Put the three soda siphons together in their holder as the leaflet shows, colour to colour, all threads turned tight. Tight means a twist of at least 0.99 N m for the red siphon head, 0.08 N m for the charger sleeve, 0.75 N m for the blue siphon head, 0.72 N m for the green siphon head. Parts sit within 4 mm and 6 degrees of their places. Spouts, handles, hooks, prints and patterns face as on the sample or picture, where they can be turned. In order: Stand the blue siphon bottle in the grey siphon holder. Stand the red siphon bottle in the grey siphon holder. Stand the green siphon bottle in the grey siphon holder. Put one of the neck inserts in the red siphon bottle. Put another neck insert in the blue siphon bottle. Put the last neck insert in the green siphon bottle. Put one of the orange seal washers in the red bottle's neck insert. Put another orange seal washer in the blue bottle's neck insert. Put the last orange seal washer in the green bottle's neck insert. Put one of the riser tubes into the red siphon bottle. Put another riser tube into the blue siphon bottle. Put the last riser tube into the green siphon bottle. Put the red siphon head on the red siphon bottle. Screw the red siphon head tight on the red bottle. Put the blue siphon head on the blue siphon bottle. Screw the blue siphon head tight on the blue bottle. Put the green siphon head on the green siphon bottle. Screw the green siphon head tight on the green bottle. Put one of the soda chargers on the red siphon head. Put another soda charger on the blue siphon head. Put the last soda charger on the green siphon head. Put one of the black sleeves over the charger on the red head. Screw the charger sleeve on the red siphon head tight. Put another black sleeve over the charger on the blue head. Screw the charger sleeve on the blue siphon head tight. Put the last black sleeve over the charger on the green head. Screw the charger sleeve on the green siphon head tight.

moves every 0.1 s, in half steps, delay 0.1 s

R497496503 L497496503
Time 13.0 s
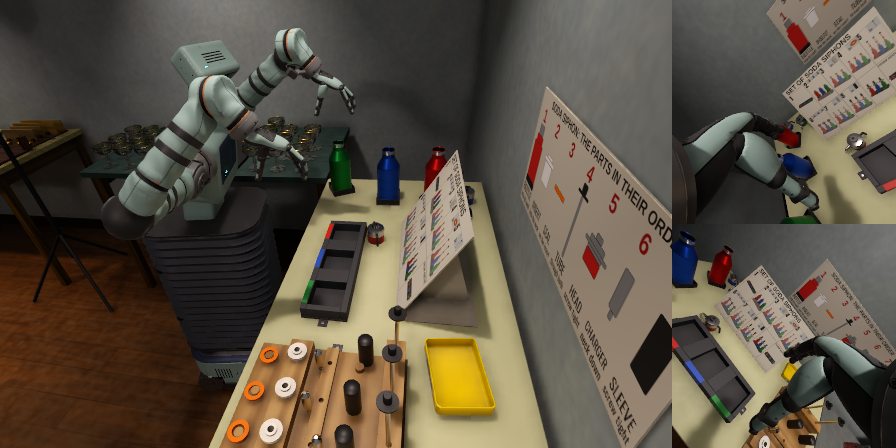C534 R464590429500600501600500498081t513490603i518589604m503590605e391593402 L493584510500600500400500502080t513510603i518411604m503410605e455558583

R496490501 L495490504e493488498
R494474502499500498500e496478501 L494474502e482466497
R493458504e491460502 L491456502500500497500e473448497
R490448504e491448502 L491448502e474444494
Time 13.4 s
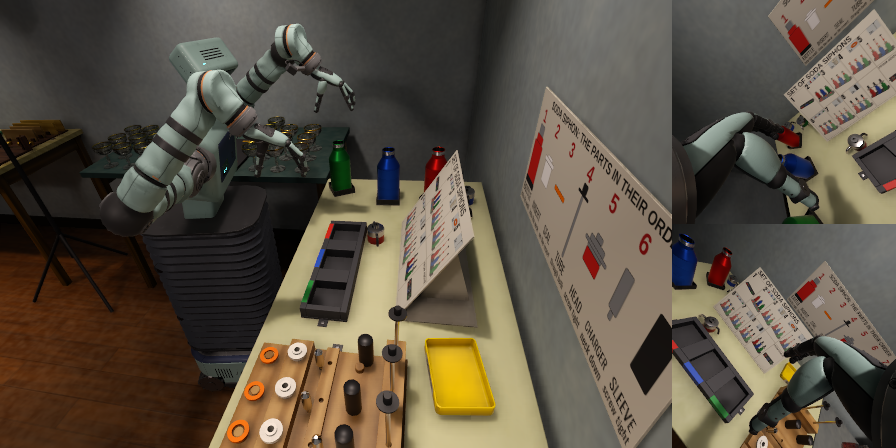C534 R464587429500600500600500498081t513490603i518589604m503590605e390590402 L493580510500600500400500502080t513510603i518411604m503410605e453554583

R494444502e490442504 L495444504e478448493
R500452503e490444504 L500452503e483454493
R503460503e489448502 L503462503e488460495
R503468503e489454502 L505472503498500501500e492464497
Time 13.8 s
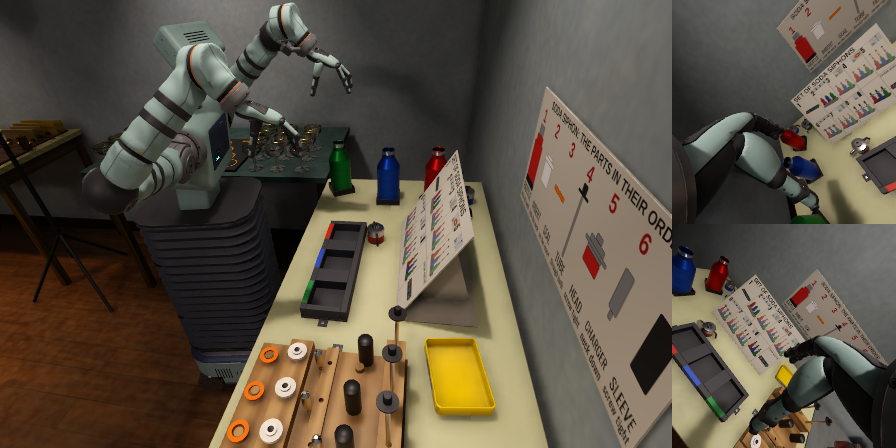C534 R463576429501600500600499498081t513490603i518589604m503590605e388578402 L492569510501600500400501502080t513510603i518411604m503410605e447541582

R503484503e492472499 L504486502e497476497
R501496502500500500500e499492498
hold
L500498503500500500500
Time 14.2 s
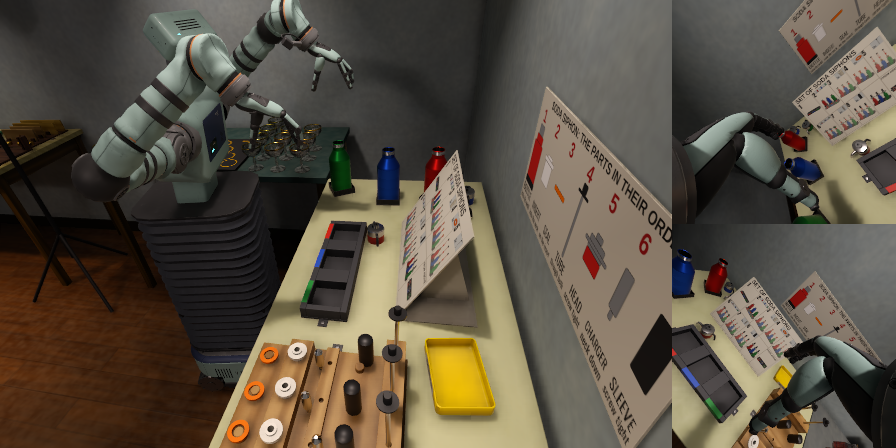C534 R464573429500600500600500498081t513490603i518589604m503590605e387571402 L493567510500600500400500502080t513510603i518411604m503410605e446535581

hold
R495494504 L495494504
hold
R498498504501496502500
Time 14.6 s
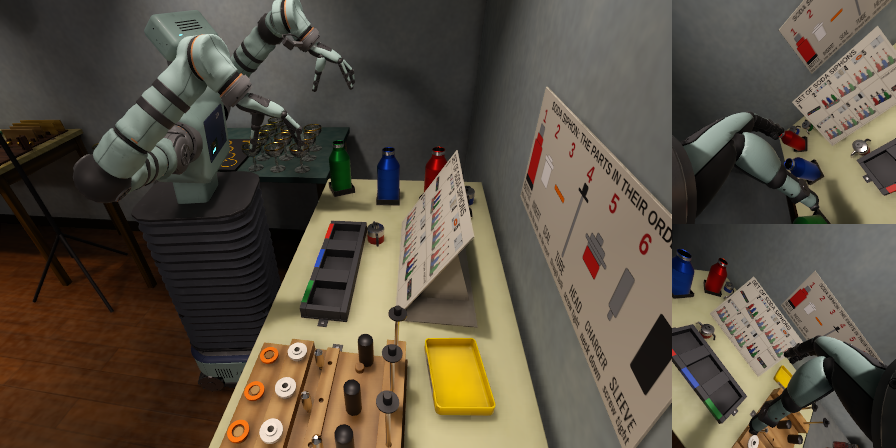C534 R464573429500600500600500498081t513490603i518589604m503590605e387571402 L494567510500600500400500502080t513510603i518411604m503410605e446536582

R504506505503490503500
R508514506501484504500e511510498
R512520508501480504500e519516497
R518524511504474505500e519516497
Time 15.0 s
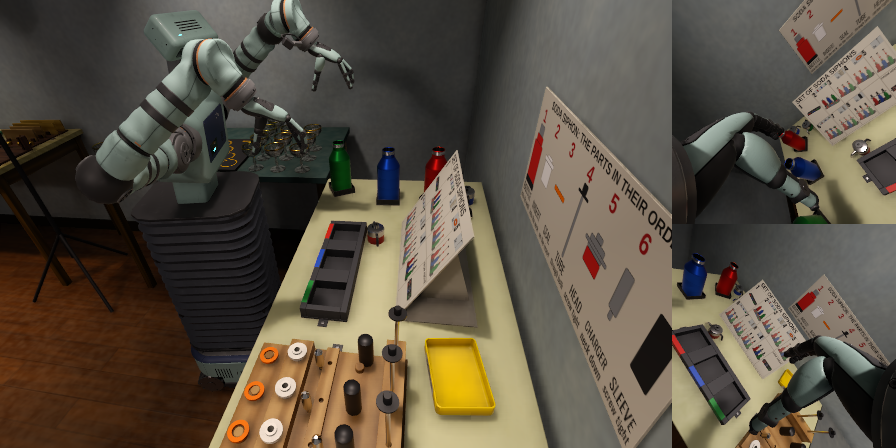C534 R466576430497600501600503507081t513490603i518589604m503590605e388572402 L493566510500600500400500502080t513510603i518411604m503410605e446536582

R522528516504468505500e523512499
R527530522503464503500e528514499
R531530526504462502500e533512501
R532532531506460500500e537510503
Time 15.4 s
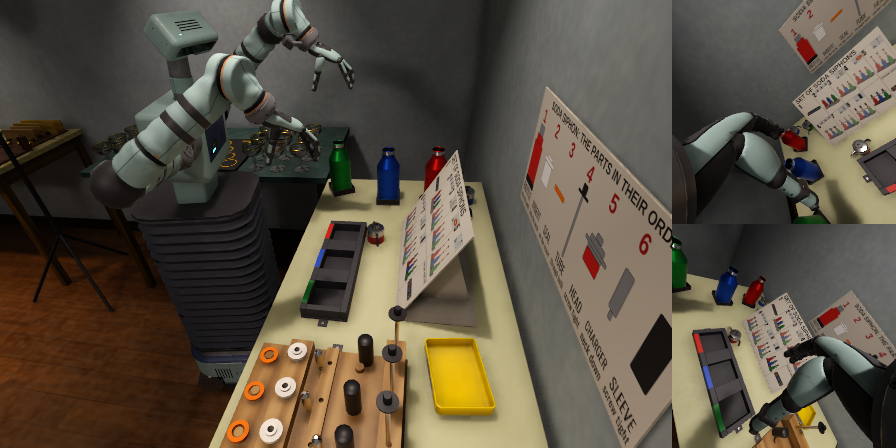C534 R472583433493600503594505532081t513490603i518589604m503590605e393575402 L493566510500600500400500502080t513510603i518411604m503410605e446536582

R534530534504458499500e541510504
R534526537502458496500e539506506
R533524538500462494500e539498509
R531520536500464494500e538494510
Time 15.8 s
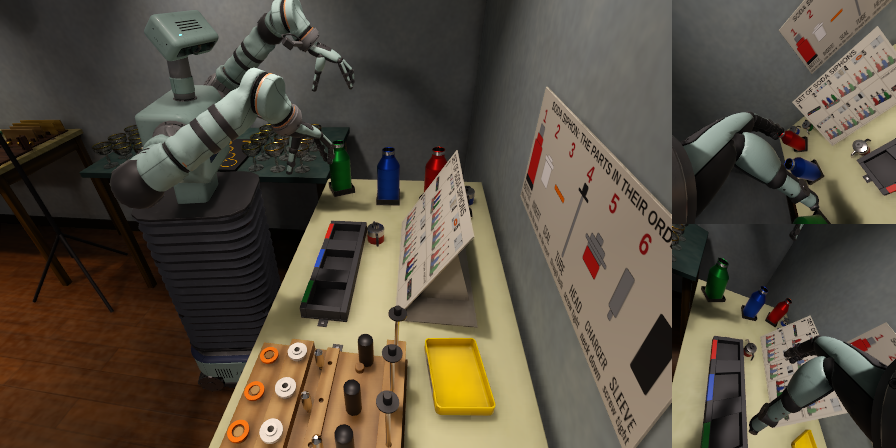C534 R480591441494600503579504561081t513490603i518589604m503590605e402576403 L493566510500600500400500502080t513510603i518411604m503410605e446536582

R526516533500468494500e532492509
R522512529499472493500e530488511
R518508524499476493500e521488509
R514506519498482494500e521490509
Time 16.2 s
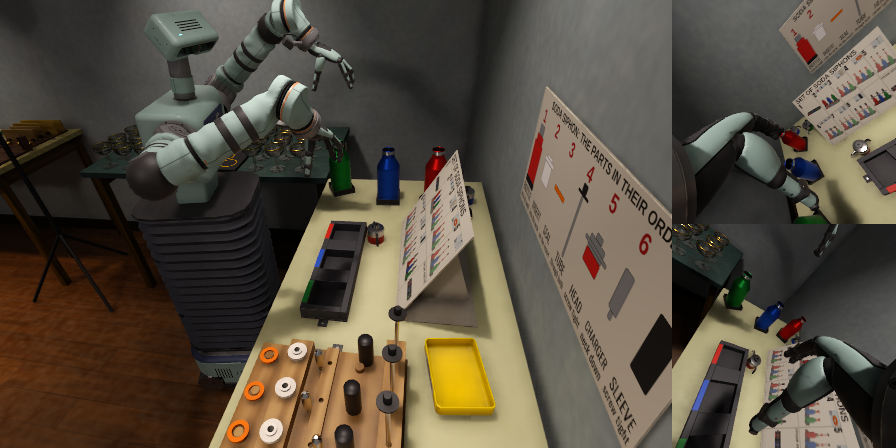C534 R486595447497600501563501578081t513490603i518589604m503590605e409574405 L493567510500600500400500502080t513510603i518411604m503410605e446536582

R509502513499488496500e512496505
R502500509e508498503
R500498506499498498500
hold
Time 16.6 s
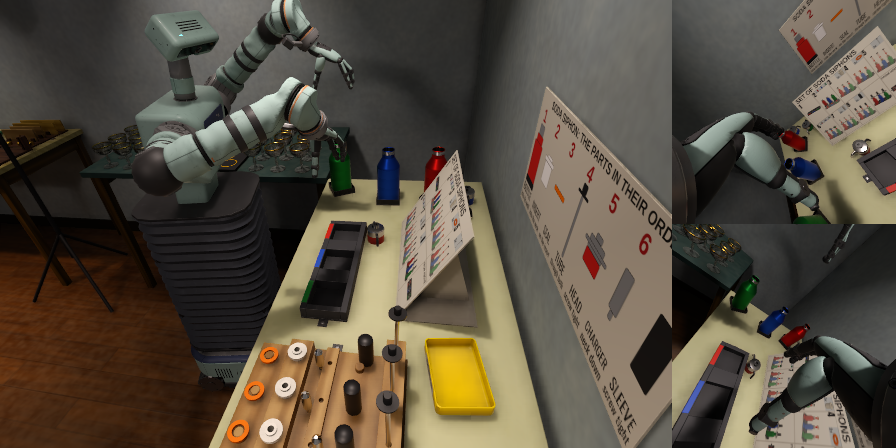C534 R489596449500600500556500583081t513490603i518589604m503590605e411572407 L493566510500600500400500502080t513510603i518411604m503410605e446536581

hold
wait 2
R497494503
R495492504
hold
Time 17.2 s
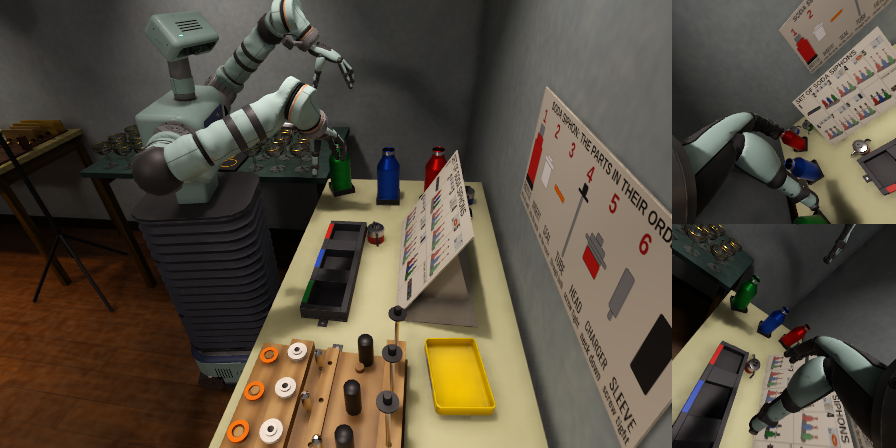C534 R489595450500600500556500583081t513490603i518589604m503590605e412572407 L493566510500600500400500502080t513510603i518411604m503410605e446536582

hold
L508484512500506500500t500499500i500501500m500501500
L524474524500512500500t500494501i500506501m500507500
L545480543500518500500t500489501i500511501m500512500
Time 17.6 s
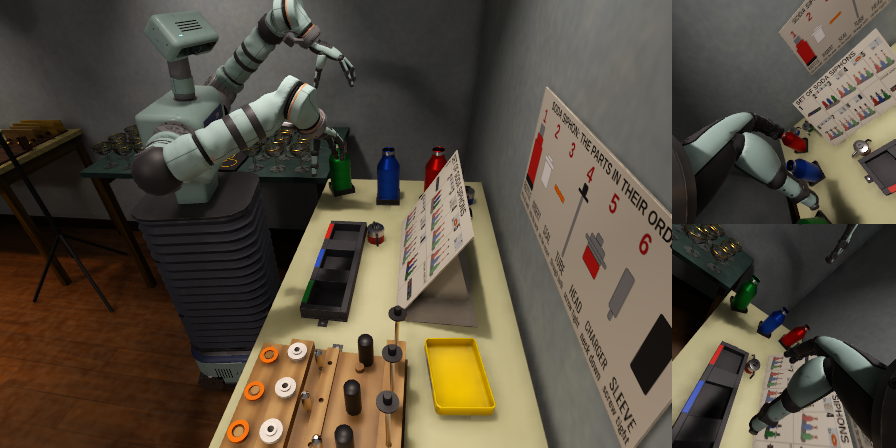C534 R488595450500600500556500583081t513490603i518589604m503590605e411572407 L495564512500600500400500505080t513509604i518412605m503411605e446536582

L562490557500522500500t500486501i500514501m500512500
L572504565500524500500t500495500i500503500m500499500
L574514568500526500500t500490500i500505500m500502500
L573526566499526498500t500498500i500501500m500503500
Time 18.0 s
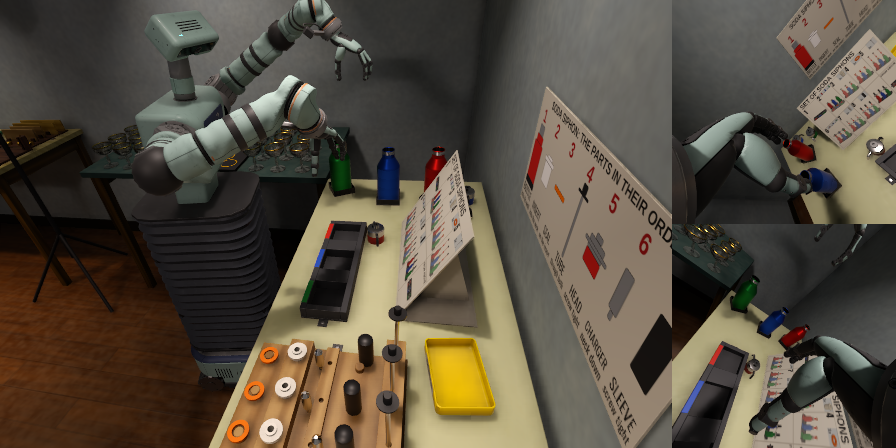C534 R489595450500600500556500583081t513490603i518589604m503590605e411572407 L510564524499600500402499522063t513498605i518423606m503420605e452542590

L568538563499526498500t500497500i500504500
L561550558502526499500m500505500
L556562552502526499500t500490500i500505500m500502500
L548574543499528498500t501478497i500512499m500506499
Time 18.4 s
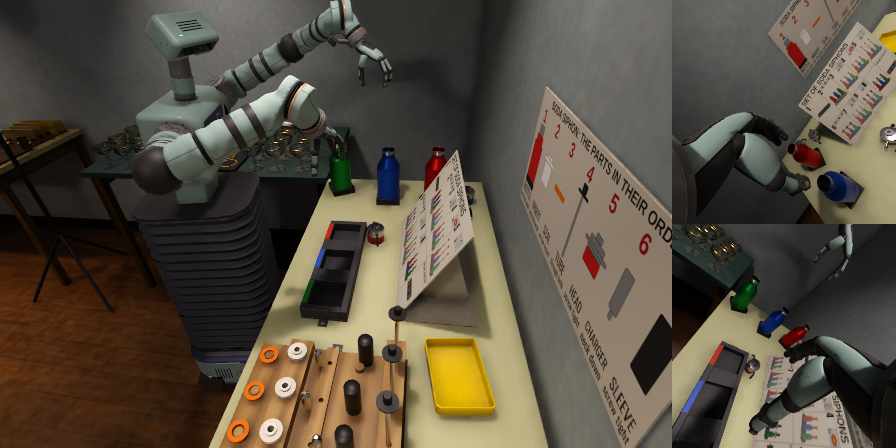C534 R488595450500600500556500583081t513490603i518589604m503590605e411572407 L525574537500600500409499542054t513494605i518427606m504426605e458554599

L540584537499528498500t500502500i500499500m500501500
L530590532500526500500
L522594526500526500500
L517596520500526500500
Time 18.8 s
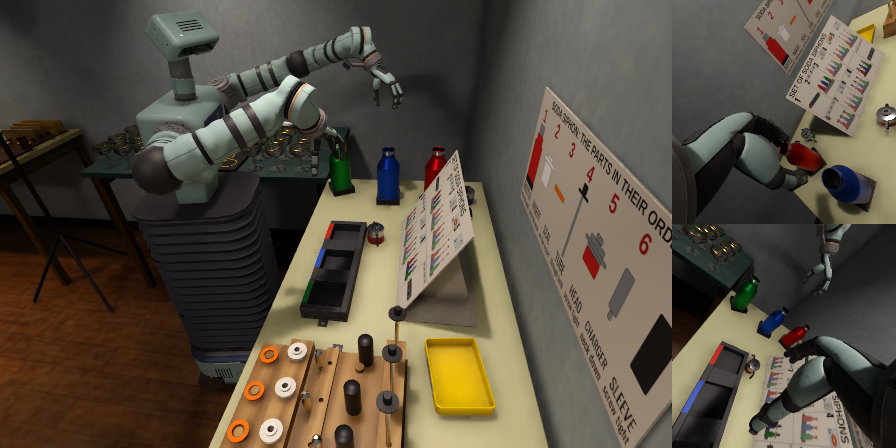C534 R489595450500600500556500583081t513490603i518589604m503590605e411572407 L534594544500600500420500560050t513491605i518428606m504427605e462568605

L513596515500526500500e505560506
L508594509500526500500e503556500
L502588506500524500500
L498570504499520498500
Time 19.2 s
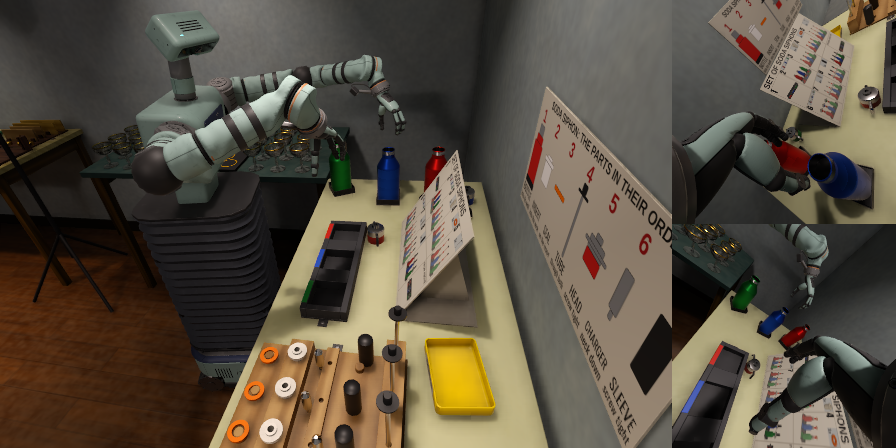C534 R489595450500600500556500583081t513490603i518589604m503590605e411572407 L537616547499600500433500575054t513494605i518427606m504427605e464582607

L498548504499512498500
L497522503500506500500
hold
hold
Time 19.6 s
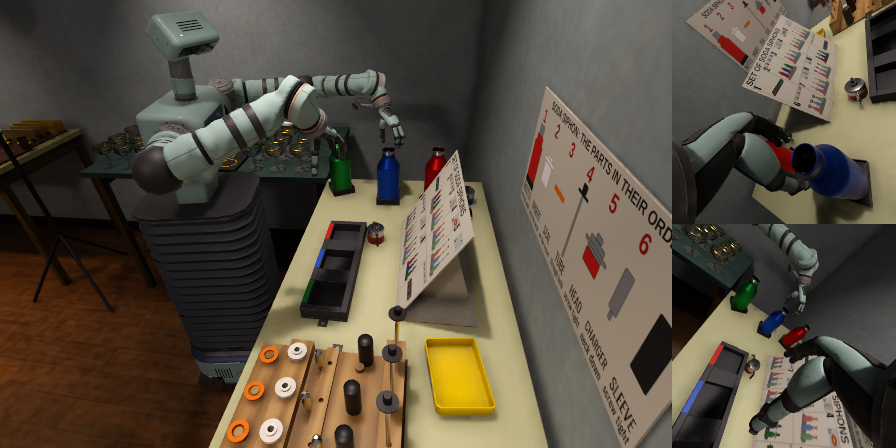C534 R489595450500600500556500583081t513490603i518589604m503590605e411572407 L537625547500600500440500580054t513494605i518427606m504427605e464589607

L497496503
hold
L495496504
L494494505
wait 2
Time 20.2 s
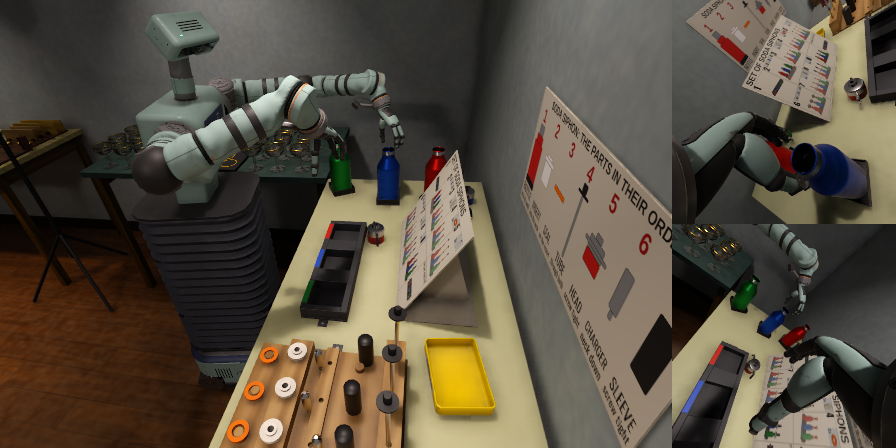C534 R489595450500600500556500583081t513490603i518589604m503590605e411572407 L537625547500600500440500580054t513494605i518427606m504427605e464589607

L495506497
L492516491
L492526494
L494530500
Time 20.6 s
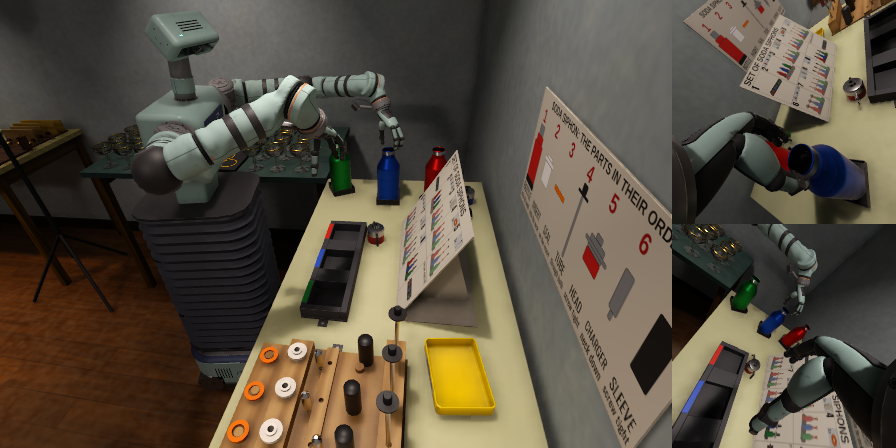C534 R488595450500600500556500583081t513490603i518589604m503590605e411572407 L536627546500600500440500580054t513494605i518427606m504427605e464590607

L497528503
L497522503
L497512503
hold
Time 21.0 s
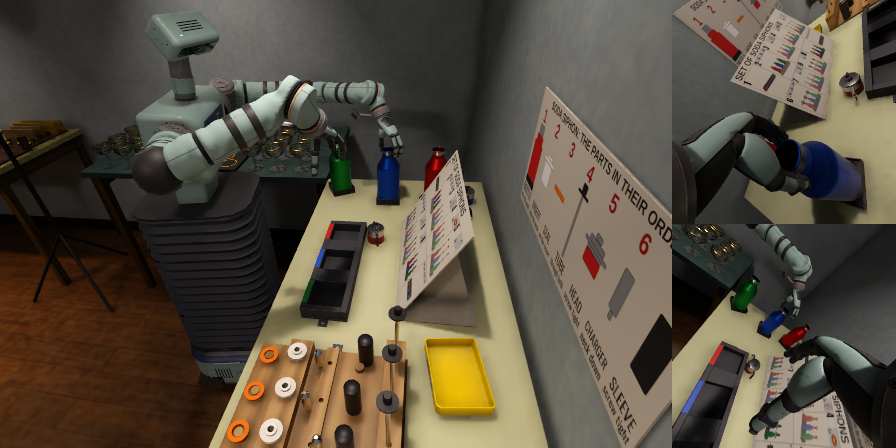C534 R489595450500600500556500583081t513490603i518589604m503590605e411572407 L536634546500600500440500580054t513494605i518427606m504427605e464594607

hold
hold
Lt500495500i500504500m500506500
L497498503t500489500i500510500m500511500
Lt500489500i500511500m500512500
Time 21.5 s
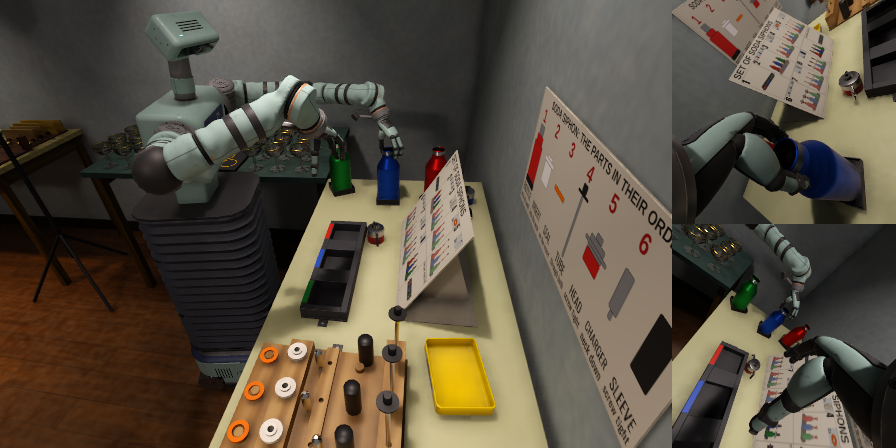C534 R488595450500600500556500583081t513490603i518589604m503590605e411572407 L536634546500600500440500580052t513493605i518428606m504428605e464594607

Lt500498500i500501500m500501500
Lt501489498i500503499m500500499
Lt502477494i499511497m500504498
Lt503469490i499518495m500509497
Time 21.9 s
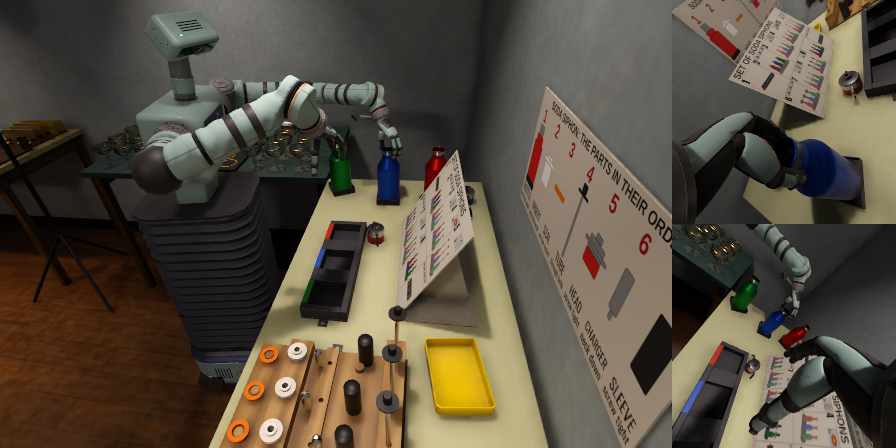C534 R488595450500600500556500583081t513490603i518589604m503590605e411572407 L536634546500600500440500580038t513486605i518435606m504436605e464594607

Lt501479494i499513497m500506498
L497492503t501478494i500516497m500510498
L497486503m501510498
L497474500t502477494i500517497
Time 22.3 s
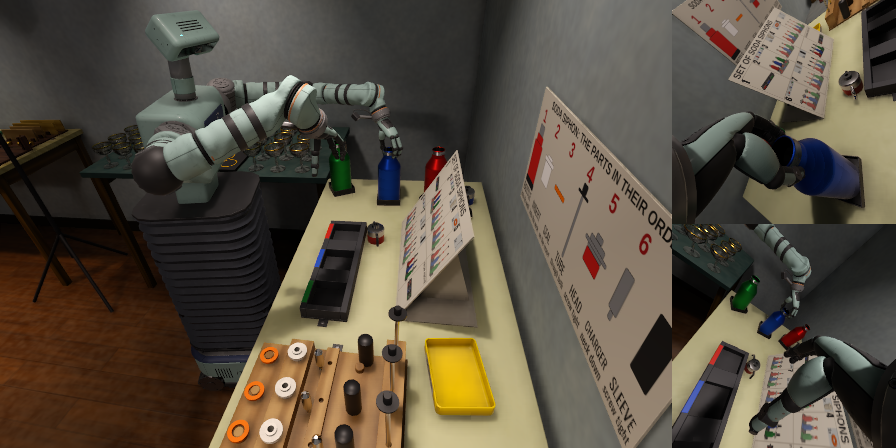C534 R489595450500600500556500583081t513490603i518589604m503590605e411572407 L536634546500600500440500580034t513483604i518436605m503436605e464594607

L496460498t502475493i499518496m501510498
L493442498t502474492m500511497
L492430494500498497500t502475493m500510498
L491422487t502477494i499515497m500509498
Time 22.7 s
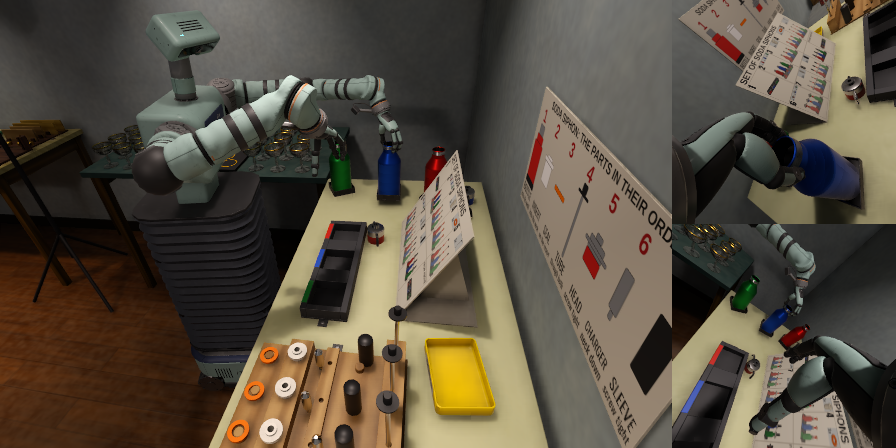C534 R489595450500600500556500583081t513490603i518589604m503590605e411572407 L536627545500600500440500580034t513484604i518437605m503437605e464590607

L490418479500498500500t502479495i499514497m501508498
L487422466498496501500t501481495i499513497
L485432458500496500500t501482496i499512498m501507498e500456463
L482446452t501483496i499511498e500462457
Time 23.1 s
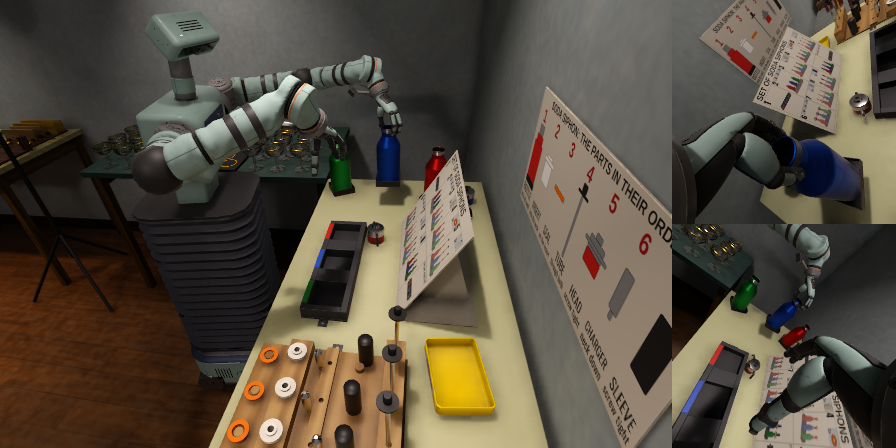C534 R489595450500600500556500583081t513490603i518589604m503590605e411572407 L535611540500600500438500578034t513484604i518436605m503437606e464582603

L481460448500498500500m500506498e499476453
L481474450e497484460
L483482456499498498500t501482496m500507498
L487488466t501480495i499513497m501508498
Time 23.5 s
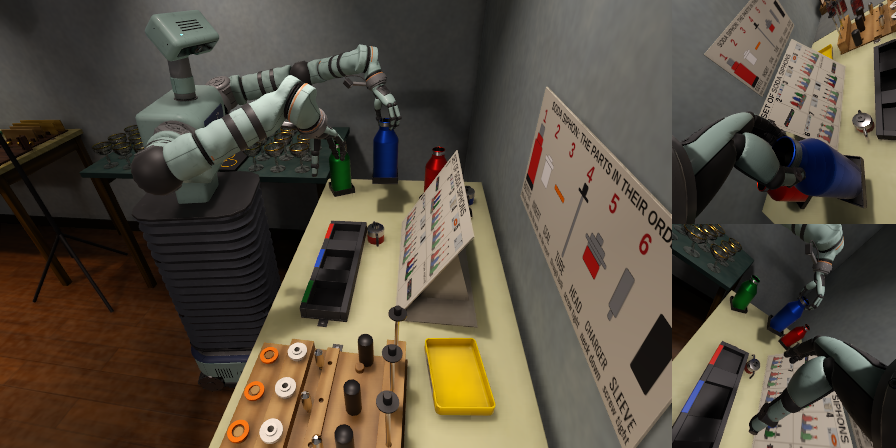C534 R489595450500600500556500583081t513490603i518589604m503590605e411572407 L531603528500600500437500577035t513484604i518436606m503437605e464575595

L490492477t502479495i499514497
L492494488500498500500
L492494494
hold
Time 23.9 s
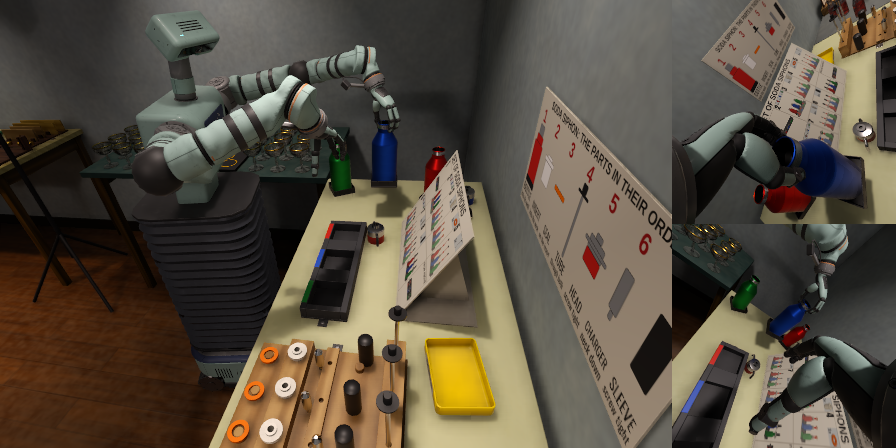C534 R489595450500600500556500583081t513490603i518589604m503590605e411572407 L530602522500600500436500576035t513484604i518436605m503437605e464574591

hold
hold
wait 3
L494494502
hold
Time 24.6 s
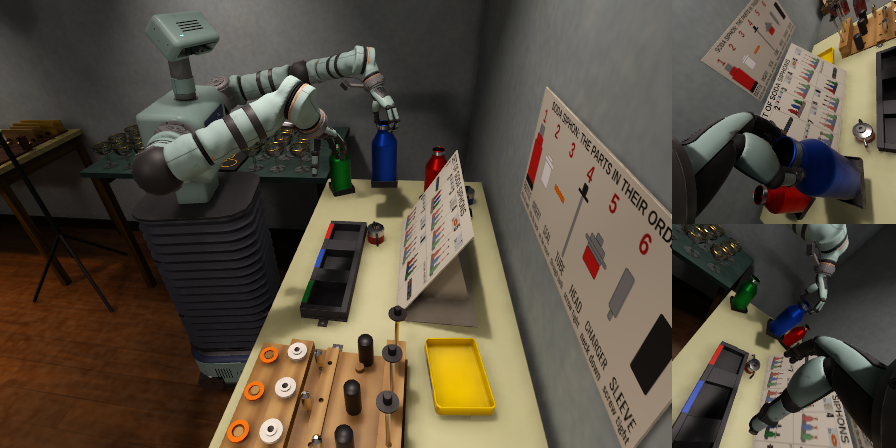C534 R489595450500600500556500583081t513490603i518589604m503590605e411572407 L530602522500600500436500576035t513484604i518436605m503437605e464574590

hold
hold
B496497496
B486490483
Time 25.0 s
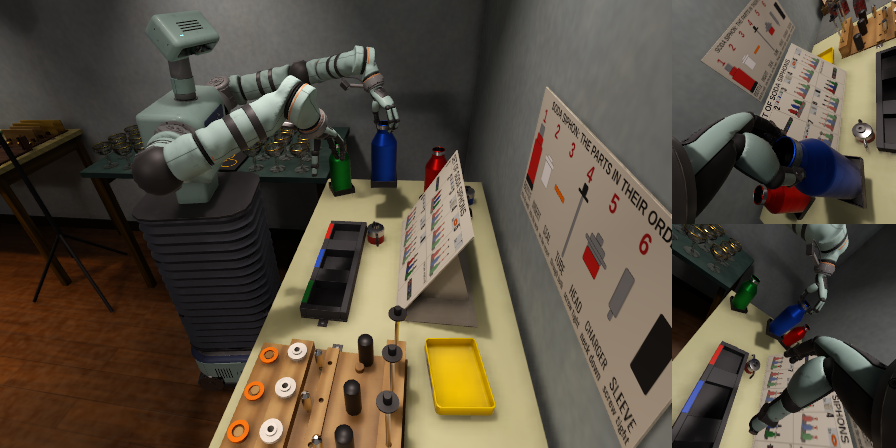C534 R488595450500600500556500583081t513490603i518589604m503590605e411572407 L530602521500600500436500577035t513484604i518437605m503437605e464574590

B474482468
B465476457
B463474454
B468478461
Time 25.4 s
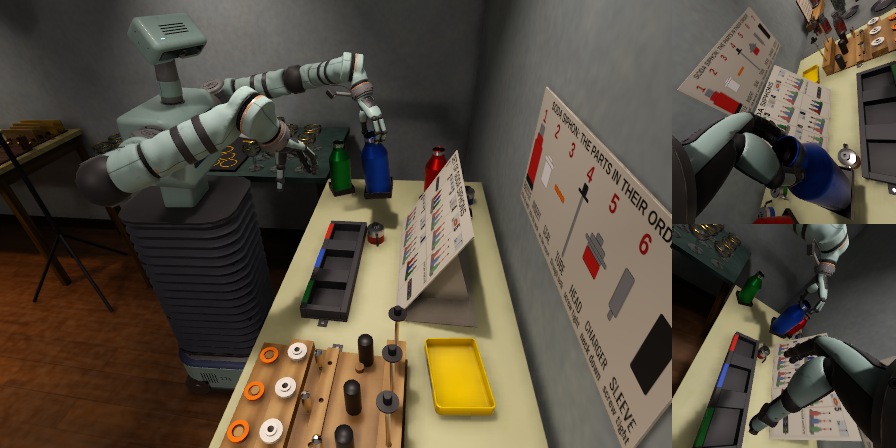C534 R466595430500600500565500576081t513490603i518589604m503590605e388571397 L515602497500600500444500583035t513484604i518437605m503437605e458573576

B479485474
hold
Lt500480495i499513497m500508497
hold
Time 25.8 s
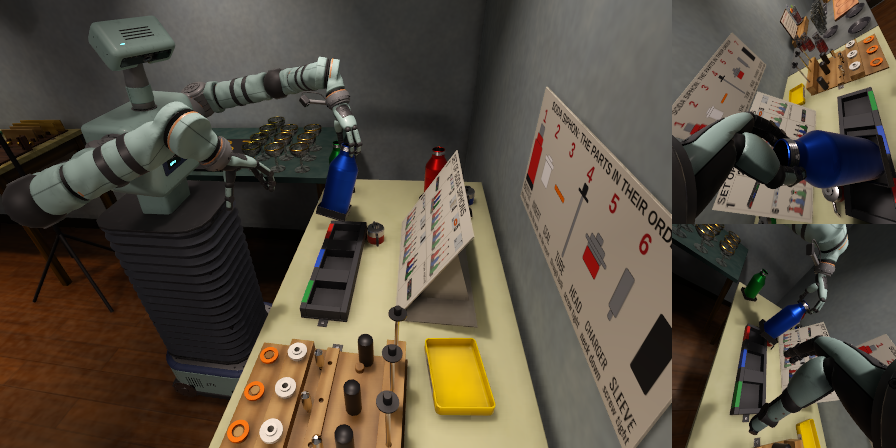C534 R450595418501600500569499572081t513490603i518589604m503590605e369572389 L502601482501600500449500586035t514484604i518436605m503437606e451574562

hold
hold
Lt501478494i499514497m501508498
Lt502477494
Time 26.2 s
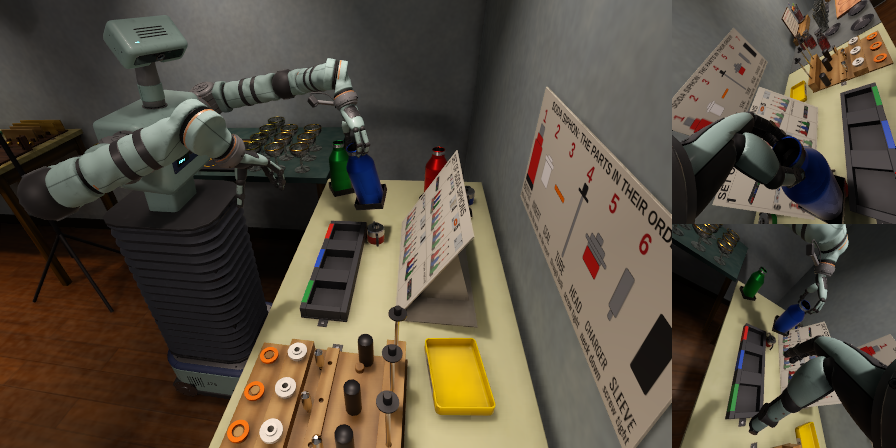C534 R452595419500600500569500572081t513490603i518589604m503590605e368572390 L505602483500600500449500586034t512484604i518437605m503437605e452574562

Lm501509498
hold
Lt501478494
L496494501
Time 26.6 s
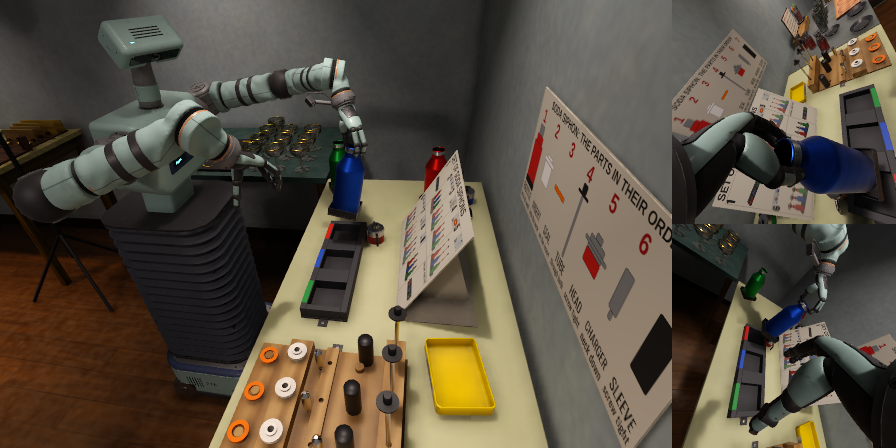C534 R452595419500600500569500572081t513490603i518589604m503590605e369572390 L505602483500600500449500586034t513484604i518437605m503437605e451574562

L489490496t500479495i499513497m501508498
L485490495
L482494489499500498500t502480495i499512497
L480496480496498498500t502481496i499511498m501507498
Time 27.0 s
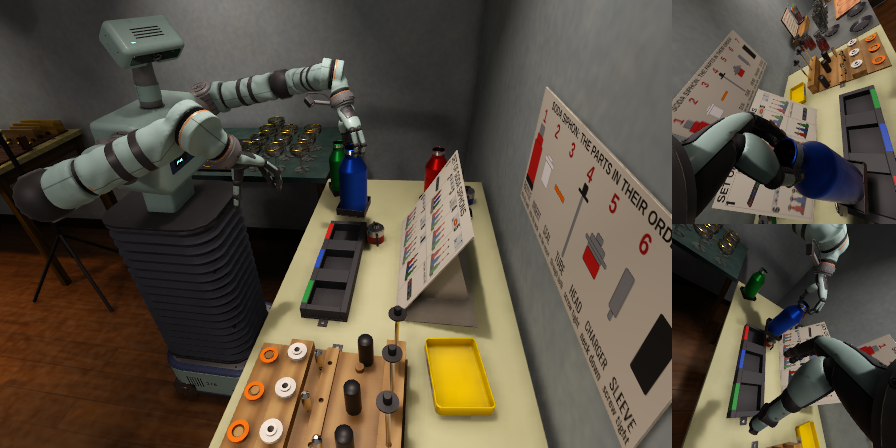C534 R452595419500600500569500572081t513490603i518589604m503590605e368572390 L503602482501600500449500586034t512484604i518437605m503437605e451574562

L474498470496498498500t502482496
L469502461496498498500t501482496
L462506453495496497500
L457512450493496495500
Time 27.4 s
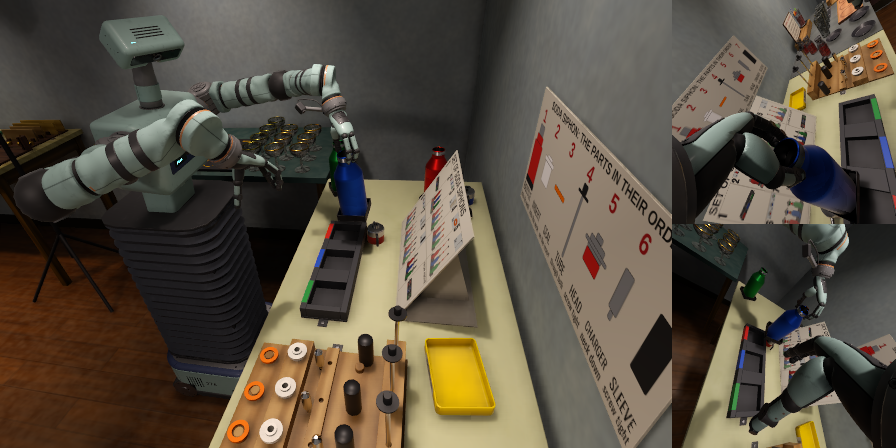C534 R452595419500600500569500572081t513490603i518589604m503590605e368572390 L498603473502600497448503585035t513485605i518437605m503437605e451574559

L460522453492496497500t501481496
L466530461493498498500
L474536473495498497500
L482538482495496497500
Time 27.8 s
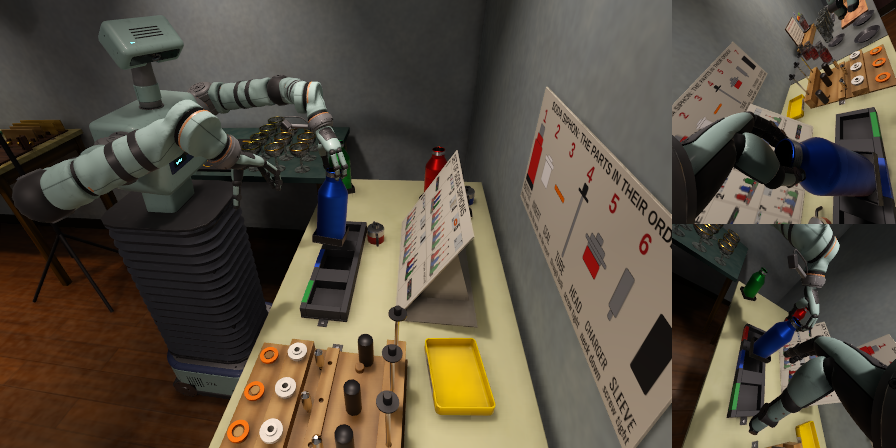C534 R452595419500600500569500572081t513490603i518589604m503590605e368572390 L490610463504600493446509584035t513485605i518437605m503437605e450577555

L488538489
L490532495496498498500
L490522498
L493516501
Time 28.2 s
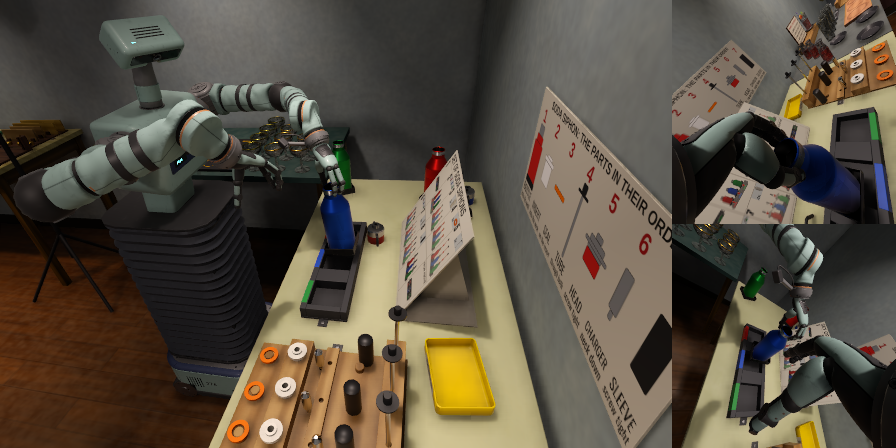C534 R452595419500600500569500572081t513490603i518589604m503590605e368572390 L488619460506599490444512582035t512485605i518437605m503437605e450582554

L497508503
L498500504
hold
hold
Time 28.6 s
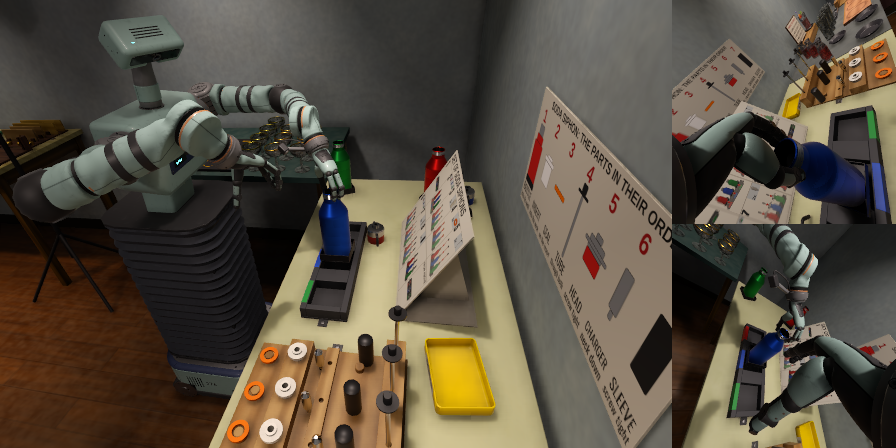C534 R452595419500600500569500572081t513490603i518589604m503590605e368572390 L488621459506599490444512582035t512485605i518437605m503437605e450584554

hold
hold
hold
hold
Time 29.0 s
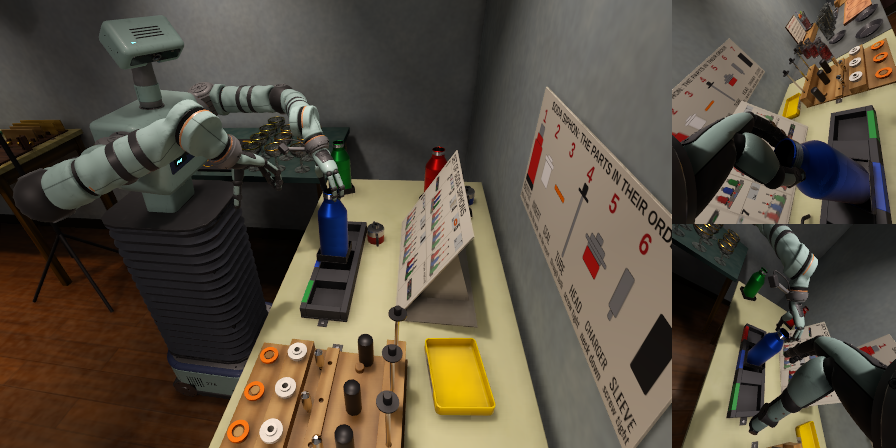C534 R452595419500600500569500572081t513490603i518589604m503590605e368572390 L488621459506599490444512582035t512485605i518437605m503437605e451584554

L497494503
L497492503
Le497494497
hold
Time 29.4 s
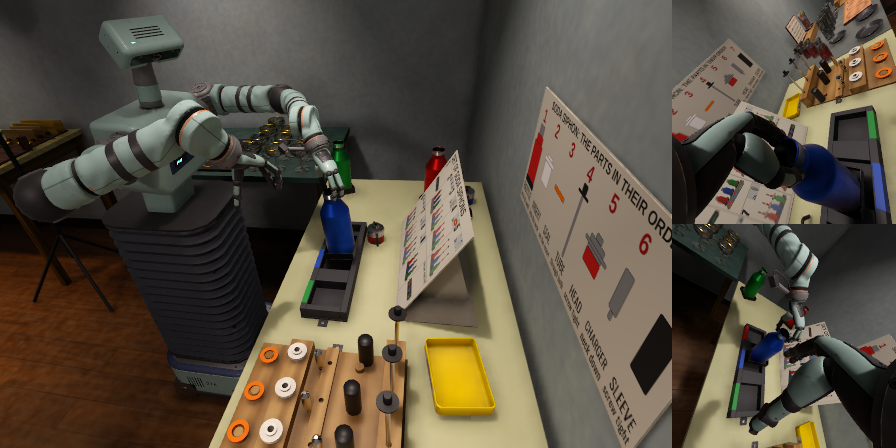C534 R452595419500600500569500572081t513490603i518589604m503590605e368572390 L488621459506599490444512582035t512485605i518437605m503437605e450583554

hold
L495496504499500498500
L495496504497500497500
L495496504496500495500
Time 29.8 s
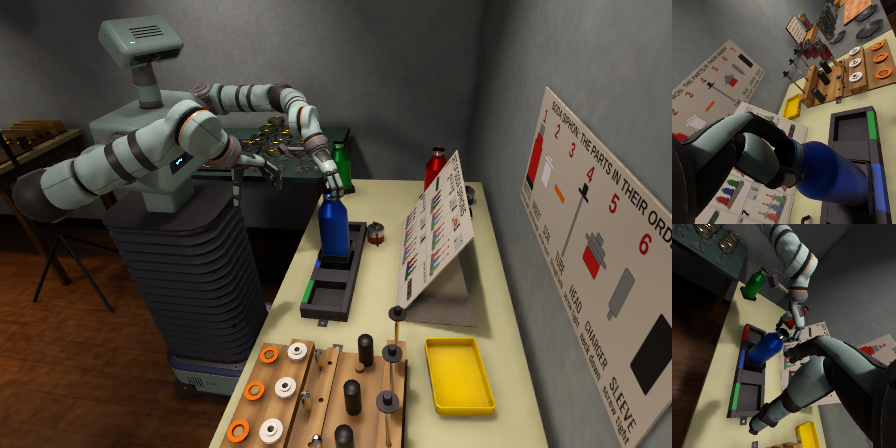C534 R452595419500600500569500572081t513490603i518589604m503590605e368572390 L488621459507599489444513582035t512485605i518437605m503437605e450583555

L494496505496498495500
L494496508495498497500
L495496507495500497500
L495496504495500497500
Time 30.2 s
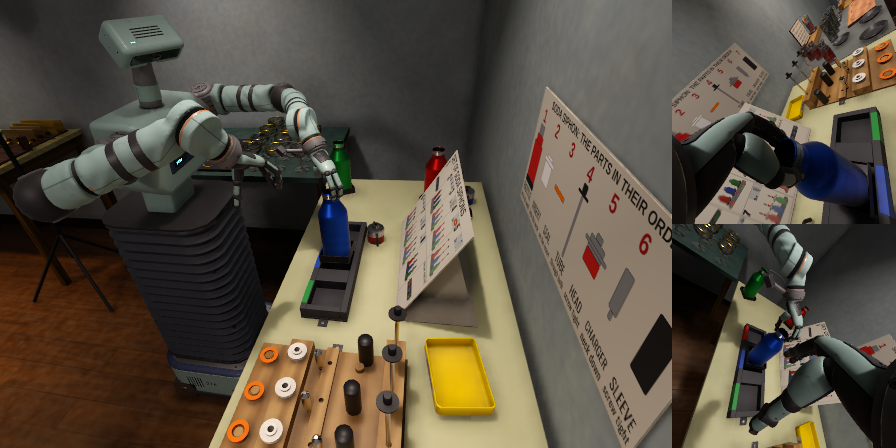C534 R452595419500600500569500572081t513490603i518589604m503590605e368572390 L487622460510599486444517581035t512485605i518437605m503437605e451583557

L495496504
hold
Lt502482496i499510498
hold
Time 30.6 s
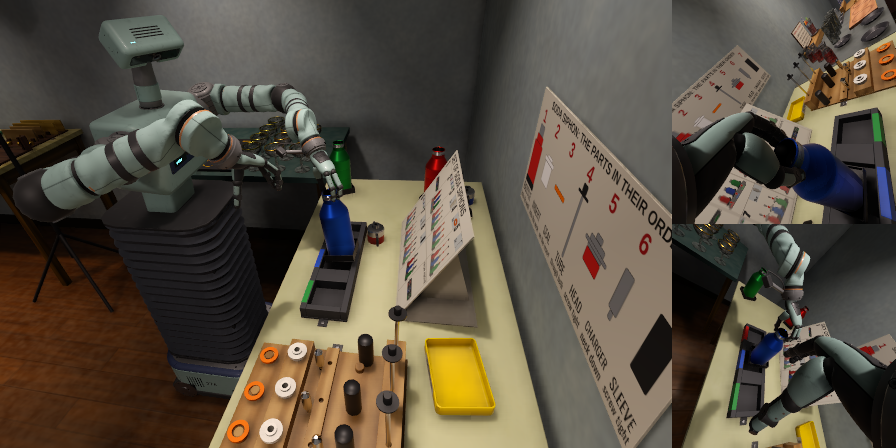C534 R452595419500600500569500572081t513490603i518589604m503590605e368572390 L487622460511598484444519581035t512485605i518437605m503437605e452584558

hold
L493494501499498498500
L492496499497498497500t502480495i499511497m501508497
L492498499497498497500
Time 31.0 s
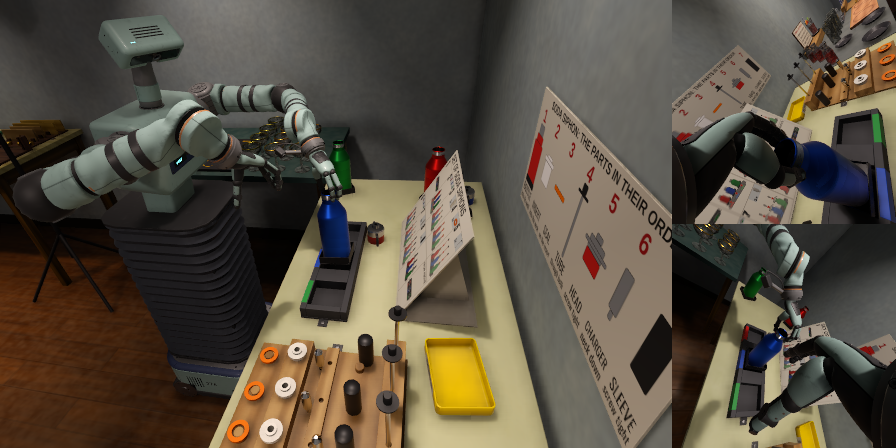C534 R452595419500600500569500572081t513490603i518589604m503590605e368572390 L487622459511598484444520580035t513485605i518437605m503437605e452584558

L493498501
L494502502499500498500t501477494i499513497m501508497
L493506504t501475493i499515497m501509497
L494506508
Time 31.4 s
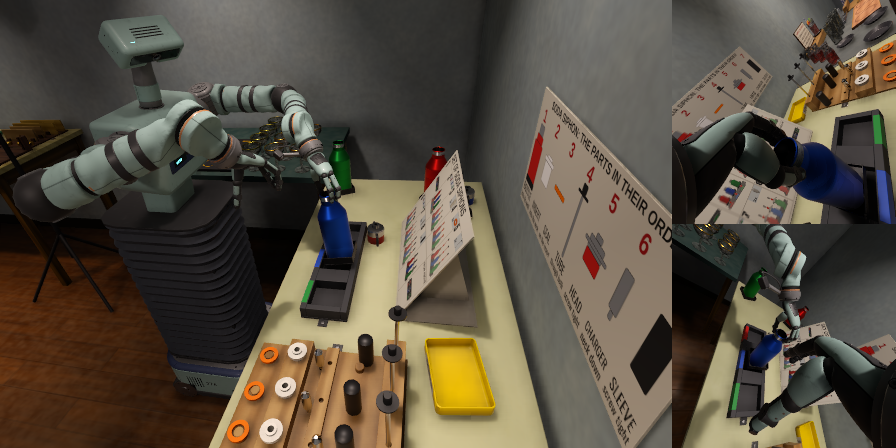C534 R452595419500600500569500572081t513490603i518589604m503590605e368572390 L486623459513598483443521580034t513484604i518437605m503437605e452585558

L495506512i499516496m501510497
L496506511501500502500i499517496m501511497
L500508506504500505500
L505510496508498506500t502476493
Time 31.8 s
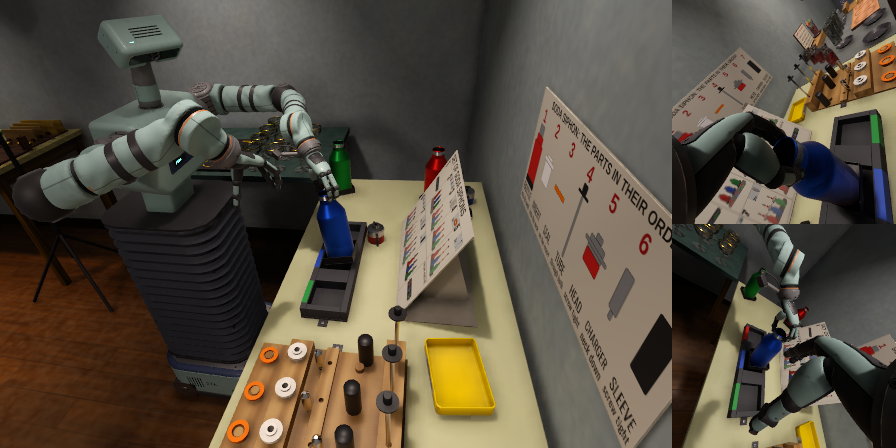C534 R452595419500600500569500572081t513490603i518589604m503590605e369572390 L485623460513598483443521580034t513483604i518436605m504437604e452585559

L509512489511500506500
L511514485511500506500
L511516488511500506500
L507514496507500505500
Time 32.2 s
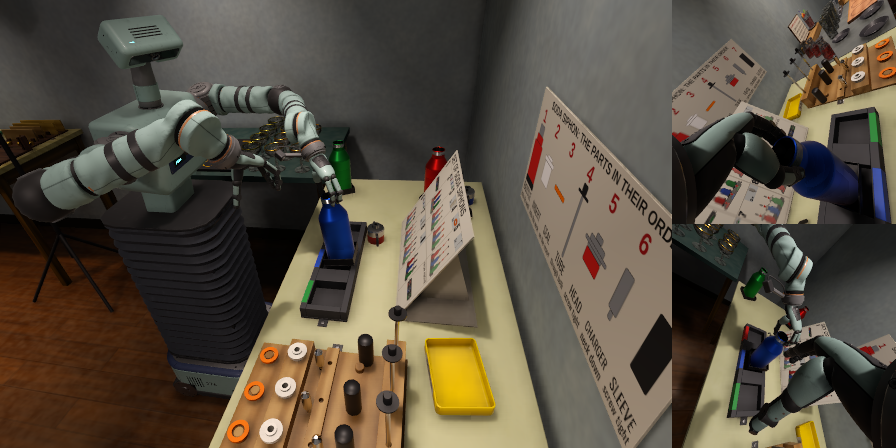C534 R452595419500600500569500572081t513490603i518589604m503590605e369572390 L487624457508599489442513581034t513483604i518436605m504436604e450584553

hold
hold
Lt501476493i499519495
hold
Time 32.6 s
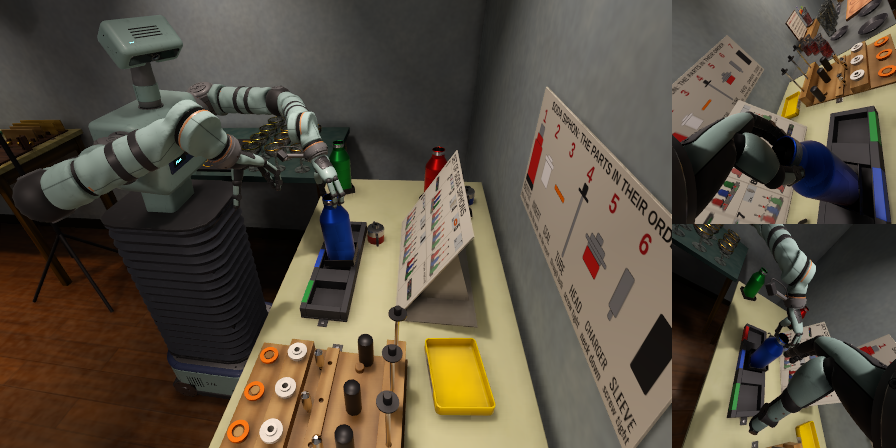C534 R452595419500600500569500572081t513490603i518589604m503590605e369572390 L488624456507599491442512581034t513483604i518436605m504436604e449584550

L498510504
L500508503
L500504503
L500500506
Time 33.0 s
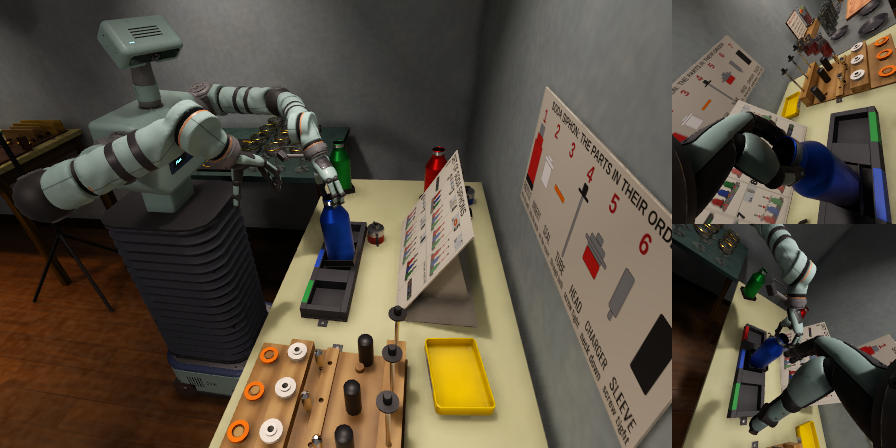C534 R452595419500600500569500572081t513490603i518589604m503590605e369572390 L488624456507599491442511581034t513483604i518436605m504436604e449584550

L497496508499500498500
L494492511495500497500
L492488512493500495500i498518496
L490486513492500494500
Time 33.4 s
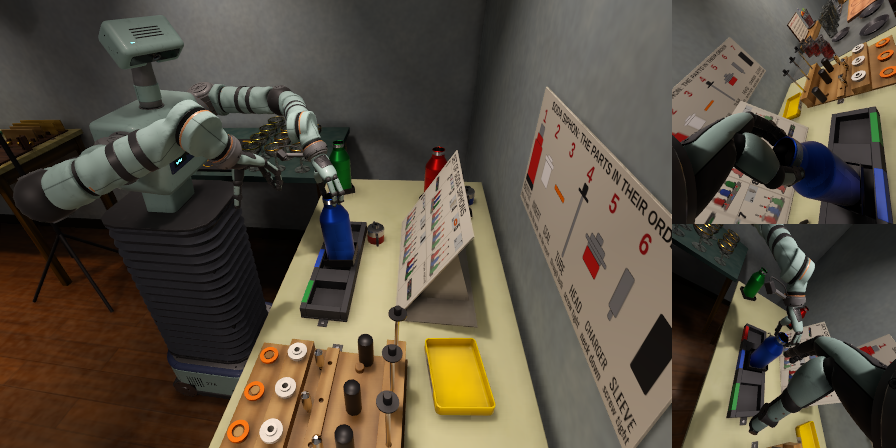C534 R452595419500600500569500572081t513490603i518589604m503590605e369572390 L488624457508599489442514581034t513483604i518436605m504436605e449584552

L489486512492500494500t502477493i499516496e507492520
L489488512493500495500t502478494i499515497m501510498
L491490511495500497500t502479495i499514497
L494492508m501509498
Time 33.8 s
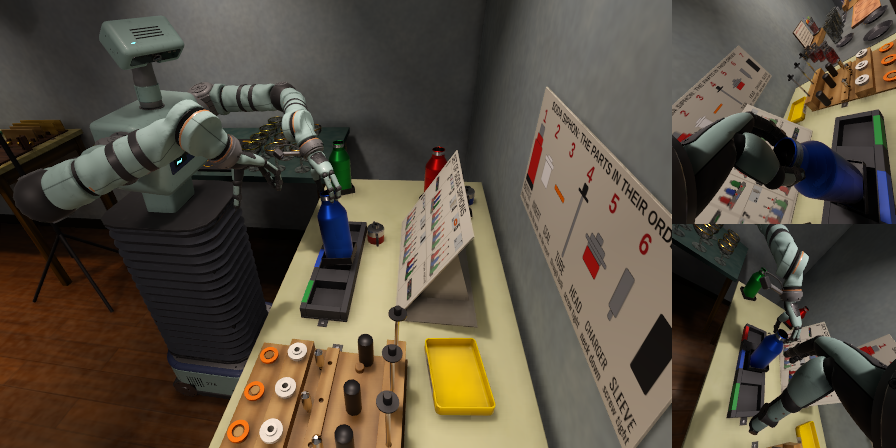C534 R452595419500600500569500572081t513490603i518589604m503590605e368572390 L486622459512598484443520580034t513484604i518437605m504437605e451583557

Lt501480495i499513497
Lt501480495i499512497m500508497
Lt501481496
Lt501480495
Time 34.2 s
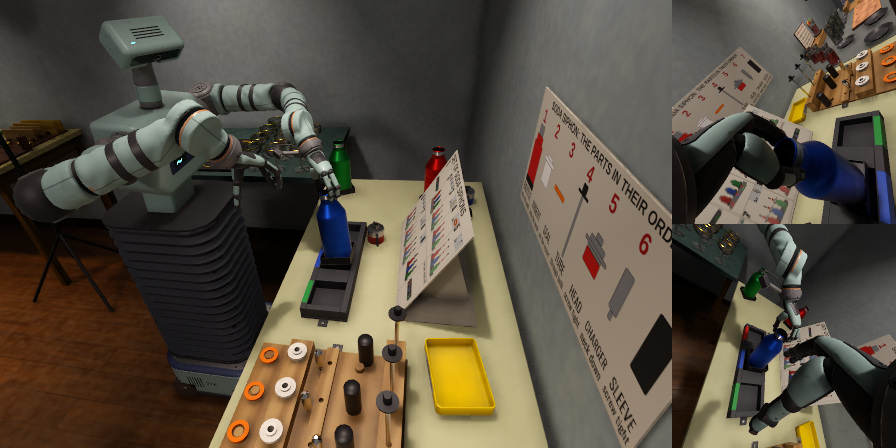C534 R452595419500600500569500572081t513490603i518589604m503590605e368572390 L486622459512598483443521579034t513484604i518437605m503437605e452583558

hold
L503498503503498503500t501478494i499513497
L505502503507496505500t501476494i499514497m501509498
L500506503505498503500
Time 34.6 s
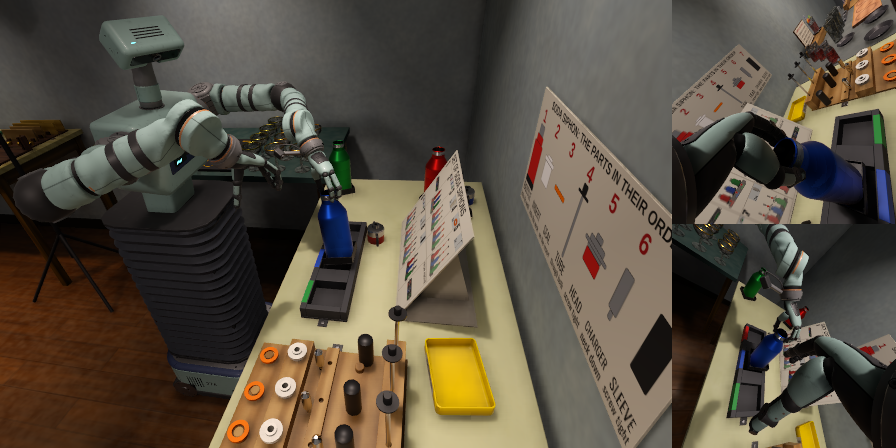C534 R452595419500600500569500572081t513490603i518589604m503590605e368572390 L487623459511598485442518579034t513485604i518437605m503438605e451583557

L495506504t502476493m501509497
L494502508t502476494
L494498511t502477494
L495496510501500502500
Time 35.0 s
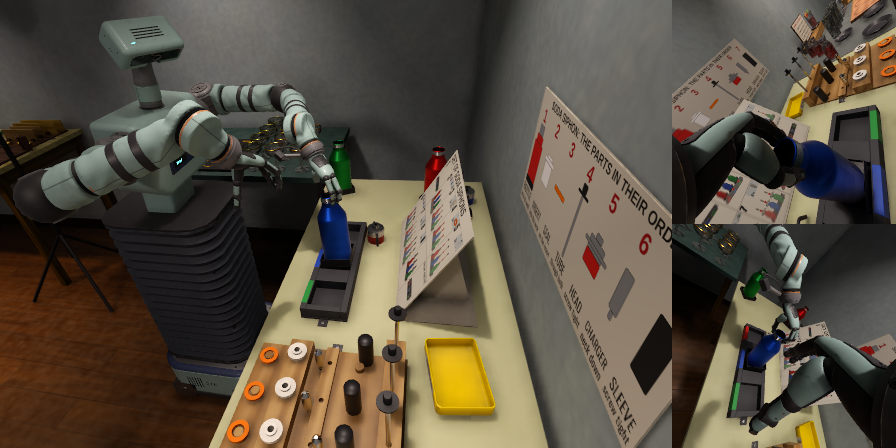C534 R452595419500600500569500572081t513490603i518589604m503590605e368572390 L486625460510599487441516579034t513484605i518437605m503437605e451583557

L497496505503500503500t501478494i499513497
L503498495507498505500
L510500487510500505500
L511500485508500506500
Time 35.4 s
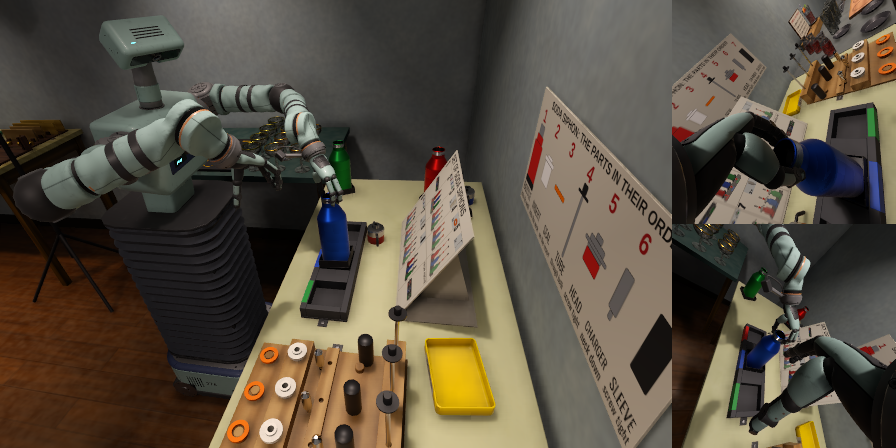C534 R452595419500600500569500572081t513490603i518589604m503590605e368572390 L487625459507599491441512580034t513484604i518437605m503438605e451583555

L508500488508500506500
L503498495505500503500
L498496501
hold
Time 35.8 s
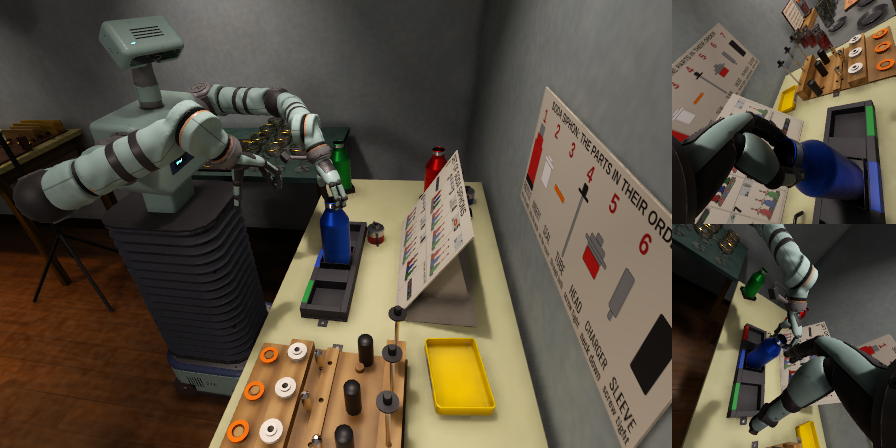C534 R452595419500600500569500572081t513490603i518589604m503590605e369572390 L489627456503600496441505580034t513484604i518437605m503438605e448584547

hold
hold
hold
L500502500501500502500
L500508497
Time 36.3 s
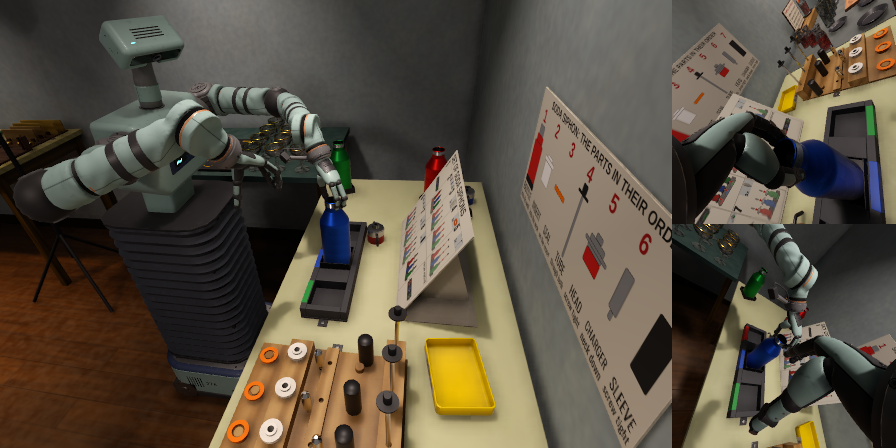C534 R452595419500600500569500572081t513490603i518589604m503590605e368572390 L489627456503600496441506580034t513484604i518437605m503438605e448584547

L500512497
L500514500
L498512501
L497508503
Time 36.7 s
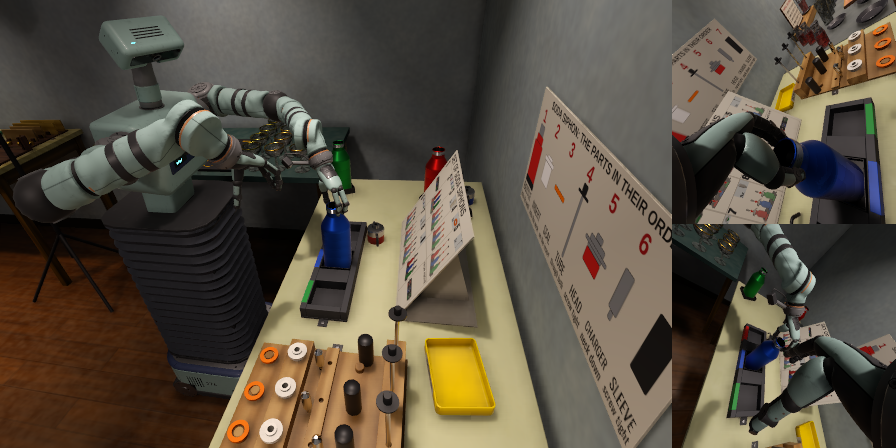C534 R452595419500600500569500572081t513490603i518589604m503590605e368572390 L490631455502600496441504580034t512484604i518437605m503438605e447586545

L497502503
L498502504
hold
hold
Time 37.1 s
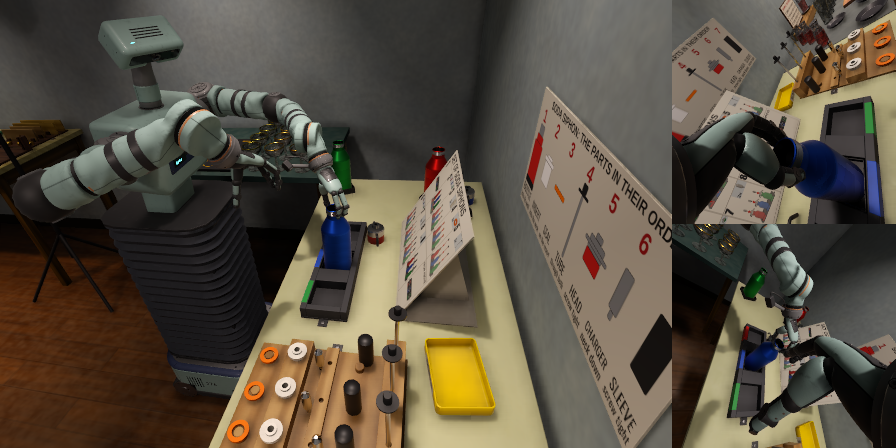C534 R452595419500600500569500572081t513490603i518589604m503590605e369572390 L489632455503600496441505580034t513484604i518437605m503438605e446587544

L501504504t501483496i499510498m501506498
Lt500494499i500503499m500502499
Lt500501500i500499500m500499500
Lt500501500i500499500m500499500
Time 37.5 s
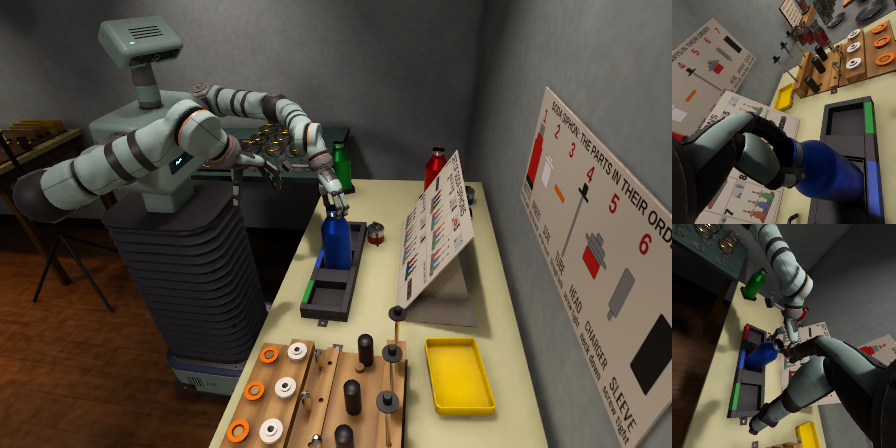C534 R452595419500600500569500572081t513490603i518589604m503590605e369572390 L489632455503600496441505580036t513485604i518436605m503437604e446587544

Lt500502500i500499500m500498500
Lt500502500i500499500m500497500
Lt500506500i500495500m500494500
Lt500508500i499491500m500492501
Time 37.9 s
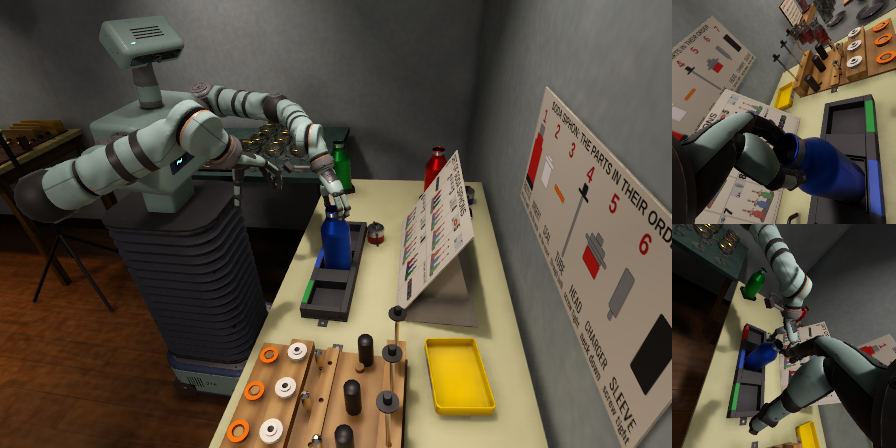C534 R452595419500600500569500572081t513490603i518589604m503590605e369572390 L490633455503600496441505580041t513488604i518434605m503434605e446588544

Lt500506500i500493500m500494501
Lt500503500i500498500
L497496503m500499500
hold
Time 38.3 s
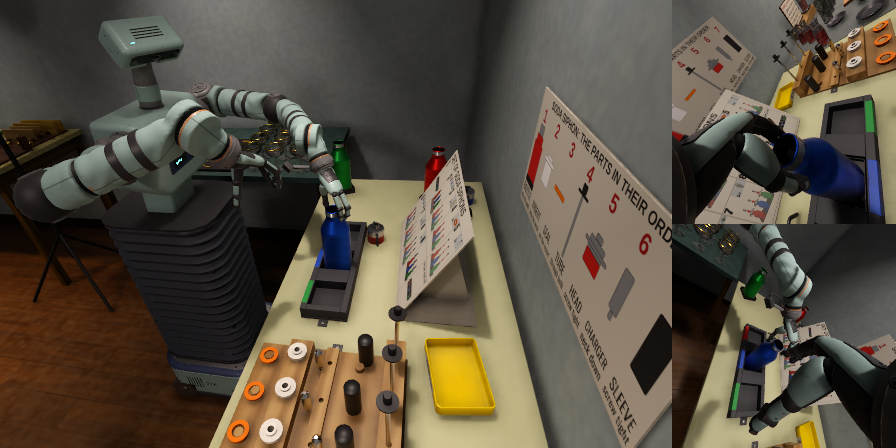C534 R452595419500600500569500572081t513490603i518589604m503590605e369572390 L490633455503600496441505580054t513494604i518427605m503428605e446588544

hold
hold
L495474504
L497448505
L500428513500502500500
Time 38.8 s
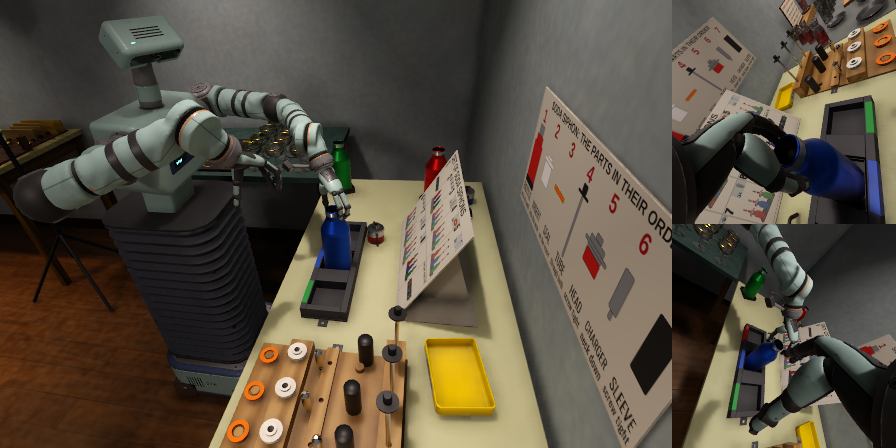C534 R452595419500600500569500572081t513490603i518589604m503590605e369572390 L490631455503600496441505580054t513495604i518428605m503427605e447587545

L507420526501504502500
L514432554501504502500e514464538
L524452580500506500500
L529470591500508500500
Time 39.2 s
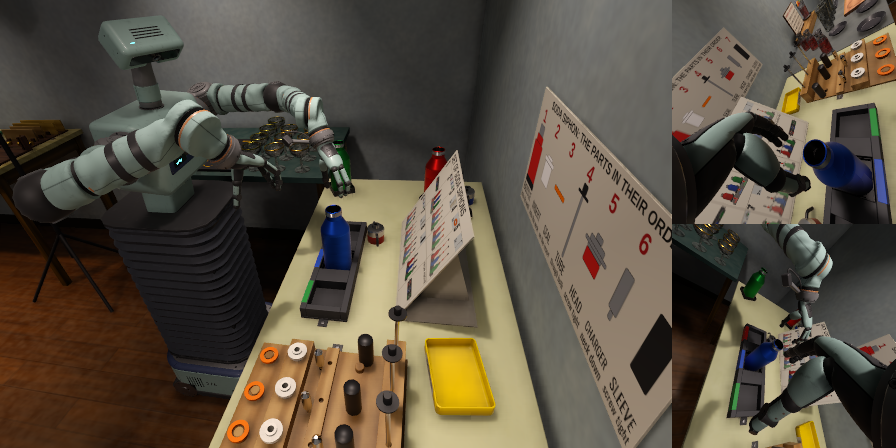C534 R452595419500600500569500572081t513490603i518589604m503590605e369572390 L492616461502600497442504582054t513495604i518428605m503427605e449579550

L530486593501506502500
L526494576501504502500
L517498554
L505498527500502500500
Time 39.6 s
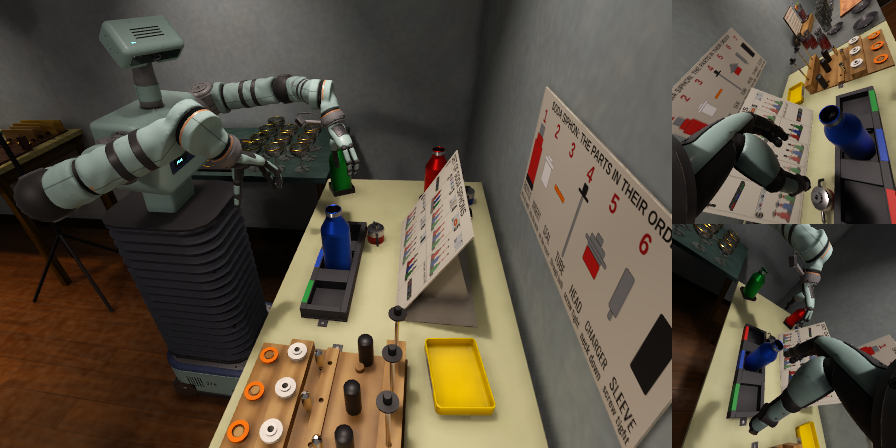C534 R452595420500600500569500572081t513490603i518589604m503590605e369572390 L498612479502600497446504584054t513495604i518428605m503427605e453579566

hold
hold
hold
hold
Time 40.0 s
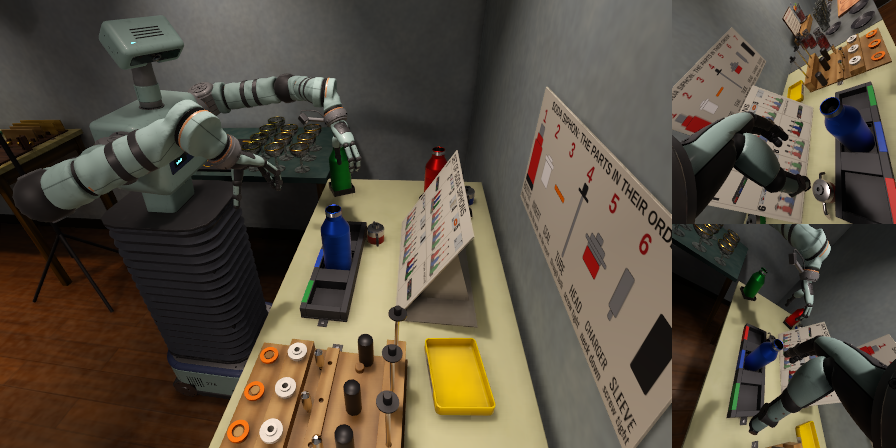C534 R452595419500600500569500572081t513490603i518589604m503590605e368572390 L499612482502600497447504585054t513495604i518428605m503427605e453579569

hold
L498498504
L500498503
hold
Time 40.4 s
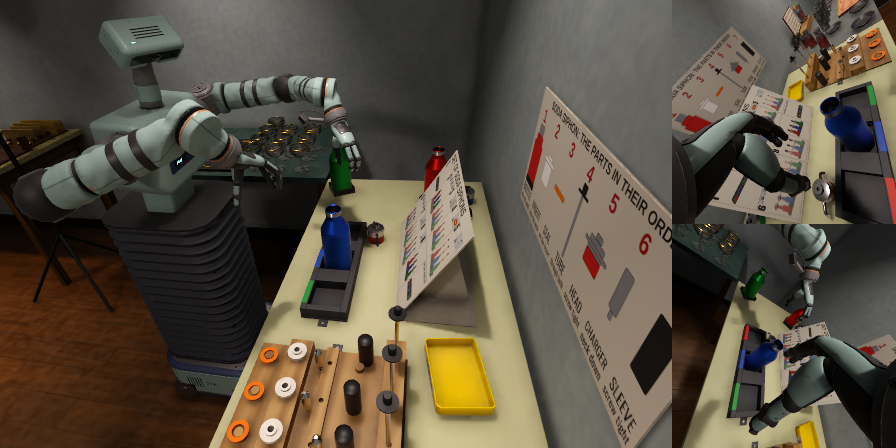C534 R452595419500600500569500572081t513490603i518589604m503590605e368572390 L499612483502600497447504585054t513495604i518428605m503427605e453579569

hold
hold
B503501498
B512506494
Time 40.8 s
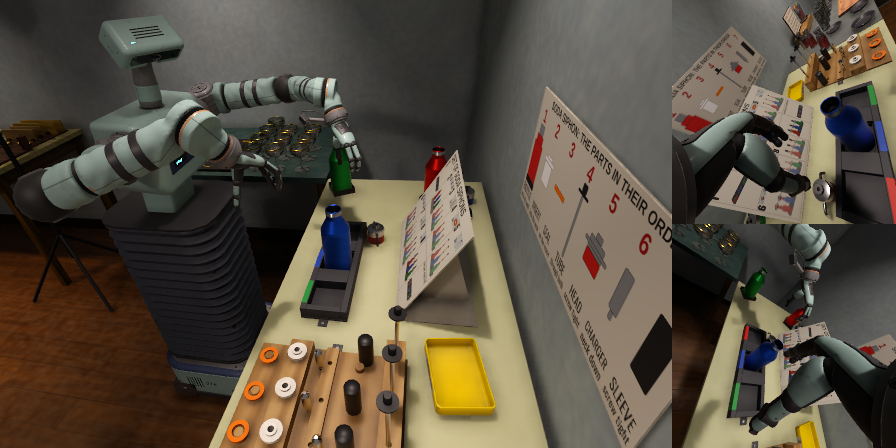C534 R452595419500600500569500572081t513490603i518589604m503590605e368572390 L500612482502600497447504585054t513495604i518428605m503427605e453579569

B524512488
B535518482
B545522478
B551524476
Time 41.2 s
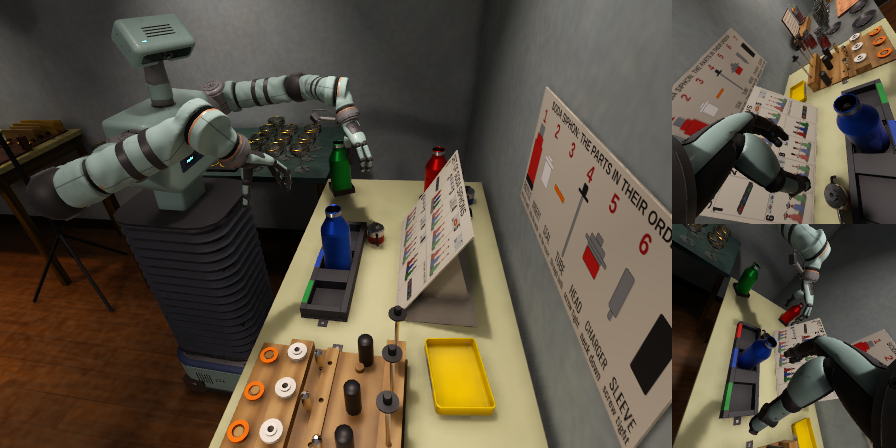C534 R459595418500600500572500569081t513490603i518589604m503590605e375572392 L510612480502600497451504587054t513495604i518428605m503427605e465580568

B553525475
L494496500 B550525475
L487492500502500499500 B545522477
B537518481
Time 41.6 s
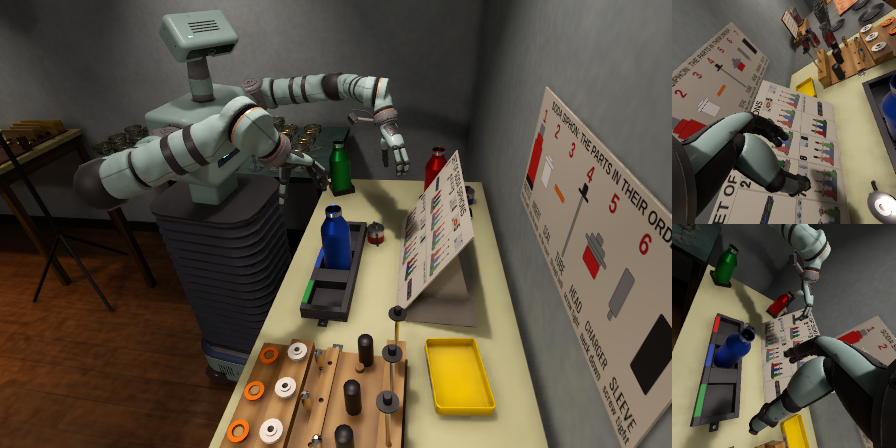C534 R478596417500600500577500563081t513490603i518589604m503590605e389572397 L533613474501600497457503590054t513495604i518428605m503427605e493579566

B527513487
B515507493
hold
hold
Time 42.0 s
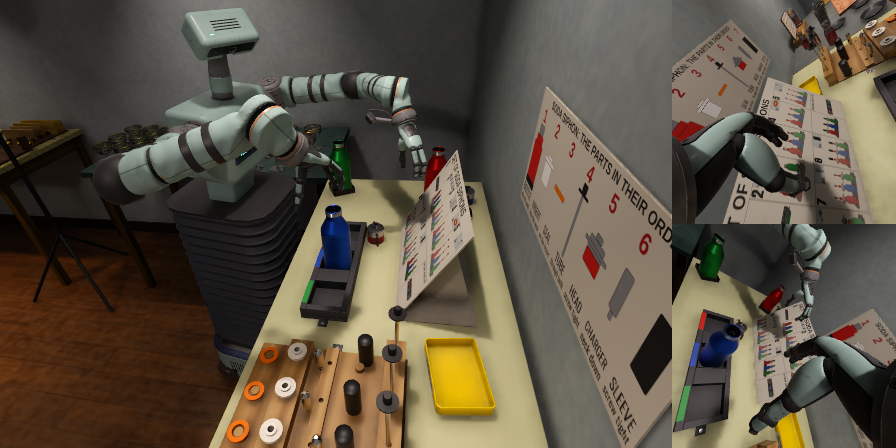C534 R485595416500600500580500561081t513490603i518589604m503590605e396571399 L541613471501600497461503592054t513495604i518428605m503427605e508579563

hold
hold
L508502503
hold
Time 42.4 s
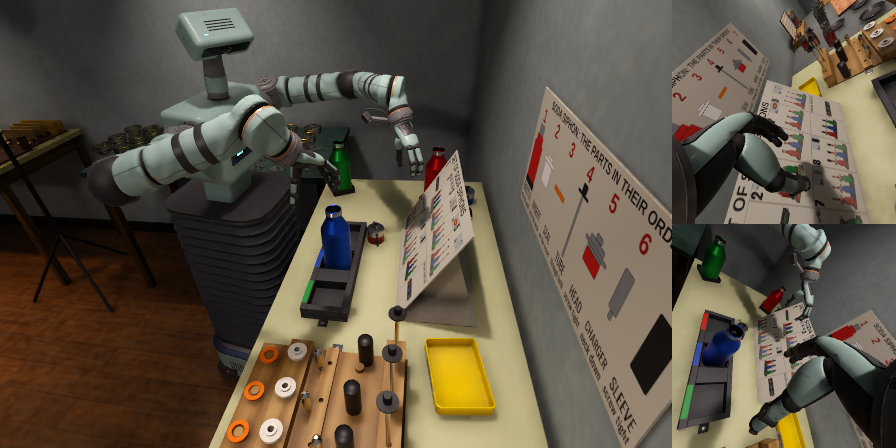C534 R483595415500600500580500561081t513490603i518589604m503590605e396572399 L540612471502600497461503592054t513495604i518428605m503427605e508579563

hold
hold
hold
L504486517500502500500
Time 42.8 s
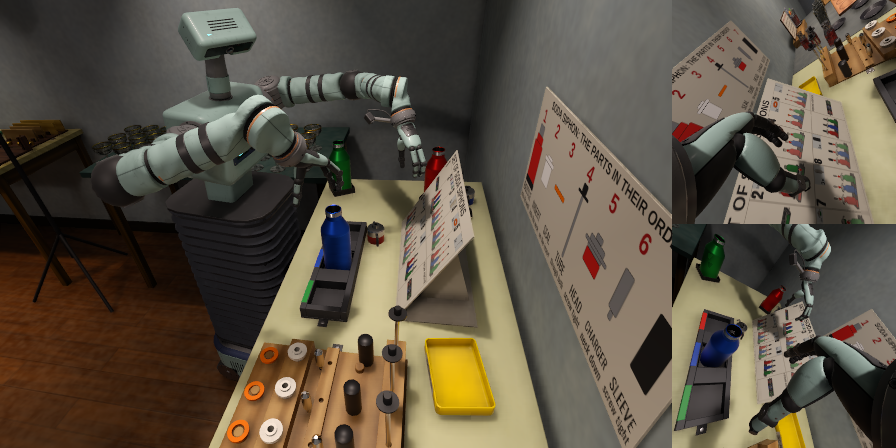C534 R484595415500600500580500561081t513490603i518589604m503590605e396572399 L541613471501600497461503592054t513495604i518428605m503427605e508579563

L517478535500504500500
L531480560500504500500
L540486579500506500500
L546492590501508502500
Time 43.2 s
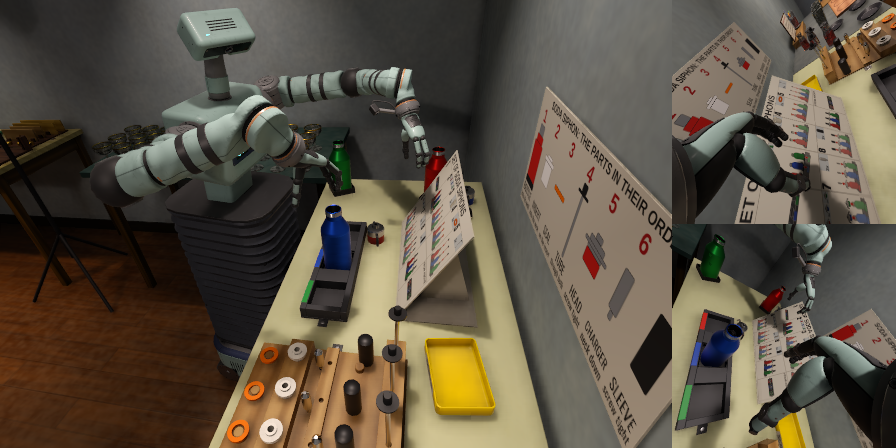C534 R483595415500600500580500561081t513490603i518589604m503590605e397572399 L546609480502600497463503593054t513495604i518428605m503427605e509579568

L546496593501508502500
L546496593501508502500
L547496591503508500500
L547498591502508499500
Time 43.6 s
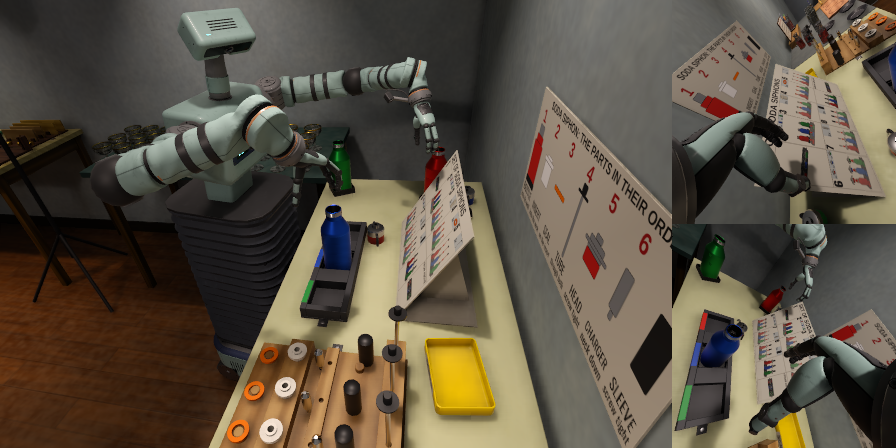C534 R483595415500600500580500561081t513490603i518589604m503590605e396572399 L556609500500600498469502595054t513495604i518428605m503427605e511581582

L546498593500508500500
L547500594501506502500
L546506593503506500500
L546516590502508499500
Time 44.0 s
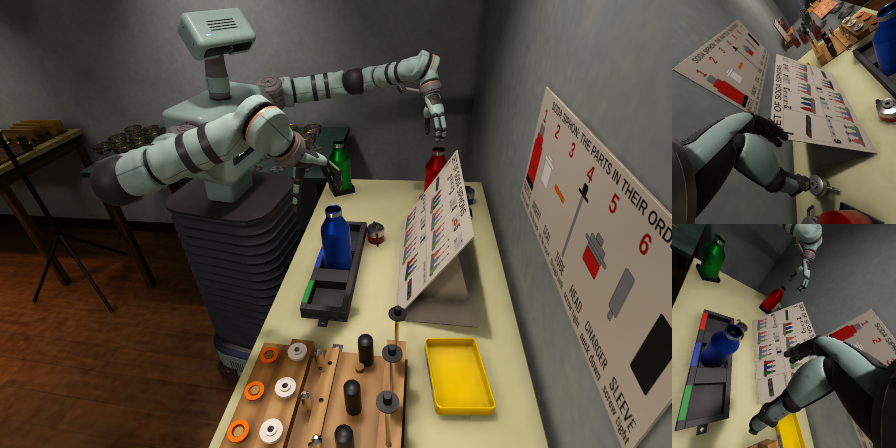C534 R483595415500600500580500561081t513490603i518589604m503590605e396572399 L567609520500600499474501597054t513495604i518428605m503427605e511583591

L543526584502508499500
L537540574503506500500
L528552557503506500500
L514550535
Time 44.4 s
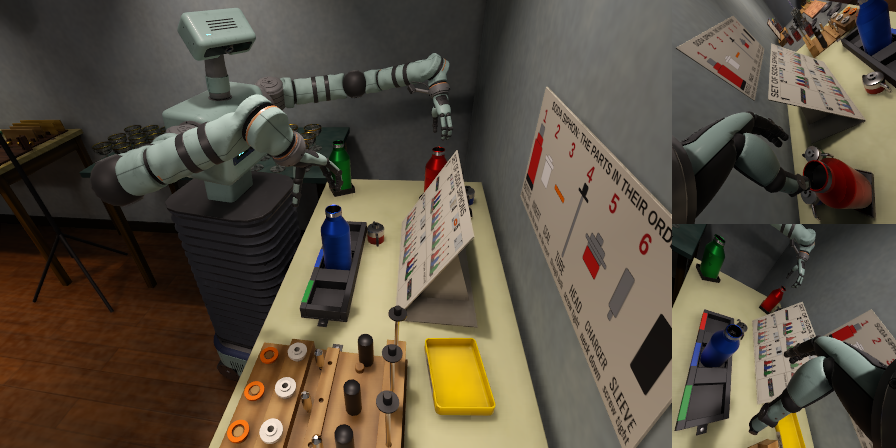C534 R483595415500600500580500561081t513490603i518589604m503590605e396572399 L577617538500600499480501598054t513495604i518428605m503427605e511586593

L504542517500504500500
L500520506
L497504503
hold
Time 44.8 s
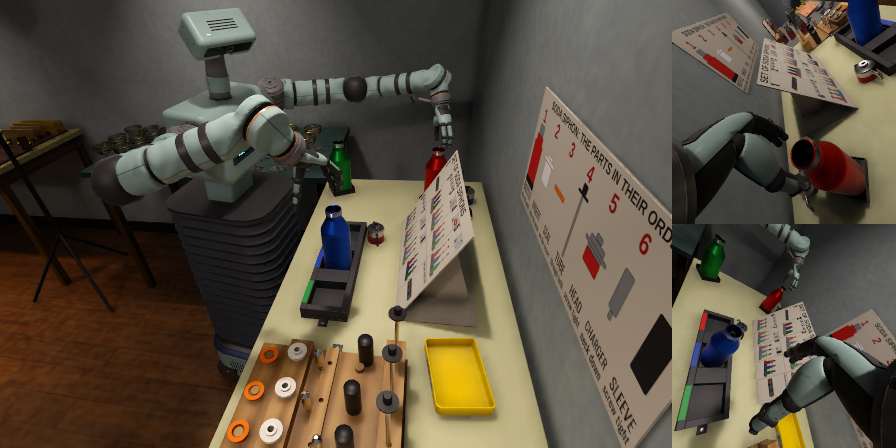C534 R484595415500600500580500561081t513490603i518589604m503590605e396572399 L579625541500600499483501598054t513495604i518428605m503427605e511591593

hold
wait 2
L492504491e502496496
L488512484502500499500
L491522489
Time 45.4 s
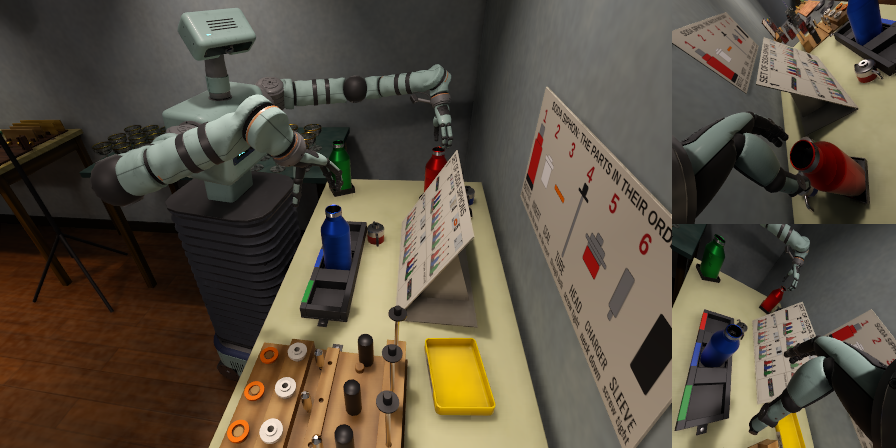C534 R484595415500600500580500561081t513490603i518589604m503590605e396572399 L578626540500600500483500598054t513495604i518428605m503427605e511590593

L495530497
L497530503
L498526504
L497514503
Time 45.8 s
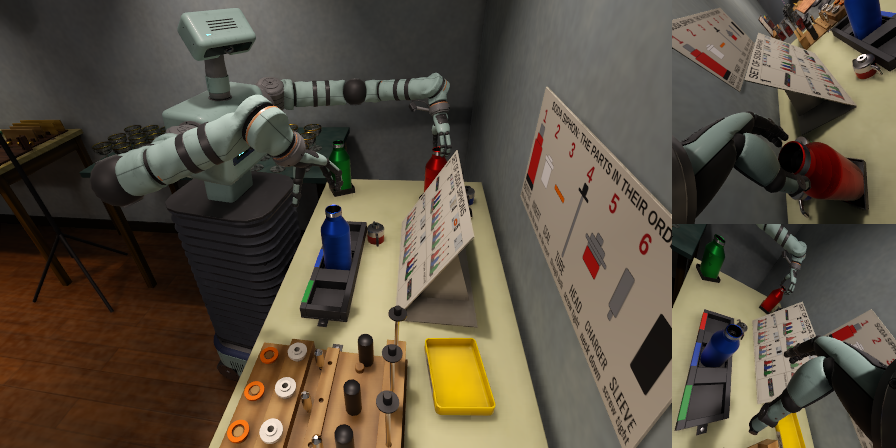C534 R483595415500600500580500561081t513490603i518589604m503590605e396572399 L577632538501600500483500598054t513495604i518428605m503427605e510594594

hold
hold
hold
hold
L497496503500498500500t500497500i500503500m500503500
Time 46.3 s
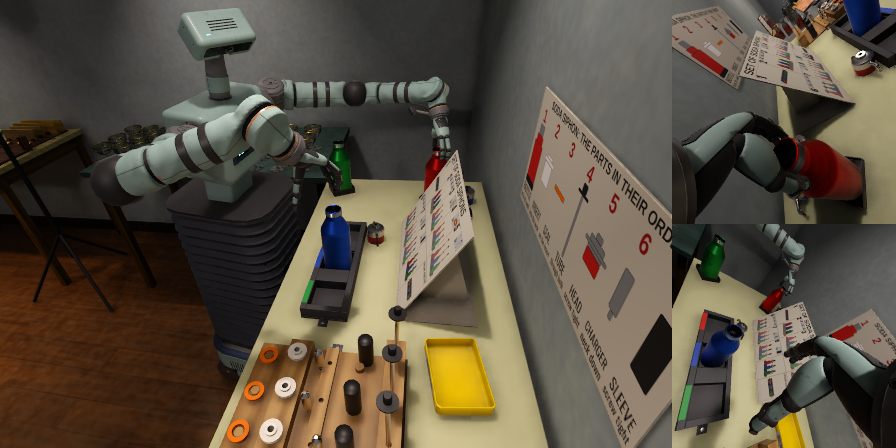C534 R483595415500600500580500561081t513490603i518589604m503590605e396572399 L577634538501600500483500598054t513495604i518428605m503427605e510595594

Lt500491500i500509500m500508500
Lt500488500i500512500m500512500
Lt500495500i500503500m500501500
L497498500t501486498i500507499m500502499
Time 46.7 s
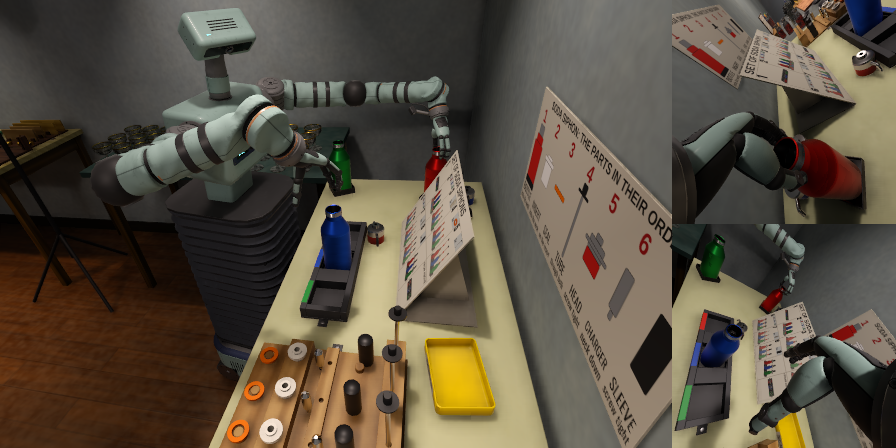C534 R483595415500600500580500561081t513490603i518589604m503590605e396572399 L577634539500600500482500598038t513488605i518437605m503436605e510595594

L497498500t502475494i499513497m500505498
Lt503468490i499519495m500509497
Lt503471491i499520495
L496492501t503468489i499524493m500511497
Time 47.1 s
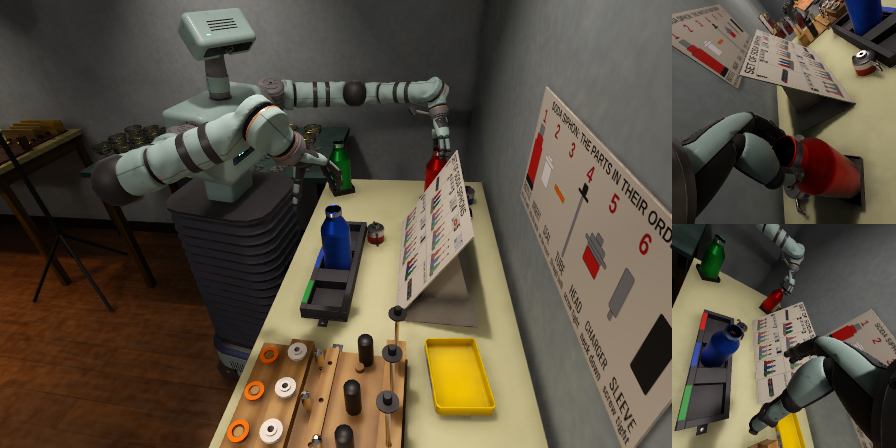C534 R484595415500600500580500561081t513490603i518589604m503590605e396572399 L577634539500600500482500598034t513483604i518436605m503437604e510595594

L496488501500502500500
L497478500t503470490m501510498
L494464500500504500500t503472491i500520495m501508498
L487452498500508500500t502475493i500517496m501506499
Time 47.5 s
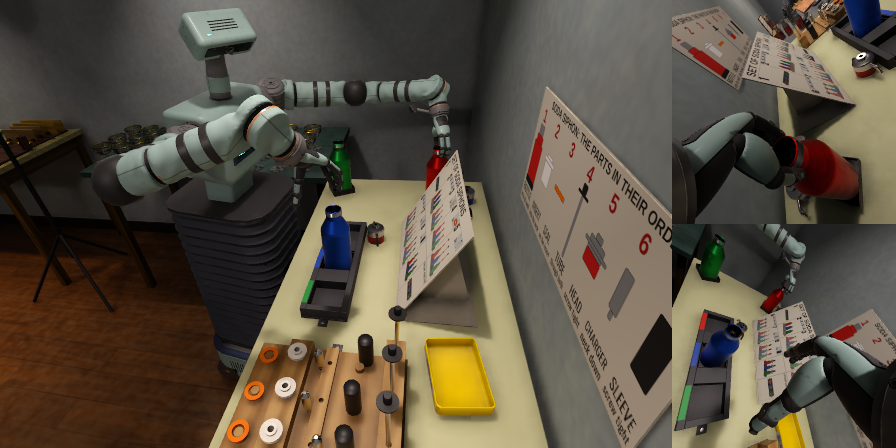C534 R484595415500600500580500561081t513490603i518589604m503590605e396572399 L577632538500600501483499599034t512484604i517437605m503438605e510594594

L482442494497512500500t502478494i500515497
L471438488497516500500t502481495i499514497m500505499
L462436480497520500500t502483496i499513498
L450442472497524500500t501484497i499512498m500504499
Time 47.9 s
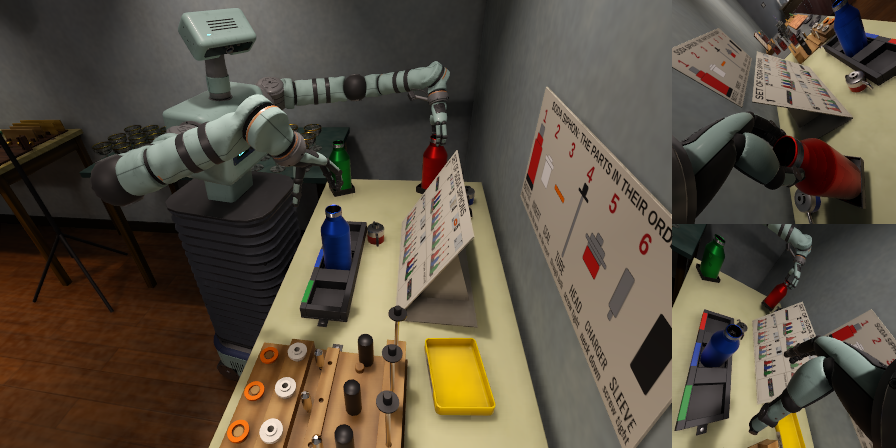C534 R484595415500600500580500561081t513490603i518589604m503590605e396572399 L573620536500600499493501600034t513484604i518436605m503438605e511589593

L437448464497528500500t501485497i500513497
L428456459497530503500
L421466454497530503500t501483496
L416474451496530501500t502480496i499514497m500505499e500498497
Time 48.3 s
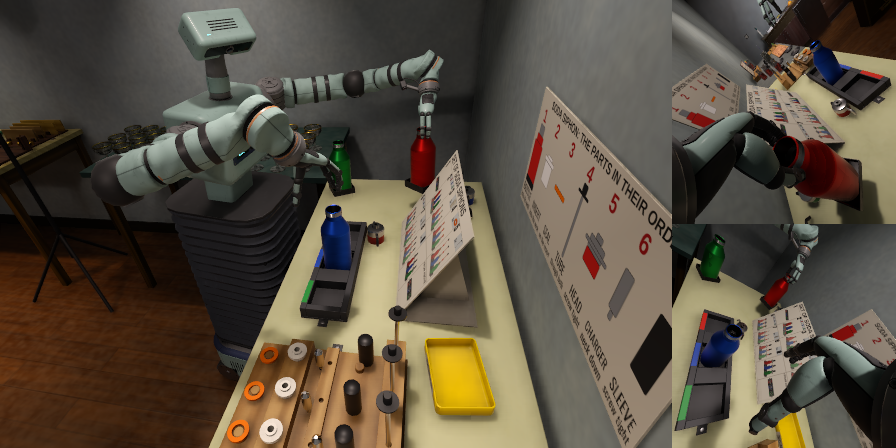C534 R484595415500600500580500561081t513490603i518589604m503590605e396572399 L559610527500600497515503599035t512485605i518437605m503438605e510586595

L412480450496532501500t502478494i499515496m500506498e502500490
L410486448495532504500t502477494i499516496e503504482
L409490446495532504500e503508476
L409494446497532503500e502508472
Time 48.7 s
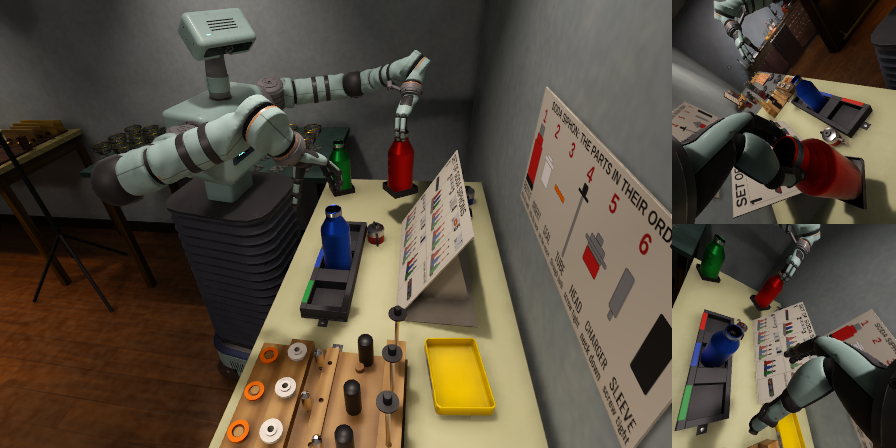C534 R483595415500600500580500561081t513490603i518589604m503590605e396572399 L540607515498600495538505592034t512484604i518437605m503438605e511587594

L409498446497532503500e502510466
L410500448495532504500e503512461
L413504448495530504500e502514456
L418510451497530503500t502479495e499516453
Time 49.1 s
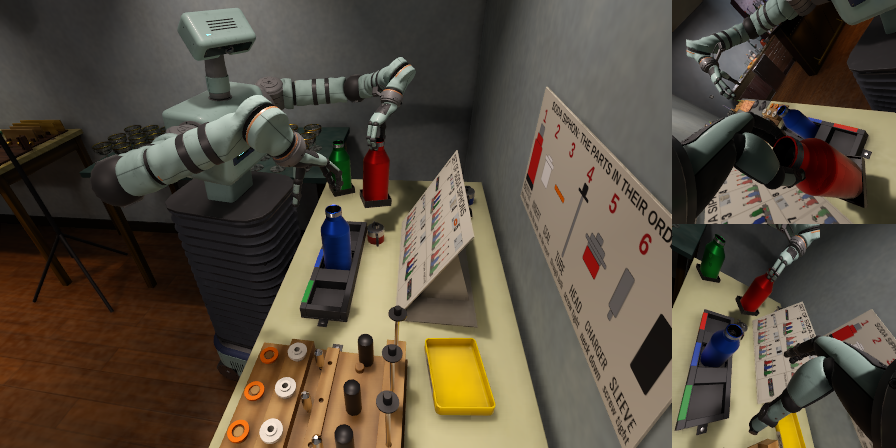C534 R483595415500600500580500561081t513490603i518589604m503590605e396572399 L520608503496600493559508580034t512484604i518437605m503438605e511589587

L424516458498528504500e498520454
L436522465498526504500e497522457
L448526471497522503500e496524464
L462526480497518503500i499515497m501505499
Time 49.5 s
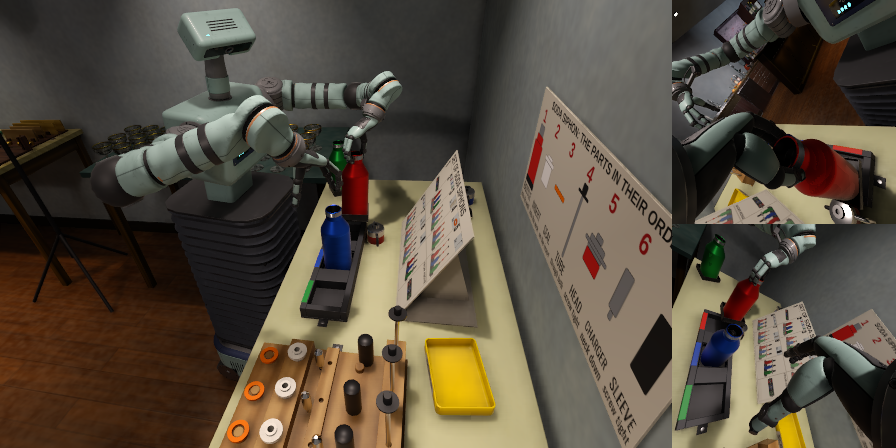C534 R483595415500600500580500561081t513490603i518589604m503590605e396572399 L505613493492599494574510566034t512485605i518437605m503438605e511593578

L474526488498514501500
L483524496498508501500
L492516499498504501500
L496508501t502481495i499514496
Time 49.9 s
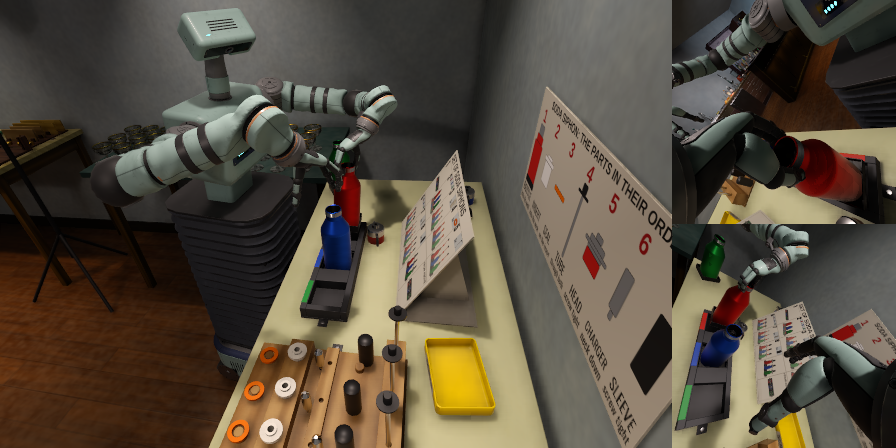C534 R483595415500600500580500561081t513490603i518589604m503590605e396572399 L500620490491599493580512559034t512484605i518437606m504438605e510597573

L498504504500502500500t502481496i499514497
L498498504
Lt502480495
hold
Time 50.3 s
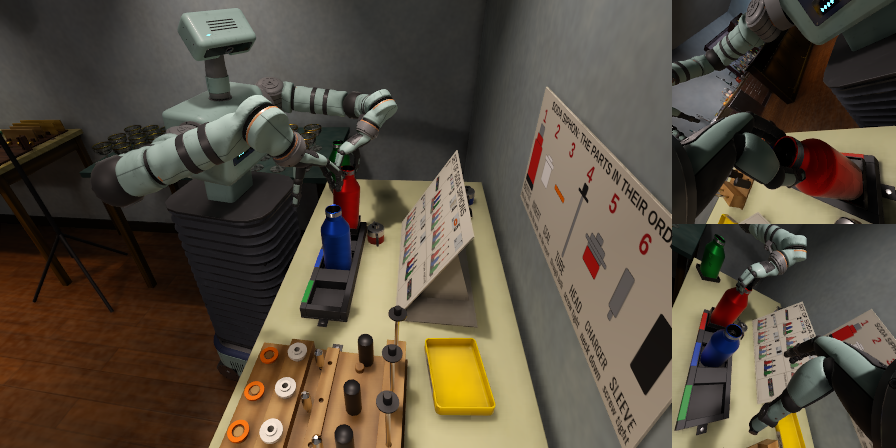C534 R484595415500600500580500561081t513490603i518589604m503590605e396572399 L500622490490599494581512558034t513485605i517437605m504438605e510599573

hold
L501498504498500501500i500515496
L502500506
L502502506497500503500
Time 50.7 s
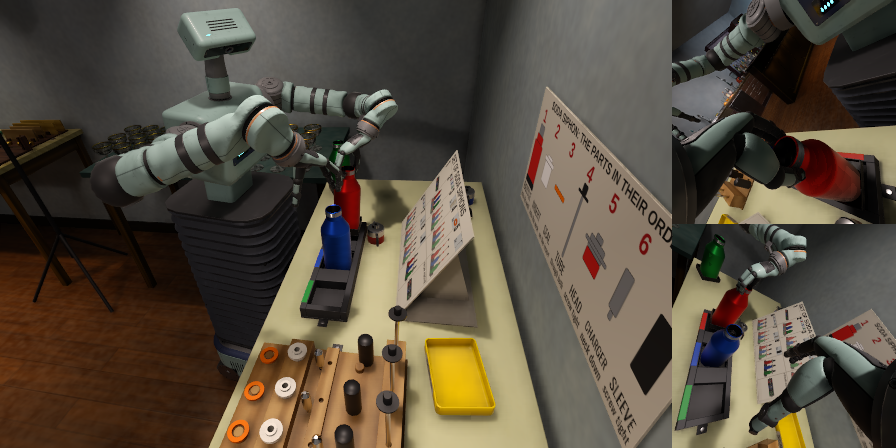C534 R483595415500600500580500561081t513490603i518589604m503590605e396572399 L500622490490599493581512558034t513484604i518437605m504438605e510599573

L504502505t502479495
L501504504m500506498
L498506504i499516496
L502502506t502478494
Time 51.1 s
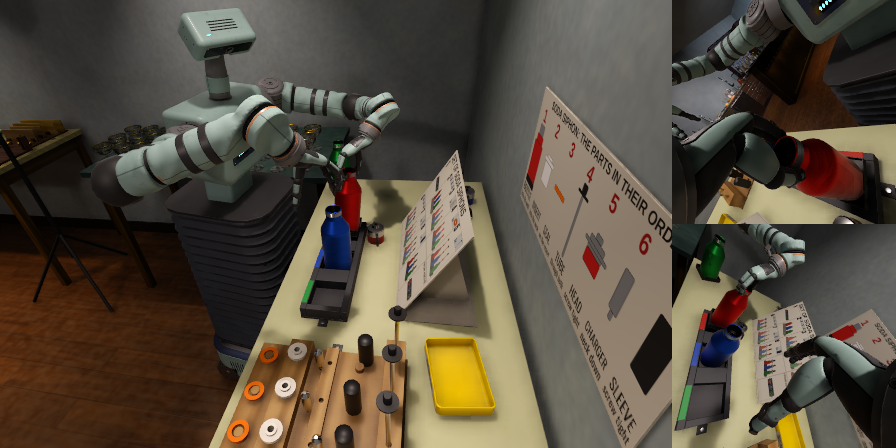C534 R483595415500600500580500561081t513490603i518589604m503590605e396572399 L501624491489599492580514558034t513484604i518437605m503438605e509601574

L507502508499500498500
L507502508500500497500
L504504505503500497500t502478494i499517496m500507498
L496506498505500493500t502477494i499519496
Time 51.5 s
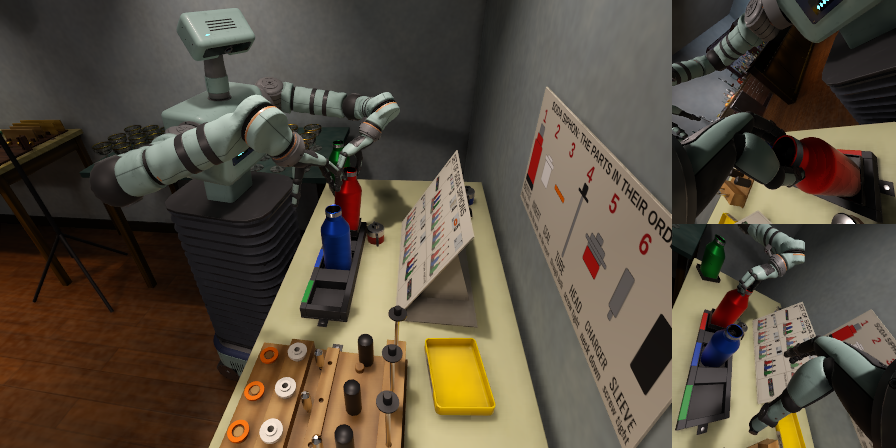C534 R483595415500600500580500561081t513490603i518589604m503590605e397572399 L502624491490599492581513558034t513484604i518436605m503437605e509601574

L486508493506500489500i499519495
L482512492508498488500m501508498
L483512493508498491500
L492510497
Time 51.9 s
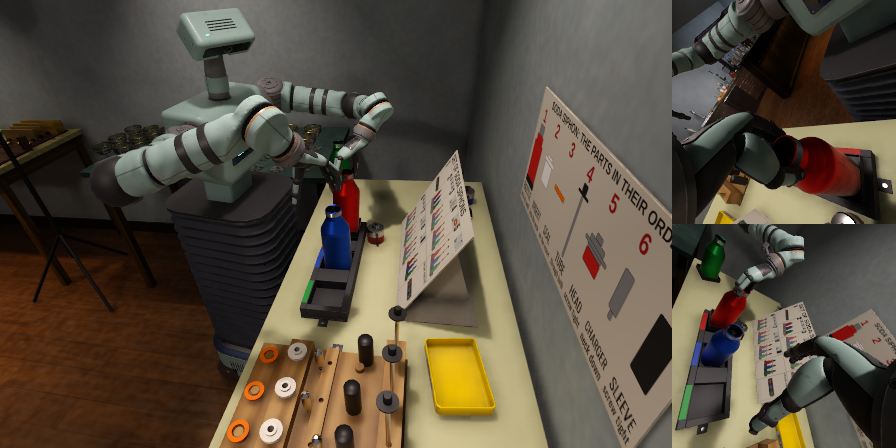C534 R483595415500600500580500561081t513490603i518589604m503590605e397572399 L499625489496600497581505559034t513483604i518436605m503438605e509599572

hold
L502506506502500499500
hold
hold
L501504504
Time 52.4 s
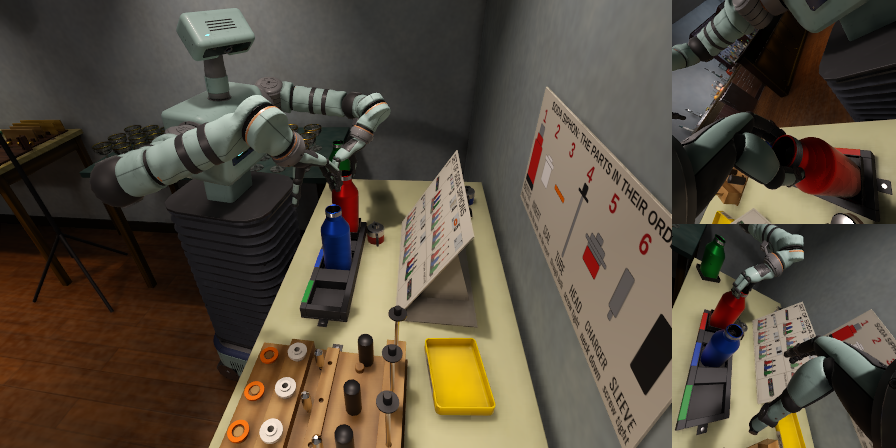C534 R483595415500600500580500561081t513490603i518589604m503590605e397572399 L498625488498600498581503559034t513483604i518436605m503438605e509599571

L500502503
L500500503
L501496504
L502490506497500503500
L504488507495500504500
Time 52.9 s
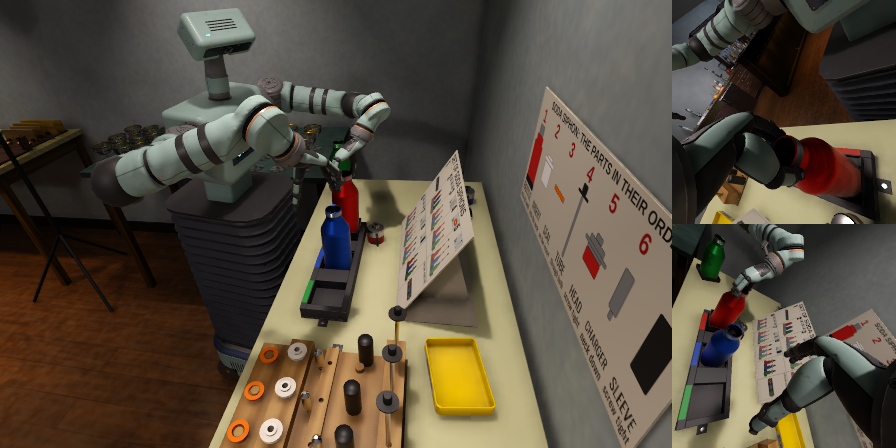C534 R483595415500600500580500561081t513490603i518589604m503590605e397572399 L498625488498600498581503559034t513484604i518436605m504438605e509598570

R498496504 L505484509495500507500
L506484510495500507500t502478494i499517496m500506498
L506486510495500507500
L506490510495500507500
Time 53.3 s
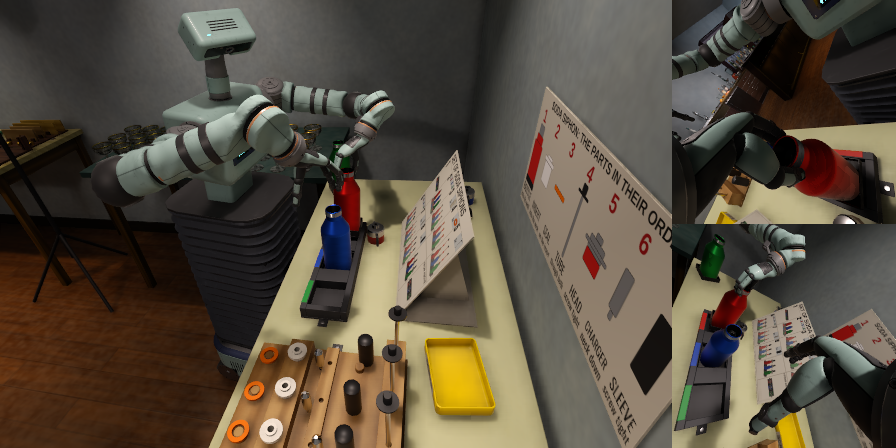C534 R484595415500600500580500561081t513490603i518589604m503590605e397572399 L500623489493600495581509558034t513484604i518437605m503438605e510599572

L505492509495500504500
L504492505497500503500t502479495i499516497
L501494504
hold
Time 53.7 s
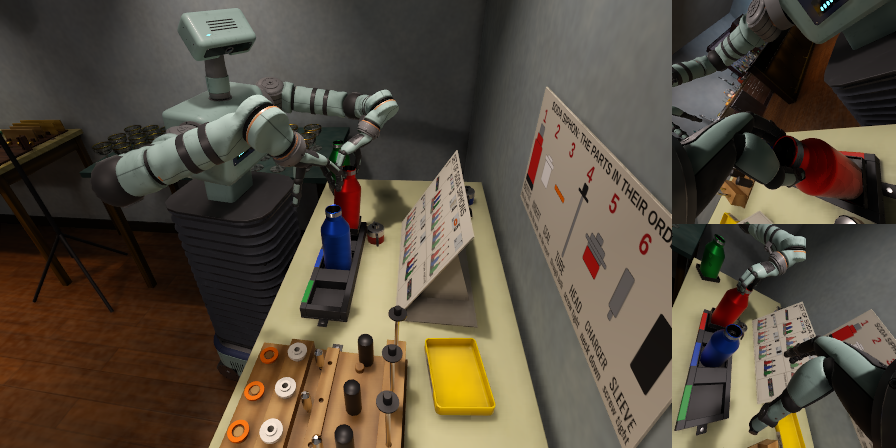C534 R484595415500600500580500561081t513490603i518589604m503590605e397572399 L501622490490599492580513558034t513484604i518437605m503438605e510600574

Lt502480495
Lt502481495i499515496
Lt502481496i499514497m500505499
L497498505t502482496
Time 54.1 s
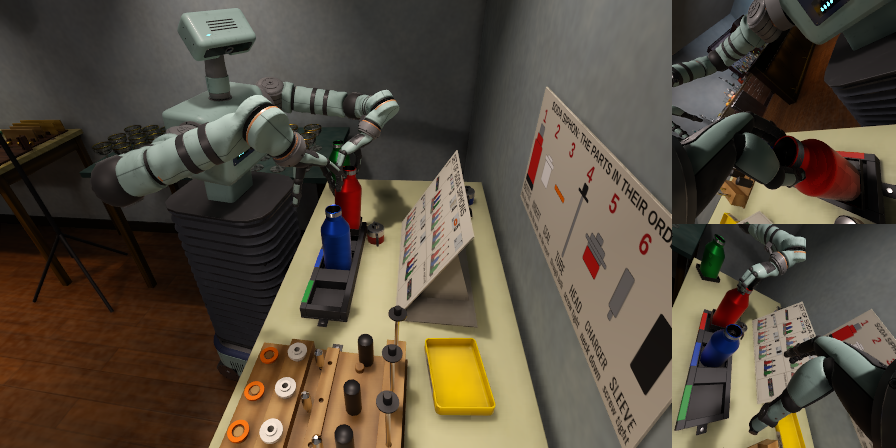C534 R484595415500600500580500561081t513490603i518589604m503590605e397572399 L501622491489599492580513558034t513484604i518437606m503438605e510600574

L495502507498500501500t501480496
L494502505
L494502505498498501500
L495504507
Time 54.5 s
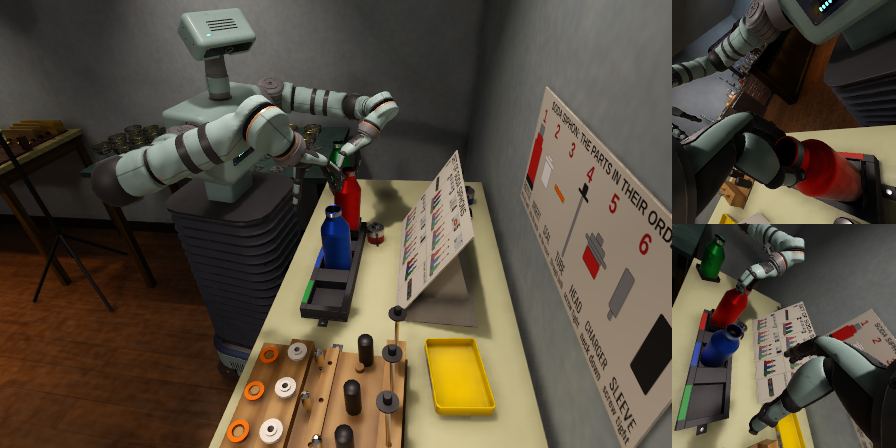C534 R484595415500600500580500561081t513490603i518589604m503590605e397572399 L500623491489599492580514558034t513485605i517437606m503438605e510601574

L500506506t501481496
L502504506
L504498507
L504496507502500499500t502482496i500513497m501504499
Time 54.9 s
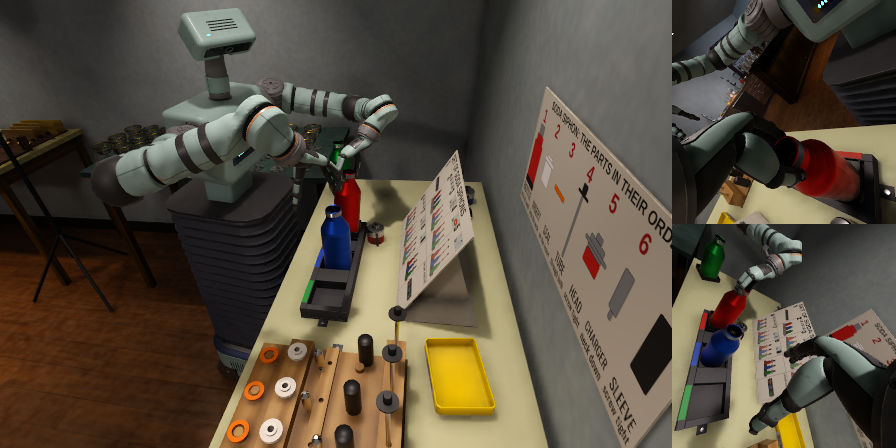C534 R484595415500600500580500561081t513490603i518589604m503590605e397572399 L501625492489599491580514559034t512485605i517437606m503438605e509603575

L500496503503500497500
L492498497505500493500
L483500493506500489500
L481502490506500489500
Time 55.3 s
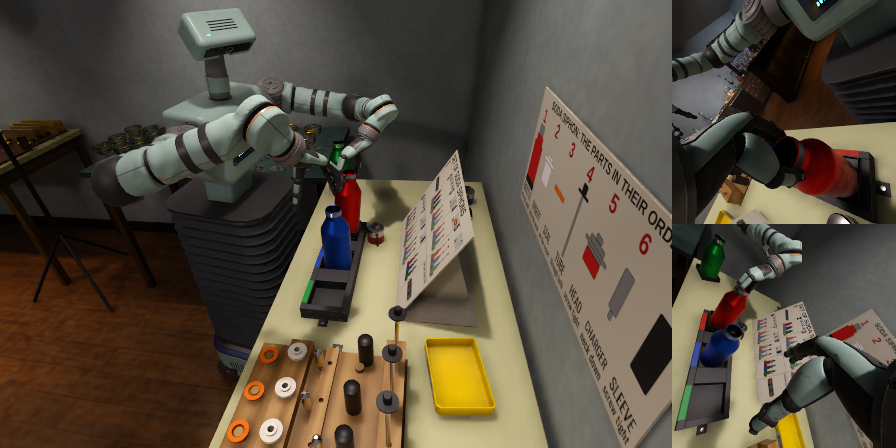C534 R484595415500600500580500561081t513490603i518589604m503590605e397572399 L501626492491599493580511559034t512485605i518437606m503438605e509602575

L482502492506500492500
hold
L496496501500500497500
hold
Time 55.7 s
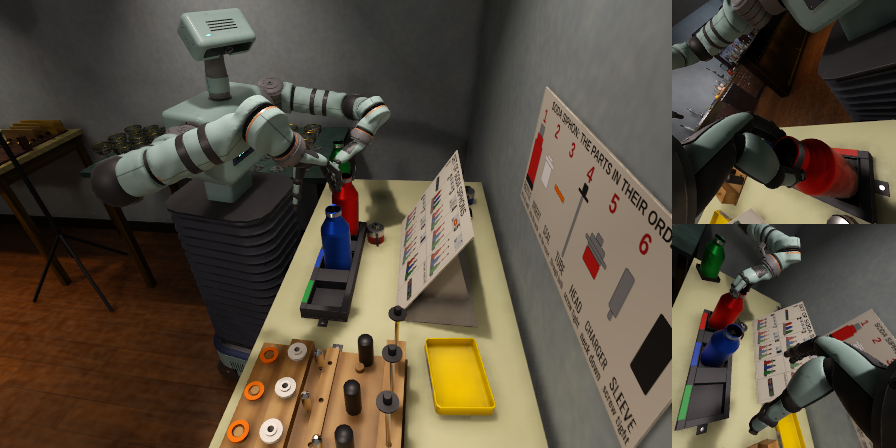C534 R483595415500600500580500561081t513490603i518589604m503590605e397572399 L498627489496600498580504559034t512485605i518437606m504438605e509600572

hold
L494502502502500499500
L492510499503500497500
L493514498
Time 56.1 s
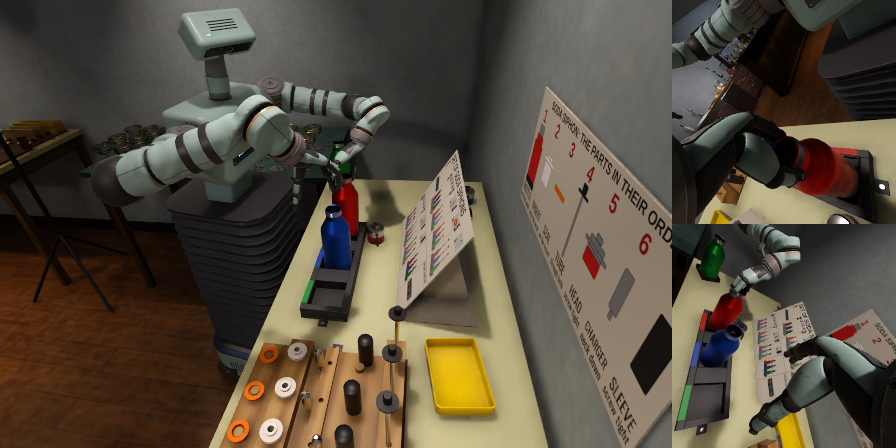C534 R484595415500600500580500561081t513490603i518589604m503590605e397572399 L497628489498600498581503559034t512485605i518437606m504438605e509601572

L494514500
L497512503
L497508503
L497504503
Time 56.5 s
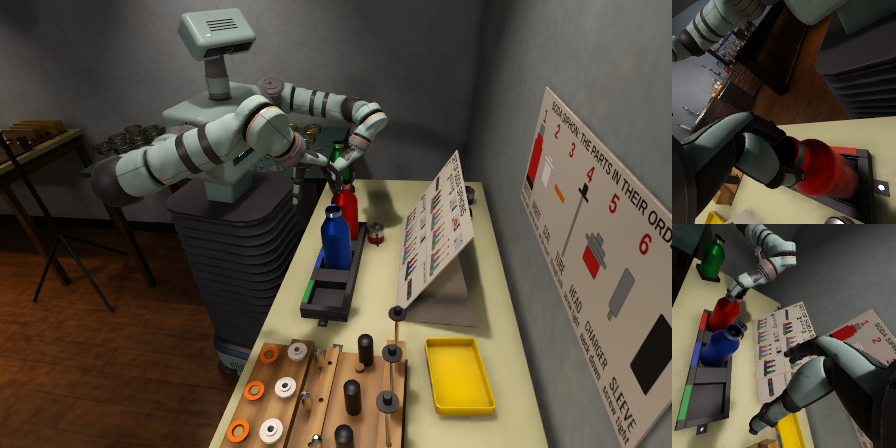C534 R484595415500600500580500561081t513490603i518589604m503590605e397572399 L496632489498600499581502559034t512485605i518437606m504438605e509603571

L498504504
Lt503480495i499515496m500505498
Lt503479495m500506498
Lt503478494i499516496
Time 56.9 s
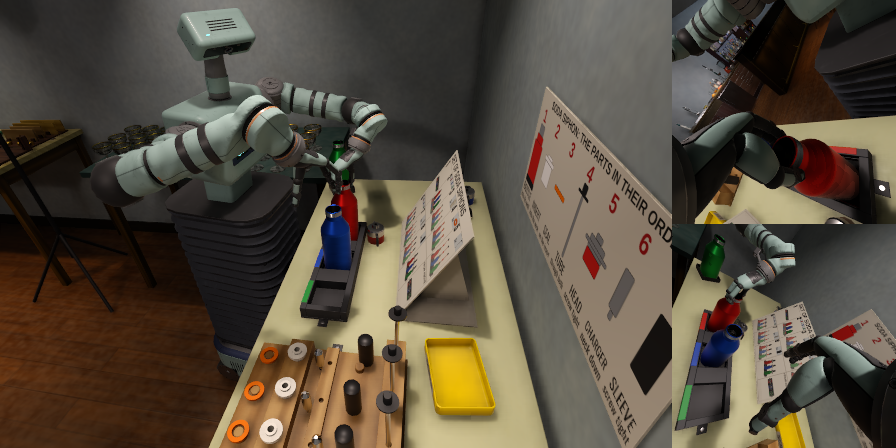C534 R483595415500600500580500561081t513490603i518589604m503590605e397572399 L496633488498600499581502559034t512484605i518437605m503438605e509603571

Lt504475493i500518495m500507498
L500504503t503481496i500514497m500506499
Lt501494499i500505499m500502499
Lt500501500i499500500m500499500
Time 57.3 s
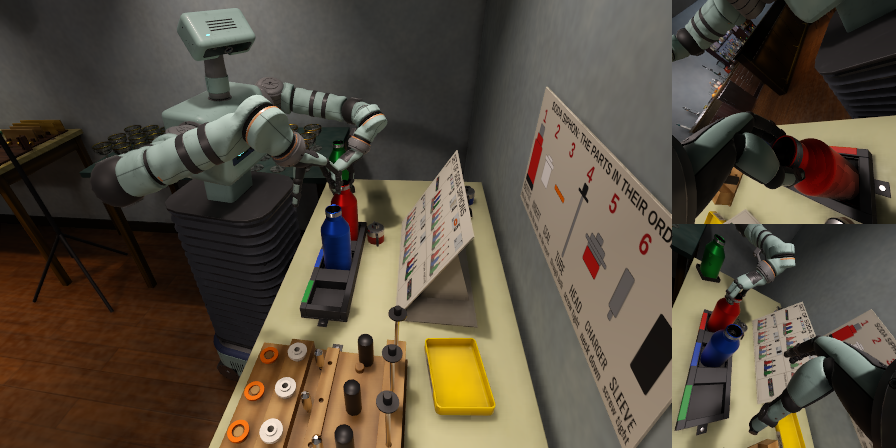C534 R483595415500600500580500561081t513490603i518589604m503590605e397572399 L496633488498600498581502559034t512484604i518436605m503438605e509603571

Lt500502500i499499500m500499500
Lt500502500i500499500m500498500
Lt500502500i500498500m500498500
Lt500506500i500495500m500495500
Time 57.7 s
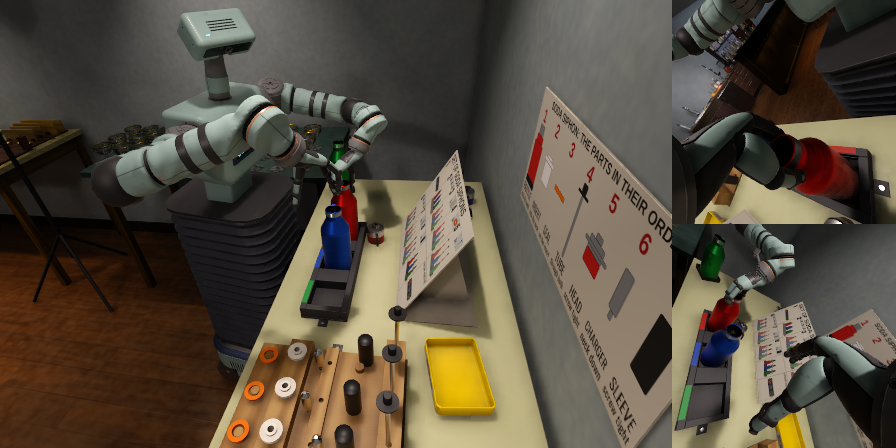C534 R484595415500600500580500561081t513490603i518589604m503590605e397572399 L496633488498600499581502559039t512486604i517433605m503435605e508604571

Lt500508500i500492500m501491500
Li500492500m501491500
L498496504i500498500m501495501
Lt501501500m500500501
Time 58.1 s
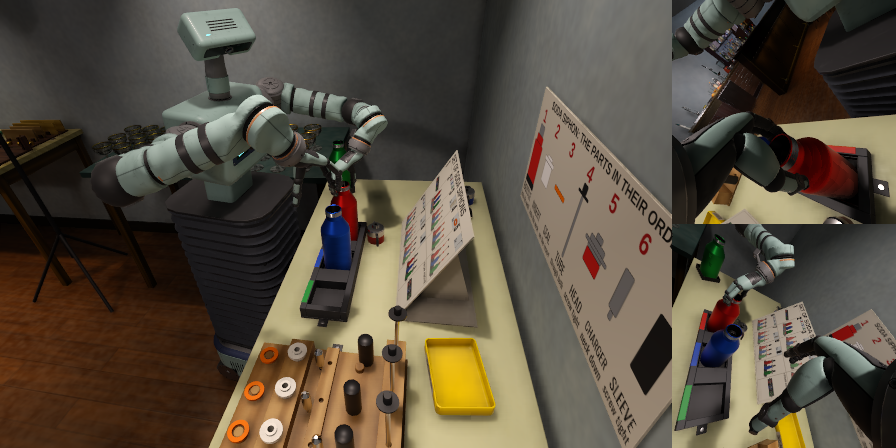C534 R484595415500600500580500561081t513490603i518589604m503590605e397572399 L496634488498600499581502559055t512493604i517425605m503426605e508604571

Li500502500m500502500
hold
Li500501500m500501500
hold
R498494507t500502501i500498501m500497500 L498494504
R500486521500498500500t500508501i500492501m500492500 L498476504
R500478540500496500500t500511501i500489501m500488500 L500454503500498500500
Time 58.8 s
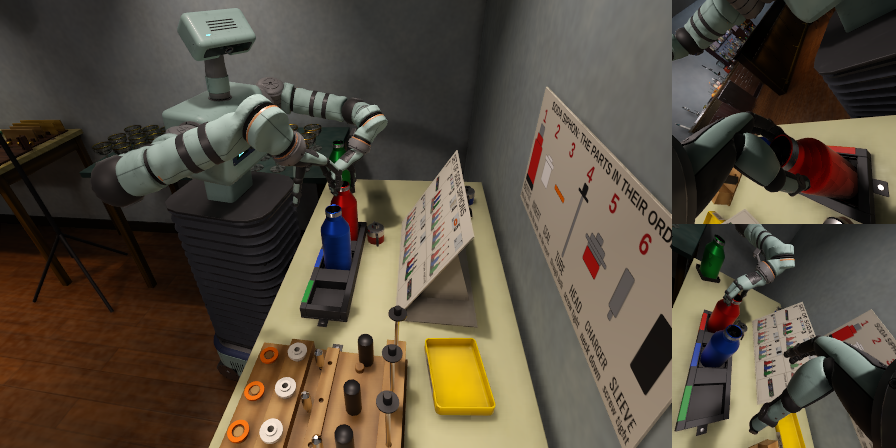C534 R484595416500600500580500561081t513491604i518588605m503588605e397572399 L496633489498600499581502559054t513494604i517427605m504427605e509604571

R501478568500494500500t500512500i500488500m500488500 L500428506500490500500
R503486592500492500500t500503500i500499500m500499500 L503410513500482500500
R505492604500490500500t500515500i500492500m500496500 L509406526500476500500
R506494608500490500500t500504500i500496500m500496500 L518410540500472500500
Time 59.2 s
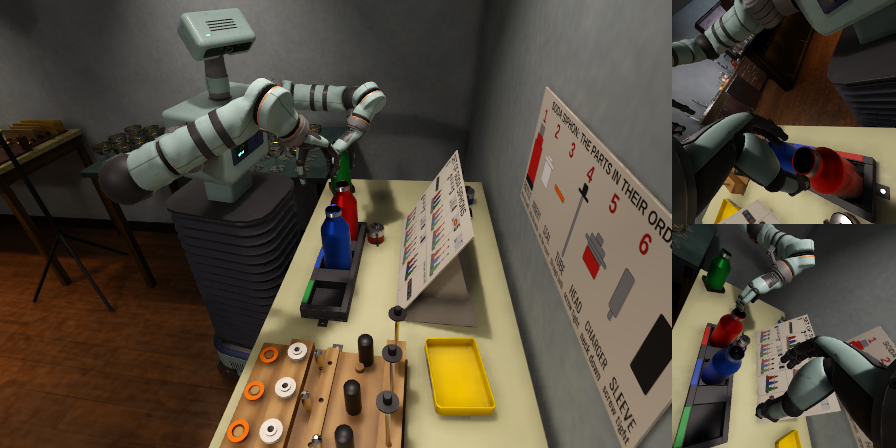C534 R484592432500600500576500565063t513502605i518577606m503578605e400571399 L497616490499600499574502567054t513494604i517427605m504427605e510594573

R506496608500490500500t500512500i500494500 L527420556500472500500
R505498607502490499500t500497500i500500499m500499500 L533432569500472500500
R505498607502490499500i500501500m500499500 L537444576500470500500
R503496608502490499500 L539456582501470502500
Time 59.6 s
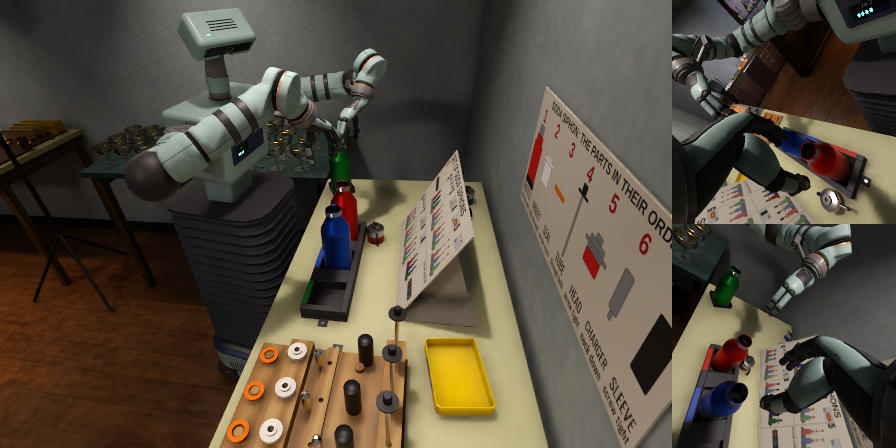C534 R486592455500600499571500570050t513510605i518571605m503574605e411571401 L504600503499600498558502582054t513494604i517427605m504427605e511583586

R505496610502492499500 L543466587501470502500
R505498607500492500500 L545472588500470500500
R505498607500490500500 L544478591502470499500
R505496607502490499500 L544486591503472500500
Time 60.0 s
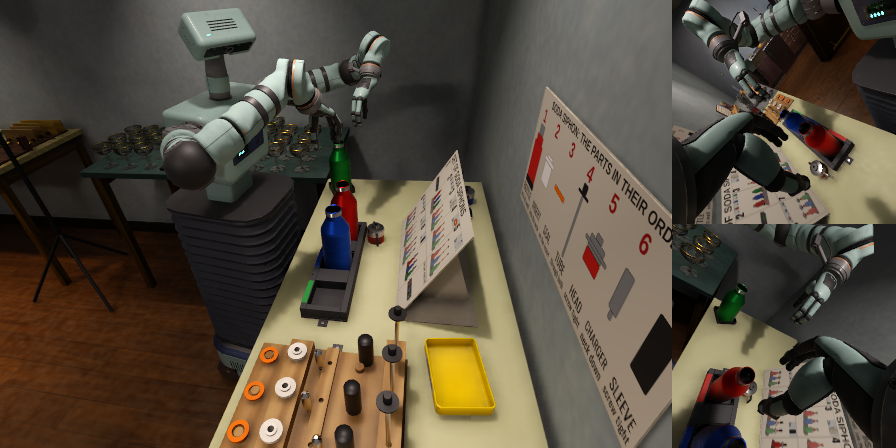C534 R487592479500600499566501575054t513506605i518573606m504573605e427570406 L514593522500600498537502593054t513494604i517427605m504427605e508578605

R504496605502490499500 L545488588501472502500
R504498605503490500500 L545492588502470499500
R505498604503490500500 L543496590502470499500
R505498604502492499500 L543496590502472499500
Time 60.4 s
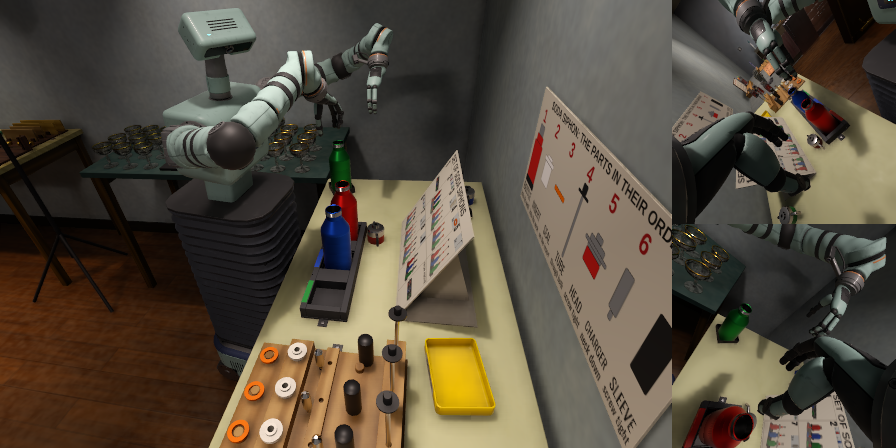C534 R489592503499600500560501580054t513506605i518573606m504573605e444567418 L524592542500600499515501599054t513494604i517427605m504427605e500576622

R505500604502492499500 L545496588503470500500
R504504602502490499500 L545498588503470500500
R504508602502490499500 L542502585502472499500
R505510601502490499500 L538506575502474499500
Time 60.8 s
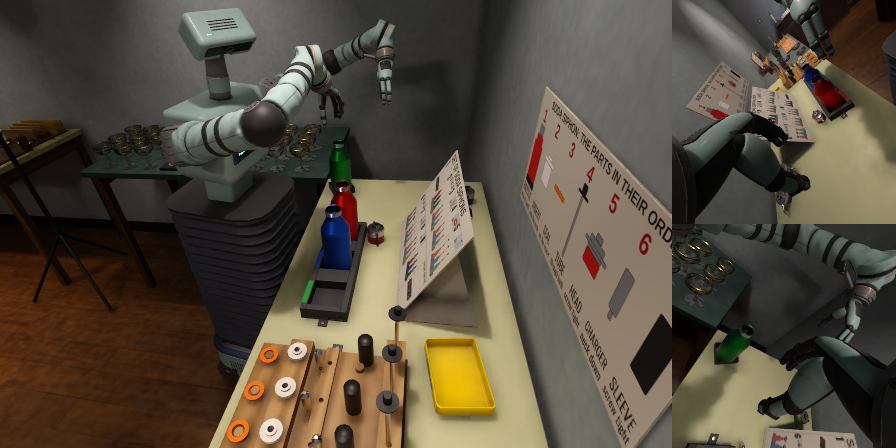C534 R490593527500600499554501584054t513506605i518573606m504573605e458564435 L535592563500600499492501600054t513494604i517427605m504427605e490575634

R504516600502492499500 L527512556502480499500
R503522598502492499500 L516516534500486500500
R504530594502490499500 L507510515500492500500
R506540590503490497500 L500500503
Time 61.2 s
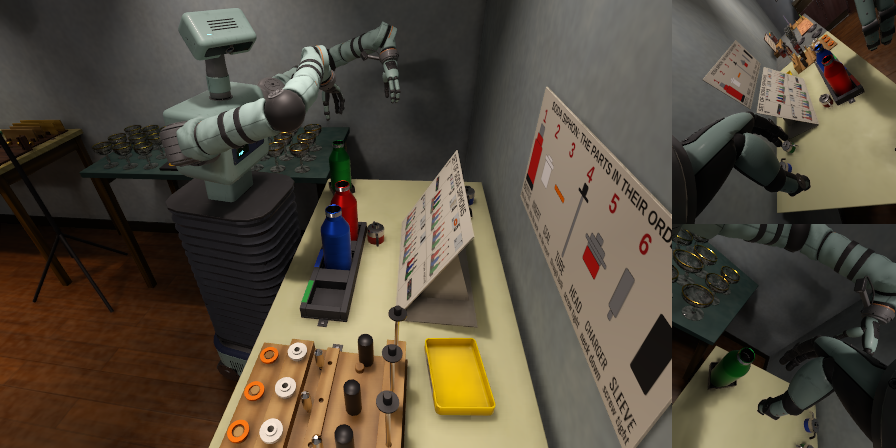C534 R491598550499600499548501588054t513506605i518573606m504573605e466564455 L541595574499600499478501598054t513494604i517427605m504427605e485574640

R505554583503490497500
R503566574502492499500
R503576556502492499500
R503580537502492499500
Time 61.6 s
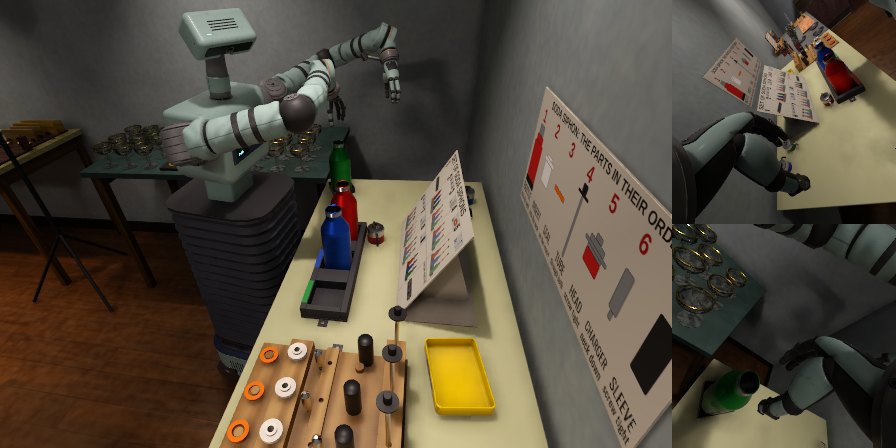C534 R492611568500600499541501591054t513506605i518573606m504573605e471571473 L541595574500600499478501597054t513494604i517427605m504427605e484574640

R502566517502494499500
R500548506502496499500
R497524500
R497506497502498499500
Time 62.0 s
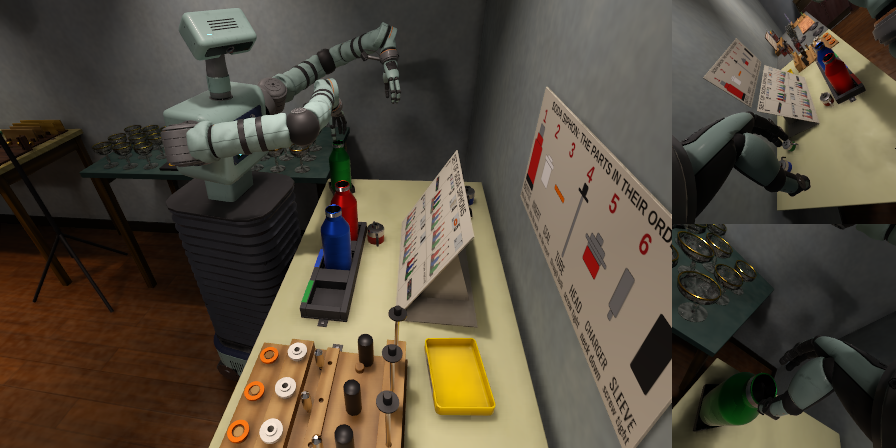C534 R493625572500600499538501593054t513506605i518573606m504573605e472582478 L541595574500600499478501597054t513494604i517427605m504427605e484574640

hold
hold
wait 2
R497496497 L496496495
R498496494 L496496493
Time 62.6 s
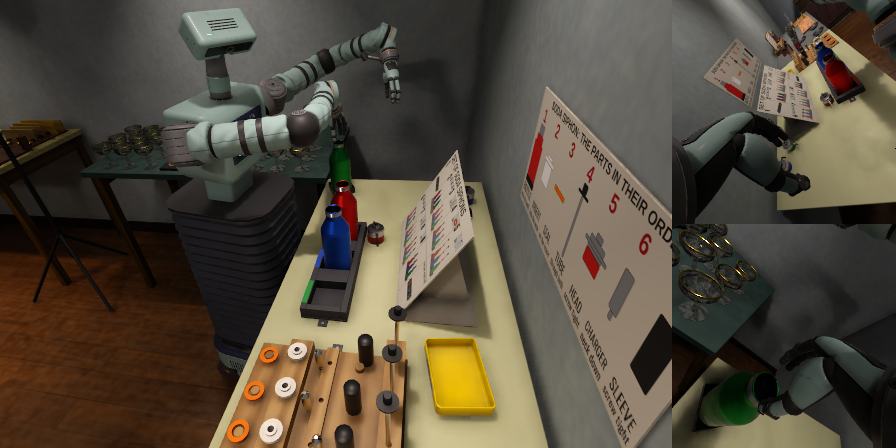C534 R493625572500600500537500593054t513506605i518573606m504573605e472583478 L541595574500600499478501597054t513494604i517427605m504427605e484574640

hold
hold
hold
R496516498501500502500
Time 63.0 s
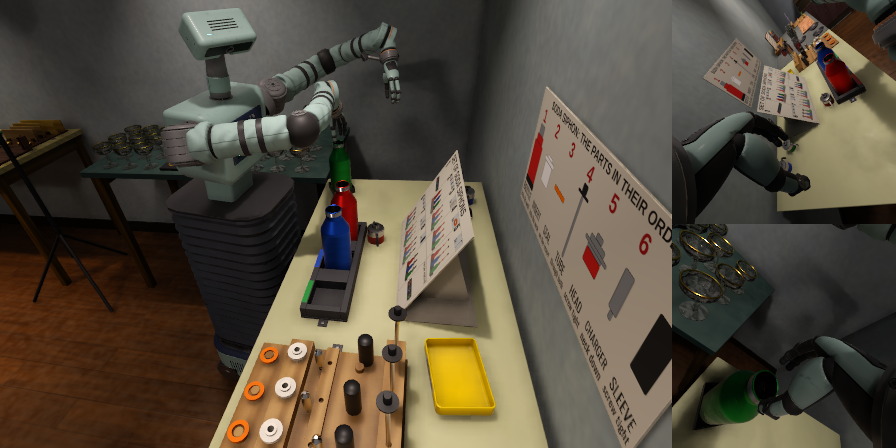C534 R493625571500600500537500593054t513506605i518573606m504573605e472583477 L541595573500600499478501597054t513494604i517427605m504427605e485574640

R495534497
R496538495
R497532497
R496518498
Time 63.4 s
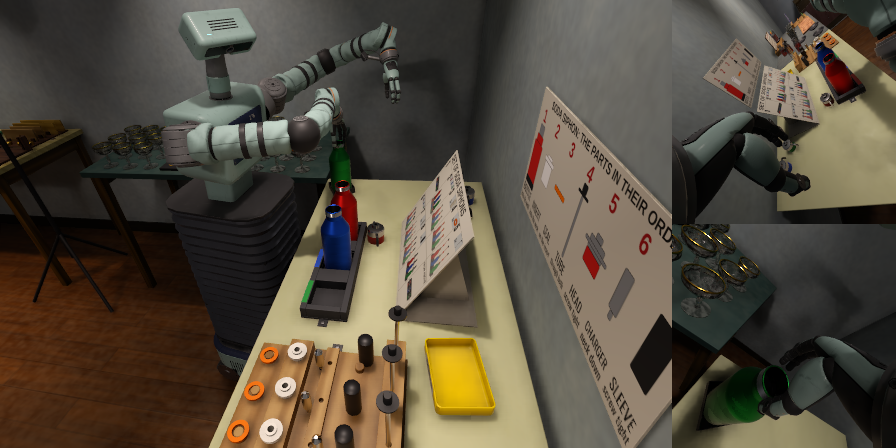C534 R493632571500600500537500593054t513506605i518573606m504573605e472587476 L541595573500600499478501597054t513494604i517427605m504427605e485574640

hold
R497498500
hold
Rt500501500i500498500m500497500
Rt500507500i500493500m500492500
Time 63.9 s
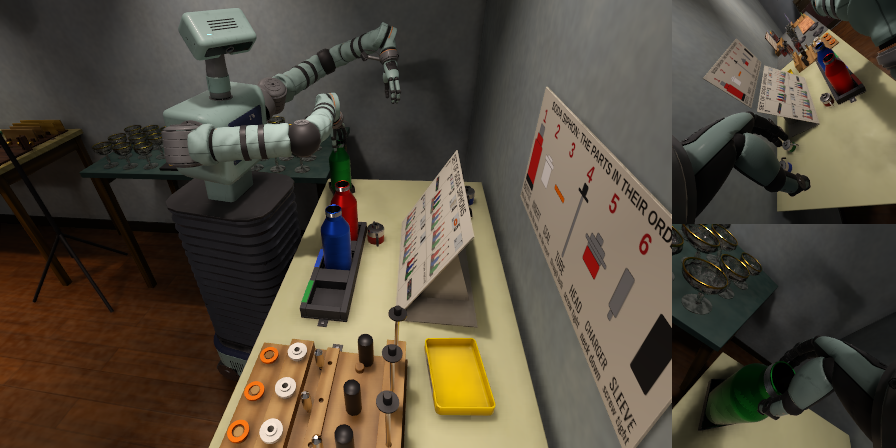C534 R493634571500600500537500593054t513506605i518573606m504573605e472589477 L541595573500600499478501597054t513494604i517427605m504427605e485574640

Rt500511500i500489500m500488500
Rt500510500i500490500m500493500
Rt500498500i500495500m500495500
Rt500504499i500496499m500499499
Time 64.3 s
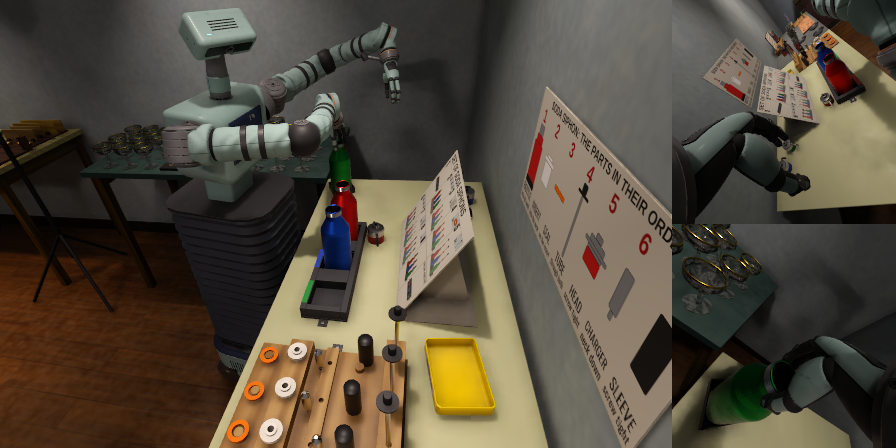C534 R493634571500600500537500593038t513513605i518564606m504563605e472589477 L541595573500600499478501597054t513494604i517427605m504427605e485574640

Rt502518496i500488497m500495498
Rt503530491i499481494m500491497
Rt503532490i499479494m500491497
R497492497t503533489i499477493m500488497
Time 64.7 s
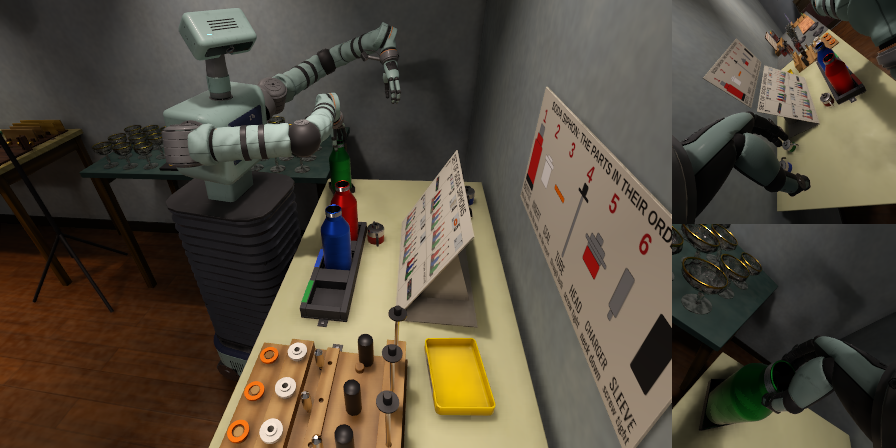C534 R493635571500600500537500593034t513514604i518562605m503561604e472589477 L541595573500600499478501597054t513494604i517427605m504427605e485574640

R497486497t503532490
R497474500500502500500t502529491i500479494m501490497
R496460498t502525494i500483496m501492498
R496440495500502500500t501519495i499487497m501494498
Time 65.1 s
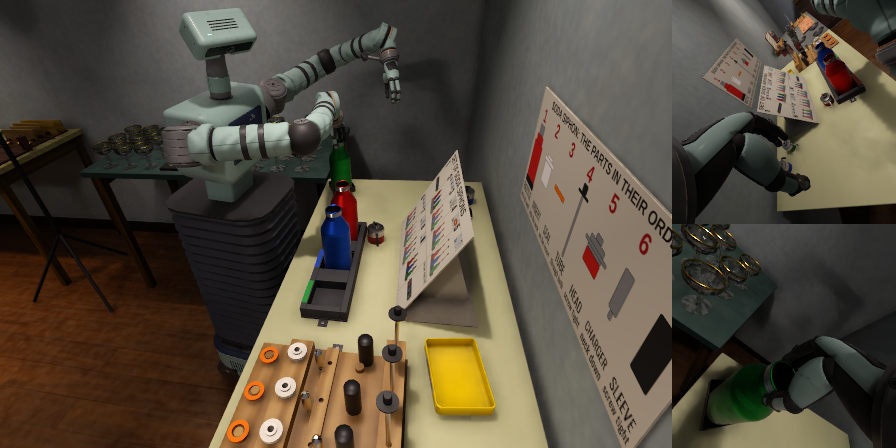C534 R493632571499600500537500593034t513514605i518562605m503560605e472587476 L541595573500600499478501597054t513494604i517427605m504427605e485574640

R495424491502502499500t501515497i499489498m500496499
R495410485502504499500t501511498i499491498m500497499
R494402481502506499500i499492498
R495398473502506499500t501512498i499491498m500496499
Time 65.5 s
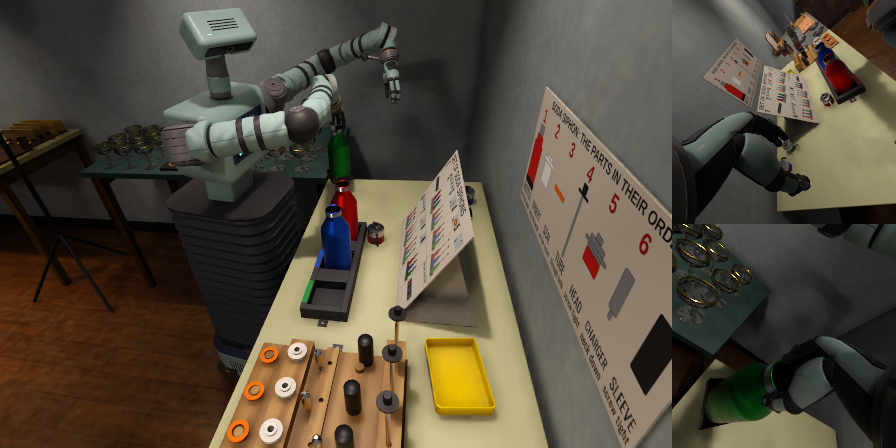C534 R493617570500600501540499592035t512514604i518562605m503561605e472578475 L541595573500600499478501597054t513494604i517427605m504427605e485574640

R496396464500506500500t501517497i499488498m500495499
R492400454500506500500t502522495i500485497m500493498
R490406443503506500500t502523495i500484496
R491414431503508500500t502522495i499485496
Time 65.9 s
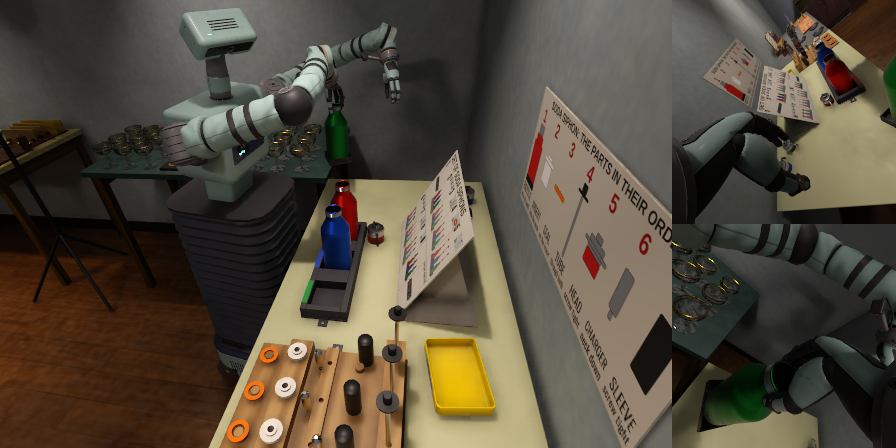C534 R492596562501600502544498590035t512514604i518562606m503560605e469564468 L541595573500600499478501597054t513494604i517427605m504427605e485574640

R490424421502508499500t502520495i499486496
R489434414500506500500t502519496i499487497m501494498
R490442408500506500500t502518496m501495498
R489452401500506500500i499488497
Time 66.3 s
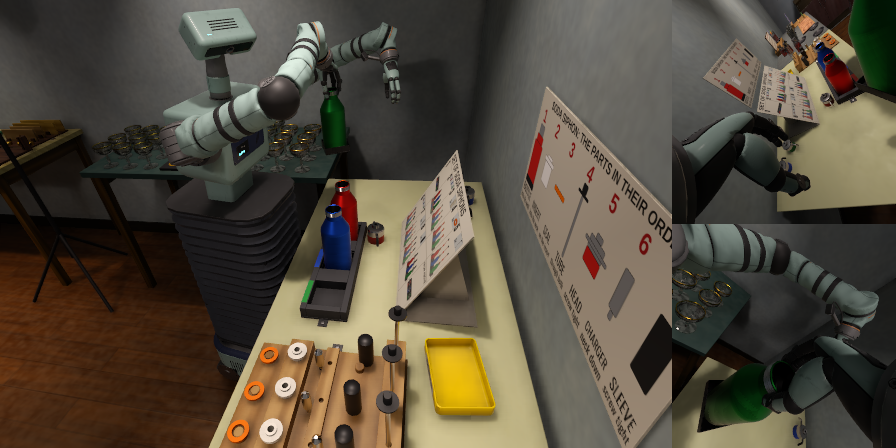C534 R491579545501600503549496587034t512514604i518562605m503560605e463556454 L541595573500600499478501597054t513494604i517427605m504427605e485574640

R488462397500506500500
R488472394500508500500
R488480391500508500500t501520496i500487497
R487484390500506500500
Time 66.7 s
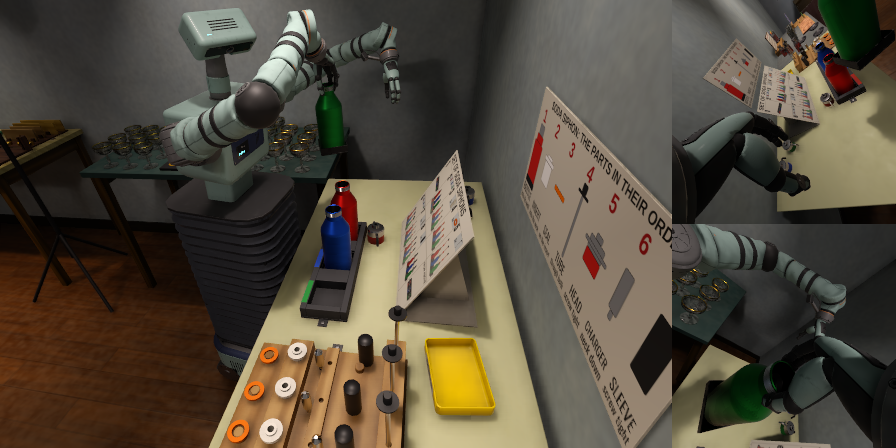C534 R489571523502600504553495585035t513514604i518562605m504560605e454555436 L541595573500600499478501597054t513494604i517427605m504427605e484574640

R487488390500506500500
R488492391500508500500
R488496391501508502500
R488498389501506502500
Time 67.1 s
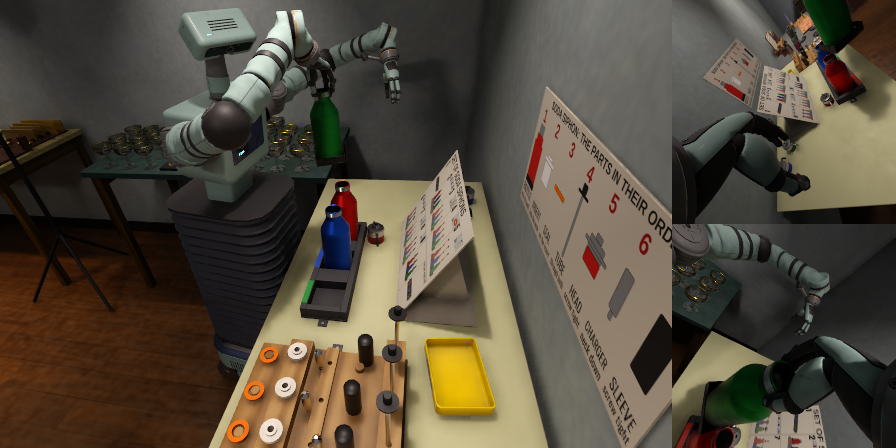C534 R486569499504600505557494582034t512514604i519562605m504560605e441558419 L541595573500600499478501597054t513494604i517427605m504427605e484574640

R488498389500506500500
R488500389500506500500
R487504390500508500500t503519496m500494498
R488510391500508500500
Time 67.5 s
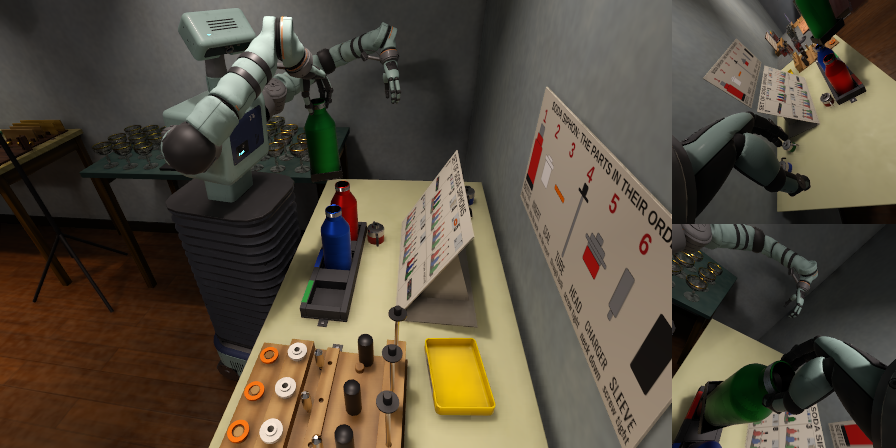C534 R484569475504600507561492579034t512514604i519562605m504560605e426564407 L541595573500600499478501597054t513494604i517427605m504427605e484574640

R489514393500506500500
R488522394500506500500
R489530399502508499500
R489542404500508500500
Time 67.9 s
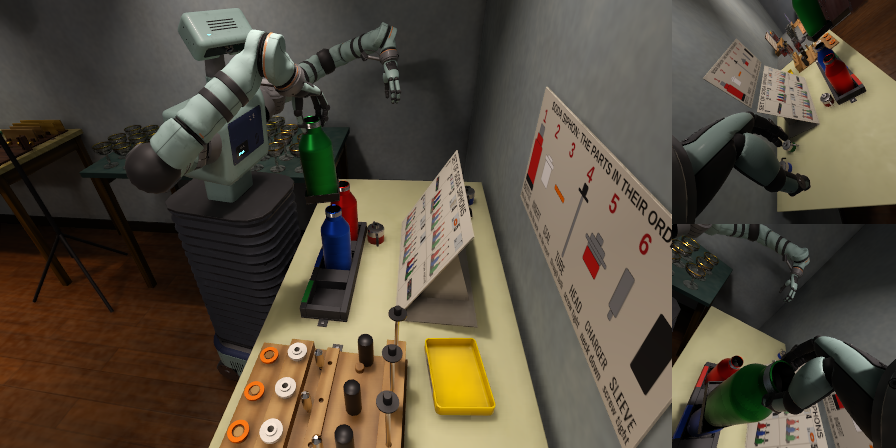C534 R482573452505600507565491575034t512514604i519562605m504560605e410569401 L541595573500600499478501597054t513494604i517427605m504427605e484574640

R488552410500506500500
R489562420500506500500
R491570431500508500500
R493578443499508498500
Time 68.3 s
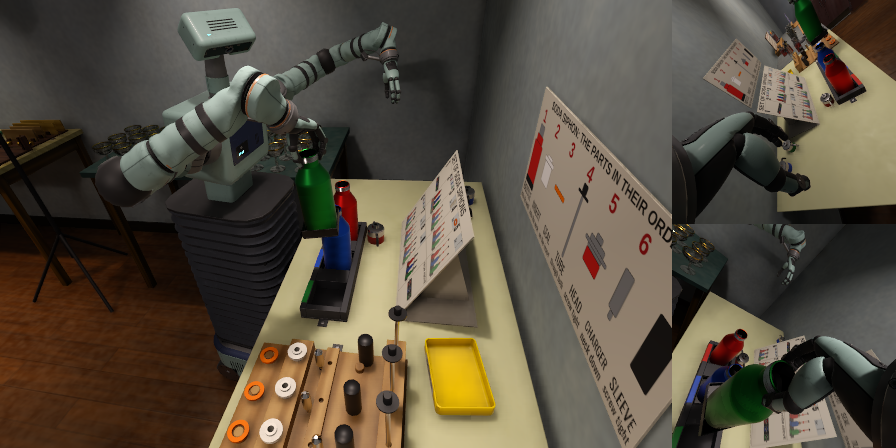C534 R480586431506599508569490572034t512514604i519562605m504560605e397573399 L541595573500600499478501597054t513494604i517427605m504427605e484574640

R492584454499506498500t503520496i498486497
R493584467502506499500
R495580478502506499500
R497568487499504498500
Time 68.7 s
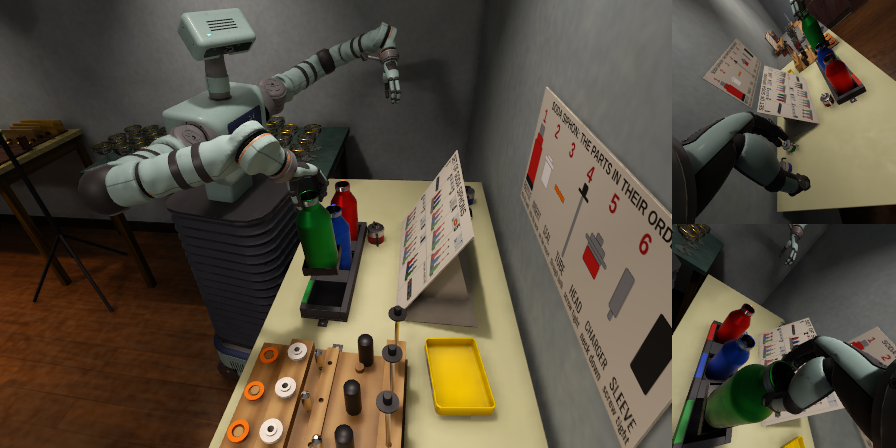C534 R479605420508599509572489568034t513514604i518562606m503560605e389576398 L541595573500600499478501597054t513494604i517427605m504427605e484574640

R496554493499504498500
R496540498
R496524501t501519496i500487497m500495499
R497512503
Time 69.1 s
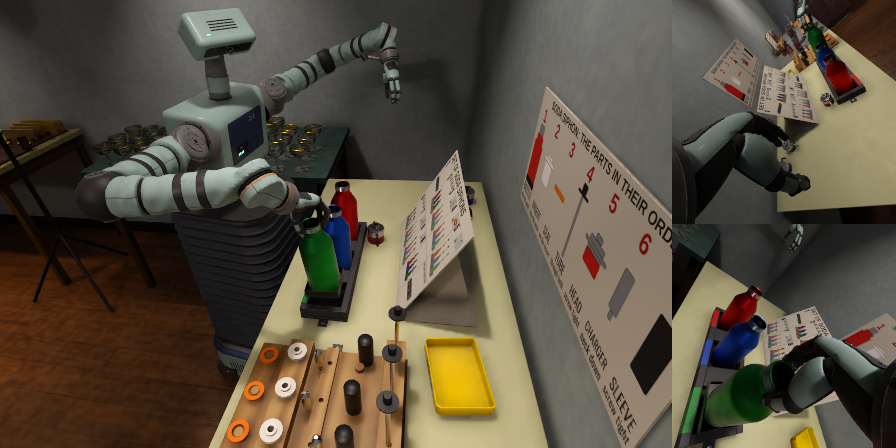C534 R479619418509599508574488566034t514514604i517562606m503560605e387579398 L541595573500600499478500597054t513494604i517427605m504427605e484574640

R498504501
hold
Rt501517497
Ri499488497
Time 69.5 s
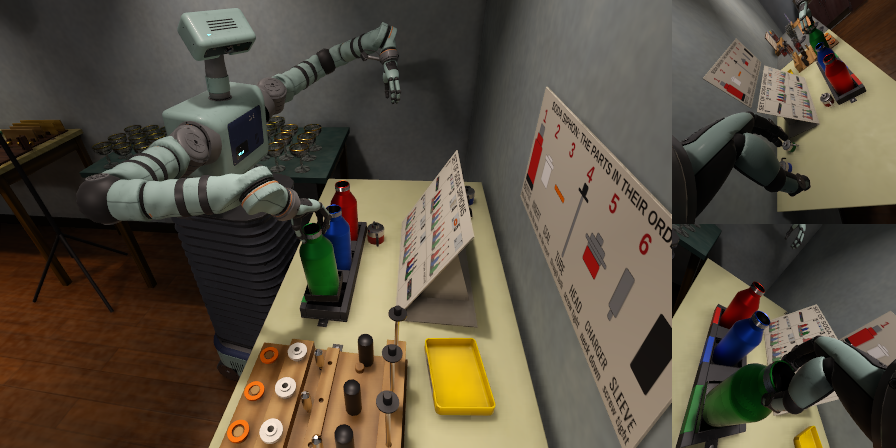C534 R479622418509599508574488566034t513514604i518562606m503560605e387580398 L541595573500600499478500597054t513494604i517427605m504427605e484574640

Rt500517497
Rm501496499
hold
R495494504
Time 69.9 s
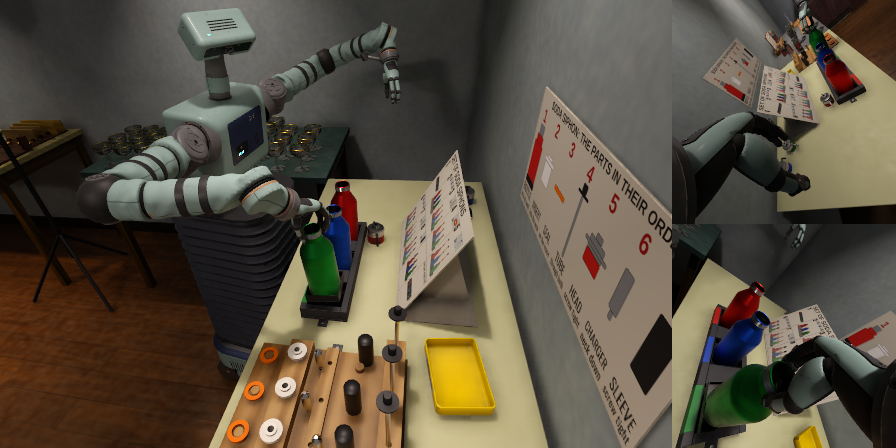C534 R479622418509599508574488566035t512513605i517562606m503560605e387580398 L541595573500600499478500597054t513494604i517427605m504427605e484574640

R497494505
hold
hold
hold
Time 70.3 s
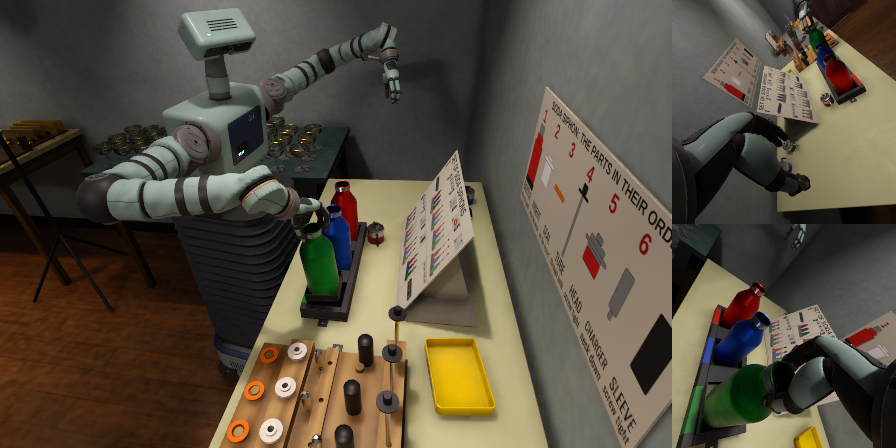C534 R479622418509599508574488566035t512513604i517561606m504560605e386580398 L541595573500600499478500597054t513494604i517427605m504427605e484574640

R498500501505500496500
R499506498506500492500
R499508498
R497506500
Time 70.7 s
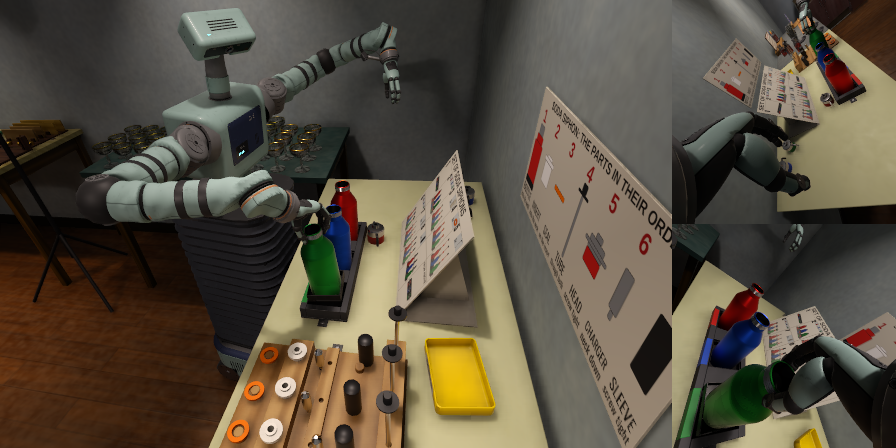C534 R479623418511599510574485566035t512513604i517561606m504560605e386581398 L541595573500600499478500597054t513494604i517427605m504427605e484574640

R493502498
R490498498
R492496499
R496496501497500503500
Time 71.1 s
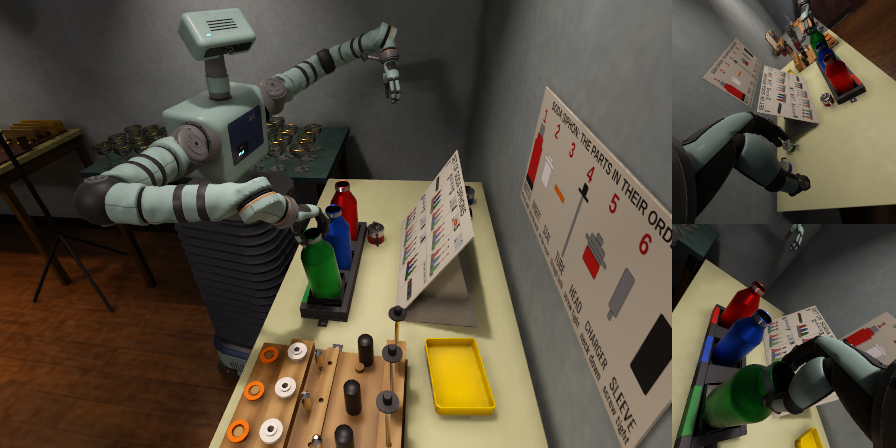C534 R478625418512599511574484565035t512513604i517561606m504560605e385581398 L541595573500600499478500597054t513494604i517427605m504427605e484574640

R504498507495500507500
R510500515492500509500
R514500517492500509500
R513500515492500507500
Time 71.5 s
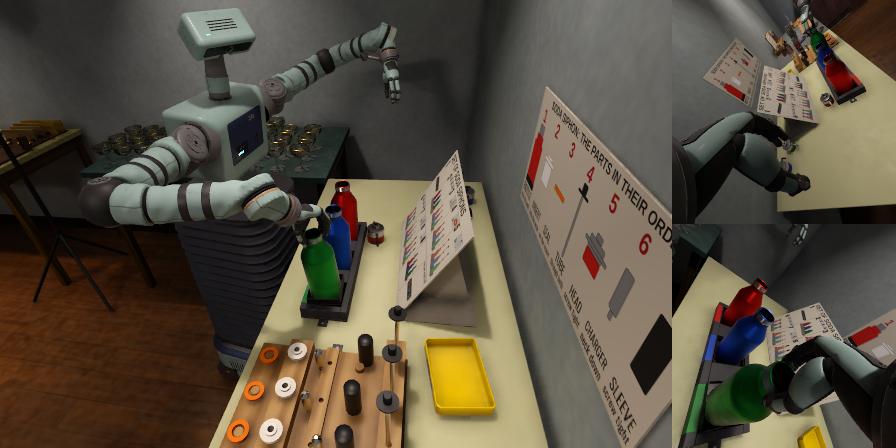C534 R479626419507599507575490566035t512513605i517561606m504560605e388582398 L541595573500600499478500597054t513494604i517427605m504427605e485574640

R506498510495500504500t502519496m500494498
hold
hold
R497496500
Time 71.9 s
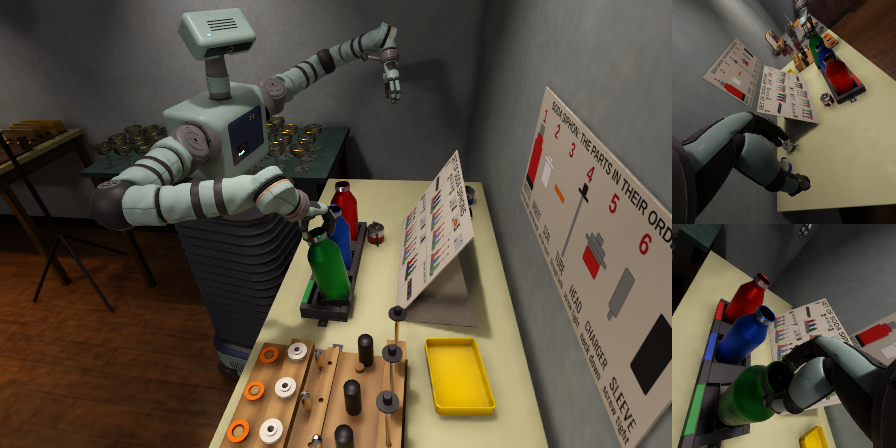C534 R482626421504600504575494566035t512513605i517562606m504560605e391584397 L541595573500600499478501597054t513494604i517427605m504427605e484574640

Rt503519496i500487497
Rt503520496
R500500503t502520496
R501508504498500501500
R504514505
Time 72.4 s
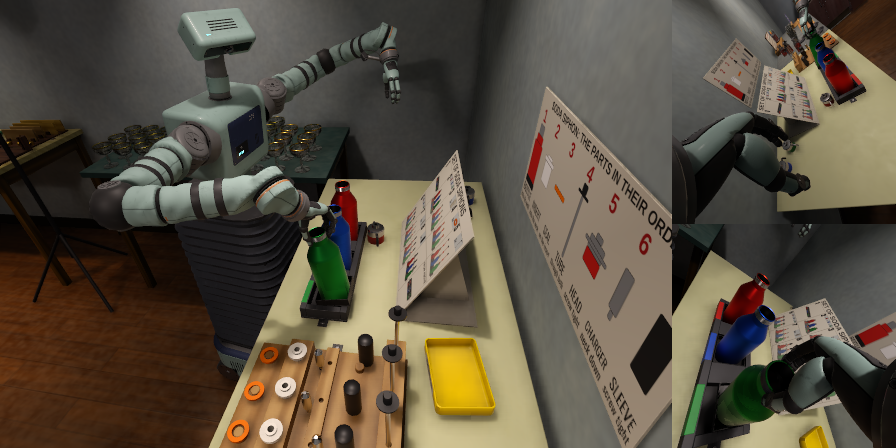C534 R482626421504600504575494566034t513514605i518562606m504560605e391584397 L541595573500600499478501597054t513494604i517427605m504427605e485574640

R504522505498500501500
R504526502t501522495i499487497
R504526502t501527494i499486497m500494499
R501522502t502532492i499484495m500492498
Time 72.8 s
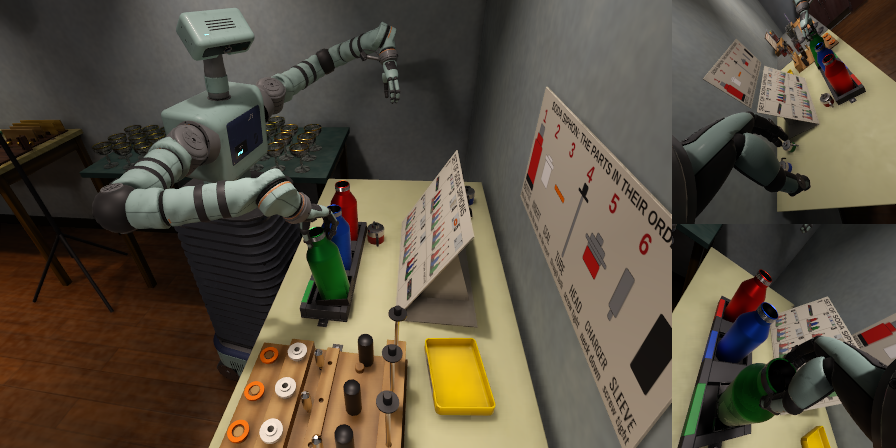C534 R482629421504600503575495566036t514510605i518559605m503559604e393586397 L540595573500600499478501597054t513494604i517427605m504427605e485574640

R501522502t502537489i499482494m500491497
R503522500
hold
hold
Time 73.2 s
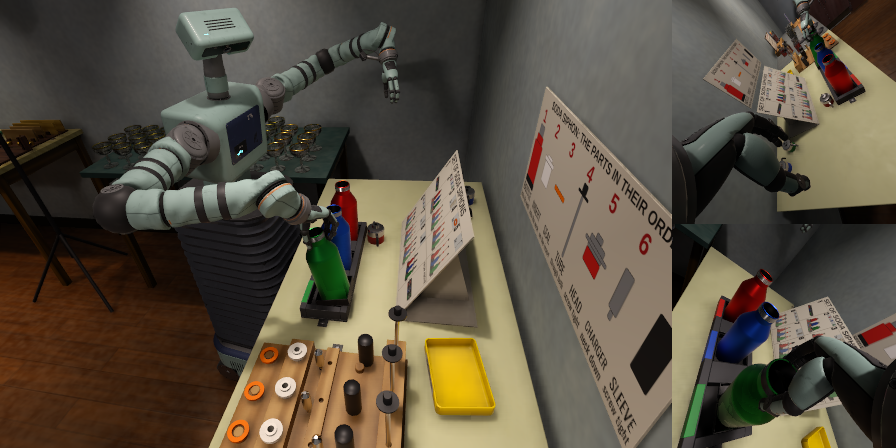C534 R482629422504600503575495566037t513508604i517557604m503558604e393586397 L540595573500600499478501597054t513494604i517427605m504427605e485575639

hold
R503518497t502536491i500485496m501493499
R503516497t502535491
R503510497t502533492i500486497
R502502499t502532493i499488497m500494499
R500494500t501530494i499488497
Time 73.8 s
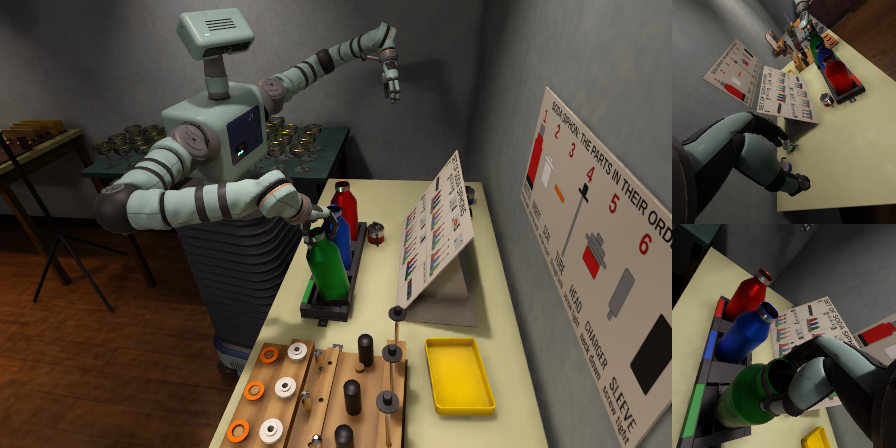C534 R483629422504600503575495566037t513509605i518558604m503559605e393586397 L541595573500600499478501597054t513494604i517427605m504427605e485575640

R497484500500500500500t501526495i499489497
R493476498502500499500t501522496i500490498m501494498
R489472496502500496500t501517497i500491498m501496498
R485472495505500493500t501513498i500492498m501498499
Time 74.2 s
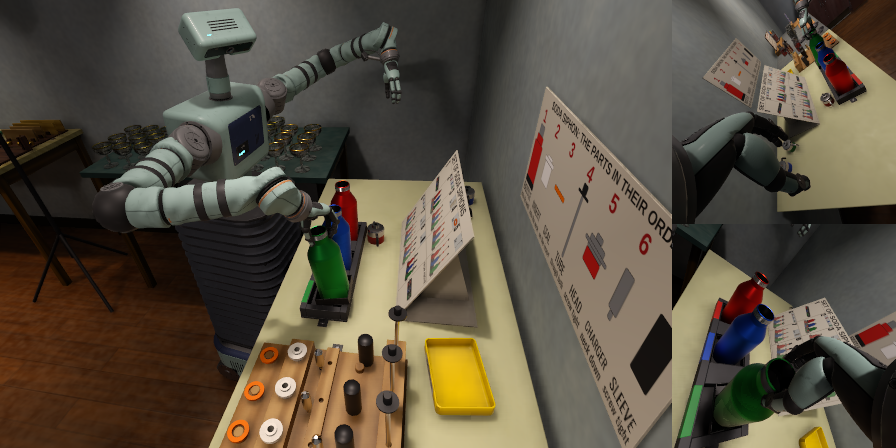C534 R483626421504600505575494566034t513513605i518561605m503558605e392585397 L541595573500600499478500597054t513494604i517427605m504427605e485574640

R485476492508500493500t501511498
R487482490506500492500t501513498i499487497m500497499
R489488491505500493500t501517497i499485496m500496499
R492490494505500496500t501520496i499483495m500495498
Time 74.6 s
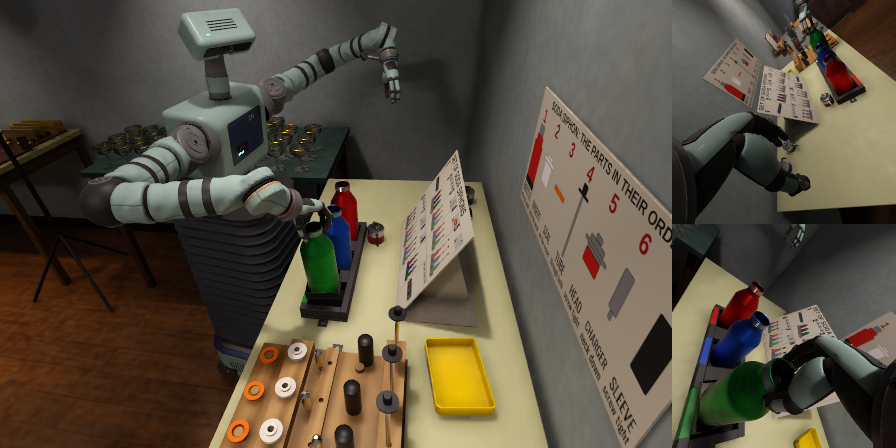C534 R480623419510599509574487565034t513513604i518561605m503558604e387582398 L541595573500600499478501597054t513494604i517427605m504427605e484574640

R493492498503500497500t502521496m500496499
Rt502520496
R496494501502500499500t503520496
hold
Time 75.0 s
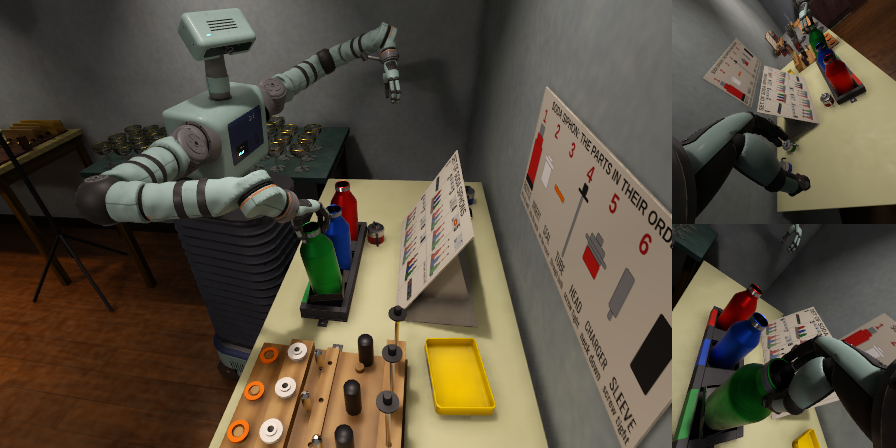C534 R479622418512599511574484565033t512513604i519561605m503557604e386581398 L541595573500600499478500597054t513494604i517427605m504427605e484574640

Rt503519496i498485496
hold
hold
R498496501t502518497m501498499
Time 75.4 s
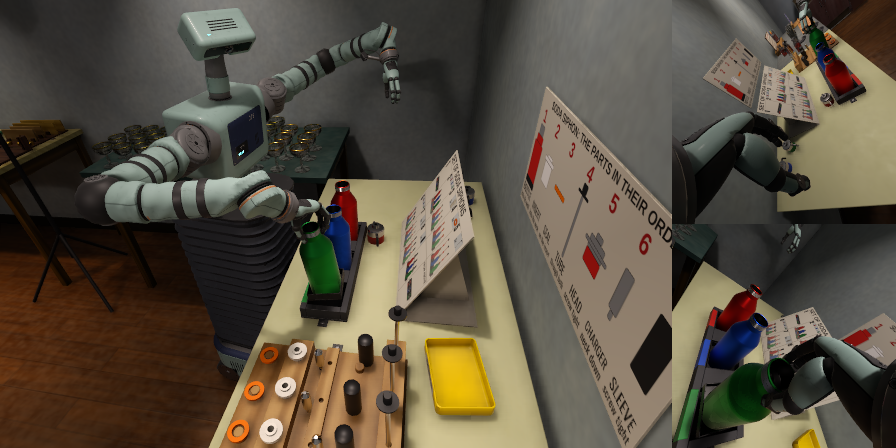C534 R479622418512599511574484565033t513513604i517561605m503557604e385581398 L541595573500600499478500597054t513494604i517427605m504427605e484574640

hold
hold
hold
R498500501500504497500
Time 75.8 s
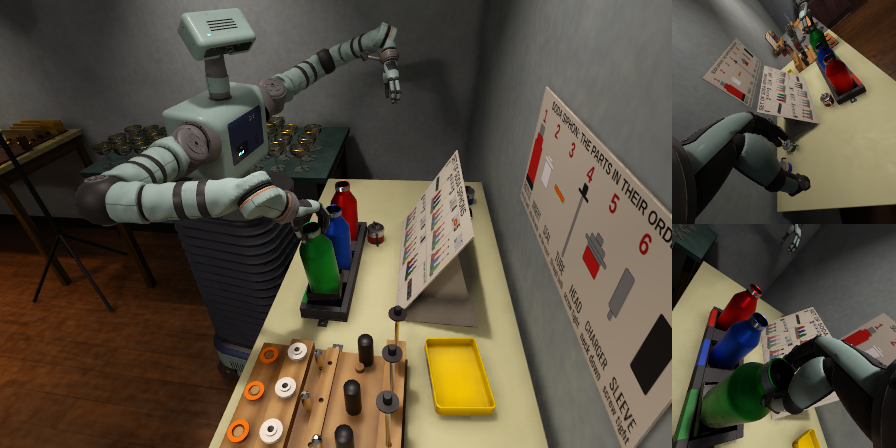C534 R479622418512599511574484565033t513513605i517561605m504557604e386581398 L541595573500600499478500597054t513494604i517427605m504427605e484574640

R500506500500508497500
R497508500500506500500
R496506501500504500500
R493502498
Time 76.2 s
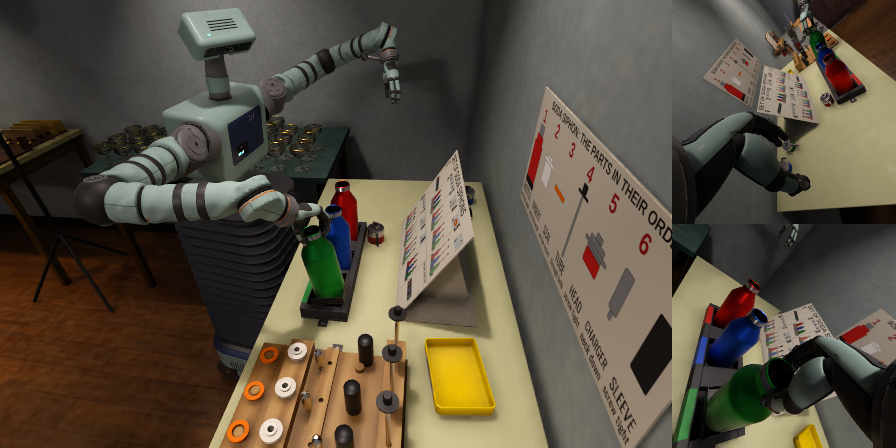C534 R480624418513599511577483562033t513513605i517561605m504557604e385581398 L541595573500600499478500597054t513494604i517427605m504427605e484574640

R489500496
R492500497498500501500
R496502498498500504500
R504506505495500507500
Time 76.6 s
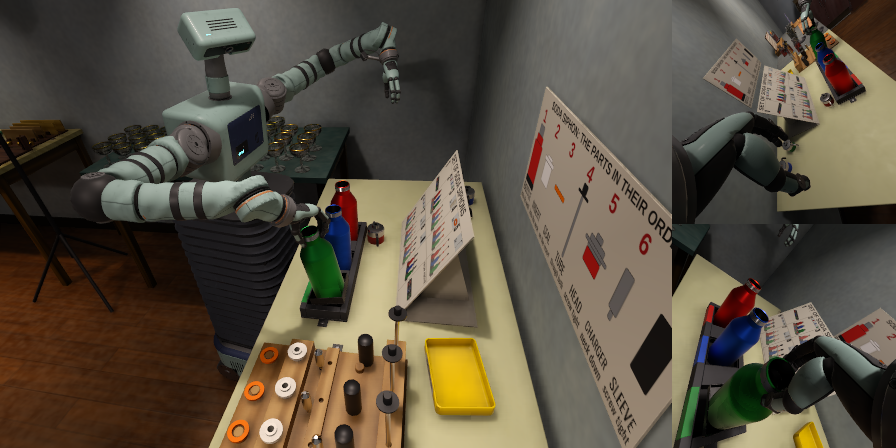C534 R478624417513599510577484562033t513513605i517561605m504557604e384580399 L541595573500600499478501597054t513494604i517427605m504427605e485574640

R512508511492498509500
R513510512492500509500t501519497i500486497
R512510511492500509500
R505508506
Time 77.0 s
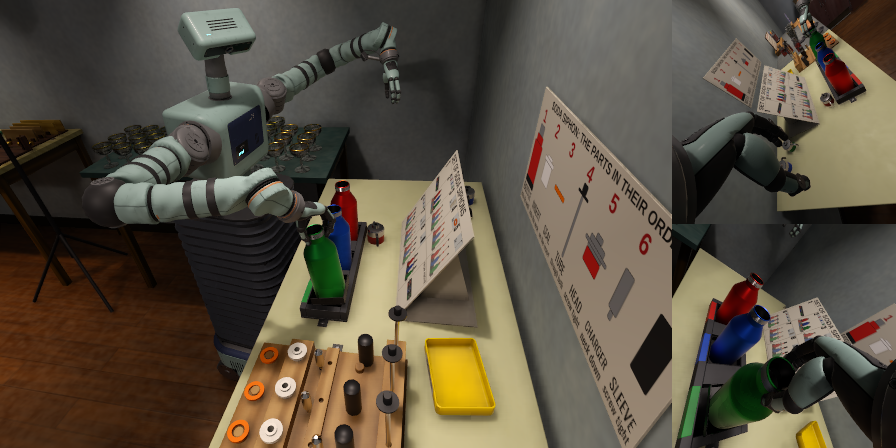C534 R481625420507600505578491562033t513514605i518562605m504558604e388583398 L541595573500600499478501597054t513494604i517427605m504427605e485574640

R500506500t501516497i499486497
hold
Rt502514497i499487497m500496499
Ri499488497
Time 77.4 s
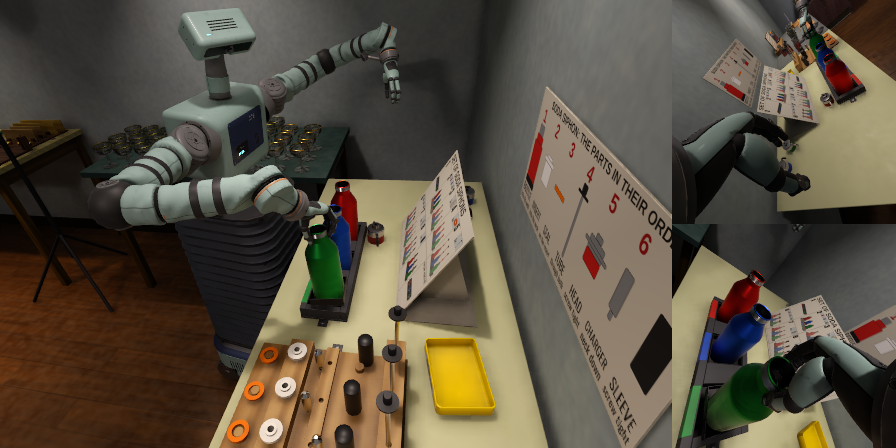C534 R482626420505600504578494563033t513515605i518562606m504559604e390584397 L541595573500600499478501597054t513494604i517427605m504427605e485574640

R497502500i499487497
R499500498t502515497i499482495
R499496498t502518497i499480495m500495499
R497492500t502520496i499480494
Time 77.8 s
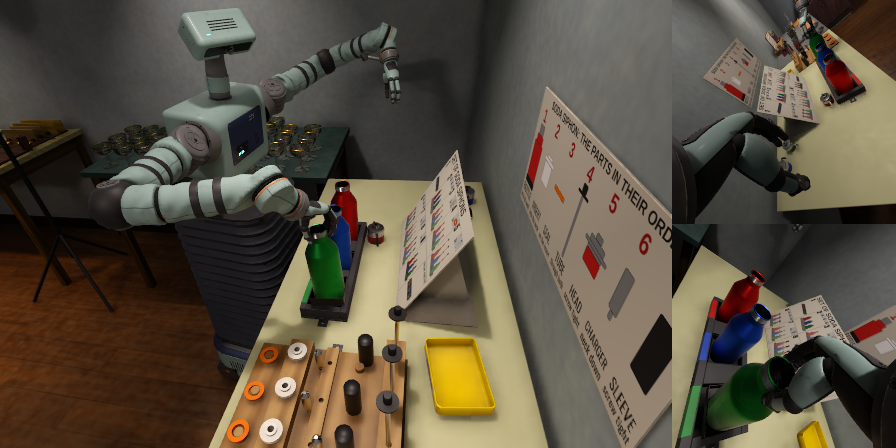C534 R482626420505600504578494563033t513514604i518562605m503558604e391584397 L541595573500600499478501597054t513494604i517427605m504427605e485574640

R494488500503500497500
R492486497503500495500t502520496i500486496m500497499
R490484495505500493500t502519496m500498499
R489482494506500492500t502517497i500488497
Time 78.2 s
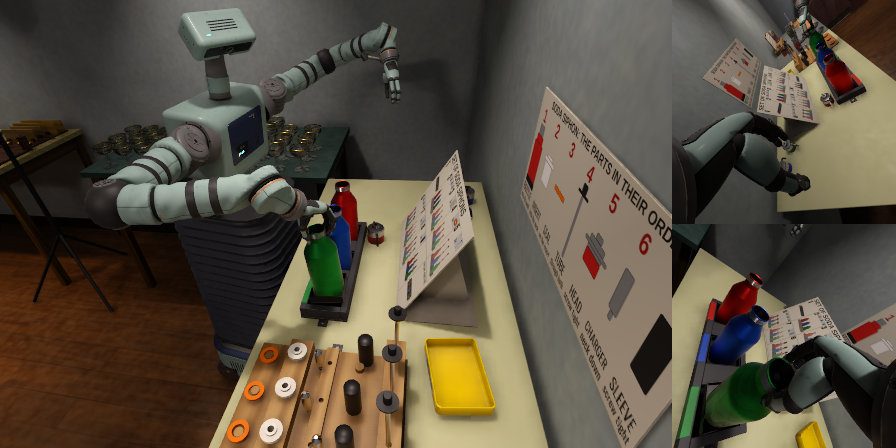C534 R482624420507600506577491563033t513513605i518561605m503557604e389583398 L541595573500600499478500597054t513494604i517427605m504427605e485574640

R489486494506500492500t502516497m500499500
R490490495505500493500i499487497
R492492497t501515498i499486497
R493492498503500497500i499487497
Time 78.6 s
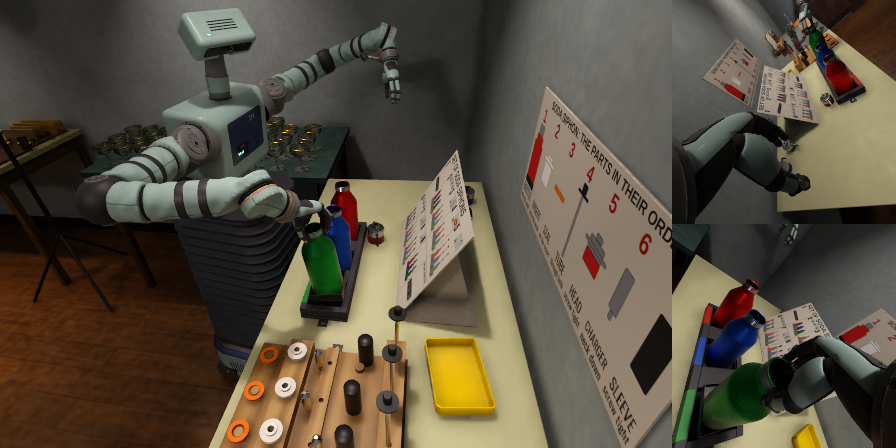C534 R480623418513599510577484562033t513513605i518561605m503557605e386581398 L541595573500600499478500597054t513494604i517427605m504427605e484574640

Rt501514498
Rt502514498i499490498
Rt502513498
Rt502512498m500500499
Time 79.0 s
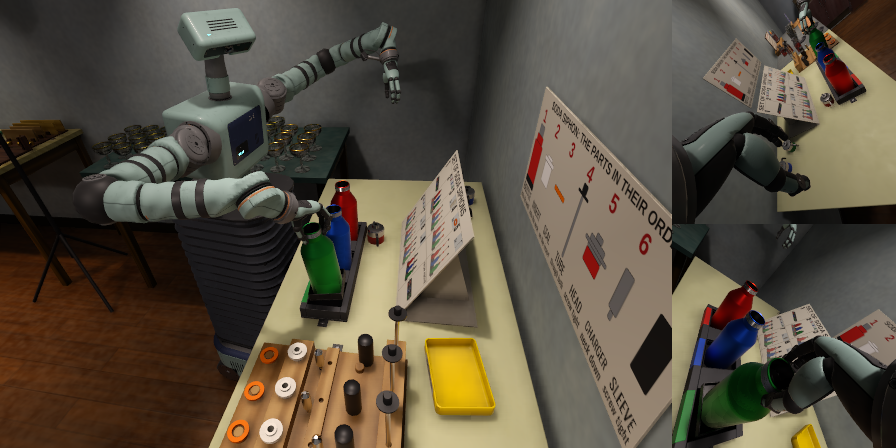C534 R480622418513599511577483562034t513513605i518561606m503557605e385580398 L541595573500600499478500597054t513494604i517427605m504427605e485574640

R496496501i499489497
R497500500500502500500t501511498i499488497
R499504498t501514498i499486496m500499500
R499506498502502499500t502518497i499485496m501498500
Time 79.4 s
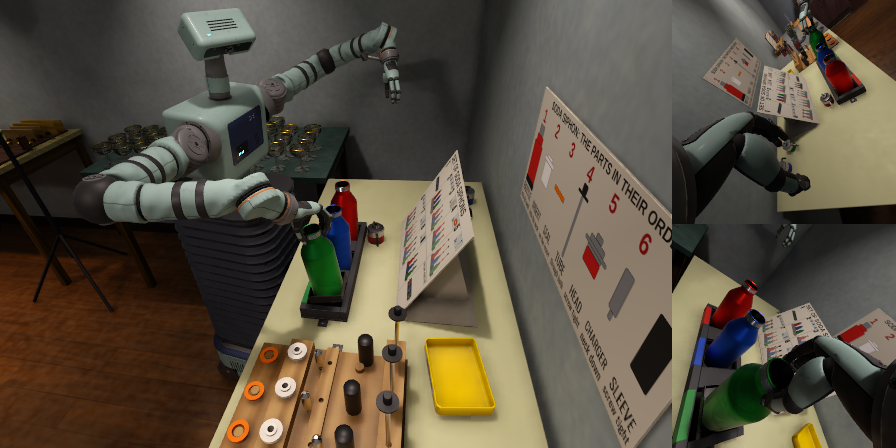C534 R480623418513599511577483561034t513513605i518561605m503557604e385580398 L541595573500600499478500597054t513494604i517427605m504427605e485574640

R497506500t502521496i500483495m501497500
R493502498499500498500
R489498496t502520496i499484495
R492496499498500501500t502518497i499487497m500498500
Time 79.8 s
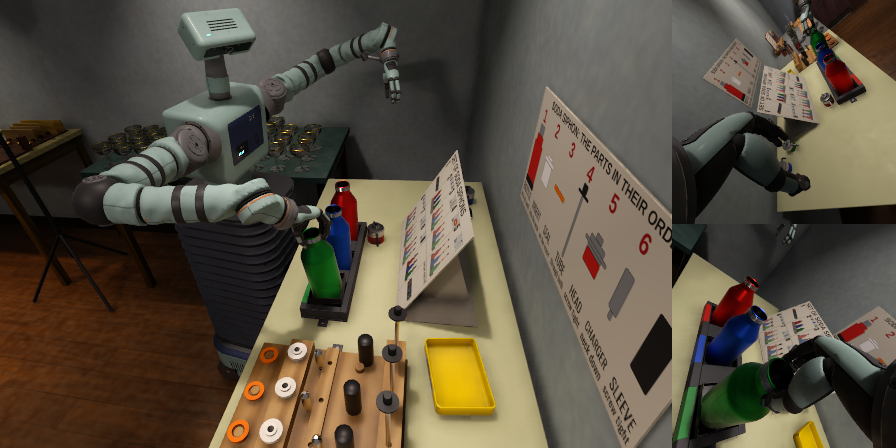C534 R479625417514598511578482561033t513513605i519561605m504557605e384581398 L541595573500600499478500597054t513494604i517427605m504427605e484574640

R497496503498500504500t501517497i499488497m500499500
R504498507495500507500t501516497
R510500512492500509500t501514498i499489498
R515502514492500509500t501513498i499490498m500500499
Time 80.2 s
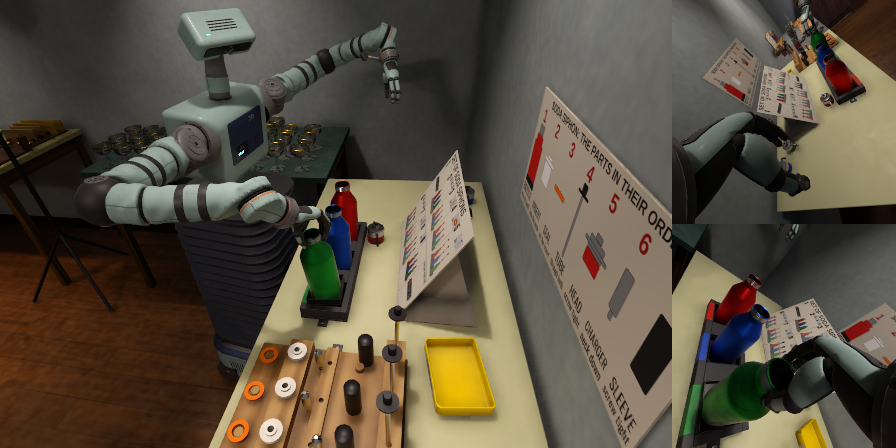C534 R480626418510599508578487561033t514513605i518561605m504557605e385581398 L541595573500600499478500597054t513494604i517427605m504427605e485574640

R515502514494500508500t502512498i499487497m500498499
R508504509495500504500t499496501i500507501m500504501
hold
hold
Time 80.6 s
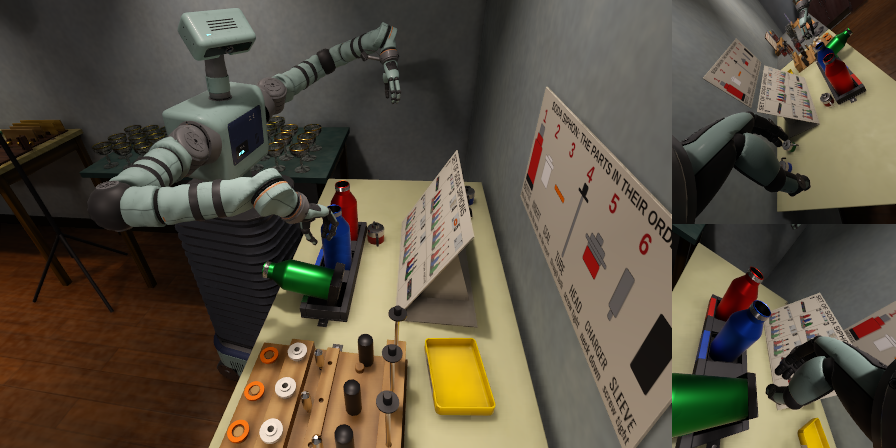C534 R482627420505600504579493561020t514523604i517554604m504557605e390584397 L541595573500600499478500597054t513494604i517427605m504427605e485574640

hold
Rt499499500
hold
hold
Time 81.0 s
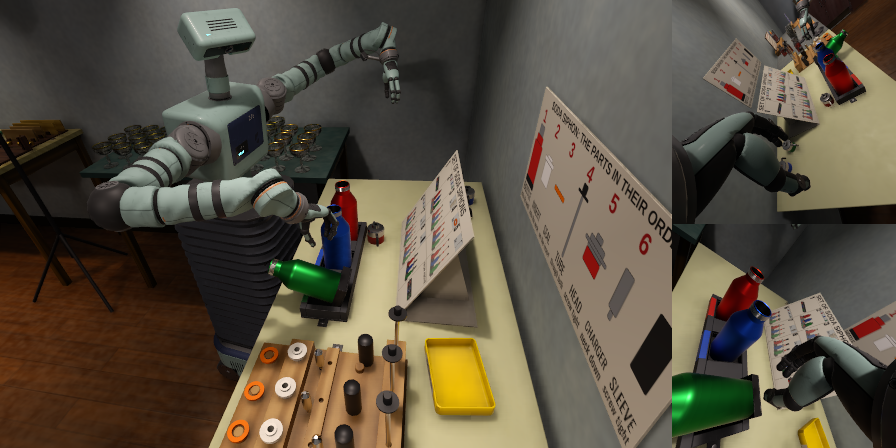C534 R482627420506600504579493561028t513519604i518560605m504560605e390584397 L541595573500600499478500597054t513494604i517427605m504427605e485574640

R498478501
R498456501498500501500
R497434500497500503500
R497418500497502503500
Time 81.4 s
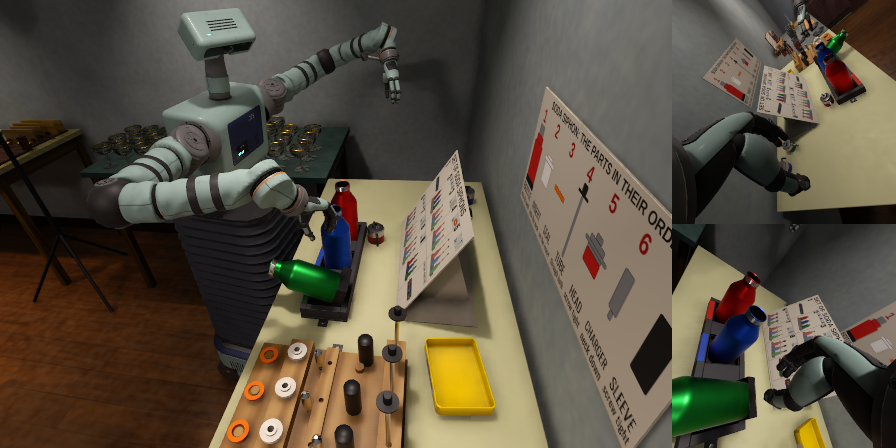C534 R482621420505600503579494561028t513519604i518560605m504560605e391583397 L541595573500600499478500597054t513494604i517427605m504427605e485574640

R499408498498502504500
R502406496498500504500
R502418493497500503500
R502436490497502503500
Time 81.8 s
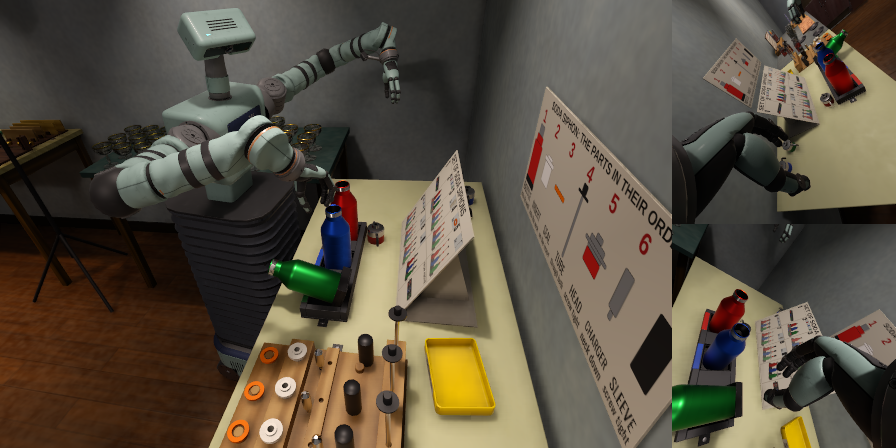C534 R483602419502600501579498561028t513519604i518560605m504560605e394577398 L541595573500600499478500597054t513494604i517427605m504427605e485574640

R504462486
R503486485500500503500
hold
R499498498
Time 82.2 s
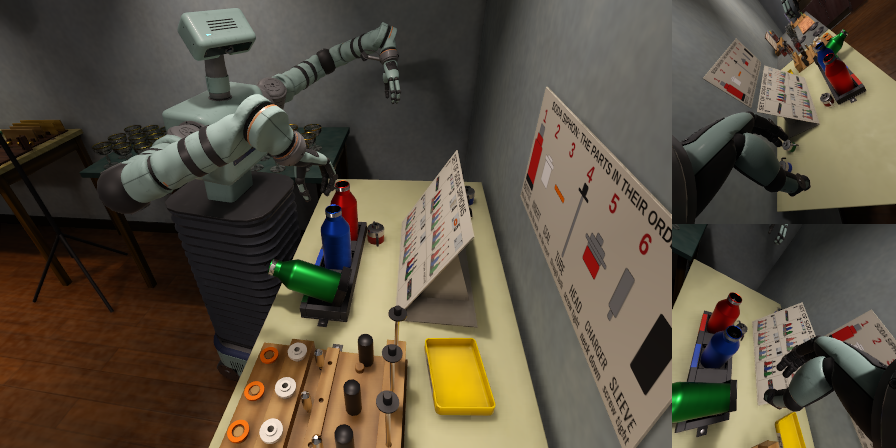C534 R484595416500600501580500561028t513519604i518560605m504560605e398576398 L541595573500600499478501597054t513494604i517427605m504427605e485574640

R498498501499500498500
hold
hold
hold
B499494500
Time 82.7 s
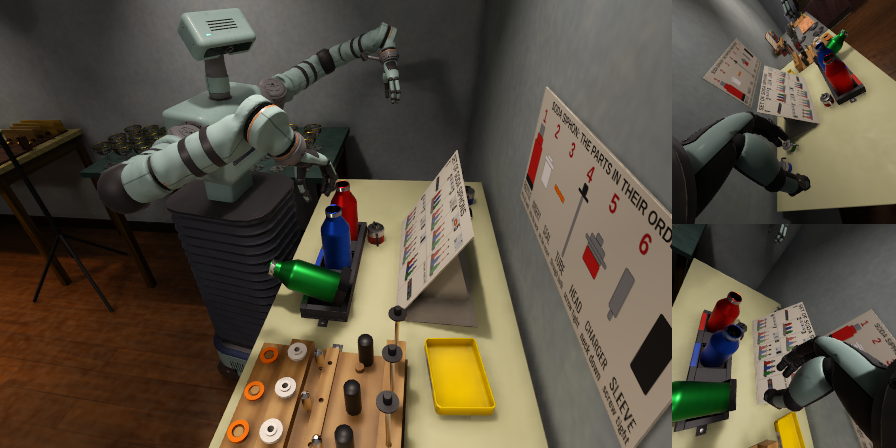C534 R484595416500600500580500561028t513519604i518560605m504560605e398576398 L541595573500600499478501597054t513494604i517427605m504427605e484574640

B498482500
B497470501
B495460502
B494451501
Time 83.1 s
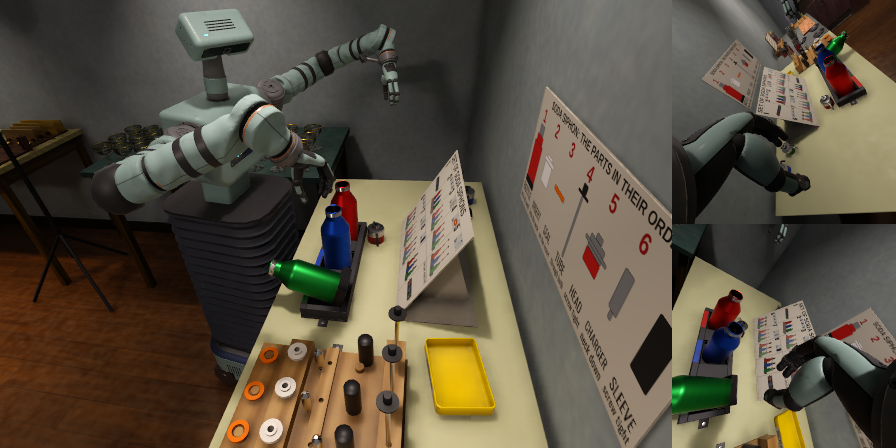C534 R482595411500600499579501561028t513519604i518560605m504560605e395576392 L538596569499600499477501597054t513494604i517427605m504427605e481574633

B493443501
B493439502
B493438502
B493439502
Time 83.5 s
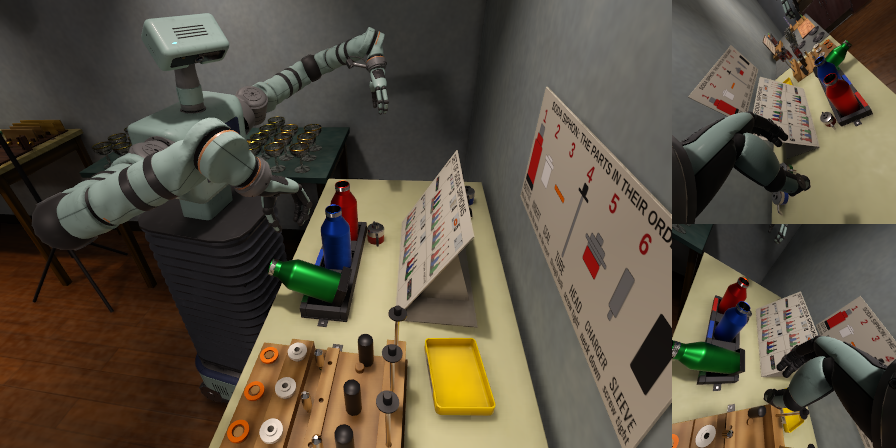C534 R470595387500600500579500561028t513519604i518560605m504560605e385576370 L526595545500600499477501597054t513494604i517427605m504427605e470574612

B493443502
B493449501
B494456501
R499494508 B496466501
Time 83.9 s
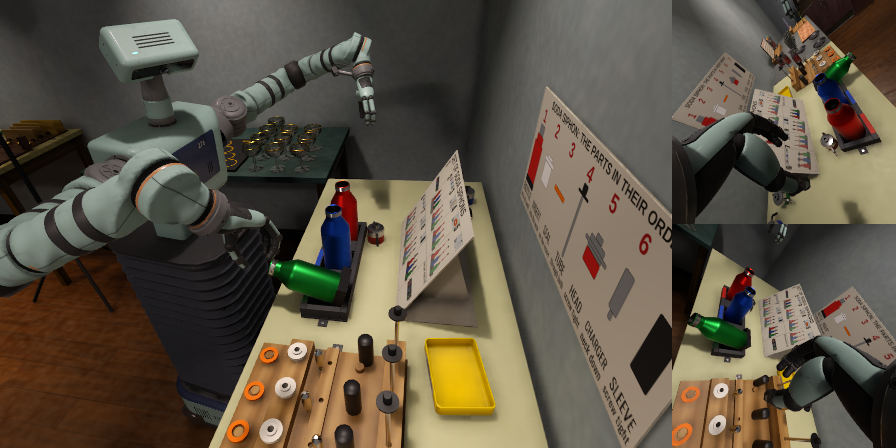C534 R459596364500600500579500561028t513519604i518560605m504560605e374576347 L515595522500600500477500597054t513494604i517427605m504427605e458574589

B498478501
B499490500
hold
hold
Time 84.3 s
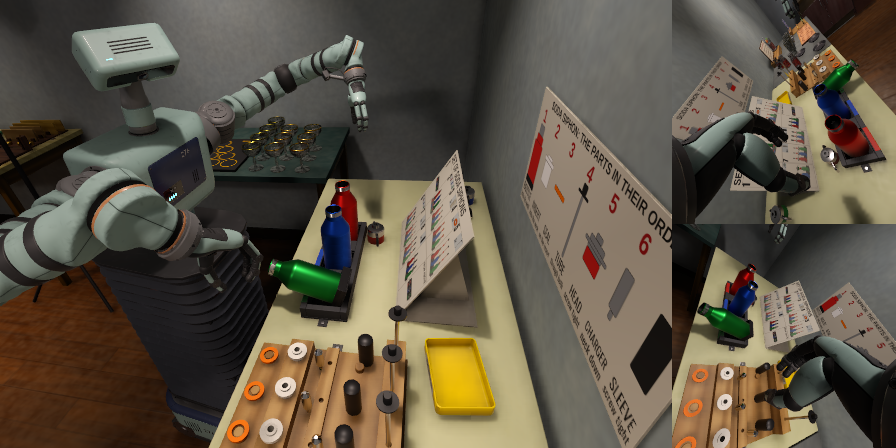C534 R455596354500600500579499562028t513519604i518560605m504560605e370576337 L510595512500600500476500597054t513494604i517427605m504427605e453574580

hold
hold
hold
hold
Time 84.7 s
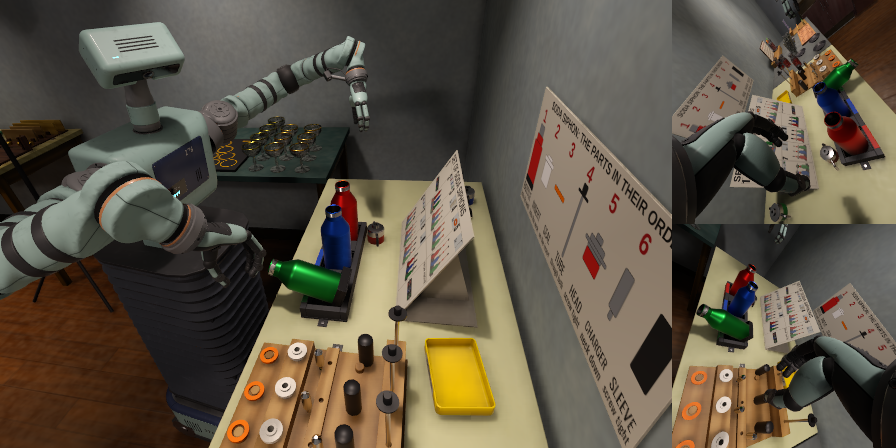C534 R455595356500600500579500562028t513519604i518560605m504560605e370576337 L510595514500600499476501597054t513494604i517427605m504427605e453574580

hold
hold
hold
L488480492502502496500
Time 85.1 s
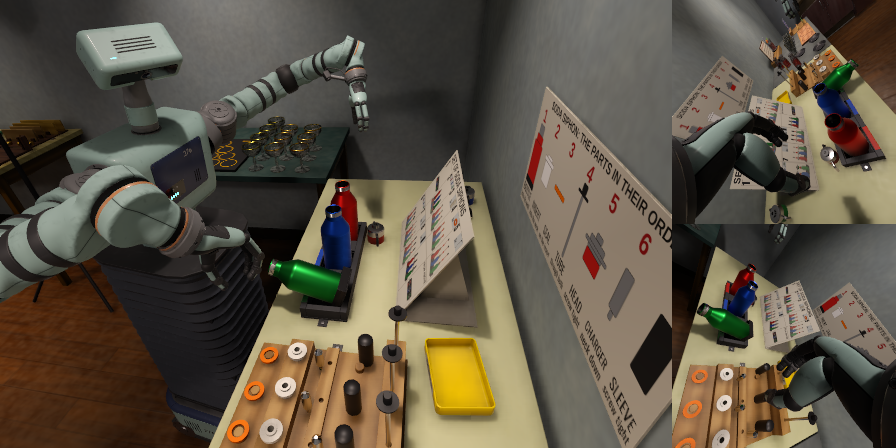C534 R455595355500600500579500562028t513519604i518560605m504560605e370576337 L510595513500600499476500597054t513494604i517427605m504427605e453574580

L476464476502504490500
L458466449503506485500
L441478429503508482500
L434488420503510482500
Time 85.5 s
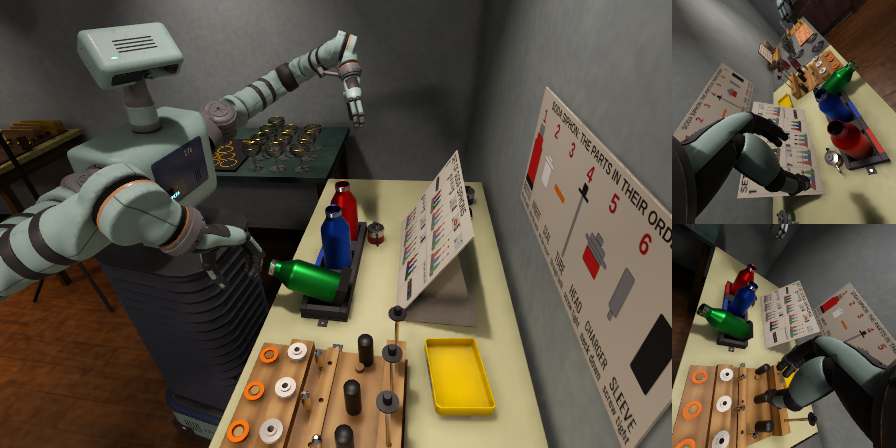C534 R455595355500600500579500562028t513519604i518560605m504560605e370576337 L506590508507600501479500598054t513494604i517427605m504427605e453572579

L431494417501510480500
L430498415503510479500
L430498415501510480500
L428498414501510480500
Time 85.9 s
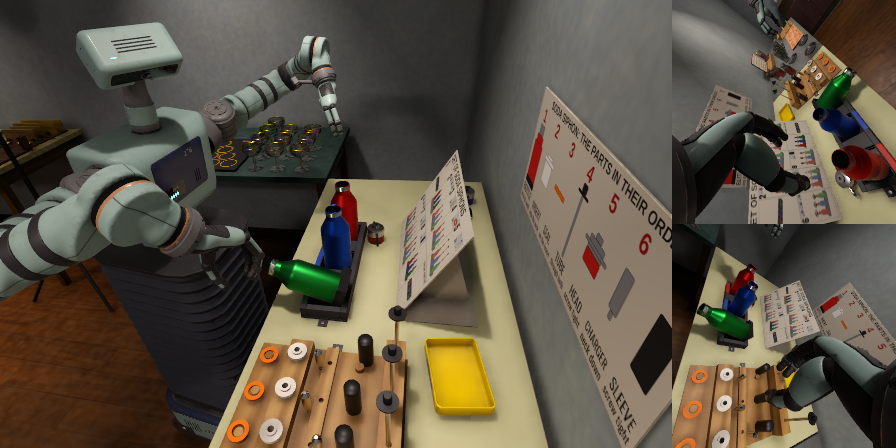C534 R455595355500600500579500562028t513519604i518560605m504560605e370576337 L492589489523597503486500599054t513494604i517427605m504427605e457571575

L430498415501510480500
L430498415500510479500
L430502415500510479500
L431508417499510480500
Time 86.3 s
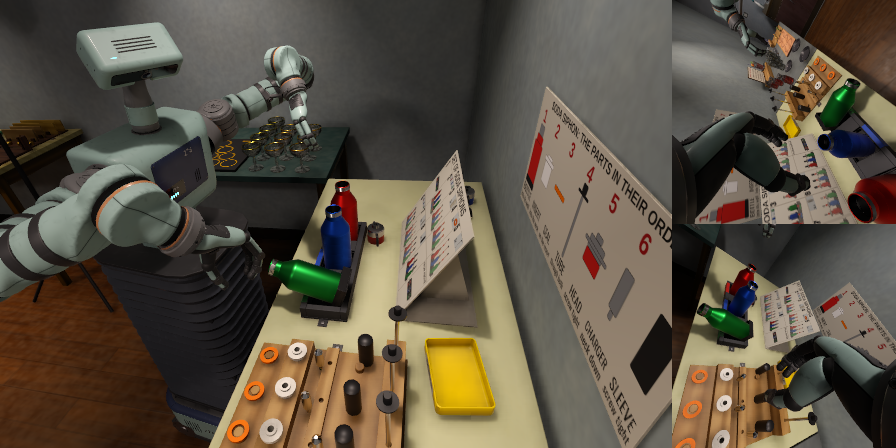C534 R455595355500600500579500562028t513519604i518560605m504560605e370576337 L477589470538592503493500600054t513494604i517427605m504427605e467569562

L431514420499510480500
L432524421499510480500
L435534424499510480500
L440548430499510480500
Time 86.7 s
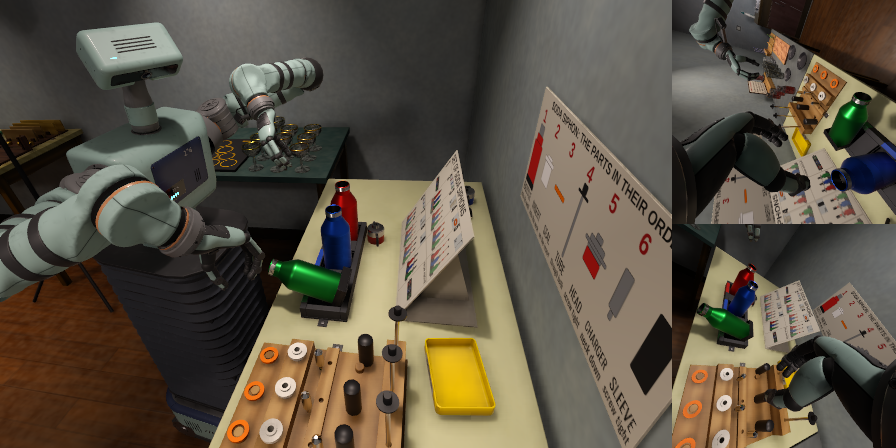C534 R455595355500600500579500562028t513519604i518560605m504560605e370576337 L462593451553585500501500600054t513494604i517427605m504427605e475563539

L444562435499510480500
L452576444497510479500e508540393
L459586456497510479500e502560401
L468594466499510480500
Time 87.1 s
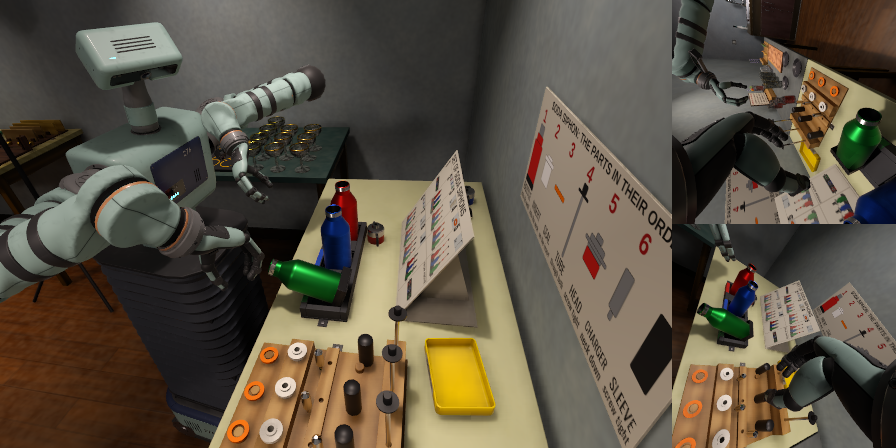C534 R455595355500600500579500562028t513519604i518560605m504560605e370576337 L451606436566575495508500600054t513494604i517427605m504427605e477565513

L478600477497510481500
L483600486496510480500
L486596493497510481500
L492576499498508486500
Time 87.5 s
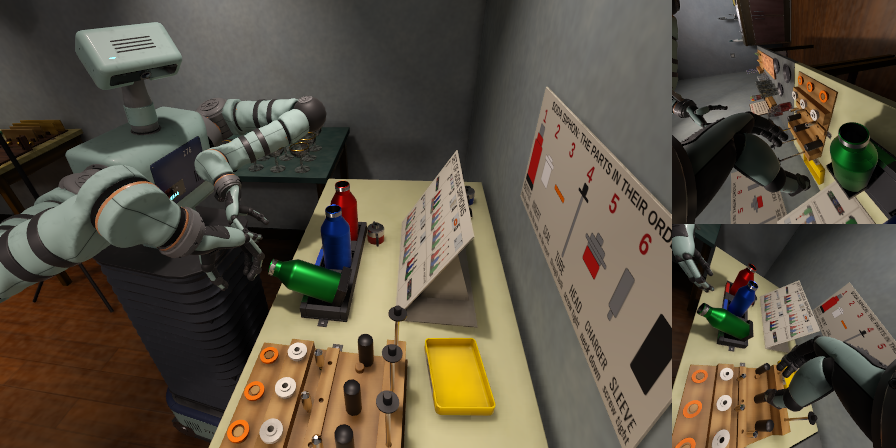C534 R455595355500600500579500562028t513519604i518560605m504560605e370576337 L446628429576564488515500599054t513494604i517427605m504427605e476582497

L495552504496506490500
L498526504
L500506503502500499500
hold
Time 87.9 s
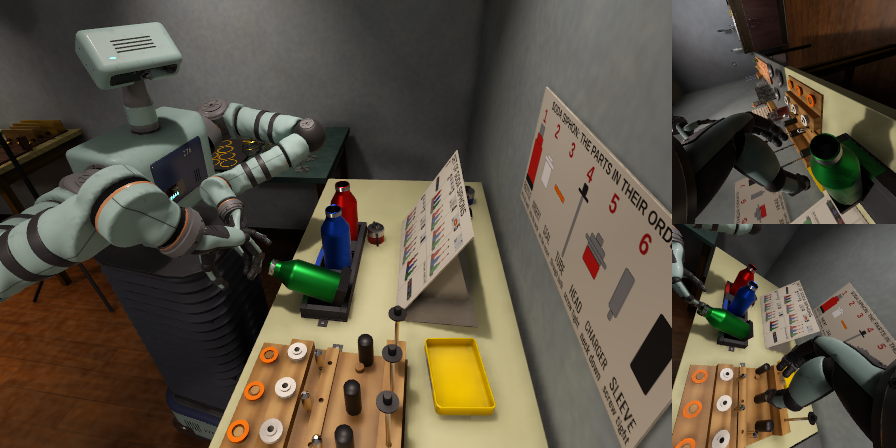C534 R455595355500600500579500562028t513519604i518560605m504560605e370576337 L445640428580557484520501598054t513494604i517427605m504427605e475594495

L497496503500500500500
hold
L500500503
L504512502
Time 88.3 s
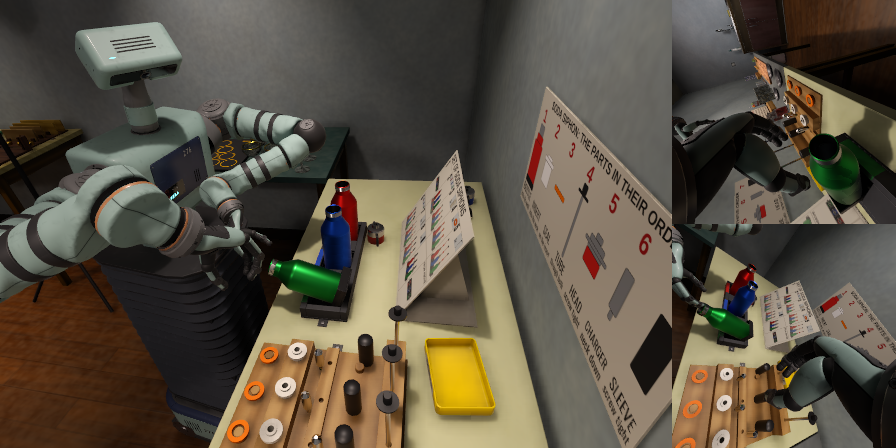C534 R455595355500600500579500562028t513519604i518560605m504560605e370576337 L445640428581557484519500598054t513494604i517427605m504427605e475594495

L507524502e501506502
L507530502e501506502
L508530501
L510530502
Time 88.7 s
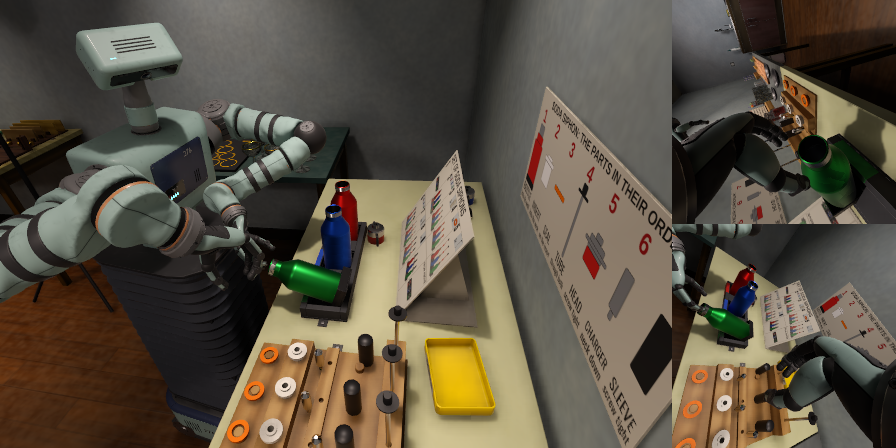C534 R455595355500600500579500562028t513519604i518560605m504560605e370576337 L446646428581557484519500598054t513494604i517427605m504427605e475595495

L510528502
L511524501
L511520501
L506510500
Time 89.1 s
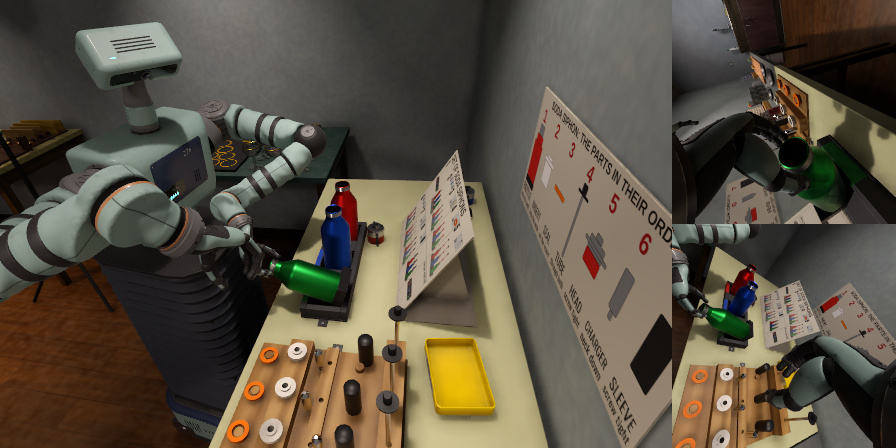C534 R455595355500600500579500562028t513519604i518560605m504560605e370576337 L449652428581557484519500598054t513494604i517427605m504427605e475598496

L501500502
hold
hold
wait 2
L498498504
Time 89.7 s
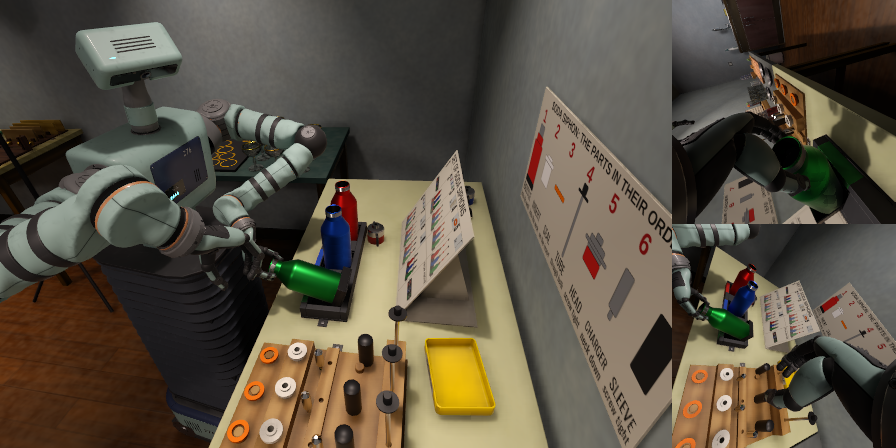C534 R455595355500600500579500562028t513519604i518560605m504560605e370576337 L450654428580557484519500598054t513494604i517427605m504427605e475599497

L500498506
L498498504498500501500
hold
L500496503500500500500
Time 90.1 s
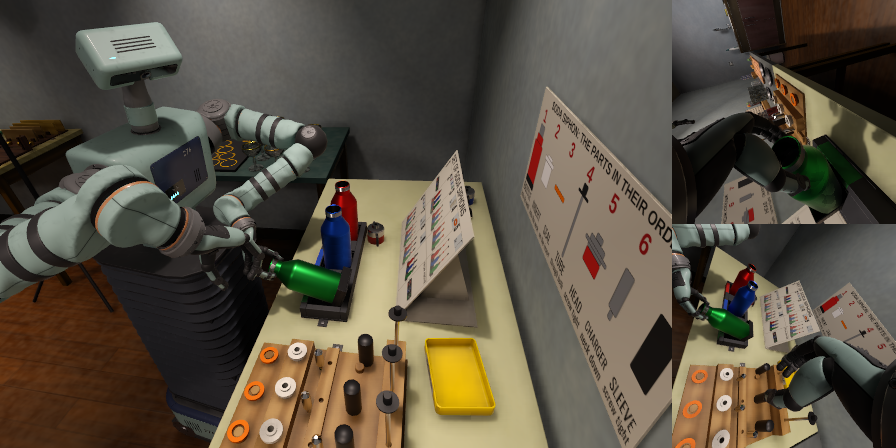C534 R455595355500600500579500562028t513519604i518560605m504560605e370576337 L450654428580558484519501598054t513494604i517427605m504427605e475599497

hold
Lt500494500i500506500m500506500
Lt500489500i500511500m500511500
Lt500492500i500508500m500509500
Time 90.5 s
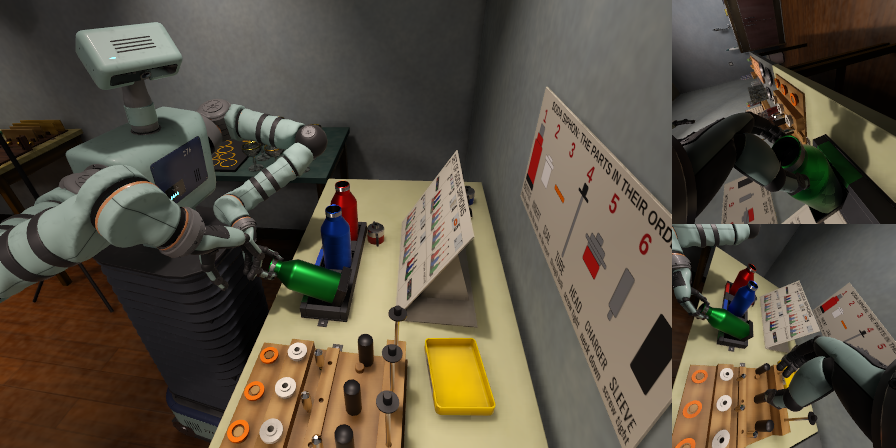C534 R455595355500600500579500562028t513519604i518560605m504560605e370576337 L450654428580558484519500598048t513491605i517430605m504430605e475599497

Lt500492499m500502499
Lt501483496i500510498m500503498
Lt502471491i500518495m500507497
Lt502474493m500508498
Lt501479495i499517497m500509499
L493488504501500504500t501477493i499517496m500510498
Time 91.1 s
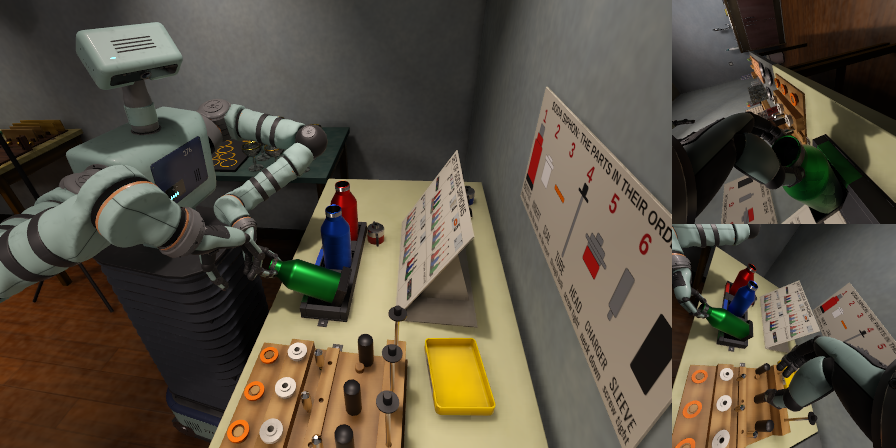C534 R455595355500600500579500562028t513519604i518560605m504560605e370576337 L450654428580558484519500598035t513483604i518436605m503436604e475599497

L485474505502500514500t501478494i499516497m500509499e504472502
L485462505504500523500t501479495i500515497m501508499
L491454505506500529500t501478494m501508498
L500452503506500532500t501477493i499516496
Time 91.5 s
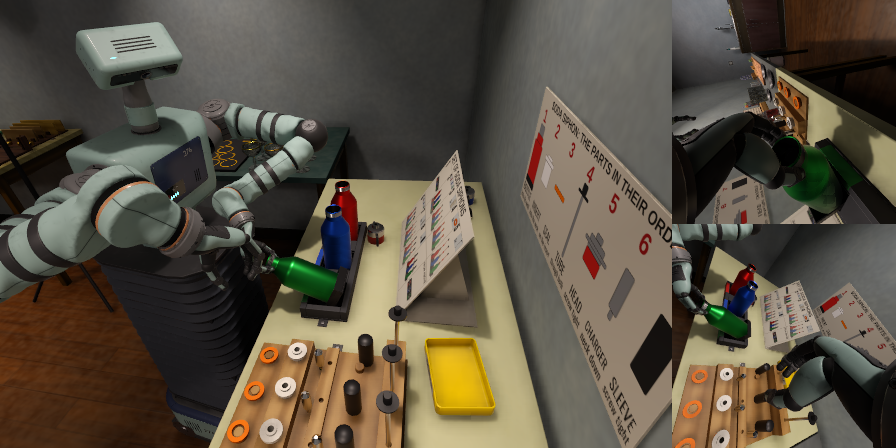C534 R455595355500600500579500562028t513519604i518560605m504560605e370576337 L448650428574566485519500598035t513484604i518436605m503436605e476593499

L510452499506500532500t501476493
L517454498506500532500
L523454499507500533500t501477494
L527456498506500532500t501478494i500515497
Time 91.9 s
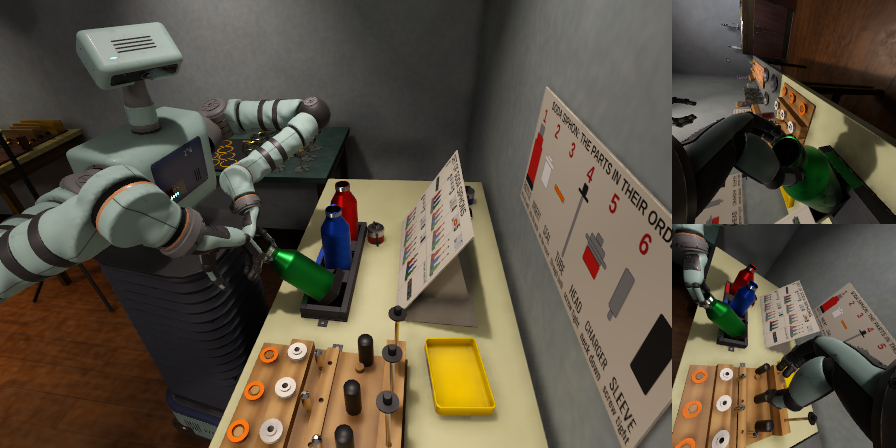C534 R455595355500600500579500562028t513519604i518560605m504560605e370576337 L450641428556582489519500598035t513484604i517437605m504436605e479581507

L530462495505500530500
L533466495505500530500t501479495i500514497m500507498
L537468494505500530500
L539472496506500532500t501480495i499513497
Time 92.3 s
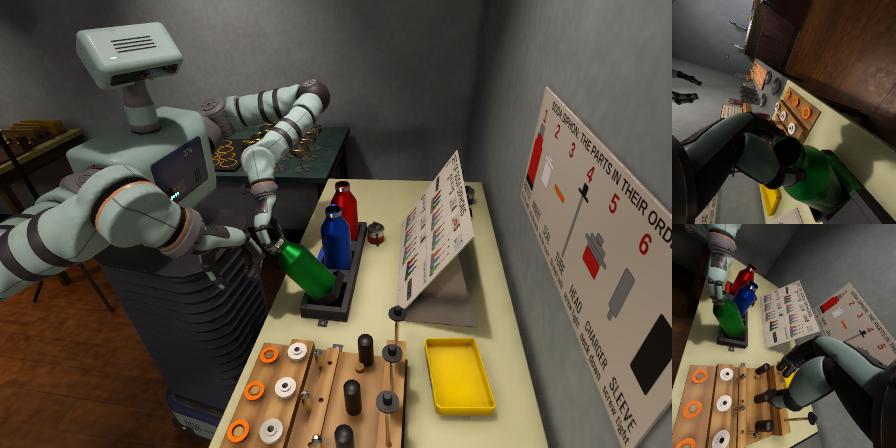C534 R455595355500600500579500562028t513519604i518560605m504560605e370576337 L456634427534594493519500598035t513484604i518437605m504436605e479573516

L540476494506500532500
L540478494506500532500
L539482496505500530500i499514497
L534482497505500527500t501479495
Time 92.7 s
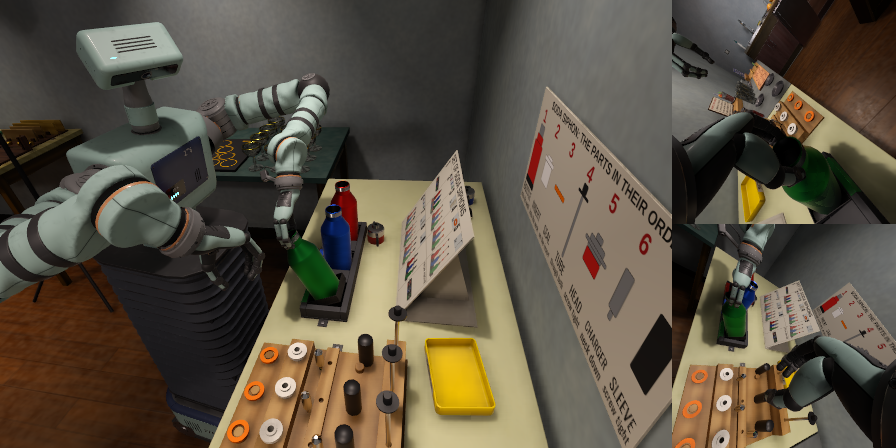C534 R455595355500600500579500562028t513519604i518560605m504560605e370576337 L465630425510599498519500598035t513484604i518436605m503436605e479571519

L527486498504500523500
L517492498502500514500
L507496502501500507500
hold
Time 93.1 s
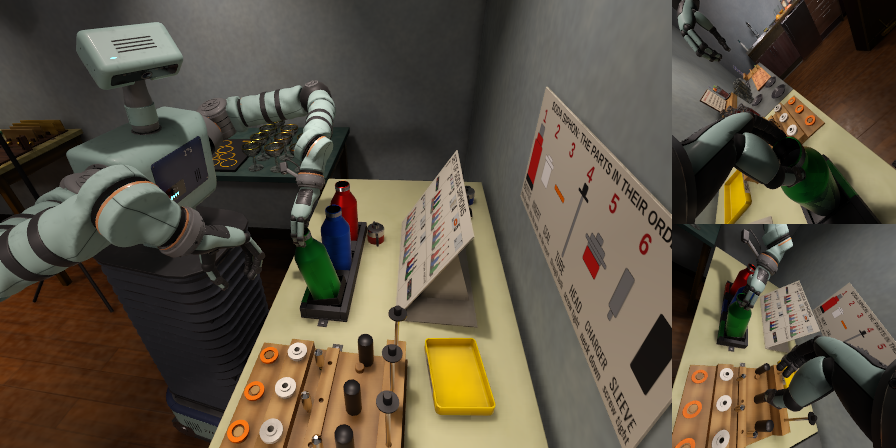C534 R455595355500600500579500562028t513519604i518560605m504560605e370576337 L472628424493600501519501598035t513484604i517437605m503436605e480575519

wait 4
L497496503
hold
hold
hold
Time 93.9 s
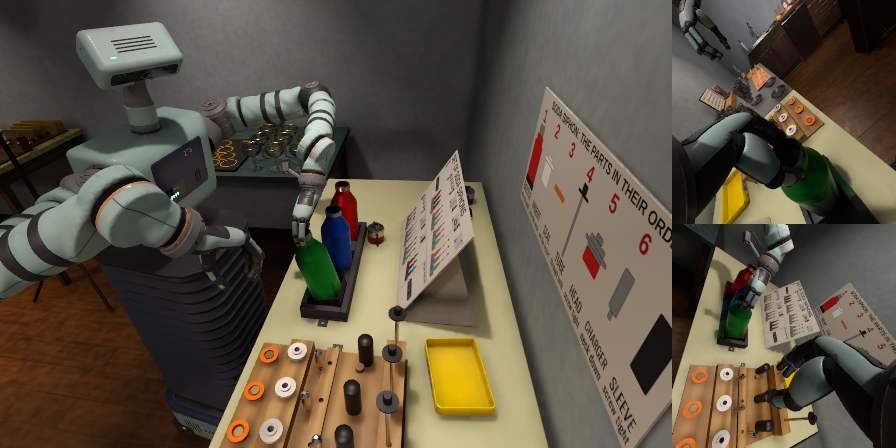C534 R455595355500600500579500562028t513519604i518560605m504560605e370576337 L472628424492600501519500598035t513484605i517437605m503437605e480576518

L508494501501500507500
L521494497503500516500
L527498498504500517500
L526498496503500516500
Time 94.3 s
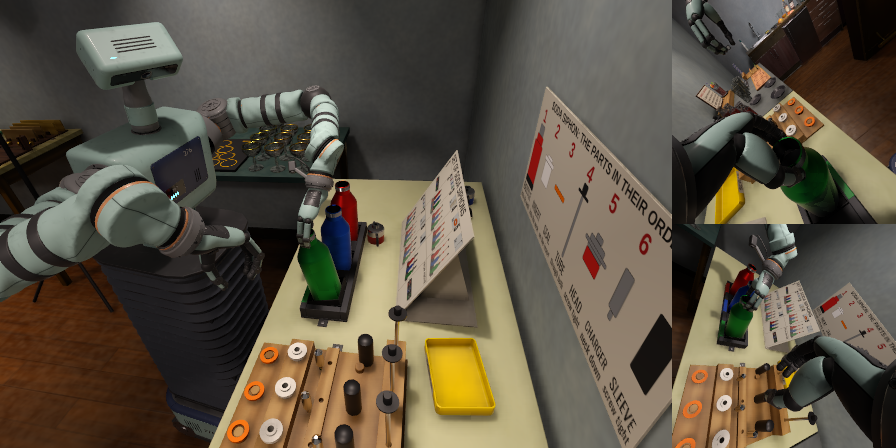C534 R455595355500600500579500562028t513519604i518560605m504560605e370576337 L475628423484599503519500598035t513484605i517437605m503437605e480578517

L523500496500500513500e500516479
L520500499501500510500
L517502501
L516502500500500503500
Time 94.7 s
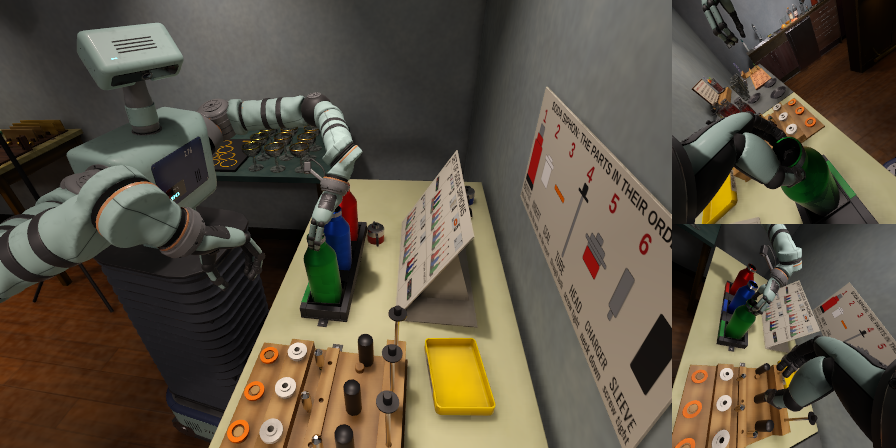C534 R455595355500600500579500562028t513519604i518560605m504560605e370576337 L480629422475597504519500598035t513484605i517437605m503437605e480582514

L508500501
hold
L498496504500500500500
hold
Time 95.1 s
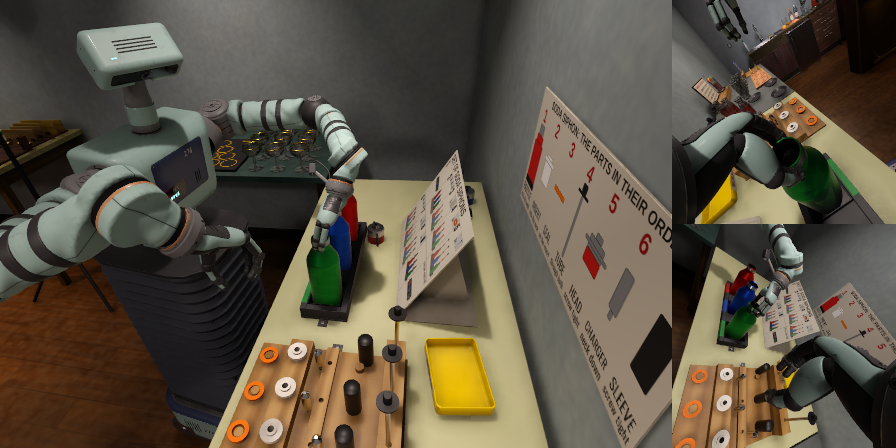C534 R455595355500600500579500562028t513519604i518560605m504560605e370576337 L482630422474596505519501598035t513484605i517437605m503436605e480584512

hold
L500498503
L500502503
L498504501
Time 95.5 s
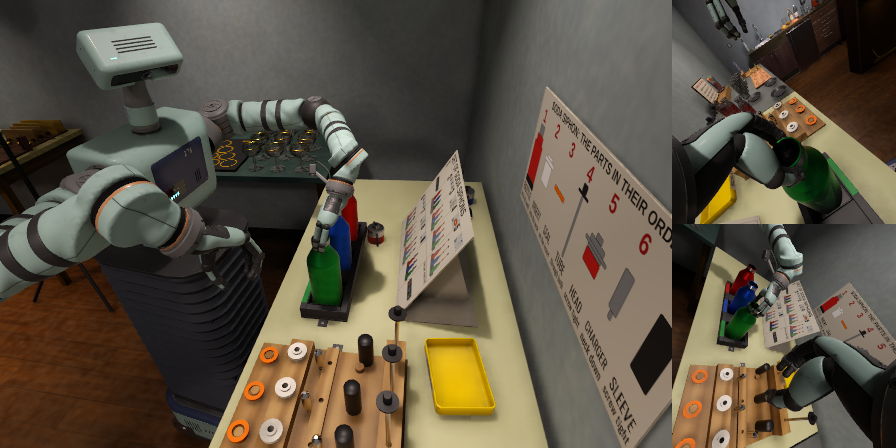C534 R455595355500600500579500562028t513519604i518560605m504560605e370576337 L482631422473596505519501598035t513484605i517437605m503436605e480584512

L497504503
hold
hold
L498502504t501483496i500511498m501506499
Lt500494499i500504499m500502499
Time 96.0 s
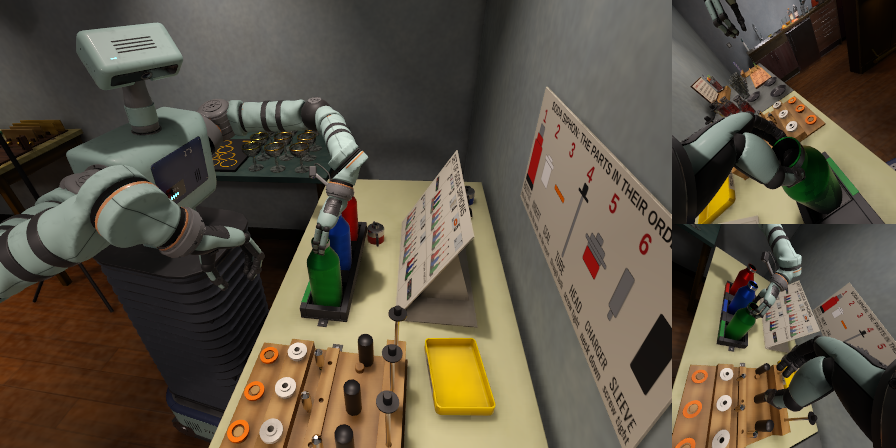C534 R455595355500600500579500562028t513519604i518560605m504560605e370576337 L482632421474596505519501598035t513484604i517437605m503436605e480585512

Lt500501500i500499500m500499500
Lt500502500i500499500m500499500
Lt500502500i500499500m500499500
Lt500502500i500498500m500498500
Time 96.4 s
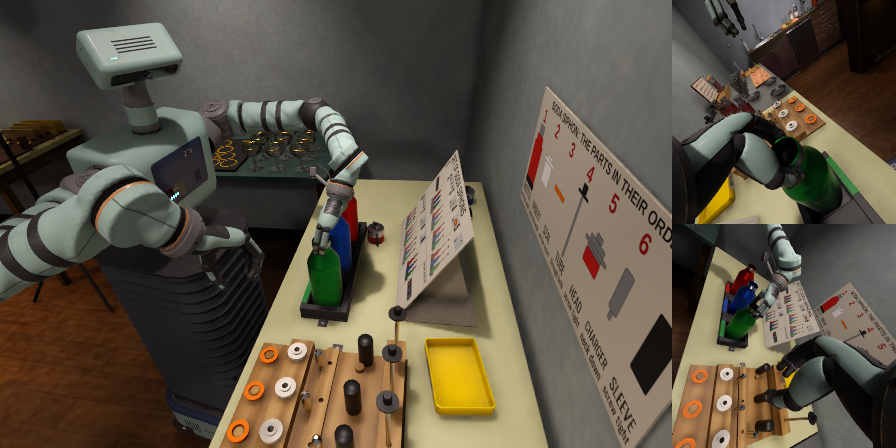C534 R455595355500600500579500562028t513519604i518560605m504560605e370576337 L482633421474596505519501598038t512485604i518435605m503434605e480585512

Lt500506500i500495500m500495500
Lt500508500i500492500m500491500
Li500495500m500494500
Lm500498500
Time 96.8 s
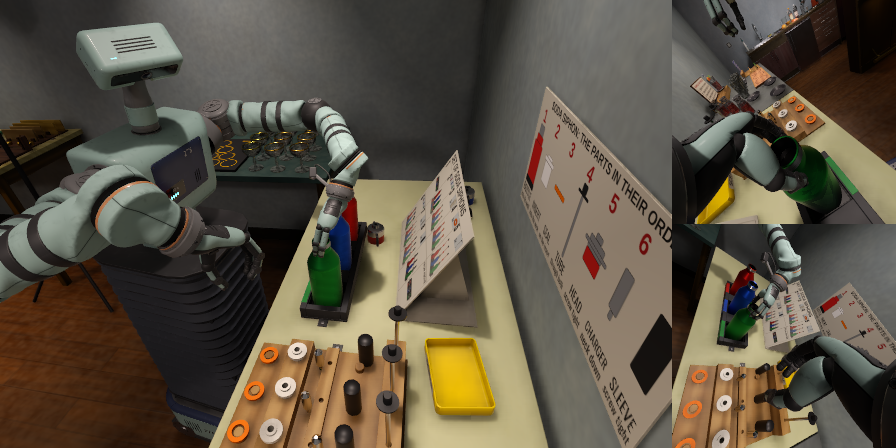C534 R455595355500600500579500562028t513519604i518560605m504560605e370576337 L482633422474596505519501598051t512492604i518428605m503427605e480585512

hold
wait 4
L497494503
hold
L500496503
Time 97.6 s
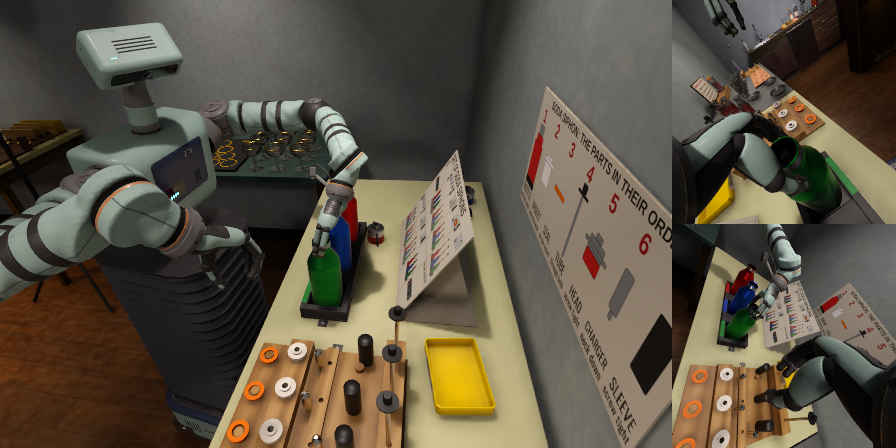C534 R455595355500600500579500562028t513519604i518560605m504560605e370576337 L482633422474596505519501598054t512494604i518428605m503427605e480585512

hold
hold
R502478509500502500500t500494500i500506500m500506500 L497476503
R507462518500504500500t500488500i500511500m500512500 L498452504
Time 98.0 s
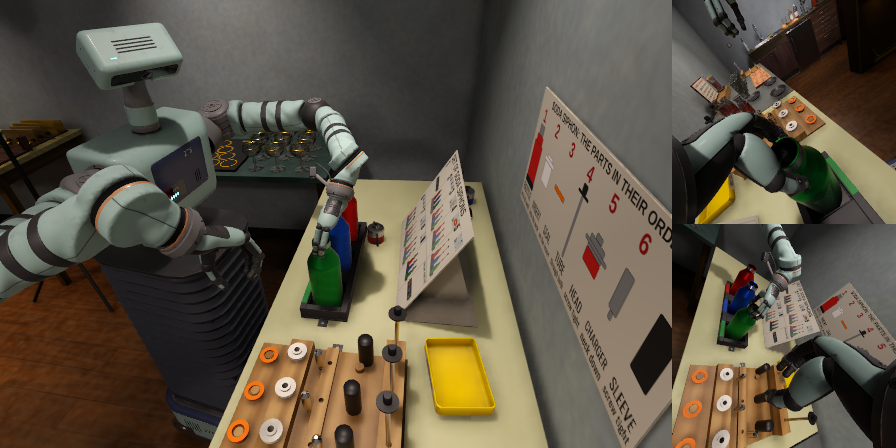C534 R455595355500600500579500562028t513519604i518560605m504560605e370576337 L482632422474596505519501598054t512494604i518428605m503427605e480585512

R516472537500504500500i500510500 L499428508500496497500
R524494553500504500500 L500410516499492496500e496442517
R528526557500506500500 L505406530499490493500e495438528
R527556556499508498500 L511410546499490493500e493444543
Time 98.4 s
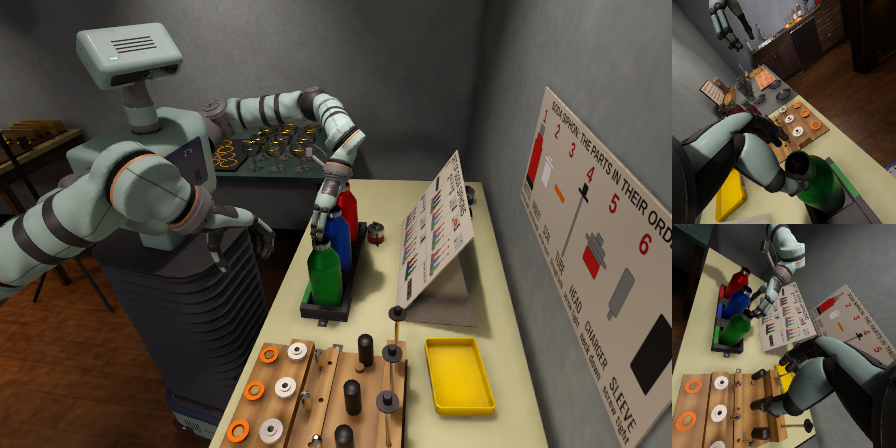C534 R459591362500600500581500559050t513508604i518571605m504571605e375575337 L482618423475597504516500599054t512494604i518428605m503427605e479576515

R521580545499508498500 L515420564500490494500
R516594534502508499500 L519432574500490494500
R512600526502508499500 L522446584500490494500
R507600520500508500500 L525456590499490493500
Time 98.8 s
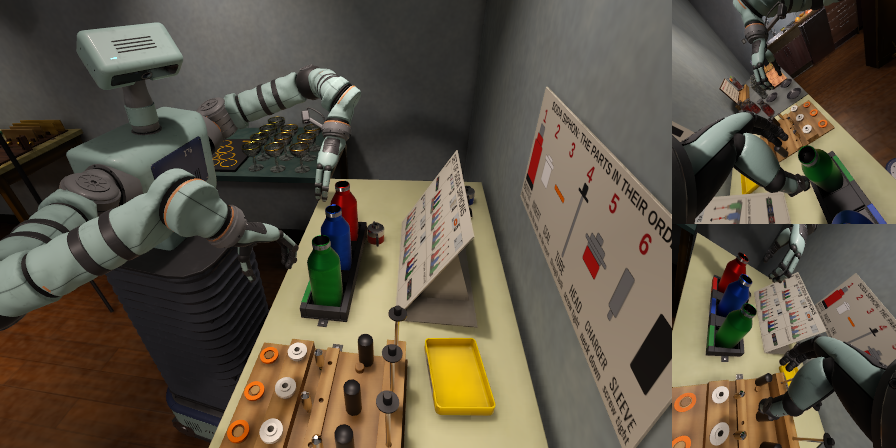C534 R464608371500600500584500554052t513507604i518571605m504572605e378582337 L486601435481598501508500600054t512494604i518428605m503427605e477565528

R505602515500508500500 L526468594500488494500
R505604512499506498500 L525474597500488494500e474488578
R502604509499508498500 L527480598502490493500e471488573
R501602507500508500500 L527486598502490493500
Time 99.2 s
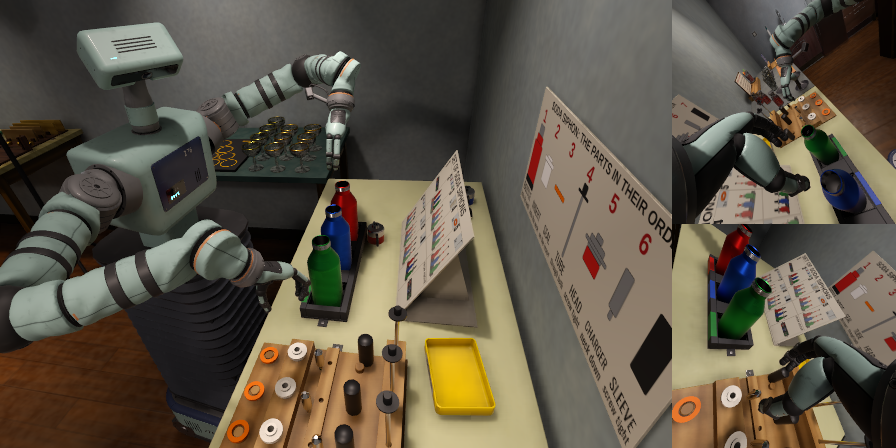C534 R466632375500600500587500549052t513507604i518571605m504572605e378593337 L492593455486599499499501600054t512494604i518428605m503427605e472561546

R500598506500508500500 L527490598500490494500
R500592503500508500500 L530492599502490493500
R500572503499506498500 L530496599503488495500
R498550501499504498500 L527498598503488495500
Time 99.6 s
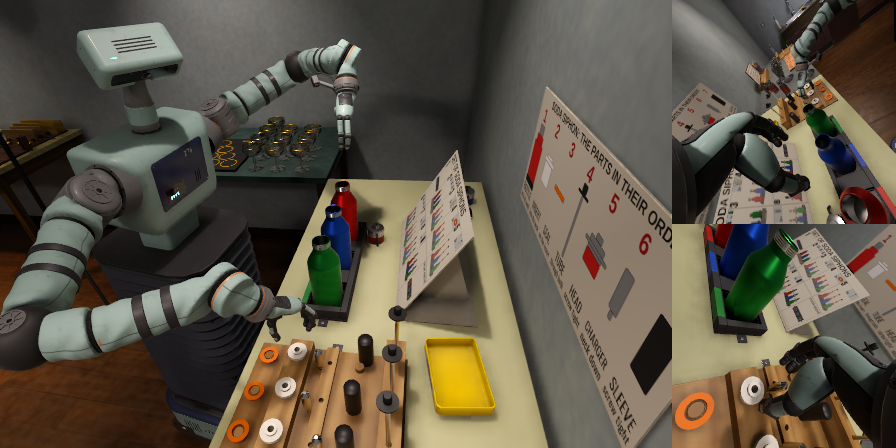C534 R467655376500600501590500543052t513507604i518571605m504572605e378604338 L499591477491600499491501600054t512494604i518428605m503427605e465562562

R497524500 L525498597502490493500
L525498597502490493500
L524500593502490493500
R498496501 L523506585503490495500
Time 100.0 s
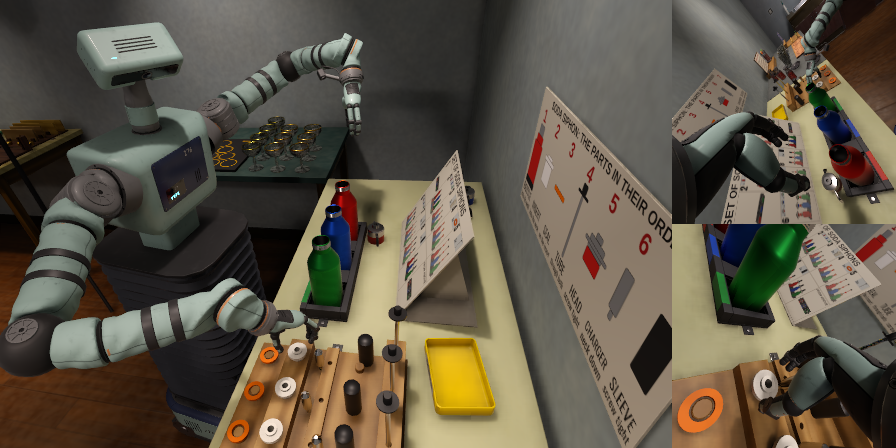C534 R467662376500600500591500542052t513507604i518571605m504572605e378608339 L505591499496600499482500598054t512494604i518428605m503427605e456563574

R498498501 L518512564502492496500
L510516539502494496500
L504510517
L500502503
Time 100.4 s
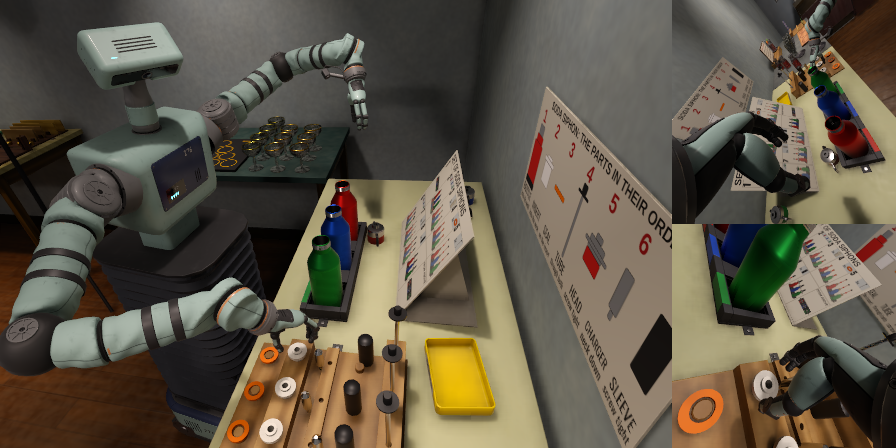C534 R467662376500600500591500542052t513507604i518571605m504572605e378608339 L510594514500600500476500597054t512494604i518428605m503427605e449565580

hold
hold
hold
hold
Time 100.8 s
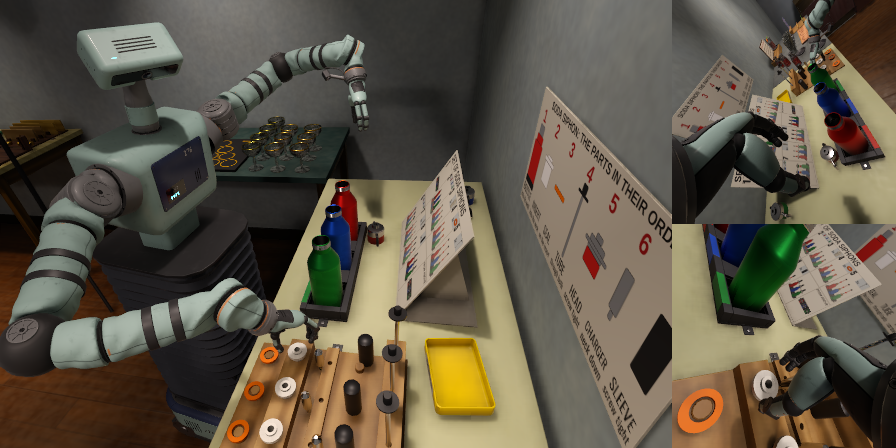C534 R467662376500600500591500542052t513507604i518571605m504572605e378608339 L510595514500600500476500597054t512494604i518428605m503427605e449565580

R497496500 L496496498
hold
hold
L497498500
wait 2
R500510500
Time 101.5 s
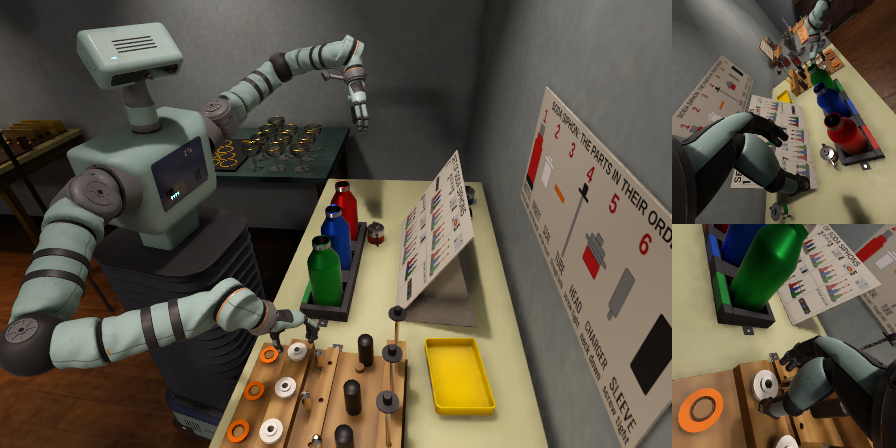C534 R467662376500600500591500542052t513507604i518571605m504572605e378608339 L510595514500600500476500597054t512494604i518428605m503427605e449565580

R500524500498500501500
R500528500
R499526498
R498514501
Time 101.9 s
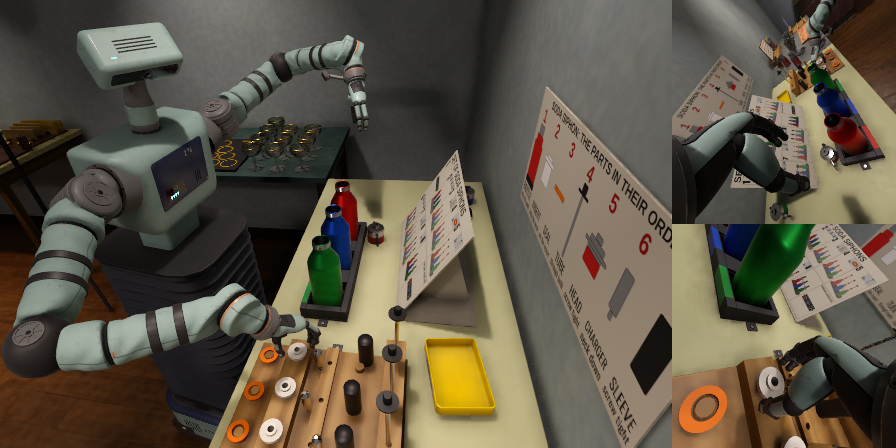C534 R467667376500600499591501542052t513507604i518571605m504572605e379611340 L510595514500600500476500597054t512494604i518428605m503427605e449565580

hold
hold
Rt500504500i500497500m500497500
Rt500506500i500494500m500495500
Rm500495500
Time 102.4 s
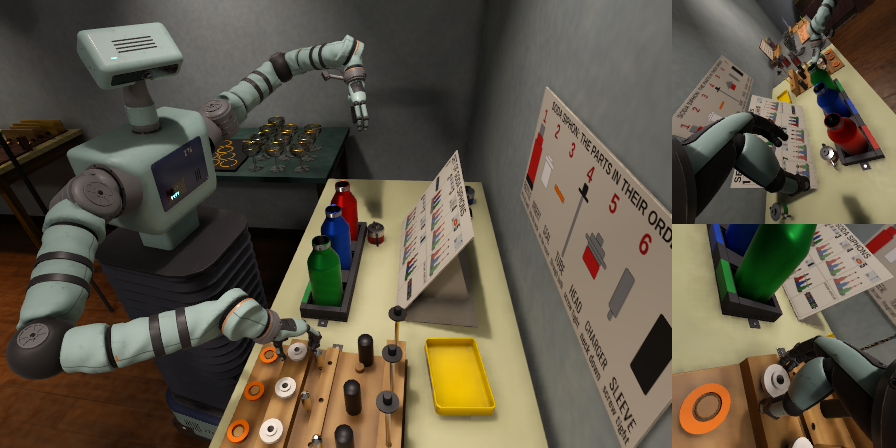C534 R467669376500600500591501542051t513508604i518571605m504571605e379612340 L510595514500600500476500597054t512494604i518428605m503427605e449565580

Rt500505500i500495500m500495500
Rt500504500i500495500m500495500
Rt500504500i500495500m500495500
Rt500499500i500501500m500495500
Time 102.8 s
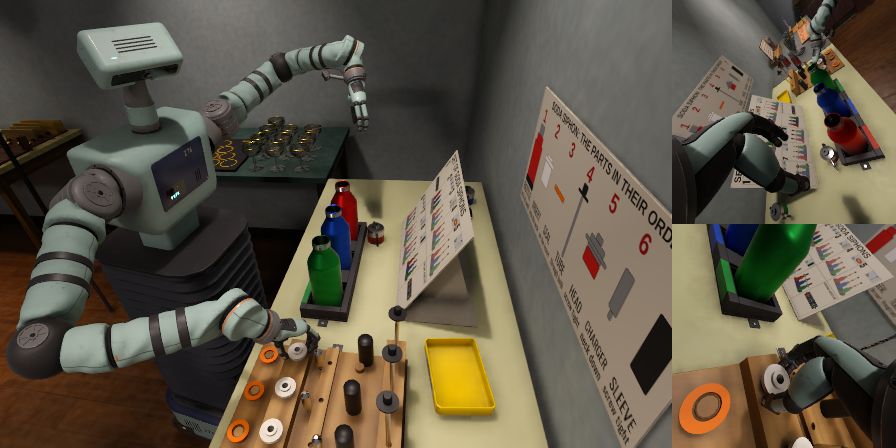C534 R467669376500600499591501542039t513513604i518564605m504565605e379612340 L510595514500600500476500597054t512494604i518428605m503427605e449565580

Rm500495500
Rt500503500i500498500m500499500
Rt500509499i500494500m500499499
R497494500i500495500m500500499
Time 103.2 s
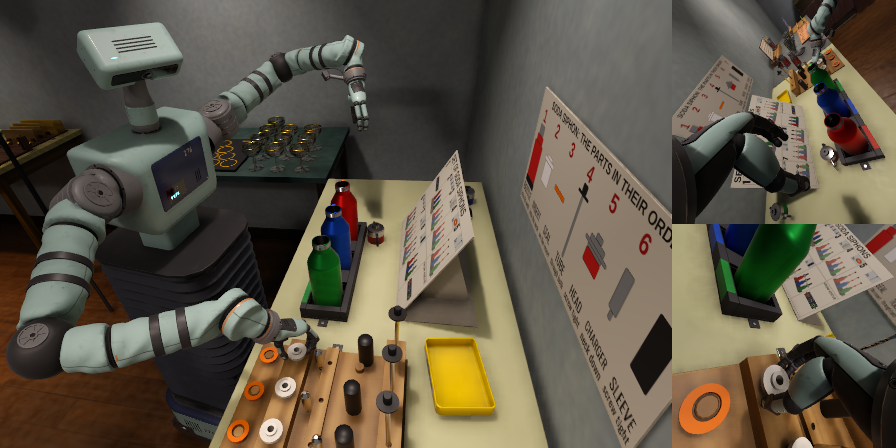C534 R467669376500600499591501542038t513512605i518564605m504561606e379612340 L510595514500600500476500597054t512494604i518428605m503427605e449565580

R497474500t500506499i500497499m500499499
R498448501t501506499i500496499m500498499
R498420504t501507499i500495499m500497499
R501402507500502500500t501508499
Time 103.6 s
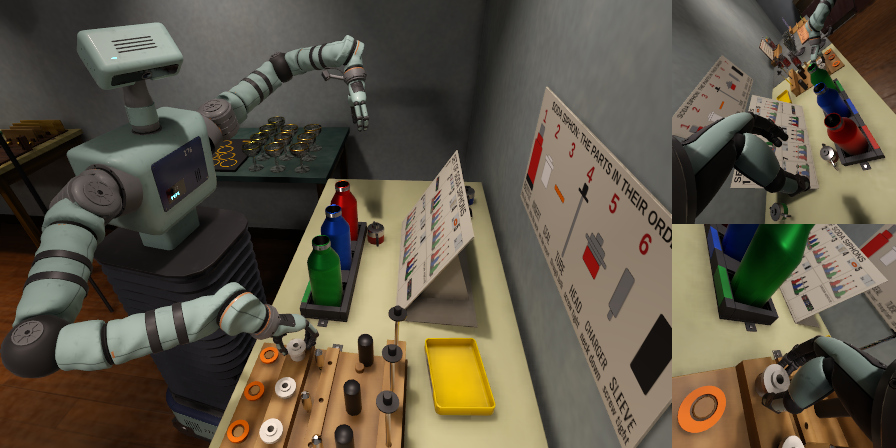C534 R467663376500600499591500542036t513514604i518563605m504562605e379609339 L510595514500600500476500597054t512494604i518428605m503427605e449565580

R504394520t500509499i500494499
R506394532501502502500t500510499m500497500
R509402547i499493499m500496499
R513410560500502500500t501511498i499492499
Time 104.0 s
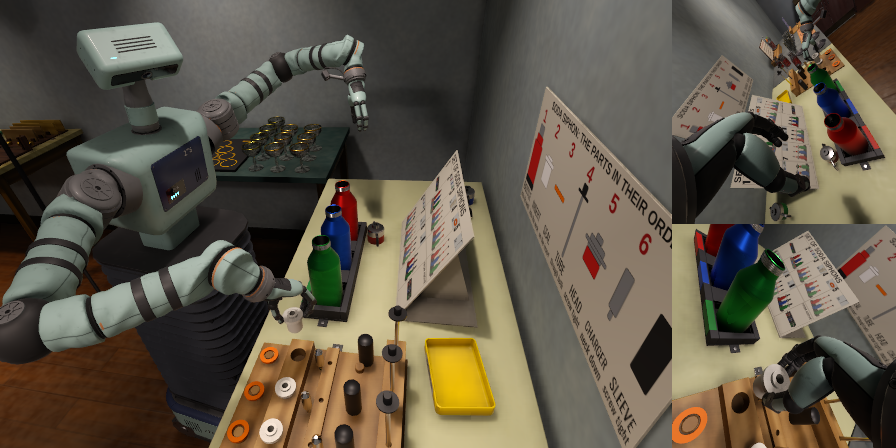C534 R468641380499600500591501540035t513515604i518563605m503562605e381598338 L510595514500600500476500597054t512494604i518428605m503427605e449565580

R517422572
R521432582502502499500
R522442590502504499500
R523452597
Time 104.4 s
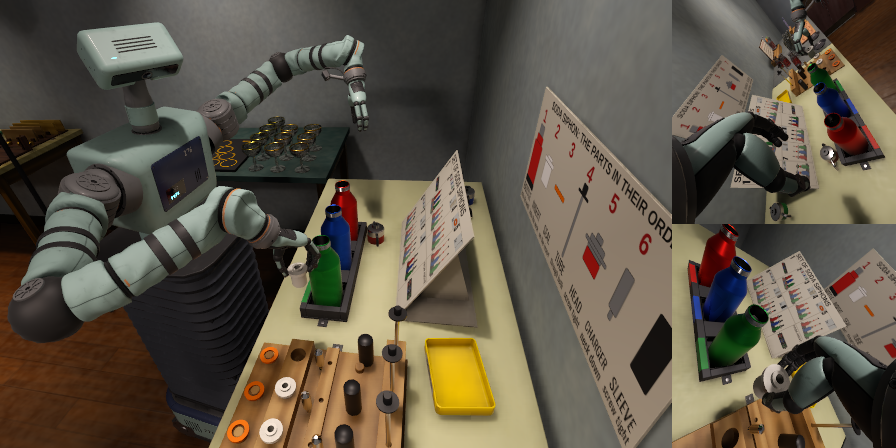C534 R472624395499600500592501539035t513515604i518563605m503562605e394591341 L510595514500600500476500597054t512494604i518428605m503427605e449565580

R522462600500502500500
R522468602
R522474602502502499500
R524480604502502499500
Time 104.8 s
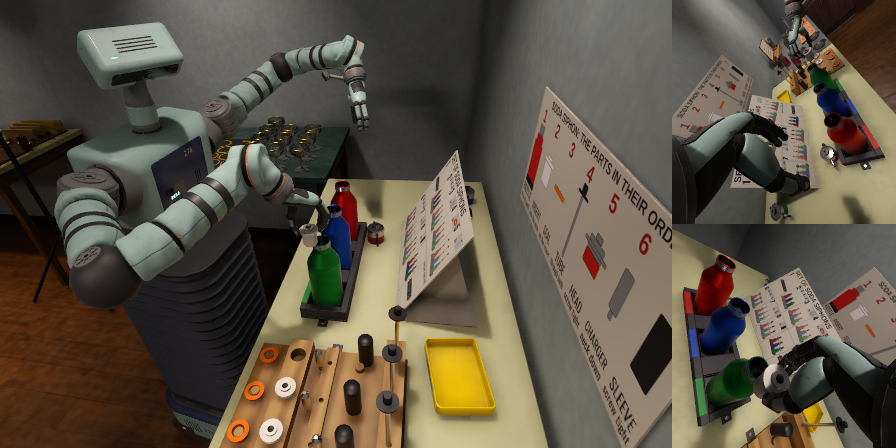C534 R478615418499600499593501537035t513515604i518563605m503562605e412585351 L510595514500600500476500597054t512494604i518428605m503427605e449565580

R524486604502502499500
R524490601502502499500
R524492604502502499500
R524494604500502497500e554496591
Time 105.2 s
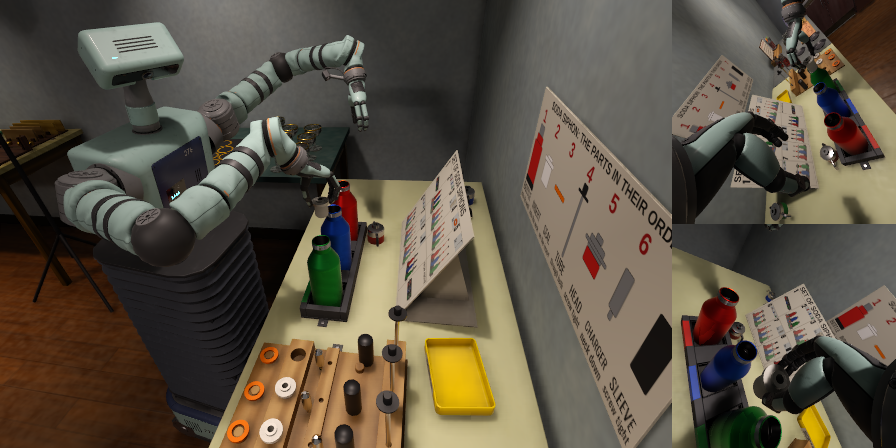C534 R484613441499600499593501536035t513515604i518563605m503562605e428581367 L510595514500600500476500597054t512494604i518428605m503427605e449565580

R524496604500502497500e547500594
R524498604502502499500
R525498603502502499500
R522500600503502497500
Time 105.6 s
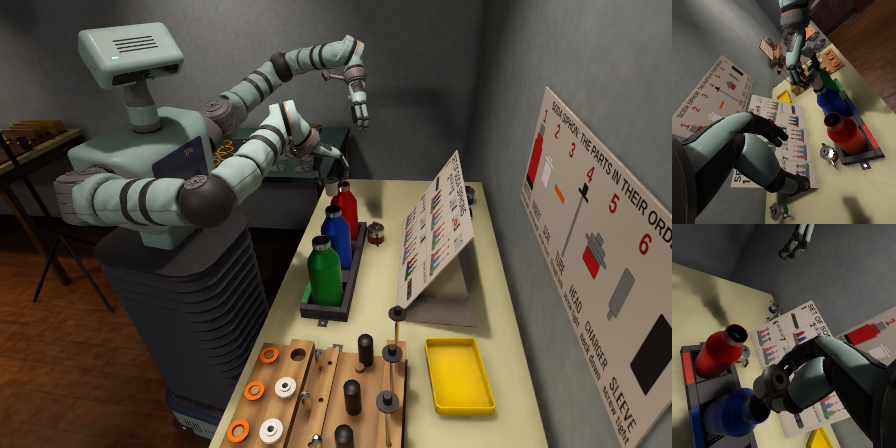C534 R490612465499600499594501534035t513515604i518563605m503562605e439579389 L510595514500600500476500597054t512494604i518428605m503427605e449565580

R520506588503502497500
R517514572502502499500
R510522542
R503526516
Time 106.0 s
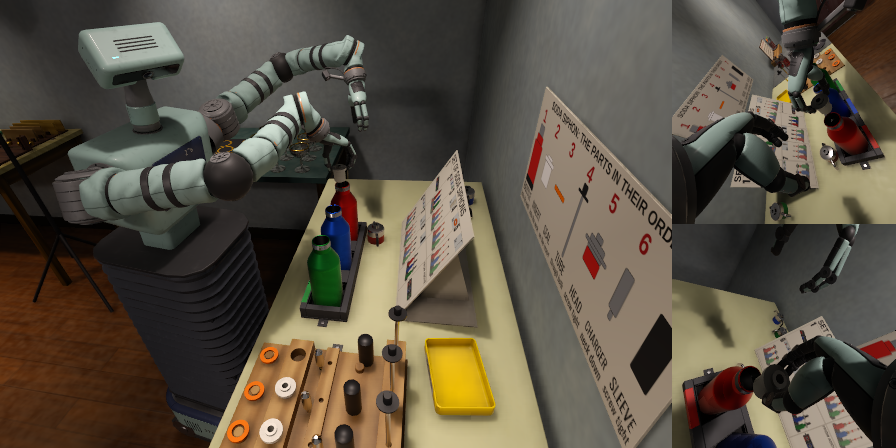C534 R495614485499600499595501532035t513515604i518563605m503562605e442578410 L510595514500600500476500597054t512494604i518428605m503427605e449565580

R498518501
hold
hold
hold
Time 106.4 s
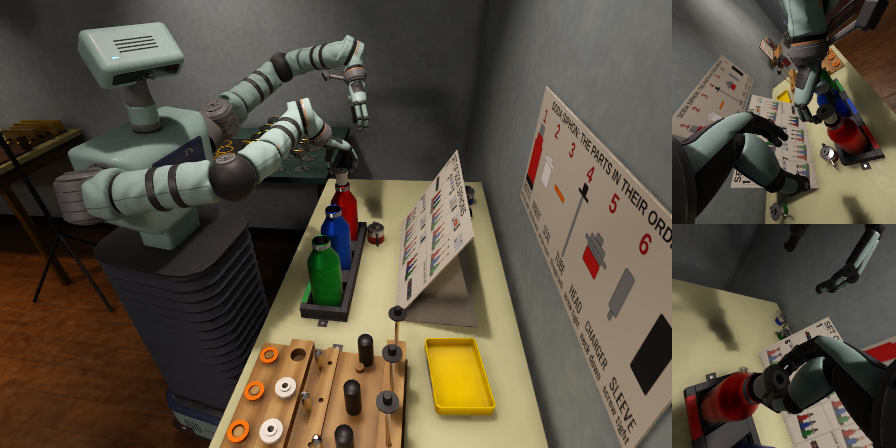C534 R495619487499600500595501532035t513515604i518563605m503562605e443581412 L510595514500600500476500597054t512494604i518428605m503427605e449565580

hold
hold
hold
R498496494
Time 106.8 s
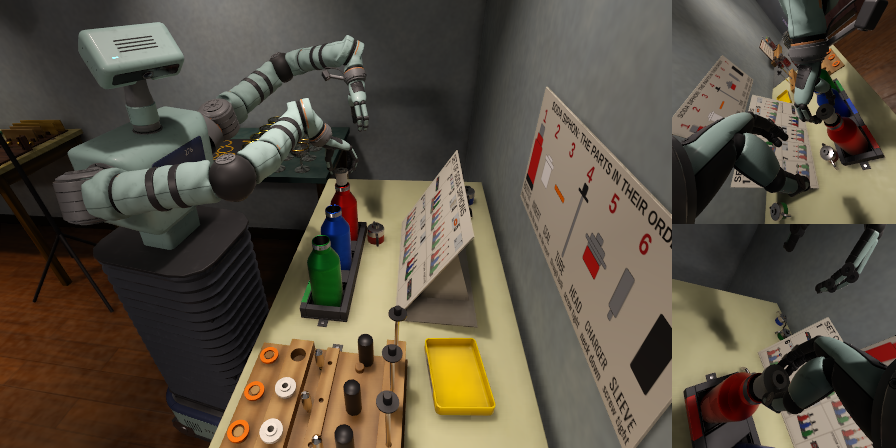C534 R495619488500600500595501532035t513515604i518563605m503562605e443581412 L510595514500600500476500597054t512494604i518428605m503427605e449565580

hold
hold
hold
R497498503
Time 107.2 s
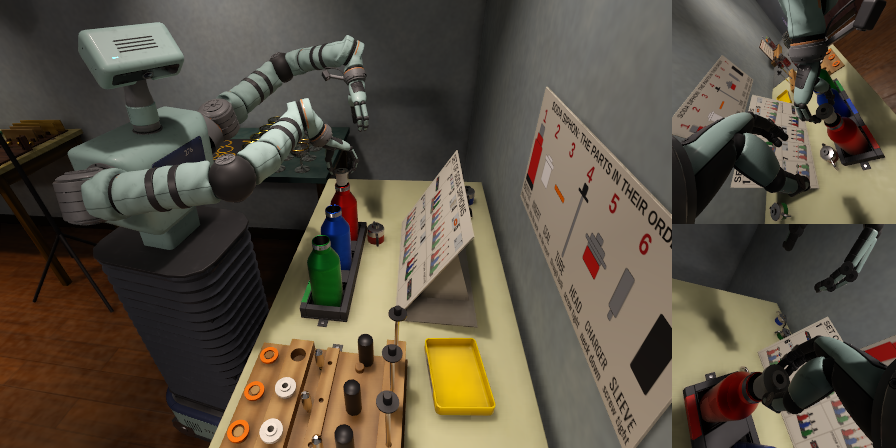C534 R495618487499600500595501532035t513515604i518563605m503562605e443581411 L510595514500600500476500597054t512494604i518428605m503427605e449565580

R495500504
R497502503
R497504500
R496504498
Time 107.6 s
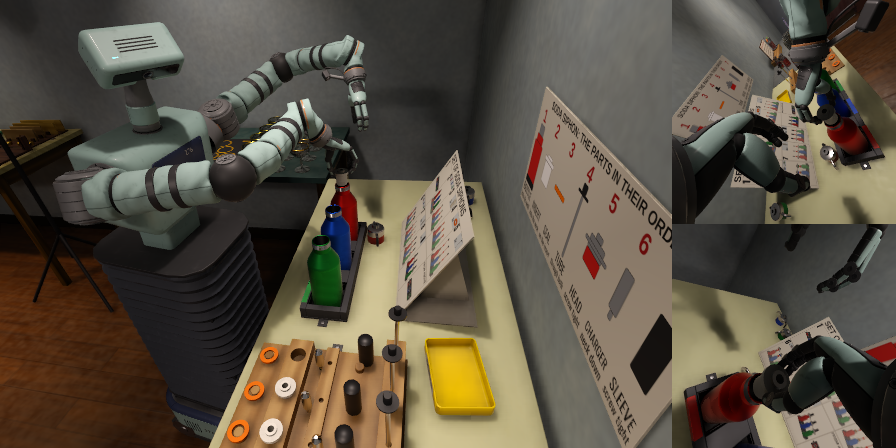C534 R495619488499600500595501532035t513515604i518563605m503562605e443581412 L510595514500600500476500597054t512494604i518428605m503427605e449565580

R496502498t500511499m500497500
R496502498
R497502500
R497500500
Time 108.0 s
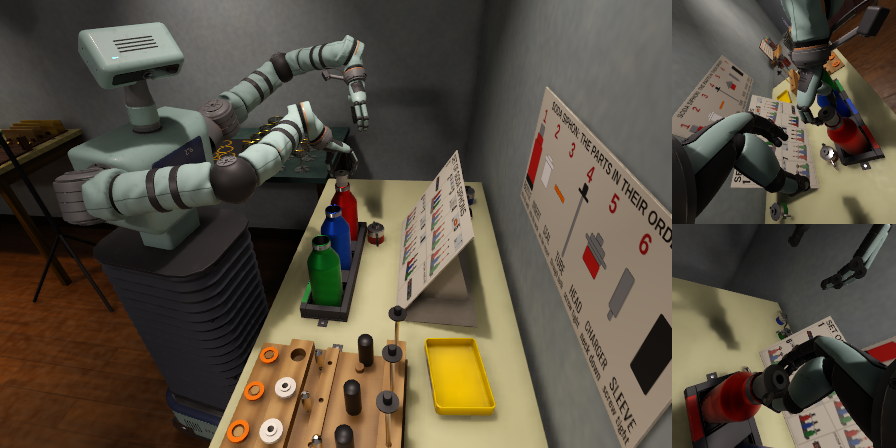C534 R495621488500600500595501532035t512515605i518563605m503562605e443582412 L510595514500600500476500597054t512494604i518428605m503427605e449565580

hold
hold
R496508498
R496520498
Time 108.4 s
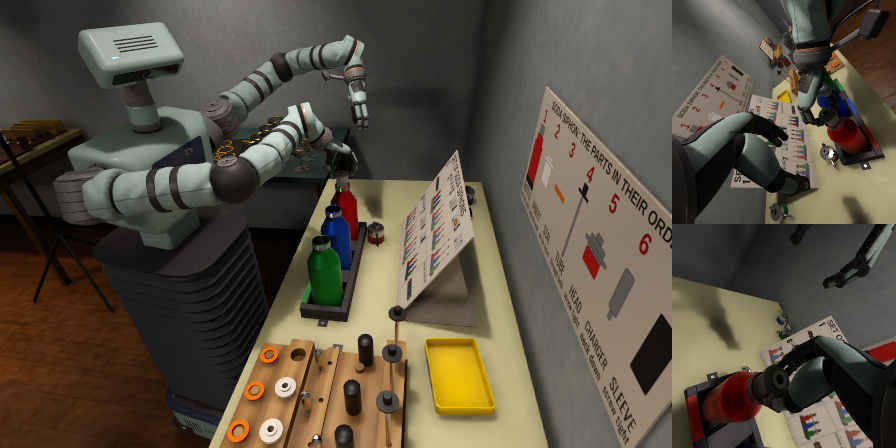C534 R495621488500600500595501532035t512515605i518563605m503562606e443583412 L510595514500600500476500597054t512494604i518428605m503427605e449565580

R497522497
R497518497
R497514500
R497510500
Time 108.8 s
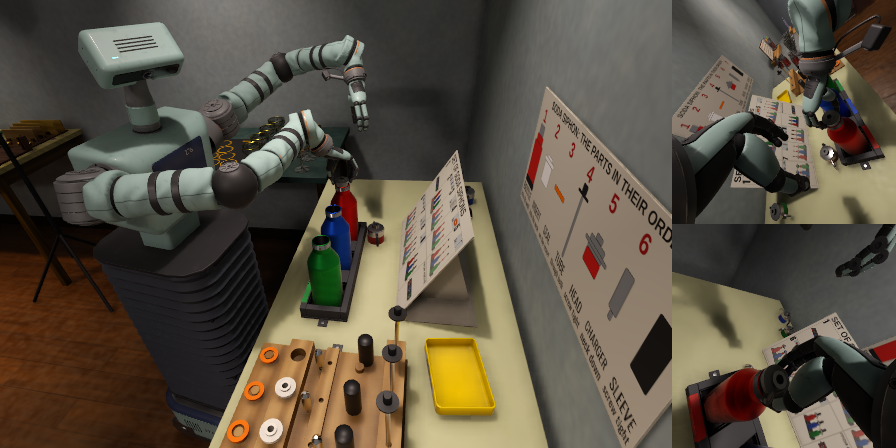C534 R495626488499600500595501532035t512515605i518563605m503562606e443586411 L510595514500600500476500597054t512494604i518428605m503427605e449565580

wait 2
Rt501508499i500494499
Rt500503500i500498500m500499500
Rt500499500i500501500m500501500
Rt500499500i500501500m500501500
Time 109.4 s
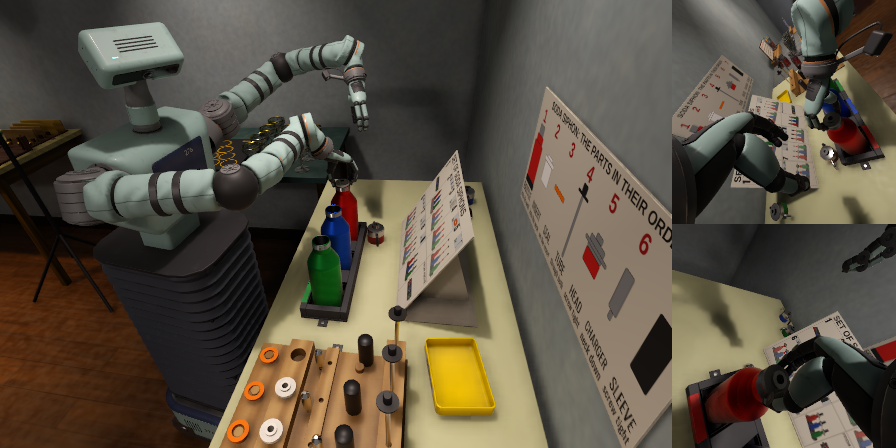C534 R496628488500600500595500532036t512514605i518564605m503562606e443587412 L510595514500600500476500597054t512494604i518428605m503427605e449565580

Rt500498500i500502500m500502500
Rt500497500i500502500m500502500
R496498498t500495500i500505500m500507500
Rt501494500i500506500m500508500
hold
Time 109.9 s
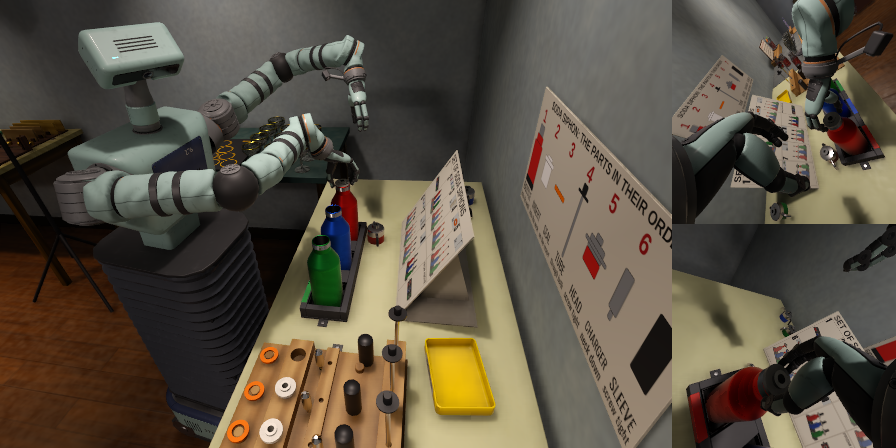C534 R495628488499600500595501532046t512510605i518568605m503568606e443587412 L510595514500600500476500597054t512494604i518428605m503427605e449565580

Rt501498500m500502500
R497492497
R497476497
R496460495
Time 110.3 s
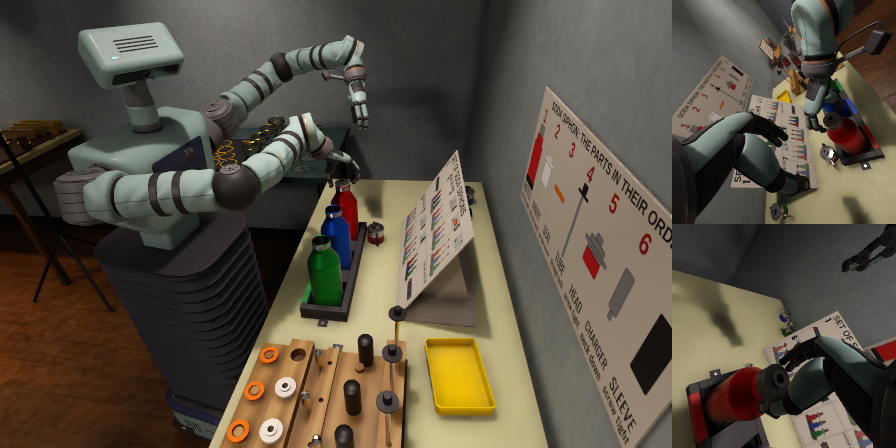C534 R495627488499600500595501532052t513507605i518571605m503572606e443587411 L510595514500600500476500597054t512494604i518428605m503427605e449565580

R491458481
R487466461
R482478433
R475488410500502500500
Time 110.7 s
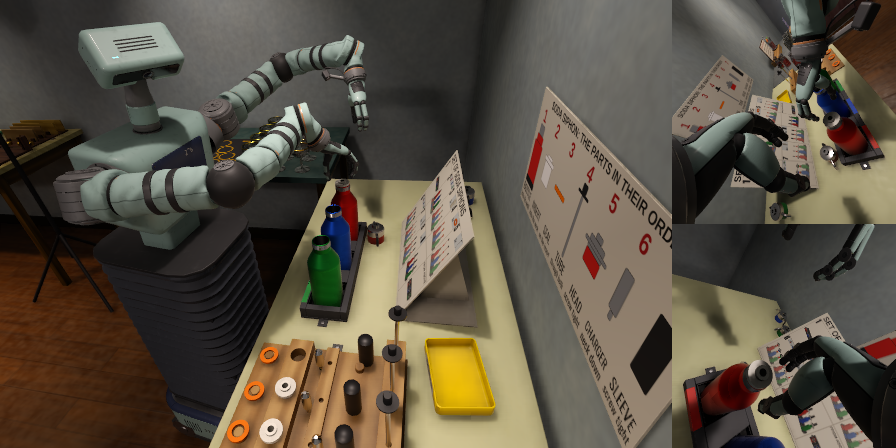C534 R494620482500600500595500532052t513507605i518571605m503572606e443582407 L510595514500600500476500597054t512494604i518428605m503427605e449565580

R472492400
R472496397
R472498397
R472498400
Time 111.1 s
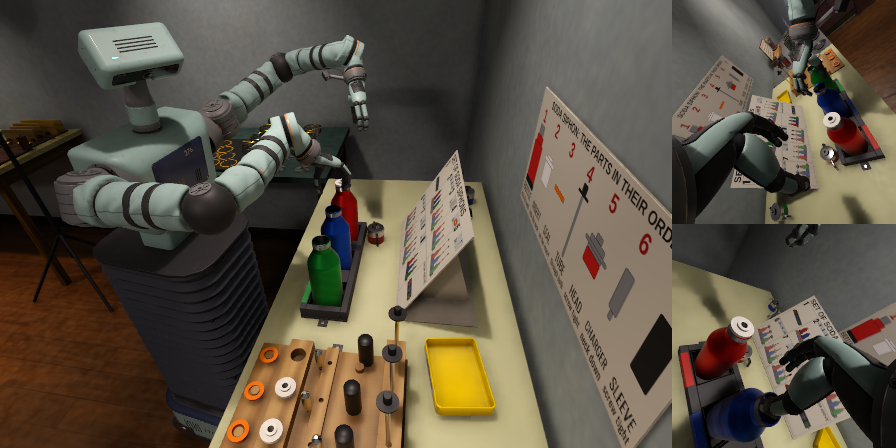C534 R489619460500600500595500531052t513507605i518571605m503572606e438583386 L510595514500600500476500597054t512494604i518428605m503427605e449565580

R472498400
R472498397
R472498397
R472498397498502501500
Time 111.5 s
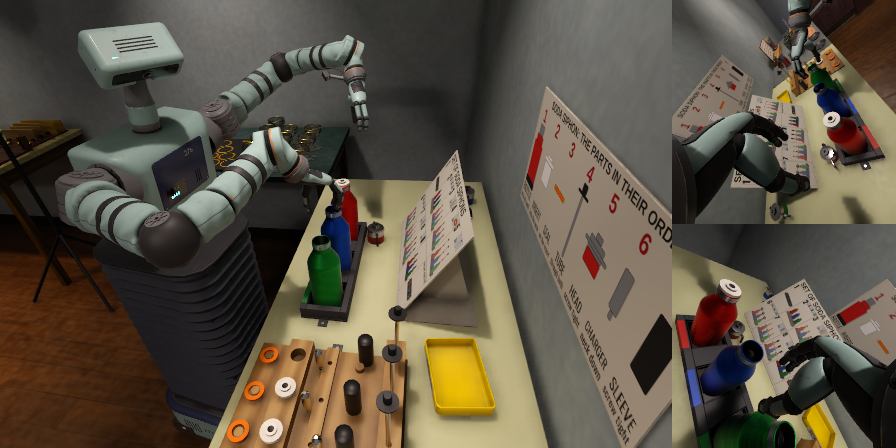C534 R483619438500600500595500531052t513507605i518571605m503572606e428584366 L510595514500600500476500597054t512494604i518428605m503427605e449565580

R472500397
R472502397
R472504397
R472508400501502502500e424516452
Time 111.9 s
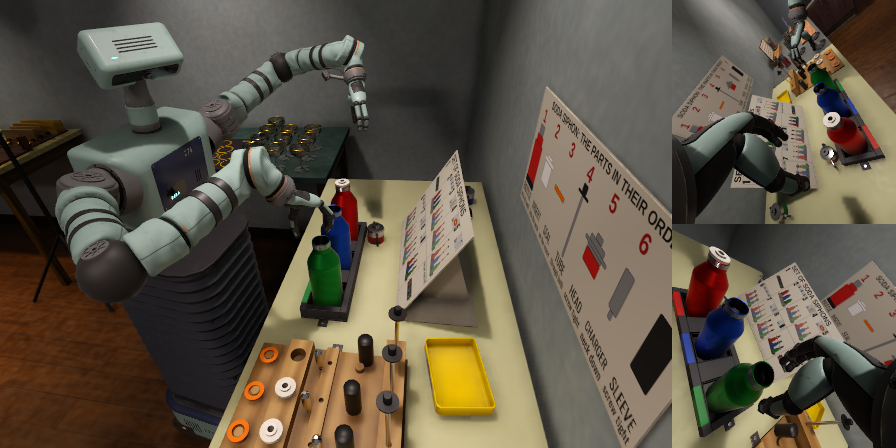C534 R477619415500600500595500531052t513507605i518571605m503572606e412585351 L510595514500600500476500597054t512494604i518428605m503427605e449565580

R472512400e422514459 Le502494496
R473514399
R473518402
R473526404
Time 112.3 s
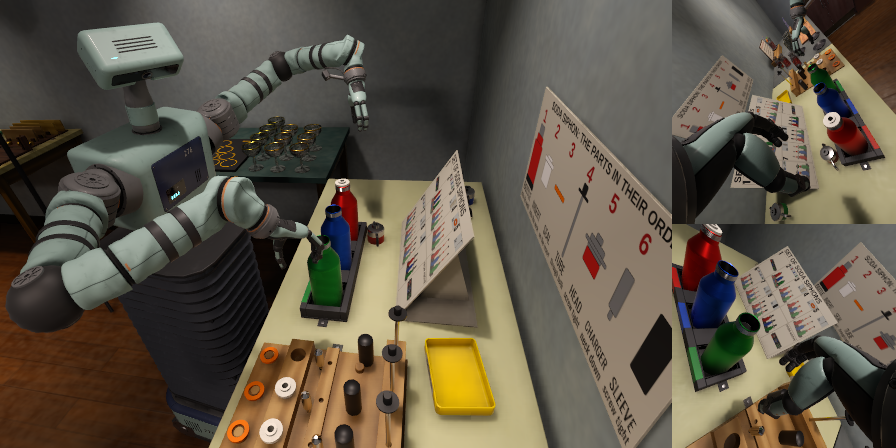C534 R472623393500600501595500530052t513507605i518571605m503572606e393587341 L510595514500600500476500597054t512494604i518428605m503427605e449564580

R474532406
R477540409
R478550416
R479558420
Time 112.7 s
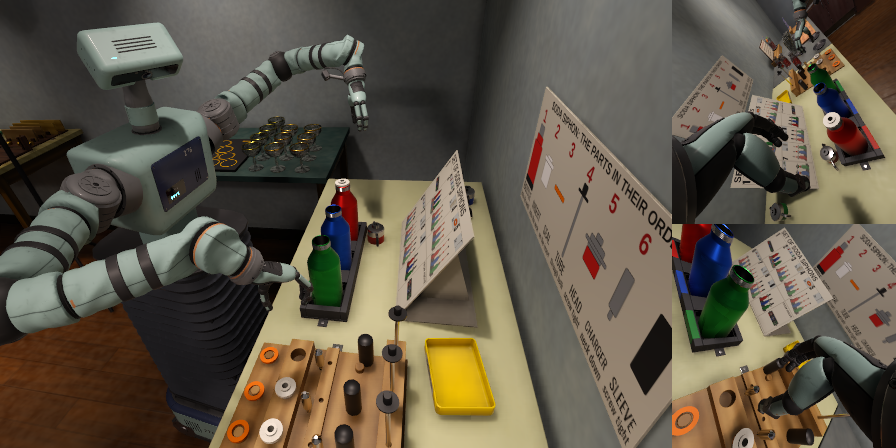C534 R467631372500600501595500530052t513507605i518571605m503572606e378588337 L510595514500600500476500597054t512494604i518428605m503427605e449564580

R481570432498502501500
R483578443
R489584459499502498500
R492584475
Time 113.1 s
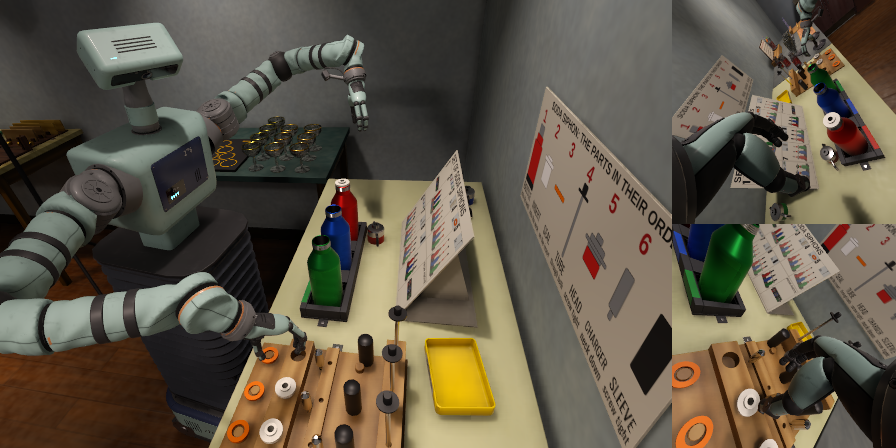C534 R463648358500600501596500529052t513507605i518571605m503572606e370592336 L510595514500600500476500597054t512494604i518428605m503427605e449564580

R494568487
R496546495
R497522500
hold
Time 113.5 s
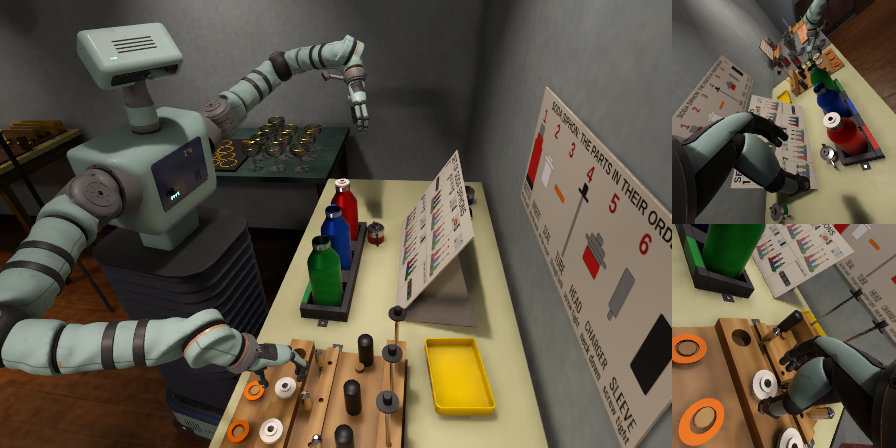C534 R462662355500600500596500529052t513507605i518571605m503572606e370600336 L510595514500600500476500597054t512494604i518428605m503427605e449564580

hold
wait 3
R500498503
hold
R500496503
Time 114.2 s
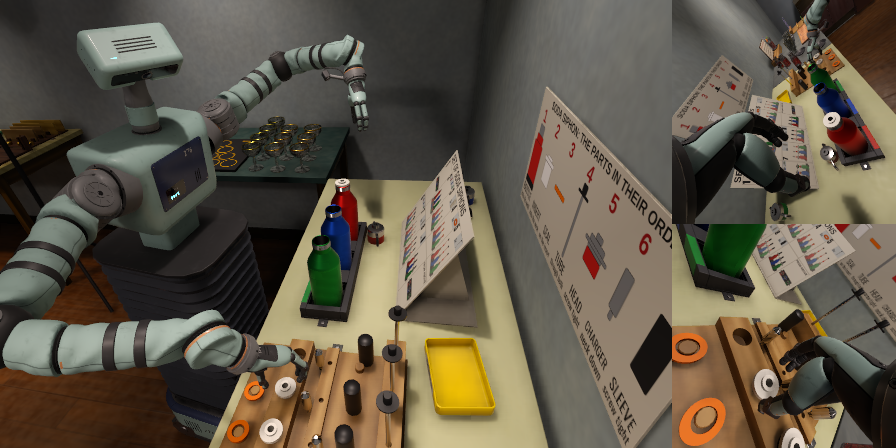C534 R462662355500600500596500528052t513507605i518571605m503572606e370600337 L510595514500600500476500597054t512494604i518428605m503427605e449564580

hold
hold
hold
R499510498
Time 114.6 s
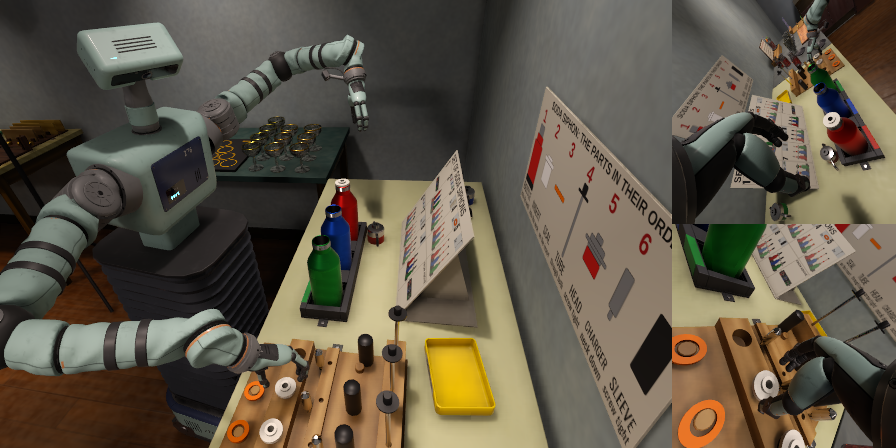C534 R463662355500600500596500528052t513507605i518571605m503572606e370600337 L510595514500600500476500597054t512494604i518428605m503427605e449564580

R499524498
R499528498
R500524500
R498514501
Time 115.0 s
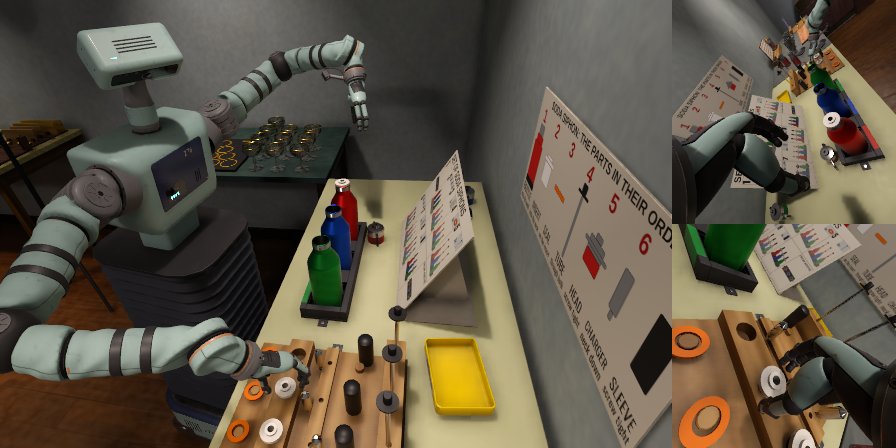C534 R463667355500600500596500529052t513507605i518571605m503572606e371603337 L510595514500600500476500597054t512494604i518428605m503427605e449564580

hold
hold
hold
Rt500504500i500495500m500495500
hold
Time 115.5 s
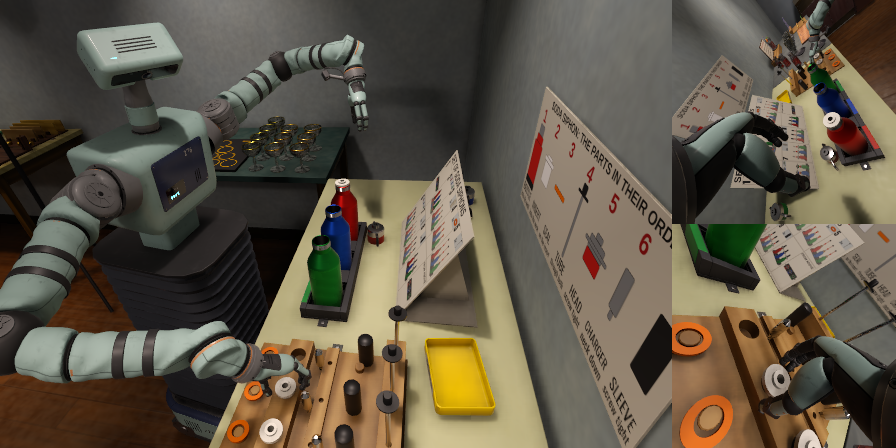C534 R463669355500600500596500528052t513507605i518571605m503571606e371604337 L510595514500600500476500597054t512494604i518428605m503427605e449564580

Ri500495500m500494500
Rt500504500i500495500m500494500
Ri500495500m500494500
Rt500504500i500495500m500494500
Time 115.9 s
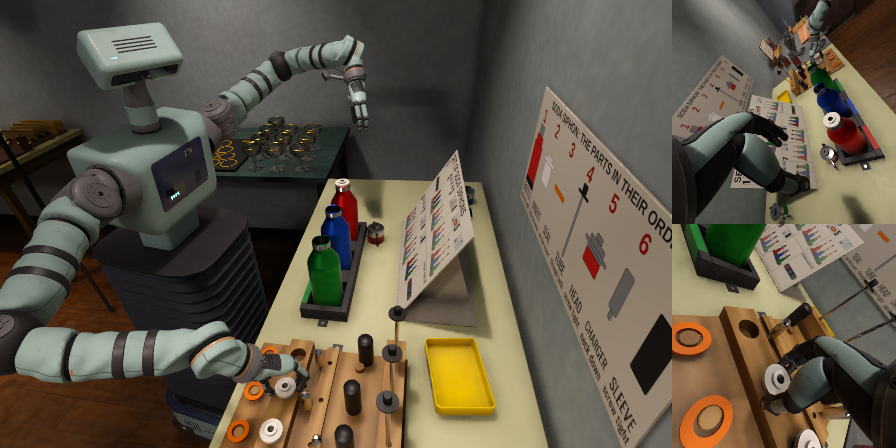C534 R463669355500600500596500528040t513512605i518565605m503564606e371604337 L510595514500600500476500597054t512494604i518428605m503427605e449564580

Rt500501500i500499500
Rt500504499i500497499m501498499
Rt500509499i500495499m501497499
Rt500512498i500493499m500496498
R497484500
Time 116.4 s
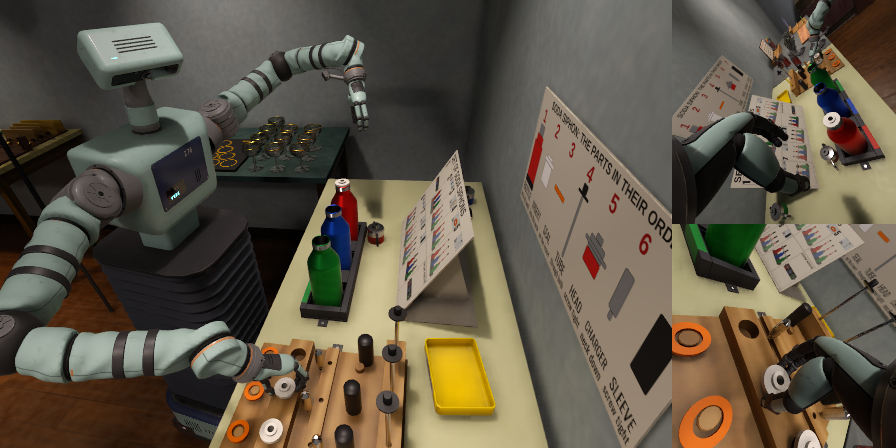C534 R463669355500600500596500528037t513513605i518563605m504562606e371604337 L510595514500600500476500597054t512494604i518428605m503427605e449564580

R497462500t501512498i499492499m500494498
R500434503
R501410507
R502398514
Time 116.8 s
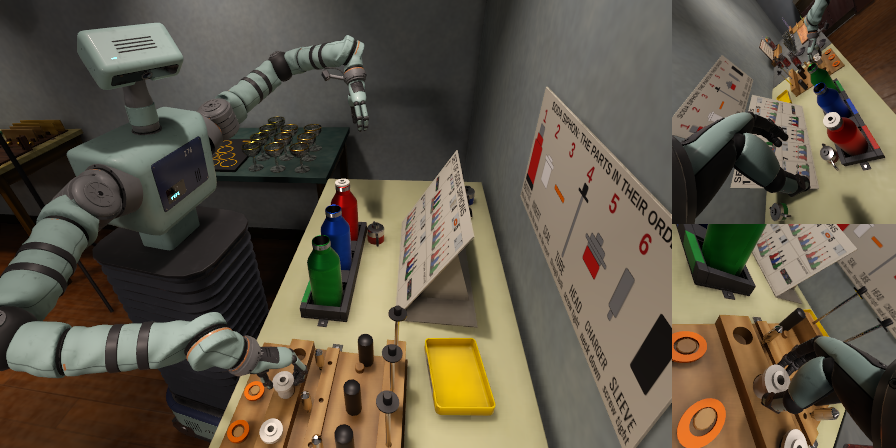C534 R463661355500600500596500528035t513514604i518562605m503562605e370600337 L510595514500600500476500597054t512494604i518428605m503427605e449564580

R504394526
R508400540
R513408555
R518418569
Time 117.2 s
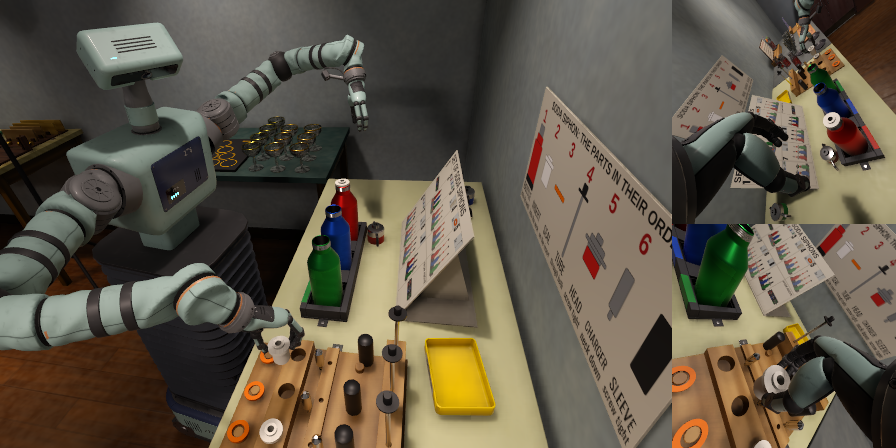C534 R464639361500600500596500528035t513514604i517562605m503561605e371590336 L510595514500600500476500597054t512494604i518428605m503427605e449564580

R520428581
R520438588500502500500
R522448592
R524458595
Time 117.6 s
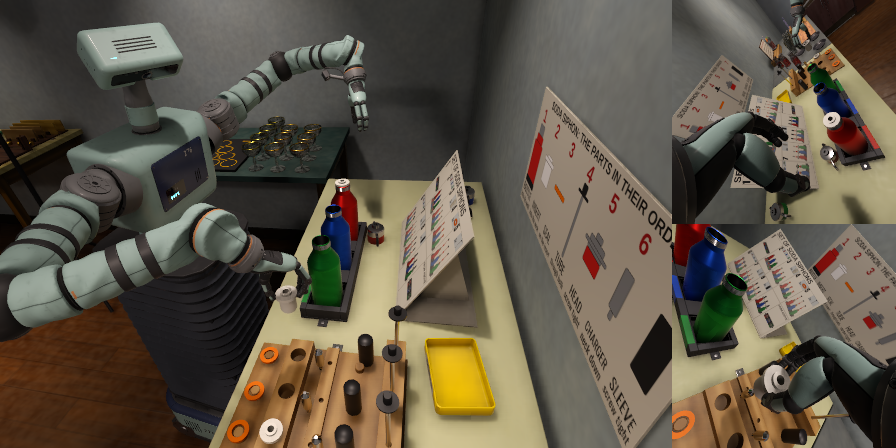C534 R469623378500600500596500528035t513514604i517562605m503561605e381586337 L510595514500600500476500597054t512494604i518428605m503427605e449564580

R524464598
R524470601
R525476603
R524480604
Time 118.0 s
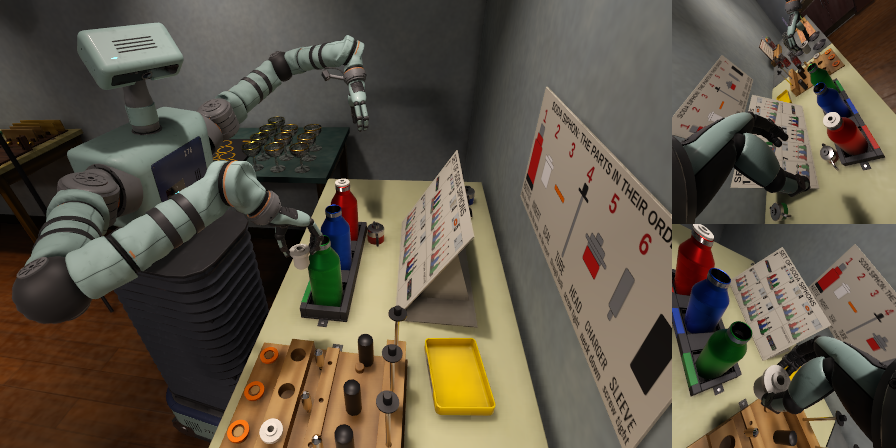C534 R475615400500600499596500527035t513514604i517562605m503561605e399584343 L510595514500600500476500597054t512494604i518428605m503427605e449564580

R524484604
R525488603502502499500
R525492603
R524494604
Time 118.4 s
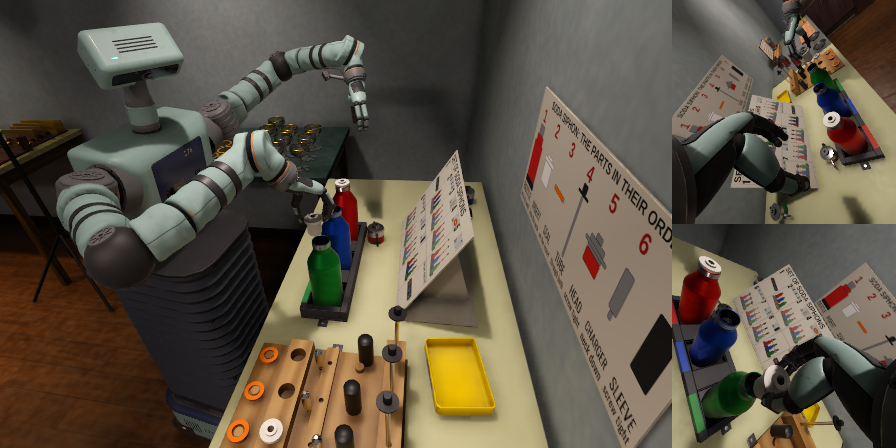C534 R481613423499600500596501527035t513514604i517562605m503561605e417581355 L510595514500600500476500597054t512494604i518428605m503427605e449564580

R522496602
R521502595
R518510582
R513518558
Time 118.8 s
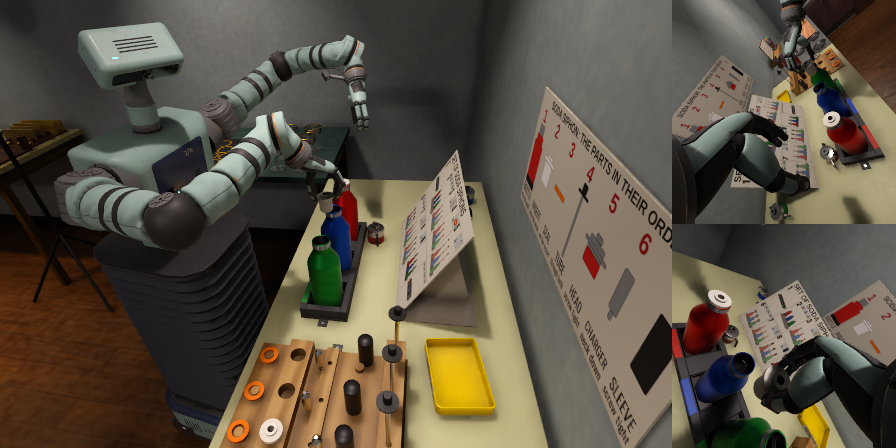C534 R486613446499600499596501527035t513514604i517562605m503561605e431578373 L510595514500600500476500597054t512494604i518428605m503427605e449564580

R505526524
R501524504t499511498m500495499
hold
R496500498
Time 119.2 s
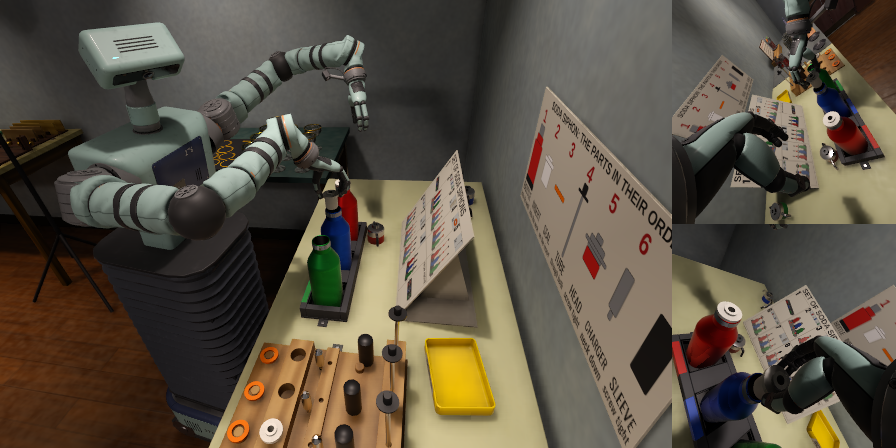C534 R489618454500600500596500527035t513513604i517562605m503561605e435581380 L510595514500600500476500597054t512494604i518428605m503427605e449564580

hold
hold
hold
hold
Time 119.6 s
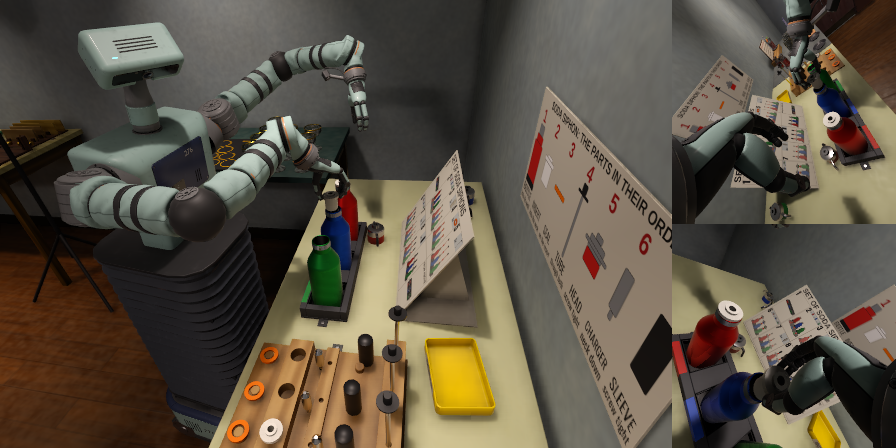C534 R489618454500600500596500527035t512513604i517562605m503561605e435581380 L510595514500600500476500597054t512494604i518428605m503427605e449564580

R498496494t501512499i500493499
hold
R496498498
hold
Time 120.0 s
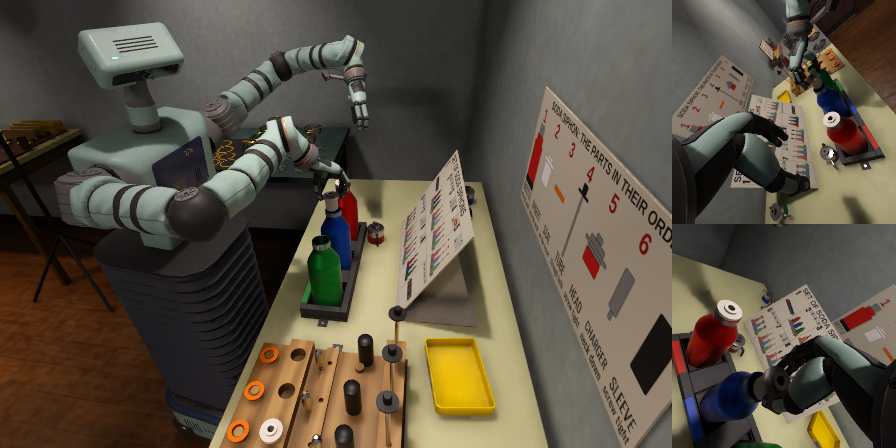C534 R489618454500600500596500527035t512513605i518561606m503561605e435581379 L510595514500600500476500597054t512494604i518428605m503427605e449564580

hold
R500498503
R501498504
R500498503
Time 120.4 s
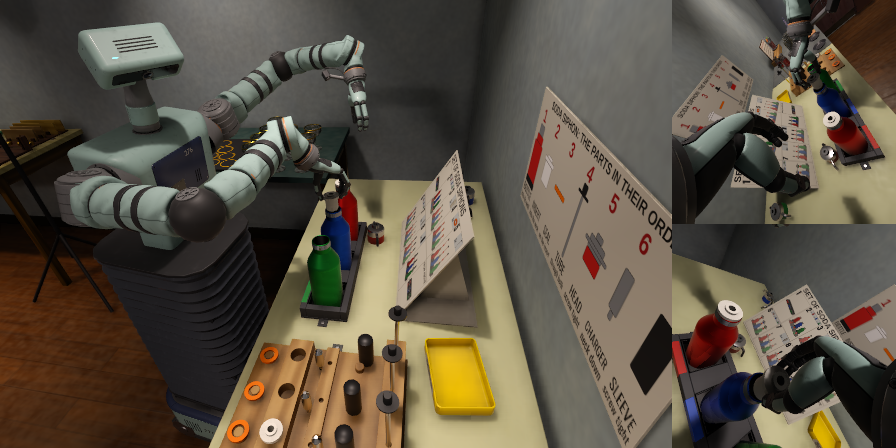C534 R489619455500600500596500527035t512513605i518562606m503561606e435581380 L510595514500600500476500597054t512494604i518428605m503427605e449564580

hold
R497496500
hold
Rt502512498
hold
R496498498
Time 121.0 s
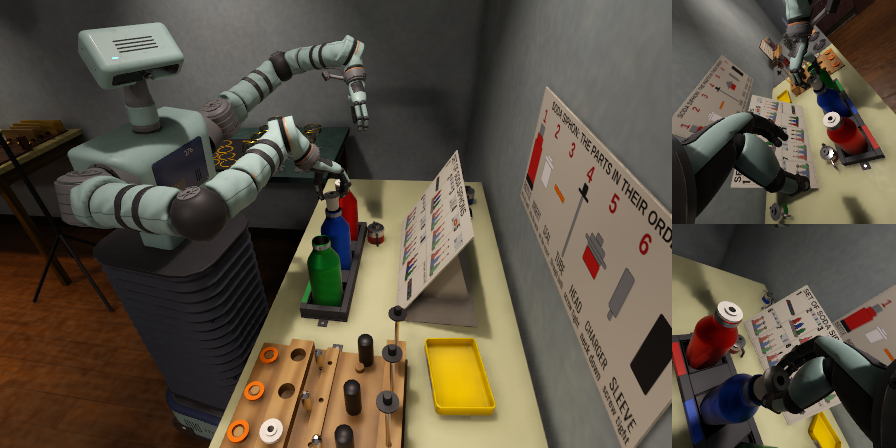C534 R489619455500600500596500527035t512513605i518562606m503561605e436581380 L510595514500600500476500597054t512494604i518428605m503427605e449564580

R496502498
R497504500
R497504500
R497506500
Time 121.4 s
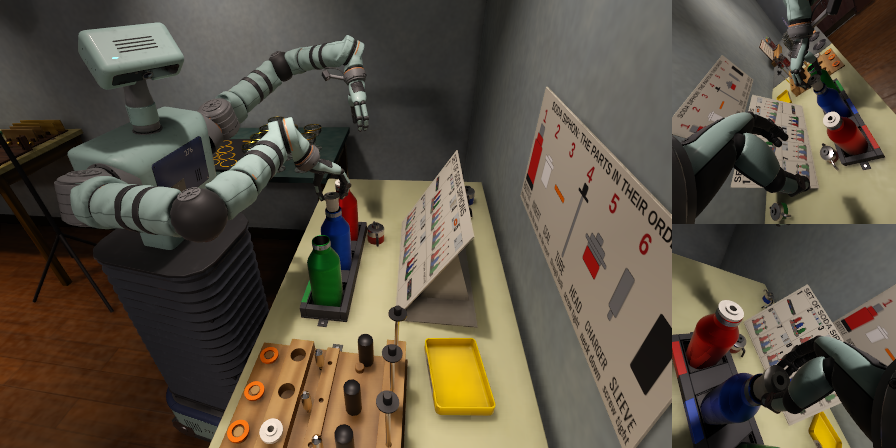C534 R489620455500600500596500527035t513513605i518562606m503561605e436582380 L510595514500600500476500597054t512494604i518428605m503427605e449564580

R496506498
R496502498
hold
hold
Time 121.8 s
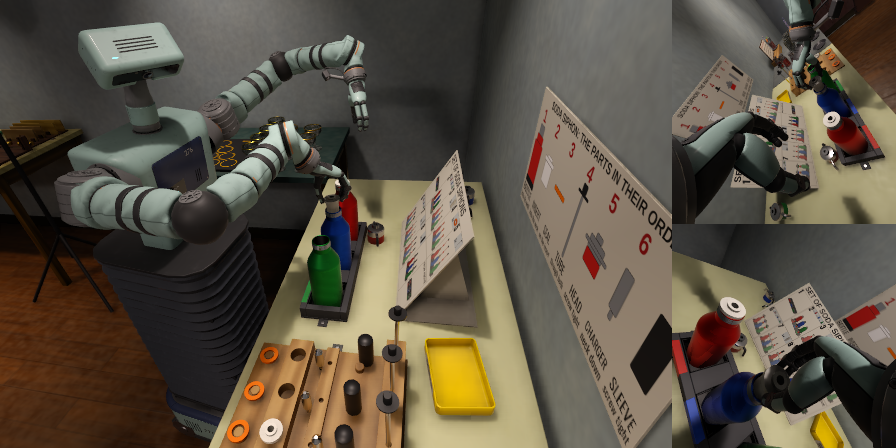C534 R489621455500600500596500527035t513513605i518562606m503561605e436583380 L510595514500600500476500597054t512494604i518428605m503427605e449564580

R497508500
R497518500
R497522500
R496520498
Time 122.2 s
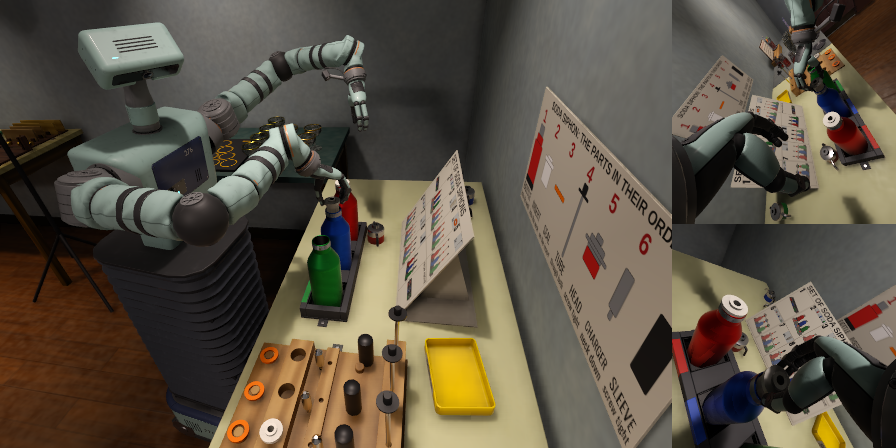C534 R489624455500600500596500527035t513513605i518562606m503561605e436584380 L510595514500600500476500597054t512494604i518428605m503427605e449564580

R496514498
R496510498
hold
R497500500
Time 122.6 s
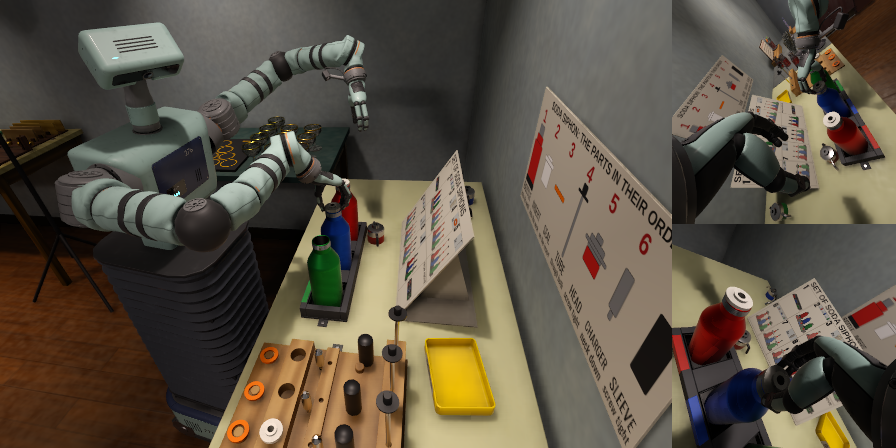C534 R489628455500600500596500527035t513514605i518562606m503561605e436587380 L510595514500600500476500597054t512494604i518428605m503427605e449564580

hold
hold
hold
hold
Rt500510498m501496499
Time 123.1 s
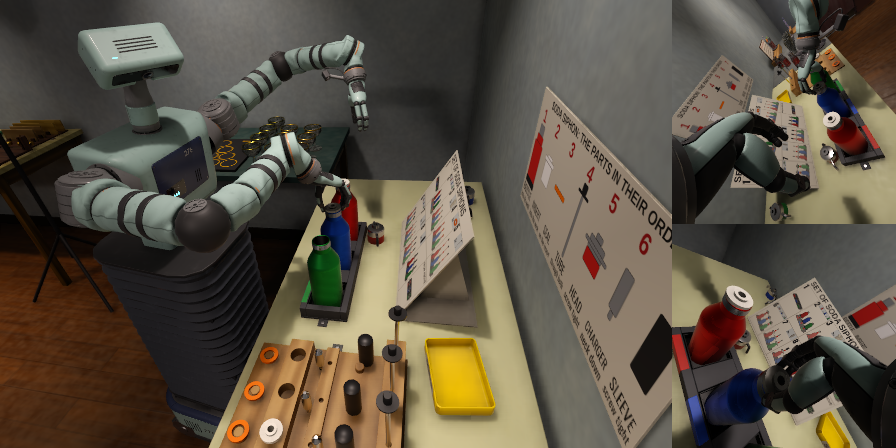C534 R489628455500600500596500527035t513514605i518562606m503561605e436587380 L510595514500600500476500597054t512494604i518428605m503427605e449564580

Rt500504500i500497500m500498500
Rt500499500i500501500m500501500
hold
Rt501499500i500502500m500502500
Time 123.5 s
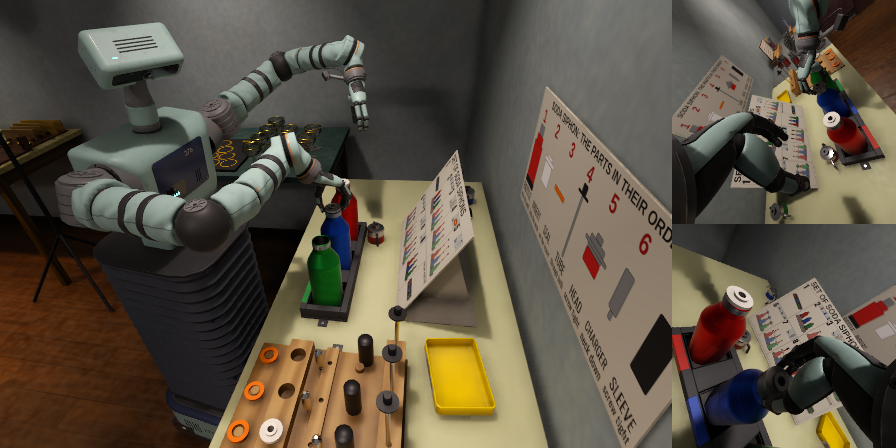C534 R489628455500600500596500527038t512512605i518562606m503562606e436587380 L510595514500600500476500597054t512494604i518428605m503427605e449564580

Rt501498500i500503500m500502500
Rt500496500i500505500m500505500
Rt500494500i500508500m500508500
Rt500496500
Rt500498500m501504500
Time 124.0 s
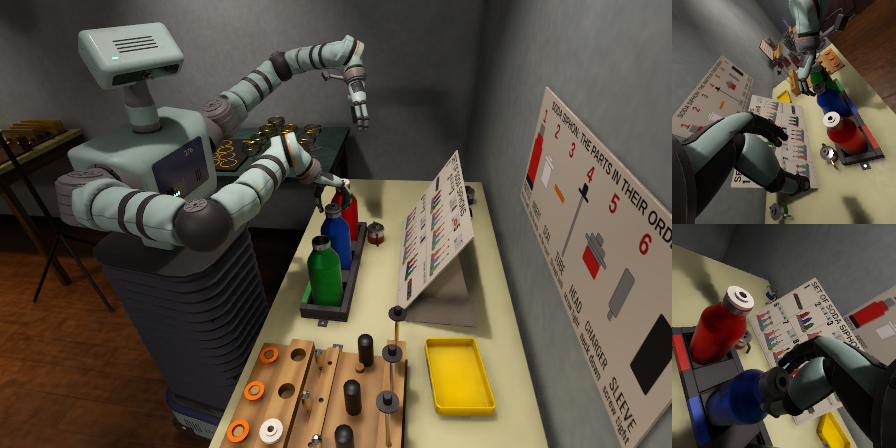C534 R489628455500600500596500527049t513508605i518569606m503569606e436587380 L510595514500600500476500597054t512494604i518428605m503427605e449564580

R497496497
R497480497
R496460498
R493456485
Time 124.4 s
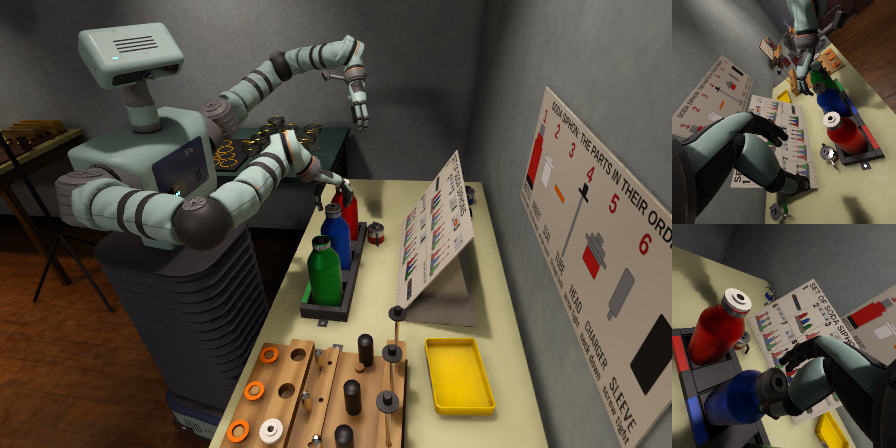C534 R489625455500600500596500527052t513507605i518572606m503572606e436586380 L510595514500600500476500597054t512494604i518428605m503427605e449564580

R488462465
R482472439
R475482416
R472490403
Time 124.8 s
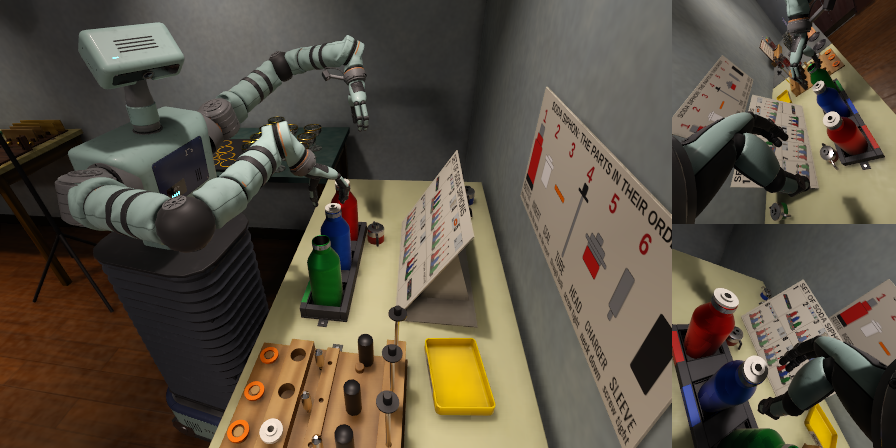C534 R486618445500600500596500527052t513507605i518572606m504572606e432582373 L510595514500600500476500597054t512494604i518428605m503427605e449564580

R473494399
R472498400
R471498399e431514435
R471498399
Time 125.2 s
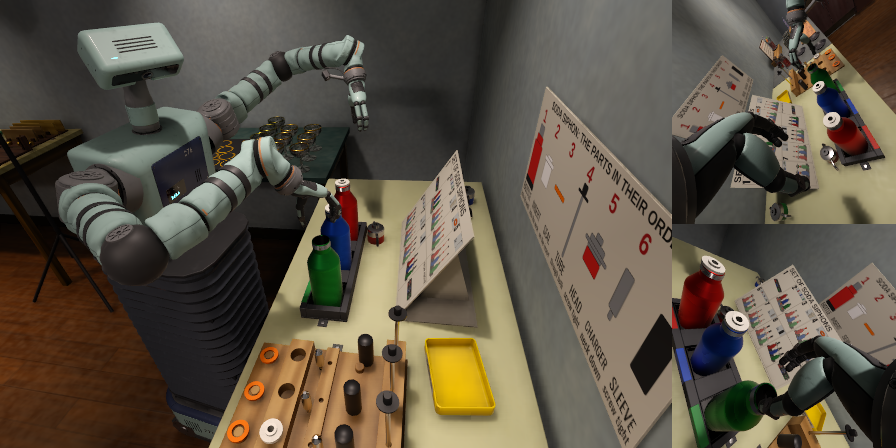C534 R481618423500600500596499527052t513507605i518572606m504572606e419582357 L510595514500600500476500597054t512494604i518428605m503427605e449564580

R471500399498502501500
R472502400
R472502400
R473504399
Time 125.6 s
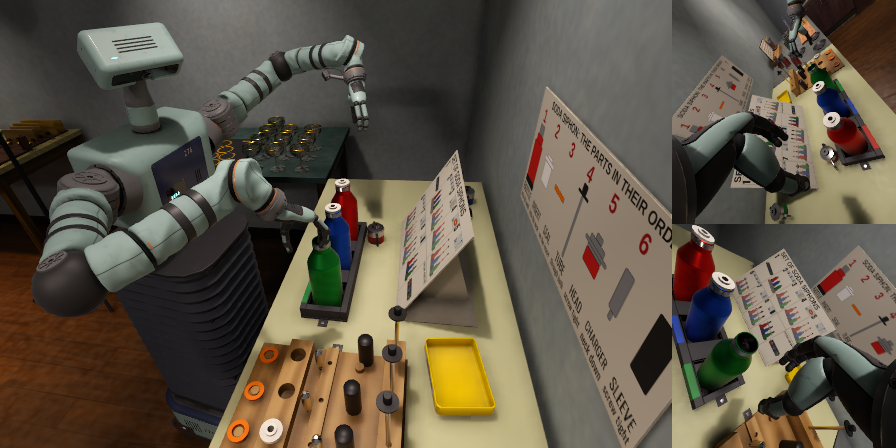C534 R475618401500600500597500526052t513507605i518572606m504572606e401584344 L510595514500600500476500597054t512494604i518428605m503427605e449564580

R473508399
R473512402
R472516403
R472520403
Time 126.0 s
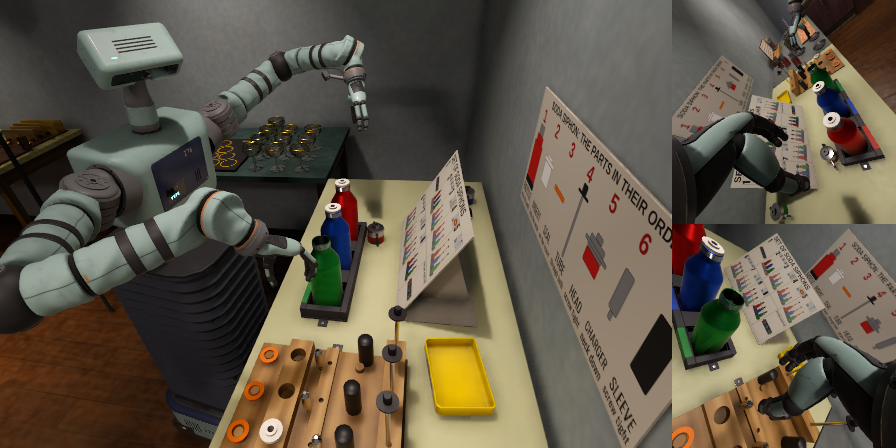C534 R469621378500600500597500526052t513507605i518572606m504572606e384584338 L510595514500600500476500597054t512494604i518428605m503427605e449564580

R473524404
R476530407
R475538410
R475548416
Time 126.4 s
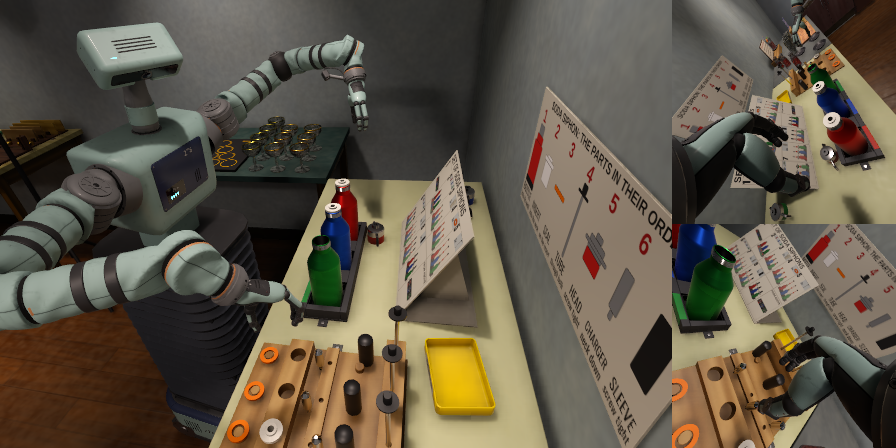C534 R464628357500600500597500526052t513507605i518572606m504572606e371583336 L510595514500600500476500597054t512494604i518428605m503427605e449564580

R476556420
R480566430500500500500
R483578441
R486584456
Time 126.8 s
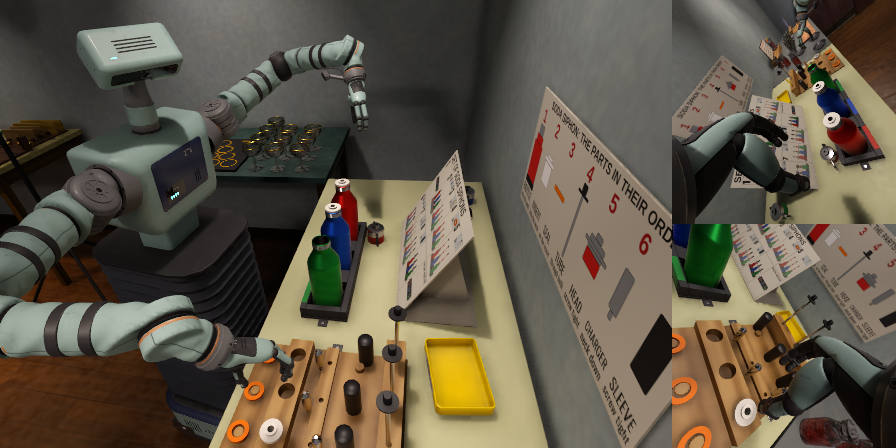C534 R459642340500600501597500526052t513507605i518572606m504572606e365587336 L510595514500600500476500597054t512494604i518428605m503427605e449564580

R491584471498502501500
R495570485
R496552495
R497526500
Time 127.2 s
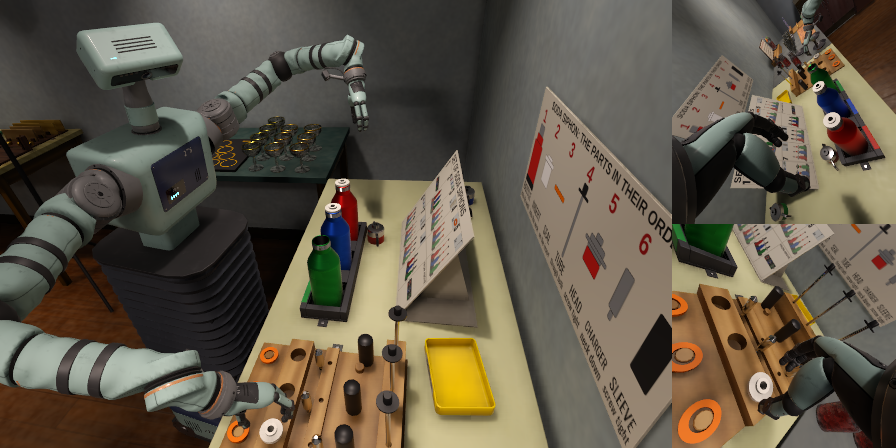C534 R458660334500600501597500525052t513507605i518572606m504572606e366596336 L510595513500600500476500597054t512494604i518428605m503427605e449564580

R497506503
hold
R498496501
hold
hold
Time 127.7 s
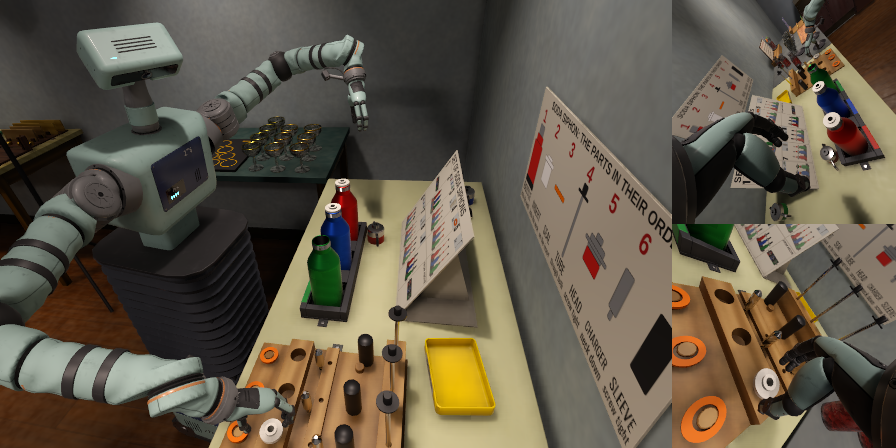C534 R458662334500600500597500525052t513507605i518572606m504572606e366598336 L510595514500600500476500597054t512494604i518428605m503427605e449564580

hold
R500496503
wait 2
R501510502
R504522502499498498500
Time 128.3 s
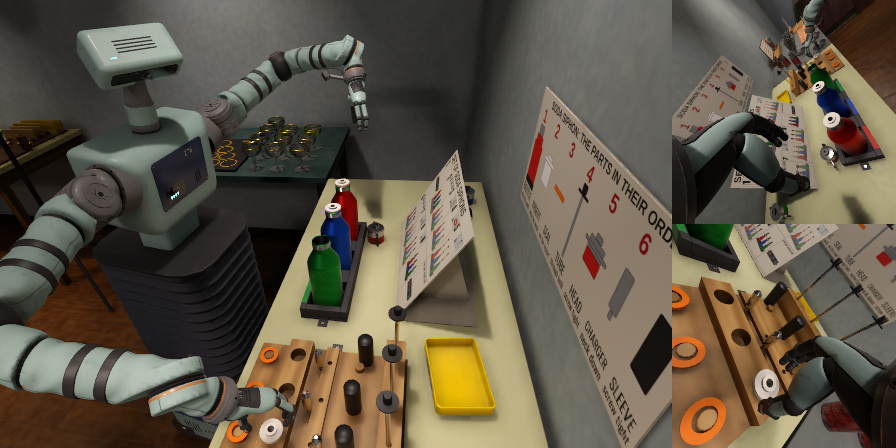C534 R458662334500600500597500525052t513507605i518572606m504572606e367598336 L510595514500600500476500597054t512494604i518428605m503427605e449564580

R503526500
R498524501
R497514500
hold
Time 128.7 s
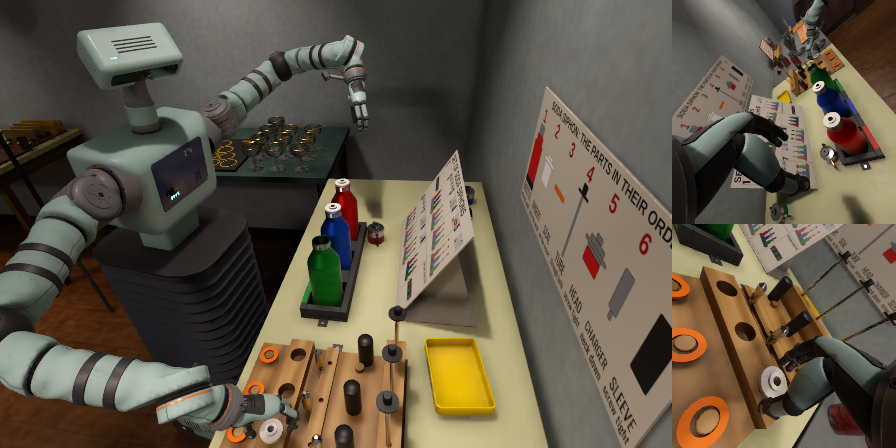C534 R459668334500600500597500526052t513507605i518572606m504572606e368602337 L510595514500600500476500597054t512494604i518428605m503427605e449564580

hold
hold
Rt500505500i500496500m500495500
hold
Rt500505500m500495500
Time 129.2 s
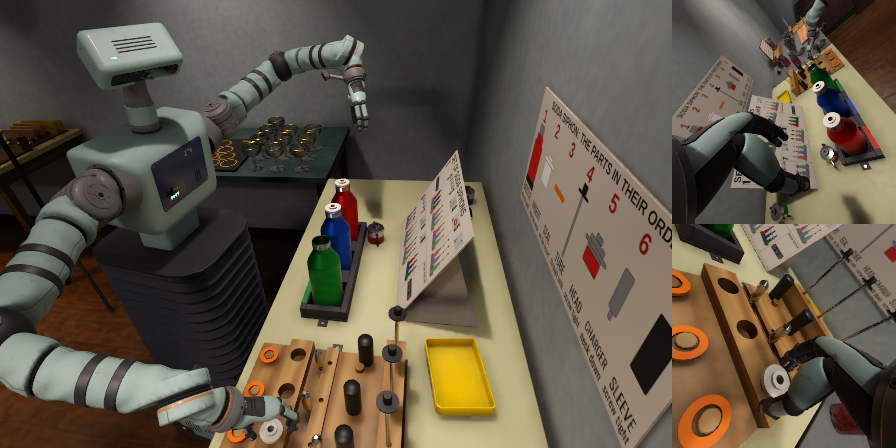C534 R459669334500600500597500526051t513507605i518571606m504571606e368602337 L510595514500600500476500597054t512494604i518428605m503427605e449564580

Rt500505500i500496500m500494500
Rt500504500i500495500m500494500
Rt500504500i500494500m500494500
Rt500499500i500494500m500499500
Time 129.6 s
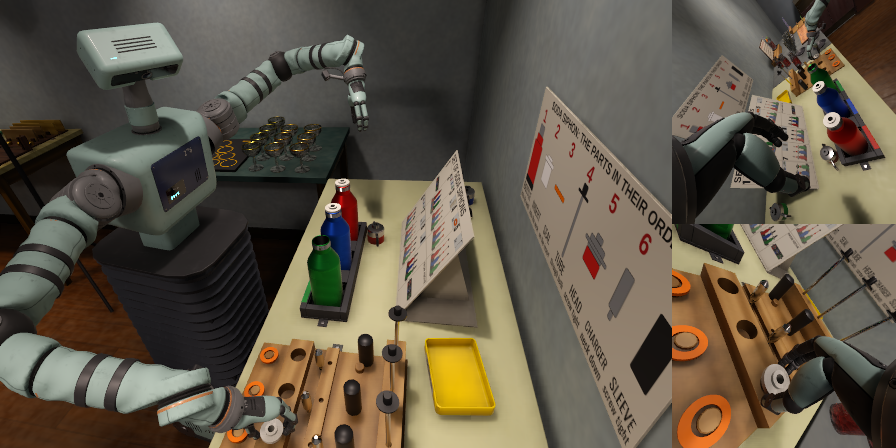C534 R459669334500600500597500526039t513513605i518566606m504564606e368602337 L510595514500600500476500597054t512494604i518428605m503427605e449564580

Rt500501499i500498499m500498499
Rt500507499i500497499m500497499
Rt501512499i500495499m500496499
R498484501t500509499i500496499m500497499
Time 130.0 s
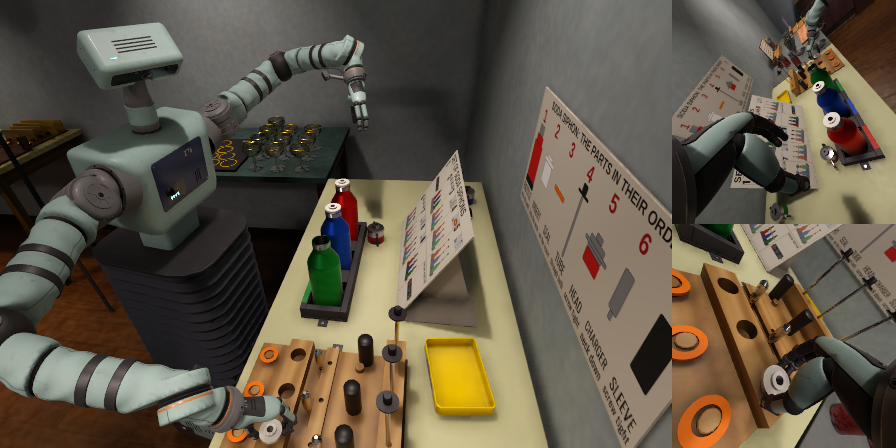C534 R459669334500600500597500526037t513512604i518563605m503562606e368602337 L510595514500600500476500597054t512494604i518428605m503427605e449564580

R497460503i500495499
R498434504m500496499
R500408506
R500394513
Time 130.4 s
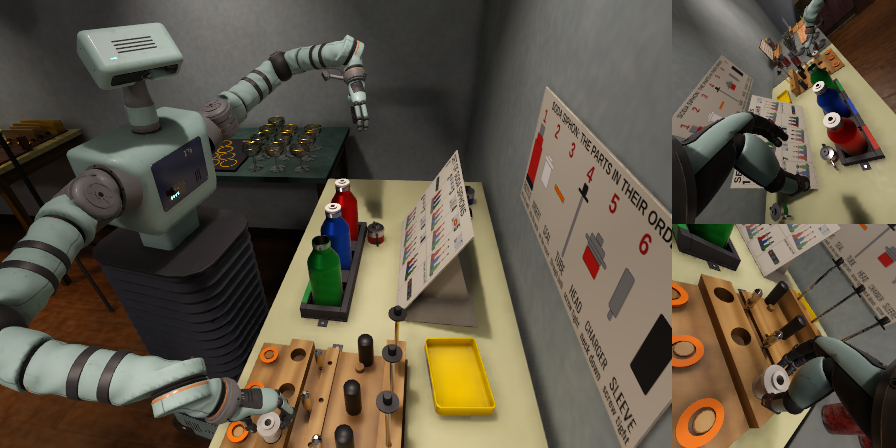C534 R459661334500600500597500526036t513513604i518562605m503562605e367598336 L510595513500600500476500597054t512494604i518428605m503427605e449564580

R502394524t501510499
R509398538t501511499i499494499
R513404552t501512498i499493499m500495499
R515414566
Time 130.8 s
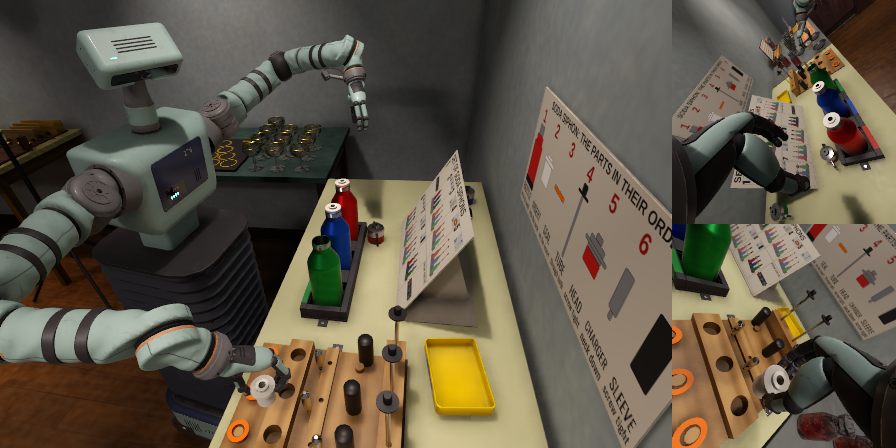C534 R460638339500600499597500526036t513514604i518562605m503562606e365587336 L510595514500600500476500597054t512494604i518428605m503427605e449564580

R517424578
R521436585e537480503
R523448594502502499500e542490503
R524456598e552496505
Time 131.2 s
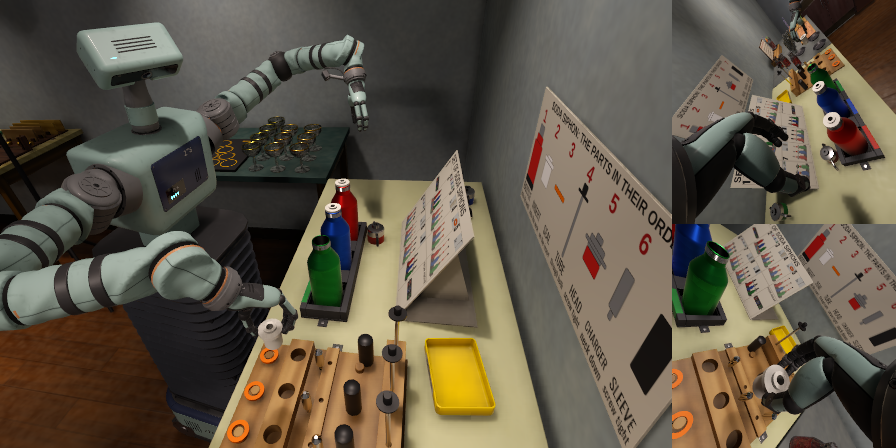C534 R465622356500600499597500526036t513514604i518562605m503562606e370581336 L510595514500600500476500597054t512494604i518428605m503427605e449564580

R525464600
R525472603
R524480604
R526482604
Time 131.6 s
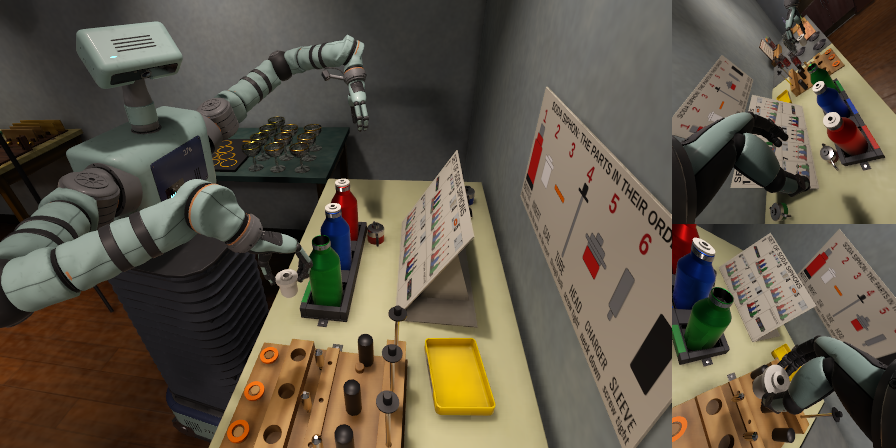C534 R470614378500600499597500525036t513514604i518562605m503562606e383581338 L510595514500600500476500597054t512494604i518428605m503427605e449563580

R526488604
R525492605
R525496605
R521502598
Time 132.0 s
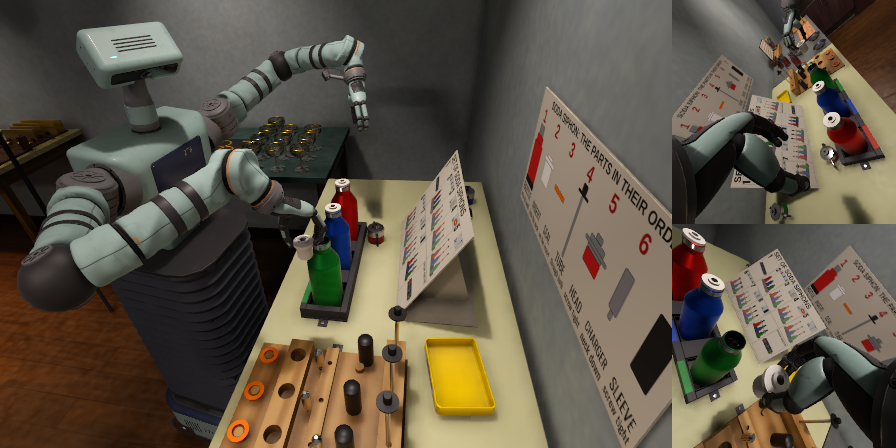C534 R477612402500600500597500525036t513514604i518562605m503562606e401580345 L510595514500600500476500597054t512494604i518428605m503427605e449563580

R518508585
R514516559
R505526527
R498524507
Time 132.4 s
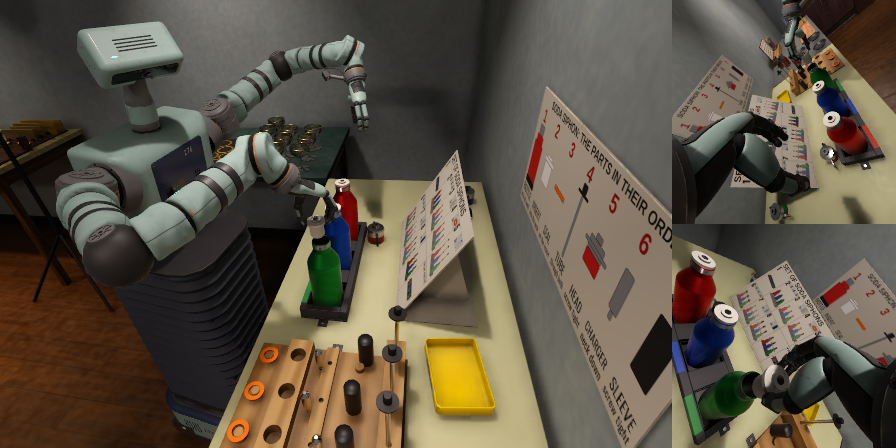C534 R482615421500600499597500525036t513514604i518562605m503562606e416581354 L510595514500600500476500597054t512494604i518428605m503427605e449563580

hold
R496500498t499511498
hold
hold
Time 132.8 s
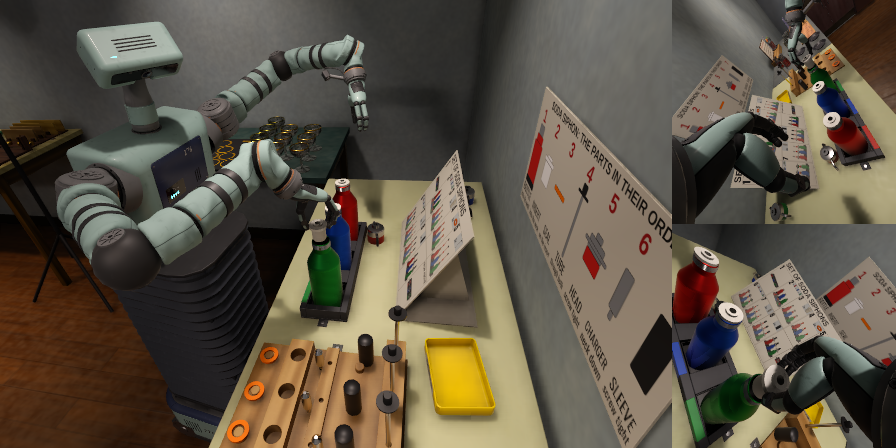C534 R482618422500600500597500525036t513514604i518562605m503562606e416583355 L510595514500600500476500597054t512494604i518428605m503427605e449563580

hold
hold
R496498495
hold
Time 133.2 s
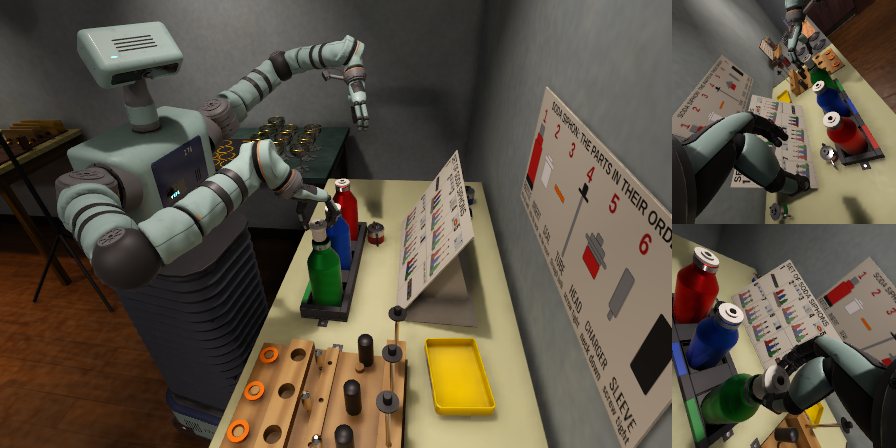C534 R482618422500600500597500525036t512514604i518562605m503562606e416583355 L510595514500600500476500597054t512494604i518428605m503427605e449563580

hold
hold
R500498500t502511498
R502502499
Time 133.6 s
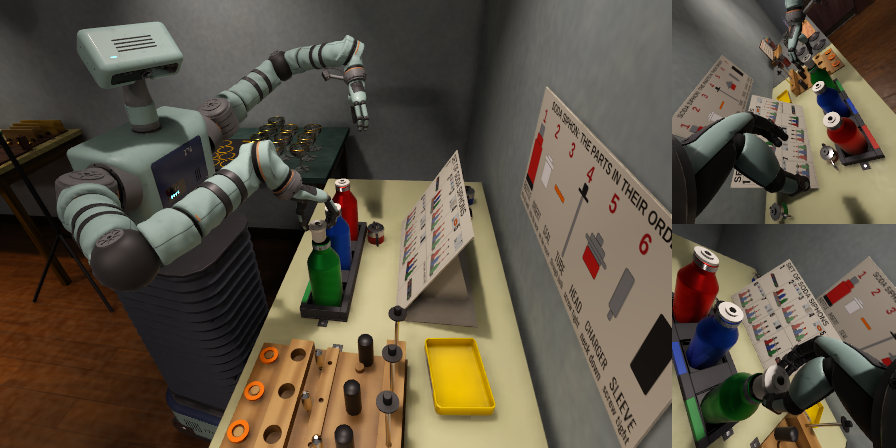C534 R482618421500600500597500525036t512514604i518562605m503562606e416583354 L510595514500600500476500597054t512494604i518428605m503427605e449563580

R500504497
R499504498
R497504500
R496502498
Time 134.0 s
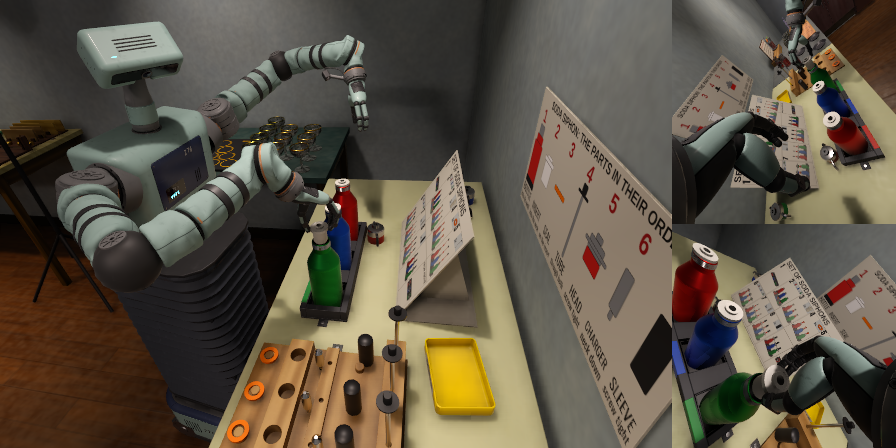C534 R482620421500600500597500525036t513514604i518562605m503561606e416584355 L510595514500600500476500597054t512494604i518428605m503427605e449563580

R496502498
R497504500
R497502500
hold
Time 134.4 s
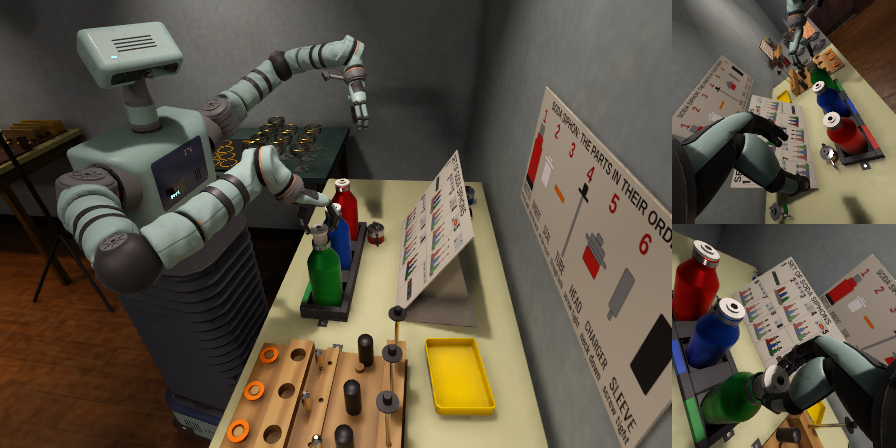C534 R482621421500600500597500525036t513514604i518562605m503561606e416585355 L510595514500600500476500597054t512494604i518428605m503427605e449563580

Rt500511499
hold
R496498498
R496508498
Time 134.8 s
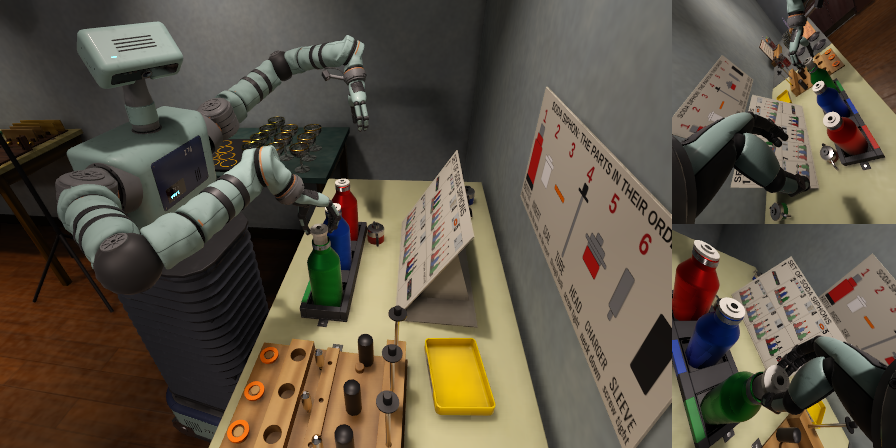C534 R482621421500600500597500525036t513513604i517562605m503561606e416585355 L510595514500600500476500597054t512494604i518428605m503427605e449563580

R499518498
R499522498
R497520500
R497514500
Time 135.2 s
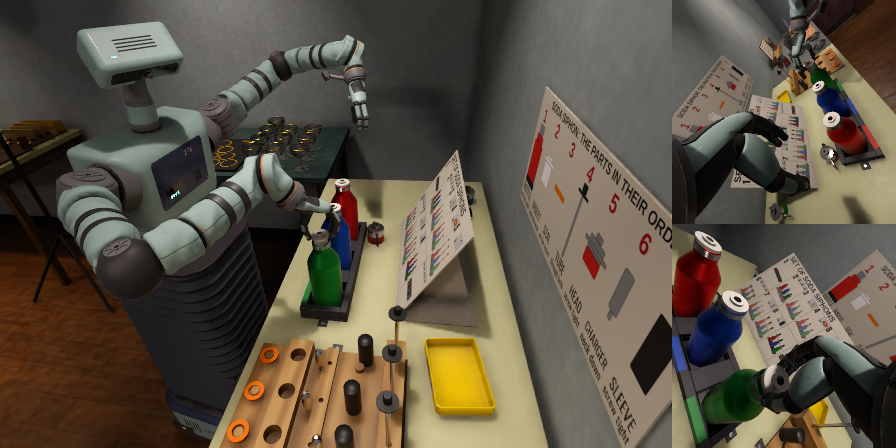C534 R482626421500600500597500525036t513513604i517562605m503561606e416587354 L510595514500600500476500597054t512494604i518428605m503427605e449563580

R497510500
hold
hold
hold
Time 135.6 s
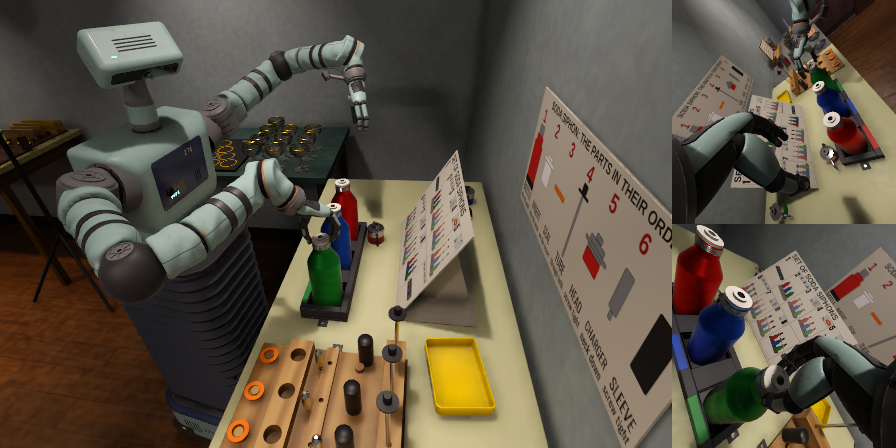C534 R482628421500600500597500525036t513514604i517562605m503561606e416589354 L510595514500600500476500597054t512494604i518428605m503427605e449563580

Rt500506499i500497499m500498499
Rt500501500i500499500m500499500
Rt500499500i500501500m500501500
Rt500498500i500502500m500502500
Rt500498500i500502500m500503500
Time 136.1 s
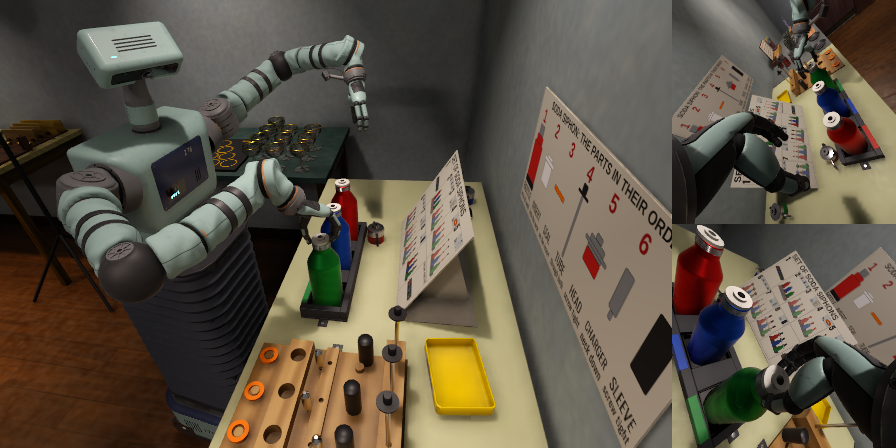C534 R482628421500600500597500525039t513512604i518564605m503563606e416589354 L510595514500600500476500597054t512494604i518428605m503427605e449563580

Rt500497500i500503500m500503500
Rt500494500i500507500m500508500
Rt500496500
Rt500498500
hold
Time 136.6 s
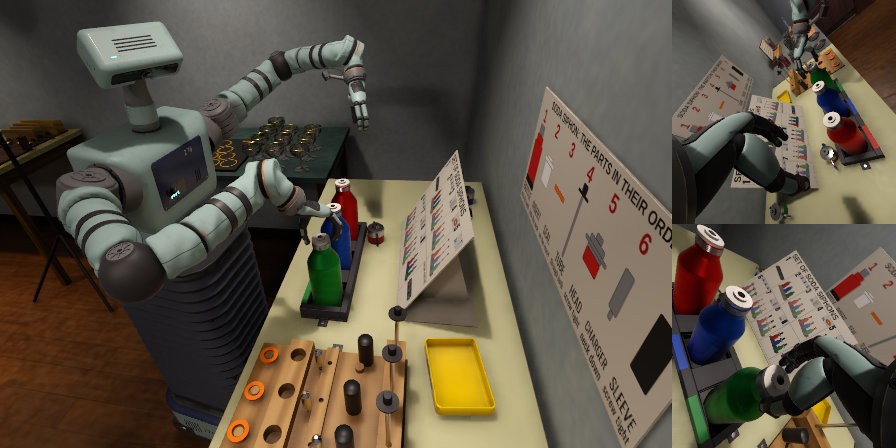C534 R482628421500600500597500525050t513507604i518570605m503570606e416589354 L510595514500600500476500597054t512494604i518428605m503427605e449563580

R496486498
R496466498m501500500
R492458491499498498500
R482462479499496498500
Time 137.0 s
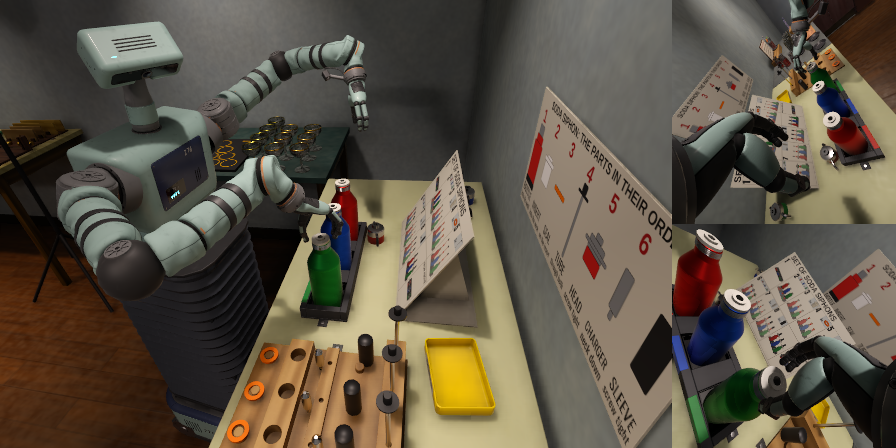C534 R482625421500600500597500525052t513507604i518571605m503572606e416587354 L510595514500600500476500597054t512494604i518428605m503427605e449563580

R465472459500490500500
R448482437501486502500
R439494423501484502500
R435504419500484500500
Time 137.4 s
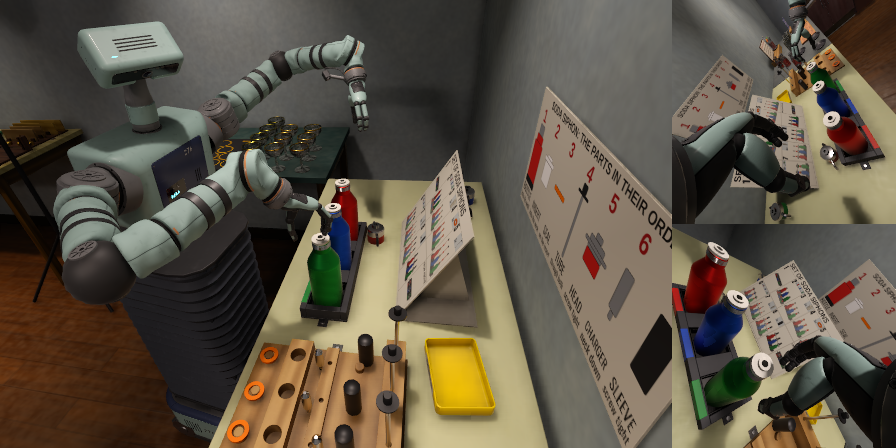C534 R475619413501600500595499532052t513507604i518571605m504572606e406584347 L510595514500600500476500597054t512494604i518428605m503427605e449563580

R436518420498484501500
R439532426500482503500
R444546432501482502500
R451560437500482500500
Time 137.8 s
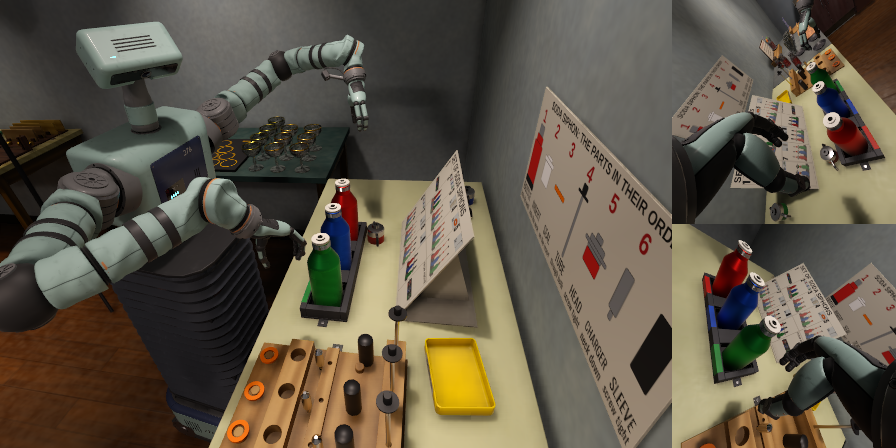C534 R462623395501600500590500544052t513507604i518571605m504572606e384584338 L510595514500600500476500597054t512494604i518428605m503427605e449563580

R457574447498482501500
R465584459500484503500
R474590470500484503500
R480594477500482500500
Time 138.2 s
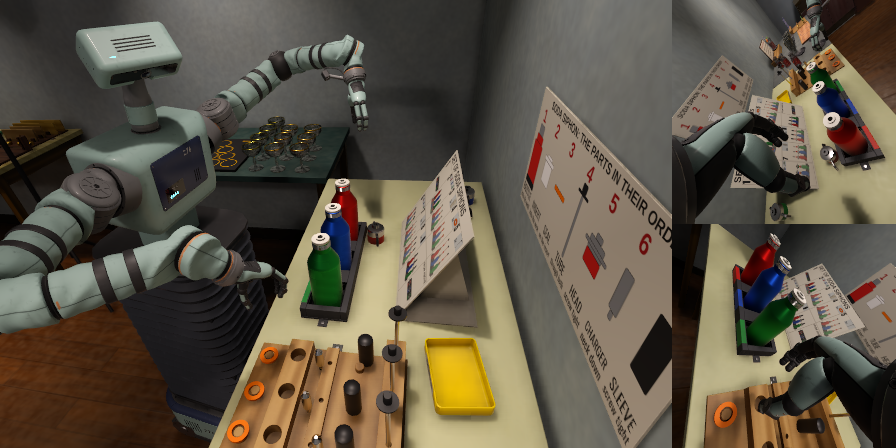C534 R453639384500600500583500555052t513507604i518571605m504572606e369587336 L510595514500600500476500597054t512494604i518428605m503427605e449563580

R487592485500484500500
R489590491498484501500
R492578494497486500500
R496556498499490498500
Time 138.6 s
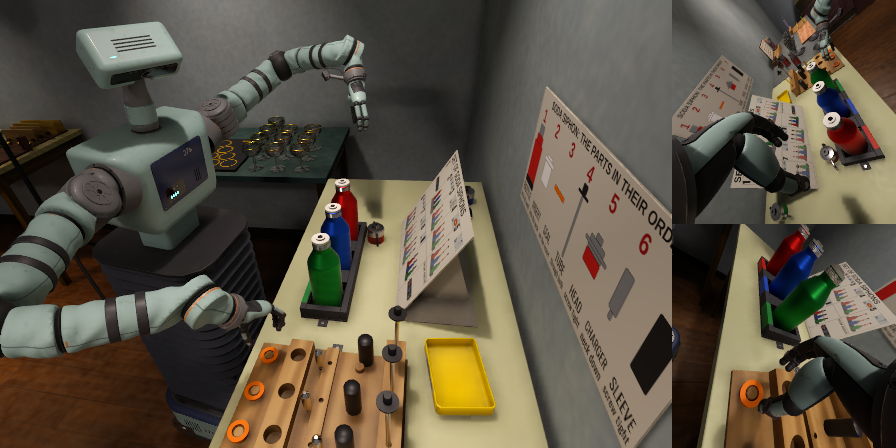C534 R450661380499600501576500566052t513507604i518571605m504572606e368597336 L510595514500600500476500597054t512494604i518428605m503427605e449563580

R497534500500494500500
hold
hold
R498496501
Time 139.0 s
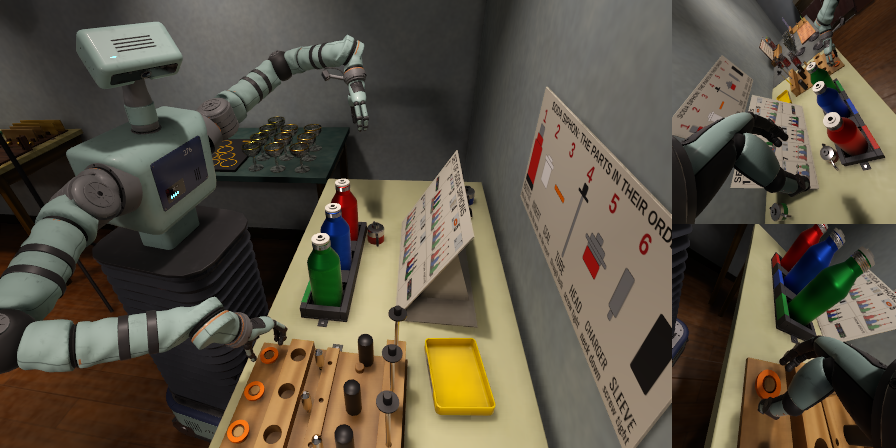C534 R449670379499600500572500569052t513507604i518571605m504572606e369603337 L510595514500600500476500597054t512494604i518428605m503427605e449563580

hold
R500504500
R503514500
R504520502499500498500
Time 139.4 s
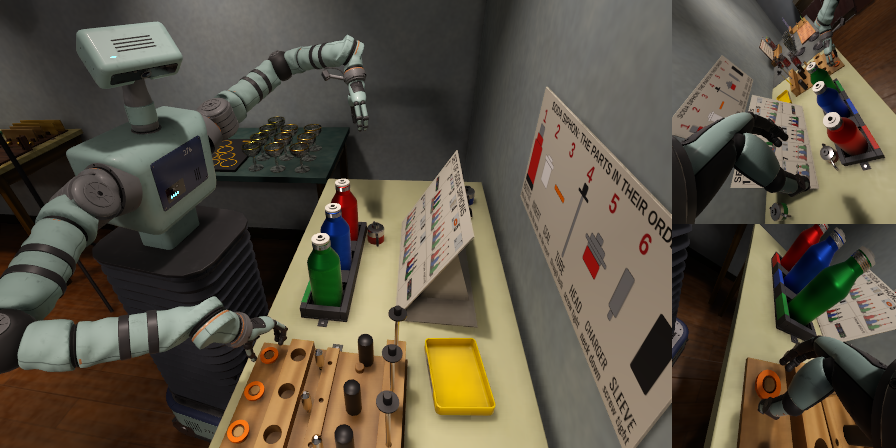C534 R449670379499600500572500569052t513507604i518571605m504572606e369604337 L510595514500600500476500597054t512494604i518428605m503427605e449563580

R501522502
R497518500
hold
hold
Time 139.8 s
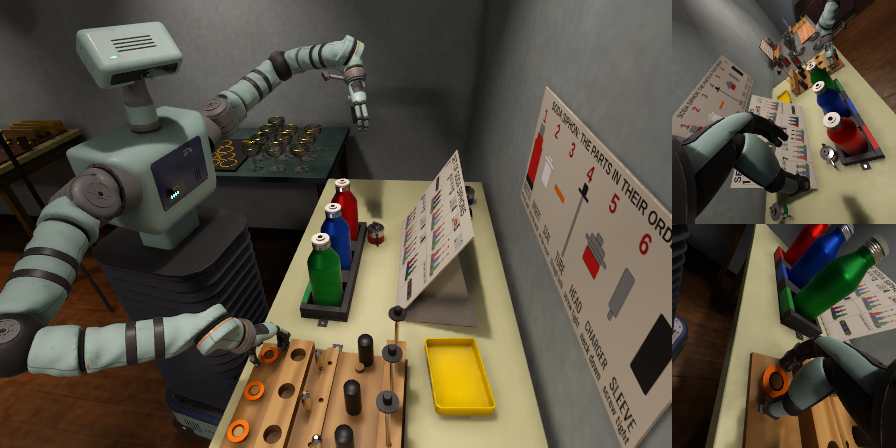C534 R450675379500600500572500569052t513507604i518571605m504572606e370607338 L510595514500600500476500597054t512494604i518428605m503427605e449563580

R500496500
hold
Rt500505500i500495500m500495500
hold
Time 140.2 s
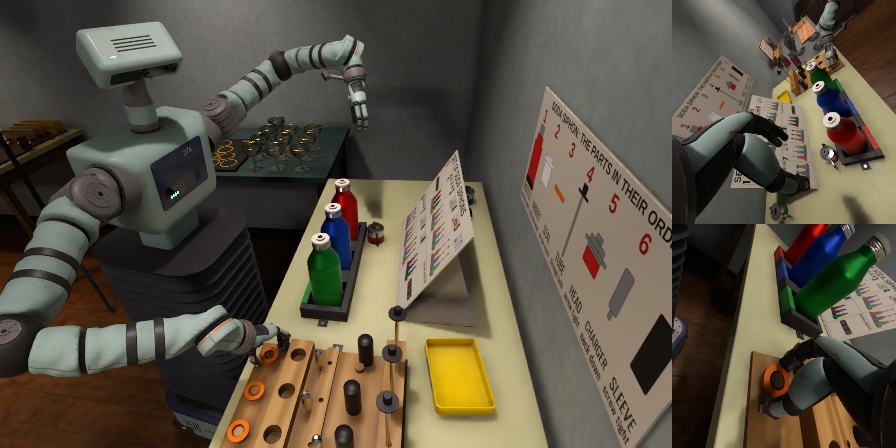C534 R450675379500600500572500569052t513507604i518571605m504572606e370607338 L510595514500600500476500597054t512494604i518428605m503427605e449563580

Rt500505500i500495500m500495499
Rt500504500i500495500m500494499
Rt500504500i500495500m500495500
Rt500504500i500495500m500495500
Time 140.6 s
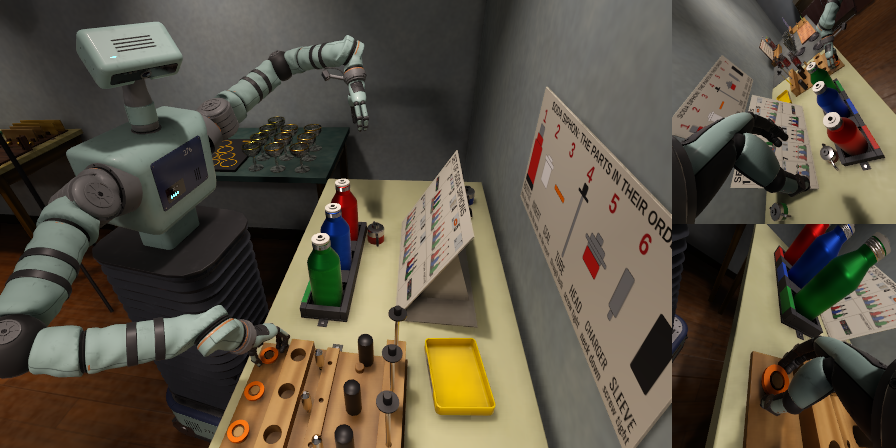C534 R450675379500600500572500569041t513512605i518565605m504565605e370607338 L510595514500600500476500597054t512494604i518428605m503427605e449563580

Rt500499500i500501500m500495500
Rt500501500i500499500m499500500
Rt500506500i500497500m499500500
Rt500509499i500495500m500499500
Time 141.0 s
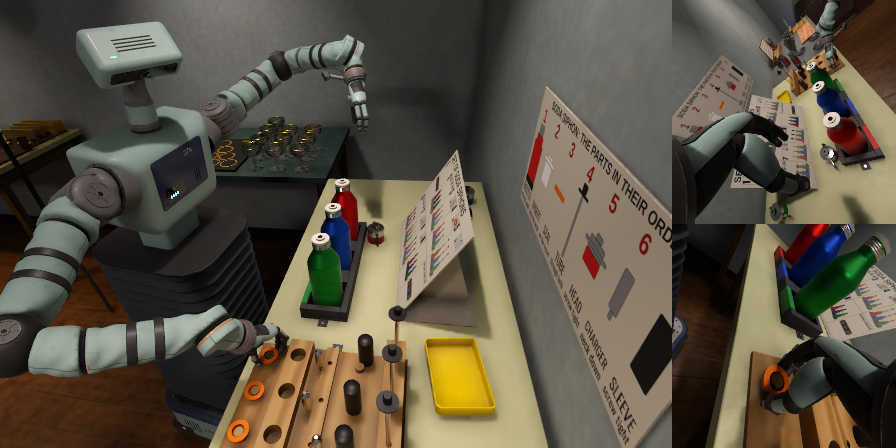C534 R450675379500600499572500569038t513512605i518564605m504561605e370607338 L510595514500600500476500597054t512494604i518428605m503427605e449563580

R498484501t500506499i500497499
R498462501500502500500t500507499i500495499m501496499
R500436506502506499500
R502412511502510499500
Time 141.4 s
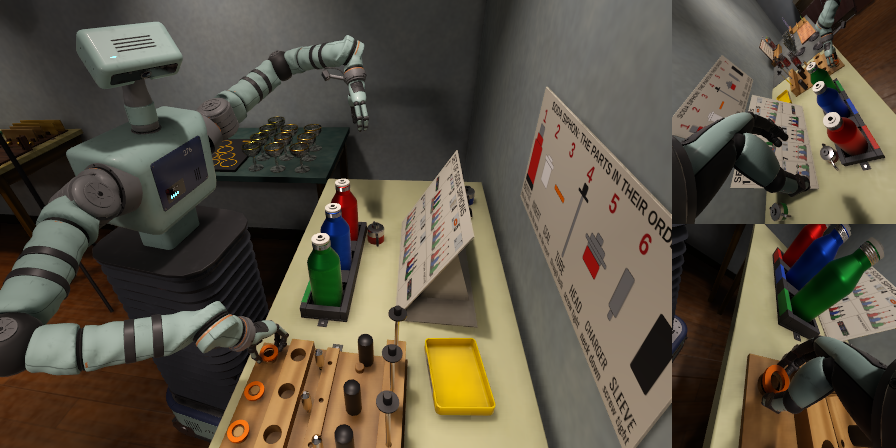C534 R450672379500600499573500569036t513514605i518563605m504562606e370605337 L510595514500600500476500597054t512494604i518428605m503427605e449563580

R505400522500514500500t500508499i500495499
R512398535500514500500t500509499i499494499
R518404548500514500500
R524412558501514502500t501509499
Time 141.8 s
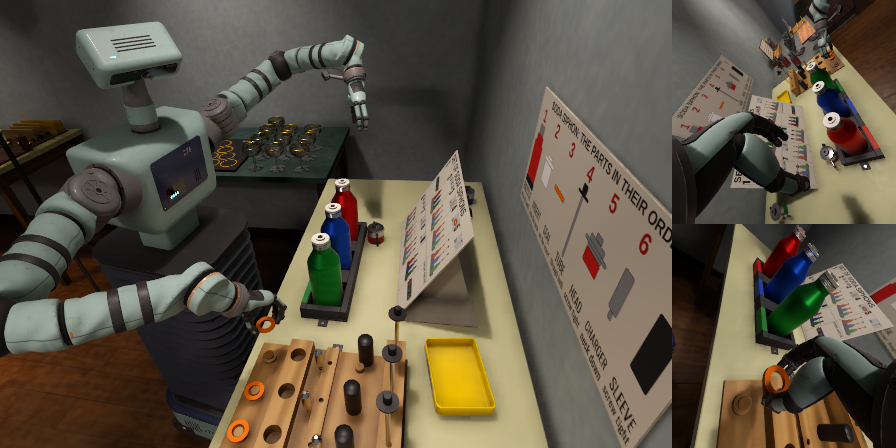C534 R452651384501600499579500562035t513514605i518562605m504562605e370594336 L510595514500600500476500597054t512494604i518428605m503427605e449563580

R528422569501514502500
R530430577502516499500
R533440585502516499500
R535448589500514500500
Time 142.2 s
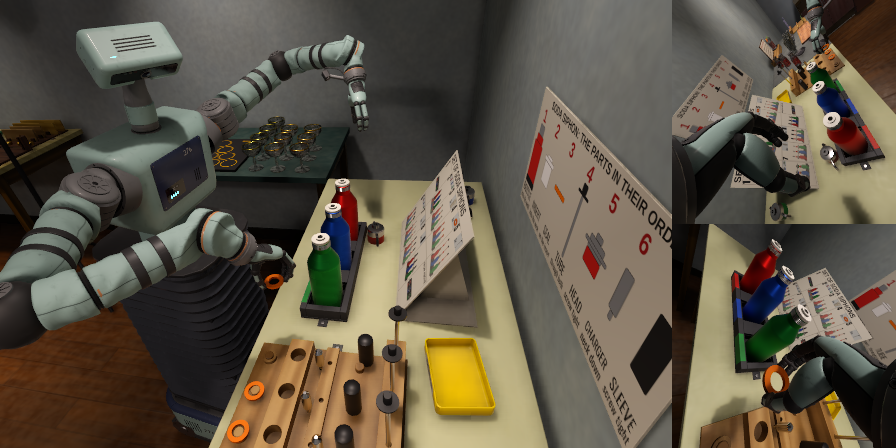C534 R458634399500600500585500552035t513514605i517562605m504561605e383590338 L510595514500600500476500597054t512494604i518428605m503427605e449563580

R537456592500514500500
R537462595502516499500
R538468596502516499500
R538472596502514499500
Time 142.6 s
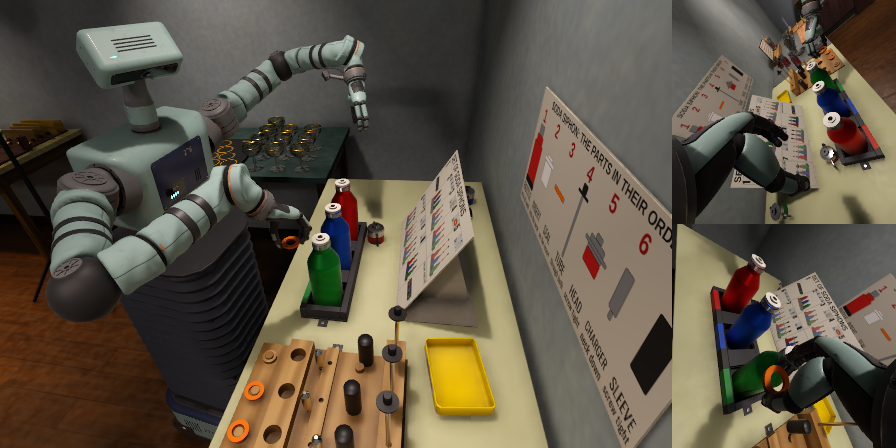C534 R467624419500600499591501542035t513514605i517562605m504561605e406587347 L510595514500600500476500597054t512494604i518428605m503427605e449563580

R537478598502514499500
R537482598502514499500
R538484599502516499500
R540488598502516499500
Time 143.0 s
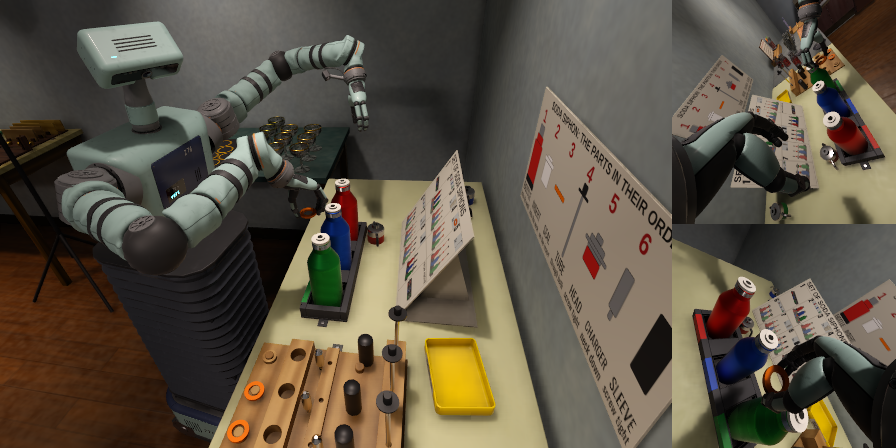C534 R476620441500600499595501532035t513514605i517562605m504561605e426582365 L510595514500600500476500597054t512494604i518428605m503427605e449563580

R538490596502514499500
R538492596502514499500e545496604
R538496596503514497500
R540500598503514497500
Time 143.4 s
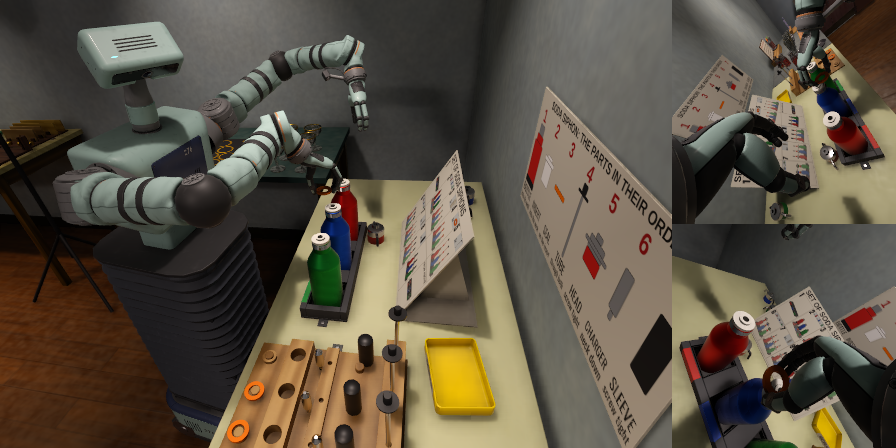C534 R485618464499600499598501521035t513514605i517562605m504561605e438578388 L510595514500600500476500597054t512494604i518428605m503427605e449564580

R537502589502514499500
R530510577502512499500
R521518555503510497500
R511526525
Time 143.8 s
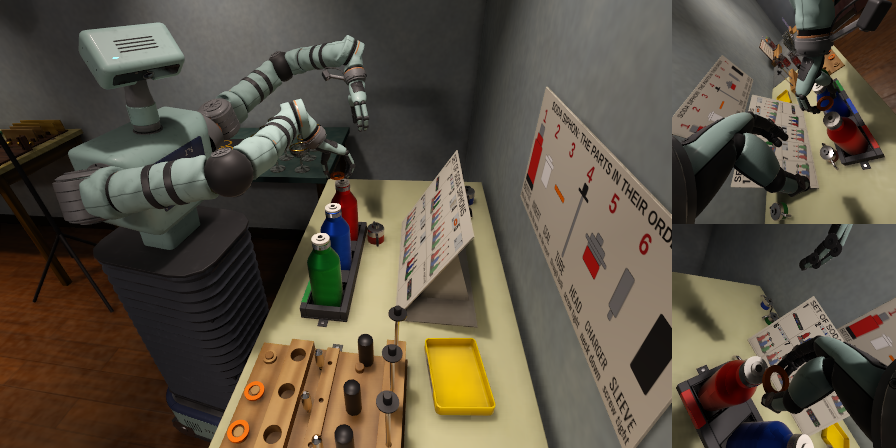C534 R494619484499600499599501511035t513514605i517562605m504561605e442577412 L510595514500600500476500597054t512494604i518428605m503427605e449564580

R504524505502502499500
hold
R497500497
hold
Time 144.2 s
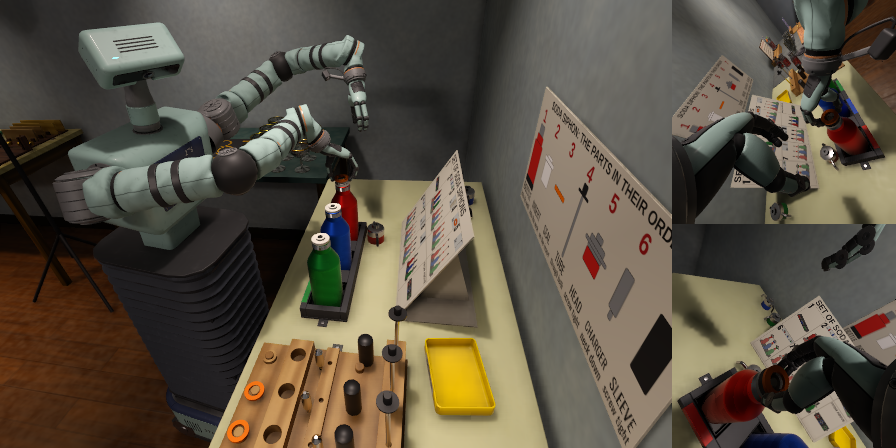C534 R495624488500600499600500508035t513514605i517562605m504561605e443580417 L510595514500600500476500597054t512494604i518428605m503427605e449564579

hold
R499498498
R500500497497500500500
R500504497
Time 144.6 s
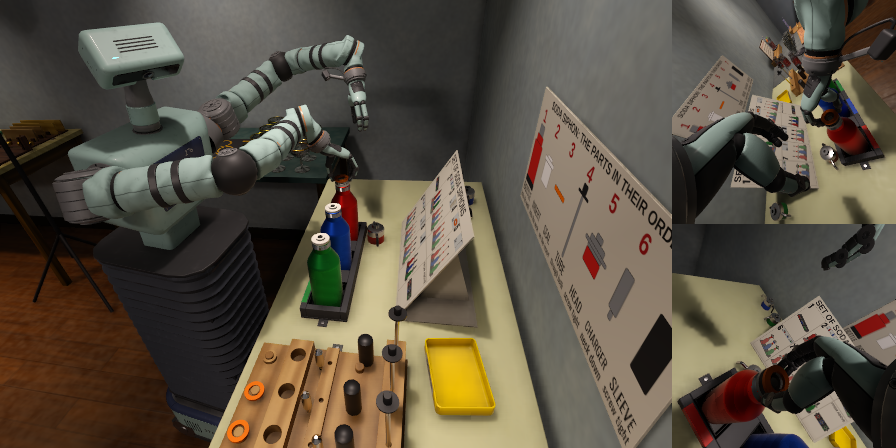C534 R496624488500600499600500508035t513514605i517562605m504561605e443580417 L510595514500600500476500597054t512494604i518428605m503427605e449564580

R497506500
R497506500
R496504498
R496502498
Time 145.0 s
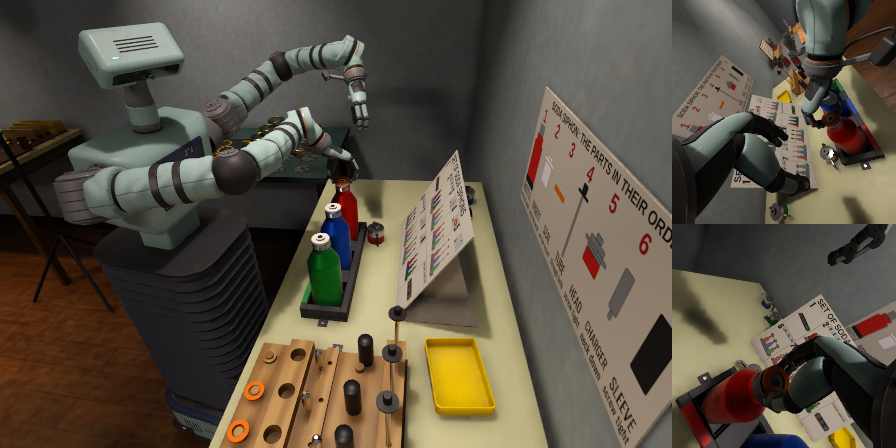C534 R496626488500600498600500508035t513514605i517562605m504561605e443581417 L510595514500600500476500597054t512494604i518428605m503427605e449564580

hold
hold
Rt500505500i500497500m500498500
Rt500499500i500499500m500500501
Ri500501500m500501500
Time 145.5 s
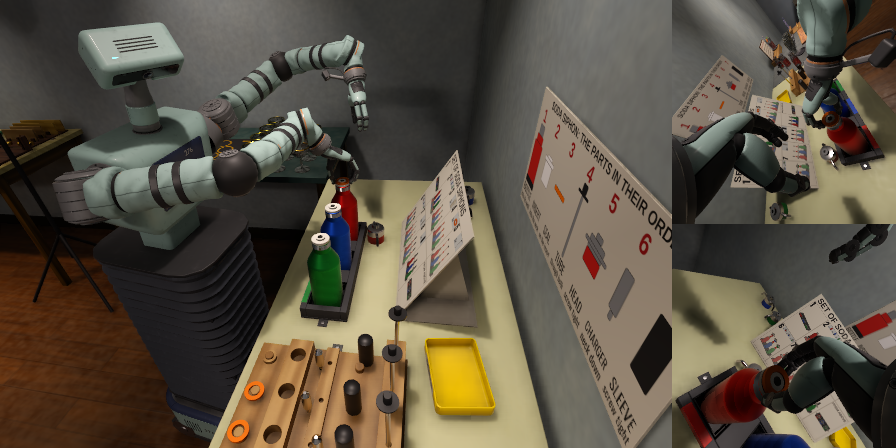C534 R496626488500600498600500508036t513514605i517562605m504562605e443581417 L510595514500600500476500597054t512494604i518428605m503427605e449564580

Rt500498500i500502500m500502500
Rt500498500i500502500m500503499
Rt500498500i500503500m500503500
Rt500494500i500507500m500508500
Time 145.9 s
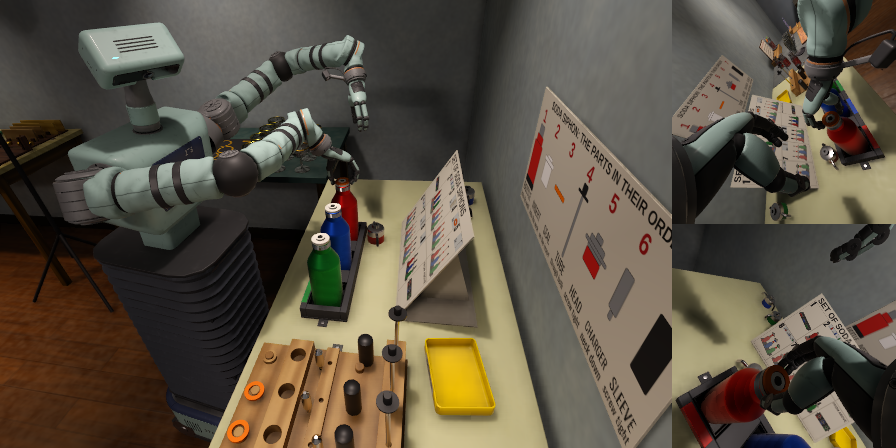C534 R496627488500600498600500508041t513511605i518564605m504564605e443582417 L510595514500600500476500597054t512494604i518428605m503427605e449564580

Rt500496500
hold
hold
R496484498i500501500
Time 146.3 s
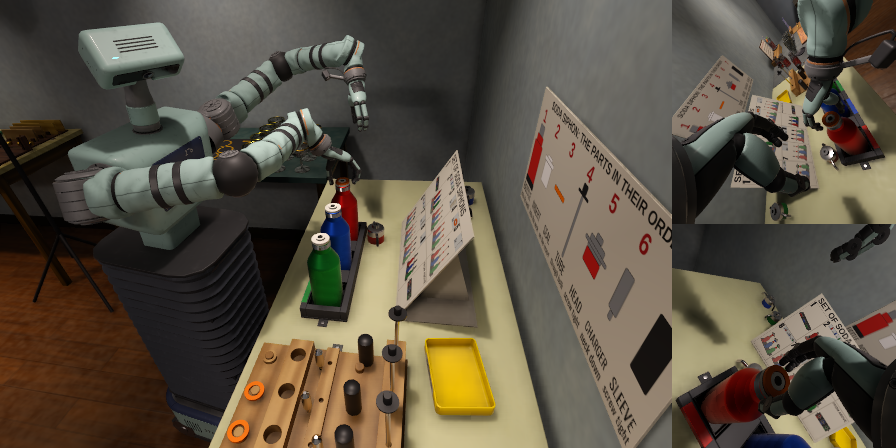C534 R496627488500600498600500508051t513507605i518571605m504571605e443582417 L510595514500600500476500597054t512494604i518428605m503427605e449564580

R496464498
R491456484500496500500
R482458458500494500500
R472466434502492499500
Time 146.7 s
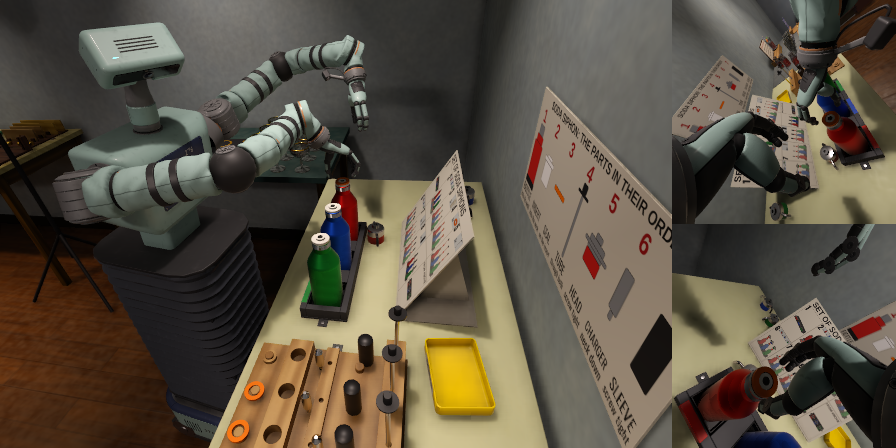C534 R495620486500600498599500510052t513507605i518571605m504571605e442578415 L510595514500600500476500597054t512494604i518428605m503427605e449564580

R464478412500488500500
R459490401500486500500
R457496398501486502500
R457498398500486503500
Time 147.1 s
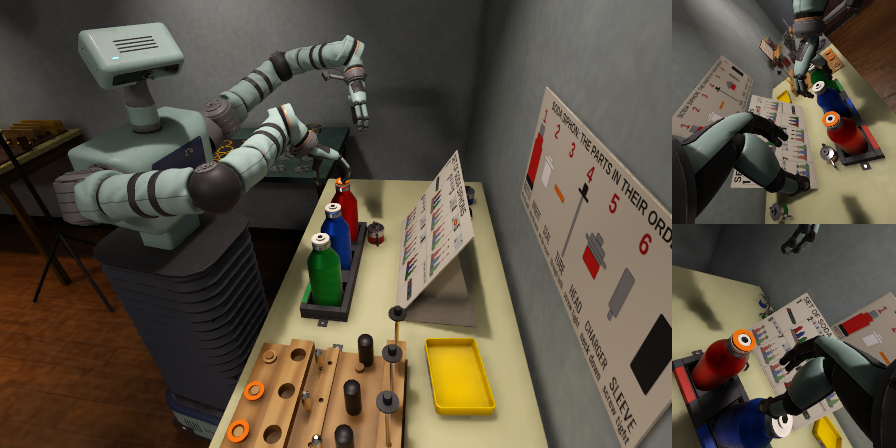C534 R487616467502600499598498519052t513507605i518571605m504571605e440577394 L510595514500600500476500597054t512494604i518428605m503427605e449564580

R458498399498486501500
R458498399498488501500
R458500399500488503500
R459502398500486503500
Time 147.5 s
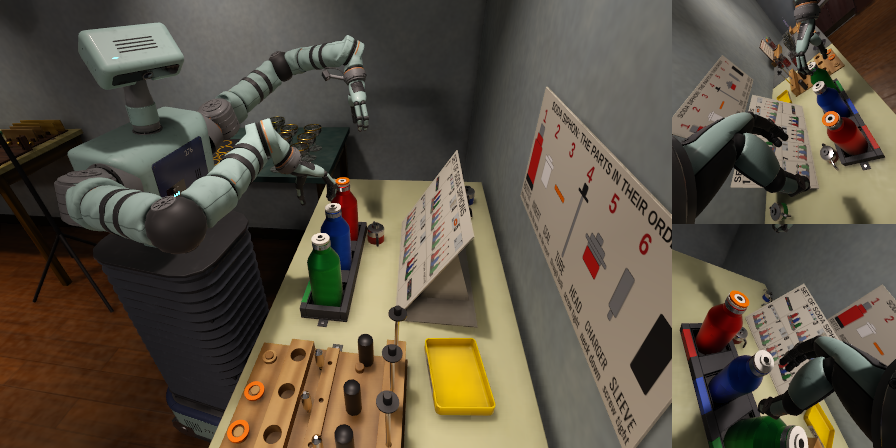C534 R479616444502600499596498529052t513507605i518571605m504571605e430580370 L510595514500600500476500597054t512494604i518428605m503427605e449564580

R458506396500486503500
R457508398498486501500
R458510399498486501500e409524431
R458512399500486503500
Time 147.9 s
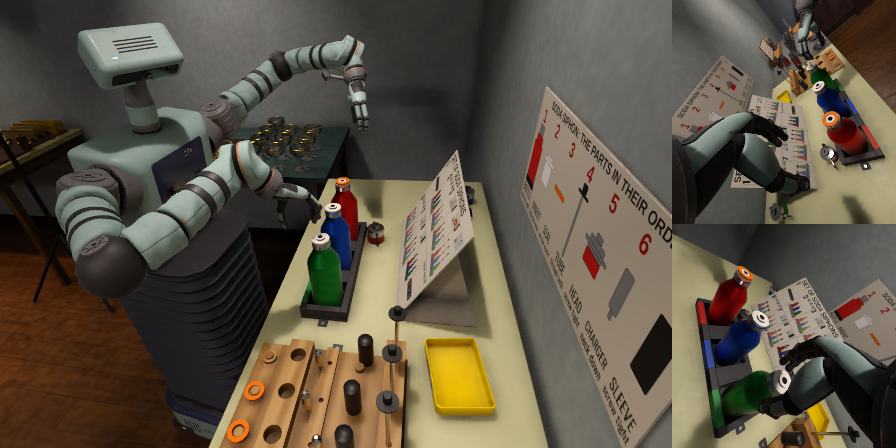C534 R470618422502600500592499539052t513507605i518571605m504571605e412583351 L510595514500600500476500597054t512494604i518428605m503427605e449564580

R459516401500486503500
R459520401500488500500
R460524402500488500500
R460530405498486501500
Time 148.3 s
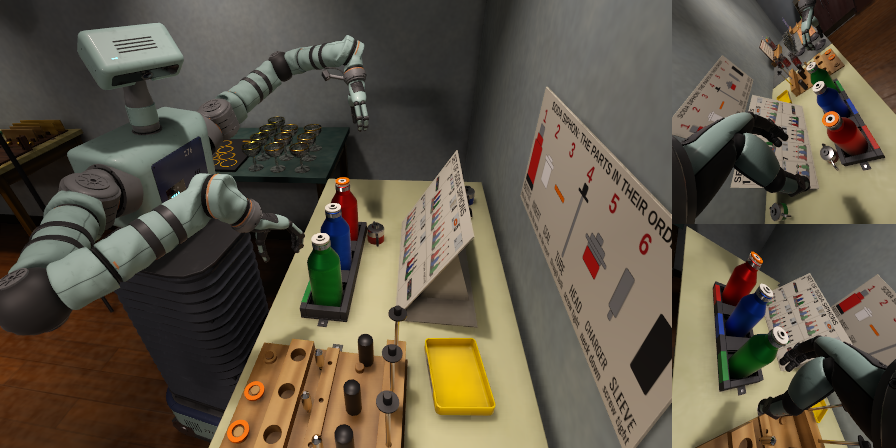C534 R461622400501600500587499549052t513507605i518571605m504571605e389586339 L510595514500600500476500597054t512494604i518428605m503427605e449564580

R462536406498486501500
R463542411500486503500
R465548414498486501500
R466558418500486500500
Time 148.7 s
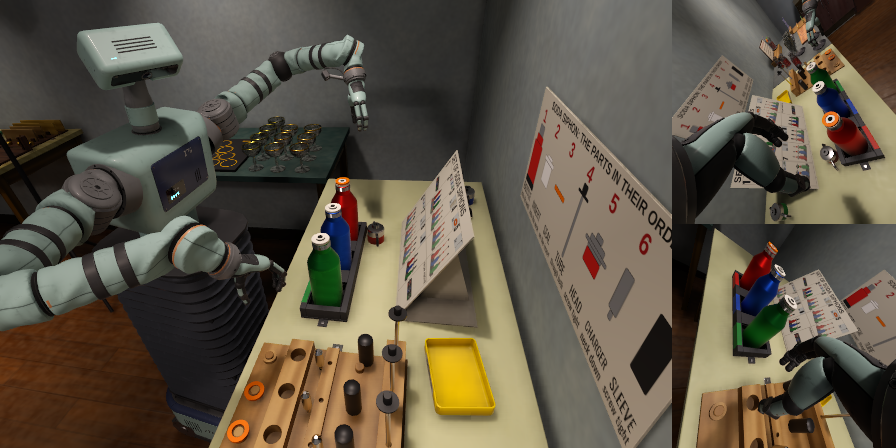C534 R453631380500600501582499558052t513507605i518571605m504571605e369585336 L510595514500600500476500597054t512494604i518428605m503427605e449564580

R467566425500486500500
R472576437498486501500
R478584447498486501500
R483590459497486500500
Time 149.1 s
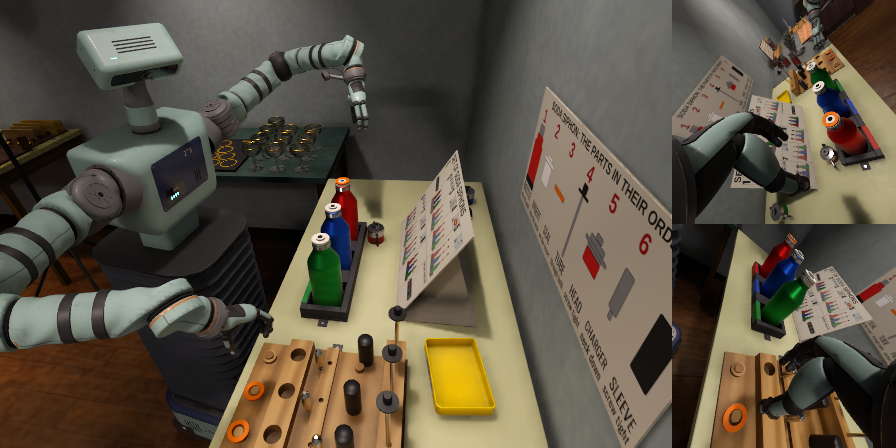C534 R447648364500600501575499566052t513507605i518571605m504571605e361588336 L510595514500600500476500597054t512494604i518428605m503427605e449564580

R486592472497486500500
R491580484500488500500
R495562494500492500500
R497538500
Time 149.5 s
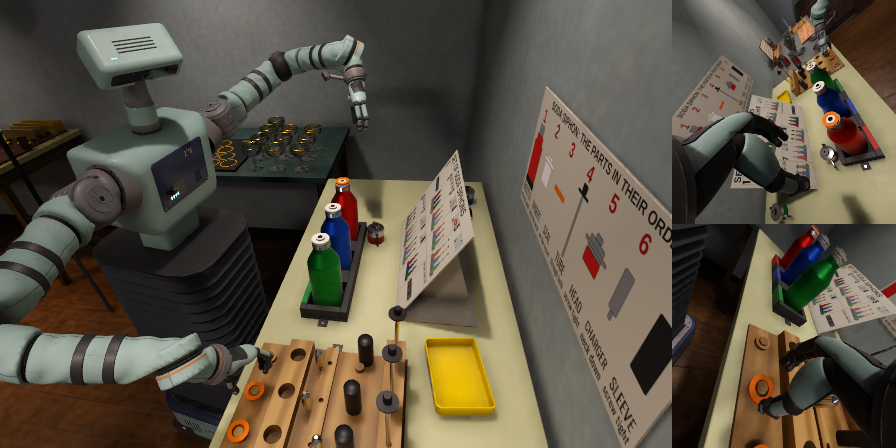C534 R445667358500600502569499573052t513507605i518571605m504571605e361600336 L510595513500600500476500597054t512494604i518428605m503427605e449564580

R498512501497498500500
hold
hold
hold
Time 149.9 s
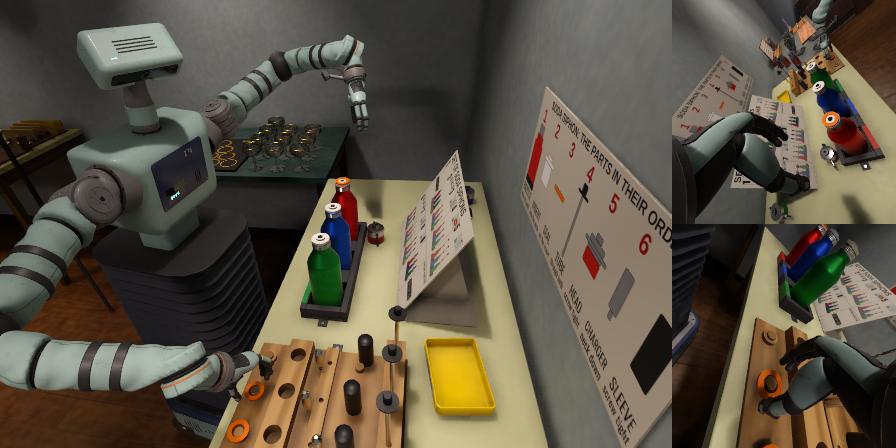C534 R445671358500600500568500574052t513507605i518571605m504571605e362603337 L510595514500600500476500597054t512494604i518428605m503427605e449564580

hold
R500496503
hold
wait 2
R500506500
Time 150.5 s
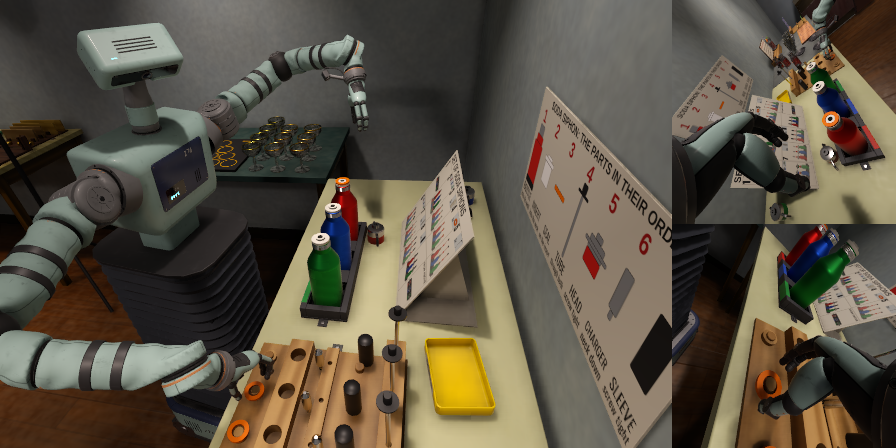C534 R445671358500600500568500574052t513507605i518571605m504571605e362603337 L510595514500600500476500597054t512494604i518428605m503427605e449564580

R500516500
R500520500
R500518500
R498510501
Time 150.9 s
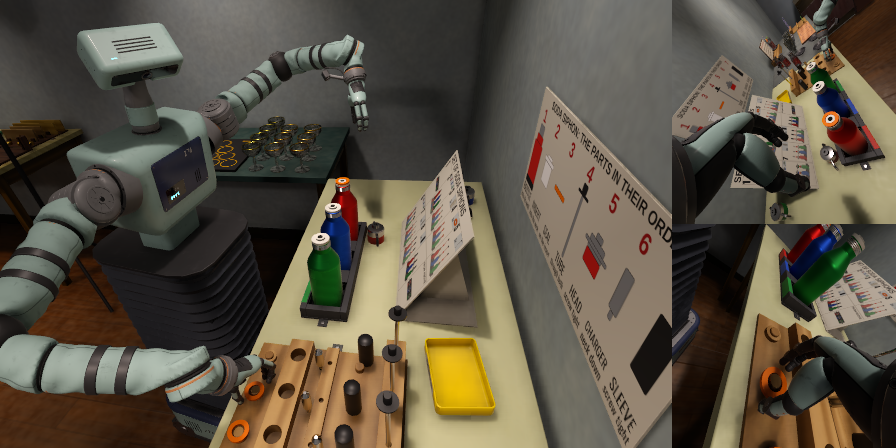C534 R445675358500600500568500574052t513507605i518571605m504571605e363605337 L510595514500600500476500597054t512494604i518428605m503427605e449564580

hold
hold
hold
Rt500504500i500495500m500495500
hold
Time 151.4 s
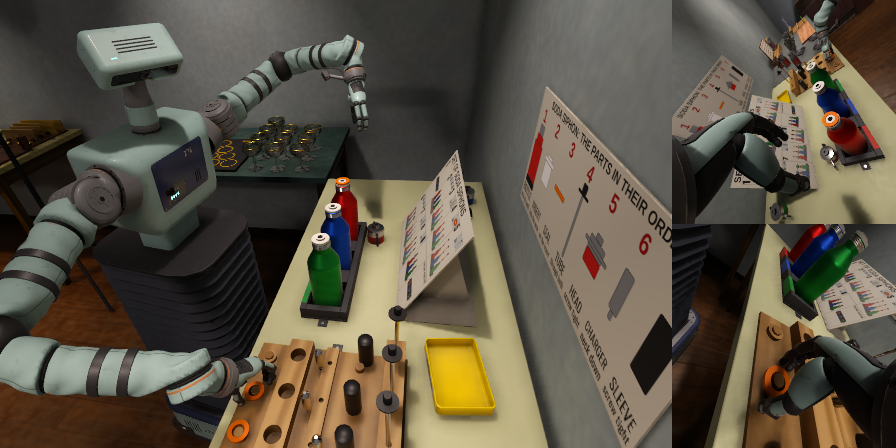C534 R445676358500600500568500574052t513507605i518571605m504571605e363607337 L510595514500600500476500597054t512494604i518428605m503427605e449564580

Rt500504500i500495500m500495500
Rt500504500i500495500m500495500
Rt500504500i500495500m500495500
Rt500504500i500495500m500495500
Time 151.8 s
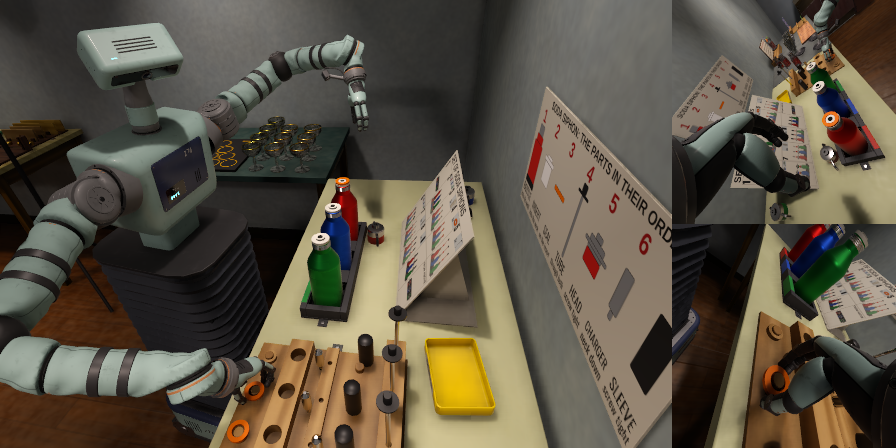C534 R445676358500600500568500574040t513512605i518565605m504565606e363607337 L510595514500600500476500597054t512494604i518428605m503427605e449564580

Rt500504500i500495500m500494500
Rt500501500i500499500m500499500
Rt500505499i500497499m500499499
Rt500509499i500495499m500498499
R499486498
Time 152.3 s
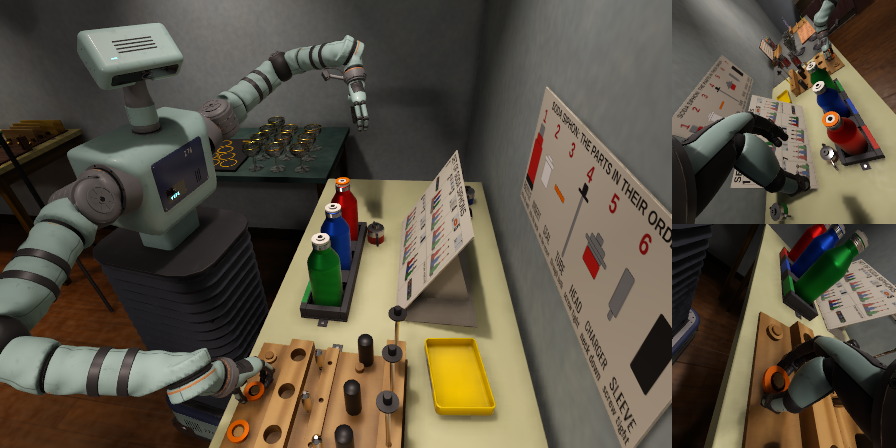C534 R445676358500600500568500574036t513513605i518562605m504562605e363607337 L510595514500600500476500597054t512494604i518428605m503427605e449564580

R499464498500502500500t500509499i500494499m500496499
R500440503500506500500
R501418510500512500500
R506406519500514500500
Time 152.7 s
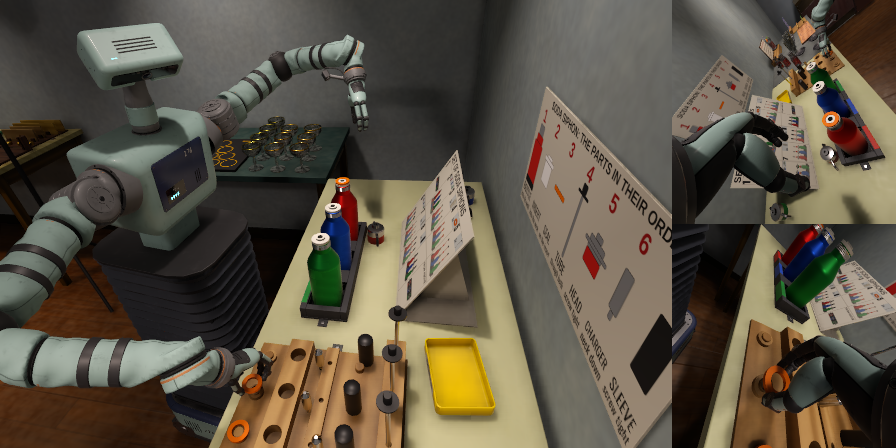C534 R446666358500600500570500571035t513514605i518562605m504562605e362602337 L510595513500600500476500597054t512494604i518428605m503427605e449564580

R511402528500514500500
R516406537500516500500
R519412547500516500500
R524420558503514500500
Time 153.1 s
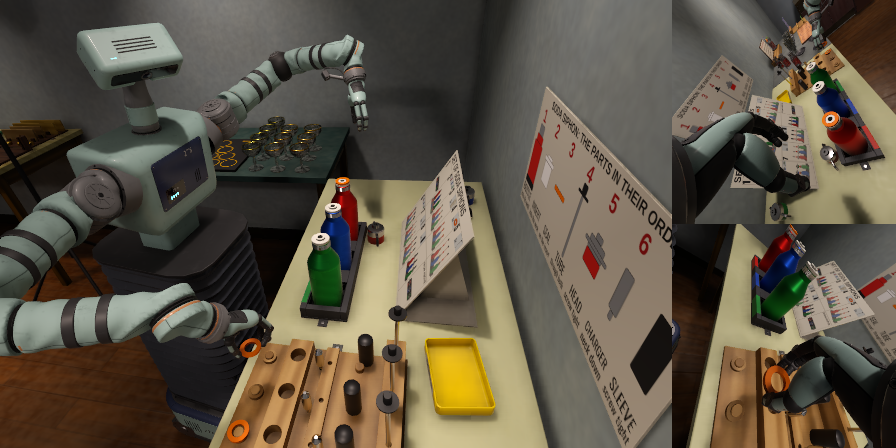C534 R449645365500600499578500562035t513514605i518562605m504562605e361589336 L510595514500600500476500597054t512494604i518428605m503427605e449564580

R528428566503516500500
R531436573502516499500
R534444579500516500500
R535452583500516500500
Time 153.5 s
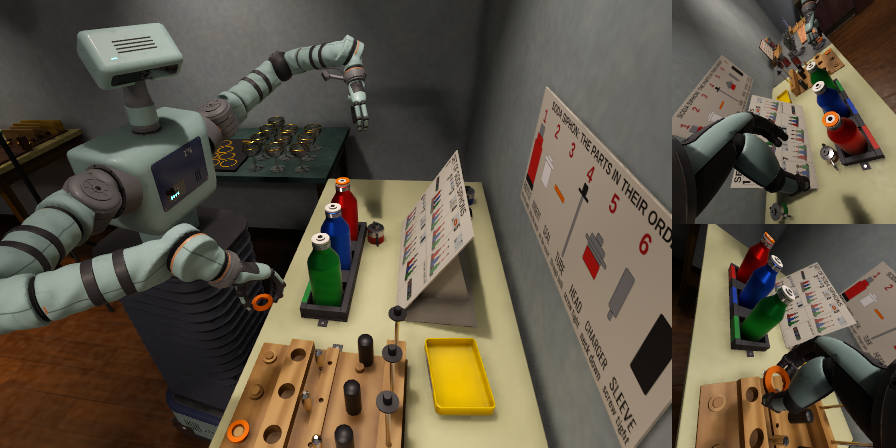C534 R456630380500600500585500553035t513514605i518562605m504562605e369586336 L510595514500600500476500597054t512494604i518428605m503427605e449564580

R536460585502516499500
R539466588502516499500
R537472589502516499500
R539476591502516499500
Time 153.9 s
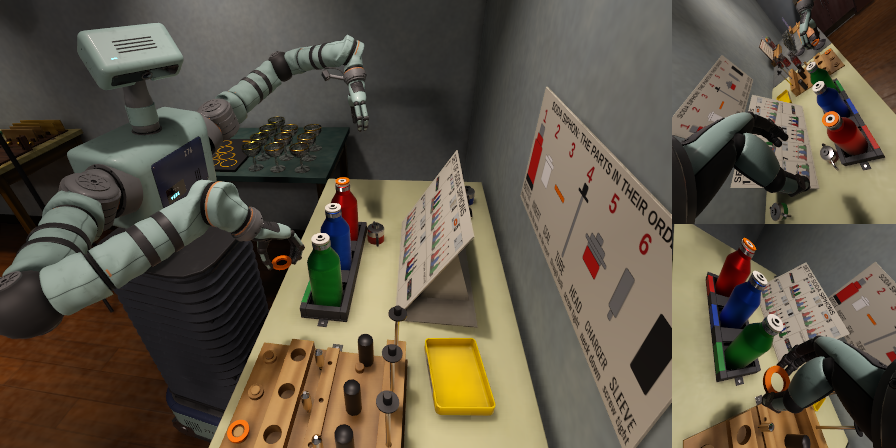C534 R464622400500600500591500542035t513514605i518562605m504562605e387587339 L510595514500600500476500597054t512494604i518428605m503427605e449564580

R539480591502516499500t501509499
R539482591502516499500
R539486591502516499500
R539490591502516499500
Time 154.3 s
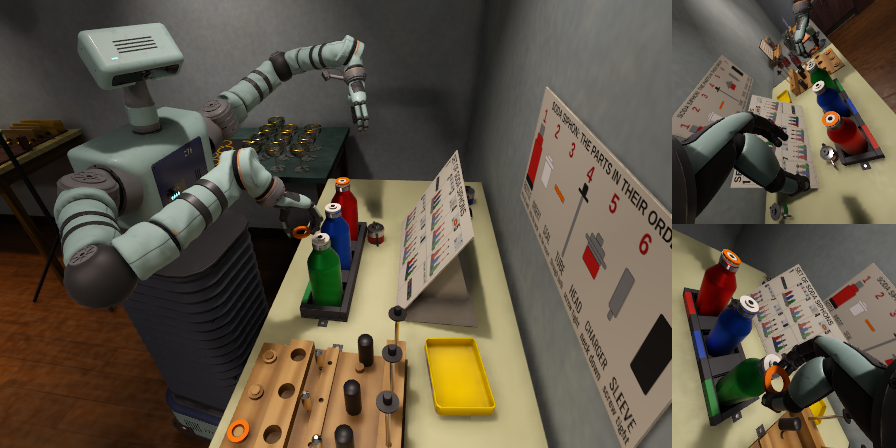C534 R474619420500600500595500531035t513514605i518562605m504562605e409585349 L510595514500600500476500597054t512494604i518428605m503427605e449564580

R539492591502514499500
R539494591502514499500
R539498591502516499500
R535504583502516499500
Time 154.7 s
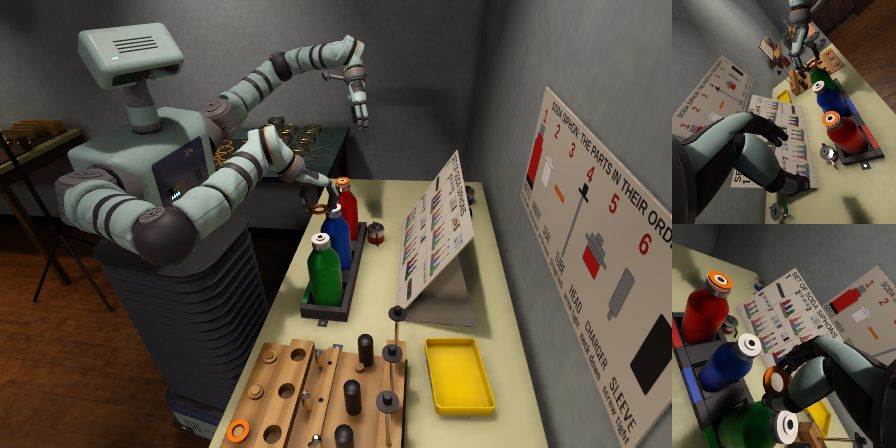C534 R483618441500600500598500519035t513514605i518562605m504562605e427581366 L510595514500600500476500597054t512494604i518428605m503427605e449564580

R528510569502512499500
R518518545502508499500
R509526519502506499500
R501524504
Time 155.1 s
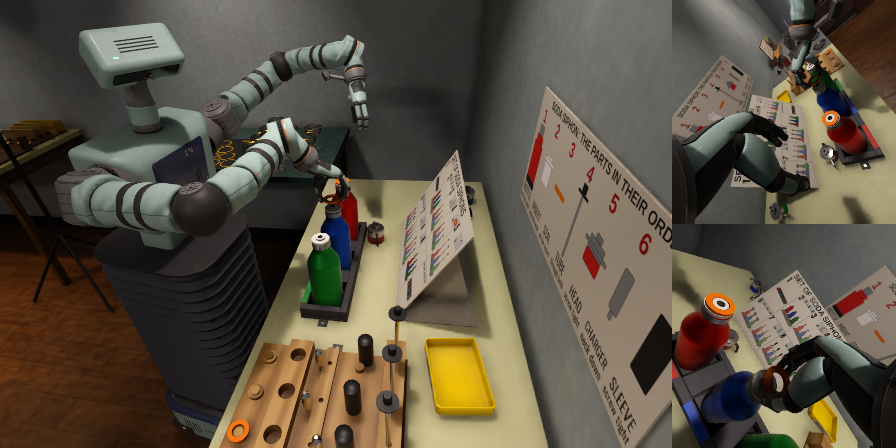C534 R489621455500600500599500511035t513514605i518562605m504562605e436580382 L510595514500600500476500597054t512494604i518428605m503427605e449564580

hold
hold
hold
hold
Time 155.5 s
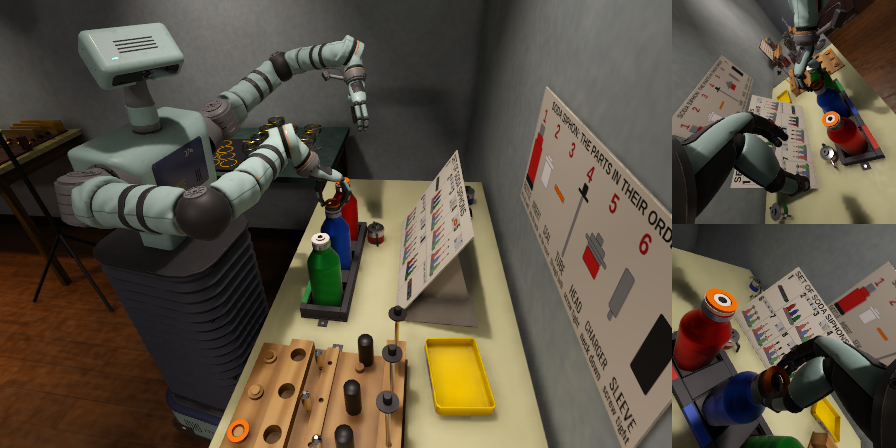C534 R489624455500600500599500510035t513514605i518562605m504562605e437582383 L510595514500600500476500597054t512494604i518428605m503427605e449564580

hold
R497498497
R496498495
hold
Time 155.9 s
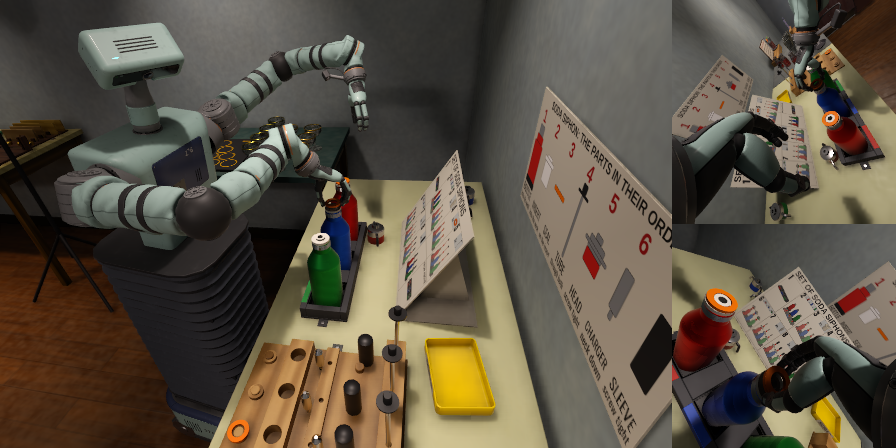C534 R489624455500600500599500510035t513514605i518562605m504562605e437583382 L510595514500600500476500597054t512494604i518428605m503427605e449564580

hold
hold
R497502500
R497506500
R497508500
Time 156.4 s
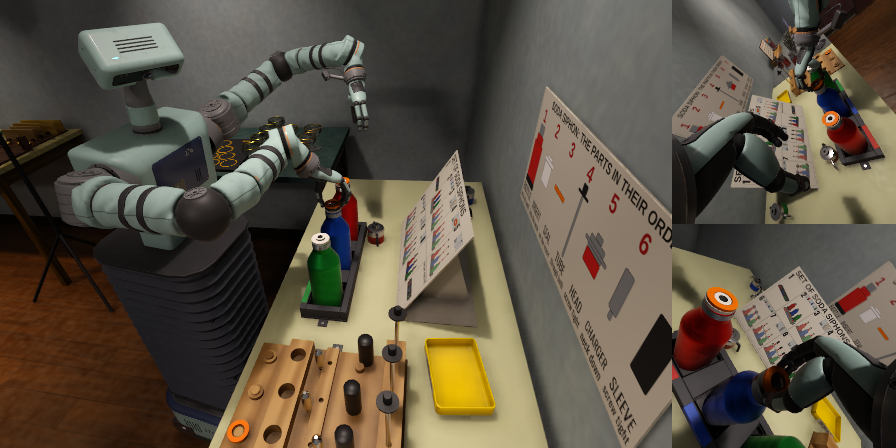C534 R489625455500600500599500510035t513514605i518562605m504562605e437583382 L510595514500600500476500597054t512494604i518428605m503427605e449564580

R496508498
hold
hold
Rt501506499i499496499m500497499
R499500498t500502500i500499500m500499500
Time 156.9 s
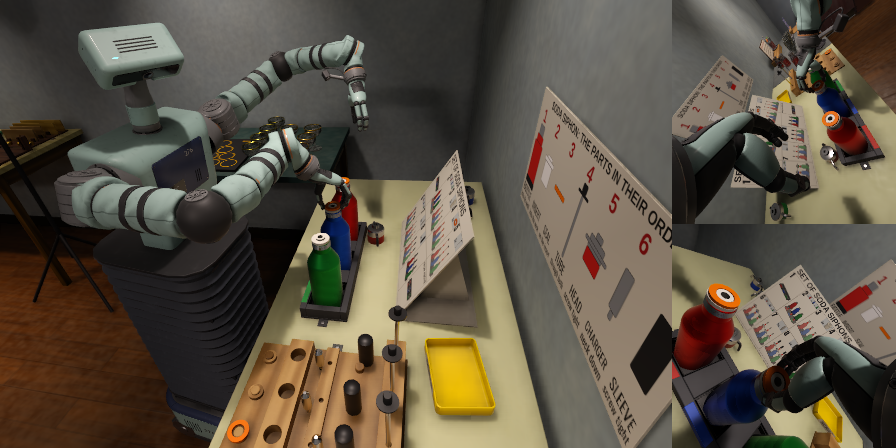C534 R489626455500600500599500510035t513514605i518561605m504562605e437584382 L510595514500600500476500597054t512494604i518428605m503427605e449564580

Rt500499500i500501500m500501500
Rt500499500i500502500m500502500
Rt500499500i500502500m500502500
Rt500498500i500502500m500503500
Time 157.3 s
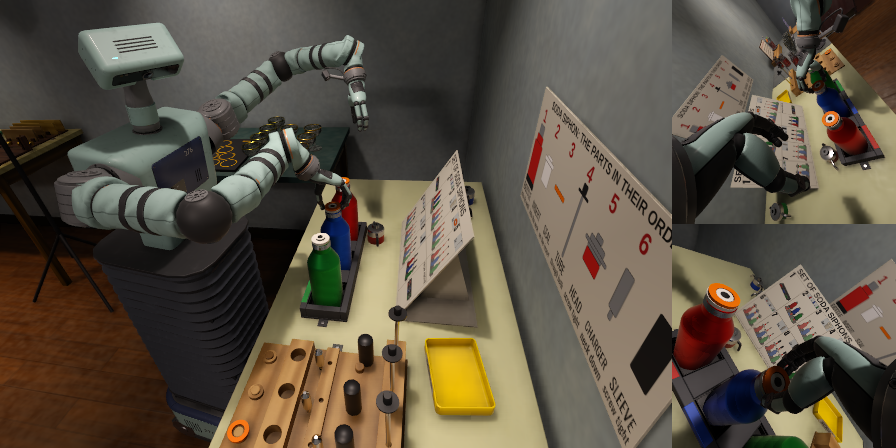C534 R489627455500600500599500510038t513512605i518563605m504563605e437584382 L510595514500600500476500597054t512494604i518428605m503427605e449564580

Rt500495500i500506500m500506500
Rt500493500i500507500m500508500
Rt500496500i500506500
hold
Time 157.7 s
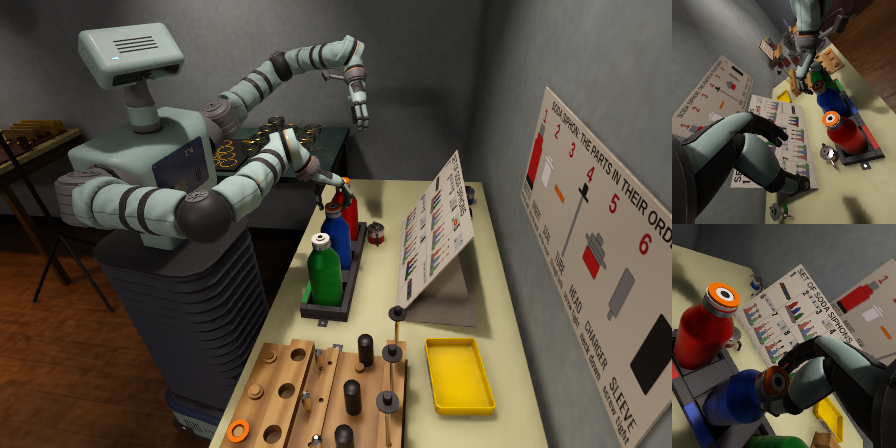C534 R489627455500600500599500510048t513508605i518568605m503569605e437584382 L510595514500600500476500597054t512494604i518428605m503427605e449564580

R496494498
R496476498t500501500
R495460494500502500500
R488462474500510500500
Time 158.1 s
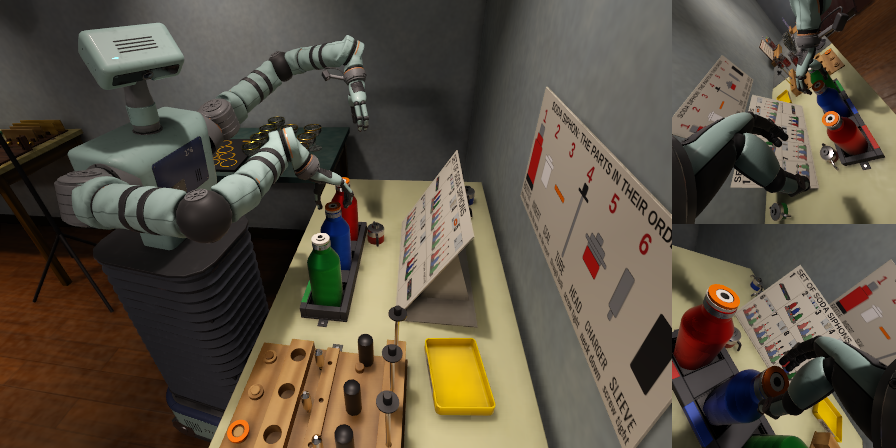C534 R489625455500600500599500510052t513506605i518571605m503572605e437583382 L510595514500600500476500597054t512494604i518428605m503427605e449564580

R478472450500518500500
R466482427500524500500
R459490409500528500500
R458494402498530501500
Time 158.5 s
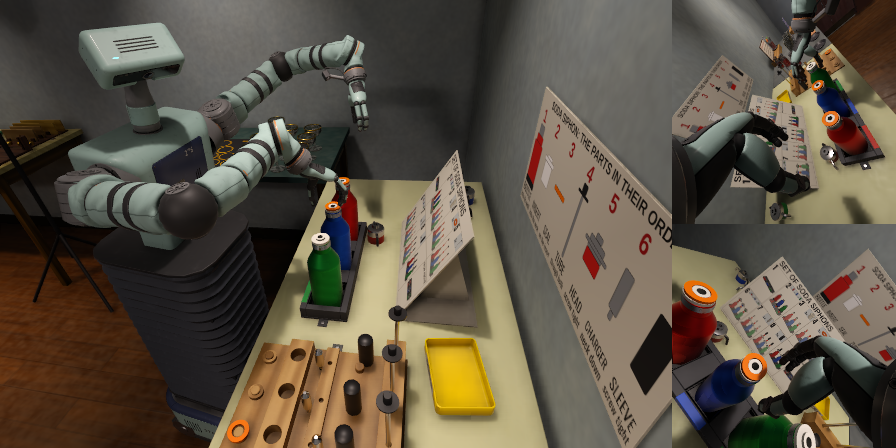C534 R485619445500600500600500498052t513507605i518571605m503572605e432577375 L510595514500600500476500597054t512494604i518428605m503427605e449564580

R456496400498532501500
R456498400498532501500
R458500402498532501500e442492442
R456502400500532503500
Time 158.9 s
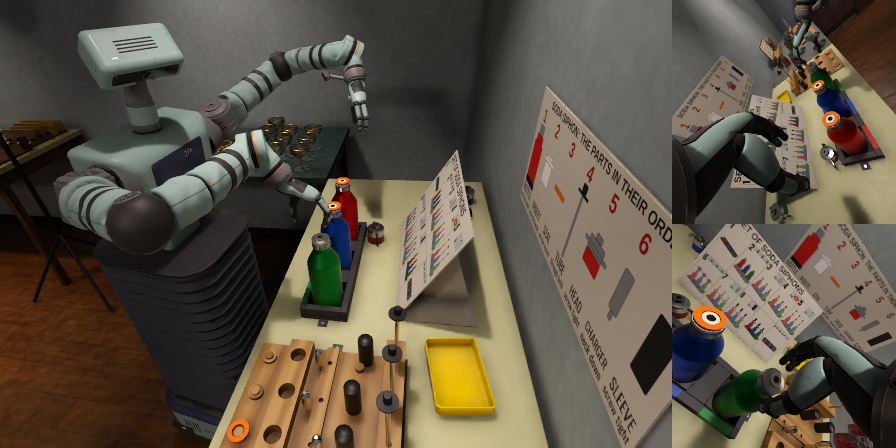C534 R476618423501600500597499475052t513507605i518571605m503572605e421572360 L510595514500600500476500597054t512494604i518428605m503427605e449564580

R456504400498530501500
R456506400500532500500
R456508400498532501500
R456512400498532501500
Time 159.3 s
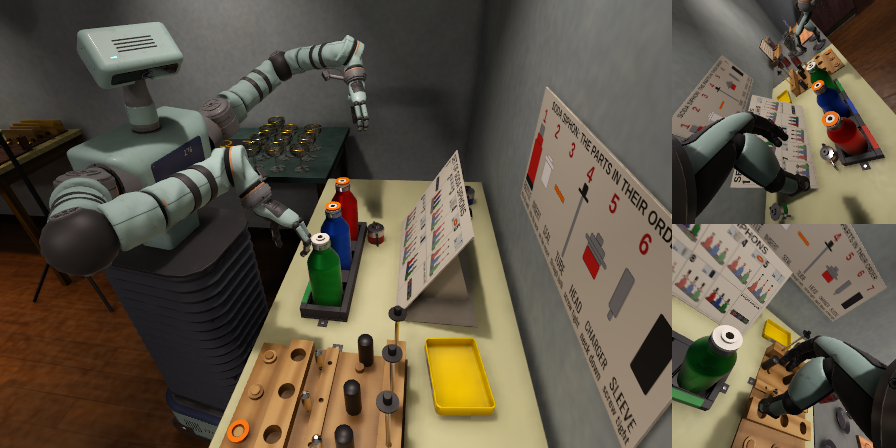C534 R467620401501600501588500452052t513507605i518571605m503572605e405570349 L510595514500600500476500597054t512494604i518428605m503427605e449564580

R459516403498532501500
R457520405498532501500
R457522405498530501500
R459528406500530500500
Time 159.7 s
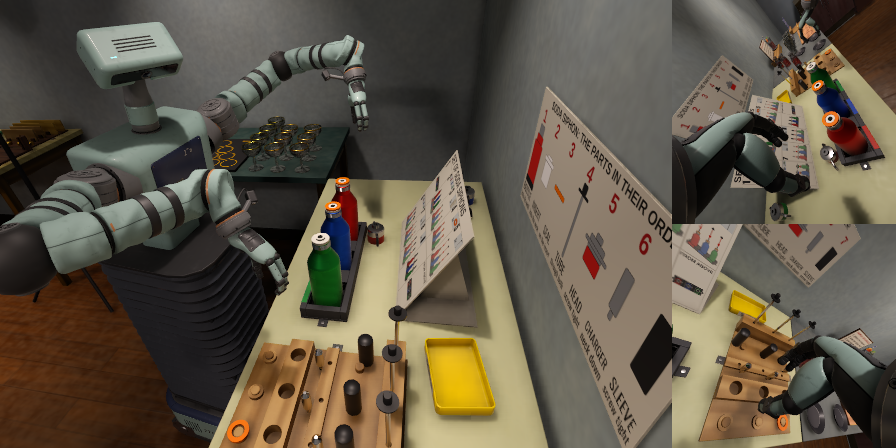C534 R458624380500600500574500433052t513507605i518571605m503572605e389570341 L510595514500600500476500597054t512494604i518428605m503427605e449564580

R461534409500532500500
R462542414498532501500
R462550416498532501500
R466558424500530500500
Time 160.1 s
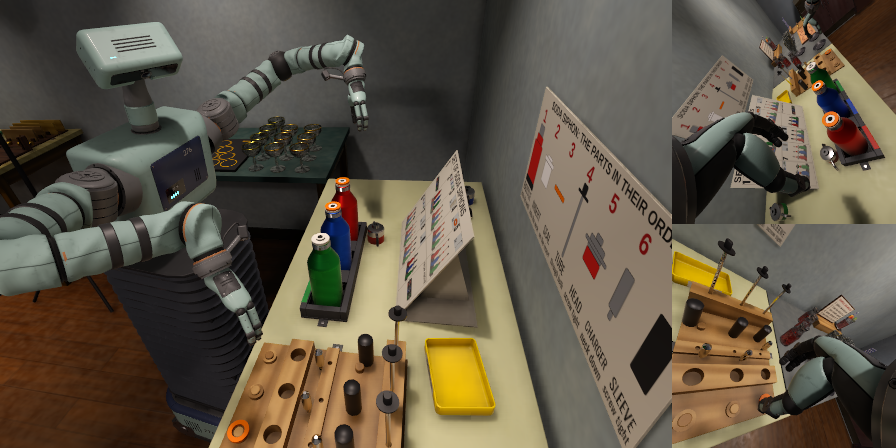C534 R450632359500600500556500417052t513507605i518571605m503572605e375572338 L510595514500600500476500597054t512494604i518428605m503427605e449564580

R470568431499530498500
R473578441497530500500
R477584451498530501500
R484588466500530500500
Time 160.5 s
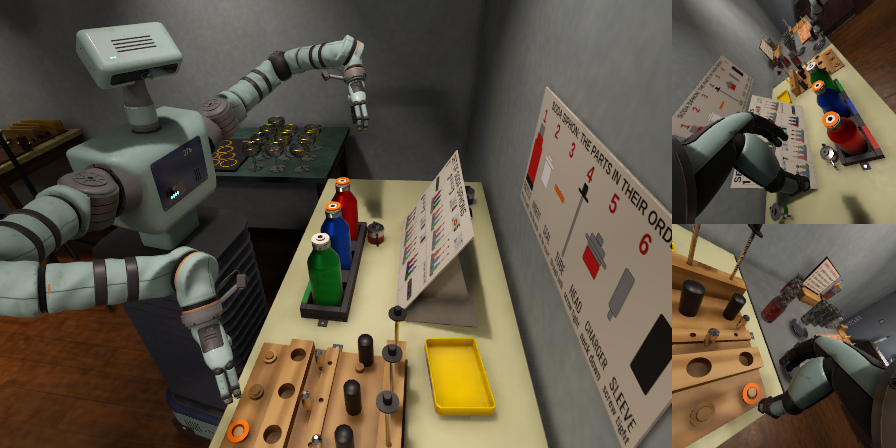C534 R443648343500600500535500406052t513507605i518571605m503572605e371577337 L510595514500600500476500597054t512494604i518428605m503427605e449564580

R489586478499528498500
R494570490499522498500
R497548497500516500500
R497522500
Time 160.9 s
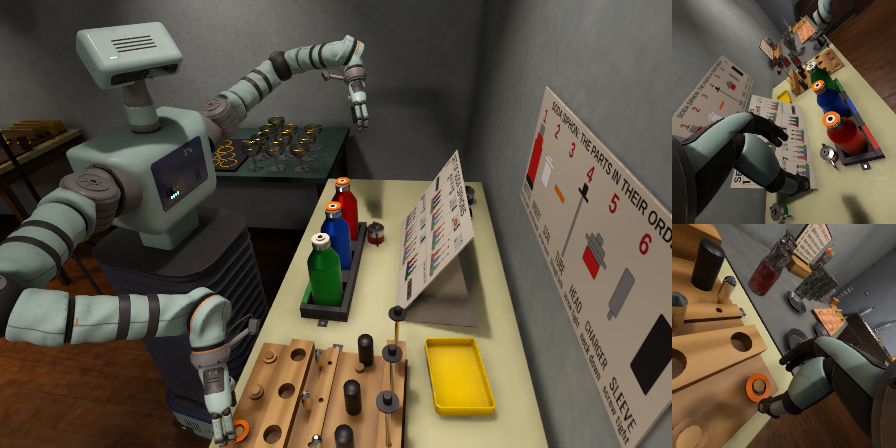C534 R441666338500600500514500401052t513507605i518571605m503572605e376586336 L510595514500600500476500597054t512494604i518428605m503427605e449564580

hold
hold
hold
R500498500
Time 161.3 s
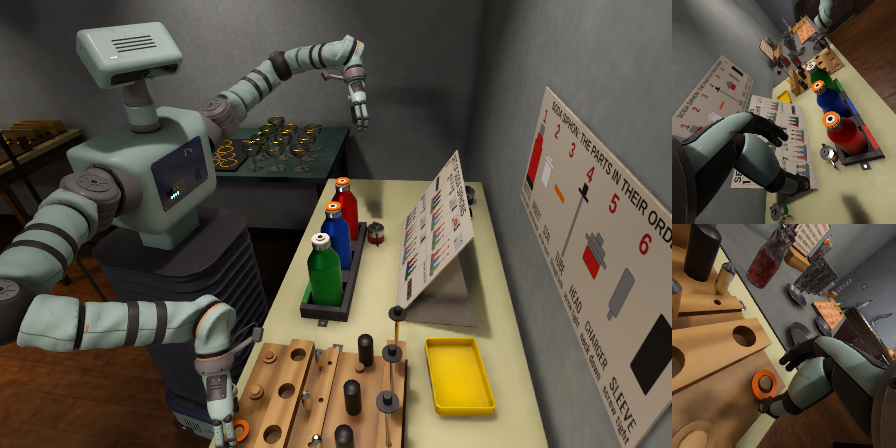C534 R440670338500600500511500401052t513507605i518571605m503572605e378588337 L510595514500600500476500597054t512494604i518428605m503427605e449564580

hold
R500504503499500498500
R501514504
R503522503
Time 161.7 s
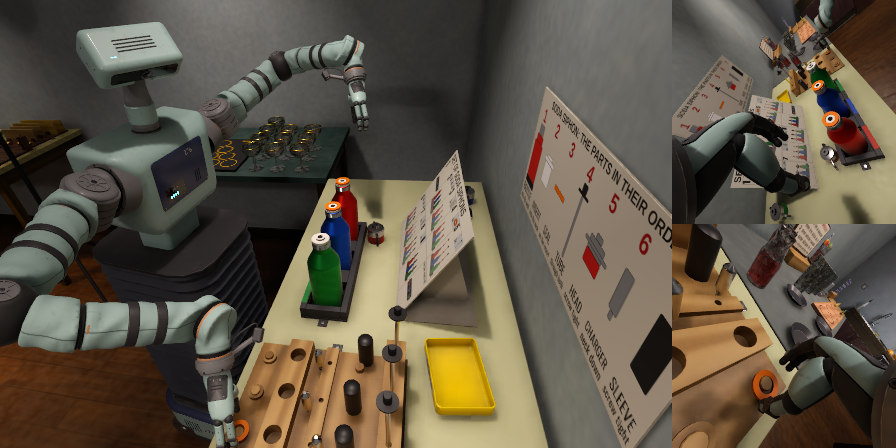C534 R441670338500600500511500401052t513507605i518571605m503572605e378589337 L510595514500600500476500597054t512494604i518428605m503427605e449564580

R501524502
R498516501
R497506503
hold
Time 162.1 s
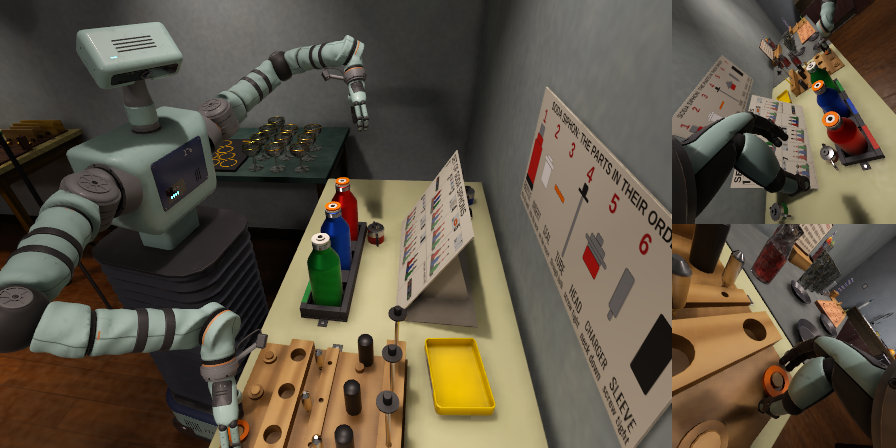C534 R441675338500600500511500401052t513507605i518571605m503572605e380592337 L510595514500600500476500597054t512494604i518428605m503427605e449564580

hold
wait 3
R500496500
hold
hold
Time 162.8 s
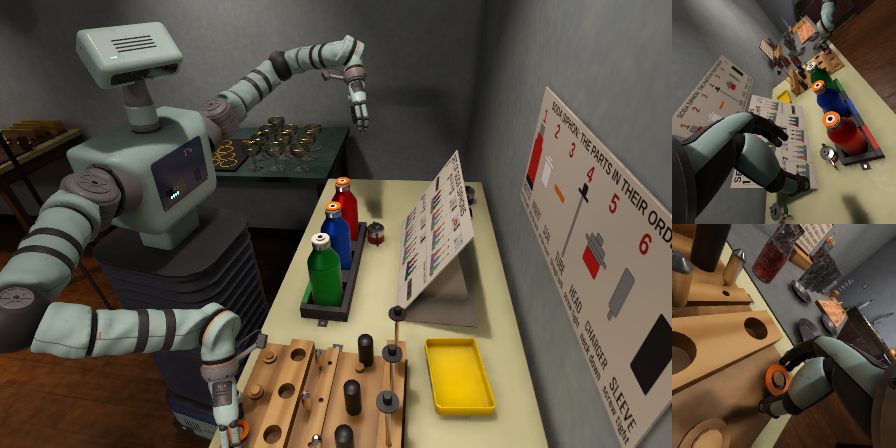C534 R441676338500600500511500401052t513507605i518571605m503572605e380592337 L510595514500600500476500597054t512494604i518428605m503427605e449564580

hold
R498498501t500504500i500495500m500495500
hold
Ri500495500m500495500
Rt500504500i500495500m500495500
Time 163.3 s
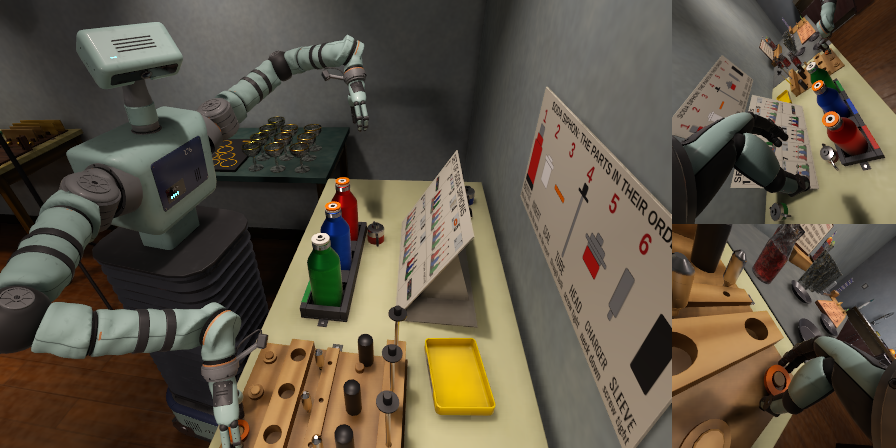C534 R442676338500600500511500401045t513510605i518567605m504568605e380592337 L510595514500600500476500597054t512494604i518428605m503427605e449564580

Rt500504500i500495500m500495500
Rt500504500i500495500m500495500
Rt500504500i500501500m500498500
Rt500500499i499500500
Rt500504499i499497499m500498499
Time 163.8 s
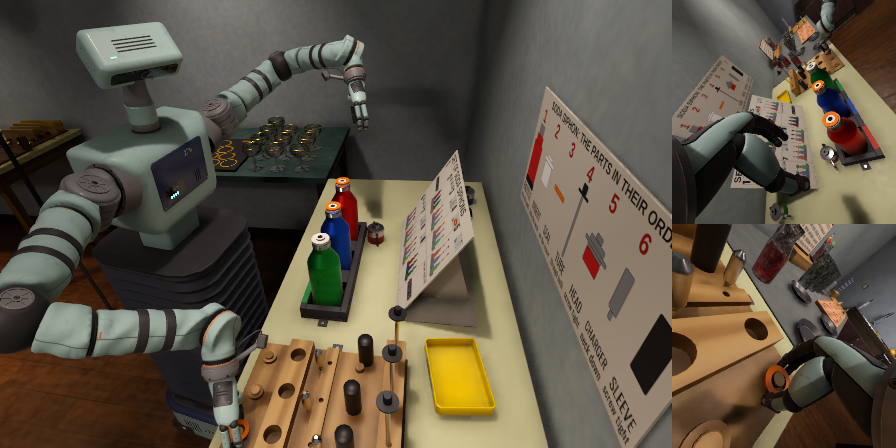C534 R442676338500600500511500401037t513514605i518564605m503563606e380592337 L510595514500600500476500597054t512494604i518428605m503427605e449564580

Rt500507499i500494499m500497499
R498486501t500505499i500495499
R498464501500496500500i500496500
R498440504500490500500t500505500e487462498
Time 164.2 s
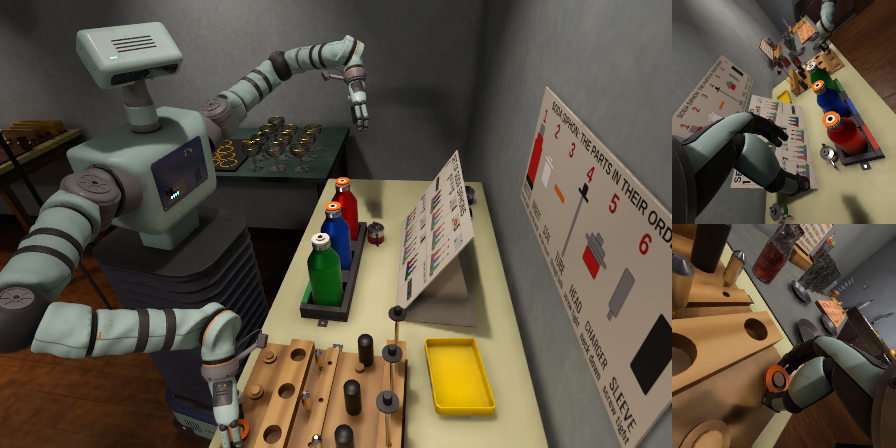C534 R442675338500600500511500401036t513515604i518563605m503563605e380592337 L510595514500600500476500597054t512494604i518428605m503427605e449564580

R501418507500480500500
R505404515500474500500t500507500
R510402523500472500500t500508499i500496499
R515406532500472500500i500495499
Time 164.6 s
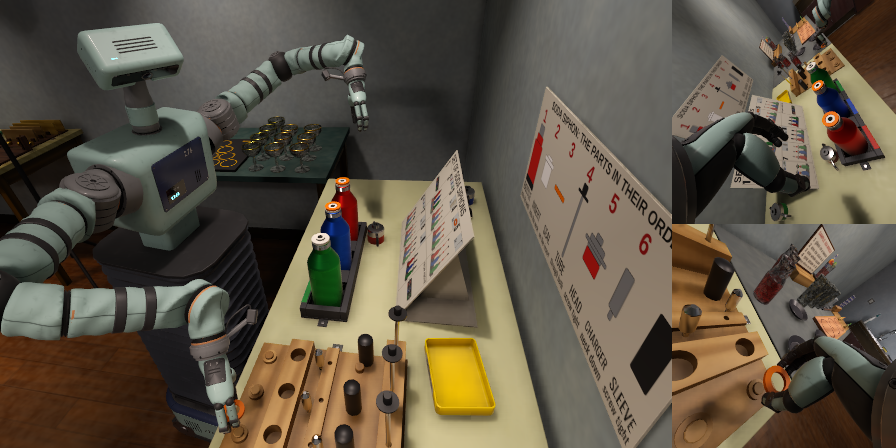C534 R442658340500600500525500403036t513514605i518563605m503563605e374582336 L510595514500600500476500597054t512494604i518428605m503427605e449564580

R518410542500472500500
R524416553500472500500
R529424562500472500500
R532434570500472500500
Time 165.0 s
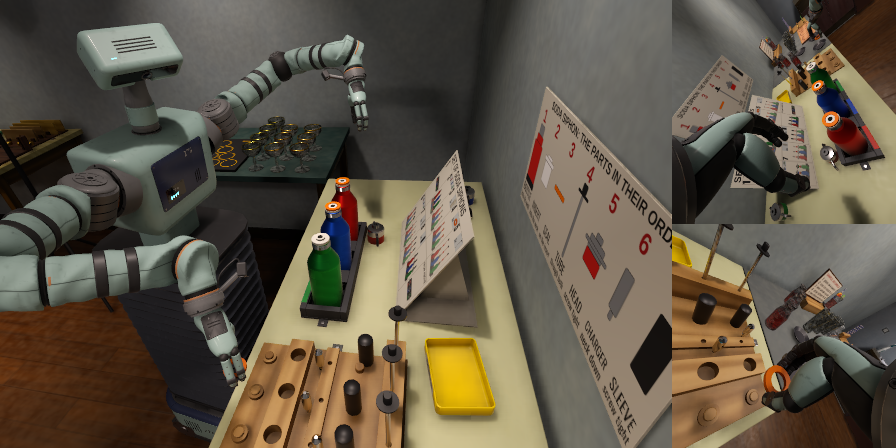C534 R447639349501600499545499411035t513515605i518562605m503563605e371574337 L510595514500600500476500597054t512494604i518428605m503427605e449564580

R534444576501470502500
R538452581501470502500
R539458582500472500500
R540466587502472499500e567488519
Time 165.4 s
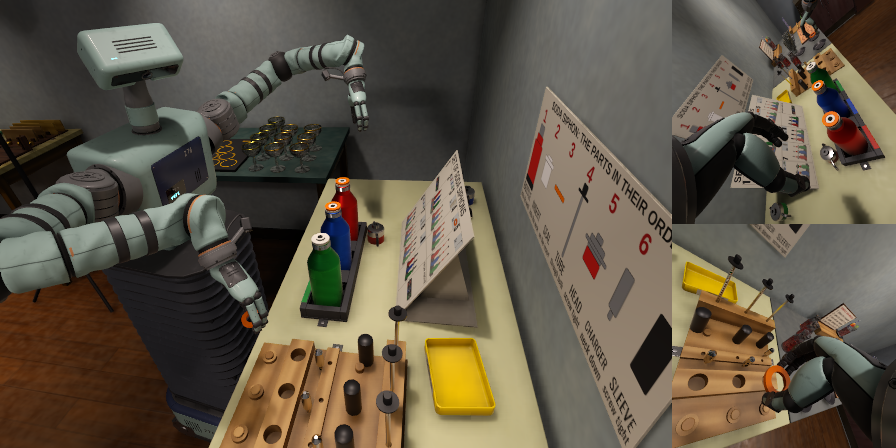C534 R455626366500600499564500423035t513515605i518562605m503563605e380572339 L510595514500600500476500597054t512494604i518428605m503427605e449564580

R542472588502472499500
R542478588500472500500
R542482588500472500500
R540486589502470499500
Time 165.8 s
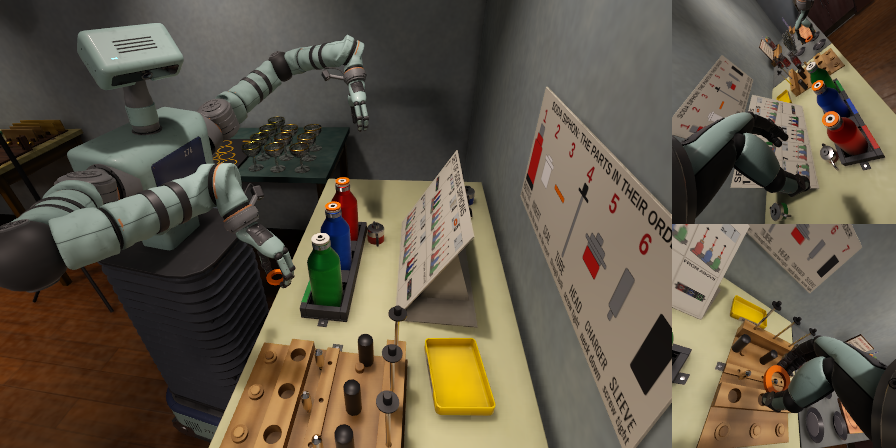C534 R465620385500600499579499439035t513515605i518562605m503563605e396570344 L510595514500600500476500597054t512494604i518428605m503427605e449564580

R543490590502470499500
R543494590502472499500
R541498591502472499500
R536504582502474499500
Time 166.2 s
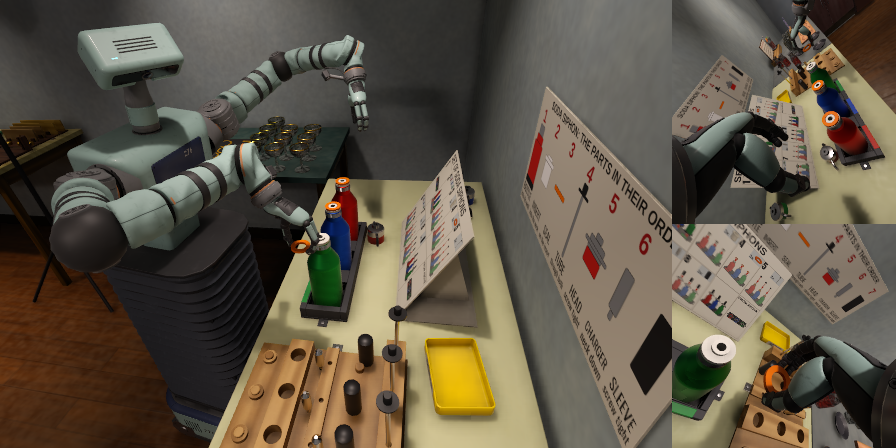C534 R475618406500600499591500458035t513515605i518562605m503563605e412571353 L510595514500600500476500597054t512494604i518428605m503427605e449564580

R531510566502478499500
R519518544502482499500
R509528519502490499500
R501524504502496499500
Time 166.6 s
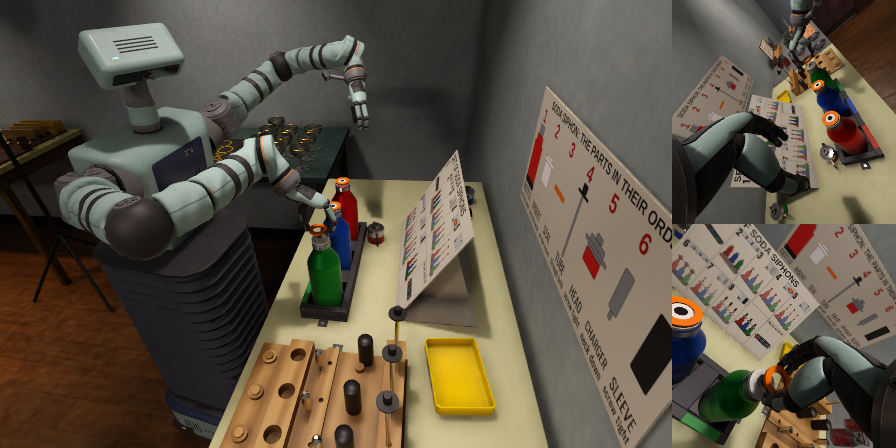C534 R482621421500600499597500474035t513515605i518562605m503563605e422575361 L510595514500600500476500597054t512494604i518428605m503427605e449564580

hold
hold
hold
hold
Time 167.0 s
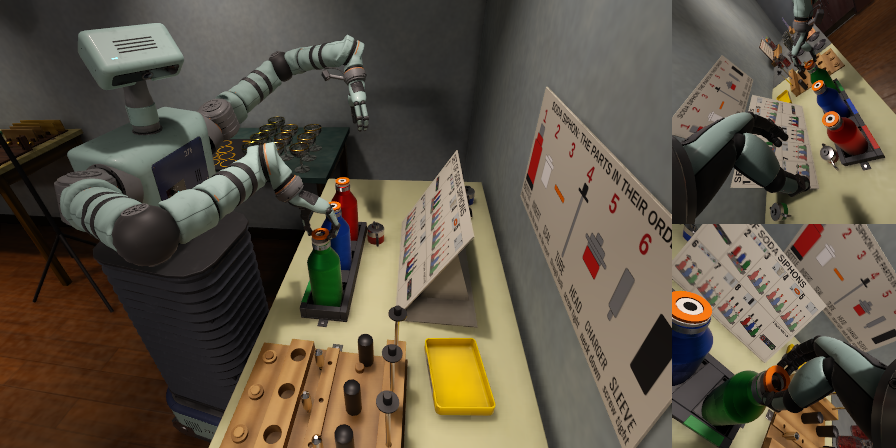C534 R482624422500600500597500476035t513515605i518562605m503563605e423577361 L510595514500600500476500597054t512494604i518428605m503427605e449564580

hold
R497498497
R496498495
hold
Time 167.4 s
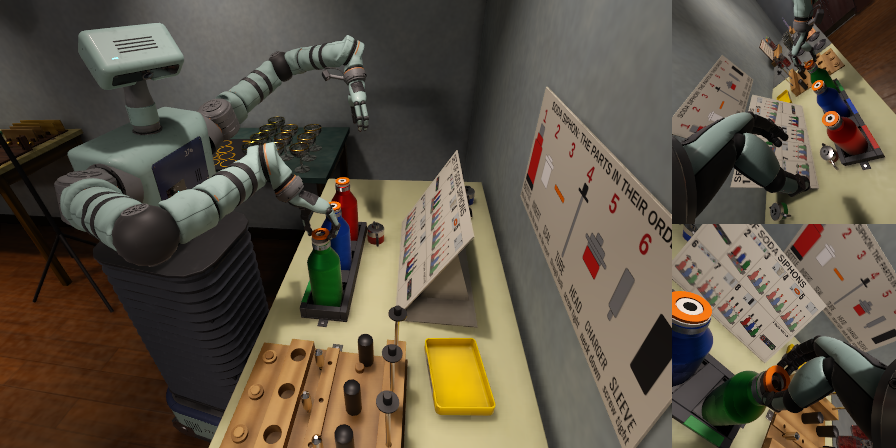C534 R483624422500600500597500476035t513515605i518562605m503563605e423577361 L510595514500600500476500597054t512494604i518428605m503427605e449564580

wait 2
R496498498
R495500497
R495504497
R495504497
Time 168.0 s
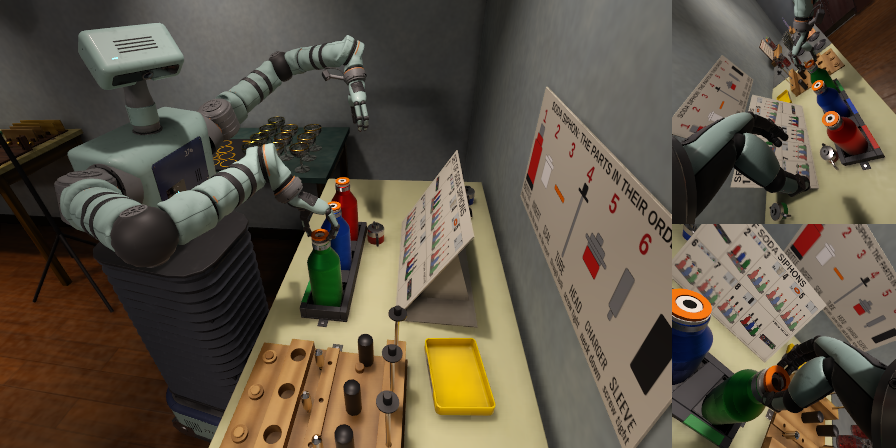C534 R482625421500600500597500476035t513515605i518562605m503563605e422578361 L510595514500600500476500597054t512494604i518428605m503427605e449564580

R496504498
R499504498
R499502498
hold
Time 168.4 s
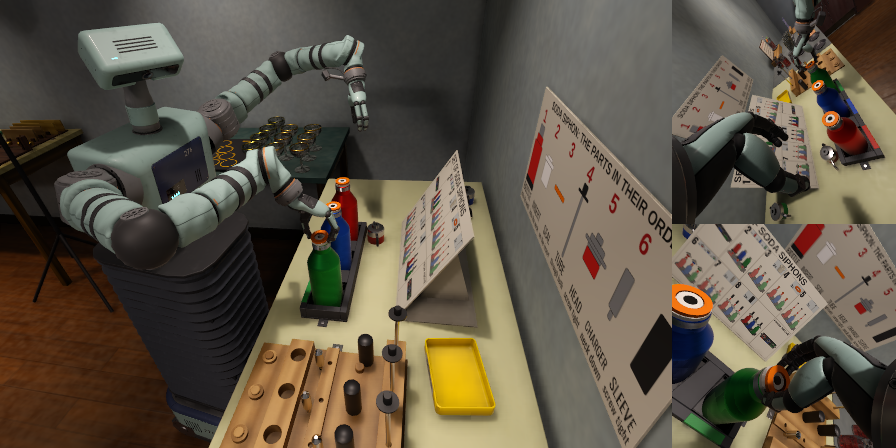C534 R482626421500600500597500476035t513515605i518562605m503563605e422578361 L510595514500600500476500597054t512494604i518428605m503427605e449564580

hold
R496494498
R496488498
R497488500
hold
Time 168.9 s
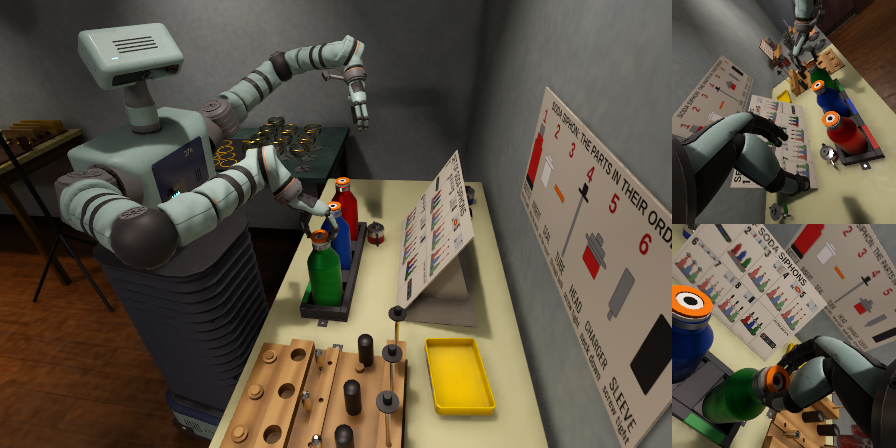C534 R482625421500600500597500476035t513515605i518562605m503563605e422578361 L510595514500600500476500597054t512494604i518428605m503427605e449564580

hold
hold
R500500500493500504500
R501500502487500506500
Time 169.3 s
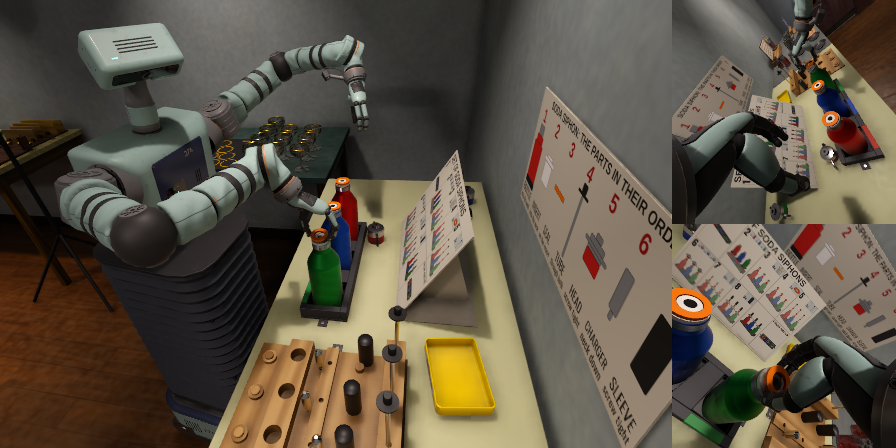C534 R482625421500600499597500476035t513515605i518562605m503563605e422577361 L510595514500600500476500597054t512494604i518428605m503427605e449564580

R500500503491500505500
R497504500
R496504498
R496504498
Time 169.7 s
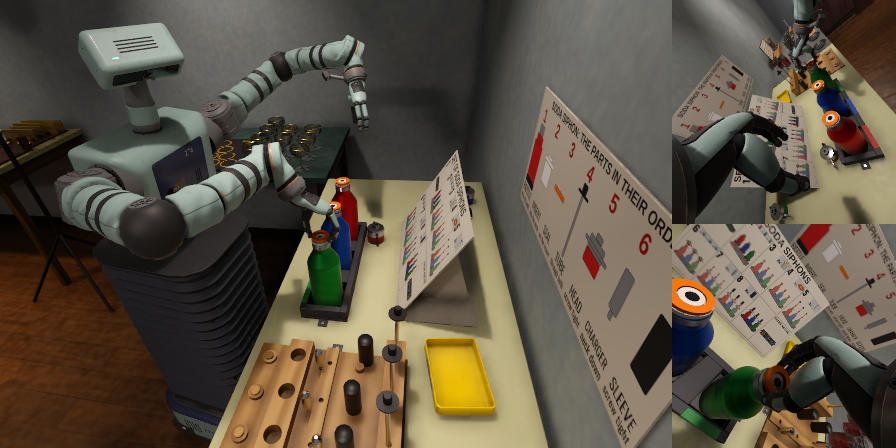C534 R482626422497600494597502476035t513515605i518562605m503563605e425576364 L510595514500600500476500597054t512494604i518428605m503427605e449564580

hold
hold
hold
Rt501504500i500498500m500499500
Rt501500500i500500501m500499500
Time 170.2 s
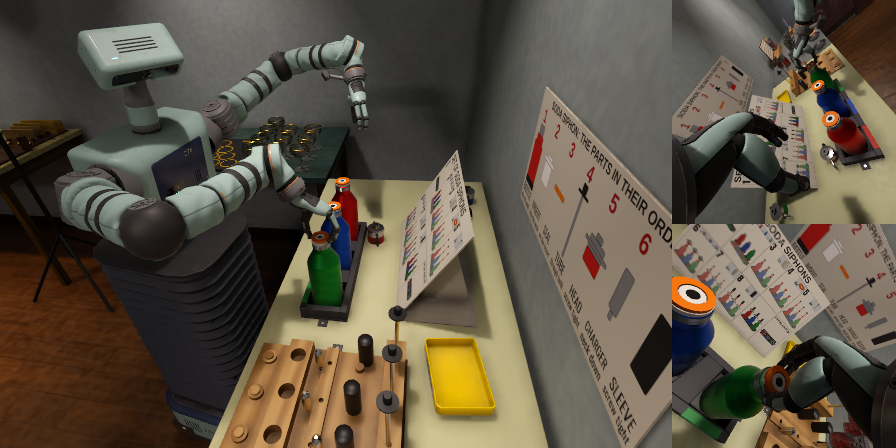C534 R482627422497600494597502476035t513515605i518562605m503563605e425577364 L510595514500600500476500597054t512494604i518428605m503427605e449564580

Rt500499500i500501500m500501500
Rt500498500i500502500m500502500
Rt500498500m500503500
Rt500497500i500503500m500503500
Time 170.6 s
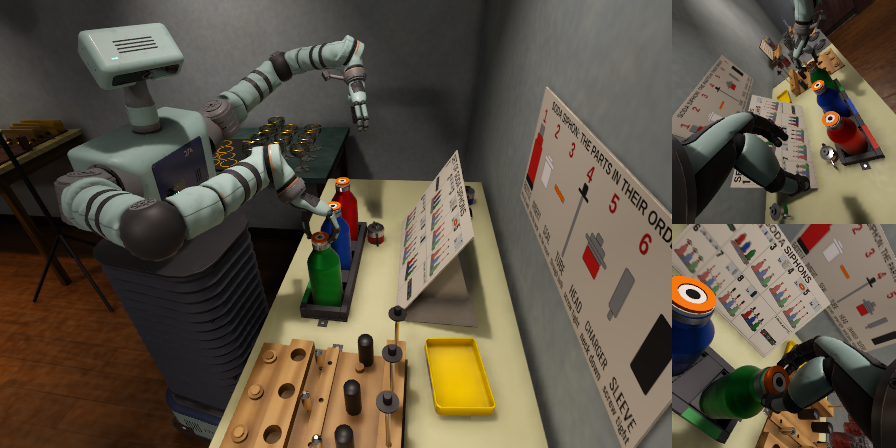C534 R482627422497600494597502476038t513513605i518564605m503564605e425577364 L510595514500600500476500597054t512494604i518428605m503427605e449564580

Rt500494500i500507500m500507500
hold
hold
hold
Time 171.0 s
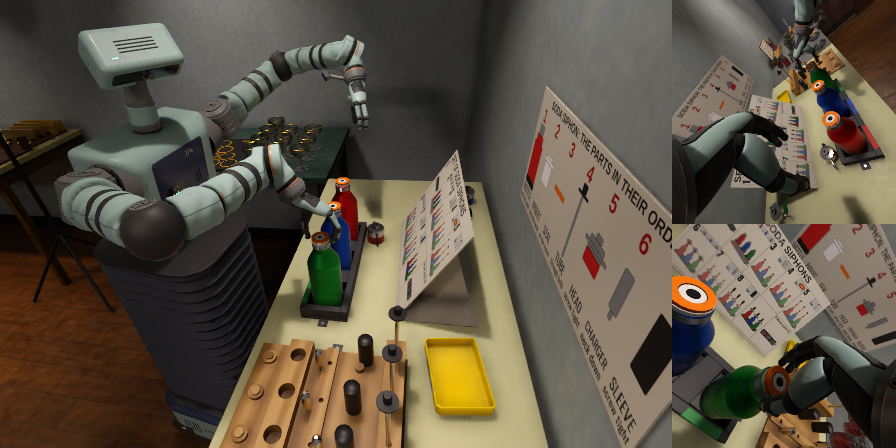C534 R482627422497600494597502476049t513508605i518570605m503570605e425577364 L510595514500600500476500597054t512494604i518428605m503427605e449564580

R499492498
R499484498i499501500
R496478498
R496476498
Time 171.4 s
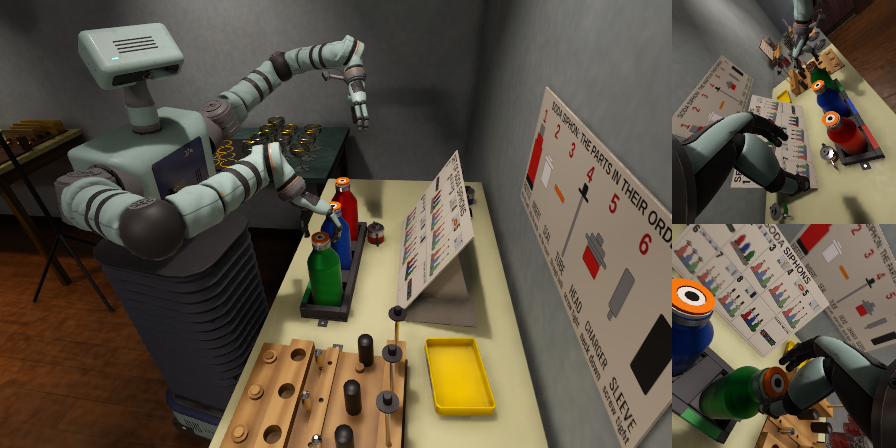C534 R482625422497600494597502476052t513507605i518571605m503572605e425576364 L510595514500600500476500597054t512494604i518428605m503427605e449564580

R497482500
hold
hold
hold
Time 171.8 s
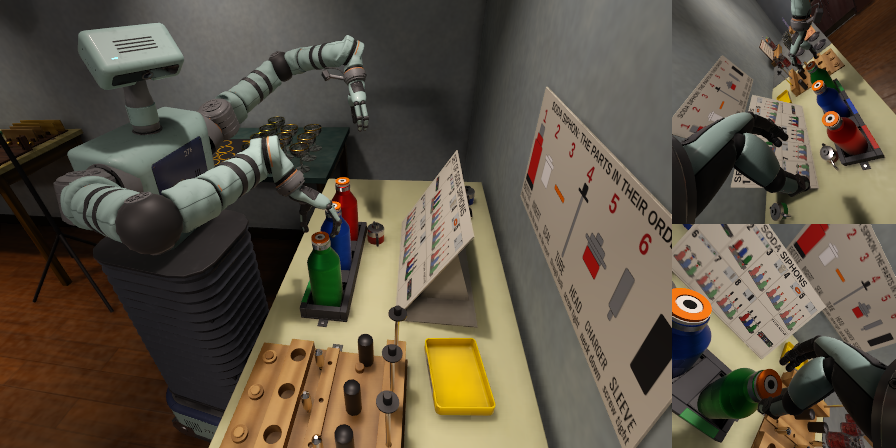C534 R482622422497600494597502476052t513507605i517572605m503572605e424574364 L510595514500600500476500597054t512494604i518428605m503427605e449564580

Ri500501500
Rt500496500i501505500m500503500
Rt500490500i501508501m501509501
Rt500485499i502514499m502514500
Rt500487498i502512498m502514499
hold
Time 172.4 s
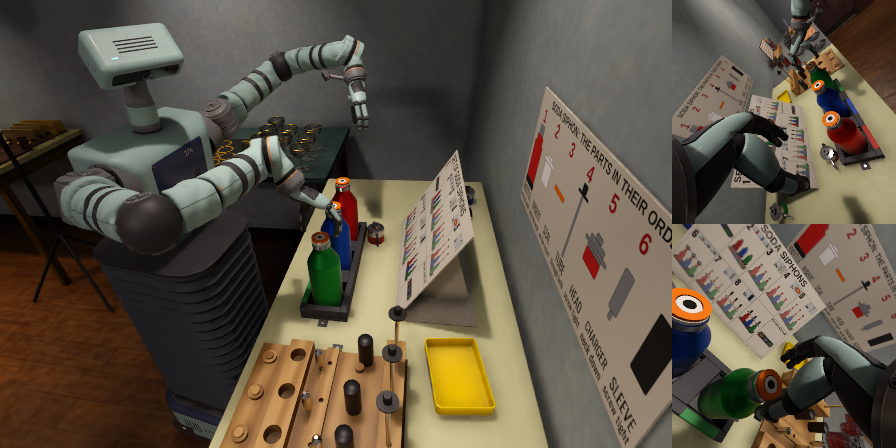C534 R482622422497600494597502476071t513497605i519581606m504580606e424574364 L510595514500600500476500597054t512494604i518428605m503427605e449564580

Rm501505500
Rm500502500
Ri500501500
hold
R500492494t500509501i500491501m500496500
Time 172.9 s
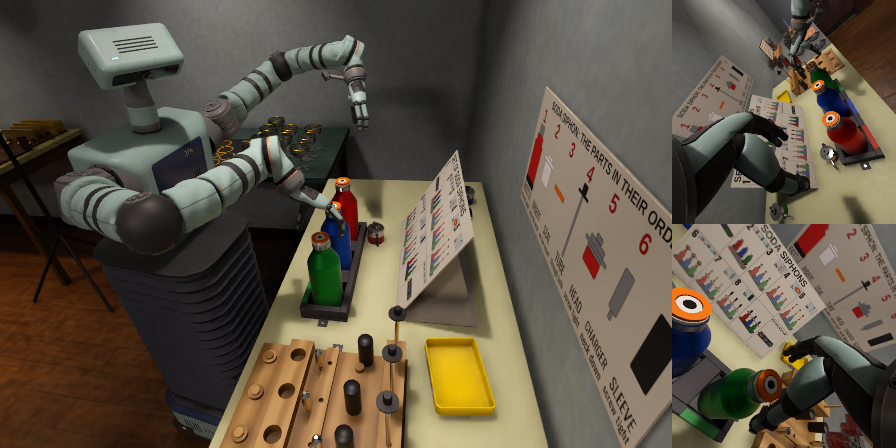C534 R482622422497600494597502476081t513490603i520589604m505590605e424574364 L510595514500600500476500597054t512494604i518428605m503427605e449564580

R509482479502502499500t500515501i500485501m500490500
R520476462502504499500t500516501i500485501m500488500
R534482439502506499500t500514500i500487500m500488500
R549490418502506499500t500513500i500487500m500488500
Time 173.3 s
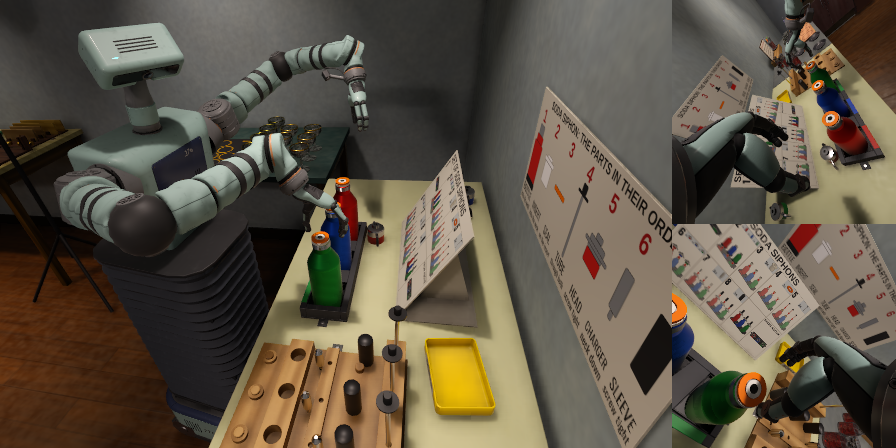C534 R486619416497600495597502474059t513505604i520574605m505579605e423573362 L510595514500600500476500597054t512494604i518428605m503427605e449564580

R555494410503506497500t500513500i500488500m500488500
R556496409503508497500t500511500i500490500m500488500
R556496409502508496500t500503500i500495500m500488500
R555498410502508496500t500502500i500497500m500495500
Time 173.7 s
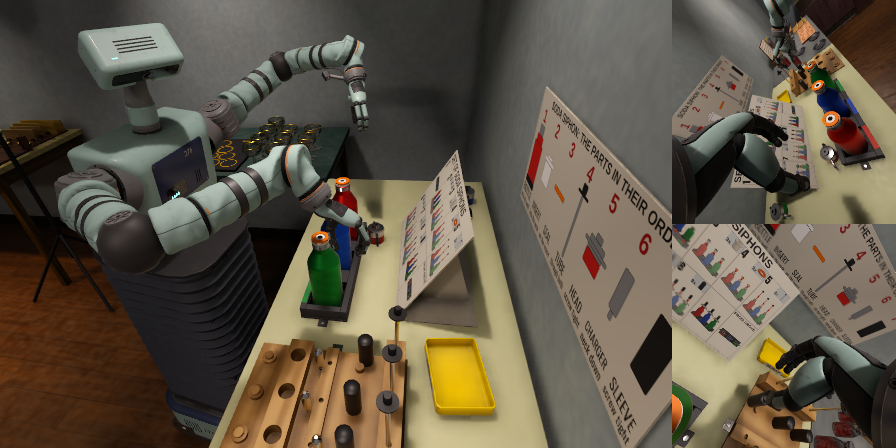C534 R499618396497600497595502469031t513519604i520560605m505564605e419577358 L510595514500600500476500597054t512494604i518428605m503427605e449564580

R555498410502508496500t500502500m500495500
R555498410502506496500t500505499i500497499m500498499
R553502415503506497500t500499500i500499500m500499500
R547506423500506497500t500502500i500499500m500498500
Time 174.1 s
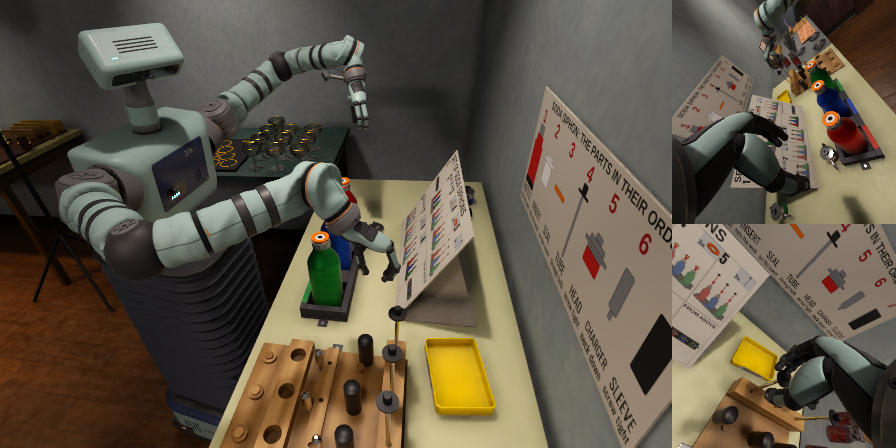C534 R512619376499600499593501464024t513521604i520557605m505558605e420581358 L510595514500600500476500597054t512494604i518428605m503427605e449564580

R534514444500506497500t501511498i499495499m500494499
R519516467500504497500t500499500i500501500m501500500
R507508486t500498501m500501501
Rm500503501
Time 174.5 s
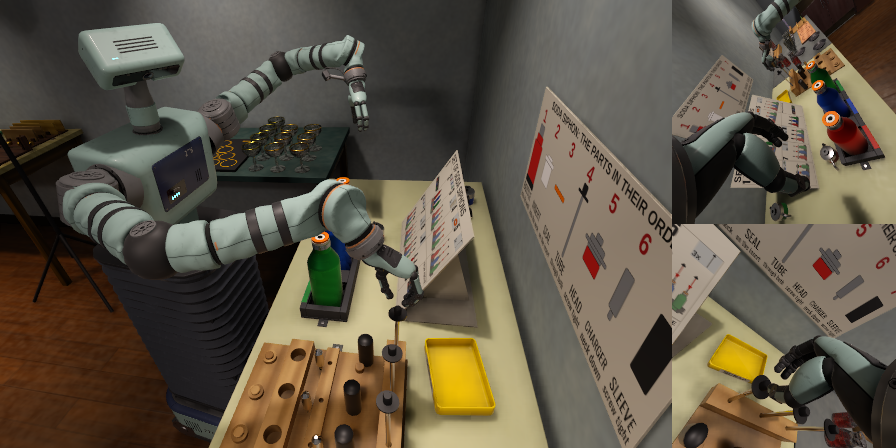C534 R519622366499600500592501461019t513525604i520556605m506556605e424584362 L510595514500600500476500597054t512494604i518428605m503427605e449564580

R497498500
Rt500499500
R497502500
R496514498
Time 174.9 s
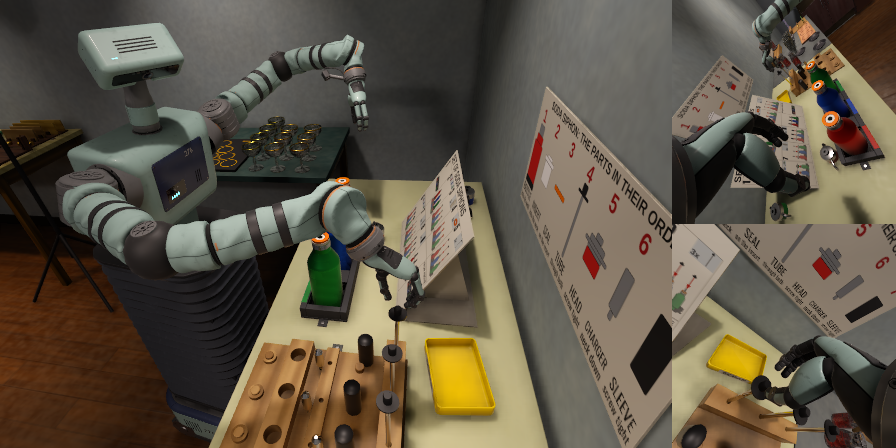C534 R519622366500600500592500461024t513521605i520558605m505558605e424585362 L510595514500600500476500597054t512494604i518428605m503427605e449564580

R496524498
R496526498
R497524500
hold
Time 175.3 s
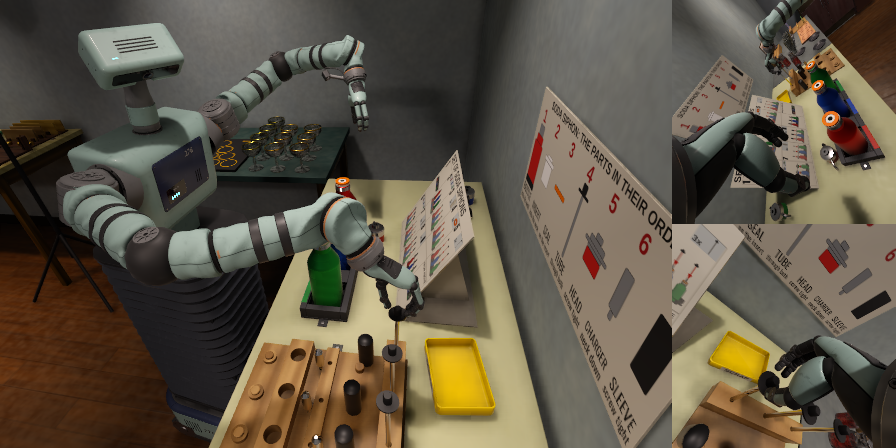C534 R519628365500600500592500461024t513521605i520558605m505558605e424587361 L510595514500600500476500597054t512494604i518428605m503427605e449564580

hold
hold
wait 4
R496496501t500504500i500497500m500496500
Rt500506500i500496500m500494500
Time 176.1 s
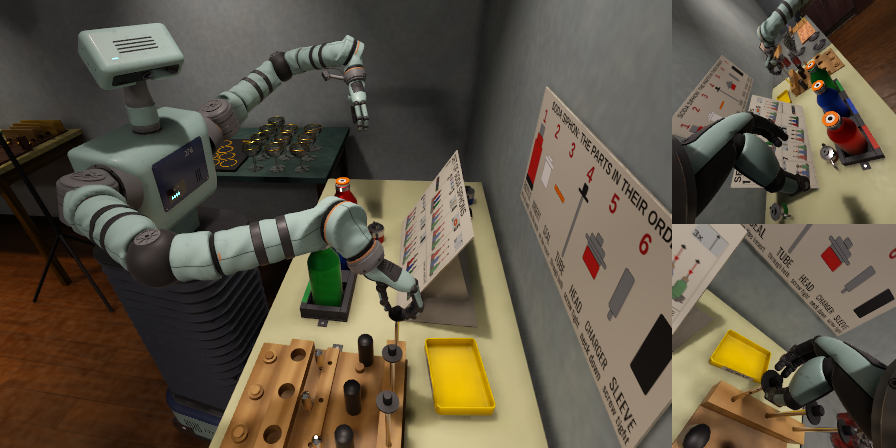C534 R519629365500600500592500461024t513521605i520558605m505558605e424588361 L510595514500600500476500597054t512494604i518428605m503427605e449564580

Ri500496500
Rt500505500i500496500m500494500
Rt500505500i500496500m500494500
Rt500505500i500496500m500494500
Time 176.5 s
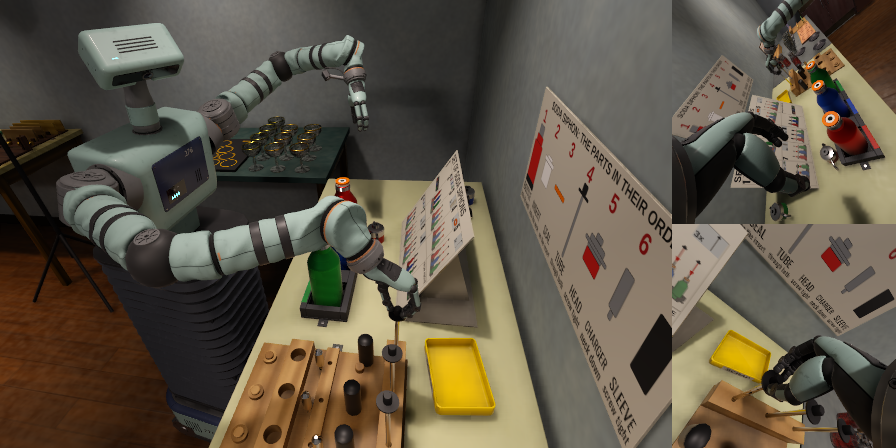C534 R519629366500600500592500461012t513527605i520553605m505551606e423588361 L510595514500600500476500597054t512494604i518428605m503427605e449564580

Rt499500500i500496500m500499499
Ri500495500
Rt500500499i500495500m500500499
Rt500505499i500500499m500498500
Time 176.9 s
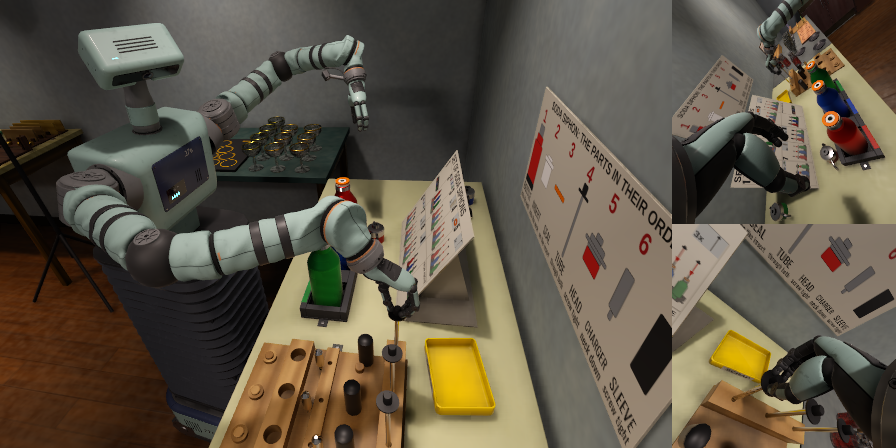C534 R519629366500600500592500461009t512527605i520548606m505549605e423588361 L510595514500600500476500597054t512494604i518428605m503427605e449564580

Rt501510498i499499499m500496499
hold
Rt501507498
R497496500i499497499
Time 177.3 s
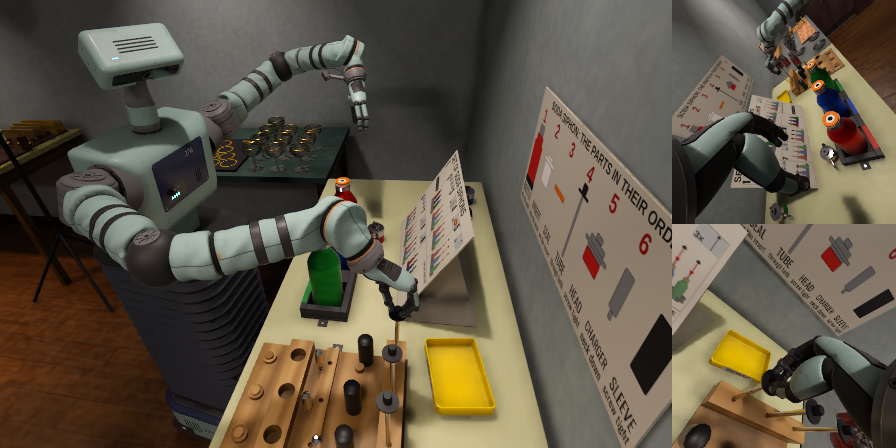C534 R519629366500600500592500461007t513529605i520549605m506549606e423588361 L510595514500600500476500597054t512494604i518428605m503427605e449564580

R497488500
R497468500
R496444498
R496420498
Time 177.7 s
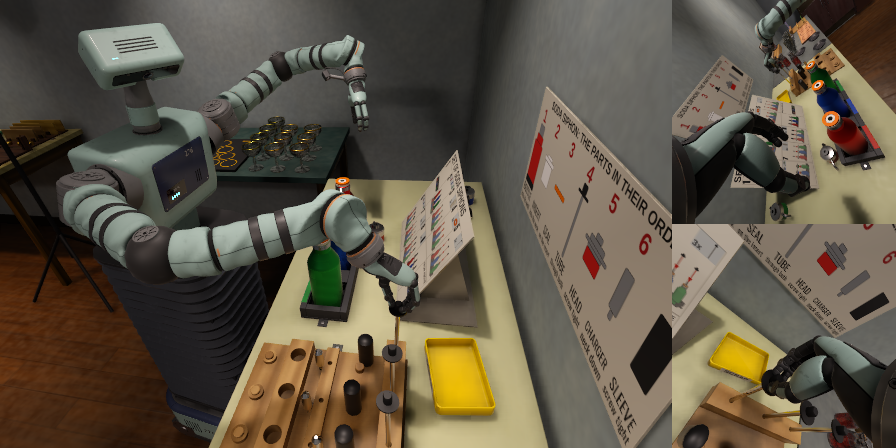C534 R519624366500600500592500461007t513529605i520549605m506549606e424587361 L510595514500600500476500597054t512494604i518428605m503427605e449564580

R496402501500498500500
R495394507500492500500t500507498m499496498
R493394517500488500500
R489398528500484500500
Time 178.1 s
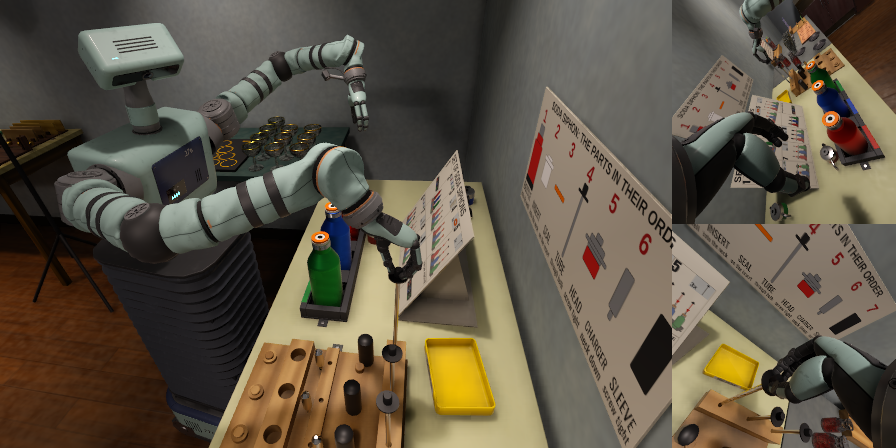C534 R519603367500600500593500464007t513529605i520549605m505549605e425578363 L510595514500600500476500597054t512494604i518428605m503427605e449564580

R488404542500484500500i500496499m500496498
R486414557500484500500t500508498
R484424570500482500500t500509497m500495498
R480438581500482500500
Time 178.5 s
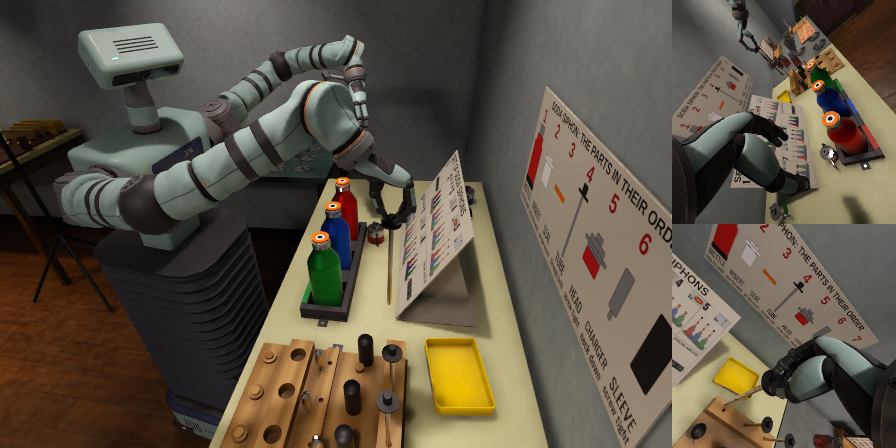C534 R517583377500600500597500477007t513529605i520549605m505548605e426568368 L510595514500600500476500597054t512494604i518428605m503427605e449564580

R479448589500484500500e507470526
R479458592500484500500e508472528
R477466596500484500500e508480528
R479474598502484499500e512484529
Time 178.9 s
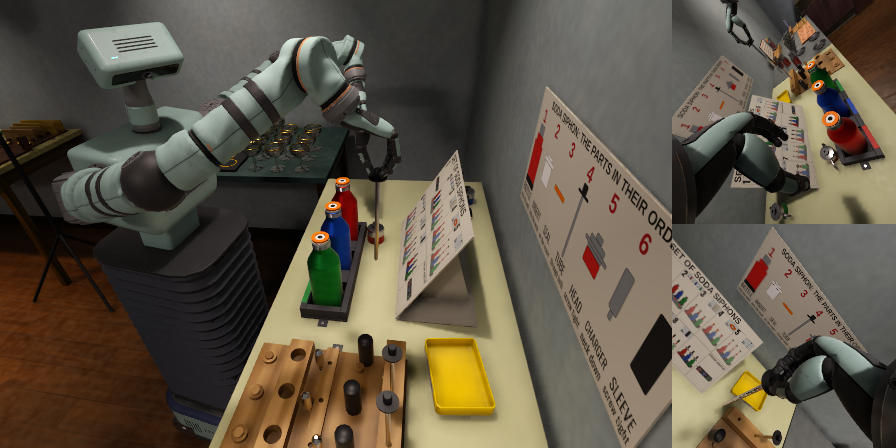C534 R513573398500600499599500489006t513530604i520549605m505548605e427561373 L510595514500600500476500597054t512494604i518428605m503427605e449564580

R478478601503482500500
R477484599501482502500
R477490599500484500500
R477492602502484499500
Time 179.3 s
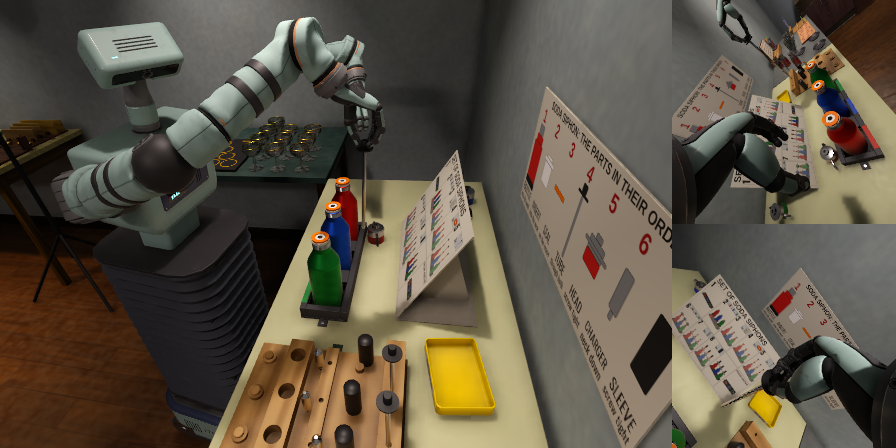C534 R509569420500600499600500503006t513530604i520549605m505548605e429557380 L510595514500600500476500597054t512494604i518428605m503427605e449564580

R477494602502484499500
R477496599500484500500
R477496599501482502500t501507498i499496498m500496498
R476496600503482500500t501506498
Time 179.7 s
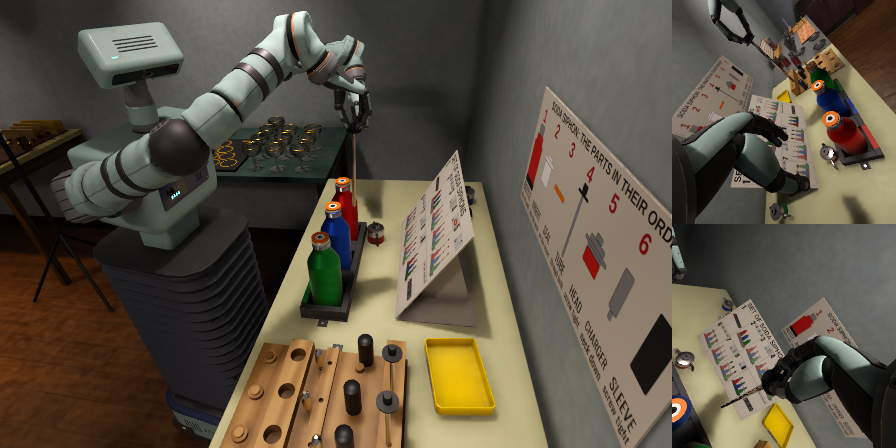C534 R504569443500600499599500515006t513530604i520549605m505548605e433555389 L510595514500600500476500597054t512494604i518428605m503427605e449564580

R476498600502484499500t500505499
R478498601500484500500m500497499
R478498601500482500500
R477500599502482499500
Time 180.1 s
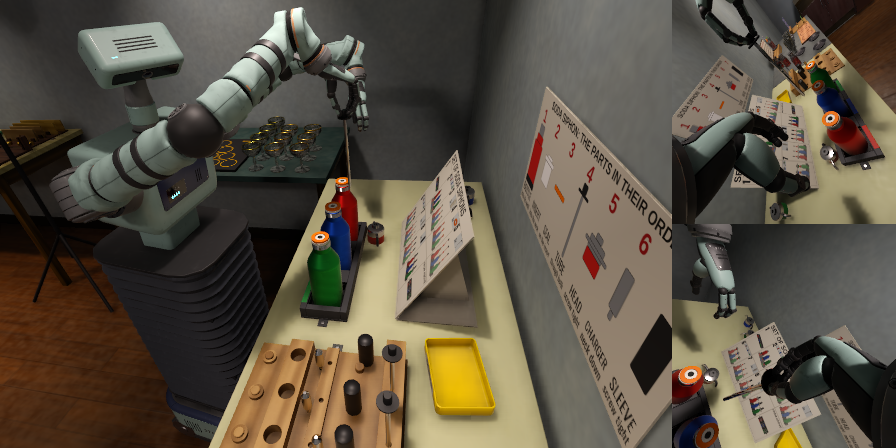C534 R500569467500600499596500528007t512529605i520549605m505548605e435553403 L510595514500600500476500597054t512494604i518428605m503427605e449564580

R478502593502484499500
R480510578500488500500
R485518556502490499500
R491526526502494499500
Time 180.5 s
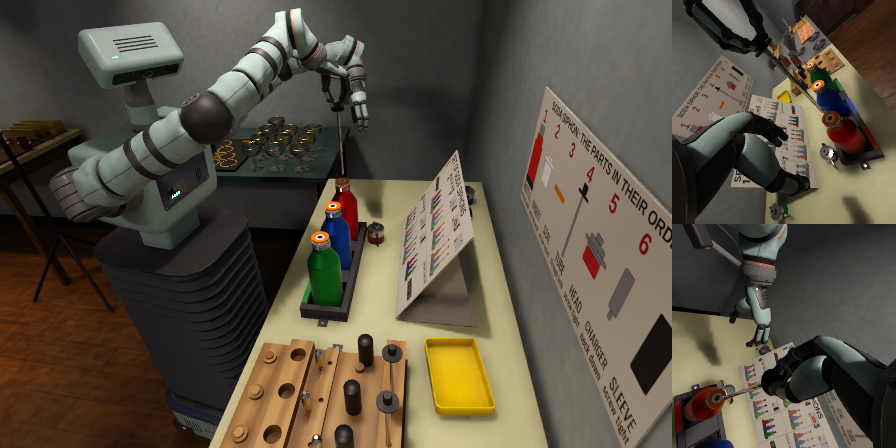C534 R496571486500600499592500538007t512529605i520549605m505548605e436553418 L510595514500600500476500597054t512494604i518428605m503427605e449564580

R495526504
R497514497
R496502498
hold
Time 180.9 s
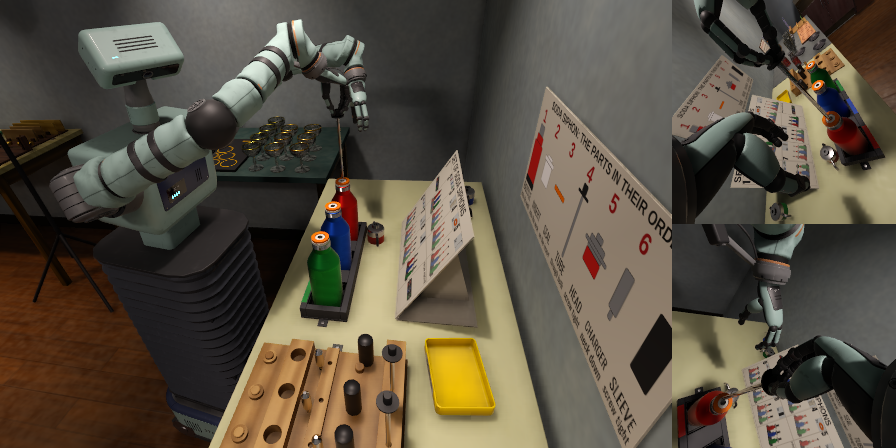C534 R496576488500600500592500540007t512529605i520549605m505548605e437556419 L510595514500600500476500597054t512494604i518428605m503427605e449564580

hold
R496496493
R495496485
R494498484
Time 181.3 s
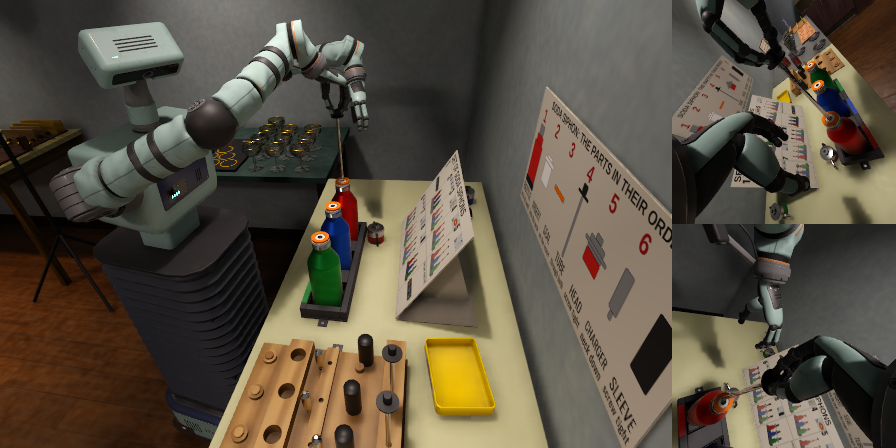C534 R495576488500600500592500540007t512529605i520549605m505548605e437556418 L510595514500600500476500597054t512494604i518428605m503427605e449564580

R495498485
hold
Rt501506498i499498499m500497498
hold
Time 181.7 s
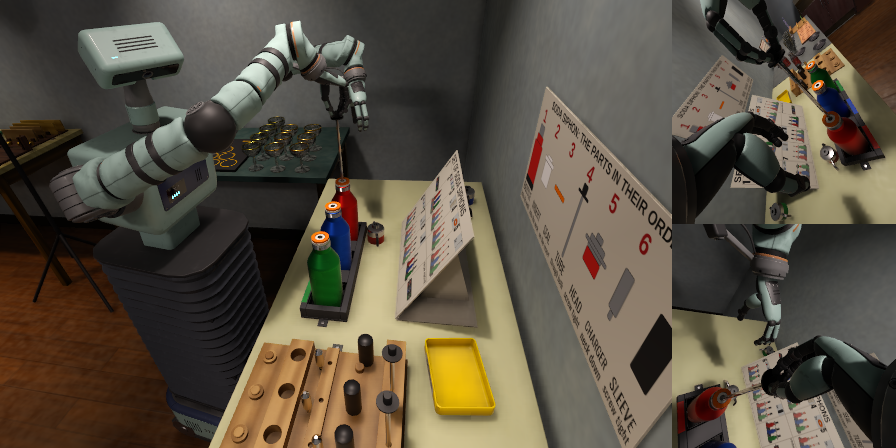C534 R495576485500600500592500540007t512529605i520549605m505548605e437556416 L510595514500600500476500597054t512494604i518428605m503427605e449564580

R496496498
hold
hold
R496496495
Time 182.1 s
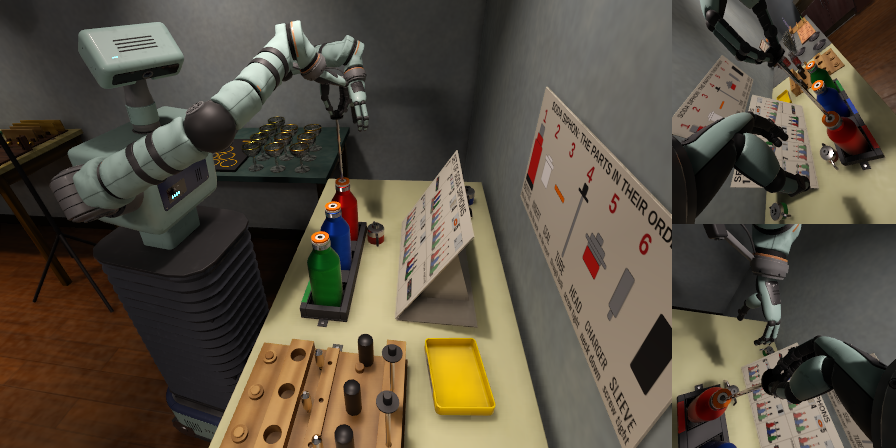C534 R495576486500600500592500540007t513529605i520549605m505548605e437556416 L510595514500600500476500597054t512494604i518428605m503427605e449564580

hold
hold
hold
R496498501
R497498503
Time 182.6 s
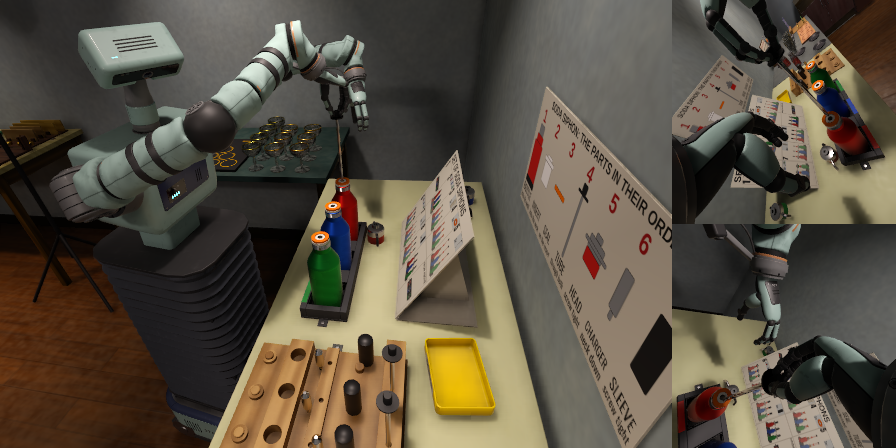C534 R495576485500600500592500540007t513529605i520549605m505548605e437556415 L510595514500600500476500597054t512494604i518428605m503427605e449564580

R497498503
R495500504
R496502501
R496502498
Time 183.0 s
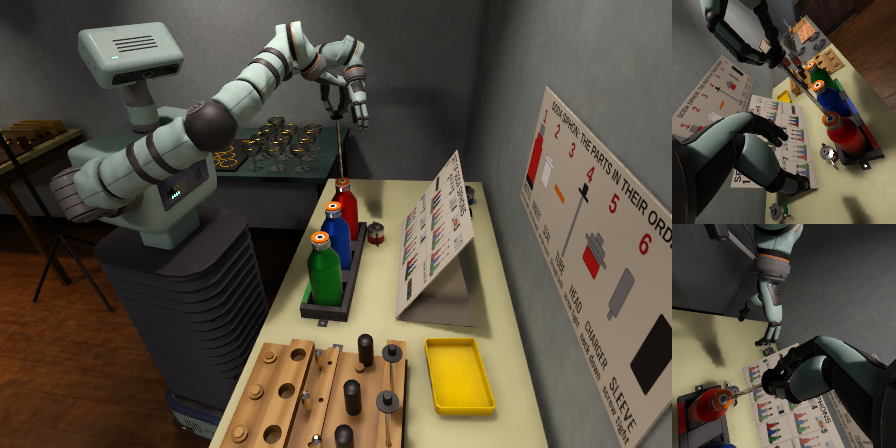C534 R495577487500600500592500540007t513529605i520549605m505548605e437557416 L510595514500600500476500597054t512494604i518428605m503427605e449564580

R496504498
R496504498
hold
hold
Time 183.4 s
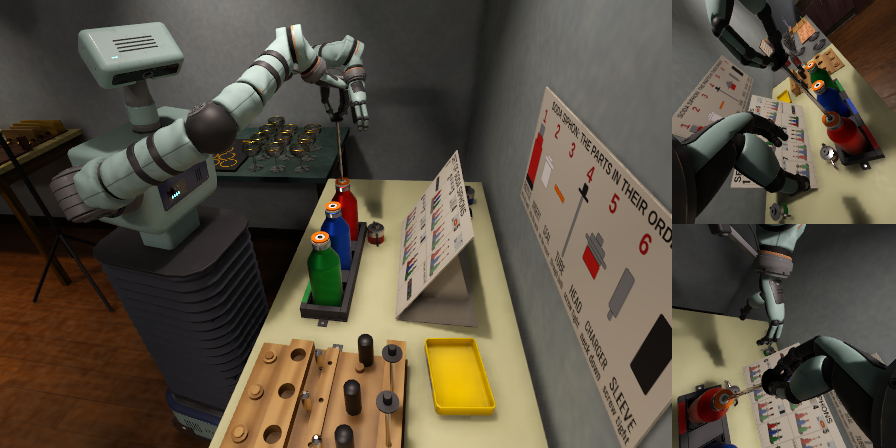C534 R495578486500600500592500540007t513529605i520549605m505548605e437557416 L510595514500600500476500597054t512494604i518428605m503427605e449564580

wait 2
R496516498
R497538500
R497550500
R497554500
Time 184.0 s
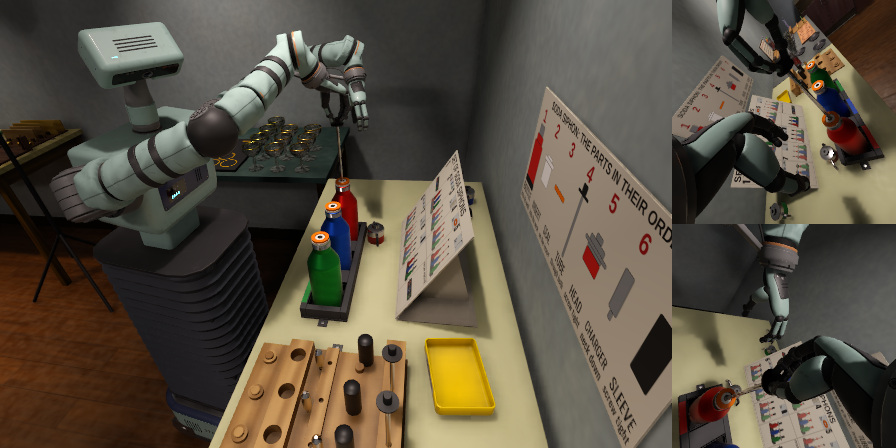C534 R495582487500600500592500540007t513529605i520549605m505548605e438560415 L510595514500600500476500597054t512494604i518428605m503427605e449564580

R497556500
R494556500497498500500
R494556500
R496556501
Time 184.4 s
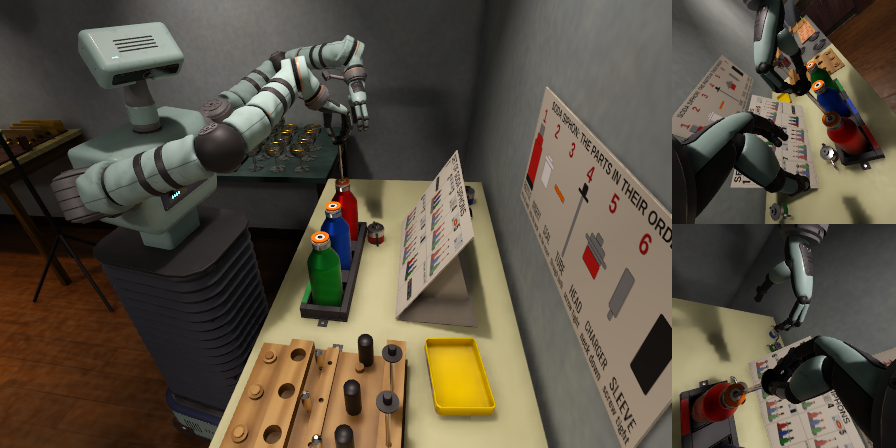C534 R495596487500600499591500540007t513529605i520549605m505548605e440567412 L510595514500600500476500597054t512494604i518428605m503427605e449564580

R497556500
R496556498
R497556497
R497554497
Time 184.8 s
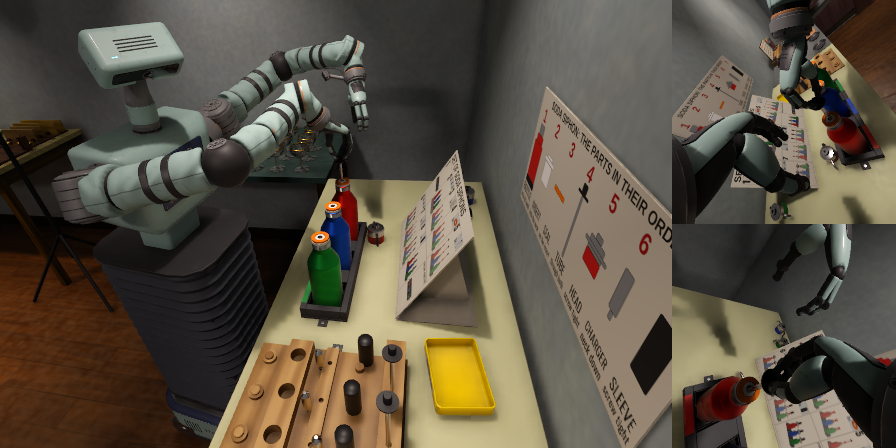C534 R495609487500600499591500541007t513529605i520549605m505548605e442574411 L510595514500600500476500597054t512494604i518428605m503427605e449564580

R496550498
R496542498
R497528500499500498500
R497514500
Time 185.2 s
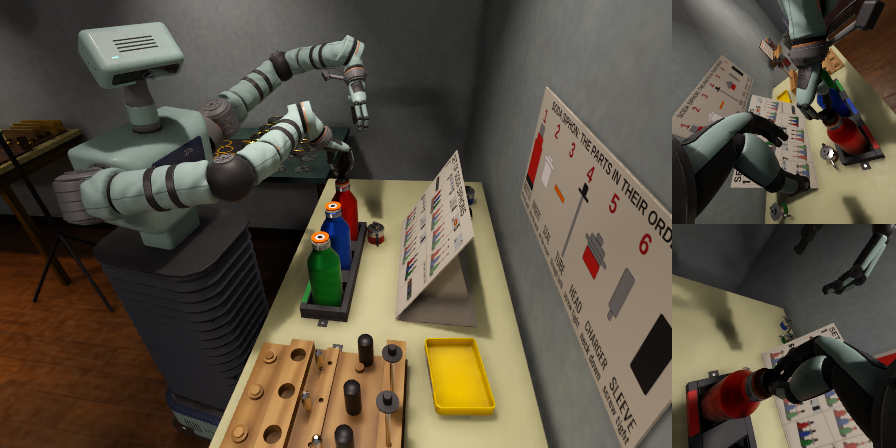C534 R495621487500600499591500541007t513529605i520549605m505548605e443581410 L510595514500600500476500597054t512494604i518428605m503427605e449564580

hold
R496498498
hold
hold
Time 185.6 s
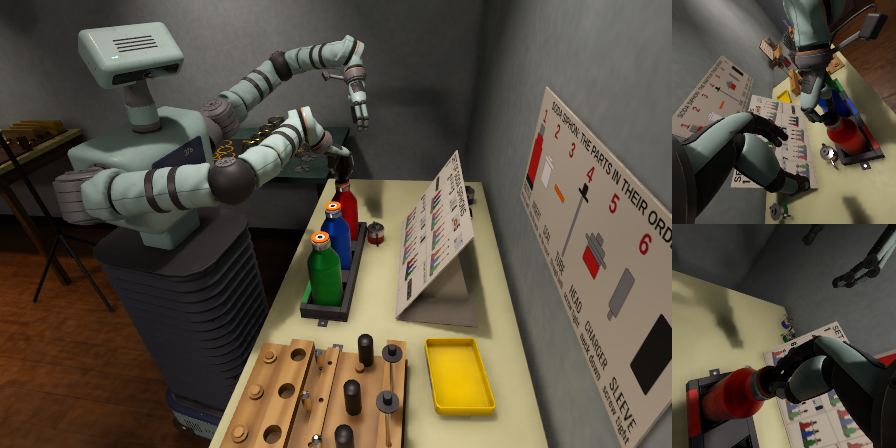C534 R495623487501600498591500541007t513529604i520549605m505548605e443582410 L510595514500600500476500597054t512494604i518428605m503427605e449564580

R499496498
R502496499
hold
hold
hold
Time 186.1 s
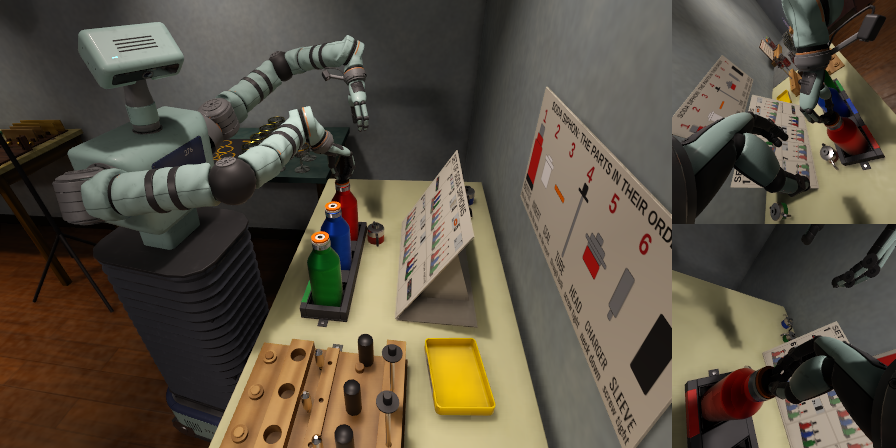C534 R495623487501600498591500541007t513529604i520549605m505548605e443582410 L510595514500600500476500597054t512494604i518428605m503427605e449564580

Rt500503500i500498500m500498500
Rt500501500i500499500m500499500
Rt500499500i500501500m500501500
Rt500498500i500502500m500502500
Rt500498500i500503500m500503500
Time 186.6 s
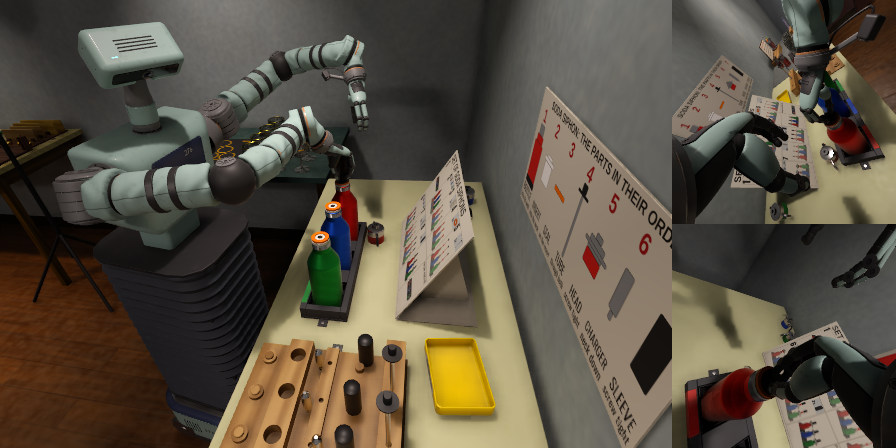C534 R495623487501600498591500540008t513528605i520550605m505548605e443582410 L510595514500600500476500597054t512494604i518428605m503427605e449564580

Rt500497500i500503500m500503500
Rt500494500i500506500m500507500
hold
hold
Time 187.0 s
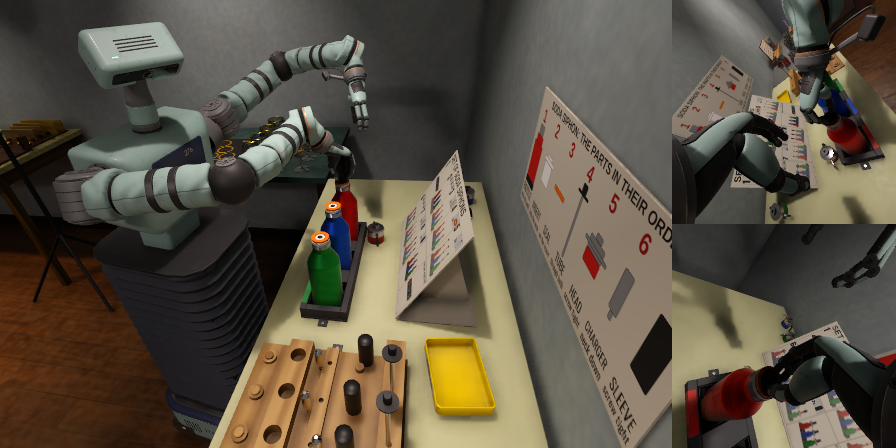C534 R495623487501600498591500540016t512524605i520554605m505553605e443582410 L510595514500600500476500597054t512494604i518428605m503427605e449564580

Rm500502500
hold
hold
R496486498
R496468498
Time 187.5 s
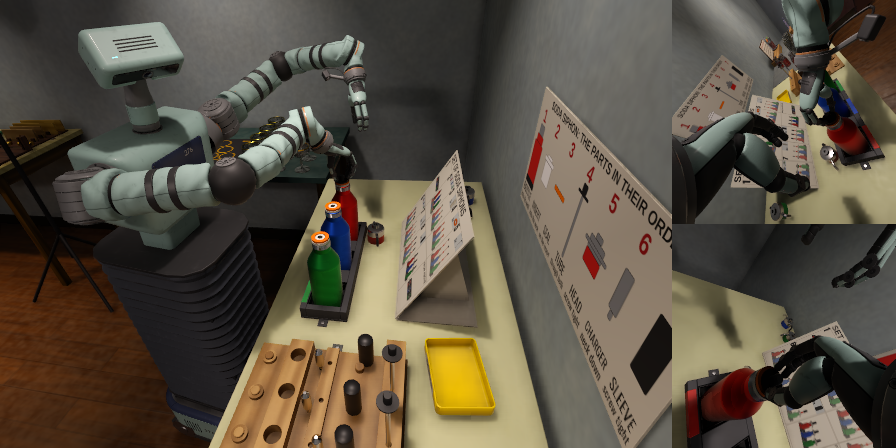C534 R495623487501600498591500541024t512521605i520557605m505557605e443582410 L510595514500600500476500597054t512494604i518428605m503427605e449564580

R500458487500502500500
R501464467500504500500
R503474442500506500500
R508484417501508502500
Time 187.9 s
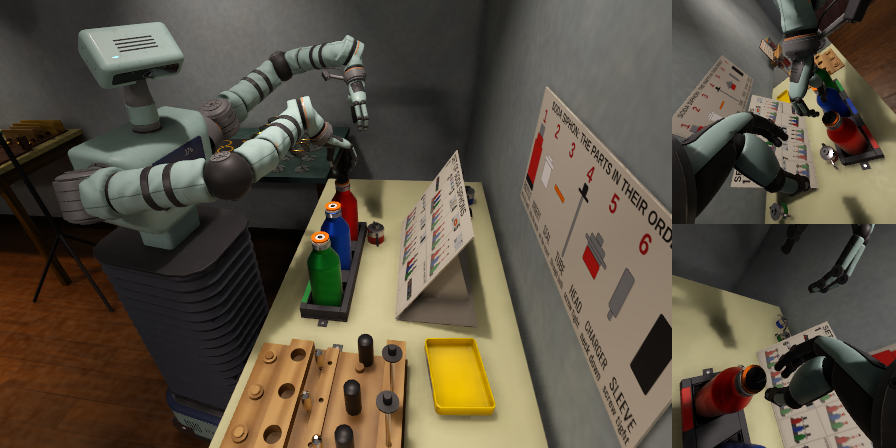C534 R496616483501600498592500539024t512521605i520557605m505557605e442578408 L510595514500600500476500597054t512494604i518428605m503427605e449564580

R510490401501510502500e487496427
R511496396500510500500 L497496497
R510496399500510500500
R510498399500510500500
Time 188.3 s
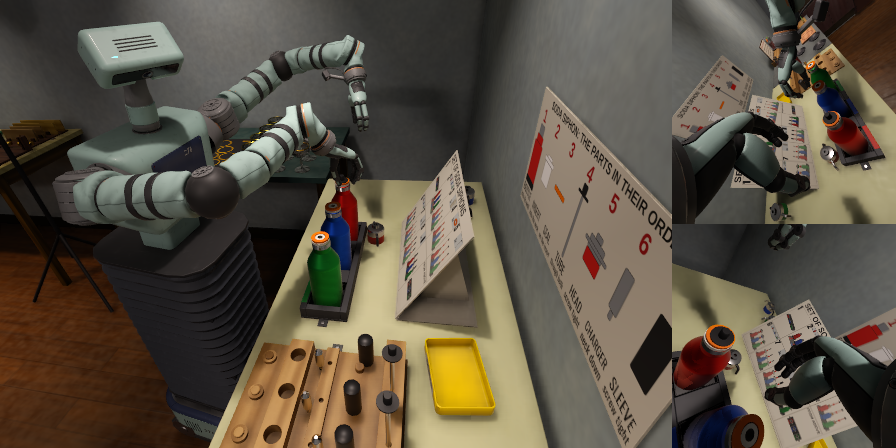C534 R499614461501600499595500532024t512521605i520557605m505557605e439577391 L510595514500600500476500597054t512494604i518428605m503427605e449563580

R511498396500510500500
R511496396498510501500
R511496396498510501500
R510498399500510500500
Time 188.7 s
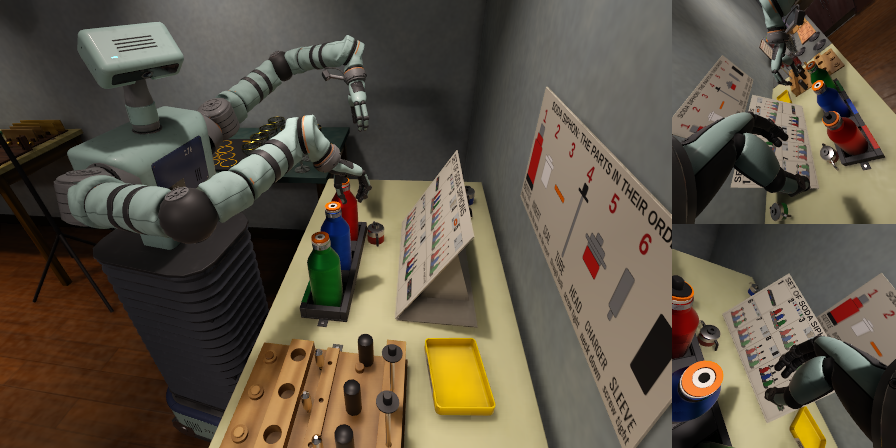C534 R502614438500600499597500524024t512521605i520557605m505557605e433579376 L510595514500600500476500597054t512494604i518428605m503427605e449564580

R510498399500510500500
R511498396500510500500
R512496397500510500500
R512496397500510500500
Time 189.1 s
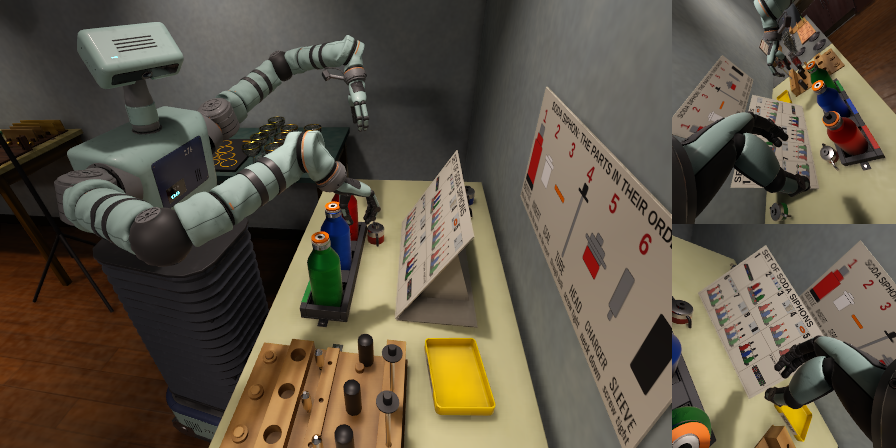C534 R505614415500600499599500517024t512521605i520557605m505557605e426581365 L510595514500600500476500597054t512494604i518428605m503427605e449564580

R510498399500510500500
R509498397500510500500
R509496397500508500500
R510498399500510500500
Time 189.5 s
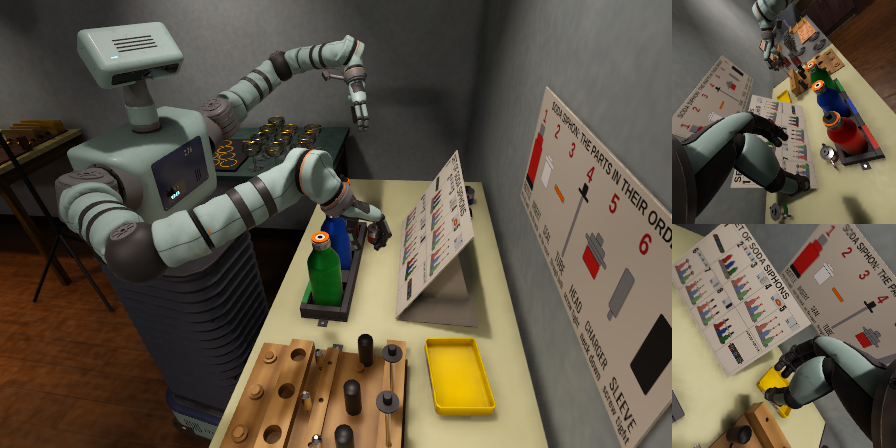C534 R508614392500600500600500510024t512521605i520557605m505557605e420582358 L510595514500600500476500597054t512494604i518428605m503427605e449564580

R512498397499510498500
R512498397499510498500
R510496399500510500500
R510500399500510500500
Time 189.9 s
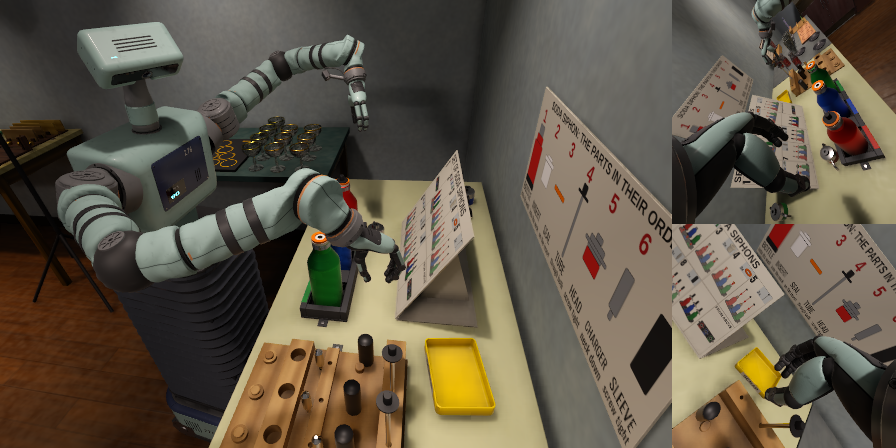C534 R511614369500600500600500502024t512521605i520557605m505557605e417584355 L510595514500600500476500597054t512494604i518428605m503427605e449564580

R509508403499510498500
R509518410499510498500
R507526431499508498500
R502532459499506498500
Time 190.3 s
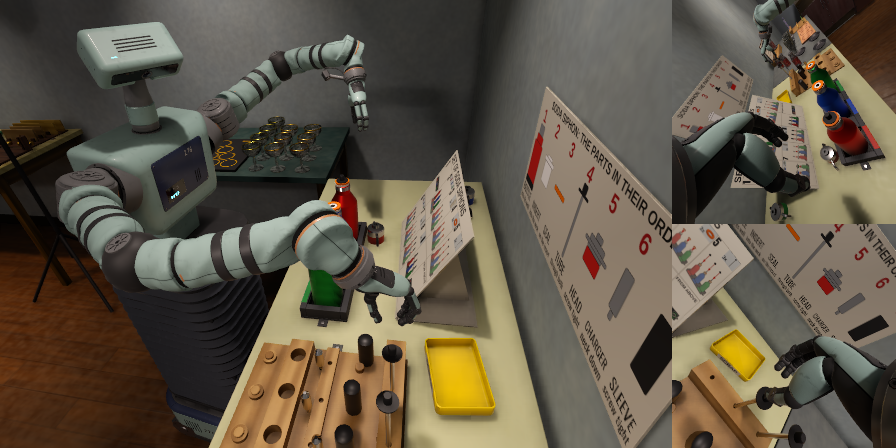C534 R514618348500600501600500495024t512521605i520557605m505557605e418585356 L510595514500600500476500597054t512494604i518428605m503427605e449564580

R501526483
R499512496
hold
hold
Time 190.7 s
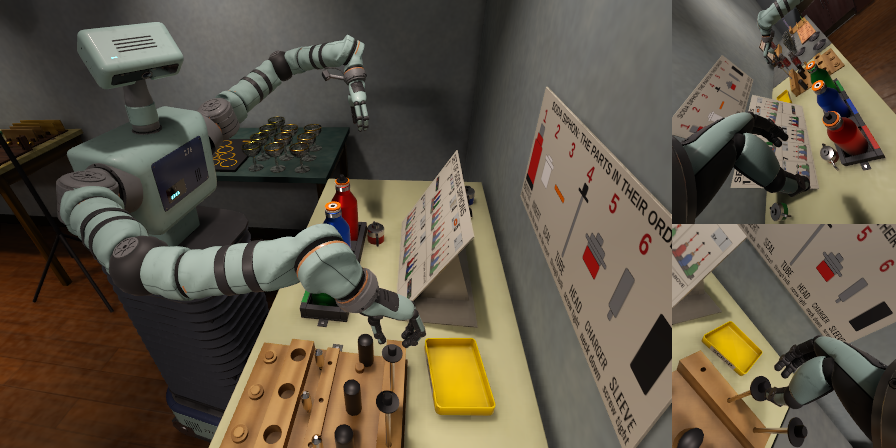C534 R515623345500600500600500493024t512521605i520557605m505557605e419588357 L510595514500600500476500597054t512494604i518428605m503427605e449564580

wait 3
R497496503
hold
hold
R496498501
hold
hold
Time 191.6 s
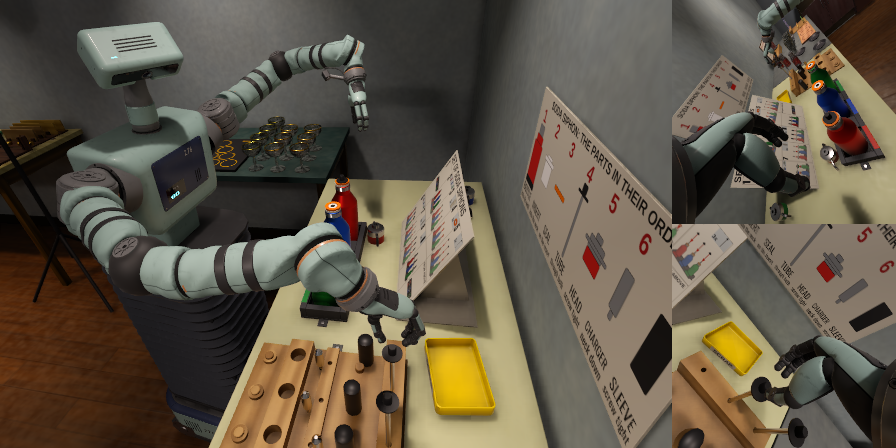C534 R515623345500600500600500493024t512521605i520557605m505557605e419588357 L510595514500600500476500597054t512494604i518428605m503427605e449564580

R494510500500502500500
R493522498
R494526500500502500500
R496524501
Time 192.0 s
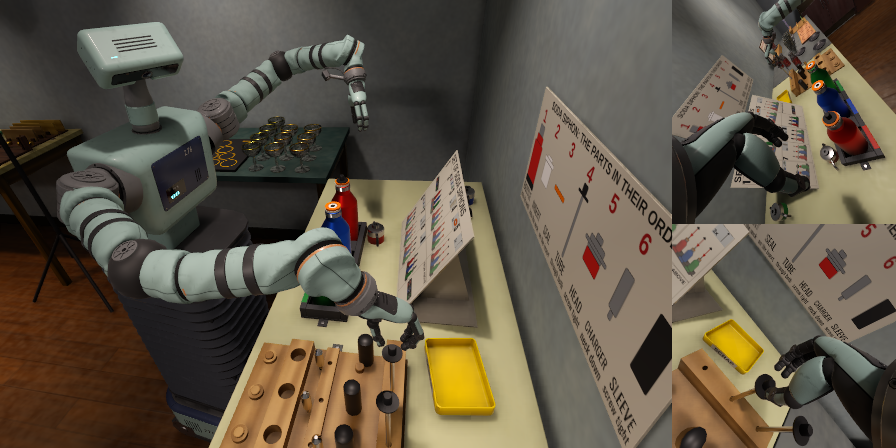C534 R514626345500600500600500493024t512521605i520557605m505557605e419589356 L510595514500600500476500597054t512494604i518428605m503427605e449564580

R497512500
R497500500
hold
hold
Rt500505499i500498500m500497500
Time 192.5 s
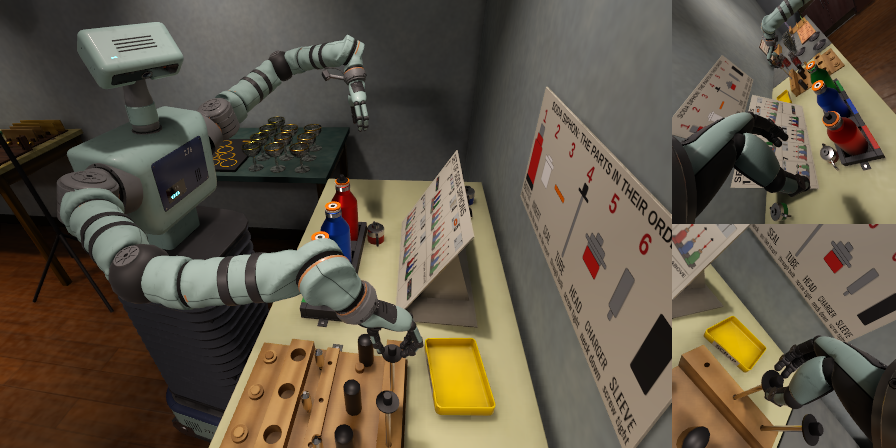C534 R514629345500600500600500492024t512521605i520557605m505557605e418591356 L510595514500600500476500597054t512494604i518428605m503427605e449564580

Rt500507499i500496500m500495500
Rt500506500i500496500m500495500
Rt500504500i500496500m500495500
Rt500504500i500496500m500495500
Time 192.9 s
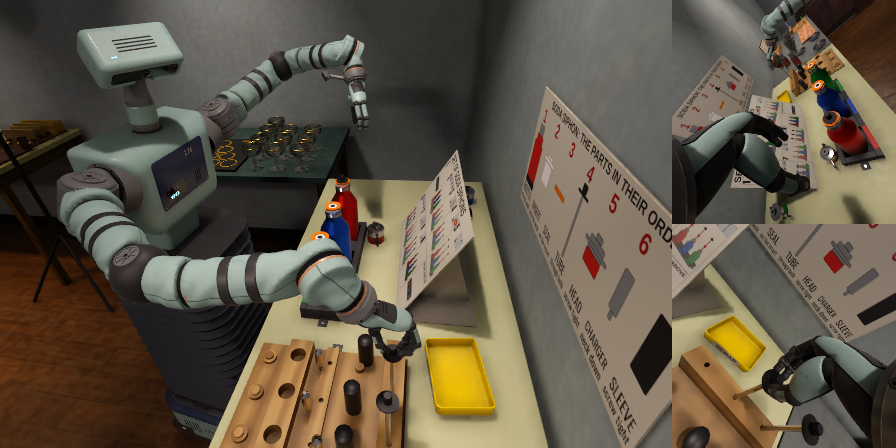C534 R514629345500600500600500492013t513527604i520554605m505553605e418591356 L510595514500600500476500597054t512494604i518428605m503427605e449564580

Rt500504500i500496500m500495500
Rt500504500i500495500m500495500
Rt500501500i499499500m500499500
Rt501506498i499498499m500498499
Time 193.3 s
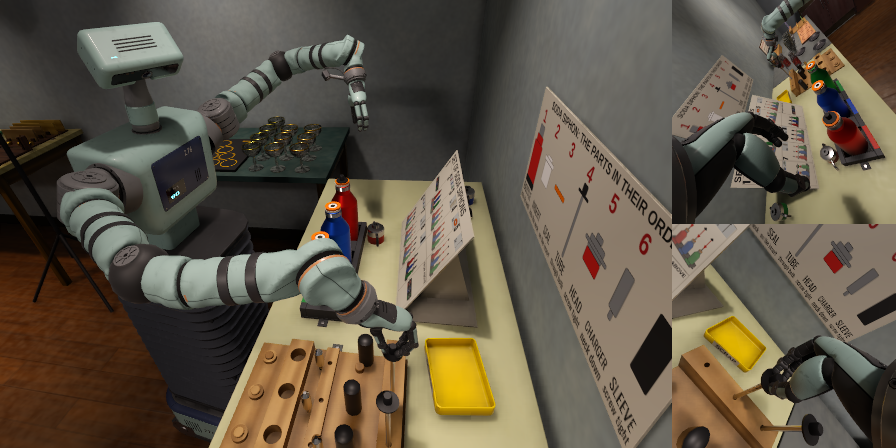C534 R514629345500600500600500492008t513529605i521550606m505548606e418591356 L510595514500600500476500597054t512494604i518428605m503427605e449564580

Rt501509497i499497499m500498498
Rm500497498
R496496501t500509497i499495498m500495498
R496490501i499494498
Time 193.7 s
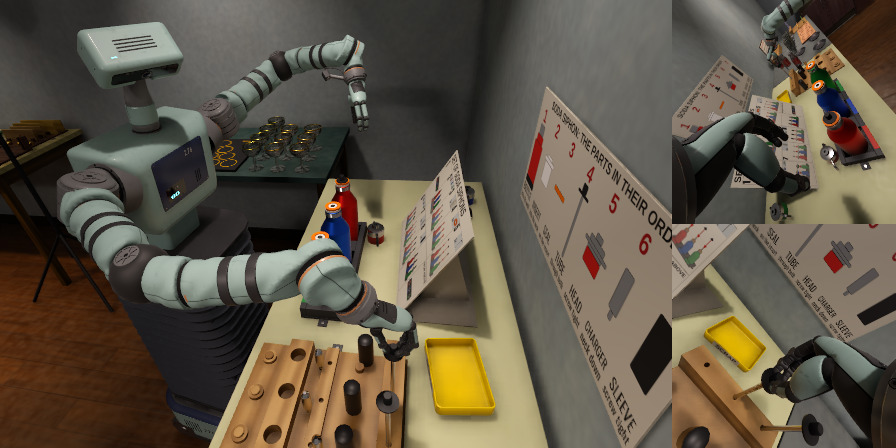C534 R514629345500600500600500492006t513530604i520551606m505548605e418591356 L510595514500600500476500597054t512494604i518428605m503427605e449564580

R497472500
R497450500i499495499
R496426501
R497406503
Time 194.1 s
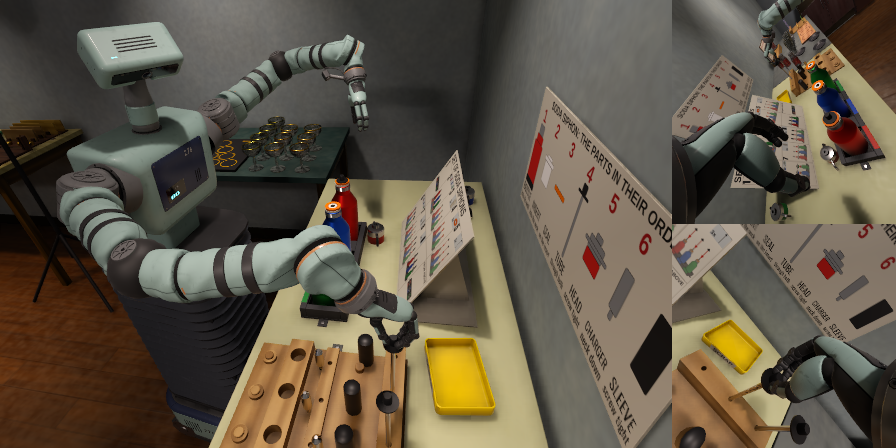C534 R514622345500600500600500492006t513530604i520550606m505548605e419589356 L510595514500600500476500597054t512494604i518428605m503427605e449564580

R495396507500496500500
R493394514500492500500
R491398526500490500500e512440524
R488404542500490500500e507446520
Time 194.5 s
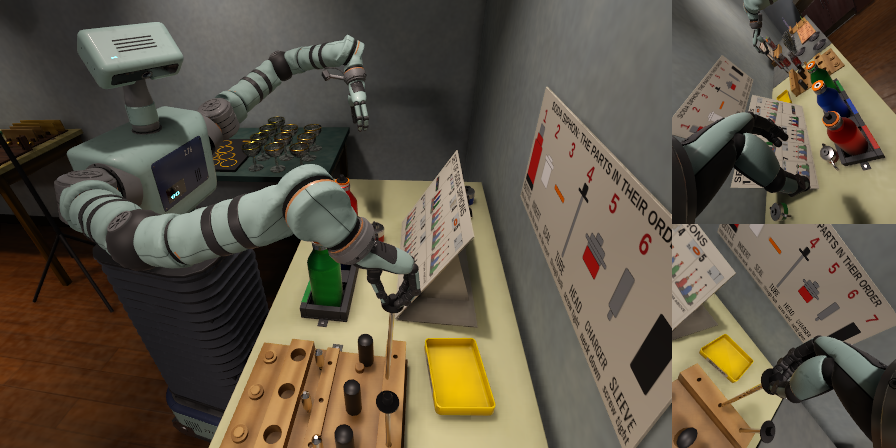C534 R514599347500600500600500496006t513530604i520550606m505548605e421578360 L510595514500600500476500597054t512494604i518428605m503427605e449563580

R483414557498490501500
R479424571500490500500
R479436579500490500500
R477448586501488502500
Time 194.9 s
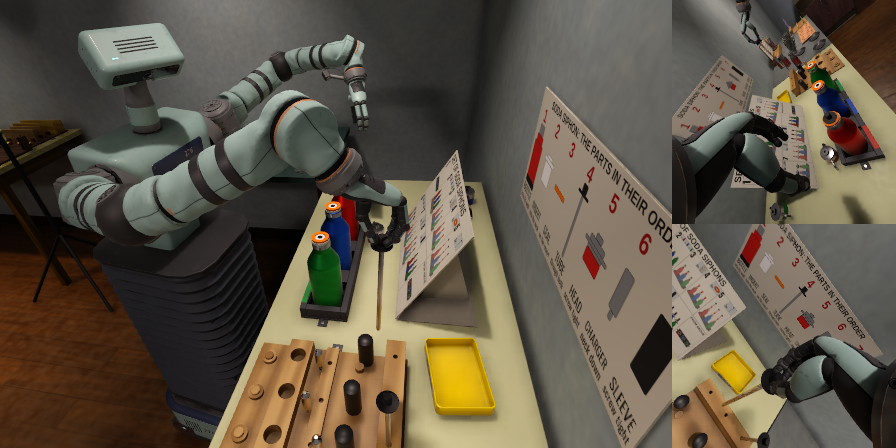C534 R511582360500600500600500504006t513530604i520550606m505548605e421568362 L510595514500600500476500597054t512494604i518428605m503427605e449564580

R475456590501490502500
R476464595500490500500
R476472597502490499500
R474476599503490500500
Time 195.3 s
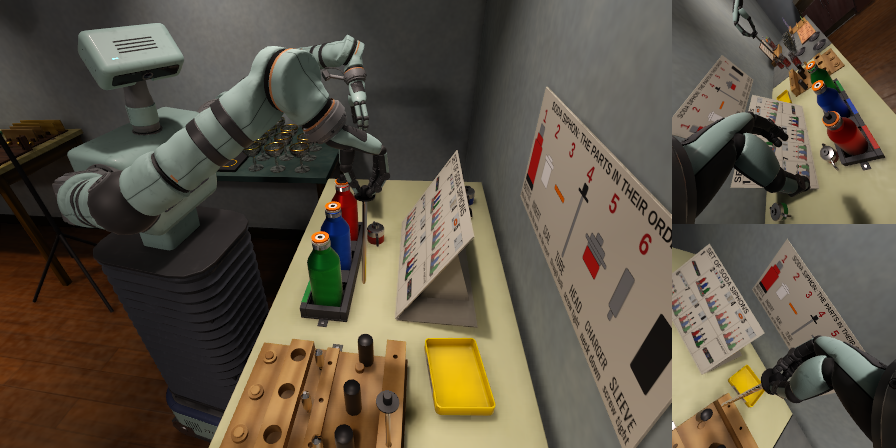C534 R506573381500600499599500512006t513530604i520550606m505548605e420563363 L510595514500600500476500597054t512494604i518428605m503427605e449564580

R474480599501488502500
R476486600501488502500
R474490602503490500500
R473492600502490499500
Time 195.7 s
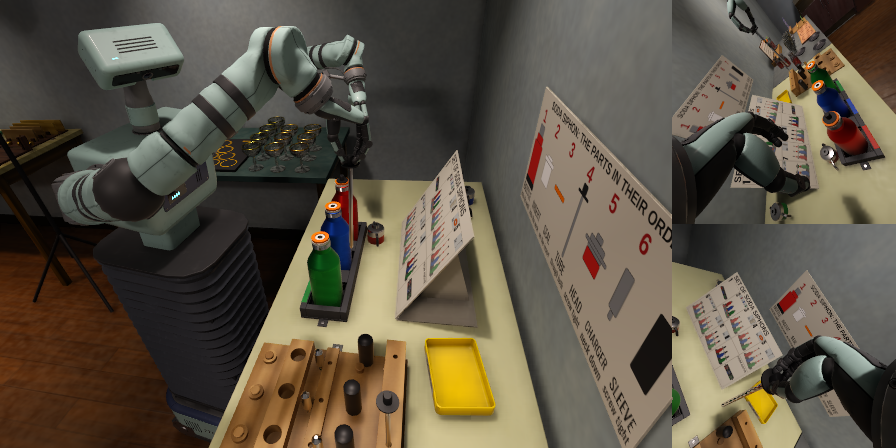C534 R501569404499600500598501520006t513530604i520550606m505548605e421560366 L510595514500600500476500597054t512494604i518428605m503427605e449564580

R474494599500488500500
R474496599501490502500
R474496599503490500500
R474496599502488499500
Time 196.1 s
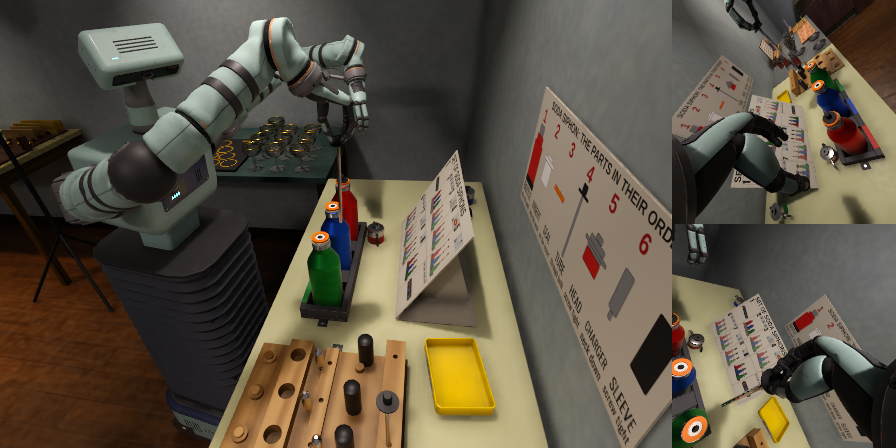C534 R496569427499600500596501527006t513530604i520550606m505548605e425557372 L510595514500600500476500597054t512494604i518428605m503427605e449564580

R474498599500490500500
R474502596500490500500
R479510579502490499500
R483516557503494500500
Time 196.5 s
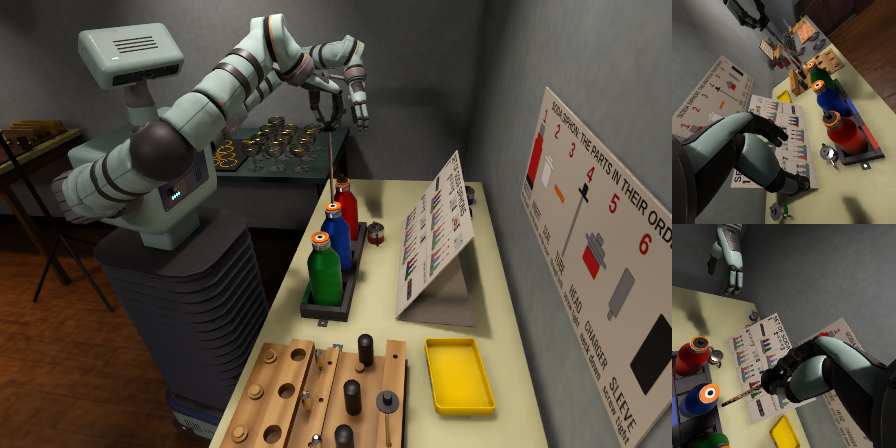C534 R491570448500600499594500535006t513530604i520550606m505548605e429553382 L510595514500600500476500597054t512494604i518428605m503427605e449564580

R489524530501496502500
R494528508
R496518498
hold
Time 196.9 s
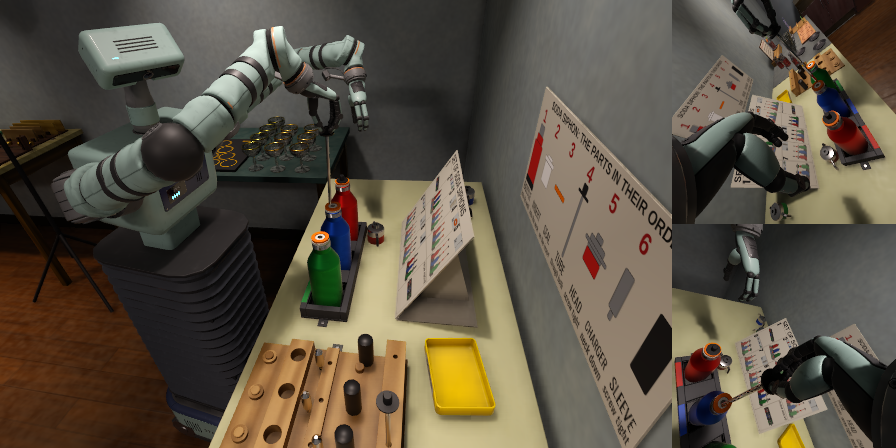C534 R489576454499600500593501537006t513530604i520550606m505548605e431555385 L510595514500600500476500597054t512494604i518428605m503427605e449564580

hold
hold
R500498500
R503498500
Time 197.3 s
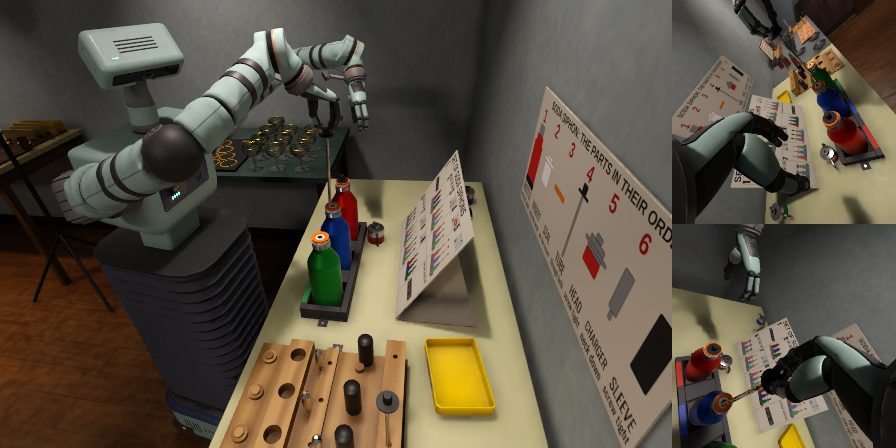C534 R489576455499600500593501538006t513530604i520550606m505548605e431556385 L510595514500600500476500597054t512494604i518428605m503427605e449564580

R503498500t501508498m500496499
R503500500
R500502500
R496504498
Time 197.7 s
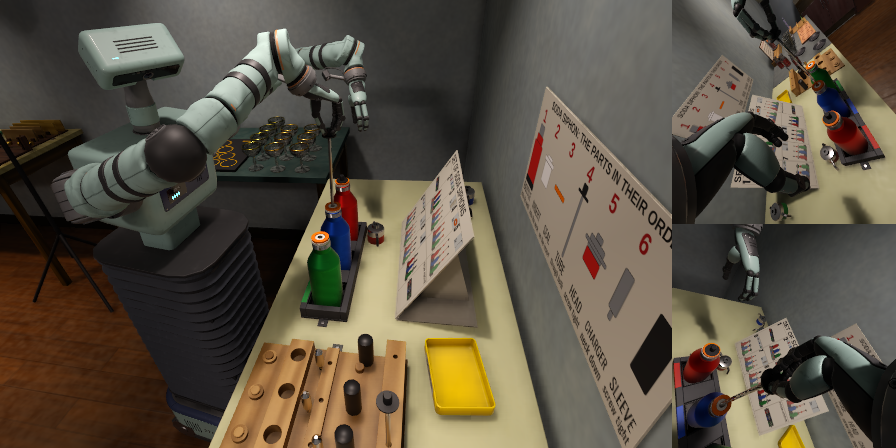C534 R491576455499600500593501538006t513530605i520550606m506547606e432556386 L510595514500600500476500597054t512494604i518428605m503427605e449564580

R496504498
R496504498
hold
hold
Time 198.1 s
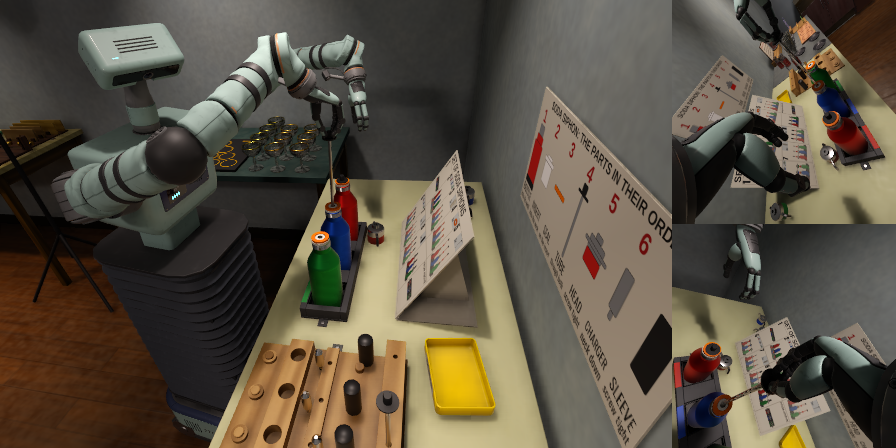C534 R491578455499600500593501538006t513530605i520550606m506547606e432557386 L510595514500600500476500597054t512494604i518428605m503427605e449564580

hold
hold
hold
R496496495
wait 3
R495518497502500499500
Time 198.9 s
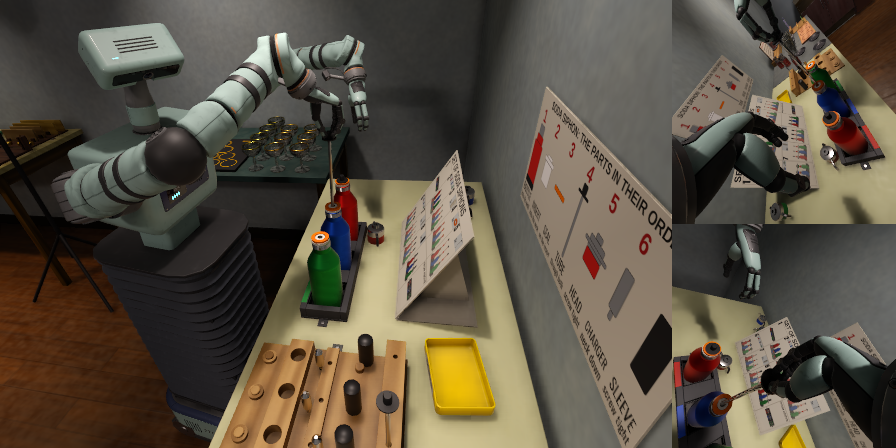C534 R491578455499600500593501538006t513530605i520550606m506547606e432557385 L510595514500600500476500597054t512494604i518428605m503427605e449564580

R492538497
R493548495500500497500
R493554495500500497500
R493556495503500497500
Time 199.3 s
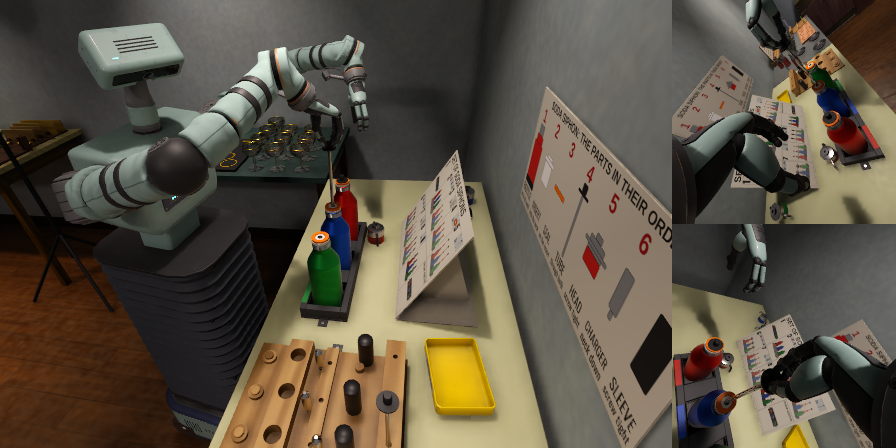C534 R490585454501600500593499537006t513530605i520550606m506547606e432561382 L510595514500600500476500597054t512494604i518428605m503427605e449564580

R493556495
R492556497502500499500
R492556497
R495556497502500499500
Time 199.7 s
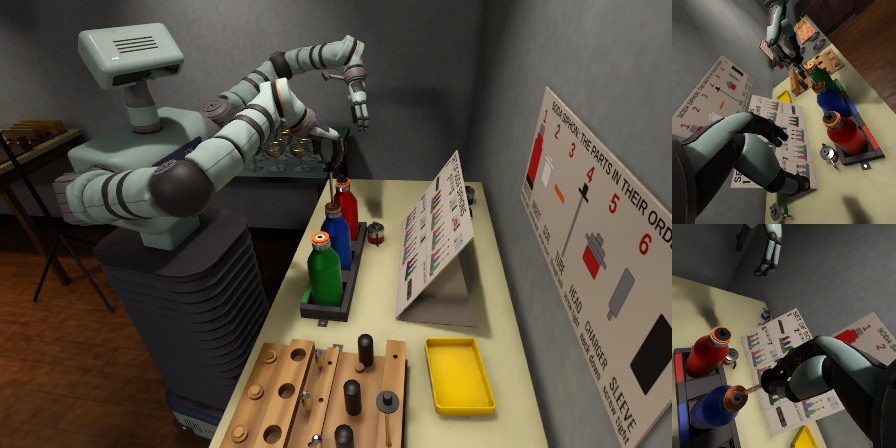C534 R489599454502600502593498537006t513530605i520550606m506547606e433569379 L510595514500600500476500597054t512494604i518428605m503427605e449564580

R495556497502500496500
R496558498
R497556497
R496550498
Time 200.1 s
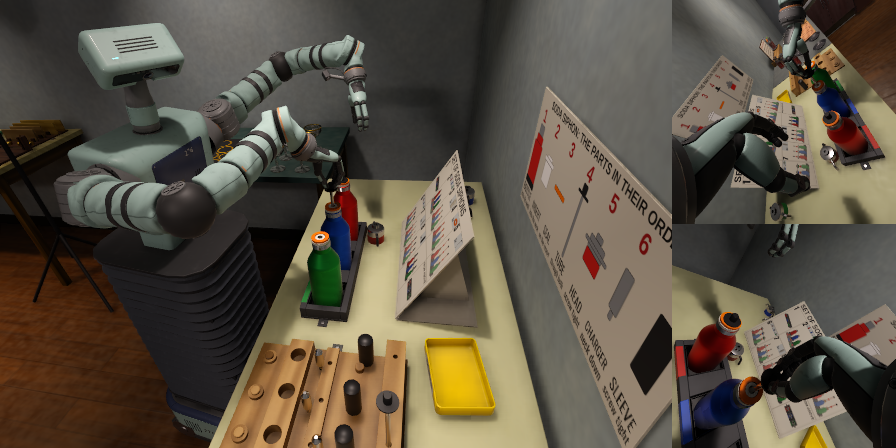C534 R489612453504600502593495537006t513530605i520550606m506547606e433578376 L510595514500600500476500597054t512494604i518428605m503427605e449564580

R496542498
R497528500
R497514500
R497504497
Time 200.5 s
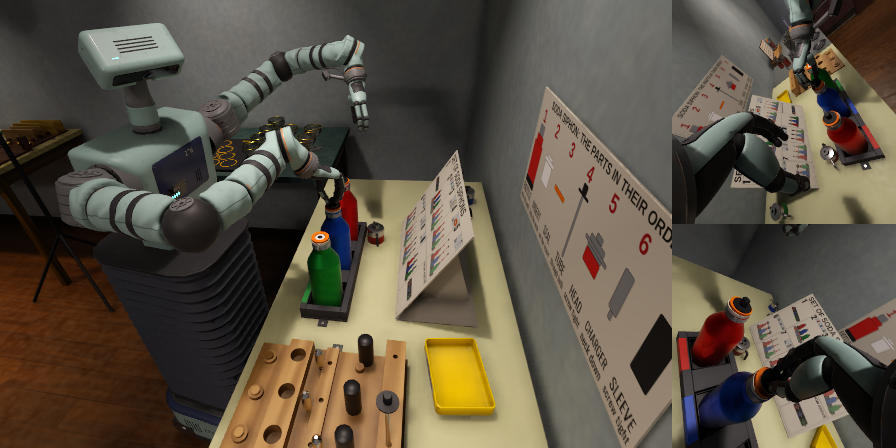C534 R489622453504600503593496537006t513530605i520550606m506547606e434584376 L510595514500600500476500597054t512494604i518428605m503427605e449564580

hold
hold
hold
R498498501
R498498504
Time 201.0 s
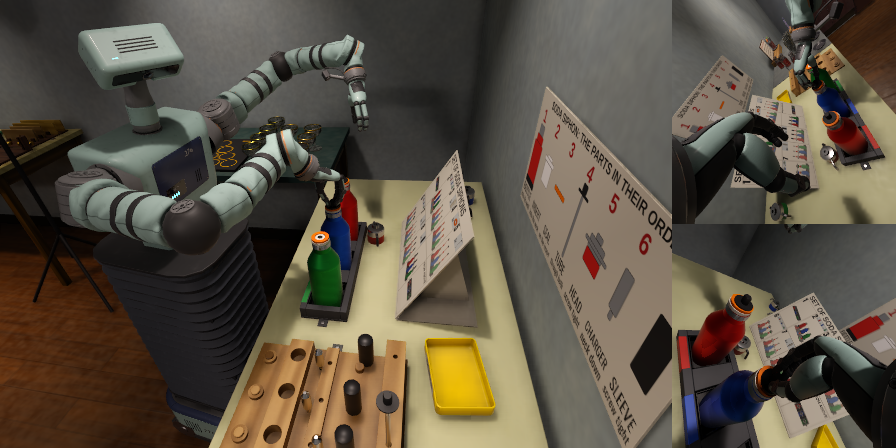C534 R489623453504600503593496537006t513530605i520550606m506547606e433585375 L510595514500600500476500597054t512494604i518428605m503427605e449564580

hold
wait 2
Rt500504499i500497499m500498499
Rt499500500i500499500m500499500
Rt500499500i500501500m500501500
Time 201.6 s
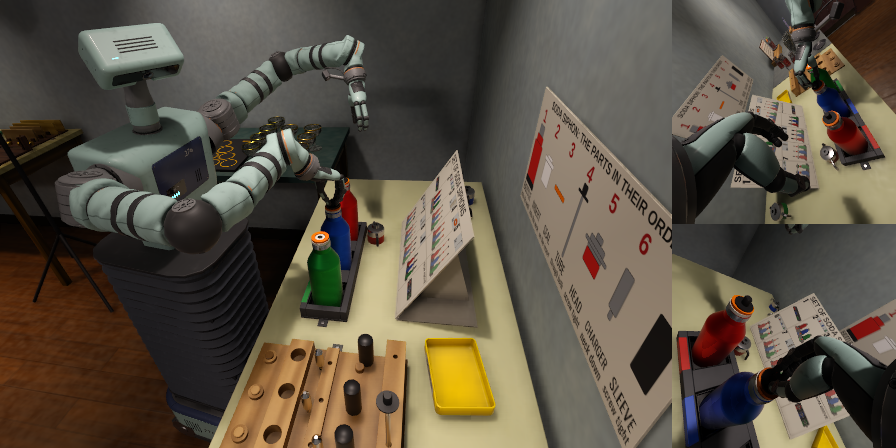C534 R489623454504600503593496537006t513530605i521550606m506548606e434584376 L510595514500600500476500597054t512494604i518428605m503427605e449564580

Rt500498500i499502500m500502500
Rt500498500i500503500m500503500
Rt500497500i500503500m500503500
Rt500491500i500507500m500510500
Rt500490499i500505499m500508499
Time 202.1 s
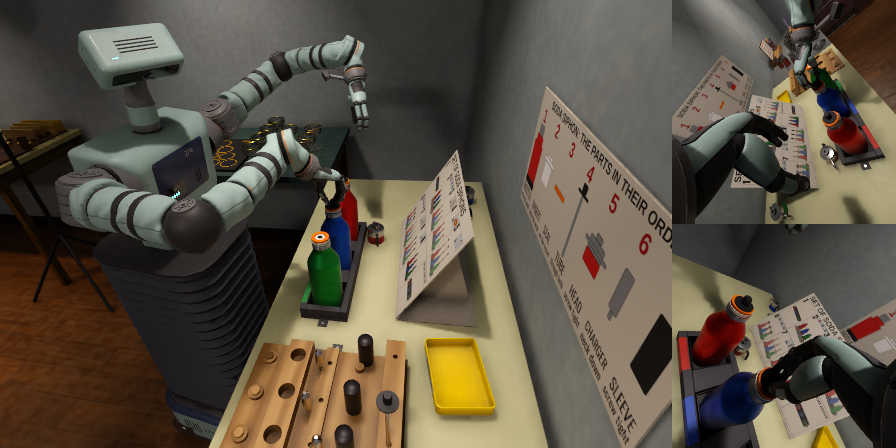C534 R489623454504600503593496537011t513528605i520554606m506551606e434584376 L510595514500600500476500597054t512494604i518428605m503427605e449564580

Rt500490499i500503499m500505499
Rt500497500
R496484498t500501500
R496466498
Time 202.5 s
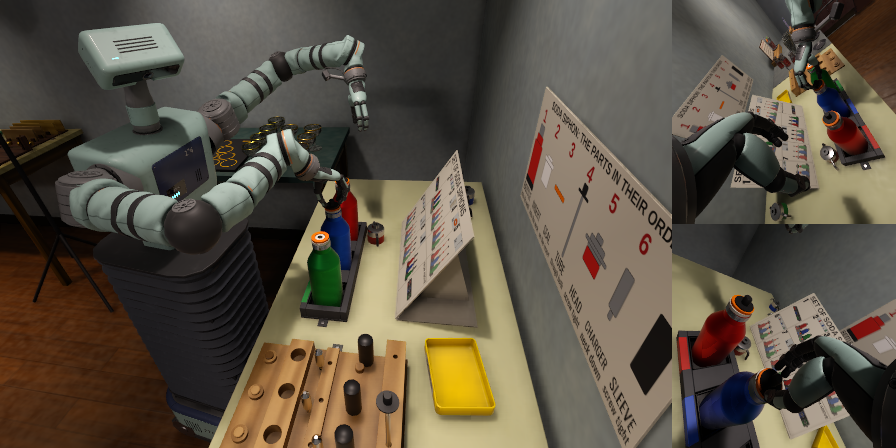C534 R489623454504600503593496537027t513518604i520558605m506558605e434585376 L510595514500600500476500597054t512494604i518428605m503427605e449564580

R498458489500502500500t500502500i500499500
R502462469500508500500
R506474442500514500500
R510486417500518500500
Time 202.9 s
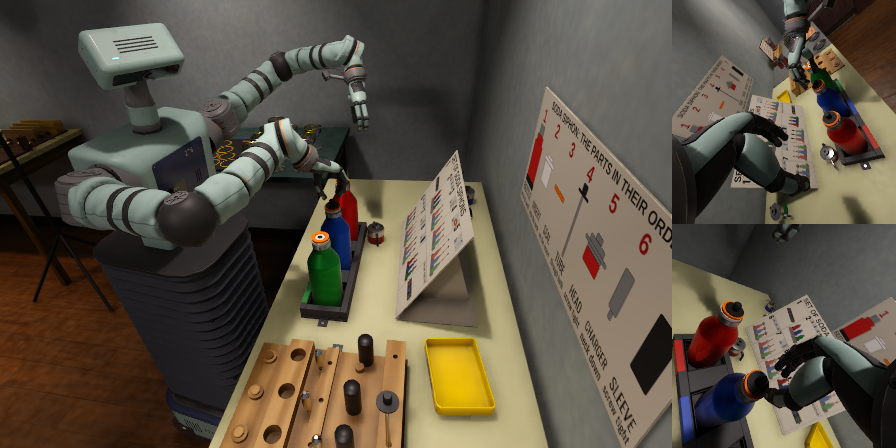C534 R489616451504600502594496535025t513520604i520558605m506558605e432580374 L510595514500600500476500597054t512494604i518428605m503427605e449564580

R514492403500520500500
R513494399500520500500
R513496399498520501500
R513498399498522501500
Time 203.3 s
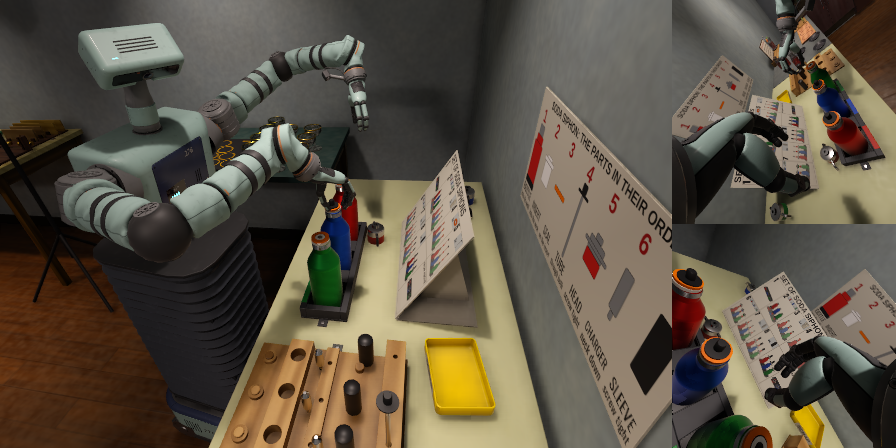C534 R493614431504600502598496521024t513521604i520557605m506558605e425579364 L510595514500600500476500597054t512494604i518428605m503427605e449564580

R515498398500522500500
R515498398498520501500
R513496399498520501500
R513496399500522500500
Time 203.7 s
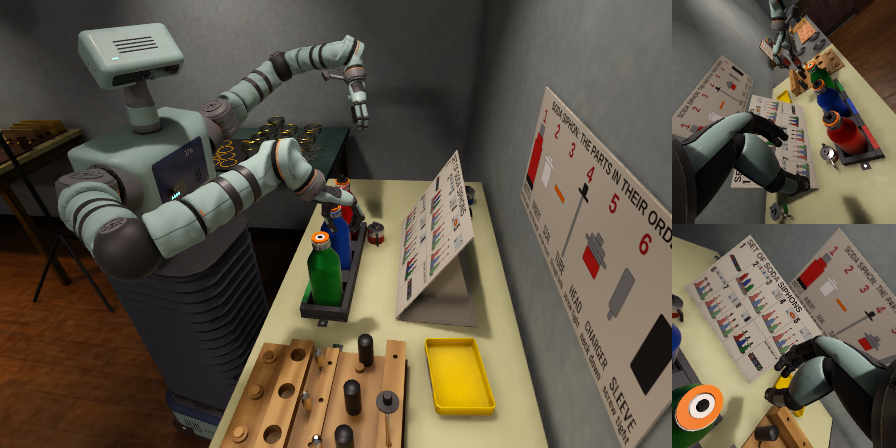C534 R497614408503600501600497505024t513521604i520557605m506558605e417579355 L510595514500600500476500597054t512494604i518428605m503427605e449564580

R515496398500522500500
R515498398498522501500
R513498399498522501500
R513496399500520500500
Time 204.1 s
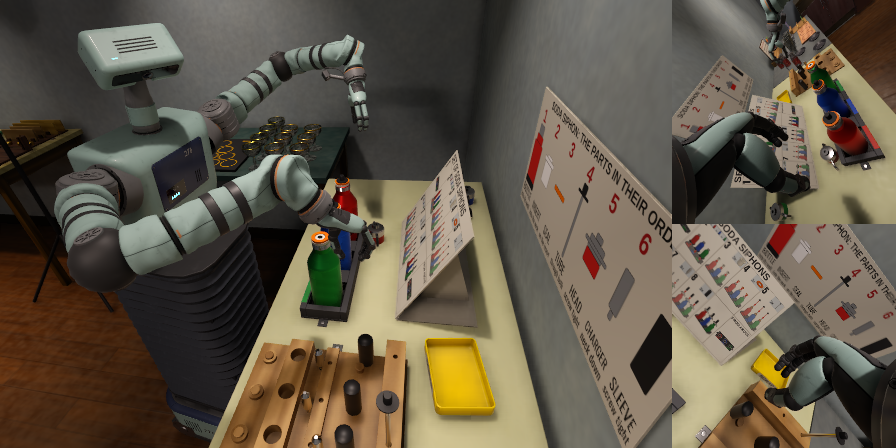C534 R500614385502600501599498488024t513521604i520557605m506558605e411580351 L510595514500600500476500597054t512494604i518428605m503427605e449564580

R513496399499520498500
R513498399497522500500
R514498400498522501500
R514498400500520500500
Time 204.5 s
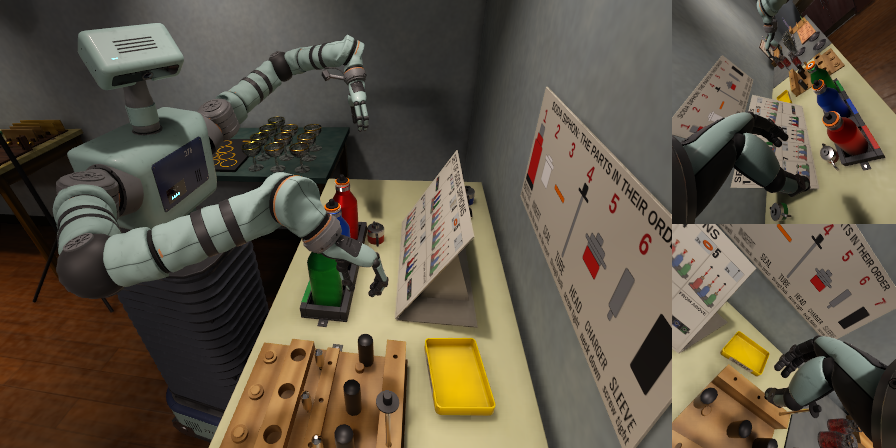C534 R504614362502600500596498472024t513521604i520557605m506558605e409580349 L510595514500600500476500597054t512494604i518428605m503427605e449564580

R514498400500522500500
R514498400498522501500
R516506405497520500500
R514518412499520498500
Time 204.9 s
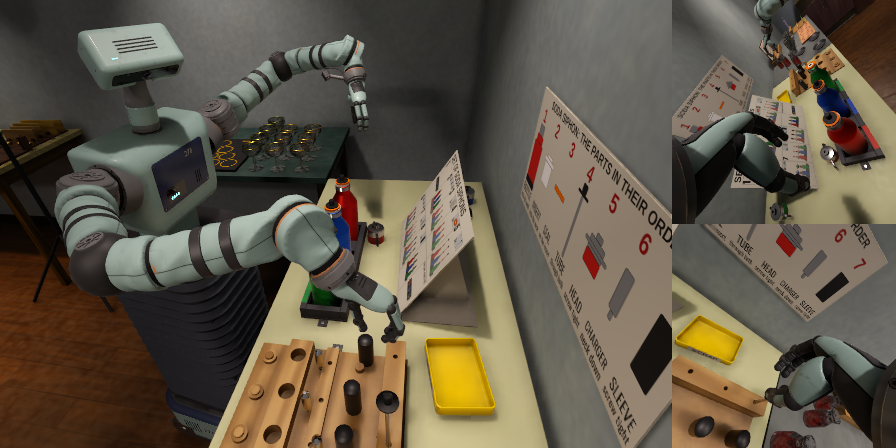C534 R508614339500600501590500457024t513521604i520557605m506558605e412581351 L510595514500600500476500597054t512494604i518428605m503427605e449564580

R509526431499518498500
R504532462497512500500
R501528486497508500500
R497512497
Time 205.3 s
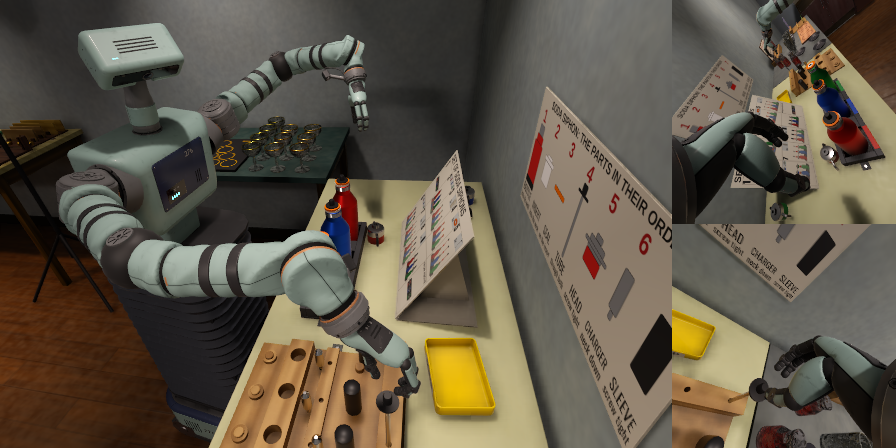C534 R510621324500600501584500446024t513521604i520557605m506558605e419584357 L510595514500600500476500597054t512494604i518428605m503427605e449564580

hold
hold
hold
hold
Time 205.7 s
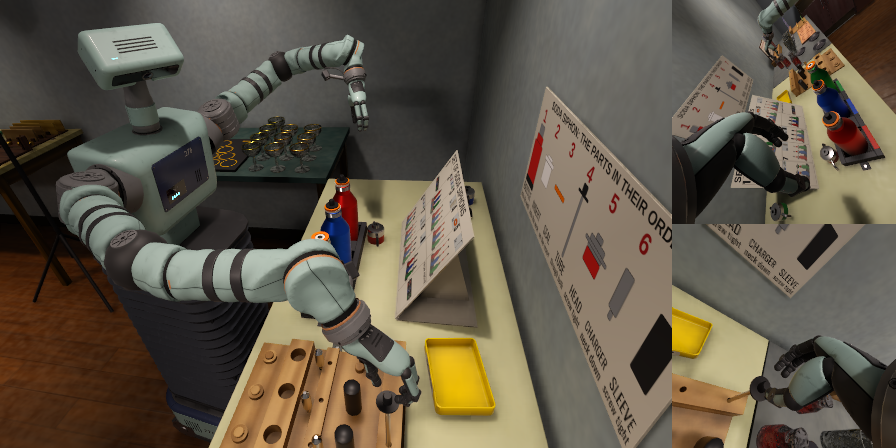C534 R510622324500600500583500445024t513521604i520557605m506558605e419585357 L510595514500600500476500597054t512494604i518428605m503427605e449564580

hold
R498496504
hold
R497498503
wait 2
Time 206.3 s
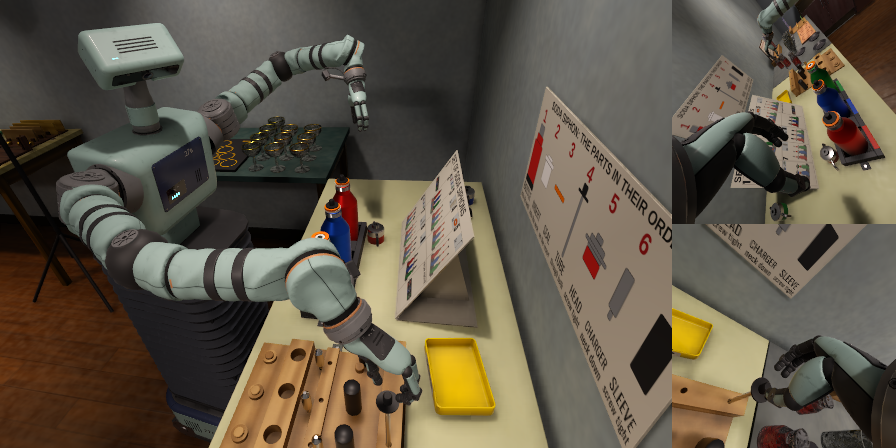C534 R511622324500600500583500445024t513521604i520557605m506558605e419585357 L510595514500600500476500597054t512494604i518428605m503427605e449564580

R493510501
R490522501
R492526499501500502500
R493524498
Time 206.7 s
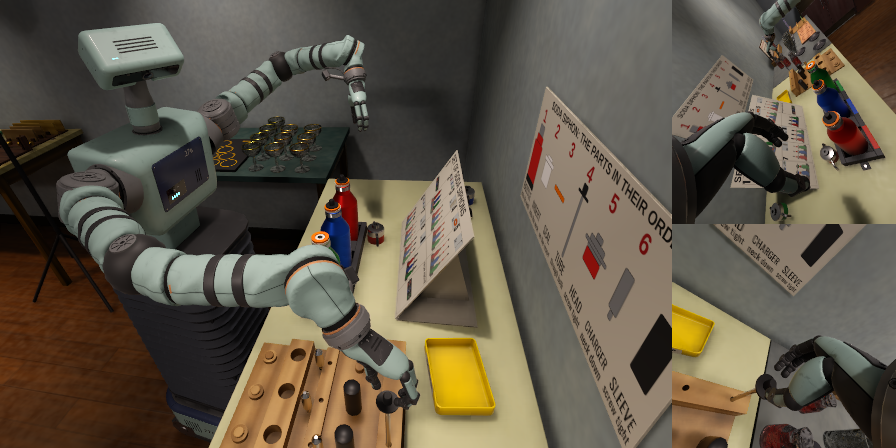C534 R510626324500600500583500445024t513521604i520557605m506558605e418586356 L510595514500600500476500597054t512494604i518428605m503427605e449564580

R496514501
hold
hold
hold
hold
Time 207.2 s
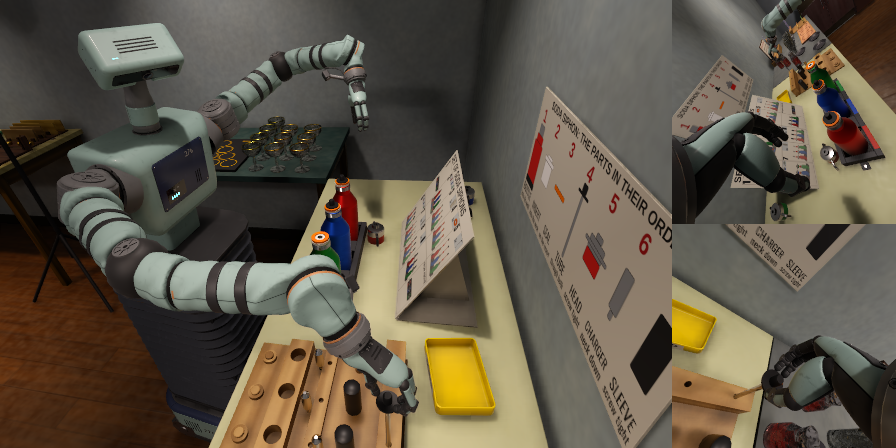C534 R510629324500600501583501445024t513521604i520557605m506558605e418588356 L510595514500600500476500597054t512494604i518428605m503427605e449564580

hold
hold
R494496500
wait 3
Rt500504500i500496500m500495500
hold
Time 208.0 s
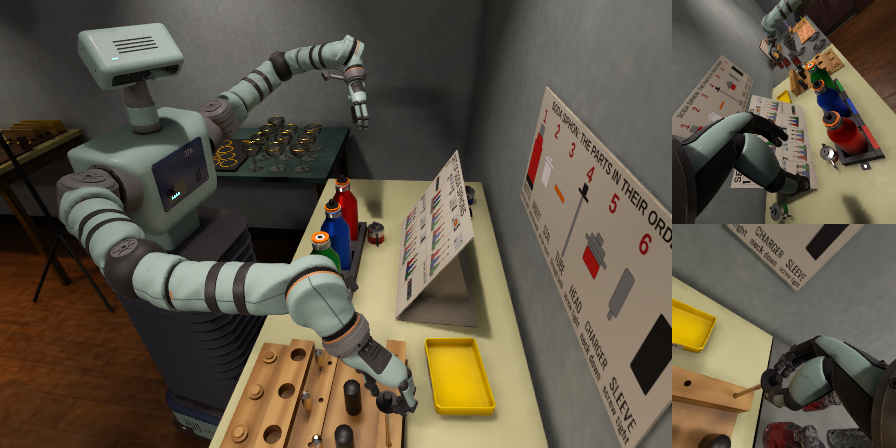C534 R509629324500600501583501445024t513521604i520557605m506558605e418588356 L510595514500600500476500597054t512494604i518428605m503427605e449564580

Rt500504500i500496500m500495500
Rt500504500i500496500m500495500
Ri500496500m500495500
Rt500503500i500496500m500495500
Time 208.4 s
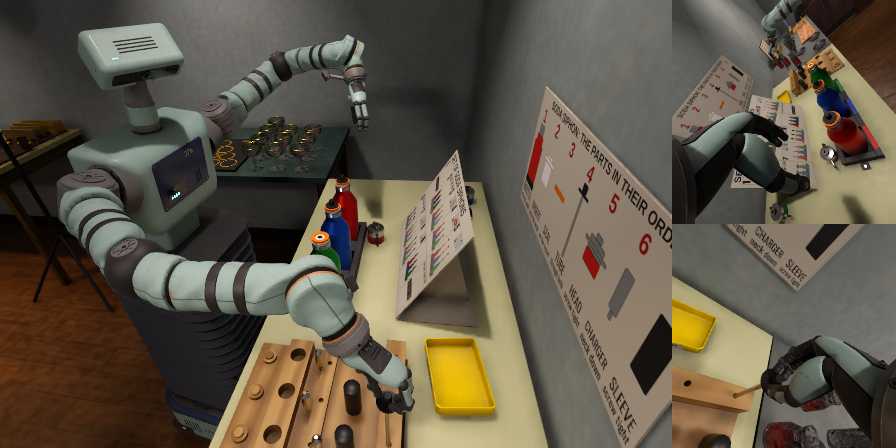C534 R509629324500600501583501445013t513526604i521552605m506551605e418588356 L510595514500600500476500597054t512494604i518428605m503427605e449564580

Rt500504500i499496500m500495500
Rt499500500i499496500m500495500
Rt500501500i499500500m499499500
Rt500506498i499498499m499498498
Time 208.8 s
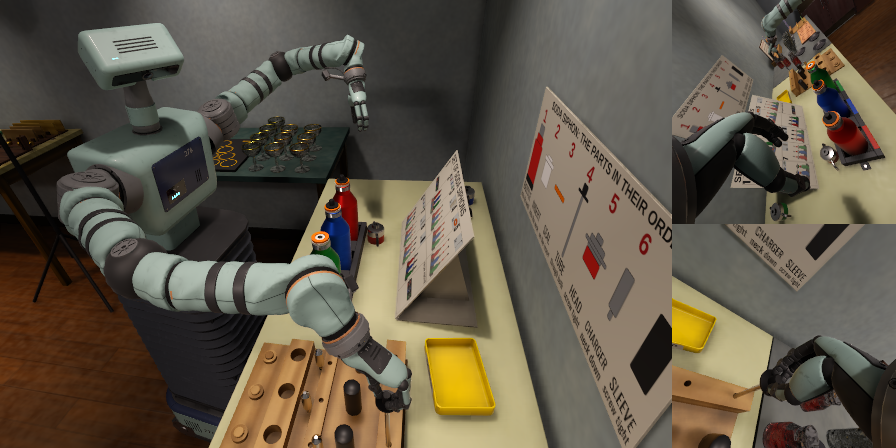C534 R509629324500600501583501445009t513526605i520548606m506546606e418588356 L510595514500600500476500597054t512494604i518428605m503427605e449564580

Rt501510497
Ri500497499m500498498
Ri500496499m500497499
R496494501t500507498i499495498m500496499
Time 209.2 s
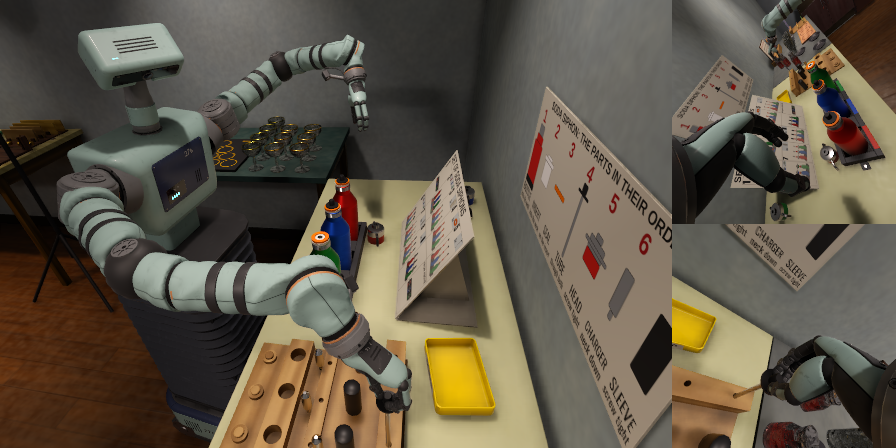C534 R509629324500600501583501445007t513529604i520549605m505547605e418588356 L510595514500600500476500597054t512494604i518428605m503427605e449564580

R496482501
R496462501
R496436501
R497412503
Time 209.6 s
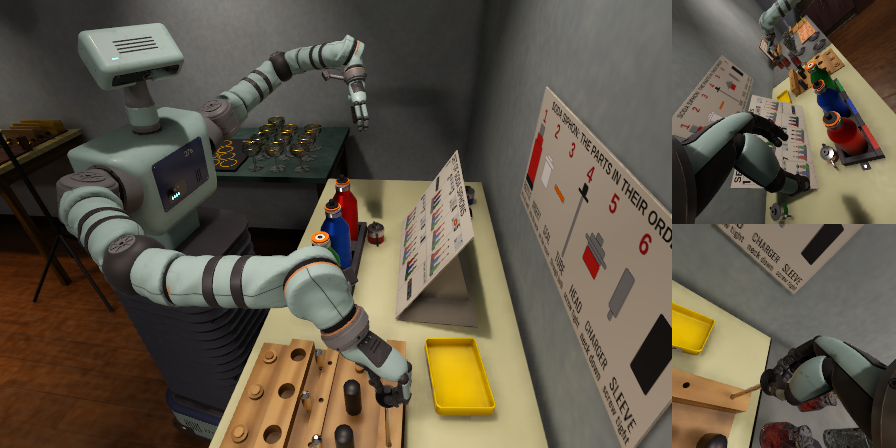C534 R509624324500600501583501445006t513528604i520549605m505546605e418586356 L510595514500600500476500597054t512494604i518428605m503427605e449564580

R495400504500496500500
R494396508500488500500
R491396521499482498500e509448519
R486402536499478498500e498450507
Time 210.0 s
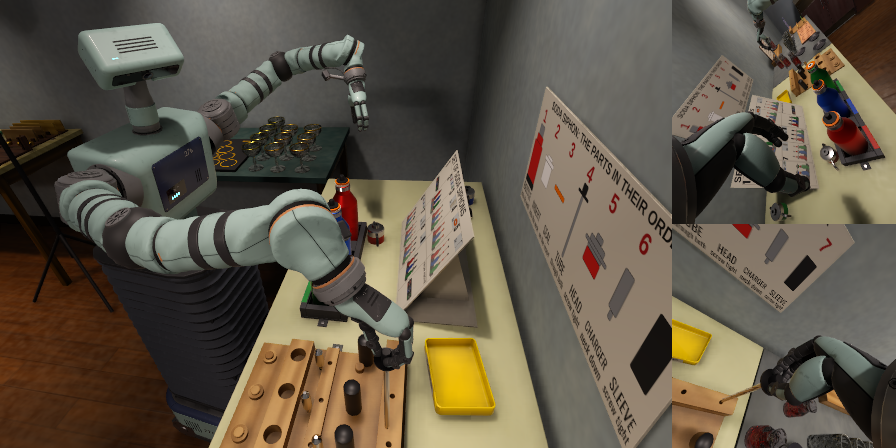C534 R509602325500600501587500450006t513528604i520549605m505546605e421577359 L510595514500600500476500597054t512494604i518428605m503427605e449564580

R481408551500478500500e487460500
R477420562500478500500e482470492
R475432575500478500500
R472442584501478502500
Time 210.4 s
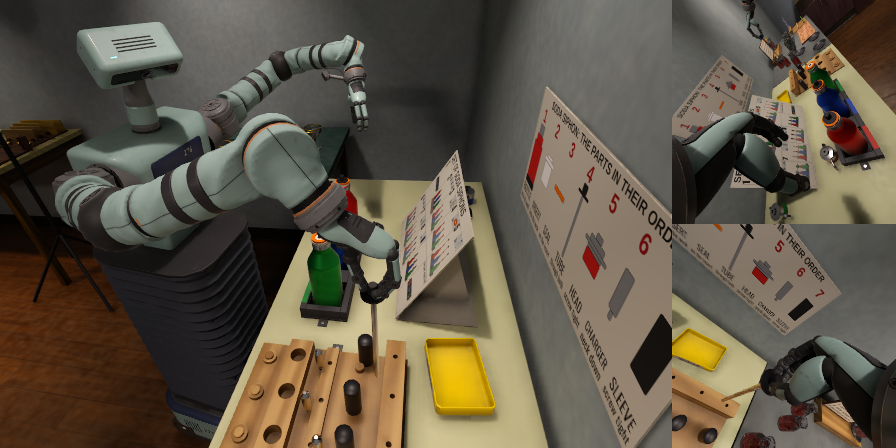C534 R506583337500600500594499466006t513528604i520549605m505546605e417567358 L510595514500600500476500597054t512494604i518428605m503427605e449564580

R472450590501478502500
R470460594503478500500
R469468596503478500500
R470474597501478502500
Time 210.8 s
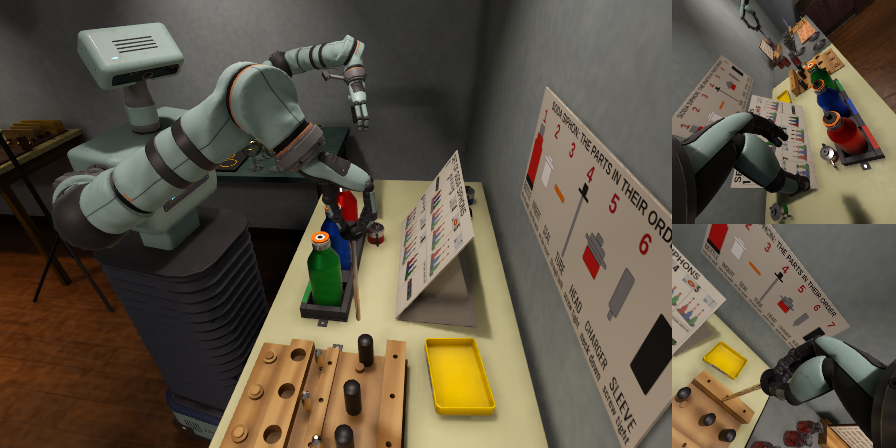C534 R500573357500600500598500482006t513528604i520549605m505546605e412564355 L510595514500600500476500597054t512494604i518428605m503427605e449564580

R469478598501478502500
R470484600503478500500
R470488600503478500500
R468490601501478502500
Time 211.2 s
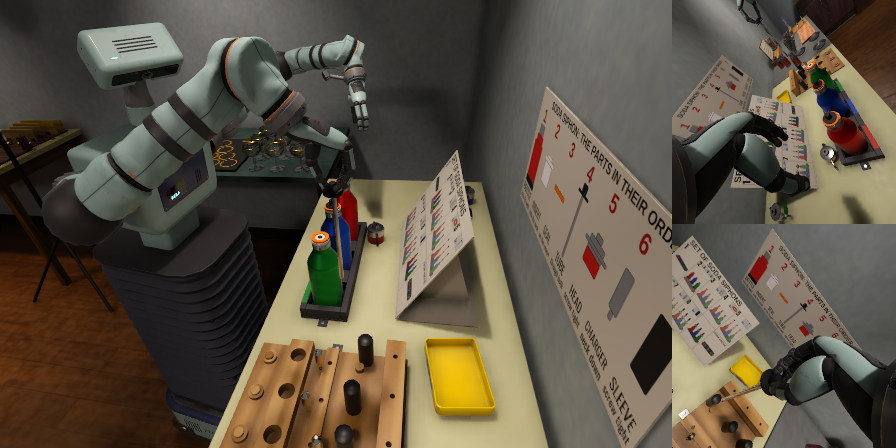C534 R494569379500600500600500499006t513528604i520549605m505546605e410561355 L510595514500600500476500597054t512494604i518428605m503427605e449564580

R468492601501478502500
R468496601503478500500
R470500600503478500500
R470502600501478502500
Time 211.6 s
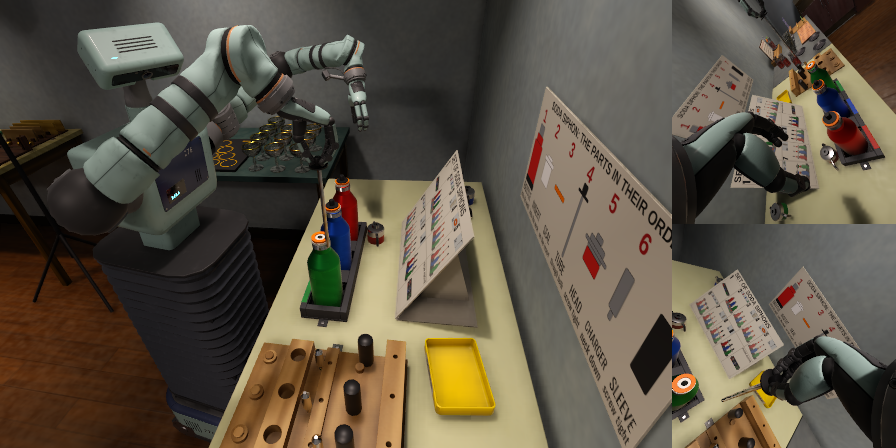C534 R487568402500600500599500515006t513528604i520549605m505546605e412559357 L510595514500600500476500597054t512494604i518428605m503427605e449564580

R472506590501480502500
R478514572503482500500t499507498i500496499m500498499
R484522546503488500500
R492528518
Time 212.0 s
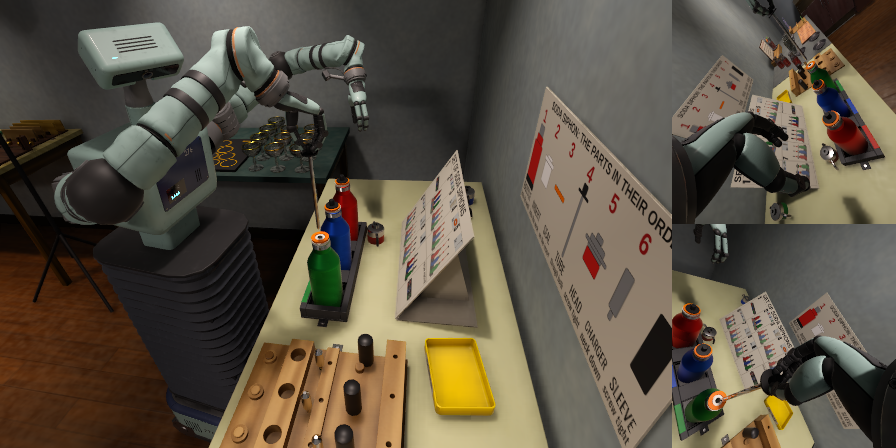C534 R482571420500600500596500529006t513528604i520549605m505546605e416558361 L510595514500600500476500597054t512494604i518428605m503427605e449564580

R495524504500498500500
R496512498
hold
hold
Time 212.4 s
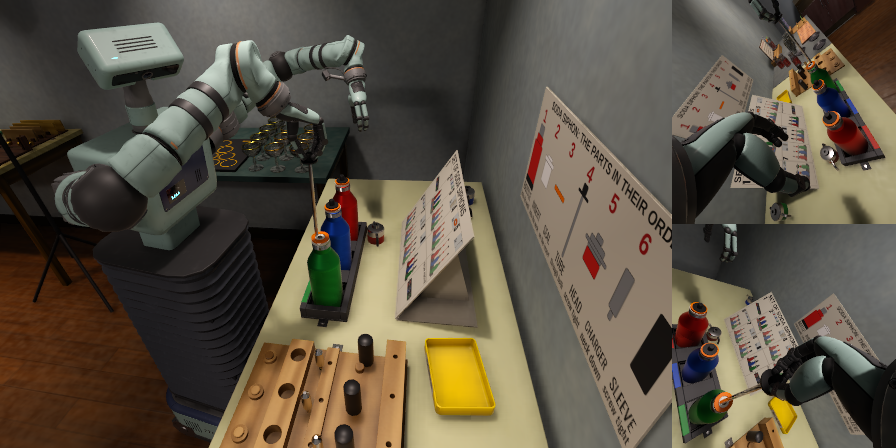C534 R482576421500600500595500531006t512529604i521549605m505546605e416560361 L510595514500600500476500597054t512494604i518428605m503427605e449564580

hold
R500498497
R505498493
R508498493
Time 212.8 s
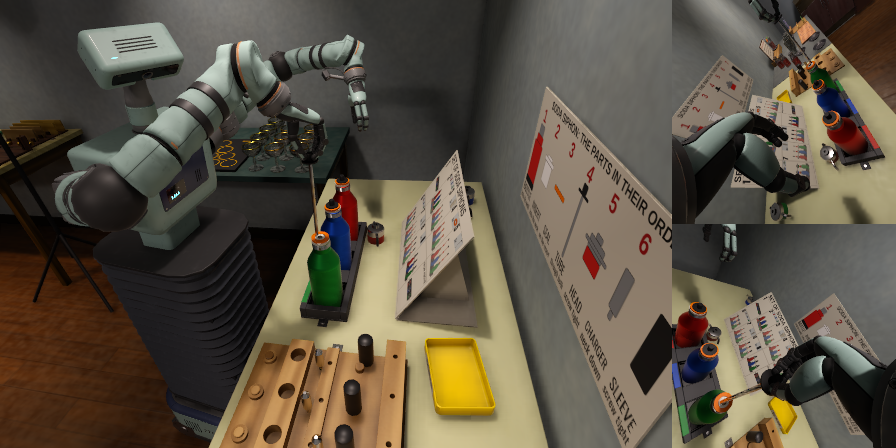C534 R482576421500600500595500531006t512529604i521549605m505546605e417561361 L510595514500600500476500597054t512494604i518428605m503427605e449564580

R506500495
R500502497
R496504498
R496506498
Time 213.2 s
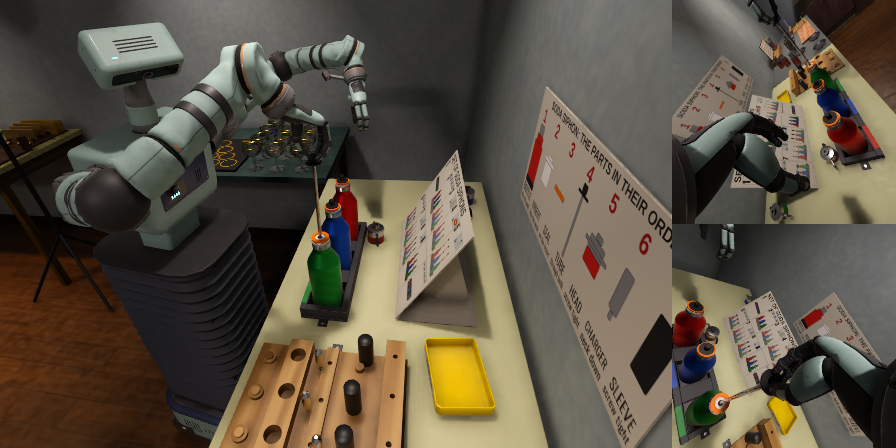C534 R484576420500600500595500531006t512529604i521549605m505546605e417561361 L510595514500600500476500597054t512494604i518428605m503427605e449564580

R496504498
hold
R499498498t501507498m500497498
hold
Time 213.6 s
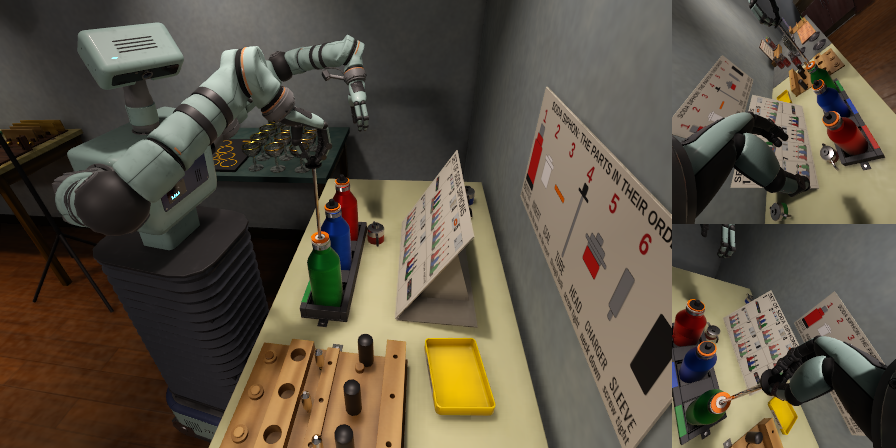C534 R484578420500600500595500531006t512529604i521549605m505546605e417562360 L510595514500600500476500597054t512494604i518428605m503427605e449564580

hold
R494516500
R492538499500500497500
R492550499
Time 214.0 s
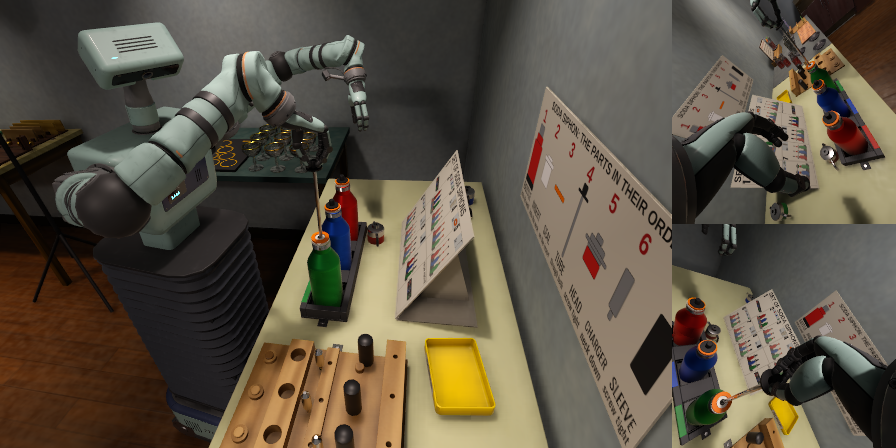C534 R483581420500600500595500531006t512529604i521549605m506546605e417563360 L510595514500600500476500597054t512494604i518428605m503427605e449564580

R492554499
R494556500
R494556500500500497500
R493556501
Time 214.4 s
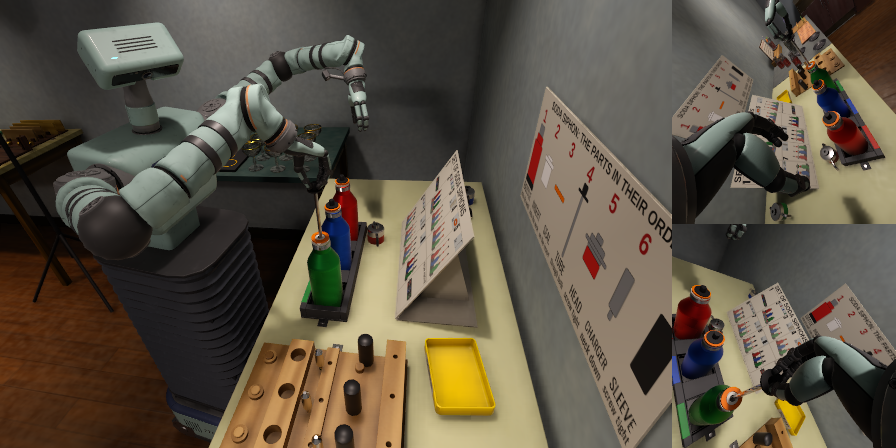C534 R483594421501600500595499531006t512529604i521549605m506546605e416570357 L510595514500600500476500597054t512494604i518428605m503427605e449564580

R493556501499500498500
R496556501t502507498i498495498m500497499
R497556500500500497500
R496558498
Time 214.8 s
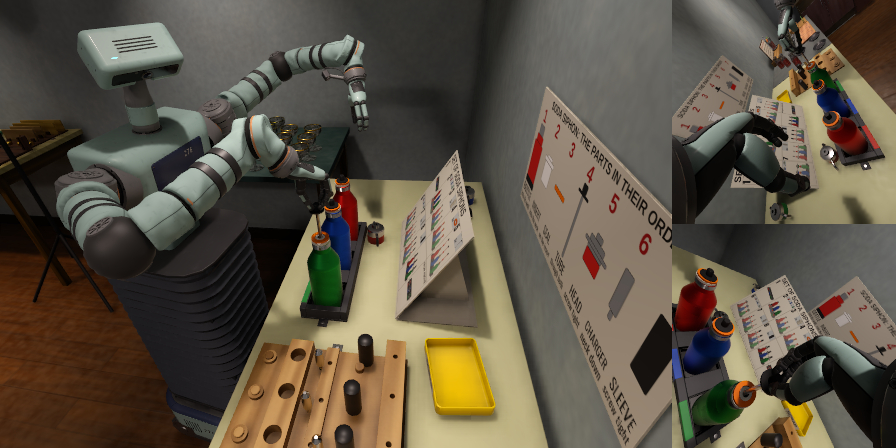C534 R482607421503600499595498531006t513528604i520549605m506546605e416577355 L510595514500600500476500597054t512494604i518428605m503427605e449564580

R496556498
R497550500
R497542500
R497528500
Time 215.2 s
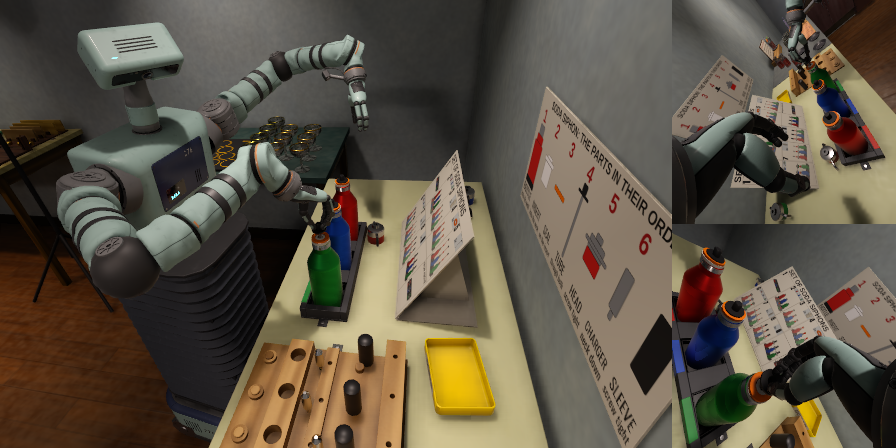C534 R482619421504600499595497531006t513528604i520549605m506546605e415586354 L510595514500600500476500597054t512494604i518428605m503427605e449564580

R497516500
hold
hold
hold
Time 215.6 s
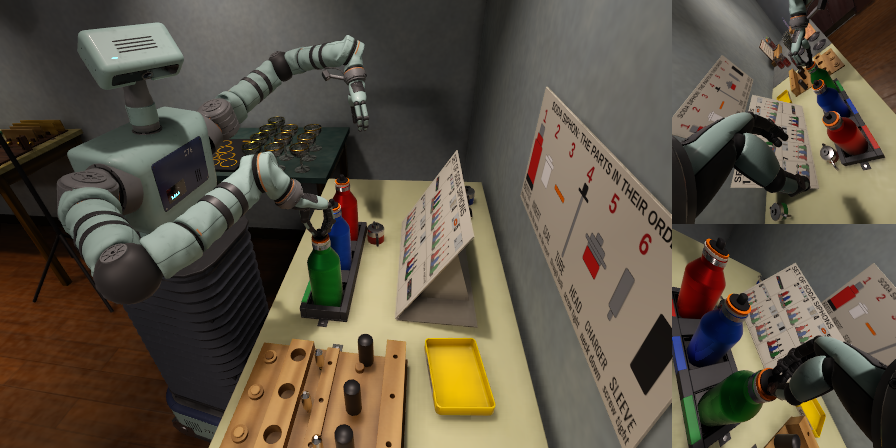C534 R482623421504600499595497531006t513528604i520549605m506546605e415589353 L510595514500600500476500597054t512494604i518428605m503427605e449564580

hold
hold
R497498497
hold
Rt500507498
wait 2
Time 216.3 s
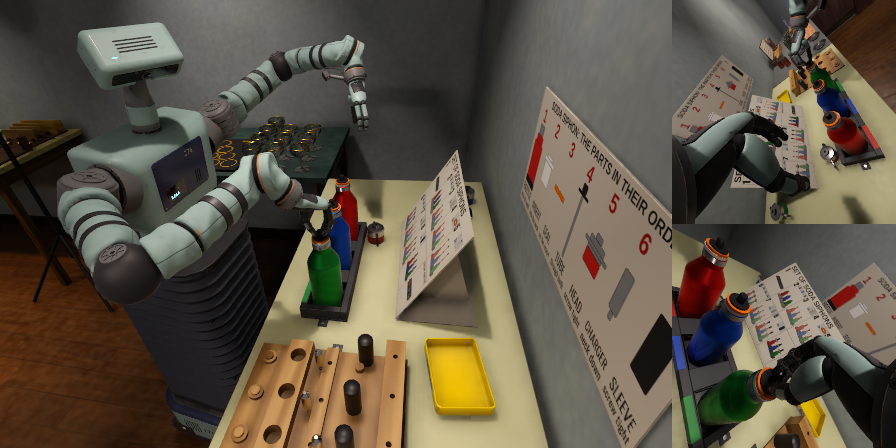C534 R482623421504600499595497531006t513528604i520549605m506546605e415589353 L510595514500600500476500597054t512494604i518428605m503427605e449564580

Rt500504499i500498499m500499499
Rt501500500i500500501m500499500
Rt500499500i500501500m500501500
Rt500498500i500501500m500502500
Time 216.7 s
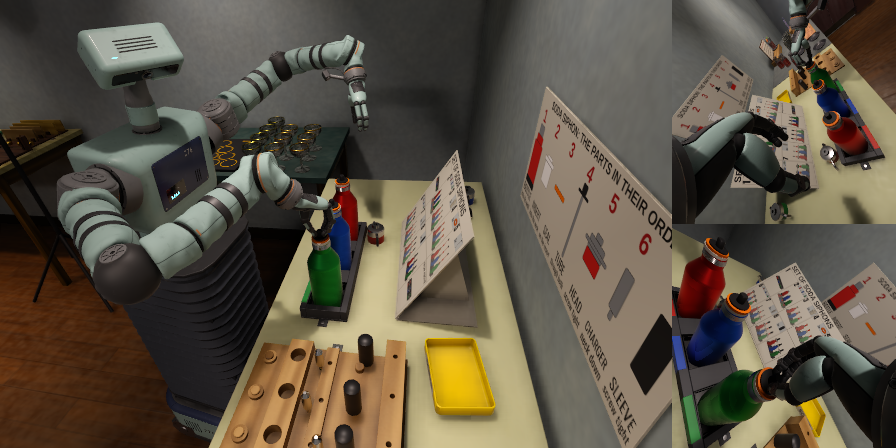C534 R482623421504600499595497531007t513528604i520550605m506546605e415589353 L510595514500600500476500597054t512494604i518428605m503427605e449564580

Rt500498500i500502499m500503500
Rt500497500i500503500m500503500
Rt500494500i500506500m500509500
Rt500496500
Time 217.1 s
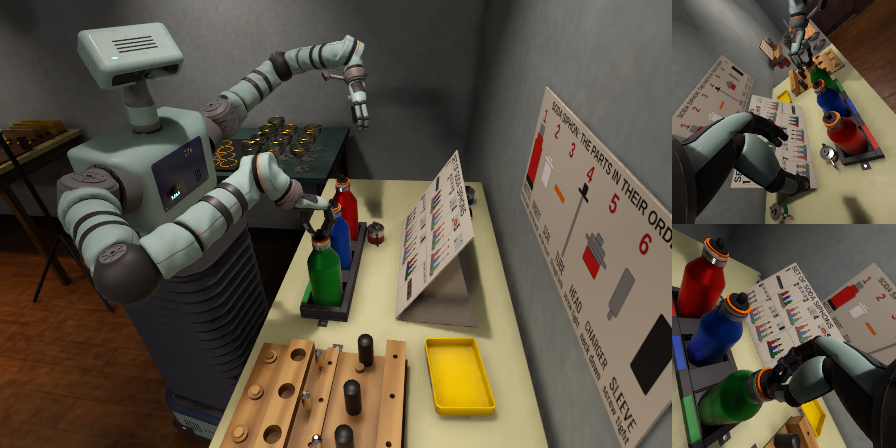C534 R482623421504600499595497531013t513525604i520552605m506549605e415589353 L510595514500600500476500597054t512494604i518428605m503427605e449564580

Ri500504500
Rt499499500m500503500
hold
hold
hold
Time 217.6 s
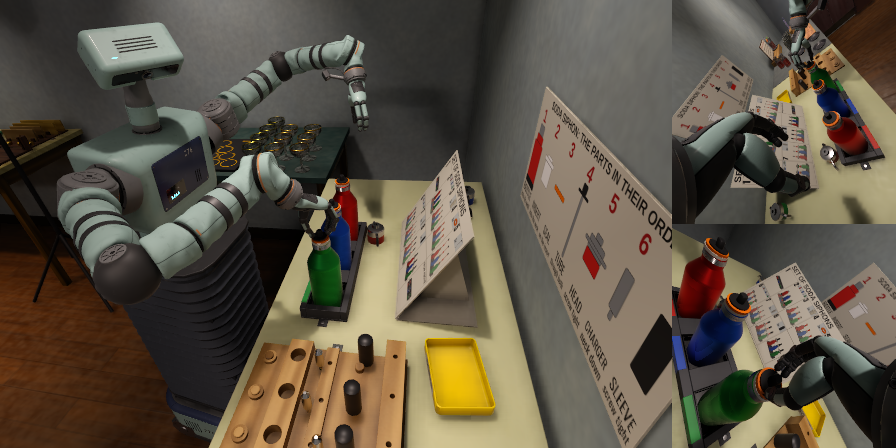C534 R482623421504600499595497531024t513521604i520557605m506558605e415589353 L510595514500600500476500597054t512494604i518428605m503427605e449564580

R497474500 L499482490500506500500t500502500i500497500m500498500
R497448497500498500500 L503472479500514500500t500504500i500496500m500496500
R494426487500494500500 L510486457500520500500
R488414474500490500500 L518506435500524500500
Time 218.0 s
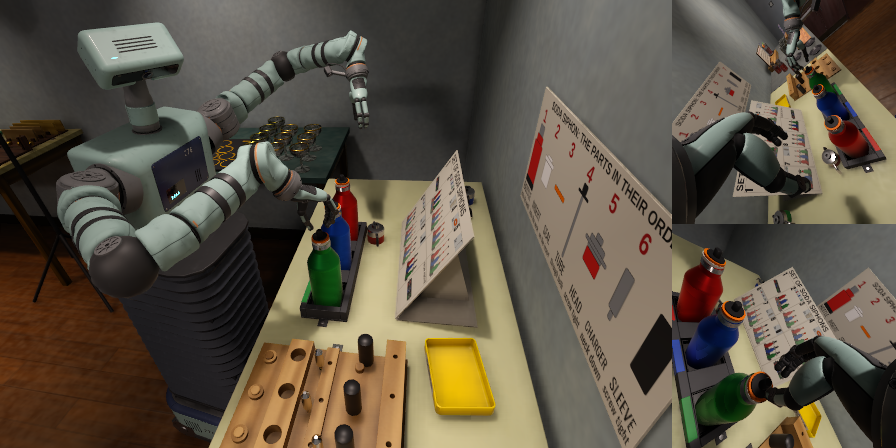C534 R482616420503600499595497532024t513521604i520558605m506558605e415585353 L511592511500600500483500599059t512497604i518425605m503424605e452563577

R479416455500488500500 L520534428500530500500
R472426434501488502500 L518558432502534499500
R466440421501488502500 L515576444500534497500
R462454414500488503500 L510586457499534498500
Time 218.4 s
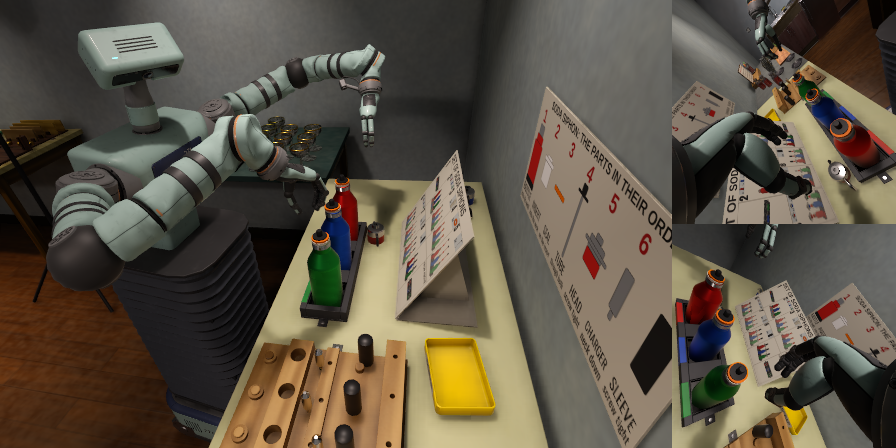C534 R478599409503600500592497540024t512521604i520558605m506558605e407576349 L516602496500600501507499600062t512498604i518424605m503423605e464567566

R460466411500488503500 L506592471500534500500e536546459
R460474408500488503500 L504596478500534500500
R459482403498488501500 L503598482499536498500
R460490402498488501500 L502598487499536498500e524572461
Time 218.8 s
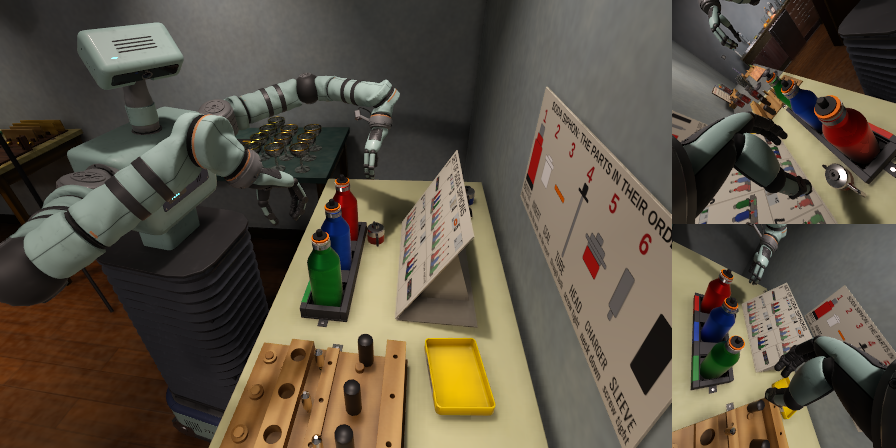C534 R469592389502600500587498549024t512521604i520558605m506558605e392575341 L518624489500600500533500594062t512498604i518424605m503423605e472578557

R462496404500488503500 L501596492502534499500e520580456
R460498405500488503500e451506489 L500596494502534499500
R460502408500488503500e457506493 L499594496500532500500
R464510415500488503500e466508495 L499586498502530499500e507564449
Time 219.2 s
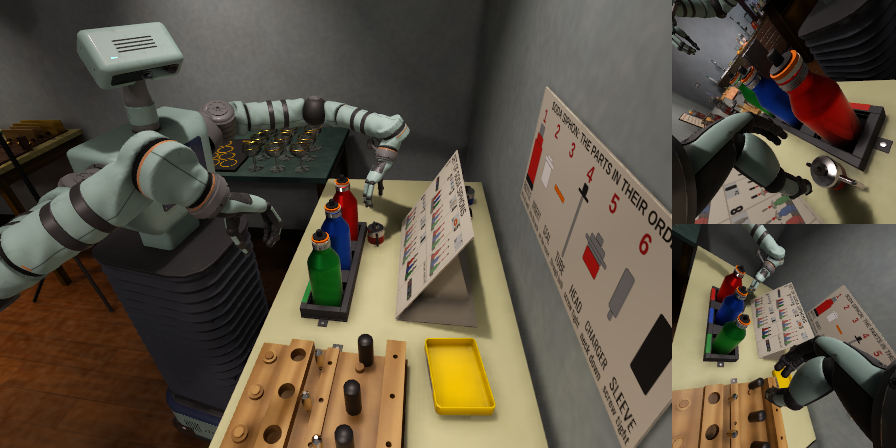C534 R461591367501600501582498557024t512521604i520558605m506558605e377575338 L519646487500600500557500582062t512498604i518424605m503423605e476594548

R474514436498492501500 L500566500500524497500
R482518460498494501500 L498546501500516500500
R488512484 L497522503500508500500
hold
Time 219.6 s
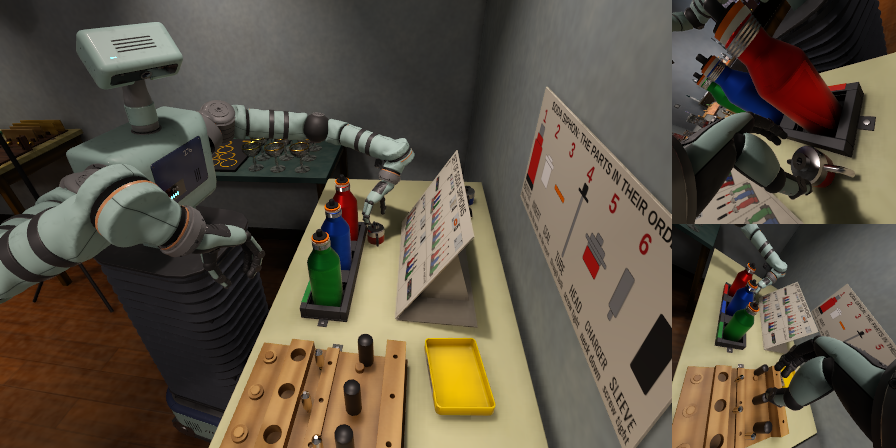C534 R456595354501600501579499562024t512521604i520558605m506558605e371576337 L519660487499600500570501572062t512498604i518424605m503423605e477604540

R498498504498500501500
L497498503502500499500
R498498501 L498498501
hold
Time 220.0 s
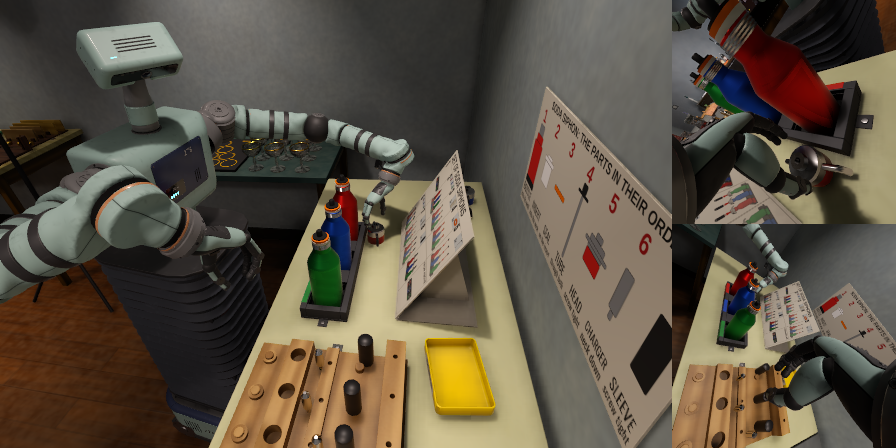C534 R456595354500600500578500562024t512521604i520558605m506558605e370576337 L519660487500600500570500571062t512498604i518424605m503423605e477605539

hold
hold
R498498504
hold
R498496504
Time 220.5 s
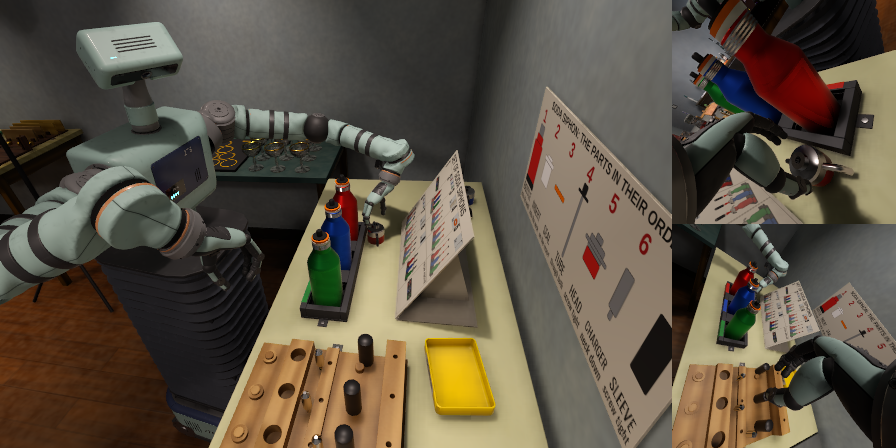C534 R456595354500600500579500562024t512521604i520558605m506558605e370576337 L519660487500600501570499571062t512498604i518424605m503423605e477605539

hold
hold
L499510498
L499526496497500500500
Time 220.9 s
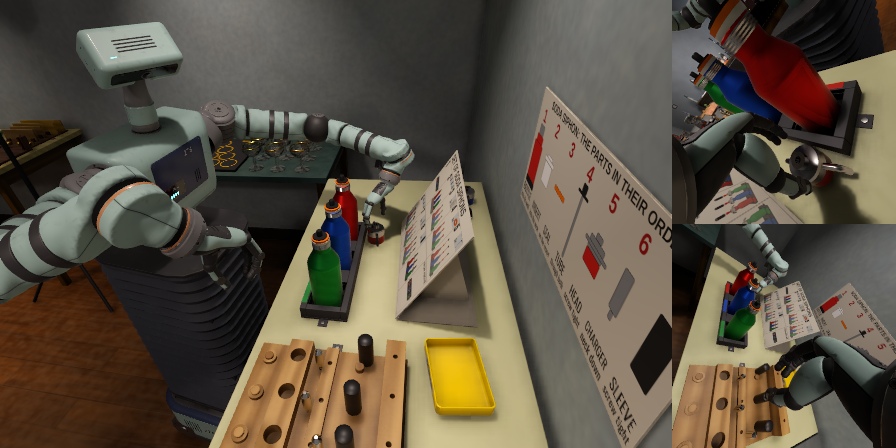C534 R456595355500600500579500562024t512521604i520558605m506558605e371576337 L519660487500600501570499571062t512498604i518424605m503423605e477605539

L499532498
L497534500
L497532503
L497526503
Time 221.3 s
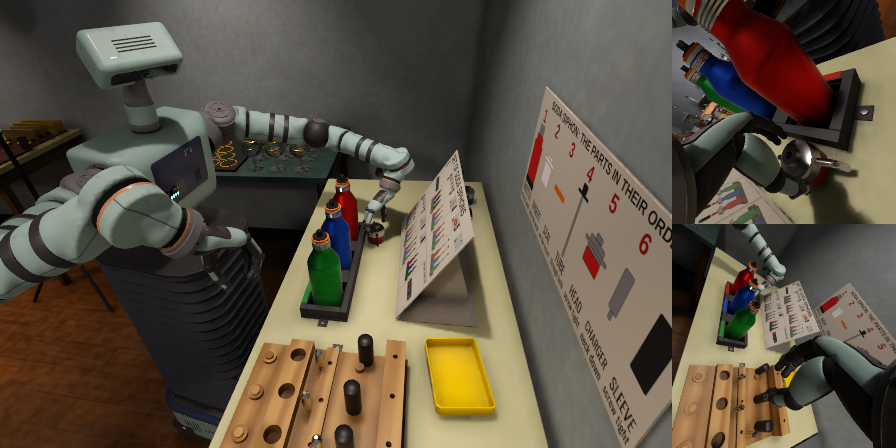C534 R456595355500600500579500562024t512521604i520558605m506558605e371576337 L519667486500600499570501571062t512498604i518424605m503423605e476609536

L498514501
L498502501
hold
hold
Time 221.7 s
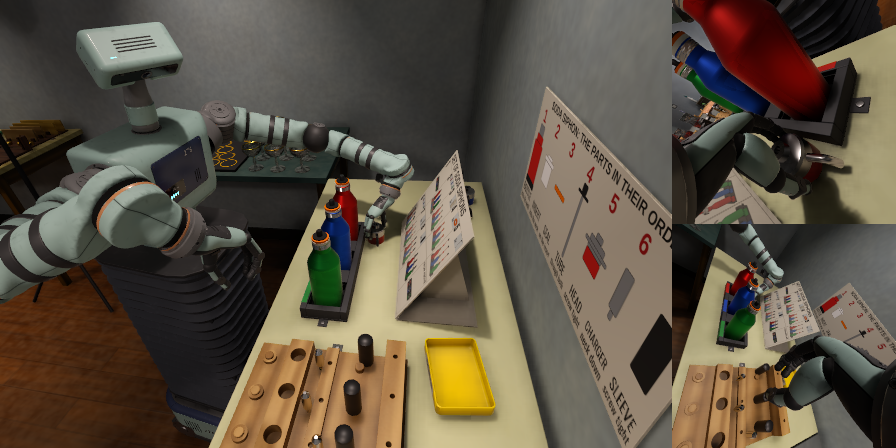C534 R456595355500600500579500562024t512521604i520558605m506558605e371576337 L519672486500600499570500571062t512498604i518424605m503423605e476611535

Lt500497500i500503500m500503500
Lt500495500i500508500m500508500
Lt500495500i500505500m500507500
Lt500495500i500505500m500505500
Lt500495500i501500500m500504500
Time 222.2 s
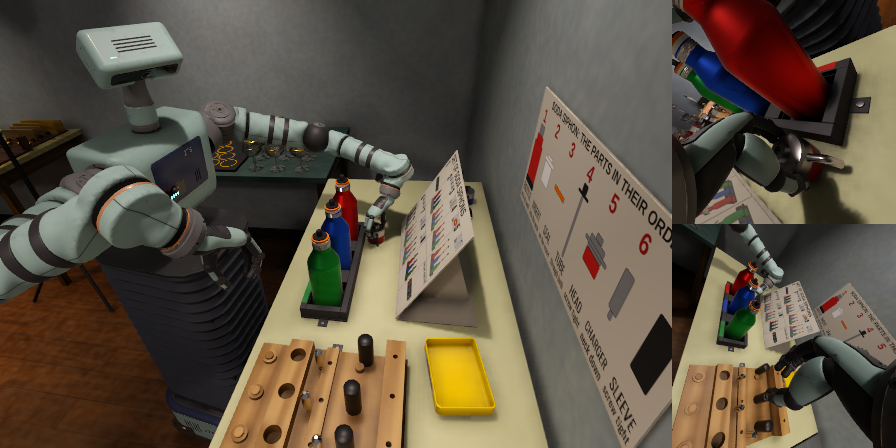C534 R456595355500600500579500562024t512521604i520558605m506558605e371576337 L519672486500600499570500571050t512493604i518429605m503430605e476611535

Lt500495500
Lt501489499i500508499m500504499
L497494503t502476496i499517498m501508498
L497476503t503466492i499523496m501512497
L497452503500498500500t502468492i499521496m500511497
L496434501500484500500t502469493i499521496m500512498
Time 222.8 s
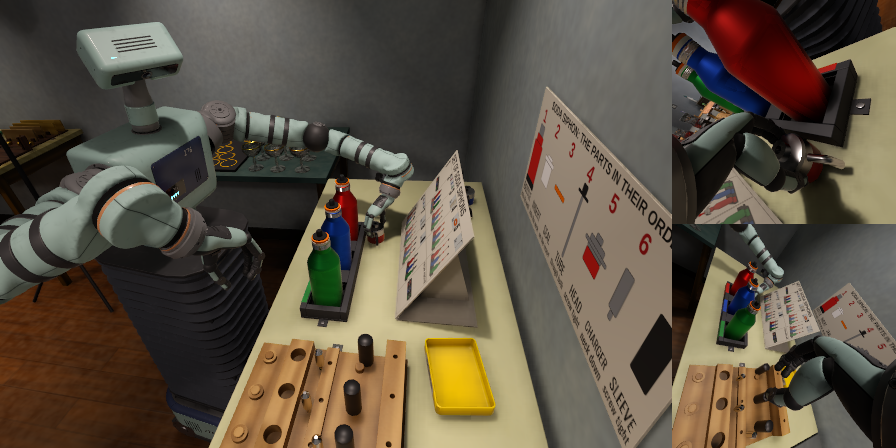C534 R456595355500600500579500562024t512521604i520558605m506558605e371576337 L519670486500600499570500571046t513490604i518431605m503432605e476610536

L497422500500470500500t502473494i499518497m500510498
L497418500500466500500t502477496i499516498m501508499e497460545
L496420498498464501500t502482498i499512499m501507499e497456542
L496420498498464501500t502486498i499510499m501505499
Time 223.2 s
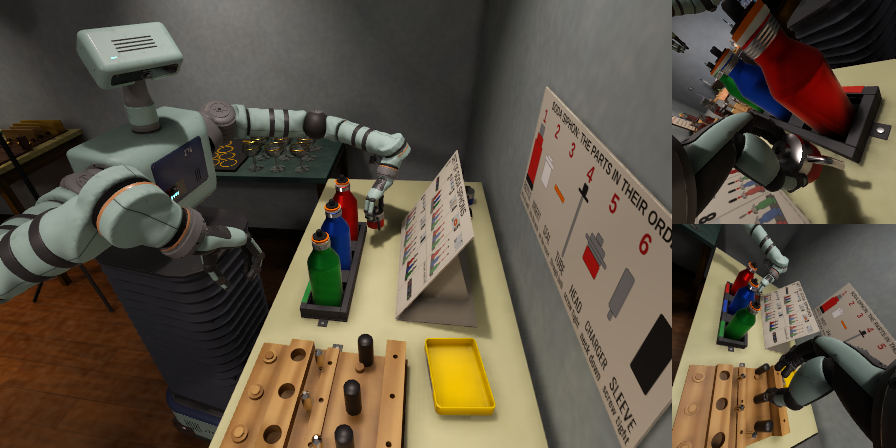C534 R456595355500600500579500562024t512521604i520558605m506558605e370576337 L519654486501600500556499583045t512490605i518431605m503433605e476602546

L496420495498464501500t501489499i499508499m500505499
L495420494498464501500m500504499
L493420492500466500500t501486498i499510499m500505499
L492422491500466500500t501481498i499512499m500506499
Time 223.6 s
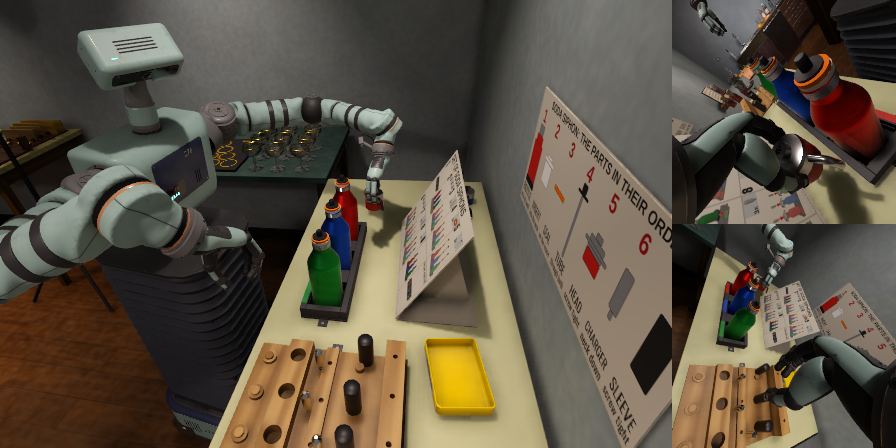C534 R456595355500600500579500562024t512521604i520558605m506558605e371577337 L518637484500600500530500595047t513491605i518431605m503433605e474593554

L491422487498464501500t501478496i499514498m500507498
L491422484498464501500
L490424482500464500500
L488426476500464500500m501507499e494450500
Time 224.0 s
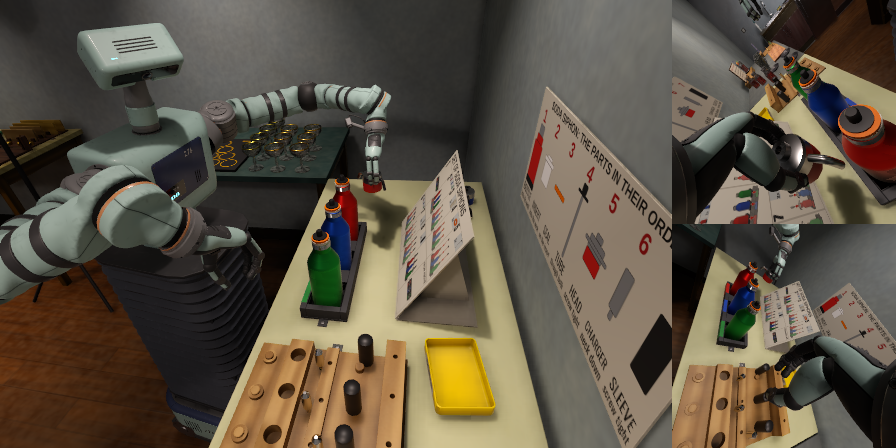C534 R456595355500600500579500562024t512521604i520558605m506558605e371577337 L517620481500600500503500600046t513491604i517431605m503433605e472583558

L485428471500466500500t501480497
L481432466500466500500
L479438460497464500500t501481498i500512499
L477444451497464500500t501482498m501506499
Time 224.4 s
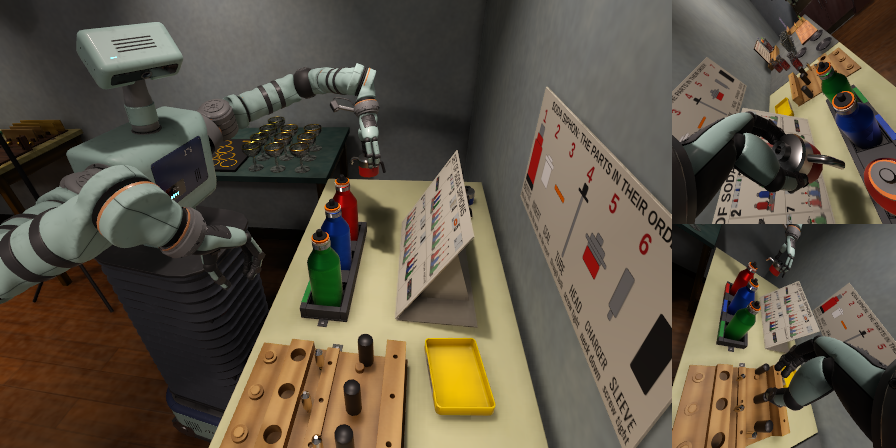C534 R456595355500600500579500562024t512521604i520558605m506558605e371576337 L514605475500600500476500597046t513491604i517431605m503433605e470572558

L474454443500464500500t501483498i500511499
L472468440500466500500
L472478440500468500500t501481497i499512498
L477488451498474501500
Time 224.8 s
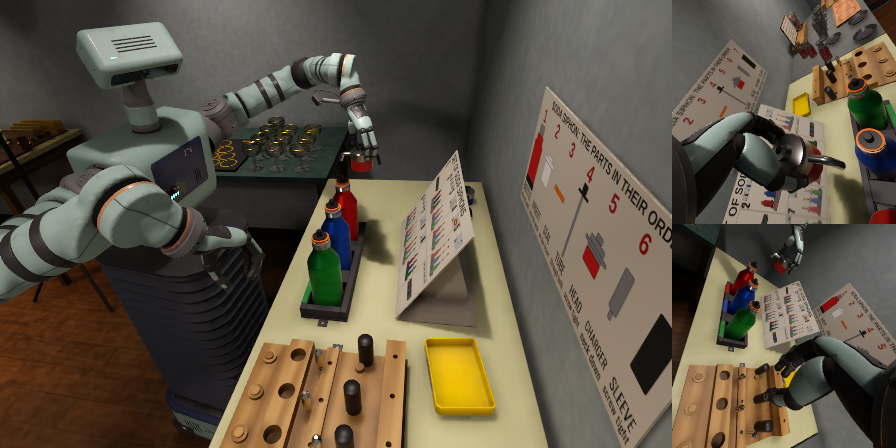C534 R456595355500600500579500562024t512521604i520558605m506558605e371576337 L509596462500600500451500587046t513491605i518431606m504433605e471564551

L481494466497482500500
L488496484499490498500
hold
hold
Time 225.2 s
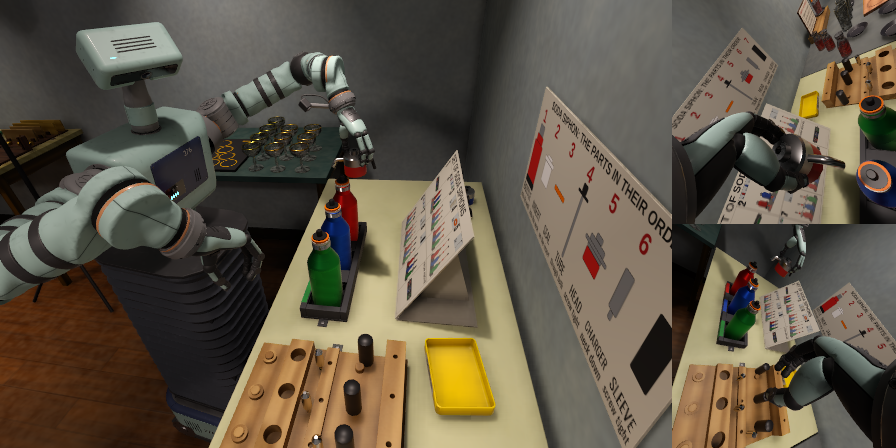C534 R456595354500600501579500562024t512521604i520558605m506558605e371576337 L505595454500600500438500579046t513491605i518432605m504433605e473560544

hold
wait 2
L498496504
hold
hold
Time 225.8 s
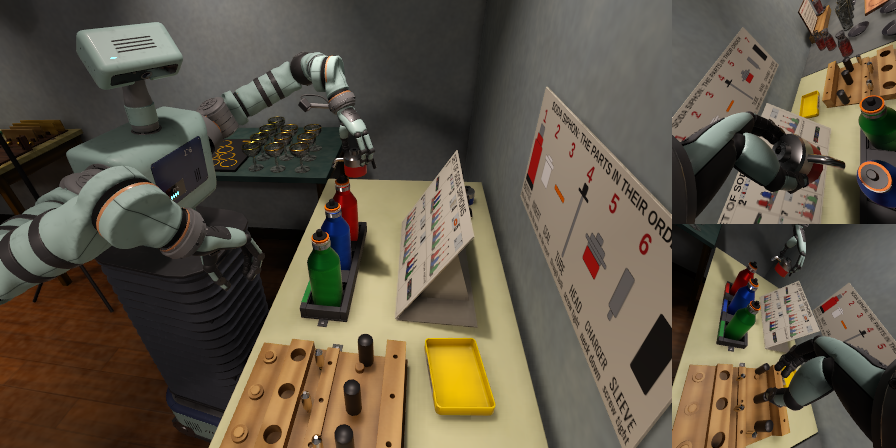C534 R456595355500600501579500562024t512521604i520558605m506558605e371576337 L505594454500600500438501579046t513491605i518432605m504433605e472560544

hold
Le506512495
Le513532494
Le519550491
Le518556487
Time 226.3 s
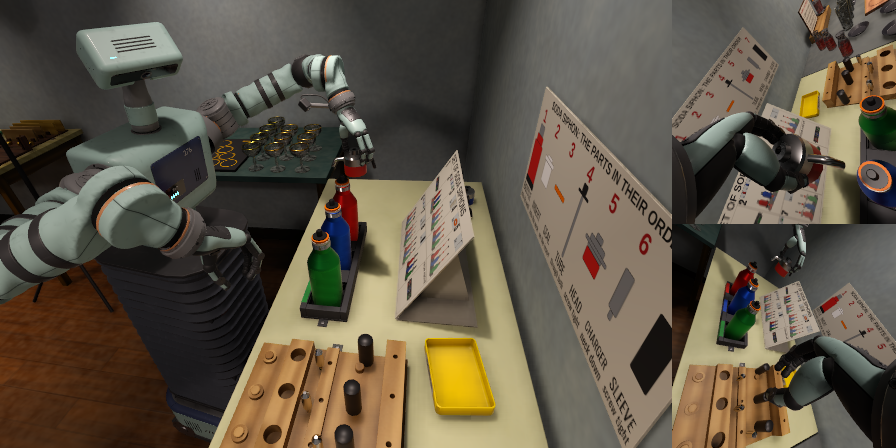C534 R456595355500600501579500562024t512521604i520558605m506558605e371576337 L505594454501600500438501579046t513491605i518432605m504433605e474563544

Le518560484
Le517562480
Le511544485
hold
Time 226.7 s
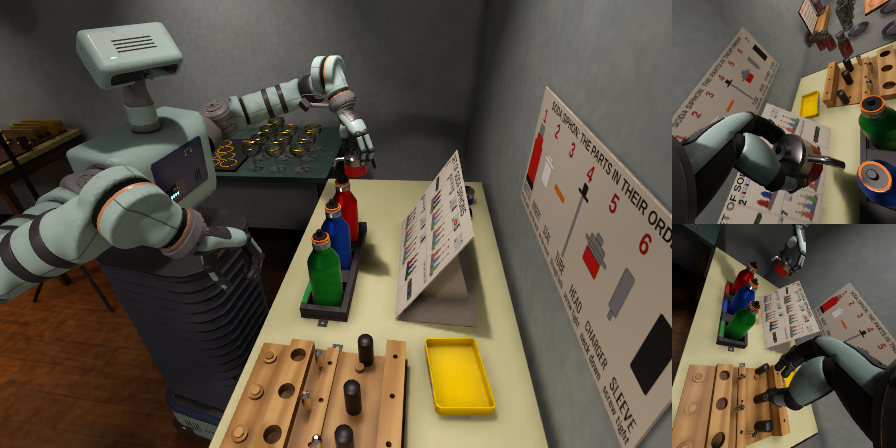C534 R456595355500600500579500562024t512521604i520558605m506558605e371576337 L505594454500600499438501579046t513491605i518432605m504433605e477576541

R497496503 L497496503
hold
hold
hold
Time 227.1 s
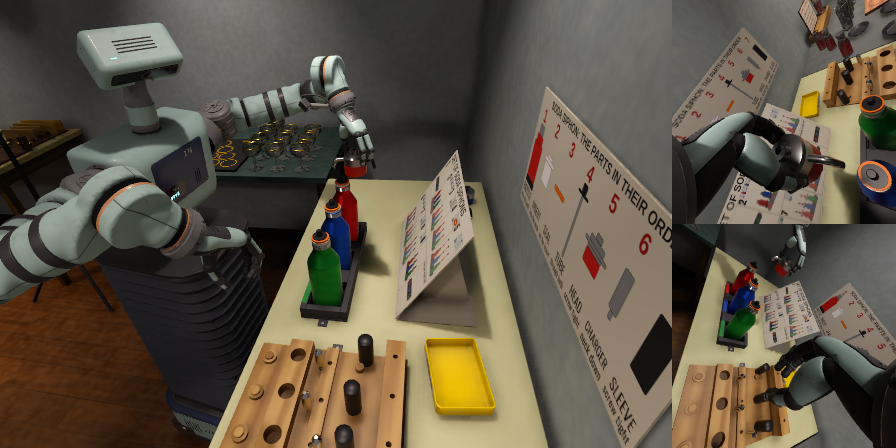C534 R456595355500600500579500562024t512521604i520558605m506558605e371576337 L505594454501600500438501579046t513491605i518432605m504433605e478578541

B499500506
B499499518
B498498532
B496498545
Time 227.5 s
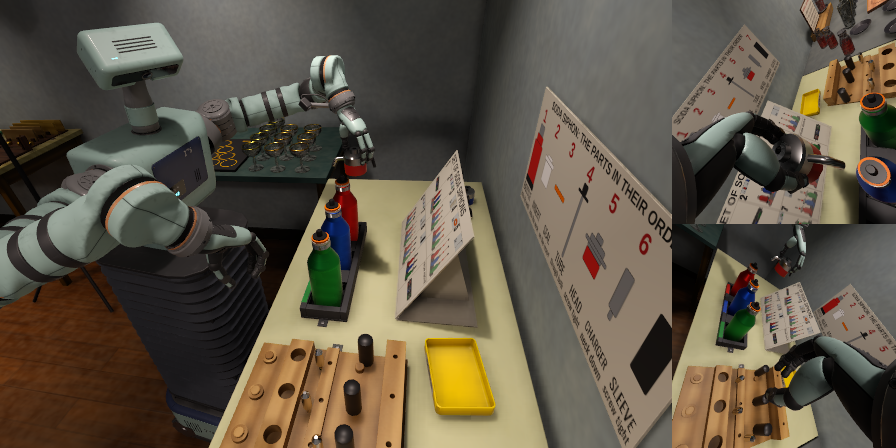C534 R458595356500600501577500564024t512521604i520558605m506558605e374576337 L505595457500600500436501577046t513491605i518432605m504433605e476578543

B495498555
B495498563
B495497568
B495497571
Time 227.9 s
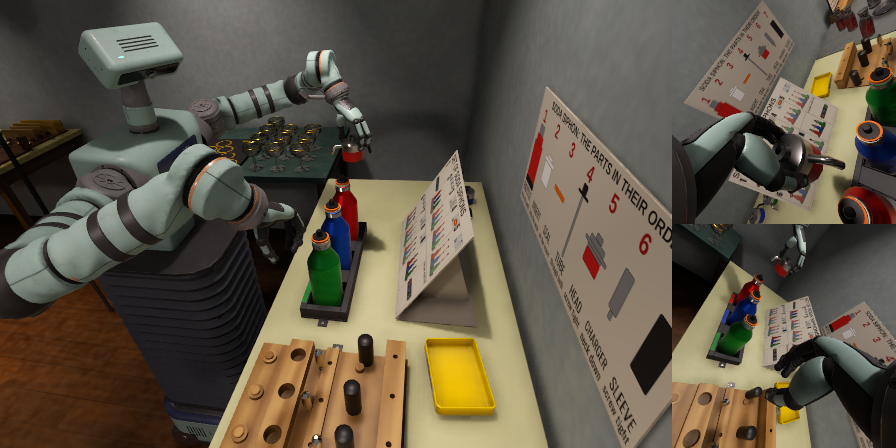C534 R474595372500600501565500576024t512521604i520558605m506558605e394576339 L504594479501600500425501566046t513491605i518432605m504433605e461578559

B494497572
Lt502481498 B494497569
B495498563
B496498556
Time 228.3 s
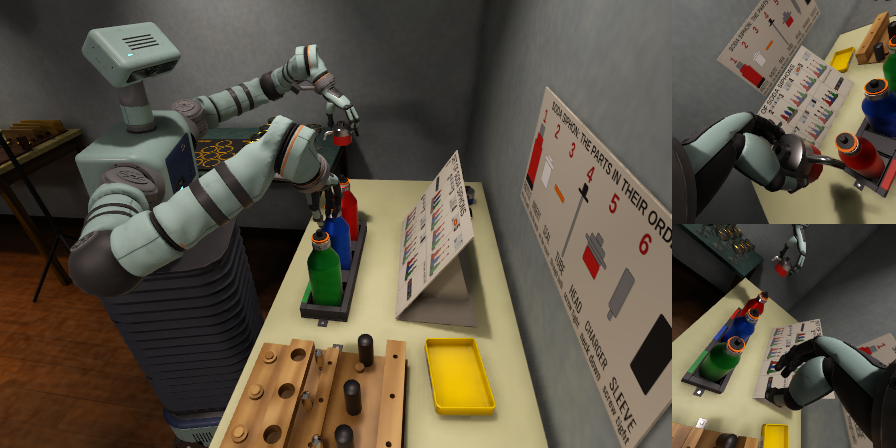C534 R491595396500600500547500588024t512521604i520558605m506558605e419576346 L497595507501600500412501548046t513491605i518432605m504433605e437578576

B497498546
Lt502479497i499513499m500507499 B498499533
Li499513498 B498499519
Lt502479496i499514498
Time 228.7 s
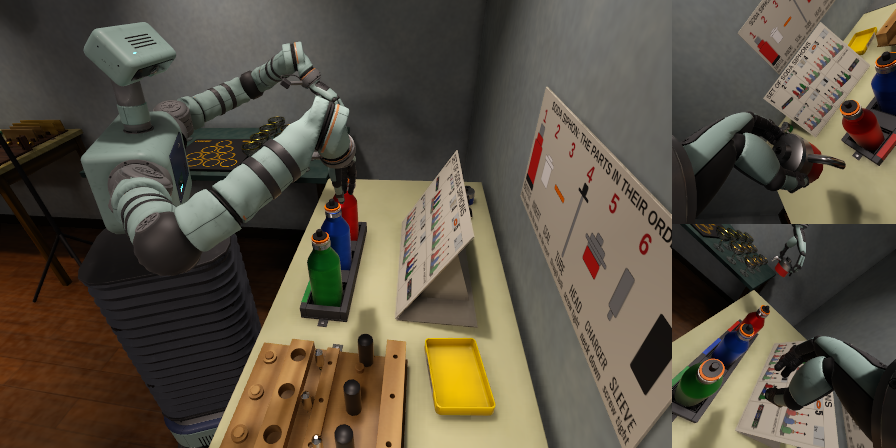C534 R499595414500600500534500594024t512521604i520558605m506558605e436577354 L488595525501600500406501534046t513491605i518431605m503433605e420578584

hold
hold
Lt501480497i500513499
Lt501482498i500512499m500506499
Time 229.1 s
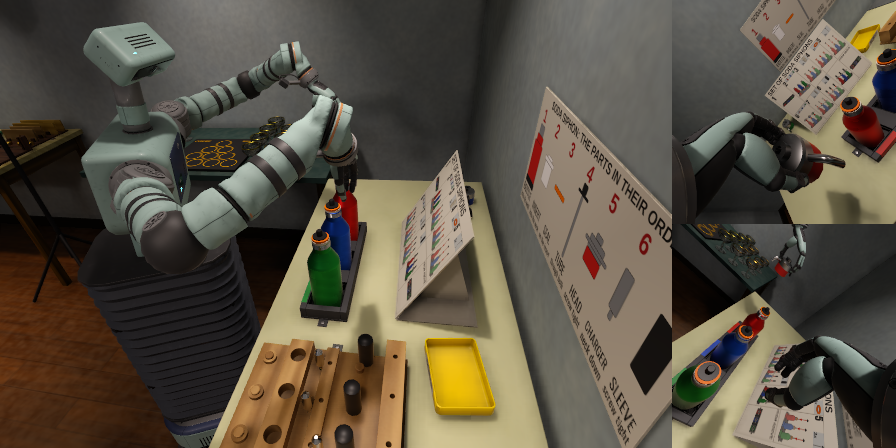C534 R499595415500600501533500594024t512521604i520558605m506558605e437576355 L487594526501600500406501533046t513491604i518432605m503433605e418578584

Lt501483498i500511499
Lt501484498
Lm501505499
hold
hold
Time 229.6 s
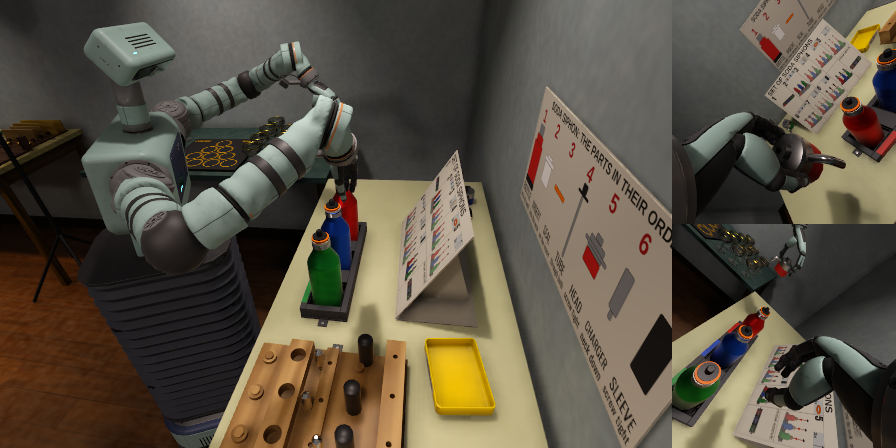C534 R499595415500600500533500594024t512521604i520558605m506558605e437576355 L488595526501600500406501533046t513491605i518431606m503433606e418578584

L500496487500484500500
L502496472500470500500t500483498m500506499
L504494465500466500500
L506496464500464500500
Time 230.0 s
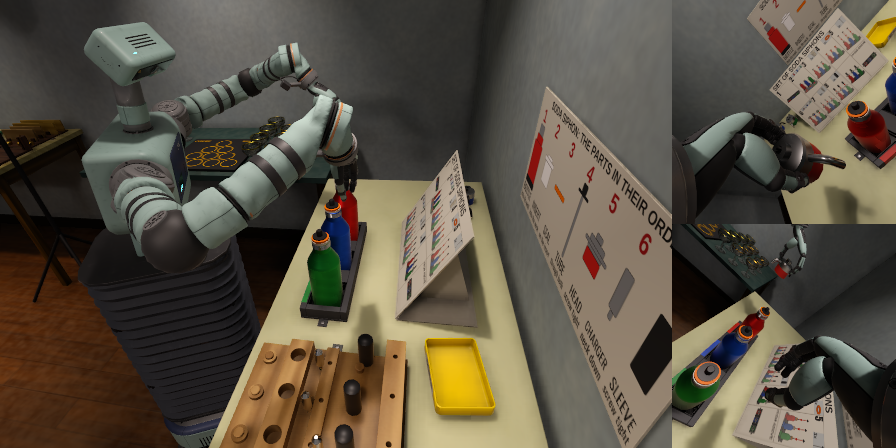C534 R499595416500600500533500594024t512521604i520558605m506558605e437576355 L488595522500600500402500519046t513491605i518431606m503433606e420575582

L504496465500464500500
L504496468499464498500
L504496468499462498500
L502496466500462500500
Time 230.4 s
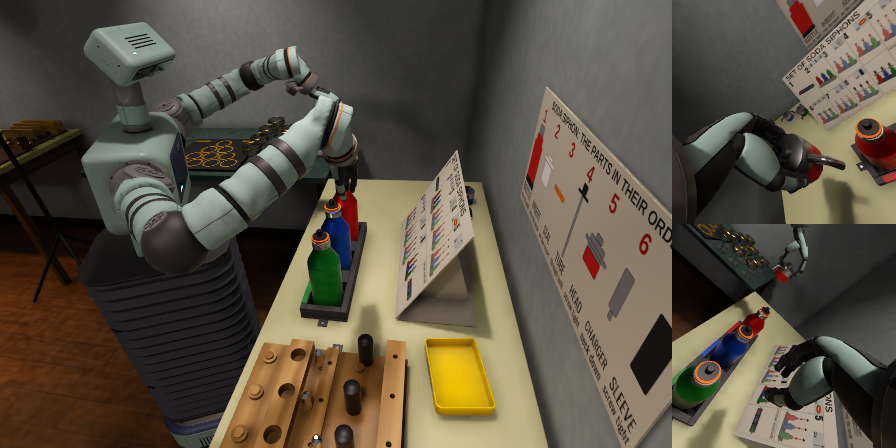C534 R499595415500600500533500594024t512521604i520558605m506558605e437576355 L490595514500600500400500491046t513491605i518431606m503433606e425568574

L502498466500464500500
L504498465500464500500
L505500466500464500500
L504500468500464497500
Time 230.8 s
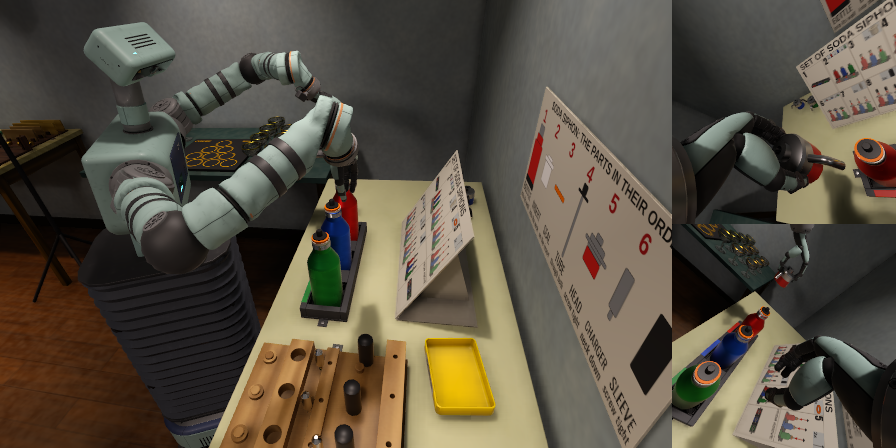C534 R499595415500600500533500594024t512521604i520558605m506558605e437576355 L492595506500600500407500463046t513491605i518431606m503433606e430561563

L504502468500464497500
L504504468500464500500
L502506469500464500500t502482498
L502508469499464498500
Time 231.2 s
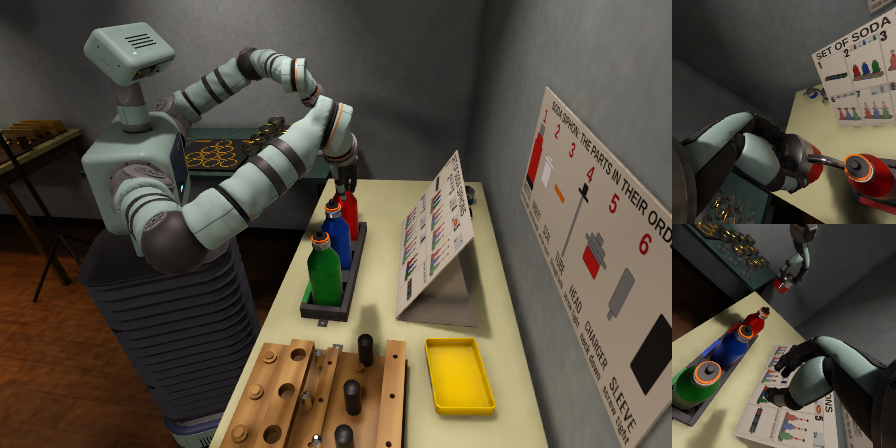C534 R499595415500600500533500594024t512521604i520558605m506558605e437576355 L493597498500600500421500438046t513491605i518431606m503433606e433555548

L504510470499464498500
L502514472500464500500i499512498
L502518475500464500500
L502522477499464498500
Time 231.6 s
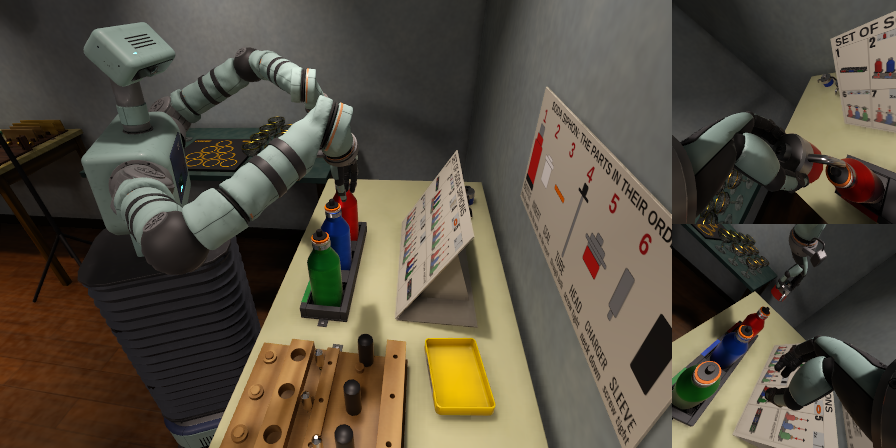C534 R499595415500600500533500594024t512521604i520558605m506558605e437576355 L495601491500600500442500419046t513491605i518432605m503433606e434552533

L500524484499464498500
L499526490500466500500
L498530494500470500500
L496528498502476499500
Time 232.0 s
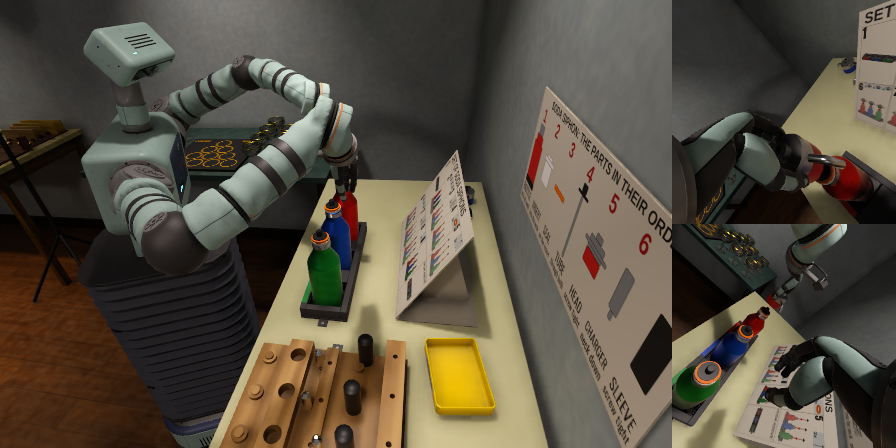C534 R499595415500600500533500594024t512521604i520558605m506558605e437576355 L496607488500600500466500406046t513491605i518432605m503433606e435555520

L497514500499486498500
L497502503499496498500
hold
hold
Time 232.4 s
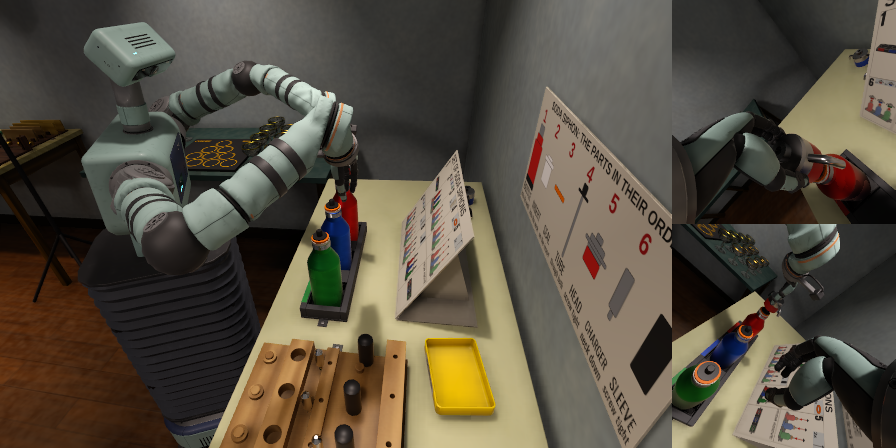C534 R499595415500600500533500594024t512521604i520558605m506558605e437576355 L496611488500600500475500403046t513491605i518432605m503433606e435558516

hold
Lt501481497
L496502501
L493514501
L491522502500498500500e508522503
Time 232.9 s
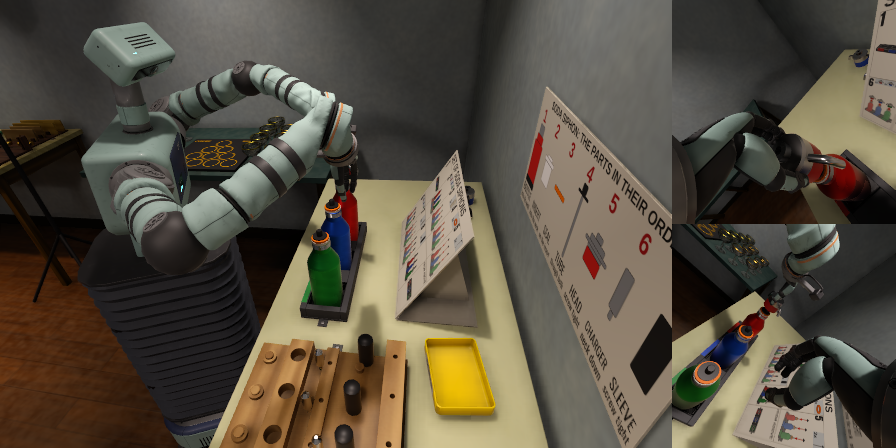C534 R499595415500600500533500594024t512521604i520558605m506558605e437576355 L496611487500600500474500403046t513491605i518431605m503433606e435558517

L494524502e508524501
L497522503
L497514503
L496510501
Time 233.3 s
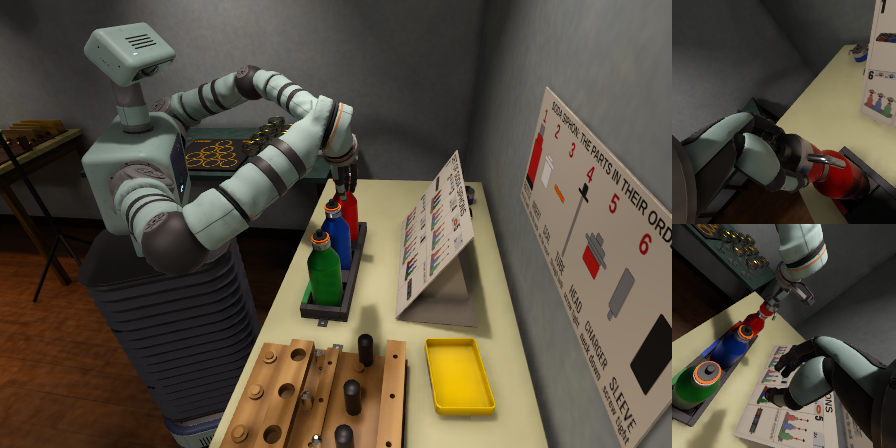C534 R499595415500600500533500594024t512521604i520558605m506558605e437577355 L495617487500600500475500403046t513491605i518431605m503433606e437561517

L496508501
L497508503
L497510503
L497506503
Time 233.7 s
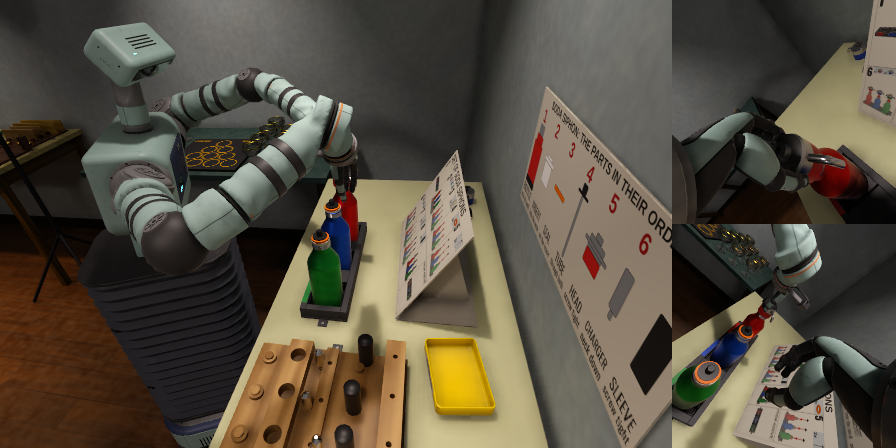C534 R499595415500600500533500594024t512521604i520558605m506558605e437577355 L495620487500600500475500403046t513491605i518431605m503433606e437563517

hold
hold
L496498501500508500500
L496498501500518500500
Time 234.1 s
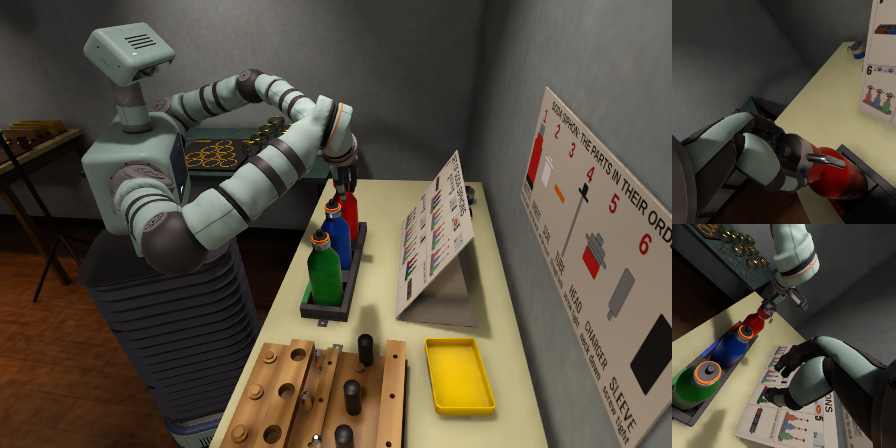C534 R499595415500600500533500594024t512521604i520558605m506558605e437577355 L495621487500600500474500403046t513491605i518431605m503433606e437563517

L497498503498530501500t499482498
L497498503498544501500
L497500503500562500500
L496500501500578500500
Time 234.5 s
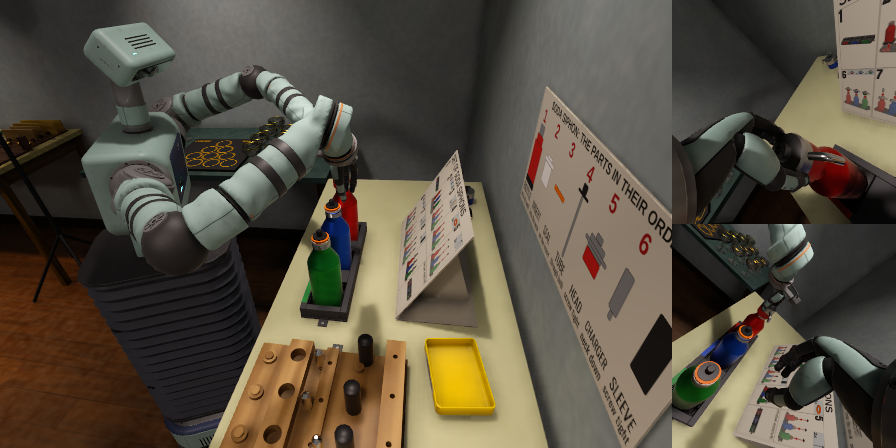C534 R499595415500600501533500594024t512521604i520558605m506558605e437577355 L495621488500600500448500414046t514491605i518431605m503433606e438562525

L496500501500590500500t498481497i499514499m501507499
L496500501498596501500
L496500501498600501500m501507498
L496500501500600500500
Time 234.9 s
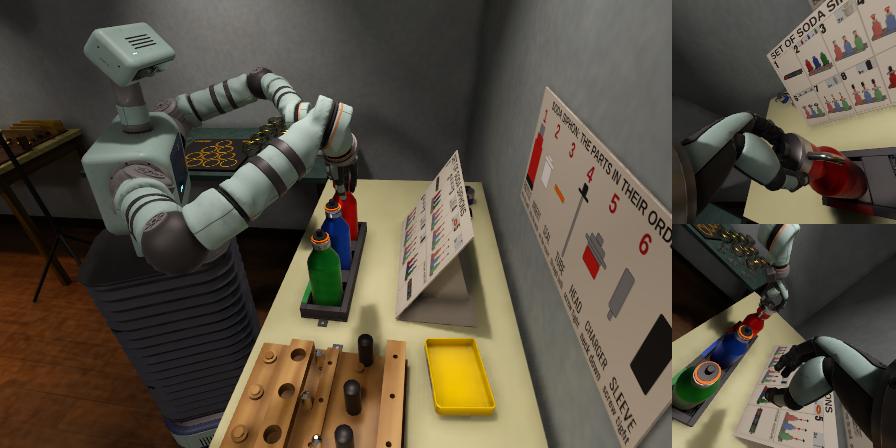C534 R499595415500600501533500594024t512521604i520558605m506558605e437577355 L495621488499600500406499467046t514490605i517431605m503432606e438568544

L496500501500600500500t497480497i500515498m501508498
L496500501498600501500t497479496i500516498
L497500503498600501500
L497500503498600501500
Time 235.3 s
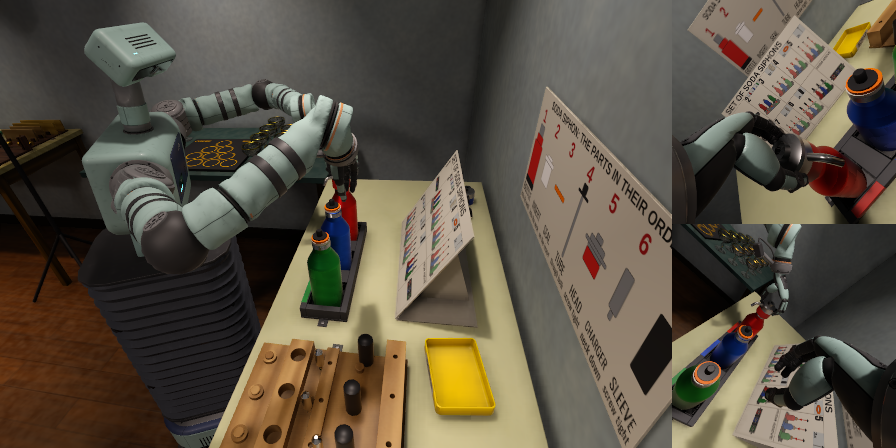C534 R499595415500600501533500594024t512521604i520558605m506558605e437577355 L495621488499600501409499541046t513490605i517431605m503432605e436580560

L497500503498600501500i500515498
L497502503498600501500t499480497
L497502503498600501500
L497500503498600501500t499482497i500514498
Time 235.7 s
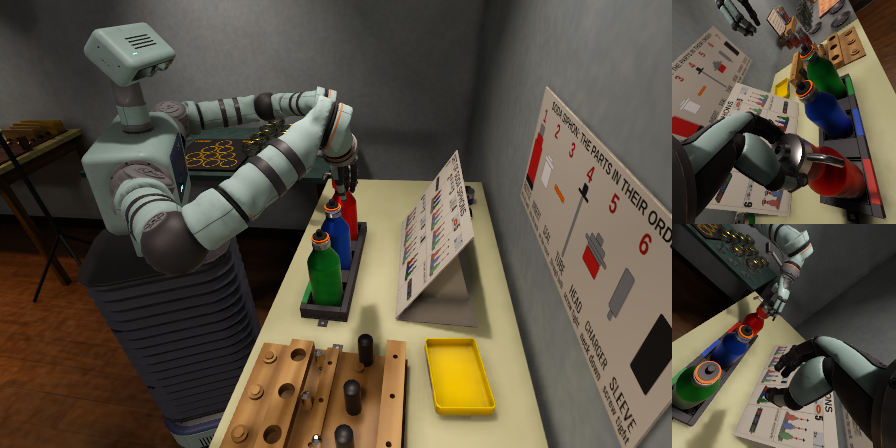C534 R499595415500600500533500594024t512521604i520558605m506558605e437577355 L495621487500600501462499593046t513490605i518431605m503432605e436590560

L497500503498600501500m501507499
L496500501500596500500
L496500501500584500500t498482497i499513498
L496500501503566500500
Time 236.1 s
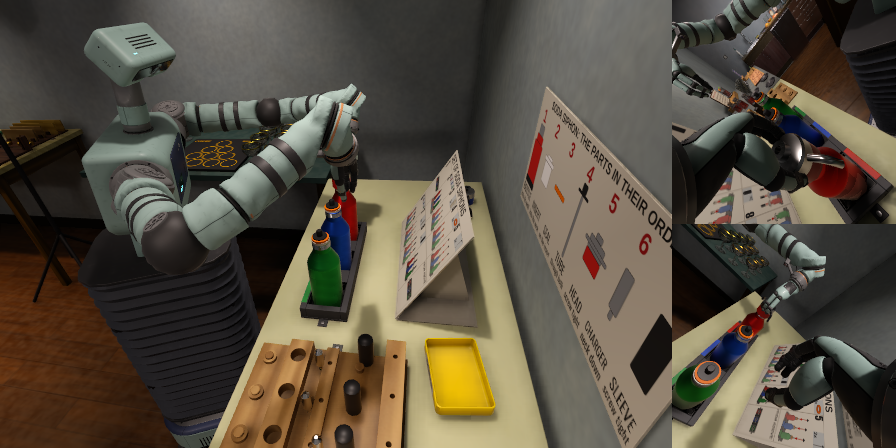C534 R499595415500600500533500594024t512521604i520558605m506558605e437577355 L495621488500600499534501594046t512490604i518431605m503432605e441590542

L494500502503538500500
hold
L493498504502502499500
Lt500481497m501508498
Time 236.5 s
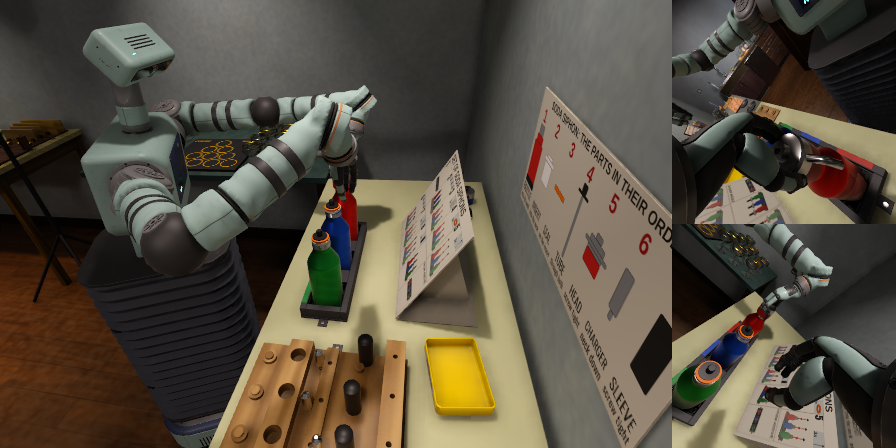C534 R499595415500600501533500594024t512521604i520558605m506558605e437577355 L495621487500600500555500583046t511490604i517431605m503432605e442584524

hold
hold
L496500501t501483498i500512499m501507499
L497500500t500492500i500505500m500503500
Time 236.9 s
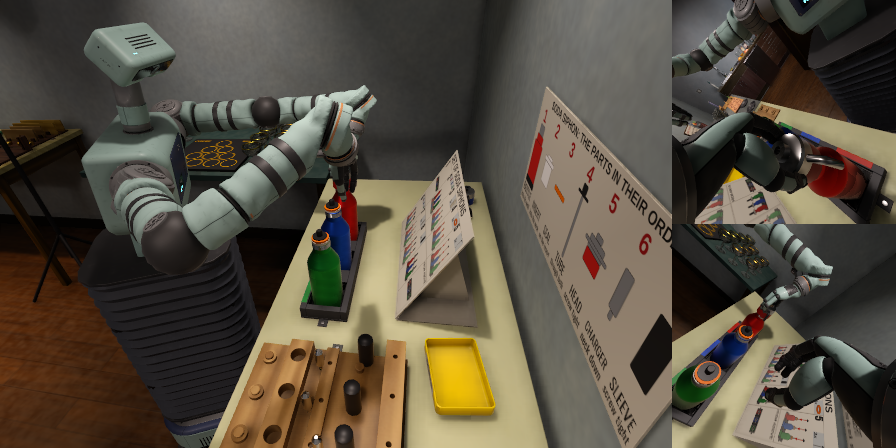C534 R499595415500600500533500594024t512521604i520558605m506558605e437577355 L496621487500600500555500583046t511490604i517431605m503432605e442585525

L497498500500498500500t499500500i499500500m500499500e495484454
L496494501t499501500i499499500e491476450
L496488501500496500500t500502500i500499500m500499500e498488486
L497478500502492499500t500502500i500498500m500498500e506510534
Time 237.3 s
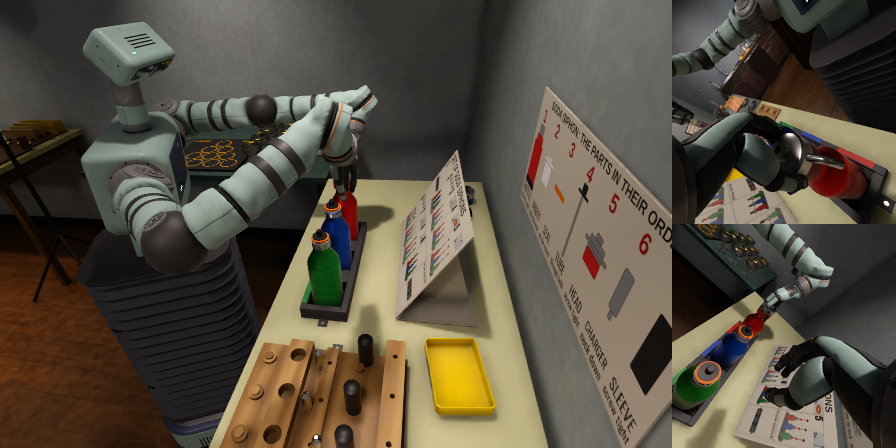C534 R499595415500600501533500594024t512521604i520558605m506558605e437576355 L496621487500600500554501584049t512492605i517429605m503431605e440581516

L495480504500486500500t500504500i500497500m500496500e508528567
L492482507500476500500t500506500i500494500m500493500e506532574
L491488505500458500500t501505500i500496500
L493494504499440498500
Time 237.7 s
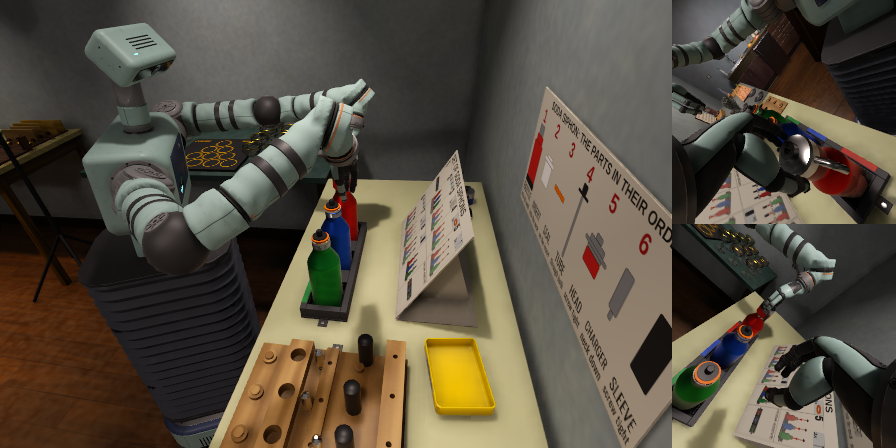C534 R499595416500600500533500594024t512521604i520558605m506558605e437577355 L497617487500600501540499592059t512496605i517424605m503425605e442585529

L494500502497426500500t501501500m500499500
L497498503497416500500
L497496503500414500500
L497496503500418500500
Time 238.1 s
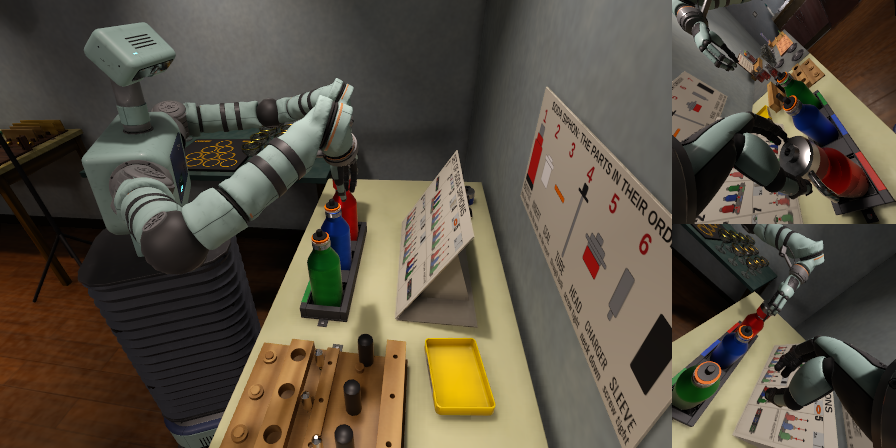C534 R499595415500600501533500594024t512521604i520558605m506558605e436576355 L496617488500600501483499598062t512498605i517423605m503423605e439593550

L496498501497428500500
L496498501497442500500
L497498503499466498500
hold
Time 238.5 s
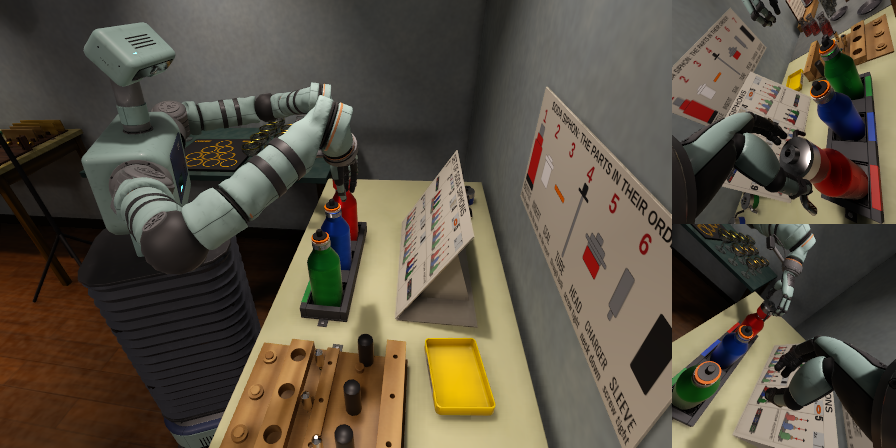C534 R499595415500600501533500594024t512521604i520558605m506558605e437577355 L496617488500600500438500578062t513498605i517423605m503423605e436591560

L497496503
hold
hold
hold
L496510501
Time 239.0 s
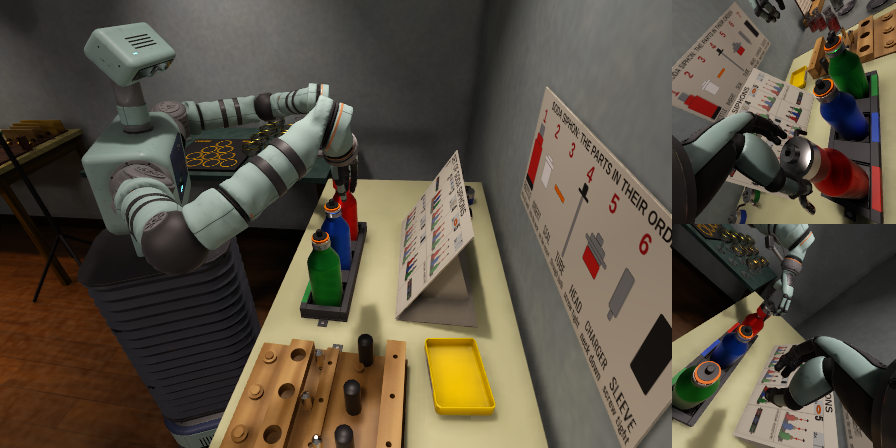C534 R499595415500600500533500594024t512521604i520558605m506558605e437577355 L496617488500600500436500577062t512498605i517423605m503423605e435591560

L496522501
L496524501500504500500
L497518500500510500500
L497508500500520500500
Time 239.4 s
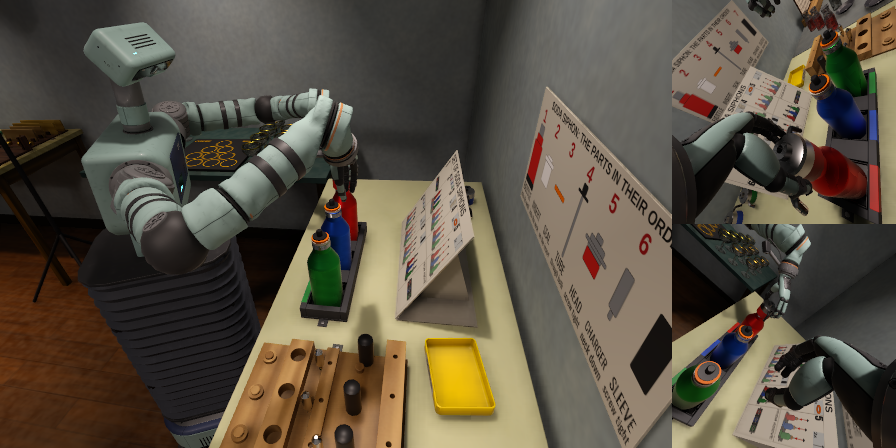C534 R499595415500600500533500594024t512521604i520558605m506558605e437577355 L496621488500600500437500578062t512498605i517423605m503423605e435594560

L497500500500532500500
L497498500500548500500
L497498500500562500500
L497498500500572500500
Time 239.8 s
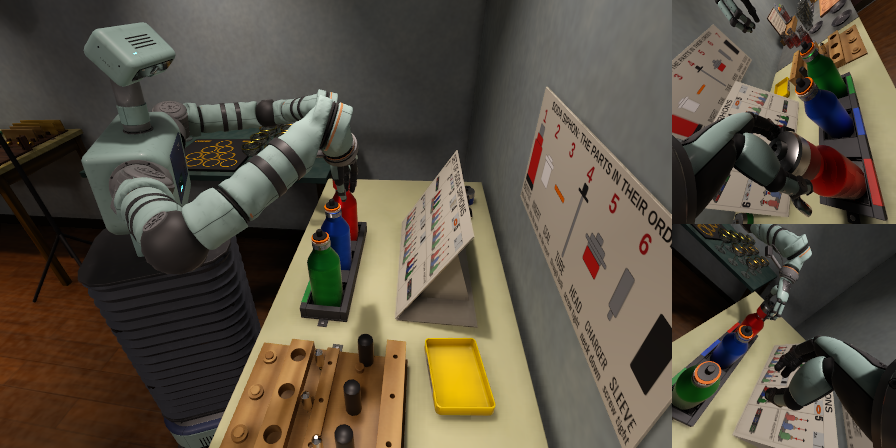C534 R499595415500600500533500594024t512521604i520558605m506558605e437577355 L496623487500600500459500591063t514498605i517423605m503423605e436596557

L497498500500578500500i501501500
L497498500500580500500i502501500
L497496500500578500500t498499500
L496496498500564500500
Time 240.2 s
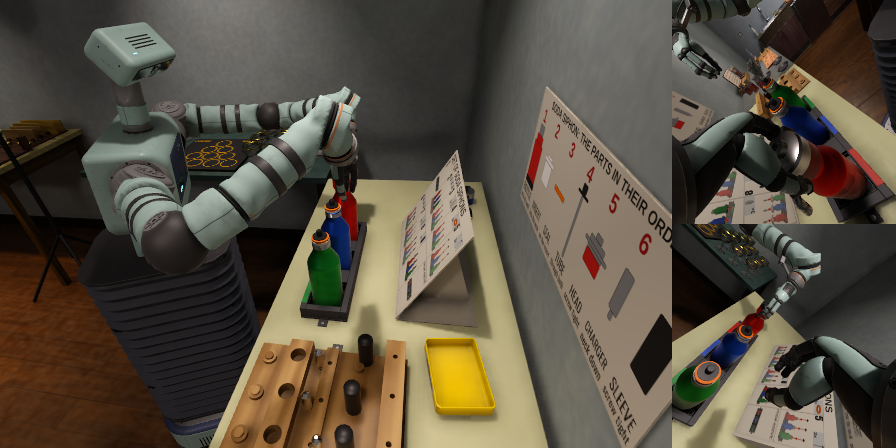C534 R499595415500600500533500594024t512521604i520558605m506558605e437577355 L496623487499600500515500599063t514499605i517423605m503423605e440594544

L496496501502548499500t497499500
L496494501502536499500
L493486501502510499500
L491474502502484499500t496499500
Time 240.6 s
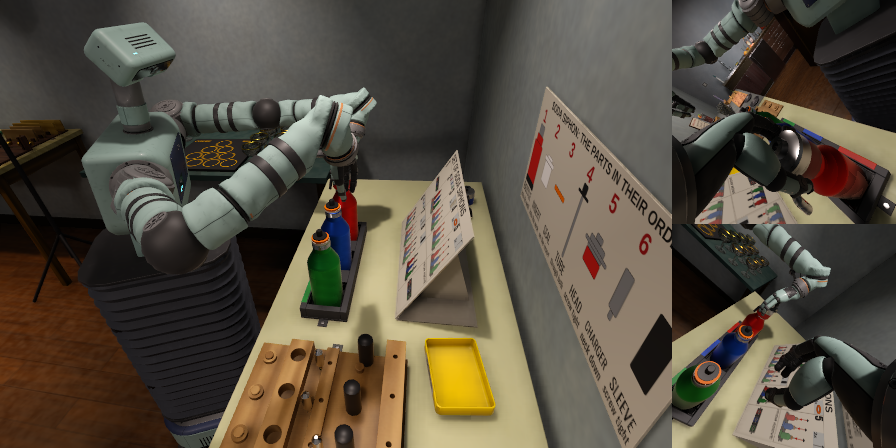C534 R499595415500600500533500594024t512521604i520558605m506558605e437577355 L497623487499600499553501585062t514498605i518423605m503423605e441584522

L494470508502470499500t496499499e503524561
L495472507502462499500i499500500
L495482504500442500500t501500500
L496492501500422500500t502501500
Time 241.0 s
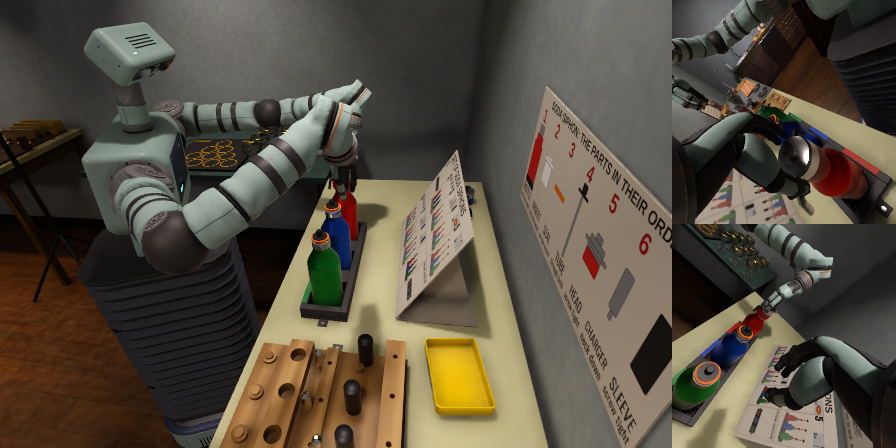C534 R499595416500600500533500594024t512521604i520558605m506558605e437576355 L496618487500600500535500594061t510497604i518424605m503423605e442589535

L497498503500406500500
L497498505499396498500
L497498505499392498500
L495498504497392500500
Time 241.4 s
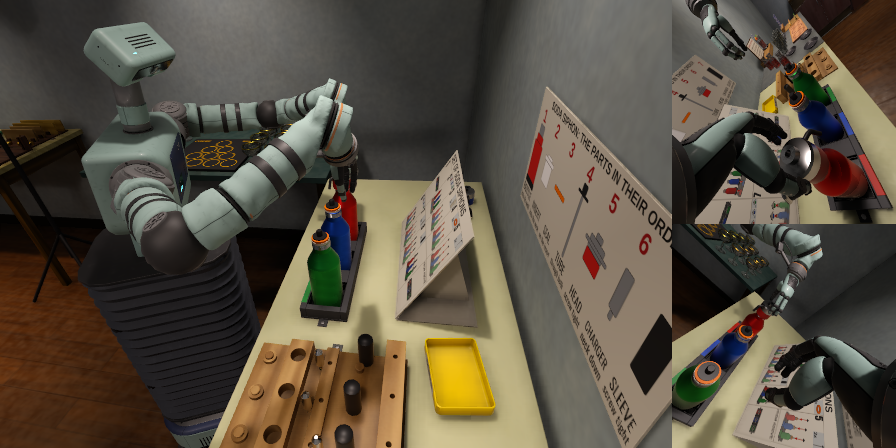C534 R499595415500600501533500594024t512521604i520558605m506558605e436576355 L496617487500600501467499594062t512498604i518424605m503423605e437595554

L494498502497392500500e494468518
L496496501500392500500
L496496501500392500500
L496496501499392498500
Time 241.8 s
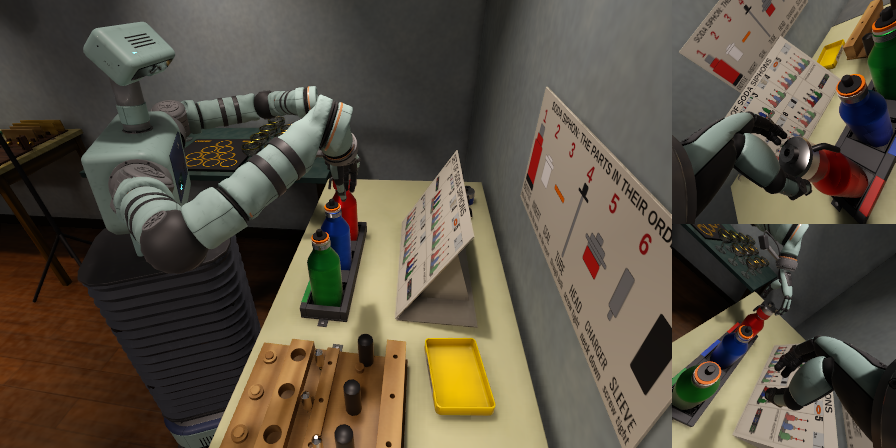C534 R499595415500600500533500594024t512521604i520558605m506558605e436576355 L495617488499600501408499539062t512498604i518424605m503423605e436587559

L496496501499392498500
L494496500500390500500
L494496500501390502500e506424394
L494494500503394500500
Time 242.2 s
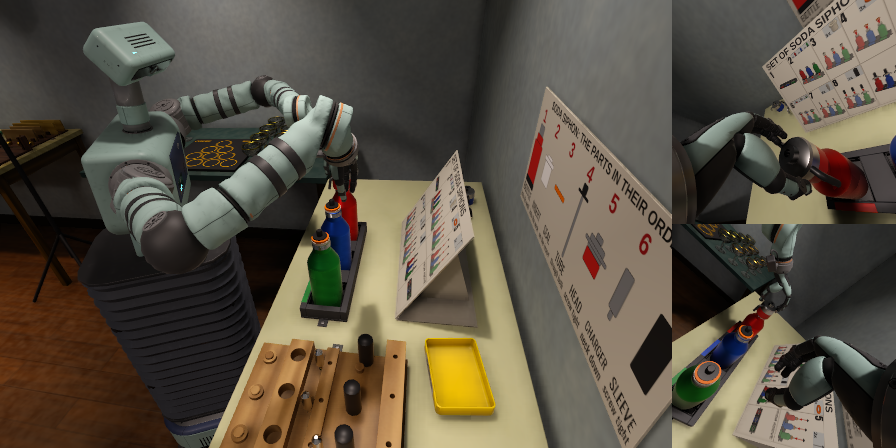C534 R499595415500600500533500594024t512521604i520558605m506558605e437576355 L495617488500600499409499459062t512498604i518424605m503423605e439573545

L494492500502408499500
L496494498500426500500
L496494501500458500500
L497496503500486500500
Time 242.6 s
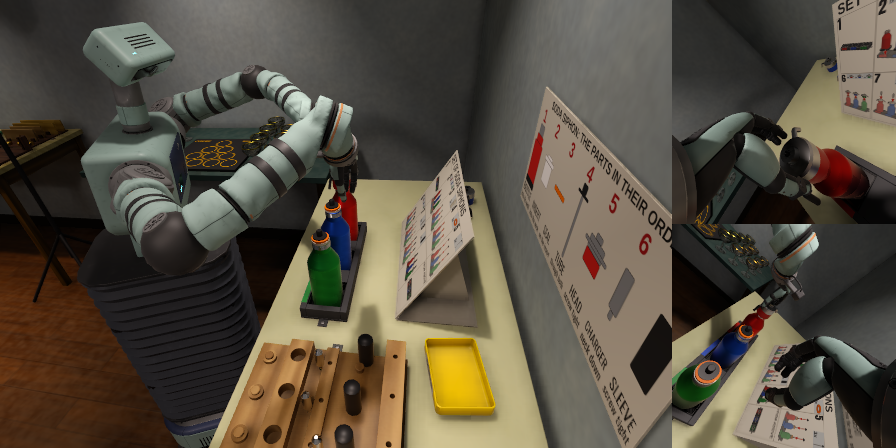C534 R499595415500600500533500594024t512521604i520558605m506558605e437576355 L495617487500600500458500409062t512498604i518424605m503423605e438563524

hold
hold
hold
hold
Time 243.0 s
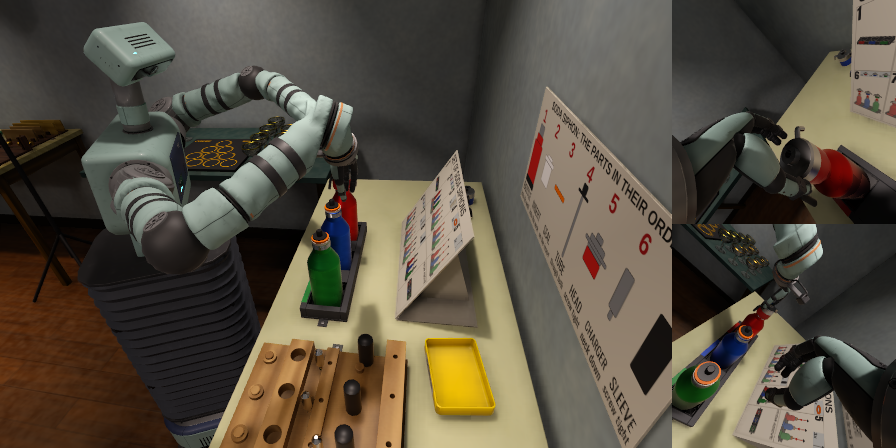C534 R499595416500600500533500594024t512521604i520558605m506558605e437576355 L495617487499600500463500407062t512498604i518424605m503423605e438562522

L496510501
L494524502
L494524502500504500500
L494520502500510500500
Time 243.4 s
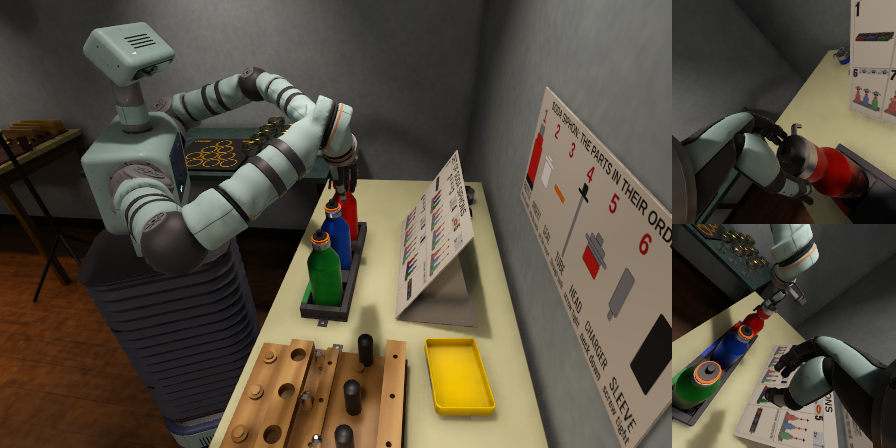C534 R499595415500600501533500594024t512521604i520558605m506558605e437576355 L494620487499600500463500407062t512498604i518424605m503423605e438564522

L497510503499524498500
L497500503499542498500e508520546
L497498503500564500500
L498498504500582500500
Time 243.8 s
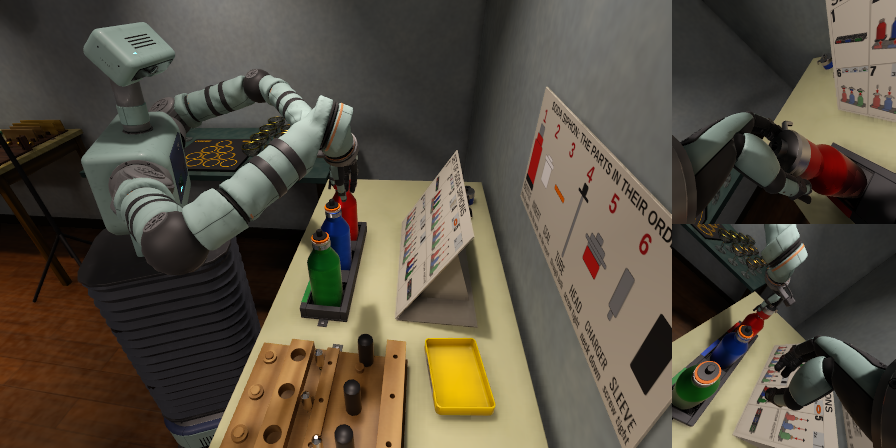C534 R499595415500600501533500594024t512521604i520558605m506558605e437576355 L494623487500600500446500416062t513498604i517423605m503423605e439566529

L498498504498596501500
L497498503498604501500
L498498501498606501500
L500498500500608500500i501501501
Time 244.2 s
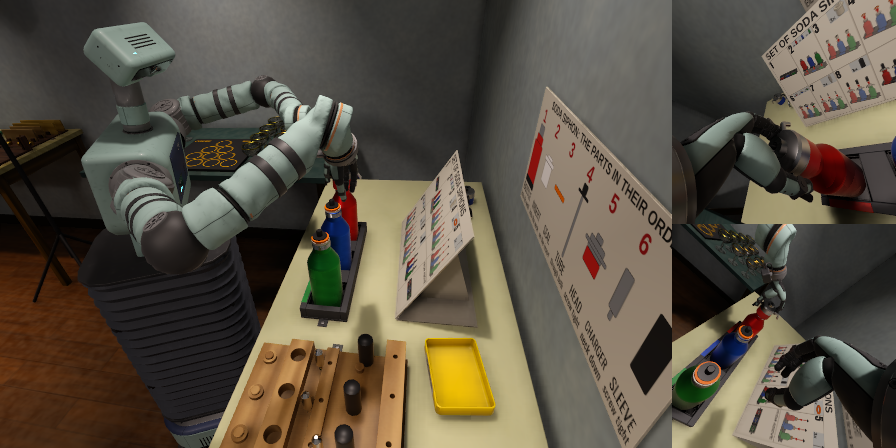C534 R499595415500600501533500594024t512521604i520558605m506558605e437576355 L494623488499600500404499471062t514498604i517423605m503423605e439576549

L500498500499610498500t498500501i502501501
L498500501497610500500
L498500501498608501500
L500500500500608500500i501500500
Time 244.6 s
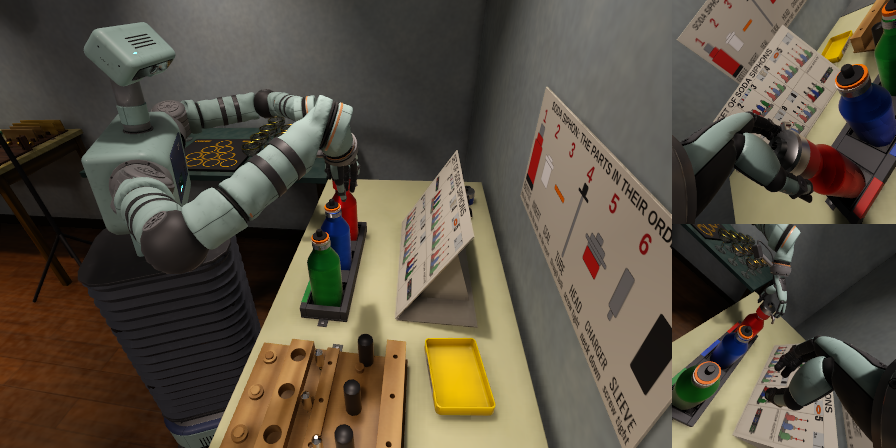C534 R499595415500600501533500594024t512521604i520558605m506558605e437576355 L495623488499600500414499551063t513498605i517422606m503423605e435590561

L499500498500610500500t500491500i500505500m500503499
L497498497500610500500t501480499i500512500m500507499
L497498497499610498500t501472497i500517500m500509499
L496498498499606498500t500482498i500513500m500507500
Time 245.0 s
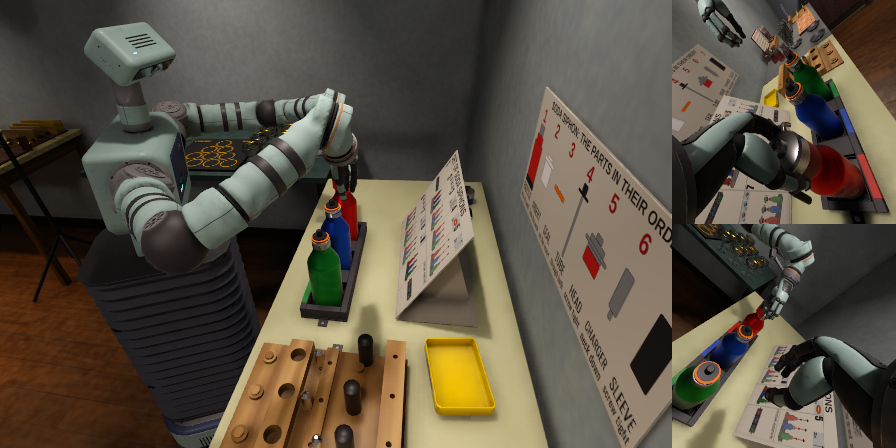C534 R499595415500600500533500594024t512521604i520558605m506558605e436576355 L496623487499600500480500598053t514491605i517426606m503426605e438595554

L493498498500584497500t500487498i500511499m500506500
L493498498502564499500t500492498i501507499m500504500
L494494500503550500500t500494499i501505500m500502500
L493484501502518499500t499496499i501502500m501500500
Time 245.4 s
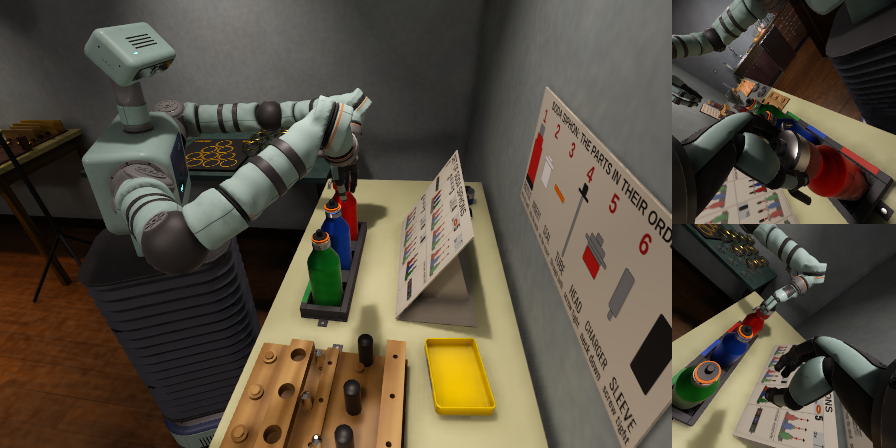C534 R499595415500600500533500594024t512521604i520558605m506558605e436576355 L496624487499600499544501590048t514491605i517429605m503431605e442589532

L491472502503486497500t498497500i500501500m500499500
L494468508503472497500t498499500
L495468507500462500500i501500500
L494478502500442500500t501500500i500499500
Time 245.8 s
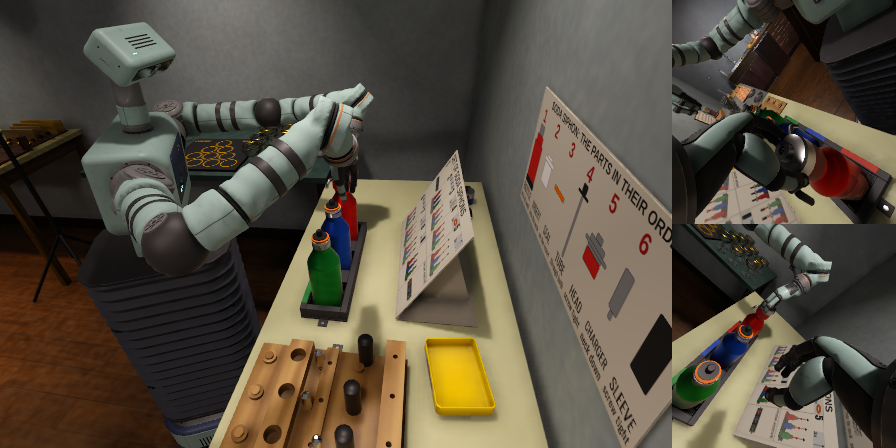C534 R499595415500600501533500594024t512521604i520558605m506558605e437576355 L496620487500600500542500591049t513491605i517429605m503430605e442588533

L496492501500422500500t500505500i500496500m500494500
L495500504500408500500t500506500m500495500
L497502505500396500500t500506500i500496500m500494500
L497500505499392498500t500504500m500497500
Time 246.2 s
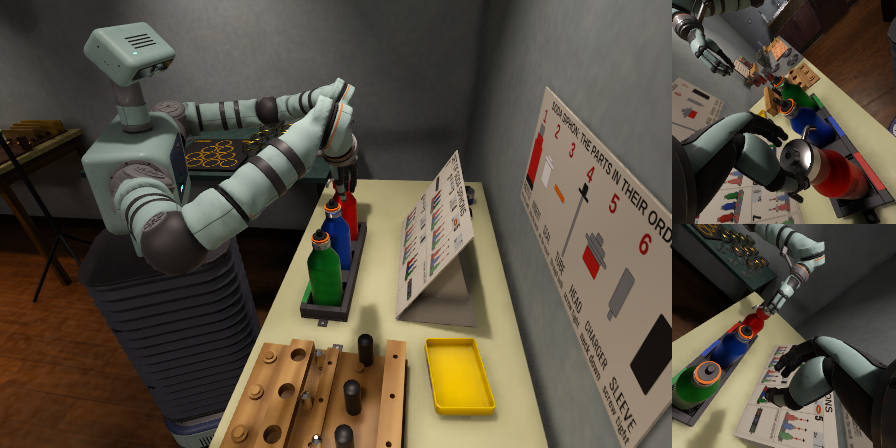C534 R499595415500600501533500594024t512521604i520558605m506558605e436576355 L495617487500600501487499599055t513494605i518426606m503426605e438592552

L495496504499394498500
L494496502497392500500
L496496501498392501500
L496496501500392500500
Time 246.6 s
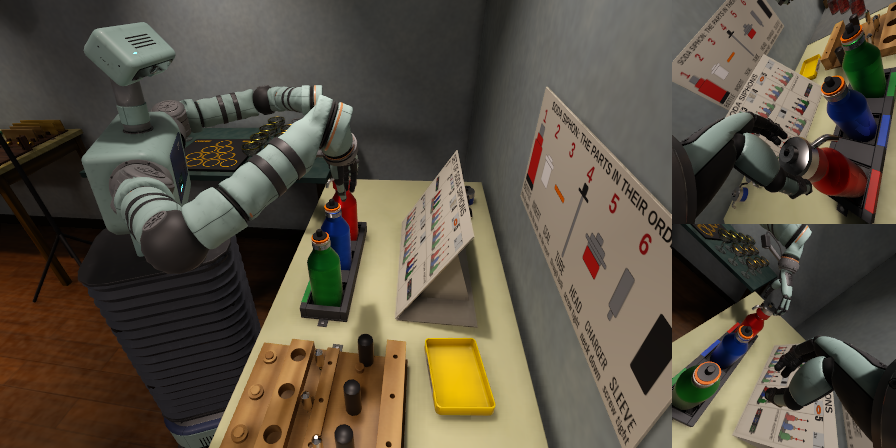C534 R499595415500600500533500594024t512521604i520558605m506558605e437576355 L495618488500600500418499557062t512498605i518424606m503423605e435584562

L496496501500390500500
L496496501500390500500
L496496501502390499500
L494496500502392499500
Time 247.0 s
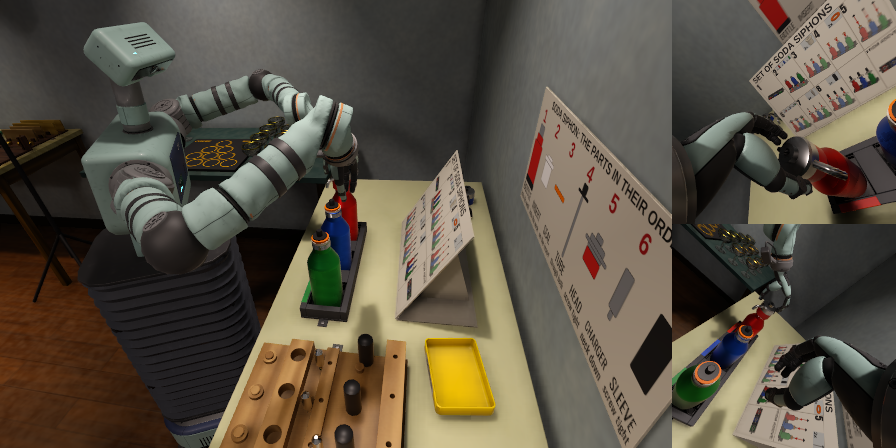C534 R499595415500600500533500594024t512521604i520558605m506558605e437577355 L495618488499600499402499478062t512498605i518424606m503423605e437570550

L494494500503394500500
L494494500501406502500
L496494498500426500500
L497496500500458500500
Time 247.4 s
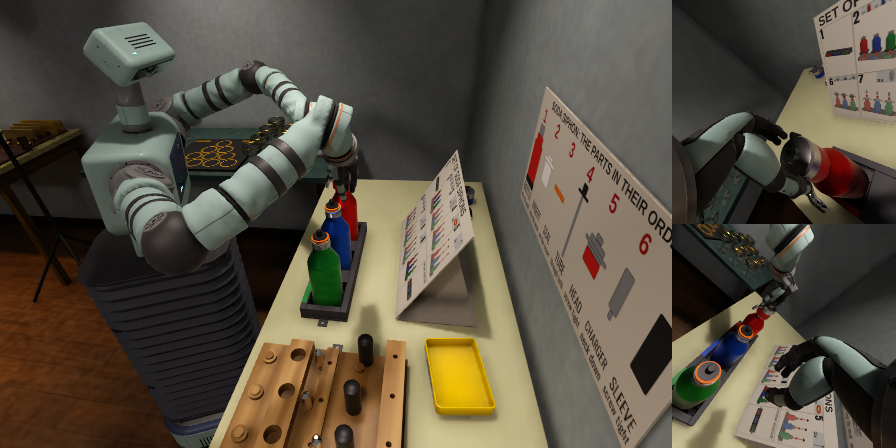C534 R499595415500600500533500594024t512521604i520558605m506558605e437576355 L494618488499600500446499416062t512498605i518424606m503423605e437560527

L496496501500486500500
hold
hold
hold
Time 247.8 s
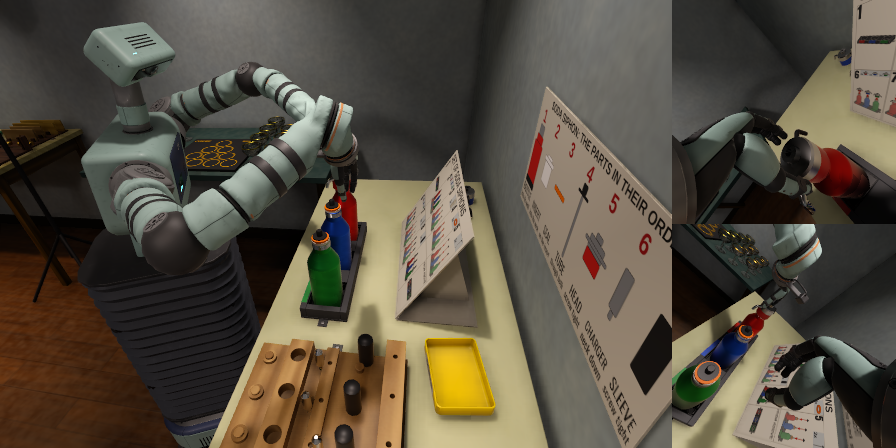C534 R499595415500600500533500594024t512521604i520558605m506558605e437576355 L494617487500600500464500407062t512498605i518424606m503423605e437559521

hold
L497512500
L497524503
L497524503500504500500
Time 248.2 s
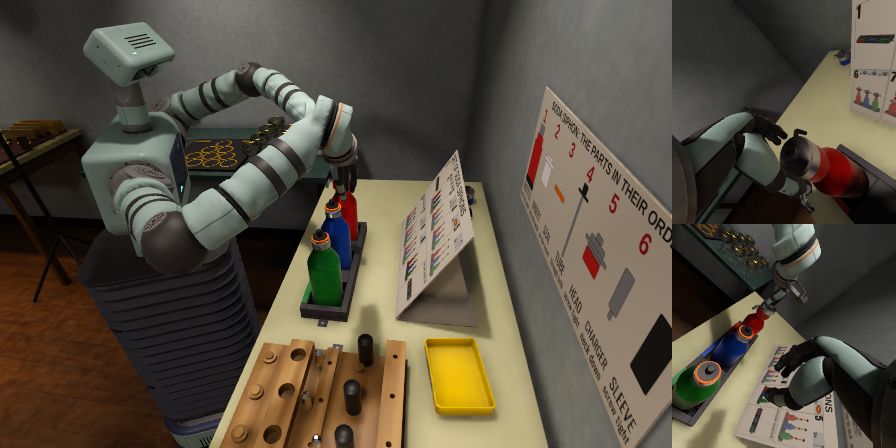C534 R499595415500600501533500594024t512521604i520558605m506558605e437576355 L494619487500600500463500407062t512498605i518424606m503423605e437560521

L497520503500510500500
L497510503500524500500
L497500503500542500500
Re505502503 L497498503499564498500e506518569
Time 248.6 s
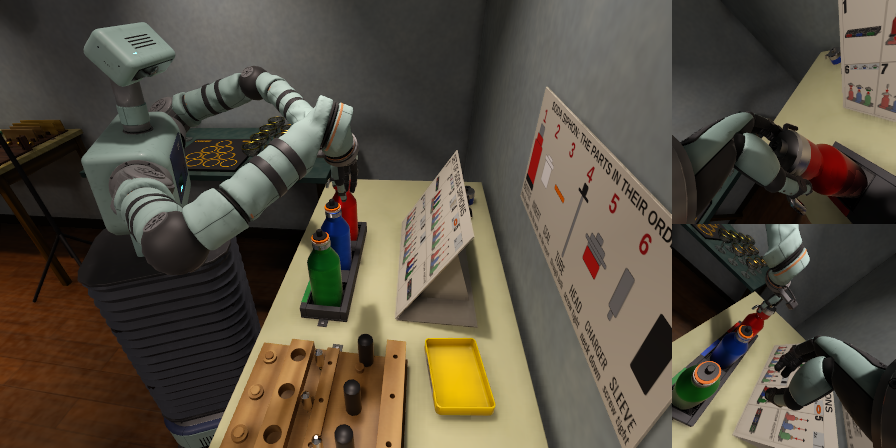C534 R499595415500600501533500594024t512521604i520558605m506558605e437576355 L494624487499600500455500411062t512498605i518424606m503423605e438563524

L498498504499582498500
L498498504498596501500
L500498503498604501500i501500500
L500498503500608500500
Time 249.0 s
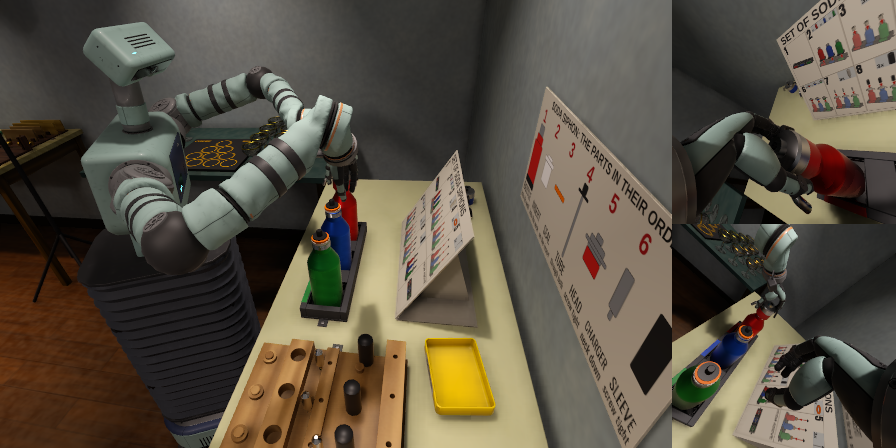C534 R499595415500600501533500594024t512521604i520558605m506558605e437577355 L494624488499600500412499452062t514498605i517423605m503423605e439568542

L498498501500608500500t498500500
L500498500498608501500
L500500500497610500500i502501500
L500500500499610498500t498499499
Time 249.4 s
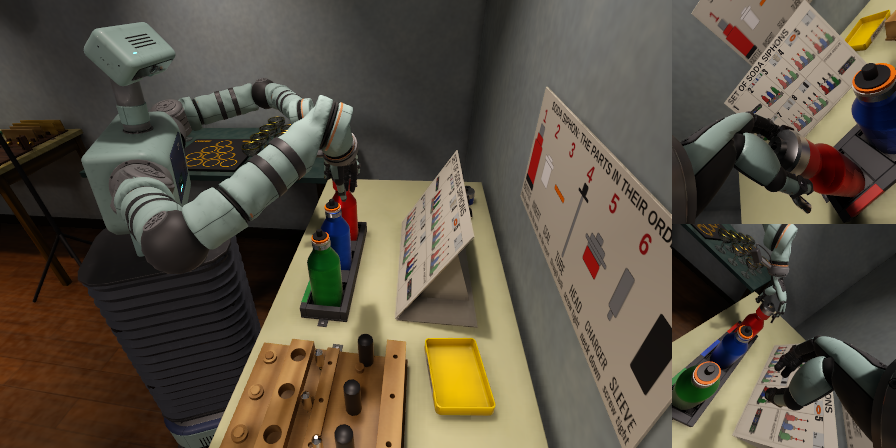C534 R499595415500600500533500594024t512521604i520558605m506558605e437577355 L495624488499600500405499532063t513498605i517423605m503423605e436581560

L500498500500608500500
L499498498500608500500
L497498497499610498500
L496498498499612498500t498500500
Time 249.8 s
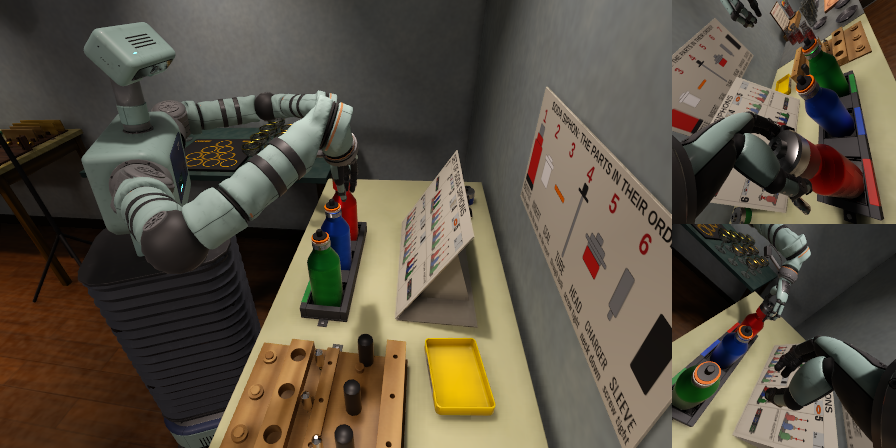C534 R499595415500600500533500594024t512521604i520558605m506558605e437577355 L496624488499600500459499591062t513498604i518424605m503423605e436591559

L496498498500606500500
L495496497502584499500
L493496498502562499500t498499501
L496496501503548497500
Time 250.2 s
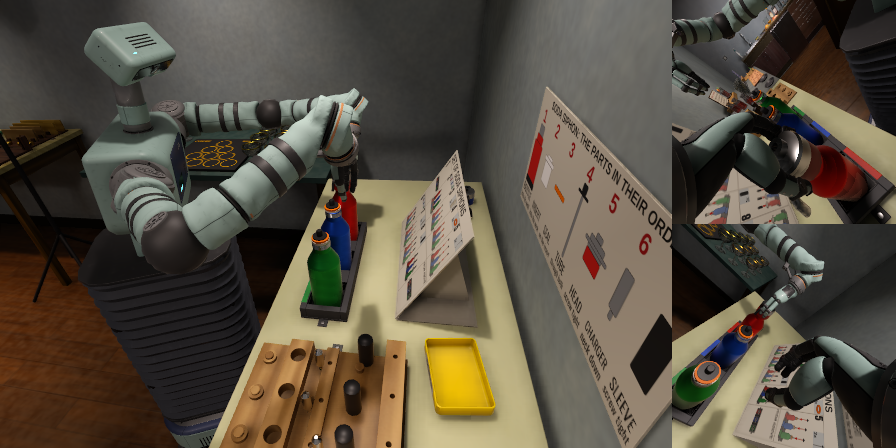C534 R499595415500600500533500594024t512521604i520558605m506558605e436576355 L496624487499600499533501594063t513499604i518424605m503423605e441590538

L494488502503522497500
L491476502504492499500t498497500
L494470505503474500500e501510544
L495470507502466499500i499500500
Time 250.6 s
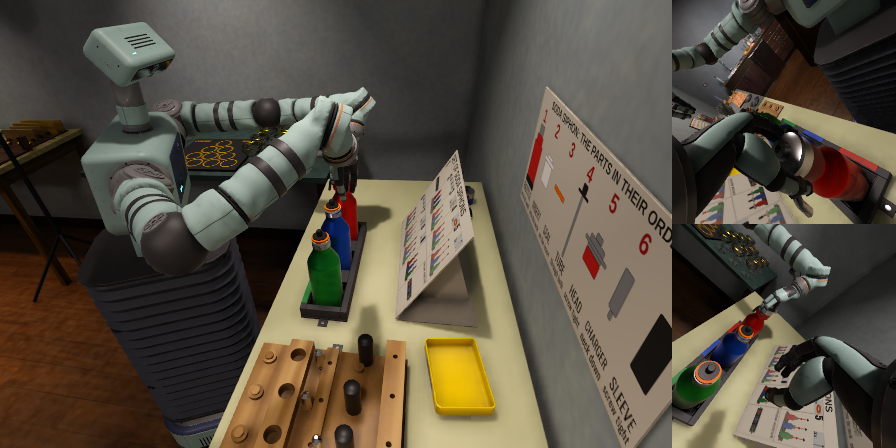C534 R499595415500600501533500594024t512521604i520558605m506558605e437577355 L496622486499600500548501588062t512498605i519424605m503423605e442586529

L495480504502448499500t501500500
L497492503500426500500
L495498504500410500500t502501500
L495498504500398500500t501501500
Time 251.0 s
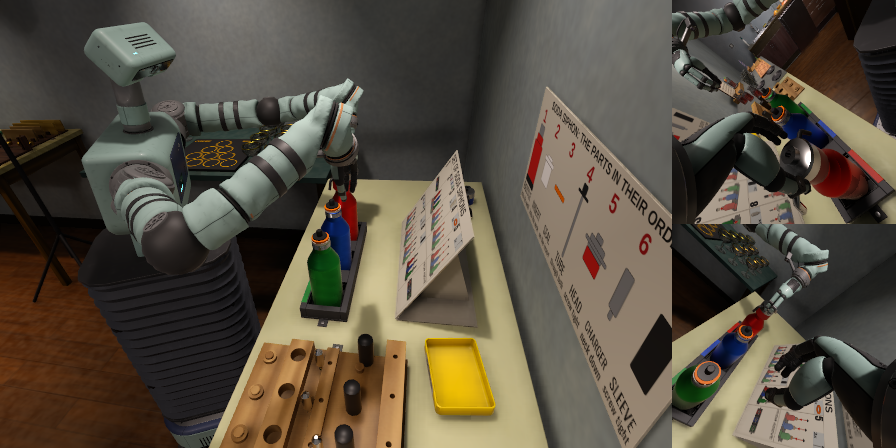C534 R499595415500600501533500594024t512521604i520558605m506558605e437577355 L496618487500600501509499600061t512497605i518424605m503423605e440591546

L495498504499392498500
L495496504499392498500
L494496502499394498500
L496498501499392498500
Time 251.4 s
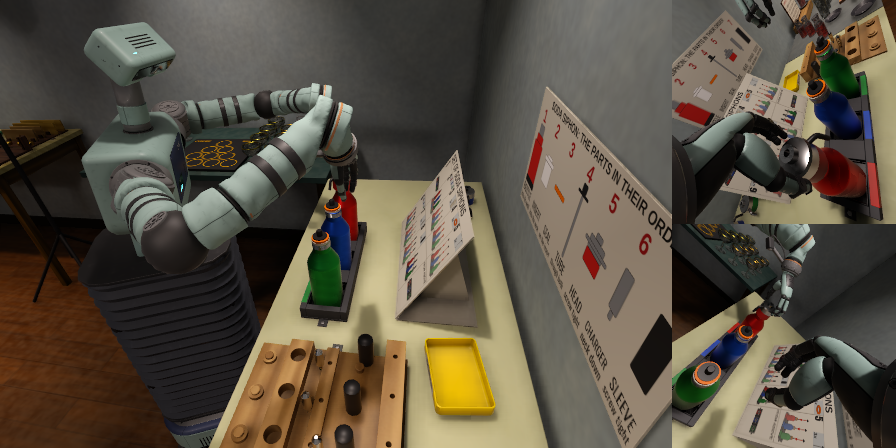C534 R499595415500600500533500594024t512521604i520558605m506558605e437577355 L495618488500600501434499576061t513497605i518424605m503423605e435587561

L496496501498392501500
L496496501498390501500
L496496501500390500500
L496496501502392499500
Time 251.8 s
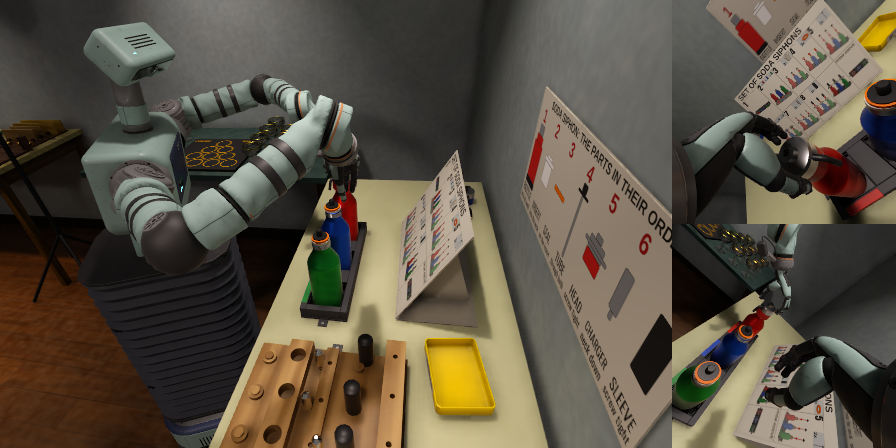C534 R499595415500600500533500594024t512521604i520558605m506558605e437577355 L495618488499600500400499503061t513498605i518424605m503423605e436574555

L496496501502392499500
L496494501502392499500
L494494500501402502500
L493494498501420502500
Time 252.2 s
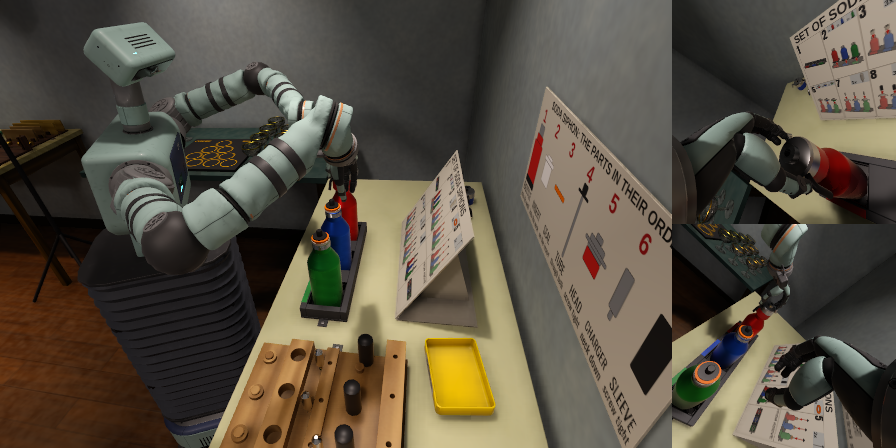C534 R499595415500600500533500594024t512521604i520558605m506558605e437577355 L495618488500600500430500428061t513498605i518424605m503423605e438562534

L496494498500452500500
L497496500499482498500
hold
hold
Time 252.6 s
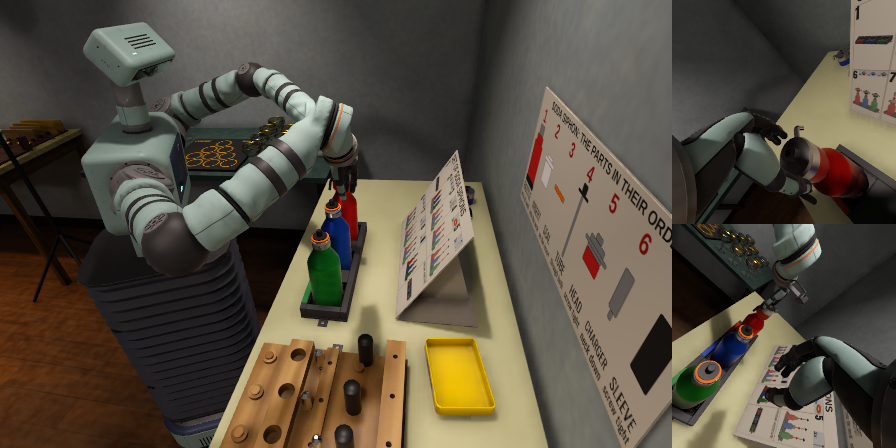C534 R499595415500600501533500594024t512521604i520558605m506558605e437577355 L495618487500600500463500407061t513498605i518424605m503423605e437560521

hold
hold
L496510501
L494524502
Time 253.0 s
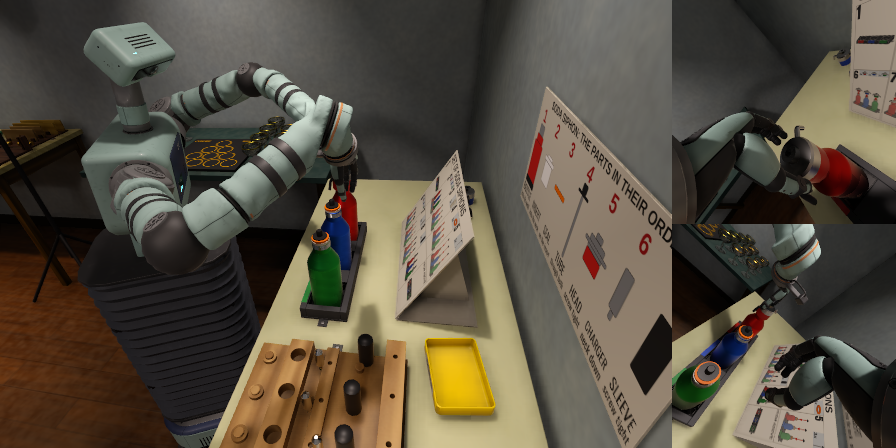C534 R499595415500600500533500594024t512521604i520558605m506558605e437577355 L494618487500600500463500407061t513498605i518424605m503423605e437560521

L495524504500504500500
L497518503500510500500
L497510503500524500500
L497502503500542500500
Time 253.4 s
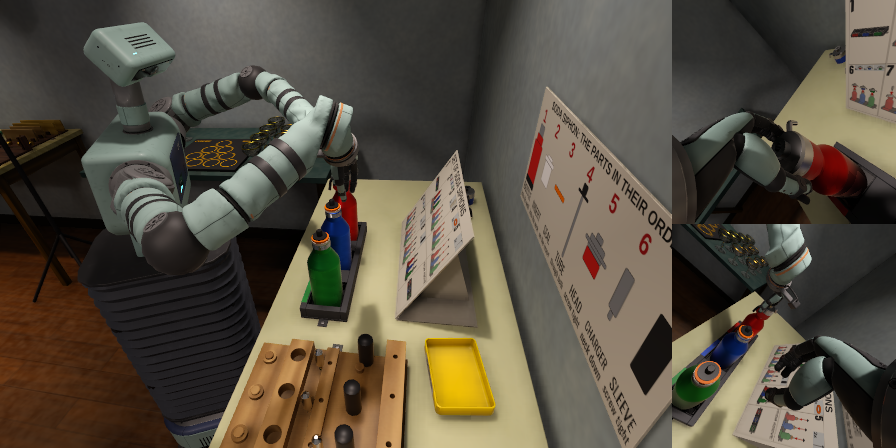C534 R499595415500600500533500594024t512521604i520558605m506558605e437577355 L494623487500600500460500408061t513498605i518424605m503423605e438562522

L497498503500564500500
L498498504500582500500
L498498504498596501500
L498498504498604501500t498500500
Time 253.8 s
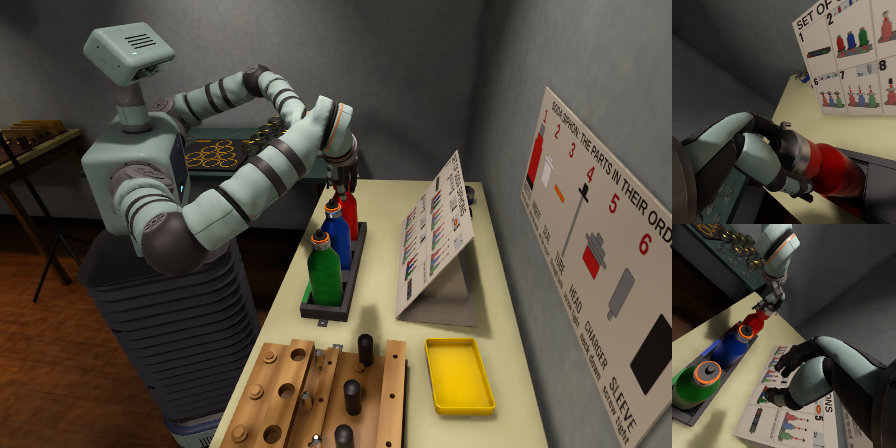C534 R499595415500600501533500594024t512521604i520558605m506558605e437577355 L494624488500600500423500436062t514498605i517423605m503423605e438565536

L500498503499608498500
L500498500499608498500
L500498500500610500500t497501499i501501500
L498498501498610501500
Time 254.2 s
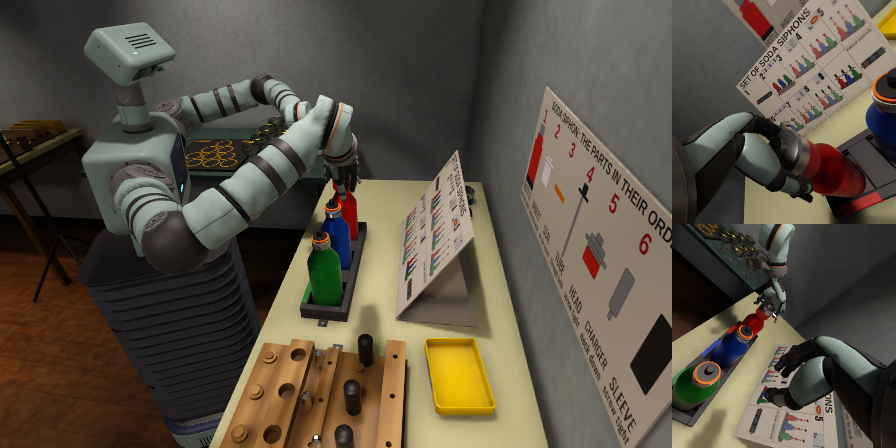C534 R499595416500600500533500594024t512521604i520558605m506558605e437577355 L495624488500600500401500512062t514498605i517423605m503423605e436577557

L497498500498608501500i502501500
L499498498500608500500
L499498498499610498500
L499498498499610498500
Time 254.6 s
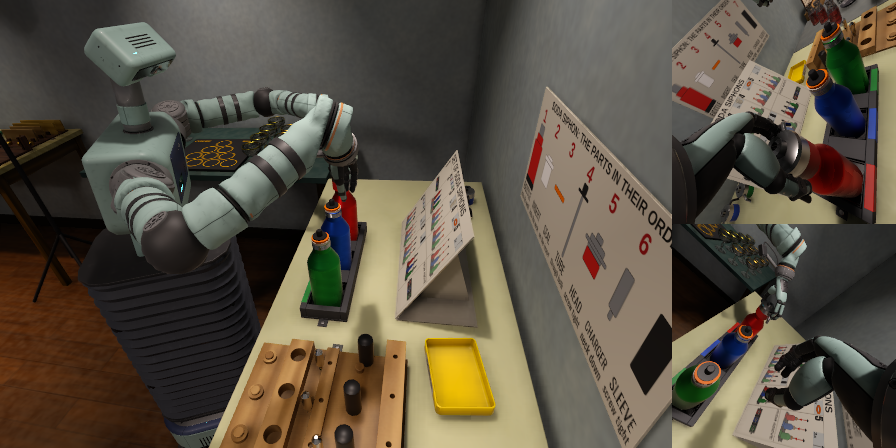C534 R499595415500600500533500594024t512521604i520558605m506558605e437577355 L495624488499600501442499581062t512499604i518423605m503423605e435588561

L497498497500610500500
L495498497500606500500t499499501i501500501
L493498498500586497500
L494496500500566497500
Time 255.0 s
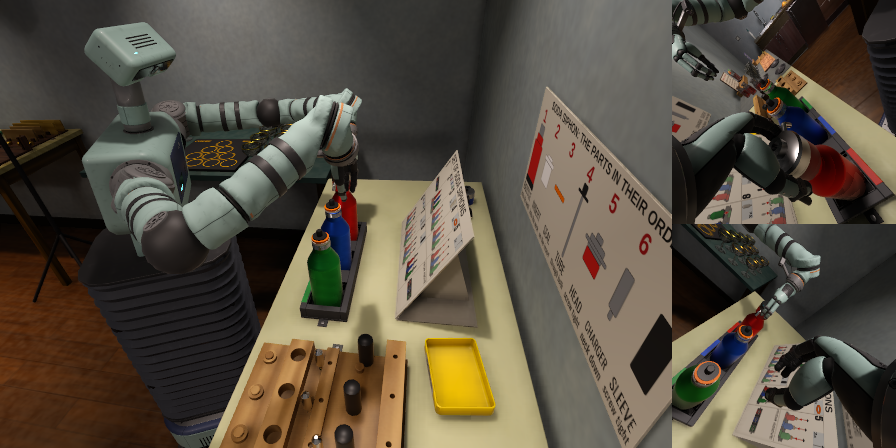C534 R499595415500600500533500594024t512521604i520558605m506558605e437577355 L496624487499600499520501598063t512499604i518424605m503423605e440591544

L496492501502548499500t499498500
L494482502504514499500
L493472504504484499500
L494470505503470500500t498498500i500500499
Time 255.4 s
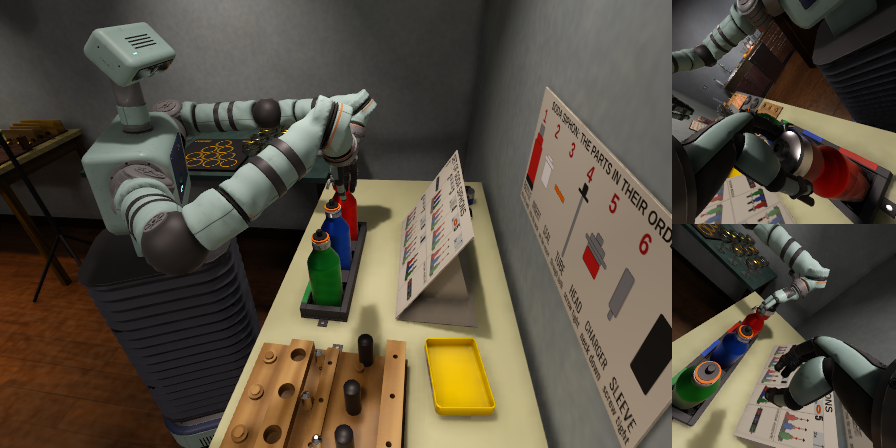C534 R499595415500600501533500594024t512521604i520558605m506558605e437577355 L496623486499600499550501586062t513498605i518424606m503423605e442586528

L495474507502460499500t499499500i499500499
L495486504502440499500t501500500
L495494504500418500500
L495496504500402500500t501501500
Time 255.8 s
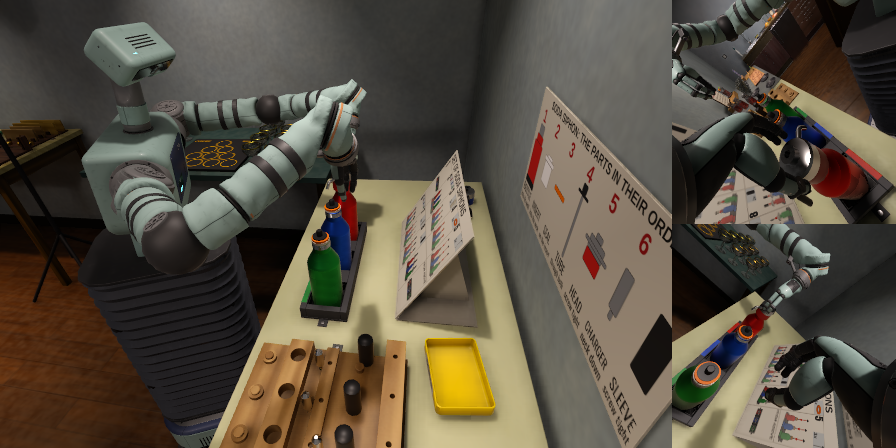C534 R499595415500600500533500594024t512521604i520558605m506558605e437577355 L496618487500600500519500598061t512497605i518424605m503423605e441588544

L495498504500394500500
L495498504499394498500
L495496504499394498500e485458532
L496496501499392498500
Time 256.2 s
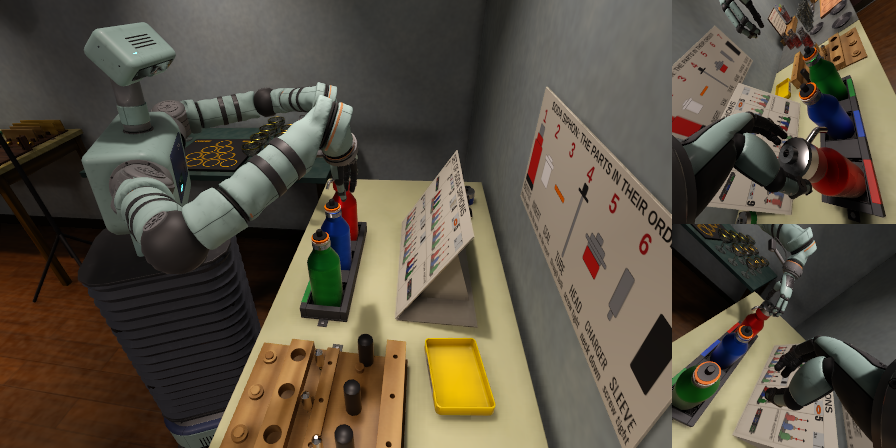C534 R499595415500600500533500594024t512521604i520558605m506558605e437577355 L495618488500600501445499583062t512498605i518424605m503423605e435585561

L496496501500390500500
L496496501500390500500
L496496501499392498500
L497496503500392500500
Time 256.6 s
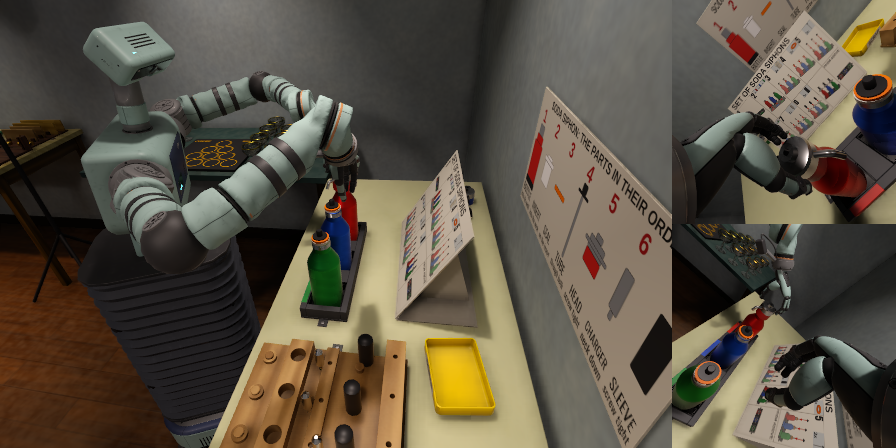C534 R499595415500600500533500594024t512521604i520558605m506558605e437576355 L495618488499600500401499515062t512498605i518424605m503423605e435572557

L497496503500390500500
L496496501502390499500
L494494500503394500500
L493494498503410500500
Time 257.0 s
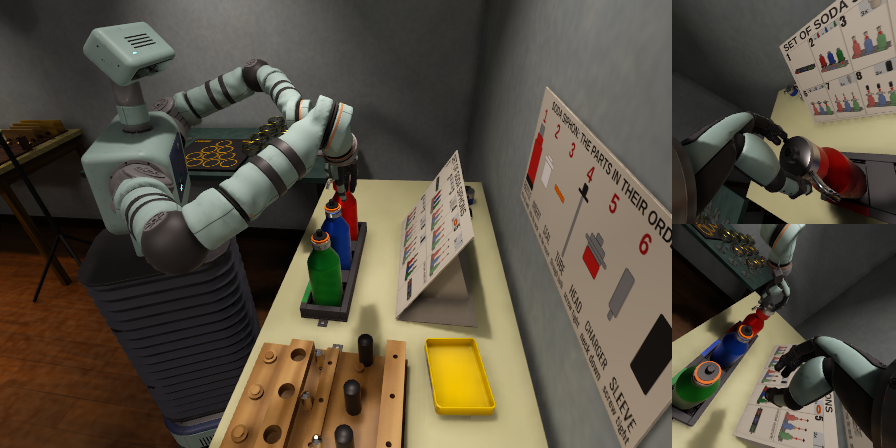C534 R499595415500600500533500594024t512521604i520558605m506558605e437576355 L495619488500600499422499437062t512498605i518424605m503423605e437560537

L495494497500432500500
L497496500500464500500
L497496503500490500500
hold
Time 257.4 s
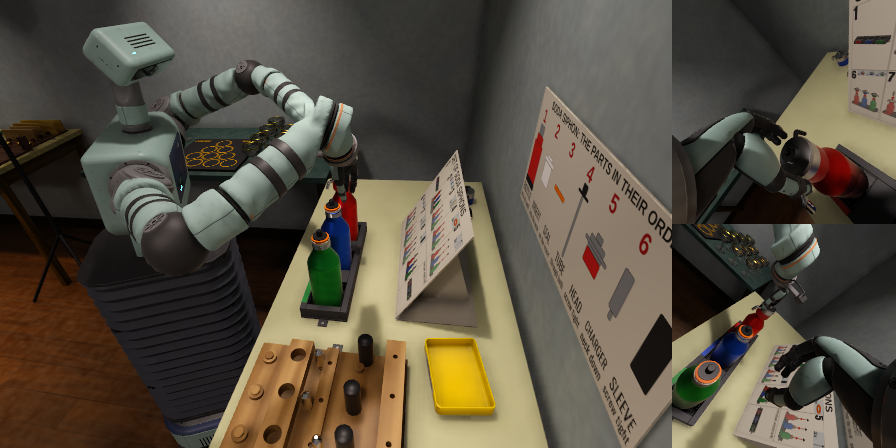C534 R499595415500600501533500594024t512521604i520558605m506558605e437576355 L494618487500600500463500407062t512498605i518424605m503423605e436558520

hold
hold
L496510498
L497524500
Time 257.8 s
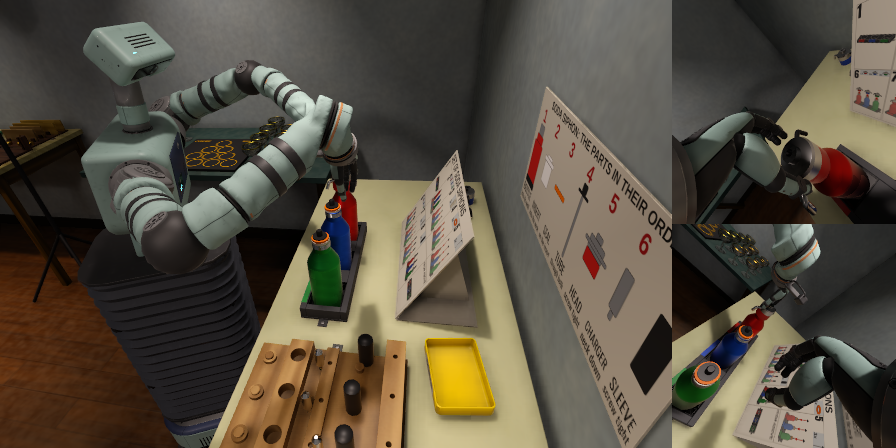C534 R499595415500600500533500594024t512521604i520558605m506558605e437576355 L494618487500600500463500407062t512498605i518424605m503423605e436558520

L496526501500504500500
L497520503500510500500
L497510503500524500500
L497500503500542500500
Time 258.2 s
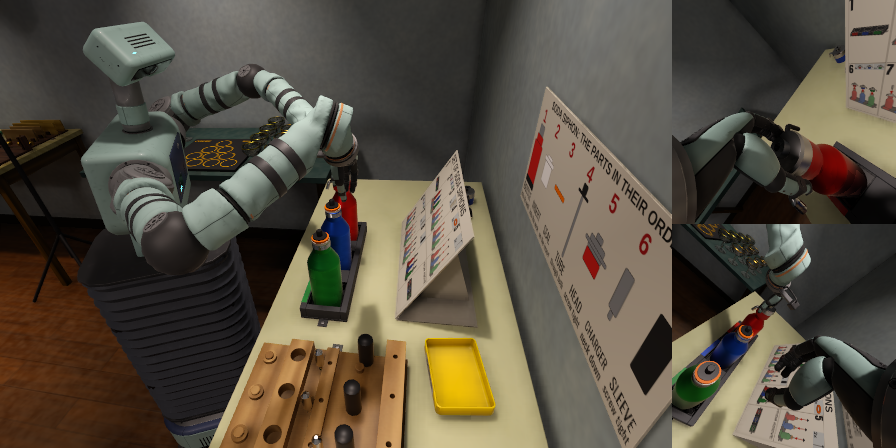C534 R499595415500600501533500594024t512521604i520558605m506558605e437576355 L494624487500600500460500408062t512498605i518424605m503423605e437561521

L498496504500564500500
L498498504500582500500
L498498504497596500500
L500498503498604501500
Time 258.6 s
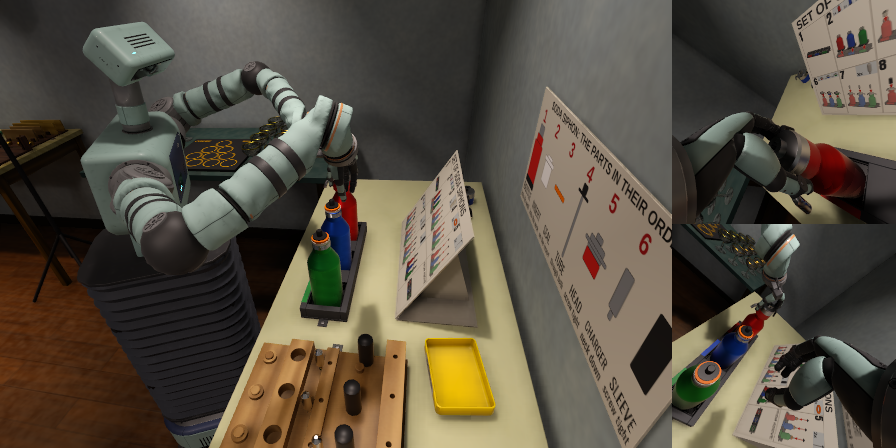C534 R499595415500600501533500594024t512521604i520558605m506558605e437576355 L494624487500600501423500436062t514498605i517423605m503423605e438562535

L500498503500608500500i501500501
L498498501498608501500t498500500
L500498500498608501500
L500498500499610498500i502502500
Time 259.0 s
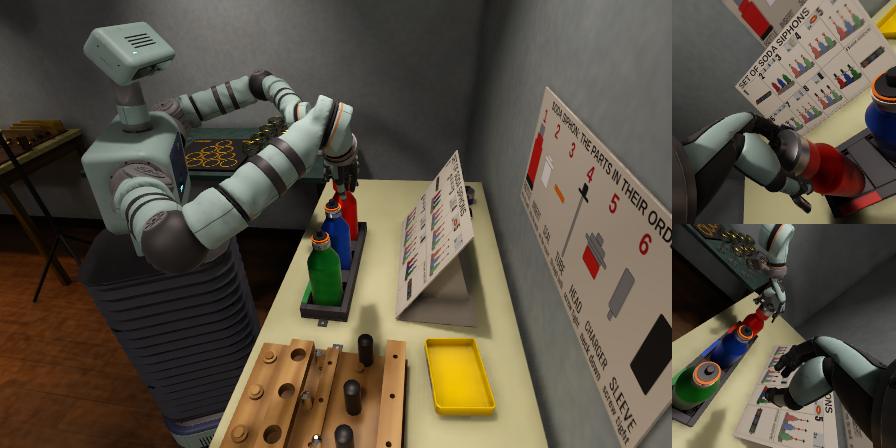C534 R499595416500600500533500594024t512521604i520558605m506558605e437576355 L495624488499600500401499512063t514498605i517422605m503423605e436573556

L500500500499610498500
L500500500500608500500
L499498498500608500500
L497498497500610500500t498499499
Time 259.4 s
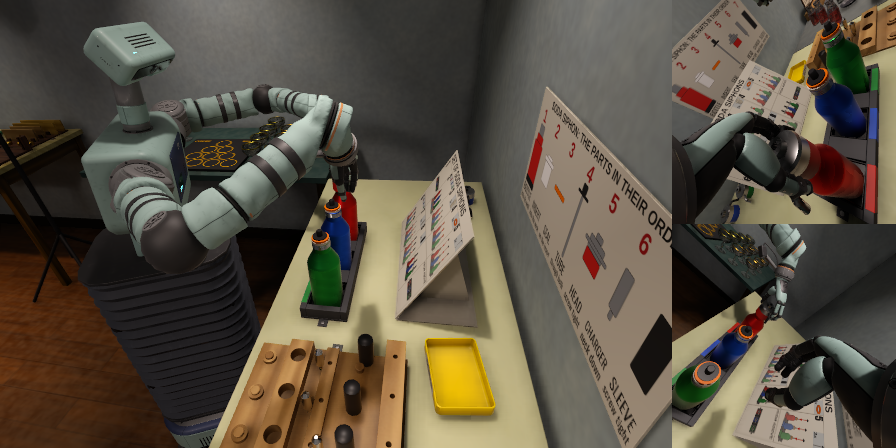C534 R499595415500600500533500594024t512521604i520558605m506558605e436576355 L496624488499600500442499581063t513499605i518423605m503423605e435586562

L496498498500610500500
L495498497499606498500
L495496497499586498500e521492384
L494496500502566499500t499498500
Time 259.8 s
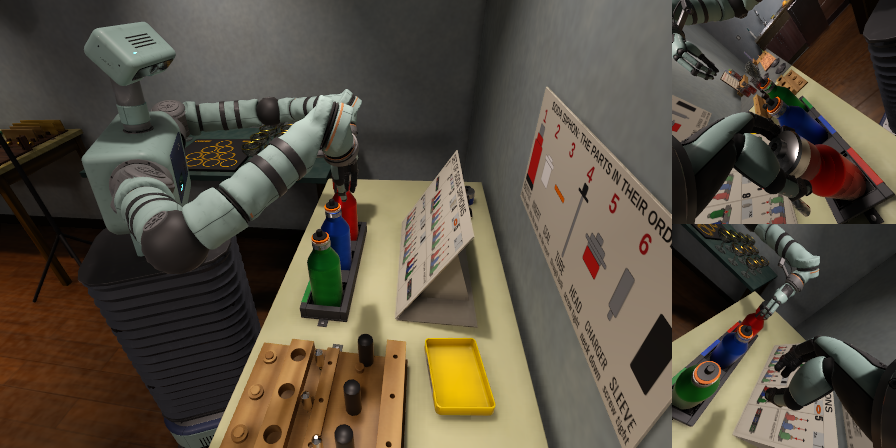C534 R499595415500600500533500594024t512521604i520558605m506558605e436576355 L496625487499600499520501598062t512499604i518424605m503423605e440591544

L493496501504550499500t498498501
L493484501504516499500
L494472502504486499500
L495468507503472497500
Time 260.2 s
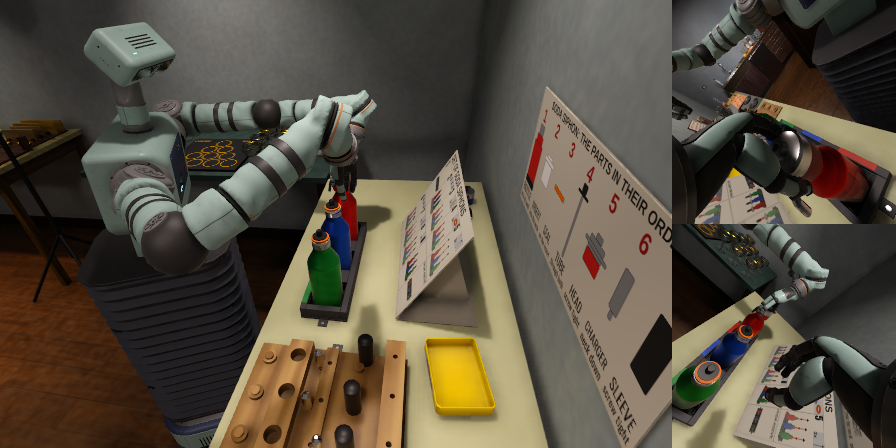C534 R499595415500600501533500594024t512521604i520558605m506558605e437577355 L496624486499600499551502586062t513499604i519424605m503423605e442587527

L494472505502460499500i499500500
L495484504500440500500t501500500e490508583
L497494503500420500500
L495498504500406500500t501501500
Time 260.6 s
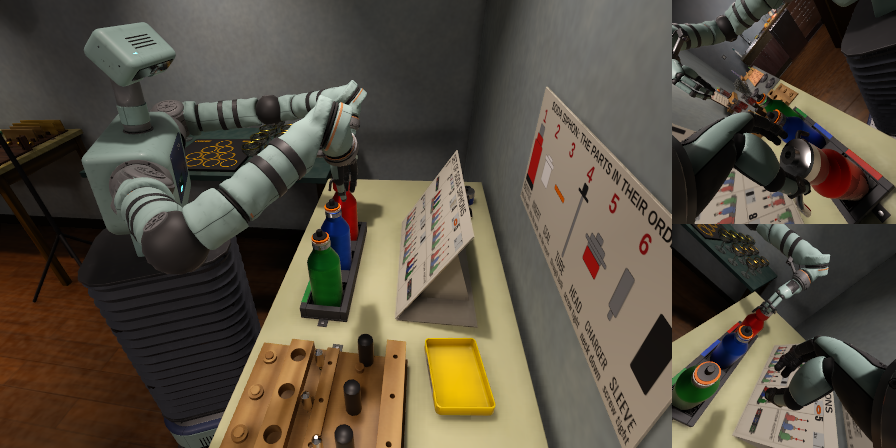C534 R499595415500600500533500594024t512521604i520558605m506558605e437577355 L496619487500600500520500598061t511497605i518424605m503423605e441588543

L497498505500396500500t501501500
L497498505499392498500
L494496502499392498500
L494496502499394498500
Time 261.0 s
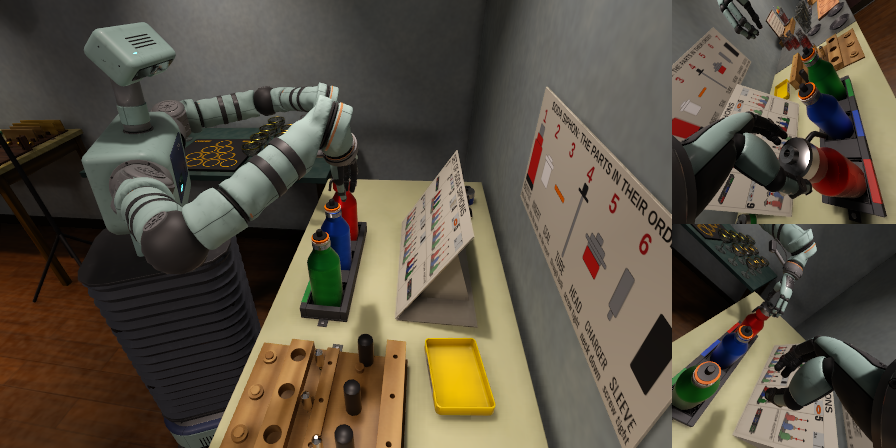C534 R499595415500600500533500594024t512521604i520558605m506558605e437577355 L496619488499600501446499584061t512498605i518424605m503423605e435584561

L496496501500392500500
L496496501500390500500
L496496501499392498500
L496496501499390498500
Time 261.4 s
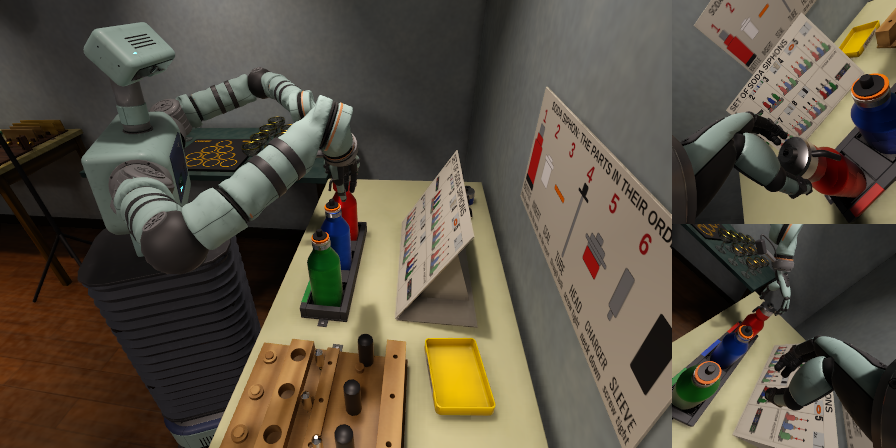C534 R499595415500600500533500594024t512521604i520558605m506558605e437577355 L495619488499600500402499517062t513498605i518424605m503423605e435569557

L496496501500390500500
L496494501503392500500
L496494501503394500500
L496494498503408500500
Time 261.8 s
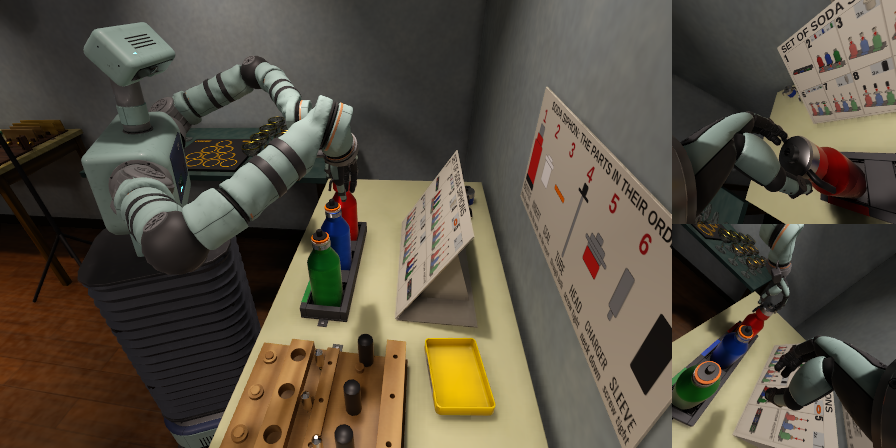C534 R499595415500600500533500594024t512521604i520558605m506558605e437577355 L495619488500600499421499439062t513498605i518424605m503423605e436558536

L495496497501428502500
L494496500500460500500
L496496501
hold
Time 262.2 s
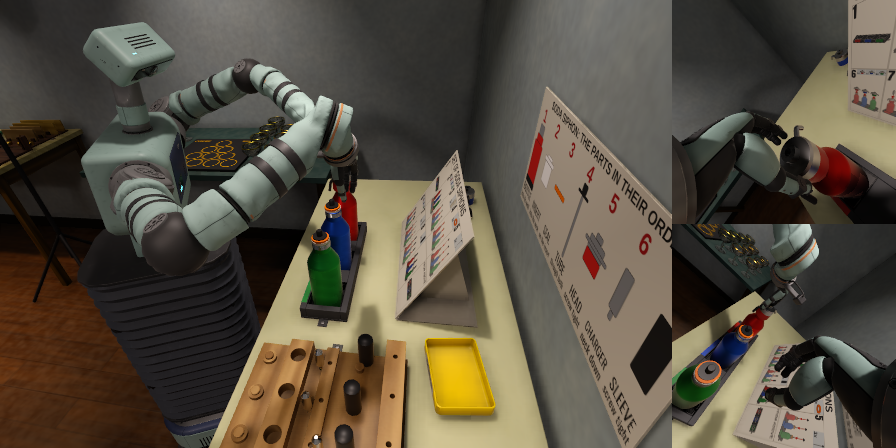C534 R499595415500600501533500594024t512521604i520558605m506558605e437577355 L494619487500600500463500407062t513498605i518424605m503423605e435557519

hold
hold
L497500500
L496510501
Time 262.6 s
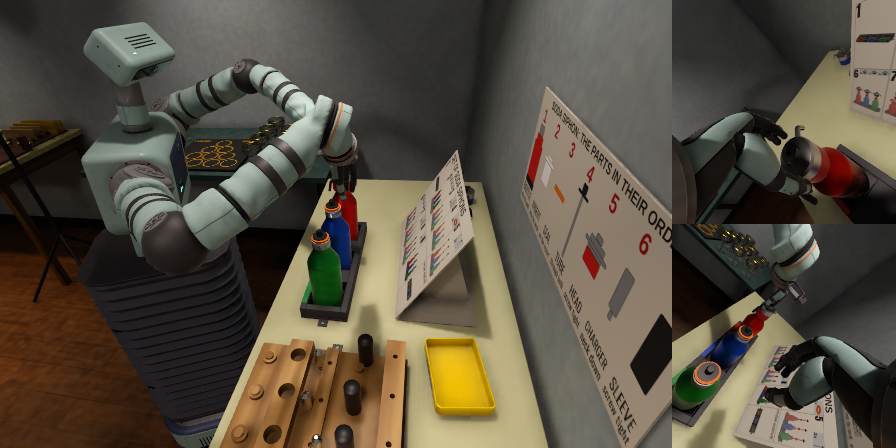C534 R499595415500600500533500594024t512521604i520558605m506558605e437577355 L494619487500600500463500407062t513498605i518424605m503423605e435557519

L497522503
L497524503500504500500
L497520503500510500500
L497510503500522500500
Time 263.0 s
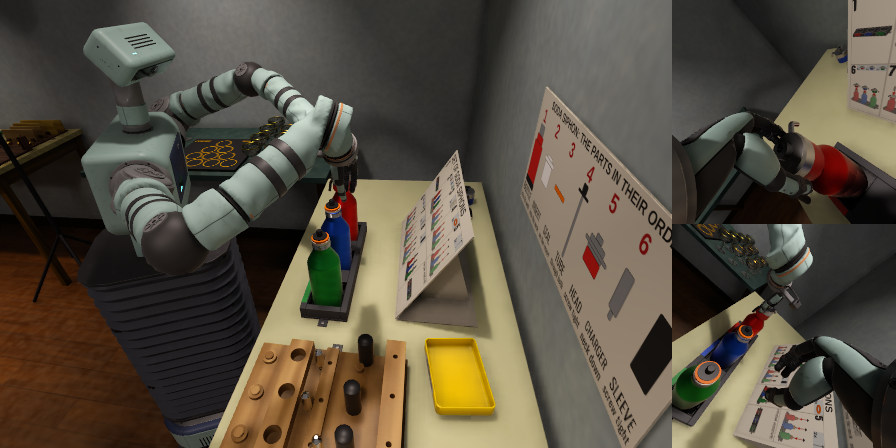C534 R499595415500600500533500594024t512521604i520558605m506558605e437577355 L494623487500600500462500408062t513498605i518424605m503423605e436559519

L497500503500536500500
L497496503499556498500
L498498504497574500500
L498498504498586501500i501500500
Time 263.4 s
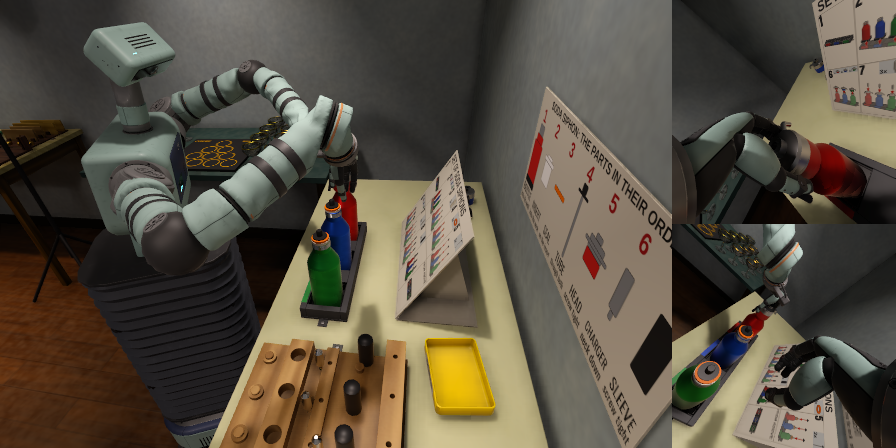C534 R499595415500600501533500594024t512521604i520558605m506558605e437577355 L494625487500600500438500422062t514498605i517423605m503423605e437559527

L498498504500594500500
L500498503500598500500t498500499
L500498500498598501500
L500498500498598501500
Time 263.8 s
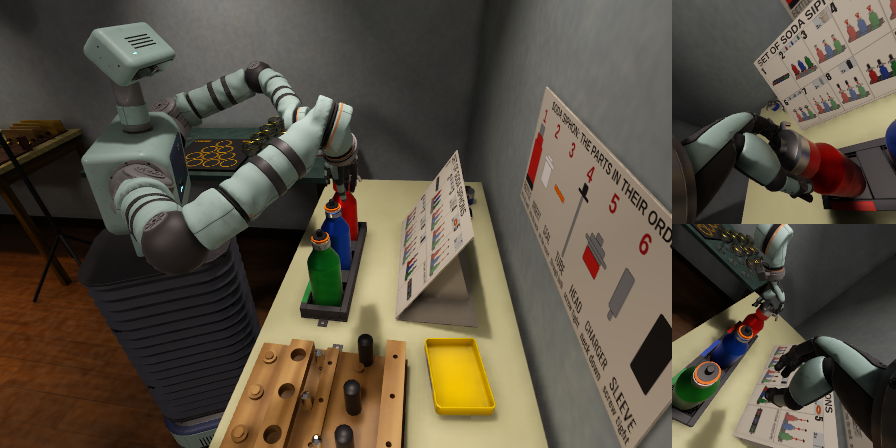C534 R499595416500600501533500594024t512521604i520558605m506558605e437577355 L495625488500600500402500481062t514498605i517423605m503423605e437565548

L498498501500598500500t498500500
L498498501500596500500
L500498500500596500500t498500500
L500498500499586498500t498500500i502501500
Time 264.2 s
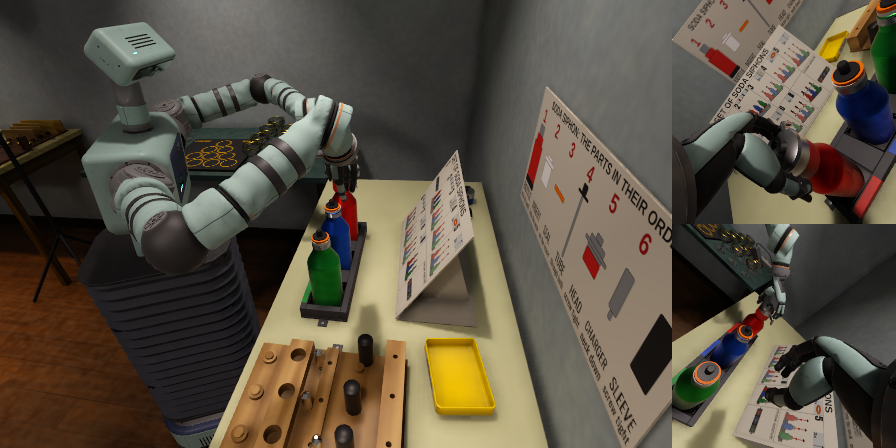C534 R499595415500600501533500594024t512521604i520558605m506558605e437577355 L495625488499600501415499552062t513498604i517423605m503423605e434577562

L497498500499574498500
L496498498500562500500
L496498498500550500500
L494498500500542500500t496499500
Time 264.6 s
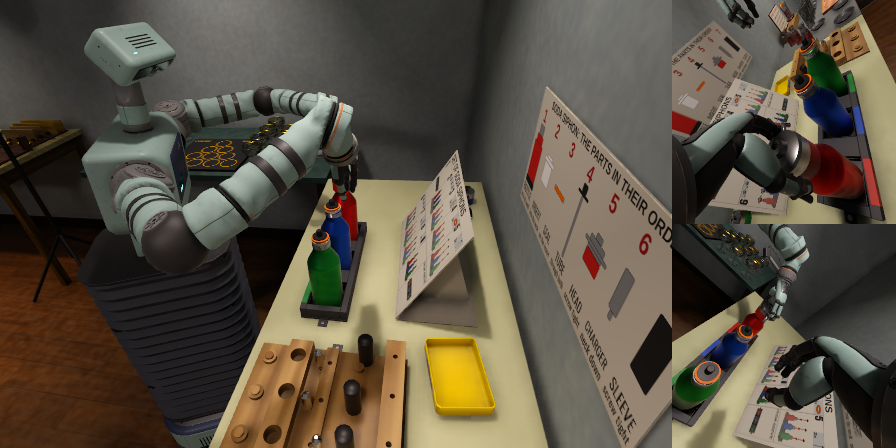C534 R499595415500600500533500594024t512521604i520558605m506558605e437577355 L496625487499600500456500590063t514499604i517424605m503423605e436587560

L496498501500536500500
L496498501499534498500t493498500
L494498500500530497500
L494498500502520499500t490497500
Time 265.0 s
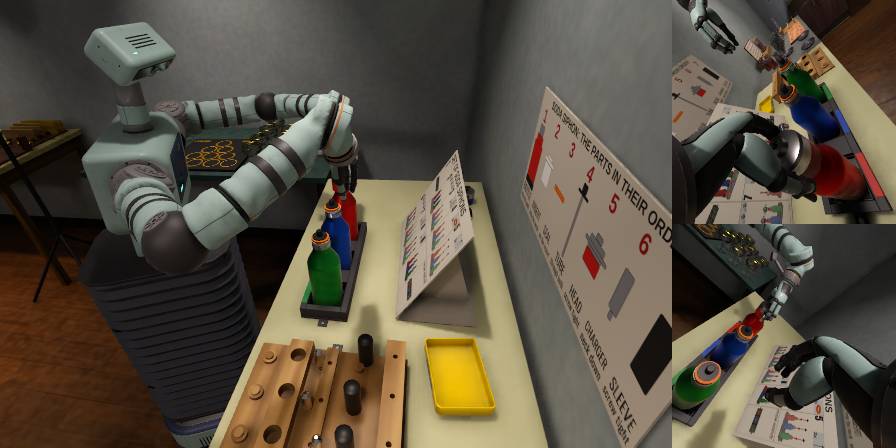C534 R499595415500600500533500594024t512521604i520558605m506558605e437577355 L496625487499600499482501598064t518500604i515423605m503423605e437590556

Lt488496500
Lt486496500i505500501
Lt485495500i506500501
L494498500502508499500t484495500i507501501
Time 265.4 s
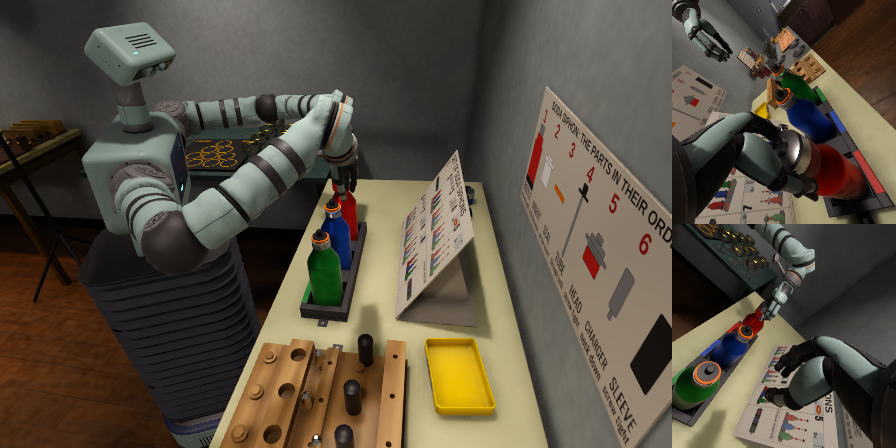C534 R499595415500600500533500594024t512521604i520558605m506558605e437577355 L496625487499600499488501599064t519500605i514423605m503423605e438590554

L494500500502520499500t484494499
L494500500500534500500t483494498
L496500498500540500500t482493498i508502500
L496500498502538499500
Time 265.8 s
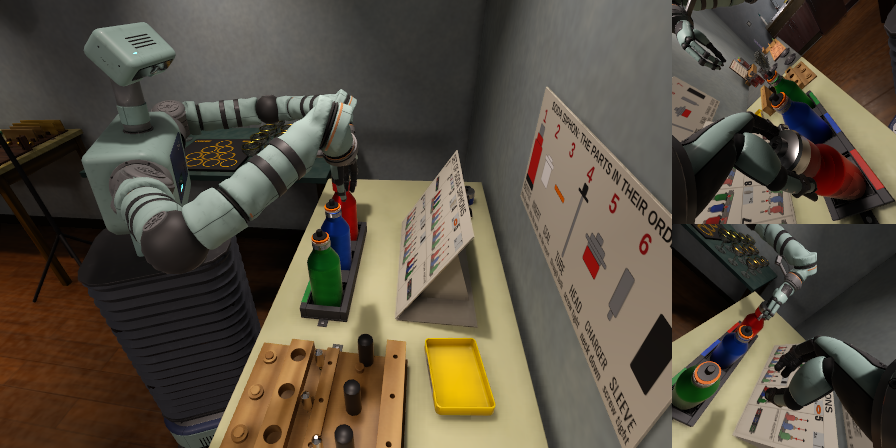C534 R499595415500600500533500594024t512521604i520558605m506558605e437577355 L496625487499600499501501600064t518500604i514422605m503423605e439590551

L494498500502528499500t479493498i509503500
Lt477492498
Li510503501
Lt475492498i511503501
L492498499502508499500t473491498
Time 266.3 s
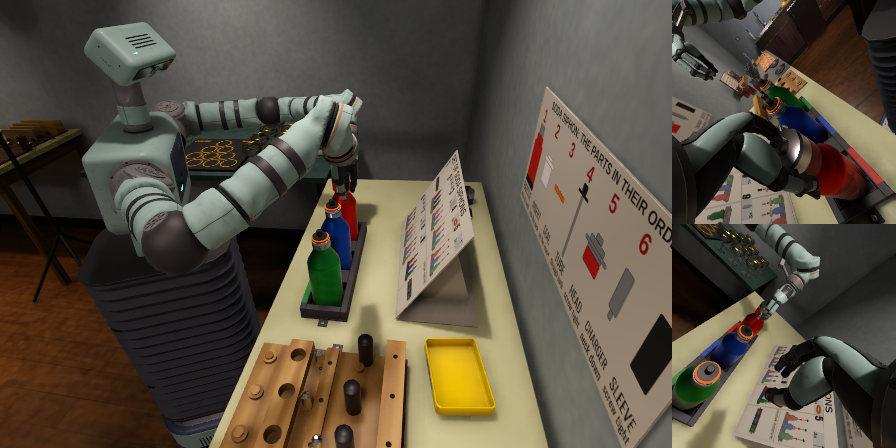C534 R499595415500600500533500594024t512521604i520558605m506558605e437577355 L496625487499600500511501599064t521500604i514423605m503423605e440590547

L492498499502492499500i512504501
L493498501502474499500t472490497
L494500502502454499500i512504500
L494498502500442500500t477490496e484486546
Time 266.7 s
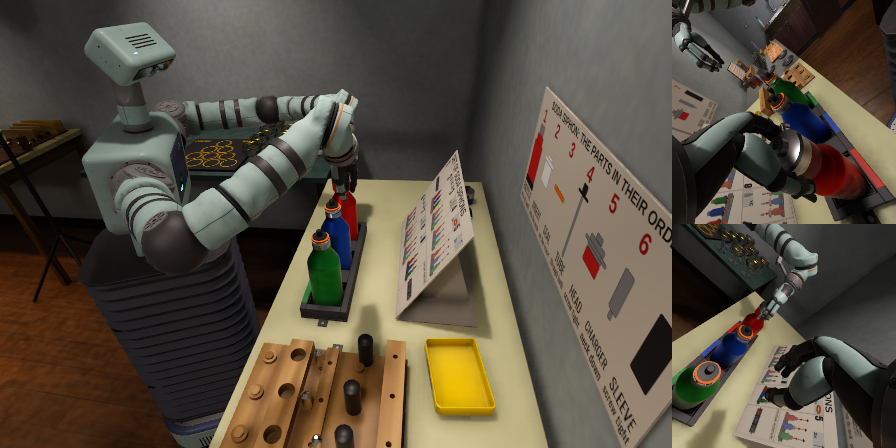C534 R499595415500600500533500594024t512521604i520558605m506558605e436577355 L496625487499600500496500600064t514500605i518423606m503423605e439590552

L494494502500452500500t484491497i507504500
L496492501500466500500t488493497i503502500
L497492503499484498500t495497499i500501500
Lt500499500i498499500
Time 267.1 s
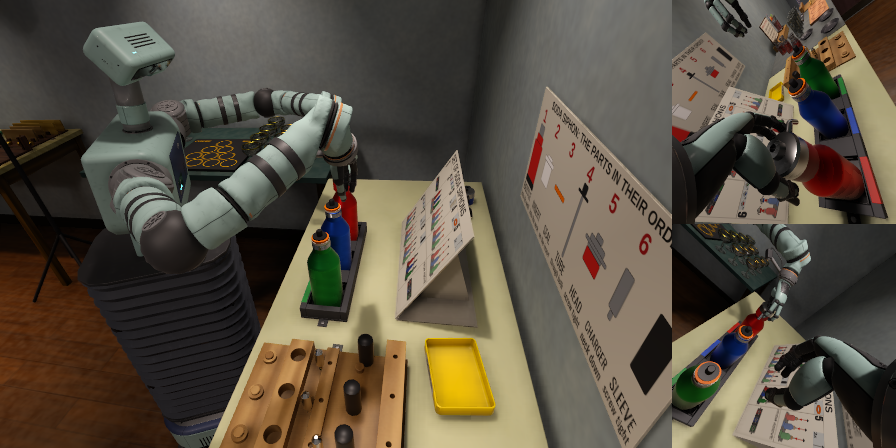C534 R499595415500600501533500594024t512521604i520558605m506558605e436576355 L495625487499600500458500591054t497492602i527427606m503423605e436587560

L497496503500502500500t503501501i497498500
Lt505502501i497498500
Lt506503501i495498500
L498496501t509504501i495498500
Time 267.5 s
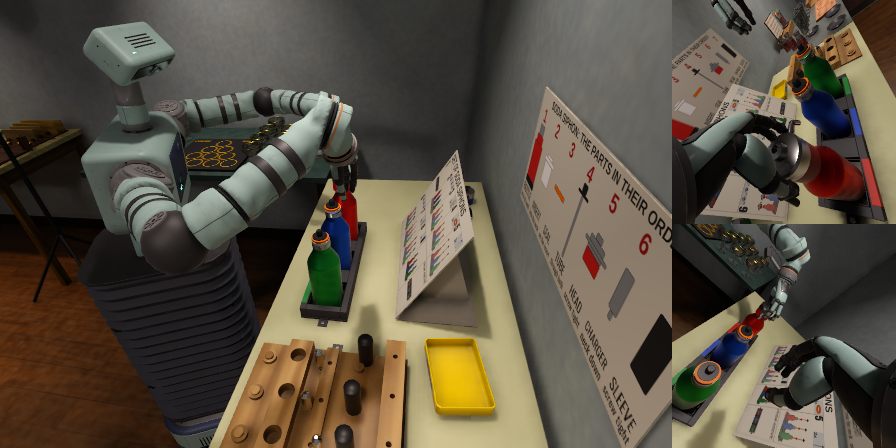C534 R499595415500600500533500594024t512521604i520558605m506558605e437576355 L495624487499600499456500590056t500493603i524425606m503423605e435587560

L498482501502500499500t510504501i495499500
L497464503t508503501
L495444504500498500500t505502500
L495430504500494500500
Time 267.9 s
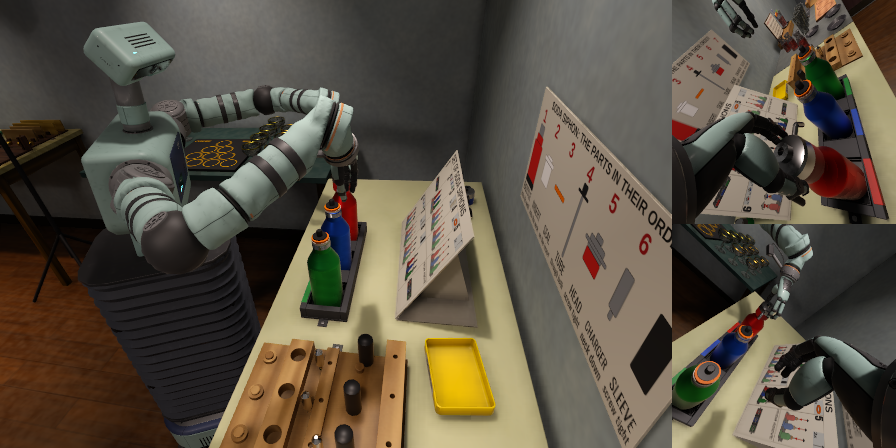C534 R499595415500600500533500594024t512521604i520558605m506558605e437576355 L496621487500600500457500590061t510497604i518423606m503423605e435584560

L497432515500490500500
L499446535500484500500
L500466558500480500500
L500482574500478500500
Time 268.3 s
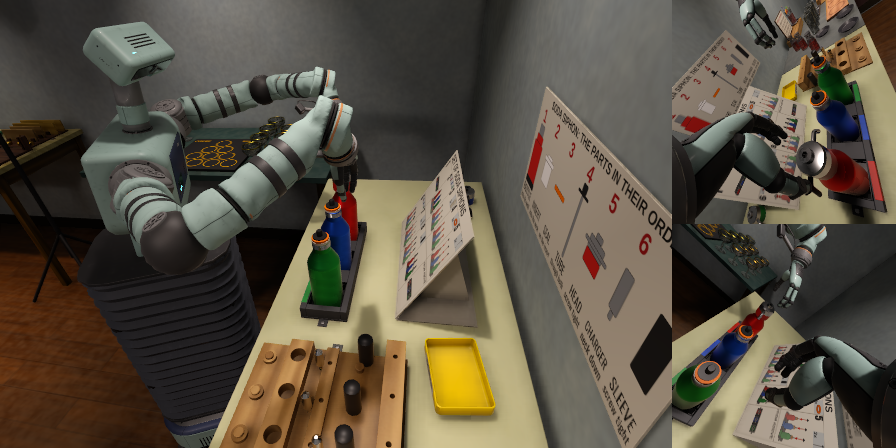C534 R499595415500600501533500594024t512521604i520558605m506558605e437576355 L496607491500600500449500586062t512498604i518424606m503423605e434576562

L499492569500480500500
L500496552500486500500
L499496530500492500500
hold
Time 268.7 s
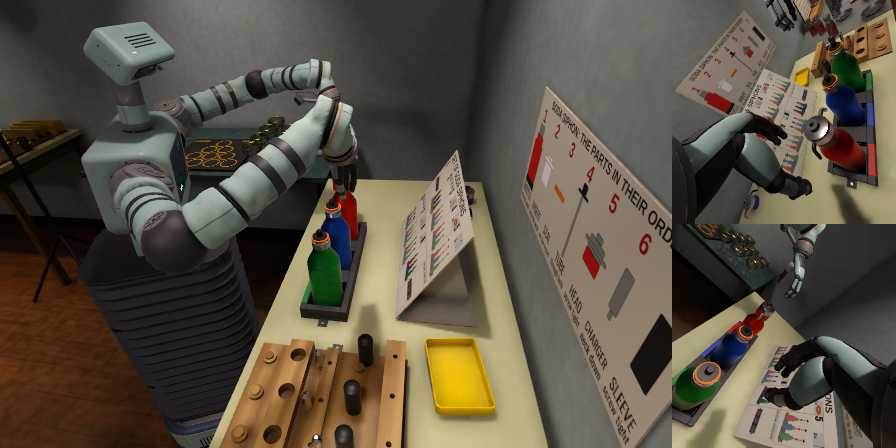C534 R499595416500600500533500594024t512521604i520558605m506558605e437576355 L496605505500600500437500578062t512498604i518424606m503423605e429575571

hold
hold
L497498503
B501502496
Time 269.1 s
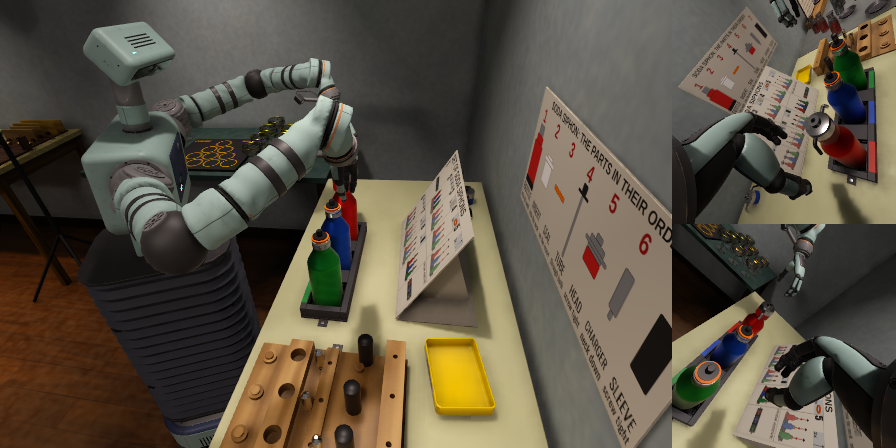C534 R499595415500600501533500594024t512521604i520558605m506558605e437576355 L496605506500600500436500577062t512498604i518424606m503423605e428575572

B502507488
B504514477
B506520467
B509526457
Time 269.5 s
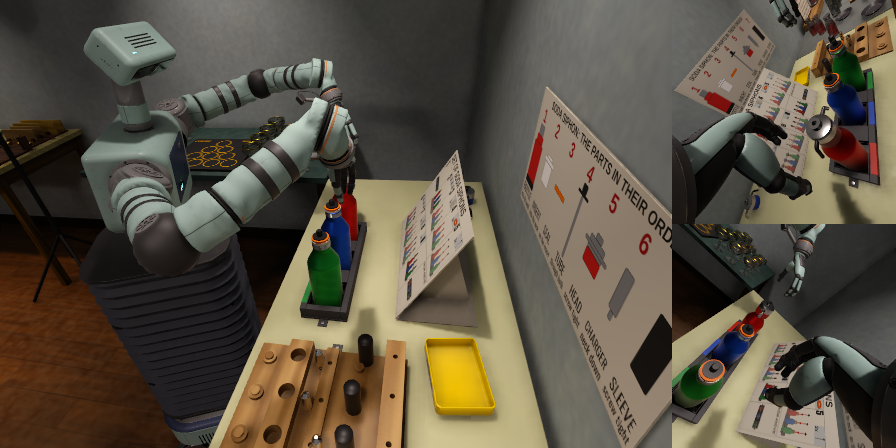C534 R497595413500600501537499593024t512521604i520558605m506558605e432576356 L498605504500600500440500580062t512498604i518424606m503423605e432575573

B511531448
B512535441
B514538435
B515542429
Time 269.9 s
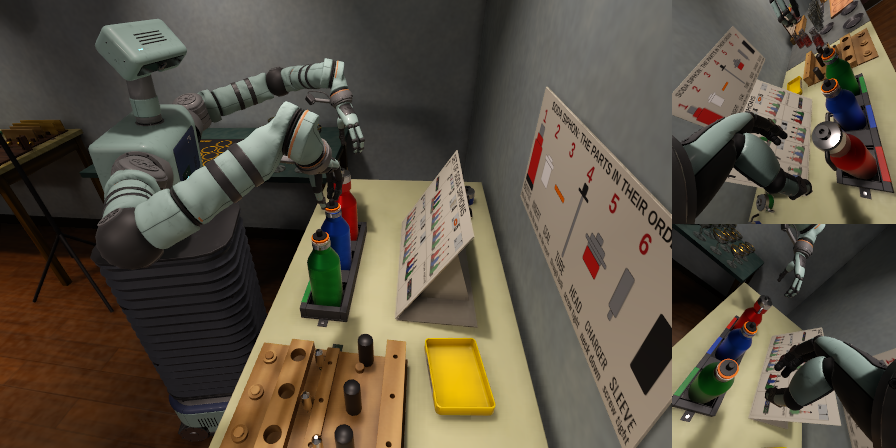C534 R488595408500600500551500586024t512521604i520558605m506558605e416577360 L503605498500600500453500588062t512498604i518424606m503423605e449575575

B516544425
B517545424
B517545423
B516544424
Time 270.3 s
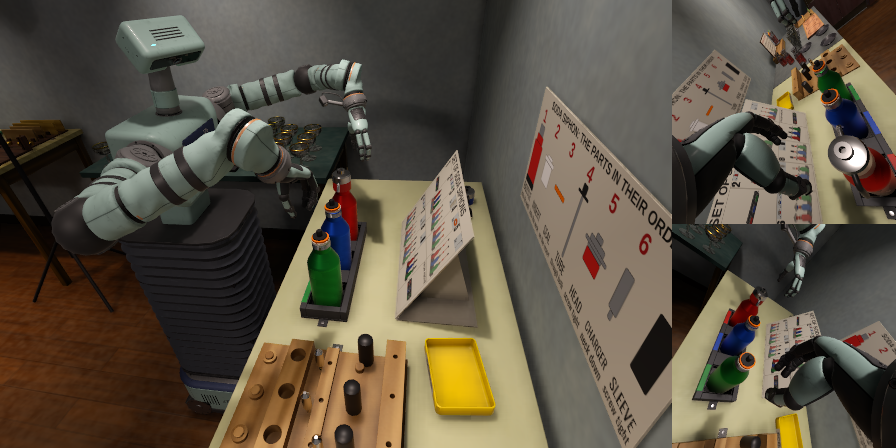C534 R474595401500600501569499572024t512521604i520558605m506558605e393577372 L509605485500600500474500597062t512498604i518424606m503423605e474575573

B516543427
B515541431
B513537437
B512532444
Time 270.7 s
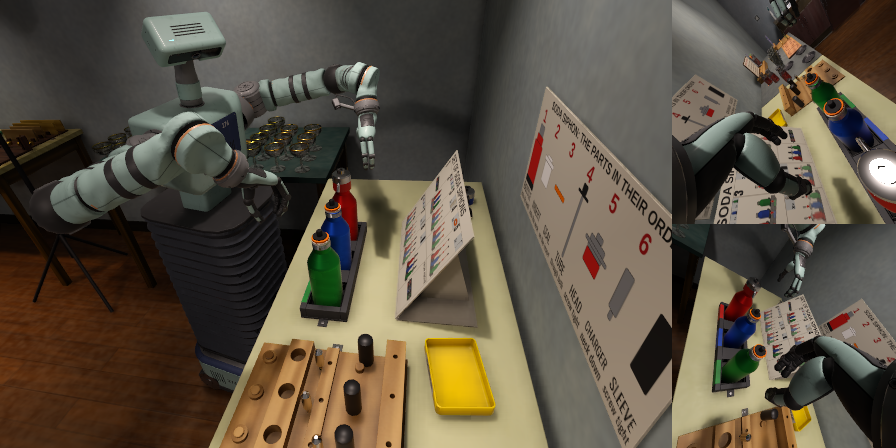C534 R460595399500600500584500555024t512521604i520558605m506558605e373576388 L513605472500600500496500600062t512498604i518424606m503423605e498575566

B510528452
B508523461
B506517471
B503511482
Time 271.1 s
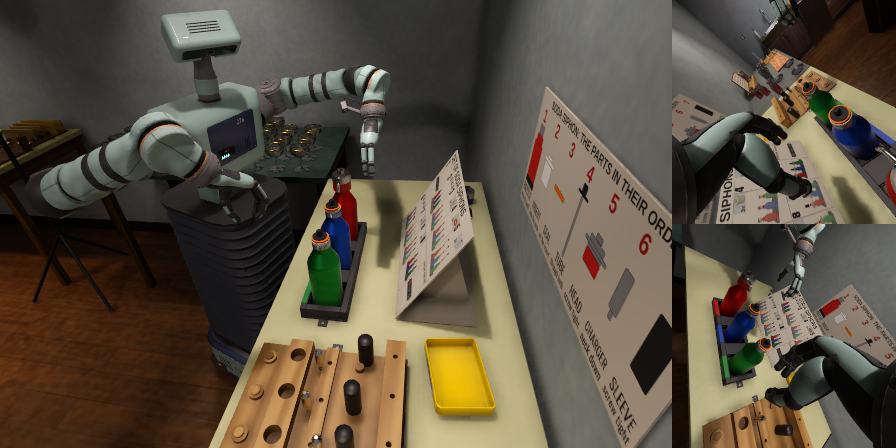C534 R450595398500600500591500541024t512521604i520558605m506558605e362576401 L513605463500600500512500599062t512498604i518424606m503423605e513575558

B501505493
hold
hold
hold
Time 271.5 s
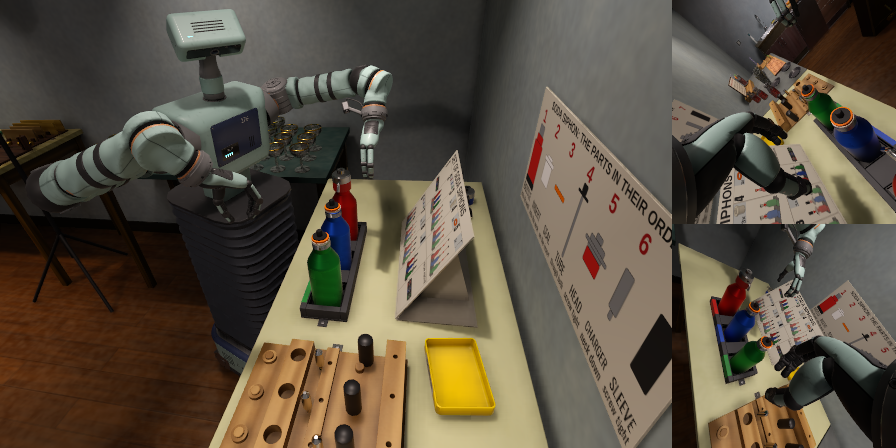C534 R447595399500600500592500538024t512521604i520558605m506558605e360576405 L513605462500600500515500599062t512498604i518424606m503423605e516575556

hold
hold
hold
hold
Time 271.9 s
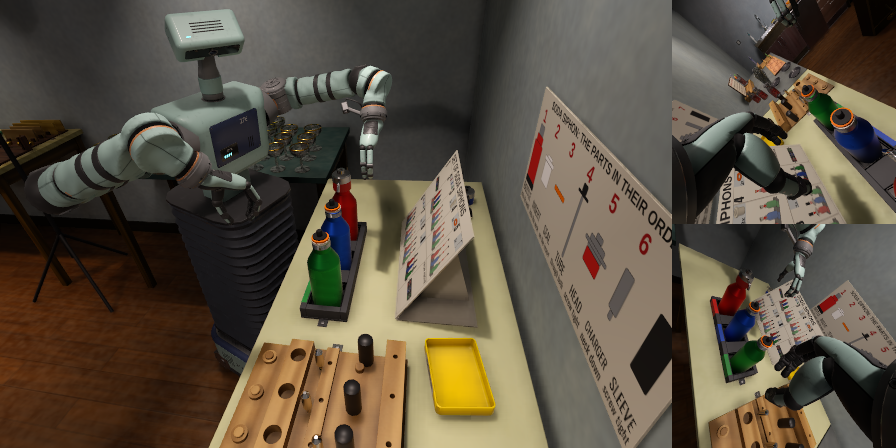C534 R447595398500600501592500539024t512521604i520558605m506558605e361576404 L513605461500600500515500599062t512498604i518424606m503423605e516575556

hold
L502476506500494500500t500502500i500498500m500498500
L512454514500488500500
L532448531500482500500
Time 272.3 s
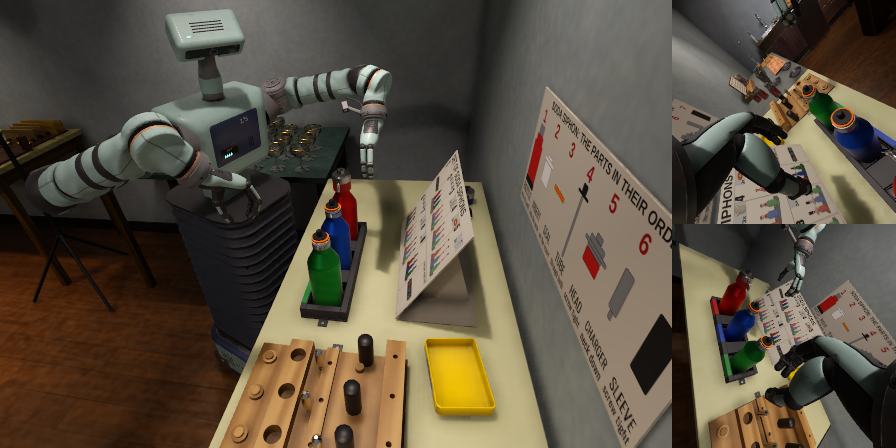C534 R447595398500600501592500539024t512521604i520558605m506558605e361576404 L513604461500600500513500599062t512498604i518423606m503423605e516573556

L553452549500476500500
L571462561500474500500
L577478565500474500500
L580490568500472500500
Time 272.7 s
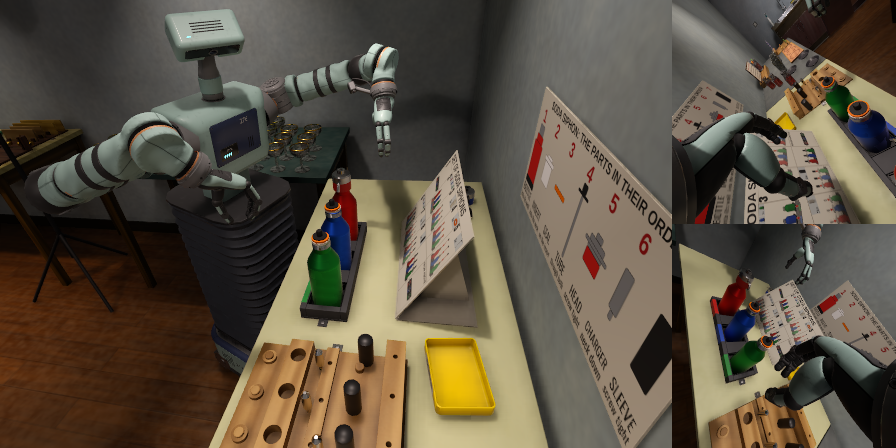C534 R447595399500600501592500539024t512521604i520558605m506558605e361576404 L524594470500600500496500600065t512500604i518422606m503421605e516568564

L580496568500472500500
L580498568500472500500
L580500568500472497500
L580504568500472497500
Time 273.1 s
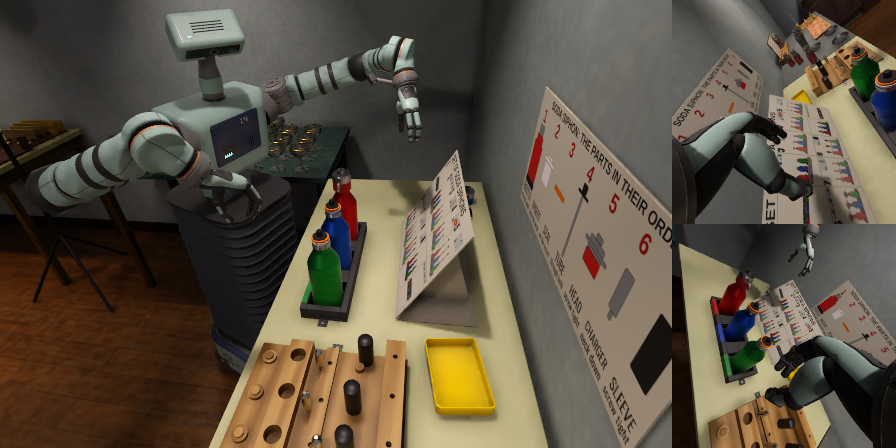C534 R447595399500600500592500539024t512521604i520558605m506558605e361576404 L543593485499600500475500597065t512500604i518422606m503421605e517568576

L579508567500474500500
L580514565500474500500e496502522
L579518564502472499500e499504520
L576522564502472499500e500512513
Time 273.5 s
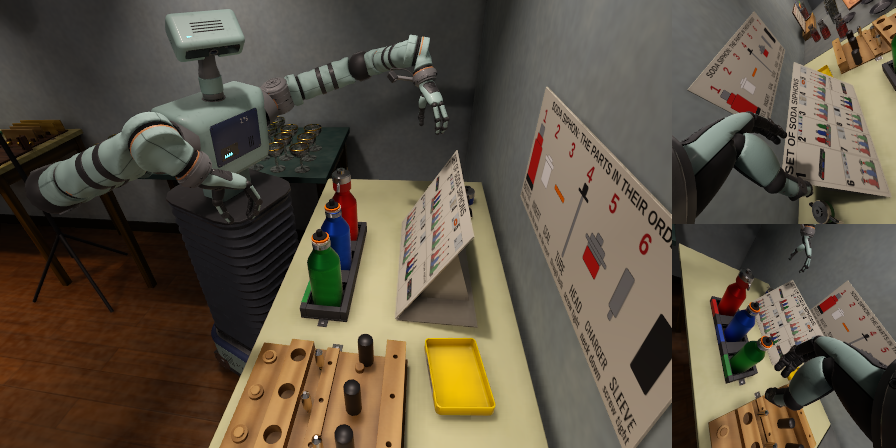C534 R447595399500600500592500539024t512521604i520558605m506558605e361576404 L561596500499600500456500590065t512500604i518422606m503421605e517569583

L575528565500472500500
L572536562499472498500
L569544559500472497500
L567552556502472499500
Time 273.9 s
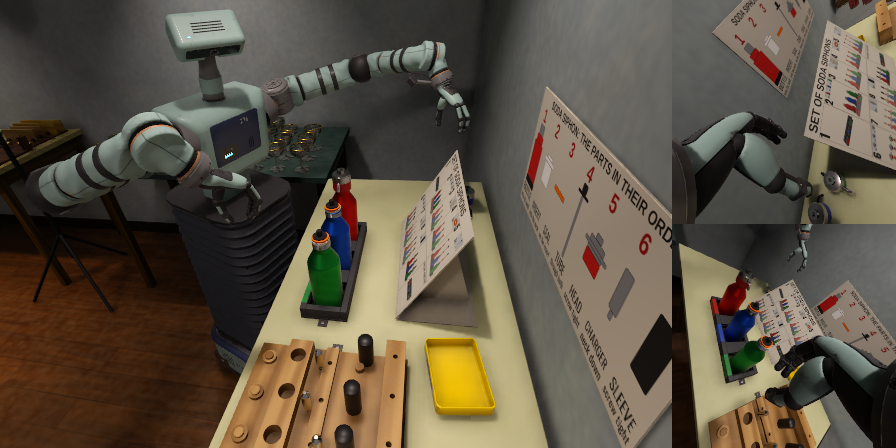C534 R447595399500600500592500539024t512521604i520558605m506558605e361577404 L578603514499600499437500578065t512500604i518422606m503421605e517572586

L561560553500472500500
L556570547502472499500
L549578542500474497500
L541584536500474497500
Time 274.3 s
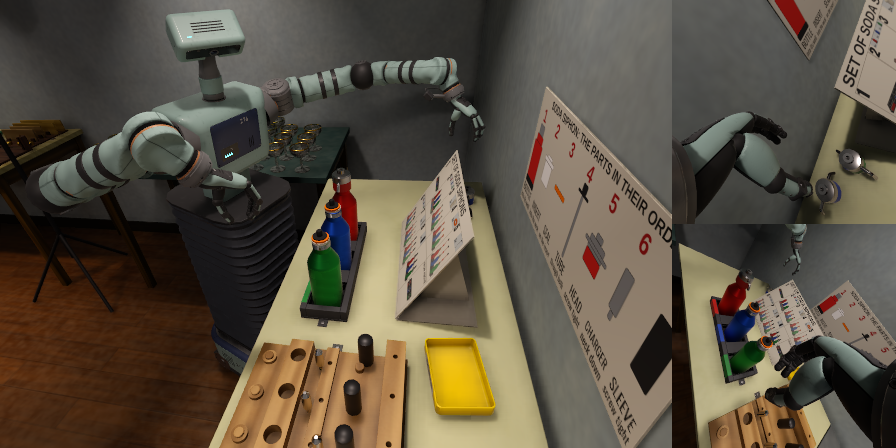C534 R447595399500600500592500539024t512521604i520558605m506558605e361577404 L593616525499600500422499563065t512500604i518422606m503421605e518579586

L533590529500472500500
L525594523500472500500e505538475
L519598516500472497500
L512596511500474497500
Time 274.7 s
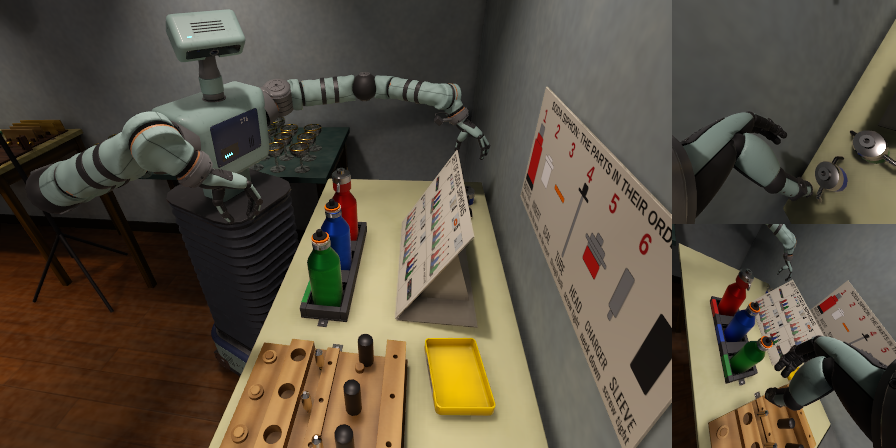C534 R447595399500600500592500539024t512521604i520558605m506558605e361577404 L601637532499600500411499545065t512500604i518422606m503421605e519587583

L507590508502476499500
L503572503500480500500
L498548501499486498500
L496522501
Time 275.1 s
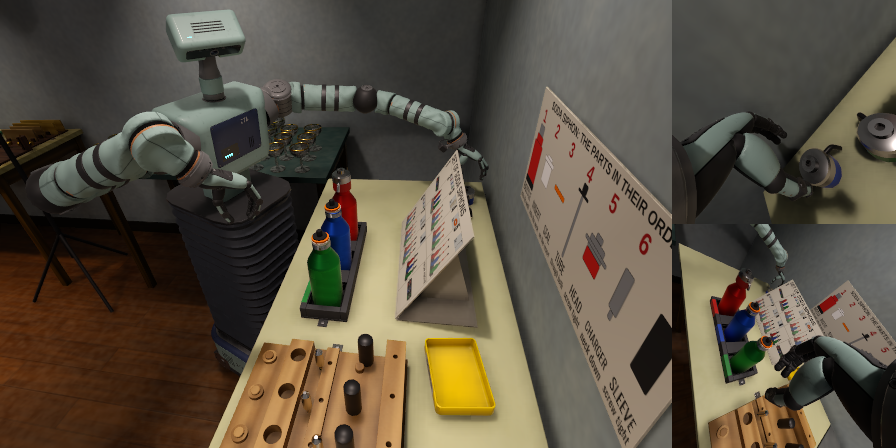C534 R447595399500600500592500539024t512521604i520558605m506558605e361577404 L604657534499600500404499528065t512500604i518422606m503421605e519597577

L496504501502498499500
hold
L497496503500500500500
hold
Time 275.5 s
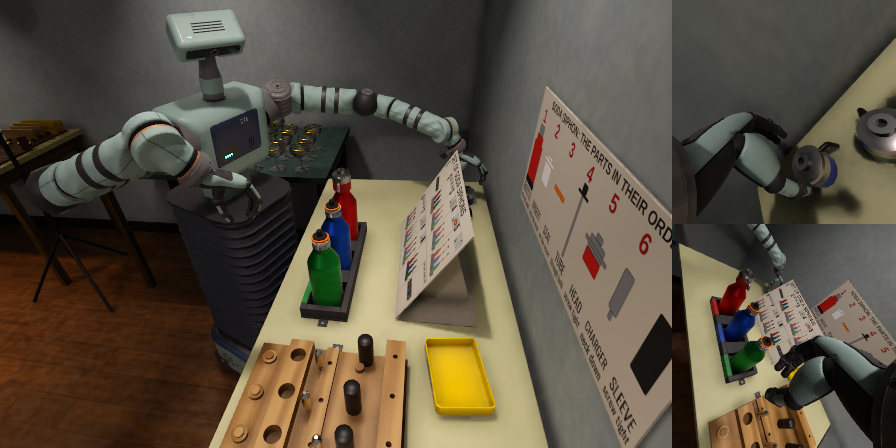C534 R447595399500600500592500539024t512521604i520558605m506558605e361577404 L604660534500600500403500524065t512500604i518422606m503421605e519598576

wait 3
L496496501
hold
L496496501
hold
hold
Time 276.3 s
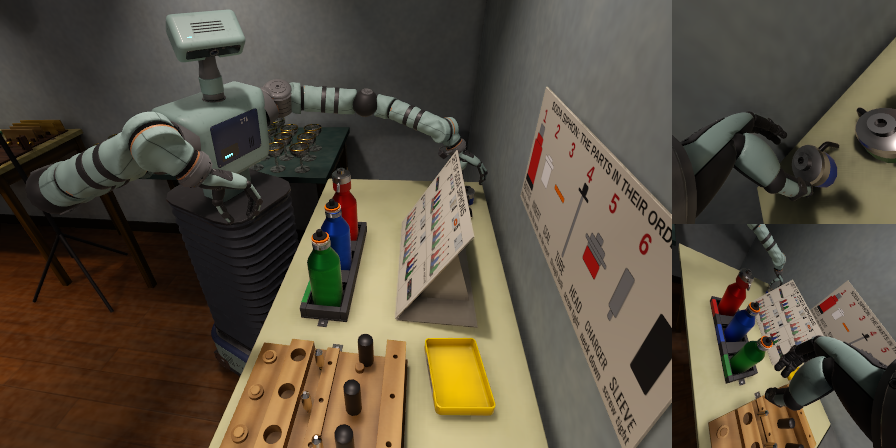C534 R447595399500600500592500539024t512521604i520558605m506558605e361577404 L604660534500600500403500525065t512500604i518422606m503421605e519598576

L496510501
L494526500
L496532501
L496532501
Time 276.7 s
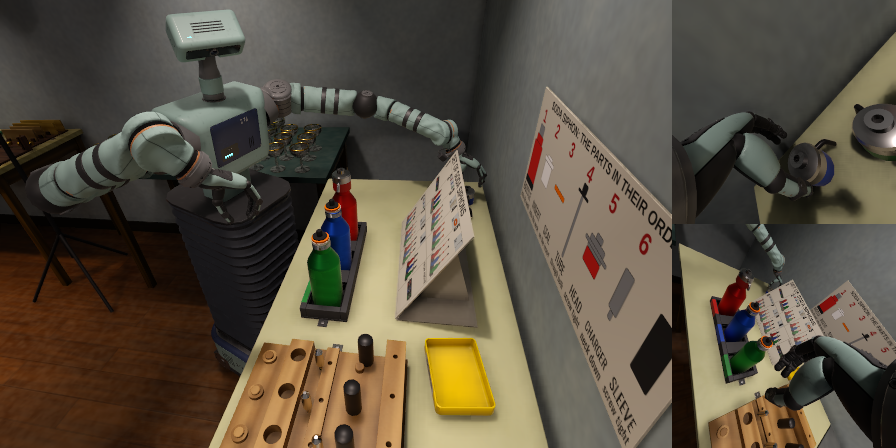C534 R447595399500600500592500539024t512521604i520558605m506558605e361577404 L603663534500600500403500525065t512500604i518422606m503421605e518600575

L496532501
L497526503
L497514503
hold
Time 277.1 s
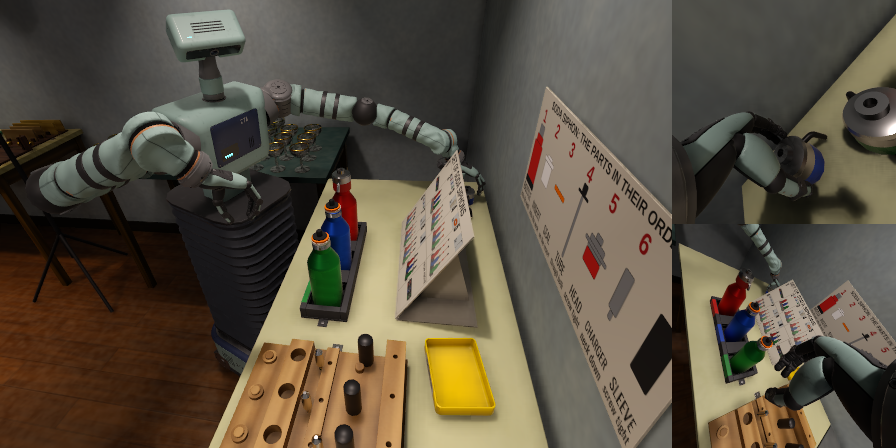C534 R447595399500600500592500539024t512521604i520558605m506558605e361577404 L603671534500600500403500525065t512500604i518422606m503421605e517605571

hold
hold
Lt500493500i500505500m500506500
L496496501t500488500i500510500m500511500
Lt500494500i500511500m500511500
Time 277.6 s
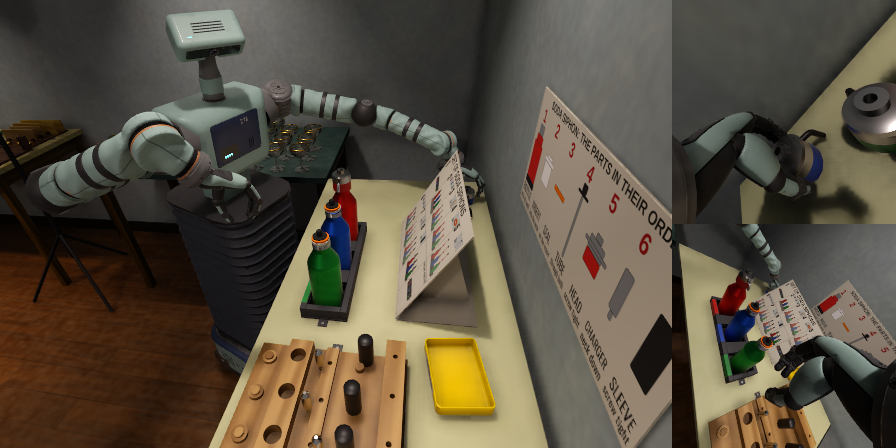C534 R447595399500600500592500539024t512521604i520558605m506558605e361577404 L603672534500600500403500525059t512496604i518425606m503425605e517606571

Lt500495500i500504500m500505500
Lt501495500i500502500
Lt501481498i500510499m500504499
Lt502469493i500518497m501509498
L496492501t503466492i499522496m501511498
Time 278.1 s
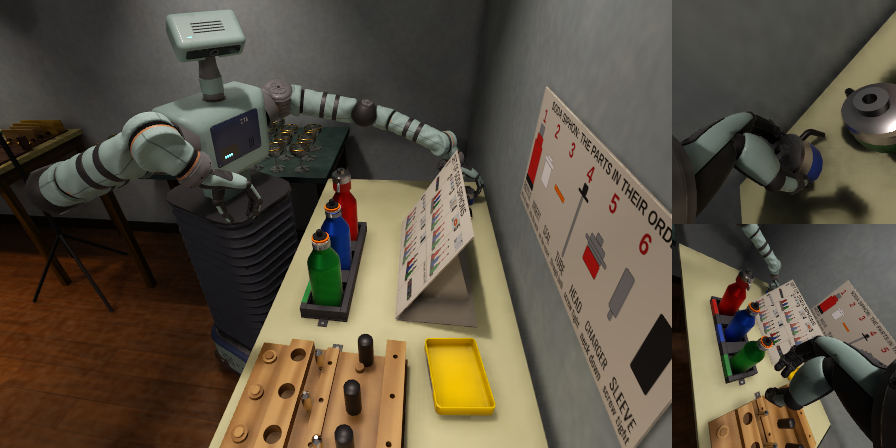C534 R447595399500600500592500539024t512521604i520558605m506558605e361577404 L603672534500600500403500525047t513491604i518430606m503431605e517606571

L496472501500502500500t503467491i499523495m501513497
L497446503500504500500t503470493i499521496m500512498
L494420502500516500500t502475494i499517497m500510498e506454532
L493400501500530500500t502480496i499514498m500507499e505450533
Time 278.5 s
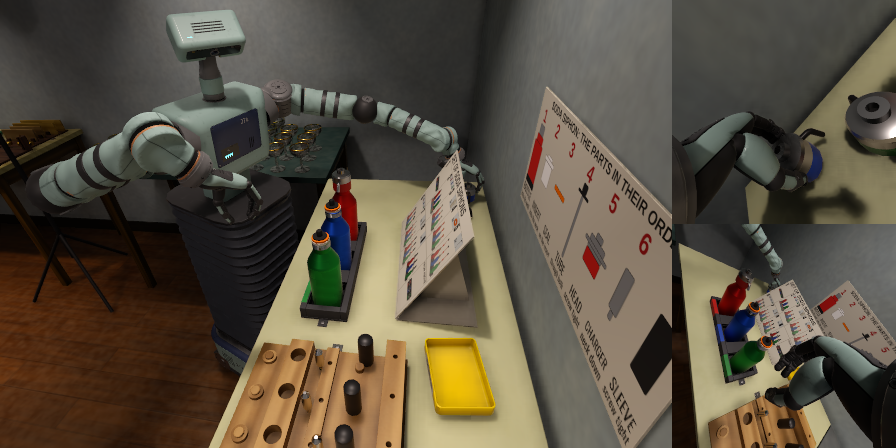C534 R448595399500600500592500539024t512521604i520558605m506558605e361577404 L604666534500600500403500526045t512489605i518431605m503432605e518602574

L490392501500538500500t501485498i499510499m501506499e504456529
L489390496498540501500t501488498i499508499m501504499e502460517
L486390493498538501500t500490499i500506499
L482392492500538500500t500490499m500503499
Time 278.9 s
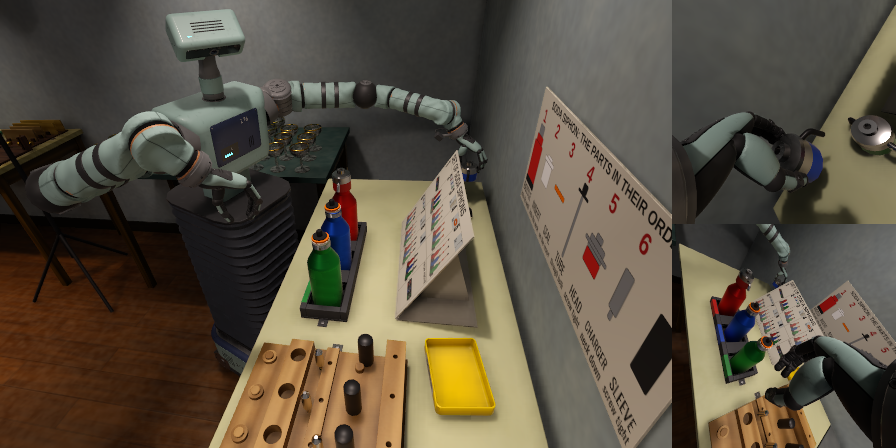C534 R447595399500600500592500539024t512521604i520558605m506558605e361576404 L602644533500600500413500550046t513490604i518431605m503432605e519592581

L478392487500538500500t501486498i500509499m500505499
L473392484498538501500t501480497i499512499m500506499
L465398480498538501500t501478497i499514499m500507499
L458404476500540500500
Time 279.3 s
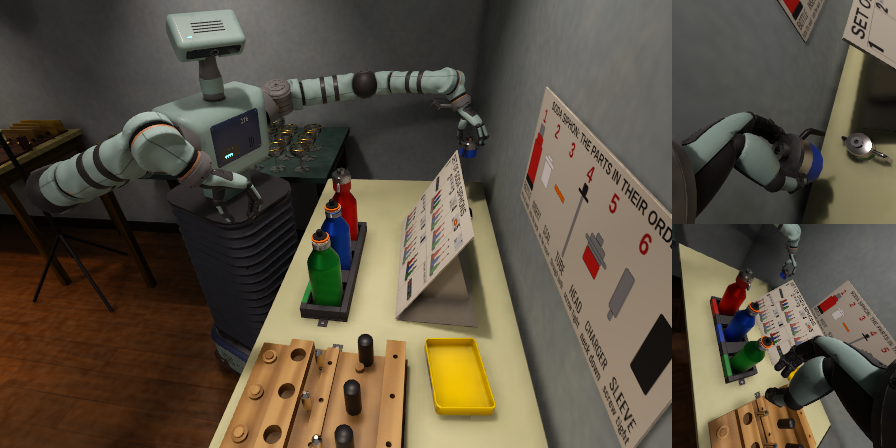C534 R448595399500600500592500539024t512521604i520558605m506558605e361577404 L598621530500600500431500573046t513490604i518431605m503432605e519583582

L448410468500540500500
L439418460498538501500t501480497i499514498
L430432455500538500500e498472491
L422448449500538500500e496476498
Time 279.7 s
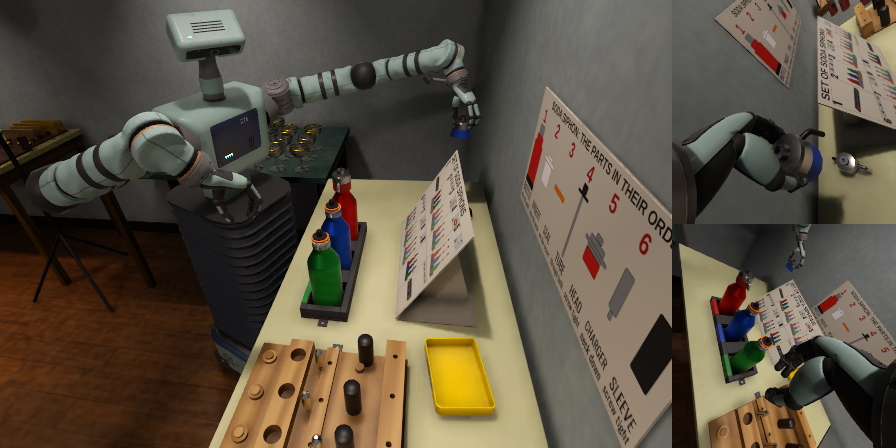C534 R447595399500600500592500539024t512521604i520558605m506558605e361577404 L588602523500600500455500590046t512490604i518431606m503432605e518576581

L416466446498538501500
L413482443500538503500t501481497i499513498
L411488440500540503500
L411494440498540501500
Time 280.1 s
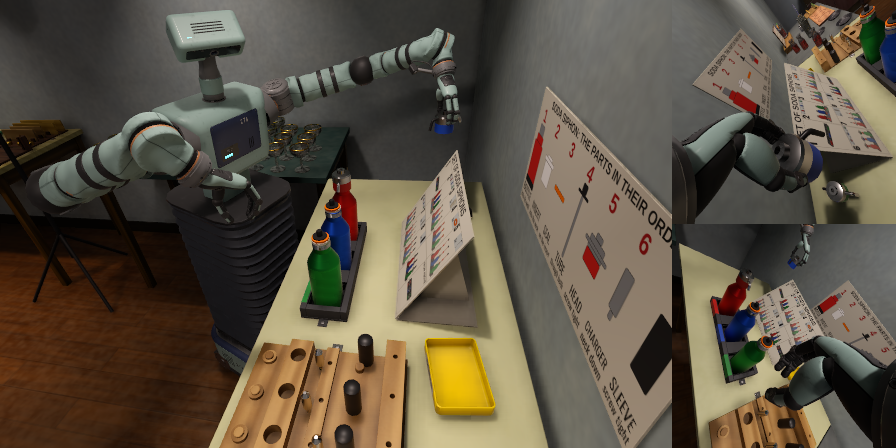C534 R447595399500600500592500539024t512521604i520558605m506558605e361577404 L570595511501600500483500598046t512490604i518431605m503432605e518573582

L409496441498538501500
L409496441500538503500
L411498440498540501500
L412498441500540500500
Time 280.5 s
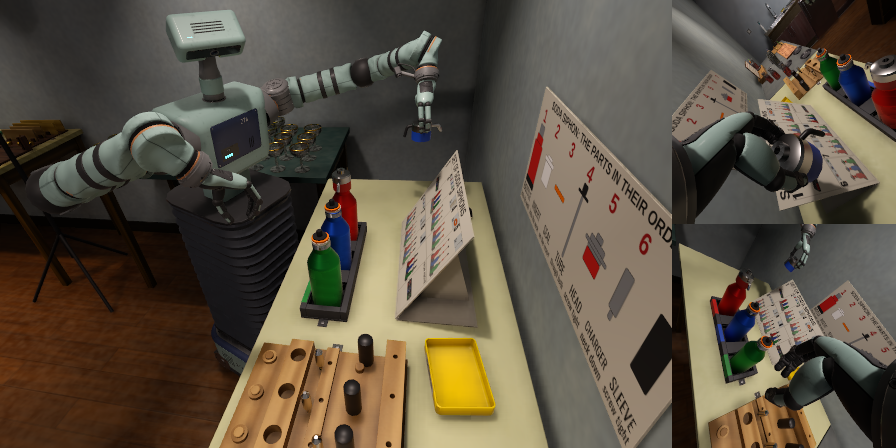C534 R447595399500600500592500539024t512521604i520558605m506558605e361577404 L551594498500600500512500599046t512490604i517431605m503432605e518574578

L411496442501538502500
L411496442498538501500e497498450
L412496441498538501500
L413496443498538501500
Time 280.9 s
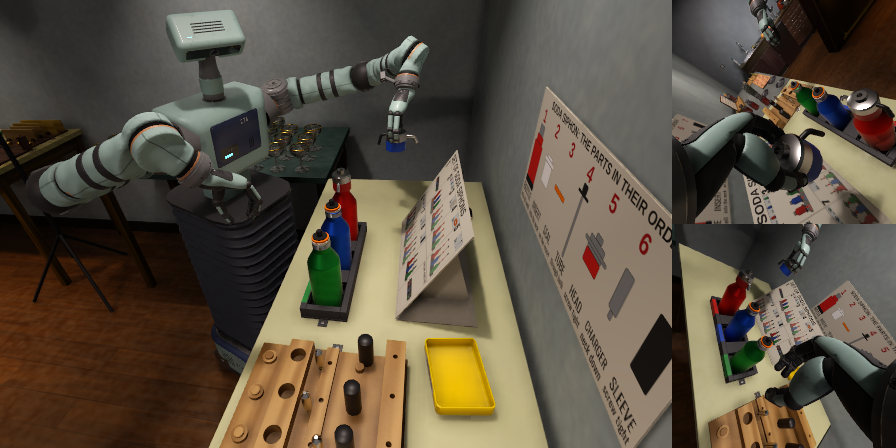C534 R447595398500600500592500539024t512521604i520558605m506558605e361577404 L532595484501600500541500591046t512490604i517431605m503432605e518574568

L412498444498536501500
L412498444500538500500
L415496444500538500500
L415498444500536500500
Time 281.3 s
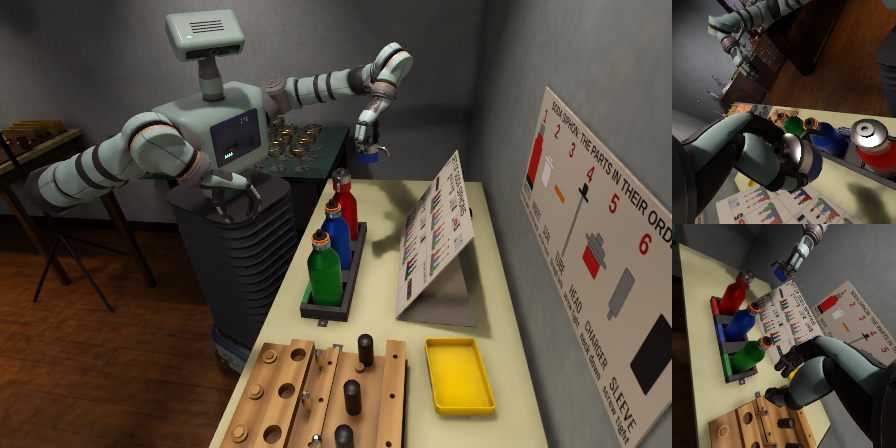C534 R447595398500600500592500539024t512521604i520558605m506558605e361576404 L512595470500600500566500575046t512490604i517431605m503432605e515575553

L416510446498536501500
L421526452498536501500
L440542464500534500500
L462556477500530500500
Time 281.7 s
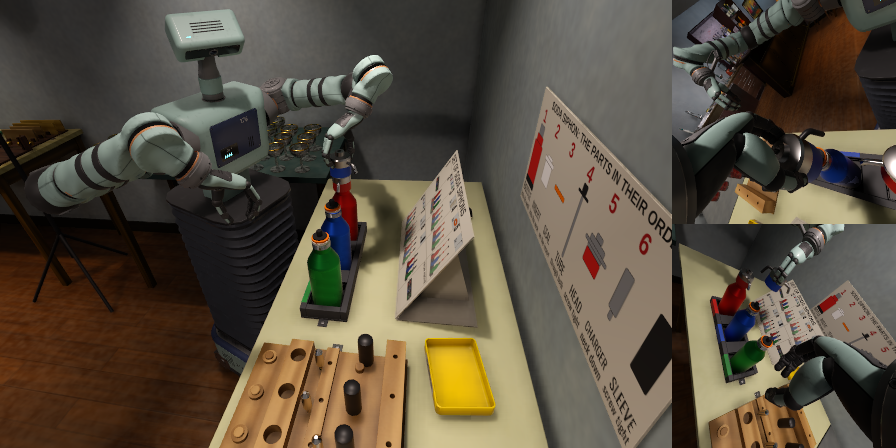C534 R447595398500600500592500539024t512521604i520558605m506558605e361576404 L494598458500600500584500554046t512490604i517431605m503432605e509576537

L482552492498522501500
L493538501497512500500
L498518504499506498500
hold
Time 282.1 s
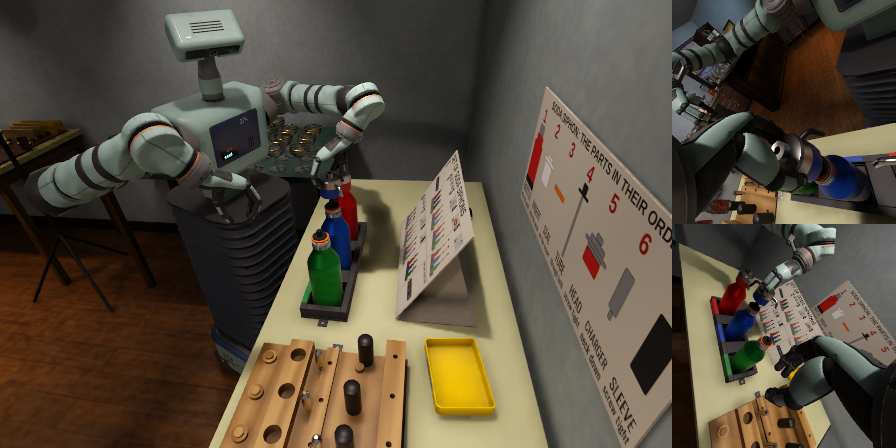C534 R447595398500600501592500539024t512521604i520558605m506558605e361576404 L489610454500600500592500539046t512490604i517431605m503432605e505583531

L498496504
hold
hold
hold
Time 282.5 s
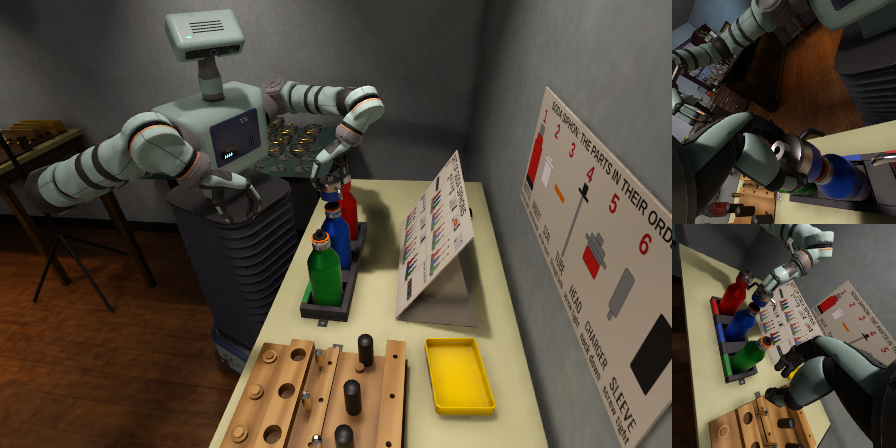C534 R447595398500600500592500539024t512521604i520558605m506558605e361576404 L489610454500600500593500538046t512490604i517431605m503432605e505584530

L501496504
L502496506
hold
hold
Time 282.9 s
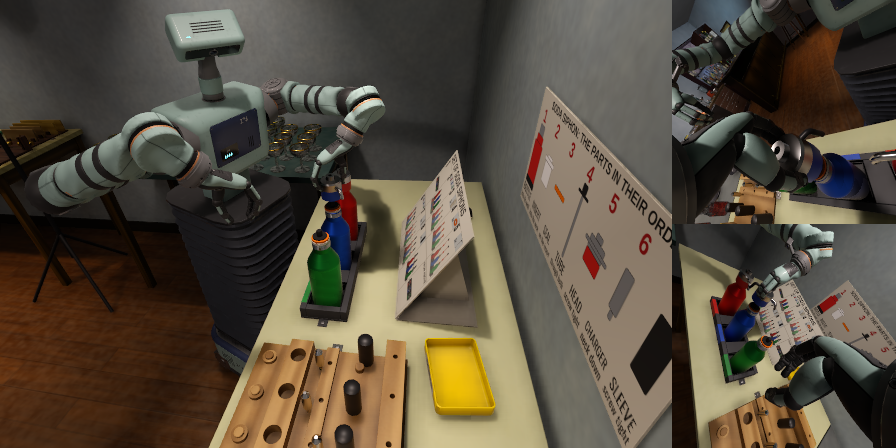C534 R447595398500600500592500539024t512521604i520558605m506558605e361576404 L489610454500600500593500538046t512490604i517431605m503432605e505584531

hold
L497508500500502500500t500482497i500512499
L497520497500504500500
L498526501
L500526503
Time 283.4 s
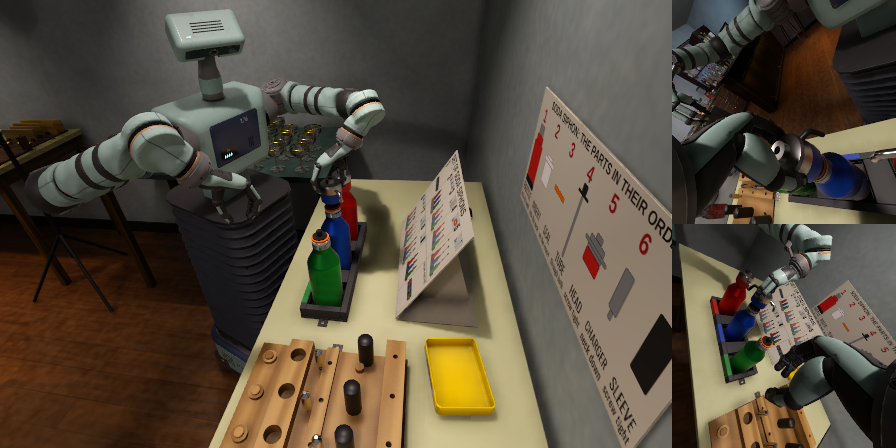C534 R447595398500600500592500539024t512521604i520558605m506558605e361576404 L489613453500600500593500536046t512490604i518431605m503432605e505585530

L500520503e499508498
L498512504
L498510504
L498510504
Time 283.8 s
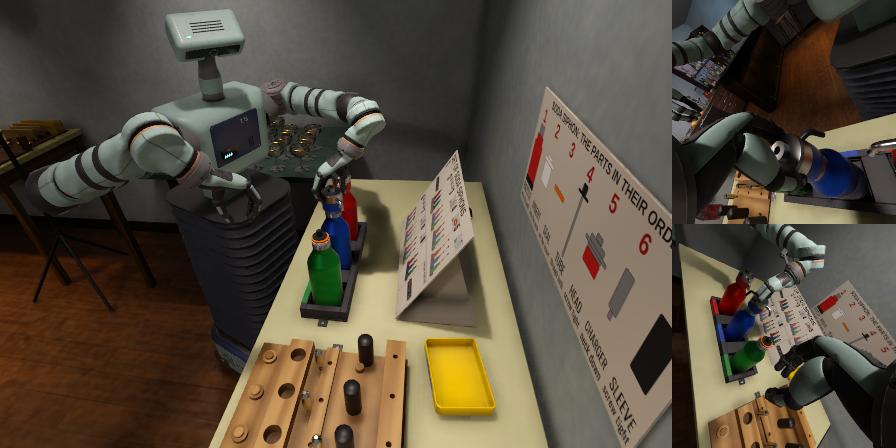C534 R447595398500600500592500539024t512521604i520558605m506558605e361576404 L489618453500600500593500536046t512490604i518431605m503432605e505588530

L498510504
L498508504
hold
L500500503
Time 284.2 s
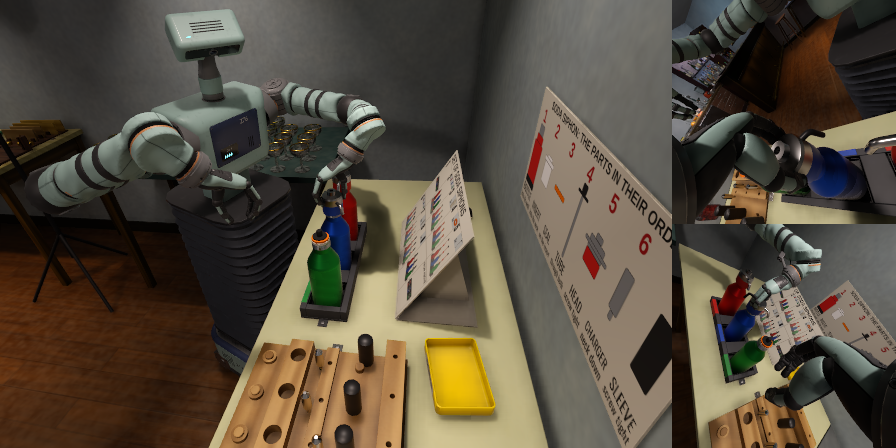C534 R447595398500600500592500539024t512521604i520558605m506558605e361576404 L489621453500600500593500536046t512490604i518431605m503432605e505589530

hold
hold
L500500503500508500500
L500500503500520500500t502481497m501506499
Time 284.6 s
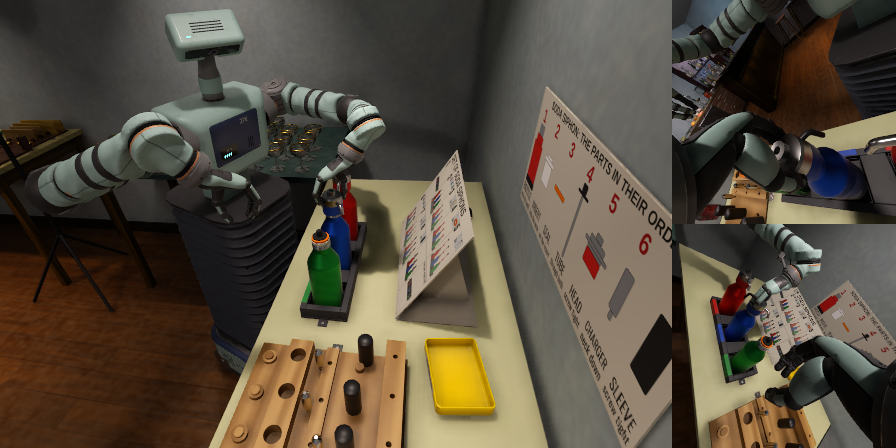C534 R447595399500600500592500539024t512521604i520558605m506558605e361576404 L489621453500600500593500536046t511490604i518431605m503432605e505589530

L500500503500536500500
L498500504500546500500e458504452
L498500504500534500500
hold
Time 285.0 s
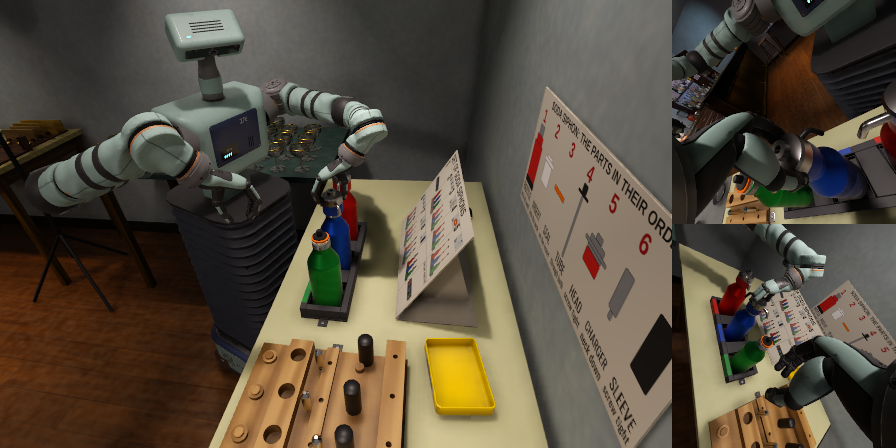C534 R447595398500600500592500539024t512521604i520558605m506558605e361576404 L489621453500600500599500513046t514490604i518431605m503432605e500589524

Lt498481497i499513498
hold
Lt498486498i500510499m501505499
L501502504t499495500i500503500m500502500
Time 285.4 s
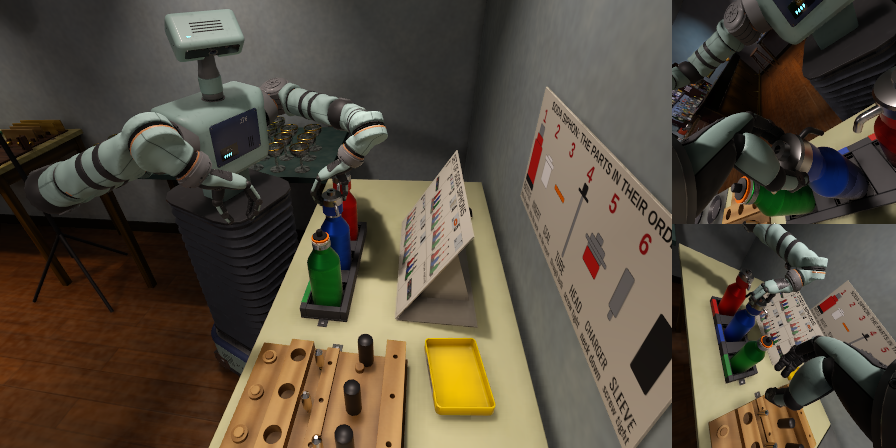C534 R447595399500600500592500539024t512521604i520558605m506558605e361576404 L489621453500600500600500507046t514490604i517431605m503433605e498589522

L501500504500500500500t500501500i500499500m500499500
L502498506t500501500i500499500m500499500
L502496506500498500500t500502500i500498500m500498500
L502486506500494500500t500502500i500498500m500498500
L501478504500492500500t500506500i500495500m500494500
L500478506499486498500i500494500m501493500
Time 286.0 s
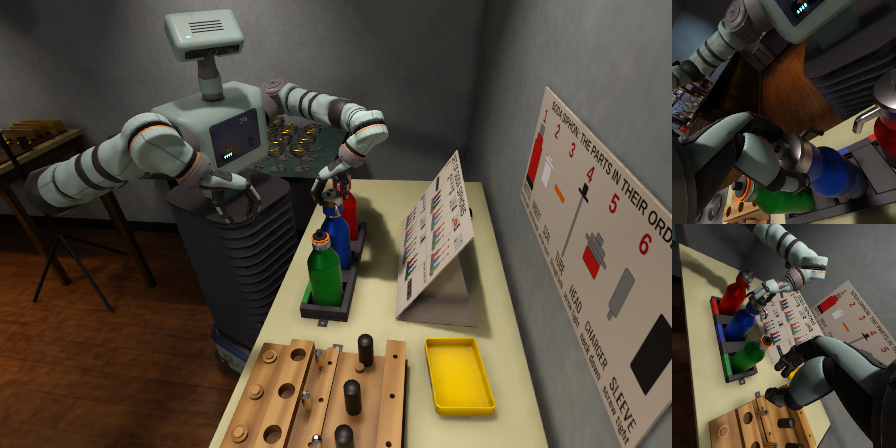C534 R447595398500600501592500539024t512521604i520558605m506558605e361576404 L489620454500600500600500510052t514493604i517427605m503429605e499589523

L498482504499476498500t499504500
L500488503500454500500i500499500m500498500
L501494504498430501500i500501500
L502498506498412501500
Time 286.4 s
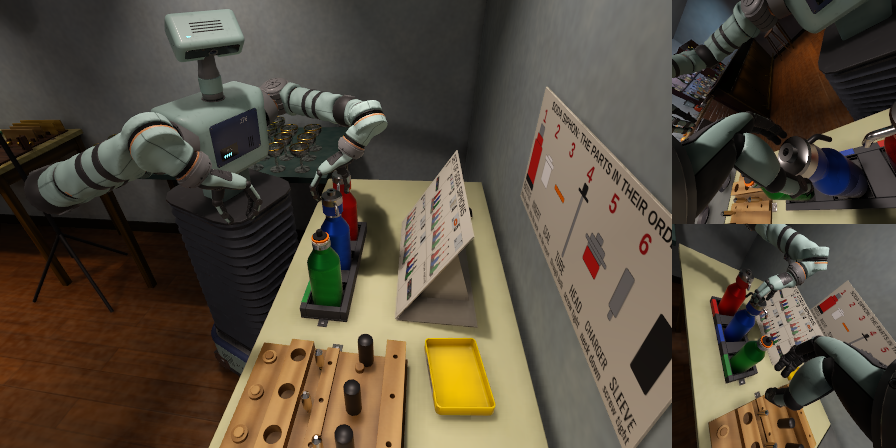C534 R447595398500600501592500539024t512521604i520558605m506558605e361576404 L490617453501600500595499531063t514498604i517422605m503423605e503589528

L502498506498402501500i500501500
L501498507498398501500
L500498506498398501500e522476547
L498496504500400500500
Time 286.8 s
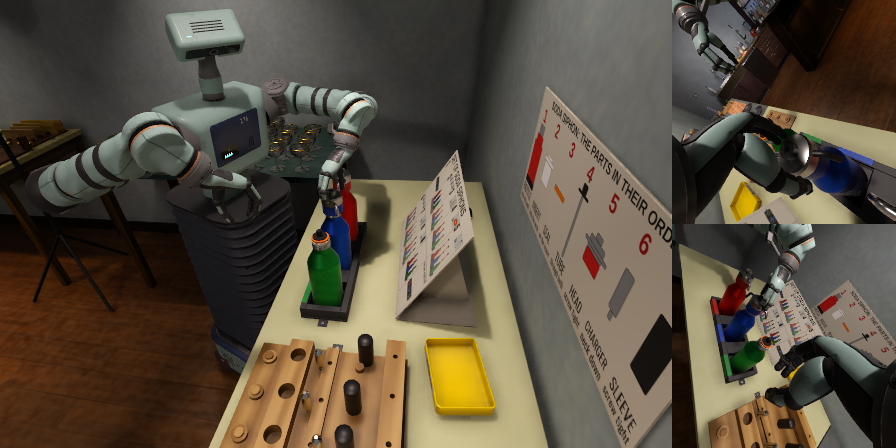C534 R447595399500600500592500539024t512521604i520558605m506558605e361576404 L490617454500600500550500587062t513498604i517423605m503423605e513589543

L498496504500400500500
L498498504498398501500
L500496506498400501500
L500496506498412501500
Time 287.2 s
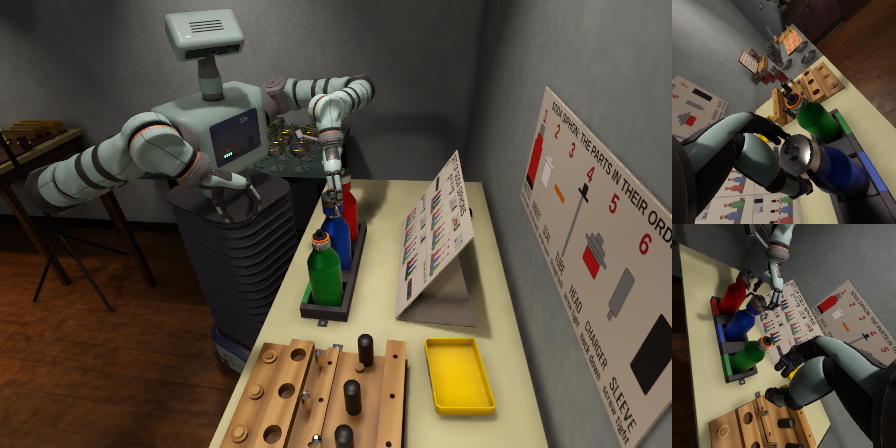C534 R447595398500600501592500539024t512521604i520558605m506558605e361576404 L490617455500600500475500597062t513498604i517423605m503423605e513578546

L498496504500428500500
L498496504500458500500
L500496503
L500496503
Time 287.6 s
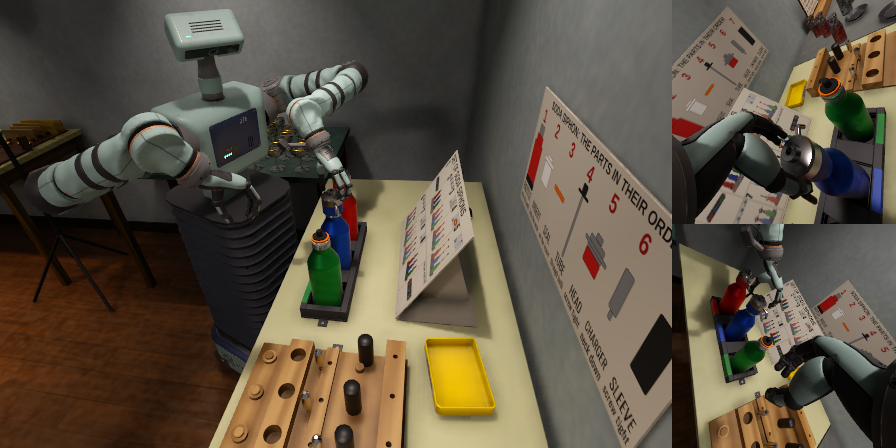C534 R447595398500600501592500539024t512521604i520558605m506558605e361576404 L490617455500600500430500572062t513498604i517423605m503423605e508568539

hold
L498498504
L497508503
L496520501
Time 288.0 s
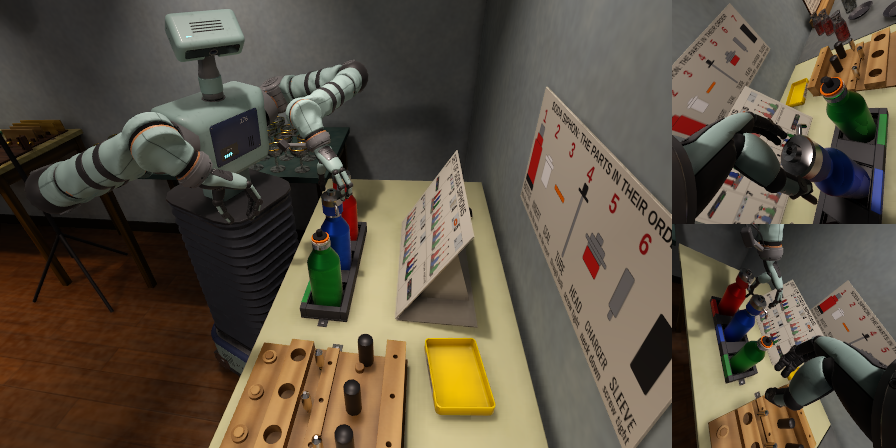C534 R447595399500600500592500539024t512521604i520558605m506558605e361576404 L490617455500600500430500571062t513498604i517423605m503423605e508568539

L497522500500504500500
L497518500500510500500
L498510501500522500500
L500500503499538498500
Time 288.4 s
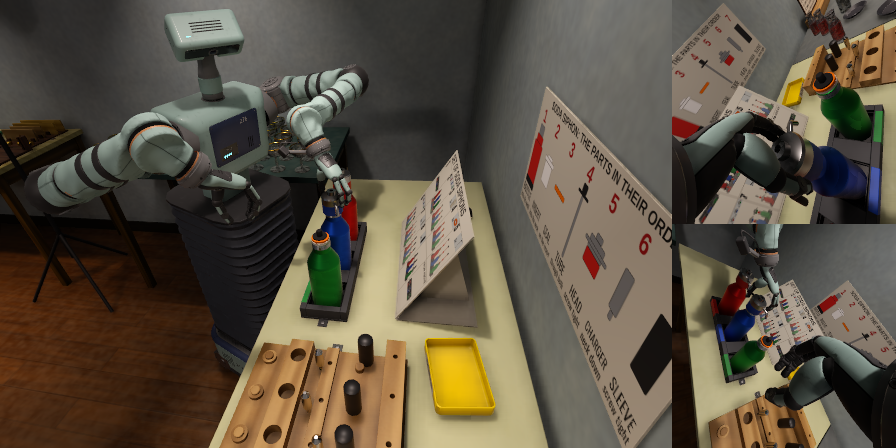C534 R447595398500600501592500539024t512521604i520558605m506558605e361576404 L489622454500600500432499574062t513498604i517423605m503423605e508571538

L500498503498556501500
L500498503500574500500
L500498503500588500500t499500500
L498498501500594500500i501501500e511560519
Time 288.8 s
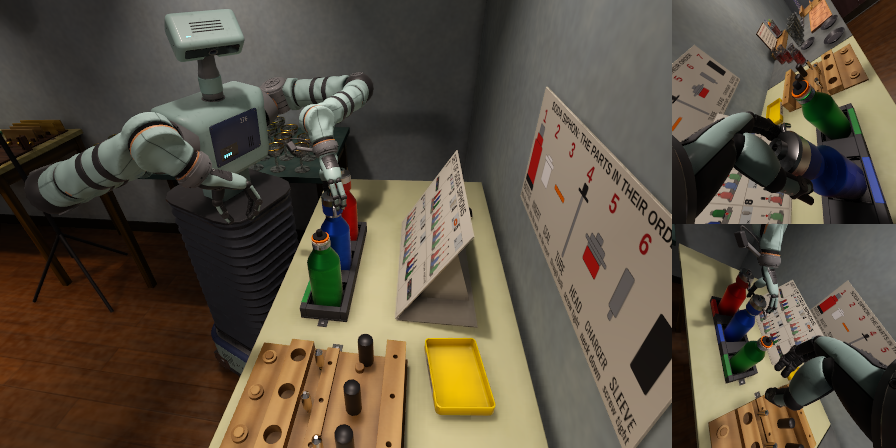C534 R447595399500600500592500539024t512521604i520558605m506558605e361576404 L489623454500600500468500595063t514498604i517423605m503423605e513579545

L500498500500598500500t498500500
L500498500500600500500i502501500
L500498500497600500500
L498498501499598498500t497499500
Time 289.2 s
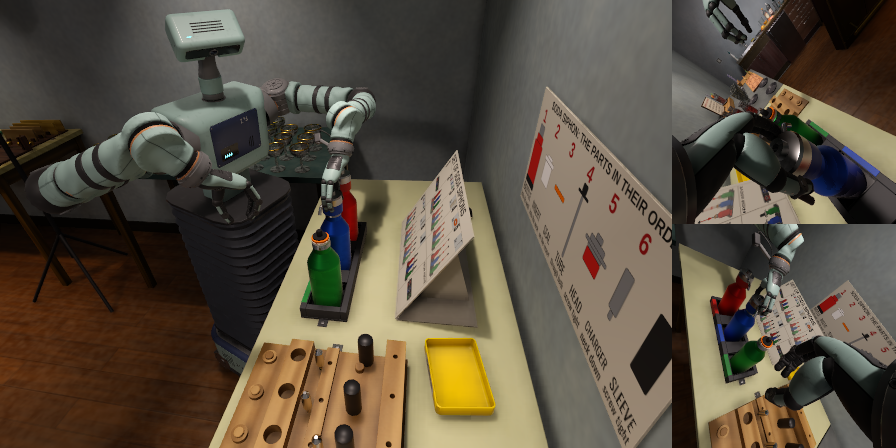C534 R447595398500600500592500539024t512521604i520558605m506558605e361577404 L489623454500600501540499592063t514499604i517423605m503423605e513590545

L497498503500600500500
L497498503500598500500
L497498503499586498500t497500500
L497496503499570498500t496500500
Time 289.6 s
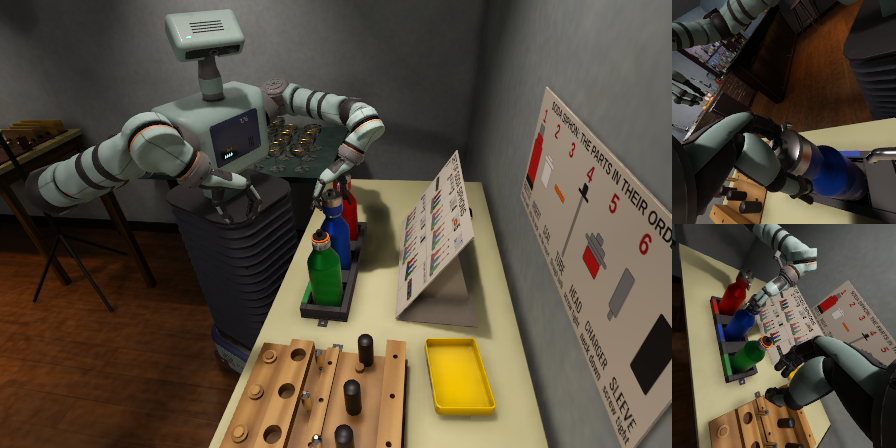C534 R447595398500600500592500539024t512521604i520558605m506558605e361576404 L489623453499600500592501540062t514498605i518423605m503423605e506592531

L498484504500530497500e469492461
L498474504500492497500i500501501
L501470504500472497500
L502472506502462499500i499500500
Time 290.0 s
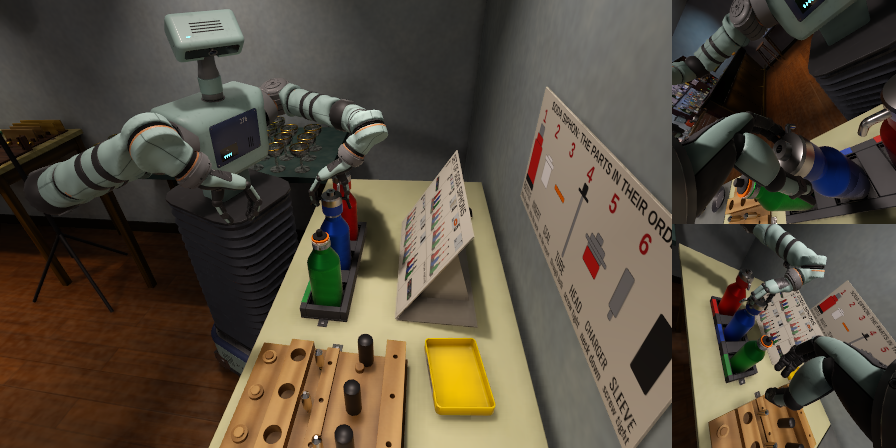C534 R447595398500600501592500539024t512521604i520558605m506558605e361576404 L489620453499600500599501516062t512498605i518423605m503423605e500590524

L501482504500442500500t500499500
L500494503500422500500t502500500
L502498506500408500500
L501498507500396500500t502500500
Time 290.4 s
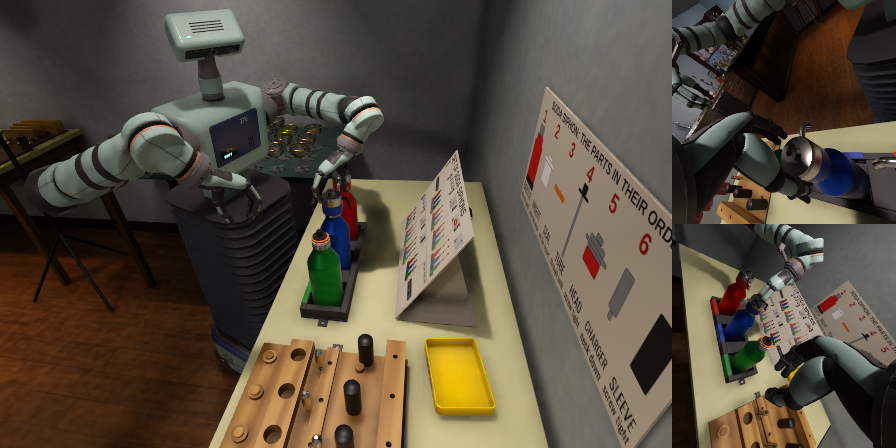C534 R447595398500600501592500539024t512521604i520558605m506558605e361576404 L489617453500600500583500556062t511498605i518424605m503423605e508591534

L500496506498392501500
L500496506498392501500
L497496505500394500500e504450510
L498496504500394500500
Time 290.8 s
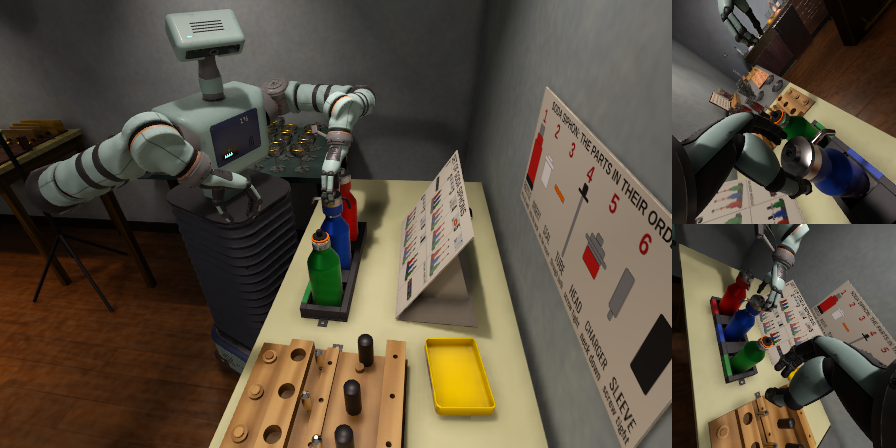C534 R447595399500600500592500539024t512521604i520558605m506558605e361576404 L490617454500600501515499599062t512498605i518424605m503423605e514585546

L500498503498392501500
L498496504498390501500
L497496505500390500500
L497496505502392499500e429418430
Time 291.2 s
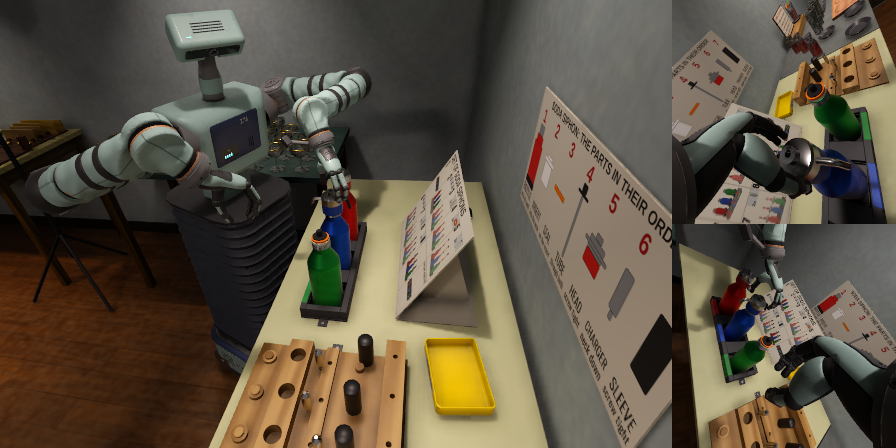C534 R447595398500600501592500539024t512521604i520558605m506558605e361577404 L489617454499600500438499578062t512498605i518424605m503423605e509571540

L497496503502392499500
L497494503500392497500
L497496503500406500500
L497494503500426500500
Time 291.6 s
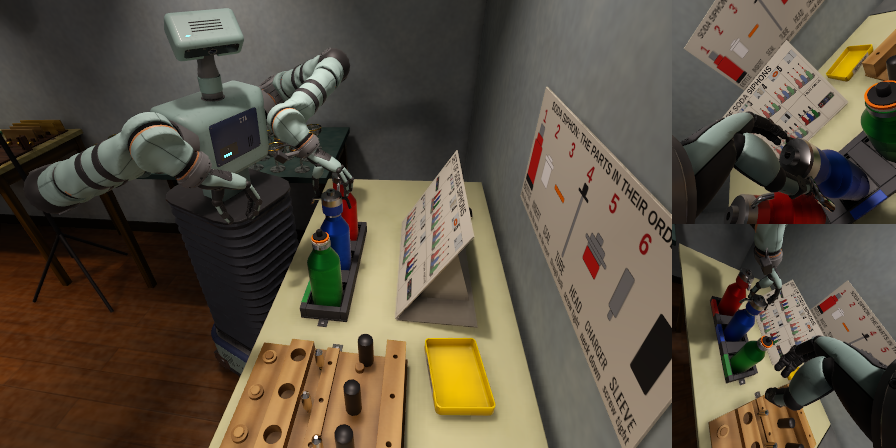C534 R447595398500600500592500539024t512521604i520558605m506558605e361576404 L489617455500600500400500508062t512498605i518424605m503423605e492555525

L498496504500458500500
L498496504500486500500
hold
hold
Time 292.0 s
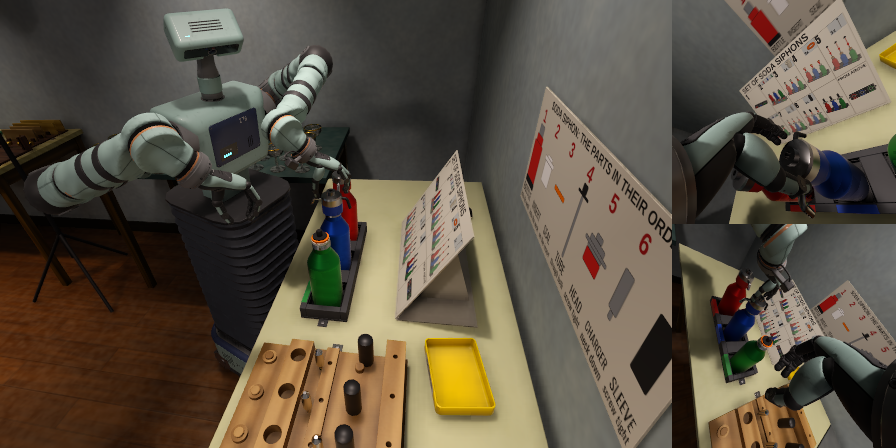C534 R447595398500600501592500539024t512521604i520558605m506558605e361576404 L489617454500600500404500472062t512498605i518424605m503423605e483552518

hold
hold
L497498503
L497500503
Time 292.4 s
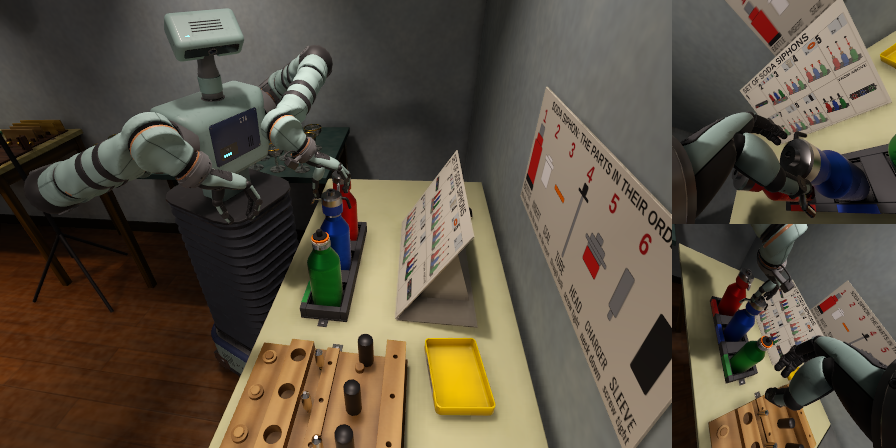C534 R447595398500600500592500539024t512521604i520558605m506558605e361576404 L489617454500600500404500472062t512498605i518424605m503423605e483552518

hold
hold
hold
L500510506e496504495
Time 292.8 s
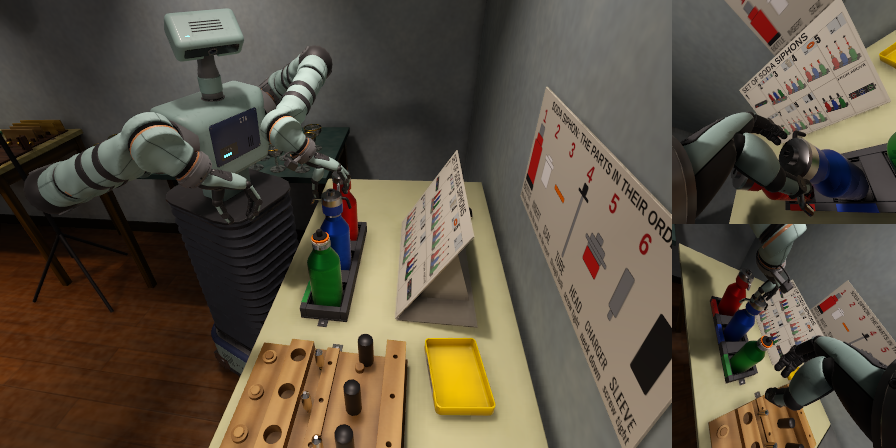C534 R447595398500600500592500539024t512521604i520558605m506558605e361576404 L488617454500600500404500472062t512498605i518424605m503423605e483552518

L500522506e493506492
L500522506500504500500e496504495
L500516506500510500500e510510502
L500508506500524500500e522510510
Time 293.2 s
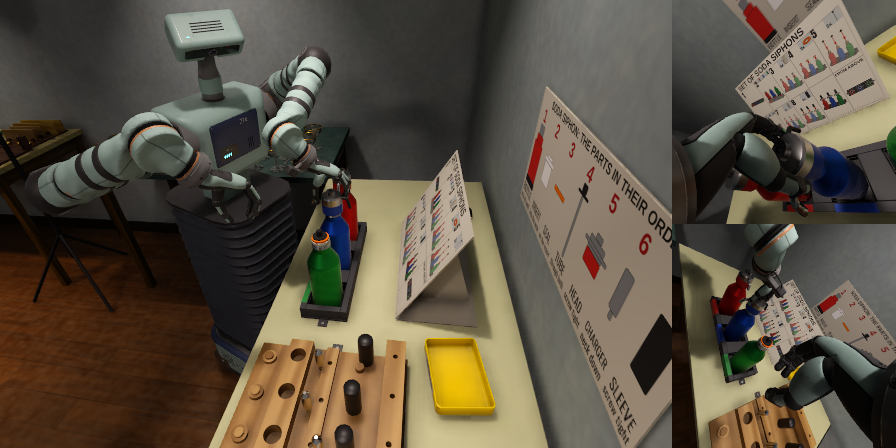C534 R447595398500600501592500539024t512521604i520558605m506558605e361576404 L489622455500600500403500475062t512498605i518424605m503423605e482552518

L501502504500542500500
L501498504498564501500
L501500504498582501500t499500500
L503500503500596500500t498500500e586558563
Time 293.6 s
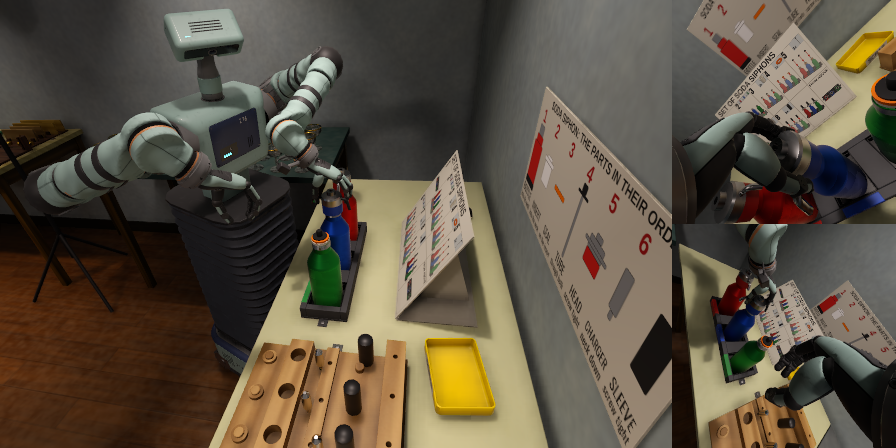C534 R447595398500600501592499539024t512521604i520558605m506558605e361576404 L489623455500600500401500513062t515498605i517423605m503423605e490554523

L503498503500606500500
L503498503498608501500t497500500i501501500
L501498502498608501500
L501498502500608500500
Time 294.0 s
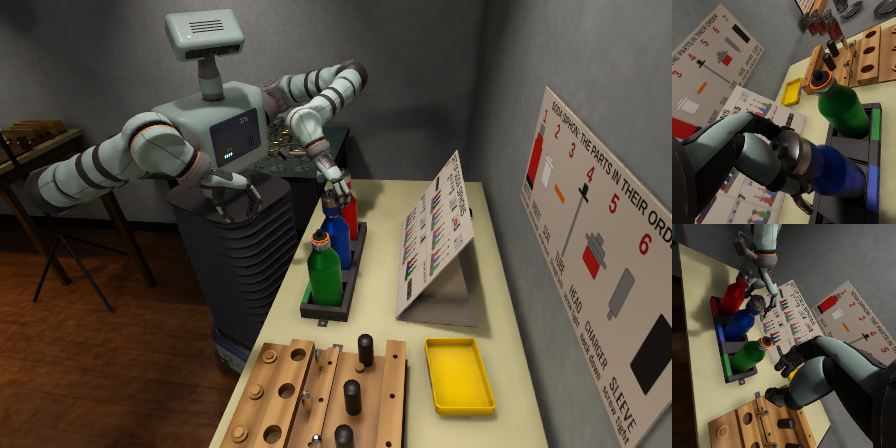C534 R447595399500600500592500539024t512521604i520558605m506558605e361576404 L489623455500600501440499580062t514498605i517423605m503423605e508567538

L501498502500610500500t496500499i501501500
L500498500498610501500
L500498500498610501500
L500498500498608501500t497501500i501501501
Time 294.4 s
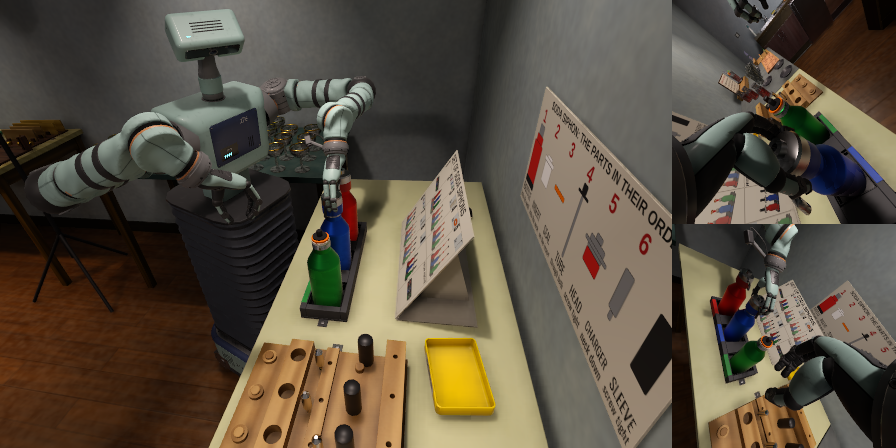C534 R447595398500600500592500539024t512521604i520558605m506558605e361576404 L489623454501600501519499598062t513498604i517423605m503423605e514581547

L498498501500608503500
L498498501500610503500
L496498501498608501500i501502500
L496498501499596498500t498500500
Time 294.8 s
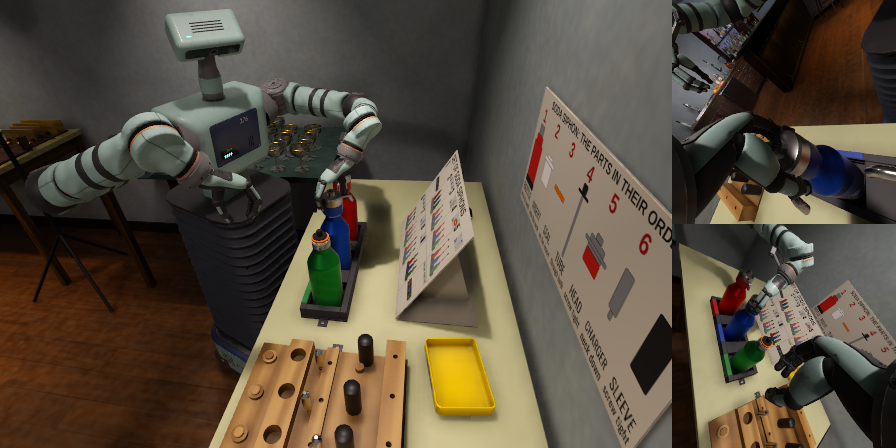C534 R447595398500600500592500539024t512521604i520558605m506558605e361576404 L489623454499600500585501552063t512498604i518422606m503423605e510590537

L497496503499576498500i501502500
L498484504499534498500
L498474504500494497500t499499500
L500468506502472499500e517480520
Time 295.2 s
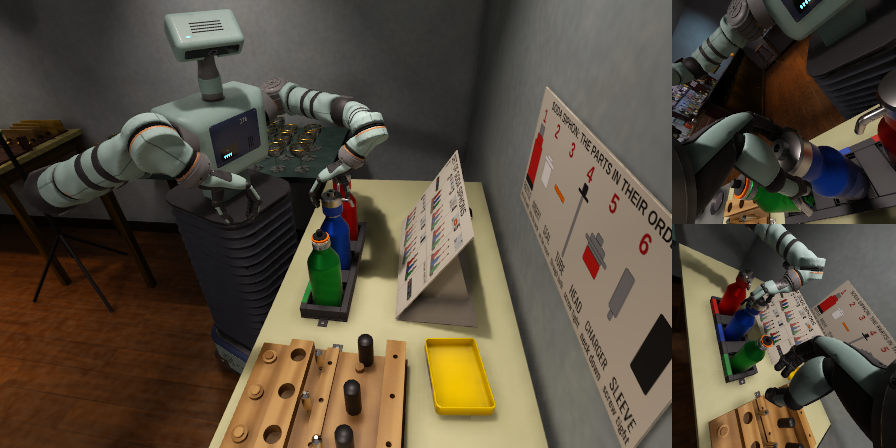C534 R447595398500600501592500539024t512521604i520558605m506558605e361576404 L489621453499600499599501514063t512499604i518424606m503423605e501588525

L500472506500462500500
L501484504500442500500t501499500i499499500
L501492504500422500500
L502498506500406500500
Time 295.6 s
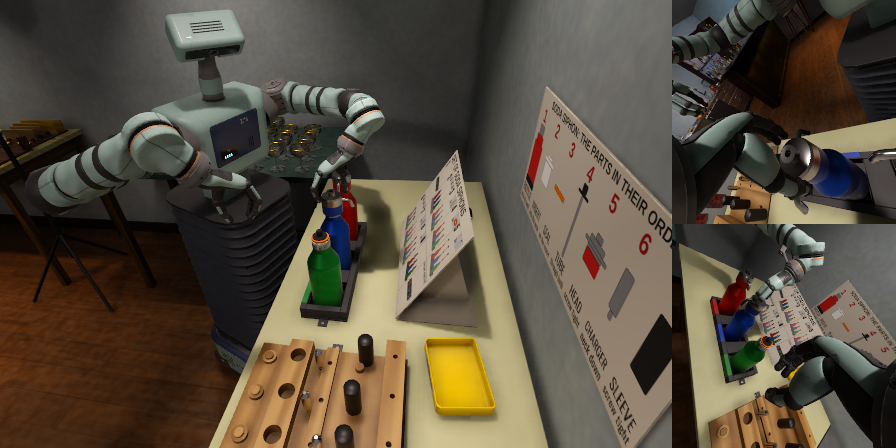C534 R447595398500600501592500539024t512521604i520558605m506558605e361577404 L489617454500600500587500549062t511498604i518424606m503423605e507586532

L502498506500396500500t501500500
L500496506498394501500
L497496505497392500500
L497496505500392500500
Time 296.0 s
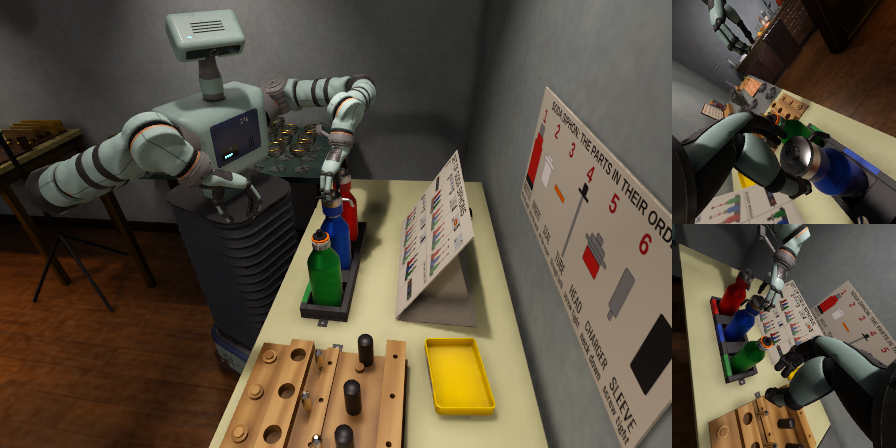C534 R447595399500600500592500539024t512521604i520558605m506558605e361577404 L490617454500600501526499597062t512498604i518424606m503423605e514579546

L498496504498392501500
L500496503498392501500
L498496504500392500500
L498496504500392500500
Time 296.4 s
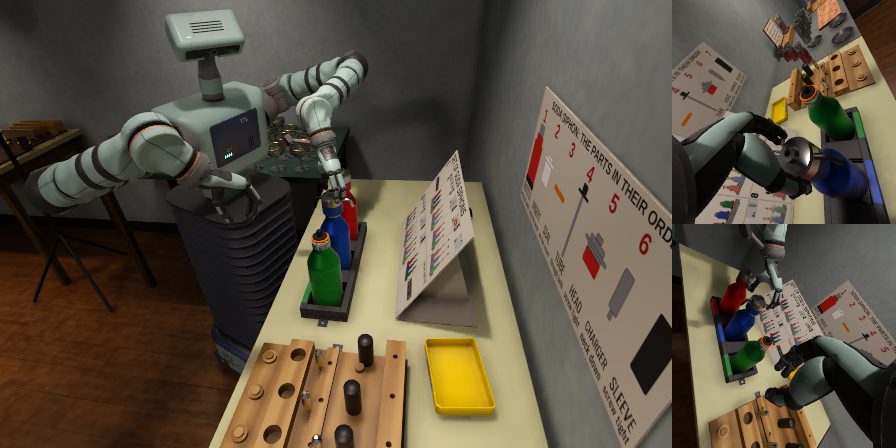C534 R447595398500600501592500539024t512521604i520558605m506558605e361577404 L489617455499600500447499585062t512498604i518424606m503423605e509562544

L498496504500390500500
L498496504502390499500
L497496503502394499500
L495494504502406499500
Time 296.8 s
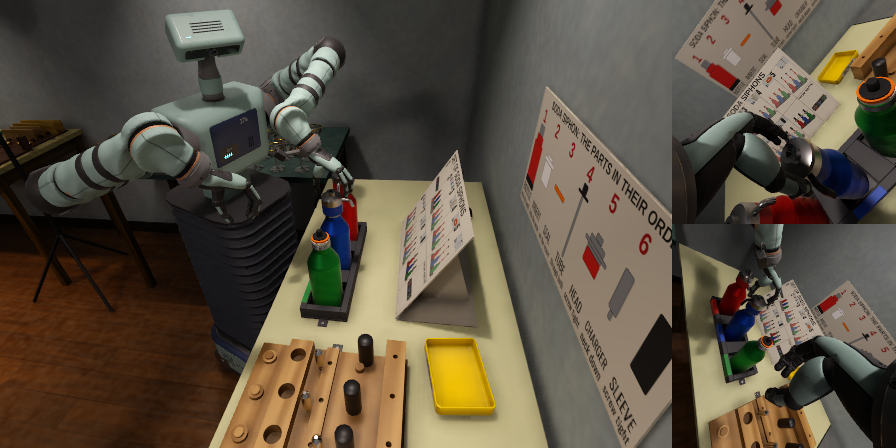C534 R447595398500600500592500539024t512521604i520558605m506558605e361577404 L489617455499600499402499518062t512498604i518424606m503423605e492549529

L495494504502426499500
L495496504500458500500
L497498503500486500500
hold
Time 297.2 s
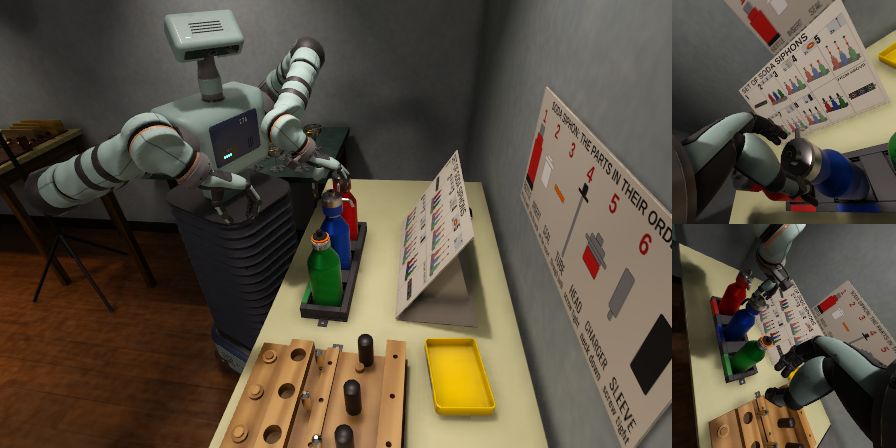C534 R447595398500600501592500539024t512521604i520558605m506558605e361577404 L489617455500600499404500472062t512498604i518424606m503423605e478547519

hold
L498510504
L497524503
L497526503500504500500
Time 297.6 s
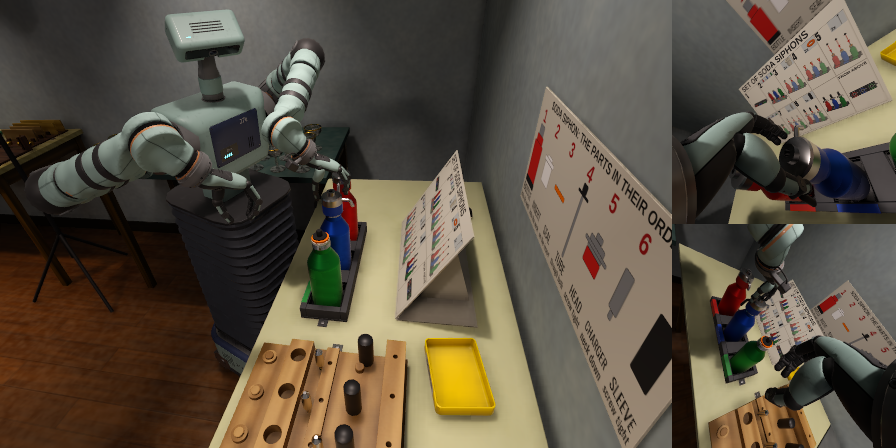C534 R447595399500600500592500539024t512521604i520558605m506558605e361577404 L489619455500600500404500472062t512498604i518424606m503423605e478547518

L498520504500510500500
L498510504500524500500
L501502504500542500500
L502498506500564500500
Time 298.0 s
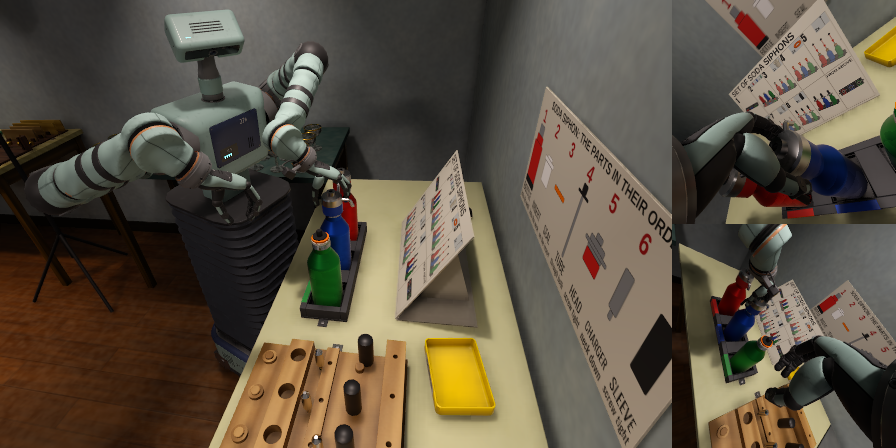C534 R447595398500600501592500539024t512521604i520558605m506558605e361577404 L488623455500600500401500486062t512498604i518424606m503423605e480549518

L501498504498582501500
L503498503498596501500
L503498503500604500500t498500500
L501498502500608500500
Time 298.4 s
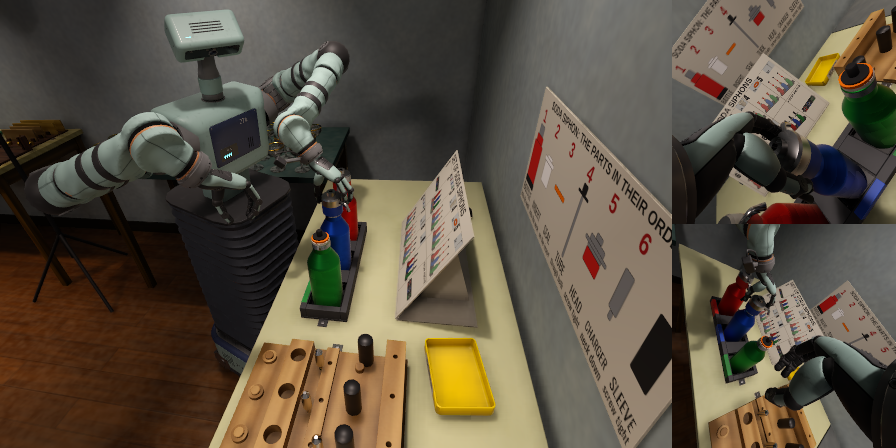C534 R447595399500600501592500539024t512521604i520558605m506558605e361577404 L489623455500600500413500549062t514498604i517423606m503423605e495552530

L500498500498610501500t497500500
L498498501498610501500i501501500
L500498503500608500500
L500498500500608500500i502501500
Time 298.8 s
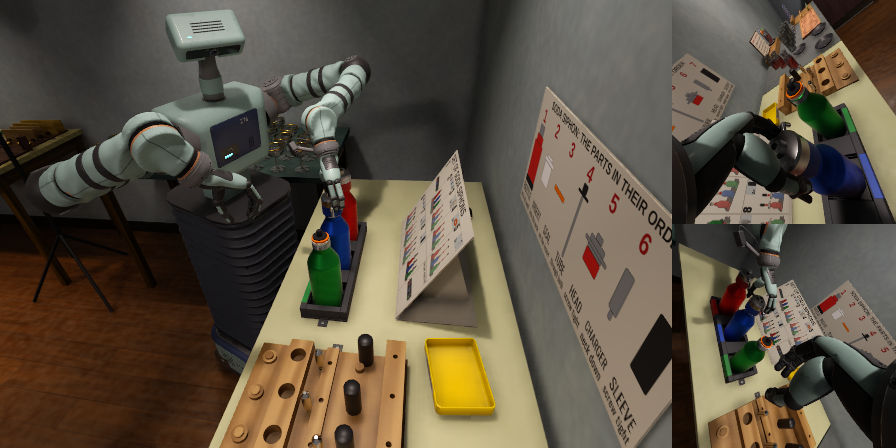C534 R447595399500600500592500539024t512521604i520558605m506558605e361577404 L489623455500600501478499598062t513498605i517423605m503423605e510566545

L499498498500610503500
L500498500500610503500
L498498501498610501500t498500500
L496498501497610500500
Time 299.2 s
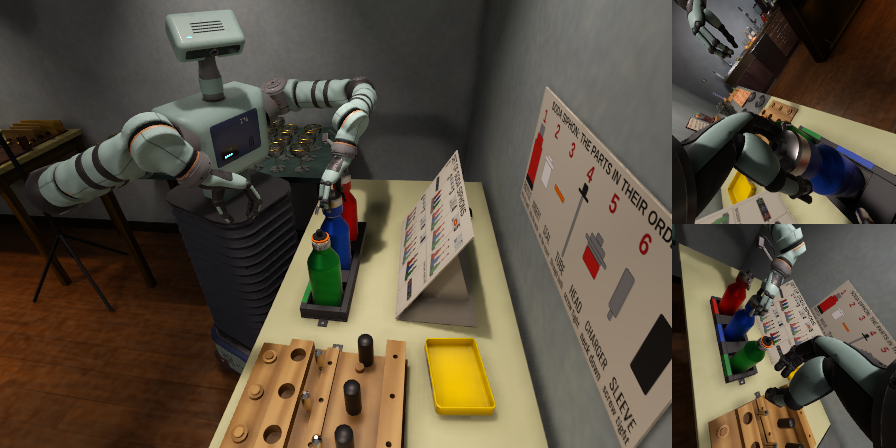C534 R447595398500600500592500539024t512521604i520558605m506558605e361577404 L489623454500600501557499582062t513498605i518423605m503423605e513581545

L494498502497608500500
L494498502500596500500
L495494504502576499500
L497484505500534497500
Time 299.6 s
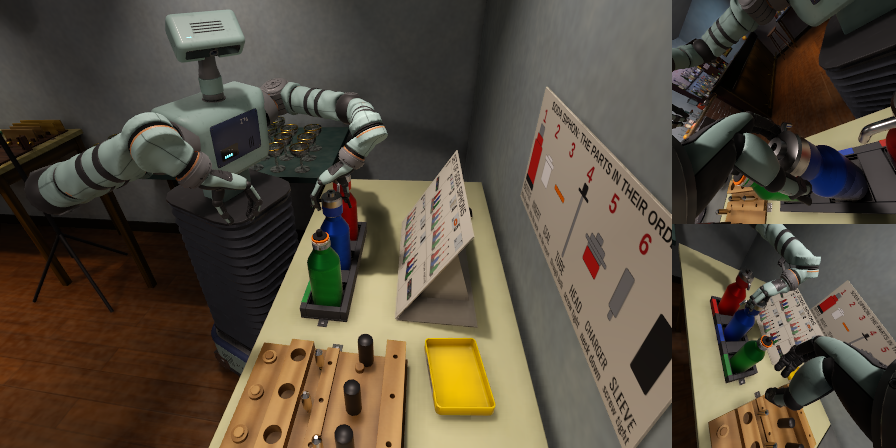C534 R447595398500600500592500539024t512521604i520558605m506558605e361576404 L489624453499600500598501520063t512499605i518424605m503423605e504587529

L500474506500492497500
L500468506499472498500
L500472506500462500500t500499500
L501484504500442500500i499500500
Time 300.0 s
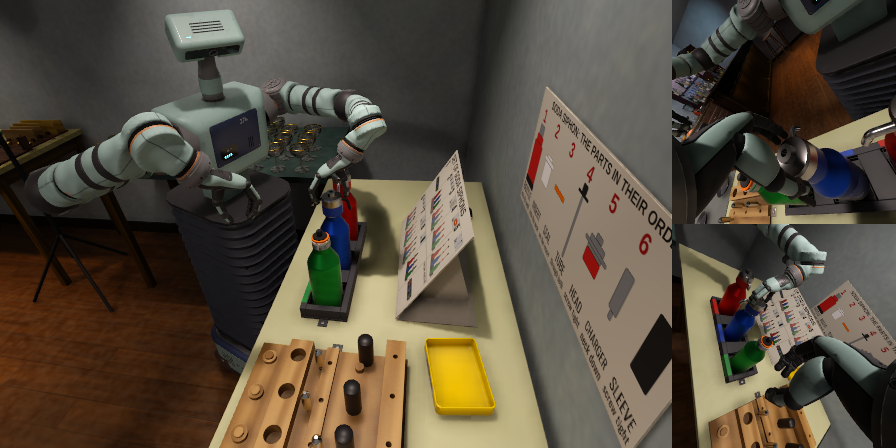C534 R447595399500600500592500539024t512521604i520558605m506558605e361576404 L489619454500600499597500526062t511498605i519424605m503423605e503585528

L503494503502422499500t501500500
L501496504500406500500t501500500
L501498507498396501500
L501498507498394501500
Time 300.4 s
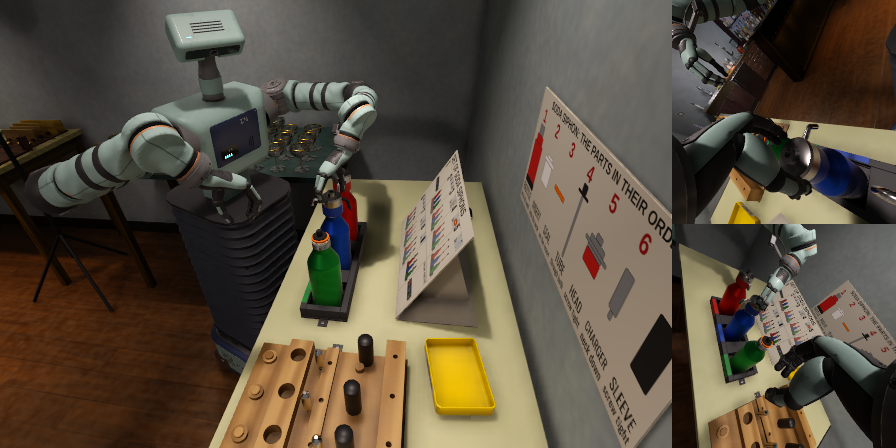C534 R447595398500600501592500539024t512521604i520558605m506558605e361577404 L489618454500600501562499578062t512498605i518424605m503423605e511583541

L500496506500394500500
L497496505500392500500
L498496504497392500500
L498496504497392500500
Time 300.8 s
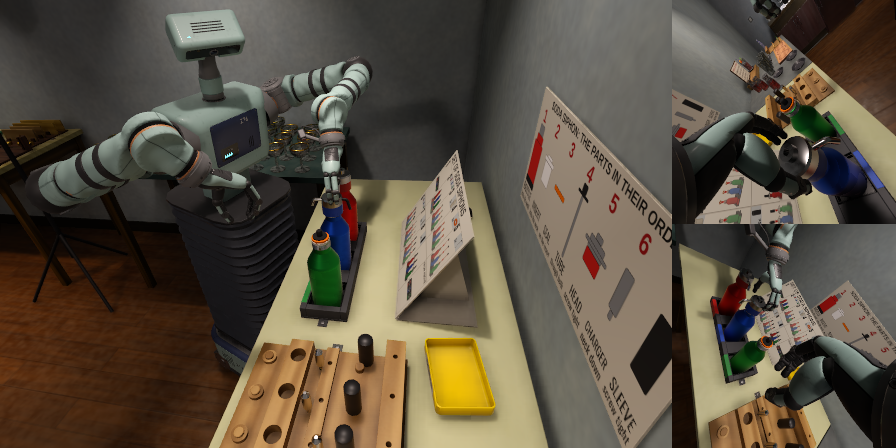C534 R447595399500600500592500539024t512521604i520558605m506558605e361577404 L489618455500600501485499599062t512498605i518424605m503423605e512567548

L498496504500392500500
L500496503500390500500
L498496504500390500500
L495494504502392499500
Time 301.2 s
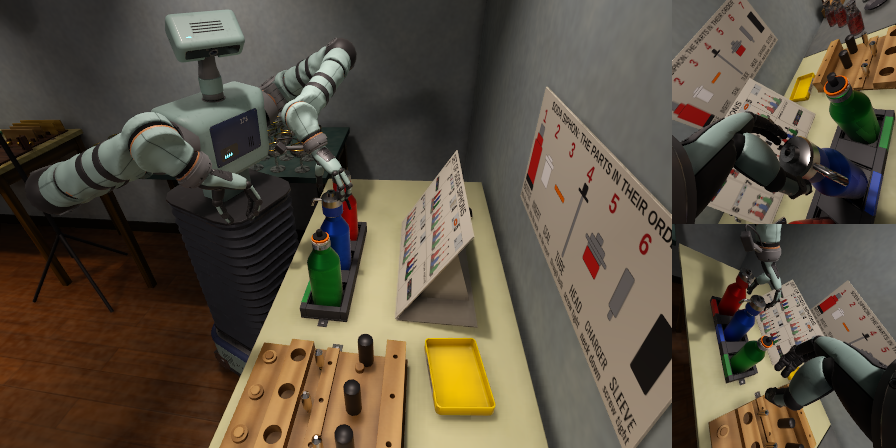C534 R447595398500600500592500539024t512521604i520558605m506558605e361577404 L489618455499600500417499555062t512498605i518424605m503423605e500552537

L495494504502394499500
L495496504502406499500
L497496503502424499500
L497496503500458500500
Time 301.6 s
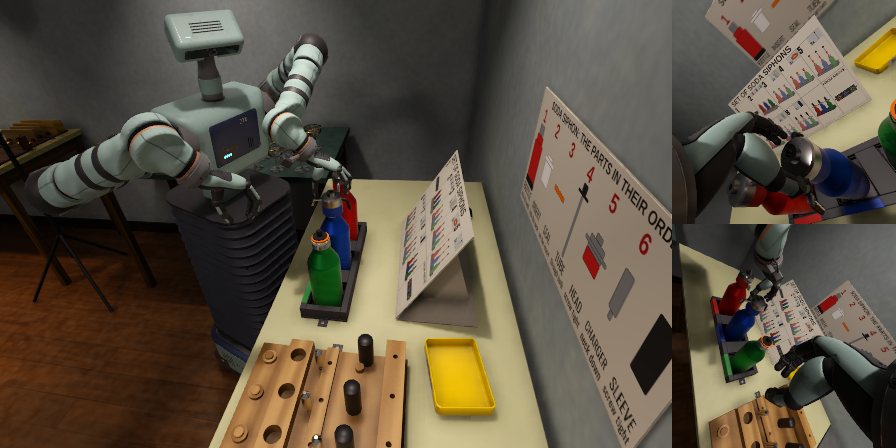C534 R447595398500600500592500539024t512521604i520558605m506558605e361577404 L489618455500600500401500484062t512498605i518424605m503423605e480545521

L497498503500488500500
L498498504
hold
hold
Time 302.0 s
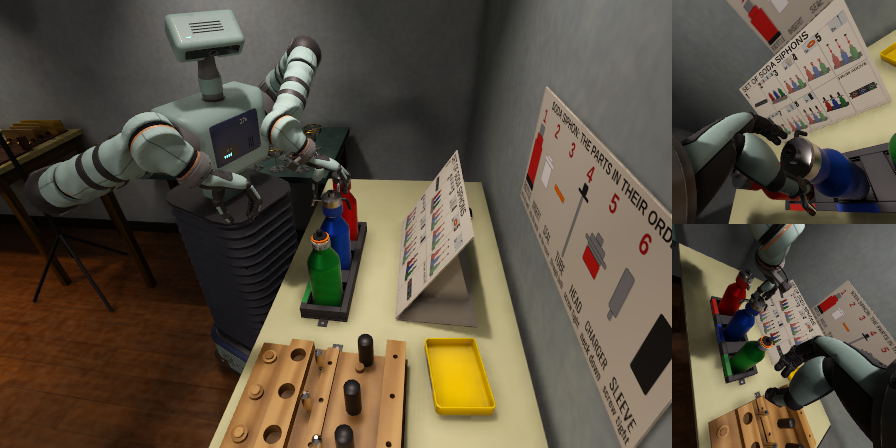C534 R447595399500600500592500539024t512521604i520558605m506558605e361577404 L489618455500600500404500472062t512498605i518424605m503423605e476546518

hold
L500510503
L500524503
L500526503500504500500
L500520503500510500500
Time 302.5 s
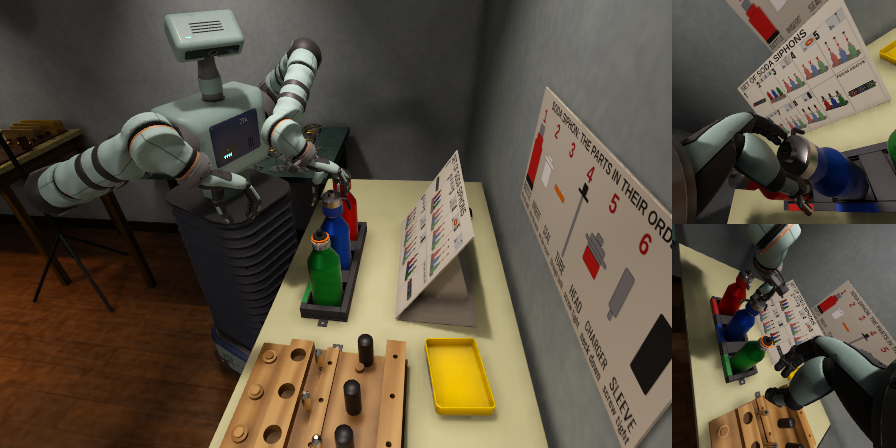C534 R447595398500600500592500539024t512521604i520558605m506558605e361577404 L488620455500600500404500472062t512498605i518424605m503423605e476547517

L500508503500524500500
L500500506500540500500
L500498506500564500500
L501498504498584501500
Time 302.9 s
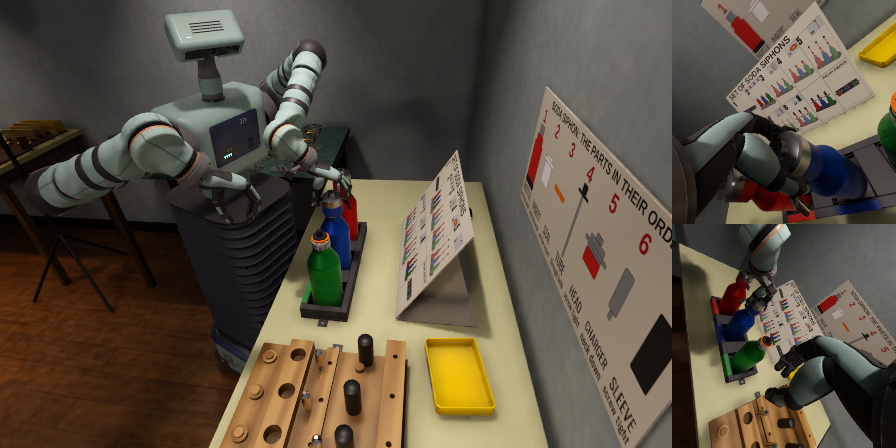C534 R447595398500600501592500539024t512521604i520558605m506558605e361577404 L488624455500600500400500491062t513498605i518424605m503423605e480548519

L503498503498596501500
L503498503500604500500
L501498502500608500500t498500500
L501498502498608501500
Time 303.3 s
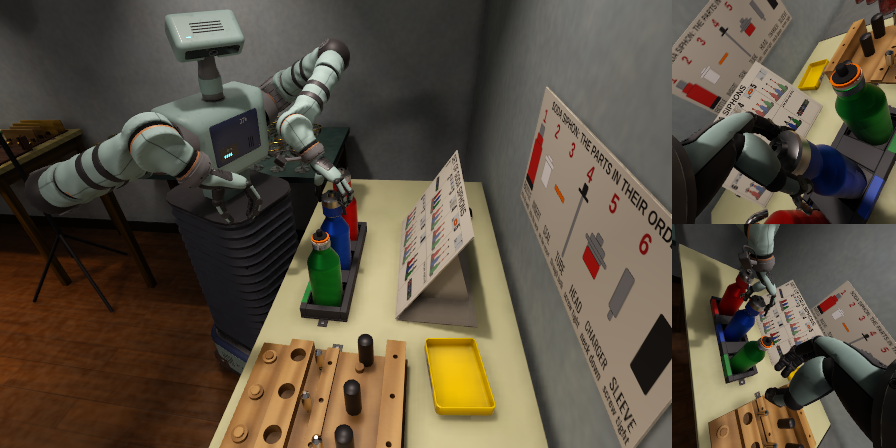C534 R447595399500600500592500539024t512521604i520558605m506558605e361577404 L489624455500600500419500558062t514498605i517423605m503423605e498552533

L501498502498608501500t497500500
L498500501500610500500i501501500
L500498500500610500500i502501500
L500498500500608503500
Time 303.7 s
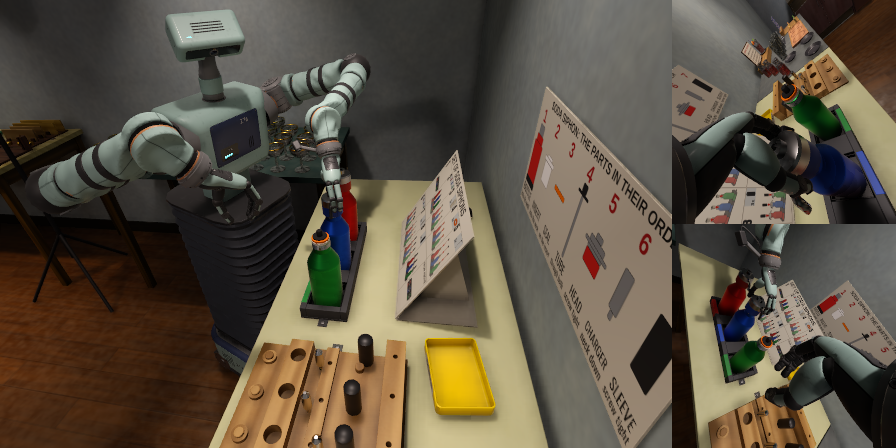C534 R447595399500600500592500539024t512521604i520558605m506558605e361577404 L489624454501600501488499599062t513498605i517423605m503423605e511566546

L500500500500608503500t498500499
L497498500498610501500
L496498501498610501500
L496498501499608498500
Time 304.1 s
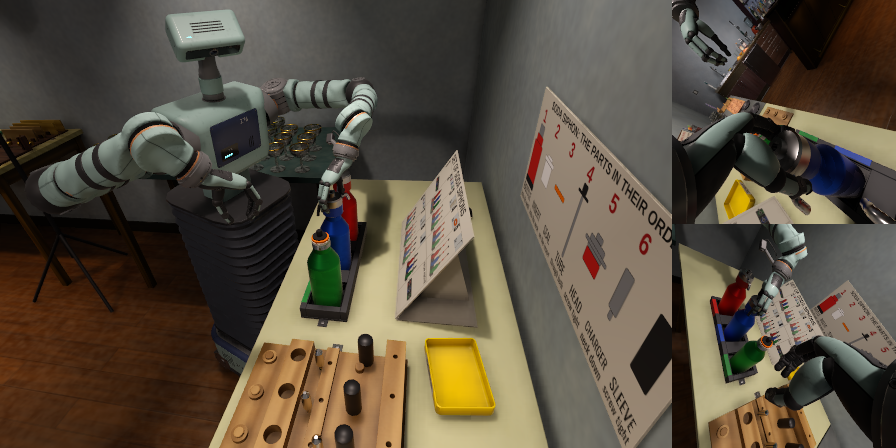C534 R447595398500600500592500539024t512521604i520558605m506558605e361577404 L489624454500600501565500576062t513498604i518423605m503423605e512583542

L494498502499596498500t498501500e441524411
L495496504500576500500
L498486504502534499500
L498472504500494497500
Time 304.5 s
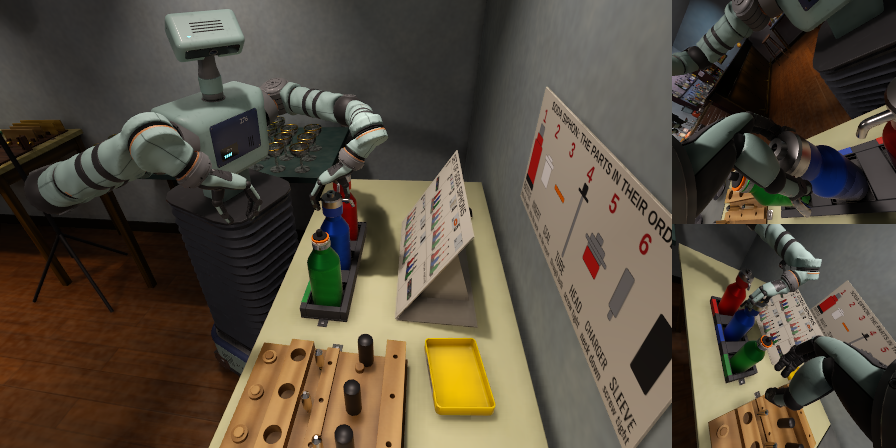C534 R447595398500600500592500539024t512521604i520558605m506558605e361576404 L489624453498600500599502515063t512499604i518424605m503423605e501588526

L500468506500472497500t498499500
L500472506500462497500i499500500
L501484504500444500500t501499500
L501494504500422500500
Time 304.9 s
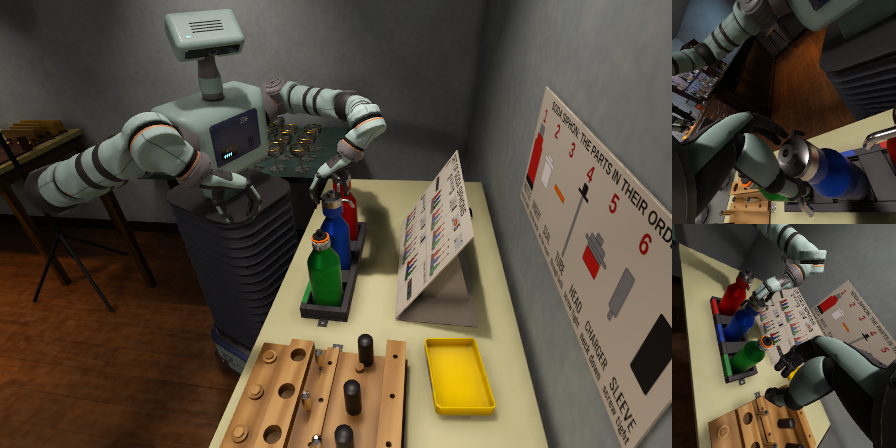C534 R447595399500600500592500539024t512521604i520558605m506558605e361576404 L489618454500600500595500530063t511499604i519424605m503423605e504585529

L501498504500406500500
L501496504498396501500
L500496506498394501500
L498496507499394498500
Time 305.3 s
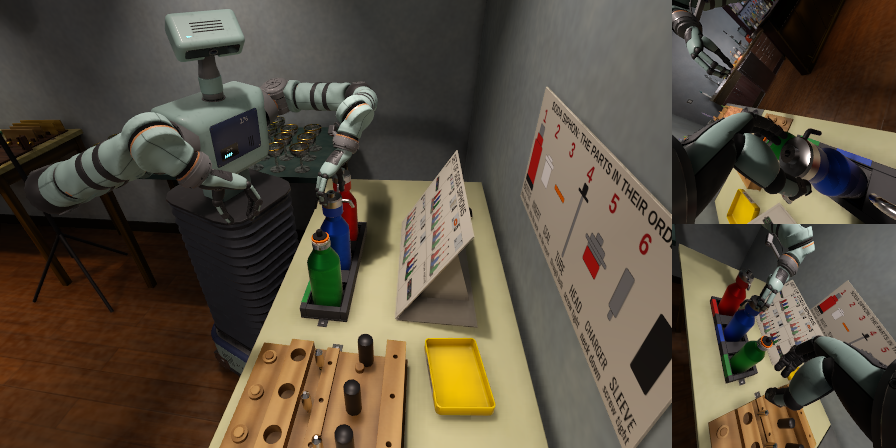C534 R447595398500600501592500539024t512521604i520558605m506558605e361576404 L489618454500600501554499584062t512498604i518424605m503423605e513582544

L498496507500392500500
L498496504498392501500
L500496503498392501500
L500496503500390500500
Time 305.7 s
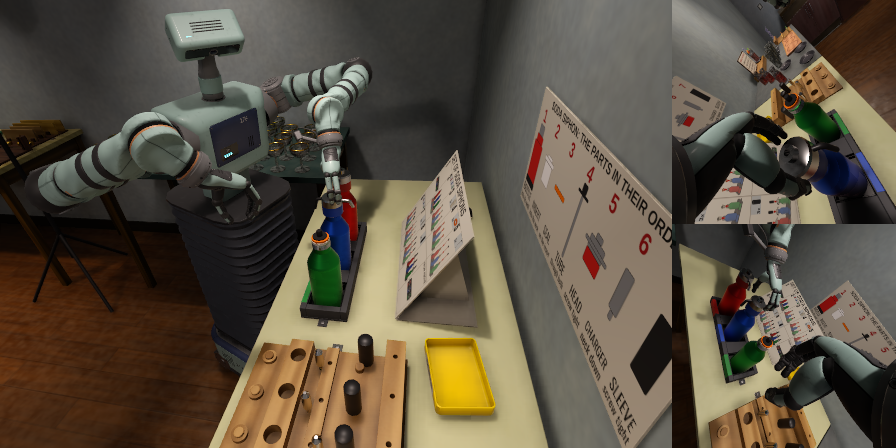C534 R447595399500600500592500539024t512521604i520558605m506558605e361576404 L489618455500600501475499597062t512498604i518424605m503423605e511566546

L498496504499390498500
L498496504499390498500t501500500
L498496504502390499500
L495496504502394499500
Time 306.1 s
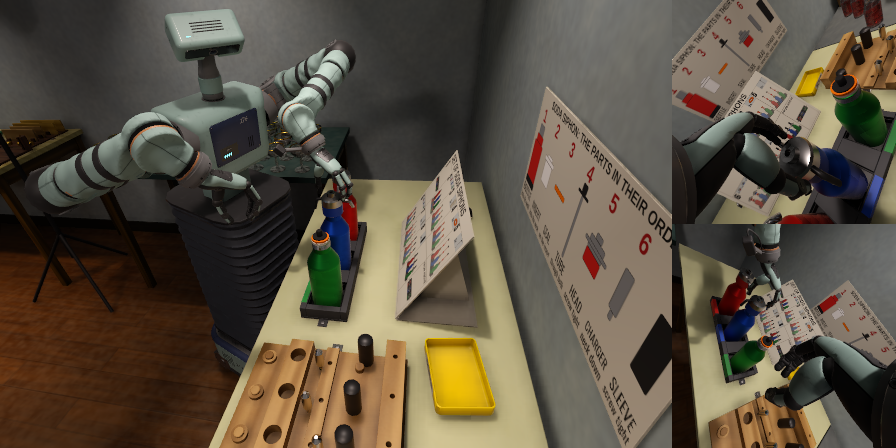C534 R447595398500600500592500539024t512521604i520558605m506558605e361576404 L489618455499600499412500547062t512498604i518424605m503423605e497551533

L494496502502408499500
L495494504500426500500
L497496503500458500500
L498496504500486500500
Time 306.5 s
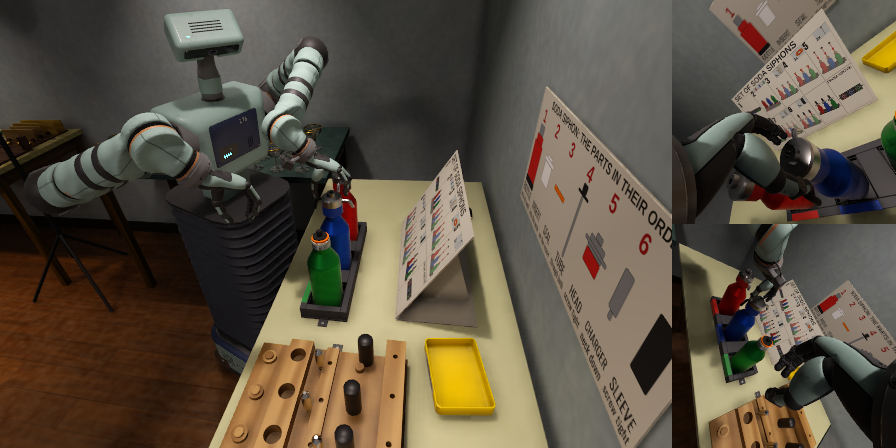C534 R447595398500600501592500539024t512521604i520558605m506558605e361576404 L489618455500600499402500478062t513498604i518424605m503423605e479547519

hold
L498498504
L498500501
L498512501
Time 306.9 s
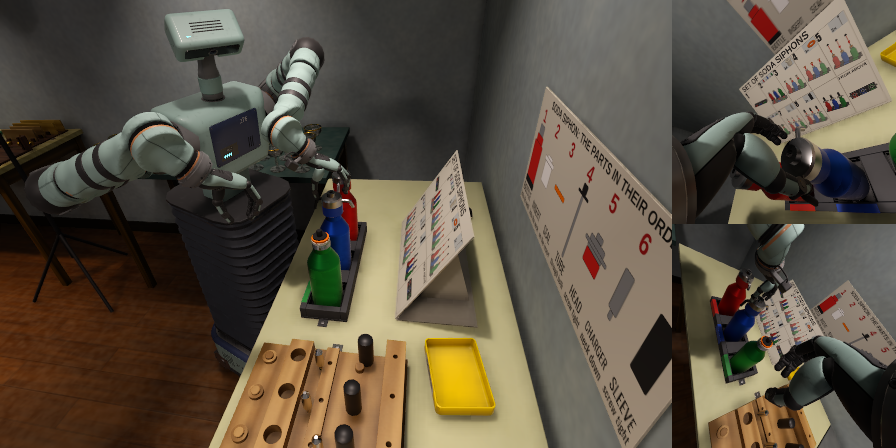C534 R447595399500600500592500539024t512521604i520558605m506558605e361576404 L489618455500600499404500472062t513498604i518424605m503423605e478547518

L497524503
L498524504500504500500
L501520504500510500500
L501510504500524500500
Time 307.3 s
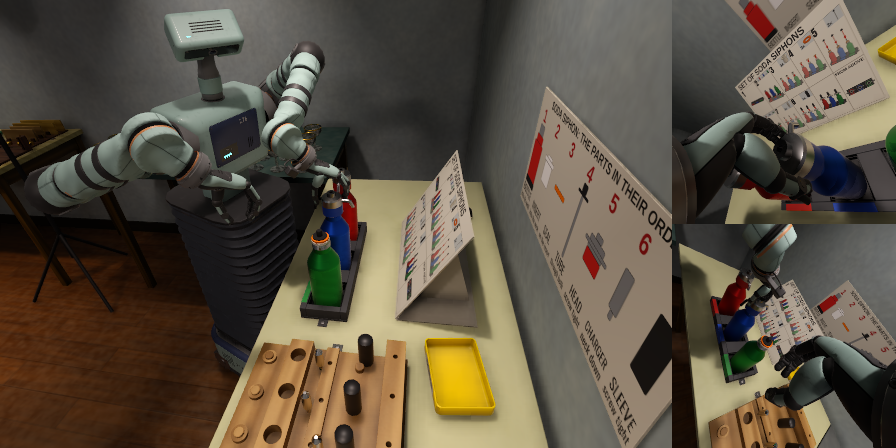C534 R447595398500600501592500539024t512521604i520558605m506558605e361576404 L488622455500600500404500473062t513498604i518424605m503423605e478549517

L500500503500542500500
L500498503500564500500
L501498504500582500500
L501498504500596500500i501500500
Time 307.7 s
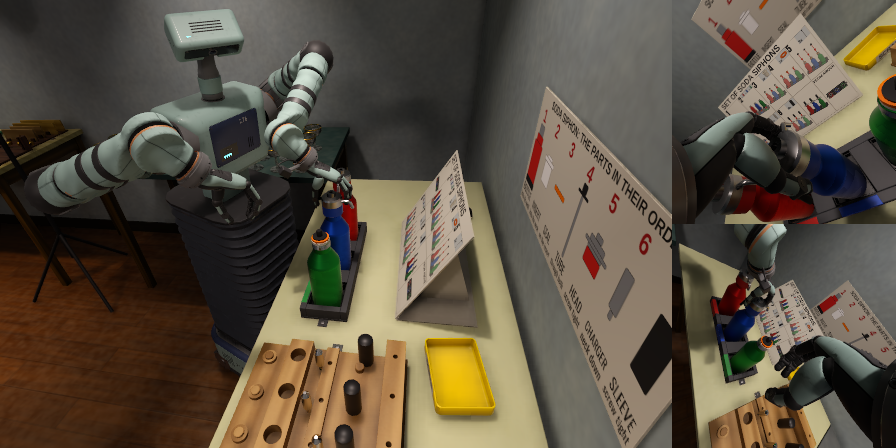C534 R447595398500600501592500539024t512521604i520558605m506558605e361576404 L488624455500600500400500505062t514498604i517423605m503423605e485550522

L501498502498604501500
L501498502498608501500t498500501
L501498502500608500500
L500498500500608500500
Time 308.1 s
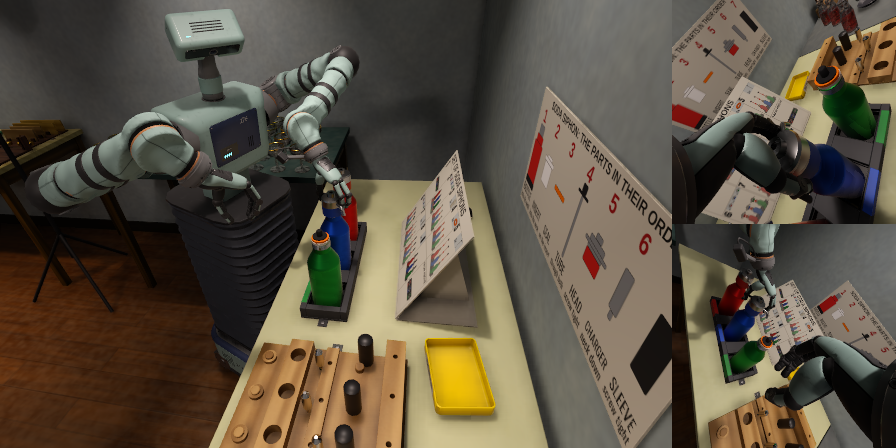C534 R447595399500600500592500539024t512521604i520558605m506558605e361576404 L489624455500600500432500574063t514498604i517423605m503423605e504558538

L500498500500610500500t498500500
L500498500500610500500t499498500i501503501m500501500
L499498498500608500500t500492500i501507501m501503500
L497500500498610501500t500485500i500511501m501505500
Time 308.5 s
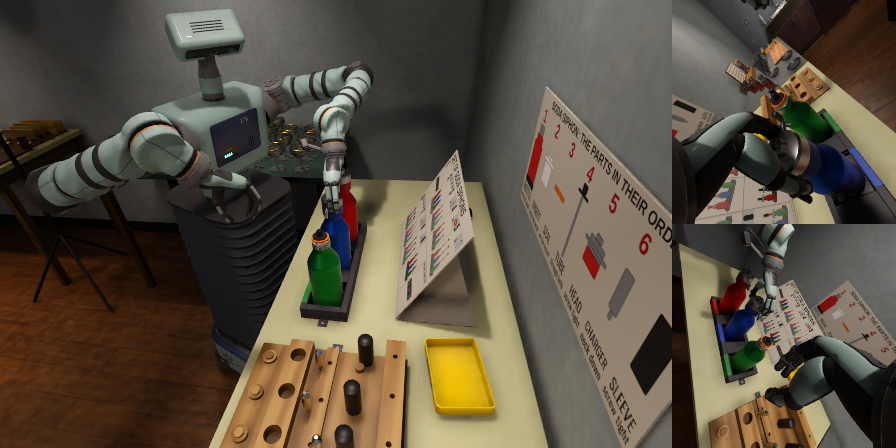C534 R447595399500600500592500539024t512521604i520558605m506558605e361576404 L489624454500600501509499600062t513498605i517423605m503423605e513573547

L498500501498610501500t500485500i500510500m500505500
L497498503499610498500t500491499m500504499
L494498502499608498500t499496499i501505499
L494498502499598498500t499499499i501504499m500501500e441520411
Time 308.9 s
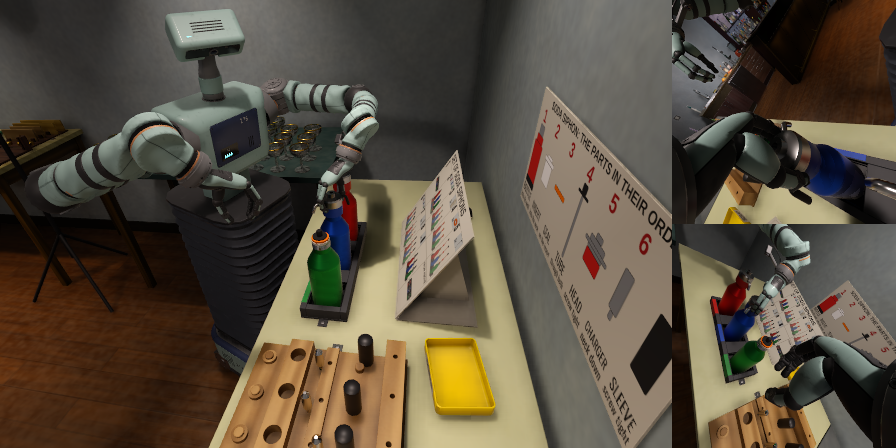C534 R447595399500600500592500539024t512521604i520558605m506558605e361576404 L489624454500600500579500561049t514490605i517429606m504429605e510586538

L494496502499578498500t499500500i501502500m500499501
L497484505500534497500t499500500i501501500
L498472507502494496500t498500500i500499500m500499500
L500468506500474497500t498498500i500502500m500502500
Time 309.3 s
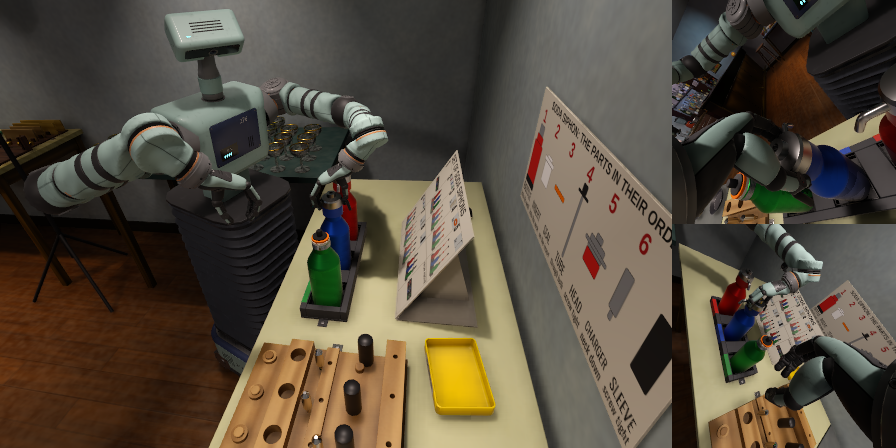C534 R447595398500600501592500539024t512521604i520558605m506558605e361576404 L489623453499600499599501513051t515493605i517430605m504428605e501588525

L501472504502464499500m500501500
L501484504502444499500t500499500
L501494504500422500500t500504500i500494500m500494500
L502498506500406500500t500505500i500493500
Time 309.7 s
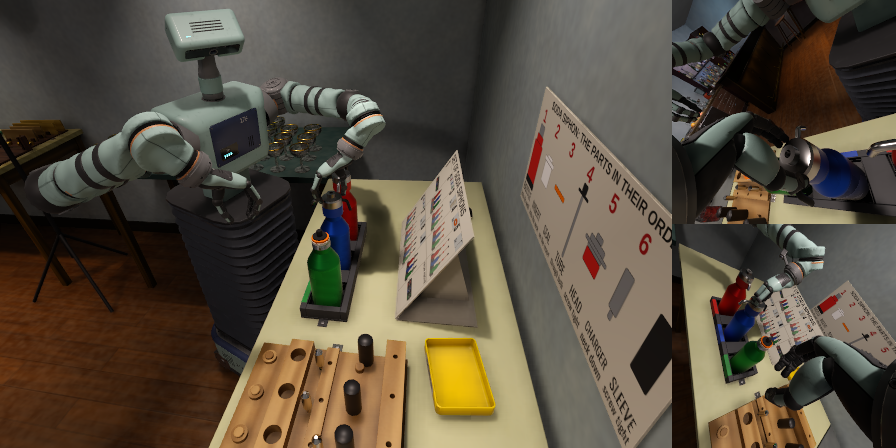C534 R447595399500600500592500539024t512521604i520558605m506558605e361576404 L489618454500600500591500542049t513492605i517431605m504429605e506586532

L502498506500396500500t500505500i500493500
L500496506497392500500
L498498507497392500500
L497498505498392501500e492434507
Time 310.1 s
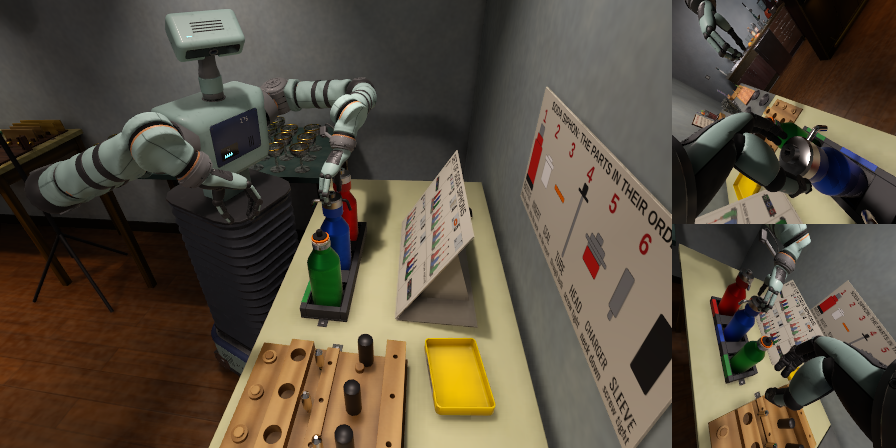C534 R447595399500600501592500539024t512521604i520558605m506558605e361576404 L489619454501600500535499593061t513497605i517423605m504424605e514579546

L498496504498392501500
L500496503500392500500
L498496504500392500500
L498494504500390500500
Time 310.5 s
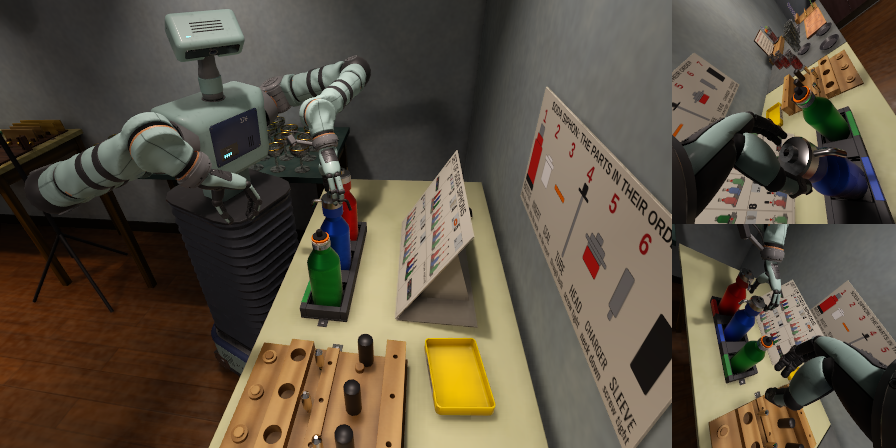C534 R447595398500600501592500539024t512521604i520558605m506558605e361576404 L489619455500600500456499590062t513498605i517423605m504424605e509564544

L498494504500390500500
L498496504502390499500
L497496503502394499500
L495496504502406499500
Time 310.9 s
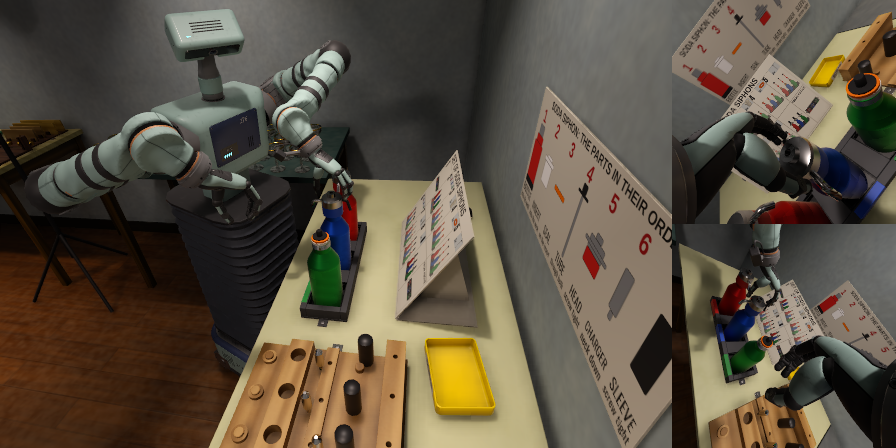C534 R447595398500600500592500539024t512521604i520558605m506558605e361576404 L489619455499600500404499527062t513498605i517423605m504424605e493551528

L495496504502426499500
L497496503502458499500
L497496503500486500500
L498496504
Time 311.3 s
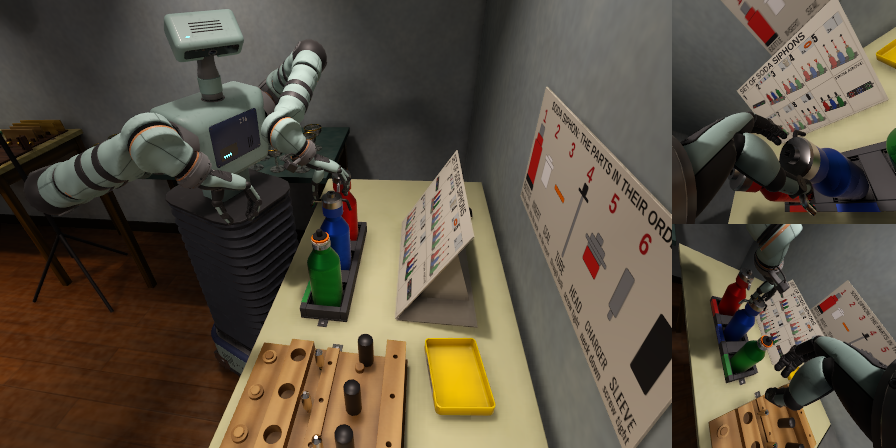C534 R447595398500600501592500539024t512521604i520558605m506558605e361576404 L488619455500600500404500473062t513498605i517423605m504424605e479548518

hold
hold
hold
L500510503
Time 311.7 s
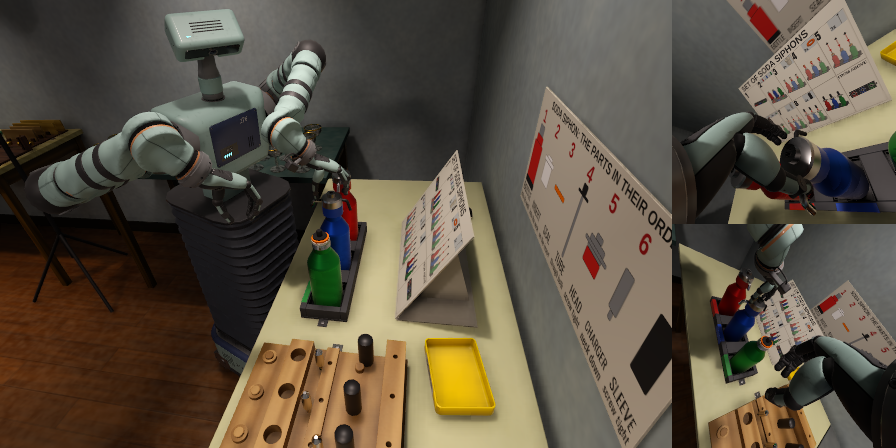C534 R447595399500600500592500539024t512521604i520558605m506558605e361576404 L488618455500600500404500472062t513498605i517423605m504424605e479548518

L500524503
L500524503500504500500
L500520503500510500500
L500510506500524500500
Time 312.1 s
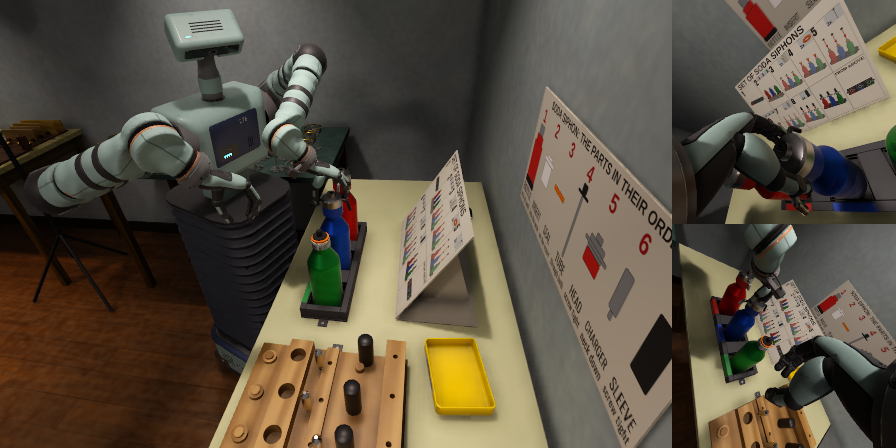C534 R447595398500600500592500539024t512521604i520558605m506558605e361576404 L488623455500600500404500473062t513498605i517423605m504424605e479551517

L500500506500542500500
L501498504500564500500
L503498503500582500500
L503498503498596501500i501501500
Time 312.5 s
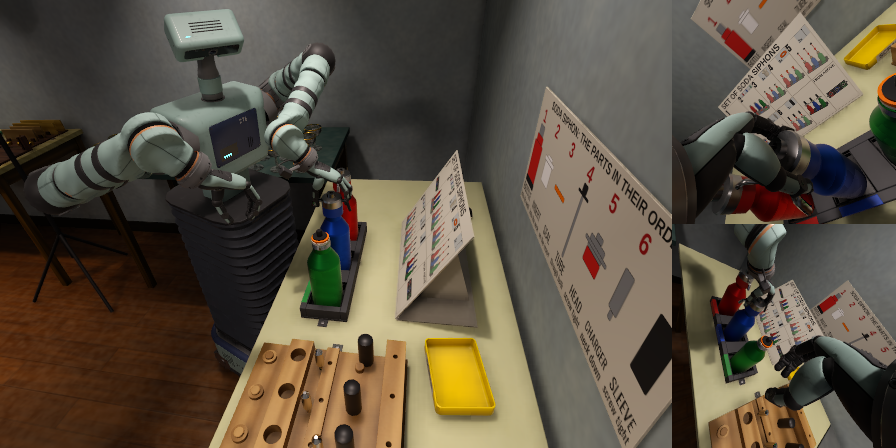C534 R447595398500600501592500539024t512521604i520558605m506558605e361576404 L488624455500600500400500505062t514498605i517423605m504424605e487551522

L501498502498604501500t498500500
L501498502498608501500i502501500
L501498502500608500500
L500498500500608500500t498500499
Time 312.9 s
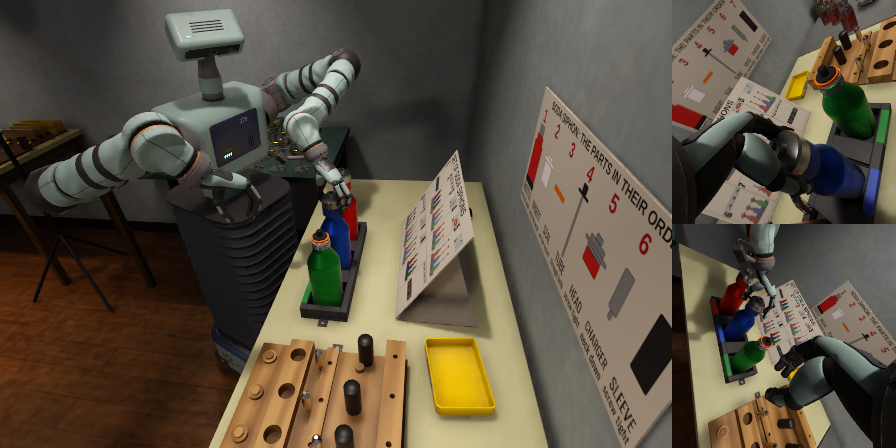C534 R447595399500600500592500539024t512521604i520558605m506558605e361576404 L489624455500600500433500574062t514498605i517423605m504424605e505560538

L498498501500610503500t497500499
L498498501498610501500i501501500
L500498500498608501500
L500498500500608500500
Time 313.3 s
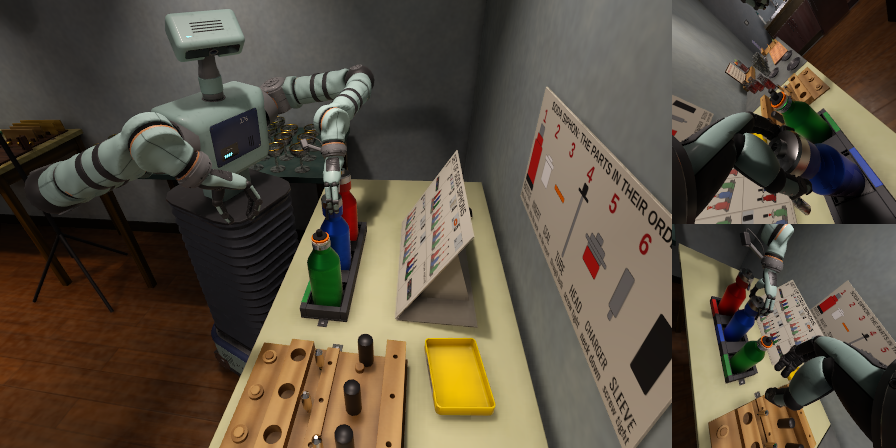C534 R447595398500600500592500539024t512521604i520558605m506558605e361576404 L489624454500600501509499600062t513498604i518423605m504424605e513575548

L497498500499610498500
L496498501499610498500
L496498501500608500500
L497498503500596500500
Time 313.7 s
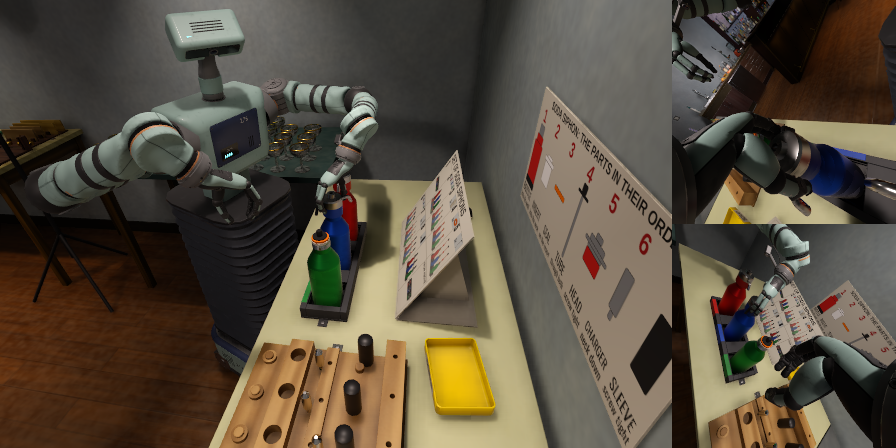C534 R447595398500600500592500539024t512521604i520558605m506558605e361576404 L489625454500600500579500561062t512498604i518424605m504424605e510587538

L497496503499578498500t498499501
L497486503500536497500
L498474504500494497500
L501468507500472497500t498498500
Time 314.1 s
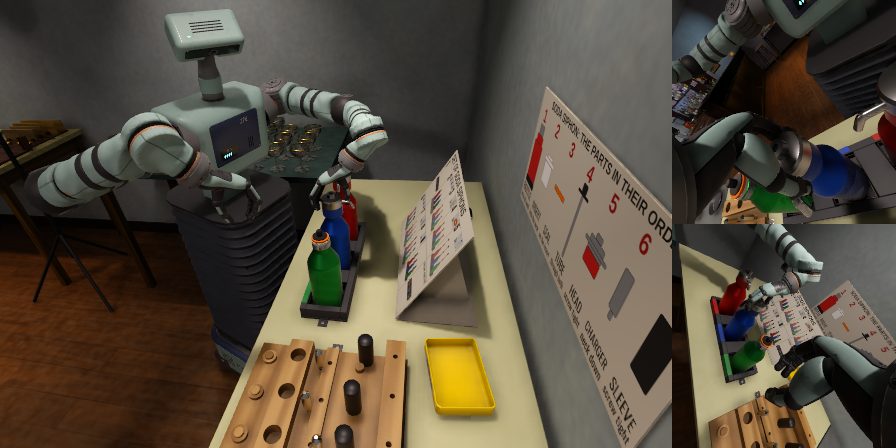C534 R447595398500600501592500539024t512521604i520558605m506558605e361576404 L489624453499600500599501512063t513499605i518424605m504424605e501587525

L501472507502462499500
L501484504500444500500t501500500i499500500
L500494503500422500500
L501496504500406500500
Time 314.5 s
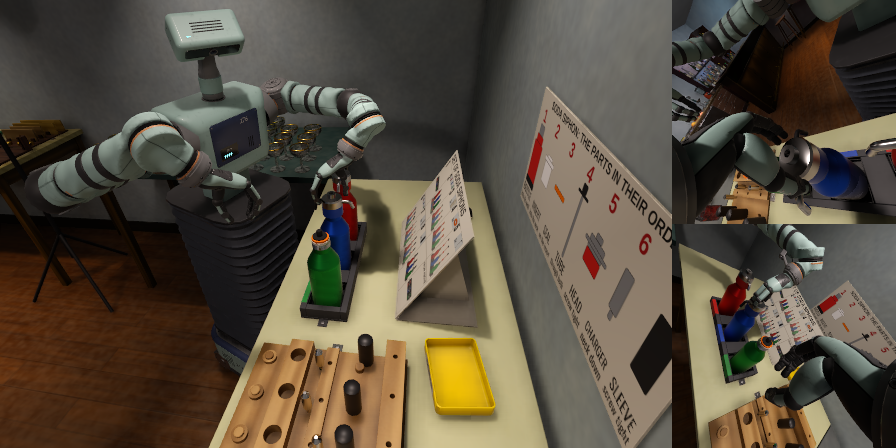C534 R447595399500600500592500539024t512521604i520558605m506558605e361576404 L489619454500600500591500542061t511497605i518424605m504424605e507585533

L501496507500396500500
L501498507498392501500
L500498506497394500500
L497496505500394500500
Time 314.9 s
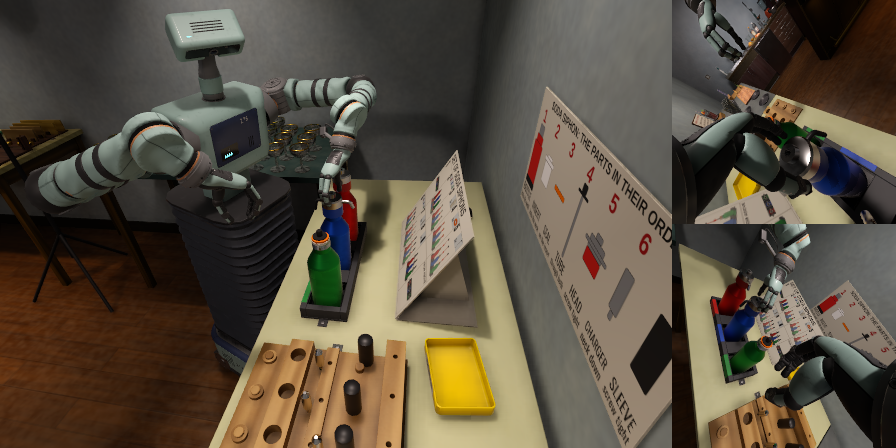C534 R447595399500600500592500539024t512521604i520558605m506558605e361576404 L490619454500600501535499594061t512498605i518424605m504424605e513578547

L495496504498392501500
L498496504498390501500
L500496503500390500500
L500496503500392500500
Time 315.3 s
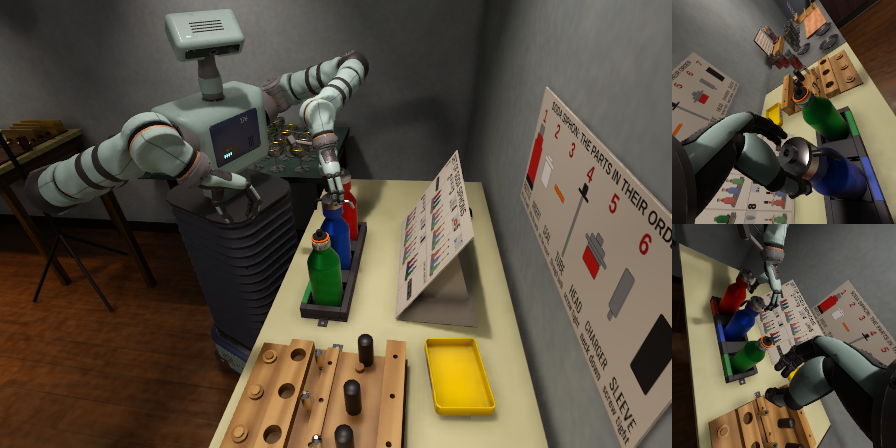C534 R447595398500600501592500539024t512521604i520558605m506558605e361576404 L489619455499600500455499589061t512498605i518424605m504424605e508560543

L498496504500392497500
L497496505502390499500
L495494504502392499500
L495494504502406499500
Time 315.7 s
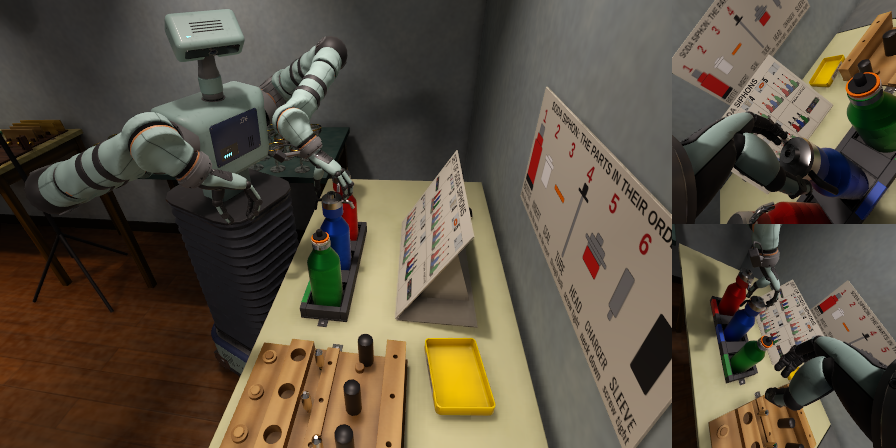C534 R447595398500600500592500539024t512521604i520558605m506558605e361576404 L489619455499600500404499527061t512498605i518424605m504424605e491548528

L494496502500426500500
L497496503500458500500
hold
L498498504500498500500
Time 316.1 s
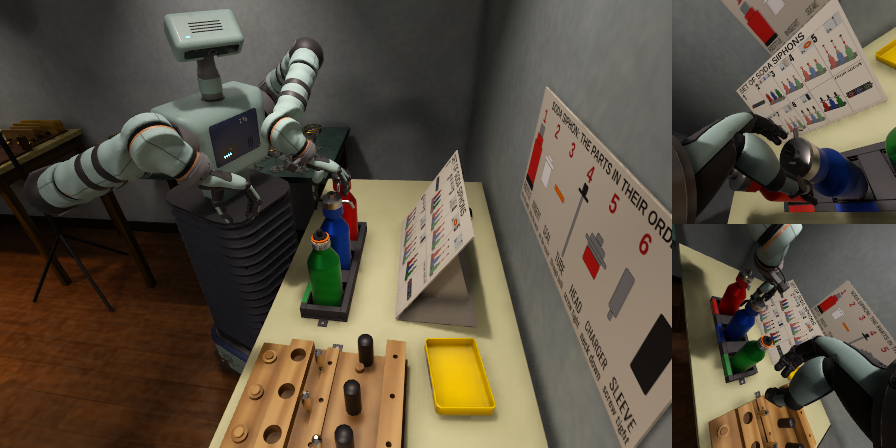C534 R447595398500600501592500539024t512521604i520558605m506558605e361576404 L488619455500600500404500473061t512498605i518424605m504424605e477547518

hold
L497500503
L497510503
L500522503
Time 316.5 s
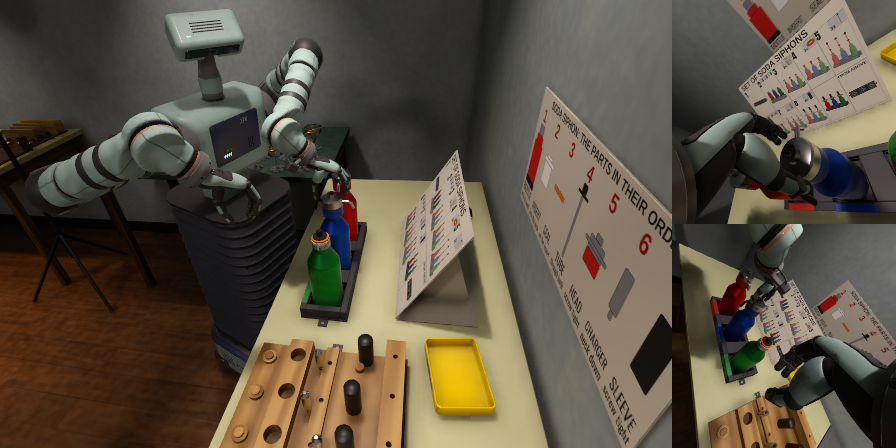C534 R447595399500600500592500539024t512521604i520558605m506558605e361576404 L488619455500600500404500472061t512498605i518424605m504424605e476547517

L501524504500504500500
L500520506500510500500
L498510504500522500500
L498500504500534500500
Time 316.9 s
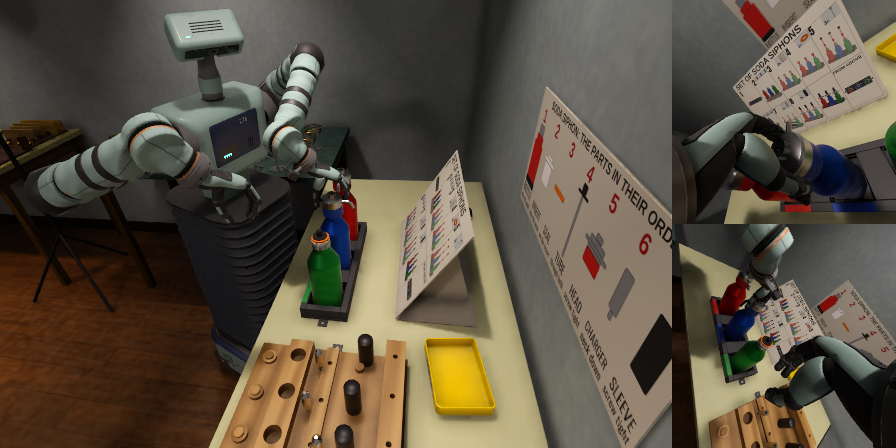C534 R447595398500600501592500539024t512521604i520558605m506558605e361576404 L488624455500600500403500475061t512498605i518424605m504424605e478549517

L501498504500552500500
L501498504500568500500
L501498504498578501500i501500500
L503498503498586501500
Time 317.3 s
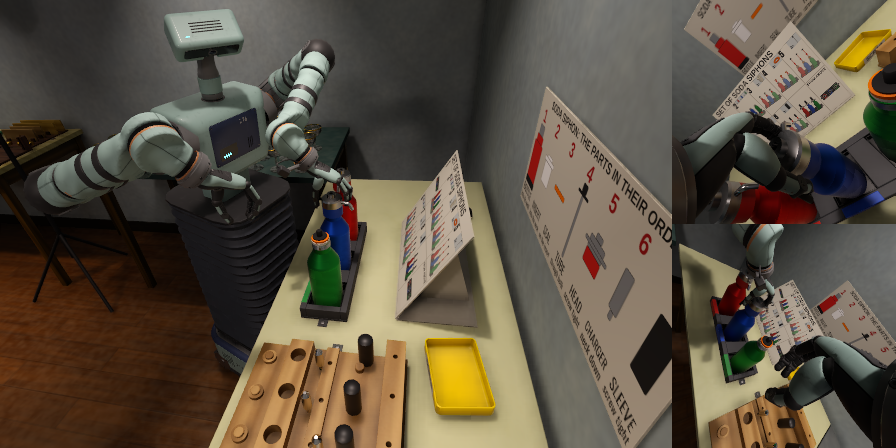C534 R447595398500600501592500539024t512521604i520558605m506558605e361576404 L488625455500600500401500514062t514498605i517424605m504424605e486549523

L501498502500588500500t498500499
L501498502500586500500
L501498502498578501500
L498498501498566501500
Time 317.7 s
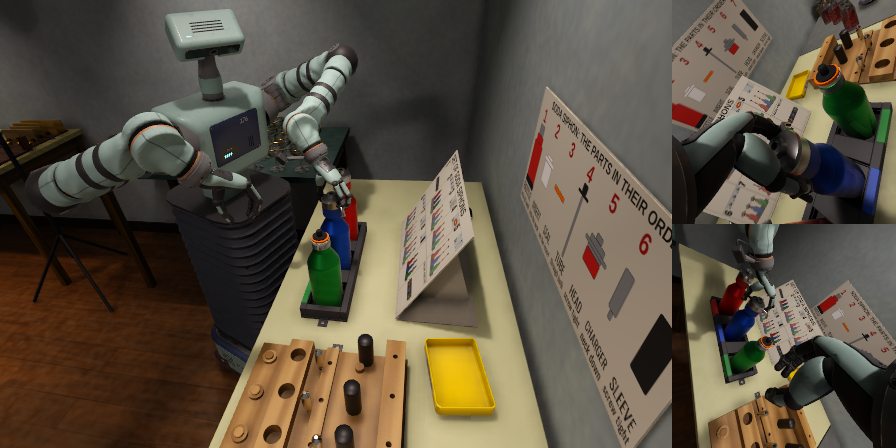C534 R447595399500600500592500539024t512521604i520558605m506558605e361576404 L489625455500600500430500572062t514498604i517423605m504424605e502556536

L498498501500554500500t498500500
L498498501500546500500i502500501
L498498501500538500500t497500500
L498498501500532500500t496499500
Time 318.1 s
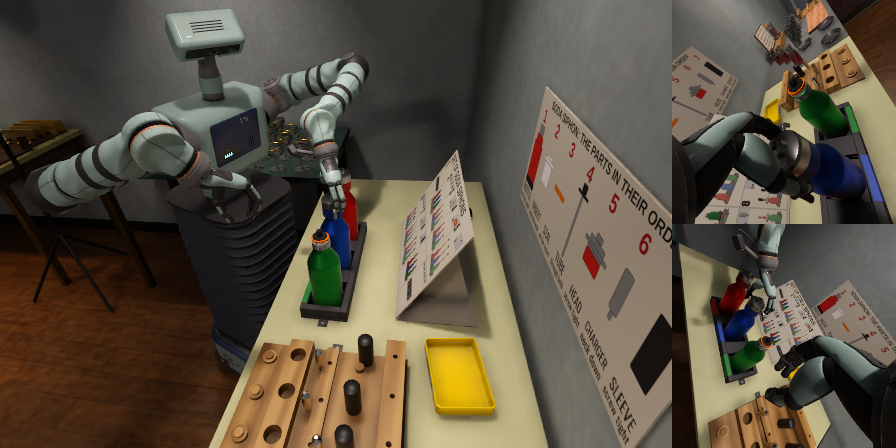C534 R447595398500600500592500539024t512521604i520558605m506558605e361576404 L489625455500600500466500594062t515498604i516423605m504424605e509564544

L497498503500530500500t495499500i503501500
L497498503500528500500t493499500i504502500
L497498503500518500500i504502500
Lt491498500
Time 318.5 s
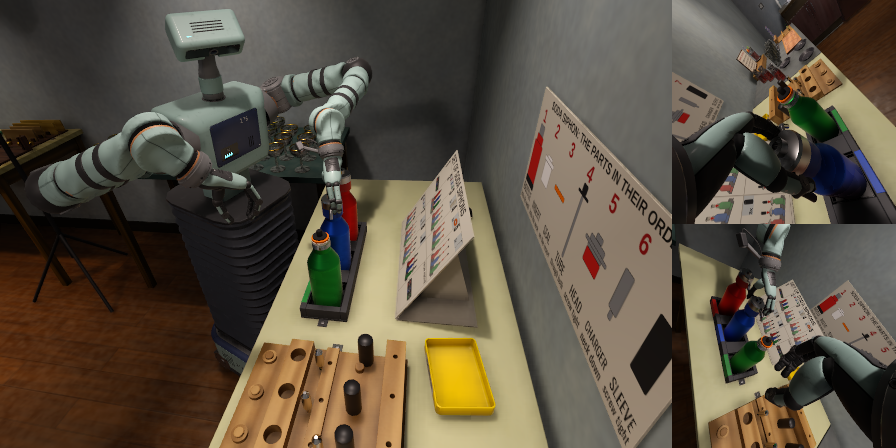C534 R447595398500600500592500539024t512521604i520558605m506558605e361576404 L489625454500600500487500599063t517499604i515423605m504424605e512568547

Lt490497500
Lt489497500i505502500
L497498503500506500500t488497499
L497498503500516500500t487496499
L497498503500526500500t486496499i506501501
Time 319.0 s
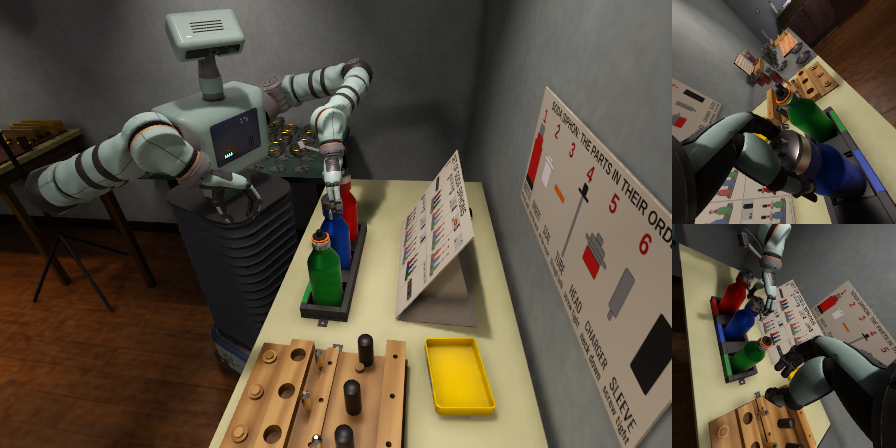C534 R447595398500600500592500539024t512521604i520558605m506558605e361576404 L489625454500600500489500599063t517499605i515423605m504424605e512568547

L497498503500532500500
L497498503500532500500t485496499
Lt484495499
L494498502499512498500t482495499i507503500
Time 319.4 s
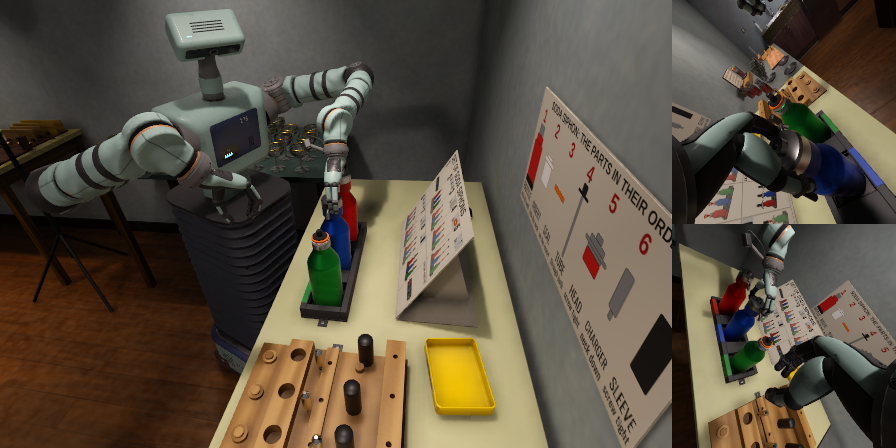C534 R447595399500600500592500539024t512521604i520558605m506558605e361576404 L490625454499600500506500600064t518499604i515422605m504424605e513571548

Lt481495499i509503500
Lt480494498i509503500
L495498504500506500500t479493498i510503501
L495498504500490500500t478493498i509503501
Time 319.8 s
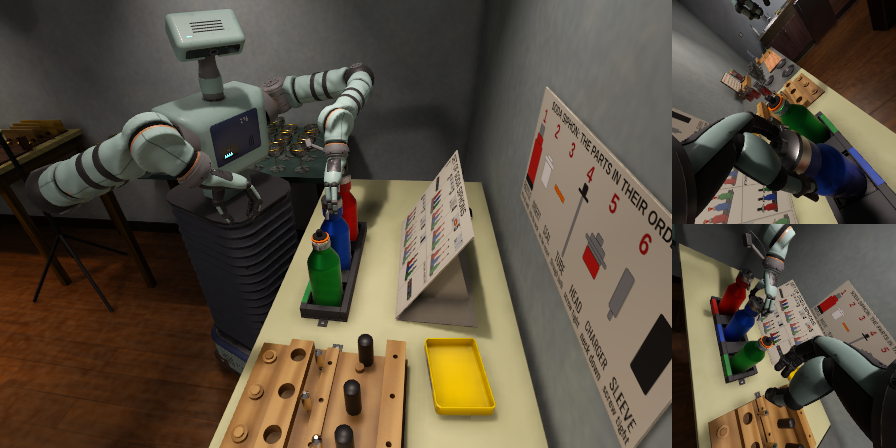C534 R447595399500600500592500539024t512521604i520558605m506558605e361576404 L490625454500600499507501600064t518500605i515423605m504424605e513572548

L495498504502470499500t477493498
L495498504502452499500t479493497i508504500
L497498505500440500500t483493497
L498494504500446500500t489495497i505503500
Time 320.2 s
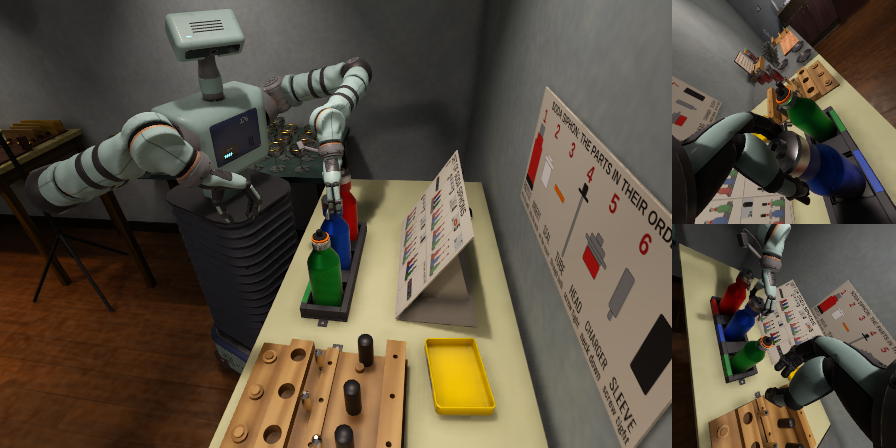C534 R447595399500600500592500539024t512521604i520558605m506558605e361576404 L489625454500600500481500598060t506497604i521424606m504424605e511566546

L501490504499462498500t493497498i501501500
L501492504499482498500t498500499i497498500
Lt502501501i494497500
Lt505503501i494497500
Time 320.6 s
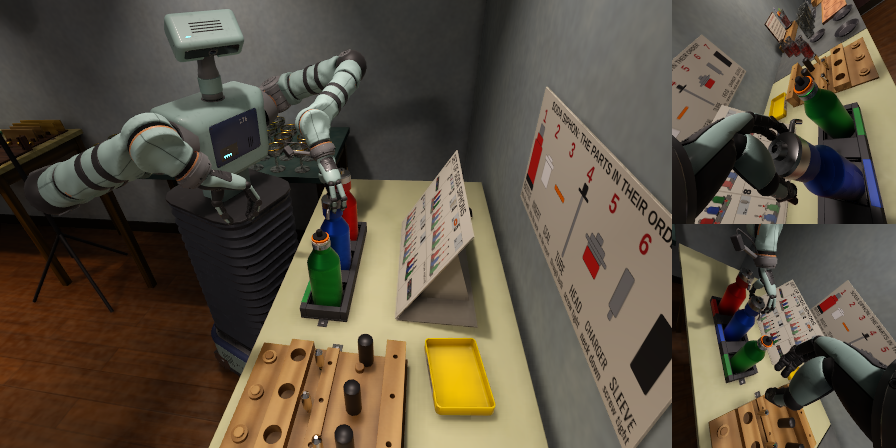C534 R447595398500600501592500539024t512521604i520558605m506558605e361576404 L489624454500600499452501588055t497492602i524426605m504424605e507561542

Lt506503501
L500494503t511504502
L498474504t511503502i499500500
L498450504
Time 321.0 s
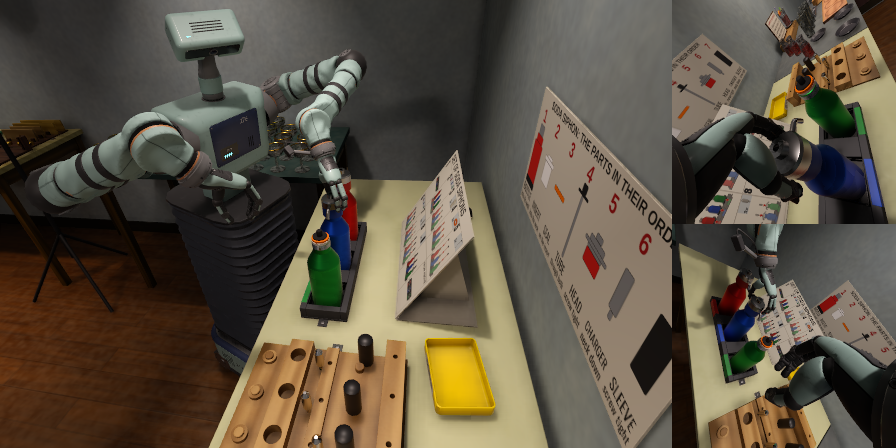C534 R447595399500600500592500539024t512521604i520558605m506558605e361576404 L489624455500600499452500588059t504496604i518423605m504424605e507561542

L500424506t504501500
L504404507
L514396519
L526402533t501500500
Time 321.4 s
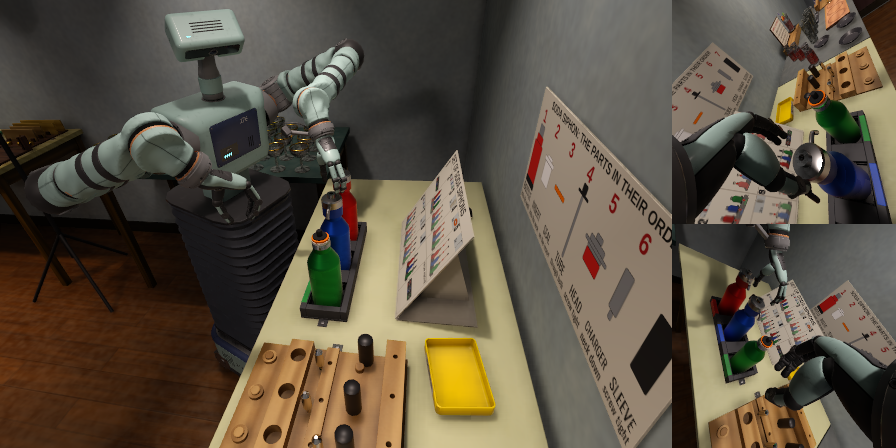C534 R447595398500600501592500539024t512521604i520558605m506558605e361576404 L490609455500600499452501588061t512498605i518423605m504424605e505553545

L540418550
L552434563
L561456574
L568474582
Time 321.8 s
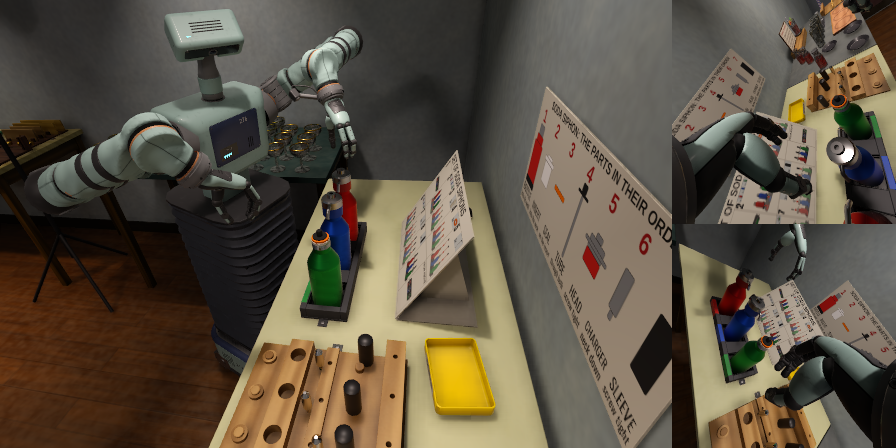C534 R447595398500600501592500539024t512521604i520558605m506558605e361576404 L498590465500600499452501588062t513498605i518423605m504424605e506546559

L571486582503502500500
L569492580
L569496583
L569498583500500500500e500520577
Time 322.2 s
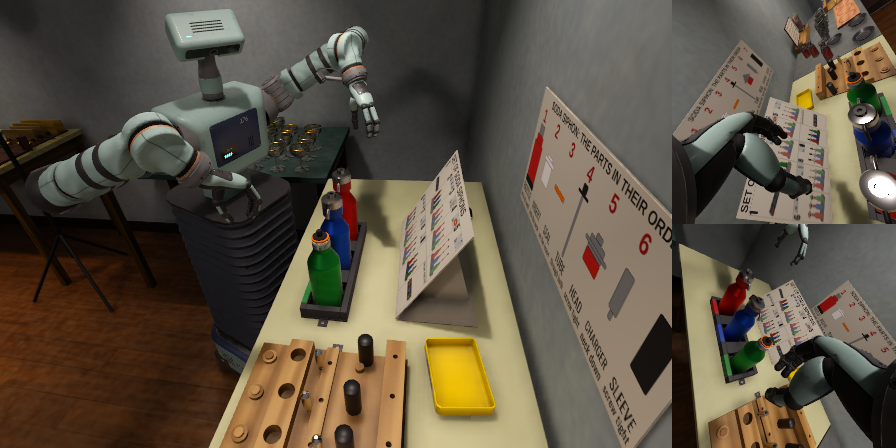C534 R447595399500600501592500539024t512521604i520558605m506558605e361576404 L514587482500600500453500588061t513498605i518423605m504424605e510550577

L571498582e495518571
L571498582
L569498583
L569498583
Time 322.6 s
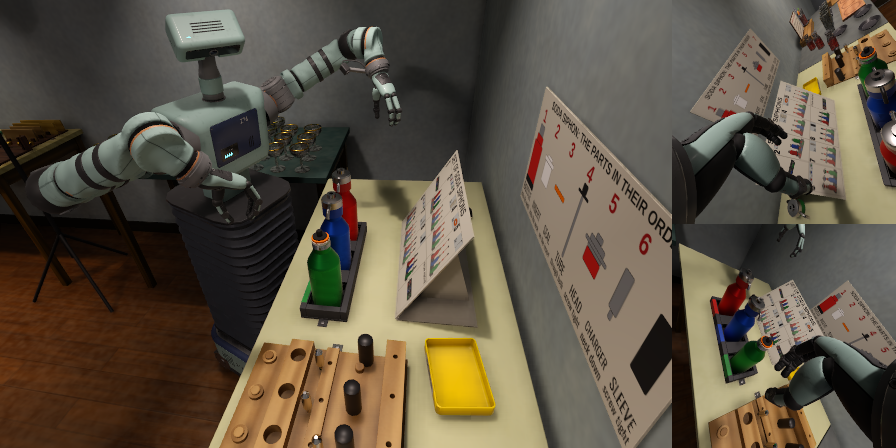C534 R447595399500600500592500539024t512521604i520558605m506558605e361577404 L530587500500600499453500588061t513498605i518423605m504424605e509555594

L569498580
L569498580
L571498582
L569496580500502500500
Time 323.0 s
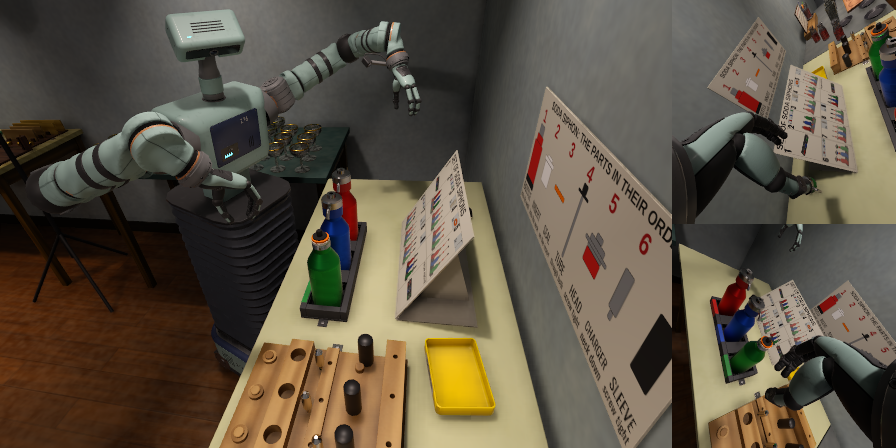C534 R447595399500600500592500539024t512521604i520558605m506558605e361577404 L545587518500600499453500588061t513498605i518423605m504424605e507559606

L568498582
L568498582502500499500e496504511
L567496577
L560498572
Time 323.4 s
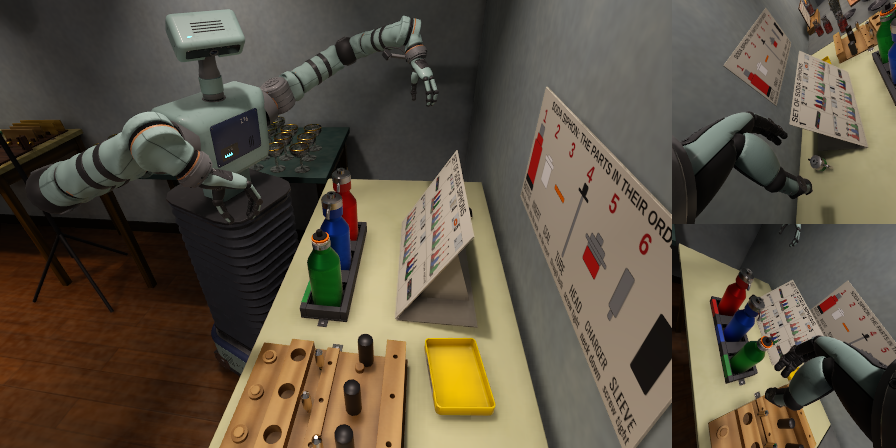C534 R447595399500600500592500539024t512521604i520558605m506558605e361576404 L561587536499600499454500589061t513498605i518423605m504424605e505561611

L547500557
L534498539
L515496521
hold
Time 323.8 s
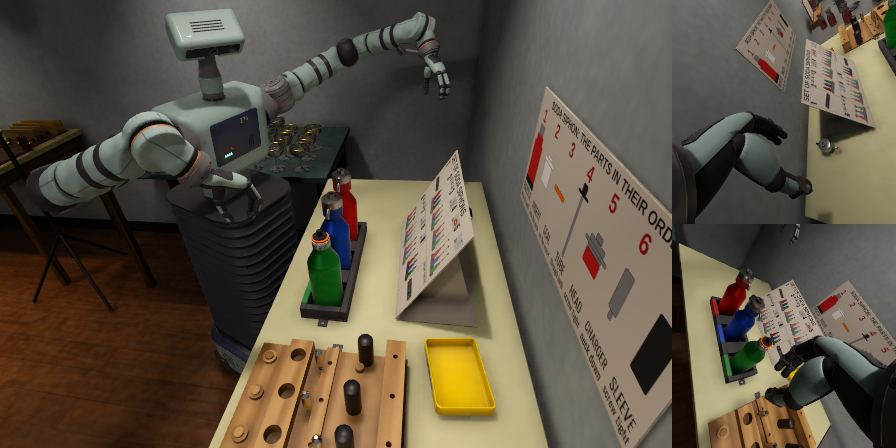C534 R448595399500600500592500539024t512521604i520558605m506558605e361576404 L573588549499600499454500589061t513498605i518423605m504424605e506563610

hold
L497496500
B500500499
B499501490
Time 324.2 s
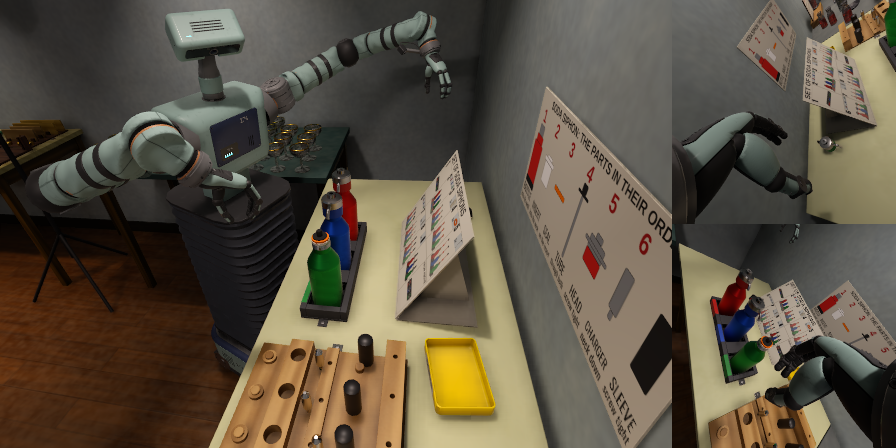C534 R447595399500600500592500539024t512521604i520558605m506558605e361576404 L573587550500600500454500589061t513498605i518423605m504424605e506563610

B496502475
B494503459
B492504446
B491504438
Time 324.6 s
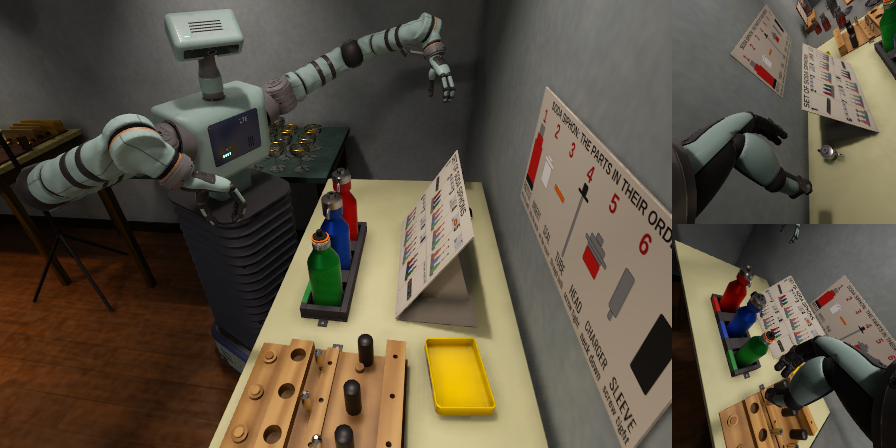C534 R437595397500600500595500532024t512521604i520558605m506558605e350576409 L574588539500600500461500592061t513498605i518423605m504424605e510563604

B491504437
B491504441
B492504450
B495503462
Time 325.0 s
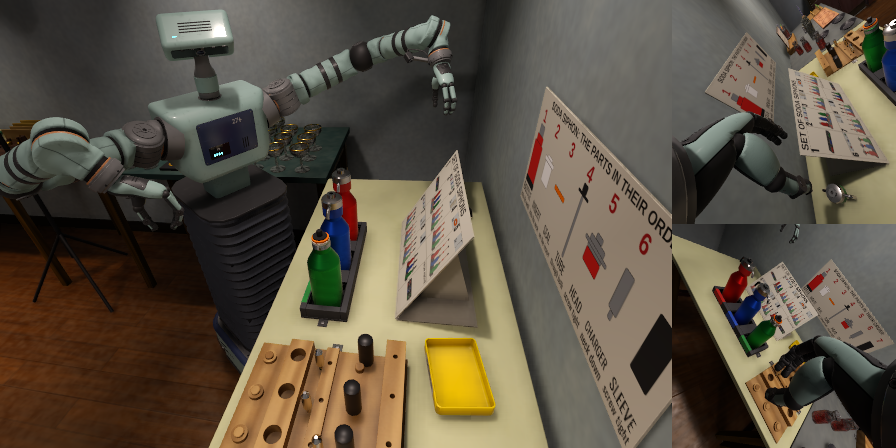C534 R408595396500600500599500513024t512521604i520558605m506558605e326576424 L568587509500600500479500598061t513498605i518423605m504424605e519563585

B497501479
hold
hold
hold
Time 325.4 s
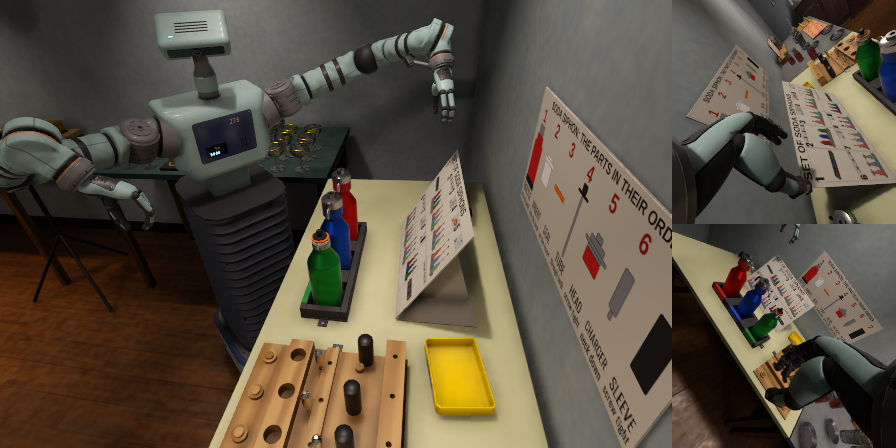C534 R397595397500600500600500506024t512521604i520558605m506558605e317577431 L565587498500600500486500599061t513498605i518423605m504424605e522563577

hold
hold
L508482509t500502500i500498500m500498500
L523472517
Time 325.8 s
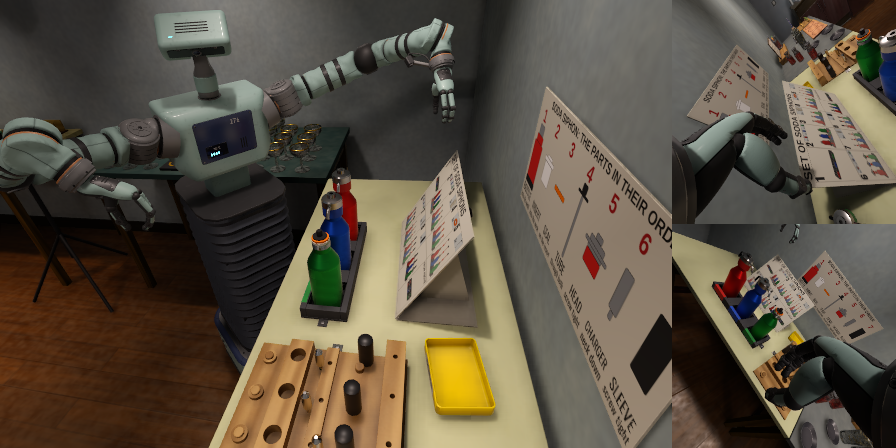C534 R397595397500600500600500506024t512521604i520558605m506558605e317576431 L566587498500600500486500599061t513498605i518423605m504424605e521563577

L543488526m500498500
L560514536
L562546539
L557572535
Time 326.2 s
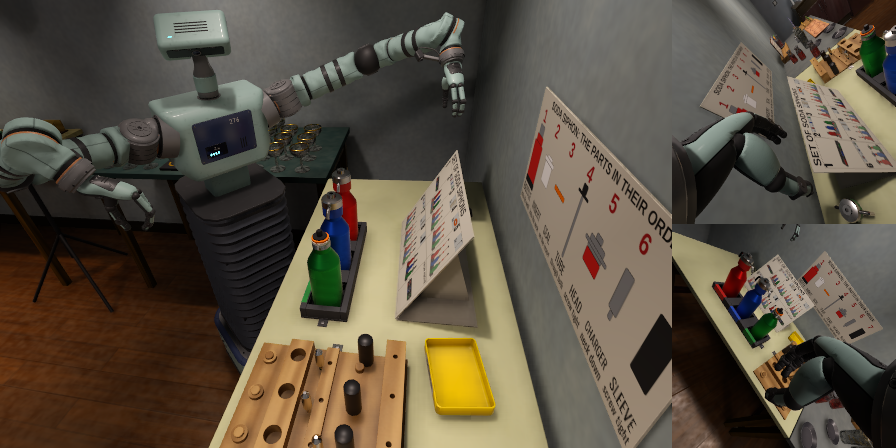C534 R397595397500600500600500506024t512521604i520558605m506558605e317576431 L575586504499600500486500599065t513499605i518422605m504422605e522564573

L543588529
L531596521
L522600516
L515602511
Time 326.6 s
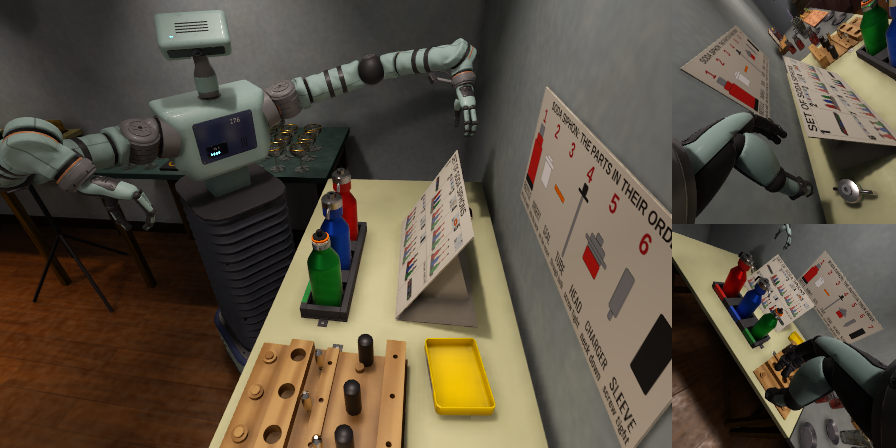C534 R397595397500600500600500506024t512521604i520558605m506558605e317576431 L586605510499600500486500599065t513500605i518422605m504421605e525572572

L512604508e507556496
L509604508500502500500e506564489
L505606506e504566489
L504604505e500562487
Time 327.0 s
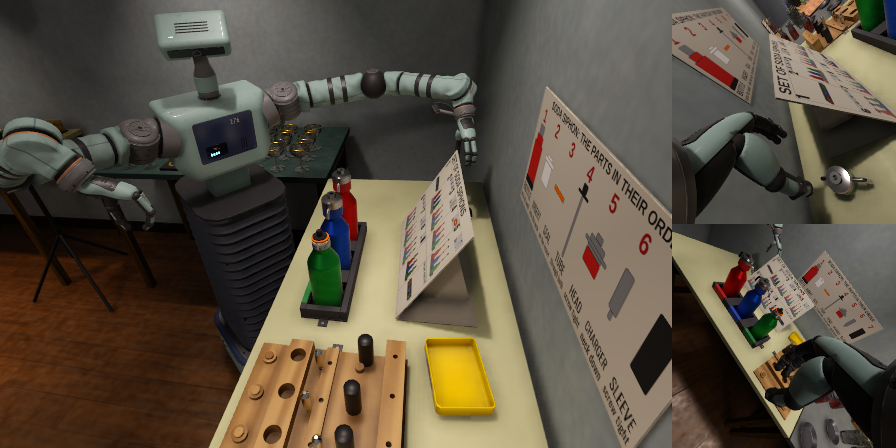C534 R397595397500600500600500506024t512521604i520558605m506558605e317576431 L589629512499600500487500599065t513500605i518422605m504421605e526584572

L501602504e498562483
L500594503
L498574501500500497500
L498550501
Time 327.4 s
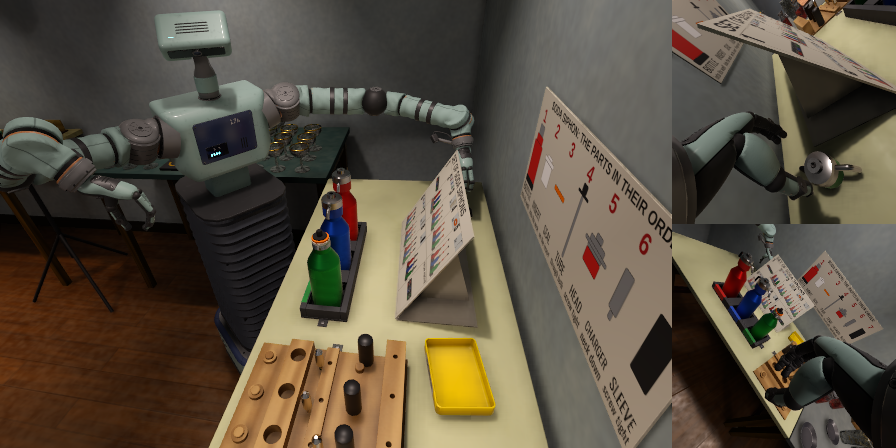C534 R397595397500600500600500506024t512521604i520558605m506558605e317576431 L590653512499600500487500599065t513500605i518422605m504421605e526597569

L497524503
hold
hold
hold
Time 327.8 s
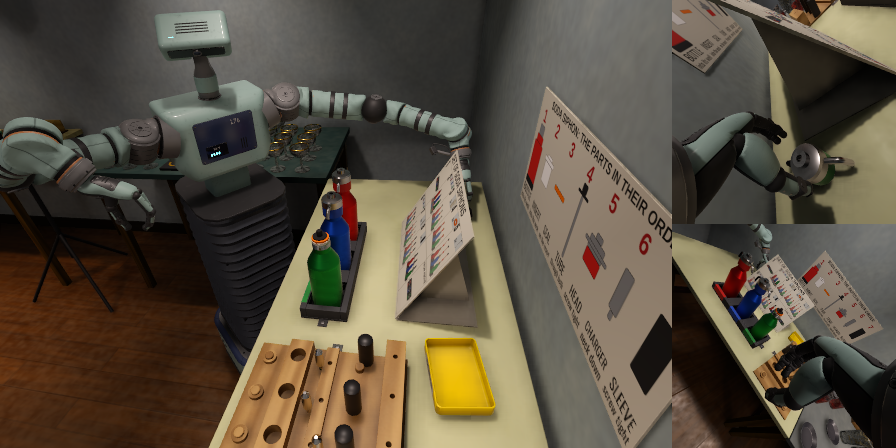C534 R397595397500600500600500506024t512521604i520558605m506558605e317576431 L590660512500600500487500599065t513500605i518422605m504421605e526602567

hold
hold
L496494498
hold
L497494500
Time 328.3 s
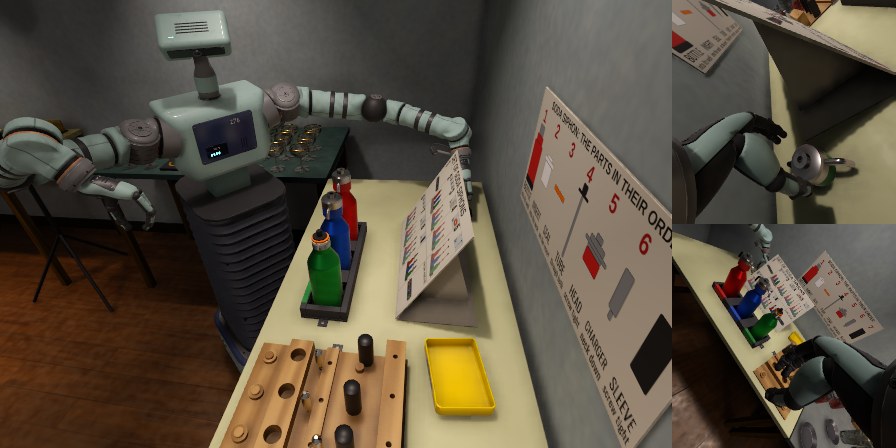C534 R397595397500600500600500506024t512521604i520558605m506558605e317577431 L590660512500600500487500599065t513500605i518422605m504421605e526601567

hold
hold
hold
L496512501
L496528501
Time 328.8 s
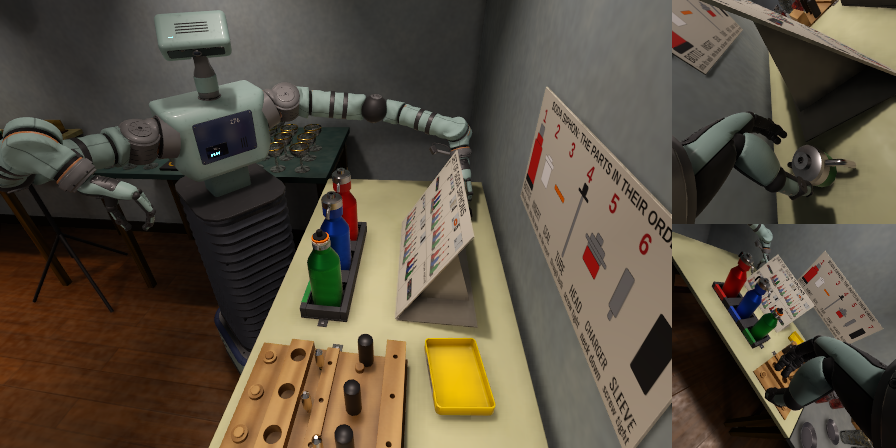C534 R397595397500600500600500506024t512521604i520558605m506558605e317577431 L590660512500600500487500599065t513500605i518422605m504421605e526601567

L498534501
L498534501
L497532503
L497528503
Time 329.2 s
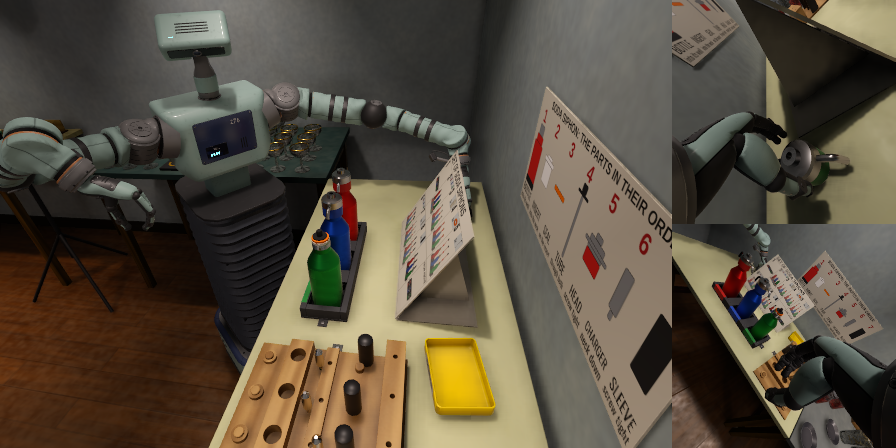C534 R397595397500600500600500506024t512521604i520558605m506558605e317577431 L590667512500600500487500599065t513500605i518422605m504421605e525606563

L496514501
hold
L497496503
hold
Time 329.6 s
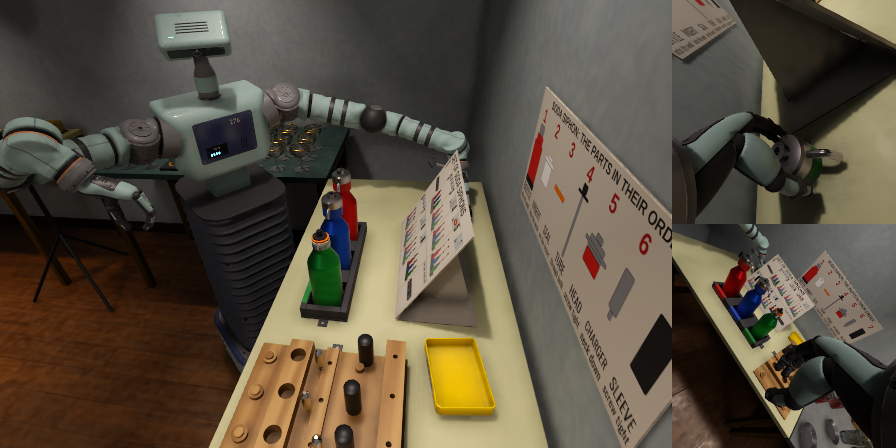C534 R397595397500600500600500506024t512521604i520558605m506558605e317576431 L590672512500600500487500599065t513500605i518422605m504421605e524608561

Lt500498500i500502500m500503500
Lt500492500i500508500m500508500
Lt500488500i500512500m500512500
Lt500496500i500502500m500501500
Lt501486499i500508500m500504500
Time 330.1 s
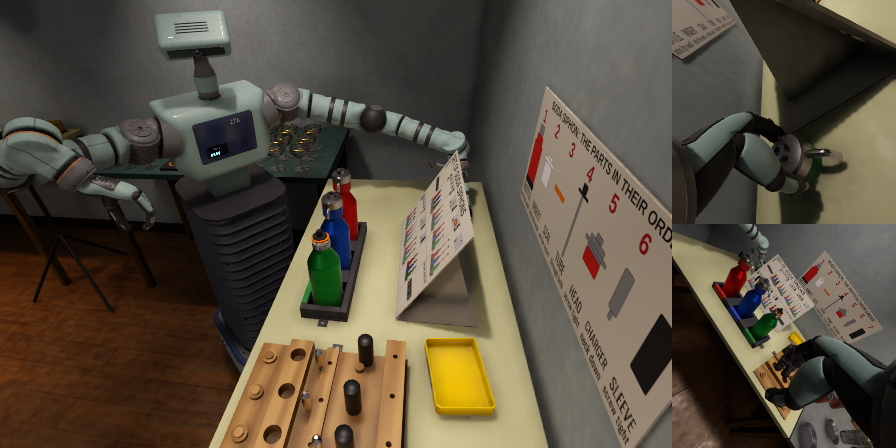C534 R397595397500600500600500506024t512521604i520558605m506558605e317577431 L590672512500600500487500599052t513493605i518429605m504429605e524608561

Lt502474495i499516498m500507498
Lt502467492i499522496m500511498
hold
L498492501t502468491i499524495m500513497
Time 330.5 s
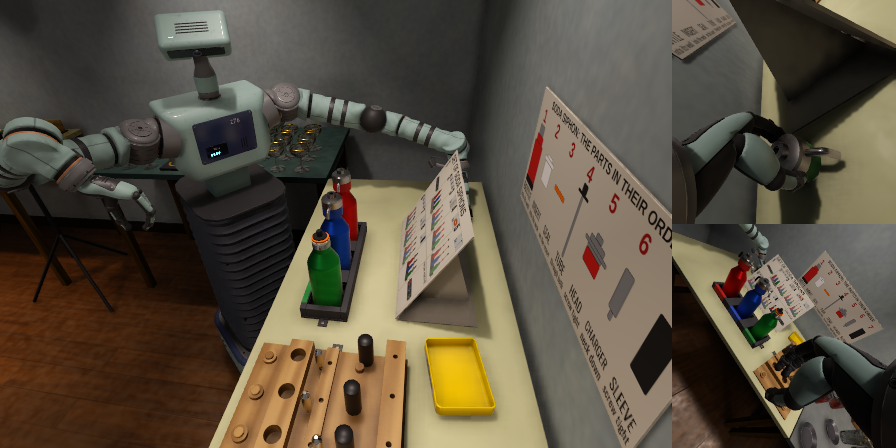C534 R397595397500600500600500506024t512521604i520558605m506558605e317577431 L590672512500600500487500599046t513489604i518430605m503430605e524608561

L498474501t502471493i499522496m501512498
L496452501t502475494i500518497m501510498
L494428502500496500500t502479496i500515498m501508499
L494406502498492501500t501483497i500512499m500507499
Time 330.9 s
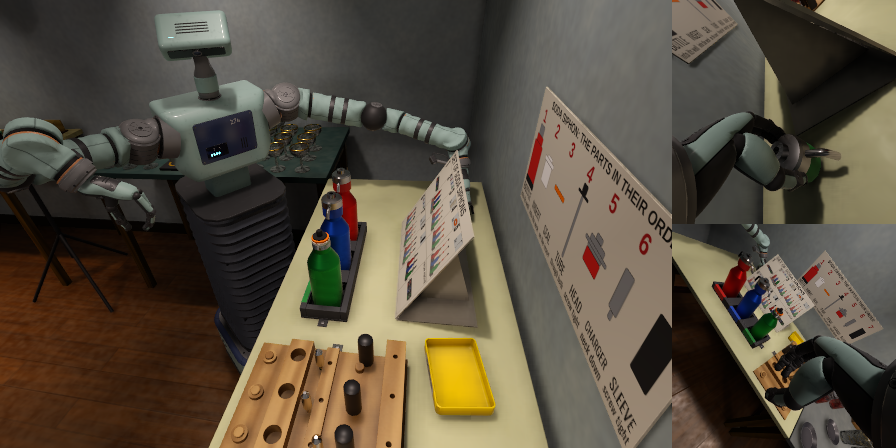C534 R397595397500600500600500506024t512521604i520558605m506558605e317577431 L590667512500600500487500599046t512489605i518430605m503431605e525606564

L496396501498490501500t501486498i499510499m500506499
L494396500500490500500t501488498i499509499m500505499
L493396498500490500500t501488499
L493394498500490500500t501484498i499511499m500506499
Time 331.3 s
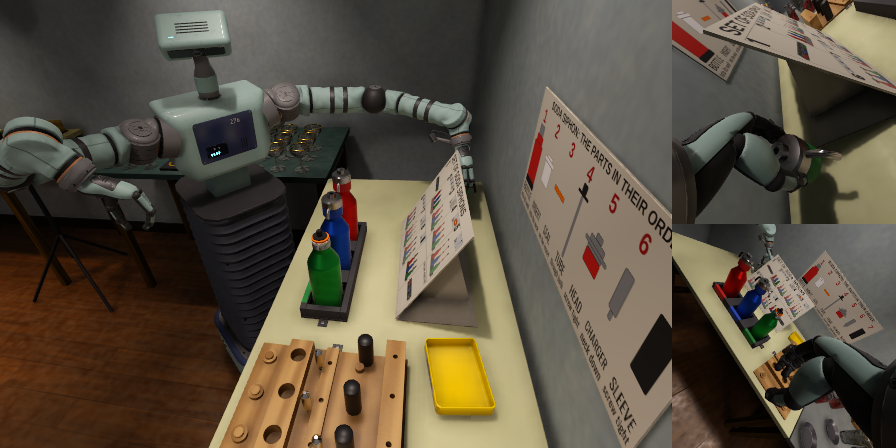C534 R397595397500600500600500506024t512521604i520558605m506558605e317577431 L589646512500600500480500598047t513490604i518430605m503431605e526594574

L492396497498490501500t501478497i499514498m500507499
L489396496498490501500t502476496i499515498m501508499
L486396496500490500500
L483398496500490500500t501477496
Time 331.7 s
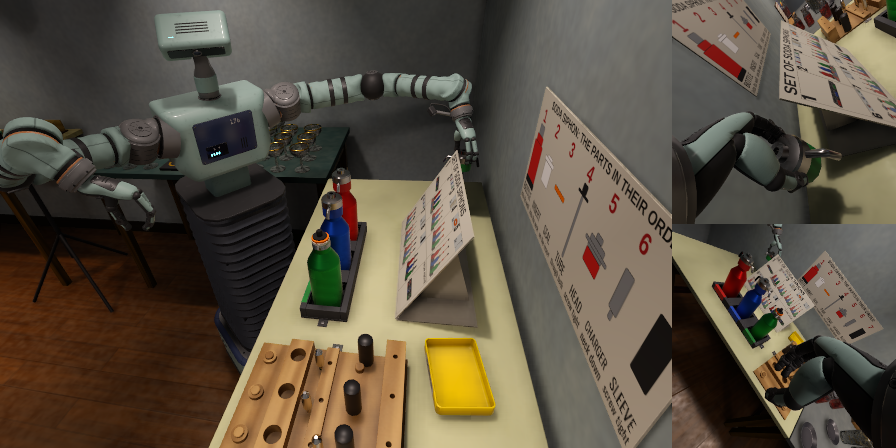C534 R397595397500600500600500506024t512521604i520558605m506558605e317577431 L588623511500600500472500596046t513490605i518431605m503431605e525583577

L479398491500490500500
L474400488500490500500
L467404483500490500500t501479496i500514498
L458410478500492500500
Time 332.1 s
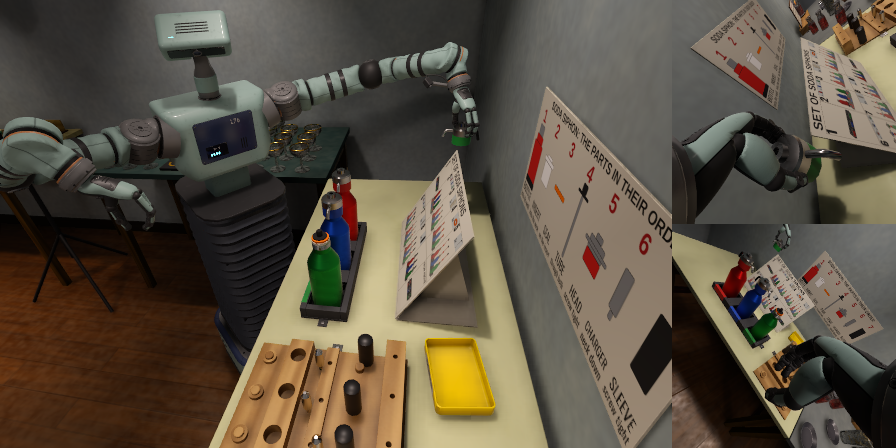C534 R397595397500600500600500506024t512521604i520558605m506558605e317577431 L584601509500600500464500593046t513490605i518431605m504431605e524575578

L447432475500492500500m500507498
L437454470500492500500t501480497m500507499
L426476461498492501500i499513499
L418490457498490501500
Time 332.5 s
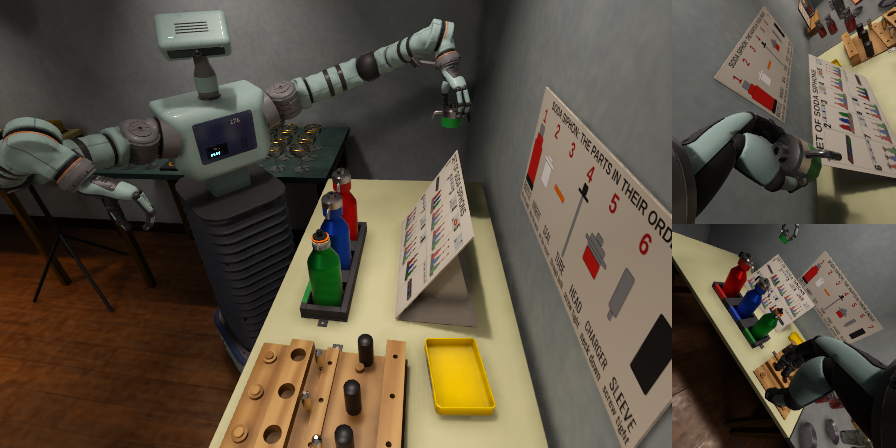C534 R397595397500600500600500506024t512521604i520558605m506558605e317577431 L573587503500600501458500591046t512490604i519431605m504431605e523569578

L421496460498492501500t501481497i499512499
L430498465500494500500
L448498473500494500500
L464496483498496501500
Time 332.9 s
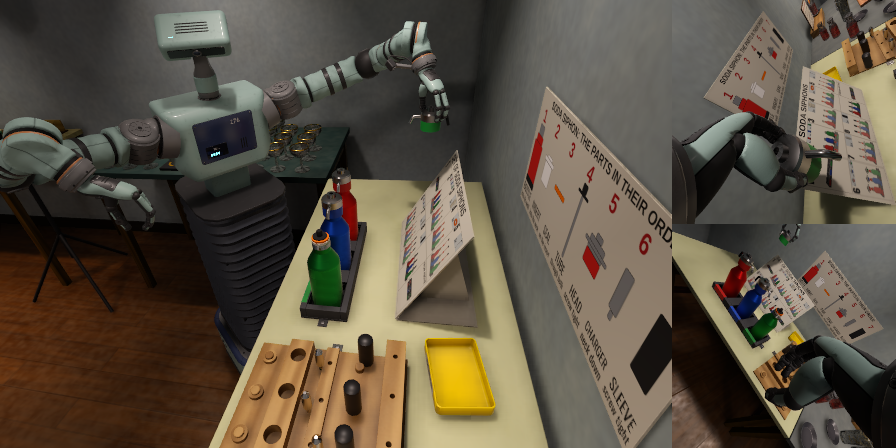C534 R397595397500600500600500506024t512521604i520558605m506558605e317577431 L556586494501600500452500588046t512490604i518431606m503431605e522567579

L481496493
hold
hold
hold
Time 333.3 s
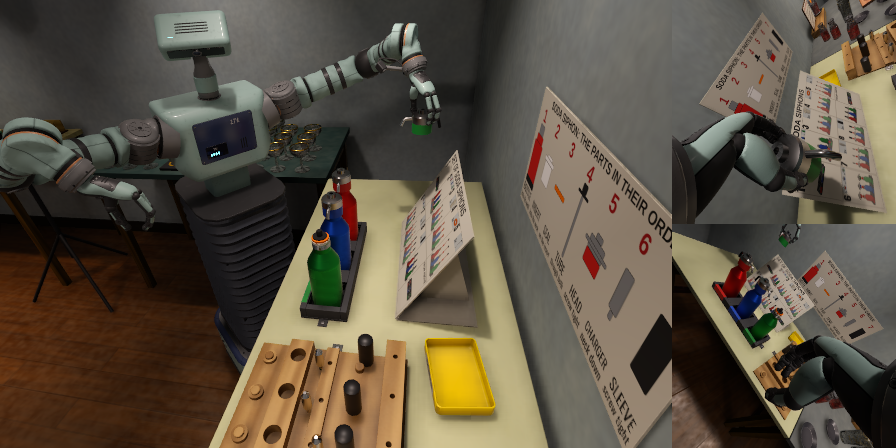C534 R397595397500600500600500506024t512521604i520558605m506558605e317577431 L551586491500600500451500587046t512490604i518431606m503431605e522567579

hold
hold
L497498503
hold
hold
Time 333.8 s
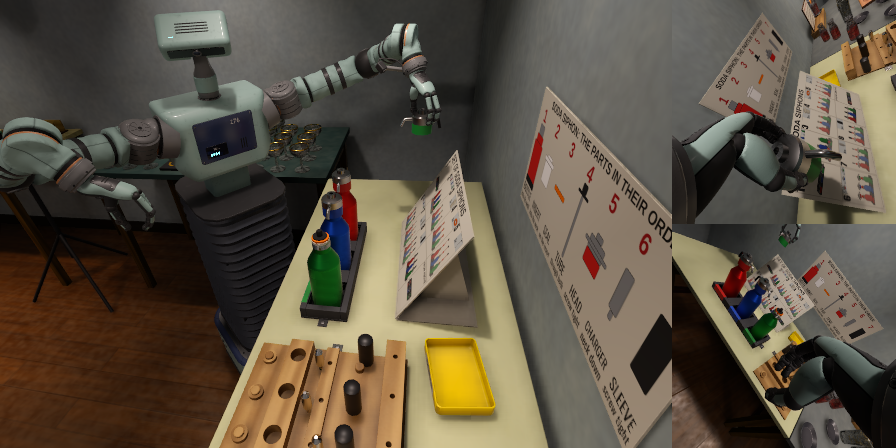C534 R397595397500600500600500506024t512521604i520558605m506558605e317577431 L551586491500600500451500587046t512490604i518431606m503431605e522567579

hold
B500498502
B501493507
B502487516
B503480525
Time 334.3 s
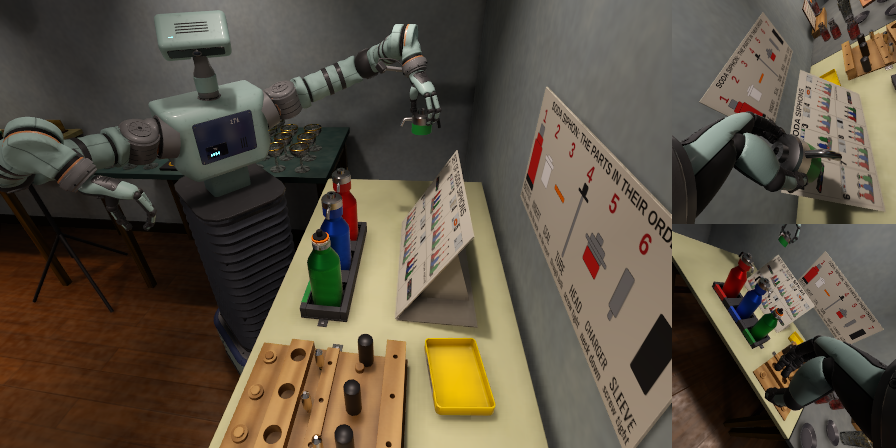C534 R398595397500600500600500507024t512521604i520558605m506558605e317577429 L552587492500600500450500586046t512490604i518431606m503431605e521567579

Lt502481497 B504472533
B505465540
B506460547
B507454555
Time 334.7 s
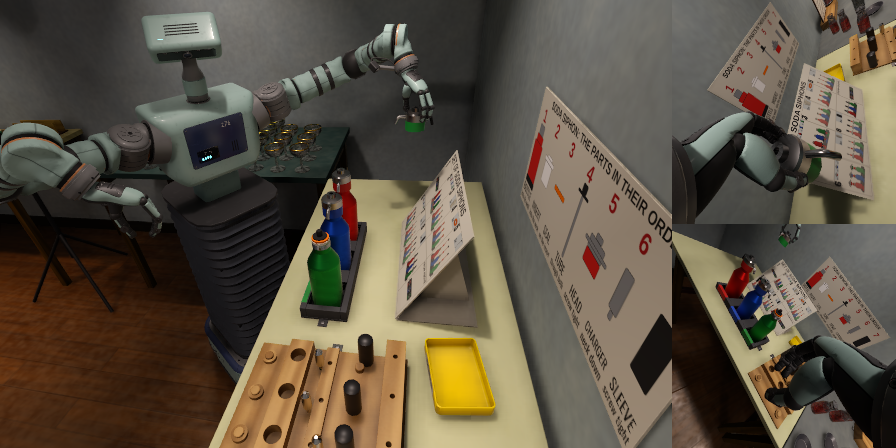C534 R404595389500600500599500517024t512521604i520558605m506558605e320577414 L547587499500600500442500581046t513490604i518431606m503431605e508567583

B508449561
B509445566
B510442570
B511438574
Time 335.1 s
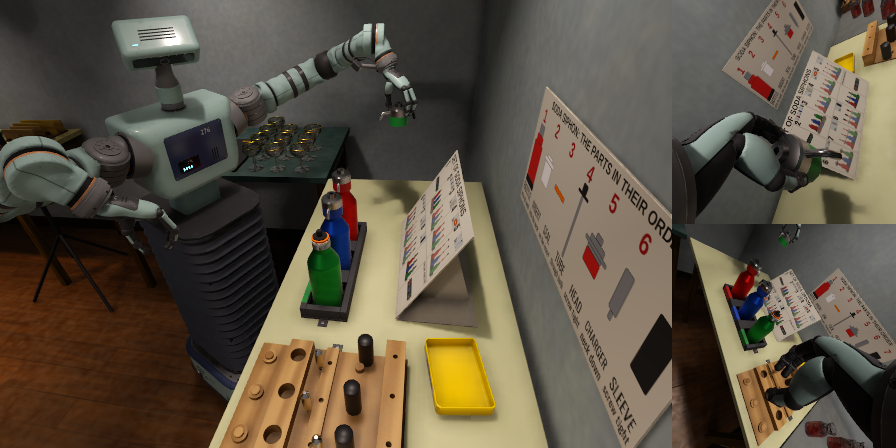C534 R416595377500600500594500535024t512521604i520558605m506558605e330577386 L537586511500600499428500569046t513490604i518431606m503431605e484567587

B512435576
B512434579
B512433581
B512433580
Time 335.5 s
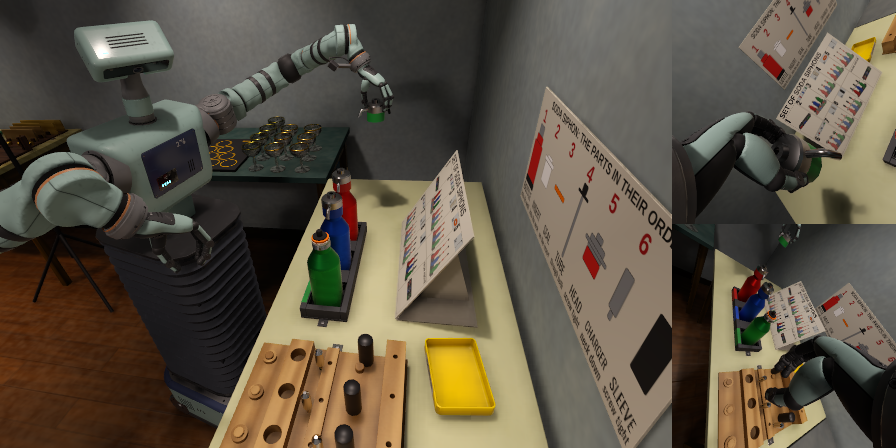C534 R436595364500600500583500556024t512521604i520558605m506558605e350577353 L521586524500600500413500550046t513490604i518431606m503431605e452567584

B512433579
B512435578
B512438575
B511440571
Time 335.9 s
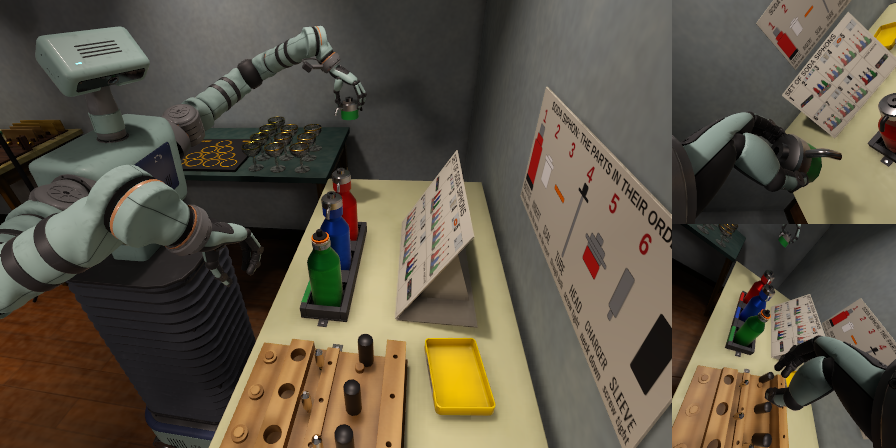C534 R458595356500600500567500575024t512521604i520558605m506558605e378577324 L502586532500600500404500527046t513490604i518431606m503431605e420567574

B510444567
B509448563
B507453557
B506458550
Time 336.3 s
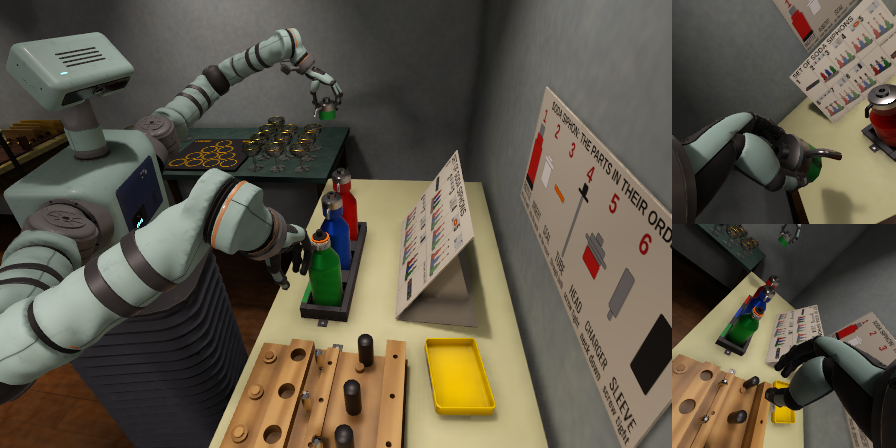C534 R479595354500600501549500587024t512521604i520558605m506558605e407577307 L485586535500600500400500506046t513490604i518431606m503431605e396567559

B506463543
B505470535
B503477527
B502484519
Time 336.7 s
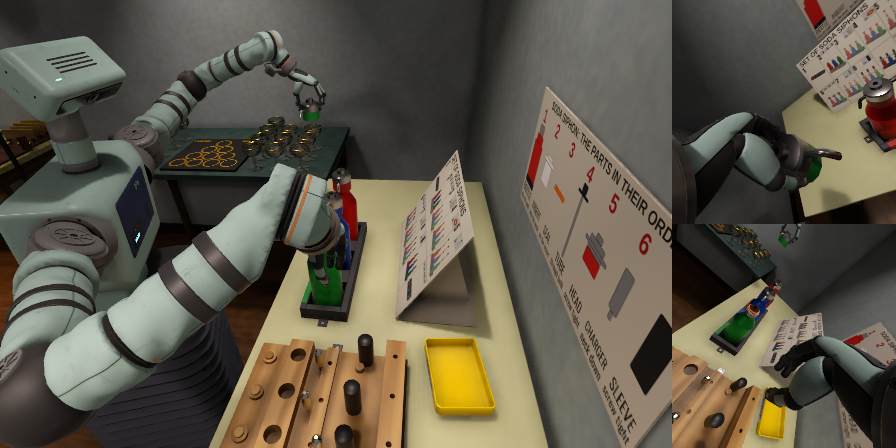C534 R493595355500600501537500593024t512521604i520558605m506558605e428577298 L473586535500600500400500492046t513490604i518431606m503431605e381567547

B501491511
hold
hold
hold
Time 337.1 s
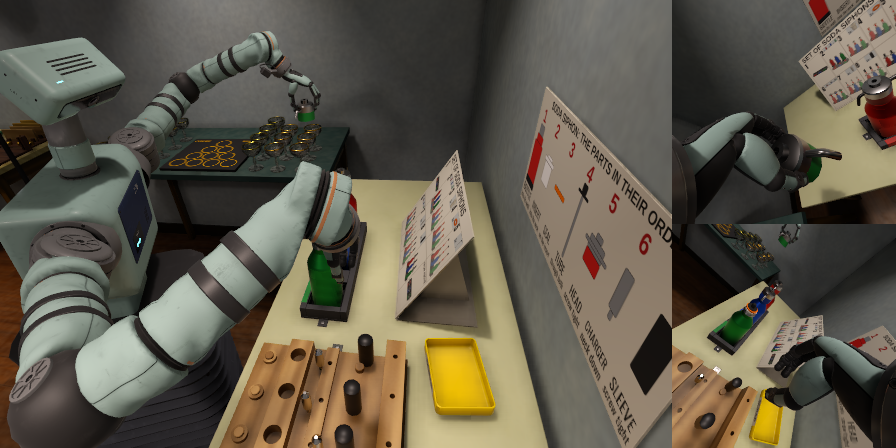C534 R496595356500600501533500594024t512521604i520558605m506558605e434576296 L470586536500600500401500489046t513490604i518431606m503431605e378567543

hold
hold
hold
hold
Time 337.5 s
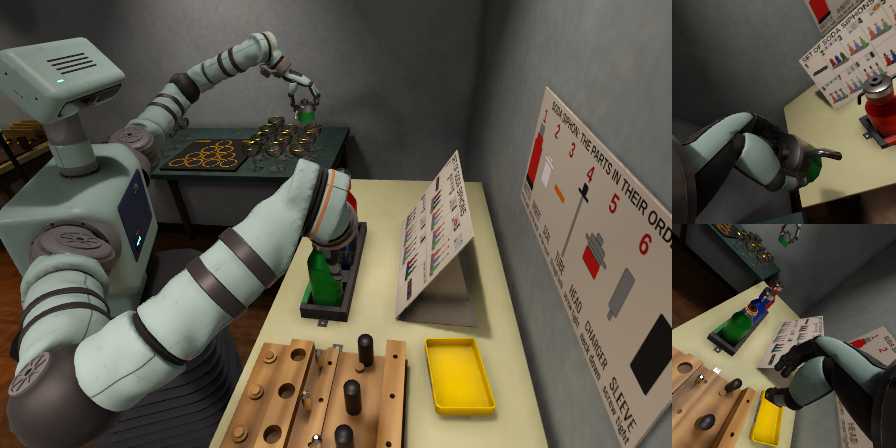C534 R496595357500600500534500594024t512521604i520558605m506558605e434577297 L470586536500600500401500489046t513490604i518431606m503431605e378567544

hold
hold
L499496477500494500500
L502496451500490500500
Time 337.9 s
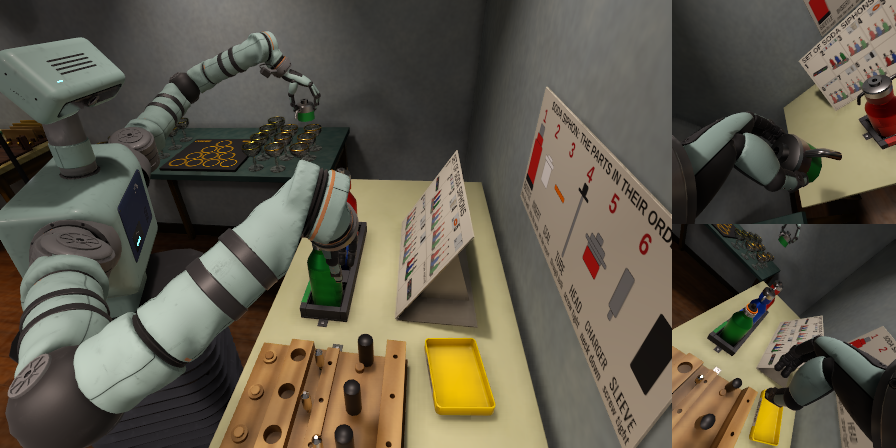C534 R496595357500600500534500594024t512521604i520558605m506558605e434577296 L470586536500600500401500489046t513490604i518431606m503431605e378567544

L507496425500484500500
L507496407500480500500
L507494398500478500500
L508494396500476500500
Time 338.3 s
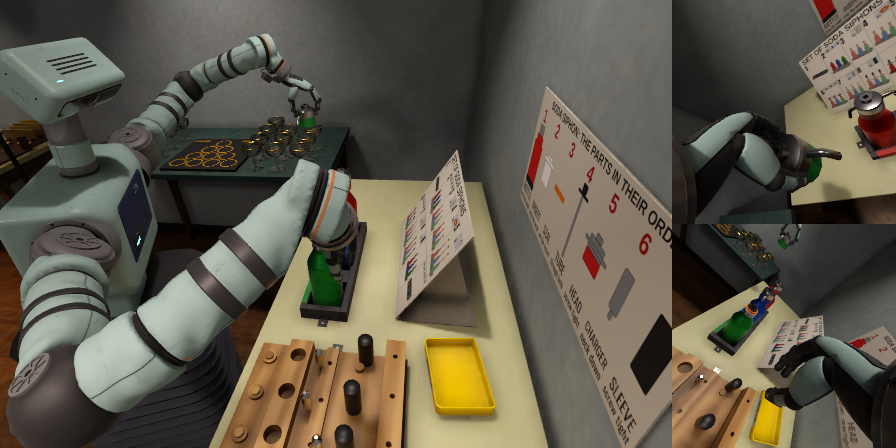C534 R496595357500600500534500594024t512521604i520558605m506558605e434577296 L472587521500600500403500477046t513490604i518431606m503431605e383565542

L508496396500476500500
L508496396499476498500
L508496396499476498500
L508496396497476500500
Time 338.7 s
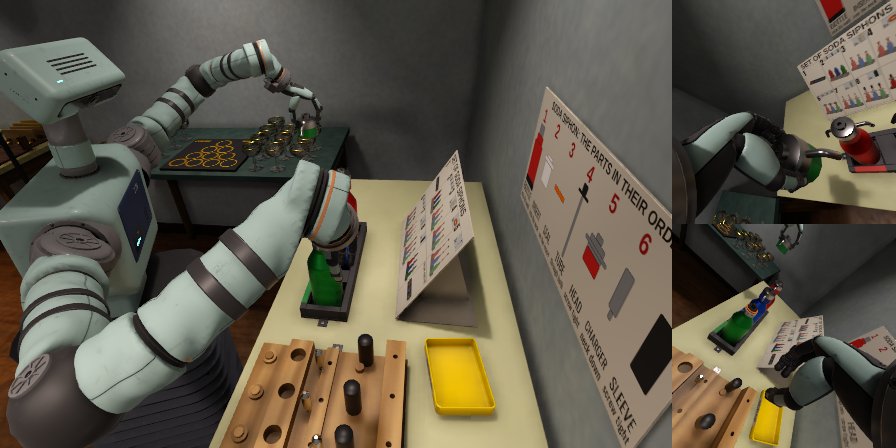C534 R496595357500600500534500594024t512521604i520558605m506558605e434577297 L474586498500600500409500460046t513490604i518431606m503431605e396560535

L508496396497476500500
L509496397500476500500
L507494398500476500500
L506494397499476498500
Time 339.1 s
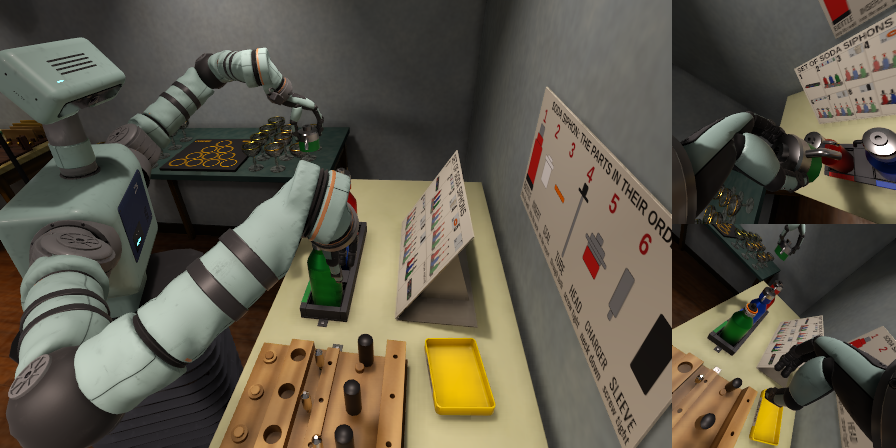C534 R496595357500600500534500594024t512521604i520558605m506558605e434576296 L477587474500600500418500443046t513490604i518431606m503431605e411551520

L506496397499476498500t500481497i498513498
L507496398499478498500
L506496400499478498500
L506498400499476498500e527488384
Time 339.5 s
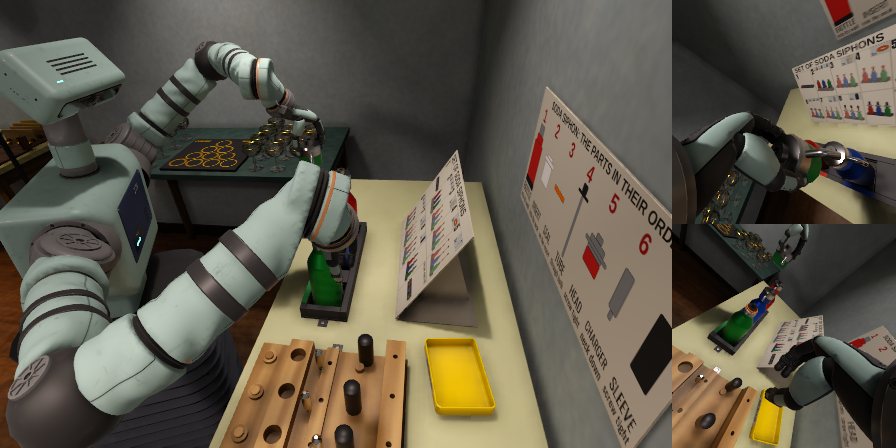C534 R496595356500600500534500594024t512521604i520558605m506558605e434576296 L479586451500600500429500429046t513490604i517431605m503431605e420541497

L507504407499478498500
L506518415499480498500
L504542431499478498500
L501566449500478500500
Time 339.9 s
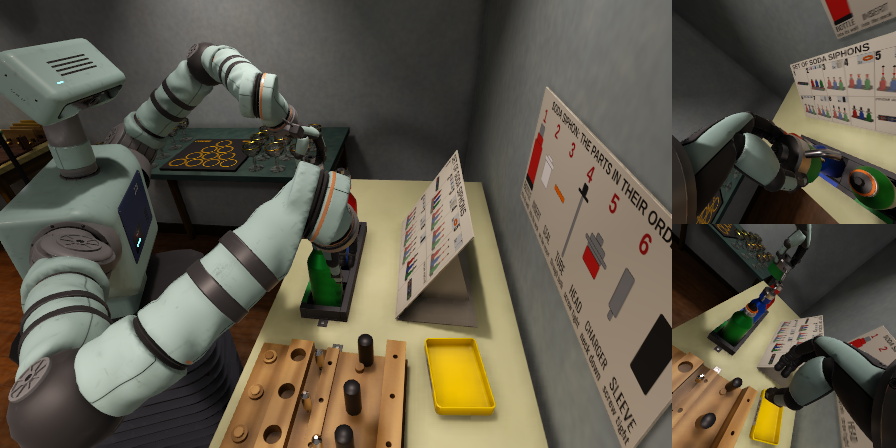C534 R496595356500600500534500594024t512521604i520558605m506558605e434577297 L481589429500600500443500418046t512490604i517431605m503431605e424540472

L499576469500480500500
L498572486499484498500e513530463
L497554497499488498500e509522477
L496536501499492498500
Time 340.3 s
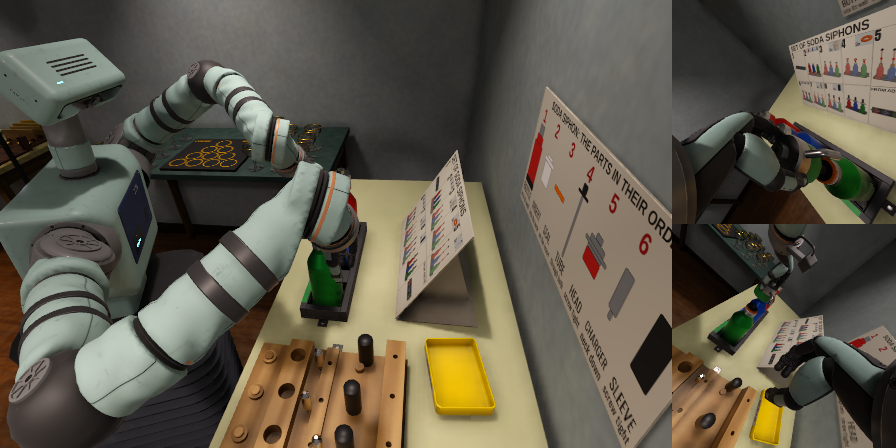C534 R496595356500600500534500594024t512521604i520558605m506558605e434577297 L482605421500600501457500410046t512490604i517431605m503431605e428546459

L496518501
hold
hold
hold
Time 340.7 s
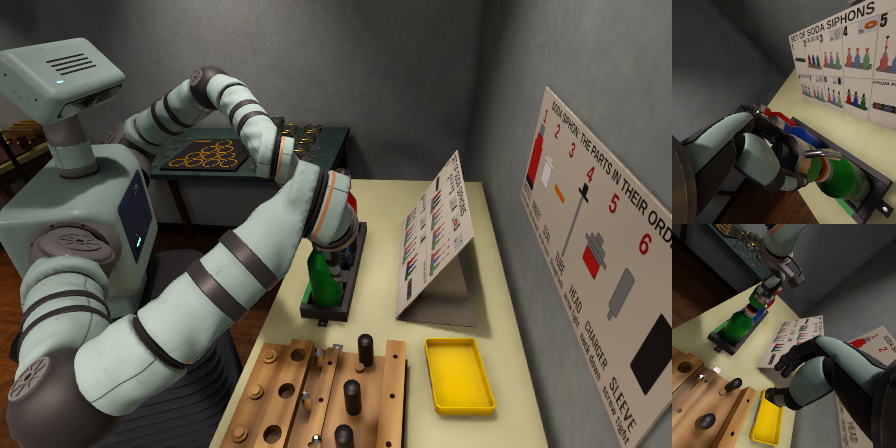C534 R496595357500600500534500594024t512521604i520558605m506558605e434576297 L482611421500600500460500408046t512490604i517431605m503431605e429549457

hold
hold
L497496505
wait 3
L497508503500498500500
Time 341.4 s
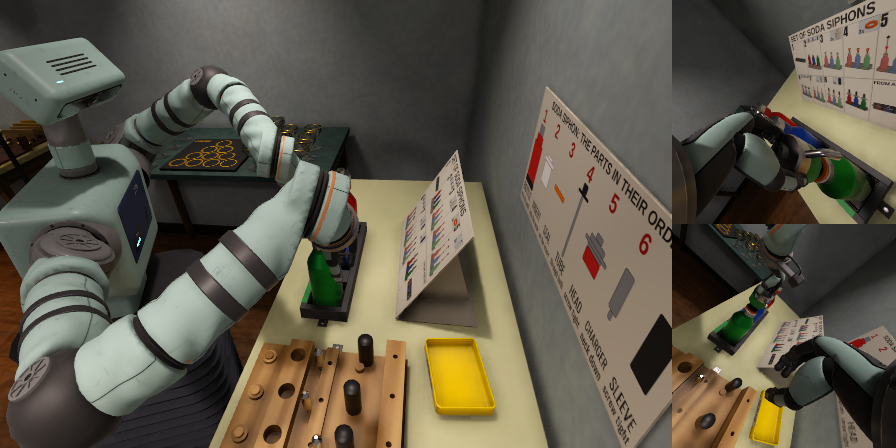C534 R496595357500600500534500594024t512521604i520558605m506558605e434577297 L482611421500600500460500408046t512490604i517431605m503431605e429548458

L496520501
L497524500
L497522503
L497518503
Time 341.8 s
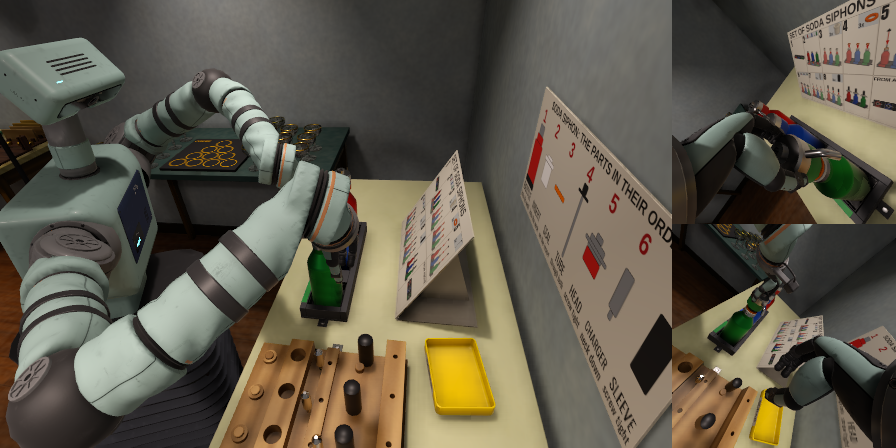C534 R496595357500600500534500594024t512521604i520558605m506558605e434577297 L482615421500600500461500408046t512490604i517431605m503431605e430551457

L497512503
L496508501
L496508501
L497510503
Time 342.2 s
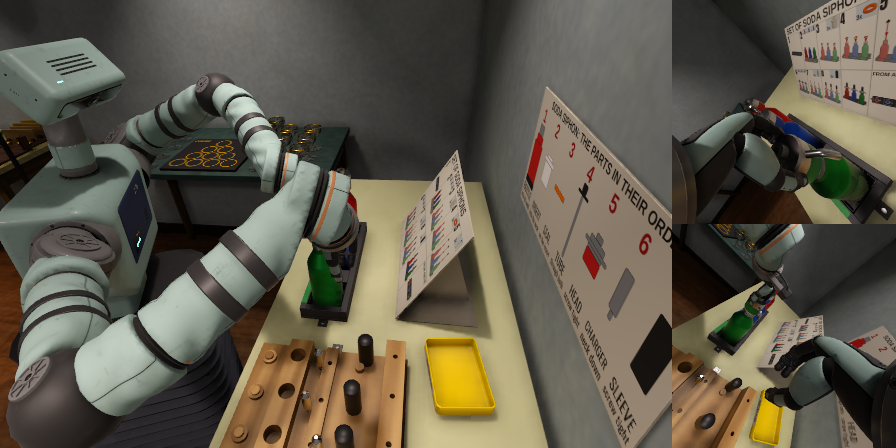C534 R496595357500600500534500594024t512521604i520558605m506558605e434577297 L482619421500600500461500408046t512490604i517431605m503431605e431552457

L498512501
L498504501
hold
hold
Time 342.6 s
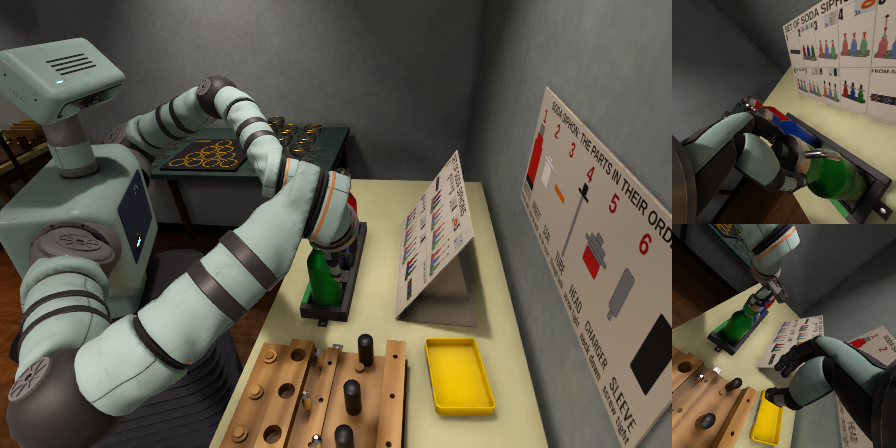C534 R496595357500600500534500594024t512521604i520558605m506558605e434577297 L482621421500600500461500408046t512490604i517431605m503431606e431554457

hold
Lt501480497i500513498m501507498
hold
hold
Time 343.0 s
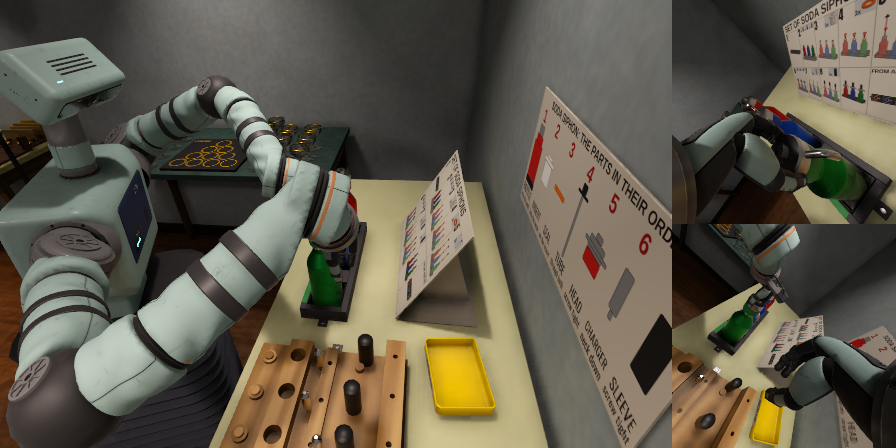C534 R496595357500600500534500594024t512521604i520558605m506558605e434577297 L482621421500600500461500408046t512490604i517431605m503431605e431554457

hold
Lt500479497i499514499m501508499
Li499514498
L496496501500502500500
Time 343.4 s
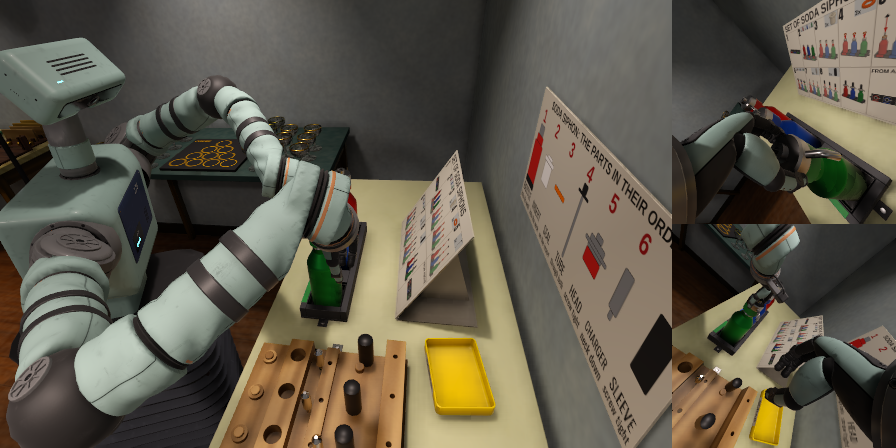C534 R496595357500600500534500594024t512521604i520558605m506558605e434577297 L482621421500600500461500408046t512490604i518431605m504431605e431554457

L496498501500508500500
L497498503500518500500t501478496m500508498
L497496503500534500500
L497498503500550500500t500477496i500515498
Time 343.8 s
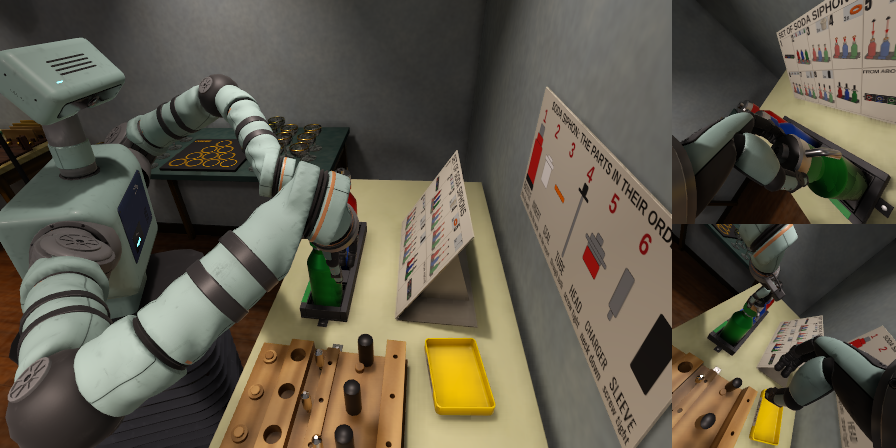C534 R496595356500600501534500594024t512521604i520558605m506558605e434576297 L482621421500600500451500413046t513490605i517431605m504431605e431553459

L497498503498568501500t499477496
L495498504498584501500t498477496
L495498504499596498500t498478496e515552603
L496498501499604498500
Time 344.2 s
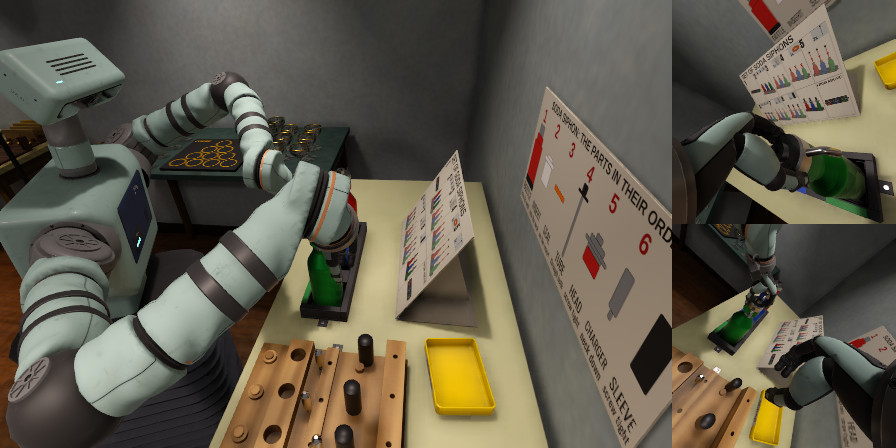C534 R496595357500600501534500594024t512521604i520558605m506558605e434577297 L482621421499600500412499452046t514490605i518431605m503432605e433555474

L497498503498608501500
L497498503500608500500
L497500503499608498500
L497500503498610501500t497479496i499514498
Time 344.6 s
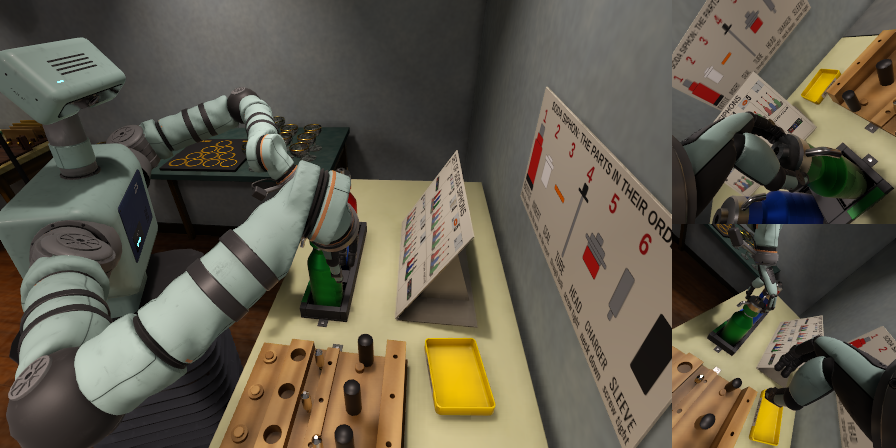C534 R496595357500600501534500594024t512521604i520558605m506558605e434576296 L482621421500600501405499531046t514490605i518431605m503431605e434570496

L497498503498610501500
L497498503498608501500
L498500501498608501500
L498500501498608501500
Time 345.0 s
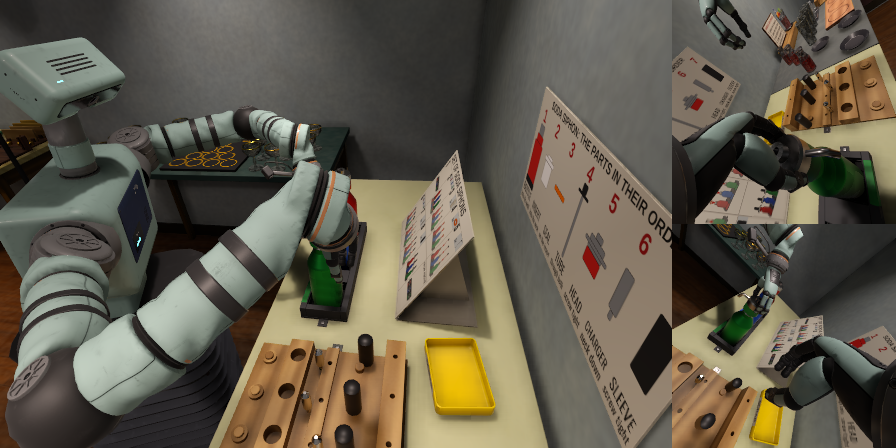C534 R496595357500600500534500594024t512521604i520558605m506558605e434576296 L482621421500600501459499591046t513490604i517431605m503431605e433584503

L497498503498608501500
L497498500498606501500
L497498500499592498500
L496498501499570498500
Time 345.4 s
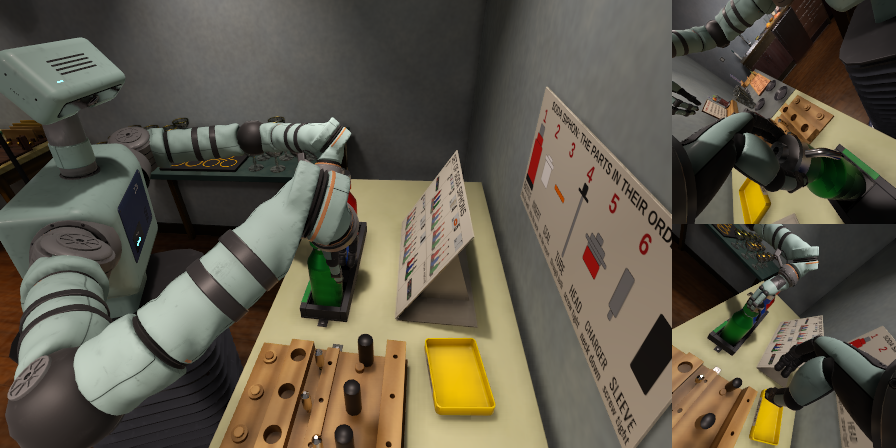C534 R496595357500600500534500594024t512521604i520558605m506558605e434576296 L482621421499600500537501593046t512490604i517431605m503431605e437590489

L496498501502540499500
L497498500502514499500
hold
hold
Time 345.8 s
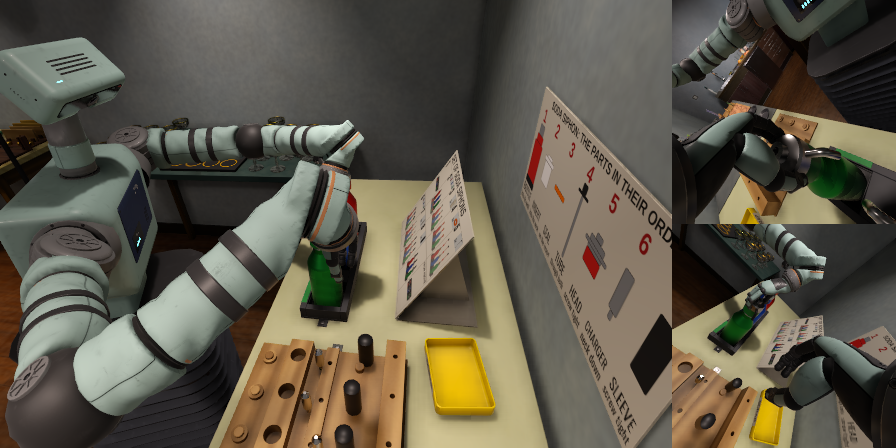C534 R496595357500600500534500594024t512521604i520558605m506558605e434576296 L482622421500600499559501581046t512490604i517431605m503431605e439589479

L498498501t499484498i500510499m501505499e501508489
Lt499495500i500503500m500502500e501510489
L500496500500498500500t500501500i500499500m500499500
L500492500t500501500i500499500m500499500e501504489
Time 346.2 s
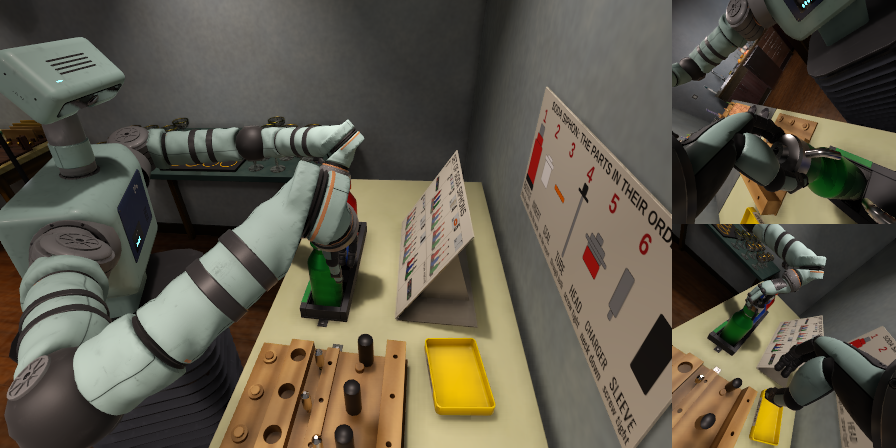C534 R496595357500600501534500594024t512521604i520558605m506558605e434576296 L482621421500600500559500581048t513491605i518430605m503431605e439590478

L498486501500496500500t500501500i500498500m500498500
L497478503500490500500t500502500i500498500m500497500
L497478503500484500500t499506500i499495500m500494500
L497482503500476500500t500506500i500494500
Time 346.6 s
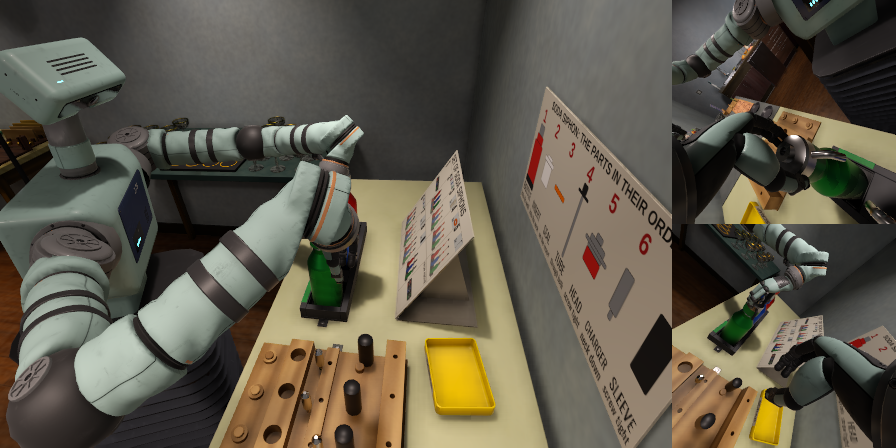C534 R496595356500600501534500594024t512521604i520558605m506558605e434576296 L483619421500600500554500584053t513494605i518427605m503428605e439590478

L495488504500454500500t500504500i500496500
L495494504500432500500i500499500
L497496505500416500500i500501500
L498498504500406500500
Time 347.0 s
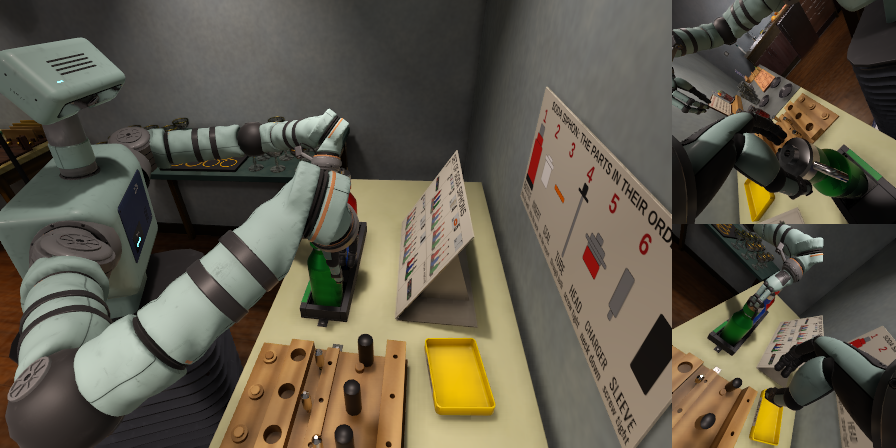C534 R496595357500600501534500594024t512521604i520558605m506558605e434576296 L483617421500600501515499599063t512499605i517423605m503424605e437591489

L497498503499402498500
L494496502499404498500t500499500
L495496504497416500500
L497496503497432500500
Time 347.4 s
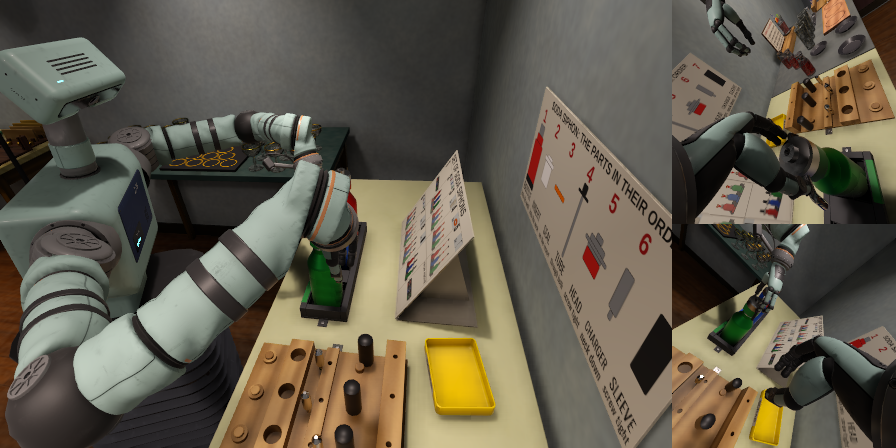C534 R496595357500600501534500594024t512521604i520558605m506558605e433576296 L482617422500600501446499584062t512498605i517423605m503424605e433587502

L498498501498462501500
L498498501500488500500
hold
L497496503
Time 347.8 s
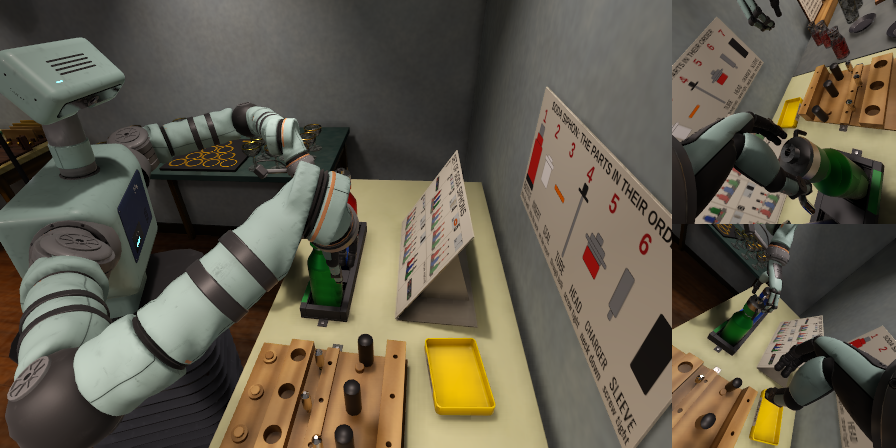C534 R496595357500600501534500594024t512521604i520558605m506558605e434577296 L483617422500600500427500568062t512498605i517423605m503424605e432582504

L497498503
L496510501
L497520500
L497522500500504500500
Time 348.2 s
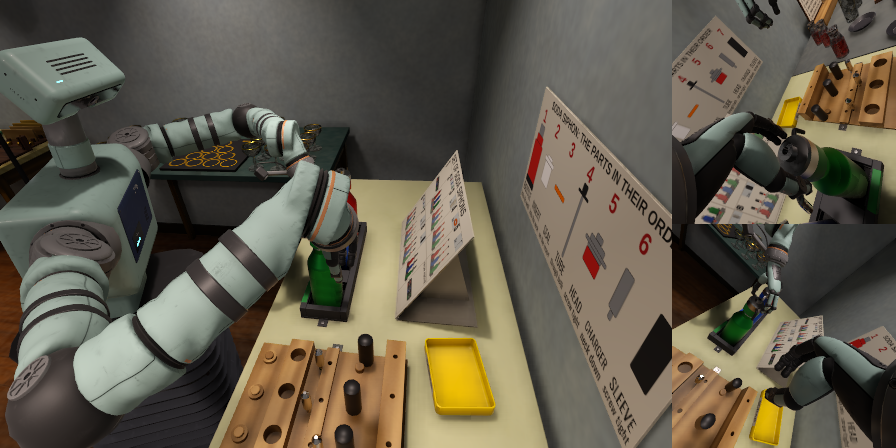C534 R496595357500600500534500594024t512521604i520558605m506558605e434576296 L482619422500600500427500568062t512498605i517423605m503424605e432583504

L497520500500510500500
L498510501500522500500
L498500501500534500500
L497498500500554500500
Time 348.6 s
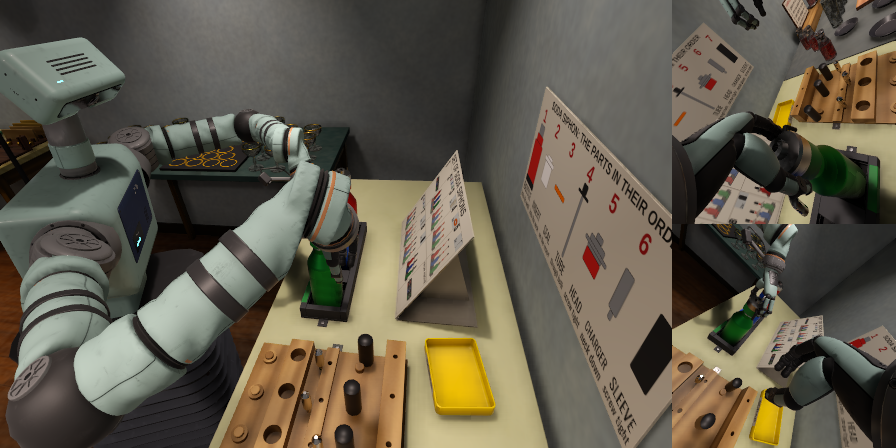C534 R496595357500600500534500594024t512521604i520558605m506558605e434576296 L483623422500600500436500577062t513498605i517423605m503424605e432587504

L497496500500570500500
L500498500500582500500i501500500
L499498498500590500500
L496498498500594500500
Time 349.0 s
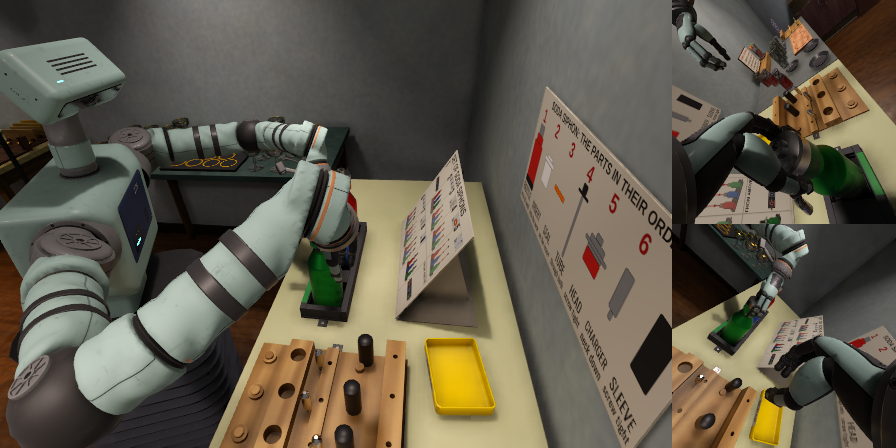C534 R496595357500600500534500594024t512521604i520558605m506558605e434576296 L483623421499600501486499599062t514498605i517423605m503424605e434592499

L496498498499592498500t498500500
L496496498499582498500i501501500
L494494500500566500500t497499499
L496484501502528499500
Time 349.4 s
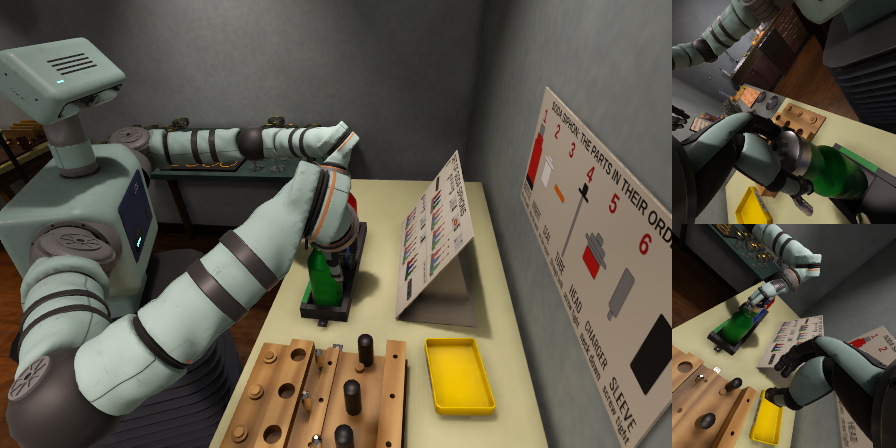C534 R496595357500600500534500594024t512521604i520558605m506558605e434576296 L483623421500600499549501587062t514499605i517423605m503424605e438592483

L497474503502490499500t497499500
L497470505502472499500
L497472505500462500500t497499500
L497482503500442500500t501500500
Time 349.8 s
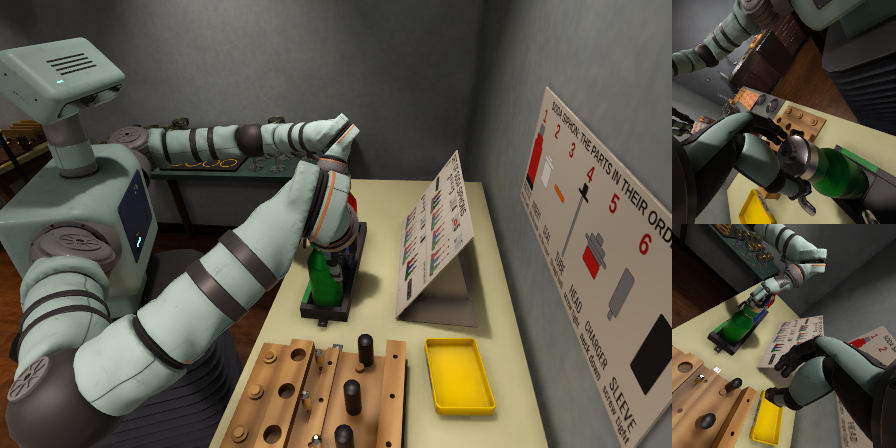C534 R496595357500600500534500594024t512521604i520558605m506558605e434576296 L483618421500600500543500590061t511498604i518424605m503424605e439589482

L497494503500422500500
L498498504500406500500
L497498505500396500500
L495496504500394500500
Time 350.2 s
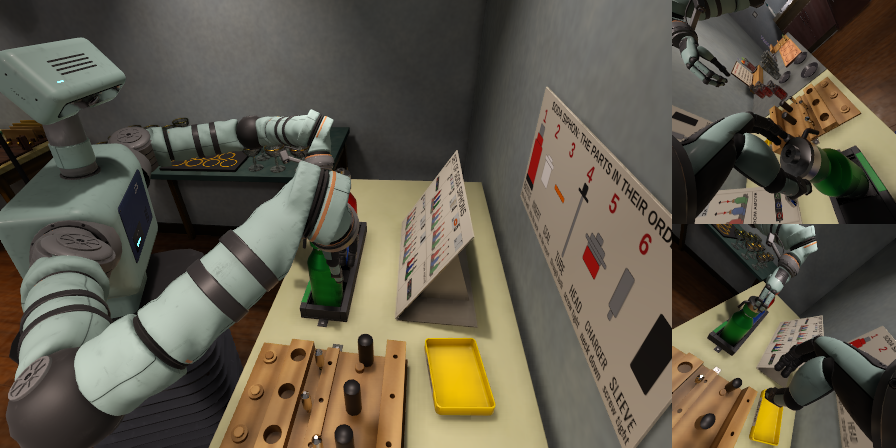C534 R496595357500600501534500594024t512521604i520558605m506558605e434576296 L483617421500600501480499598061t512498604i518424605m503424605e435589497

L494496502499394498500e488450523
L496496501499392498500
L497496503497392500500
L496496501498392501500
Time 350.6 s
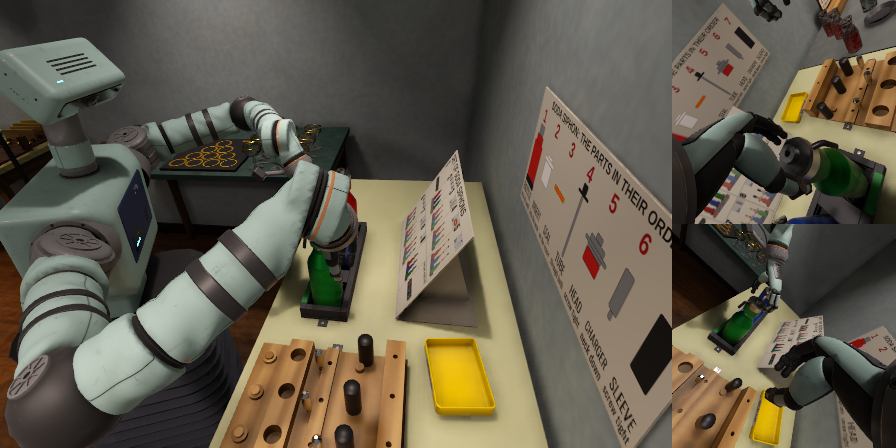C534 R496595357500600500534500594024t512521604i520558605m506558605e433577296 L482617422499600501415499553061t513498604i518424605m503424605e432577503

L496496501500392500500
L496496501502390499500
L496494501502390499500
L496494501500392500500
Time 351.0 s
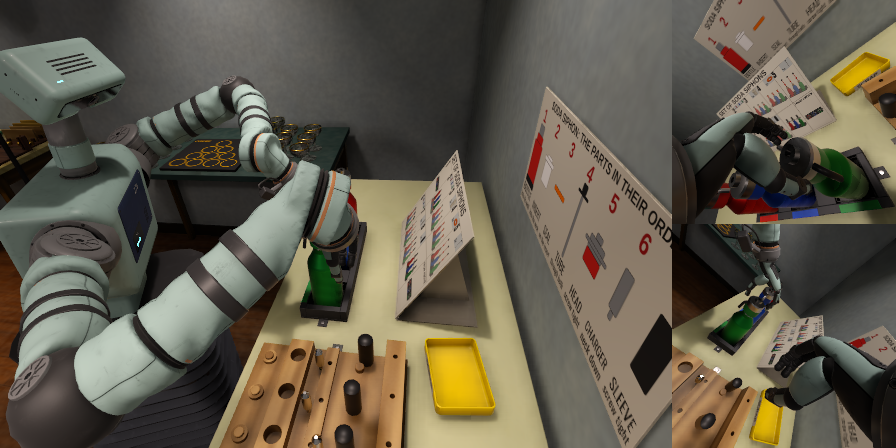C534 R496595357500600500534500594024t512521604i520558605m506558605e434577296 L482617422499600500404499472061t513498604i518424605m503424605e434561488

L494496500500394500500
L494496500501406502500
L494494500500424500500
L496496498500458500500
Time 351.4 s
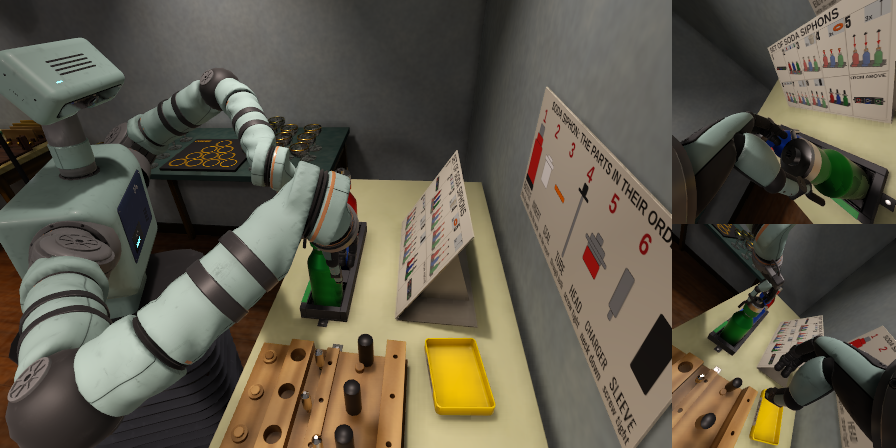C534 R496595356500600500534500594024t512521604i520558605m506558605e434577297 L482617421500600500448499414061t513498604i518424605m503424605e431551464

L497496500500486500500
hold
hold
L496498501
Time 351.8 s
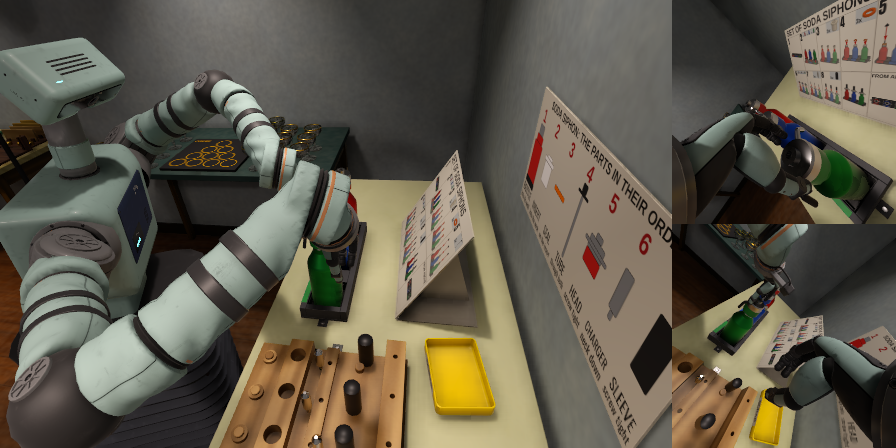C534 R496595357500600500534500594024t512521604i520558605m506558605e434577297 L482617421500600500460500409061t513498604i518424605m503424605e430551458

hold
L496506501
L496518501
L496524501500502500500
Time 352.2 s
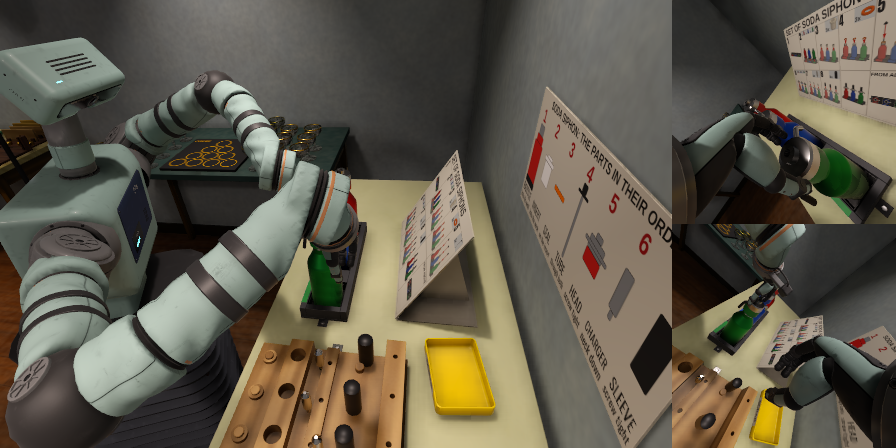C534 R496595356500600501534500594024t512521604i520558605m506558605e434577297 L481618421500600500459500409061t513498604i518424605m503424605e430551458

L496524501500506500500
L496518501500518500500
L496506501500532500500
L495498504500552500500e513514555
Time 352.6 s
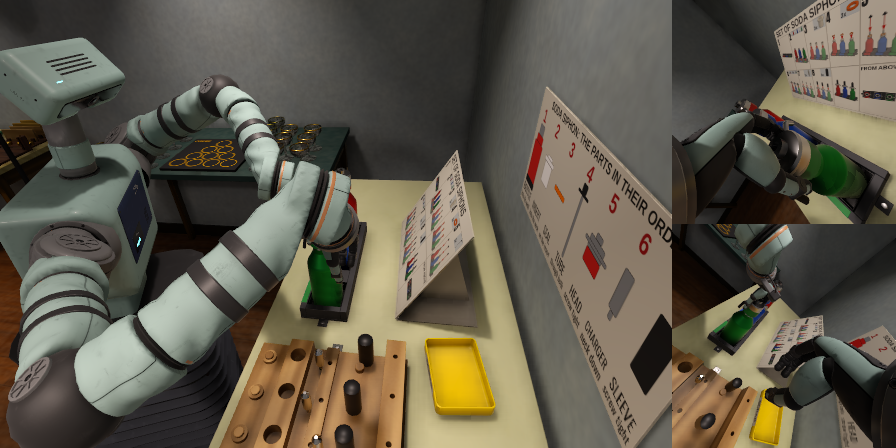C534 R496595357500600501534500594024t512521604i520558605m506558605e434577297 L481623421500600500450500413061t513498604i518424605m503424605e432554459

L497498505500574500500
L500498503500590500500
L500498503498600501500
L500498503497606500500t498500500
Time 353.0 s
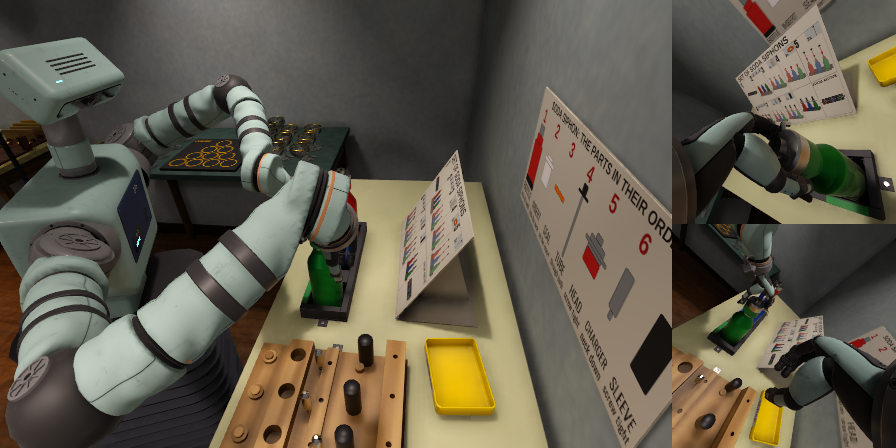C534 R496595357500600501534500594024t512521604i520558605m506558605e434576297 L481623421499600500410500456062t514498604i517423605m503424605e434558476

L501498502499608498500
L500498500500608500500
L500498500500610500500
L500498500500610500500t498500500
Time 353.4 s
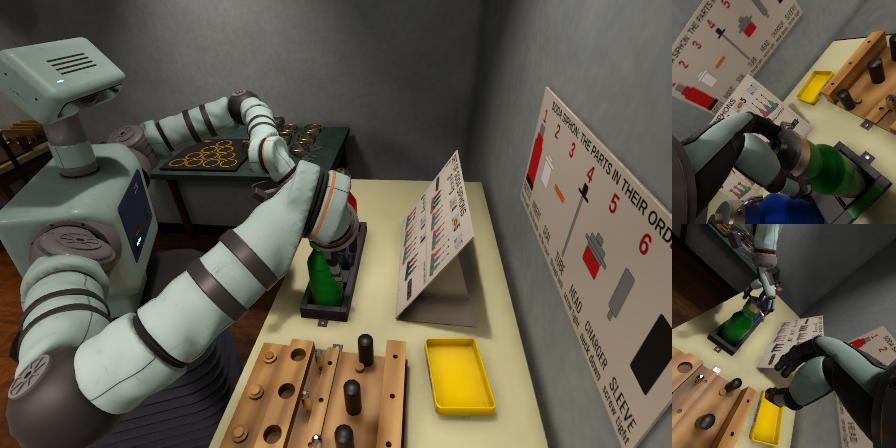C534 R496595357500600500534500594024t512521604i520558605m506558605e434576296 L482623421499600501407499537062t513498604i517423605m503424605e433572498

L500498500498608501500
L500500500498608501500t498499500i501500501
L497500500499610498500
L496498498499610498500
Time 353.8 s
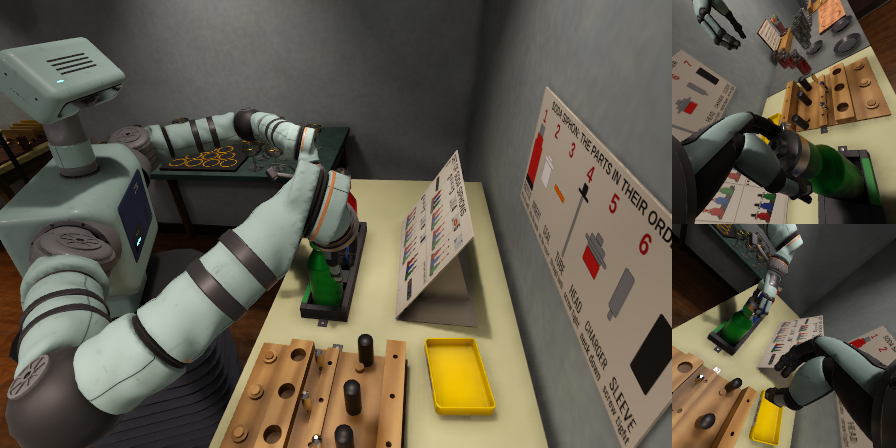C534 R496595357500600500534500594024t512521604i520558605m506558605e433576296 L483623421499600500464499593062t513499604i517423606m503424605e433585503

L496498498500610500500
L495498497502604499500
L495498497500590497500t499499501i502500500
L494490500500558497500e511498427
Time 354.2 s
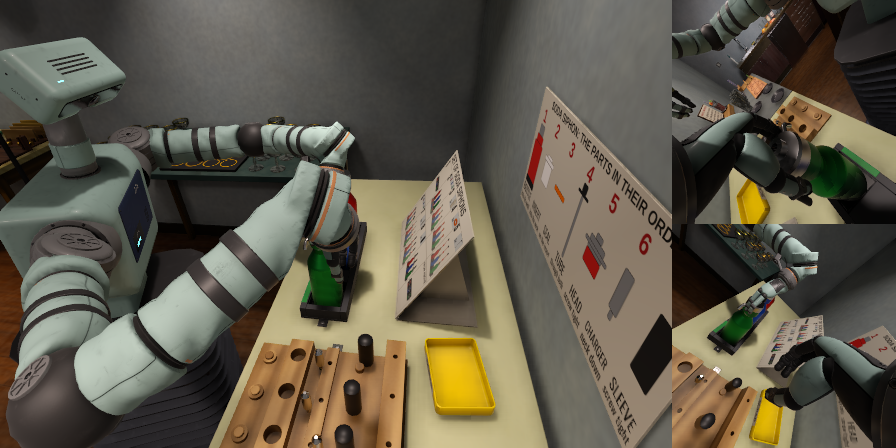C534 R496595357500600500534500594024t512521604i520558605m506558605e433576296 L483624421499600499541501591062t512499604i517424606m503424605e438591487

L494478502502512499500
L495472504503480500500t500495500i499500500m500501500
L497470505503468500500t500487500i499506500m500504500
L498478504502454499500t501479499i499512500m500507500
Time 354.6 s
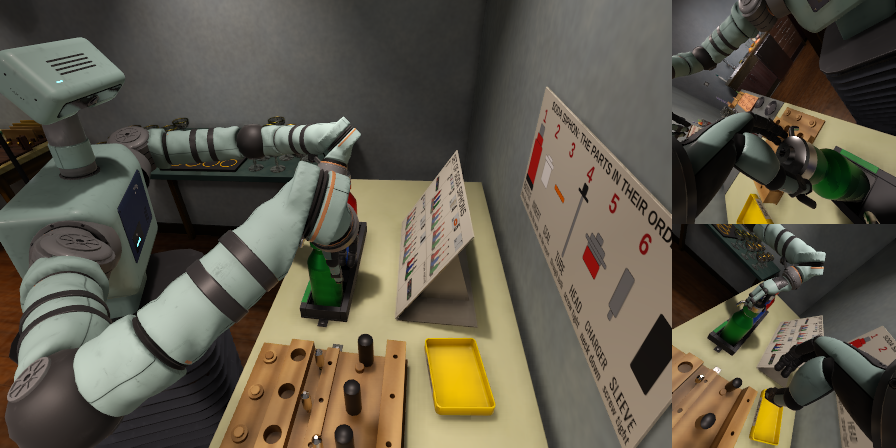C534 R496595357500600500534500594024t512521604i520558605m506558605e434576296 L482619420499600499546501589059t512496605i518423606m503424605e439590482

L497490503502432499500t500504499i500499499m500498500
L497496503502414499500t501511499
L495496504500400500500t501513499i500493499
L495496504500394500500t501506499i500497500
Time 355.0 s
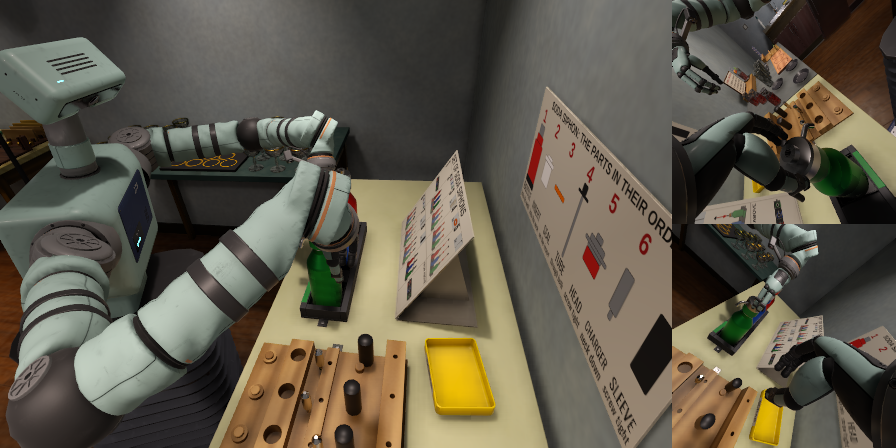C534 R496595357500600501534500594024t512521604i520558605m506558605e434576296 L483618421500600501491499600059t513496605i518425605m503424605e436590495

L495496504499394498500t500501500
L496498501497394500500t500499500i500501500
L496498501497392500500
L497496503500392500500t500499500
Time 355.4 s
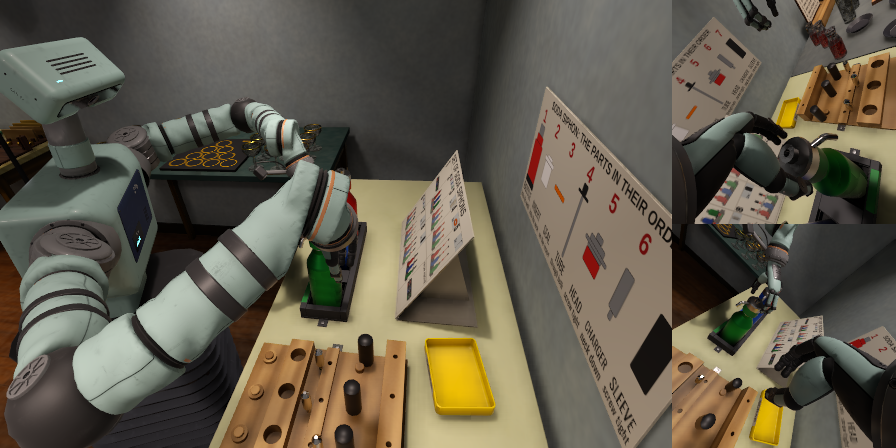C534 R496595357500600500534500594024t512521604i520558605m506558605e433576296 L482618421499600500421499561063t513499604i518423605m503423605e432579503

L497494503500390500500
L496496501500390500500
L494496500502392499500
L494496500502390499500
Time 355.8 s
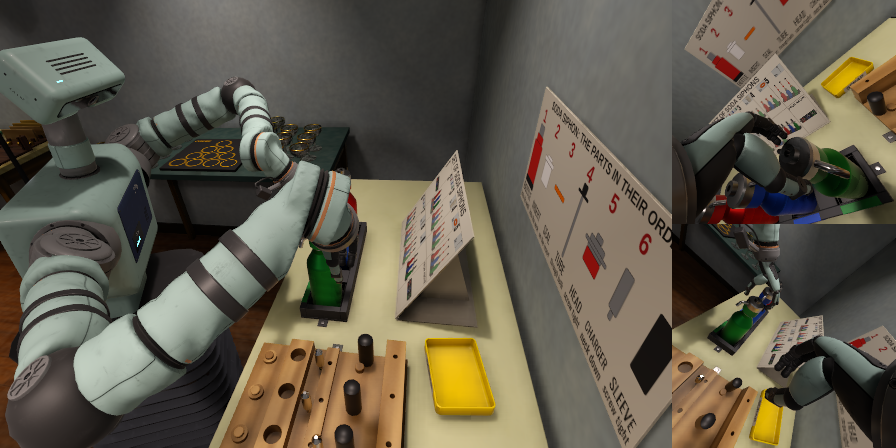C534 R496595357500600500534500594024t512521604i520558605m506558605e434576296 L482618422499600499401499483062t513498604i518424605m503423605e433563491

L496494501500390500500
L494494500501400502500
L494494500501414502500
L496496498502440499500
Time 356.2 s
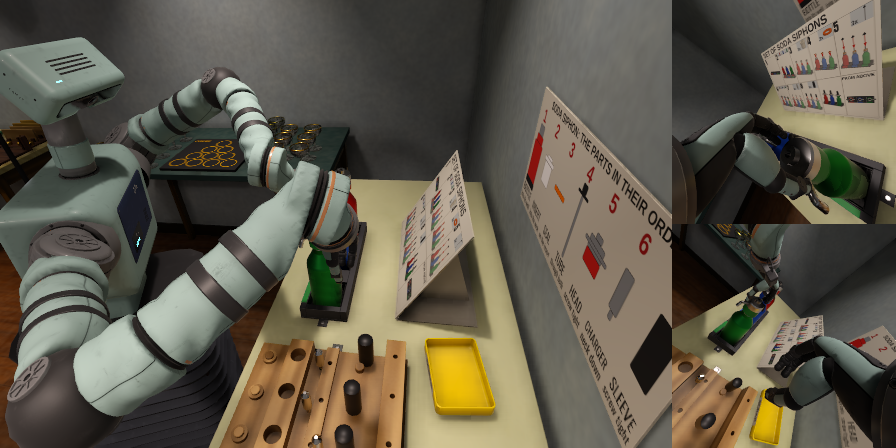C534 R496595356500600500534500594024t512521604i520558605m506558605e434576297 L481618421499600500443499418062t513498604i518424605m503423605e431551466

L496496498502474499500
hold
hold
hold
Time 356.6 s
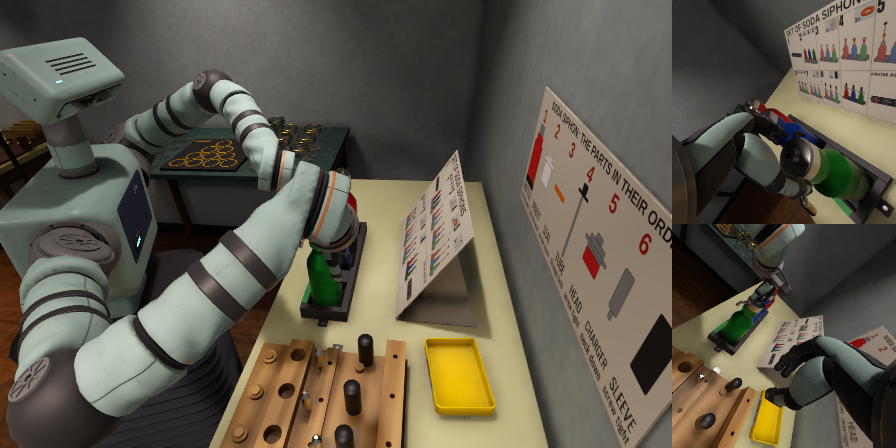C534 R496595357500600500534500594024t512521604i520558605m506558605e434576297 L481617421500600500459500409062t513498604i518424605m503423605e430551458

hold
hold
L498500501
hold
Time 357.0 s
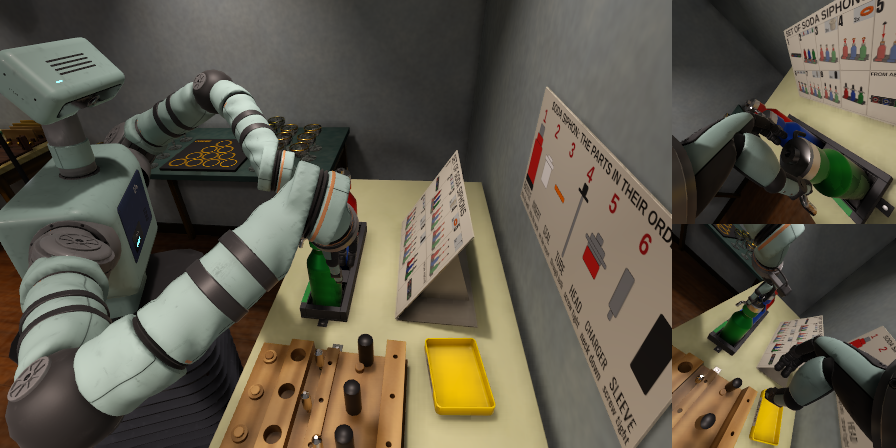C534 R496595356500600501534500594024t512521604i520558605m506558605e434576297 L481618421500600500459500409062t513498604i518424605m503423605e430551457

hold
hold
L496508501
L494520502
L495522504500504500500
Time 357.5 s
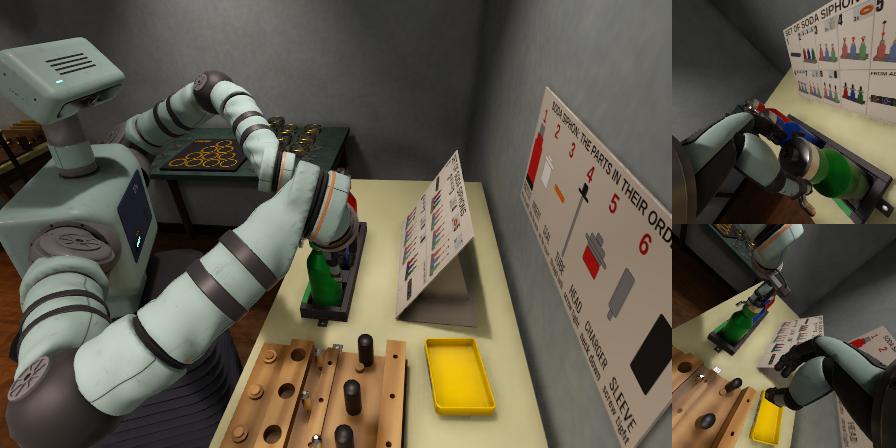C534 R496595357500600500534500594024t512521604i520558605m506558605e434576297 L481619421500600500459500409062t513498604i518424605m503423605e430551457

L495518504498510501500
L497508503498524501500
L497500503499540498500
L497498503499562498500
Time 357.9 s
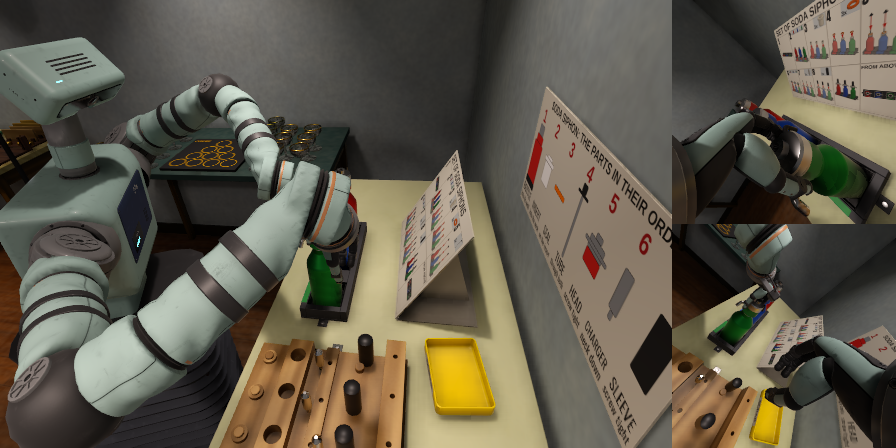C534 R496595356500600501534500594024t512521604i520558605m506558605e434576297 L481623421499600500450500413062t513498604i518424605m503423605e431553460

L498498504500582500500
L498498504500598500500
L498498504498606501500t497499500
L498498504498608501500
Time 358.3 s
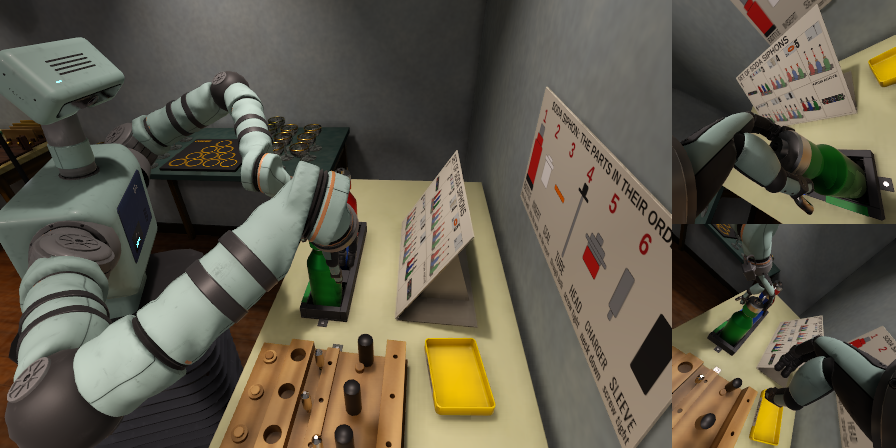C534 R496595357500600501534499594024t512521604i520558605m506558605e434576297 L481623421500600500410500456062t515498604i517423605m503423605e433557478

L498500501499608498500
L498500501499608498500t496500500i500501501
L498498501498608501500
L500498500498610501500i501502501
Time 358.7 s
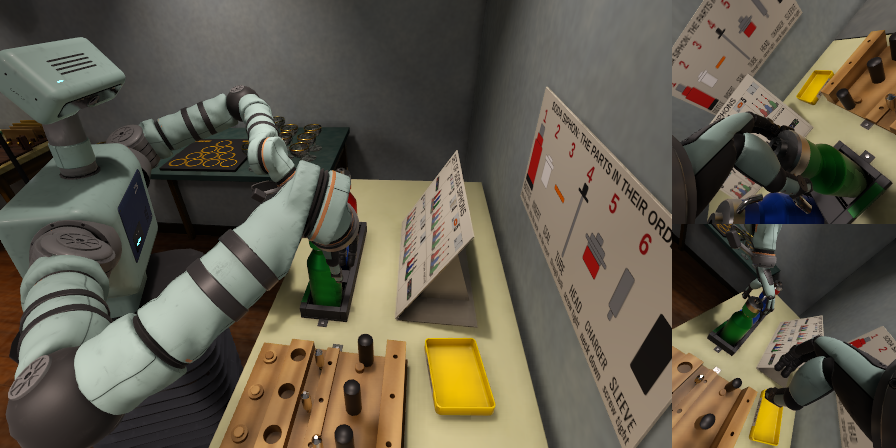C534 R496595357500600501534500594024t512521604i520558605m506558605e434576296 L481623421500600501407500537062t513497604i517422605m503423605e433571499

L500500500498610501500
L500500500498608501500
L499498498497608500500i501503500
L497498497499610498500t499500500i501503500
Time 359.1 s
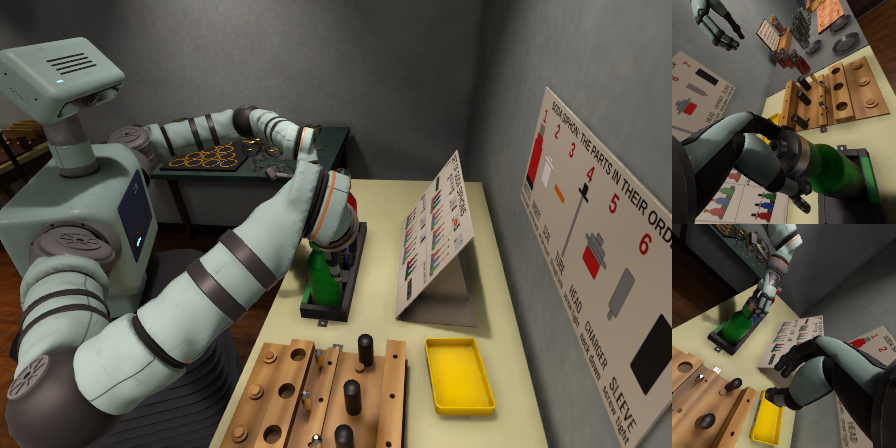C534 R496595357500600500534500594024t512521604i520558605m506558605e433576296 L482623421499600501464499593062t512498605i517422606m503423605e433585502

L496500498500608500500
L496498498500596500500t499500500
L494494500499576498500i502502500e516500412
L493484501502534499500i502501500
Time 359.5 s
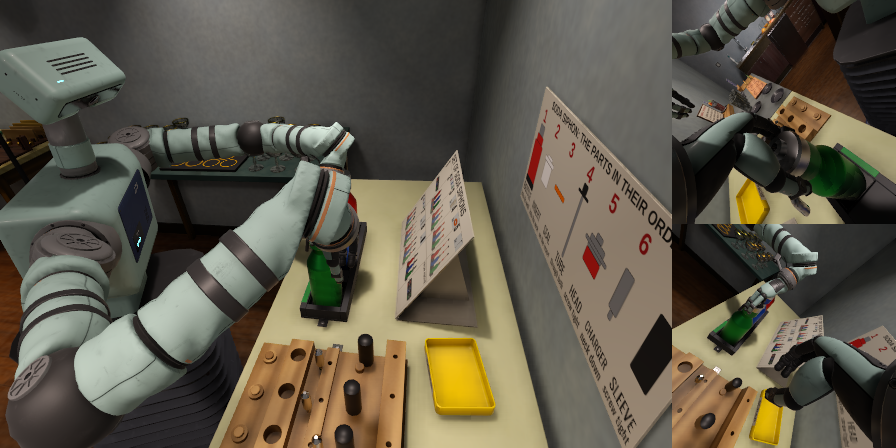C534 R496595356500600500534500594024t512521604i520558605m506558605e433576296 L482624421499600499541501591062t512499605i517424605m503423605e438590485

L494474502502494499500
L495468504502472499500t499499500
L497472505502462499500t500499500i500499500
L498484504500442500500i499499500
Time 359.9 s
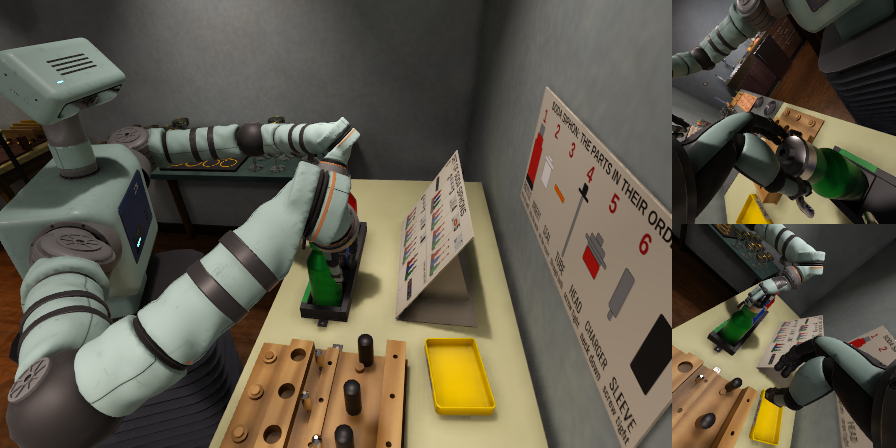C534 R496595357500600500534500594024t512521604i520558605m506558605e434576296 L482619420500600500546500589062t511499604i519425606m503423605e438588484

L500494503500422500500t501500500
L498498504500406500500i499499500
L495498504500396500500
L495496504499394498500e481462545
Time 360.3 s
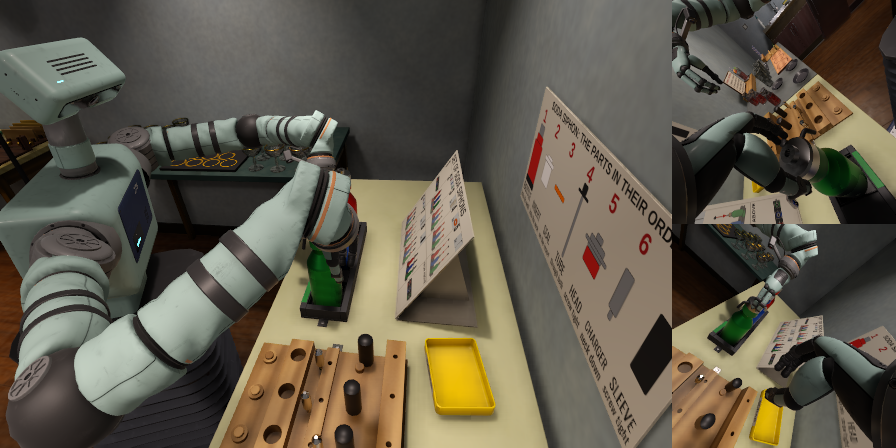C534 R496595357500600501534500594024t512521604i520558605m506558605e434576296 L482618421500600501491499600062t512498605i518424606m503423605e435587497

L494496502499394498500
L494496502498392501500
L496496501498392501500
L496496501499392498500
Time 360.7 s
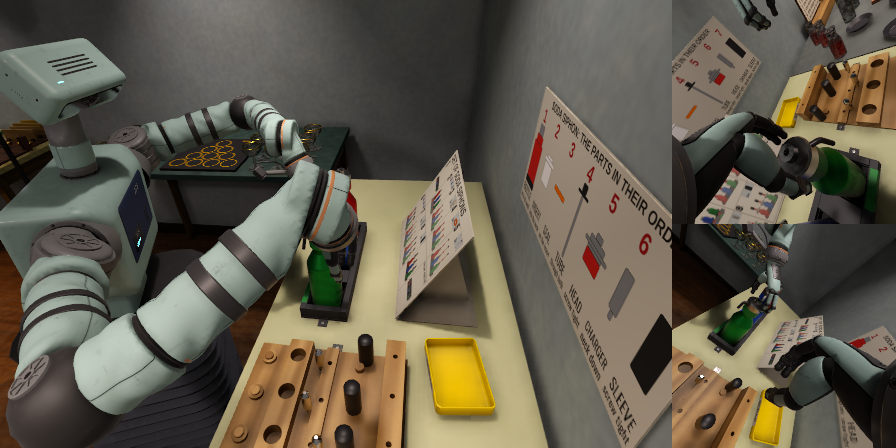C534 R496595357500600500534500594024t512521604i520558605m506558605e434577296 L482618422499600501421499561062t512498605i518424606m503423605e432575503

L497496503500390497500
L496496501500390500500
L494496500501392502500
L496496501503390500500e489440374
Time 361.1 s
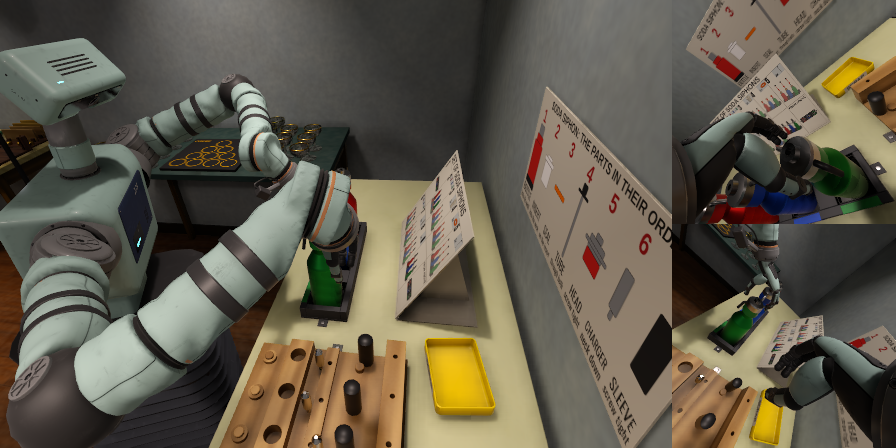C534 R496595357500600500534500594024t512521604i520558605m506558605e434577297 L481618422499600499402499483062t512498605i518424606m503423605e433559487

L496494501502392499500
L494494500500406500500
L495496497500426500500
L496496498500458500500
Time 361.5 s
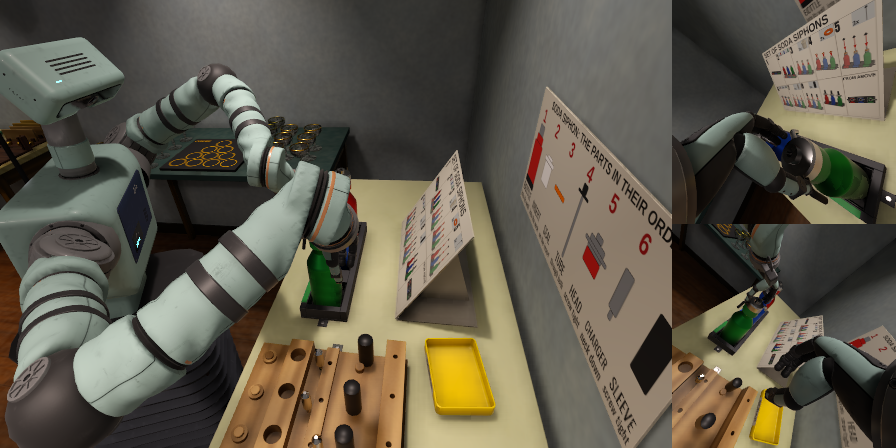C534 R496595356500600500534500594024t512521604i520558605m506558605e434576297 L481618422500600499443500418062t512498605i518424606m503423605e430549463

hold
hold
hold
L496512501500500500500
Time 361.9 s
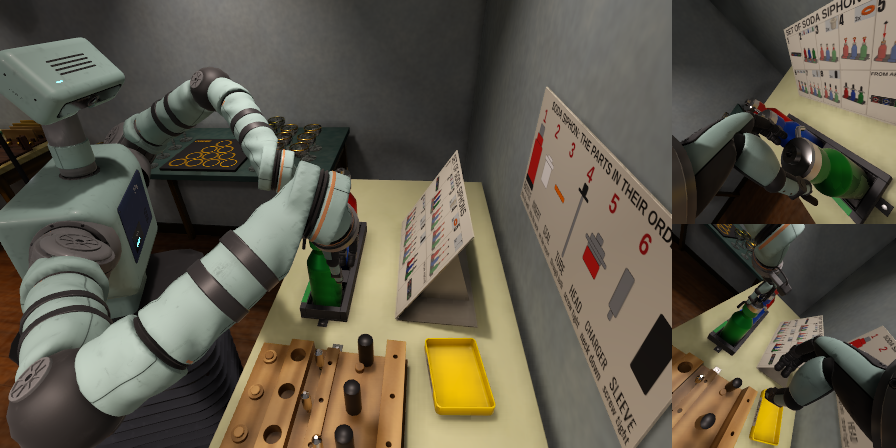C534 R496595357500600500534500594024t512521604i520558605m506558605e434576297 L481618421500600499459500409062t512498605i518424606m503423605e429549457

L497524500
L498526501500504500500
L497520503500510500500
L497510503500524500500
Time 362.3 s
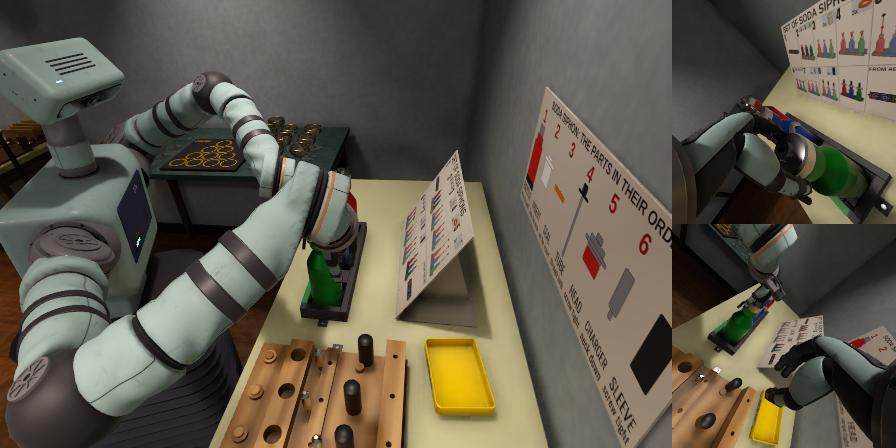C534 R496595356500600501534500594024t512521604i520558605m506558605e434576297 L481622421500600500458500409062t512498605i518424606m503423605e430551457

L497500503500542500500
L498498504500564500500
L498498504500582500500e516524589
L498498504498596501500
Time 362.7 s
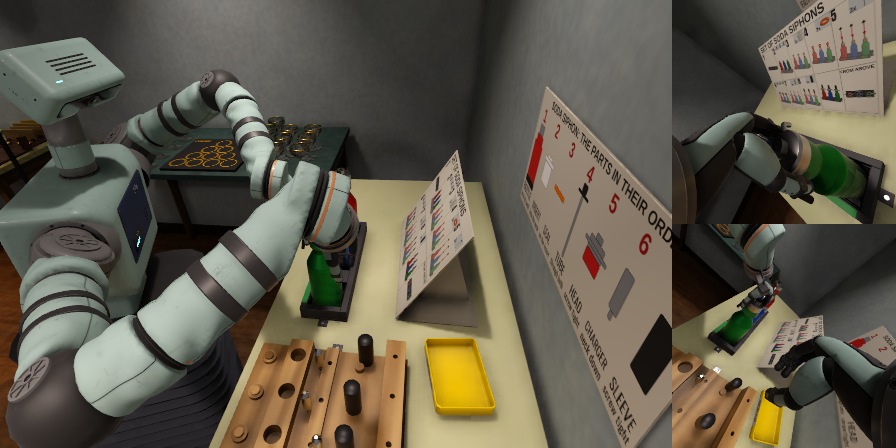C534 R496595356500600501534500594024t512521604i520558605m506558605e434576297 L481624421500600500432500427062t514498605i517423605m503423605e431552465

L500498503497604500500
L500498503499608498500
L498498501500608500500t498500500i501501500
L498498501498608501500
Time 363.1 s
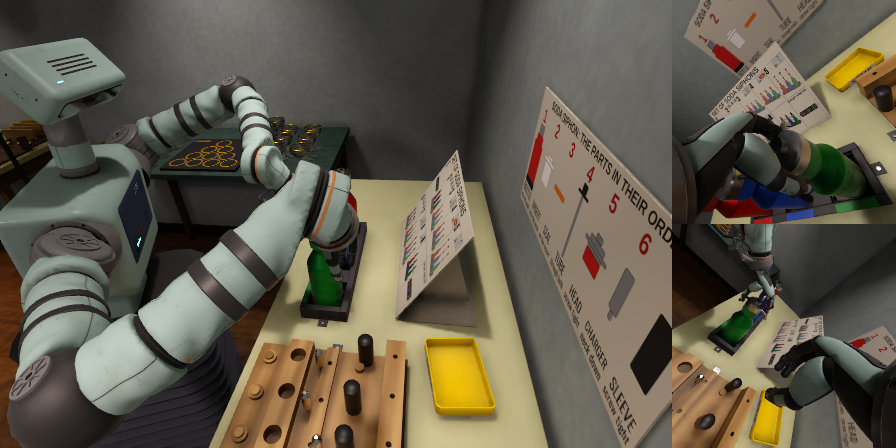C534 R496595357500600500534500594024t512521604i520558605m506558605e434577297 L481624422500600500400500496062t514498605i517423605m503423605e433563490

L500498500498608501500t497500500
L500500500497608500500
L499500498497610500500i502502500
L499498498500610500500
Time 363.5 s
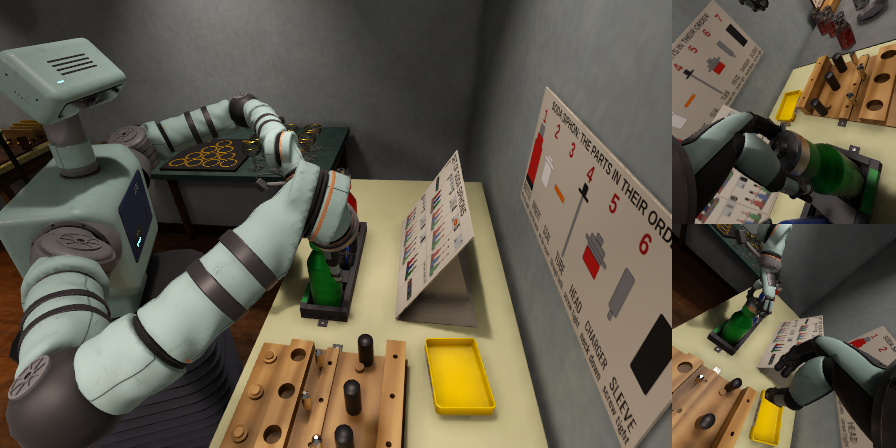C534 R496595357500600501534500594024t512521604i520558605m506558605e433577296 L482624421499600501429499571063t512498605i517423605m503423605e432577504

L499498498500610500500
L496498498499610498500
L495498497499608498500
L495498497500596500500t499499499
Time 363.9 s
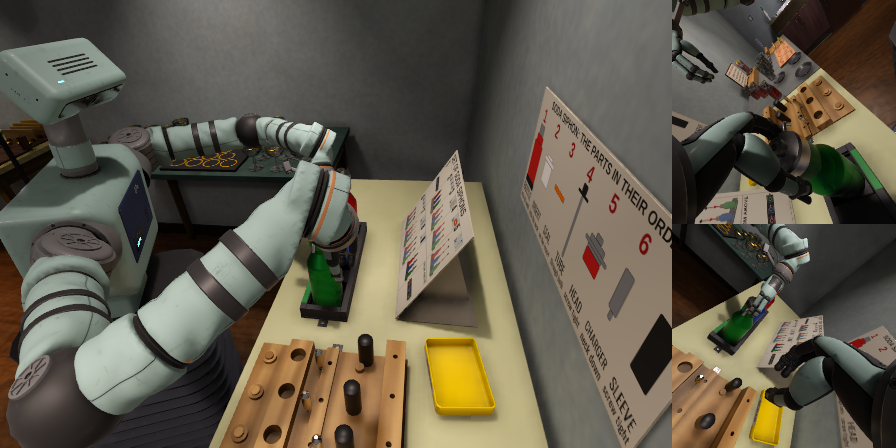C534 R496595357500600500534500594024t512521604i520558605m506558605e433577296 L482624421500600500505500600062t512499605i518424605m503423605e436589496

L494494500500576500500e515506408
L496484501502534499500e505508448
L494474502502492499500t500499500i501499500e500502497
L494470505502472499500
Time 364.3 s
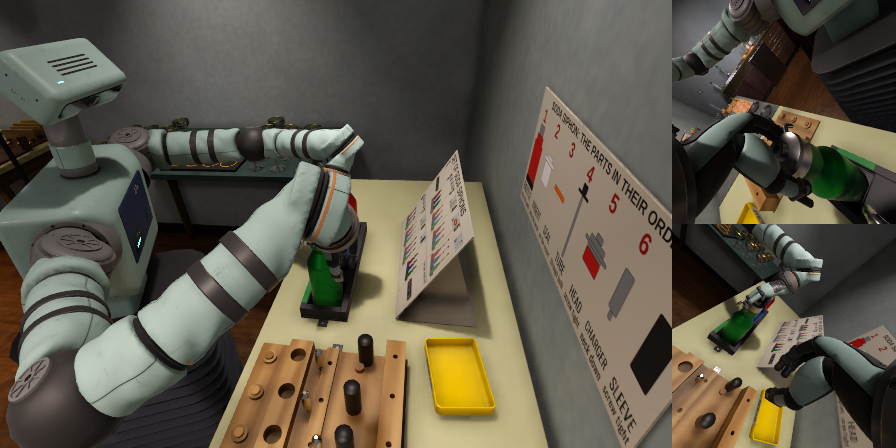C534 R496595356500600501534500594024t512521604i520558605m506558605e434576296 L482623420499600499555501584062t512498604i518425605m503423605e439591480

L497474505502462499500i500499500
L498484504502444499500i499499500
L498492501500422500500t501500500
L498496504500406500500i499500500
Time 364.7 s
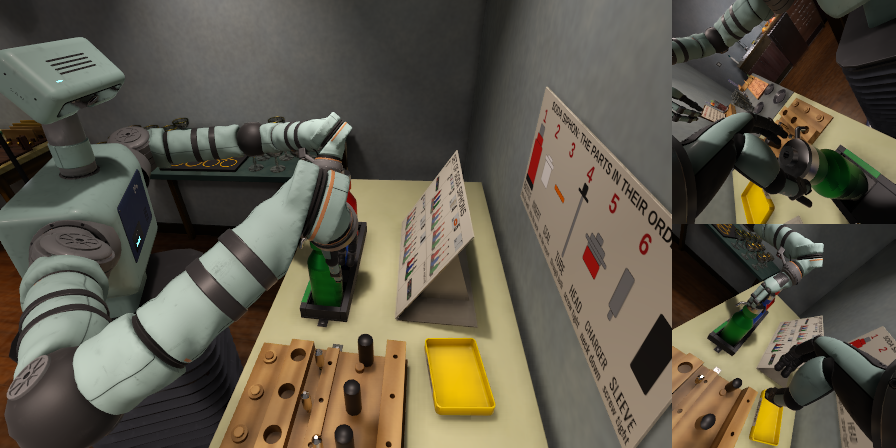C534 R496595357500600500534500594024t512521604i520558605m506558605e434576296 L482618421500600500526500596061t512497604i519423605m503423605e437591489

L497498505500396500500
L495498504499394498500
L494496502497394500500
L494496502498392501500
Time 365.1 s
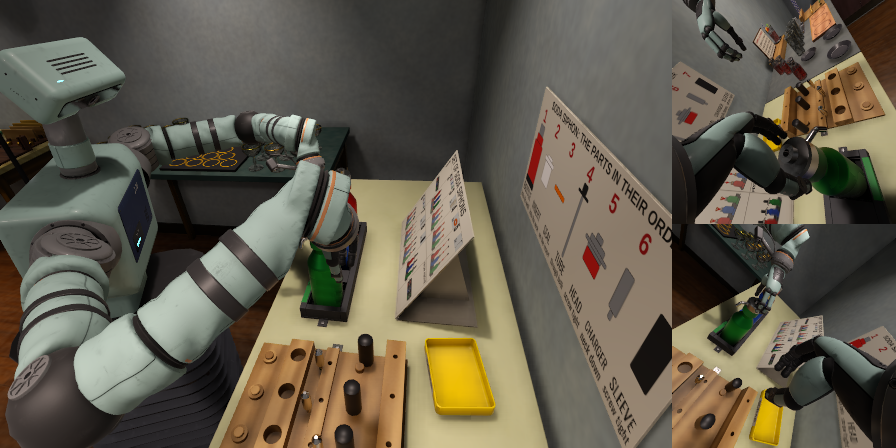C534 R496595357500600500534500594024t512521604i520558605m506558605e433576296 L482618421500600501452499588062t513497604i518423605m503423605e433586503

L496496501500392500500
L497496500499392498500
L496496501499390498500
L497496503500390500500
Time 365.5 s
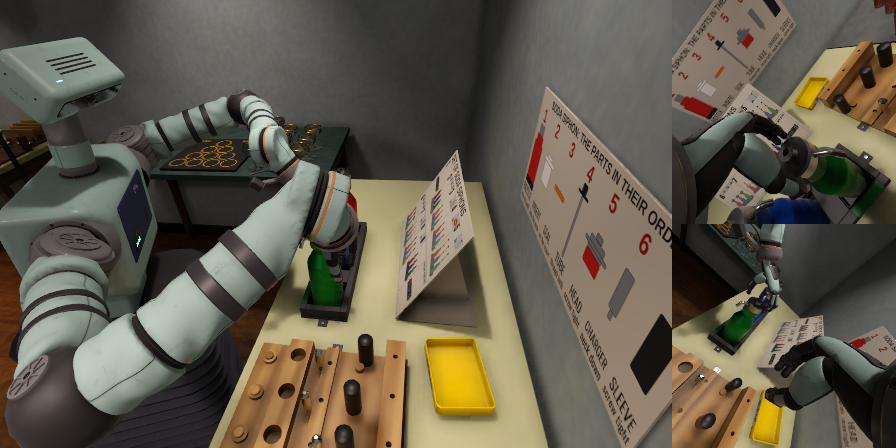C534 R496595357500600500534500594024t512521604i520558605m506558605e434576296 L481619421499600500403499524062t513497604i518423605m503423605e433570498

L496494501501392502500
L494494500503392500500e491434379
L494496500502392499500
L494494500502406499500
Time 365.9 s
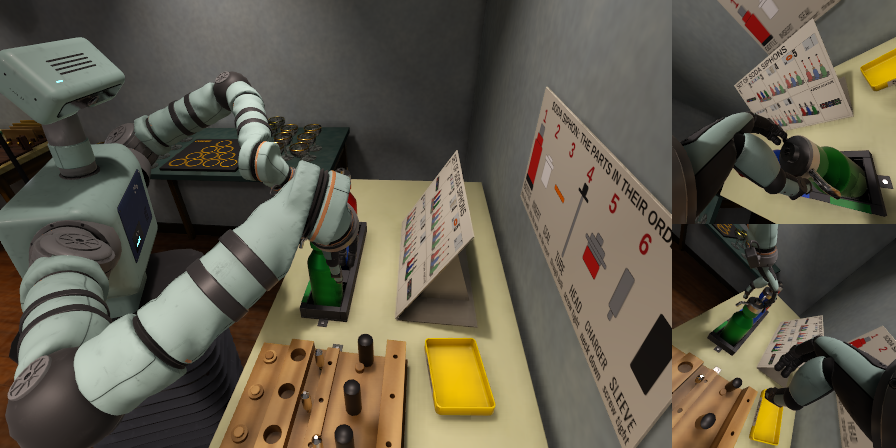C534 R496595357500600500534500594024t512521604i520558605m506558605e434576297 L481619422499600500417499444062t513497604i518423605m503423605e433555475

L496494498500426500500
L497496500500458500500
L496496501500486500500
hold
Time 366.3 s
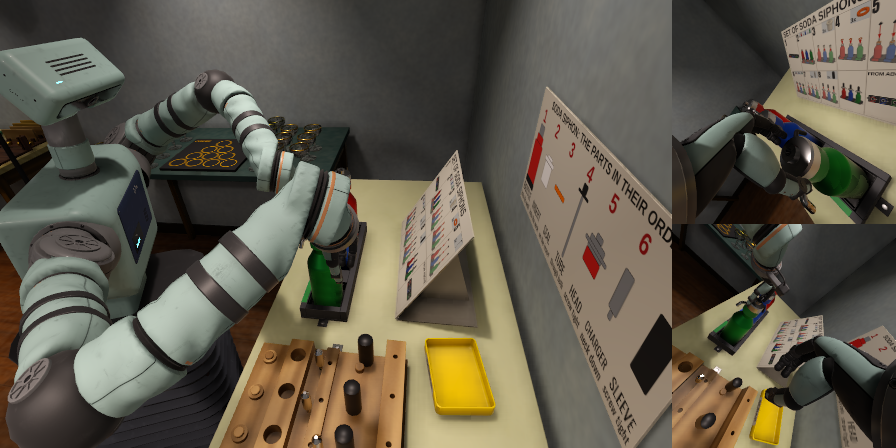C534 R496595356500600500534500594024t512521604i520558605m506558605e434577297 L481618421500600500459500409062t513497604i518423605m503423605e430551458

hold
L498512501
L498524501
L498524501500504500500
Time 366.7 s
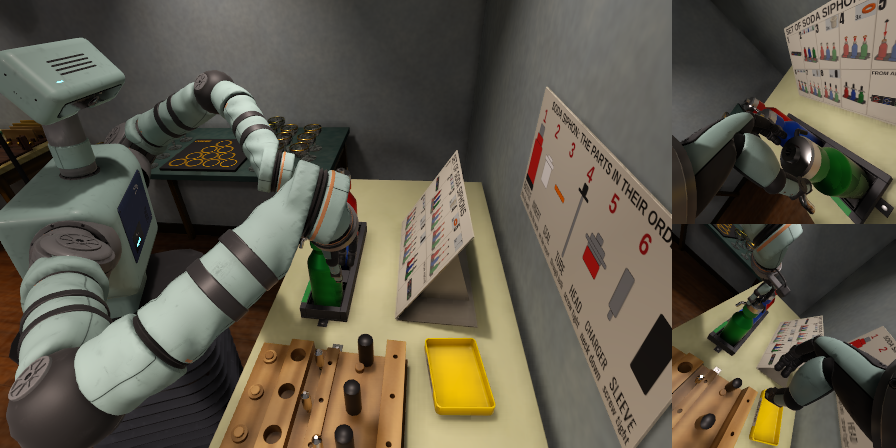C534 R496595357500600500534500594024t512521604i520558605m506558605e434577297 L481619421500600500460500409062t513497604i518423605m503423605e430552458

L497520503500510500500
L498510504500524500500
L498500504500542500500
L497498503500564500500e514516565
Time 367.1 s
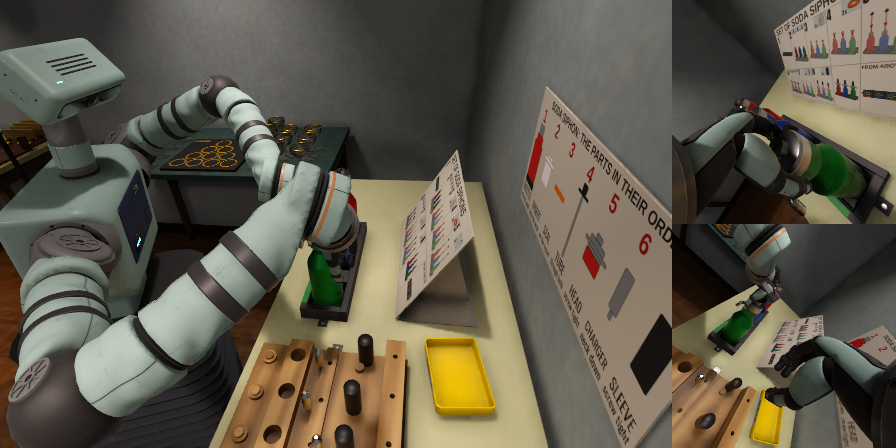C534 R496595356500600501534500594024t512521604i520558605m506558605e434577297 L481624421500600500451500413062t513497604i518423605m503423605e432554460

L497498503500582500500
L498498504498596501500t498500500
L498498504498604501500
L500498503497608500500t497501500
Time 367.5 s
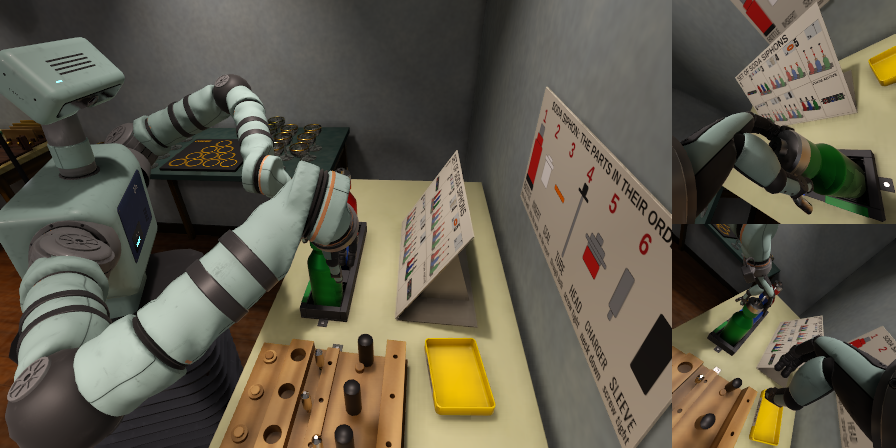C534 R496595357500600501534500594024t512521604i520558605m506558605e434576297 L481624421499600500410500456062t515497604i517423605m503423605e434559479

L498498501497608500500t496501500
L498498501500608500500t496501501
L500500500500610500500i501502501
L500500500498610501500
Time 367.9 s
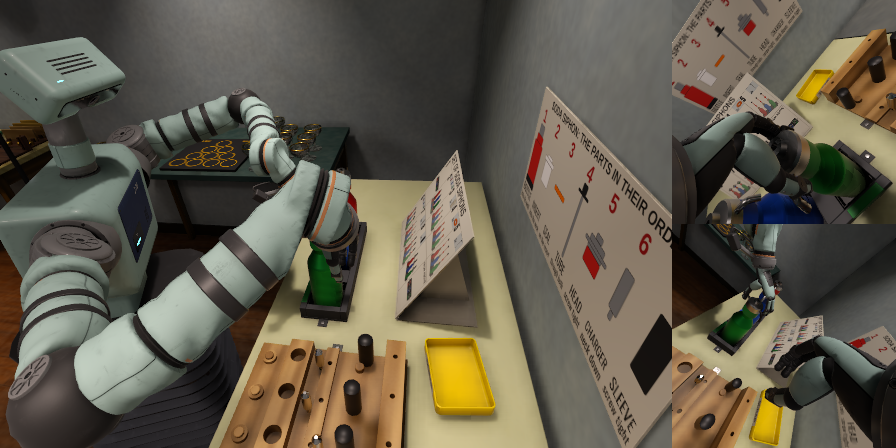C534 R496595357500600500534500594024t512521604i520558605m506558605e434576296 L482624422500600501407499536063t513498604i517422605m503423605e433573499

L500498500498608501500
L500498500498608501500i502503500
L499500498498610501500
L497500497497610500500t499499499
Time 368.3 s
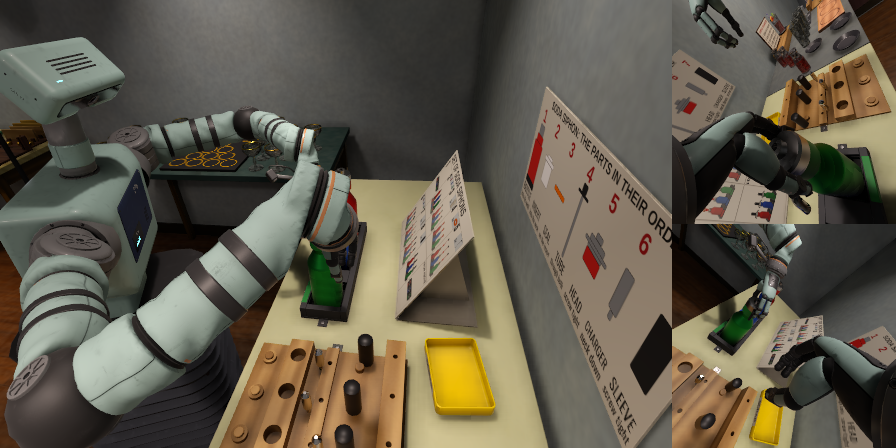C534 R496595357500600500534500594024t512521604i520558605m506558605e433576296 L483624422500600501464499593063t512499605i517423606m503423605e433586502

L496498498497606500500
L494498500500596500500
L494494500502578499500e515498408
L494484500502534499500t500499500
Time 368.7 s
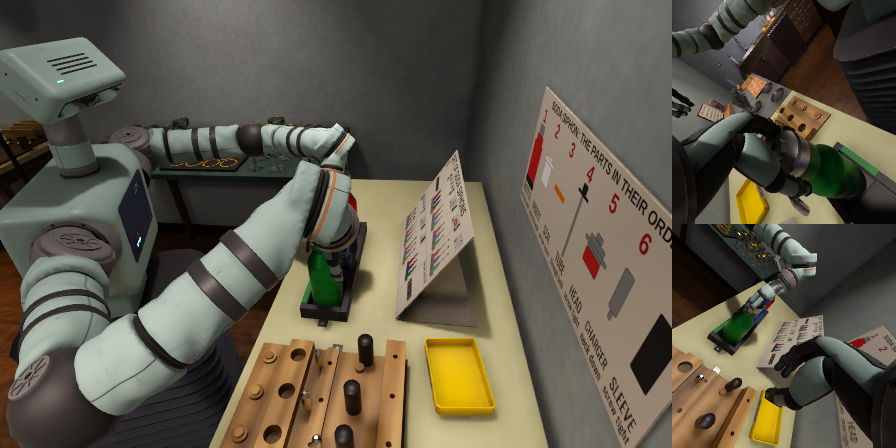C534 R496595357500600500534500594024t512521604i520558605m506558605e433576296 L483625421499600499541501591062t512499604i518424605m503423605e438590485

L494474502502492499500
L497468505502472499500t499498500
L495472504500462500500t500499500i499499500
L497484503500442500500
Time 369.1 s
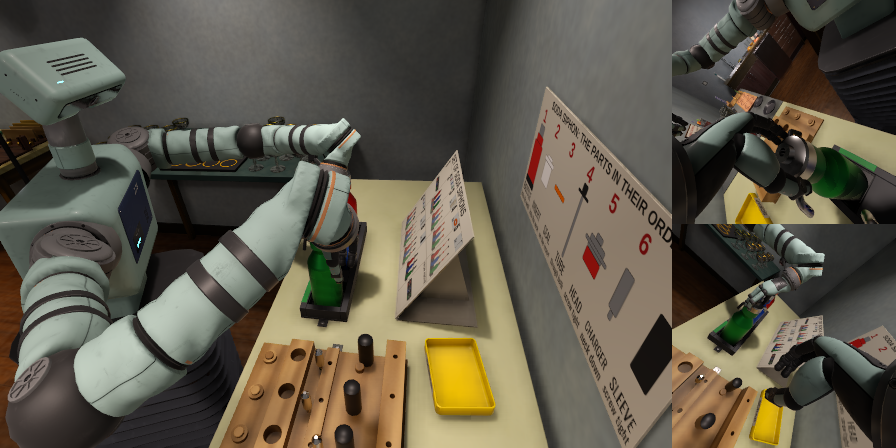C534 R496595357500600500534500594024t512521604i520558605m506558605e434576296 L482620421500600500546500589061t512498604i519425605m503423605e439589483

L500494503500422500500
L498496504500406500500
L497498505500398500500
L495496504499394498500
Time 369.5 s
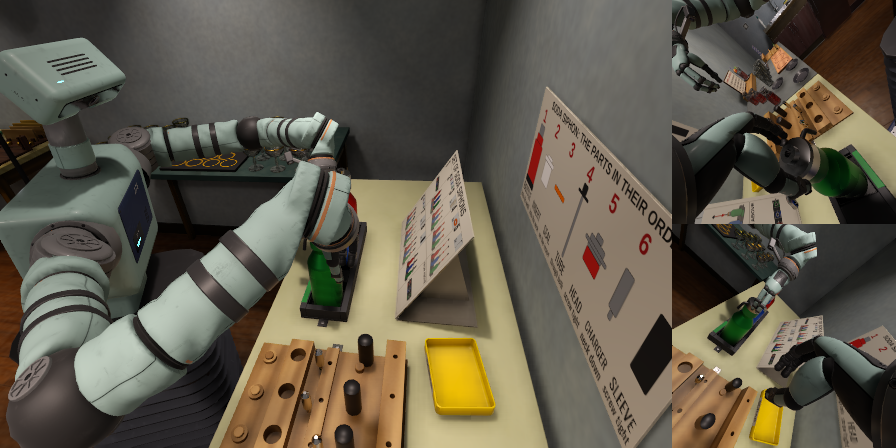C534 R496595357500600501534500594024t512521604i520558605m506558605e434577296 L483619421499600501490499600061t512498604i518424605m503423605e435589497

L494496502499392498500
L494496502499392498500e496440495
L496496501500392500500
L496496501498392501500
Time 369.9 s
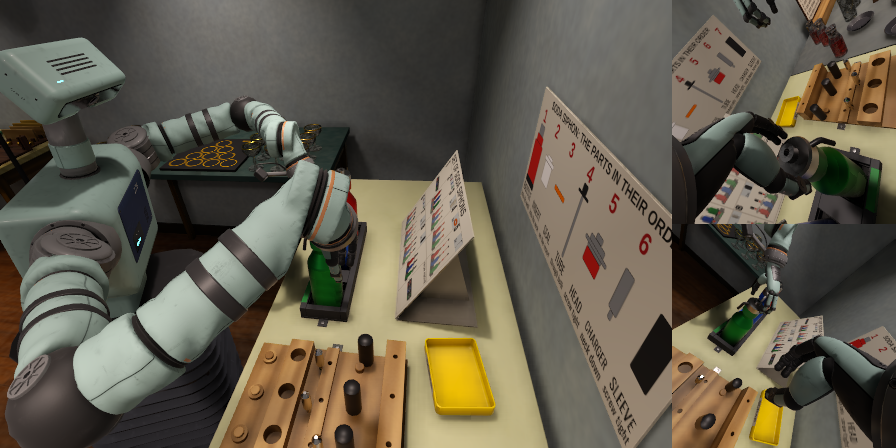C534 R496595357500600500534500594024t512521604i520558605m506558605e433576296 L482619422500600501421499561061t512498604i518424605m503423605e432576503

L497496503499392498500
L497496503502392499500
L496496501502390499500e497424384
L494496500502390499500
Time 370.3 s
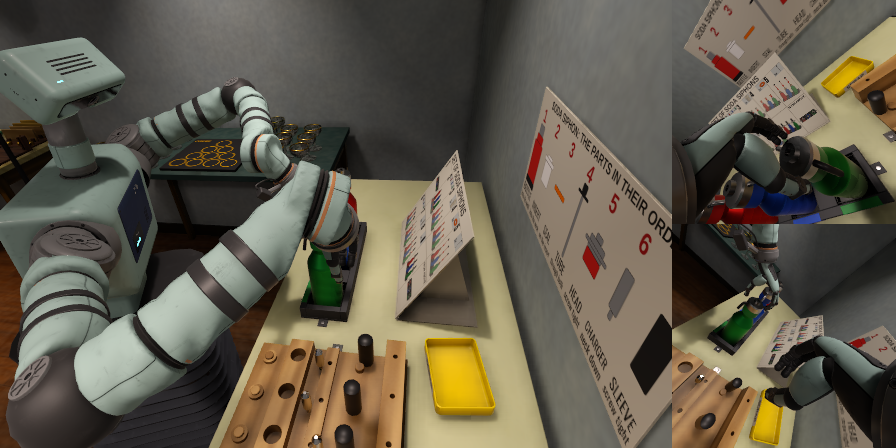C534 R496595357500600500534500594024t512521604i520558605m506558605e434577296 L482619422499600499401499483061t512498604i518424605m503423605e433561488

L494494500501394502500
L496494498501406502500
L496494498500424500500
L496494498500458500500
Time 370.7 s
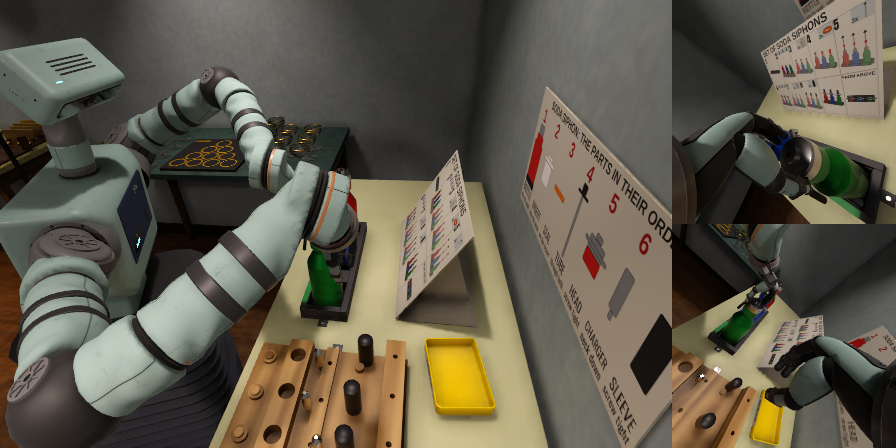C534 R496595356500600500534500594024t512521604i520558605m506558605e434577297 L481619422499600500443500418061t512498604i518424605m503423605e431551463

L496496501
hold
hold
L496510501500500500500
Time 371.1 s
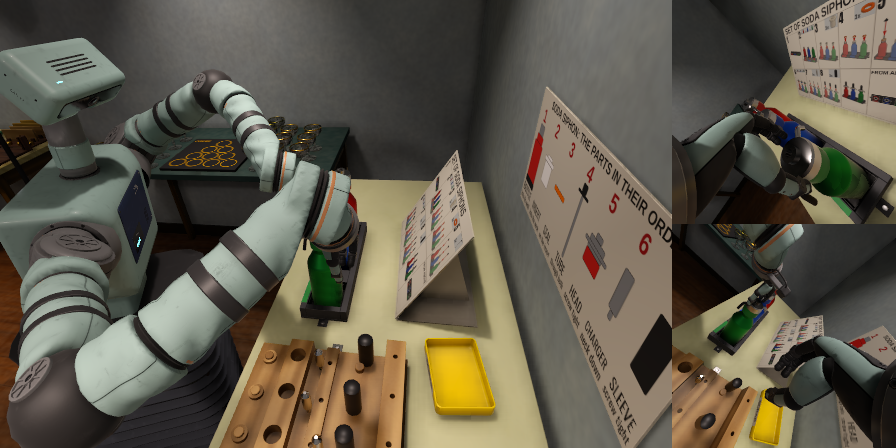C534 R496595357500600500534500594024t512521604i520558605m506558605e434577297 L481619421500600500459500409061t512498604i518424605m503423605e430550457

L497524500
L498524501500504500500
L498518501499510498500
L497510503499522498500
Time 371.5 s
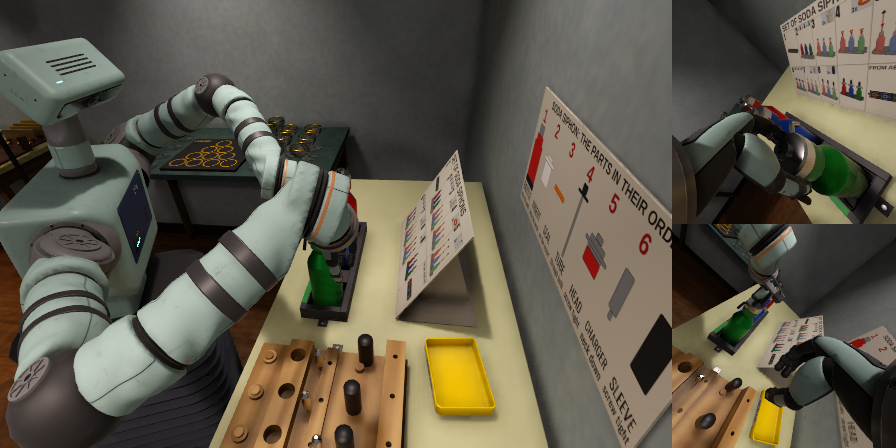C534 R496595356500600501534500594024t512521604i520558605m506558605e434577297 L481623421499600500458500409061t512498604i518424605m503423605e431553457

L495502504500536500500
L497498503500556500500
L498498504500572500500e514520578
L498498504500586500500t499500500
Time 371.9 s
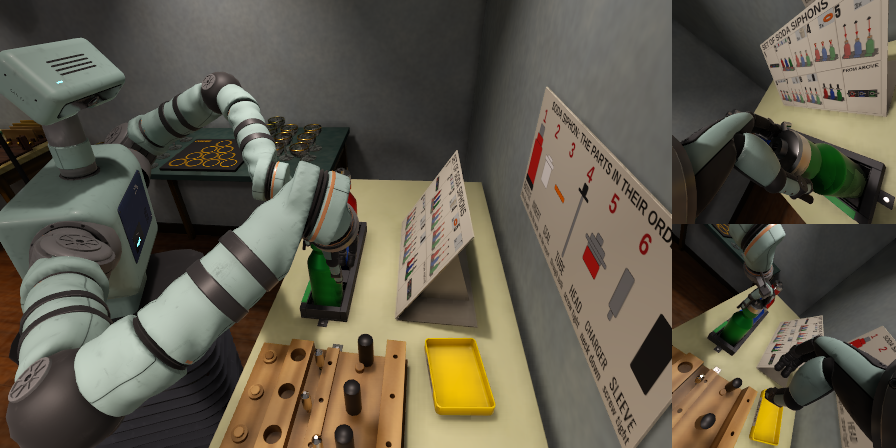C534 R496595356500600501534500594024t512521604i520558605m506558605e434577297 L481625421500600500435500424062t514498604i517424605m503423605e432553465

L500498503500592500500
L500498503497594500500t498500500i501500500
L498498501497596500500
L498498501500596500500
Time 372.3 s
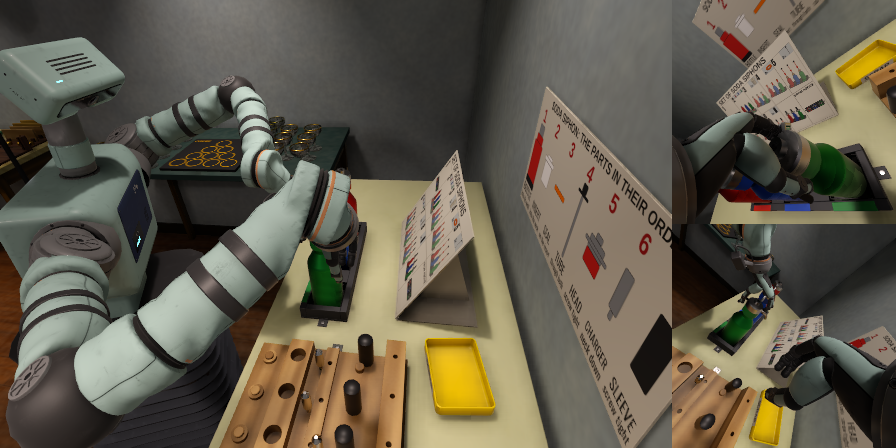C534 R496595357500600501534500594024t512521604i520558605m506558605e434576297 L482625422500600500401500483062t514498604i517423605m503423605e434562487

L500498500500596500500t497500500
L500498500498596501500
L498498501500594500500
L497498500499584498500
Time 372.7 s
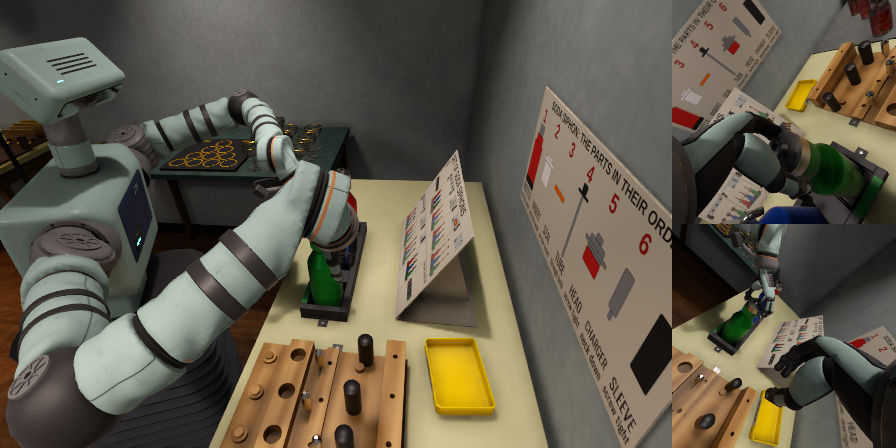C534 R496595357500600501534500594024t512521604i520558605m506558605e433576296 L482625422499600500415499553062t513498604i517423605m503423605e432575502

L499498498499572498500
L497498500500560500500i502501500
L497498500500550500500
L497498500499542498500
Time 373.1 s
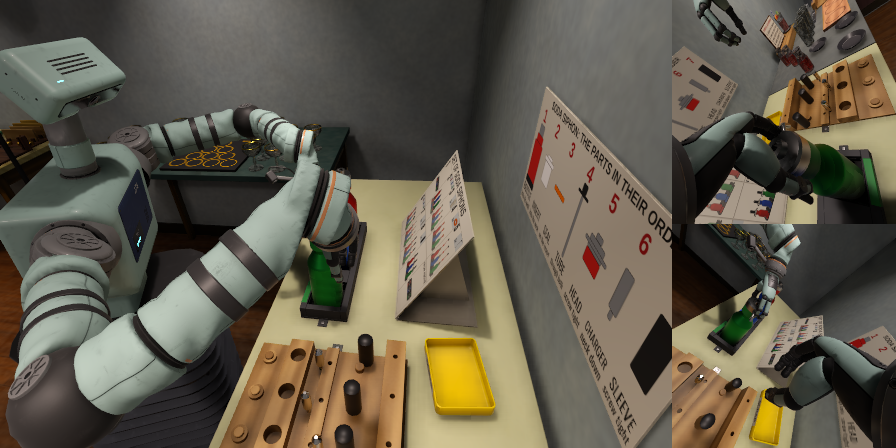C534 R496595357500600500534500594024t512521604i520558605m506558605e433576296 L483625421499600500456500590063t513499604i517423605m503423605e433584503

L494498500499536498500
L494498500502532499500t494499500
L494498500502530499500t493498500
L493498501500520500500t491498500
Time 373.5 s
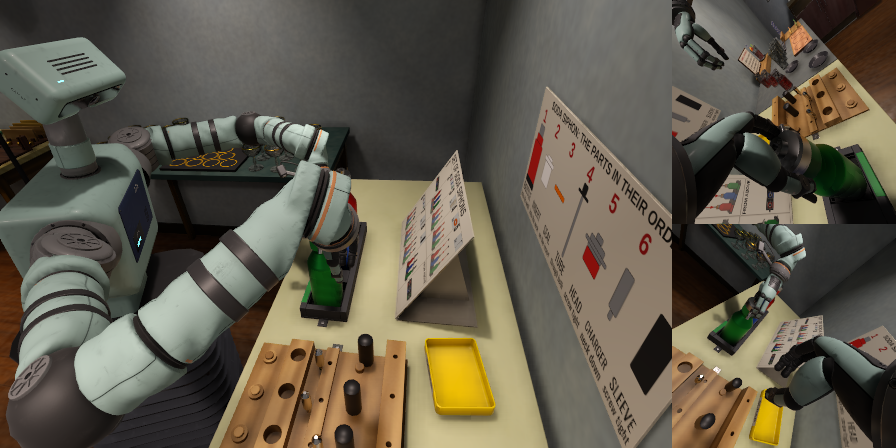C534 R496595357500600500534500594024t512521604i520558605m506558605e433576296 L483625421500600499481500598064t517500604i515423605m503423605e434588500

Lt490497500
Lt488497500
Lt487496500i506500501
L494498500502508499500
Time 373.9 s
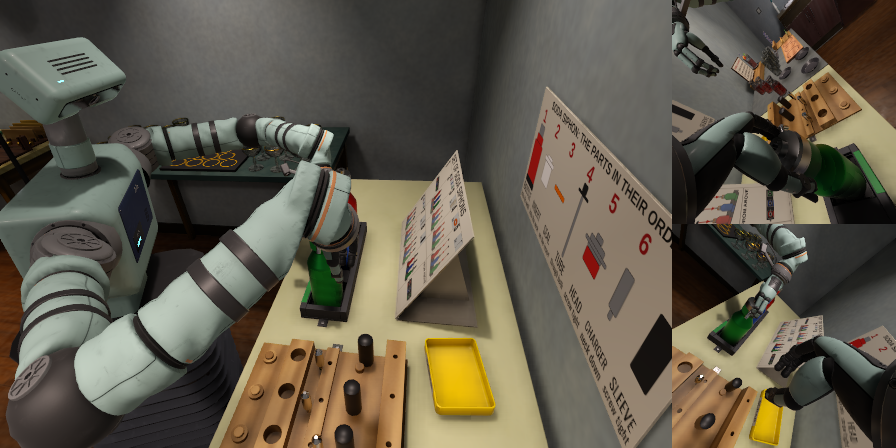C534 R496595357500600500534500594024t512521604i520558605m506558605e433576296 L483625421499600499487501599064t518500605i514423605m503423605e434589499

L494498500502522499500t486495499i507501501
L494498500502538499500t485495499
L494498500500544500500i508502500
L494498500500542500500t483495498i508503500
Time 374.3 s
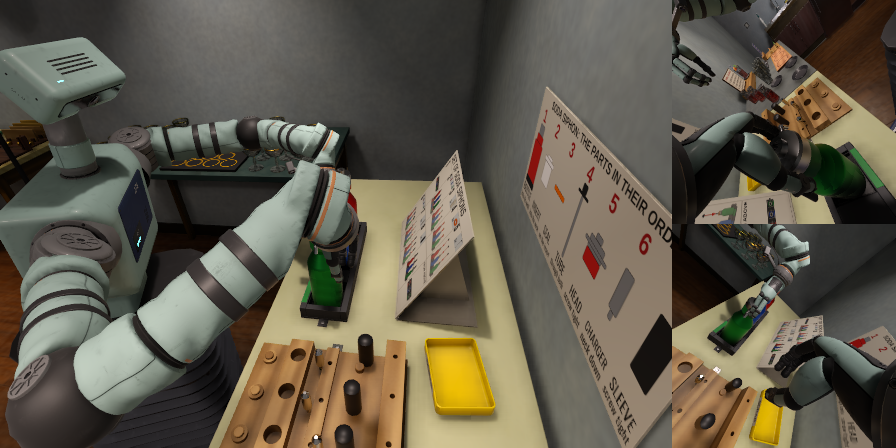C534 R496595357500600500534500594024t512521604i520558605m506558605e433576296 L483625421499600500503500600064t518499605i514422605m503423605e435590496

L493498498500530497500t481495498i509503500
L492498499i510503501
hold
Lt477493498i511503501
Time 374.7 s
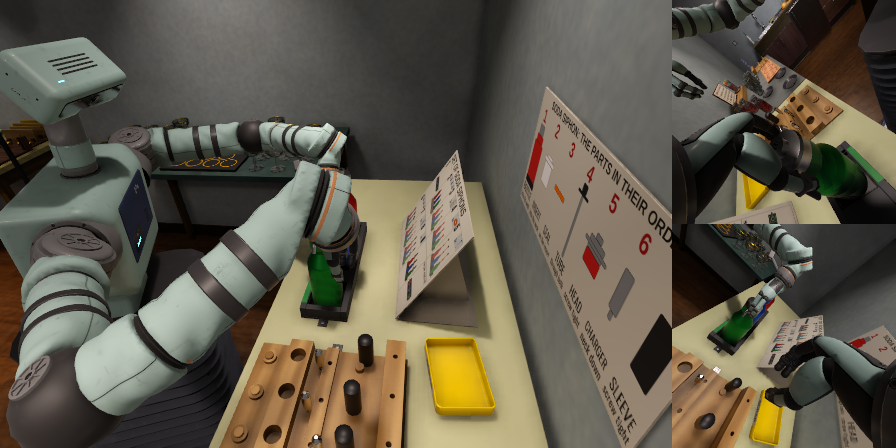C534 R496595357500600500534500594024t512521604i520558605m506558605e433576296 L483625421500600499514501599064t521499604i514422605m503423605e436590493

L493498501502510499500t475493498
L493498501502494499500t474493498i512504501
L491498502502474499500t473493497
L493498504501454502500t473492496i512505500
L494498502501442502500
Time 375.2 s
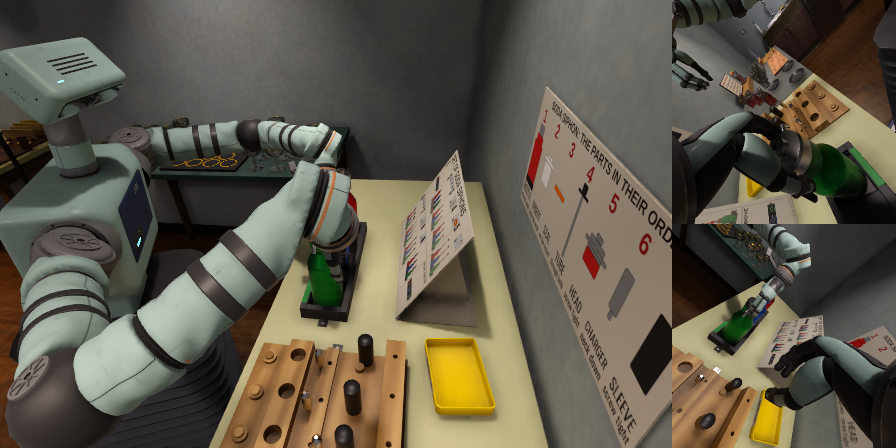C534 R496595357500600500534500594024t512521604i520558605m506558605e433576296 L483625421500600500500500600063t514499604i518423606m503423605e435590497

L494494502502450499500t483493497i508504500e491470523
L497490503500466497500
L498490501499484498500t495498499i501501500
L497494503500496500500t499500500i499500500
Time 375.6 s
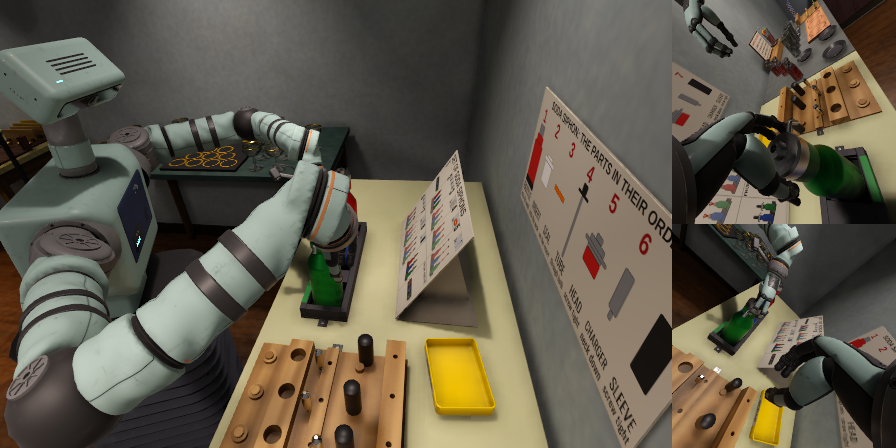C534 R496595357500600501534500594024t512521604i520558605m506558605e433576296 L482625421500600500461500592055t498493603i528426606m503423605e433584503

Lt502501501i498499500
Lt505502501i497499500
Lt506503501i494498500
Lt507503501i494498500
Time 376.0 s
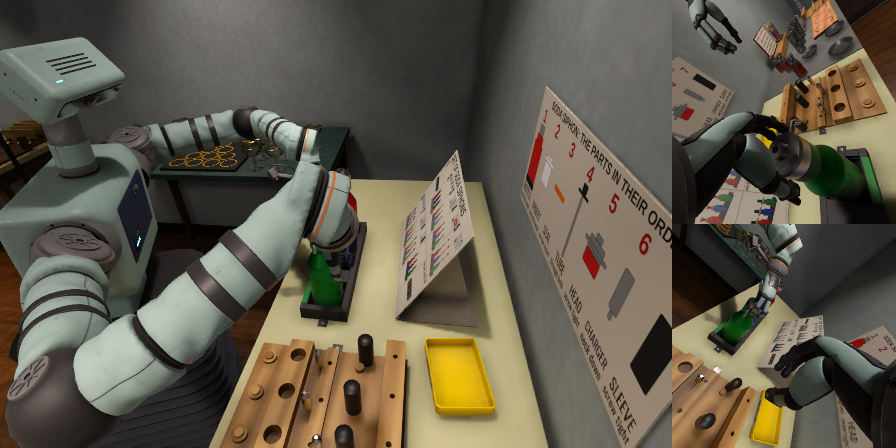C534 R496595357500600500534500594024t512521604i520558605m506558605e434576296 L482624421500600500459500591056t500494603i526426606m503423605e433584503

Rt500497501i500505501m500502501 Lt509503501i495498500
Rt500487502i500515502m499510502 Lt508503501i496499500
Rt500477501i499523501m499521502
Rt500474498i498523498m498526500 Lt503501500
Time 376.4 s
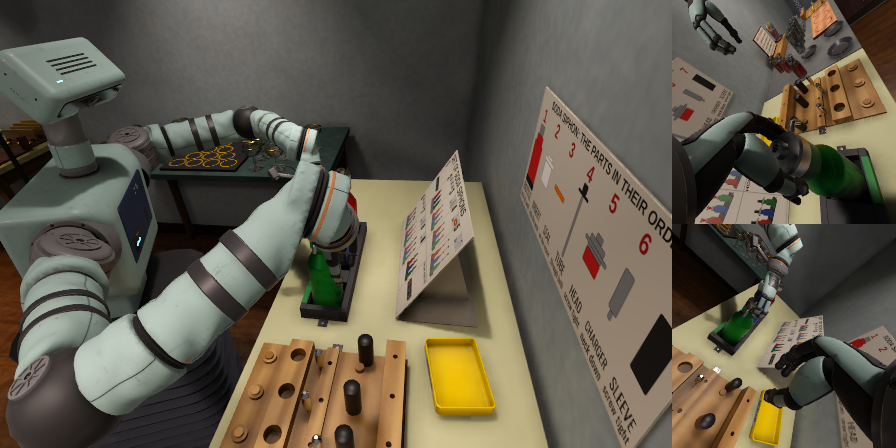C534 R496595357500600500534500594033t512517605i520564607m506561606e434576296 L482624421500600500460500591061t510497605i519424606m503423605e433584503

Rt500480497i498517497m498521499
Rm499513498
hold
Rm500502499
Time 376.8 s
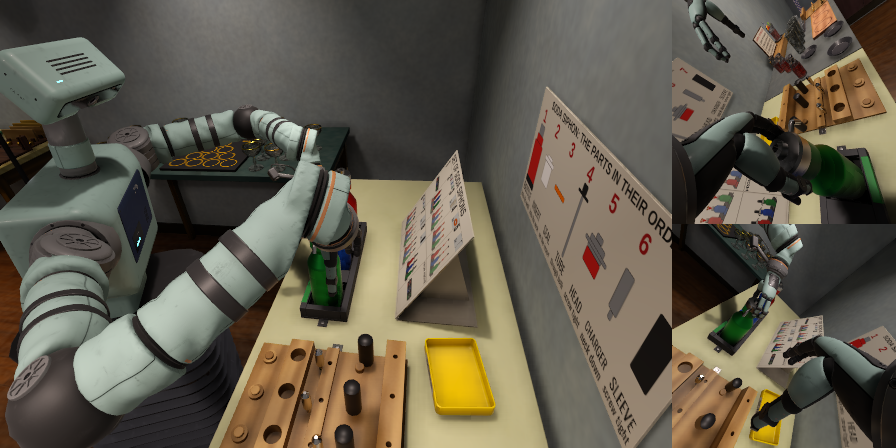C534 R496595357500600500534500594081t512491604i518588605m504588606e434576296 L482624421500600500460500591062t513498605i517424606m503423605e433584503

hold
R495494504t500507501i500498501m500497500 L497492500
R488482508500498500500t500513501i500492501m500492500 L497474500
R481474514500494500500t500515501i500489501m500488500 L497452503
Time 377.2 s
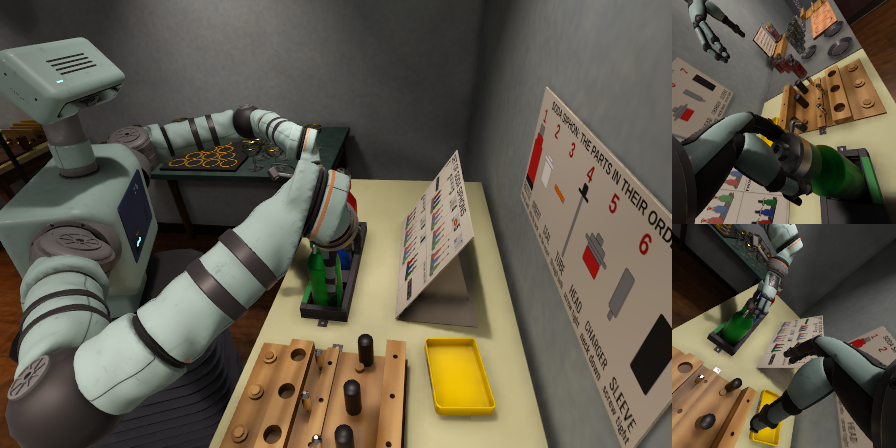C534 R496595357500600500533500594081t512493604i518588605m504588605e434576296 L482623421500600500460500591062t513498605i517424606m503423605e433584503

R464490529500492500500t500513500i500490500m500488500 L497426505500498500500
R449516542500492500500t500512500i500494499m500488500 L495410512500496500500
R449548542500490500500t500513500i500493499m500488500 L486410530500492500500
R455574536500488500500t500508500i500490500m500488500 L482418553500490500500
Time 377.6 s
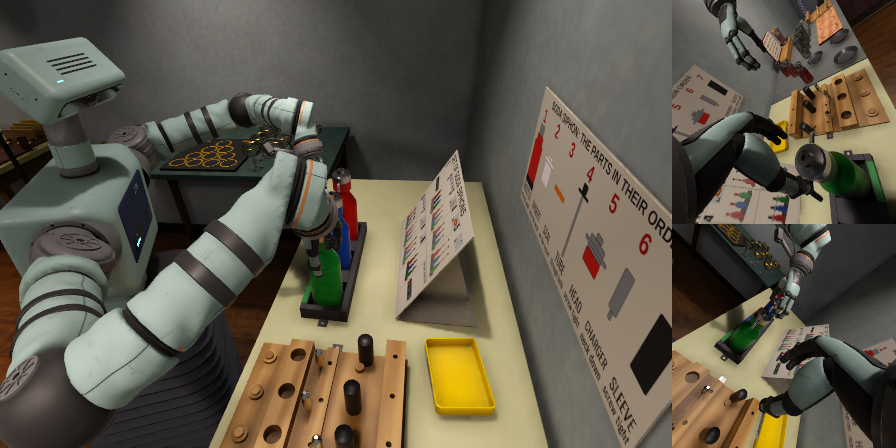C534 R488596364500600500528500596052t512510604i518575606m504573605e432575296 L482607423500600500457500590062t513498605i517424606m503423605e432575503

R465592530500486500500t500505500i500489500m500490500 L477434575500490500500
R474600522500486500500t500503500i500490500m500495500 L474450589500490500500
R482602516500486500500i500495500m500497500 L472466596500490500500
R486602512500486500500 L470476600501490502500
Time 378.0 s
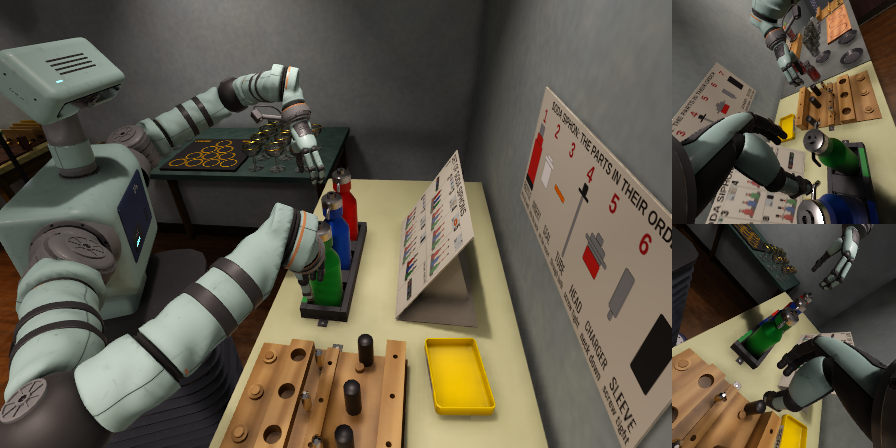C534 R481617369500600500518500598033t512517605i518563606m504562605e430581293 L477594440501600500450501587062t513498605i517424606m503423605e423567514

R488604508500488500500t501510498i500493499m500495499 L468484601500490503500e437490562
R490604506500488500500t500501500i500499500m500499500 L468490601501490502500e432498562
R491600505500488500500t500498500 L468496601501490502500e434506555
R494594502500488500500 L470498603501490502500
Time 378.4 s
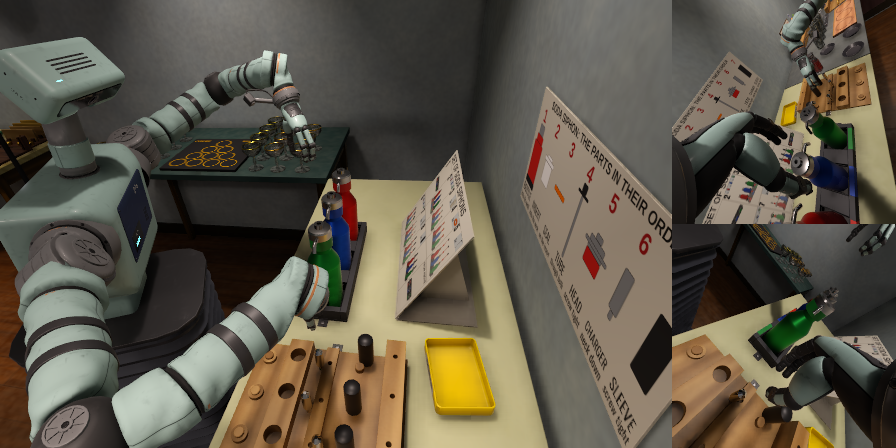C534 R479641371500600500508500600025t513521604i518559605m504559605e431593293 L471591462500600500443500582062t513498605i517424606m503423605e409566529

R497572503499490498500 L471498604501488502500
R497550500499494498500 L470500603501488502500
R497524500 L467500602500490500500
L468500601500490500500
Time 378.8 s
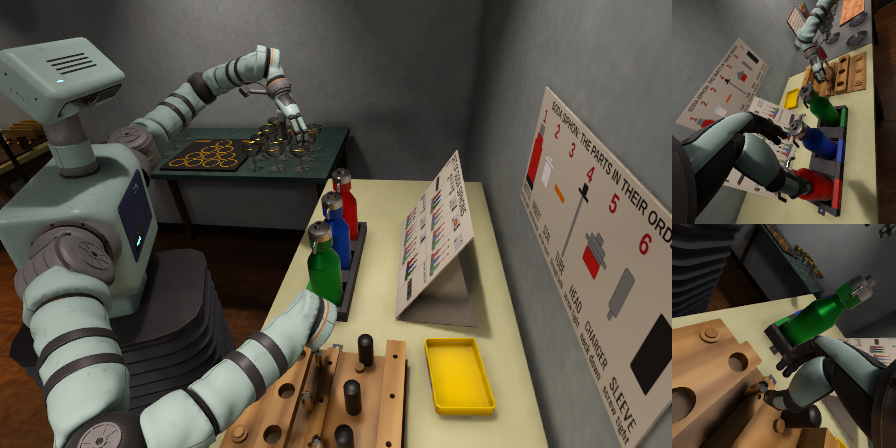C534 R479657371500600500502500600030t512518604i518561606m504560605e431604295 L465591485500600500436500577062t513498605i517424606m503423605e393567539

L468498601501490502500
L470498600501490502500
R500498500 L472502596501490502500
L474506589501490502500
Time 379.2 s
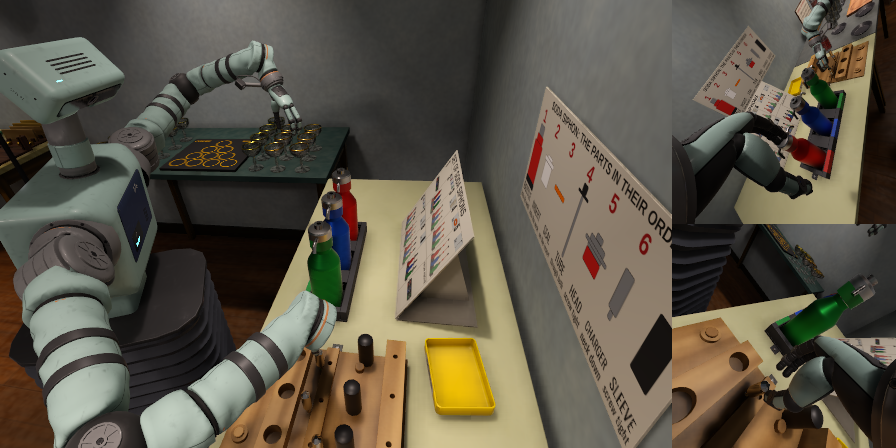C534 R479657371500600500502500600030t512518604i518561606m504560605e431604295 L458591507500600499431501572062t513498605i517424606m503423605e378568544

L480514565500492500500
L486518541500494500500
L493510519
hold
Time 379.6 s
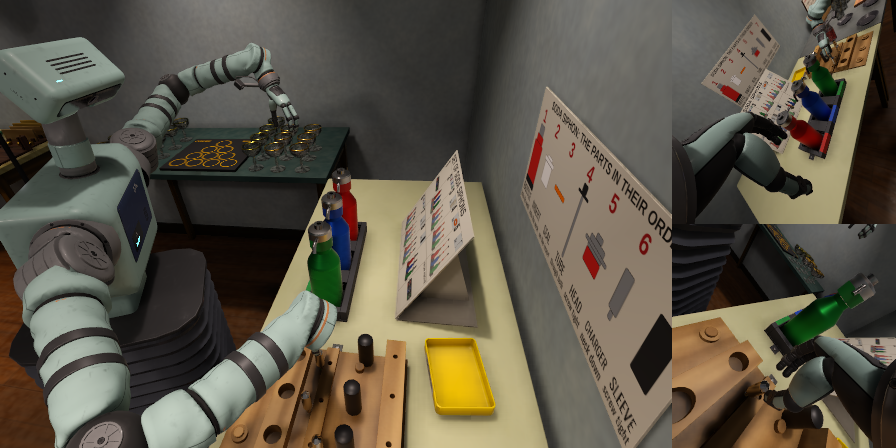C534 R479657371500600500502500600030t512518604i518561606m504560605e431604295 L454595520500600499427501568062t513498605i517424606m503423605e369568545

L499498498
hold
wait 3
L497496497
hold
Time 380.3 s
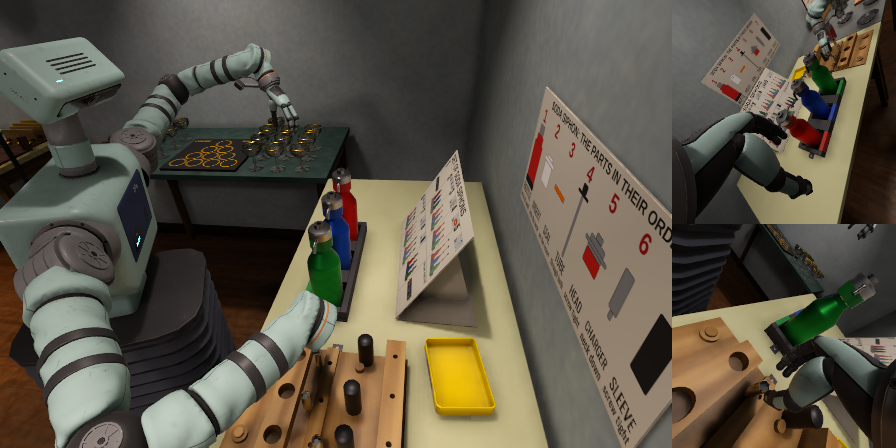C534 R479657371500600500502500600030t512518604i518561606m504560605e431604295 L454595521500600499427500568062t513498605i517424606m503423605e369568545

hold
hold
R497510497500498500500
R499522496
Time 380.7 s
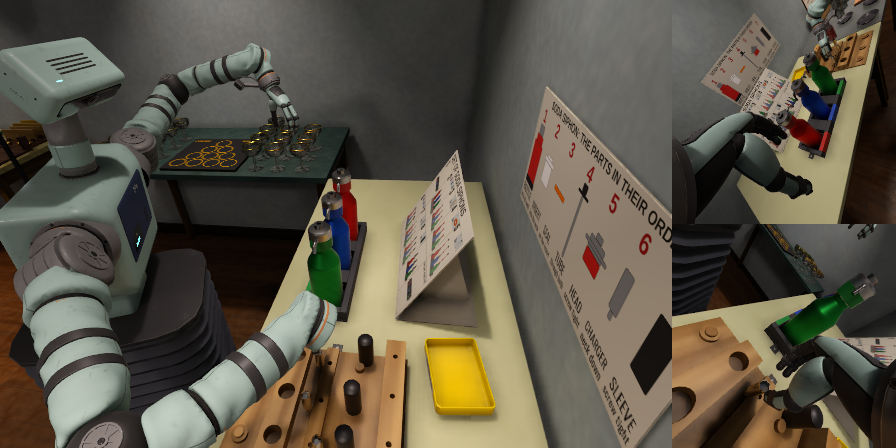C534 R479657371500600500501500600030t512518604i518561606m504560605e431604295 L454595520500600499427500568062t513498605i517424606m503423605e369568545

R497528497
R497532497
R499530498
R497524500
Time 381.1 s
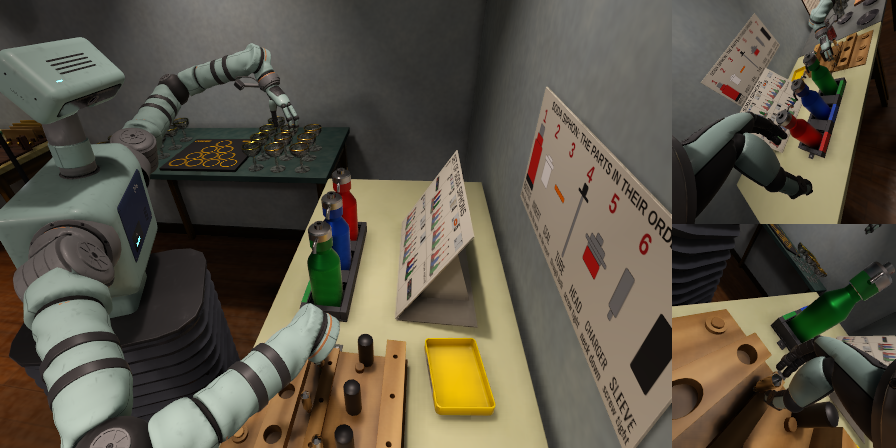C534 R479664370500600500501500600030t512518604i518561606m504560605e431608296 L454595520500600499427500568062t513498605i517424606m503423605e369568545

R497512500
hold
R497498500
hold
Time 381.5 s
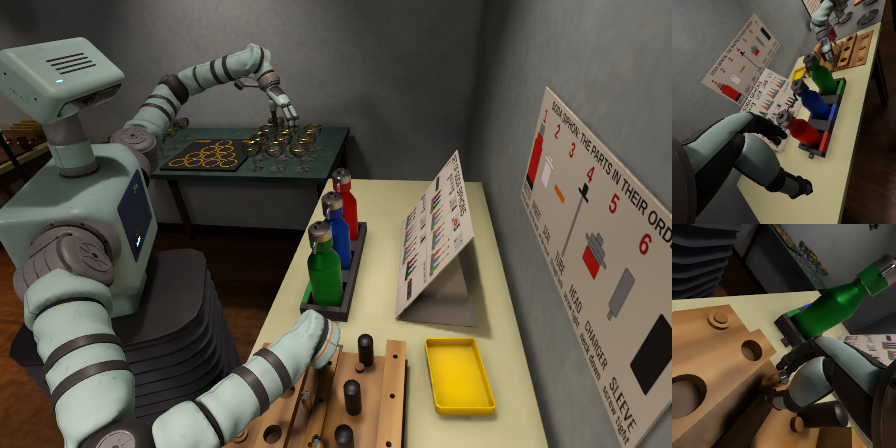C534 R479667371500600500501500600030t512518604i518561606m504560605e431610297 L454595520500600499427500568062t513498605i517424606m503423605e369568545

Rt500502500i500496500m500497500
Rt500504500i500494500m500495500
Rt500504500i500494500m500495500
Rt500504500i500494500m500495500
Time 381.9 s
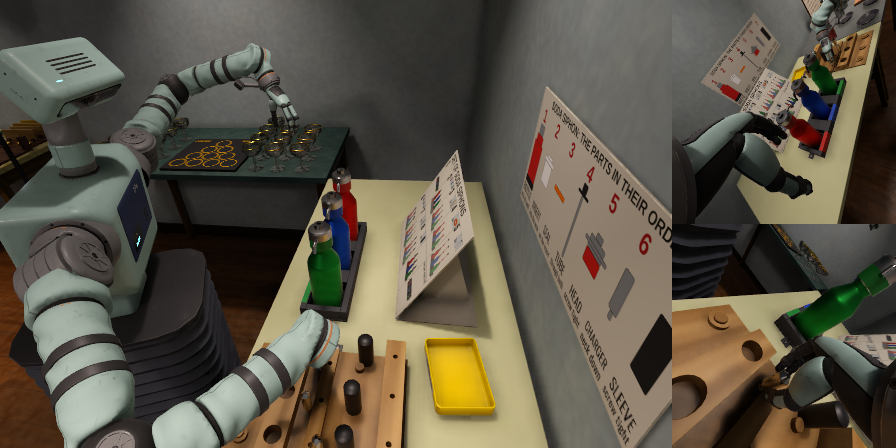C534 R479667371500600500501500600024t513520604i518556606m504557605e431610297 L454595520500600499427500568062t513498605i517424606m503423605e369568545

Rt500504501i500494500m500495500
Ri500494500m500495500
Rt500504500i500493500m500495500
Rt500501500i500498500m500495500
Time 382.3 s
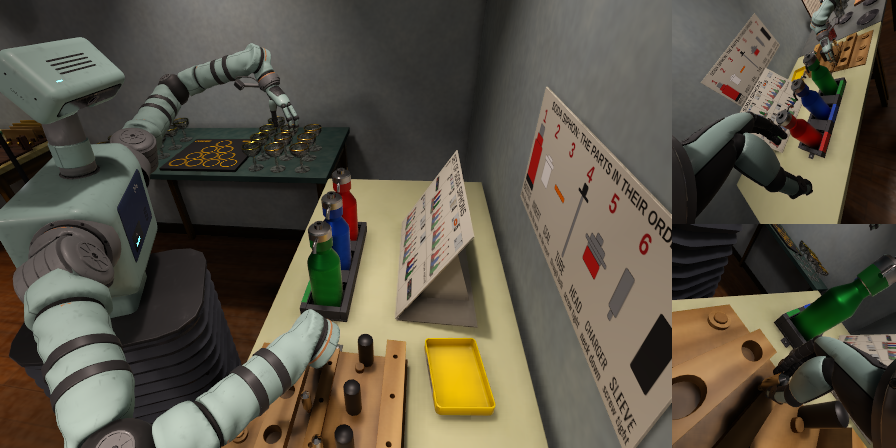C534 R479667371500600500501500600014t513523605i518550606m504551606e431610297 L454595520500600499427500568062t513498605i517424606m503423605e369568545

Rt500501499i500499499m500494500
Rt500506498i499494498m500499499
Rt501511498i499492498m500499499
Rt501513497i499491498m500499498
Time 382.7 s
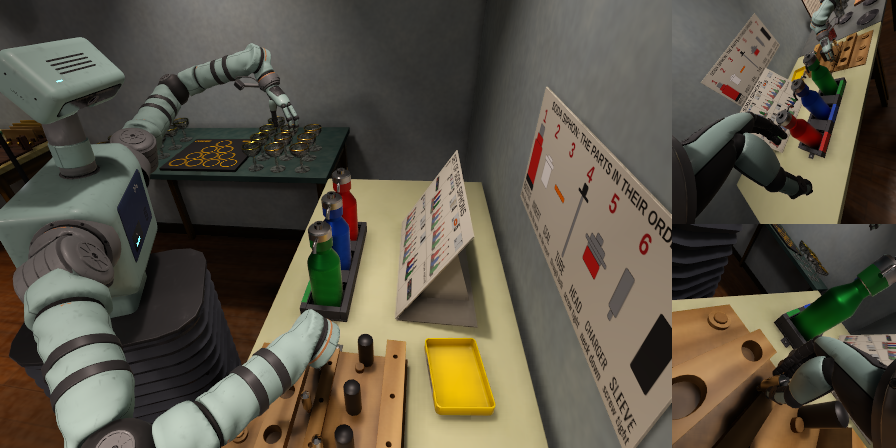C534 R479667371500600500501500600012t512523605i518549606m504548606e431610297 L454595520500600499427500568062t513498605i517424606m503423605e369568545

R499492498
R499474498m500497498
R498450501500502500500i499491497
R498422504500508500500
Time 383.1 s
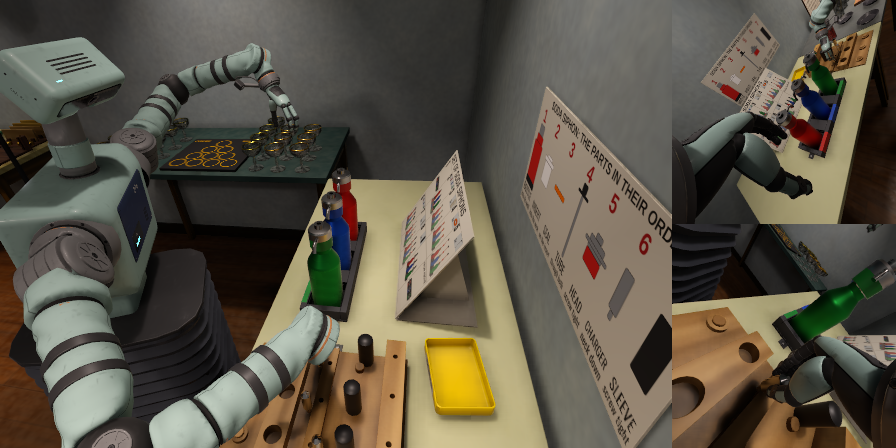C534 R479663370500600500501500600011t512525605i518549607m504548605e431609296 L454595520500600499427500568062t513498605i517424606m503423605e369568545

R498402507500512500500t501512497i500490496
R495394515500512500500t501513496
R492394525500512500500t502515496i499489496m500496499
R492398533500514500500
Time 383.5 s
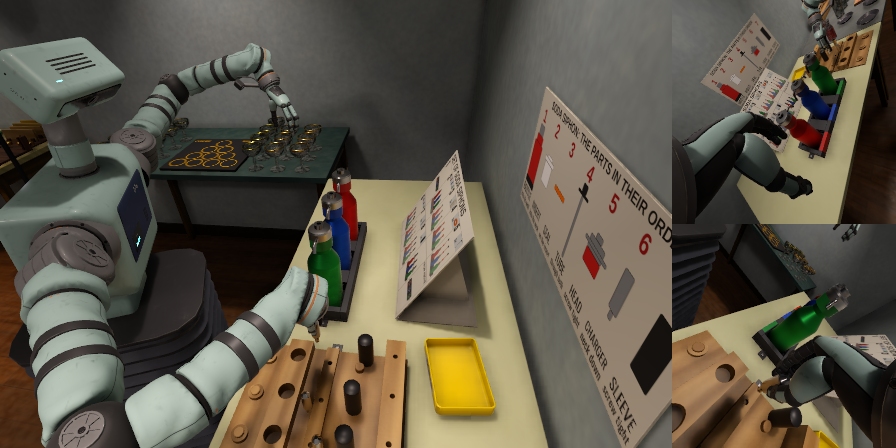C534 R479642373500600500510500600011t512525605i519548606m504548605e432597294 L454595520500600499427500568062t513498605i517424606m503423605e369568545

R491400542501514502500m500496498
R489406554501512502500
R487414564500512500500
R485422574502514499500
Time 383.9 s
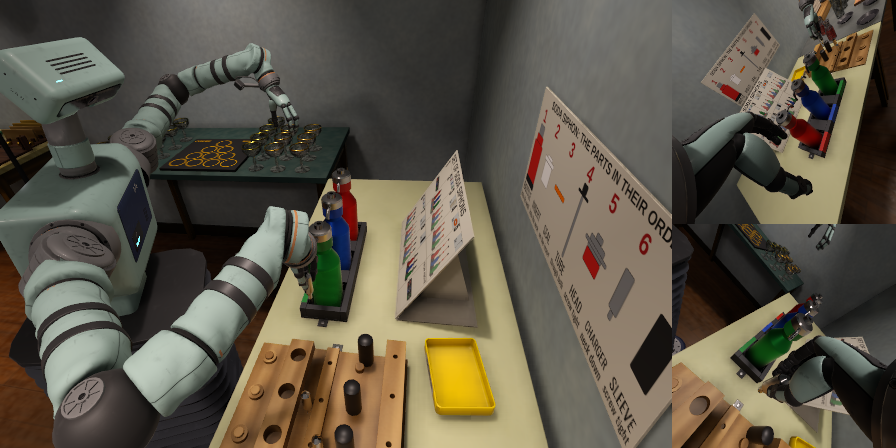C534 R477621384500600499520501598010t512525605i518548606m503548605e437588298 L454595520500600499427500568062t513498605i517424606m503423605e369568545

R483430581502514499500
R481440588501514502500
R480448594501514502500
R481456598502514499500
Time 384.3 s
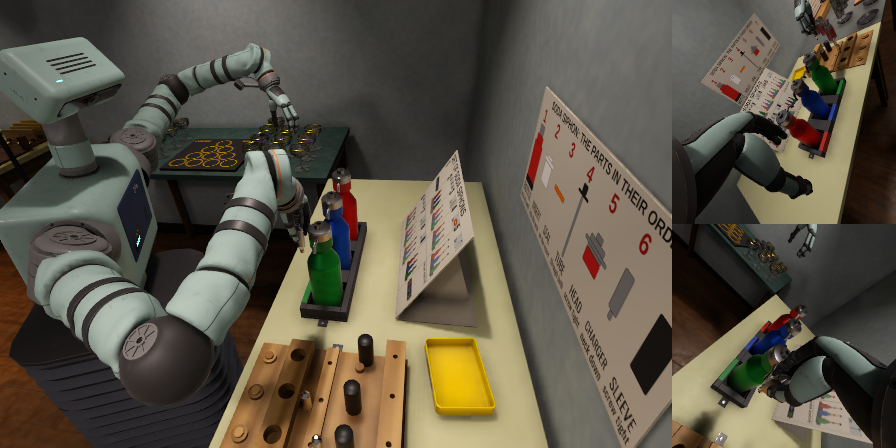C534 R473607403499600499530501595010t512525605i518548606m503548605e449583310 L454595520500600499427500568062t513498605i517424606m503423605e369568545

R481464598502514499500
R480470599503514500500
R480476602503514500500
R478482603502512499500
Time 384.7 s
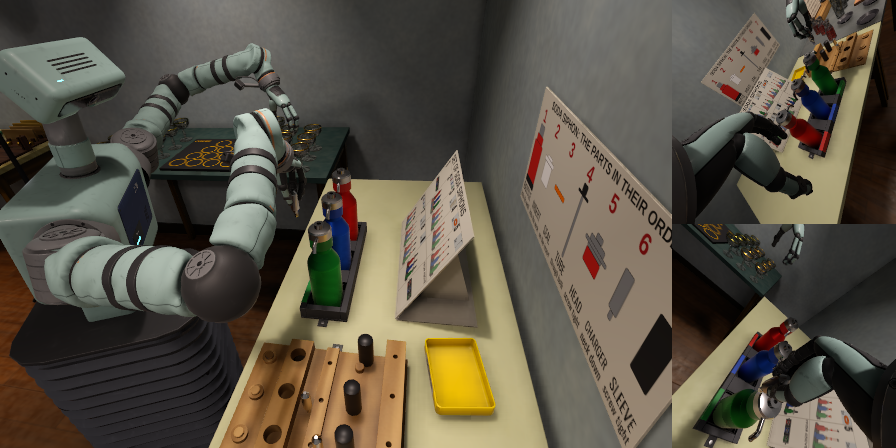C534 R469600426499600499540501592010t512525605i518548606m503548605e460575330 L454595520500600499427500568062t513498605i517424606m503423605e369568545

R478486603502512499500
R480490602503514500500
R480494602503514500500
R481496604502514499500
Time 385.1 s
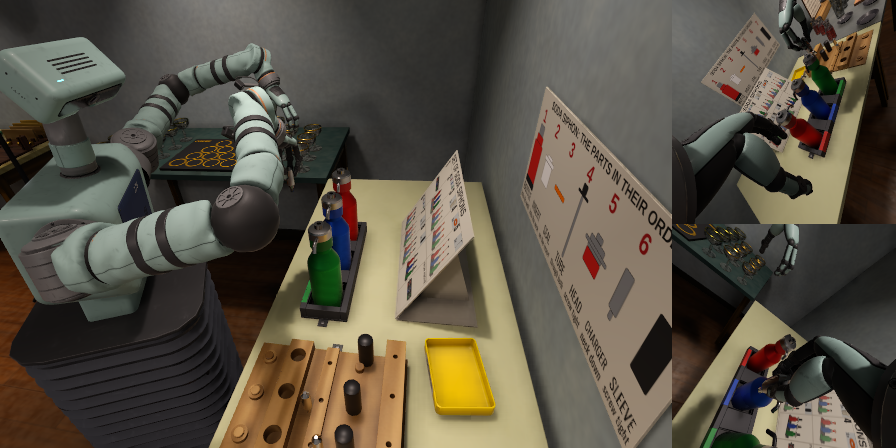C534 R465597449499600499549501587010t512525605i518548606m503548605e464568354 L454595521500600499427500568062t513498605i517424606m503423605e369568545

R480498602503514497500
R480498594504512499500
R484498582503510500500
R488498560503508500500
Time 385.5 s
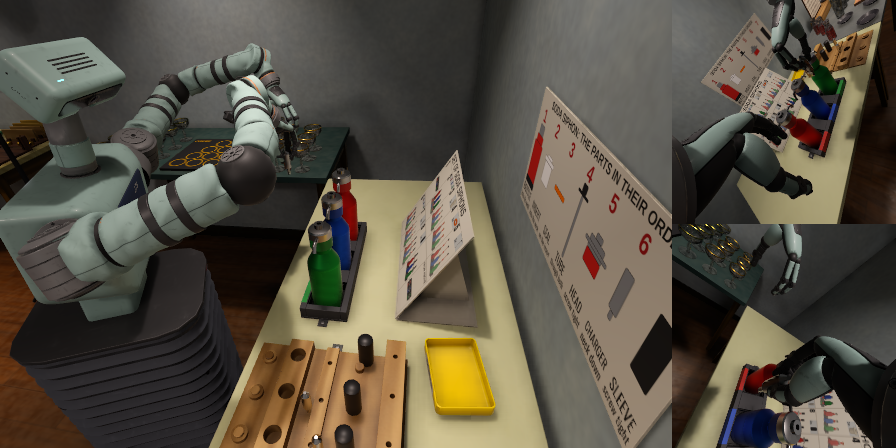C534 R461597472500600499557501582010t512525605i518548606m503548605e461564377 L454595521500600499427500568062t513498605i517424606m503423605e369568545

R491498539503506500500
R496498517
hold
R500498497
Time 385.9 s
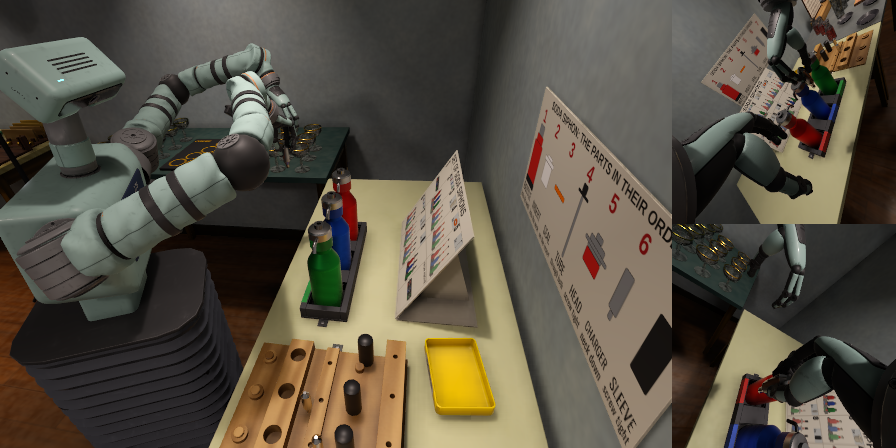C534 R459597480500600499560501580010t512525605i518548606m503548605e457563387 L454595521500600499427500568062t513498605i517424606m503423605e369568545

hold
B500501499
B501505493
B502514481
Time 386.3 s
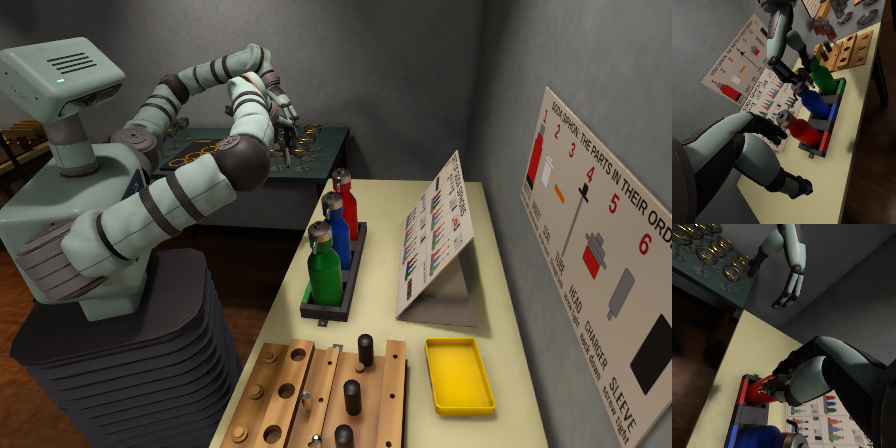C534 R460597480500600500561500580010t512525605i518548606m503548605e457563387 L455595520500600499427500568062t513498605i517424606m503423605e369568545

B503525467
L500500506500500500500 B505534455
B506541445
B508547437
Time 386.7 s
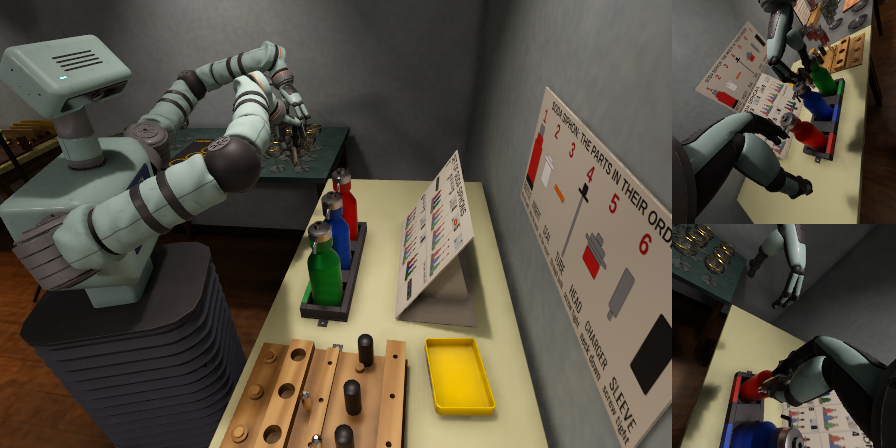C534 R466597480500600500569500572010t512525605i518548606m503548605e453563389 L466594521500600500435500576062t513498605i517424606m503423605e381568554

B509551431
B509553429
B509553428
B509552430
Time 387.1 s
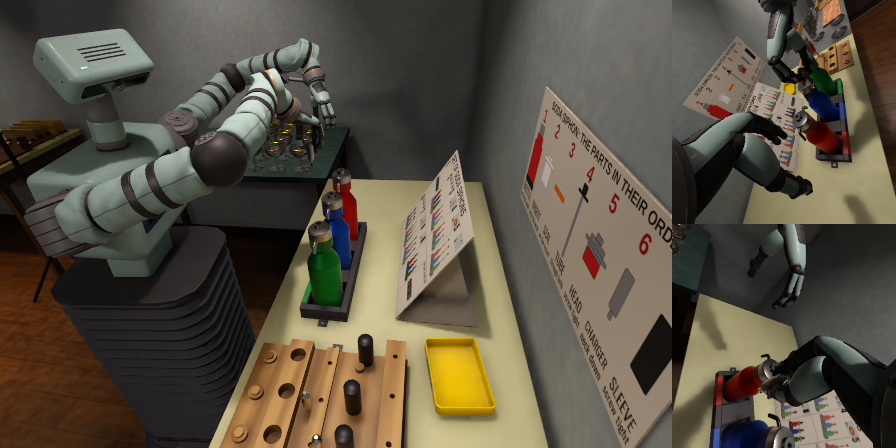C534 R478598480500600500583500556010t512525605i518548606m503548605e446563393 L486595520500600500453500588062t513498605i517424606m503423605e410568569

B508548436
B507542444
B506534454
Ri499488495m501497499 B504526465
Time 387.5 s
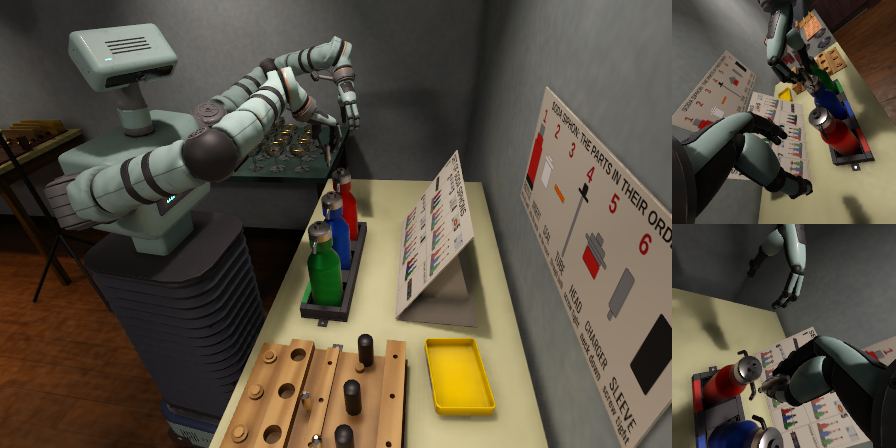C534 R489598478500600500592500539010t512525605i518548606m503548605e440563398 L505595516499600499470500596062t513498605i517424606m503423605e440568578

L493494492 B502516478
B500506491
hold
hold
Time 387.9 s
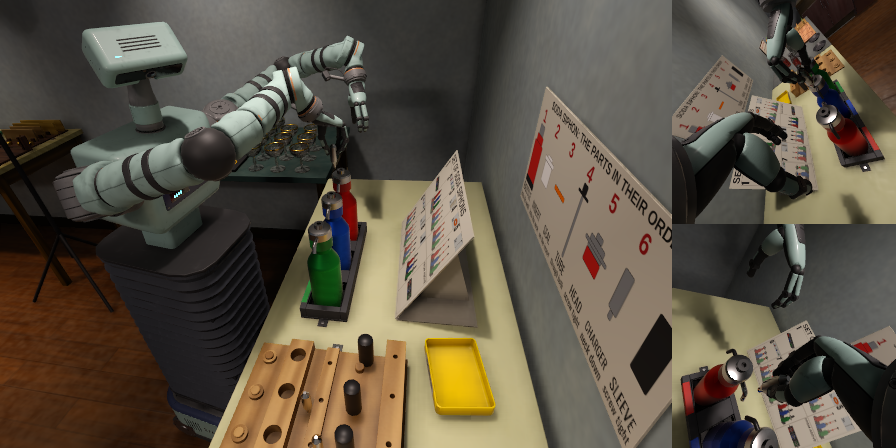C534 R491598476500600500594500534011t512525605i517548606m504548605e438563399 L509595513500600500476500597062t513498605i517424606m503423605e451568580

hold
hold
hold
hold
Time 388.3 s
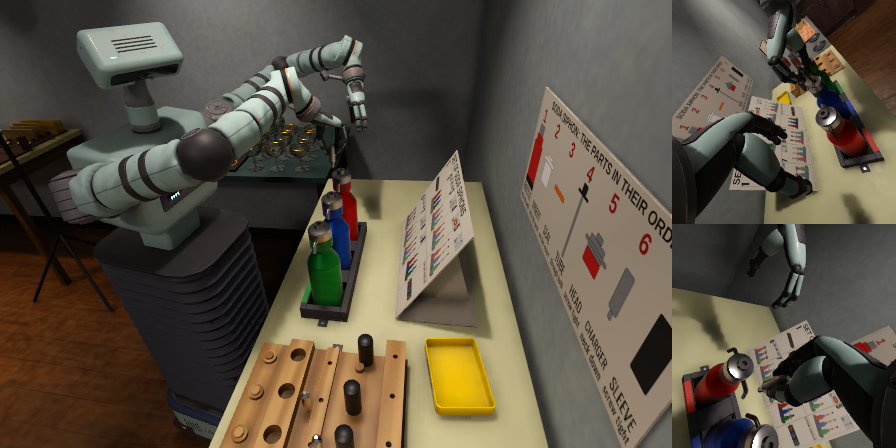C534 R491598476500600500594500534011t512525605i517548606m504548605e438563400 L509595513500600500476500597062t513498605i517424606m503423605e451568580

hold
hold
R502496517500504500500
R510500539500506500500
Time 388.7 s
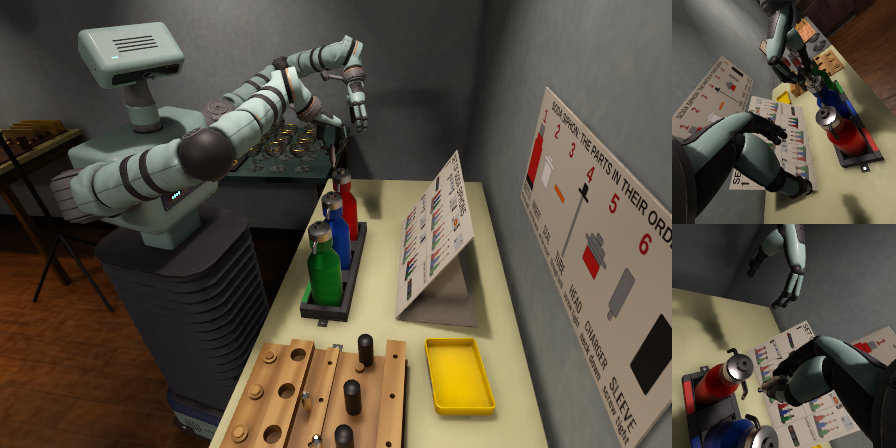C534 R491597476500600500594500533011t512525605i517548606m504548605e438563400 L509595513500600500476500597062t513498605i517424606m503423605e451568580

R514510546499508498500
R512520542500508497500
R505524524502506499500
R498526504
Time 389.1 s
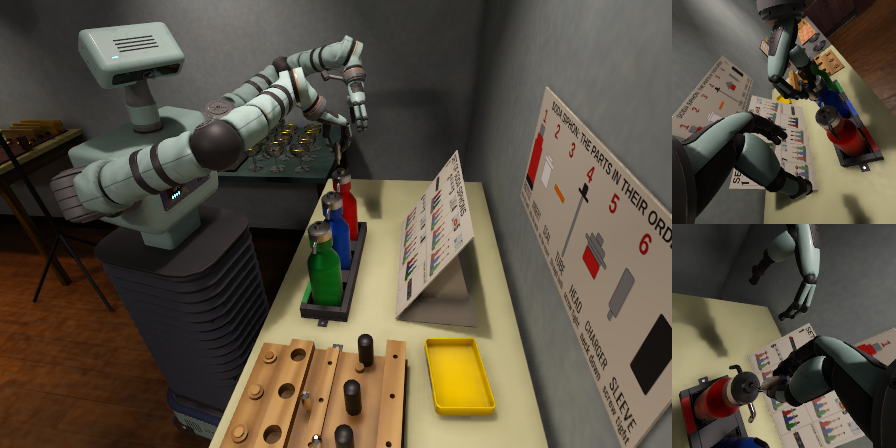C534 R494601486500600500596500528011t512525605i517548606m504548605e439564411 L509595513500600500476500597062t513498605i517424606m503423605e451568580

R497516497
hold
hold
hold
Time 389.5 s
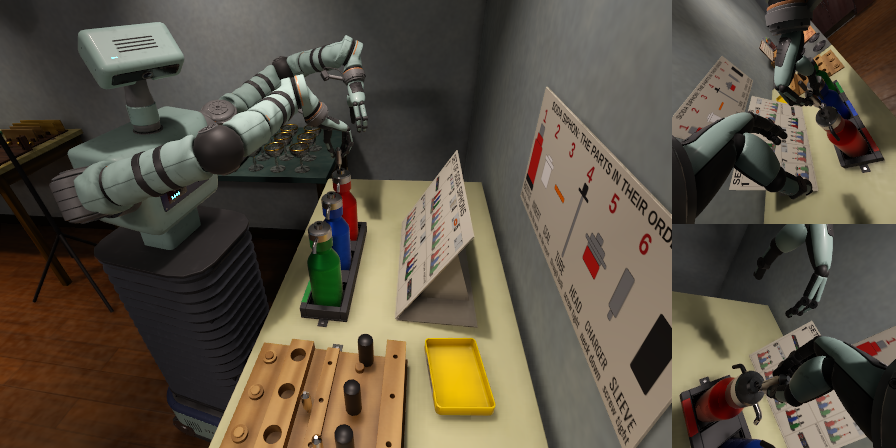C534 R495604486500600500596500527011t512525605i517548606m504548605e440566412 L509595513500600500476500597062t513498605i517424606m503423605e451568580

R497496503
R500496506
R502496506
R501498504
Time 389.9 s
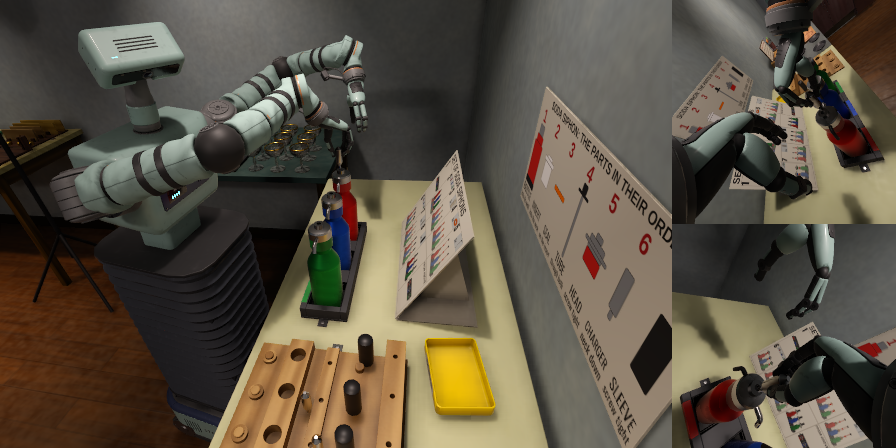C534 R495604487500600500596500527011t512525605i517548606m504548605e440566413 L509595513500600500476500597062t513498605i517424606m503423605e451568580

R498498504
hold
hold
hold
hold
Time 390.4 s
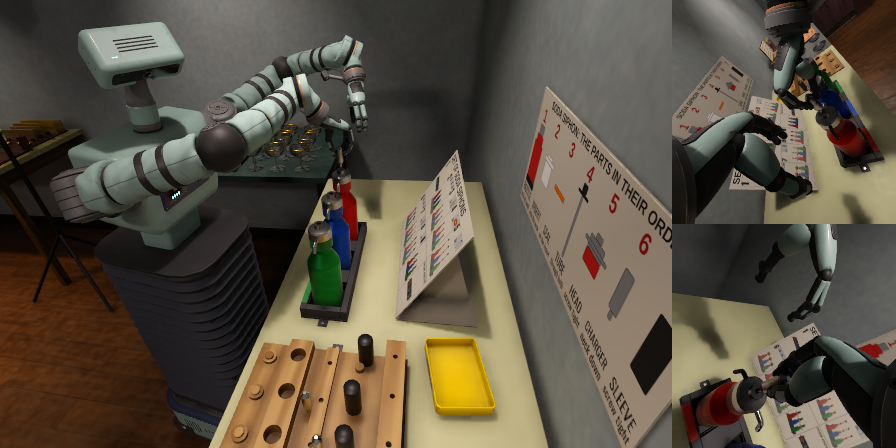C534 R495605488500600500596500527011t512525605i517548606m504548605e440566414 L509595513500600500476500597062t513498605i517424606m503423605e451568580

R497496497
R496496495
hold
hold
R496496498
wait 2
R496498498i500489496m500497499
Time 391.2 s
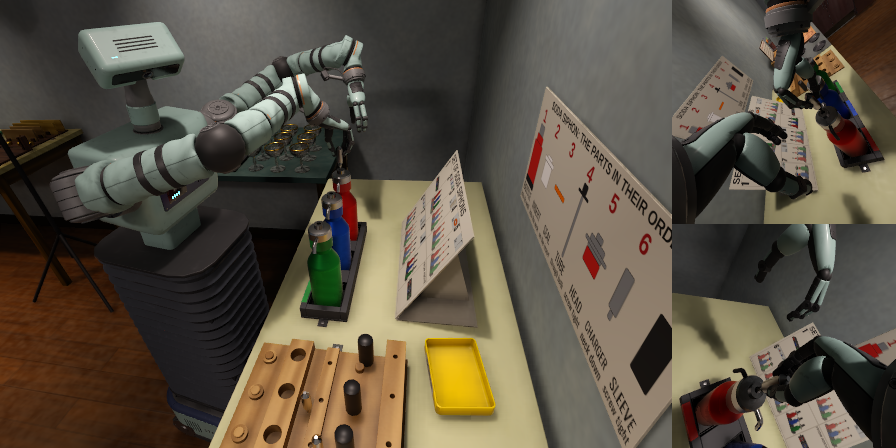C534 R495604488500600500596500527011t512525605i517548606m504548605e440566414 L509595513500600500476500597062t513498605i517424606m503423605e451568580

R497502500
R497504500
R496504498
R496504498
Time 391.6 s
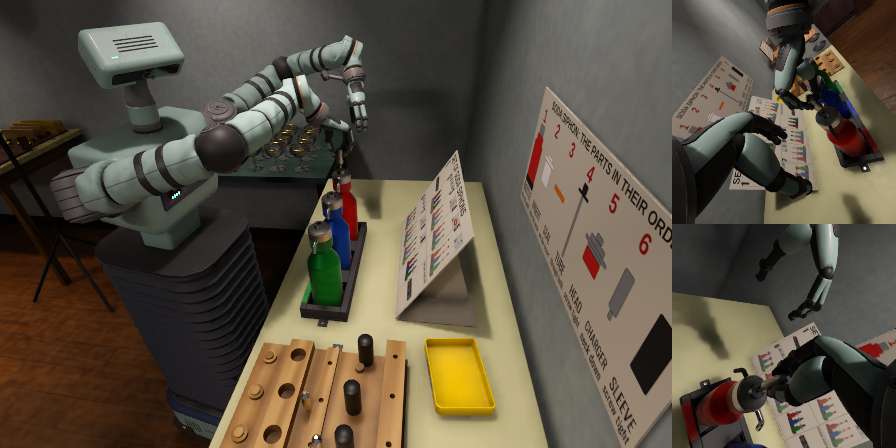C534 R495605488500600500596500527010t512525605i519548606m504549605e440567414 L509595513500600500476500597062t513498605i517424606m503423605e451568580

R497502497
R496500498
hold
hold
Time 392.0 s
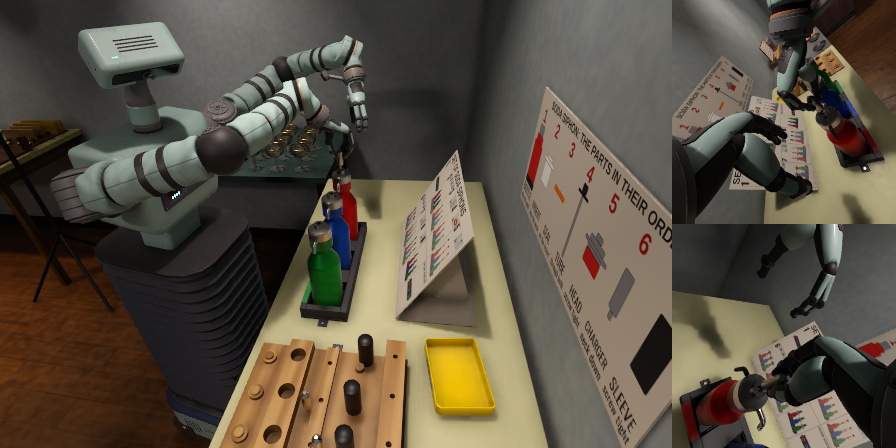C534 R495607488500600500596500527010t512525605i519548606m504549605e440567413 L509595513500600500476500597062t513498605i517424606m503423605e451568580

R497500500
R497504500
R496504498
R496504498
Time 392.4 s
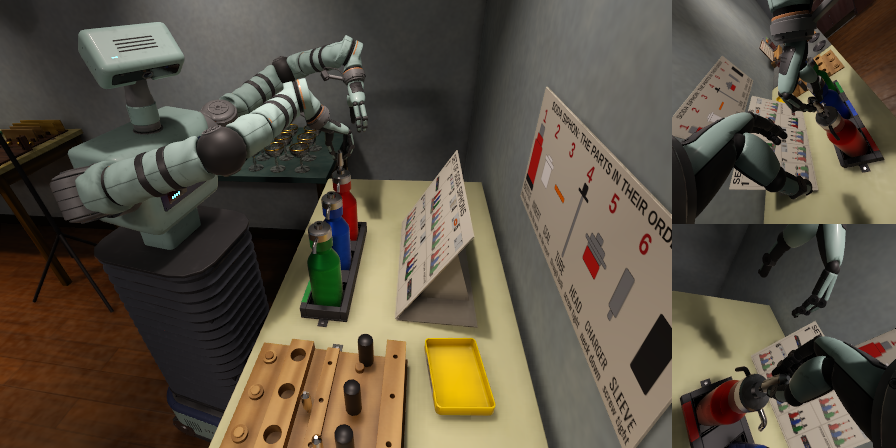C534 R495607488500600500596500527010t512525605i519548606m504549605e440568414 L509595513500600500476500597062t513498605i517424606m503423605e451568580

hold
hold
Rt502511497i499492497m500497499
Rt501504499i499497499m500499500
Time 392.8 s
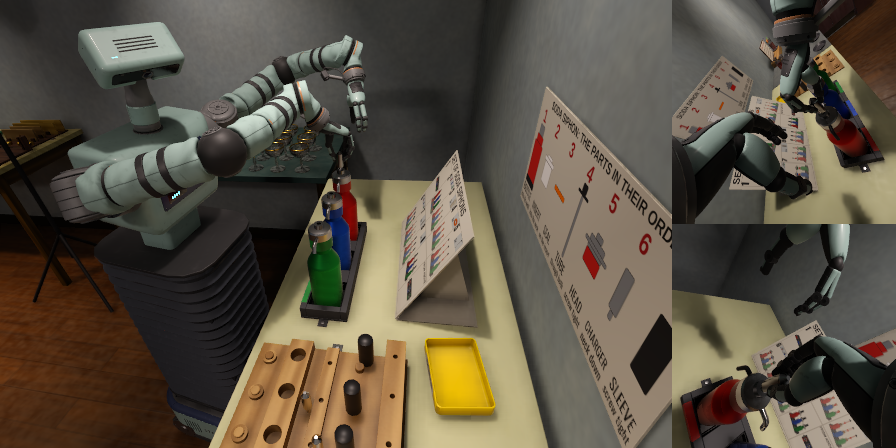C534 R495608488500600500596500527010t512525605i519548606m504549605e440568413 L509595513500600500476500597062t513498605i517424606m503423605e451568580

Rt500499500i500501500m500501500
Rt500499500i500501500m500501500
Rt500498500i500502500m500502500
Rt500498500i500502500m500503500
Rt500495500i500507500m500506500
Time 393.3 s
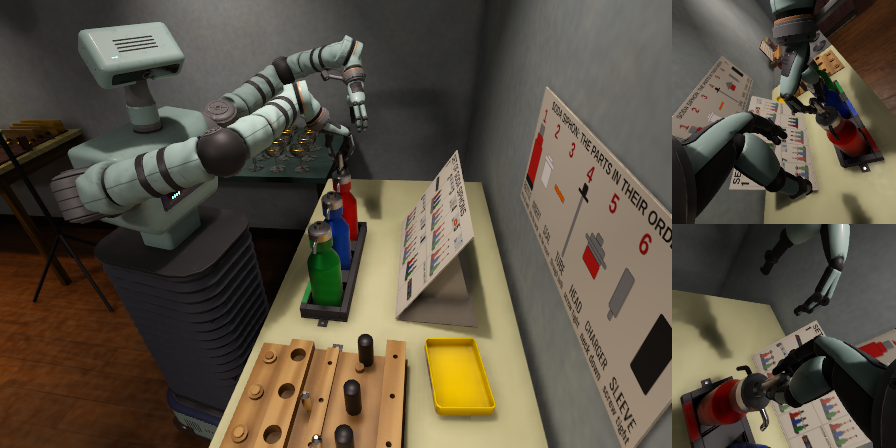C534 R495608488500600500596500527015t512523605i519550606m504551606e440568413 L509595513500600500476500597062t513498605i517424606m503423605e451568580

Rt501493499i500511499m500510499
Rt501496499i499509499
Rt501499500m500505500
hold
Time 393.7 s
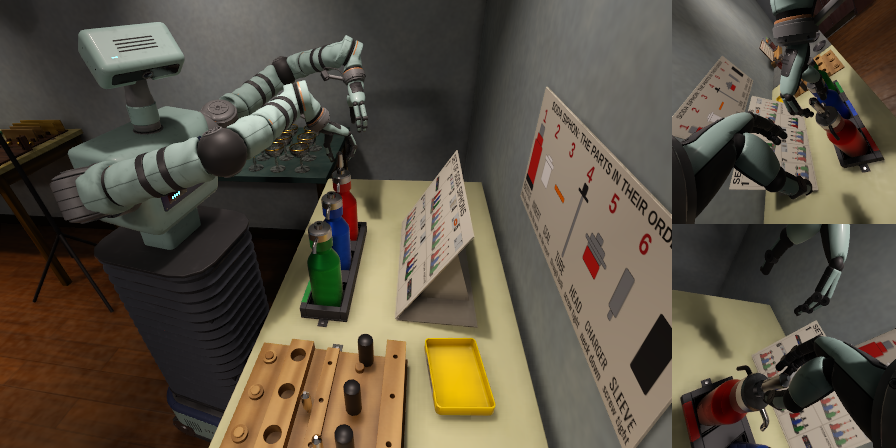C534 R495608488500600500596500527030t512517604i518560605m504560605e440568413 L509595513500600500476500597062t513498605i517424606m503423605e451568580

hold
R497494497
R497474497
R496452498
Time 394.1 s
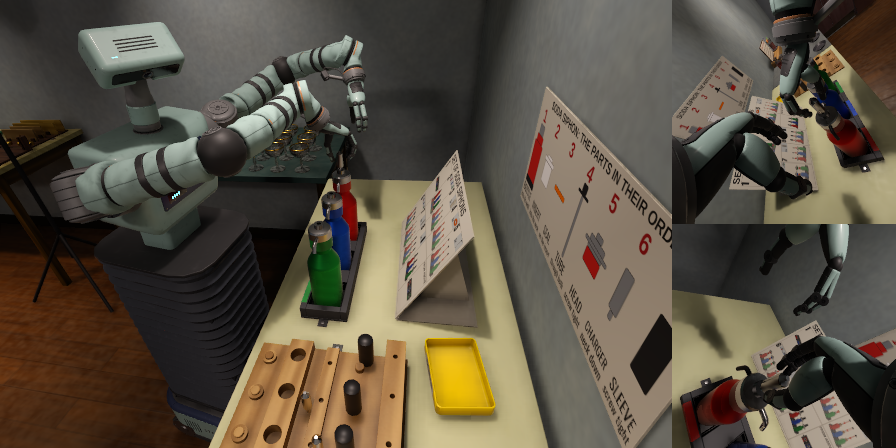C534 R495608488500600500596500527031t513518605i518561605m503561605e440568413 L509595513500600500476500597062t513498605i517424606m503423605e451568580

R495446491
R493452477
R488466449
R485478421
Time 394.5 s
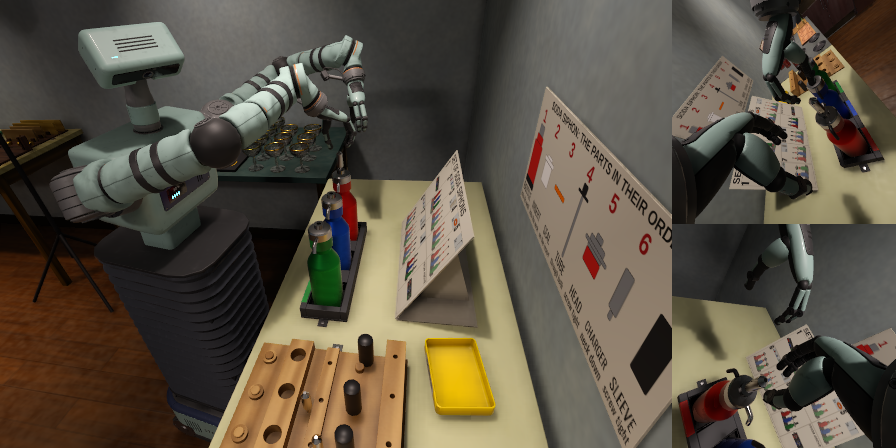C534 R495597485500600500596500528030t513518605i518561605m504561605e439563412 L509595513500600500476500597062t513498605i517424606m503423605e451568580

R482488399
R480494391
R478498392
R479498394498498501500
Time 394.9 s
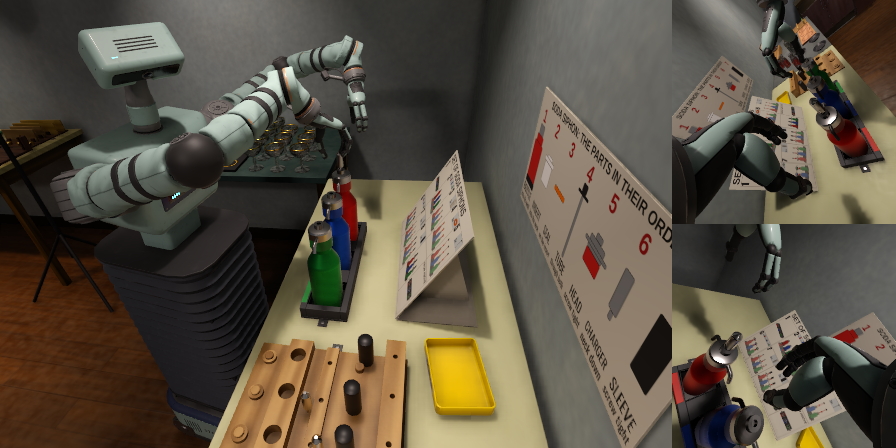C534 R491595463501600501596499528030t513518605i518561605m504561605e436562392 L509595513500600500476500597062t513498605i517424606m503423605e451568580

R479500394
R480502391
R480502391
R480504391
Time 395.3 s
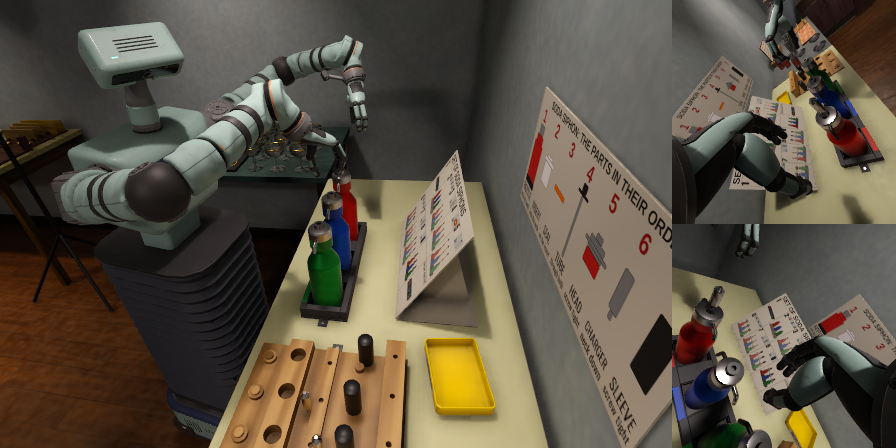C534 R487596439501600500596499528030t513518605i518561605m504561605e427565372 L509595513500600500476500597062t513498605i517424606m503423605e450568580

R480508391
R481510392
R479512394500498500500
R479516394
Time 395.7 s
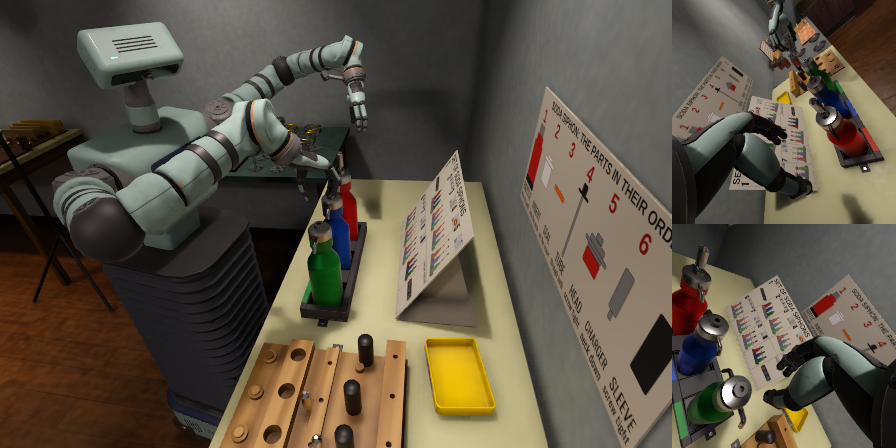C534 R484598415501600500596499529030t513518605i518561605m504561605e415570355 L509595513500600500476500597062t513498605i517424606m503423605e450568580

R481520395
R481522395498500501500
R481528398
R480534401
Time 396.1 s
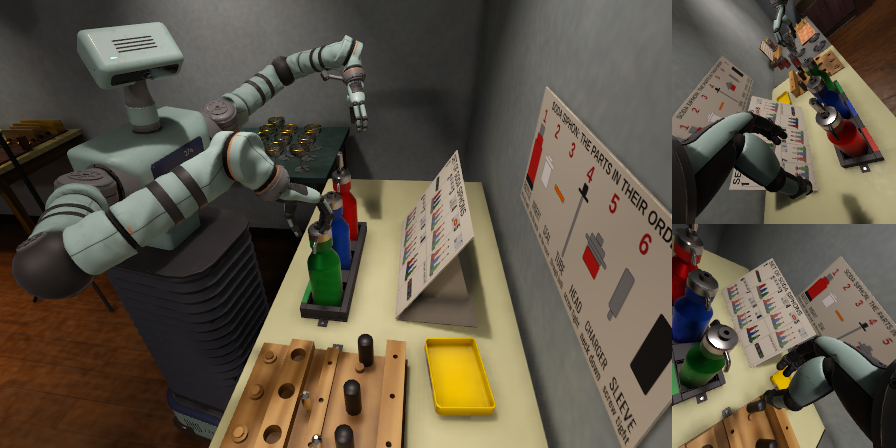C534 R480603392501600500596499530030t513518605i518561605m504561605e400575344 L509595513500600500476500597062t513498605i517424606m503423605e450568580

R483540404
R483544407
R484552411500498500500
R485562415
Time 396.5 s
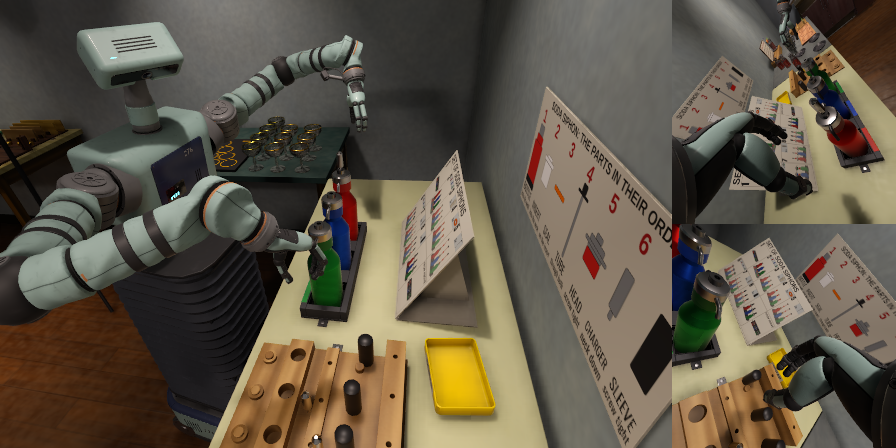C534 R476613370501600500595499530030t513518605i518561605m504561605e387581339 L509595513500600500476500597062t513498605i517424606m503423605e450568580

R486570422
R487578432
R490586445
R491592455
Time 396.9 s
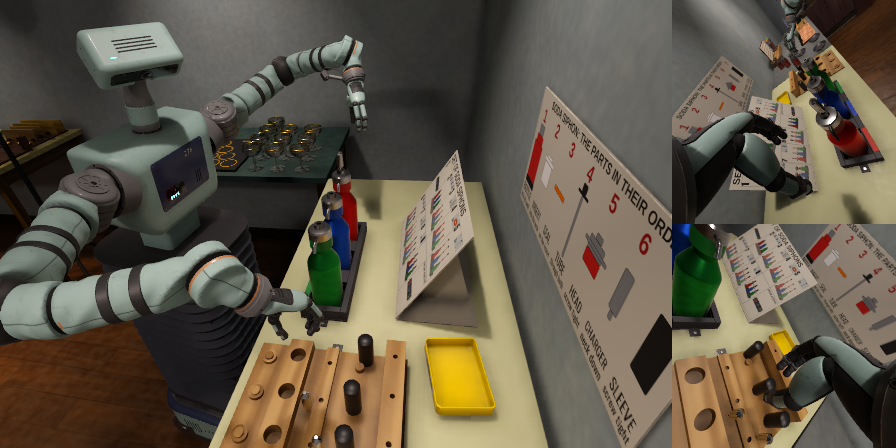C534 R474631354501600501595499530030t513518605i518561605m504561605e380588337 L509595513500600500476500597062t513498605i517424606m503423605e450568580

R492594470 L498498501
R494590481498498501500
R496572490
R497550497
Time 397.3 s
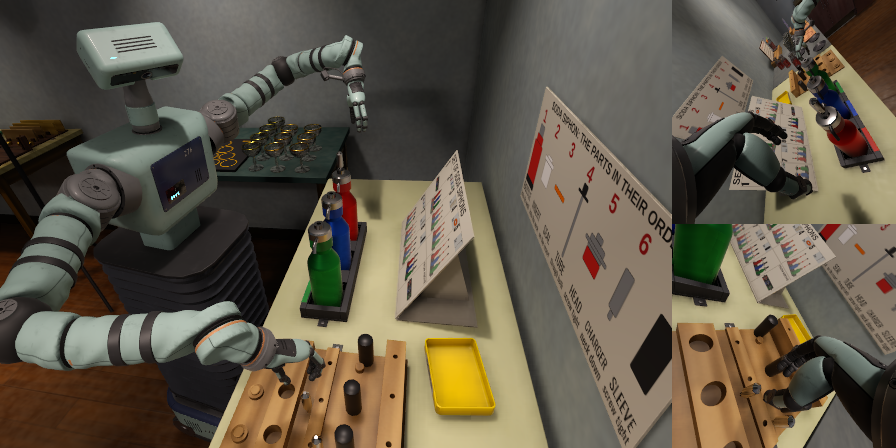C534 R473651347500600500595500531030t513518605i518561605m504561605e379598337 L509595513500600500476500597062t513498605i517424606m503423605e450568580

R497524500
R498504501
hold
R498496501
hold
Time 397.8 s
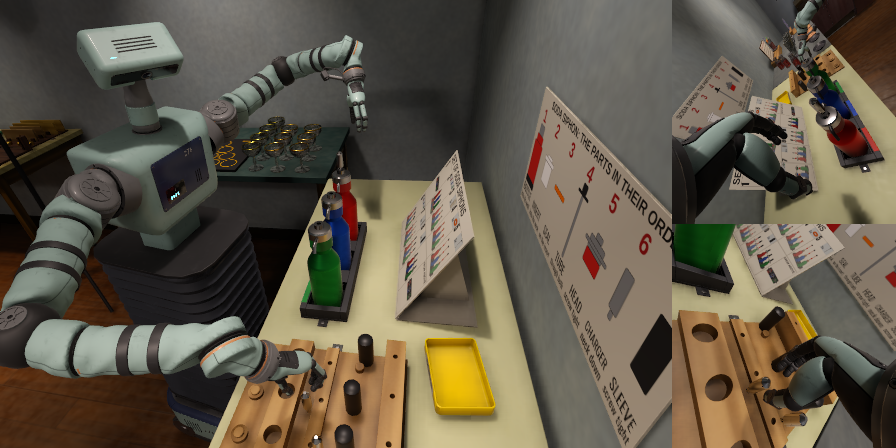C534 R473657347500600500595500531030t513518605i518561605m504561605e379601338 L509595513500600500476500597062t513498605i517424606m503423605e450568580

hold
R500496503
hold
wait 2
R501510502
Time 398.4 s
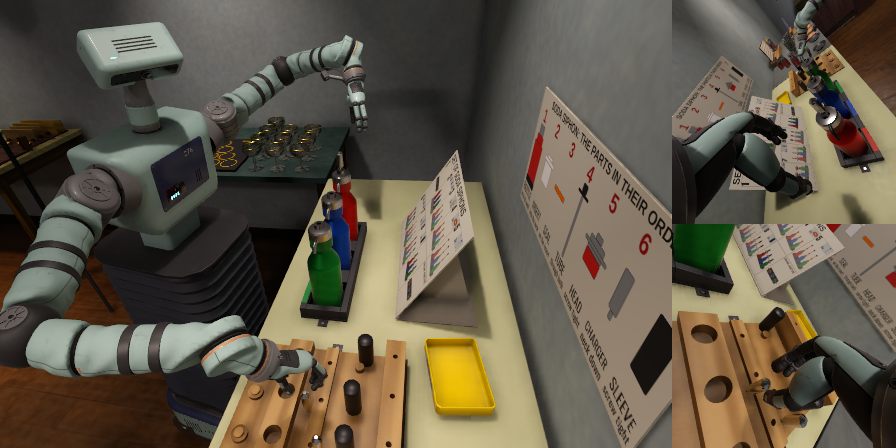C534 R473657347500600500595500531030t513518605i518561605m504561605e379601338 L509595513500600500476500597062t513498605i517424606m503423605e451568580

R504524502
R501530502
R498532501
R498528501
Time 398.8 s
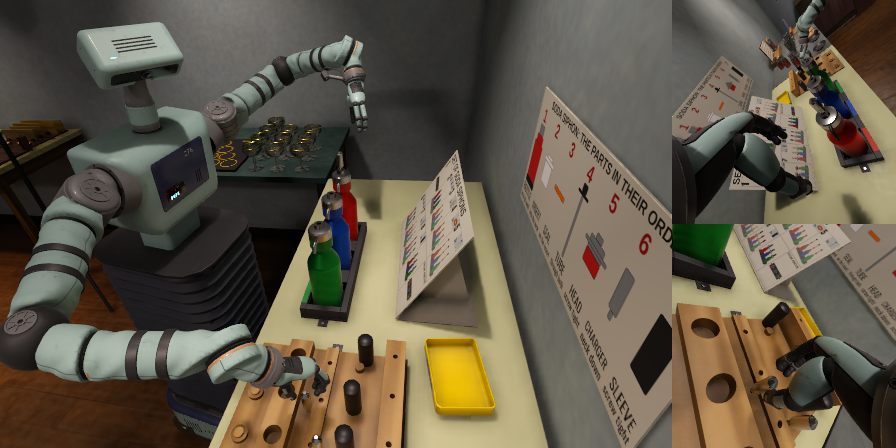C534 R474662347500600500595500531030t513518605i518561605m504561605e380604339 L509595513500600500476500597062t513498605i517424606m503423605e451568580

R498524501
R497514500
hold
hold
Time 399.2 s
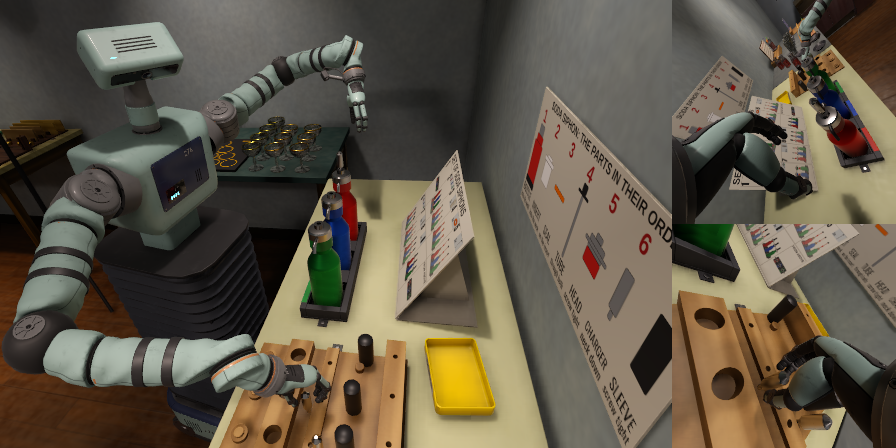C534 R474667347500600500595500531030t513518605i518561605m504561605e381607339 L509595513500600500476500597062t513498605i517424606m503423605e450568580

hold
R498496501t500507500i500495500m500495500
hold
Rt500507500i500495500m500495500
Rt500505500i500495500m500495500
Rt500505500i500495500m500495500
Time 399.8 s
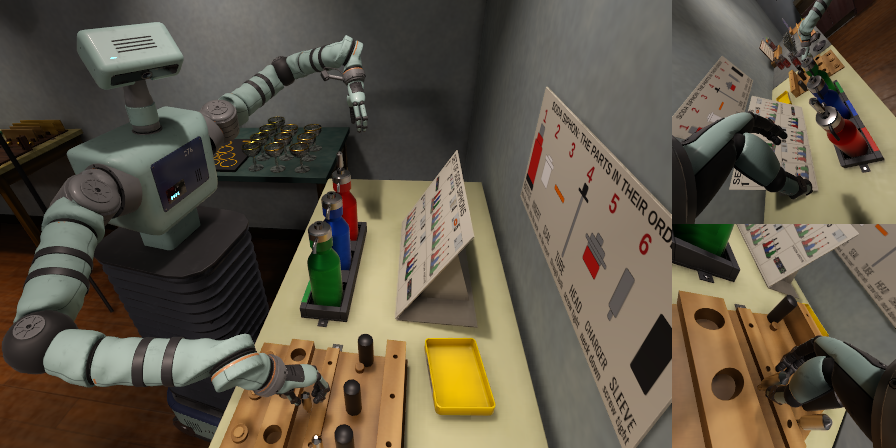C534 R474667347500600500595500531019t513524605i518556605m504556605e381607339 L509595513500600500476500597062t513498605i517424606m503423605e450568580

Rt500505500i500495500m500495500
Rt500501500i500499500m500494500
Rt500500499m500494499
Rt500506498i500496499m500499499
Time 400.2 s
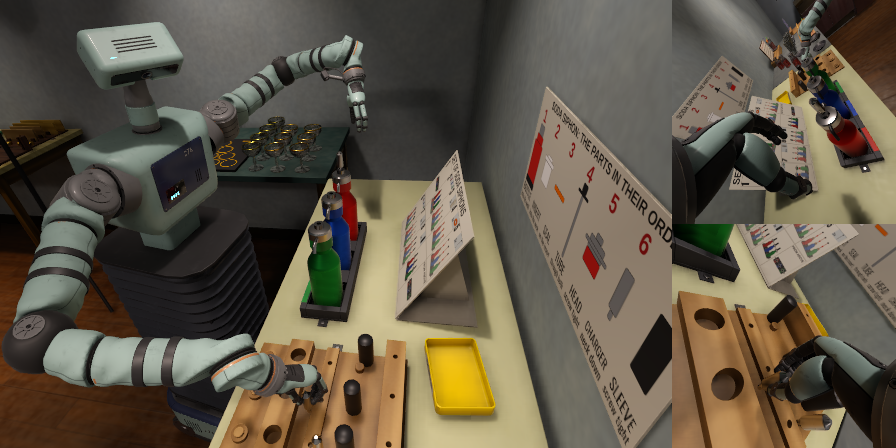C534 R474667348500600500595500531013t513527605i518553606m503551606e381607339 L509595513500600500476500597062t513498605i517424606m503423605e450568580

Rt501512497i500493498m500500499
Rt501513497i499493498m500500499
Ri499493498m500498499
R498484501i499492498
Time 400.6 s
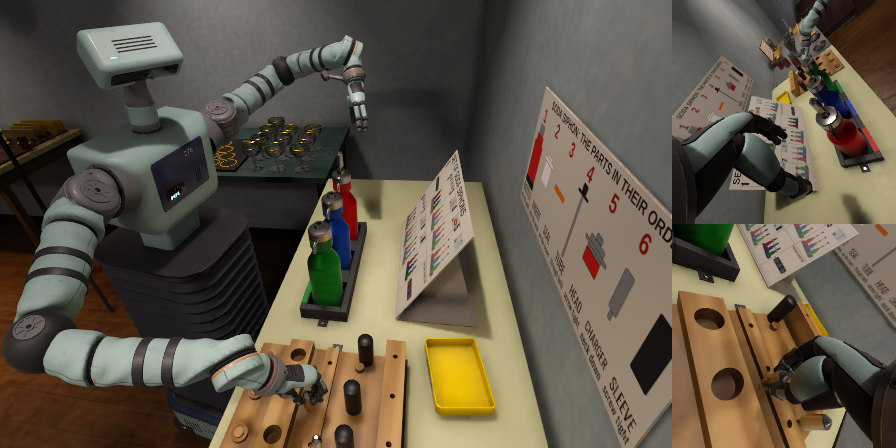C534 R474667347500600500595500531011t512528605i518553606m503551605e381607339 L509595513500600500476500597062t513498605i517424606m503423605e451568580

R498462501m500497499
R497436503
R498410507
R499396514i499491497
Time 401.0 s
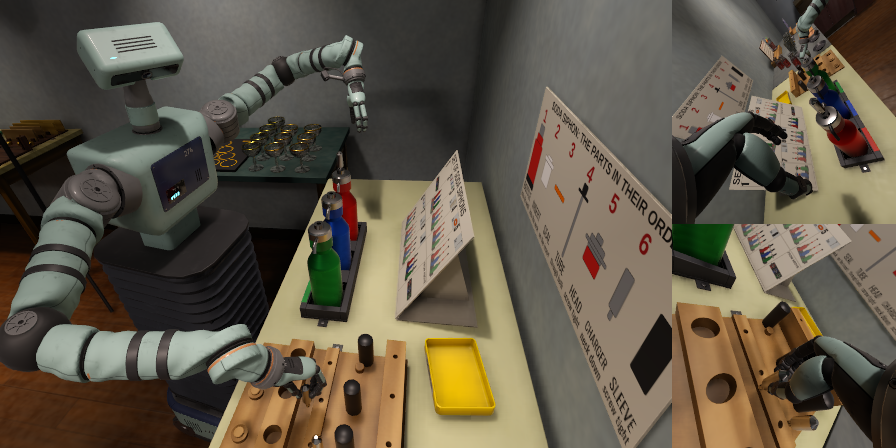C534 R474660348500600500595500531011t512529605i518553606m503550605e380603338 L509595513500600500476500597062t513498605i517424606m503423605e450568580

R500394521500502500500t501512496i499490497
R502394533t501514495i500489496m501496498
R504400544
R505406554
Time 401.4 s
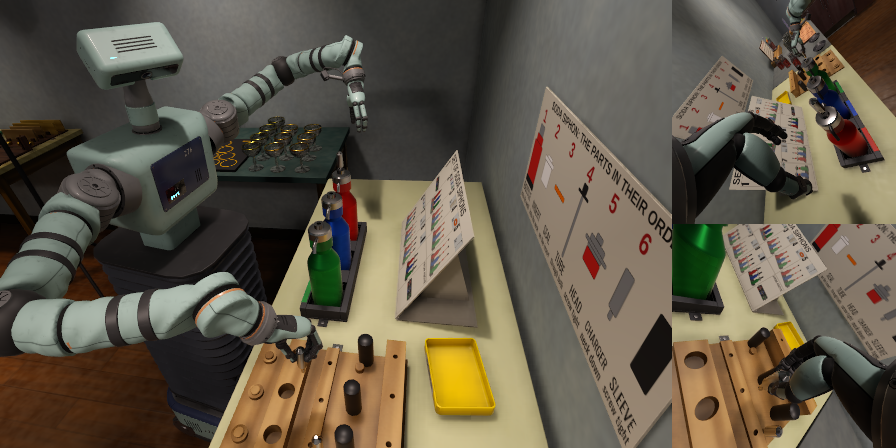C534 R474637353500600500595500530010t512529605i518553606m503550605e380592337 L509595513500600500476500597062t513498605i517424606m503423605e450568580

R508412564t502514496m500497499
R507422573502502499500
R508430583
R510438589
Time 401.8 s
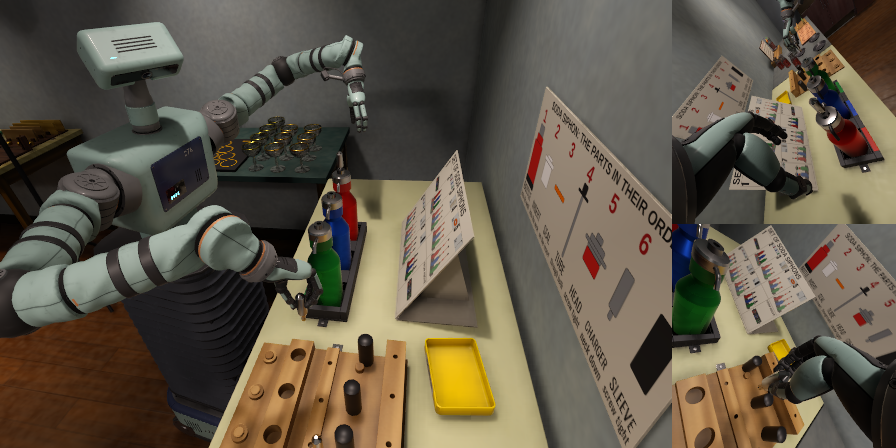C534 R476618366500600500596500530010t512528605i519552606m504550605e384584338 L509595513500600500476500597062t513498605i517424606m503423605e451568580

R512446593
R511454599500500500500
R512460600
R511468601
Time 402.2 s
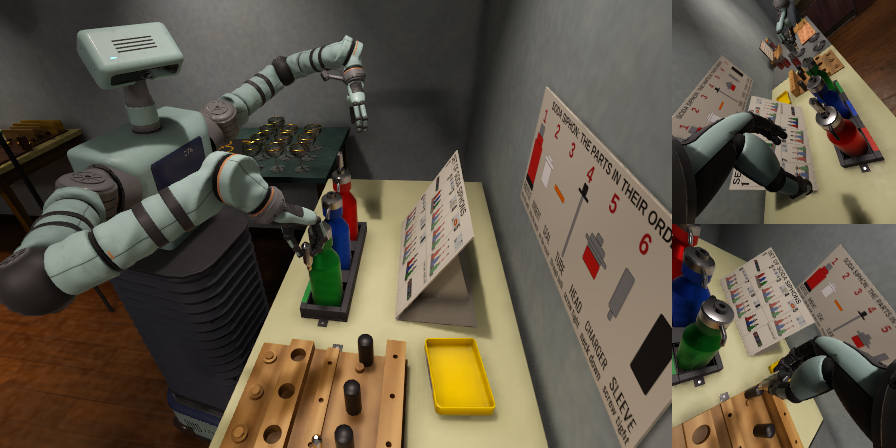C534 R479606387500600500596500529010t512529605i519552606m503550605e395579342 L509595513500600500476500597062t513498605i517424606m503423605e451568580

R511472604
R511478604502502499500t503514495i498490497
R511482604
R512486606
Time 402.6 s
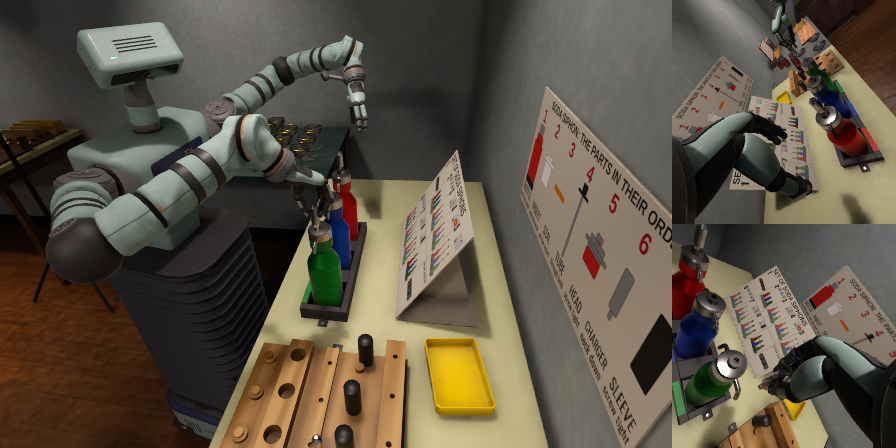C534 R482600410500600500596500529010t512529605i519553606m503550605e410573351 L509595513500600500476500597062t513498605i517424606m503423605e450568580

R512490606
R511494604
R511496604
R510502597
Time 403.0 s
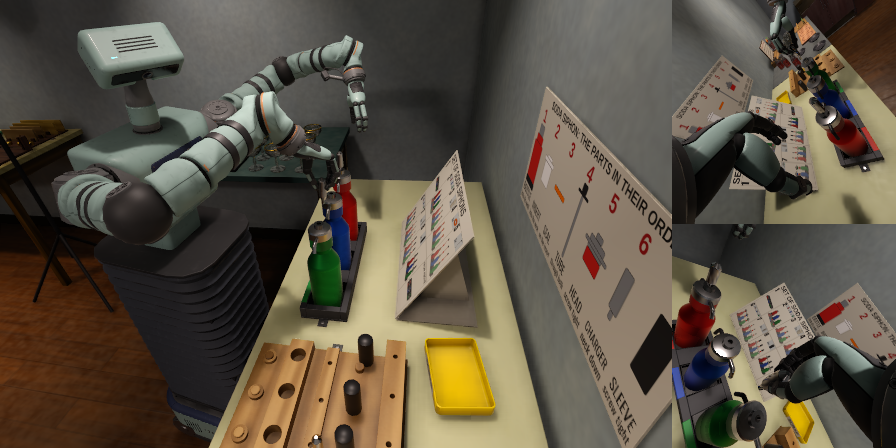C534 R485599434500600499596500528010t513529605i518553606m503550605e424568365 L509595513500600500476500597062t513498605i517424606m503423605e450568580

R509508584
R506518559502502499500
R501526528
R498522507
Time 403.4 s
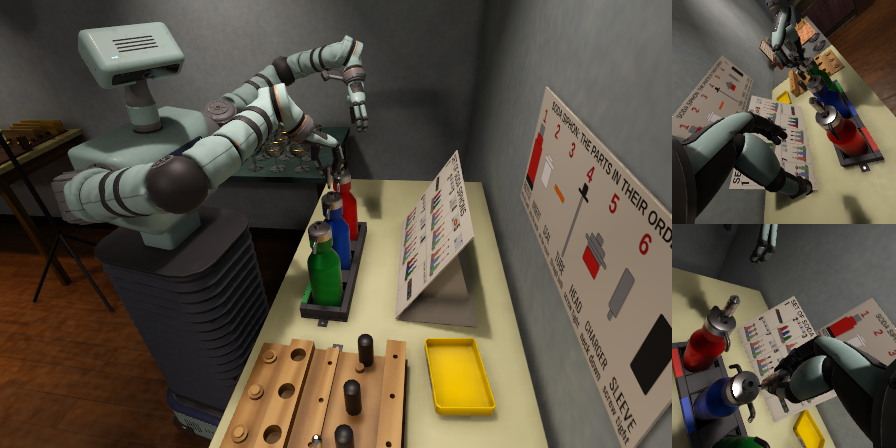C534 R488601453500600499596500528010t513529605i518553606m503550605e432567380 L509595513500600500476500597062t513498605i517424606m503423605e451568580

R497508500
R496500498
hold
hold
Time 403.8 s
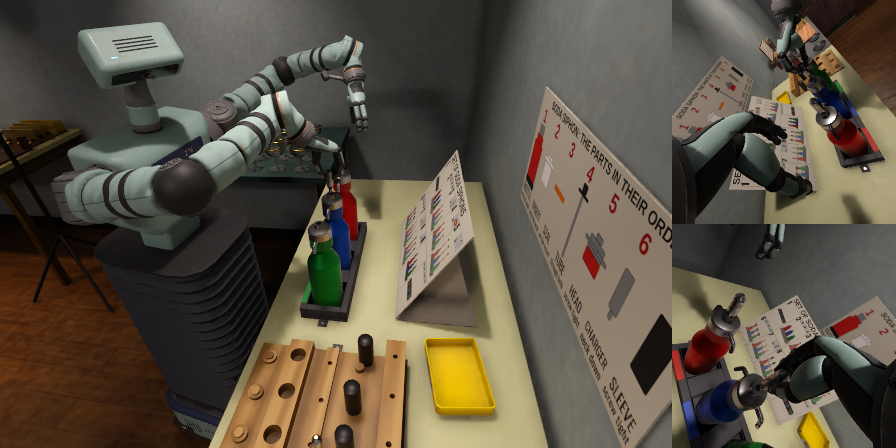C534 R488605454500600500596500527010t513529605i518553606m503550605e433568380 L509595513500600500476500597062t513498605i517424606m503423605e451568580

hold
hold
R498496494
hold
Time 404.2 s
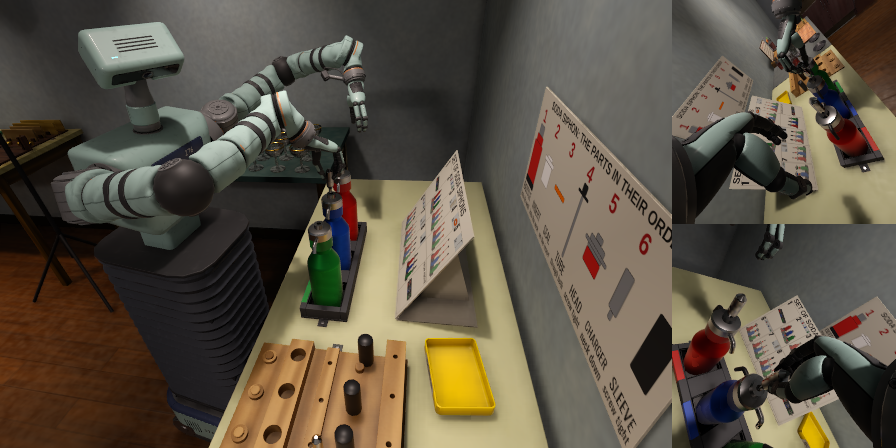C534 R488605455500600500596500527010t513529605i518553606m503550605e433568380 L509595513500600500476500597062t513498605i517424606m503423605e450568580

hold
hold
R494498500503500497500t501513496i500488496
R493500501506500498500
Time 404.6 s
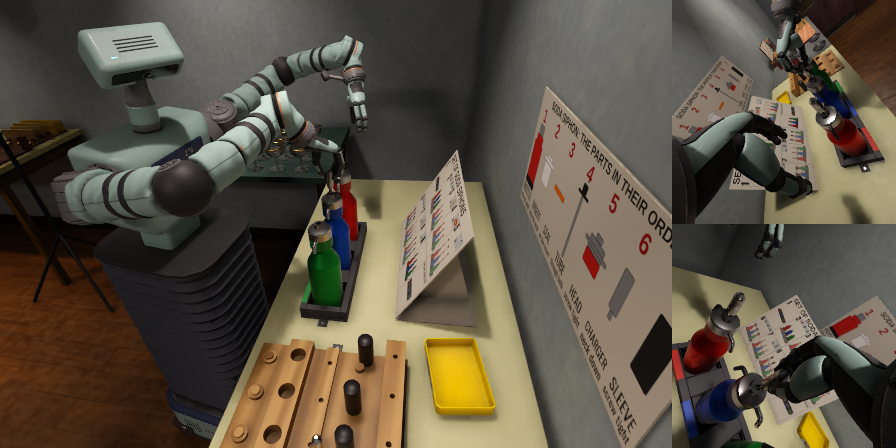C534 R488605454500600500596500527010t513529605i518553606m503550605e433568380 L509595513500600500476500597062t513498605i517424606m503423605e450568580

R494502500
R497502500
R497502500
R497502500
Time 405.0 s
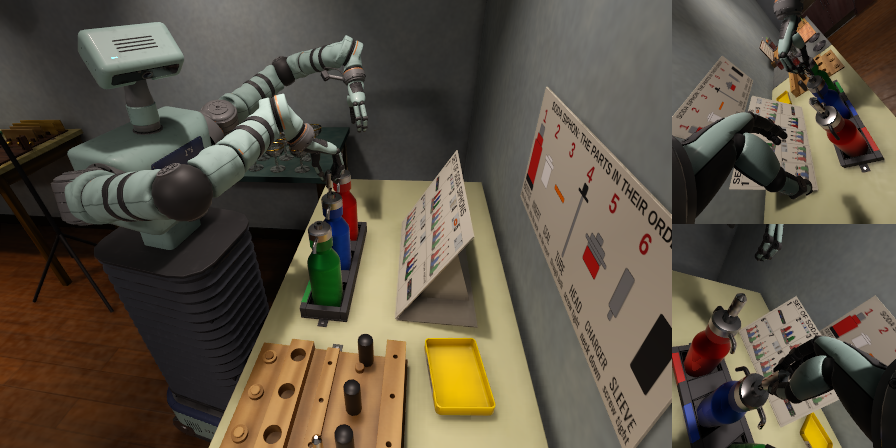C534 R488606454501600503596498527010t512529605i519553606m503550605e433570379 L509595513500600500476500597062t513498605i517424606m503423605e450568580

hold
R496498498
hold
hold
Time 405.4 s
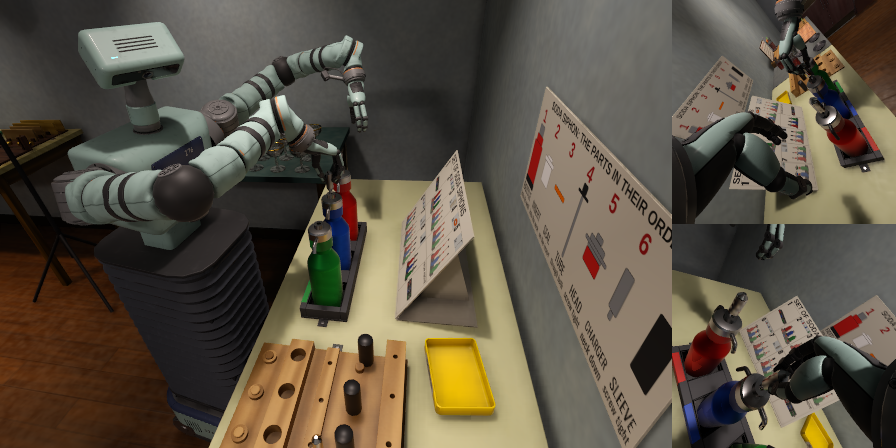C534 R488606455501600503596498527010t512529605i519553606m503550605e433570379 L509595513500600500476500597062t513498605i517424606m503423605e450568580

R496502498
R496504498
R497504500t503513496i498489496
R497504500
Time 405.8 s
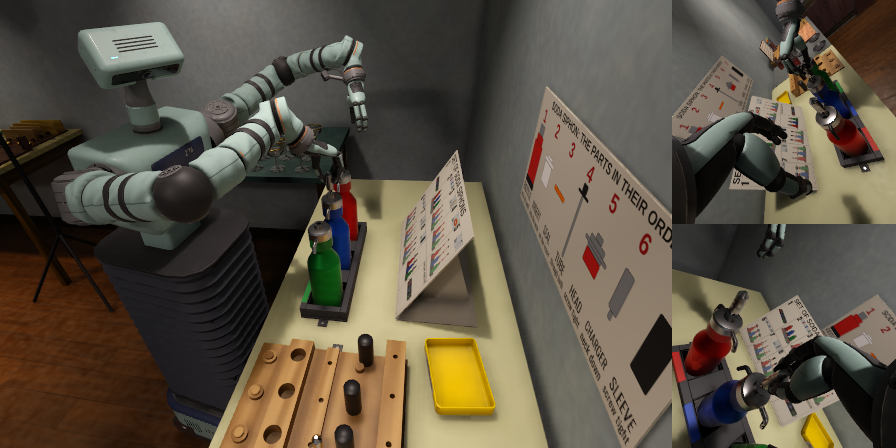C534 R488607454501600503596498527010t512529605i519553606m503550605e433571379 L509595513500600500476500597062t513498605i517424606m503423605e450568580

R496502498
hold
hold
Rt502510497i500492497m500498499
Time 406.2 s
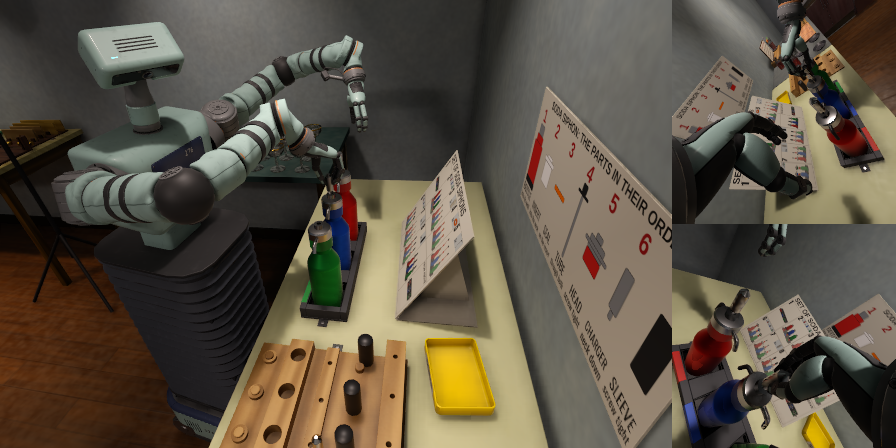C534 R488608454501600503596498527010t513528605i518553606m503550605e433571379 L509595513500600500476500597062t513498605i517424606m503423605e450568580

Rt501503499i500497499m500499500
Rt500499500i500501500m500501500
Rt500499500m500502500
Rt500499500i500502500m500503500
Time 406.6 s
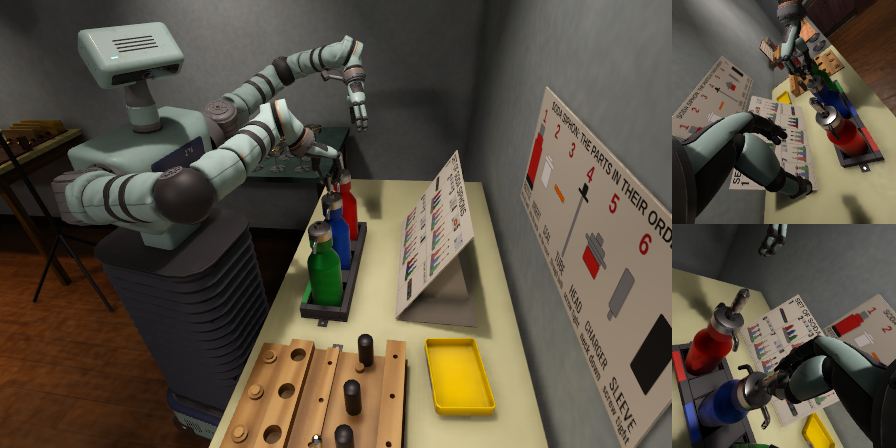C534 R488608454501600503596498527012t513527605i518554606m503550605e433571379 L509595513500600500476500597062t513498605i517424606m503423605e450568580

Rt500498500i500502500m500503500
Rt500493500i500505500m500505500
Rt500491500i500508500m500508500
Rt500493499i500505500
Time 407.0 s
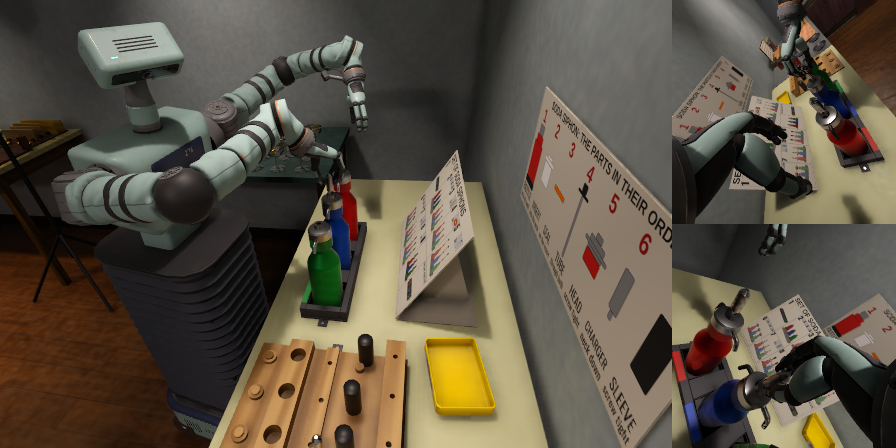C534 R488608454501600503596498527021t513523605i518558606m503555605e433571379 L509595513500600500476500597062t513498605i517424606m503423605e450568580

Ri500501499
Ri500499500
hold
R499494498
R497474500
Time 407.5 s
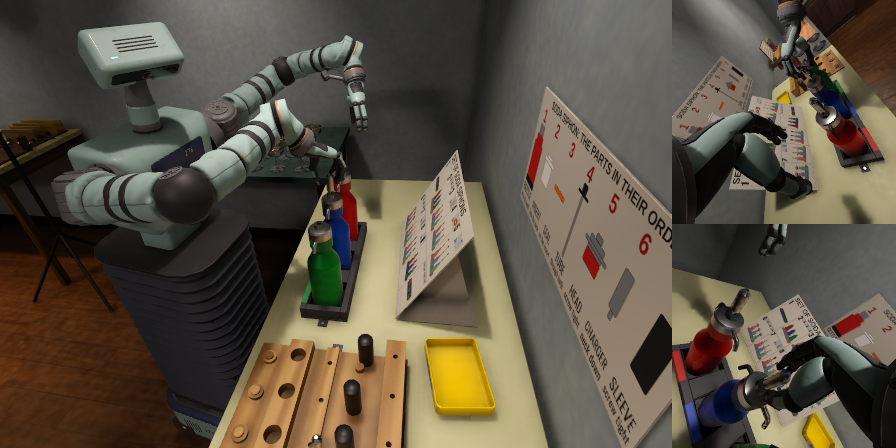C534 R488608454501600503596498527030t513518604i518561605m503561605e433571379 L509595513500600500476500597062t513498605i517424606m503423605e450568580

R496454498
R496448490502502499500
R496452477502506499500
R492466448500512500500
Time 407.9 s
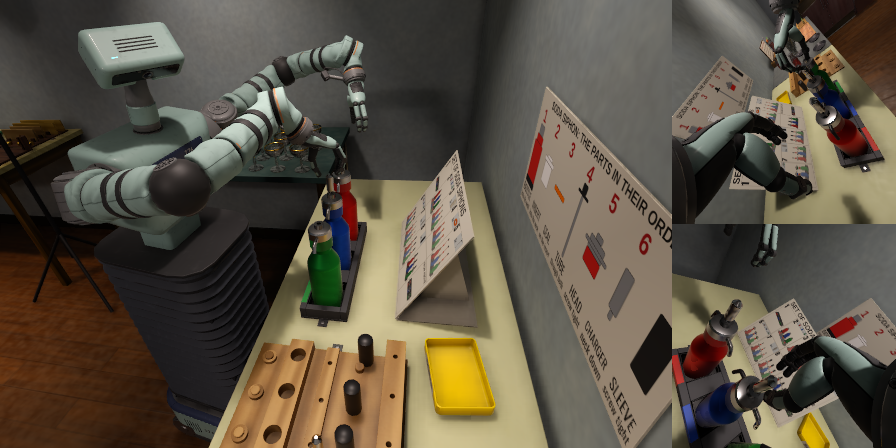C534 R488601454501600503596498527030t513518604i518561606m503561605e432567379 L509595513500600500476500597062t513498605i517424606m503423605e450568580

R492480420498516501500
R490488403500520500500
R491494394500524500500
R489498393497524500500
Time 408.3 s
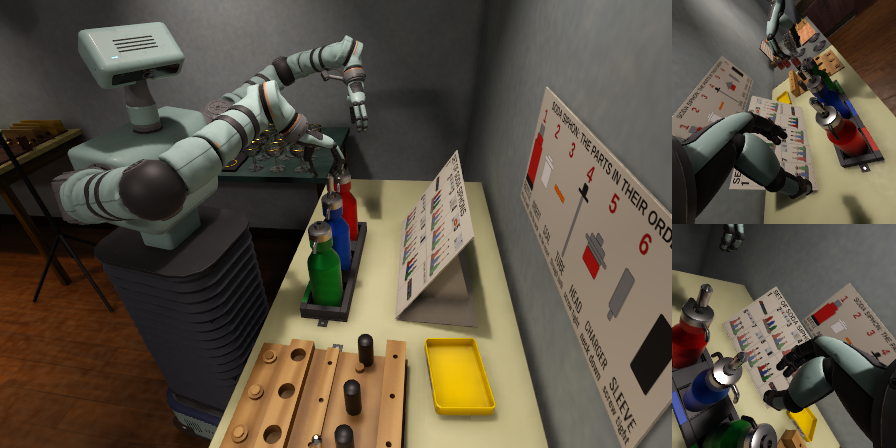C534 R487596438502600503599498515030t513518604i518561606m503561605e425564369 L509595513500600500476500597062t513498605i517424606m503423605e451568580

R489500396498522501500
R491502394498522501500
R491504394498522501500
R491506394498524501500
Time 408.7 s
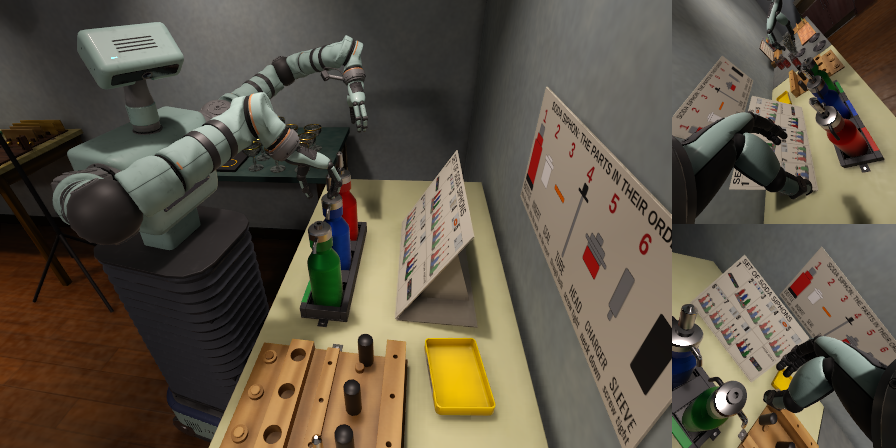C534 R485596414502600502600498497030t513518604i518561606m503561605e413564356 L509595513500600500476500597062t513498605i517424606m503423605e450568580

R491508394498524501500
R491512394498522501500
R491516394500522500500
R491518397499524498500
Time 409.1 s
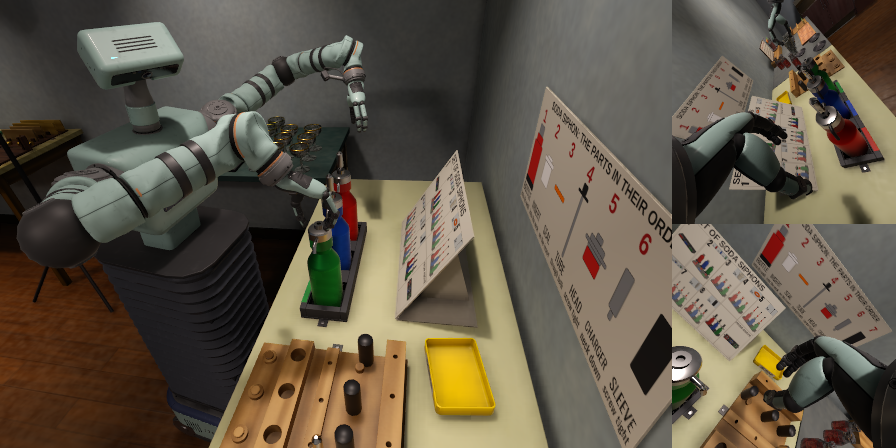C534 R484599391501600501598499480030t513518604i518561606m503561605e402566348 L509595513500600500476500597062t513498605i517424606m503423605e450568580

R491522397497524500500
R490528400498522501500
R492534402498522501500
R491540404498522501500
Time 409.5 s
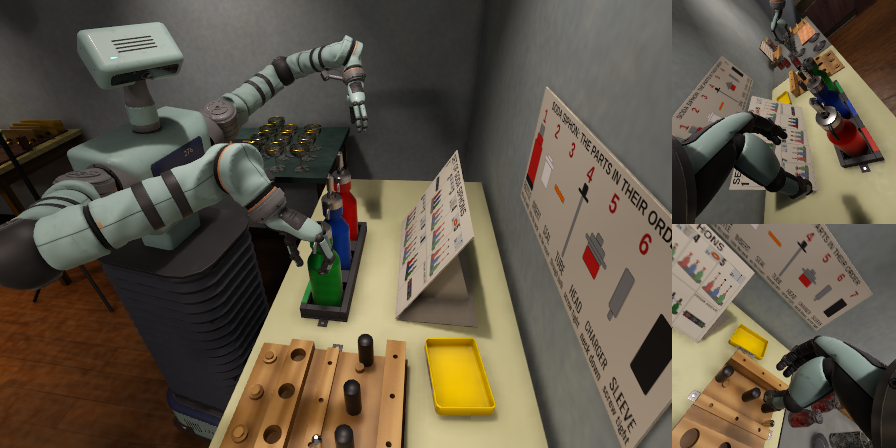C534 R482605368501600501593499463030t513518604i518561606m503561605e393570343 L509595513500600500476500597062t513498605i517424606m503423605e450568580

R491546407500524500500
R492554412499524498500
R493560419497522500500
R494570426498522501500
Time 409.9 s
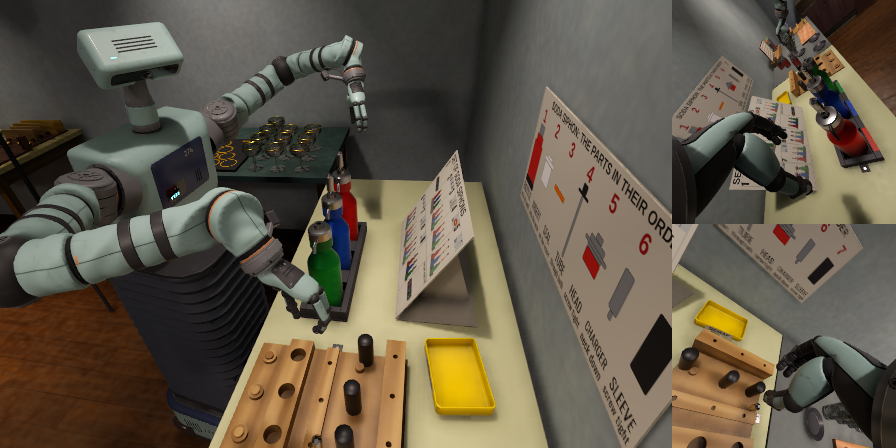C534 R481616347501600501585499447030t513518604i518561606m503561605e388575340 L509595513500600500476500597062t513498605i517424606m503423605e450568580

R494578434500524500500
R494586447499524498500
R496592459499522498500
R495594470500522500500
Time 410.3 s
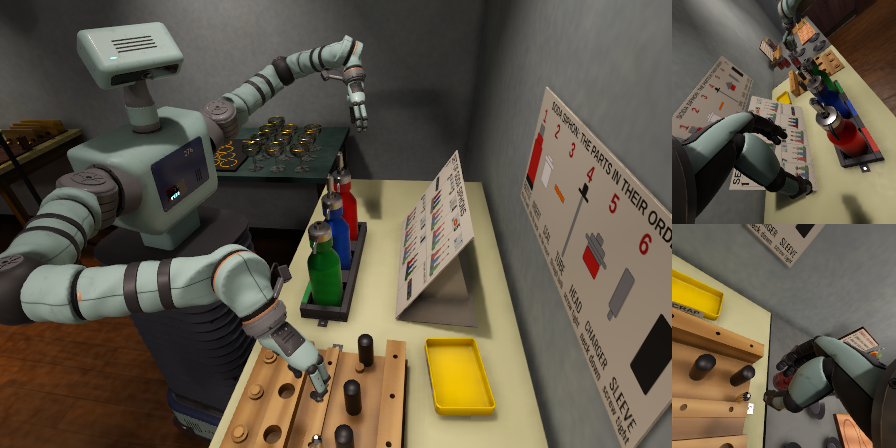C534 R480634332500600500574500433030t513518604i518561606m503561605e388582339 L509595513500600500476500597062t513498605i517424606m503423605e450568580

R497590481498520501500
R498572491497516500500
R499548498499512498500
R498524501
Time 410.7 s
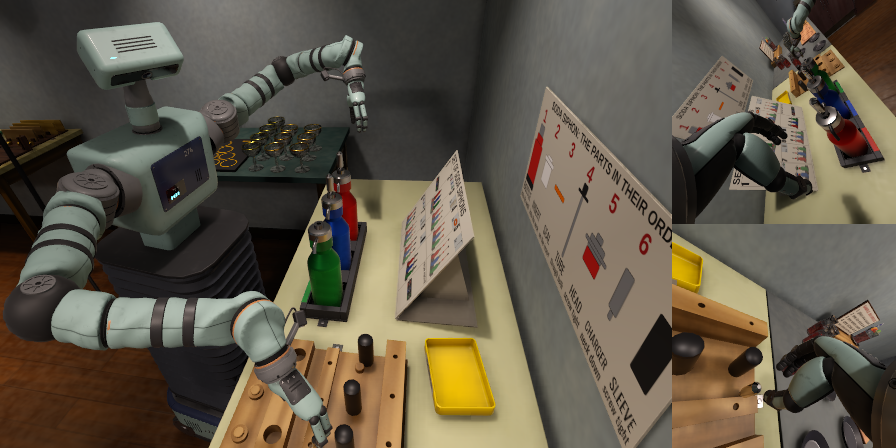C534 R480653327500600500563500423030t513518604i518561606m503561605e391591340 L509595513500600500476500597062t513498605i517424606m503423605e450568580

R498504501500502500500
hold
hold
hold
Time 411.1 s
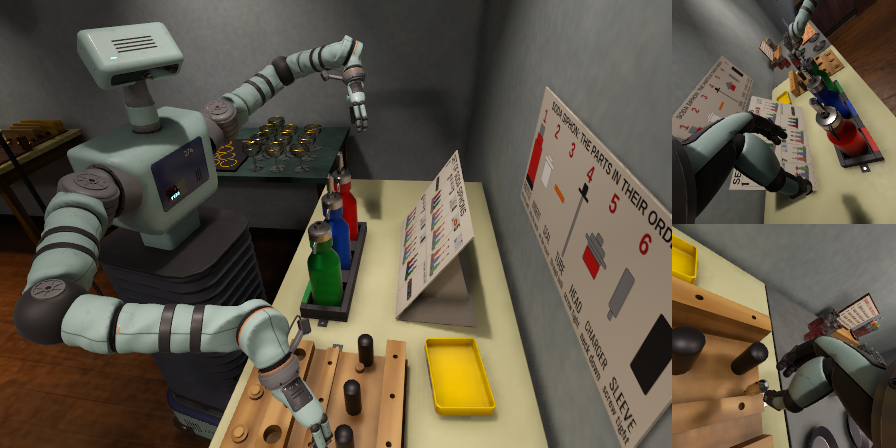C534 R480657327500600500561500421030t513518604i518561606m503561605e393593341 L509595513500600500476500597062t513498605i517424606m503423605e450568580

hold
hold
R498496504
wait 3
R497510500
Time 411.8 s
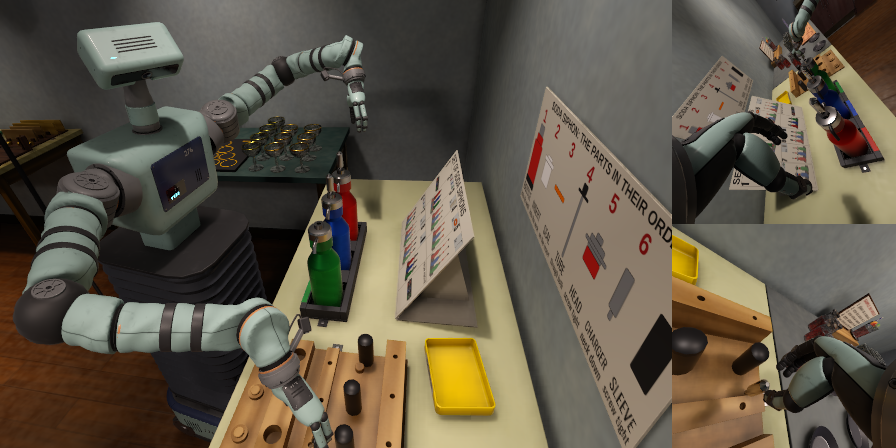C534 R480657327500600500561500421030t513518604i518561606m503561605e393593341 L509595513500600500476500597062t513498605i517424606m503423605e450568580

R497524500
R497530500
R498532501
R497528500
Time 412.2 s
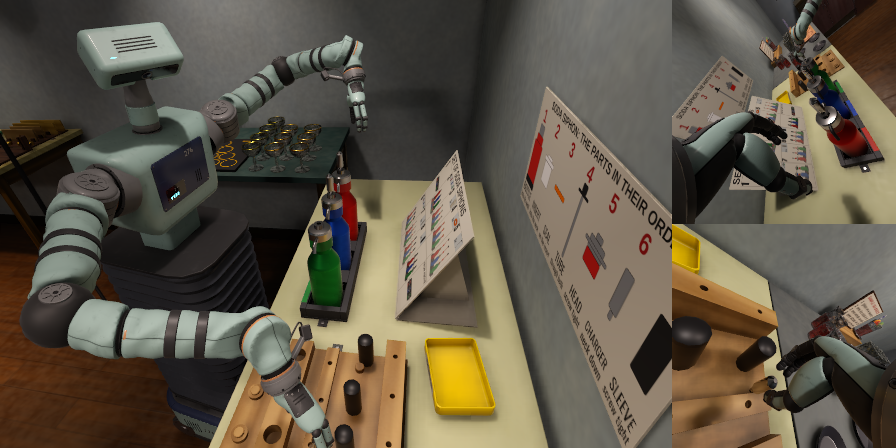C534 R480662327500600500561500421030t513518604i518561606m503561605e393595341 L509595513500600500476500597062t513498605i517424606m503423605e450568580

R497524500e510508505
R498514501
hold
hold
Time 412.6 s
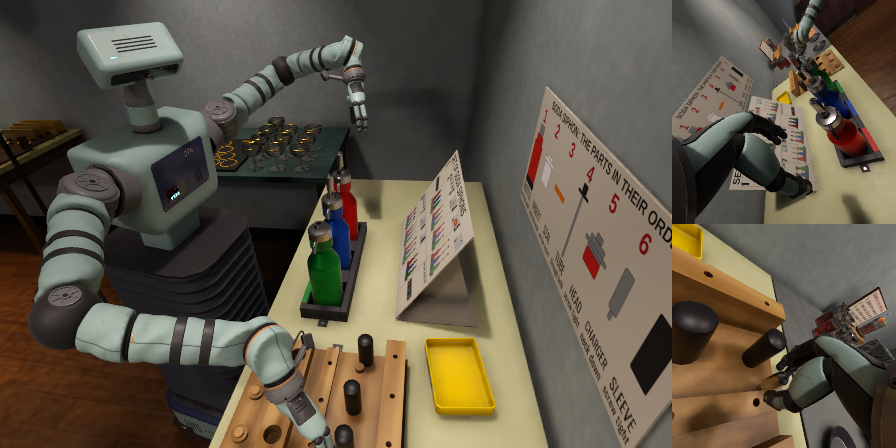C534 R480667327500600500561500421030t513518604i518561606m503561605e394597342 L509595513500600500476500597062t513498605i517424606m503423605e450568580

hold
Rt500504500i500494500m500495500
hold
Rt500504500i500494499m500495500
Rt500504500i500493499m500495500
Rm500495500
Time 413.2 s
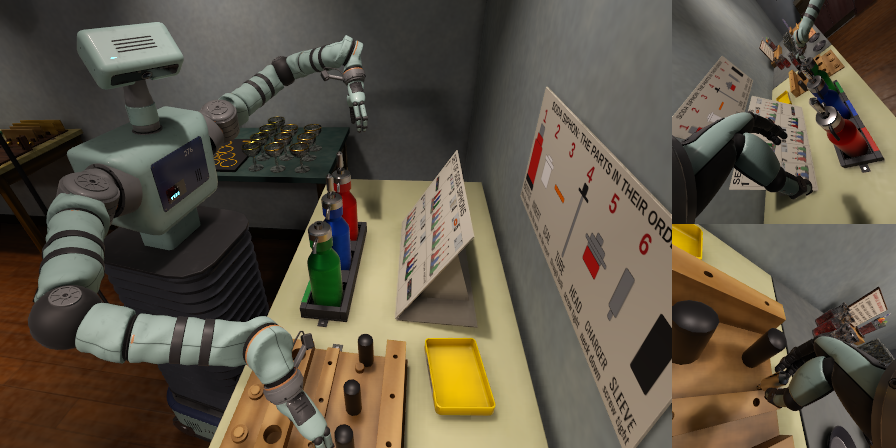C534 R480667327500600500561500421022t513521604i518555605m503556605e394598342 L509595513500600500476500597062t513498605i517424606m503423605e450568580

Rt500503500i500496500m500495500
Rt500499500i500500501m500495500
Ri500501500m500495500
Ri500501500m500495500
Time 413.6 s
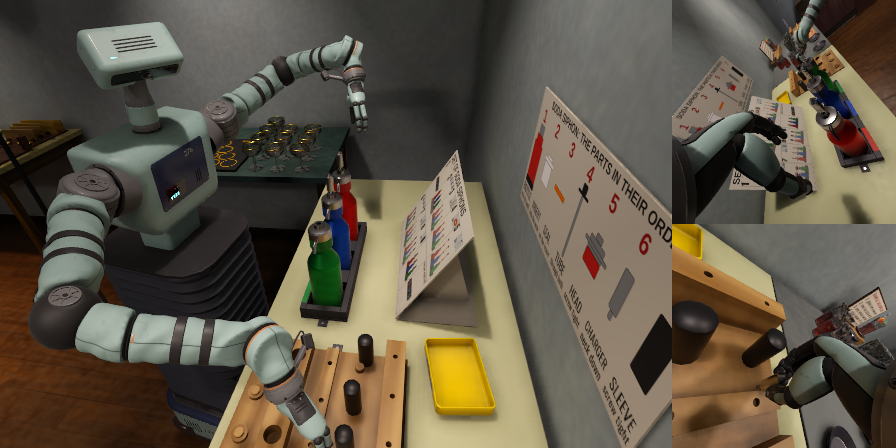C534 R480667327500600500561500421015t513523604i518551606m503550605e394597342 L509595513500600500476500597062t513498605i517424606m503423605e450568580

Rm500495500
Rt500501500i500499500
Rt500506499i500496499m500499499
Rt500503500i500497500m500497500
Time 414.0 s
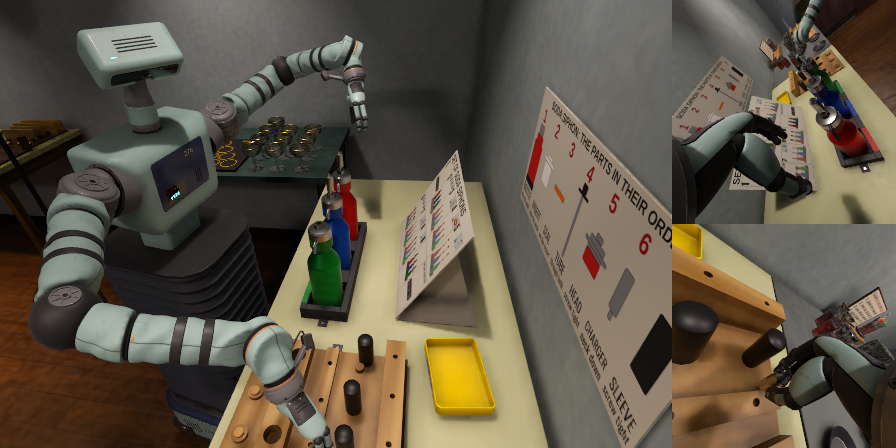C534 R480667327500600500561500421013t513522604i518552605m503544606e394598342 L509595513500600500476500597062t513498605i517424606m503423605e450568580

Rt500501500i500499500m500499500
Rt501505499i499496499m500498499
Rt501510497i499493497m500498498
Rt501509498i499494498
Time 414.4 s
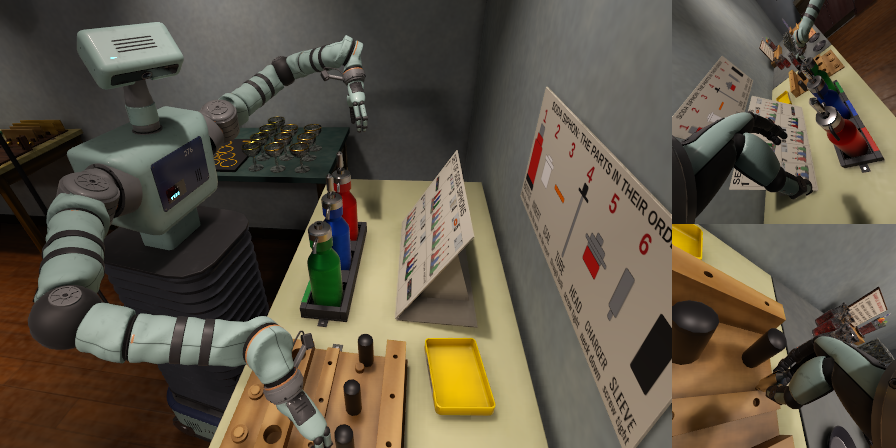C534 R480667327500600500561500421011t513523604i518551606m503543605e394597342 L509595513500600500476500597062t513498605i517424606m503423605e450568580

Ri500494498
R497484500m500499500
R497460503500498500500i500493498
R498434504502490499500
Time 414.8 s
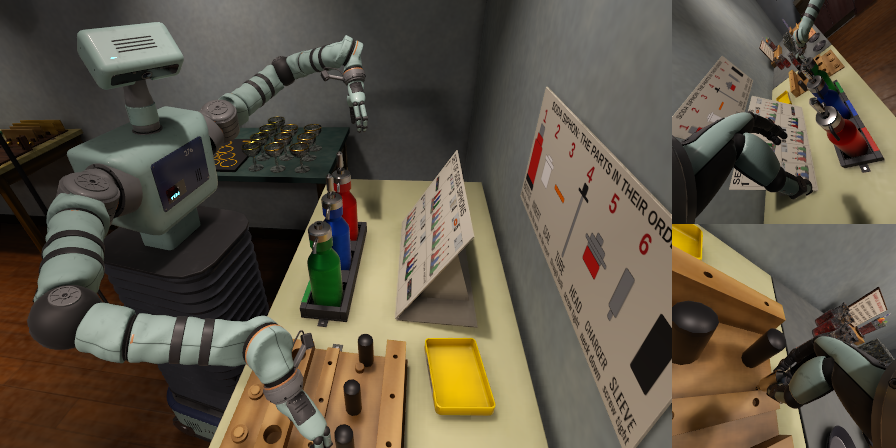C534 R480666327500600500561500421008t513525604i518551605m503542604e394597342 L509595513500600500476500597062t513498605i517424606m503423605e450568580

R497410505500482500500
R498398513500476500500
R499392520500472500500t501509498i499491497
R499394530500472500500t501511497m501498499
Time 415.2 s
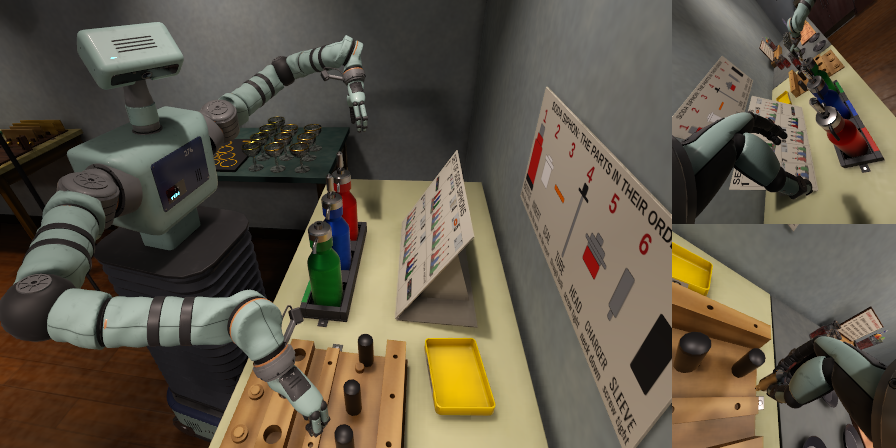C534 R480648329500600500570500429008t513525604i518551606m503541604e389588339 L509595513500600500476500597062t513498605i517424606m503423605e450568580

R498398541501472502500i499490497
R499402551501472502500t501512497
R500410561502472499500m500498500
R499418569502472499500t502512497i499489496
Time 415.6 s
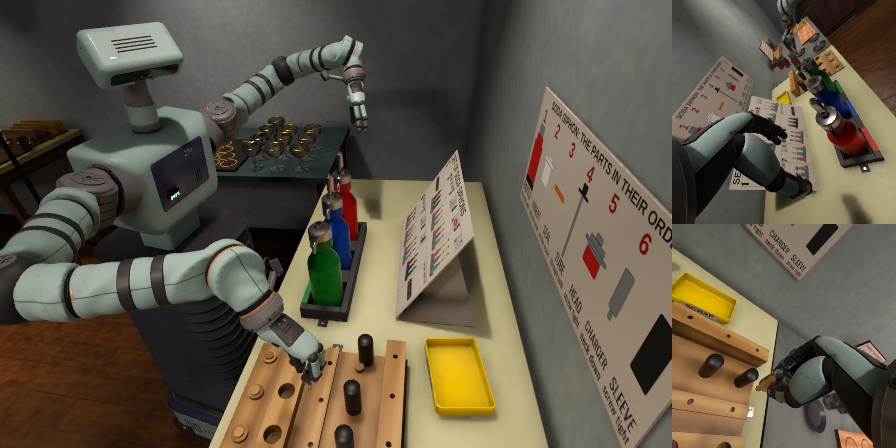C534 R480626337500600500584500446008t512526604i518550606m504541604e386579339 L509595513500600500476500597062t513498605i517424606m503423605e450568580

R498426581501472502500
R500436589501472502500e518472511
R502444594500472500500
R500452598500472500500
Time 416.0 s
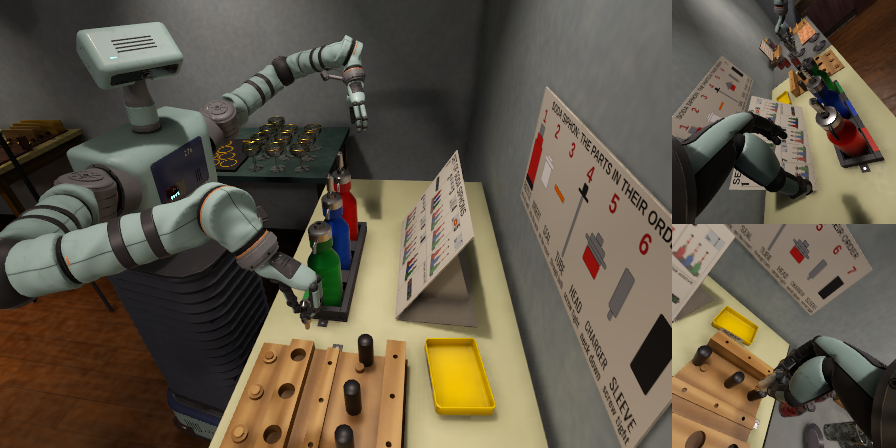C534 R480610354500600500594500465007t513526604i518550606m504541605e387573340 L509595513500600500476500597062t513498605i517424606m503423605e450568580

R501462602501472502500
R501470605501472502500
R501476605502472499500
R499480603502474499500
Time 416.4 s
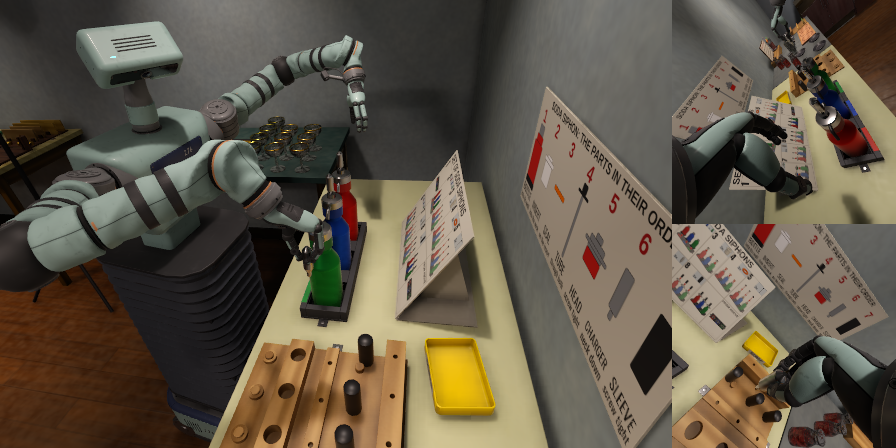C534 R481602377500600500599500486007t513526604i518550606m504540605e393569343 L509595513500600500476500597062t513498605i517424606m503423605e450568580

R499484606501474502500
R499490606501472502500
R499494606502472499500
R498500599502474499500
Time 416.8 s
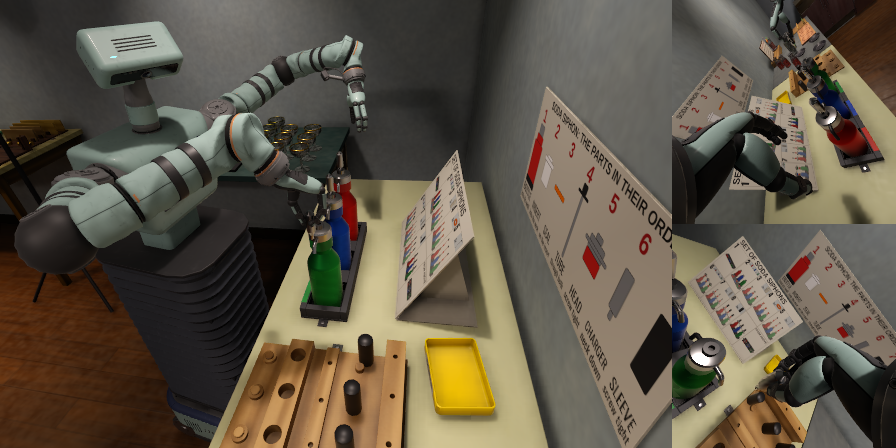C534 R481599401500600500600500507007t513526604i518550606m504540605e404567349 L509595513500600500476500597062t513498605i517424606m503423605e450568580

R499508585502476499500
R498516559502482499500
R498526528500490500500t501510497i499490496m500501500
R497524508t501509498i500491497
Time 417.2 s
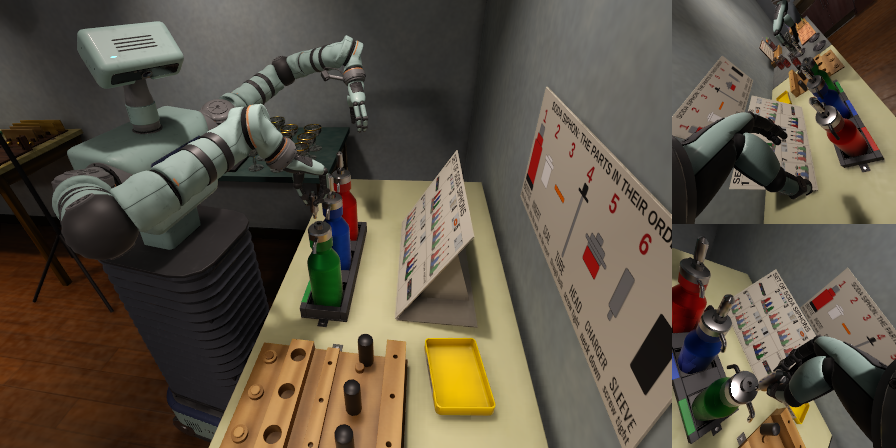C534 R482601420500600500597500525007t513526604i518550606m504540605e414568355 L509595513500600500476500597062t513498605i517424606m503423605e450568580

R497510500502498499500t501508498
hold
hold
hold
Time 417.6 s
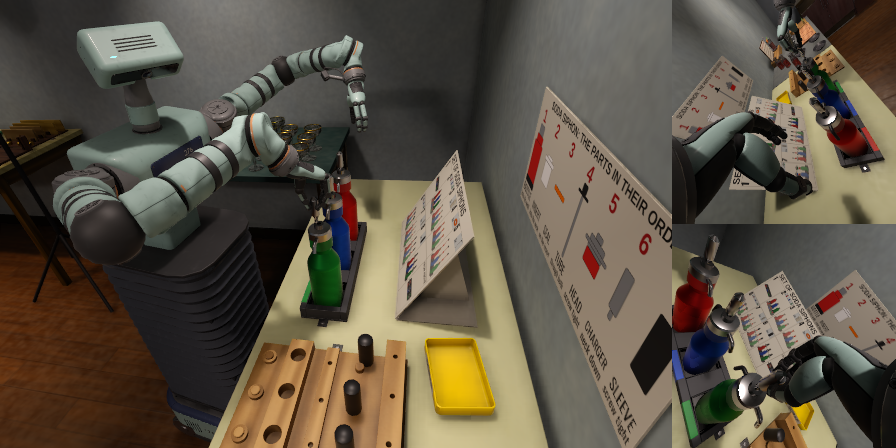C534 R482605421500600500596500527008t512525604i519550606m504542605e414571355 L509595513500600500476500597062t513498605i517424606m503423605e450568580

hold
hold
R495498497
hold
hold
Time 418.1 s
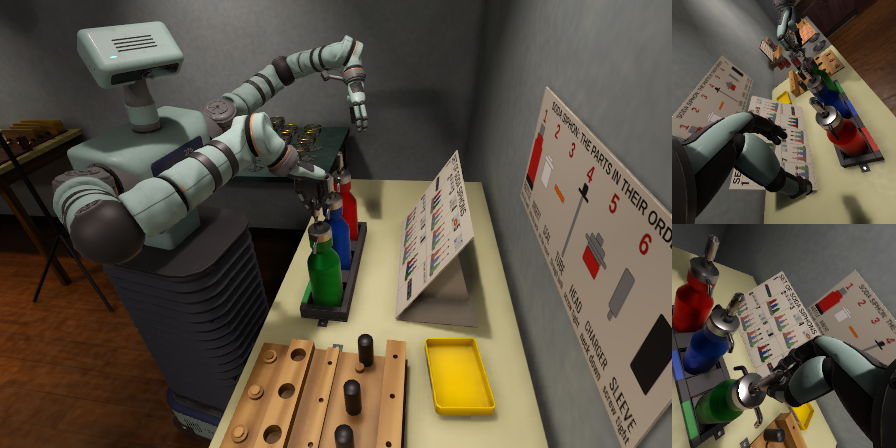C534 R482605421501600500596499527008t512525604i519550606m504542605e414571355 L509595513500600500476500597062t513498605i517424606m503423605e450568580

hold
R504496499497500500500t503508498
R509496498496500498500
hold
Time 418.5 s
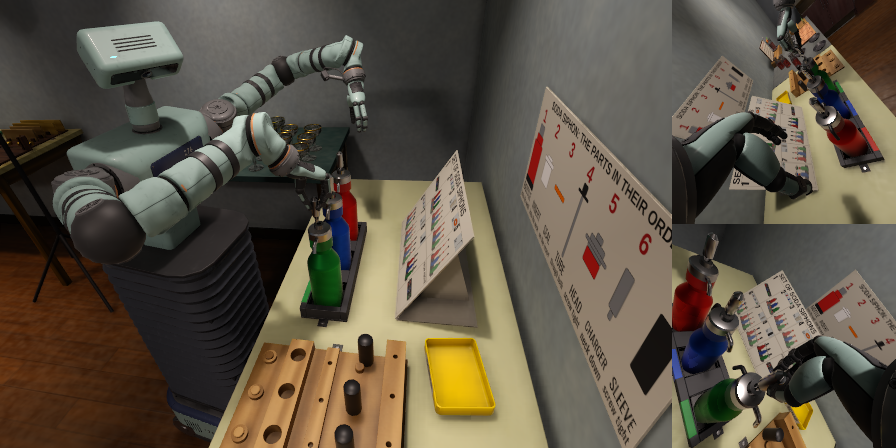C534 R482605421501600499596500527008t513525604i519550606m504542605e415571355 L509595513500600500476500597062t513498605i517424606m503423605e450568580

R499498498499500498500
hold
hold
R497500500t502510497
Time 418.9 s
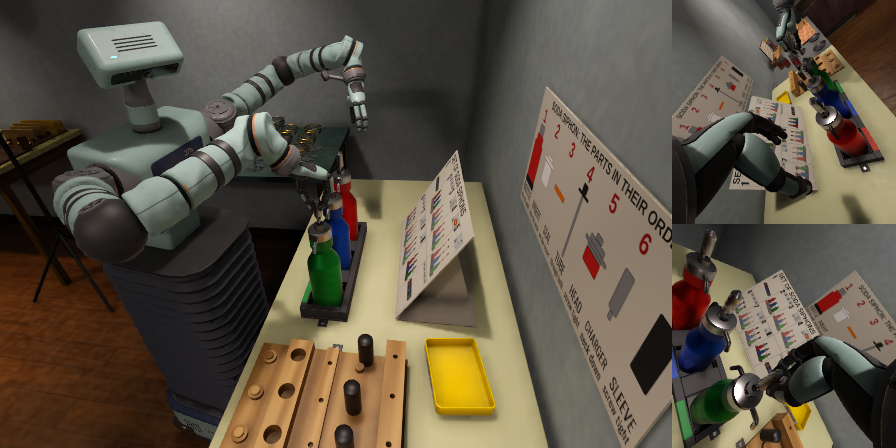C534 R483605421501600498596499527008t513525605i519550606m504542605e415571356 L509595513500600500476500597062t513498605i517424606m503423605e450568580

R497502500
R497504500i498490496
R497504500
Rm500500501
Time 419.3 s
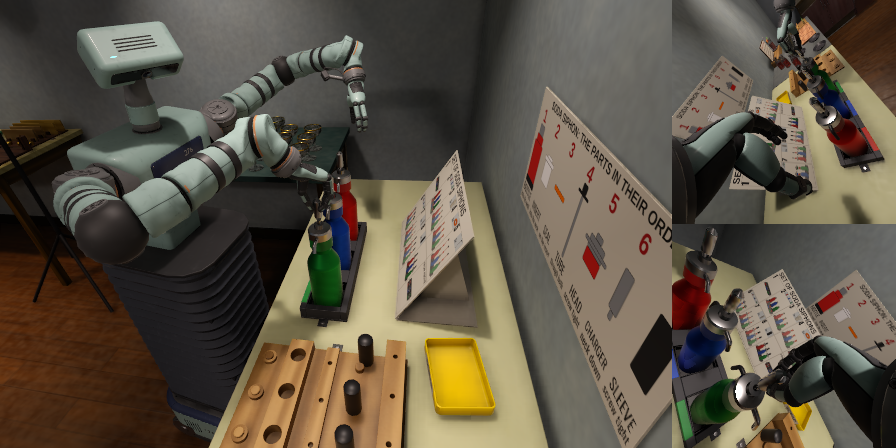C534 R483606421501600498596499527008t513526604i518551606m504542605e415571356 L509595513500600500476500597062t513498605i517424606m503423605e450568580

R496498498t502511497
hold
Rt501508498i500491497
hold
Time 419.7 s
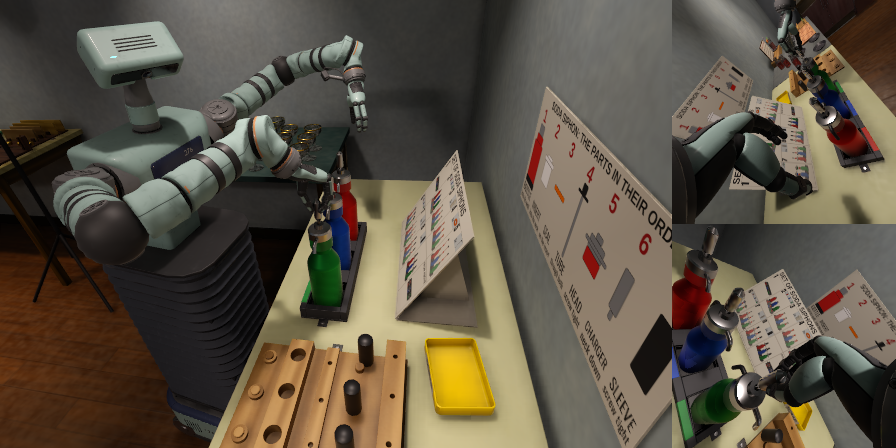C534 R483606421501600498596499527008t514526604i517551606m504542606e415571356 L509595513500600500476500597062t513498605i517424606m503423605e450568580

R499502498
R499504498
R496506498
R496504498
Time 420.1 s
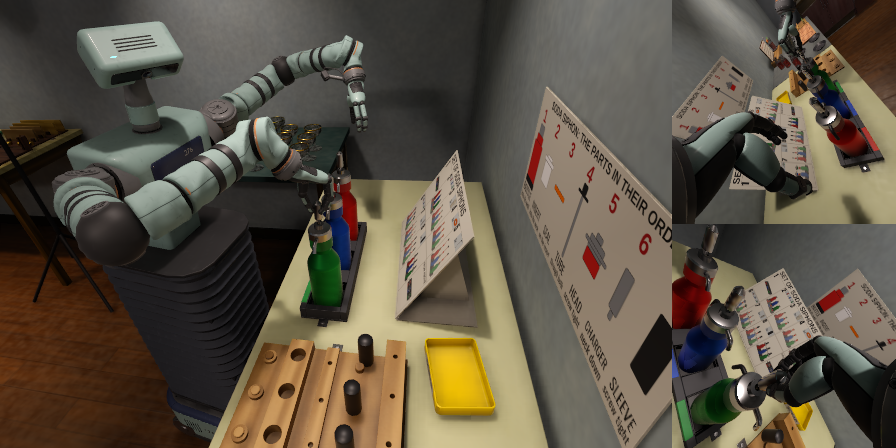C534 R483607421501600498596499527008t514525604i518551606m504542606e415572356 L509595513500600500476500597062t513498605i517424606m503423605e450568580

hold
R497498500
hold
hold
Rt500506499i499493498
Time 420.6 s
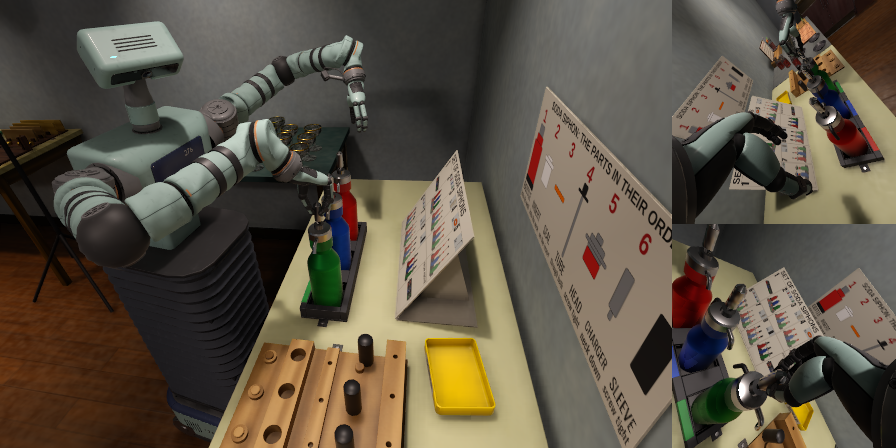C534 R483608421501600498596499527008t514525604i518551606m504542606e415572356 L509595513500600500476500597062t513498605i517424606m503423605e450568580

Rt500502500i500498500
Rt500499500i500501500m500501500
Ri500501500m500502500
Rt500498500i500502500m500503500
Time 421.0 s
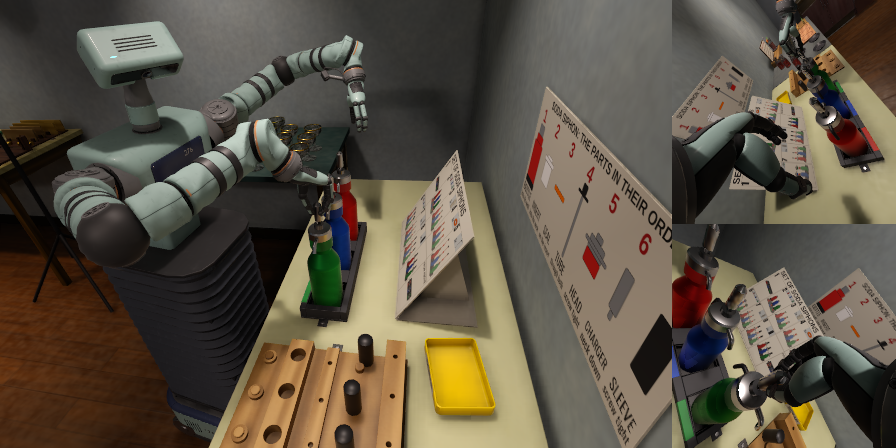C534 R483608421501600498596499527010t513524605i518551606m504542606e415572356 L509595513500600500476500597062t513498605i517424606m503423605e450568580

Rt500498500i500502500m500503500
Rt500495500i500505500m500507500
Rt500491499i500509499m500512499
Rt500494500i500506500m500515500
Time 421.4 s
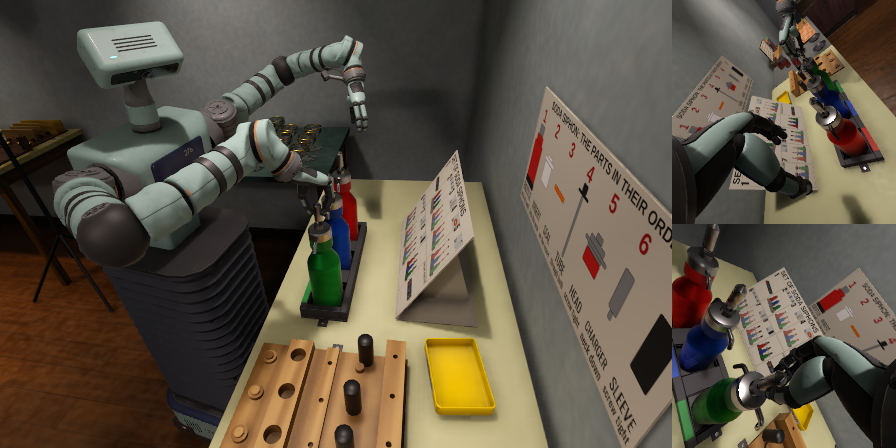C534 R483608421501600498596499527016t513522605i518554606m504546606e415572356 L509595513500600500476500597062t513498605i517424606m503423605e450568580

Rt500498500i500504500m500511500
Rt500502500
Rt500502500
hold
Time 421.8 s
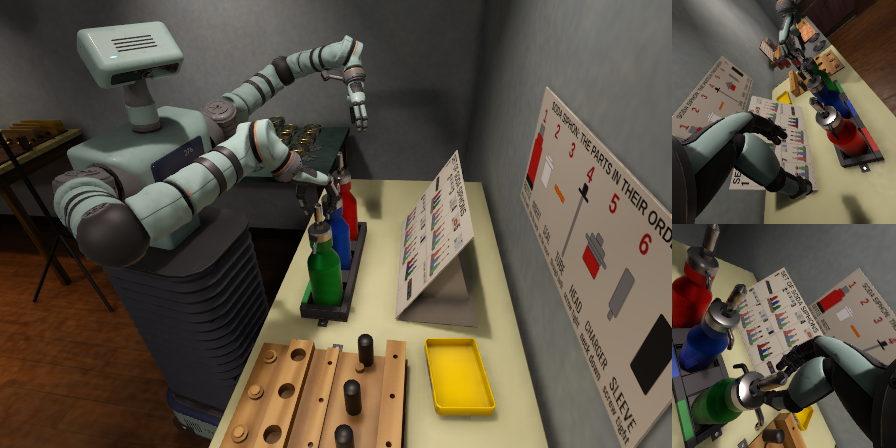C534 R483608421501600498596499527031t513517605i518561606m503560605e415572356 L509595513500600500476500597062t513498605i517424606m503423605e450568580

hold
hold
R496474498t500497500i500503500m500503500
R497450497t500493500i500507500m500507500
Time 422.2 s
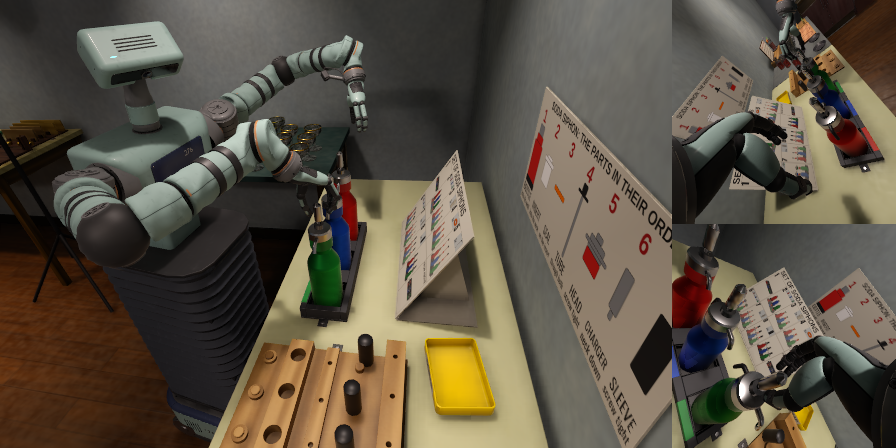C534 R483608421501600498596499527030t513518605i518561606m503561605e415572356 L509595513500600500476500597062t513498605i517424606m503423605e450568580

R501444492
R506450479
R518466450
R530486424
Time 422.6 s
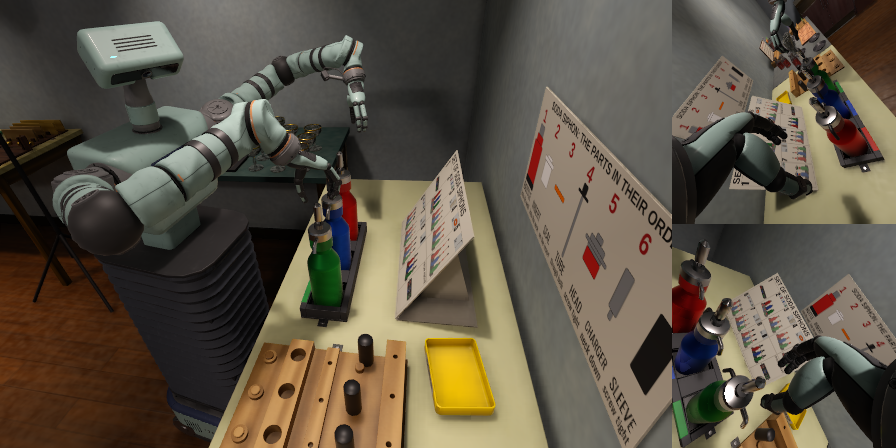C534 R484597419501600498596499527043t513512605i518567606m503567606e414567356 L509595513500600500476500597062t513498605i517424606m503423605e450568580

R537506408
R538520404500500500500
R538534406500500500500
R535548415500498500500
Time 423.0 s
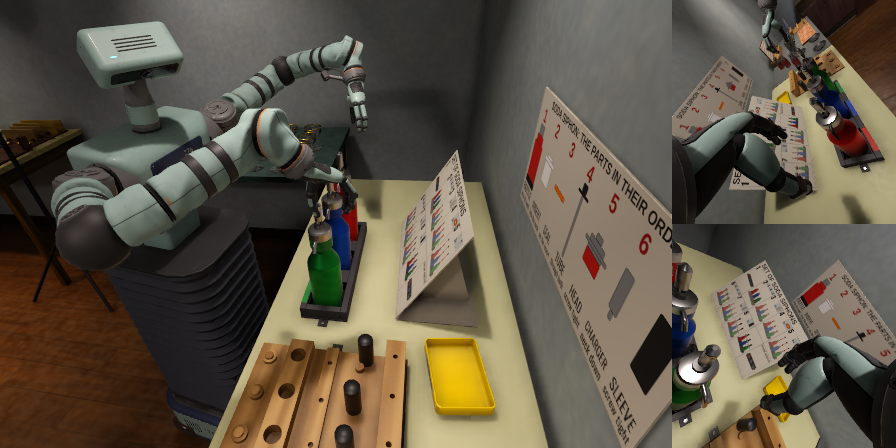C534 R492598400501600498596500527044t513511605i518568606m503568606e411572352 L509595513500600500476500597062t513498605i517424606m503423605e450568580

R529566427
R525580437500500500500
R521588448
R514594459
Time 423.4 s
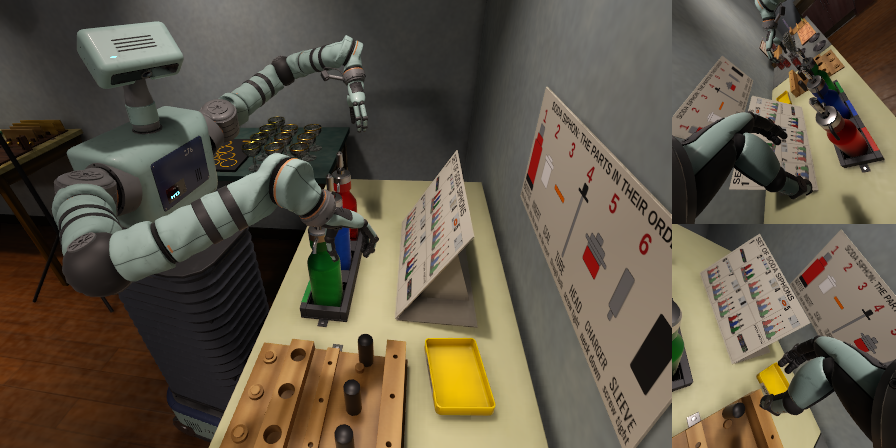C534 R500613383500600499596500528044t513511605i518568606m503568606e410582350 L509595513500600500476500597062t513498605i517424606m503423605e450568580

R511600470500500500500
R507602478
R504600486
R501594492
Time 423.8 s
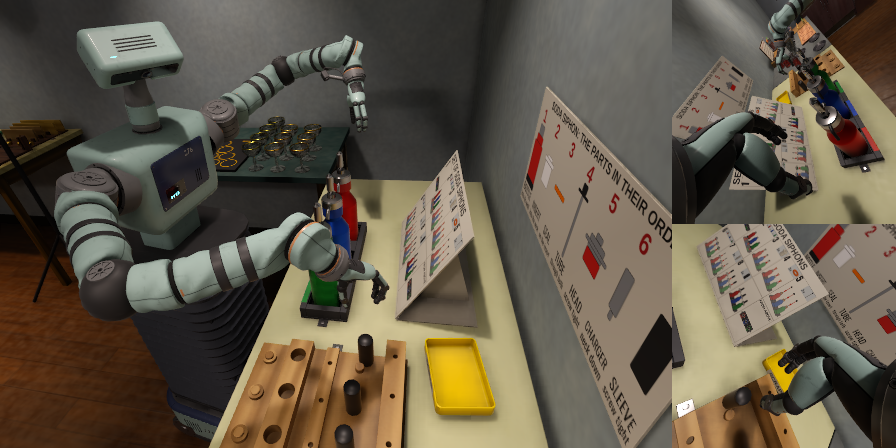C534 R503636376499600500596501528044t513511605i518568606m503568606e410595350 L509595513500600500476500597062t513498605i517424606m503423605e450568580

R499574496502498499500
R497550497
R497524500
hold
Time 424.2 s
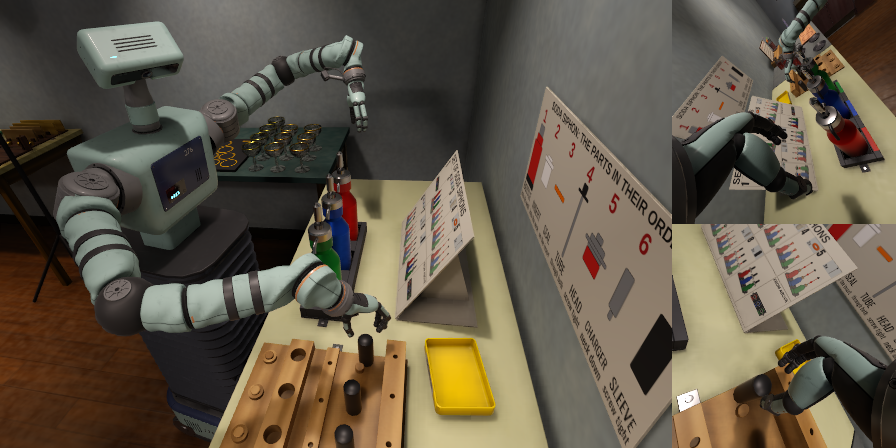C534 R504653374500600500596500529044t513511605i518568606m503568606e410604352 L509595513500600500476500597062t513498605i517424606m503423605e450568580

hold
R497496500
R497498500
R498508501
R500520503
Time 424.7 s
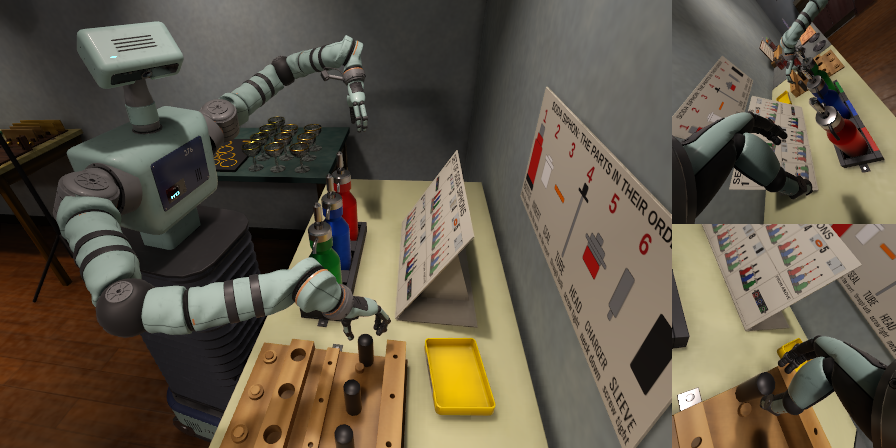C534 R504654374500600500596500529044t513511605i518568606m503568606e410605352 L509595513500600500476500597062t513498605i517424606m503423605e450568580

R500528503
R498528501e505510506
R497526500
R497522500
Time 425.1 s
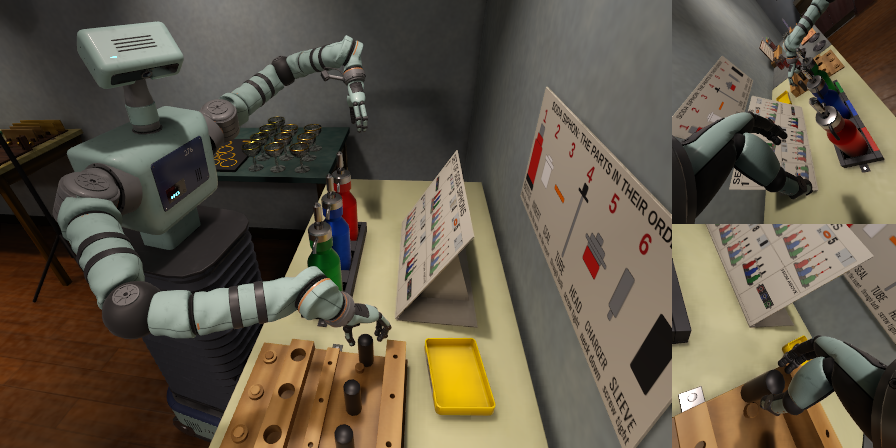C534 R504660375500600500596500529044t513511605i518568606m503568606e410607353 L509595513500600500476500597062t513498605i517424606m503423605e450568580

R497512500
hold
hold
Rt500504500i500497500m500497500
Rt500510500i500492500m500491500
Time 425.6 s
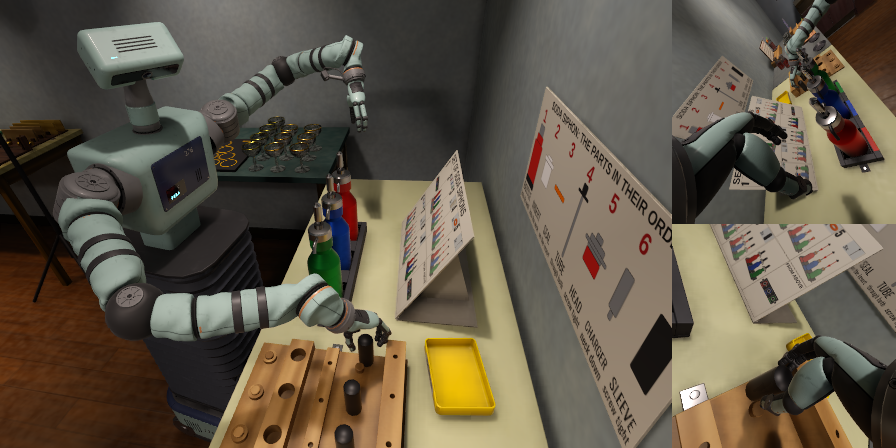C534 R504664375500600500596500529044t513511605i518568606m503568606e411609354 L509595513500600500476500597062t513498605i517424606m503423605e450568580

Rt500506500i500493500m500494500
Rt500510499i499494499m500497499
Rt500501500m500498500
Rt500502499i500496499
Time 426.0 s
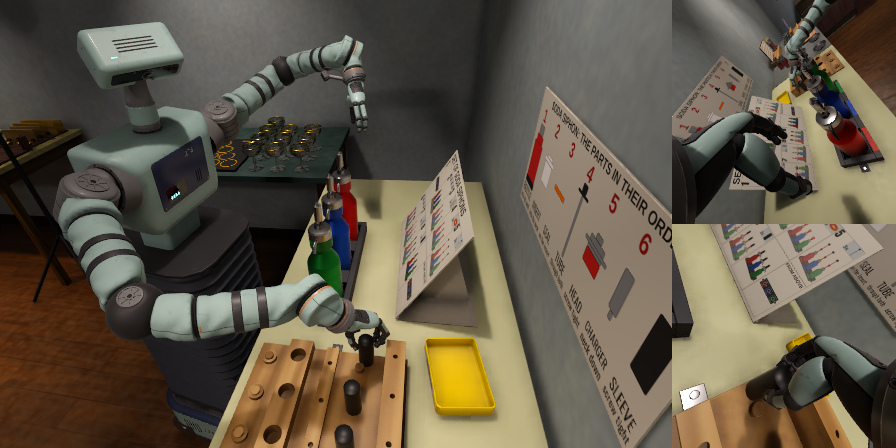C534 R504664375500600500596500529029t513519604i518561605m503561605e411609354 L509595513500600500476500597062t513498605i517424606m503423605e450568580

Rt501514496i500488497m500494498
Rt503527491i500481495m500491497
Rt503531488i499479493m500490496
R497494500
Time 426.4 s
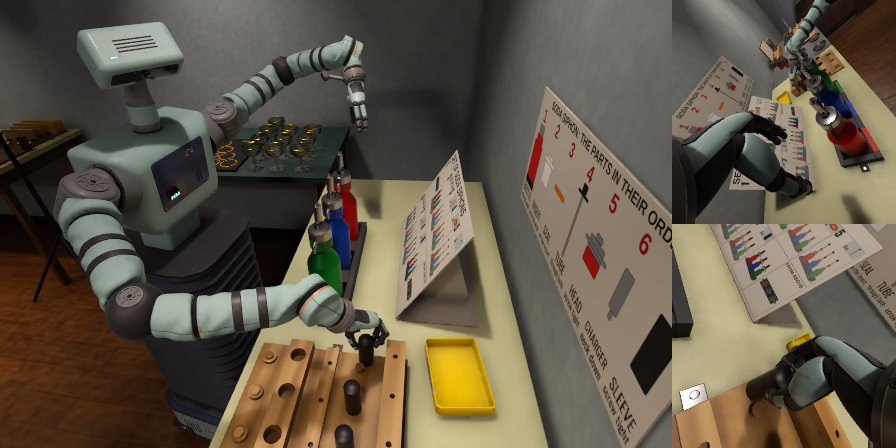C534 R504664375500600500596500529025t513521604i519558605m503558605e411609354 L509595513500600500476500597062t513498605i517424606m503423605e450568580

R497476500t503524492i498482495m501492498
R497454500500498500500t503521493i499484495m501493498
R497428500500490500500t503520494i499485496
R497410503500480500500t502518495i499487496m500494498
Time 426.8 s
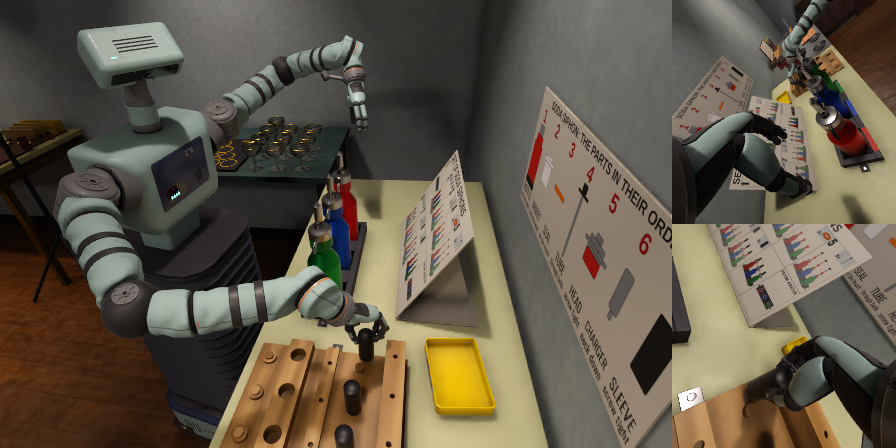C534 R504657375500600500595500531025t513521604i518558605m503558605e410606353 L509595513500600500476500597062t513498605i517424606m503423605e450568580

R497402505500476500500t502516496i499488497m500495499
R497398505500476500500
R499398508500476500500t502518495i499487497
R499398511500476500500t502520494i499486496m501494498
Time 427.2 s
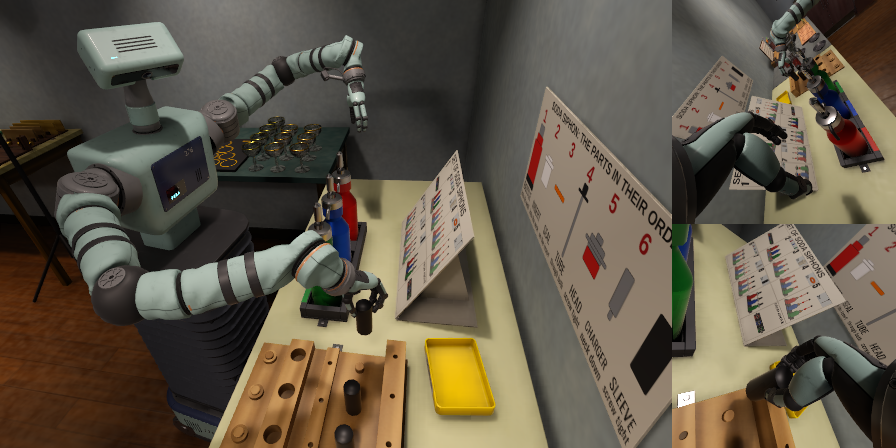C534 R504636376500600500588500547025t513520604i518558605m503558605e412598351 L509595513500600500476500597062t513498605i517424606m503423605e450568580

R497398515500476500500
R497400521500476500500
R498400525500476500500t502520494i500485496
R496402530501476502500
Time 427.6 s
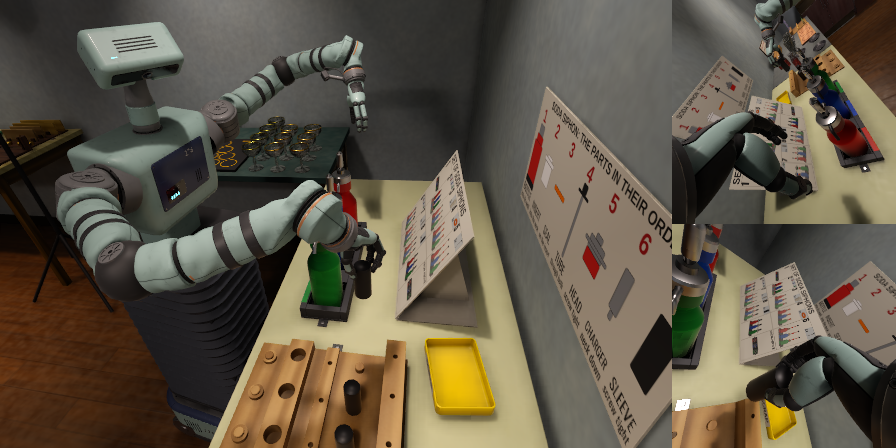C534 R504614380501600500578500563025t513520604i518558605m503558605e416588354 L509595513500600500476500597062t513498605i517424606m503423605e450568580

R497404537501476502500
R498410547500476500500t502518495i499487496
R497418558500476500500t501514496i498490497m500496498
R498426565500476500500
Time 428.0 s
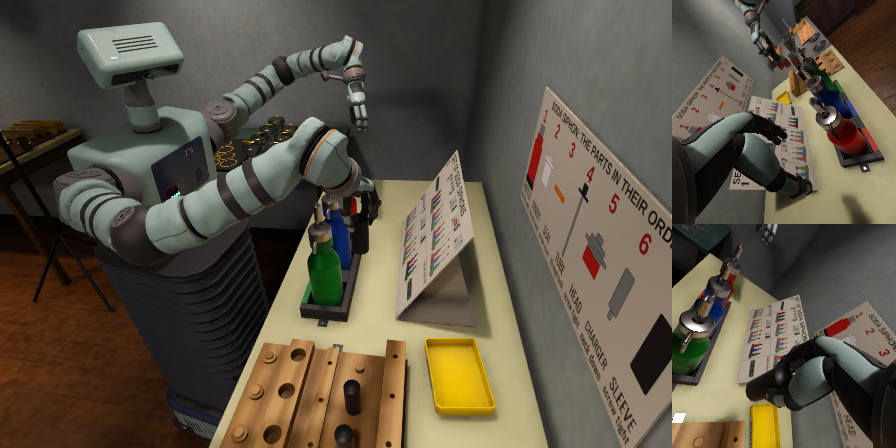C534 R504594389500600500565500576025t513520604i519558606m503558605e422577361 L509595513500600500476500597062t513498605i517424606m503423605e450568580

R497438576500476500500m500496499
R497454585500478500500t502517496i499488497m500495499
R497472582500480500500t502519494i500487496
R498486571500482500500t502520494i500486496m501494498
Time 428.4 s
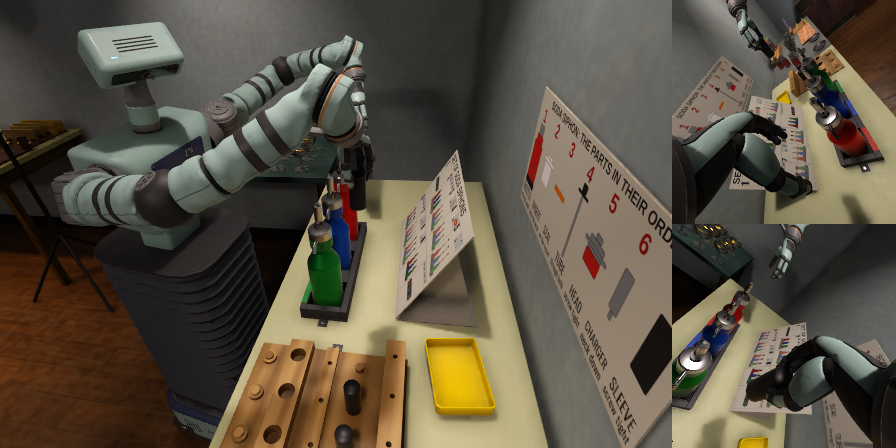C534 R504582407500600500550500586026t513520604i517558605m503558605e429569373 L509595513500600500476500597062t513498605i517424606m503423605e450568580

R497492555500486500500e516490537
R496496538502490499500t502519495i499487496e512492524
R494498518
hold
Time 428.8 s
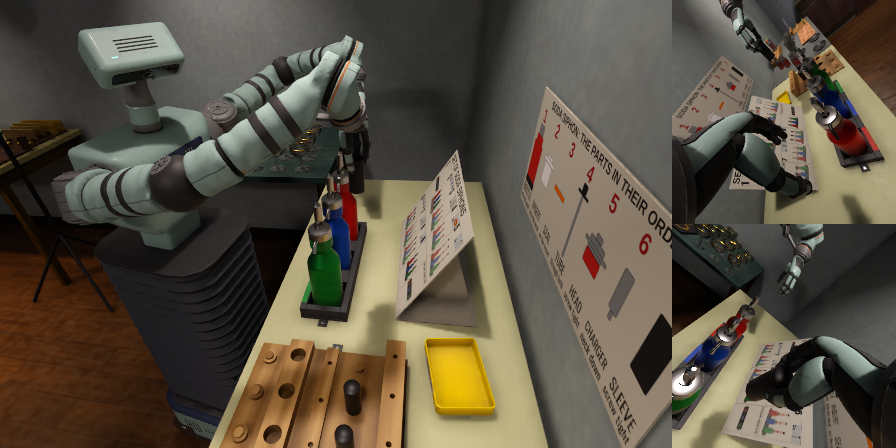C534 R504581418500600500541500591025t513520604i519558605m504558605e432566380 L509595513500600500476500597062t513498605i517424606m503423605e450568580

Rt502518495i499488497m500495498
hold
hold
Rt502517496
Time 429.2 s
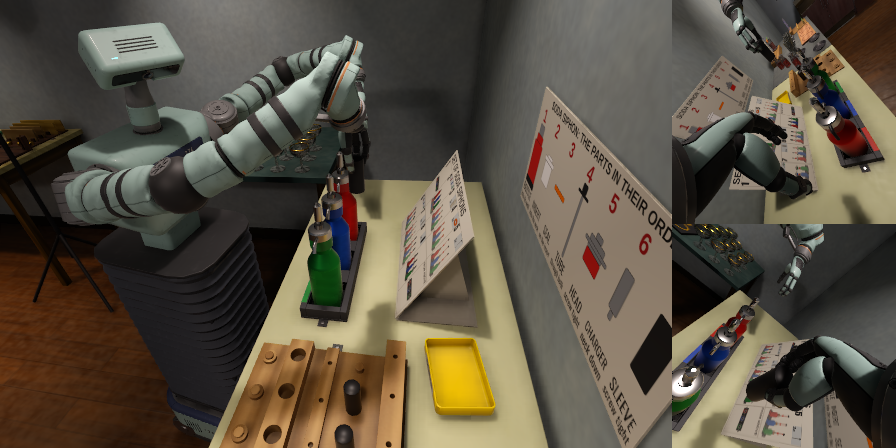C534 R504581418500600500542500591025t513520604i519558605m503558605e433567380 L509595513500600500476500597062t513498605i517424606m503423605e450568580

B497503504
B490512514
B480523527
Rt502516496i499489497 B471532539
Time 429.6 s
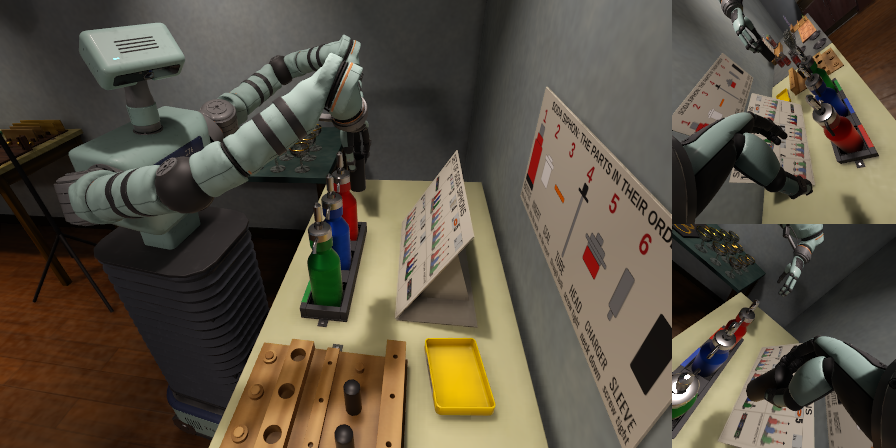C534 R505582424500600501539499592025t513520604i518558605m503558605e433567384 L507595519499600501473499596062t513498605i517424606m503423605e447568585

R490490525m500496499 B465537546
B464539548
B467537545
R501502486500500500500 B473530536
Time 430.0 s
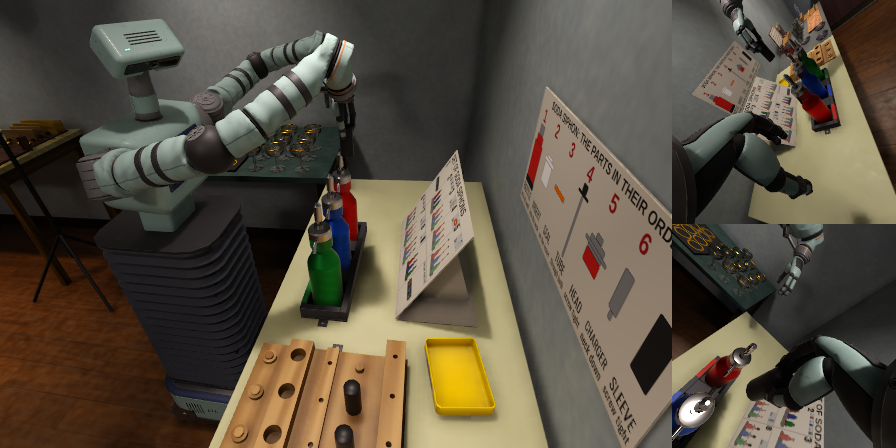C534 R499580468500600499525501597025t513520604i518558605m503558605e436566412 L488595562500600499460501591062t513498605i517424606m503423605e422568613

B482520524
B492508510
hold
R504500489
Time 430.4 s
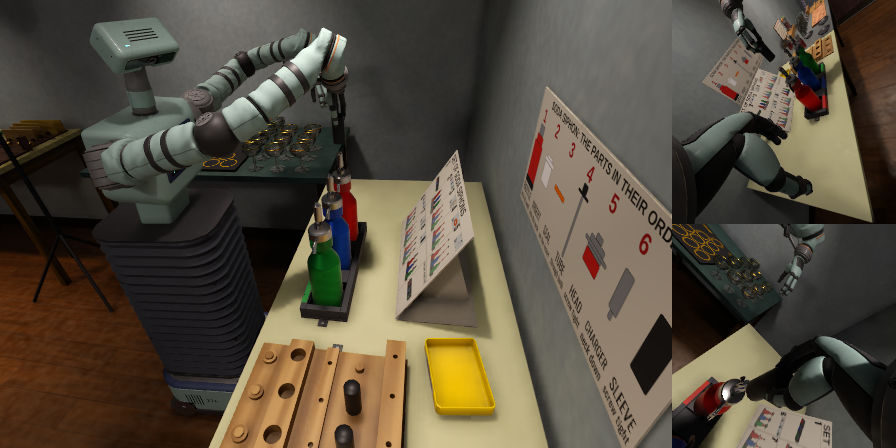C534 R496581483500600499519501598025t513520604i518558605m503558605e435567429 L479595577500600499454501589062t513498605i517424606m503423605e408568628

hold
hold
hold
hold
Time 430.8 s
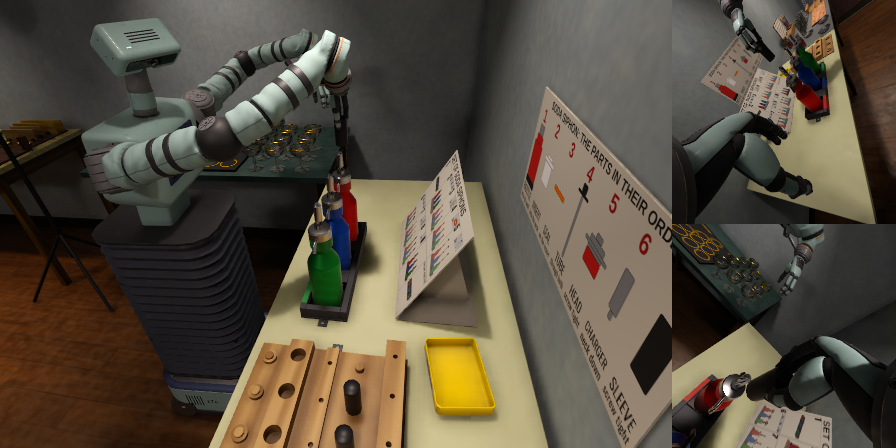C534 R497581482500600500520500598025t513520604i518558605m503558605e435566429 L480595575500600500454500589062t513498605i517424606m503423605e407568628

hold
hold
hold
R493502514500492500500
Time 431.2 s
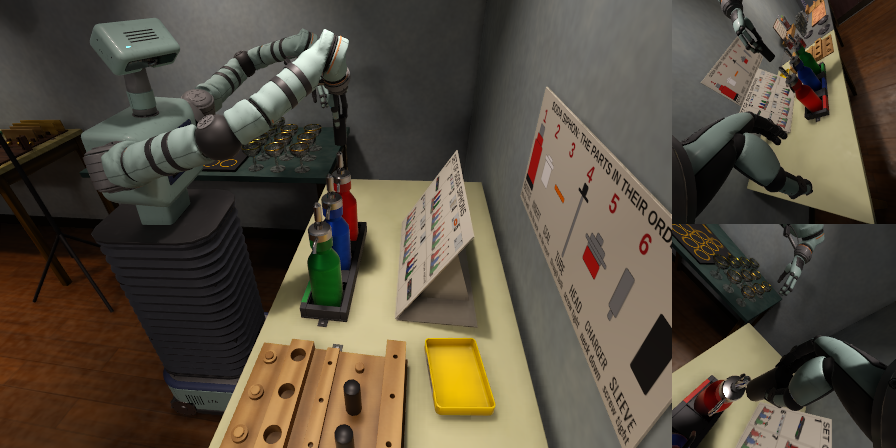C534 R497581482500600500520500598025t513520604i518558605m503558605e435567429 L480595575500600500454500589062t513498605i517424606m503423605e407568628

R486508530500486500500
R488530526500484500500
R494554511502484499500
R497566500
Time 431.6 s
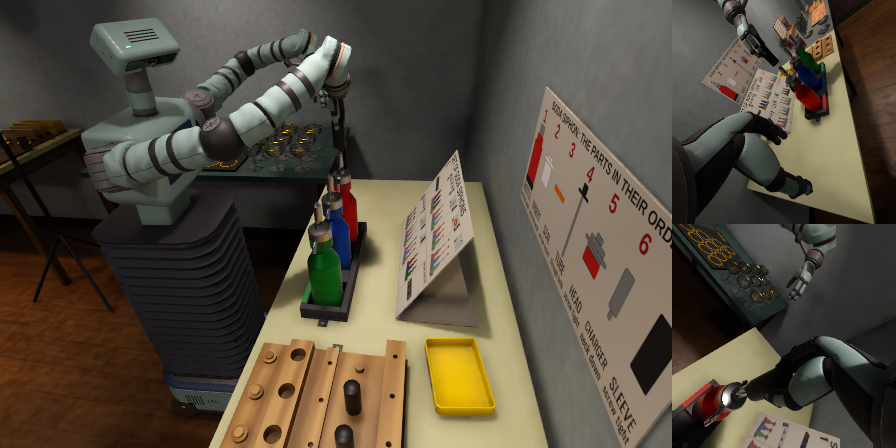C534 R495587487500600499510501600025t513520604i518558605m503558605e436569431 L479595576500600500454500589062t513498605i517424606m503423605e407568628

R498568494
R496554495
R496536498
R496516501
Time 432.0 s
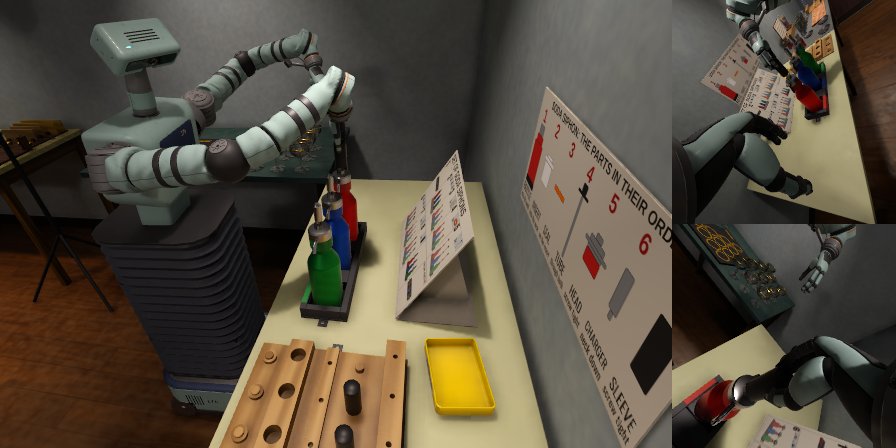C534 R496600486500600500507500600025t513520604i518558605m503558605e437579427 L480595575500600500454500589062t513498605i517424606m503423605e407568628

hold
hold
hold
R497498497
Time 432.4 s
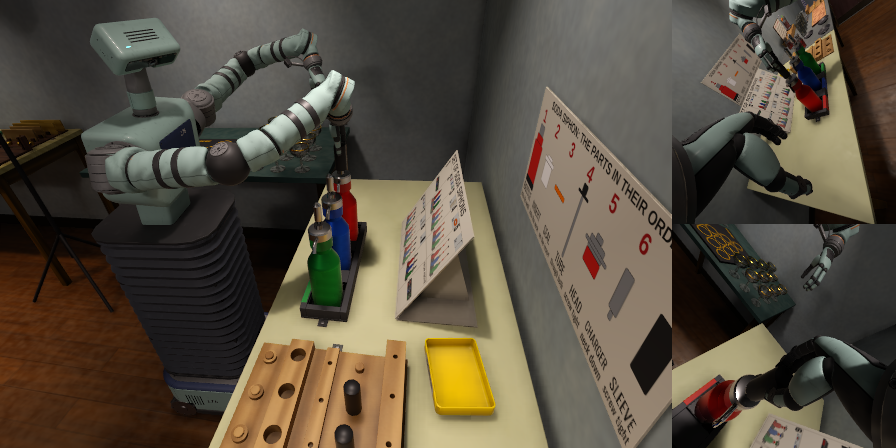C534 R495602487500600500507500600025t513520604i518558605m503558605e437580427 L479595576500600500454500589062t513498605i517424606m503423605e407568628

R497500500
R497502503
R497502500
R497500500500504500500
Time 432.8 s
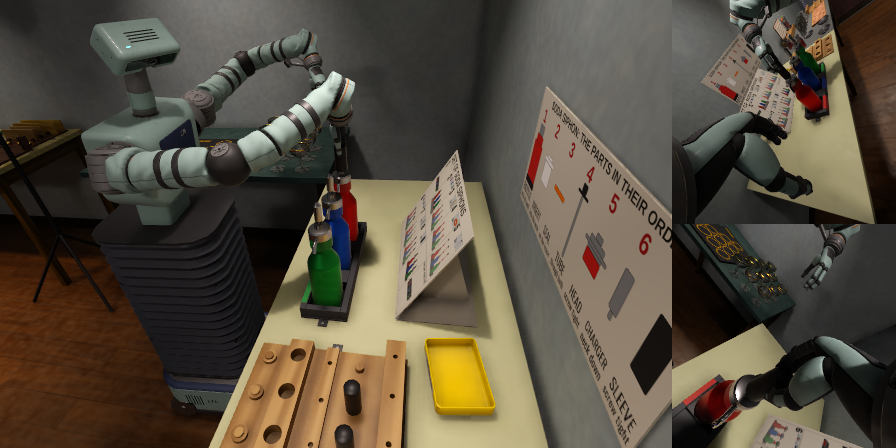C534 R496603487500600500507500600025t513520604i518558605m503558605e437581427 L479595576500600500454500589062t513498605i517424606m503423605e407568628

R497498500500508500500
R496498498500496500500
R493498498500484500500
R495500497500498500500
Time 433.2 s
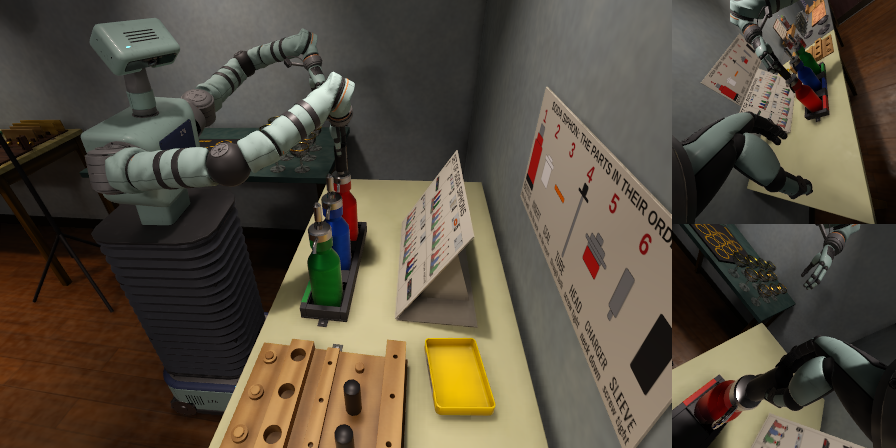C534 R495603487500600500506500600025t513520604i518558605m503558605e437581427 L479595575500600500454500589062t513498605i517424606m503423605e407568628

R496500495500514500500
R498498494500502500500t502518495i498488497m501495499
R500500494500486500500t503520494i498486496
R502500499500498500500t503518495i499488497
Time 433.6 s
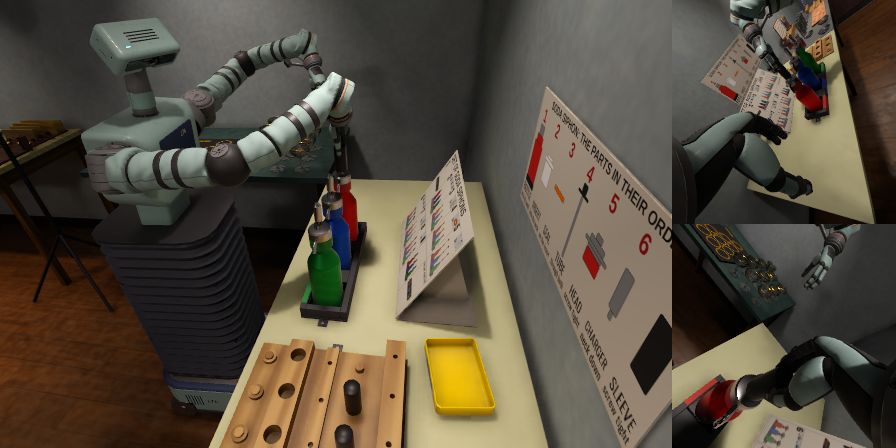C534 R495603487500600500506500600026t513520604i518558605m503558605e437581427 L479595576500600500454500589062t513498605i517424606m503423605e407568628

R500498503500514500500t502516495m501496499
R496500501500502500500t502518494i500487496
R494500500500486500500t502520494i499486496m501495498
R496500498500492500500t502523493i499484495m500494498
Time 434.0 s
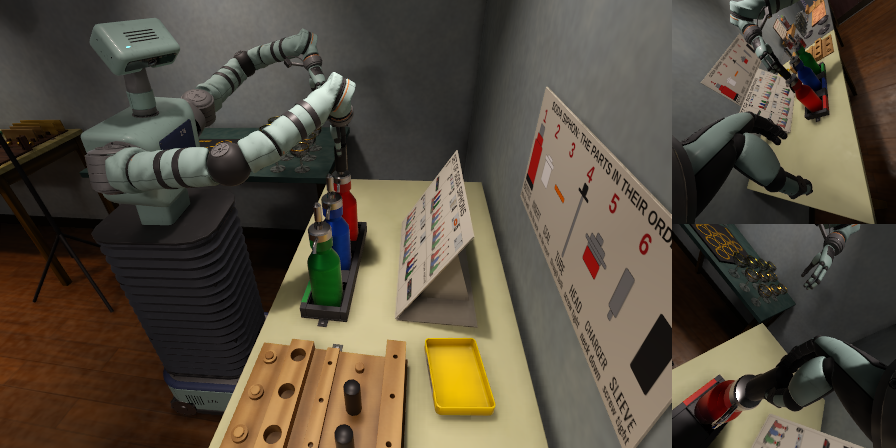C534 R496603487500600500506500600025t513520604i518558605m504558605e438581428 L479595576500600500454500589062t513498605i517424606m503423605e407568628

R497500497500506500500t502525491i499482494m500493497
R496502495t502526491m500493498
R496504495t503525491
hold
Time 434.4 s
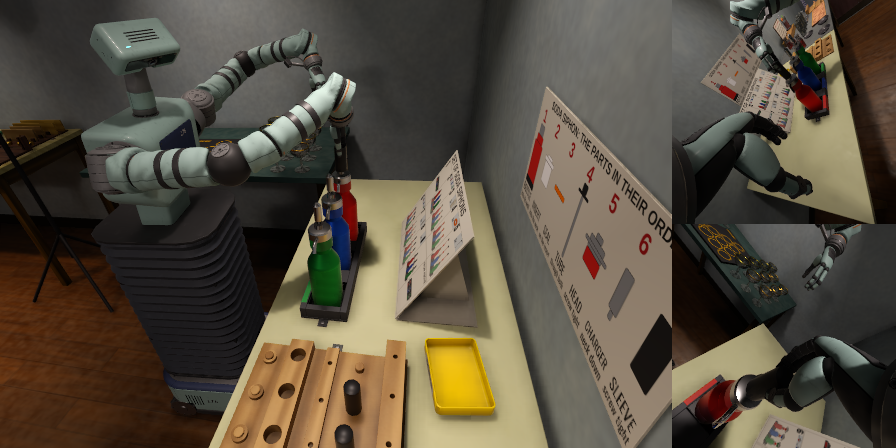C534 R496603487500600500506500600025t513520604i518558605m503558605e438581428 L479595576500600500454500589062t513498605i517424606m503423605e407568628

Rt503524492i499484495
Rt503522493m501494498
Rt503521493i499485495
Rt502519494i499487496m501495498
R496496498m501495499
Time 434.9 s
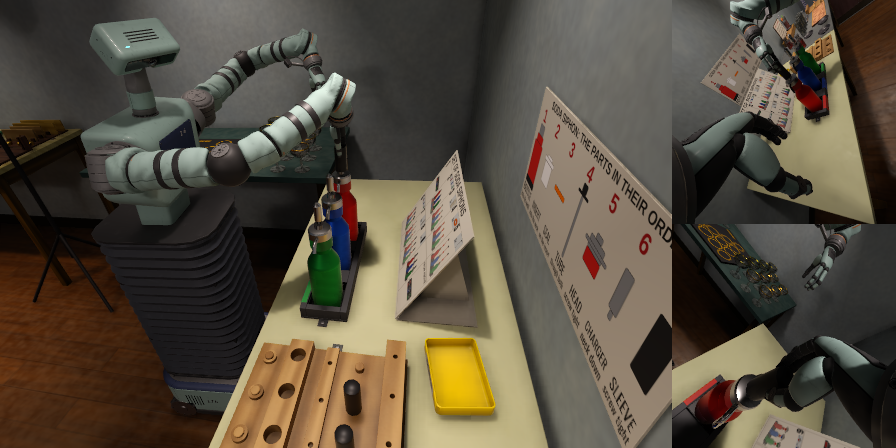C534 R496603487500600500506500600025t513520604i517558605m503558605e438581428 L479595576500600500454500589062t513498605i517424606m503423605e407568628

R496490498
R496490498t502518495i500488497m501496499
R496492498t502515496i500490498
hold
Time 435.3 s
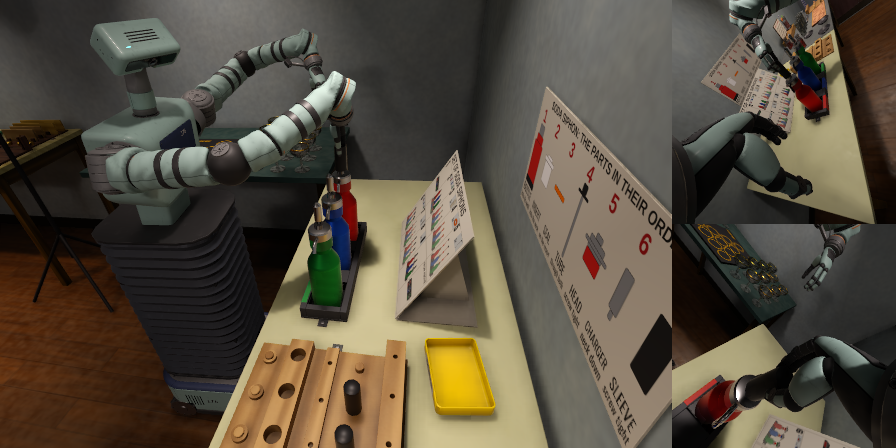C534 R496602487500600500507500600026t513520604i517558605m504558605e438581428 L480595576500600500454500589062t513498605i517424606m503423605e407568628

Ri499489497m500496499
Rt501516496i499487497
Rt501518495i499487496m500495498
Rt501519495i499486496m500494498
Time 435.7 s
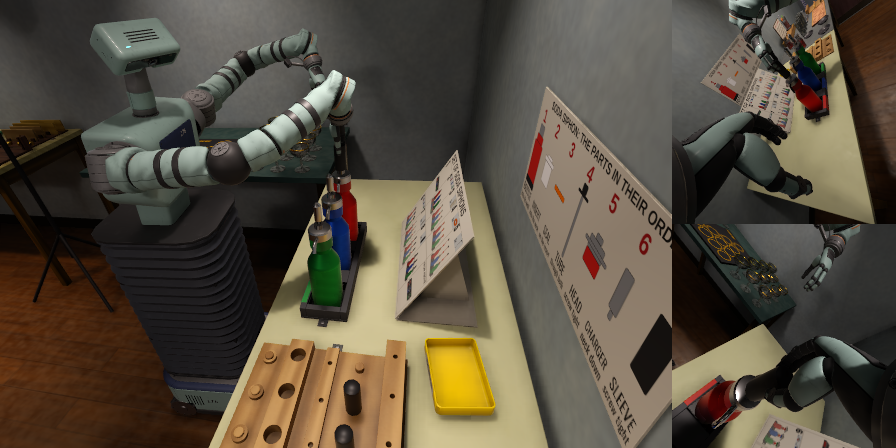C534 R495602487500600500507500600026t513520604i518559605m504559605e438580428 L479595576500600500454500589062t513498605i517424606m503423605e407568628

R496498501
R494500502
R494502500
R495502497502504499500
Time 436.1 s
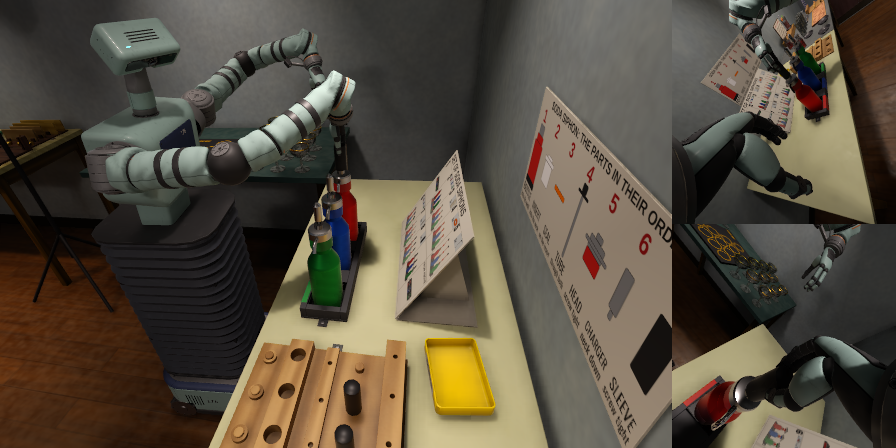C534 R495602488500600500507500600025t512520604i517558605m503558605e438581428 L479595576500600500454500589062t513498605i517424606m503423605e407568628

R495500497502510499500
R496498495500502500500
R499498496500486500500
R500498497500490500500t502518495i499488497m501495499
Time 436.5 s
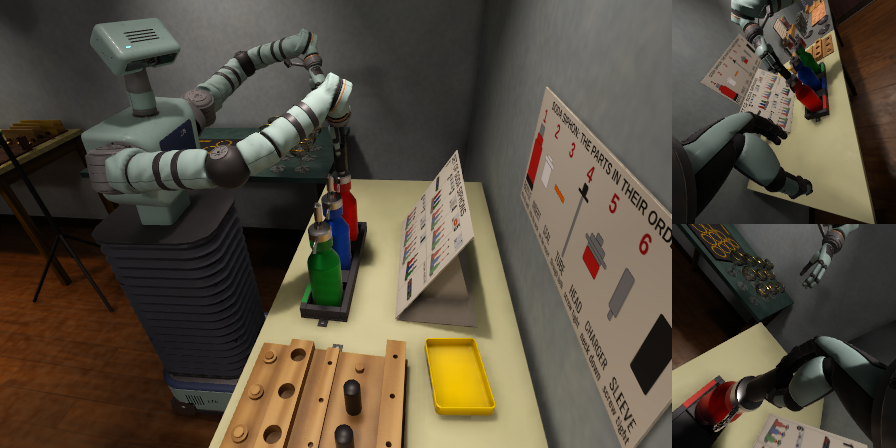C534 R495603488500600500509500600025t512520604i517558605m503558605e437581426 L479595575500600500454500589062t513498605i517424606m503423605e407568628

R500498500500508500500e497494497
R498496501
R496496501500492500500
R494498500
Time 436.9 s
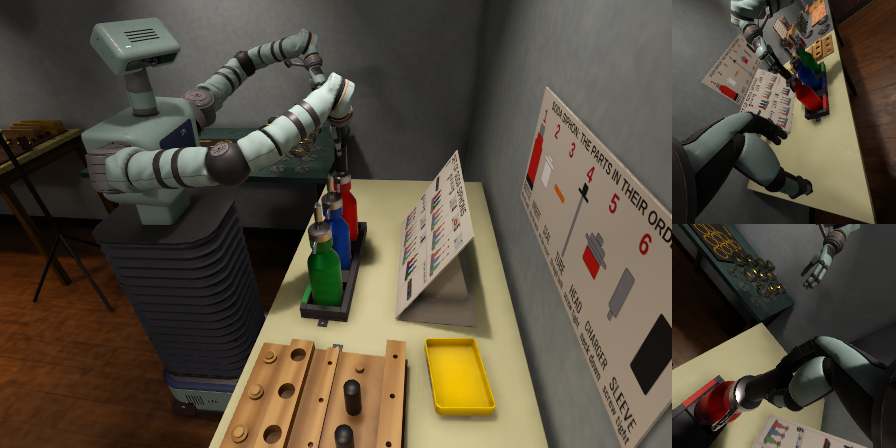C534 R496603488500600500509500600026t513520604i517559605m503559606e437580427 L479595576500600500454500589062t513498605i517424606m503423605e407568628

R493498498500508500500t502516495
Rt502516496
R495496494502492499500i500488497
R496496495502486499500
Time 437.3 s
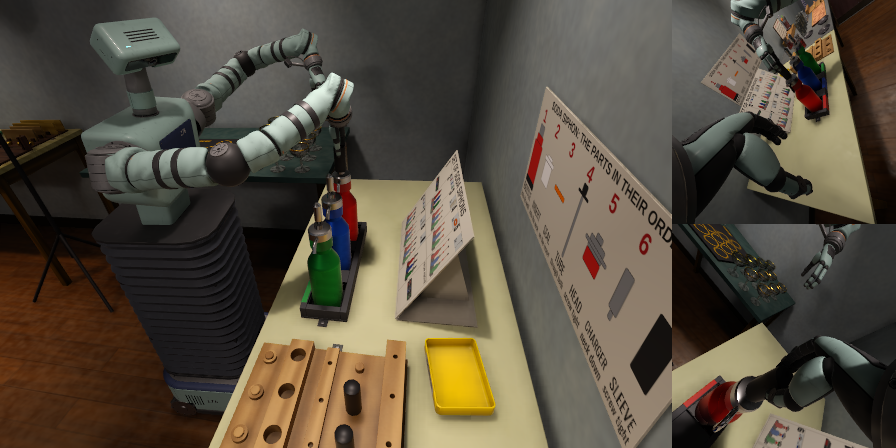C534 R495603488500600500509500600026t513520604i517559606m503559606e437581426 L479595576500600500454500589062t513498605i517424606m503423605e407568628

R499498498500500500500
R498500501500508500500
R497500500500504500500
R497500497
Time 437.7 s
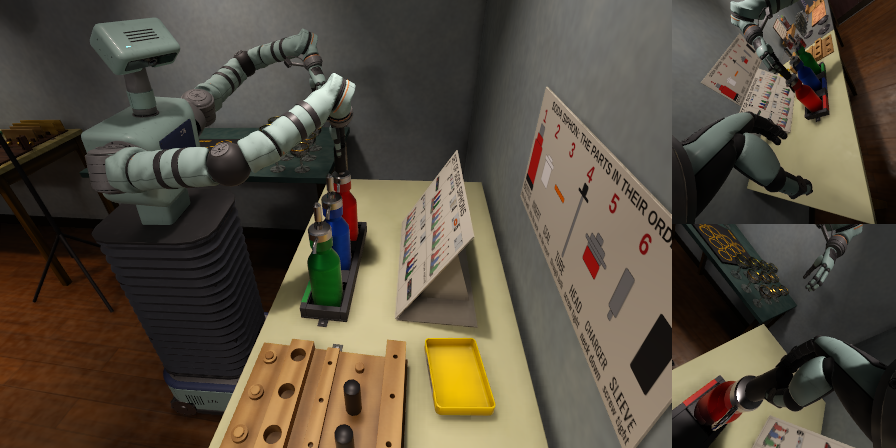C534 R495604488500600500506500600026t513520604i518558606m504558606e437581427 L479595576500600500454500589062t513498605i517424606m503423605e407568628

hold
hold
hold
Rt502518495
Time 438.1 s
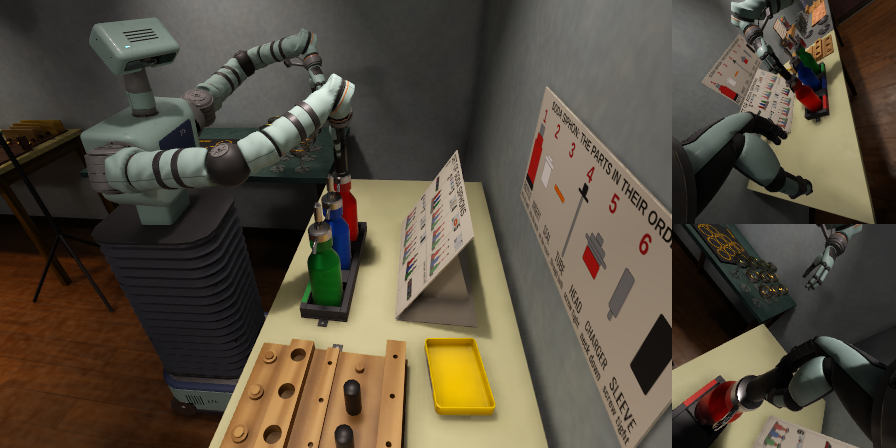C534 R495604488500600500507500600026t513520604i518558605m504558605e437581427 L479595576500600500454500589062t513498605i517424606m503423605e407568628

Rt502520494i499487496m500495498
R497500497500506500500t502522493i499485495m500494498
R498500494500518500500
R498498494500534500500t503523492
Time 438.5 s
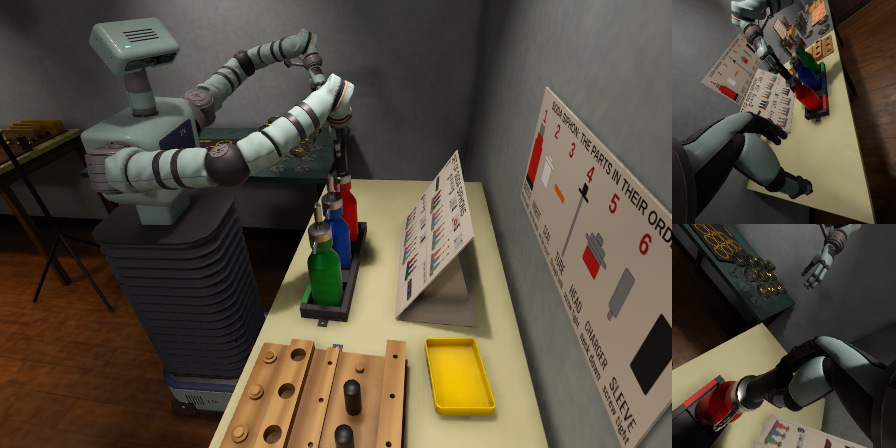C534 R495604488500600500510500599025t513520604i518558605m503558605e437581427 L479595576500600500454500589062t513498605i517424606m503423605e407568628

R499498496500552500500i499485495
R497498497500568500500
R496500495500584500500t502522493m501493498
R496500495500594500500
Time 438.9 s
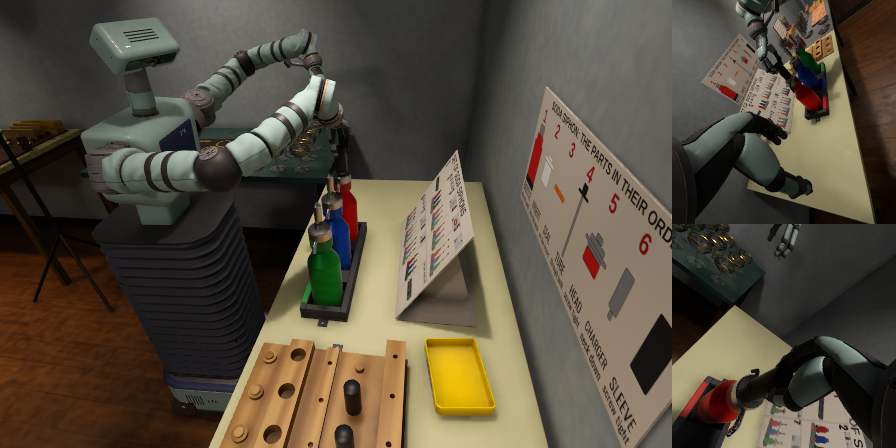C534 R495604487500600500552500585025t513521604i518558605m503558605e435580419 L479595576500600500454500589062t513498605i517424606m503423605e407568628

R497498497500596500500
R499498498500596500500t502520494i499485496m500494498
R499500498500598500500t502519494i499486496
R497498497500598500500
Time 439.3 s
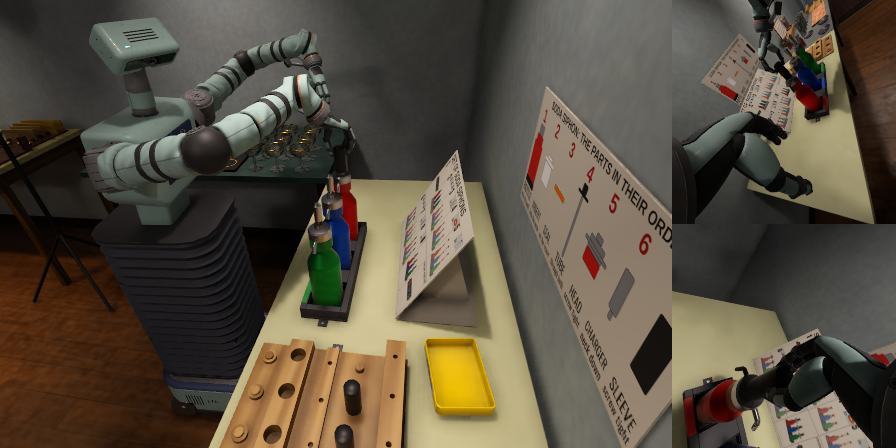C534 R495604487499600500596501528025t513520604i518558605m503558605e432568417 L479595576500600500454500589062t513498605i517424606m503423605e407568628

R497498497500598500500
R497498497500598500500
R497498497499598498500
R496498498499598498500
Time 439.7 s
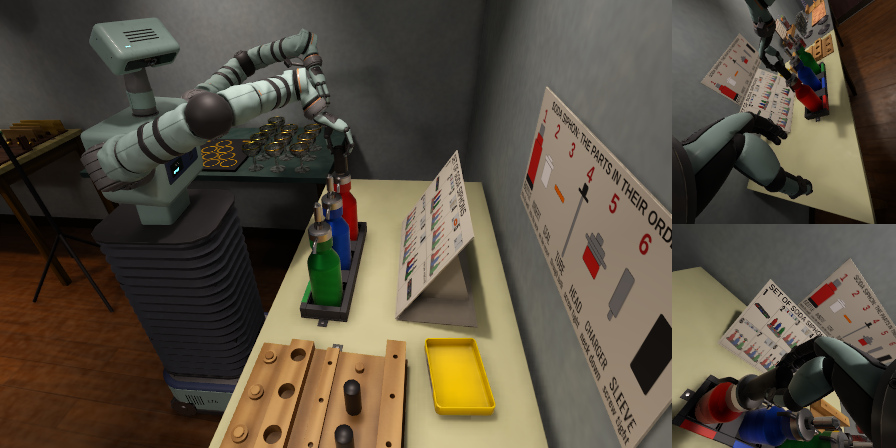C534 R495604487499600500589501455025t513520604i518558605m503558605e432556432 L479595576500600500454500589062t513498605i517424606m503423605e407568628

R497498500500596500500
R497498500500592500500t502521494i499485496
R496498498500580500500
R496498498500556497500
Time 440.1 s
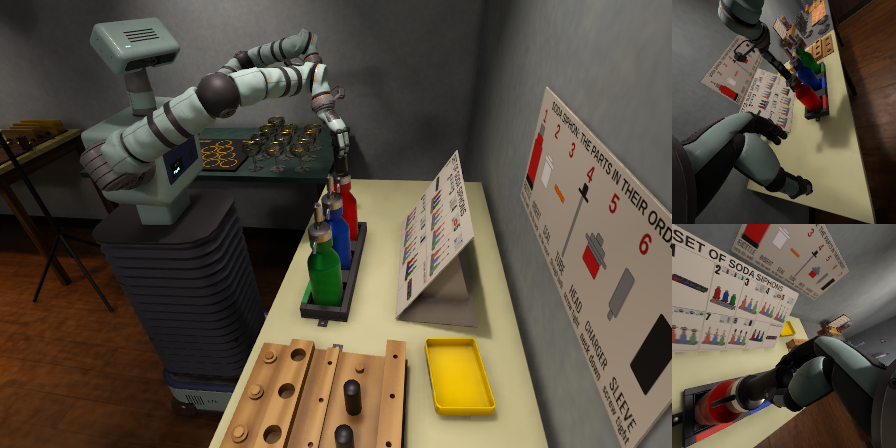C534 R495604487499600500537500407025t513520604i518558605m503558605e431553455 L479595576500600500454500589062t513498605i517424606m503423605e407568628

R496498498500528497500
R495498497t502519494i498487496m501495498
Rt501513497i498491498m501497499
hold
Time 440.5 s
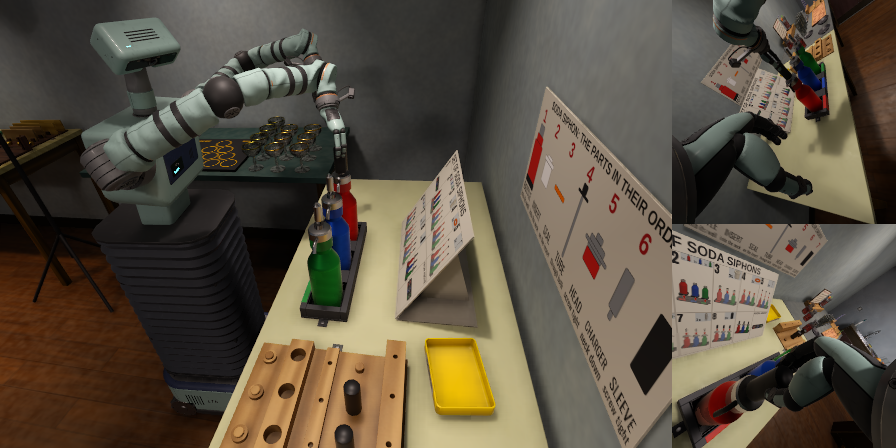C534 R495604487501600500519500402025t513520604i518558605m504558605e431556464 L479595576500600500454500589062t513498605i517424606m503423605e407568628

Rt501515496i499490497m500496499
Rt501509498i500494498m500498499
Rt500502500i500499500m500499500
R495498497500498500500t500499500i500501500m500501500
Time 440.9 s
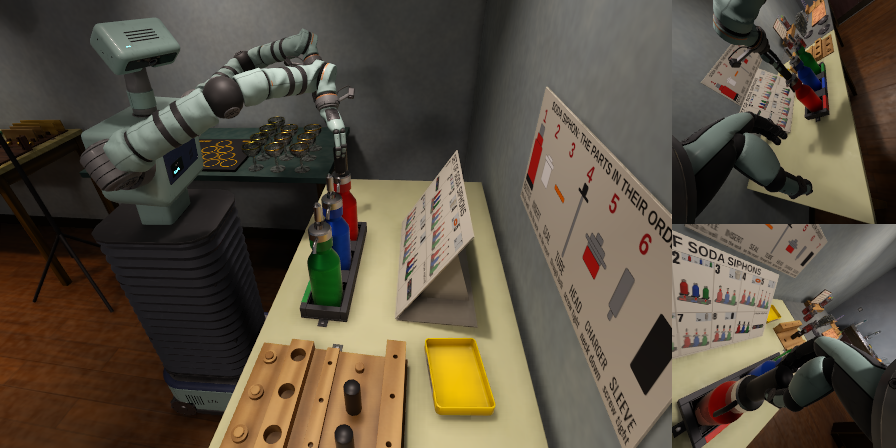C534 R495604487500600500519500402026t513520604i518559605m503559605e431556464 L479595576500600500454500589062t513498605i517424606m503423605e407568628

R495498497500496500500t500499500i500501500m500502500
R496498495500486500500t500498500i500502500m500503500
R497498497500466500500t500498500i500502500m500503500
R497498497500444500500t499497500i500504500m500503500
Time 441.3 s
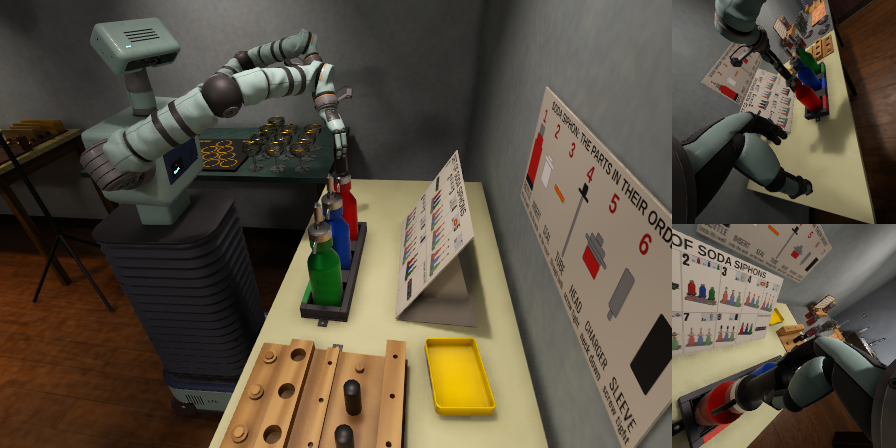C534 R495604487500600500528500404031t513517605i518561605m503561605e431555462 L479595576500600500454500589062t513498605i517424606m503423605e407568628

R496496495501422502500i500503500
R496496495501408502500
R497498497500402500500
R497498497502402499500
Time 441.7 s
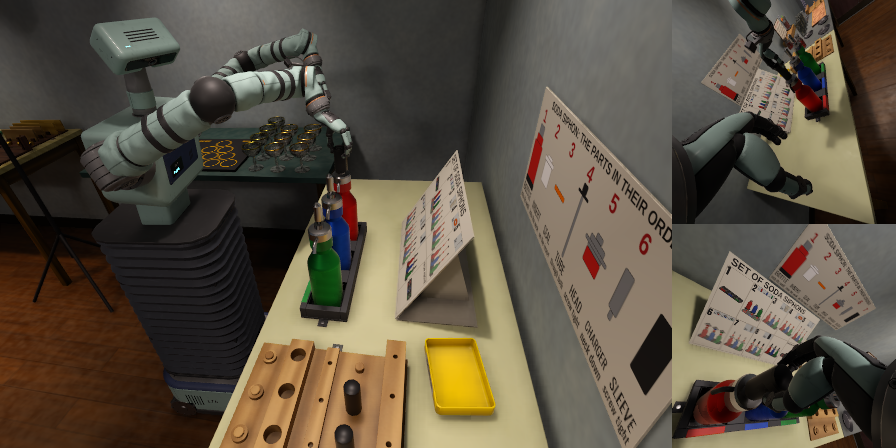C534 R495604487500600500579500438036t513515605i518564605m503563605e432552444 L479595576500600500454500589062t513498605i517424606m503423605e407568628

R497498497503402500500
R499498498501402502500t500501500
R499498498501402502500
R497498497501402502500
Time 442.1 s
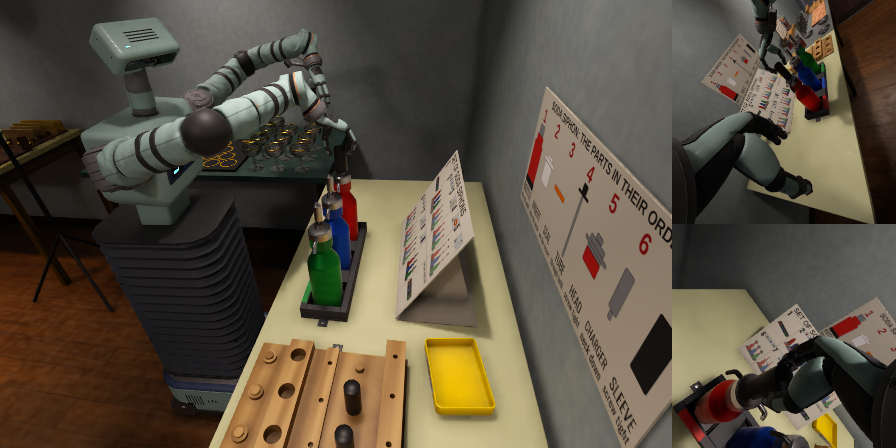C534 R495604487500600500600500509036t513515604i518564605m503563605e432561423 L479595576500600500454500589062t513498605i517424606m503423605e407568628

R497500497500402500500
R500500497501402502500
R499500498501402502500
R499500498500404500500
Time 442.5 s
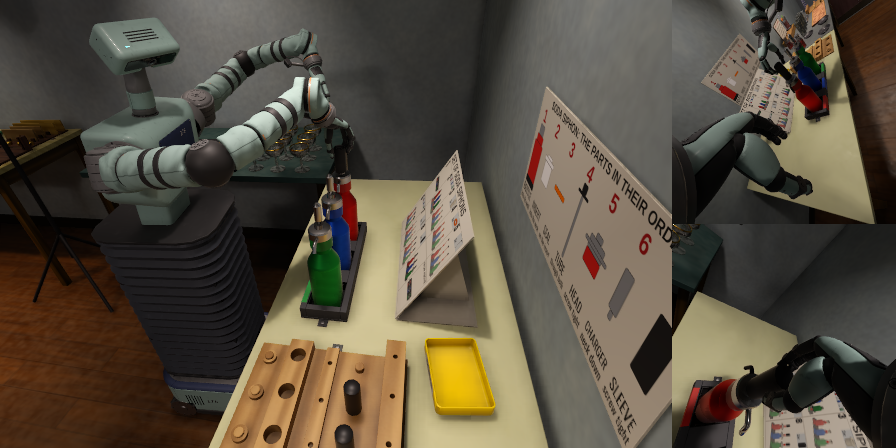C534 R495604487500600500566501575036t513515605i518564605m503563605e433574415 L479595575500600500454500589062t513498605i517424606m503423605e407568628

R499498498500410500500
R497498500502428499500
R496498498502464499500
R495498497500490500500
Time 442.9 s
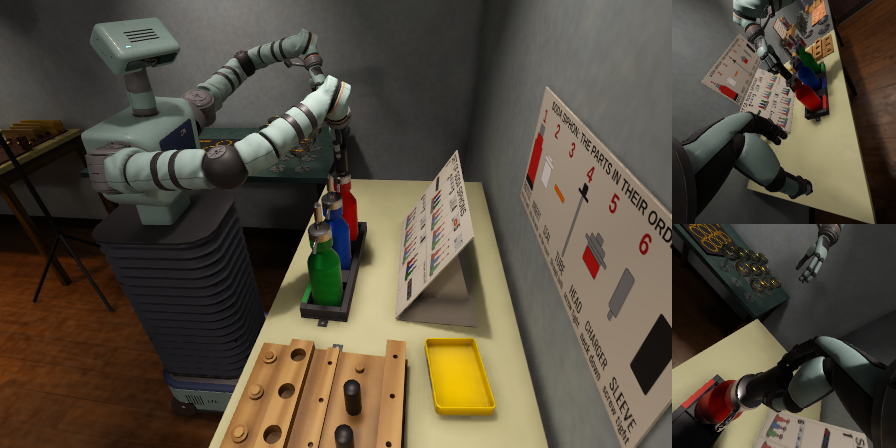C534 R495604487500600501513499599036t513515605i518564605m503563605e436581424 L480595576500600500454500589062t513498605i517424606m503423605e407568628

hold
hold
hold
Rt500502500i500498500m500498500
R498496501500502500500t500505500i500494500m500495500
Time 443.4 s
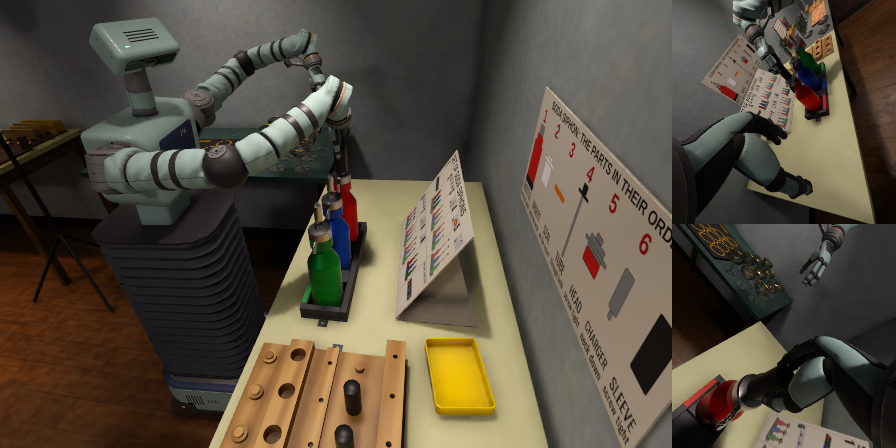C534 R495604487500600501511499599036t513515605i518564605m503563605e437581425 L479595575500600500454500589062t513498605i517424606m503423605e407568628

Rt500505500
R499498498500504500500t500505500i500494500m500495500
R497498497500520500500t500506499i500496499m500499500
R497498497499540498500t502519495i499488497m500496498
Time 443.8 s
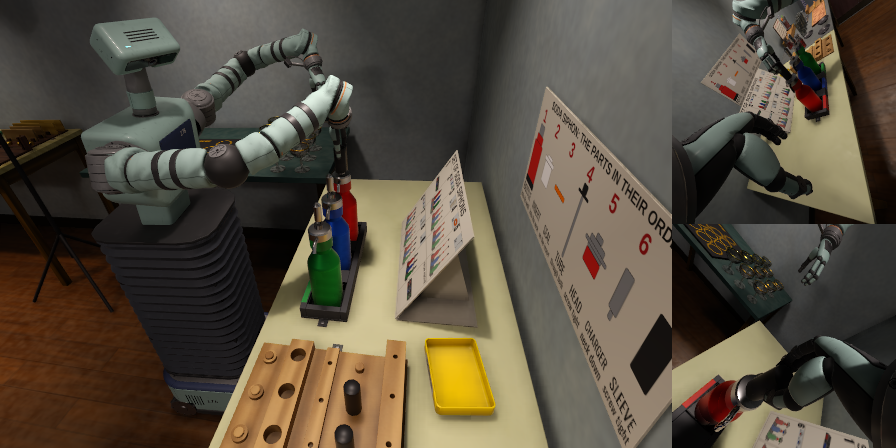C534 R495604488500600500513500599028t513518605i518559606m503559605e437581425 L479595576500600500454500589062t513498605i517424606m503423605e407568628

R497498497499568498500t503530489i499481494m500492497
R497496497500592500500t504530488i499481493m500491496
R496496498502602499500t504530488i499479492m501490496
R497496500502604499500t504529489i499479493m501490497
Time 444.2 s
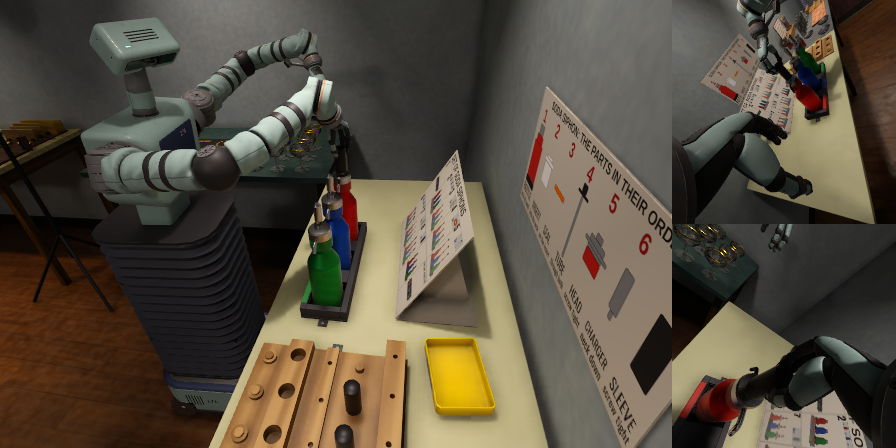C534 R495604487500600499559501581025t512521604i518559605m503558605e434577417 L479595575500600500454500589062t513498605i517424606m503423605e407568628

R497496500503604500500t503527490i499480493m501491497
R497496500500604500500t503525492i498482495m500492498
R497496500500604500500t503522493i498485495m500493498
R497496500500604500500t504519494i498487496m500494498
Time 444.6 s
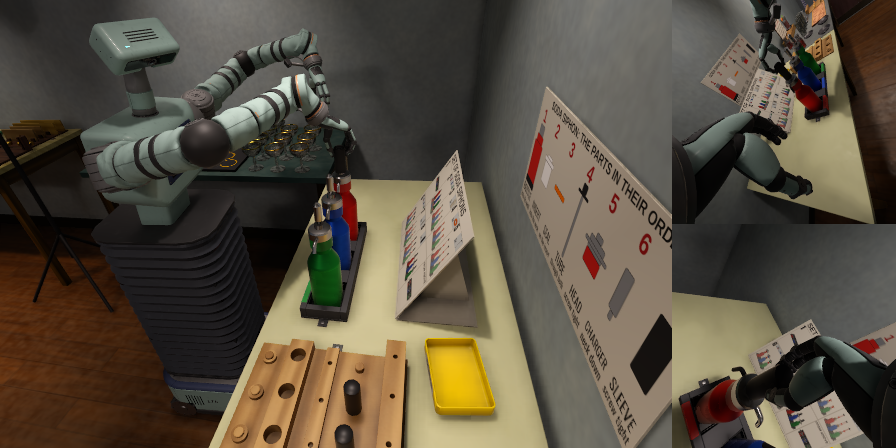C534 R495604487500600500599500514025t512521604i519558605m503557605e432563420 L479595575500600500454500589062t513498605i517424606m503423605e407568628

R499496498500604500500t503517496i499488497m500495499
R499496498500604500500t503515496i499489497
R497496500498604501500m501496499
R497496500497602500500
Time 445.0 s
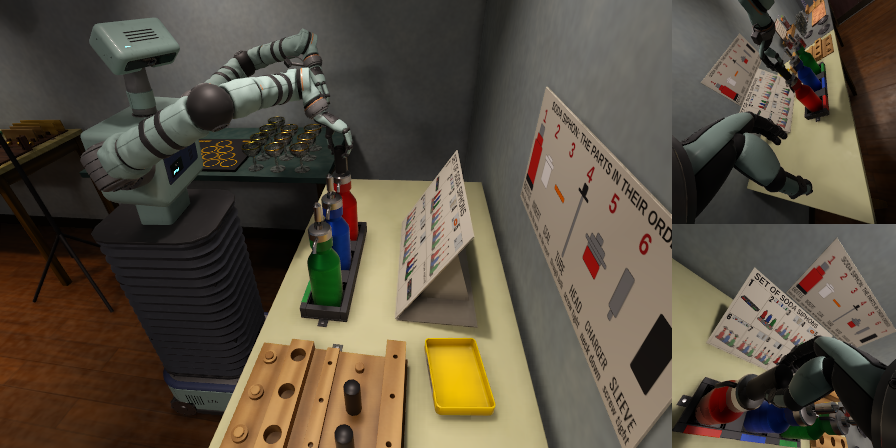C534 R495604487500600501580501439026t512520605i518558605m503557605e432553440 L479595576500600500454500589062t513498605i517424606m503423605e407568628

R497498500499590498500t502517495i499488497
R496496498500572500500t502521494i499486496m500494498
R494496500500540500500t503523493i499485496
Rt503524492i499483495m500493497
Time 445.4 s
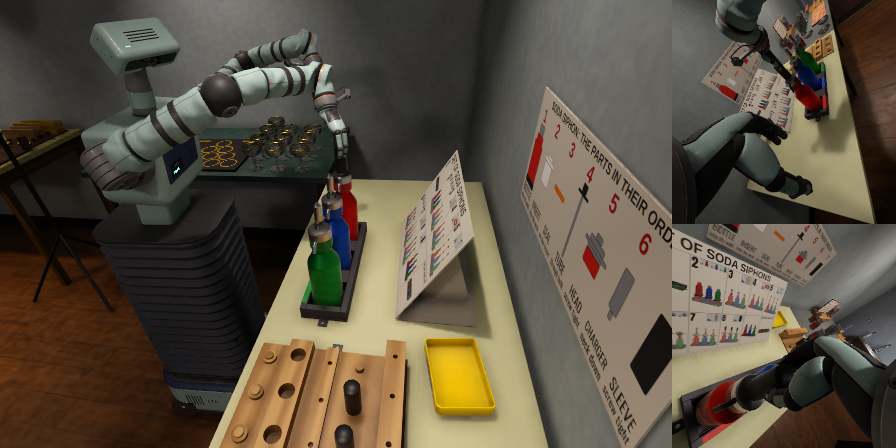C534 R496604487500600500523500403026t513520604i518558605m504557605e431555463 L479595576500600500454500589062t513498605i517424606m503423605e407568628

hold
hold
hold
Rt503522493i500485495m501494498
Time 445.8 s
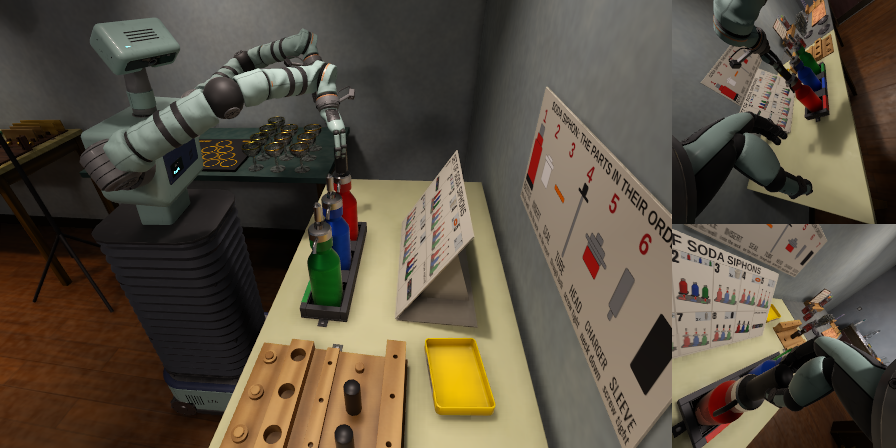C534 R495605487500600500518500402025t513520604i517558605m503557605e431556465 L479595575500600500454500589062t513498605i517424606m503423605e407568628

Rt503521494i500485496
R496496498t503520494i500486496
Rt502519494m500495498
Rt502518495i499487496
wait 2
Rt501509498i499493498m500497499
Rt500501500i501500500m501500500
R496496498500498500500t500499500i500501500m500501500
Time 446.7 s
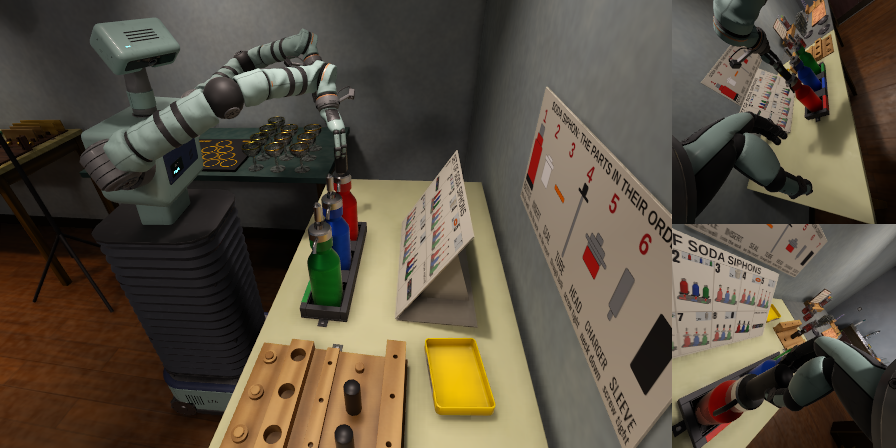C534 R495604488500600500519500402026t513519604i518559605m503558605e431556465 L479595576500600500454500589062t513498605i517424606m503423605e407568628

R496496498500492500500t500499500i500502500m500502500
R497496497500472500500t500498500i500502500m500502500
R497496497500450500500t500498500i500502500m500503500
R496498495500428500500t500496500i500503500m500504500
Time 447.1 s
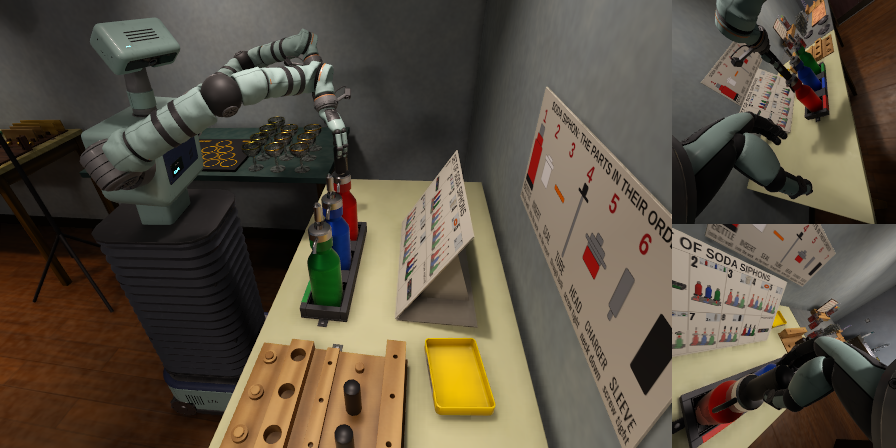C534 R495604488500600500533500406031t513517605i519562605m503560605e431554462 L479595576500600500454500589062t513498605i517424606m503423605e407568628

R496498495501410502500t500497500i499502500m500503500
R497496497501402502500
R497498497503402500500
R497498497503402500500t500501500
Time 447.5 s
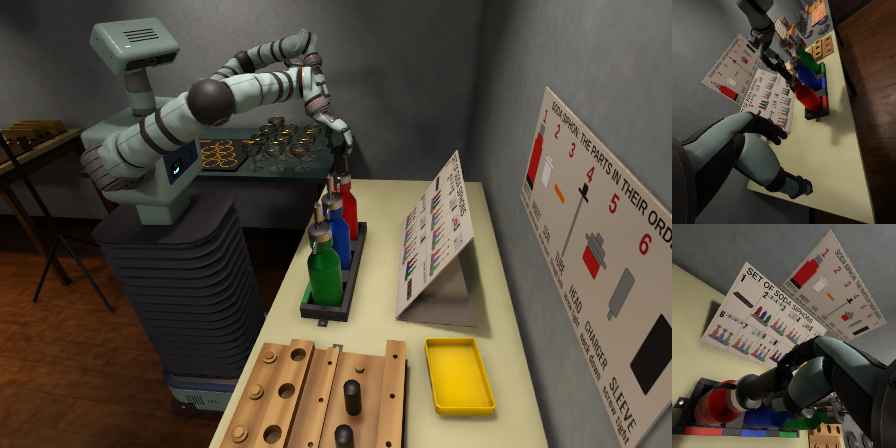C534 R495604488500600500586500449037t513515605i518564605m503564605e432552441 L479595575500600500454500589062t513498605i517424606m503423605e407568628

R497498497500402500500
R497498497500402500500
R499498498501402502500
R499500498501402502500
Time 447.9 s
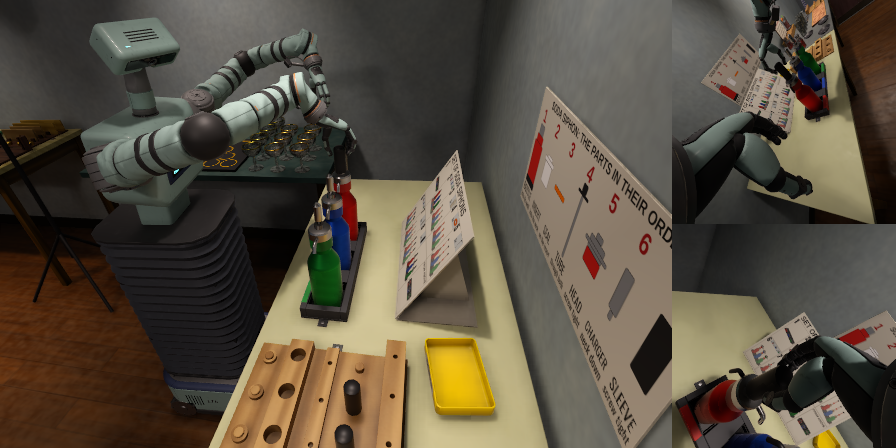C534 R495604488500600499598500522036t513515605i518564605m503564605e432562421 L479595576500600500454500589062t513498605i517424606m503423605e407568628

R499500496501402502500
R499500496501402502500
R499500498501404502500
R497500500501408502500
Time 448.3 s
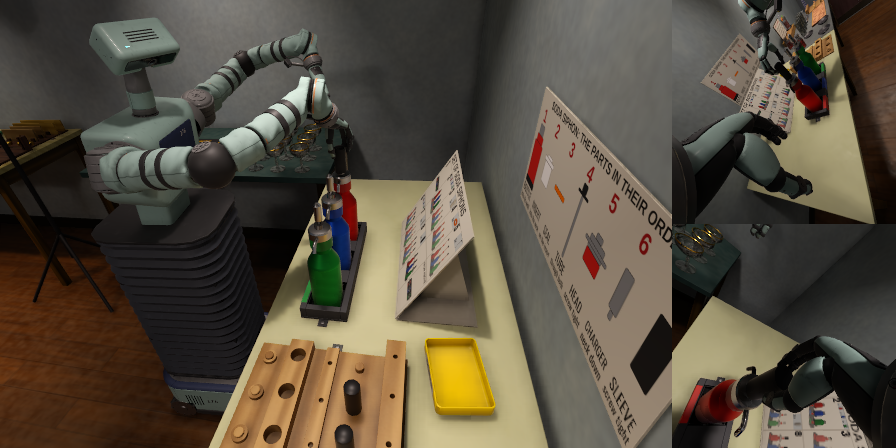C534 R495604487500600499556500583036t513515605i518564605m503564605e433575416 L479595575500600500454500589062t513498605i517424606m503423605e407568628

R497498500500418500500
R497498500502452499500
R496498498502484499500
hold
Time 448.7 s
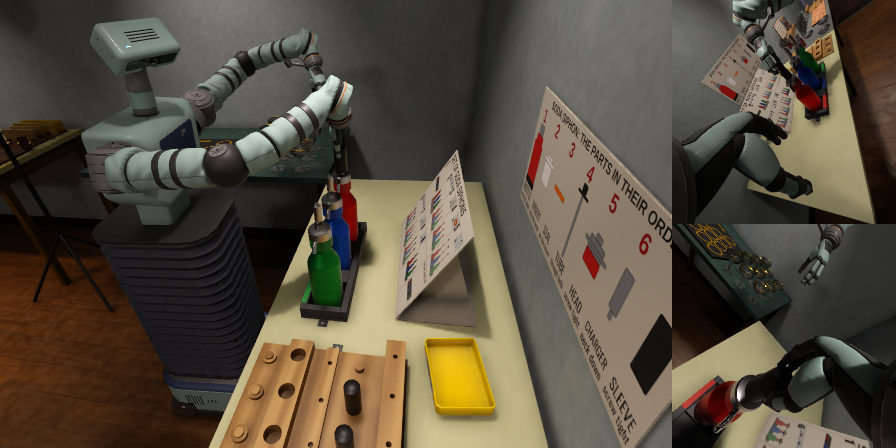C534 R495604488500600501512499599036t513515605i518564605m503564605e437580425 L480595576500600500454500589062t513498605i517424606m503423605e407568628

hold
hold
hold
hold
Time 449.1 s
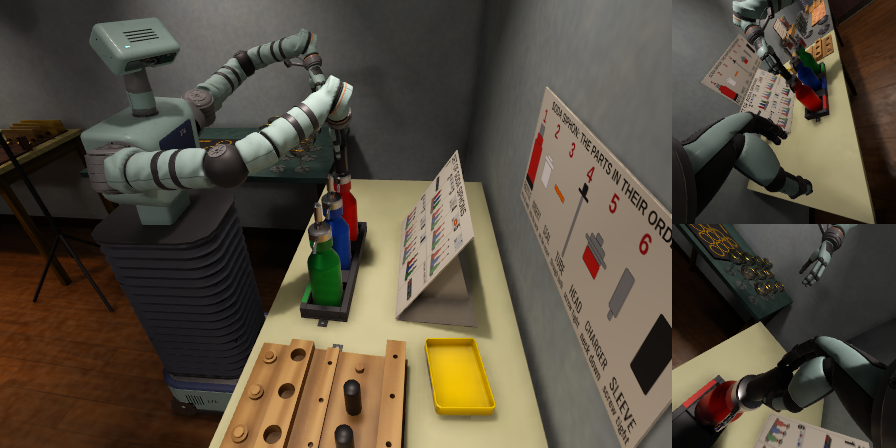C534 R495604487500600501511499599036t513515605i518564605m503564605e437581425 L479595575500600500454500589062t513498605i517424606m503423605e407568628

R499498498
hold
hold
R496496498499502498500t500503500i500497500m500497500
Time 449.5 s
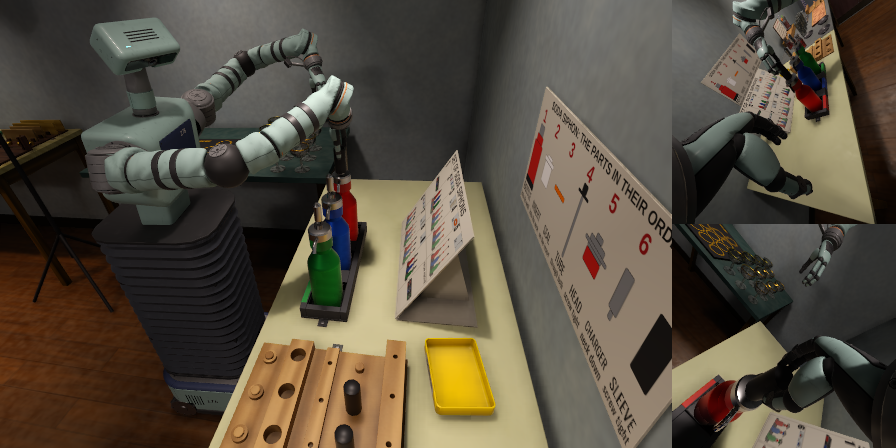C534 R495604488500600501511499599036t513515605i518564605m503564605e437581425 L479595576500600500454500589062t513498605i517424606m503423605e407568628

R495498497t500505500i500494500m500495500
Rt500505500
R496496495501504502500t500505500i500495500m500495500
R497496497501520502500t500506499i500495499m500499500
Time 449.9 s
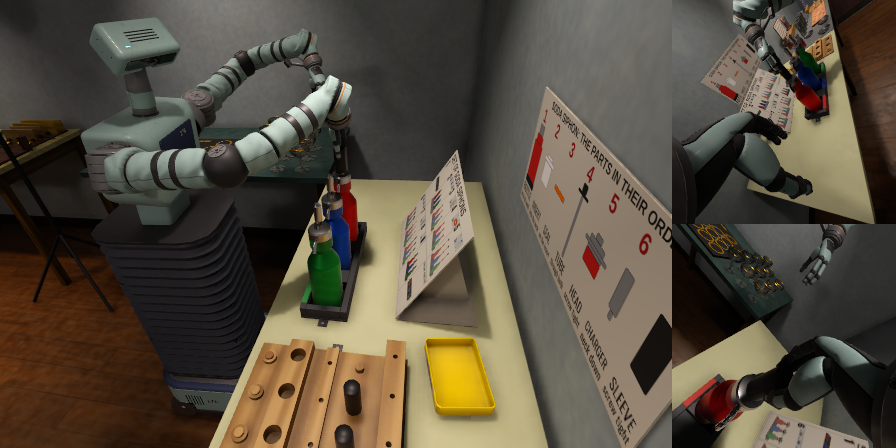C534 R495604487500600500513500599029t513519605i518560606m503559605e437581425 L479595576500600500454500589062t513498605i517424606m503423605e407568628

R497498497500540500500t502518495i500487496m500495498
R496498495500568500500t503527490i499482494m500492497
R496498495500592500500t503522493i499485496m500494498
R496496498500602500500t503523492i499483495m501494498
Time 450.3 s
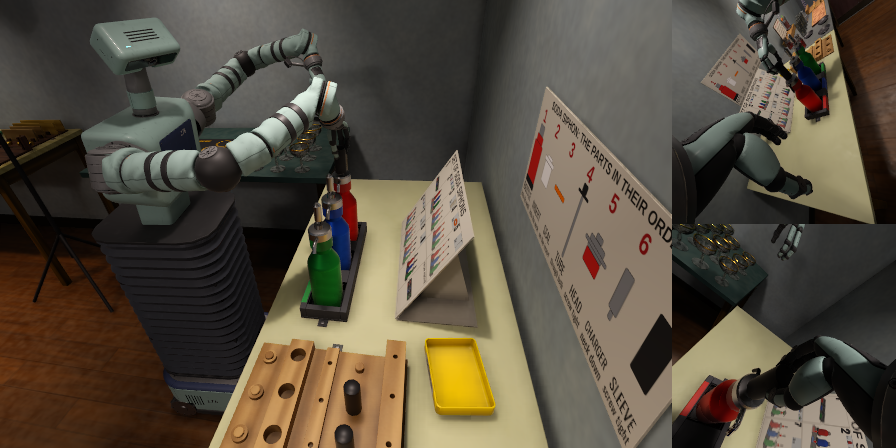C534 R495605487499600500551501586025t512521604i518559605m503558605e434579418 L479595576500600500454500589062t513498605i517424606m503423605e407568628

R496496498502604499500t503525491i499481494m501493497
R497496497502604499500
R499496498500604500500t503523492i499482495
R499496498499604498500t503522493i499483495m500494498
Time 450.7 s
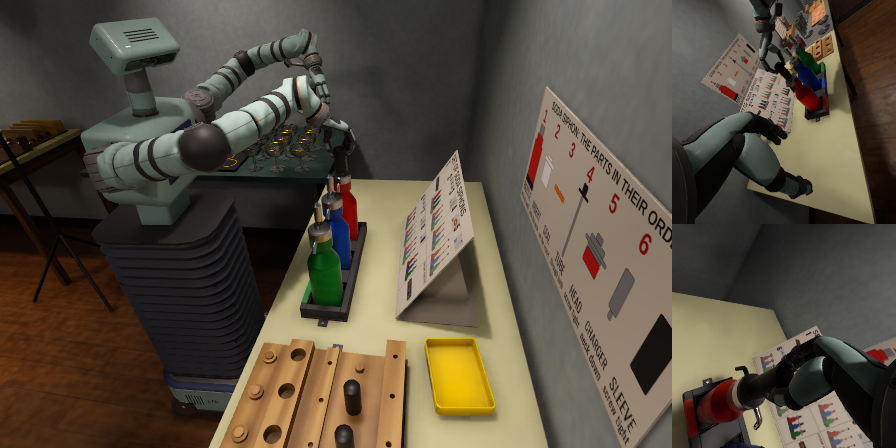C534 R495605487499600501597500524025t512521604i518560605m504558604e431566417 L479595576500600500454500589062t513498605i517424606m503423605e407568628

R497496497499604498500t503521493i499484495
R497496497500604500500t503520493e501446605
R497496497500604500500t503519494i499485496m500495499
R497496497499604498500t503519494i499486496
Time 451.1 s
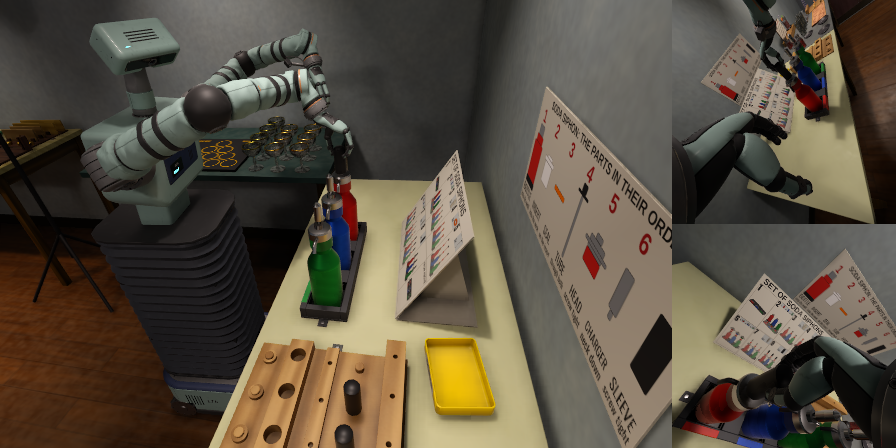C534 R495605487499600501585501448025t512521604i518559605m503558604e432553434 L479595576500600500454500589062t513498605i517424606m503423605e407568628

R499496498499602498500t503520494
R497496500500590500500
R496496498500570500500
R496496498499540498500
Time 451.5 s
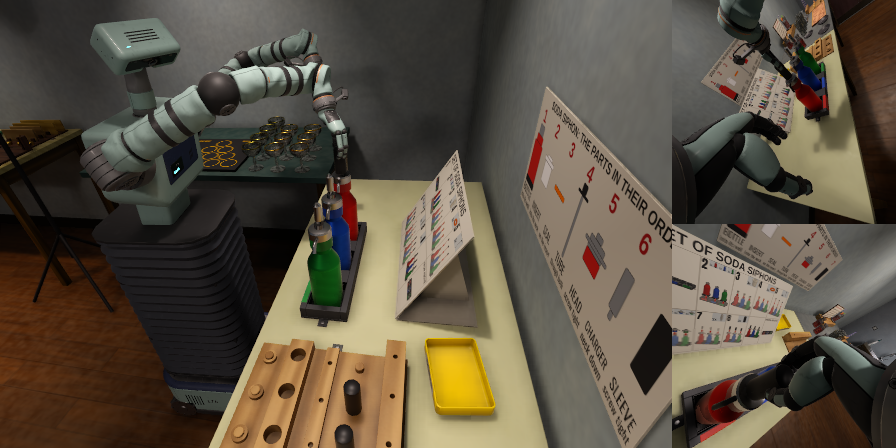C534 R495605487500600501529501404025t513521604i517559605m503558605e431553459 L479595576500600500454500589062t513498605i517424606m503423605e407568628

hold
Rt503516496i500488497m500497499
Rt502513497i500490498m500498499
hold
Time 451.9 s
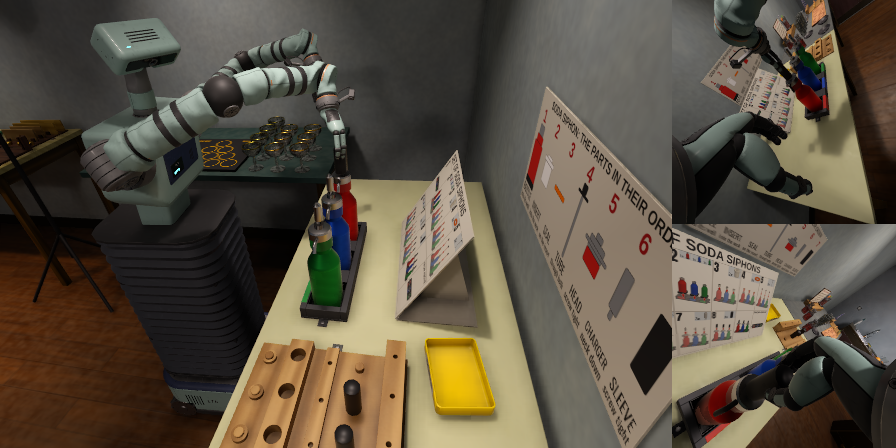C534 R495605487500600500518500402026t513520604i518559605m503558605e431556465 L479595575500600500454500589062t513498605i517424606m503423605e407568628

hold
Rt502514496
R495494497
Rt502516496i499488497m501497499
Rt502517495i499487496m501496499
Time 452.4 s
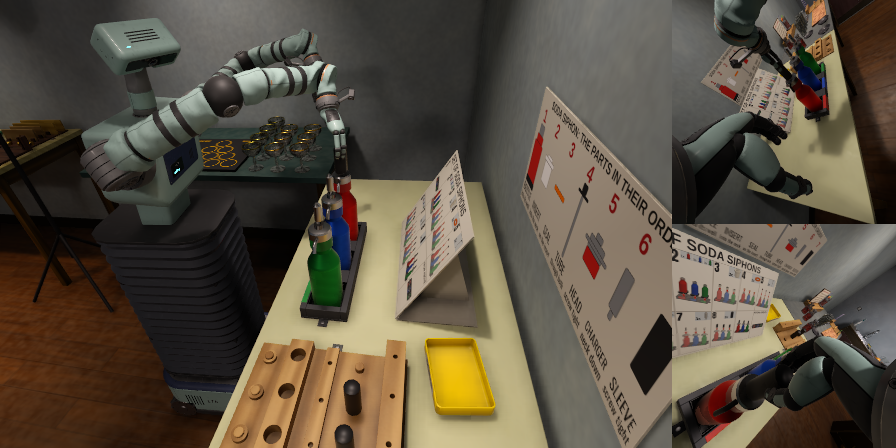C534 R495605487500600500518500402026t513520604i518560606m503558605e431555465 L479595576500600500454500589062t513498605i517424606m503423605e407568628

Rt502518495
hold
Rt501509498i500493498m500498499
Rt500499500i500500501m499500500
R496496495500498500500i500501500m500501500
R496496495500496500500t500499500i500501500m500502500
R495496497500484500500t500499500i500502500m500503500
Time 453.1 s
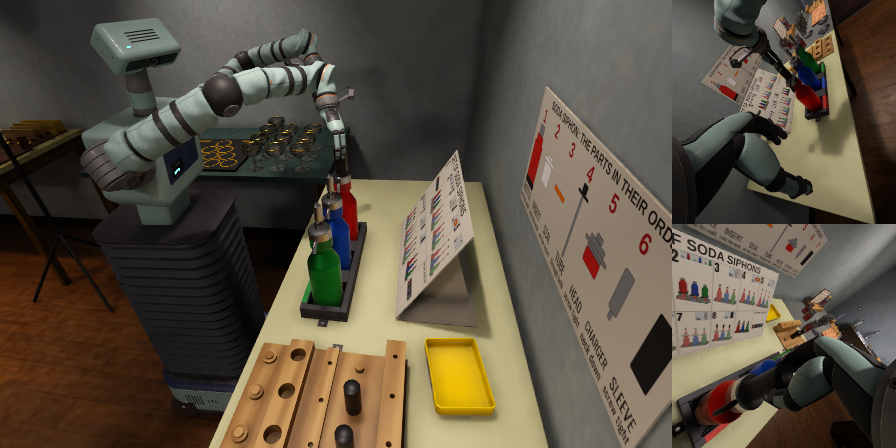C534 R495605487500600500519500402029t513518605i518561606m503559605e431555465 L479595576500600500454500589062t513498605i517424606m503423605e407568628

R496496498500462500500t500498500i500503500m500503500
R497498497501438502500t500498500i500503500
R496498495501416502500
R496496495502404499500m500501500
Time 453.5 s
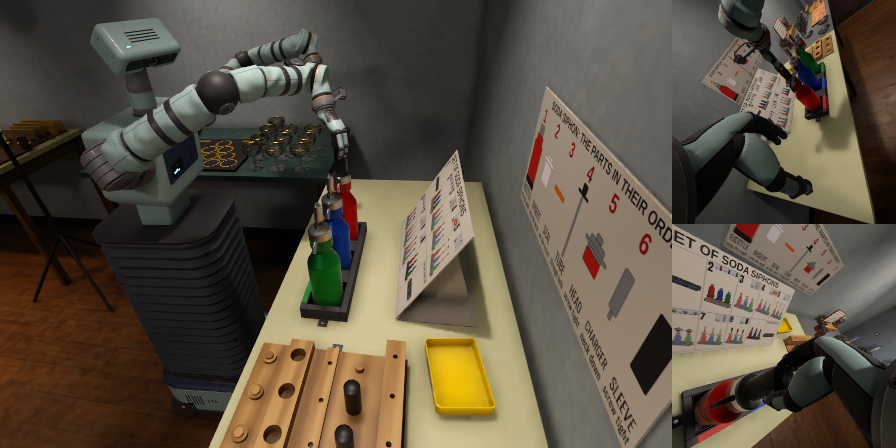C534 R495605487500600500546500411033t513516605i518563606m503562605e431551455 L479595576500600500454500589062t513498605i517424606m503423605e407568628

R497496497502402499500t500499500m500501500
R497498497501402502500m500501500
R499498498501402502500m500501500
R499498498501404502500i500499500
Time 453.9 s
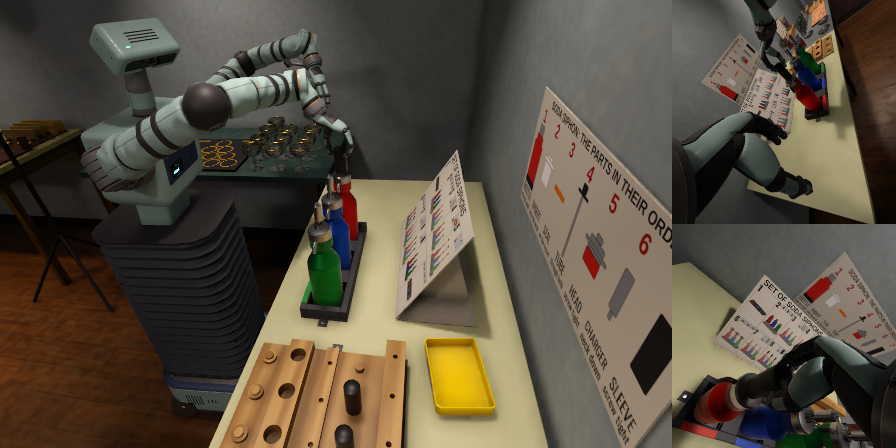C534 R495604487500600500594500466035t513515605i518564606m503563605e431553432 L479595575500600500454500589062t513498605i517424606m503423605e407568628

R497498497501402502500
R499500496503402500500
R499500496503402500500
R497500497501402502500
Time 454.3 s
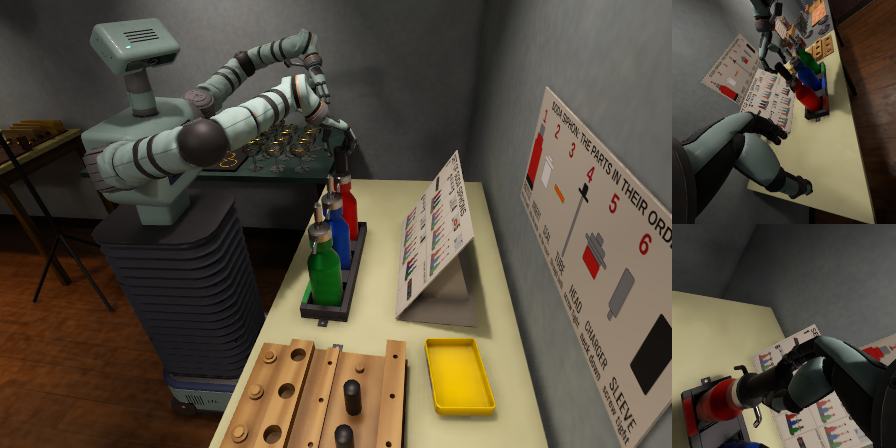C534 R495604487500600499592500540036t513515605i518564606m503563605e431566416 L479595576500600500454500589062t513498605i517424606m503423605e407568628

R499500498501402502500
R499498498500404500500
R497498500500412500500
R496500501500434500500
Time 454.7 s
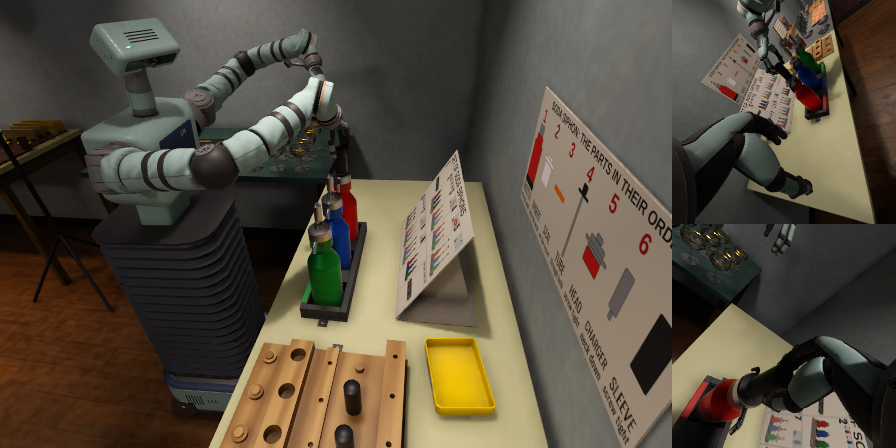C534 R495604487500600500540500592036t513515605i518564606m503564605e434578418 L479595576500600500454500589062t513498605i517424606m503423605e407568628

R496498498502470499500
hold
R496496495499500498500
hold
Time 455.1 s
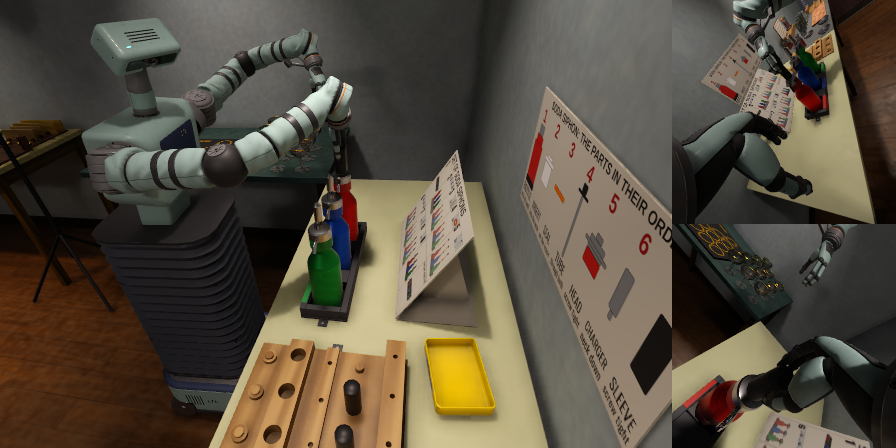C534 R495604487500600501512499599036t513515605i518563606m503564605e436580424 L479595576500600500454500589062t513498605i517424606m503423605e407568628

Rt500505500i500494500m500495500
R498498501
R498498501500502500500t500505500i500494500m500495500
Rt499500500i500498499m500498500
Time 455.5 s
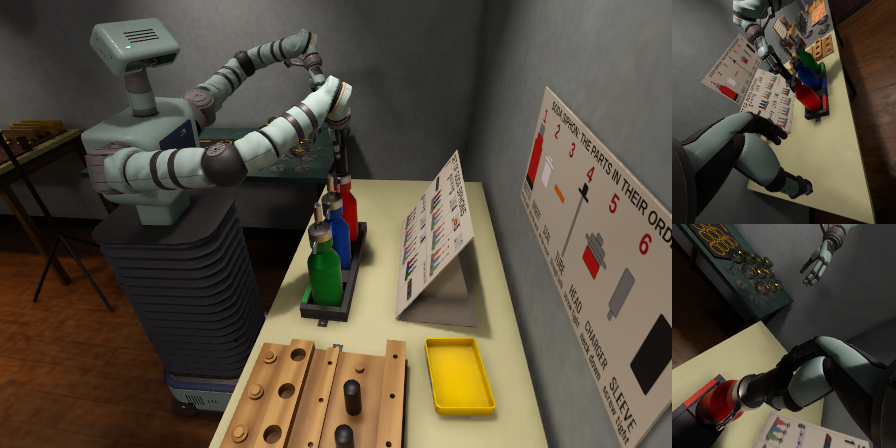C534 R495604487500600500512500599029t513518605i518560606m503560605e437580424 L479595576500600500454500589062t513498605i517424606m503423605e407568628

R497498497500512500500t501513497i499491498m500497499
R497498497500528500500t502525492i499484495m500494498
R497498497500554500500t504533487i499478492m500490496
R497496497500582500500t503531487
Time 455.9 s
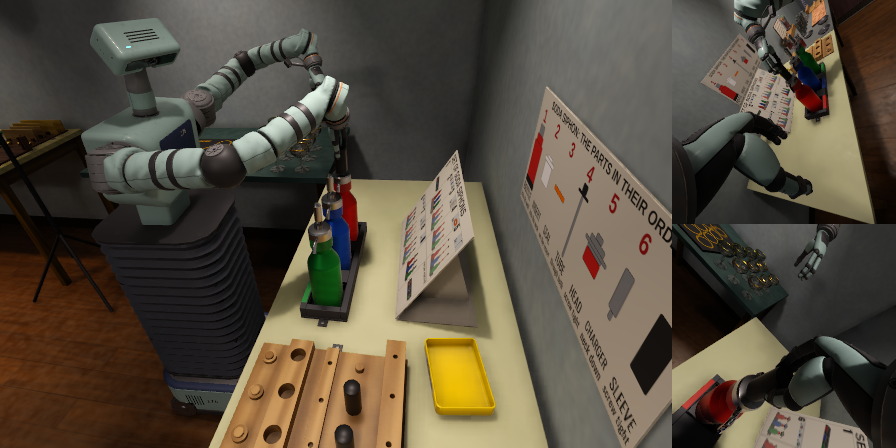C534 R495605488500600500522500597026t513520604i518558605m503559605e436580422 L479595576500600500454500589062t513498605i517424606m503423605e407568628

R496496498500598500500t503530488m501489496
R496498498502602499500t503528490i499479493m501490497
R496498498502604499500t503525491i499481494m501491497
R497496497500604500500t503522493i498484495m501493498
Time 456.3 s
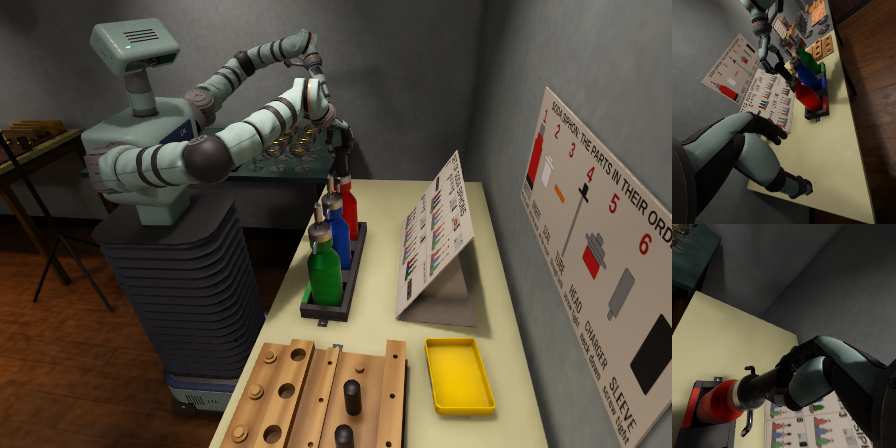C534 R495605488500600500580500560024t512521604i519557605m503558605e432570415 L479595576500600500454500589062t513498605i517424606m503423605e407568628

R499498498500604500500t503518495i498486496m501494498
R497498500500604500500t503516496i498488497
R496496498500604500500t502514496i499489497m500495499
R496496498500604500500t502513497i499490497m500496499
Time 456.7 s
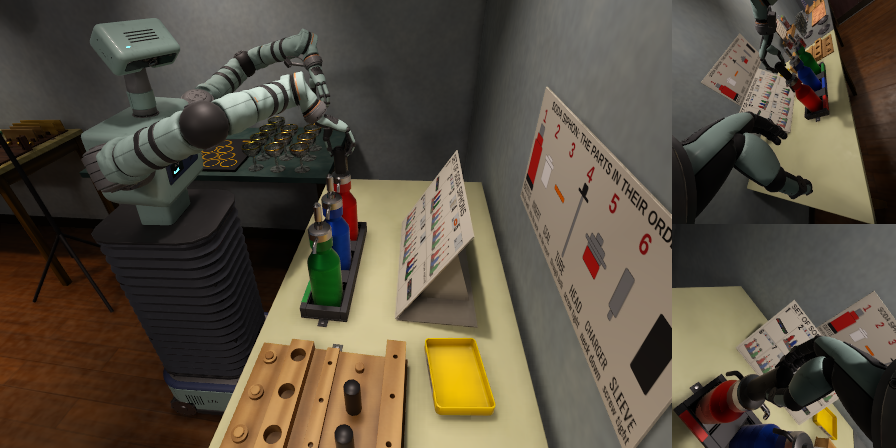C534 R495605488500600500599500485025t512520604i519558606m504559605e431557427 L479595576500600500454500589062t513498605i517424606m503423605e407568628

R496498498500604500500t502514497
R494498500500604500500t502517495i498487496m500494498
R494496500498598501500t503521494i498485496m500493498
R494496500498582501500t503523493
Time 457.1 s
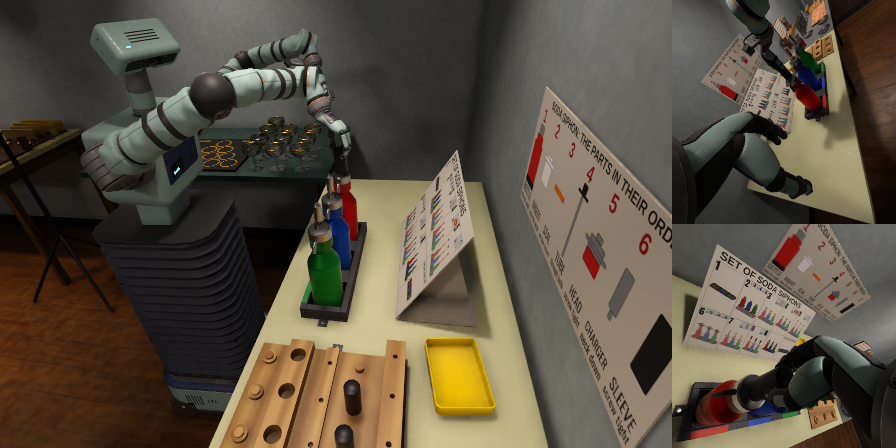C534 R495605487500600501558501419026t513520604i518558605m503559605e431550450 L479595576500600500454500589062t513498605i517424606m503423605e407568628

R494496500499554498500t503524492i499484495m501493498
R494496500499524498500t502523493
Rt502522493i500485495
Rt502521494
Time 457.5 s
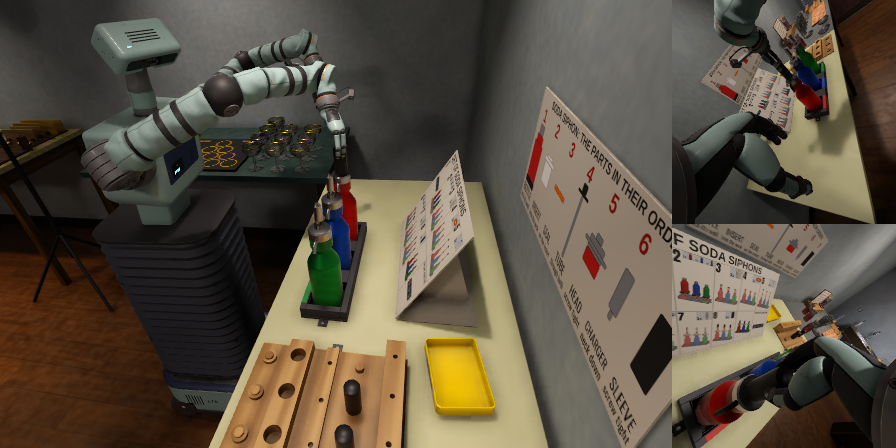C534 R495605488500600500518500402025t513520604i517558606m503558605e430556465 L480595576500600500454500589062t513498605i517424606m503423605e407568628

Rt502519494i499487496m500494498
Rt501518495m500495498
Rt501514497i499491498m500496499
Rt500505499i500497499m500499499
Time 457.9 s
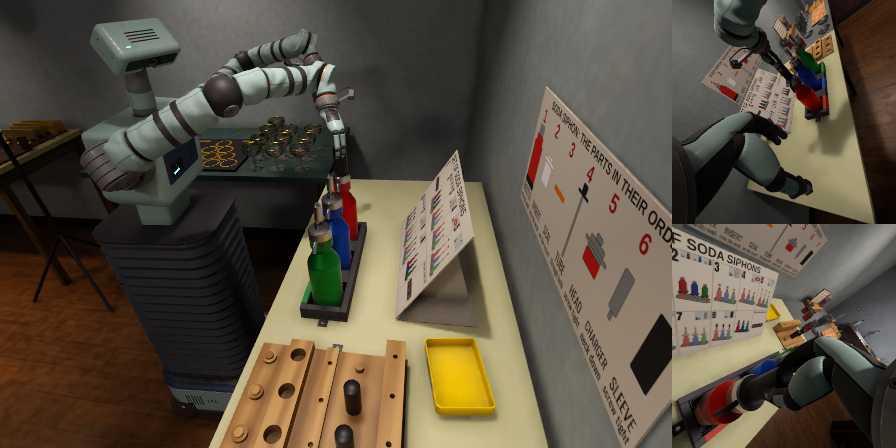C534 R495605488500600500518500402025t513520605i518557605m503558605e430556465 L479595576500600500454500589062t513498605i517424606m503423605e407568628

Rt500499500i501500500m501500500
R495496497502496499500t500499500i501501500m500501500
R496496498502492499500t500498500i500501500m500502500
R496498498500474500500t500498500i500502500m500503500
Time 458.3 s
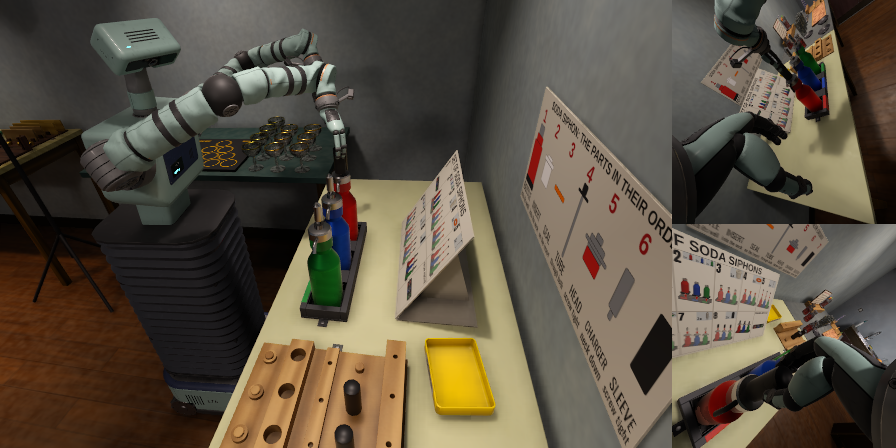C534 R495605488500600500520500402029t514518605i519559606m503560605e430555465 L479595576500600500454500589062t513498605i517424606m503423605e407568628

R496498495500450500500t500496500i500505500m500504500
R496498495500426500500t500497500i499504499
R497496497500410500500t499499500
R497496497501404502500i499500500
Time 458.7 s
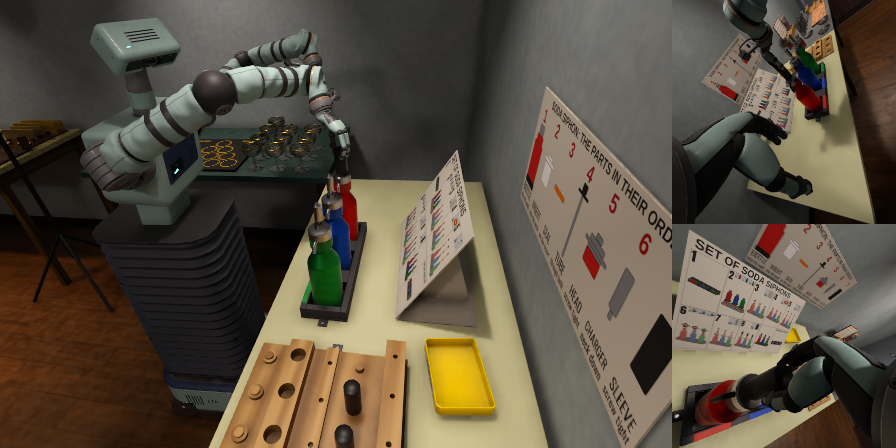C534 R495605488500600500561500421037t513515605i518564605m503564605e431550453 L479595576500600500454500589062t513498605i517424606m503423605e407568628

R497498497501402502500
R499498498501402502500
R499498498500402500500
R497498497502402499500
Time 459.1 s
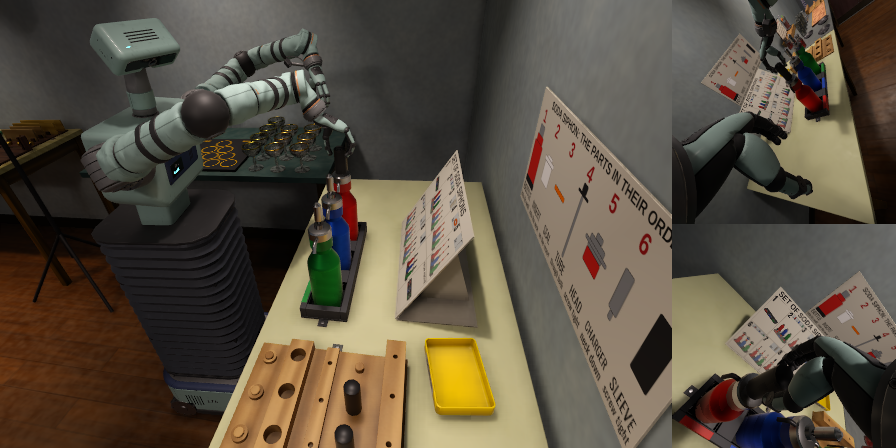C534 R495605488500600499599500484036t513515605i518564606m503564605e431555430 L479595575500600500454500589062t513498605i517424606m503423605e407568628

R497498497501402502500
R499500496501402502500
R499500496501402502500
R500500497501402502500
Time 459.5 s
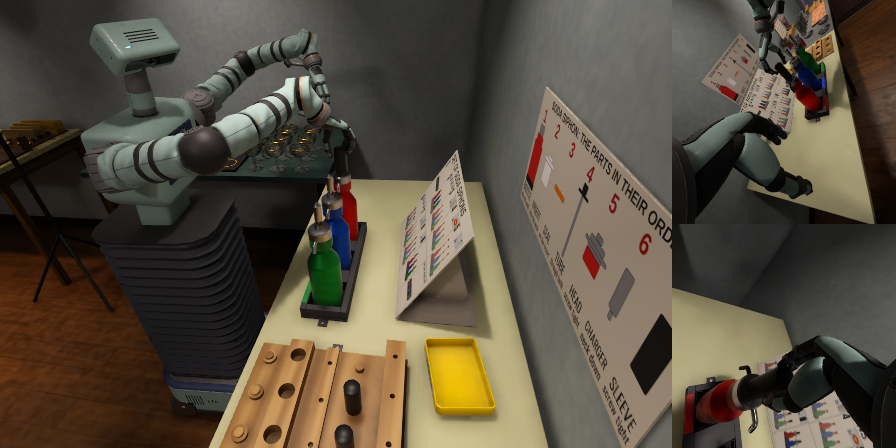C534 R495604487501600499583500556036t513515605i518564606m503564605e431568416 L479595576500600500454500589062t513498605i517424606m503423605e407568628

R499500498501402502500
R497498500501408502500
R497498500500420500500
R496500498502452499500
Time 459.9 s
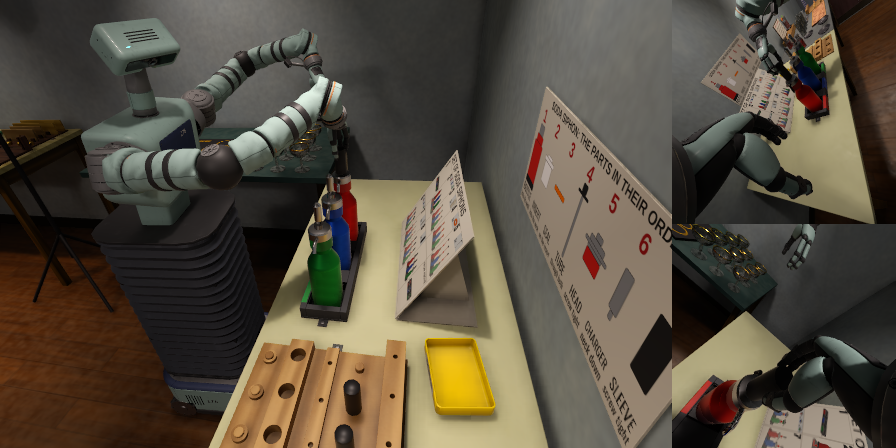C534 R495605487500600500525500597036t513515605i518564606m503564605e435579420 L480595576500600500454500589062t513498605i517424606m503423605e407568628

R496498498
hold
hold
hold
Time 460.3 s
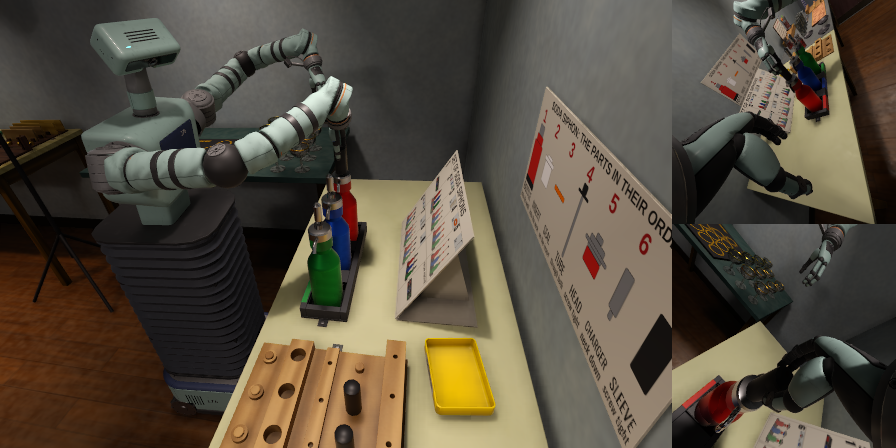C534 R495605488500600501512499599036t513515605i518564606m503564605e437580424 L479595576500600500454500589062t513498605i517424606m503423605e407568628

hold
hold
R499498498
hold
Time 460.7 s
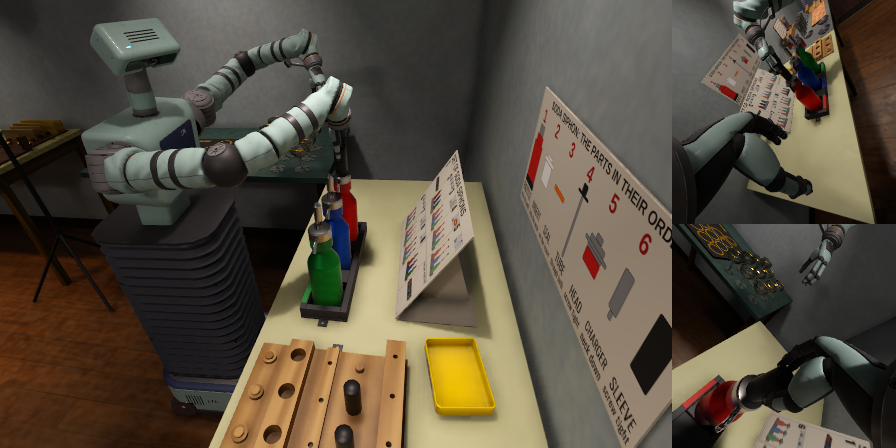C534 R495605488500600501512499599036t513515605i518564606m503564605e437580424 L479595576500600500454500589062t513498605i517424606m503423605e407568628

hold
Rt500504500i500496500m500497500
R496496495t500506500i500494500m500495500
Ri500494500m500495500
R497498497500504500500t500505500i500499500m500495500
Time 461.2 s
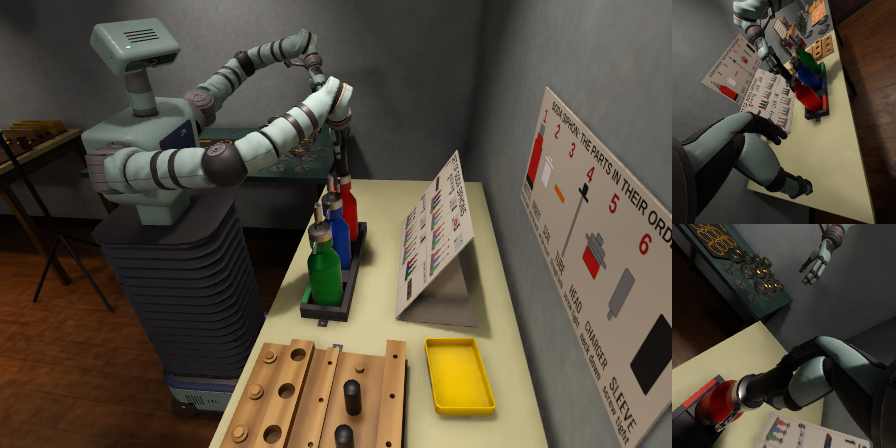C534 R495605487500600501512499599029t513518605i518560606m503561605e437580424 L479595576500600500454500589062t513498605i517424606m503423605e407568628

R497498497500520500500t501507498i500494498m500499499
R496498495500540500500t502519494i500486496m500495498
R496498495500568500500t503529489i499479493m500492496
R497496497500592500500t503530488i499478493m500490497
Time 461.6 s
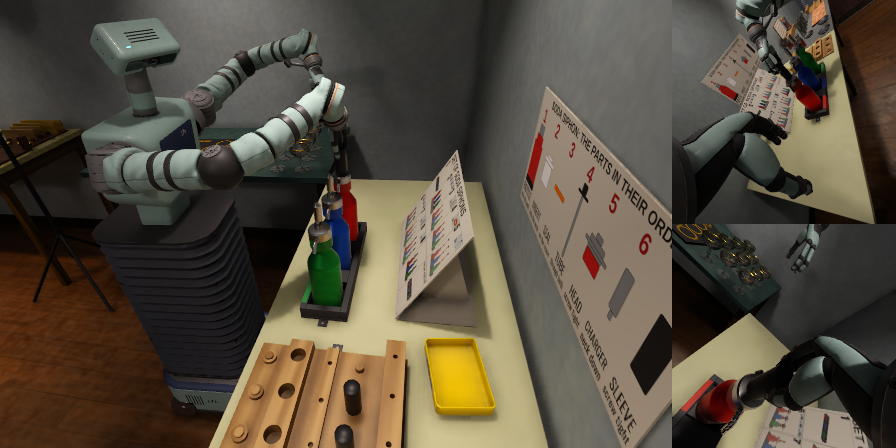C534 R495605487500600500535500594026t513521604i518559605m503559605e435579420 L479595576500600500454500589062t513498605i517424606m503423605e407568628

R496496498500602500500t504530488i499477492
R496496498500604500500
R497496500500604500500t504527489i498479493m501492497
R497496500500604500500t503524491i498482494m501493497e496428551
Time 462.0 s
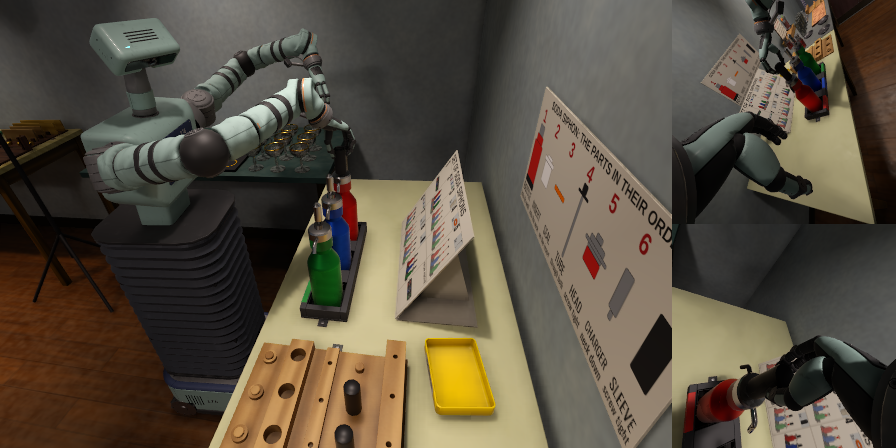C534 R495605487499600500590501543024t512521604i519559605m503558605e431568415 L479595576500600500454500589062t513498605i517424606m503423605e407568628

R497496497500604500500t503521493i498484495m501494498
R497496497499604498500t502519494i499485496m500495498
R497496497499604498500t502518495i499486496
R497496497500604500500m500496499
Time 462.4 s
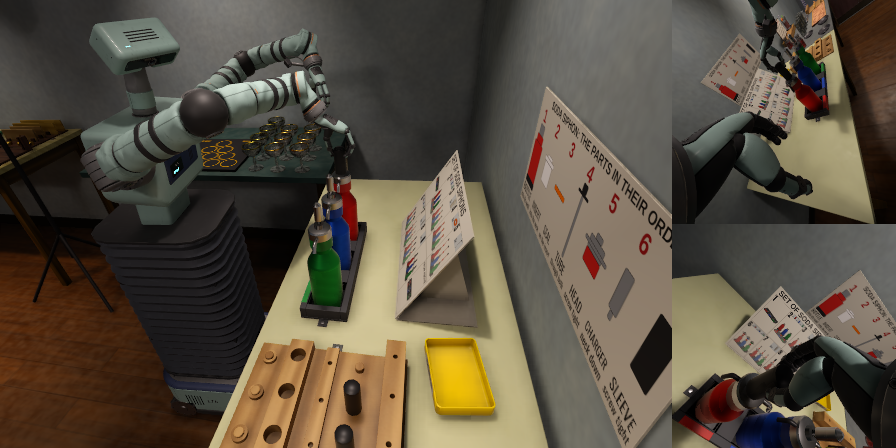C534 R495605487500600500594500466025t513521604i518559605m504558605e431554430 L479595576500600500454500589062t513498605i517424606m503423605e407568628

R499496498500604500500t502518495
R497496500499602498500
R496498498499590498500t503521494i499485496m500495499
R496496498500570500500t504523492i499484495m500494498
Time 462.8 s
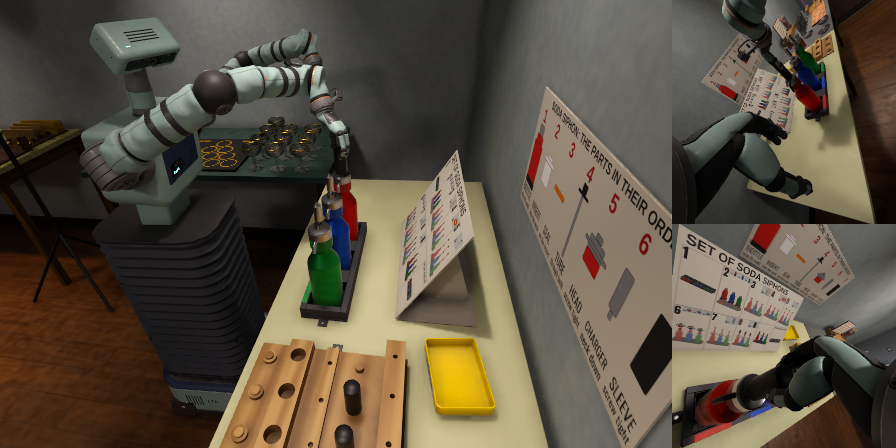C534 R495605487500600500542500409026t512520604i518559605m503558605e430550454 L479595576500600500454500589062t513498605i517424606m503423605e407568628

R496496498500538500500t504524492
R496496498500512500500t504523492
Ri499483495
hold
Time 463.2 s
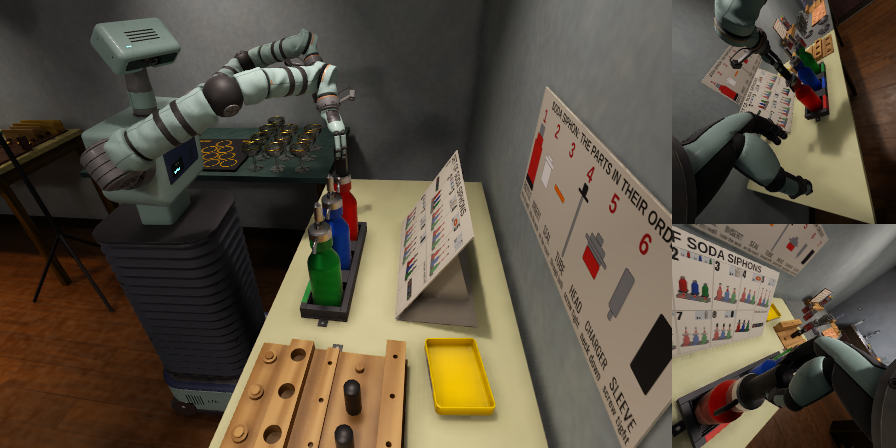C534 R495605487499600500518500402025t513521604i518559605m503558605e430555465 L480595576500600500454500589062t513498605i517424606m503423605e407568628

hold
Rt503522493i499484495
hold
R495494497t503520494i499485496m501495499
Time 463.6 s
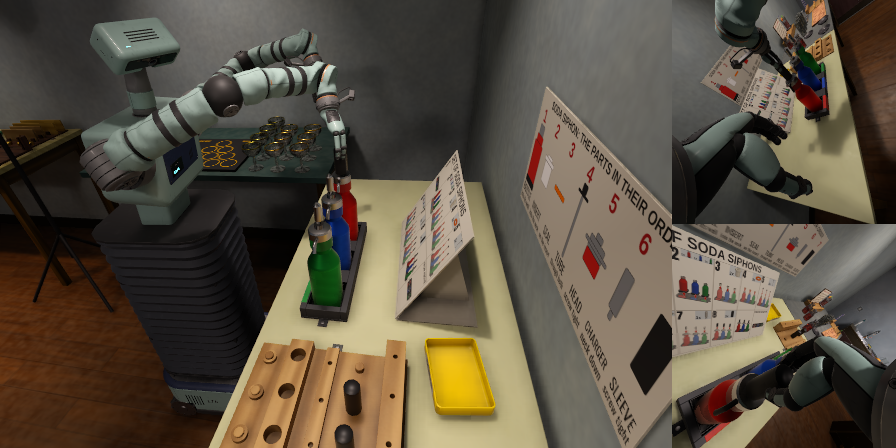C534 R495605487500600500519500402025t513521604i518559605m503558605e430556465 L479595576500600500454500589062t513498605i517424606m503423605e407568628

hold
Rt502519494
Rt502518495i499486496m500496498
Rt502517495
Rt501509498i500493498m500498499
Rt500501500i501500500m500500501
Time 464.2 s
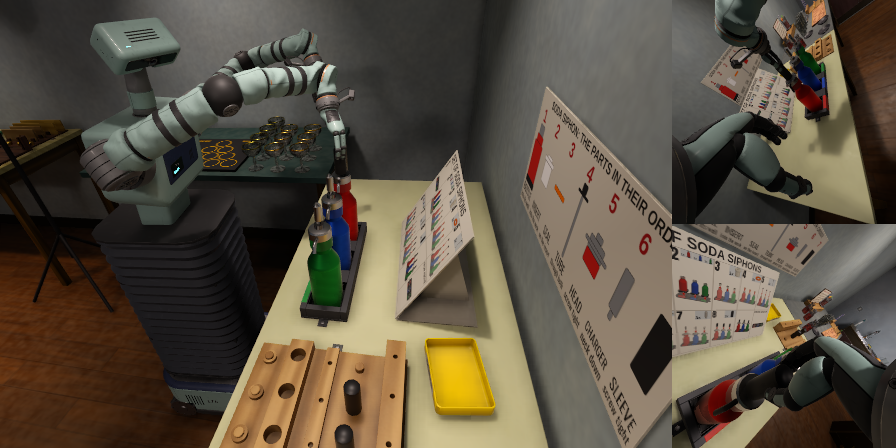C534 R495605487500600500519500402026t513520604i517559605m504558605e430555465 L480595576500600500454500589062t513498605i517424606m503423605e407568628

Rt500499500i500501500m500501500
R495496497499496498500t500499500i500502500m500502500
R496496495500482500500t500499500i500502500m500502500
R497496497502462499500t500498500i500503500m500503500
R496498495502438499500t500496500m500504500
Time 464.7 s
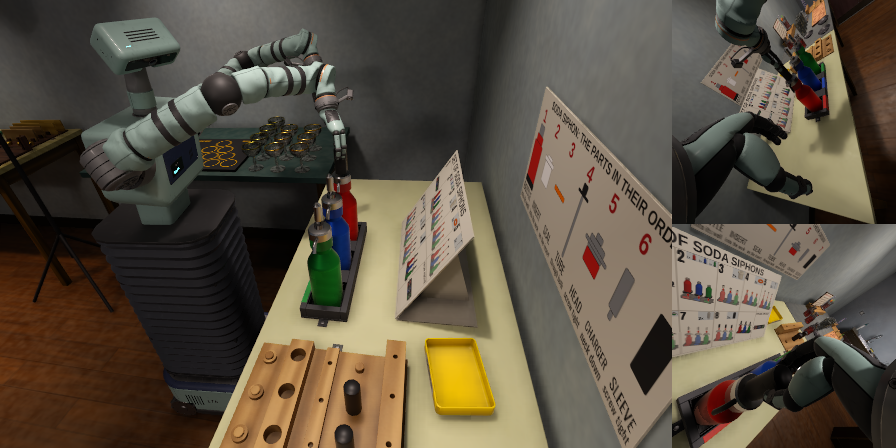C534 R495605487500600500525500403031t513517605i518561605m503560605e430554463 L479595576500600500454500589062t513498605i517424606m503423605e407568628

R496498495500418500500m500503500
R497496497500406500500t500498500
R497496497501402502500
R497498497501402502500t500501500
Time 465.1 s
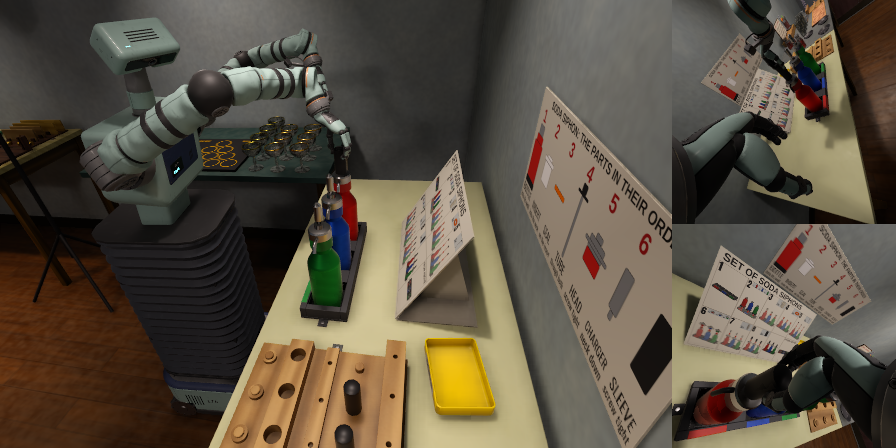C534 R495605487500600500574500433037t513514605i518564606m503564605e430549444 L479595575500600500454500589062t513498605i517424606m503423605e407568628

R499498498500402500500
R499498498500402500500
R497498497501402502500
R499500496501402502500
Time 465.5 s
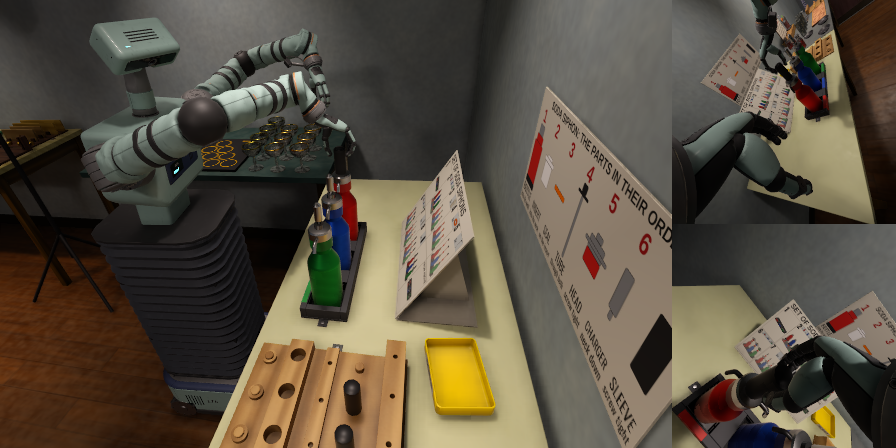C534 R495605487500600499600500503036t513515605i518564606m503564605e431558423 L479595576500600500454500589062t513498605i517424606m503423605e407568628

R499500496501402502500
R499500496501402502500
R499500498501402502500
R499500498501404502500
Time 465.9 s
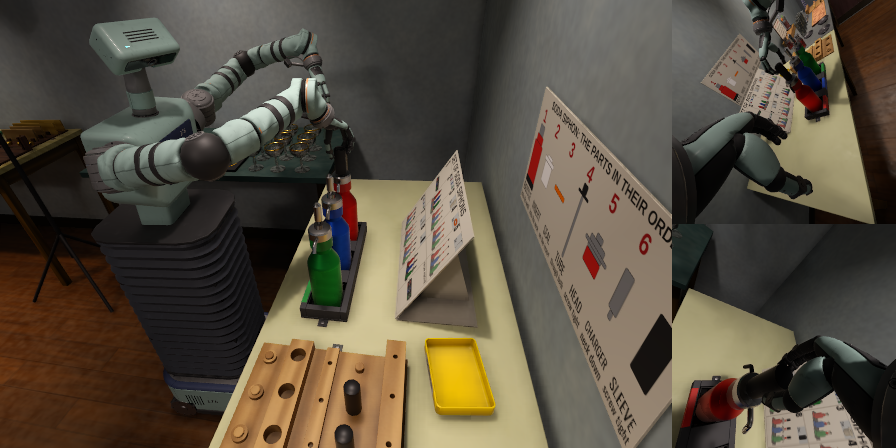C534 R495605487500600499570500571036t513515605i518564606m503564605e432572415 L479595575500600500454500589062t513498605i517424606m503423605e407568628

R499498498501412502500
R497498500502434499500
R494498500502470499500
R495498497500494500500
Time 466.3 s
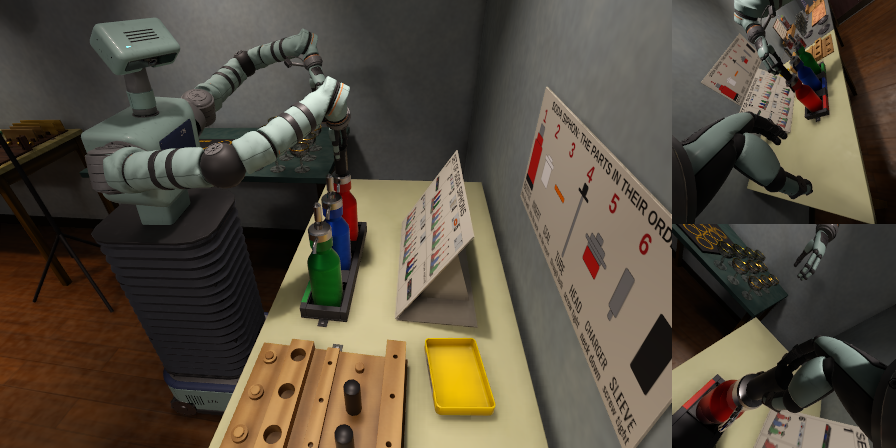C534 R495605487500600501514499599036t513515605i518564606m503564605e436579423 L480595576500600500454500589062t513498605i517424606m503423605e407568628

hold
hold
hold
hold
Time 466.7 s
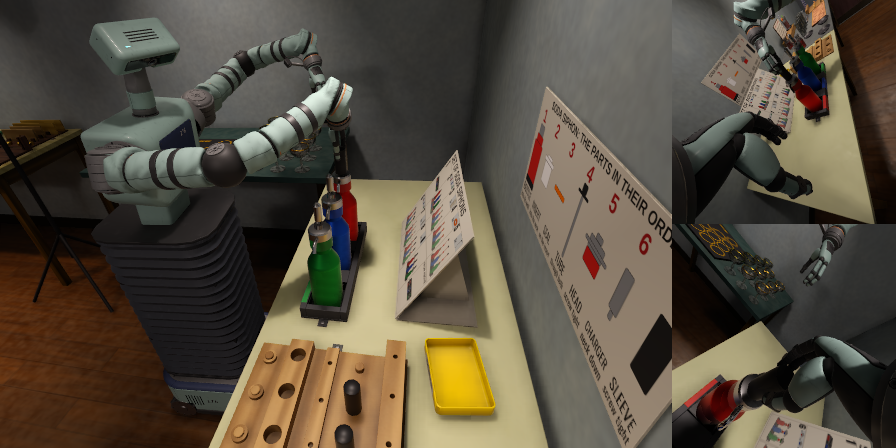C534 R495605487500600501512499599036t513515605i518564606m503564605e436580424 L479595575500600500454500589062t513498605i517424606m503423605e407568628

R500498500
hold
hold
hold
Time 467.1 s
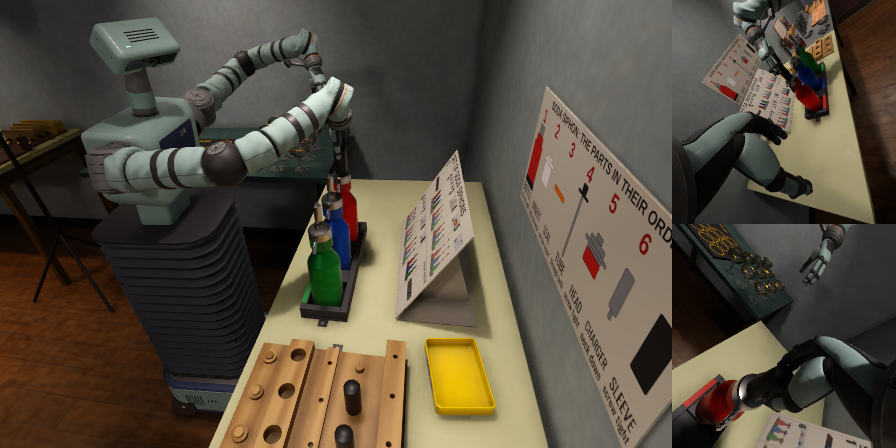C534 R495605487500600500512500599036t513515605i518564606m503564605e437579424 L479595576500600500454500589062t513498605i517424606m503423605e407568628

Rt500505500i500494500m500495500
hold
R496496498499502498500t500505500i500494500m500495500
R496496498499506498500t500505500i500500499m500496500
R496498495500520500500t501512498i499491498m500496499
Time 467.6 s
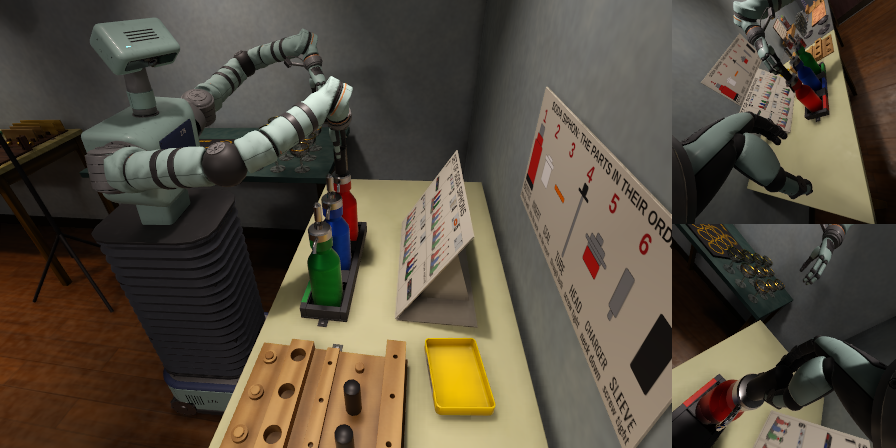C534 R495605487500600500513500599028t513519605i518560606m503559606e436579424 L479595576500600500454500589062t513498605i517424606m503423605e407568628

R496498495500538500500t502523492i499483495m500493497
R496498495500568500500t502521493
R497498497500592500500t502522492
R497496497502602499500t502523492i499482495m501492497
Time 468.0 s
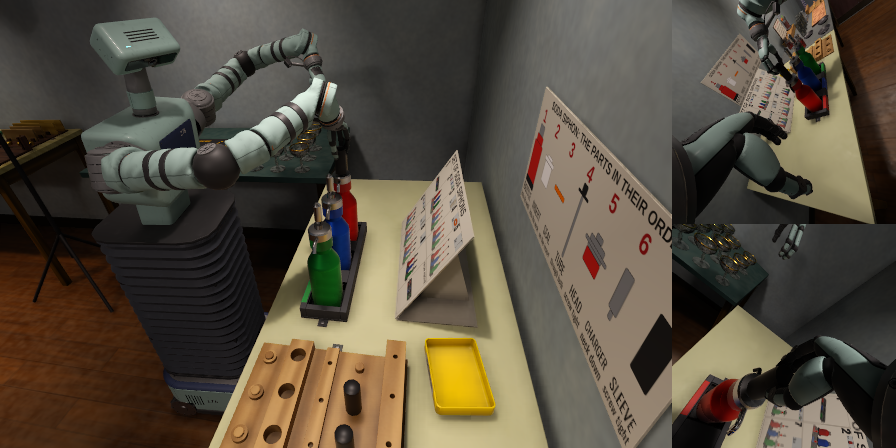C534 R495605487500600499551501586025t513521604i518559605m503558605e434577418 L479595576500600500454500589062t513498605i517424606m503423605e407568628

R497496497502604499500t502525491i499481494
R497498500500604500500t502524491e492428528 Le506502498
R497496500500604500500t502523492i499483495
R499496498502604499500t502521493i499484495m500493498
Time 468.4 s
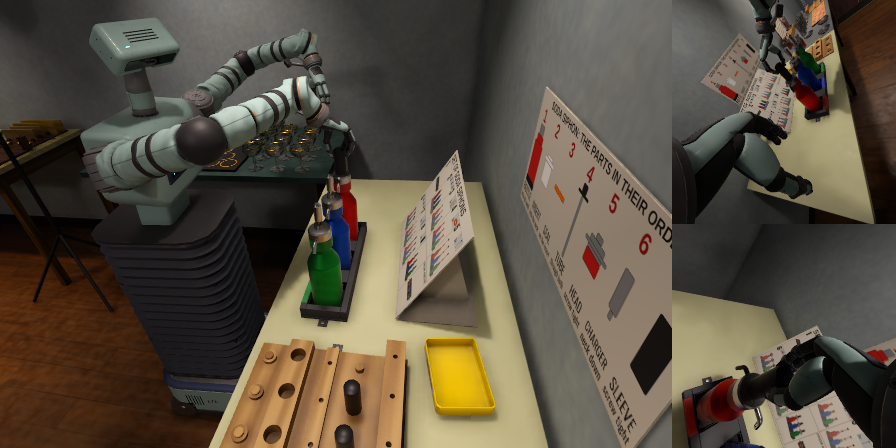C534 R495605487499600500597501525025t513521604i518559605m504558605e431563417 L479595576500600500454500589062t513498605i517424606m503423605e407568628

R497496497502604499500t502520494
R497496497500604500500t502519494i499485496m500494498
R497496497500604500500i499486496
R496496498500604500500t502518494i498487496m501495498
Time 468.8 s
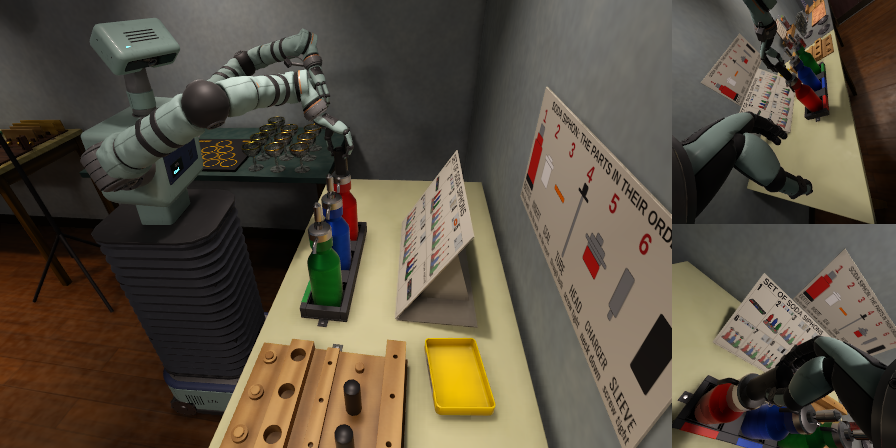C534 R495605487500600500585500448025t513521604i519559605m503558605e431551435 L479595576500600500454500589062t513498605i517424606m503423605e407568628

R497498500500604500500t502518495
R497498500500590500500
R496496501500570500500t503521493i499486496m500494498
R494496500500540500500t503523493i500485496
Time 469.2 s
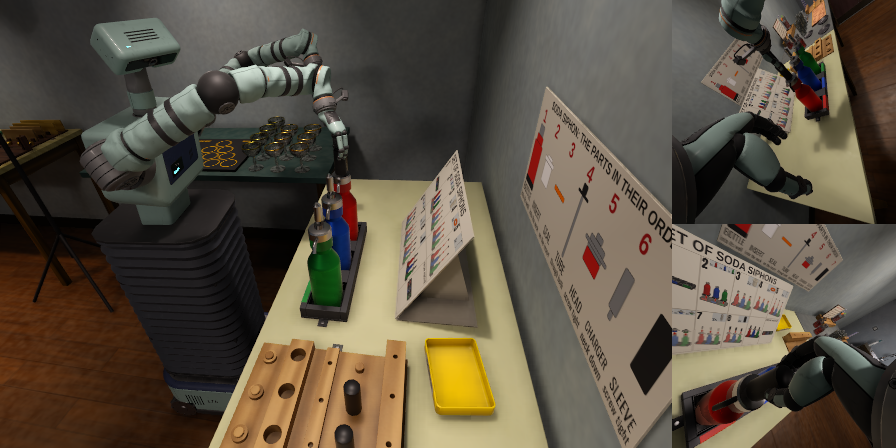C534 R495605487500600500529500404025t513520604i517558605m504558605e430552459 L480595576500600500454500589062t513498605i517424606m503423605e407568628

Rt503523492
Rt503521493i499486496
Rt502517495i499488497m500496499
Rt502516496
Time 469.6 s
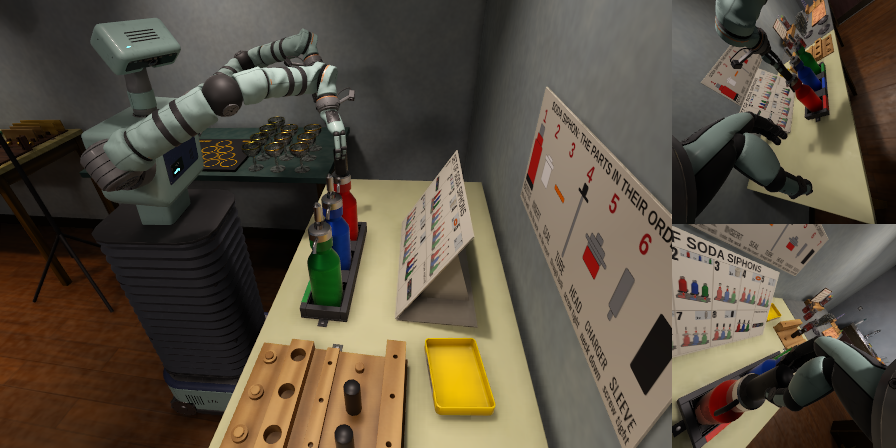C534 R495605487500600500518500402025t513521604i518559605m503558605e430555465 L479595575500600500454500589062t513498605i517424606m503423605e407568628

Ri499489497
R496496498t501515496
hold
Rt501515496
hold
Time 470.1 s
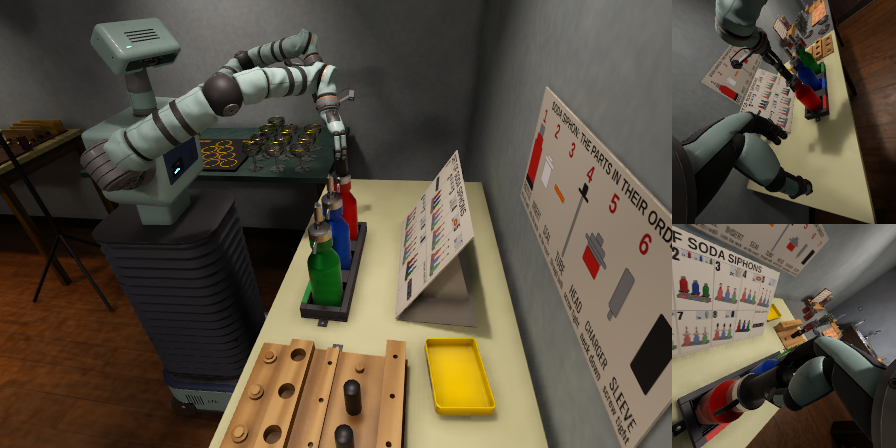C534 R495605487500600500519500402026t513520604i518559605m503558605e430555465 L479595576500600500454500589062t513498605i517424606m503423605e407568628

Rt502516496i499488497
R495496497
Rt501508498i499494499m500498499
Rt499500500i501500500m500501500
R495496497500498500500t500499500i500501500
R495496497500496500500t500499500i500502500m500502500
R496496498500484500500t500499500i500502500m500502500
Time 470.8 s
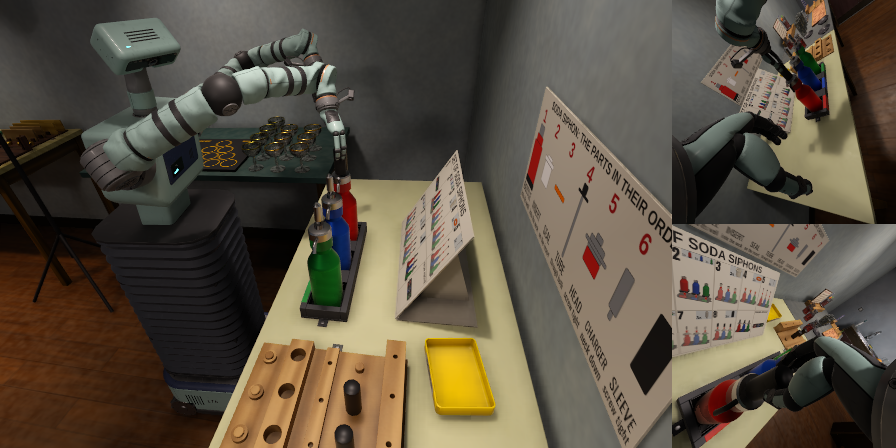C534 R495605487500600500520500402029t513518605i518560606m503559605e430555465 L479595576500600500454500589062t513498605i517424606m503423605e407568628

R496496498500462500500t500498500i500503500m500503500
R496496495500438500500t500497500m500503500
R498498494500418500500
R496498495502406499500t499498500
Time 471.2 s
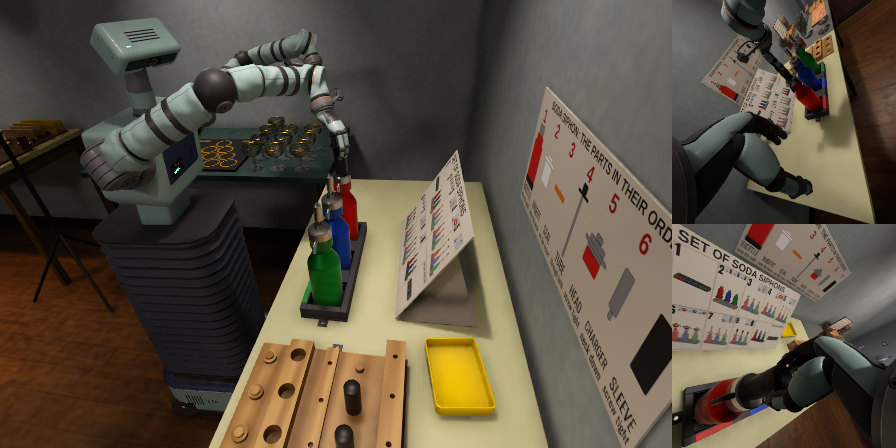C534 R495605487500600499553500415034t513516605i518563606m503562605e430550456 L479595576500600500454500589062t513498605i517424606m503423605e407568628

R497496497503402500500
R499496498501402502500t499500500
R499498498500402500500m501501500
R497500497500402500500
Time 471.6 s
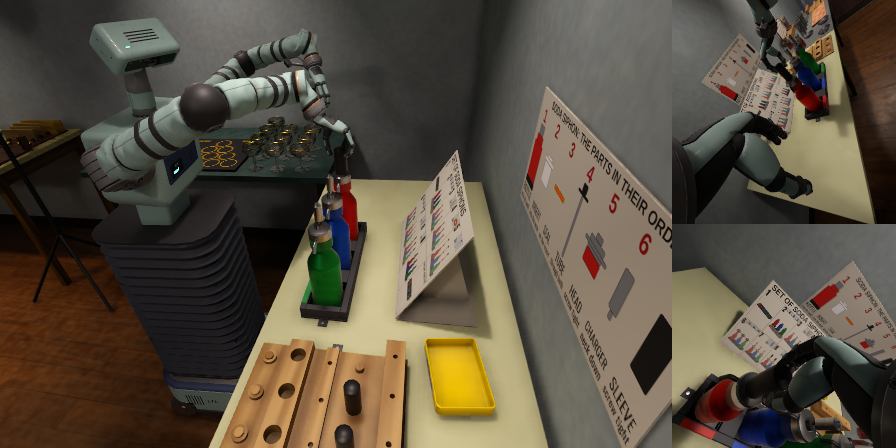C534 R495605487500600500597500475036t513515605i518564606m503563605e431552433 L479595575500600500454500589062t513498605i517424606m503423605e407568628

R497498497501402502500
R499498496501402502500
R499500496501402502500
R499500498501402502500
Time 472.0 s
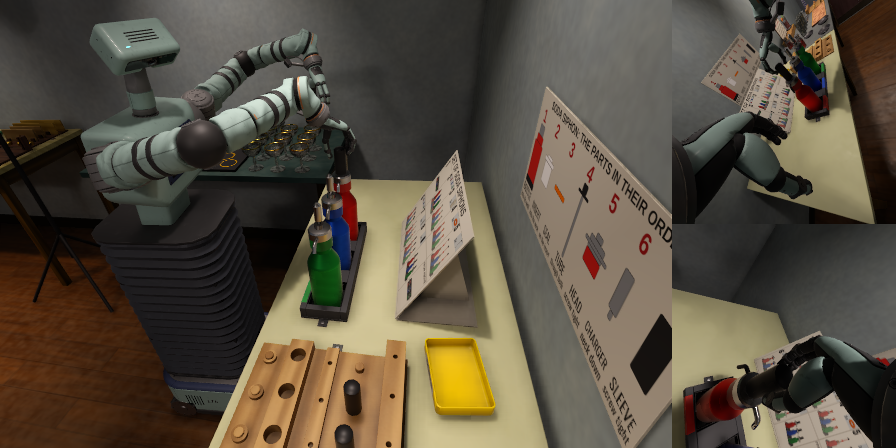C534 R495605487500600499587500549037t513515605i518564606m504564605e431565416 L479595576500600500454500589062t513498605i517424606m503423605e407568628

R499500498501402502500
R499500498501406502500i499499500
R499498498501410502500
R496498498502434499500
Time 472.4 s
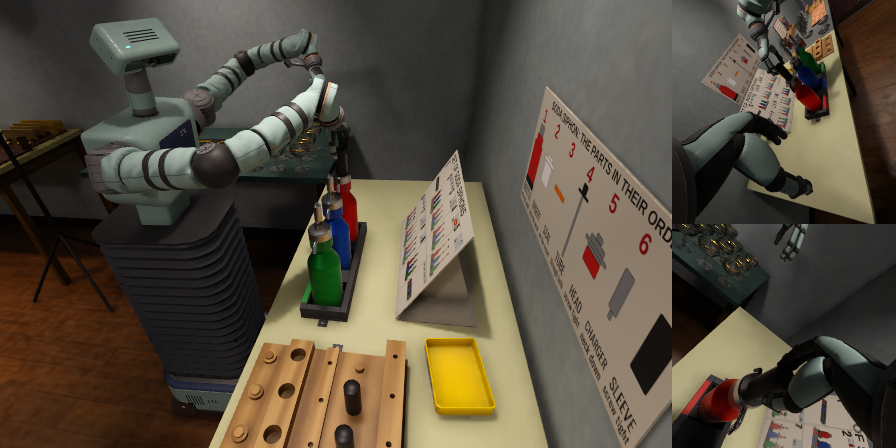C534 R495605487499600500533500595036t513515605i518564606m504564605e434577418 L479595576500600500454500589062t513498605i517424606m503423605e407568628

R496498498502470499500
hold
hold
hold
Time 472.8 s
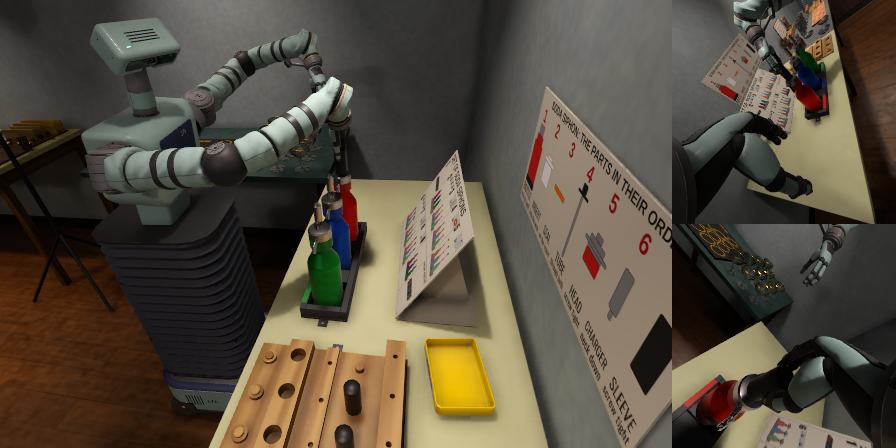C534 R495605487500600501511499599036t513515605i517563606m504564605e436579424 L479595576500600500454500589062t513498605i517424606m503423605e407568628

hold
hold
R499500498
hold
hold
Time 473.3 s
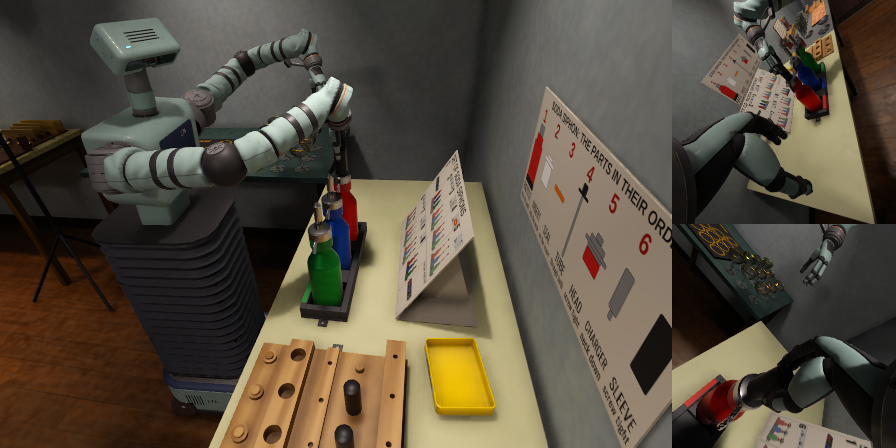C534 R495605487500600500512500599036t513515605i517563606m504564605e436579424 L479595576500600500454500589062t513498605i517424606m503423605e407568628

hold
Rt500505500i500494500m500495500
hold
R497496500499502498500t500505500i500499500m500495500
R499496498499504498500t500502500m500495500
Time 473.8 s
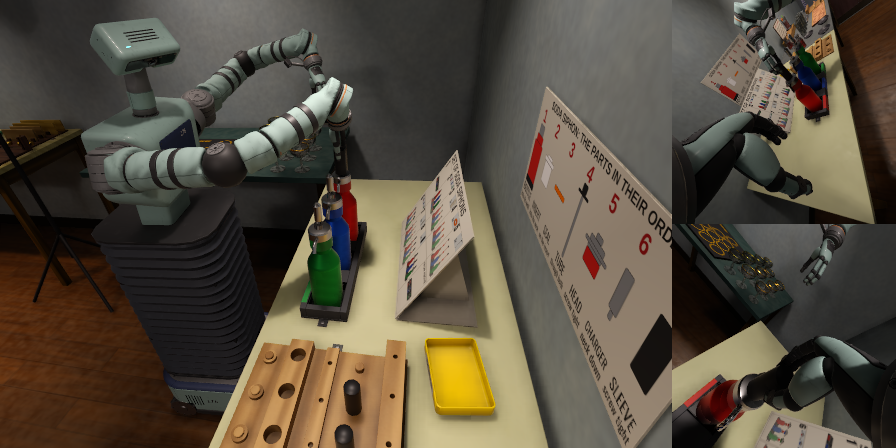C534 R495605487500600500512500599029t513518605i517560606m504560605e436580424 L479595576500600500454500589062t513498605i517424606m503423605e407568628

R497498497500518500500t501512498i500490498m500497499
R496498495500536500500t502523493i500481495m500493498
R496496495500560500500t502523492i500483495m500493497e486480462
R497496497500582500500t502524492i499483495m500492497
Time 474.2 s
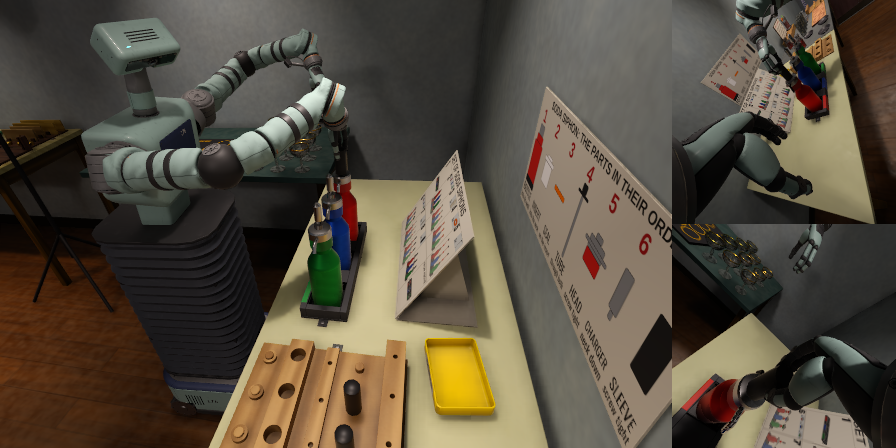C534 R495605487500600499532501595026t513520604i518558606m504559605e435579421 L479595576500600500454500589062t513498605i517424606m503423605e407568628

R497498497502592499500t503525491i498482494
R496496498502594499500t503526491i498481494m500491497
R496496498500592500500t503525491i499483494m500492497
R497498497500592500500t503523492i500484495m500493497
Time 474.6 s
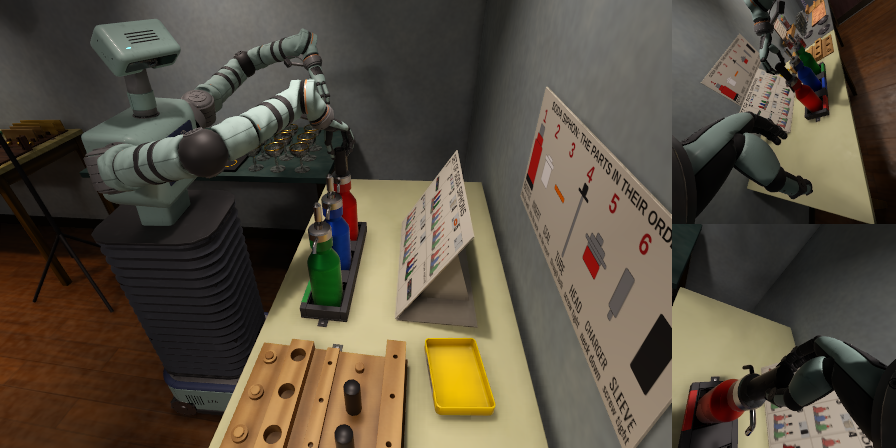C534 R495605487500600500585500552025t512520604i517558605m503559605e431568415 L479595576500600500454500589062t513498605i517424606m503423605e407568628

R499496498502594499500t502521494i500485496m500494498
R499496498502592499500t502519494i500486496
R497496497500582500500
R497496497500570500500t502518494i499487496m501495498
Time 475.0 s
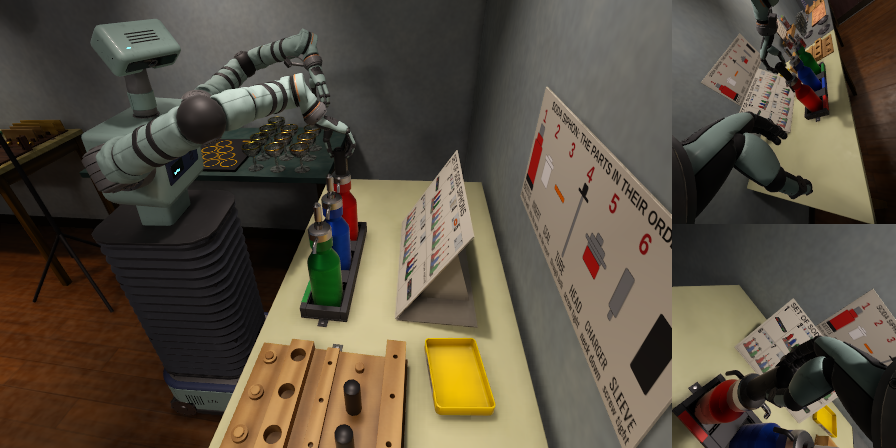C534 R495605487500600500599500485025t512520604i519558605m503559605e430556425 L479595576500600500454500589062t513498605i517424606m503423605e407568628

R496496498500558500500t504517495
R496496498500550500500
R496496498502540499500t507520494i498486496m500493498
R496496498499532498500t507522493
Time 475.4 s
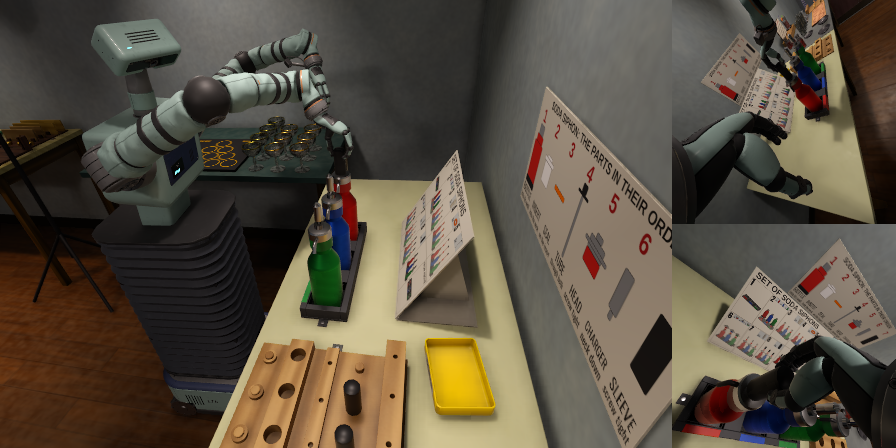C534 R495606487500600500584500446025t509520604i519558605m504559605e430550438 L480595576500600500454500589062t513498605i517424606m503423605e407568628

R496496498499518498500t508522493i498485496
R496496498500506500500
hold
Rt509520494i498486496
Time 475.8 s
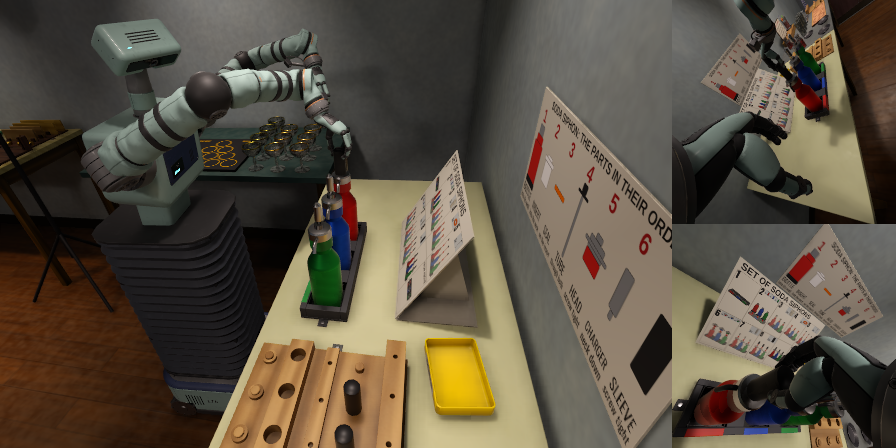C534 R495606487500600500578500437025t509521604i519558606m504559605e430549443 L479595576500600500454500589062t513498605i517424606m503423605e407568628

R497496497500504500500
R496496498500516500500t510519495i498487496m500494498
R496496498502528499500t510518495i498488496
R496496498500520500500t510518495
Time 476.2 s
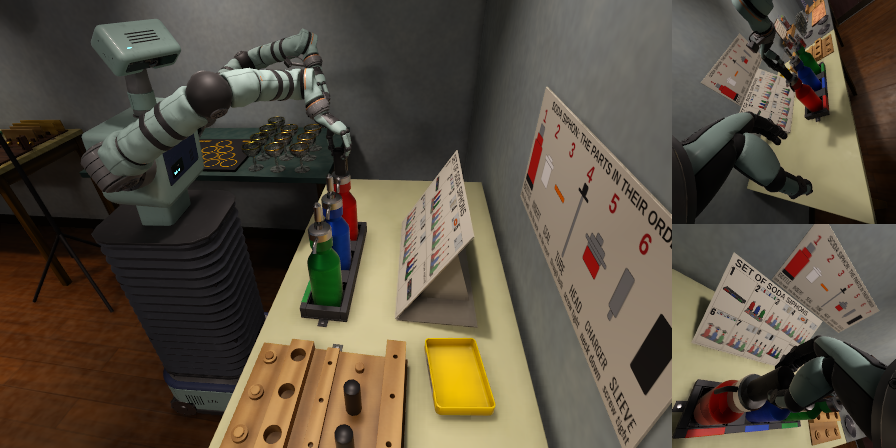C534 R495605487500600500572500431025t510521604i519557605m503559605e430549445 L479595576500600500454500589062t513498605i517424606m503423605e407568628

R497496497500508500500
Rt511519495m500493498
Rt511520494i498488497
R495496497
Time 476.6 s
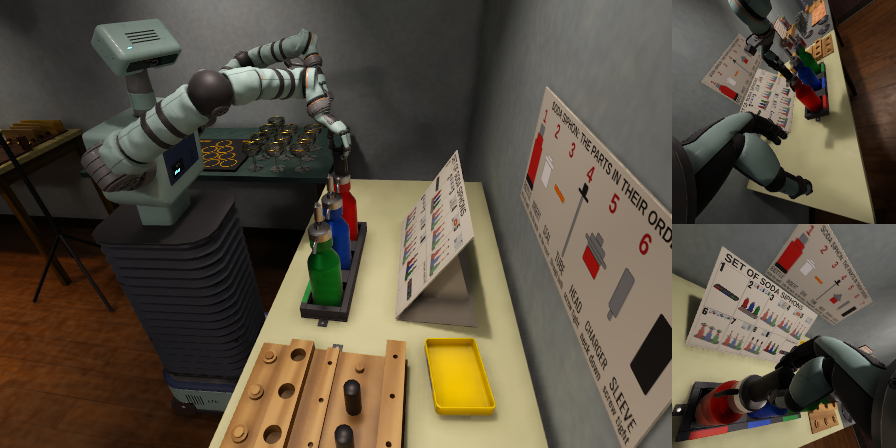C534 R495605487500600500568500427025t510520604i518557605m503559605e430549447 L479595576500600500454500589062t513498605i517424606m503423605e407568628

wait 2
Rt508513497i499492498m500495499
Rt502503500i500498500m500499500
Rt500499500i500501500m500501500
Rt500499500i500502500m500501500
Rt500498500i500502500m500502500
Rt500498500i500502500m500502500
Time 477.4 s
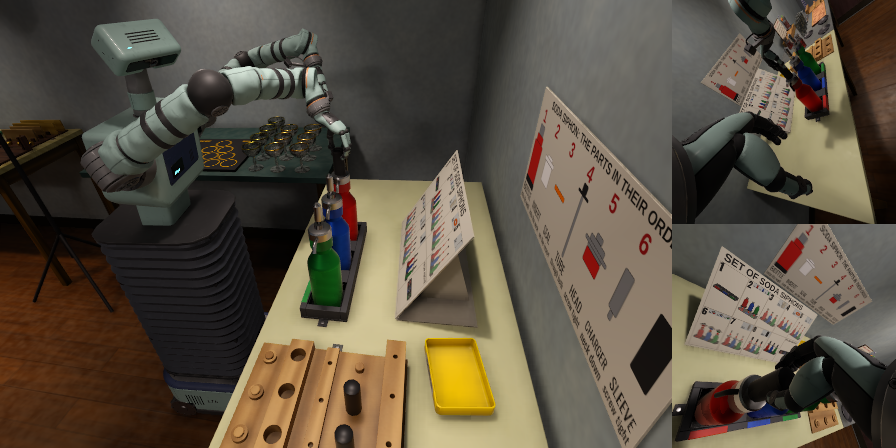C534 R495605487500600500568500427029t509518604i519559606m503561605e430549447 L479595576500600500454500589062t513498605i517424606m503423605e407568628

Rt501493500i499507500m500506500
Rt502493500i499509499m500506500
Rt502495500i499506499m500504500
Rt502498500
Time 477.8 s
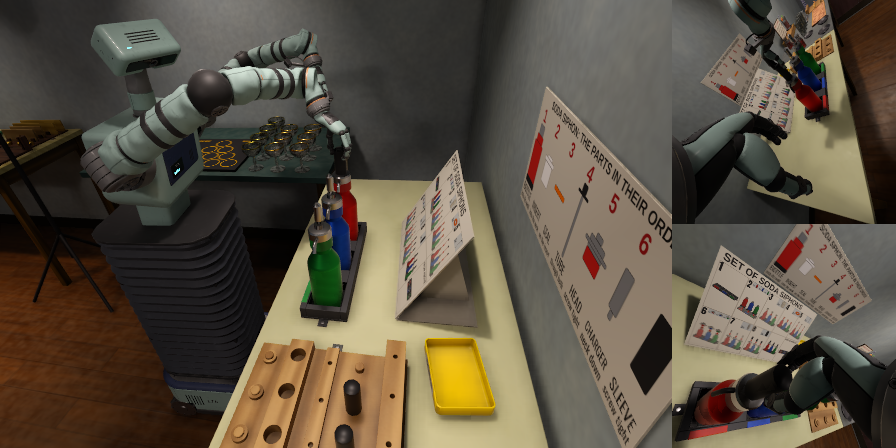C534 R495605487500600500568500426040t510513604i518565606m503566605e430549447 L479595576500600500454500589062t513498605i517424606m503423605e407568628

hold
hold
hold
hold
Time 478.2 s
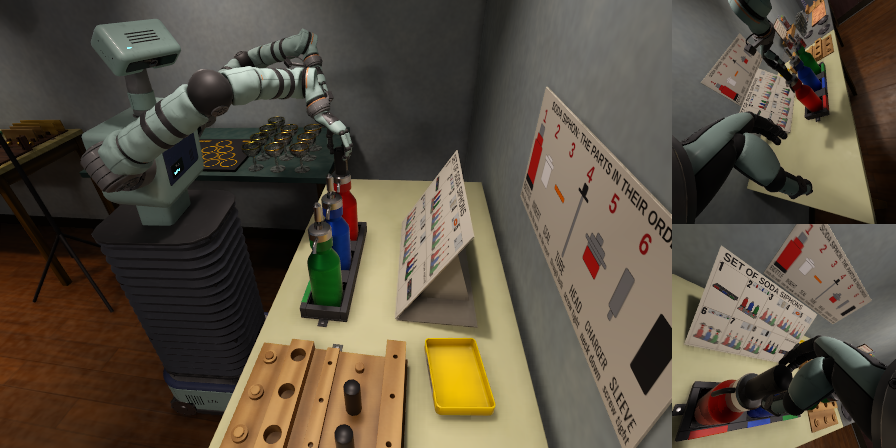C534 R495605487500600500568500426044t512511604i518568605m503568605e430549448 L479595576500600500454500589062t513498605i517424606m503423605e407568628

R497476497
R497456497
R497450497
R496456498
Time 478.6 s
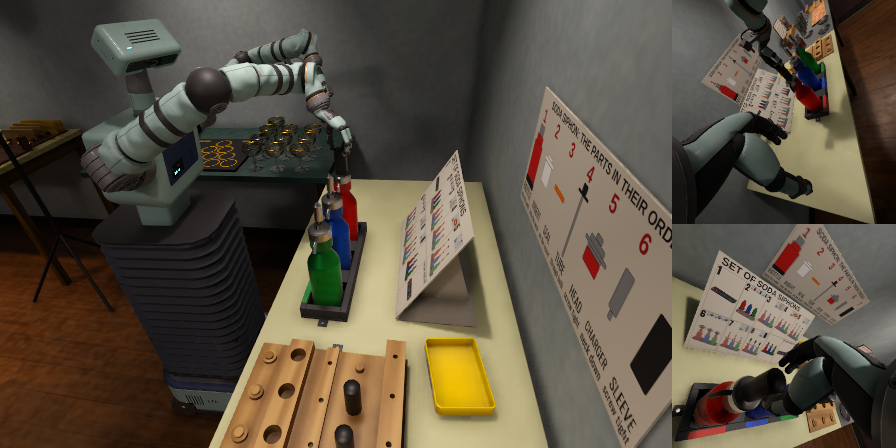C534 R495601487500600500568500426044t512511604i518568605m503568605e429547448 L479595576500600500454500589062t513498605i517424606m503423605e407568628

R496472498
hold
hold
hold
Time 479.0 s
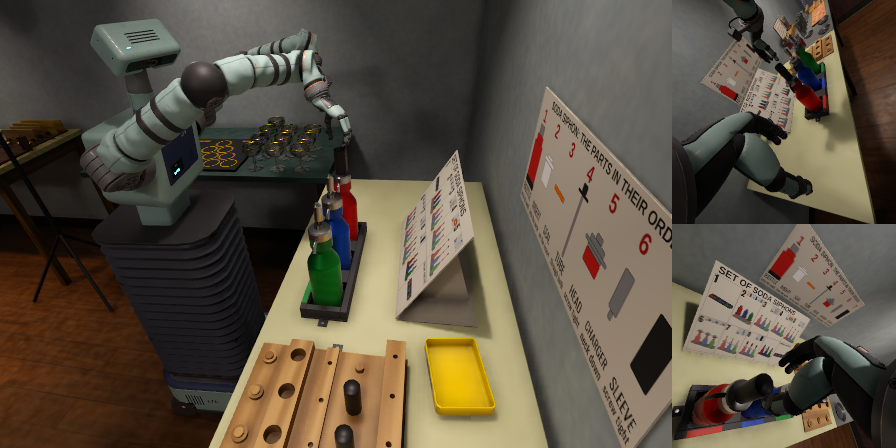C534 R495595487500600500568500426044t512511604i518568605m503568605e428545448 L479595576500600500454500589062t513498605i517424606m503423605e407568628

hold
Re515522493
Re524538485
Re525544486
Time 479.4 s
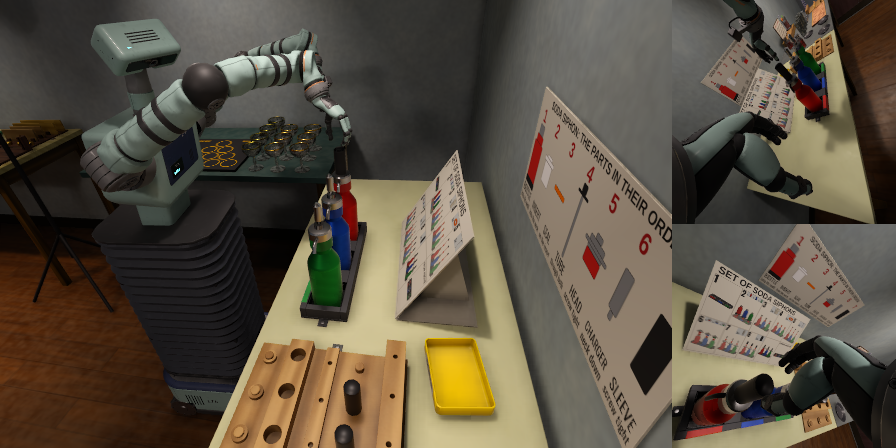C534 R495595487500600500568500427044t512511604i518568605m503568605e429547447 L479595576500600500454500589062t513498605i517424606m503423605e407568628

Re519538491
hold
hold
hold
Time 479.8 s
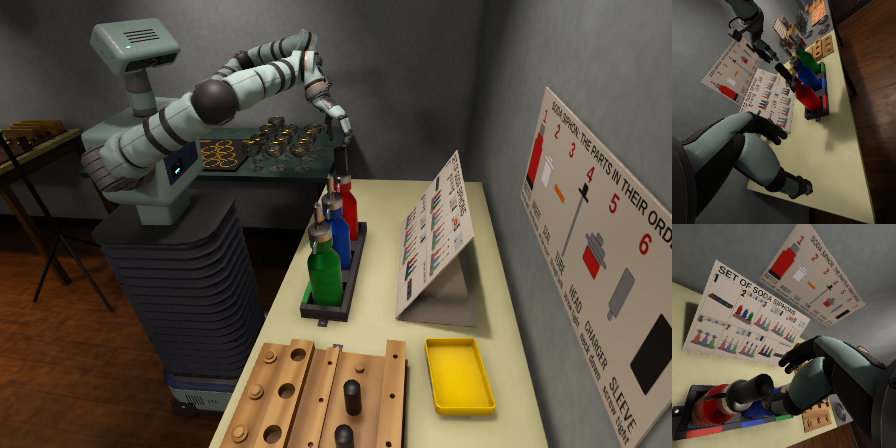C534 R495595487500600500568500426044t512511604i518568605m503568605e432553445 L480595575500600500454500589062t513498605i517424606m503423605e407568628

hold
hold
R499486480
R499478459500498500500
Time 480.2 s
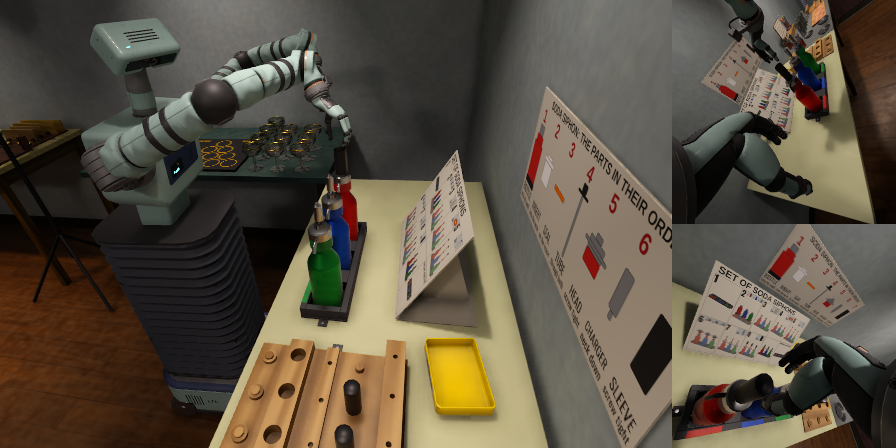C534 R495595487500600500568500426044t512511604i518568605m503568605e432553445 L479595576500600500454500589062t513498605i517424606m503423605e407568628

R497480432500494500500
R495486409500494500500
R496492398500494500500e489514414
R498496393500494500500
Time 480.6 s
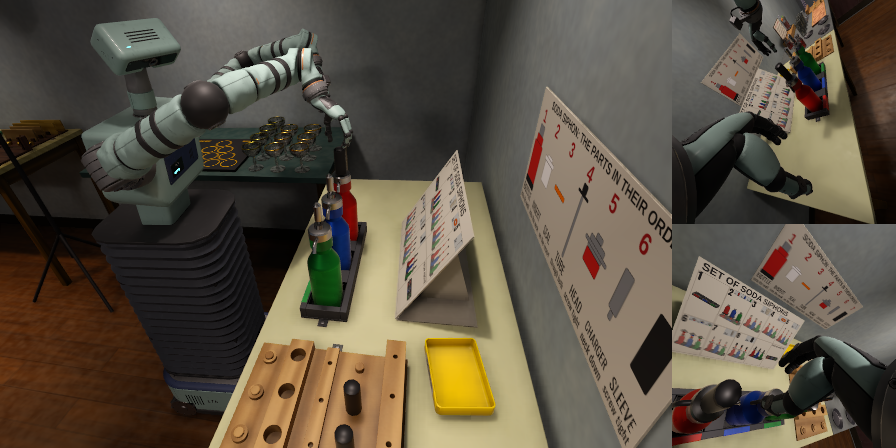C534 R495592473500600500570500429044t512511604i518568605m503568605e430551431 L479595576500600500454500589062t513498605i517424606m503423605e407568628

R498498393500494500500
R498498396498494501500
R498500396498494501500
R496502395500494500500
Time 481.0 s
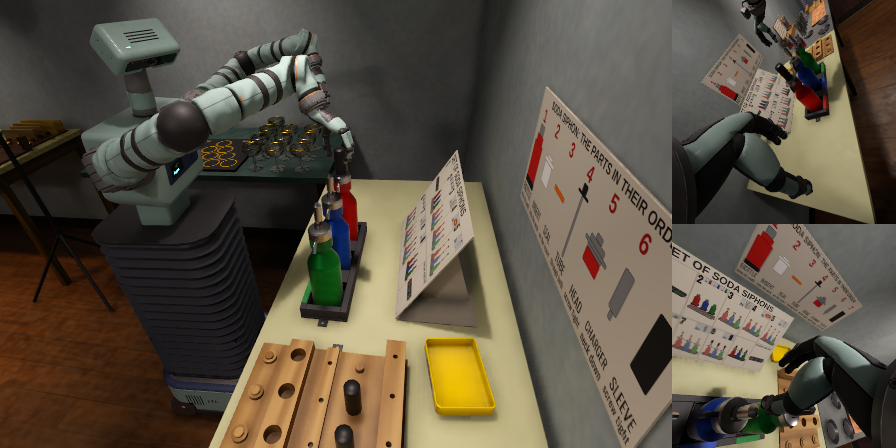C534 R495592450500600500574500432044t512511604i518568605m503568605e425555412 L479595575500600500454500589062t513498605i517424606m503423605e407568628

R496506395500494500500
R498508393500494500500
R499508395500494500500
R498512396500494500500
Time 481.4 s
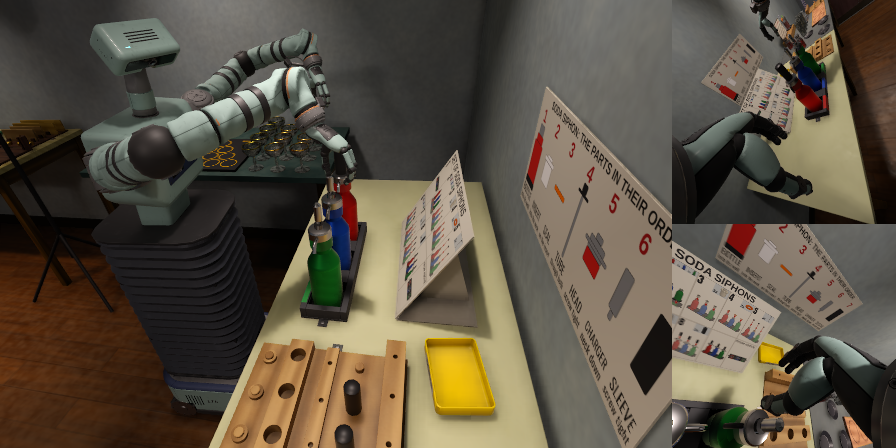C534 R495593427500600500577500436044t512511604i518568605m503568605e417561397 L479595576500600500454500589062t513498605i517424606m503423605e407568628

R498516396500494500500
R498518399500492500500
R498520399500492500500
R498526399499494498500
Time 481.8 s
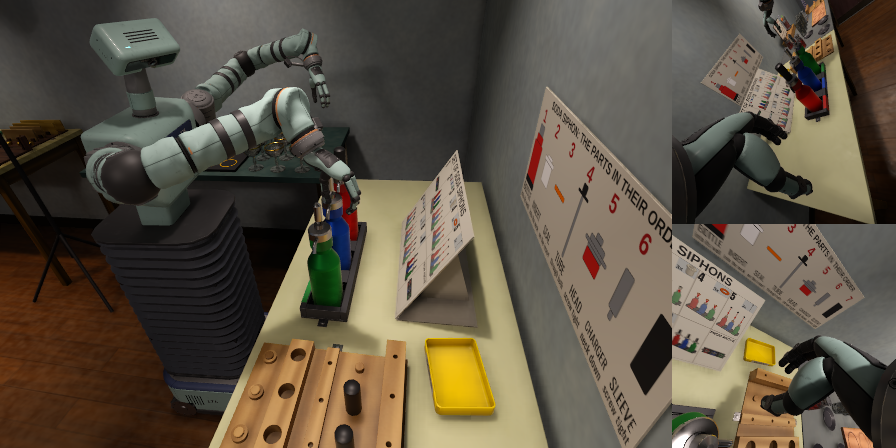C534 R496597404500600501580500440044t512511604i518568605m503568605e409566387 L479595575500600500454500589062t513498605i517424606m503423605e407568628

R497530402499494498500
R499536403500494500500
R500542408500494500500
R497548410499494498500
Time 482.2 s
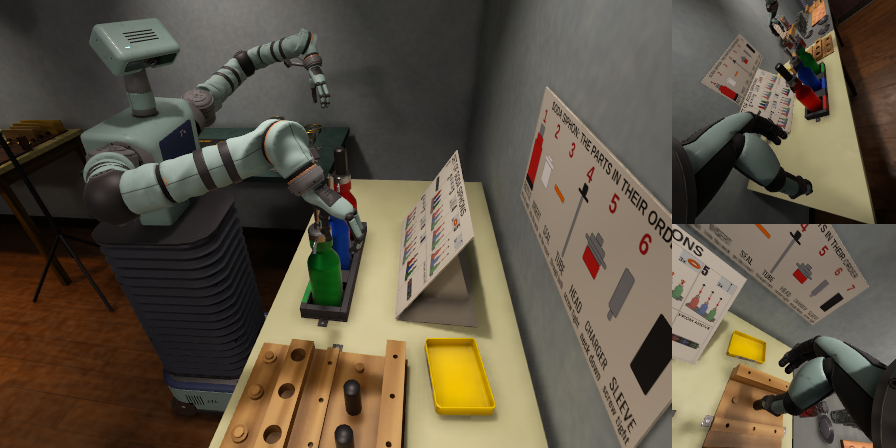C534 R496604382500600501583501445044t512511604i518568605m503568605e403572381 L479595575500600500454500589062t513498605i517424606m503423605e407568628

R496556416499494498500
R499564422500494500500
R498572430500494500500
R497578439499494498500
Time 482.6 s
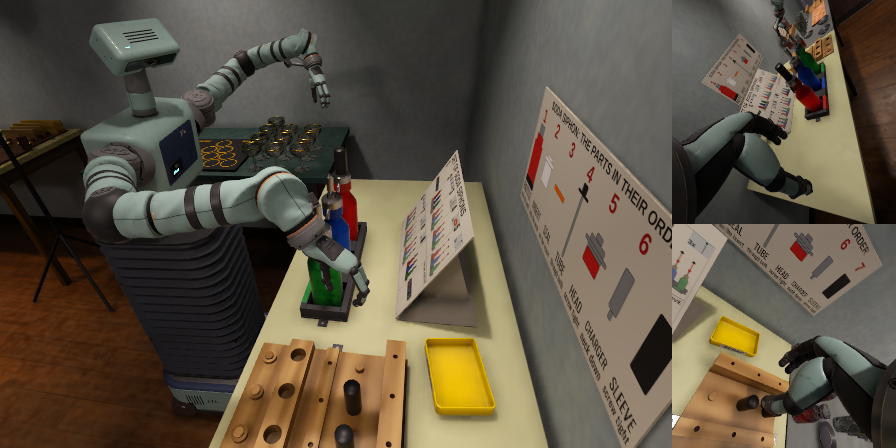C534 R496618362500600501586501449044t512511604i518568605m503568605e401579379 L479595575500600500454500589062t513498605i517424606m503423605e407568628

R498584449499494498500
R499590462499492498500
R498592473499494498500
R498586483497494500500
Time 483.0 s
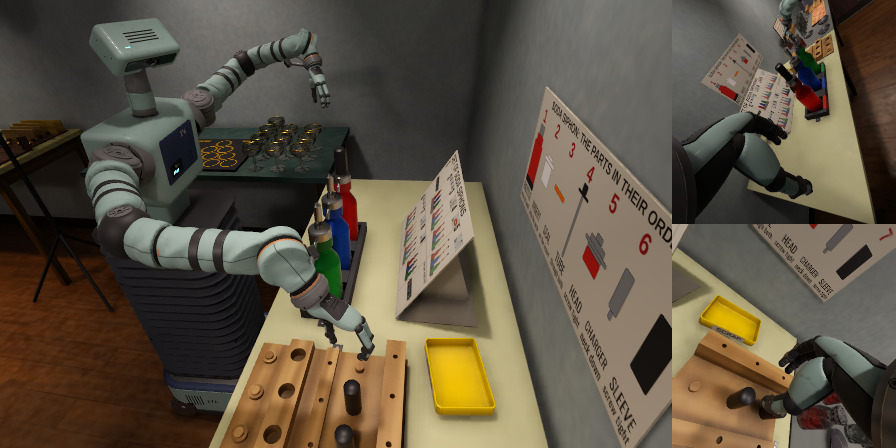C534 R496637351500600501589500453044t512511604i518568605m503568605e403589380 L479595575500600500454500589062t513498605i517424606m503423605e407568628

R498568491
R497546497500498500500
R498522501
R497504503
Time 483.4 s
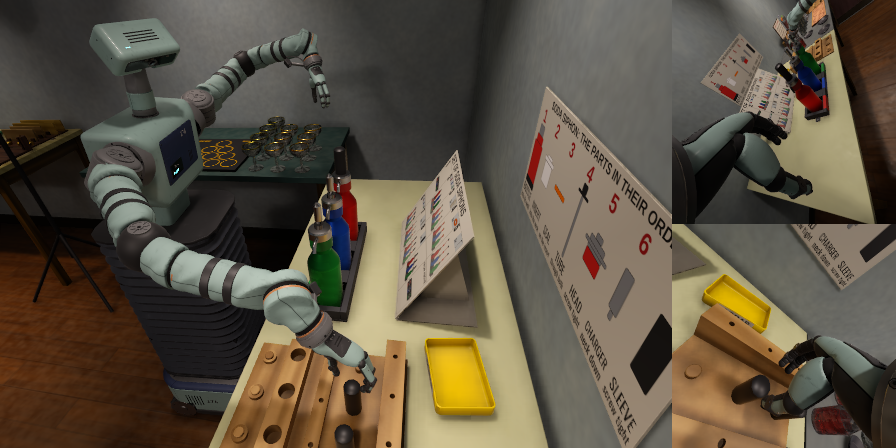C534 R496653348500600500590500456044t512511604i518568605m503568605e406598382 L479595575500600500454500589062t513498605i517424606m503423605e407568628

hold
hold
hold
hold
R498496504
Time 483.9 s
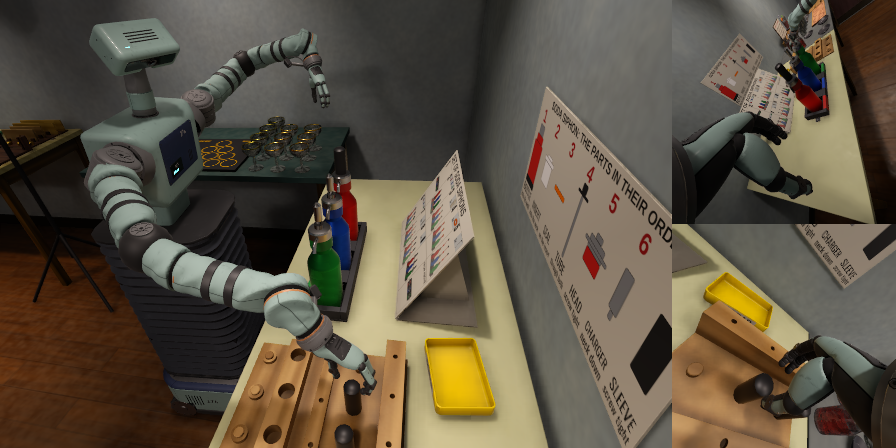C534 R496654348500600500590500456044t512511604i518568605m503568605e406598382 L479595575500600500454500589062t513498605i517424606m503423605e407568628

hold
hold
hold
R497508503
R495520504
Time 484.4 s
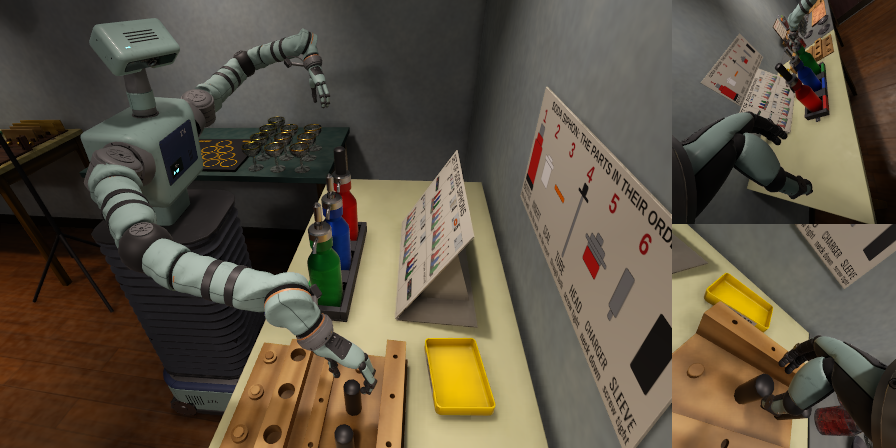C534 R496654348500600500590500456044t512511604i518568605m503568605e406598382 L479595575500600500454500589062t513498605i517424606m503423605e407568628

R497526503500498500500
R497528503
R497528503
R497522500
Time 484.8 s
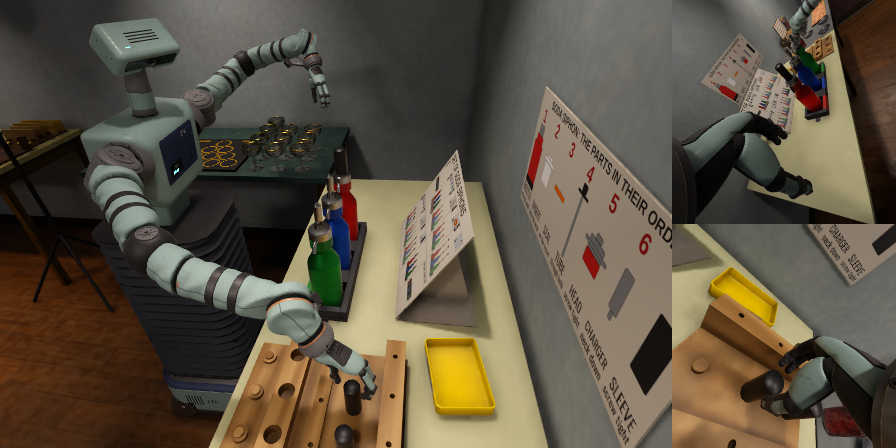C534 R496660349500600500590500457044t512511604i518568605m503568605e407601383 L479595575500600500454500589062t513498605i517424606m503423605e407568628

R498510501
hold
hold
R496496501t500503500i500497500m500497499
Rt500509500i500491500m500491499
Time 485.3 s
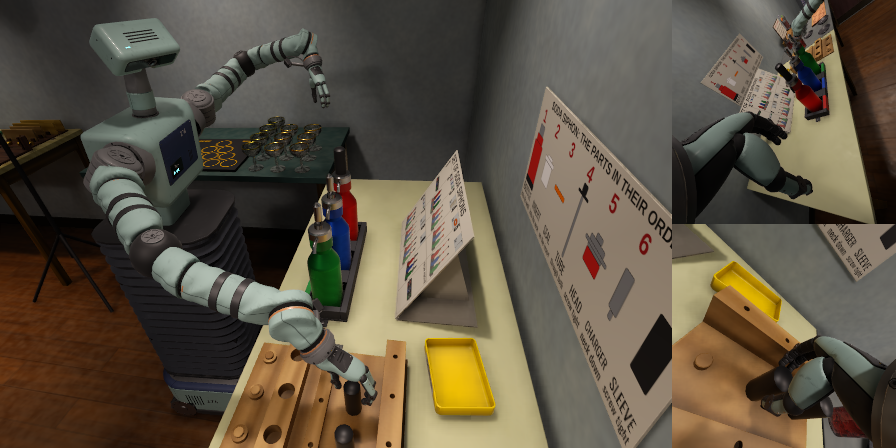C534 R496664349500600500590500457044t512511604i518568605m503568605e408604384 L479595575500600500454500589062t513498605i517424606m503423605e407568628

Rt501503500i500496500m500496500
Rt501509499i500495500m500498500
Rt500501500i500499500m500499500
Rt500503500i500496500m500495500
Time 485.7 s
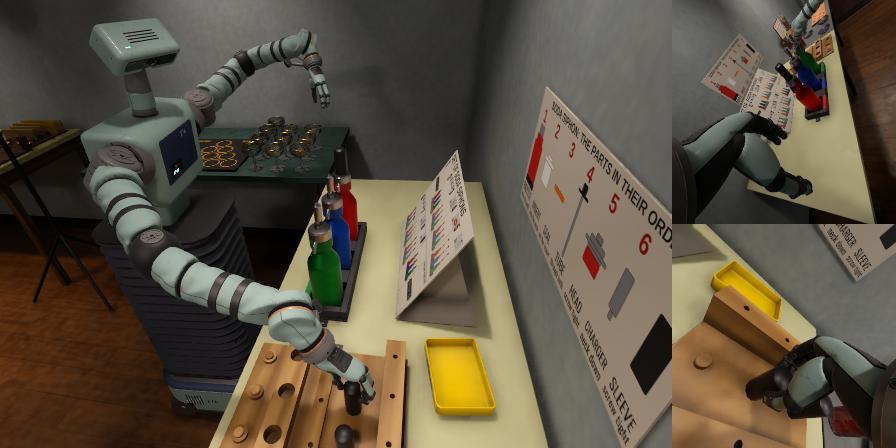C534 R496664348500600500590500457032t513517604i518562605m503562605e408603384 L479595575500600500454500589062t513498605i517424606m503423605e407568628

Rt500497500i500501500
Rt500498500m500496500
Rt501510498i500494499m501499499
R498494501t502523494i500486497m501495498
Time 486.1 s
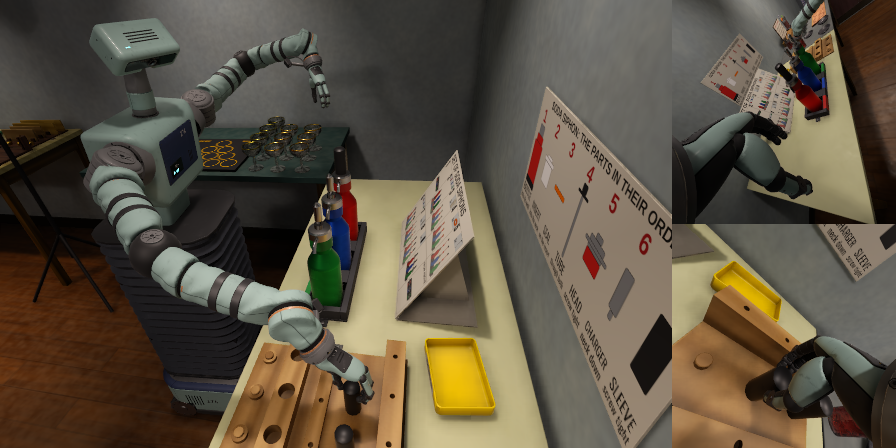C534 R496664348500600500590500457031t513517604i518562605m503558605e408603384 L479595575500600500454500589062t513498605i517424606m503423605e407568628

R497474503499498498500t502521495
R497450503499496498500t501519495i499487497m500494498e492470488
R495424504500486500500t502520494i499485496m500493498
R495404507502474499500t502523493i499483495m500491497
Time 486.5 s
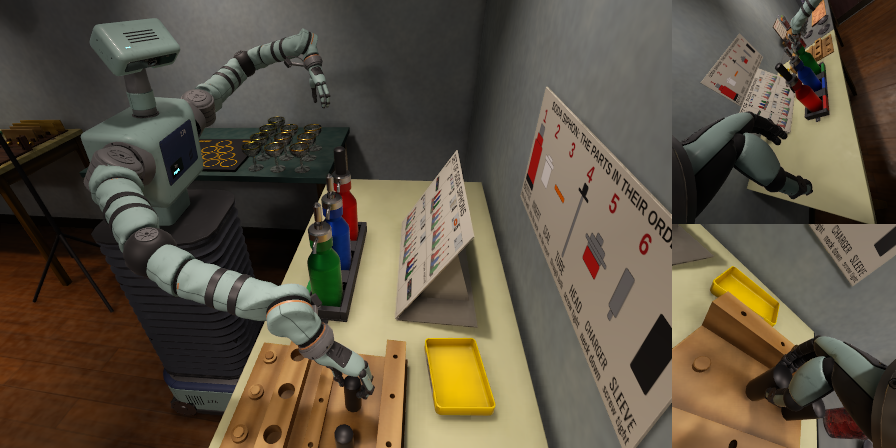C534 R496659348500600499591500458025t513521604i518560605m504558605e406600383 L479595575500600500454500589062t513498605i517424606m503423605e407568628

R496396511502468499500t503525492i499482495m500490497
R496396517501466502500t503528490i499480494m500490497
R497394524500466500500t504530488i499479493m500490496
R495398531500466500500t503528490i499481494m501491497
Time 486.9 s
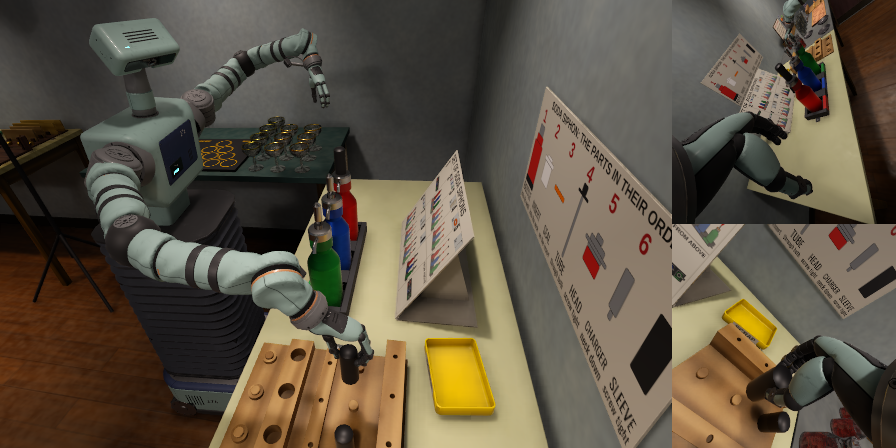C534 R496637351500600500598500480025t513521604i518559605m503557605e404591380 L479595575500600500454500589062t513498605i517424606m503423605e407568628

R493400538500466500500t503526491i499483495m501492497
R494404548500466500500t503523492i500484495
R493408556501468502500t502521493i500486496m500493498
R492414565501468502500t502519494i500487496m500494498e509464511
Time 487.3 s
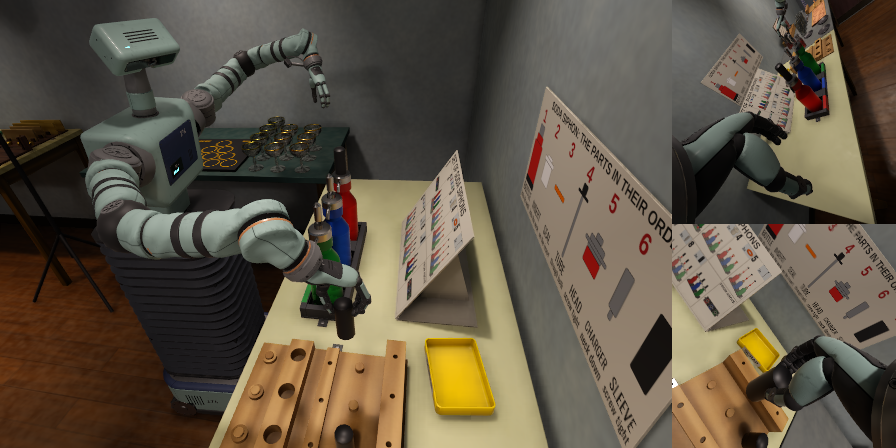C534 R495616359501600499600499507025t513520604i518559605m504557605e404584380 L479595575500600500454500589062t513498605i517424606m503423605e407568628

R492422573500466500500t502518495i499488497e505466509
R491430579500466500500t502517495m500495498
R492438586501468502500i499489497
R493446590501468502500
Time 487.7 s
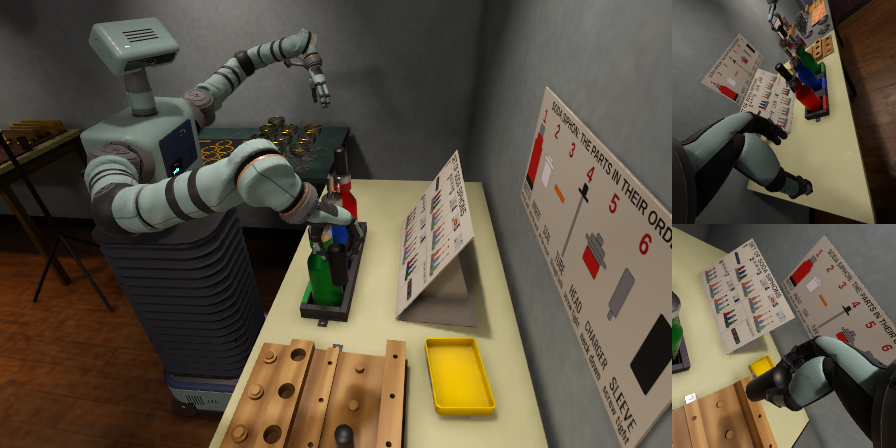C534 R494598374501600499595500532025t513520604i518559605m503557605e404576381 L479595575500600500454500589062t513498605i517424606m503423605e407568628

R492452594503466500500t502519494i499487496m501494498
R490458599503466500500t502521494i499485496m501493498
R491466600501466502500t503523492i499484495m500492497
R493472602501466502500t503525492i500483495m500492497
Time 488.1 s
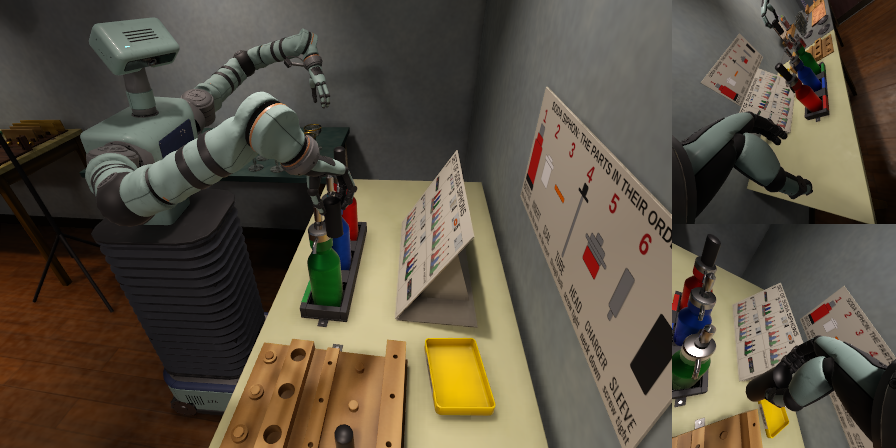C534 R492588395501600500584500555025t513520604i517559605m504557605e407573384 L479595575500600500454500589062t513498605i517424606m503423605e407568628

R491476603500468500500t503524492
R489482604500468500500
R489486604503466500500
R491490603503466500500t502522493i498485496m500493498e533494532
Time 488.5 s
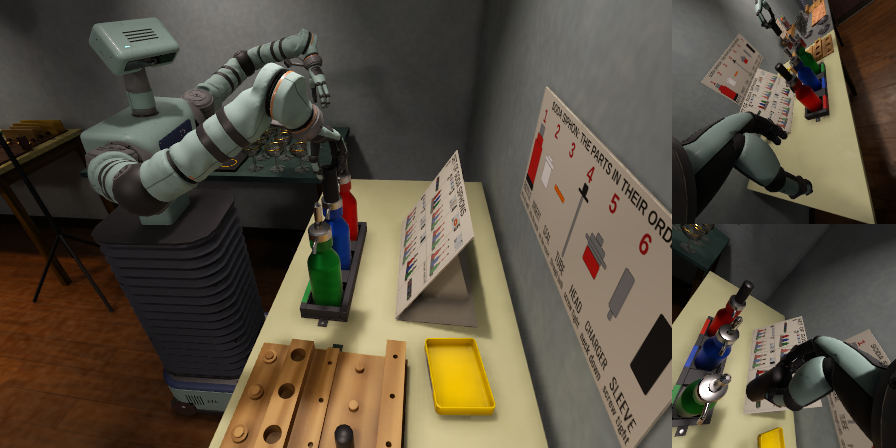C534 R491583418500600499567500574025t513521604i519559605m503557605e413572389 L479595575500600500454500589062t513498605i517424606m503423605e407568628

R491494603500468500500
R490498601500468500500t502519494i498487496m501494498
R492502594503468500500t501514497i499490498m501496499
R491510582503472500500t501514496i500489497
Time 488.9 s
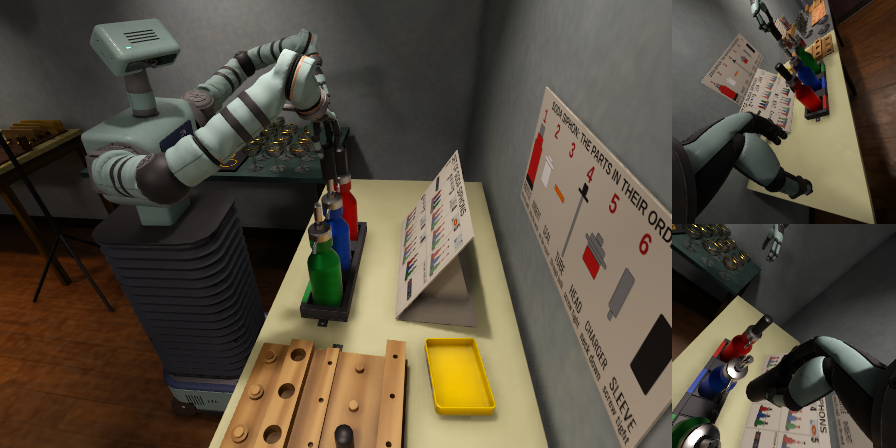C534 R489582441500600499546500589025t513520604i517559605m503557605e420571396 L479595575500600500454500589062t513498605i517424606m503423605e407568628

R493524553500480500500t501515496
R495540525500488500500
R497556508t502518495i499488497m500495498
R497564500t502520494i499487496m500494498
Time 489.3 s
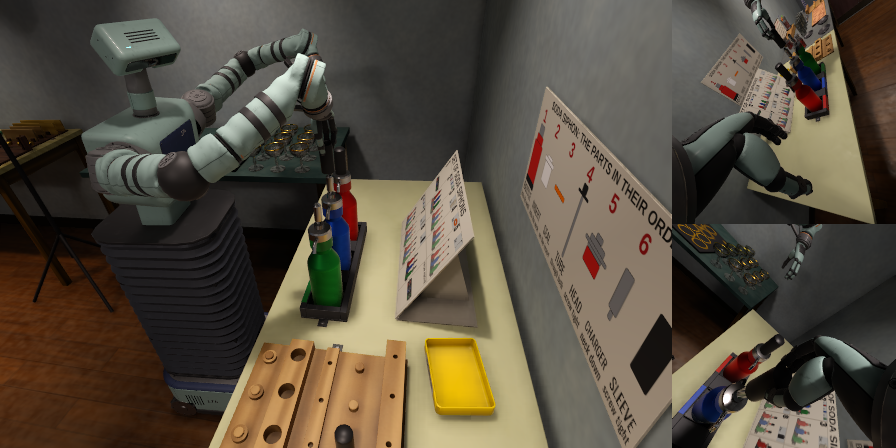C534 R488588454500600500531500595025t513520604i518559605m503557605e425574401 L479595576500600500454500589062t513498605i517424606m503423605e407568628

R497556497t502521494i499486496
R497538497i500485496m500493498
R496518498t502522493
hold
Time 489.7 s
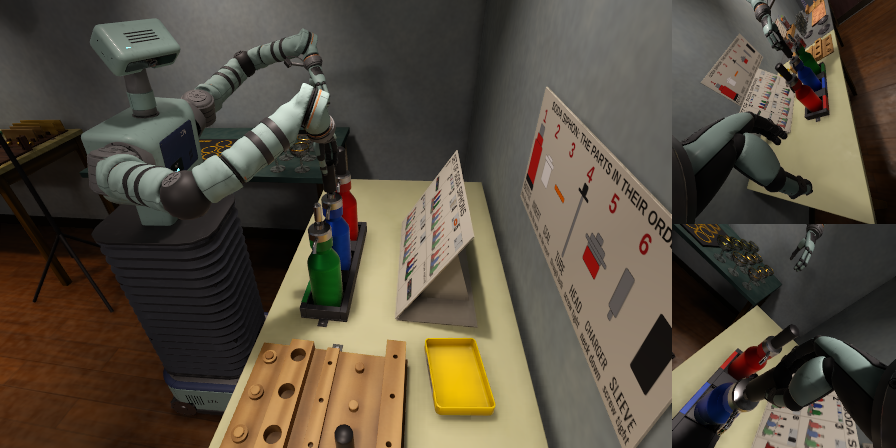C534 R488600454500600500530500595025t513520604i518559605m503557605e424582399 L479595575500600500454500589062t513498605i517424606m503423605e407568628

R497496500
hold
Rt502515496i498489497m501495498
Rm501496498
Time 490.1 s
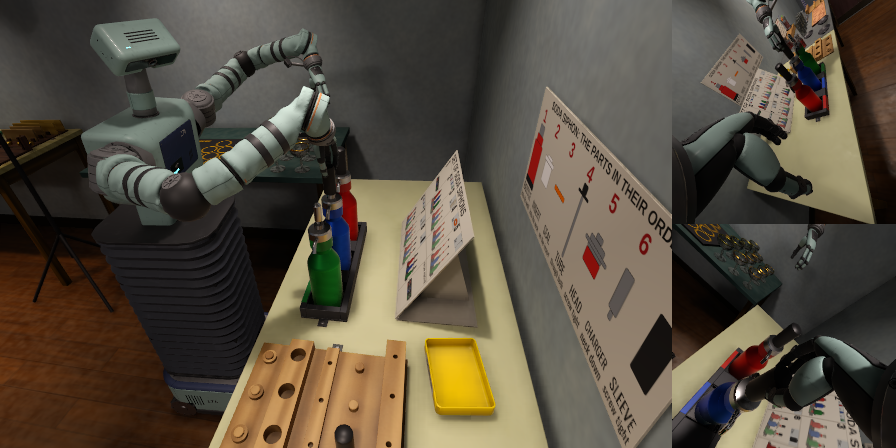C534 R488601455500600500530500595025t513520604i519559605m503557605e424583398 L479595576500600500454500589062t513498605i517424606m503423605e407568628

R497498497t501514496i499490497
R496498495t501515496m501496499
Rt501517496i500488497
Rt502520494i499486496m500494498
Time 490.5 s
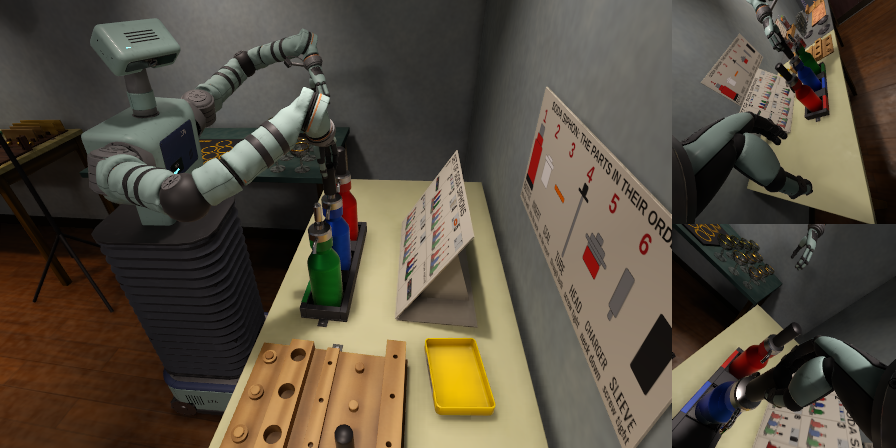C534 R488601454500600500530500595026t513520604i518559605m504557605e424583398 L479595575500600500454500589062t513498605i517424606m503423605e407568628

Rt502522494i499485496m500493498
hold
R499498498t502522493
R500500500
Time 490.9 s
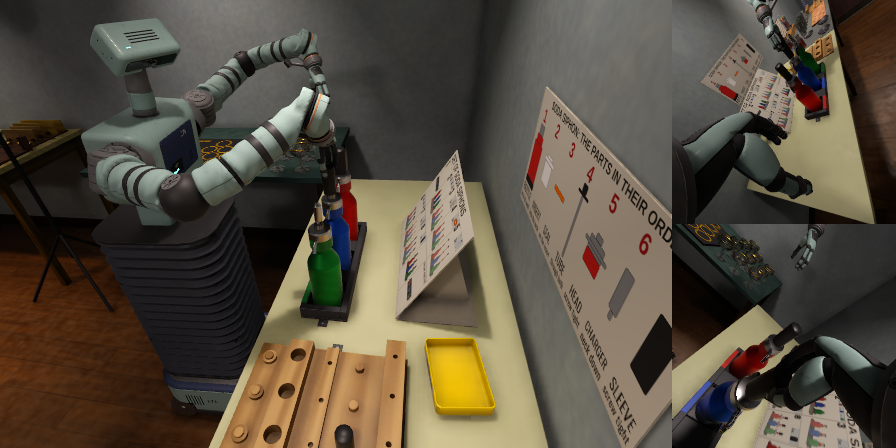C534 R488601454500600500530500595025t513520604i518559605m503557605e424583398 L479595576500600500454500589062t513498605i517424606m503423605e407568628

R501502502t502520494
R500504500i499486496
R499504498500504500500t502519494m500494498
R497500500500508500500
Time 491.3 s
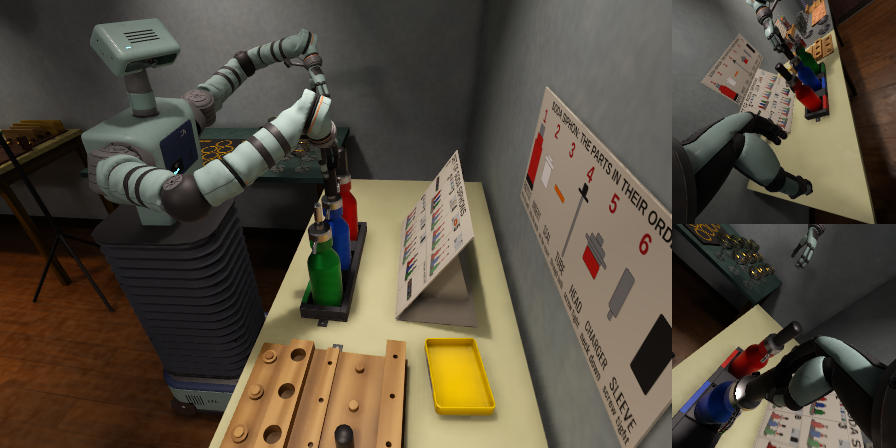C534 R489603454500600500531500595025t513520604i517559605m503557605e424583399 L479595576500600500454500589062t513498605i517424606m503423605e407568628

R496498501500502500500
R494498500500488500500m501494498
R495498497
R496498495502508499500
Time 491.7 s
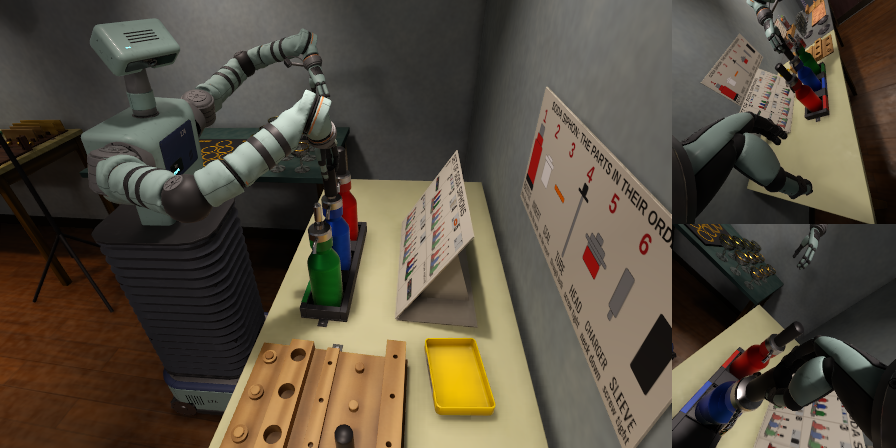C534 R488603455500600500528500596025t513520604i517559605m503557605e424583399 L479595575500600500454500589062t513498605i517424606m503423605e407568628

R498498494
R499496496500492500500
R502496499
R501496502500508500500
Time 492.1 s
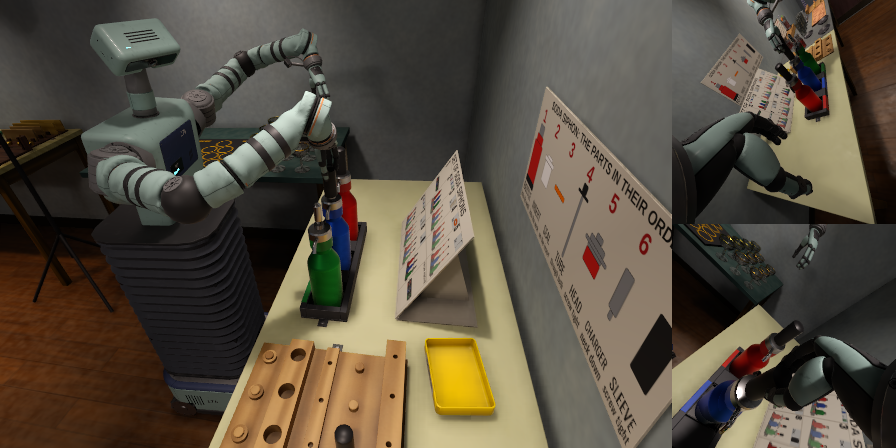C534 R489603454500600500528500596025t513520604i517559605m503557605e424584398 L479595575500600500454500589062t513498605i517424606m503423605e407568628

R497496503
R494496502499492498500
R494496500500486500500
R497496497500500500500
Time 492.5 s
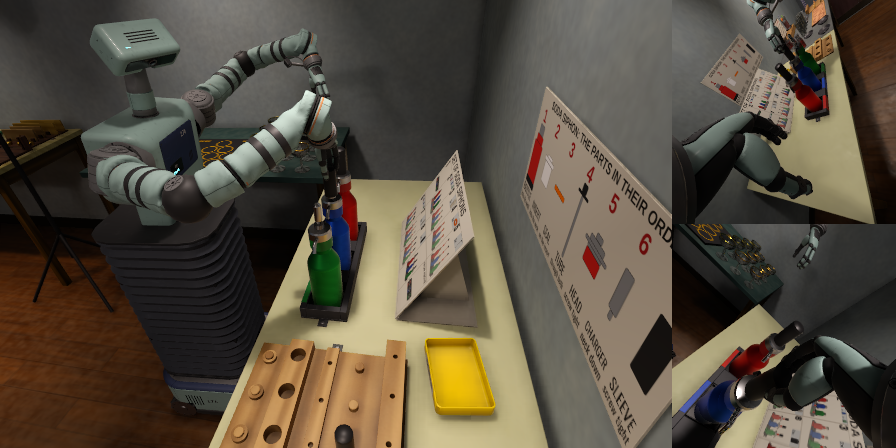C534 R489603455500600500528500596025t513520604i517559605m503557605e424584399 L479595575500600500454500589062t513498605i517424606m503423605e407568628

R496498498500506500500
R496500498500504500500
R496502498
hold
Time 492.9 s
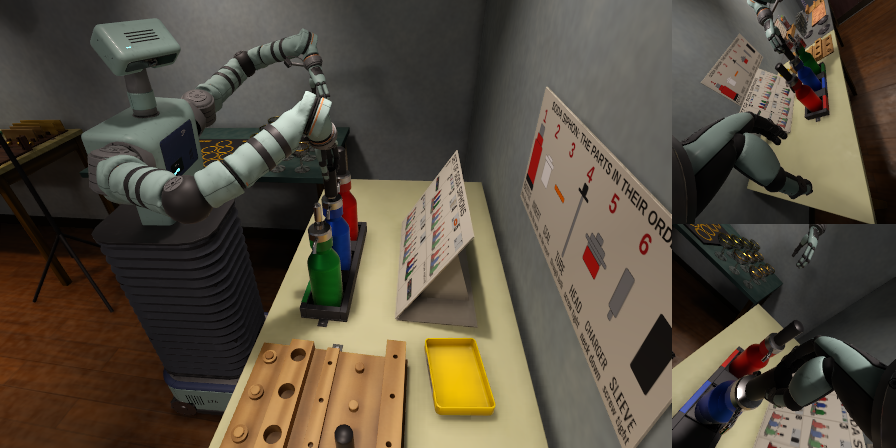C534 R489603454500600500530500595025t513520604i517559605m503557605e424584398 L479595576500600500454500589062t513498605i517424606m503423605e407568628

Rt501520494i500486496
hold
hold
hold
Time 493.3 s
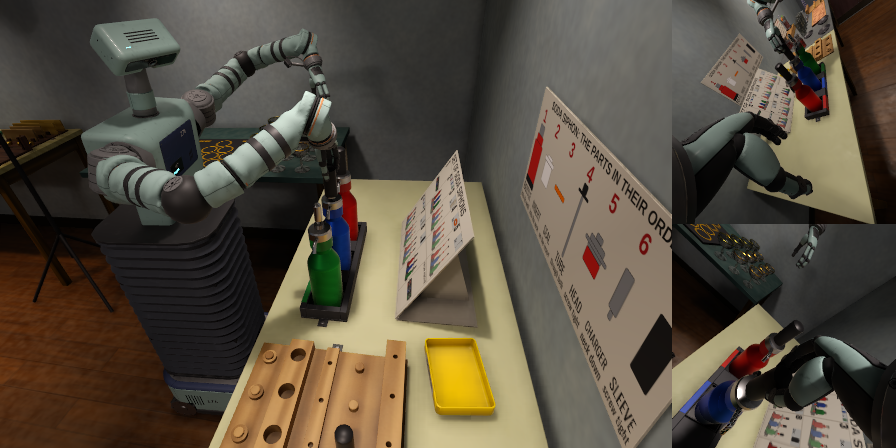C534 R489603454500600500530500595025t512520604i518559605m503557605e424584398 L479595576500600500454500589062t513498605i517424606m503423605e407568628

hold
hold
hold
Rt503520494
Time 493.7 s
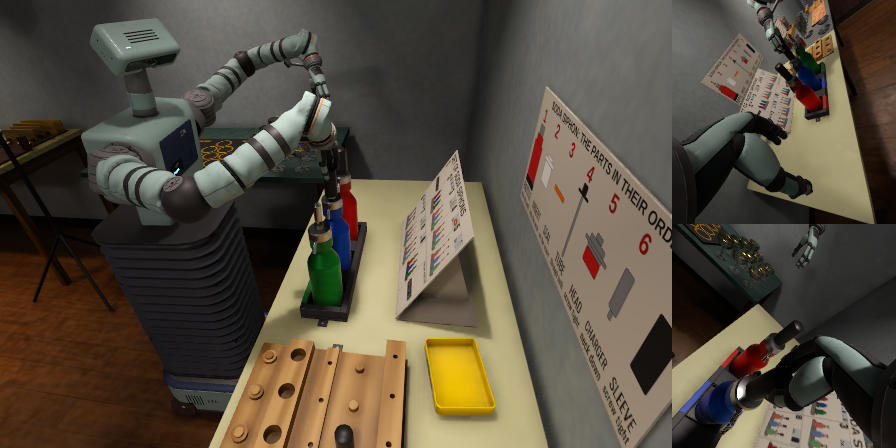C534 R489603454500600500530500595025t512520604i518559605m503557605e424584398 L479595576500600500454500589062t513498605i517424606m503423605e407568628

R497500497500506500500
R496500495500520500500
R495500497500536500500
R495500497500554500500
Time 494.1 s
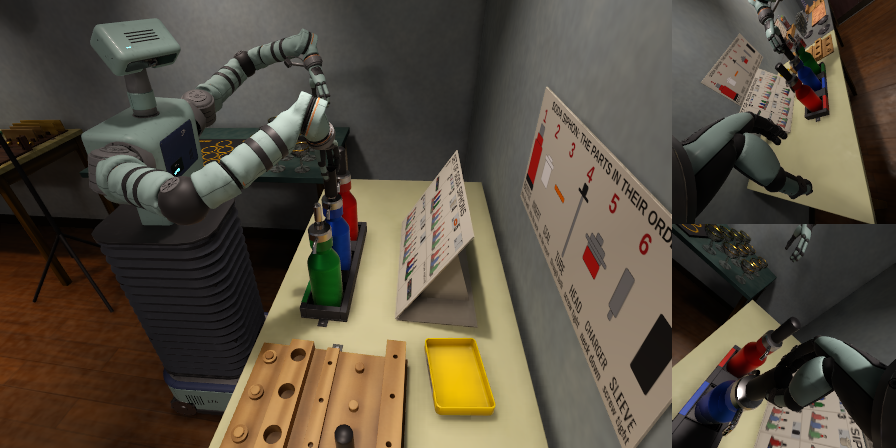C534 R489603454500600500540500591025t512521604i518559605m503557605e423584397 L479595576500600500454500589062t513498605i517424606m503423605e407568628

R496502495500572500500
R496500495500586500500
R496500498500594500500
R496502498500598500500t504520494
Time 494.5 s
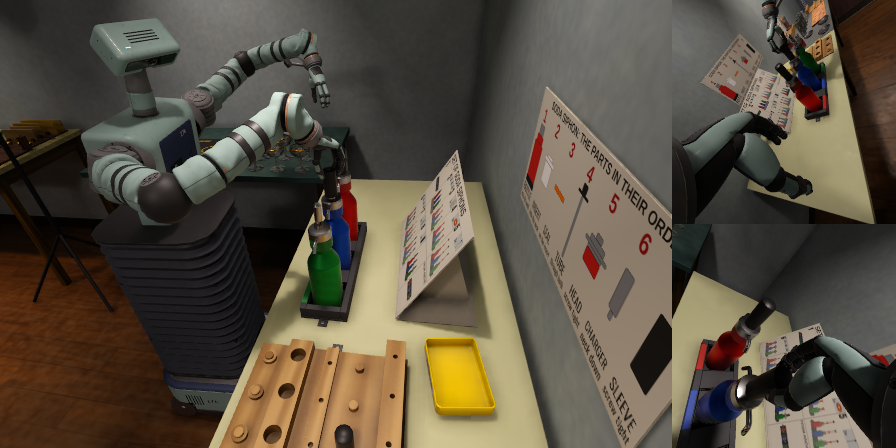C534 R489603454500600500584500555025t512521604i518559605m504558605e418579392 L479595576500600500454500589062t513498605i517424606m503423605e407568628

R496502498500600500500
R497502500499600498500
R497500497499598498500
R497500497500598500500t503521494i499485496m500493498
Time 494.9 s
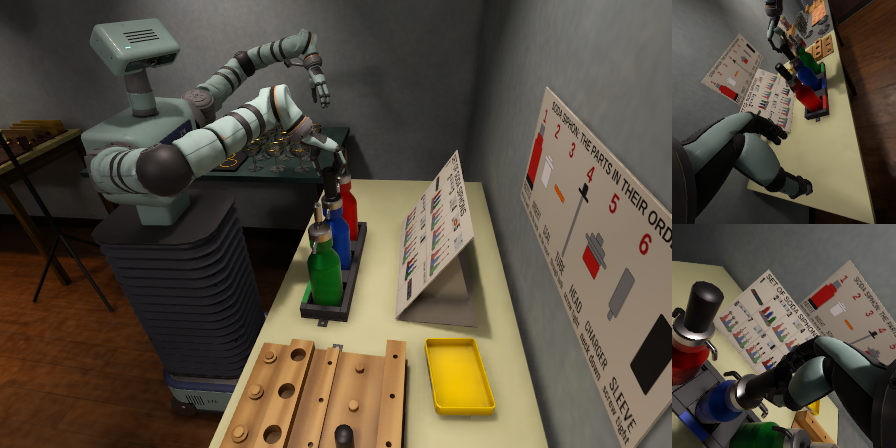C534 R488604454500600500598500483025t513520604i518559605m504557605e419568397 L479595576500600500454500589062t513498605i517424606m503423605e407568628

R497500497500600500500
R496500498499600498500t503522493
R496500498499592498500t502521493m500494498
R497500497499580498500
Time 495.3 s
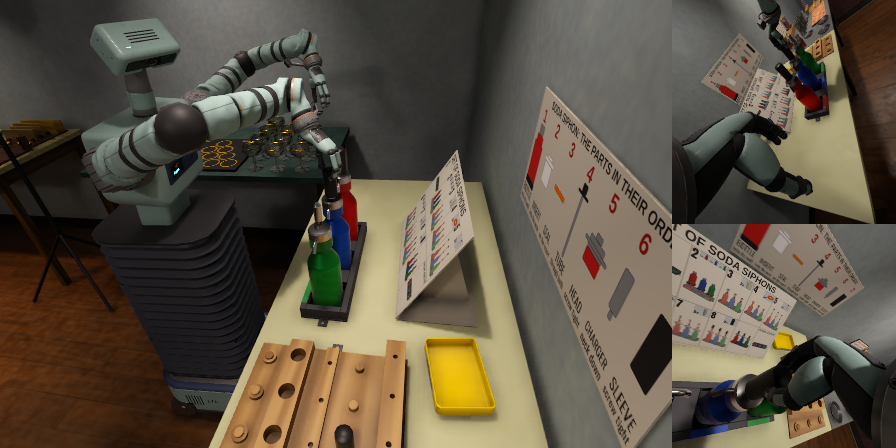C534 R489604454500600501560501420025t514520604i518559605m503557605e425555412 L479595576500600500454500589062t513498605i517424606m503423605e407568628

R497498497498558501500
R496498495498526501500
Rt502522493
hold
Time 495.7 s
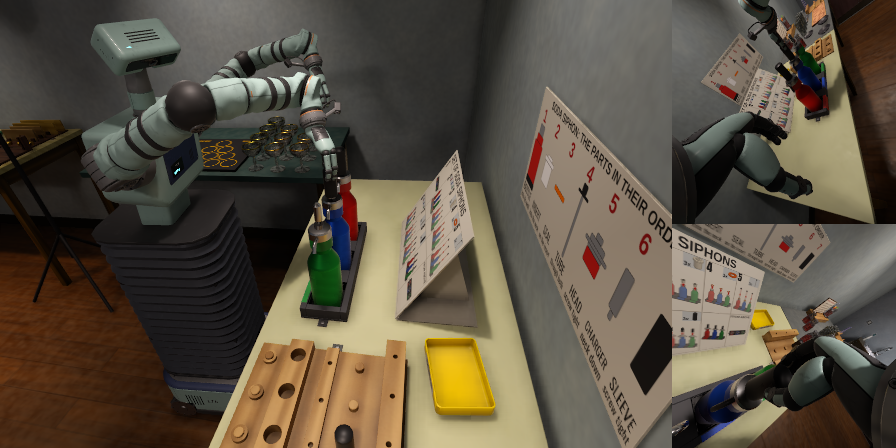C534 R489604454500600500530500405025t514520604i518559605m503557605e427549425 L480595576500600500454500589062t513498605i517424606m503423605e407568628

hold
hold
hold
Rt501521494
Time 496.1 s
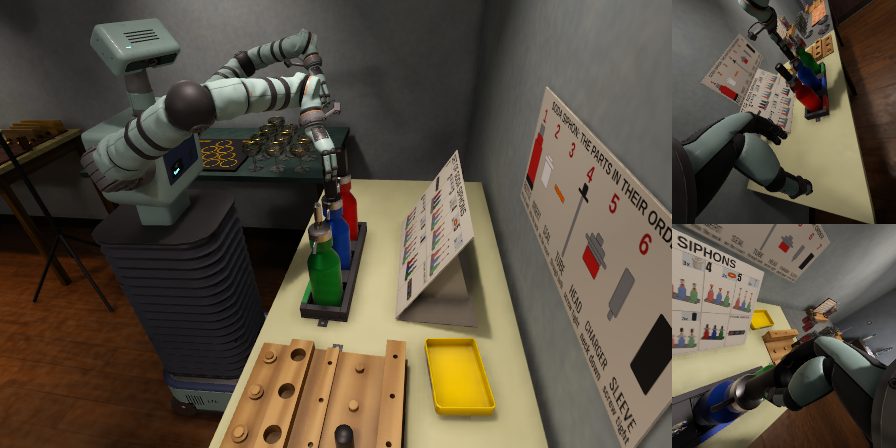C534 R488604454500600500530500405025t514520604i518559605m503557605e427549425 L479595576500600500454500589062t513498605i517424606m503423605e407568628

hold
R497500497t500515496i500490497m500496498
Rt500504499i500497499m500499499
Rt500499500i500501500m500501500
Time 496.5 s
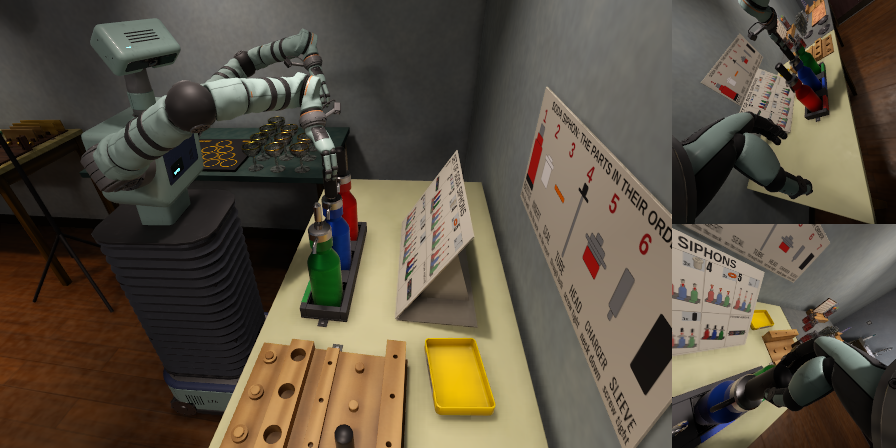C534 R489604454500600500530500405025t514520604i518559605m503557605e427549425 L479595576500600500454500589062t513498605i517424606m503423605e407568628

R497500497500498500500t500499500i500501500m500502500
R497498497500490500500t500499500i500502500m500502500
R497498497500470500500t500499500i500503500m500503500
R497498497502448499500t500497499i500504500m500504500
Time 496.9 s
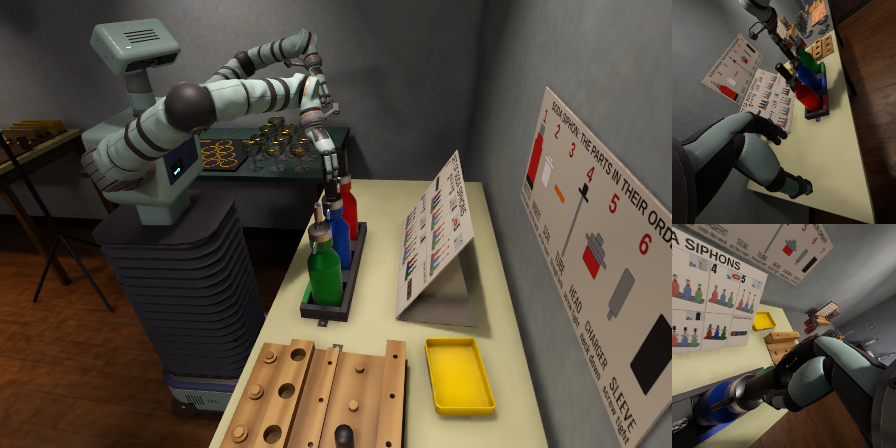C534 R489604454500600500537500407030t514517604i518561605m503559605e427550424 L479595576500600500454500589062t513498605i517424606m503423605e407568628

R497498497502424499500i500502500
R496498495500406500500t500497500
R495498497500400500500t500499500m500502500
R496498498500402500500t499500500
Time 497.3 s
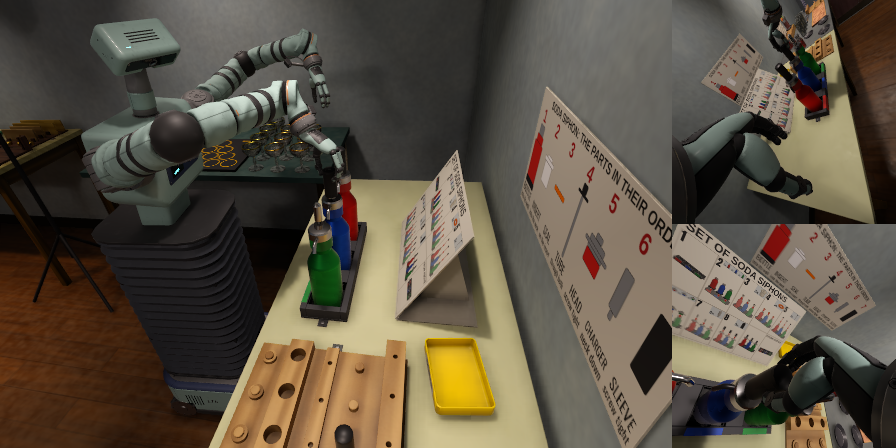C534 R488604454500600500584500446036t514514604i518564605m503562605e424557408 L479595575500600500454500589062t513498605i517424606m503423605e407568628

R499498498500400500500t499501500
R499498498501400502500
R499498498501400502500
R499498498503400500500
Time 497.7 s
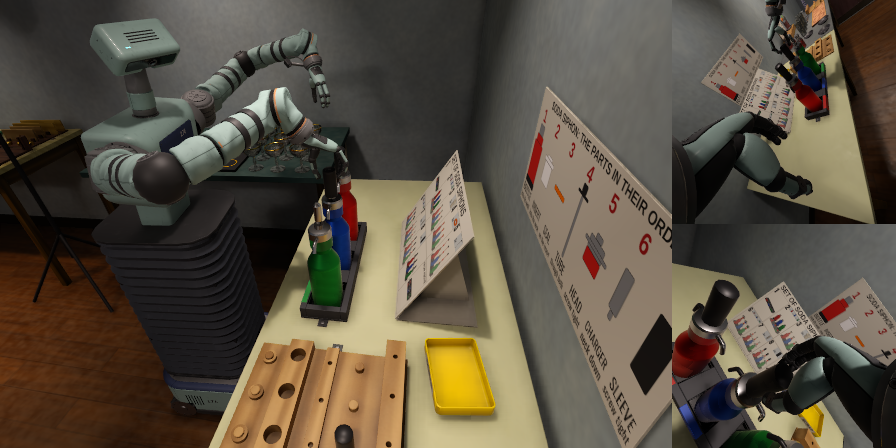C534 R488604454500600499598501519036t513515604i518564605m503564605e418570394 L479595576500600500454500589062t513498605i517424606m503423605e407568628

R497498500503400500500e507556496
R497498500501398502500
R499498498500398500500
R500498500500400500500i499499500
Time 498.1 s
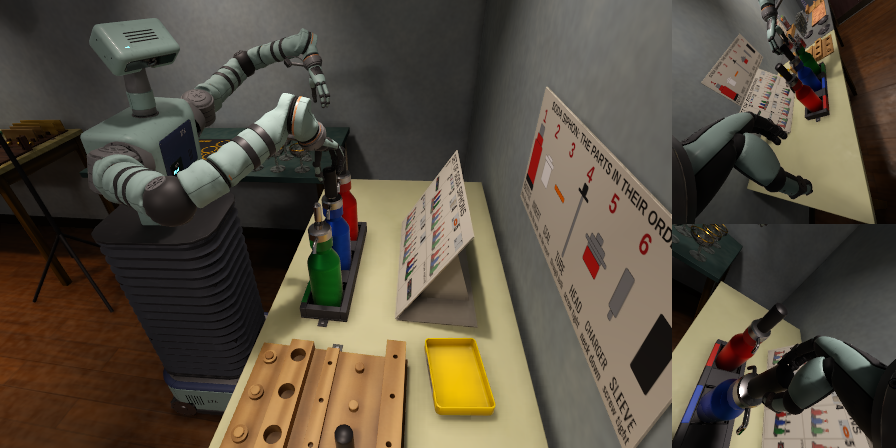C534 R488604454500600500557501582036t513515604i518564605m503564605e419581393 L479595575500600500454500589062t513498605i517424606m503423605e407568628

R498498501500408500500
R496496501502422499500
R496496501500454497500
R497498500499486498500
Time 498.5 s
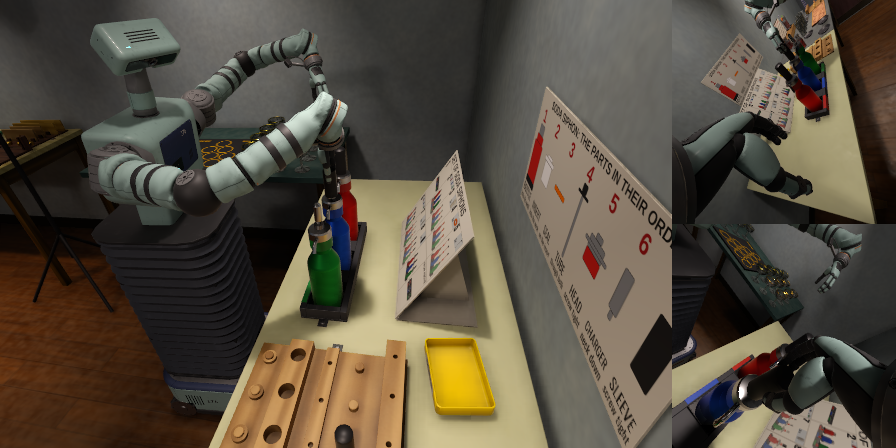C534 R489604454500600501497499600036t513515604i517563605m503564605e428584404 L480595576500600500454500589062t513498605i517424606m503423605e407568628

hold
hold
hold
hold
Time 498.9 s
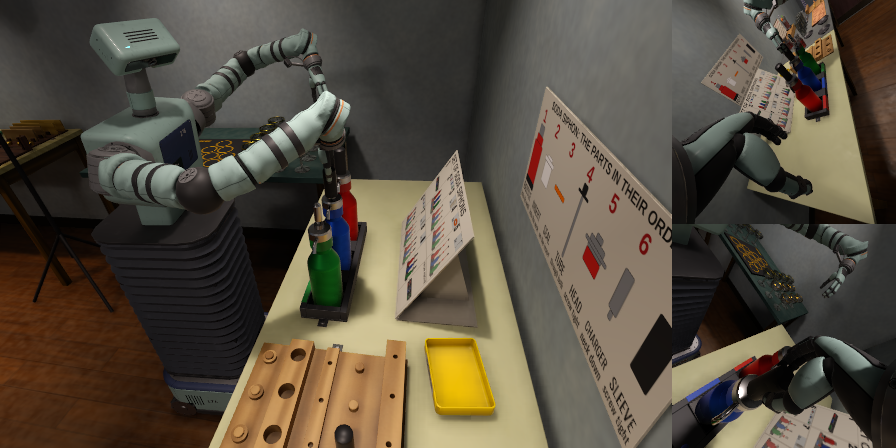C534 R489604454501600500495500600036t513515604i517563605m503564605e429583405 L479595575500600500454500589062t513498605i517424606m503423605e407568628

Rt500501500i500499500m501499500
R497496500500502500500t500504500i500496500m501496500
hold
R497498497500504500500t500504500i500496500m500496500
R497498497500520500500i500501500m500496500
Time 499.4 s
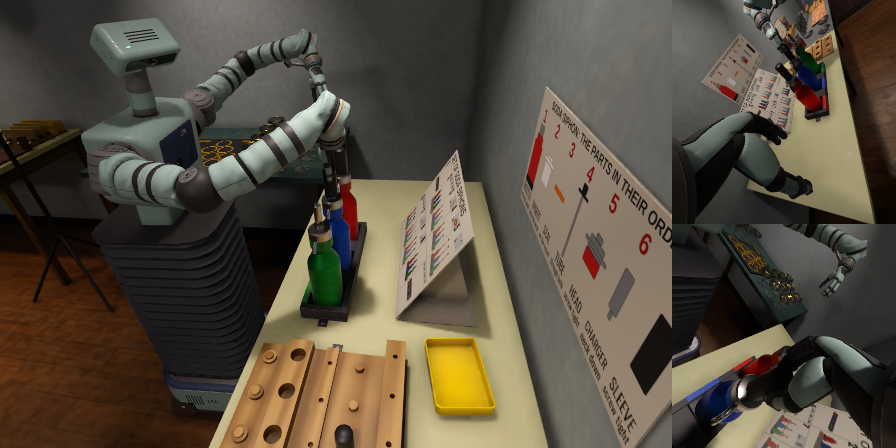C534 R489604454500600500496500600030t513518604i517561605m504560605e429583405 L479595576500600500454500589062t513498605i517424606m503423605e407568628

R497498497500540500500t500499500i501500500m500501500
R497498497500570500500t501511498i500492498m500497499
R497498497500594500500t502524493i500483496m500493498
R495498497502604499500t503531488i499479493m500489496
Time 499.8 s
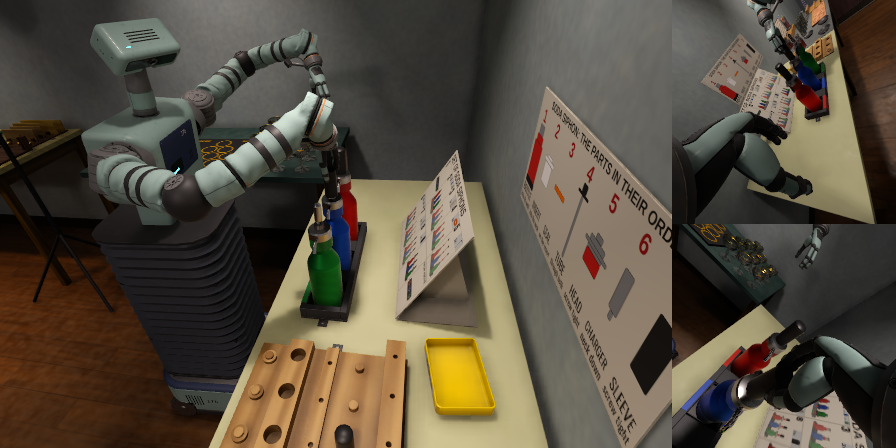C534 R489604454500600499537501593027t513520604i518560605m504560605e424583399 L479595576500600500454500589062t513498605i517424606m503423605e407568628

R496498498502606499500t503529489
R499498498502606499500t503530488i498478492m500488496
R499496498502606499500
R499496498502606499500t503529488i499478493m501489497
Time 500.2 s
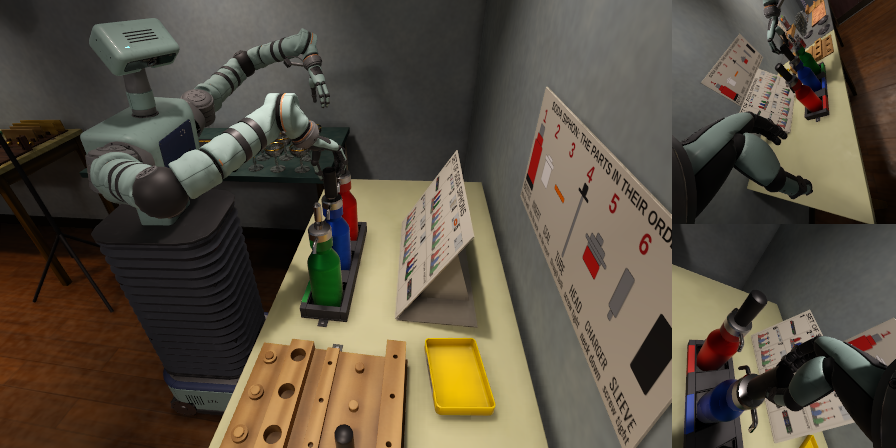C534 R488604454500600500593500538024t513521604i517559605m503558604e417576392 L479595575500600500454500589062t513498605i517424606m503423605e407568628

R499498498502606499500t503528489i500480494m501491497
R499498498500606500500t503525490i500482494
R497498500500606500500t503523492i499484495m501492497
R497498500500608500500t502520494i498486496m501493498
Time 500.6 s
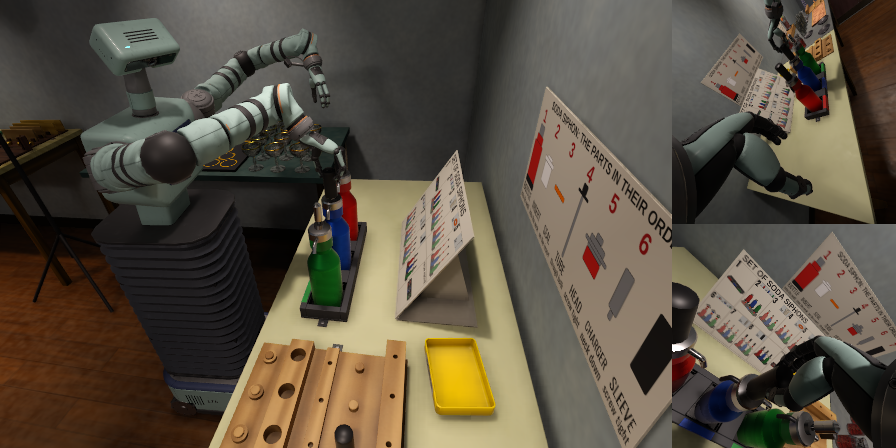C534 R489604454500600500591500459024t513521604i519558605m503558605e421563401 L479595576500600500454500589062t513498605i517424606m503423605e407568628

R497498500500604500500t502519494m501494498
R496496498499592498500t502518494i498487496m500494498
R496496498499574498500t502518495i499488497
R496496498502542499500t502519495i499487497
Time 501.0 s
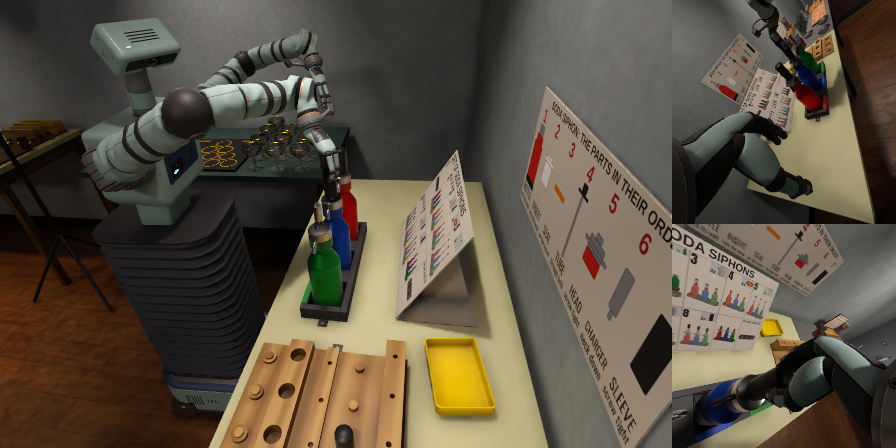C534 R489604454500600500540500408025t513521604i518559605m503558605e426551420 L480595576500600500454500589062t513498605i517424606m503423605e407568628

Rt503522493i499484496m501493498
Ri499484495
Ri499485495
Rt502521493
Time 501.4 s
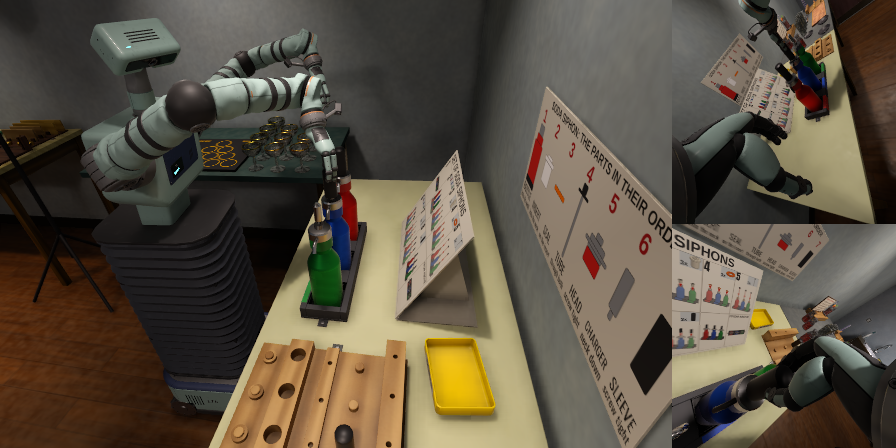C534 R489604454501600500529500404025t513521604i518559605m504558605e427549425 L479595575500600500454500589062t513498605i517424606m503423605e407568628

hold
hold
Rt502522493
R496498498
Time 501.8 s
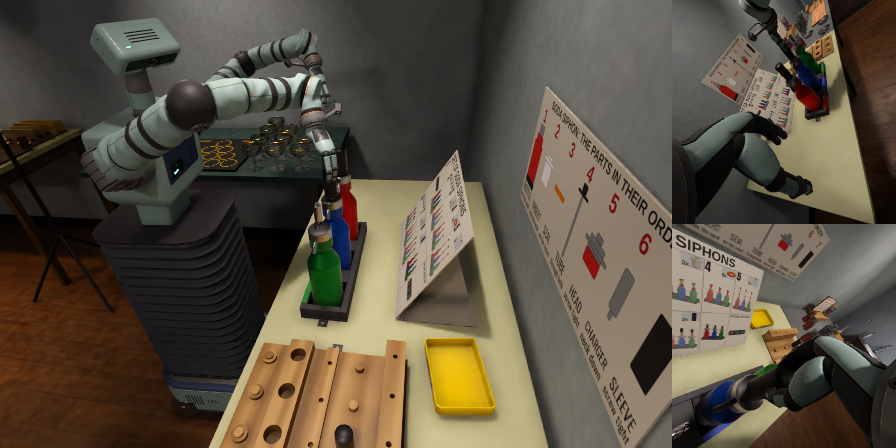C534 R489604454500600500529500404025t513521604i518559605m504558605e427549425 L480595576500600500454500589062t513498605i517424606m503423605e407568628

hold
hold
hold
hold
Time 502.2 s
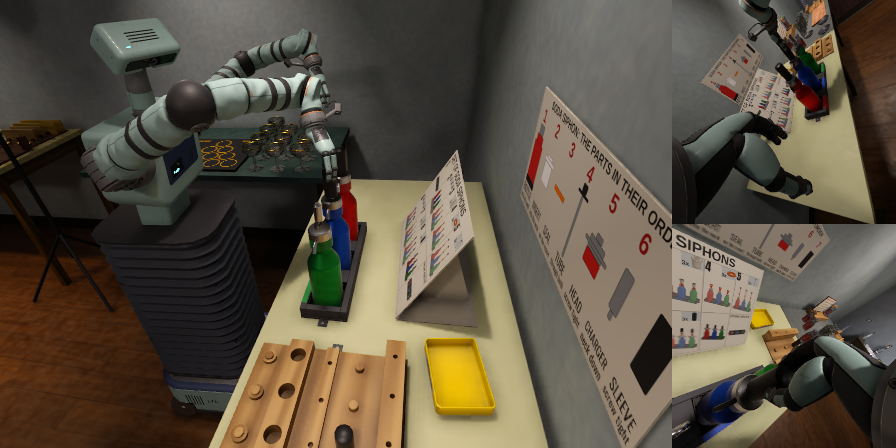C534 R489604454500600500529500404025t513521604i518559605m504558605e427549425 L479595576500600500454500589062t513498605i517424606m503423605e407568628

hold
hold
hold
Rt501511497i500492498m500497499
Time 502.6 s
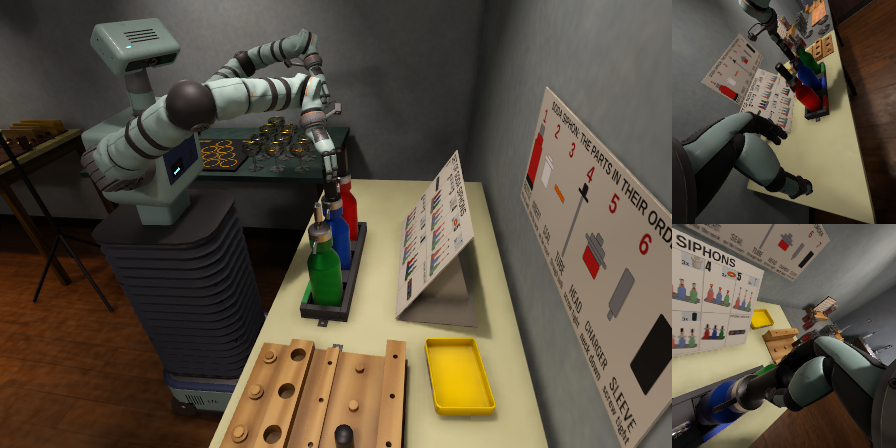C534 R489604454500600500529500404025t513521604i518559605m504558605e427549425 L479595576500600500454500589062t513498605i517424606m503423605e407568628

Rt500501500i500499500m500499500
R497496497500498500500t500499500i500501500m500501500e500496506
R497496497500492500500t500499500i500502500m500502500e498496501
R496498498500472500500t500499500i500502500m500503500e496506477
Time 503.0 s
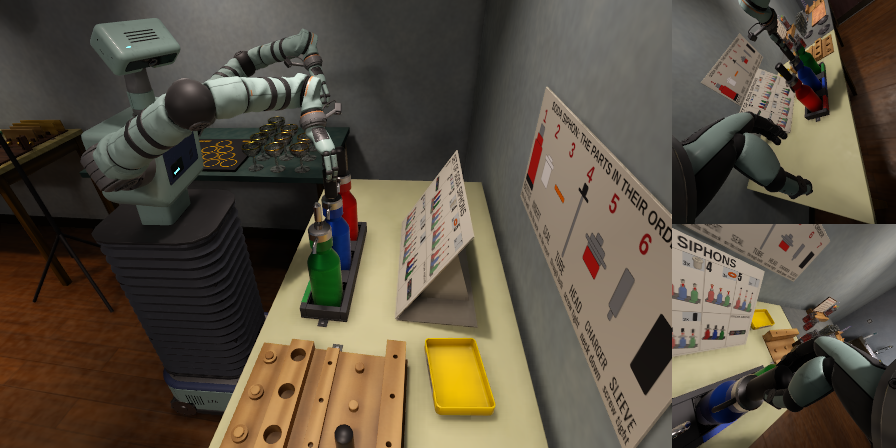C534 R489604454500600500531500405029t513518604i518560605m503559605e427548426 L479595576500600500454500589062t513498605i517424606m503423605e407568628

R496498498500448500500t500498500i500503500m500503500
R496498495500424500500t499497500i499503500m500504500
R496498495500408500500t500497500m500502500e487560411
R497498497500402500500i500501500
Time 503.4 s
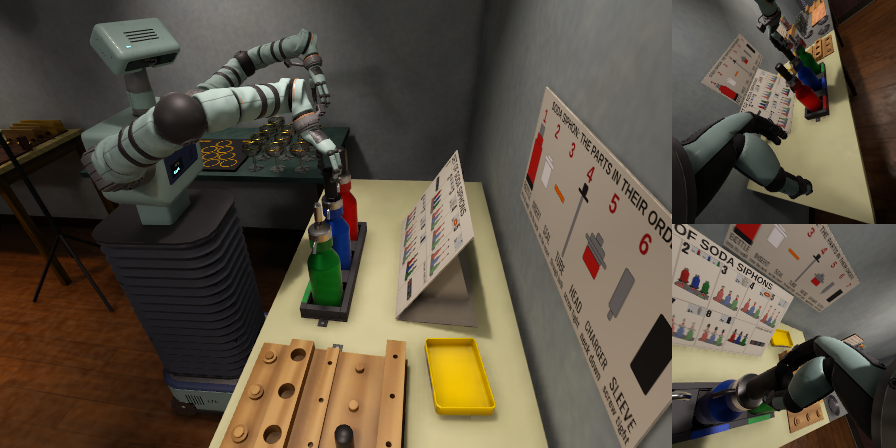C534 R488604455500600500570500429035t513516604i517564605m503563605e425552415 L479595576500600500454500589062t513498605i517424606m503423605e407568628

R499498496500400500500t500499500
R497496497502400499500
R497498500503400500500
R499498498501400502500
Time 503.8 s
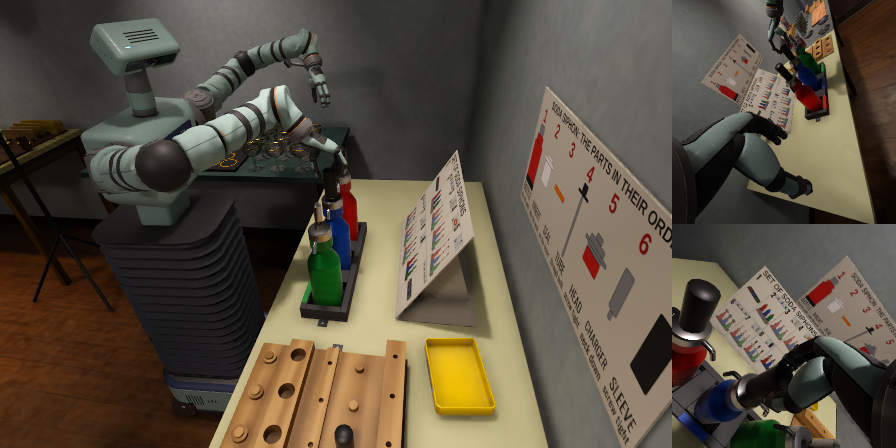C534 R488604454500600500600500497036t513515604i518564605m503563605e419566397 L479595575500600500454500589062t513498605i517424606m503423605e407568628

R499498498500400500500
R499498498501398502500
R499498498501398502500
R499498498502398499500
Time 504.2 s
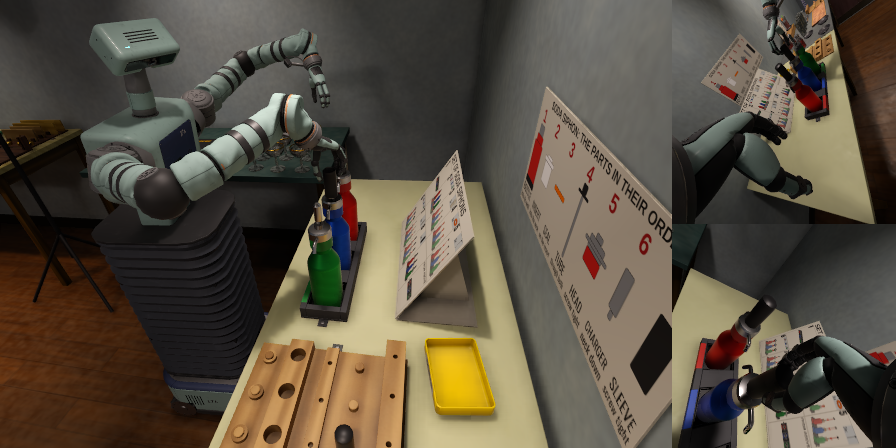C534 R489604454499600499573501568036t513515604i518564605m503563605e417576392 L479595575500600500454500589062t513498605i517424606m503423605e407568628

R497498500502400499500
R497498500500406500500
R498496501499418498500
R497498503499452498500
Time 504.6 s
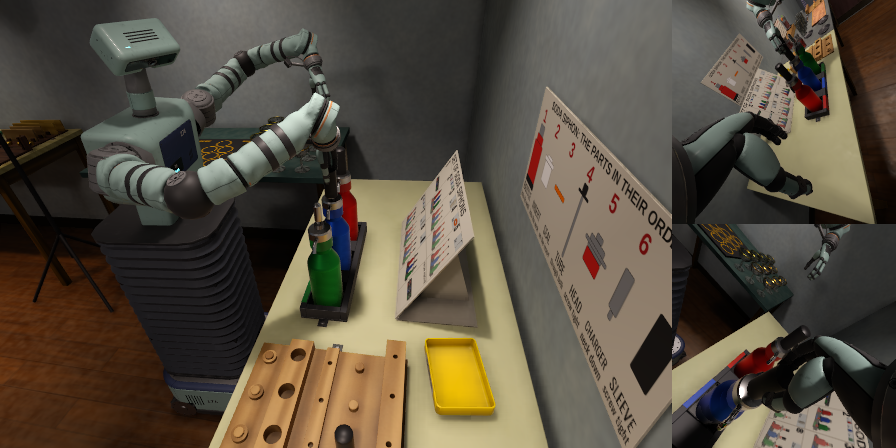C534 R489604454500600501509499600036t513515604i518564605m503563605e425582400 L479595575500600500454500589062t513498605i517424606m503423605e407568628

R496498501500484500500
hold
hold
hold
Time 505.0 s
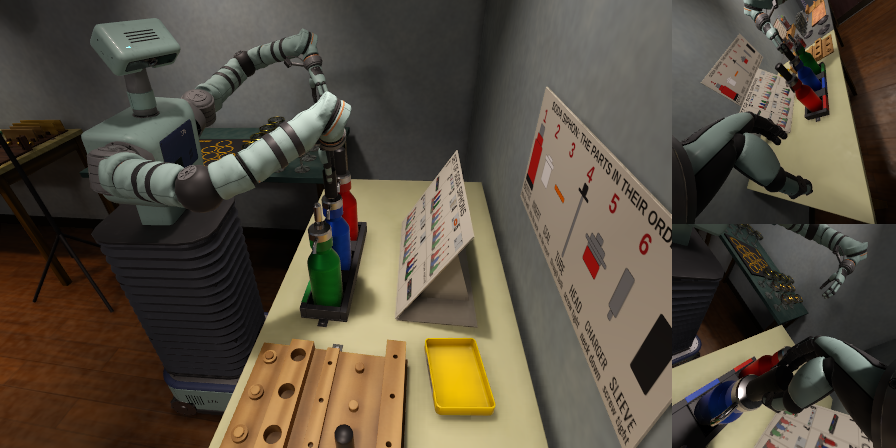C534 R489604454500600501494499600036t513515604i518564605m503563605e428582405 L479595576500600500454500589062t513498605i517424606m503423605e407568628

hold
hold
R499498498
hold
hold
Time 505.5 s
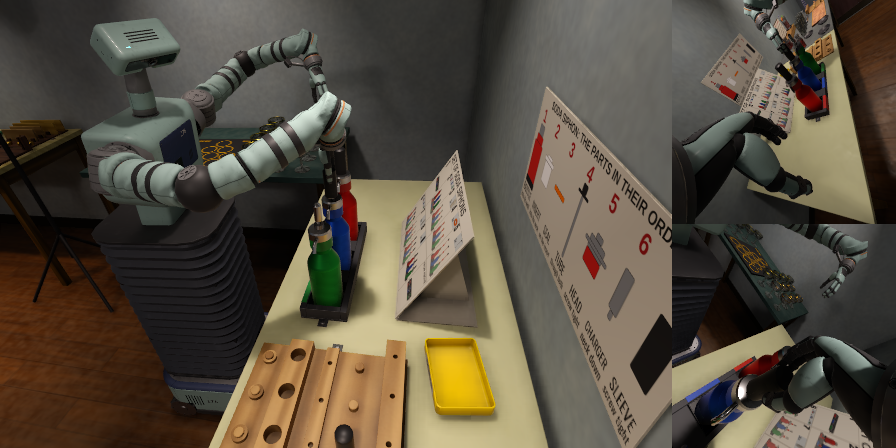C534 R489604454500600501495499600036t513515604i518564605m503563605e428582405 L479595576500600500454500589062t513498605i517424606m503423605e407568628

Rt500503500i500497500m500497500
R496496498500502500500t500505500i500495500m500495500
Ri500495500m500495500
R497498497500504500500t499504500i500495500m500495500
R497498497500520500500t499500500i500498500m500499500
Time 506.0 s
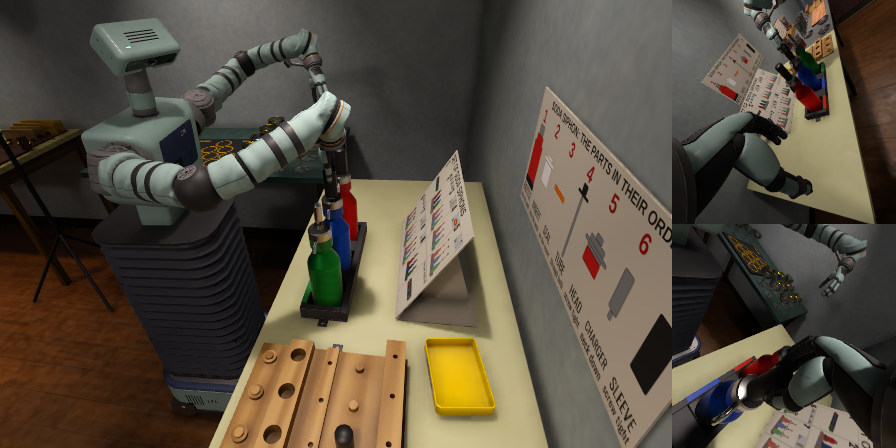C534 R489604454500600500496500600029t513518604i518561606m503560605e428582405 L479595576500600500454500589062t513498605i517424606m503423605e407568628

R496498498500540500500t501512497i500491498m500496498
R497498497499570498500t503525492i499484495m500492497
R496498495500594500500t504532487i499479492m500489496
R496498495502604499500
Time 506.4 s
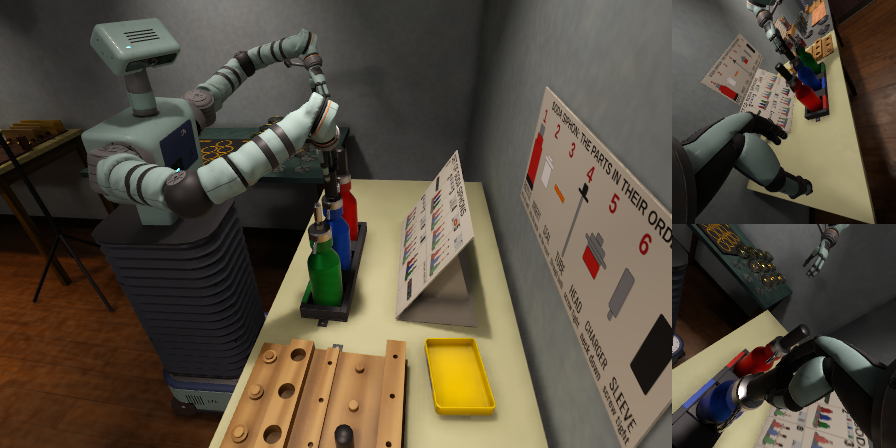C534 R489604454500600499527501596026t513520604i518559605m503558605e424582398 L479595576500600500454500589062t513498605i517424606m503423605e407568628

R497498497502606499500t504531487i499478492m501489496
R497498500502606499500t504530488
R497498500502606499500t503528490i499480494m501490497
R497498500500606500500t503524491i499482494m500491497
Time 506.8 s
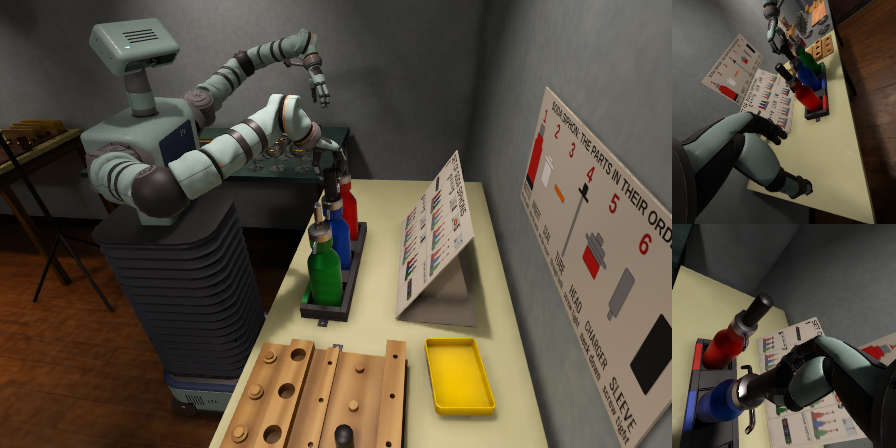C534 R489604454500600500588500547025t513521604i518559605m503558605e417574392 L479595575500600500454500589062t513498605i517424606m503423605e407568628

R499498498500606500500t503521493i499484495m500492497
R499498498499608498500t502518495i499486496m500493498
R497496497499608498500t502517496i499488497
R496496498499606498500t501516496m501495499
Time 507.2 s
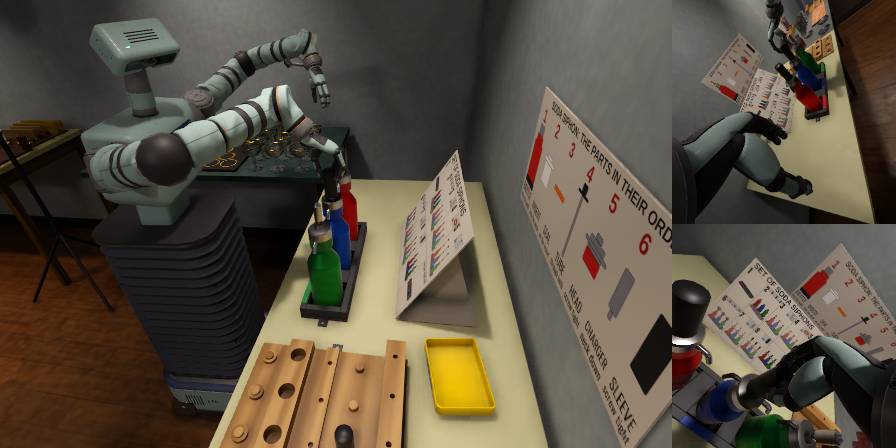C534 R489605454500600501595501468025t513520604i518559605m503557605e421562401 L479595576500600500454500589062t513498605i517424606m503423605e407568628

R496498498500604500500
R497496497500592500500
R497496497497572500500t502520494i499486496m500493498
R496496498497540500500t502523492i499485495
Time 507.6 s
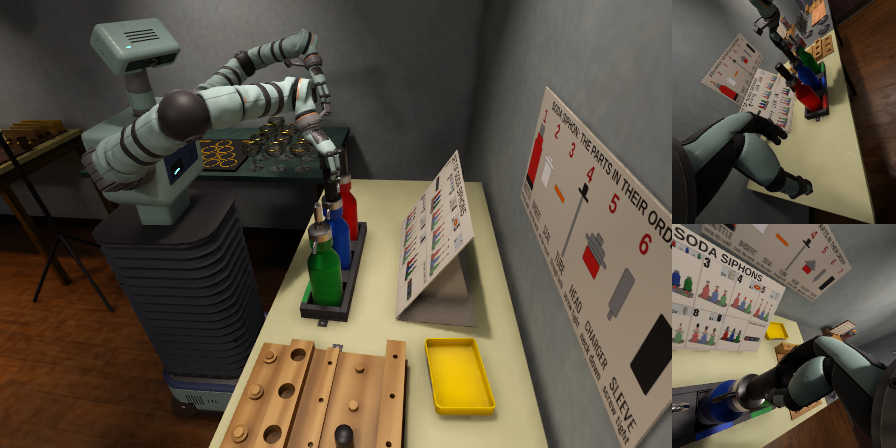C534 R489605454500600501546501411026t513520604i518559605m504558605e426550420 L480595576500600500454500589062t513498605i517424606m503423605e407568628

R496496498499514498500t503524492i499484495m500492497
hold
hold
hold
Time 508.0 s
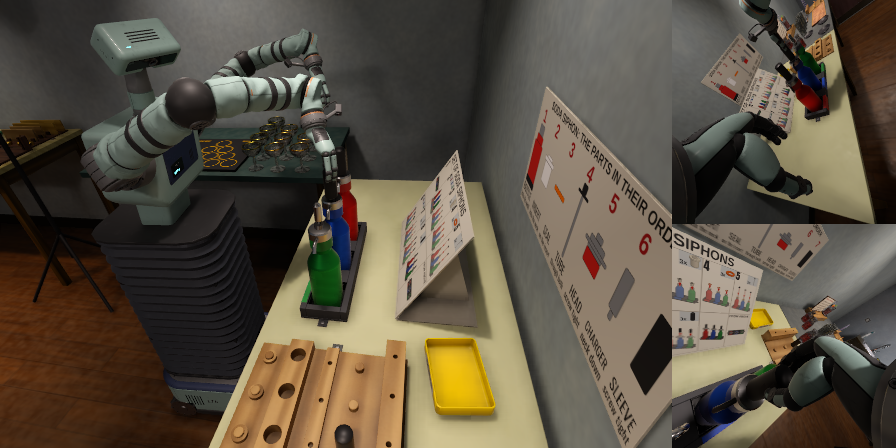C534 R489605454500600500528500404025t513520604i518558605m503557605e427548426 L479595576500600500454500589062t513498605i517424606m503423605e407568628

Rt502522494i499485496m501493498
Rt501521494i499486496
R497496497t501520494m500494498
Rt501518495i500487497
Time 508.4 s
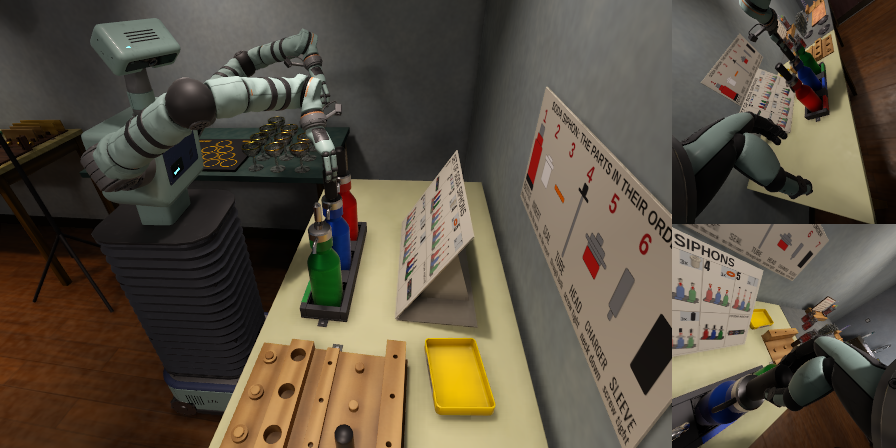C534 R489605454500600500529500404025t514520604i518559605m504557605e427548426 L479595576500600500454500589062t513498605i517424606m503423605e407568628

Ri500488497
Rt501511497i500492498m501496499
R497496497500498500500t500503500i499498500m500499500
Rt500499500i499501500m500501500
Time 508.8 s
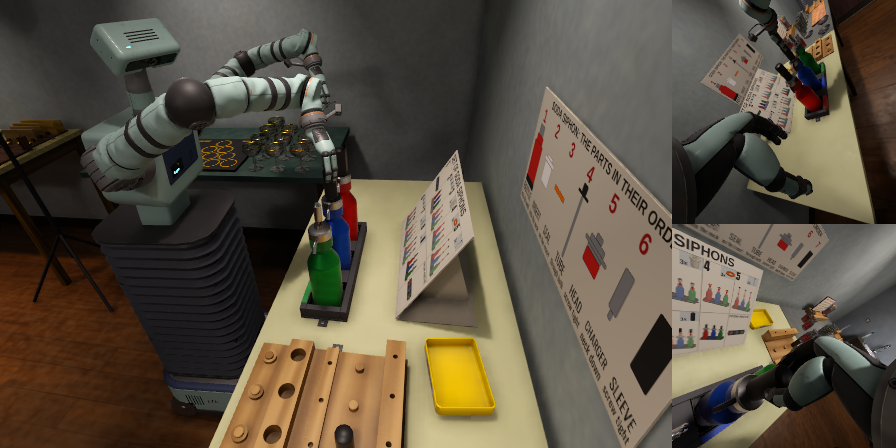C534 R489604454500600500529500404026t514520604i518559606m503557605e427548426 L479595576500600500454500589062t513498605i517424606m503423605e407568628

R496498498500498500500t500499500i499502500m500502500
R496498498500488500500t500499500i500502500m500502500
R497498497500468500500t500499500i500503500m500503500
R497498497500444500500t499496500i500504500m500505500
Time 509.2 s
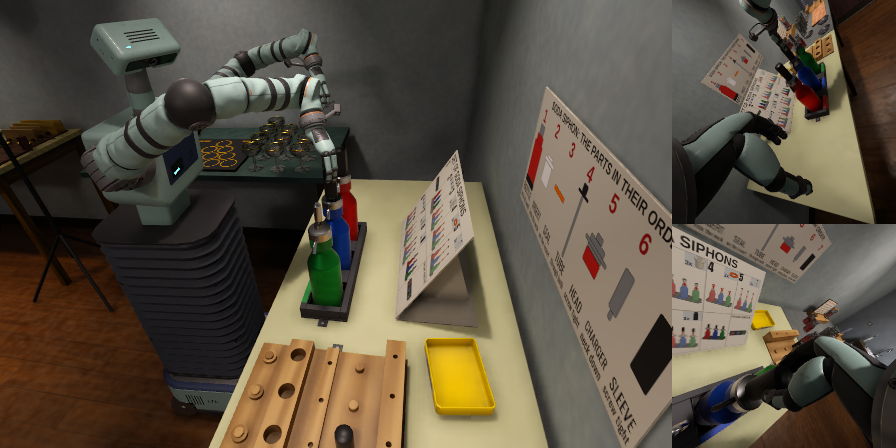C534 R489604454500600500533500406030t514517605i517561606m503559606e427548425 L479595576500600500454500589062t513498605i517424606m503423605e407568628

R497498497500422500500t499497500i500502500
R497498497501406502500t499498500
R497498497501400502500
R497498497502400499500t500501500
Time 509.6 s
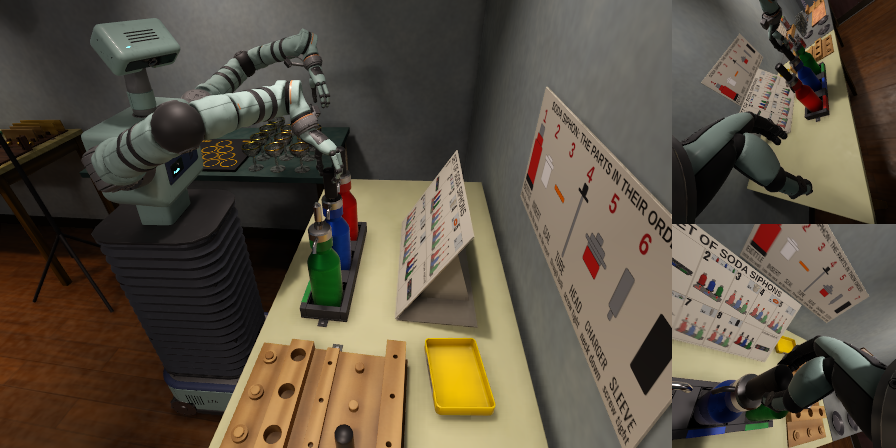C534 R489605454500600500579500438037t513514605i517564606m503564606e423556409 L479595576500600500454500589062t513498605i517424606m503423605e407568628

R496498498502400499500
R496498498500400500500
R499498498501398502500
R499498498501398502500
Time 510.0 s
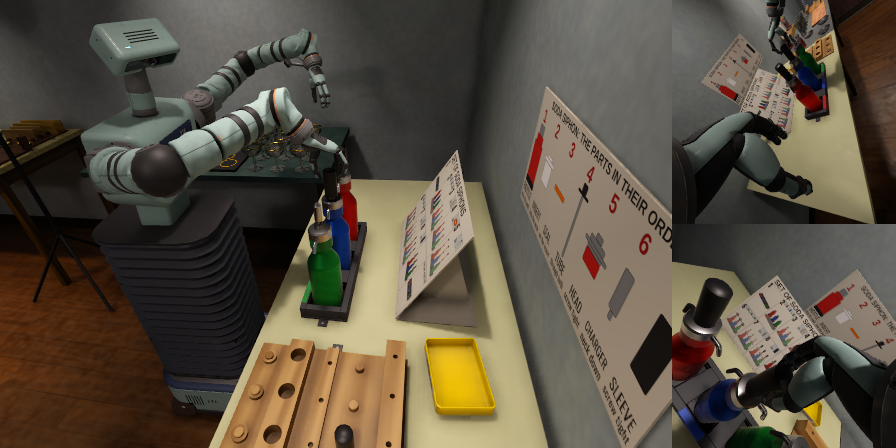C534 R488604454500600499599500511036t513515605i517564606m503564606e417568394 L479595575500600500454500589062t513498605i517424606m503423605e407568628

R499498498501400502500
R500498500501400502500
R498498501503398500500
R497498500502400499500
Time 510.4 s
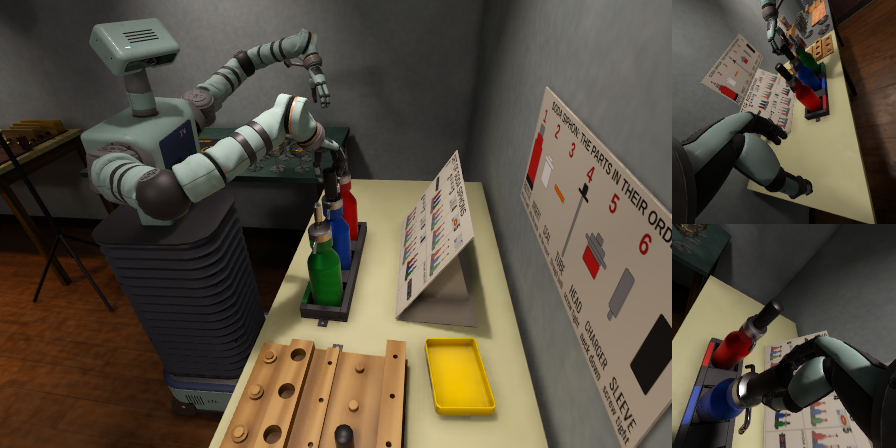C534 R489604454500600499564501577036t513515605i517564606m503564606e419578393 L479595575500600500454500589062t513498605i517424606m503423605e407568628

R497498500500408500500
R498498501500424500500
R496498501499458498500
R496496501499488498500
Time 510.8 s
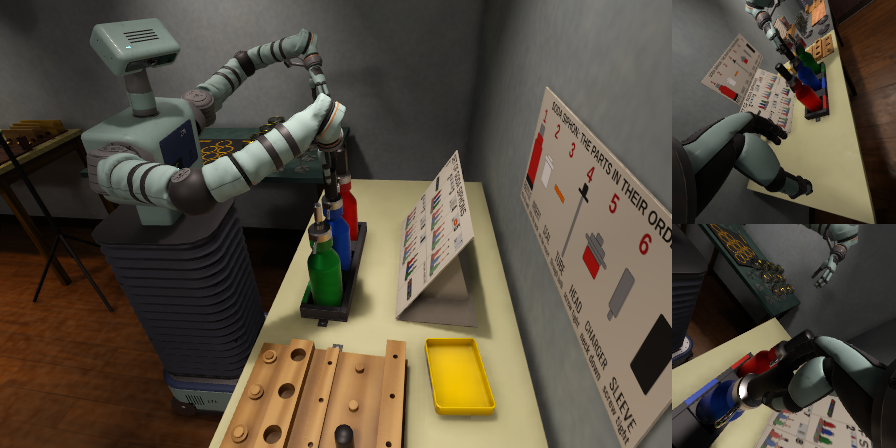C534 R489605454500600501500499600036t513515605i517564606m503564606e427582404 L480595575500600500454500589062t513498605i517424606m503423605e407568628

R496496498
hold
hold
Rt500502500i501497500m500498500
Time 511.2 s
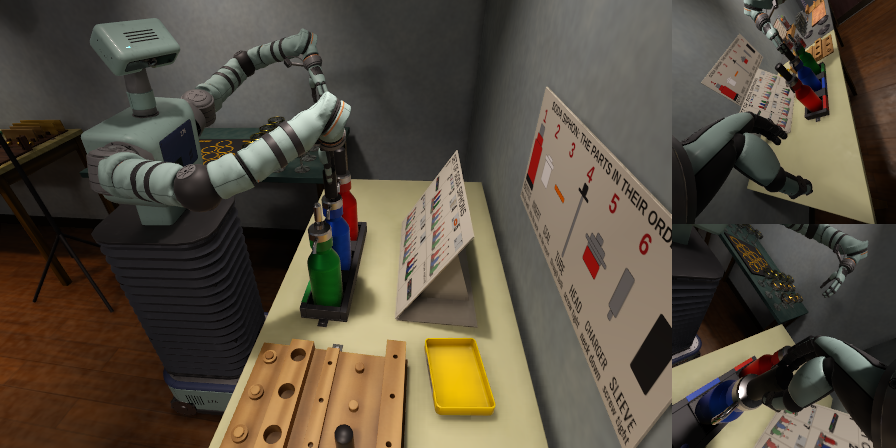C534 R489604454500600500495500600036t513515605i517564606m503564606e428582405 L479595576500600500454500589062t513498605i517424606m503423605e407568628

Rt500505500i501494500m500494500
R497498500500502500500t500505500i500493500
R497498500500506500500t500505500i500498500m500494500
R497498497500520500500t500506499i499494499m500498499
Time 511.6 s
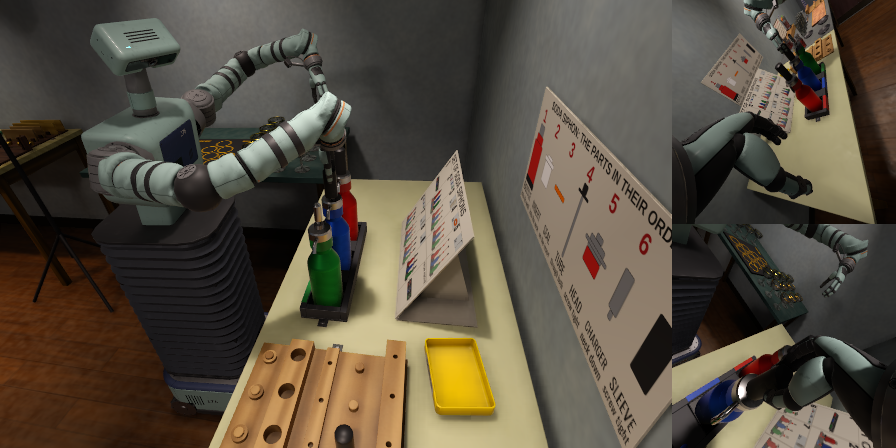C534 R489605454500600500495500600029t513518605i518560606m503560606e428582405 L479595576500600500454500589062t513498605i517424606m503423605e407568628

R497498497500540500500t501519495i499487496m501495498
R497498497500570500500t502525491i499482494m501493497
R497498497500594500500t503525491
R497496497502604499500t503526491i499481494m500491497
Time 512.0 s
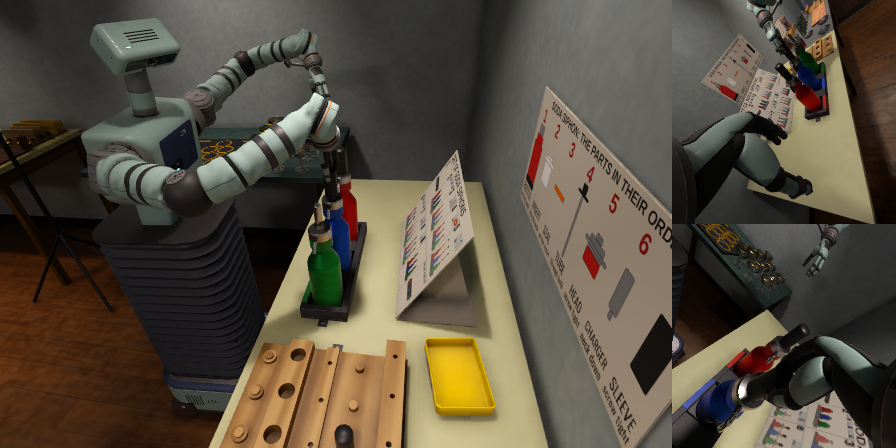C534 R489605454500600500527501596025t512520604i518559606m504558605e424582398 L479595576500600500454500589062t513498605i517424606m503423605e407568628

R497496497502606499500t503525491
R496498498502606499500t503524492i499482494
R497498500500606500500t503521493i499484495m501493498
R499496498500606500500t502519494i499485496
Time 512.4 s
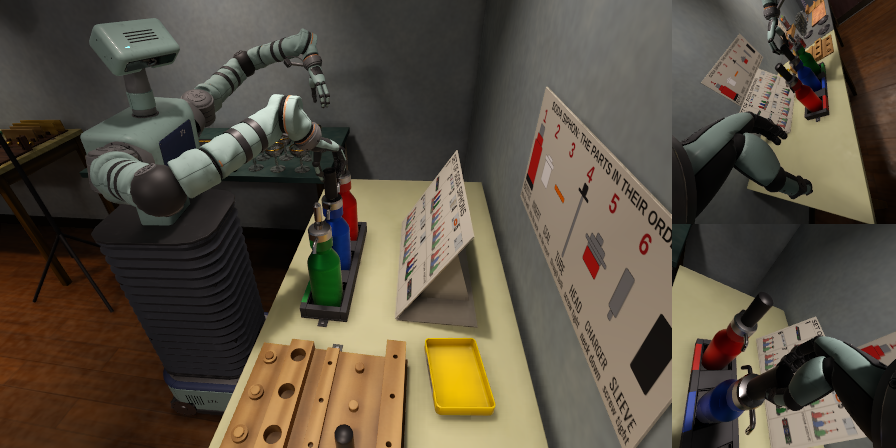C534 R489605454500600500588500547025t513521604i518559605m503558605e416573392 L479595575500600500454500589062t513498605i517424606m503423605e407568628

R499496498502606499500t502518495i499486496m501494498
R497496500502606499500t502517495i499487496m500495498
R499496498500606500500t502516496i499488497
R499496498498606501500
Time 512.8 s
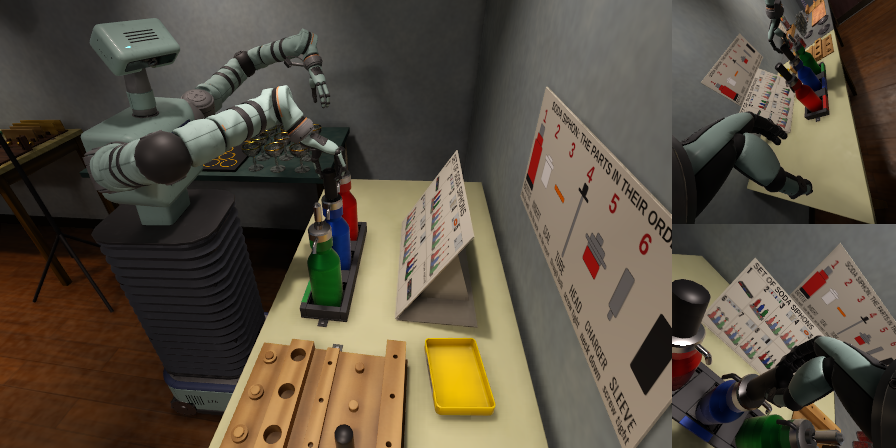C534 R489605454500600501595500468025t513520604i518558605m504558605e420561401 L479595576500600500454500589062t513498605i517424606m503423605e407568628

R497496500497604500500t502518495m500495499
R497496500499592498500
R496496498500572500500t502519495i499487497
R497494497500542500500
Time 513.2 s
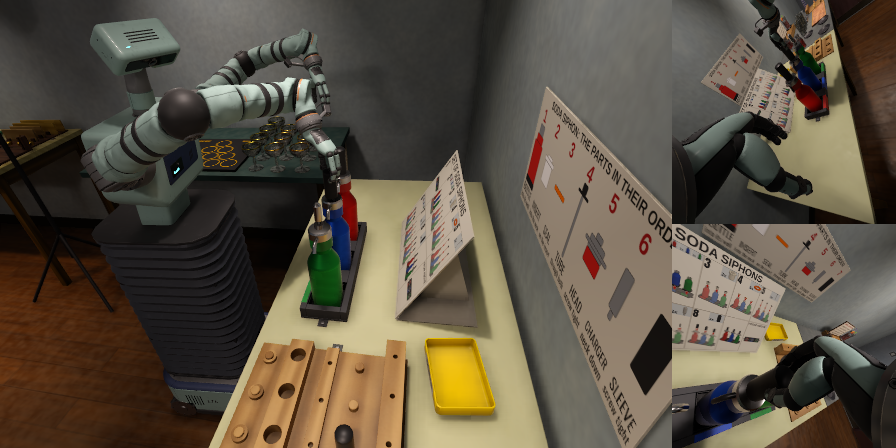C534 R489605454500600500546500411025t513520604i518558605m503557605e426550421 L479595576500600500454500589062t513498605i517424606m503423605e407568628

hold
Rt502513497i500490498m501497499
R495496497500500500500i500491498
Rt502512498
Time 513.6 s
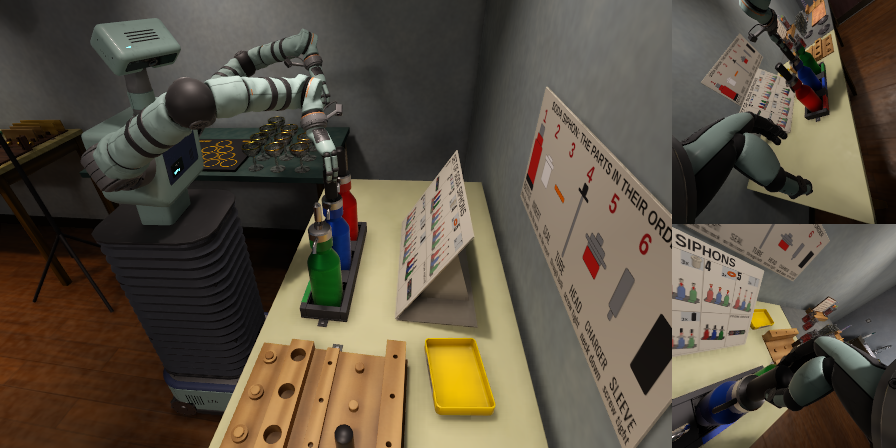C534 R489605454500600500529500404026t513520604i518558606m503558605e427548426 L479595575500600500454500589062t513498605i517424606m503423605e407568628

R497496500t501511498i499492498
hold
Rm500498499
Ri499493498
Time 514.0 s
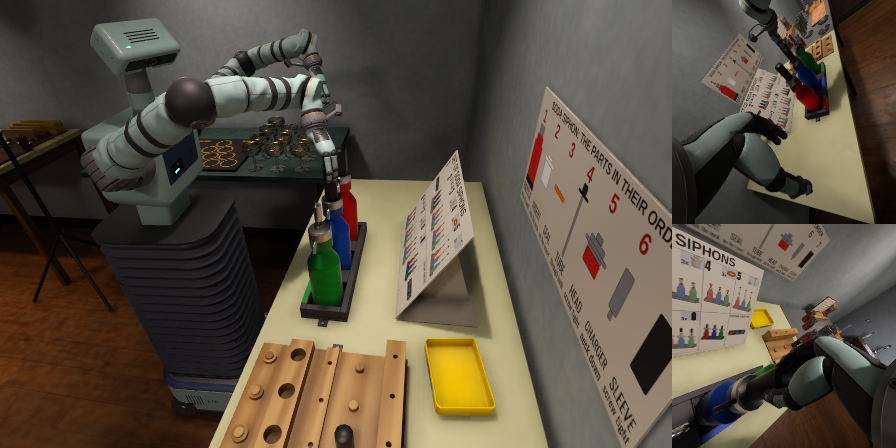C534 R489605454500600500529500404026t513519605i518558606m504558605e427548427 L479595576500600500454500589062t513498605i517424606m503423605e407568628

Rt501506499i500496499m500499500
Rt500501500i500499500m500499500
R496496498500498500500t500499500i500501500m500501500
R497496497500496500500t500499500i500502500m500502500
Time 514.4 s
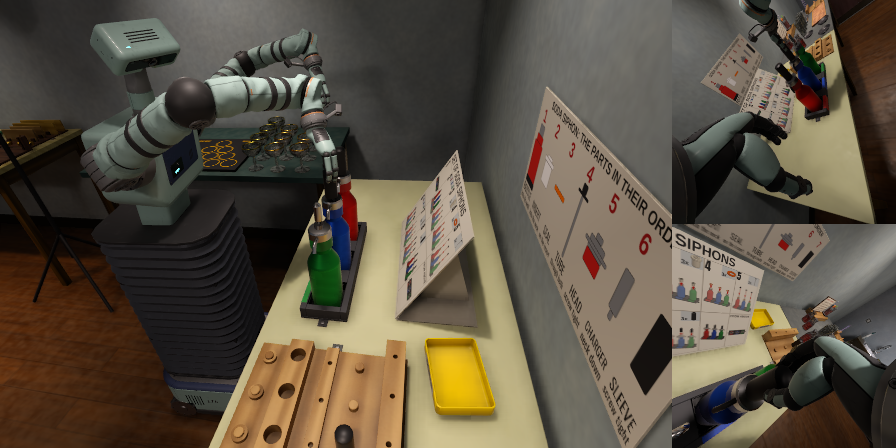C534 R489605454500600500529500404027t513518605i518559606m503558606e427548427 L479595576500600500454500589062t513498605i517424606m503423605e407568628

R497498497500486500500t500498500i500502500m500503500
R496498498500464500500t500498500i500503500m500503500
R496498498500438500500t500496500i500505500m500504500
R497498497500416500500t500498500i499503500
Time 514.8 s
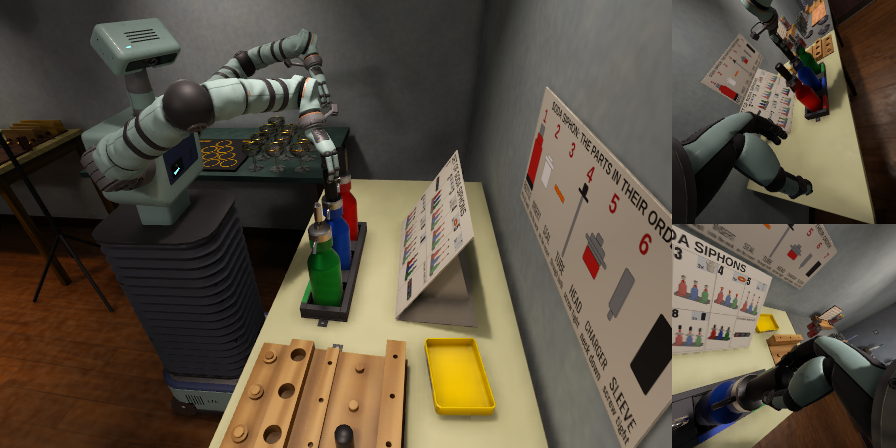C534 R489605454500600500542500409032t513516605i519561606m503561606e426549422 L479595576500600500454500589062t513498605i517424606m503423605e407568628

R497498497503404500500i499501499
R497498497503402500500t500501499
R497498497500400500500
R499498498500400500500
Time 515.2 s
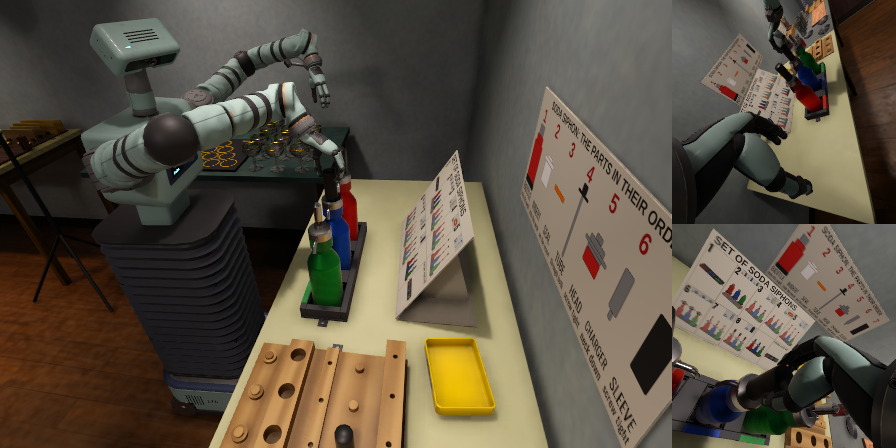C534 R489605454500600500591500458037t513514605i518564605m503564606e421559404 L479595575500600500454500589062t513498605i517424606m503423605e407568628

R499498498500398500500
R499498498500398500500
R499498498503400500500
R499498498504400502500
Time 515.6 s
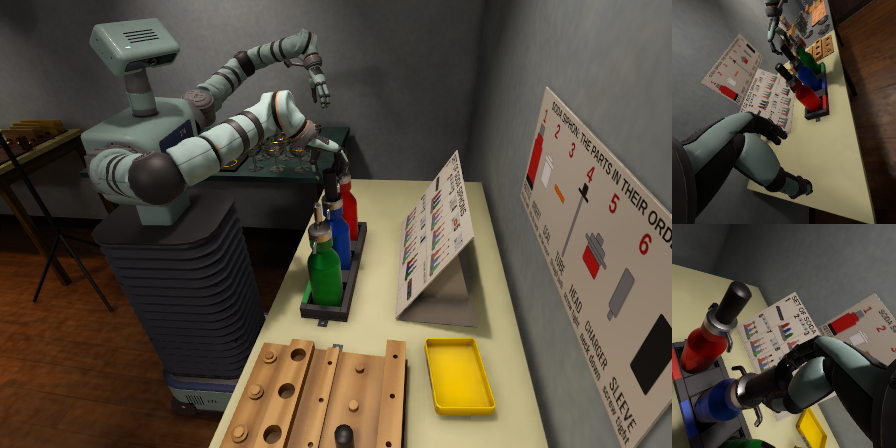C534 R489605454500600498594500534036t513515604i518564605m503564606e417571392 L479595576500600500454500589062t513498605i517424606m503423605e407568628

R499498498501400502500
R497498500500398500500
R498498501500400500500
R498498501500408500500
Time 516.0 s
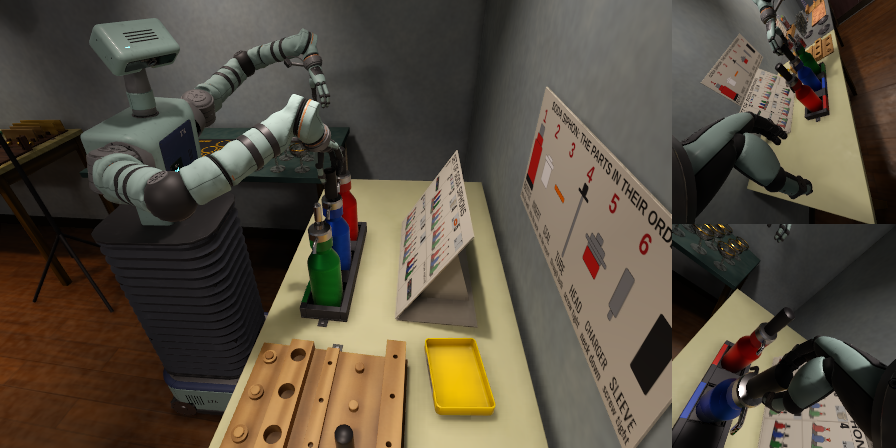C534 R489605454500600500544500590036t513515604i518564605m503564606e421580395 L479595575500600500454500589062t513498605i517424606m503423605e407568628

R496498501500430500500
R496496501499466498500
R496498498499492498500
R496498498
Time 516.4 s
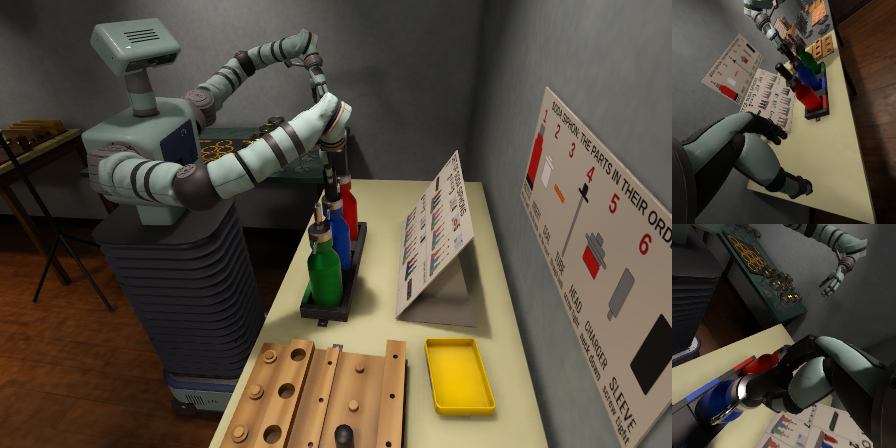C534 R489605454500600500495500600036t513515604i518564605m503564606e428581405 L480595576500600500454500589062t513498605i517424606m503423605e407568628

hold
hold
hold
hold
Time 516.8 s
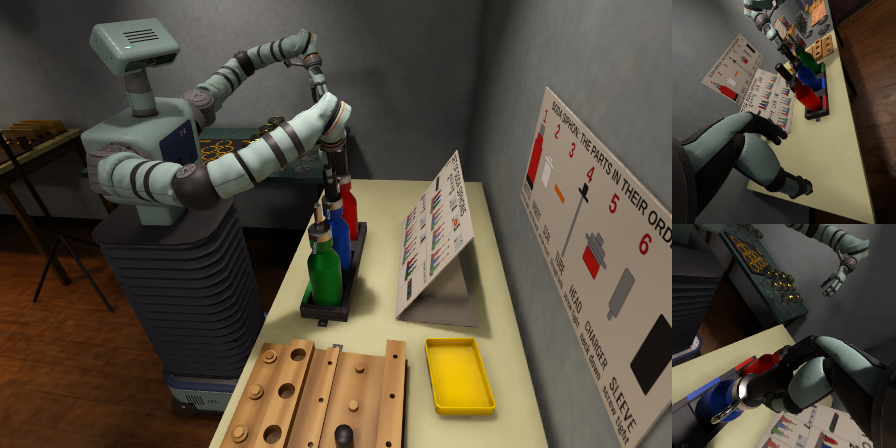C534 R489605454500600500495500600036t513515604i518564605m503564606e428581405 L479595575500600500454500589062t513498605i517424606m503423605e407568628

hold
R495496497t500502500i500498500m500496499
Rt500504500i500496500m500494499
R495498497500502500500i500496500
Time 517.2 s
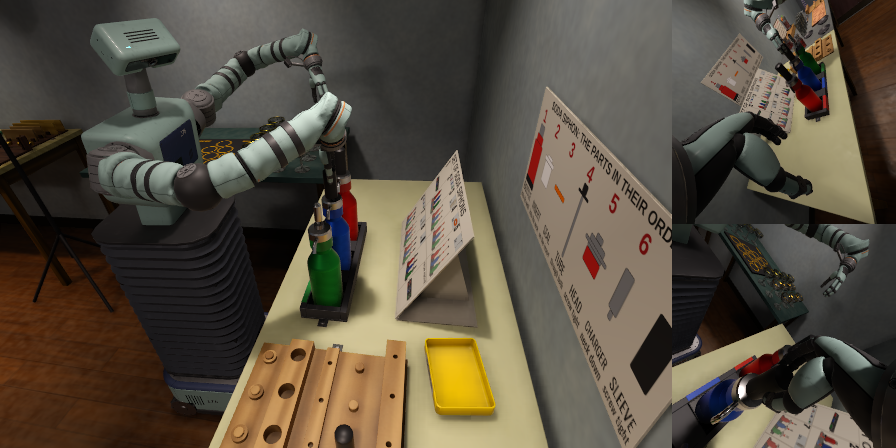C534 R489605454500600500495500600035t513515604i518563605m503563606e428581405 L479595576500600500454500589062t513498605i517424606m503423605e407568628

R495498497500506500500t500504500i500496500m500495500
R497498497500520500500t500503500i500501500m500501500
R497498497500540500500t500505499i500497499m500499499
R496498495500570500500t501517496i500488497m500494498
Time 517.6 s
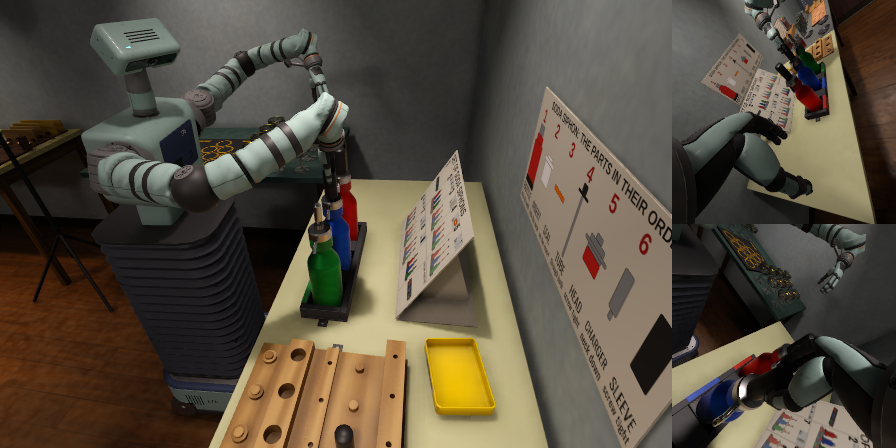C534 R489605454500600500502500600029t513518604i518561605m503559605e427581403 L480595576500600500454500589062t513498605i517424606m503423605e407568628

R496498495500594500500t503527490i499480494m501489496
R495498497502604499500t504529488i499479493m501488496
R496496498502606499500t504530488i499478493m501488496
R497496500502606499500m500488496
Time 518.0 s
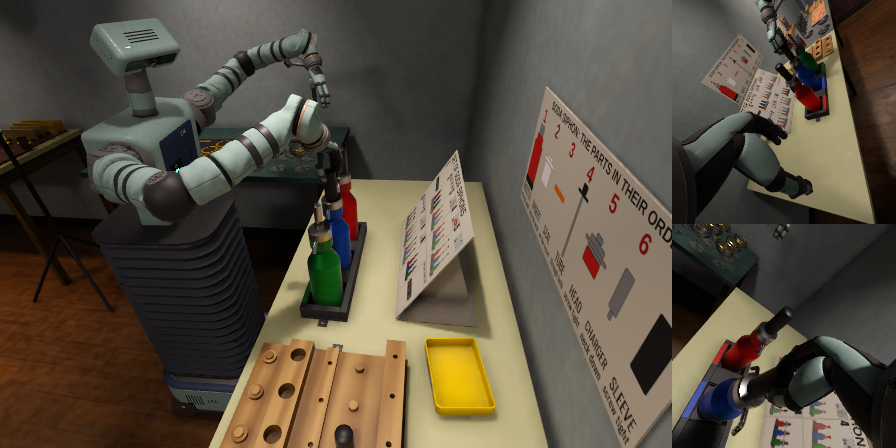C534 R489605454500600499563501578025t513521604i517559605m504558605e418578393 L479595575500600500454500589062t513498605i517424606m503423605e407568628

R497498500502606499500
R497498500502606499500t503528489i500480493
R499496498499606498500t503525491i500482495m501490497
R497496497499606498500t502522492i499484495m501491497
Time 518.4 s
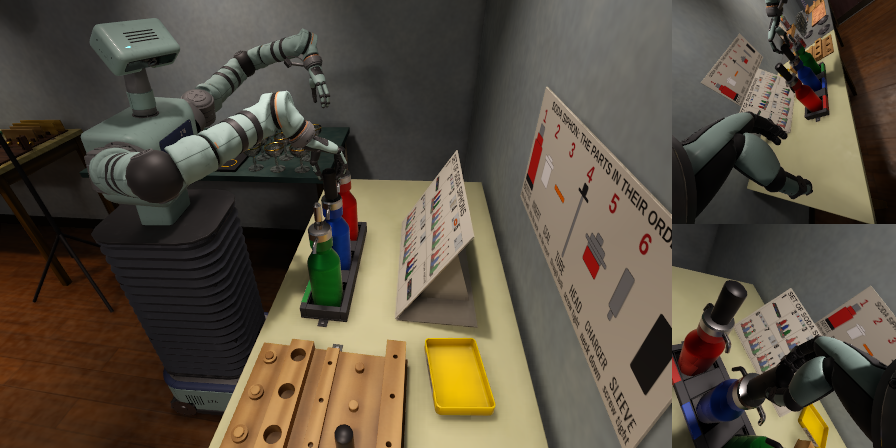C534 R488605454500600501600500509025t513521604i518559605m503558605e417567394 L479595576500600500454500589062t513498605i517424606m503423605e407568628

R497496497499608498500t502521493m500492497
R499496498500608500500t502519494i499486496
R499496498498604501500t502518495m500493498
R497496497497592500500i499487497
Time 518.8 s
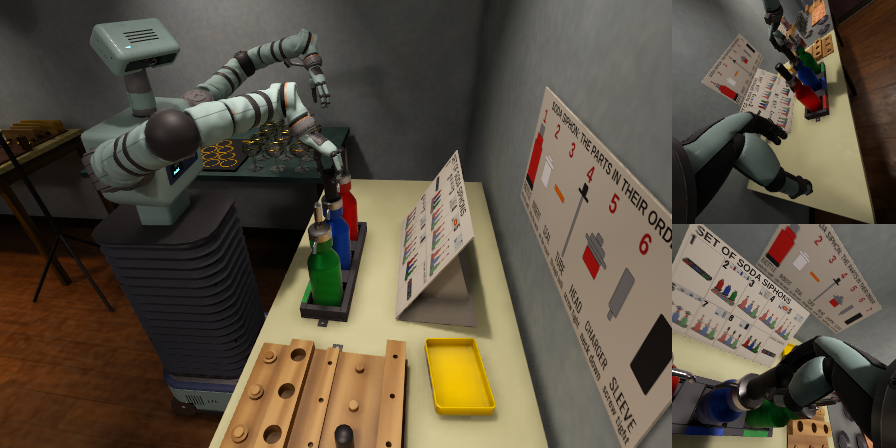C534 R489605454500600502574501433025t513521604i518559605m503558605e423555410 L479595576500600500454500589062t513498605i517424606m503423605e407568628

R497496497497574500500
R497496497499542498500
R495496497t502521494i500486496
Rt502523493m501493498
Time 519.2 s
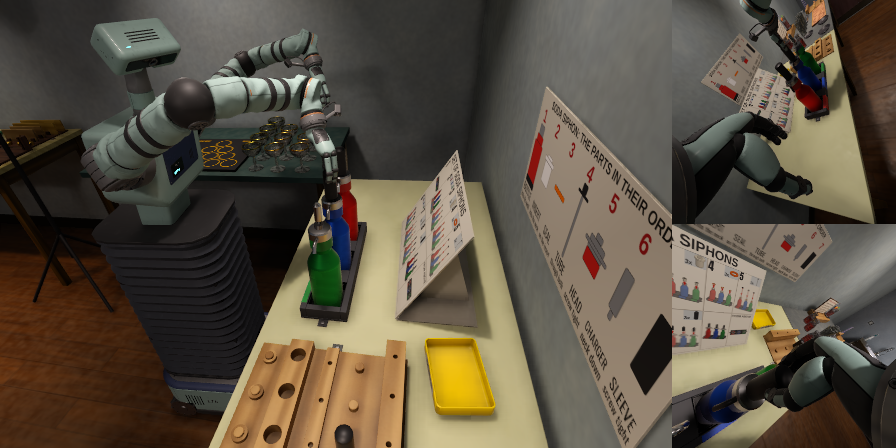C534 R489605454500600501529500404025t513520604i517559605m503557605e427548426 L480595576500600500454500589062t513498605i517424606m503423605e407568628

hold
hold
R497496500
hold
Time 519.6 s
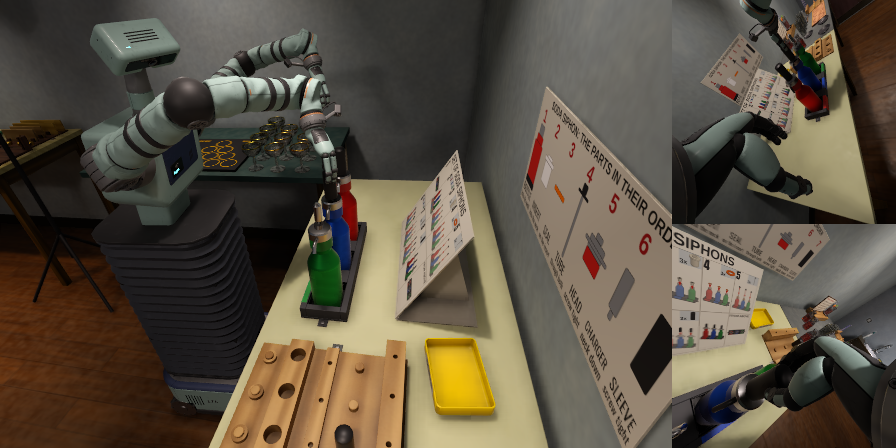C534 R488605454501600500529500404025t513520604i518559605m504558605e427548426 L479595575500600500454500589062t513498605i517424606m503423605e407568628

Rt502521493
hold
hold
hold
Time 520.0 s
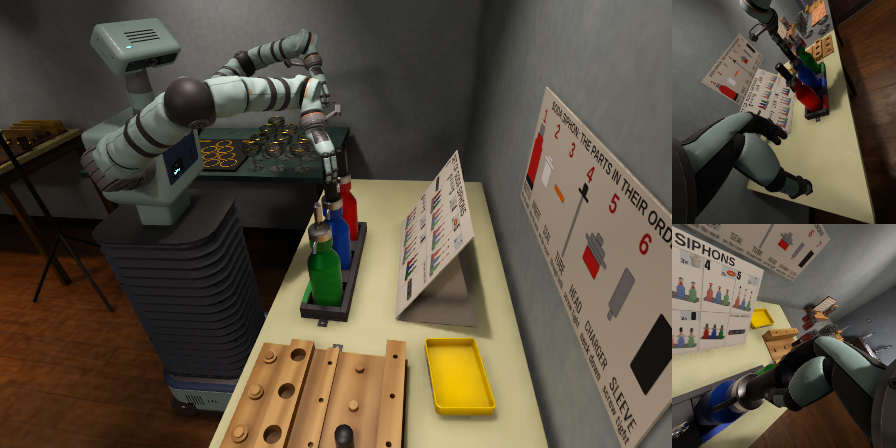C534 R488605454500600500529500404025t513520604i518559605m504557605e427548426 L479595576500600500454500589062t513498605i517424606m503423605e407568628

hold
hold
hold
Rt501515496i499490497m500495498
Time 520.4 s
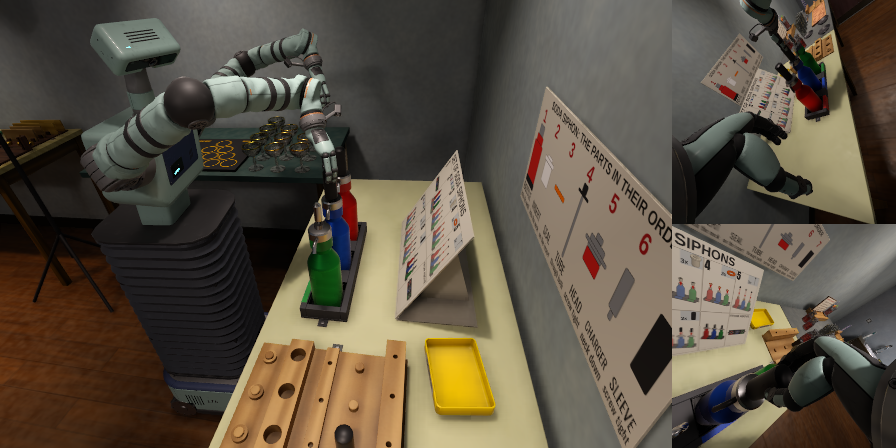C534 R488605454500600500529500404025t513520604i518559605m504558605e427548426 L479595576500600500454500589062t513498605i517424606m503423605e407568628

Rt500504499i500497499m500498499
R496496498500498500500t500499500i500501500m500501500
R496496498500492500500t500499500i500501500m500501500
R496496498500472500500t500499500i500502500m500502500
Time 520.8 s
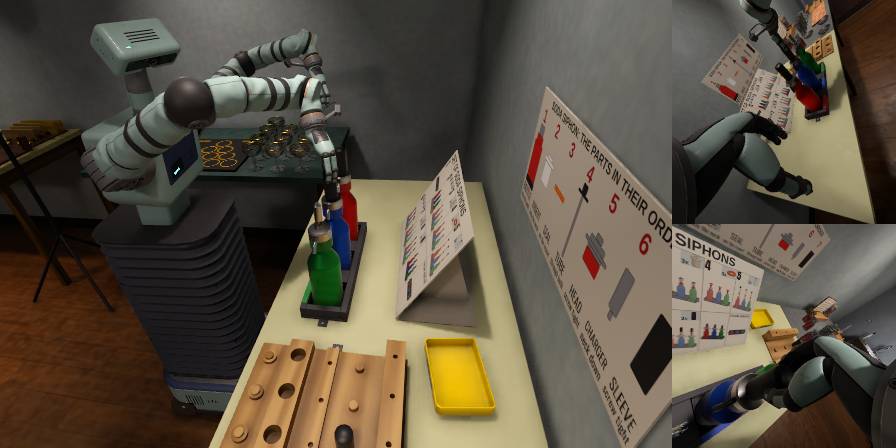C534 R488605454500600500530500405028t514519604i519560605m504558605e427548426 L479595576500600500454500589062t513498605i517424606m503423605e407568628

R496496498500448500500t500498500i500502500m500503500
R497498497500424500500t500497500i500504500m500504500
R497498497500408500500e487560411
R497498497500402500500i500501500m500502500
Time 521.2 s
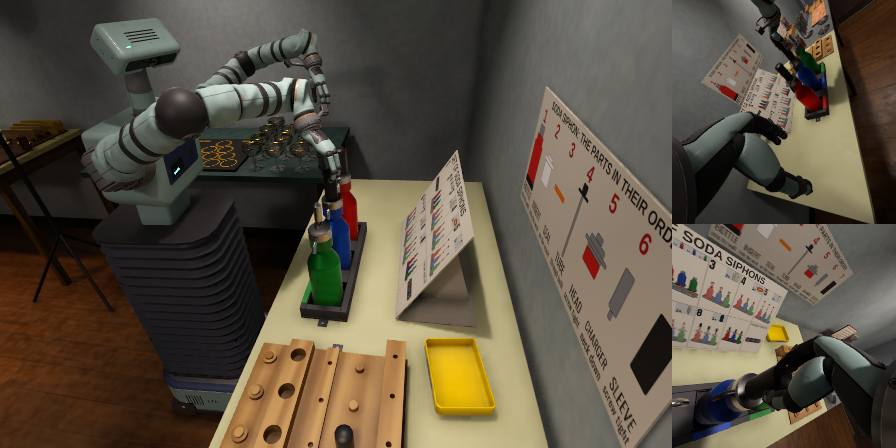C534 R488605454500600500563500422033t514516604i519563605m504561605e424551415 L479595576500600500454500589062t513498605i517424606m503423605e407568628

R499498496500400500500t499499500
R497498497501400502500i499499500m500501500
R496498498501400502500t499500500
R497498500502398499500
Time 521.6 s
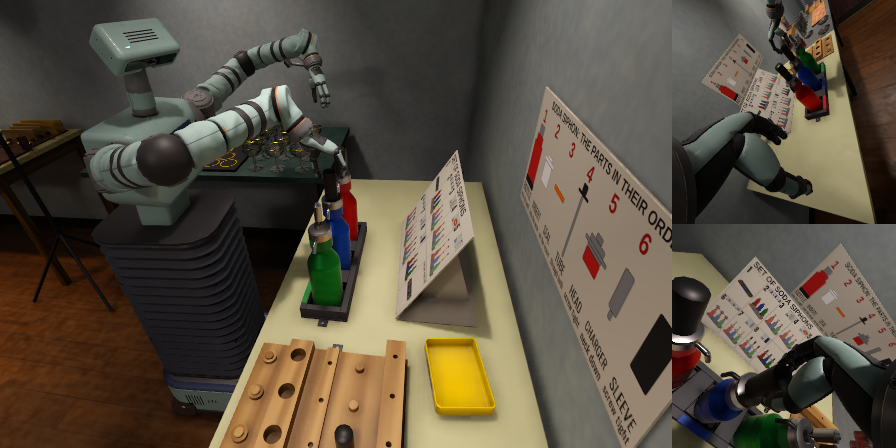C534 R488605454500600499599500487036t513515604i518564605m504563605e419565397 L479595575500600500454500589062t513498605i517424606m503423605e407568628

R499498498503398500500
R499500498501400502500
R499500498501400502500
R499498498500398500500
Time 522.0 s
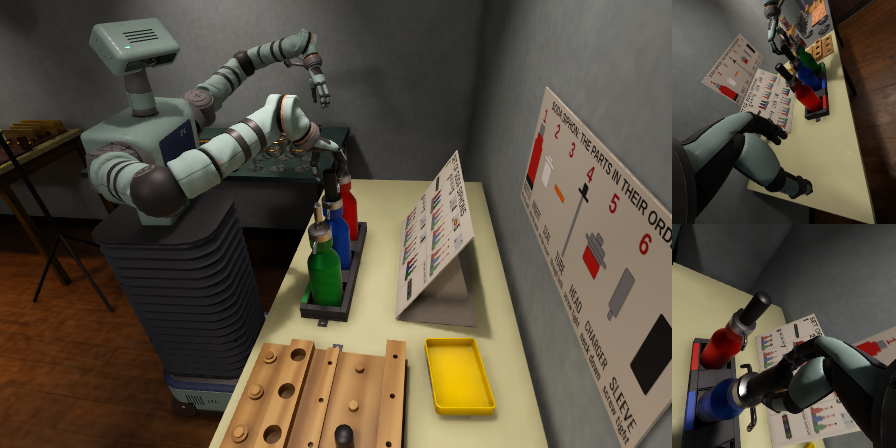C534 R488605454500600499580500560036t513515604i518564605m504564605e417576391 L479595575500600500454500589062t513498605i517424606m503423605e407568628

R497496500502400499500
R498498501500406500500
R498498501500418500500
R496496501500450500500
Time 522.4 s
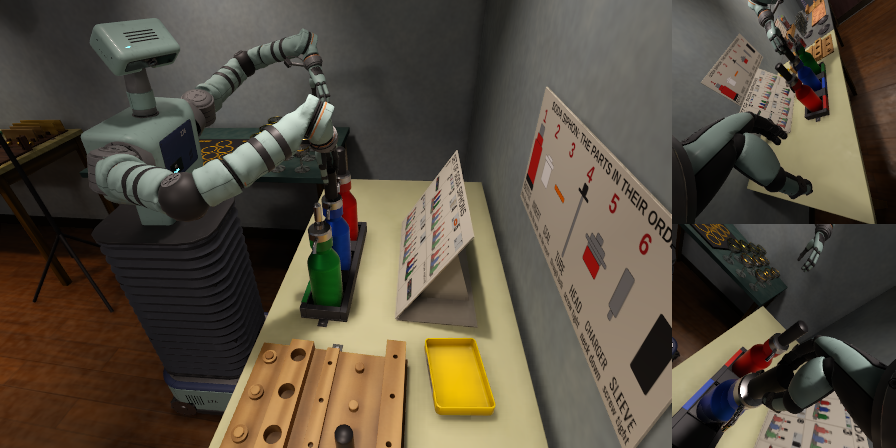C534 R489605454500600500517500599036t513515604i518564605m504564605e425582400 L479595575500600500454500589062t513498605i517424606m503423605e407568628

hold
hold
hold
hold
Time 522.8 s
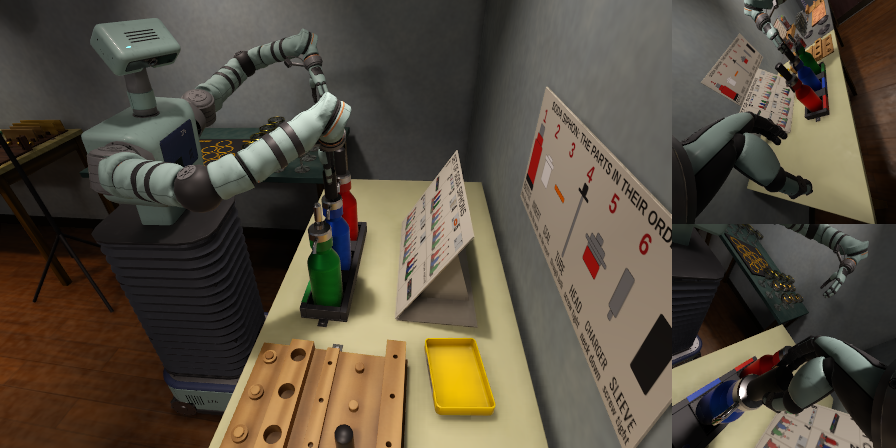C534 R488605454500600500495500600036t513515604i517564605m504564605e428582405 L479595576500600500454500589062t513498605i517424606m503423605e407568628

hold
R499500498
hold
hold
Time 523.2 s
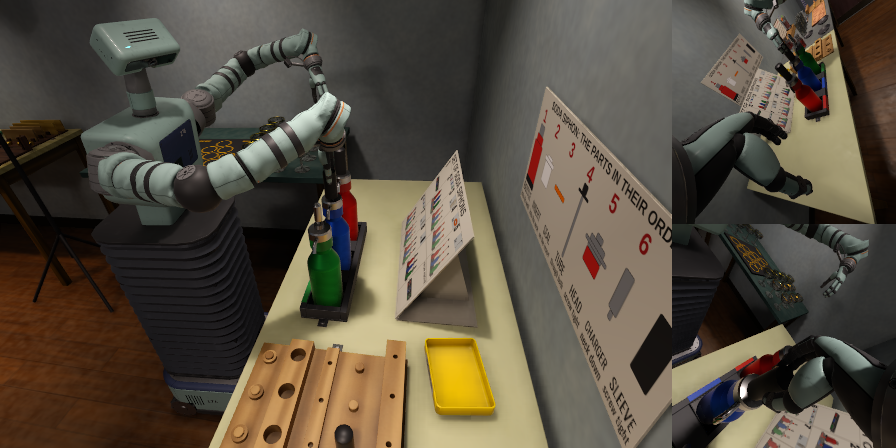C534 R489605454500600500495500600036t513515604i517564605m504564605e428582405 L479595576500600500454500589062t513498605i517424606m503423605e407568628

hold
Rt500505500i500495500m500495500
R499498498
R500498500500502500500i500495500m500495500
R498498501500506500500t500504500i500501500m500501500
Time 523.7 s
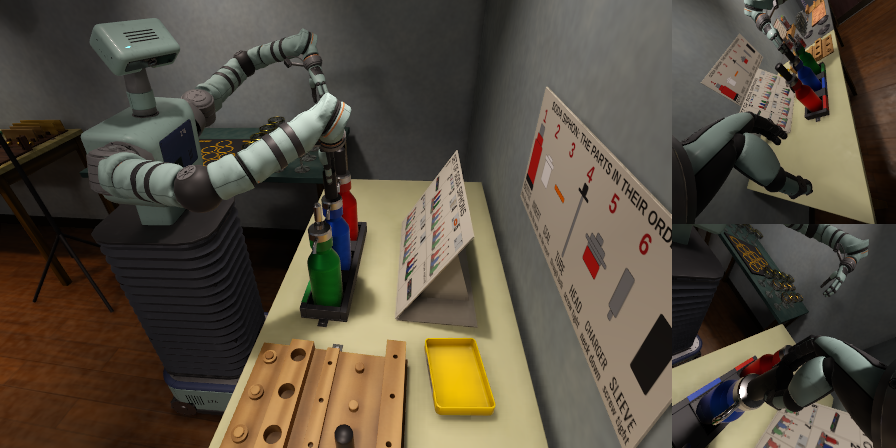C534 R489605454500600500495500600029t513518604i518560606m504560606e428582405 L479595576500600500454500589062t513498605i517424606m503423605e407568628

R499498498500520500500t500505499i500495499m500498499
R497498497500540500500t501518495i500487496m500493497
R497496497499568498500t503529489i499479493m500489496
R497496497500594497500t504531487i499478492m500489496
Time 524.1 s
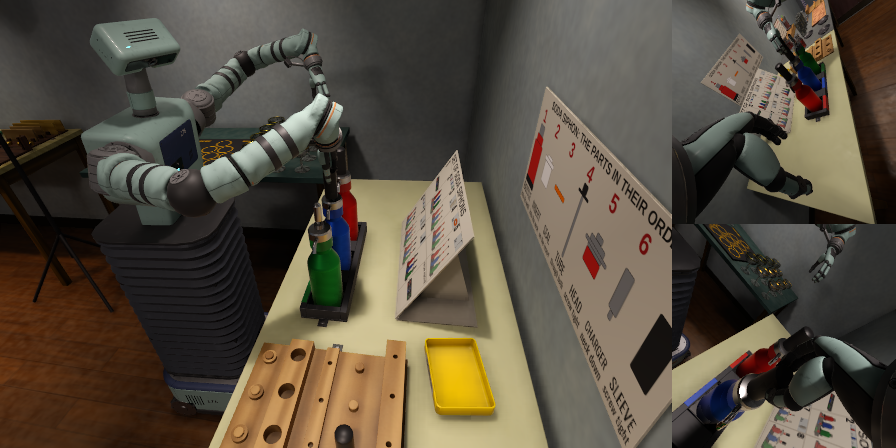C534 R489605454499600499519501598026t512521604i518559605m503559605e426582401 L479595576500600500454500589062t513498605i517424606m503423605e407568628

R496496498502604499500i499478493
R496496498502606499500t504530488i499478492m501489497
R496496498502606499500t504529488
R497496500502606499500t504526490i497480493m501490497
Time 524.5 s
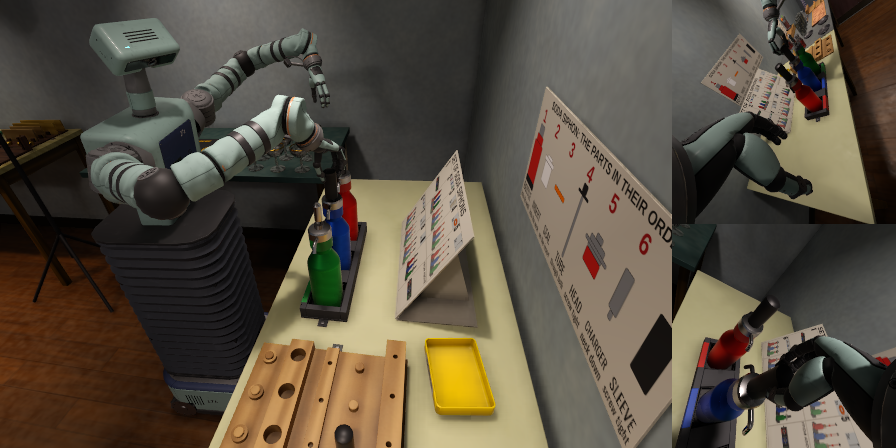C534 R489605454500600499583501556024t512522604i520558605m503558605e417576392 L479595575500600500454500589062t513498605i517424606m503423605e407568628

R499496498502606499500t503523492i497483495m500492497
R499496498502606499500t503520494i497485496m500493498
R499496498502606499500t503518494i498486496m500494498
R499498498500608500500t502517495i498487496
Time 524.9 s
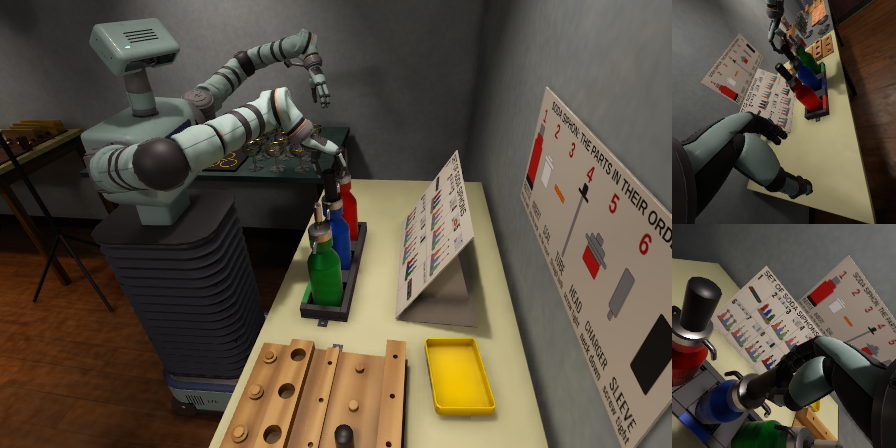C534 R489605454500600501598500478025t513521604i518559605m503558605e419565397 L479595576500600500454500589062t513498605i517424606m503423605e407568628

R499498498500608500500t502515496i499488497m500495499
R497496500500604500500t502517496
R497496500498592501500t502520494i499486496m501495498
R496496498500572500500
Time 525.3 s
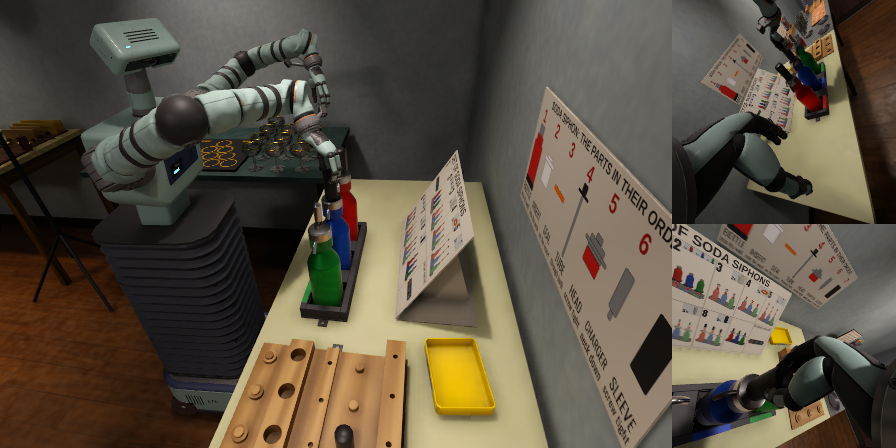C534 R489605454500600501553500415025t513520604i518559605m503558605e425552416 L479595576500600500454500589062t513498605i517424606m503423605e407568628

R496496498499542498500
Rt502522493i499484496m500493498
Rt502524492i499483495
hold
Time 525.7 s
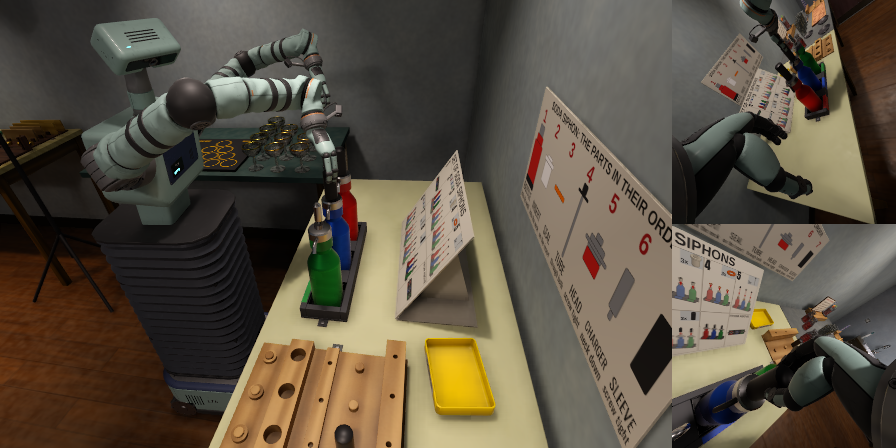C534 R489605454500600500529499404025t513520604i518559605m503558605e427548426 L480595576500600500454500589062t513498605i517424606m503423605e407568628

hold
Rt502522493i500484495
R496496498t502520494i500485496m501494498
Rt502519494i499486496
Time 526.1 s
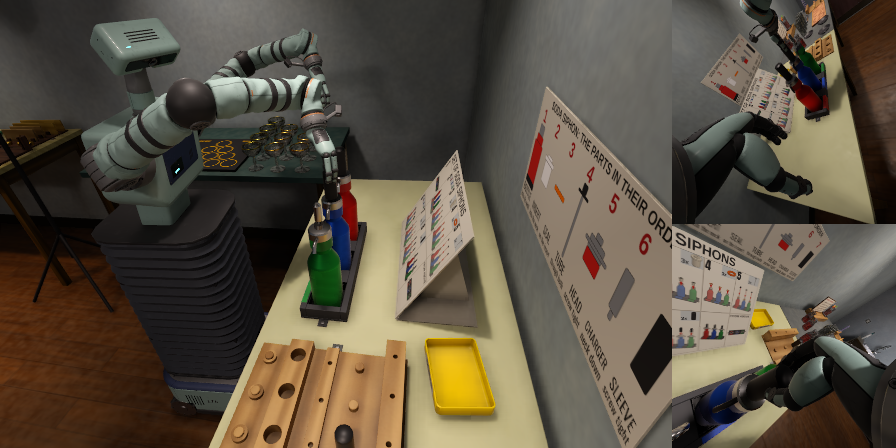C534 R489605454500600500529499404025t513520604i518559605m503558605e427548426 L479595576500600500454500589062t513498605i517424606m503423605e407568628

Rt501518495i499487496m501495498
Rt501517495
hold
hold
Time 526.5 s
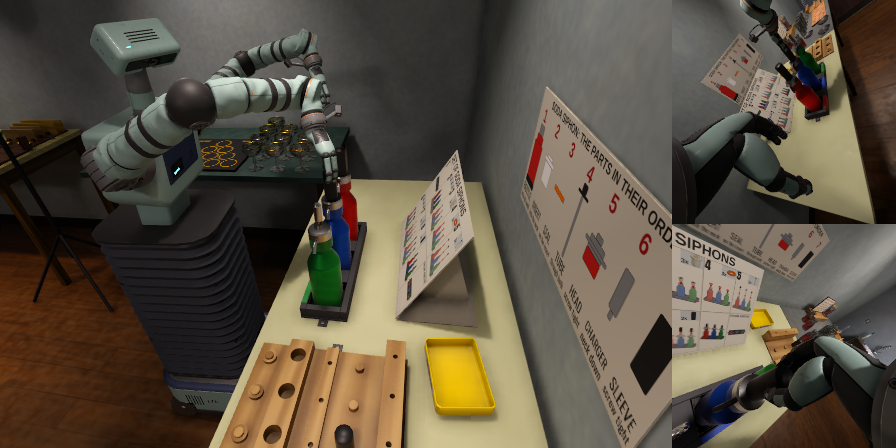C534 R489605454500600500529499404025t513520604i518559605m503558605e427548426 L479595576500600500454500589062t513498605i517424606m503423605e407568628

hold
Rt501520494i499486496
Rt501521493i499485495m500494498
hold
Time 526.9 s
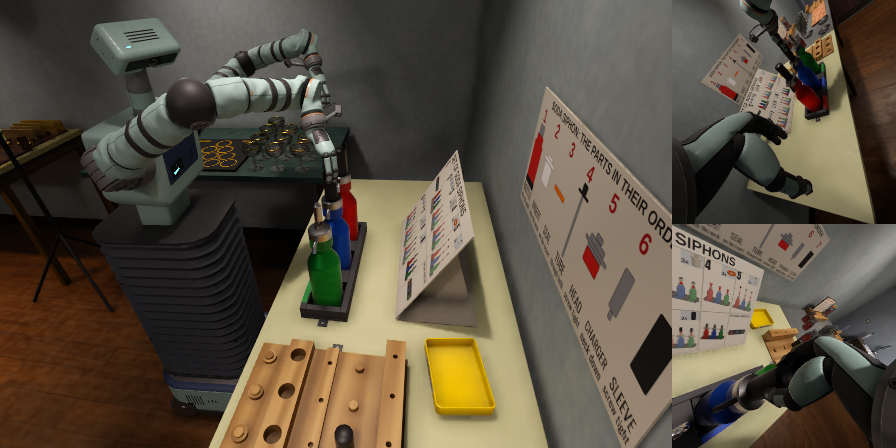C534 R489605454500600500529499404025t513520604i518558605m503558605e427548426 L479595576500600500454500589062t513498605i517424606m503423605e407568628

Rt501517495i499488496m501495498
Rt500507499i499495499m501498499
Rt500499500i500501500m500501500
R496496498500498500500t500499500i500501500m500501500
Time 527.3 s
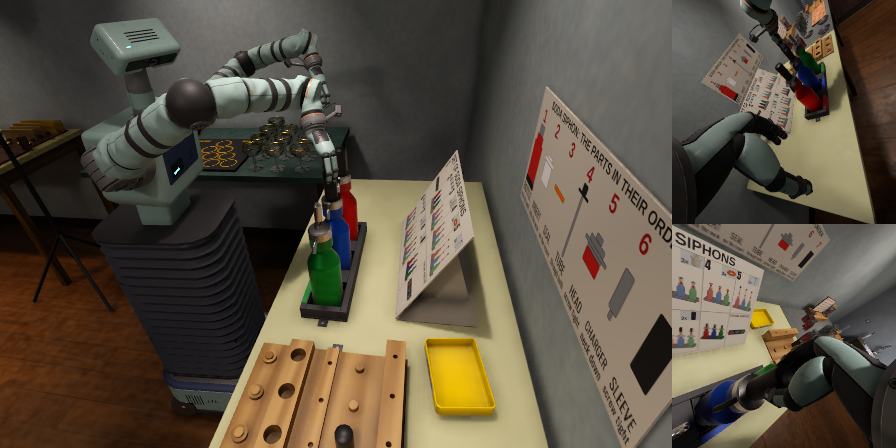C534 R489605454500600500529499404026t513519604i518559605m504558605e427548426 L479595576500600500454500589062t513498605i517424606m503423605e407568628

R496496498500492500500t500499500i500502500m500502500
R497496497502474499500t500498500i500502500m500503500
R497496497500452500500t500496500i500504500m500504500
R496498495500428500500i500503500
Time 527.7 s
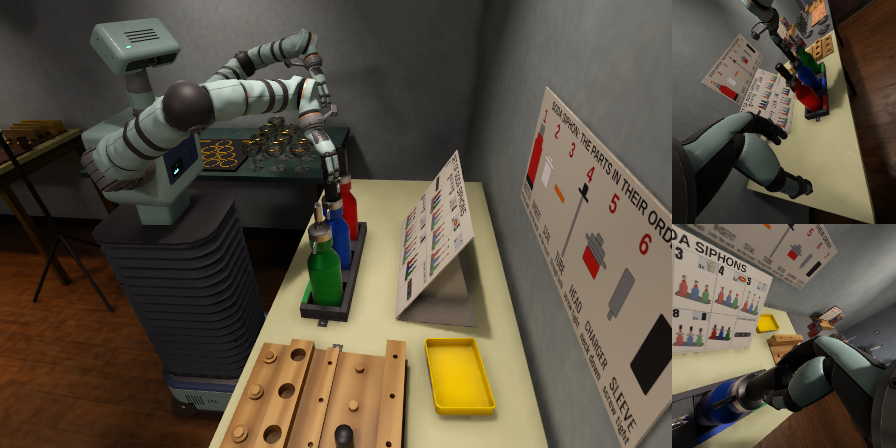C534 R489605454500600500543500410032t513517604i519562605m503561605e426549423 L479595576500600500454500589062t513498605i517424606m503423605e407568628

R497500497501408502500t500498500i500501500
R497498497501402502500
R497498497502400499500i499500500
R496498498502400499500t499500500i499500500
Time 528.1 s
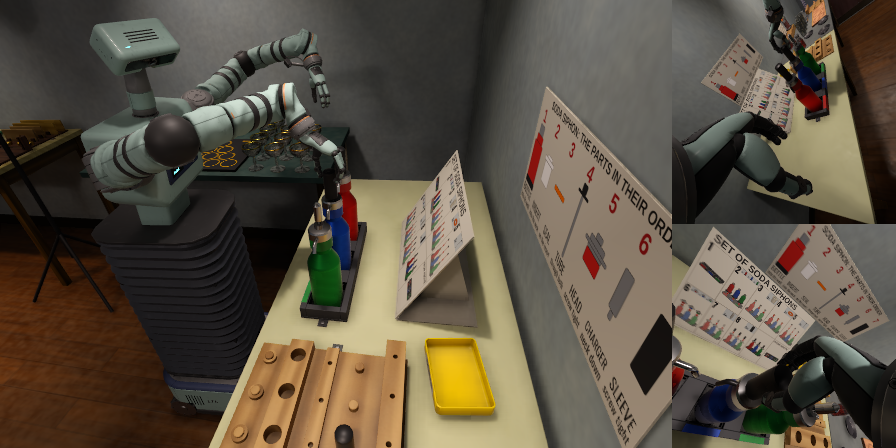C534 R489605454500600500591500458036t513515604i519564605m503563605e422558406 L479595575500600500454500589062t513498605i517424606m503423605e407568628

R497498500500400500500
R499498498500398500500
R499498498501398502500
R499498498501398502500
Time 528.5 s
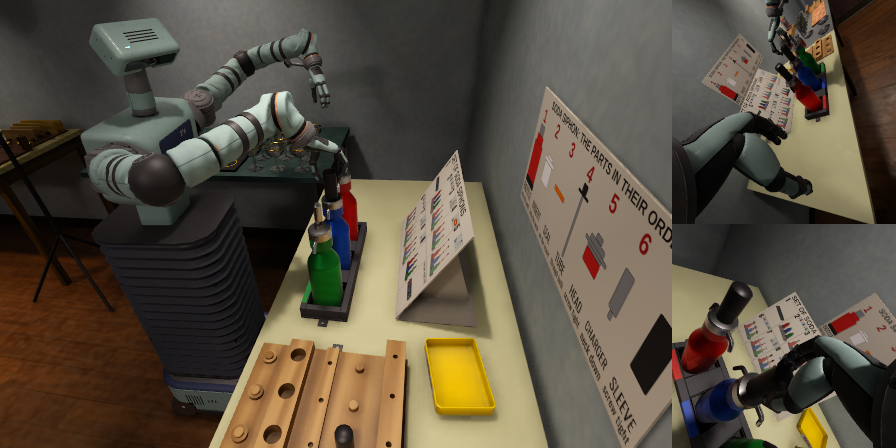C534 R488605454500600499594500534036t513514604i518564605m503563605e417570393 L479595576500600500454500589062t513498605i517424606m503423605e407568628

R499498498503400500500
R499498498503400500500
R497498500500400500500
R498498501499404498500
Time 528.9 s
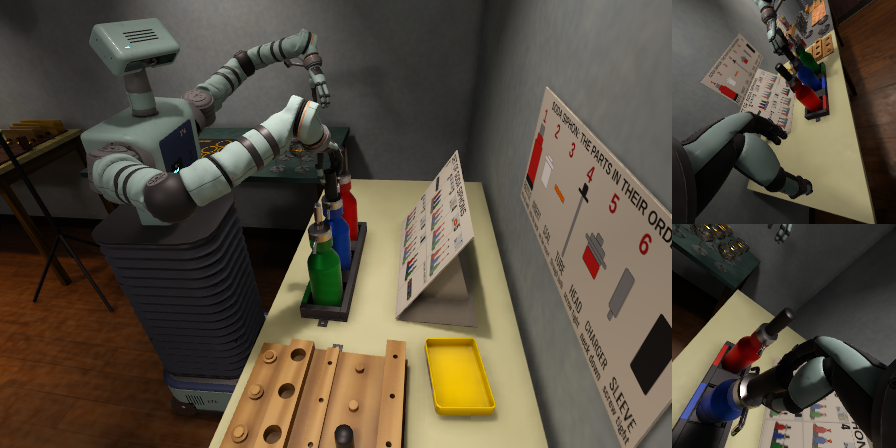C534 R489605454500600500544500590036t512514604i518564605m503563605e420580394 L479595575500600500454500589062t513498605i517424606m503423605e407568628

R498496501500414500500
R496496501500448500500
R496496501499482498500
hold
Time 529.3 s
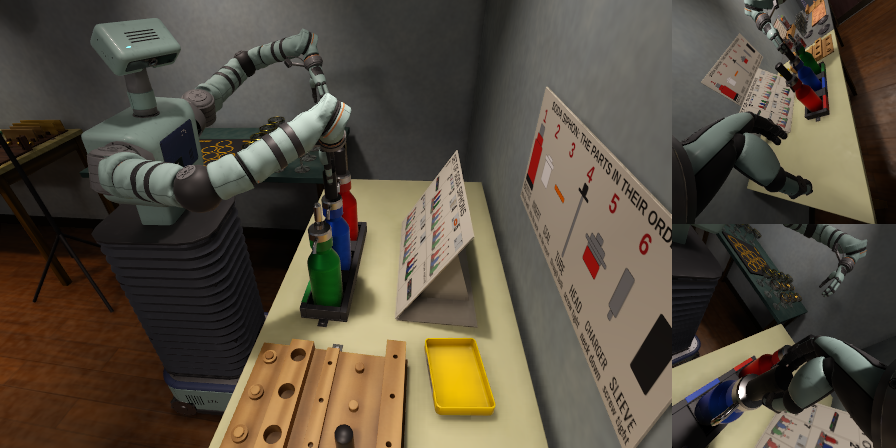C534 R489605454500600501495499600036t512514604i518564605m503563605e428582404 L480595576500600500454500589062t513498605i517424606m503423605e407568628

hold
hold
hold
R499500498
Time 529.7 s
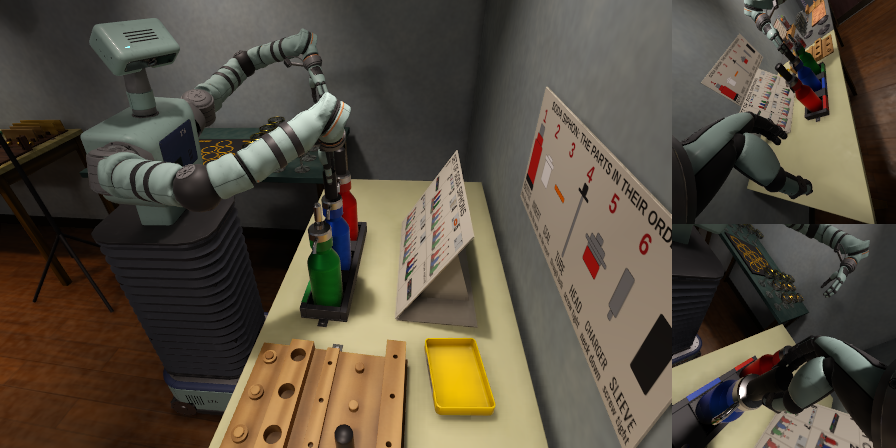C534 R489605454500600500495500600036t512514604i518564605m503563605e428582405 L479595575500600500454500589062t513498605i517424606m503423605e407568628

hold
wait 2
Rt500505500i500495500m500495500
R499496498500502500500
Rt500505500i500495500m500495500
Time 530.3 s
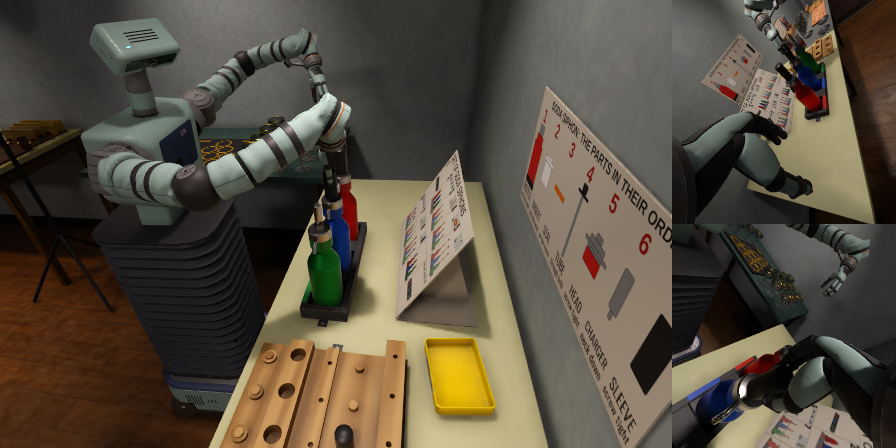C534 R489605454500600500495500600035t512515604i518563605m504562605e428582405 L479595576500600500454500589062t513498605i517424606m503423605e407568628

R496498498500504500500t500504500i500499500m500496500
R496498498500518500500t500505499i500495499m500498499
R497498497500536500500t502518495i500487497m500495498
R496498495500562500500t503524492i499484495m500493497
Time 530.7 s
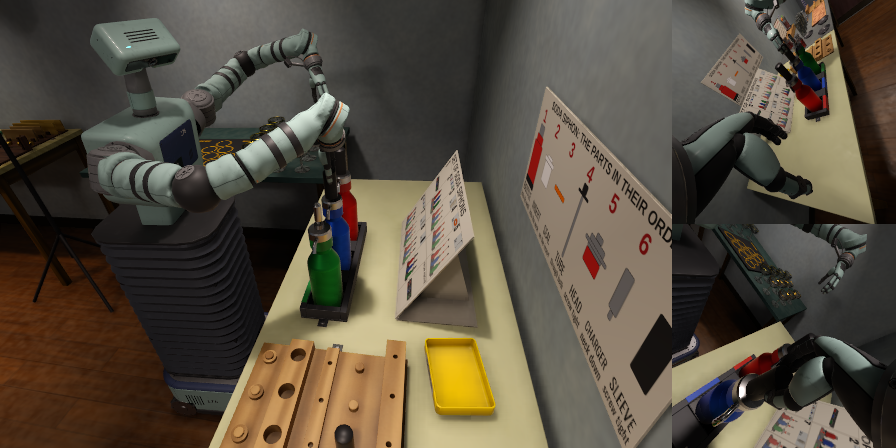C534 R489605454500600500502500600028t512518605i518560606m503558605e427582403 L479595576500600500454500589062t513498605i517424606m503423605e407568628

R497498497500584500500t503524492i499484495m500492497
R496498498502594499500t503526491i499482494m500491497
R496498498502596499500t504528489i499480493m501490497
R497498497502596499500i499479493
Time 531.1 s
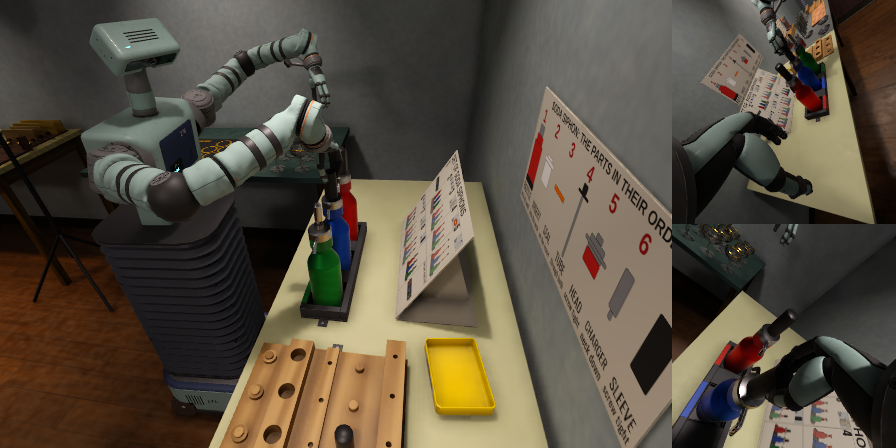C534 R489605454500600499557501582025t512521604i518559605m503558605e419579393 L479595575500600500454500589062t513498605i517424606m503423605e407568628

R496498498502596499500t504526490i499481494m501491497
R497496500500596500500t503524491i499483494m500492497
R499496498500594500500t503521493i499484495m500493497
R499496498499584498500t502519494i499486496m500494498
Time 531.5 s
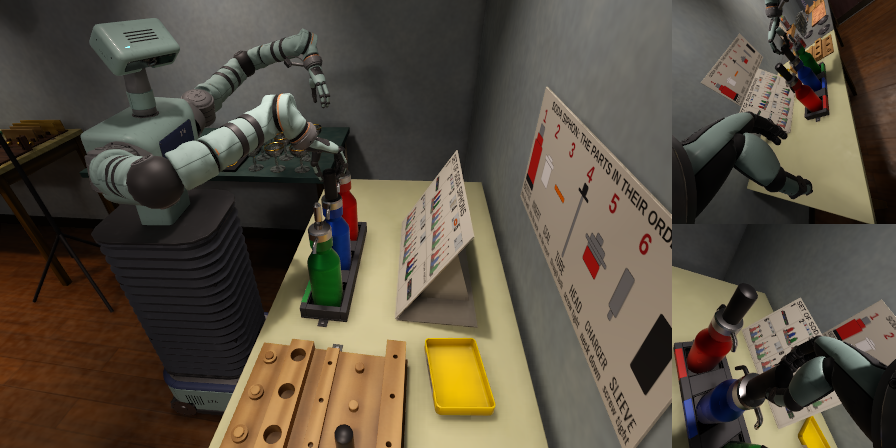C534 R489605454500600500597500523025t512521604i518559605m504558605e417569393 L479595576500600500454500589062t513498605i517424606m503423605e407568628

R497496497499570498500t502519494
R497496497500560500500t502518495
R497496497500552500500i500487496
R497496497499542498500t504518495
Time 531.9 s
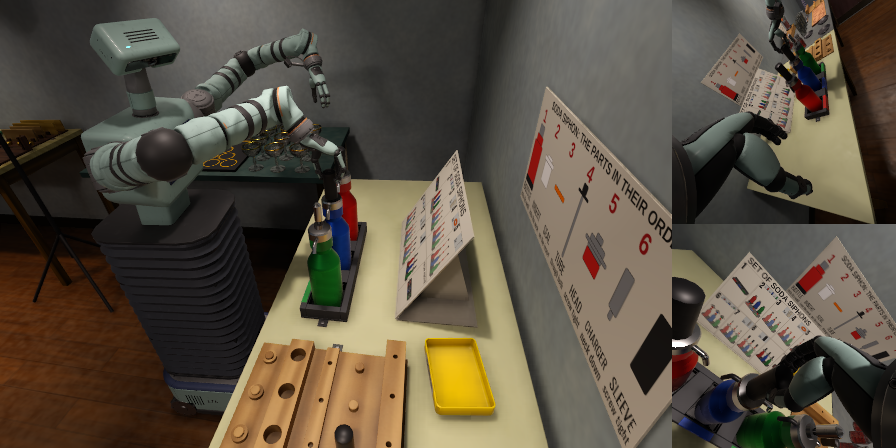C534 R489605454500600500595500468025t511520604i518559605m503558605e420561401 L479595576500600500454500589062t513498605i517424606m503423605e407568628

R496496498499532498500
R496496498502518499500t507520494
R499496498502506499500t508523493i498486496m500493498
R497496497500502500500t508524492i498485495
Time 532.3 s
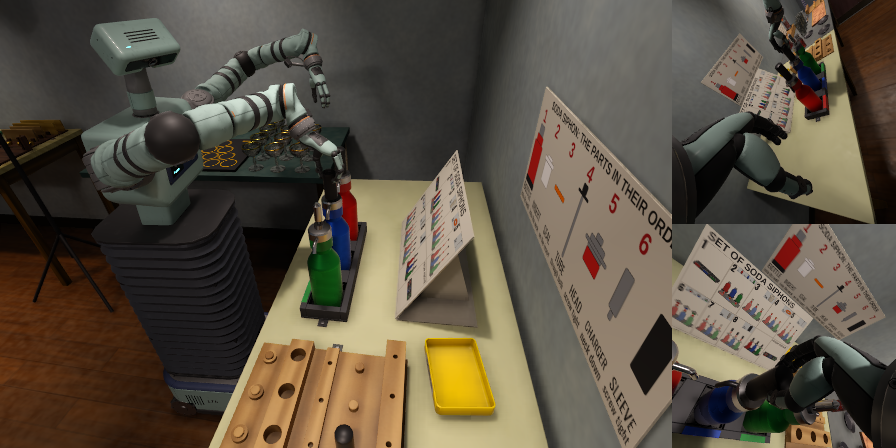C534 R489605454500600500584500446025t509520604i519558605m503558605e422557406 L480595576500600500454500589062t513498605i517424606m503423605e407568628

Rm500492497
Rt508524492
hold
R497496497500512500500t509522493i498485496m501494498
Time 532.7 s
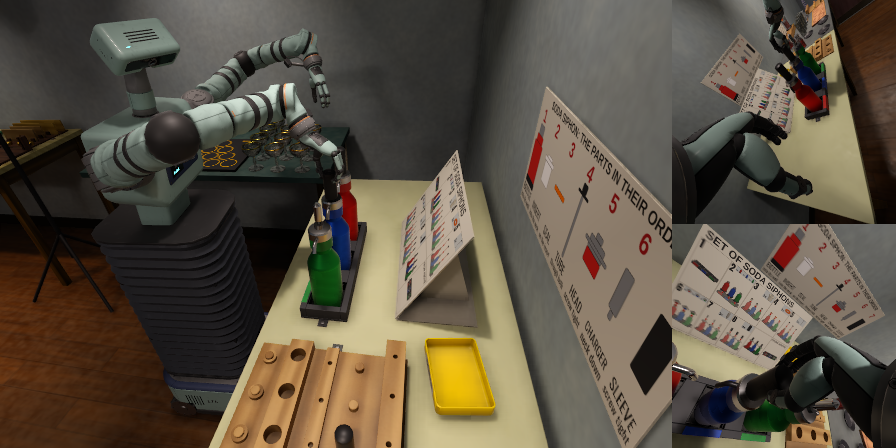C534 R489605454500600500584500446025t510520604i519558605m503557605e423557407 L479595576500600500454500589062t513498605i517424606m503423605e407568628

R497496497500526500500
R499496498500524500500t509521494i498486496
Rt508520494i498487496m500495498
Rt509519494
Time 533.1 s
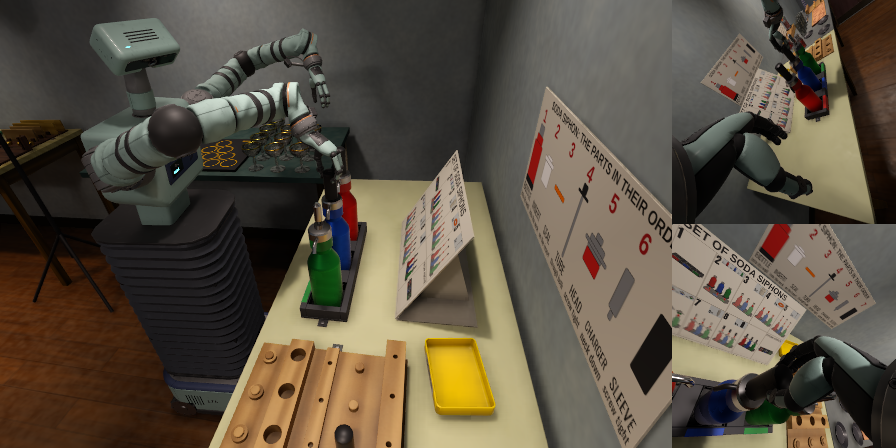C534 R489605454500600500576500435025t511520604i519558605m504557605e424555410 L479595576500600500454500589062t513498605i517424606m503423605e407568628

Rt509518495i498488496
hold
Rt506520494
Ri498487496
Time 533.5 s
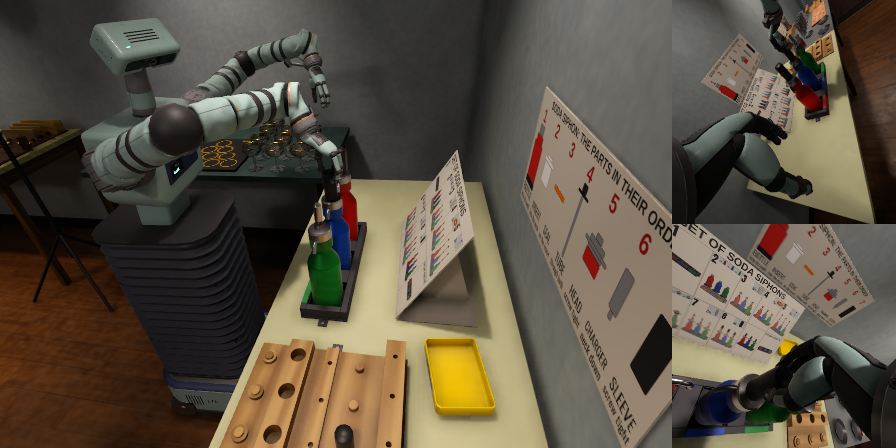C534 R489605454500600500576500435025t513520604i519558605m503558605e424555410 L479595576500600500454500589062t513498605i517424606m503423605e407568628

Rt504514497i498491498m500496499
Rt501503500i500498500m500499500
Rt500499500i500501500m500501500
Rt500499500i501501500m500502500
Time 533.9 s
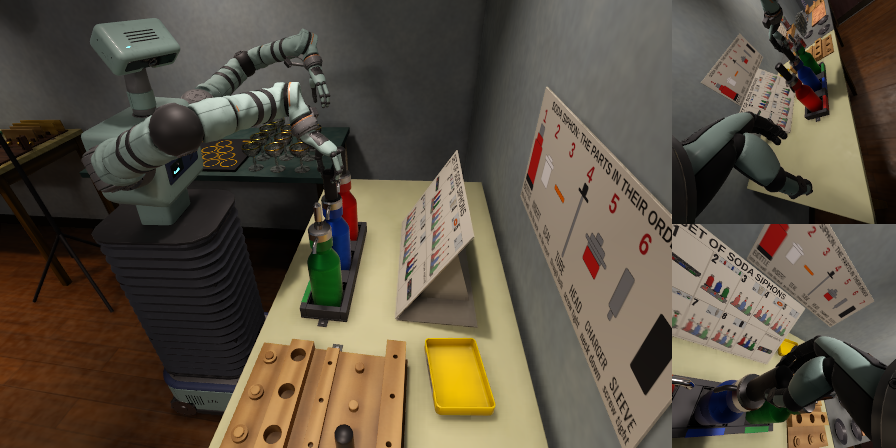C534 R489605454500600500576500435026t513519604i518558605m503558605e424555410 L479595576500600500454500589062t513498605i517424606m503423605e407568628

Rt500499500i500502500m500502500
Rt500498500i500502500m500503500
Rt500494500i500507500m500507500
Rt500492499i499507500m501507500
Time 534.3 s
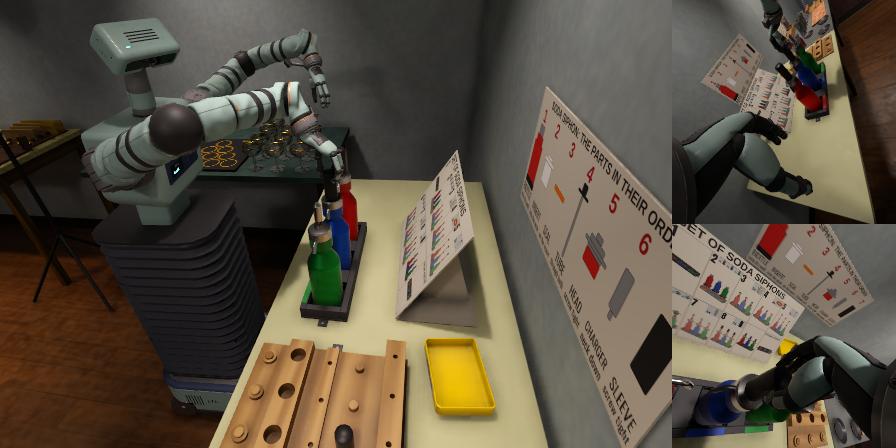C534 R489605454500600500576500434032t513516605i519561605m503561605e424555410 L479595576500600500454500589062t513498605i517424606m503423605e407568628

Rt500495500
hold
hold
Rt500501500
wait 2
Rt500504500i500496500m500496500
R496498498500502500500t500510500i500490500m500491500
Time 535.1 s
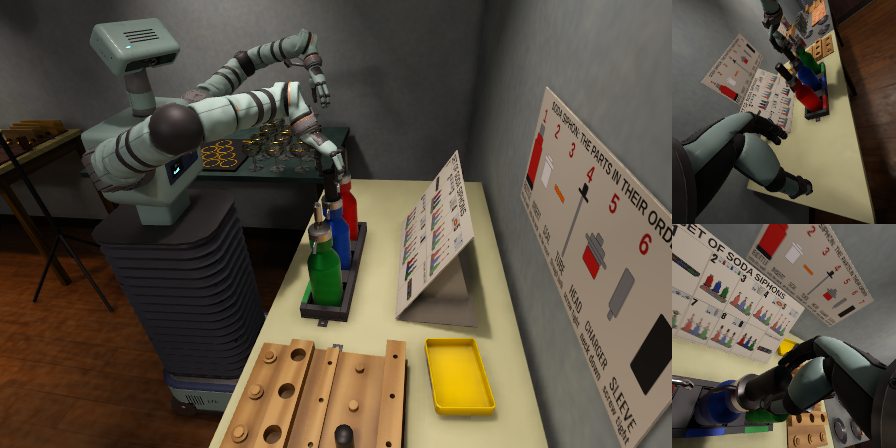C534 R489605454500600500576500434044t513511604i518567605m504567605e424555410 L479595576500600500454500589062t513498605i517424606m503423605e407568628

Rt500504500i500498500m500499500
R497496500t500514497i500492498m500496499
R497496500502502499500t500502500i500496500m500496500
R497496497502504499500t500498500i500498500m500496500
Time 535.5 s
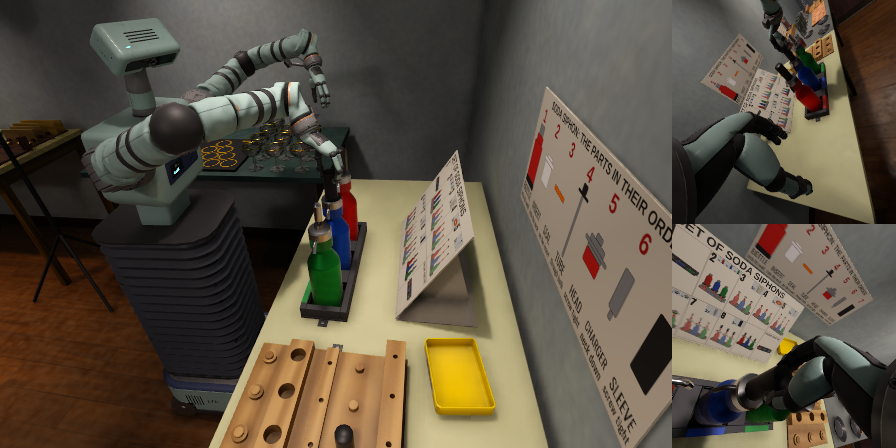C534 R489605454500600500575500434031t513518604i518561605m504562605e424554411 L479595576500600500454500589062t513498605i517424606m503423605e407568628

R497496497500514500500i500501501m500496501
R497498500500526500500t500509499i499495499m500499500
R497498500500534500500t502522494i499487496m500495498
R497496500499532498500t503529491i499481494m500492497
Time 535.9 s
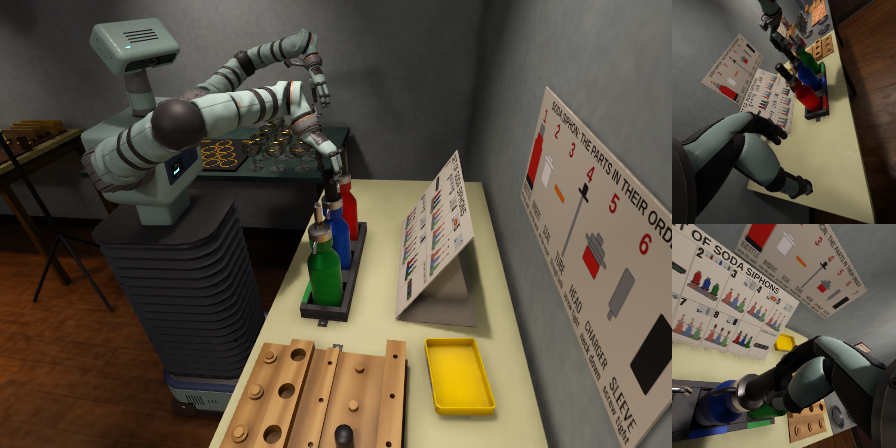C534 R489605454500600500567500426029t513518604i518560606m504558605e425553414 L479595575500600500454500589062t513498605i517424606m503423605e407568628

R497496497499520498500t503522494i500486496m500494498
Rt505524492i499483495m500492497
Rt506526491i499482495m500491497
Rt507528490i499481494
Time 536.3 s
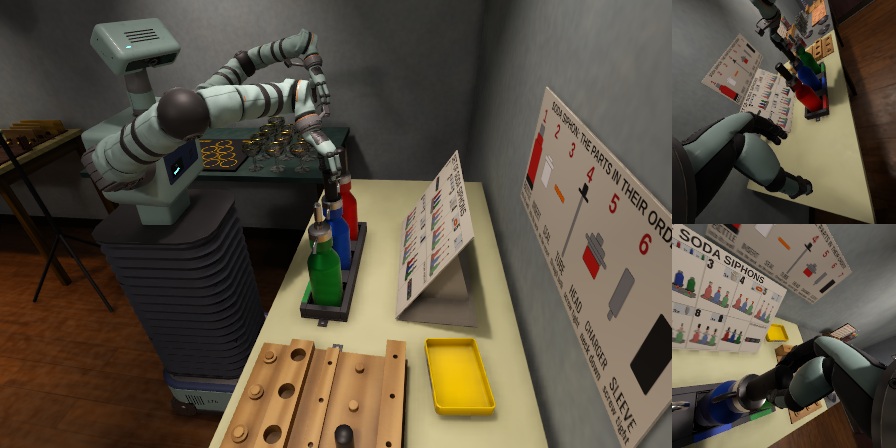C534 R489605454501600500555499416025t510520604i518558605m503558605e425551418 L479595576500600500454500589062t513498605i517424606m503423605e407568628

Ri499482494
Rt507525491i498484494m500492497
R497496500500510500500t506521494i498487496m500494498
R497498500500526500500t506518495i499488497m501495498
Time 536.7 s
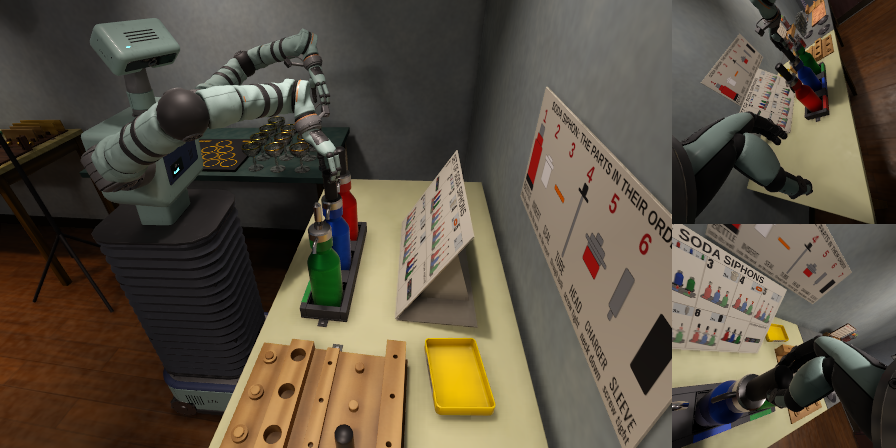C534 R489605454500600500554500416025t510520604i518558605m503557605e425551418 L479595576500600500454500589062t513498605i517424606m503423605e407568628

R497496497500528500500t507517495i499489497
R496496498500516500500t508516496
Rt509515496i499490497m500495498
Rt509516496m499494498
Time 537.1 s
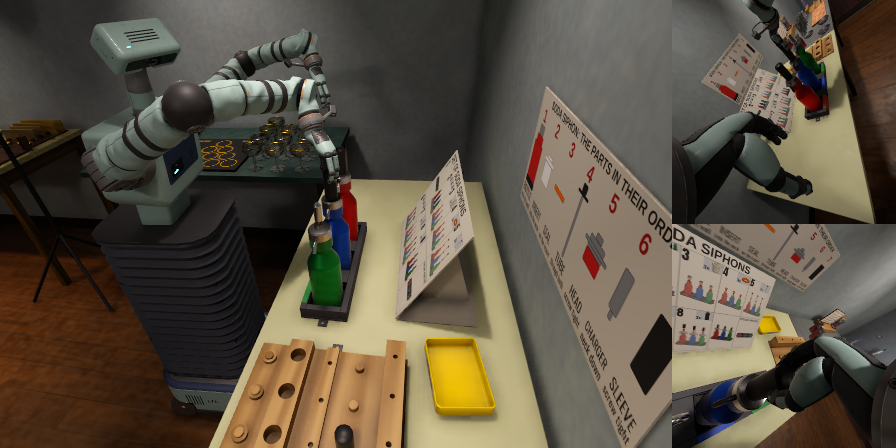C534 R489605454500600500541500409025t509520604i518558605m504558605e426549423 L480595576500600500454500589062t513498605i517424606m503423605e407568628

Rt510518495i499489497
Rt510521494i498487496m500493498
R499496498500504500500t510522493i498486496
R499496498500518500500t510523493i498485496
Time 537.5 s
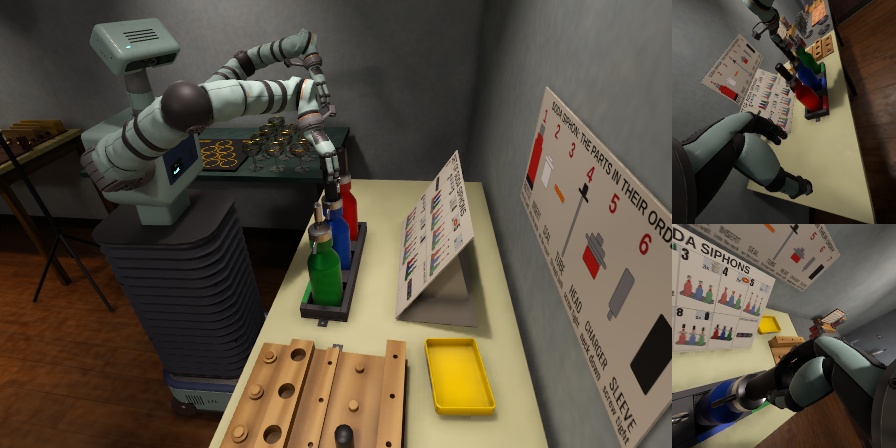C534 R489605454500600500541500409024t510520604i519558605m503557605e426549423 L479595576500600500454500589062t513498605i517424606m503423605e407568628

R497496497502532499500
R497496497502524499500t511522493
R499498498500510500500t512521494i498486496
Rt514518495i498488497m500496499
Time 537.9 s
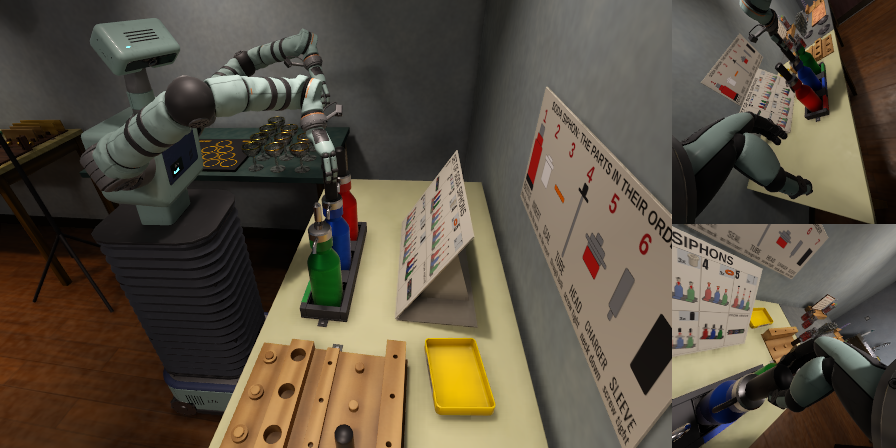C534 R489605454501600500527500404024t508521604i519558605m503557605e427547427 L479595576500600500454500589062t513498605i517424606m503423605e407568628

Rt513517496i498489497
Rt513515496i498490497m500497499
Rt512514496
Rt506507499i499495499m500499500
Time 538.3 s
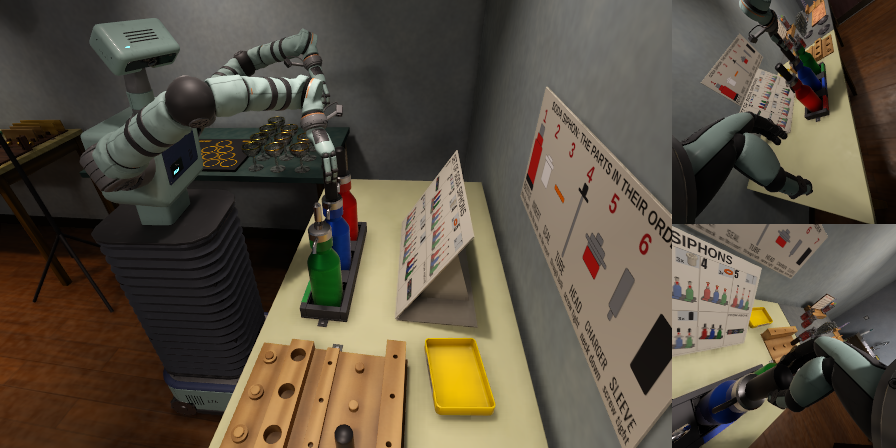C534 R489605454500600500526500404024t508521604i519558605m503557605e427547428 L479595576500600500454500589062t513498605i517424606m503423605e407568628

Rt500500501i500499500m500499500
Rt500499500i500501500m500501500
Rt501499500i500502500m500502500
Rt502499500i500502500m500503500
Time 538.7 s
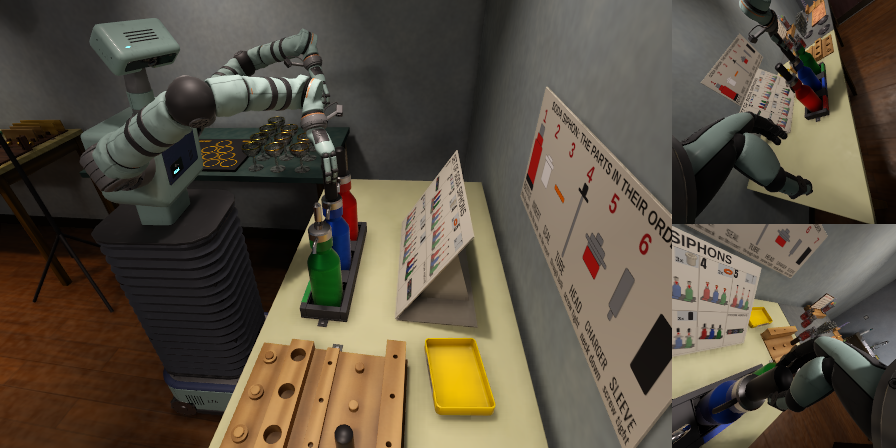C534 R489605454500600500526500403028t507518604i519560606m503558605e427547428 L479595576500600500454500589062t513498605i517424606m503423605e407568628

Rt501498500i500503500m500503500
Rt503492500i500507500m500508500
R496496498t504491500i499507500
Rt504495500i499504500
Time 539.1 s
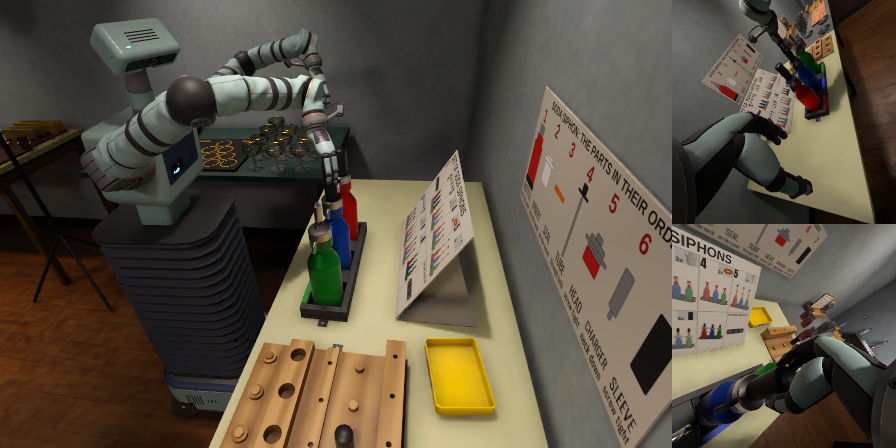C534 R489605454500600500526500403038t509514604i519565606m503564605e427547428 L479595576500600500454500589062t513498605i517424606m503423605e407568628

hold
hold
hold
R497498497
Rm500501500
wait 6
R495474497
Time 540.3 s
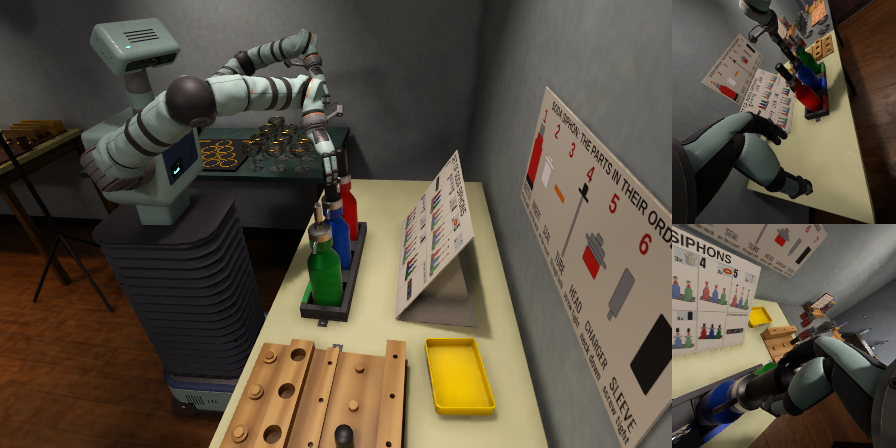C534 R489605454500600500526500403044t512510604i518567606m503568605e427547428 L479595576500600500454500589062t513498605i517424606m503423605e407568628

R496452495
R499450493500498500500
R501460486500494500500
R508476464500486500500
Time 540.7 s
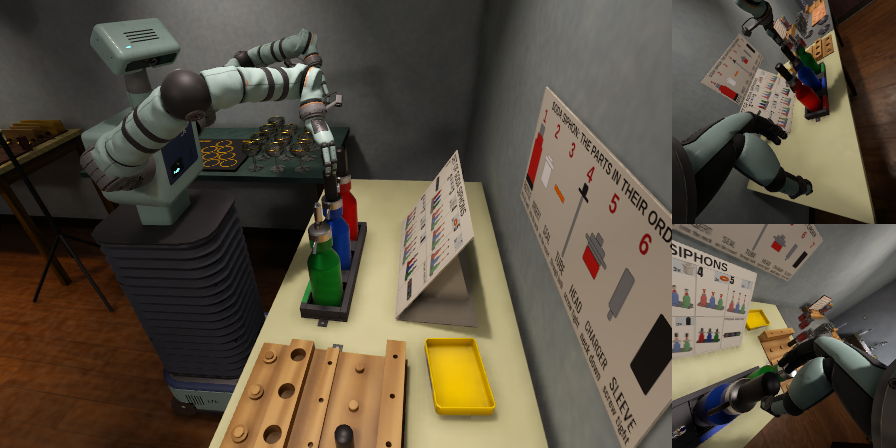C534 R489598454500600500526500403044t512510604i518567606m503568605e425544428 L479595576500600500454500589062t513498605i517424606m503423605e407568628

R516492439500476500500
R521498421500470500500e493538424
R525498415500466500500
R520498428500472500500
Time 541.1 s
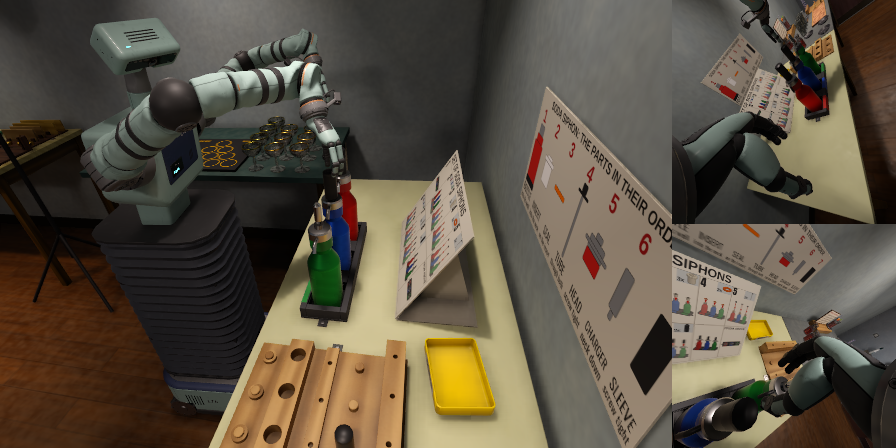C534 R493595442500600500542500409044t512510604i518567606m503568605e423548417 L479595576500600500454500589062t513498605i517424606m503423605e407568628

R511498448500480497500
R505496475500488497500
R499496493
hold
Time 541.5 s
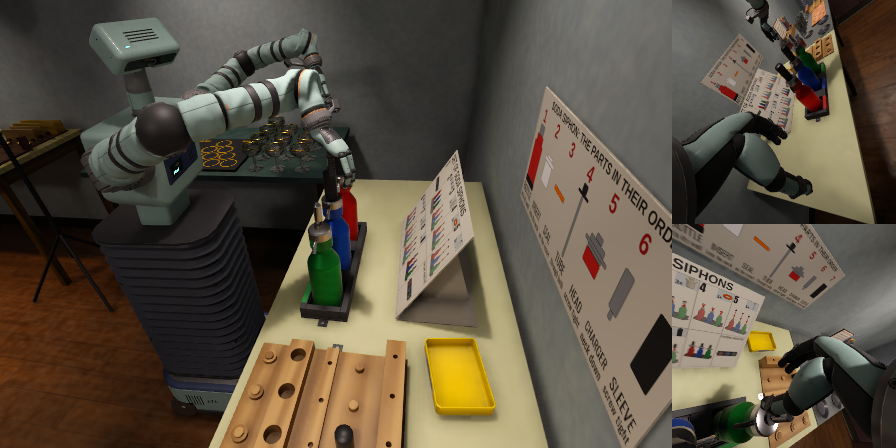C534 R496595430500600500556500417044t512510604i518567606m503568605e420553406 L479595575500600500454500589062t513498605i517424606m503423605e407568628

hold
hold
hold
B501496496
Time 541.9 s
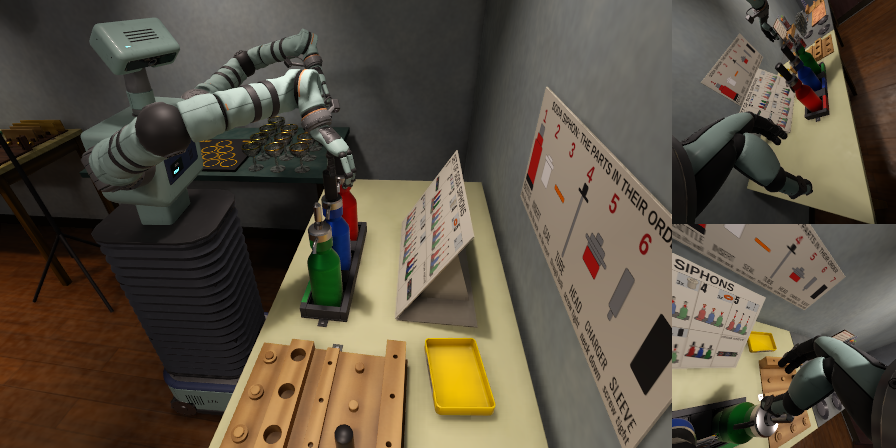C534 R496595430501600500556500417044t512510604i518567606m503568605e420553406 L479595576500600500454500589062t513498605i517424606m503423605e407568628

B504484483
B508469467
B511459456
B512456453
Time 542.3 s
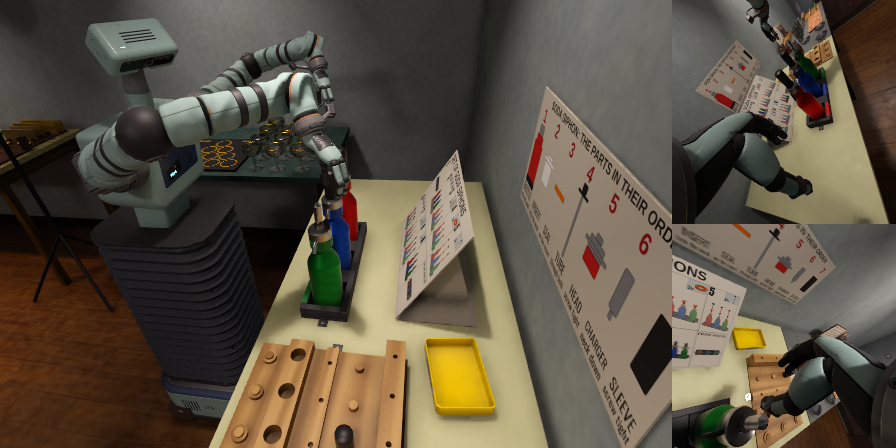C534 R492594413501600499551499414044t512510604i518567606m503568605e416553395 L485595559500600499461501592062t513498605i517424606m503423605e415568618

B510462459
R495492510 B507475473
hold
hold
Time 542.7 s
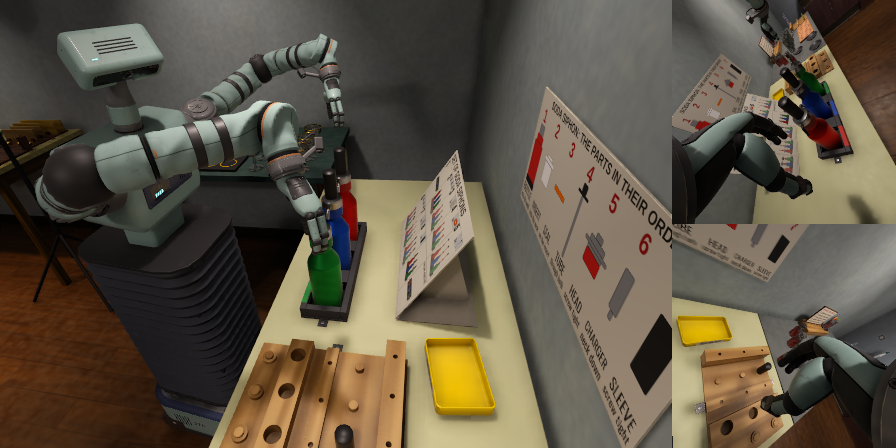C534 R483597378501600502541501409044t512510604i518567606m503568605e404553373 L492594524500600501471499596062t513498605i517424606m503423605e429568593

hold
hold
hold
hold
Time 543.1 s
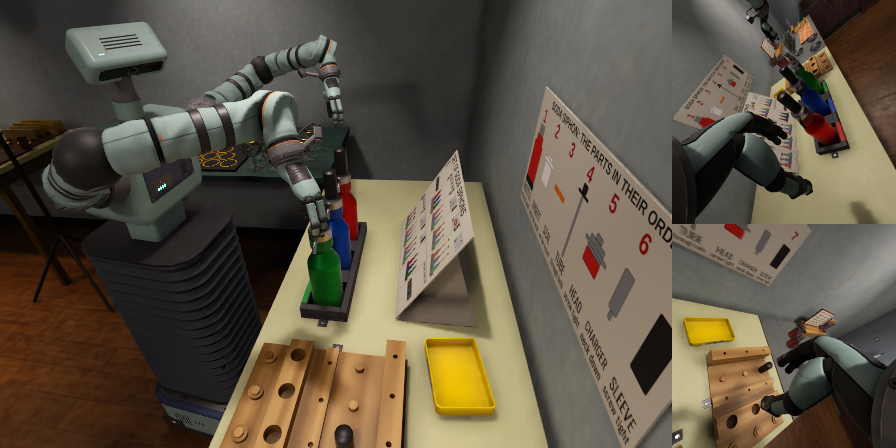C534 R484594386501600499541499409044t512510604i518567606m503568605e405553373 L492595532500600499470501596062t513498605i517424606m503423605e430568593

hold
hold
hold
hold
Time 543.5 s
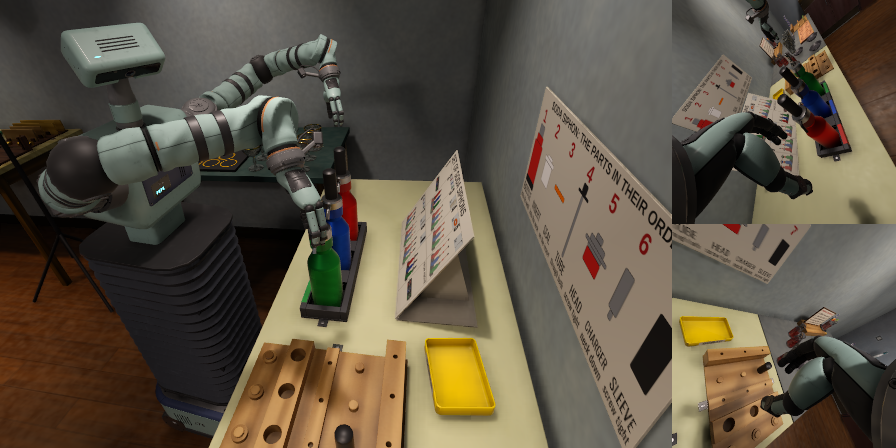C534 R483595383501600500541500409044t512510604i518567606m503568605e404553373 L492595529500600500470500596062t513498605i517424606m503423605e430568593

R500486487500496500500
R503476463500490500500
R506480437500486500500
R508492417500482500500
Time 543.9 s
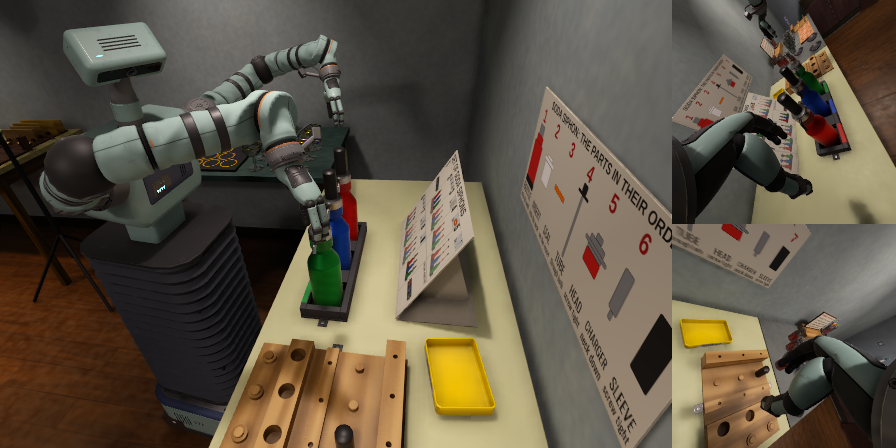C534 R484592378500600500546500411044t512510604i518567606m503568605e403553371 L492595529500600500470500596062t513498605i517424606m503423605e430568593

R510504407502478499500
R510514404500478500500
R511528406499478498500
R511540409499476498500
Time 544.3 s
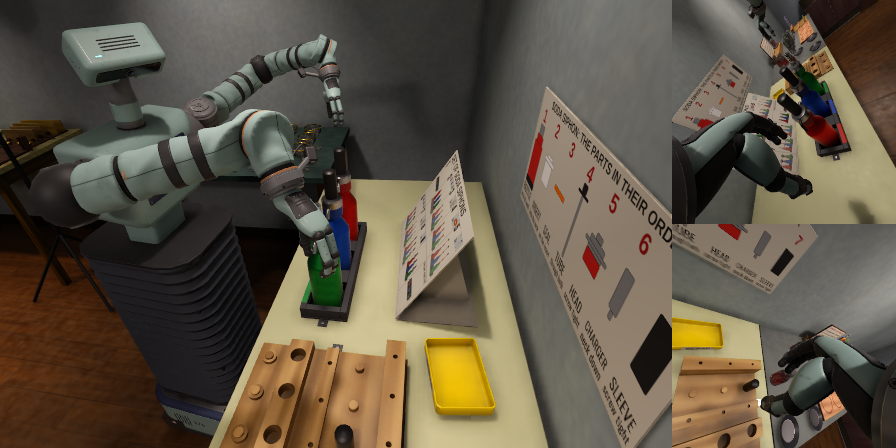C534 R487594358500600500560501420044t512510604i518567606m503568605e400560365 L492595529500600500470500596062t513498605i517424606m503423605e430568593

R509554416499476498500
R508566424499478498500
R508576435500478500500
R505584448500478500500
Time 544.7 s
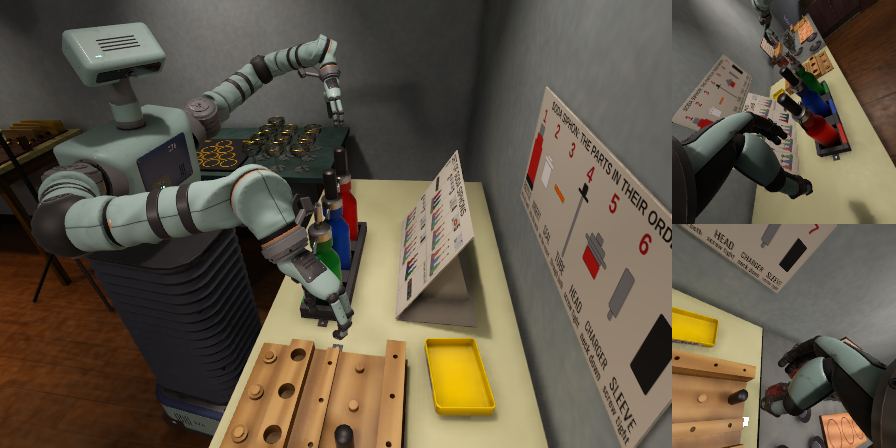C534 R490608340500600500573500432044t512510604i518567606m503568605e398570360 L492595529500600500470500596062t513498605i517424606m503423605e430568593

R504590459500478497500
R502594466499476498500
R502596475499476498500
R501596483500478500500e512552508
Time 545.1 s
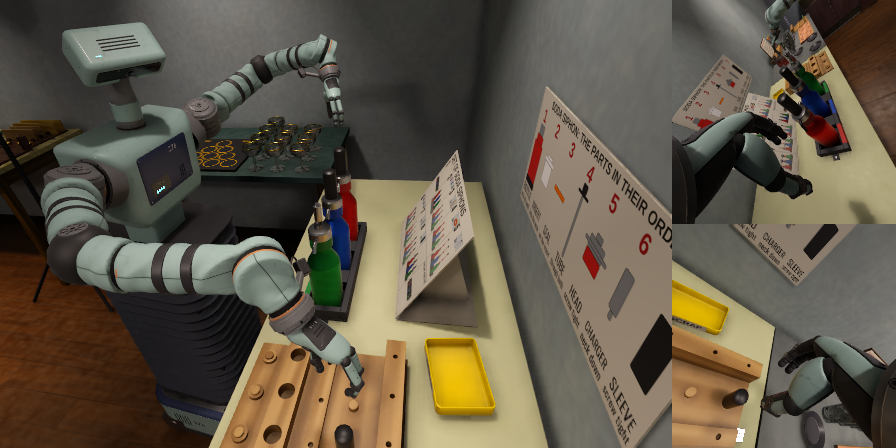C534 R491629331500600500584500446044t512510604i518567606m503568605e399582358 L492595529500600500470500596062t513498605i517424606m503423605e430568593

R499594490500478500500e515550511
R498586494499480498500
R497568497499484498500
R497546500500490500500
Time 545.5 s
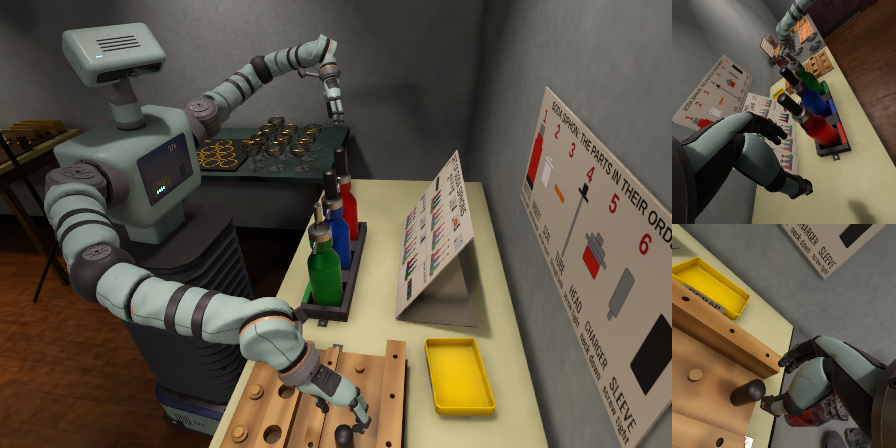C534 R492649328500600500591500460044t512510604i518567606m503568605e400593359 L492595529500600500470500596062t513498605i517424606m503423605e430568593

R496522501500494500500
hold
hold
hold
hold
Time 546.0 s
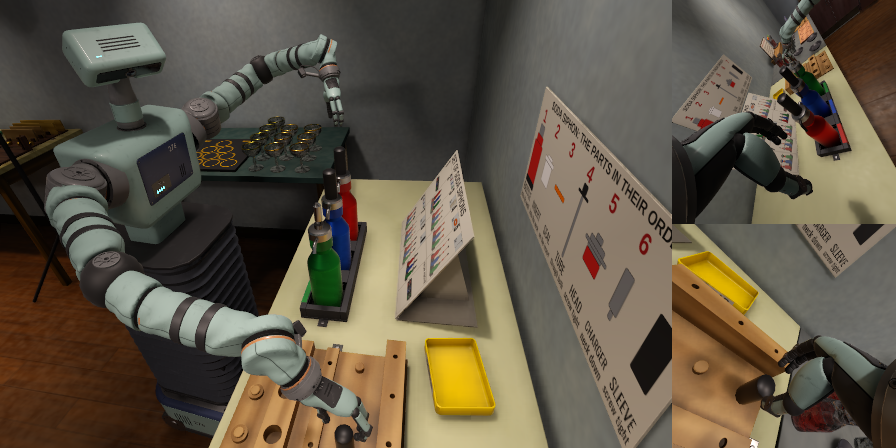C534 R492654328500600500593500463044t512510604i518567606m503568605e402597361 L492595529500600500470500596062t513498605i517424606m503423605e430568593

hold
hold
R497496503
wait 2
R496508498502502499500
R497522497
R497528500
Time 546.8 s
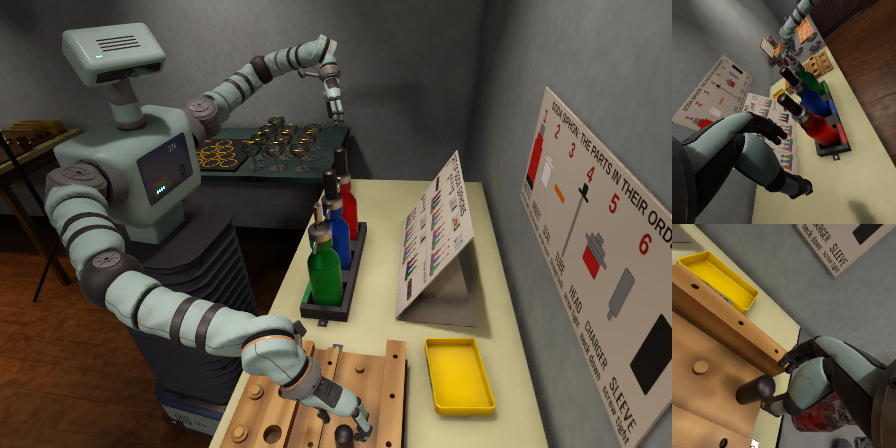C534 R492655328500600500593500463044t512510604i518567606m503568605e402598361 L492595529500600500470500596062t513498605i517424606m503423605e430568593

R496530501
R496528501
R497522503
R496510501
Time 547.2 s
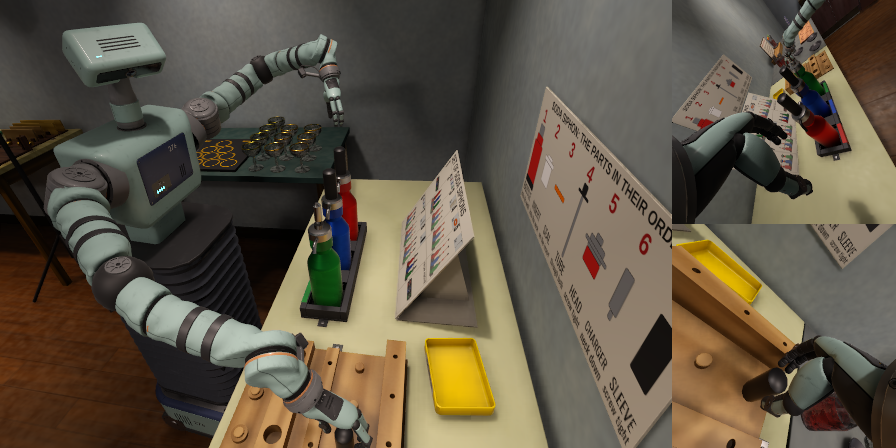C534 R492662328500600500593500462044t512510604i518567606m503568605e403602363 L492595529500600500470500596062t513498605i517424606m503423605e430568593

hold
hold
Rt501503500i500497500m500497500
R498496501t501509500i500491500m500492500
Rt501506500i500494500m500494500
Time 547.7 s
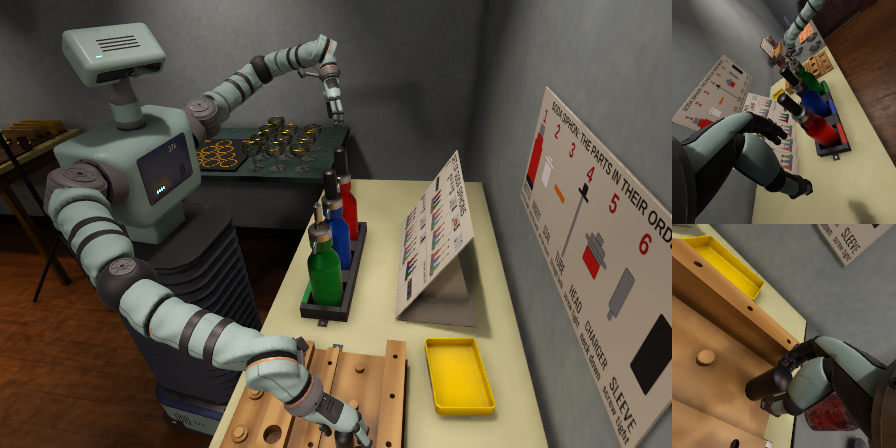C534 R492664327500600500593500462043t512511604i518567606m503567605e404603364 L492595529500600500470500596062t513498605i517424606m503423605e430568593

Rt501509499i500494499m501497500
Rt500501500i500497500m500498500
Rt500498500i500499500m500495500
hold
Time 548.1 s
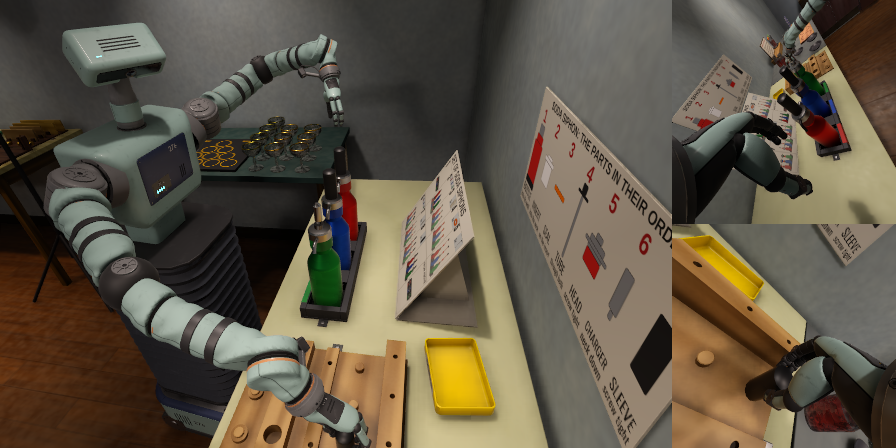C534 R492664327500600500593500462030t513518604i518560605m503561605e404603364 L492595529500600500470500596062t513498605i517424606m503423605e430568593

Rt500504500i500496499m500499500
Rt501515498i499490498m500498499
R496494501500498500500t502523494i499485496m500495498
R494474502t502524493i499484495m500494498
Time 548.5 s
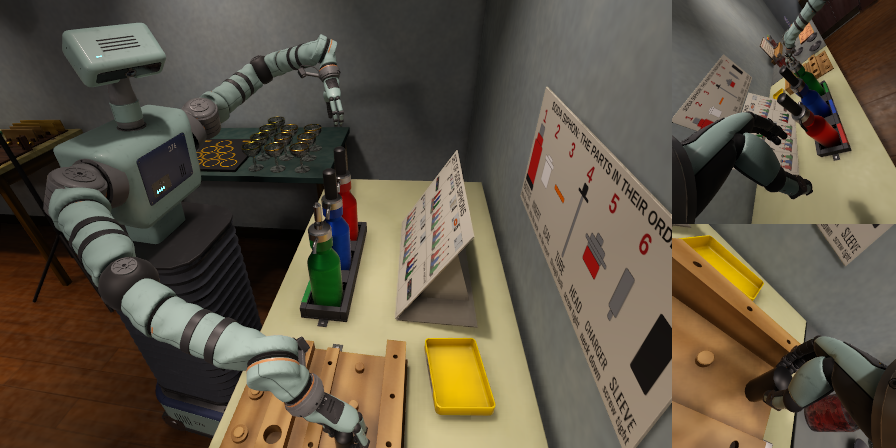C534 R492664327500600500593500462027t513518604i518558605m503558605e404603364 L492595529500600500470500596062t513498605i517424606m503423605e430568593

R495448504500496500500t502524492i499481494m501492497
R495424504500484500500t502524492
R495404507500470500500t502523492
R495394510500464500500i499482494
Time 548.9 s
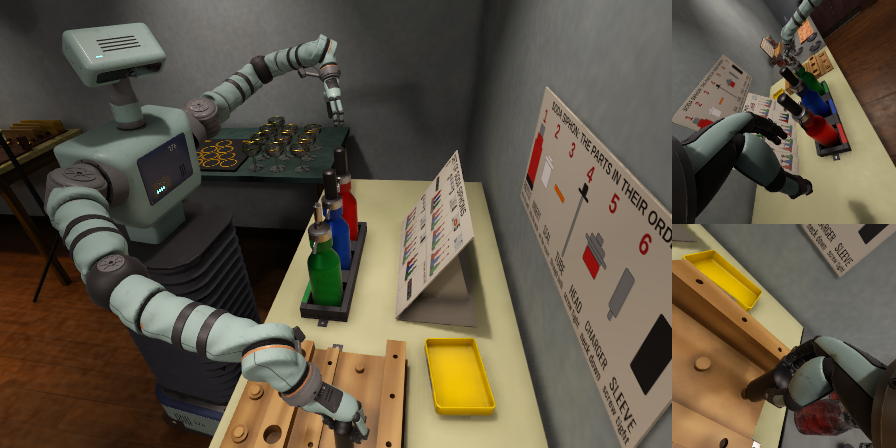C534 R492654328500600500595500468025t513520604i518558605m503557605e402599361 L492595529500600500470500596062t513498605i517424606m503423605e430568593

R495392515502464499500
R494394524502464499500
R492396528500464500500t502522493i500483495m500493498e514452507
R493398535500462500500e517450514
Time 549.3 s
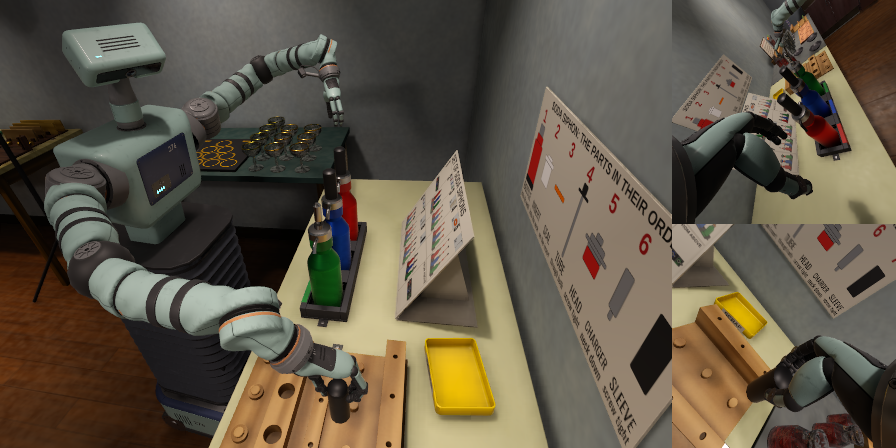C534 R491631331501600500600499495025t513520604i518558605m503557605e401590359 L492595529500600500470500596062t513498605i517424606m503423605e430568593

R493402543500462500500t502520494i499484495m500494498
R492406555501464502500t502519495i498486496
R490412562501464502500t502518495i498487496m501495498
R489420570500464500500t502517496m501495499
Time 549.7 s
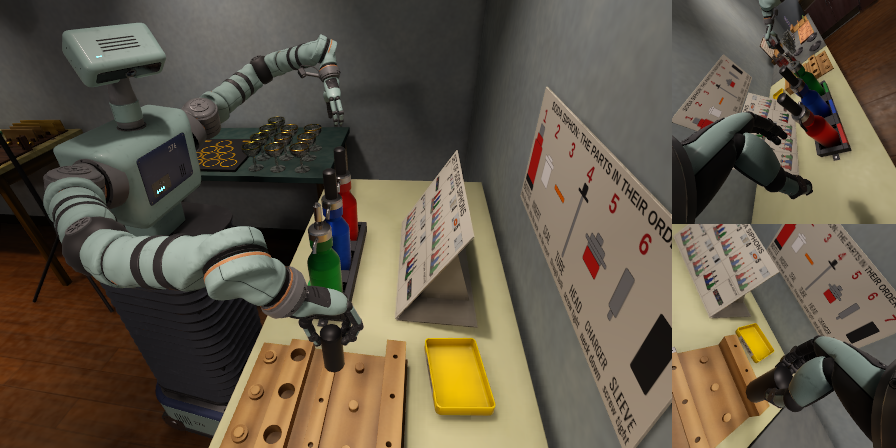C534 R491610340501600500597499524025t513520604i518558605m503557605e403579362 L492595529500600500470500596062t513498605i517424606m503423605e430568593

R489426576500464500500
R488434584501464502500m500496499
R489440591501464502500
R489450594501464502500
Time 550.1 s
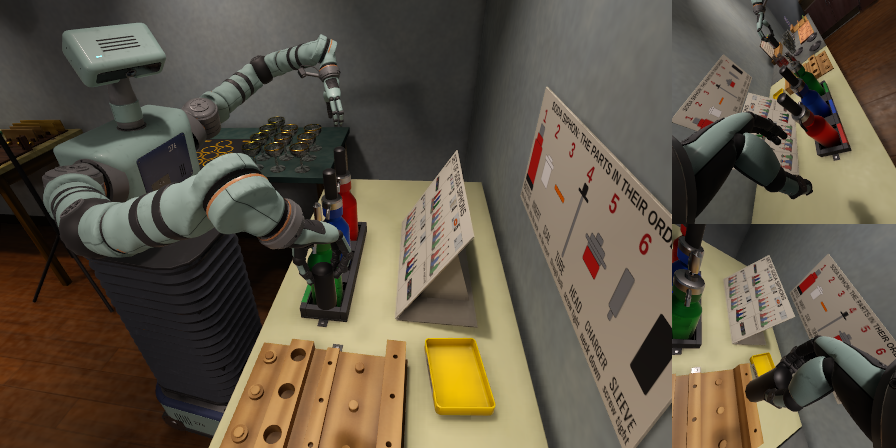C534 R489593356501600500586500550026t513519605i518557605m503557605e404573364 L492595529500600500470500596062t513498605i517424606m503423605e430568593

R488458600501464502500
R488466603503464500500e516486518
R488474603503464500500e518490521
R487480604500464500500e520494523
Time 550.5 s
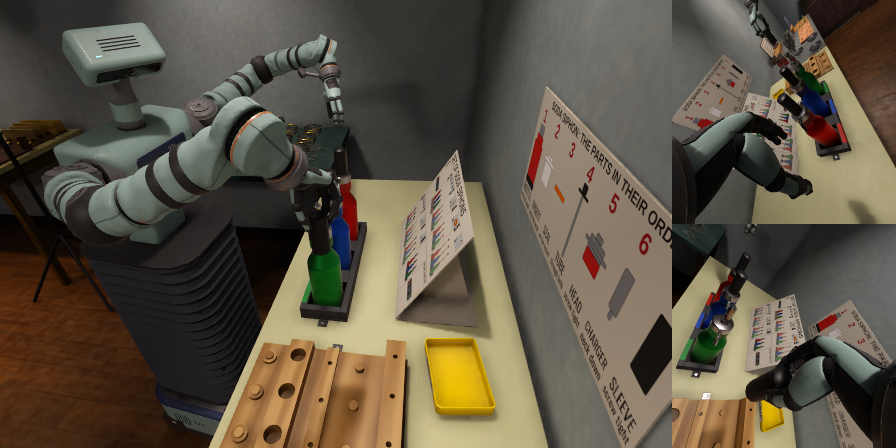C534 R487584378501600500569500572025t513519605i518557605m503557605e406570367 L492595529500600500470500596062t513498605i517424606m503423605e430568593

R487484604500464500500
R488490605501462502500
R488494605501464502500
R488502600501466502500
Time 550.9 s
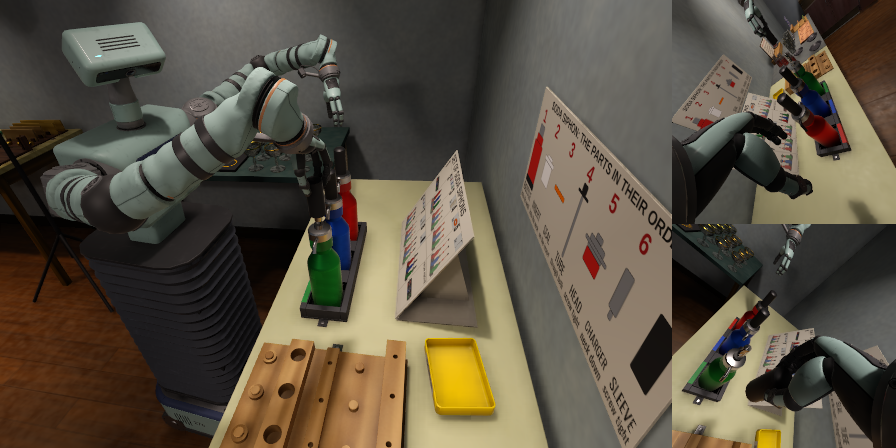C534 R484581401501600500546500589025t513519605i518557605m503557605e411568372 L492595529500600500470500596062t513498605i517424606m503423605e430568593

R488512587503468500500
R490530559503476500500
R494546529500484500500
R495560510
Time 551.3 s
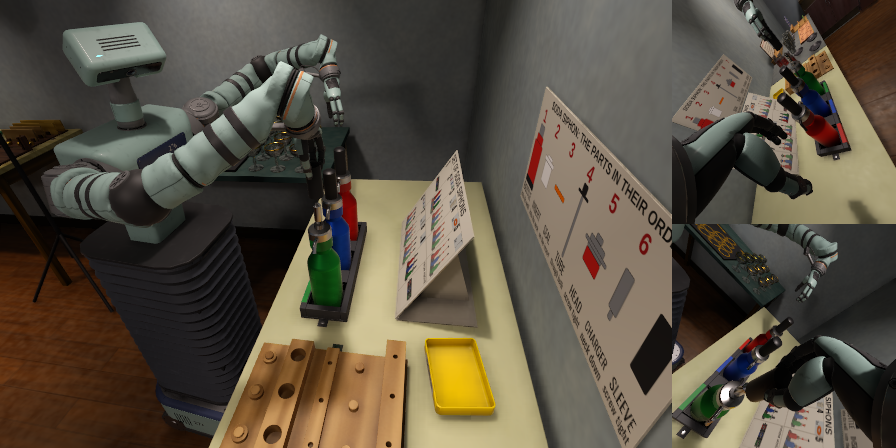C534 R483584420500600500524500597025t513519605i518557605m503557605e416571378 L492595530500600500470500596062t513498605i517424606m503423605e430568593

R496570501
R497558497
R496540498
R496518501
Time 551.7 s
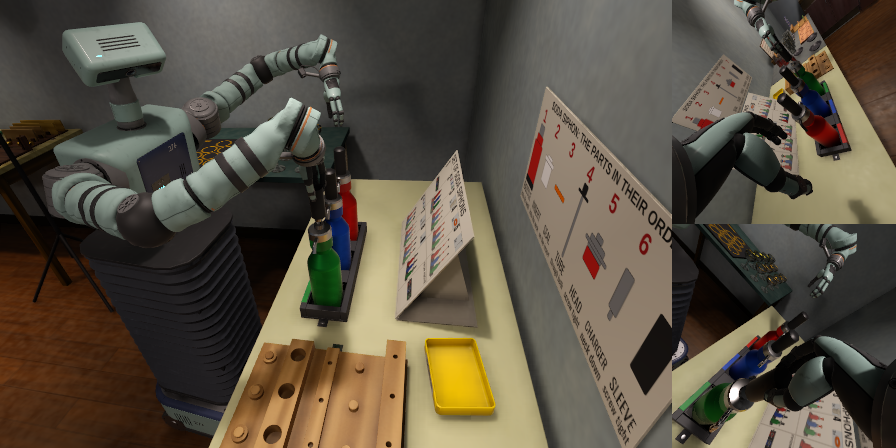C534 R483598421500600500521500598025t513519605i518557605m503557605e416580375 L492595529500600500470500596062t513498605i517424606m503423605e430568593

R497502500
hold
hold
hold
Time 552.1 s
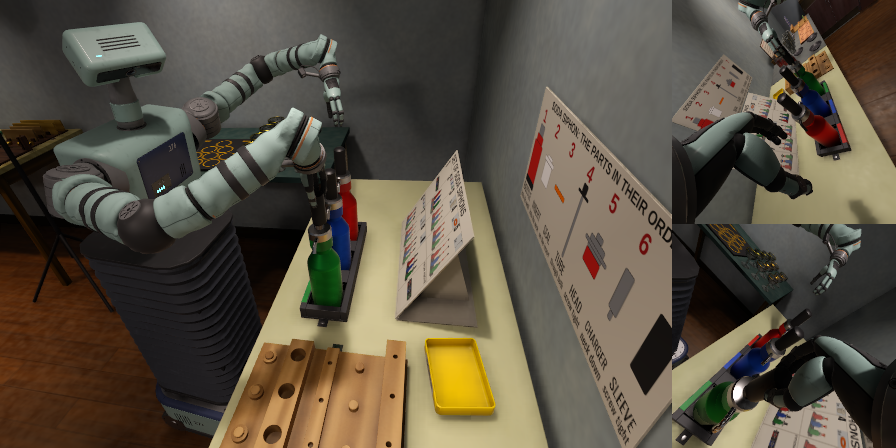C534 R483601422500600500521500598025t513519605i518557605m503557605e416582375 L492595529500600500470500596062t513498605i517424606m503423605e430568593

hold
R496498495
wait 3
R497498500
R497500503
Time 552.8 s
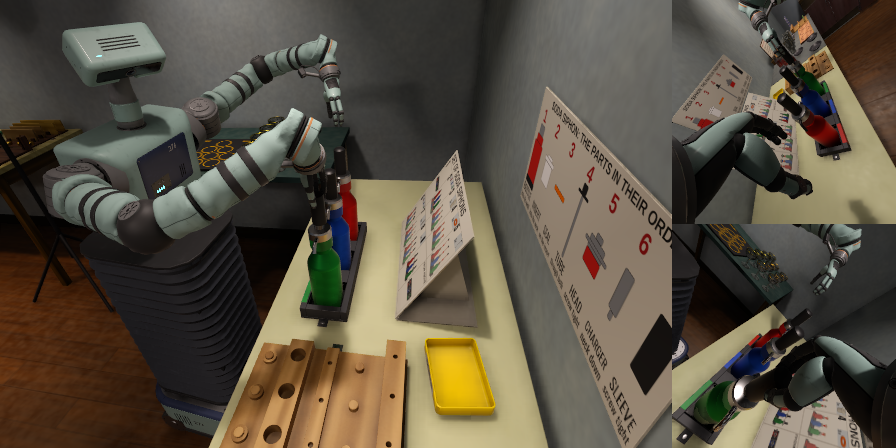C534 R483601421500600500521500598025t513519605i518557605m503557605e416582375 L492595529500600500470500596062t513498605i517424606m503423605e430568593

R497504503
R496506501
R496502501500504500500
R496498501502508499500
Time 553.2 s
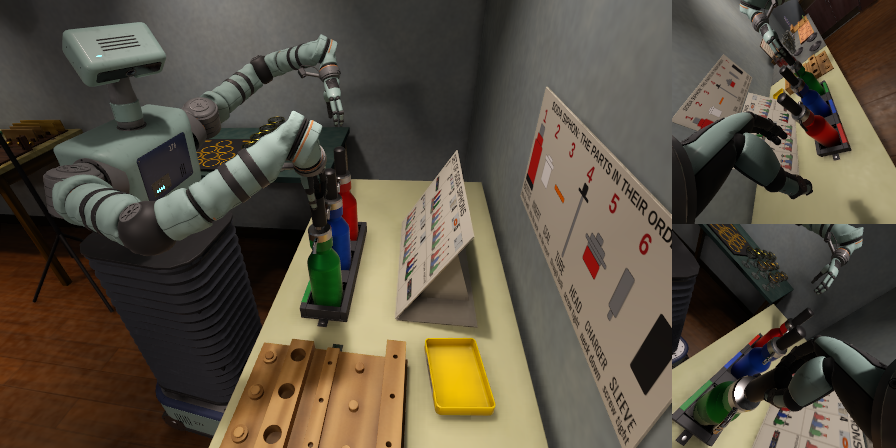C534 R483603422500600500521500598025t513519605i518557605m503557605e416583375 L492595529500600500470500596062t513498605i517424606m503423605e430568593

R494498500502496499500
R495498497500484500500
R496500495500498500500
R497500497500514500500t501519495
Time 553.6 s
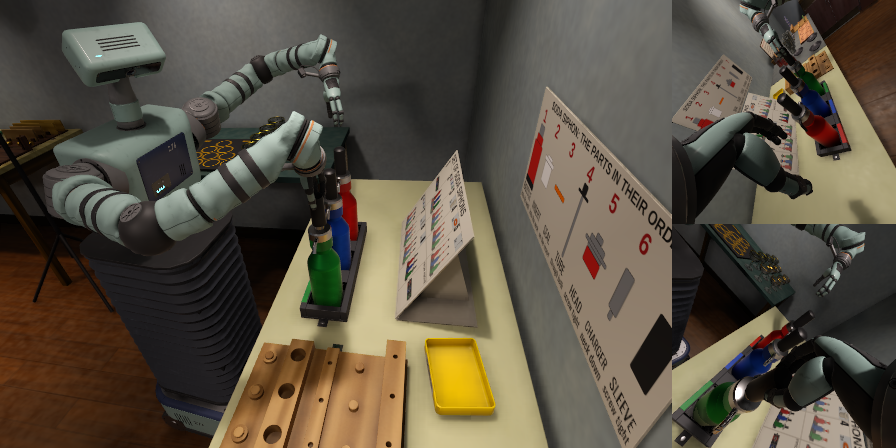C534 R482603422500600500518500598025t513519605i518557605m503557605e416583375 L492595529500600500470500596062t513498605i517424606m503423605e430568593

R499498496500502500500
R499500496500486500500
R500500500500498500500m500495498
R500498503500514500500e495494494
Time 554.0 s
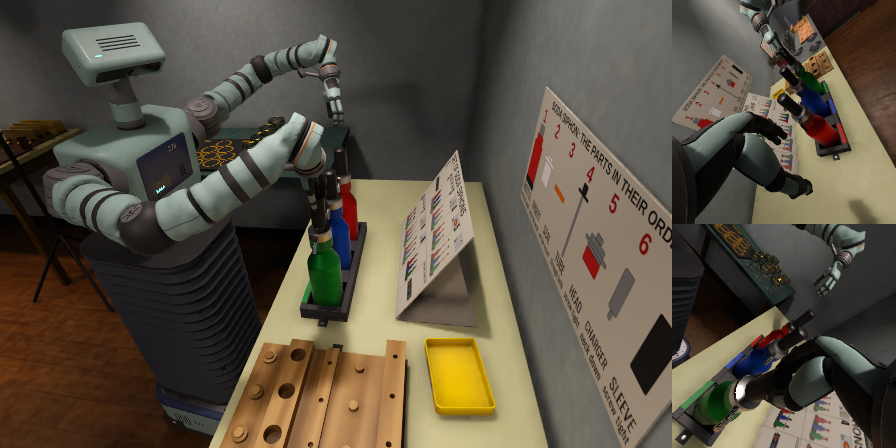C534 R483603422500600500518500598025t512519604i518557605m503557605e416583375 L492595529500600500470500596062t513498605i517424606m503423605e430568593

R497496503500502500500
R493496501502486499500t503519494
R494496500502492499500
R497498497500506500500
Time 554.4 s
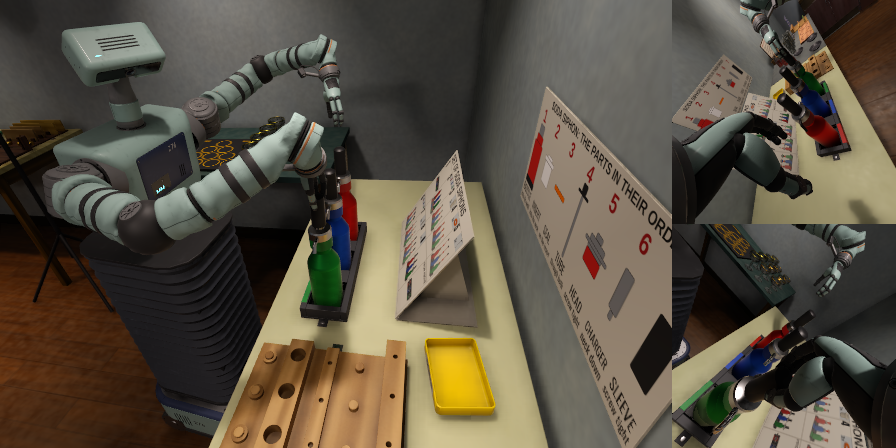C534 R482603422500600501517499599025t513519604i518557605m503557605e416582375 L492595529500600500470500596062t513498605i517424606m503423605e430568593

R497500497t502521493i499485495m501495498
R496502498t502523493i499483495m501494498
Rt502524493
Rt502524492
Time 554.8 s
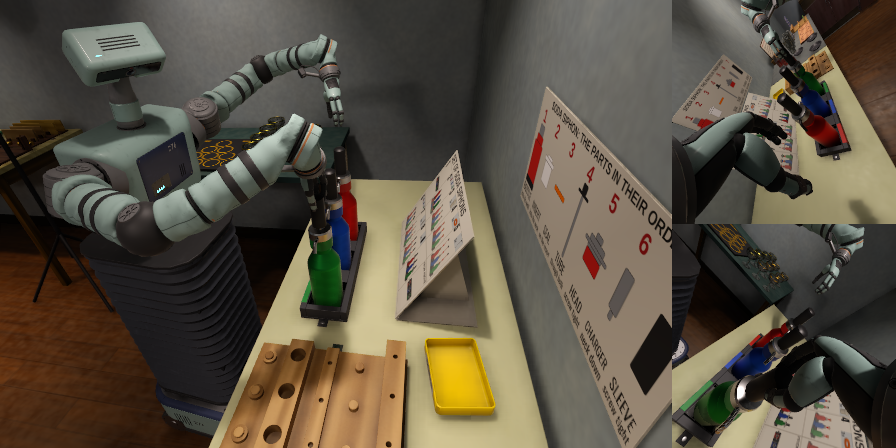C534 R482604422500600500520500598025t513519604i517557605m503557605e416583374 L492595529500600500470500596062t513498605i517424606m503423605e430568593

hold
Rt502522493i500484495
Rt501521494i500485495m501495498
Rt501520495i499486496m500495499
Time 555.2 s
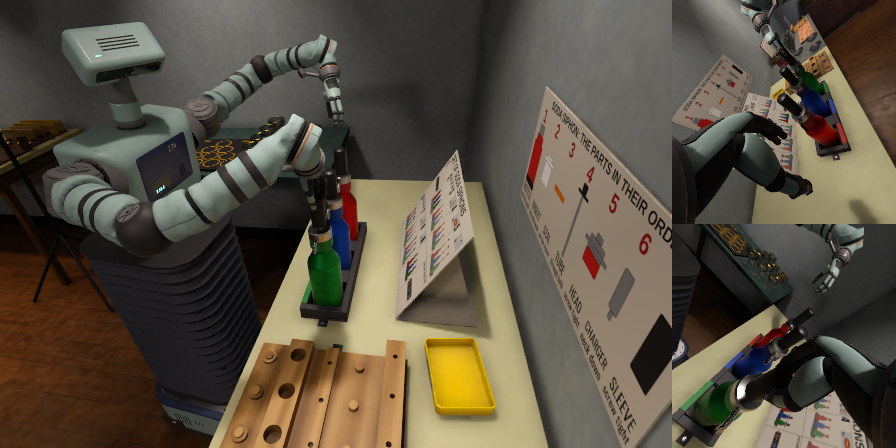C534 R482604422500600501520499598025t513519604i518557605m503557605e415583374 L492595529500600500470500596062t513498605i517424606m503423605e430568593

Rt501519495i499487496m500496499
Rt501518495
Rt501517496i499488497m501497499
R500498500500502500500
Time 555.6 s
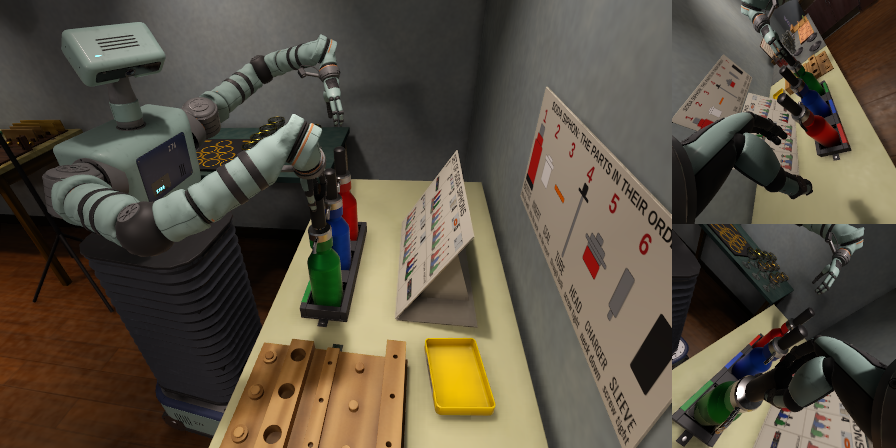C534 R482604422500600500520499598025t513519604i519557605m503557605e415583374 L492595529500600500470500596062t513498605i517424606m503423605e430568593

R499498498500514500500t502519495m500496499
R496500498500530500500i499487496
R497500497500550500500
R499498498500570500500
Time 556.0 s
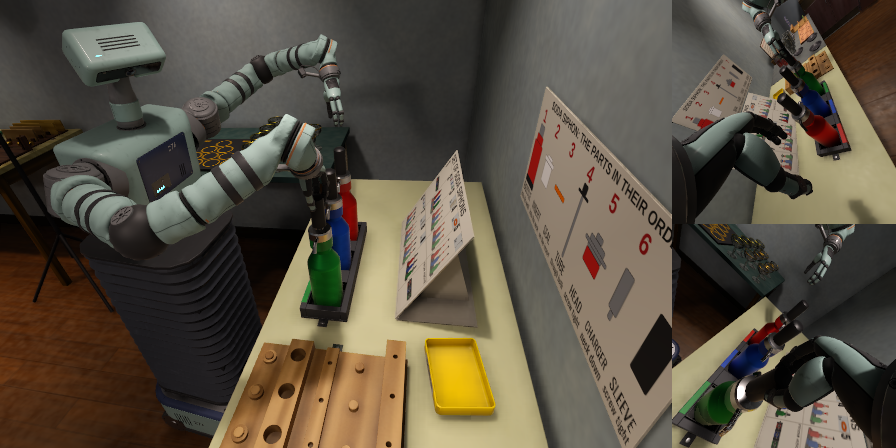C534 R482604422500600500536500593025t513519604i518557605m503557605e414583372 L492595529500600500470500596062t513498605i517424606m503423605e430568593

R497500497500588500500
R497500497500600500500
R496500498502606499500
R497500500502608499500
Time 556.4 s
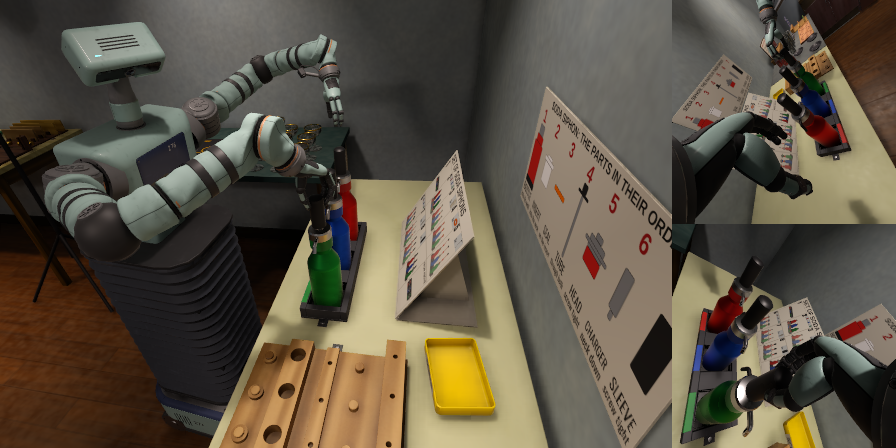C534 R482604421499600500588501548025t513519604i518557605m503557605e407577365 L492595529500600500470500596062t513498605i517424606m503423605e430568593

R497500500500608500500
R496498498500608500500
R497498500500608500500
R497498500498610501500
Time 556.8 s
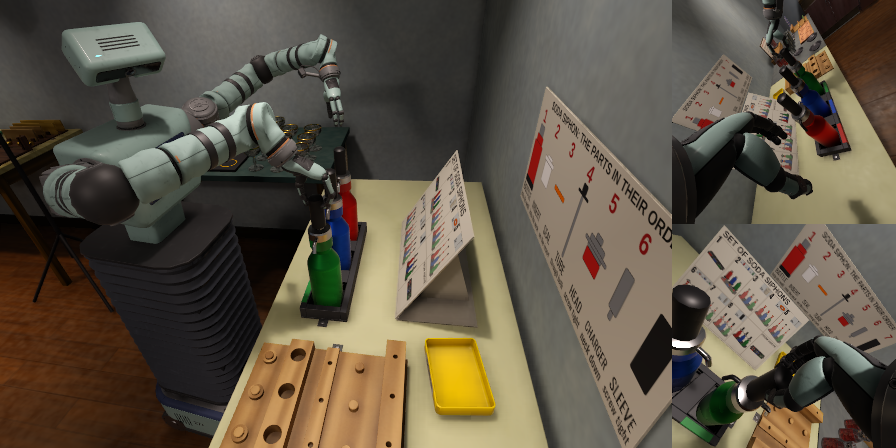C534 R482604422500600502595501468025t512519604i518557605m503557605e408564371 L492595529500600500470500596062t513498605i517424606m503423605e430568593

R497498500498610501500
R497498500497606500500
R496498501497594500500
R496498501498578501500
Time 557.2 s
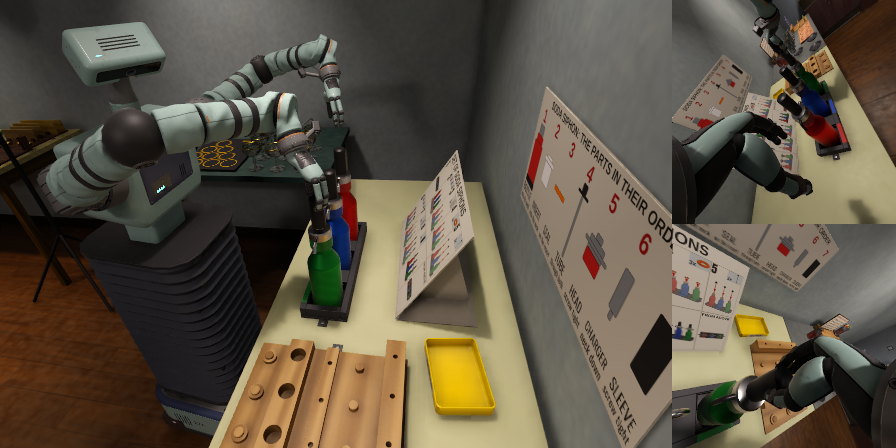C534 R483604421501600501542500409025t512519604i518557605m503557605e415550390 L492595529500600500470500596062t513498605i517424606m503423605e430568593

R496496501500546500500
R494496500500516500500
hold
R496498498
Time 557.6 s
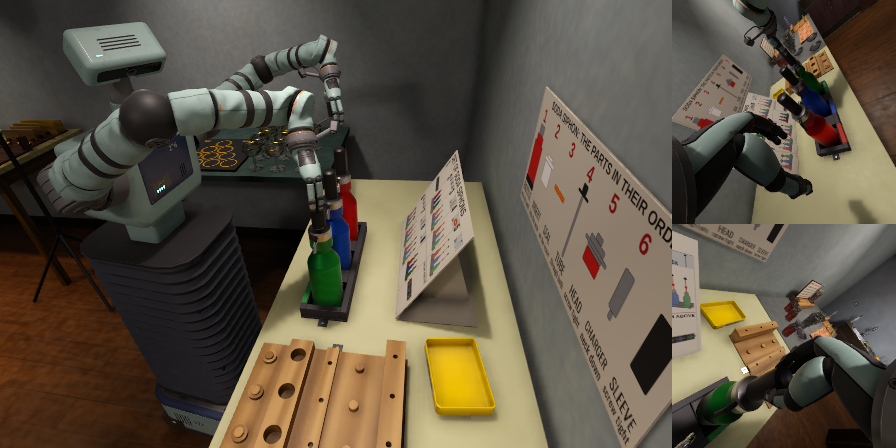C534 R482604421501600500514500401025t512519604i518557605m503557605e418546402 L492595529500600500470500596062t513498605i517424606m503423605e430568593

hold
hold
hold
hold
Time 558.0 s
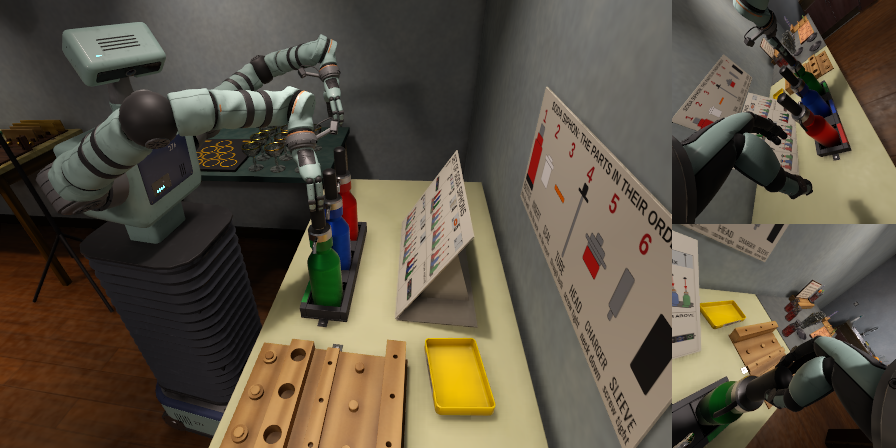C534 R482604421501600500514500401025t512519604i518557605m503557605e418546402 L492595529500600500470500596062t513498605i517424606m503423605e430568593

Rt504518495i499487496
Rt502509498i499494498m500498499
R497498500500498500500t499500500i500500501m500501500
Rt499499500i500501500
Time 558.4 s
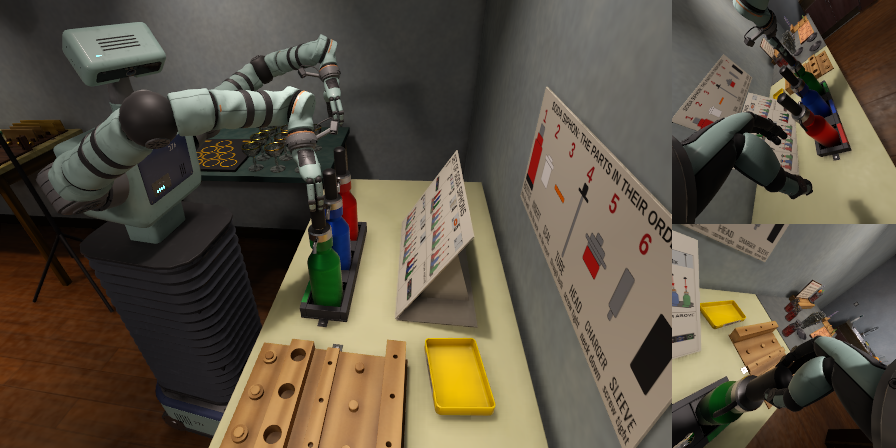C534 R482604421501600500514500401026t513519604i518558605m503558605e418546402 L492595529500600500470500596062t513498605i517424606m503423605e430568593

R497498500500492500500t499498500i500501500m500501500
R496498498500472500500t500498500i500501499m500502500
R496498498500450500500t500496500i500502500m500503500
R497498497500428500500i500504500m501505500
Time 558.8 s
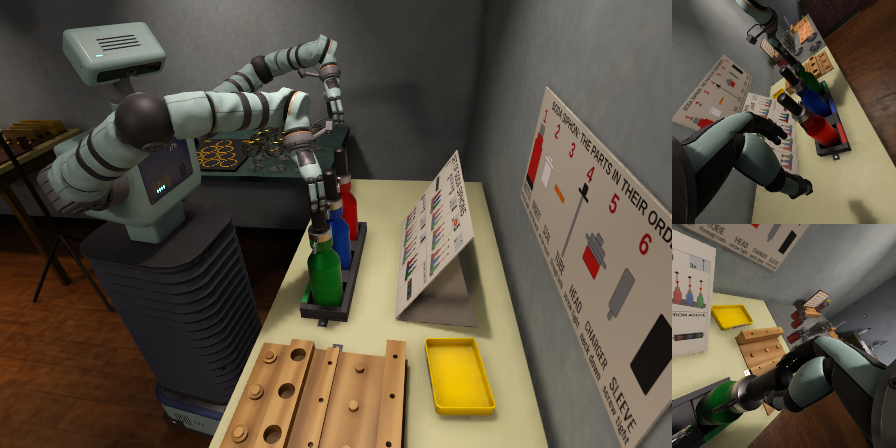C534 R482604422500600500530500405031t512517604i518561606m502560605e417547399 L492595529500600500470500596062t513498605i517424606m503423605e430568593

R497498497500410500500t500498500i499504500e480552406
R496498498503402500500i499502500m501502500
R497498497503402500500
R497498497500402500500i500499500
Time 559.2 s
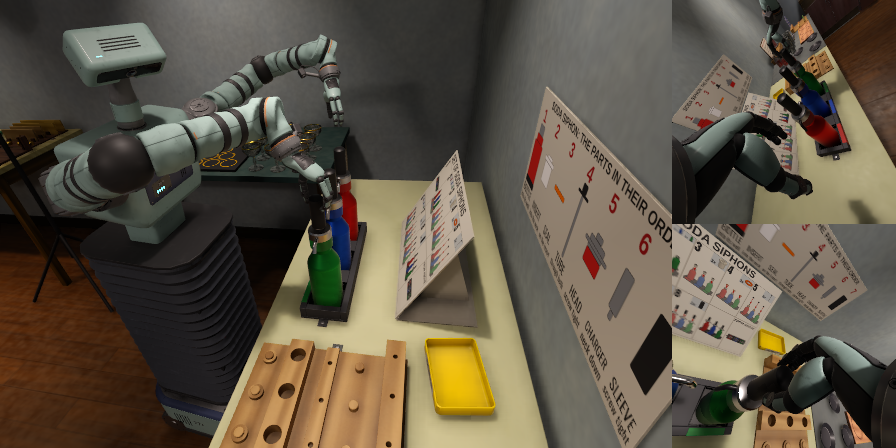C534 R482604422500600501584501445037t512514604i518564606m503564605e413556380 L492595529500600500470500596062t513498605i517424606m503423605e430568593

R496498498500402500500t500501500
R497498500502402499500
R499498498502402499500
R499498498501402502500
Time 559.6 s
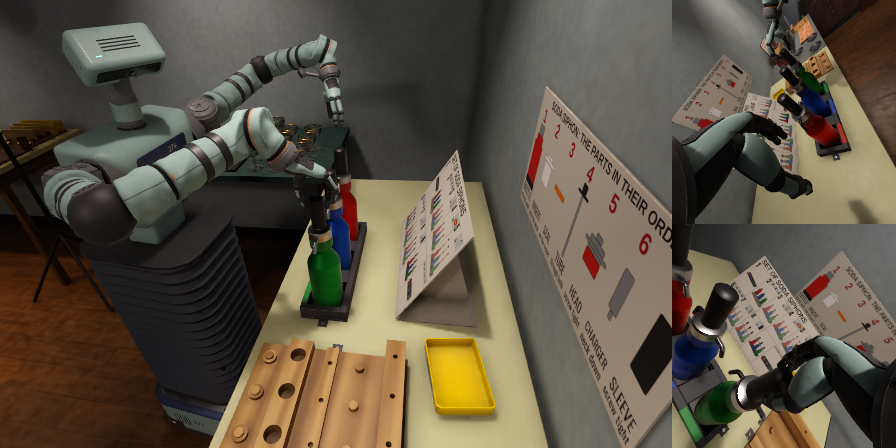C534 R482604422500600499598500518036t512515604i518564606m504564605e406570367 L492595529500600500470500596062t513498605i517424606m503423605e430568593

R499500498501400502500
R499500498500400500500
R499498498500402500500
R497498500500408500500
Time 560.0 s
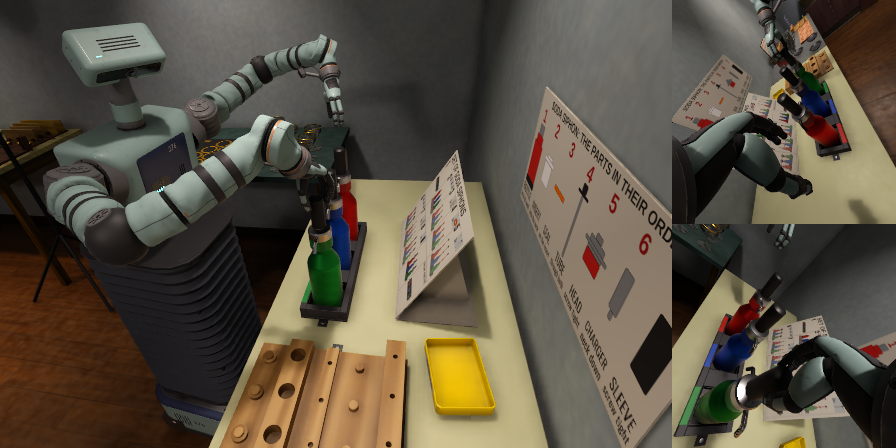C534 R482604421500600500559500581036t512515604i518564606m504564605e408580366 L492595529500600500470500596062t513498605i517424606m503423605e430568593

R497498503502420499500
R497496503502452499500
hold
hold
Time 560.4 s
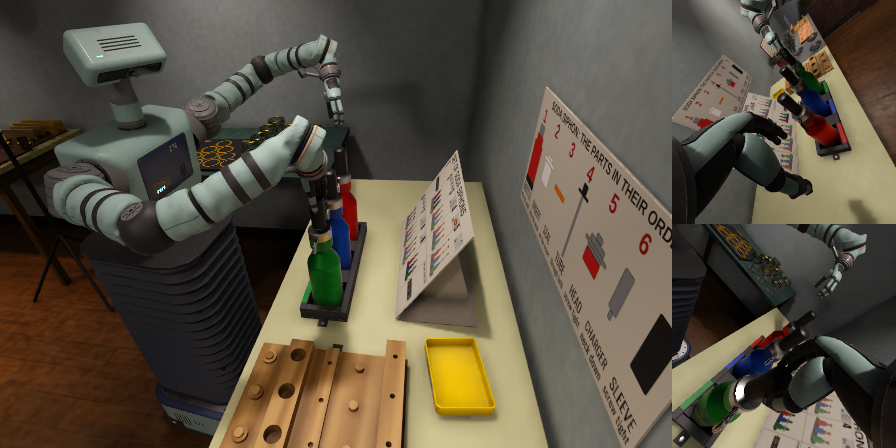C534 R483604422500600501515499599036t512515604i518564606m504564605e416583375 L492595529500600500470500596062t513498605i517424606m503423605e430568593

hold
hold
hold
R496498498t500501500i500498500m500499500
R495498497t500505500i500494500m500495500
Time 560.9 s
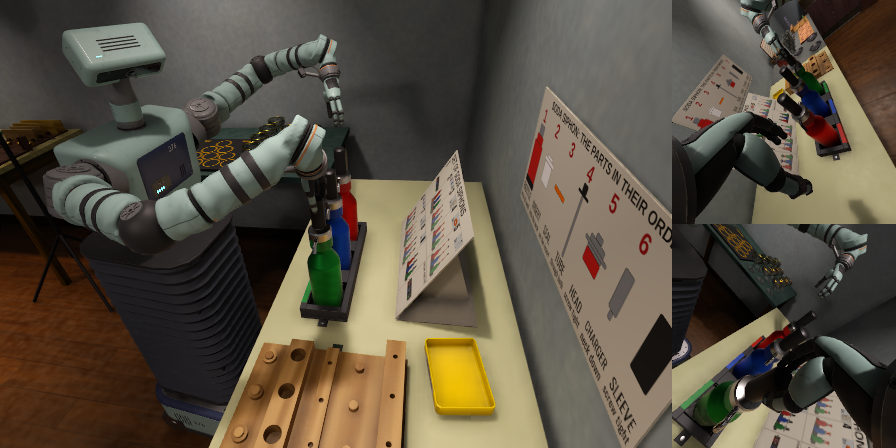C534 R482604422500600501516499599036t512515604i518564606m504564605e416583375 L492595529500600500470500596062t513498605i517424606m503423605e430568593

Ri500494500m500495500
R495496497500504500500t500505500i500494500m500495500
R495496497500520500500t501505499i500495499m500498499
R495498497500540500500t502517495i500487496m500495498
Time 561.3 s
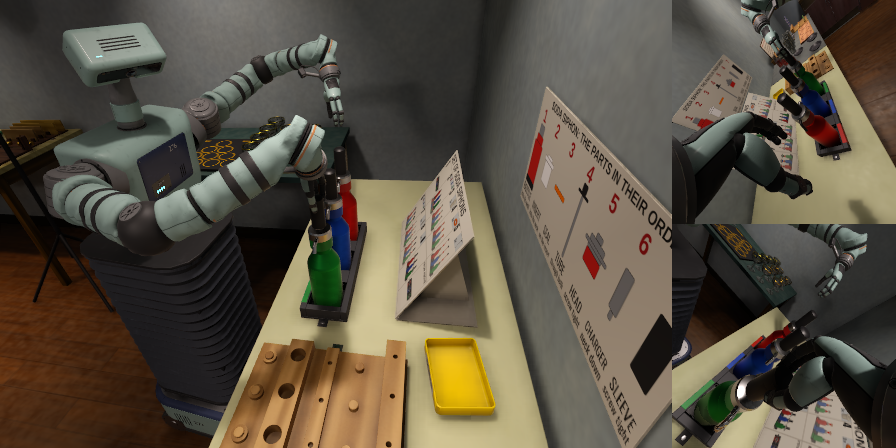C534 R482604421500600501517499599029t512518605i518559606m504559606e416583374 L492595529500600500470500596062t513498605i517424606m503423605e430568593

R495498497500568500500t504529490i499480493m500491497
R495498497500592500500t504531488i499479492m500490496
R496496498500602500500t504531488i499477492m500489497
R497496497500606500500i499478492
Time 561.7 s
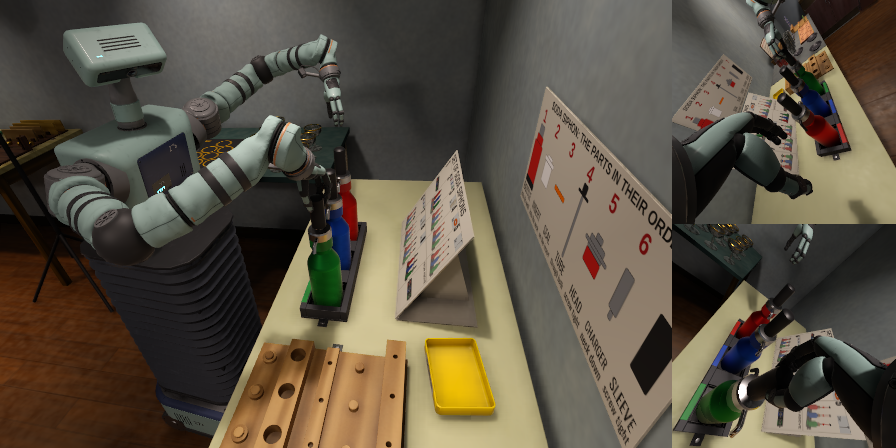C534 R482604421500600500562500579025t512520604i518558605m503558605e409581366 L492595529500600500470500596062t513498605i517424606m503423605e430568593

R497498500502606499500t505528490i498479493m501490497
R497498500502606499500t506524492i496482494m501492497
R497496500500604500500t506520494i497485495m501494498
R497498500499604498500t505516495i497487496m500495498
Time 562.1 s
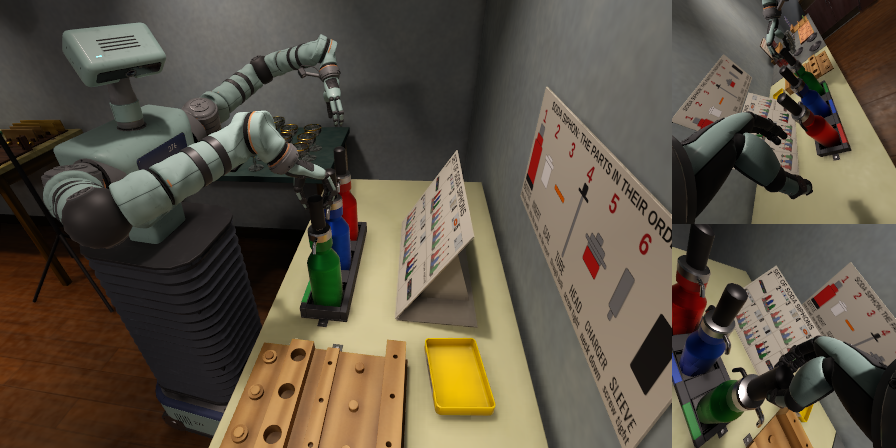C534 R482604421500600501599500510025t510520604i520557605m504558605e405569366 L492595529500600500470500596062t513498605i517424606m503423605e430568593

R496498498499606498500t504514497i498489497m500496499
R496496498500606500500t503513497
R497496497498604501500t502516496i499488497
R496496498497602500500t501518495i500487496m500496498
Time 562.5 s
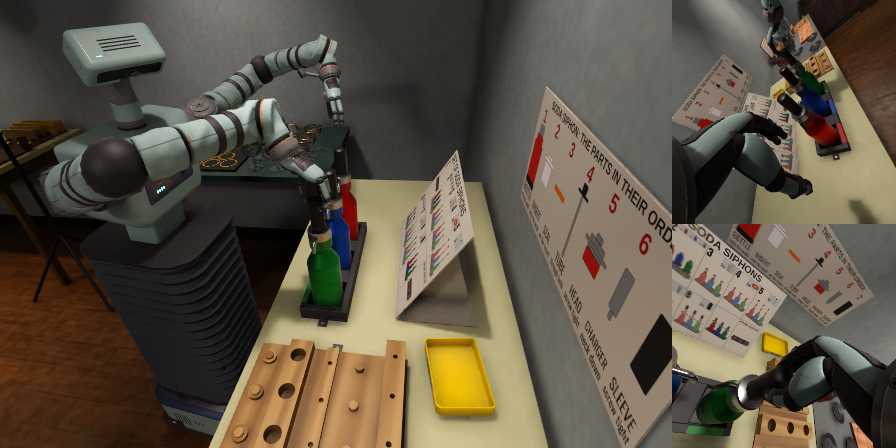C534 R482604421500600502577501436026t514519604i518558605m503558605e412555380 L492595529500600500470500596062t513498605i517424606m503423605e430568593

R496496498497590500500t502522493i500484495m501494498
R496496498499572498500t502524492i499482494m501493498
R496494498499542498500t502526491i498482494
Ri498481494
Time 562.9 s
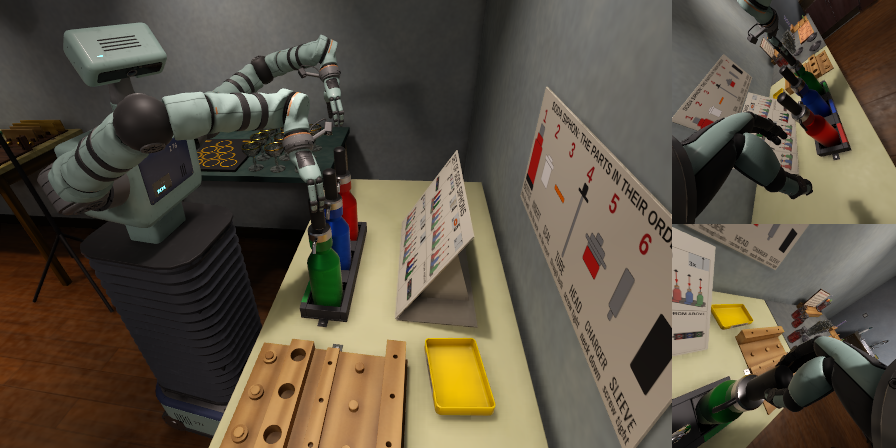C534 R482604421500600501519500402025t513520604i519558605m504558605e417546400 L492595530500600500470500596062t513498605i517424606m503423605e430568593

Rt502519495i499486496m500495498
Rt502517495i499487496
Rt502515497i499488497m500496499
Rt502514497i499489497
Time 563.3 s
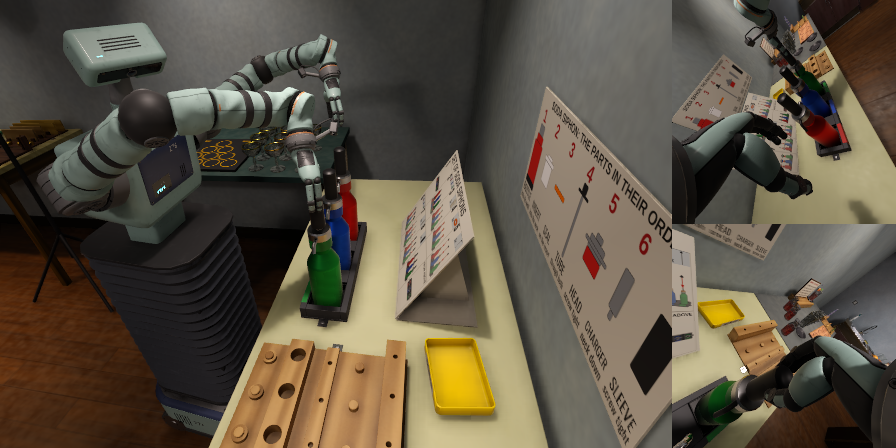C534 R482604421501600500513500401026t513519604i518558606m503558605e418546402 L492595529500600500470500596062t513498605i517424606m503423605e430568593

Rt502514497i499490497m501497499
Rt501513497
R496496498
Rt501515496
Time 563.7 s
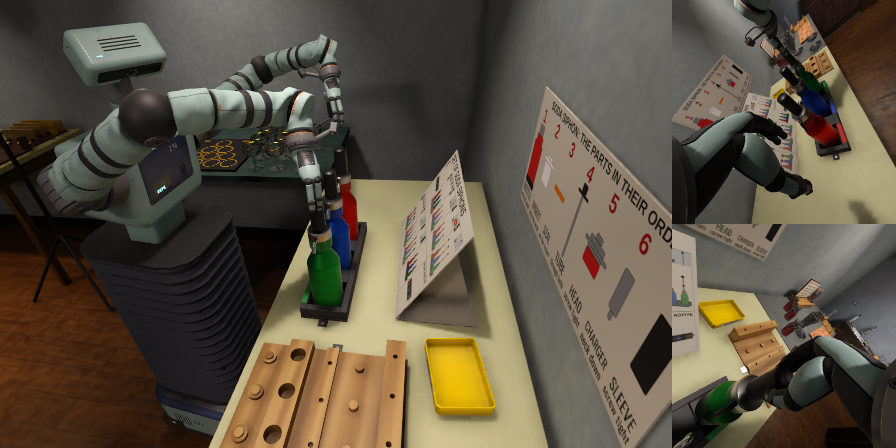C534 R482604421501600500513500401026t513519604i518558605m504558605e418546402 L492595529500600500470500596062t513498605i517424606m503423605e430568593

Rt502517496i499489497m500496499
Ri499488497
Rt502518495i499487496m500495498
hold
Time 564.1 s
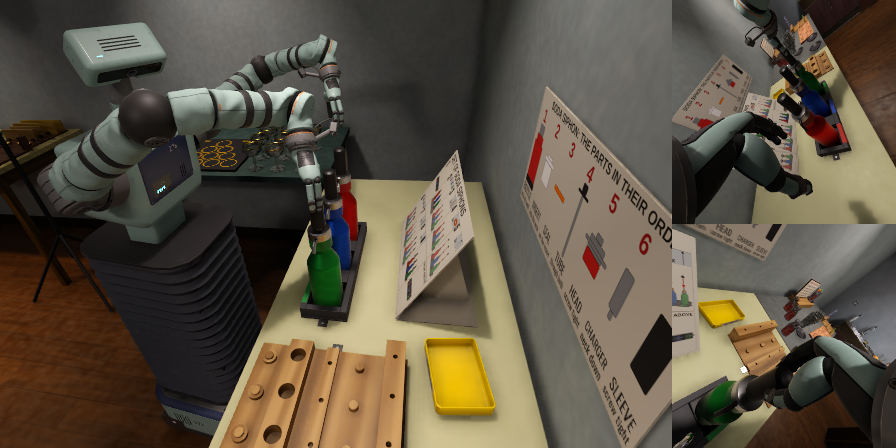C534 R482604421501600500513500401026t513519604i517558605m504558605e418546402 L492595529500600500470500596062t513498605i517424606m503423605e430568593

hold
hold
Rt501512497i500492498m500497499
Rt500503500i500498500m500499500
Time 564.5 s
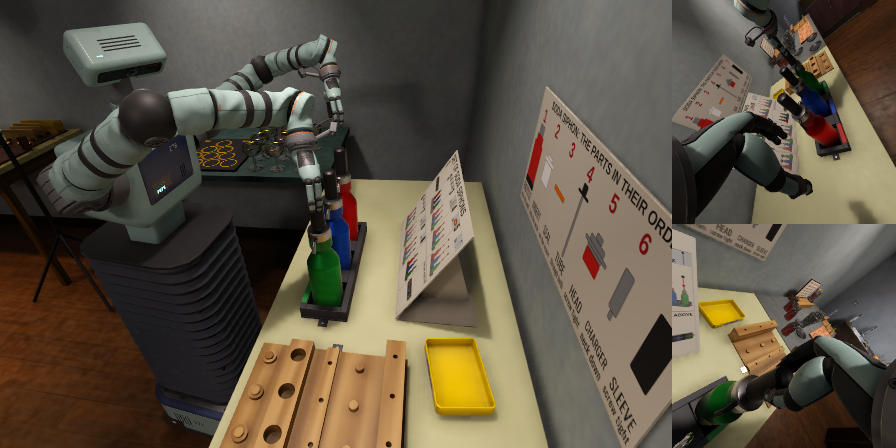C534 R482604421501600500513500401026t513519604i517558605m504558605e418546402 L492595529500600500470500596062t513498605i517424606m503423605e430568593

R496496498500498500500t500499500i500501500m500501500
R496496498500492500500t500499500i500501500m500502500
R496496498500472500500t500499500i500502500m500502500
R496498498500450500500t500498500i500502500m500503500
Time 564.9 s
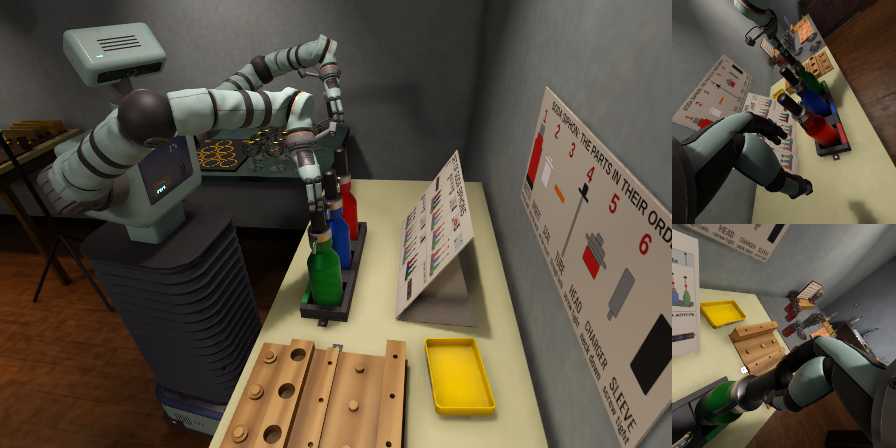C534 R482604421501600500516500401030t513517605i518560606m503559605e417546401 L492595529500600500470500596062t513498605i517424606m503423605e430568593

R496498498501426502500t500497500i499503500m500503500e486534422
R496498498501408502500
R497498497502404499500i499502499
R497498497502402499500
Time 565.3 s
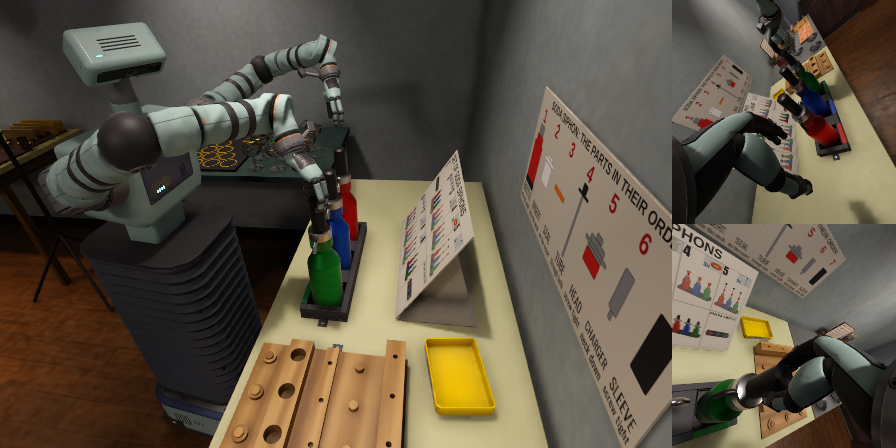C534 R482604421500600500565500424035t513515605i517563606m503562605e414552385 L492595529500600500470500596062t513498605i517424606m503423605e430568593

R497498500500400500500i501500500m500501500
R497498500500400500500t500501500
R497498500502402499500
R497498497503402500500
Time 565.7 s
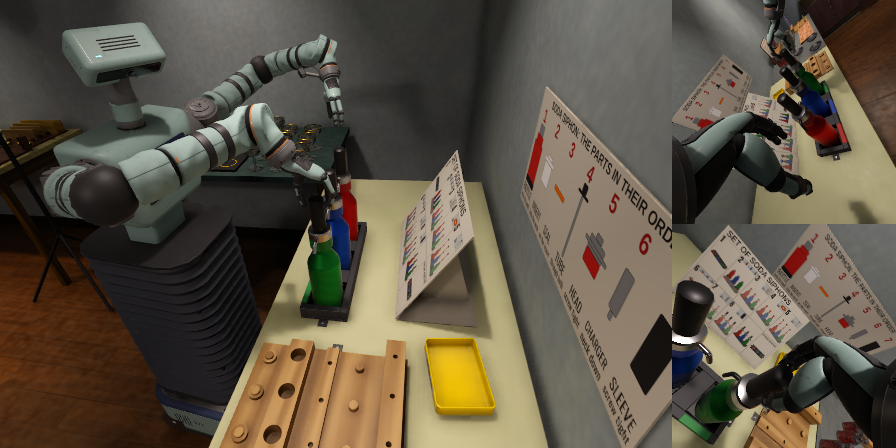C534 R482604421500600499599500490037t513514605i517564605m503563605e407566369 L492595529500600500470500596062t513498605i517424606m503423605e430568593

R497498497501402502500
R499500498501400502500
R498500501501400502500
R498498501502402499500
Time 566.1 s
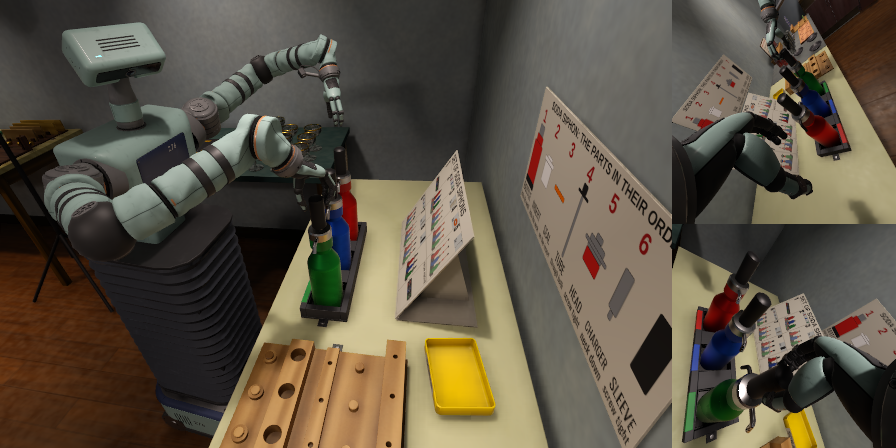C534 R482604421500600500580500561036t513515605i518564606m503564605e406577365 L492595529500600500470500596062t513498605i517424606m503423605e430568593

R498496501502408499500
R497498500500420500500
R496498501499452498500
R496496501499484498500
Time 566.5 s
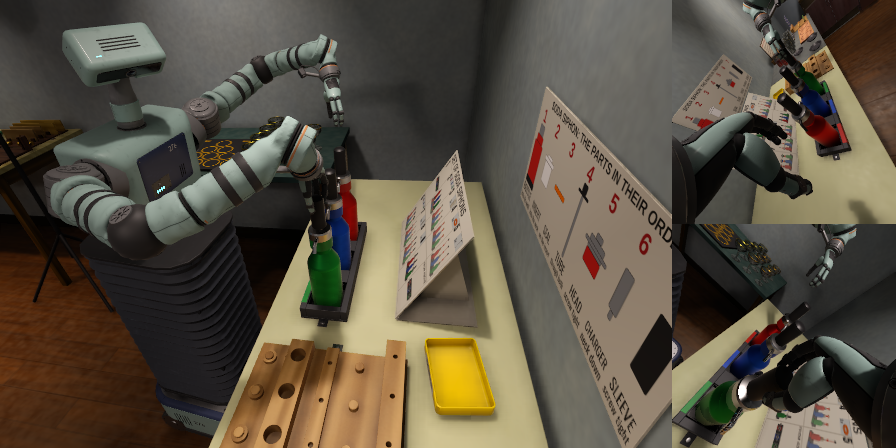C534 R482604421500600501522499597036t513515605i518564606m503564605e415582373 L492595529500600500470500596062t513498605i517424606m503423605e430568593

hold
hold
hold
R499498498
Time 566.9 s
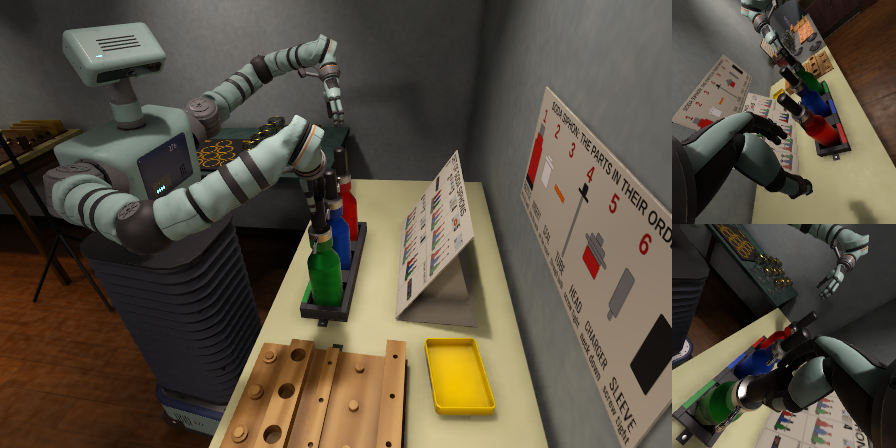C534 R482604421500600500515500599036t513515605i518564606m503564605e416582374 L492595529500600500470500596062t513498605i517424606m503423605e430568593

hold
hold
hold
hold
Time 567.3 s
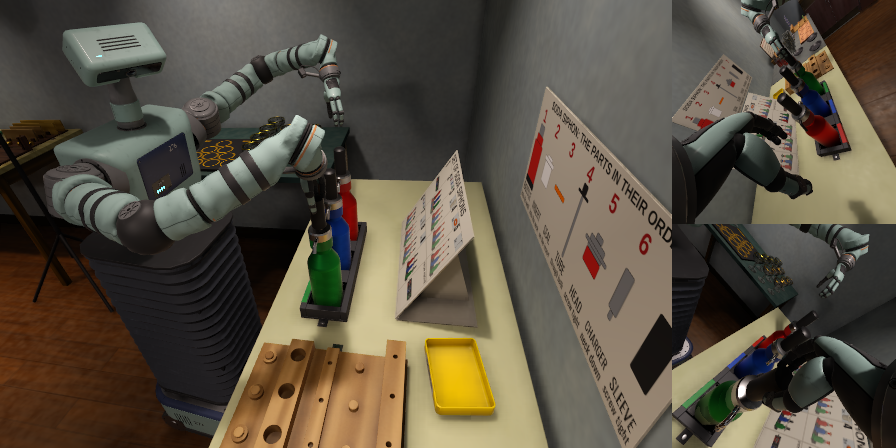C534 R482604421500600500515500599036t513515605i518564606m503564605e416582374 L492595529500600500470500596062t513498605i517424606m503423605e430568593

Rt500504500i500495500m500496500
Rt500505500i500494500m500495500
R499498498500502500500t500505500i500494500m500495500
R500498500500506500500t500502500i500499500m500495500
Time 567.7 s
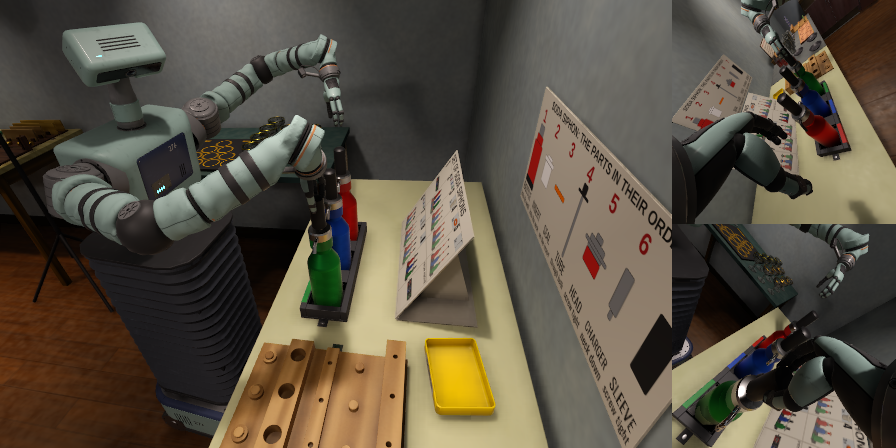C534 R482604421500600500515500599030t513518605i518560606m503561605e416582374 L492595529500600500470500596062t513498605i517424606m503423605e430568593

R499498498500520500500t501512497i500491498m500497499
R497498497500538500500t502525492i499484495m500494498
R496498498500568500500t503531488i499479493m500492497
R496498498500594500500t503528489i499480493
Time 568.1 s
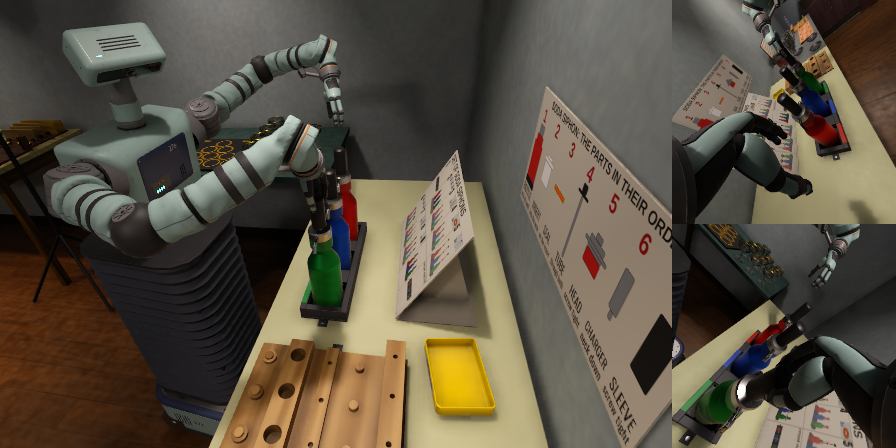C534 R482604421500600500531500595026t513520604i518559606m503558605e413582372 L492595529500600500470500596062t513498605i517424606m503423605e430568593

R496496498502602499500t503528490i499479493m501491497
R497496500502604499500t503526491i499480494
R497498500500602500500t503523492i499482494m501492497
R497498500500604500500t503520494i499485496m500494498
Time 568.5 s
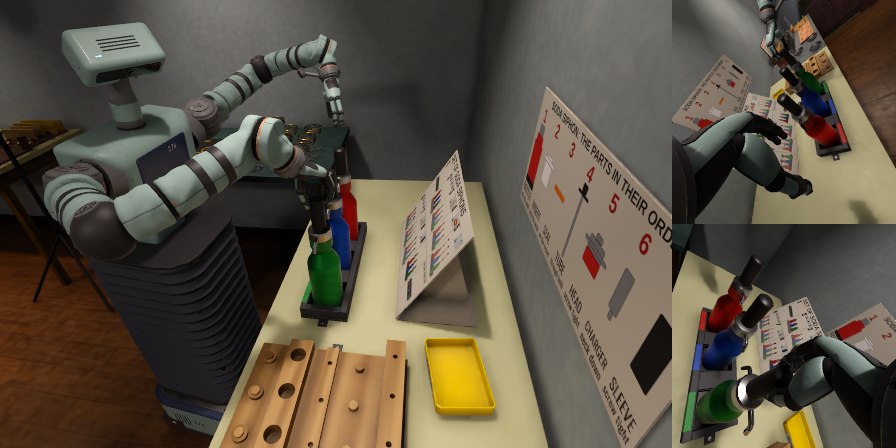C534 R482604421500600500588500548025t512521604i518558606m504558605e405575364 L492595529500600500470500596062t513498605i517424606m503423605e430568593

R497496500502604499500t503517495i499487496m500495498
R497496500500606500500t502515496i499488497m500496499
R497496500498606501500t502513497i499489497
R497496500498604501500
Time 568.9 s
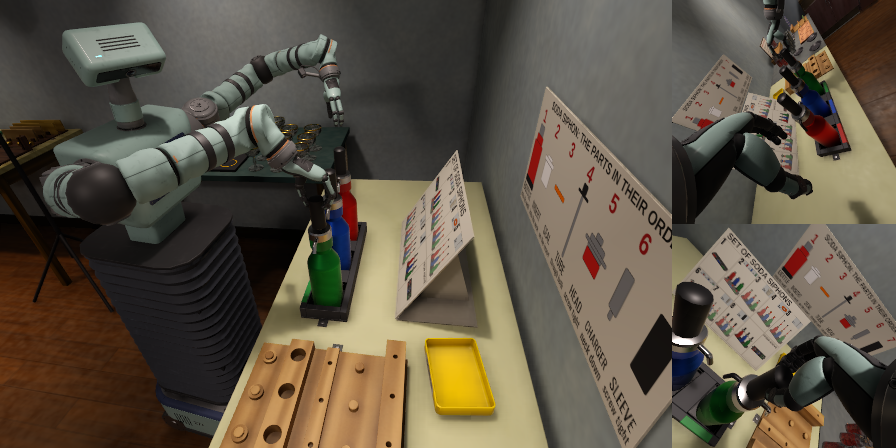C534 R482604421500600501596500471025t512520604i518559606m504558605e408561372 L492595529500600500470500596062t513498605i517424606m503423605e430568593

R497496500498604501500t502516496i499488497
R496496498497604500500t503518495i499487496m500495498
R496496498497590500500t503521494i499485496m500494498
R497496500498572501500t503522493i499484495
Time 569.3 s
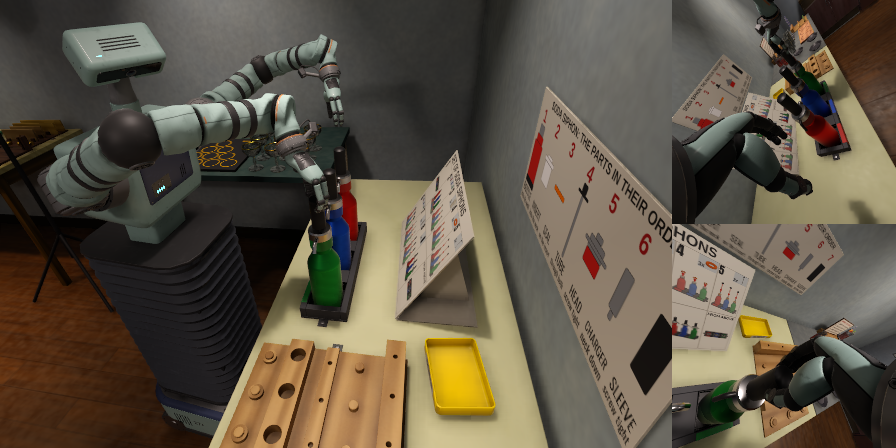C534 R482604421500600501546501411026t512520604i518558605m503558605e415549392 L492595529500600500470500596062t513498605i517424606m503423605e430568593

R497494500500542500500t503523493m500494498
hold
hold
hold
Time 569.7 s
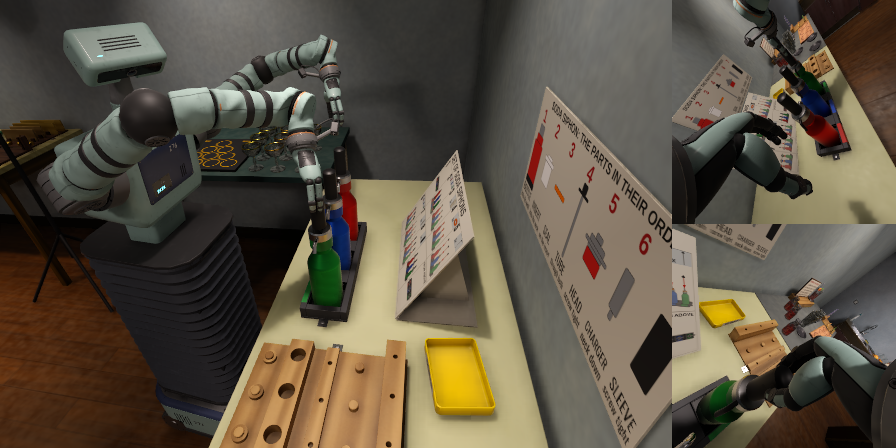C534 R482604421501600501513501401025t512520604i517558605m503557605e418546402 L492595529500600500470500596062t513498605i517424606m503423605e430568593

Rt503521493
Rt503520494i500485496m501495498
hold
hold
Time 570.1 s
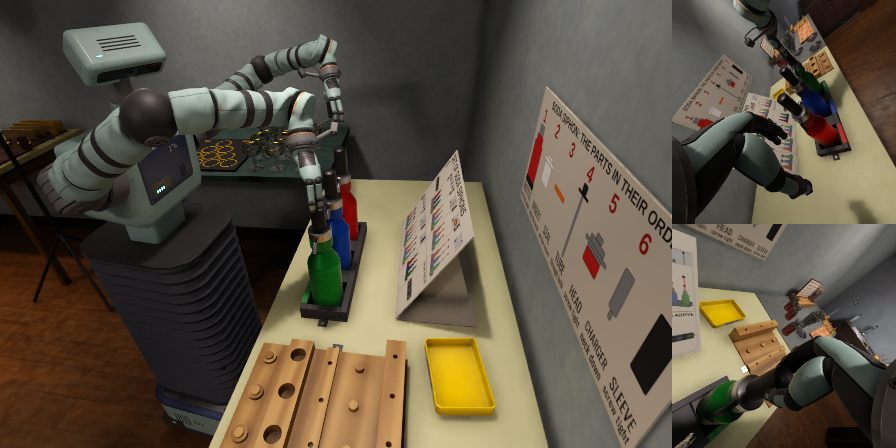C534 R482604421500600500513500401025t513520604i518558605m503557605e418546402 L492595529500600500470500596062t513498605i517424606m503423605e430568593

Rt502519495i499486496
R496496498t501510498i499493498m500497499
Rt499500500i499500500m499500500
R496496498500498500500t500499500i500501500m500501500
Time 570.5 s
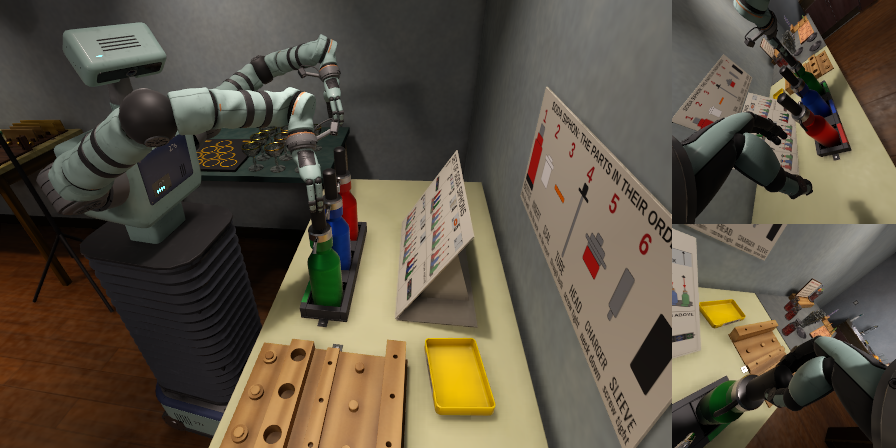C534 R482604421500600500513500401026t513520605i518559606m504558605e418546402 L492595529500600500470500596062t513498605i517424606m503423605e430568593

R497496500500496500500t500499500i500501500m500502500
R497496500500484500500t500498500i500502500m500502500
R496498498500462500500t500498500i500502500m500503500e497520457
R496498498500438500500t500496500i500504500m500504500
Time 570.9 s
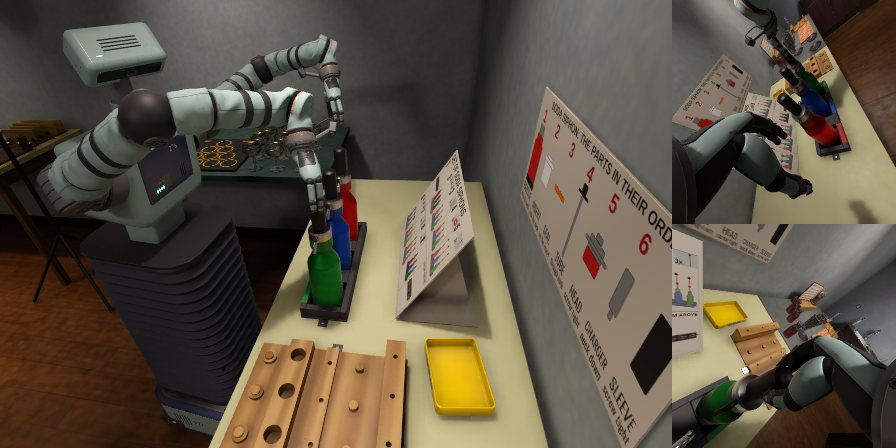C534 R482604422500600500519500402030t513518605i518561606m503560605e417546401 L492595529500600500470500596062t513498605i517424606m503423605e430568593

R497498497500416500500t500497500
R496498495500404500500t500499500i500501500
R496498495500402500500
R496498498502402499500
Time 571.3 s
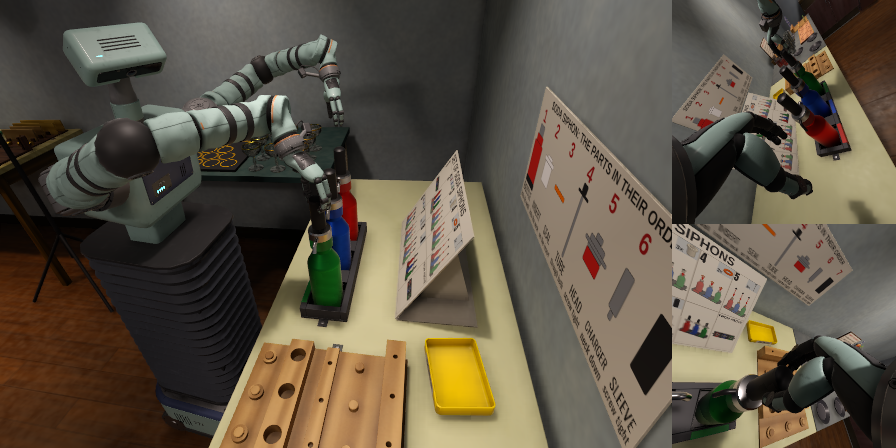C534 R482604421500600500572500430037t513515605i518565606m503564605e413554383 L492595529500600500470500596062t513498605i517424606m503423605e430568593

R497498500502400499500
R499498498501402502500
R499498498501402502500
R497498500500400500500
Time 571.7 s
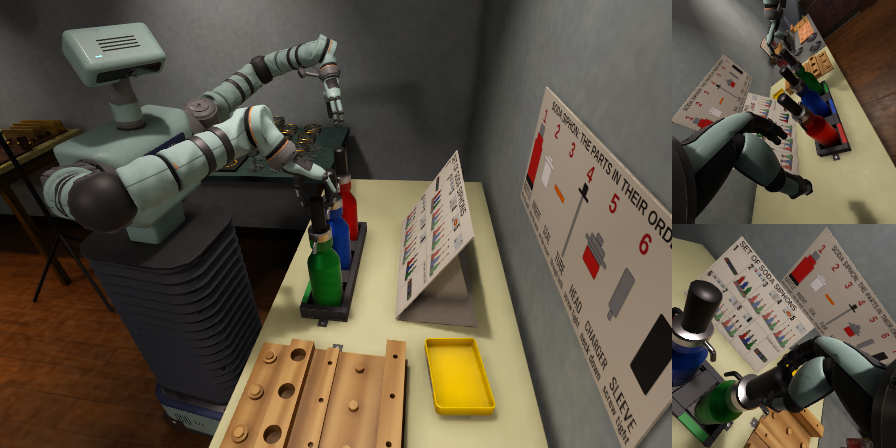C534 R482604421500600500600500498036t513515605i518564606m503564605e407568368 L492595529500600500470500596062t513498605i517424606m503423605e430568593

R499500498502400499500
R499500498503400500500
R497498500501400502500
R497498500500404500500
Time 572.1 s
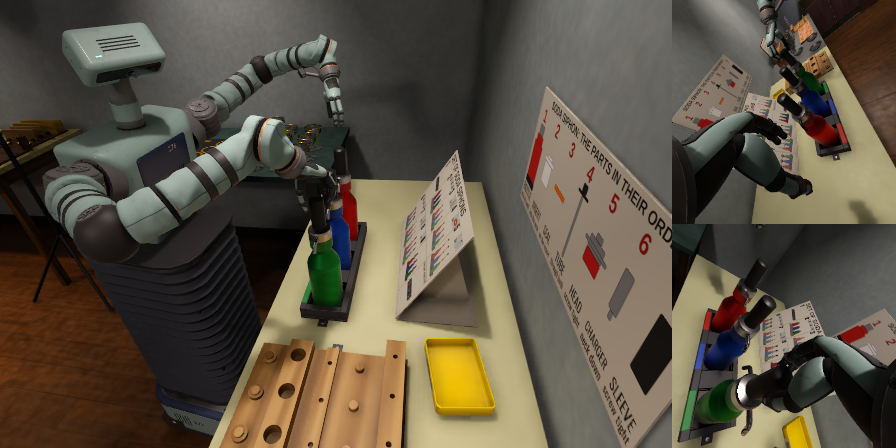C534 R482604421500600500573500568036t513515605i518564606m503564605e407579365 L492595529500600500470500596062t513498605i517424606m503423605e430568593

R498498501500412500500
R498496501499434498500
R496496501499470498500
hold
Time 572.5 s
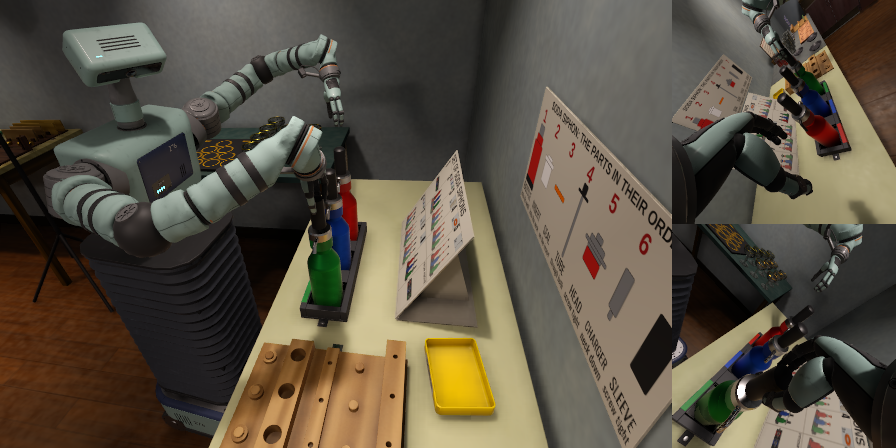C534 R483604421500600500518499598036t513515605i518564606m503564605e416582374 L492595529500600500470500596062t513498605i517424606m503423605e430568593

R496496498500500500500
hold
hold
Rt500506500i500493499m500495500
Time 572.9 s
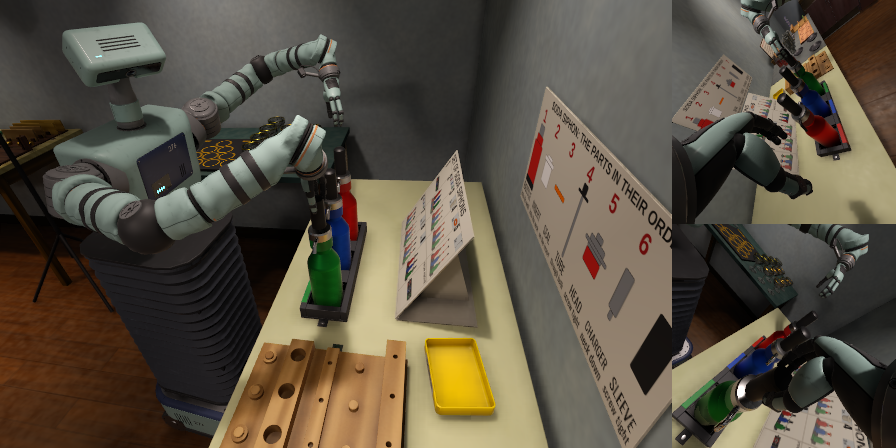C534 R482604421500600501515499599036t513515605i518564606m503564605e416582375 L492595529500600500470500596062t513498605i517424606m503423605e430568593

R496498498500502500500
Ri500494500m500495500
R496498498500504500500t500501500i500499500
R496498498500520500500t501513497i500492498m500497499
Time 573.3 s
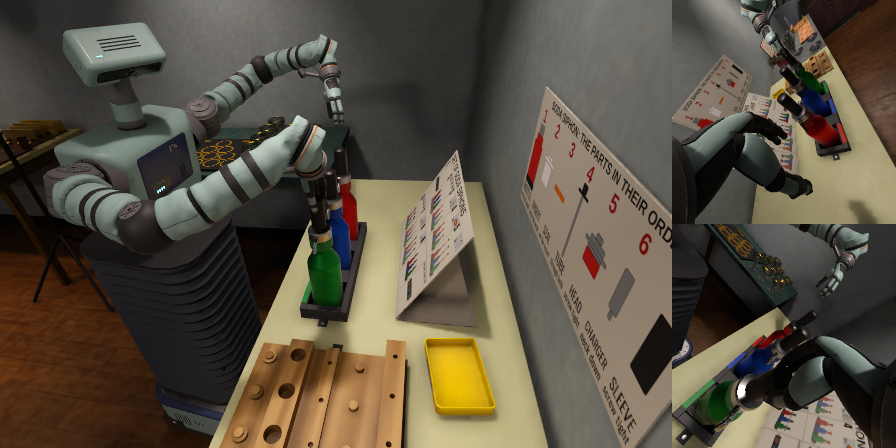C534 R482604421500600500516500599029t512518605i518560605m503559605e416582375 L492595529500600500470500596062t513498605i517424606m503423605e430568593

R496498498500540500500t503525492i499484495m500494498
R496498498500568500500t504532487i499479493m501491496
R497498497500594500500t504530488i499480493
R496496498502602499500i499479493m501490497
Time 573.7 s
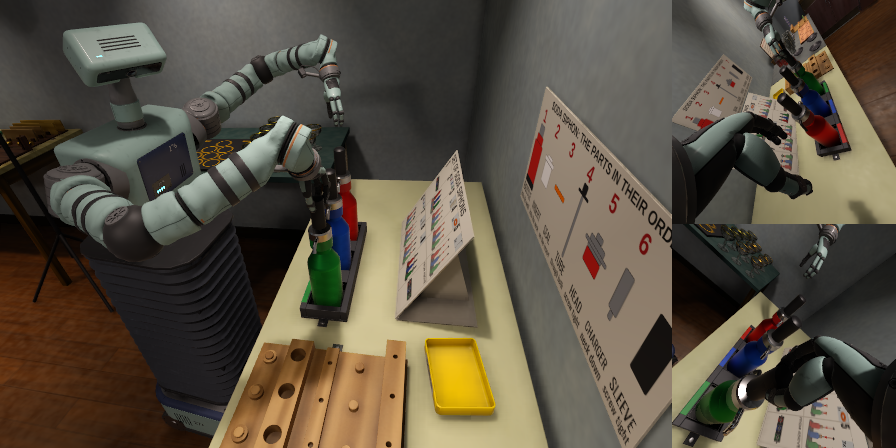C534 R482604421500600500546500589025t512521604i518559605m503558605e411582369 L492595529500600500470500596062t513498605i517424606m503423605e430568593

R497496500502604499500t504528489
R497498500500604500500t504526490i498481494m500491497
R497498500500604500500t504523492i498483495m500492497
R499496498500604500500t503520494i499485496m500493498
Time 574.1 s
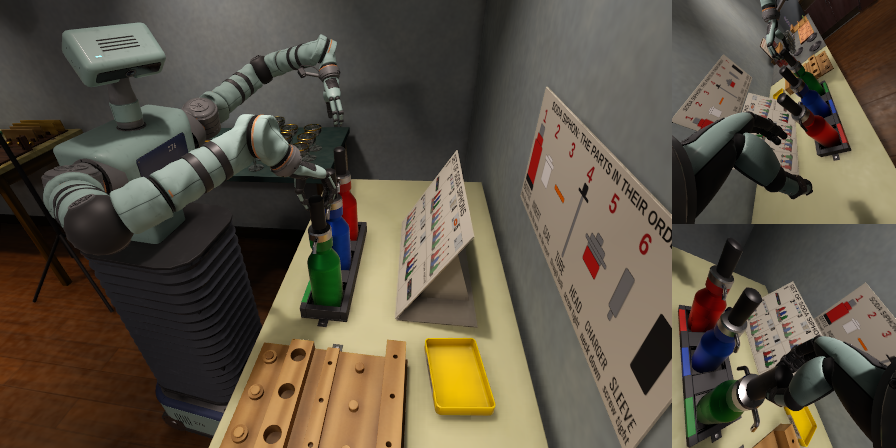C534 R482604421500600500595500530024t512521604i518559605m503558605e405572365 L492595529500600500470500596062t513498605i517424606m503423605e430568593

R499496498500604500500t503518495i499486497m501494499
R497498500500606500500t502517496i499487497m501495499
R497498500500606500500t502516496i499488497
R497496500498604501500t502514496i499490497m500496498
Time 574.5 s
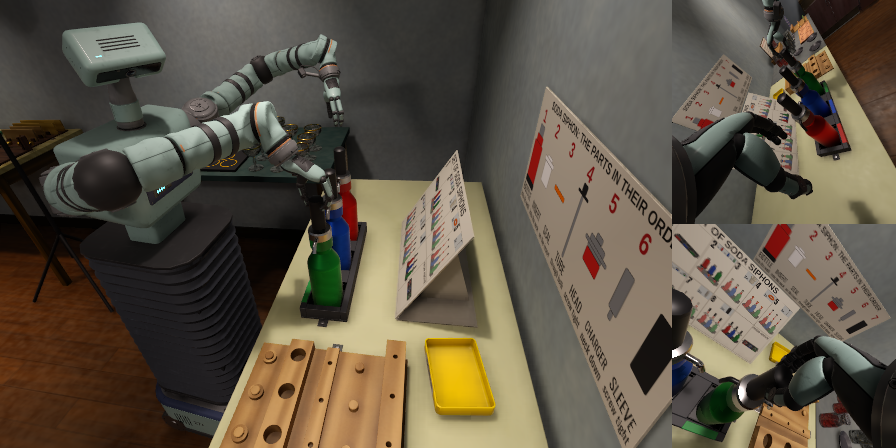C534 R482604421500600501588501452025t513520604i518559606m503558605e410558376 L492595529500600500470500596062t513498605i517424606m503423605e430568593

R496496498498602501500t502514497
R496496498498590501500t502514496
R497496500498572501500t502519495i499487497m500495499
R497496500499542498500t502523493i500485496
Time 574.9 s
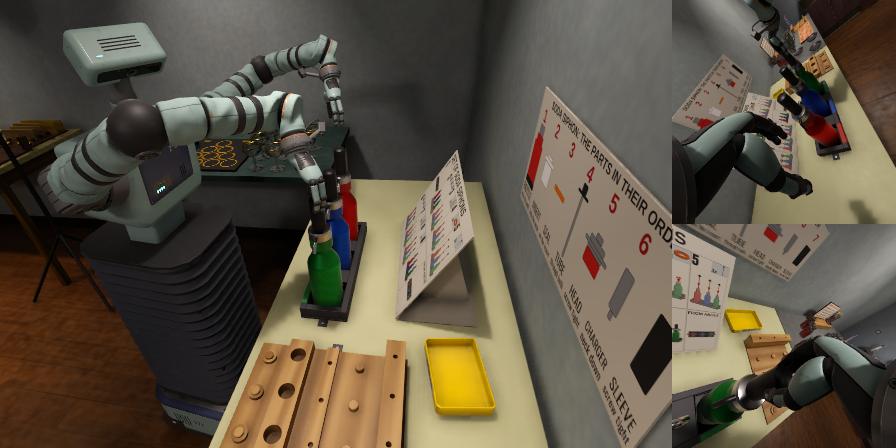C534 R482605421500600501531501405026t513520605i518559605m503557605e417547396 L492595529500600500470500596062t513498605i517424606m503423605e430568593

R496494498t502525492i500483495m501493498
Rt502521494i499485496m501494498
Rt502515496i499489497m501496498
Rt502514496
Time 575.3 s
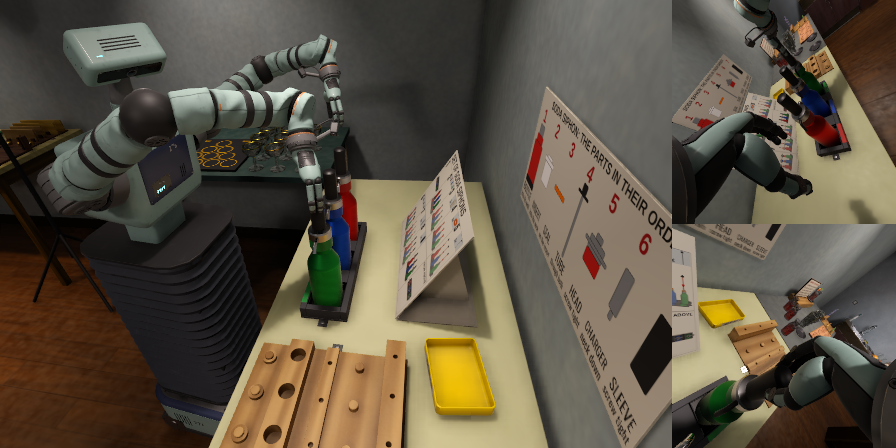C534 R482604421501600500513500401025t512520605i519558605m503558605e418546402 L492595529500600500470500596062t513498605i517424606m503423605e430568593

R497496500t502514497i499490498m500497499
hold
Rt502512497i499492498
Rt501505499i500496499m500499499
Rt500499500i501500500m501500500
R496496498500498500500t500499500i500501500m500501500
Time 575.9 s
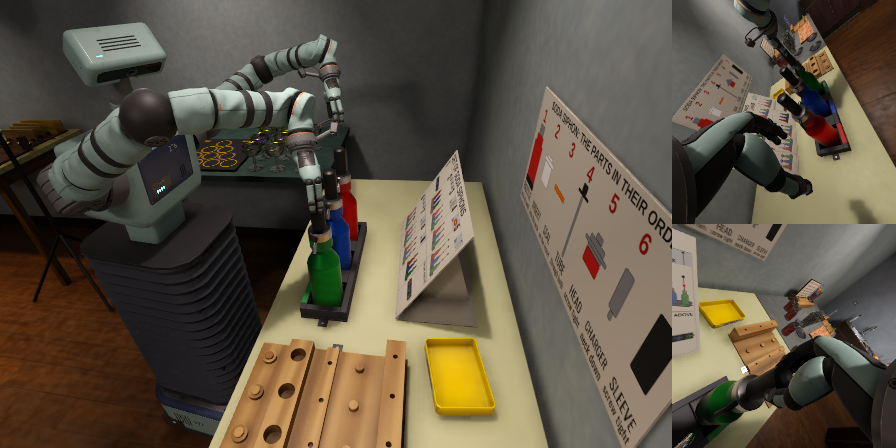C534 R482604421501600500513500401027t512519605i518559606m503558605e418546402 L492595529500600500470500596062t513498605i517424606m503423605e430568593

R496498498500494500500t500498500i500502500m500502500
R497498500500476500500t500498500i500502500m500503500
R497498497500454500500t500496500i500504500m500504500
R497498497500432500500m500504500e487530427
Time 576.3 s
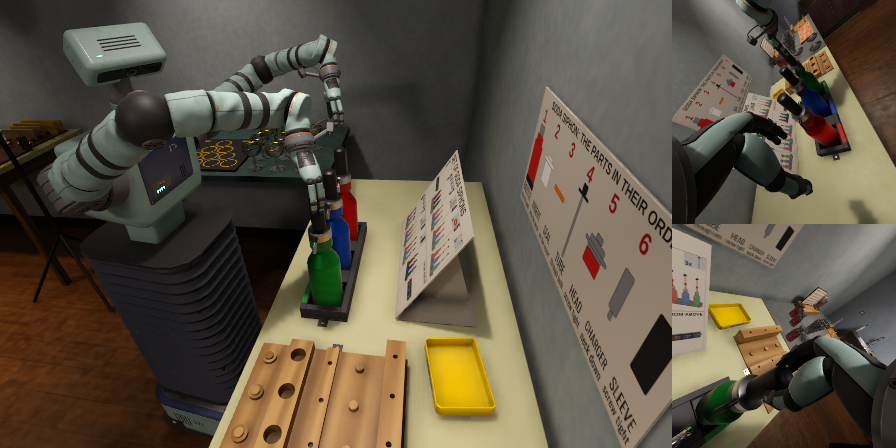C534 R482604422500600500527500404032t512517605i519562606m503561605e417546400 L492595529500600500470500596062t513498605i517424606m503423605e430568593

R496498498501412502500i500502500m500501500
R496498495503404500500t500499500i499500500
R497498497502402499500t500501500
R497498500500402500500t500501500
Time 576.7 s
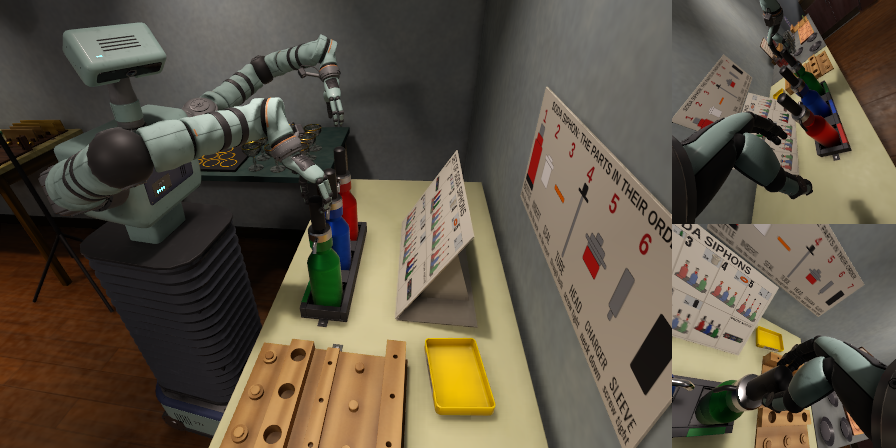C534 R482605421500600501581500441037t512514605i518564606m503563605e413555381 L492595529500600500470500596062t513498605i517424606m503423605e430568593

R497498500500400500500m500501500
R497498497502400499500
R497498497502400499500
R497498500501400502500
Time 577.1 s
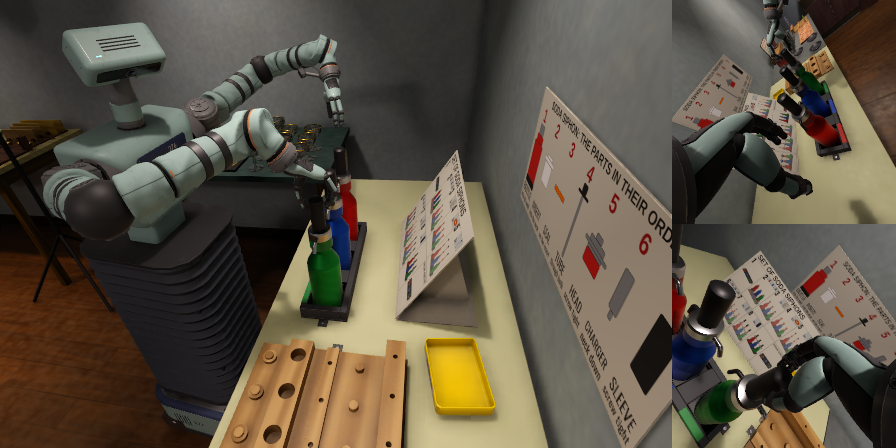C534 R482604421500600499599500514036t512515605i518564606m503564605e406568367 L492595529500600500470500596062t513498605i517424606m503423605e430568593

R497498500501402502500
R499498498501402502500
R500498500500400500500
R498498501502406499500
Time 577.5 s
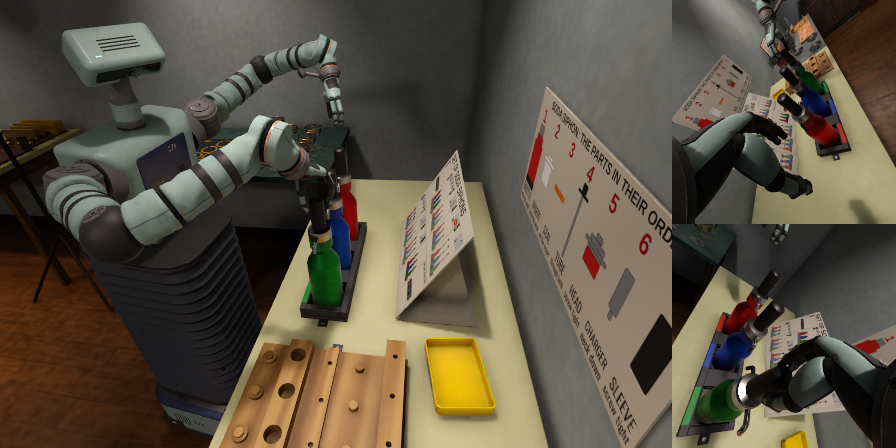C534 R482604421499600500563501578036t512515605i518564606m503564605e407579366 L492595529500600500470500596062t513498605i517424606m503423605e430568593

R496498501502414499500
R496498501500444500500
R497498500499480498500
hold
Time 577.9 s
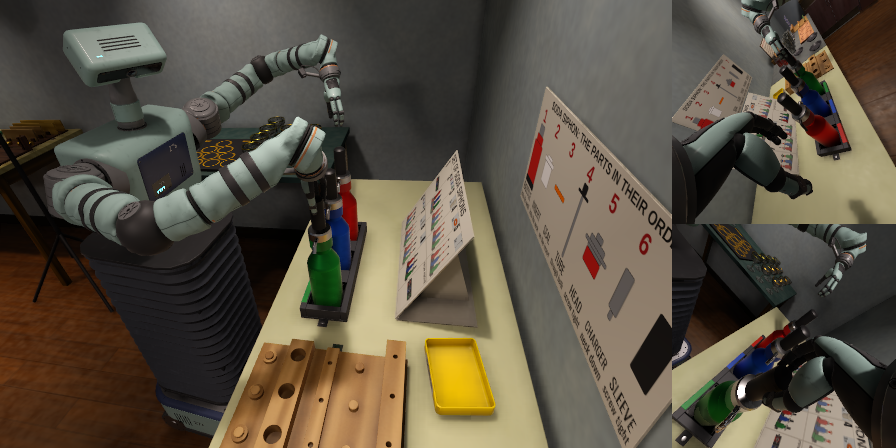C534 R482605421500600501515499599036t512515605i518564606m503564605e415582374 L492595529500600500470500596062t513498605i517424606m503423605e430568593

hold
hold
hold
hold
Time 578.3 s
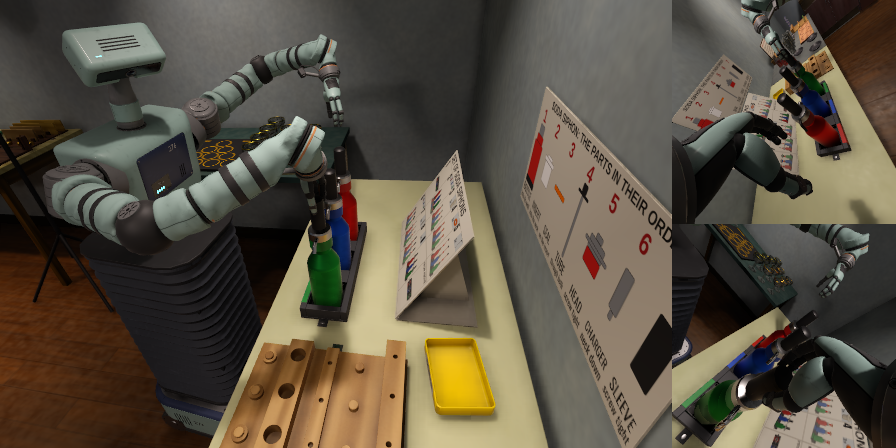C534 R482604421501600500515499599036t512515605i518564606m503564605e416582374 L492595529500600500470500596062t513498605i517424606m503423605e430568593

R499498498
hold
hold
Rt500503500i500497500m500498500
R495498497t500506500i500493500m500495500
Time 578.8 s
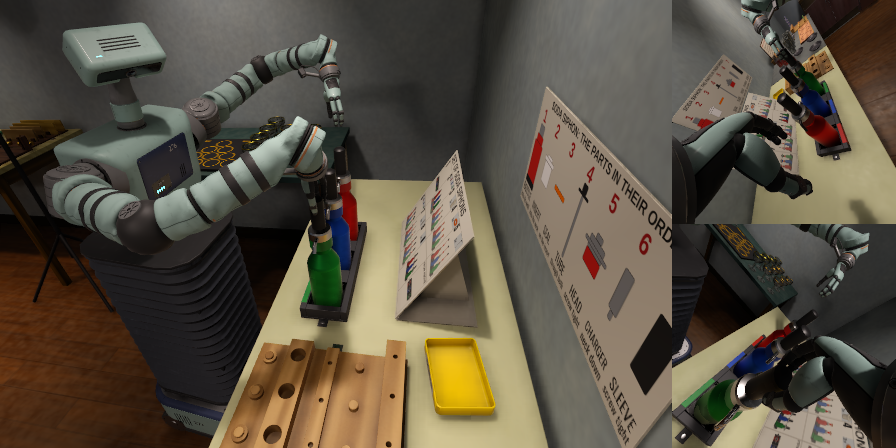C534 R482605421501600500515500599036t512515605i518564606m503564605e416582374 L492595529500600500470500596062t513498605i517424606m503423605e430568593

R495498497500502500500i500493500
R495496497500504500500t500505500i500497500m500495500
R495498497500518500500t501506499i500493499m500499500
R496498498500540500500t502518495i499485496m500495498
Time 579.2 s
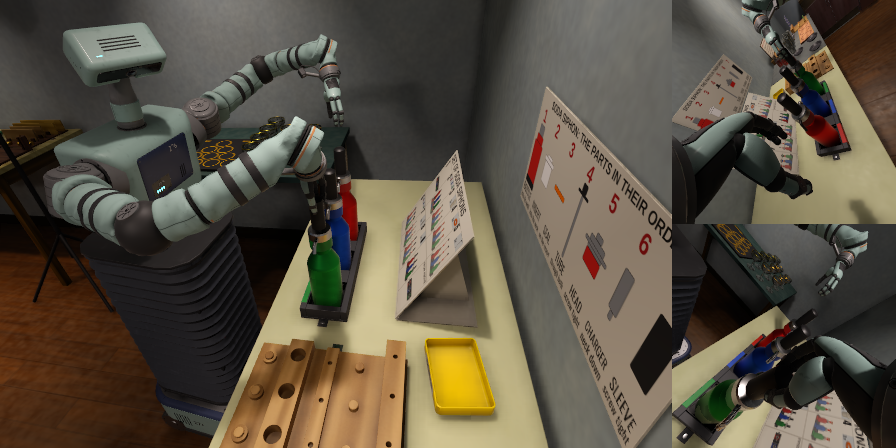C534 R482604421501600500519500598028t512519605i518560606m503559605e415582374 L492595529500600500470500596062t513498605i517424606m503423605e430568593

R496498498500570500500t503528490i499479493m500492497
R495498497500594500500t503525491i499480493
R495498497502602499500t503522492i499482494m501494498
R496498498502604499500t503520493i499483495
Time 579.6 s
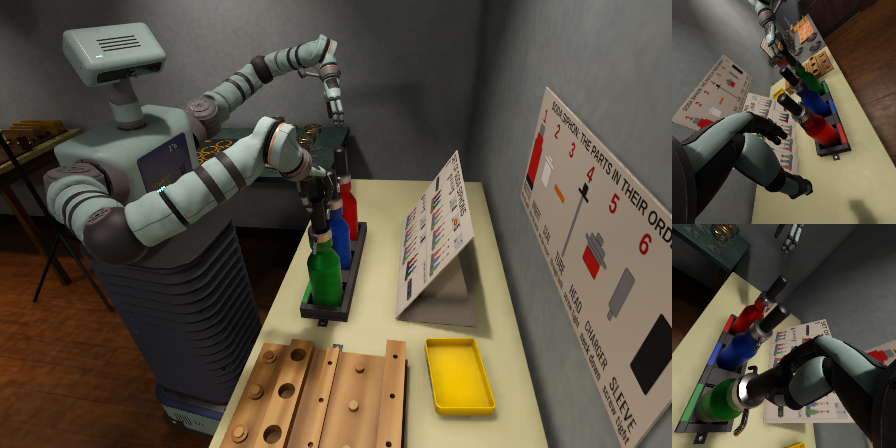C534 R482605421500600499570501572025t512521604i518559606m503558605e408580366 L492595529500600500470500596062t513498605i517424606m503423605e430568593

R497496500502604499500t503519494i499484495m501495498
R497498500502604499500
R497496500500606500500t503519495
R497496500500606500500i499485496m500495499
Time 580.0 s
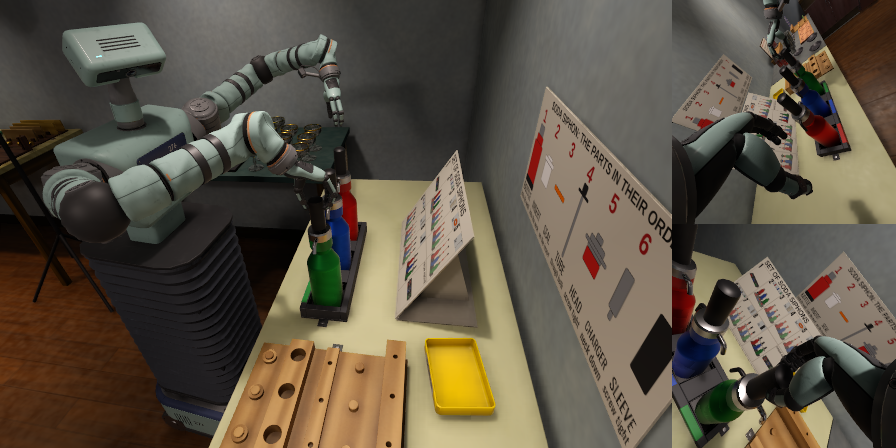C534 R482605421500600501600500501025t512521604i518559606m504558604e405568366 L492595529500600500470500596062t513498605i517424606m503423605e430568593

R496496498500606500500
R496496498500606500500
R496496498497606500500
R496496498497602500500
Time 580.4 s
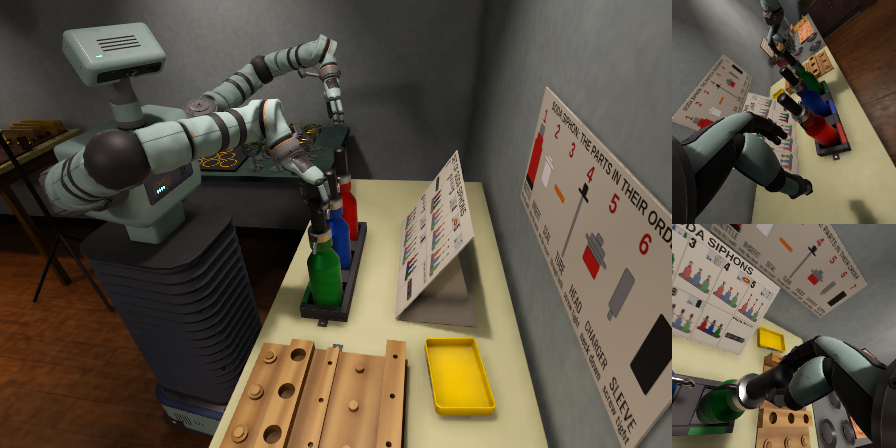C534 R482605421500600502570501428025t512520604i518559606m504558605e412555380 L492595529500600500470500596062t513498605i517424606m503423605e430568593

R497496500499590498500t503518495m500496499
R496496498500572500500
R497494497500540500500t503517495i500486496
R497494497499512498500m500497499
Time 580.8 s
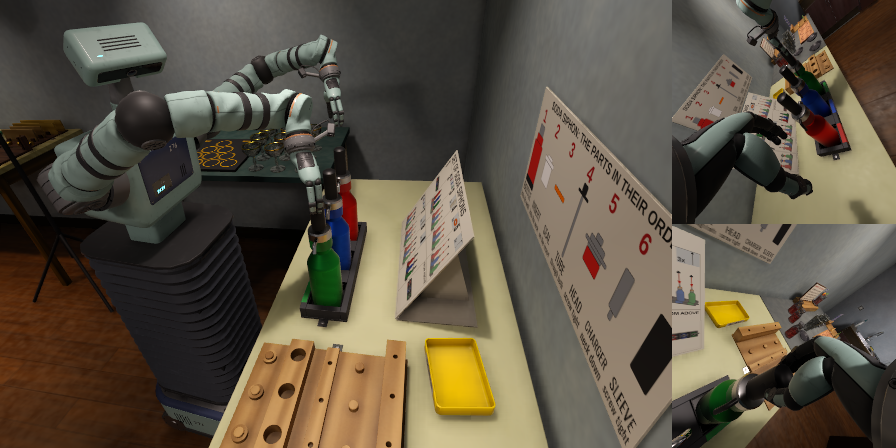C534 R482605421500600501515501401026t513520605i518559606m503558605e417546400 L492595530500600500470500596062t513498605i517424606m503423605e430568593

Rt502514496i499488497m500498499
Rt502512497i499490497
Rt502513497i499489497
R497496500t502516496i499488497m500497499
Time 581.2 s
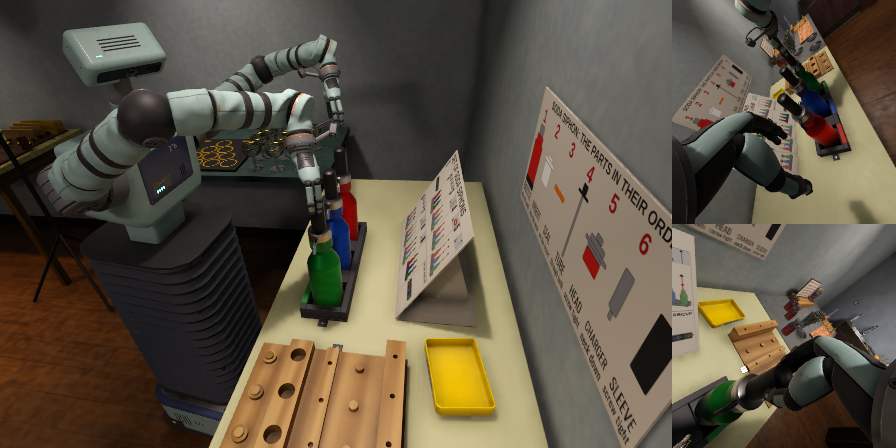C534 R482605421501600500513500401026t513520604i518559606m503558605e418546402 L492595529500600500470500596062t513498605i517424606m503423605e430568593

Rt502517495i499487496
Rt502518495
hold
Ri499486496m500496499
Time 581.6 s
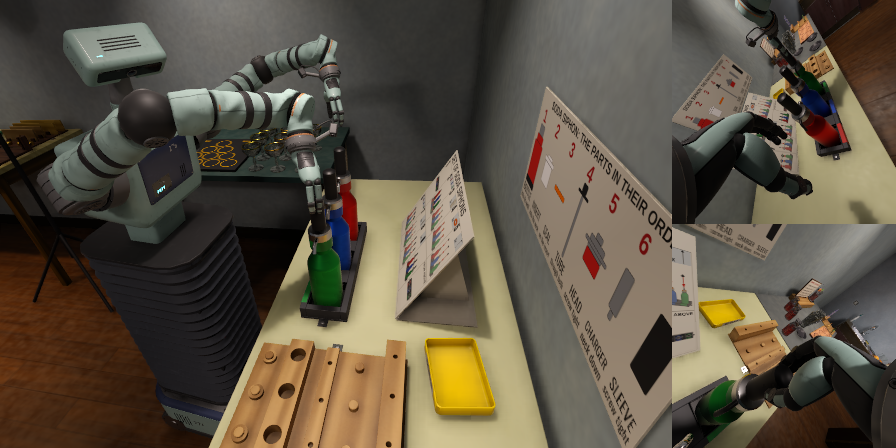C534 R482605421501600500514500401026t513520604i518559605m503558605e418546402 L492595529500600500470500596062t513498605i517424606m503423605e430568593

hold
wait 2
Rt501512497i500491498m500498499
Rt500503500i500498500m500499500
R496496498500498500500t500499500i500501500m500501500
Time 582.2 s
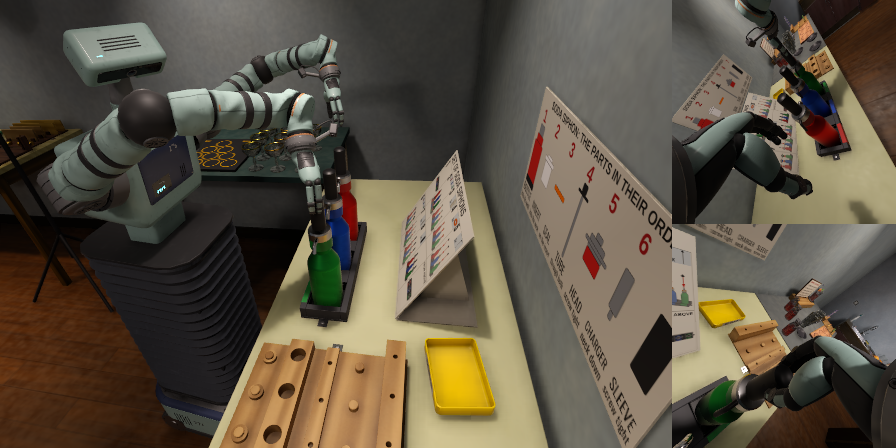C534 R482605421501600500514500401026t513520604i517559606m503558605e418546402 L492595529500600500470500596062t513498605i517424606m503423605e430568593

R496496498500492500500t500499500i500501500m500502500
R496496498500472500500t500499500i500502500m500502500
R496496498500450500500t500498500i500503500m500503500
R495498497500426500500t500497500i500503500m500503500
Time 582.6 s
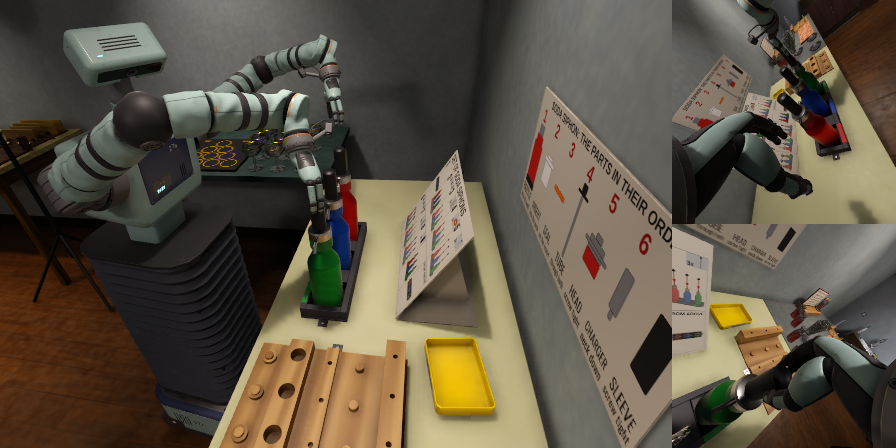C534 R482605421500600500529500404031t513517605i518561606m503560605e417546399 L492595530500600500470500596062t513498605i517424606m503423605e430568593

R497498497500410500500e480550406
R497498497500404500500
R497498497500402500500
R497498500501400502500m501501501
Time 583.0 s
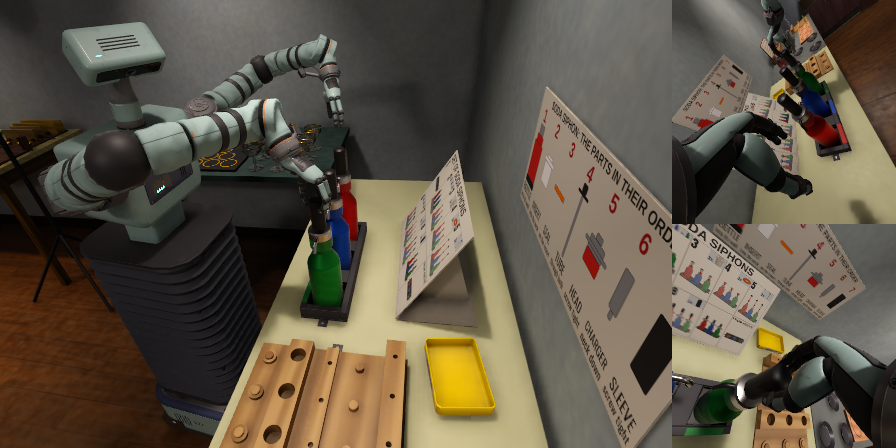C534 R482605421500600500583500444036t512515605i518564606m503563605e412555380 L492595529500600500470500596062t513498605i517424606m503423605e430568593

R497498500501400502500
R499498498502402499500m500501500
R499498498502402499500
R496498498501400502500t500501500
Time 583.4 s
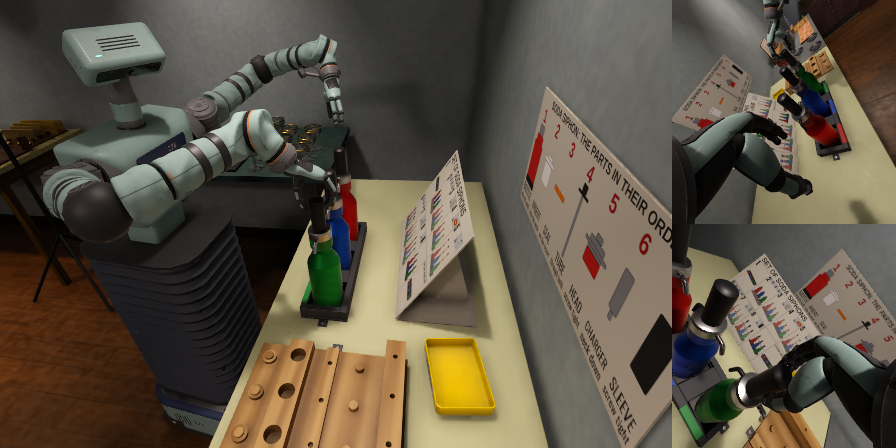C534 R482605421500600499598500517037t513514605i518564606m503564605e406569366 L492595529500600500470500596062t513498605i517424606m503423605e430568593

R497498500501400502500
R500500500503400500500
R497498500502402499500
R497498500500408500500
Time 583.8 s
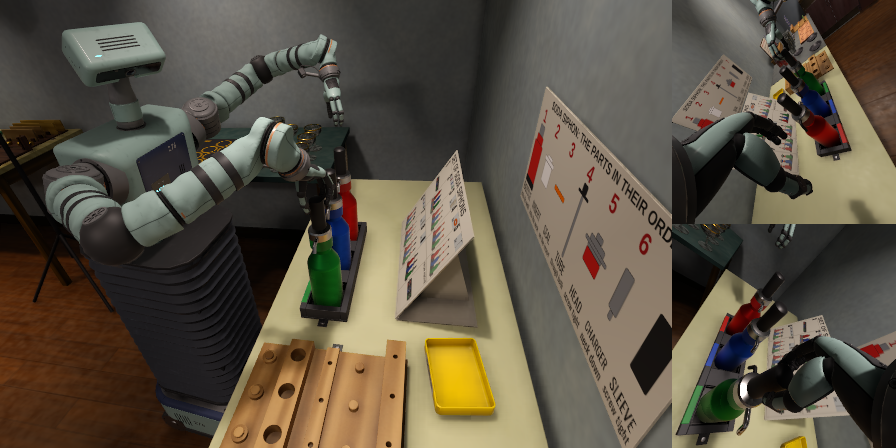C534 R482605421500600500559500581036t513515605i518564606m503564605e407579366 L492595529500600500470500596062t513498605i517424606m503423605e430568593

R497498500500420500500
R497496503502452499500
R496496501499484498500
hold
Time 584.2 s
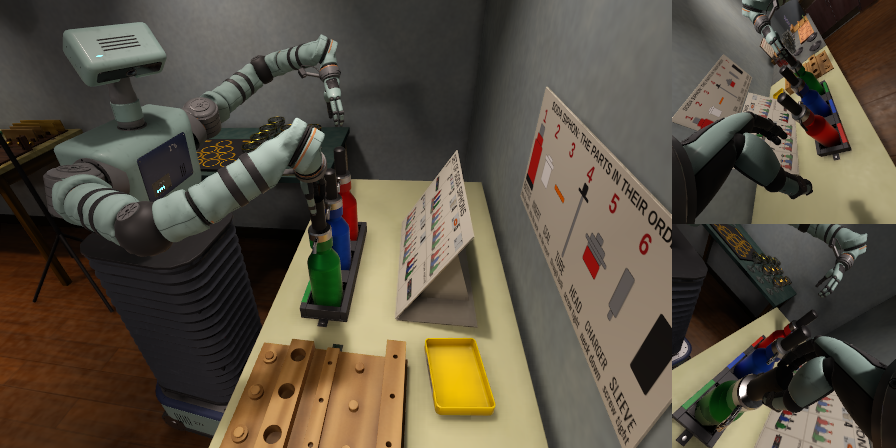C534 R482605421500600501515499599036t513515605i517564606m503564605e415582374 L492595529500600500470500596062t513498605i517424606m503423605e430568593

R496498498500500500500
hold
hold
hold
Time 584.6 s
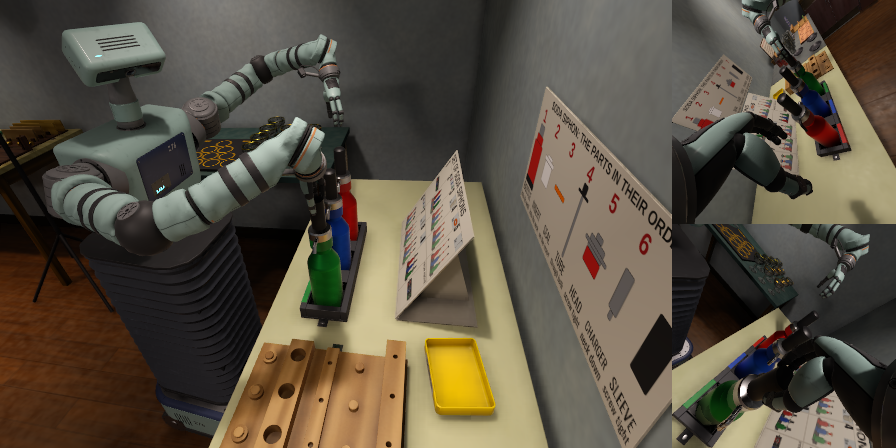C534 R482605421500600501515499599036t513515605i517564606m503564605e415582374 L492595529500600500470500596062t513498605i517424606m503423605e430568593

hold
Rt500506500i500493500m500495500
R497496500500502500500
Ri500493500m500495500
R498498501500504500500t500501500i500496499m501500500
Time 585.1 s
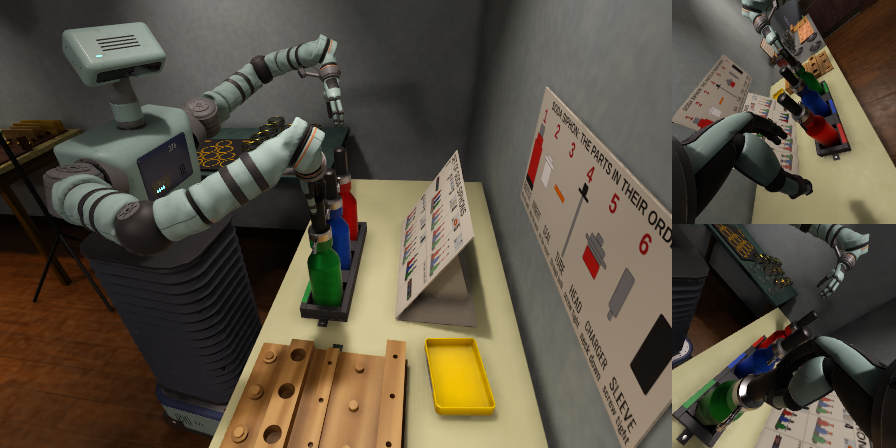C534 R482605421500600501516499599029t513519605i518560606m503560605e415582374 L492595529500600500470500596062t513498605i517424606m503423605e430568593

R497498500500520500500t501513497i500490497m501497499
R497498497500540500500t502525492i499484495m500493498
R497498497500568500500t503530489i499481494m500492497
R496498498500592500500t503527490
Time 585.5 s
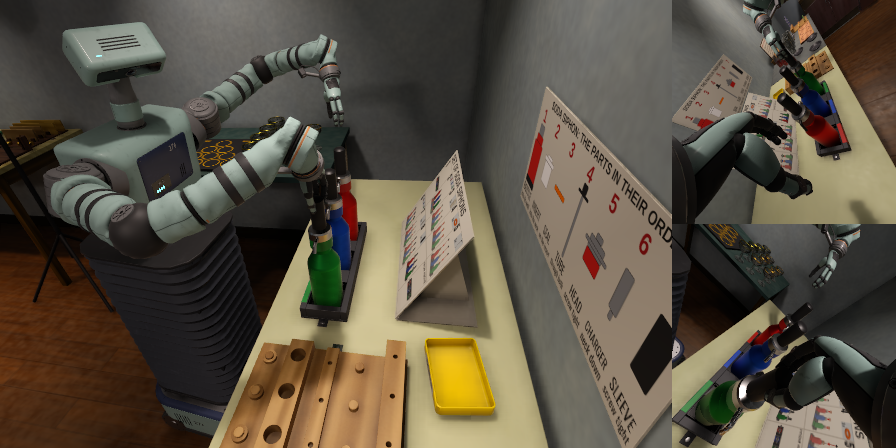C534 R482605421500600500531500595026t512520605i518558606m504559605e413582371 L492595529500600500470500596062t513498605i517424606m503423605e430568593

R496496498500602500500m501492498
R497496500502604499500t503524492
R497498500502604499500t503522493i499483495m500493498
R499498498500604500500t503519494i499485496
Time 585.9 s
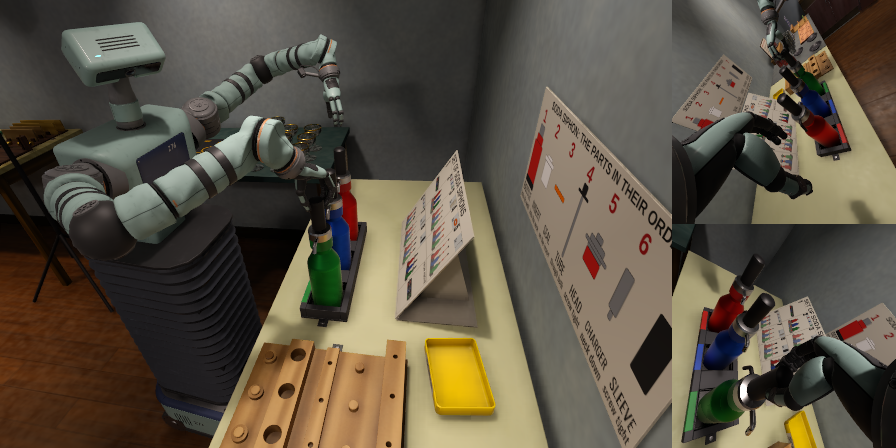C534 R482605421500600500588500548025t512521604i518558606m504559605e405574364 L492595529500600500470500596062t513498605i517424606m503423605e430568593

R499496498500606500500t502516495i499487496m500494498
R497496500500606500500t502514496i499488497m501495499
R497496500500604500500t502514497i499489497m501496499
R496496498500604500500t502515496i499488497
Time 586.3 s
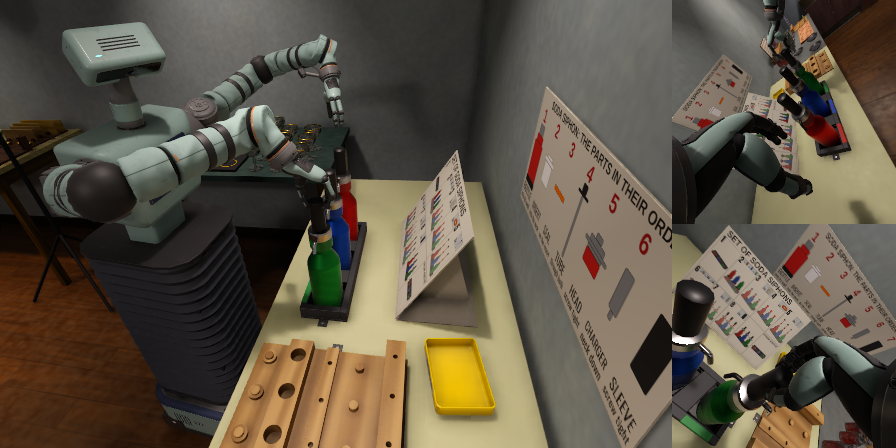C534 R482605422500600501596500470025t513520604i519558606m503558605e408561372 L492595529500600500470500596062t513498605i517424606m503423605e430568593

R496496498500606500500t502517496
R494496500498602501500m500495498
R494496500498590501500t502518495i498487496
R497496500500572500500
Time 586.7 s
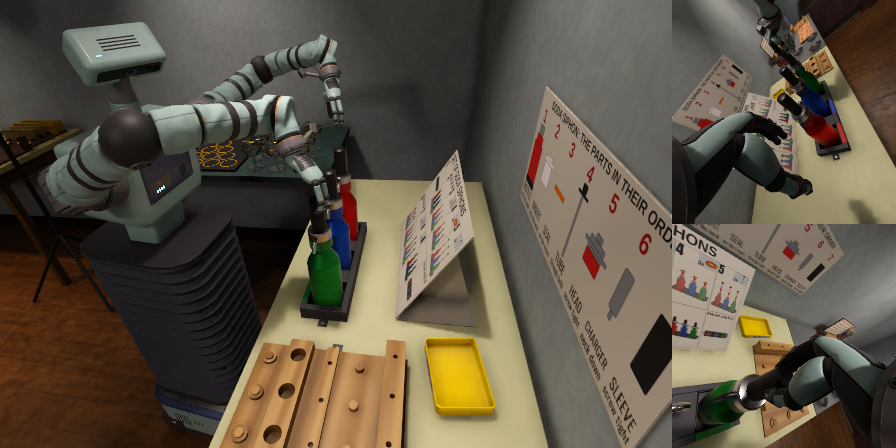C534 R482605421500600501546501411026t513520605i519558606m504558605e415549392 L492595529500600500470500596062t513498605i517424606m503423605e430568593

R497496500500540500500
Rt502520494i499486496
R493496498500502500500t502517496i500487497
Rt501515496i500489497m500496499
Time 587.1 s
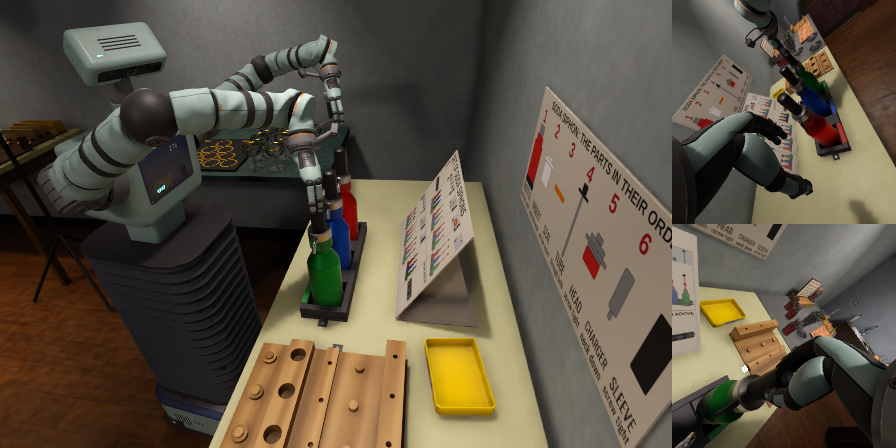C534 R482605421500600501513500401025t513520605i518558606m503558605e418546402 L492595529500600500470500596062t513498605i517424606m503423605e430568593

R497496500
Rt501514496m500497499
hold
Rt501511498i499492498
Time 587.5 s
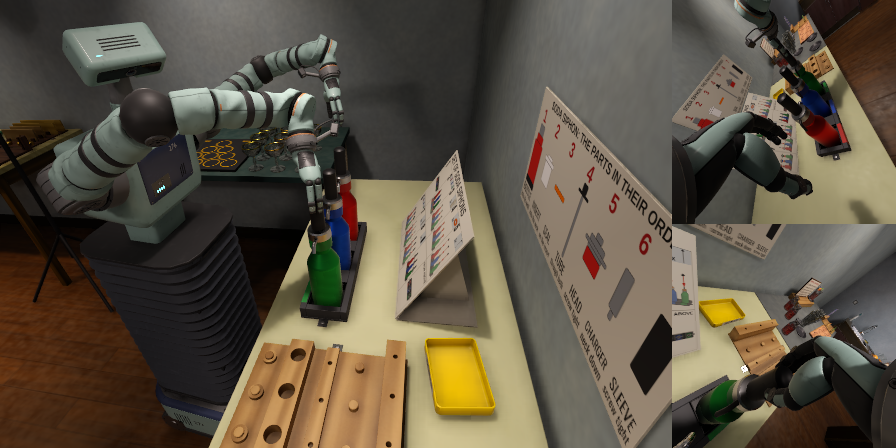C534 R482605421500600500513500401026t513520604i518558606m503558605e418546403 L492595529500600500470500596062t513498605i517424606m503423605e430568593

Rt500504500i500497500m500499500
R494496500500498500500t500499500i500501500m500501500
R496496498500496500500t500499500i500501500
R496496498500492500500t500498500i500502500m500502500
R496498498500472500500t500498500i500502500m500503500
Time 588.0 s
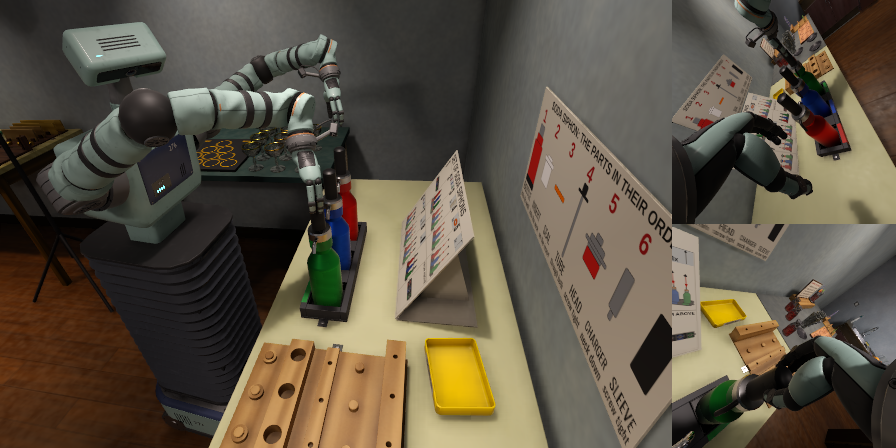C534 R482605421500600500515500401029t513518605i519560606m503560605e418546402 L492595529500600500470500596062t513498605i517424606m503423605e430568593

R496498498500450500500t500496500i500504500m500504500
R496498498500428500500t500497500i499503499
R497498497502410499500
R497498497502402499500i499500500e475560403
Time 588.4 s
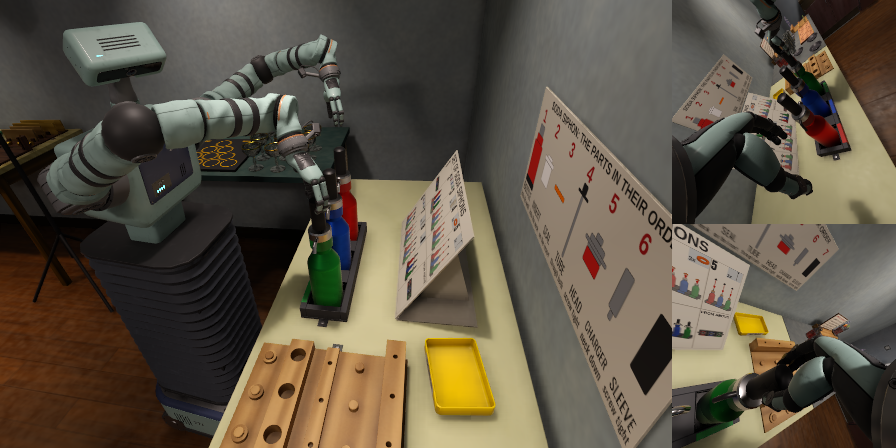C534 R482605422500600500557500418036t513515605i518564605m503564605e415548392 L492595529500600500470500596062t513498605i517424606m503423605e430568593

R497498497500402500500
R497498497500402500500i500499500
R497496500500400500500
R497498500503402500500
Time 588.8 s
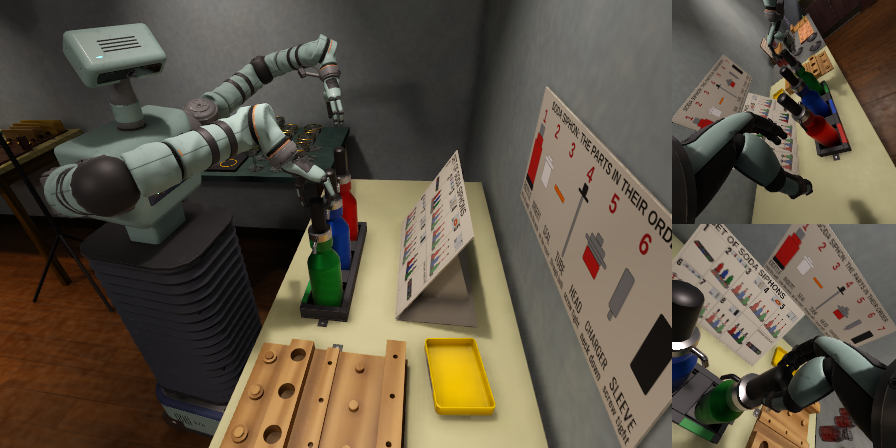C534 R482605421500600499598500480037t513514605i518564606m503564605e409561372 L492595529500600500470500596062t513498605i517424606m503423605e430568593

R497498497503402500500t500501500
R497498497501400502500
R499500498501400502500
R500500500502400499500
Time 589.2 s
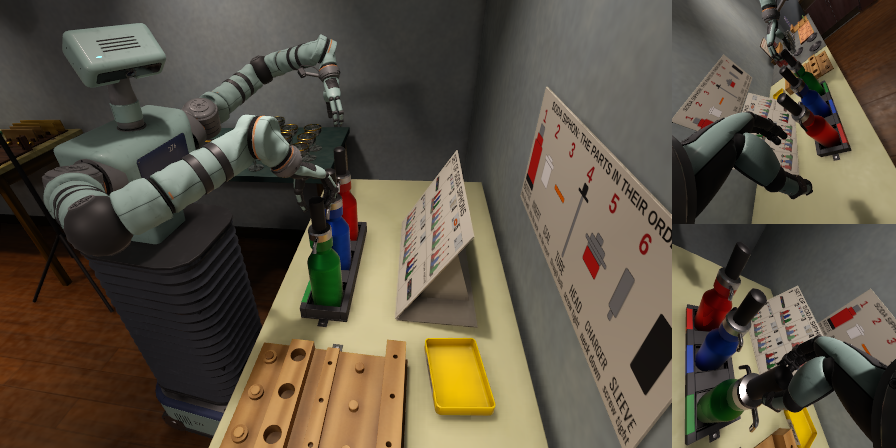C534 R482605421500600499585501553036t513515605i518563605m503564605e405574364 L492595529500600500470500596062t513498605i517424606m503423605e430568593

R498498501502402499500
R497498500500408500500
R497498500500420500500
R496496501500452500500
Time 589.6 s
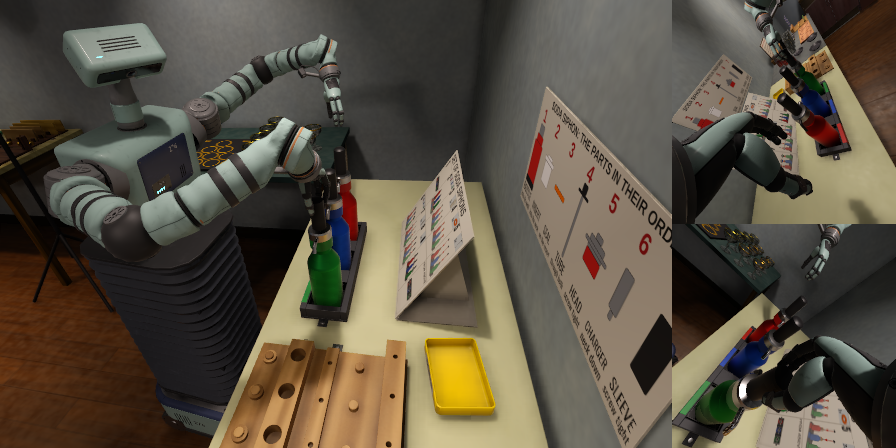C534 R482605421500600501529499596036t513515605i518563605m503564605e412582370 L492595529500600500470500596062t513498605i517424606m503423605e430568593

R496496501499484498500
hold
hold
hold
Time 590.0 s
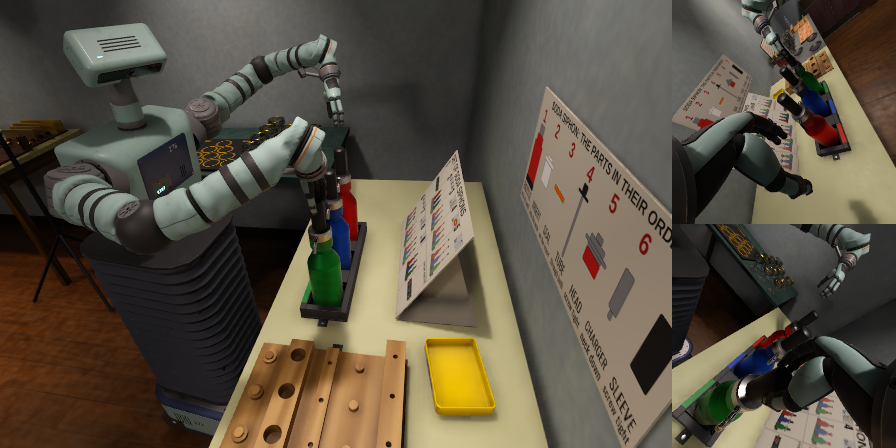C534 R482605421501600500515500599036t513515605i518563605m503564605e415582374 L492595529500600500470500596062t513498605i517424606m503423605e430568593

hold
Rt500506500i500495500m500495500
hold
R499496498500502500500t500506500i500495500m500495500
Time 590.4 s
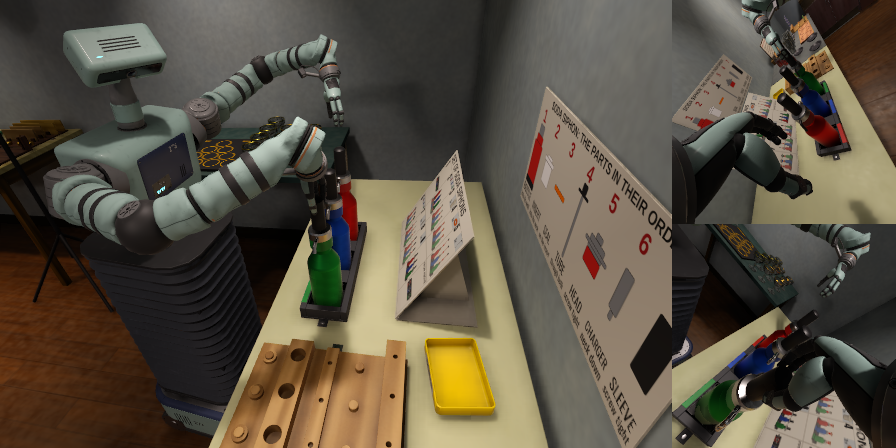C534 R482605421500600500515500599031t513517605i518561605m503562605e416582374 L492595529500600500470500596062t513498605i517424606m503423605e430568593

R499496498500506500500t500502499i500499500m501500500
R497498500500518500500t500514496i500492498m501497499
R497498500500534500500t502526491i499484495m500493497
R496498498500560500500t503533487i499479493m500489496
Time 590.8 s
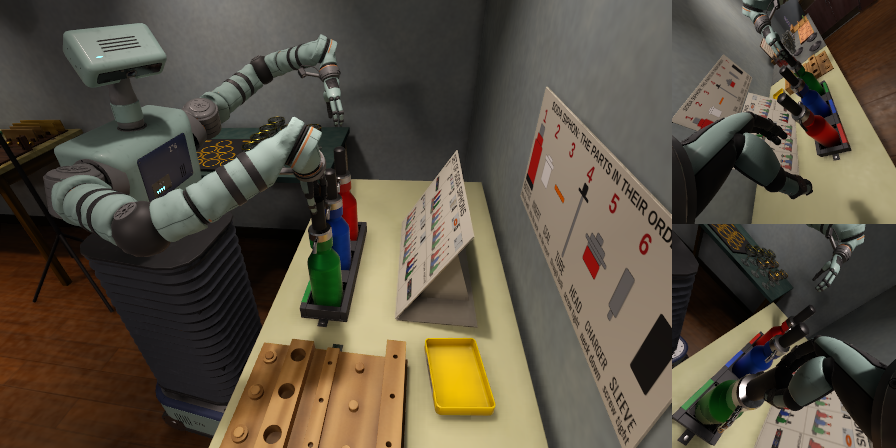C534 R482605421500600500526500597027t513520604i518559605m504559605e415582373 L492595529500600500470500596062t513498605i517424606m503423605e430568593

R496498498500584500500
R496496498502592499500t504532487i499478492m501489496
R497496500502592499500t504531488i499479493m501490497
R499496498502592499500t504528489i499481494
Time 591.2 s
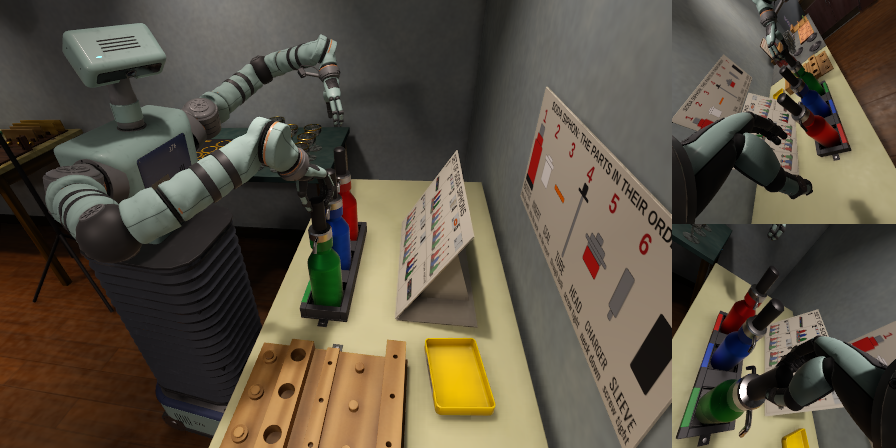C534 R482605421500600500578500563025t512521604i518558605m503559605e407578365 L492595529500600500470500596062t513498605i517424606m503423605e430568593

R499496498500594500500t504525491i499484495m500492498
R497498500500594500500t504523493i498485496
R499496498502592499500t503520494i498487496m500493498
R497496497502582499500t503518494i498488496m500494498
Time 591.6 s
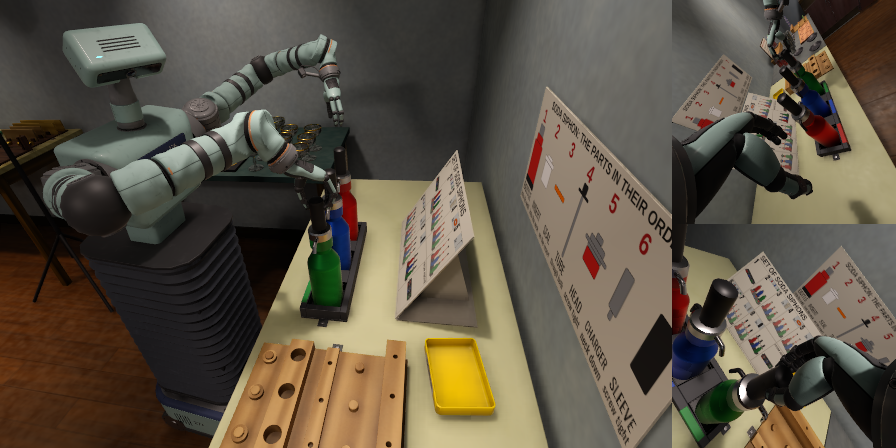C534 R482605421500600500600500497025t513521604i519558605m503559605e406566367 L492595529500600500470500596062t513498605i517424606m503423605e430568593

R499496498502570499500t502517495i499489497m500495498
R499496498500560500500i499489497
R496496498500550500500t504520494i499487496m501494498
R496496498500542500500t505522493i498486496m501493498
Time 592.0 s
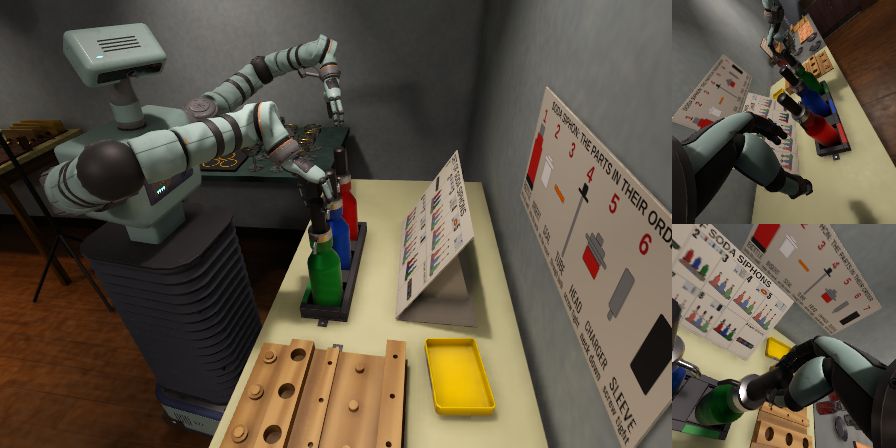C534 R482605421500600500586500448025t511520604i519558605m503559605e410557376 L492595529500600500470500596062t513498605i517424606m503423605e430568593

R496496498500532500500t506522493
R496496498500518500500t507523493i498485496
Rm500492497
hold
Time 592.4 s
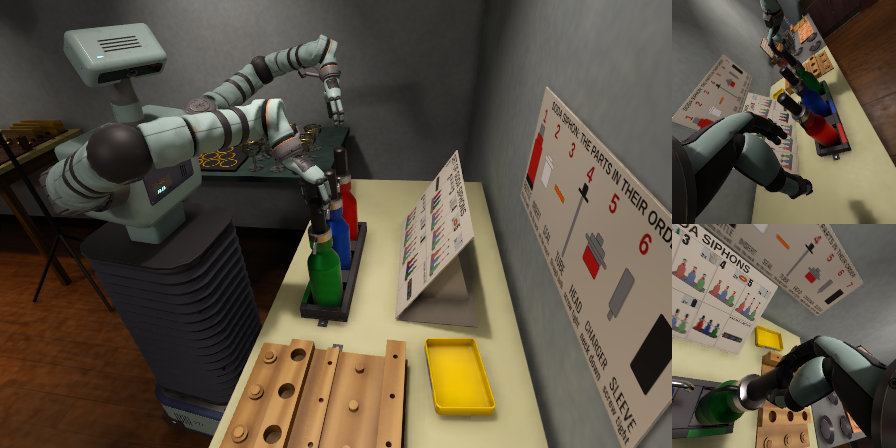C534 R482605421500600500574500433025t510521604i518558605m503559605e412553382 L492595529500600500470500596062t513498605i517424606m503423605e430568593

hold
Rt508521494i499486496m501493498
R497496500500504500500
R497496500500516500500t508520494i499487496m500494498
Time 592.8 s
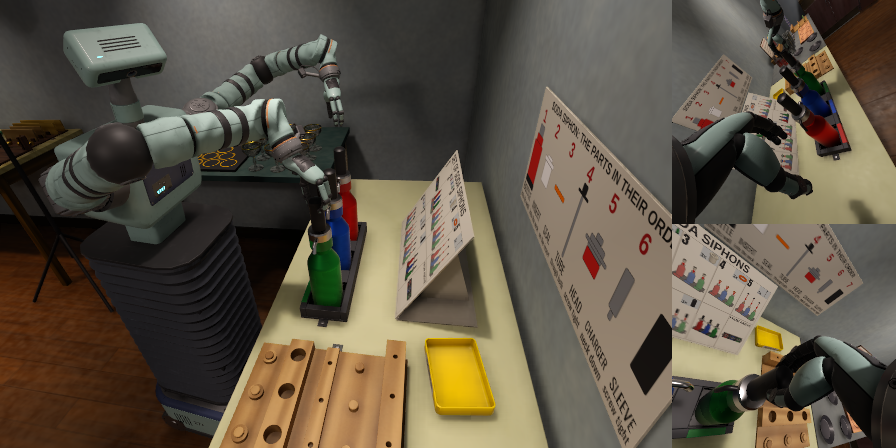C534 R482605421500600500574500433025t511521604i518558605m503559605e412553382 L492595529500600500470500596062t513498605i517424606m503423605e430568593

R496496498502528499500
R497496497502522499500t507519494
hold
Rt508520494
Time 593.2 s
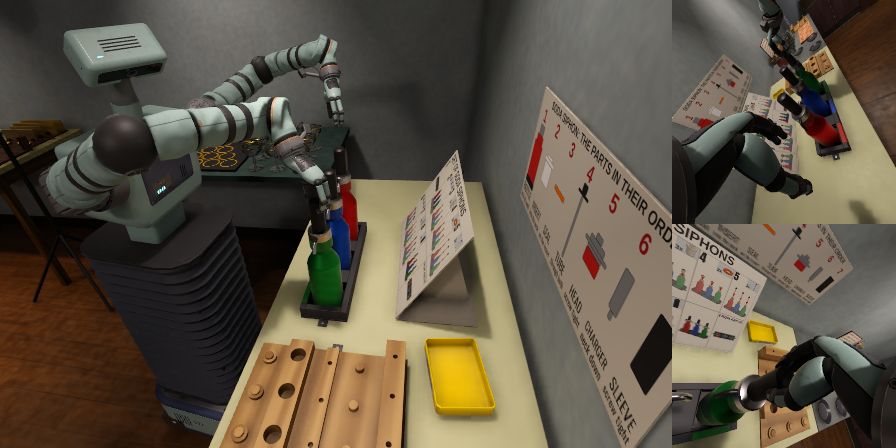C534 R482605421500600501564500423025t511521604i519558605m503559605e413551386 L492595530500600500470500596062t513498605i517424606m503423605e430568593

Rt509520494
hold
R496496498t508518495i498489497
Rt504508499i499495499m500497500
Rt500499500i500501500m500501500
Rt500499500
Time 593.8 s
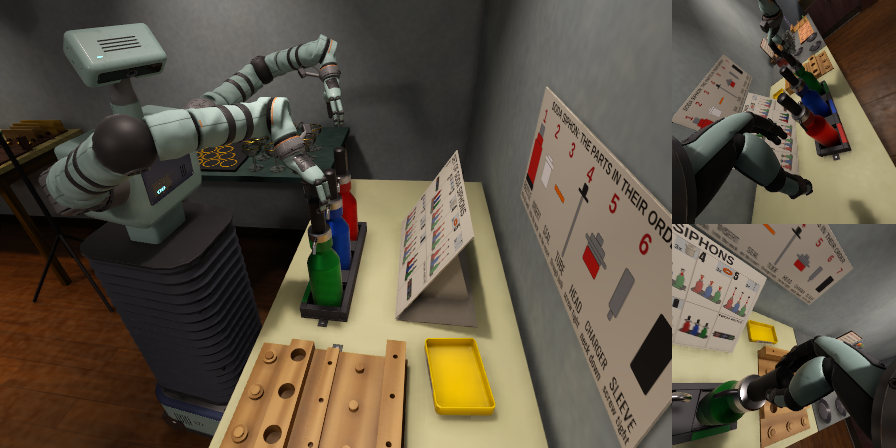C534 R482605421500600501564500423027t511519605i519558605m503560605e413551386 L492595529500600500470500596062t513498605i517424606m503423605e430568593

Rt500499500i500502500m500502500
Rt500498500i500502500m500502500
Rt500497500i500503500m500504500
Rt501491500i499508500m500507500
Rt502493500i499506500m500505500
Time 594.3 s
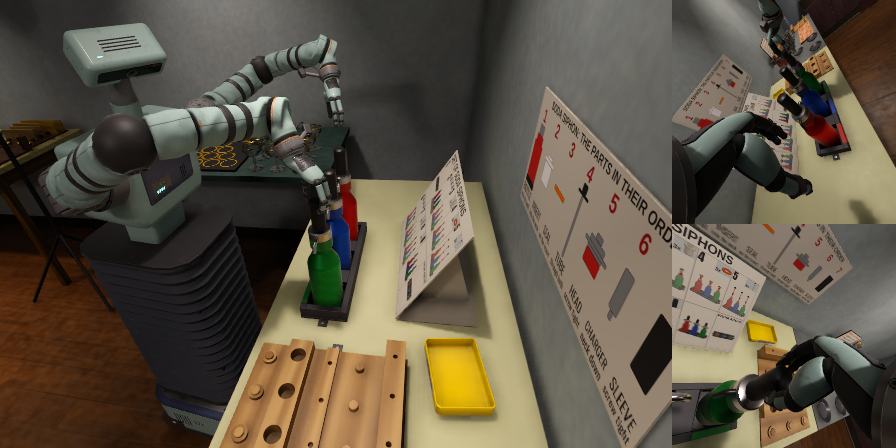C534 R482605421500600501564500423032t511517605i519561605m503562605e413551386 L492595529500600500470500596062t513498605i517424606m503423605e430568593

Rt502496500
Rt501499500m501501500
hold
hold
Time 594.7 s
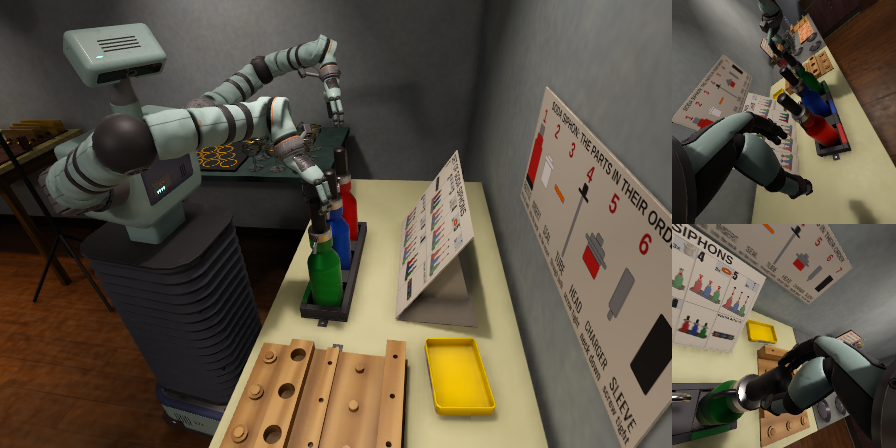C534 R482605421500600501564500423044t513511605i518567605m503567605e414551386 L492595529500600500470500596062t513498605i517424606m503423605e430568593

hold
R496474498t500497500i500504500m500504500
R496450498500498500500t500491500i500510500m500509500
R496430498500490500500t500488500i500512500m500512500
R495418497500480500500i500509500
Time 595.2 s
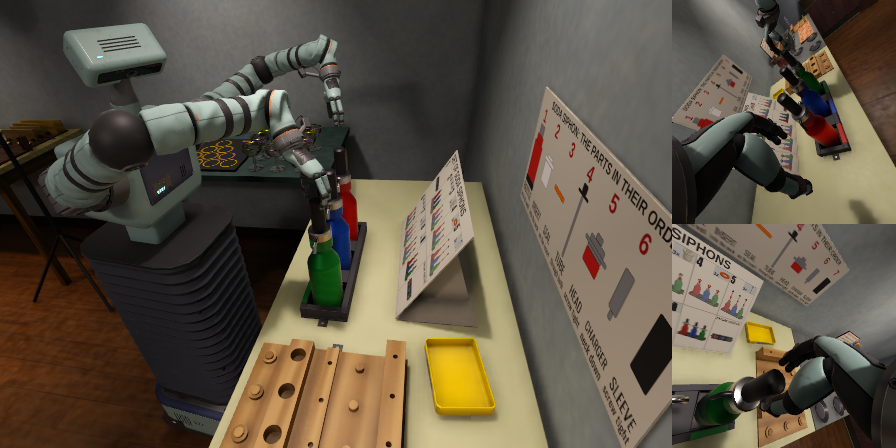C534 R482600421500600501564500423051t512508605i518572606m504572605e412549387 L492595529500600500470500596062t513498605i517424606m503423605e430568593

R492412491500472500500
R488414486499466498500
R482420476499464498500
R476426466500464500500
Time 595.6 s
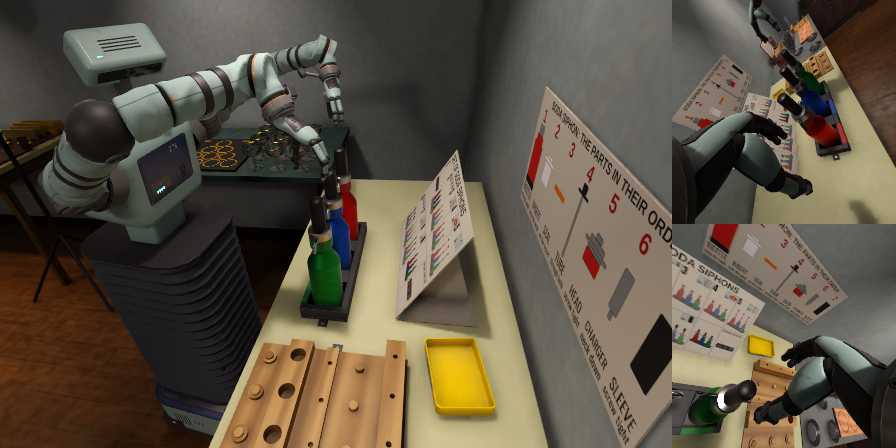C534 R481581420500600500578500438069t512498605i518580606m504580605e407544383 L492595529500600500470500596062t513498605i517424606m503423605e430568593

R468438454500464500500
R460452445500464500500
R455470436500464500500
R453486430500464500500
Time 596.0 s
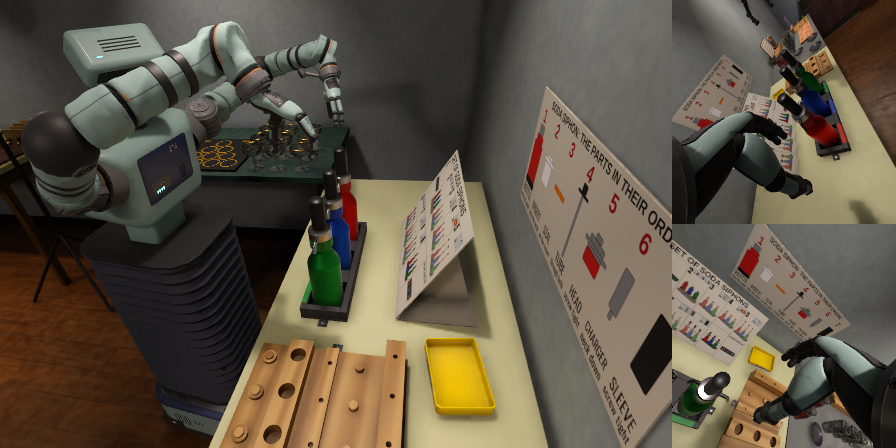C534 R475568410501600500593499462070t512498605i518580606m504580605e397545372 L492595529500600500470500596062t513498605i517424606m503423605e430568593

R451496428501464502500
R451498428500464503500
R451498428498464501500
R450498430500464500500
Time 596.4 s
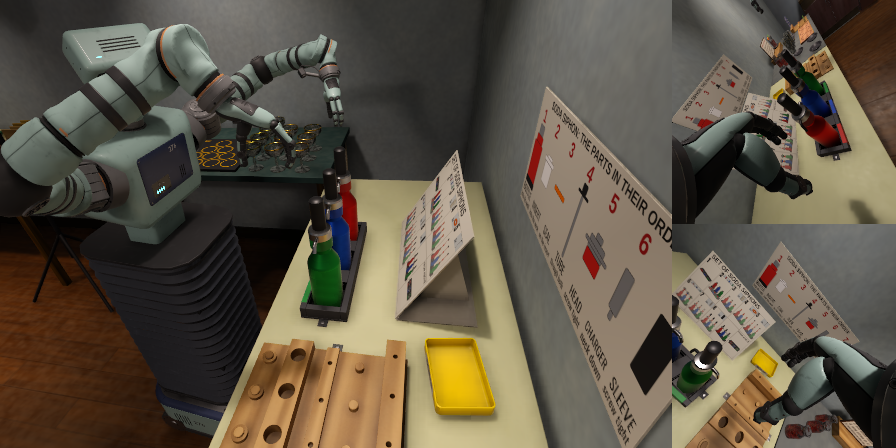C534 R465567395500600500599500489070t512498605i518580606m504580605e384552359 L492595529500600500470500596062t513498605i517424606m503423605e430568593

R450500430500464500500
R453506430498462501500
R455520436498462501500
R460536442500464500500
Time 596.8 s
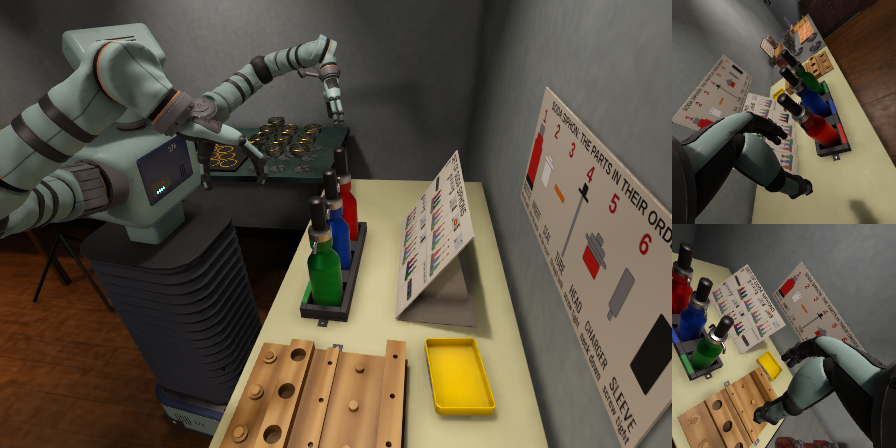C534 R454567379501600500598499518070t512498605i518580606m504580605e370559351 L492595529500600500470500596062t513498605i517424606m503423605e430568593

R467554452498464501500
R474566464498464501500
R483574477500464500500
R488576486498464501500
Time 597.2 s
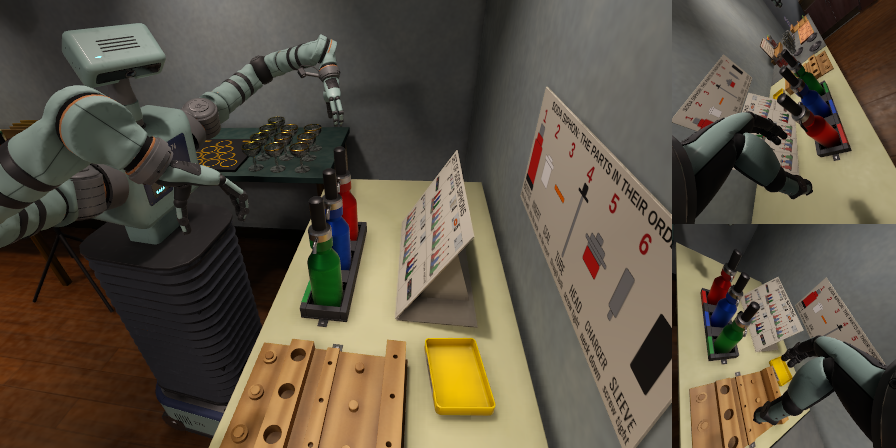C534 R447579368501600500590499544070t512498605i518580606m504580605e360565348 L492595529500600500470500596062t513498605i517424606m503423605e430568593

R493564492498470501500
R496548498500478500500
R497524503500488500500
hold
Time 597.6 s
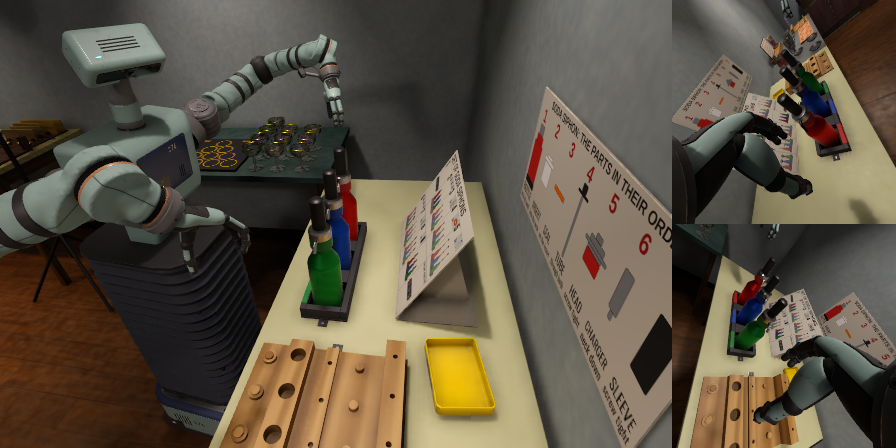C534 R446594366501600500577499564070t512498605i518580606m504580605e359569347 L492595529500600500470500596062t513498605i517424606m503423605e430568593

hold
hold
R497498500
hold
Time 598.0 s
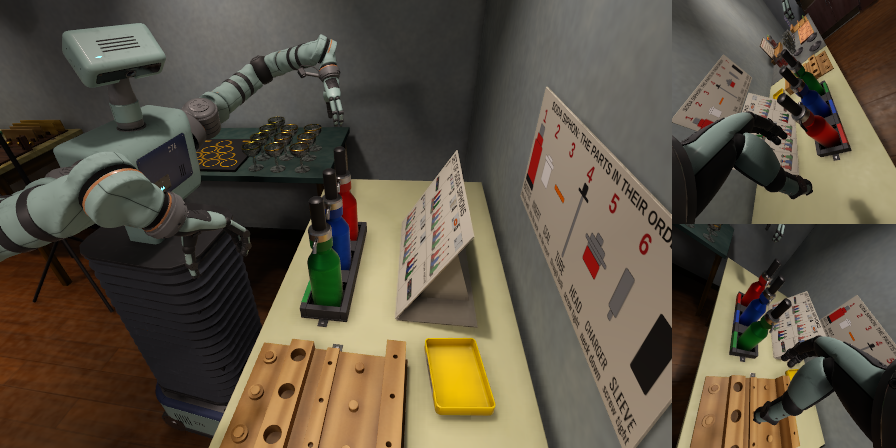C534 R446595366501600500576499565070t512498605i518580606m504580605e359569347 L492595529500600500470500596062t513498605i517424606m503423605e430568593

hold
hold
R498496501
hold
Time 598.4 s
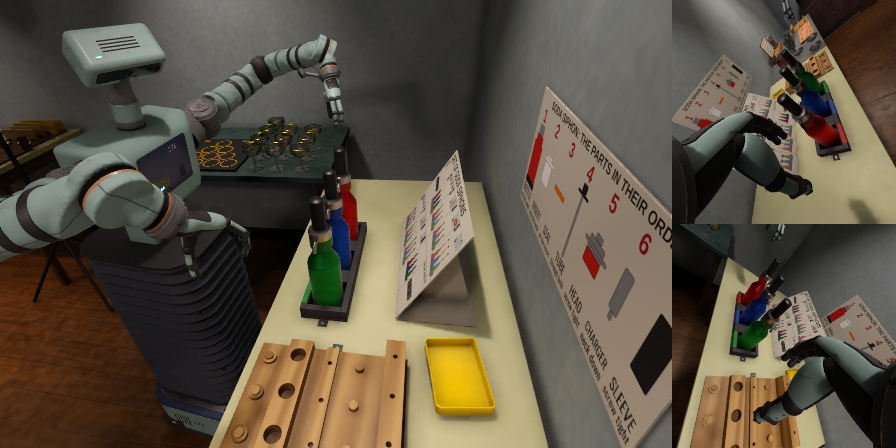C534 R446595366501600500576499565070t512498605i518580606m504580605e359569347 L492595529500600500470500596062t513498605i517424606m503423605e430568593

hold
hold
hold
hold
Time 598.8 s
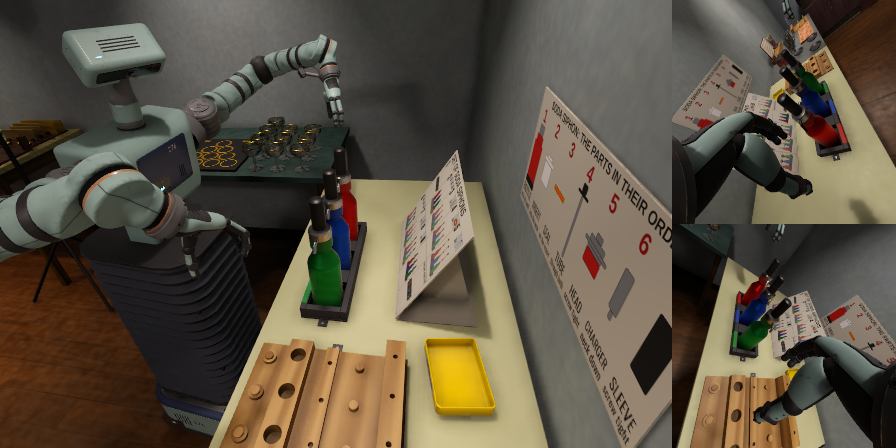C534 R446595366501600500576499565070t512498605i518580606m504580605e359569347 L492595529500600500470500596062t513498605i517424606m503423605e430568593

done
